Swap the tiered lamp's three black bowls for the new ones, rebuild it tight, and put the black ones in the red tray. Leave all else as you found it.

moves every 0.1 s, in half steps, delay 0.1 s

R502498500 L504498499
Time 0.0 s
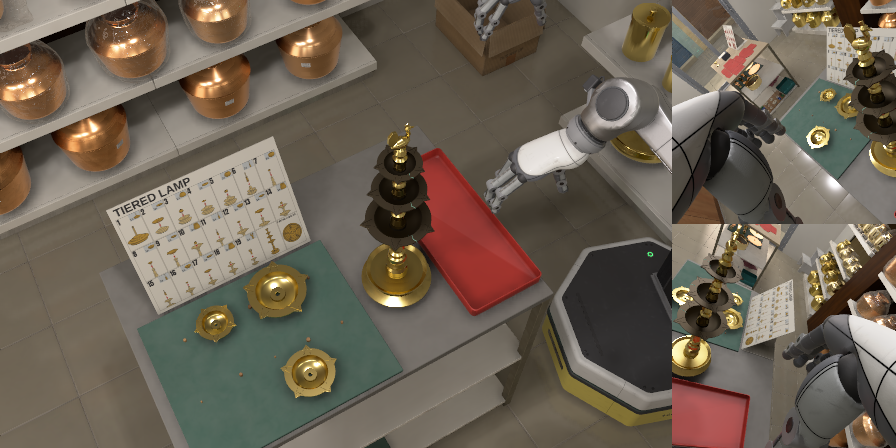C556 R576771539500600500401500485104t509490633i525612635m507613635r489613631e611749625 L567768438500600500599500516104t509510633i525388635m506387635r489387631e649743376

Lt500502500i500498499m500499500
Lt499509497i500488495m500493497r500497499
Lt498519490i500479487m500484490r500492495
Lt497524485i500476480m500477483r500482488
L502498502t498519487i500482483m500479483r500475482
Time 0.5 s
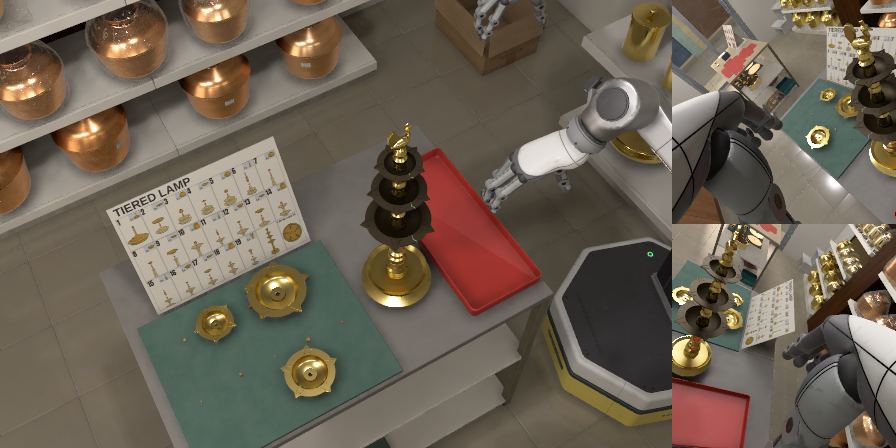C556 R576771539500600500401500485104t509490633i525612635m507613635r489613631e611749625 L567768438500600500599500516104t508520629i525376630m507380631r489383630e649743376

Lt499511491i500490489m500489489r500483486
Lm500493493
Lr500495494
hold
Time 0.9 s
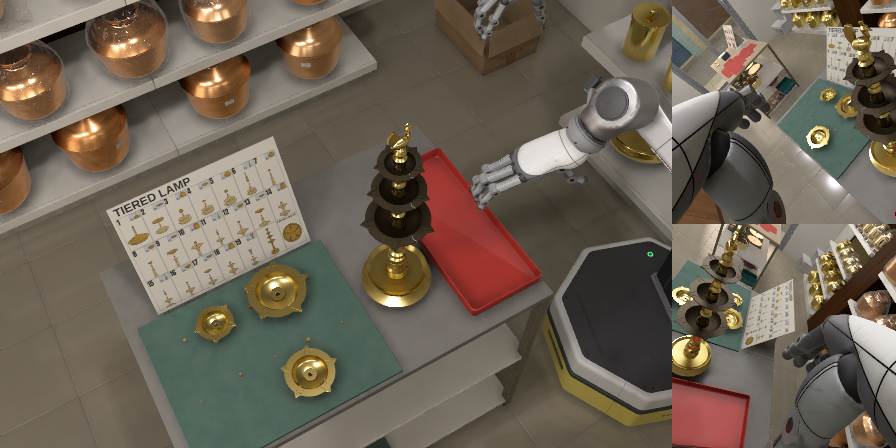C556 R576771539500600500401500485104t509490633i525612635m507613635r489613631e611749625 L567768438500600500599500516104t506539615i525358612m507360614r488361612e649743376

Rt500498500i500503499m500501500
Rt499491496i500512494m500507496r500503499
Rt498481490i500521487m500515490r500511494
Rt498476485i500524482m500522484r500520487
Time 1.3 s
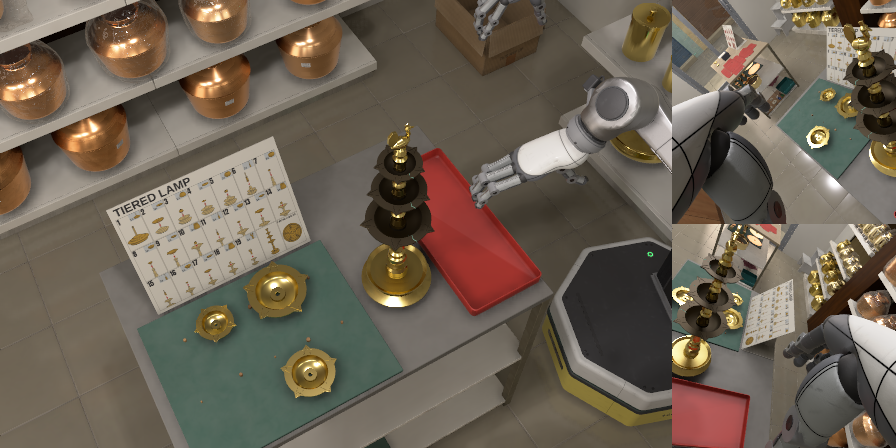C556 R576771539500600500401500485104t508487632i525616633m507615634r489614631e611749625 L567768438500600500599500515104t506539615i525358612m507357612r488357608e649743376

Rt498480486i500518484m500520484r500521484
Rt499489491i500511488m500513488r500518484
Ri500504494m500508493
Rr500506494
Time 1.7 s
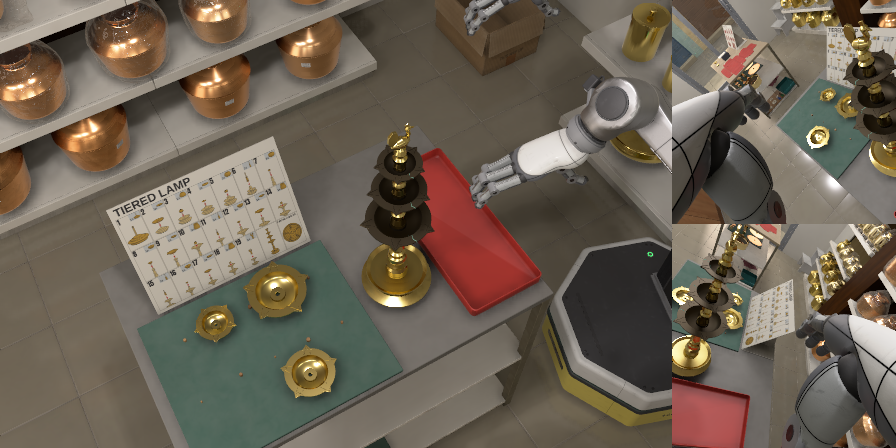C556 R576771539500600500401500485104t506462616i525641614m507639616r489638614e611749625 L567768438500600500599500515104t506539615i525358612m507357612r488357608e649743376

Rr500502498
R504498501
Re497508496 Le497508504
R504496499e497514492 L502496500e495514507
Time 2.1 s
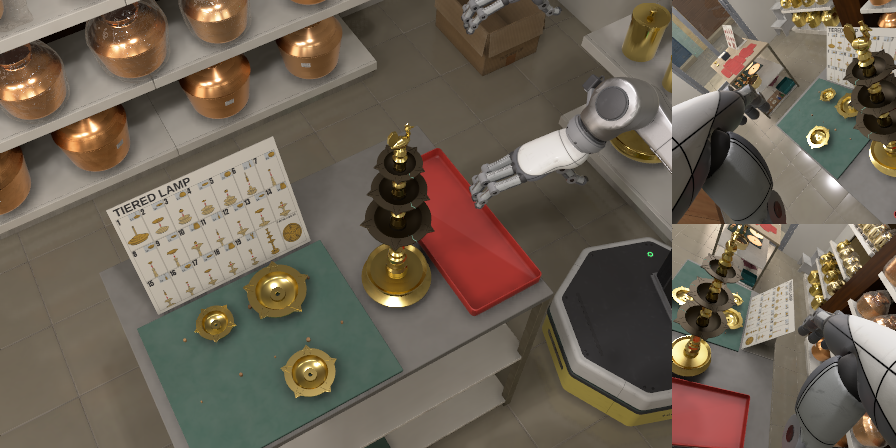C556 R576771539500600500401500485104t506461615i525642612m507643613r488643608e611749625 L567768438500600500599500515104t506539615i525358612m507357612r488357608e649743376

Re497518490 Le495518509
Re497520490 L502496500e493520509
Re497522490 Le493524511
Re496524488 Le493524511
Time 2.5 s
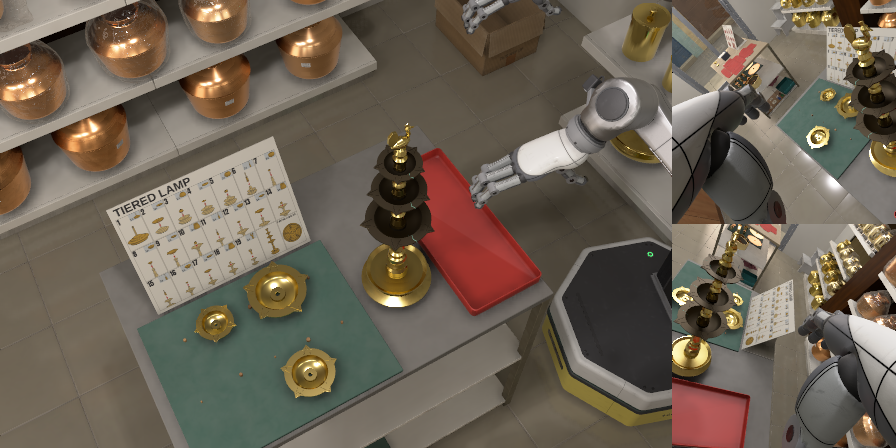C556 R576770539500600500401500485104t506461615i525642612m507643613r488643608e611752623 L567768438500600500599500515104t506539615i525358612m507357612r488357608e649746377

R502500502e496522488 L504498499e495522511
R502500500e497518490 Le495518509
Re497512492 L504500501
hold
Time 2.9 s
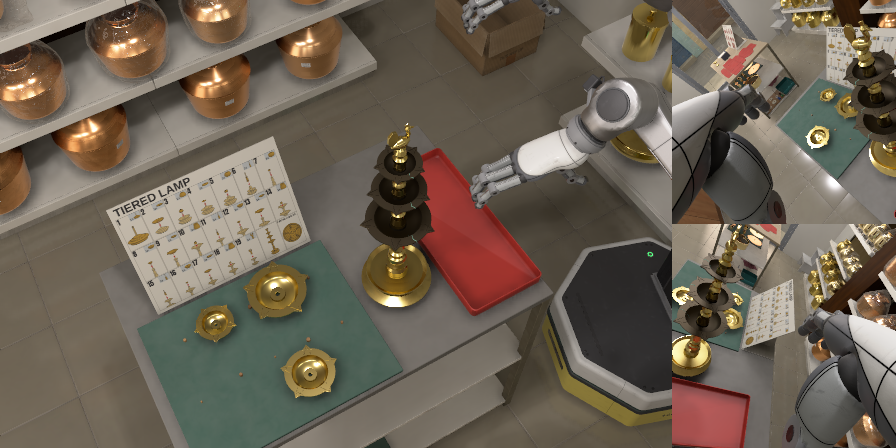C556 R576771539500600500401500485104t506461615i525642612m507643613r488643608e611756622 L567768438500600500599500515104t506539615i525358612m507357612r488357608e648750379

hold
hold
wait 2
R506500497498500500500
R511506491493502495500e502500502
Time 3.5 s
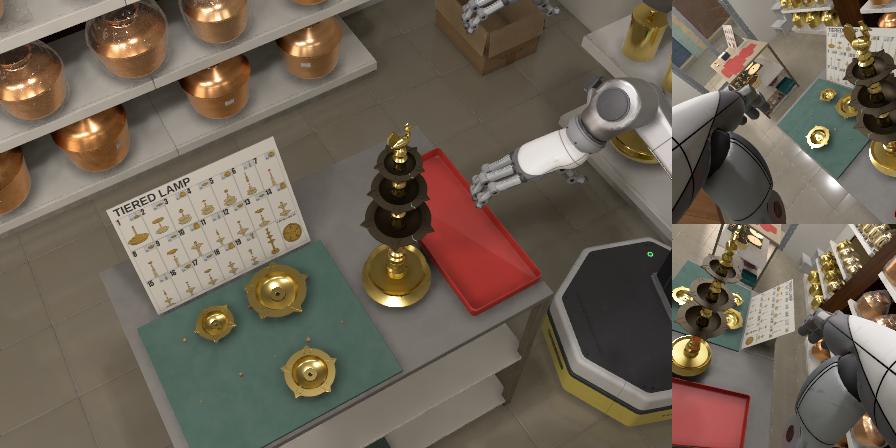C556 R576771539500600500401500485104t506461615i525642612m507643613r488643608e611756621 L567768438500600500599500515104t506539615i525358612m507357612r488357608e648750379

R521514479486504488500e507494505
R532522468477506479500e511490509
R545528458466512468500e518488516
R554530451456522457500e525486521
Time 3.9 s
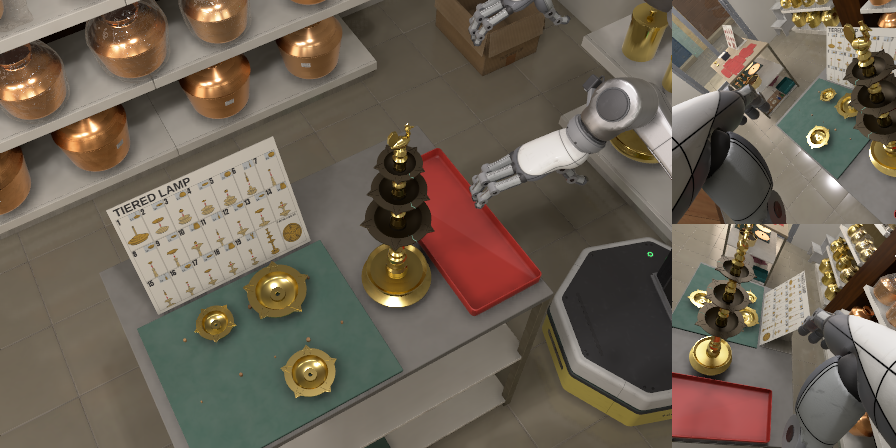C556 R581774533511599488401509487104t506461615i525642612m507643613r488643608e613755622 L567768438500600500599500515104t506539615i525358612m507357612r488357608e648750379

R561526446448532444500e531484524
R561514444441546431500e536482528
R549496445433562420500e541486533
R528478452430576408500e545486534
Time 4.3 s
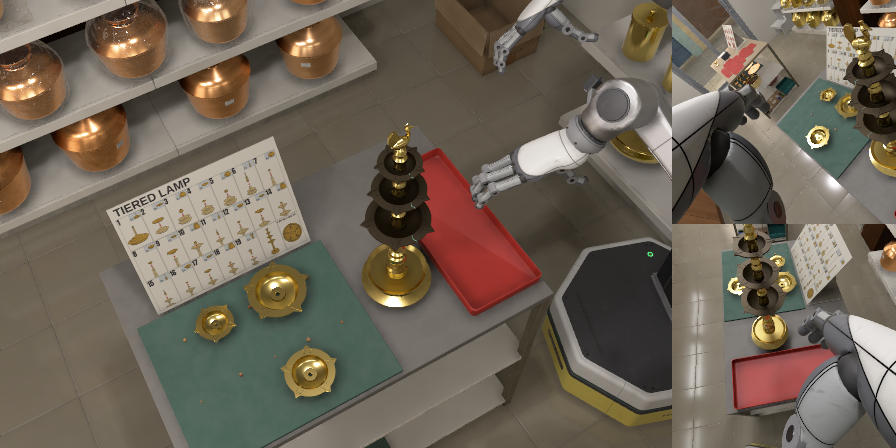C556 R594778520539575447412548503104t506461615i525642612m507643613r488643608e619751627 L567768438500600500599500515104t506539615i525358612m507357612r488357608e648750379

R496462466428590398500e549490536
R458454485429602390500e551494538 L502498500
R419458513431610388500e551500538
R387470543433612386500e551504538
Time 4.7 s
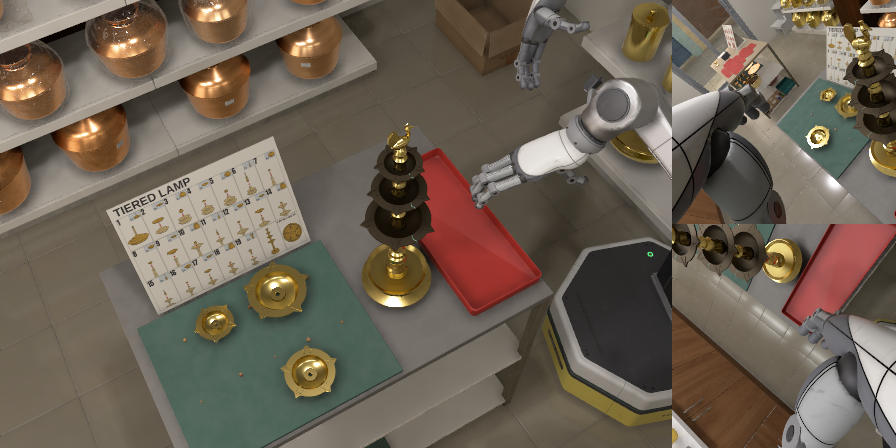C556 R590768512518511402473596506104t506461615i525642612m507643613r488643608e629748634 L567768438500600500599500516104t506539615i525358612m507357612r488357608e648750379

R369492576435612389500e549508536
R368518602438608395500e547510532
R380540619443602405500e542510529
R403554624451590416500e535512524
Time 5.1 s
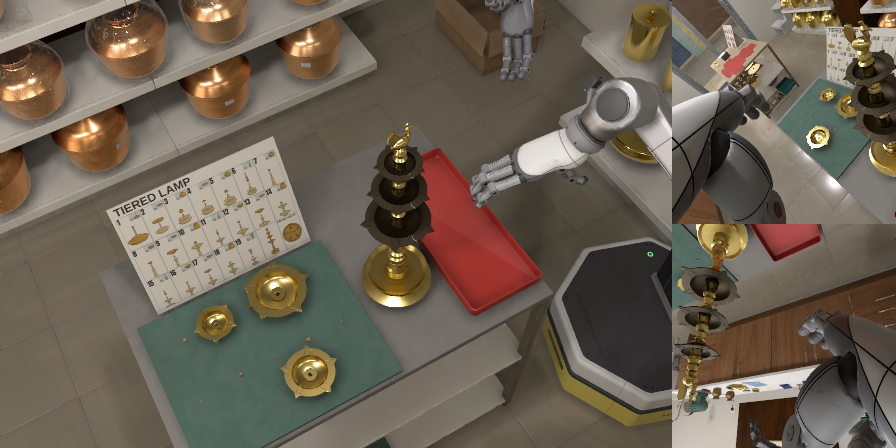C556 R560767529440485421536583457104t506461615i525642612m507643613r488643608e639749641 L567768438500600500599500515104t506539615i525358612m507357612r488357608e648751379

R426560615458578429500e529512520
R450556595469562446500e522510515
R471544568479544462500e513506508
R487524538487524479500e506502503
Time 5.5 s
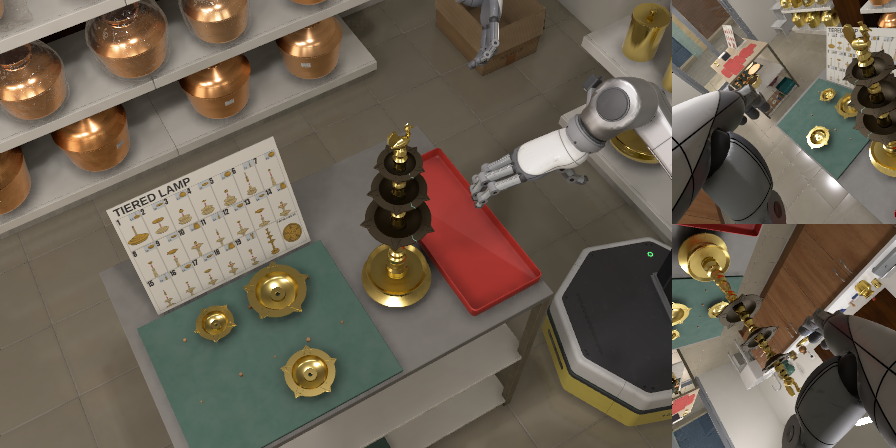C556 R544780552408506462536548420104t506461615i525642612m507643613r488643608e646751646 L567768438500600500599500516104t506539615i525358612m507357612r488357608e648750379

R498508512495510493500
hold
R504498497
hold
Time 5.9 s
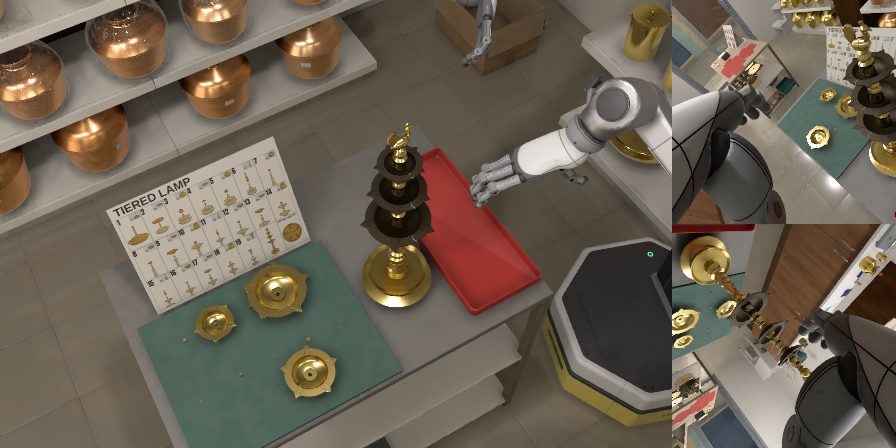C556 R542782556406510469532543415104t506461615i525642612m507643613r488643608e648751647 L567768438500600500599500516104t506539615i525358612m507357612r488357608e648751379

hold
R502494500498502498500
R496486499494506497500
R490478499487512492500
R484474500480518486500
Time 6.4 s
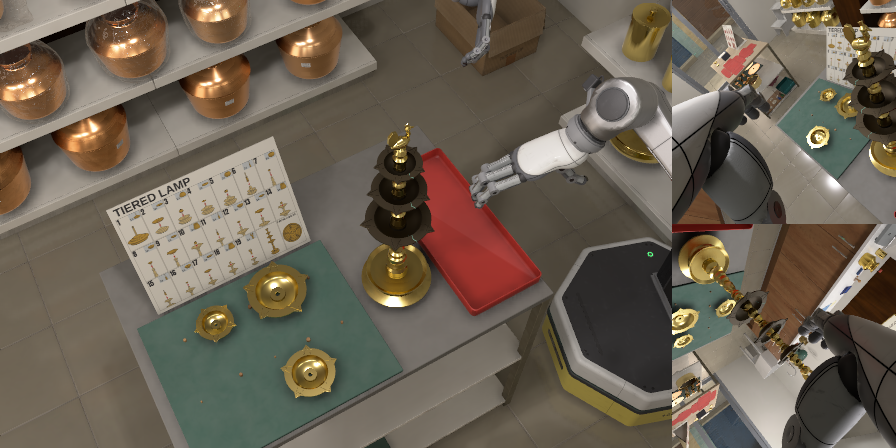C556 R542782556405511470531540414104t506461615i525642612m507643613r488643608e648751647 L567768438500600500599500515104t506539615i525358612m507357612r488357608e648751379

R482470502475522481500
R480468503469526476500
R480468505464530470500
R482476504463532464500e483504494
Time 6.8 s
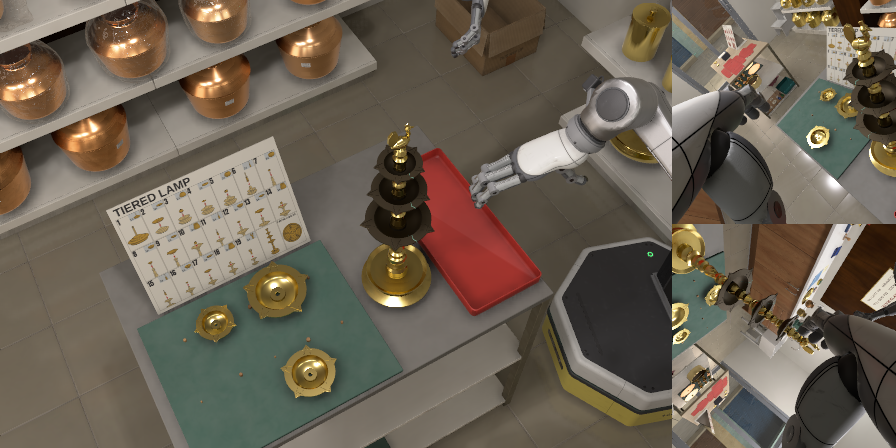C556 R537777557404520482522521405104t506461615i525642612m507643613r488643608e646751646 L567768438500600500599500516104t506539615i525358612m507357612r488357608e648751379

R486482502460534459500e481506494
R494494501461536451500e477506491
R496496501463538446500e474504489
R500496500468538444500e468502484
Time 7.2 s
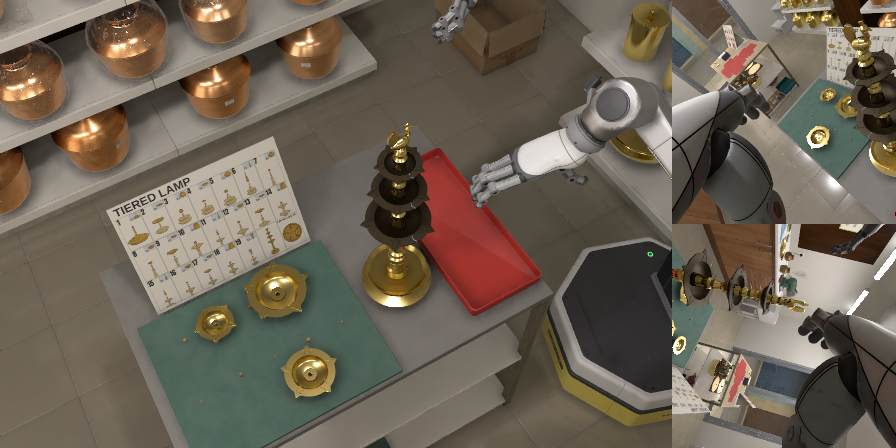C556 R534774558411545496499489401104t506461615i525642612m507643613r488643608e643751644 L567768438500600500599500516104t506539615i525358612m507357612r488357608e648750379

R502488500474538443500e461504481
R504474503483534446500e454504476
R511462505492528451500e452506474
R521456505496520456500e450510472
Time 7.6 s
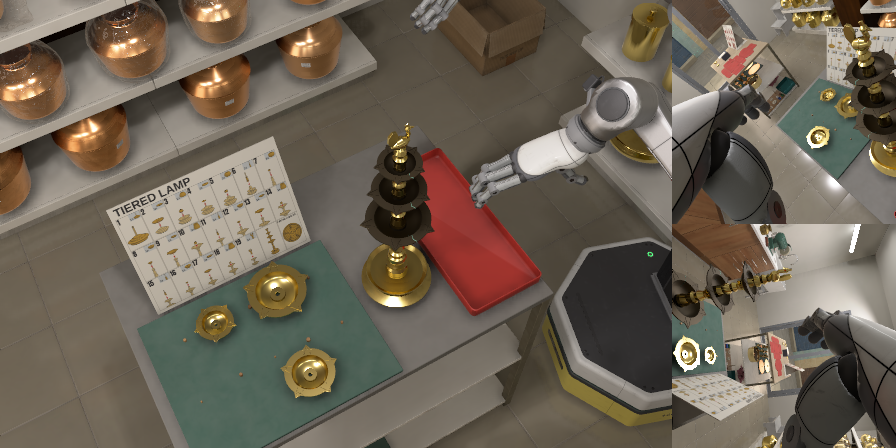C556 R534774559436577505466478409104t506461615i525642612m507643613r488643608e636752641 L567768438500600500599500516104t506539615i525358612m507357612r488357608e648750379

R533456504496510456500e452514472
R545458504496502456500e454516474
R555462503497496458500e456514473
R561466502497490460500e461518477
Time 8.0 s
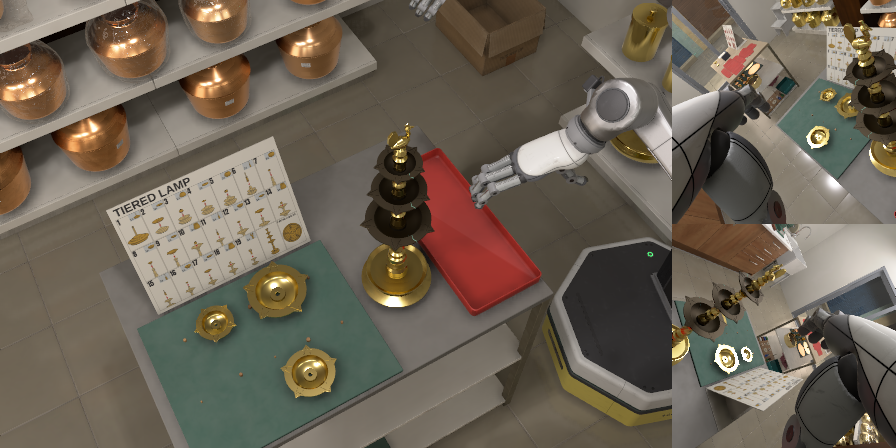C556 R541766560464593506453488413104t506461615i525642612m507643613r488643608e628754637 L567768438500600500599500516104t506539615i525358612m507357612r488357608e648751379

R561470504497486464500e463516477
R557472507498482468500e467518480
R550476510497482474500e469518482
R540482511497486480500e476514485
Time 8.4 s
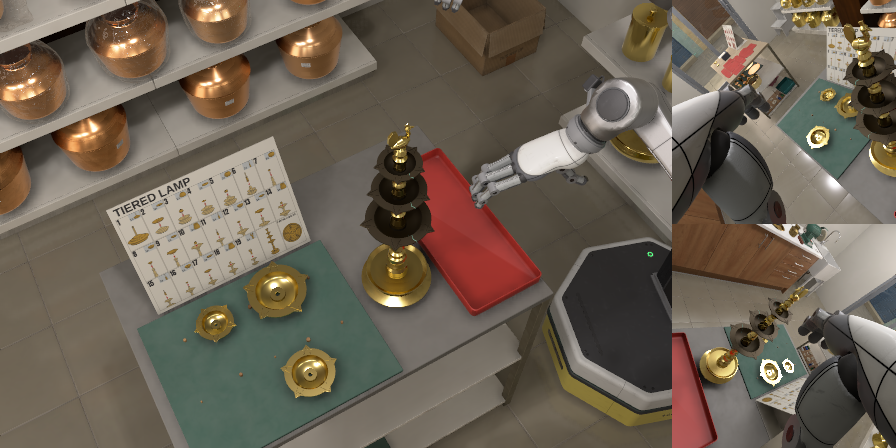C556 R554761561489599502459497409104t506461615i525642612m507643613r488643608e622758634 L567768438500600500599500515104t506539615i525358612m507357612r488357608e648750379

R529486508498490486500e480510486
R517490504501494492500e486500488
R508496501e491500491
R504498499500500498500
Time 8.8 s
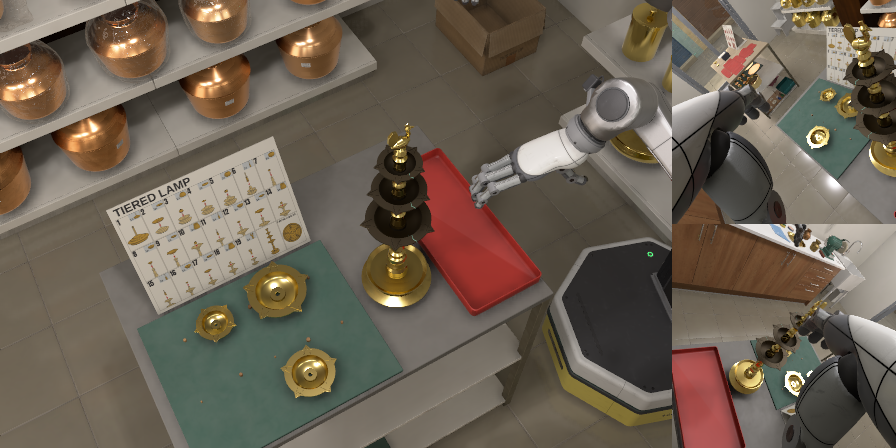C556 R561758562499600500467500406104t506461615i525642612m507643613r488643608e620760632 L567768438500600500599500516104t506539615i525358612m507357612r488357608e648750379

hold
hold
hold
hold
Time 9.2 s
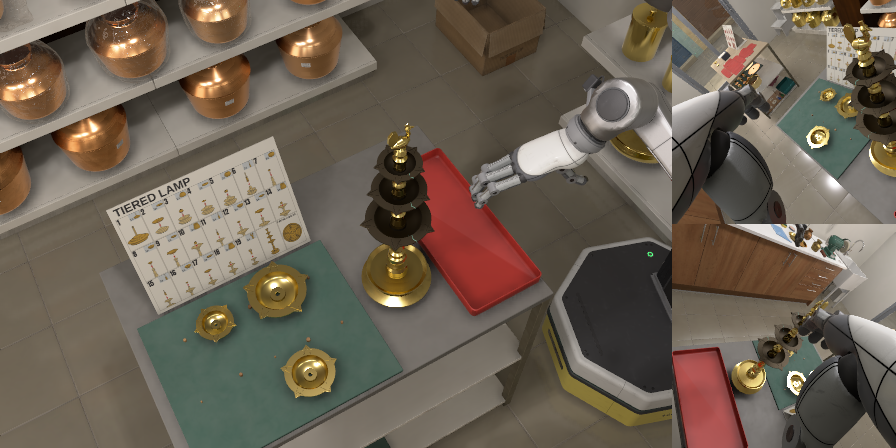C556 R561758563500600500467500406104t506461615i525642612m507643613r488643608e619760632 L567768438500600500599500516104t506539615i525358612m507357612r488357608e648750379

R506496497
hold
hold
hold
L502494516t500500499i500501502m500502502r500502502
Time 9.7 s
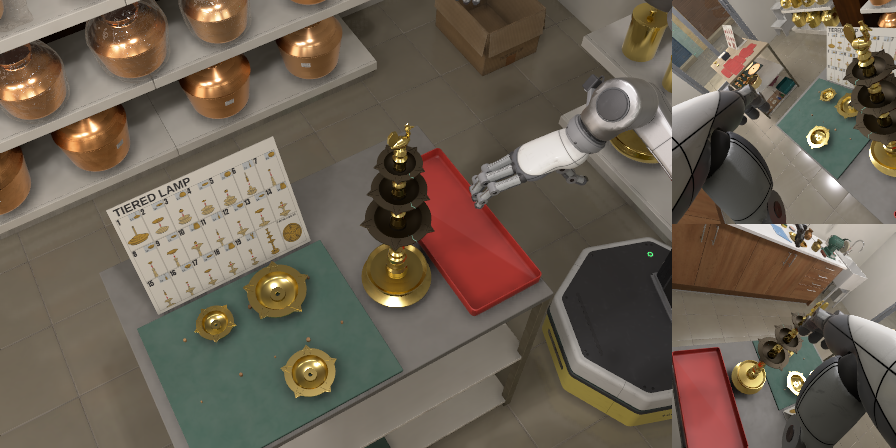C556 R561758562500600500467500406104t506461615i525642612m507643613r488643608e619760632 L567768438500600500599500515104t506539615i525358612m507357612r488357608e648750379

L502490534t500497502i500505505m500505505r500505505
L502484560t501493505i500508508m500509508r500508508
L501480583t501492508i500510509m500510509r500510509
L502476605t501489509i500511509m500511509r500511509
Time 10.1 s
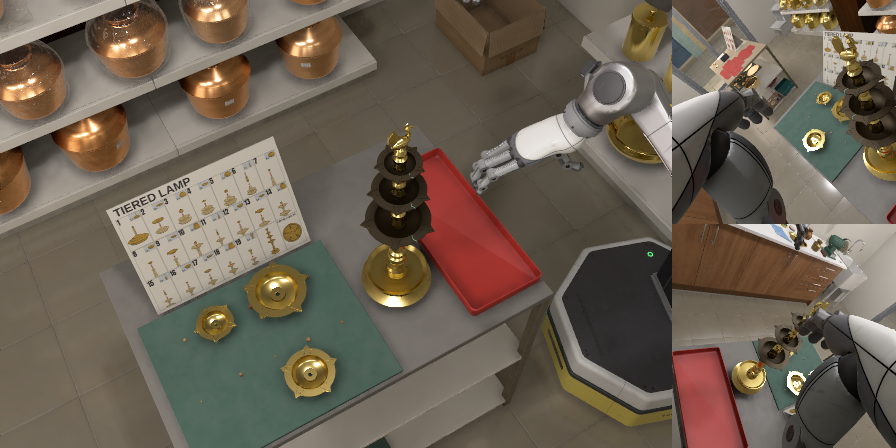C556 R561758562500600500467500406104t506461615i525642612m507643613r488643608e619760632 L567766447500600500599500516104t506534618i525364619m507364619r488363615e644749383

L501474617t501489506i500511508m500511508r500511509e446466578
L500472621t501489505i500511508m500511508r500511508
L500470621i500511507m500511507r500511507
L501470619i500511507m500511507r500511506
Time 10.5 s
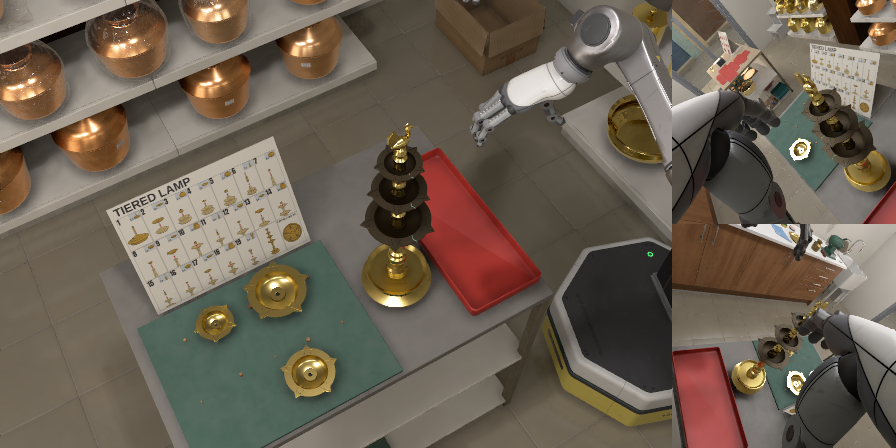C556 R561758563500600500467500406104t506461615i525642612m507643613r488643608e619760632 L566761471500600500599500516104t508521627i525378629m507378630r489377626e634742398

L501472617t500498500i500511505m500511504r500511504
L502476605t500497501i500511503m500511502r500511502
L501478589t501494503i500511501m500510500r500510501e482478581
L502482562t501492504i500509500m500510500r500510500
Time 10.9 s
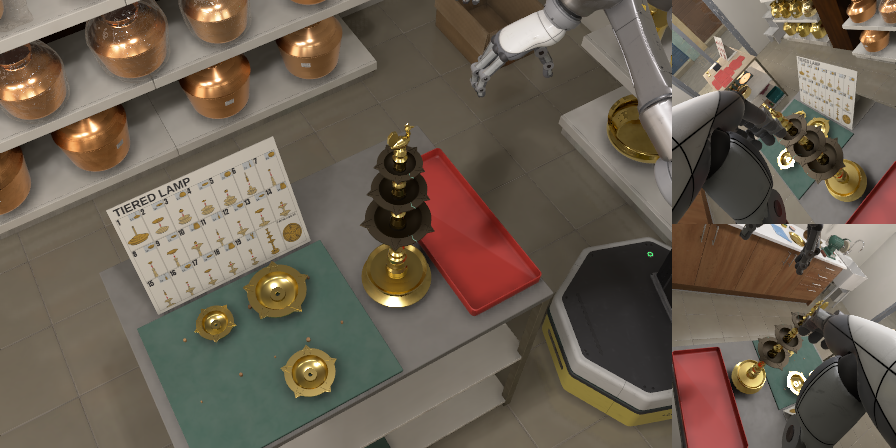C556 R561758563500600500467500406104t506461615i525642612m507643613r488643608e620760632 L565756495501600500599499516104t508516630i525393636m506393635r489392631e625736419

R505496495 L503488540t501491503i500509499m500510500r500510500
L504494516t502490502i500509500m500511500r500510500
Lt501491501i500510500m500511500r500510500
Lt501492500i500510500m500511500r500510500
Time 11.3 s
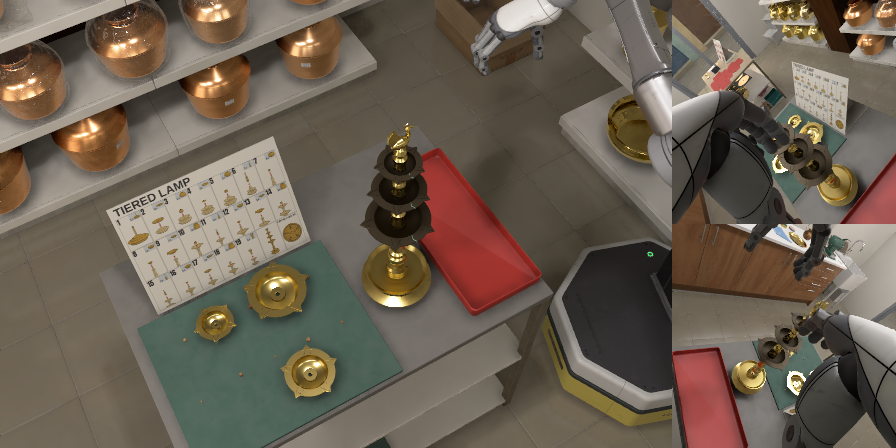C556 R561758563500600500467500406104t506461615i525642612m507643613r488643608e619760632 L565754502500600500599500516082t510504634i525406635m506406635r489405631e624733428

L504498497t501492500i500505500m500505500r500505500
Lt502491500i500505500m500505500r500505500
Lt502490500i500504500r500504500
Lt502489500
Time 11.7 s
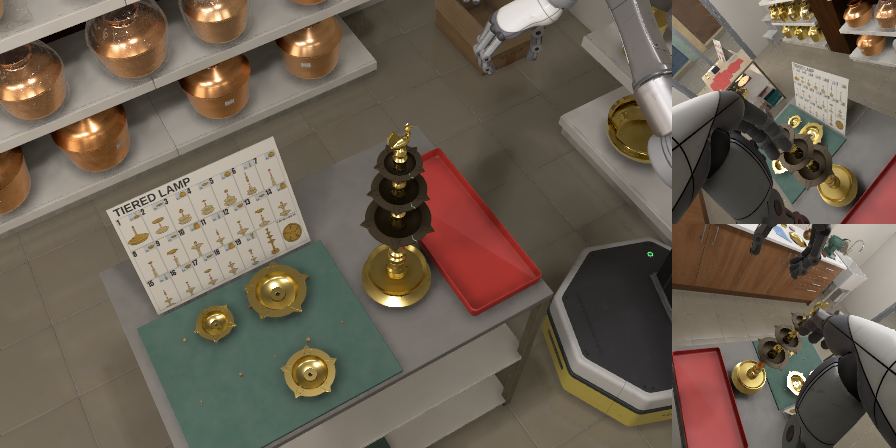C556 R561758563500600500467500406104t506461615i525642612m507643613r488643608e619760632 L565754502500600500599500516062t511493634i525414635m506415635r489414631e624733428

L506496497t500496500i500502500
Lt501481498i499511498m500506499
Lt500498500i501500500m500500501
Lt500497500i500499500m500499500
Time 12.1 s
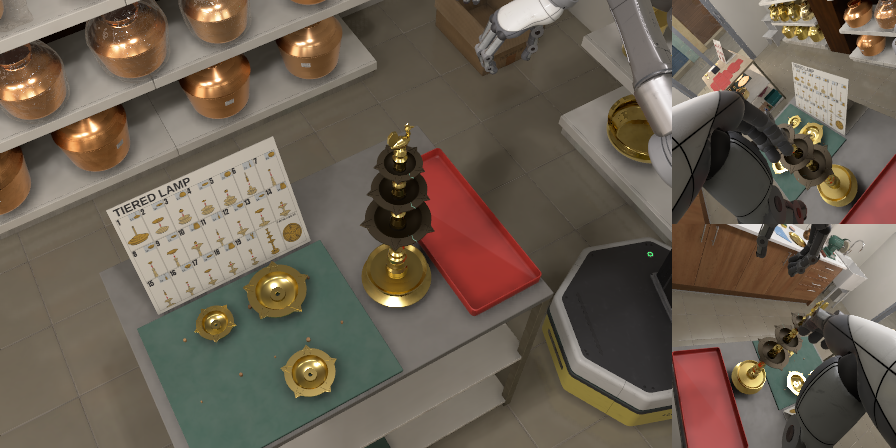C556 R561758562500600500467500406104t506461615i525642612m507643613r488643608e619760632 L566753502500600500599500515041t514478633i524422634m506419635r489416631e624733428

L504498497t499505501i501494501
Lm500499500 E507505
E526519
E551537
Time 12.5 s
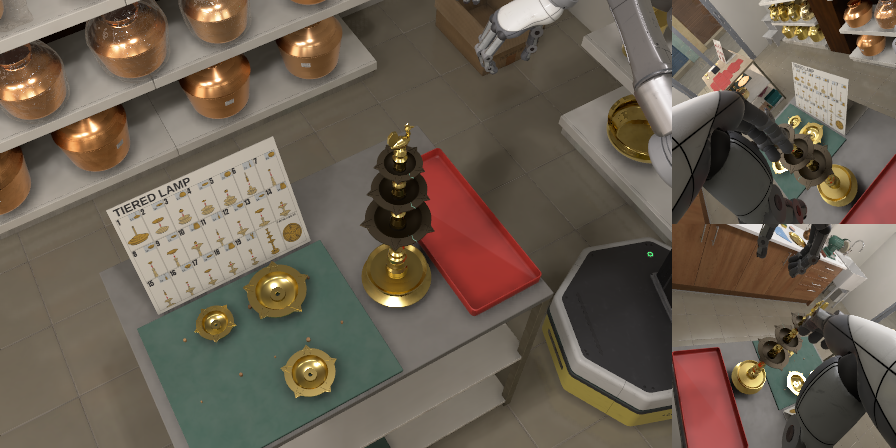C556 R561758563500600500467500406104t506461615i525642612m507643613r488643608e619760632 L566753502500600500599500516049t513482634i525417635m506417635r489416631e624733428

E565547
E557541
hold
hold
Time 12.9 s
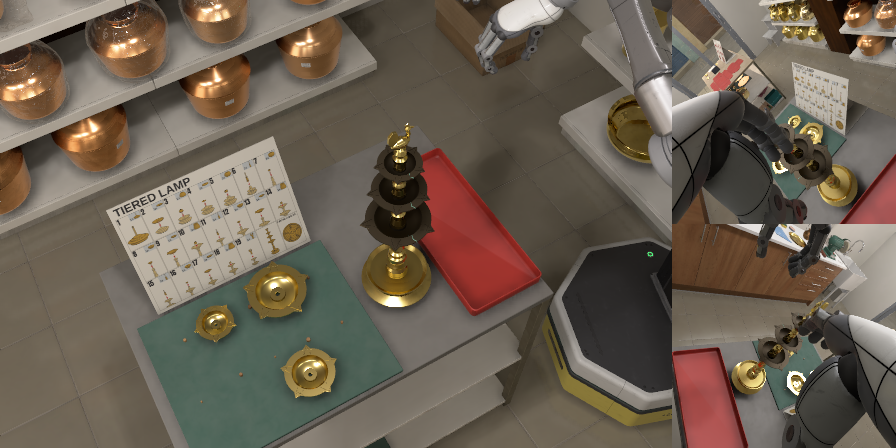C556 R561758562500600500467500406104t506461615i525642612m507643613r488643608e619760632 L566753502500600500599500516050t513482634i525417635m506416635r489416631e624733428

hold
hold
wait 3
B500502498
B500508493
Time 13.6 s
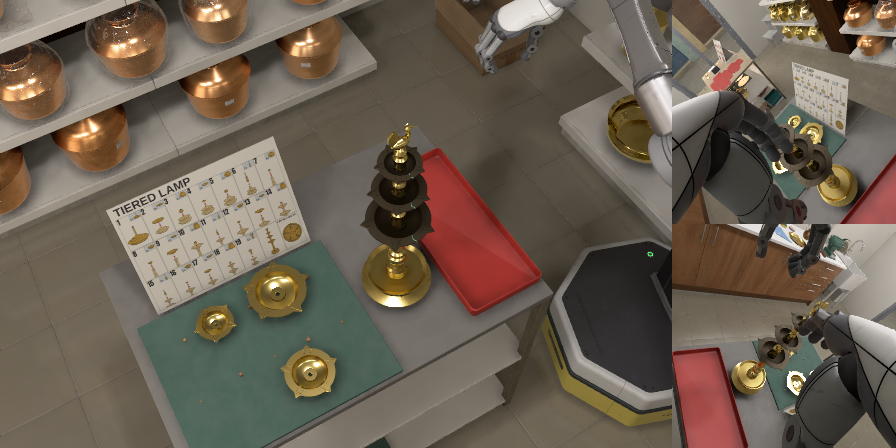C556 R561758563500600500467500406104t506461615i525642612m507643613r488643608e619760632 L566753502500600500599500515050t513482634i525417635m506416635r489416631e624733428

B500518485
B501528476
B501537468
B502545460
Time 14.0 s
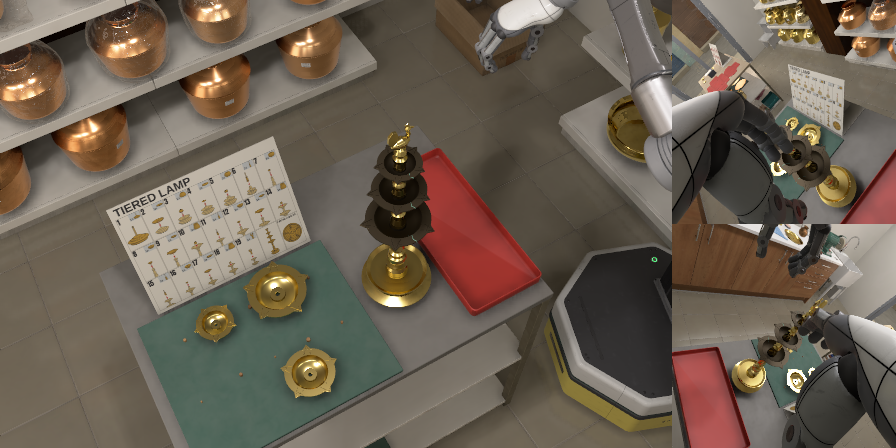C556 R564758563500600499463499407104t506461615i525642612m507643613r488643608e625760629 L566753503500600500599500512050t513482634i525417635m506416635r489416631e622733424

B502552454
B503559448
B503564444
B504568440
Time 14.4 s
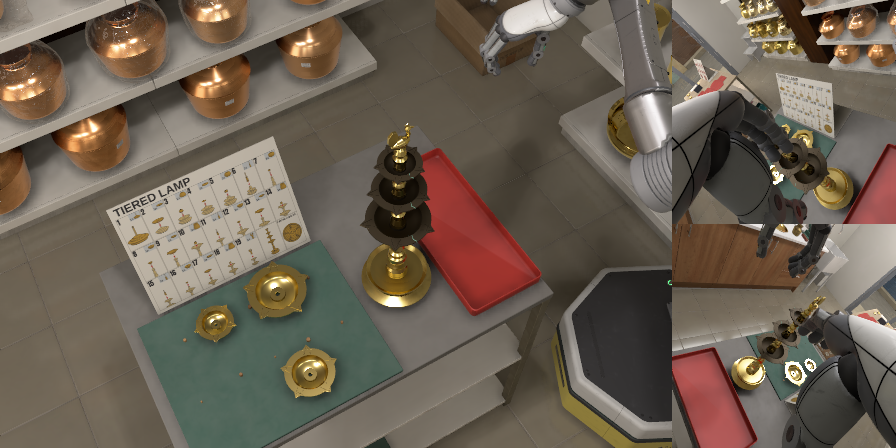C556 R574758560500600500451500413104t506461615i525642612m507643613r488643608e643760618 L568753500500600500600500499050t513482634i525417635m506416635r489416631e614733416

B504571438
B505573436
B505573436
B504572437
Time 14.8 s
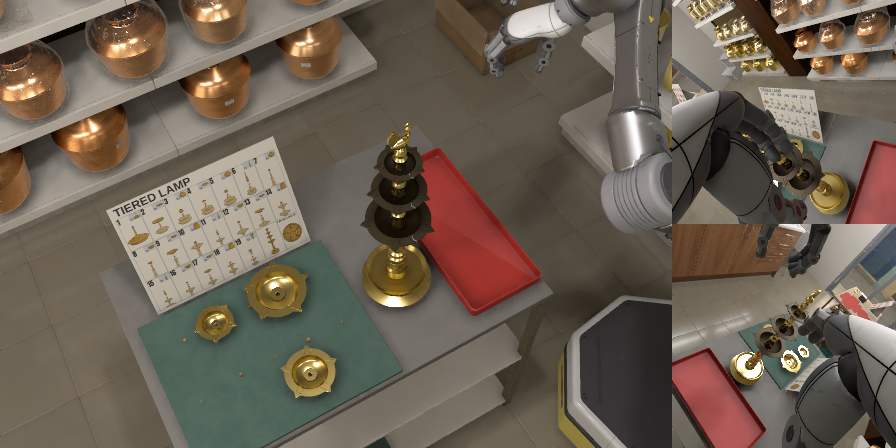C556 R587757555500600500437500423104t506461615i525642612m507643613r488643608e665760600 L570753496500600500598500481050t513482634i525417635m506416635r489416631e600733406

B504568440
B504565443
B503560447
B502553453
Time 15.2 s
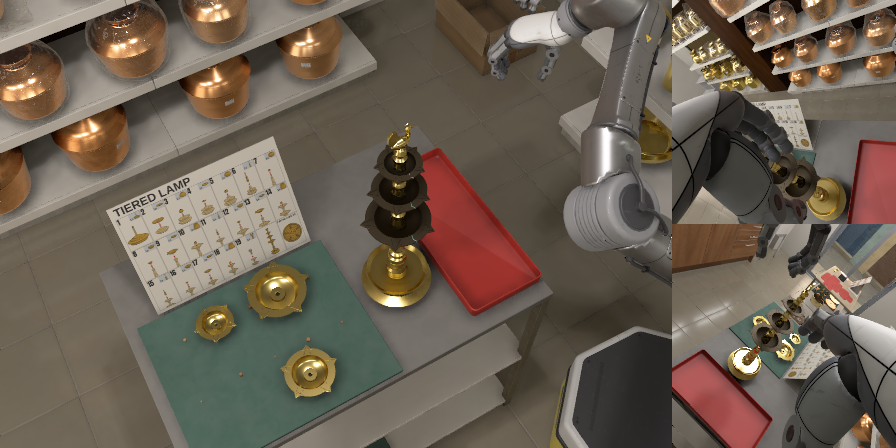C556 R598757548500600500424500435104t506461615i525642612m507643613r488643608e683760579 L572753493500600500593500464050t513482634i525417635m506416635r489416631e585733400

B502546460
B501538467
B501529474
B501519483
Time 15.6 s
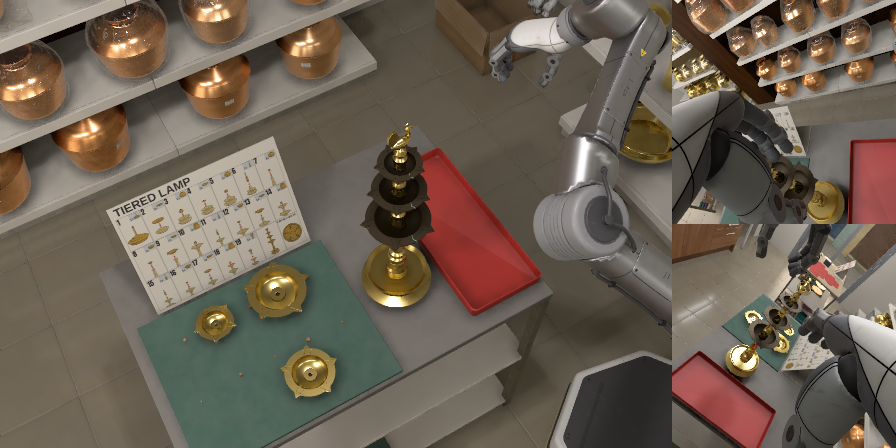C556 R605757541500600500417500445104t506461615i525642612m507643613r488643608e693760562 L572753490500600500588500453050t513482634i525417635m506416635r489416631e575733396

B500510491
B500505496
B502508495
B505515491
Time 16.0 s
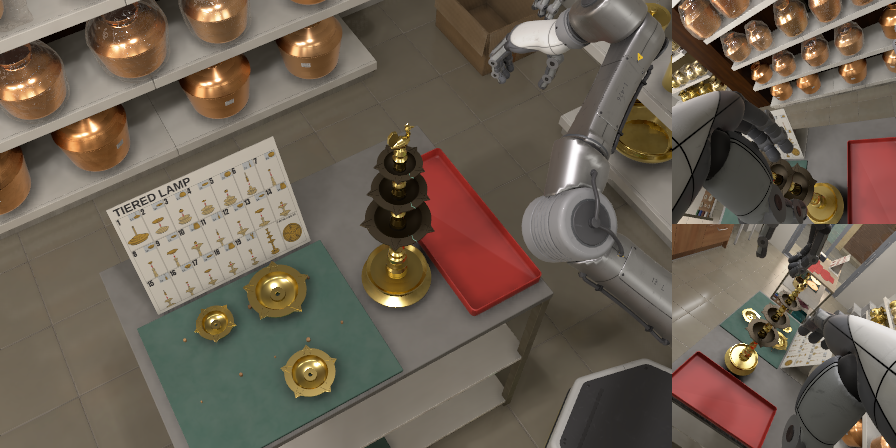C556 R607758540500600500415500447104t506461615i525642612m507643613r488643608e696760558 L572753490500600500587500450050t513482634i525417635m506416635r489416631e571733396

B507524486
B509531481
B512538476
B514545472
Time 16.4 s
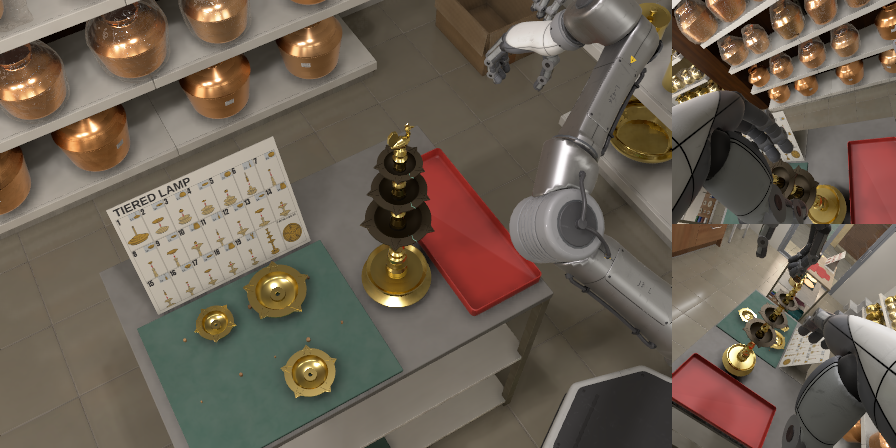C556 R605758537500600500413500451104t506461615i525642612m507643613r488643608e694760551 L569753489500600500585500447050t513482634i525417635m506416635r489416631e564733393

B516551469
B517556466
B519560463
B520564460
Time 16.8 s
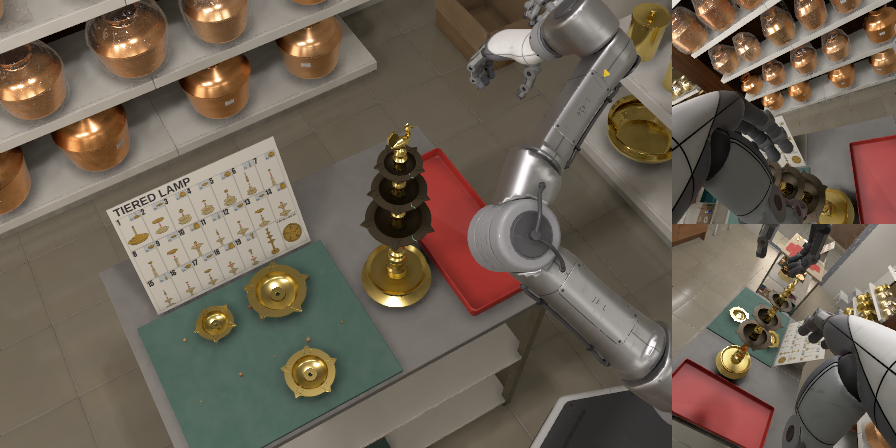C556 R602758530500600500409500459104t506461615i525642612m507643613r488643608e691760536 L561753485500600500580500440050t513482634i525417635m506416635r489416631e548733391

B522567458
B522570457
B523571456
B523571456
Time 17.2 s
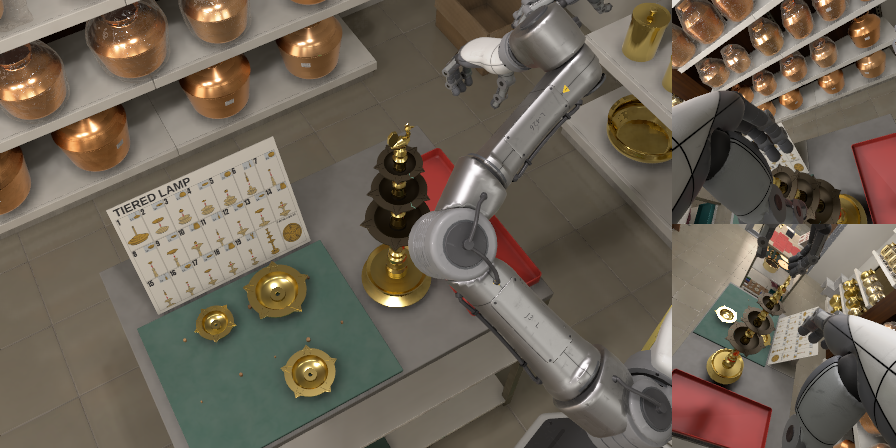C556 R595757521500600500405500470104t506461615i525642612m507643613r488643608e685760516 L549753481500600500572500431050t513482634i525417635m506416635r489416631e525733389

B523571456
B522570457
B522567458
B521565460
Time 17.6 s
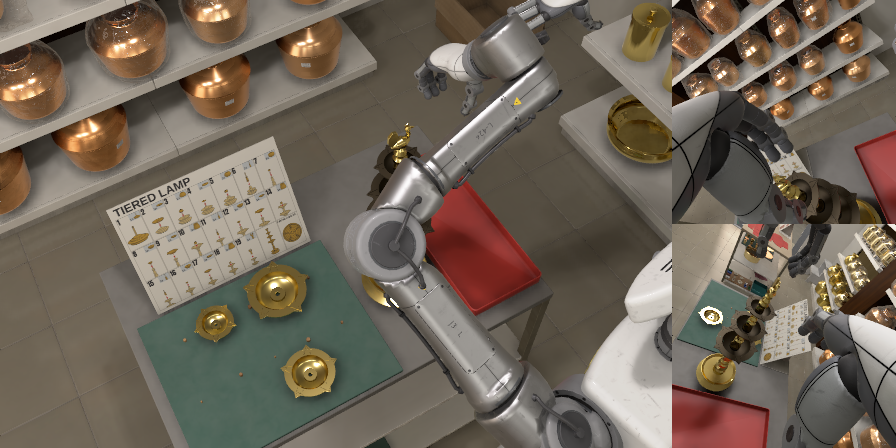C556 R587758512500600500402500482104t506461615i525642612m507643613r488643608e676760496 L537753478500600500562500422050t513482634i525417635m506416635r489416631e502733391

B519561463
B517556465
B516550469
B514545473
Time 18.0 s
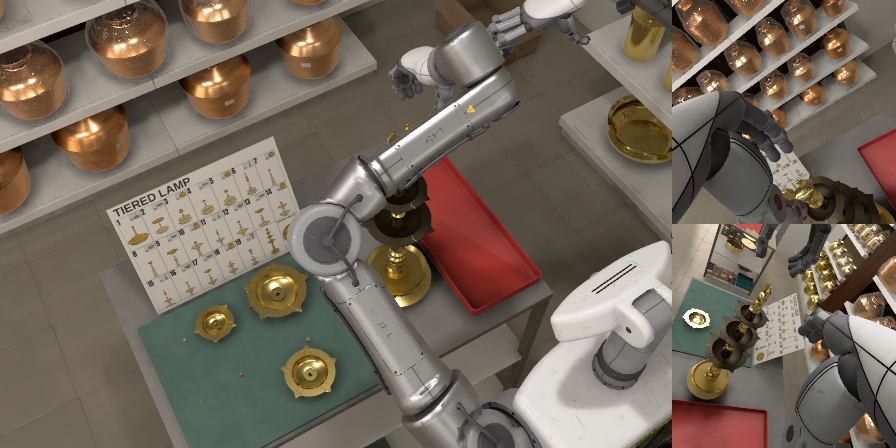C556 R579758505500600500400500493104t506461615i525642612m507643613r488643608e666760480 L525753477500600500554500416050t513482634i525417635m506416635r489416631e481733394

B512539476
B509531480
B507524485
B505517490
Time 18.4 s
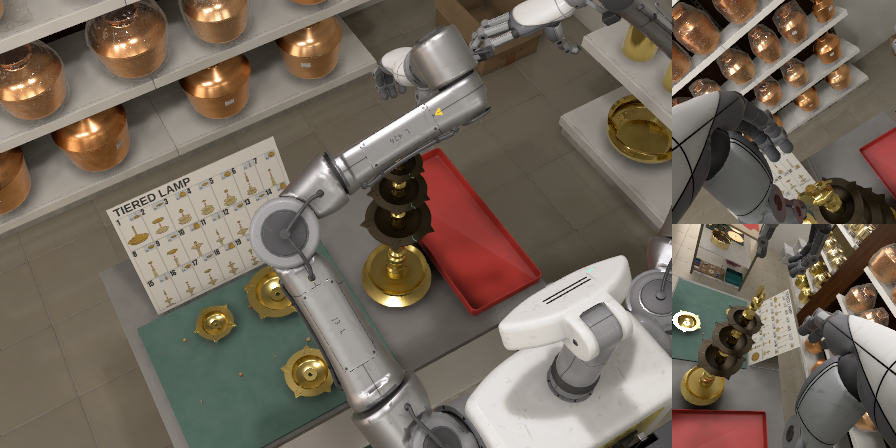C556 R574758502500600500400500500104t506461615i525642612m507643613r488643608e659760470 L518753478500600500547500412050t513482634i525417635m506416635r489416631e468733398

B503509495
hold
hold
hold
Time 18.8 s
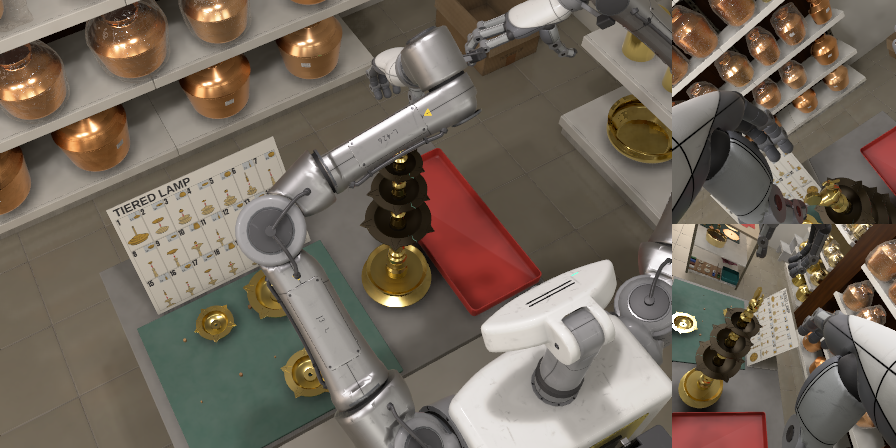C556 R572757501500600500400500502104t506461615i525642612m507643613r488643608e657760467 L516753478500600500546500411050t513482634i525417635m506416635r489416631e464733399

hold
hold
hold
hold
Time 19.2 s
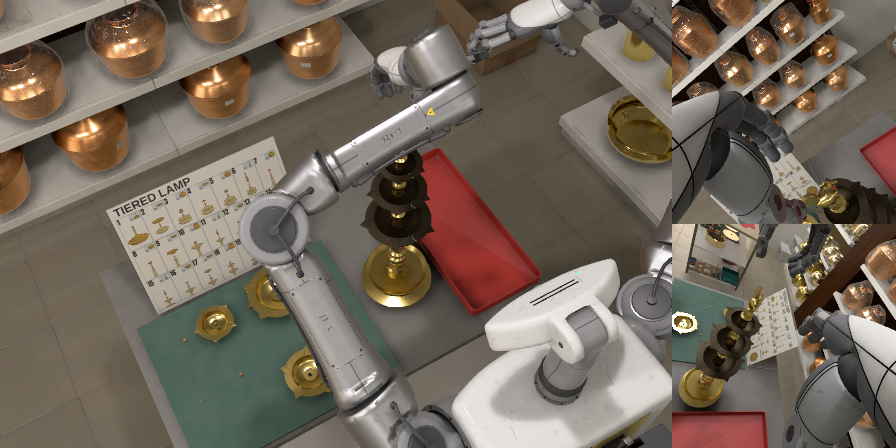C556 R573758501500600500400500502104t506461615i525642612m507643613r488643608e657760468 L517753478500600500546500411050t513482634i525417635m506416635r489416631e464733399

hold
L500500496
L499512497500498500500
L497528496
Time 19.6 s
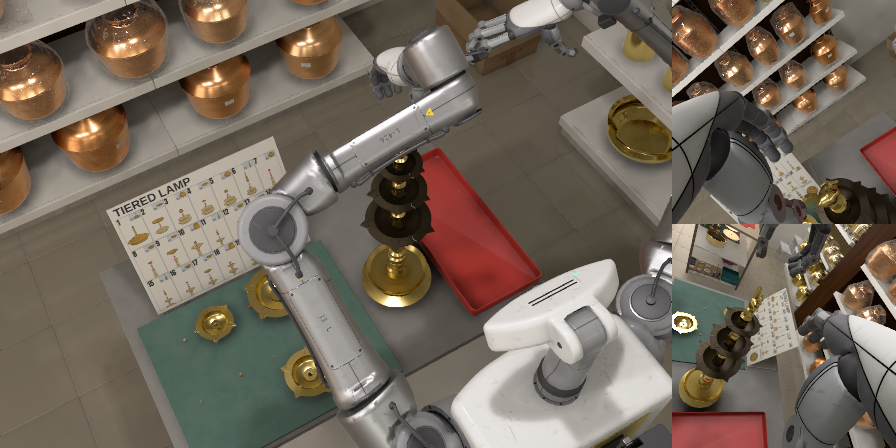C556 R573758501500600500400500502104t506461615i525642612m507643613r488643608e657760468 L517753478500600500546500411050t513482634i525417635m506416635r489416631e464733399

L498550499500496500500
L498566499500494500500
L500576500500494500500
L501574498
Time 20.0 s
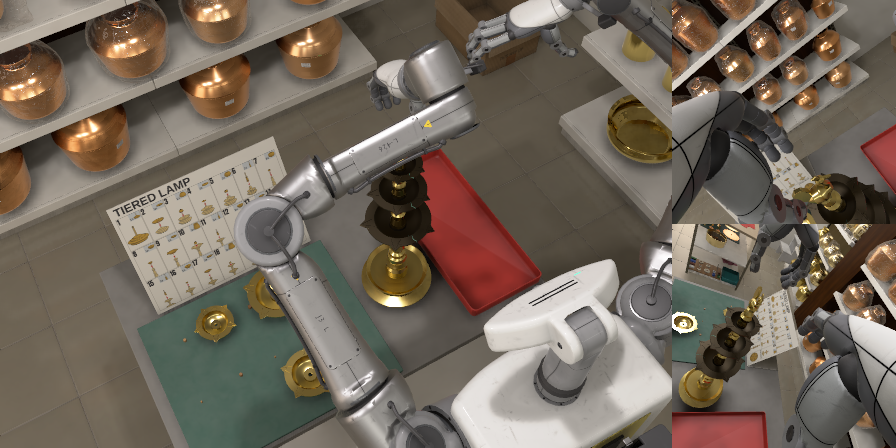C556 R572758501500600500400500502104t506461615i525642612m507643613r488643608e657760468 L516763478500600500548500413050t513482634i525417635m506416635r489416631e462737400

L499568497500498500500
L498558495
L498544495e490520506
L500534496
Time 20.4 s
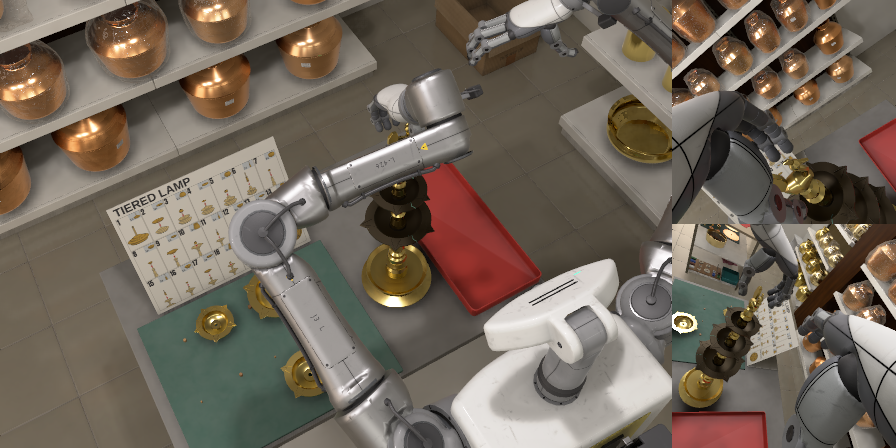C556 R573758501500600500400500502104t506461615i525642612m507643613r488643608e657760468 L517777479500600500550500413050t513482634i525417635m506416635r489416631e459744403

L499516497
hold
hold
Lt500497500i500502500m500502500r500501500
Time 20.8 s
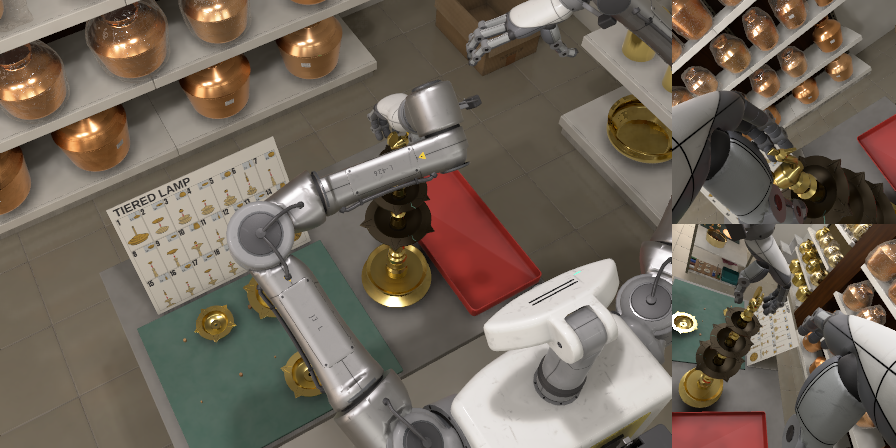C556 R573758501500600500400500502104t506461615i525642612m507643613r488643608e657760467 L517782479500600500550500413050t513482634i525417635m506416635r489416631e458746403

Lt501494500i500505500m500505500r500505500
Lm500505500
Lt501495500i500505500m500505500r500505500
Lt501495500i500505500m500505500r500505500
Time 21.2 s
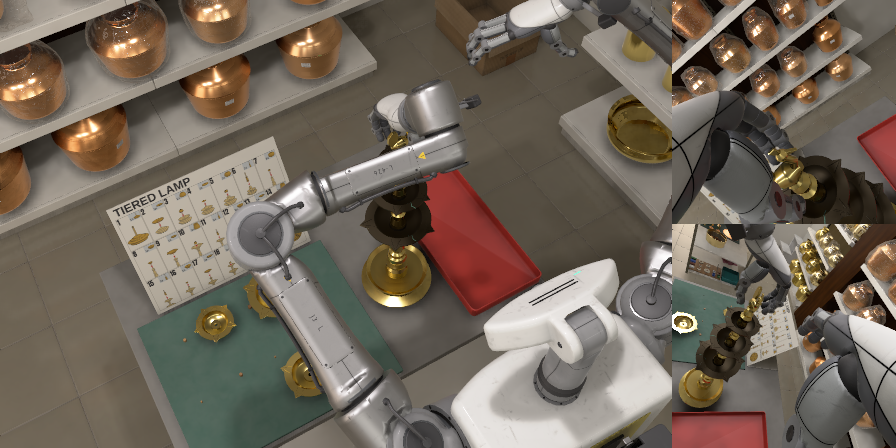C556 R573758501500600500400500502104t506461615i525642612m507643613r488643608e657760467 L517782479500600500550500413040t514477634i525421635m506421635r489420631e458746403

Li500505500m500505500r500505500
Lt501496500i500505500m500505500r500505500
Lt501496500i500505500m500505500r500505500
Lt501495500i500505500m500505500r500505500
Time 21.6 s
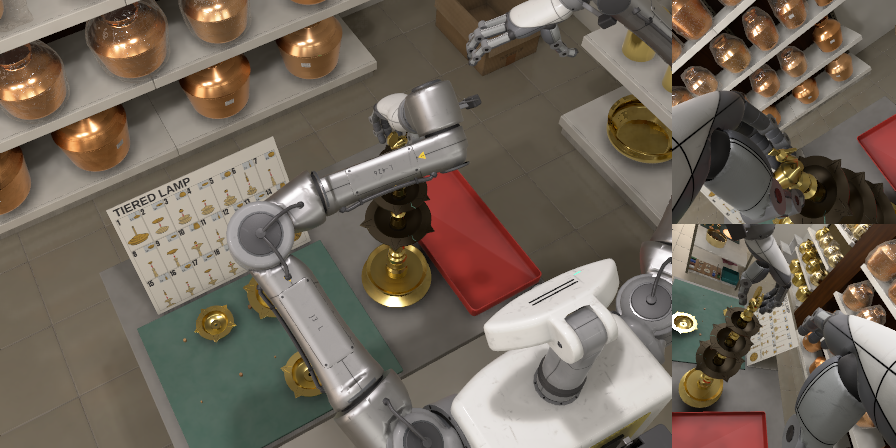C556 R573758501500600500400500502104t506461615i525642612m507643613r488643608e657760467 L517782479500600500550500413028t515472634i525428635m506428635r489427631e458746403

Lt501495500i500505500m500505500r500505500
Lt501496500i500505500m500501500r500505500
Lt500500499i500506500r500505500
Lt501492498i499504499m500504499r500505500
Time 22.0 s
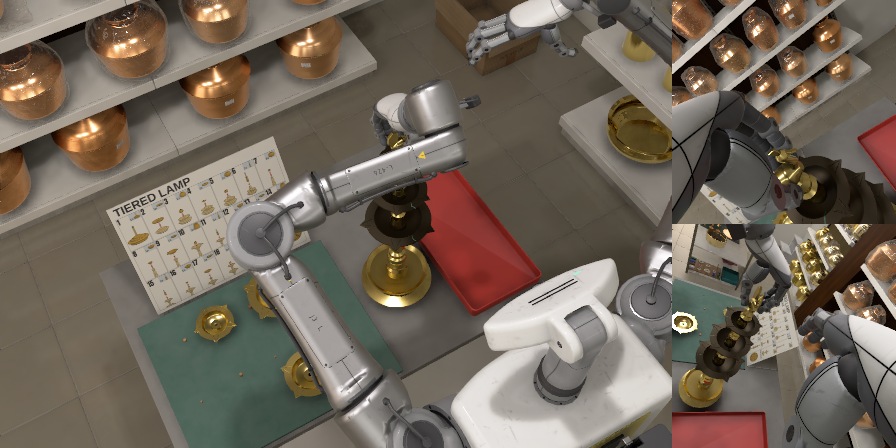C556 R572758501500600500400500502104t506461615i525642612m507643613r488643608e657760467 L517782479500600500550500413020t515468635i526432636m506431636r489433631e458746403

Lt502482495i498508497m500507498
Lt502482495
Lt501484495i499509496
Lt502481494i498512496m500508497r500501500
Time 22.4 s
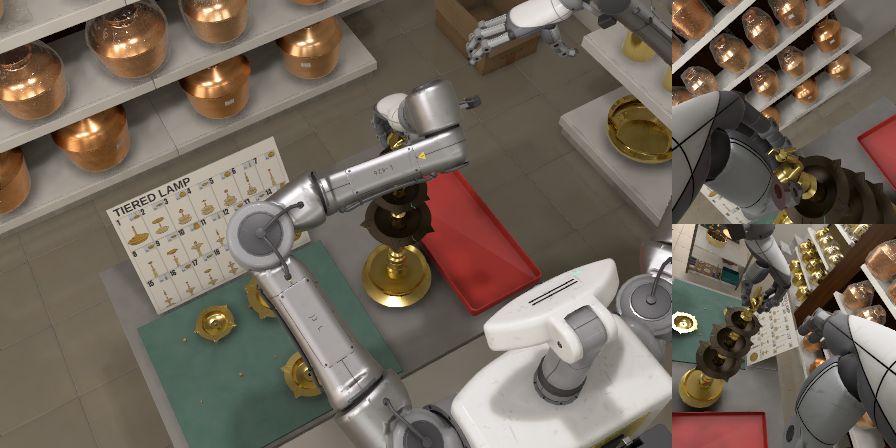C556 R573758501500600500400500502104t506461615i525642612m507643613r488643608e657760467 L517782478500600500550500413018t516466634i525433635m507431636r489437631e458746403

Lt502479493i498513496m500509497
Lt502479493
Lt502477492i498514495m499509496
Lt502477492
Lt502477492
L498498495t502477492
Lt502477492
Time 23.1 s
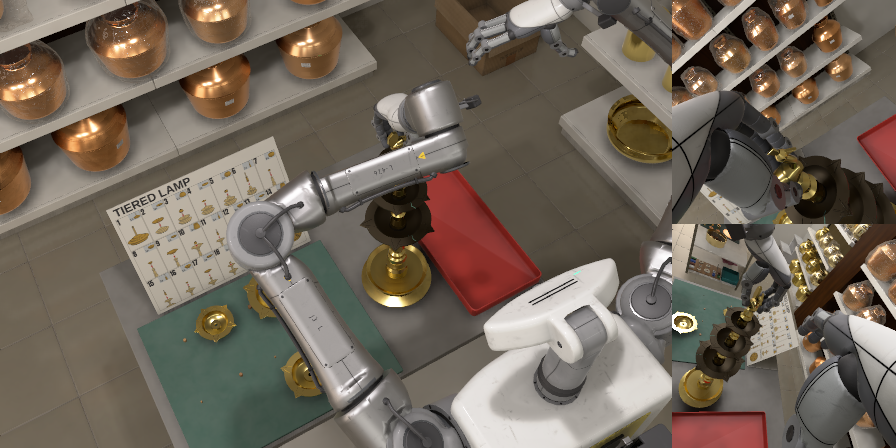C556 R573758501500600500400500502104t506461615i525642612m507643613r488643608e657760467 L517782479500600500550500413017t516466634i525433635m506432635r489438631e458746403

Lt502477492
Lt502477492
Lt501477492
L497498496501474498500t501477492e523486507
L499500497500428500500t501477492e573432506
L499500497499392502500t501477492e630384496
L499498497499378502500t501477492e663382493
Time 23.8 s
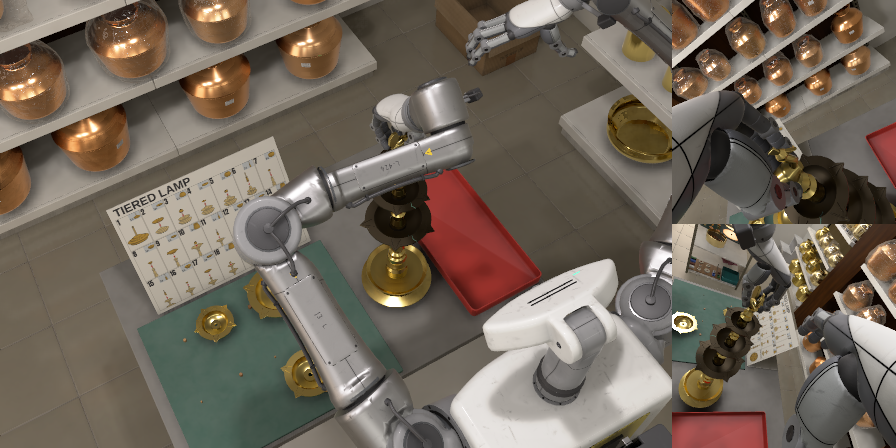C556 R572758501500600500400500502104t506461615i525642612m507643613r488643608e657760467 L516782479501600500568499426017t516466634i525434635m506432635r489438631e464740403

L498496495502402501500t500488497i499507498m500504499e636426497
L498496495502450501500t500501500i500501500m500501500
Li500501500m500501500r500499500
Lt500501500i500500499m500500499
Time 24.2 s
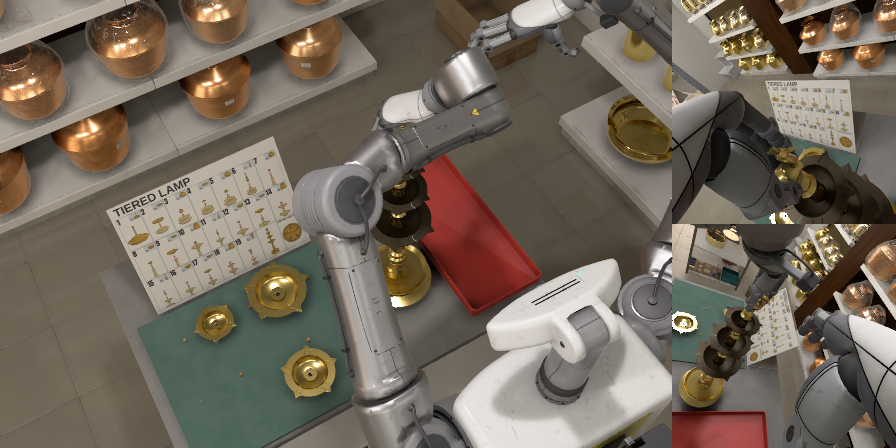C556 R573758501500600500400500502104t506461615i525642612m507643613r488643608e656760468 L517782479501600500598499483018t516466634i525432636m506431636r489438631e488723402

Lt500500499r500498500
Li500499500m500498500r500498500
Lt499504500i499495500m500495500r500495500
Lt499508500i499490500m500492500r500488500
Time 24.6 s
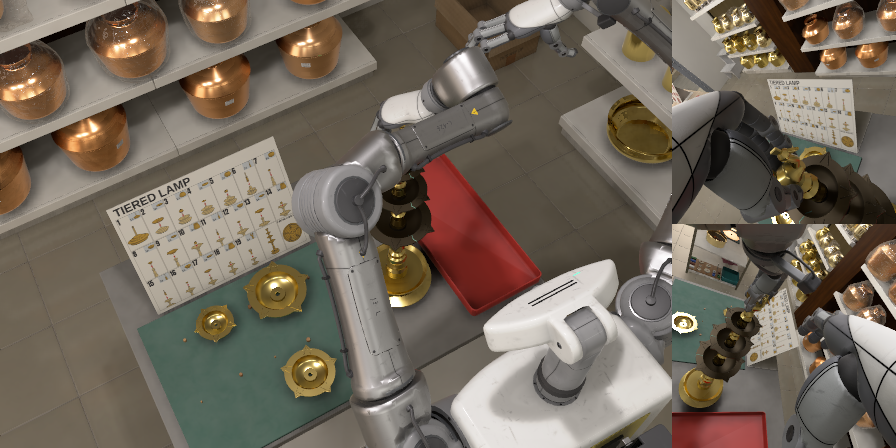C556 R572758501500600500400500502104t506461615i525642612m507643613r488643608e657760468 L516782478501600500599500483022t515468634i526431635m506430635r489436631e488723402

Lt498510500i499487499m500490500r500488500
Lt498510500i500489500m500489500r500486500
Lt499509500i500492500m500491500r500488500
Lm500495500
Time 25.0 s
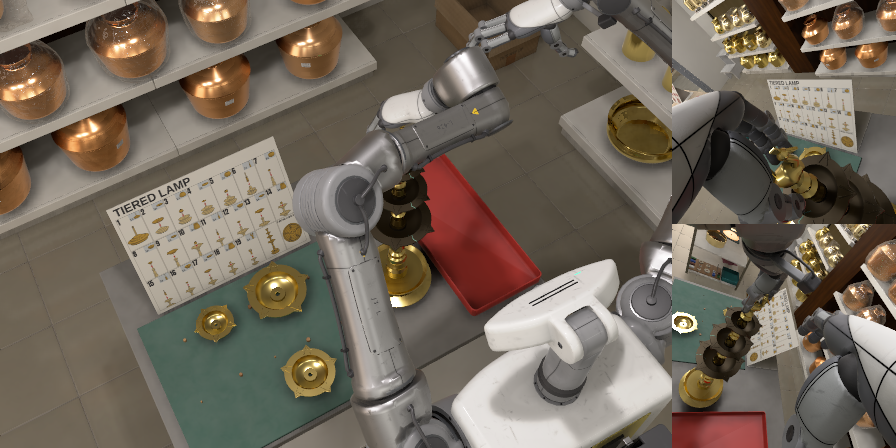C556 R573758501500600500400500502104t506461615i525642612m507643613r488643608e657760468 L516782479500600500598500483044t514479634i524418635m506419635r489422631e488723402

Lr500496500
hold
L499494502500506500500t500502500i500498500m500498500r500497500
L499486511500516500500t499506500i500495500m500494500r500494500
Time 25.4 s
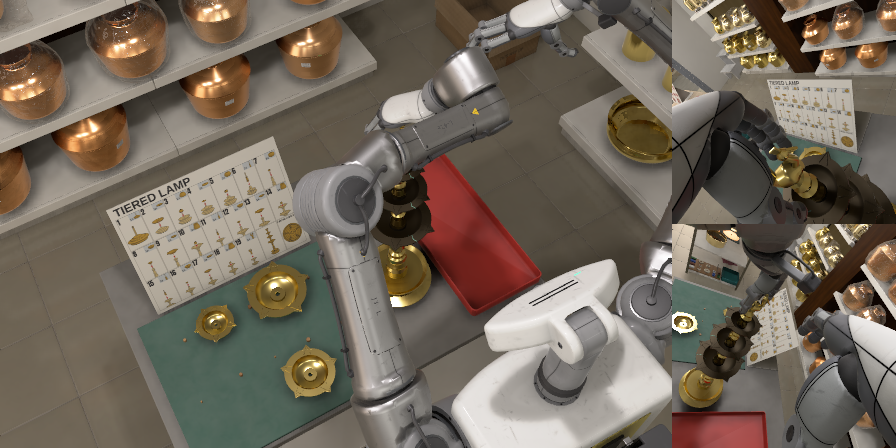C556 R573758501500600500400500502104t506461615i525642612m507643613r488643608e657760468 L517782479500600500598500483054t513484634i525414635m506414635r489414631e488723402

L494476533502522501500t499509500i500492500m500491500r500491500
L488468559502524501500t498510500i500490500m500490500r500490500
L474470570500526500500t498510500i500490500m500491500r500490500e510522525
L457482563500526500500t499506500r500494500e491524518
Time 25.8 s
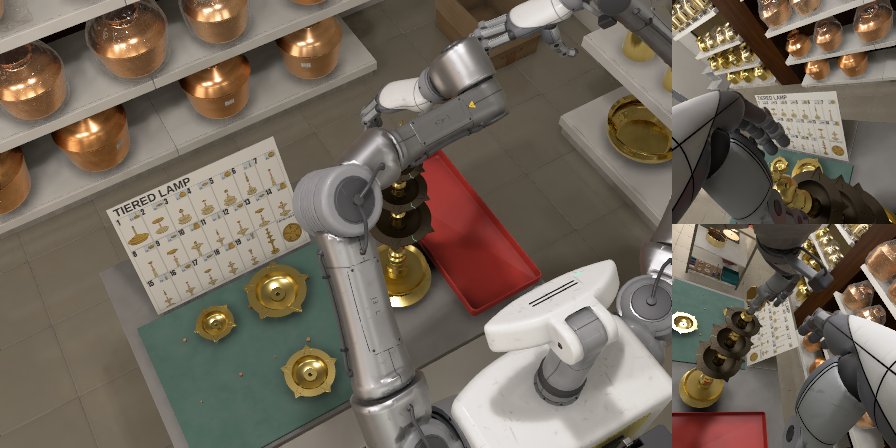C556 R572757501500600500400500502104t506461615i525642612m507643613r488643608e657760468 L516778486500600500595500469072t511493634i525405635m506405635r489404631e488725404

L442494543503526499500e466520505
L431498517503526499500
L440498490503528499500
L466498469503528499500
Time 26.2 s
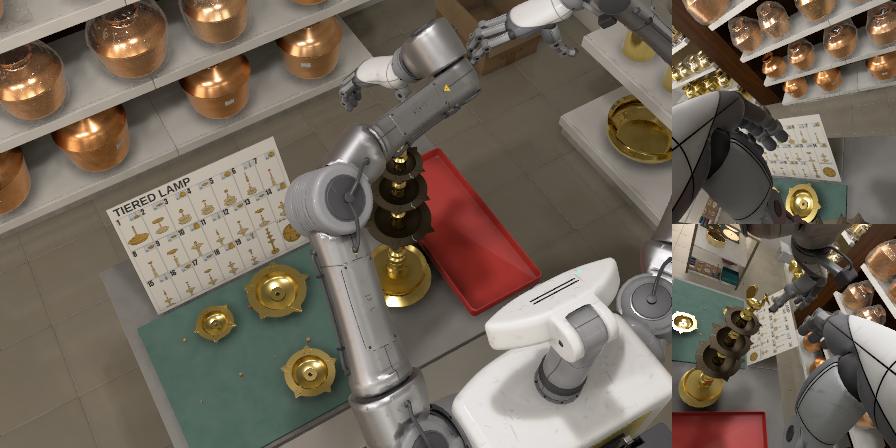C556 R573758501500600500400500502104t506461615i525642612m507643613r488643608e657760468 L505776496500600499588499452084t510499634i525399635m506399635r489399631e482728404

L492496458503526499500
L509496455502526501500
L520498456500526500500
L526498457498526499500e476492477
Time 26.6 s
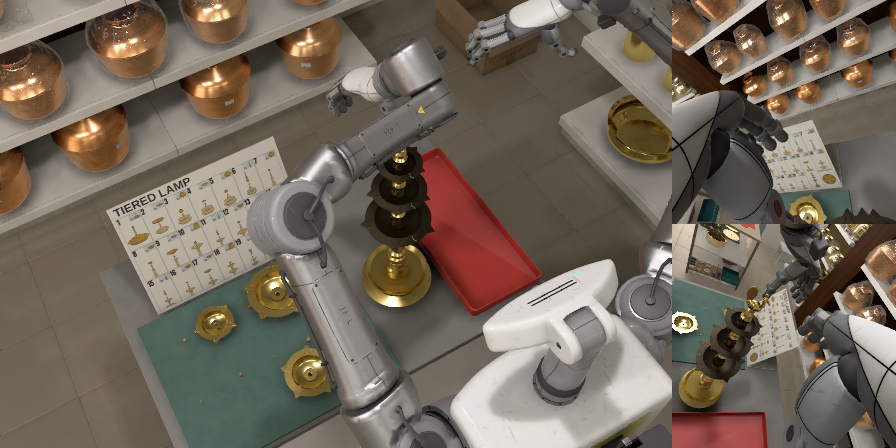C556 R572757501500600500400500502104t506461615i525642612m507643613r488643608e657760467 L502776489500600501577501436084t510499634i525399635m506399635r489399631e471726397

L535498466498524499500e489492486
L550498481500524500500t500501500e504498500
L561498504501526498500e518506518
R502498496 L556498526498526499500t499504499
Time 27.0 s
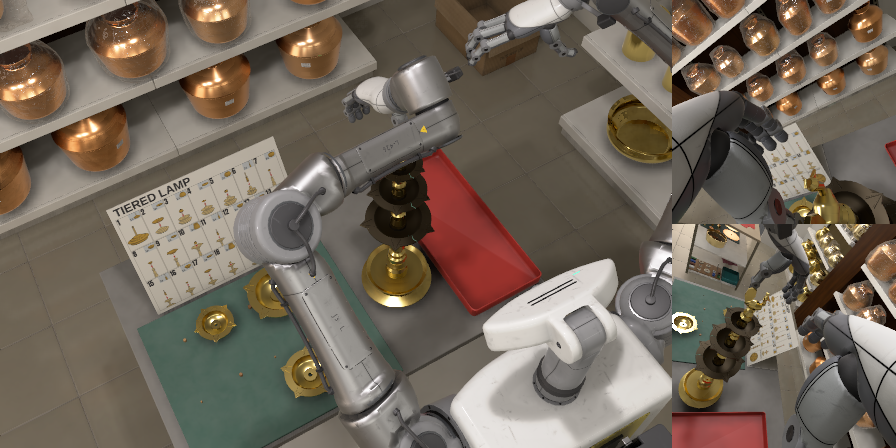C556 R572758501500600500400500502104t506461615i525642612m507643613r488643608e657760468 L509776483499600500564501423081t511497634i525399635m506399635r489399631e468724393

L538498544500526500500
L514498552501526498500t500501500
L487498547501526498500
L468498533501524498500t500497501
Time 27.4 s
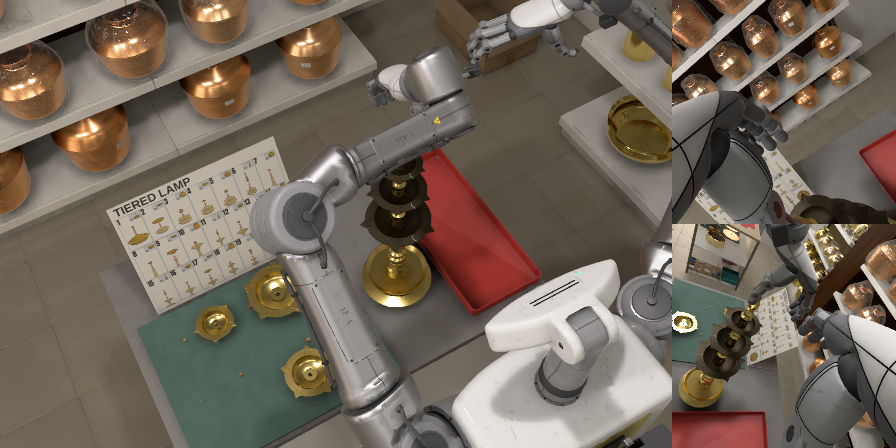C556 R573758501500600500400500502104t506461615i525642612m507643613r488643608e657760468 L518776491499600500547500412087t510502633i525399635m506399635r489399631e471728399

L459498510503524499500
L458498485503526499500t501494501
L468498466502526501500t501494501
L485498450500526500500e455502466
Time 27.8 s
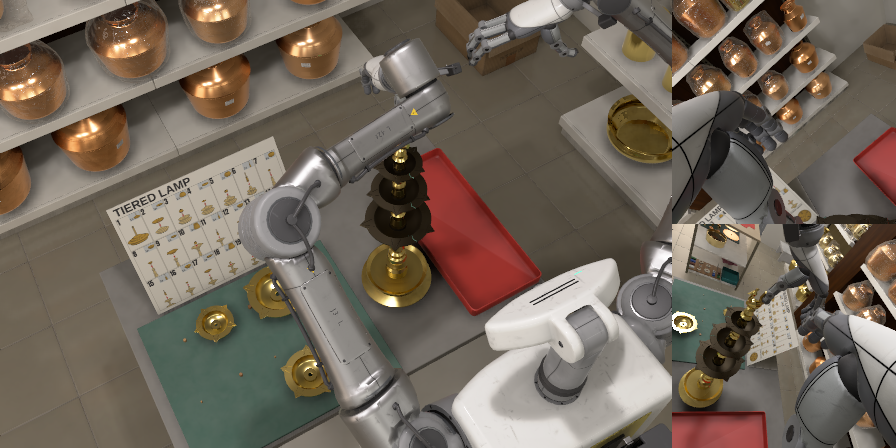C556 R573758501500600500400500502104t506461615i525642612m507643613r488643608e657760468 L512776495500600500531500405083t511499634i525399635m506399635r489399631e465732398

L510498445500528500500e467498472
L537498449501528498500t499504499
L555498467501526498500t499505499
L563498491498526499500t499506499
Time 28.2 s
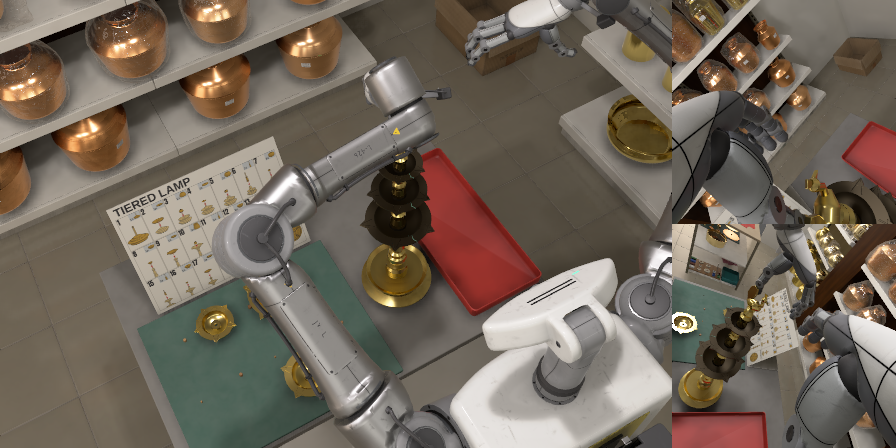C556 R572758501500600500400500502104t506461615i525642612m507643613r488643608e657760467 L513775486500600501512501401079t511494635i525399635m506399635r489399631e457731392

L557498516498526499500
L544498533500526500500t500502499
L521498542500524500500
L497498541501524498500t500497500
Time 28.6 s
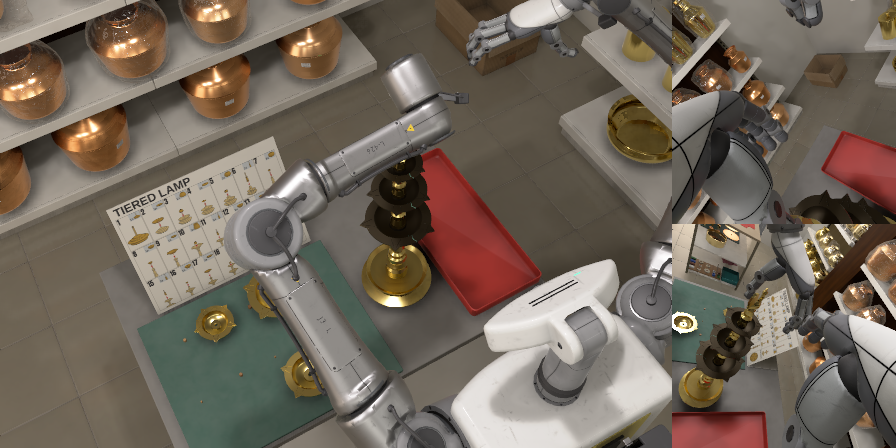C556 R573758501500600500400500502104t506461615i525642612m507643613r488643608e657760468 L524775489500600500492500400088t510503633i525399635m506399635r489399631e461734397

L474498529501526498500
L461498511501526498500t501496501e479524501
L457498487502526501500
L462498465502526501500t500499500
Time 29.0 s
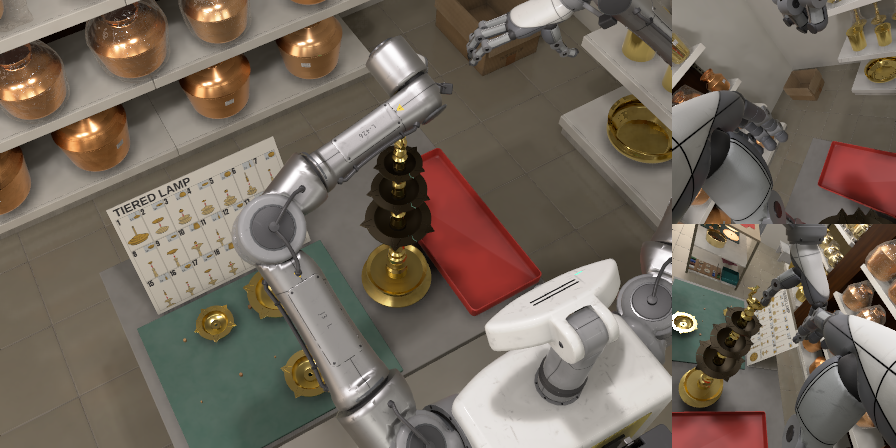C556 R573758501500600500400500502104t506461615i525642612m507643613r488643608e657760468 L522775495500600500474500403084t510499633i525399635m506399635r489399631e461739400

L478498446500526500500t500501500
L500498437500526500500t499503500
L527498442500526500500t499505500
L549498456498526499500t499505499
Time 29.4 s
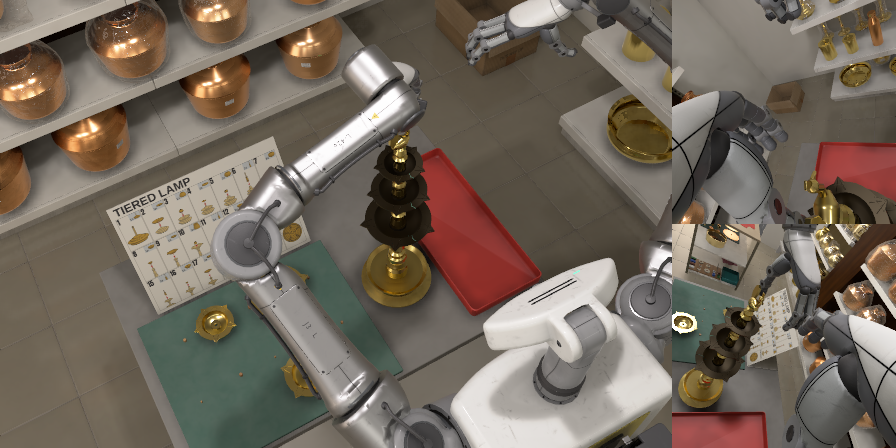C556 R572758501500600500400500502104t506461615i525642612m507643613r488643608e657760468 L517775487499600501457500410080t511496634i525399635m506399635r489399631e452741395

L560496479498526499500
L559498503498526499500e532508534
L545498523500526500500
L525498535501526498500
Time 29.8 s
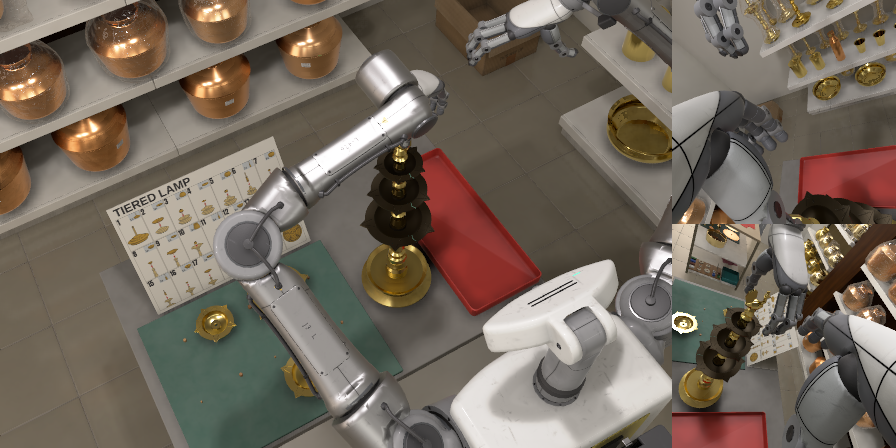C556 R572757501500600500400500502104t506461615i525642612m507643613r488643608e657760467 L528775483500600500440500420087t510502633i525399635m506399635r489399631e455742398

L500498536501526498500t500498501
L474500529500524500500t500497501
L460498513500526500500t501496501
L451498491500526500500
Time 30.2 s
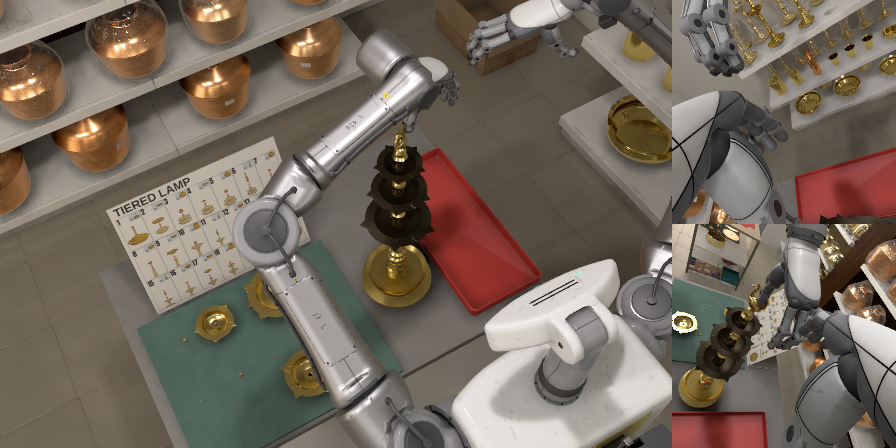C556 R573758501500600500400500502104t506461615i525642612m507643613r488643608e657760468 L530775490500600500426500432085t510500634i525399635m506399635r489399631e460746405

L455498466500526500500
L467498445500526500500
L491498435500526500500t499505499e471508481
L516496434500526500500e484502487
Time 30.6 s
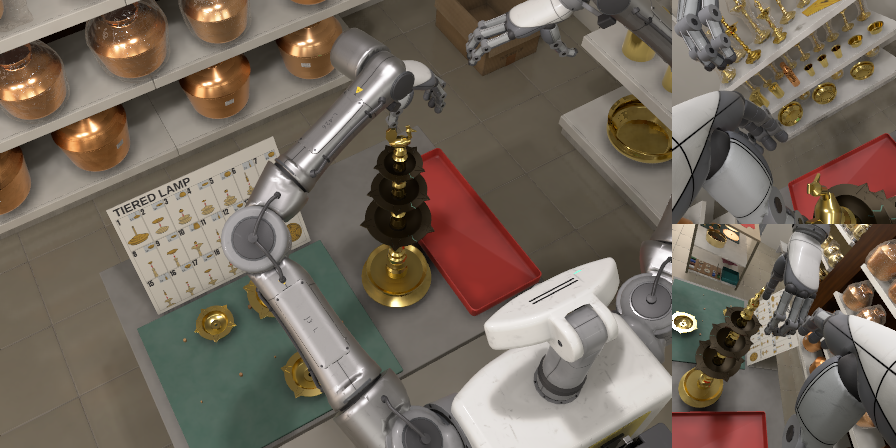C556 R572758501500600500400500502104t506461615i525642612m507643613r488643608e657760468 L522775486500600500415500448080t511495635i525399635m506399635r489399631e455751403

L538496447500526500500t499504499
L552498468498526499500
L553500493498526499500
L544498515500526500500t500498500
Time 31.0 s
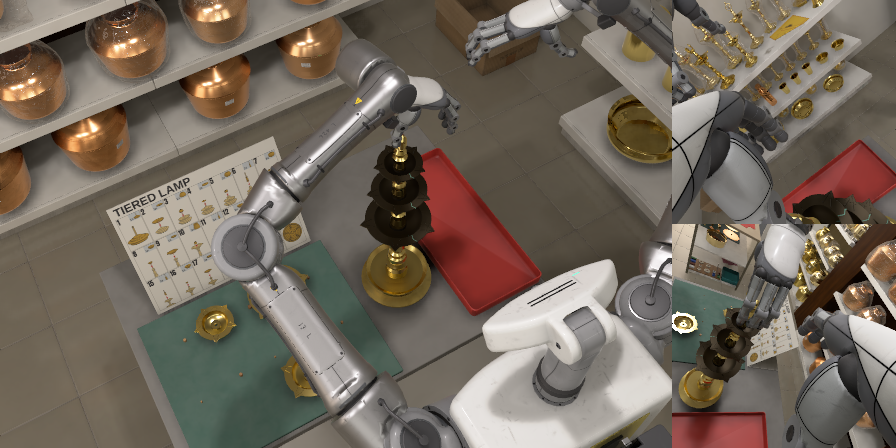C556 R572757500500600500400500502104t506461615i525642612m507643613r488643608e657760467 L528775475500600501406500465087t510502633i525399635m506399635r489399631e454751403

L521498529500524500500t500497500
L497498532500524500500t501496500
L486498524500526500500
L493500514500526500500
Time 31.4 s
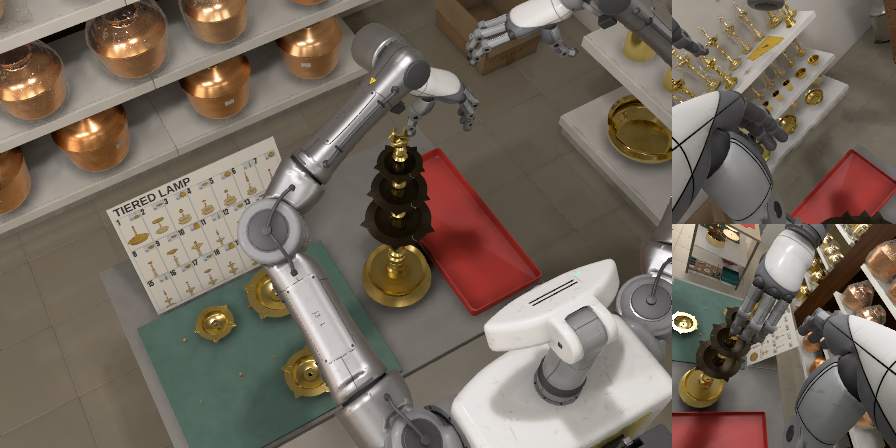C556 R573758501500600500400500502104t506461615i525642612m507643613r488643608e657760468 L534775480500600500402500482084t510499633i525399635m506399635r489399631e463753410

L504500509500526500500t500501500
L510498512500526500500t500502501
L495502513502526501500
L470512511501526503500
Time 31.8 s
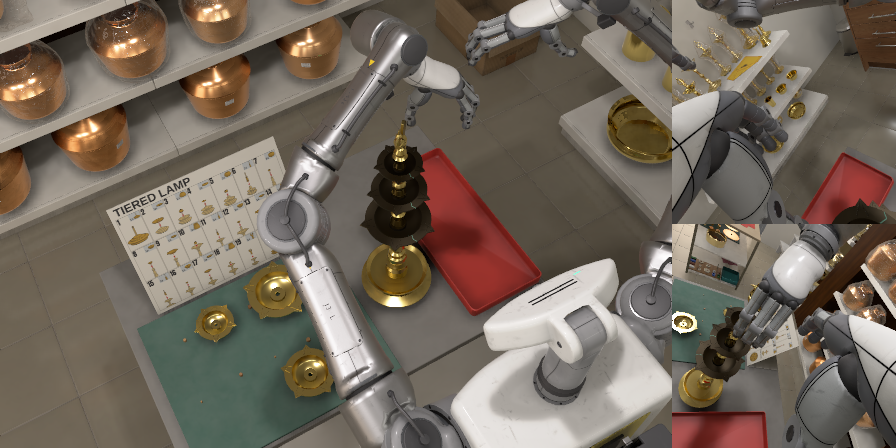C556 R572758501500600500400500502104t506461615i525642612m507643613r488643608e657760468 L534775484501600500400501501083t511499634i525399635m506399635r489399631e471755416

L459512506499520502500
L473506500500510500500
hold
L498498495
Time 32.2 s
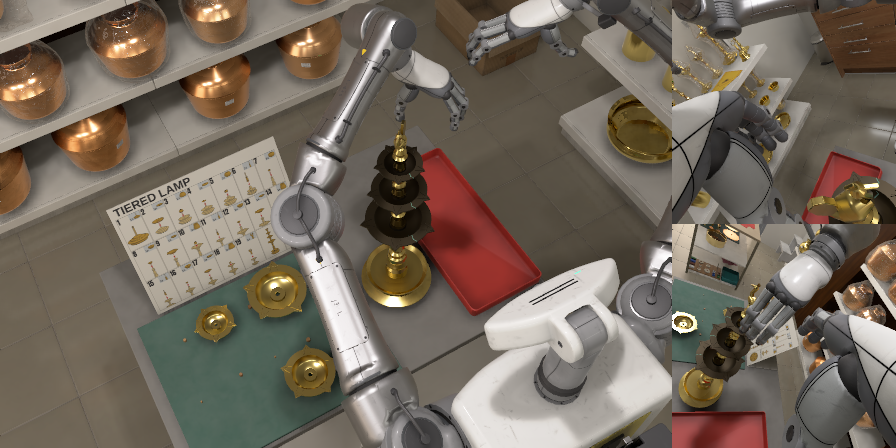C556 R572758501500600500400500502104t506461615i525642612m507643613r488643608e657760468 L529777486501600500401501515084t510499634i525399635m506399635r489399631e475757418

Le510494503
hold
L500498496500500500500
hold
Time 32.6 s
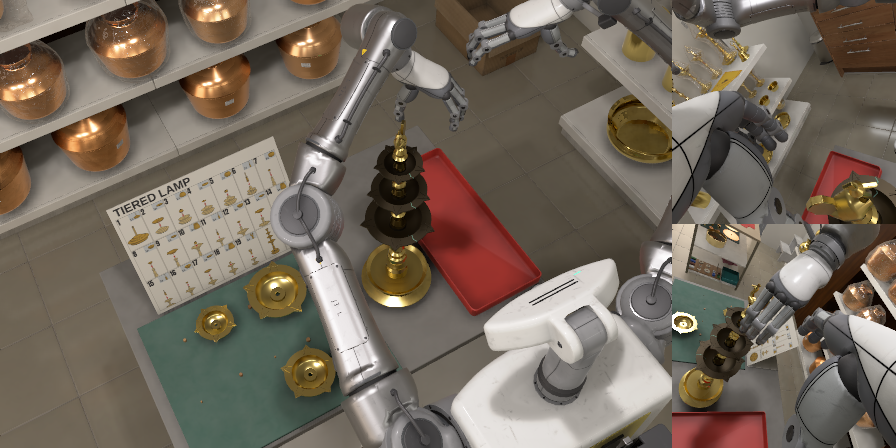C556 R573758501500600500400500502104t506461615i525642612m507643613r488643608e657760467 L529777486500600500401500515084t510499634i525399635m506399635r489399631e475756418

L481504488500506500500
L454512476500516500500
L438518464500518500500t500499499i500504500m500504500r500503500
L439520456t501496499i500508500m500507500r500507500e442520477
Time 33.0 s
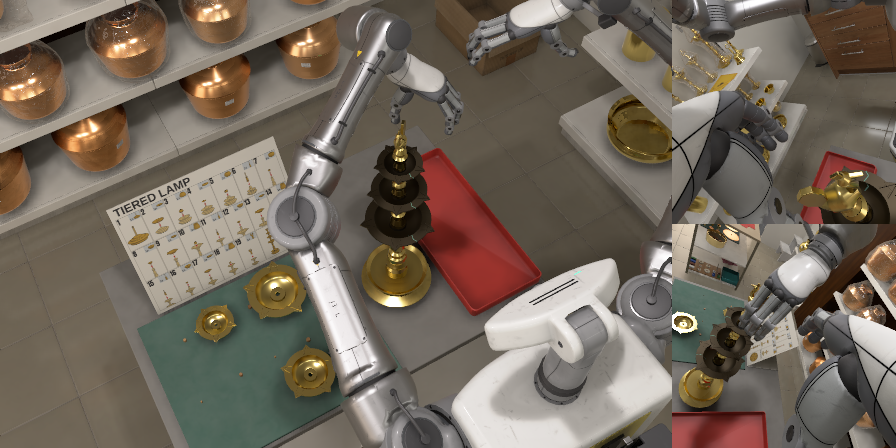C556 R573758501500600500400500502104t506461615i525642612m507643613r488643608e657760468 L525778485500600500402500520084t510499634i525399635m506399635r489399631e472758417

L457516460i500506500m500505500r500505500
L480506477t501495500i500506500m500505500r500505500
L498500490t501494500i500506500m500505500r500505500
Lt501494500i500506500m500505500r500505500
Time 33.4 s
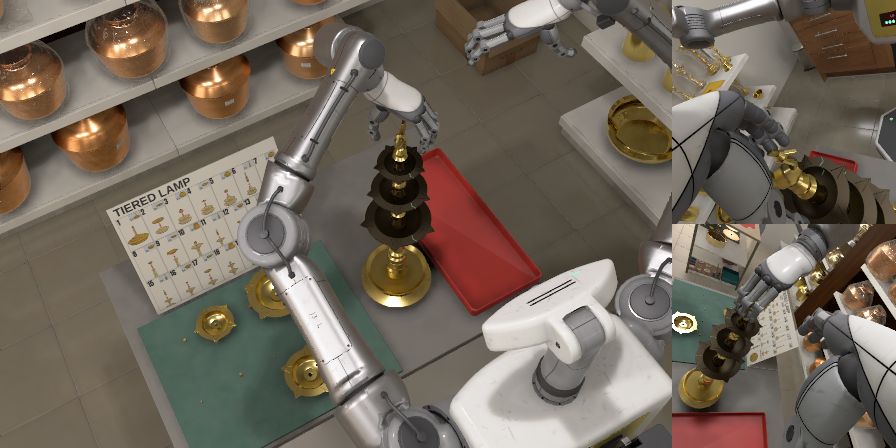C556 R572757500500600500400500502104t506461615i525642612m507643613r488643608e657760467 L516781478500600500403500525072t511495633i525407635m506406635r489405631e462761413

Lt501494500i500505500m500505500r500505500
Lt501494500i500505500m500505500r500505500
Lt501495501i500505500m500505500r500505500
Lt501495501i500505500m500505500r500505500
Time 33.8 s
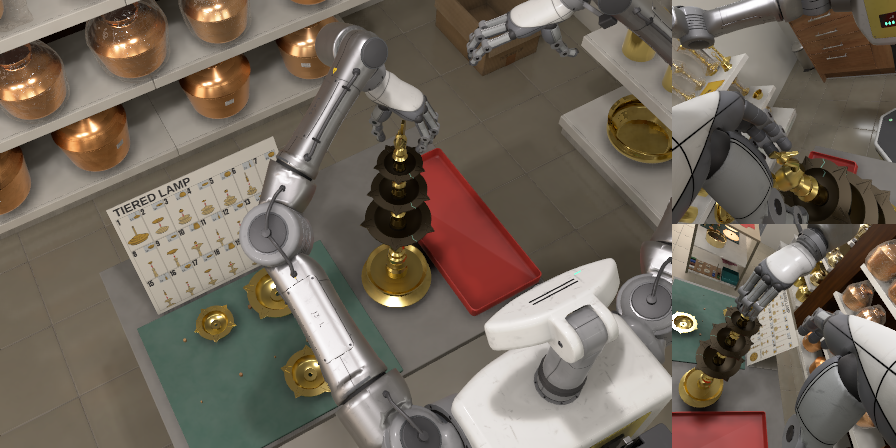C556 R573758501500600500400500502104t506461615i525642612m507643613r488643608e657760467 L516781478500600500403500525057t512487633i525414635m506413635r489412631e462761413

Lt501496500i500505500m500505500r500505500
Lt501496500i500504500m500505500r500505500
Lt501496500i500504500m500505500r500505500
Lt501496500i500504500m501505500r500505500
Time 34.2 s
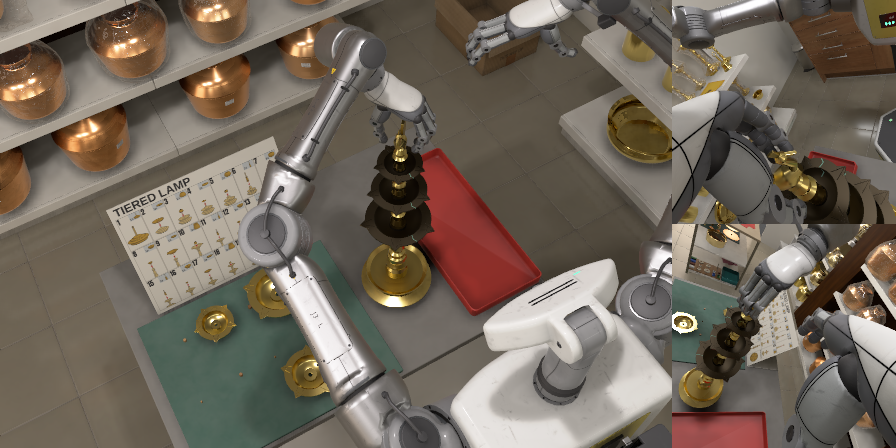C556 R572758501500600500400500502104t506461615i525642612m507643613r488643608e657760467 L516781478500600500403500524045t513481634i525420635m506419635r489418631e462761413

Lt501496500i500504500m501505500r500505500
Lt501496500i500504500m500505500r500505500
Lt501496500i500504500m500505500r500505500
Lt501496500i500504500m500505500r500505500
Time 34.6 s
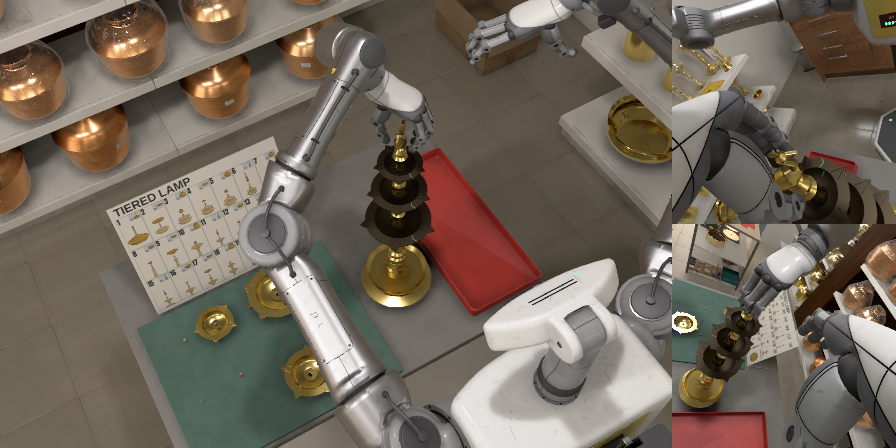C556 R572758501500600500400500502104t506461615i525642612m507643613r488643608e657760467 L516781478500600500403500525035t514476634i524425635m507426635r489425631e462761413

Lt501496500i500504500m500505500r500505500
Lt501496500i500504500m500505500r500505500
Lt501496500i500504500m500505500r500505500
Lt501496500i500504500m500501500r500505500
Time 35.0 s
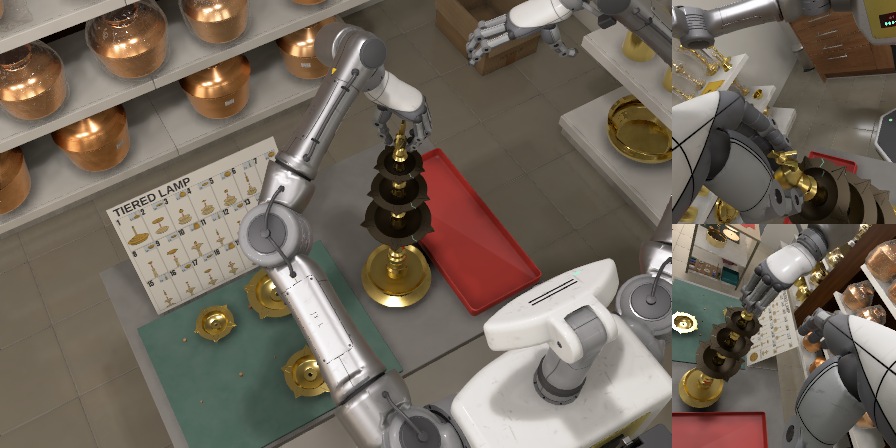C556 R572758501500600500400500502104t506461615i525642612m507643613r488643608e657760467 L516781478500600500403500525024t515472634i524430635m507432636r489431631e462761413

Lt500499500i500504500r500505500
Lt500501500i500504500r500505500
Lt500496499i500502499m500503499
Lt501487497i499506498m500505498
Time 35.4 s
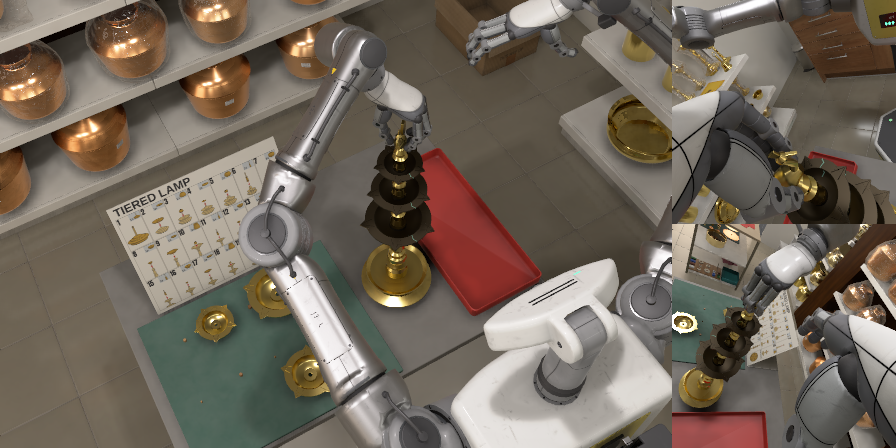C556 R572758501500600500400500502104t506461615i525642612m507643613r488643608e657760467 L516781478500600500403500525021t515471634i525434636m507432636r489437632e462761413

Lt502481495i499508497m500507498
Lt501483495
L499496497500474500500t501482495i499510497m499507497
L499496497500428500500t501480494i498511496m499508497
L498496495502392501500t502479494i498512496e418478431
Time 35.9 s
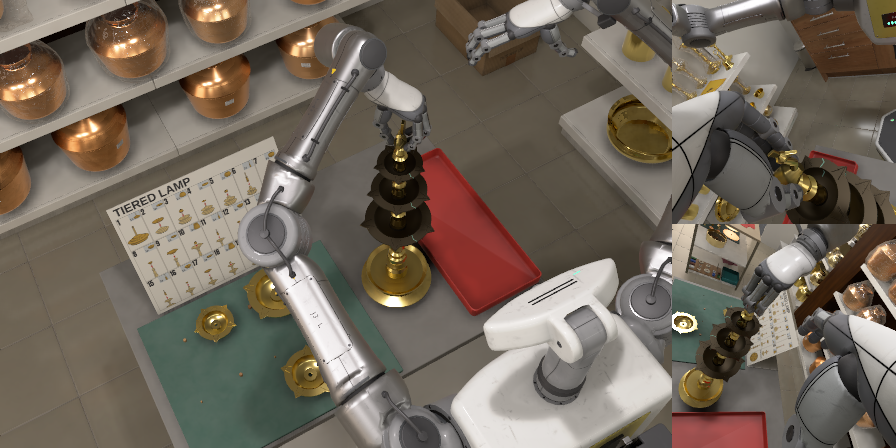C556 R572758501500600500400500502104t506461615i525642612m507643613r488643608e657760468 L516781478500600499402500519018t516468634i525435635m507433636r489439632e460761412

L498498495503378499500t502477492i498513495m500509496
L499498497503378499500t502477492
L499498497503378499500t502478492e474430433
L500498496503378499500t501478492
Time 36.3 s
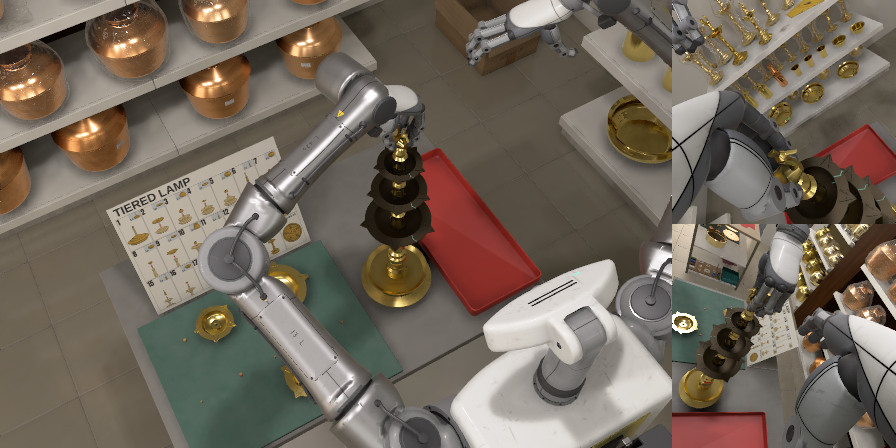C556 R572757501500600500400500502104t506461615i525642612m507643613r488643608e657760467 L516781478499600499419499441017t516467634i525435635m507433636r489439632e446753397

L500496496503378499500t501478492
L499496497503378499500t501478492
L499498497502378501500t501478492e571432514
L500496496502378501500t501478492
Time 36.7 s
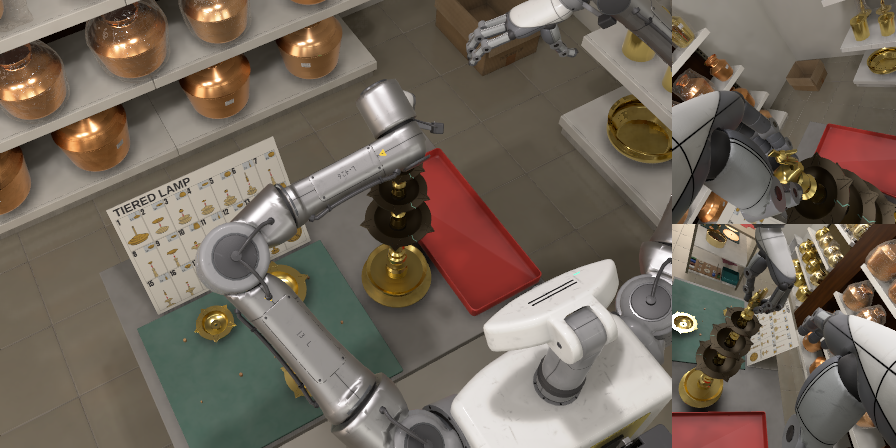C556 R573758501500600500400500502104t506461615i525642612m507643613r488643608e657760468 L517781479501600499492499400017t516467634i525435635m507432635r489439632e450738390

L499496497501378503500t501479493
L497496496501378503500t501479493e618458546
L498496495500376504500t501478493
L498498495498376504500t501478493e638476546
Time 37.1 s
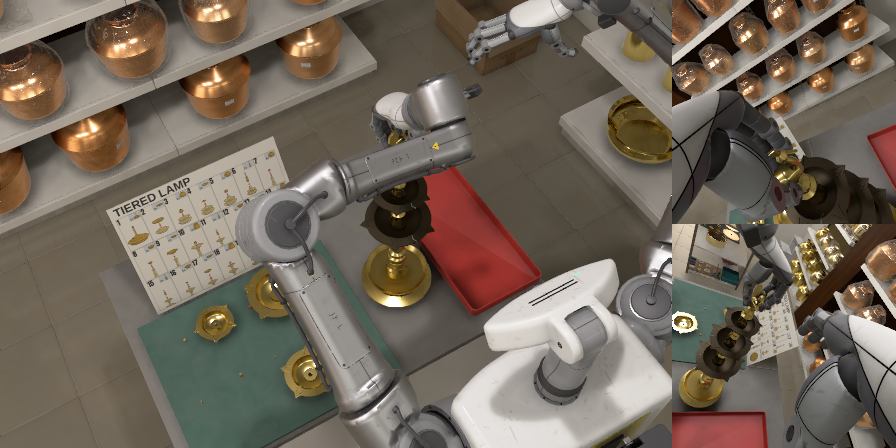C556 R572758501500600500400500502104t506461615i525642612m507643613r488643608e657760468 L516781479502600500571499430017t516467634i525435635m507433635r489439632e469726396

L500500496496378503500t501478493e664466530
L500494496498404504500t501478493e649470515
L501486494500450504500t501478492i498512496
L498484495t501478493
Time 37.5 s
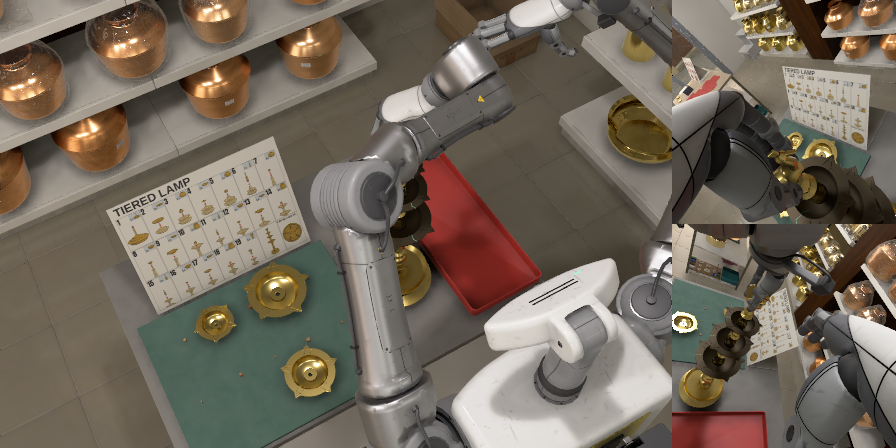C556 R573758501500600500400500502104t506461615i525642612m507643613r488643608e657760468 L516781479501600500600499504017t516467634i525435635m507433635r489439632e498719402

Lt501478493
Lt501478492
Lt501478492i498513495
Lt501478492
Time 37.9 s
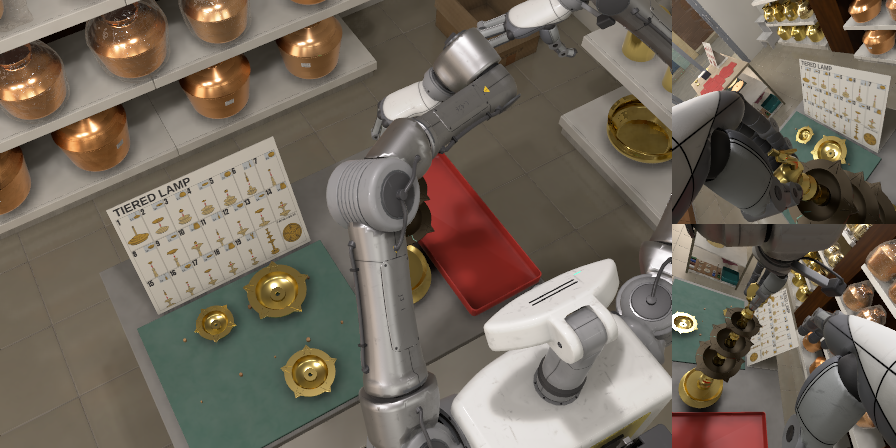C556 R572758501500600500400500502104t506461615i525642612m507643613r488643608e656760468 L516780479500600500599500510017t516467634i525434635m507433635r489439632e501719402

L501486494t501478492e513496497
L498468495t501478493e525488490
L487458486503508499500t501478493e512476477
L466460474503522499500t501478493
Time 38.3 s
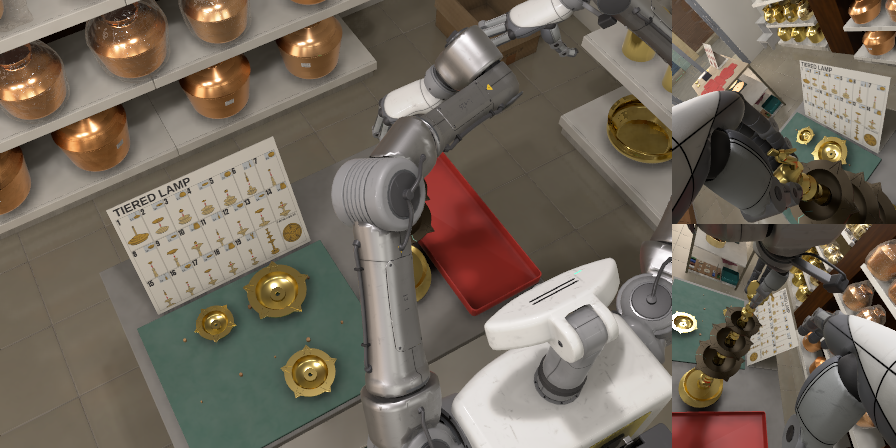C556 R573758501500600500400500502104t506461615i525642612m507643613r488643608e657760468 L516777479500600500600500510017t516467634i525434635m507433635r489439632e503717400

L437472457500538500500t501478493
L413484442500554500500t501478493
L402500437503564499500t500478493
L405514436503568499500t500478493
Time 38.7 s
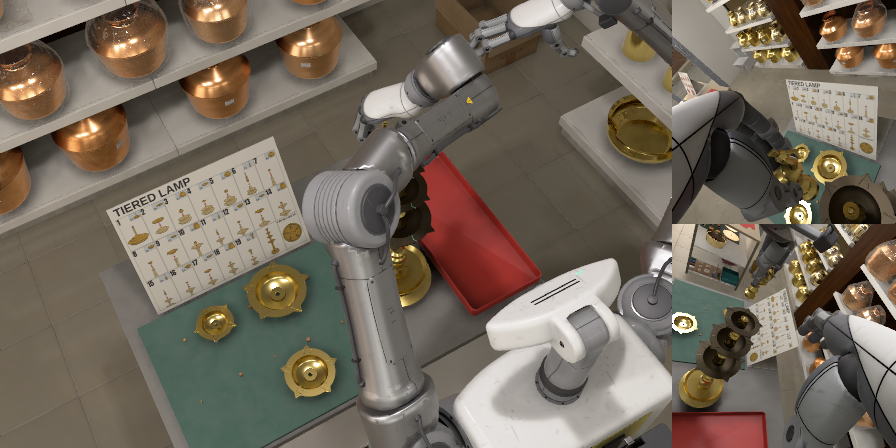C556 R573758501500600500400500502104t506461615i525642612m507643613r488643608e656760468 L505772472500600500599500484017t516467634i525435635m507433635r489439632e489710388

L417538442501566498500t500478492
L429570450500562500500t500478492
L442600464500554500500t500478493
L457624478501550498500t500478493
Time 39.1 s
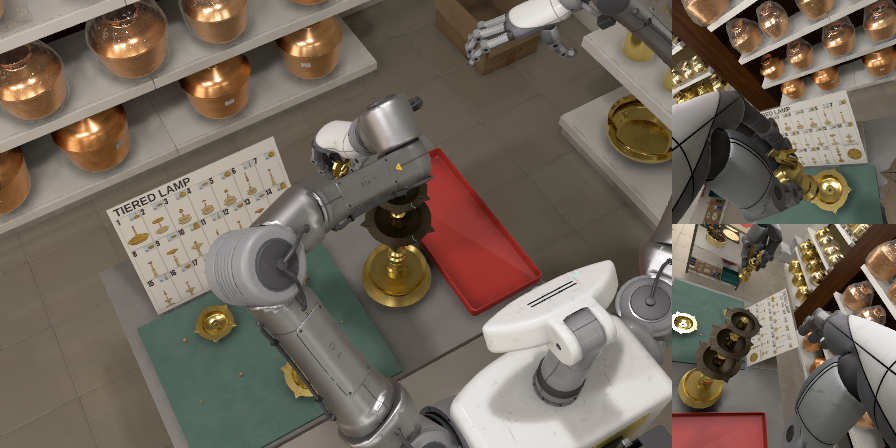C556 R572757500500600500400500502104t506461615i525642612m507643613r488643608e657760468 L487780460500600501581501441017t516467634i525435635m507433635r489439632e459713369

L465634494501546498500t500478493
L467636508499544497500t500478493e428586513
L464636513500542496500t500478492e435590517
L462638512502542496500t500478492e437596513
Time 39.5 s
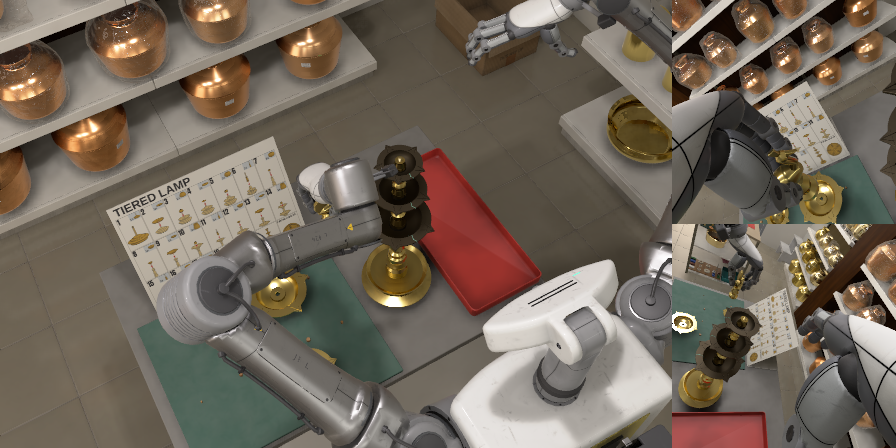C556 R572758501500600500400500502104t506461615i525642612m507643613r488643608e657760468 L479807459501600501555500417017t516467634i525435635m507433635r489439632e441729367

L463638502503542499500t500478492e439602505
L463638488503542499500t500478493e444604496
L471636474502542496500t500478493e446604486
L477636461502542496500t500478493e450604479
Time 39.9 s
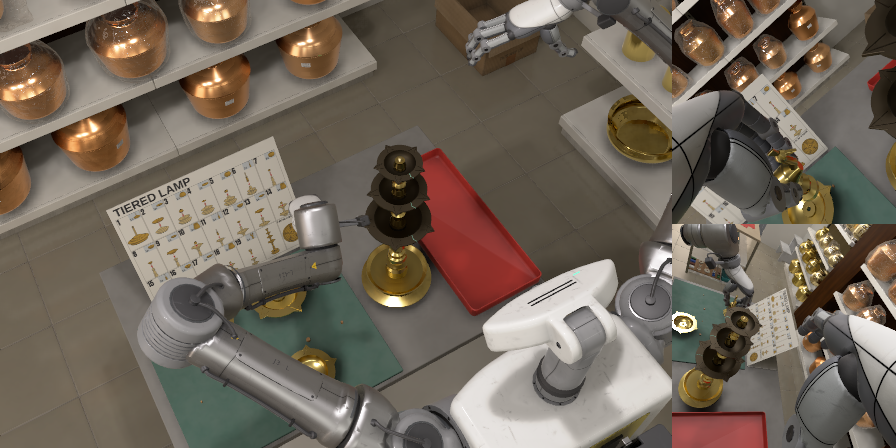C556 R572758501500600500400500502104t506461615i525642612m507643613r488643608e657760467 L473836460502600501527500404017t516467634i525435635m507433635r489439632e429749368

L487636455501538498500t500478493i499512496e459606484
L495636453501530498500t500478492e468610488
L500636464501520498500t500478492e477618497
L500638482t500478492e489624512
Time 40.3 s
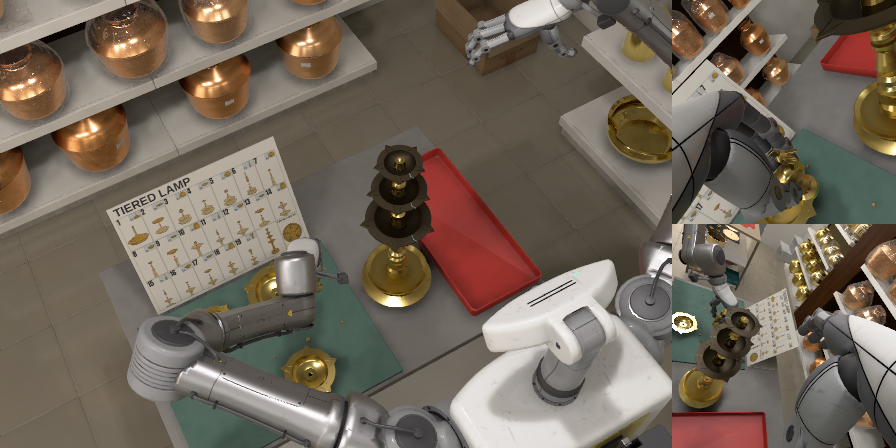C556 R572758501500600500400500502104t506461615i525642612m507643613r488643608e657760467 L470864451503600500500500400017t516467634i525435635m507433635r489439632e420770364

L499628493t499478492e496614516
L499606497t499478493e503596517
L500576500t499479492e505570512
L500548500t499479492e506548510
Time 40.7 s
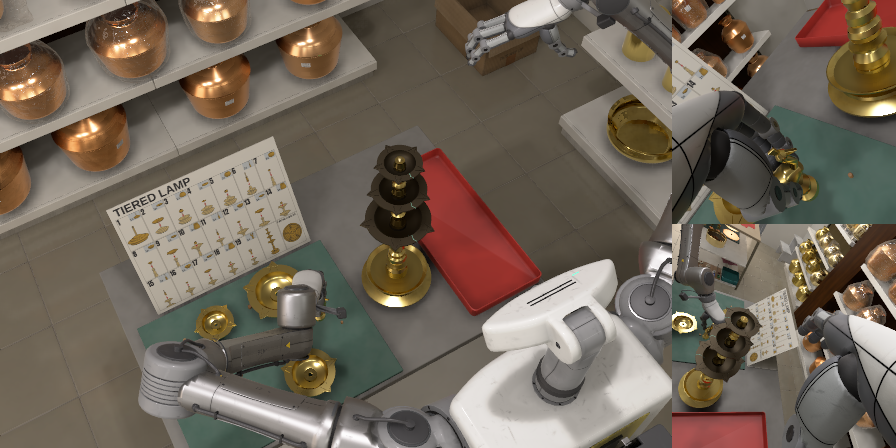C556 R572758501500600500400500502104t506461615i525642612m507643613r488643608e657760468 L470890449503600500496500400017t516467634i526435635m507433636r489439632e419792366

L500530500t499478492
L499528497t499479493
L500520500t499489497i499506498m500505498
Lt500501500i500501500m500501500
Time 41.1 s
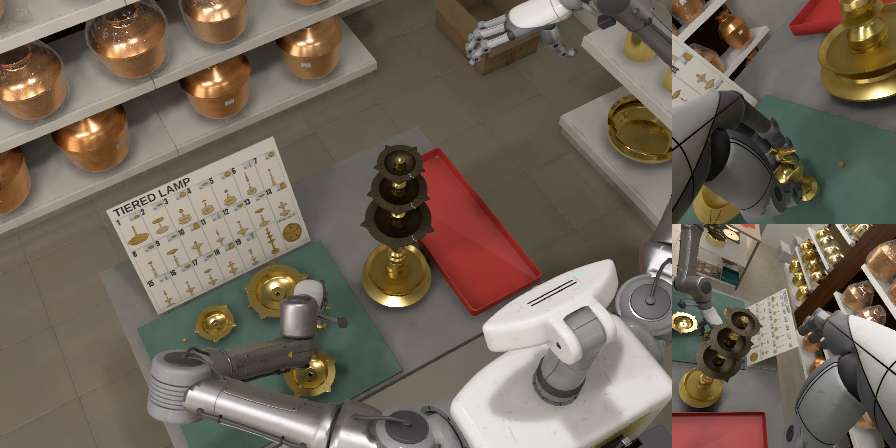C556 R572758501500600500400500502104t506461615i525642612m507643613r488643608e657760467 L470899449504600500496500400017t516467634i526435635m507433636r489439632e419800366

Li500499500m500499500r500499500
hold
Lt500499500i500499500m500499500r500498500
Lt500500499i500499500m500499500r500498500
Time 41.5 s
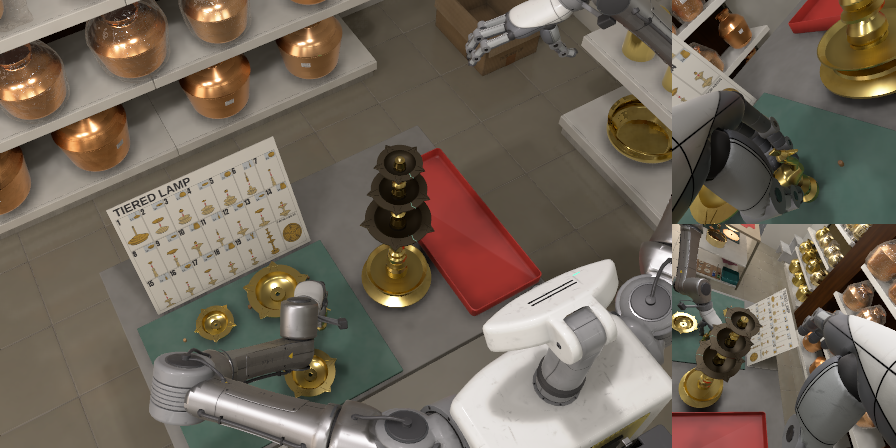C556 R572758501500600500400500502104t506461615i525642612m507643613r488643608e657760467 L470900449504600500496500400021t515469634i526433635m507431636r489438632e420801366

Lt499504500i500494500m500495500r500494500
Lt499509500i500490500m500491500r500488500
Lt498513500i499488500m500489499r500488500
Li499489500m499490499r500487500
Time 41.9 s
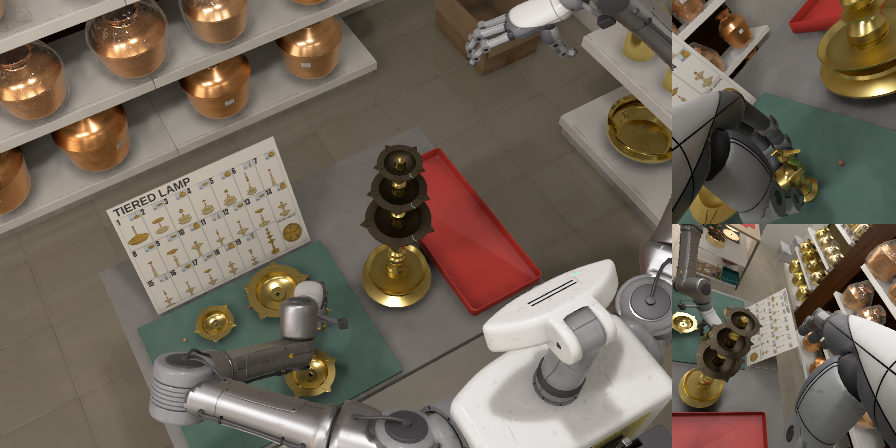C556 R572758501500600500400500502104t506461615i525642612m507643613r488643608e657760468 L470900449504600500496500400031t515473634i526427635m507426636r489431632e420801366

Lt499505500r500489500
Lt500501500
hold
hold
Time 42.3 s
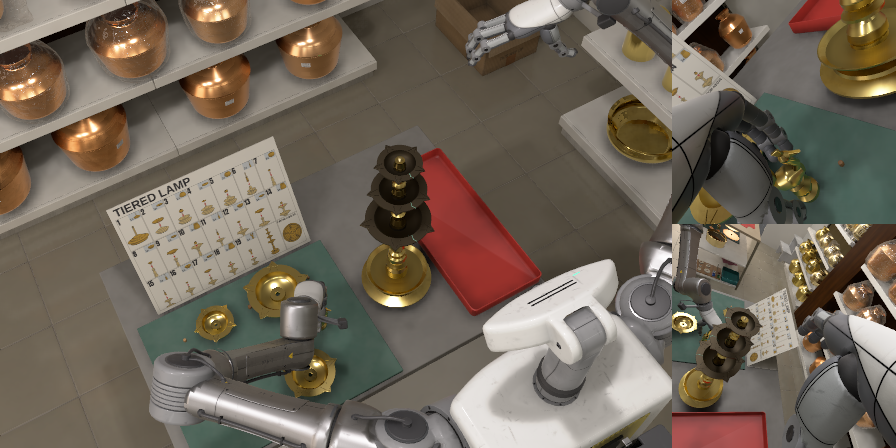C556 R572758501500600500400500502104t506461615i525642612m507643613r488643608e657760468 L470900449504600500496500400050t513483634i525417635m506416635r489416632e420801366

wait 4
L503500499
hold
L500498500
hold
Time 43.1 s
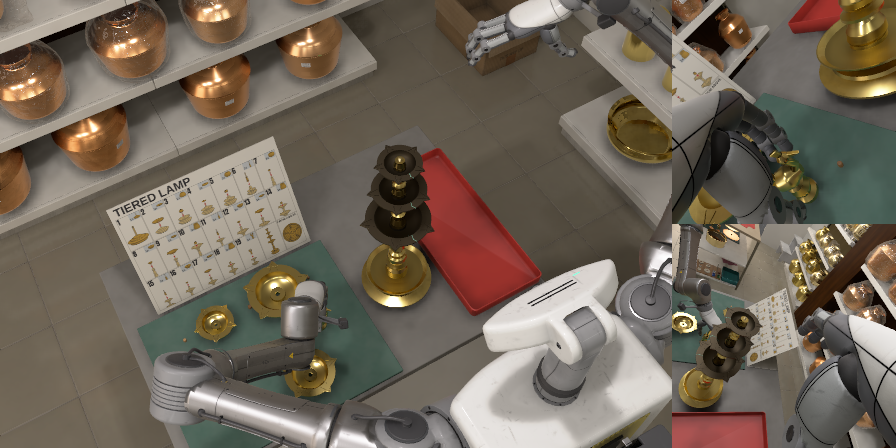C556 R572758501500600500400500502104t506461615i525642612m507643613r488643608e657760468 L470900449504600500496500400050t513483634i525416635m506416635r489416632e420801367

hold
R483504489500510500500i500499502m500497502r500498502 L502480496
R463512481500520500500t500503502i500495505m500494505r500494505 L502458496
R437520470502536501500t501507505i500492508m500491508r500491508 L499428497
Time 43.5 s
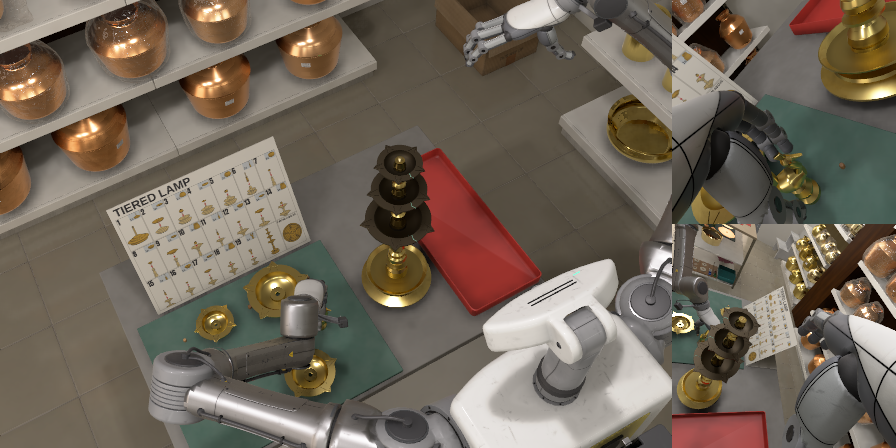C556 R570758500500600499400500507104t506461615i525642613m507641614r489642610e657760468 L470897449504600500496500400050t513483634i525416635m506416635r489416632e419800366

R414530461502550501500t501509508i500490509m500490509r500490509 L499402497500502500500e496412495
R395536451502560501500t501512509i500489509m500489509r500490509 L496380498500504500500e501388494
R385540448501564503500t501510507i500489509m500489509r500490508 L494368499499508502500e506376488
R380542446503566504500t501511505i500489508m500489508r500489508 L490362502499510502500e514370482
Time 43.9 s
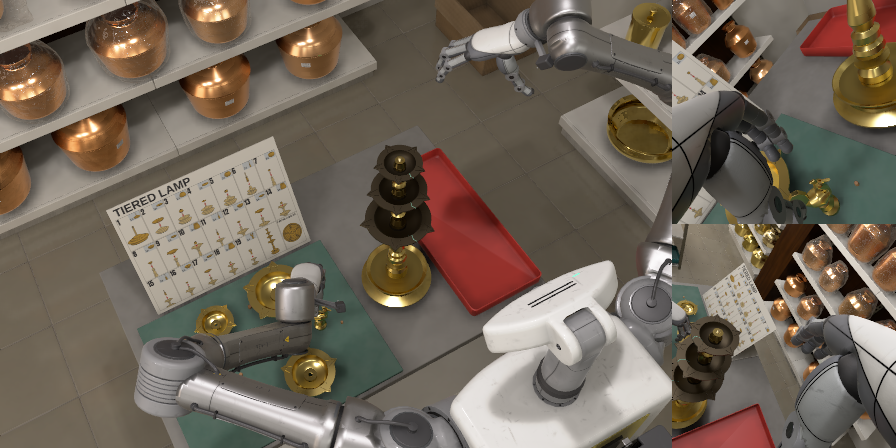C556 R552765492500600500409500542104t507472624i525629624m507628625r489629621e652759469 L470877449504600501495501400050t513483634i525416635m506416635r489416632e419784364

R380544446503568504500i500495503m500495503r500495504 L487364503499512502500e523368480
R381542446502568501500i500495503m500496503r500495503 L487362504499512502500
R387542449502564501500t500503500i500497502 L489360504499512502500e534380468
R409544458504552502500t499496498i500496501m500497501 L493360496499512502500e527406455
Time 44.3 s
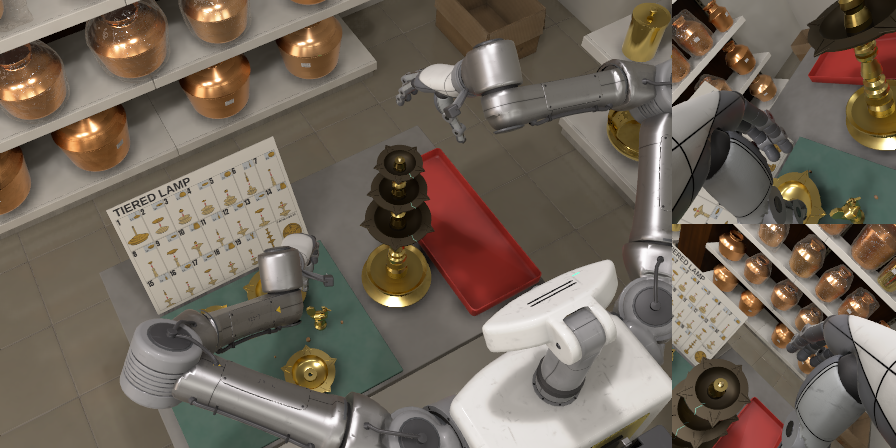C556 R527774482500600500439500579104t508482629i525621630m507620631r489621627e631754475 L467849450502600501486501401050t513483634i525416635m506416635r489416632e422758359

R437546470504538502500t499517504i499486504m500492501 L496360489499512502500e527420451
R469546482502520501500t500502501i500500501m500499500 L501360489498514504500e534416455
R490540493t500514503i500496502m500497501 L501362494498514504500e540420464
R503526499t499495499i500505498m500503500r500498501 L501372498498512504500e533438470
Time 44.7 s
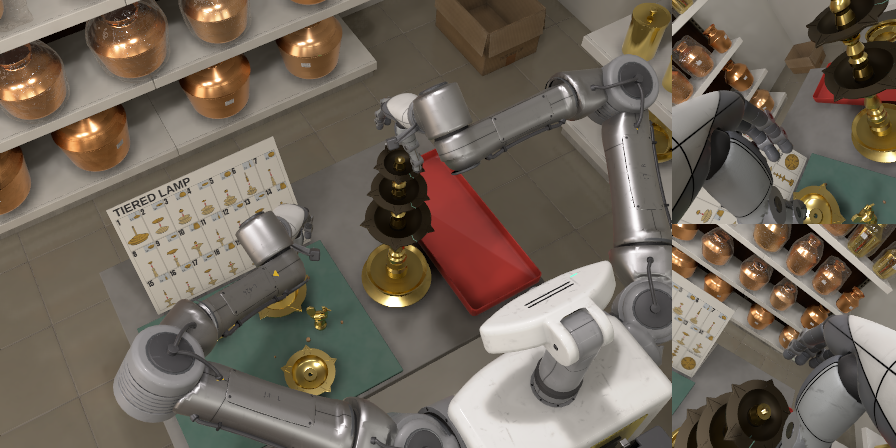C556 R515784476500600502459498591104t509489631i525614633m507616633r489620628e611752476 L465821448502600501477501403050t513483634i525416635m506416635r489416632e428740348

Rt499494498i500504498m500503499r500500501 L500388500499510502500e523462478
Rt499492498m500503499 L498416499499508502500
Rr500501500 L497444496499506502500
L499470497
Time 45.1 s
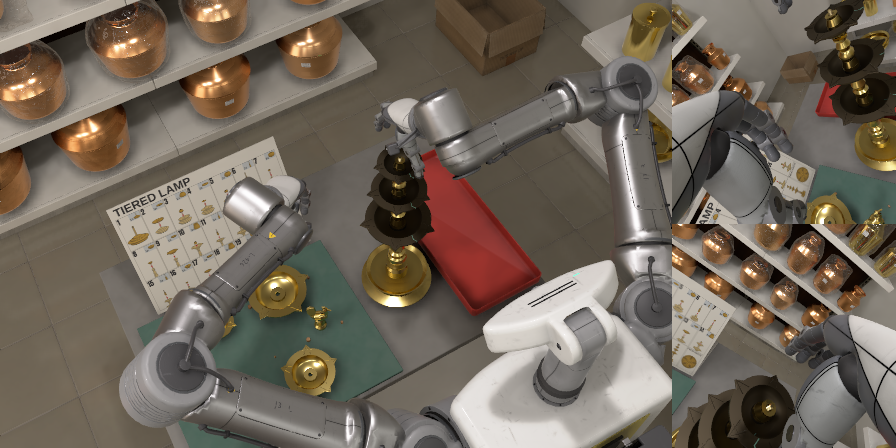C556 R515786477499600502459498591104t508484630i525618631m507618632r489619629e611754477 L465801448501600501471501404050t513483634i525416635m506416635r489416632e432731341

hold
hold
hold
hold
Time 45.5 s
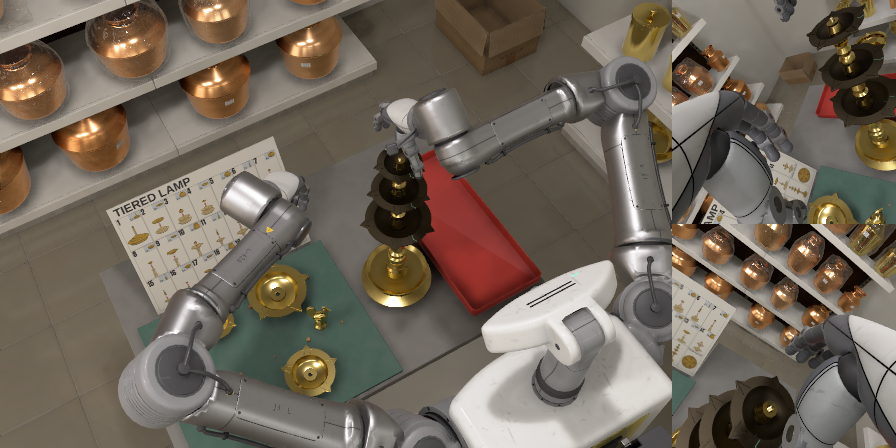C556 R515786477500600502459498591104t508484630i525618631m507618632r489620628e611754477 L464799448500600500470500405050t513483634i525416635m506416635r489416632e433731340

hold
R505498498 L503500499
hold
R504498500
hold
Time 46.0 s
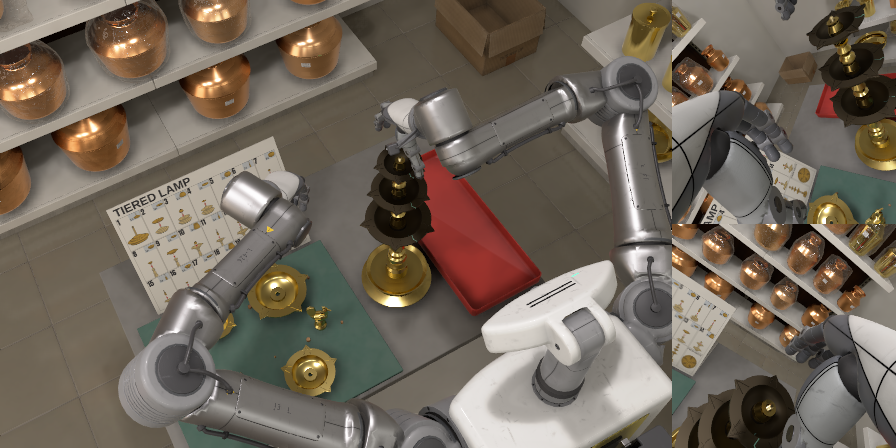C556 R515786477500600502459498591104t508484630i525618631m507618632r489620628e611754477 L464799448500600500470500405050t513483634i525416635m506416635r489416632e433731341

hold
R504516497
R504534497
R503546499
R502550501
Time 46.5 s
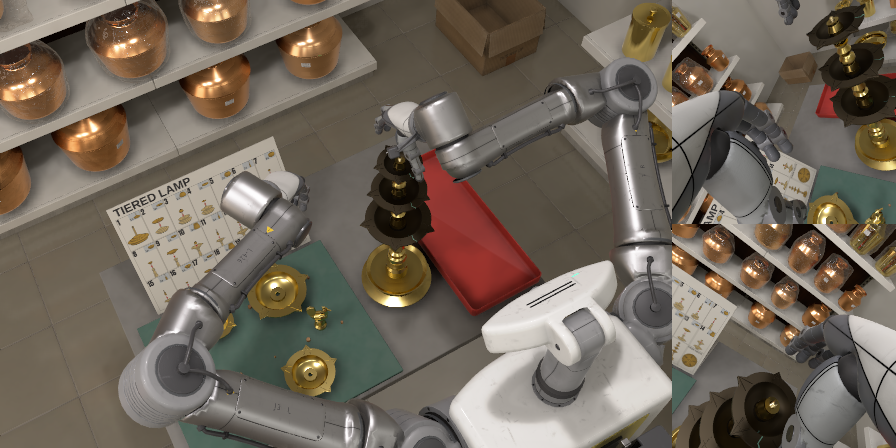C556 R515789477499600502459498591104t508484630i525618631m507618632r489620628e611756477 L464799448500600500470500405050t513483634i525416635m506416635r489416632e433731341

R503546499
R504538497
R504520497
hold
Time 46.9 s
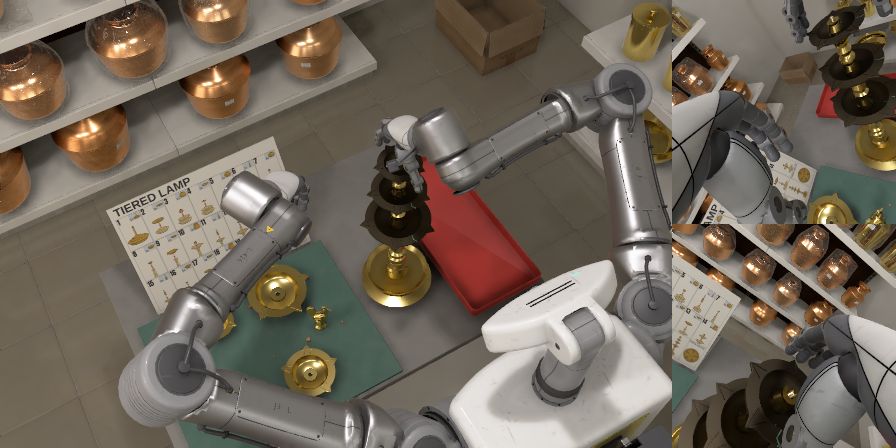C556 R515799477500600502459498591104t508484630i525618631m507618632r489620628e612761479 L464799449500600500470500405050t513483634i525416635m506416635r489416632e433731341

hold
Rt500501501i500499501m500499501r500496501
Rt500505503i500496503m500496503r500493503
Ri500495503m500495503
Rt501506502i500493503m500494502r500496502
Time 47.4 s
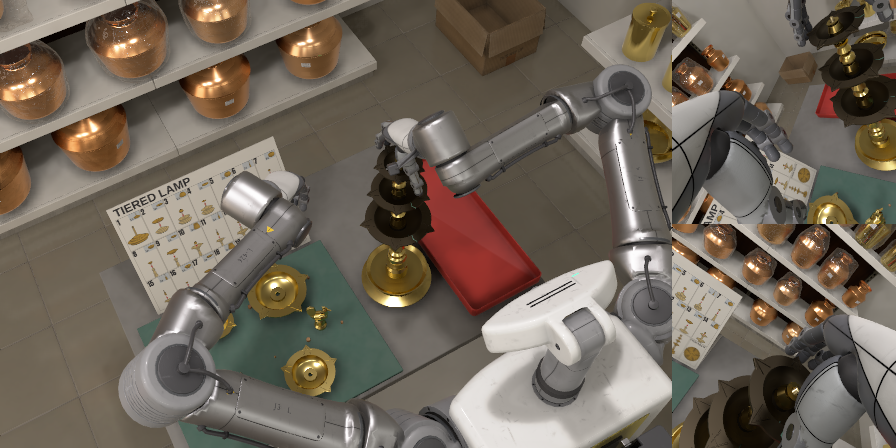C556 R515800477500600502459498591104t508485631i525618632m507617633r489616630e612762479 L464799448500600500470500405050t513483634i525416635m506416635r489416632e433731341

Rt501506502i500493502m500494501r500496500
Ri500494501m500495500r500495500
Ri500496500m500495500r500496500
Rt500502500i500496500m500495500r500495500
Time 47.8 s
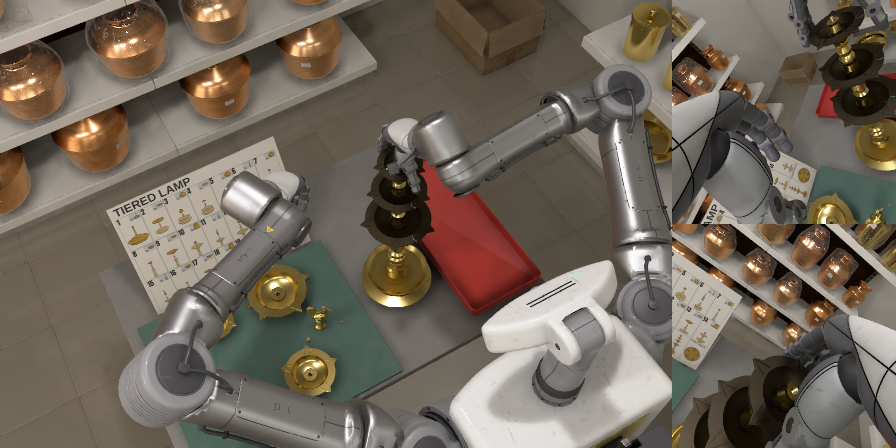C556 R515800477500600502459498591100t509492634i525608636m507609635r489609631e612762479 L464799448500600500470500405050t513483634i525416635m506416635r489416632e433731341

Rt501504500i500496500m500495500r500495500
Ri500496500m500495500r500495500
Rt501503500i500501500m500499500r500495500
Rt501503500m500501500r500495500
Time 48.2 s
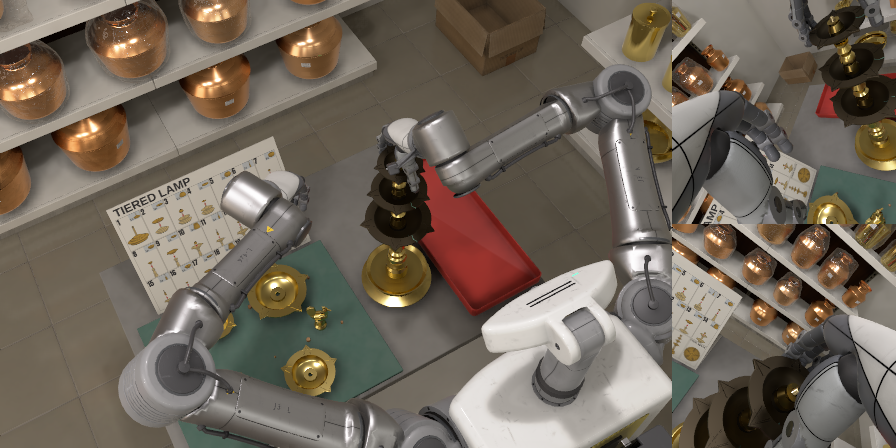C556 R515800477500600502459498591091t510497634i525604635m506604635r489603631e612762479 L464799448500600500470500405050t513483634i525416635m506416635r489416632e433731341

Rt501504500i500502500r500495500
Rr500495500
Rt501503500r499500500
Rt501504500r500501500
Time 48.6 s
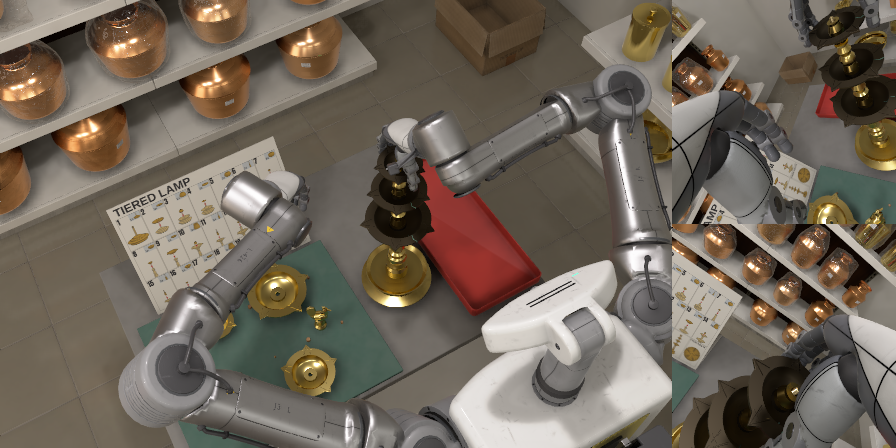C556 R515800477500600502459498591088t511501634i525606635m506605635r489598631e612762479 L464799448500600500470500405050t513483634i525416635m506416635r489416632e433731341

hold
Rt501504500
Rt501504500
Rt500499500
Rt500506500i500496501m500497500
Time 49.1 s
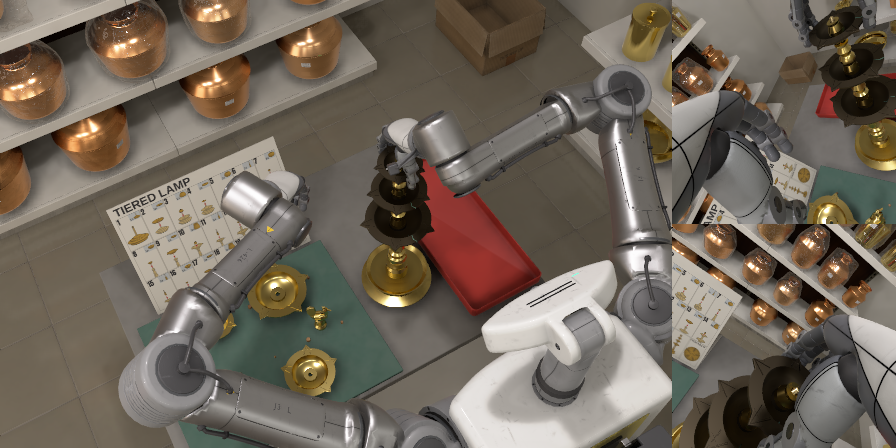C556 R516800477500600502459498591084t511505634i525606635m506605635r489599631e612762479 L464799448500600500470500405050t513483634i525416635m506416635r489416632e433731341

Rt500514500i499491501m500494500r500499500
R501496498t501521499i499488501m500493500
R501484498t500519499i499490501r500498500
R503468499t501520498i499489501m500493500r500495500
R504452497t500520498
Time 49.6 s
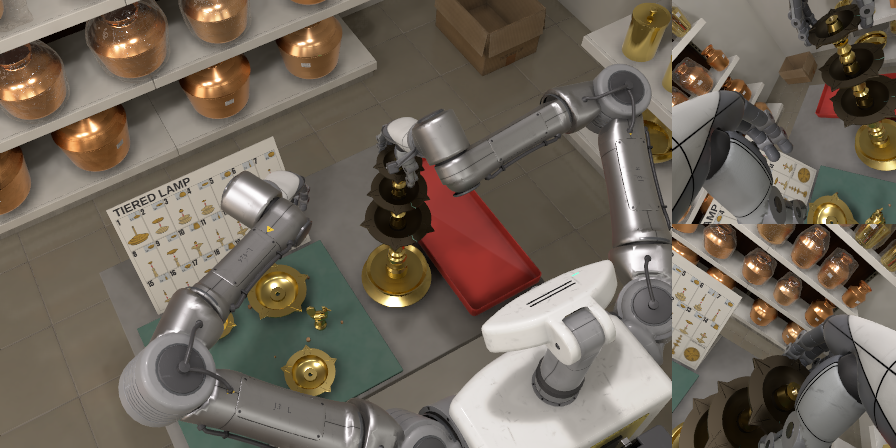C556 R515798477500600502459498591078t512509634i525603636m506602635r488599631e611762479 L464799449500600500470500405050t513483634i525416635m506416635r489416632e433731341

R504444497t500520498i499489501
R502448496t500519499i499488501
R504458497t500519499
R503476499t500519499m501495500
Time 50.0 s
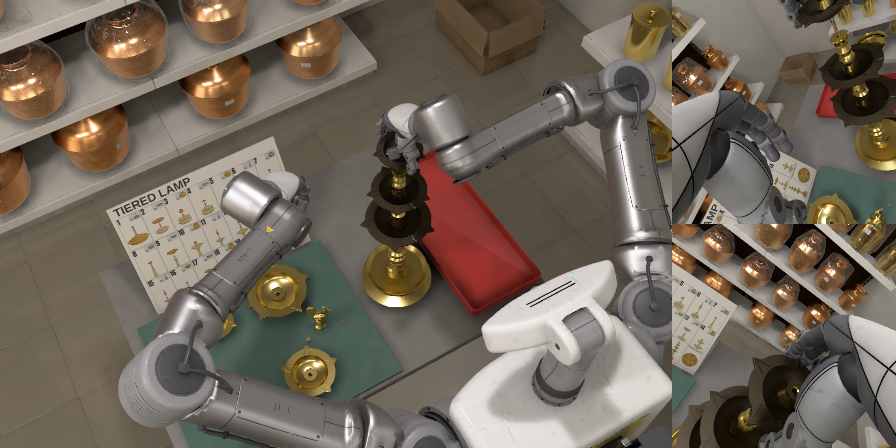C556 R515789477500600502459498591077t512509634i526603635m506601635r488597631e611757478 L464799448500600500470500405050t513483634i525416635m506416635r489416632e433731341

R503488499t500520498r501498500
Rt500520498i498489501
Rt500520498
R504496500500498500500t499519499
R511496514500496500500t499519499r500497500e515502501
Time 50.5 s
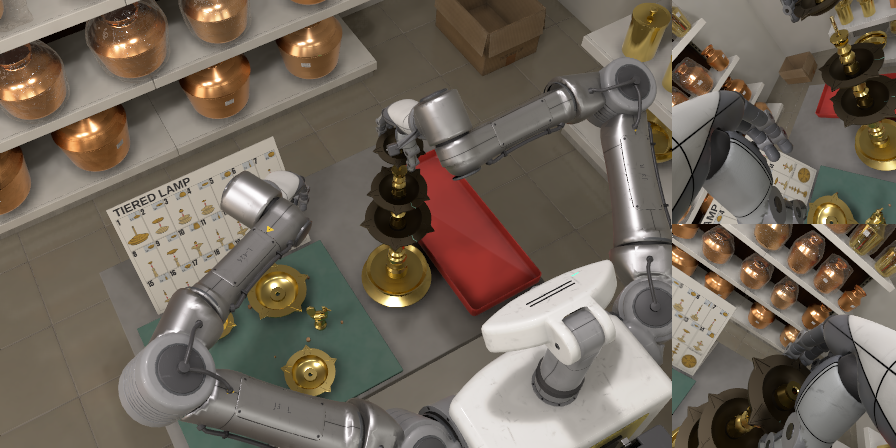C556 R515787477500600502459498591076t512509634i526603635m506601635r489597631e611755477 L464799449500600500470500405050t513483634i525416635m506416635r489416632e433731341

R519496537500494500500t499519499e532506503
R534496565501492503500t499520498
R546494591501488503500t499520498r500498500
R556494611500486500500t499520498
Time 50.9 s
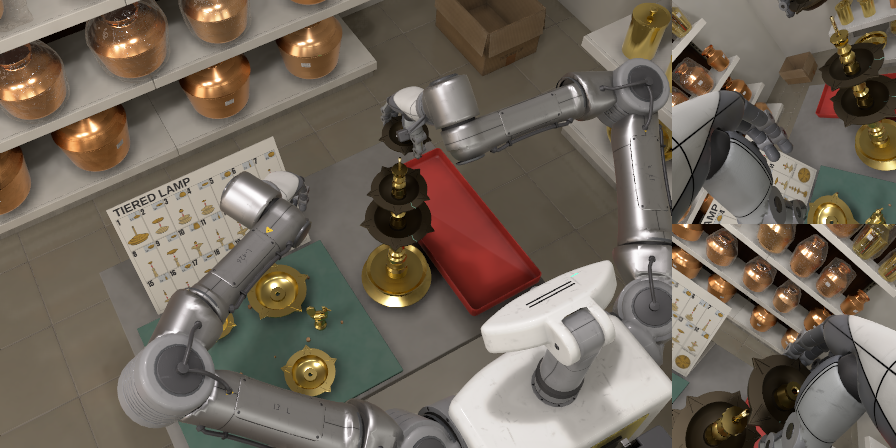C556 R520787487499600502454498589076t512509634i525603635m506601635r489597631e617757478 L464799448500600500470500405050t513483634i525416635m506416635r489416632e433731341

R560496620500484500500t499519499
R560510620502484501500t499519499
R556530614502484501500t499519499
R547566593502488501500t499519498e541548503
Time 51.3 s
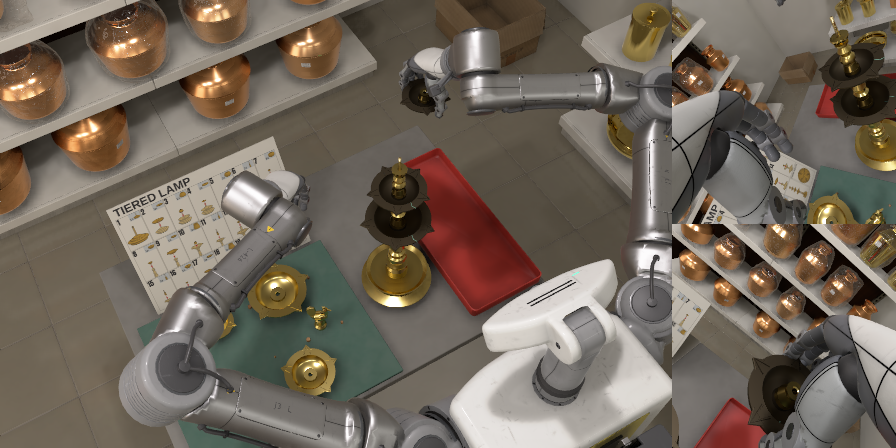C556 R531788512499600501444499583076t512509634i525603635m506601635r488597631e630763478 L464799449500600500470500405050t513483634i525416635m506416635r489416632e433731341

R537596573t499520498e531554505
R526618554502498501500t499519498e524562506
R519628541t498519499m501495500e520566505
R517632533t498519499
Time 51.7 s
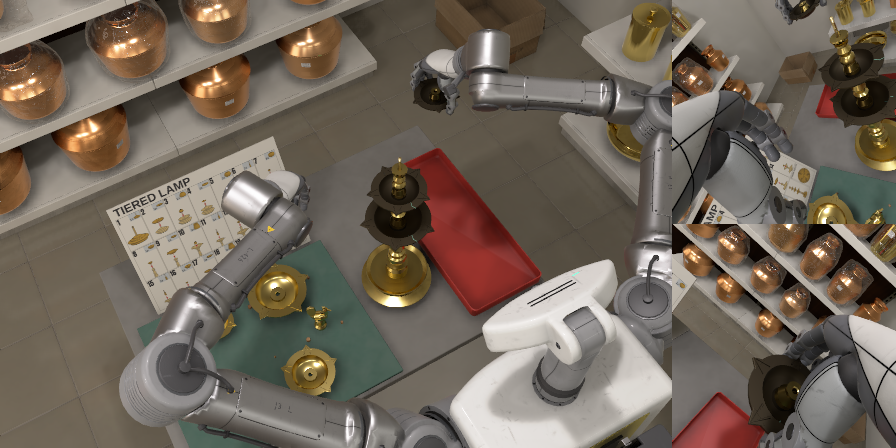C556 R538809527499600501440499580076t512509634i525603635m506601635r488597631e638773479 L465799449500600500470500405050t513483634i525416635m506416635r489416632e433731341

R516632531t498519499
R516634531502498501500t498519498 L502498496
R516632531t498520498
R516630531t498519498
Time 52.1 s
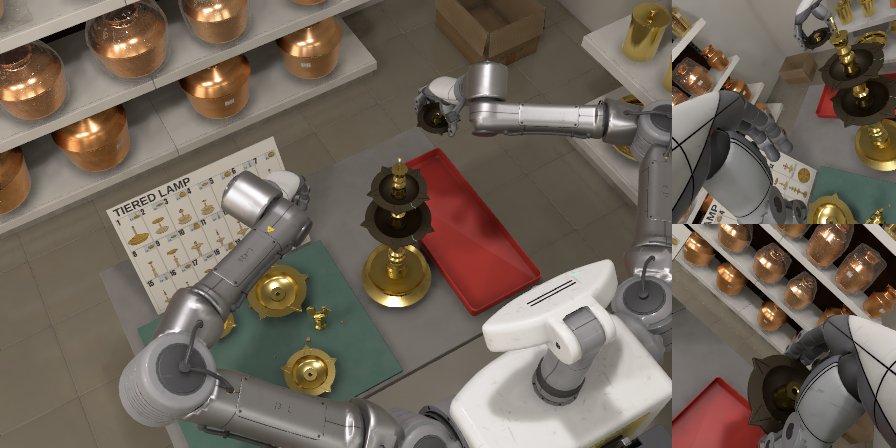C556 R542837535499600501440498580076t512509634i525603635m506601635r488597631e641788479 L465799449500600500470500405050t513483634i525416635m506416635r489416632e433731341

R516632531t498519498r501498500e492570498
R516634531500498500500t498519499e486570497
R514632530t498519499e479572496
R511632526t498519499e477576493
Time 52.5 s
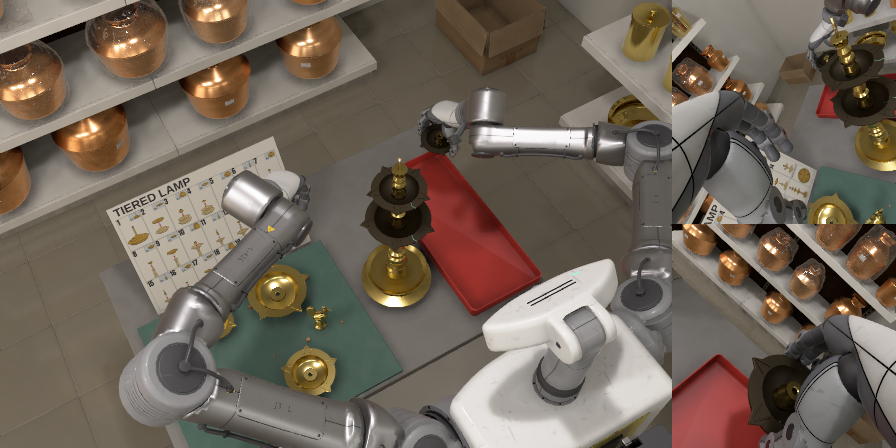C556 R545864542499600501439499579076t512509634i525603635m506601635r489597631e640802479 L465799449500600500470500405050t513483634i525416635m506416635r489416632e433731341

R510632521t498519498e471578492
R505632512t498520498e465580489
R501626503t498519498e465576485
R497606496t497519498
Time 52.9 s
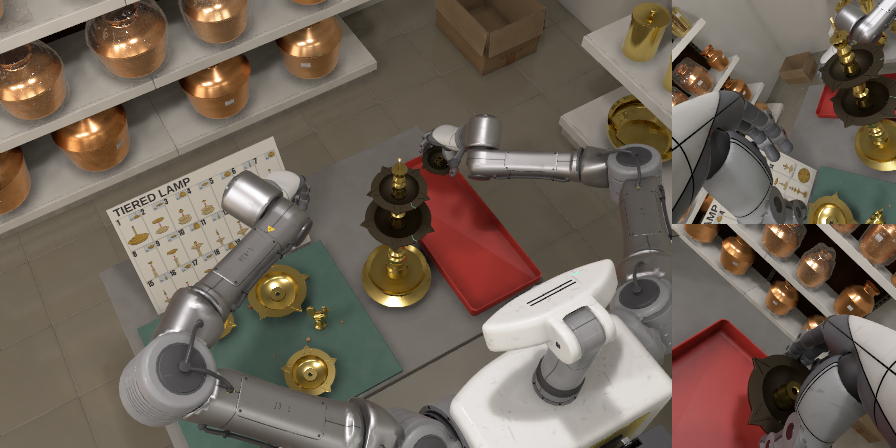C556 R547892547499600501439499579076t512509634i526603635m506601635r489597631e635817477 L465799449500600500470500405050t513483634i525416635m506416635r489416632e433731341

R498580495t497519499
R497552496t497519499
R498534495t497519499
R497524496502500501500t497520498
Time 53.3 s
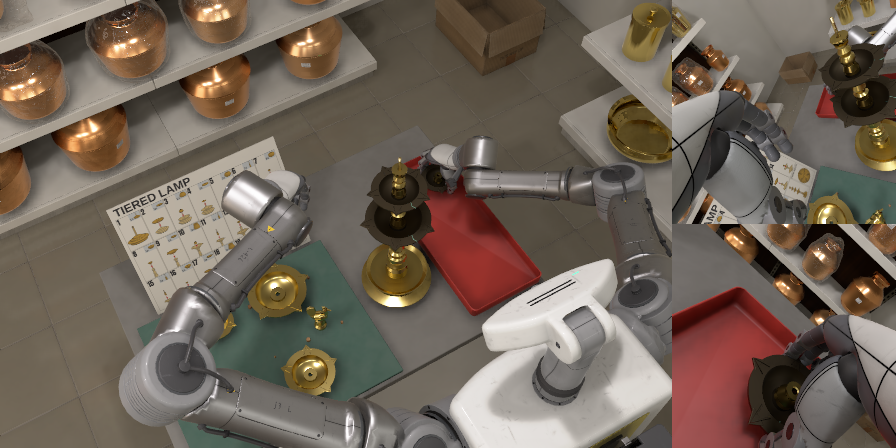C556 R547908547499600501439499579076t512509634i526603635m506601635r489597631e630828474 L465799449500600500470500405050t513483634i525416635m506416635r489416632e433731341

R497522496t498515499i498492501m501497500
Rt499505500i499497500m500499500r500499500
R502502496t500499500i500501500m500501500r500501500
hold
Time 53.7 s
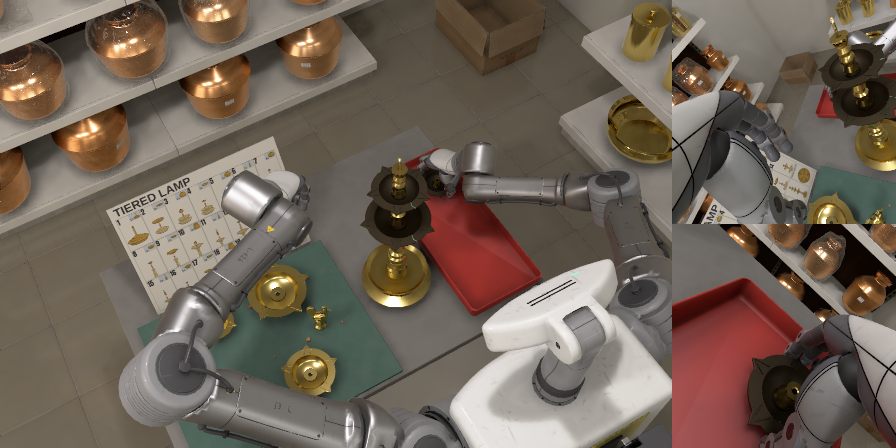C556 R547912547499600501439498579078t512508634i526603635m506601635r489598631e628831473 L465799449500600500470500405050t513483634i525416635m506416635r489416632e433731341

Rt500499500m500501500r500501500
Ri499500500r500501500
Rt499497500i500502500m500503500r500503500
Rt498490500i499504501m501507500r500508500
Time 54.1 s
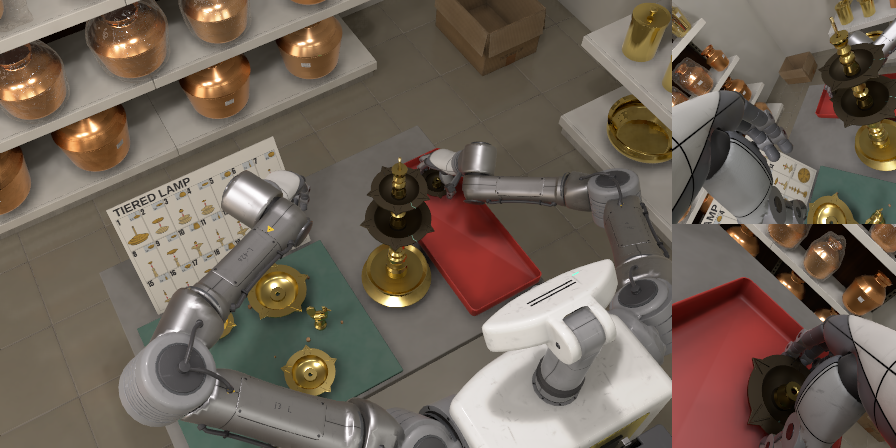C556 R547912546499600501439498579081t512507634i526606635m506603635r489600631e628831473 L465799449500600500470500405050t513483634i525416635m506416635r489416632e433731341

Rt497483499i499510499m501511500r500511500
Rt497480497i499513496m501513498r500510500
Rt498488497i499514493m500510496r500509499
Rt499493497i500513493m500507495r500508497
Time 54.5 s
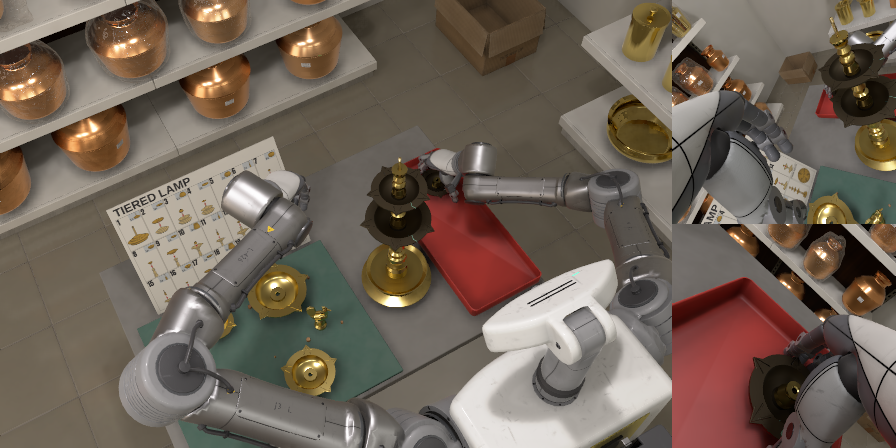C556 R547912546499600502439498579104t508488632i525618633m507617634r489612631e628831473 L465799448500600500470500405050t513483634i525416635m506416635r489416632e433731341

Ri500506496m500503497r500506497
Rt500499499i501503498m499500500
Ri500501498m500498501
Ri500501499
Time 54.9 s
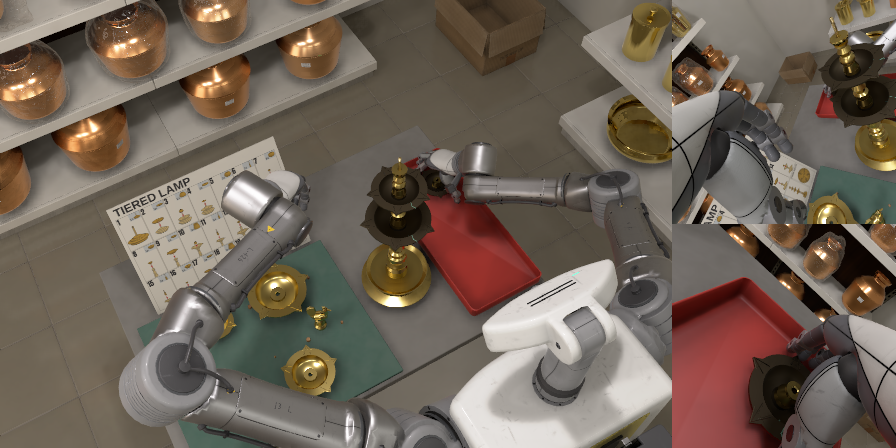C556 R547912546499600502439498579104t508484630i525622631m506621631r489619628e629831473 L465799449500600500470500405050t513483634i525416635m506416635r489416632e433731341

Ri500500499m500499501
Ri500500499
Ri501501499
hold
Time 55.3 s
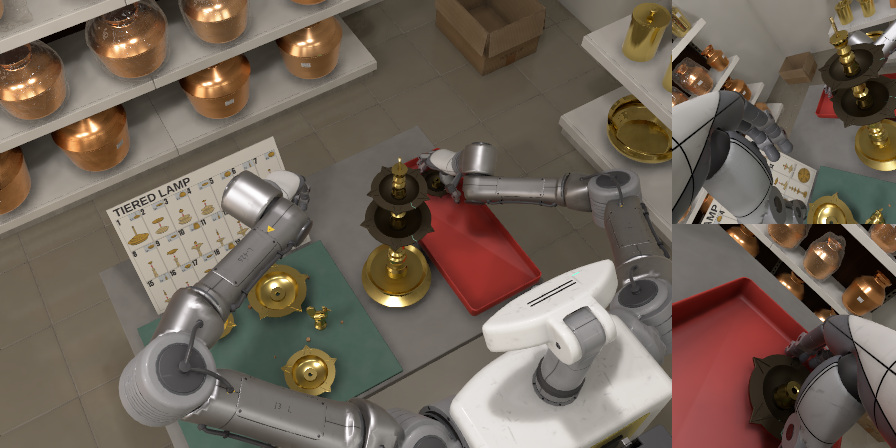C556 R547912546499600502439498579104t508484630i524616633m506619632r489619628e629831473 L465799449500600500470500405050t513483634i525416635m506416635r489416632e433731341

hold
R499498497i500504498
hold
hold
R499496497
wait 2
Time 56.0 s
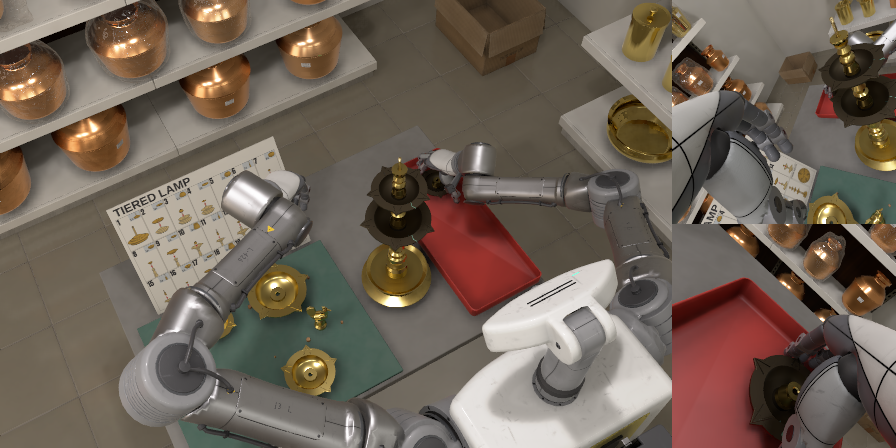C556 R547912546499600502439498579104t508484630i525615634m506619632r489619628e628831473 L465799449500600500470500405050t513483634i525416635m506416635r489416632e433731341

R501480498 L513492505500508500500
R501456498 L528484512500520500500
R504424497 L546470524500534500500
R506400492500498500500e531436518 L561460533500546500500
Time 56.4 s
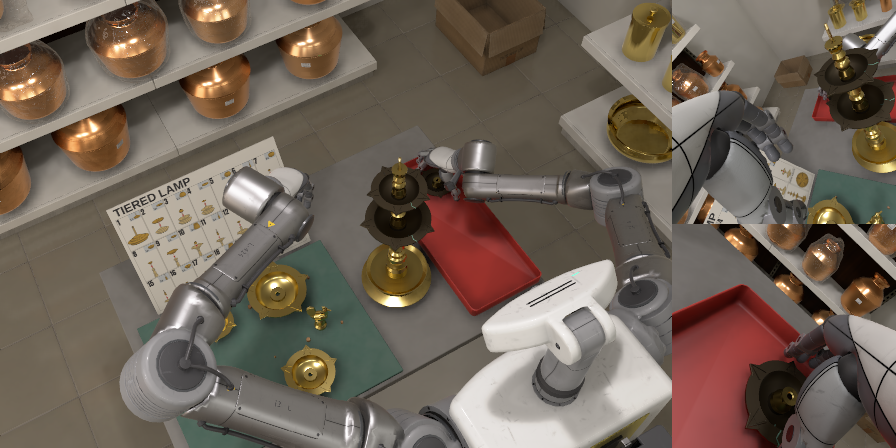C556 R546908546499600502439498579104t508484630i525615634m506619632r489619628e630829474 L467797450500600500464500407050t513483634i525416635m506416635r489416632e433731343

R514380476500486500500 L578454542500556500500
R526376457498472499500 L585450545500562500500e520510598
R533374443498466499500 L589452545500566500500e527514610
R534374437497464501500 L591456546501566498500e535520617
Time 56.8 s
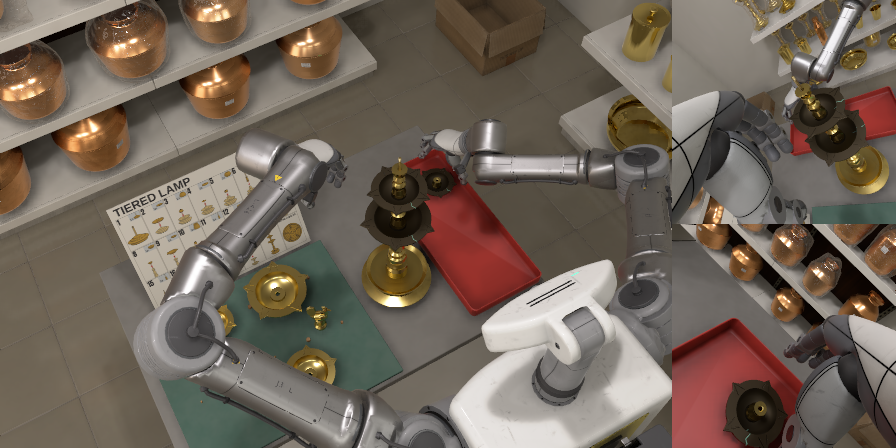C556 R549886542499600502432497573104t508484630i524615634m506619632r489619628e641814476 L481789458499600500432500427050t513483634i525416635m506416635r489416632e436732358

R534376437496464500500 L582470542501566498500e539530617
R534376439496462498500 L574480540500564500500e547534616
R532376438496462498500 L568490539500564500500e554540615
R533376436496464498500 L567496536500564500500e559554618
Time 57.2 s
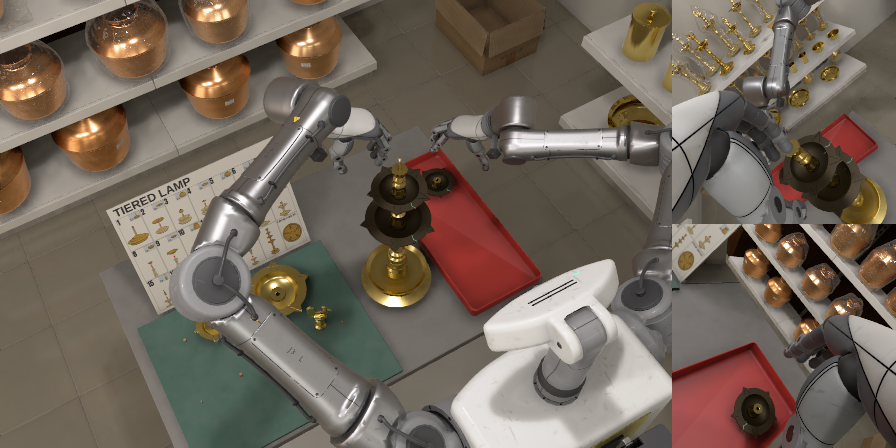C556 R556861530499600502415498553104t508484630i524615634m506619632r489619628e655793474 L499782468499600501406500466050t513483634i525416635m506416635r489416632e443736380

R533374436496464498500 L564502533498564499500
R533374436498464499500 L559508530498558499500
R533374436498462499500 L546518524500546500500
R533376436496462498500 L533528515502530501500
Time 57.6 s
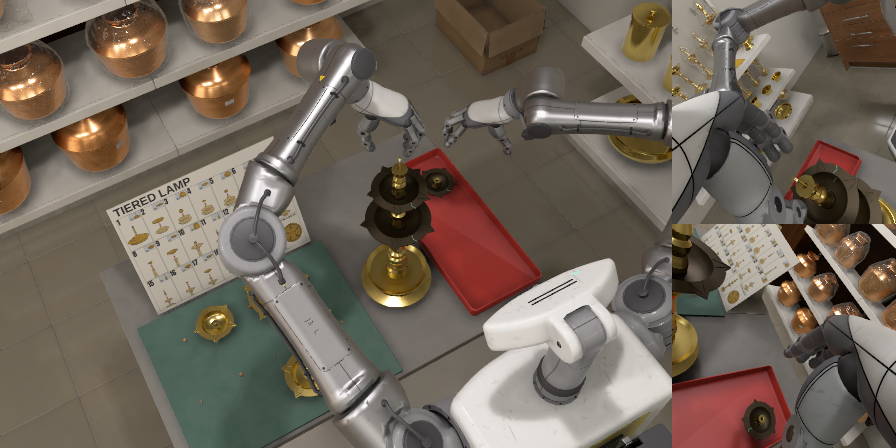C556 R563836517499600502405498530104t508484630i524615634m506619632r489619628e665777467 L512782476500600500401500511050t513483634i525416635m506416635r489416632e457746402

R528384440496466498500 L515536505502514501500
R523398446496470498500 L503536499
R516424459496478498500 L499524497500500500500
R512448472498486499500 L499508497
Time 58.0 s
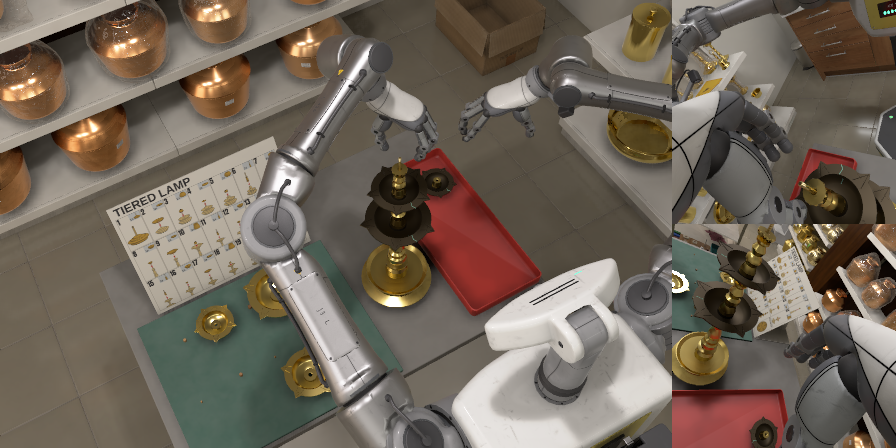C556 R570813506499600501400499507104t508484630i524615634m506619632r489619628e671769461 L517789478500600501403500525050t513483634i525416635m506416635r489416632e462751408

R506472488498492499500 Le511496505
hold
hold
hold
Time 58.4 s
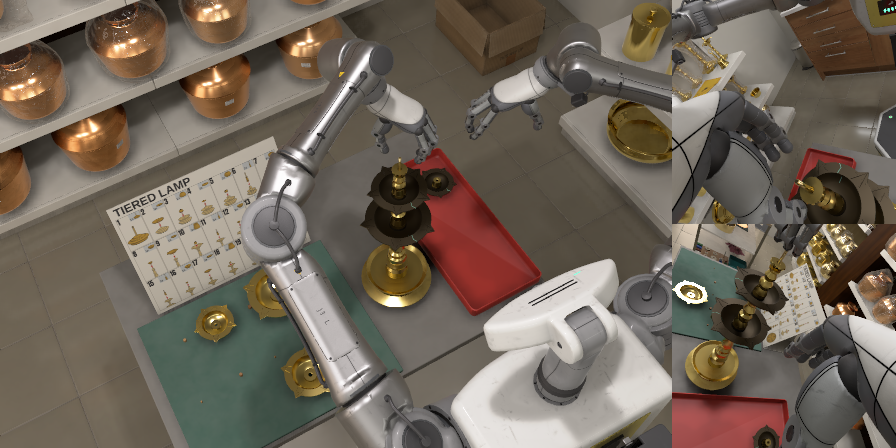C556 R572806503500600500400500500104t508484630i524615634m506619632r489619628e671767460 L517790479500600500403500525050t513483634i525416635m506416635r489416632e462751409

hold
hold
R498498495 L498498495
R498498495 L496498494
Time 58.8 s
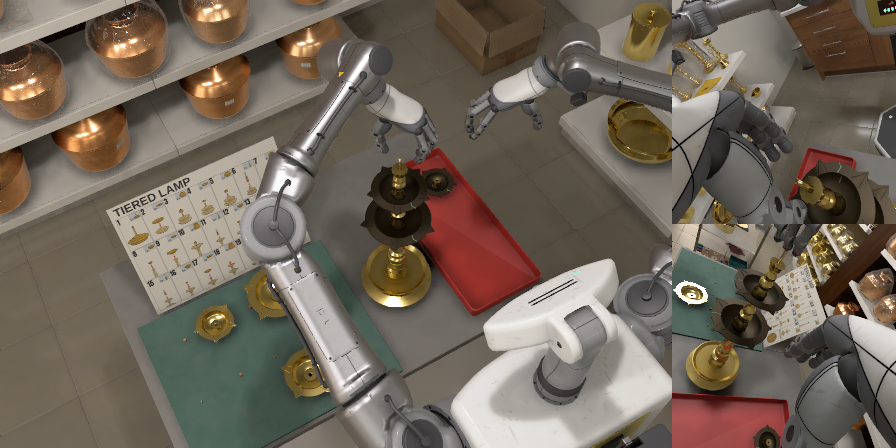C556 R571806503500600500400500500104t508484630i524615634m506619632r489619628e671767460 L517790479500600500403500525050t513483634i525416635m506416635r489416632e462751408

hold
L496498494
hold
hold
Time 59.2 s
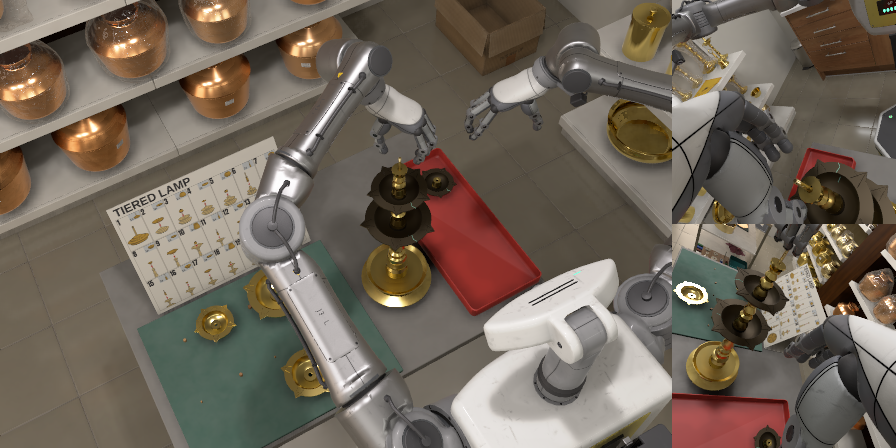C556 R571806502500600500400500500104t508484630i524615634m506619632r489619628e671767460 L516790478500600500403500525050t513483634i525416635m506416635r489416632e461751408

L499512497
L496530498
L496552498
L497564496
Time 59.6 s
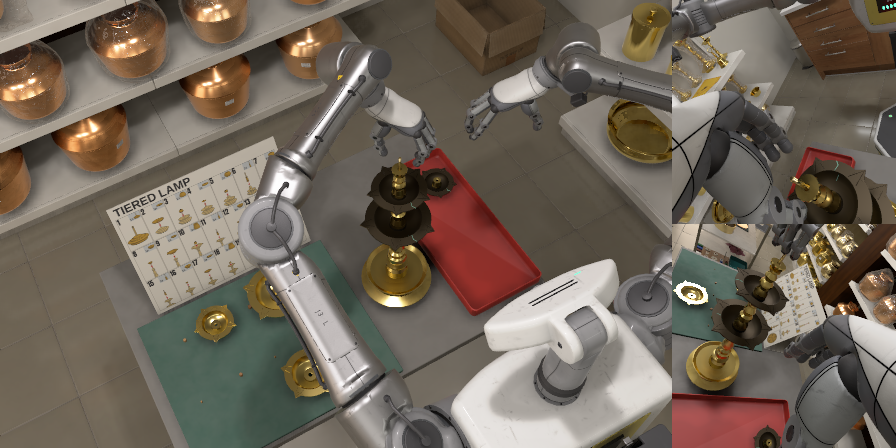C556 R571806502500600500400500500104t508484630i524615634m506619632r489619628e671767460 L516793478500600500403500525050t513483634i525416635m506416635r489416632e460752408

L498566495e491530509
L498558495500500500500
L500544496
L500532496
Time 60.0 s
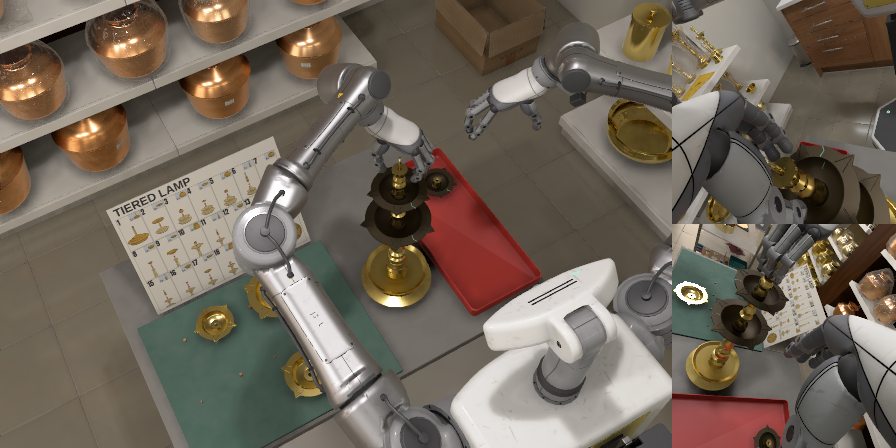C556 R571806502500600500400500500104t508484630i524615634m506619632r489619628e671767460 L516806478500600500403500525050t513483634i525416635m506416635r489416632e457758409

L499518497
hold
hold
Lt500498500i500502500m500501500r500502500
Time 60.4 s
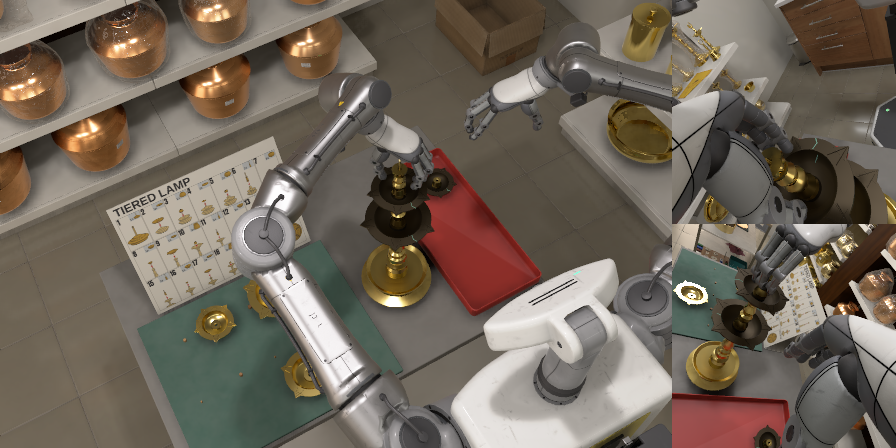C556 R571806502500600500400500500104t508484630i524615634m506619632r489619628e671767460 L516811479500600500403500525050t513483634i525416635m506416635r489416632e457761409

Lt501495500i500505500m500504500r500505500
Li500505500r500505500
Lt501496500i500505500m500504500r500505500
Lt500497500i500505500m500504500r500506500
Lt500497500i500505500m500504500r500506500
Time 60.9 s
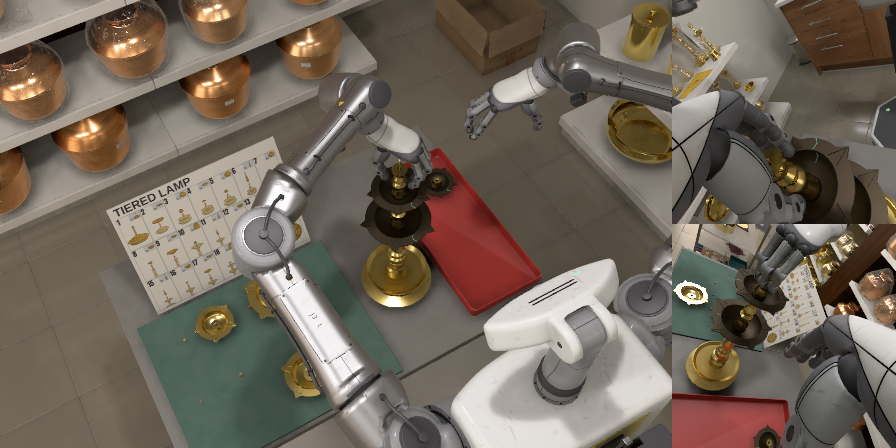C556 R571806502500600500400500500104t508484630i524615634m506619632r489619628e671767460 L516811478500600500403500525039t514477634i525423635m506421635r489422632e457761409

Lt500497501i500505500m500504501r500506500
Lt500497500i500505500m500504500r500506500
Lt501496500i500505500m500505500r500506500
Lt501495500i500505500m500505500r500506500
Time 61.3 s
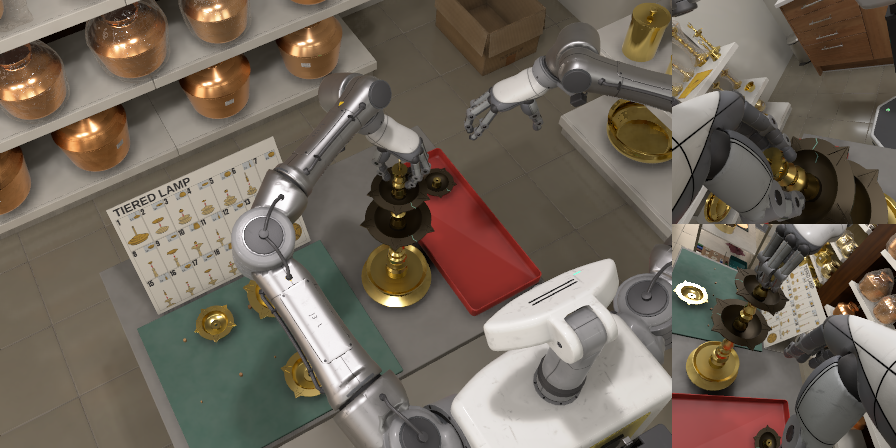C556 R571806502500600500400500500104t508484630i524615634m506619632r489619628e671767460 L516811478500600500403500525030t515474634i525429635m506426635r489430632e457761409

Li500505500m500505500r500506500
Lt501496500i500505500m500505500r500506500
Lt501496500i500505500m500505500r500506500
Lt501496500i500501500m500505500r500506500
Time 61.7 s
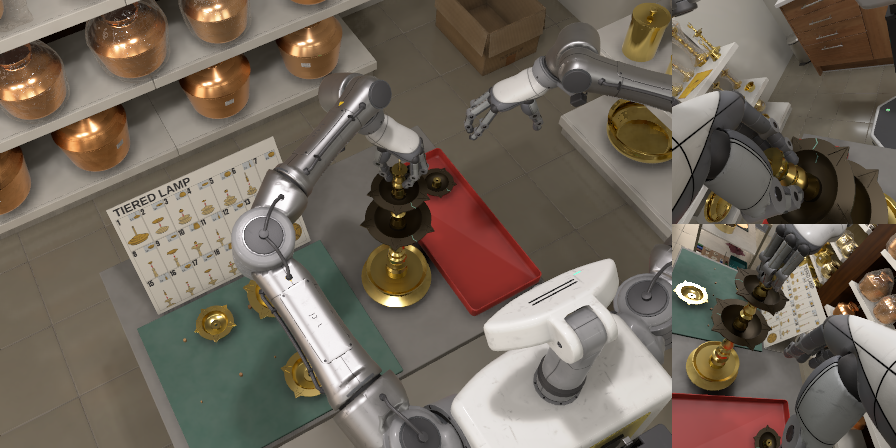C556 R571806502500600500400500500104t508484630i524615634m506619632r489619628e671767460 L516811478500600500403500525019t515469634i525434636m506433635r489438632e457761409

Lt500499500m500505500r500506500
Lt501493498i499506498m500502499r500501500
Lt502479493i498514495m500506497
Lt503470489i497519493m500509496
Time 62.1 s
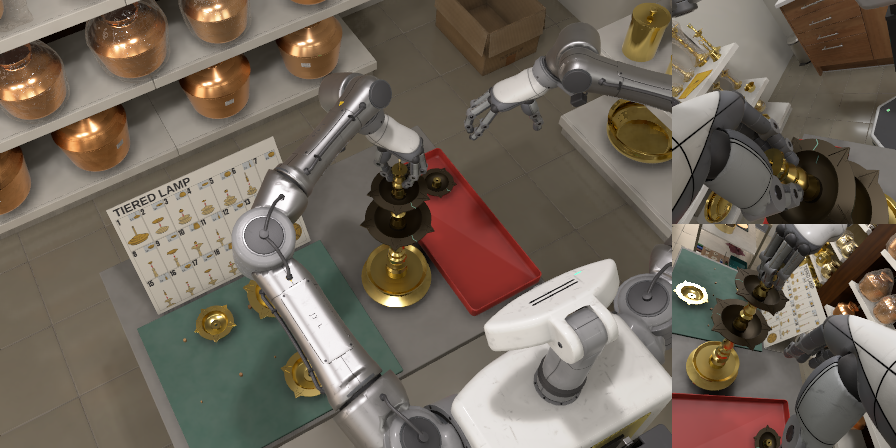C556 R571806502500600500400500500104t508484630i524615634m506619632r489619628e671767460 L516811478500600500403500525016t516467634i525436636m506434636r489443632e457761409

Lt503472489m500510496
Lt503472489
Lt502475491i497516494
Lt502475491
Lt502475491
Lt502475491
Lt502475491e501522507
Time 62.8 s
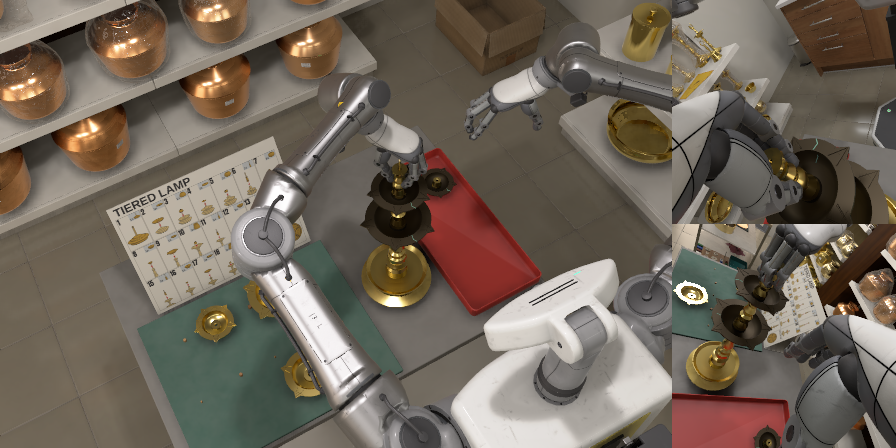C556 R571806502500600500400500500104t508484630i524615634m506619632r489619628e671767460 L516811478501600500403501525014t516465634i524436636m506434636r489442632e456761409

L500498496t502476491e495550511
Lt502476491i498516494e495566515
Lt502474490i498517493e499568515
L500498496499496502500t501476491i498516494m500509496e501566512
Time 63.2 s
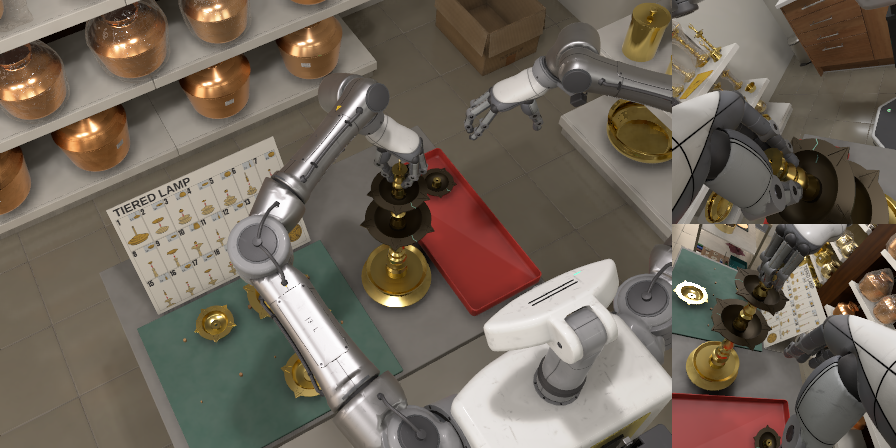C556 R571806502500600500400500500104t508484630i524615634m506619632r489619628e671767460 L516811478501600500403501525014t516466634i525437636m506434636r489442632e455769410

L500498496499462502500t501476491e476542490
L499498497501416503500t502474490m500510496
L497498496502388501500t502471488i497517493
L497498496503382499500t503468486i496519492m500512495
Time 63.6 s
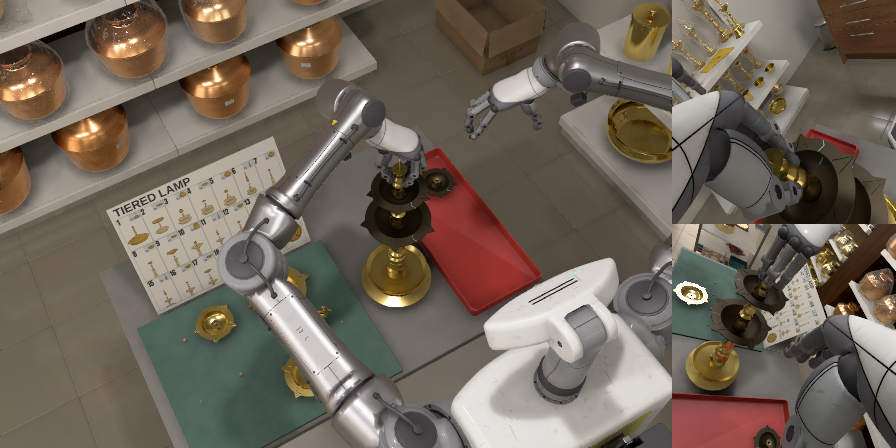C556 R571806503500600500400500500104t508484630i524615634m506619632r489619628e671767460 L516811479499600500400499496014t516466634i525437636m506434635r489442632e448777407

L499498497501384498500t503466485i496520491
L500498496500386500500t503467486m499513495
L500498496500386500500t503467486i497521491
L499498497500388500500t503467485
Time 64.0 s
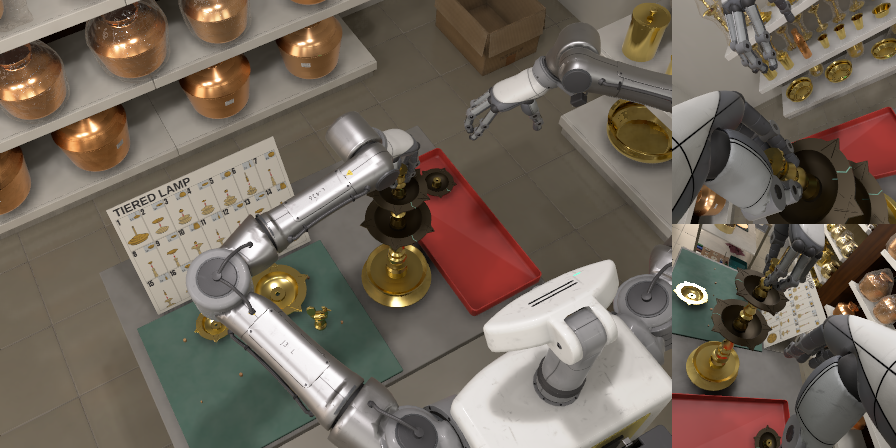C556 R571806502500600500400500500104t508484630i524615634m506619632r489619628e671767460 L516811478500600500435499424014t516465634i525437636m506434635r489442632e439768396

L499498497500386500500t503467485
L499498497499382502500t503467485i496520491
L499498497499380502500t503467485e579458556
L499498497499382502500t503467485e597444556
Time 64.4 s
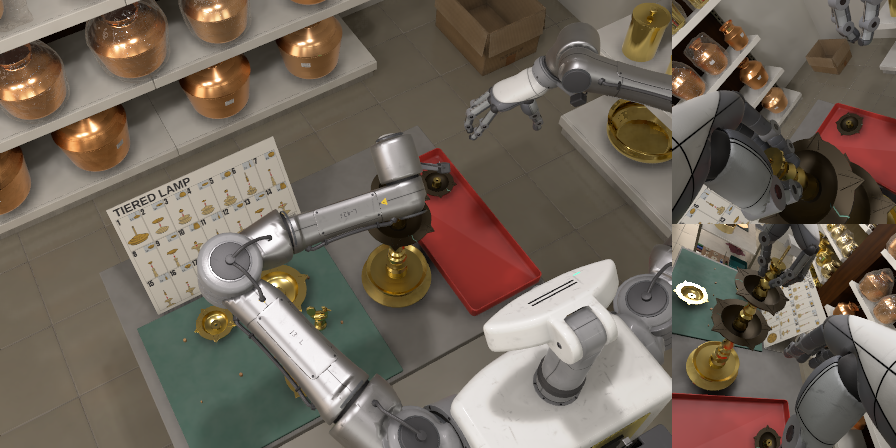C556 R571806502500600500400500500104t508484630i524615634m506619632r489619628e671767460 L516811479501600500512500401013t516465634i526438636m506434635r489442632e445761400

L498498499499382502500t502467485
L499498497496380503500t502467485e619440549
L497500496496380503500t502467485e641408531
L497500496496380503500t502468486i497519491m501511495e657400517
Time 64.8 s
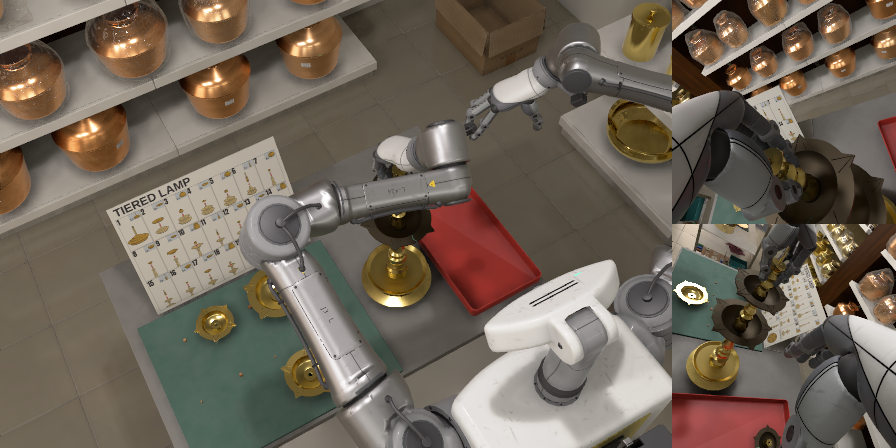C556 R571806502500600500400500500104t508484630i524615634m506619632r489619628e671767461 L516811479501600501582500443013t516465634i525438636m505434635r489442632e465750410

L497498496499410502500t501484495i499509497m500505498e623436509
L497496496500456500500t500500501i500499500m499500500
Lt500501500m499500500r500499500
Lt500501500i499500500
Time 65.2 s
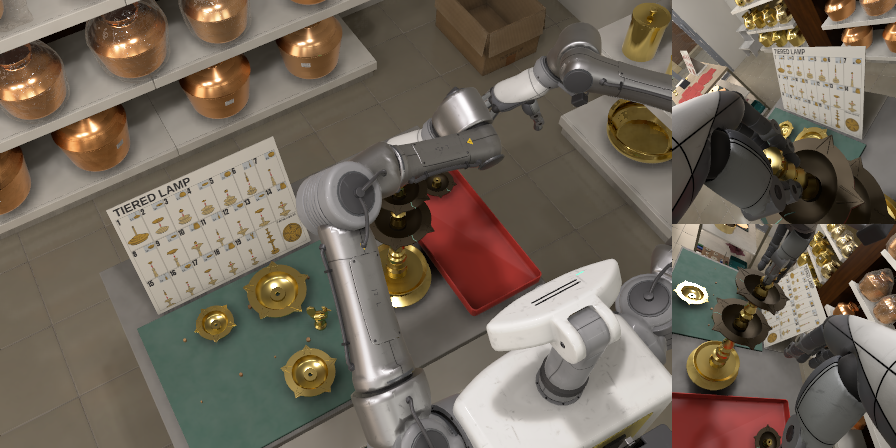C556 R572806502500600500400500500104t508484630i524615634m506619632r489619628e671767461 L516811479500600500600500501015t516466634i526436636m505433635r489442632e488736412

Lt500500499i499499500m500498500r500498500
Lt500500499i500498500r500498500
Lt500503499i500494499m500494500r500494500
Lt499506500i500489499m501493500r500489500
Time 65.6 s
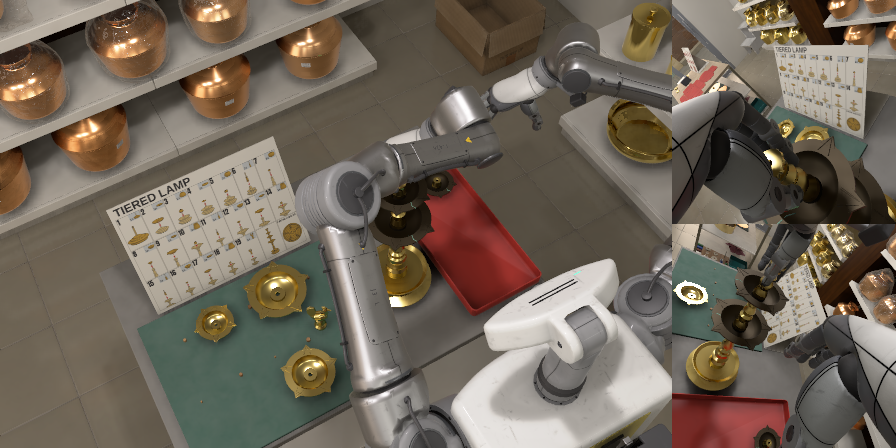C556 R571806502500600500400500500104t508484630i524615634m506619632r489619628e671767461 L516811479500600500600500501019t515469634i525435636m505432635r489440632e488736412

Lm501495500r500489500
R497498496 Lt500502500i500496500m501499500r500491500
L496496487t500499500
L490490470500504500500
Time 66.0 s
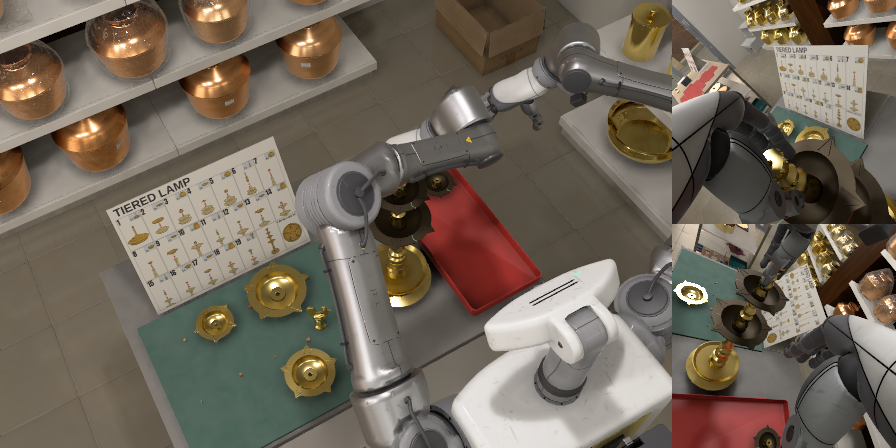C556 R571806502500600500400500500104t508484630i524615634m506619632r489619628e671767461 L516811479500600500600500501032t515474634i525425635m506426635r489427632e488736412

L481490470500506500500
L472492481500508500500
L478498504500506500500
L495500527500506500500e512510511
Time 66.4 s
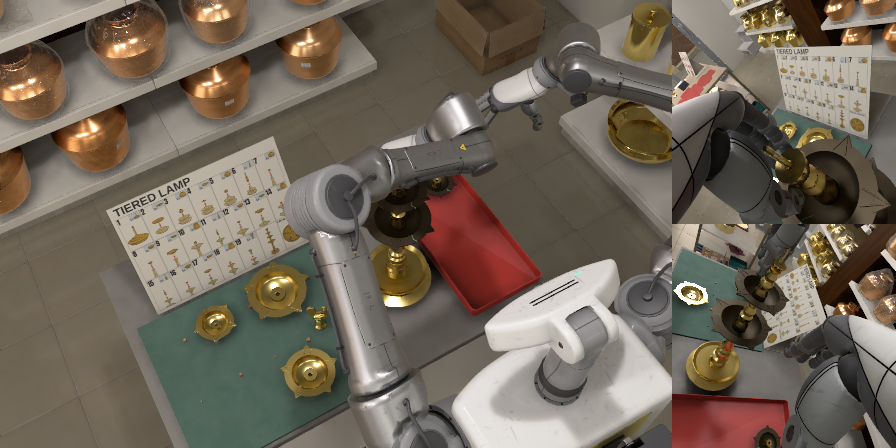C556 R571806502500600500400500500104t508484630i524615634m506619632r489619628e671767461 L513809475500600500600500497030t515473634i525426635m506427635r489425632e483733409

L504500540500506500500t500498500
L500500549500508500500
L517502551502506501500t502490499
L554502548502506501500t502488499
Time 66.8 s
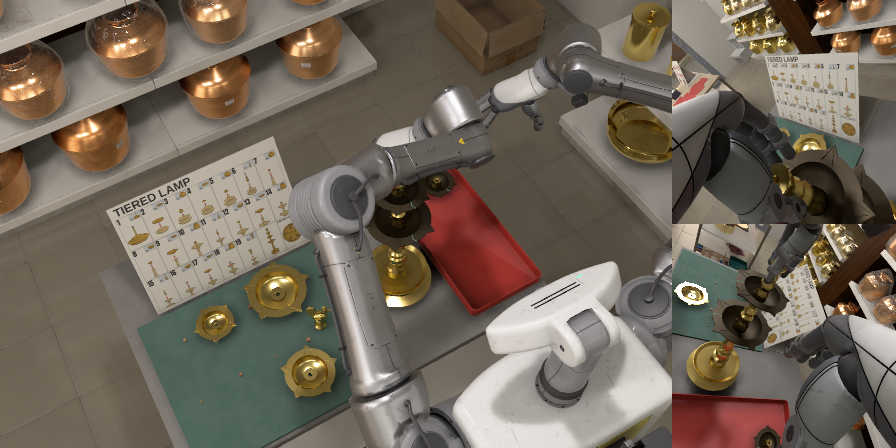C556 R572806502500600500400500500104t508484630i524615634m506619632r489619628e671767461 L513809481500600499600500492038t513480635i525426635m506427635r489425632e485735411

L559498516502506501500t501495500
L527496473502508501500t500501500
L497496445503508499500
L486498435501508498500r498506499
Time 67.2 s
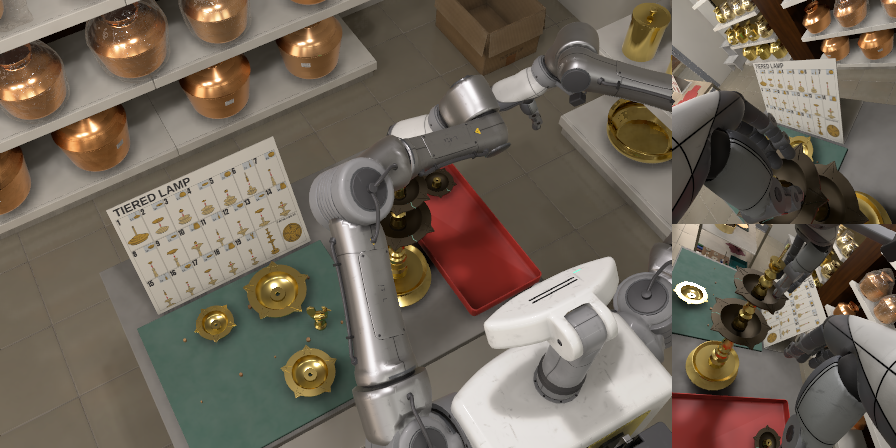C556 R571807503500600500400500500104t508484630i524615634m506619632r489619628e671767461 L521809486499600500599501487028t515470634i525426635m506427635r490420632e492737414

L492500433499506497500r499508498
L501498436500506500500r500503499e478478477
L483496462500506500500i499505500m500504499r501500500e476486481
L450496501498506499500i498509499m500501500r500499500
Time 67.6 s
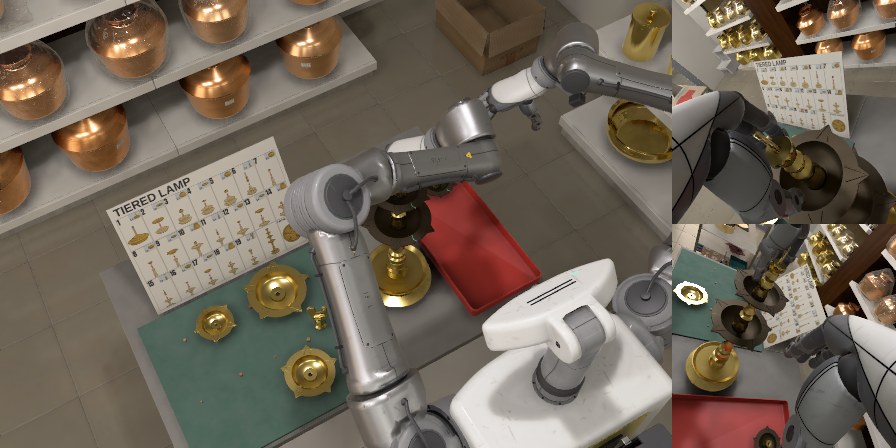C556 R571806502500600500400500500104t508484630i524615634m506619632r489619628e671767460 L519809474500600501598500482033t515472634i526419636m506426635r489427631e484732408

L447498529498506499500
L478502538498506499500i500501500m500499500
L506500541500508500500i500499500m500499500
L510500547502506501500
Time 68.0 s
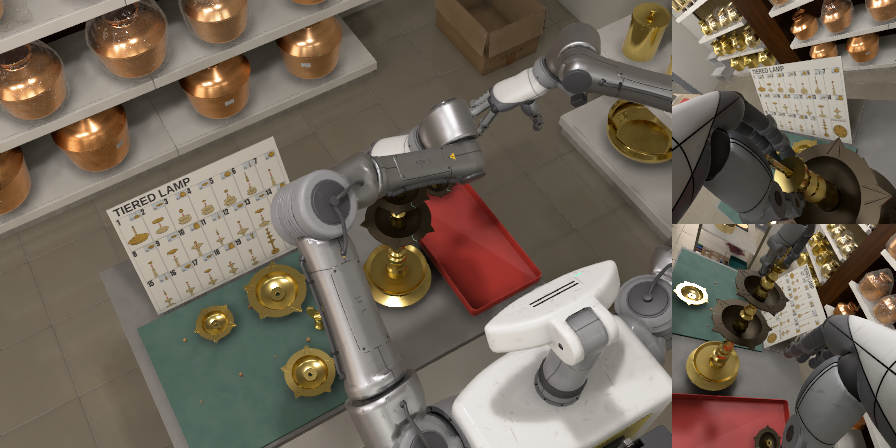C556 R571806502500600500400500500104t508484630i524615634m506619632r489619628e671767461 L512809477500600499597499477034t514478634i524428635m506427635r489426631e479733407

L528502546502506501500t502489499i500499500
L562502536502506501500t502487499
L562500507502508501500t501495499
L522496471502508501500t500501500
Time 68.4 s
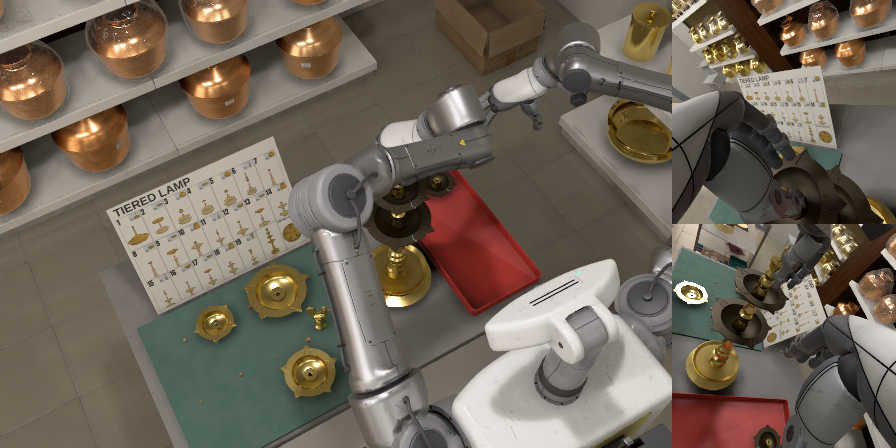C556 R571807503500600500400500500104t508484630i524615634m506619632r489619628e671767461 L519809487500600499596500472029t515471634i525427635m506426635r489426631e487737413

L487494446503506499500e469478477
L476498436501506498500r499505500e461476471
L482498435500506500500r499507500
L489498434500506500500m499507498r500502500
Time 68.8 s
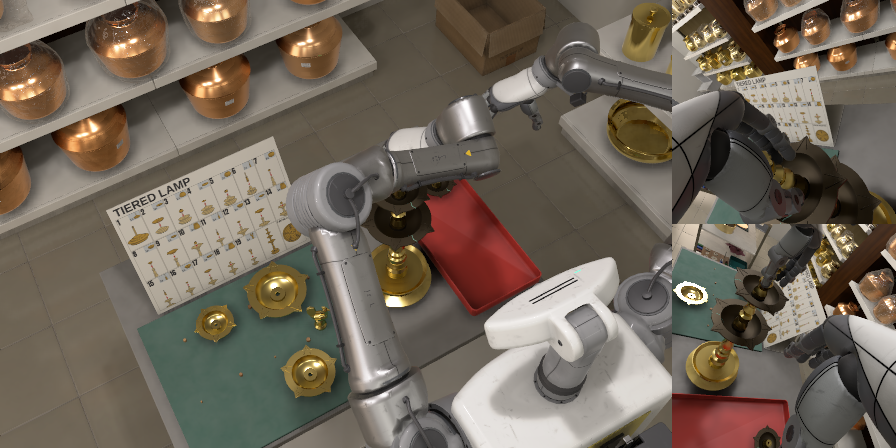C556 R571806502500600500400500500104t508484630i524615634m506619632r489619628e671767461 L519809480500600500594500467032t515472634i525427635m507420636r489424631e483733409

L476498463498506499500m500505499
L450496510498506499500i499509499m500501500r500499500
L453498539498506499500
L487502543500508500500i500501500
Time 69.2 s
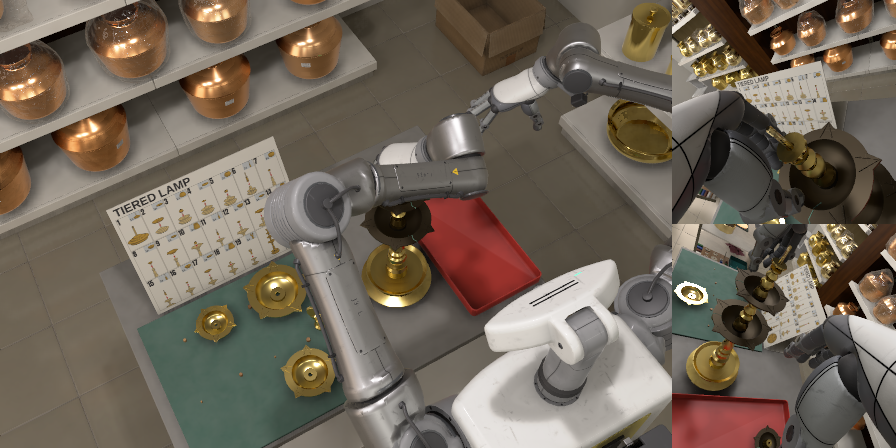C556 R572806502500600500400500500104t508484630i524615634m506619632r489619628e671767460 L514809474500600500592500462029t515472634i525426635m506427635r489426631e476732404

L514500539500508500500i500499500m500499500
L519500543502506501500
L535502540502506501500t502489499
L569502524502506501500t502488499e560508528
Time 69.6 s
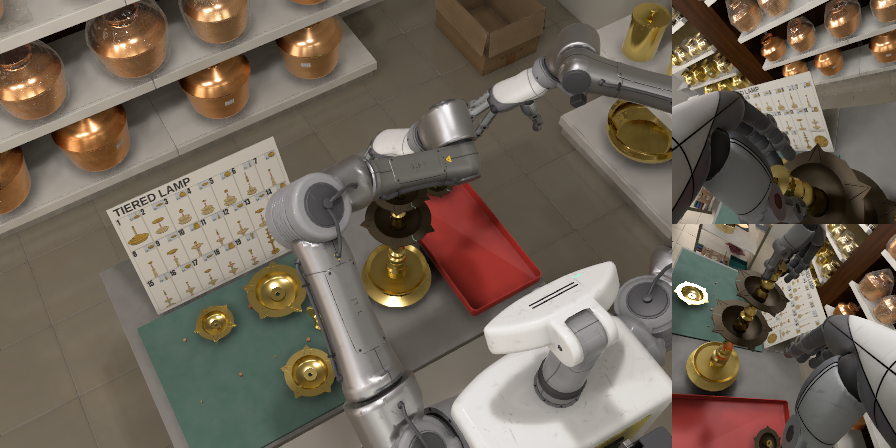C556 R571806502500600500400500500104t508484630i524615634m506619632r489619628e671767461 L514808482500600499590500457038t513481635i525427635m506426635r489426631e478735408

L562500493503506499500t501495500
L517494466503508499500t500501500
L476496450501508498500
L465498442500506500500r499506499
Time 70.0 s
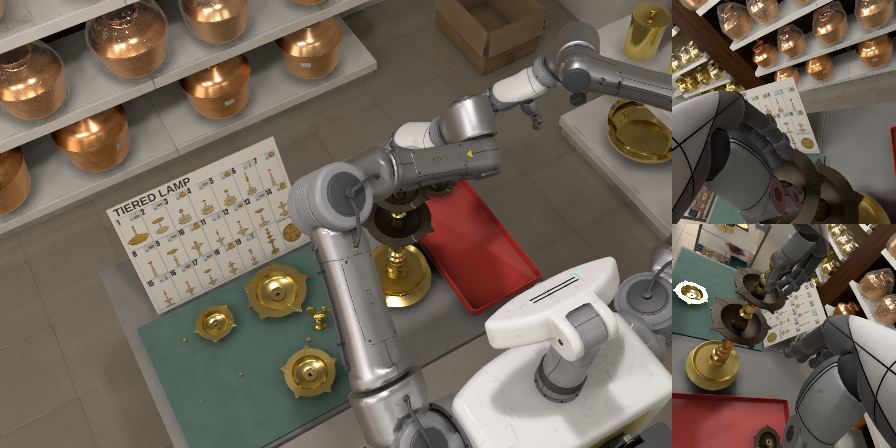C556 R572807503500600500400500500104t508484630i524615634m506619632r489619628e671767461 L523809484500600500588500452028t515470634i525426635m506426635r490420632e483735410

L471500438500506500500m500501500r499508498
L480500438500506500500m499507499r500502499
L471498469498506499500m500506499
L452496518498506499500i498509499m500501500r500499501e471512494
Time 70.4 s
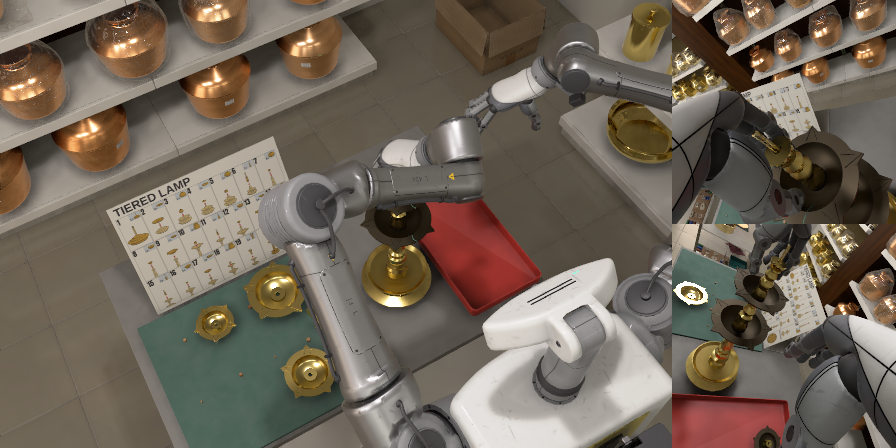C556 R571806502500600500400500500104t508484630i524615634m506619632r489619628e671767460 L517809474500600501585501448034t515472634i526419636m507425635r488427631e474732404

L461498545498506499500i499507499
L496502543500506500500i500501500
L520502535500508500500
L525500540502508501500i500498500
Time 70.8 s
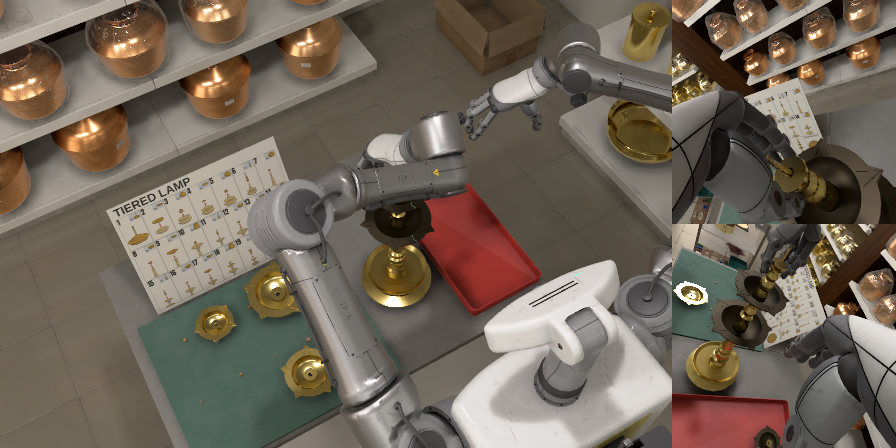C556 R571806502500600500400500500104t508484630i524615634m506619632r489619628e671767461 L512809479500600499583500444034t514477634i525428635m507427635r488426632e471734404

L542500532502506501500t502490499i500499500
L572500512503506499500t502488499
L562500484503506499500t501494500
L511496465502506501500t500500501e496488489
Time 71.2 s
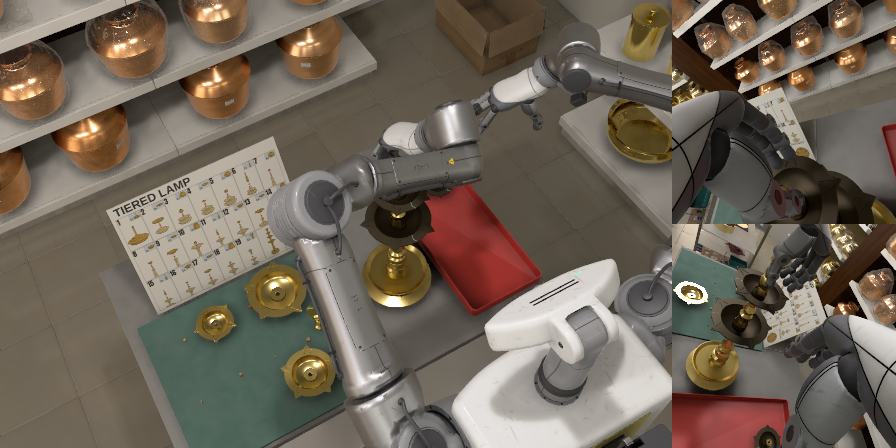C556 R571807503500600500400500500104t508484630i524615634m506619632r489619628e671767461 L522809485500600499580500439029t515472634i525426635m507427635r488426632e478736409

L478496464500506500500t500502500r500502499
Lr499506498
Lr499508498
L499502493r500507499
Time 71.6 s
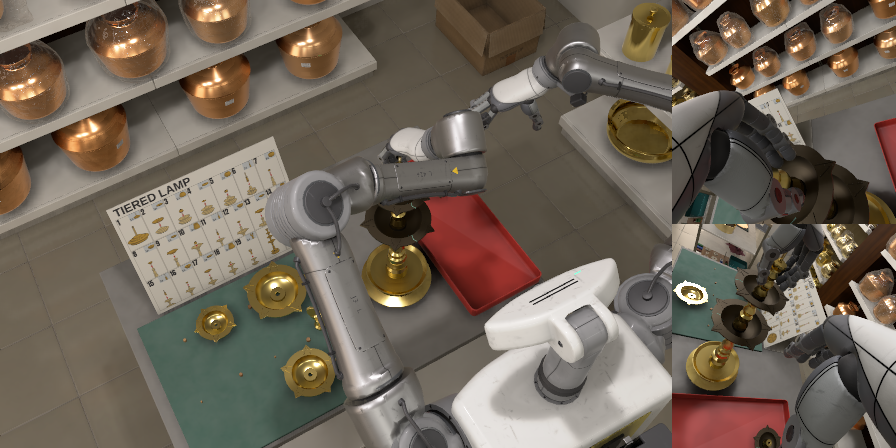C556 R571806502500600500400500500104t508484630i524615634m506619632r489619628e671767461 L522808481500600500577501436030t515472634i525426635m507424636r489421632e476734406

Lr500507499
Lm499503499r500507499
L489500481501500498500r500508498
L476500463501504498500m499504499
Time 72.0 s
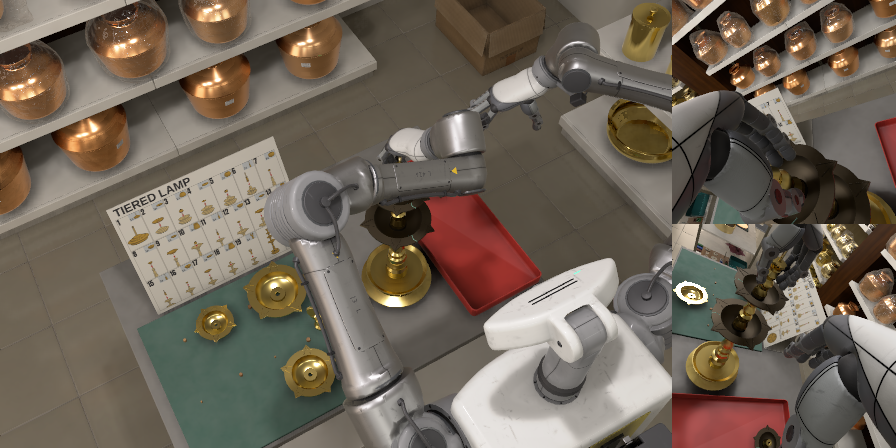C556 R571806503500600500400500500104t508484630i524615634m506619632r489619628e671767460 L522808481499600500577500436031t515472634i525426635m507424636r488423632e476734406

L468500448498506499500r501508498
L466500443498506499500m499509498r501501500
L463498472500506500500m500509497r500496501
L454496524500506500500i498510498m500501499
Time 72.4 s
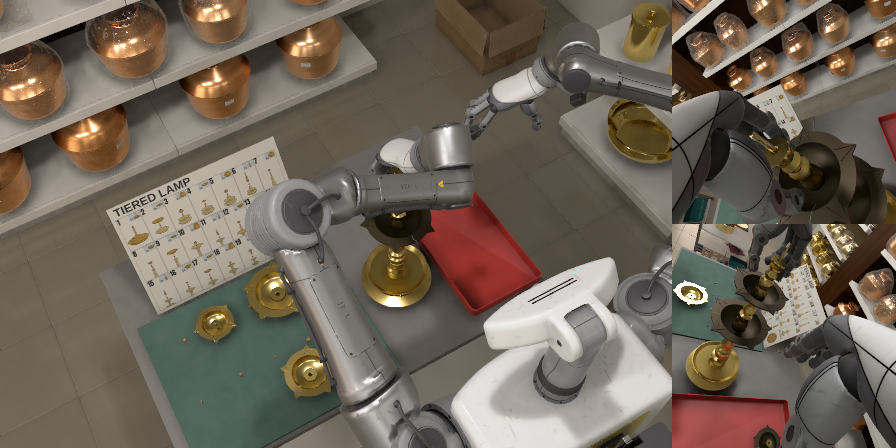C556 R571806503500600500400500500104t508484630i524615634m506619632r489619628e671767460 L517809474500600500574500433034t515472634i526418637m506427635r489431630e468732401

L472498551498506499500i499506499m500498501r500496501e499520515
L506502546498506499500i500501500m500497501
L528500532500506500500i500499500
L532500534502506501500
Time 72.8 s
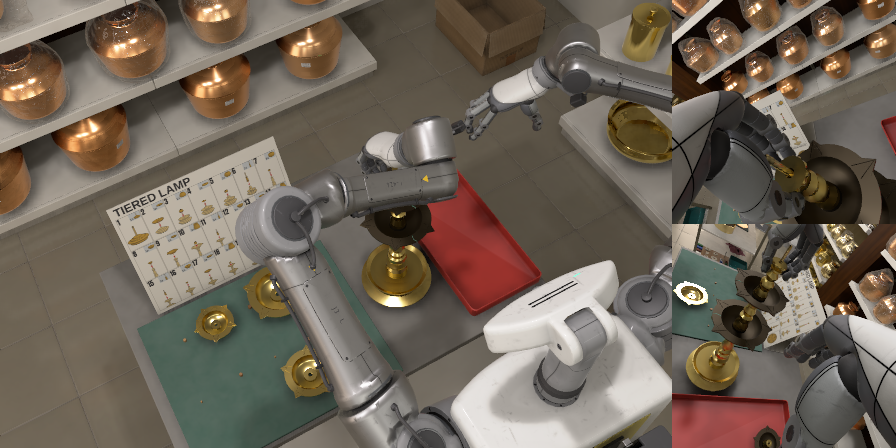C556 R571806502500600500400500500104t508484630i524615634m506619632r489619628e671767461 L512808480500600499571499430033t514477635i524428635m506427635r489426631e467735401

L547500522502506501500t502489499i500499500
L574500495502506501500t502488499
L557498473503508499500t501495499
L505496464503508499500t500501500
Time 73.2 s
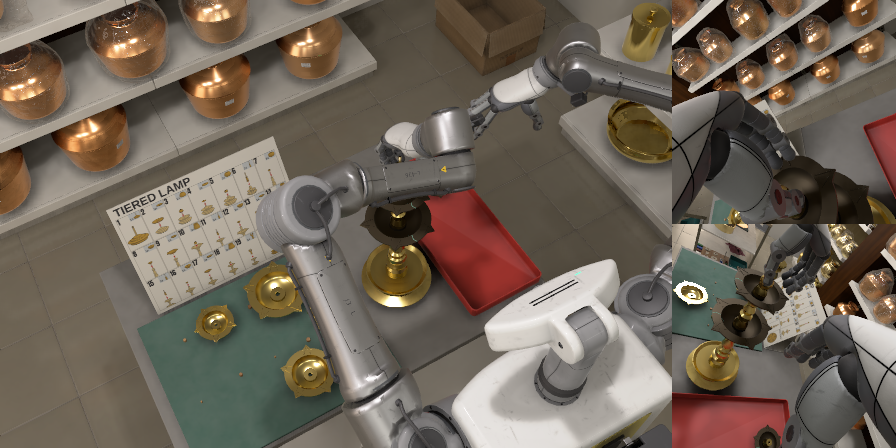C556 R571807503500600500400500500104t508484630i524615634m506619632r489619628e671767461 L523809484500600499568500426029t515472634i524426635m506427635r489425631e474736407

L462496460501508498500e459494475
L448500456498506499500r499506499e453494469
L450502452498506499500r499508499e452496467
L456504449498506499500r499503500
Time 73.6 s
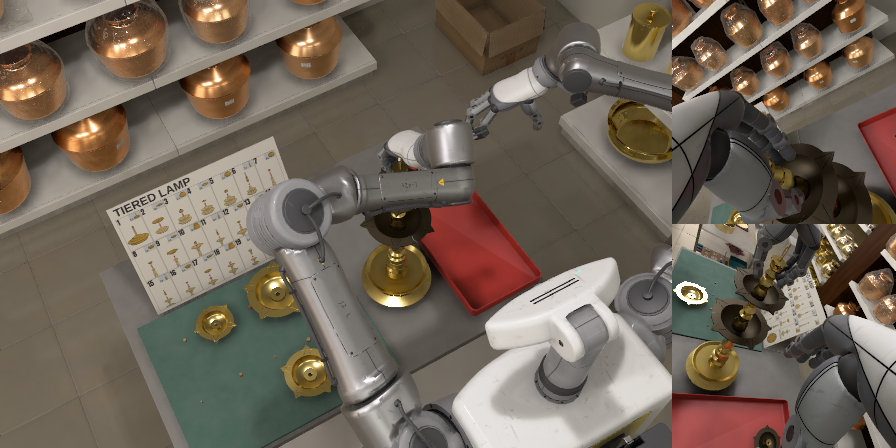C556 R571806503500600500400500500104t508484630i524615634m506619632r489619628e671767461 L520808478500600501563501422033t515472634i524426635m507420636r489424631e468734402

L464502468498506499500m500506498r500499500
L474498503500506500500i499510499m500501500
L494498529500532500500i499507499
L520502535499574502500i500502500
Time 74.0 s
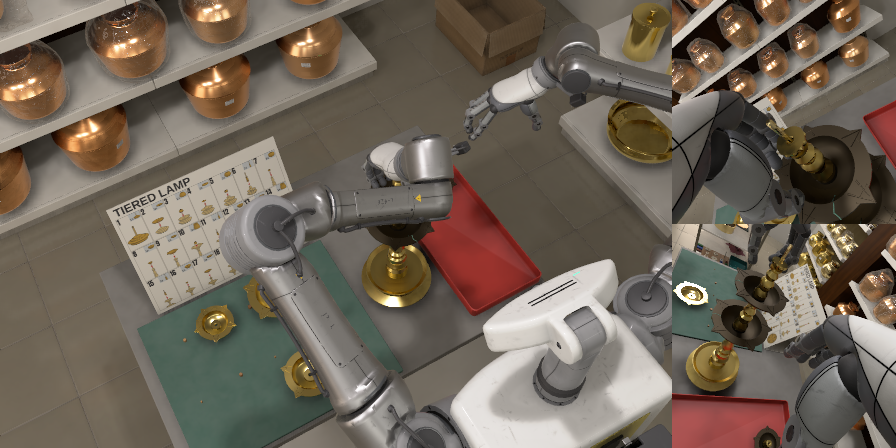C556 R571806502500600500400500500104t508484630i524615634m506619632r489619628e671767460 L513808473500600501559500419030t515472634i525426635m506427635r489426631e460734396

L524502523500604500500i500499500e444542483
L512500506501612498500e435542469
L500498496501610498500e439540469
L496498494501604498500
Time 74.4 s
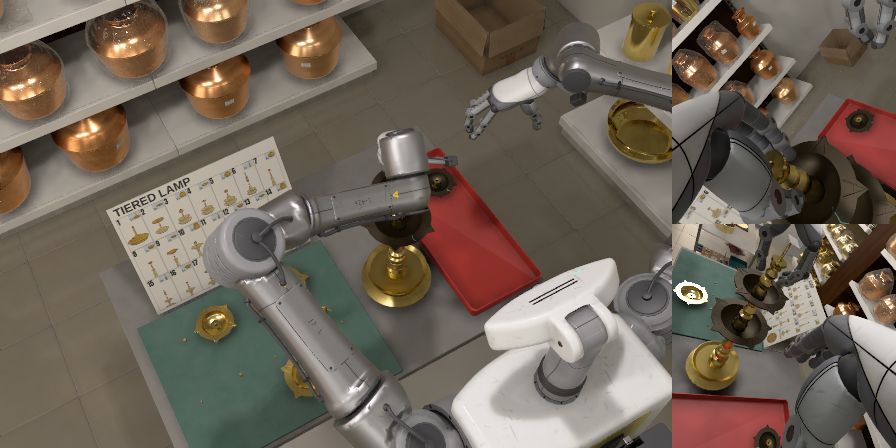C556 R571807503500600500400500500104t508484630i524615634m506619632r489619628e671767461 L517809479499600499500499400030t515473634i525427635m506426635r489425631e451741393

L497498496502600496500
L498500499502596496500e468588519
L498500499499596497500e476622542
L496502495498602499500
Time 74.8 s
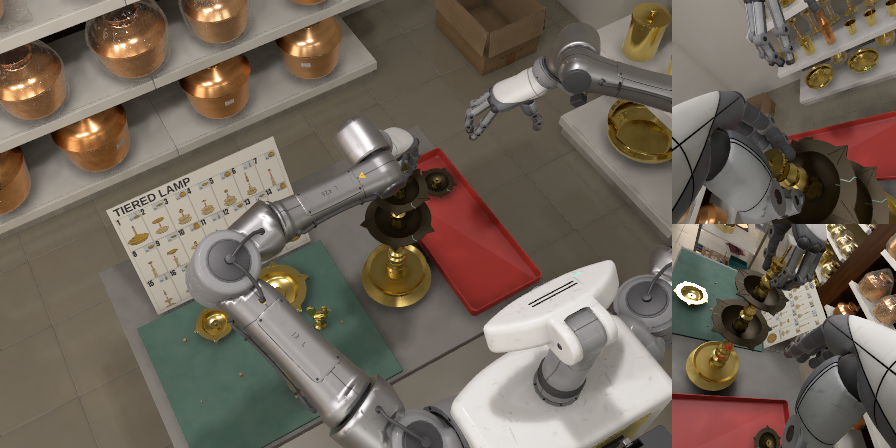C556 R571806502500600500400500500104t508484630i524615634m506619632r489619628e671767460 L516809478499600501434500425030t515473634i525426635m506426635r489425631e443752392

L498502495498610499500
L501500494498614499500
L503500495498610499500t500499500i500501500m500501500r500501500e582542582
L503498495496576498500t501496500i500504500m500505500r500504500
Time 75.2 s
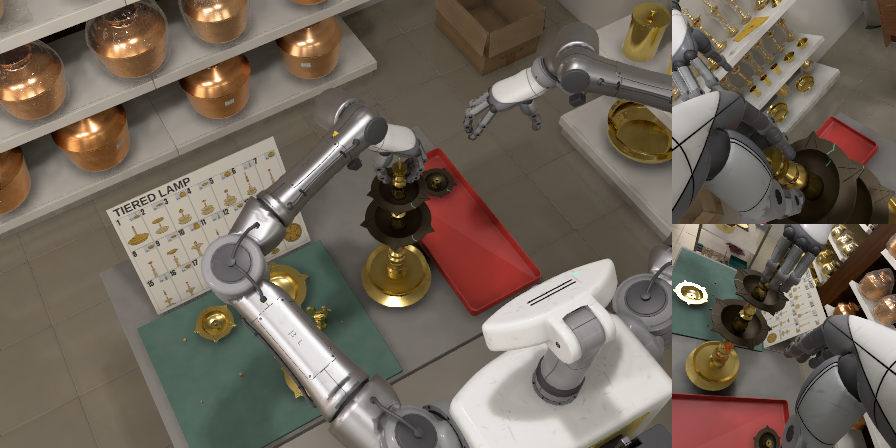C556 R571806502500600500400500500104t508484630i524615634m506619632r489619628e671767460 L516810479499600501400499491030t515473634i525426635m506426635r489425631e447770405

Li500504500r500505500
L496498494t501496500i500504500m500505500r500505500
L495498493500500500500t501496500i500504500m500505500r500505500
Li500504500m500505500r500505500
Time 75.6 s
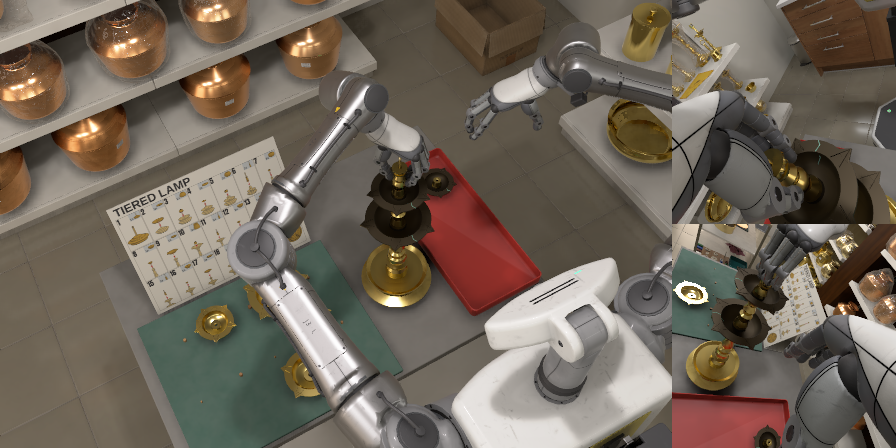C556 R571806502500600500400500500104t508484630i524615634m506619632r489619628e671767460 L516810478500600500403500524022t515469634i525430635m506432635r489430631e455773411

Lt501496500i500505500m501500500r500505500
Lt500501500i500505500m500500499r500505500
Lt500499500i500501500m500502499r500505500
Lt501490498i499503499m500505499
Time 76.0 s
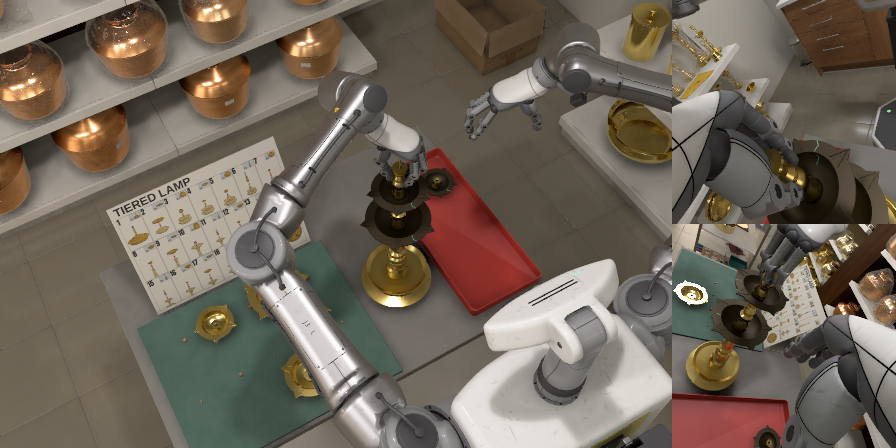C556 R571806502500600500400500500104t508484630i524615634m506619632r489619628e671767460 L516810478500600500403500524017t516467634i525435636m507433636r489437631e455773411

Lt502481494i499507497m500506498
Lt502481494i499509497m500507498
L499498497500494500500t502481494i499510497m500508497r500501500
L499498497501456503500t502481494m500509497
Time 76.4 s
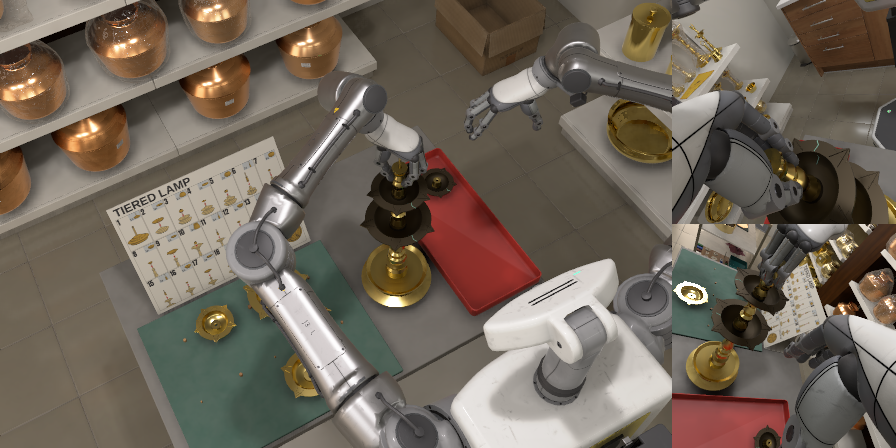C556 R571806502500600500400500500104t508484630i524615634m506619632r489619628e671767460 L516810478501600500403501524014t516465634i525436635m507433636r489440631e455773411

L499498497501412503500t502480494e439472444
L497498496502388501500t502479493i498510496
L497498496503384499500t503475490i498512495m499511496e450432430
L499500497503388499500t503475490e477412439
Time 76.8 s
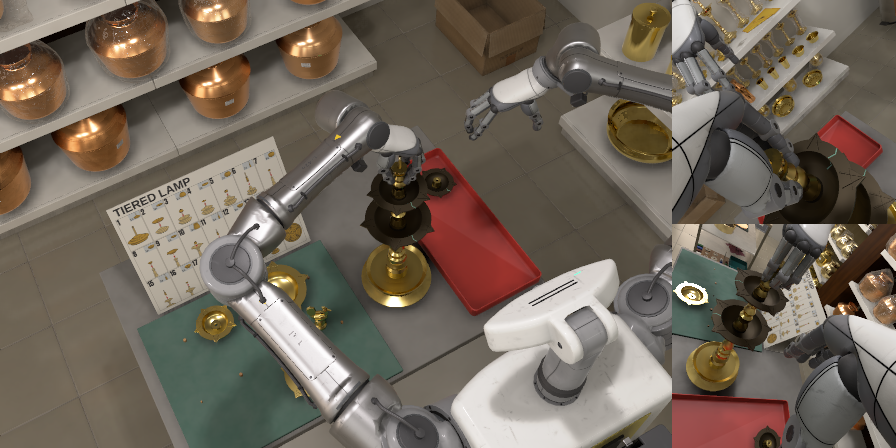C556 R571806502500600500400500500104t508484630i524615634m506619632r489619628e671767460 L516810478499600500407499464014t516465634i525437635m507433636r489441631e445768402

L499498497501396498500t503475490
L499498497500400500500t503475490
L499498497500398500500t503475491e531436496
L499498497502394501500t503475491
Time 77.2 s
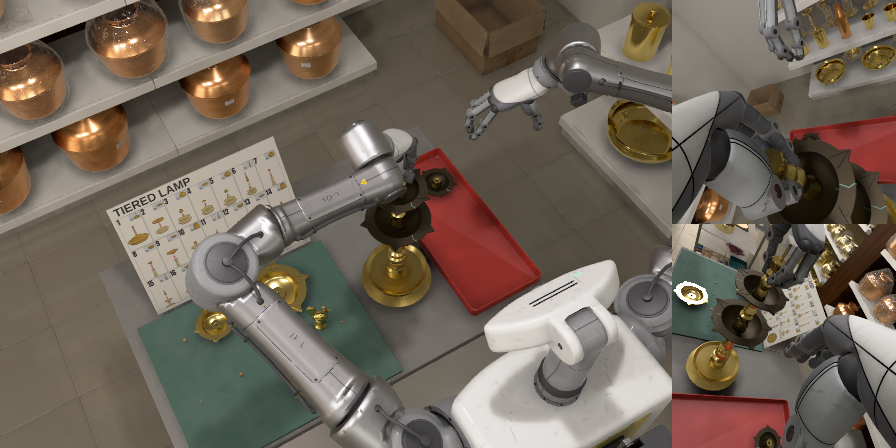C556 R571806502500600500400500500104t508484630i524615634m506619632r489619628e671767461 L516810478500600499456500410014t516465634i526437635m507433635r489441631e443751392

L499500497499388502500t503475491e562454532
L499498497499382502500t503475491
L498498499499380502500t503475491e600458555
L498498499499378502500t503475491
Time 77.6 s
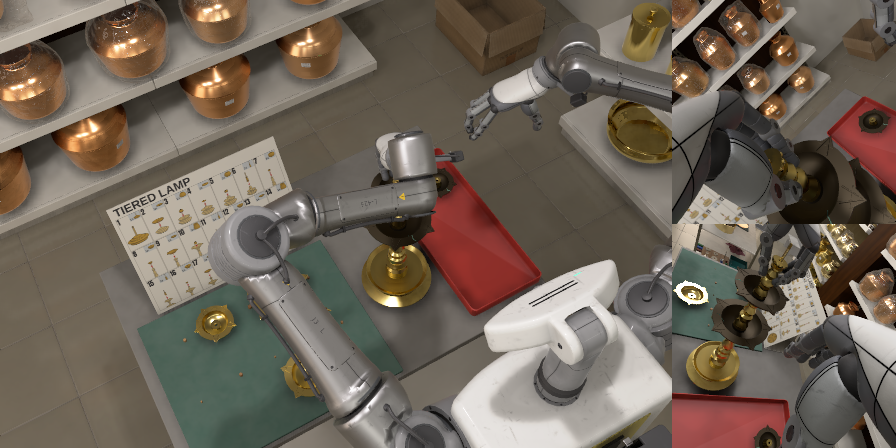C556 R571806502500600500400500500104t508484630i524615634m506619632r489619628e671767461 L516810479501600500536500407014t516465634i526437635m507433635r489441631e454741397

L497498496497378501500t503474490e617476557
L497498496497378501500t503474490
L497498496497378501500t503474490e616498550
L500498496497386501500t502477491m499511495e626486535
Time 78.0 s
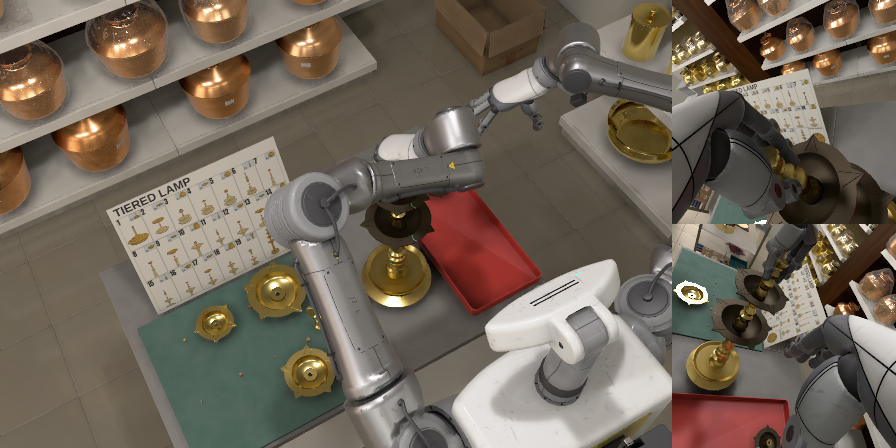C556 R571806502500600500400500500104t508484630i524615634m506619632r489619628e671767461 L516810479501600501595499467012t516463634i526437635m507434636r489441631e476736407

L502492496499428502500t502477491e600478515
L502486496499472502500t502477491e557482502
Lt502478492m500512495
L498492495t502478492
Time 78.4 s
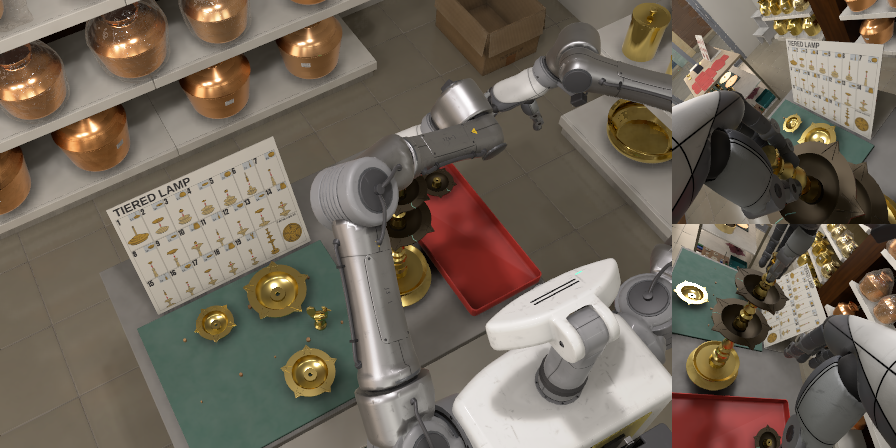C556 R571806502500600500400500500104t508484630i524615634m506619632r489619628e671767461 L516808479500600500599500510012t516463633i526437635m506434636r489441631e494731410

Lt502478492
Lt502478492
L502494496t502478492
L500478496t502478492
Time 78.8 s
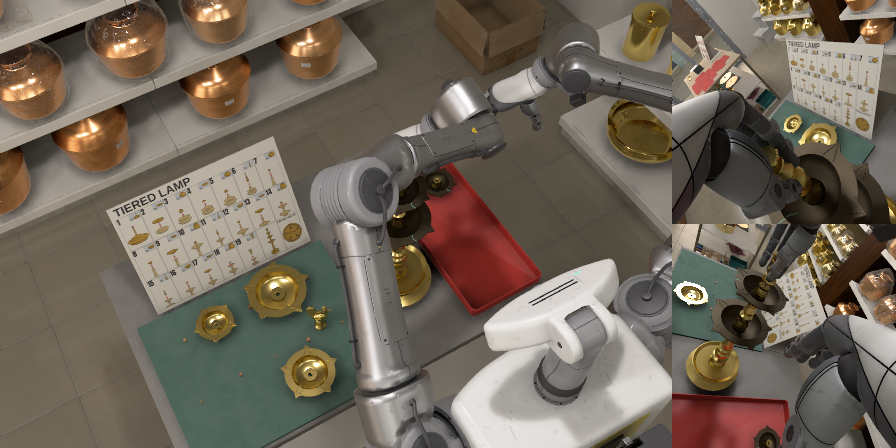C556 R571806502500600500400500500104t508484630i524615634m506619632r489619628e671767461 L516808479500600500600500510012t516463633i526437635m506434636r489441631e494731410

L493460492t502478492
L472458477500504500500t502478492
L445466459500510500500t502478492
L413484438500516500500t502478492
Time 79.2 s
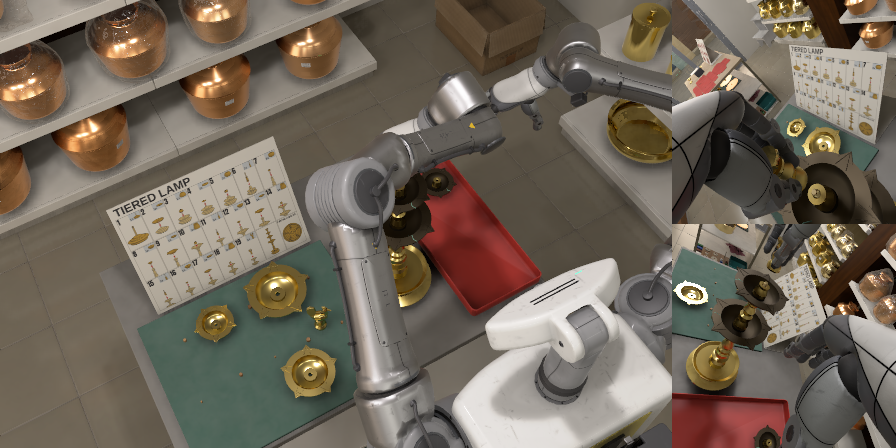C556 R571806502500600500400500500104t508484630i524615634m506619632r489619628e671767461 L513802476500600500600500508012t516463634i526437635m506434636r489441631e492728408

L396500422500522500500t502478492e395472429
L399532415500524500500t502478492e396486431
L423562418500524500500t502478492
L461596431498522499500t502478492
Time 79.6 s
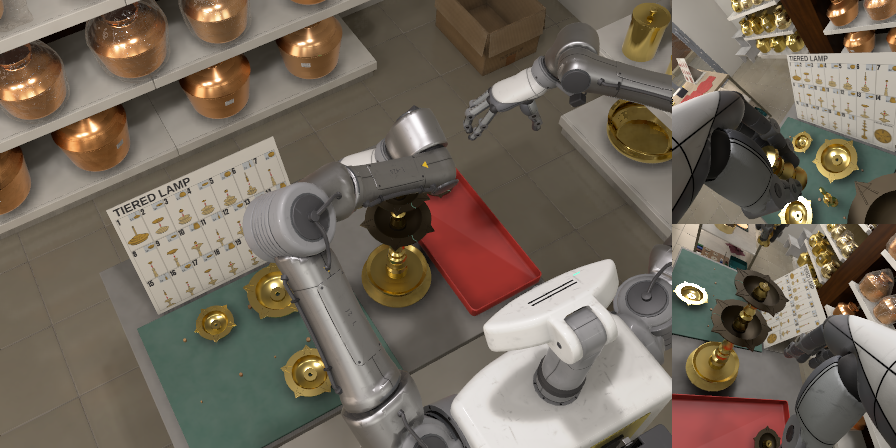C556 R571806502500600500400500500104t508484630i524615634m506619632r489619628e671767461 L493805461500600501600500492012t516463633i526437635m506434636r489441631e472722393

L491620446498518499500t502478492
L512632459500516500500t502478492
L517634466500516500500t502478492e493566553
L520634474500516500500t502478492m500513494e502576562
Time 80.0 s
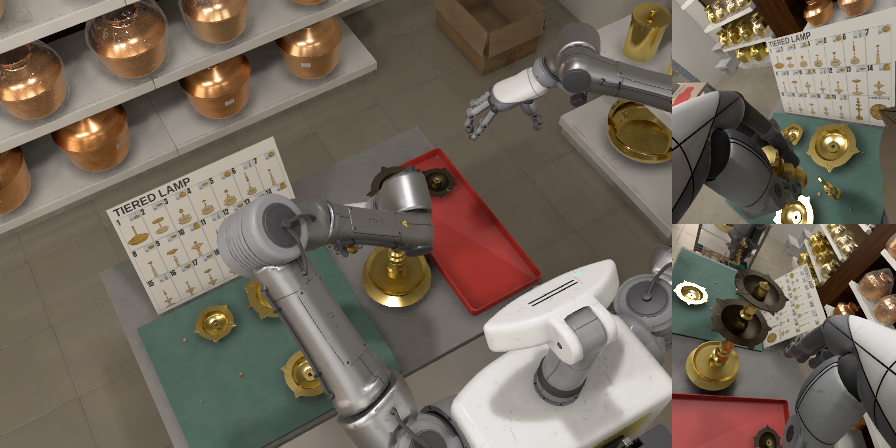C556 R571806503500600500400500500104t508484630i524615634m506619632r489619628e671767460 L492831451500600500598500479012t516463633i526437635m506434636r489441631e461730394

L521636481500516500500t502478492e507588566
L521636481500516500500t502478492m499513494
L517636475500516500500t502478492e488624554
L511632461501512498500t502478492e456662534
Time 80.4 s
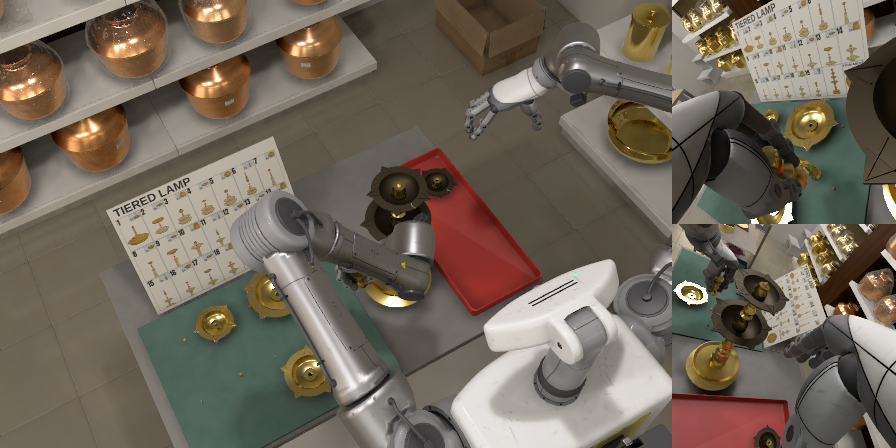C556 R571806502500600500400500500104t508484630i524615634m506619632r489619628e671767461 L496859447499600499594500467012t516463634i526437635m506434636r489441631e462748407

L506630449501508498500t502478492e430692509
L500630455t502478492e441700492
L498628472t502478492e461692480
L498610486t502478492e483646480
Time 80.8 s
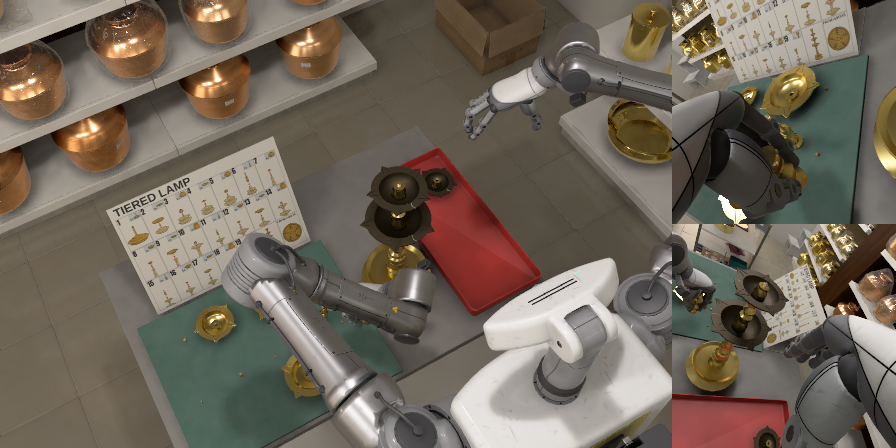C556 R571806502500600500400500500104t508484630i524615634m506619632r489619628e671766461 L497887439500600499593499462012t516463634i526437635m506434636r489441631e452783411

L498586495t501478492e494606481
L498558499t501478492e494574481
L498538499t501478492e497554485
L496526498t501478493e498532490
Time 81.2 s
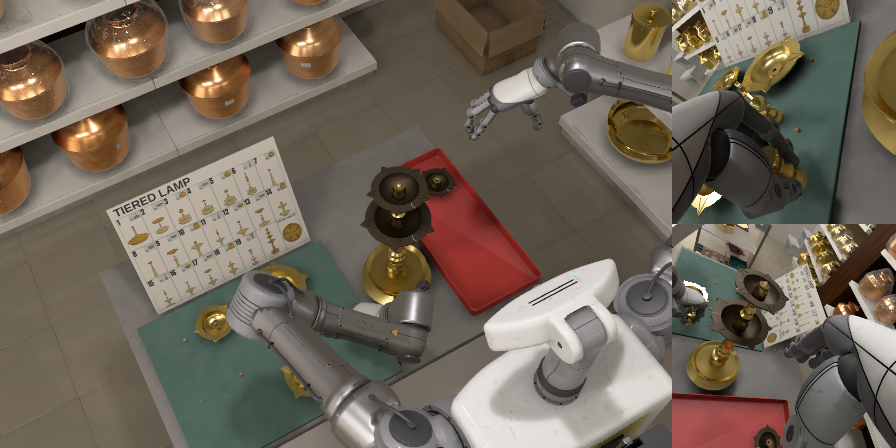C556 R571806502500600500400500500104t508484630i524615634m506619632r489619628e671767460 L498904438500600499593500462012t516463634i526437635m506434636r489441631e449808407

L496524498t501484495i498509497m500510496e504520497
L498514499t500494498i499503499m500504498e504510500
L500504500502500501500t500500499i500499500m500499500e502502501
L499500497r500499500
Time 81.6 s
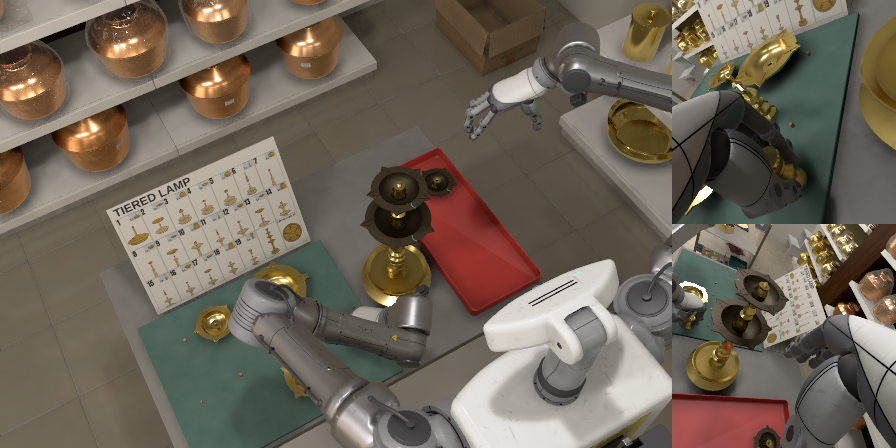C556 R571806502500600500400500500104t508484630i524615634m506619632r489619628e671767460 L497908438500600500593500463013t516465634i525437635m506434635r489441631e450813406

Lt500500499i500499500m500499500r500498500
Li500499500m500499500r500498500
Lt500502500i500497500m500497500r500496500
Lt499506501i500492500m500494500r500491500
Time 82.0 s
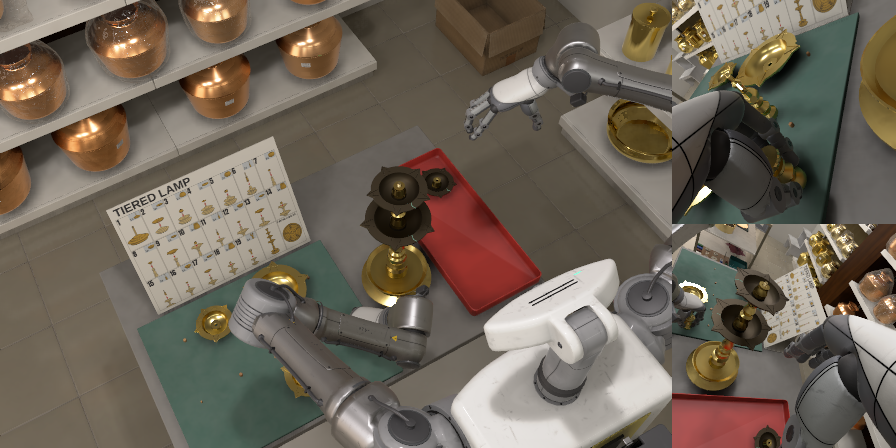C556 R571806502500600500400500500104t508484630i524615634m506619632r489619628e671767461 L497908438500600500593500462017t516466633i526435635m506432636r489439631e450813406

Lt498511501i500489500m500491500r500489500
Lt498515500i500488500m500490499r500488500
Lt498512500i499489500m500490500r500486500
Lt499506500r500488500
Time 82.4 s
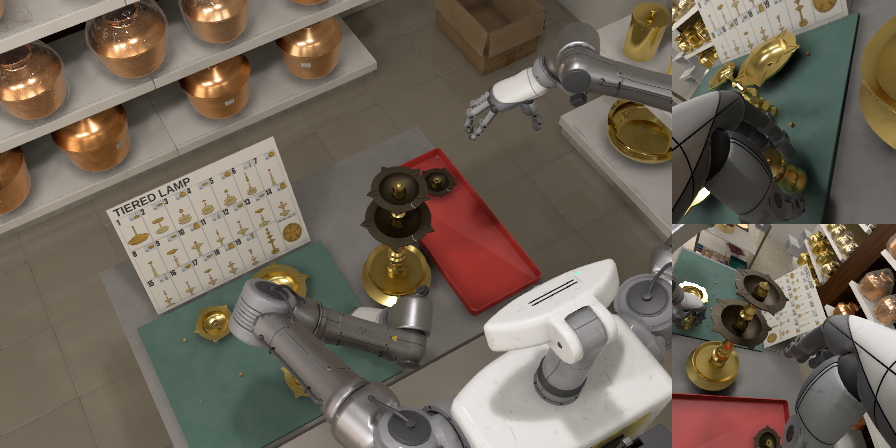C556 R571806502500600500400500500104t508484630i524615634m506619632r489619628e671767461 L497908438500600500593500463042t514479634i526422635m506421635r489425631e450813406

Lt500501500
hold
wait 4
L500500500
L502500501
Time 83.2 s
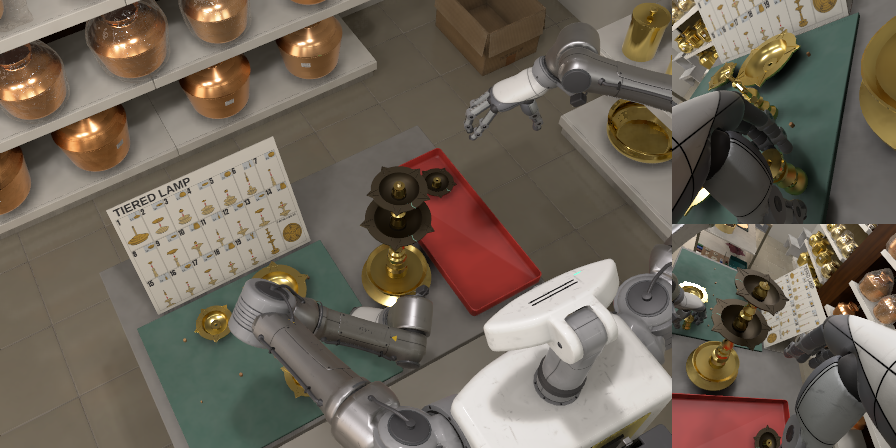C556 R571806502500600500400500500104t508484630i524615634m506619632r489619628e671767461 L497908438500600500593500463050t513482634i525417635m506416636r489416631e450813406

hold
hold
hold
R483496489500510500500t500498499i501507496m500501499r500502499 L499480497
R464494482500520500500t499494497i500509494m500505496r500505497 L499456497
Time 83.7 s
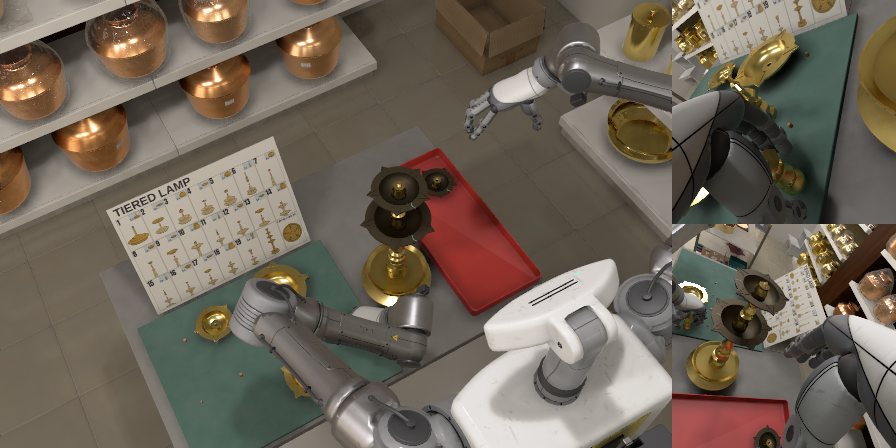C556 R571806502500600500400500500104t508484630i524615634m506619632r489619628e671767461 L498908439500600500593500463050t513482634i525417635m506416636r489416631e450813406

R438492468502534501500t499491496i500512492m500508494r500508494 L499424497e484448501
R415490459501546503500t499491496i500511491m500508494r500508494e464488522 L498400499500502500500e483426503
R397488450503556504500i500506495 L491384513500510500500e478408495
R387486445503560504500 L482380531500522500500e472396488
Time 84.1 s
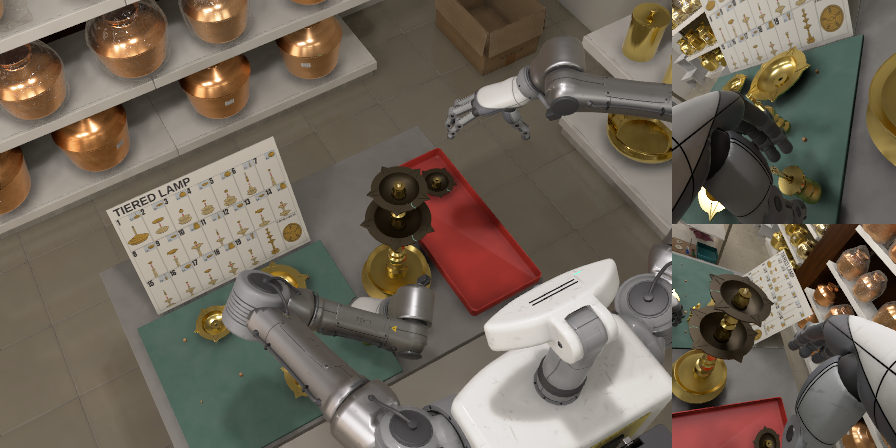C556 R560805497500600500403500523104t507476626i525627626m506627626r489627622e667765463 L498894439500600500592500462050t513482634i525417635m506416636r489416631e447803406

R381486444503564504500 L470390559500536500500e466392474
R381488444503564504500t500498499 L459404580498548499500e464400461
R380486446504564505500 L443404581500558500500e451408437
R387490445504562502500 L434400563500562500500e443414417
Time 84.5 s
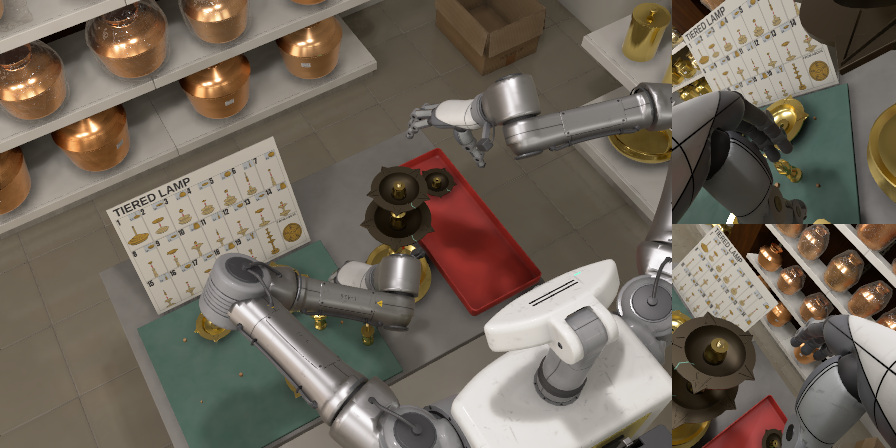C556 R537803487498600501422498563104t507476626i525629624m506629625r489630621e647762473 L492872450500600500581500441050t513482634i525417635m506416636r489416631e441782401

R409502454504550502500 L428396531503564499500e439422395
R435514465504536502500 L433392500503566499500e436422373
R466530478502520501500 L451396455503566499500e443432357
R489532490 L470398426501564498500
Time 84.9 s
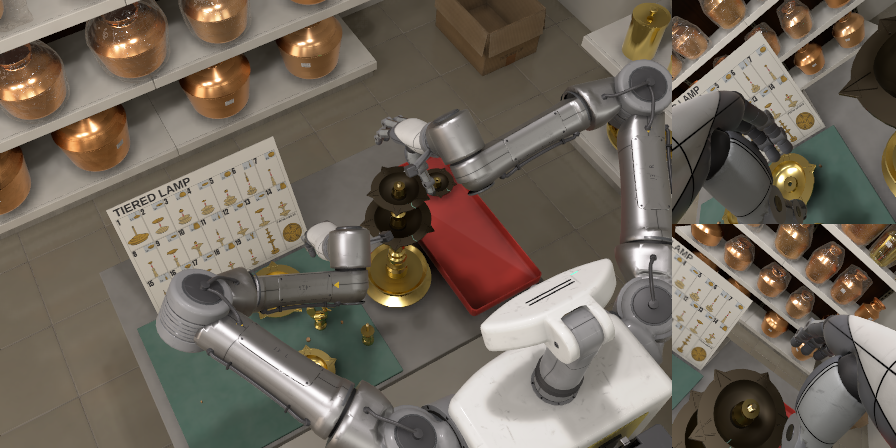C556 R517804479497600503450496586104t507476626i525629624m506629625r489630621e619759478 L478851458500600500547500412050t513482634i525417635m506416636r489416631e429764381

R501522498 L472400436498564499500
L468400466498564499500
L462406494498560499500
L462416508501554498500e519440454
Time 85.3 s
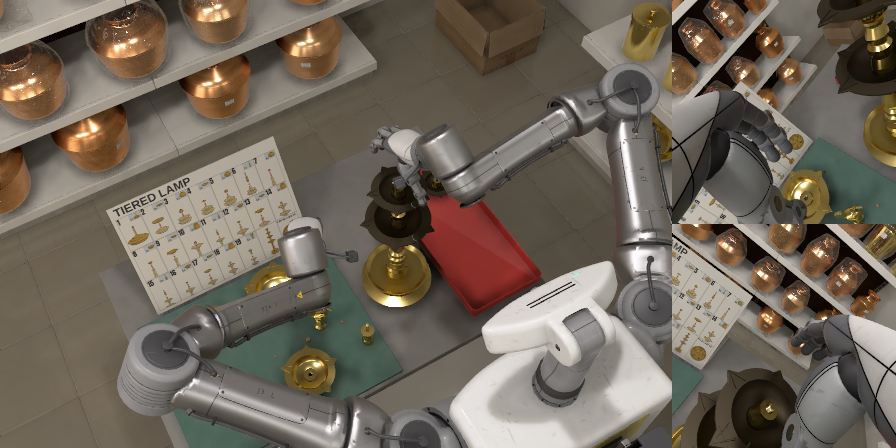C556 R515808477498600504453495588104t507476626i525629624m506629625r489630621e615761479 L471831447499600500502500400050t513482634i525417635m506416636r489415631e423751352

L470434510501540498500
L481454506500526500500
L493476501
L500492500500504500500
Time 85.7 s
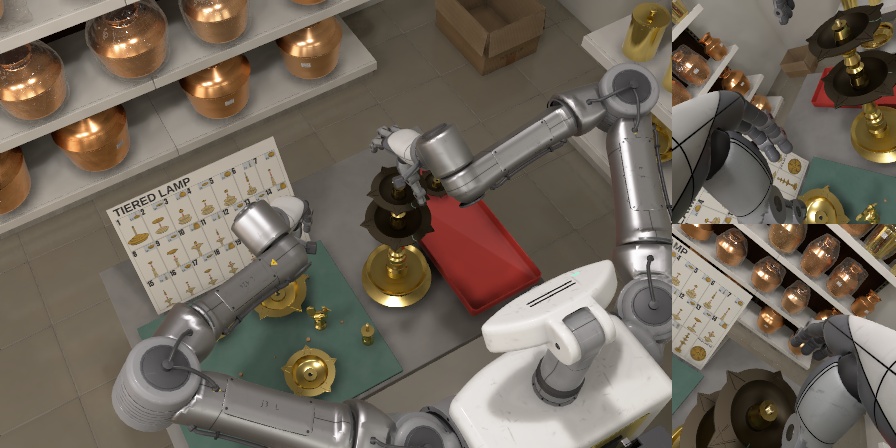C556 R515808478498600504453496588104t507476626i525629624m506629625r489630621e615761479 L465817448500600500472500404050t513482634i525417635m506416636r489415631e426742344

L503498499
hold
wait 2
R505498498 L504498497
R507498499 L505498498
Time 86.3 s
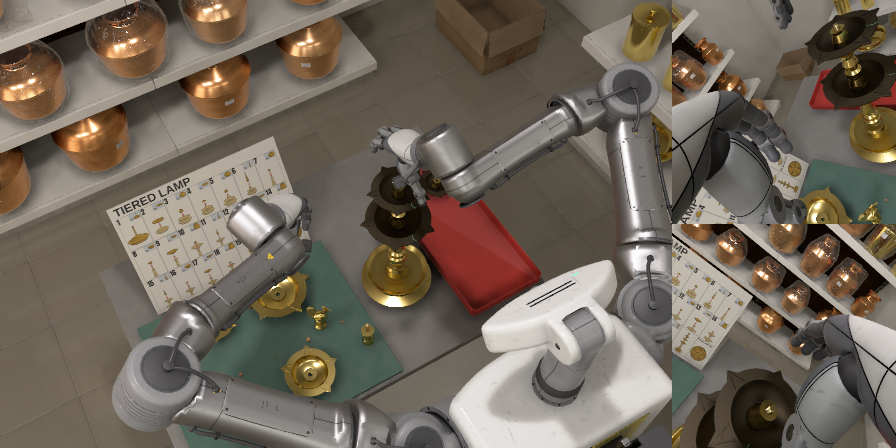C556 R515808478498600504453496588104t507476626i525629624m506629625r489630621e615761479 L464816449500600500470500404050t513482634i525417635m506416636r489415631e426742344

L505498498
hold
R503500499
hold
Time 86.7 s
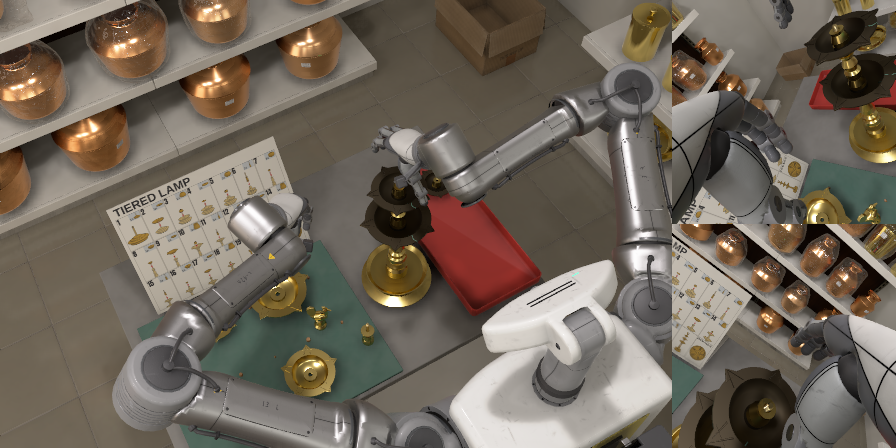C556 R516808478498600504453496588104t507476626i525629624m506629625r489630621e616761479 L465816449500600500470500404050t513482634i525417635m506416636r489415631e426742344

R503502499
R504516497
R504534497
R503548499
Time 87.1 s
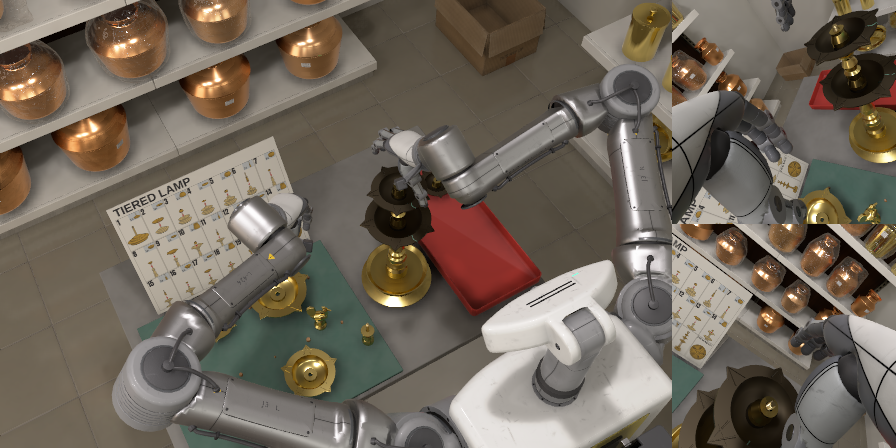C556 R516811478498600504453496588104t507476626i525629624m506629625r489630621e616762479 L465816448500600500470500404050t513482634i525417635m506416636r489415631e426742344

R503550499
R503546499
R504536497
R502518496 L504498497
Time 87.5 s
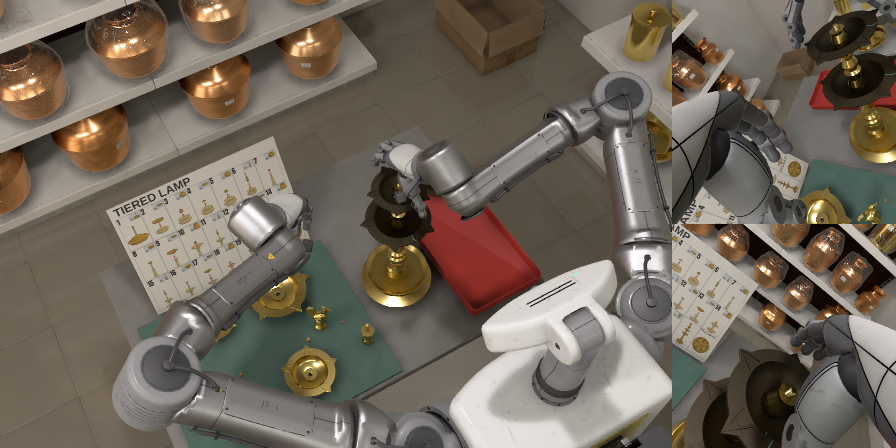C556 R516821478498600504453496588104t507476626i525629624m506629625r489630621e615769481 L465816449500600500470500404050t513482634i525417635m506416636r489415631e426742344

R502504496
hold
Rt500501500i500498502m500499502r500498502
Rt501504501i500495504m500496504r500495504
Rt501504501i500495504m500495504r500495504
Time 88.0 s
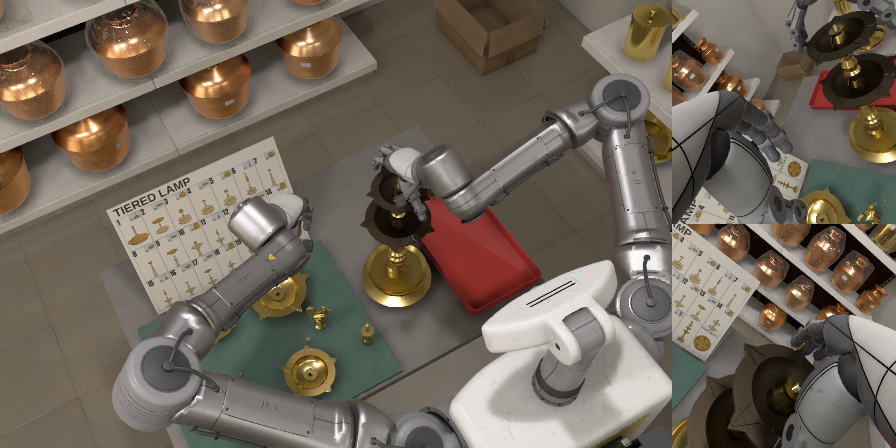C556 R516822478498600504453495588104t507476626i525629625m506629625r489629621e615770481 L465816448500600500470500404050t513482634i525417635m506416636r489415631e426742344

Rt501504502i500494504m500494504r500494504
Rt500504502i500494504m500494504r500494504
Ri500494503m500494503r500494503
Rt500501500i500497501m500499500r500494503
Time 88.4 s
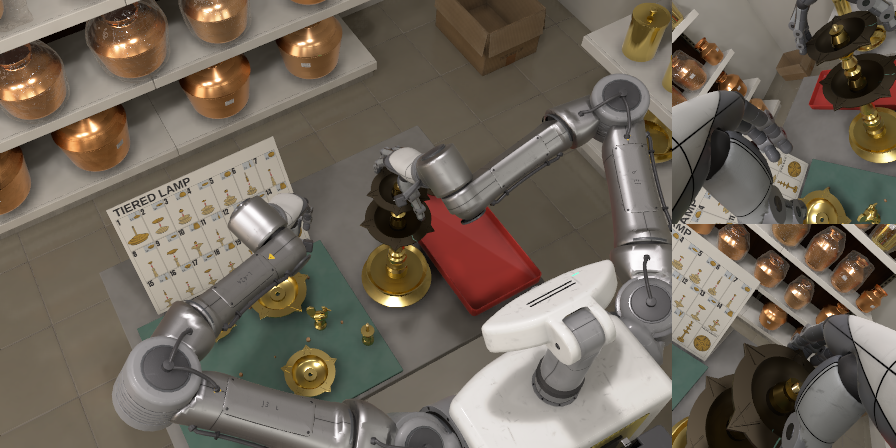C556 R516822478498600504453496588104t508481628i525622630m506622631r489622627e615770481 L465816449500600500470500404050t513482634i525417635m506416636r489415631e426742344

Ri500499500r500495503
Rr500496503
Rt500504502r500495502
Rr500494501
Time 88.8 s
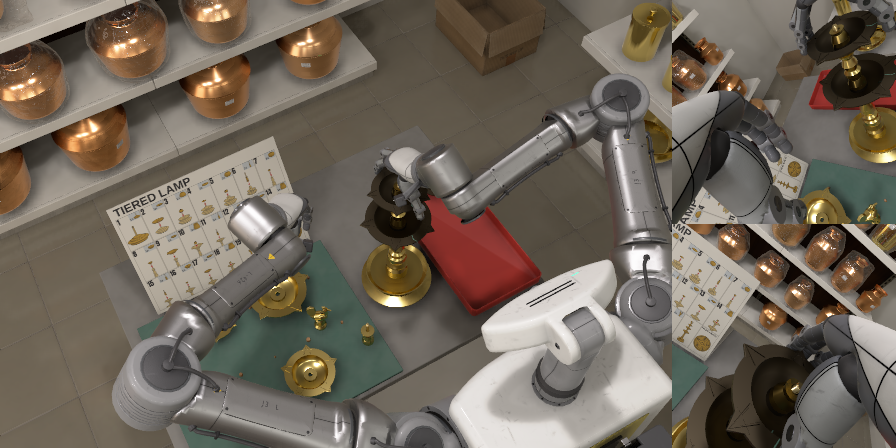C556 R516822478498600504453496588104t508482628i525620631m506621631r489615631e615770481 L465816449500600500470500404050t513482634i525417635m506416636r489415631e426742344

Rt500504503r500495500
Rt500503502r500501500
Rt500504502r500502500
Rt500503501r500504499
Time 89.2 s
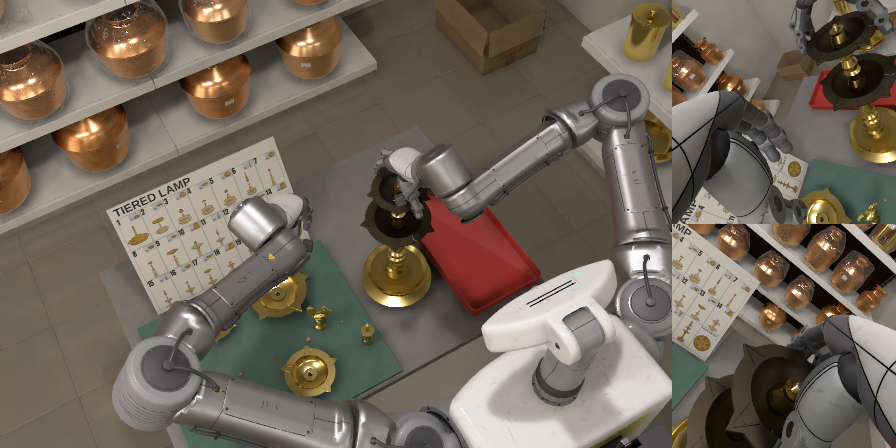C556 R516822478498600504453496588104t508486631i525620630m506621631r489611631e615770481 L465816449500600500470500404050t513482634i525417635m506416636r489415631e426742344

Rt500521504i499489503m500493501
Rt501541503i499478505m500487502
Rt502552500i498472505m501483502r500494501
R502496501t501548499i497472505r500493502
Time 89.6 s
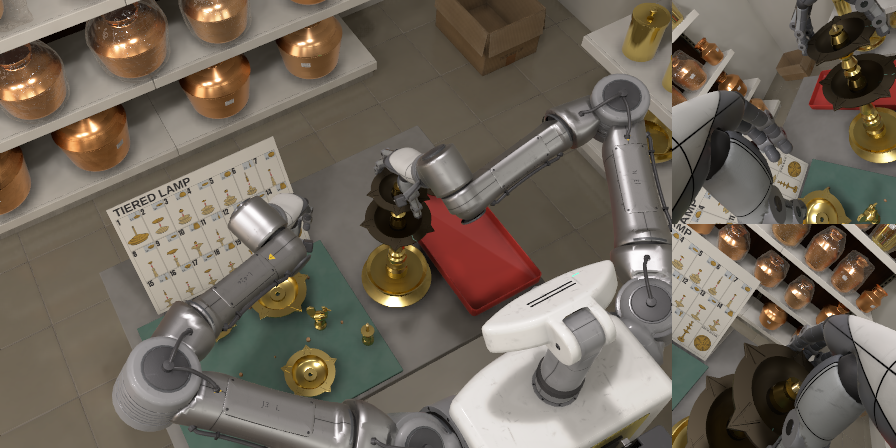C556 R516822478498600504453496588104t509493633i526617631m505618631r489615630e615770481 L465816448500600500470500404050t513482634i525417635m506416636r489415631e426742344

R502480501t500546499i496471505r500501500
R500462500t500545499r501503499
R500440500t500545499m503488501e500460491
R500430500t500545499i494471505m503489501r500494501
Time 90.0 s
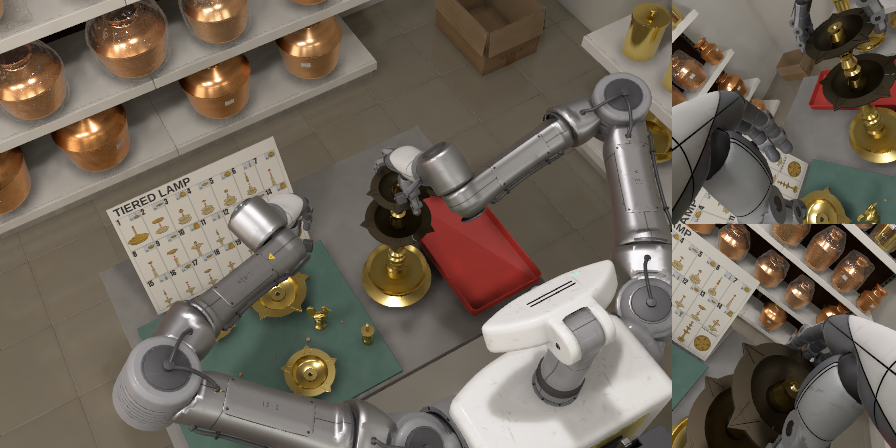C556 R516820477498600503452496588104t510495634i528617631m504615632r489614631e615769481 L465816449500600500470500404050t513482634i525417635m506416636r489415631e426742344

R502436501t500546499
R502450501t500546498
R500470500t499546498i494470505r501504499
R501486498t499546498i494469505m504488501
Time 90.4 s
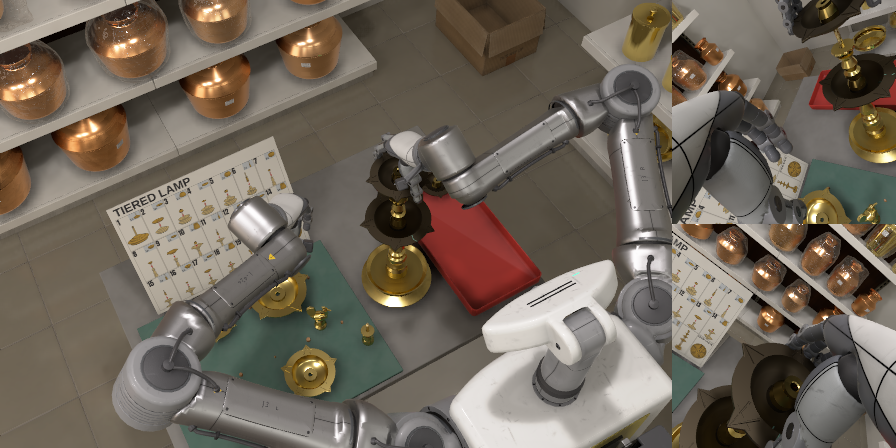C556 R516809478498600504453496588104t509495634i528618631m505616632r488612631e616762479 L465816448500600500470500404050t513482634i525417635m506416636r489415631e426742344

R502490496t499546498r501502500
R504490497t499545499i493469505r500493502
R506492501501498498500t499545499
R517496515501492498500t499545498i493468505r500495501
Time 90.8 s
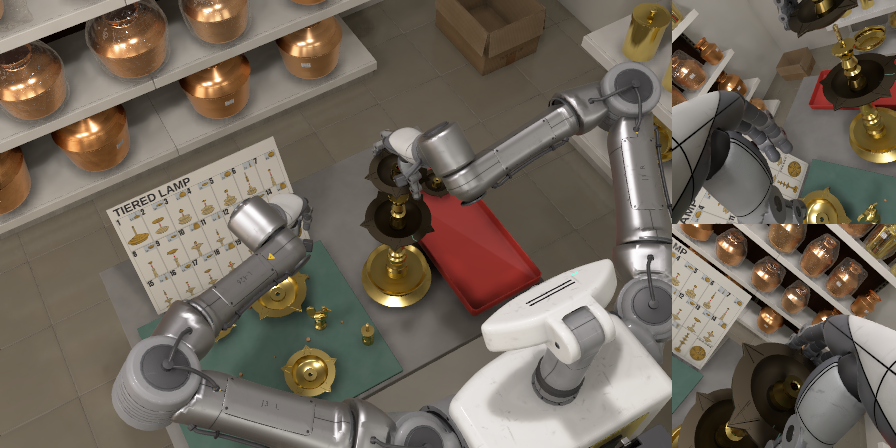C556 R516807478498600504453496588104t510495633i528618631m505616631r489614631e616761479 L465816449500600500470500404050t513482634i525417635m506416636r489415631e426742344

R533494532502482501500t499546498m504487501r501503499
R555494559499468502500t498545498
R574490580500456500500t498545499m505487501r501495501
R588492596500448500500t498545499i492468505r500492502e623518475
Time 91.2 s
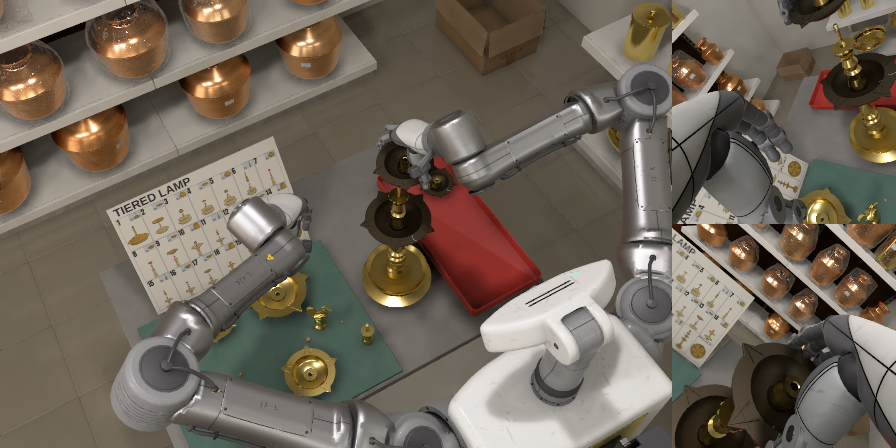C556 R521807484498600504441496581104t510495633i528618631m505616631r489615630e627763479 L464816448501600500470500404050t513482634i525417635m506416636r489415631e426742344

R591494603501442503500t498545499r500494502e613512468
R589510599501440503500t498546499r500503499
R578534589502444501500t498546499
R556576567502462501500t497545499r501497501
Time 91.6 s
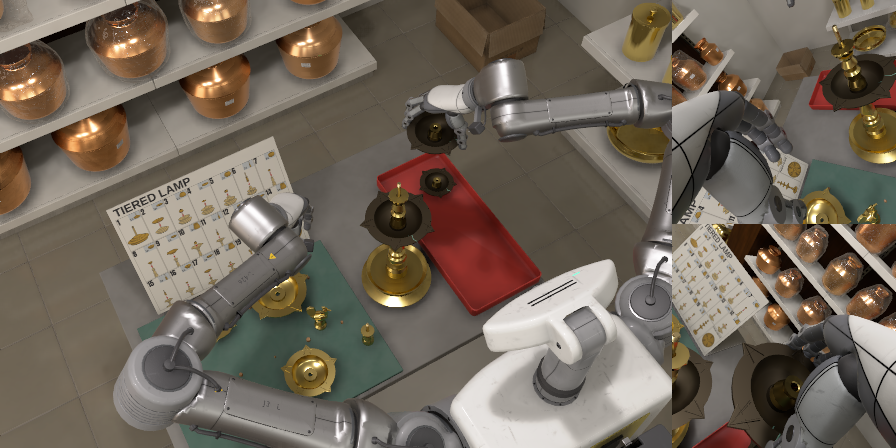C556 R539808505497600502414496551104t510495633i528618631m505616631r488613631e650766473 L465816449500600500470500404050t513482634i525417635m506416636r489415631e426742344

R536610543500482500500t497545499m506488501r500493502
R522630523500492500500t497545499
R511634510502494501500t497545499i492468505r500503499e500560509
R507636504502496501500t497545499m506487502e495562509
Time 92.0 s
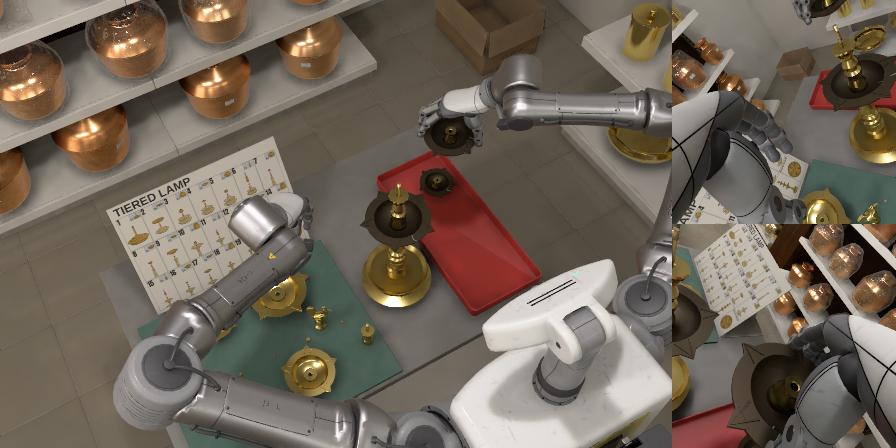C556 R548829516497600501406496534104t510495633i528618631m505616631r488613631e655777473 L465816449500600500470500404050t513482634i525417635m506416636r489415631e426742344

R507636504502494501500t497545499e487568512
R507636504500494500500t497545499i491468505m506487501r500492502e483574512
R506636505500494500500t496545499r500492502e479570510
R505638503502494501500t496545499i491467505m507487501e476578508
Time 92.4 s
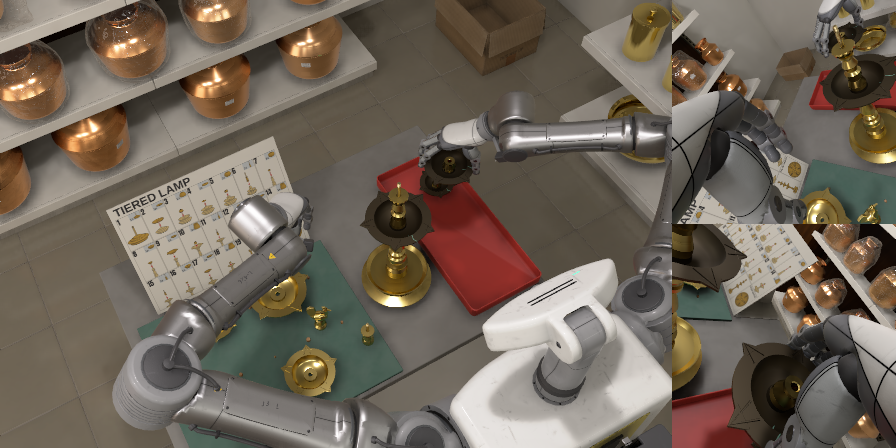C556 R549858518496600502405496529104t510495633i528618631m505616632r489614631e654790474 L465816449500600500470500404050t513482634i525417635m506416636r489415631e426741344

R502634501502496501500t496545499r501504499e476580503
R501632498502498501500t496545499e470580502
R502626496t496545499r501503499e469578500
R500604496t496545499m507488501r500494501
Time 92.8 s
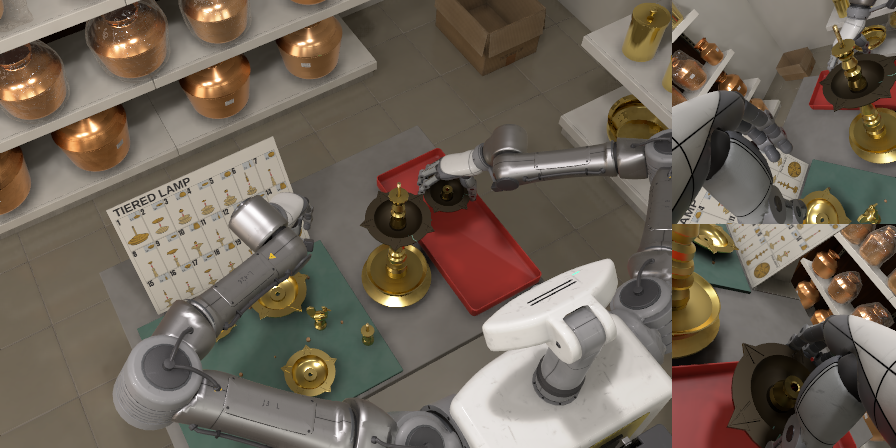C556 R550888519496600501404496526104t509495633i527618631m505616632r489615630e650806475 L465816449500600500470500404050t513482634i525417635m506416636r489415631e426742344

R500578496t496545499r500492502
R497550496t496545499
R499532497t496545499m508487501r500503499
R499522497t495545499i490467505
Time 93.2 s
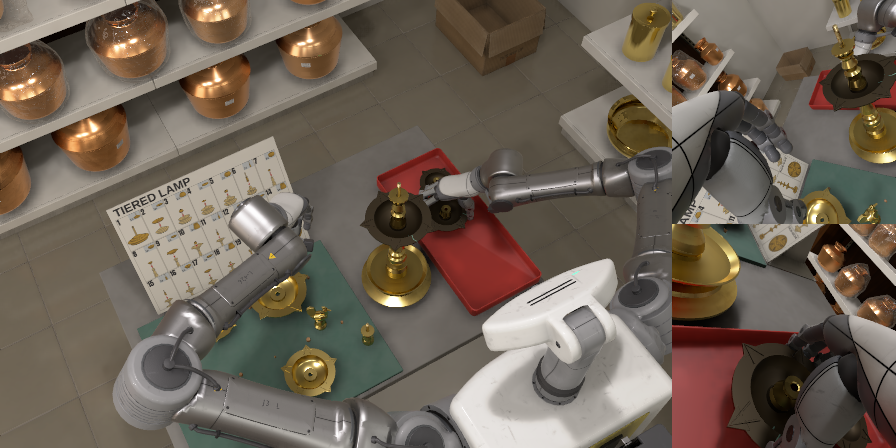C556 R551906519496600501404496526104t509494633i527618631m505616632r488612631e646817474 L465816449500600500470500404050t513482634i525417635m506416636r489415631e426742344

R501520498t496532501i493476505m505491501r500502500
R500512496t499509501i497494502m502497500r500498501
R499500497t500499500i500501500m500501500
Rr500499500
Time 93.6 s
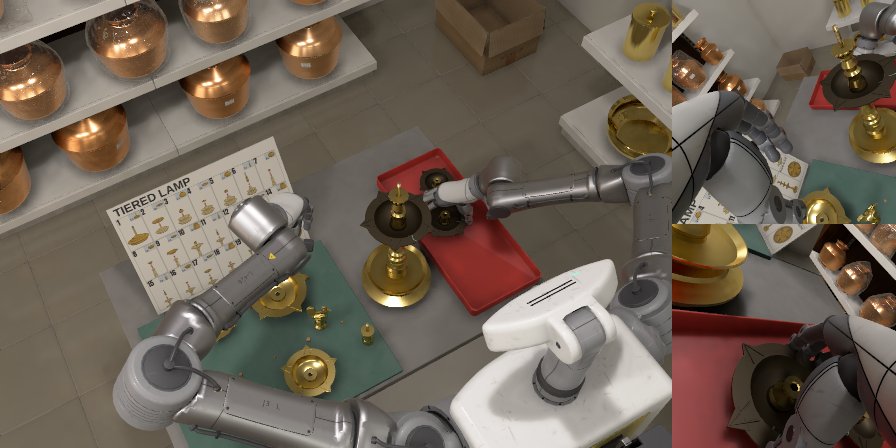C556 R550911519496600501404496526104t509494633i528619631m505617632r489615631e644820474 L465816449500600500470500404050t513482634i525417635m506416636r489415631e426742344

Ri499500499m501500499
Rt500501501m501501499r500501500
Rt500498500i499503497m501504497r500504498
Rt499492497i498509494m501509494r500509495
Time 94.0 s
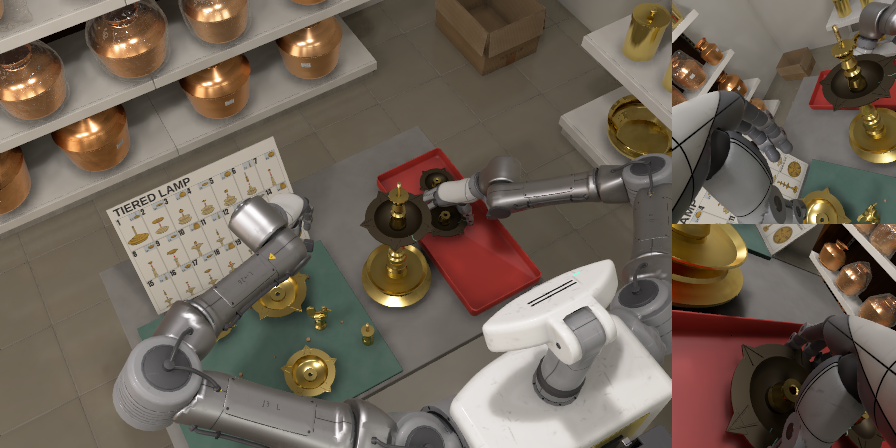C556 R550911519496600502404496526104t509491633i528620630m505618631r488614631e644820474 L465816449500600500470500404050t513482634i525417635m506416636r489415631e426742344

Rt498484492i497514490m502514490r500510494
Ri497513490m502514490r500510494
Rt499492496i499505496m501506497
Ri500499501m500499502
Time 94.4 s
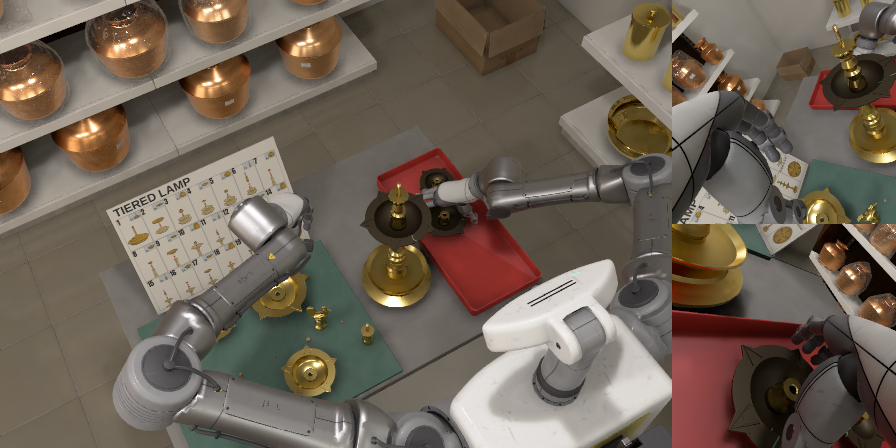C556 R550911519496600502404496526104t507477627i525633620m507632621r488625624e644820474 L465816449500600500470500404050t513482634i525417635m506416636r489415631e426742344

Ri500496504m500496504r500500499
Rm500496503
Ri500497502m500497502
Ri500497502m500497502
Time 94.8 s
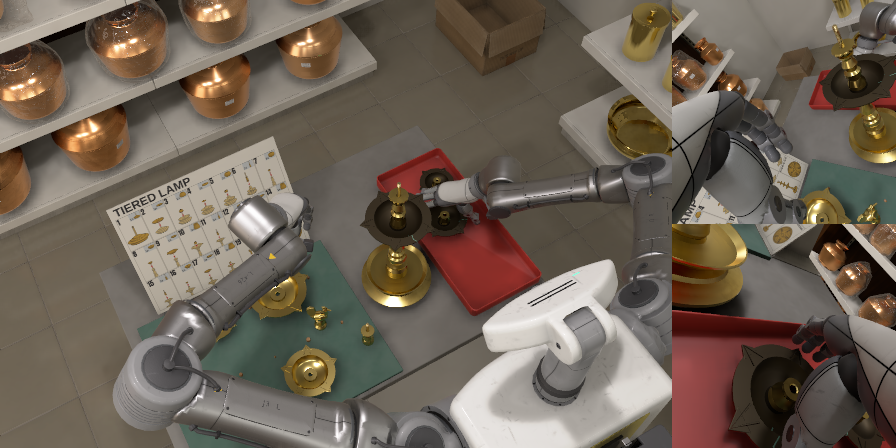C556 R550911519496600502404496526104t507475626i525632622m507631624r488627622e644820473 L465816449500600500470500404050t513482634i525417635m506416636r489415631e426742344

Ri500497502m500498502
Ri500497502
Ri500498502
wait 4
R499496497
R497496496
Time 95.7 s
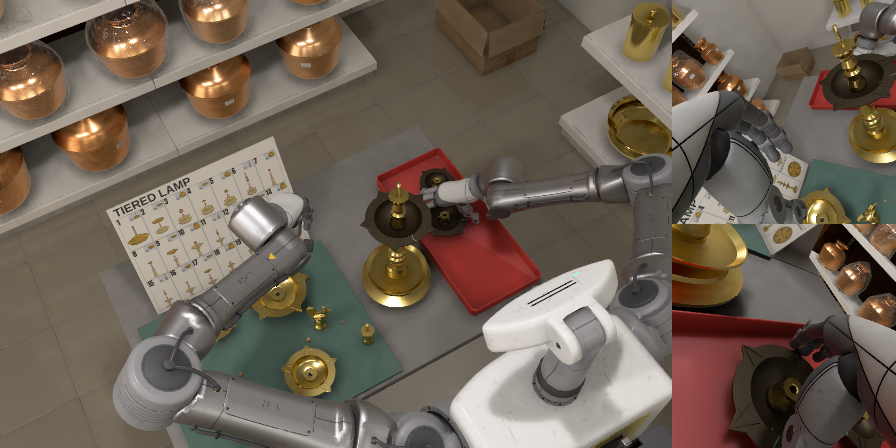C556 R550911519496600502404496526104t507475626i525627626m507628626r488627622e644820473 L465816449500600500470500404050t513482634i525417635m506416636r489415631e426742344

hold
hold
R501496498 L503498499500502500500
R501480498 L513494505500508500500
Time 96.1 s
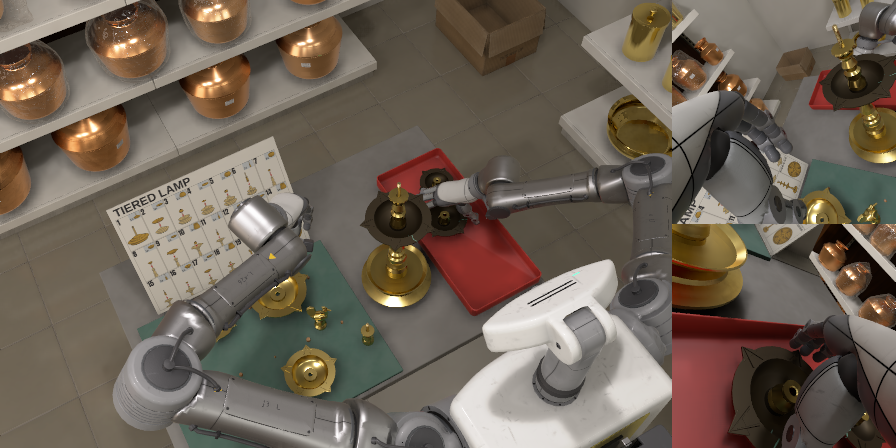C556 R550911519496600502404496526104t507475626i525627626m507628626r488627622e644820474 L465816449500600500470500404050t513482634i525417635m506416636r489415631e426742344

R501460498 L526486511500518500500
R502430496 L545476523499534502500
R504404493 L561468533499546502500
R514384487498496499500e528418507 L576464541500556500500
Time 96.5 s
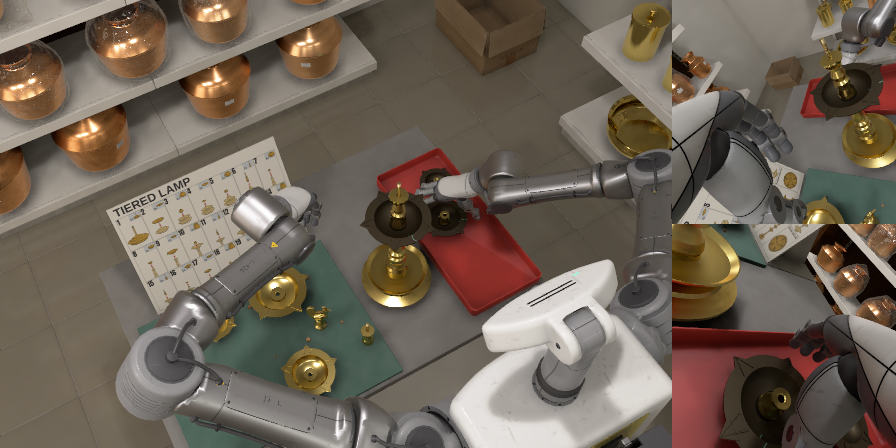C556 R550903519496600502404496526104t507475626i525627626m507628626r488627622e647816474 L470814451500600500458500409050t513482634i525417635m506416636r489415631e428741349

R523374480498490499500 L583460544500562500500
R531370475499488497500 L586462546501566498500e526522603
R533370470499488497500 L589466545501566498500t500501500i500498500m501499499r500499500
R534370468497488496500 L584474543501566498500t500502500m501498499r500498500
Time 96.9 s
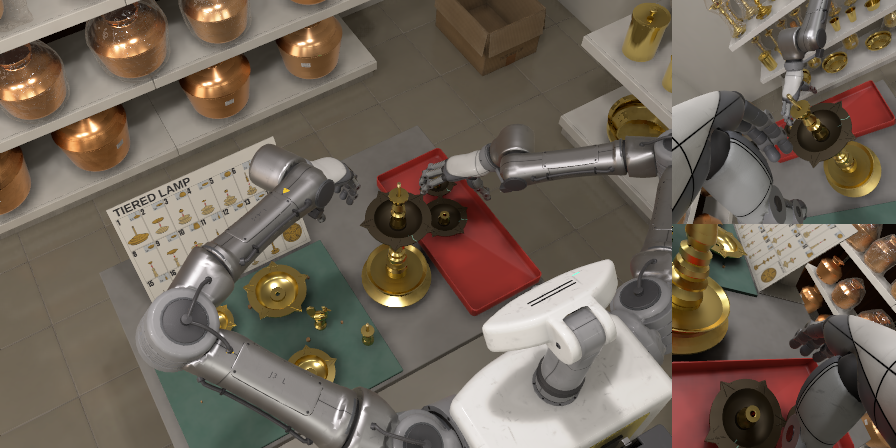C556 R554878516497600502402496522104t507475626i525627626m507628626r488627622e655799474 L486806461499600500424500435050t513482634i525417635m506416636r489415631e432743366

R536370469497488496500 L574484540500564500500i500498500m500498500
R533370470497486496500 L569492537500564500500e555540609
R533370470497486496500 L567496536500564500500e566538608
R534370468497486496500 L565500535500564500500e575538603
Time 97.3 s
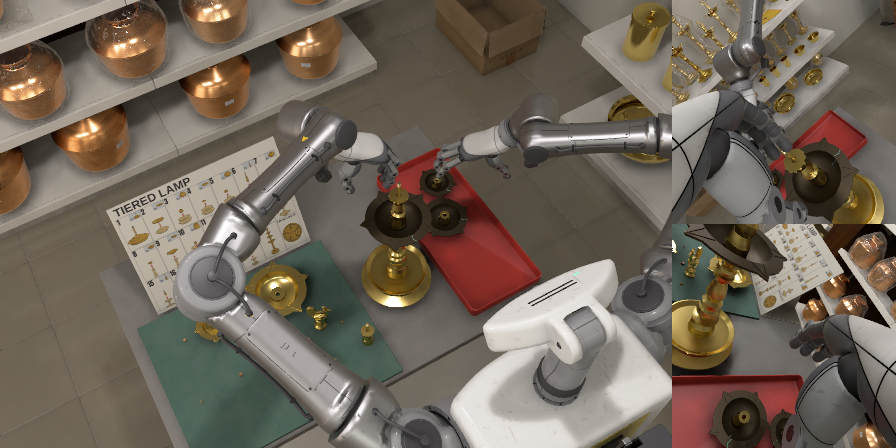C556 R562852510498600502401498513104t507475626i525627626m507628626r488627622e664783468 L502802470500600500403500477053t513484634i525415635m506414635r489414631e440750388

R534372468496488498500 L558506532500560500500e580538594
R531382471496488498500 L546518524500546500500
R526396475497490496500 L531530514500530500500
R516422481497492496500 L515536505
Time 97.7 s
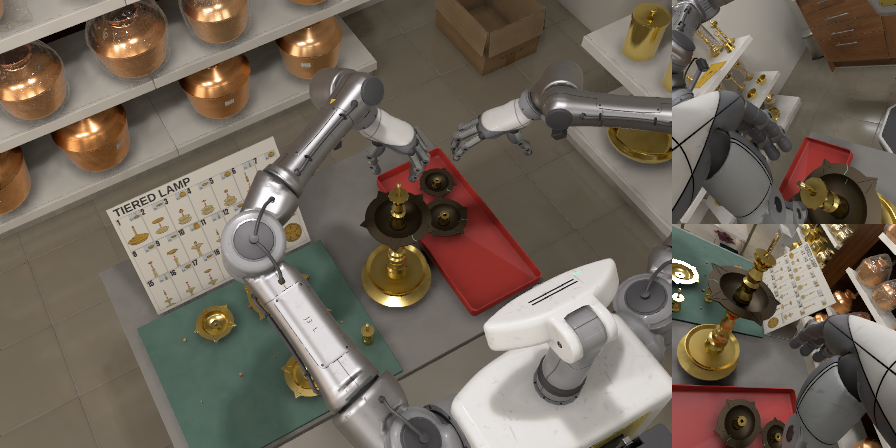C556 R569827504499600501400499505104t507475626i525627626m507628626r488627622e671771462 L515804477500600500402500519054t513484634i525414635m506414635r489414631e455757406

R509448487 L504534500502504501500
R505472491498498499500 L499522497
L499508497
hold
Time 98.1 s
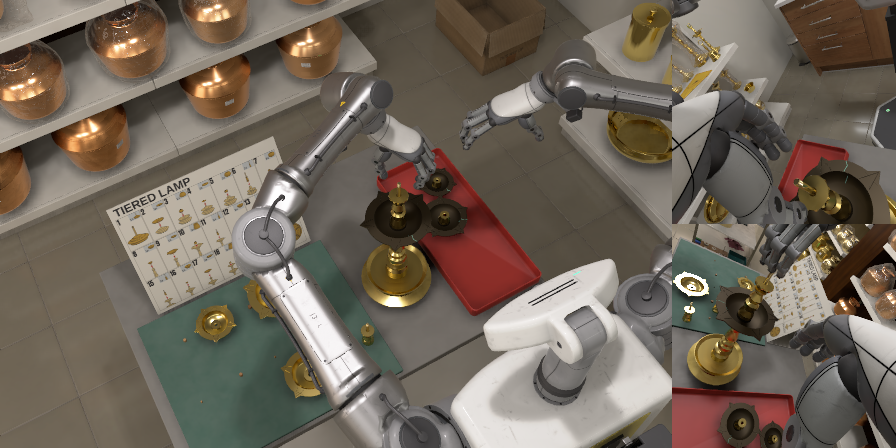C556 R572815502500600501400500501104t507475626i525627626m507628626r488627622e672767459 L517811478500600500403500525054t513484634i525414635m506414635r489414631e457762410

R499498497
hold
hold
L496496495
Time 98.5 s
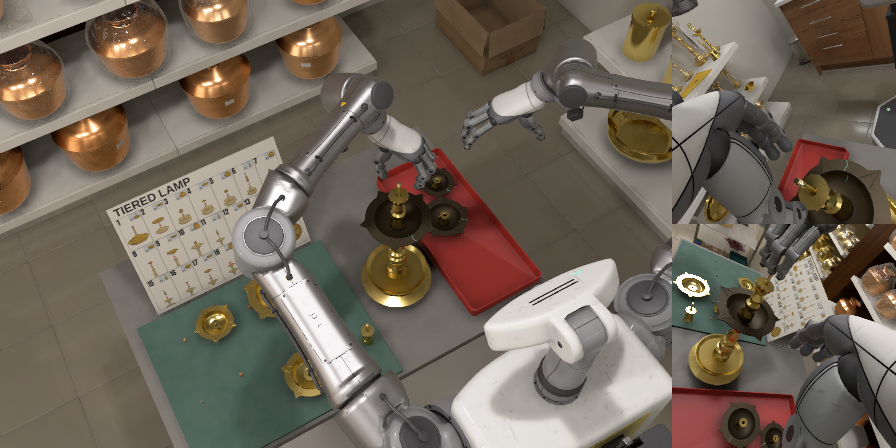C556 R572815502500600500400500501104t507475626i525627626m507628626r488627622e672767459 L517811479500600500403500525054t513484634i525414635m506414635r489414631e457762410

R496498495 L494496495
hold
hold
hold
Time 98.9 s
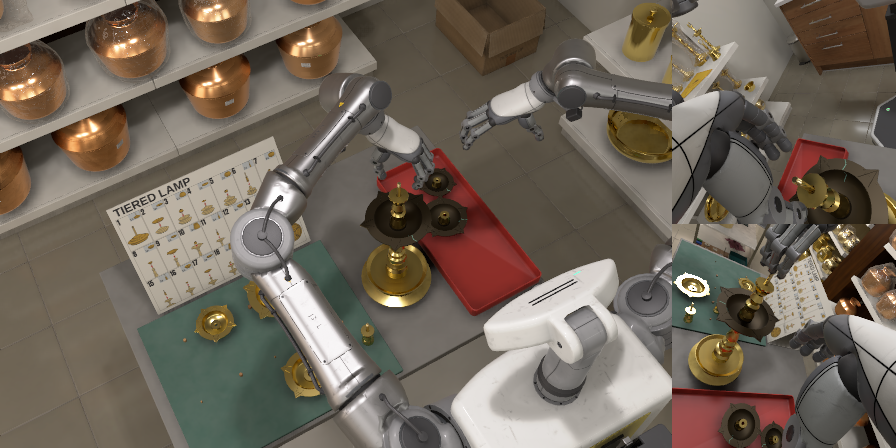C556 R571815502500600500400500501104t507475626i525627626m507628626r488627622e672767460 L516811478500600500403500525054t513484634i525414635m506414635r489414631e456762409

L500516496
L498538495e499518506
L498562495498500499500e497530505
L497574496e496540507
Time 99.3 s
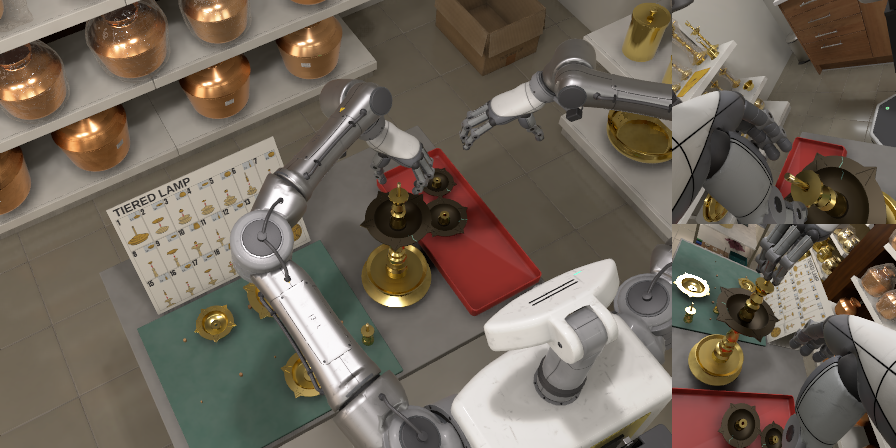C556 R571815502500600500400500501104t507475626i525627626m507628626r488627622e672767460 L516816478500600500403500525054t513484634i525414635m506414635r489414631e456763409

L499578497e496546507
R499496497 L499572497e498542508
L500556496e499536506
L500540496e500528504
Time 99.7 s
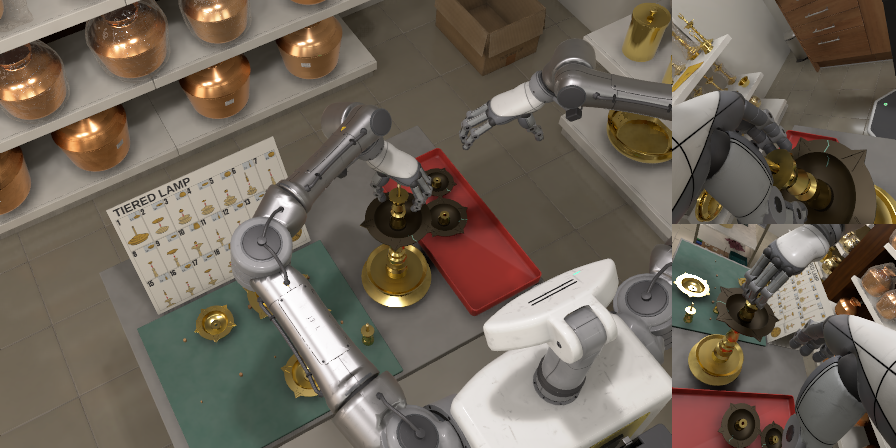C556 R571815502500600500400500501104t507475626i525627626m507628626r488627622e672767460 L516832478500600499403500525054t513484634i525414635m506414635r489414631e455771411

L500520496e503514504
hold
hold
Lt500498500i500501500m500502500r500502500
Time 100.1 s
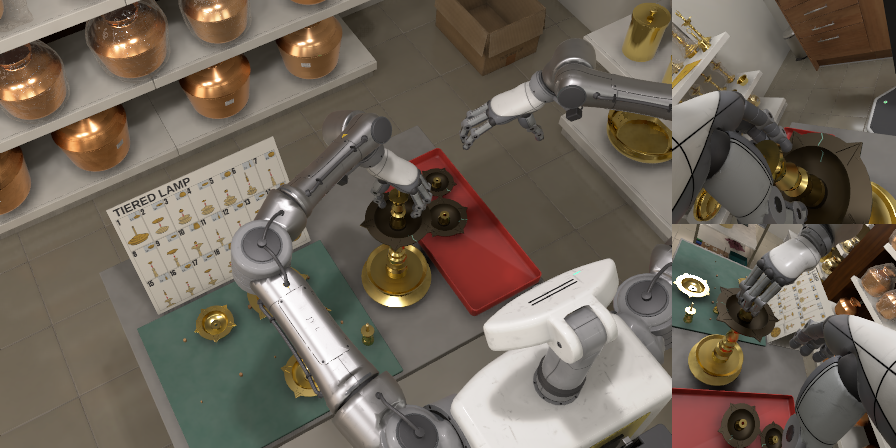C556 R571815502500600500400500501104t507475626i525627626m507628626r488627622e672767460 L516836478500600499403500525054t513484634i525414635m506414635r489414631e454774411

Lt501495500i500505500m500505500r500505500
Lm500505500
Lt501496500i500504500m500505500r500505500
Lt501496500i500504500m500505500r500505500
Li500504500m500505500r500505500
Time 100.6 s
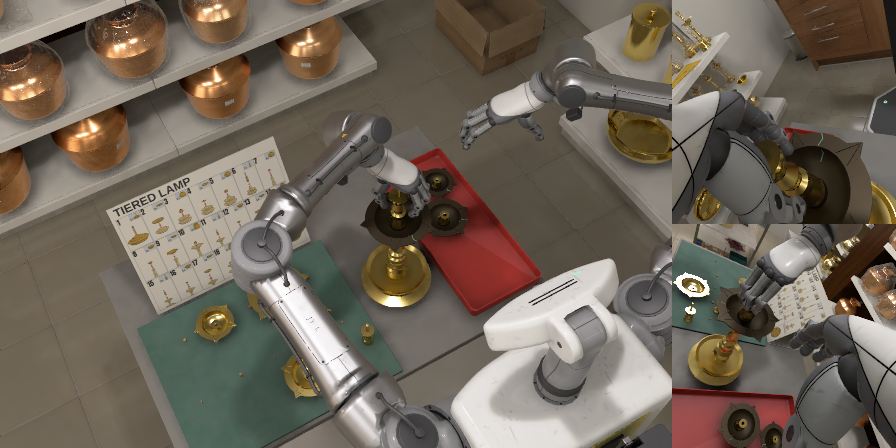C556 R571815502500600500400500501104t507475626i525627626m507628626r488627622e672767460 L516836478500600499403500525043t514479634i525420635m506420635r489420631e454774411

Lt500497500i500504500m500505500r500505500
Lt500497500i500504500m500505500r500505500
Lt501497500i500504500m500505500r500505500
Lt501497500i500504500m500505500r500505500
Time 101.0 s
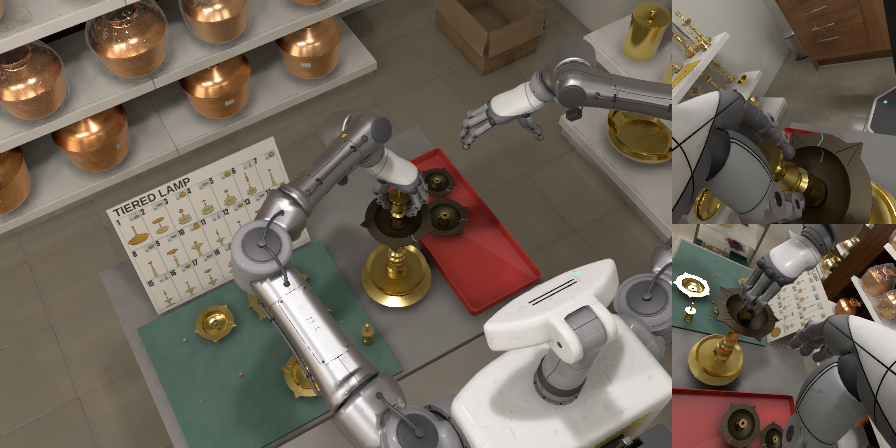C556 R571815502500600500400500501104t507475626i525627626m507628626r488627622e672767460 L516836478500600499403500525033t514475634i525425635m506427635r489426631e454774411

Lt501496500i500504500m500505500r500505500
Li500504500m500505500r500505500
Lt501496500i500504500m500501500r500505500
Lt500501500i500504500r500505500
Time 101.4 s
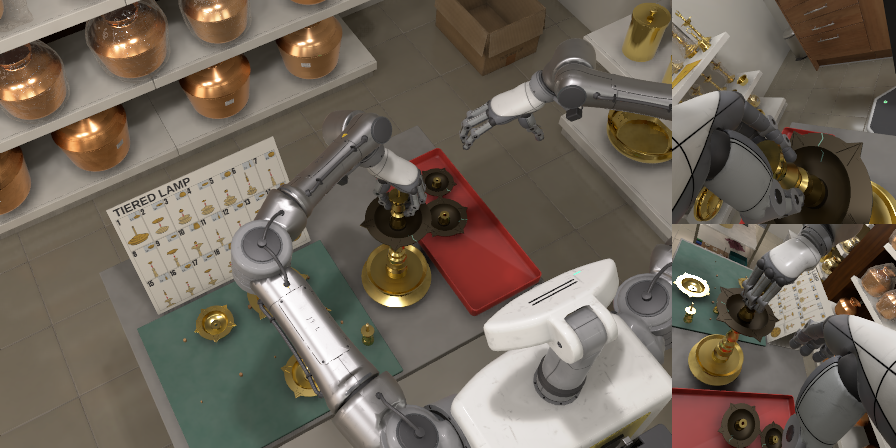C556 R571815502500600500400500501104t507475626i525627626m507628626r488627622e672767460 L516836478500600499403500525025t515472634i525430635m506432636r489433631e454774411

Li500504500r500505500
Lt500499500i501500500m500501499r500502500
Lt501484497i499507498m500505498
L497500496t503470490i498515494m500509496
Lt504462484i497521492m500513495
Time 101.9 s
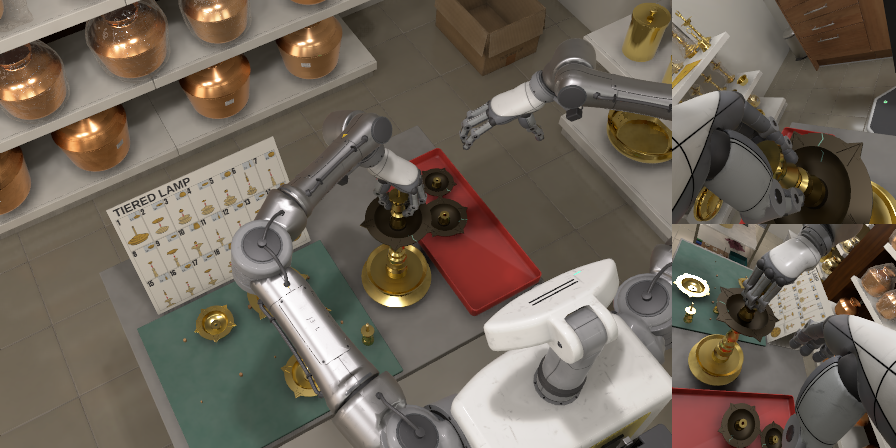C556 R571815502500600500400500501104t507475626i525627626m507628626r488627622e672767460 L516836478500600499403500525022t515471634i525433635m506432635r489438631e454774411

Lt504464485i497520492
Lt504465485i497521492m500514495r500501500
Lt503465485
Lt503465484i498521491
Lt503465485
Lt503466485e501518503
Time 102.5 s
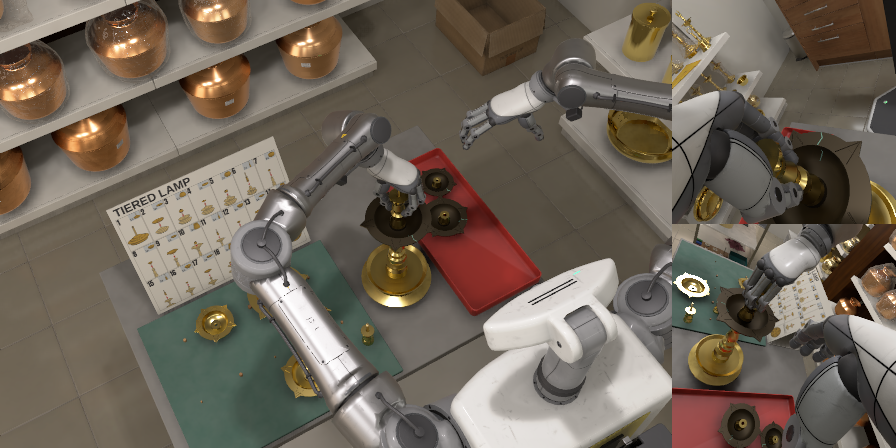C556 R571815502500600500400500501104t507475626i525627626m507628626r488627622e672767460 L516836478500600499403500525018t516467633i526434635m507432635r489438631e454774411

Lt503466485i496519492e498532504
L500496496500492500500t502473490i497515494m499512495e491540500
L502496496502452501500t502474490e463510472
L502496496502410501500t501475491i497514495m499511496
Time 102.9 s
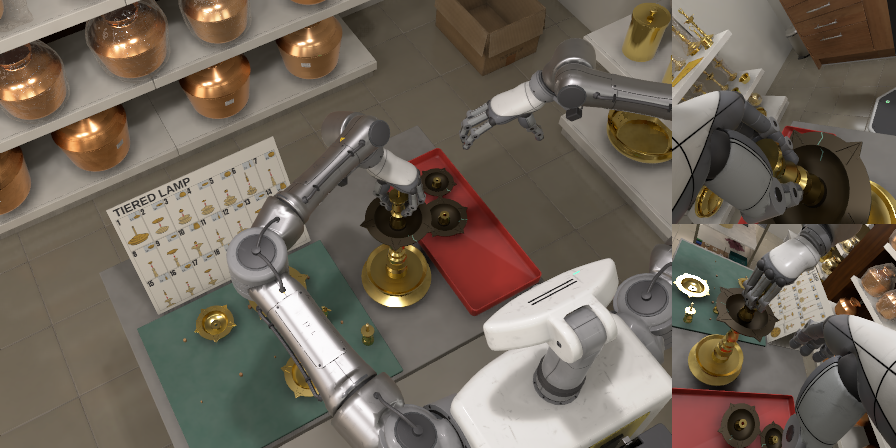C556 R571815502500600500400500501104t507475626i525627626m507628626r488627622e672767460 L516836478500600499402500519018t516467634i526434635m506432635r489438631e453779411

L500496496500396500500t501477492i497513495m500510496e450436443
L499496497501400498500t502474491i497515495m500511496
L501496498503408499500t502471489i497517494m500512495
L501496498503420499500t503467486i497519492m500513494
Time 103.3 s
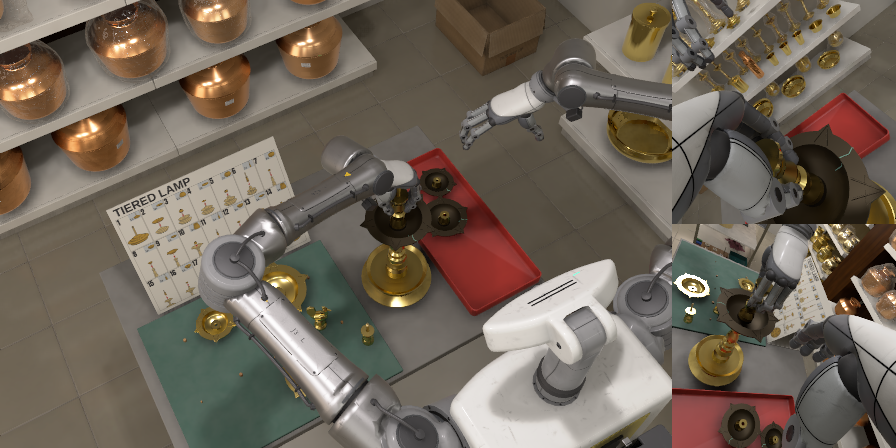C556 R572815502500600500400500501104t507475626i525627626m507628626r488627622e672767460 L516836478499600499413499451018t516468634i525434635m506432635r489438631e443767400

L499496497501428498500t503467486e511450488
L499498497500428500500t503467486
L500496496502418501500t503467487i496518493
L500496496502406501500t502467487
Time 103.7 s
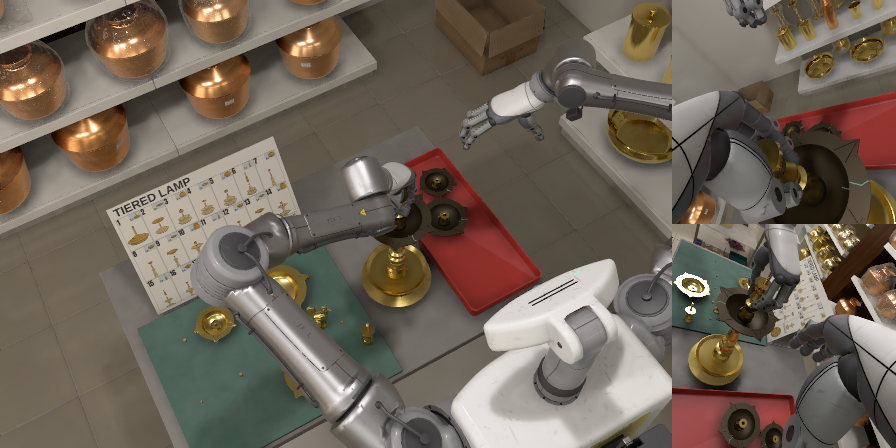C556 R571815502500600500400500501104t507475626i525627626m507628626r488627622e672767460 L516836478500600498451499413017t516467633i526435635m507432635r489438631e445756397

L501496498503396499500t502468487
L500496500502388501500t502469487m499514494
L500496500501382503500t502468487e578490562
L498496499499380502500t502468487
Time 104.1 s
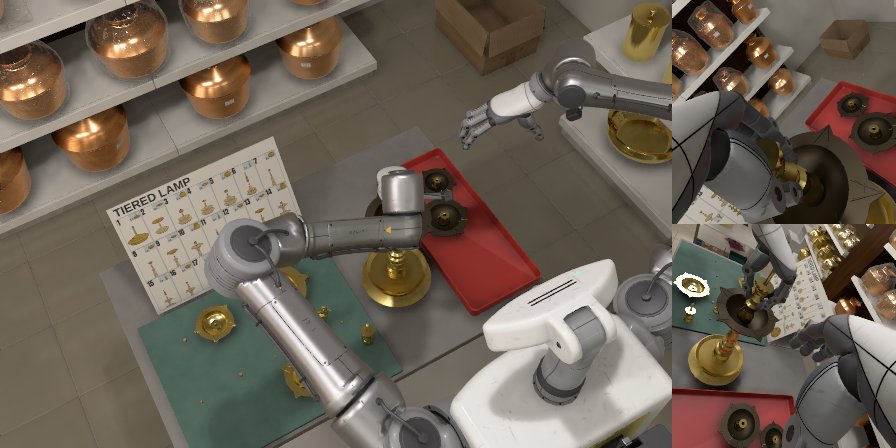C556 R571815502501600500400500501104t507475626i525627626m507628626r488627622e672767460 L517836478502600500524499403018t516467633i525434635m506432635r489438631e449760403

L498496499498380504500t502468487e602486563
L496496498498380504500t502469487
L496496498498382504500t502468487e602502552
L496496495496382503500t501471489i498518493m500512495e603498544
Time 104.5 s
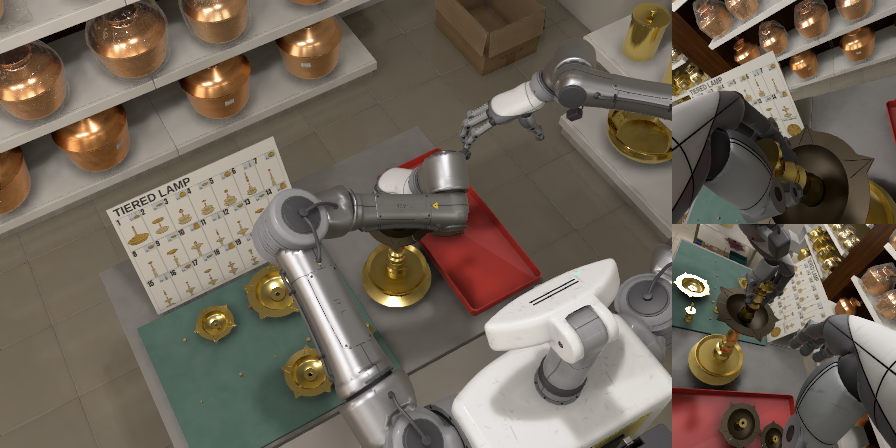C556 R572815502500600500400500501104t507475626i525627626m507628626r488627622e672767460 L517836479502600501589499454018t516467633i525434635m506432635r489438631e467757415

L497496496496414503500t500486496i499508497m500506498e583488526
L498496495498460504500t500500499i499500500m500499500
Lt500501500i499499500r500499500
Li499499500
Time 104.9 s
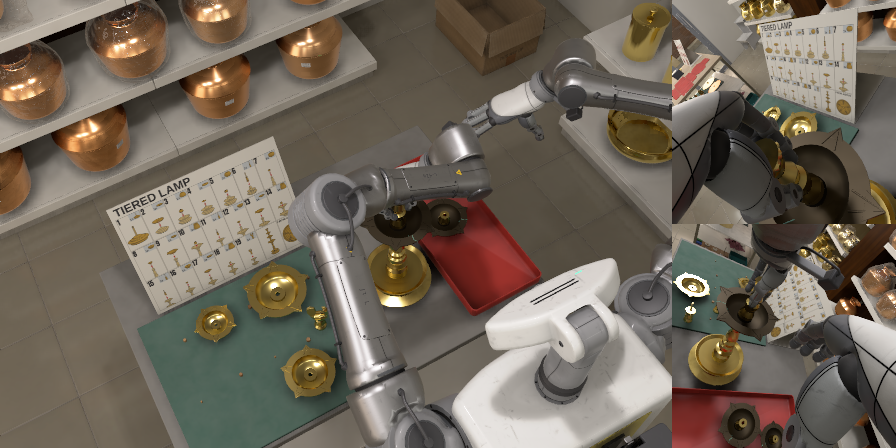C556 R572815502500600500400500501104t507475626i525627626m507628626r488627622e672767460 L516836479500600500600500502021t515469633i525432635m506431636r489438631e482756420

Lt500499500m500499500r500498500
Lt500500499i500499500m500498500r500497500
Lt499504500i500494500m500495500r500493500
Lt499506500i500492500m500494500r500489500
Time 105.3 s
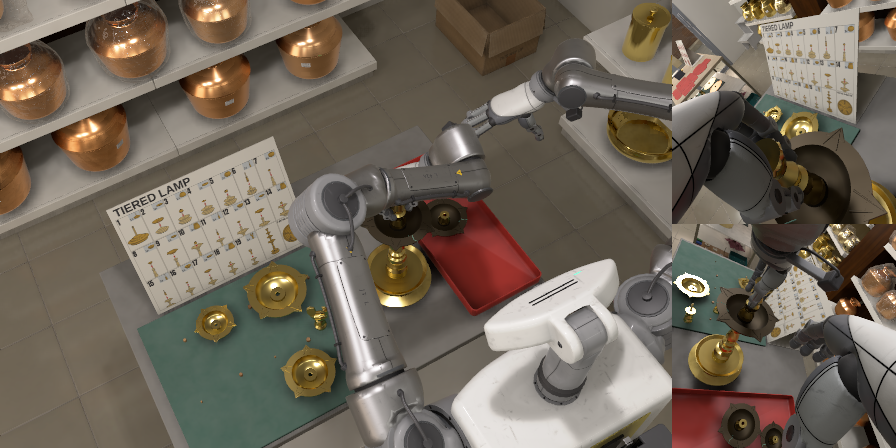C556 R571815502500600500400500501104t507475626i525627626m507628626r488627622e672767460 L516836479500600500600500502024t515470633i525430636m506429635r489435631e483755420

Lm501496500r500490500
Lt500501501i500498500
L494496486501502498500
L489492470501504498500t500499500r500499500
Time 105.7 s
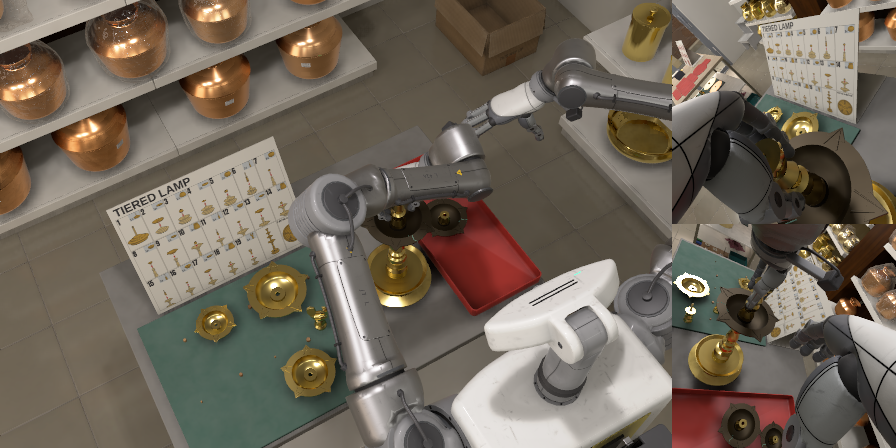C556 R571815502500600500400500501104t507475626i525627626m507628626r488627622e672767460 L516836479500600500600500501035t514475634i525423636m506425635r489424631e483755420

L480492469500506500500
L472494484500508500500
L480498508498508499500
L497498528500508500500
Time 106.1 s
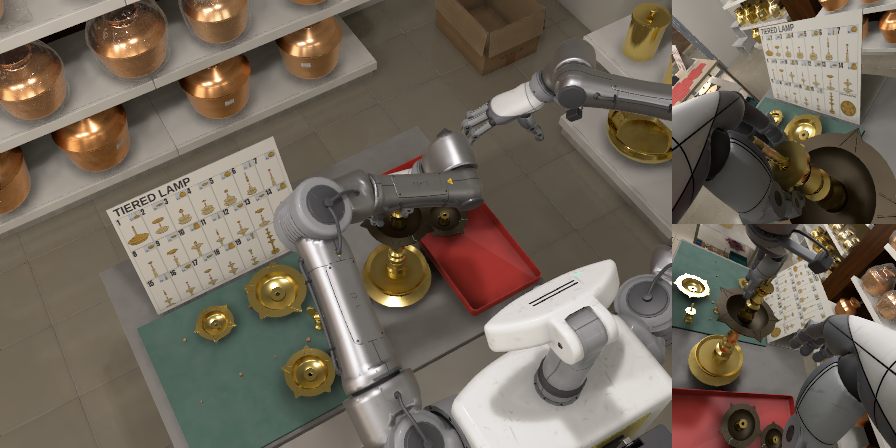C556 R571815502500600500400500501104t507475626i525627626m507628626r488627622e672767460 L512835475501600500600499496036t514476634i525424636m507425635r489424631e477753417

L503498542500506500500
L498500548500506500500t501493500
L519500550500506500500t502490500
L556500544502506501500t502488499e570520529
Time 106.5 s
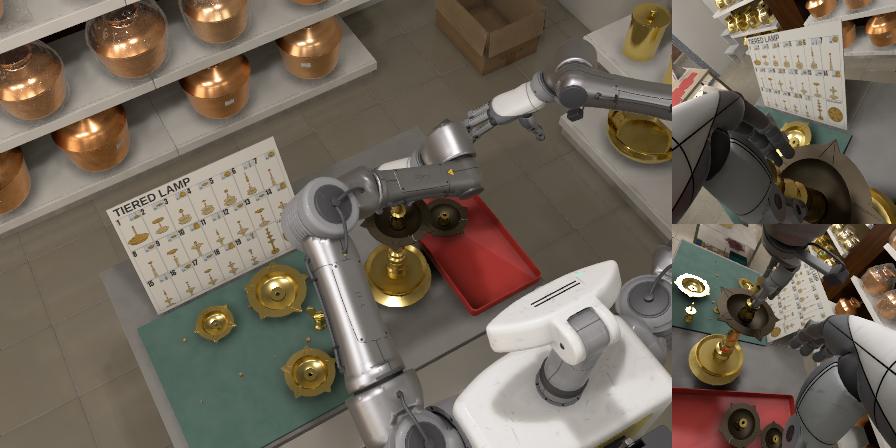C556 R572815502500600500400500501104t507475626i525627626m507628626r488627622e672767460 L513835483500600499600499491040t513480635i525424636m507425635r489424631e479756419

L558496514502506501500t501495499e554508518
L525494472502508501500t500501500e505490498
L495496444503508499500
L489498434501506498500r498508499
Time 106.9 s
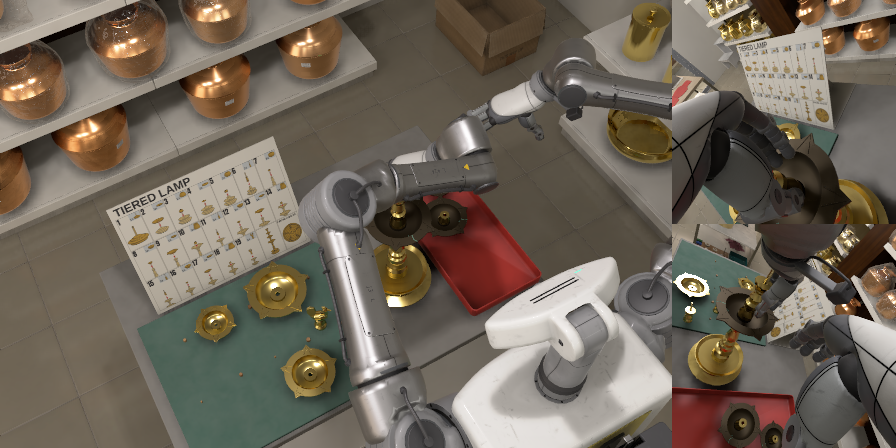C556 R572816502500600500400500501104t507475626i525627626m507628626r488627622e672767460 L520834485500600500599500486032t515473634i525424636m507424636r490417632e486756422

L494500432499506497500r499508499
L500498437498506499500t500501500m499507498r500502500
L481500466499506502500i499506499m499504499r500499500
L450498506499506502500i499509499m500501500
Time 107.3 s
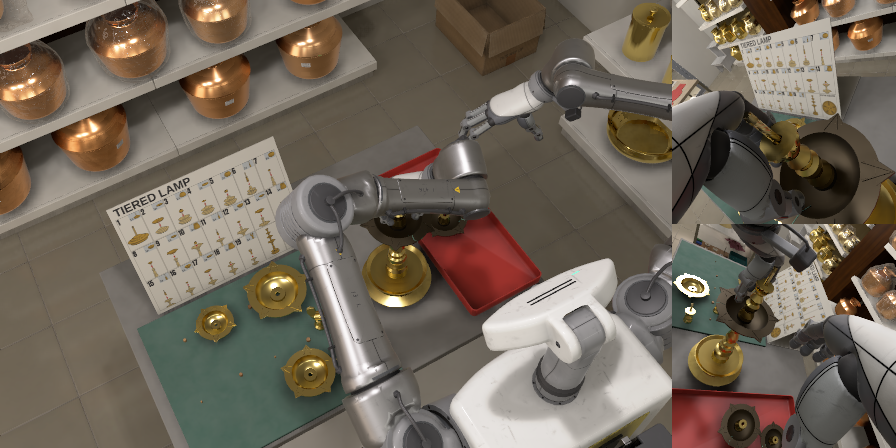C556 R571815502500600500400500501104t507475626i525627626m507628626r488627622e672767460 L519835473501600500598499481036t514474634i525419636m507425635r489425631e478752417

L451498531498506499500m500499500
L483500538499506497500i500501500
L506500541500508500500i500499500
L507500548502508501500t501493499
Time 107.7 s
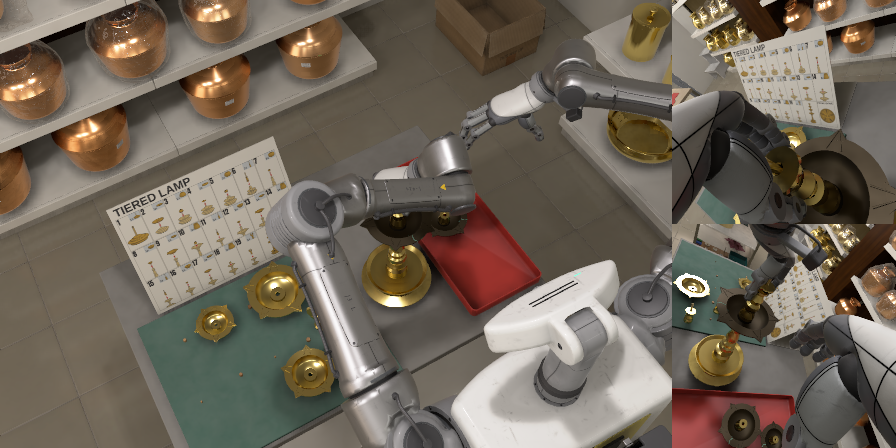C556 R571815501500600500400500501104t507475626i525627626m507628626r488627622e672767460 L513834478501600499597499476040t513481635i525426635m506424635r488424631e474753416

L529500544502506501500t502490499i500499500e543512522
L566500534502506501500t502488499e567512527
L560496501502506501500t501495500e547504517
L518496469503508499500t500501500e497494496
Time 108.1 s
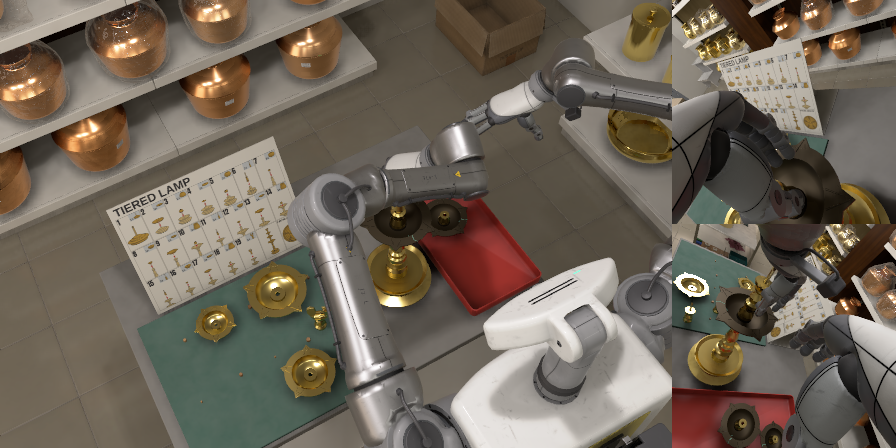C556 R571816502501600500400501501104t507475626i525627626m507628626r488627622e672767460 L521835487500600499596500471032t515472634i525425635m506424635r488423631e482756420

L485496445501508498500
L476498436501506498500r499507499
L483500435500506500500r500508499
L490500436500506500500m499507499r500502500
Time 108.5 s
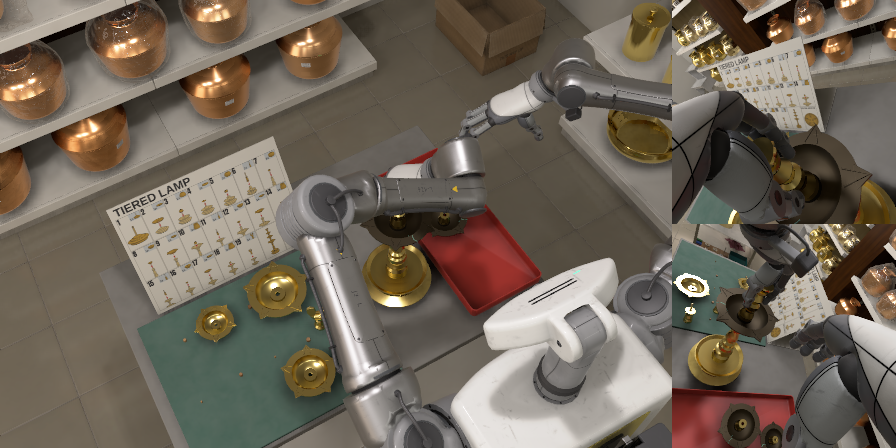C556 R571815502500600500400500501104t507475626i525627626m507628626r488627622e672767460 L519834478500600501594500466037t515474634i525422636m507419636r488424631e478753418

L474500467498506499500m500505499r500499500
L449500512498506499500i499510499m500501500
L458498539498506499500
L493500539498506499500i500501500
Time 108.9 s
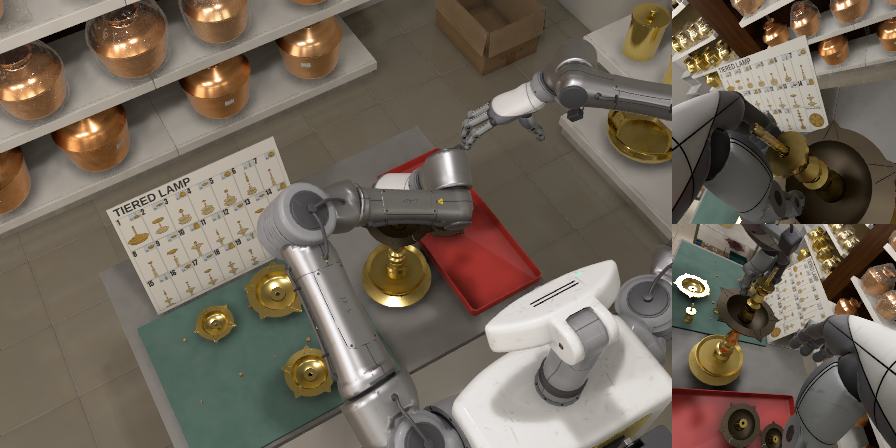C556 R572815501500600500400500501104t507475626i525627626m507628626r488627622e672767460 L512834475500600500592500461033t515474634i525425635m507425635r488424631e470752414

L514498539500508500500i500499500
L516498544502506501500t501494500e529508517
L537500537502506501500t502490499i500499500
L572500521502506501500t502488499
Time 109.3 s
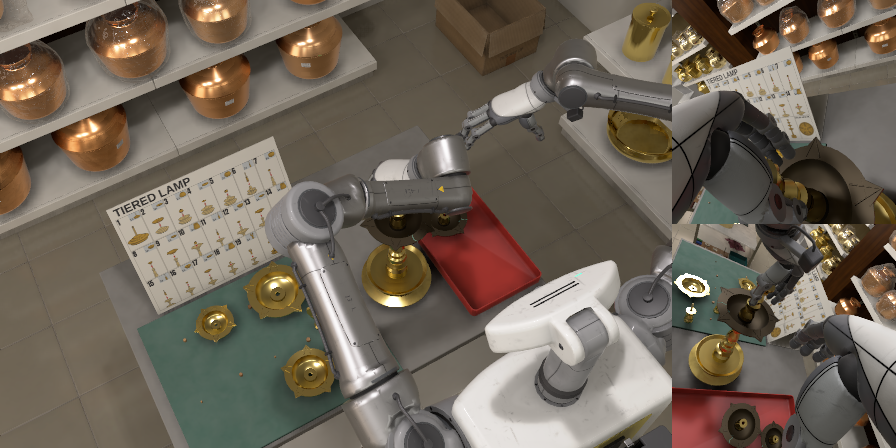C556 R572815502500600500400500501104t507475626i525627626m507628626r488627622e672767460 L515834484500600499590499457039t513480635i525425635m506425635r488424631e473754416

L560498492503508499500t501495499
L510496467503508499500t500501500
L474496449501508498500
L466500440500506500500r499508499
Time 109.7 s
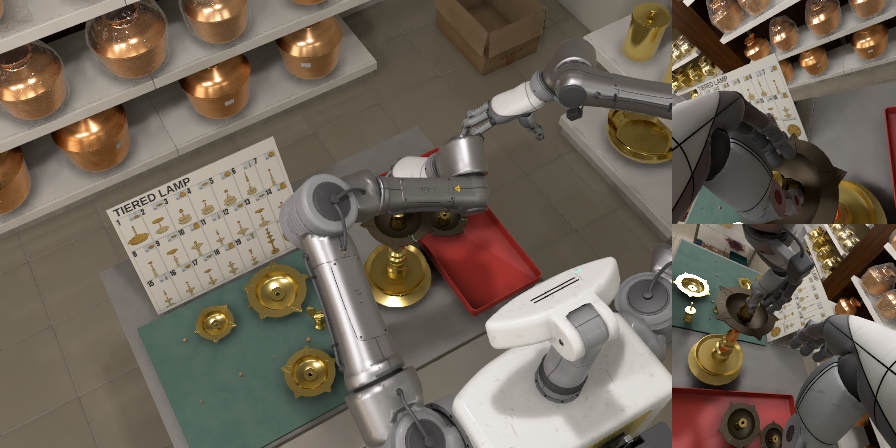C556 R572816502500600500400500501104t507475626i525627626m507628626r488627622e672767460 L522834483500600500587500452032t515473634i525424635m507424635r489417632e479754418

L471500438500506500500r499508499
L479500440498506499500m499508498r500502500e464486477
L469500473498506499500m499506498r500499500
L453500521498506499500i498510499m500501500
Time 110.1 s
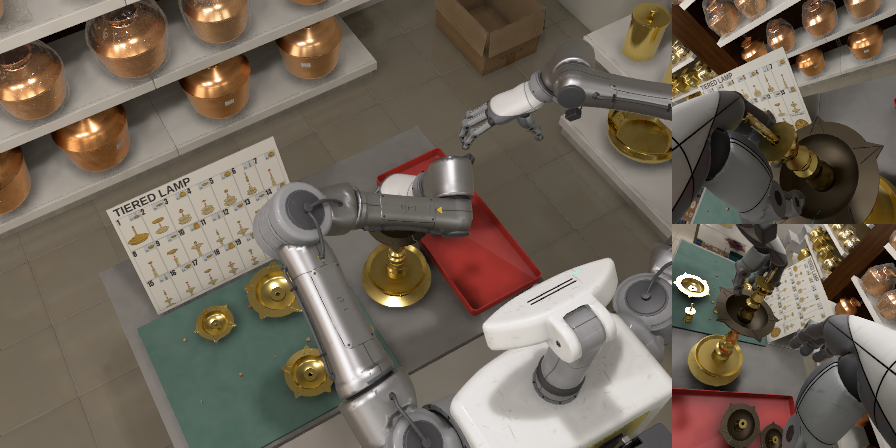C556 R571815502500600500400500501104t507475626i525627626m507628626r488627622e672767460 L517834472500600500585500447037t515474634i526417636m506425635r488425631e470751413

L466500545498506499500i499507499m500499500
L500500540500506500500i500501500
L522500536500506500500i500499500m500499500
L524498541502506501500
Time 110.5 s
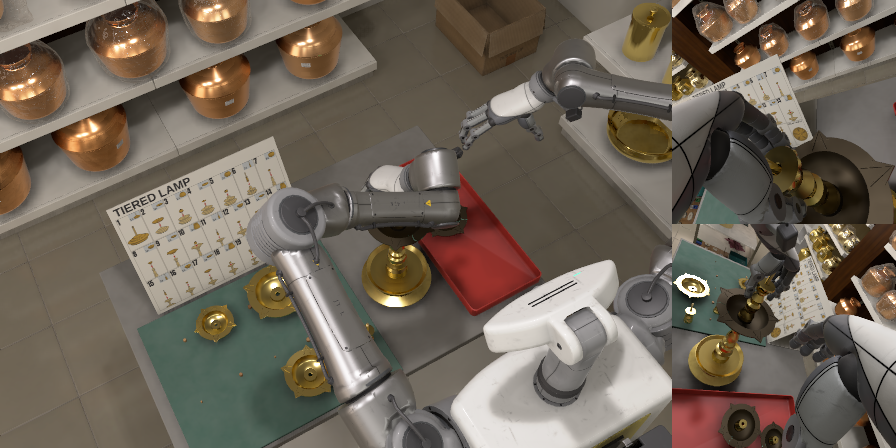C556 R571815501501600500400501501104t507475626i525627626m507628626r488627622e672767460 L513834480500600499582499443040t513481635i525426635m506425635r488424631e467753412

L544498529502506501500t502490499
L573500506503506499500t502488499e554504525
L556498482501508498500t501496500e534496513
L506496465500508500500t500501500e490492493
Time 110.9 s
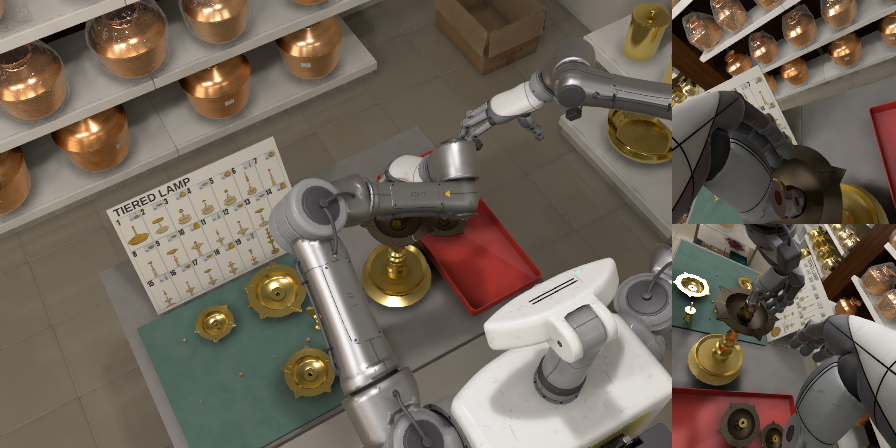C556 R571816502501600500400501501104t507475626i525627626m507628626r488627622e672767460 L524834485500600500579499439032t515472634i525425635m506424635r488422631e475754417

L477496466
Lr499508499
Lr499509499
Lr500508499
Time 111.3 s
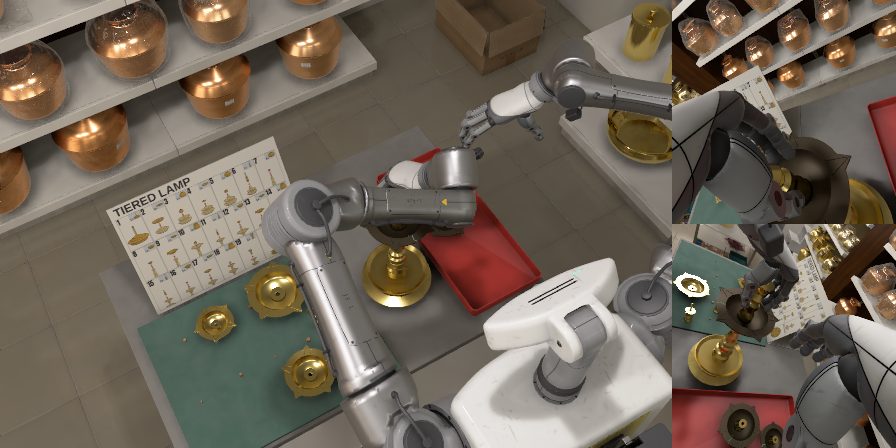C556 R571815502501600500400501501104t507475626i525627626m507628626r488627622e672767460 L522834481500600500577500436035t515474634i525425635m507421636r488419632e473752415

Lm499504499r500508498
Lm499505499r500509498
L490500479501502498500
L477500461501504498500m499506499r501510498
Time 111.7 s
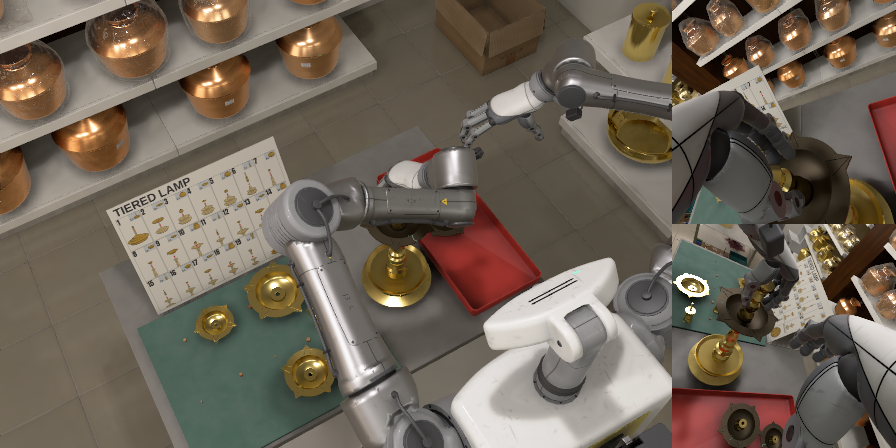C556 R571815502500600500400500501104t507475626i525627626m507628626r488627622e672767460 L522834481500600500577500436035t515474634i525425635m507421636r488420632e473752415

L466500447500506500500r501509498
L466500443500506500500m499511498r501501500
L463500477498506499500m500509498r500495501
L459500528498506499500i499510499m501500500r500494501e479510492
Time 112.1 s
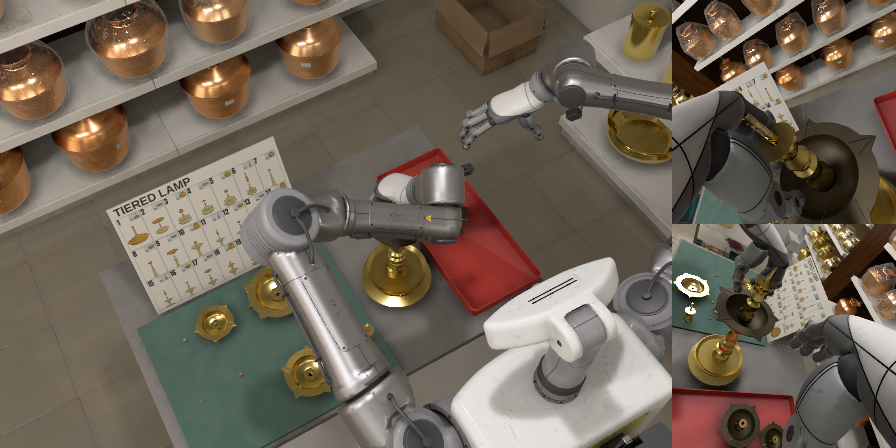C556 R571815502500600500400500501104t507475626i525627626m507628626r488627622e672767460 L515834472500600501574500433036t515474634i526417636m506427635r489429630e464751410

L477498554500506500500i500506499m501496500
L510500543500506500500i500501500m500496501
L529500531500506500500i500499500
L530500533500506500500t501493500
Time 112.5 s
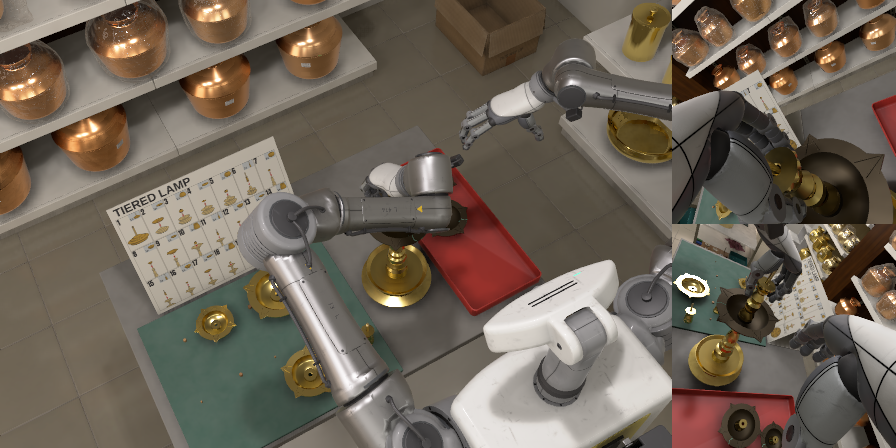C556 R571815502500600500400500501104t507475626i525627626m507628626r488627622e672767460 L513834480500600499571499429040t513482634i525425635m506425635r489424631e463753410

L546500519503506499500t502490500
L572500494503506499500t502489499e548500524
L555498472502508501500t501496499
L500496464502508501500t500501500
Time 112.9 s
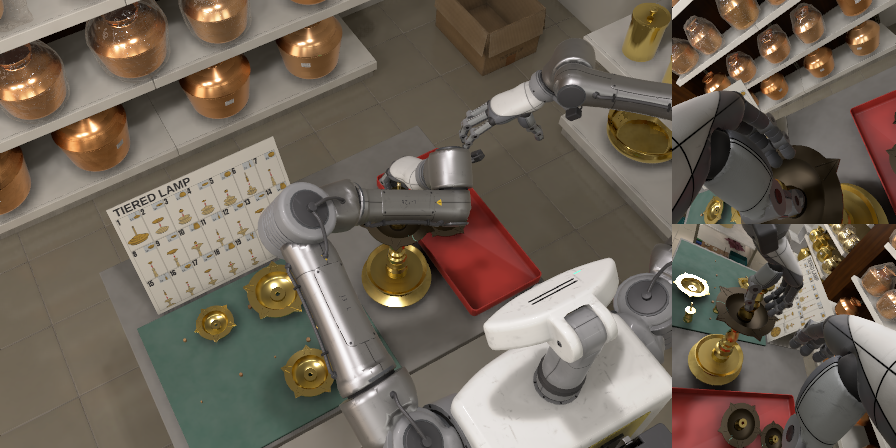C556 R571816502501600500400501501104t507475626i525627626m507628626r488627622e672767460 L525834483500600499567499426031t515472634i525424635m506424636r489423631e471754415

L459496461501508498500
L446500457499506497500r498507499
L451500451498504499500t500501500r498509499
L459500448498504499500m499508498r499503500e457494469
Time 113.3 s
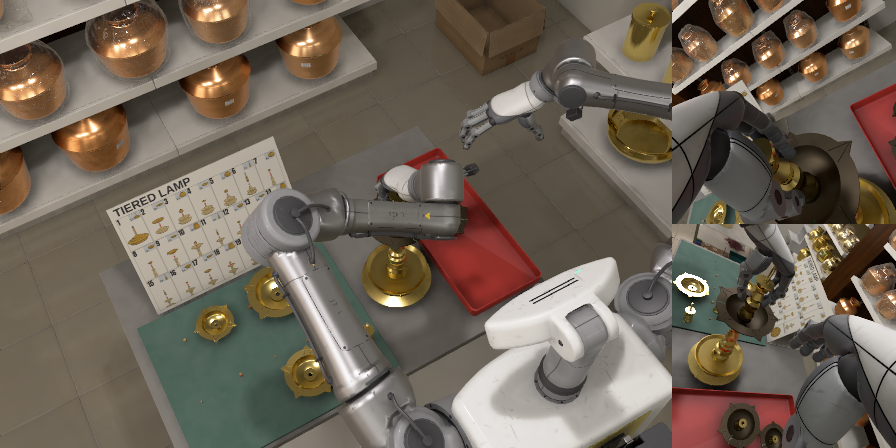C556 R571815502500600500400500501104t507475626i525627626m507628626r488627622e672767460 L519834477501600500562500422037t515474634i526422636m507418637r489423631e464752411

L467500472498506499500m500506498r500500501
L477500506500508500500i498511499m500501500r501498500
L498500530499538502500i499510499m500499500
L523502534500578500500i499505499e467522485
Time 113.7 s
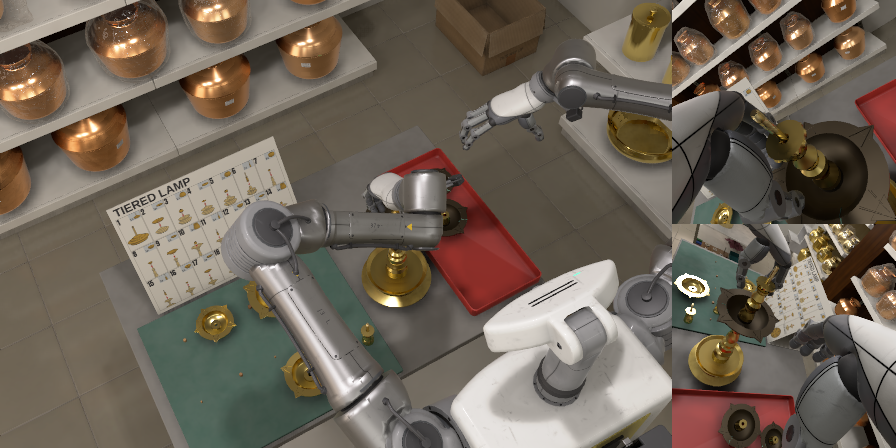C556 R571815501500600500400500501104t507475626i525627626m507628626r488627622e672767460 L513833474500600500557500418033t514474634i525425635m506425635r489424631e457752406

L525502522501606498500i500501500e449520467
L512498504501612498500
L498496495501606498500i500498500
L495498493502596496500i500498500e473488469
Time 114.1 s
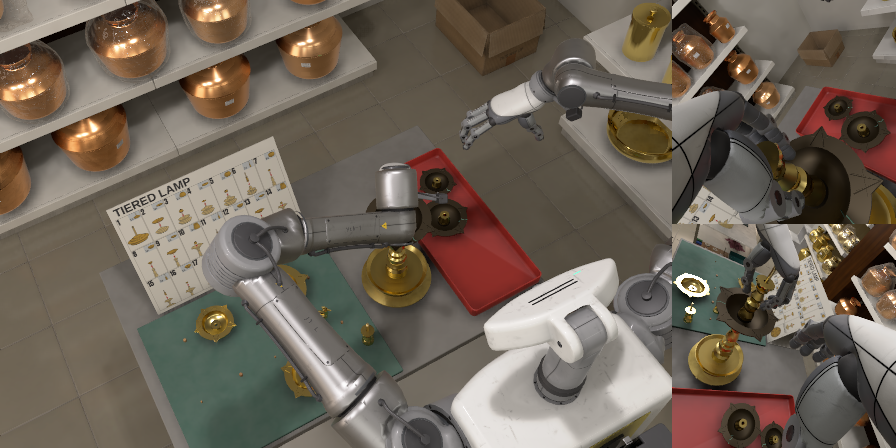C556 R571815502500600500400500501104t507475626i525627626m507628626r488627622e672767460 L517834478499600499488499401033t515474634i525426635m506424635r489424631e449755400

L496500495502588496500e505462485
L497496501502578496500e517466497
L499496502501568498500e496520507
L501496498501564498500e470584514
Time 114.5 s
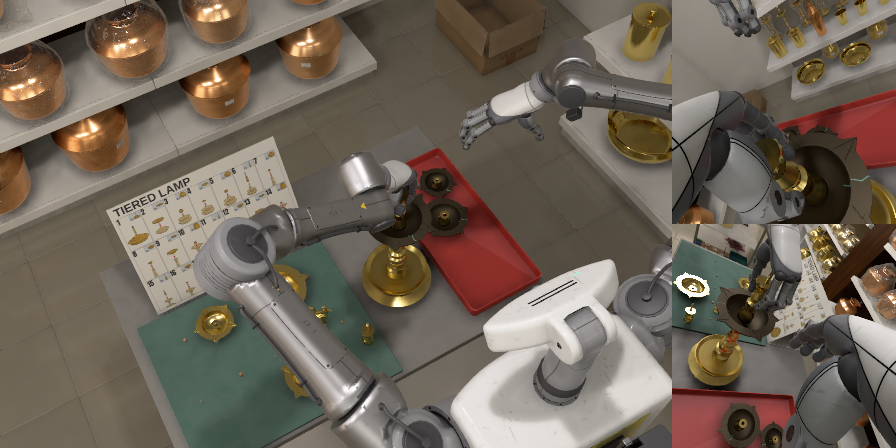C556 R572815502500600500400500501104t507475626i525627626m507628626r488627622e672767460 L516834478500600500434499425034t515474634i524424635m506424635r489424631e448749396

L496500494500576500500e463640524
L494500495498592499500e489648539
L494500495498606499500
L500498496498612499500
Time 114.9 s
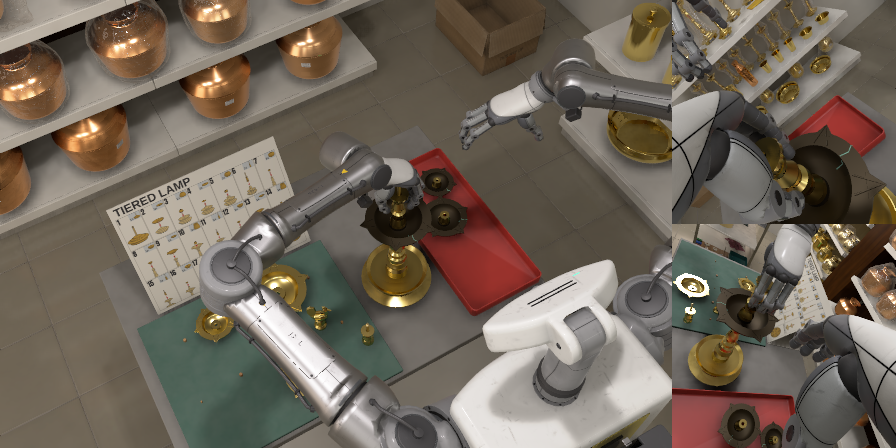C556 R571815502501600500400501501104t507475626i525627626m507628626r488627622e672767460 L516835478500600500403500474034t514474634i524424635m506424635r489424631e443771401

L505498496498590499500t501497500i500503500m500503500r500503500
L503500495498546499500t501495500i500505500m500504500r500504500
L498498495497514501500m500504500r500504500
Lt500501500i500505500m500505500r500504500
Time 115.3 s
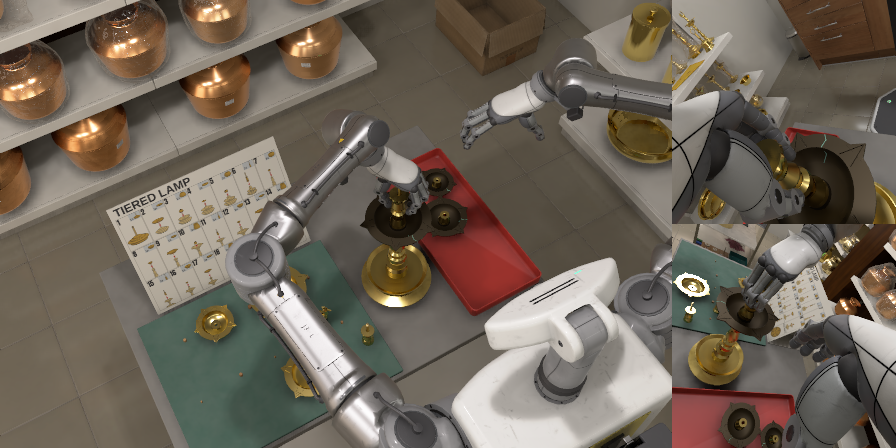C556 R572815502500600500400500501104t507475626i525627626m507628626r488627622e672767460 L516835478501600501403501524028t515472634i524428635m506427635r489427631e452783410

Li500505500m500504500r500504500
Li500505500m500505500r500504500
Li500505500m500499500r500504500
Li500503500m500499500r500504500
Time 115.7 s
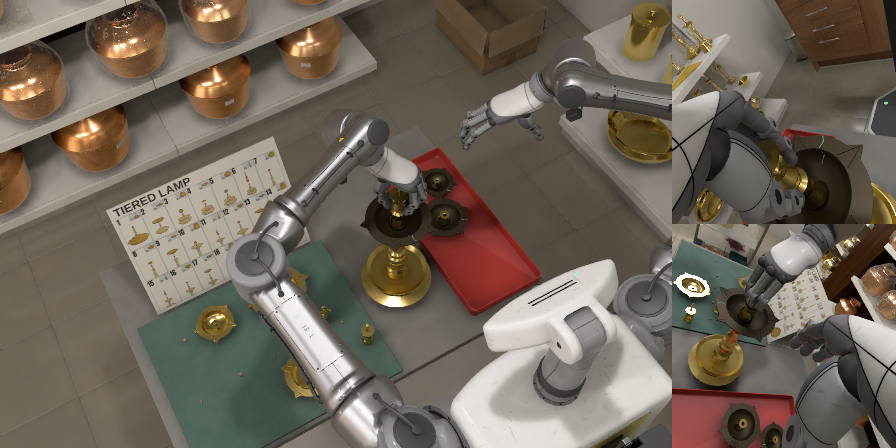C556 R571815502500600500400500501104t507475626i525627626m507628626r488627622e672767460 L516835478501600499403501525025t515473634i525433636m506432636r489432631e452783411

Lt501490498i500504498m500503499r500505500
Lt502482496i499508497m500506498
L497500496502474501500t501488498i499506498m500504499e481490484
L499498497502426501500t501488497i499508497m500504498
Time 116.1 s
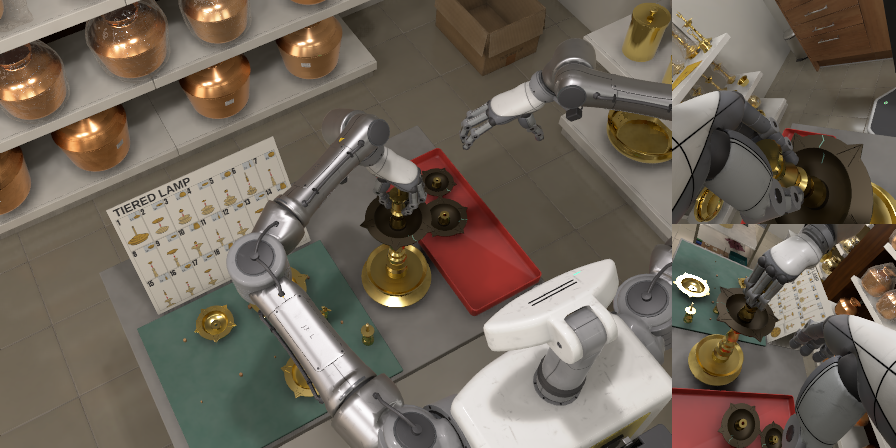C556 R571815502500600500400500501104t507475626i525627626m507628626r488627622e672767460 L516835478500600499403501523020t515470634i525434635m506432635r489437631e452783411

L499498497500398500500t501486496i498509497m500505498e441452443
L499496497501396498500t501484495i498511496m500506498e457428447
L499496497503402499500t501481494i498513495m500508497e481406457
L499496497503410499500t501479493i498514495
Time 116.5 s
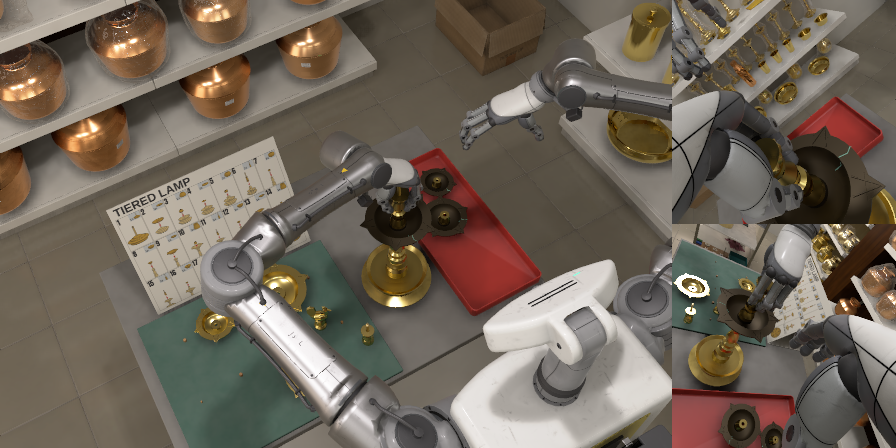C556 R571815502500600500400500501104t507475626i525627626m507628626r488627622e672767460 L516835478499600499410499457019t516468633i525434635m506431635r489437631e443772401

L499496497503418499500t501479493e503442481
L500496496501422498500t501479493e491500491
L500496496501414498500t501479493
L499496497502402501500t501480493m500509497
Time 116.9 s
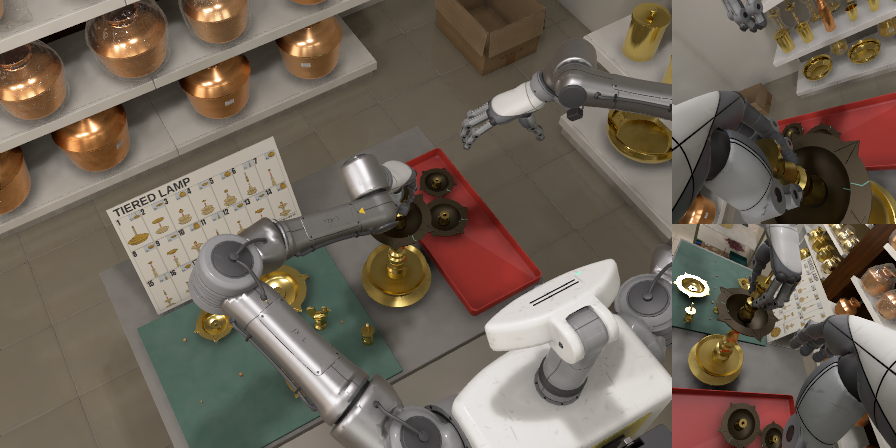C556 R572815502500600500400500501104t507475626i525627626m507628626r488627622e672767460 L517835478500600499449499414018t516468633i525435635m507432635r489437631e442761396

L501496498502392501500t501480494
L501496498502384501500t501480494
L499496497499380502500t501480493e579488565
L498496499499378502500t501480493m499509496
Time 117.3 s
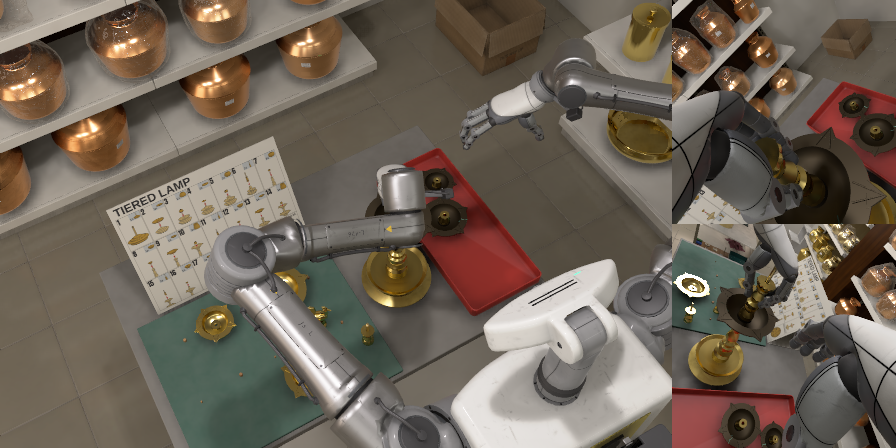C556 R572815502500600500400500501104t507475626i525627626m507628626r488627622e672767460 L517835479502600500525499403019t516468633i525434635m507432635r489437631e447765403

L499496497498378504500t501480493e603486566
L499496497498378504500t501480493
L500498496498380504500t501480493e615476552
L500498496496380503500t501479493e637434536
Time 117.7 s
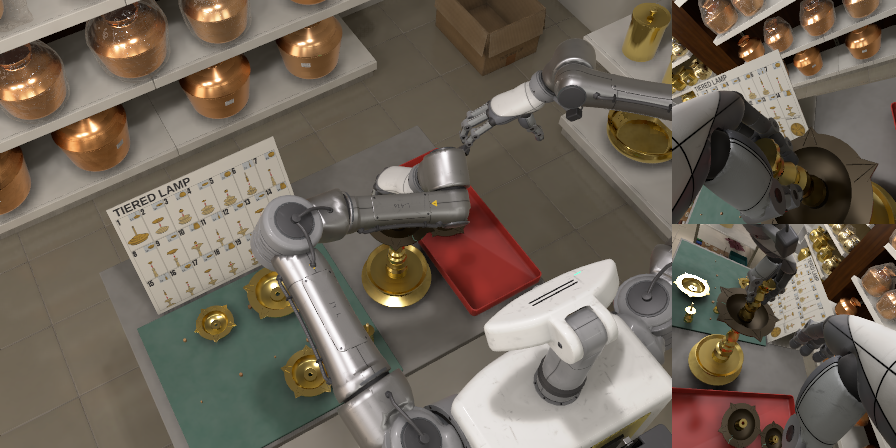C556 R571815502501600500400501501104t507475626i525627626m507628626r488627622e672767460 L516835479502600500591499458018t516468633i525435635m506432635r489437631e465763415

L500492496496404503500t501479493e622428520
L500484496499450502500t500480493e572458508
L498482495499486502500t500480493
Lt500483495i498510496m500507497
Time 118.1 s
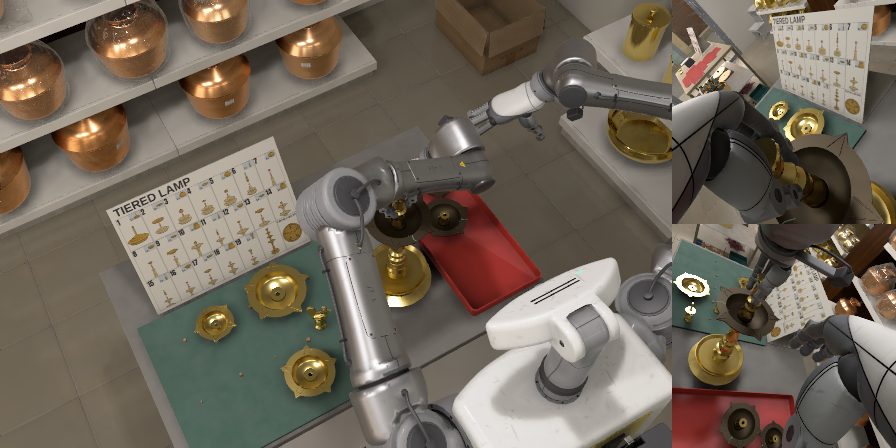C556 R572815502500600500400500501104t507475626i525627626m507628626r488627622e672767460 L516834479501600500599499510018t516468633i525436635m506432635r489437631e486751420

Lt499486496i498509497m500506498
L502494496t500483495i498510496m500507497
Lt500480494i499512496m500508497
Lt500479493
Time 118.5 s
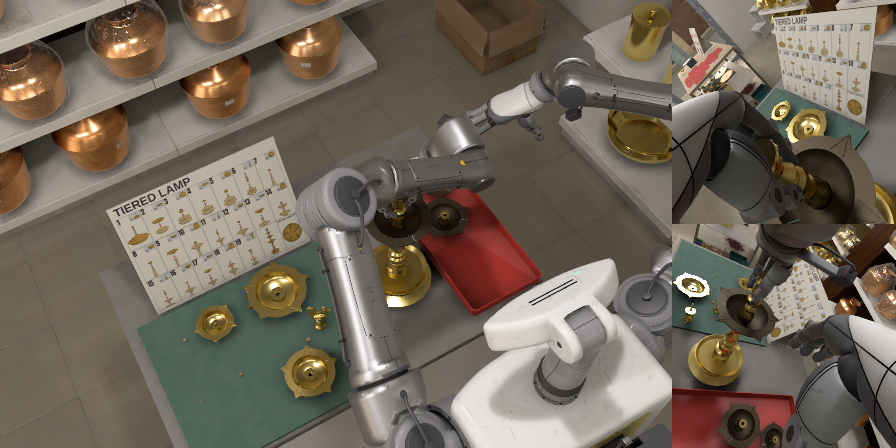C556 R571815502500600500400500501104t507475626i525627626m507628626r488627622e672767460 L516833479500600500599500510018t516468633i524435635m506432635r489437631e487750419

Lt500479493i498512496
L499496497t500480493
Lt500480493
Lt500480493
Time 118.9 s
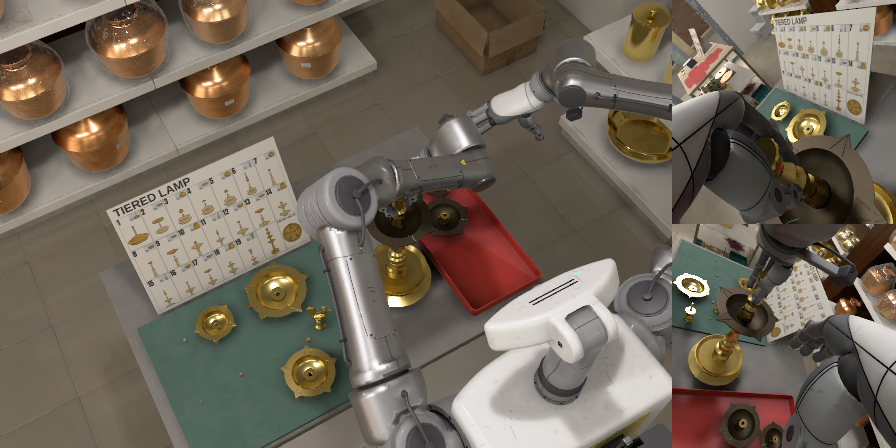C556 R571815502500600500400500501104t507475626i525627626m507628626r488627622e672767460 L516833479500600499599500510018t516468633i525435635m506432635r489437631e487750419

L500496496t499480493i498513495
Lt499480493m500509496
L500492496t499480493
L498478495t499480493
L495462493500502500500t499480493e507472490
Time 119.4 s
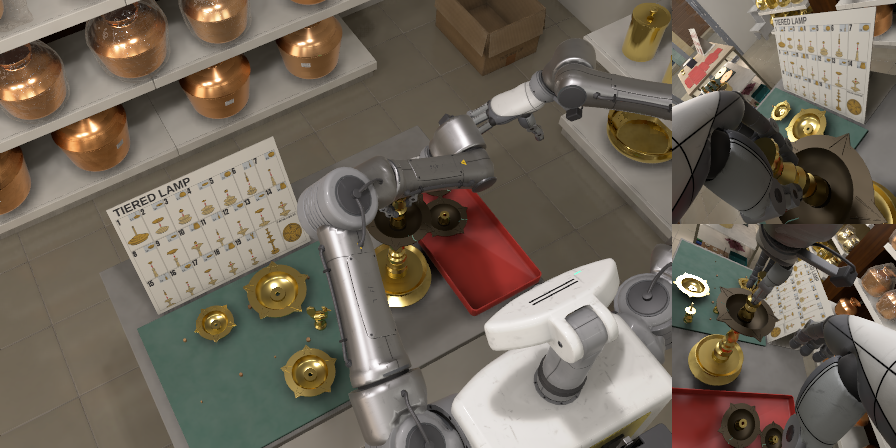C556 R571815502500600500400500501104t507475626i525627626m507628626r488627622e672767460 L517833479500600499599500510018t516468633i525435635m506432635r489437631e487750419

L475458483500512500500t499480493e493450474
L450464470502524501500t499480493e457450460
L417478451503540499500t499480494i498512496e407462444
L394494439501554498500t499480494e367486430
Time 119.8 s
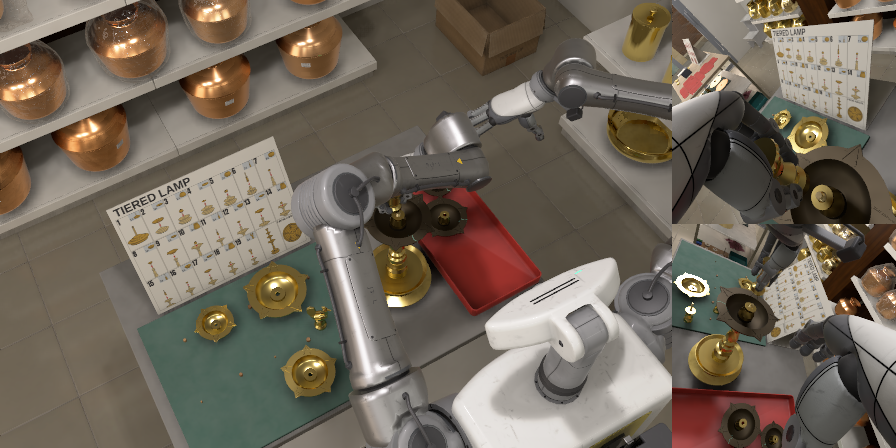C556 R572815502500600500400500501104t507475626i525627626m507628626r488627622e672767460 L512826476500600500600500502018t516468633i525436635m506432635r489437631e483742414

L390516438498562499500t499480494e359510424
L406536446500564500500t499480493e373528427
L436560458500564500500t498480493e397544443
L461580471500564500500t498480493e415558459
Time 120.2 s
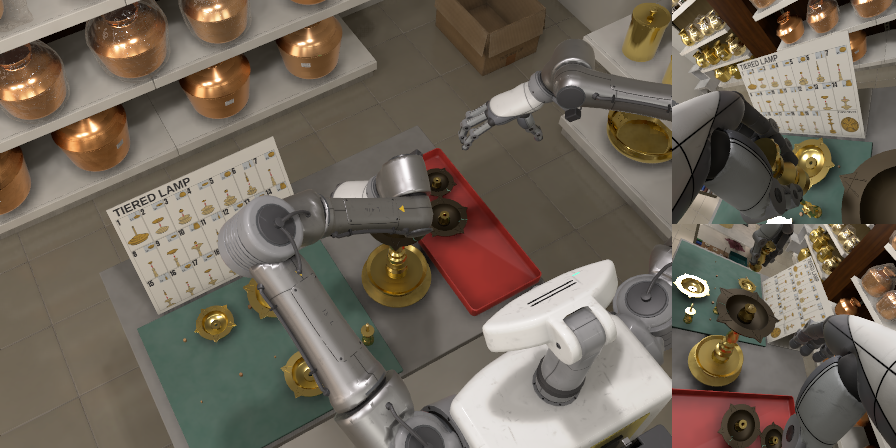C556 R571815502501600500400500501104t507475626i525627626m507628626r488627622e672767460 L491830465500600500592500460018t516468633i524435635m506432635r489437631e456741398

L481604484500566500500t498480493e430578478
L490618493501566498500t498480493e441594488
L496626496501566498500t498480493e446604491
L494626495503562499500t498480493e455606491
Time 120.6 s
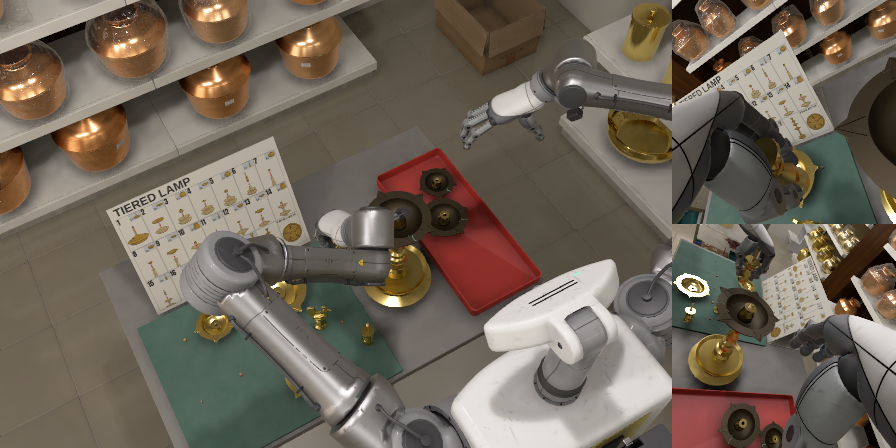C556 R572815502500600500400500501104t507475626i525627626m507628626r488627622e672767460 L486850461500600499563500423018t516468633i524435635m506432635r489437631e441756392

L496628494503548499500t498480493e468610497
L498630495501532498500t498480493e483610507
Re495502504 L501630498t498480493e494614512
L500624500504504497500t497480493e503608517
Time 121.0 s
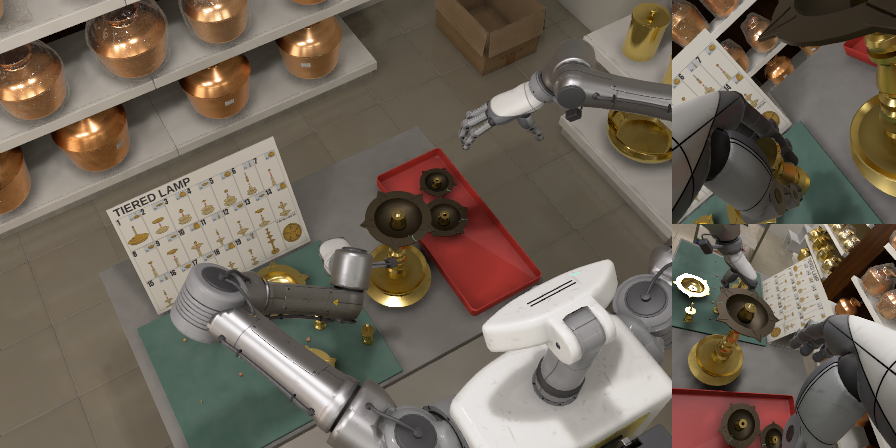C556 R571815502500600500400500501104t507475626i525627626m507628626r488627622e672767460 L485877460499600499533500405018t516468633i524435635m506432635r489437631e434777392

L500604500t497480493
L500578500t497480493
L500550500t497480493
L501534498t497480493
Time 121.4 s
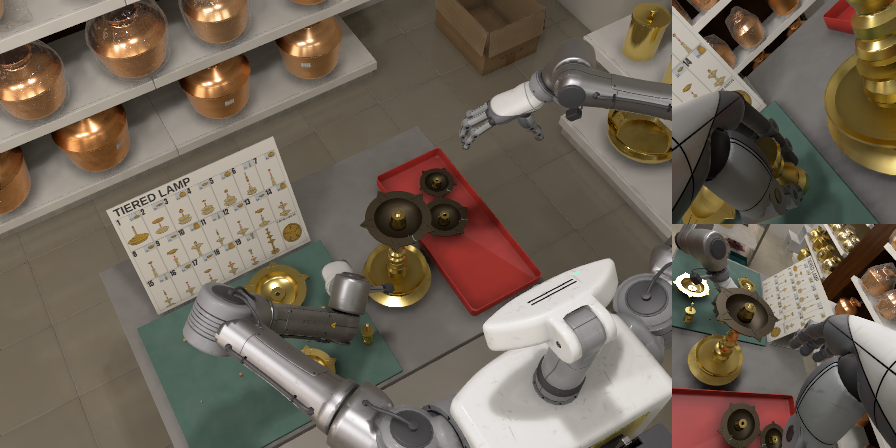C556 R571815502500600500400500501104t507475626i525627626m507628626r488627622e672767460 L485899461500600500530500405018t516468633i524435635m506432635r489437631e434796394

L500524500t497480493
L500522500500500500500t497485496i499509497m500507498
L500512500t499495499i500503499m500502499
Lt500501500i500499500m500500499
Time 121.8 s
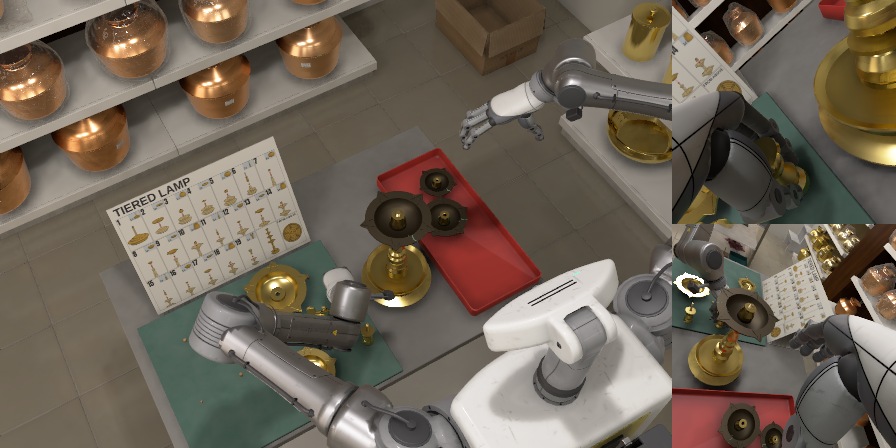C556 R571815502500600500400500501104t507475626i525627626m507628626r488627622e672767460 L485906461500600500531500405018t516468633i525435635m506432635r489437631e435802394

Lm500499500r500499500
L499498497i499499500m500499500r500498500
Lt500500499i500499500m500499500r500498500
Lt500502500i500497500m500497500r500496500
Lt499507500i500490500m500493500r500491500
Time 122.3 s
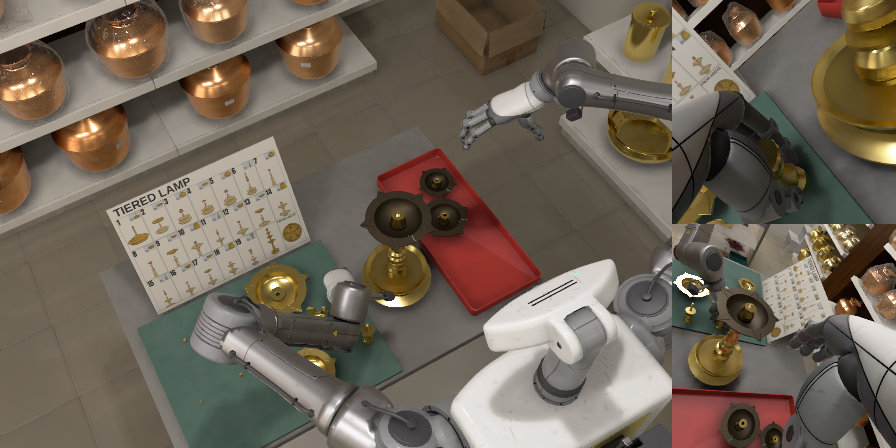C556 R571815502500600500400500501104t507475626i525627626m507628626r488627622e672767460 L485907461500600500531500405023t515471633i524433635m506430635r489436631e435803394

Lt498511501i500487500m500490500r500487500
Lt498512501i500487500m500489500r500486500
Lt499509500i500490500m500491500r500487500
Lt499504500m500494500
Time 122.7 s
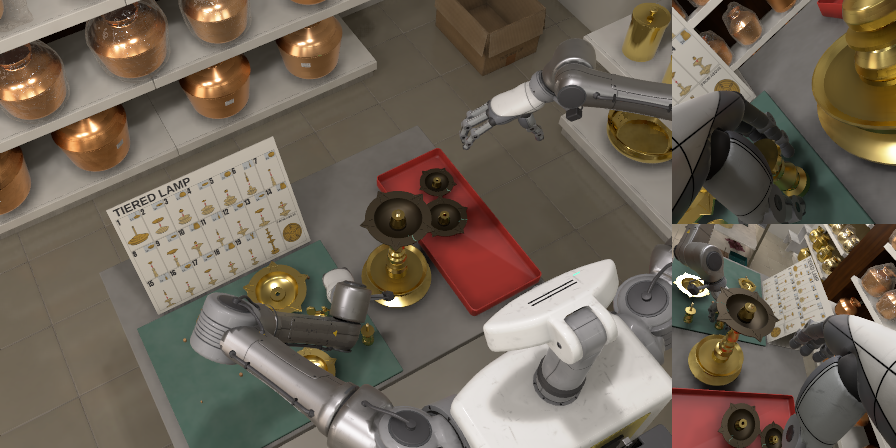C556 R571815502500600500400500501104t507475626i525627626m507628626r488627622e672767460 L485907461500600500531500405045t513481634i525420635m506420635r489422631e435803394

Lt500501500
hold
Lt500499500
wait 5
L498498499
Le505496507
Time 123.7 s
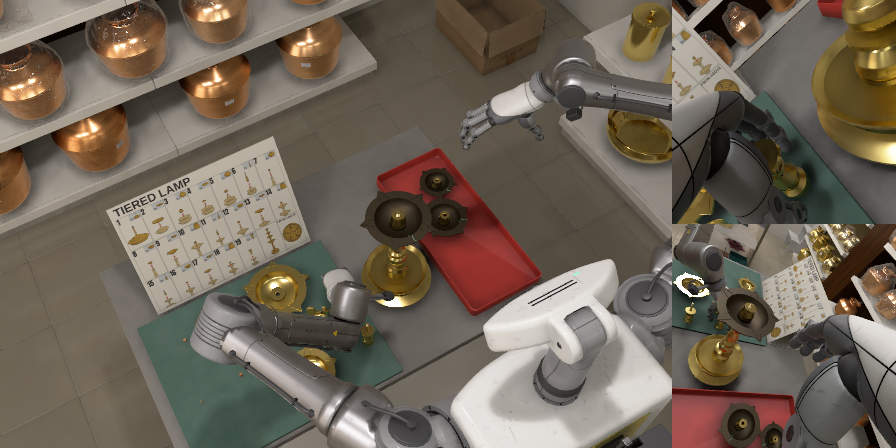C556 R571815502500600500400500501104t507475626i525627626m507628626r488627622e672767460 L485907461500600500531500405054t513484634i525414635m506414635r489414631e435803394

hold
hold
R489498495498508499500t500502500i500498501m500498501r500499501 L501478498
R476500494496520498500t501506502i500495504m500494504r500495504 L499454497
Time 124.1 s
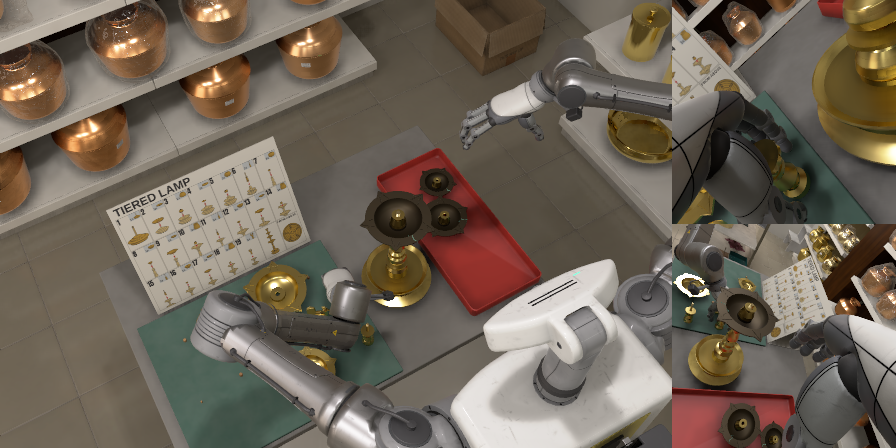C556 R571815502500600500400500501104t507475626i525627626m507628626r488627622e672767460 L485907461500600500531500405054t513484634i525414635m506414635r489414631e436802394

R460502491496536495500t501508504i500492506m500491506r500492506 L499422497e492436498
R447504489492548494500t501510505i500490506m500490506r500490506e466492523 L497398496e492414494
R437506488490558493500t501509505i500489506m500489505r500489505 L499374497500502500500e491396487
R430506487491564491500t500504502i500489504m500489503r500489503 L498362499502506501500e493388478
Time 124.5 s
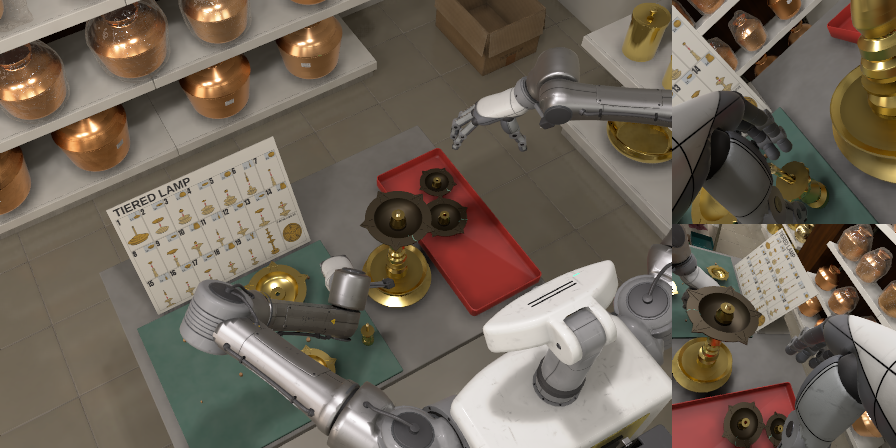C556 R563816501504600494404505529104t508485631i525617632m507617633r488618629e668767462 L485889461500600501531501405054t513484634i525414635m506414635r489414631e434790393

R429508486491566491500t500499499i500489502m500489502r500489502 L497360505506516501500e492392467
R429506486491568491500t500500499i500490501m500490501r500491501 L494358517513526502500e490400454
R429508489490568493500t500504502i500491500m500490500r500491500 L490360524515532501500e488408444
R429508489490568493500t501508503i500491500m500490500r500490500 L487360525515532501500e491416439
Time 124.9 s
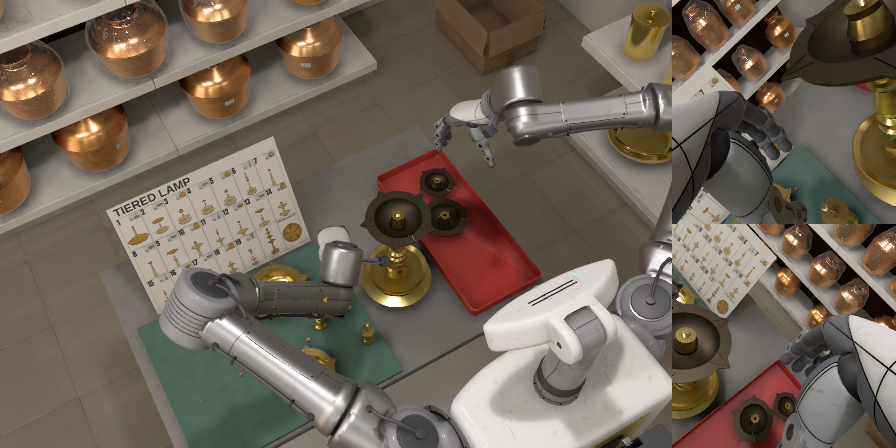C556 R549818498505599484429515569099t508487631i525603636m507603636r488604632e655765470 L484861464500600507517507402054t513484634i525414635m506414635r489414631e431768386

R430508487489566490500t501510502i500490500m500490500r500490500 L489360517515532501500e493420434
R430508487489566490500t501509501i500490500m500490500r500489500 L500364500515534501500t500498500i500502500m500501500r500501500e495428430
R430506487491566491500t501509500i500490500m500489500r500489500 L536386473518536500500t501495500i500505500m500505500r500505500e491450437
R433508486491566491500t501509500i500489500m500489500r500489500 L574414452519538498500t501492500i500508500m500508500r500508500e490480454
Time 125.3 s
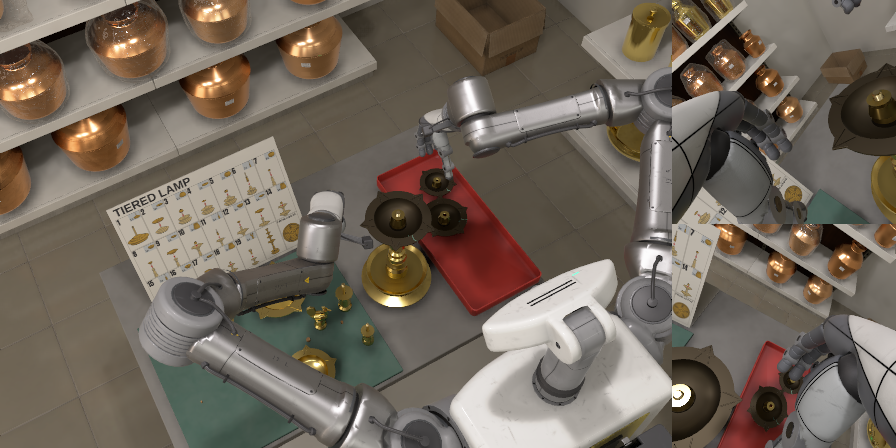C556 R534820496501596474469525592075t510499634i525590636m507590635r488590631e635763477 L484833467502598518493518402052t513483634i525415635m506414635r489415631e430751372

R439512487489566490500t502510500i500489500m500489500r500490500 L607452462518542496500t501496500i500505500m500505500r500505500e489514495
R446522491489562490500t502510500i500495500m500495500r500495500 L616486487519542494500t501497500i500505500m500505500r500504500e495544536
R458540494493546492500t502511500i500495500m500495500r500495500 L597526511514532494500t500497500m500504500r500504500e495570558
R469556495497528496500t502511500i500496500r500496500 L566556520509522496500i500503500e498588562
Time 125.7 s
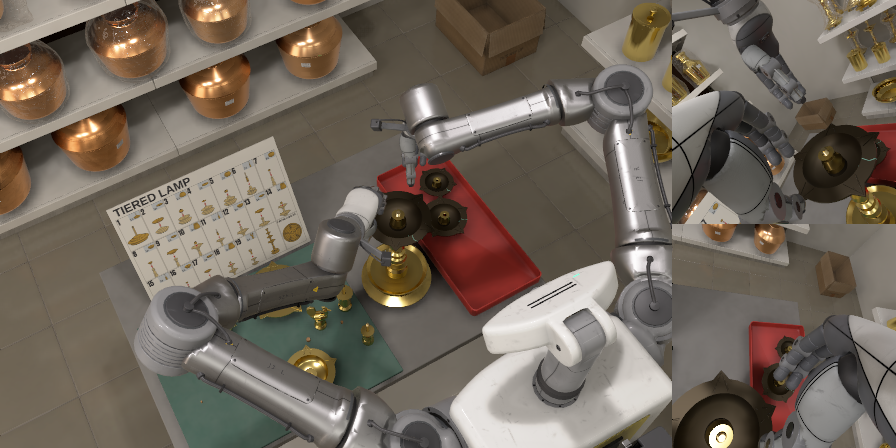C556 R521824493494594467514533593051t512511634i525579636m507578635r488580631e613762479 L505824462510595530467532411038t514477634i525423635m506422635r489422631e428751369

R484554496t502511500 L537560515505512496500t500499500m500501500e495582545
R496544495500502500500t500502500 L517548502t501491499i500506499m500502500e493562523
R503522495t501511498i500493498m500496499 L506528496t500498500i501500500m500501500
R503506495t500501500i500500499m500499500 Lt500492498i500504499m500503499
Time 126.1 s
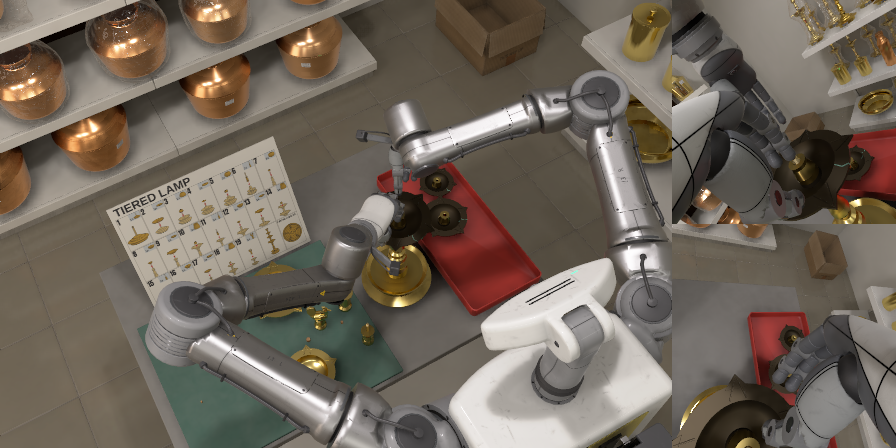C556 R518835493493594467522534591038t514521634i525575636m507575635r488576631e606767480 L511835464514594531461534415029t515471634i525428635m506425635r489425631e427765377

Rt501503500i500502500 Lt499503500i500497500m500499500
Rt500510498i500497499m500498499
Rt502525494i499487497m500493498 Li500497501
Rt500499501i500502501m500501500 Lt500502501
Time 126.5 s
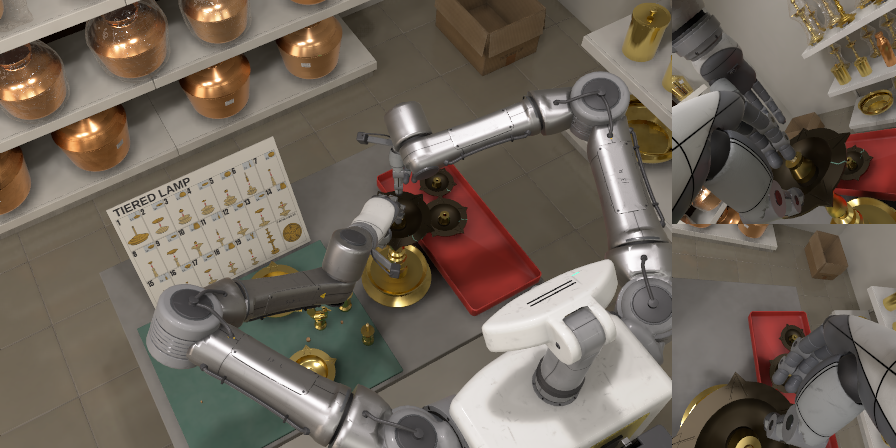C556 R518835493492594467522534591024t516531633i525571634m507573635r488576631e606768481 L511836464515594531461535415031t515473633i525425635m506425635r489425631e427767378

R503498499m500504501
R505498498 L503498499
hold
hold
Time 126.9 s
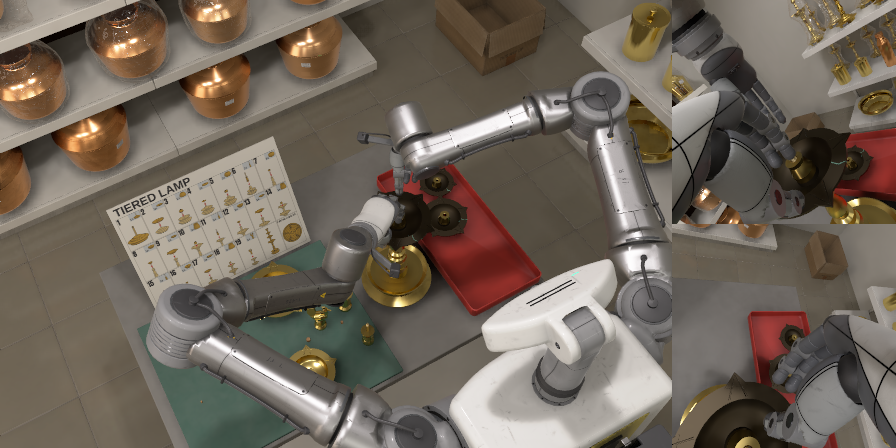C556 R518835493492594467522534592031t515527634i525575636m507575635r488576631e606768481 L511836465515594531461535415033t515474634i525425636m506425635r489425631e427767378

hold
R500516500 L504516497500498500500
R500534500500498500500 L504532497499496502500
R500546500500496500500 L504542497499496502500
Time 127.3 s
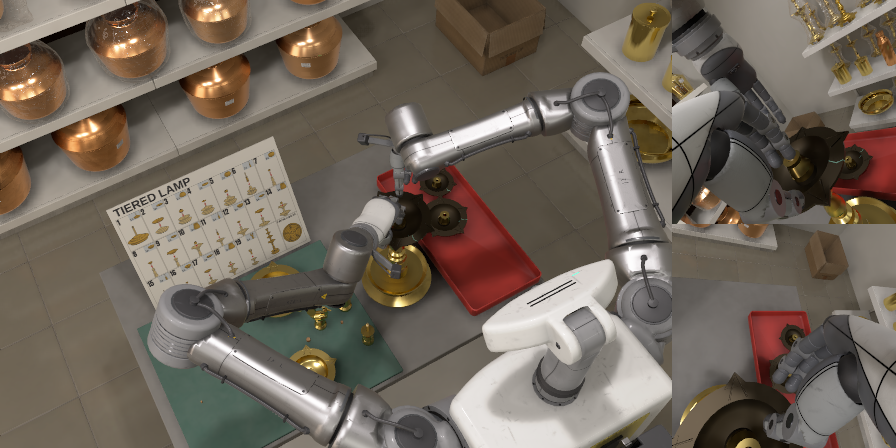C556 R518837493493594467522534592032t515527634i525575636m507575635r488576631e606768481 L511838464514594531462534414033t515474634i525425636m506425635r489425631e427768378

R500544500 L503542499
R501540498 L501538498502498501500
R501532498 L502530496e502530510
R502520496 L504518497
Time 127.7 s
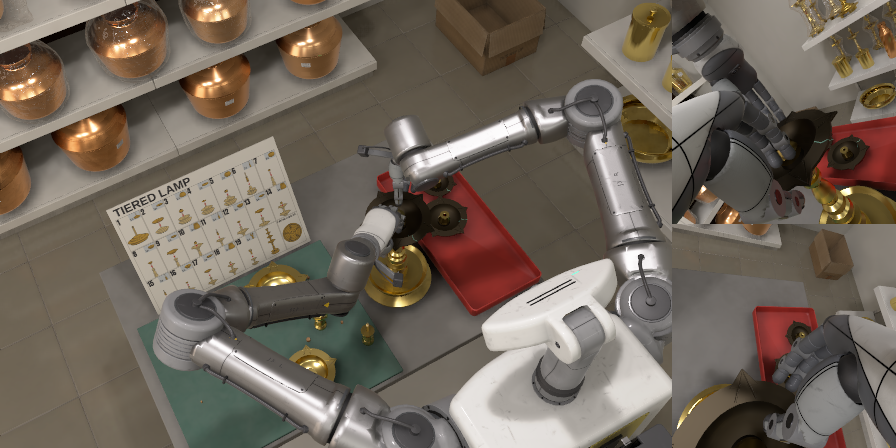C556 R518846494493594467520534592032t515527634i525575636m507575635r488576631e606774482 L511846465513594532463534413033t515474634i525425636m506425635r489425631e427776381

hold
L501500498
Rt500503500i500497500m500499500r500498500 Lt500498500i500503500m500501500r500501500
Rt501506500i500494500m500495500r500495500 Lt501494500i500506500m500504500r500504500
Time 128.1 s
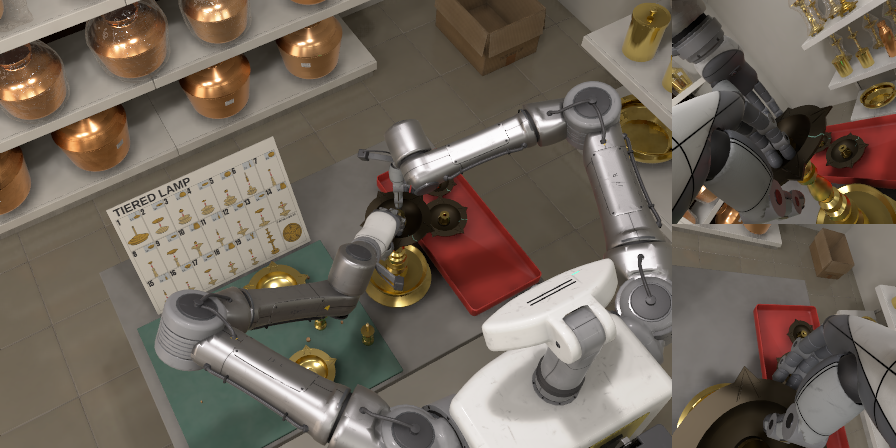C556 R518848494493594467520534592032t515527634i525575636m507575635r488576631e605776482 L512848465513594532463534414033t515474634i525425636m506425635r489425631e427778381

Ri500494500r500495500 Li500506500
Rt501505500i500494500m500495500r500495500 Lt501495500i500506500m500504500r500504500
Rt500499500i500494500m500495500r500495500 Lt501496500i500501499m500504500r500499500
Rt500499500i500494500m500495500r500495500 Lt501496500i500500499m500504500
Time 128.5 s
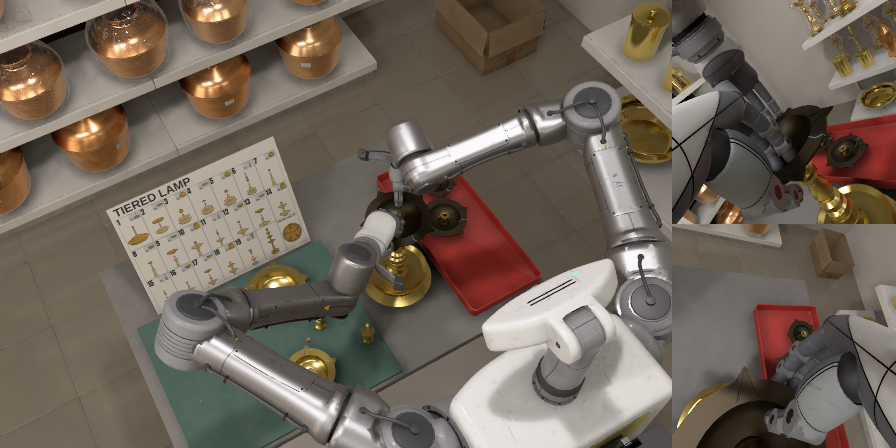C556 R518848493493594467520534592021t515531635i525567636m507569635r488570631e605775482 L512848465513594532463534414021t516467634i525430636m506429635r489428631e427778381

Ri500494500m500495500r500495500 Lt501496500m500504500
Ri500494500m500495500r500495500 Lt501496500m500505500
Ri500493500m500495500r500495500 Lt501496500m500499500
Ri500494499m500495500r500495500 Lt501492498i499505499m500502499r500501500
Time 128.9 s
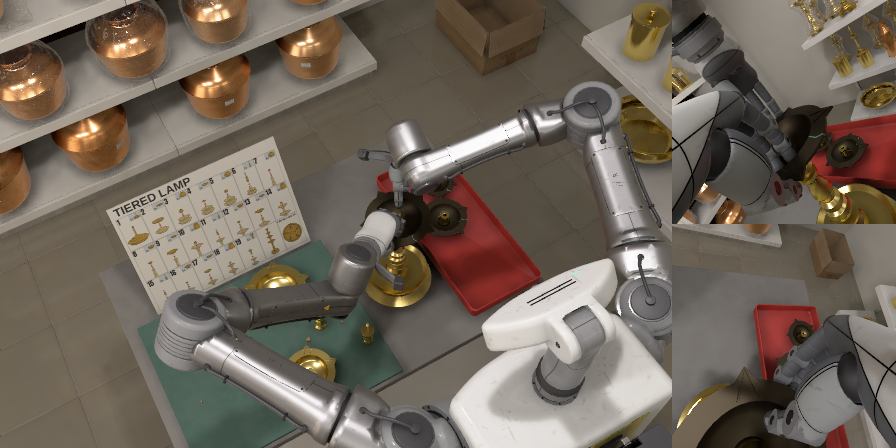C556 R518848494493594467520534592015t515530635i525560636m507562635r488563632e605775482 L512848465513594532463534414017t516464635i525429635m506433636r489426631e427778381

Ri500498499m500495500r500494500 Lt502483493i499510497m500505497r500502500
Rm500495500r500495500 Lt502476490i498514496m500508497r500503499
Rt501512498i498492498m500499499r500497499 Lt502478491r500503499
Rt502521494i497486496m500498498r500496498 Lt501480492m499508497r500503499
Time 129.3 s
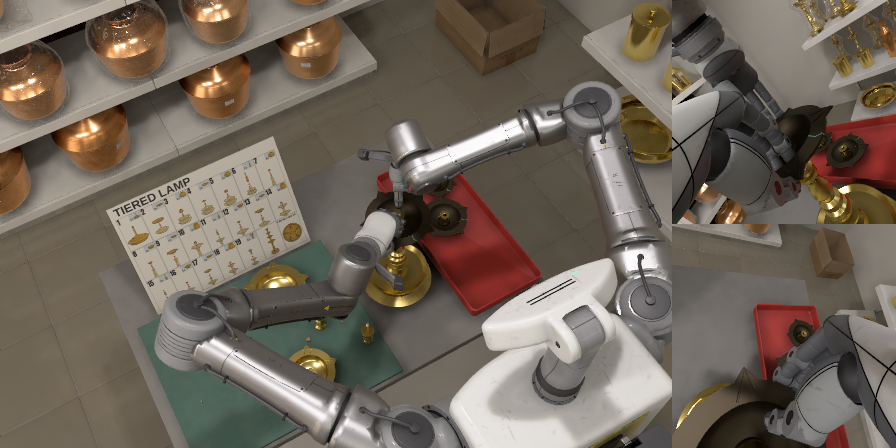C556 R518848494493594467520534592011t515530635i525559636m507556635r488559632e605776482 L512848465513594532463535414012t517460633i524431635m507433635r489428631e427778381

R501494498t503528490i496482492m499496496r500494498 L502494496t501480492i499513496
R501478498t503527490i496481491m499496497r501495498 L501478498t501480492
R501456498t503528491i497480492m500496499r501494498 L501458498t501480492
R501436498t502527490 L502438496t501479492
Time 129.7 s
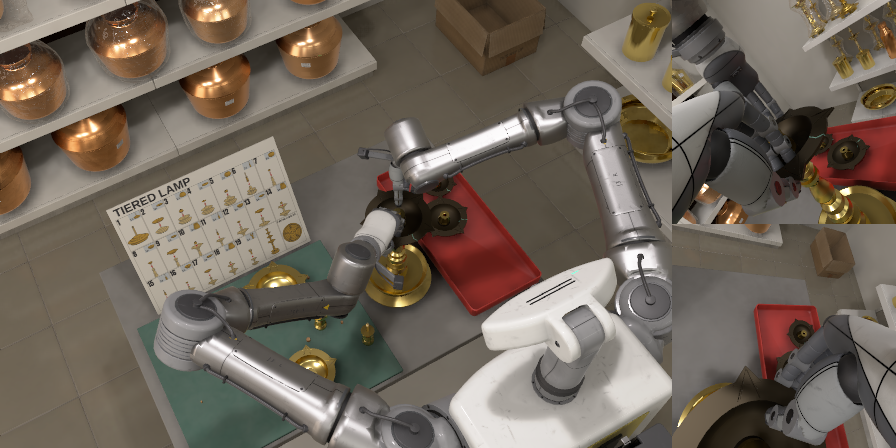C556 R518846494493594466520535592007t516533634i523558636m506555633r489558632e606775482 L512846465513594532463535414012t517461633i525432635m506433635r489428631e427778381

R501426498t502527490r500494497 L503430495t501479492
R501432498t502527490 L500432496t501479492
R501444498t502527490 L500444496497500501500t501479492e512444490
R501468498t502527490 L502468496t501479492e511464496
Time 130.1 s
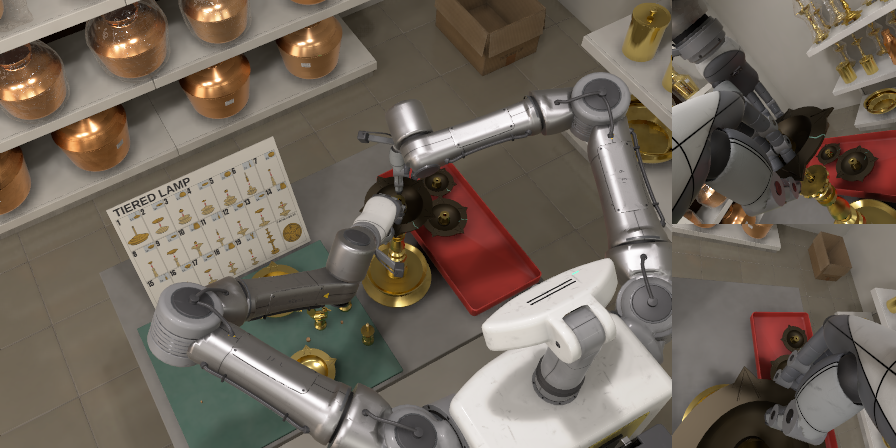C556 R518833493493594466520535592007t516533634i524558637m507554634r489558632e607769481 L512833465513594533463535414012t517461633i525432635m506433635r489428631e427767378

Rt502528490 Lt501479492e506484501
R503496499t502528490 Lt501479492
Rt502527490 Lt501479492
Rt502527490m499498499 Lt500479492
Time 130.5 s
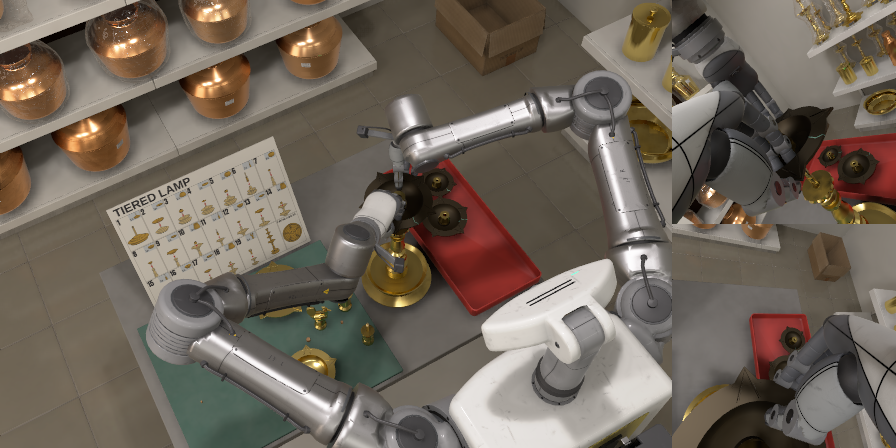C556 R518831494493594466520535592007t516533634i524558637m507554634r489558632e607767480 L512831465513594532463535414013t517461633i525431635m506433635r489428631e428763377

Rt502527490 Lt500479492
Rt501527490 L503496495t500479492
R504494497t501527490m500498499 L503496495t500479492
Rt501527490 Lt500479492
Rt501528490 Lt500479492
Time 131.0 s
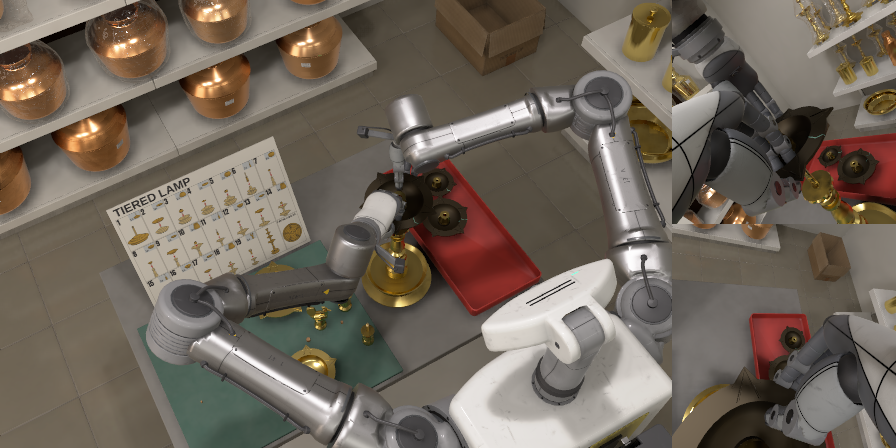C556 R518831493493594466520535592007t516533634i524558637m506554634r489558632e607767480 L512831464513594532463535414013t517461633i525431635m506433635r489428631e428763377

Rt501527490 Lt500479492
Rt501527490 Lt500479492
R512496499503498499500t501527490 L511496496t500479492
R528496503t501527490m500499499e522496500 L530496499497498501500t500479492
R555494508502496501500t500527490e545494500 L559494503497496501500t499479492e536488552
R581492512502494501500t500527490e572494499 L590494508497492501500t499479492e557486578
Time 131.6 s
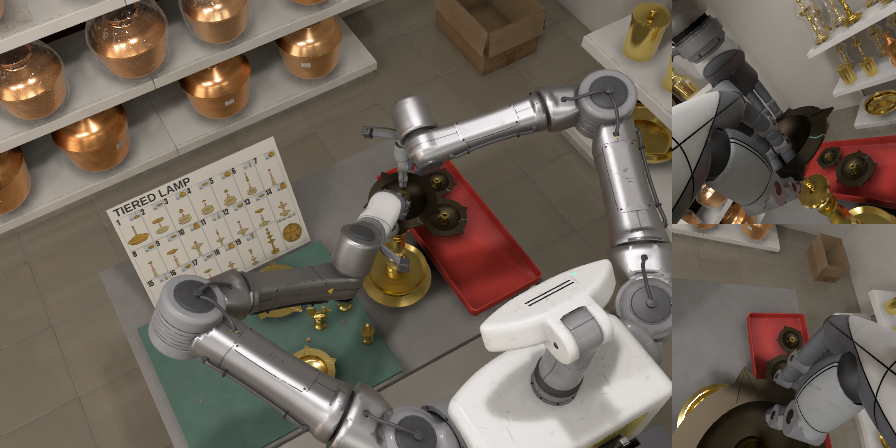C556 R521831494493594466519535592007t516533634i524558637m506554634r489558632e609767480 L515831465513594532464535413013t517461633i525431635m506433635r489428631e429763380

R605492515503492499500t500527491e590498494 L614494511497490501500t499479492e576488597
R614492518501490498500t500527491e600498488 L624492512499490502500t499479492e591488603
R614494518501490498500t500527491m500499500e603498483 L627494511499490502500t499479492e606488601
R613498517501490498500t500528490e602500476 L625498510499490502500t499479492e614490594
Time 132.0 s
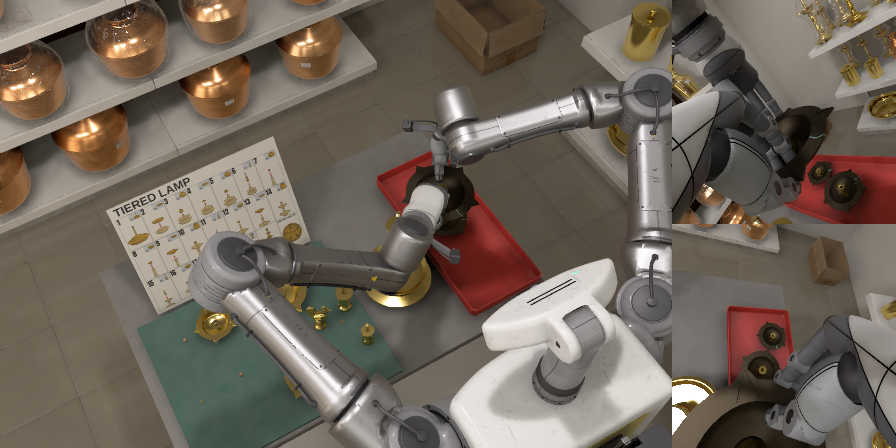C556 R542830497495594466513535593007t516532634i524558637m506554634r489557632e628765479 L538830468511594533470535411013t517461633i525432635m506433635r489428631e443761398

R607512514503488499500t500528490e594508474 L619516509497490501500t499479492e616506586
R597536513503488499500t500528490i497481492e584520476 L608538508498490499500t499479492e611528577
R576566509501490498500t500528490e560532483 L588566504500490500500t499479492e596556567
R548590507501492498500t499528490e533544497 L555592501500492500500t499479492e571580550
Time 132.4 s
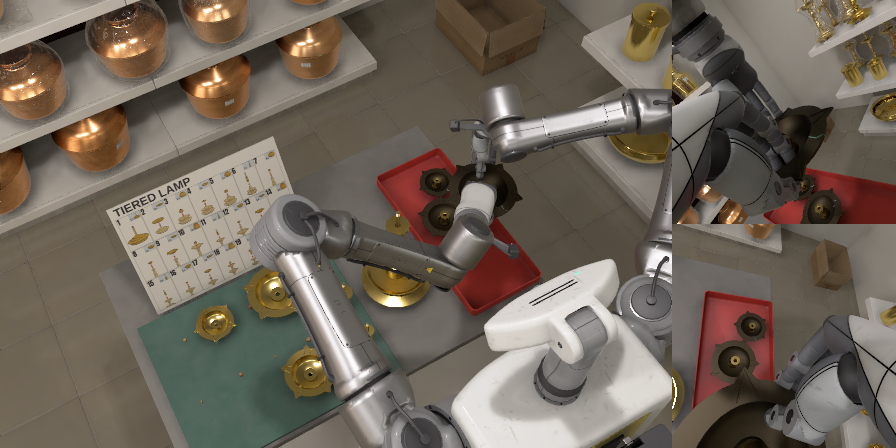C556 R563836501497594465506535594008t516532634i521558637m506554634r489557632e648767474 L561836471508594533476534409013t517461633i525432635m506433635r489428631e466763416

R522606505t499528490i500479491e511554505 L529608497498494499500t499479492e544594536
R506612501503496499500t499528490e496558512 L512616495498496499500t499479492e530600524
R500614500504496500500t499528490i499481492e491562513 L504616493498496499500t498479492m500507497e521598515
R501614498504496500500t499528490i495486494e486566513 L505616491497496501500t498479492e524602510
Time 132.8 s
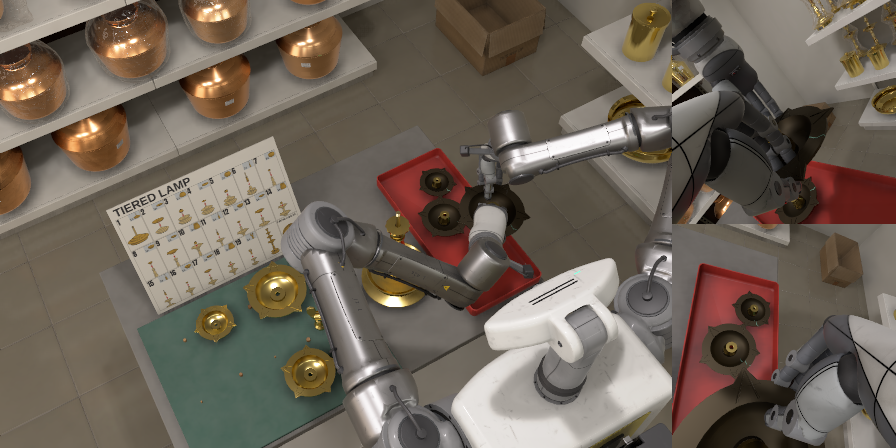C556 R568859502499593464503536593007t515532634i527556636m506554634r489557631e653777474 L567859472507594534480535408013t517461633i525431635m506433635r489428631e477781424

R503614499504496500500t499528490e483570512 L505616491497496501500t498479492e519598503
R502612501t499528490i496484494e481572511 L505616491t498480492e523596498
R499612502504498500500t499528490i498483493e478574507 L502614492498498499500t498480492e517590493
R500612500t498528490i497482493e478574504 L498614490t498480492e517590488
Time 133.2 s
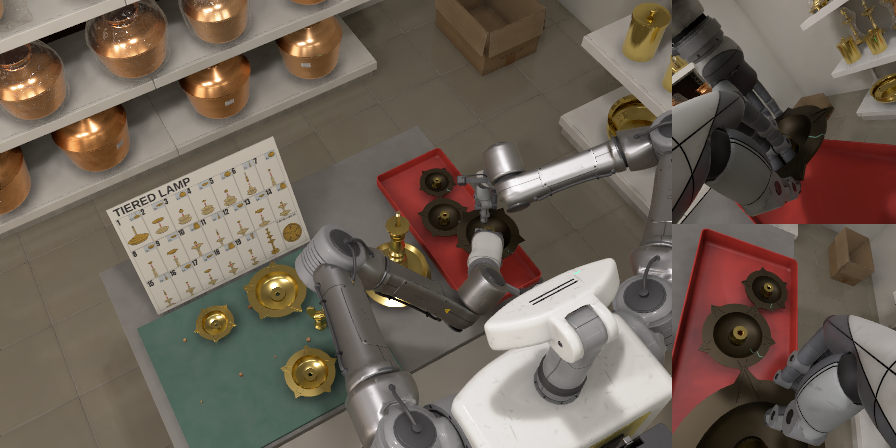C556 R568883502500593464501536593008t515532634i525558637m506554634r489557631e650790476 L568883472506594534482534408013t517461633i525431635m506433635r489428631e481801425

R500598500t498528490i495483493e479568503 L498602490t498480492e516582486
R500578500t499528490i495485494e482556500 L500580491t498480492e505582478
R501554503t498528490i497482493e487540500 L499556493t498480492e495572475
R499534502t498528490i495484494 L500538491t497480492e498550481
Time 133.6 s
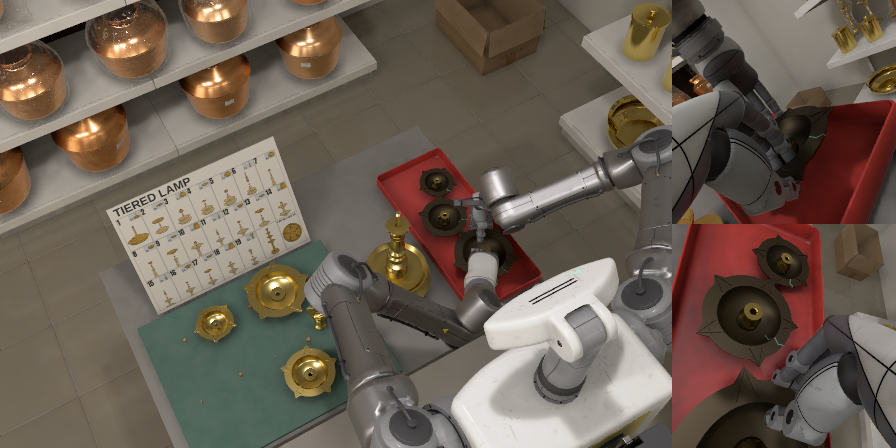C556 R568903502500593464500536593007t515532634i528557637m506554634r489557631e646804477 L568903472506594534483534408013t517461633i525431635m506433635r489428631e484819422

R499522502t499528490i493485494 L498528490t497480492e503528490
R500520500t499529490m500501500r500496498 L499524493t497481492e505518494
R502516501t499515496i498492497m500501500r500498499 L499520493t498490497i499507498m500504499r500501500e505512496
R501504503t500501500i502499500m500499500r500501500 L498508495500500500500t500499500i500499500m500500501r500501500e503504499
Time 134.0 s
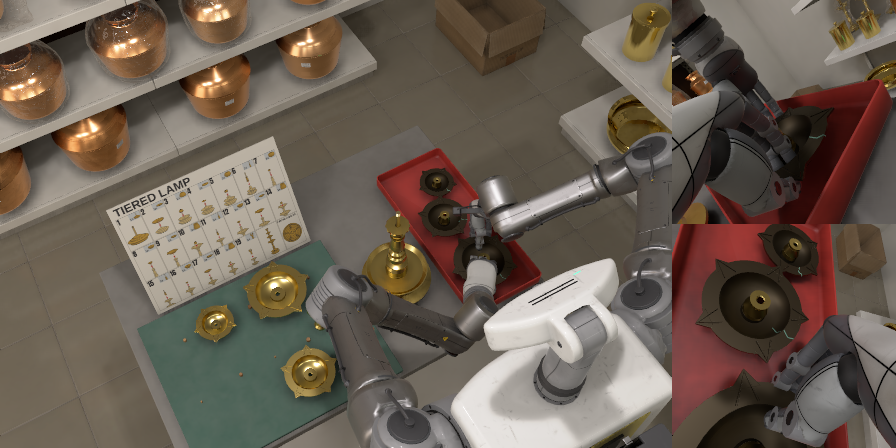C556 R568910502500594465500535594010t515530635i526558637m506554634r489557631e644808477 L568910471506594534483535408013t517461633i525431635m506433635r489428631e484827419

Rt500501500i502500500m500500501 Lt500501500m500499500r500499500
R500498500t500501499i502501500m500501500r500502500
Ri501501500r500502500 Lt500501500i500500499m500500499r500499500
Rt500502499i501502500m500502499r500502500 Lt500501500i500499500m500499500r500499500
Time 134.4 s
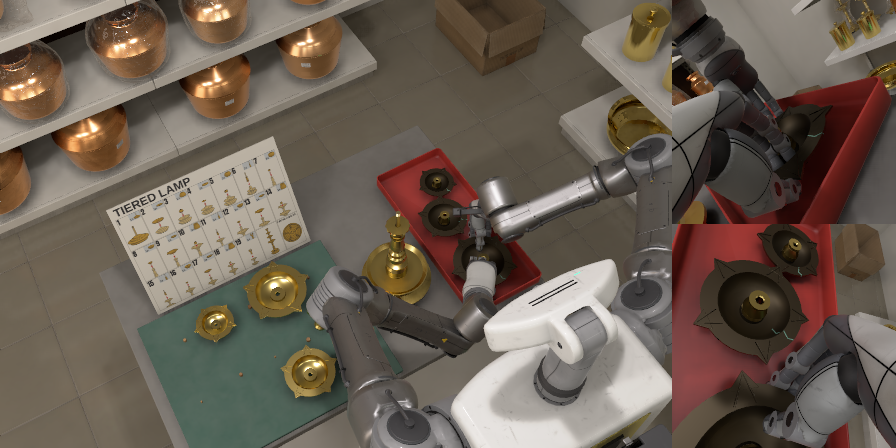C556 R568910502500594466500534594014t514526635i528557637m506555634r489558631e644809477 L568910471506594534483535408017t516463634i525429635m507431635r489426631e485828419

Rt500500499i501507500m500506500r500505500 Lt500503500i500498500m500497500r500497500
Rt500499499i499514499m500512501r500511500 Li500498500r500497500
Rt499496499i498517497m500514501r500511500 Lm500498500
Rt500497500i498511499m500510501r500509500 Lr500500499
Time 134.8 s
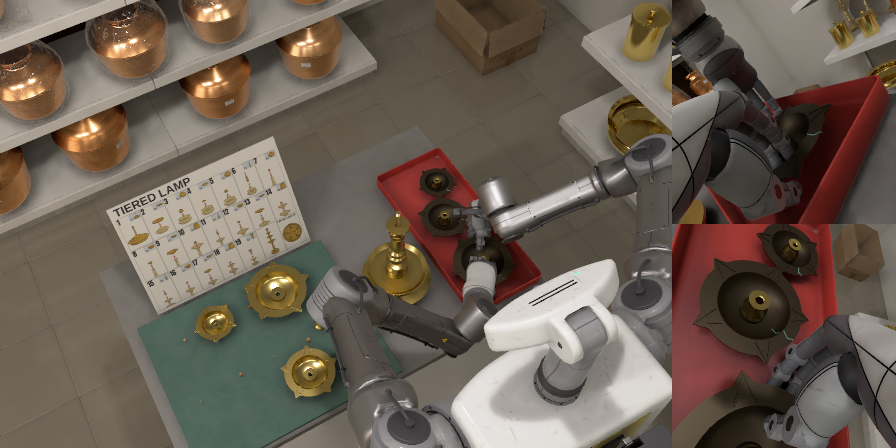C556 R568910502500594466500534594024t514525634i528566636m506564634r489567631e644809476 L568910471506594534483534408022t516465634i525426635m507428635r489423631e485828419

Rt500499500i498504500m500505501 Lm500501500r500502500
Rt500502501m500502501 Lr500503500
Rt501503500i499499500 Li500501500r500503500
Rt501504500
Lr500502500
Rt500503500 Lr500502500
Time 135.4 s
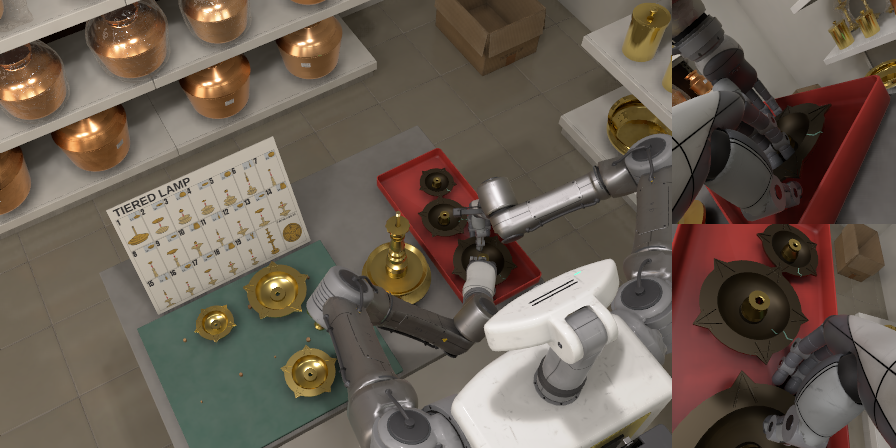C556 R568910502500594466500534594030t515526634i525573635m506572636r489573631e644809476 L568910471506594534483534408022t516466634i525426635m507428635r489425631e485828419

hold
Rt500503500 Lr500503499
hold
Rt501504500
hold
L499488497
L499468497
R499488497t501504499 L498438499r500503500e485456512
R499470497 L498406499i500501500r500500501e484434519
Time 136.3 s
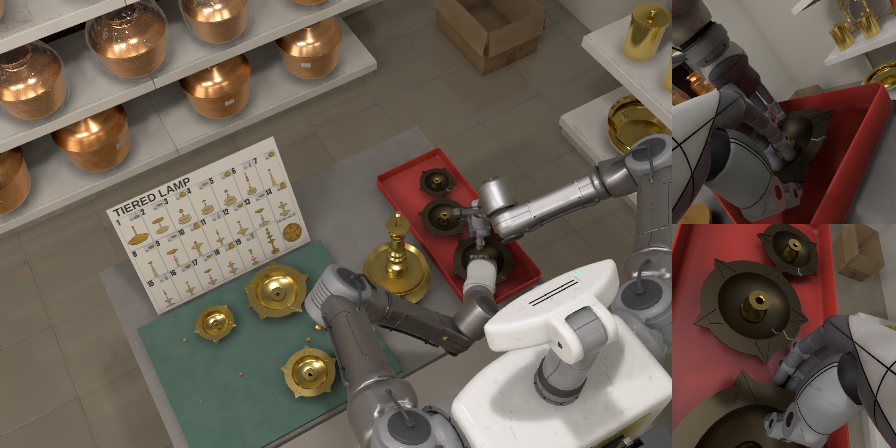C556 R568910502500594466500534594028t515528635i525573635m506572636r489573631e644809476 L568906471506594534482534408023t516467634i525426635m507429635r489428630e484826419

R499442497t500501500 L489382495500500500500i500502500e469412518
R499412497 L473370486t500502500e454402510
R498388504t500499500 L456364485t499504500e439392500
R497372514500502500500 L448364487m500499500e441392492
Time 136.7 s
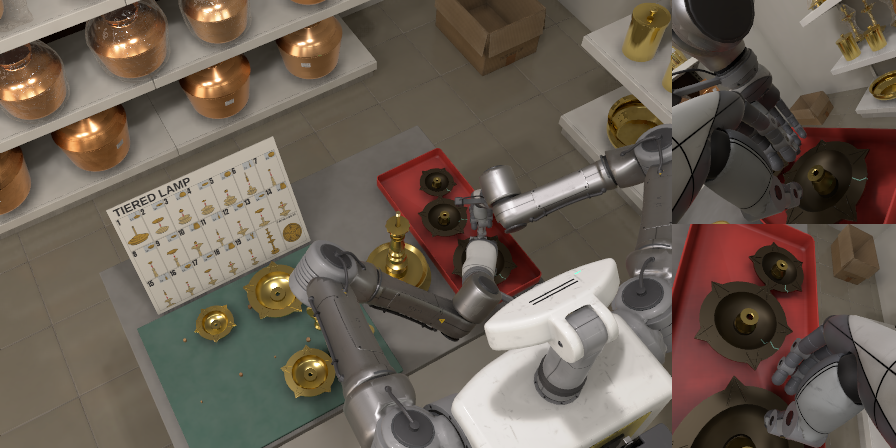C556 R568897502500594466500534594026t515530634i525572635m506572636r489573631e646802477 L564882469506594534482534408023t516467634i525428635m507429635r489427631e478810422

R498366526t500499500 L452364502e446388488
R500366531498504499500 L457366523e454384481
R500364536498504499500 L459366537e459380475
R501364538498504499500 L455368540t500501500e459386466
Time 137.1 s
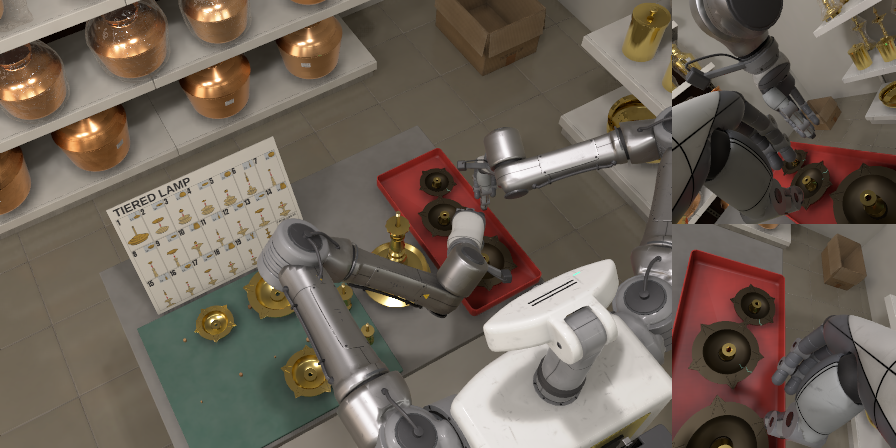C556 R568870508499594466503534594027t515529634i525572635m506572636r489573631e650786476 L554855472506594534482534408026t515470634i525428635m507428635r489427631e466787420

R494366535498504499500 L439378536e452400453
R480366530501504498500 L414394528e433418437
R452376518501506498500 L386422521t499503500i500497500m500497500r499497500e422442424
R419396504501508498500 L368456513e414472418
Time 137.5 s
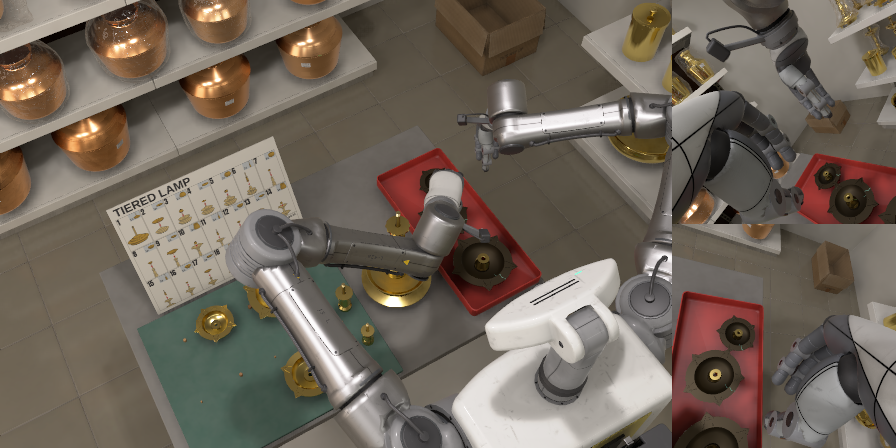C556 R566843516498594467506533594027t515529634i525572635m506572636r489573631e649773475 L540832479506594534482534408027t515471634i525428635m507428635r489427631e456765410

R393426486500508500500 L359490504498498499500i500497500e413498415
R378460471500508500500 L359518495r500499500e416524417
R373484462501510498500 L364536485e423540418
R371496457501510498500 L368544473e425542410
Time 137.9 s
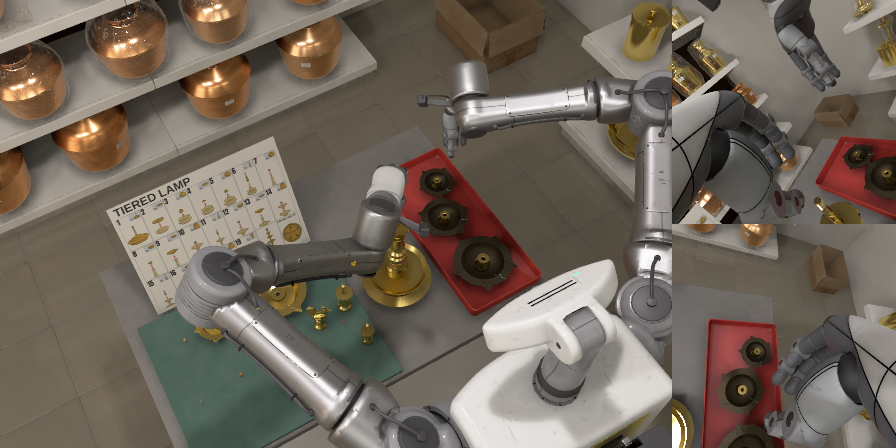C556 R543830512496594466511534593027t515529634i525572635m506572636r489573631e633767478 L511831480506594533483534407032t515474634i525425635m507425635r488424631e438763392

R371510457500508500500t500497500i500503500m500503500r500503500 L372550464e434546410
R372526460502508501500 L378556463e443548413
R377542469502508501500 L398566471e457556431
R385562480502508501500 L429578484e474568462
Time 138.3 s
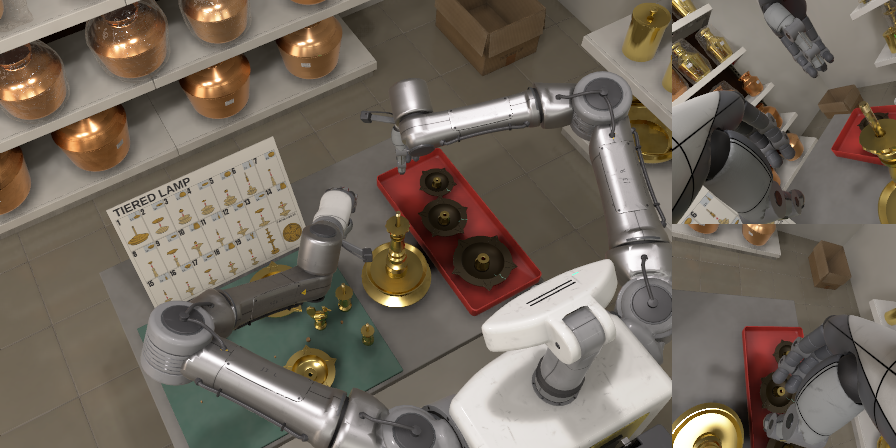C556 R516833504495594467518533593032t515527634i525575635m506574636r488576631e607768481 L485842474506594533483534407033t515474634i525425635m507425635r488424631e424772373

R395580490501508503500 L463586497e486576488
R405594497501508503500 L488592501e494582504
R415600499501508503500 L502592501
R424602500502506501500 L505592498
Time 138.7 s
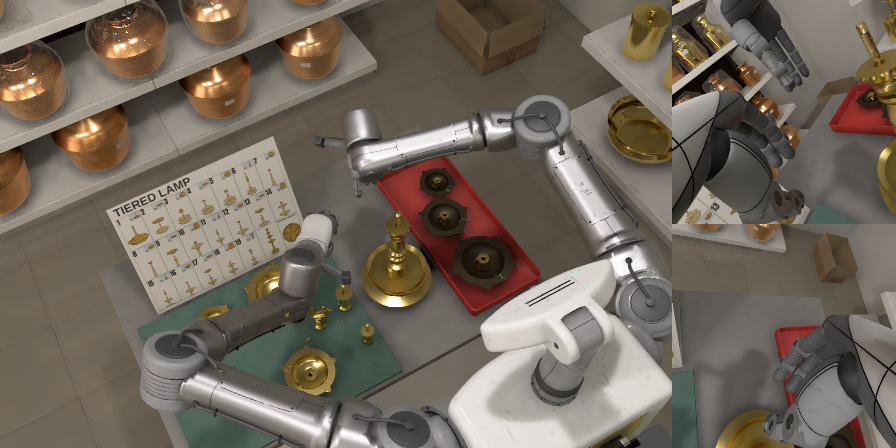C556 R494850503493594467523534591033t515526634i525575635m506575636r488576631e583778478 L478861472506594533483533407033t515474634i525425635m507425635r488424631e420786368

R440598499504506502500 L504580497
R462592499 L502562496e507560504
R486580502 L504538497e506534505
R499560502 Le504518505
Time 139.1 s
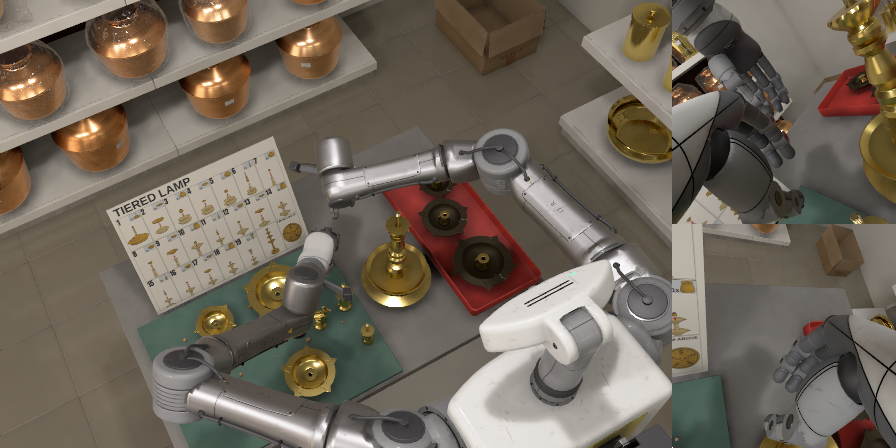C556 R482870502492594467526534590033t515526634i525575635m506575636r489576631e566793471 L478876472506594533483533407033t515474634i525425635m507425635r488424631e420802368

R505536503
hold
R504502500 L503498499
hold
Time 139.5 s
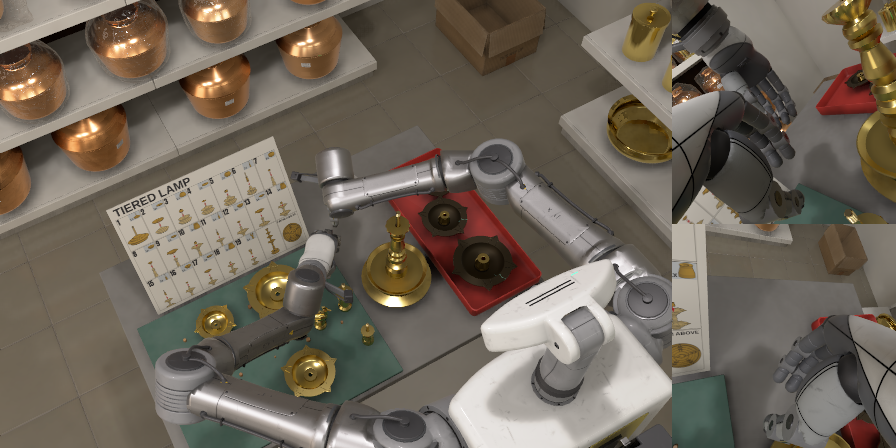C556 R482877503491594468526533591033t515526634i525575635m506575636r488576631e565799470 L478877472506594533483534407033t515474634i525425635m507425635r488424631e421804368

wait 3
R504498500 L504496502
hold
hold
R503496499
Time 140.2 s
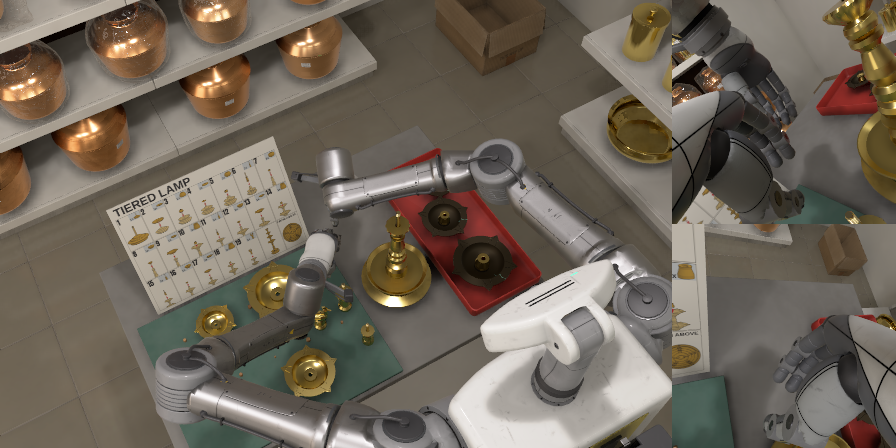C556 R482877503491594468526533591033t515526634i525575635m506575636r489576631e565799470 L478877473506594533483534407033t515474634i525425635m507425635r488424631e421804369

hold
hold
B500507500
B500519500
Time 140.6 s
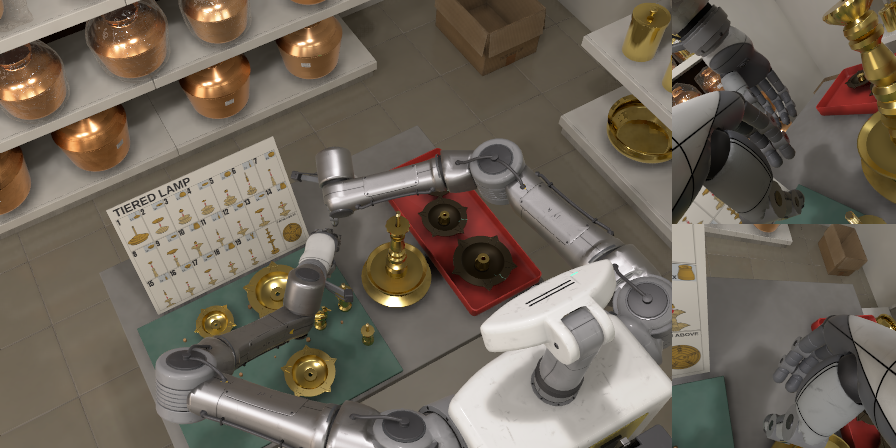C556 R482877503491594468526533591033t515526634i525575635m506575636r488576631e565799470 L478877473506594533483534407033t515474634i525425635m507425635r488424631e421804369

B500534500
B499545500
B499554500
L497498496 B499556500
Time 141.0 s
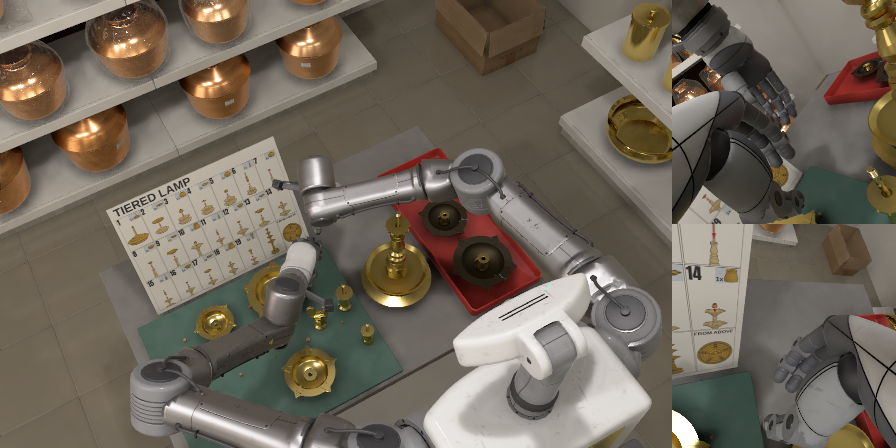C556 R469877496491594468526533591033t515526634i525575635m506575636r488576631e554799464 L465877466506594533483533407033t515474634i525425635m507425635r488424631e410804363

B500554500
B500547500
B500537500
B499522500
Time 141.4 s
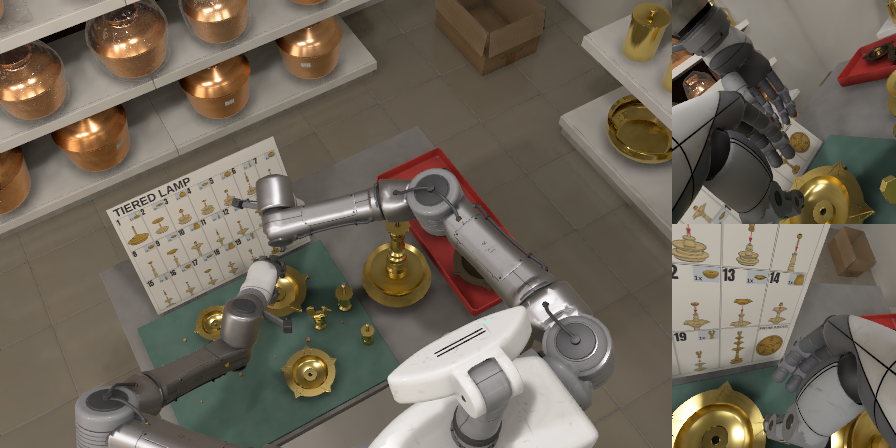C556 R450877486492594468526533591033t515526634i525575635m506575636r489576631e535799454 L446877456506594533483534407033t515474634i525425635m507425635r488424631e391804353

hold
hold
hold
hold
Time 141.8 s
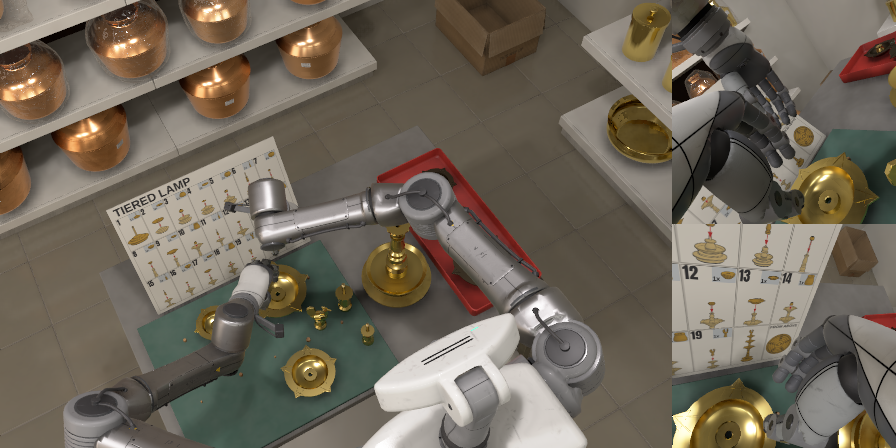C556 R448877485491594468526533591033t515526634i525575635m506575636r488576631e530799451 L444877454506594533483534407033t515474634i525425635m507425635r488424631e386804351

hold
hold
hold
hold
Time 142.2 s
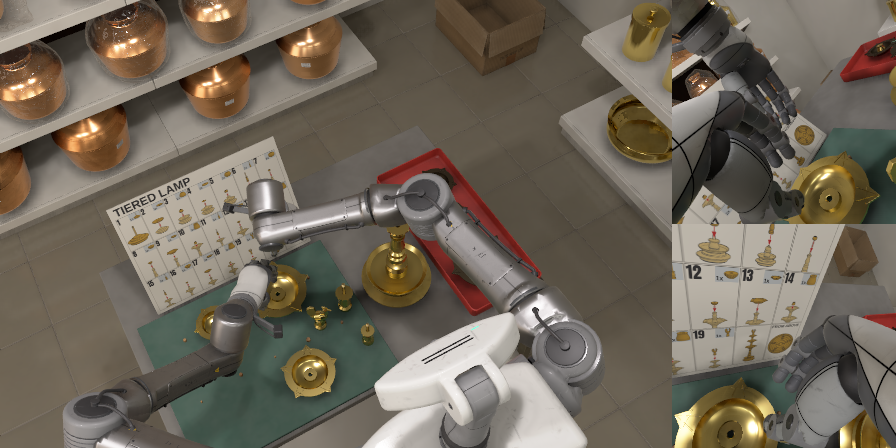C556 R447877484491594468526533591033t515526634i525575635m506575636r489576631e530799451 L443877454506594533483534407033t515474634i525425635m507425635r488424631e386804350

hold
hold
R502516496 L499516497
R500538496 L499538497
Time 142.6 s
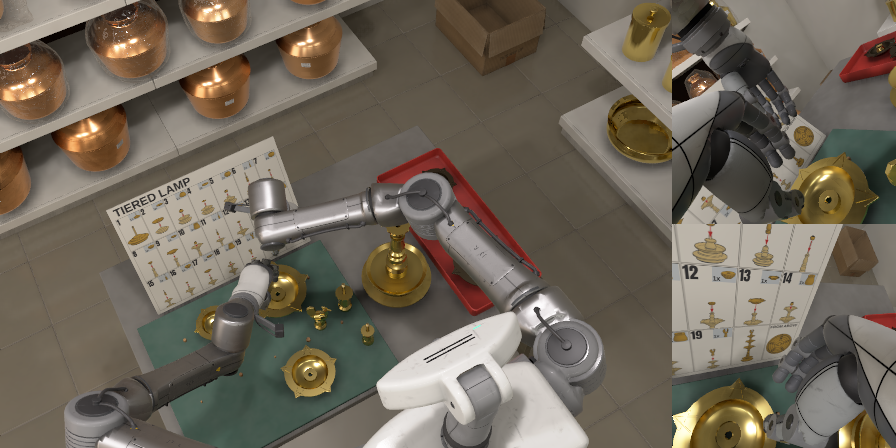C556 R447877485491594468526533591033t515526634i525575635m506575636r489576631e530799451 L443877454506594533483534407033t515474634i525425635m507425635r488424631e386804350

R498564495499500502500 L499564497
R496578494 L496578498
R496570494499500502500 L497570496e515570492
R499548493 L499550497503498499500e513552493
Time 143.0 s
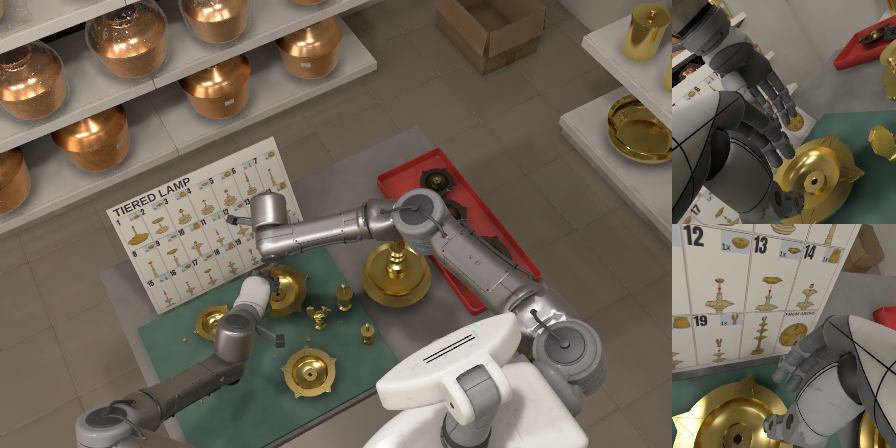C556 R446891484491594467526534590033t515526634i525575635m506575636r488576631e527807448 L442891454506594533483533407033t515474634i525425635m507425635r488424631e388815349

R503522495 L501524498
R504506497
hold
hold
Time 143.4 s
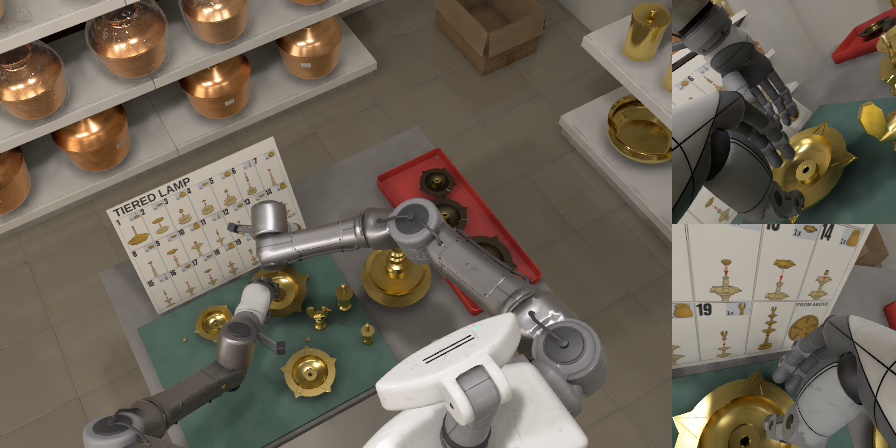C556 R446896483491594467525534590033t515526634i525575635m506575636r488576631e526812446 L442896454506594534484534407033t515474634i525425635m507425635r488424631e389821348

R505514503 L504514502
R506530505500502500500 L504530504499502502500
R507542504 L504542505
R505540503 L502542505
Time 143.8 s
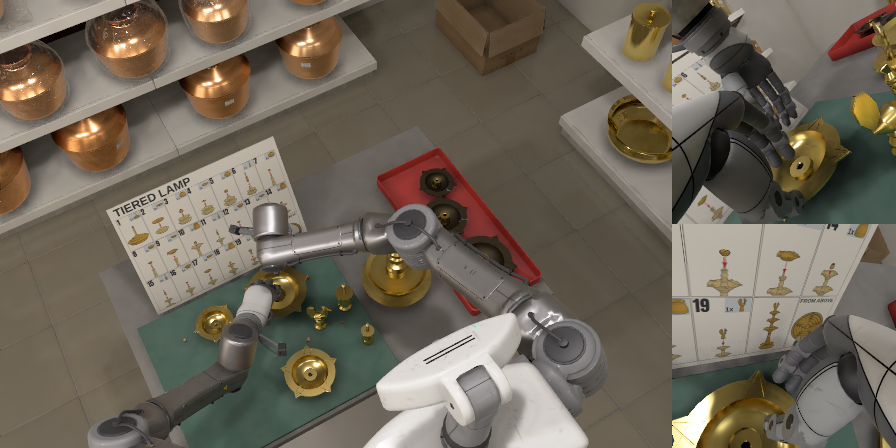C556 R446900484490594467526535590033t515526634i525575635m506575636r488576631e524814444 L442900455506594533483534407033t515474634i525425635m507425635r488424631e390824348

R504538500 L504538502
R504530497 L503530499
R505516496 L503518499
hold
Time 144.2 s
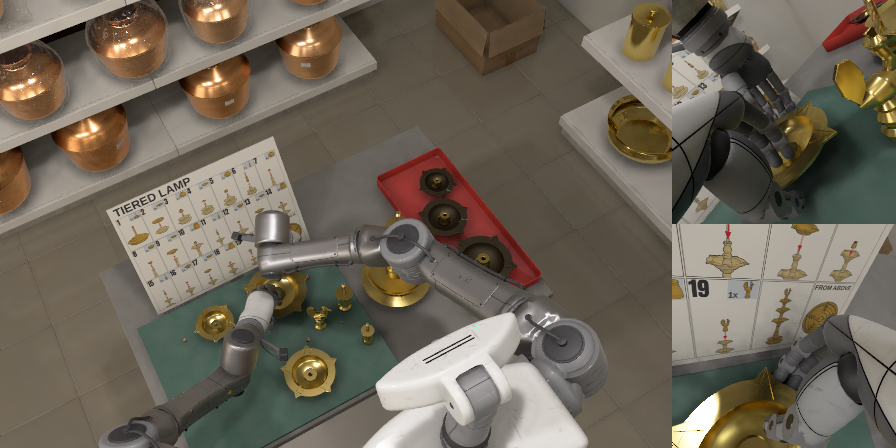C556 R446908484491594467526534590033t515526634i525575635m506575636r489576631e521820440 L442908455506594533483534407033t515474634i525425635m507425635r488424631e393832347

R505498498 L501498498
Rt500502500i500499500m500498500r500498500 Li500501500m500501500r500502500
Rt501505500i500496500m500494500r500495500 Lt501496500i500504500m500505500r500505500
Rt501505500 L503498499
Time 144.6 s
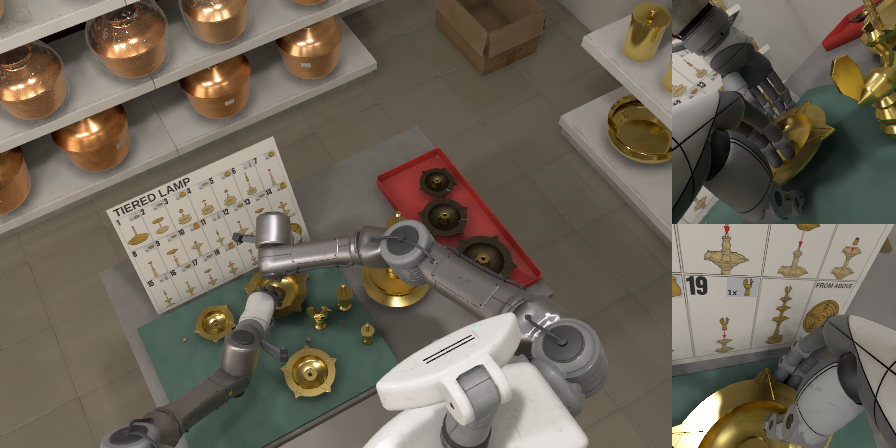C556 R446908485490594467526534590031t515527634i525575635m506574636r489575631e521821440 L442908455506594533483534407032t515474634i525425635m507425635r488425631e394833347

Rt501505500i500496500m500494500r500495500 Li500504500m500505500r500505500
Rt501504500i500496500m500494499r500495500 Lt500497500i500504500m500505500r501500500
Ri500496500m500494499r500495500 Li500504500m500505500r500499500
Rt500501500i500496500m500495500r500495500 Lt500497500i500499500m500502500
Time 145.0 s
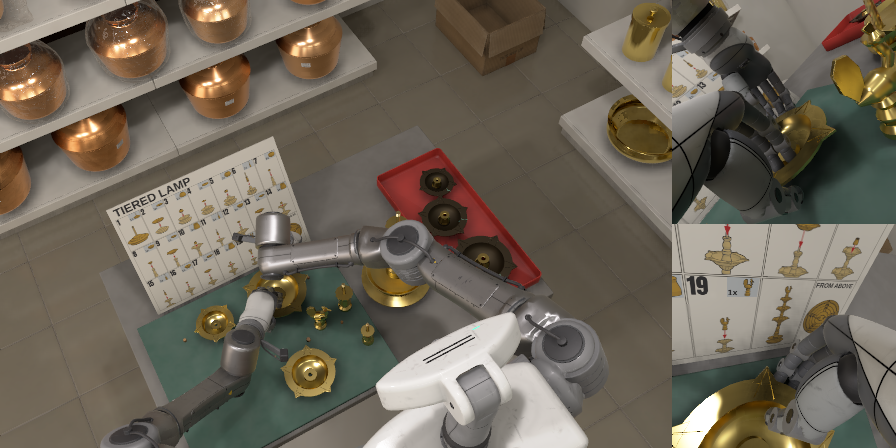C556 R446908485490594467526534590018t516533634i525569635m506565635r489568631e521821440 L442908455506594533483534407022t515469634i525430635m507432635r489428632e394833347

Rt500499500i500496500m500496500r500495500 Lt500497501m500499500
Ri500496500m500496500r500495500 Lt500497501
Ri500496500m500495500r500495500 Lt501496500
Ri500496500m500496500r500495500 Lt501494500
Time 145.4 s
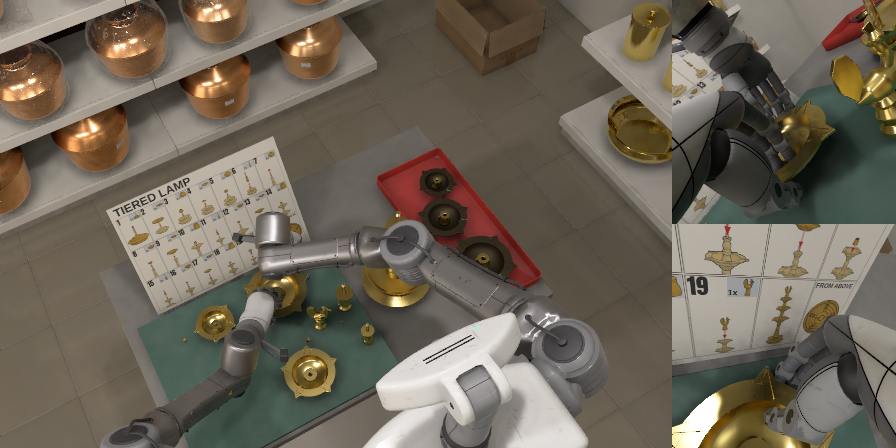C556 R446908485490594467526534590013t516532634i525564635m506560635r489562631e521821440 L442908455506594533483534407020t516466635i525428635m507431636r488427632e394833347

Ri500495500m500496500r500495500
Ri500495500r500500499 Lt500495498i500503499m500503499r500502499
Rt500502500i500498500m501500500r500498499 Lt501486495i499509498m499506498r500503499
Rt501511498i499496498m500498499r500498499 Lt502477491i499514496m499508497r500504499
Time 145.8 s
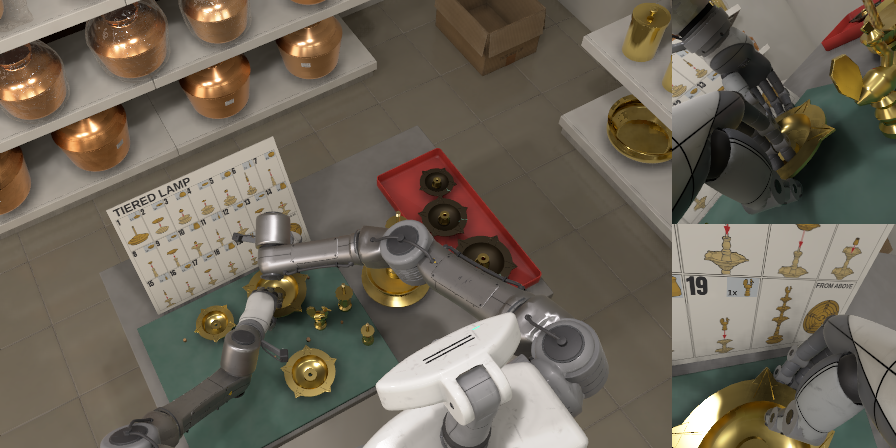C556 R446908485490594467526534590010t515532634i525560636m506555635r488559631e521821440 L442908455506594533483534407017t516463634i525429635m507431636r488427631e394833347

Rt502520494i498491496m500496498 Lt502476491m500508497
R504492497t503526491i497486494m499493497r500496498 L503494499t502477491i499513496m500508497
R504476497t502524491r500495498e495484502 L503478499t502478491i498513496r500504499
R504456500t502524491i497485494m500494497e502470514 L503458499t501478491
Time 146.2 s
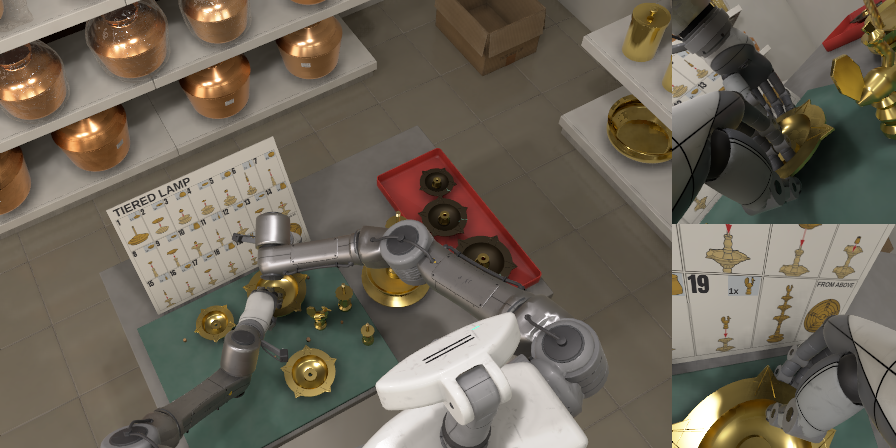C556 R446908484490594467526535590004t516536634i525560635m506554635r488558631e521821440 L442908455506594534483534408014t517461634i525430635m507432635r488428631e394833347

R504436500t502524491m500494497e510460521 L504440497t501478491
R505428498t502524491e513460522 L504432497t501479492
R505422498t502524491e510456521 L504424497t501479492
R504422500t501524491e505458516 L504424497t501479492
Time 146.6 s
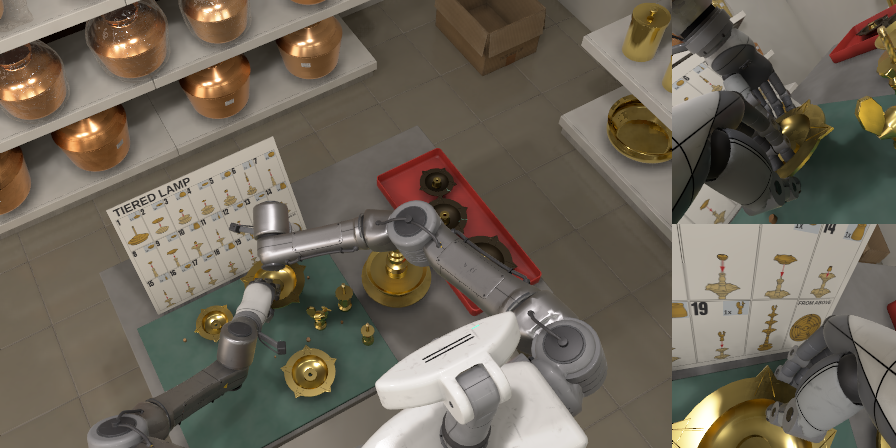C556 R446896484490594467526535590004t516536634i525560635m507553634r488557631e525813445 L442896455506594534483535408013t517461633i524430635m507432635r488428631e390824348

R504422500t501524491e504458513 L503426499t501479492
R504424500t501524491e499460511 L503428499t501479492
R503434499t501524491 L504438497t501479492
R503448499t501524491 L504450497496500503500t500479492
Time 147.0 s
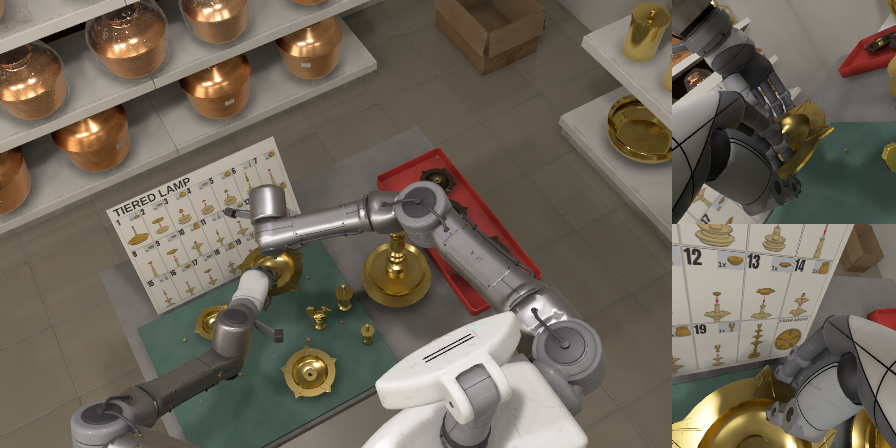C556 R446882484490594467526535590004t516536634i525560635m507553634r488557631e528803450 L442882455506594534483535408013t517461633i524430635m507432635r488428631e387811349

R503468499t501524491 L504470497t500479492
R504484500t501524491 Lt500479492
Rt501524491 Lt500479492
Rt500524491 Lt500479492
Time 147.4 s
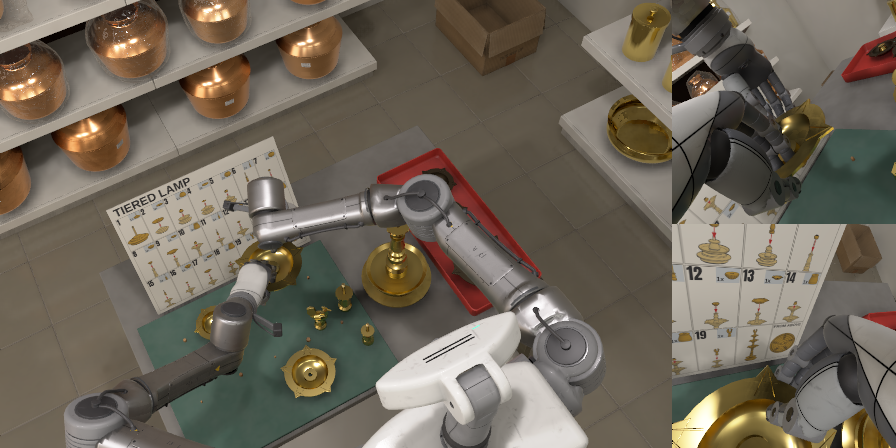C556 R446877484490594466526535590004t516536634i524560635m507553634r488557631e529799451 L442877455506594534483534408014t517461634i524430635m507432635r488428631e386805350

Rt500524491 Lt500479492 B500499500
Rt500524491 Lt500479492 B500492500
Rt500524491m499495498 Lt500479492 B500478500
Rt500524491 Lt499479492 B500462500
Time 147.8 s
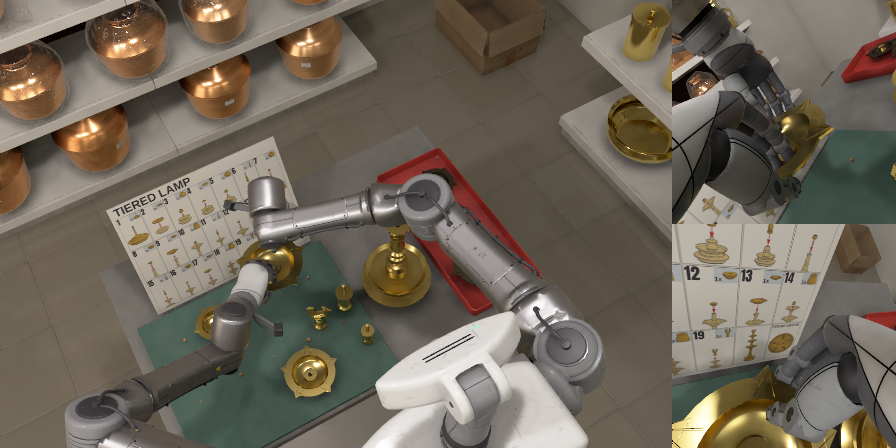C556 R447877485491594467526535590004t516536634i524560635m506553634r488557631e530799451 L443877456506594534483535408014t517461634i524430635m507432635r488428631e387805350

Rt500524491 Lt499479492 B501450500
Rt500524491 Lt499479492 B501443500
Rt499524491 Lt499479492 B501441500
Rt499524491 Lt499479492 B500446500
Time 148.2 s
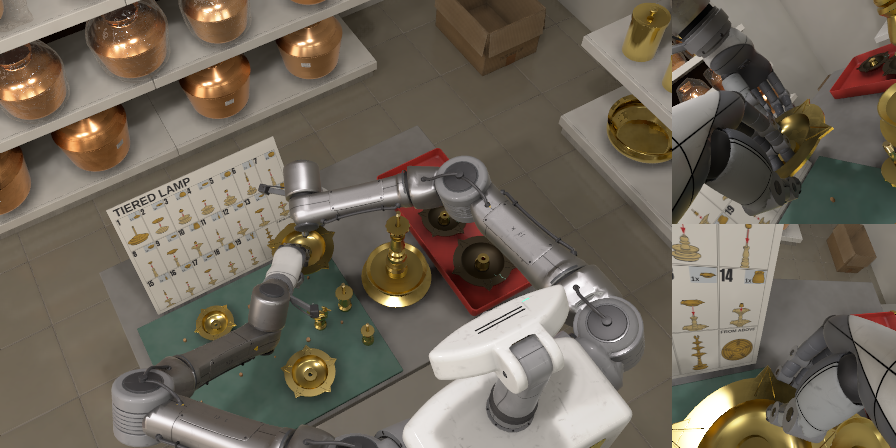C556 R467877496490594466526535590004t516536634i524559635m506553635r488557631e548799460 L464877467505594534483534408014t517461634i524430635m507432635r488428631e404805360

Rt499524491 Lt499479492 B500456500
Rt499524491 Lt499479492 B500469500
Rt499524491 Lt499479492 B500485500
Rt499524491i498486495 Lt499479492
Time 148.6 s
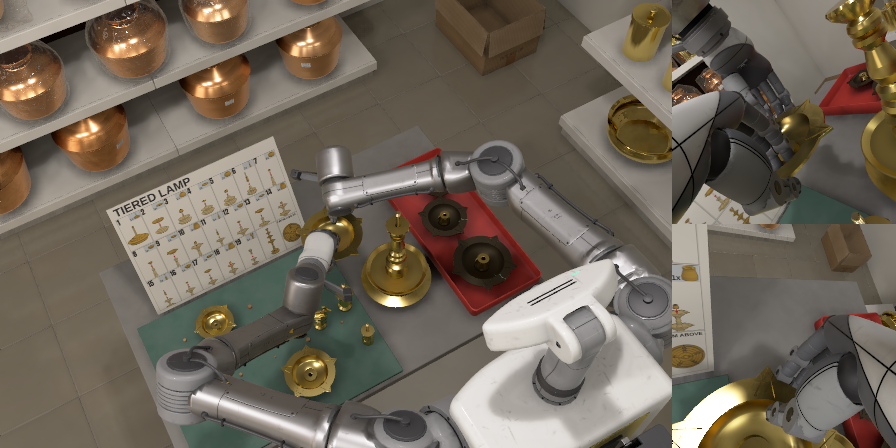C556 R482877503490594466526535590004t516536634i524559635m506553635r488557631e564799469 L478877474505594534483534408014t517461634i524430635m507432635r488428631e420805368

Rt498524491 Lt498479492
Rt498524491 Lt498479492
Rt498524491i497486494 Lt498479492
Rt498524491 Lt498479492
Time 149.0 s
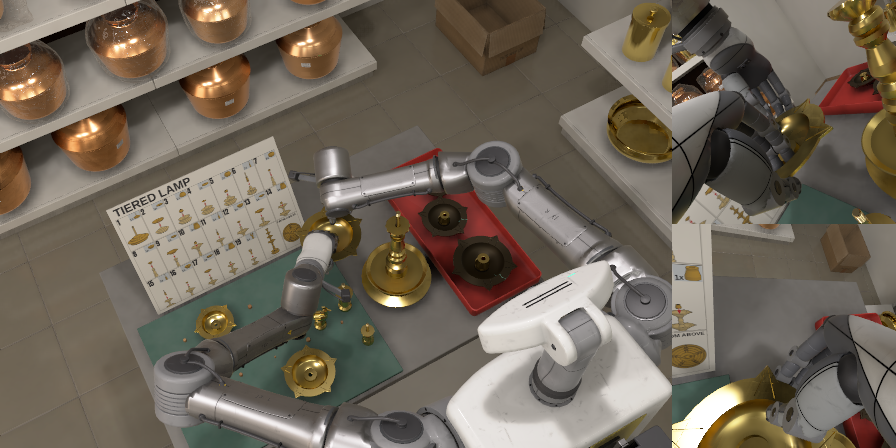C556 R481877502490594467526535590004t516536634i525560636m506553635r488557631e564799469 L477877473506594534483534408014t517461634i524430635m507432635r488428631e421805368

Rt498524491 Lt498479492
Rt498524491r501496498 Lt498479492
Rt498524491 Lt498479492
Rt497524491 Lt498479492
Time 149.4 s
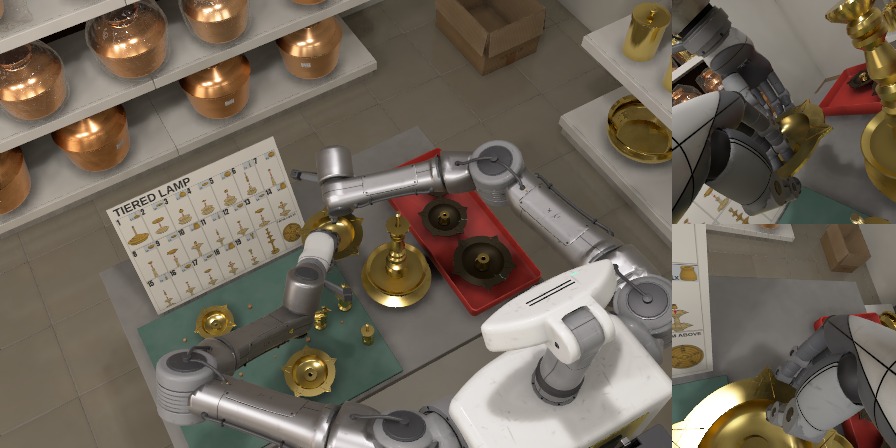C556 R481877503490594466526535590004t516536634i525559635m506553635r489557631e564799469 L477877474506594534483534408014t517461634i524430635m507432635r488428631e421805368

Rt497524491r500497499 Lt497479492
R505488498500500500500t497524491 L505488498t497479492
R505472498t497524491 L504472497t497479492
R504446497t497524491r500496498 L504448497t497479492
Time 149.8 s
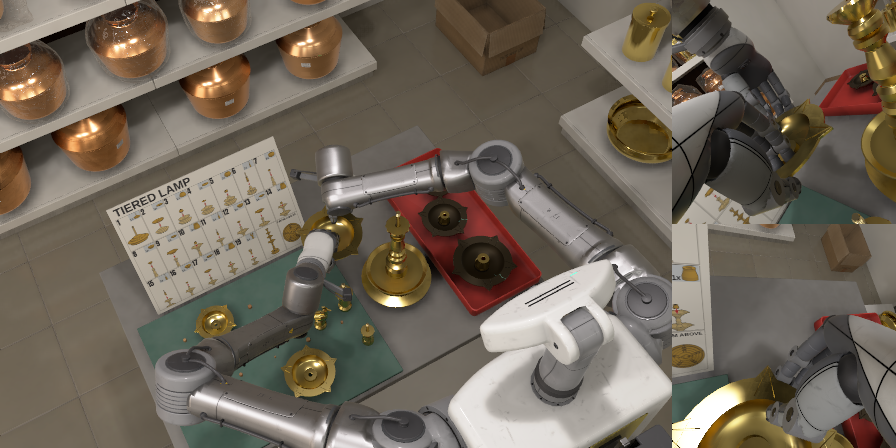C556 R481876503490593466526536590004t516536634i525559635m506553635r489557631e565799469 L477876474506594534483534408014t517461634i524430635m507432635r488429631e421805368

R503418499502498501500t497524491 L505420498497498501500t497480492
R501398498502492501500t497524491 L508400497497492501500t497479492e497416510
R498386499503486499500t497524491r500497499e496470500 L514388498499484502500t497479492e504408513
R496384498501478498500t496524491e494438495 L521384497499478502500t497479492e511406519
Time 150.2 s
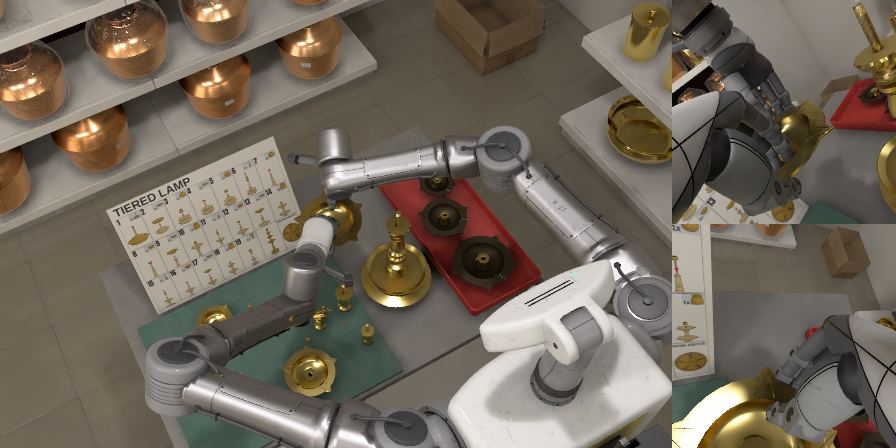C556 R481860503491594466522535591004t516536634i525559635m506553635r489557631e567791471 L478860473505594534487534407014t517462634i524431635m507432635r488429631e420793368

R502384496501474498500t496524491e498422495 L531386496496474503500t497479492e520406531
R521392490502476501500t496524491e521428506 L550396490496474503500t497479492e528414541
R555416481500480500500t496524491r500496498e558452523 L579416482496478503500t496479492i500512496e535432554
R582444476500482500500t496524491i498487495e585464532 L603444478497482501500t496479492e546456573
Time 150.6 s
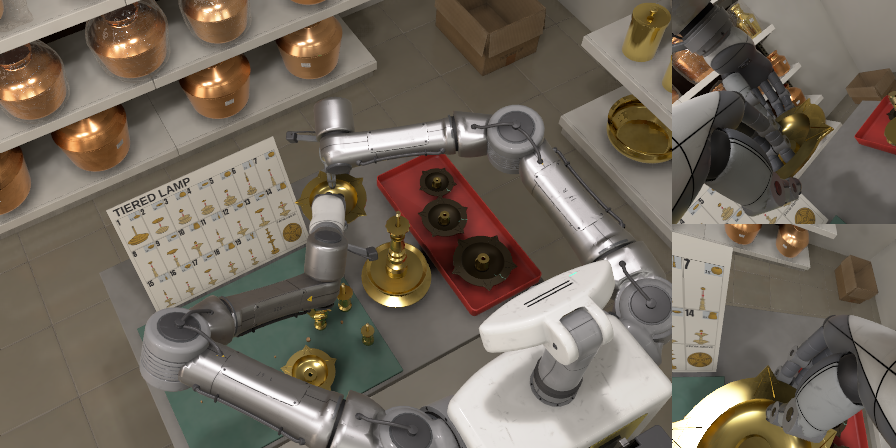C556 R483838501497594465506535593004t516536634i525559635m506553635r489557631e570778472 L485838472499594535503535406014t517462634i524431635m507433635r488429631e423775372

R600474475500486500500t496524491e600478533 L616476474497486501500t496479492e554482588
R604494472500490500500t495524491r500497499 L617496472496490503500t496479492i498511497e562494594
R599504472501492498500t495524491 L610504473496492503500t496479492e567500593
R582502475501494498500t495524491 L593504476497494501500t496479492e566498578
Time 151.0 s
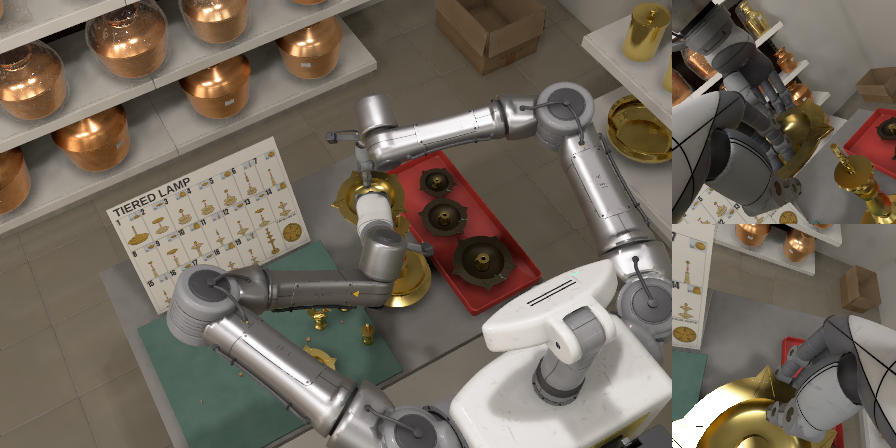C556 R503834496500594465497535594004t516536634i525560635m506553635r488557631e591772479 L507833467495594534511534407014t517462634i525431635m507433635r488429631e433770388

R560502479t495524491 L568502481497496501500t496479492e550502557
R536500487498498499500t495524491 L541500485497498501500t496479492e530504533
R515498492t495524491 Lt496479492e515500514
Rt495524491 Lt496479492
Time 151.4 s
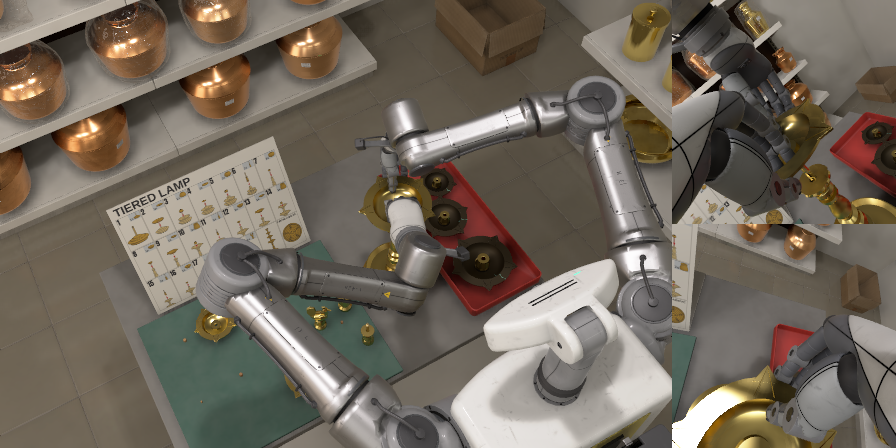C556 R514834493501593464495536593004t516536634i525559635m506553635r488557631e604771481 L519834464494594534514534407014t517462634i524431635m507433635r488429631e443771401

R499496497503500499500t495524491r500496498 L499498497t496479492
Rt494524491 Lt495479492
Rt494524491 Lt495479492
Rt494524491 Lt495479492
Rt494524491 Lt495479492
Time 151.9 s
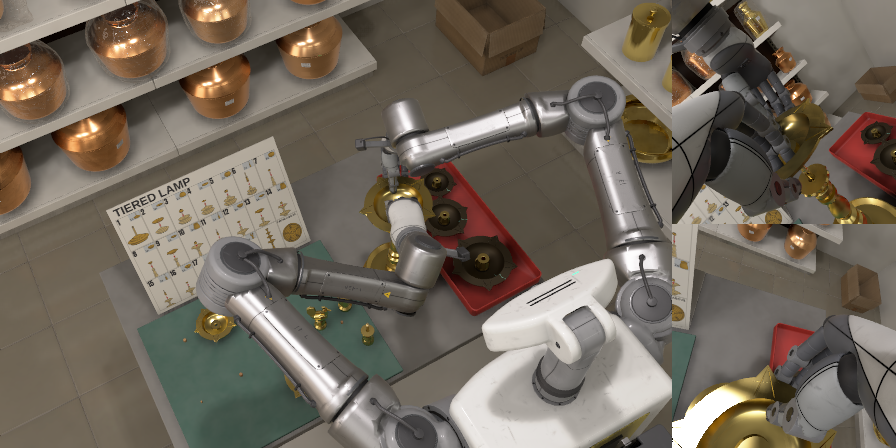C556 R514835493502593464495536593004t516536634i525560635m506553635r488556631e605771481 L519834464494594534514534407014t517462634i524431635m507433635r488429631e444771401

R497496496t494524491 L500498496t495479492
Rt494524491 Lt495479492
Rt493524491 Lt495479492
Rt493524491 Lt495479492
Rt493524491 Lt495479492
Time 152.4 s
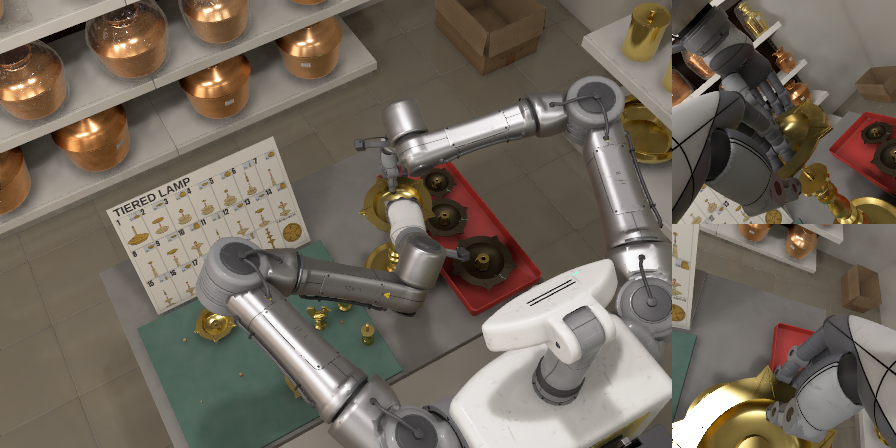C556 R513835493502593464495536593004t516536634i525559635m506553635r488556631e605771481 L519834464494594534514534407014t517462634i524431635m507433635r488429631e443771401

Rt493524491 L502498496t495479492
R501500498503502499500t493524491 L502502496498500499500t494479492
R501504498t493524491 L501506498t494479492
R500506500t493524491 L501508498t494479492
R501506498t492524491 L501508498t494479492e504504502
R501508498t492524490 L502508496t494479492e504504502
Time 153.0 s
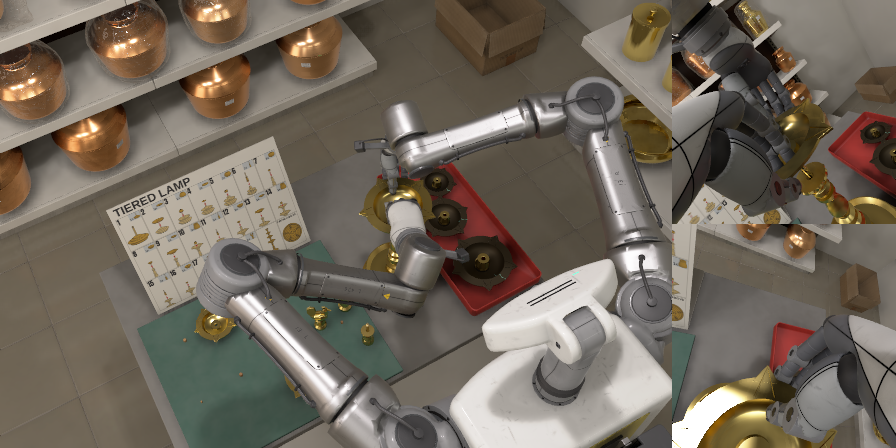C556 R514836493502594465495535593004t516536634i525559635m506553635r488556631e604772481 L519836464494594534514534407014t517462634i524431635m507433635r488429631e443772401

R501506498t492524490 L502508496t494479492i500512496e504506502
R499506497t492524490 L502508496t494479492e504508502
R499506497t492524491 L502508496t494479492e497508501
R499508497t492524491 L502508496t494479492e497512501
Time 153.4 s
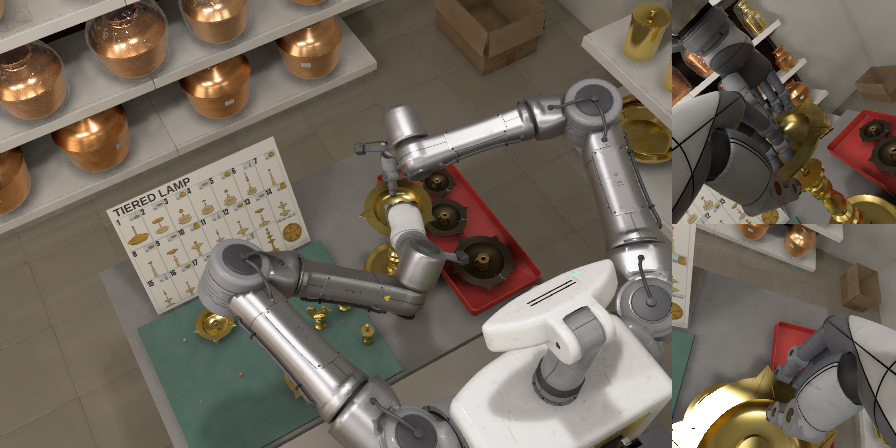C556 R514838493502594465495535593004t516536634i525559635m506553635r488556631e604773481 L519838464494594534514534407014t517462634i525431635m507433635r488429631e444774402

R501506498t492524491 L502510496t494479492e504508502
R502508496t492524491r501497499 L502512496t494479492e504508502
R501508498t492524491 L502508496t493479492e500506500
R499506497t492524491 L500508496t493479492i499511497e498508499
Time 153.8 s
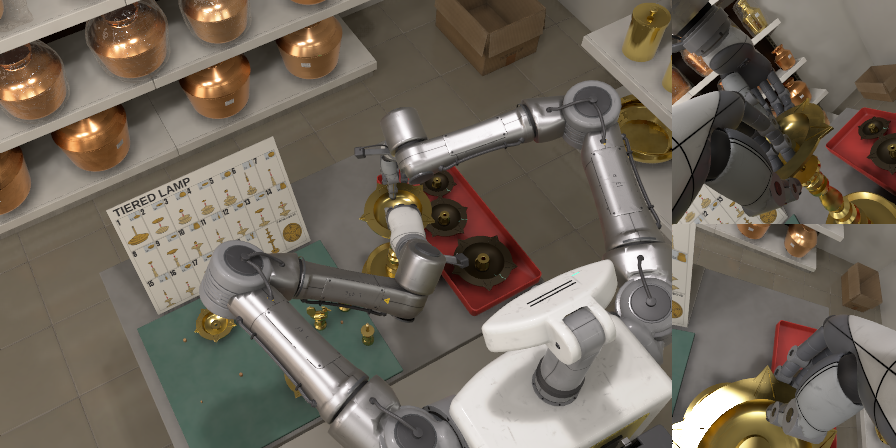C556 R514841493502594465495535593004t516536634i525559635m506553635r488556631e604775481 L519841464494594534514534407014t516462634i525431635m507433635r488429631e444776402

R499508497t492524490 L500510496t493479492e498508499
R501506498t492524490r500496498 L502508496t493479492e502506501
R501506498t492524491 L502508496t493479491e502506501
R501506498t492523491 L502508496t493479491e500510500
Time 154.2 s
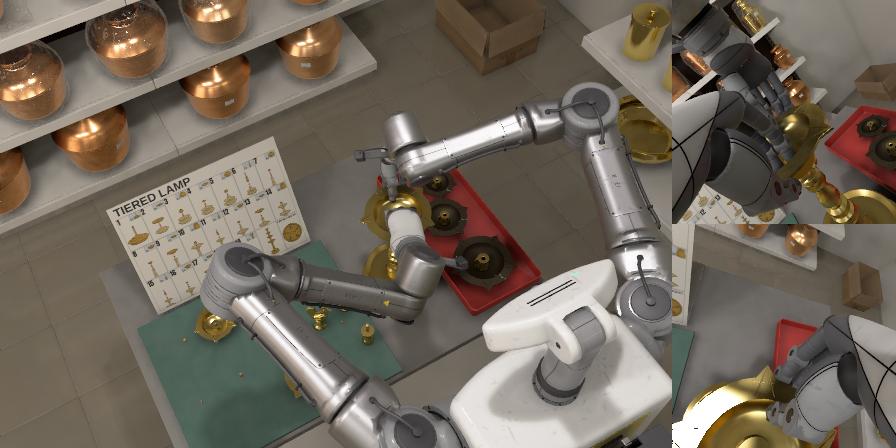C556 R514843493502594465495535593004t516536633i525559635m506553635r489556631e604776482 L519843464494594534514534407014t516462634i525431635m507433635r488429631e444778403

R499508497t492524491i498488495 L502510496t493479492e502508501
R499508497t492524491r500497499 L502510496t493479492e502508501
R501506498t492524491 L500508496t493479492e498504499
R501506498t492524491 L500508496t493479492e503508499
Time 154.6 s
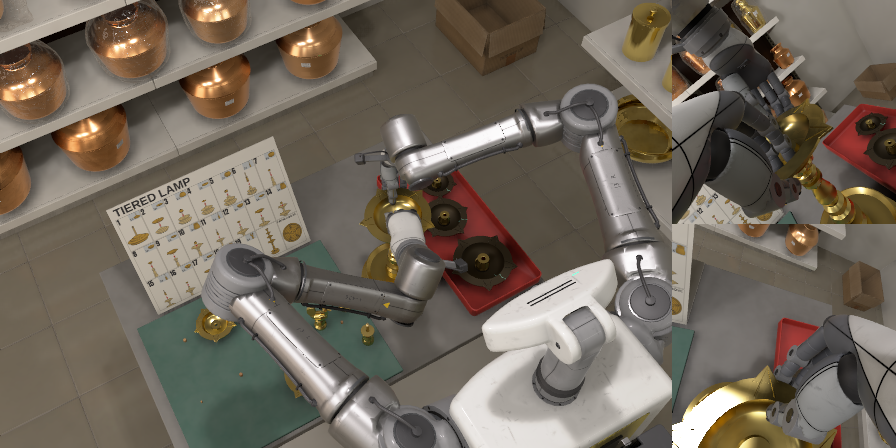C556 R513846493502594465495535593003t516536633i526559635m506553635r489556631e604777482 L519846464494594534514534407014t517462633i525431635m507433635r488429631e444780403

R501506498t492524491r500496498 L502508496t493479492e498510499
R501506498t492524491i497489496 L502508496t493479492e498510499
R499504497t492524491 L502508496t493479492e502504501
R499502497t492524491 Lt493479492e500500500
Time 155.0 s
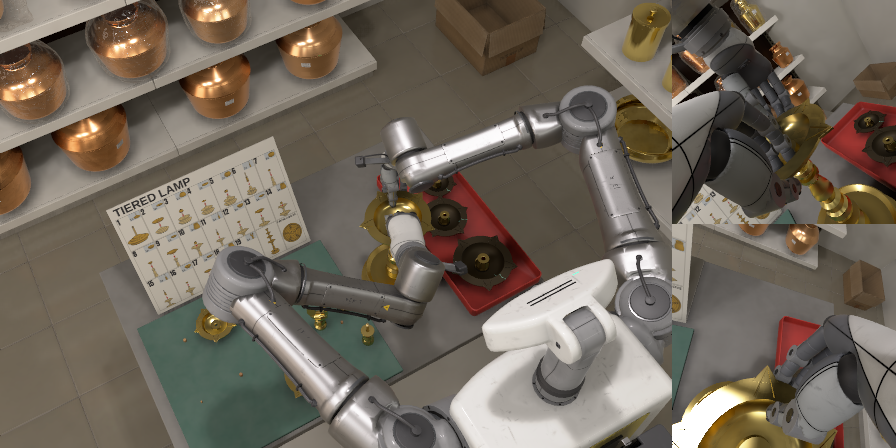C556 R514848493502594465495535593004t516536633i525559635m506553635r489556631e604778482 L519848464494594534514534407014t517462633i525431635m507433635r488429631e444782403

R501496498t492524491 L502496496t493480492i498512496
Rt492524491 Lt492480492
Rt492524491 Lt492480492
Rt492524491i498488495 Lt492480492
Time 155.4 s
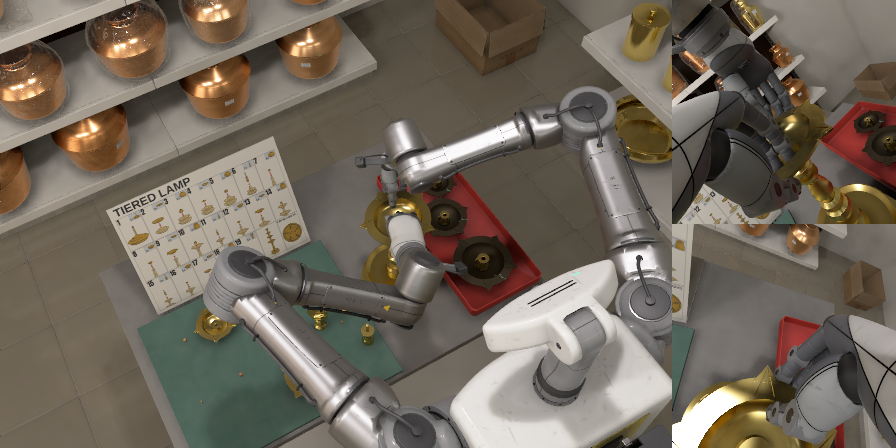C556 R514848493502594465495535593004t516536633i525559635m506553635r489556631e604779482 L519848464494594534514534407014t517462633i525431635m507433635r488429631e444782404

Rt492524491m501496498 Lt492480492
Rt492524491 Lt492480492
Rt495522492i498489496m500497498 Lt494481493i499511497
R501498498502500501500t496511497i499495498m499498499r500498499 L500500496500500500500t496491497i500505499m500503499r500501500
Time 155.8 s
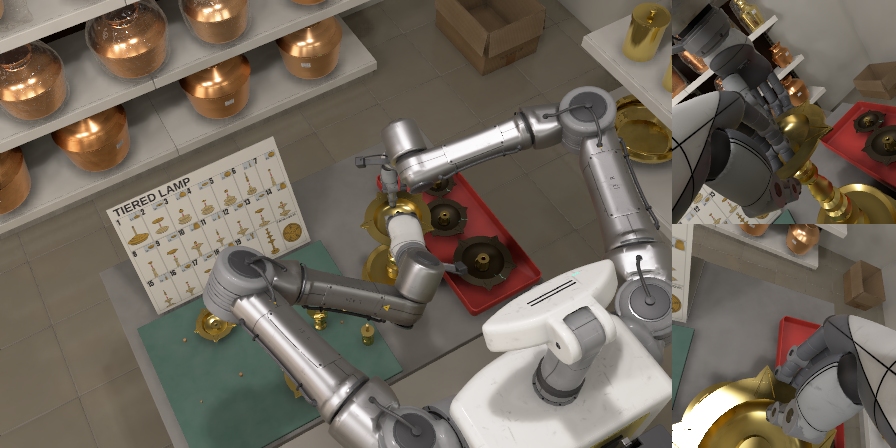C556 R514848493502593465495535593003t516536633i525559635m507553635r489556631e604779482 L519848464494594534514534407014t517462633i524431635m507433635r488429631e444782404

Rt500499500i499500500m499500500r500501500 Lt500501500i500499500m500500501r500499500
Ri500501500 Lm500499500
Rm500501500r500501500 Lr500499500
Rt500500499i500501500m500502500r500501500 L501498498t500500499i500499500m500499499r500499500
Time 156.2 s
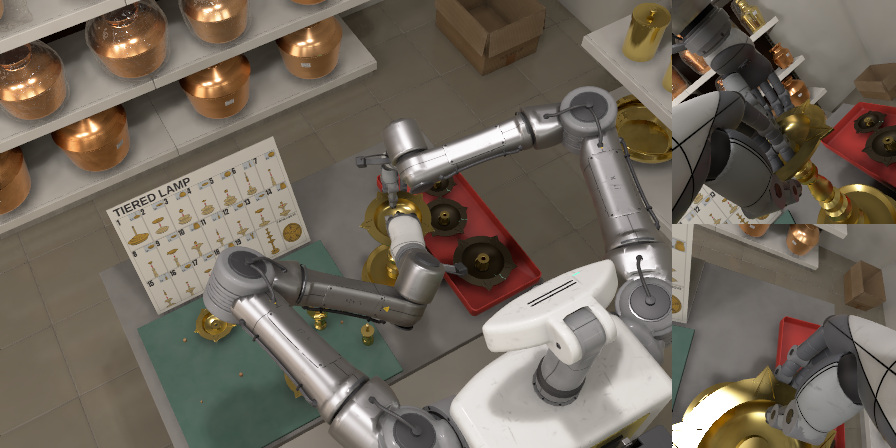C556 R514848493501594465495535593007t516534634i525560635m506553635r489558631e604779482 L520848464494594534514535407017t516464634i524429635m507432636r488428631e444782404

Rt500499500i500502500m500502500r500502500 Lt500501500i500499500m500499500r500498500
Rt499496500i500506500m500507500r500506500 Lt499506500i500495500m500494500r500495500
Rt499492500i500509500m500513500r500515500 Lt498509501i500493500r500495500
Rt498491500i500511500m500518500r500515500 Li500495501r500497500
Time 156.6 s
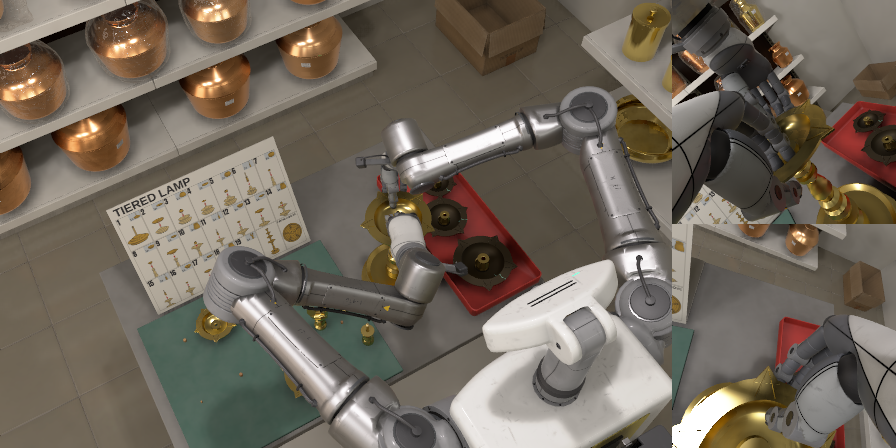C556 R514848493501594465495535594012t516532634i526563635m506556635r489561631e604779482 L520848464494594534514534407022t516466633i524427635m507429635r488425631e444782404

Ri499509500 Li500499500r500500501
Rt500498500 Li500502500r500502500
Rt500501500
Rt500502500 Li500502500
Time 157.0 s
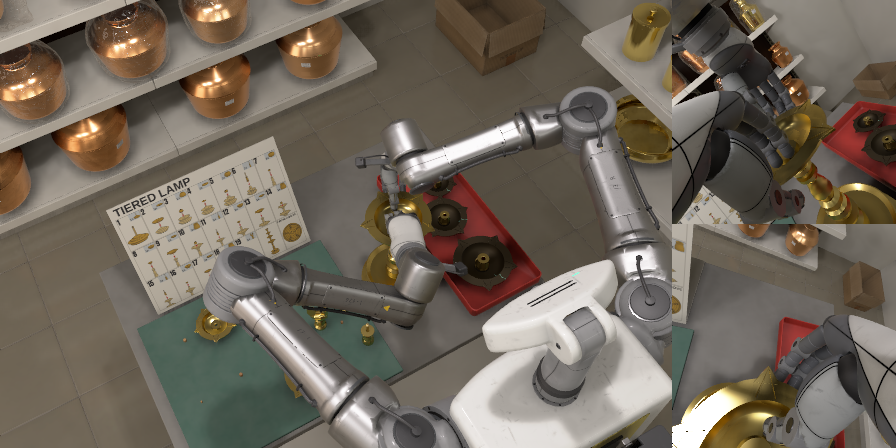C556 R514848493501594465495535594035t514524634i525575635m506574635r489576631e604779482 L520848464494594534514534407033t515474634i524424635m507425635r488424631e444782404

Rt500502501m500501501
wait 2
R501486498t500501500 L499486497
R502468496 L499470497
R507442499500496500500t500497500i500503500m500503500r500504500 L496444495
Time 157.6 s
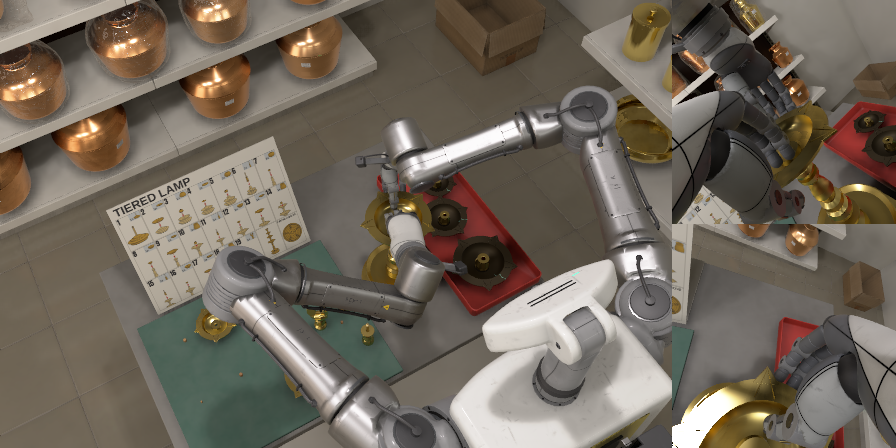C556 R514847493501594465495535594033t514526634i525575635m506575636r489576631e604778482 L519847464494594534514534407032t515474634i524425635m507425635r488424631e444782403

R519420503502492501500t499496500i500504500m500504500r500505500 L488420492500502500500e485436472
R551428515506478501500i500504500 L461416502493508501500
R592458531513462502500 L421434518486518502500
R618498537516448504500e634502492 L396454532481524502500
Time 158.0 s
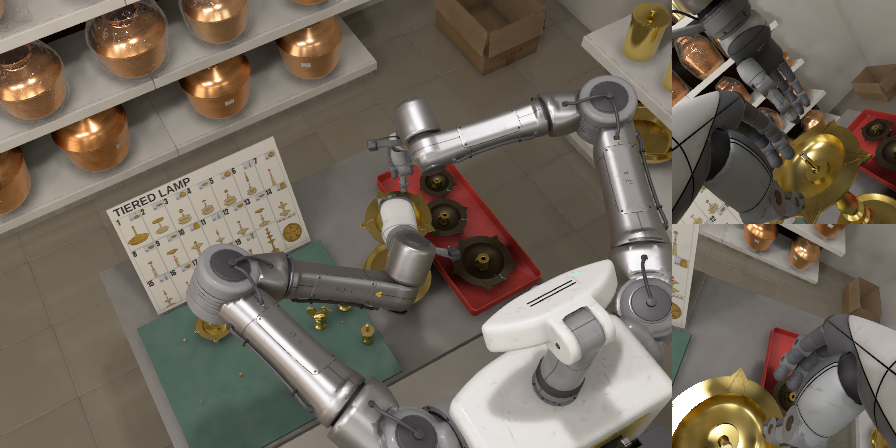C556 R521833495504595469484532594041t514522634i525579635m506579636r489580631e610771481 L514832465495595531510531405033t515474634i524425635m507425635r488424631e440770397

R623522531518442505500e646512482 L387464537482524500500
R614550511516440508500 L398470502485520499500
R599578485512444511500 L416472444487518500500e460456390
R583598466512448513500 L420470410484520501500e469448376
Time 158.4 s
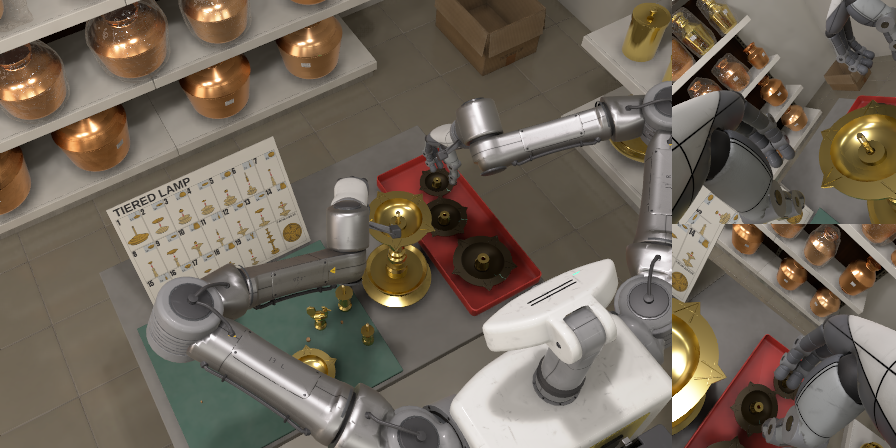C556 R545840501510598484446519582041t514522634i525580635m506579636r489581631e640773478 L492826467499598519495519402033t515474634i524425635m507425635r488424631e429759376

R570610455510452512500 L410466412481524502500e481442374
R563616451510454512500 L403468435479524501500e497440395
R558618451510454512500 L404470460479522501500
R554616456508456511500 L421474480484518501500
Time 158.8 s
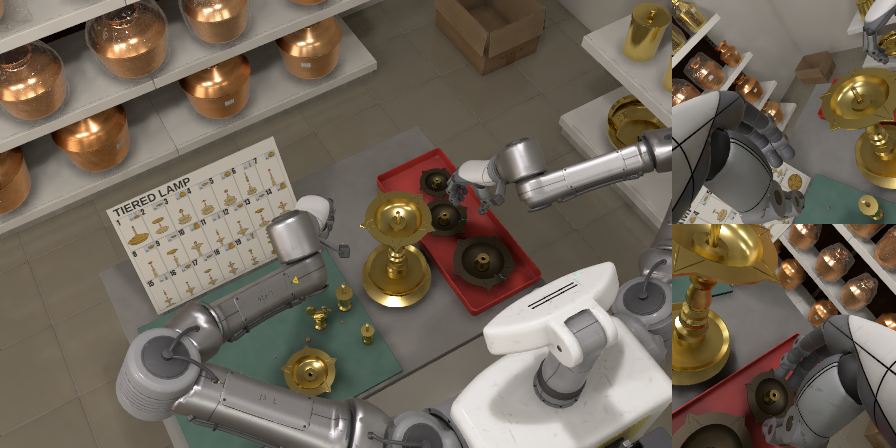C556 R559863493506600495420507559041t514522634i525580635m506579636r489581631e660785471 L474820451500600507478507403033t515474634i524425635m507425635r488424631e424748351

R547612461506460510500 L446482488488512501500
R534604473504472509500 L469490491493506501500
R521596481
R510580489
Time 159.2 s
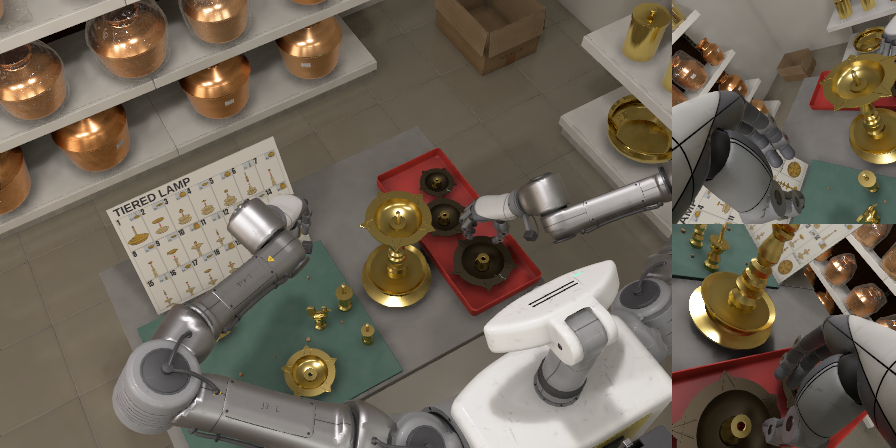C556 R568885487500600501407500538041t514522634i525580635m506579636r489581631e671797464 L464816448501600501471501404033t515474634i524425635m507425635r488424631e425743344

R503558495 L499498497499500502500
R501534498500500500500
hold
hold
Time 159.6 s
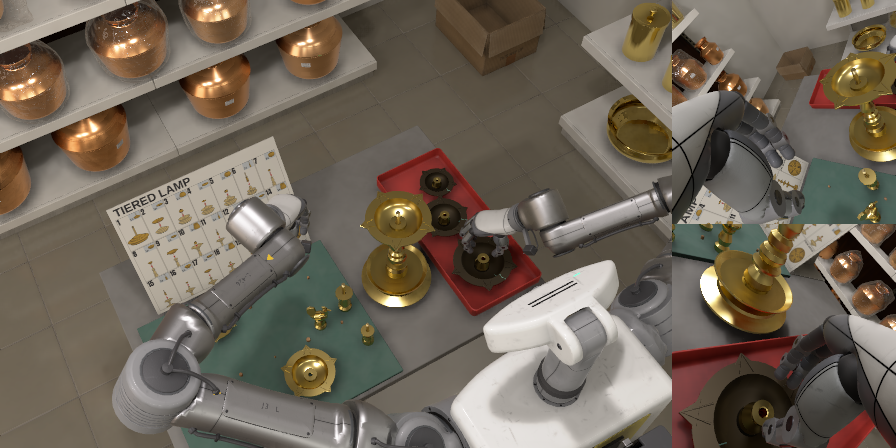C556 R568896486500600500407500538041t514522634i525580635m506579636r489581631e670807463 L464816448500600500471500404033t515474634i524425635m507425635r488424631e426743343

hold
hold
L501500498
R498500499
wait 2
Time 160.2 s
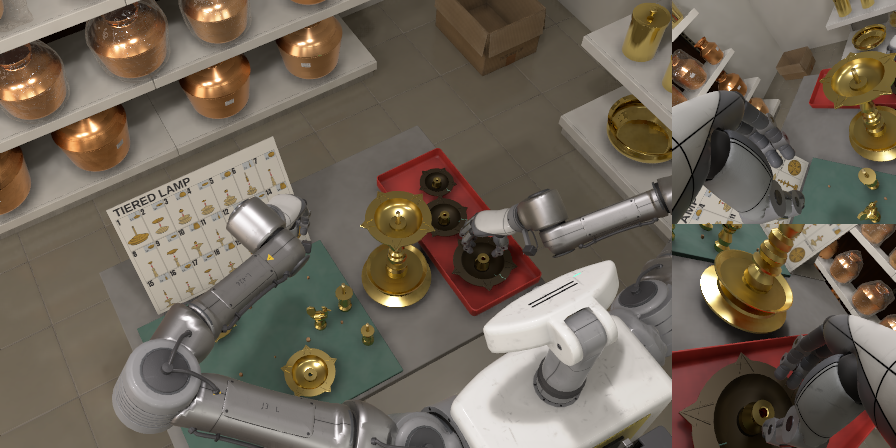C556 R568896486500600501407500538041t514522634i525580635m506579636r489581631e670807463 L464816448500600500471500404033t515474634i524425635m507425635r488424631e426743344

hold
R504510497
R505522494
R505530494498500499500
R505532496
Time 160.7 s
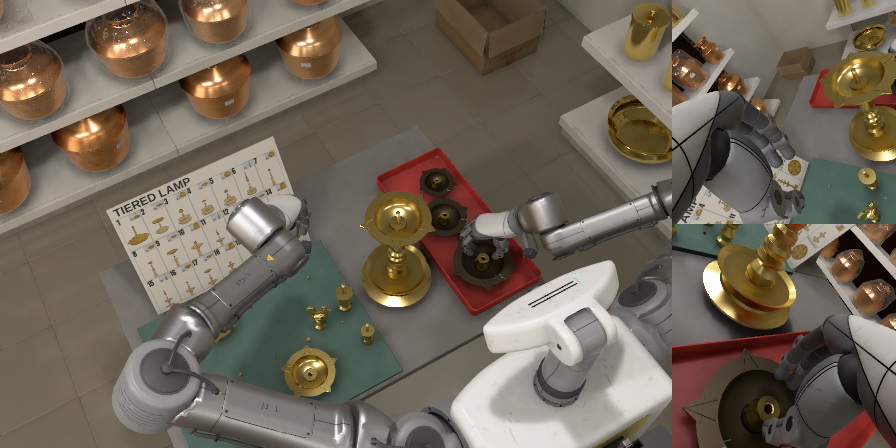C556 R569899485500600500407500538041t514522634i525580635m506579636r489581631e670809463 L464816448500600500471500404033t515474634i524425635m507425635r488424631e426743344

R502530496
R501526498e493518501
R499514497e492510503
Re495506502
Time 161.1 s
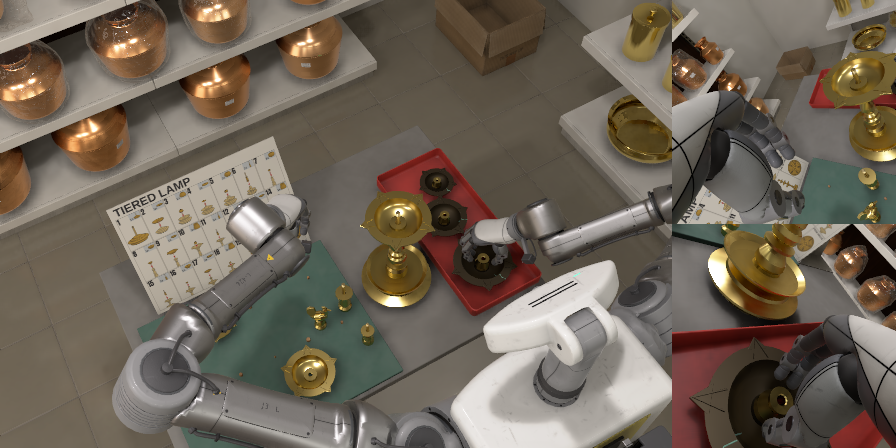C556 R569905485500600500407500538041t514522634i525580635m506579636r489581631e669813462 L464816448500600500471500404033t515474634i524425635m507425635r488424631e426743344

hold
Rt501504500i500499500m500498500r500499500
Rt501507500i500495500m500494500r500495500
hold
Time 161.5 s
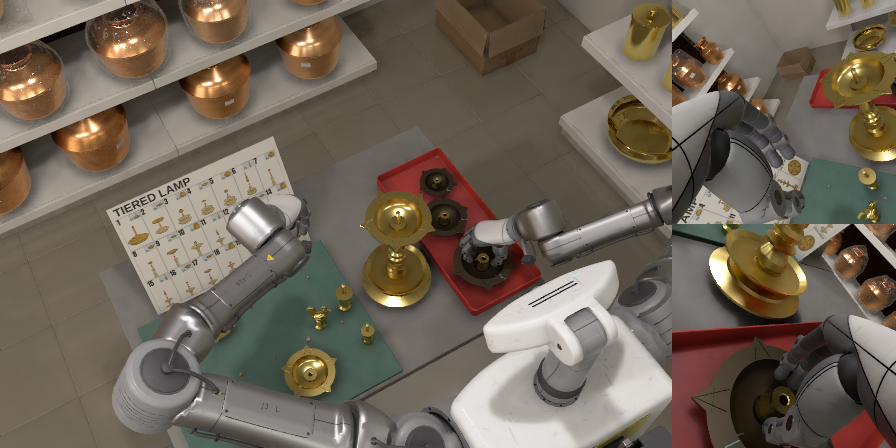C556 R569906485500600500407500538038t514524634i525579635m506578636r489580631e669814462 L464816448500600500471500404033t515474634i524425635m507425635r488424631e426743344

Rt501505500i500495500m500494500r500495500
Rt501505500i500495500m500494500r500496500
Ri500495500m501494500r500496500
Rt500499500i500495500m501494500r500496500
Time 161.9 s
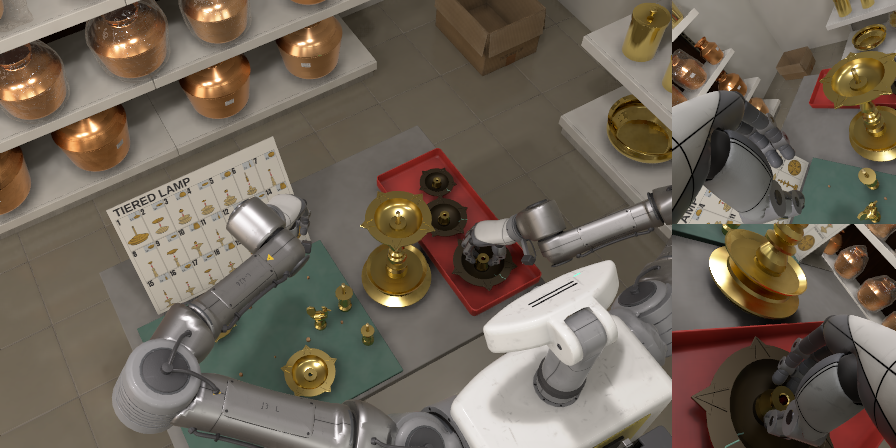C556 R569906485500600500407500538024t515531635i525572635m506570636r489573631e669814462 L464816448500600500471500404033t515474634i524425635m507425635r488424631e426743344

Ri500495500m500499499r500496500
Ri500495500r500496500
Ri500495500r500496500
Ri500495500r500496500
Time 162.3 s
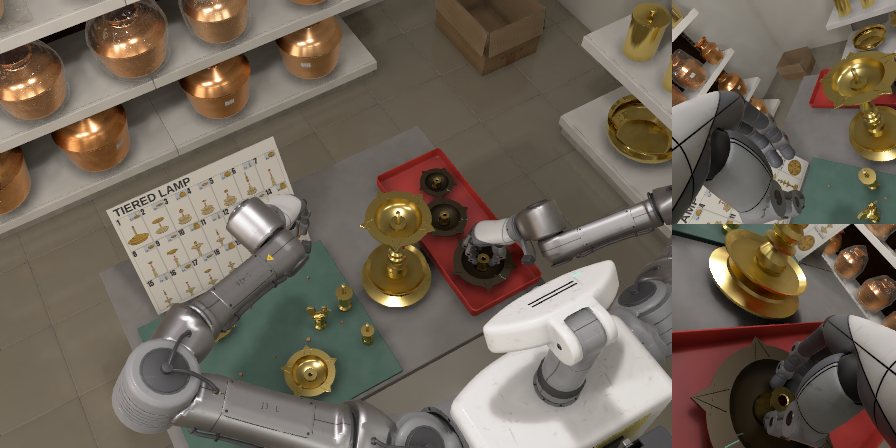C556 R569906485500600500407500538023t515529635i525567636m506569635r489568631e669814462 L464816448500600500471500404033t515474634i524425635m507425635r488424631e426743344

Rt501506499i500498499m500499500r500495500
Rt501512497i499496498m500497499
Rt501512497
R501496498t501511497i499495498m500497499
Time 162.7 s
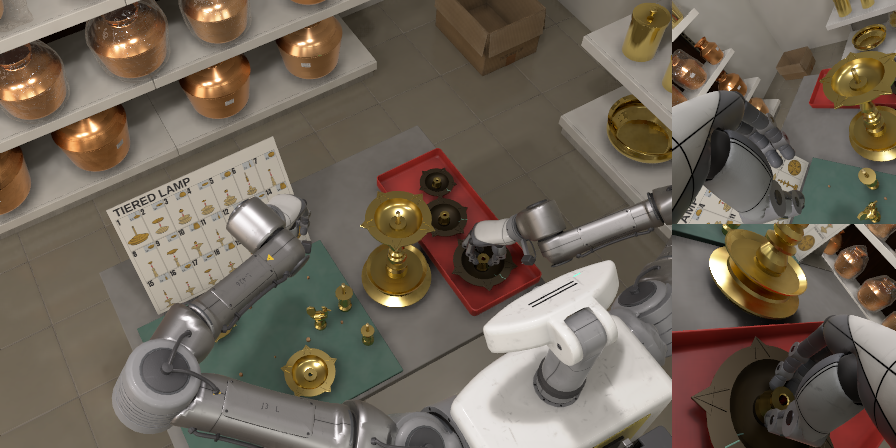C556 R569906485500600500407500538020t515531634i525565635m506569635r489563631e669814462 L464816448500600500471500404033t515474634i524425635m507425635r488424631e426743344

R501488498t501512497i499493498m500496499
R500474500t501514496i499492497m500494498
R500458500t501514496i499491497
R499450497t501514496
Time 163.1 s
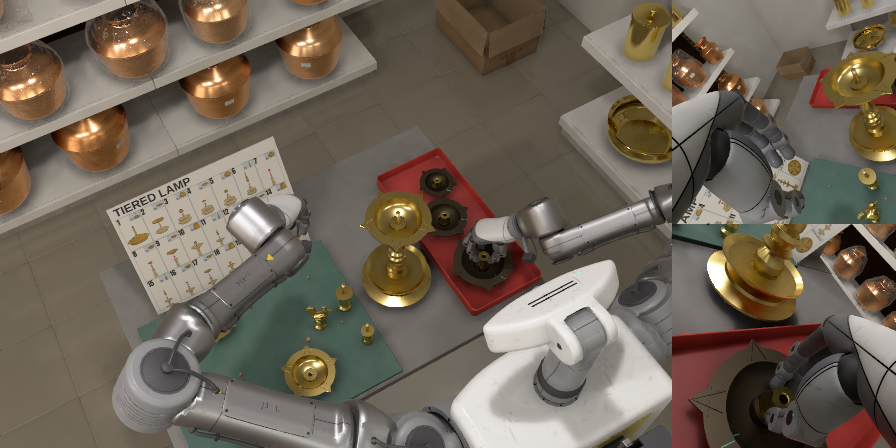C556 R569903485500600500407500538018t516532634i525565635m506569635r489563631e670812462 L464816448500600500471500404033t515474634i524425635m507425635r488424631e426743344

R499454497t500514496
R499466497t501516495i499491497m500493497
R501480498t501518495i498490497
Rt501519494i498489496m500492497
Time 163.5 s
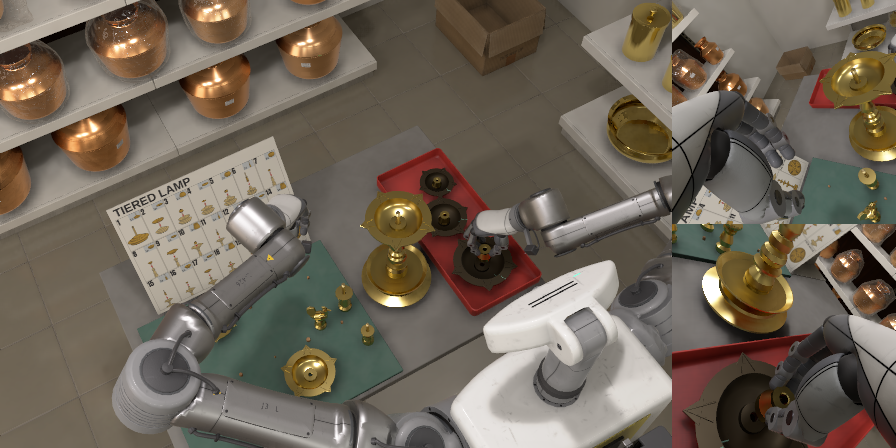C556 R569895485500600500407500538018t516533634i525565635m506569635r489563631e671806463 L464816448500600500471500404033t515474634i524425635m507425635r488424631e426743344

Rt501519494
Rt501518494
R499494497t501518494
R499480497t501518494
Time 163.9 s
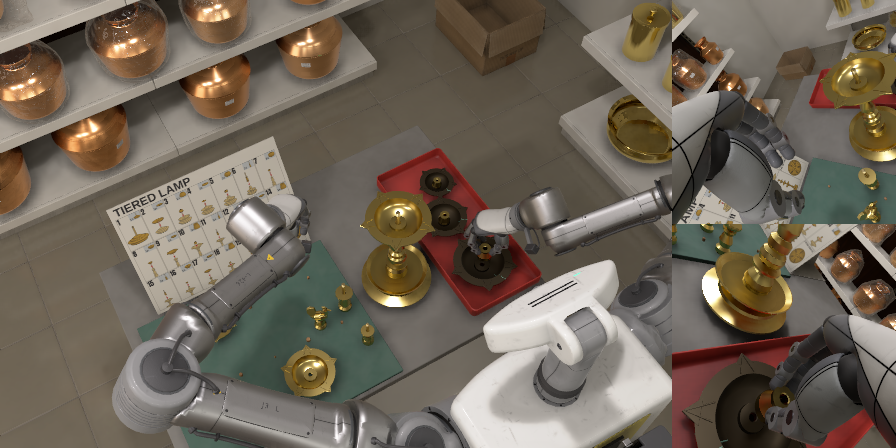C556 R569894485500600500407500538018t516533634i525565635m506569636r489563631e671805463 L464816448500600500471500404033t515474634i524425635m507425635r488424631e426743344

R498460499t500518494m500492496
R491430500500502500500t500518494e498448508
R480406503500506500500t500518494e492440512
R465388511500510500500t500518494e482436518
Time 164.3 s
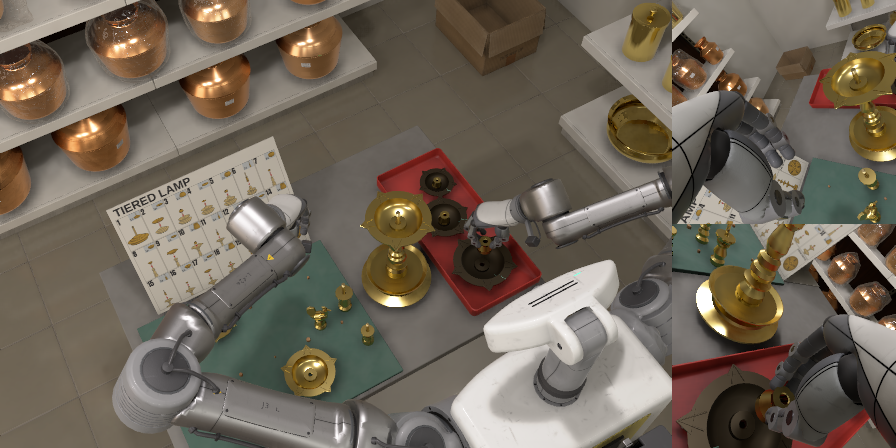C556 R568884486500600500408500539018t516533634i525565635m507569635r489563631e671800463 L464816448500600500471500404033t515474634i524425635m507425635r488424631e426743344

R453382521500514500500t500518494e471440521
R443382534500516500500t500518495e457444527
R440386539500516500500t500518495e447446529
R441384528500514500500t500518494e446446526
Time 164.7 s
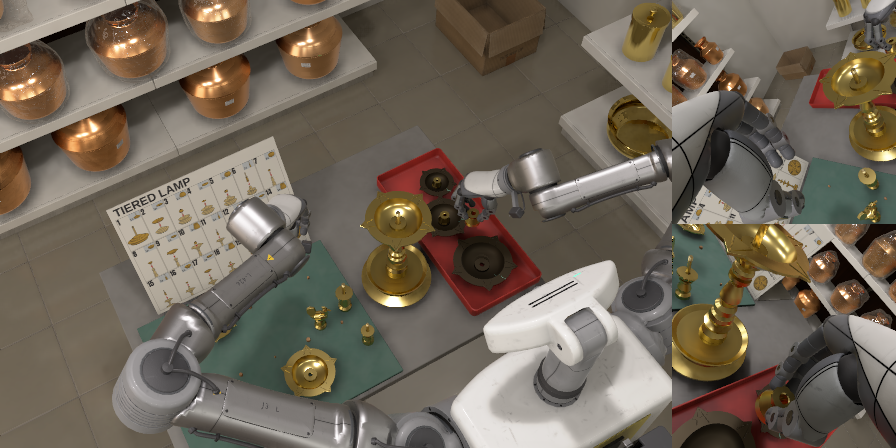C556 R558861491500600500412500548018t516533634i525564635m507569635r489563631e666787467 L464817448500600500471500404033t515474634i524425635m507425635r488424631e426743344

R440380512502516501500t500519494i499490497e452448523
R435386483503518499500t500519494e444458526
R424404459503518499500t500518494e426464530
R406430446500516500500t500518494m499491496e405476537
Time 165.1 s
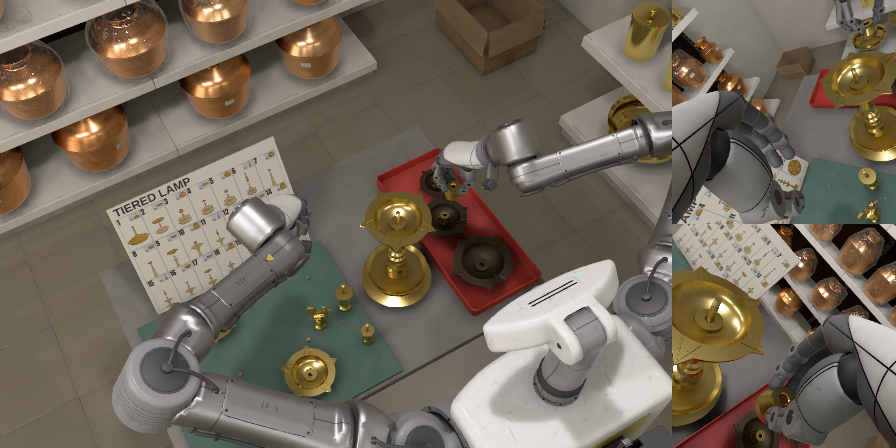C556 R545838492500600500419500558017t516533634i526564635m507569635r489563631e656777472 L464816448500600500471500404033t515474634i524425635m507425635r488424631e426743344

R394458444500512500500t500518494e385492540
R394484448500510500500t500518494e376504536
R405500456502508501500t500518494e390510527
R431504467502506501500t500518494
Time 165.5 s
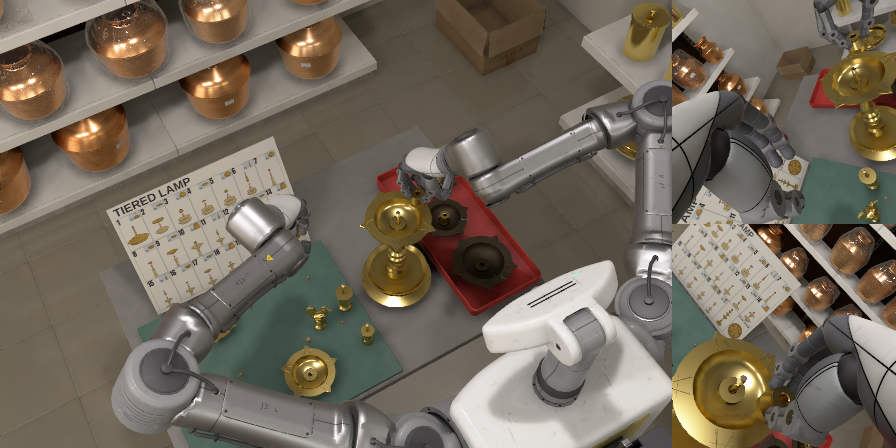C556 R523831482500600500424500565017t516533634i526564635m506569635r489563631e635774479 L464817448500600500471500404033t515474634i524425635m507425635r488424631e426743344

R457502478t500518494
R481500488500502500500t499518494
R496498495t499517494
Rt499517494
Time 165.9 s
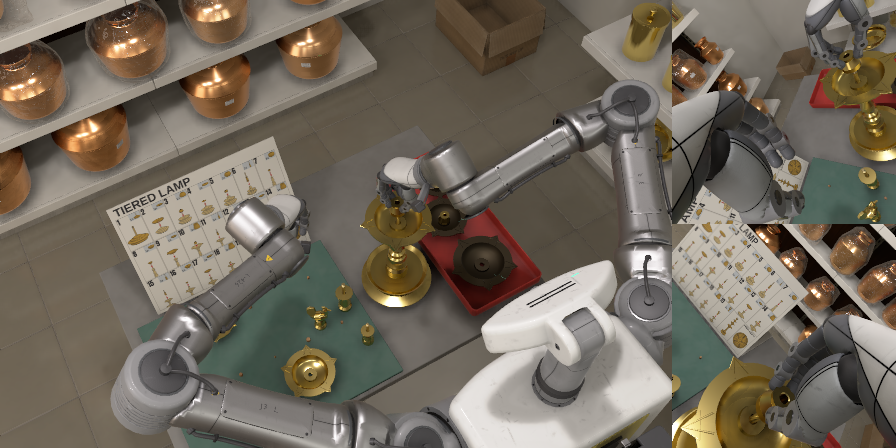C556 R515832478501600500426500567017t516533634i526564635m506569635r489563631e622775482 L464816448500600500471500404033t515474634i524425635m507425635r488424631e426743343

Rt499517494
Rt499518494
Rt499517495
R504498497t499517495
R505498498t499517495
Rt499518494
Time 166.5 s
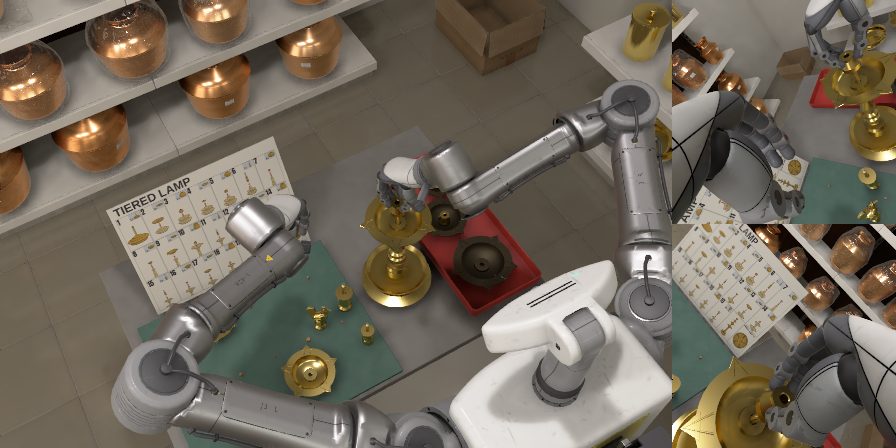C556 R515832478500600500426500567017t516533634i526564635m506569635r489563631e622775482 L464817448500600500471500404033t515474634i524425635m507425635r488424631e426743343

Rt499518494
Rt499518494
Rt499518494
R501500498t499518494m501491496
R501504498t499517494
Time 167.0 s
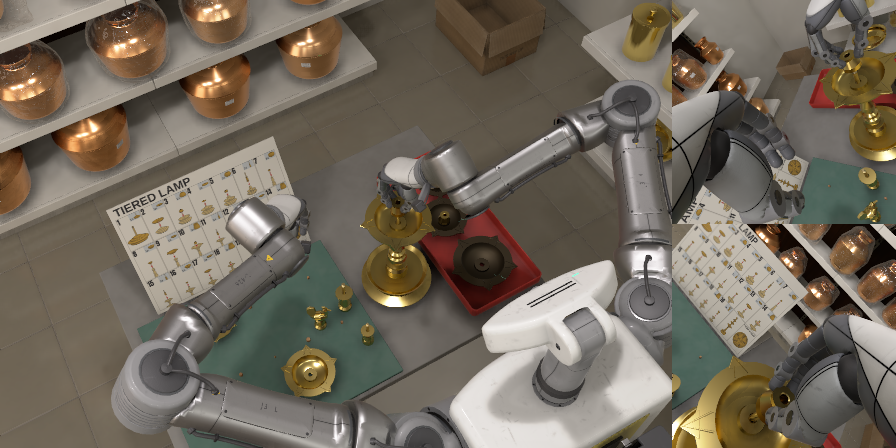C556 R515832478500600500426500567017t516533634i526564635m506569635r489563631e622775482 L464816448500600500471500404033t515474634i524425635m507425635r488424631e426743343

R502508496t498517495
R504508497t498518494
R503508499t498518494
R503508499t499518494
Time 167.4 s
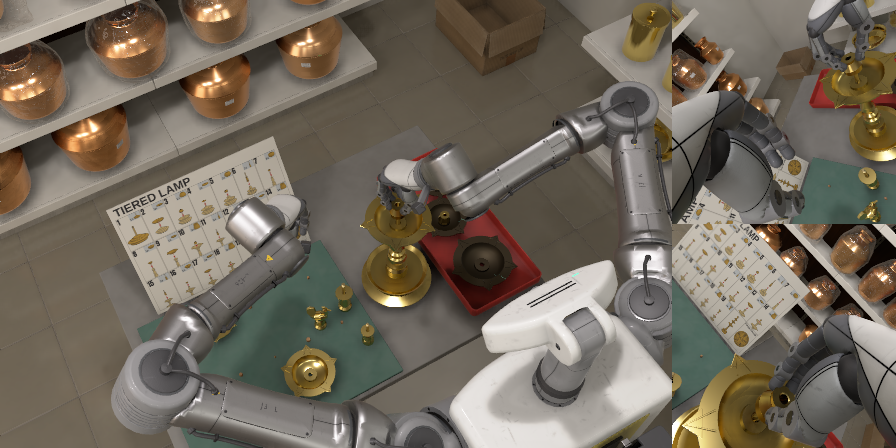C556 R515834478500600500426500567017t516533634i526564635m507569635r489563631e622776482 L464817448500600500471500404033t515474634i524425635m507425635r488424631e426743343

R501510498t499518494
R501510498t499518494
R501508498t499518495
R502508496t499518494
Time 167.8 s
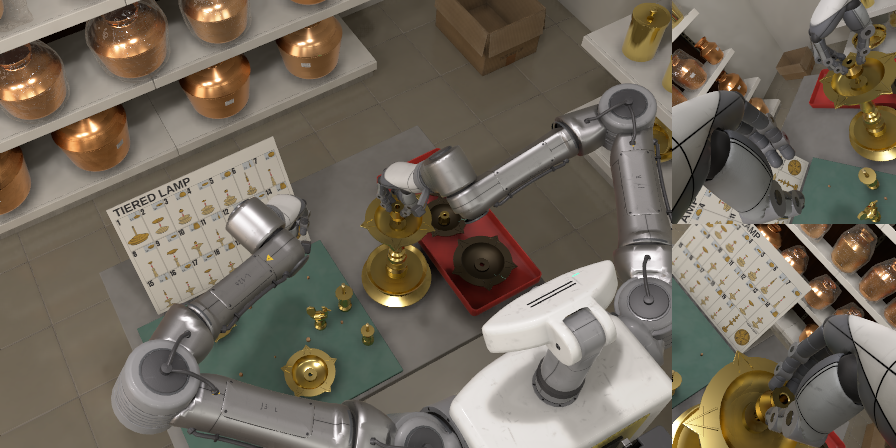C556 R515837478500600500426500567017t516533634i526564635m507569635r489563631e622778482 L464816448500600500471500404033t515474634i524425635m507425635r488424631e426743343

R502508496t499518494
R501510498t499518494
R501510498t499518494
R501510498t499518495
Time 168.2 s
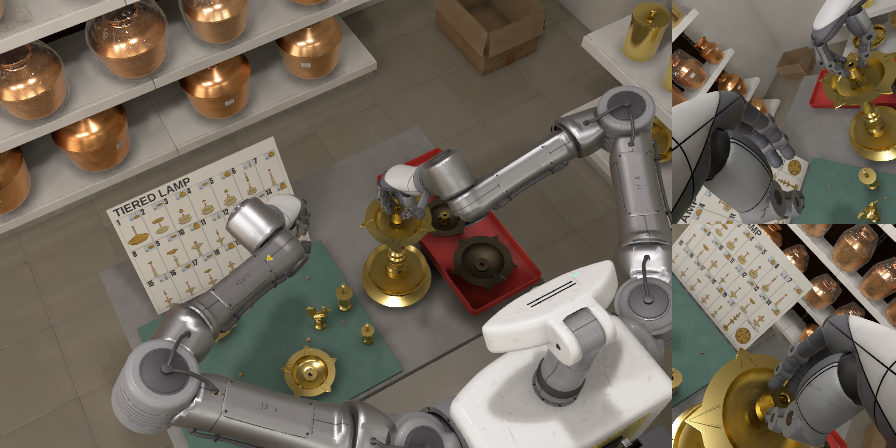C556 R515839478500600500426500567017t516532634i526563635m507569635r489563631e622780482 L464816448500600500471500404033t515474634i524425635m507425635r488424631e426743343

R501510498t499518495
R501510498t499518495
R501508498t499519494
R501508498t499519494
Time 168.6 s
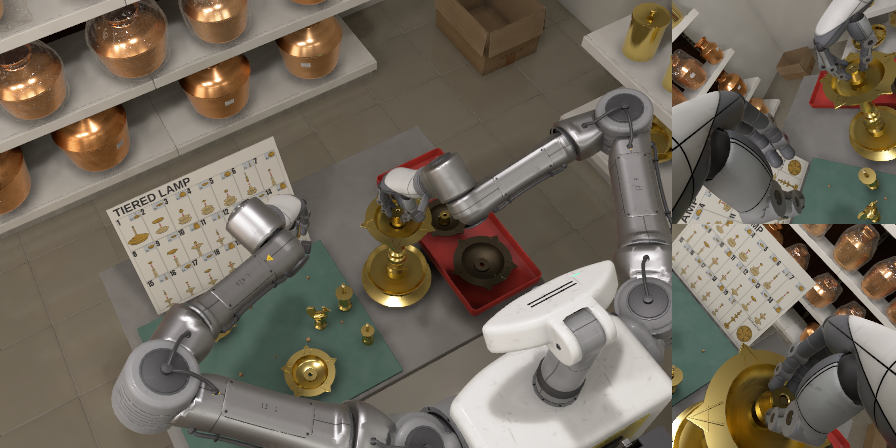C556 R515841478500600500426500567017t516532634i526563635m507568635r489563631e621782482 L464816448500600500471500404033t515474634i524425635m507425635r488424631e426743344

R501508498t499519494
R501508498t499519494
R501506498t499519494
Rt499519494i498492497
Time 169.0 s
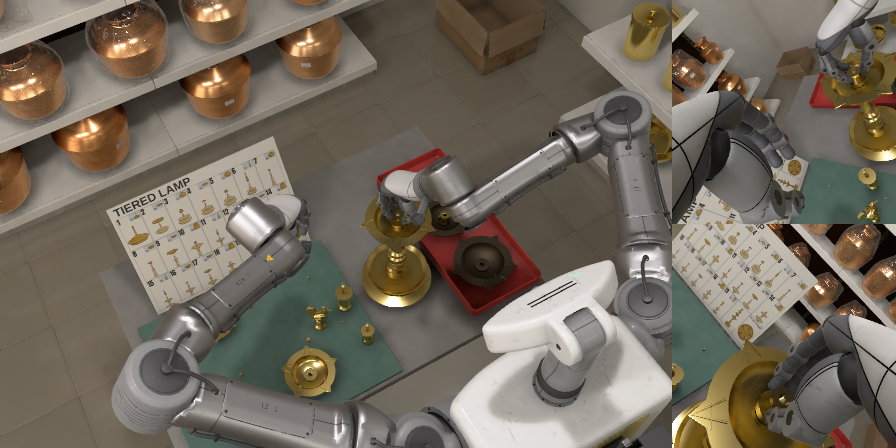C556 R515843478500600500426500567017t516532634i526563635m507568635r489563631e621783482 L464816448500600500471500404033t515474634i524425635m507425635r488424631e426743344

Rt499519494
Rt499519494
Rt499519494
R501500498t499510498i499496499m500496499 L504506500500498500500t499504500i500496500m500496500r500496500
Rt500501500i501500500m500499500 L512522504500492500500t499507500i500492500m500493500r500493500
Rt500499500i500501500m500501500r500501500 L520548510500484500500t498510500i500490500m500490500r500490500
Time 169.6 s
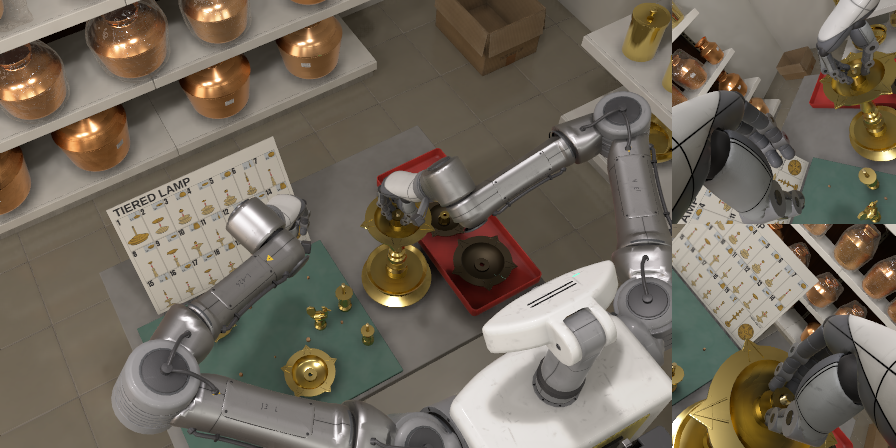C556 R515844478500600500426500567018t515532634i525563635m507568634r489563631e621784482 L464817448500600500471500404034t514475634i524424635m507424635r488423631e426743344

L530574515500476500500t499507500
Ri499501500m500501500r500502500 L537594524500470500500
Rt500500499i500502500m500502500r500502500 L543608531502464501500e489578588
R503490499t499496499i500506500m500506500r500506500 L545618532502462501500e495592598
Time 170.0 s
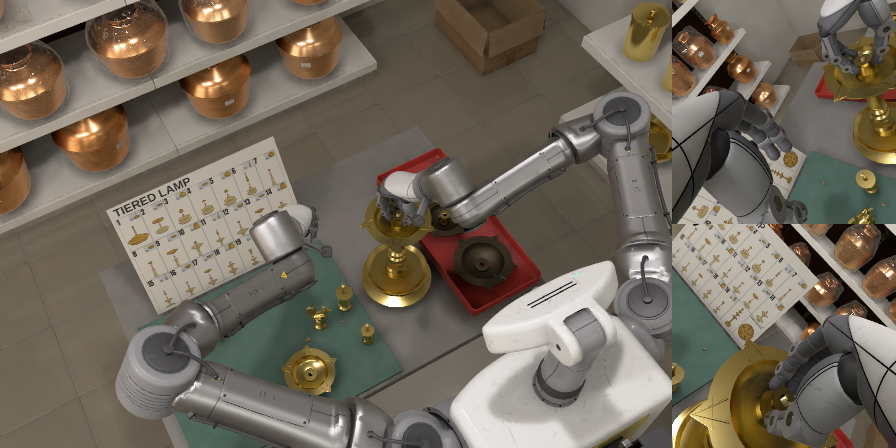C556 R515844478500600500426500567021t515529634i525565635m507570635r489564631e621784483 L469831452500600499486499401053t513484634i524415635m507414635r488414631e424750353

R503472499t499492499i500513500m500509500r500512500 L549620527503462499500e502602598
R516452504500494500500t499491500i500513500m500509500r500513500e521462495 L550618521503462499500e510608595
R538436513500486500500t499496500m500505500r500510500e553450489 L547618517502462501500e520610593
R570434526500476500500m500501500e591450479 L542610515502468501500e526602581
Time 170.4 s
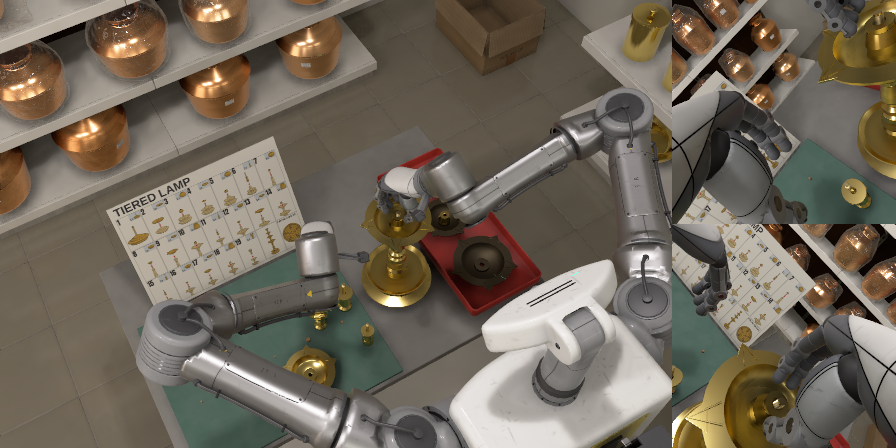C556 R516839479500600500425500566039t514522633i525577635m507579635r489575631e623780482 L478855458500600499514499401054t513484634i524414635m507414635r488414631e424769373

R599446539500464500500e621456465 L531600509502478501500
R615458547500458500500t500501501e632458453 L517580506502488501500
R620462550499456502500 L506558501
R620460550500456500500 L501534498
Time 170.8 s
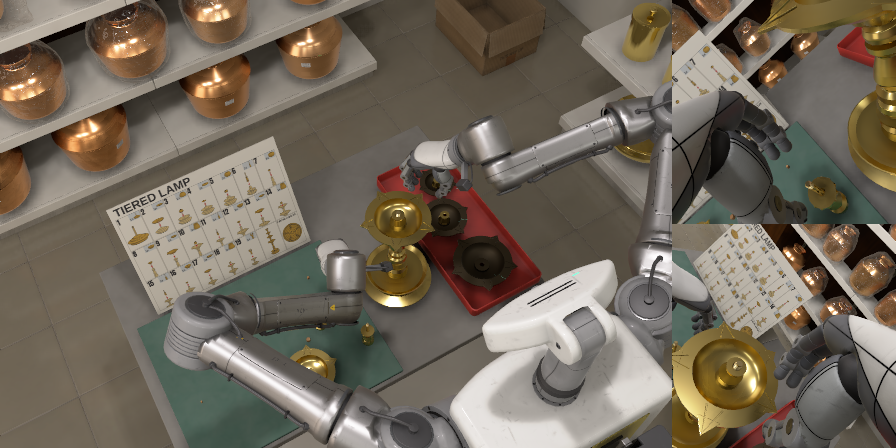C556 R534828486500600501412500547042t514521634i525580635m507580635r489580631e646770475 L484876460500600500531499405054t513484634i524414635m507414635r488413631e428787385

R619460549498456499500
R611462547498458499500
R602466543498462499500
R581472535500468500500
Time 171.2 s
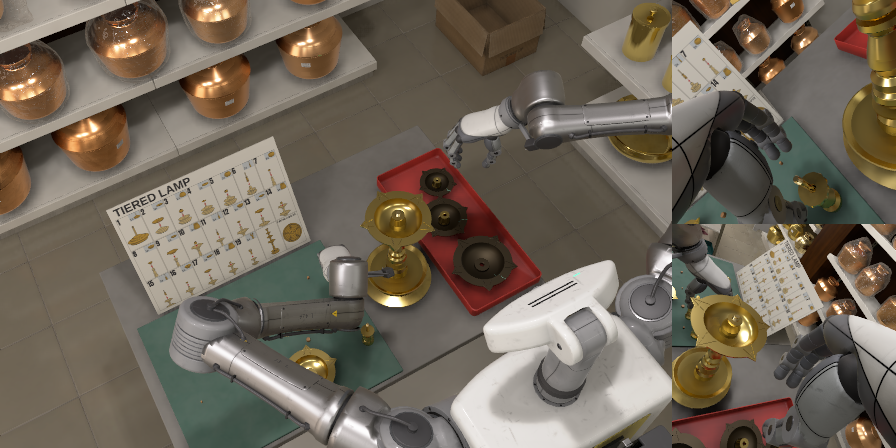C556 R558821497499600501402499518041t514522634i525580635m507580635r489580631e666764463 L484881460500600500531500405054t513484634i524414635m507414635r488413631e429791386

R556480522498478499500
R532488512499488497500
R512492504499494497500
R503496499
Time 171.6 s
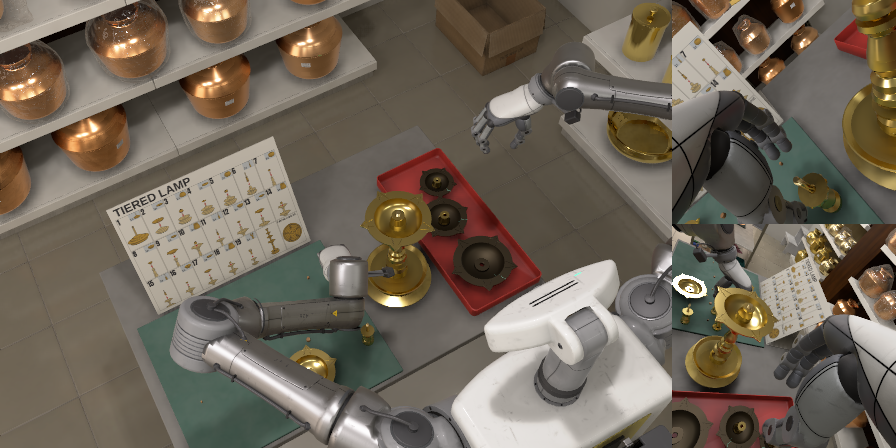C556 R571817502499600500400499501041t514522634i525580635m507580635r489580631e672764459 L485881461500600500531500405054t513484634i524414635m507414635r488413631e429791386

hold
hold
hold
hold
R496498495
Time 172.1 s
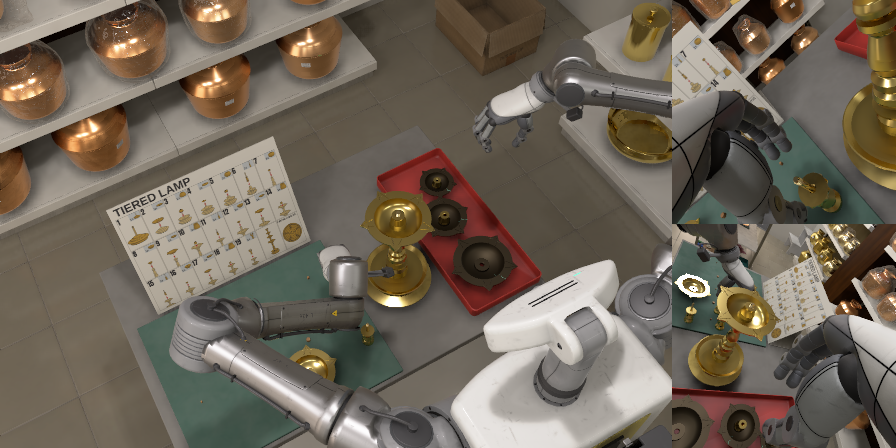C556 R572816502500600500400500500041t514522634i525580635m507580635r489580631e671764459 L484881461500600500531500405054t513484634i524414635m507414635r488413631e429791386

L498498499
hold
hold
hold
L501516498
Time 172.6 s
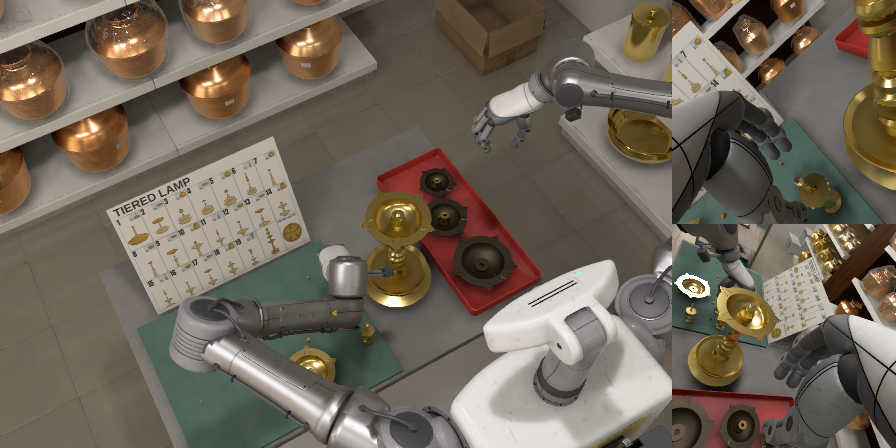C556 R571816502500600500400500500041t514522634i525580635m507580635r489580631e671764459 L484881461500600500531500405054t513484634i524414635m507414635r488413631e429791386

L501538498
L501562498
L501576498e512560508
L502580496e513556509
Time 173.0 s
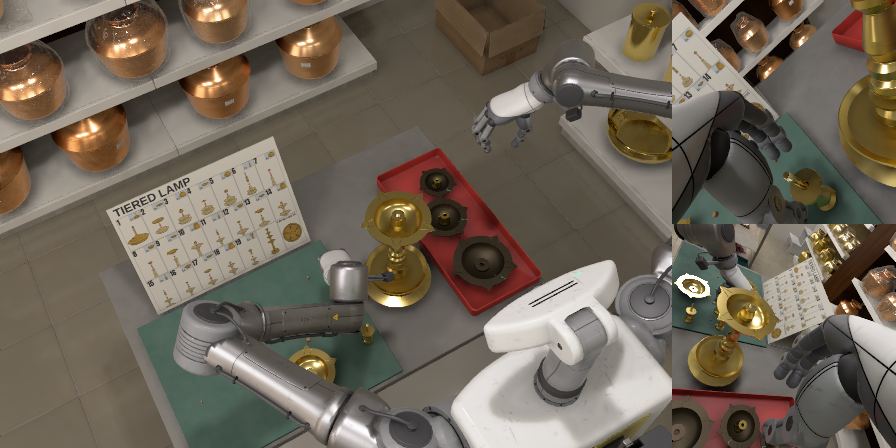C556 R571816502500600500400500500041t514522634i525580635m507580635r489580631e671764459 L485888461500600500531500405054t513484634i524414635m507414635r488413631e430797386

L500572496
L499556497
R500498496 L499540497
L499520497
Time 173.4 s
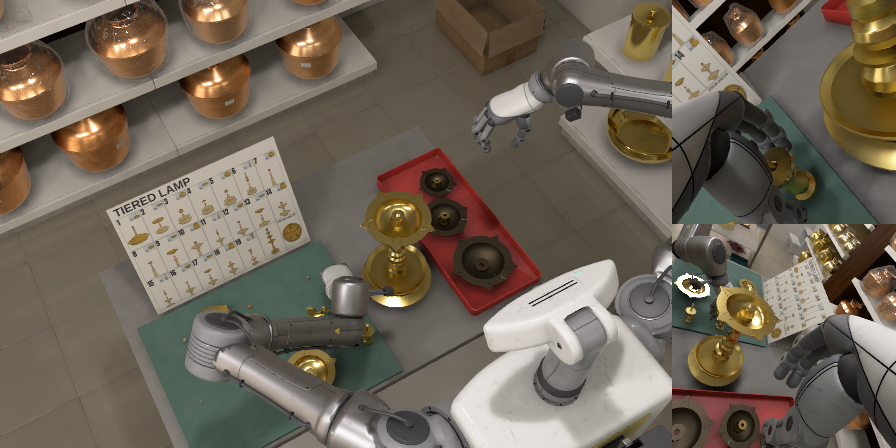C556 R571816502500600500400500500041t514522634i525580635m507580635r489580631e671764459 L485903461500600500531500405054t513484634i524414635m507414635r488413631e432808388

hold
L501500498
Lt501497500i500501500m500502500r500501500
Lt501494500i500505500m500505500r500505500
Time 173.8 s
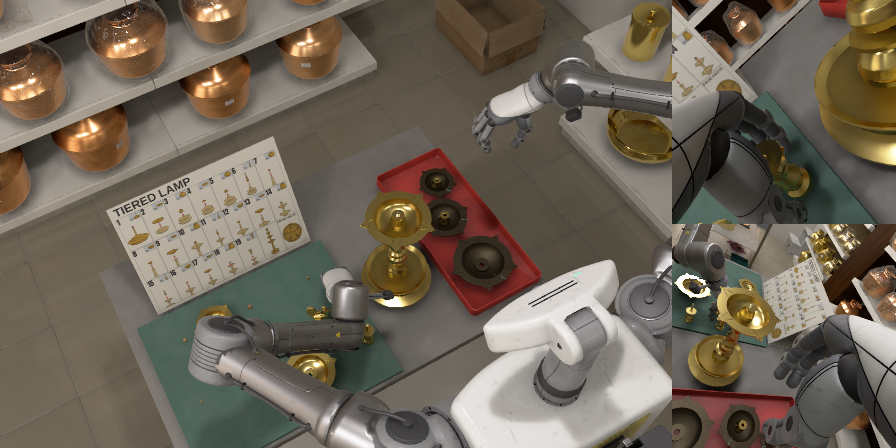C556 R571816502500600500400500500041t514522634i525580635m507580635r489580631e671764459 L485906461500600500531500405054t513484634i524414635m507414635r488414631e432811387

Lt501494500
Lt501495500i500504500m500505500r500505500
Lt501496500i500504500m500505500r500505500
Lt501496500i500504500m500505500r500505500
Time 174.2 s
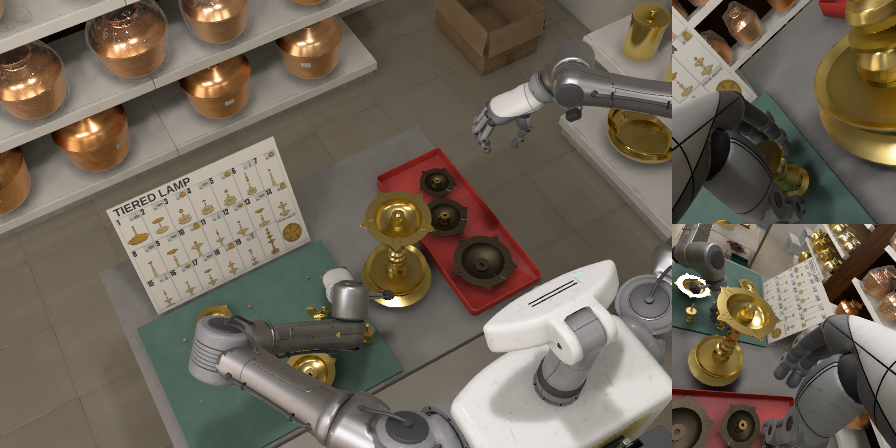C556 R571817502500600500400500500041t514522634i525580635m507580635r489580631e671764459 L485906461500600500531500405041t514478634i524420635m507420635r488419631e433811387

Lt501496500i500504500m500505500r500504500
Lt501496500i500504500m500505500r500504500
Lt501496500i500504500m500505500r500504500
Lt501496500i500504500m500505500r500504500
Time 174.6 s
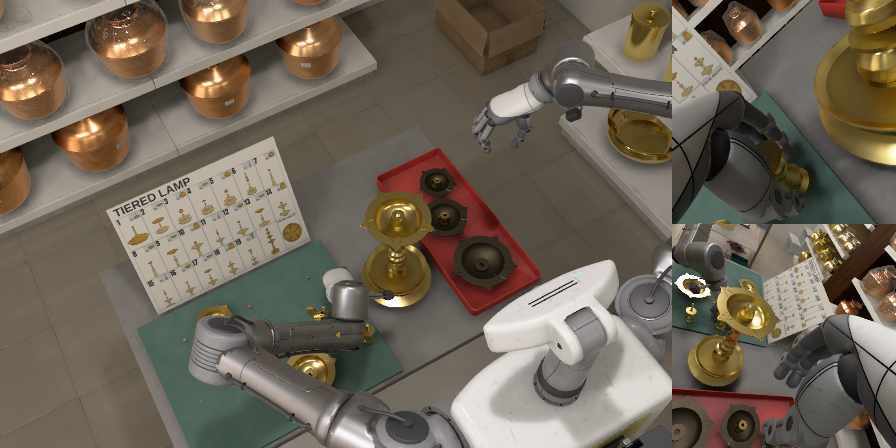C556 R571817502500600500400500500041t514522634i525580635m507580635r489580631e671764459 L485906461500600500531500405031t515473634i524425635m507427635r488425631e433811387

L499498497t500501500i500504500m500505500r500504500
Lt500501500i500504500m500505500r500504500
Li500504500m500502500r500504500
Li500504501m500499500r500504500
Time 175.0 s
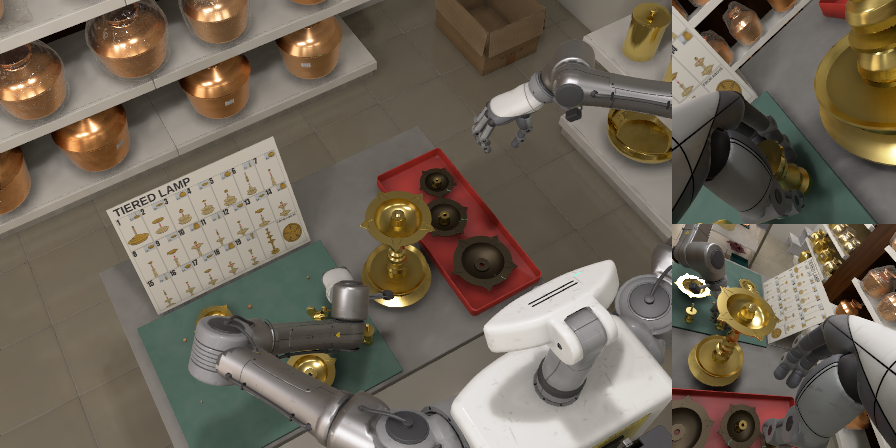C556 R571817502500600500400500500041t514522634i525580635m507580635r489580631e671764459 L485906461500600500531500405026t515473634i524430635m507432636r488430631e432811387

Li500504501r500504500
Li500506500r500504500
Lt501493499i500504498m500503499r500505500
Lt501486497i499508497m500505499
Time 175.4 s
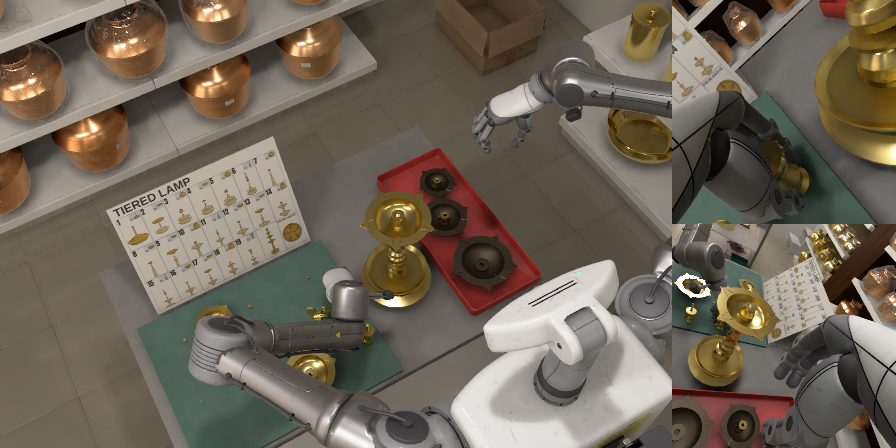C556 R571817502500600500400500500041t514522634i525580635m507580635r489580631e671764459 L485906461500600500531500405025t515473634i525433636m507430636r488435631e432811387

L500494496t501487497i499507497
L499476497t501486496i499509497m500504498
L499458497t501484496i499510497m500505498
L498448499t501482495i498511496m499506497e494458504
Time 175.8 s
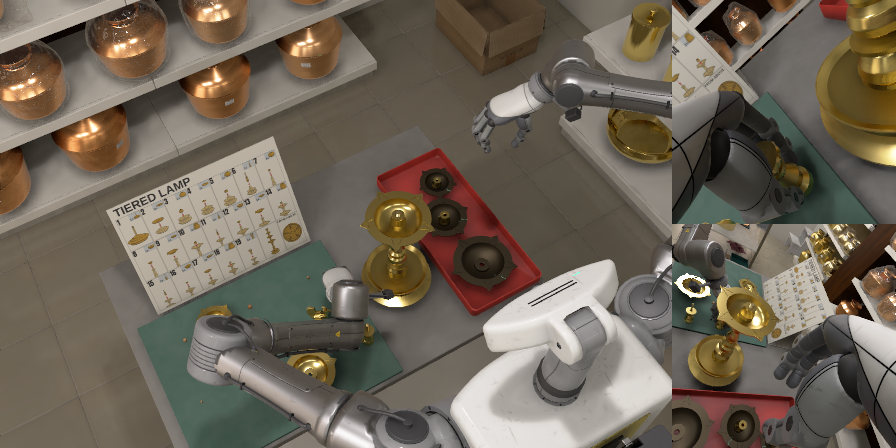C556 R571817502500600500400500500041t514522634i525580635m507580635r489580631e671764459 L485904461500600500531500405021t515470634i525434636m507432635r488438631e432810387

L499448497t501480494i498513495m499507497
L501464498t502477493i498514495m500508497
Lt502476492i498514495m500508497
Lt502475492i497515495m500509497r500501500
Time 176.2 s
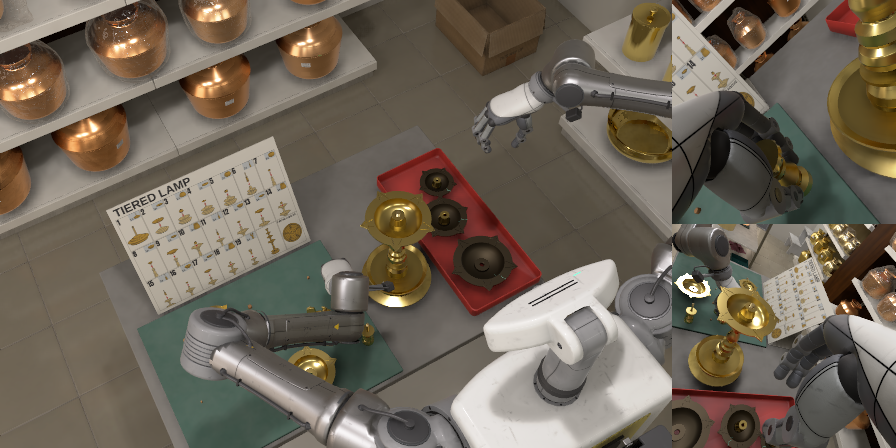C556 R571816502500600500400500500041t514522634i525580635m507580635r489580631e671764459 L485896461500600500531500405020t515469634i526434635m507432635r488438631e431803387

Lt502476492
L499494497t502476492i497516494
L499478497t502476492i498516494
L499458497500498500500t501476492
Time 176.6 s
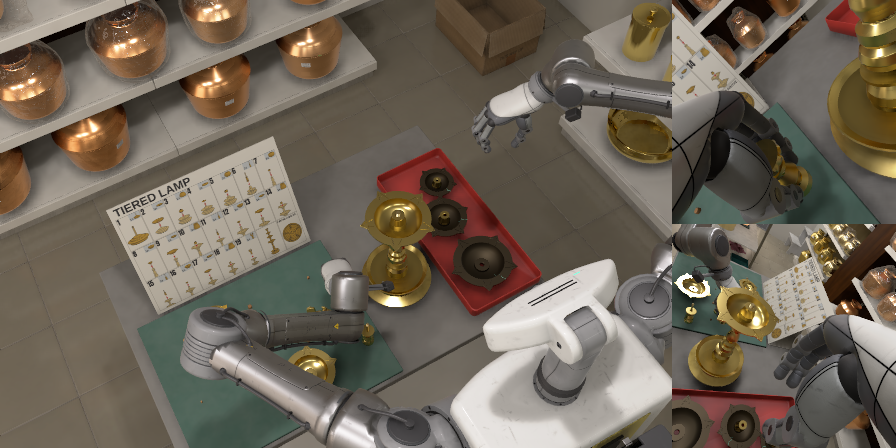C556 R571817502500600500400500500041t514522634i525580635m507580635r489580631e671764459 L485896461500600500531500405020t515469634i525434636m506432636r488439631e431803387

L501430498500490500500t501476492e499454506
L503408499500480500500t501476492e503434513
Re494498504 L505386503499462502500t501476492m500510496e514426525
Re494494504 L505372503499446502500t501476492e525422535
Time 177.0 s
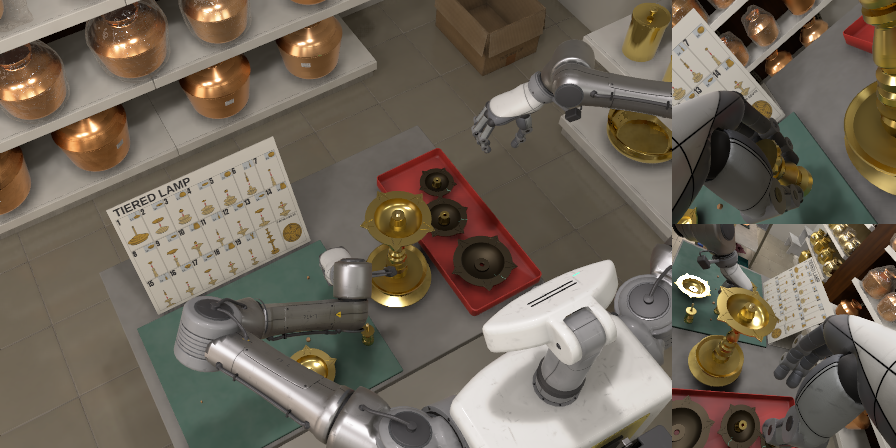C556 R571817502500600500400500500041t514522634i525580635m507580635r489580631e671764459 L485881461500600500540500408020t515469634i525434635m507432636r488439631e430794387

L507366504498440504500t501476492e534416540
L508368502498438504500t501476492e542416541
L510370503498436504500t501476492e550420543
L514374507498436504500t501476492e554422543
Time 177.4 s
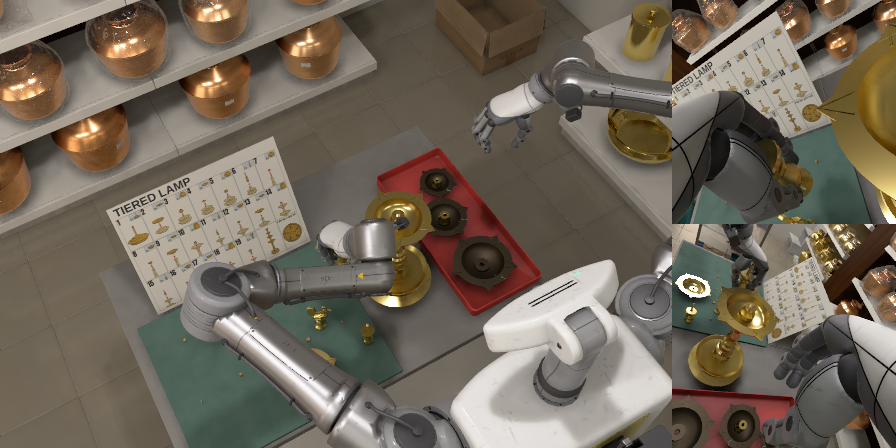C556 R571817502500600500400500500041t514522634i525580635m507580635r489580631e671763459 L486855462499600500575501434019t515469634i525435635m507432636r488439631e435778394

L527390514496438503500t501476492e570428551
L545408523496438503500t501476492e597414561
L572434539496444503500t501476492e630408571
L594454553498450504500t501476492i497515495e657420575
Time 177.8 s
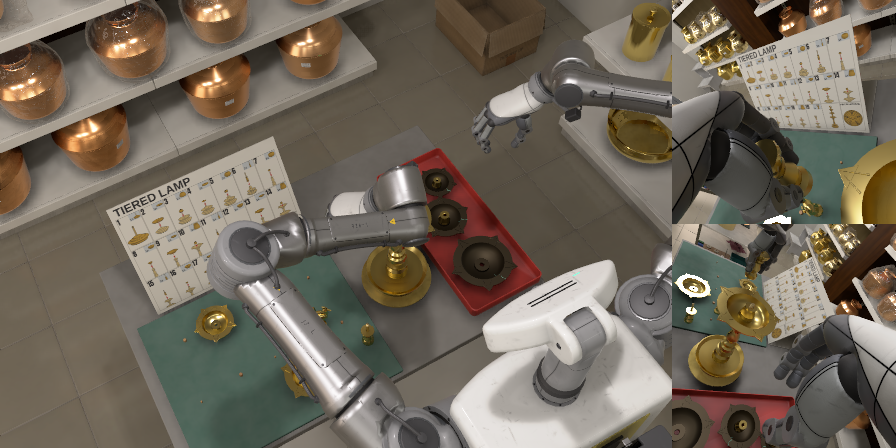C556 R571817502500600500400500500041t514522634i525580635m507580635r489580631e671763459 L492835466499600498596501472019t515469634i525435635m507432636r488439631e449762403

L601478553498460504500t501476492e659448567
L588492547499468502500t501476492e637476552
L562500532500478500500t501476492e596498536
L537498519502488501500t501476492e565502522
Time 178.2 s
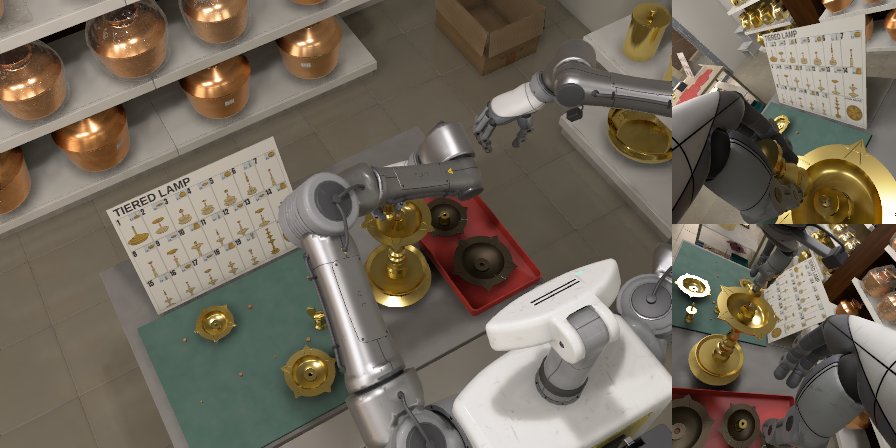C556 R572817503500600500400500500041t514522634i525580635m507580635r489580631e671763459 L512832477498600496600502499019t515469634i525434636m507432636r488439631e479750416

L517496506502494501500t501476492e537500512
Lt501476492e517502506
Lt501476492
Lt501476492
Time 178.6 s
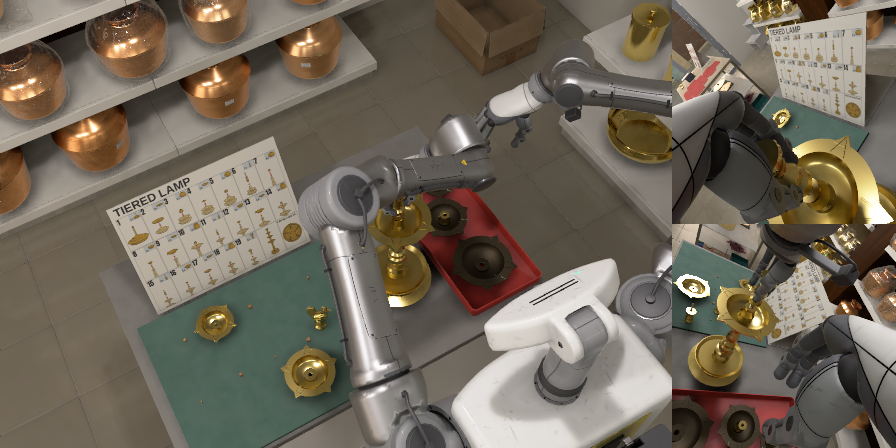C556 R571816502500600500400500500041t514522634i525580635m507580635r489580631e671763459 L515832479498600496600502504020t515469634i525434636m507432636r488439631e488749419

L499496497t500476492
L497500496t500476492
L496502494t500476492
L496504494t500476492
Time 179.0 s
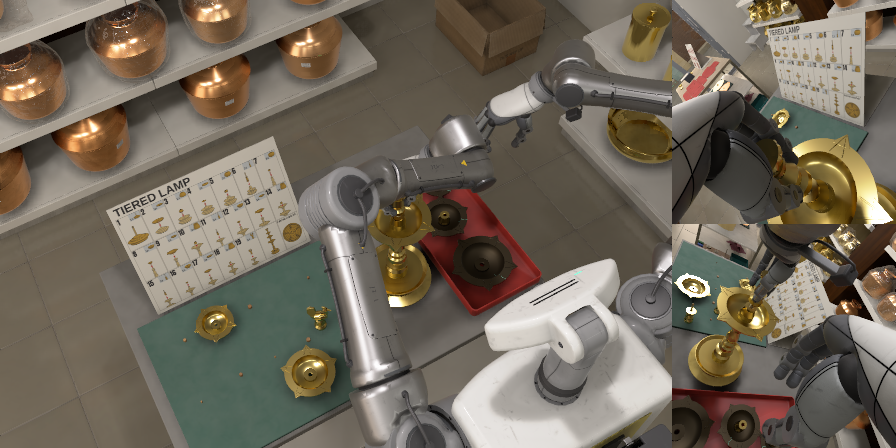C556 R571817502500600500400500500041t514522634i525580635m507580635r489580631e671763459 L515832479498600496600502503020t515469634i525434636m507432636r488439631e488750419

L498506495t500476492
L500506496t500476492
L499504497t500476492
L499496497t500476492
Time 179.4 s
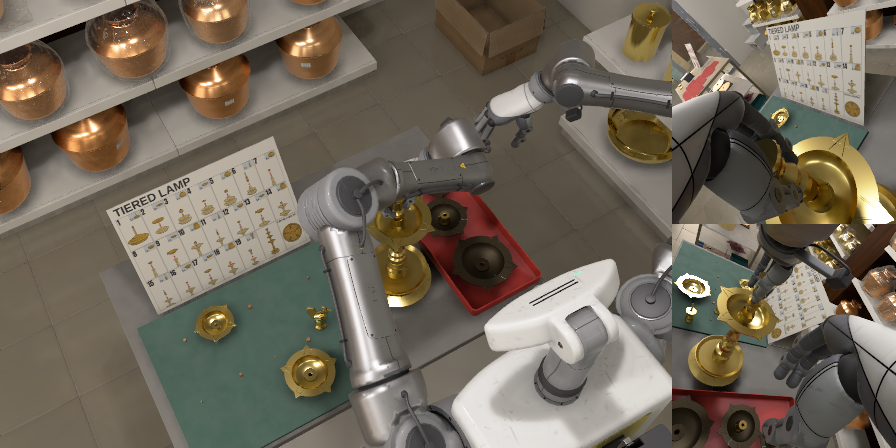C556 R571816502500600500400500500041t514522634i525580635m507580635r489580631e671763459 L515834479498600497600502503019t515469634i525434636m507432635r488439631e487750419

Lt500476492m499510495
Lt500476492
Lt500476492
Lt500476492m500510496
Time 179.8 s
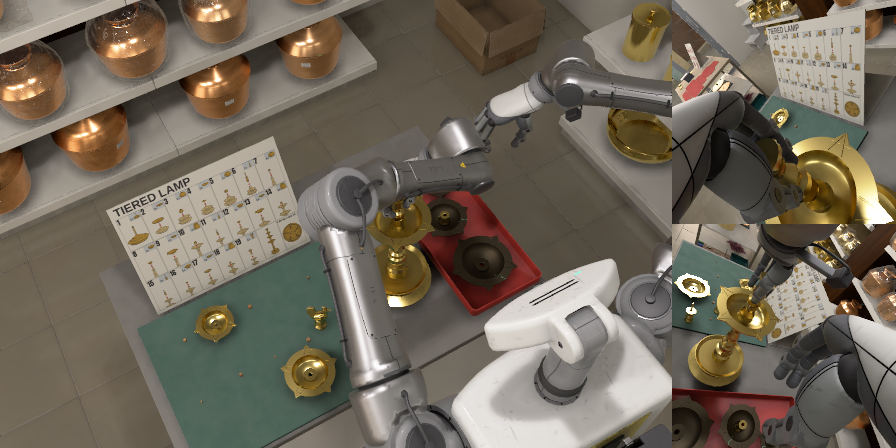C556 R571817502500600500400500500041t514522634i525580635m507580635r489580631e671763459 L515834479498600496600502503019t515469634i525435636m506433635r488439631e487751419

Lt499476492
Lt499476492
L500498496t499476492
Lt499476492
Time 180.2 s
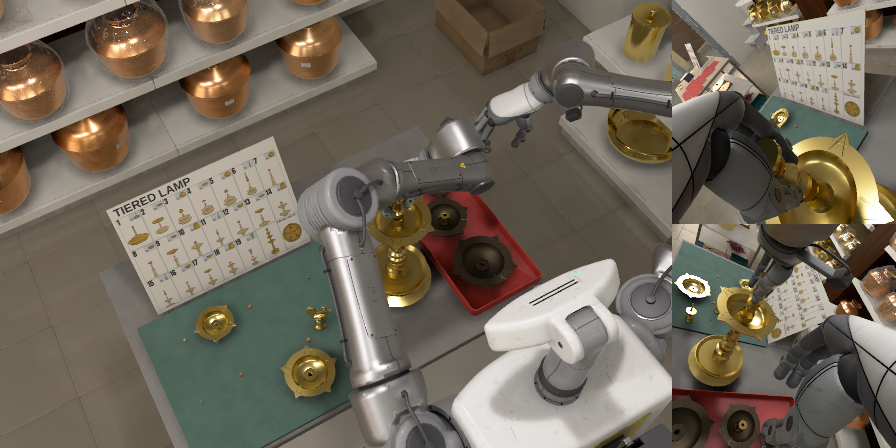C556 R571817502500600500400500500041t514522634i525580635m507580635r489580631e671763459 L515834479498600496600502503019t515469634i525435636m506433635r488439631e487750419

L500500496t499476492i498514495
L499500497t499476492
L499500497t499476492
Lt499476492
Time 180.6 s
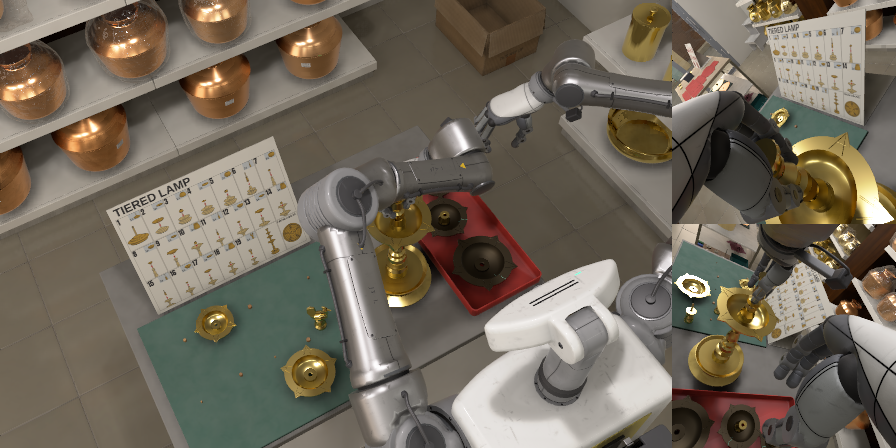C556 R571816502500600500400500500041t514522634i525580635m507580635r489580631e671763459 L515834479498600497600502503019t515469634i525435636m506433635r488439631e487751419

L499498497t498476492
L500496496t498476492
L498496495t498476492
L497494496t498476492
L498492499t498476492
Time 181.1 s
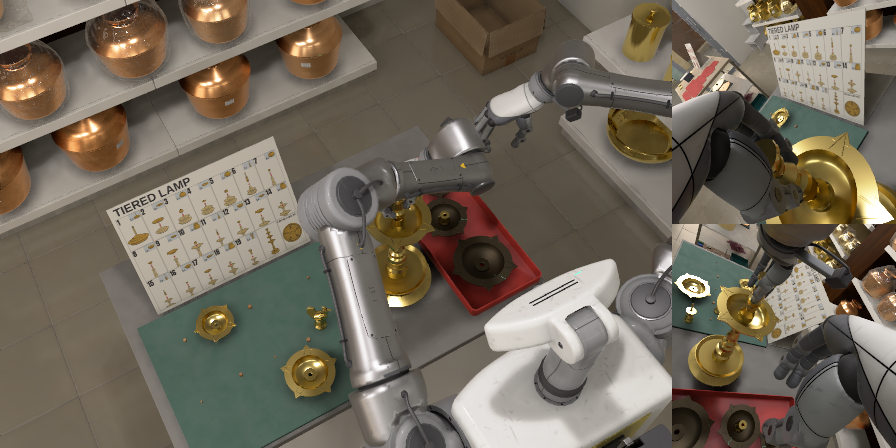C556 R571817502500600500400500500041t514522634i525580635m507580635r489580631e671763459 L515834479498600496600502503019t515469634i525435636m506433635r488439631e487750419

L498494499t498476492
L499498497t498476492
L498500495t498476492
L498500495t498476492
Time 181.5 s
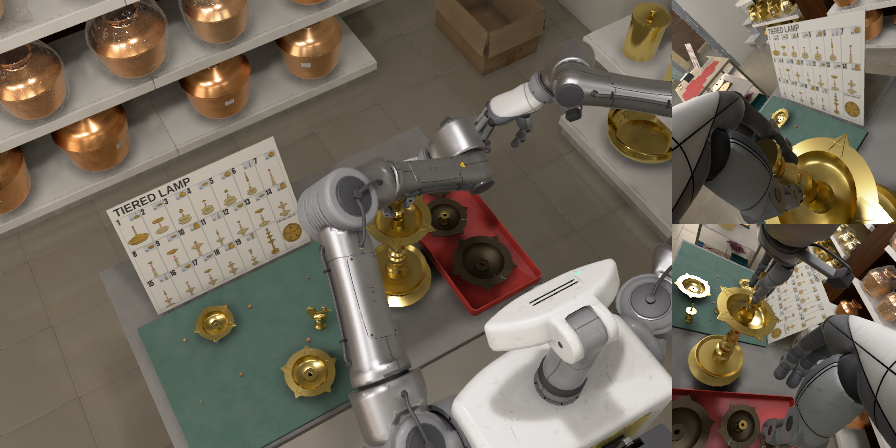C556 R571817502500600500400500500041t514522634i525580635m507580635r489580631e671763459 L515834479498600496600502503019t515469634i525435636m506433635r488439631e487751419

L500502496t497476492
L499500497t497477492
Lt497477492
L502496496t497477492
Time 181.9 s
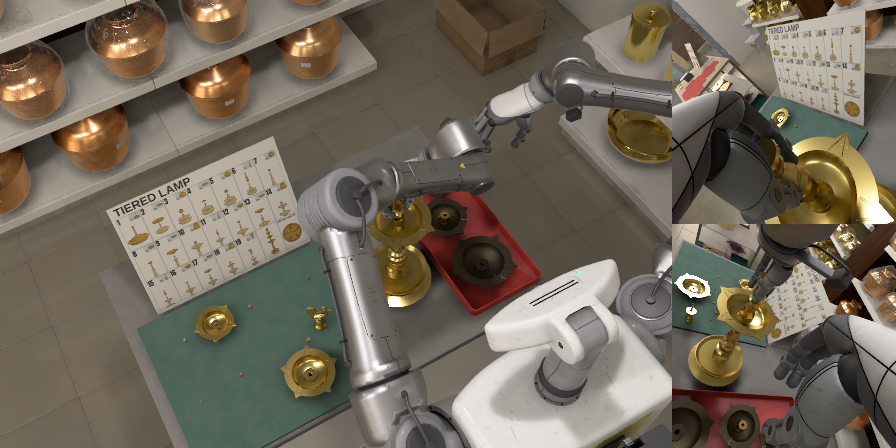C556 R571816502500600500400500500041t514522634i525580635m507580635r489580631e671763459 L515834479498600497600502503019t515469634i525435636m506433635r488439631e487751419

Lt497477492
L501498498t497477492
L499498497t497477492
L499500497t497477492
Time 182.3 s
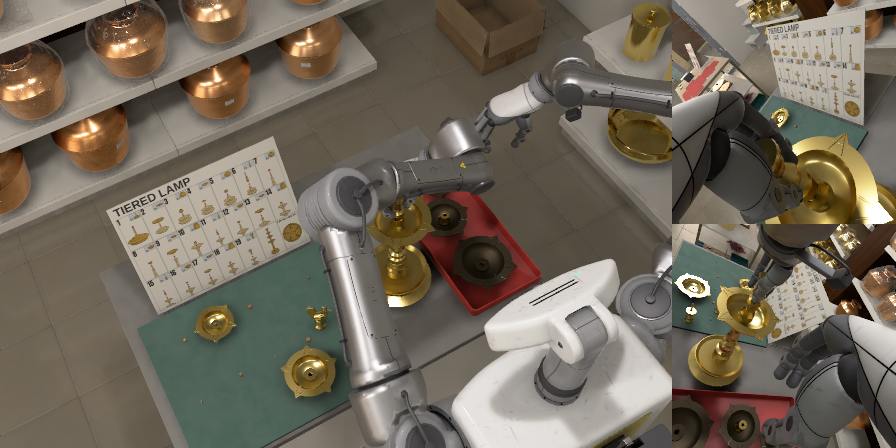C556 R571817502500600500400500500041t514522634i525580635m507580635r489580631e671763459 L515834479498600496600502503019t515469634i525435636m506433635r488439631e487751420

Lt496477492
L499502497t496477492
L500500496t496477492
L501496494t496477492
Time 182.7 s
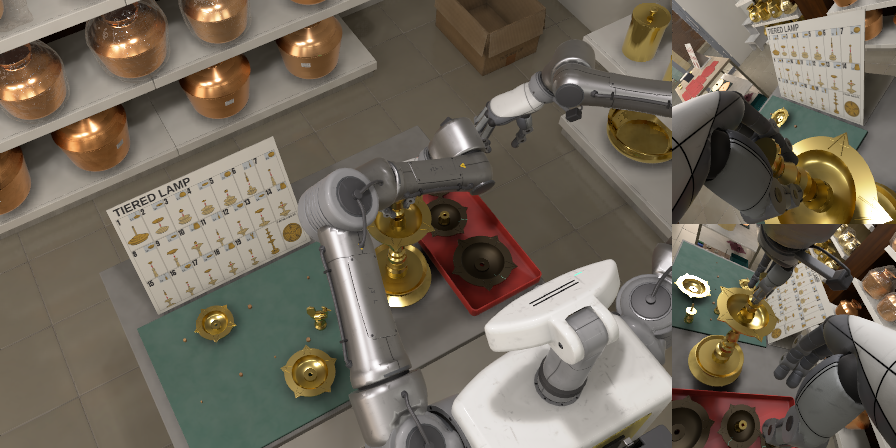C556 R571816502500600500400500500041t514522634i525580635m507580635r489580631e671763459 L515834479498600496600502503019t515468634i525435636m506433635r488439631e487751420

L500498496t496477492m500511495
Lt496477492
Lt496477492
L497498496t496477492
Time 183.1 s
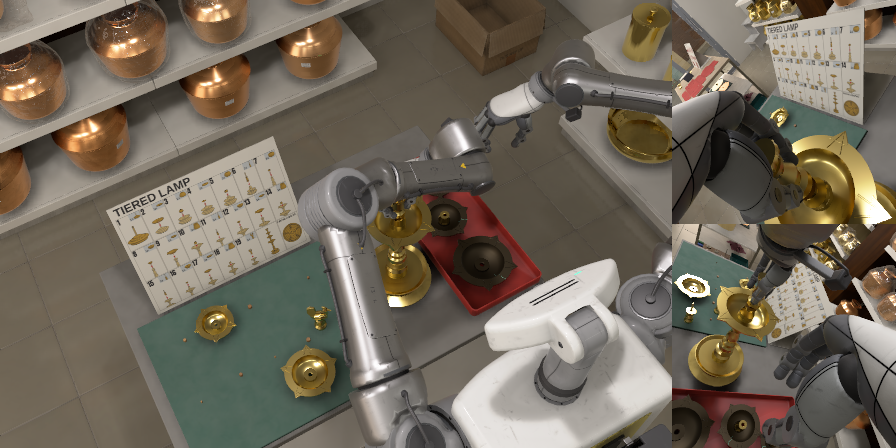C556 R571817502500600500400500500041t514522634i525580635m507580635r489580631e671763459 L516834479498600496600502503019t515469634i525435636m506433635r488439631e487751420

L497498496t496477492
L497500496501500498500t495476492
L498498495t496475492i499511496m500509496
L500500496t496475492
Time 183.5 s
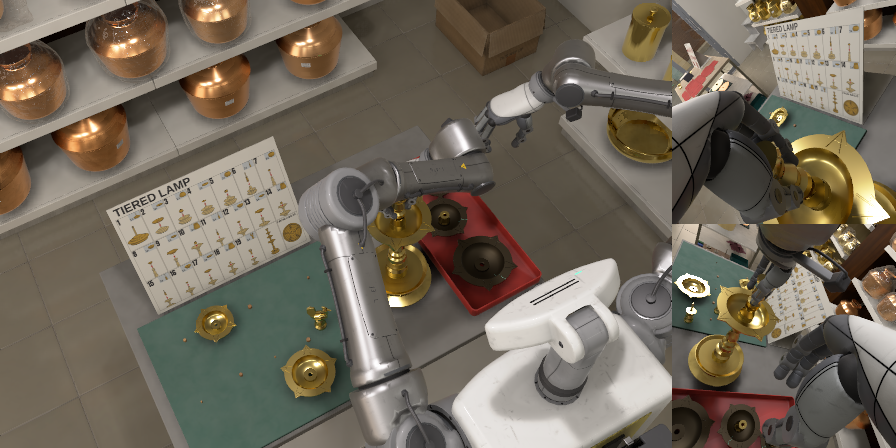C556 R571817502500600500400500500041t514522634i525580635m507580635r489580631e671763459 L516835479498600497600502503018t515470634i525436635m506434634r488439631e487751420

L499502497499500502500t495475492
L499502497501500503500t495476492
L499502497501498503500t495476492
L497500496t495476492
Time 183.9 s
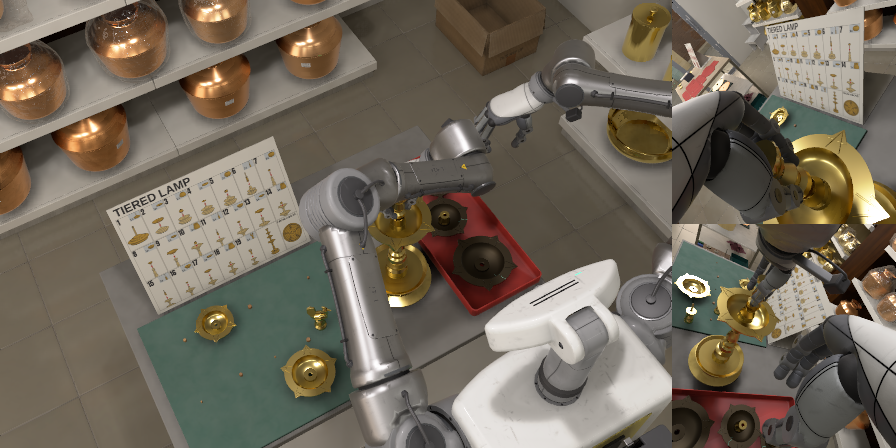C556 R571816502500600500400500500041t514522634i525580635m507580635r489580631e671763459 L516835479497600497600503503018t515469634i526436635m507434634r488439631e488752420

Lt495476492
L499500497t495476492
Lt495476491
Lt495476492
L499498497t495476492
Lt495476492
Lt495476492
Lt495476492
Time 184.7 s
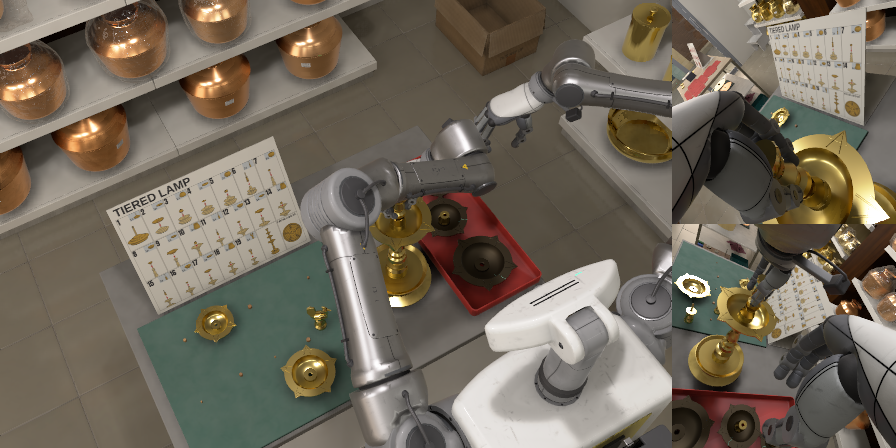C556 R571817502500600500400500500041t514522634i525580635m507580635r489580631e671763459 L516835479497600497600503504018t515469634i526436635m507434634r488439631e488752420

L498496495t495476492
Lt495476492
L499494497t495476492
L496492498t495476492
L496494498500500500500t495476492
L497496496t495476492
L498498499t495476492
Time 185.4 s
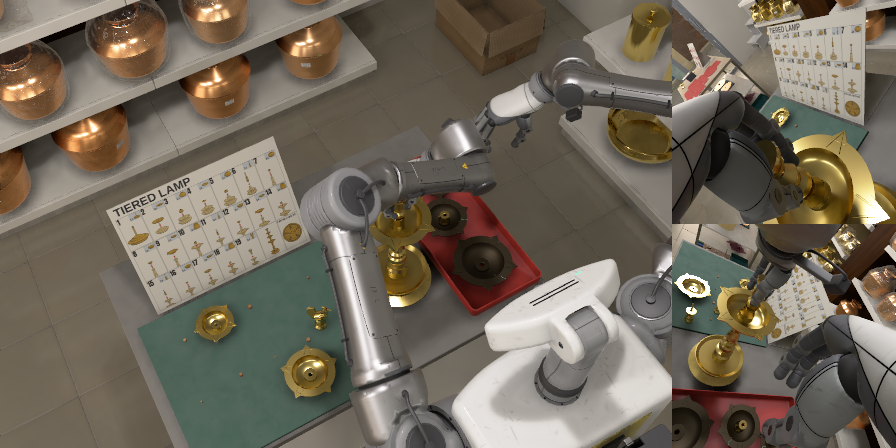C556 R571816502500600500400500500041t514522634i525580635m507580635r489580631e671763459 L516835479497600496600503504018t515469634i526436635m507433635r488439631e488752420

L498500499t494476492
L499502497t494476492
L499504497t494476492
Lt494476492
Lt494476492
Lt494476492
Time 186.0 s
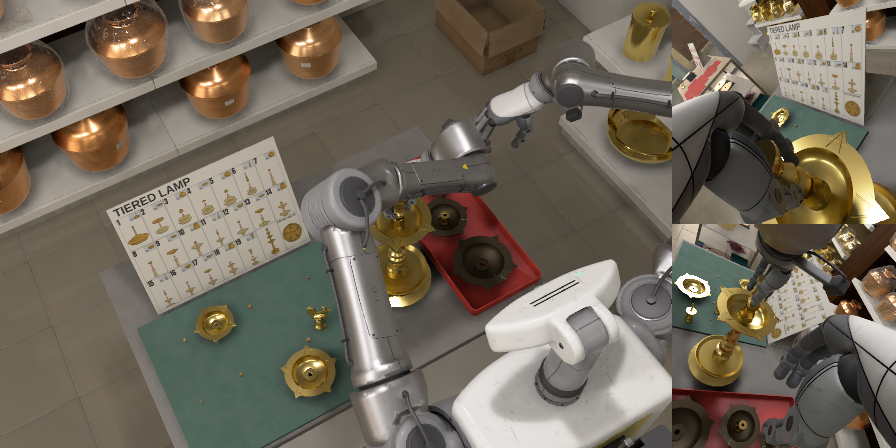C556 R571817502500600500400500500041t514522634i525580635m507580635r489580631e671763459 L516835479497600497600503504017t515469634i526437635m507434634r488439631e488752420

L499500497t494476492
Lt494476492
Lt494476492
Lt494476492
L499498497t494476492
Lt494476492
Lt494476492
L497500496t494476492
L497498496t494476492
L500496500t494476492
Lt494476492
L500494496t493476492
L502492496t493476491
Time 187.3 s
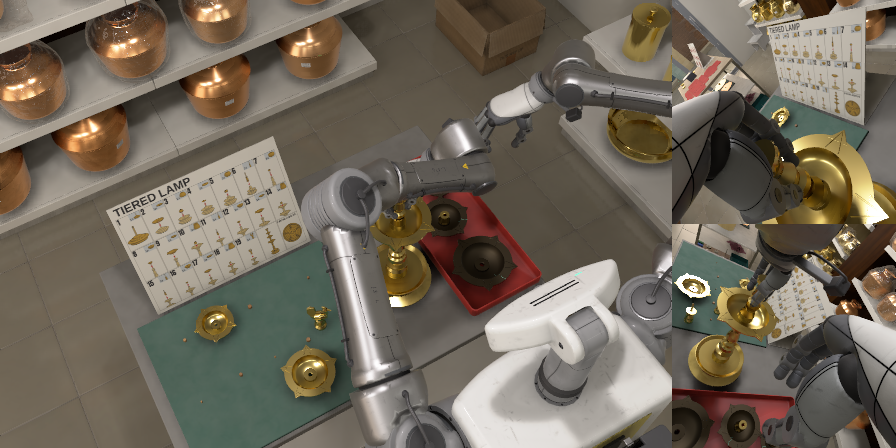C556 R571816502500600500400500500041t514522634i525580635m507580635r489580631e671763459 L516835479497600496600503504017t515469634i526437635m507433634r488439631e488752420

L500494500t493476492
L501496498t493477492
L501498498t493477492
L499500497t493477492
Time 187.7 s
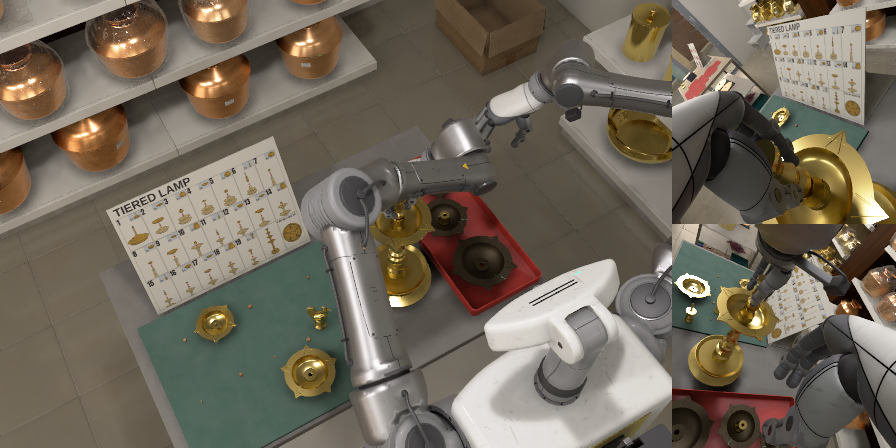C556 R571816502500600500400500500041t514522634i525580635m507580635r489580631e671763459 L516835479497600496600503504017t515468634i526436635m507433635r488439631e488752420

L499502497t493477492
Lt493477492
L502500496t493477492
L501498494t493477492
L498496495t493477492
L497498496t493477492
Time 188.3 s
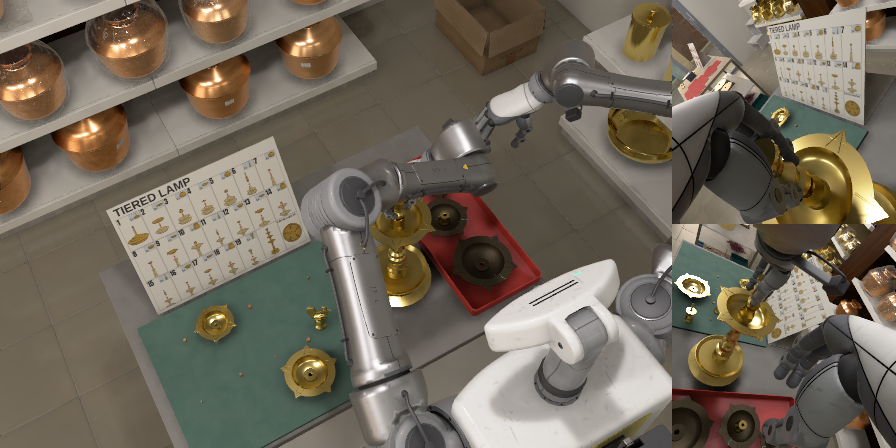C556 R571817502500600500400500500041t514522634i525580635m507580635r489580631e671763459 L516835479497600497600503504017t516468633i526436635m507433634r488439631e488752420

Lt493477492
L497500496t493477492
Lt492477492
L496498494t492477492
Lt492477492
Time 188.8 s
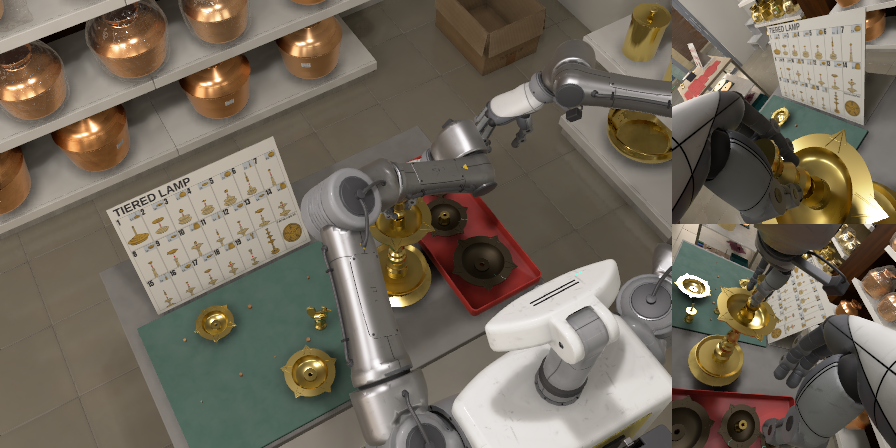C556 R571816502500600500400500500041t514522634i525580635m507580635r489580631e671763459 L516835479497600497600503504017t516468633i526436635m507433634r488439631e488752420

L497496496t492477492
L497498496t492477492
Lt492477492
Lt492477492
L497500496t492477492
L496498495t492477492
L495496497t492477492
L496496498t492477491
L497498496t492476492
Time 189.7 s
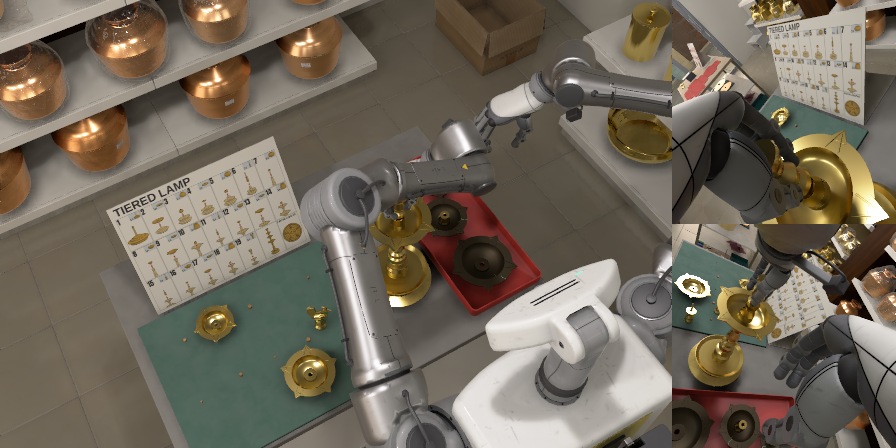C556 R571817502500600500400500500041t514522634i525580635m507580635r489580631e671763459 L516835479497600496600503504017t515469633i526437635m507434634r488439631e488752420

L499500497t492476492
Lt492476492
L497500496t492477492
L495498497t492477492
L494496499t492477492
Lt492476492
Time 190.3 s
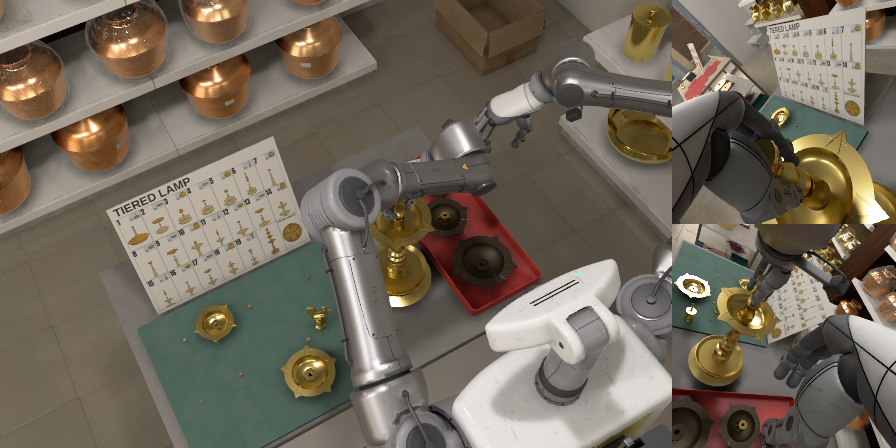C556 R571817502500600500400500500041t514522634i525580635m507580635r489580631e671763459 L516835479497600496600503504017t515469633i526437635m507434634r488439631e488752420

L496494500t492476492i498509497
L496494498t492476492
L498496499t492476492
L499498497t492476492
Lt492476492
L499500497t491476492
L498500499t491476491
L497496501t491476491
L501496498t491476492
L502498496t491476492
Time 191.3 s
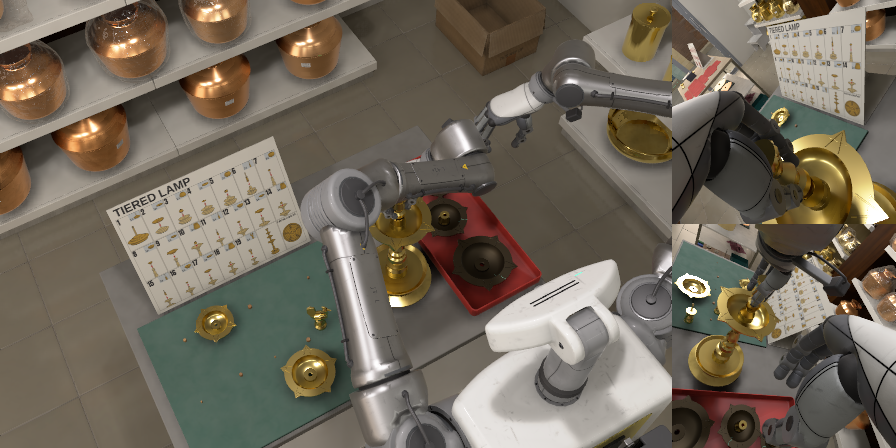C556 R571816502500600500400500500041t514522634i525580635m507580635r489580631e671763459 L516835479497600496600503504017t515469633i525437635m507434634r488439631e488752420

Lt491476491
L499500497t491477491i498510496
Lt491477491
L501498498t491477492
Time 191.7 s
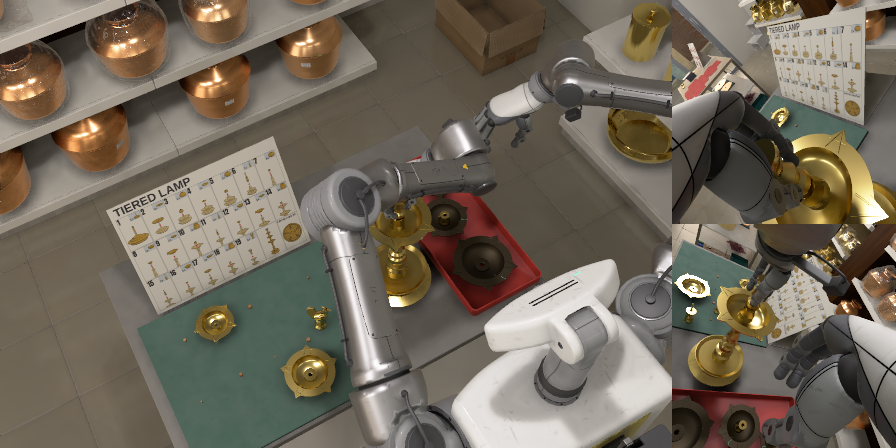C556 R571817502500600500400500500041t514522634i525580635m507580635r489580631e671763459 L516835479497600496600503504017t516468633i525437635m507433634r488439631e488752420

L503496499t491477492
L501496498t491477492
L499498497t491478492
Lt491477492
L499500497t491477492
Lt491478492
L502500496t491478492
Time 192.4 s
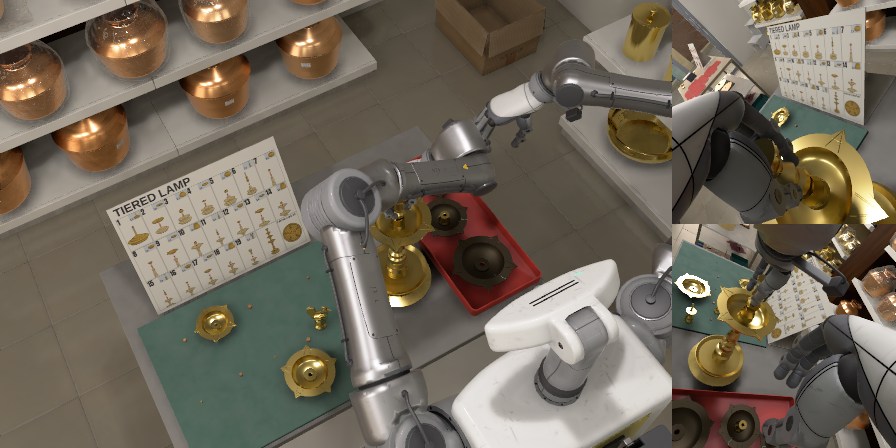C556 R571816502500600500400500500041t514522634i525580635m507580635r489580631e671763459 L516835479497600497600504504017t516468633i525436635m507433634r488439631e488753421

L501498498t491478492
Lt491478492
L499498497t491478492
Lt491478492
Lt491478492
Lt491478492
L503496495t491478492
L500496496t491478492
Lt491478492
L499498497t491478492
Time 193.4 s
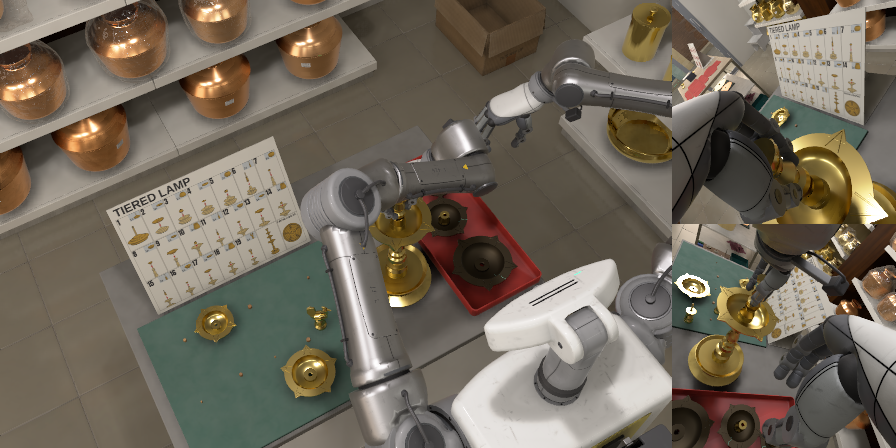C556 R571817502500600500400500500041t514522634i525580635m507580635r489580631e671763459 L516835479497600496600504504017t516468633i525436635m507433635r488439631e488752420

L499500497t491478492
Lt491478492
L500500496t491478492
L501498494t491478492
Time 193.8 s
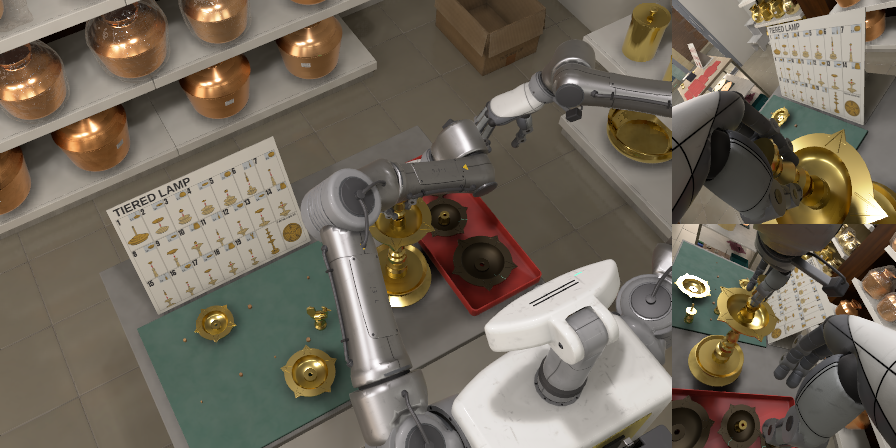C556 R571816502500600500400500500041t514522634i525580635m507580635r489580631e671763459 L516835479497600497600504504017t516468633i525436635m507433634r488439631e488753421

L498496495t491478492
Lt491478493
L498498495t491478492
L498500495t491478492
Lt491478492
Lt491478492
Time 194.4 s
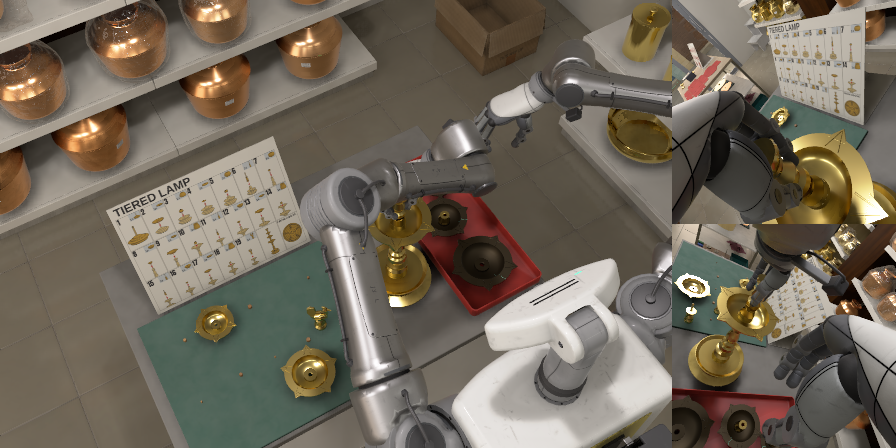C556 R571817502500600500400500500041t514522634i525580635m507580635r489580631e671763459 L516835479497600497600503504017t516468633i525436635m507433634r488439631e488752420

L497498492t491478492
L498498495t491478492
L497498496t491478492
Lt491478492
Lt491478492
L497500496t491478492
L498500495t491478492
L496496494t491478492
L496496495t491478492
L497498496t491478492
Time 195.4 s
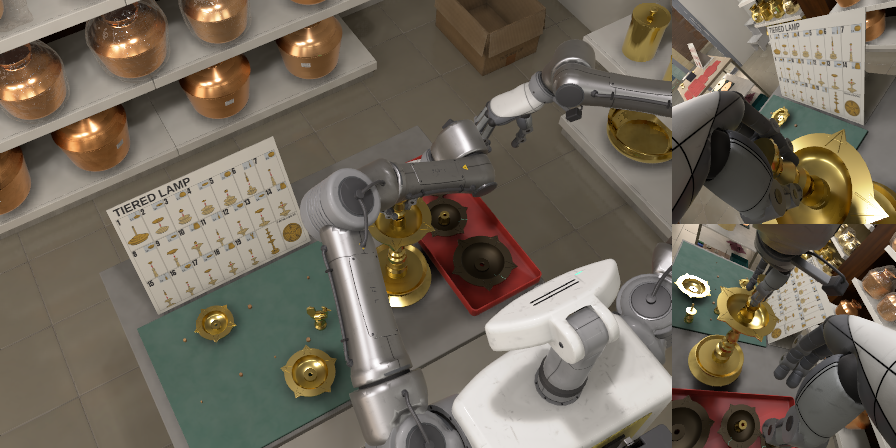C556 R571817502500600500400500500041t514522634i525580635m507580635r489580631e671763459 L516835479497600497600503504017t516468633i525436635m507433634r488439631e488752420

L497500496t491478493
Lt491478493
Lt491478493
L496500495t491477492i498510497
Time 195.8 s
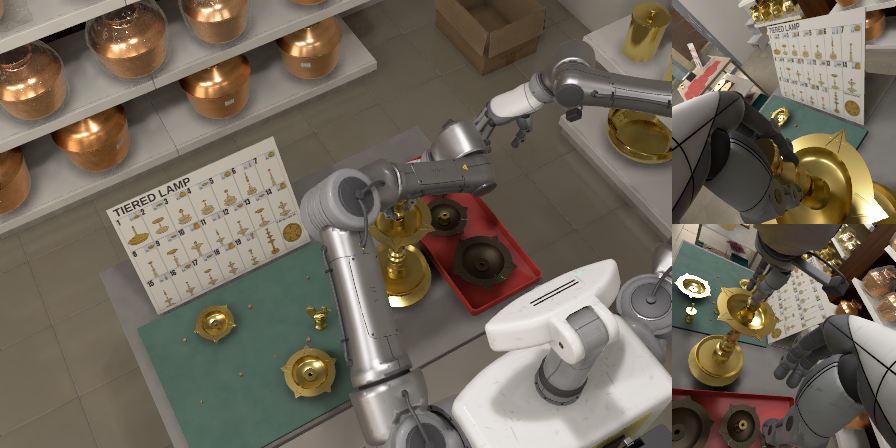C556 R571817502500600500400500500041t514522634i525580635m507580635r489580631e671763459 L516835479497600497600503504017t516468633i525437635m507434634r488439631e488753420

L496498495t491477492
L497498496t491477492
Lt491477492
Lt491477492
Lt491477492
Lt491477492
L495496497t491477492
L496494495t491477492
L497494496t491477492
Lt491477492
Lt491477492
Lt491477492
L497494496501512498500t491477492
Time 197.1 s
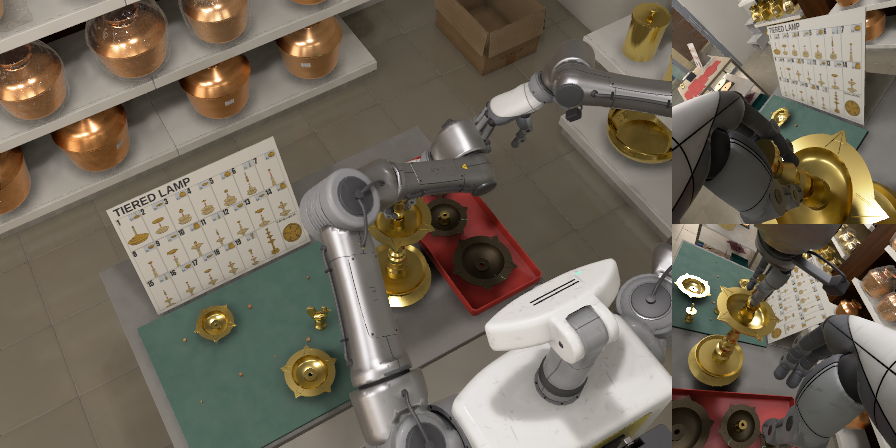C556 R571817502500600500400500500041t514522634i525580635m507580635r489580631e671763459 L516835479497600496600503504017t515469633i525437635m507434634r488439631e488752420

L496496495503554495500t491477492
L496496494506594492500t491477492
L496494494505614494500t491477492e405486456
L496496494502616496500t491477492
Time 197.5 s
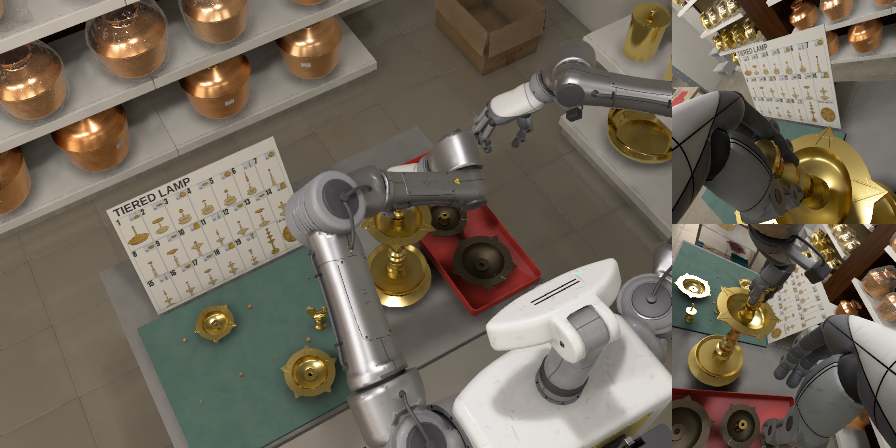C556 R571817502499600500400499500041t514522634i525580635m507580635r489580631e671763459 L516835479499600499595501470017t515469633i525437635m507434634r488439631e479750417

L496496494499616497500t491477492e400506449
L497494492499616497500t491477492m500508497
L497496492501618498500t491477492e404520442
L495494493501604498500t491477492
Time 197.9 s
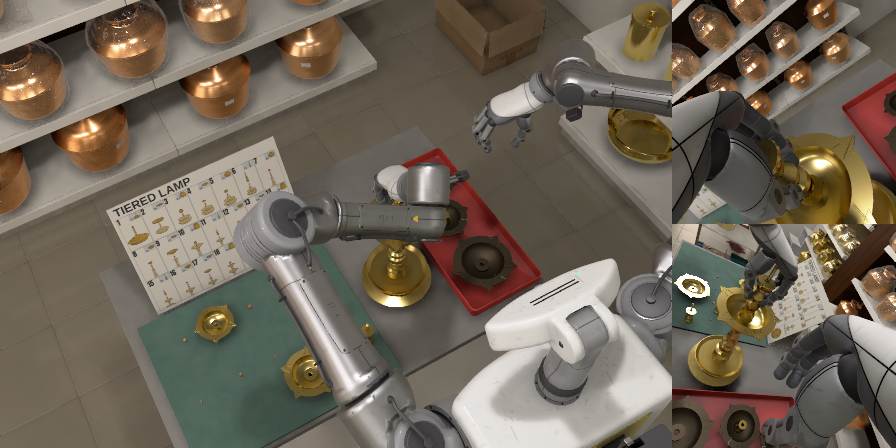C556 R571816502499600500400499500041t514522634i525580635m507580635r489580631e671763459 L516835479499600499543500410017t516468633i525437635m507434634r488439631e459750407

L495488493501562498500t491478492
L496486495t491478493i498511496m500510496
L496486496t491479493
L496486496t491479493
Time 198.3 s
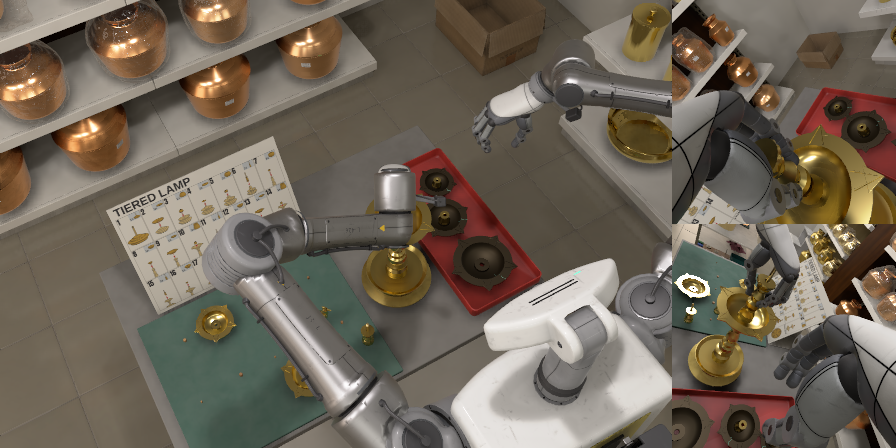C556 R571817503500600500400500500041t514522634i525580635m507580635r489580631e671763459 L517835479499600500496500400017t516468633i526435636m507433635r488439631e450753400

L496486495501500498500t491479492
Lt491479492
L498494495500500500500t491479492i497512495
Lt491479492
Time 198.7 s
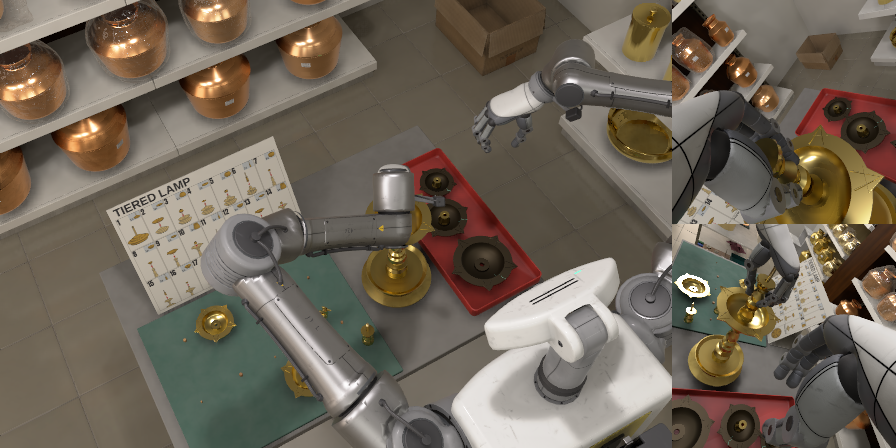C556 R571817503500600500400500500041t514522634i525580635m507580635r489580631e671763459 L516835478500600500496500400017t516467633i526435636m508432635r488439631e449753399

Lt491479493
Lt491480493
L498496495t491480493
Lt491479493
Lt491479493i498512496
L498494495500500500500t491480493
L498498495t493483494i498510497m499509496
Lt496493498i499504499m500504499
Lt500501500i499500500m500500501
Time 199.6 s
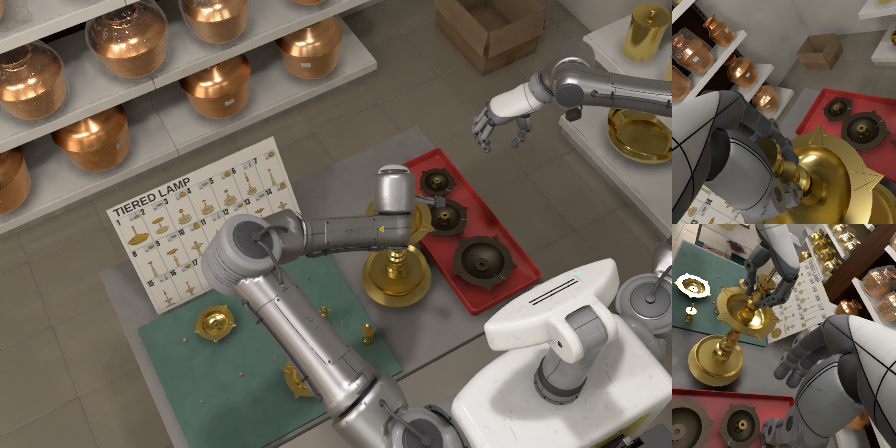C556 R571817502500600500400500500041t514522634i525580635m507580635r489580631e671763459 L517835478499600500496500400017t516467633i526435635m507432635r488439631e449753400

Li500499500m501500500r500499500
Lt500501500m500500499r500498500
L499498497t500501500i500500499m500500499r500498500
Lt500502500i500499499m500498499r500497500
Lt499506500i499493499m500494500r500493500
Li499490500m499493500r500489500
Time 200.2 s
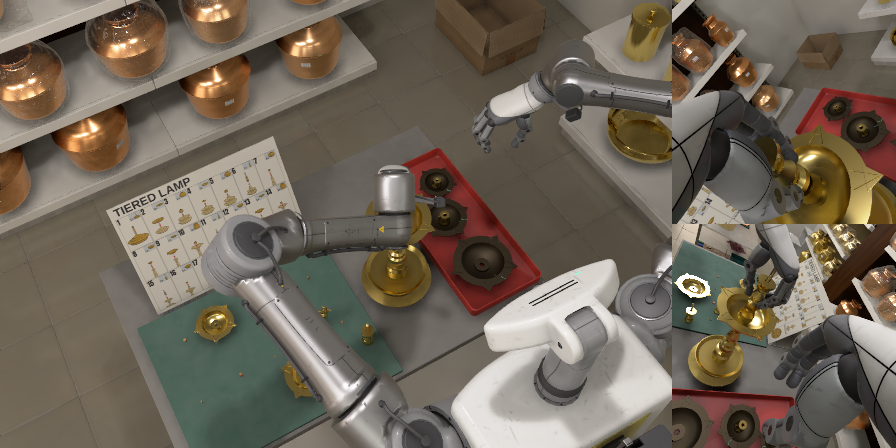C556 R571817502500600500400500500041t514522634i525580635m507580635r489580631e671763459 L516835478499600500496500400022t515469633i526432635m508430635r488437631e449753400

Li499492500m499496500r500489500
L497496496i500498500
L476492494i500501500
L451486491
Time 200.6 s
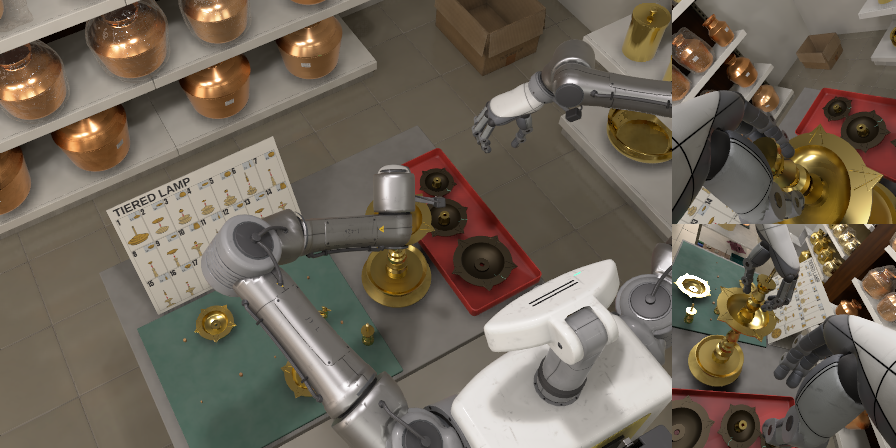C556 R571817502500600500400500500041t514522634i525580635m507580635r489580631e671763459 L516835478499600500496500400035t515475633i525423635m507424635r488425631e449753400

L454486481
L478492473
L513498480500498500500
L539500493e524496523
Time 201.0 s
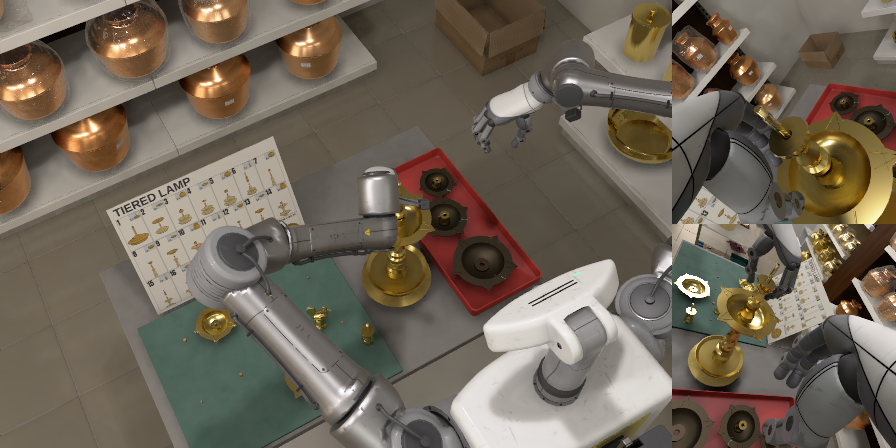C556 R571816502500600500400500500041t514522634i525580635m507580635r489580631e671763459 L509833475500600500496500400035t514475633i525424635m507424635r488424631e444752394

L559500499
L570500495498502499500t500500501
L566500489i501509499
L561500486i500505500m501506500
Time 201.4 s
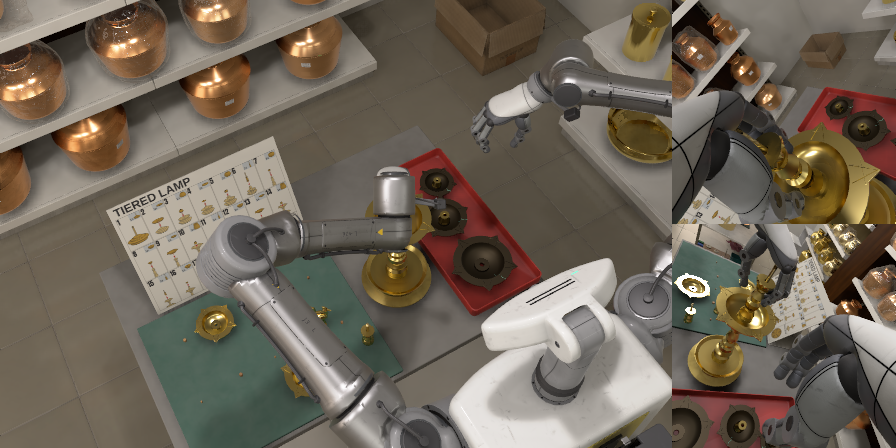C556 R571817503500600500400500500041t514522634i525580635m507580635r489580631e671763459 L518833476499600500498500400039t514475634i525421636m506419636r488424631e449751399

L524500510i500501500m500507499
L480502544i500499500m500502500r501507499e510508512
L451500544501498498500r501505500e493506496
L448500518m500499500r500501500
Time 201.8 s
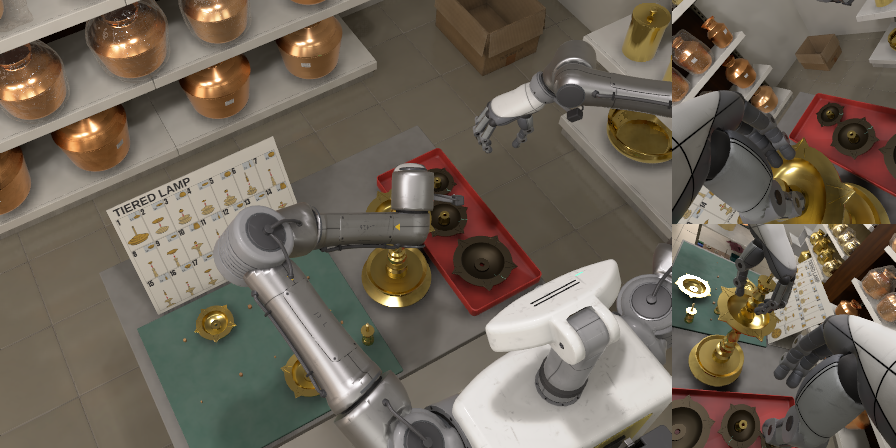C556 R572816502500600500400500500041t514522634i525580635m507580635r489580631e671763459 L523833479499600500497500400034t514475634i525425635m507425635r488423631e454752403

L453498501r500499500
L451500500502498501500t501494499
L457500478t501492499
L470500449t501494499
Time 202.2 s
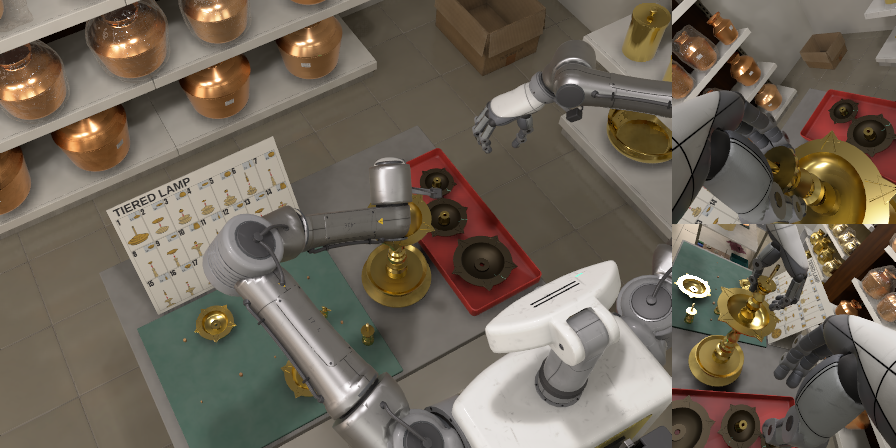C556 R571816502500600500400500500041t514522634i525580635m507580635r489580631e671763459 L513833481500600500498500400038t514478635i525424635m507424635r489424631e449752399

L500498451t500499500
L534498477t500501500
L556498495e536494534
L569500497498500499500i501505500
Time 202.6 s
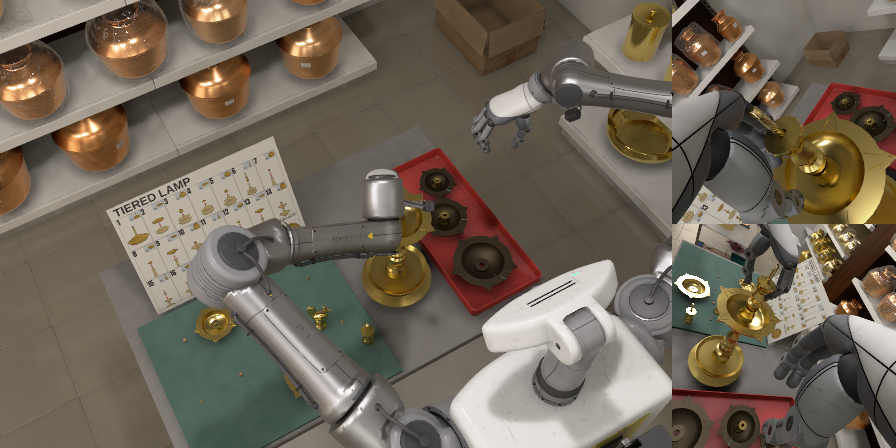C556 R571816502500600500400500500041t514522634i525580635m507580635r489580631e671763459 L511833475500600501500501400035t515473634i523420636m507424635r489424631e445753396

L567500492i501511499
L563502487m501506499
L524500510i500501499m500508498
L478500543i500498500m500502500r501507499e510508512
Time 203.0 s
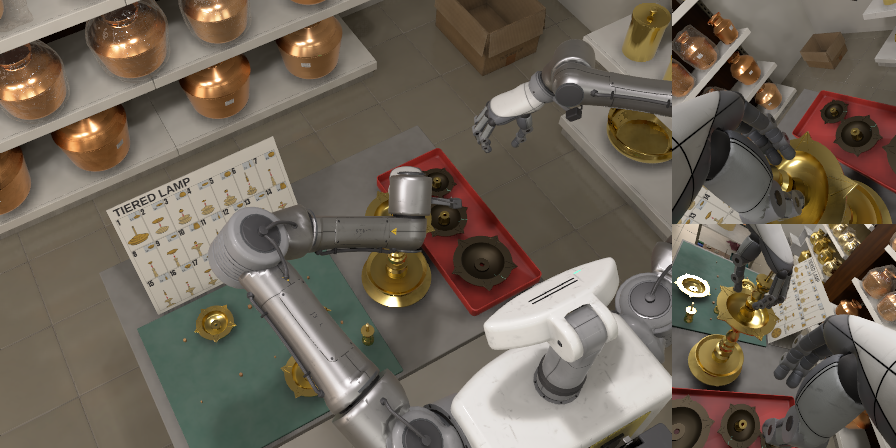C556 R571817503500600500400500500041t514522634i525580635m507580635r489580631e671763459 L524833475500600500500500400033t515474634i525426635m507423635r488418632e453751402

L451500543500498500500r500505500
L451500518r500501500
L453500501m500499500
L448500501500498500500r500499500
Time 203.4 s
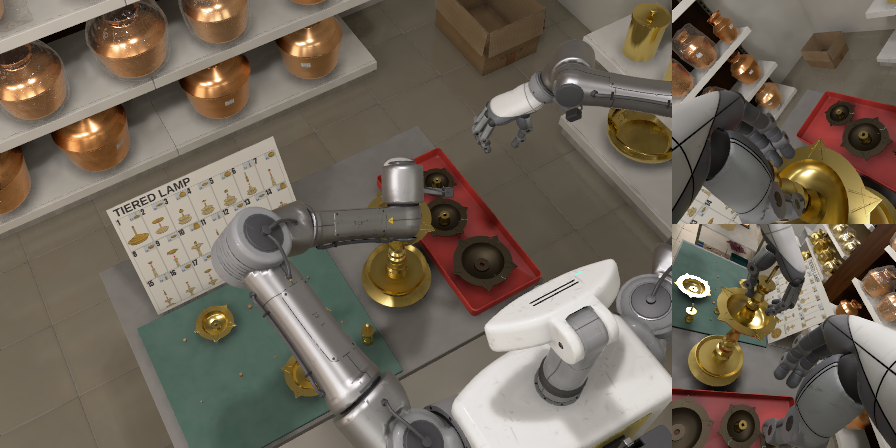C556 R571817502500600500400500500041t514522634i525580635m507580635r489580631e671763459 L519834481500600500500500400038t514479634i525424635m507425635r489425631e453752402

L457500478t501493500
L473500448t501495500
L502498452t500499500
L534496477t500501500e516496513
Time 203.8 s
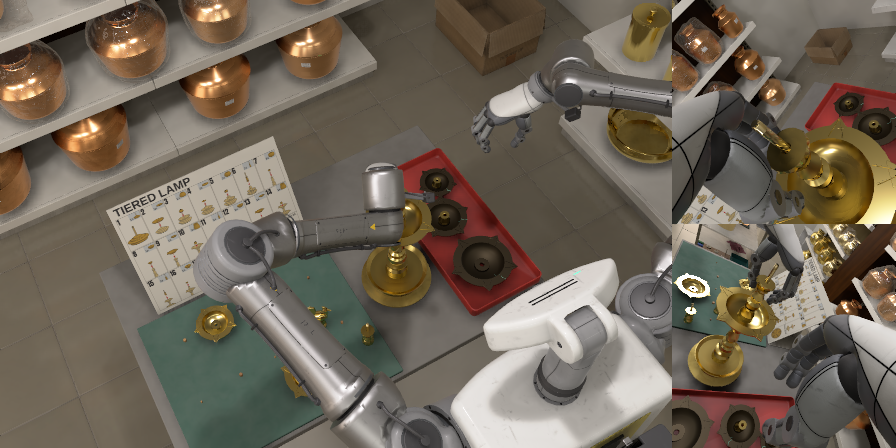C556 R571817503500600500400500500041t514522634i525580635m507580635r489580631e671763459 L510834477500600500501500400033t515473634i525424635m507424635r489424631e446753396

L556498495500500500500e537494532
L568500499i501506500
L568500494500500500500i501511499
L564500490m501507499
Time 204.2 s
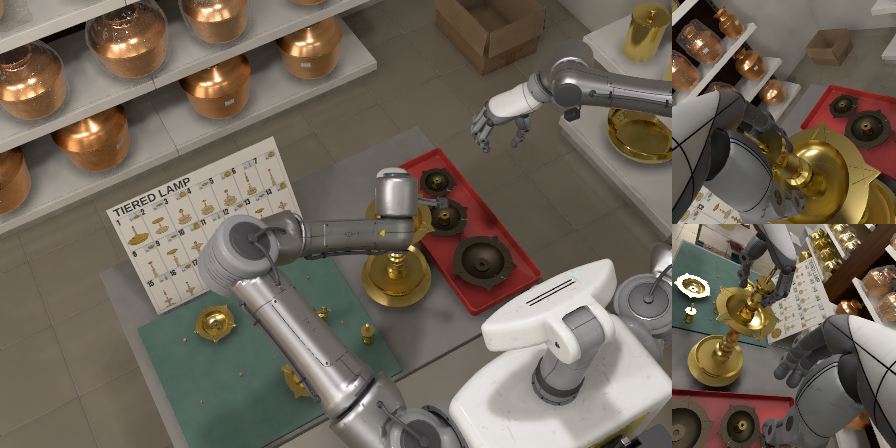C556 R571817503500600500400500500041t514522634i525580635m507580635r489580631e671763459 L518834476500600500502500400039t514474634i525420636m506418636r489424631e450751400

L523500512i500501500m500508499
L476500542498500499500i500498500m500502500r501507499
L450500542r500505499e491506495
L449500517i500499500m500499500r500501500e482502486
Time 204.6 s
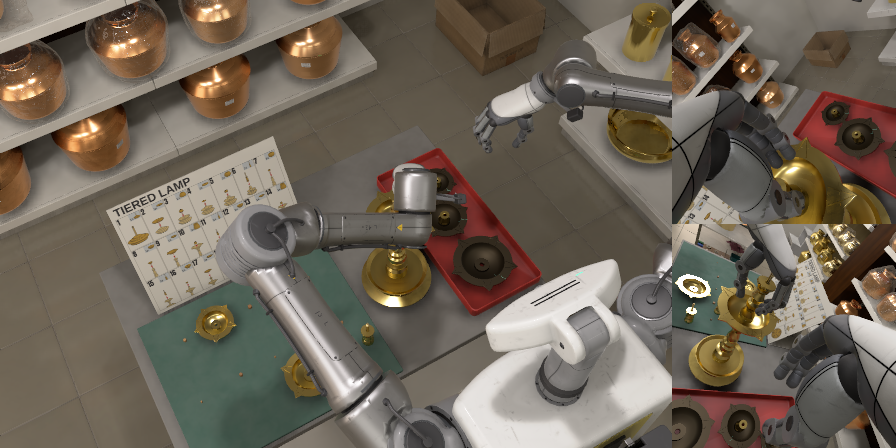C556 R572816502500600500400500500041t514522634i525580635m507580635r489580631e671763459 L523834479500600500502500400033t514474634i525425635m507426635r489423631e454753404

L453500499m500499500e476502481
L449500499502498501500t501495499r500499500
L458500476t501493499r500499500
L473500448t501494499
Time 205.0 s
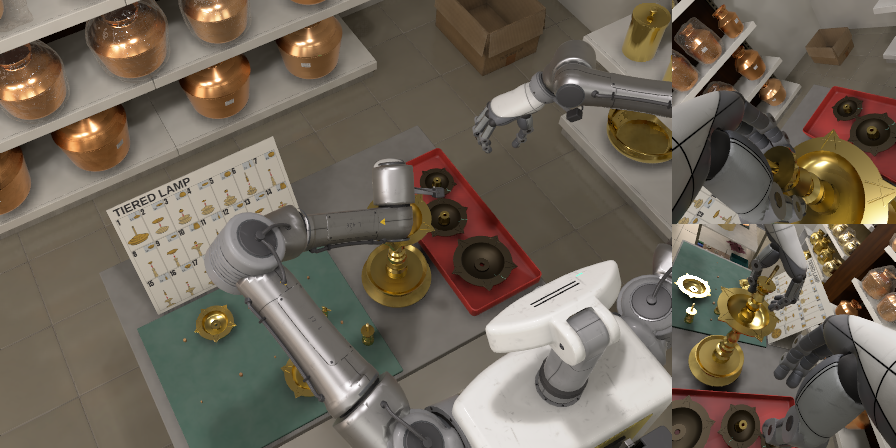C556 R571816502500600500400500500041t514522634i525580635m507580635r489580631e671763459 L513834481500600500503500400037t514478634i525424635m507424636r489424631e450752400

L503498450500498500500t500499500
L536496478
L557498498
L569500501t500501500e544496538
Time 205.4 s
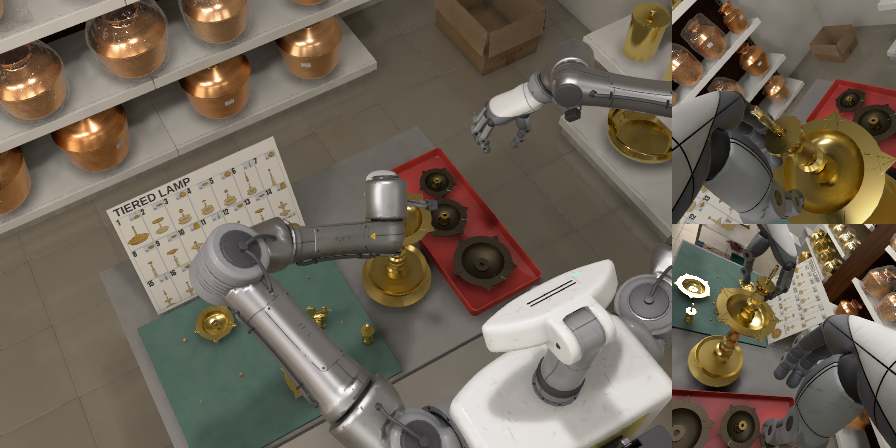C556 R571816502500600500400500500041t514522634i525580635m507580635r489580631e671763459 L511834475500600500505500400035t515473634i523420636m507424636r489424631e446752397

L568500494i501511499
L564500490500500500500i500507499
L525498513i500501500m500508498
L476500542i500498500m500503499r501508499
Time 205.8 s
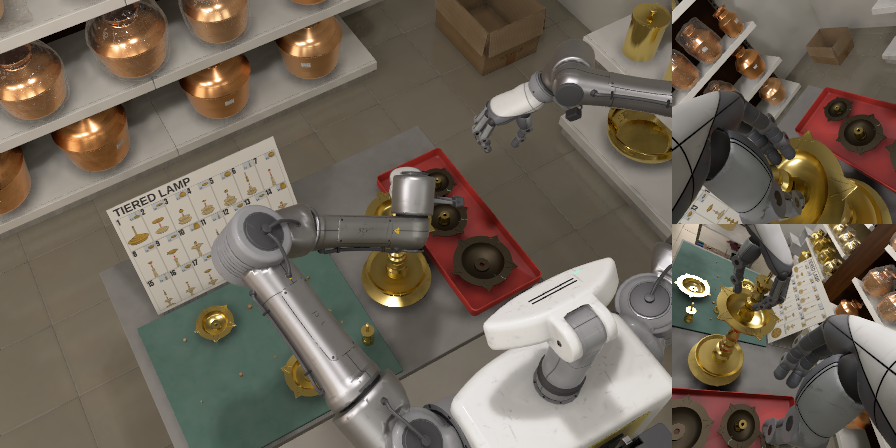C556 R571817503500600500400500500041t514522634i525580635m507580635r489580631e671763459 L524834476499600500505500400034t515474634i525426635m507423636r488417632e454751403

L449500539m500500499
L448500514m500499500r500501500e479502485
L453498499
L452498498502498501500t501495500r500499500
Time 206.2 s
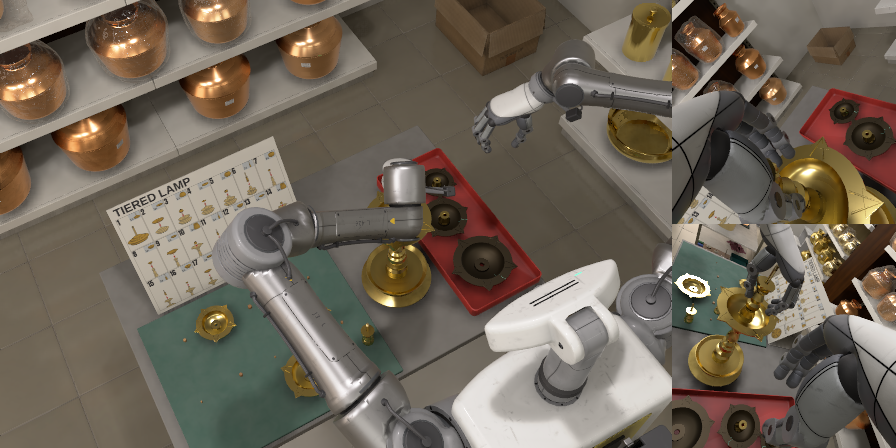C556 R571817502500600500400500500041t514522634i525580635m507580635r489580631e671763459 L518834481500600499505499400038t514479634i525424635m506425635r489425631e453753403

L460502477t501493500
L473502448t501494500
L502498452t500499500
L536496478500498500500t500501500
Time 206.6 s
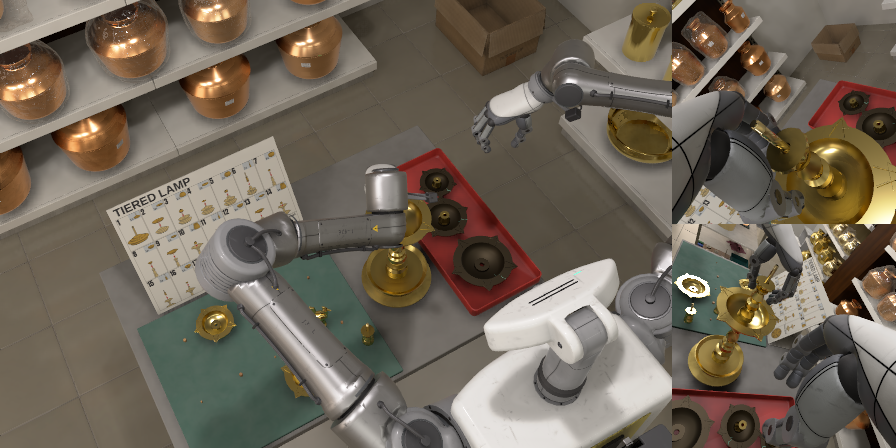C556 R571817503500600500400500500041t514522634i525580635m507580635r489580631e671763459 L510835477500600500506500400033t515473634i525424635m506424635r489424631e446753397

L557498498e539492533
L569498501t500501500i501505499
L569500497i501511499
L564500492
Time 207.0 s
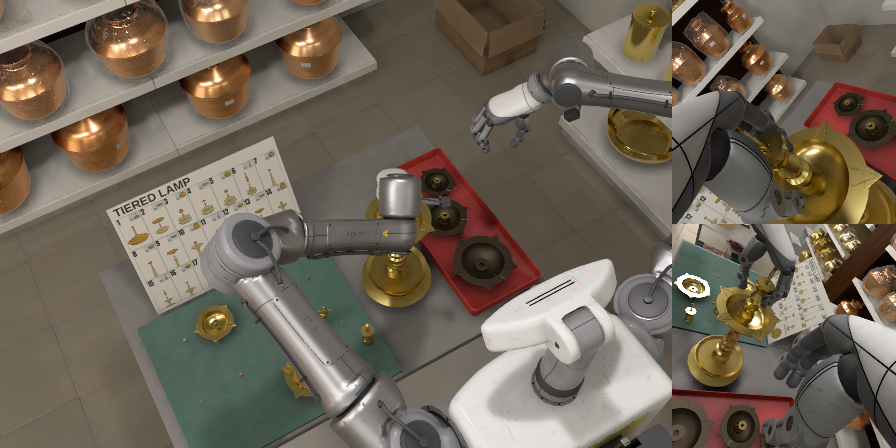C556 R571817503500600500400500500041t514522634i525580635m507580635r489580631e671763459 L518834476500600500508500400038t515474634i525420636m506419636r489424631e451751401

L522500514i500501500m501508499
L475500541i500498500m500502500r501507499
L447500538499498497500r500505499
L448500514m500499500r500501500e479502485
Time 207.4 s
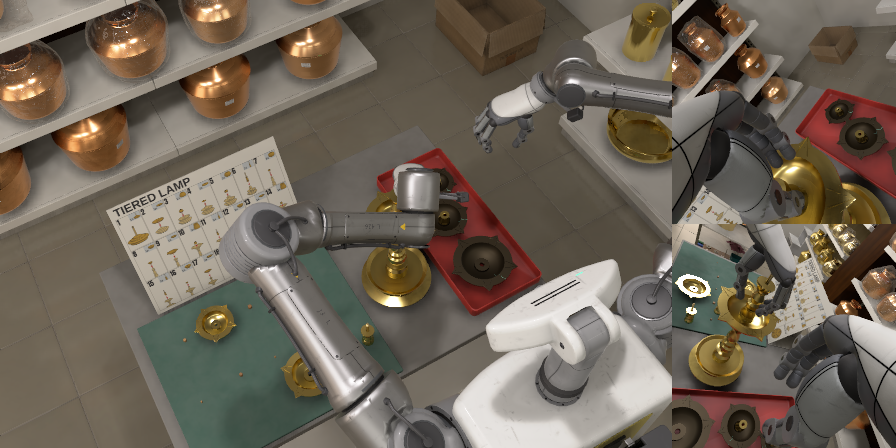C556 R572816502499600500400499500041t514522634i525580635m507580635r489580631e671763459 L523834480499600500507500400033t514474634i525425635m507425635r489423631e455753405

L469500495m500499500
L482498495
L494500499502500501500t501493499r500499500
Lt501493499
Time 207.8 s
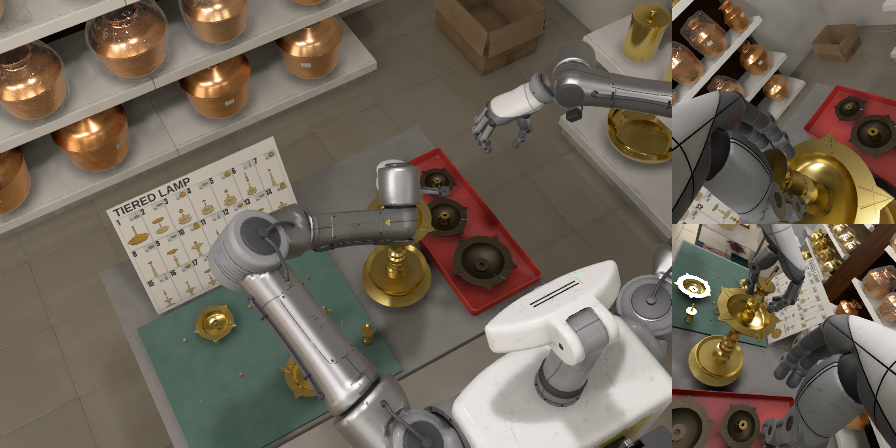C556 R571816502500600500400500500041t514522634i525580635m507580635r489580631e671763459 L516834481500600499508499400039t514479635i525424635m507424635r489424631e452753402

Lt501492499
Lt502490499
L487500500t502489498
L469500500t502488498
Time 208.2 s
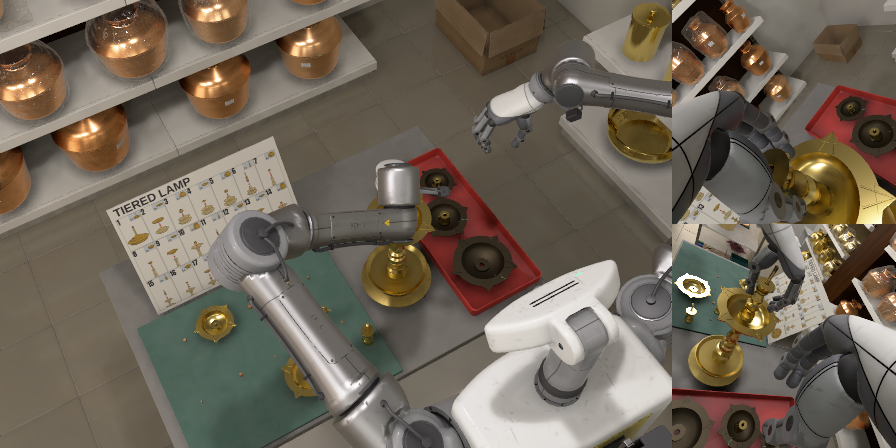C556 R571816502500600500400500500041t514522634i525580635m507580635r489580631e671763459 L516834481500600500508500400039t514479635i525424635m507424635r489424631e452753402

L463500476500498500500t502488498
L473500448t502490499
L505498451t500500501
L537496481t499505501
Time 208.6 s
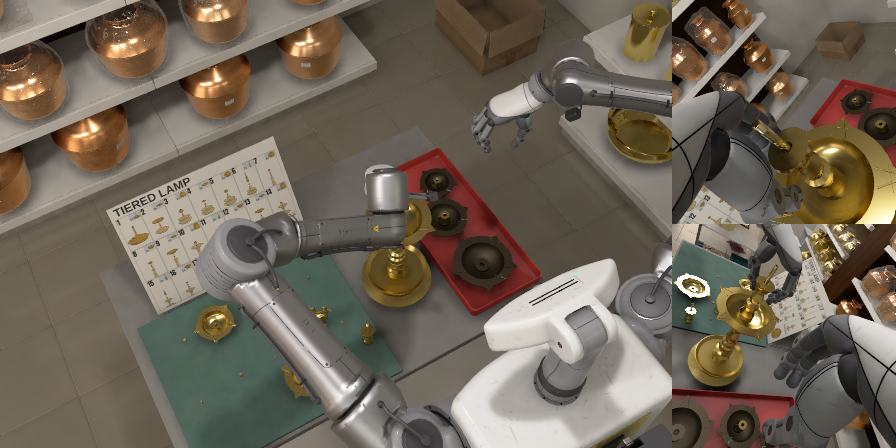C556 R571817503500600500400500500041t514522634i525580635m507580635r489580631e671763459 L510835477500600500509500400027t516468633i525424635m507424635r489423631e446753397

L558498500t499506501e540496536
L568500503i501506500e545496539
L566500498500500500500i501510499e544498536
L562500493t500501500m501506499
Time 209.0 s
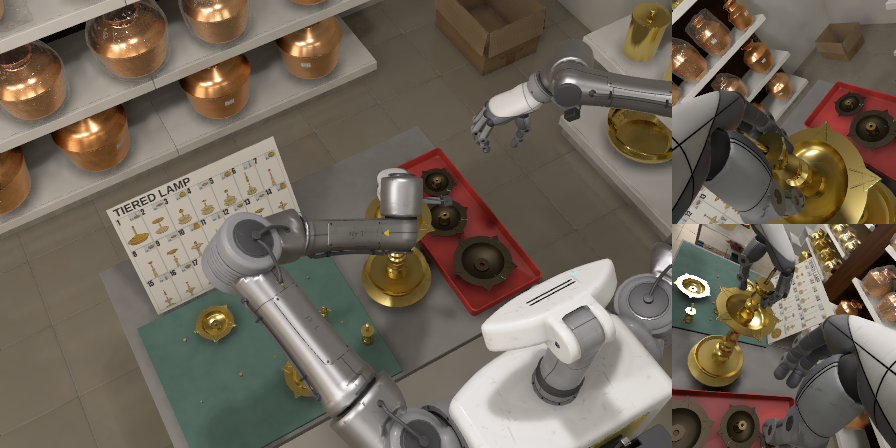C556 R571817503500600500400500500041t514522634i525580635m507580635r489580631e671763459 L518834476500600500509500400037t515473634i525421636m506419636r489423631e451752401

L522500514i500501500m500507498
L475500541i500498500r501507499
L447500538500498500500m499500500r500505500
L446500513m500499501r500501500
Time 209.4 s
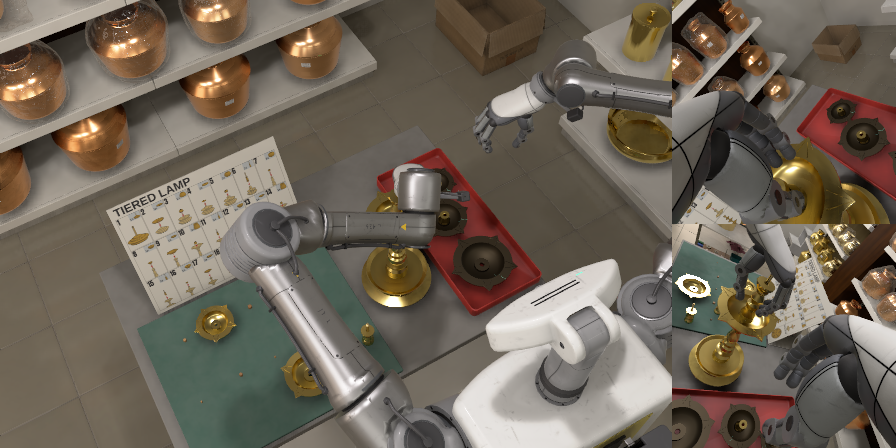C556 R572816502499600500400499500041t514522634i525580635m507580635r489580631e671763459 L523834480500600500509500400033t514474634i525425635m506425635r489423631e456753405

L453500496e478502482
L451500495r500499500e475500478
L461500476t501493499
L475500447t501494499
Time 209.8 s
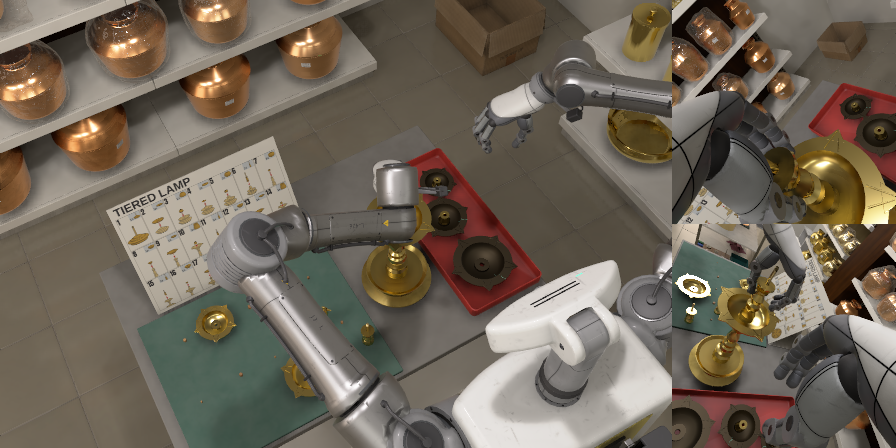C556 R571816502500600500400500500041t514522634i525580635m507580635r489580631e671763459 L513834481500600500510500401038t514478635i525424635m506424636r489424631e451753401

L507498452500500500500t500498500
L536498478t500501500
L555498501i500501500
L567500505i501506499e545496539
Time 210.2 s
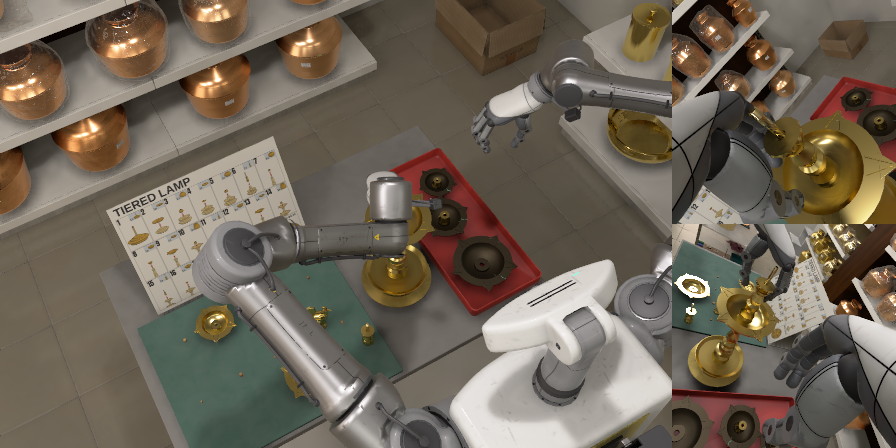C556 R571816502500600500400500500041t514522634i525580635m507580635r489580631e671763459 L512835474500600500511500401036t515473634i524419636m506424636r489424631e447753398

L568500499i500510499
L564498494i500507499m501506498
L522498514i500501500m501508497
L476500539i500499500m500502499r501507499
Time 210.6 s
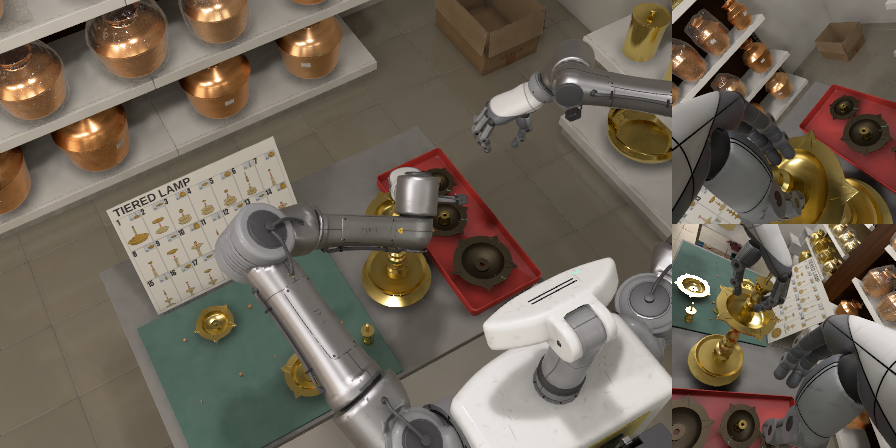C556 R571817503500600500400500500041t514522634i525580635m507580635r489580631e671763459 L524835476499600500511500401034t514474634i525426635m506423636r488417632e456752405

L448500536r500505499
L447500511m500499501r500501500e477504484
L453498496e477498479
L450498497t501495500i500499500r500499500
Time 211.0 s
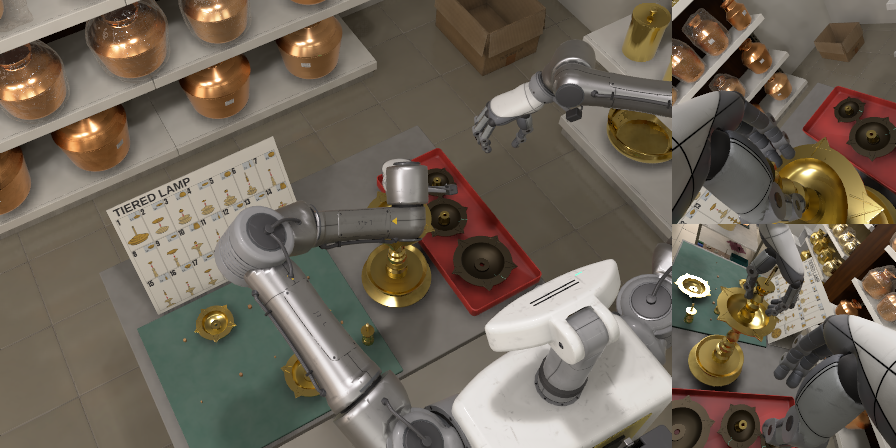C556 R571817502500600500400500500041t514522634i525580635m507580635r489580631e671763459 L518835482500600499510499401038t514479634i525425635m507425635r489425631e454753403

L470500489t501493500
L494500477t501494500
L519500476t500499500
L529502488
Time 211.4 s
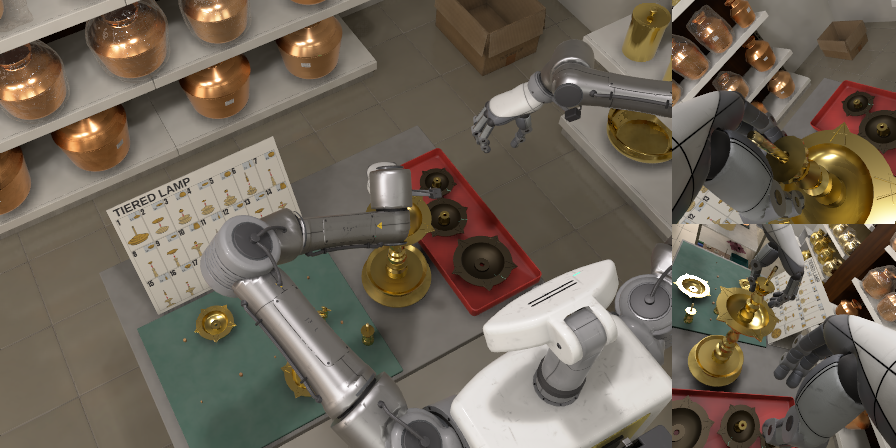C556 R571817502500600500400500500041t514522634i525580635m507580635r489580631e671763459 L512835480500600500510500401033t515473634i525424635m507424635r489424631e449753400

L524502497
Lt500501500
hold
Lt500499500m500501500r500501500
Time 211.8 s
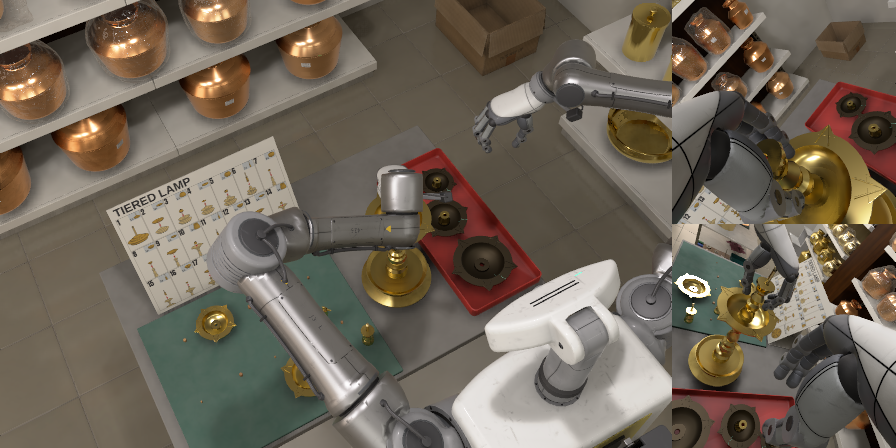C556 R571817502500600500400500500041t514522634i525580635m507580635r489580631e671763459 L516835479500600500510500401034t515474634i525424635m507424635r489424631e451754402

Lt501495500i500503501m500505500r500504500
Lm500505500r500505500
Lt501495500i500504500m500505500r500505500
Lt500501500i500506500m500505500r500505500
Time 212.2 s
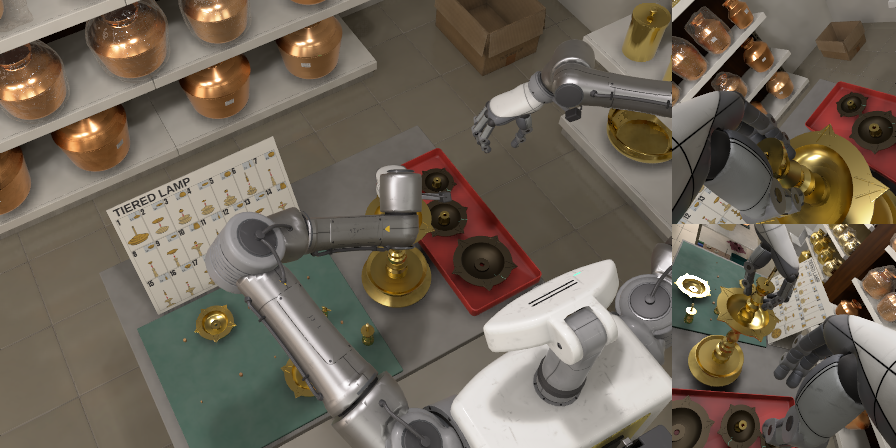C556 R571816502500600500400500500041t514522634i525580635m507580635r489580631e671763459 L516835478500600500510500401027t515471634i525426636m507428635r489427631e451754401

Lt500501500i500506500m500506500r500505500
Li500506500m500500499r500505500
Lt501486497i499506498m500503498r500504500
Lt503471491i498512495m499507497
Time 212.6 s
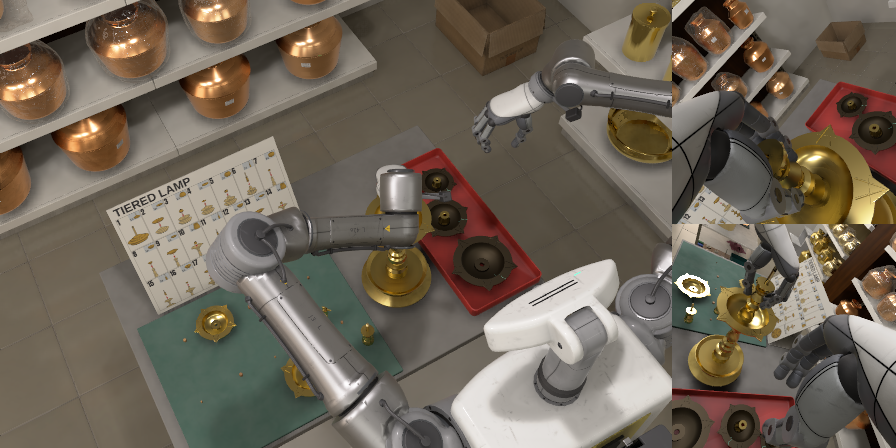C556 R571817502500600500400500500041t514522634i525580635m507580635r489580631e671763459 L516835479500600500510500401025t515472635i525431636m507432636r489434631e451754401

Lt504466487i498516493m499510496
Lt503473490i498515495m500509497
Lt502473491i498516495m500510497r500501500
Lt503470488i497518493m500511496
Lt503466486i497520493
Lt503469488i498518494
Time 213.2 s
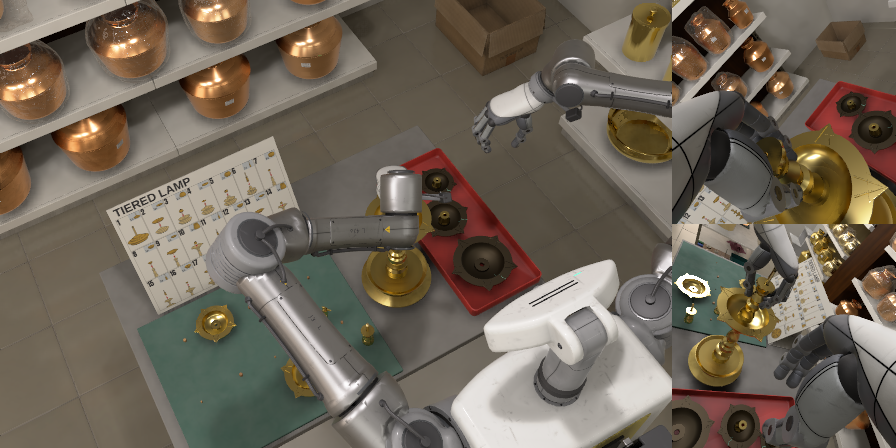C556 R571817502500600500400500500041t514522634i525580635m507580635r489580631e671763459 L516836478500600500510500401020t516468634i524431635m506432635r489437631e451754401

Lt504464484i498521492m500512495
L499496497500516500500t504463483i498522491
L499496497500538500500t504463483
L499496497501550498500t504463484e479500480
L499496497501552498500t504463484
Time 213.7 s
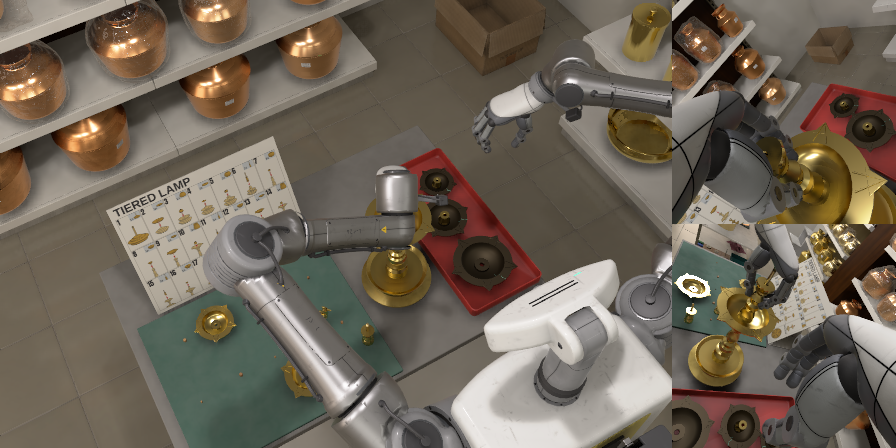C556 R571817502500600500400500500041t514522634i525580635m507580635r489580631e671763459 L516836478499600500498500400019t516467634i527432635m507432635r489437631e449754400

L502496496500554500500t504463484
L502496496500554500500t504463484
L500496496498554499500t504463484
L500496496499554497500t504464484
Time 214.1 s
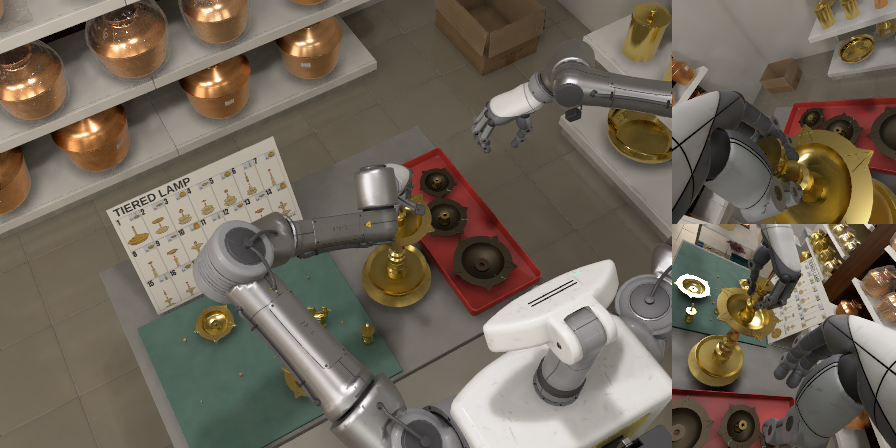C556 R571817502500600500400500500041t514522634i525580635m507580635r489580631e671763459 L516836478499600500462499407018t516467634i527432635m507432635r489437631e447752397

L500494496501554498500t504465484i495522491
L500494496502552501500t504465484
L502494496502554501500t504465484
L501494494500554500500t504465484
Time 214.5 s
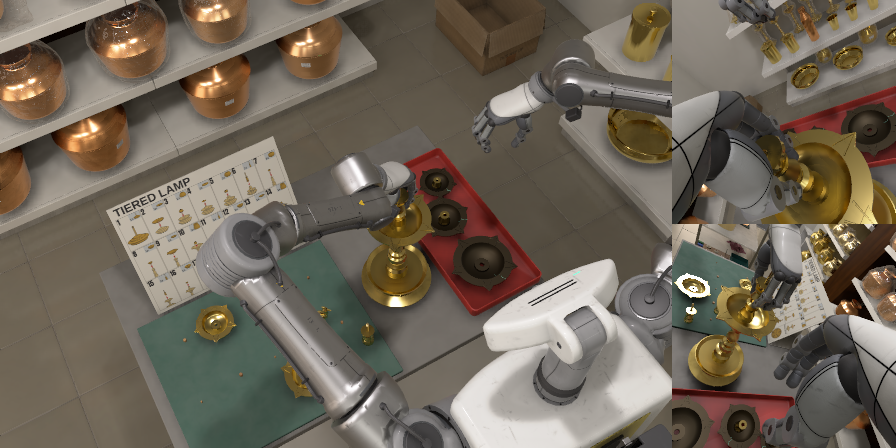C556 R571817502500600500400500500041t514522634i525580635m507580635r489580631e671763459 L516836479500600500431500427017t516466634i527431635m506433635r489437631e449748397

L498498495500484500500t504465484e509486500
Lt503465484i496523491
Lt503467485
Lt503467485
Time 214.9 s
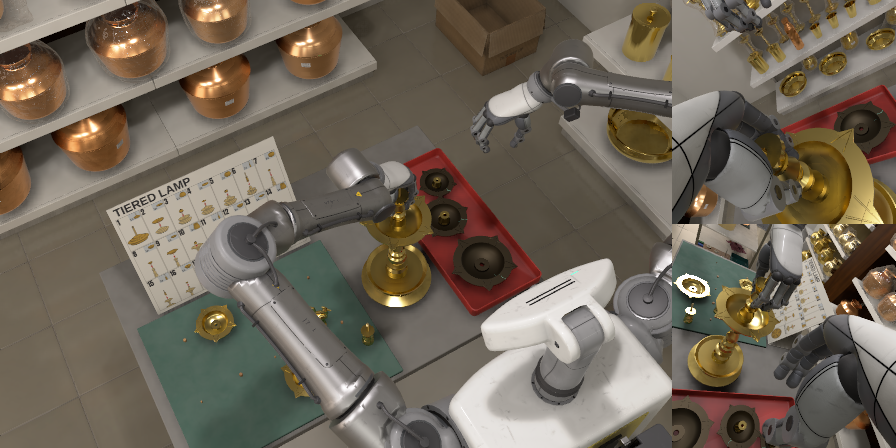C556 R571817502500600500400500500041t514522634i525580635m507580635r489580631e671763459 L515836479500600500428500430016t516465633i527431635m507433635r489437631e449748397

Lt503466485
L497500496t503466485
Lt503467485
Lt503467484i495523490
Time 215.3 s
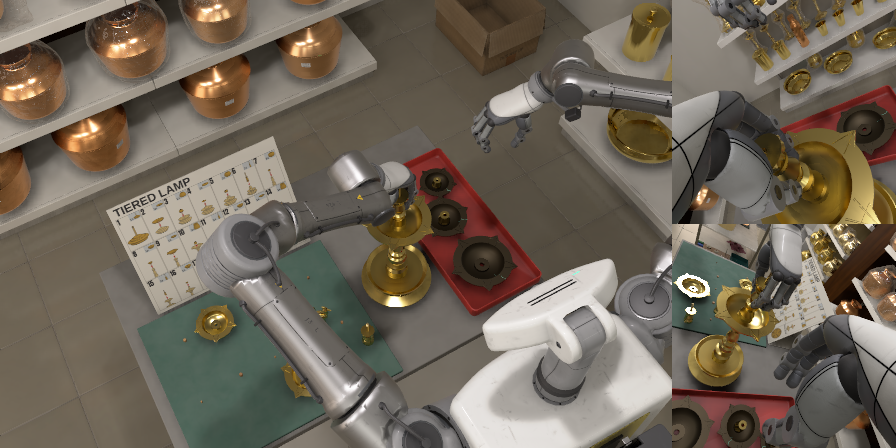C556 R571817502500600500400500500041t514522634i525580635m507580635r489580631e671763459 L515837479500600500429500430016t516465633i527432635m507433635r489437631e449748397

Lt503467485
L498498495t502476491i496517494m499508497
L500496496t500493498i498505499m500502499
L501496494t500501500i499500500m500499500
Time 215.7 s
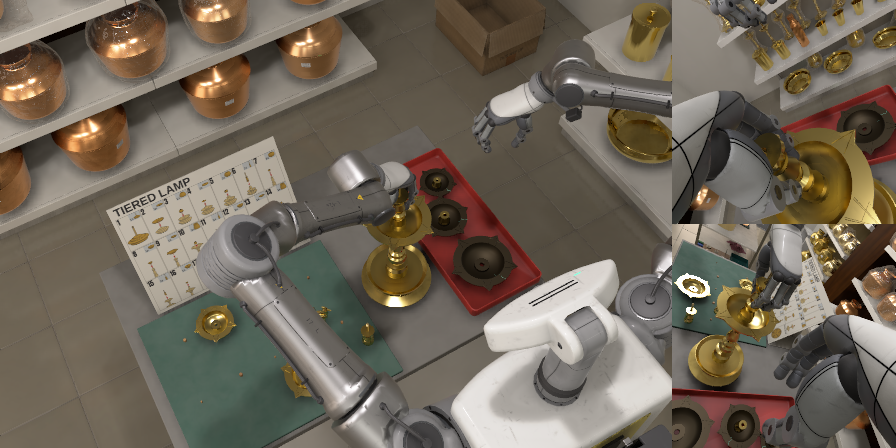C556 R571817502500600500400500500041t514522634i525580635m507580635r489580631e671763459 L515837479500600500429500430016t516465633i528431635m507433635r489437631e449749397

L501496494i500499500r500499500
L500496496500500500500t500500499r500498500
Lt500501500i500500499m500500499r500498500
Lt500503500i499497500m500497500r500496500
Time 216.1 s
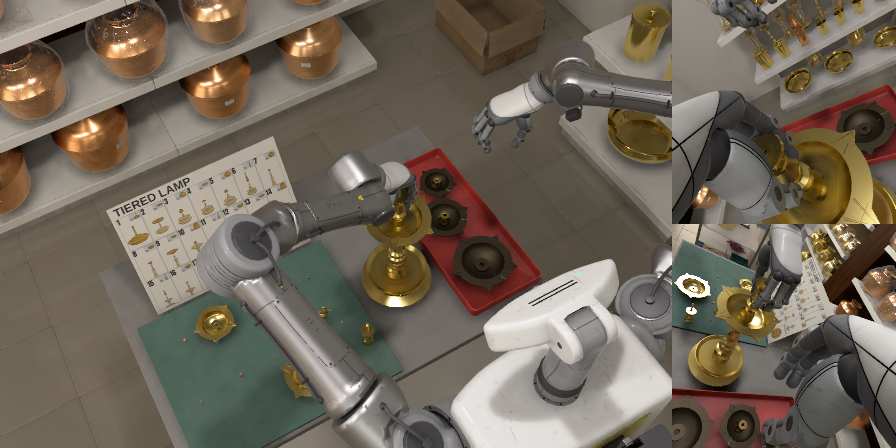C556 R571817502500600500400500500041t514522634i525580635m507580635r489580631e671763459 L515836478500600500429500429021t516467633i528429636m507431636r489436631e449748397

Lt499507501i499493500m500493500r500491500
Lt498510501i498489500m500489500r500487500
Lt498511500i498490500m500489500r500486500
Lt498510500i498491500m500490500r500487500
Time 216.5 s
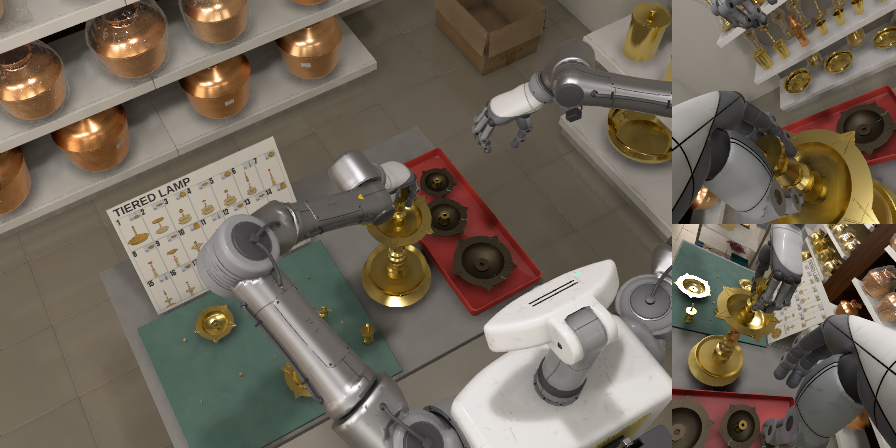C556 R571816502500600500400500500041t514522634i525580635m507580635r489580631e671763459 L515836478500600500429500429035t515474634i527422635m507424635r489427631e449748397

Li499495500
Li500498500
hold
L500498496
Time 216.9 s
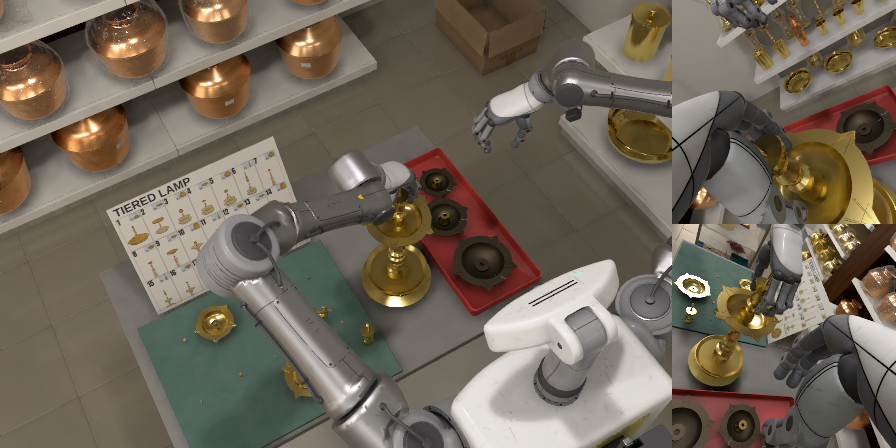C556 R571817502500600500400500500041t514522634i525580635m507580635r489580631e671763459 L515836478500600500429500429054t513484634i525414635m507414635r489414631e449748397

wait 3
L500494496
L500478496
L500454496
L499422497e499476484
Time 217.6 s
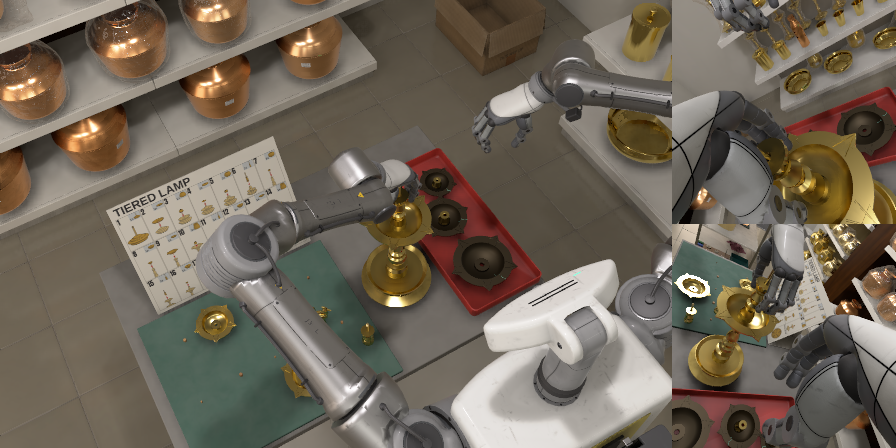C556 R571817502500600500400500500041t514522634i525580635m507580635r489580631e671763459 L515833478500600500429500429054t513484634i525414635m507414635r489414631e449748396

L496398495t500502500i500499500m500499500r500498500e497470476
L483386485500502500500t499505500i500496500m500495500r500495500e485474463
L460396468500506500500t499508500i500492500m500492500r500492500e468486452
L424436446501510498500t498510500i500490500m500490500r500490500e443508435
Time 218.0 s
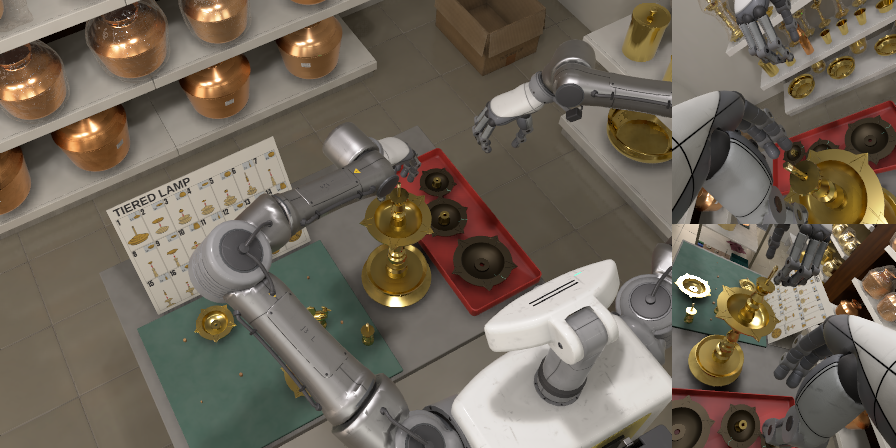C556 R571817502500600500400500500041t514522634i525580635m507580635r489580631e671763459 L513813477500600501429500430060t512487634i525411635m507411635r488410631e447741390

L398480428501514498500t498511500i500489500m500490500r500489500e425530422
L388520416499516497500t498511500i500490500m500490500r500489500e424544416
L398542414499516497500t498511499i500490500m500489500r500490500
L418570418498514499500t498510499i499490500m500489500r500490500
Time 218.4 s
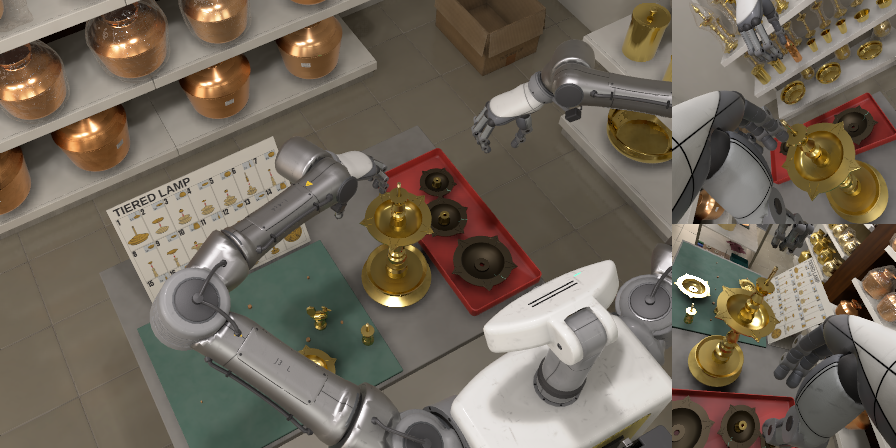C556 R571816502500600500400500500041t514522634i525580635m507580635r489580631e671763459 L493810463501600502422502437088t510501634i525397636m507397636r488396631e434745373

L439594422498512499500t499510498i499490498m500489499r500490499
L452610426498510499500t499510496i500490496m500490496r500490497e464552452
L458614429498508499500t499510494i500490494m500490494r500489494e470548458
L461614431500508500500t499511494i500489493m500489493r500490494e473550461
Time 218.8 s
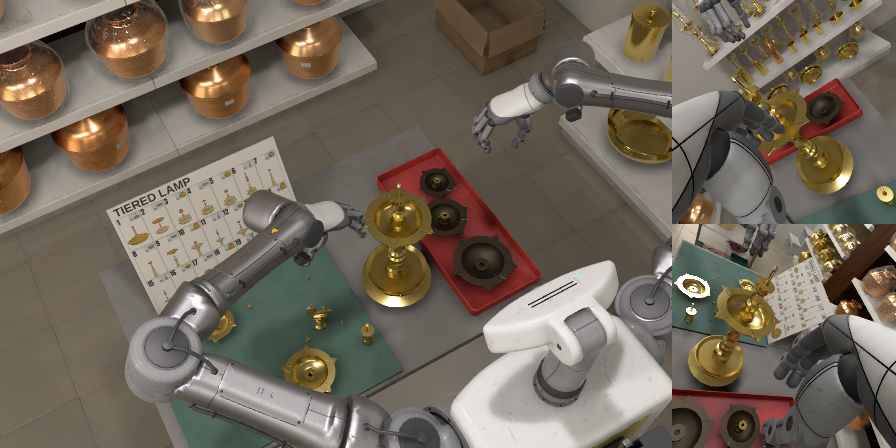C556 R571817502500600500400500500041t514522634i525580635m507580635r489580631e671763459 L481830447502600502417503444104t508514631i525384633m507383633r488383629e423756359

L462614429500508500500t499511495i500489493m500489493r500490493e474554462
L462614429500508500500t499508497e478554464
L462614429500508500500e481554466
L464614430500508500500e484556469
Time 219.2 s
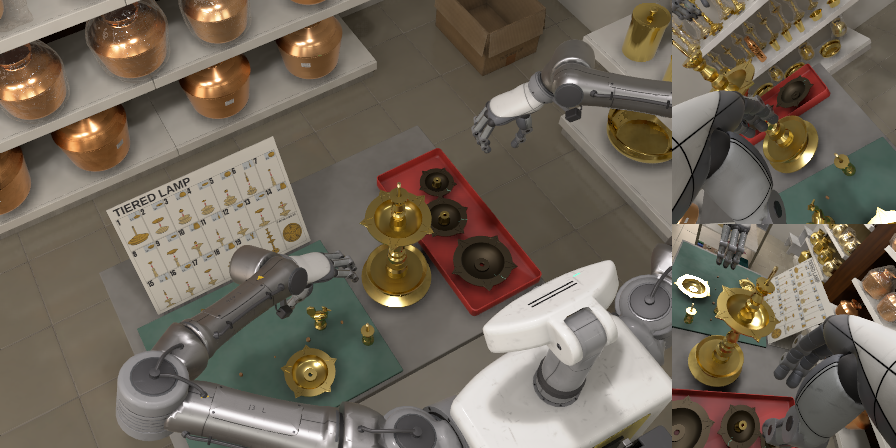C556 R571816502500600500400500500041t514522634i525580635m507580635r489580631e671763459 L473854433503600502414504449104t507525626i525372625m507371625r488372622e418766350

L463612432500508500500e487554473
L465610437501508498500e489558478
L470608444501508498500e491558491
L480600461500506500500e495556506
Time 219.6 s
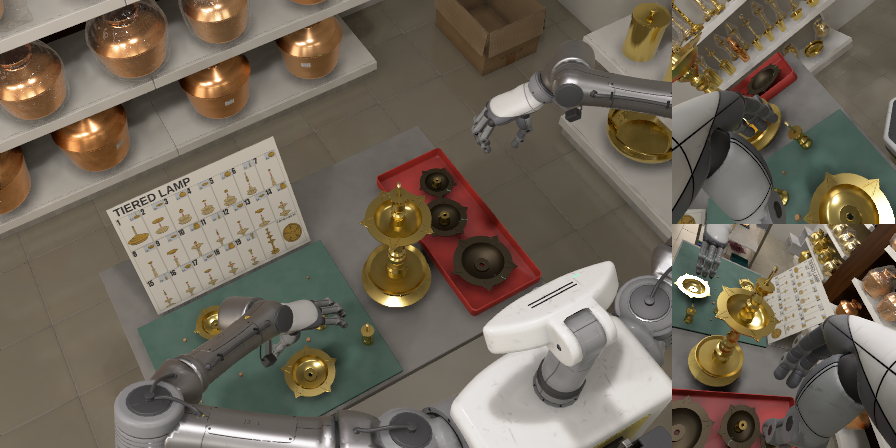C556 R571816502500600500400500500041t514522634i525580635m507580635r489580631e671763459 L466878420504600502411505454104t507526626i525371625m507371625r488371621e415777343

L488588476
L496566489
L500544496
L501520498
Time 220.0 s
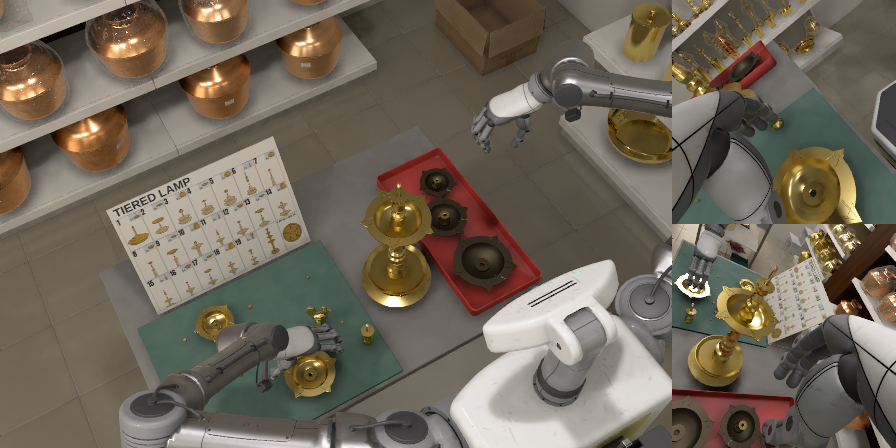C556 R571817502500600500400500500041t514522634i525580635m507580635r489580631e671763459 L463895416504600502410505456104t507526626i525371625m507371625r488371621e414788344

hold
L501498498
hold
L501502498
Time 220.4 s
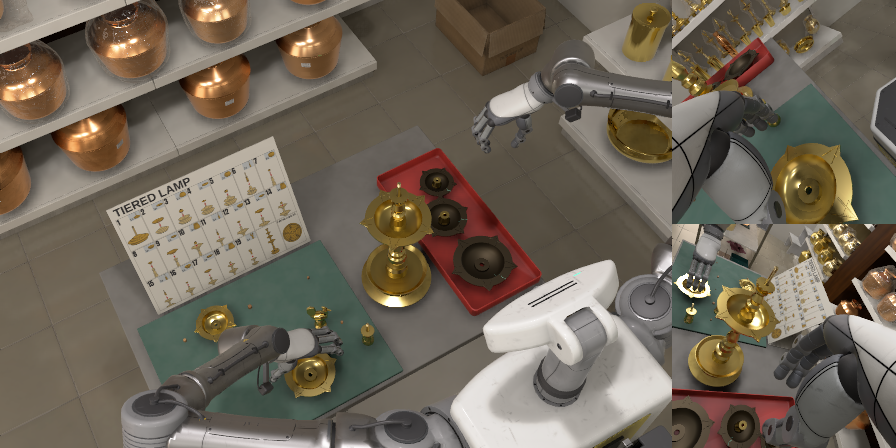C556 R571816502500600500400500500041t514522634i525580635m507580635r489580631e671763459 L463896415504600502410504456104t507526626i525371625m507371625r488371621e414790345

L501516503
L503534504
L503546504
L501550503e504534522
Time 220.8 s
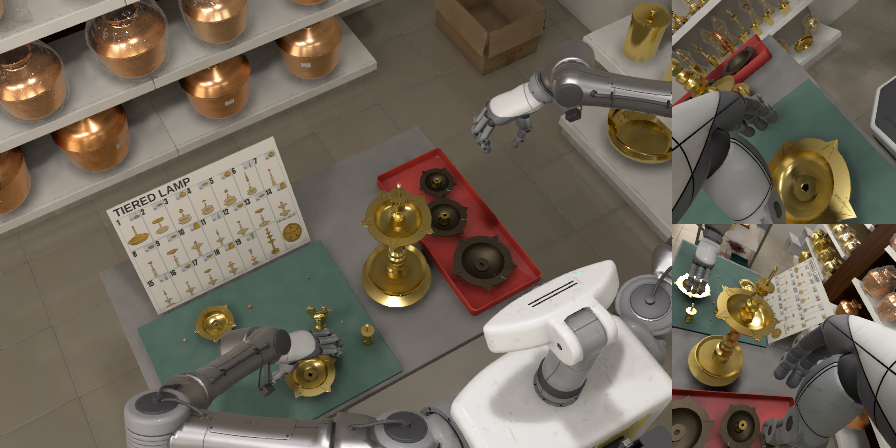C556 R571816502500600500400500500041t514522634i525580635m507580635r489580631e671763459 L464901416504600502410505456104t507526626i525371625m507371625r488371621e414792346

L502544501
L501534498
L502518496
hold
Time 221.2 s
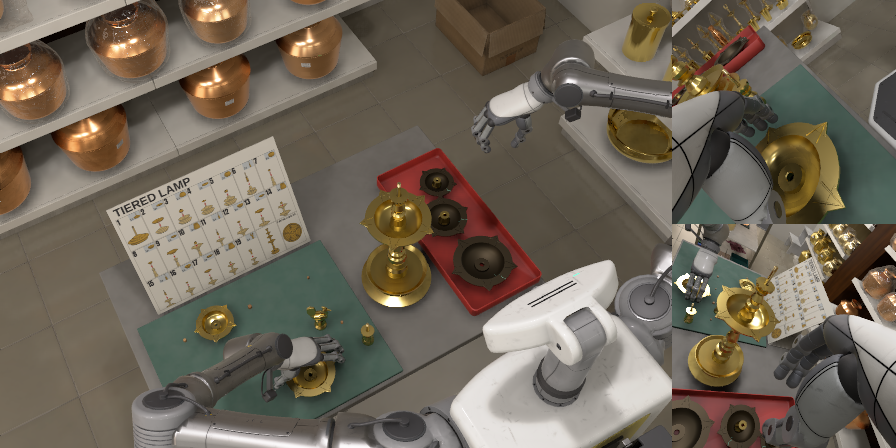C556 R571816502500600500400500500041t514522634i525580635m507580635r489580631e671763459 L464910417504600502410505456104t507526626i525371625m507371625r488371621e415799349

hold
Lt500497501i500504503m499503502r500502502
Lt501494502i500507505m499505504r500505504
Lm500505504r500505504
Lt501495501i500507504m500505503r500506504
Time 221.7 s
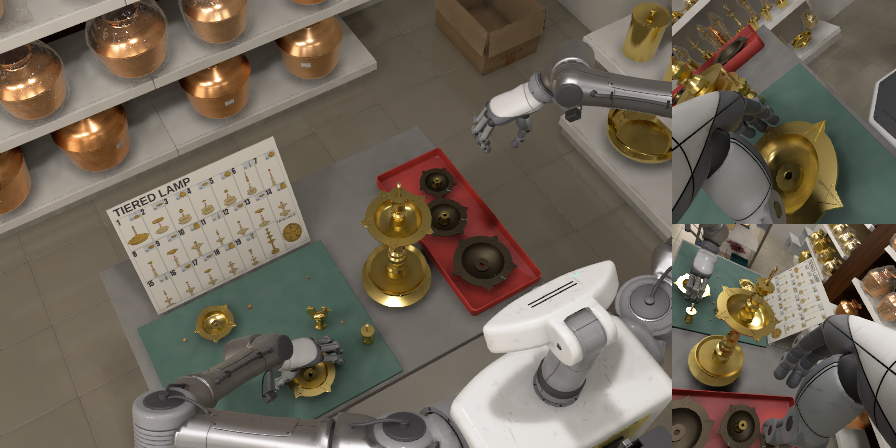C556 R571816502500600500400500500041t514522634i525580635m507580635r489580631e671763459 L464910417504600502410504456104t507523627i525375627m506373627r488373623e415799349

Lt500497502i500507504m500506504r500506504
Lt500497502i500506504m500506504r500506503
Lt500497502i500501500m500505503r500506503
Lt500501499i499500499m500501500r500506503
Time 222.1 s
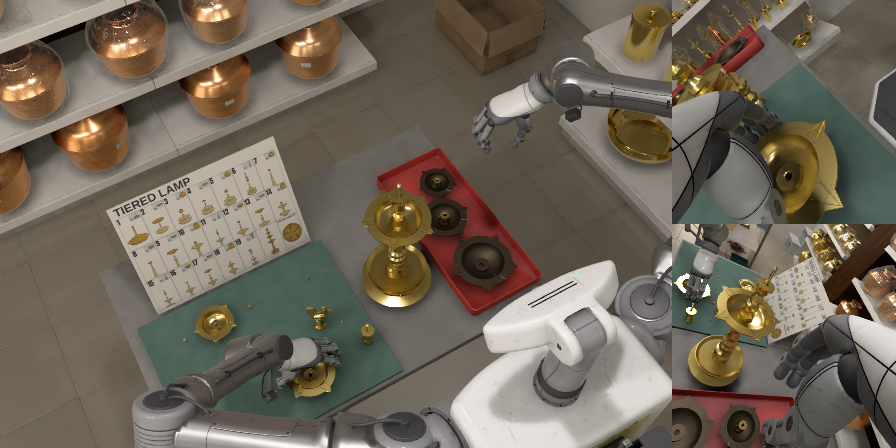C556 R571816502500600500400500500041t514522634i525580635m507580635r489580631e671763459 L464910417504600502410505456104t508518629i526381632m506380632r488381628e415799349

Li499500499
Lt500499500r500505501
Lt501495503i499499499r500505500
Li499500499r500505500
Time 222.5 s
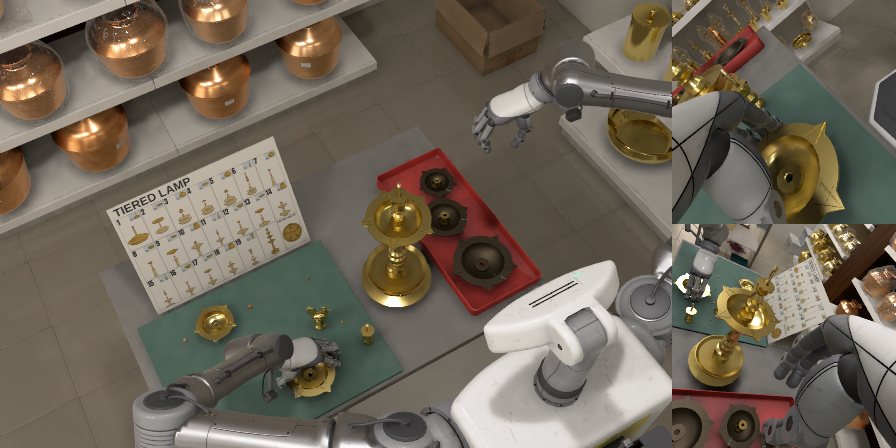C556 R571816502500600500400500500041t514522634i525580635m507580635r489580631e671763459 L464910417504600502410505456104t508518628i526381632m506381632r489387631e415799349

Lt500495503i499500499r500506500
Lt501495503i499499499r500501500
Lt500489502i499512504m501504500r500498500
Lt501468504i499523507m500509502
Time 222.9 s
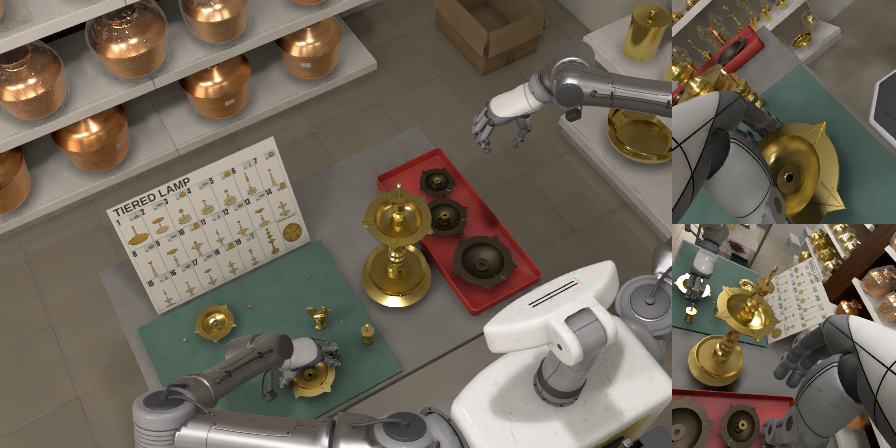C556 R571816502500600500400500500041t514522634i525580635m507580635r489580631e671763459 L464910417504600502410505456104t508516631i526381632m506381632r488392631e415799349

Lt502451501i498532507m500515502
Lt501450500i497534506m501515502r500503501
L499502497t501452500m502512501r500504501
L499492497t501453499i495534506r501504501
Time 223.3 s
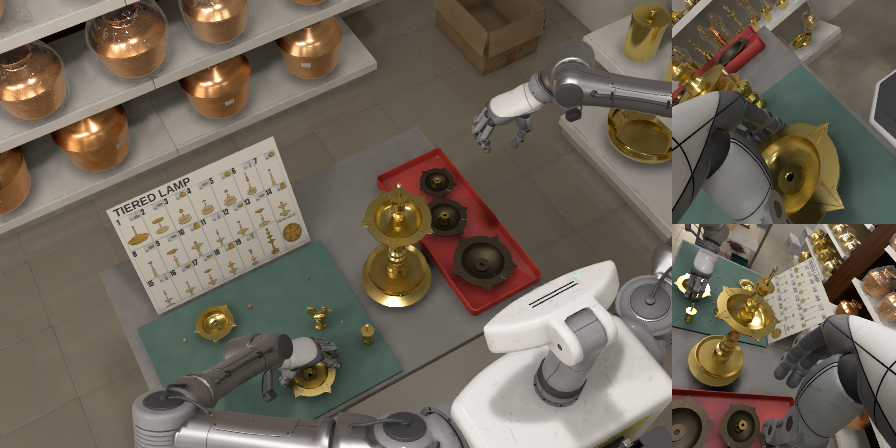C556 R571816502500600500400500500041t514522634i525580635m507580635r489580631e671763459 L464909417504600502410505456104t509508632i528384633m504386633r488390631e415799349

L499478497t501453499i494535506r501504501
L501462498t501454499m503513500r501506501
L503456499t501462494i498525498m500522501r500506501
Re495502504 L503458499t505459481i499533486m499536497r500505500e498470499
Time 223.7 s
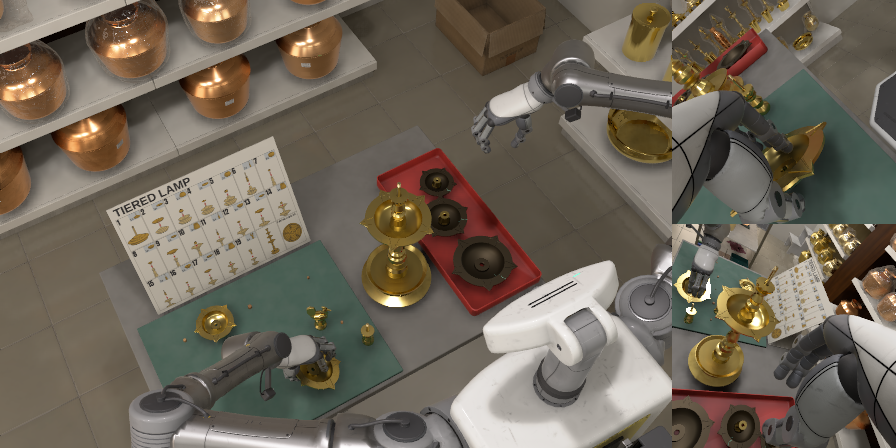C556 R571817502500600500400500500041t514522634i525580635m507580635r489580631e671763459 L463905416504600502410505456046t515470634i523419640m507397634r489394632e414796348

L501468498t504464481i499535483m499537495r500504500
L503482499t502477487i499523489m500524496r500504500
Lt500483491i498525489r500504500
Lt501481489i497527488m500506499r500504499
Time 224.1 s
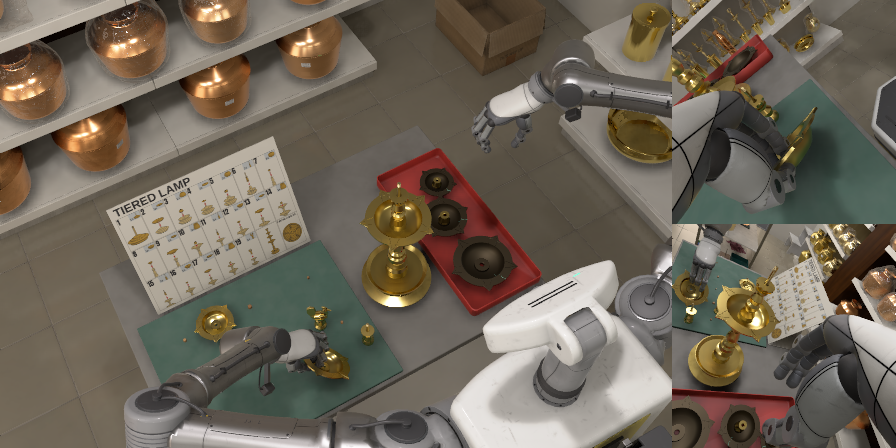C556 R571816502500600500400500500041t514522634i525580635m507580635r489580631e671763459 L464899417504600502411505456000t519449627i524434634m506433632r489400632e414791346

Lt501479488i500528488m500507498r500504499
L497498496504500497500t501477487m500507498r500506499
L495500493507500495500t501477487i498528488m500508497r500507500
L488504489514500489500t501480489i500526489m499507497r500506500
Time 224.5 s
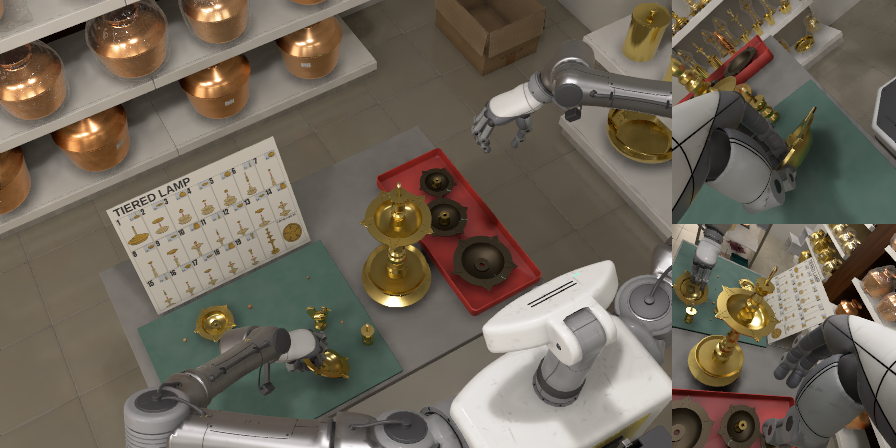C556 R571816502500600500400500500041t514522634i525580635m507580635r489580631e671763459 L463899417505600503411506456000t519450628i521435635m507435633r489406631e414792346

L484506487519500485500t501476486i499528487m499508496r500507500
L479508485525500481500t501479489i496524489m499507497r500506499
L474510485528500481500t500482491i496521491m500506497r500506499
L474510485529500479500t501478488i497523489m500508496r500506499
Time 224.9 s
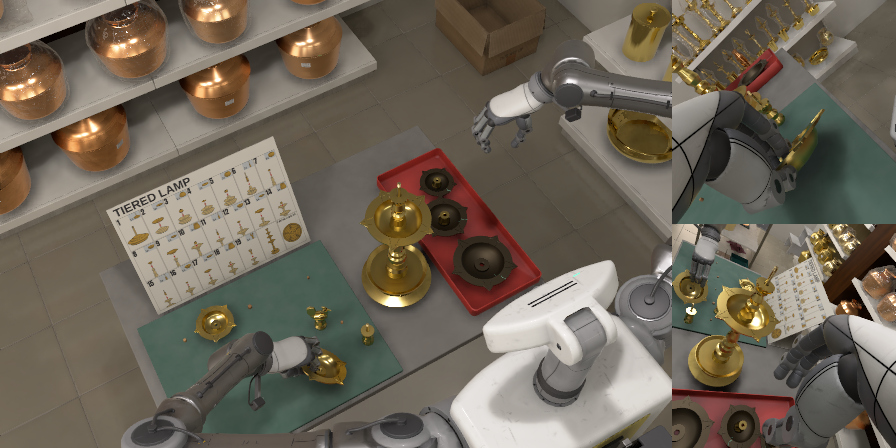C556 R571816502500600500400500500041t514522634i525580635m507580635r489580631e671763459 L461901415514598516412520457000t519450629i525436635m506434633r489415631e414800335

L476508486527500478500t502475485i496525488m500510495r500506500
L481508488522500482500t502475485r500505500
L487510491518500487500t502475486m499511495r500505500e515556470
L492510494513500491500t502475486r500505500e514550476
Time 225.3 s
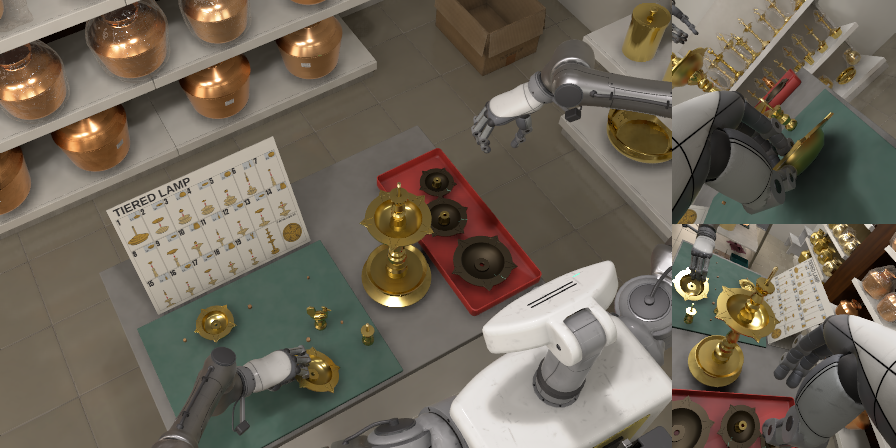C556 R571816502500600500400500500041t514522634i525580635m507580635r489580631e671763459 L456903413528590534416540463000t519450629i527437635m507433634r489422630e416813322

L493512492510500494500t502475486m499512494r500505499e513544484
L494514495507500495500t502475486r500505499e512538490
L494516495505500494500t502475486r500504500e512536495
L496516495505500496500t503475485r500503500e513536496
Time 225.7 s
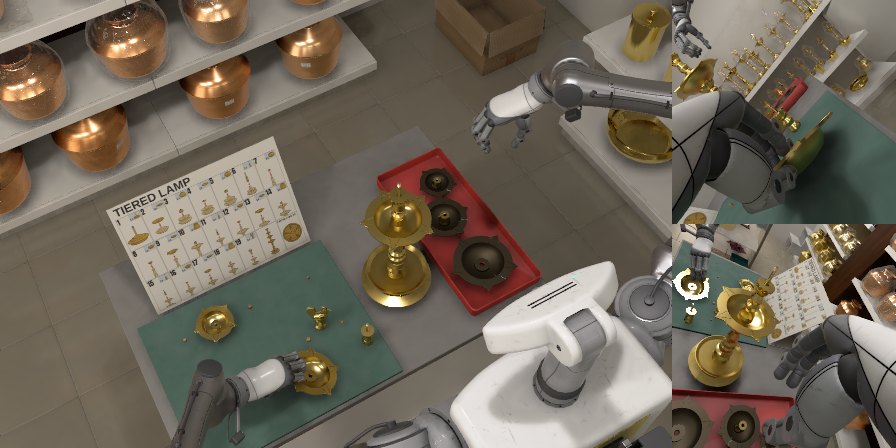C556 R571816502500600500400500500041t514522634i525580635m507580635r489580631e671763459 L454905412533585540418547466000t519450629i527437635m507433634r489429630e419821318

L497516496505500496500t502478488i495521491m499510495r500502500e513534497
L499512497t501490496i498509497m500504498r500500499e509524500
Lt500499500i501500500m500499500r500499500
Lt500500499i501500500r500498500
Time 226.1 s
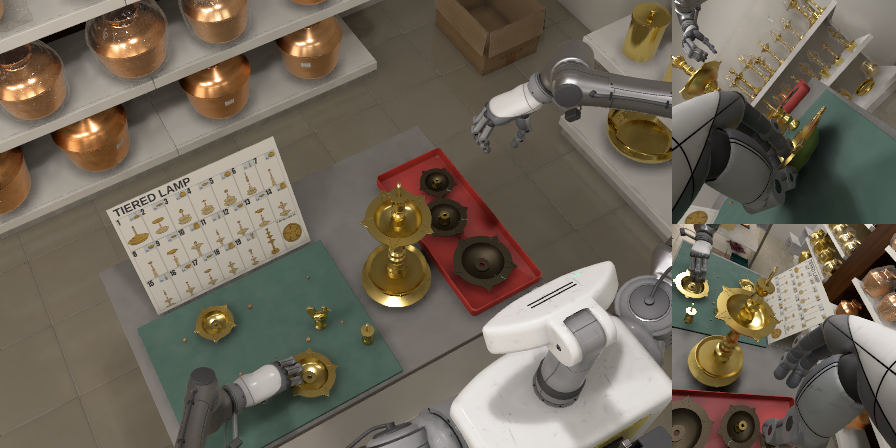C556 R571816502500600500400500500041t514522634i525580635m507580635r489580631e671763459 L453908412536583543420551468000t519451629i526436635m507434633r489431630e421827316

Lt500500499i500500499m500499500
L504498500t500500499i499499499m500499500r500498500
Lt500500499i500498499m500497500r500497500
Lt499507501i500493500m500493500r500493500
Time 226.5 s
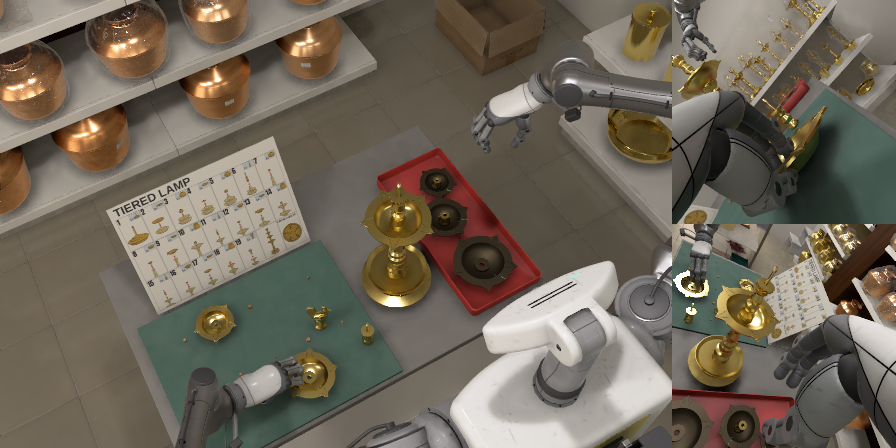C556 R571816502500600500400500500041t514522634i525580635m507580635r489580631e671763459 L453909412536583543420551468004t518454630i527435635m507432634r489428630e421827316

Lt497514503i499492501m500494501r500494501
Lt497517504
Lt497516503r500499501
L496488494t498512503m500501501r500501501
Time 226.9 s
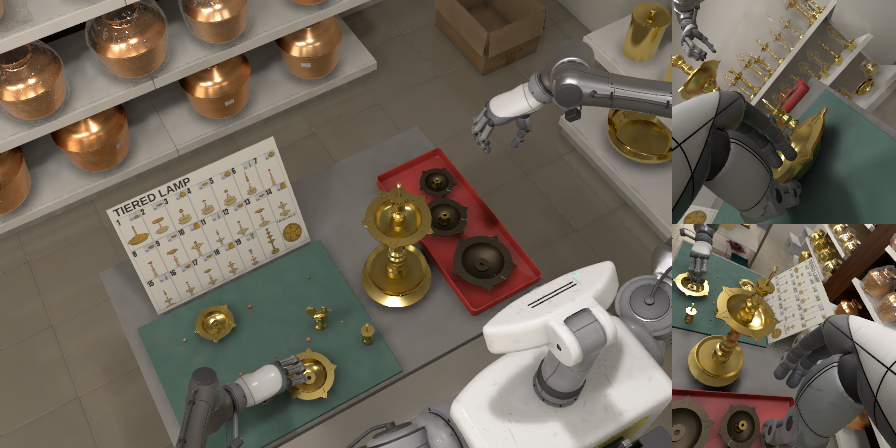C556 R571816502500600500400500500041t514522634i525580635m507580635r489580631e671763459 L454909412536583543420551468024t516467632i526427635m507426634r489422631e421827316

L490478488t498512503i499500500e503498481
L487470482r500502500e506502471
L488464483t500497500r500502500e504496471
L496466489492498507500t501493499r500503500e494474486
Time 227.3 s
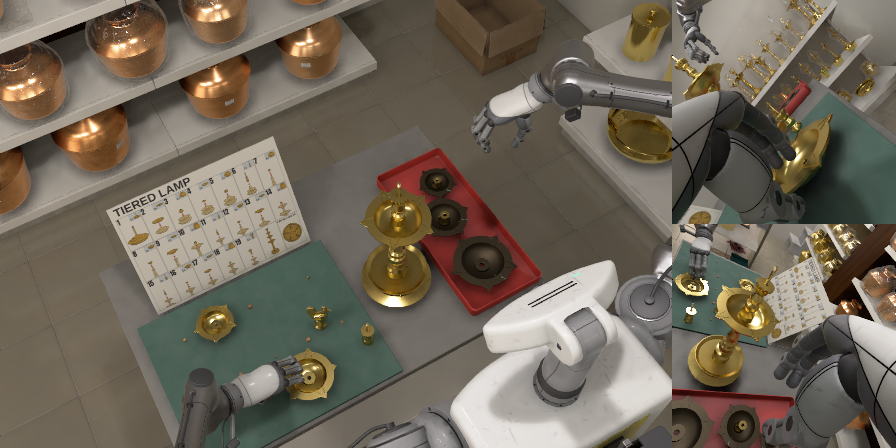C556 R571817502500600500400500500041t514522634i525580635m507580635r489580631e671763459 L452905410535583543420551468037t513480636i525427636m507427635r489423631e421827313

L505470498481498515500i500499500m500499500r500502500e483448503
L517470511470496523500t500500499i500496500m500496500r500497500e473426531
L528468519463494528500t499506499i500492500m500492500r500493500e470416554
L544472529460494529500t499509500i500490500m500490500r500490500e474424570
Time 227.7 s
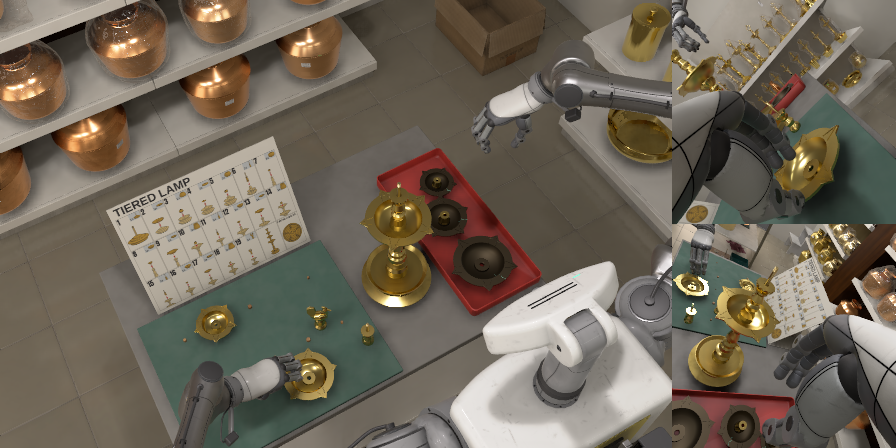C556 R571816502500600500400500500041t514522634i525580635m507580635r489580631e671763459 L452899409527591532416538461032t515474635i525425636m507425635r489425631e418817313

L556480535461494527500t498510500i500489500m500489500r500490500e483454579
L551486533469494522500t498511500i500489500m500489500r500489500e491478576
L539492524478494516500t498511500i500489500m500490500r500489500e496490561
L520496513489496508500t498511500i500490500m500490500r500489500e499498533
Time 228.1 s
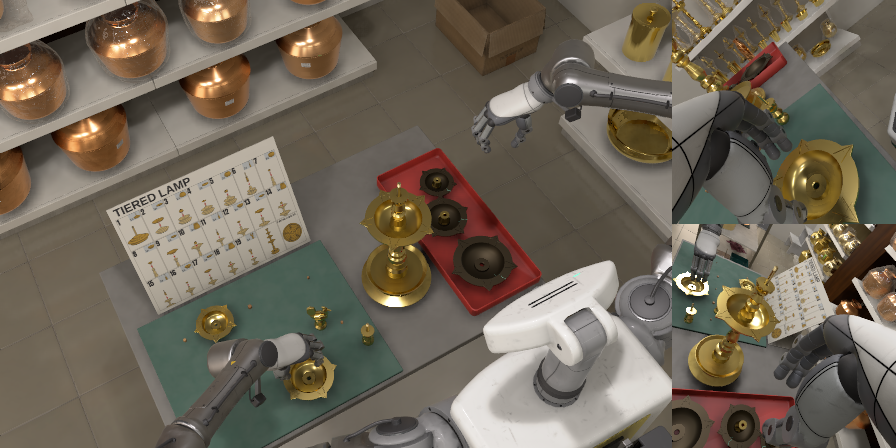C556 R571816502500600500400500500041t514522634i525580635m507580635r489580631e671763459 L461896415508599507413510451058t513486634i525412636m507412636r489411631e414806327

Lt498511500i500490500m500489500r500490500e501506512
Lt498511500i500490500m500489500r500490500
L502500496t498510500i500489500m500489500r500490500
Lt499510499i500492500m500490500r500490500
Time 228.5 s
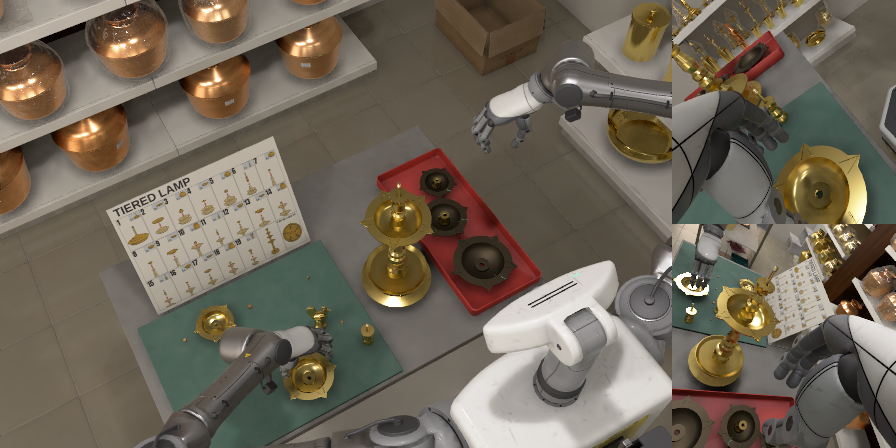C556 R571817502500600500400500500041t514522634i525580635m507580635r489580631e671763459 L463895416504600502414505449086t510500634i525398636m507398636r489397632e414806331

Lt499509497i500491497m500490498r500489498
Lt499510495i500490495m500490496r500489496
Lt499511494i500489493m499489494r500489494
Lt499512494i500483491m499489493r500491494
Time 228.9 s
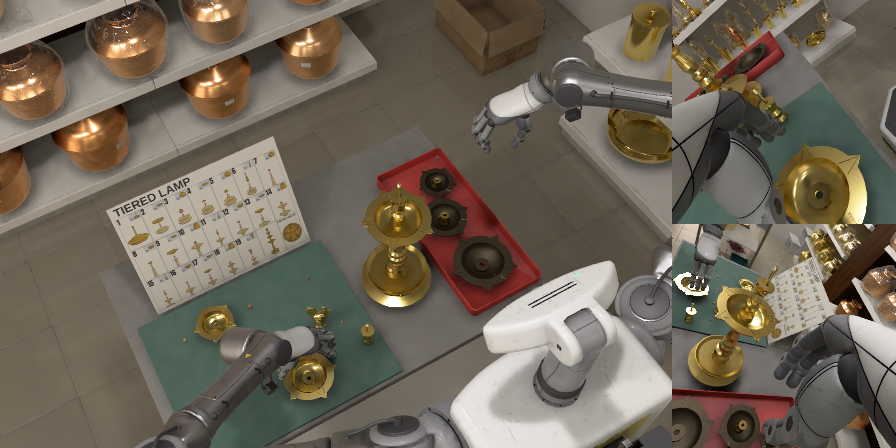C556 R571816502500600500400500500041t514522634i525580635m507580635r489580631e671763459 L464895417504600503414505449104t508513632i525388635m507384634r489383630e414806331

Lt499511496i500488491m500490493r500491493
Li500494495
hold
L499502497499504502500
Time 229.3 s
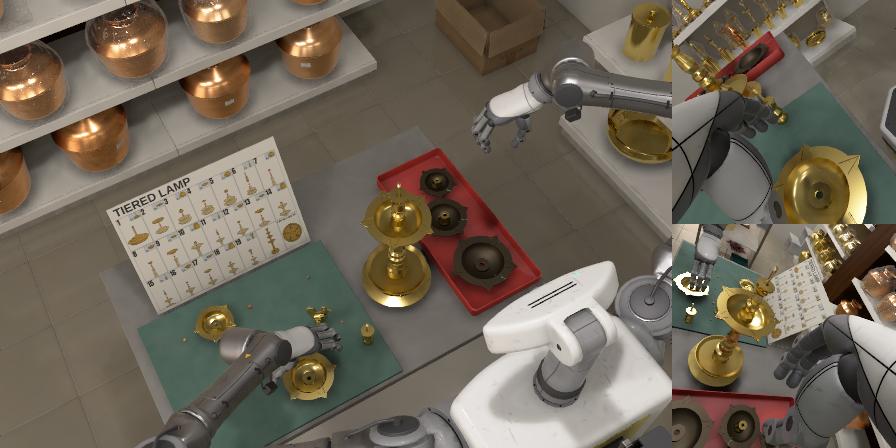C556 R571816502500600500400500500041t514522634i525580635m507580635r489580631e671763459 L464895417504600503414505449104t507526626i525372625m507372625r489372622e414806331

L498512495499510502500
L499524493499518502500
L496534491499528502500
L497540492499528502500
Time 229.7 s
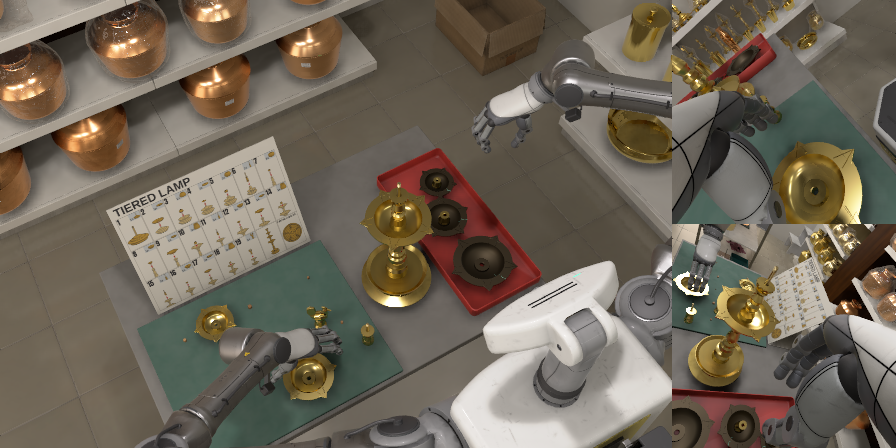C556 R571816502500600500400500500041t514522634i525580635m507580635r489580631e671763459 L463898416503600502411504455104t507527626i525372625m507371625r489371621e414807333

L499542493499518502500
L501542494
L500536496
L499526497500500500500
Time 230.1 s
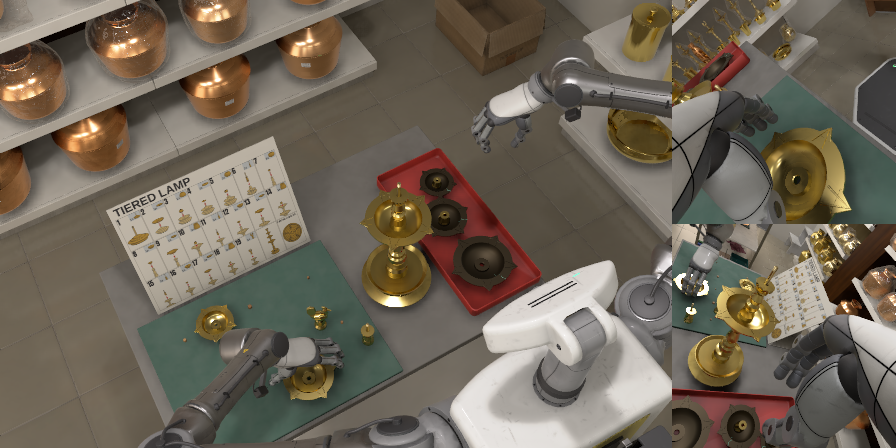C556 R571817502500600500400500500041t514522634i525580635m507580635r489580631e671763459 L463907415503600501405503468104t507527626i525372625m507371625r489371621e416814336

L501512498
hold
hold
Lt500498500i500503502m500503502r500502502
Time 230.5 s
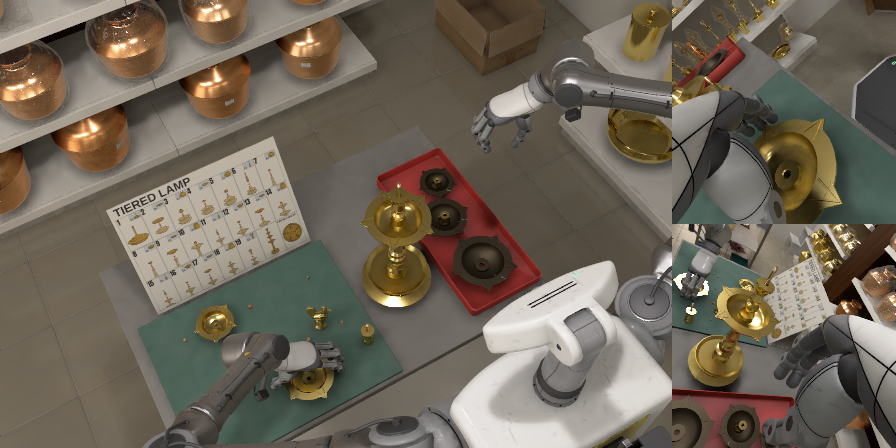C556 R571816502500600500400500500041t514522634i525580635m507580635r489580631e671763459 L462911415503600501405503468104t507527626i525372625m507371625r489371621e416816337

Lt501496501i500505504m500505504r500504504
Lt501495501m500505504r500505504
Lt501495501i500505503m500505503r500506504
Lt501495502i500506504m500505504r500506504
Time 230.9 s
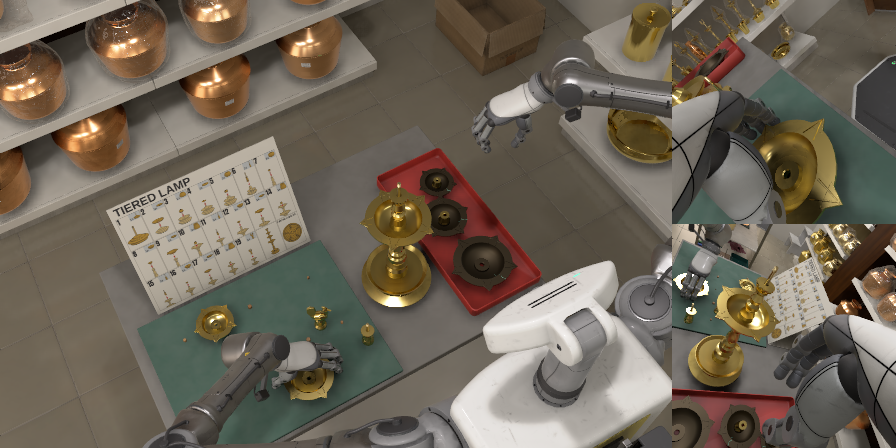C556 R571816502500600500400500500041t514522634i525580635m507580635r489580631e671763459 L462911414503600501405503468104t507522627i525377628m507376629r489375625e416816337

Lt501495502m500505503r500506503
Lt500496503m500501500r500506503
Lt500497502i500500499m500499499r500506503
Lt500497502
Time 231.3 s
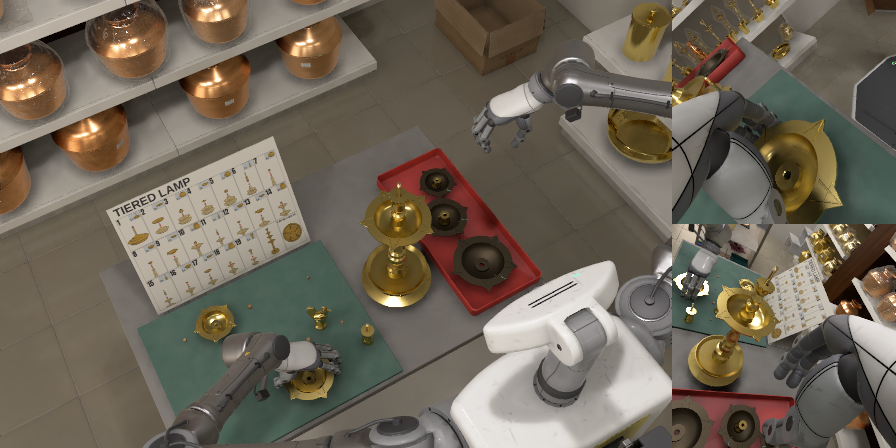C556 R571816502500600500400500500041t514522634i525580635m507580635r489580631e671763459 L463911415503600501405503468104t508517629i525380631m506379631r489383629e416816337

Lt501495502r500504502
Lt500496503r500504501
Lt500496502i500499500r500504500
Lr500505500
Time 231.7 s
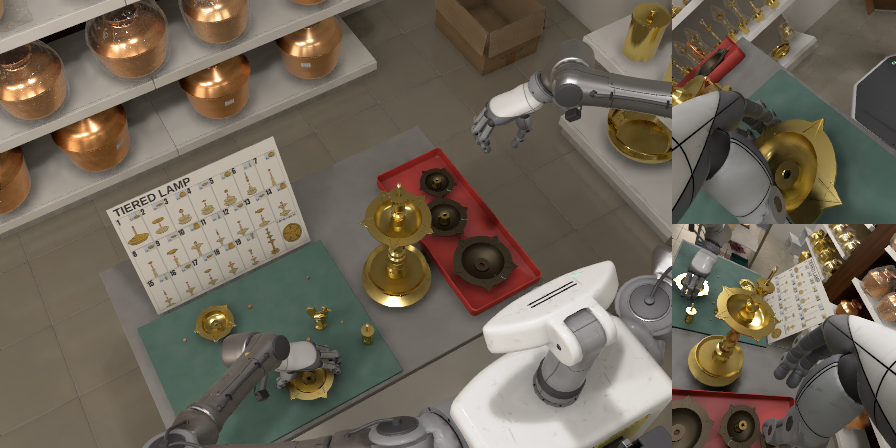C556 R571816502500600500400500500041t514522634i525580635m507580635r489580631e671763459 L462911414503600501405503468104t508513632i525380630m506378630r489388631e416816337

Lt500483503i499508503m500506502r500495499
Lt501464503i499519505m500512502
Lt502449499i498527505m500517502r500497500
L503492499t501453499i497527505m501516502r500506501
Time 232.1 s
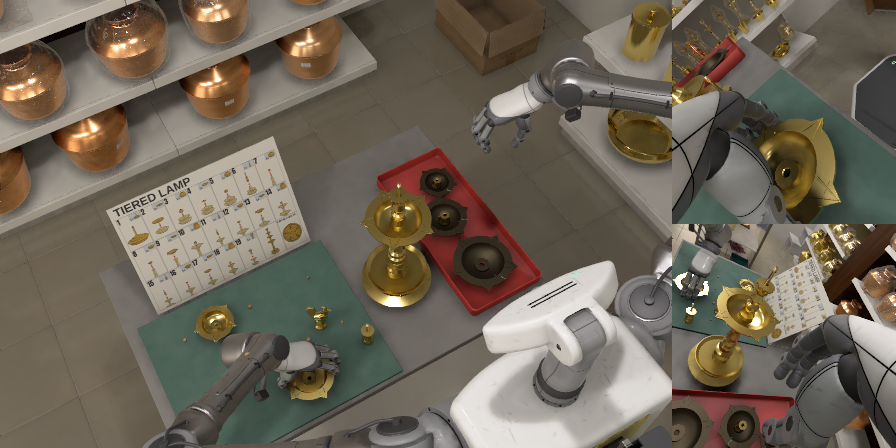C556 R571816502500600500400500500041t514522634i525580635m507580635r489580631e671763459 L462911414503600501405503468104t509506633i527382631m505383632r489385630e416816337

L503482499t500455498i496527505m502512501r500505501e497486505
L503468499t500458498i495530505
L501452498t500457498m503512501r500497499
L501448498t499457498
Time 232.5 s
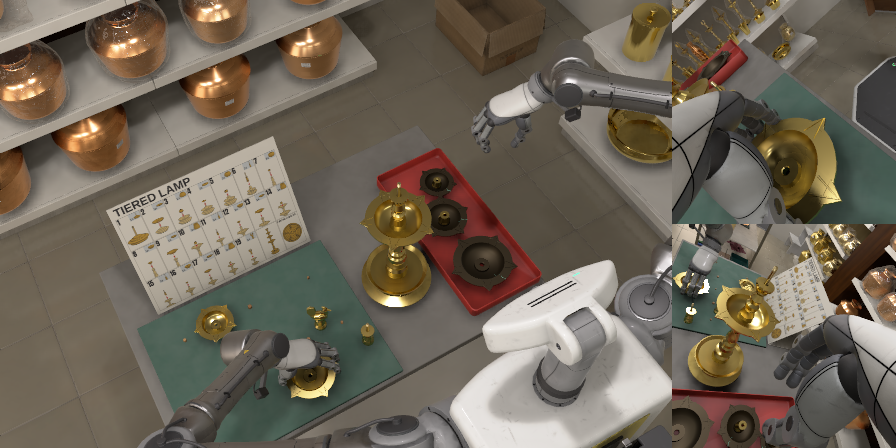C556 R571816502500600500400500500041t514522634i525580635m507580635r489580631e671763459 L463907415503600501405503468104t510503634i528381631m504385632r488387631e416813337

L500456500t499457498r501498500
L500470500t499457498r500506502
L501484498t499457498m504511502r500507502
Lt499456498i494530506r500503501
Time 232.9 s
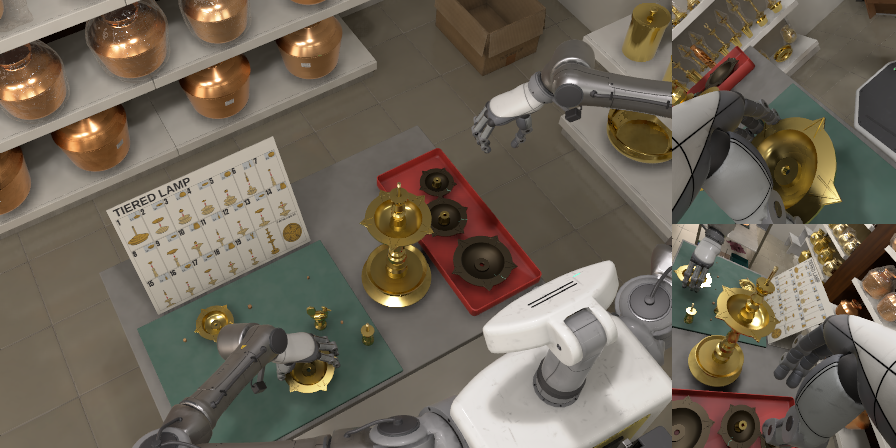C556 R571816502500600500400500500041t514522634i525580635m507580635r489580631e671763459 L462899415503600501405503468104t510504633i528381630m505385632r488387631e415809335

Lt499455498i494530505r501496499
Lt499456498i493530505m504512501
Lt498456498r501501500
Lt498457498r500504501
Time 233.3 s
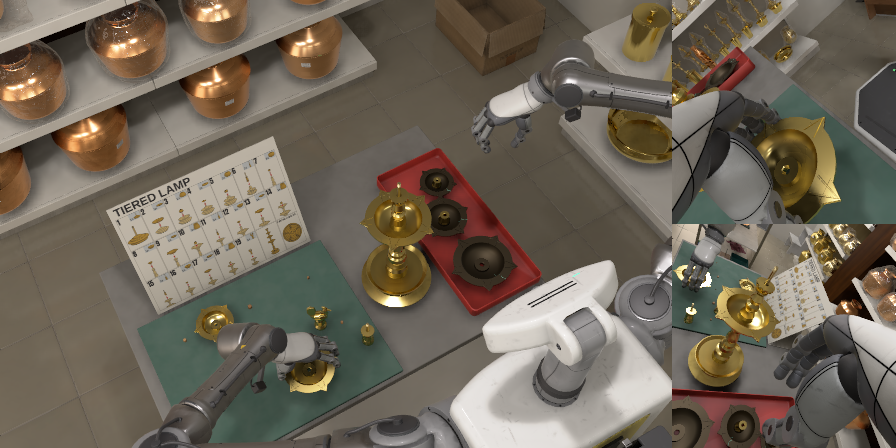C556 R571816502500600500400500500041t514522634i525580635m507580635r489580631e671763459 L462899414503600501405503468104t510504634i528381630m505384632r489385631e415808335

L503496499t498457498i493531506r500505501
Lt498456498
Lt498457498i492532506
Lt498457498m505513501
Lt498457498
L501494498t497457498
L503478499t497457498
L504456502t497457498r501504501
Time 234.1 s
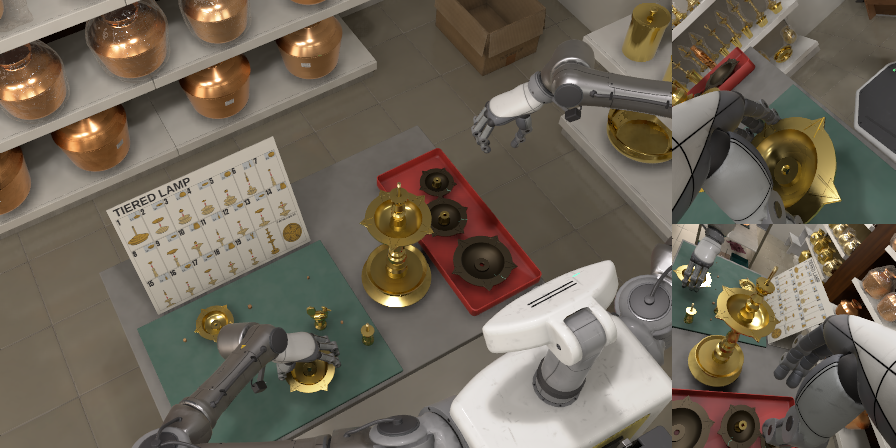C556 R571816502500600500400500500041t514522634i525580635m507580635r489580631e671763459 L463899415503600501405503468104t510504634i528380630m505384632r489386631e415808335

L510426512500490500500t497457498i492533505m506513501
L517400524500476500500t497457498
L527384543500462500500t497457497i491533505r501498499e495444504
L535378556498452499500t496457497e497446514
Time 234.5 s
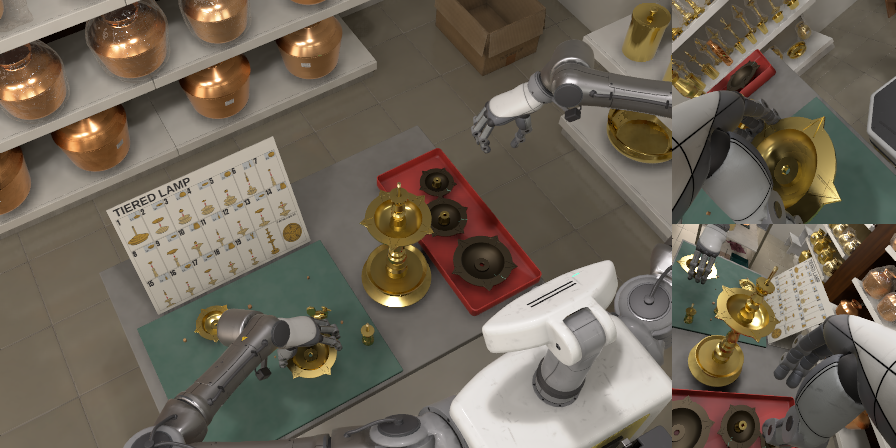C556 R571816502500600500400500500041t514522634i525580635m507580635r489580631e671763459 L465883418502600501409502458104t510504634i528381630m505384632r489387631e414801334

L535378567499446497500t496457497i491532505r501505501e500460522
L534380574499446497500t496458497i491531505r501508502e500468531
L527384579499448497500t496458497i491532505
L523384583501448498500t496458497i491533505m506513501
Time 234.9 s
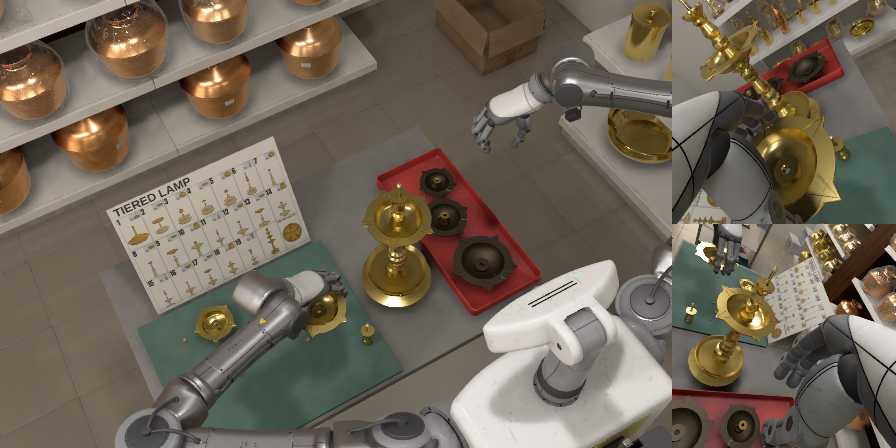C556 R571817502500600500400500500041t514522634i525580635m507580635r489580631e671763459 L472859433503600500431502427104t510503634i528380630m505384632r489387631e413792337

L524384584501448498500t496458497i491534505r501498500
L533384580501448498500t495458497i490533505m507513501
L542382571501448498500t495458497i490532505r502506501
L549380563501446498500t495458498i490531506r501505501
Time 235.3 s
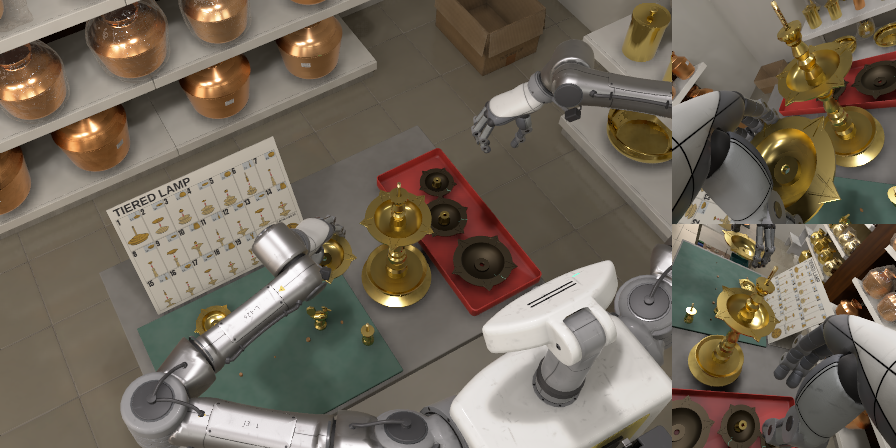C556 R571816502500600500400500500041t514522634i525580635m507580635r489580631e671763459 L477835450504600501463502407104t510503634i528380630m505383631r489384631e415787351

L565386549500442500500t495458498i490532506r501506501
L583394540500438500500t495458497i490534505r501506501e552442618
L603418545500436500500t494458497i490535505e572446637
L611446556500436500500t494458497m508514501r502499500e595452649
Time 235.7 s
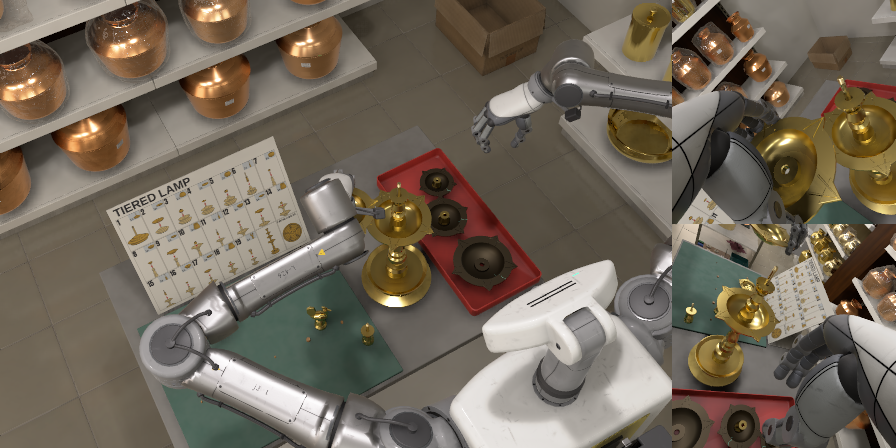C556 R571816502500600500400500500041t514522634i525580635m507580635r489580631e671763459 L491813461504600502505502400104t510503634i528380630m505383631r489387631e422778372

L611476561500444500500t494458497i490532505e609468643
L600494560502452501500t494458497r502507502e610482623
L576506545500464500500t494459497e590492588
L548504529500476500500t494459497r501506501e565496558
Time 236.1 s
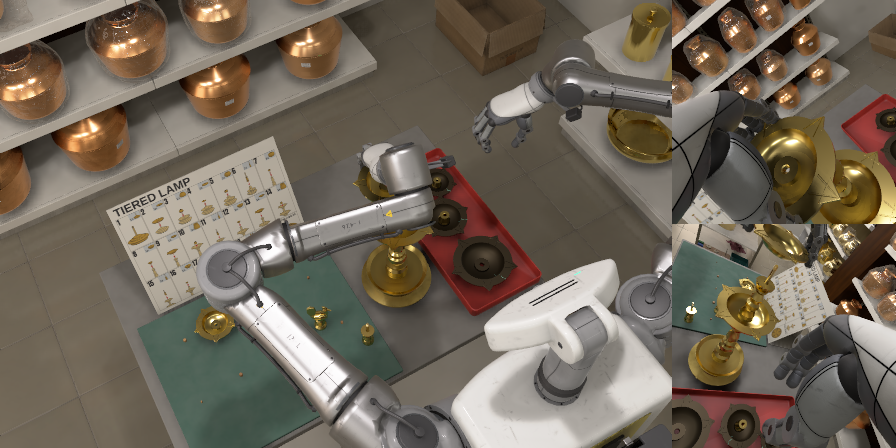C556 R571817503500600500400500500041t514522634i525580635m507580635r489580631e671763459 L513809474504600503542501409104t510503634i528380630m506383631r490386631e443770400

L521502511t494458497r501503500e533500528
L506498501t493458497r502503501e512502511
L500498496502500501500t493459497i489533505r502507502e504504505
Lt493459497m508513501e502500501
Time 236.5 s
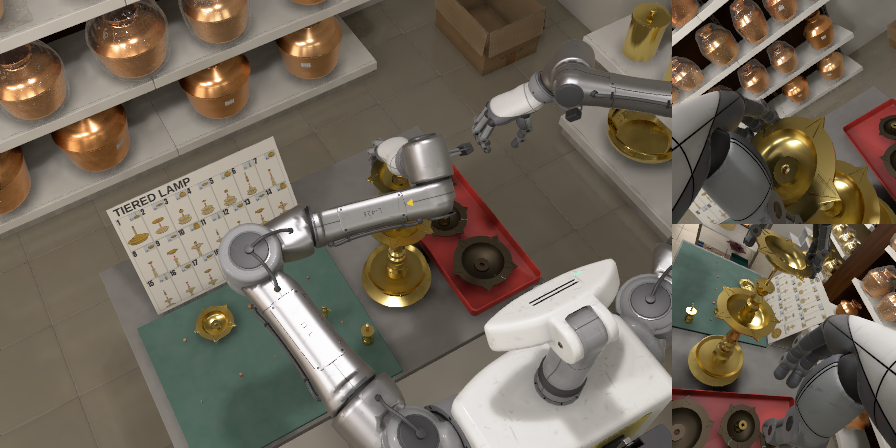C556 R571817502500600500400500500041t514522634i525580635m507580635r489580631e671763459 L517810477504600503549501413104t510503634i528380630m506383631r490386631e451769407

Lt493459497r502504501
L499496497t493459497m509514501r502502500
Lt493459497
Lt493459497r501505501
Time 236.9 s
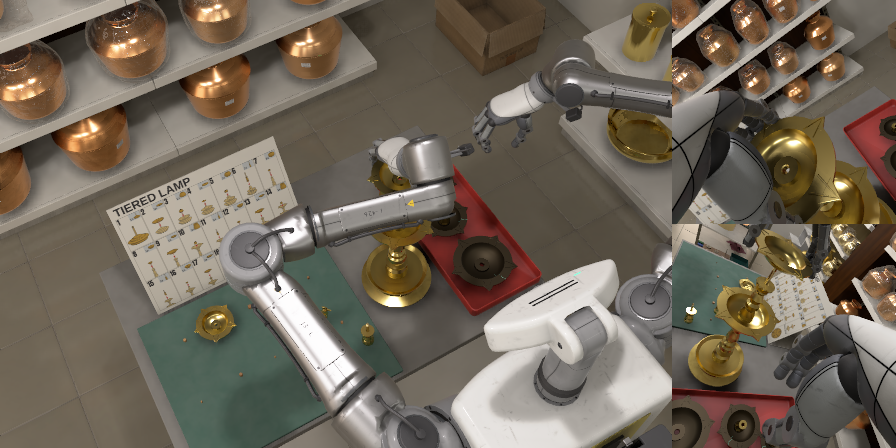C556 R571817502500600500400500500041t514522634i525580635m507580635r489580631e671763459 L518810477503600504549502413104t510503634i528380630m506383631r490385630e451769407

L496494494t492459497r501508502
L496494494t492459497
Lt492459497r502506501
Lt492459497r502499500
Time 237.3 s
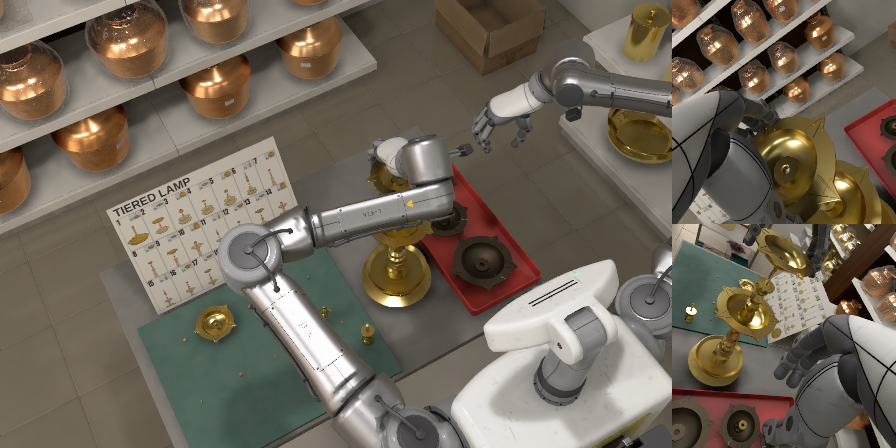C556 R571817502500600500400500500041t514522634i525580635m507580635r489580631e671763459 L517810477503600504549502413104t510503634i528380630m506383631r490386631e451769407

Lt492459497
Lt492459497r502507502
L497498496t492459497r501506501
L500502496t492459497r501504501
L500506496t491459497
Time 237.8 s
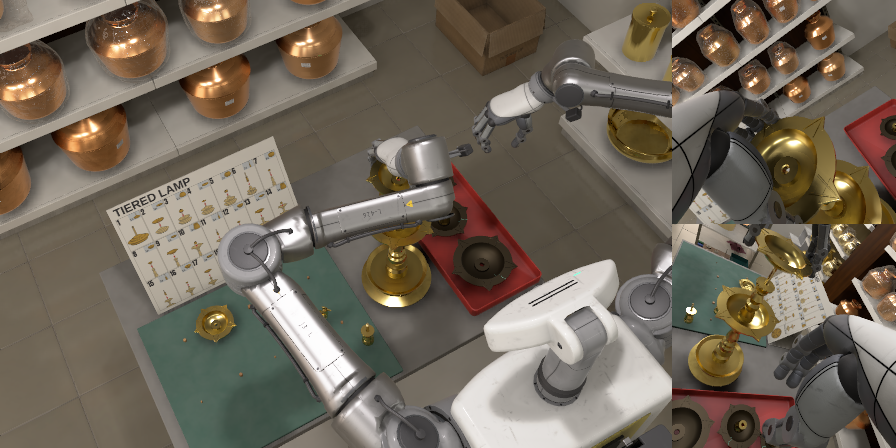C556 R571817502500600500400500500041t514522634i525580635m507580635r489580631e671763459 L517810477503600504549501413104t510503634i528380630m506383631r490386631e451769407

L500506496t491459497r502505501
L499506497t491459497r502505501
L499506497t491459497
L500508496t491459497
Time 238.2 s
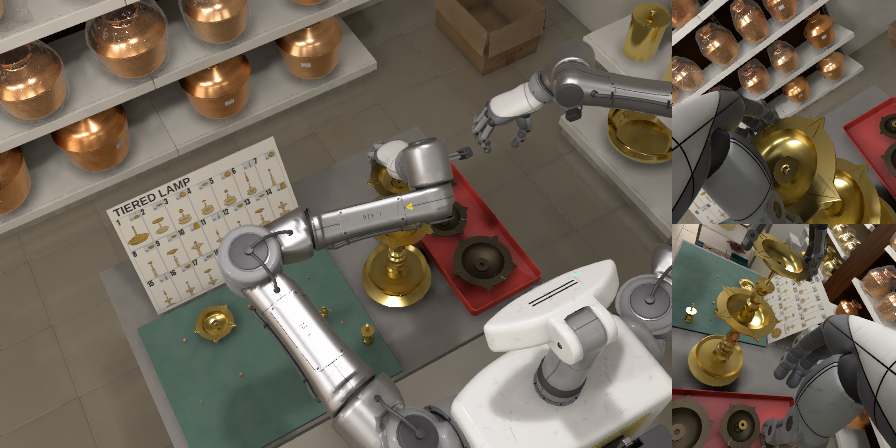C556 R571817502500600500400500500041t514522634i525580635m507580635r489580631e671763459 L517812477503600503549501413104t510503634i528380630m506383631r490386631e451770407

L500508496t491459497
L500508496t491459497
L499506497t491460497
L497506496t491460497
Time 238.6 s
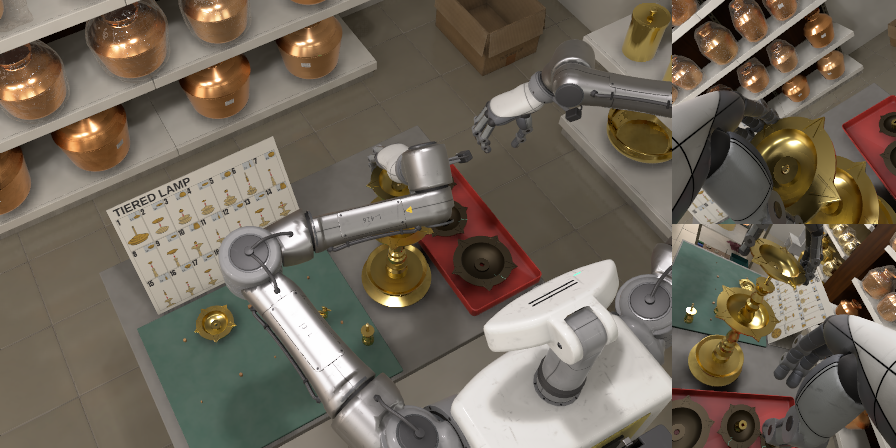C556 R571817502500600500400500500041t514522634i525580635m507580635r489580631e671763459 L517815477503600503549501413104t510503634i528380630m506383631r490386631e450772407

L498506495t490460497r502505501
L498508495t490460497
L500508496t490460497
L499508497t490460497
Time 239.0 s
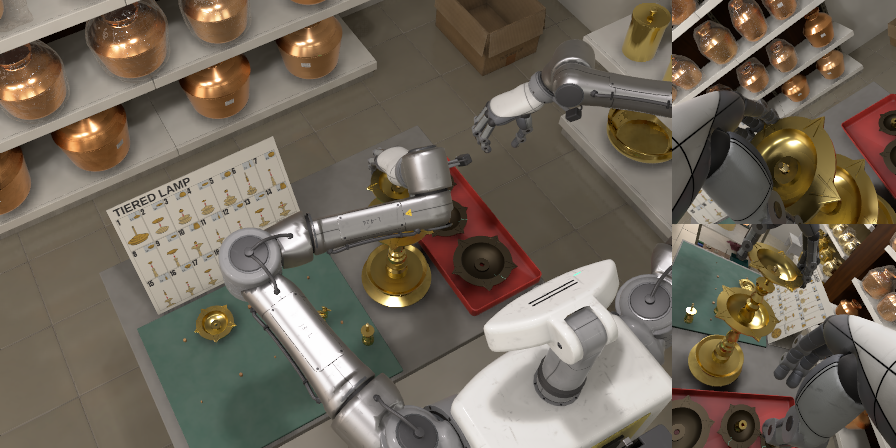C556 R571817502500600500400500500041t514522634i525580635m507580635r489580631e671763459 L517817477503600504549502413104t510503634i528380630m506383631r490386631e450774408

L499506497t490460497
L499506497t490460497
L500506496t490460497
L500506496t490460497
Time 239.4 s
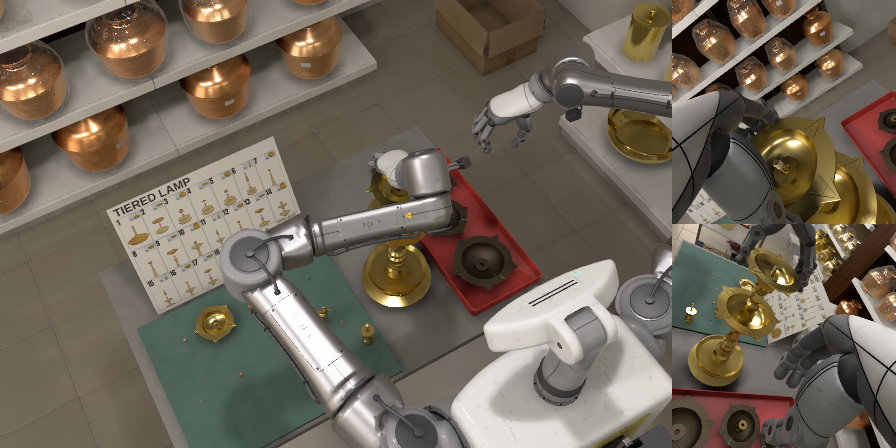C556 R571817502500600500400500500041t514522634i525580635m507580635r489580631e671763459 L517820477503600503549501413104t510503634i528380630m506383631r490386631e450775408

L500506496t490460497
L497508496t490460497
L497508496t490460497r502506501
L497504496t490460497
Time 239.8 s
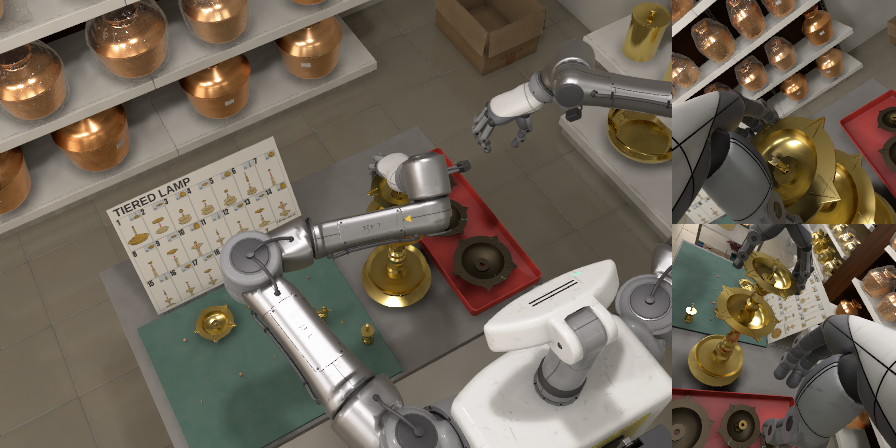C556 R571817502500600500400500500041t514522634i525580635m507580635r489580631e671763459 L517822477503600503549501413104t510503634i528380630m506383631r490386631e450777408

L500500496t490460497
Lt490460497r502507502
Lt490460497
Lt490460497
R496506498500502500500t501503500i500498501m499498501r500497500 L499500497t493478500i493518505m504508501r501504501
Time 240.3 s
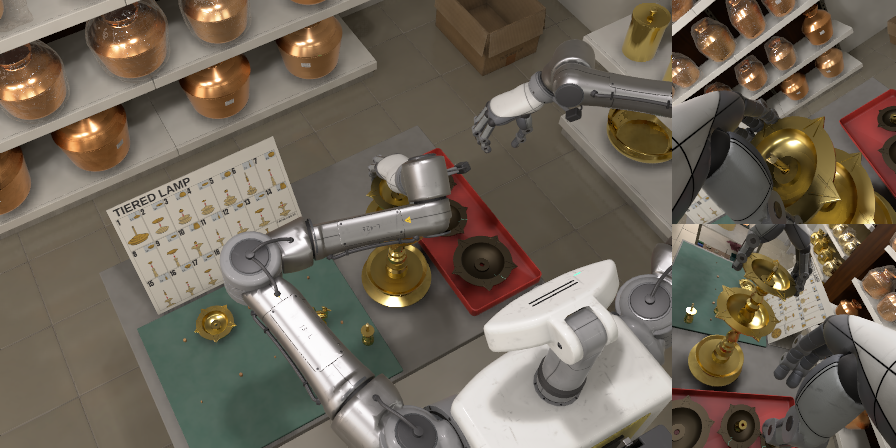C556 R571817502500600500400500500041t514522634i525580635m507580635r489580631e671763459 L517823477503600504549502413104t510503634i528380630m506383631r490386631e450777408

R490522502500508500500t500503499i500499500m499500500r500496500 Lt499498500i499502501m501501500r500501500
R482546509500516500500t501510498i499496499m500498500r500497500 Lt500501500i500499500m500499500r500500499
R470574519500524500500t500501500i500497500m500498500 Li499500500m501500500r500499499
R461598523502532501500t500504500i500496500m500498500 L499498497t500501500i499501499m501500499
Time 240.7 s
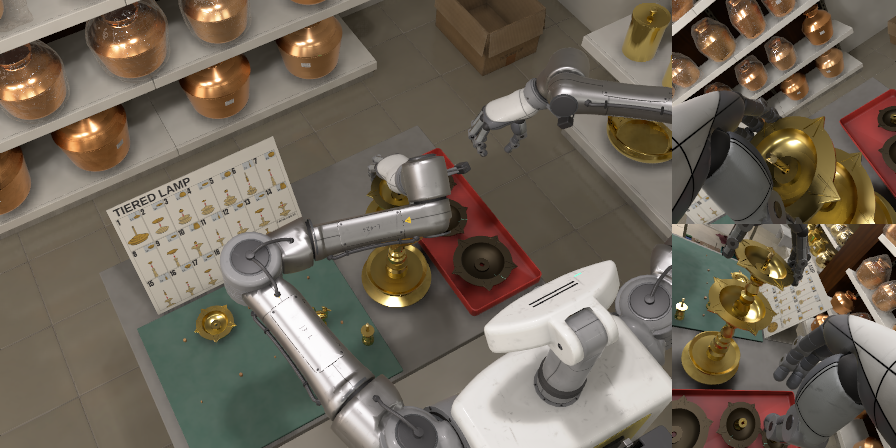C556 R569823504500600500400500508033t515528633i525577635m506578635r489577631e670765460 L517823477503600504549502413104t509505633i529377629m505382631r489385630e450778408

R455616527502538501500t499496501i500501501 Li499500499m501499499r500499499
R452622527502540501500i500501500m500499500e457552541 L500490496t500503500i499496496m501495496r501495497
R451626526502540501500i500501500e451568543 L500472496t499511497i497490493m502489493r500492495
R451626526504542502500t500499500 L491450491500504500500t498516493i496486488m502485489r499490494
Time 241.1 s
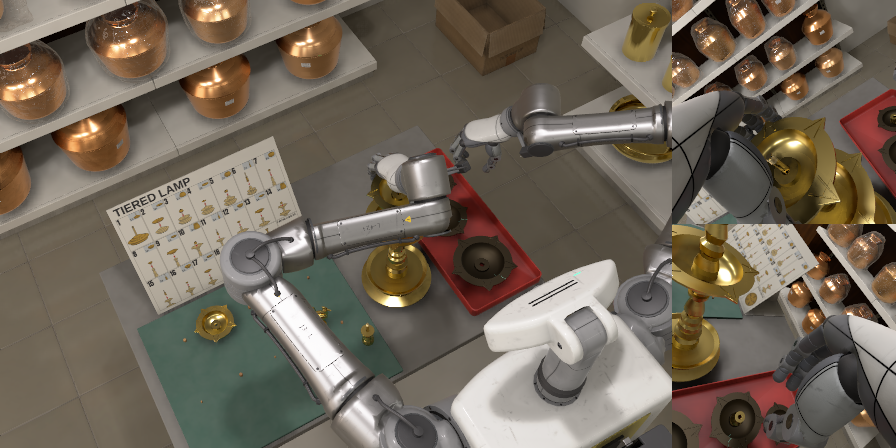C556 R560848511500600499406501534034t514526634i525576635m506576635r489577631e663774467 L517822477503600503549501413104t509508633i528375626m506378628r490382628e450777408

R452626527504542502500 L475432483500510500500t498517493i497488491m501486490r499490494
R456622525504540502500 L448428469500522500500i499495496m500494496r499494496e449462445
R461618520504536500500 L414448452499536502500i500500501m499501501
R469610516504528500500 L390466439499546502500i500503503m499504504
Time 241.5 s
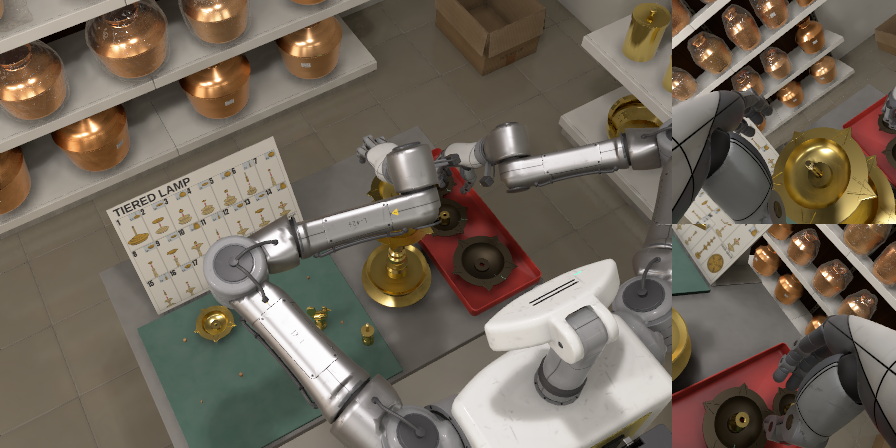C556 R551874517500600499419501559035t514525634i525576635m506576635r489577631e653793475 L510809473503600503539502408104t507527626i525363617m507364618r489371621e445770402

R479600510502516501500 L379476434499550502500i500503503
R491582504 L381476433499550502500i500503503m500503503
R497562501 L383476434496550503500i500503502m500503502
R501540498 L390476438496548503500i500503502m500503502e450494369
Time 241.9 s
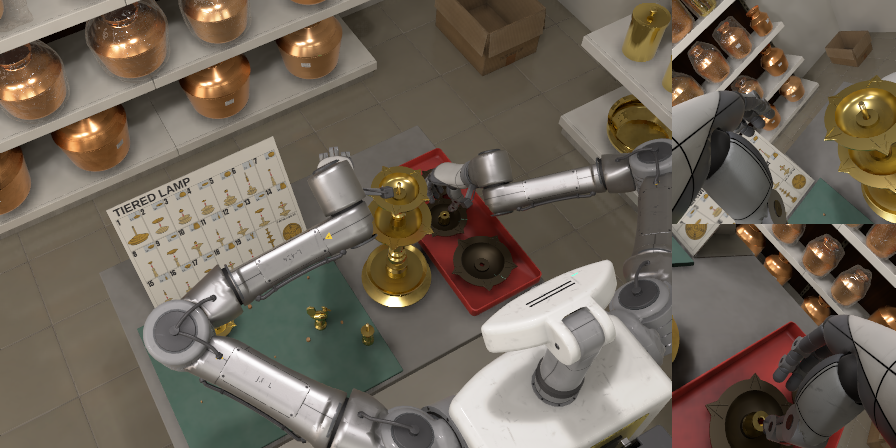C556 R547893519500600499426501567035t514525634i525576635m506576635r489577631e646811475 L486804460502600502504502400104t507528625i525366620m506368623r488371621e425771375

L398478444499544502500i500503502m500502502e468490387
R501504498 L416482453499536502500i500503503
L440488467497526501500
L465492480498516499500
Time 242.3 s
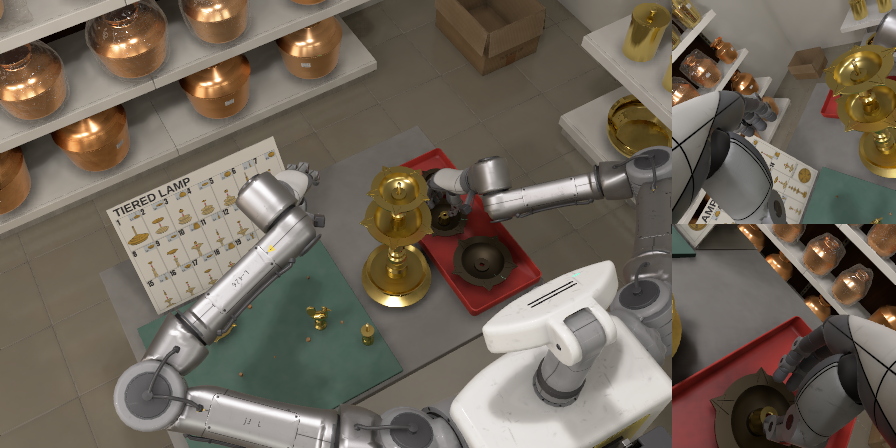C556 R547897519500600500426500567035t514525634i525576635m506576635r489577631e645816474 L467800449500600501475501403104t507527626i525370623m506371625r488371621e417770351

Li500501501
hold
hold
hold
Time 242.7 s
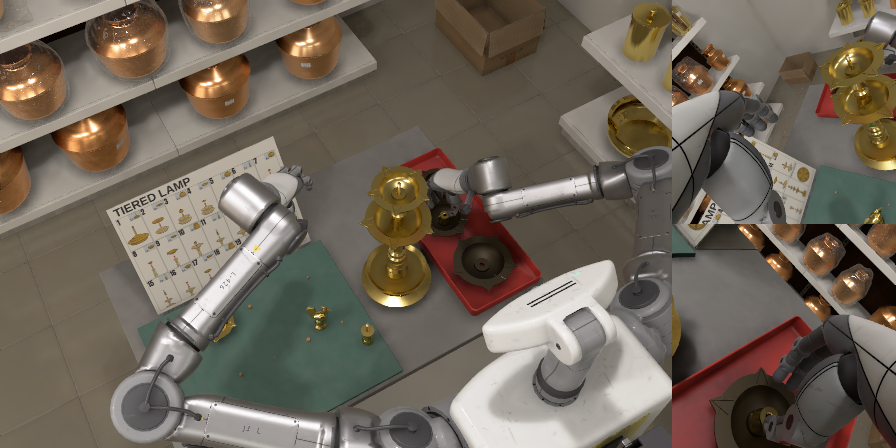C556 R547897519500600500426500567035t514525634i525576635m506576635r489577631e645816474 L464800448501600500470501404104t507527626i525371625m506371625r488371621e416769347

hold
hold
R503496499 L503500499
hold
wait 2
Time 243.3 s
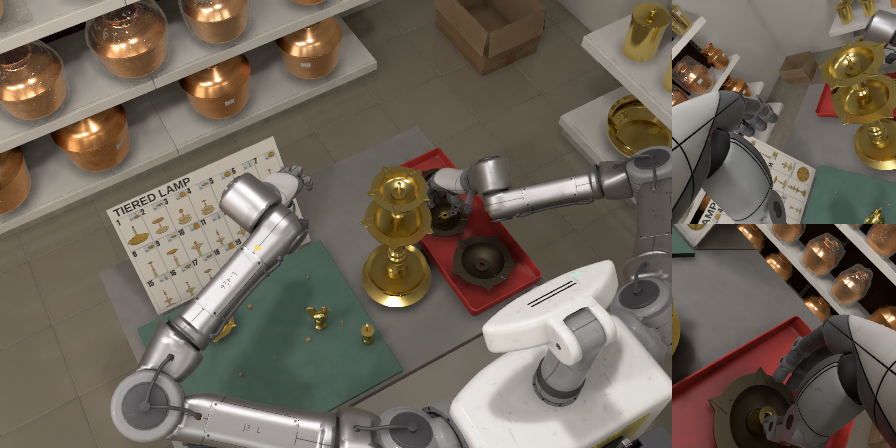C556 R547897519500600500426500567035t514525634i525576635m506576635r489577631e645815474 L464800448501600500471500404104t507527626i525371625m506371625r488371621e416769347

R506510501
R512524504503500499500
R513534502
R509536500e490520497
R504534500
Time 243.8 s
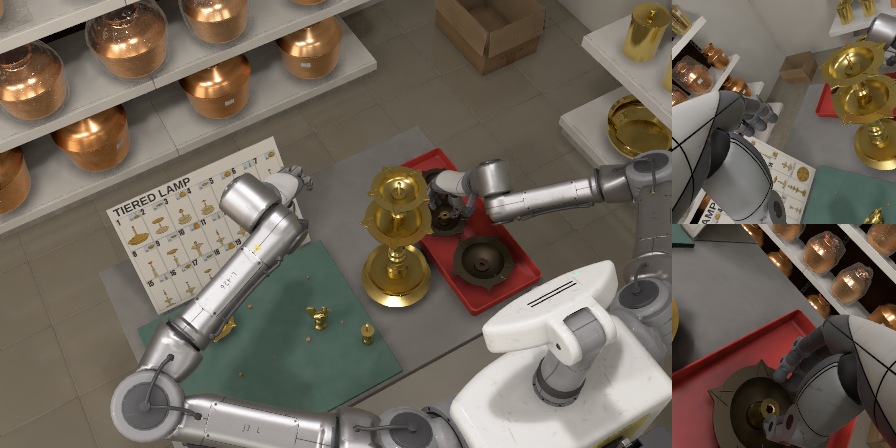C556 R548901520500600501426500567035t514525634i525576635m506576635r489577631e645818473 L464800448501600500471500404104t507527626i525371625m506371625r488371621e416770347

R501526498
R501514498
hold
hold
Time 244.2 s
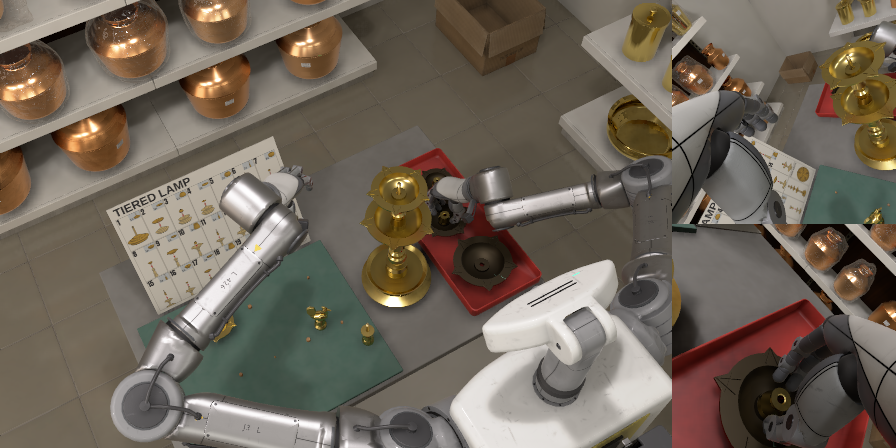C556 R549907520500600501426500567035t514525634i525576635m506576635r489577631e644821473 L464800448501600500471500404104t507527626i525371625m506371625r488371621e416769347

Rt500502500i500498500m500499500r500499500
Rt501505500i500495500m500495500r500496500
Ri500495500r500496500
Rt501505500i500495500m500495500r500496500
Rt501504500i500495500m500495500r500496500
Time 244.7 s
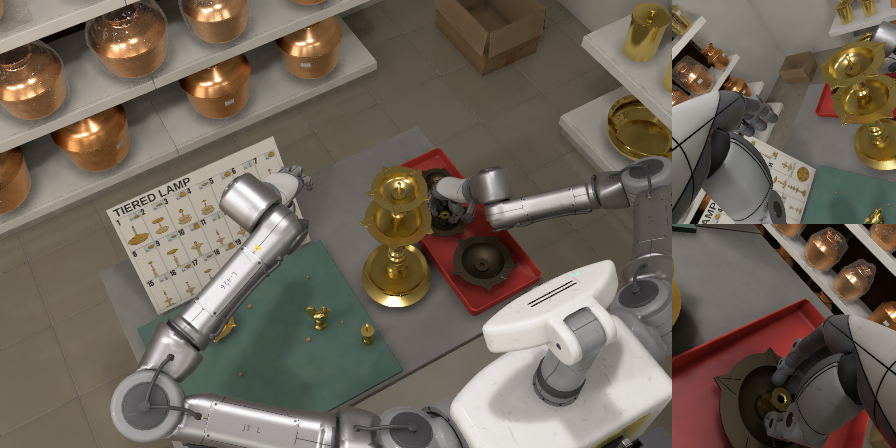C556 R549907520500600501426500567027t515529634i525572635m506572635r489573631e644822473 L464800448501600500471500404104t507527626i525371625m506371625r488371621e416769347

Rt501504500i500495500m500495500r500496500
Rt501504500i500495500m500495500r500496500
Rt501504500i500495500m500495500r500496500
Rt500501500i500499500m500499500r500495500
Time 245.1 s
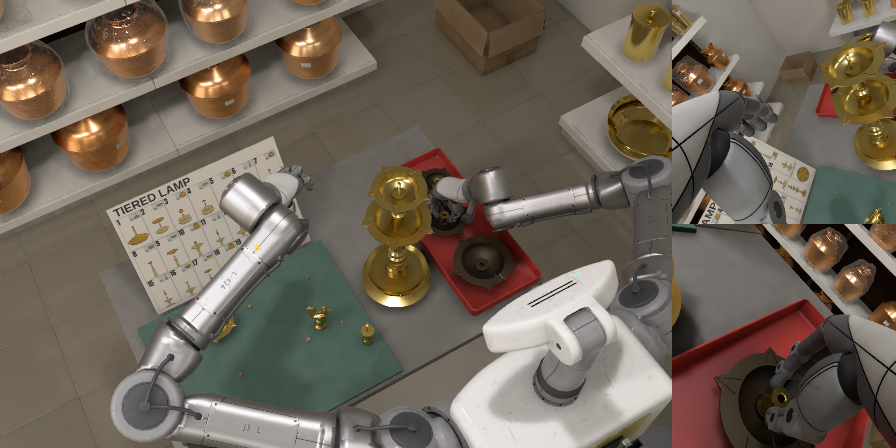C556 R549907520500600501426500567017t516533634i525566636m506567635r489569631e644822473 L464800448501600500471500404104t507527626i525371625m506371625r488371621e416769347

Rt501509497i499496498m500498498r500494500
Rt502517495i499492497m500496498
Rt502522492i498489496m500494497
Rt502520493
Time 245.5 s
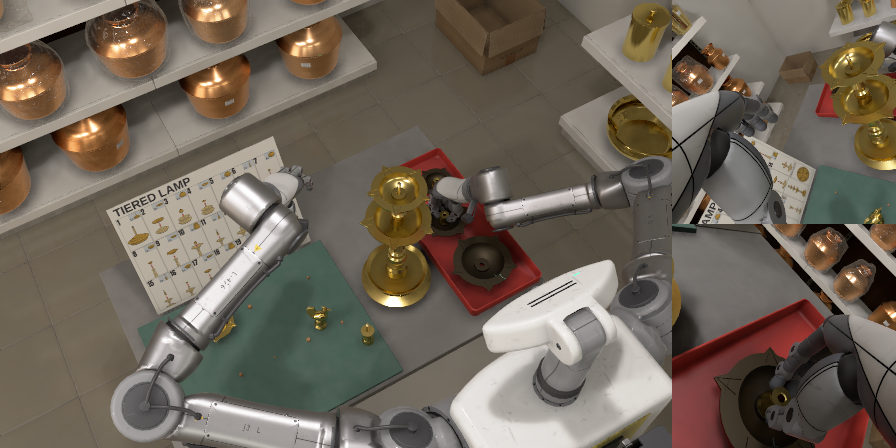C556 R549907520500600501426500567015t516535634i525565635m506567635r489562631e644822473 L464800448501600500471500404104t507527626i525371625m506371625r488371621e416769347

R501488498t501513496i499492497r500498500
R501474498t501512496i499491497
R501458498t501512496
R501450498t501513496
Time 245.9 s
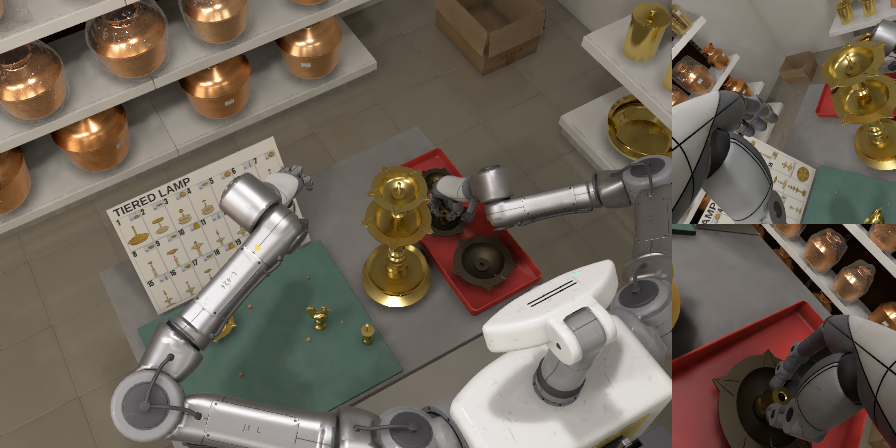C556 R549905520500600501426500567014t516536634i525565635m506567635r489560631e645820473 L464800448501600500471500404104t507527626i525371625m506371625r488371621e416769347

R499454497t501515495i498490497
R501466498t501517494i498489496m500493497
R501482498t501519493i498488496m500492497
Rt501519494
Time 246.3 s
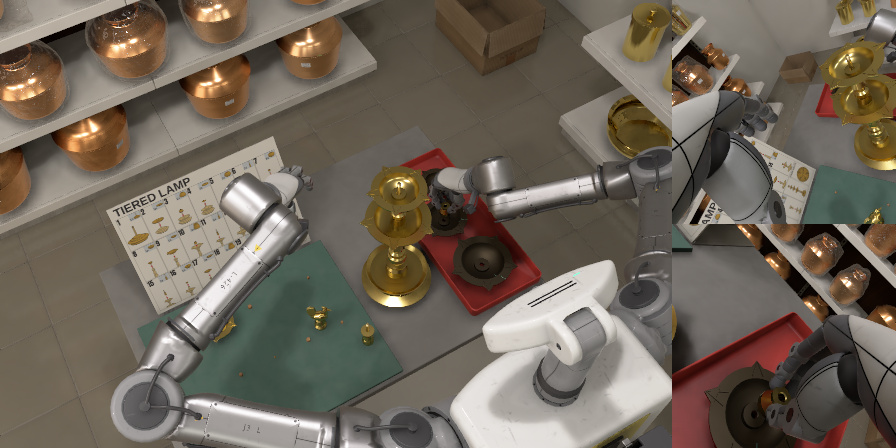C556 R549896520500600501426499567014t516536634i525565635m507567635r489560631e647815474 L464800448501600500471500404104t507527626i525371625m506371625r488371621e416769347

Rt501519494
Rt501519494
R499494497t501519494
R499478497t501518494
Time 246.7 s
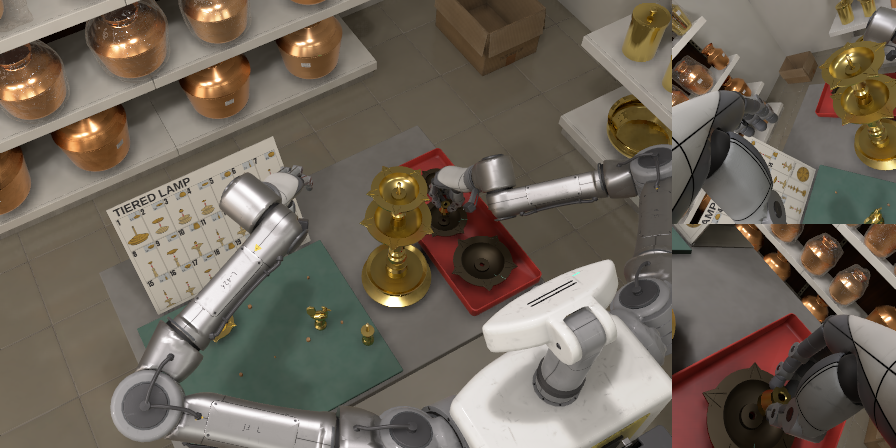C556 R549896520500600501426500567013t516536634i525565635m507567636r489560631e647814474 L464800448501600500471500404104t507527626i525371625m506371625r488371621e416769347

R499454497t501518494
R496422494t501518493m499491496
R493396487t501519493e503428513
R486376479t501518494
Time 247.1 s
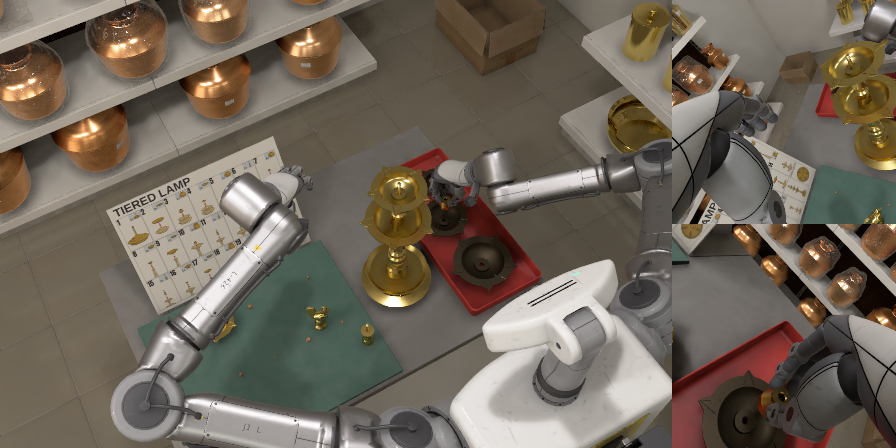C556 R549887519500600501426499567013t516536634i525565635m507567636r489560631e648809475 L464800448501600500471500404104t507527626i525371625m506371625r488371621e416769347

R480364474t501518494
R478358473t501518494
R479360471t501518494
R479360471t501518494e490418502
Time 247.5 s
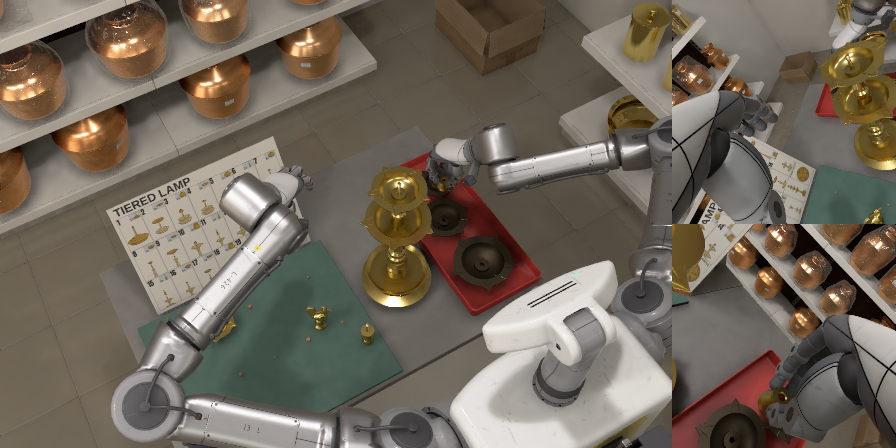C556 R545861515500600501426499567013t516536634i525565635m506566635r489560631e649793476 L464800448501600500471500404104t507527626i525371625m506371625r488371621e416770347

R477360470t501518494
R477358470498500499500t500518494
R476360468t500518494
R469364460t500518494e470432498
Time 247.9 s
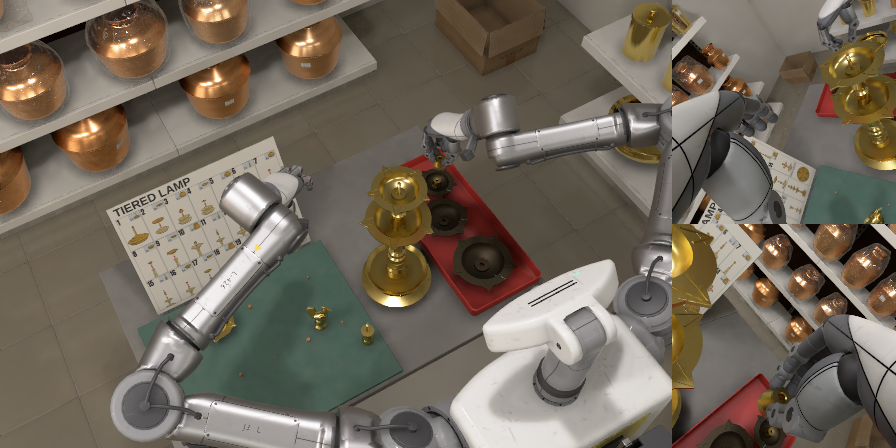C556 R540833509500600501426499567013t516536634i525565635m506566635r489560631e648777476 L464800448501600500471500404104t507527626i525371625m506371625r488371621e416769347

R457378447t500518494e457436501
R440406424t500518494e441446506
R425438406t500518494e425460511
R422472402t500518494
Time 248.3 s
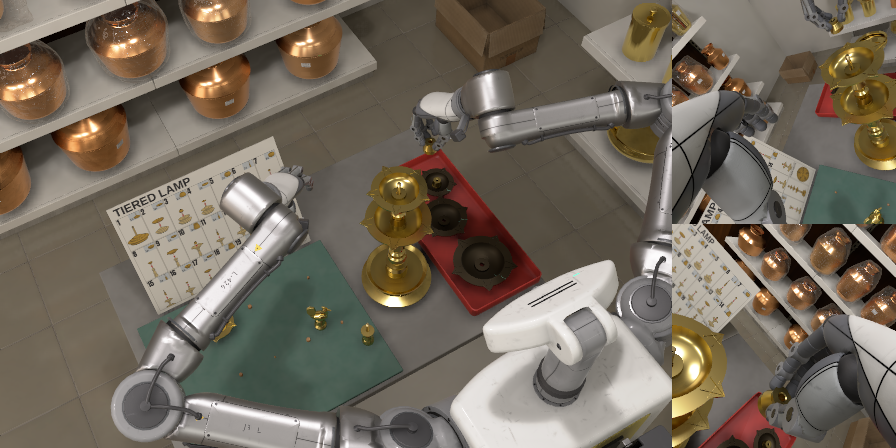C556 R532809499500600500426500567013t516536634i525565635m506566635r489560631e641764475 L464800448501600500471500404104t507527626i525371625m506371625r488371621e416769347

R431496411t500518494
R449504433t500518494
R469504455t500518494
R487500478t500518494
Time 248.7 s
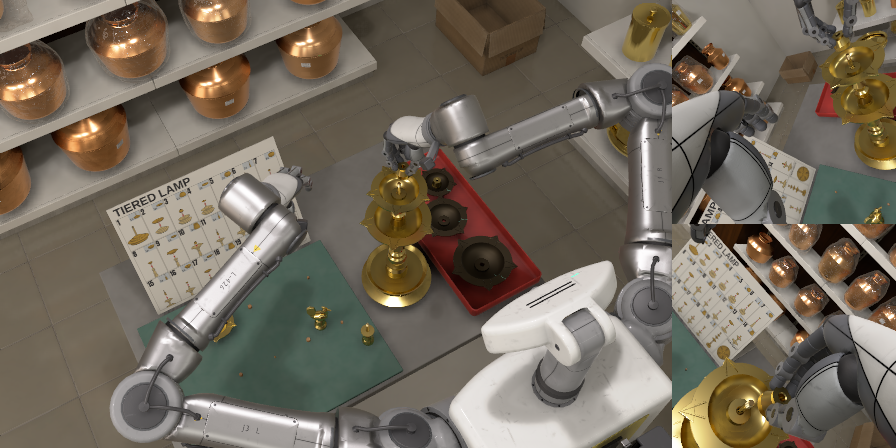C556 R517806481500600500426500567013t516536634i525565635m506566635r489560631e626761478 L464800448501600500471500404104t507527626i525371625m506371625r488371621e416770347

Rt500518494
Rt500518494
Rt500518494
Rt499518494
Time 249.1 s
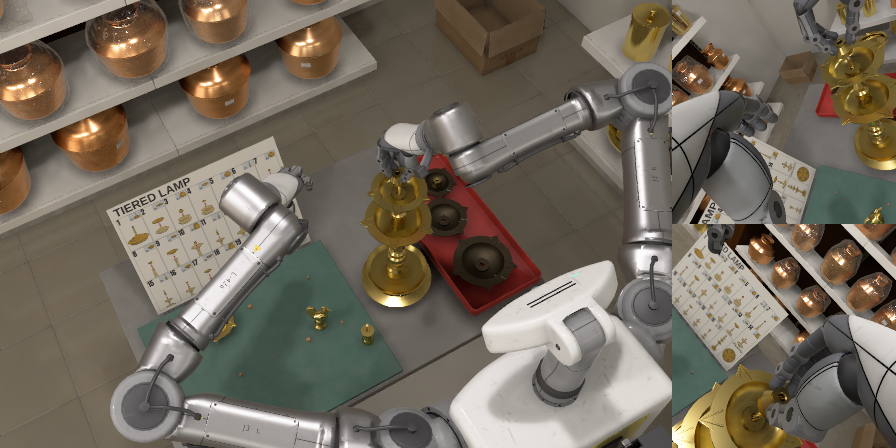C556 R515807478500600500426500567013t516536634i525565635m506566635r489560631e623760478 L464800448501600500471500404104t507527626i525371625m506371625r488371621e416770347

Rt499518494
R504500497t499518494
R506504496t499518494
R506506496t499518494
R506508496t499518494
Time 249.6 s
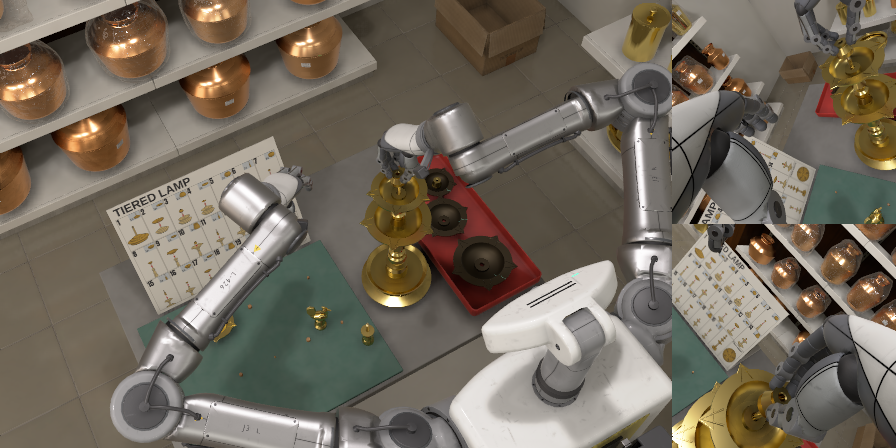C556 R515807478500600500426500567013t516536634i525565635m506566635r489560631e623761478 L464800448501600500471500404104t507527626i525371625m506371625r488371621e416770347

R504510497t499518494
R503510499t499518494
R503510499t499518494
R504512497t499518494
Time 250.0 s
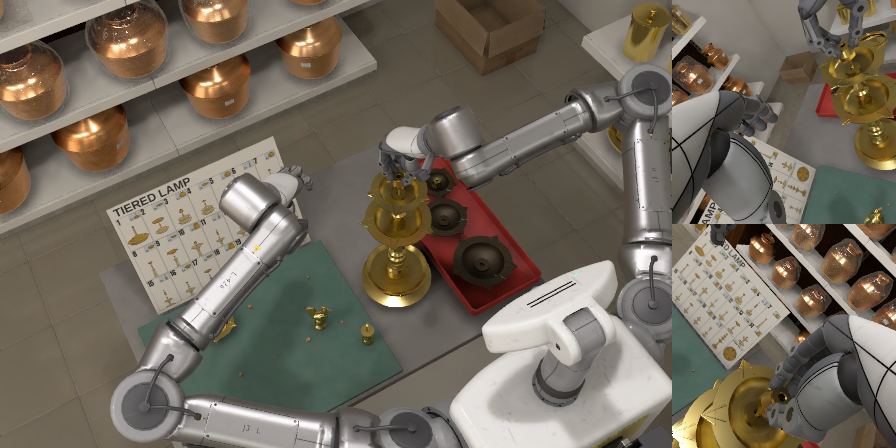C556 R516809478500600500426500567013t516536634i525565635m506566635r489560631e624762479 L464800448501600500471500404104t507527626i525371625m506371625r488371621e416770347

R502510496t499518494
R502508496t499518494
R502510496t499518494
R502510496t498518494
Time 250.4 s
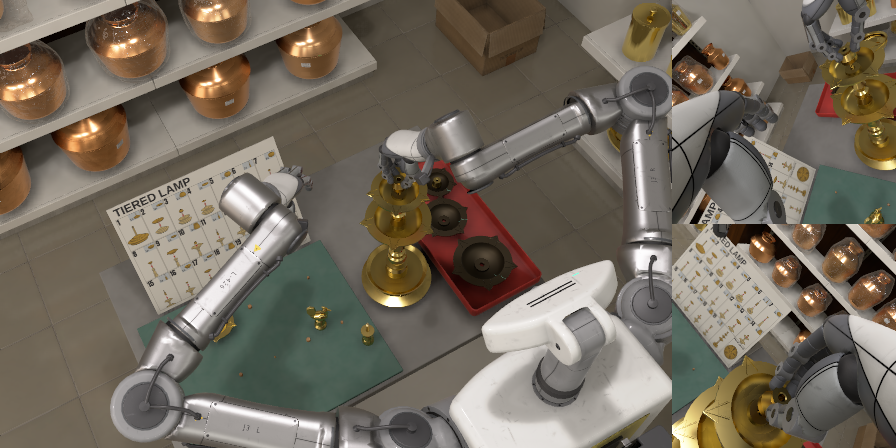C556 R516812478500600500426500567013t516536634i525565635m506566635r489560631e624764479 L464800448501600500471500404104t507527626i525371625m506371625r488371621e416770347

R502510496t498518494
R502510496t498518494
R502510496t498518494
R502510496t498518494e497502501
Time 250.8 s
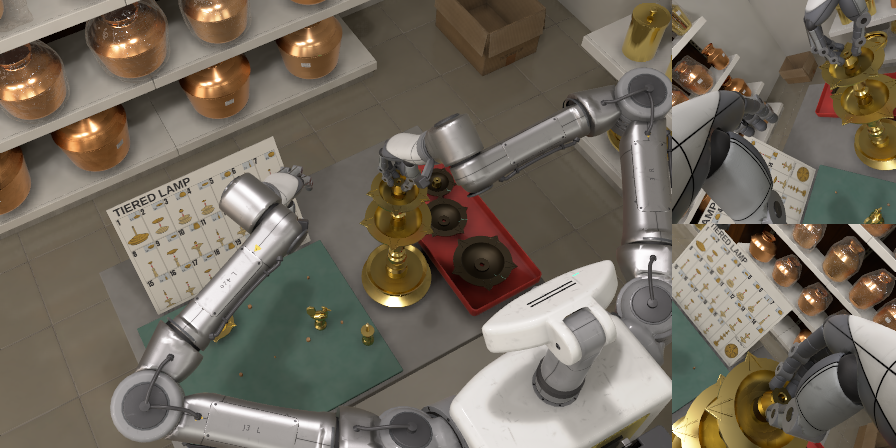C556 R516814478500600500426500567013t516536634i525565635m506566635r489560631e624765479 L464800448501600500471500404104t507527626i525371625m506371625r488371621e416770347

R502510496t498518494
R502510496t498518494
R502508496t498518494
R502504496t498518494
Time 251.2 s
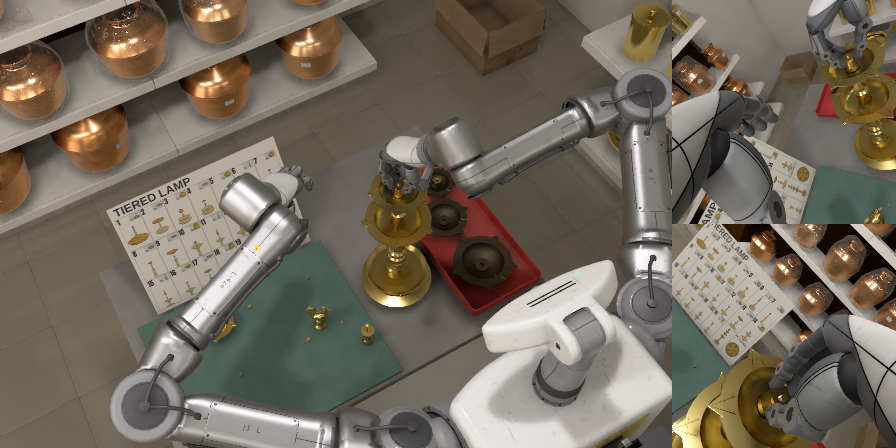C556 R516817478500600500426500567013t516536634i525564635m506566635r489560631e624766479 L464800448501600500471500404104t507527626i525371625m506371625r488371621e416769347

Rt498518494
Rt498518494
Rt498518494
R501498498t498518494
Rt497518494
Rt497518494
Rt497518494
Rt497518494
Rt497519494
Rt497519494
Rt497519493
Rt498513496i499492498m500494498 L504502497500498500500i500503502m500502502r500502501
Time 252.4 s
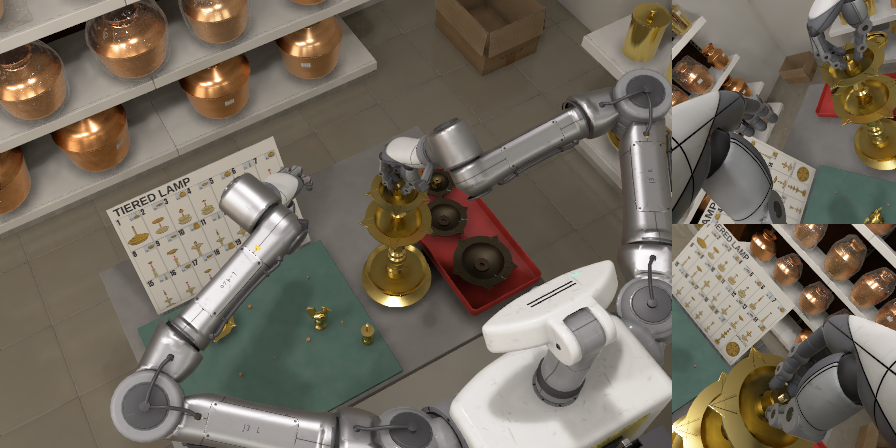C556 R516817478500600500426500567013t516535634i525564635m506566635r489560631e623766480 L464800448501600500471500404104t507527626i525371625m506371625r488371621e416769347

R502500496t499504499i500498499m500498499 L509514496500490500500t501495501i500507505m500506504r500505504
Rt500499500i500501500m500501500 L517534493500480500500t501492502i500510506m500509506r500508506
Rr500501500 L528558489500466500500t501490504i500511507m500511507r500510507
Ri500501500m500501500r500502500 L536580491499454502500t501490505i500511506m500511506r500511506
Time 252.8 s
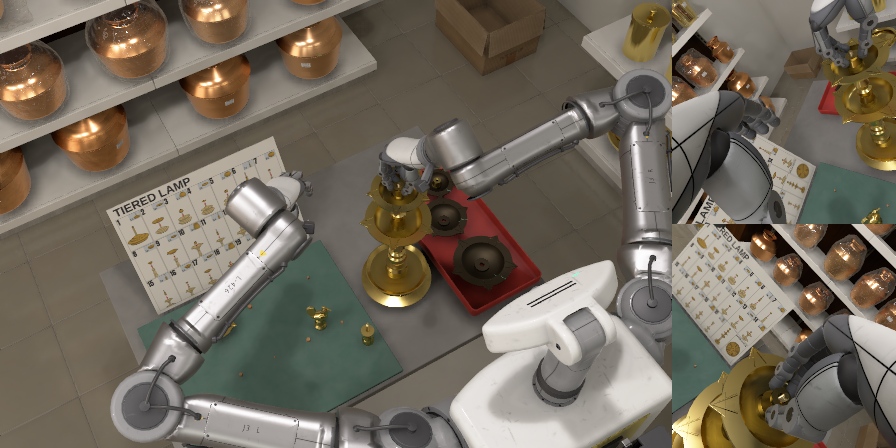C556 R516817478500600500426500567016t516534634i525565635m506566635r489560631e623766480 L465803448501600500478500402104t507522627i525378629m506377629r489375625e416771347

Rt500499500i500501500m500502500r500502500 L538598504499444502500t501491505i500511504m500511504r500511504
R503496499t500497500i500503500m500504500r500504500 L537606525500440500500t500496502i500511502m500511502r500511502
R503480499t499493500i500507500m500508500r500509500 L527602557502442501500t500502499i500510501m500511501r500510501
R508462502500498500500t499493500i500509500m500508500r500512500 L525598575502444501500t500500499i500509500m500510500r500509501
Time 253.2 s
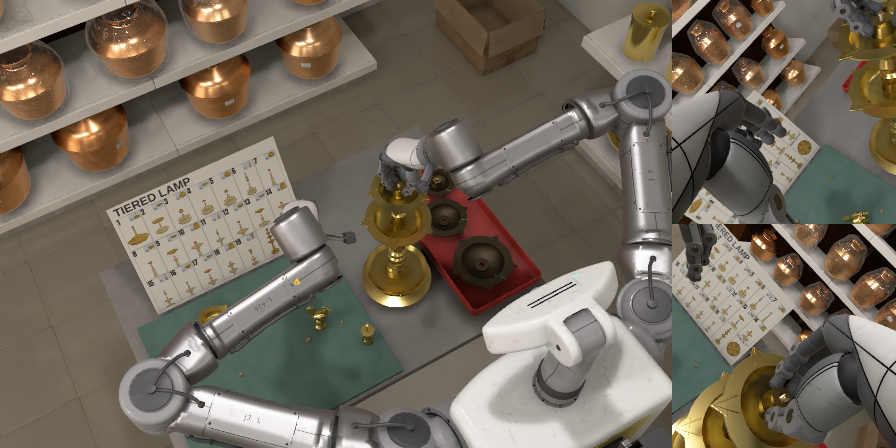C556 R516817478500600500426500567019t516532634i525567636m506569635r489562631e623766480 L472822449501600499516499401104t509512632i525393636m506391635r489390631e417780357

R529442510500490500500m501504500r500512500 L540602558499442502500t501496502i500510500m500510500r500509500
R556434522500480500500r500507500 L559604521499440502500t501492503i500510500m500510500r500510500e554578606
R588438534500468500500 L567596474501442503500t501490502i500510500m500511500r500511500e550578579
R611452543500460500500 L567588435501448503500t501490501i500510500m500511500r500511500e542568555
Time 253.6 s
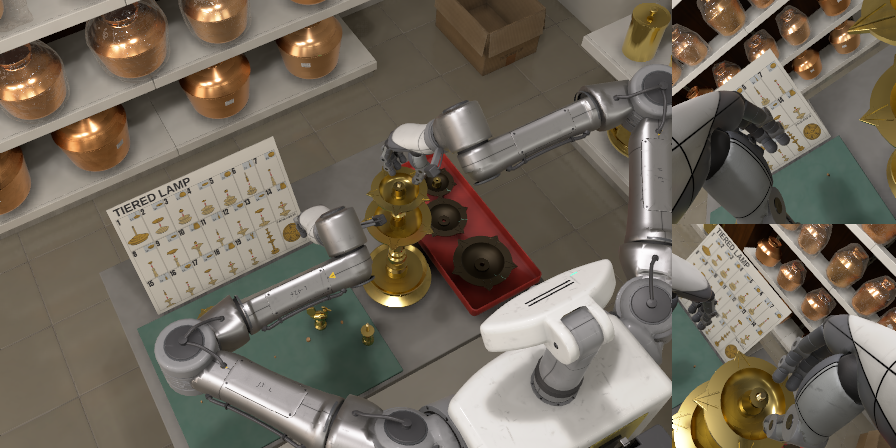C556 R521807481500600500421500562034t514526634i525576636m507576635r489576631e631761477 L479844460502600499554498416088t509509633i525406636m506404636r489402631e425796379

R620458547499456502500 L557582410499452502500t501491500i500504500m500505500r500505500e535532545
R619460549497456501500 L547582407499454502500t501491500i500504500m500505500r500505500e531498545
R618460551498456499500 L538590425497450501500t502491500r500504500e541490557
R613462551499456497500 L532596451497450501500t502490500e550504561
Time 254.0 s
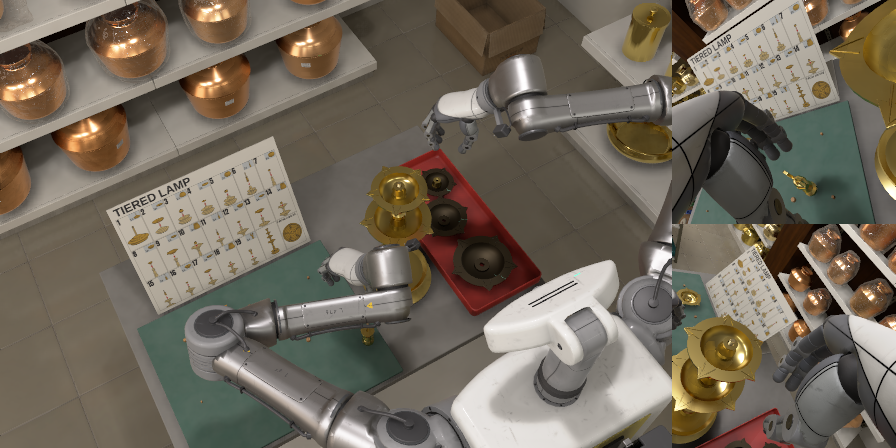C556 R545798490500600500406500535034t514525634i525576636m507576635r489577631e655759468 L491861445501600502581500441066t511497634i525414636m506414636r489412631e432804389

R603466545498460499500 L520594474496466503500t502490500e544518547
R587470537498466499500 L513584488497484501500t500496500i500504500m500501500e530532524
R563476525500474500500 L505564494t501481498i499512498m500506499e516532508
R540484514501484498500 L501544494498500499500t500498500i500499500m500499500e510524503
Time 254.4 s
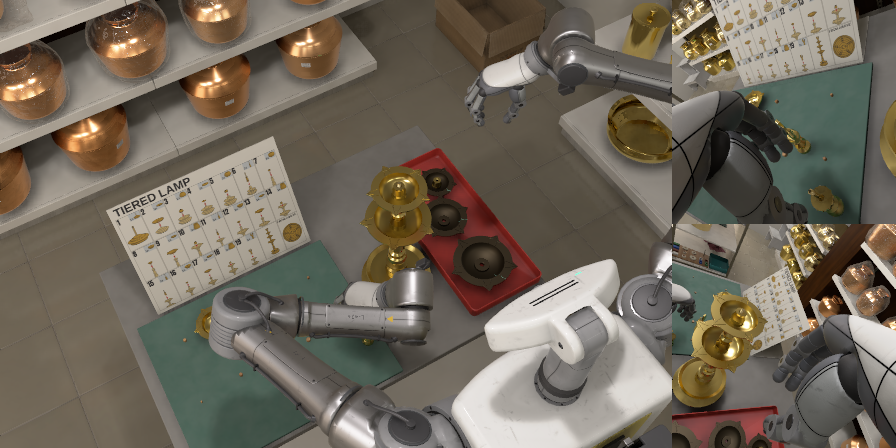C556 R566791500499600500400499508034t514525634i525576636m507576635r489577631e667760461 L497881438500600501593500462053t513486634i525417636m506417636r489416631e441808398

R518492505499492497500 L498522495t500494500i500499500m500500499
Lt499506500i501493500m500497500
Li500497500
hold
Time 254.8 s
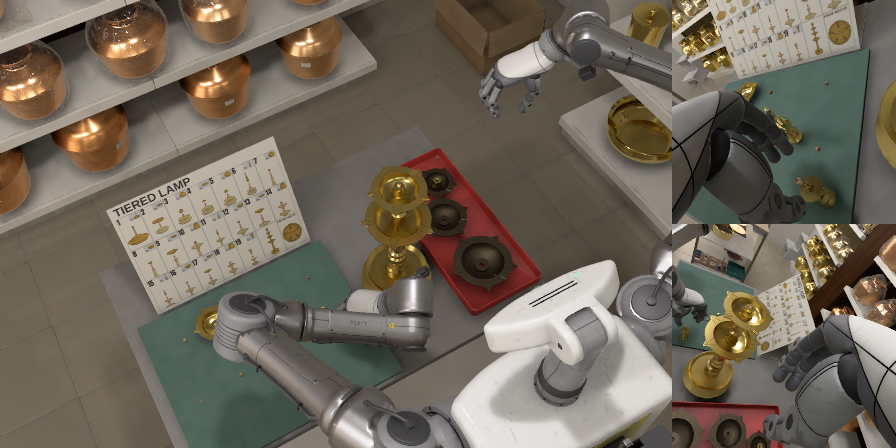C556 R571789502500600500400500500034t514525634i525576636m507576635r489577631e668760460 L497887438500600500593500462044t514479634i525419635m506418635r489416631e442811398

Lt500501500
R500498496
R498498495
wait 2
L499500497
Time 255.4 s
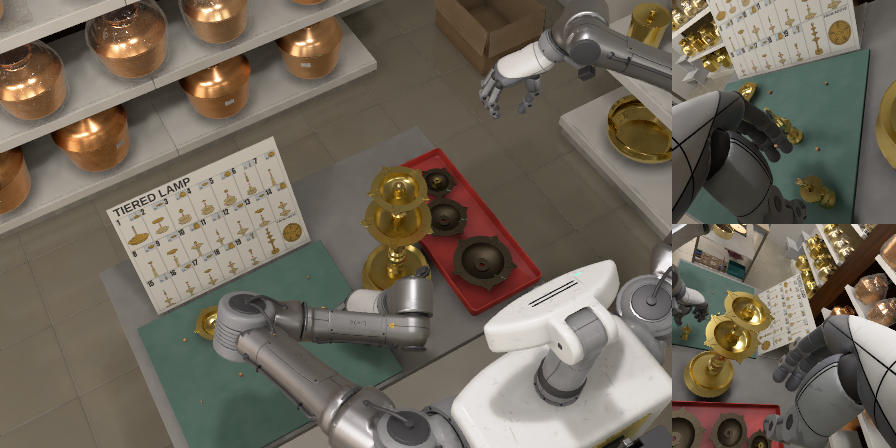C556 R571790502500600499400500500034t514525634i525576636m507576635r489577631e668760460 L497887438500600500593500462050t513482634i525416635m506417635r489416631e442811398

L499512497
L500528500
L500550500
L501564498
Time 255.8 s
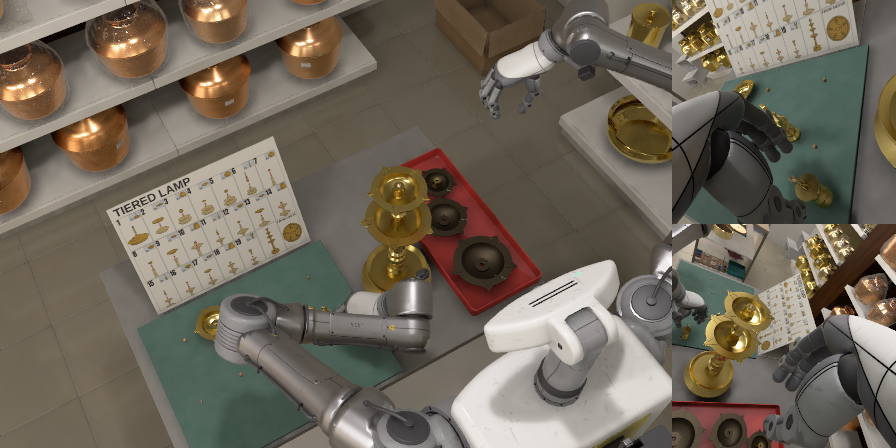C556 R571789502500600499400500500034t514525634i525576636m507576635r489577631e668760460 L497891438500600500593500462050t513482634i525416635m506417635r489416631e442813398

L500566496e514538498
L499558497502500501500e513530500
L499544497
L501532498
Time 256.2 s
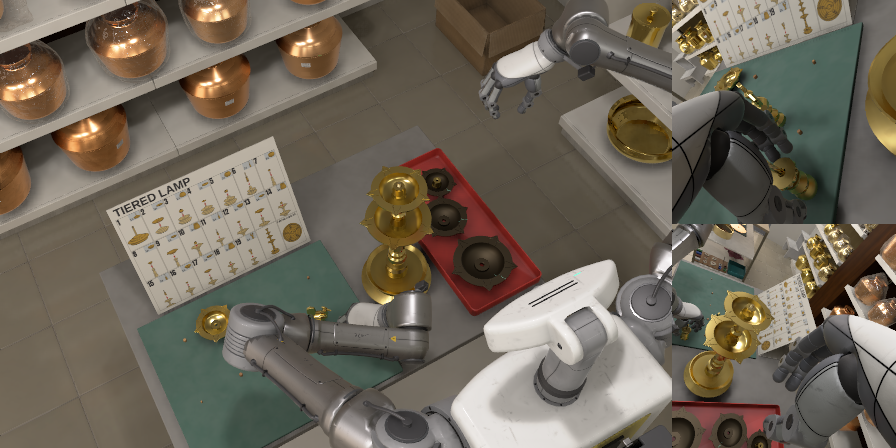C556 R571789502500600499400500500034t514525634i525576636m507576635r489577631e668760460 L497904438500600500593500462050t513482634i525416635m506417635r489416631e445821398

L499516497
hold
hold
Lt500498500i500502500m500501500r500502500
Lt501495500i500505500m500505500r500505500
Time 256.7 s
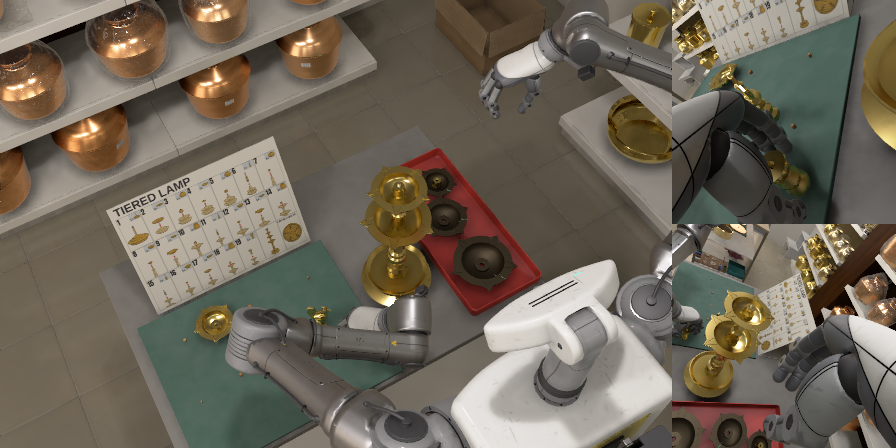C556 R571790502500600499400500500034t514525634i525576636m507576635r489577631e668760460 L497907438500600500593500462049t513482634i525416635m506417635r489416631e446824397

Lr500505500
Lt501496500i500505500m500505500r500505500
Lt501497500i500505500m500505500r500505500
Lt500497500i500505500m500505500r500505500
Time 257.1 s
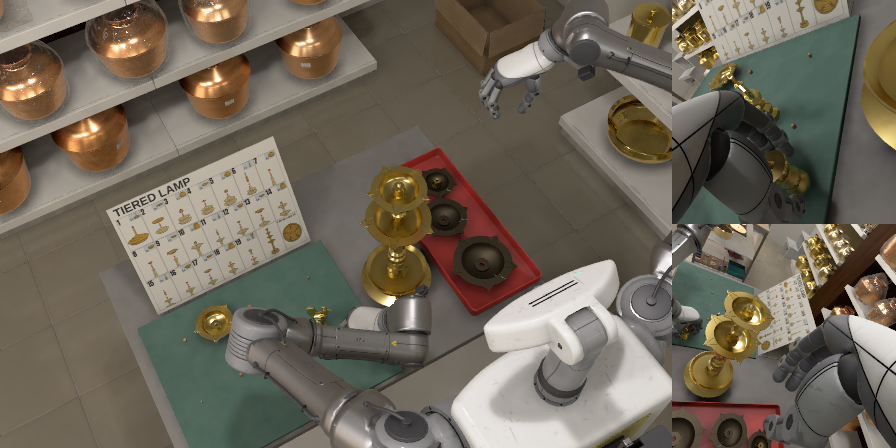C556 R571790502500600499400500500034t514525634i525576636m507576635r489577631e668760460 L497907438500600500593500462038t514477634i525422635m506423635r489422631e446824397

Lt500497500i500505500m500505500r500505500
Lt501497500i500505500m500505500r500505500
Lt501497500i500505500m500505500r500505500
Lt501496500i500505500m500505500r500505500
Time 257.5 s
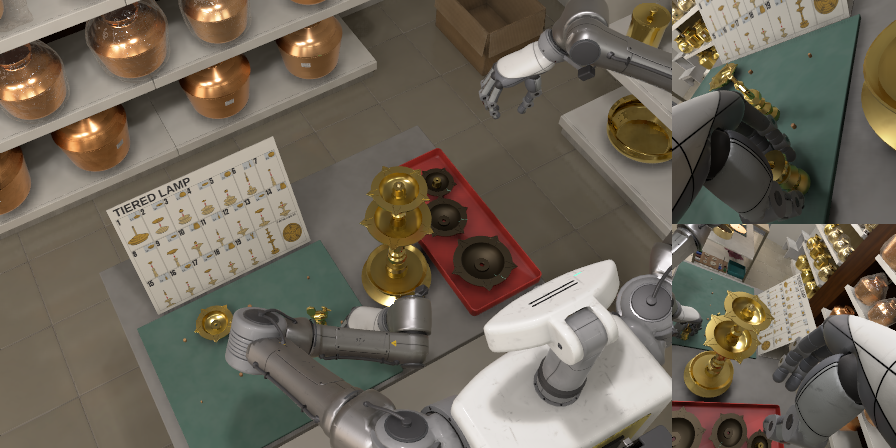C556 R571790502500600499400500500034t514525634i525576636m507576635r489577631e668760460 L497907438500600500593500462028t515474634i525429635m506429635r489429631e446824397

Li500505500m500505500r500505500
Lt501496500i500505500m500505500r500505500
Lt500501500i500505500m500505500r500505500
L499500497i500506500m500505500r500505500
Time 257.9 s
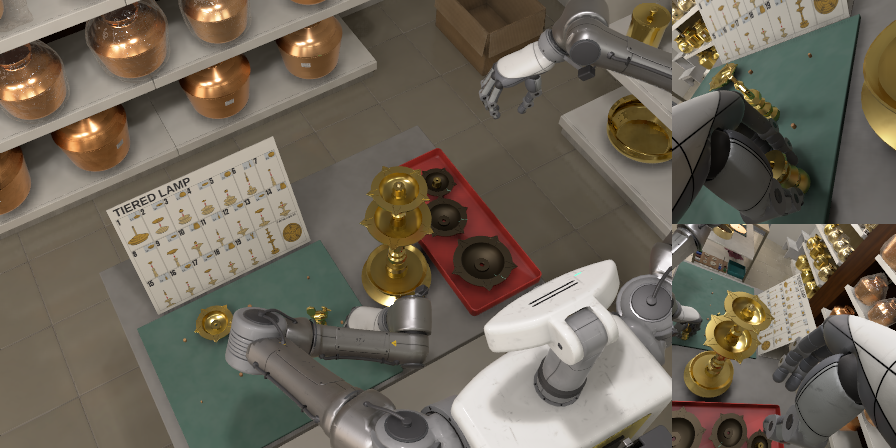C556 R571790502500600499400500500034t514525634i525576636m507576635r489577631e668760460 L497907438500600500593500462020t515471634i525435636m506435635r489435631e446824397

Lt500494499i500503499m500501499r500505500
Lt502483496i499506497m500502498
Lt503474492i498510495m500504497
Lt502475492i498514495m500507497
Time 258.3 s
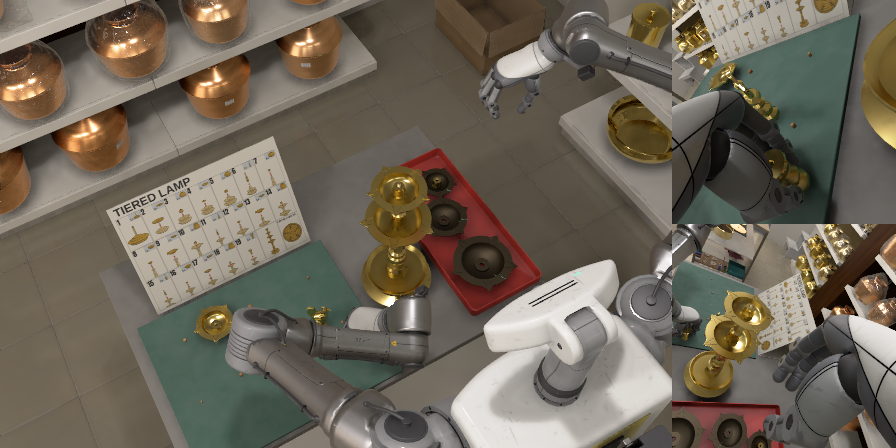C556 R571790502500600499400500500034t514525634i525576636m507576635r489577631e668760460 L497907438500600500593500462016t516468634i525436635m506436635r489440631e446824397

L499494497t501481494i498514495r500501500
L499476497t501486496i498512496m500507497
L499458497t501486496
L498450499t501485496i498511496e492468507
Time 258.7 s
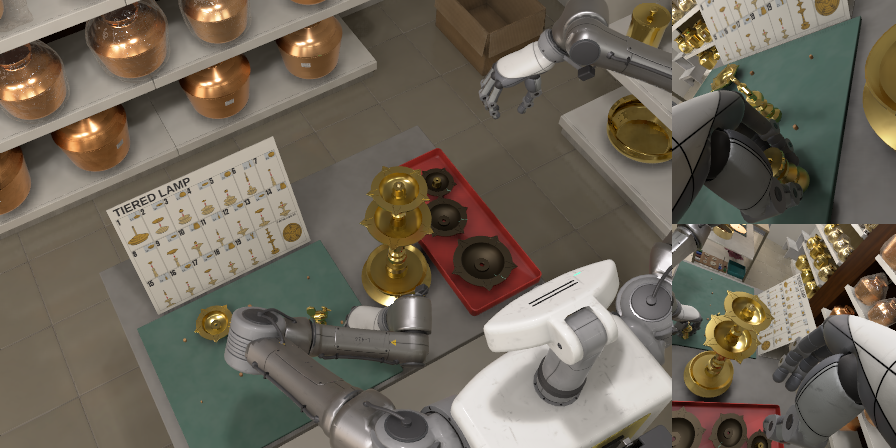C556 R571790502500600499400500500034t514525634i525576636m507576635r489577631e668760460 L497905438500600500593500462015t516467633i525436636m506436635r489441631e445823397

L501452498t501484495
L501468498t501481494i498513495m500507497
Lt501479493i498514495m500508497
Lt502478492i497515494
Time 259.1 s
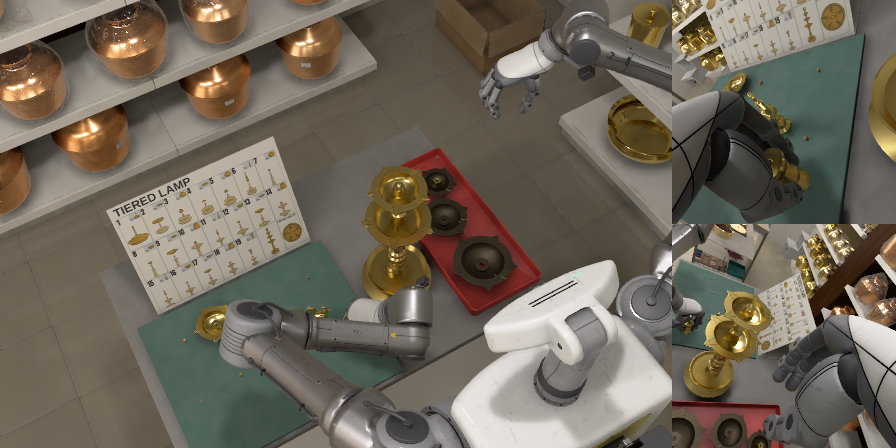C556 R571790502500600499400500500034t514525634i525576636m507576635r489577631e668760460 L497897438500600500593500462015t516467634i525436635m506436635r489442631e444818398

Lt502478492
L499494497t501478493
L499476497t501478493m499509496
L498454499t501478493
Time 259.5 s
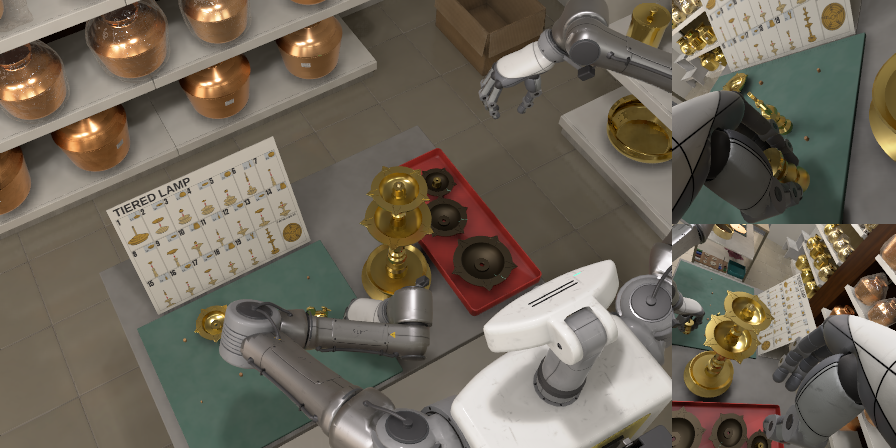C556 R571790502500600499400500500034t514525634i525576636m507576635r489577631e668760460 L497897438500600500593500462014t516467633i524436635m506436635r489442631e444818398

L496424507500496500500t501478493e490454506
L495398513500494500500t501479493e492434512
L491376527499490502500t501479492e499394524
L489366535499486502500t501479492e509348531
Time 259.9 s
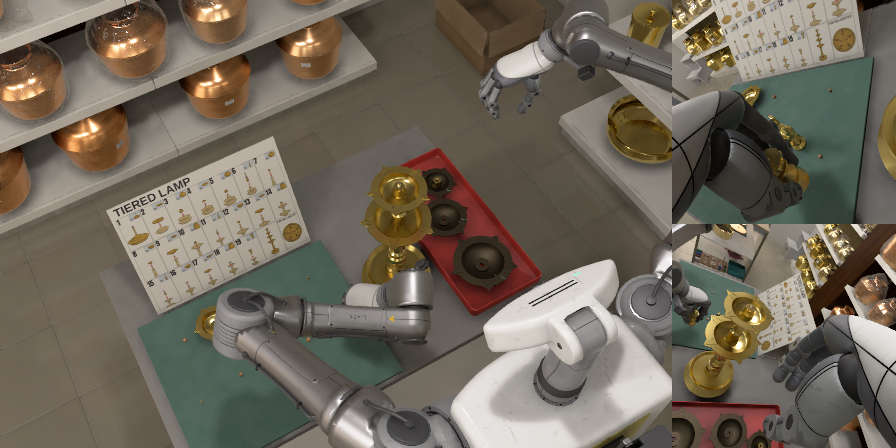C556 R571790502500600499400500500034t514525634i525576636m507576635r489577631e668760460 L496880440500600501594500465014t516466633i524436635m505437635r489442631e442809399

L488360537499486502500t501479493e520322526
L487358534497486501500t501479493e526322511
L486358531497484501500t500479493e528336494
L486356531500484500500t500479493e533346483
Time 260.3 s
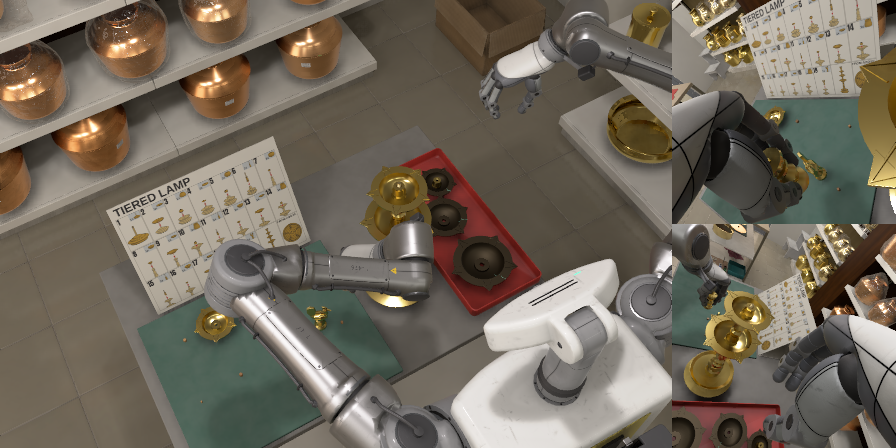C556 R571790502500600499400500500034t514525634i525576636m507576635r489577631e668760460 L493852448499600499597501475014t516466633i524436635m505437635r489442631e445777403

L486358531499484502500t500479493e539362477
L487358534499484502500t500479493e545374473
L499364542499484502500t500479493e562382480
L514372552499484502500t500479493e579400495
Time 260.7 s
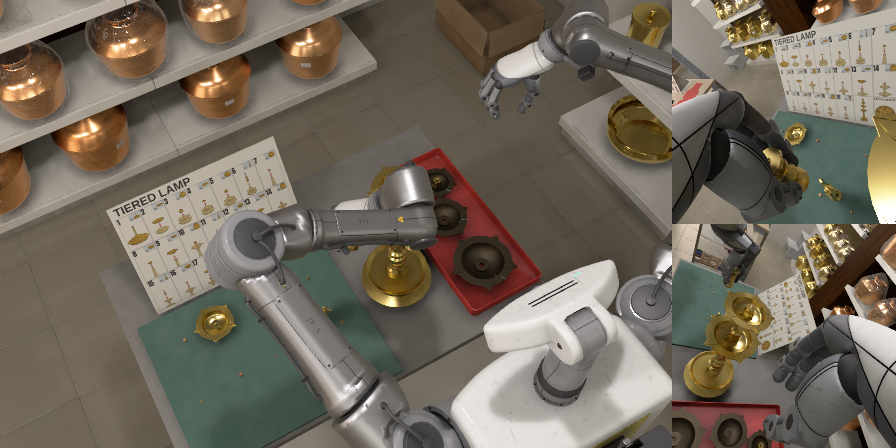C556 R571790502500600499400500500034t514525634i525576636m507576635r489577631e668760460 L491824455498600499599502486014t516466633i524436635m505437635r489442631e452747399

L548398565499482502500t500479493e607424523
L576434575499482502500t500479493e634450546
L593470577501486503500t499479493e639480557
L590492566501490503500t499479493e617510557
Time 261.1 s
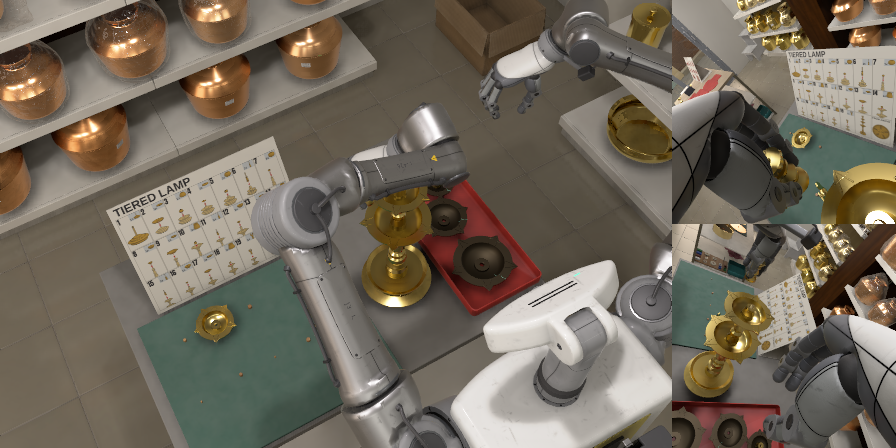C556 R571789502500600499400500500034t514525634i525576636m507576635r489577631e668760460 L502806469498600497600502499014t516466633i524436635m505437635r489442631e473730402

L568502543502492501500t499479493e580524545
L541504525t499479493e552522531
L518502509503498499500t499479493
Lt499479493
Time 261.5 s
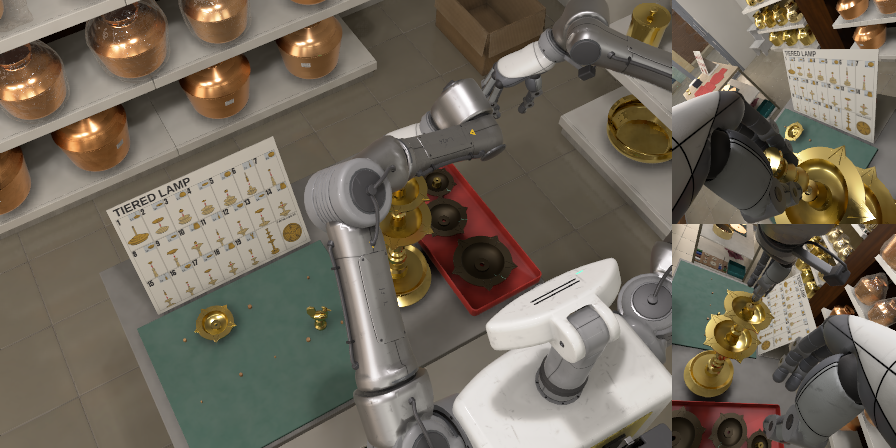C556 R571790502500600499400500500034t514525634i525576636m507576635r489577631e668760460 L515807479497600497600503503014t516466633i524436635m505437635r489442631e491732410

Lt499479493
L499498497t498479493
Lt498479493
L501500498t498479493
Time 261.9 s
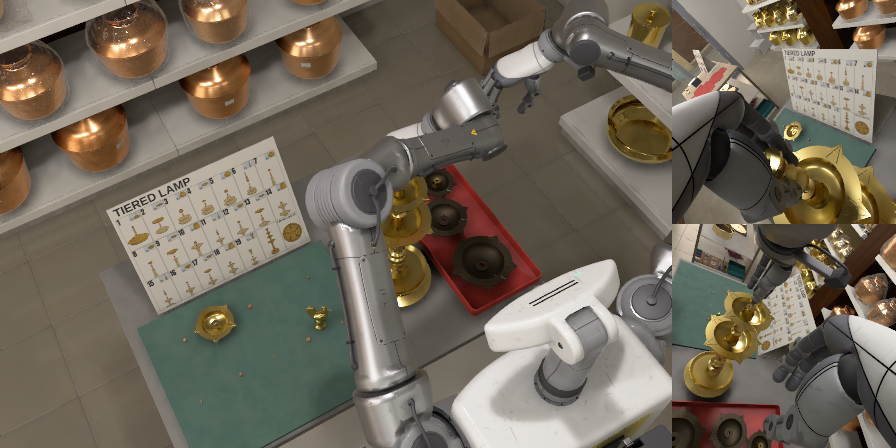C556 R571790502500600499400500500034t514525634i525576636m507576635r489577631e668760460 L515807479497600498600503504014t516466633i524436635m505437635r489442631e492733411

L501504498t498479493
L500506496t498479493
L500506496t498480493m501509496
L500506496t498480493
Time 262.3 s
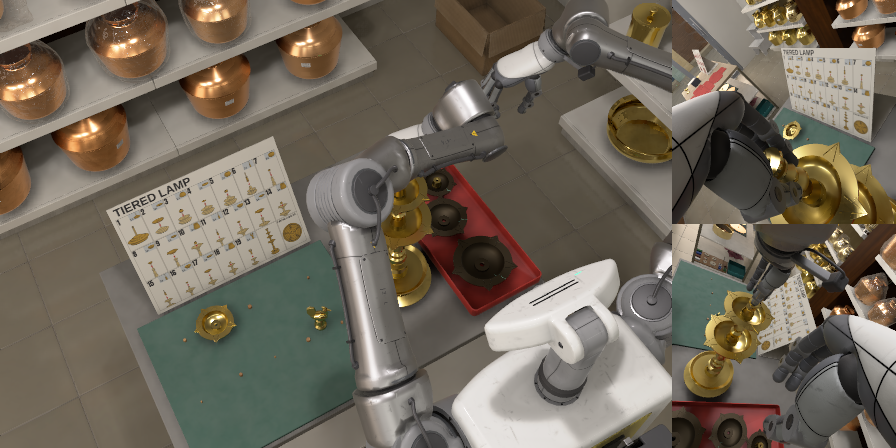C556 R571790502500600499400500500034t514525634i525576636m507576635r489577631e668760460 L516809479497600498600503504014t516466633i524436635m506437635r489442631e492733411

L499506497t498480493
Lt498479493
L499496497t498479493
Lt497479493
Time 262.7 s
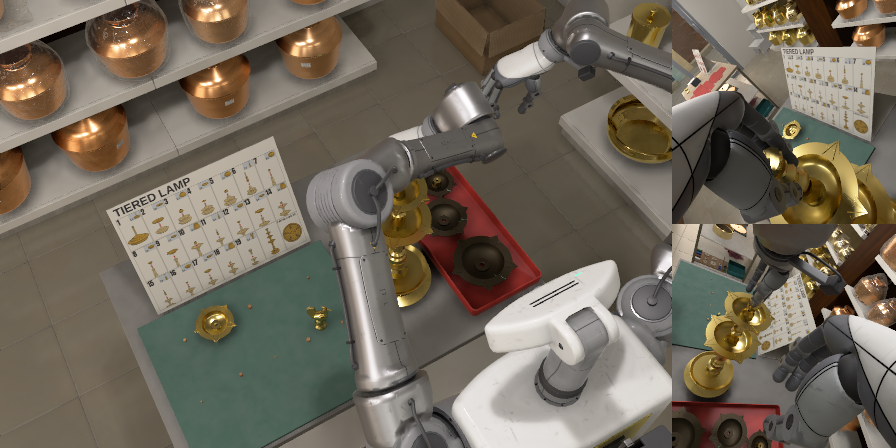C556 R571789502500600500400500500034t514525634i525576636m507576635r489577631e668760460 L516809479497600498600503504013t516467633i524437635m507437635r489442631e492734412

Lt497479493
Lt497479493
Lt497479493
Lt497479493
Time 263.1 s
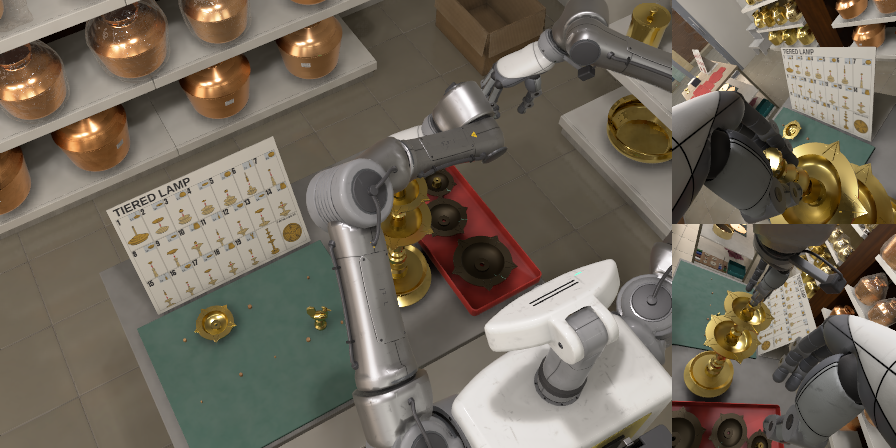C556 R571790502500600499400500500034t514525634i525576636m507576635r489577631e668760460 L516809479497600498600503504014t516467633i524437635m507437635r489442631e492734412

L499498497t497479493
L499500497t497479493
Lt497479493
Lt497479493
L499502497t497479493
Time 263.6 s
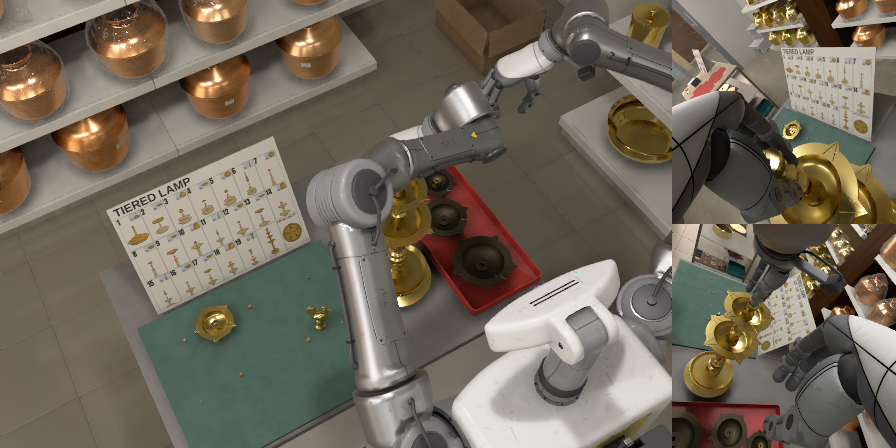C556 R571789502500600499400500500034t514525634i525576636m507576635r489577631e668760460 L516809479497600498600503504014t516467633i524437635m507437635r489442631e492734412

L499500497t497479493i499513495
L499498497t497479493
Lt497479493
L498496499t497479493
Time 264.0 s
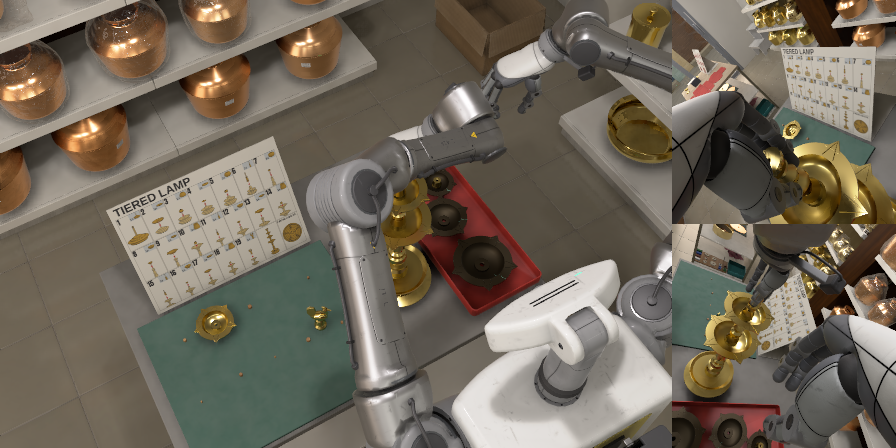C556 R571790502500600499400500500034t514525634i525576636m507576635r489577631e668760460 L516809479497600498600503504013t516467633i526438635m507437635r489442631e492734412

L501494498t497479493
Lt497479493
L502498496t497479493m499509496
L500502496t497479493
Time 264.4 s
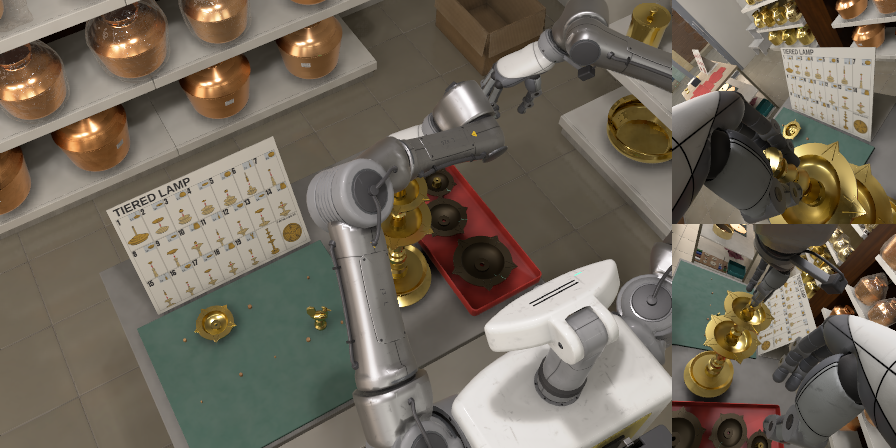C556 R571790502500600499400500500034t514525634i525576636m507576635r489577631e668760460 L516809479497600498600503504013t516467633i526438635m507437635r489442631e493734412

Lt497479493
L498502495t497479493
L498500495t497479493
L497498492t497479493
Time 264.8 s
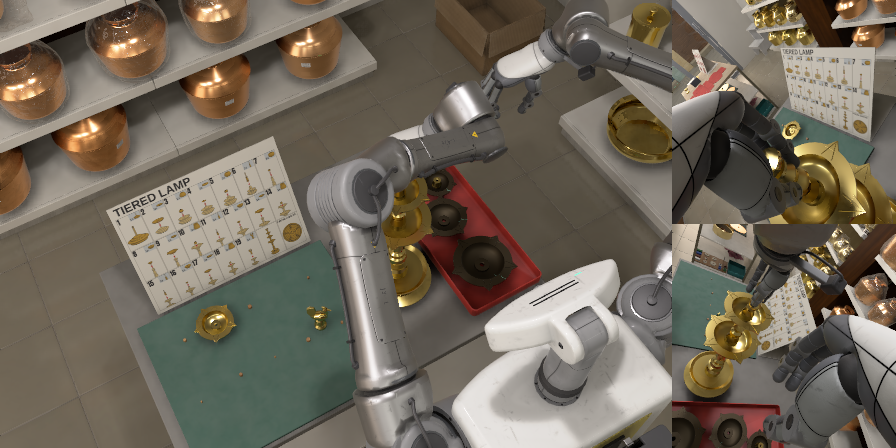C556 R571789502500600499400500500034t514525634i525576636m507576635r489577631e668760460 L516809479497600498600503504013t516467633i526438635m506437635r489442631e492734412

Lt497479493
L499496493t497479493
L497492496t497479493
L496494498t497479493
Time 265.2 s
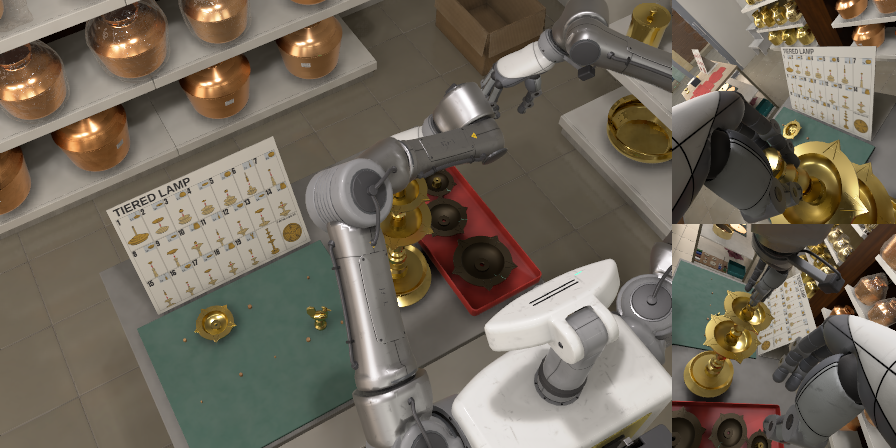C556 R571790502500600499400500500034t514525634i525576636m507576635r489577631e668760460 L516809478497600498600503504013t516467633i526438635m506437635r489442631e492733411

L496498498t497479493
L497502496t497479493
Lt497479493
L500502496t497479493
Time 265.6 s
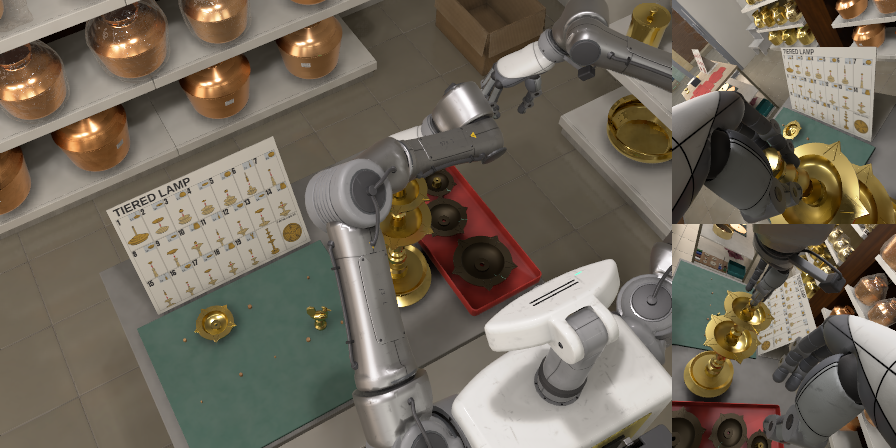C556 R571790502500600499400500500034t514525634i525576636m507576635r489577631e668760460 L515809479497600498600503504013t516467633i526438635m506437635r489442631e492734411

L500502496t497479493
L499502497t497479493
L497500496t497478492i497510496
L498502495499500502500t497478492
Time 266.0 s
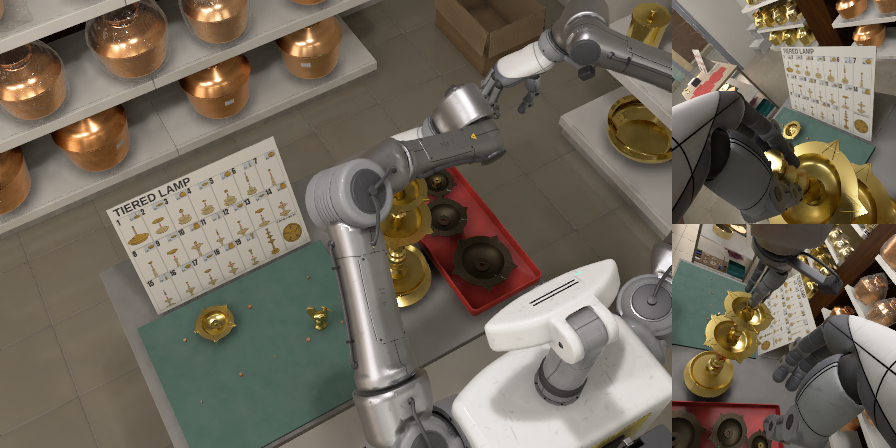C556 R571790502500600499400500500034t514525634i525576636m507576635r489577631e668760460 L516810479497600498600503504013t516468634i526439635m506437634r489442631e492734412

L499502497498500504500t497478492
L499502497497500505500t497478493
L500502496497500505500t497478493i498511496
L500502496497500505500t497478493
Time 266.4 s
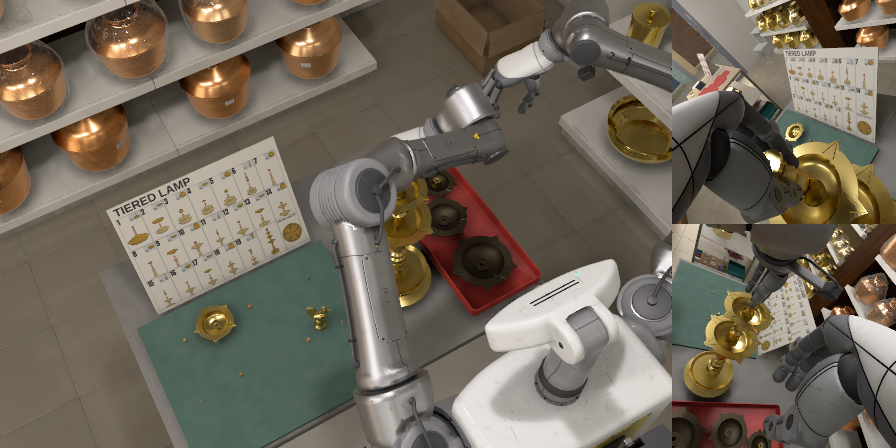C556 R571789502500600499400500500034t514525634i525576636m507576635r489577631e668760460 L516810479494600496600506504013t516467633i525439635m506437634r489442631e494735413

L497502496498500504500t497478493
L497500496t496479492
L496498494t496479492
Lt496479492
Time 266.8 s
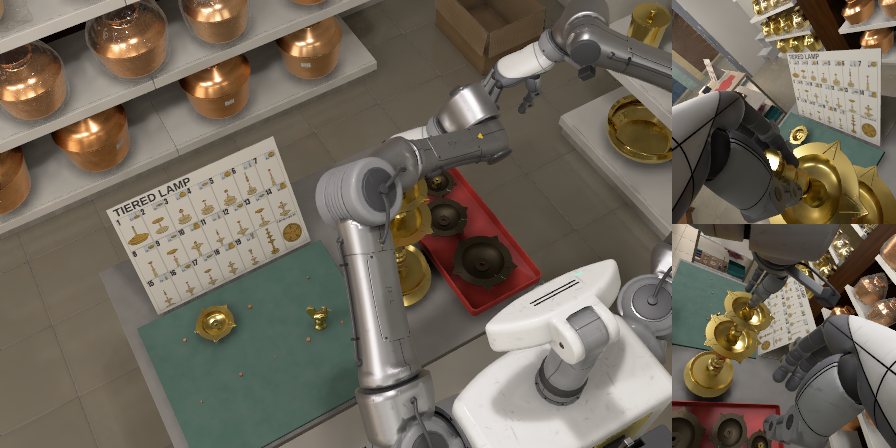C556 R572790502500600499400500500034t514525634i525576636m507576635r489577631e668760460 L516810479491599495600509503013t516467633i525438635m506437635r489442631e496735413

L496496495t496479493
L497494496t496478493
Lt496478493
L497498496t496478493
L497500496t496478492
L498502495t496478492
L497504496t496478492
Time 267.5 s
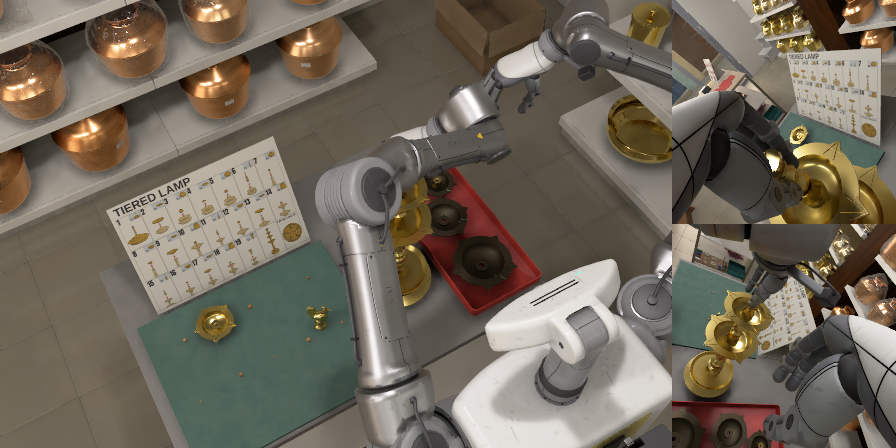C556 R571789502500600499400500500034t514525634i525576636m507576635r489577631e668760460 L516810479491599495600509503013t516467633i525439635m506438635r489442631e495735413

L496502498t496478493
L497500496t496478493
L499498497t496478493
Lt495478493
L499500497500500500500t495478493
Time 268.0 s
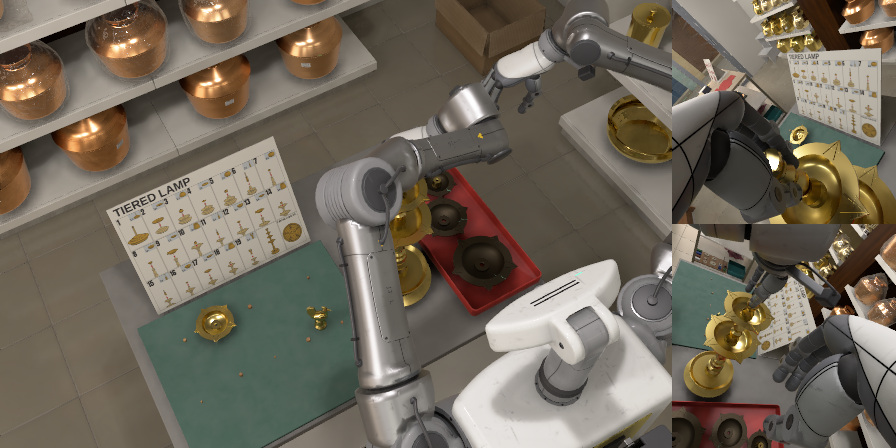C556 R571790502500600499400500500034t514525634i525576636m507576635r489577631e668760460 L516810479491599494600509503013t516467633i524439635m506438635r489442631e495735413

L499502497t495478492
Lt495478492
Lt495478492
Lt495479492
L500498496t495479492
L503498495t495479493
Lt495479493
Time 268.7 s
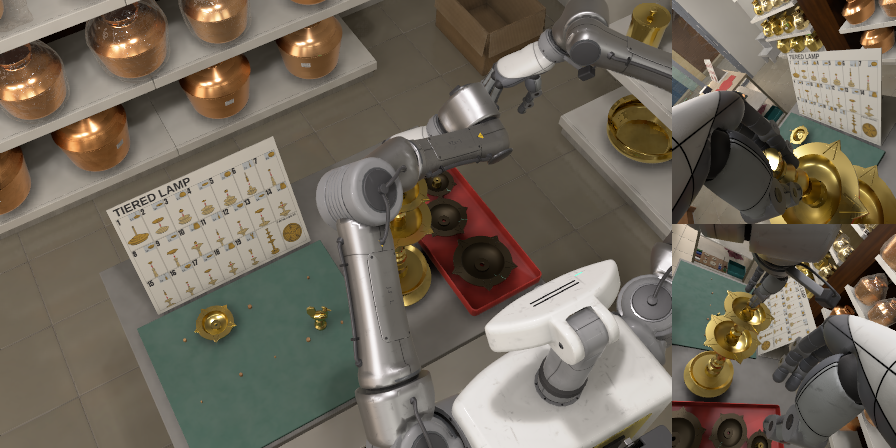C556 R571790502500600499400500500034t514525634i525576636m507576635r489577631e668760460 L516810479491599494600509503013t516467633i525439635m506437635r489442631e496735413

L499494493t495479493
L501496494t494479493
L500498496t494479493
L500500496t494479493
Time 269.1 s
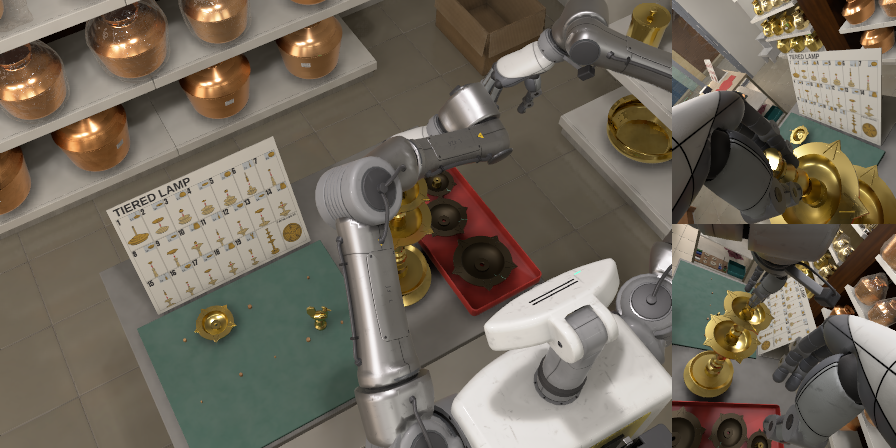C556 R571790502500600499400500500034t514525634i525576636m507576635r489577631e668760460 L516810479491599494600509503013t516467633i525438635m506437635r489442631e496735413

L500502496t494479493
Lt494479493
Lt494479493
L497500492t494479493
L498498495t494479493
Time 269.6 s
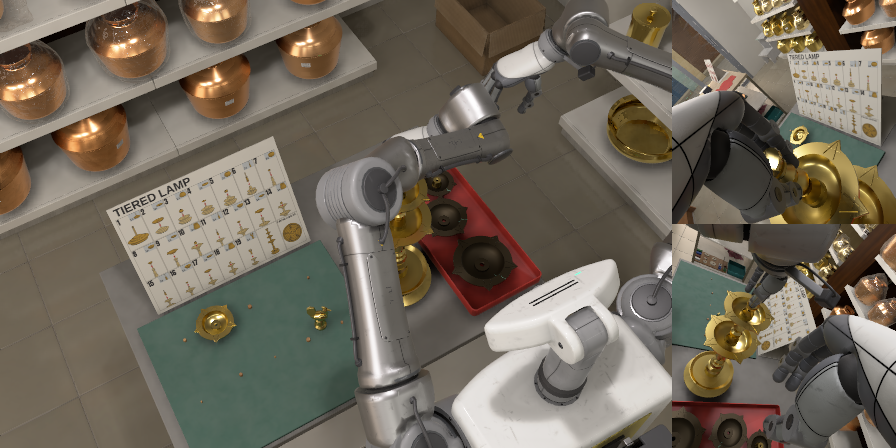C556 R571790502500600499400500500034t514525634i525576636m507576635r489577631e668760460 L516810479491599494600509503013t516467633i525438635m506437635r489442631e496735413

L499500497t494479493
Lt494479493
Lt494479493
Lt494479493
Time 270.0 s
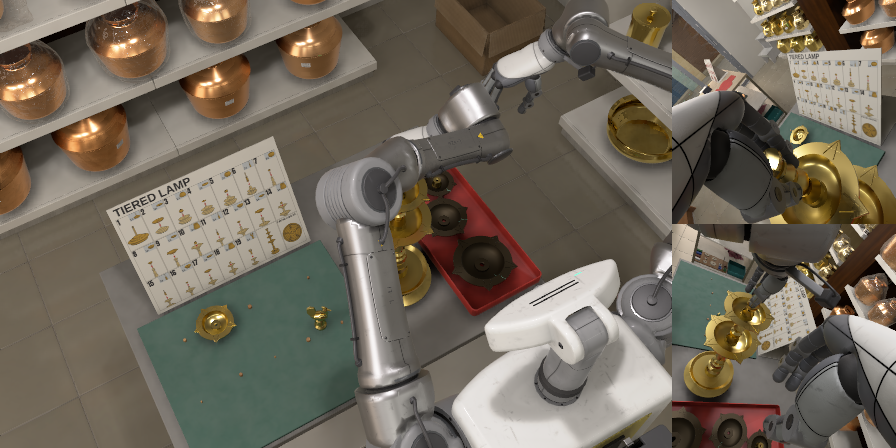C556 R571789502500600499400500500034t514525634i525576636m507576635r489577631e668760460 L516810479491599494600509503013t516467633i525438635m506437635r489442631e496735413

L498500495t493479493
L496498495t493479493
L493498496t493479493
L494496495t493479492
L495494497t493478492
L496496498t493478492
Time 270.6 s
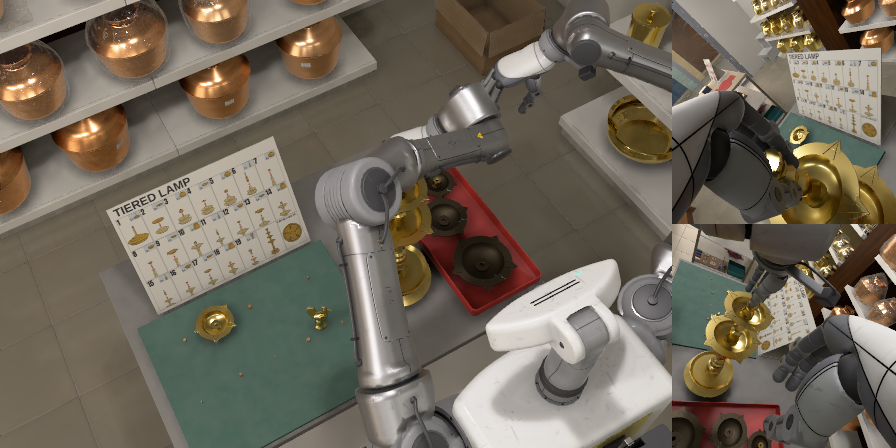C556 R572790502500600499400500500034t514525634i525576636m507576635r489577631e668760460 L516810479491599494600509503013t516467633i524439635m506438635r489442631e495735413

Lt493478492
L499498497t493478493i499510496
L499500497t493478493
L497502496t493478493
L496502498t493478492
L494500499t493478492
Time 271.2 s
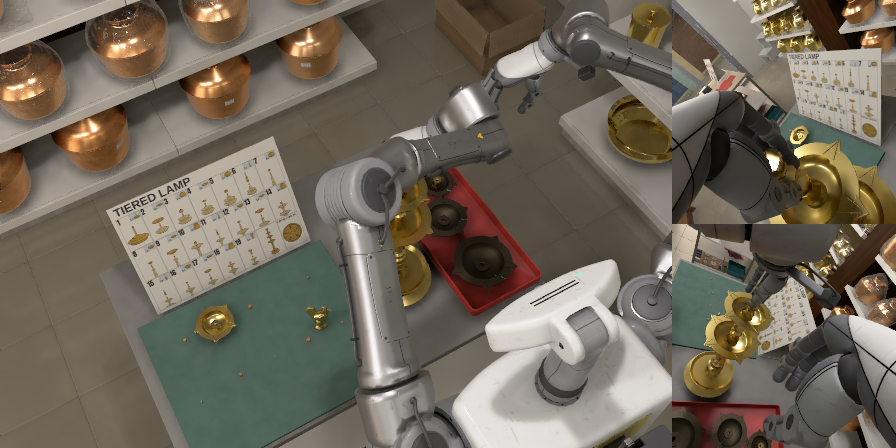C556 R571789502500600499400500500034t514525634i525576636m507576635r489577631e668760460 L516810479491599494600509503012t516467633i525439635m506438635r489442631e495735413

L496498500t493478492
L498498499t493478492
L501500498t493478492
Lt493478492
L499502497t493478492
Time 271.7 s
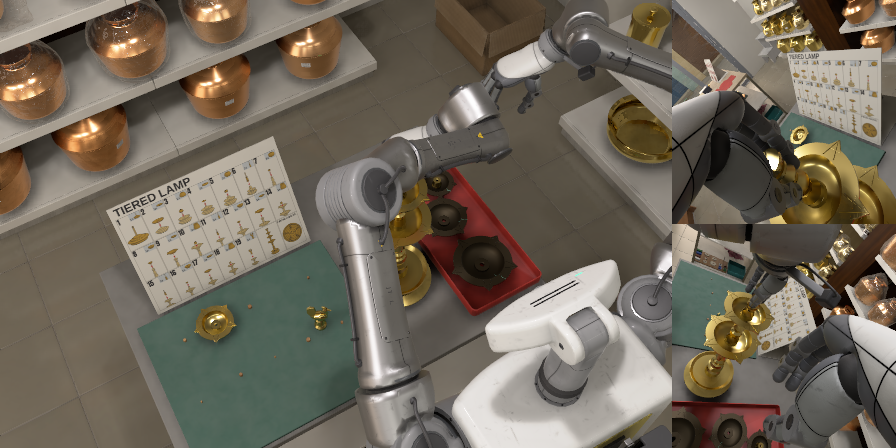C556 R571789502500600499400500500034t514525634i525576636m507576635r489577631e668760460 L516810479491599494600509503012t516467633i525439635m506438635r489442631e496736414

Lt493479492
L500500500t493479492
L501498503t493479492
L499498497t492479493
L497498496t492479493
L497500496t492479493
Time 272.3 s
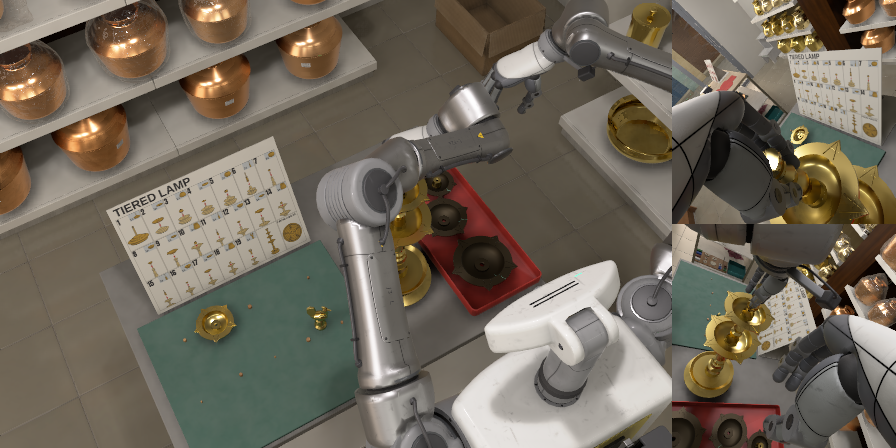C556 R571789502500600500400500500034t514525634i525576636m507576635r489577631e668760460 L516810479491599494600509503012t516467633i525439635m506438634r489442631e496736414

Lt492479492
L497502496t492479492
Lt492479493
L501498498t492478493
Lt492478493
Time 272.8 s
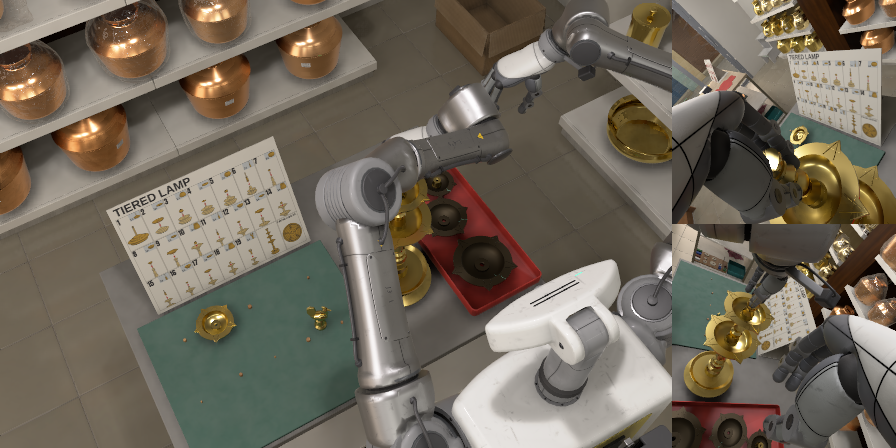C556 R571789502500600499400500500034t514525634i525576636m507576635r489577631e668760460 L516810479491599494600509503013t516467633i525440635m506438634r489442631e495736414

Lt492479493
L499500497t492479492
L500502496t492479492
Lt492479493
L499502497t492479493
L502500496t492479493
L505498496t492479493
Lt492479493
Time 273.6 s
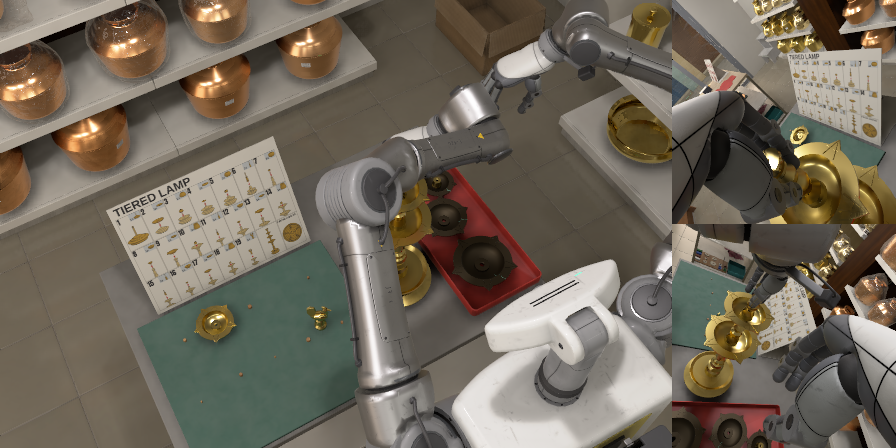C556 R571790502500600499400500500034t514525634i525576636m507576635r489577631e668760460 L516810479491599494599509504012t516467633i526439635m506437635r489442631e496736414

L503496495t492480493
L500496496t492480493
L500498496t492480493
L500500496t492480493
Lt492480493
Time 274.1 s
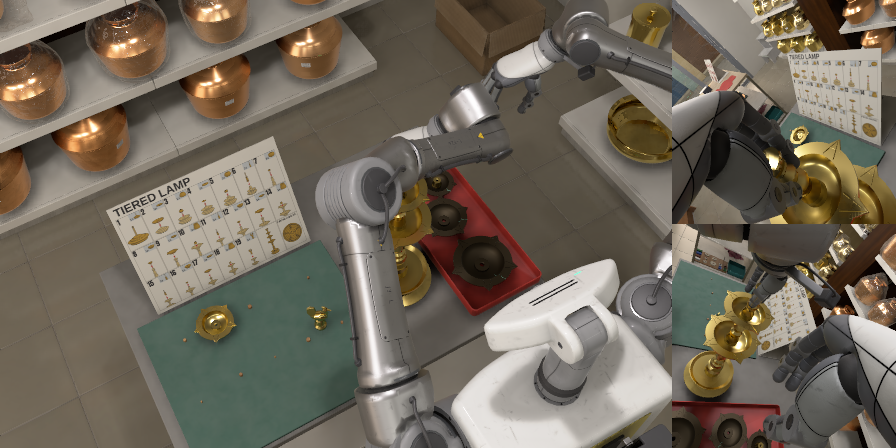C556 R571789502500600499400500500034t514525634i525576636m507576635r489577631e668760460 L516810479491599494599509503013t516466633i526439635m506437635r489442631e496735414

L498502495t492480493
L501502494t491480493m500509496
L504498493t491480493
L498498495t491480493
Lt491480493i497511495
L496500494t491480493
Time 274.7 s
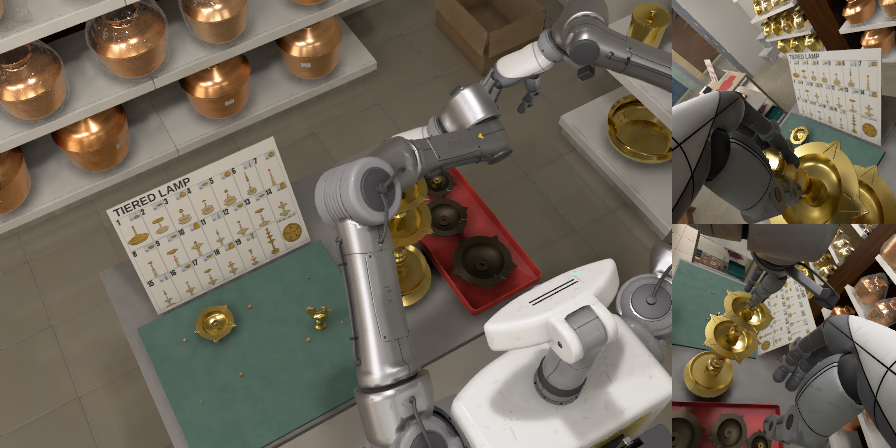C556 R571790502500600499400500500034t514525634i525576636m507576635r489577631e668760460 L516810479491599494600509503013t516467633i526439635m506437635r489442631e496735413

Lt491480493
L497502496t491480493
L498502495t491480493
L497498492t491480493i498511496
Lt491480493
L498500495t491480493
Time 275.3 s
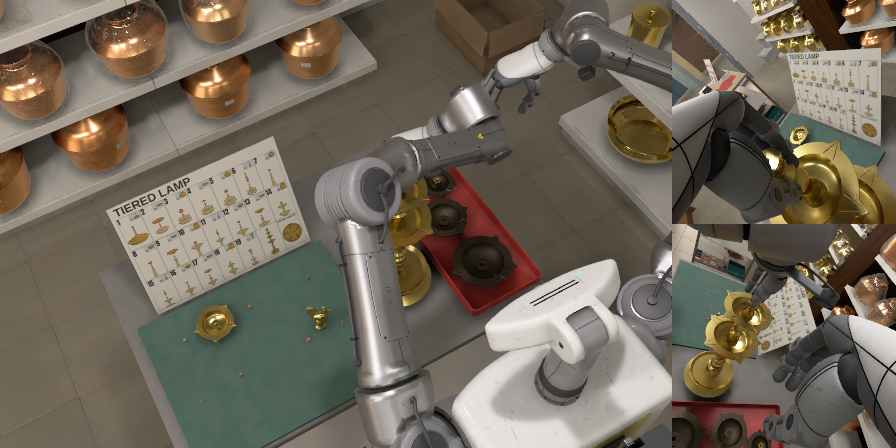C556 R571790502500600499400500500034t514525634i525576636m507576635r489577631e668760460 L516810479491599494600509503013t516467633i525438635m506437634r489442631e495735413

L497500496t491480493
L497502496t491480493
Lt491480493
Lt492480493
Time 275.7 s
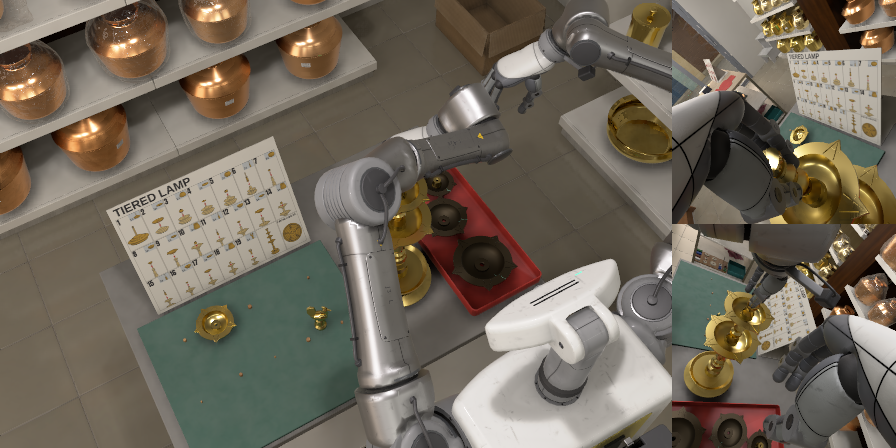C556 R571789502500600500400500500034t514525634i525576636m507576635r489577631e668760460 L516810479491599494600509503013t516467633i525439635m506437634r489442631e495736413

L496500494t491480493
L496498491t491479493
Lt492479493
L494494490t492479493
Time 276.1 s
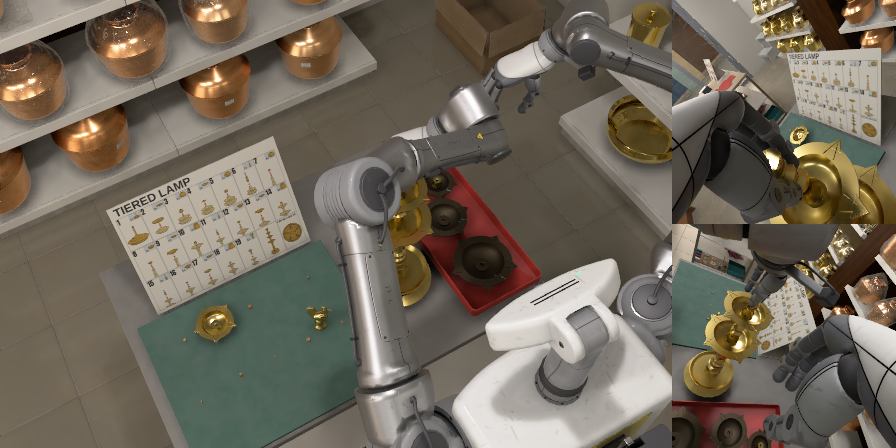C556 R572790503500600499400500500034t514525634i525576636m507576635r489577631e668760460 L516810479491599494600509503013t516467633i525439635m506437634r489442631e495735413

L495494493t492479493
L496496495t492479493
L497498496t492478492
L497500496t492478492
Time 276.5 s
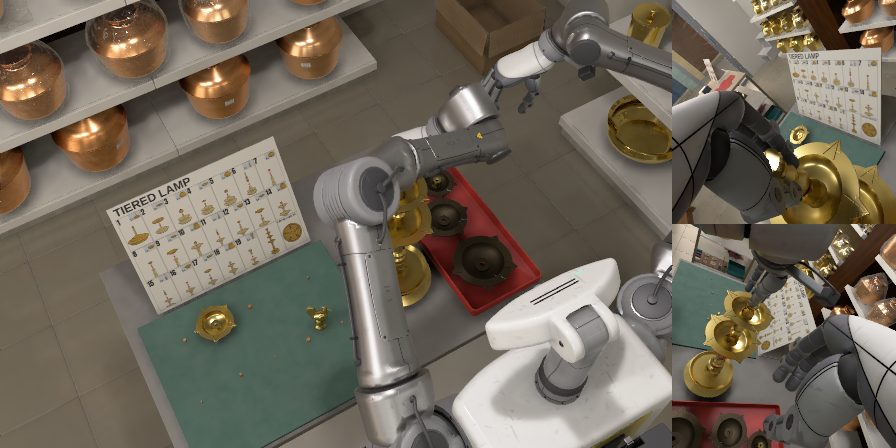C556 R571790502500600499400500500034t514525634i525576636m507576635r489577631e668760460 L516810479491599494600509503013t516467633i525439635m506438634r489442631e495735413

L496502495t492478492
Lt492479493
L495502493t492478493
L492500494t492478492m500507497
L493498496t492478492
L496498498t492478492
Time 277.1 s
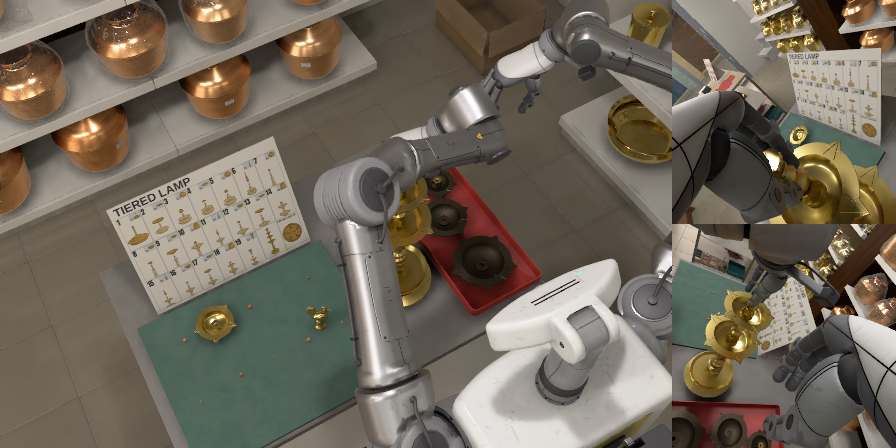C556 R572790502500600499400500500034t514525634i525576636m507576635r489577631e668760460 L516810479491599494600509503013t516468633i525439635m506438634r489442631e495735413

L497500496t492478492
Lt492478492
L496502498t492478492
Lt492478492
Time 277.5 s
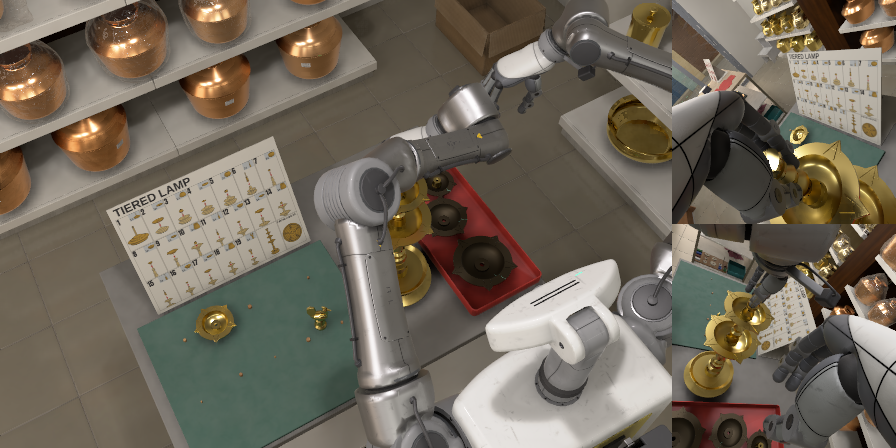C556 R571789502500600499400500500034t514525634i525576636m507576635r489577631e668760460 L516810479491599494600509503013t516468633i525439635m506438634r489442631e495736413

L495500497t492478492
L495498497t492478492
L497498496t492478492
L497500496t492478492i498509496
L497502496t492478493
Lt492478493
Lt492478492
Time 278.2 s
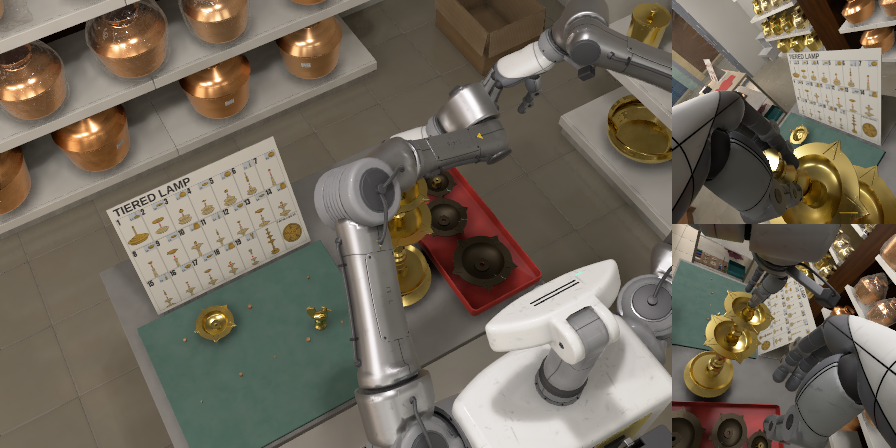C556 R571789502500600499400500500034t514525634i525576636m507576635r489577631e668760460 L516810479491599494600509503013t516467633i525439634m506438634r489442631e495736414

L496500498t492478492
L496498498t491478492
L498500499t491478493
L499500497t491478493
L499502497t491478493
Lt491479492
L496500498t491479492m500508497
L497498501t491479493i498510496
L498498499t491479493
L499500497t491479493
Lt491479492
L499502497t491479492
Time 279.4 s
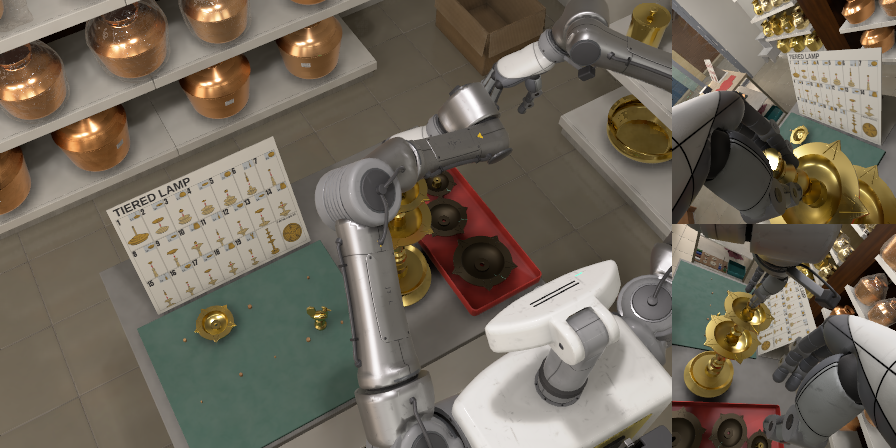C556 R571789502500600499400500500034t514525634i525576636m507576635r489577631e668760460 L516810479491599494600509503013t516467633i525439635m506437634r489442631e495736414

Lt491479493
L500500500t491479493
Lt491479493
Lt491479493
Lt491479493
Lt491479492
L500498500501506498500t491479492
L498500499506546488500t491479492e456476476
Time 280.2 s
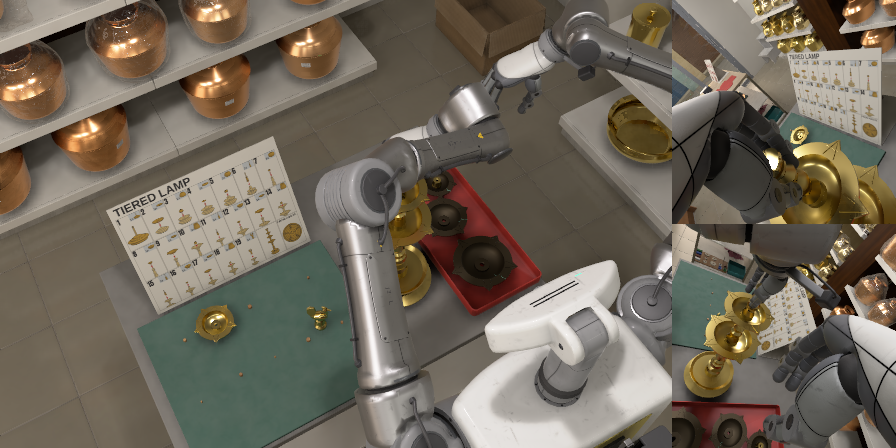C556 R571789502500600499400500500034t514525634i525576636m507576635r489577631e668760460 L516810479491599494600509503013t516467633i525439635m506437634r489442631e495736414

L496500498509588478500t491479493
L497500496506612480500t491479493i499510496
L499500497503616490500t491478492m500508497e383504452
L504500497502616496500t492477492i499509497
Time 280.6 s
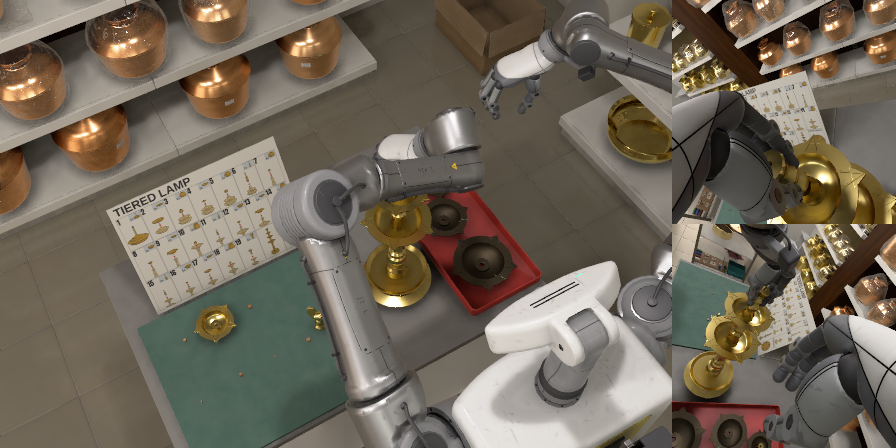C556 R571789502500600500400500500034t514525634i525576636m507576635r489577631e668760460 L516810479499600500584501445014t516468633i525440634m506437634r489442631e479732406

L505500496499616497500t492476492i498508497e388530452
L503500495499618497500t492477492
L500500496500610496500t491477492e410542456
L498496495500570496500t491477492
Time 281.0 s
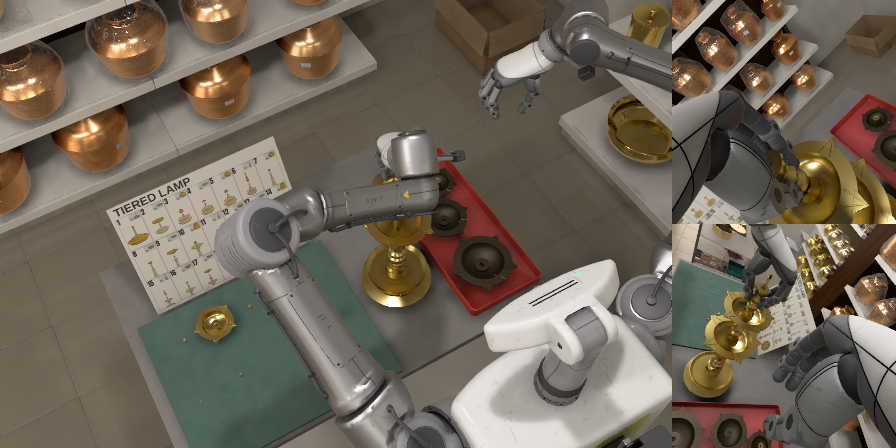C556 R571790502500600499400500500034t514525634i525576636m507576635r489577631e668760460 L516810479498600500516500401014t516468633i525439634m506437633r489442631e458736396

L498492495500528496500t491477492
Lt491478492
Lt491478492
Lt491478492
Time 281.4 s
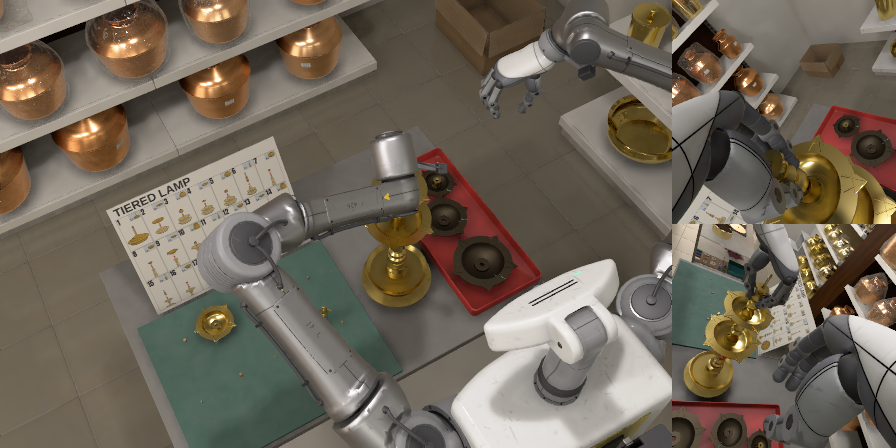C556 R572790502500600499400500500034t514525634i525576636m507576635r489577631e668760460 L516810479500600501495501400014t516468633i525439635m506437634r489442631e451739392

Lt491478492
L498496495500500500500t491478492
Lt491478492
Lt491478492
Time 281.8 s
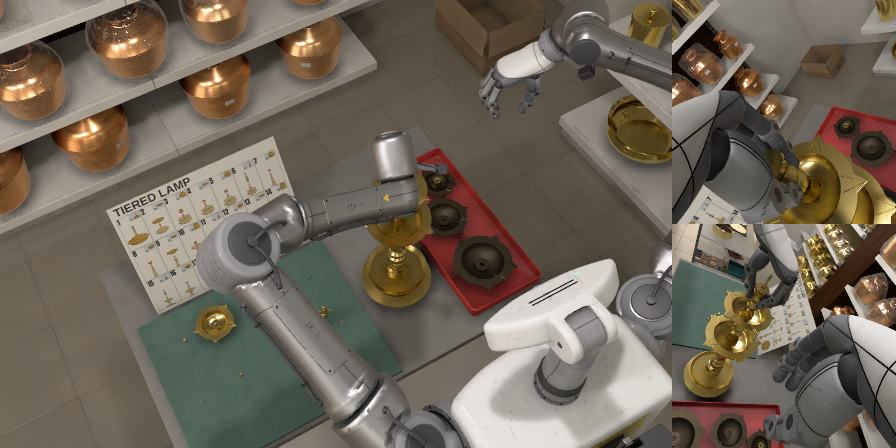C556 R571790502500600499400500500034t514525634i525576636m507576635r489577631e668760460 L516810479500600501495501400014t516468633i525439635m506436634r489442631e451739392

Lt491478492i498510496
L498498495t493481494i498508497m500507498
Lt496492498i499503499m500503499
Lt500501500i500499500m500499500
Lr500499500
Lt500501500m500499500r500498500
L499498497t500501500i500500499m500499500r500498500
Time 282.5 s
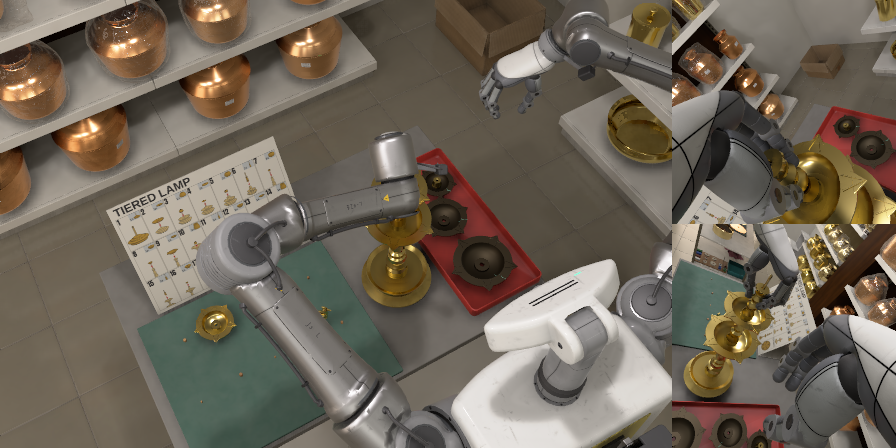C556 R571790502500600499400500500034t514525634i525576636m507576635r489577631e668760460 L516810479500600501495501400017t515469634i525436635m506435634r489441631e451739392

Lt500502500i500499500m500498500r500497500
Lt499505500i500493500m500493500r500493500
Li500489500m500493501r500490500
Lt500502500i500492500r500489500
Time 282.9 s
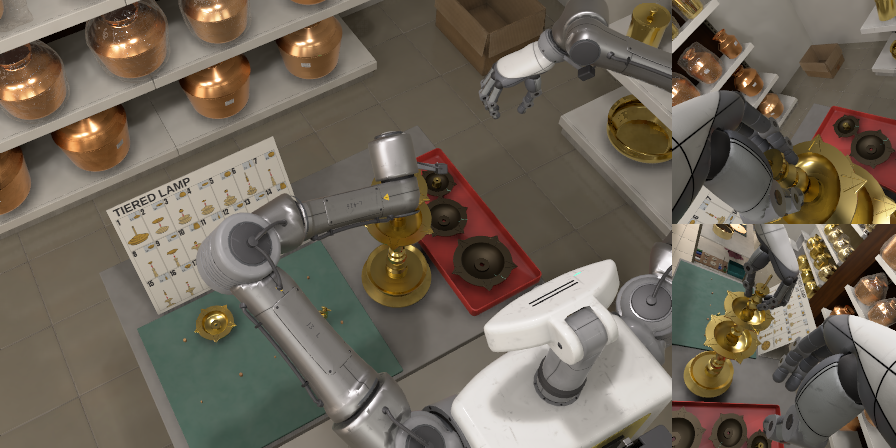C556 R571790502500600499400500500034t514525634i525576636m507576635r489577631e668760460 L516810479500600501495501400025t515473634i525432635m506430634r489435631e451739392

L497498496t500499500m500498501
L479494494r500496500
L454490490500498500500m500499500
L454490481
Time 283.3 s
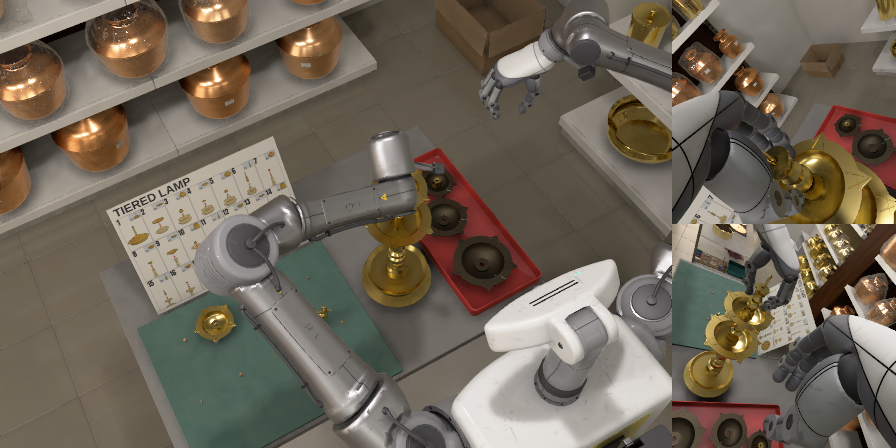C556 R572790502500600499400500500034t514525634i525576636m507576635r489577631e668760460 L514809479500600501495501400030t515473634i525426635m506427635r489426631e450739391

L478494473
L515498479
L542498492
L559500499498498499500e537490532
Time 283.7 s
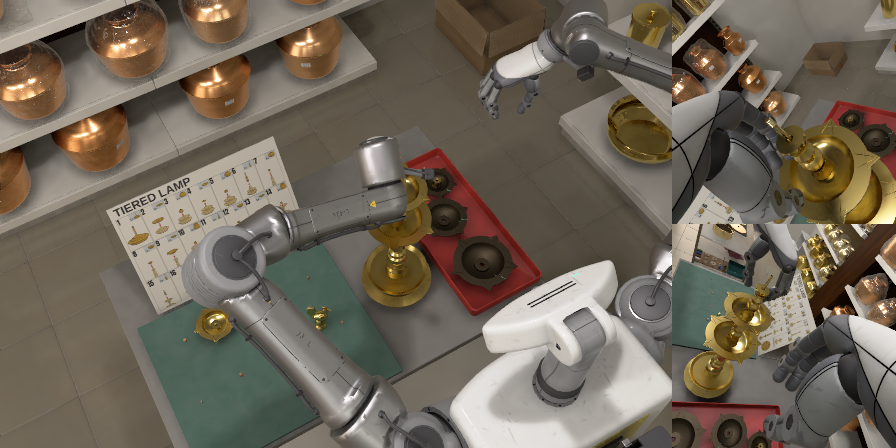C556 R571789502500600500400500500034t514525634i525576636m507576635r489577631e668760460 L511809475500600501496501400031t515472634i524425635m506426635r489426631e446739387

L564498497
L564496490i500506499
L558496487m501505499
L523496512500500500500i500501500
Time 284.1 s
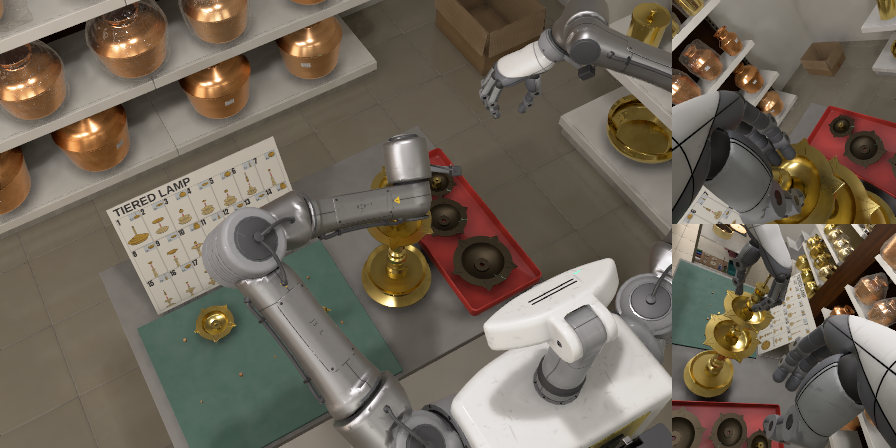C556 R572790503500600499400500500034t514525634i525576636m507576635r489577631e668760460 L523809476500600500497500400031t515472634i525427635m506425635r488420632e453737393

L479498545i500499501r501507499
L452500545r500504499
L450500519m500499500r500501500e482510491
L453498501503498499500e480502483
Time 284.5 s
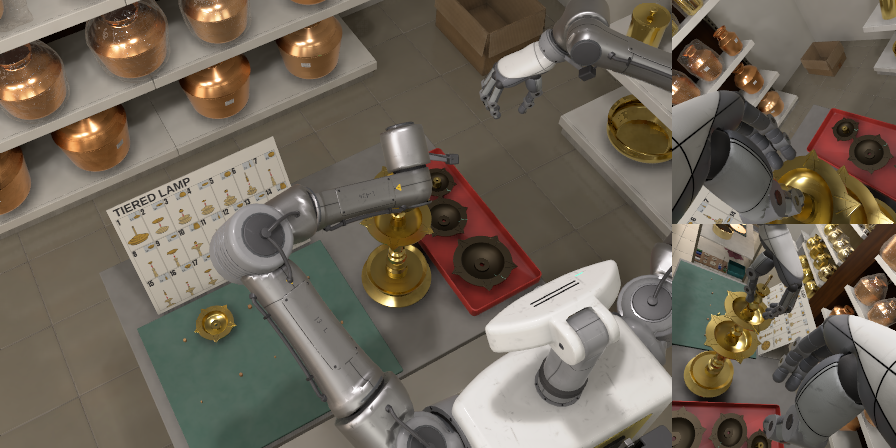C556 R572790502500600499400500500034t514525634i525576636m507576635r489577631e668760460 L520809482501600499497499400031t515474634i525426636m507427635r489427631e455739396

L449498499t500497500r500499500
L453500478t501494500
L466500451500500500500t501491500
L500500451t500497500
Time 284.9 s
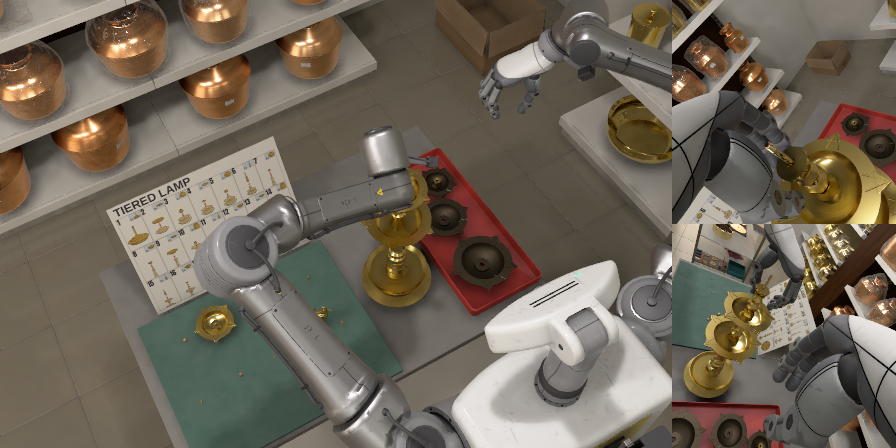C556 R571790502500600499400500500034t514525634i525576636m507576635r489577631e668760460 L511809479501600500499500400031t515473634i525426636m507426635r489426631e450739391

L535496475500498500500t500501500
L556496495
L566498498t500501500i500505499
L564496492i500508498e541490530
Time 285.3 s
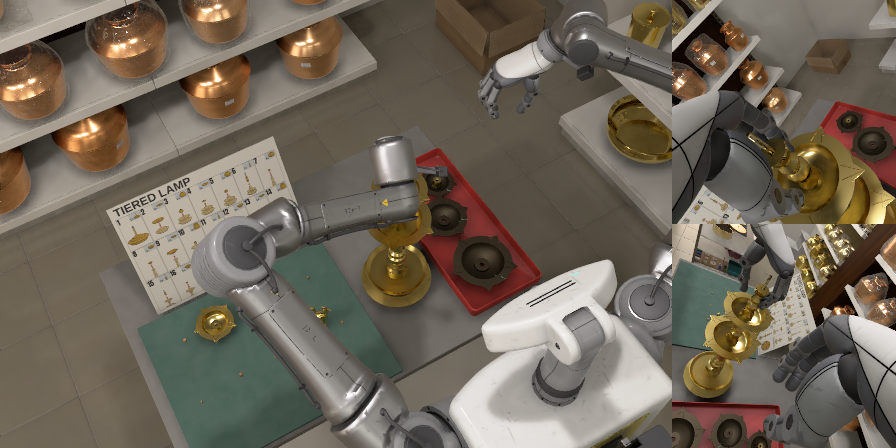C556 R571790502500600499400500500034t514525634i525576636m507576635r489577631e668760460 L516809476500600500500500400033t515473634i525422636m506424636r489426631e450738390

L559494490500500500500i500503499m501505499
L525496513i500499500m500505499
L480498544m500501500r501507499
L451500544501498498500i500499500
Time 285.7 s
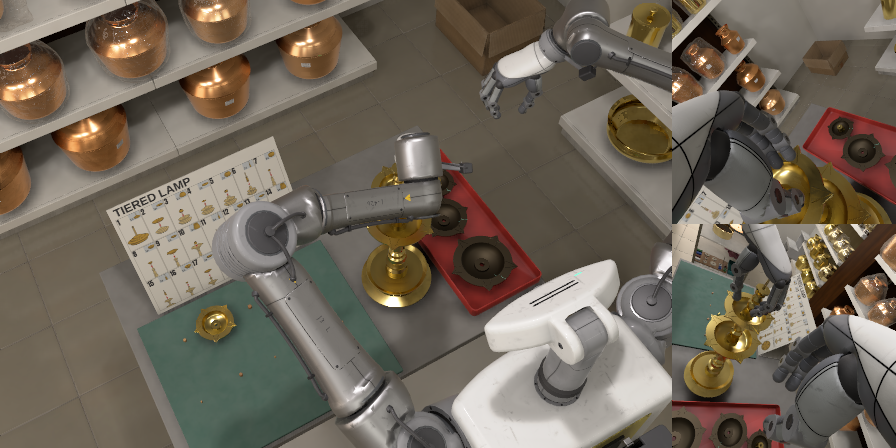C556 R572789502500600500400500500034t514525634i525576636m507576635r489577631e668760460 L525809478500600500500500400029t515472634i525427635m507427635r489425631e457736395

L446500518r500501500
L451498500e479504485
L449498499502498501500r500499500
L455498477t501493499
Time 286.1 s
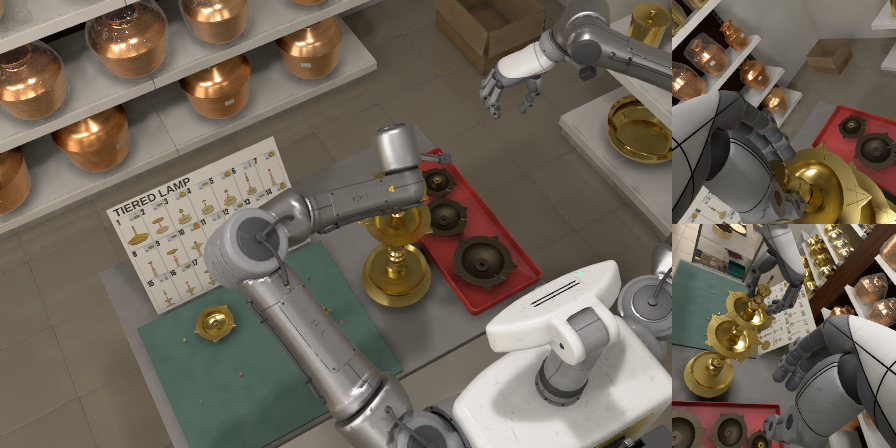C556 R572789502500600499400500500034t514525634i525576636m507576635r489577631e668760460 L515809482501600500501500400037t513480635i525426635m507426635r489426631e453739394

L470500449t502491499
L502498452t500498500
L535496475499498502500
L556498495
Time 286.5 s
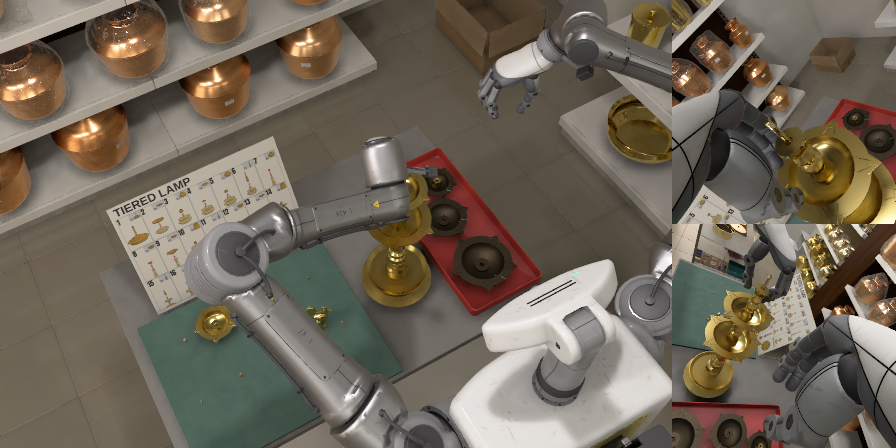C556 R571789502500600499400500500034t514525634i525576636m507576635r489577631e668760460 L511809475501600501502501400029t515471634i524425635m507426635r489425631e447739388

L567498500t500501500e541490534
L565496495i500508499e540492532
L561494491501500498500i500503500e537494528
L522496514i500501500m500504498e522504523
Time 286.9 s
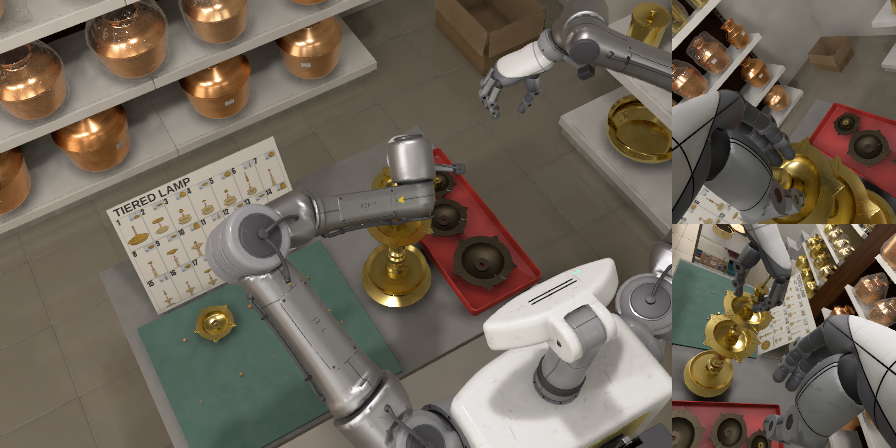C556 R572790503500600499400500500034t514525634i525576636m507576635r489577631e668760460 L523809476500600500503500400030t515472634i525427635m507425636r488420632e455736394

L477498545i500499500m500501499r501507499
L449500543500498500500
L447502516r500501500
L452500498
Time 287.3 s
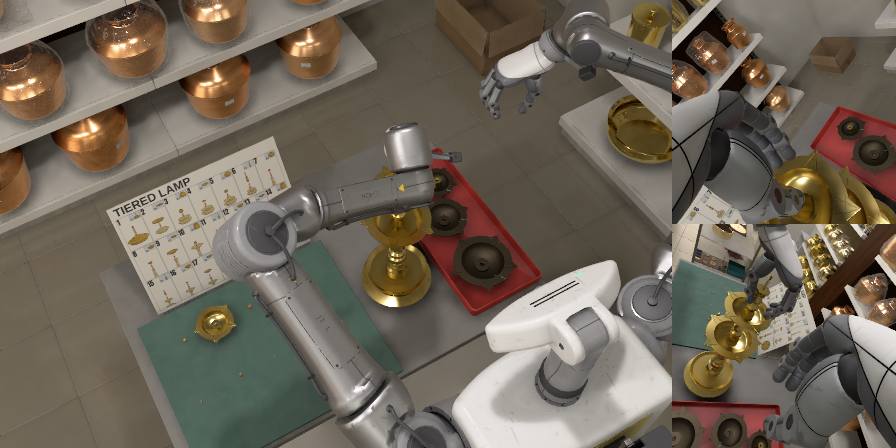C556 R571790502500600499400500500034t514525634i525576636m507576635r489577631e668760460 L520809482500600499504499400031t514474635i525426635m507427635r489426631e456738396

L448500496502498501500
L455500477t501493499
L470498449t502491498
L503498450t501497499e489490478
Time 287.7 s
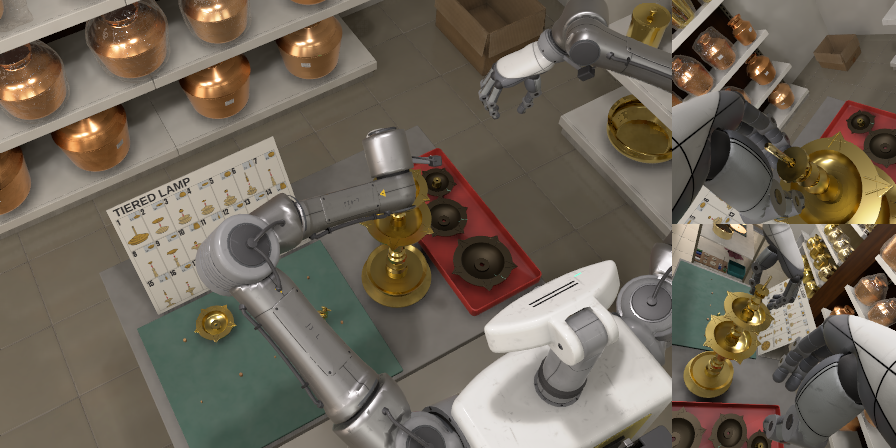C556 R571790502500600499400500500034t514525634i525576636m507576635r489577631e668760460 L511809479500600500505500400030t515473634i525426635m507427635r489426631e451739392

L537496476500498500500t500501500e520488510
L557498498
L566498502
L564496497i501508499
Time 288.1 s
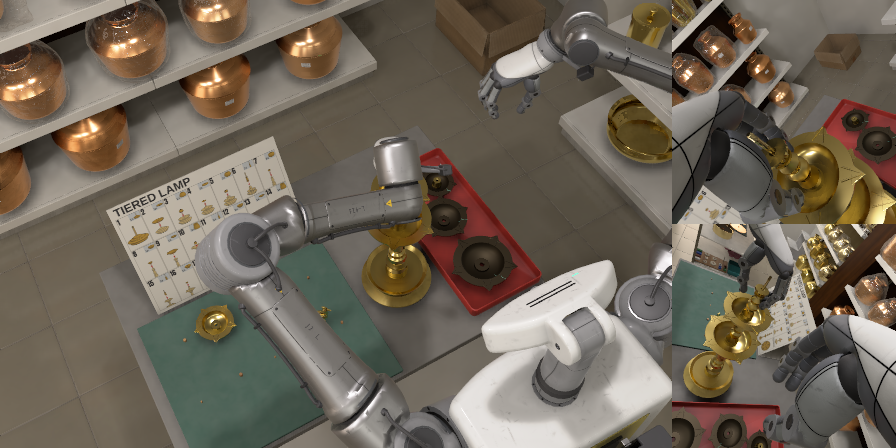C556 R571790502500600499400500500034t514525634i525576636m507576635r489577631e668760460 L517810476500600500506500400033t515472634i525422636m506424636r489426631e452737391

L560496492
L522496514i500501500m500504499
L476498542500498500500i500499500m500501500r501507499e507514517
L448498541r500504499e490514502
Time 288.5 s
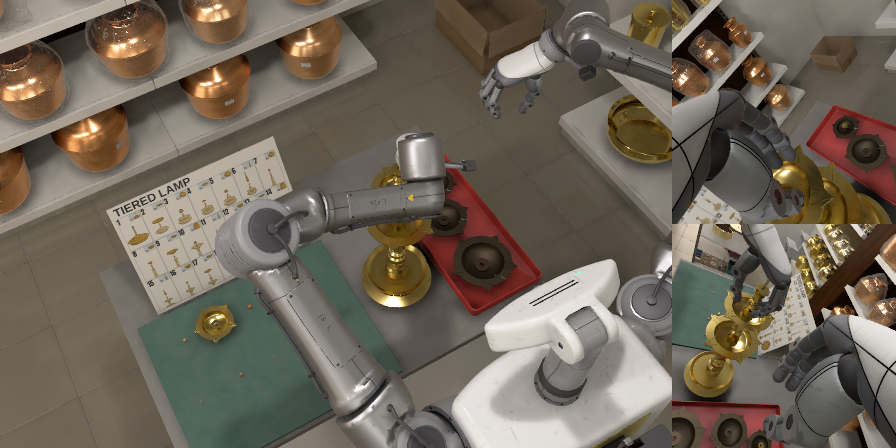C556 R572789502500600500400500500034t514525634i525576636m507576635r489577631e668760460 L524809478500600500506500400029t515473634i525427635m507427635r489425631e458737396

L447500516r500501500e479510489
L452500498m500499500r500499500e474508485
L448500496502498501500t501496500e473508482
L456500476t501492499e471504474
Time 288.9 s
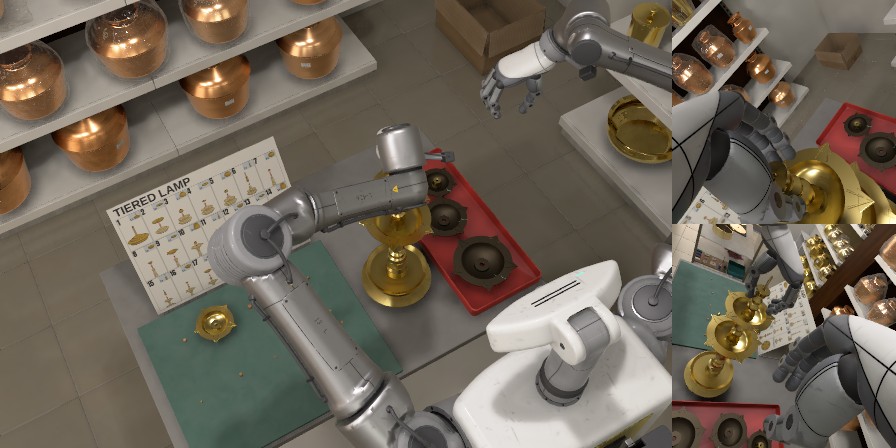C556 R572789502500600500400500500034t514525634i525576636m507576635r489577631e668760460 L515809482500600499507499400038t513480635i525426635m507426635r489426631e454738395

L473500448t502491499e467496463
L507498452t500497500
L538496479500498500500t500501500
L557498498
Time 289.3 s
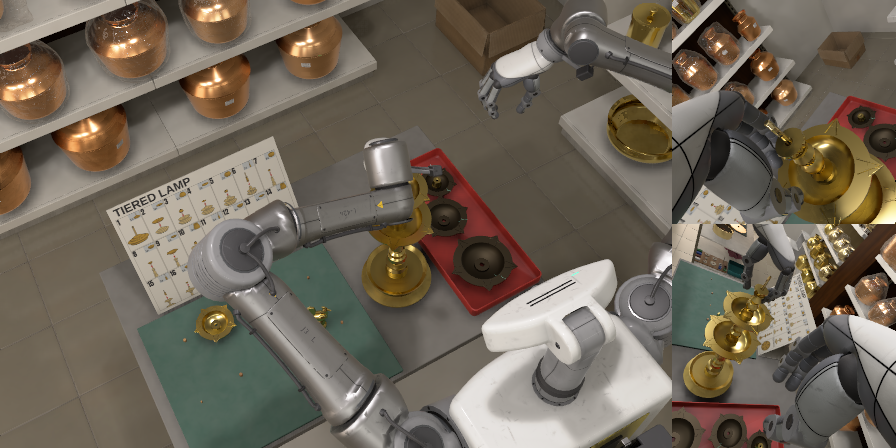C556 R571789502500600499400500500034t514525634i525576636m507576635r489577631e668760460 L511810475500600500508500400029t515471634i525424636m507426635r489426631e449738389

L566498502
L564496499500500500500i500508499
L558496496i500503500m500506499
L521496515i499500500m500505499e525502522
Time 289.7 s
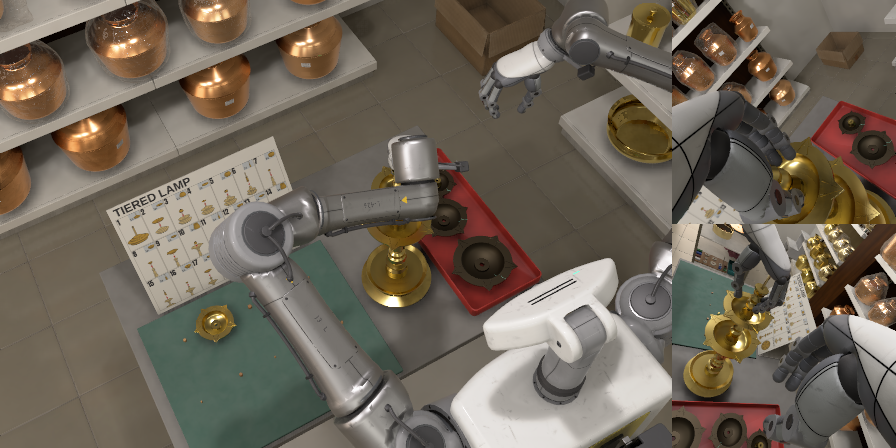C556 R571790503500600499400500500034t514525634i525576636m507576635r489577631e668760460 L523810476500600500509500400031t515473634i525427635m506424635r488420632e456737395

L475498541i500499500m500501500r500507499e506512514
L447498538500498500500
L446502513r500501500
L466500496r500499500
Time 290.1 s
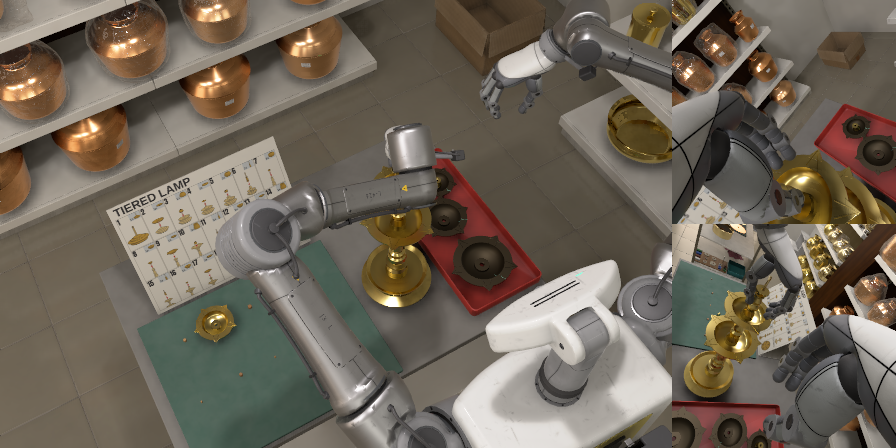C556 R572790502500600499400500500034t514525634i525576636m507576635r489577631e668760460 L520809482500600499509499400031t514474634i525426635m506427635r488426631e458737397

Lt501497500r500499500
L489500499t501492499
Lt502490499
Lt502489499
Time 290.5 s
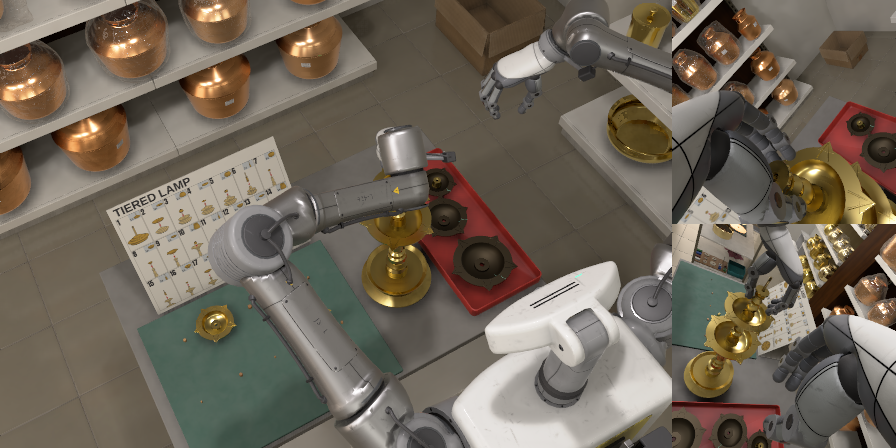C556 R571789502500600500400500500034t514525634i525576636m507576635r489577631e668760460 L516810482500600500510500401037t514480635i525426635m506427635r489426631e455738395

Lt502487499
Lt502486498
L484500501t503484498
L466500501t503483497
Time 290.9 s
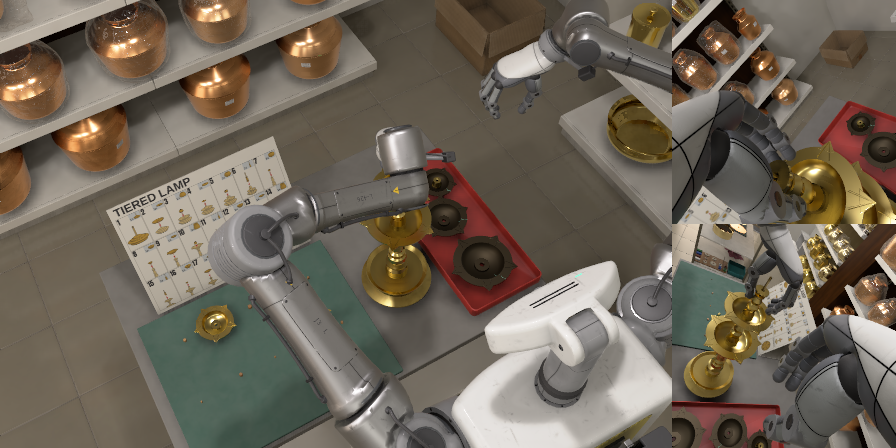C556 R571789502500600500400500500034t514525634i525576636m507576635r489577631e668760460 L516809481500600500510500400036t514479635i525426635m506427635r489426631e455738395

L463500476t503482497
L475498447t503484497
L507496450t501497499
L538496479t499508501e520490513
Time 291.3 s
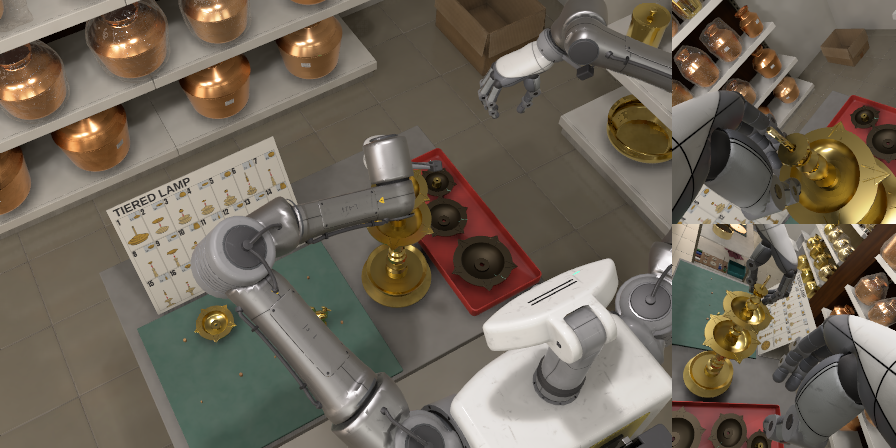C556 R571790503500600499400500500034t514525634i525576636m507576635r489577631e668760460 L510810476500600500510500401019t517462632i525426635m506427635r489426631e449739390

L555498501500498500500t498510502
L567498505
L565496500t499504501i500507499
L560496497
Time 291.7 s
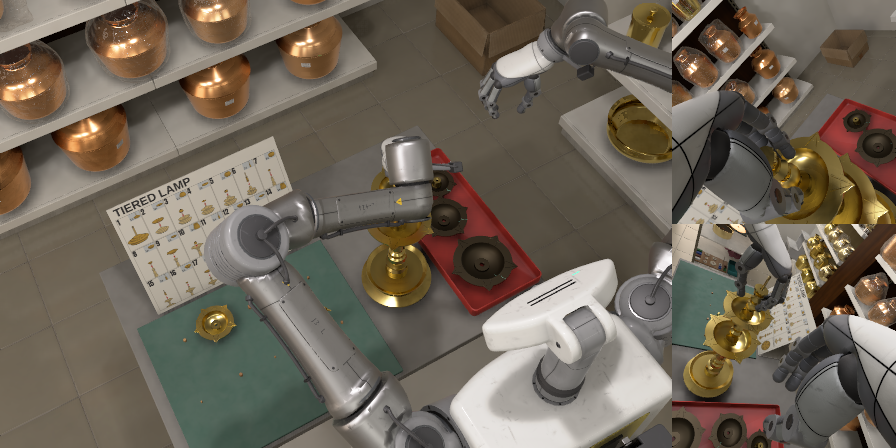C556 R571790503500600499400500500034t514525634i525576636m507576635r489577631e668760460 L520810476500600500511500401031t515471634i525426635m506422636r488425631e455737394

L520496514i500501500m500504499
L473498540i500499500m500501500r501507499e501514512
L445500537
L446500513m500499500r500501500
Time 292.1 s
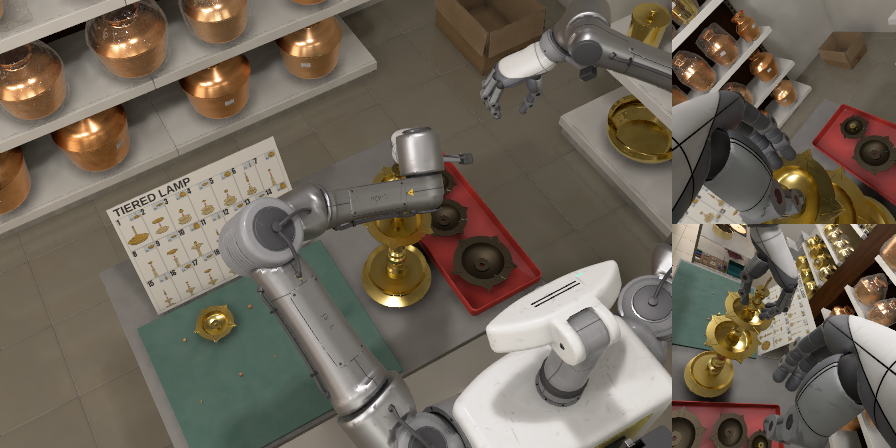C556 R572789502500600500400500500034t514525634i525576636m507576635r489577631e668760460 L522809482500600500511500401030t515473634i525427635m506427635r489426631e459737397

L453500496r500499500
L449500494
L463500488t501494499
L489500477t502491499
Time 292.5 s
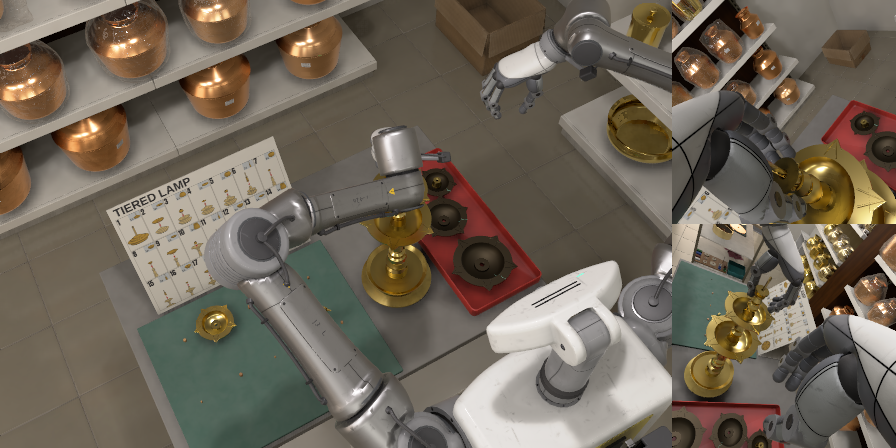C556 R572789502500600500400500500034t514525634i525576636m507576635r489577631e668760460 L513810482500600500511500401035t514477635i525426635m506426635r489426631e453739394

L518502478t501497499
L531502487
L525502495t500501500
L510502498
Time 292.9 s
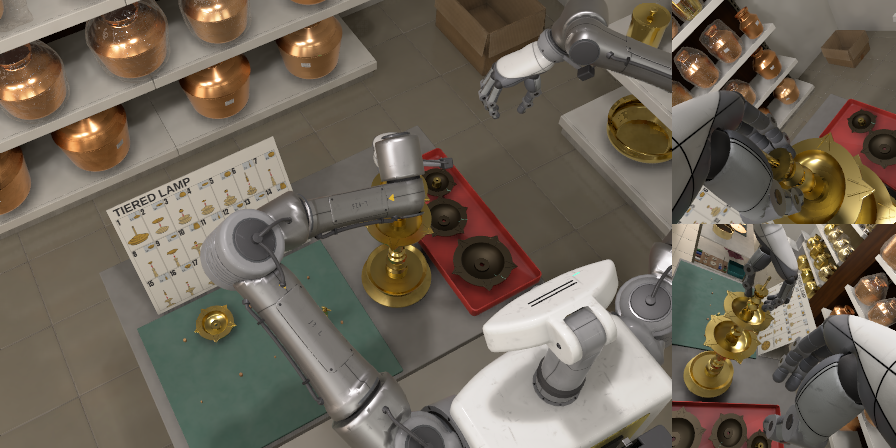C556 R571790502500600499400500500034t514525634i525576636m507576635r489577631e668760460 L516810479500600500511500401029t515471634i525426635m506426635r489426631e453739393

hold
Lm500501500r500501500
Lt500497500i500504500m500504500r500504500
Lt501496500m500505500r500505500
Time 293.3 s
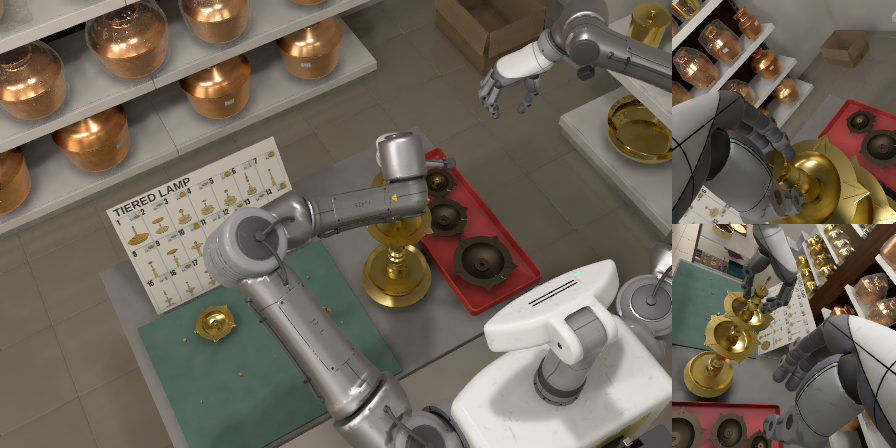C556 R571790502500600499400500500034t514525634i525576636m507576635r489577631e668760460 L516811479500600500511500401030t515472634i525426635m506426635r489426631e453739394

Li500505500m500505500r500505500
Lt500502500i500505500m500505500r500505500
Li500505500m500505500r500505500
Li500505500m500505500r500505500
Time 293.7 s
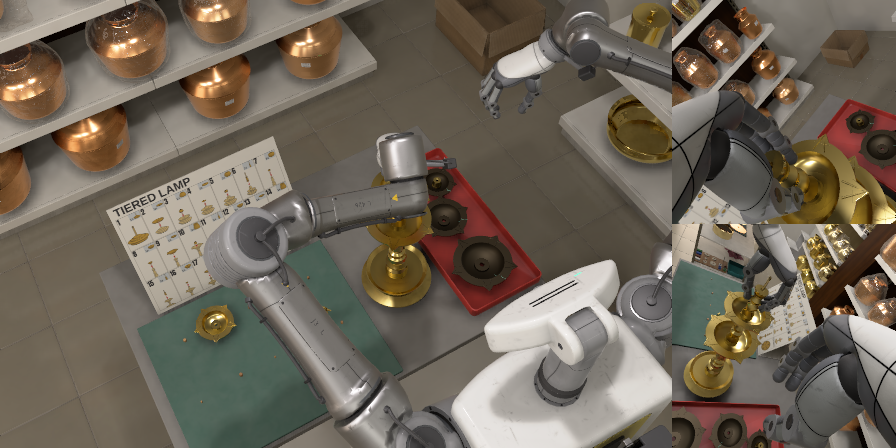C556 R571789502500600499400500500034t514525634i525576636m507576635r489577631e668760460 L516811479500600500511500401022t515471634i525433635m506433635r489433631e453739394

Li500505500m500505500r500505500
Li500505500m500505500r500505500
Lt500499500i500501500m500501500r500505500
Lt501490498i499504498m500502498
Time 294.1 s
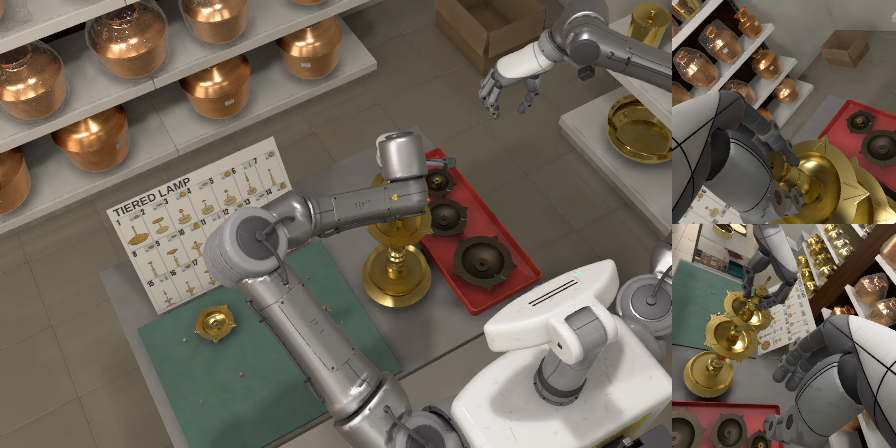C556 R571790502500600499400500500034t514525634i525576636m507576635r489577631e668760460 L516811479500600500511500401019t515473634i525437636m506437636r489439631e453739394

Lt502476493i498512495m500506496
Lt504465486i497520491m499511494
Lt504464485i496520491m499513494
Lt503469489i496517493r500501500
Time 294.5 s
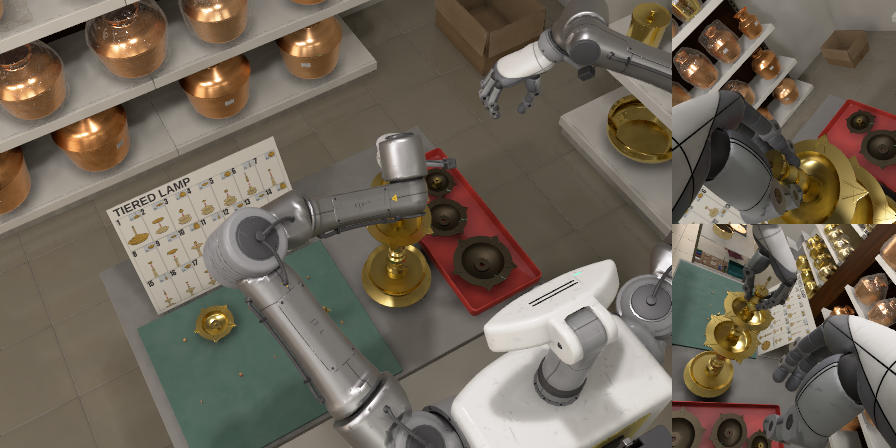C556 R571790502500600499400500500034t514525634i525576636m507576635r489577631e668760460 L516811479500600500511500401014t516468633i527440635m506436635r489442631e453739394

Lt502475492i497514495m500512496r500502500
Lt502472489i498517493m501513495
Lt502475491i497514494m501512495
Lt502475491
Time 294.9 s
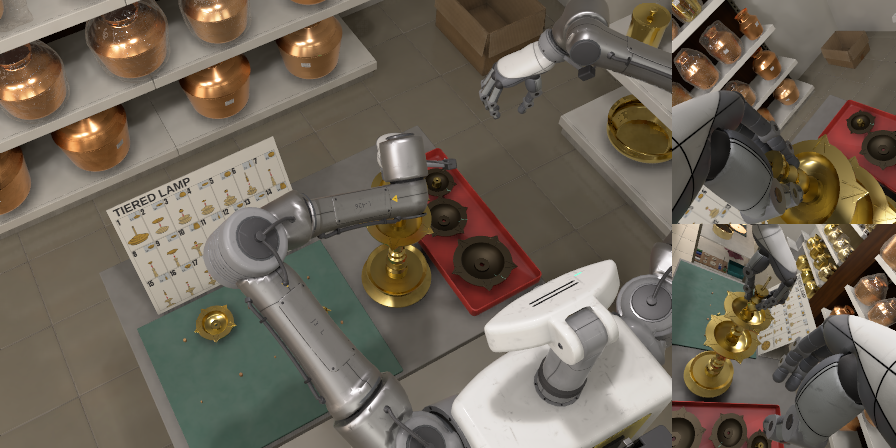C556 R571789502500600499400500500034t514525634i525576636m507576635r489577631e668760460 L516811479500600501511501401014t516468634i524439635m506437636r489444631e453739394

L497498496498502499500t502470488i498517492m500513494
L497498496498518499500t501475491i498514494m499511495e492502494
L498498495498538499500t501475491
L498496495498550499500t502471489i497515493m499512495
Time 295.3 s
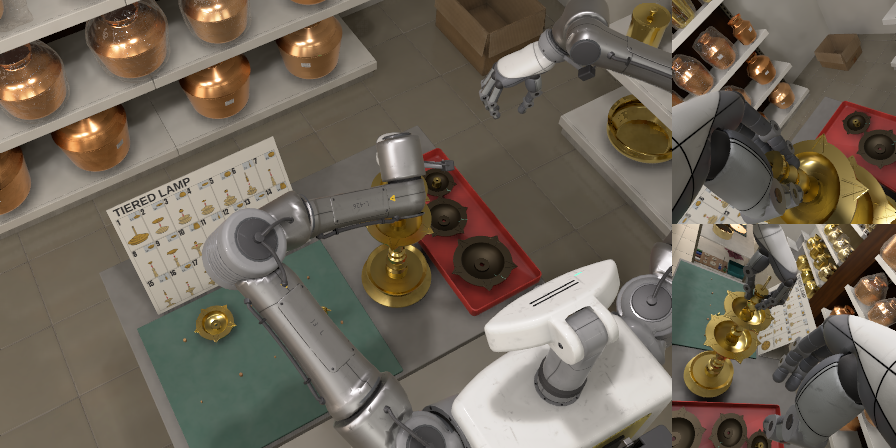C556 R571790502500600499400500500034t514525634i525576636m507576635r489577631e668760460 L516811479500600500502500400014t515468634i525439635m506437635r489444631e453739394

L497498496501552498500t502468487i497518492m500514494
L496498495501542498500t503464485i497520491
L497496496498528499500t503464485
L497496496498520499500t503465485m499515493
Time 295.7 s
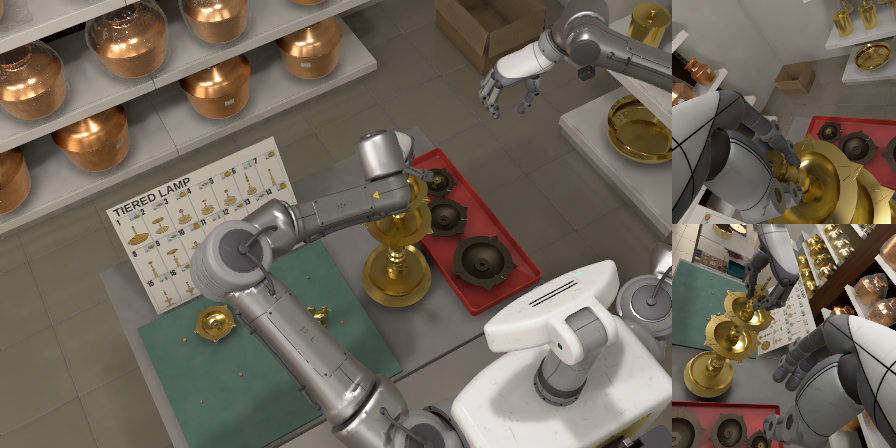C556 R571789502500600499400500500034t514525634i525576636m507576635r489577631e668760460 L516811479500600501471501404013t516468634i528440635m506436636r489444631e448742391

L497498496498518499500t503465484i494514493e500500500
L496498498498518499500t503465484
L496498498498518499500t503465485m501516493
L496498498498528499500t502466485i495517492
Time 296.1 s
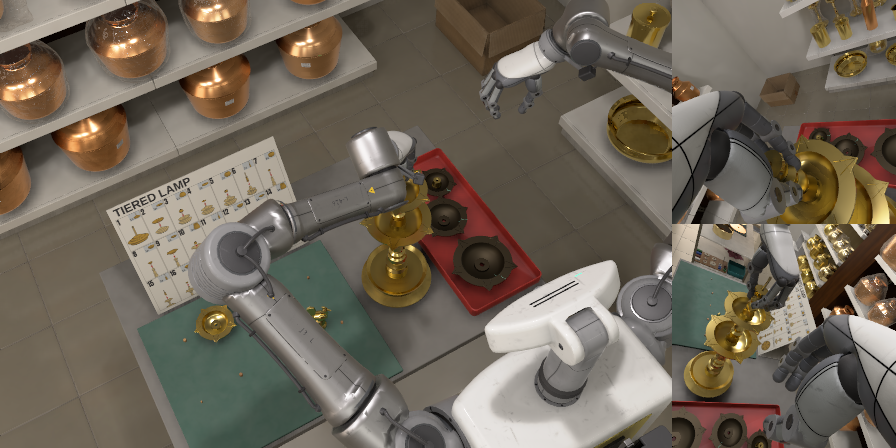C556 R572789502500600500400500500034t514525634i525576636m507576635r489577631e668760460 L517811479500600501459501409012t516467633i526441635m504437635r489444631e447742390

L496498498497542501500t502466485
L495498497497552501500t502466485i496519491m501514494
L494498499498554499500t502466485i499521490
L494498499498554499500t502466485i501523489
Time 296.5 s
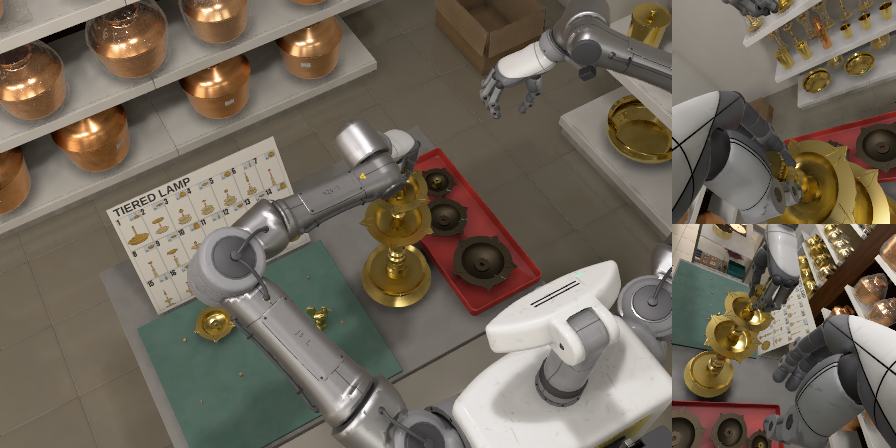C556 R572789502500600499400500500034t514525634i525576636m507576635r489577631e668760460 L517811479500600502434501425014t516467633i519437635m505437635r489444631e445746391

L494496499497552501500t501466485m501515494
L494496499497554501500t501466485
L499500497500496500500t500466485i502524489m501513494
Lt500466485
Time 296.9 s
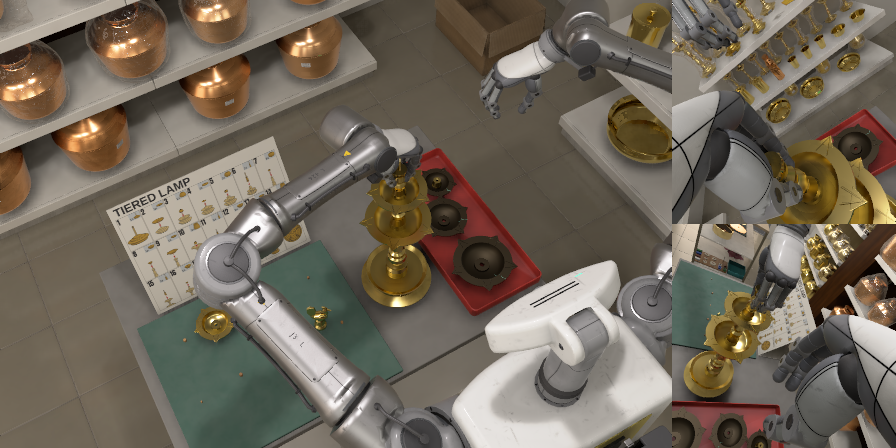C556 R572790502500600500400500500034t514525634i525576636m507576635r489577631e668760460 L517811479501600502413501451014t516468633i519438635m506437635r489444631e443757395

L497498496t500465485i501522490m500514494
Lt500465485i499521490
Lt499465485
Lt499470489i497517493m499513495
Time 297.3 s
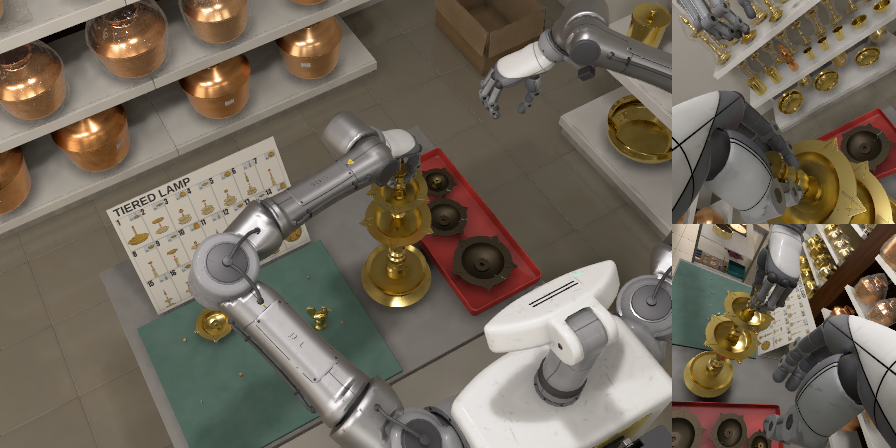C556 R571790502500600499400500500034t514525634i525576636m507576635r489577631e668760460 L517811479501600503420502441013t516468633i527441634m507436635r489444631e443754393

Lt499487496i496505498m499506498
Lt500501500i497497501m500501500
Li499498500m500499500r500499500
Lt500501500i499498500r500498500
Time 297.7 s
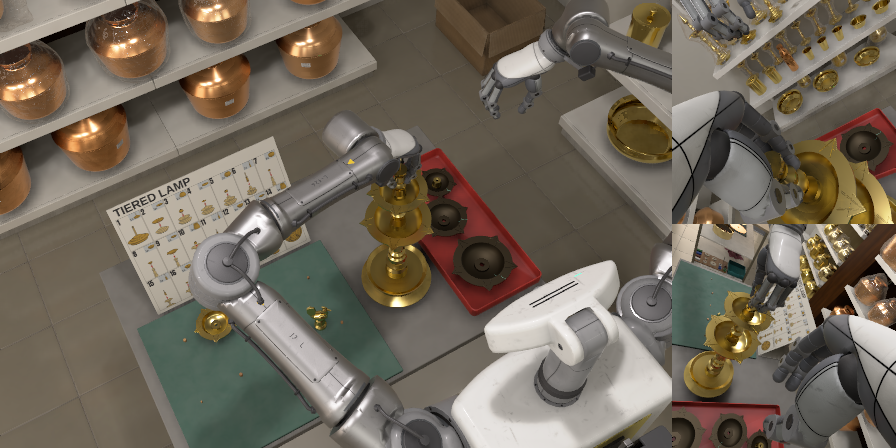C556 R571789502500600500400500500034t514525634i525576636m507576635r489577631e668760460 L517811478500600502419502441016t515469634i525438635m507436635r489444631e443754393

Li499499500m500499500r500498500
Lt500502500i499498500m500497500r500497500
Lt499505500i499493500m500493500r500493500
Lt499507500i500486499m500490500r500487500
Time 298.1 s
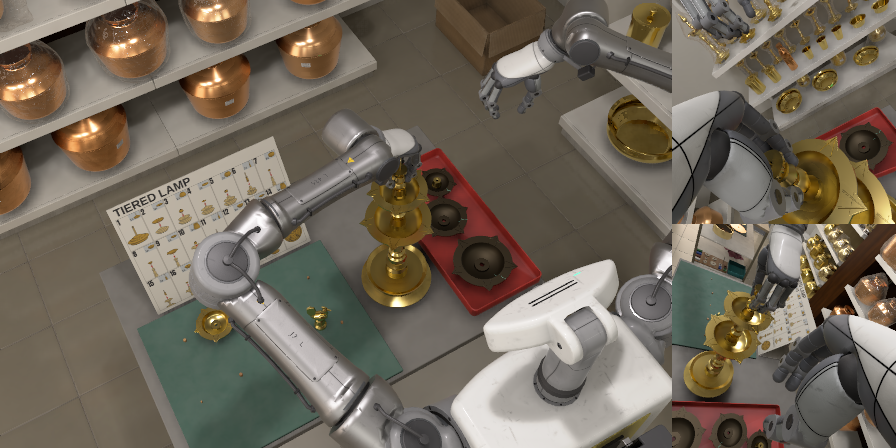C556 R571790502500600499400500500034t514525634i525576636m507576635r489577631e668760460 L517811479500600502419501441021t515471634i524435636m507433635r489441631e443754394

Lt499508500i500486500m500489500r500488500
Lt499509500i501488500m500489500r500485500
Li501493500m499492500r500486500
Lt499503500
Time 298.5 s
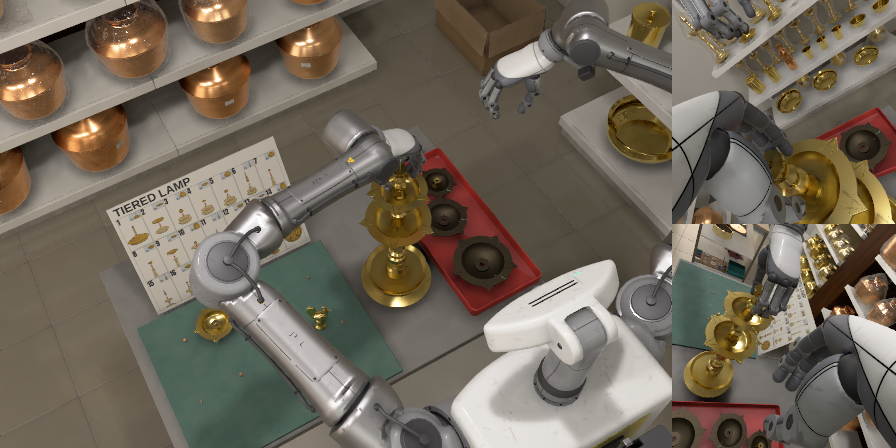C556 R571790502500600499400500500034t514525634i525576636m507576635r489577631e668760460 L517811479500600502419501441046t513481634i525419635m507419635r489423631e443754394

Lr500495500
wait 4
L500496496
L500482496
L499462497
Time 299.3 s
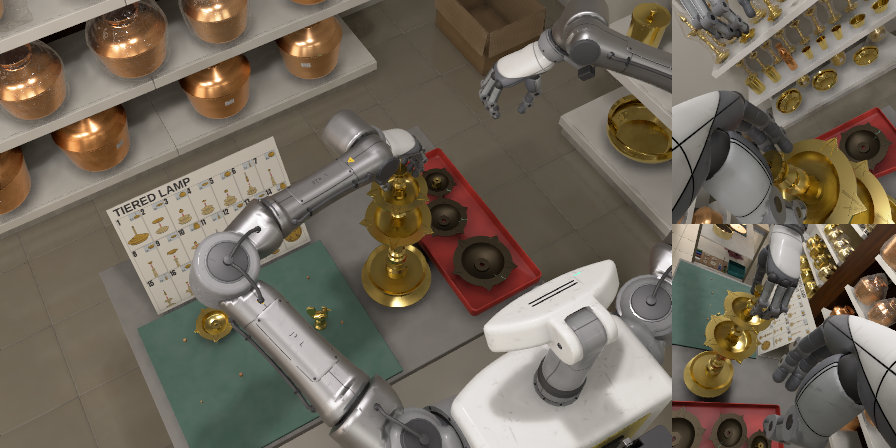C556 R571790502500600499400500500034t514525634i525576636m507576635r489577631e668760460 L517811479500600502419501441050t513483634i525417635m506416635r489416631e443754394

L499432497e511474496
L497408496i500499500m500499500r500499500e515462492
L482400491500488500500t499504500i500495500m500495500r500495500
L458416485500472500500t499507500i500492500m500492500r500492500
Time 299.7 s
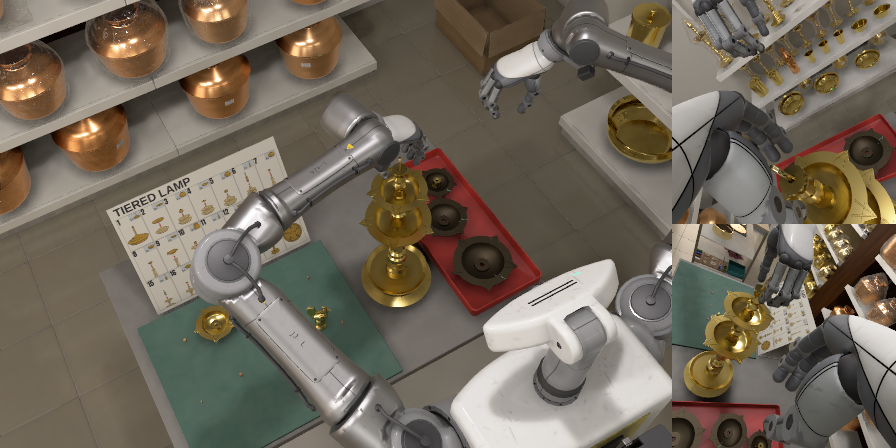C556 R571790502500600499400500500034t514525634i525576636m507576635r489577631e668760460 L517798479500600502419501441050t513483634i525416635m506416635r489416631e445748392

L429446477500454500500t498510500i500490500m500490500r500490500
L406478473500442500500t498511500i500489500m500489500r500489500
L401502470500436500500t498511500i500489500m500489500r500489500e471468425
L403512471500436500500t498511500i500489500m500489500r500489500e477472430
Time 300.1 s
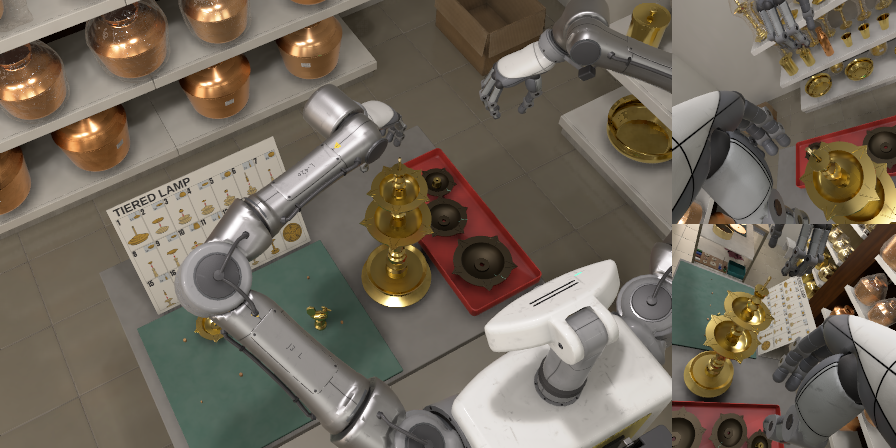C556 R571789502500600499400500500034t514525634i525576636m507576635r489577631e668760460 L504787475500600502440501420072t511493634i525405635m506405636r489404631e441740380

L404528472500440500500t498510500i500490500m500490500r500490500
L403546471499448502500t498510499m500490499r500490500
L404572472499456502500t499510497i500491498m500490498r500490498
L406592473500462500500t499509496i500491496m500490496r500491496
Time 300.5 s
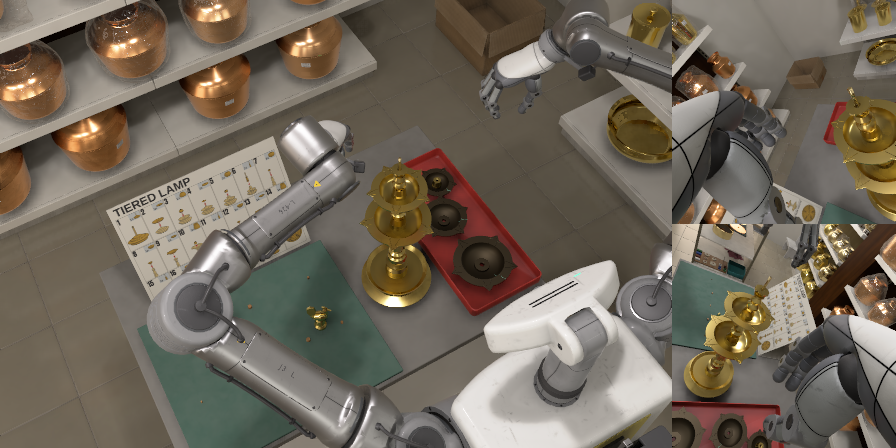C556 R572789502500600499400500500034t514525634i525576636m507576635r489577631e668760460 L483792470499600501479501402100t509507634i525391635m506391635r489390632e435737366

L411602473500466500500r500494497e465546476
L414604474499468502500e468548479
L417604474501468503500m500499500e468554484
L417606473502466501500e469560486
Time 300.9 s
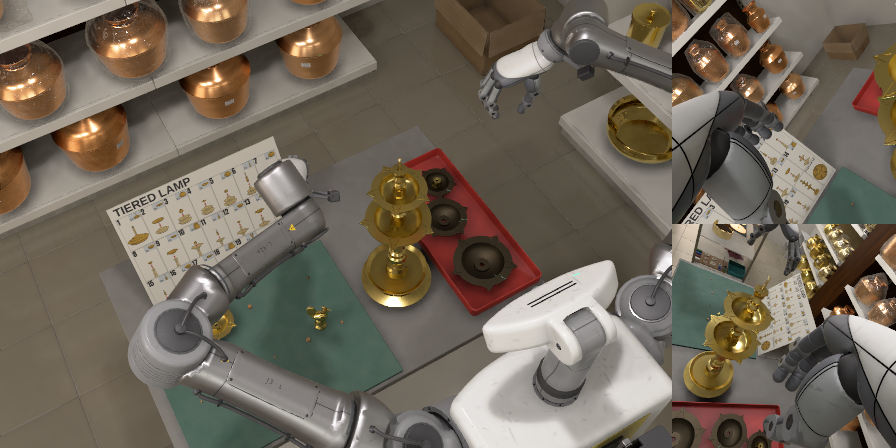C556 R571790502500600499400500500034t514525634i525576636m507576635r489577631e668760460 L465813465499600501505501400104t508516630i525382631m506381632r489381628e427746359

L417606473500466500500
L416606475500466500500
L416604475500468500500
L416606475502468501500
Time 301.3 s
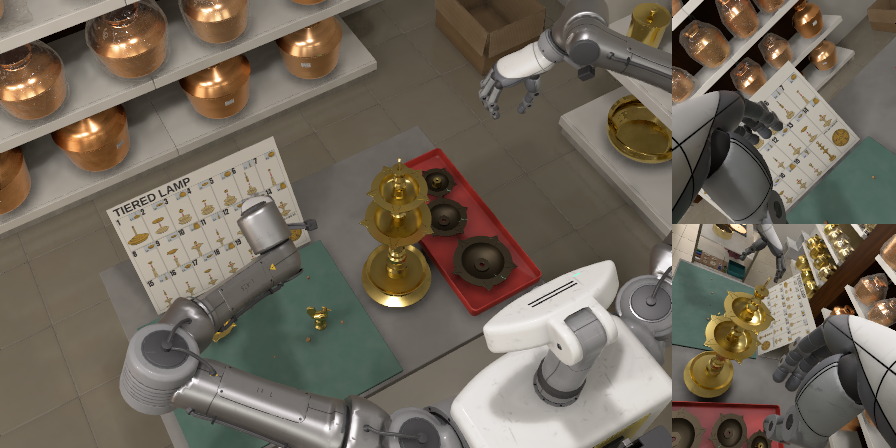C556 R571789502500600500400500500034t514525634i525576636m507576635r489577631e668760460 L447835460499600501529501404104t508516630i525382631m506381632r489381628e421758356

L417606474502466501500e485560499
L417604474502466501500e489558504
L418602476500468500500e489564504
L418604476500468500500e490572506
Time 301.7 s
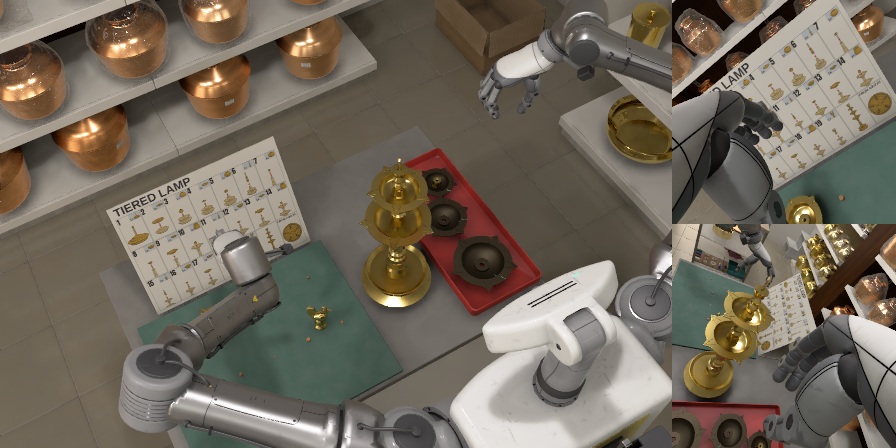C556 R571789502500600500400500500034t514525634i525576636m507576635r489577631e668760460 L430857455499600501551501414104t508516630i525382631m506381632r489381628e417771354

L421604478502466501500e494568512
L429604480501468503500
L448598483501478503500
L468590488502488501500
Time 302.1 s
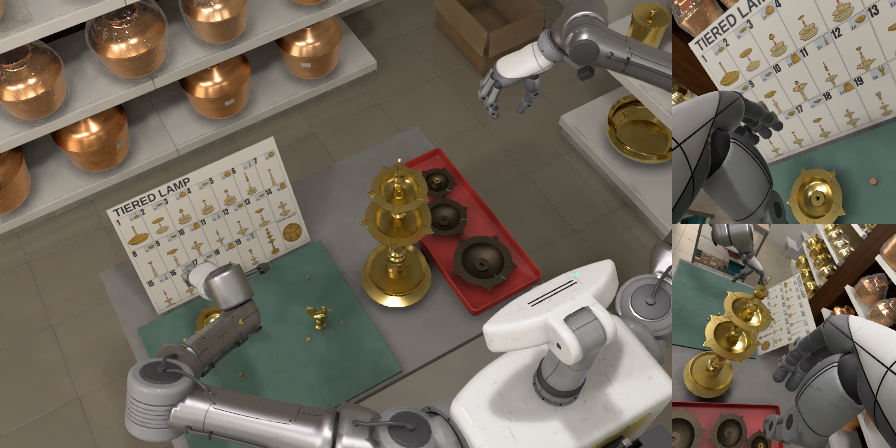C556 R571789502500600500400500500034t514525634i525576636m507576635r489577631e668759460 L413879451499600500570501429104t508516630i525382631m506381632r489381628e416784355

L485570495
L495550497e505534516
L500526500e504522518
hold
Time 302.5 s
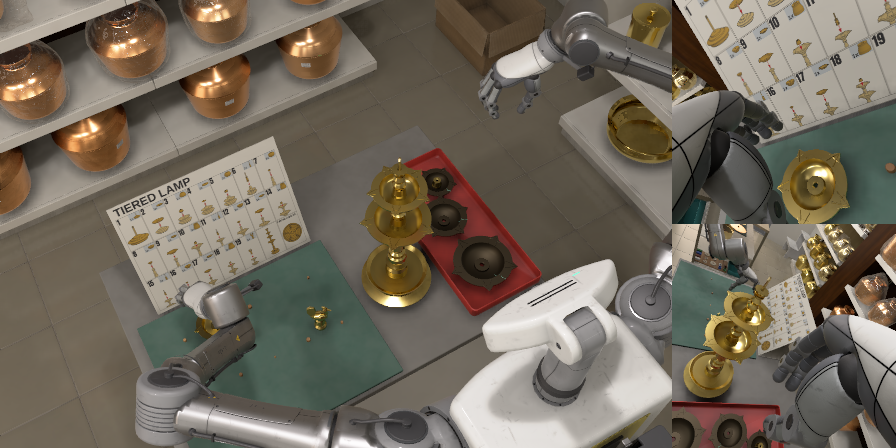C556 R571789502500600500400500500034t514525634i525576636m507576635r489577631e668760460 L408895449499600500574501432104t508516630i525382631m506381632r489381628e416795357

hold
hold
L501498498
hold
hold
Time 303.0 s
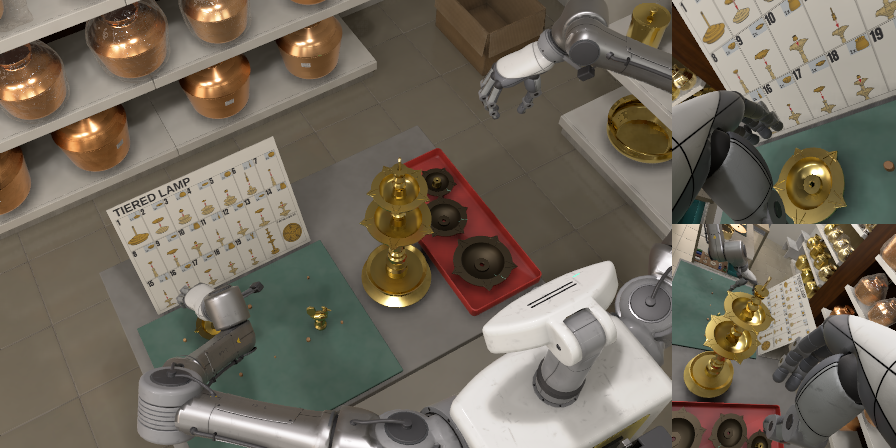C556 R571789502500600500400500500034t514525634i525576636m507576635r489577631e668760460 L408896449499600501574501432104t508516630i525382631m506381632r489381628e416796357

L503498499
hold
L503498499
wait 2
L501516503
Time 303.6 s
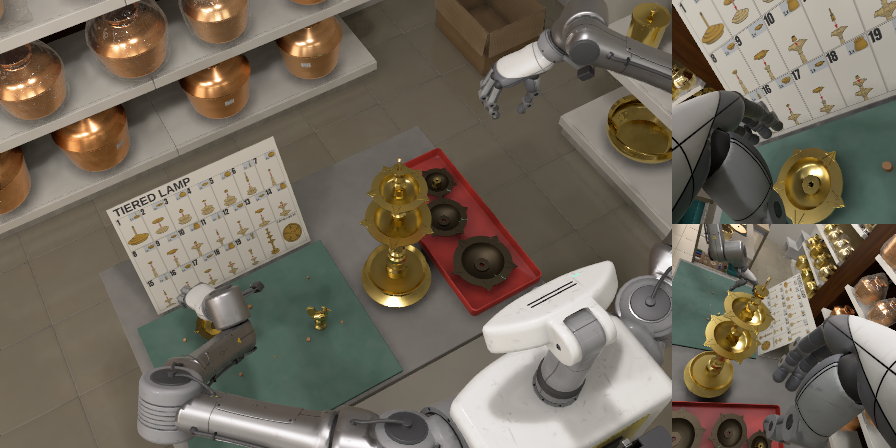C556 R571789502500600499400500500034t514525634i525576636m507576635r489577631e668760460 L409896449499600501574501432104t508516630i525382631m506381632r489381628e417796358

L502534505500498500500
L504548506
L500552504
L502546501
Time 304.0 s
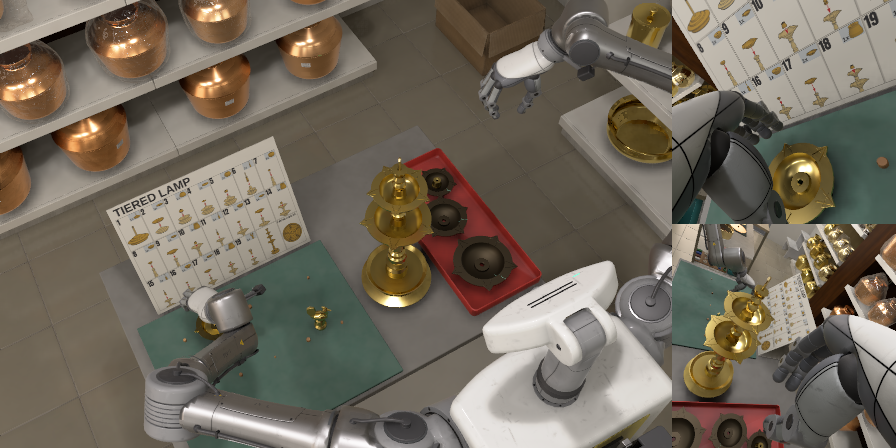C556 R571789502500600500400500500034t514525634i525576636m507576635r489577631e668760460 L409904451499600500574501433104t508516630i525382631m506381632r489381628e418801360

L501536498e509528513
L504520497
L501506498
hold
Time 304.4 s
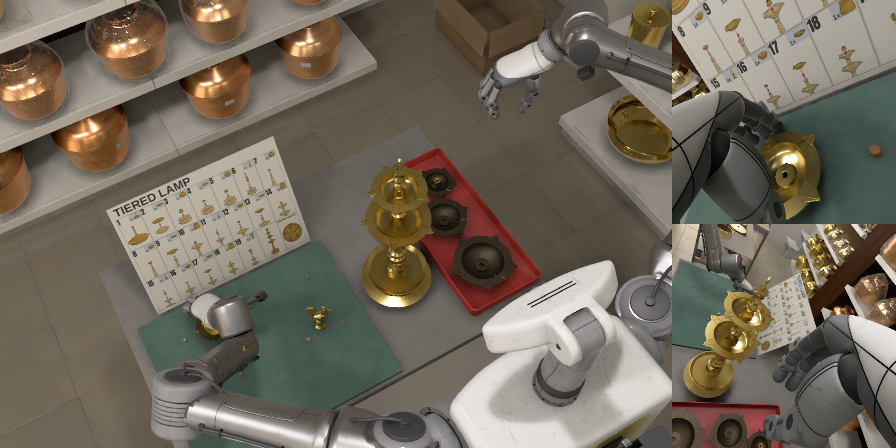C556 R571789502500600500400500500034t514525634i525576636m507576635r489577631e668760460 L409910451499600500574501433104t508516630i525382631m506381632r489381628e419807362

Lt500498501i500499500m500502501r500502501
Lt501495503i500503502m500505503r500506503
Lm500505503
Lt501495502i500505503m500505502r500505502
Lt501494502i500504503m500506501r500505501
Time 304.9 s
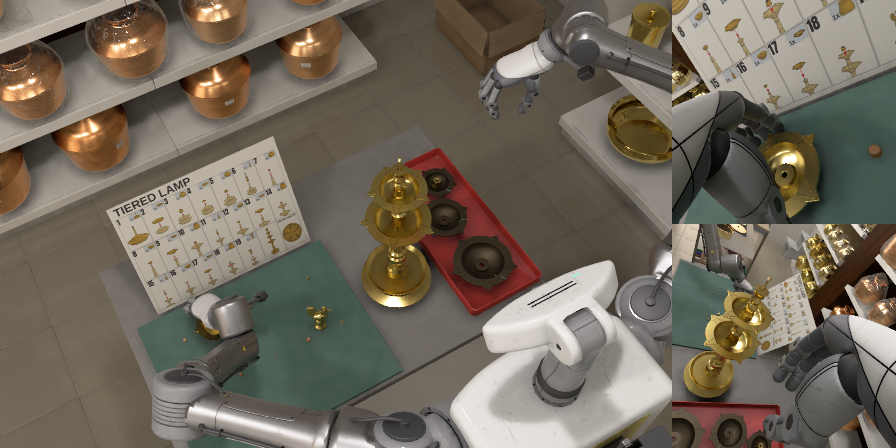C556 R571789502500600499400500500034t514525634i525576636m507576635r489577631e668760460 L409910451499600501574501433104t508513632i525384633m506385635r489386631e419807362

Li500505502m500506500r500505500
Li500506501m500505500r500505500
Li500504500m500505500r500504500
Lt500499500i500497499m500505500r500505500
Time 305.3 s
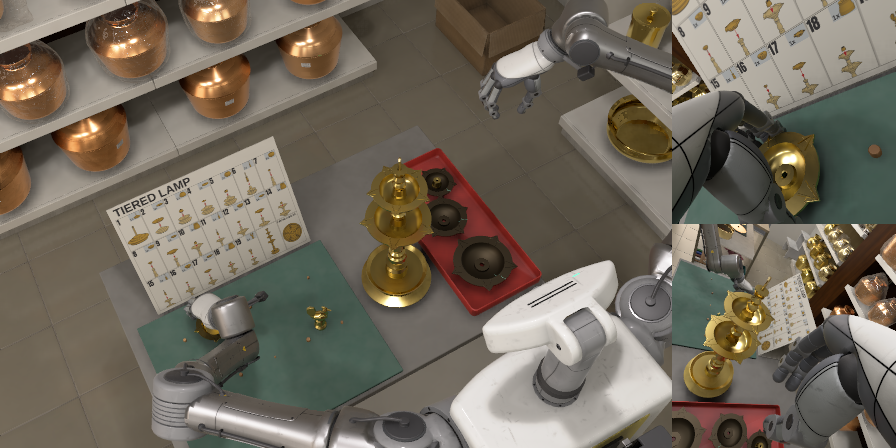C556 R571789502500600499400500500034t514525634i525576636m507576635r489577631e668760460 L409910451499600501574501433099t509507634i525391636m506392635r489392631e419807362

Lt501496500m500505500r500505500
Lm500505500r500505500
Lt501497500m501500500r500505500
Lt501497500m500499500r500505500
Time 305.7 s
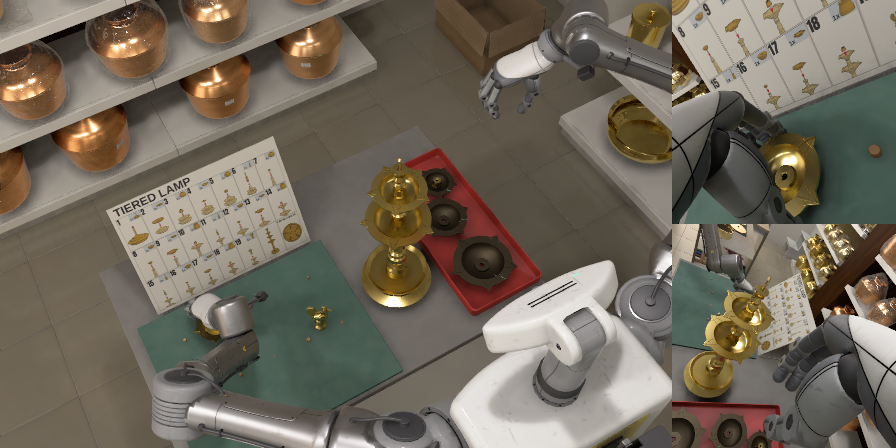C556 R571789502500600499400500500034t514525634i525576636m507576635r489577631e668760460 L409910451499600501574501433093t510503634i525391636m506397635r489398631e419807362

Lt501496500r500505500
Lr500501500
Lt501496500
Lt501496500r500499500
hold
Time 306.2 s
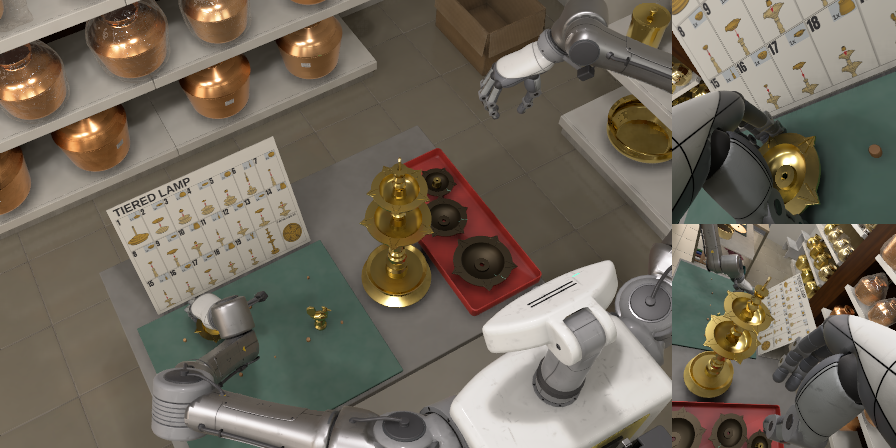C556 R571789502500600499400500500034t514525634i525576636m507576635r489577631e668760460 L409910451499600500574501433087t511497634i525390636m506396635r489401631e419807362

Lt501496500
Lt500501500r500496500
Lt500493500i500502500m500503500
Lt500485500i499506502m500505500
L501496498t501479499i499509502m500507500r500502500
L501486498t500480499
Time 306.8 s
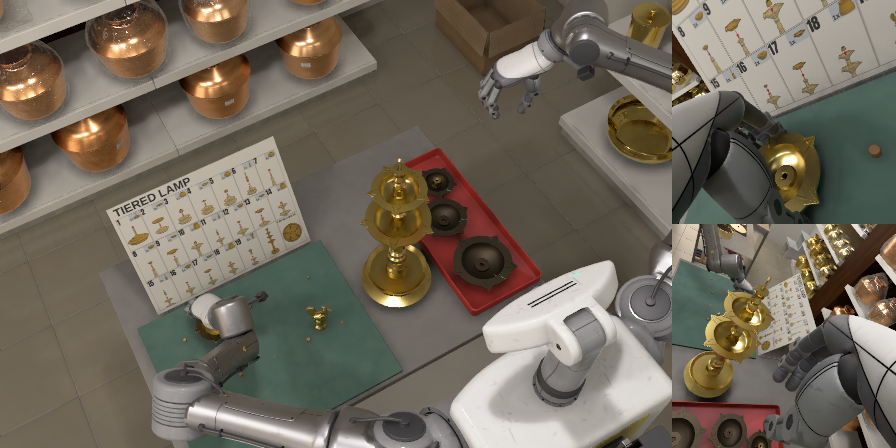C556 R571789502500600499400500500034t514525634i525576636m507576635r489577631e668760460 L409910451499600500574501433082t511494634i525393637m506398635r489397631e419807362

L500472500t500480499i499509502m501509500r500503500
L500458500t500482499i499510502r500503500
L499448497t500482499i499511502r500503500
L502454496t500481499
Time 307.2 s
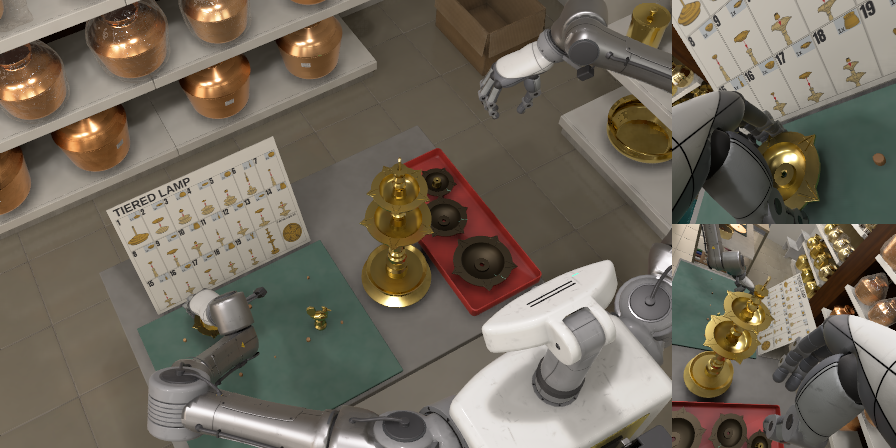C556 R571790502500600499400500500034t514525634i525576636m507576635r489577631e668760460 L409905451499600501574501433079t512491634i525393637m506398635r488400631e418804361

L501464498t500481499i499509502r500501500
L501482498t500481499e501486507
Lt500481499
Lt499481499r501500500
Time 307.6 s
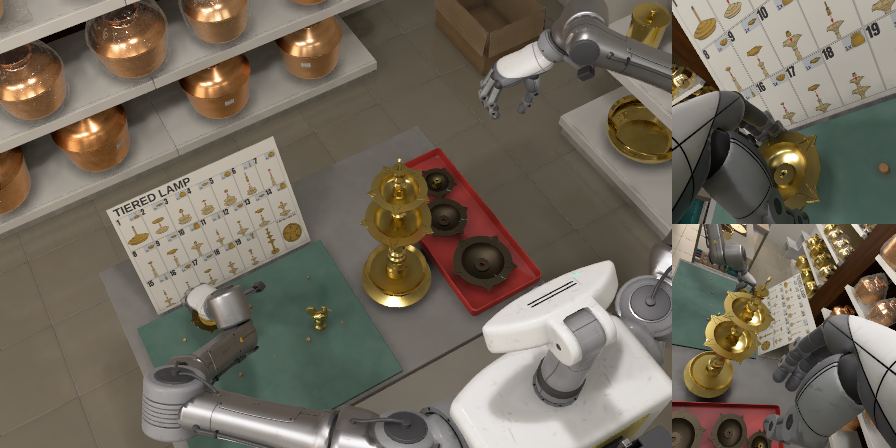C556 R571789502500600499400500500034t514525634i525576636m507576635r489577631e668760460 L409899451499600501574501433079t512491634i526393636m506398635r488401631e417799359

Lt499481499
L502494496t499481499i498510502
L502476496t499481499r500501500
L505454498t499481499
L521422504t499481499
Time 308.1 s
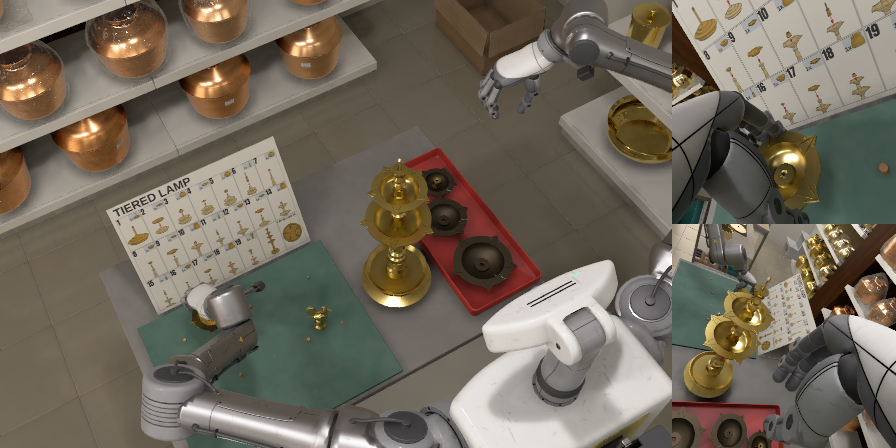C556 R571789502500600499400500500034t514525634i525576636m507576635r489577631e668760460 L409898451499600501574501433079t512491634i526393637m506399635r489400631e417798359

Re493502505 L540398509501504498500t499481499e498438499
L563386514t499481499e501428503
L579382518501506498500t499481499e506432510
L587382519500506500500t499481499e510436516
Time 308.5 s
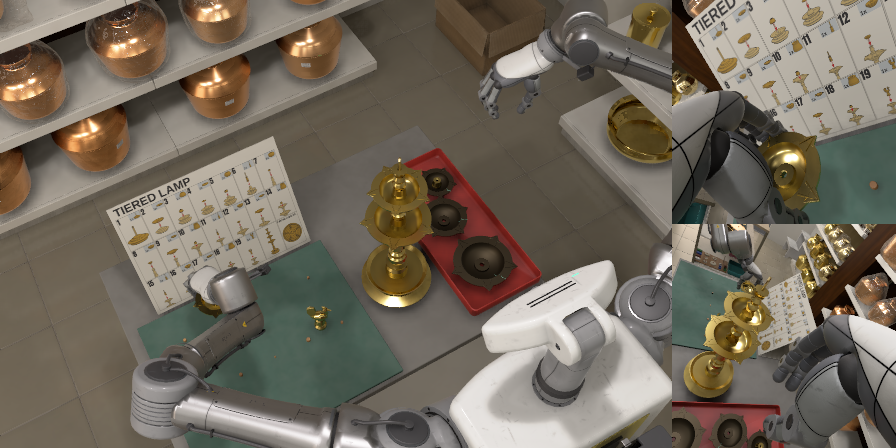C556 R571789502500600499400500500034t514525634i525576636m507576635r489577631e668760460 L416880453499600502573502432079t512491634i526394637m506399635r489401631e416786357

L589382518500506500500t499481499e515436523
L588382518499506497500t499481498e517436524
L588382518499506497500t499481498e520434526
L587382519501506498500t499481499e525434531
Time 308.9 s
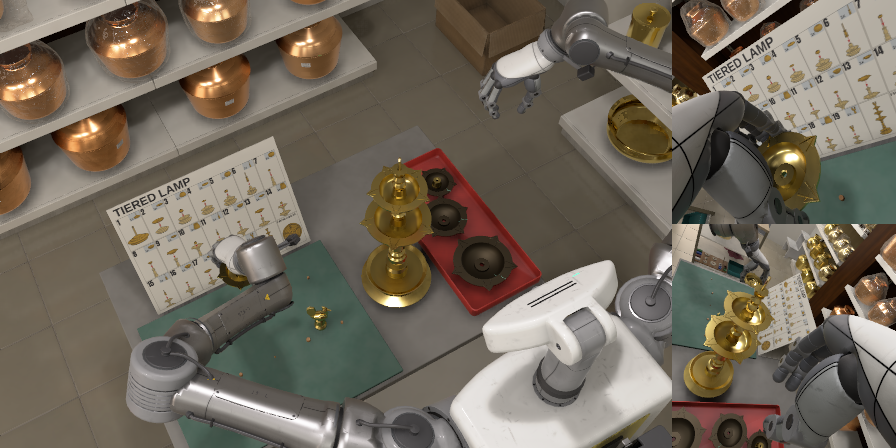C556 R571789502500600499400500500034t514525634i525576636m507576635r489577631e668760460 L434856457500600503570502429079t512491634i526394637m506399635r489401631e419773360

L588382520501506498500t499481499
L588380520499508497500t499481499
L589382518t499481499m501508500
L588382518500506500500t499481499e540434536
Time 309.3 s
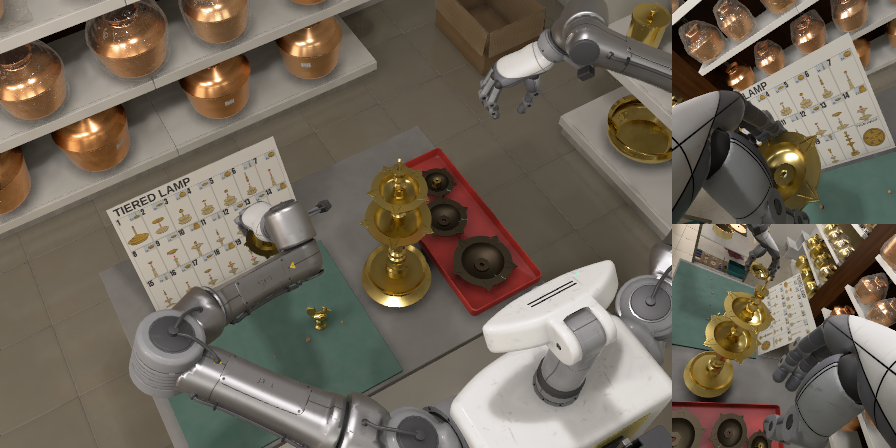C556 R571789502500600499400500500034t514525634i525576636m507576635r489577631e668760460 L452832461501600504567502426079t512491634i526393637m506399635r489401631e423760365

L588382518501506498500t498481499e544432536
L588380518501506498500t498481498i498508501e548432533
L589382518501506498500t498481498e552436535
L597394520501508498500t498481498e559442543
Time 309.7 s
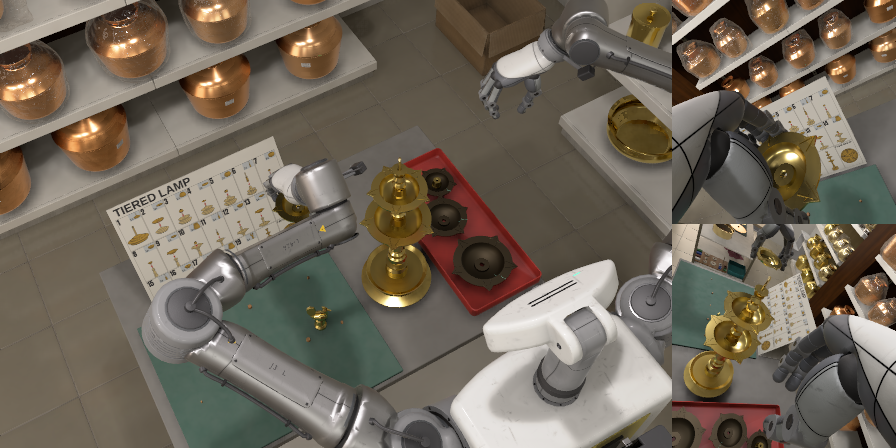C556 R571789502500600499400500500034t514525634i525576636m507576635r489577631e668760460 L469809466502600504565502424079t512491634i526394637m506399635r489401631e432746371

L607408523501508498500t498482499e564448551
L619432527501508498500t498482499e571460563
L627456529501508498500t498482499e576470570
L625482528503508499500t498482499e576482572
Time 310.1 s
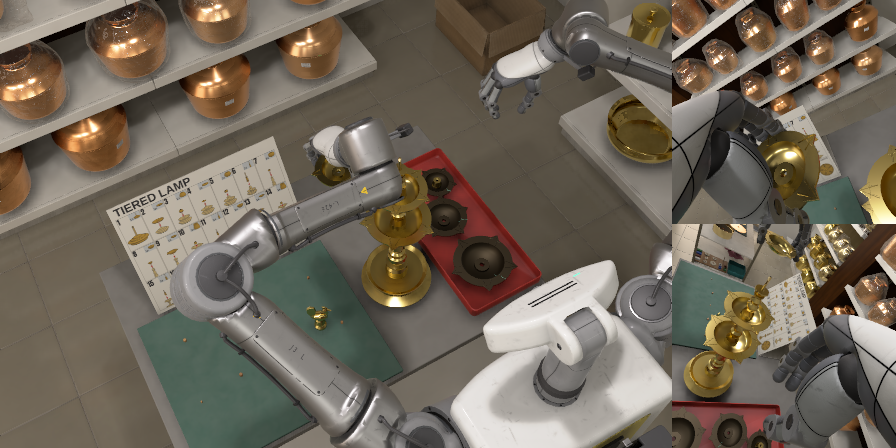C556 R571789502500600499400500500034t514525634i525576636m507576635r489577631e668760460 L491790471504600504560501420078t512490634i526394636m506399635r489400631e445735380

L613498526503506499500t498482499e570492565
L583504518504504497500t498482499e553500550
L554502509502504496500t498482499e536502532
L524500501t497482499
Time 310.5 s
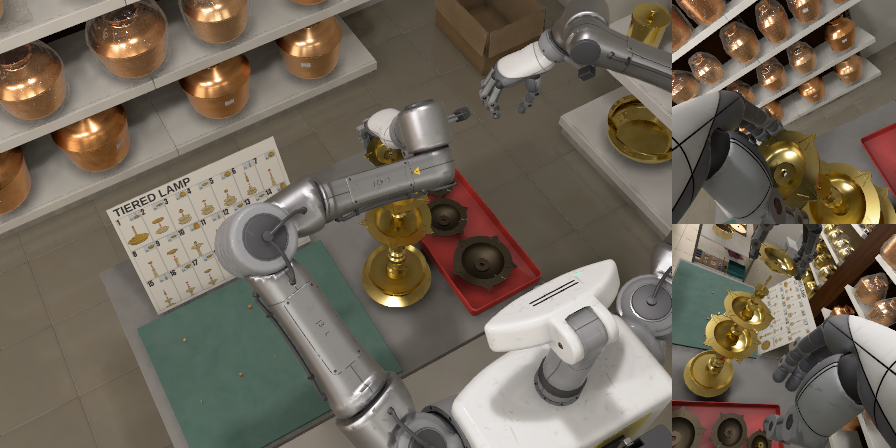C556 R572790502500600499400500500034t514525634i525576636m507576635r489577631e668760460 L515789477504600505557502418078t512491634i526394636m506399635r489400631e459732393

Lt497482499
Lt497482499
Lt497482499
Lt497482498
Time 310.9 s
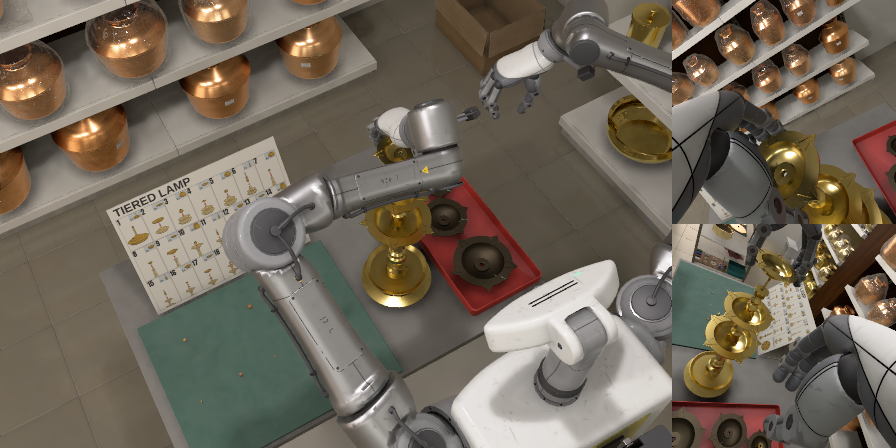C556 R571789502500600500400500500034t514525634i525576636m507576635r489577631e668760460 L518789478506600505556501417078t512491634i526394636m506399635r489400631e461732395

Lt497482498
L498496495t497482498
L496496494t497482499
Lt497482499
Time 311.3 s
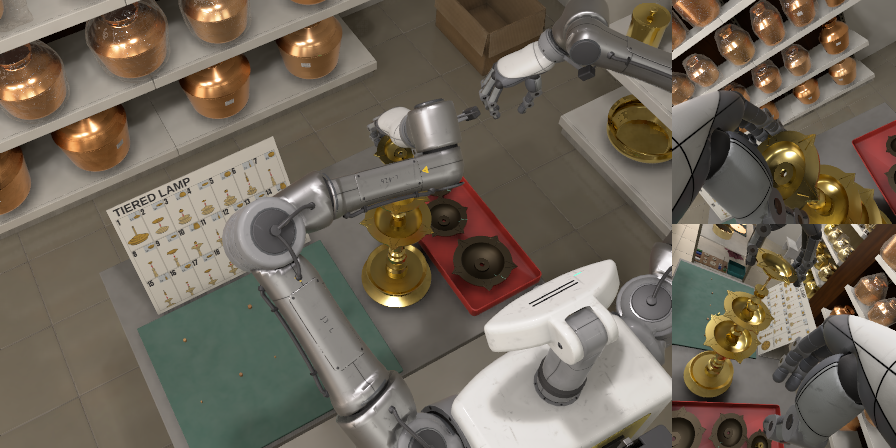C556 R571790502500600499400500500034t514525634i525576636m507576635r489577631e668760460 L518789478506600505556501417078t512490634i526394636m506399635r489400631e461732395

Lt497482499
Lt497482499m502508500
Lt497482499
L499500497t497482498
L499504497t496482498
L499506497t496482498
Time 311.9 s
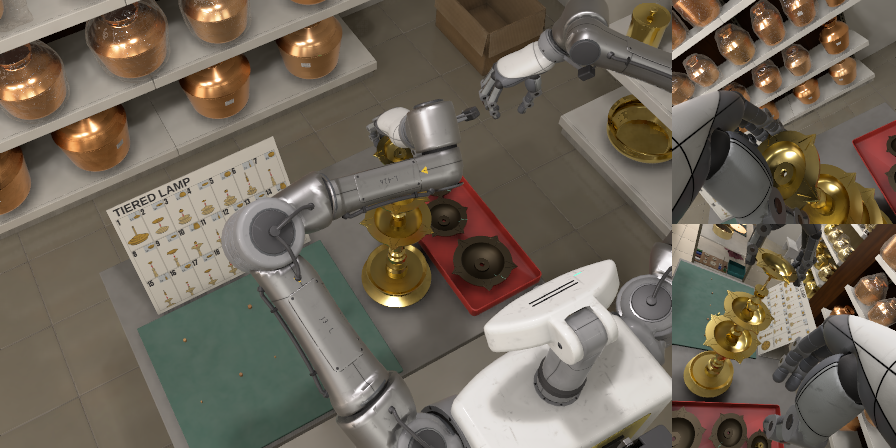C556 R571790502500600499400500500034t514525634i525576636m507576635r489577631e668760460 L518789478506600505556501417078t512491634i526394636m507399635r489401631e461732395

L499508497t496482499
L500508496t496482499
L500510496t496482499
L500508496t496482498
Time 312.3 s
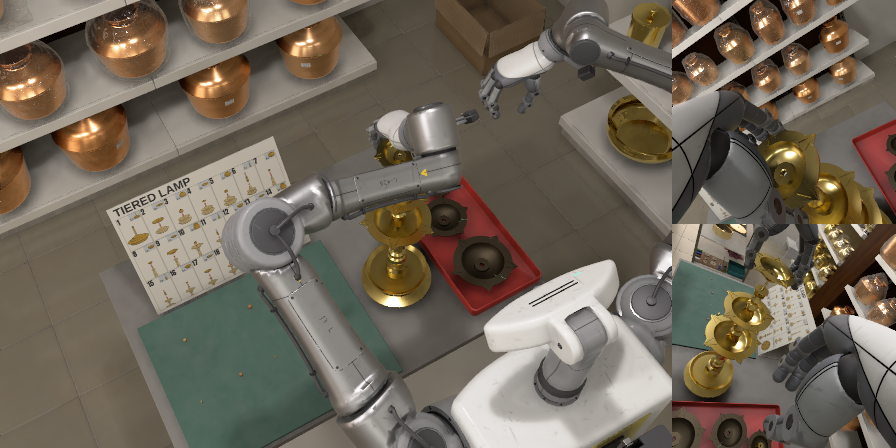C556 R571790502500600499400500500034t514525634i525576636m507576635r489577631e668760460 L518792478506600505556501417078t512491634i526394636m507399635r489401631e460733395

L499508497t496482498
L499508497t496482498
L497508496t496482499
L498508495t496482499
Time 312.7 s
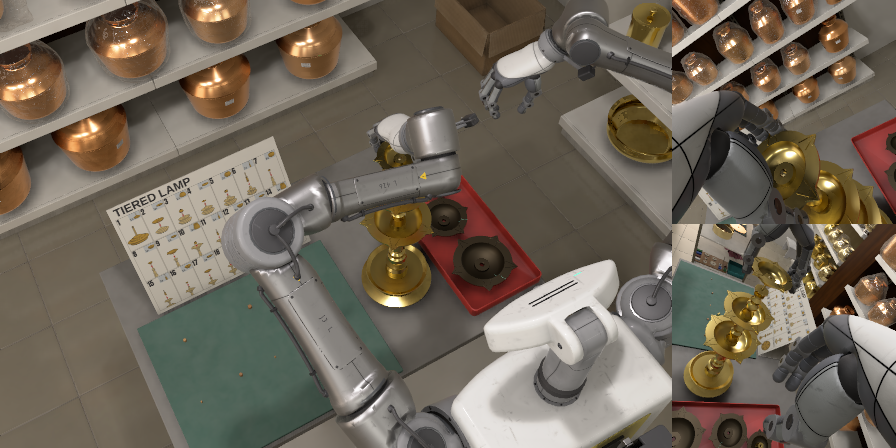C556 R571790502500600499400500500034t514525634i525576636m507576635r489577631e668760460 L518794478505600505556501417078t512490634i526394636m507399635r489401631e460734396

L498508495t496482499
L500510496t496482498
L499510497t496482498
L499510497t496482498
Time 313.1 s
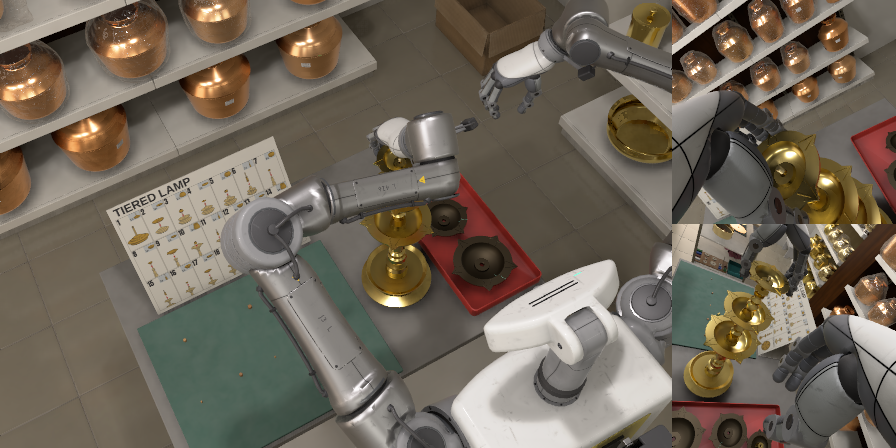C556 R571790502500600499400500500034t514525634i525576636m507576635r489577631e668760460 L518797478506600505556501417078t512490634i526394636m507399635r489401631e460735397

L499508497t496482499
L500508496t496482499
L498508495t496482499
L498506495t496482498
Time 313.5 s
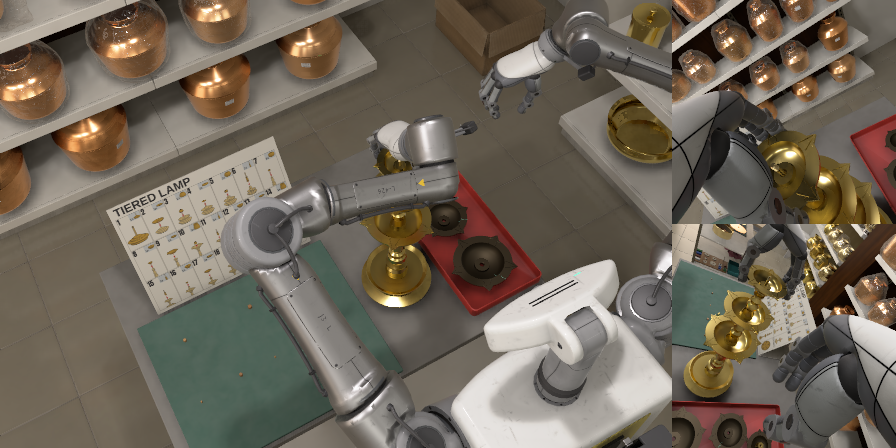C556 R571790502500600499400500500034t514525634i525576636m507576635r489577631e668760460 L518799478506600505556501417078t512490634i526394636m507399635r489401631e459737398

Lt496482498
Lt496482498
Lt495483499
Lt495483499
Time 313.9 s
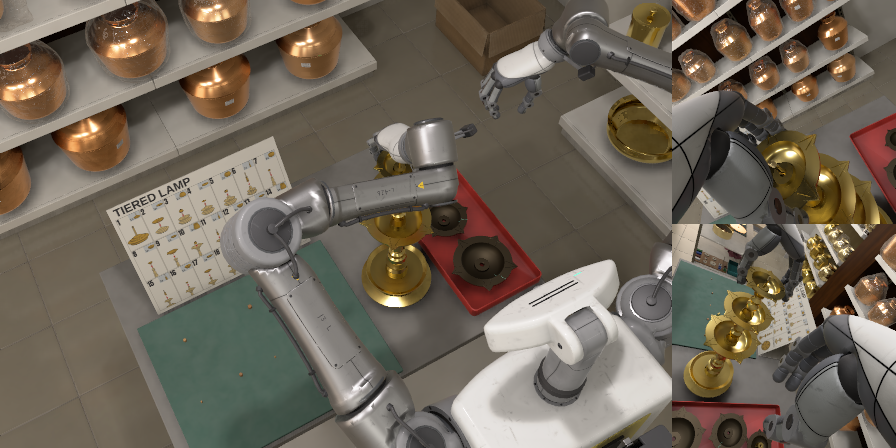C556 R571790502500600499400500500034t514525634i525576636m507576635r489577631e668760460 L518800478506600505556501417077t512490634i526394636m507399635r489401631e459737398

Lt495483499
Lt495482498
R496506500500502500500t500503500i500497500m500497500r500497500 L499498497t497491500i499504501m500504500
R492520507500506500500t501507499i499496499m500499500 Lt500501500i500500501m500501500r500499500
R488544519500510500500t500502500i500498500r500499500 Li500499500m500499500
R482568531500514500500t500503500i500498500m500499500r500499500
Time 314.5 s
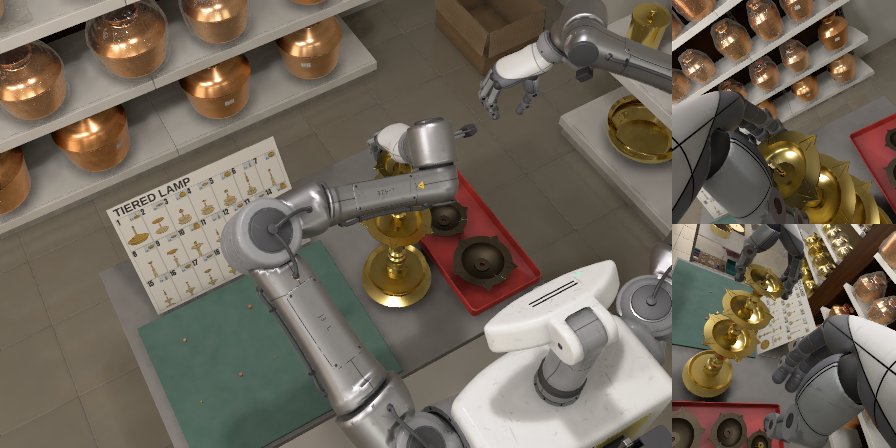C556 R571791503500600499400500502029t515528634i525573635m507574635r489574631e668761460 L518800478506600505556501417080t512492634i526393636m506399635r489401631e459737398

R475590541500520500500t501509498i500495499m500497499 Lt500499500i499500500m500499500r500498500
R470602550502524501500t500501500i500499500m500499500 Lt500501500i499499500
R468612553503526499500t499496500i500502500e475538528 L500488496t499505500i499495498m501495500r500495500
R468614553503526499500 L500470496t498513500i499491496m501491500r500492500
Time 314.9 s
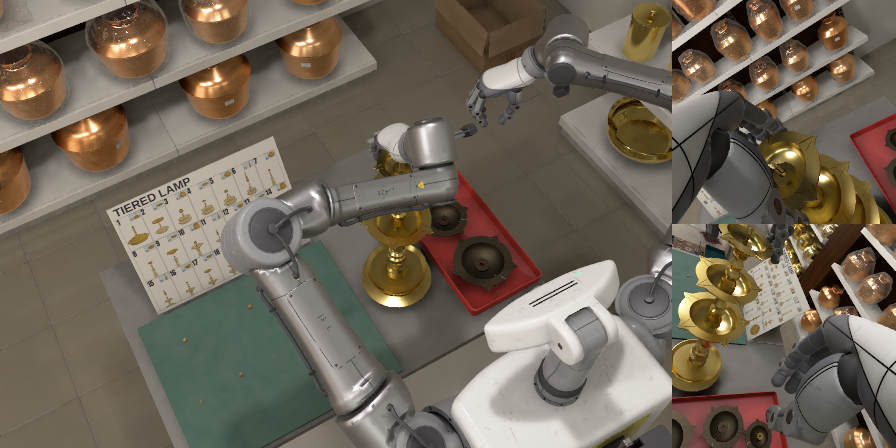C556 R566809512500600498401500515020t516535633i525570635m507572635r489573631e665767465 L518800478506600505556501417083t511493634i526391636m506397635r489399631e459737398

R468612553502526501500 L489448490500504500500t497516499i499485492m501486499r500490500
R469614552504526502500 L473430482499512502500t498515497i499483490m500485496r500489498e481474463
R468614553504528500500 L445432467501526503500t499511495i500485490m500491495r500490497e449484438
R467614553504528500500 L410452448500540504500t499506497i500492494m500498498e412506413
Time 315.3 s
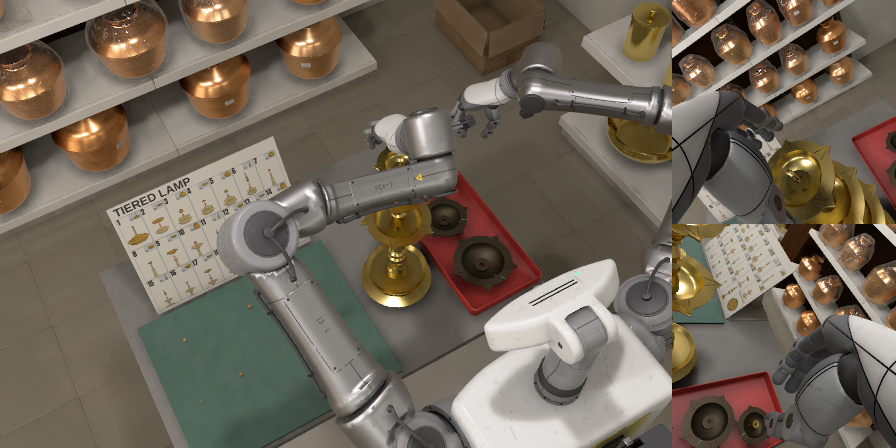C556 R560833524500600498406501533028t515528634i525573635m507573635r489573631e658776471 L516791477505600505553501415104t509510633i525377631m507382634r489387631e458733393

R465614552502526501500 L385472435498550504500i500500499m500503500e393528392
R467614553502526501500 L378478431498556504500i500504502e398536383
R469614556504526500500 L380478432498556504500
R472614555504526500500 L385476435497556505500i500503502
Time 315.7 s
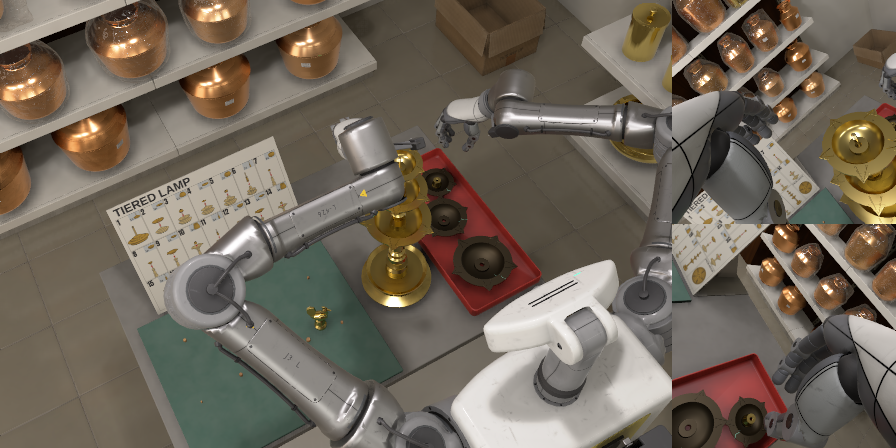C556 R553857535500600498413502550029t515528634i525573635m507573635r489573631e648789477 L495784465503600503522502402104t508516630i525373626m507381632r489381628e438737371

R476612548504526502500 L393478437495552504500i500503502
R480606539504522502500 L399480442496548503500i500503502
R486598529504516500500e445568503 L419484452498538504500i500503502
R491590518e453558499 L443488467499528502500i500503502
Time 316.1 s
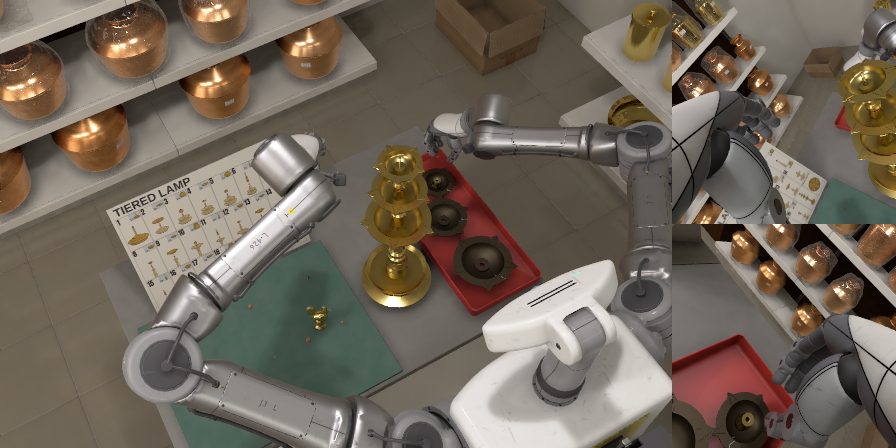C556 R547880546500600498423501564029t515528634i525573635m507573635r489573631e636804479 L472779453501600501484501401104t508516630i525377629m507381632r489381628e426744349

R496574507e462548499 L468492479497516501500i500503502
R501556503 Li500503502
R502534501
hold
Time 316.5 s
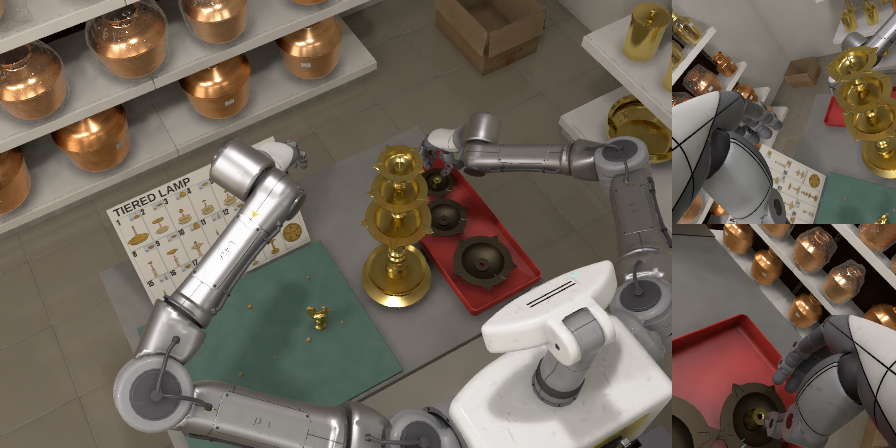C556 R546896548500600499425501566029t515528634i525573635m507573635r489573631e629814479 L464778448500600500471500404104t508516630i525381631m507381632r489381628e424746343

hold
hold
hold
hold
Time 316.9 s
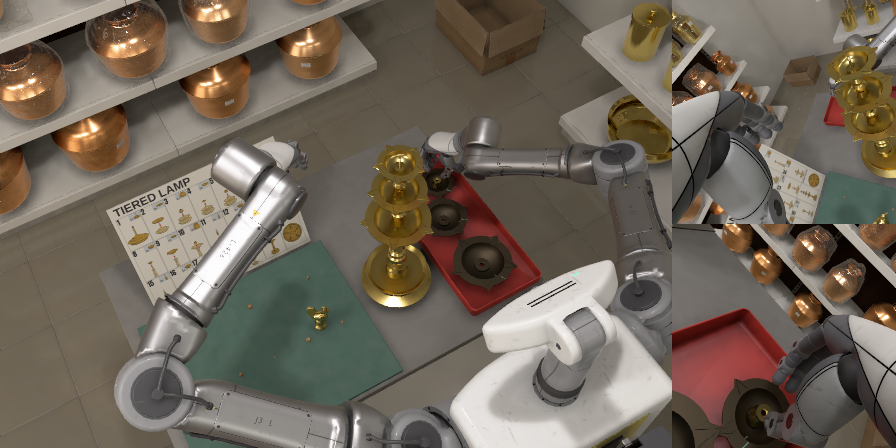C556 R546898548500600500425500567029t515528634i525573635m507573635r489573631e629815479 L464778448500600500471500404104t508516630i525382632m507381632r489381628e424746343

L501500498
R503498499 L503500499
hold
hold
R502498496
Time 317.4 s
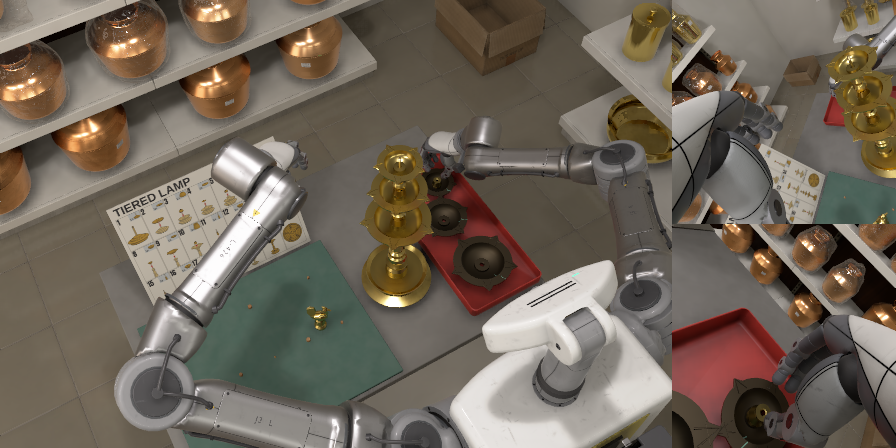C556 R546898549500600500425500567029t515528634i525573635m507573635r489573631e629815479 L464778448500600500471500404104t508516630i525382632m507381632r489381628e424746344

hold
R502500496
R504510497
R505522496
R506532496
R505534498
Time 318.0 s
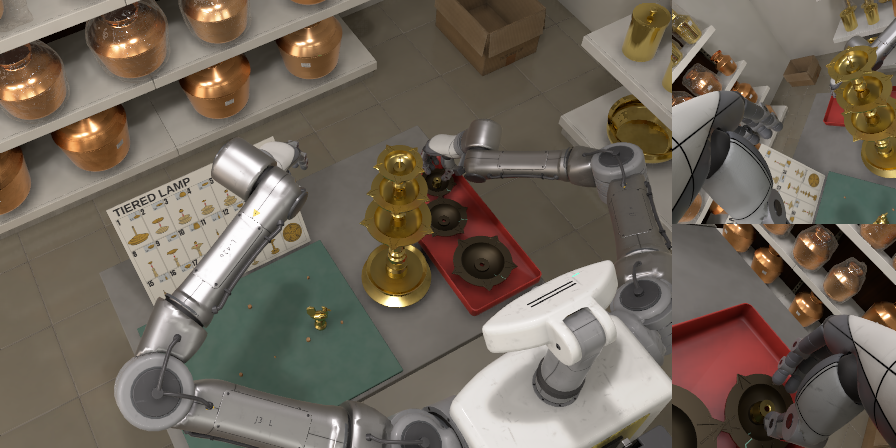C556 R547901548500600500425500567029t515528634i525573635m507573635r489573631e628817478 L464778448500600500471500404104t508516630i525382632m507381632r489381628e424746344

R502530496
R500524496
R502514496
hold
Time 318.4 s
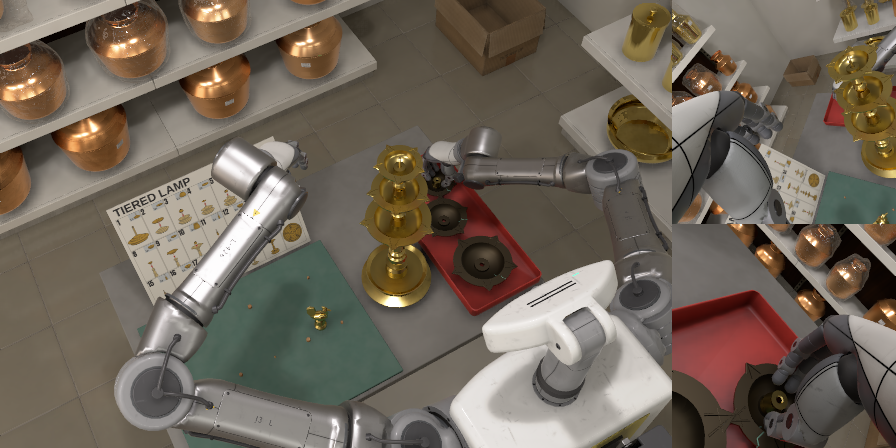C556 R547908548500600500425500567029t515528634i525573635m507573635r489573631e626821477 L464778448500600500471500404104t508516630i525382632m507381632r489381628e424746344

hold
Rt500505500i500498500m500499500r500498500
Rt501511498i499495499m500497499r500495500
R501496498t501515496i499492498m500495499
R499486497t501515496i499491498m500494499r500496500
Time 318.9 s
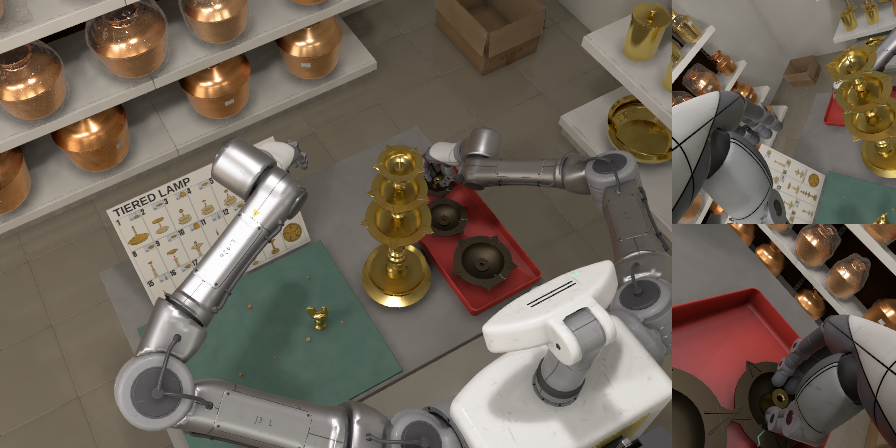C556 R547908548500600500425500567018t516536633i524569634m507571635r489570631e626821477 L464778448500600500471500404104t508516630i525382632m507381632r489381628e424746344

R500480496t500511496i500493498r500497500
R502484496t499506498
Rt500507498i499492498m500496499r500497500
Rt499507498
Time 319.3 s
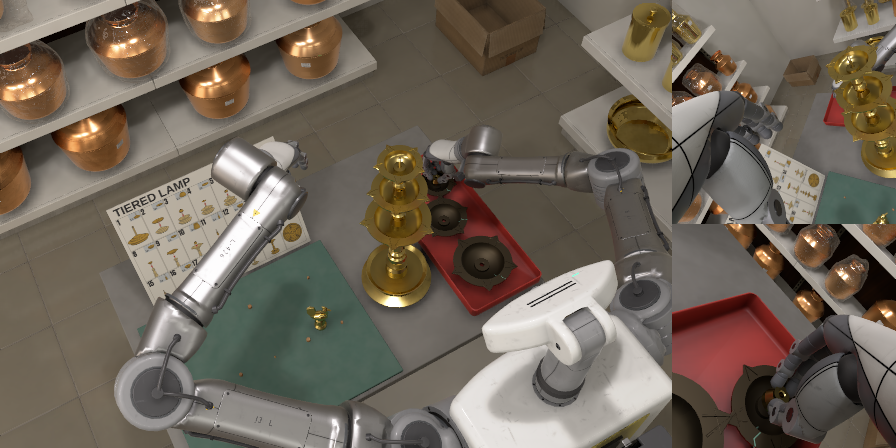C556 R547906548500600500425500567011t517540632i525567634m507568634r489566631e627820477 L464778448500600500471500404104t508516630i525382632m507381632r489381628e424746344

R501492498t500508498i499494499
R500476496t500508498r500499500
R500460496t500509498
R502454496t500509497i499493498r500499500
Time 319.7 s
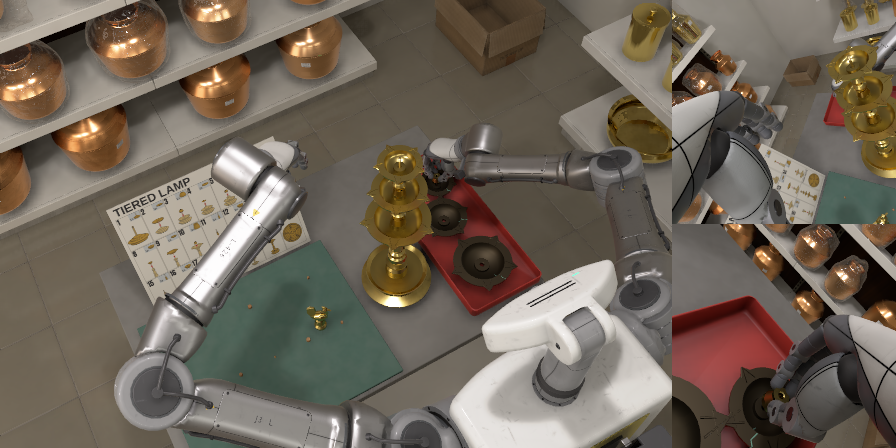C556 R547903548500600500425500567011t517539632i524566635m507567634r489564631e628819478 L464778448500600500471500404104t508516630i525382632m507381632r489381628e424746344

R501458498t500509497r500498500
R501476498t500509497m500496499
Rt500509497
R502498496t500511497i499492498
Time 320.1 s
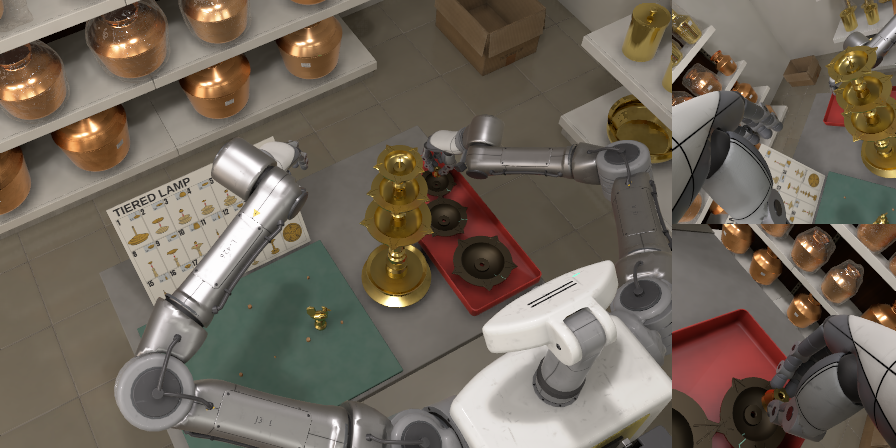C556 R547896548500600500425500567011t517539633i524566635m507567635r489562631e630815478 L464778448500600500471500404104t508516630i525382632m507381632r489381628e424746344

Rt500513495i499491497
Rt501515494i499490496m499495498
R501492498t501515494
R501476498t501515495i499489497m500494498
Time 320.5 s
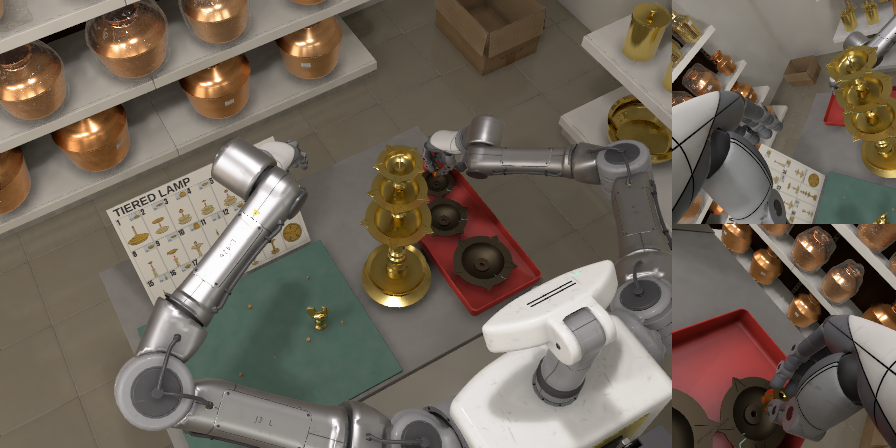C556 R547896548500600500425500567010t517540632i525566634m506567635r489562631e630815478 L464778448500600500471500404104t508516630i525382632m507381632r489381628e424746344

R499450493t500515495
R495418484t500515495
R489392474502500501500t501515494i498489496r500499500e524440506
R484378461t501516494
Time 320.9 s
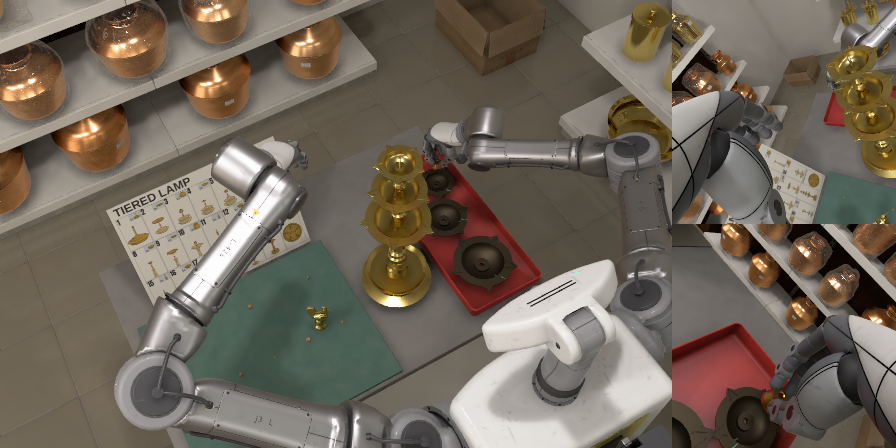C556 R546884547500600500426500567009t517540633i525565635m507567635r489562631e633810479 L464778448500600500471500404104t508516630i525382632m507381632r489381628e424746344

R481372450502500501500t501516494
R478368446t501516494
R478370446500500500500t501516494
R478368446500500500500t501516494e507430499
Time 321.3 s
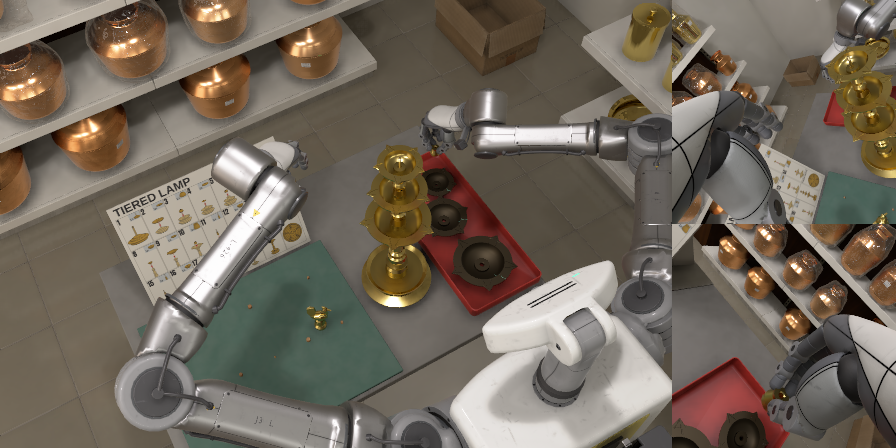C556 R542859537499600502426498567009t517540633i525565635m507567635r489561631e640797479 L464778448500600500471500404104t508516630i525382632m507381632r489381628e424746344

R479368444502500501500t501516494e504426497
R479368444t501516494
R478370446500498500500t501516494
R478368446500498500500t501516494
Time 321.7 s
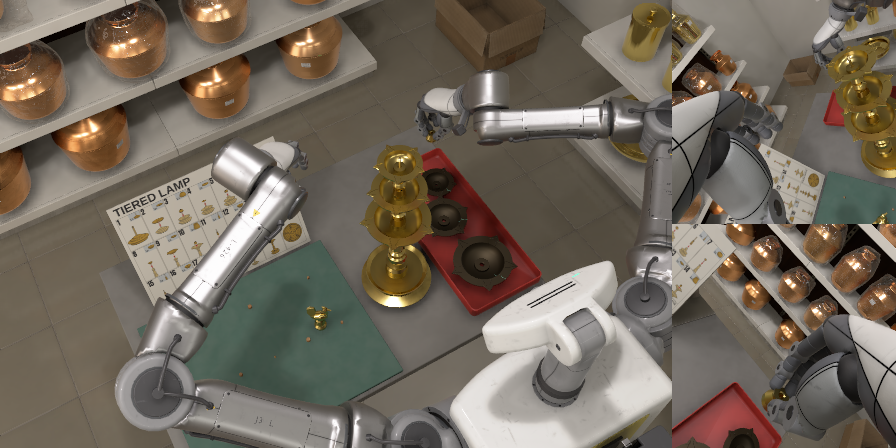C556 R538832526498600504426496567009t517540633i525565635m507567635r489561631e643783478 L464778448500600500471500404104t508516630i525382632m507381632r489381628e424747344

R478368446502500501500t501516494
R478368446t501516494e480436495
R476370441503500499500t501516494e474432494
R469378428t501516494e468434493
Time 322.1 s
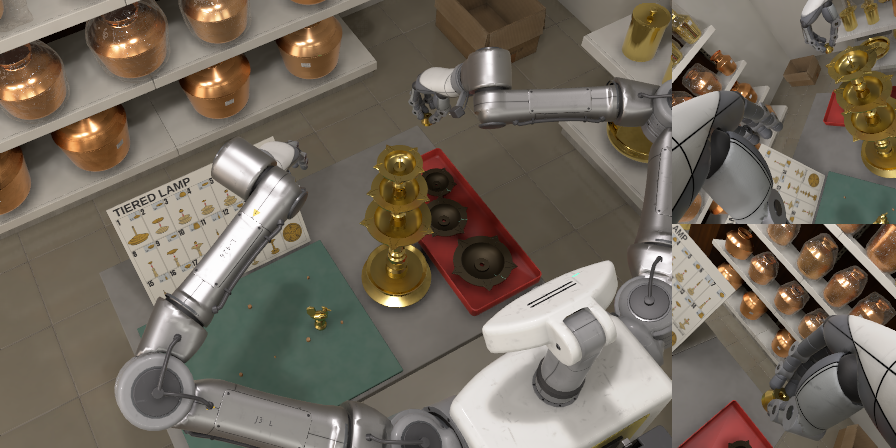C556 R533806516498600506426495567009t517540633i525565635m507567635r489561631e641770477 L464778448500600500471500404104t508516630i525382632m507381632r489381628e424746344

R464398412t501516494
R455428394502500501500t501516494
R449456384t501516494
R451484385502500501500t501516494
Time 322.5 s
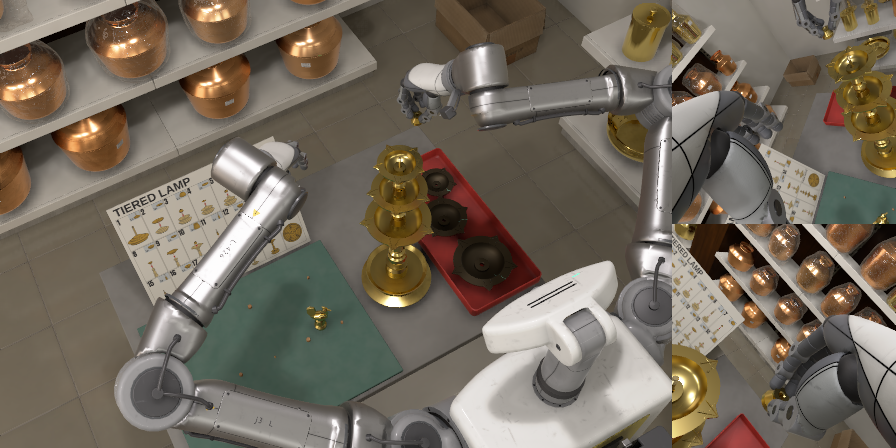C556 R525787497497600508426493567009t517540633i525565635m507567635r489561631e635758475 L464778448500600500471500404104t508516630i525382632m507381632r489381628e424746344

R457500400502500501500t501516494
R469506428t501515494
R482504455t501515494e469490500
R493500478t501516494
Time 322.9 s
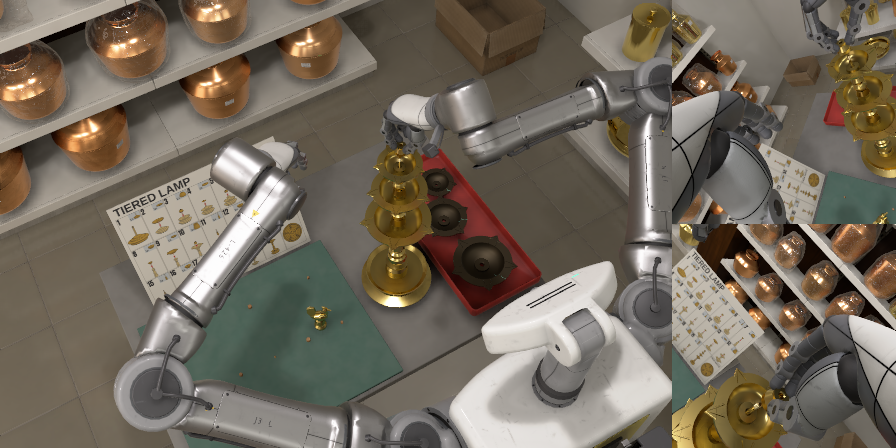C556 R517787479497600509426492567009t517540633i525565635m507567635r489561631e625754476 L464778448500600500471500404104t508516630i525382632m507381632r489381628e424746344

R500498491500498500500t501512496i498491497
R504498497t500509497i498492497m500495498
Rt501509497
Rt501510497i499493498
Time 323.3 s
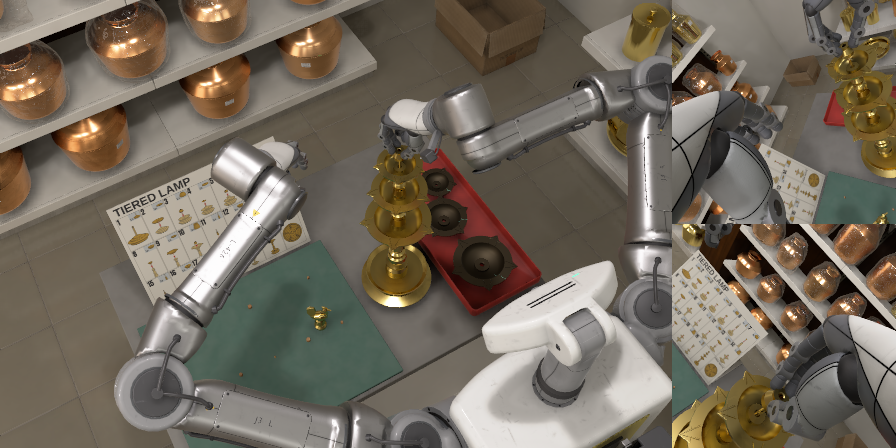C556 R516787477497600509426492566010t517539633i524565635m507566635r489561631e624753475 L464778448500600500471500404104t508516630i525382632m507381632r489381628e424746344

Rt501511497m500496499
R503500499t501511496
R504504500t501511497
R504508500t501511496
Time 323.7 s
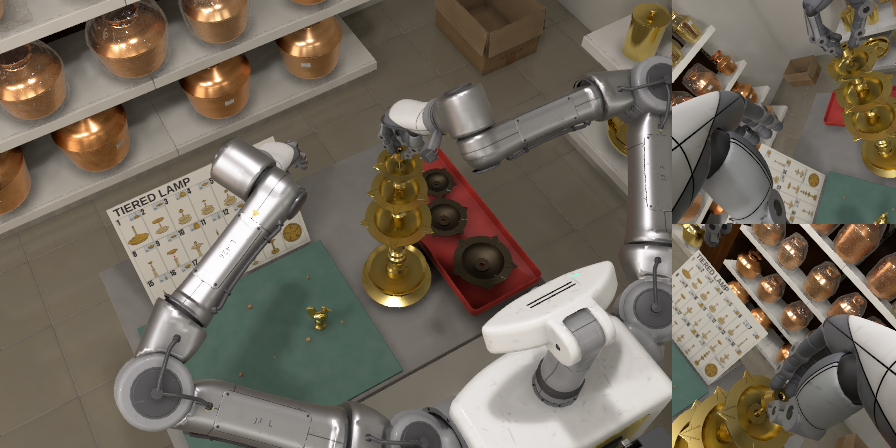C556 R516788478497600509426492566010t517539633i525565635m507566635r489561631e624753475 L464778448500600500471500404104t508516630i525382632m507381632r489381628e424746344

R504510500t501511496
R503510499t501511496
R504510497t501510497
R502508496
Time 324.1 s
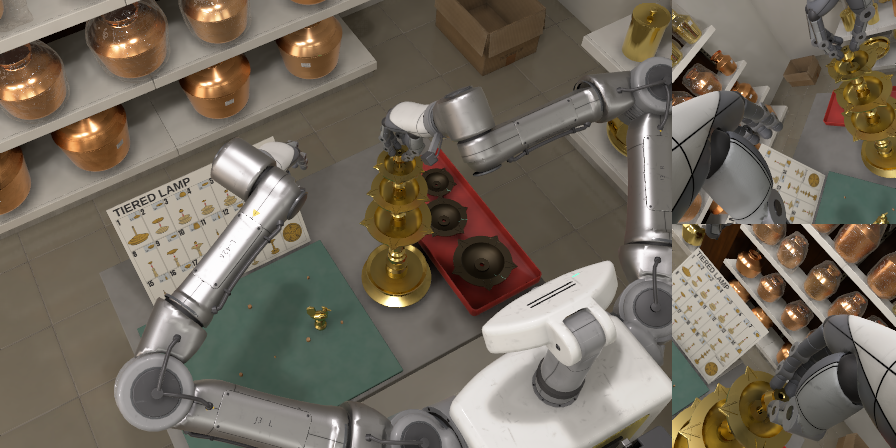C556 R517790478497600509426492566010t517539633i525566635m507566635r489561631e624754476 L464778448500600500471500404104t508516630i525382632m507381632r489381628e424746344

R504508497
R504508497
R503508499
R501508498
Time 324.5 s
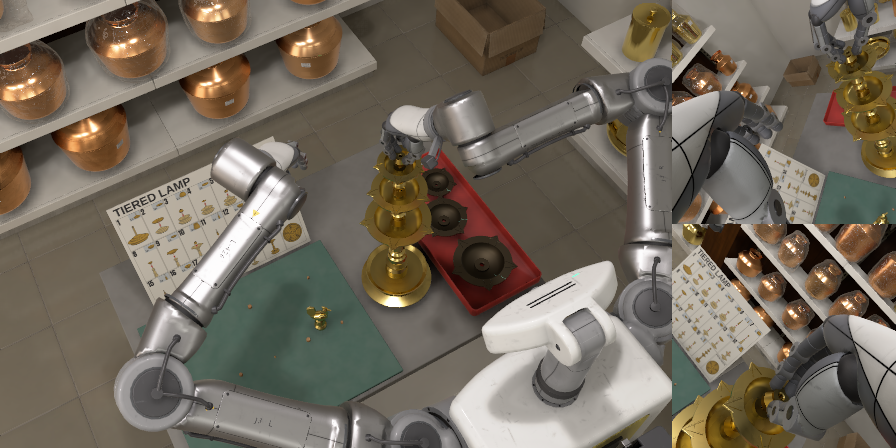C556 R517792478497600509426492567010t517539633i525565635m507566635r489561631e625756476 L464778448500600500471500404104t508516630i525382632m507381632r489381628e424746344

R501510498
R504510497
R504508497
R503508499
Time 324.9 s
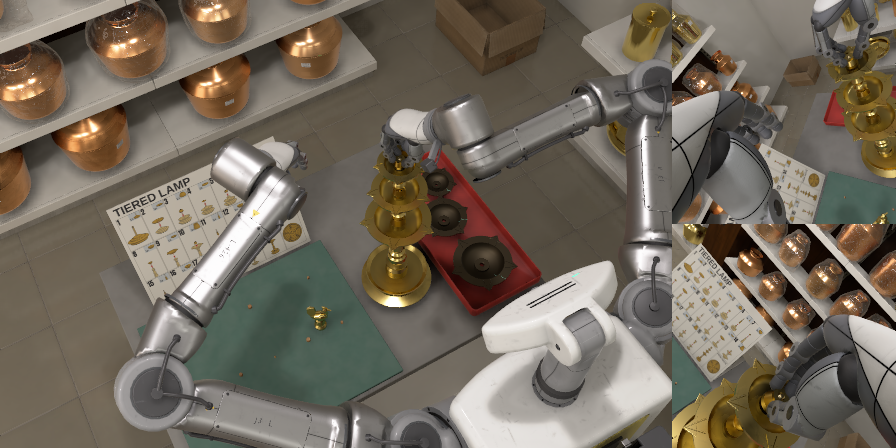C556 R517794478497600509426492566010t517539633i525565635m507566635r489561631e624757477 L464778448500600500471500404104t508516630i525382632m507381632r489381628e424746344

R501508498
R501506498
hold
Rt501512496i499492497m499495498
Rt502515495i499491497
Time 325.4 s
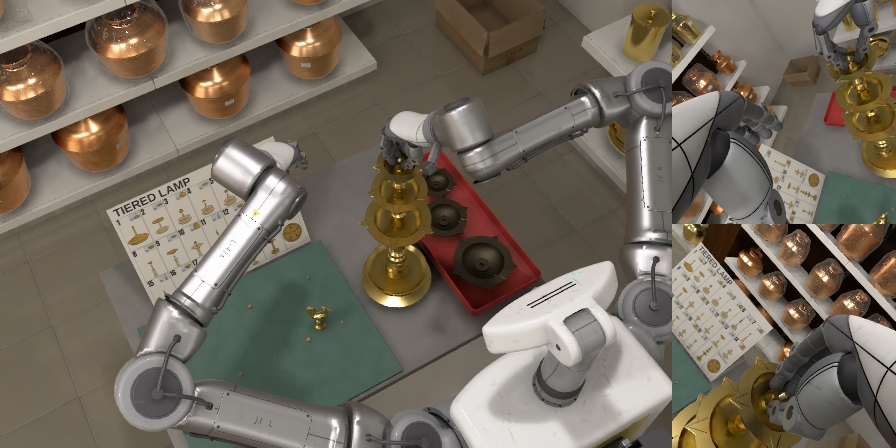C556 R517796478497600509426492566010t517539633i525565635m507566635r489561631e624758477 L464778448500600500471500404104t508516630i525382632m507381632r489381628e424746344

Rt502514495 Lt500499500i500501500r500502501
Rt501506498i499496499m500498499 L503512499t500496502i500505502m500504502r500505503
Rt500499500i500501500m501500500 L505534498500498500500t501493503i500508503m500508503r500508503
Rm501501500r500501500 L505568498500494500500t501490503i500510503m500510503r500510502
R503500499t500499500i500501500m500501500 L507598499500492500500t501490502i500509502m500510502r500511500
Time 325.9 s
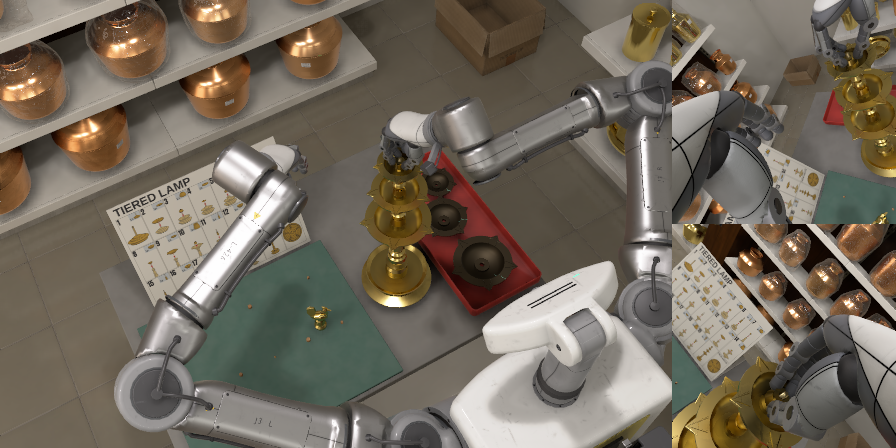C556 R517796478497600509426492566011t517539633i525566635m506566635r489561631e624758477 L464781448500600500472500404104t508512632i525387634m507385634r489386631e423748344

Rt500499500i500501500m500502500r500502500 L510622498500490500500i500507501m500510501r500511500
Rt500498500i500502500m500502500r500503500 L510634498500488500500i500508500m500510500r500510500e483544507
R504486497t499493500i500506500m500505500r500507500 L508640502502488501500t500499500i500509500m500510500r500510500e483552516
R504468497t499497500i500501500m500501500r500505500 L505642507502490501500t501496500i500510500m500511500r500511500e484562528
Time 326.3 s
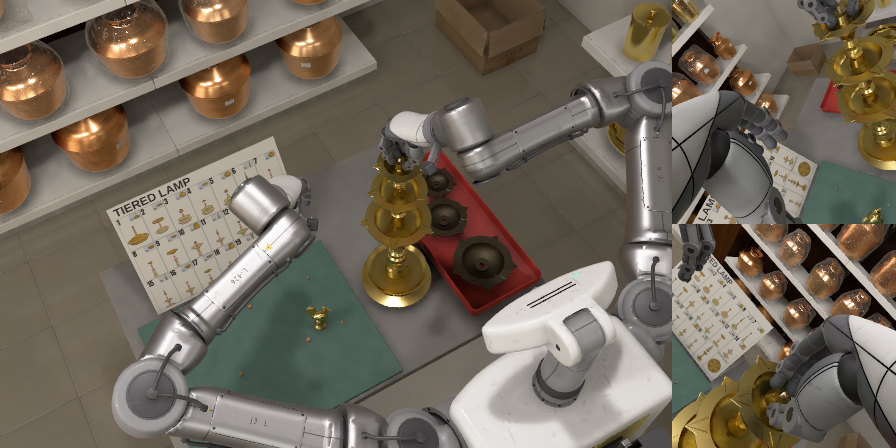C556 R517796478497600509426492566015t516537633i525567635m507569635r489563631e624758477 L465805448500600499479499402088t510502634i525398636m507399636r489400631e420755344

R520448505500494500500t499495501i500503500m500502500r500507500 L504644511501490498500t501493500i500510500m500511500r500511500
R541436516498486499500t499494501i500505500m500505500r500508500 L504642511501488498500t502491500i500511500m500511500r500505500
R574436531496474498500t498490500i500509500m500509500r500510500 L510642503502488501500t502490500i500505500m500505500r500505500
R602446543496462495500t498489500i500511500m500510500r500511500 L515642492502488501500t502489500i500505500m500503500
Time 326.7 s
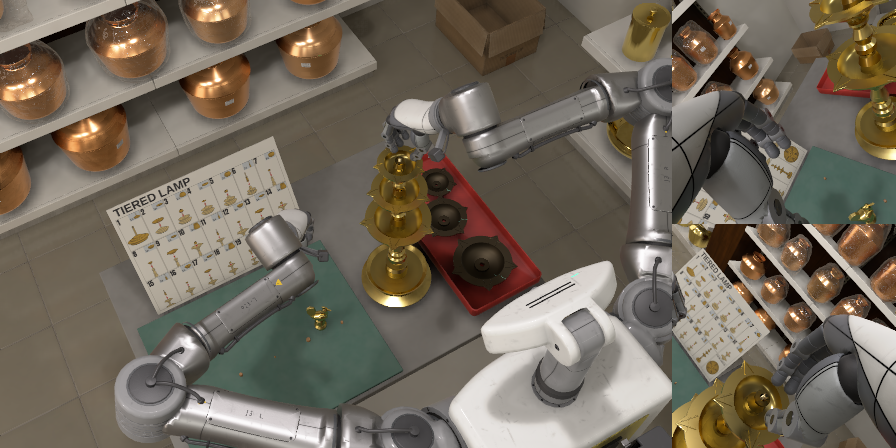C556 R520787479497600508423493563026t515530634i525572635m507572635r489572631e629754475 L466835450501600499487499401067t511495634i525411635m507413636r489413631e417770350

R618456551496456495500t498489500i500511500m500510500r500511500e612506465 L518640487502488501500t500499500i500501500e494602521
R621460553495456497500t498489500i500511500m500510500r500511500e600506463 L515636488502488501500t500496500i500506500m500503499
R620460552495456497500t498489500i500511500m500511500r500511500 L511624492502492501500t500498500i500501500m500501500
R616460550496456495500t498489500i500511500m500511500r500511500 L505608496t501495500
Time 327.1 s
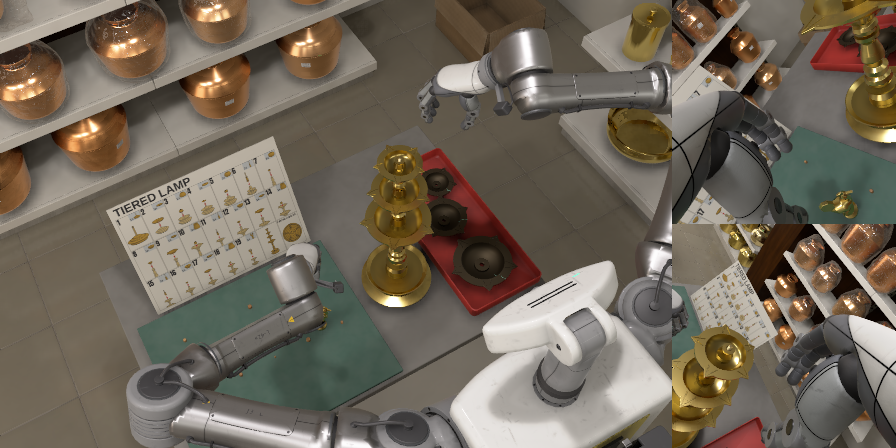C556 R542778489498600505408496538054t513516634i525586635m507586635r489586631e651755468 L469864449500600500495500400056t512488634i525416636m507416635r489416631e416790354

R608462548496458495500t498489500i500511500m500511500r500511500 L501586498t500496500i500501500m499500500
R595466542496462495500t498489500i500510500m500511500r500510500 L499562497t501489499i500506499m500503499
R576474532496472495500t498489500i500510500m500511500r500510500 L499534497t500498500i500499500m500499500
R553484520496482495500t499492499i500508500m500509500r500508500 L499512497m500499500
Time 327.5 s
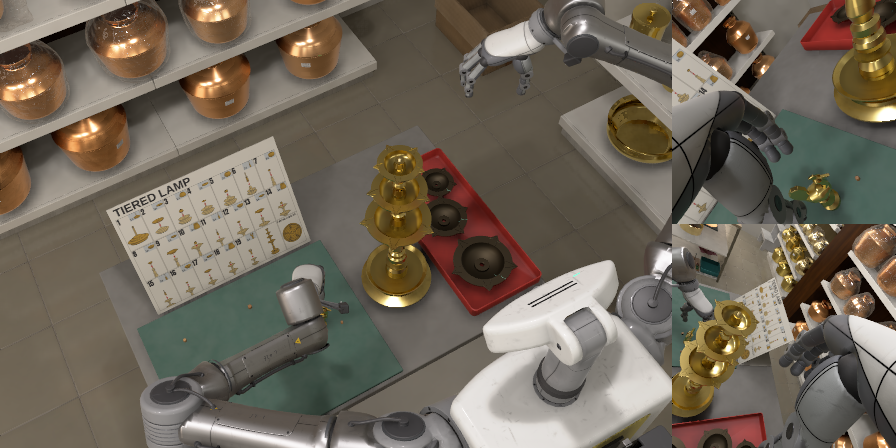C556 R564770499498600502400498510082t511502634i525601635m507600636r489601631e662757463 L470882448500600500496500400046t513481634i525419635m506418635r489416631e417805355

R529490510497490496500m500505500r500505500
Li500499500
Rt500499500
hold
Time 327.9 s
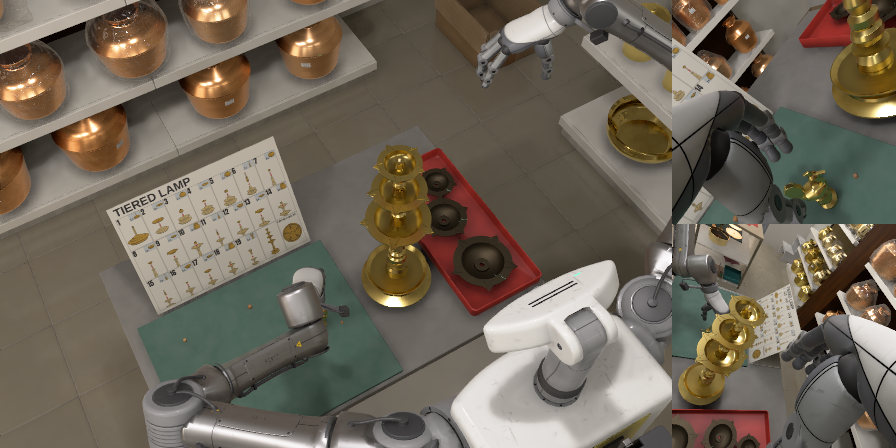C556 R572768502500600500400500501098t509494633i525609635m507609636r489609631e662757463 L470884448500600500496500400049t513481634i525416636m506417635r489416631e417806355

L501498498
hold
L501500498
L500504500500508500500
L500512500500514500500
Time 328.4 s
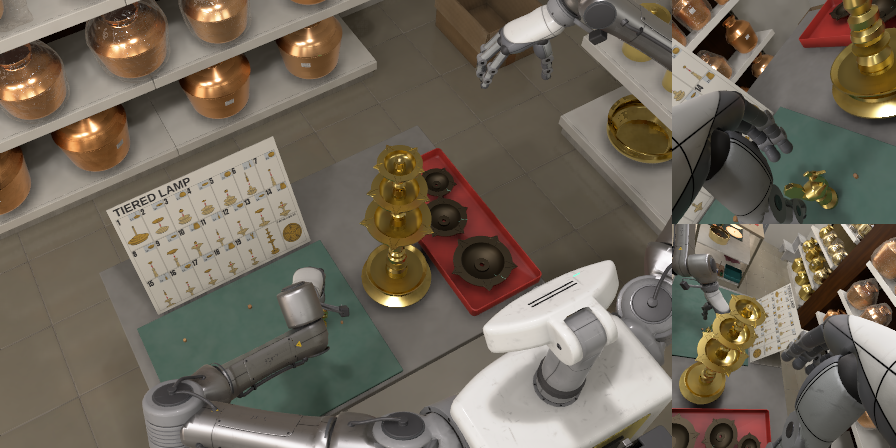C556 R572768502500600500400500501099t509493634i525609635m507609636r489609631e662757463 L470884448500600500497500400049t513482634i525416635m506417635r489416631e417806355

L500528500500516500500
L500544500500514500500
L500554500
L501552498501504498500e509532509
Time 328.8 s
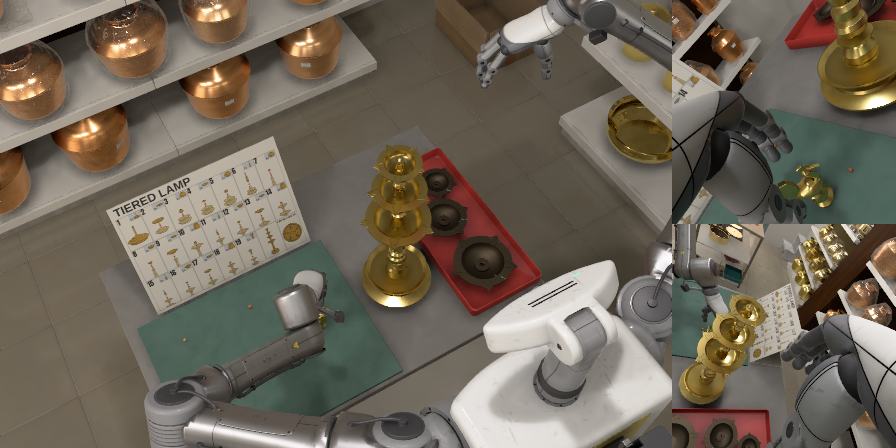C556 R571768502500600500400500501099t509493634i525609635m507609636r489609631e662757463 L469890449500600500486500401049t513482634i525416635m506417635r489416631e418808356

L501542498
L501530498500500500500
L501514498
hold
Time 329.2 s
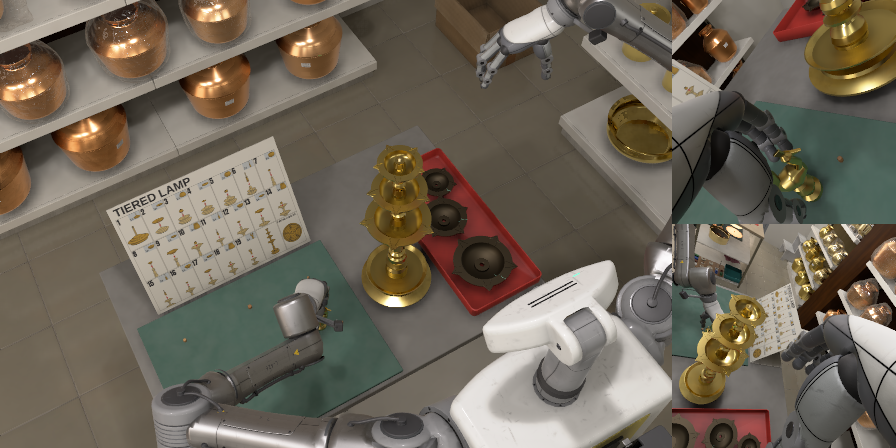C556 R571768502500600500400500501099t509493634i525609635m507609636r489609631e662757463 L470899449500600500484500401049t513482634i525416635m506417635r489416631e419814357

hold
Lt500498500i500502500m500502500r500503500
Lt501495500i500505500m500505500r500505500
Lr500505500
Lt501496500i500505500m500505500r500505500
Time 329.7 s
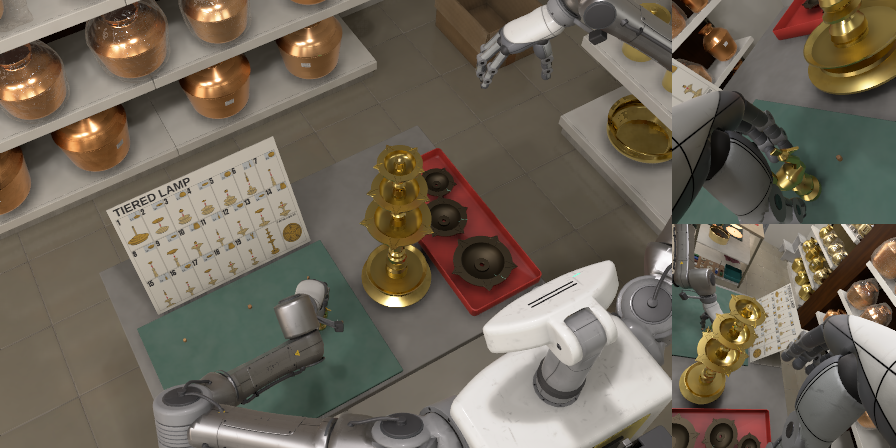C556 R571768502500600500400500501099t509493634i525609635m507609636r489609631e662757463 L470900449500600500485500401045t514480634i525418635m506419635r489418631e419815357

Lt501496500i500505500m500505500r500505500
Li500505500m500505500r500505500
Lt501496500i500505500m500505500r500505500
Lt501496500i500505500m500505500r500505500
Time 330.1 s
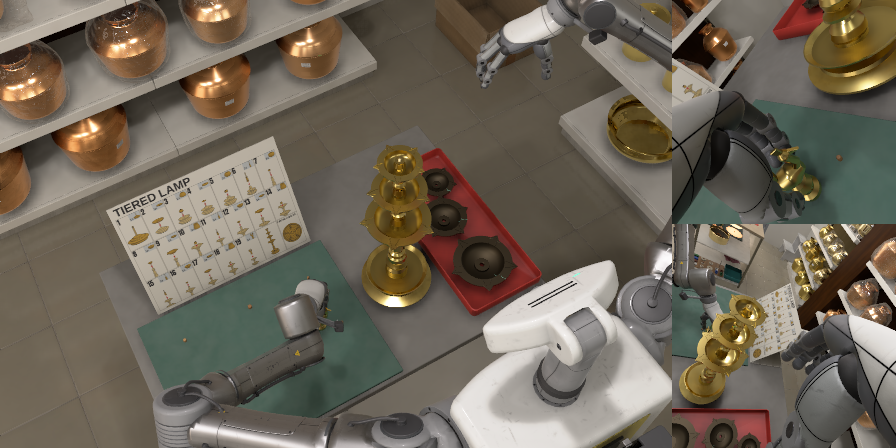C556 R571768502500600500400500501099t509493634i525609635m507609636r489609631e662757463 L470900449500600500485500401033t514475634i525425635m506425635r489425631e419815357

Lt501496500i500505500m500505500r500505500
Lt501496500i500505500m500505500r500505500
Lt501496500i500505500m500505500r500505500
Lt500501500i500505500m500505500r500505500
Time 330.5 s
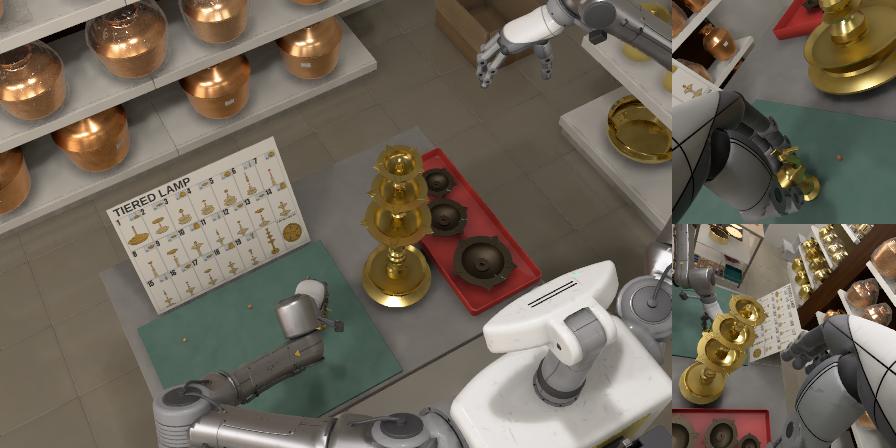C556 R571768502500600500400500501099t509493634i525609635m507609636r489609631e662757463 L470900449500600500485500401022t515470634i525431636m506432635r489431631e419815357

Li500501500m500505500r500505500
Lt501493498i500504498m500501499r500505500
Lt502481495i499508497m500502498
Lt503474492i498512496m500504497
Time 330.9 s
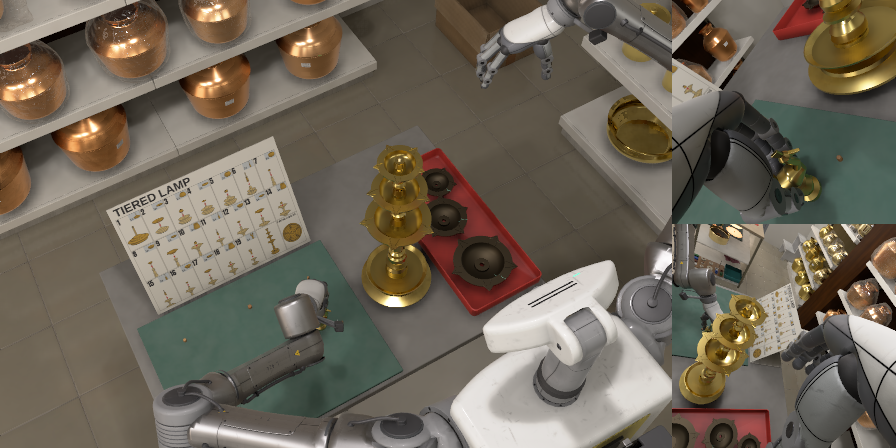C556 R572768502500600500400500501099t509493634i525609635m507609636r489609631e662757463 L470900449500600500485500401020t515471634i525434635m506436636r489438632e419815357

L501492498t502476492i498513495m500506497
L501474498t502478493i498515495m500508497
L501456498t502479493
L501448498t502478493
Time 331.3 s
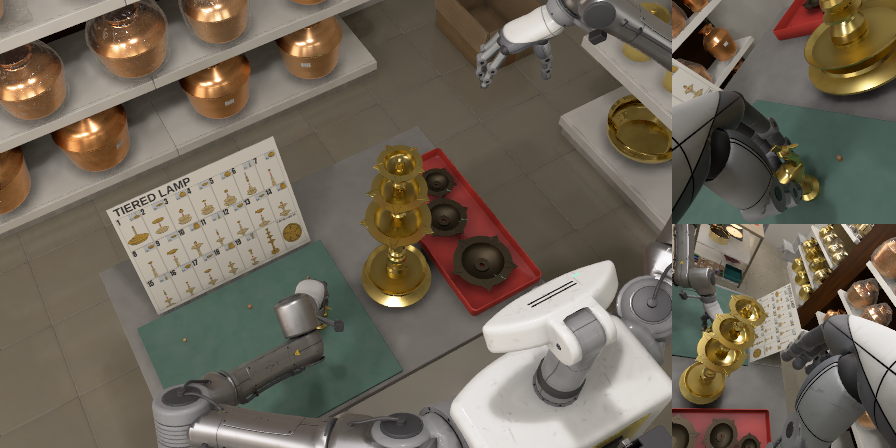C556 R571768502500600500400500501099t509493634i525609635m507609636r489609631e662757463 L470898449500600500485500401017t516467634i525433636m506434635r489439631e419814357

L501452498t502478493
L499470497t502478493
Lt502478493
L501498498t502478493
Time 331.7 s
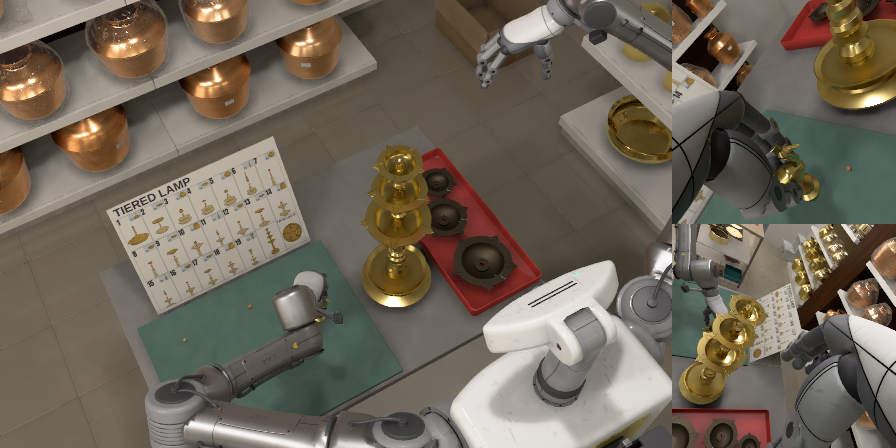C556 R572768502500600500400500501099t509493634i525609635m507609636r489609631e662757463 L470890449500600500485500401017t516467634i525434636m507434635r489439631e417808356

Lt502478493
L501490498t502478493
L501474498t502478493
L503450499500498500500t502478492
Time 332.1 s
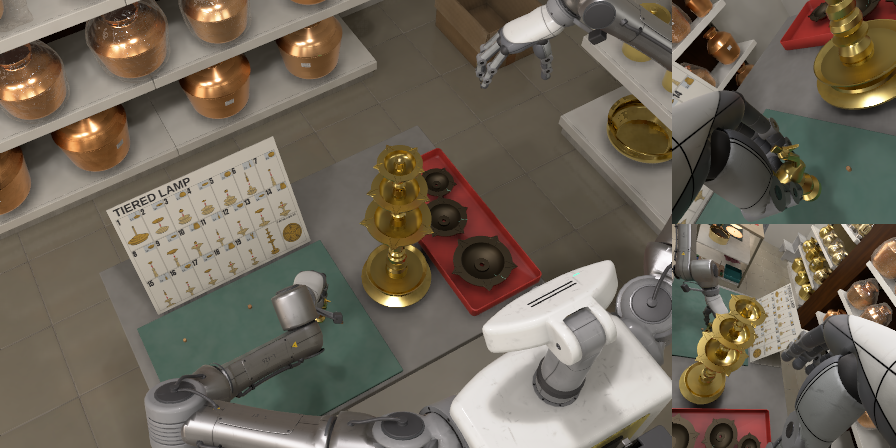C556 R571768502500600500400500501099t509493634i525609635m507609636r489609631e662757463 L470890449500600500485500401017t516467634i525434636m507434635r489439631e417807356

L506420501500490500500t502478492
L510396507500478500500t502478492e496438512
Re495496502 L513376518502466501500t502479492e503436529
L515370532501458503500t502479493e510436546
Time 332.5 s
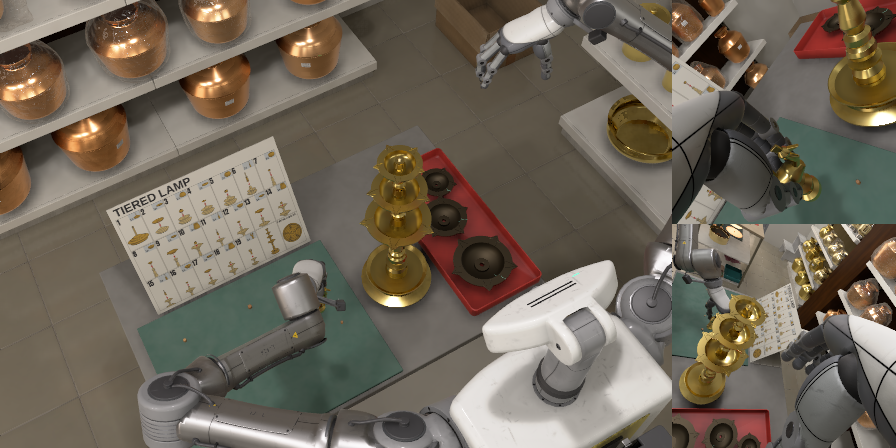C556 R571768502500600500400500501099t509493634i525609635m507609636r489609631e662757463 L470875450500600500492500400017t516467634i525434636m507434635r489439631e416799357

L513370545499456502500t502479493e518434561
L513370549499454502500t502479493e525430569
L520368539499454502500t502479493e532428570
L528366521499452502500t502479493e536424566
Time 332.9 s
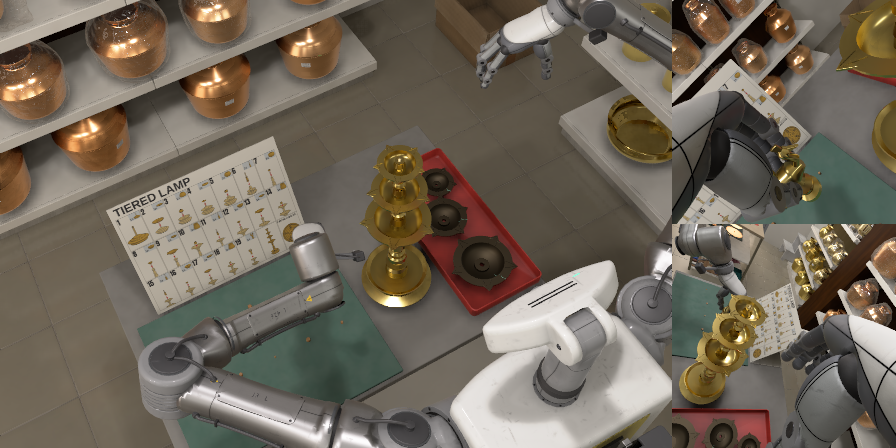C556 R571768502500600500400500501099t509494634i525609635m507609636r489609631e662756463 L473849458500600500523500403017t516467634i525434636m507434635r489439631e419785367

L534362504501452503500t502479493e537414555
L537362490501452503500t502479493e545412552
L534360481501452503500t502479493e547412544
L531362482499452502500t502479493e553408541
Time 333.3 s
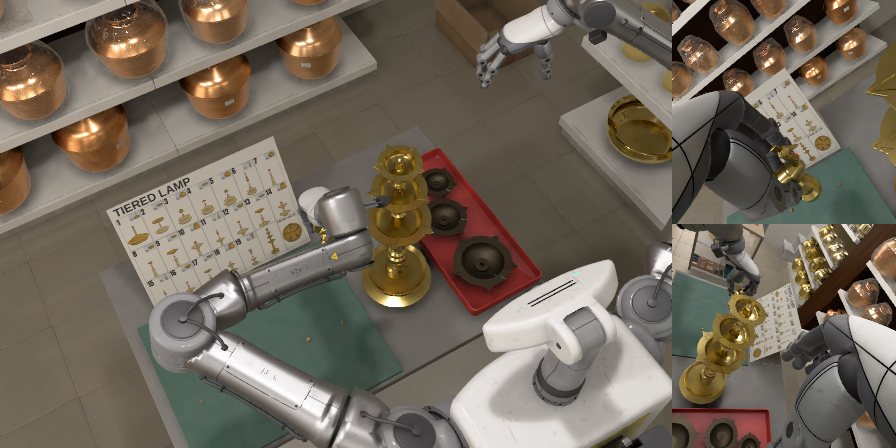C556 R572768502500600500400500501099t509494634i525609635m507609636r489609631e662757463 L479823461499600501554501416017t516467634i525434636m507434635r489439631e427768377

L529362492499450502500t502479493e566390534
L533364506499448502500t502479493e590360526
L545370521499446502500t502479493e621342526
L565384535499442502500t502479493e655348534
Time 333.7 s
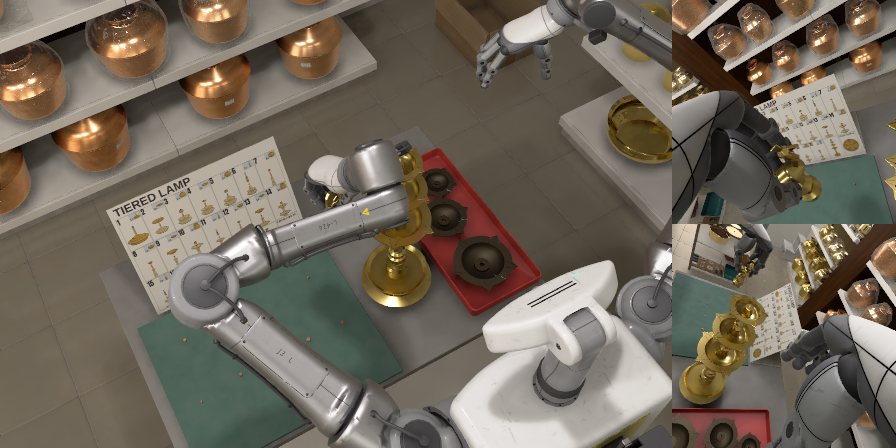C556 R571768502500600500400500501099t509494634i525609635m507609636r489609631e662757463 L485796459499600500580501440017t516467634i525434636m507434635r489439631e440745383

L586416551498438504500t502479493e688374550
L600450560500438504500t501479493e707410560
L599480561503446504500t501479493e695456563
L586496552504458502500t501479493e664490557
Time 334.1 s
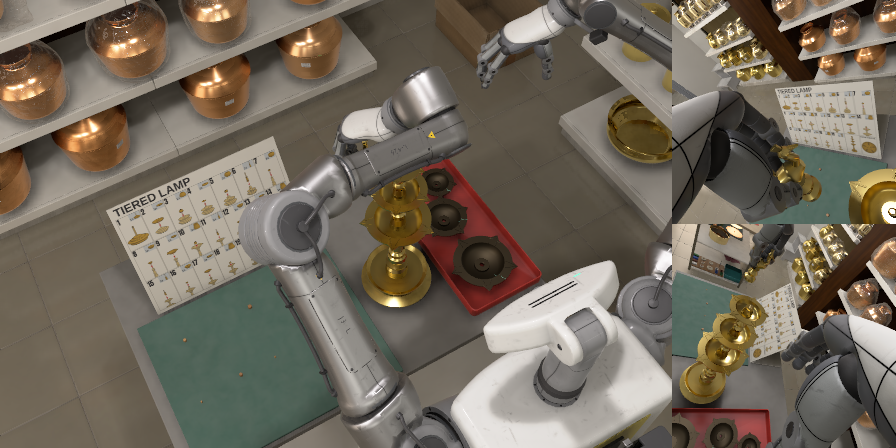C556 R572768502500600500400500501099t509494634i525609635m507609636r489609631e662756463 L501779469498600497598502479017t516467634i525434636m507434635r489439631e475719392

L560500537502472501500t501479493e616510546
L535498520502482501500t501479493e577512530
L513498505t501479493e541510516
Lt501479493
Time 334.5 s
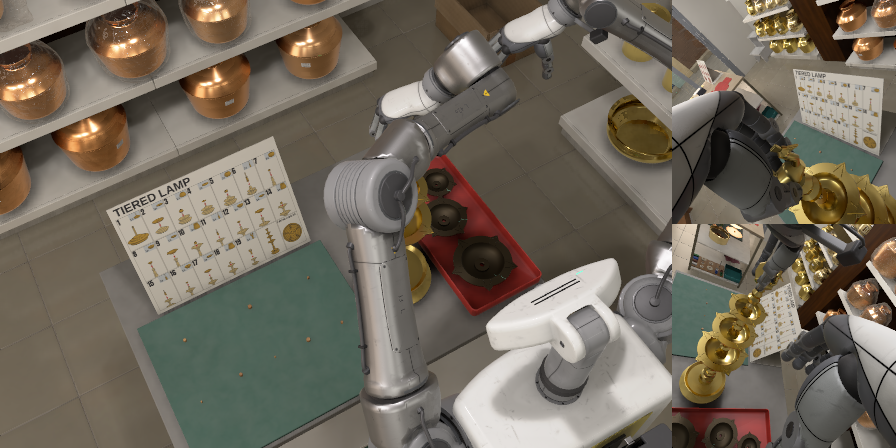C556 R572768503500600500400500501099t509494634i525609635m507609636r489609631e662756463 L515779479497600497600503502017t516467634i525434636m507434635r489439631e501718401

Lt501479493
Lt501479493m499509496
Lt501479493
Lt501479493
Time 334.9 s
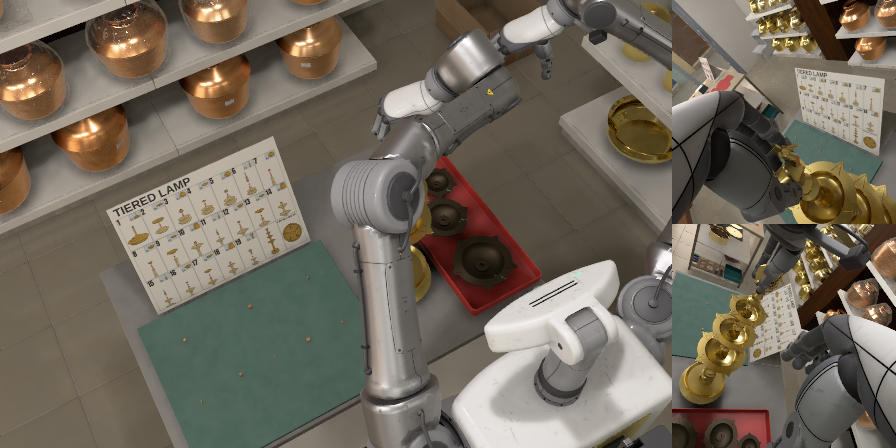C556 R572768502500600500400500501099t509494634i525609635m507609636r489609631e662756463 L516779479497600498600503503017t516467634i525434636m506434635r489439631e502718401

L496496495t501479493
Lt501479493m500508496
Lt501479493
Lt501479493
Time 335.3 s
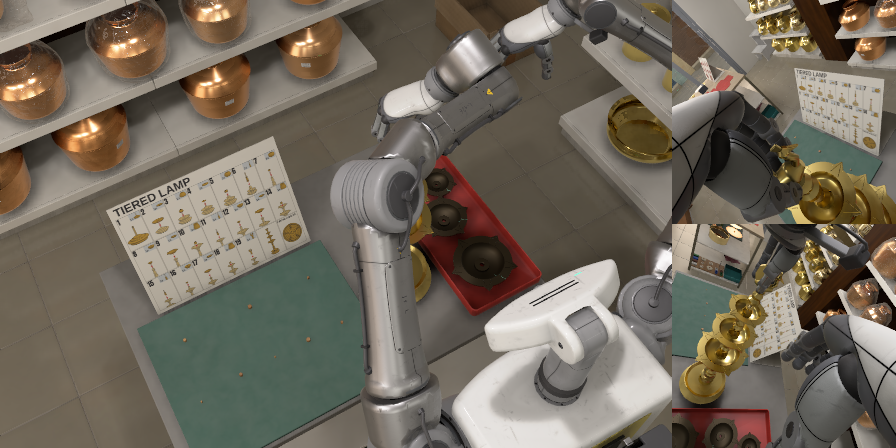C556 R572768502500600500400500501099t509494634i525609635m507609636r489609631e662757463 L516779479497600498600503503016t516467634i525434636m506434635r489439631e502718401

Lt501479493
Lt501479493
L500500496t501479493
L500502496t501479493
L500504496t501479493
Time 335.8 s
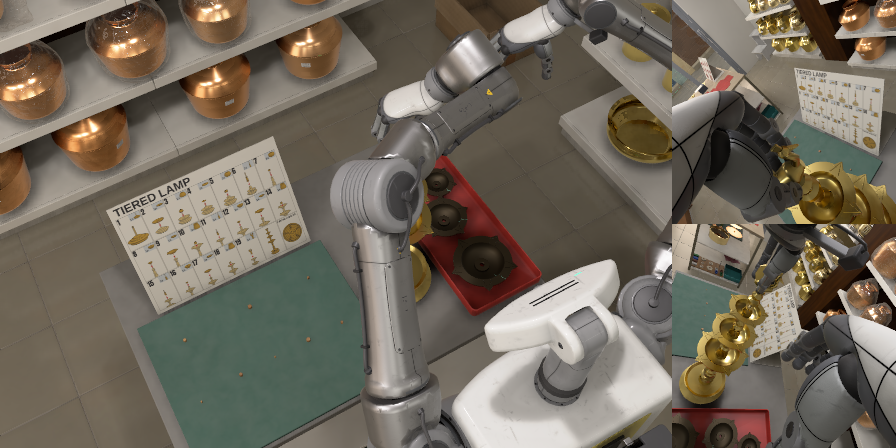C556 R572768502500600500400500501099t509494634i525609635m507609636r489609631e662757463 L516779479497600498600503503016t516467634i525434636m506434635r489439631e502718401

L500504496t501479493
L500506496t501479493
L500504496t501479493
L500502496t501479493
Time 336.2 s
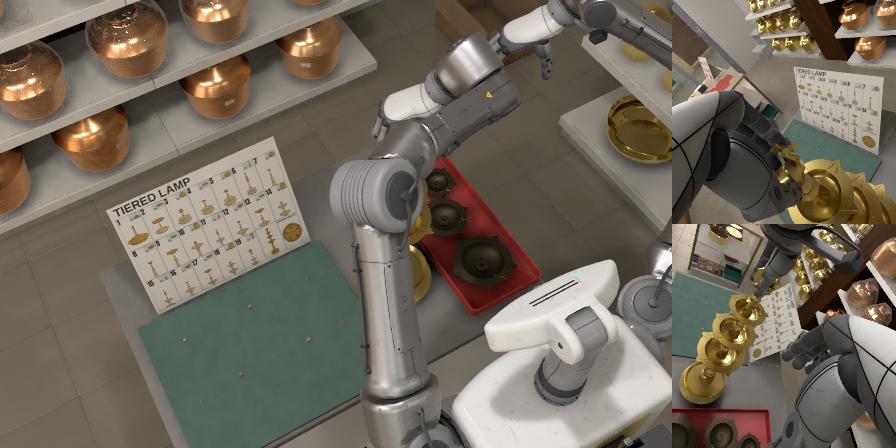C556 R572768502500600500400500501099t509494634i525609635m507609636r489609631e662757463 L516781479497600498600503503016t516467634i525434636m506434635r489439631e502719401

Lt501479493i498515494
Lt501479493
Lt501479493
Lt501479493
Lt501478493i498514495
Lt501479493
Lt501479493
L499496497500504500500t501478493
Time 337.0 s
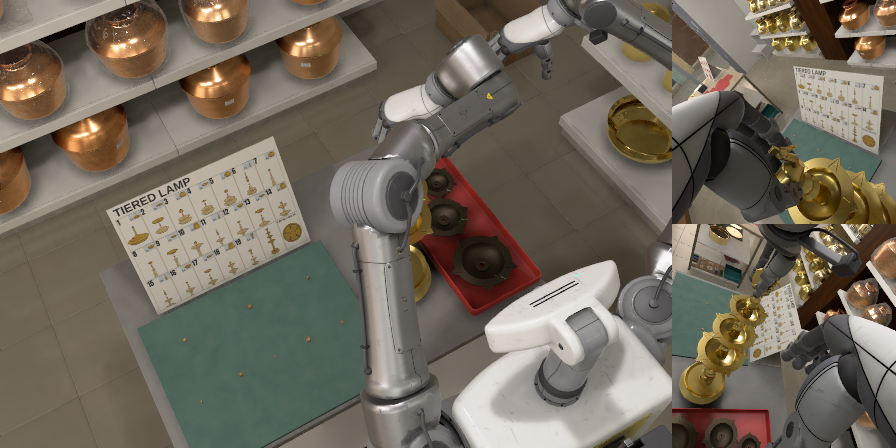C556 R572768502500600500400500501099t509494634i525609635m507609636r489609631e662757463 L516781478497600498600503503017t516467634i525434635m506435635r489439631e502719401

L498496499502538496500t501478493
L496496500504580493500t501479493
L496496498503604495500t501479493
L496496498502610496500t501478493e390500455
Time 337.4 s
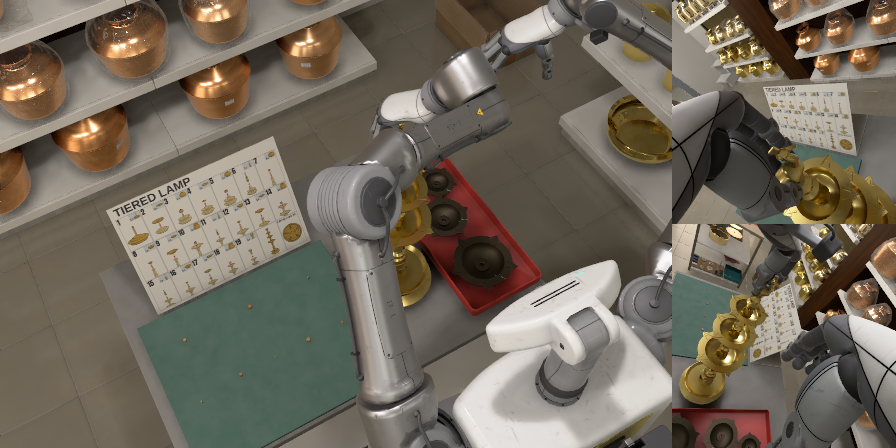C556 R572768502500600500400500501099t509494634i525609635m507609636r489609631e662757463 L516781479499600499595501467017t516467634i525434635m506435635r489439631e494717397

L498498499501612498500t501478493
L501496498501612498500t501478493
L499496497501610498500t501478492e387542470
L500496496501606498500t501478492
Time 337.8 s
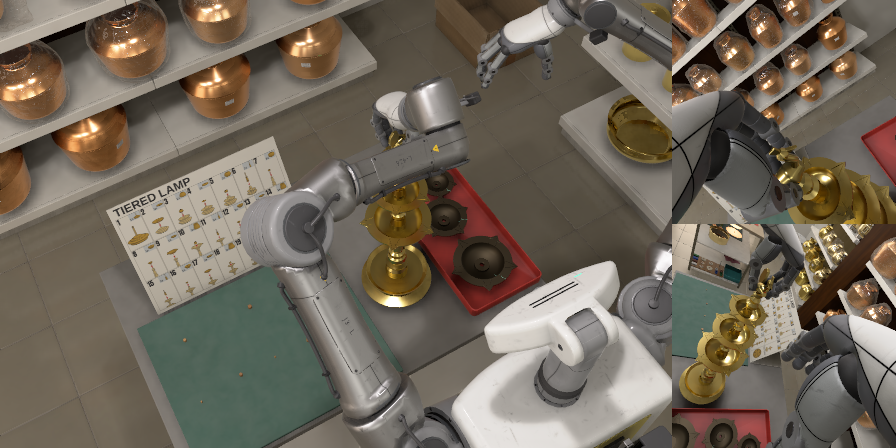C556 R572768502500600500400500501099t509494634i525609635m507609636r489609631e662757463 L516781479499600499543500410016t516468634i525435635m506435635r489439631e471719389

L500492496501572498500t501478492m500507497
L499488497502530496500t500478493
Lt500478493
Lt501477493
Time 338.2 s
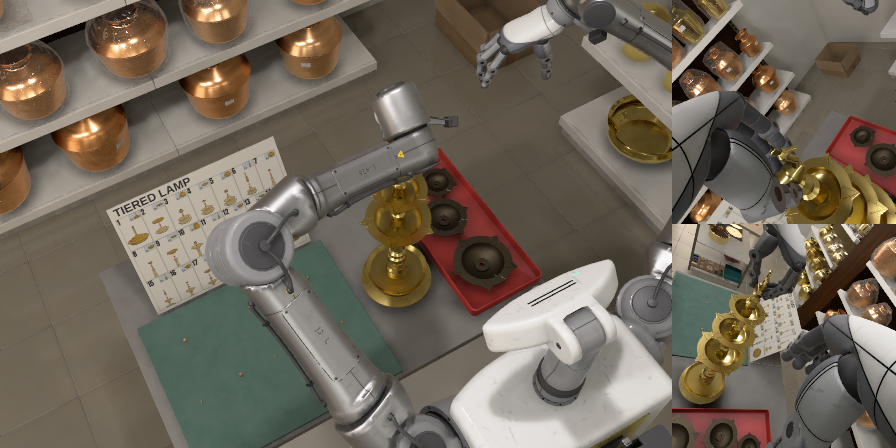C556 R572768503500600500400500501099t509494634i525609635m507609636r489609631e662757463 L516781479499600500504500400017t516468634i525435635m506435635r489439631e458725385

L498490495t501477492
Lt501477492
L498496495t501478492
Lt501478492
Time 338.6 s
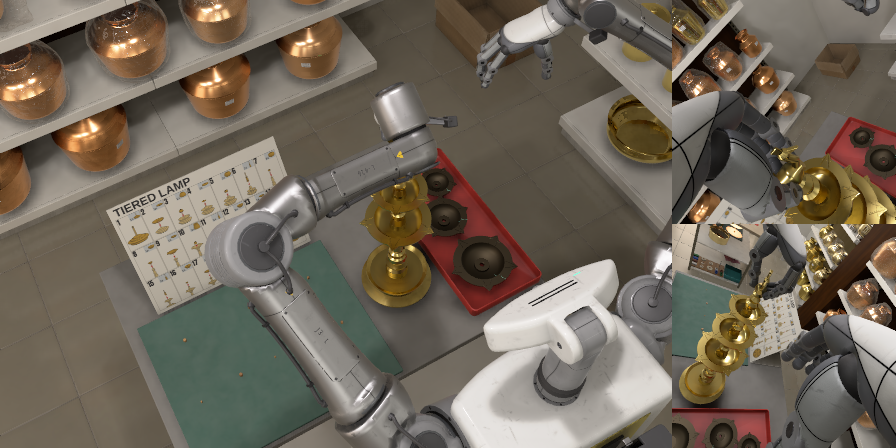C556 R572768503500600500400500501099t509494634i525609635m507609636r489609631e662756463 L516781479500600500504500400017t516468634i525434635m506435635r489439631e457726385

Lt500478492
Lt500478493
Lt500478493
Lt500478493
Lt500478492
Lt500478492i497515494
Lt500478492
L498498495t500489497i499508498m500504499
Lt500500501i501500500m500501500
Lt500501500m500499500r500499500
Li500499500
Lt500500499m500499499r500498500
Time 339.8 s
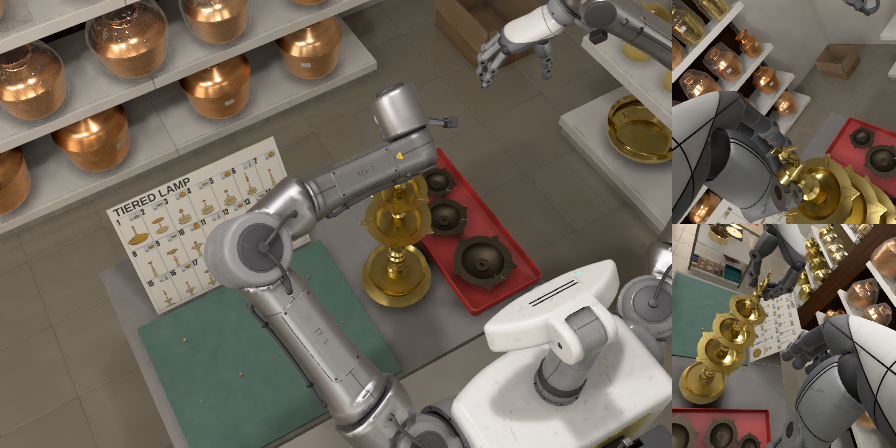C556 R572768502500600500400500501099t509494634i525609635m507609636r489609631e662756463 L516781479500600500504500400020t515469634i526432636m506433635r489439631e457726385

Lt500501500i500499500r500498500
Lt499505500i500495499m500495500r500495500
Lt499507500i499490499m500491500r500488500
L499498497t499509500i499489500m500489501r500485500
Lt498509500i499490500m500489500r500484500
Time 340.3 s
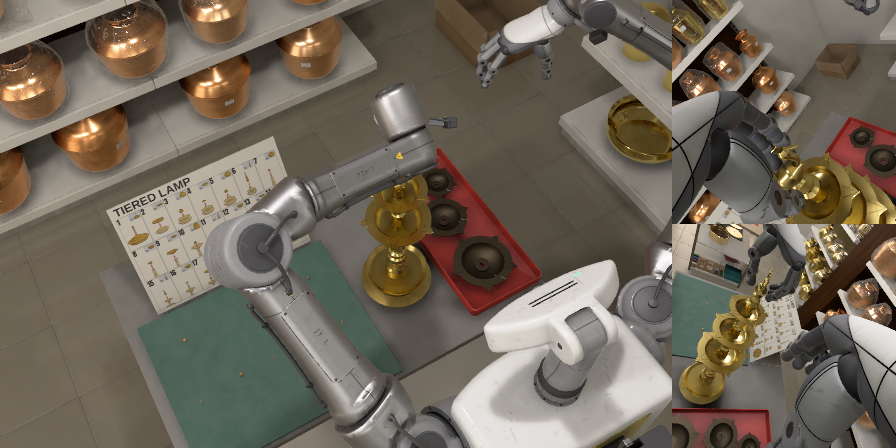C556 R572768502500600500400500501099t509494634i525609635m507609636r489609631e662756463 L516781479500600500504500400033t514475634i525424635m506426635r489429631e457726385

Lt499509500i500491500m500490500r500487500
Lt499505500
Li500497500
hold
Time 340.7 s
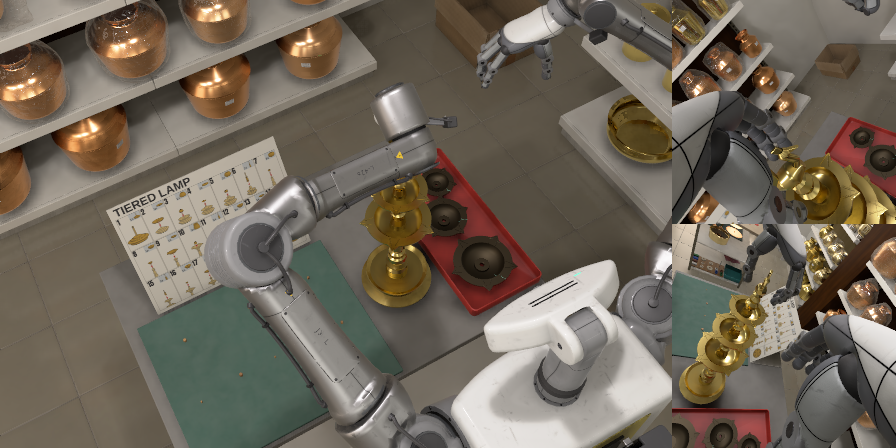C556 R572768502500600500400500501099t509494634i525609635m507609636r489609631e662756463 L516781479500600500504500400054t513484634i525414635m506414635r489414631e457726385

L500486504500498500500t500502500i500499500m500498500r500498500
L503464521500492500500t499505500i500495500m500495500r500495500
L500458531500488500500t499508500i500492500m500492500r500492500
L490474529502486501500t498510500i500490500m500490500r500490500
L475494523502484501500t498510500i500490500m500490500r500490500
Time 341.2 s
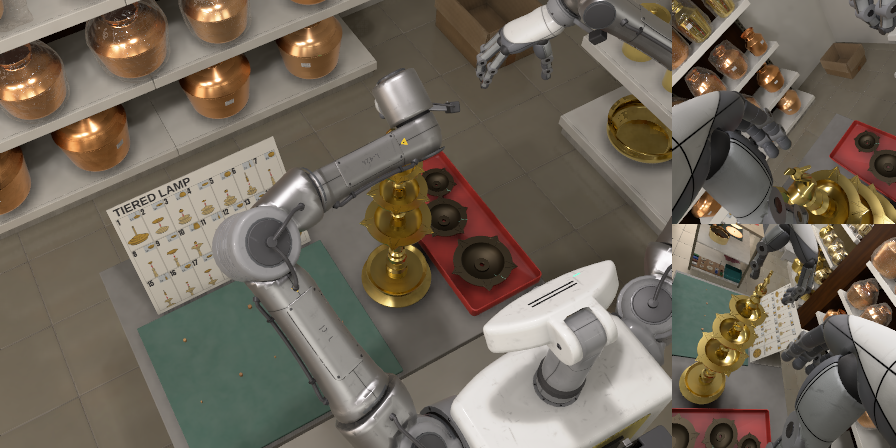C556 R572768502500600500400500501099t509494634i525609635m507609636r489609631e662756463 L516776483500600500508500400063t512489634i525409635m506409635r489409632e461724387

L460498522502484501500
L460498529500486500500
L477500540500486500500e526508529
L502500544500486500500
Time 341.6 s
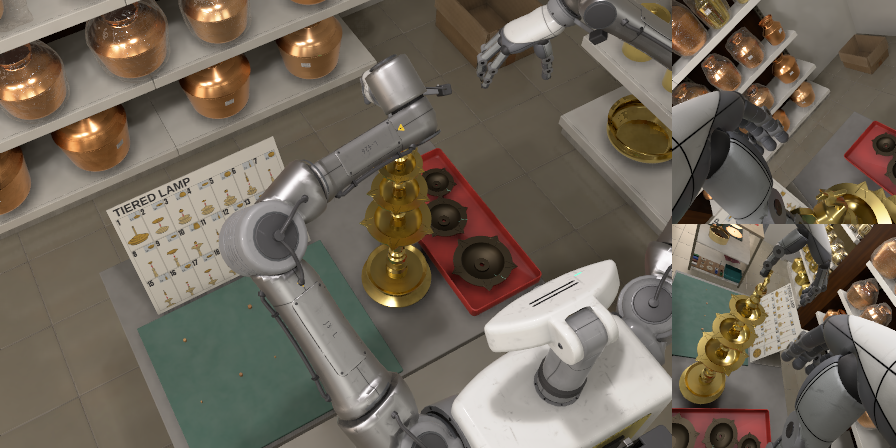C556 R571768502500600500400500501099t509494634i525609635m507609636r489609631e662756463 L510775489500600500519500402085t510501634i525399635m506400635r489399632e462726390

L524498537502486501500
L537498519502484501500t501496500
L543498495502484501500
L539498473502486501500t500497500
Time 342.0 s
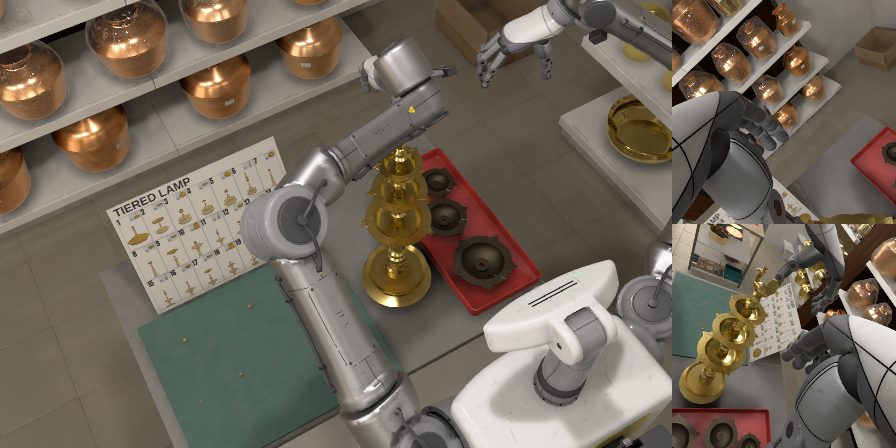C556 R572768503500600500400500501099t509494634i525609635m507609636r489609631e662757463 L513775497500600499529499404085t510500634i525399635m506399635r489399632e470726396

L524496452502486501500
L502496443502484501500t500502500
L479496444500484500500e486480470
L458498459498486499500t499505499e480488474
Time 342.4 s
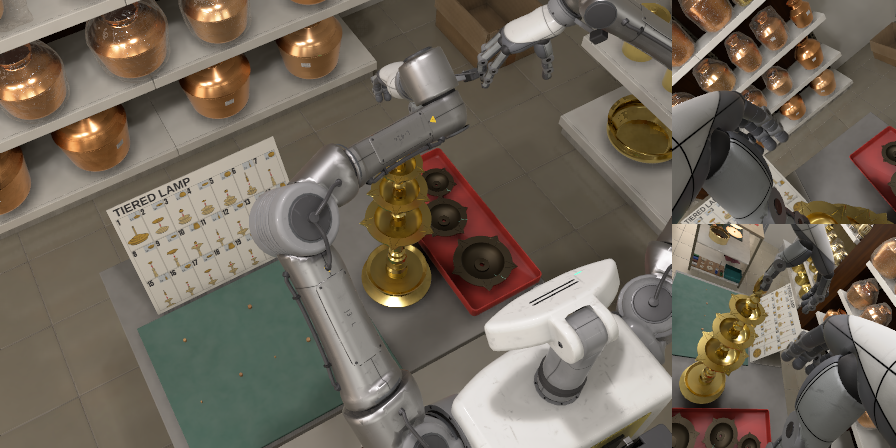C556 R572768502500600500400500501099t509494634i525609635m507609636r489609631e662756463 L518775490500600501539501408079t511494634i525399635m506399635r489399632e472722393

L445498476498486499500t499506499e480498483
L441500501500486500500
L450500524499486502500t500503500
L469500538499486502500
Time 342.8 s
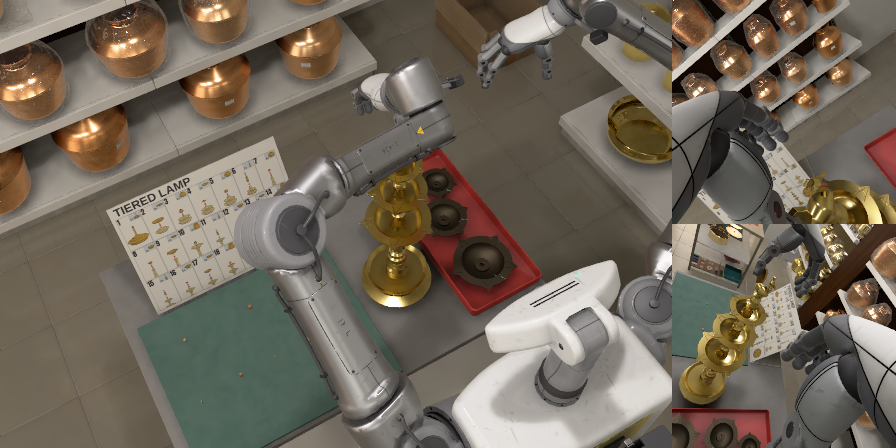C556 R572768502500600500400500501099t509494634i525609635m507609636r489609631e662757463 L509775485500600501549500413085t510501633i525399635m506399635r489399632e468720388

L493498544500486500500t500499500
L514498539502486501500t501496501
L534498526502486501500
L543500504502484501500t501495501
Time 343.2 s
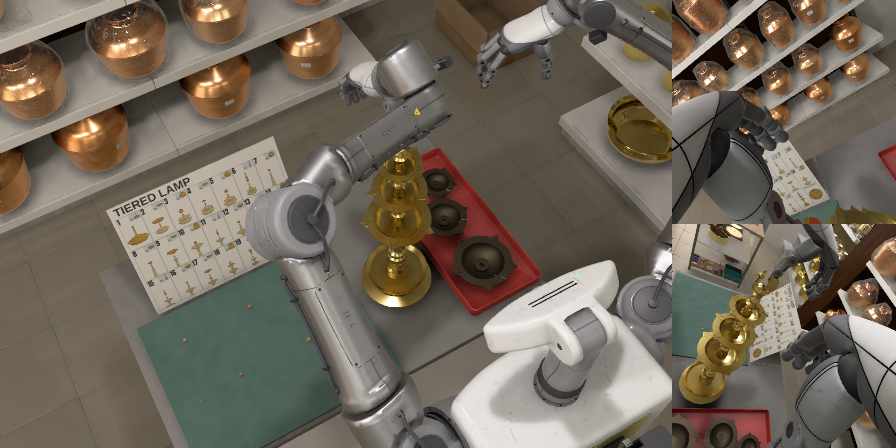C556 R572768502500600500400500501099t509494634i525609635m507609636r489609631e662757463 L506775494500600500558500418087t510503633i525399635m506399635r489399632e473723394

L545498478500484500500e541486507
L533498458500486500500
L516496443502486501500
L490498441500486500500t500503499
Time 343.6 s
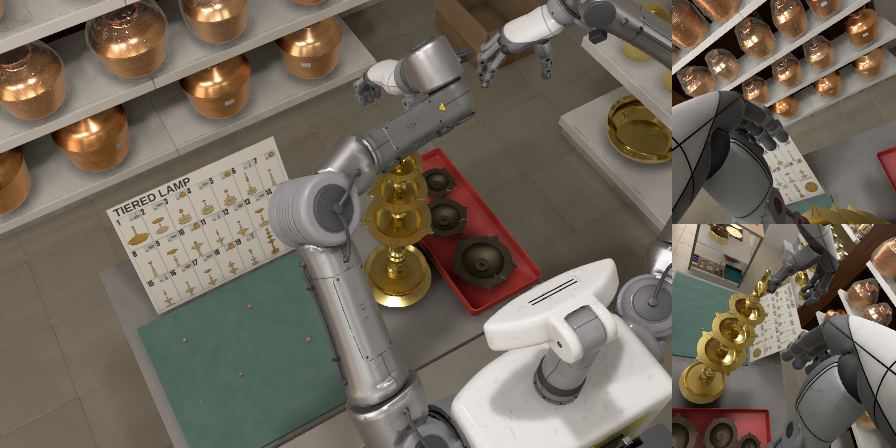C556 R572768503500600500400500501099t509494634i525609635m507609636r489609631e662756463 L514775492500600500566500425080t511495634i525399635m506399635r489399632e480720396

L465496449500484500500t499505499
L452498467500486500500t499506499
L443498489500486500500t499505499
L447500511498486499500t500502500
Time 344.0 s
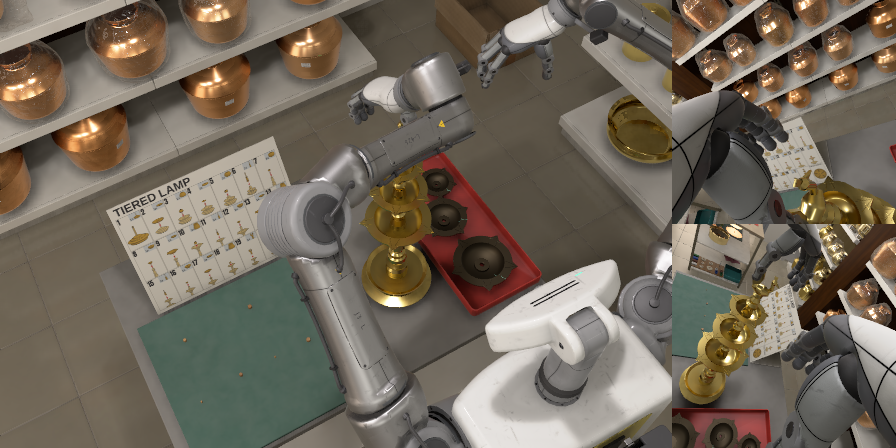C556 R572768502500600500400500501099t509494634i525609635m507609636r489609631e662756463 L509775483500600501574501433084t510500633i525399635m506399635r489399632e476717390

L462500530497486501500e516514526
L485500539499486502500t500498501
L508498542500486500500t501496501
L527498531502486501500t501494501
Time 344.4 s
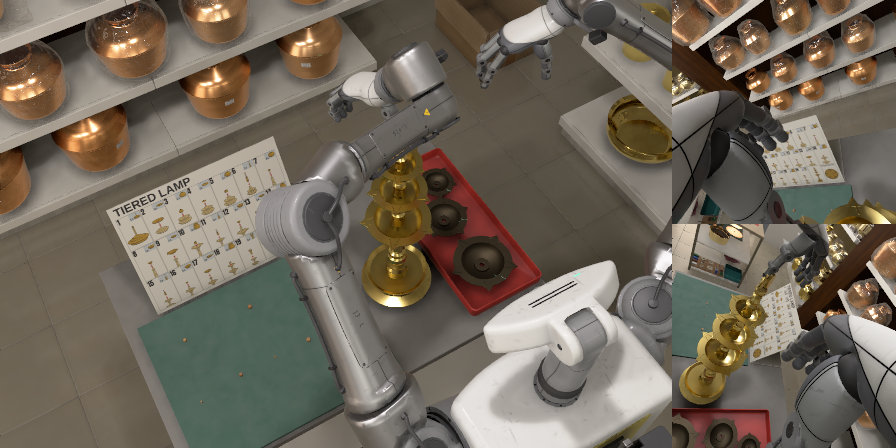C556 R571768502500600500400500501099t509494634i525609635m507609636r489609631e662756463 L501775488500600500580500441089t510505633i525399635m506399635r489399632e477719393

L541498512502486501500t501494501
L547498488502484501500
L542498465502484501500
L526498448502486501500t500502499
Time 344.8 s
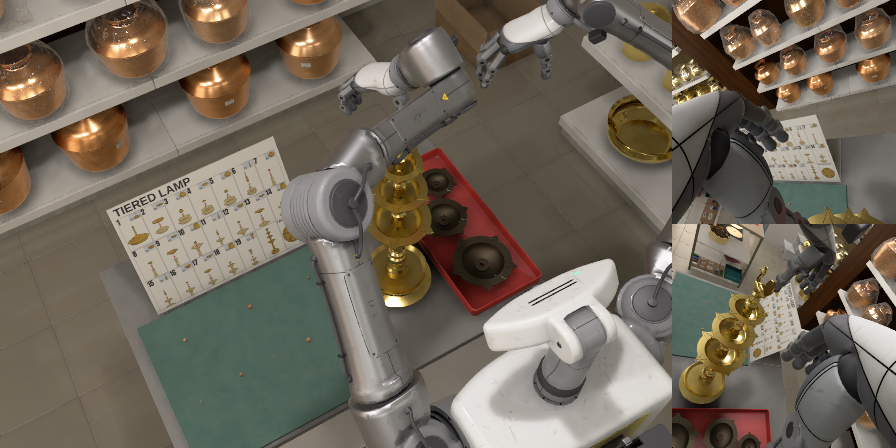C556 R572768503500600500400500501099t509494634i525609635m507609636r489609631e662756463 L508775492500600500586500449080t511496635i525399635m506399635r489399632e486720398

L502498438500486500500t499504499e500478478
L477498443498486499500t499506499
L457498456498486499500t499506499
L449498476498486499500t499504499
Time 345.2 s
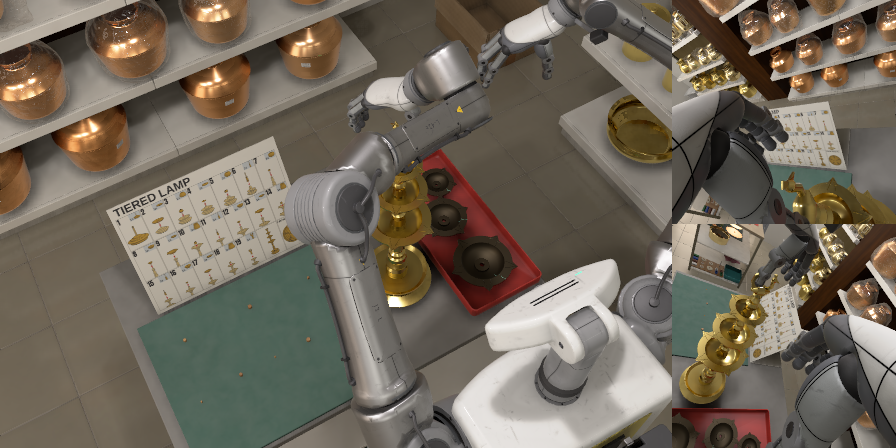C556 R572768502500600500400500501099t509494634i525609635m507609636r489609631e662756463 L510775482500600501591500459082t511497634i525399635m506399635r489399632e486715393

L446498500500486500500
L455498522500484500500
L475498537499486502500t500498500
L500500540499486502500t500497501
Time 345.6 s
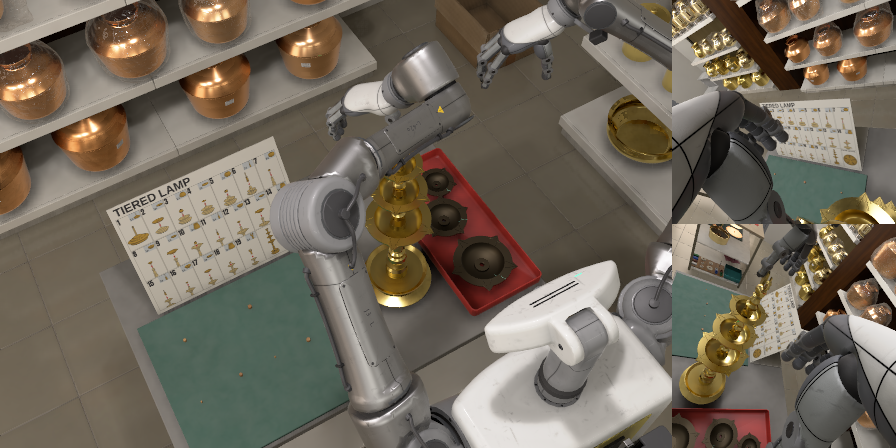C556 R572768502500600500400500501099t509494634i525609635m507609636r489609631e662756463 L500775481500600501595500469087t510503633i525399635m506399635r489399632e482716393

L522500536500486500500t501496501
L537500519500484500500
L548498498502484501500t500499500e554506523
L547498474502486501500e540494505
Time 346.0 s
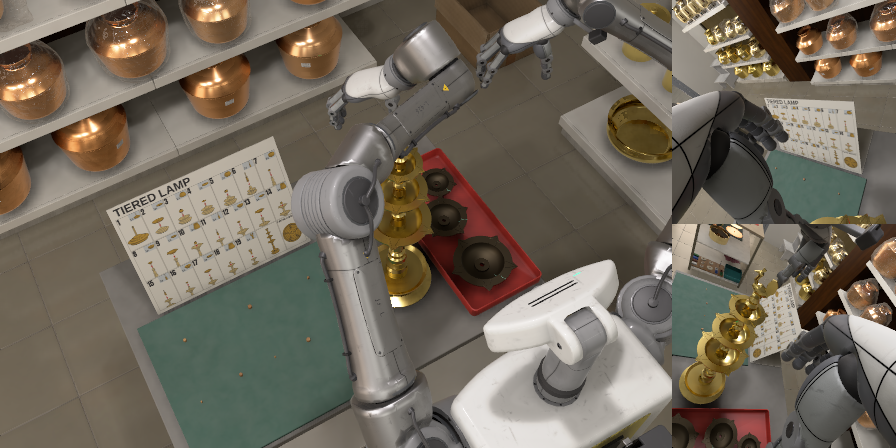C556 R571768503500600500400500501099t509494634i525609635m507609636r489609631e662756463 L502775488500600499598500479082t511497634i525399635m506399635r489399632e490721400

L535496453502486501500e522486491
L513496444500486500500t499504500e502482483
L488496444500486500500t499505499
L479498453500486500500t499505499
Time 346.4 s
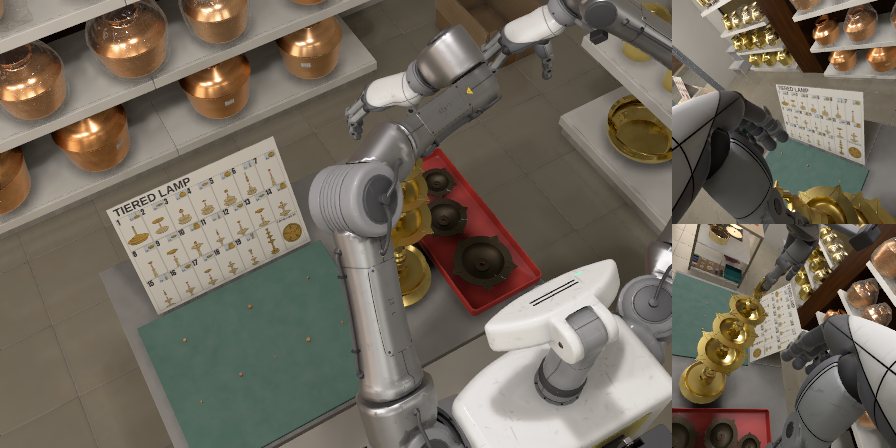C556 R572768502500600500400500501099t509494634i525609635m507609636r489609631e662756463 L509775482500600501599500489080t511496634i525399635m506399635r489399632e494717398

L490498463498486499500
L504498466498486499500
L509500464500486500500
L517506475500486500500t500499500
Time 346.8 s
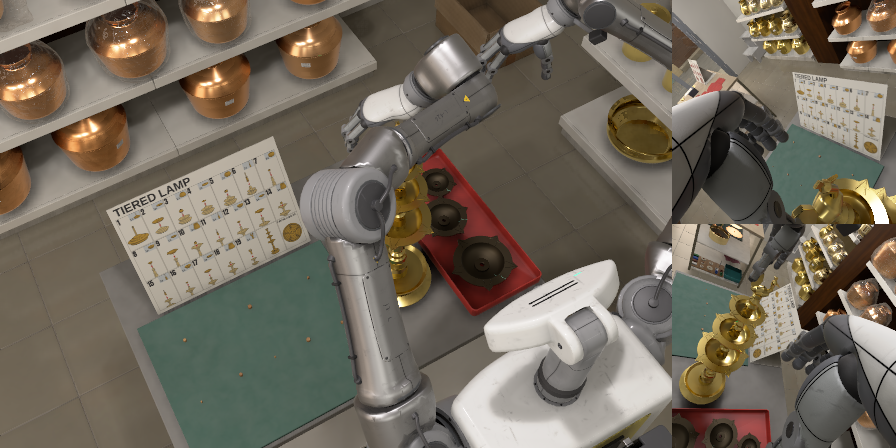C556 R571768502500600500400500501099t509494634i525609635m507609636r489609631e662756463 L508775474500600500600500500086t510501633i525399635m506399635r489399632e492714394

L531516505498486499500t500498500
L538528531498488499500t501494501i500504500m500504500r500503500
L531534545t501492501i500507500m500507500r500506500
L518526536t502490500i500510500m500510500r500509500
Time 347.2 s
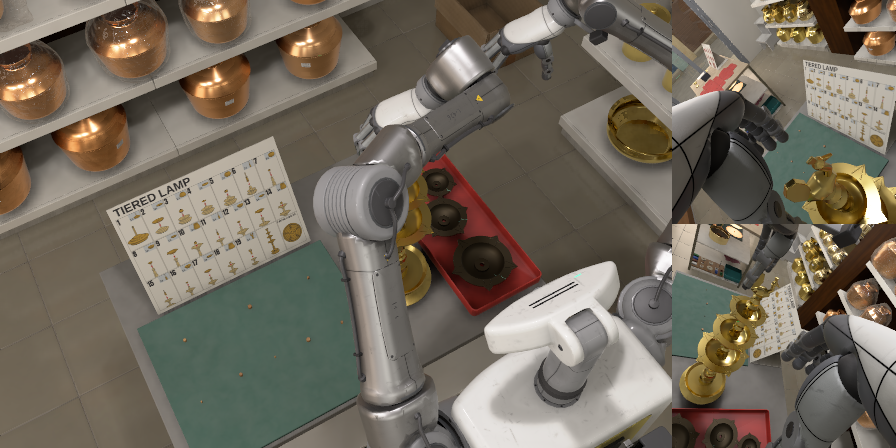C556 R572768502500600500400500501099t509494634i525609635m507609636r489609631e662756463 L513779474500600500600500510082t511499633i525400635m506400635r489399632e498716398

L504512513t502489500i500510500m500510500r500510500
Lt502490500i500506500m500506500r500511500
Lt501496500i500505500m500505500r500505500
Lt500497500i500505500m500505500r500505500
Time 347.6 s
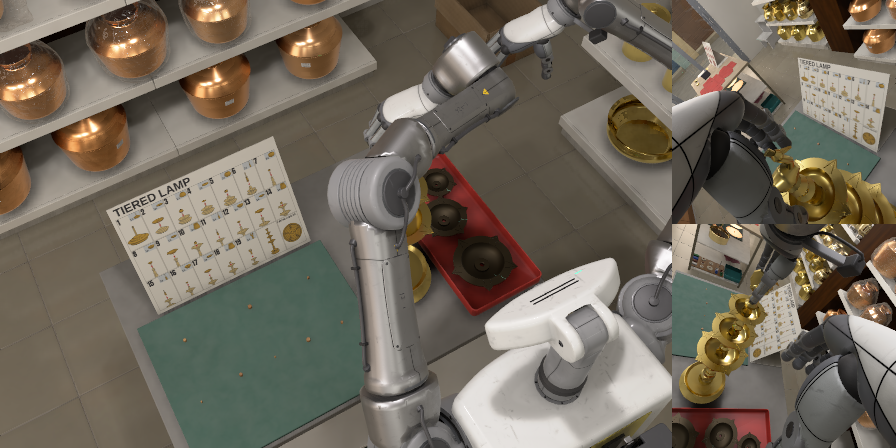C556 R572768503500600500400500501099t509494634i525609635m507609636r489609631e662756463 L516783479500600500599500510057t513486634i525412635m506412635r489412632e501720402

L501498498t500497500i500505500m500505500r500505500
Lt501496500i500505500m500505500r500505500
Lt501496500i500505500m500505500r500505500
Lt501496500i500505500m500505500r500506500
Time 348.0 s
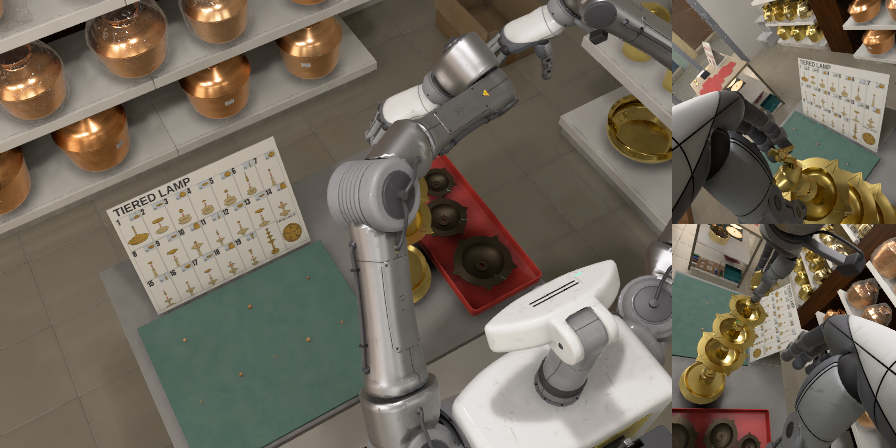C556 R572768502500600500400500501099t509494634i525609635m507609636r489609631e662756463 L516782479500600500599500510048t513482634i525418635m506418635r489418632e501720402

Lt501496500i500505500m500505500r500506500
Lt501496500i500505500m500505500r500506500
Lt501496500i500505500m500505500r500506500
Lt501496500i500505500m500505500r500506500
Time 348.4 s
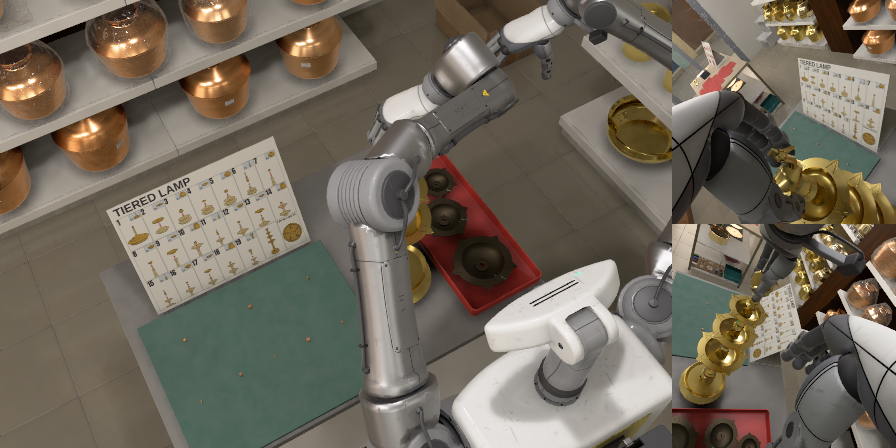C556 R572768502500600500400500501099t509494634i525609635m507609636r489609631e662756463 L516782479500600500599500510036t514477634i525424635m506424635r489426632e501720402

Lt501496500i500505500m500505500r500506500
Lt501496500i500505500m500505500r500506500
Lt501496500i500505500m500505500r500506500
Lt501496500i500505500m500505500r500506500
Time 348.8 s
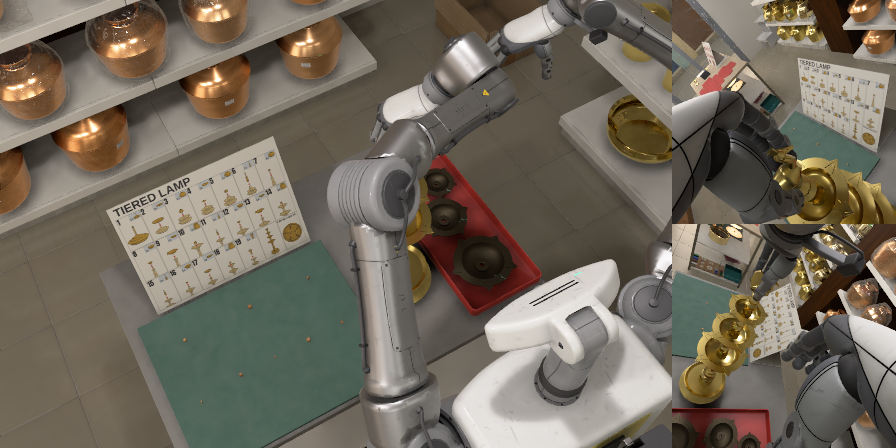C556 R572768502500600500400500501099t509494634i525609635m507609636r489609631e662756463 L516782479500600500599500510025t515472634i525431635m506431635r489433632e501720402

Lt501496500i500505500m501505500r500506500
Lt500499500i500501500m501500500r500502500
Lt501490498i499506498m500502499
Lt502480494i498511496m499505497
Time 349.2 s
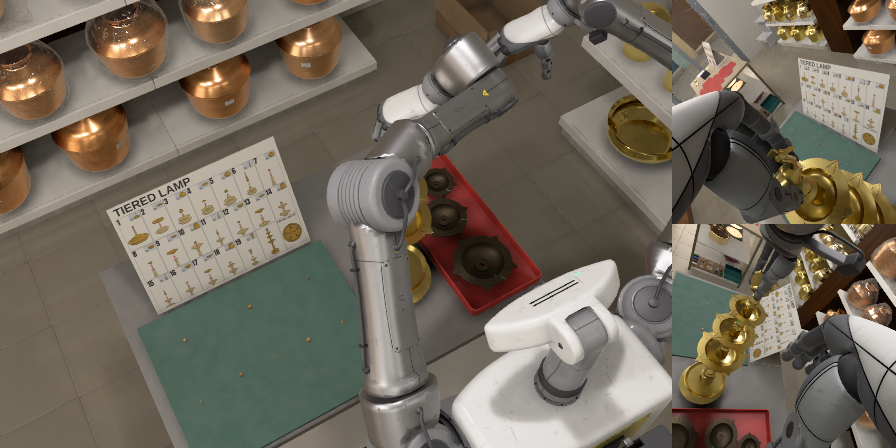C556 R572768502500600500400500501099t509494634i525609635m507609636r489609631e662756463 L516782479500600500599500510020t515470634i525434636m507434636r489440632e501720402

Lt503473490i498515494m499508496
Lt502475491
Lt502475491i498516494m500510496r500502500
Lt502475491
Lt502475491
Lt502475491
Lt502474491
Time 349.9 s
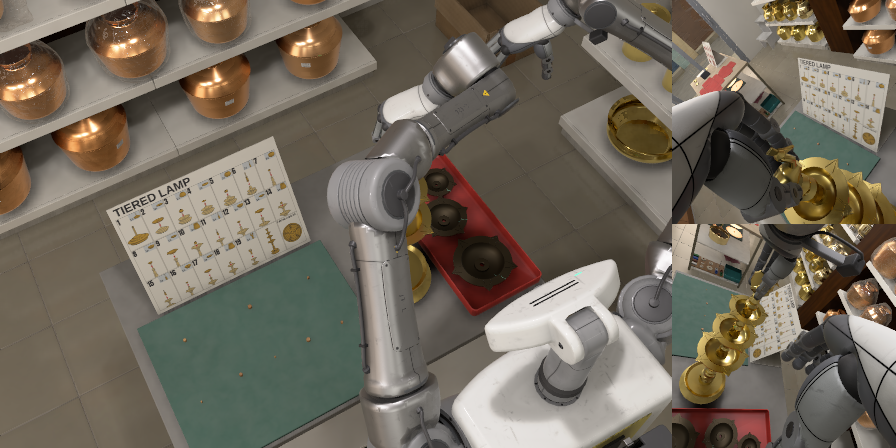C556 R572768502500600500400500501099t509494634i525609635m507609636r489609631e662756463 L516782479500600500599500510016t516467634i526436635m506435635r489441632e501720402

Lt502474491
L497496496t502474491
Lt502474491
Lt502474491
Lt502474491
Lt502474491
L497496496500504500500t502474491
L498496495500522500500t502474491
L498496495500542500500t502474491e473488482
L498496495502552501500t502474491
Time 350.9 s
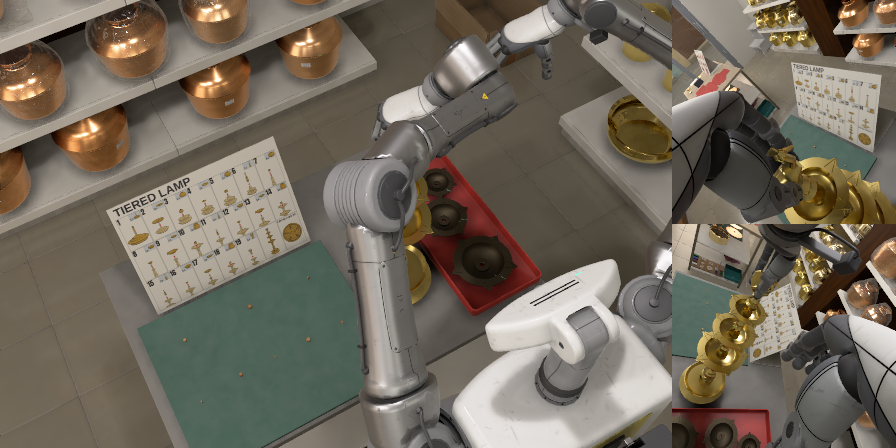C556 R572768503500600500400500501099t509494634i525609635m507609636r489609631e662756463 L516782479500600500600500500016t516467634i526436635m506435635r489441632e499719401

L498494495502554501500t502474491m500509497
L498496495500556500500t503474491
L498496495500554500500t503474490
L498498495500482500500t503474491
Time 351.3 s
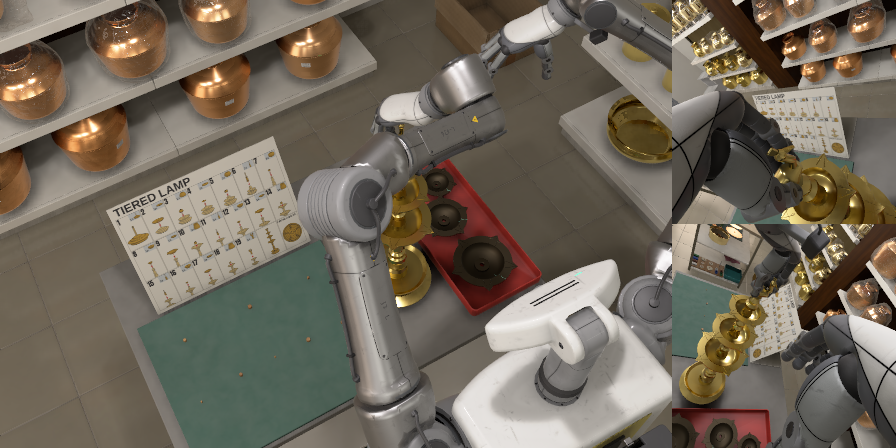C556 R572768502500600500400500501099t509494634i525609635m507609636r489609631e662756463 L516782479499600500593501463016t516468634i526436635m507435636r489441632e491716396

Lt503474491m499509496
Lt503473490
Lt503474491
Lt503474491
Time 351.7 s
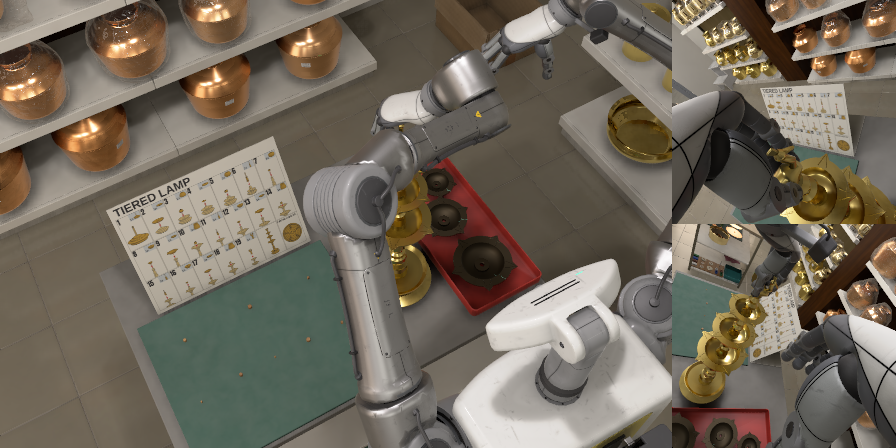C556 R572768503500600500400500501099t509494634i525609635m507609636r489609631e662757463 L516782479499600500597501475016t516468634i526436635m506435636r489441632e492717397

L498498495501510498500t503474491
L498498495501530498500t503474490e475496487
L497496492501548498500t503474490
L497496492503554499500t503474490
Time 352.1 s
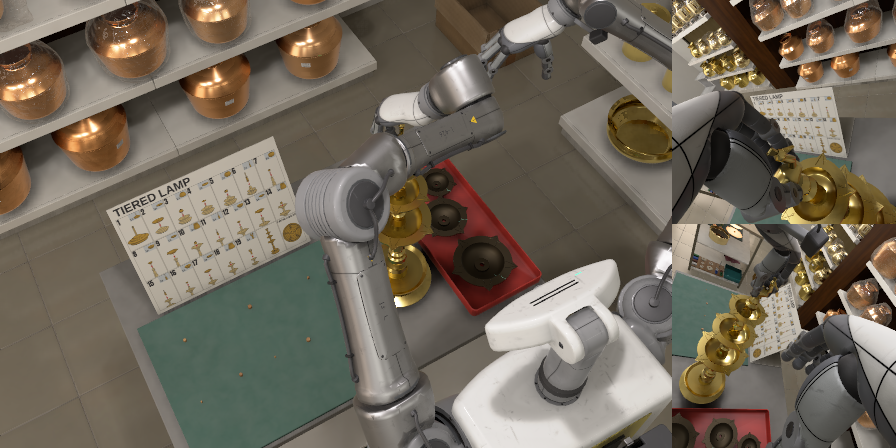C556 R572768503500600500400500501099t509494634i525609635m507609636r489609631e662756463 L516782479500600500592500462016t516468634i526436635m506435635r489441632e490716396

L497496492503556499500t503474491
L497496492500556500500t503474491
L496496494500556500500t503474491
L496496494500556500500t503475491e444516483
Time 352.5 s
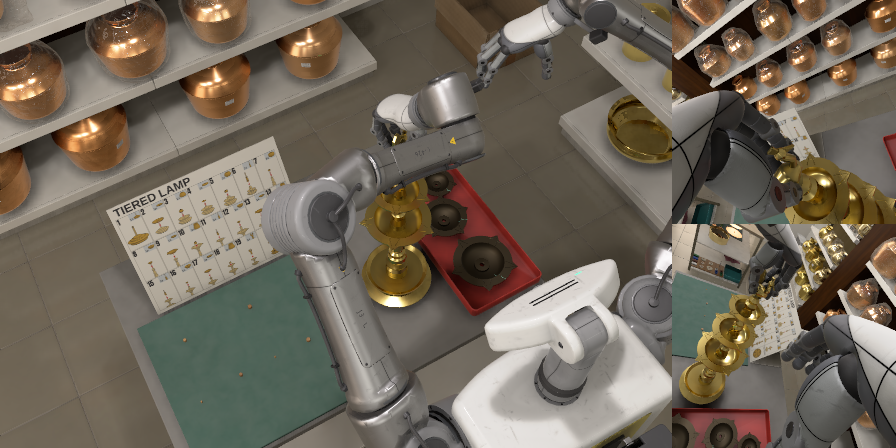C556 R572768503500600500400500501099t509494634i525609635m507609636r489609631e662756463 L516782479500600500571500429016t516467634i526435636m506435636r489441632e478717391

L496496494501556498500t503475491
L498498495500494500500t503475491
Lt503475491
Lt503475491
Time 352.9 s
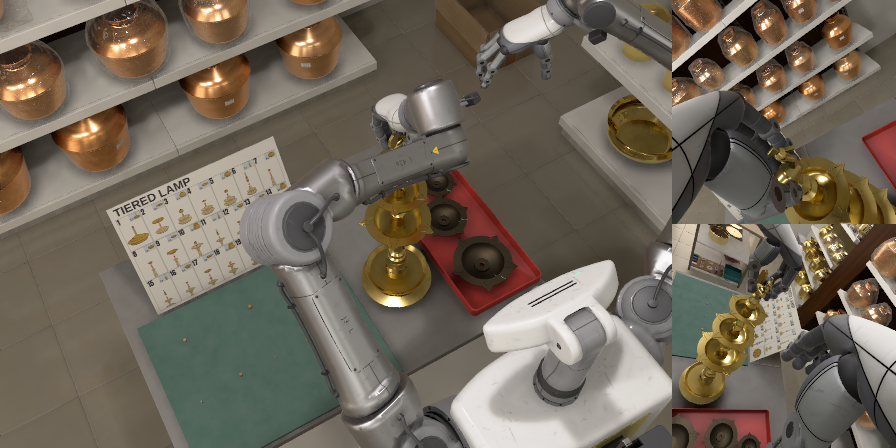C556 R571768502500600500400500501099t509494634i525609635m507609636r489609631e662757463 L516782479500600501560500420016t516467634i526436636m506435636r489441632e471719389

Lt503475491
Lt503475491
Lt502480493i497513495m500508496
Lt501492498i499505499m500503499
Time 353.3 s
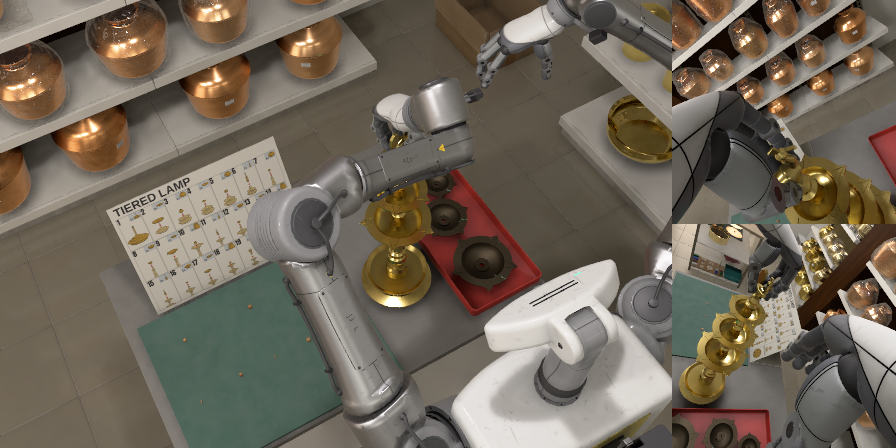C556 R572768502500600500400500501099t509494634i525609635m507609636r489609631e662757463 L516782479500600500561500421016t516467634i526436636m506435636r489441632e473718390

Lt500501500i500499500m500499500
Lr500499500
Lr500498500
L497498496t500501500i500500499m500499500r500498500
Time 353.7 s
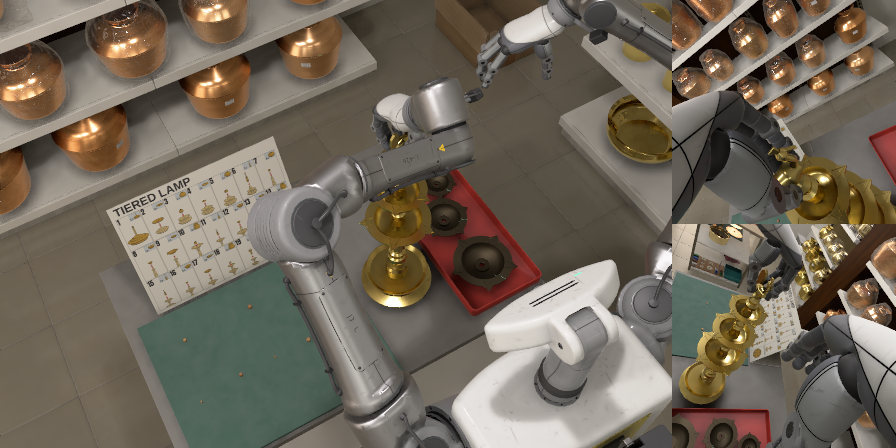C556 R572768502500600500400500501099t509494634i525609635m507609636r489609631e662757463 L516782479500600500561500421020t515469634i526433636m506433636r489441632e473718390

Lt500502500i500498500m500497500r500497500
Lt499506500i499492500m500493500r500492500
Lt499508500i499489500m500491500r500486500
Lt498509500i499489500m500490500r500488500
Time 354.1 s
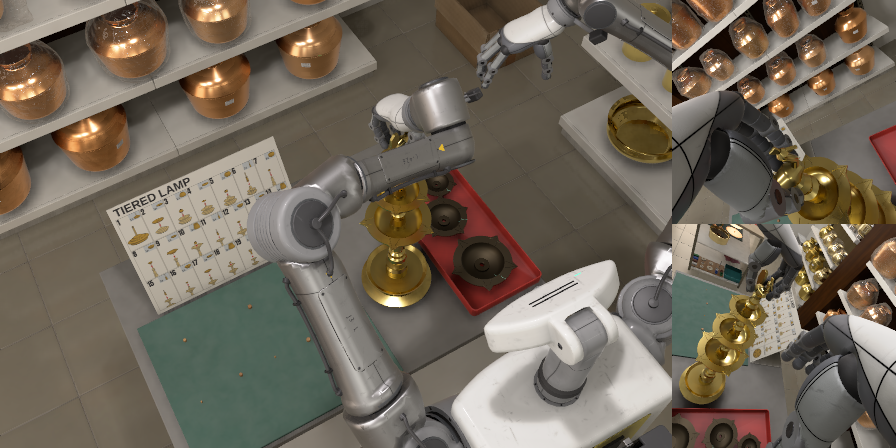C556 R572768502500600500400500501099t509494634i525609635m507609636r489609631e662757463 L516782479500600500562500421029t515473634i526428636m506428636r489434632e473718390

Lt499509500i499490500m500490500r500484500
Lt499505500m500493499
hold
hold
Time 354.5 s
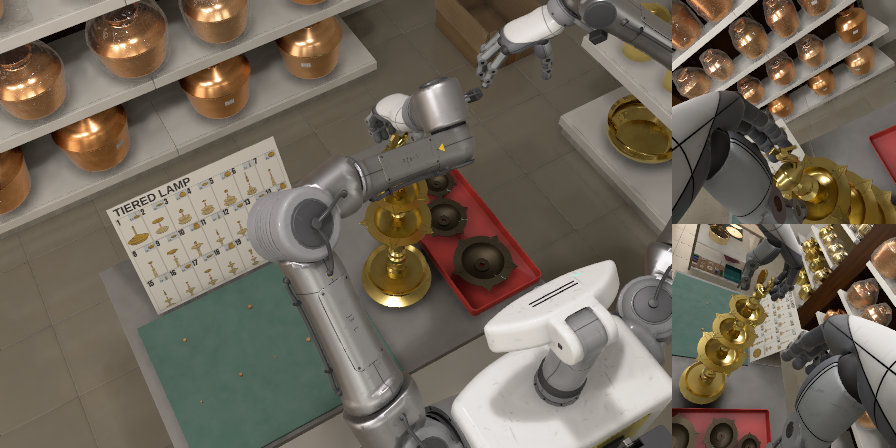C556 R572768502500600500400500501099t509494634i525609635m507609636r489609631e662757463 L516782479500600500562500421050t513482634i525417636m506417635r489417632e473718390

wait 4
L500496496
L500480496
L498458495
L494426495
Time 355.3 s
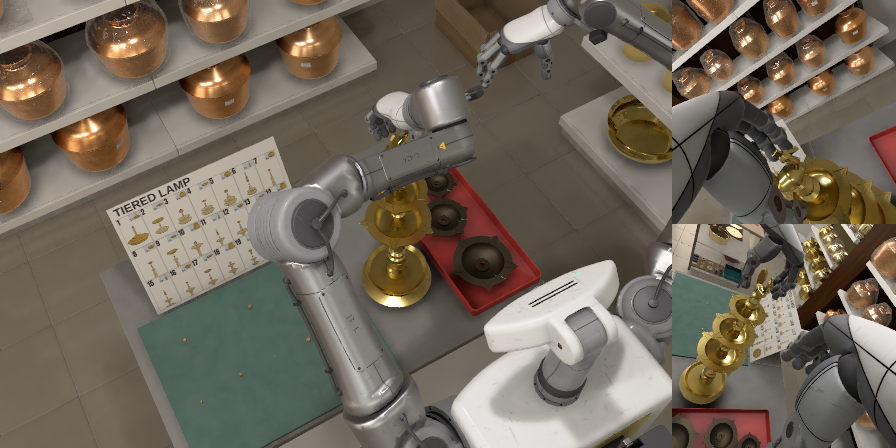C556 R572768502500600500400500501099t509494634i525609635m507609636r489609631e662757463 L516780479500600500561500421050t513483634i525416636m506416635r489416632e474718389

L486404488500502500500t500501500i500499500m500499500r500499500e504478475
L452420467500522500500t499504500i500496500m500496500r500495500e454488450
L412456444500548500500t499507500i500492500m500492500r500492500e391514422
L381486430501562498500t498510500i500490500m500490500r500490500e360540404
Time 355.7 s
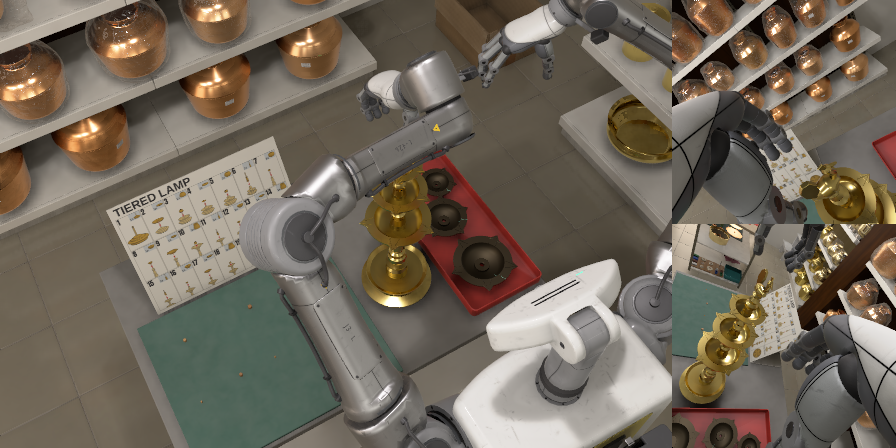C556 R572768503500600500400500501099t509494634i525609635m507609636r489609631e662756463 L510764475499600500553501415055t513485634i525413636m506413635r489412632e471714383

L370498425501564498500t498511500i500489500m500489501r500490500e363556399
L373500424500564500500t498511500i500489500m500490501r500490500e379566398
L381500426498564499500t498510500i500490500m500490500r500489499e400568402
L390500430498562499500t498510500i500491500m500490500r500490499e421564413
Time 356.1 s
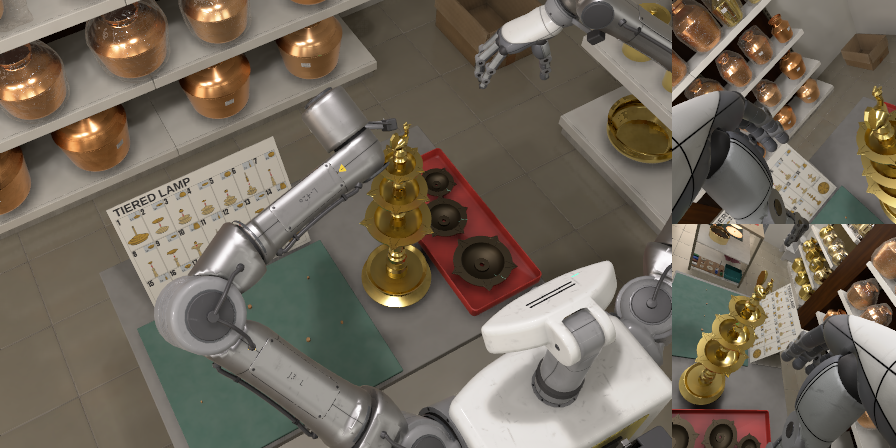C556 R571768502500600500400500501099t509494634i525609635m507609636r489609631e662757463 L484764460500600501510501400083t511499634i525399636m506399636r489399632e443724361

L399498438498554499500e442556428
L422500451500542500500m500497500e464542452
L445500467498528499500
L472500484498514499500
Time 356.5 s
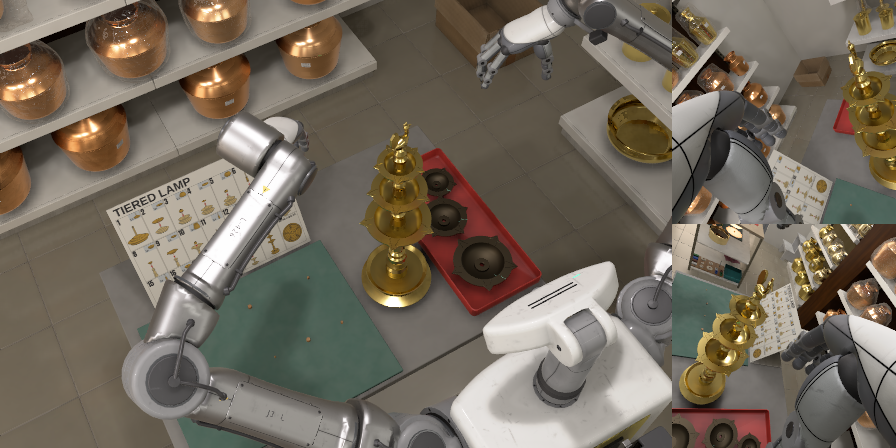C556 R571768502500600500400500501099t509494634i525609635m507609636r489609631e662757463 L466763449500600501475501403099t509507634i525392636m506391636r489391631e430735344

hold
hold
hold
hold
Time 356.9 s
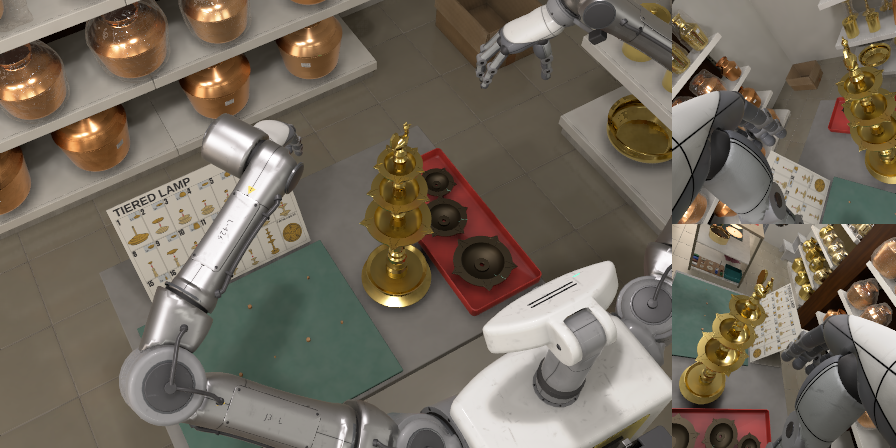C556 R572768502500600500400500501099t509494634i525609635m507609636r489609631e662757463 L464764448501600501471501404099t509507634i525392636m506392636r489391631e429737343

hold
hold
L502500496
hold
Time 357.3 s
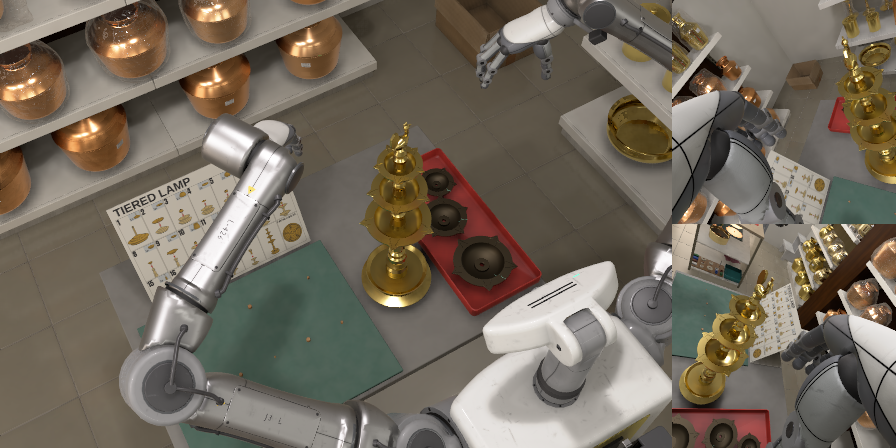C556 R571768502500600500400500501099t509494634i525609635m507609636r489609631e662757463 L464764448501600500471501404099t509507634i525392636m506392636r489391631e429737343

hold
hold
L513498505500492500500t500498500i500502500m500502500r500504500
L529498515500482500500t501495500i500505500m500505500r500508500
L553496529499470502500t501492500i500508500m500509500r500510500
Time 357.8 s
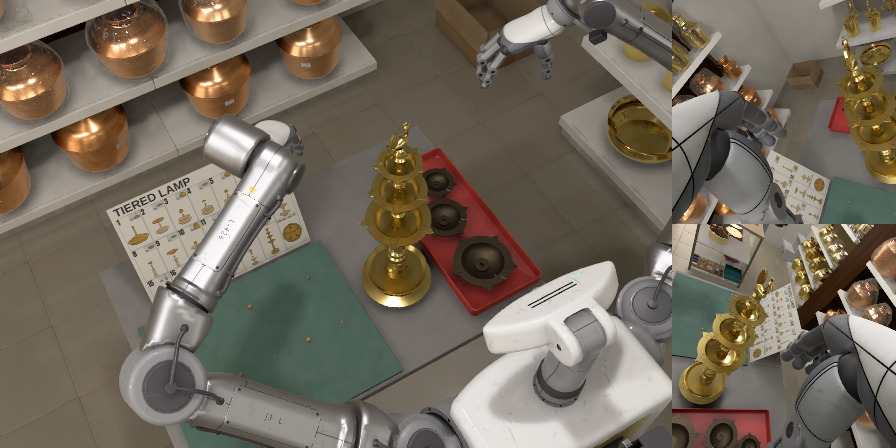C556 R571768502500600500400500501099t509494634i525609635m507609636r489609631e662757463 L465764448501600500473500404098t509506634i525392636m506392636r489392631e429736343

L572496539499458502500t502491500i500509500m500510500r500510500
L590494548502448501500t502491500i500509500m500511500r500510500e553446567
L601494553502442501500t502491500i500509500m500510500r500511500e572438579
L606492556502440501500t502490500i500509500m500511500r500506500e590438593
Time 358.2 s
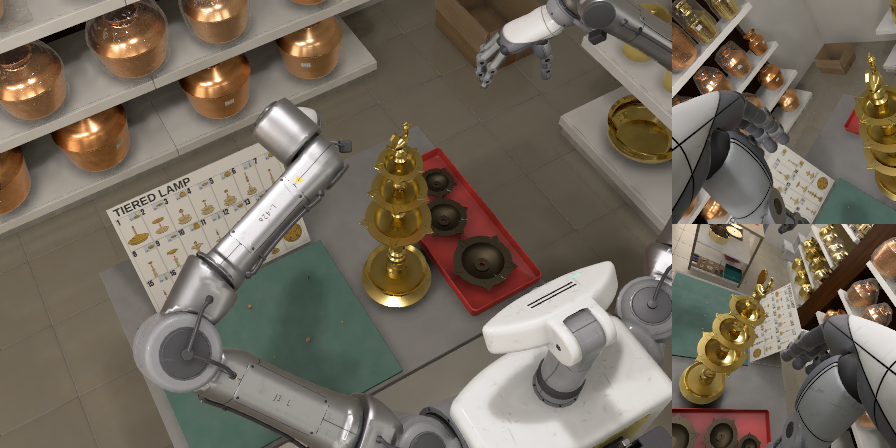C556 R571768502500600500400500501099t509494634i525609635m507609636r489609631e662757463 L478763456500600499501499400075t511495634i525404636m506404636r489405631e436729353

L605492558502438501500t502491500i500509500m500505500r500505500e605444598
L602492559502438501500t500497500i500503500m500505500r500504500e620448599
L600494555502438501500t500497500i500504500e630458597
L592502549502442501500t500501500i500501500m500501500e628472588
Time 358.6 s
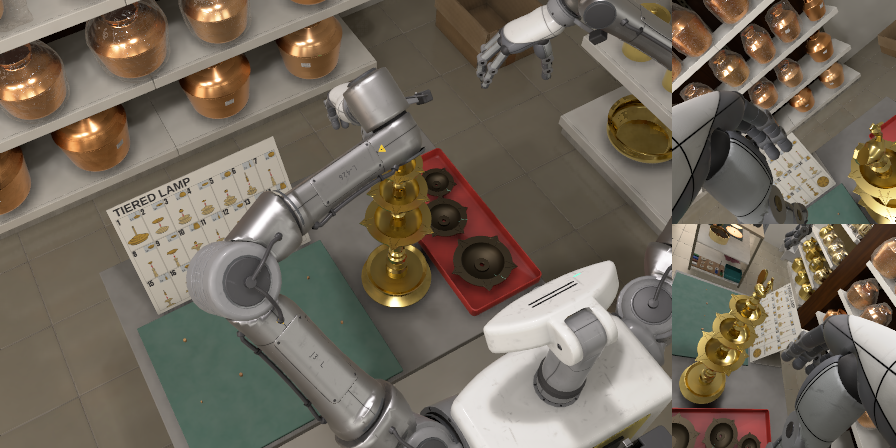C556 R572768502500600500400500501099t509494634i525609635m507609636r489609631e662757463 L499762469500600500544500410055t513485634i525414636m506413636r489414631e457716372

L576514541502450501500t500493499i500506499m500502499e614488576
L548540524502468501500t500499500i500501500m500501500e568504555
L522566509t500497500i500502500m500502500e524516537
L503574499t500501500i500498500m501500500e498522526
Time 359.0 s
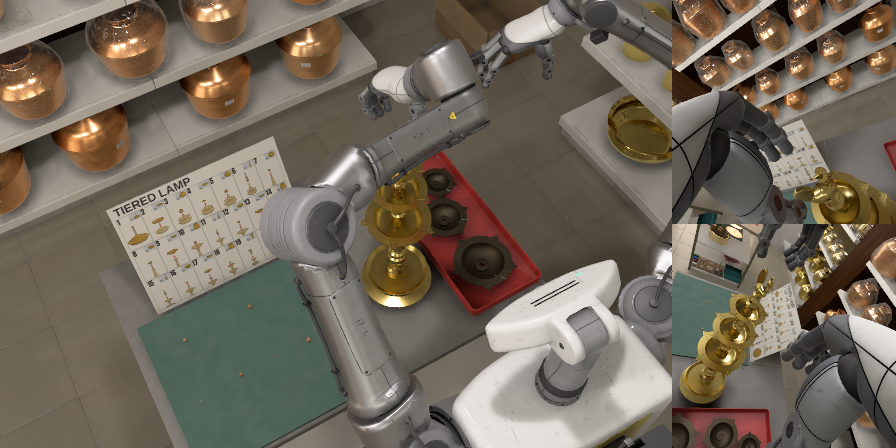C556 R572768503500600500400500501099t509494634i525609635m507609636r489609631e662756463 L515765478500600500572500430048t513482634i525418635m506416635r489415631e479713386

L497568496m500500499e492522521
L497552496m500499500e495518520
L504538497t500498500i500502500m500502500r500501500e496514516
L504520497t501495500i500505500m500504500r500505500
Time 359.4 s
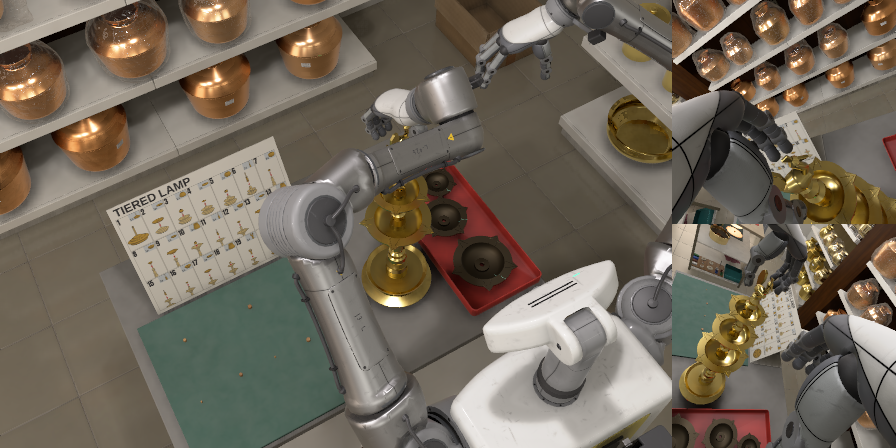C556 R571768502500600500400500501099t509494634i525609635m507609636r489609631e662757463 L515780479500600501572500431050t513482634i525416636m507416635r489415631e478716390

Li500505500m500505500
Lt501496500i500505500m500505500r500505500
Lt501496500i500505500m500505500r500504500
Li500505500m500505500r500504500
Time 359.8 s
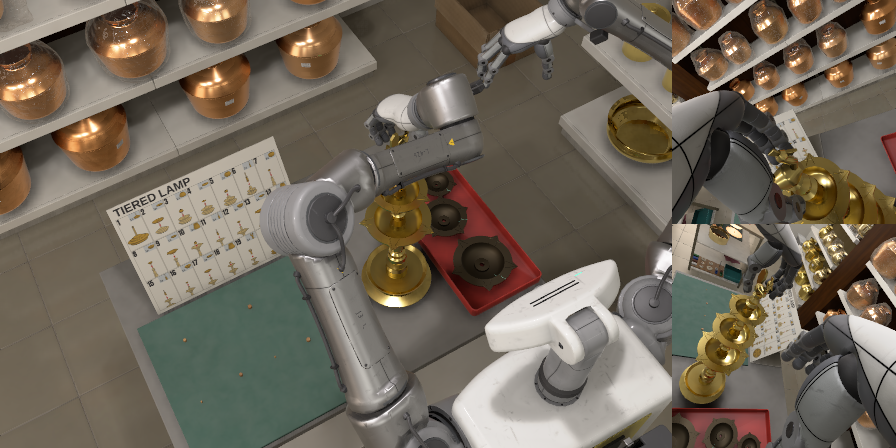C556 R572768502500600500400500501099t509494634i525609635m507609636r489609631e662757463 L516782479500600501572501431040t514478634i525422636m507422635r489420631e478717391

Lt501497500i500505500m500505500r500504500
L500498496t501497500i500505500m500505500r500504500
Lt501496500i500506500m500505500r500504500
Li500506500m500505500r500504500
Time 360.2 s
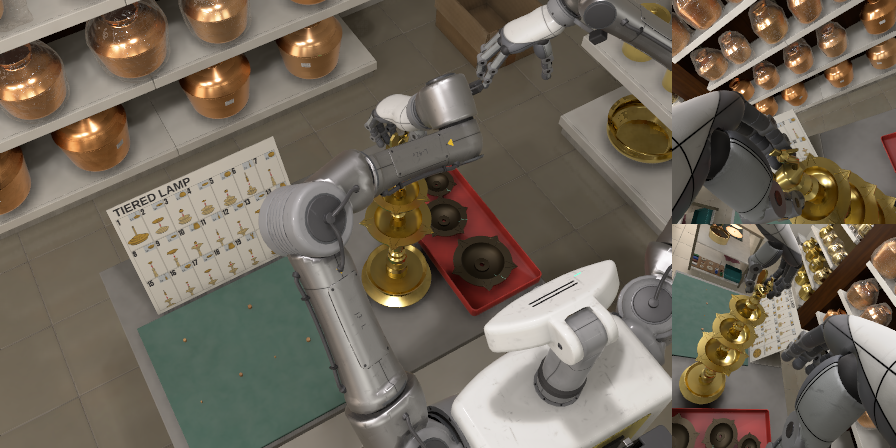C556 R572768502500600500400500501099t509494634i525609635m507609636r489609631e662757463 L516782479500600501572500431029t515474634i525428636m507428635r489426631e478717391

Lt501496500i500506500m500505500r500504500
Lt501496500i500504500m500505500r499504500
Li500500499m500500499r499504500
Lt500496499i500505498m500502499r500506500
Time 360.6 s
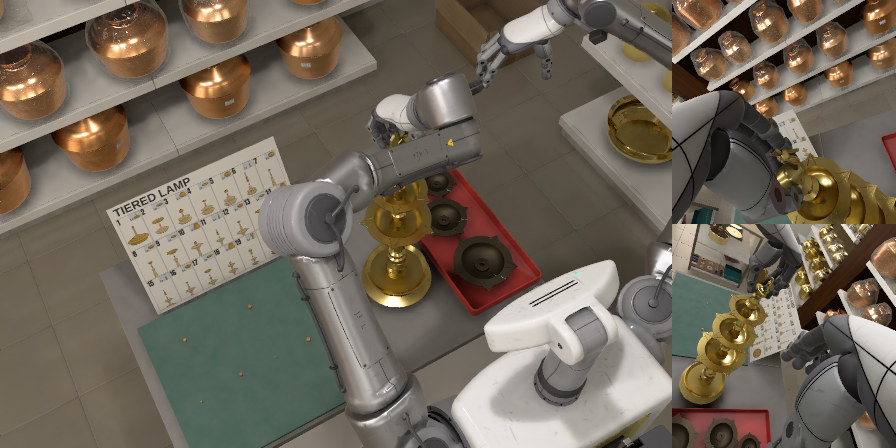C556 R572768502500600500400500501099t509494634i525609635m507609636r489609631e662757463 L516782479500600501572500431020t515470634i525434636m507433636r489431631e477717391

Lt501486496i499511497m500505498r500508500
Lt502477492i498516495m500508497
Lt502475491i497517494m499509496
Lt502475492i497517494m499509497r500502500
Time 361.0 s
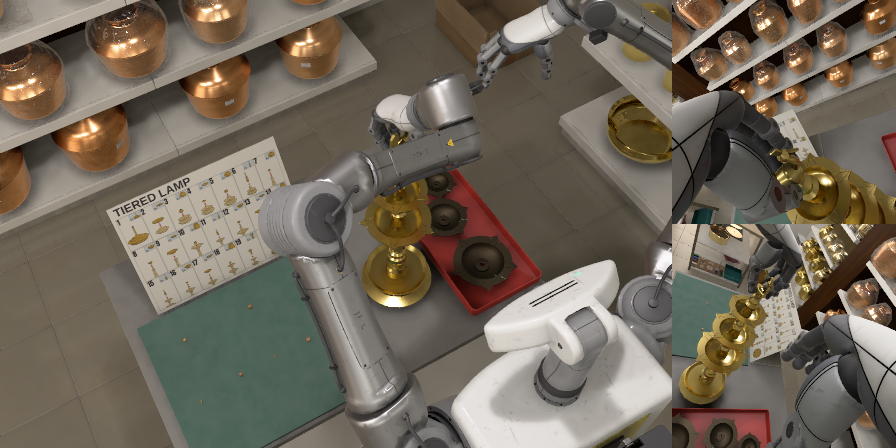C556 R572768502500600500400500501099t509494634i525609635m507609636r489609631e662757463 L516782479500600501572500431017t516468634i526435636m507434635r488439631e477717391

Lt502475492
Lt502475492
Lt502475491
L499498497500504500500t502475491m500509496
L499498497500520500500t502475491
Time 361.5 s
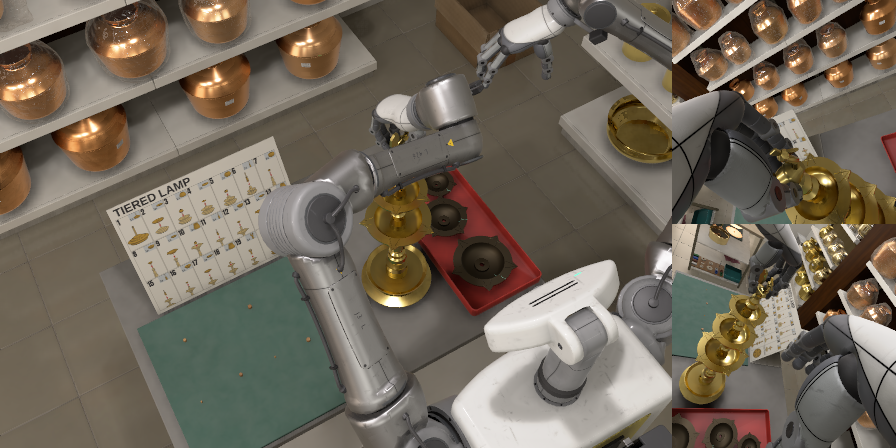C556 R572768502500600500400500501099t509494634i525609635m507609636r489609631e662757463 L516782479500600501572501431017t516467634i525435636m506434636r488441631e478717391

L498498495500540500500t502475491
L498498495501550498500t502476491
L498498495501550498500t502476491
L498498495500486500500t502476491
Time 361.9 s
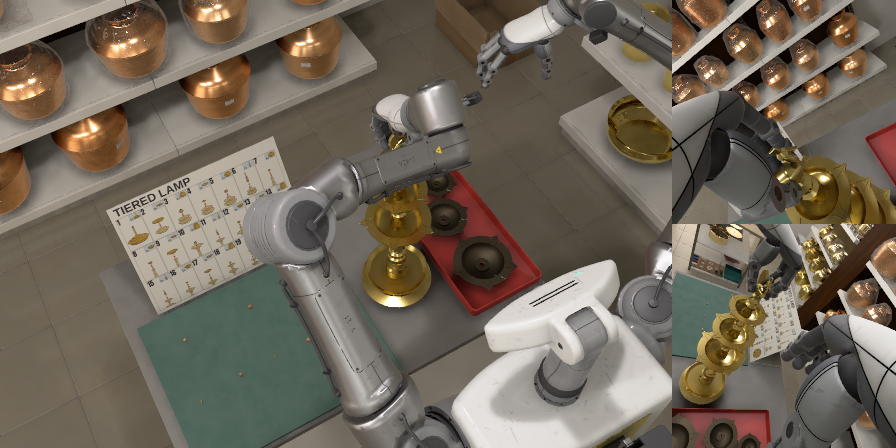C556 R572768502500600500400500501099t509494634i525609635m507609636r489609631e662757463 L516782479500600501554501416016t516467634i525435636m506434635r488441631e470719389

Lt502476491i497518493
L502498496t502476491
Lt502476491
Lt502476491
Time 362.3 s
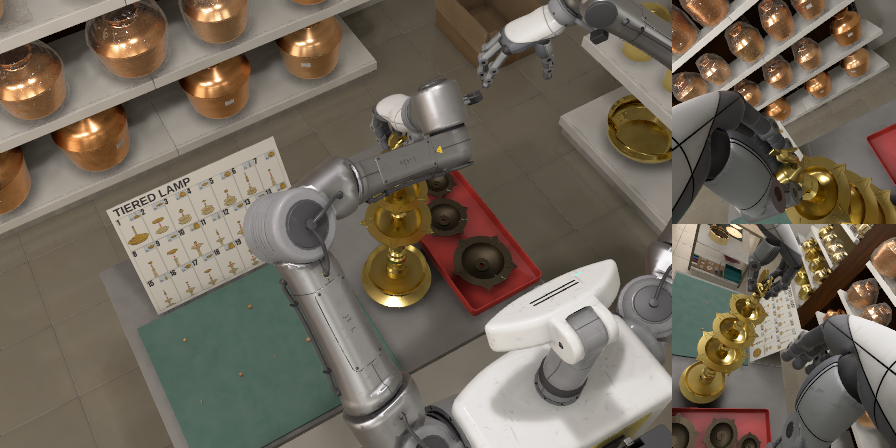C556 R572768503500600500400500501099t509494634i525609635m507609636r489609631e662757463 L516782479499600500559501419017t516467634i525435636m507434635r488441631e471719389

L497498496500506500500t501476491e500500500
L499496497500526500500t501476491
L498496495500544500500t501476492
L498496495500552500500t501476492
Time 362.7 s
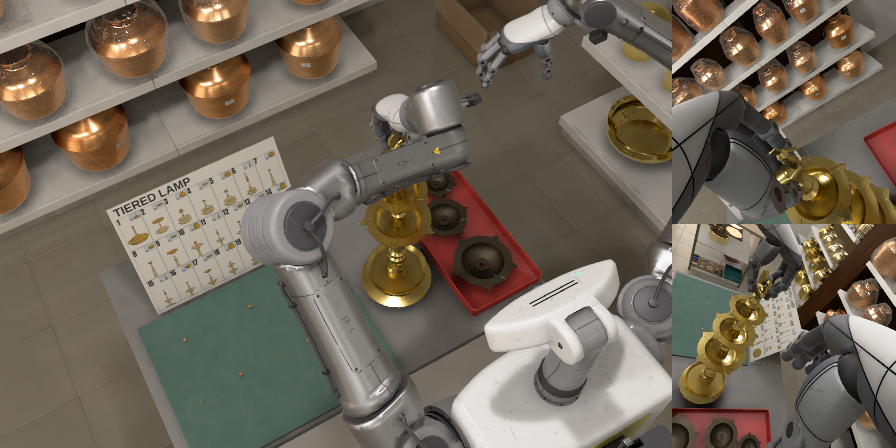C556 R572768502500600500400500501099t509494634i525609635m507609636r489609631e662756463 L516782479499600500552501415016t516467634i525435636m506434635r488441631e470719389

L498496495500552500500t501476491
L498496495499552497500t501476491m500508497
L498496495499554497500t501476491e457528492
L498496495501554498500t501476492
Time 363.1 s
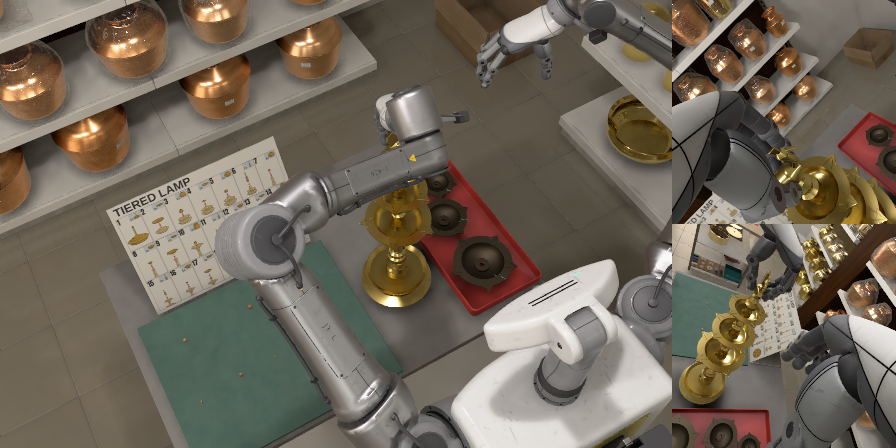C556 R572768503500600500400500501099t509494634i525609635m507609636r489609631e662756463 L516782479500600500518500402016t516467633i524435636m506435635r488441631e460724386

L498496495500548500500t501476492
L498496495500536500500t501477492
L496496495501524498500t501477492
L496496495501520498500t501477492
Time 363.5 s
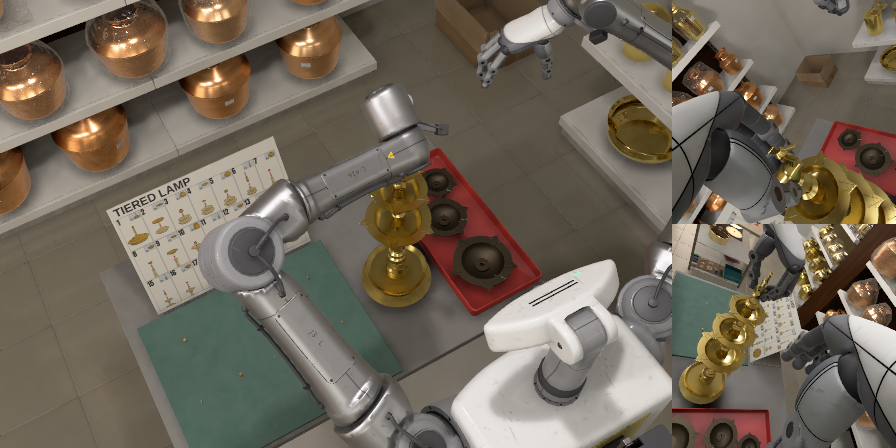C556 R572768502500600500400500501099t509494634i525609635m507609636r489609631e662756463 L516782479499600500486500401016t516467633i524434636m506435635r488441631e453729385

L496496494500518500500t500477492
L498496495500518500500t500477492
L497496496500524500500t500477492
L496496495500538500500t500477492
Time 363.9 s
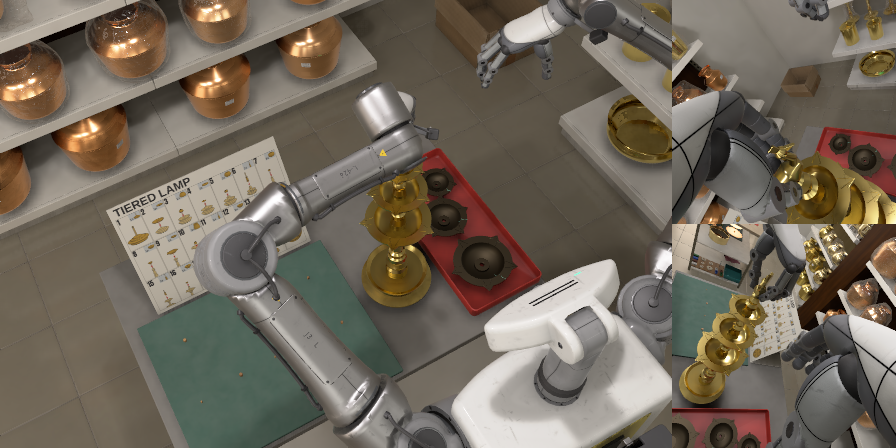C556 R572768503500600500400500501099t509494634i525609635m507609636r489609631e662756463 L516783479500600500473500404016t516467633i524434636m506435635r488441631e451732385

L496496495500548500500t500477492
L496496495499552497500t500477492e486538520
L496496495499554497500t500477492
L496496495500556500500t500478492
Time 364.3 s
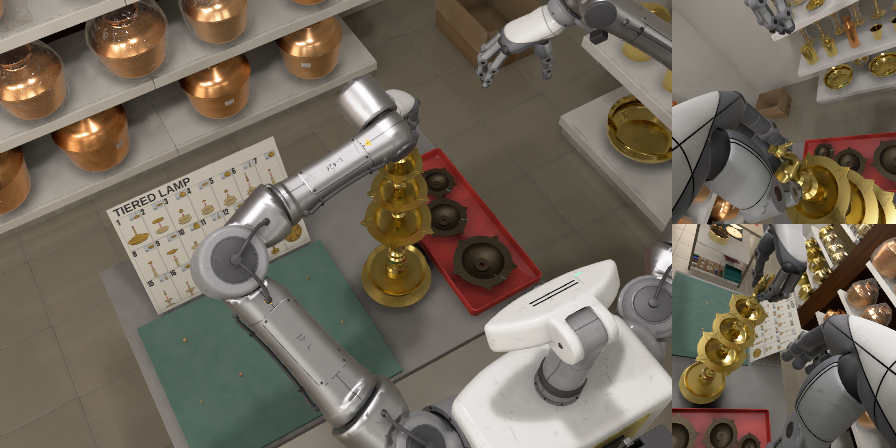C556 R572768502500600500400500501099t509494634i525609635m507609636r489609631e662756463 L516783478500600500446500416016t516466633i524434636m506435635r488441631e448738387

L498496495500556500500t500478492i498520492
L498496495500556500500t499478492
L498496495500556500500t499478492
L500498496500480500500t499478492
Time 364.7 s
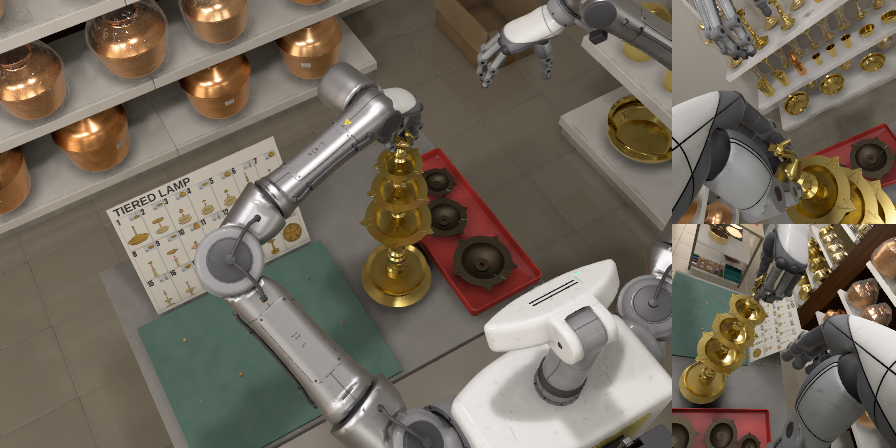C556 R572768502500600500400500501099t509494634i525609635m507609636r489609631e662756463 L516783478500600501419500442016t516466633i524432636m506435635r488441631e446746393

Lt499478492
Lt499477492
Lt499478492i497519493
Lt499478492
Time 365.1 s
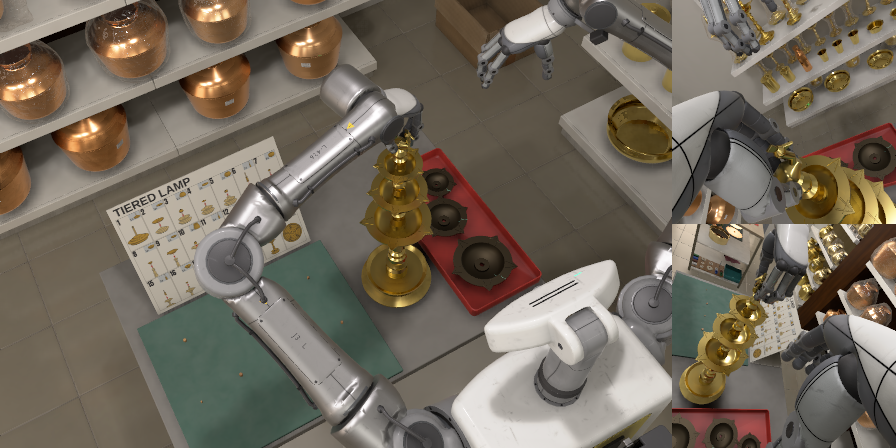C556 R572768502500600500400500501099t509494634i525609635m507609636r489609631e662756463 L516783478499600501424500435016t516466633i525434636m507434635r488441631e446745391

Lt499488497i499510497m500504499
Lt500499500i500499500m500500501
Lt500501500m500499500r500499500
hold
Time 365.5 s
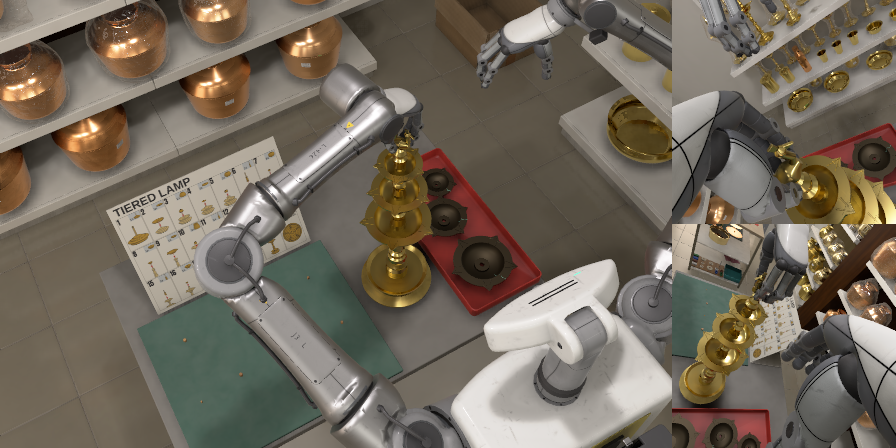C556 R572768502500600500400500501099t509494634i525609635m507609636r489609631e662756463 L516783478500600501424500435019t516468634i526432636m507433636r488441631e446745391

Lt500501499i500500499m500499499r500498500
Lt500501500r500498500
Lt499504500i500496500m500495500r500494500
Lt499508500i499490499m500490499r500488500
Lt498510501i499488500m500488500r500485500
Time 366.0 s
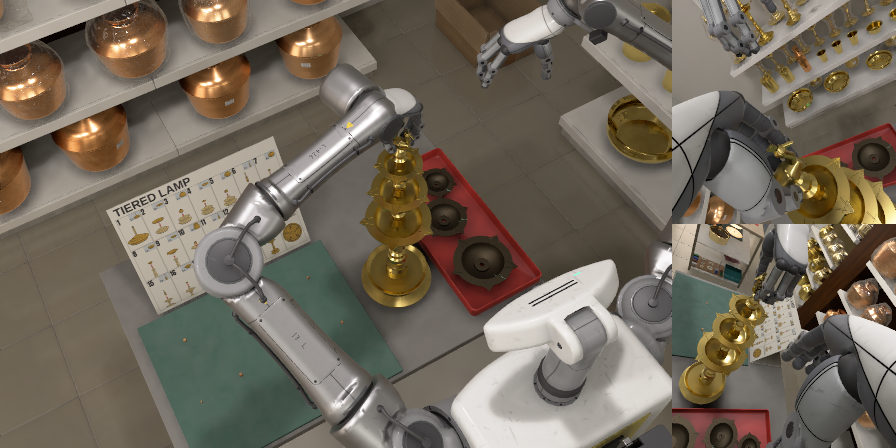C556 R572768502500600500400500501099t509494634i525609635m507609636r489609631e662756463 L516783478500600501424500435023t515470633i526430636m507431636r488437631e446745391

Lt498511501i499489500m500489500r500487500
Li500494500r500488500
Lt500503500
hold
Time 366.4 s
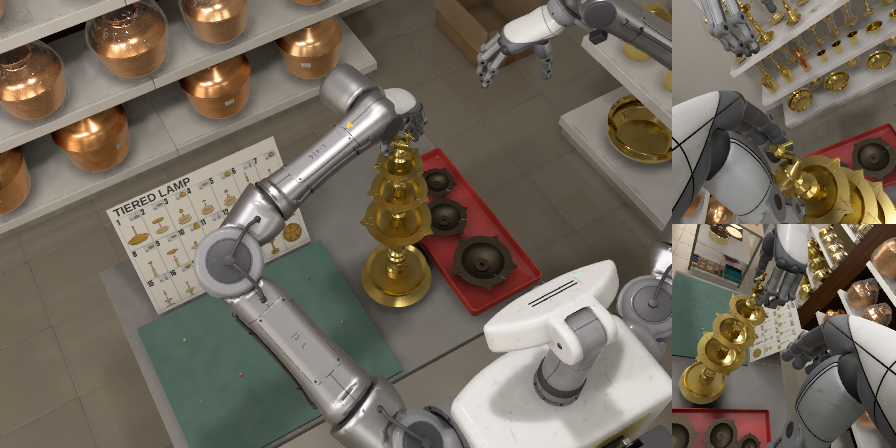C556 R572768502500600500400500501099t509494634i525609635m507609636r489609631e662756463 L516783478500600501424500435049t513482634i525417636m507417635r488420631e446745392

hold
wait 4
L497488496
L497468496e509488500
L496440494e516476499
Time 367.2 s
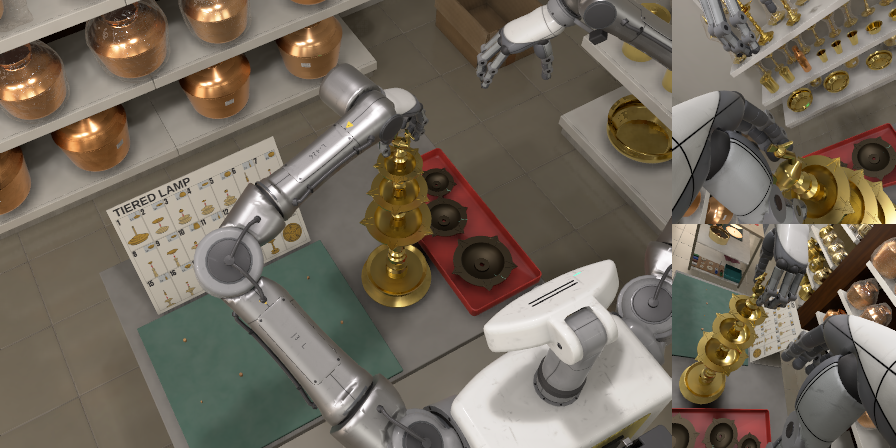C556 R572768502500600500400500501099t509494634i525609635m507609636r489609631e662756463 L516782478500600501424500435050t513482634i525416635m507416635r488416631e446745391

L495410493e522468500
L469410477500492500500t500503500i500497500m500497500r500497500e505468478
L427442454500478500500t499506500i500494500m500494500r500494500e469476442
L390474435500466500500t499509500i500491500m500491500r500491500e441488409
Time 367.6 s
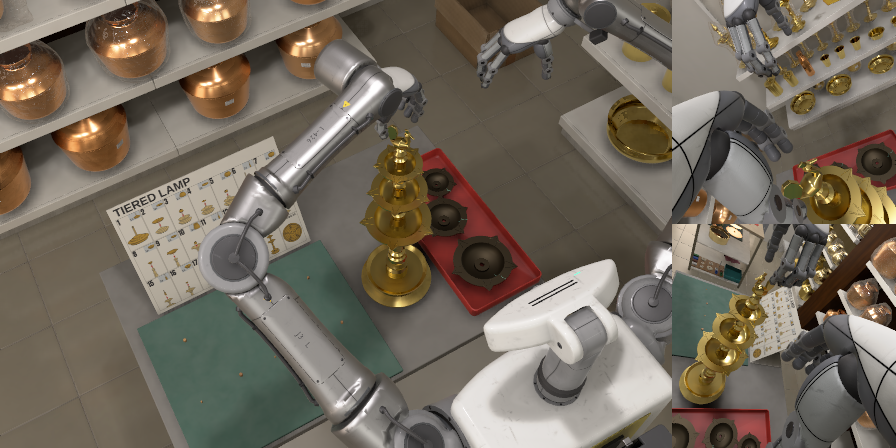C556 R572768503500600500400500501099t509494634i525609635m507609636r489609631e662756463 L514767477500600501425500433051t513483634i525416635m507415635r488415631e449738389

L374488427500462500500t498510500i500490500m500490500r500490500e435498398
L374496425498462499500t498511500i500489500m500489500r500489500e442504399
L379498429498464499500t498511500i500489500m500489500r500489500e450508400
L386498433498464499500t498511499i500490500m500489500r500489500e459510405
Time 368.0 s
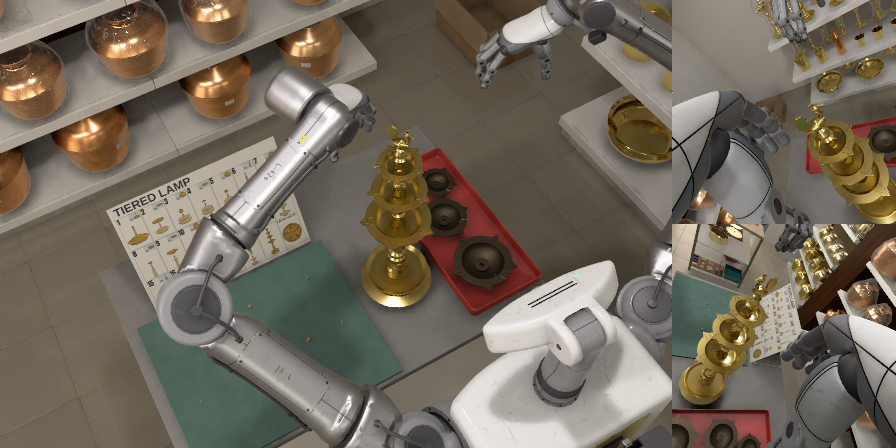C556 R571768502500600500400500501099t509494634i525609635m507609636r489609631e662757463 L490763463500600501445501417075t511494634i525403635m507403635r488403631e436737367

L395498438497468501500t499508499i500492500m500492500r500492500e468512417
L414498449497474501500e479510435
L439498465499482502500
L466500478499490502500
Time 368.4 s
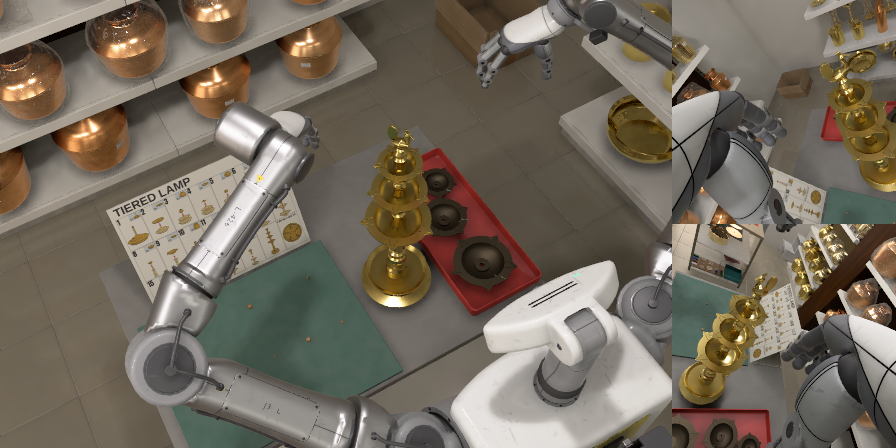C556 R572768502500600500400500501099t509494634i525609635m507609636r489609631e662757463 L468763451501600500465501406098t509506633i525391635m507392636r488391631e429739348

L487500491
hold
hold
hold
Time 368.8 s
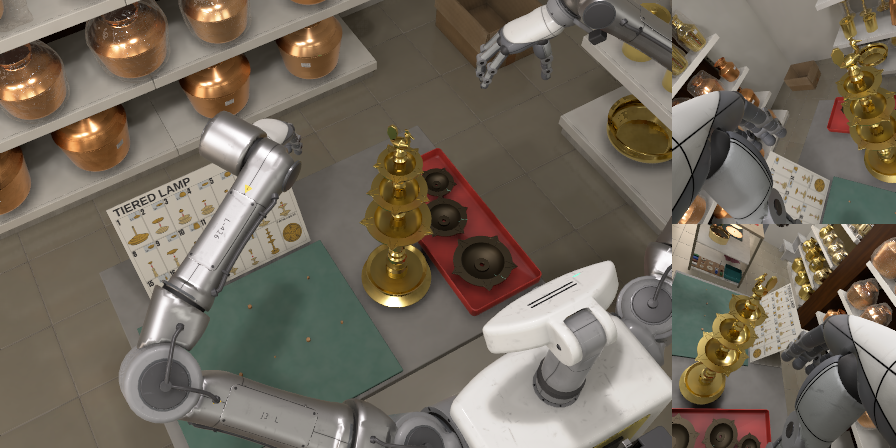C556 R571768502500600500400500501099t509494634i525609635m507609636r489609631e662757463 L463763449500600500470500405099t509506633i525391636m507392636r488391631e428740345

hold
hold
hold
hold
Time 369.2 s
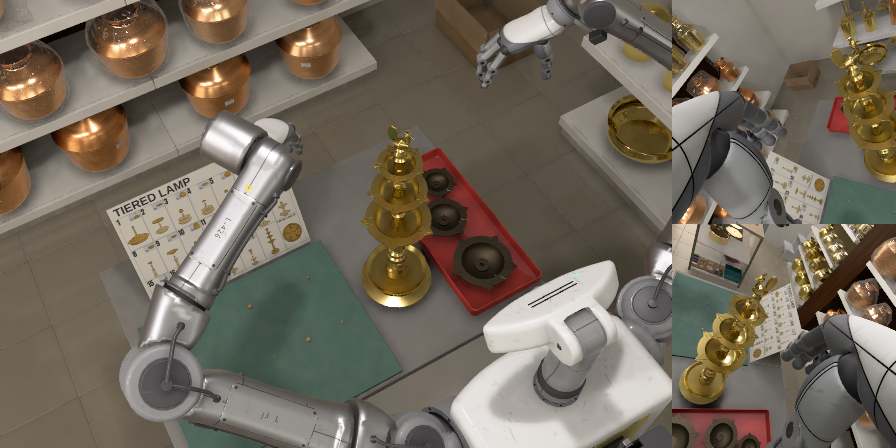C556 R571768502500600500400500501099t509494634i525609635m507609636r489609631e662756463 L463763448500600500470500405099t509506633i525391636m507392636r488391631e428740345

hold
hold
hold
hold
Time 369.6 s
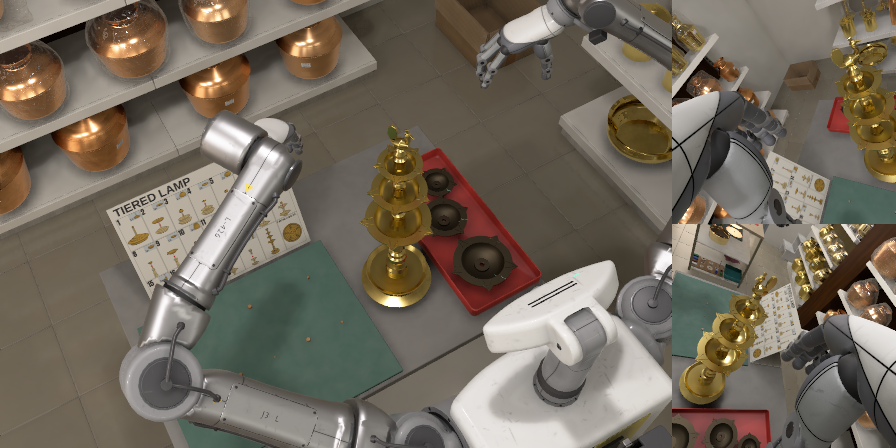C556 R571768502500600500400500501099t509494634i525609635m507609636r489609631e662756463 L463763449500600500470500405099t509506633i525391636m507392636r488391631e428740345

done
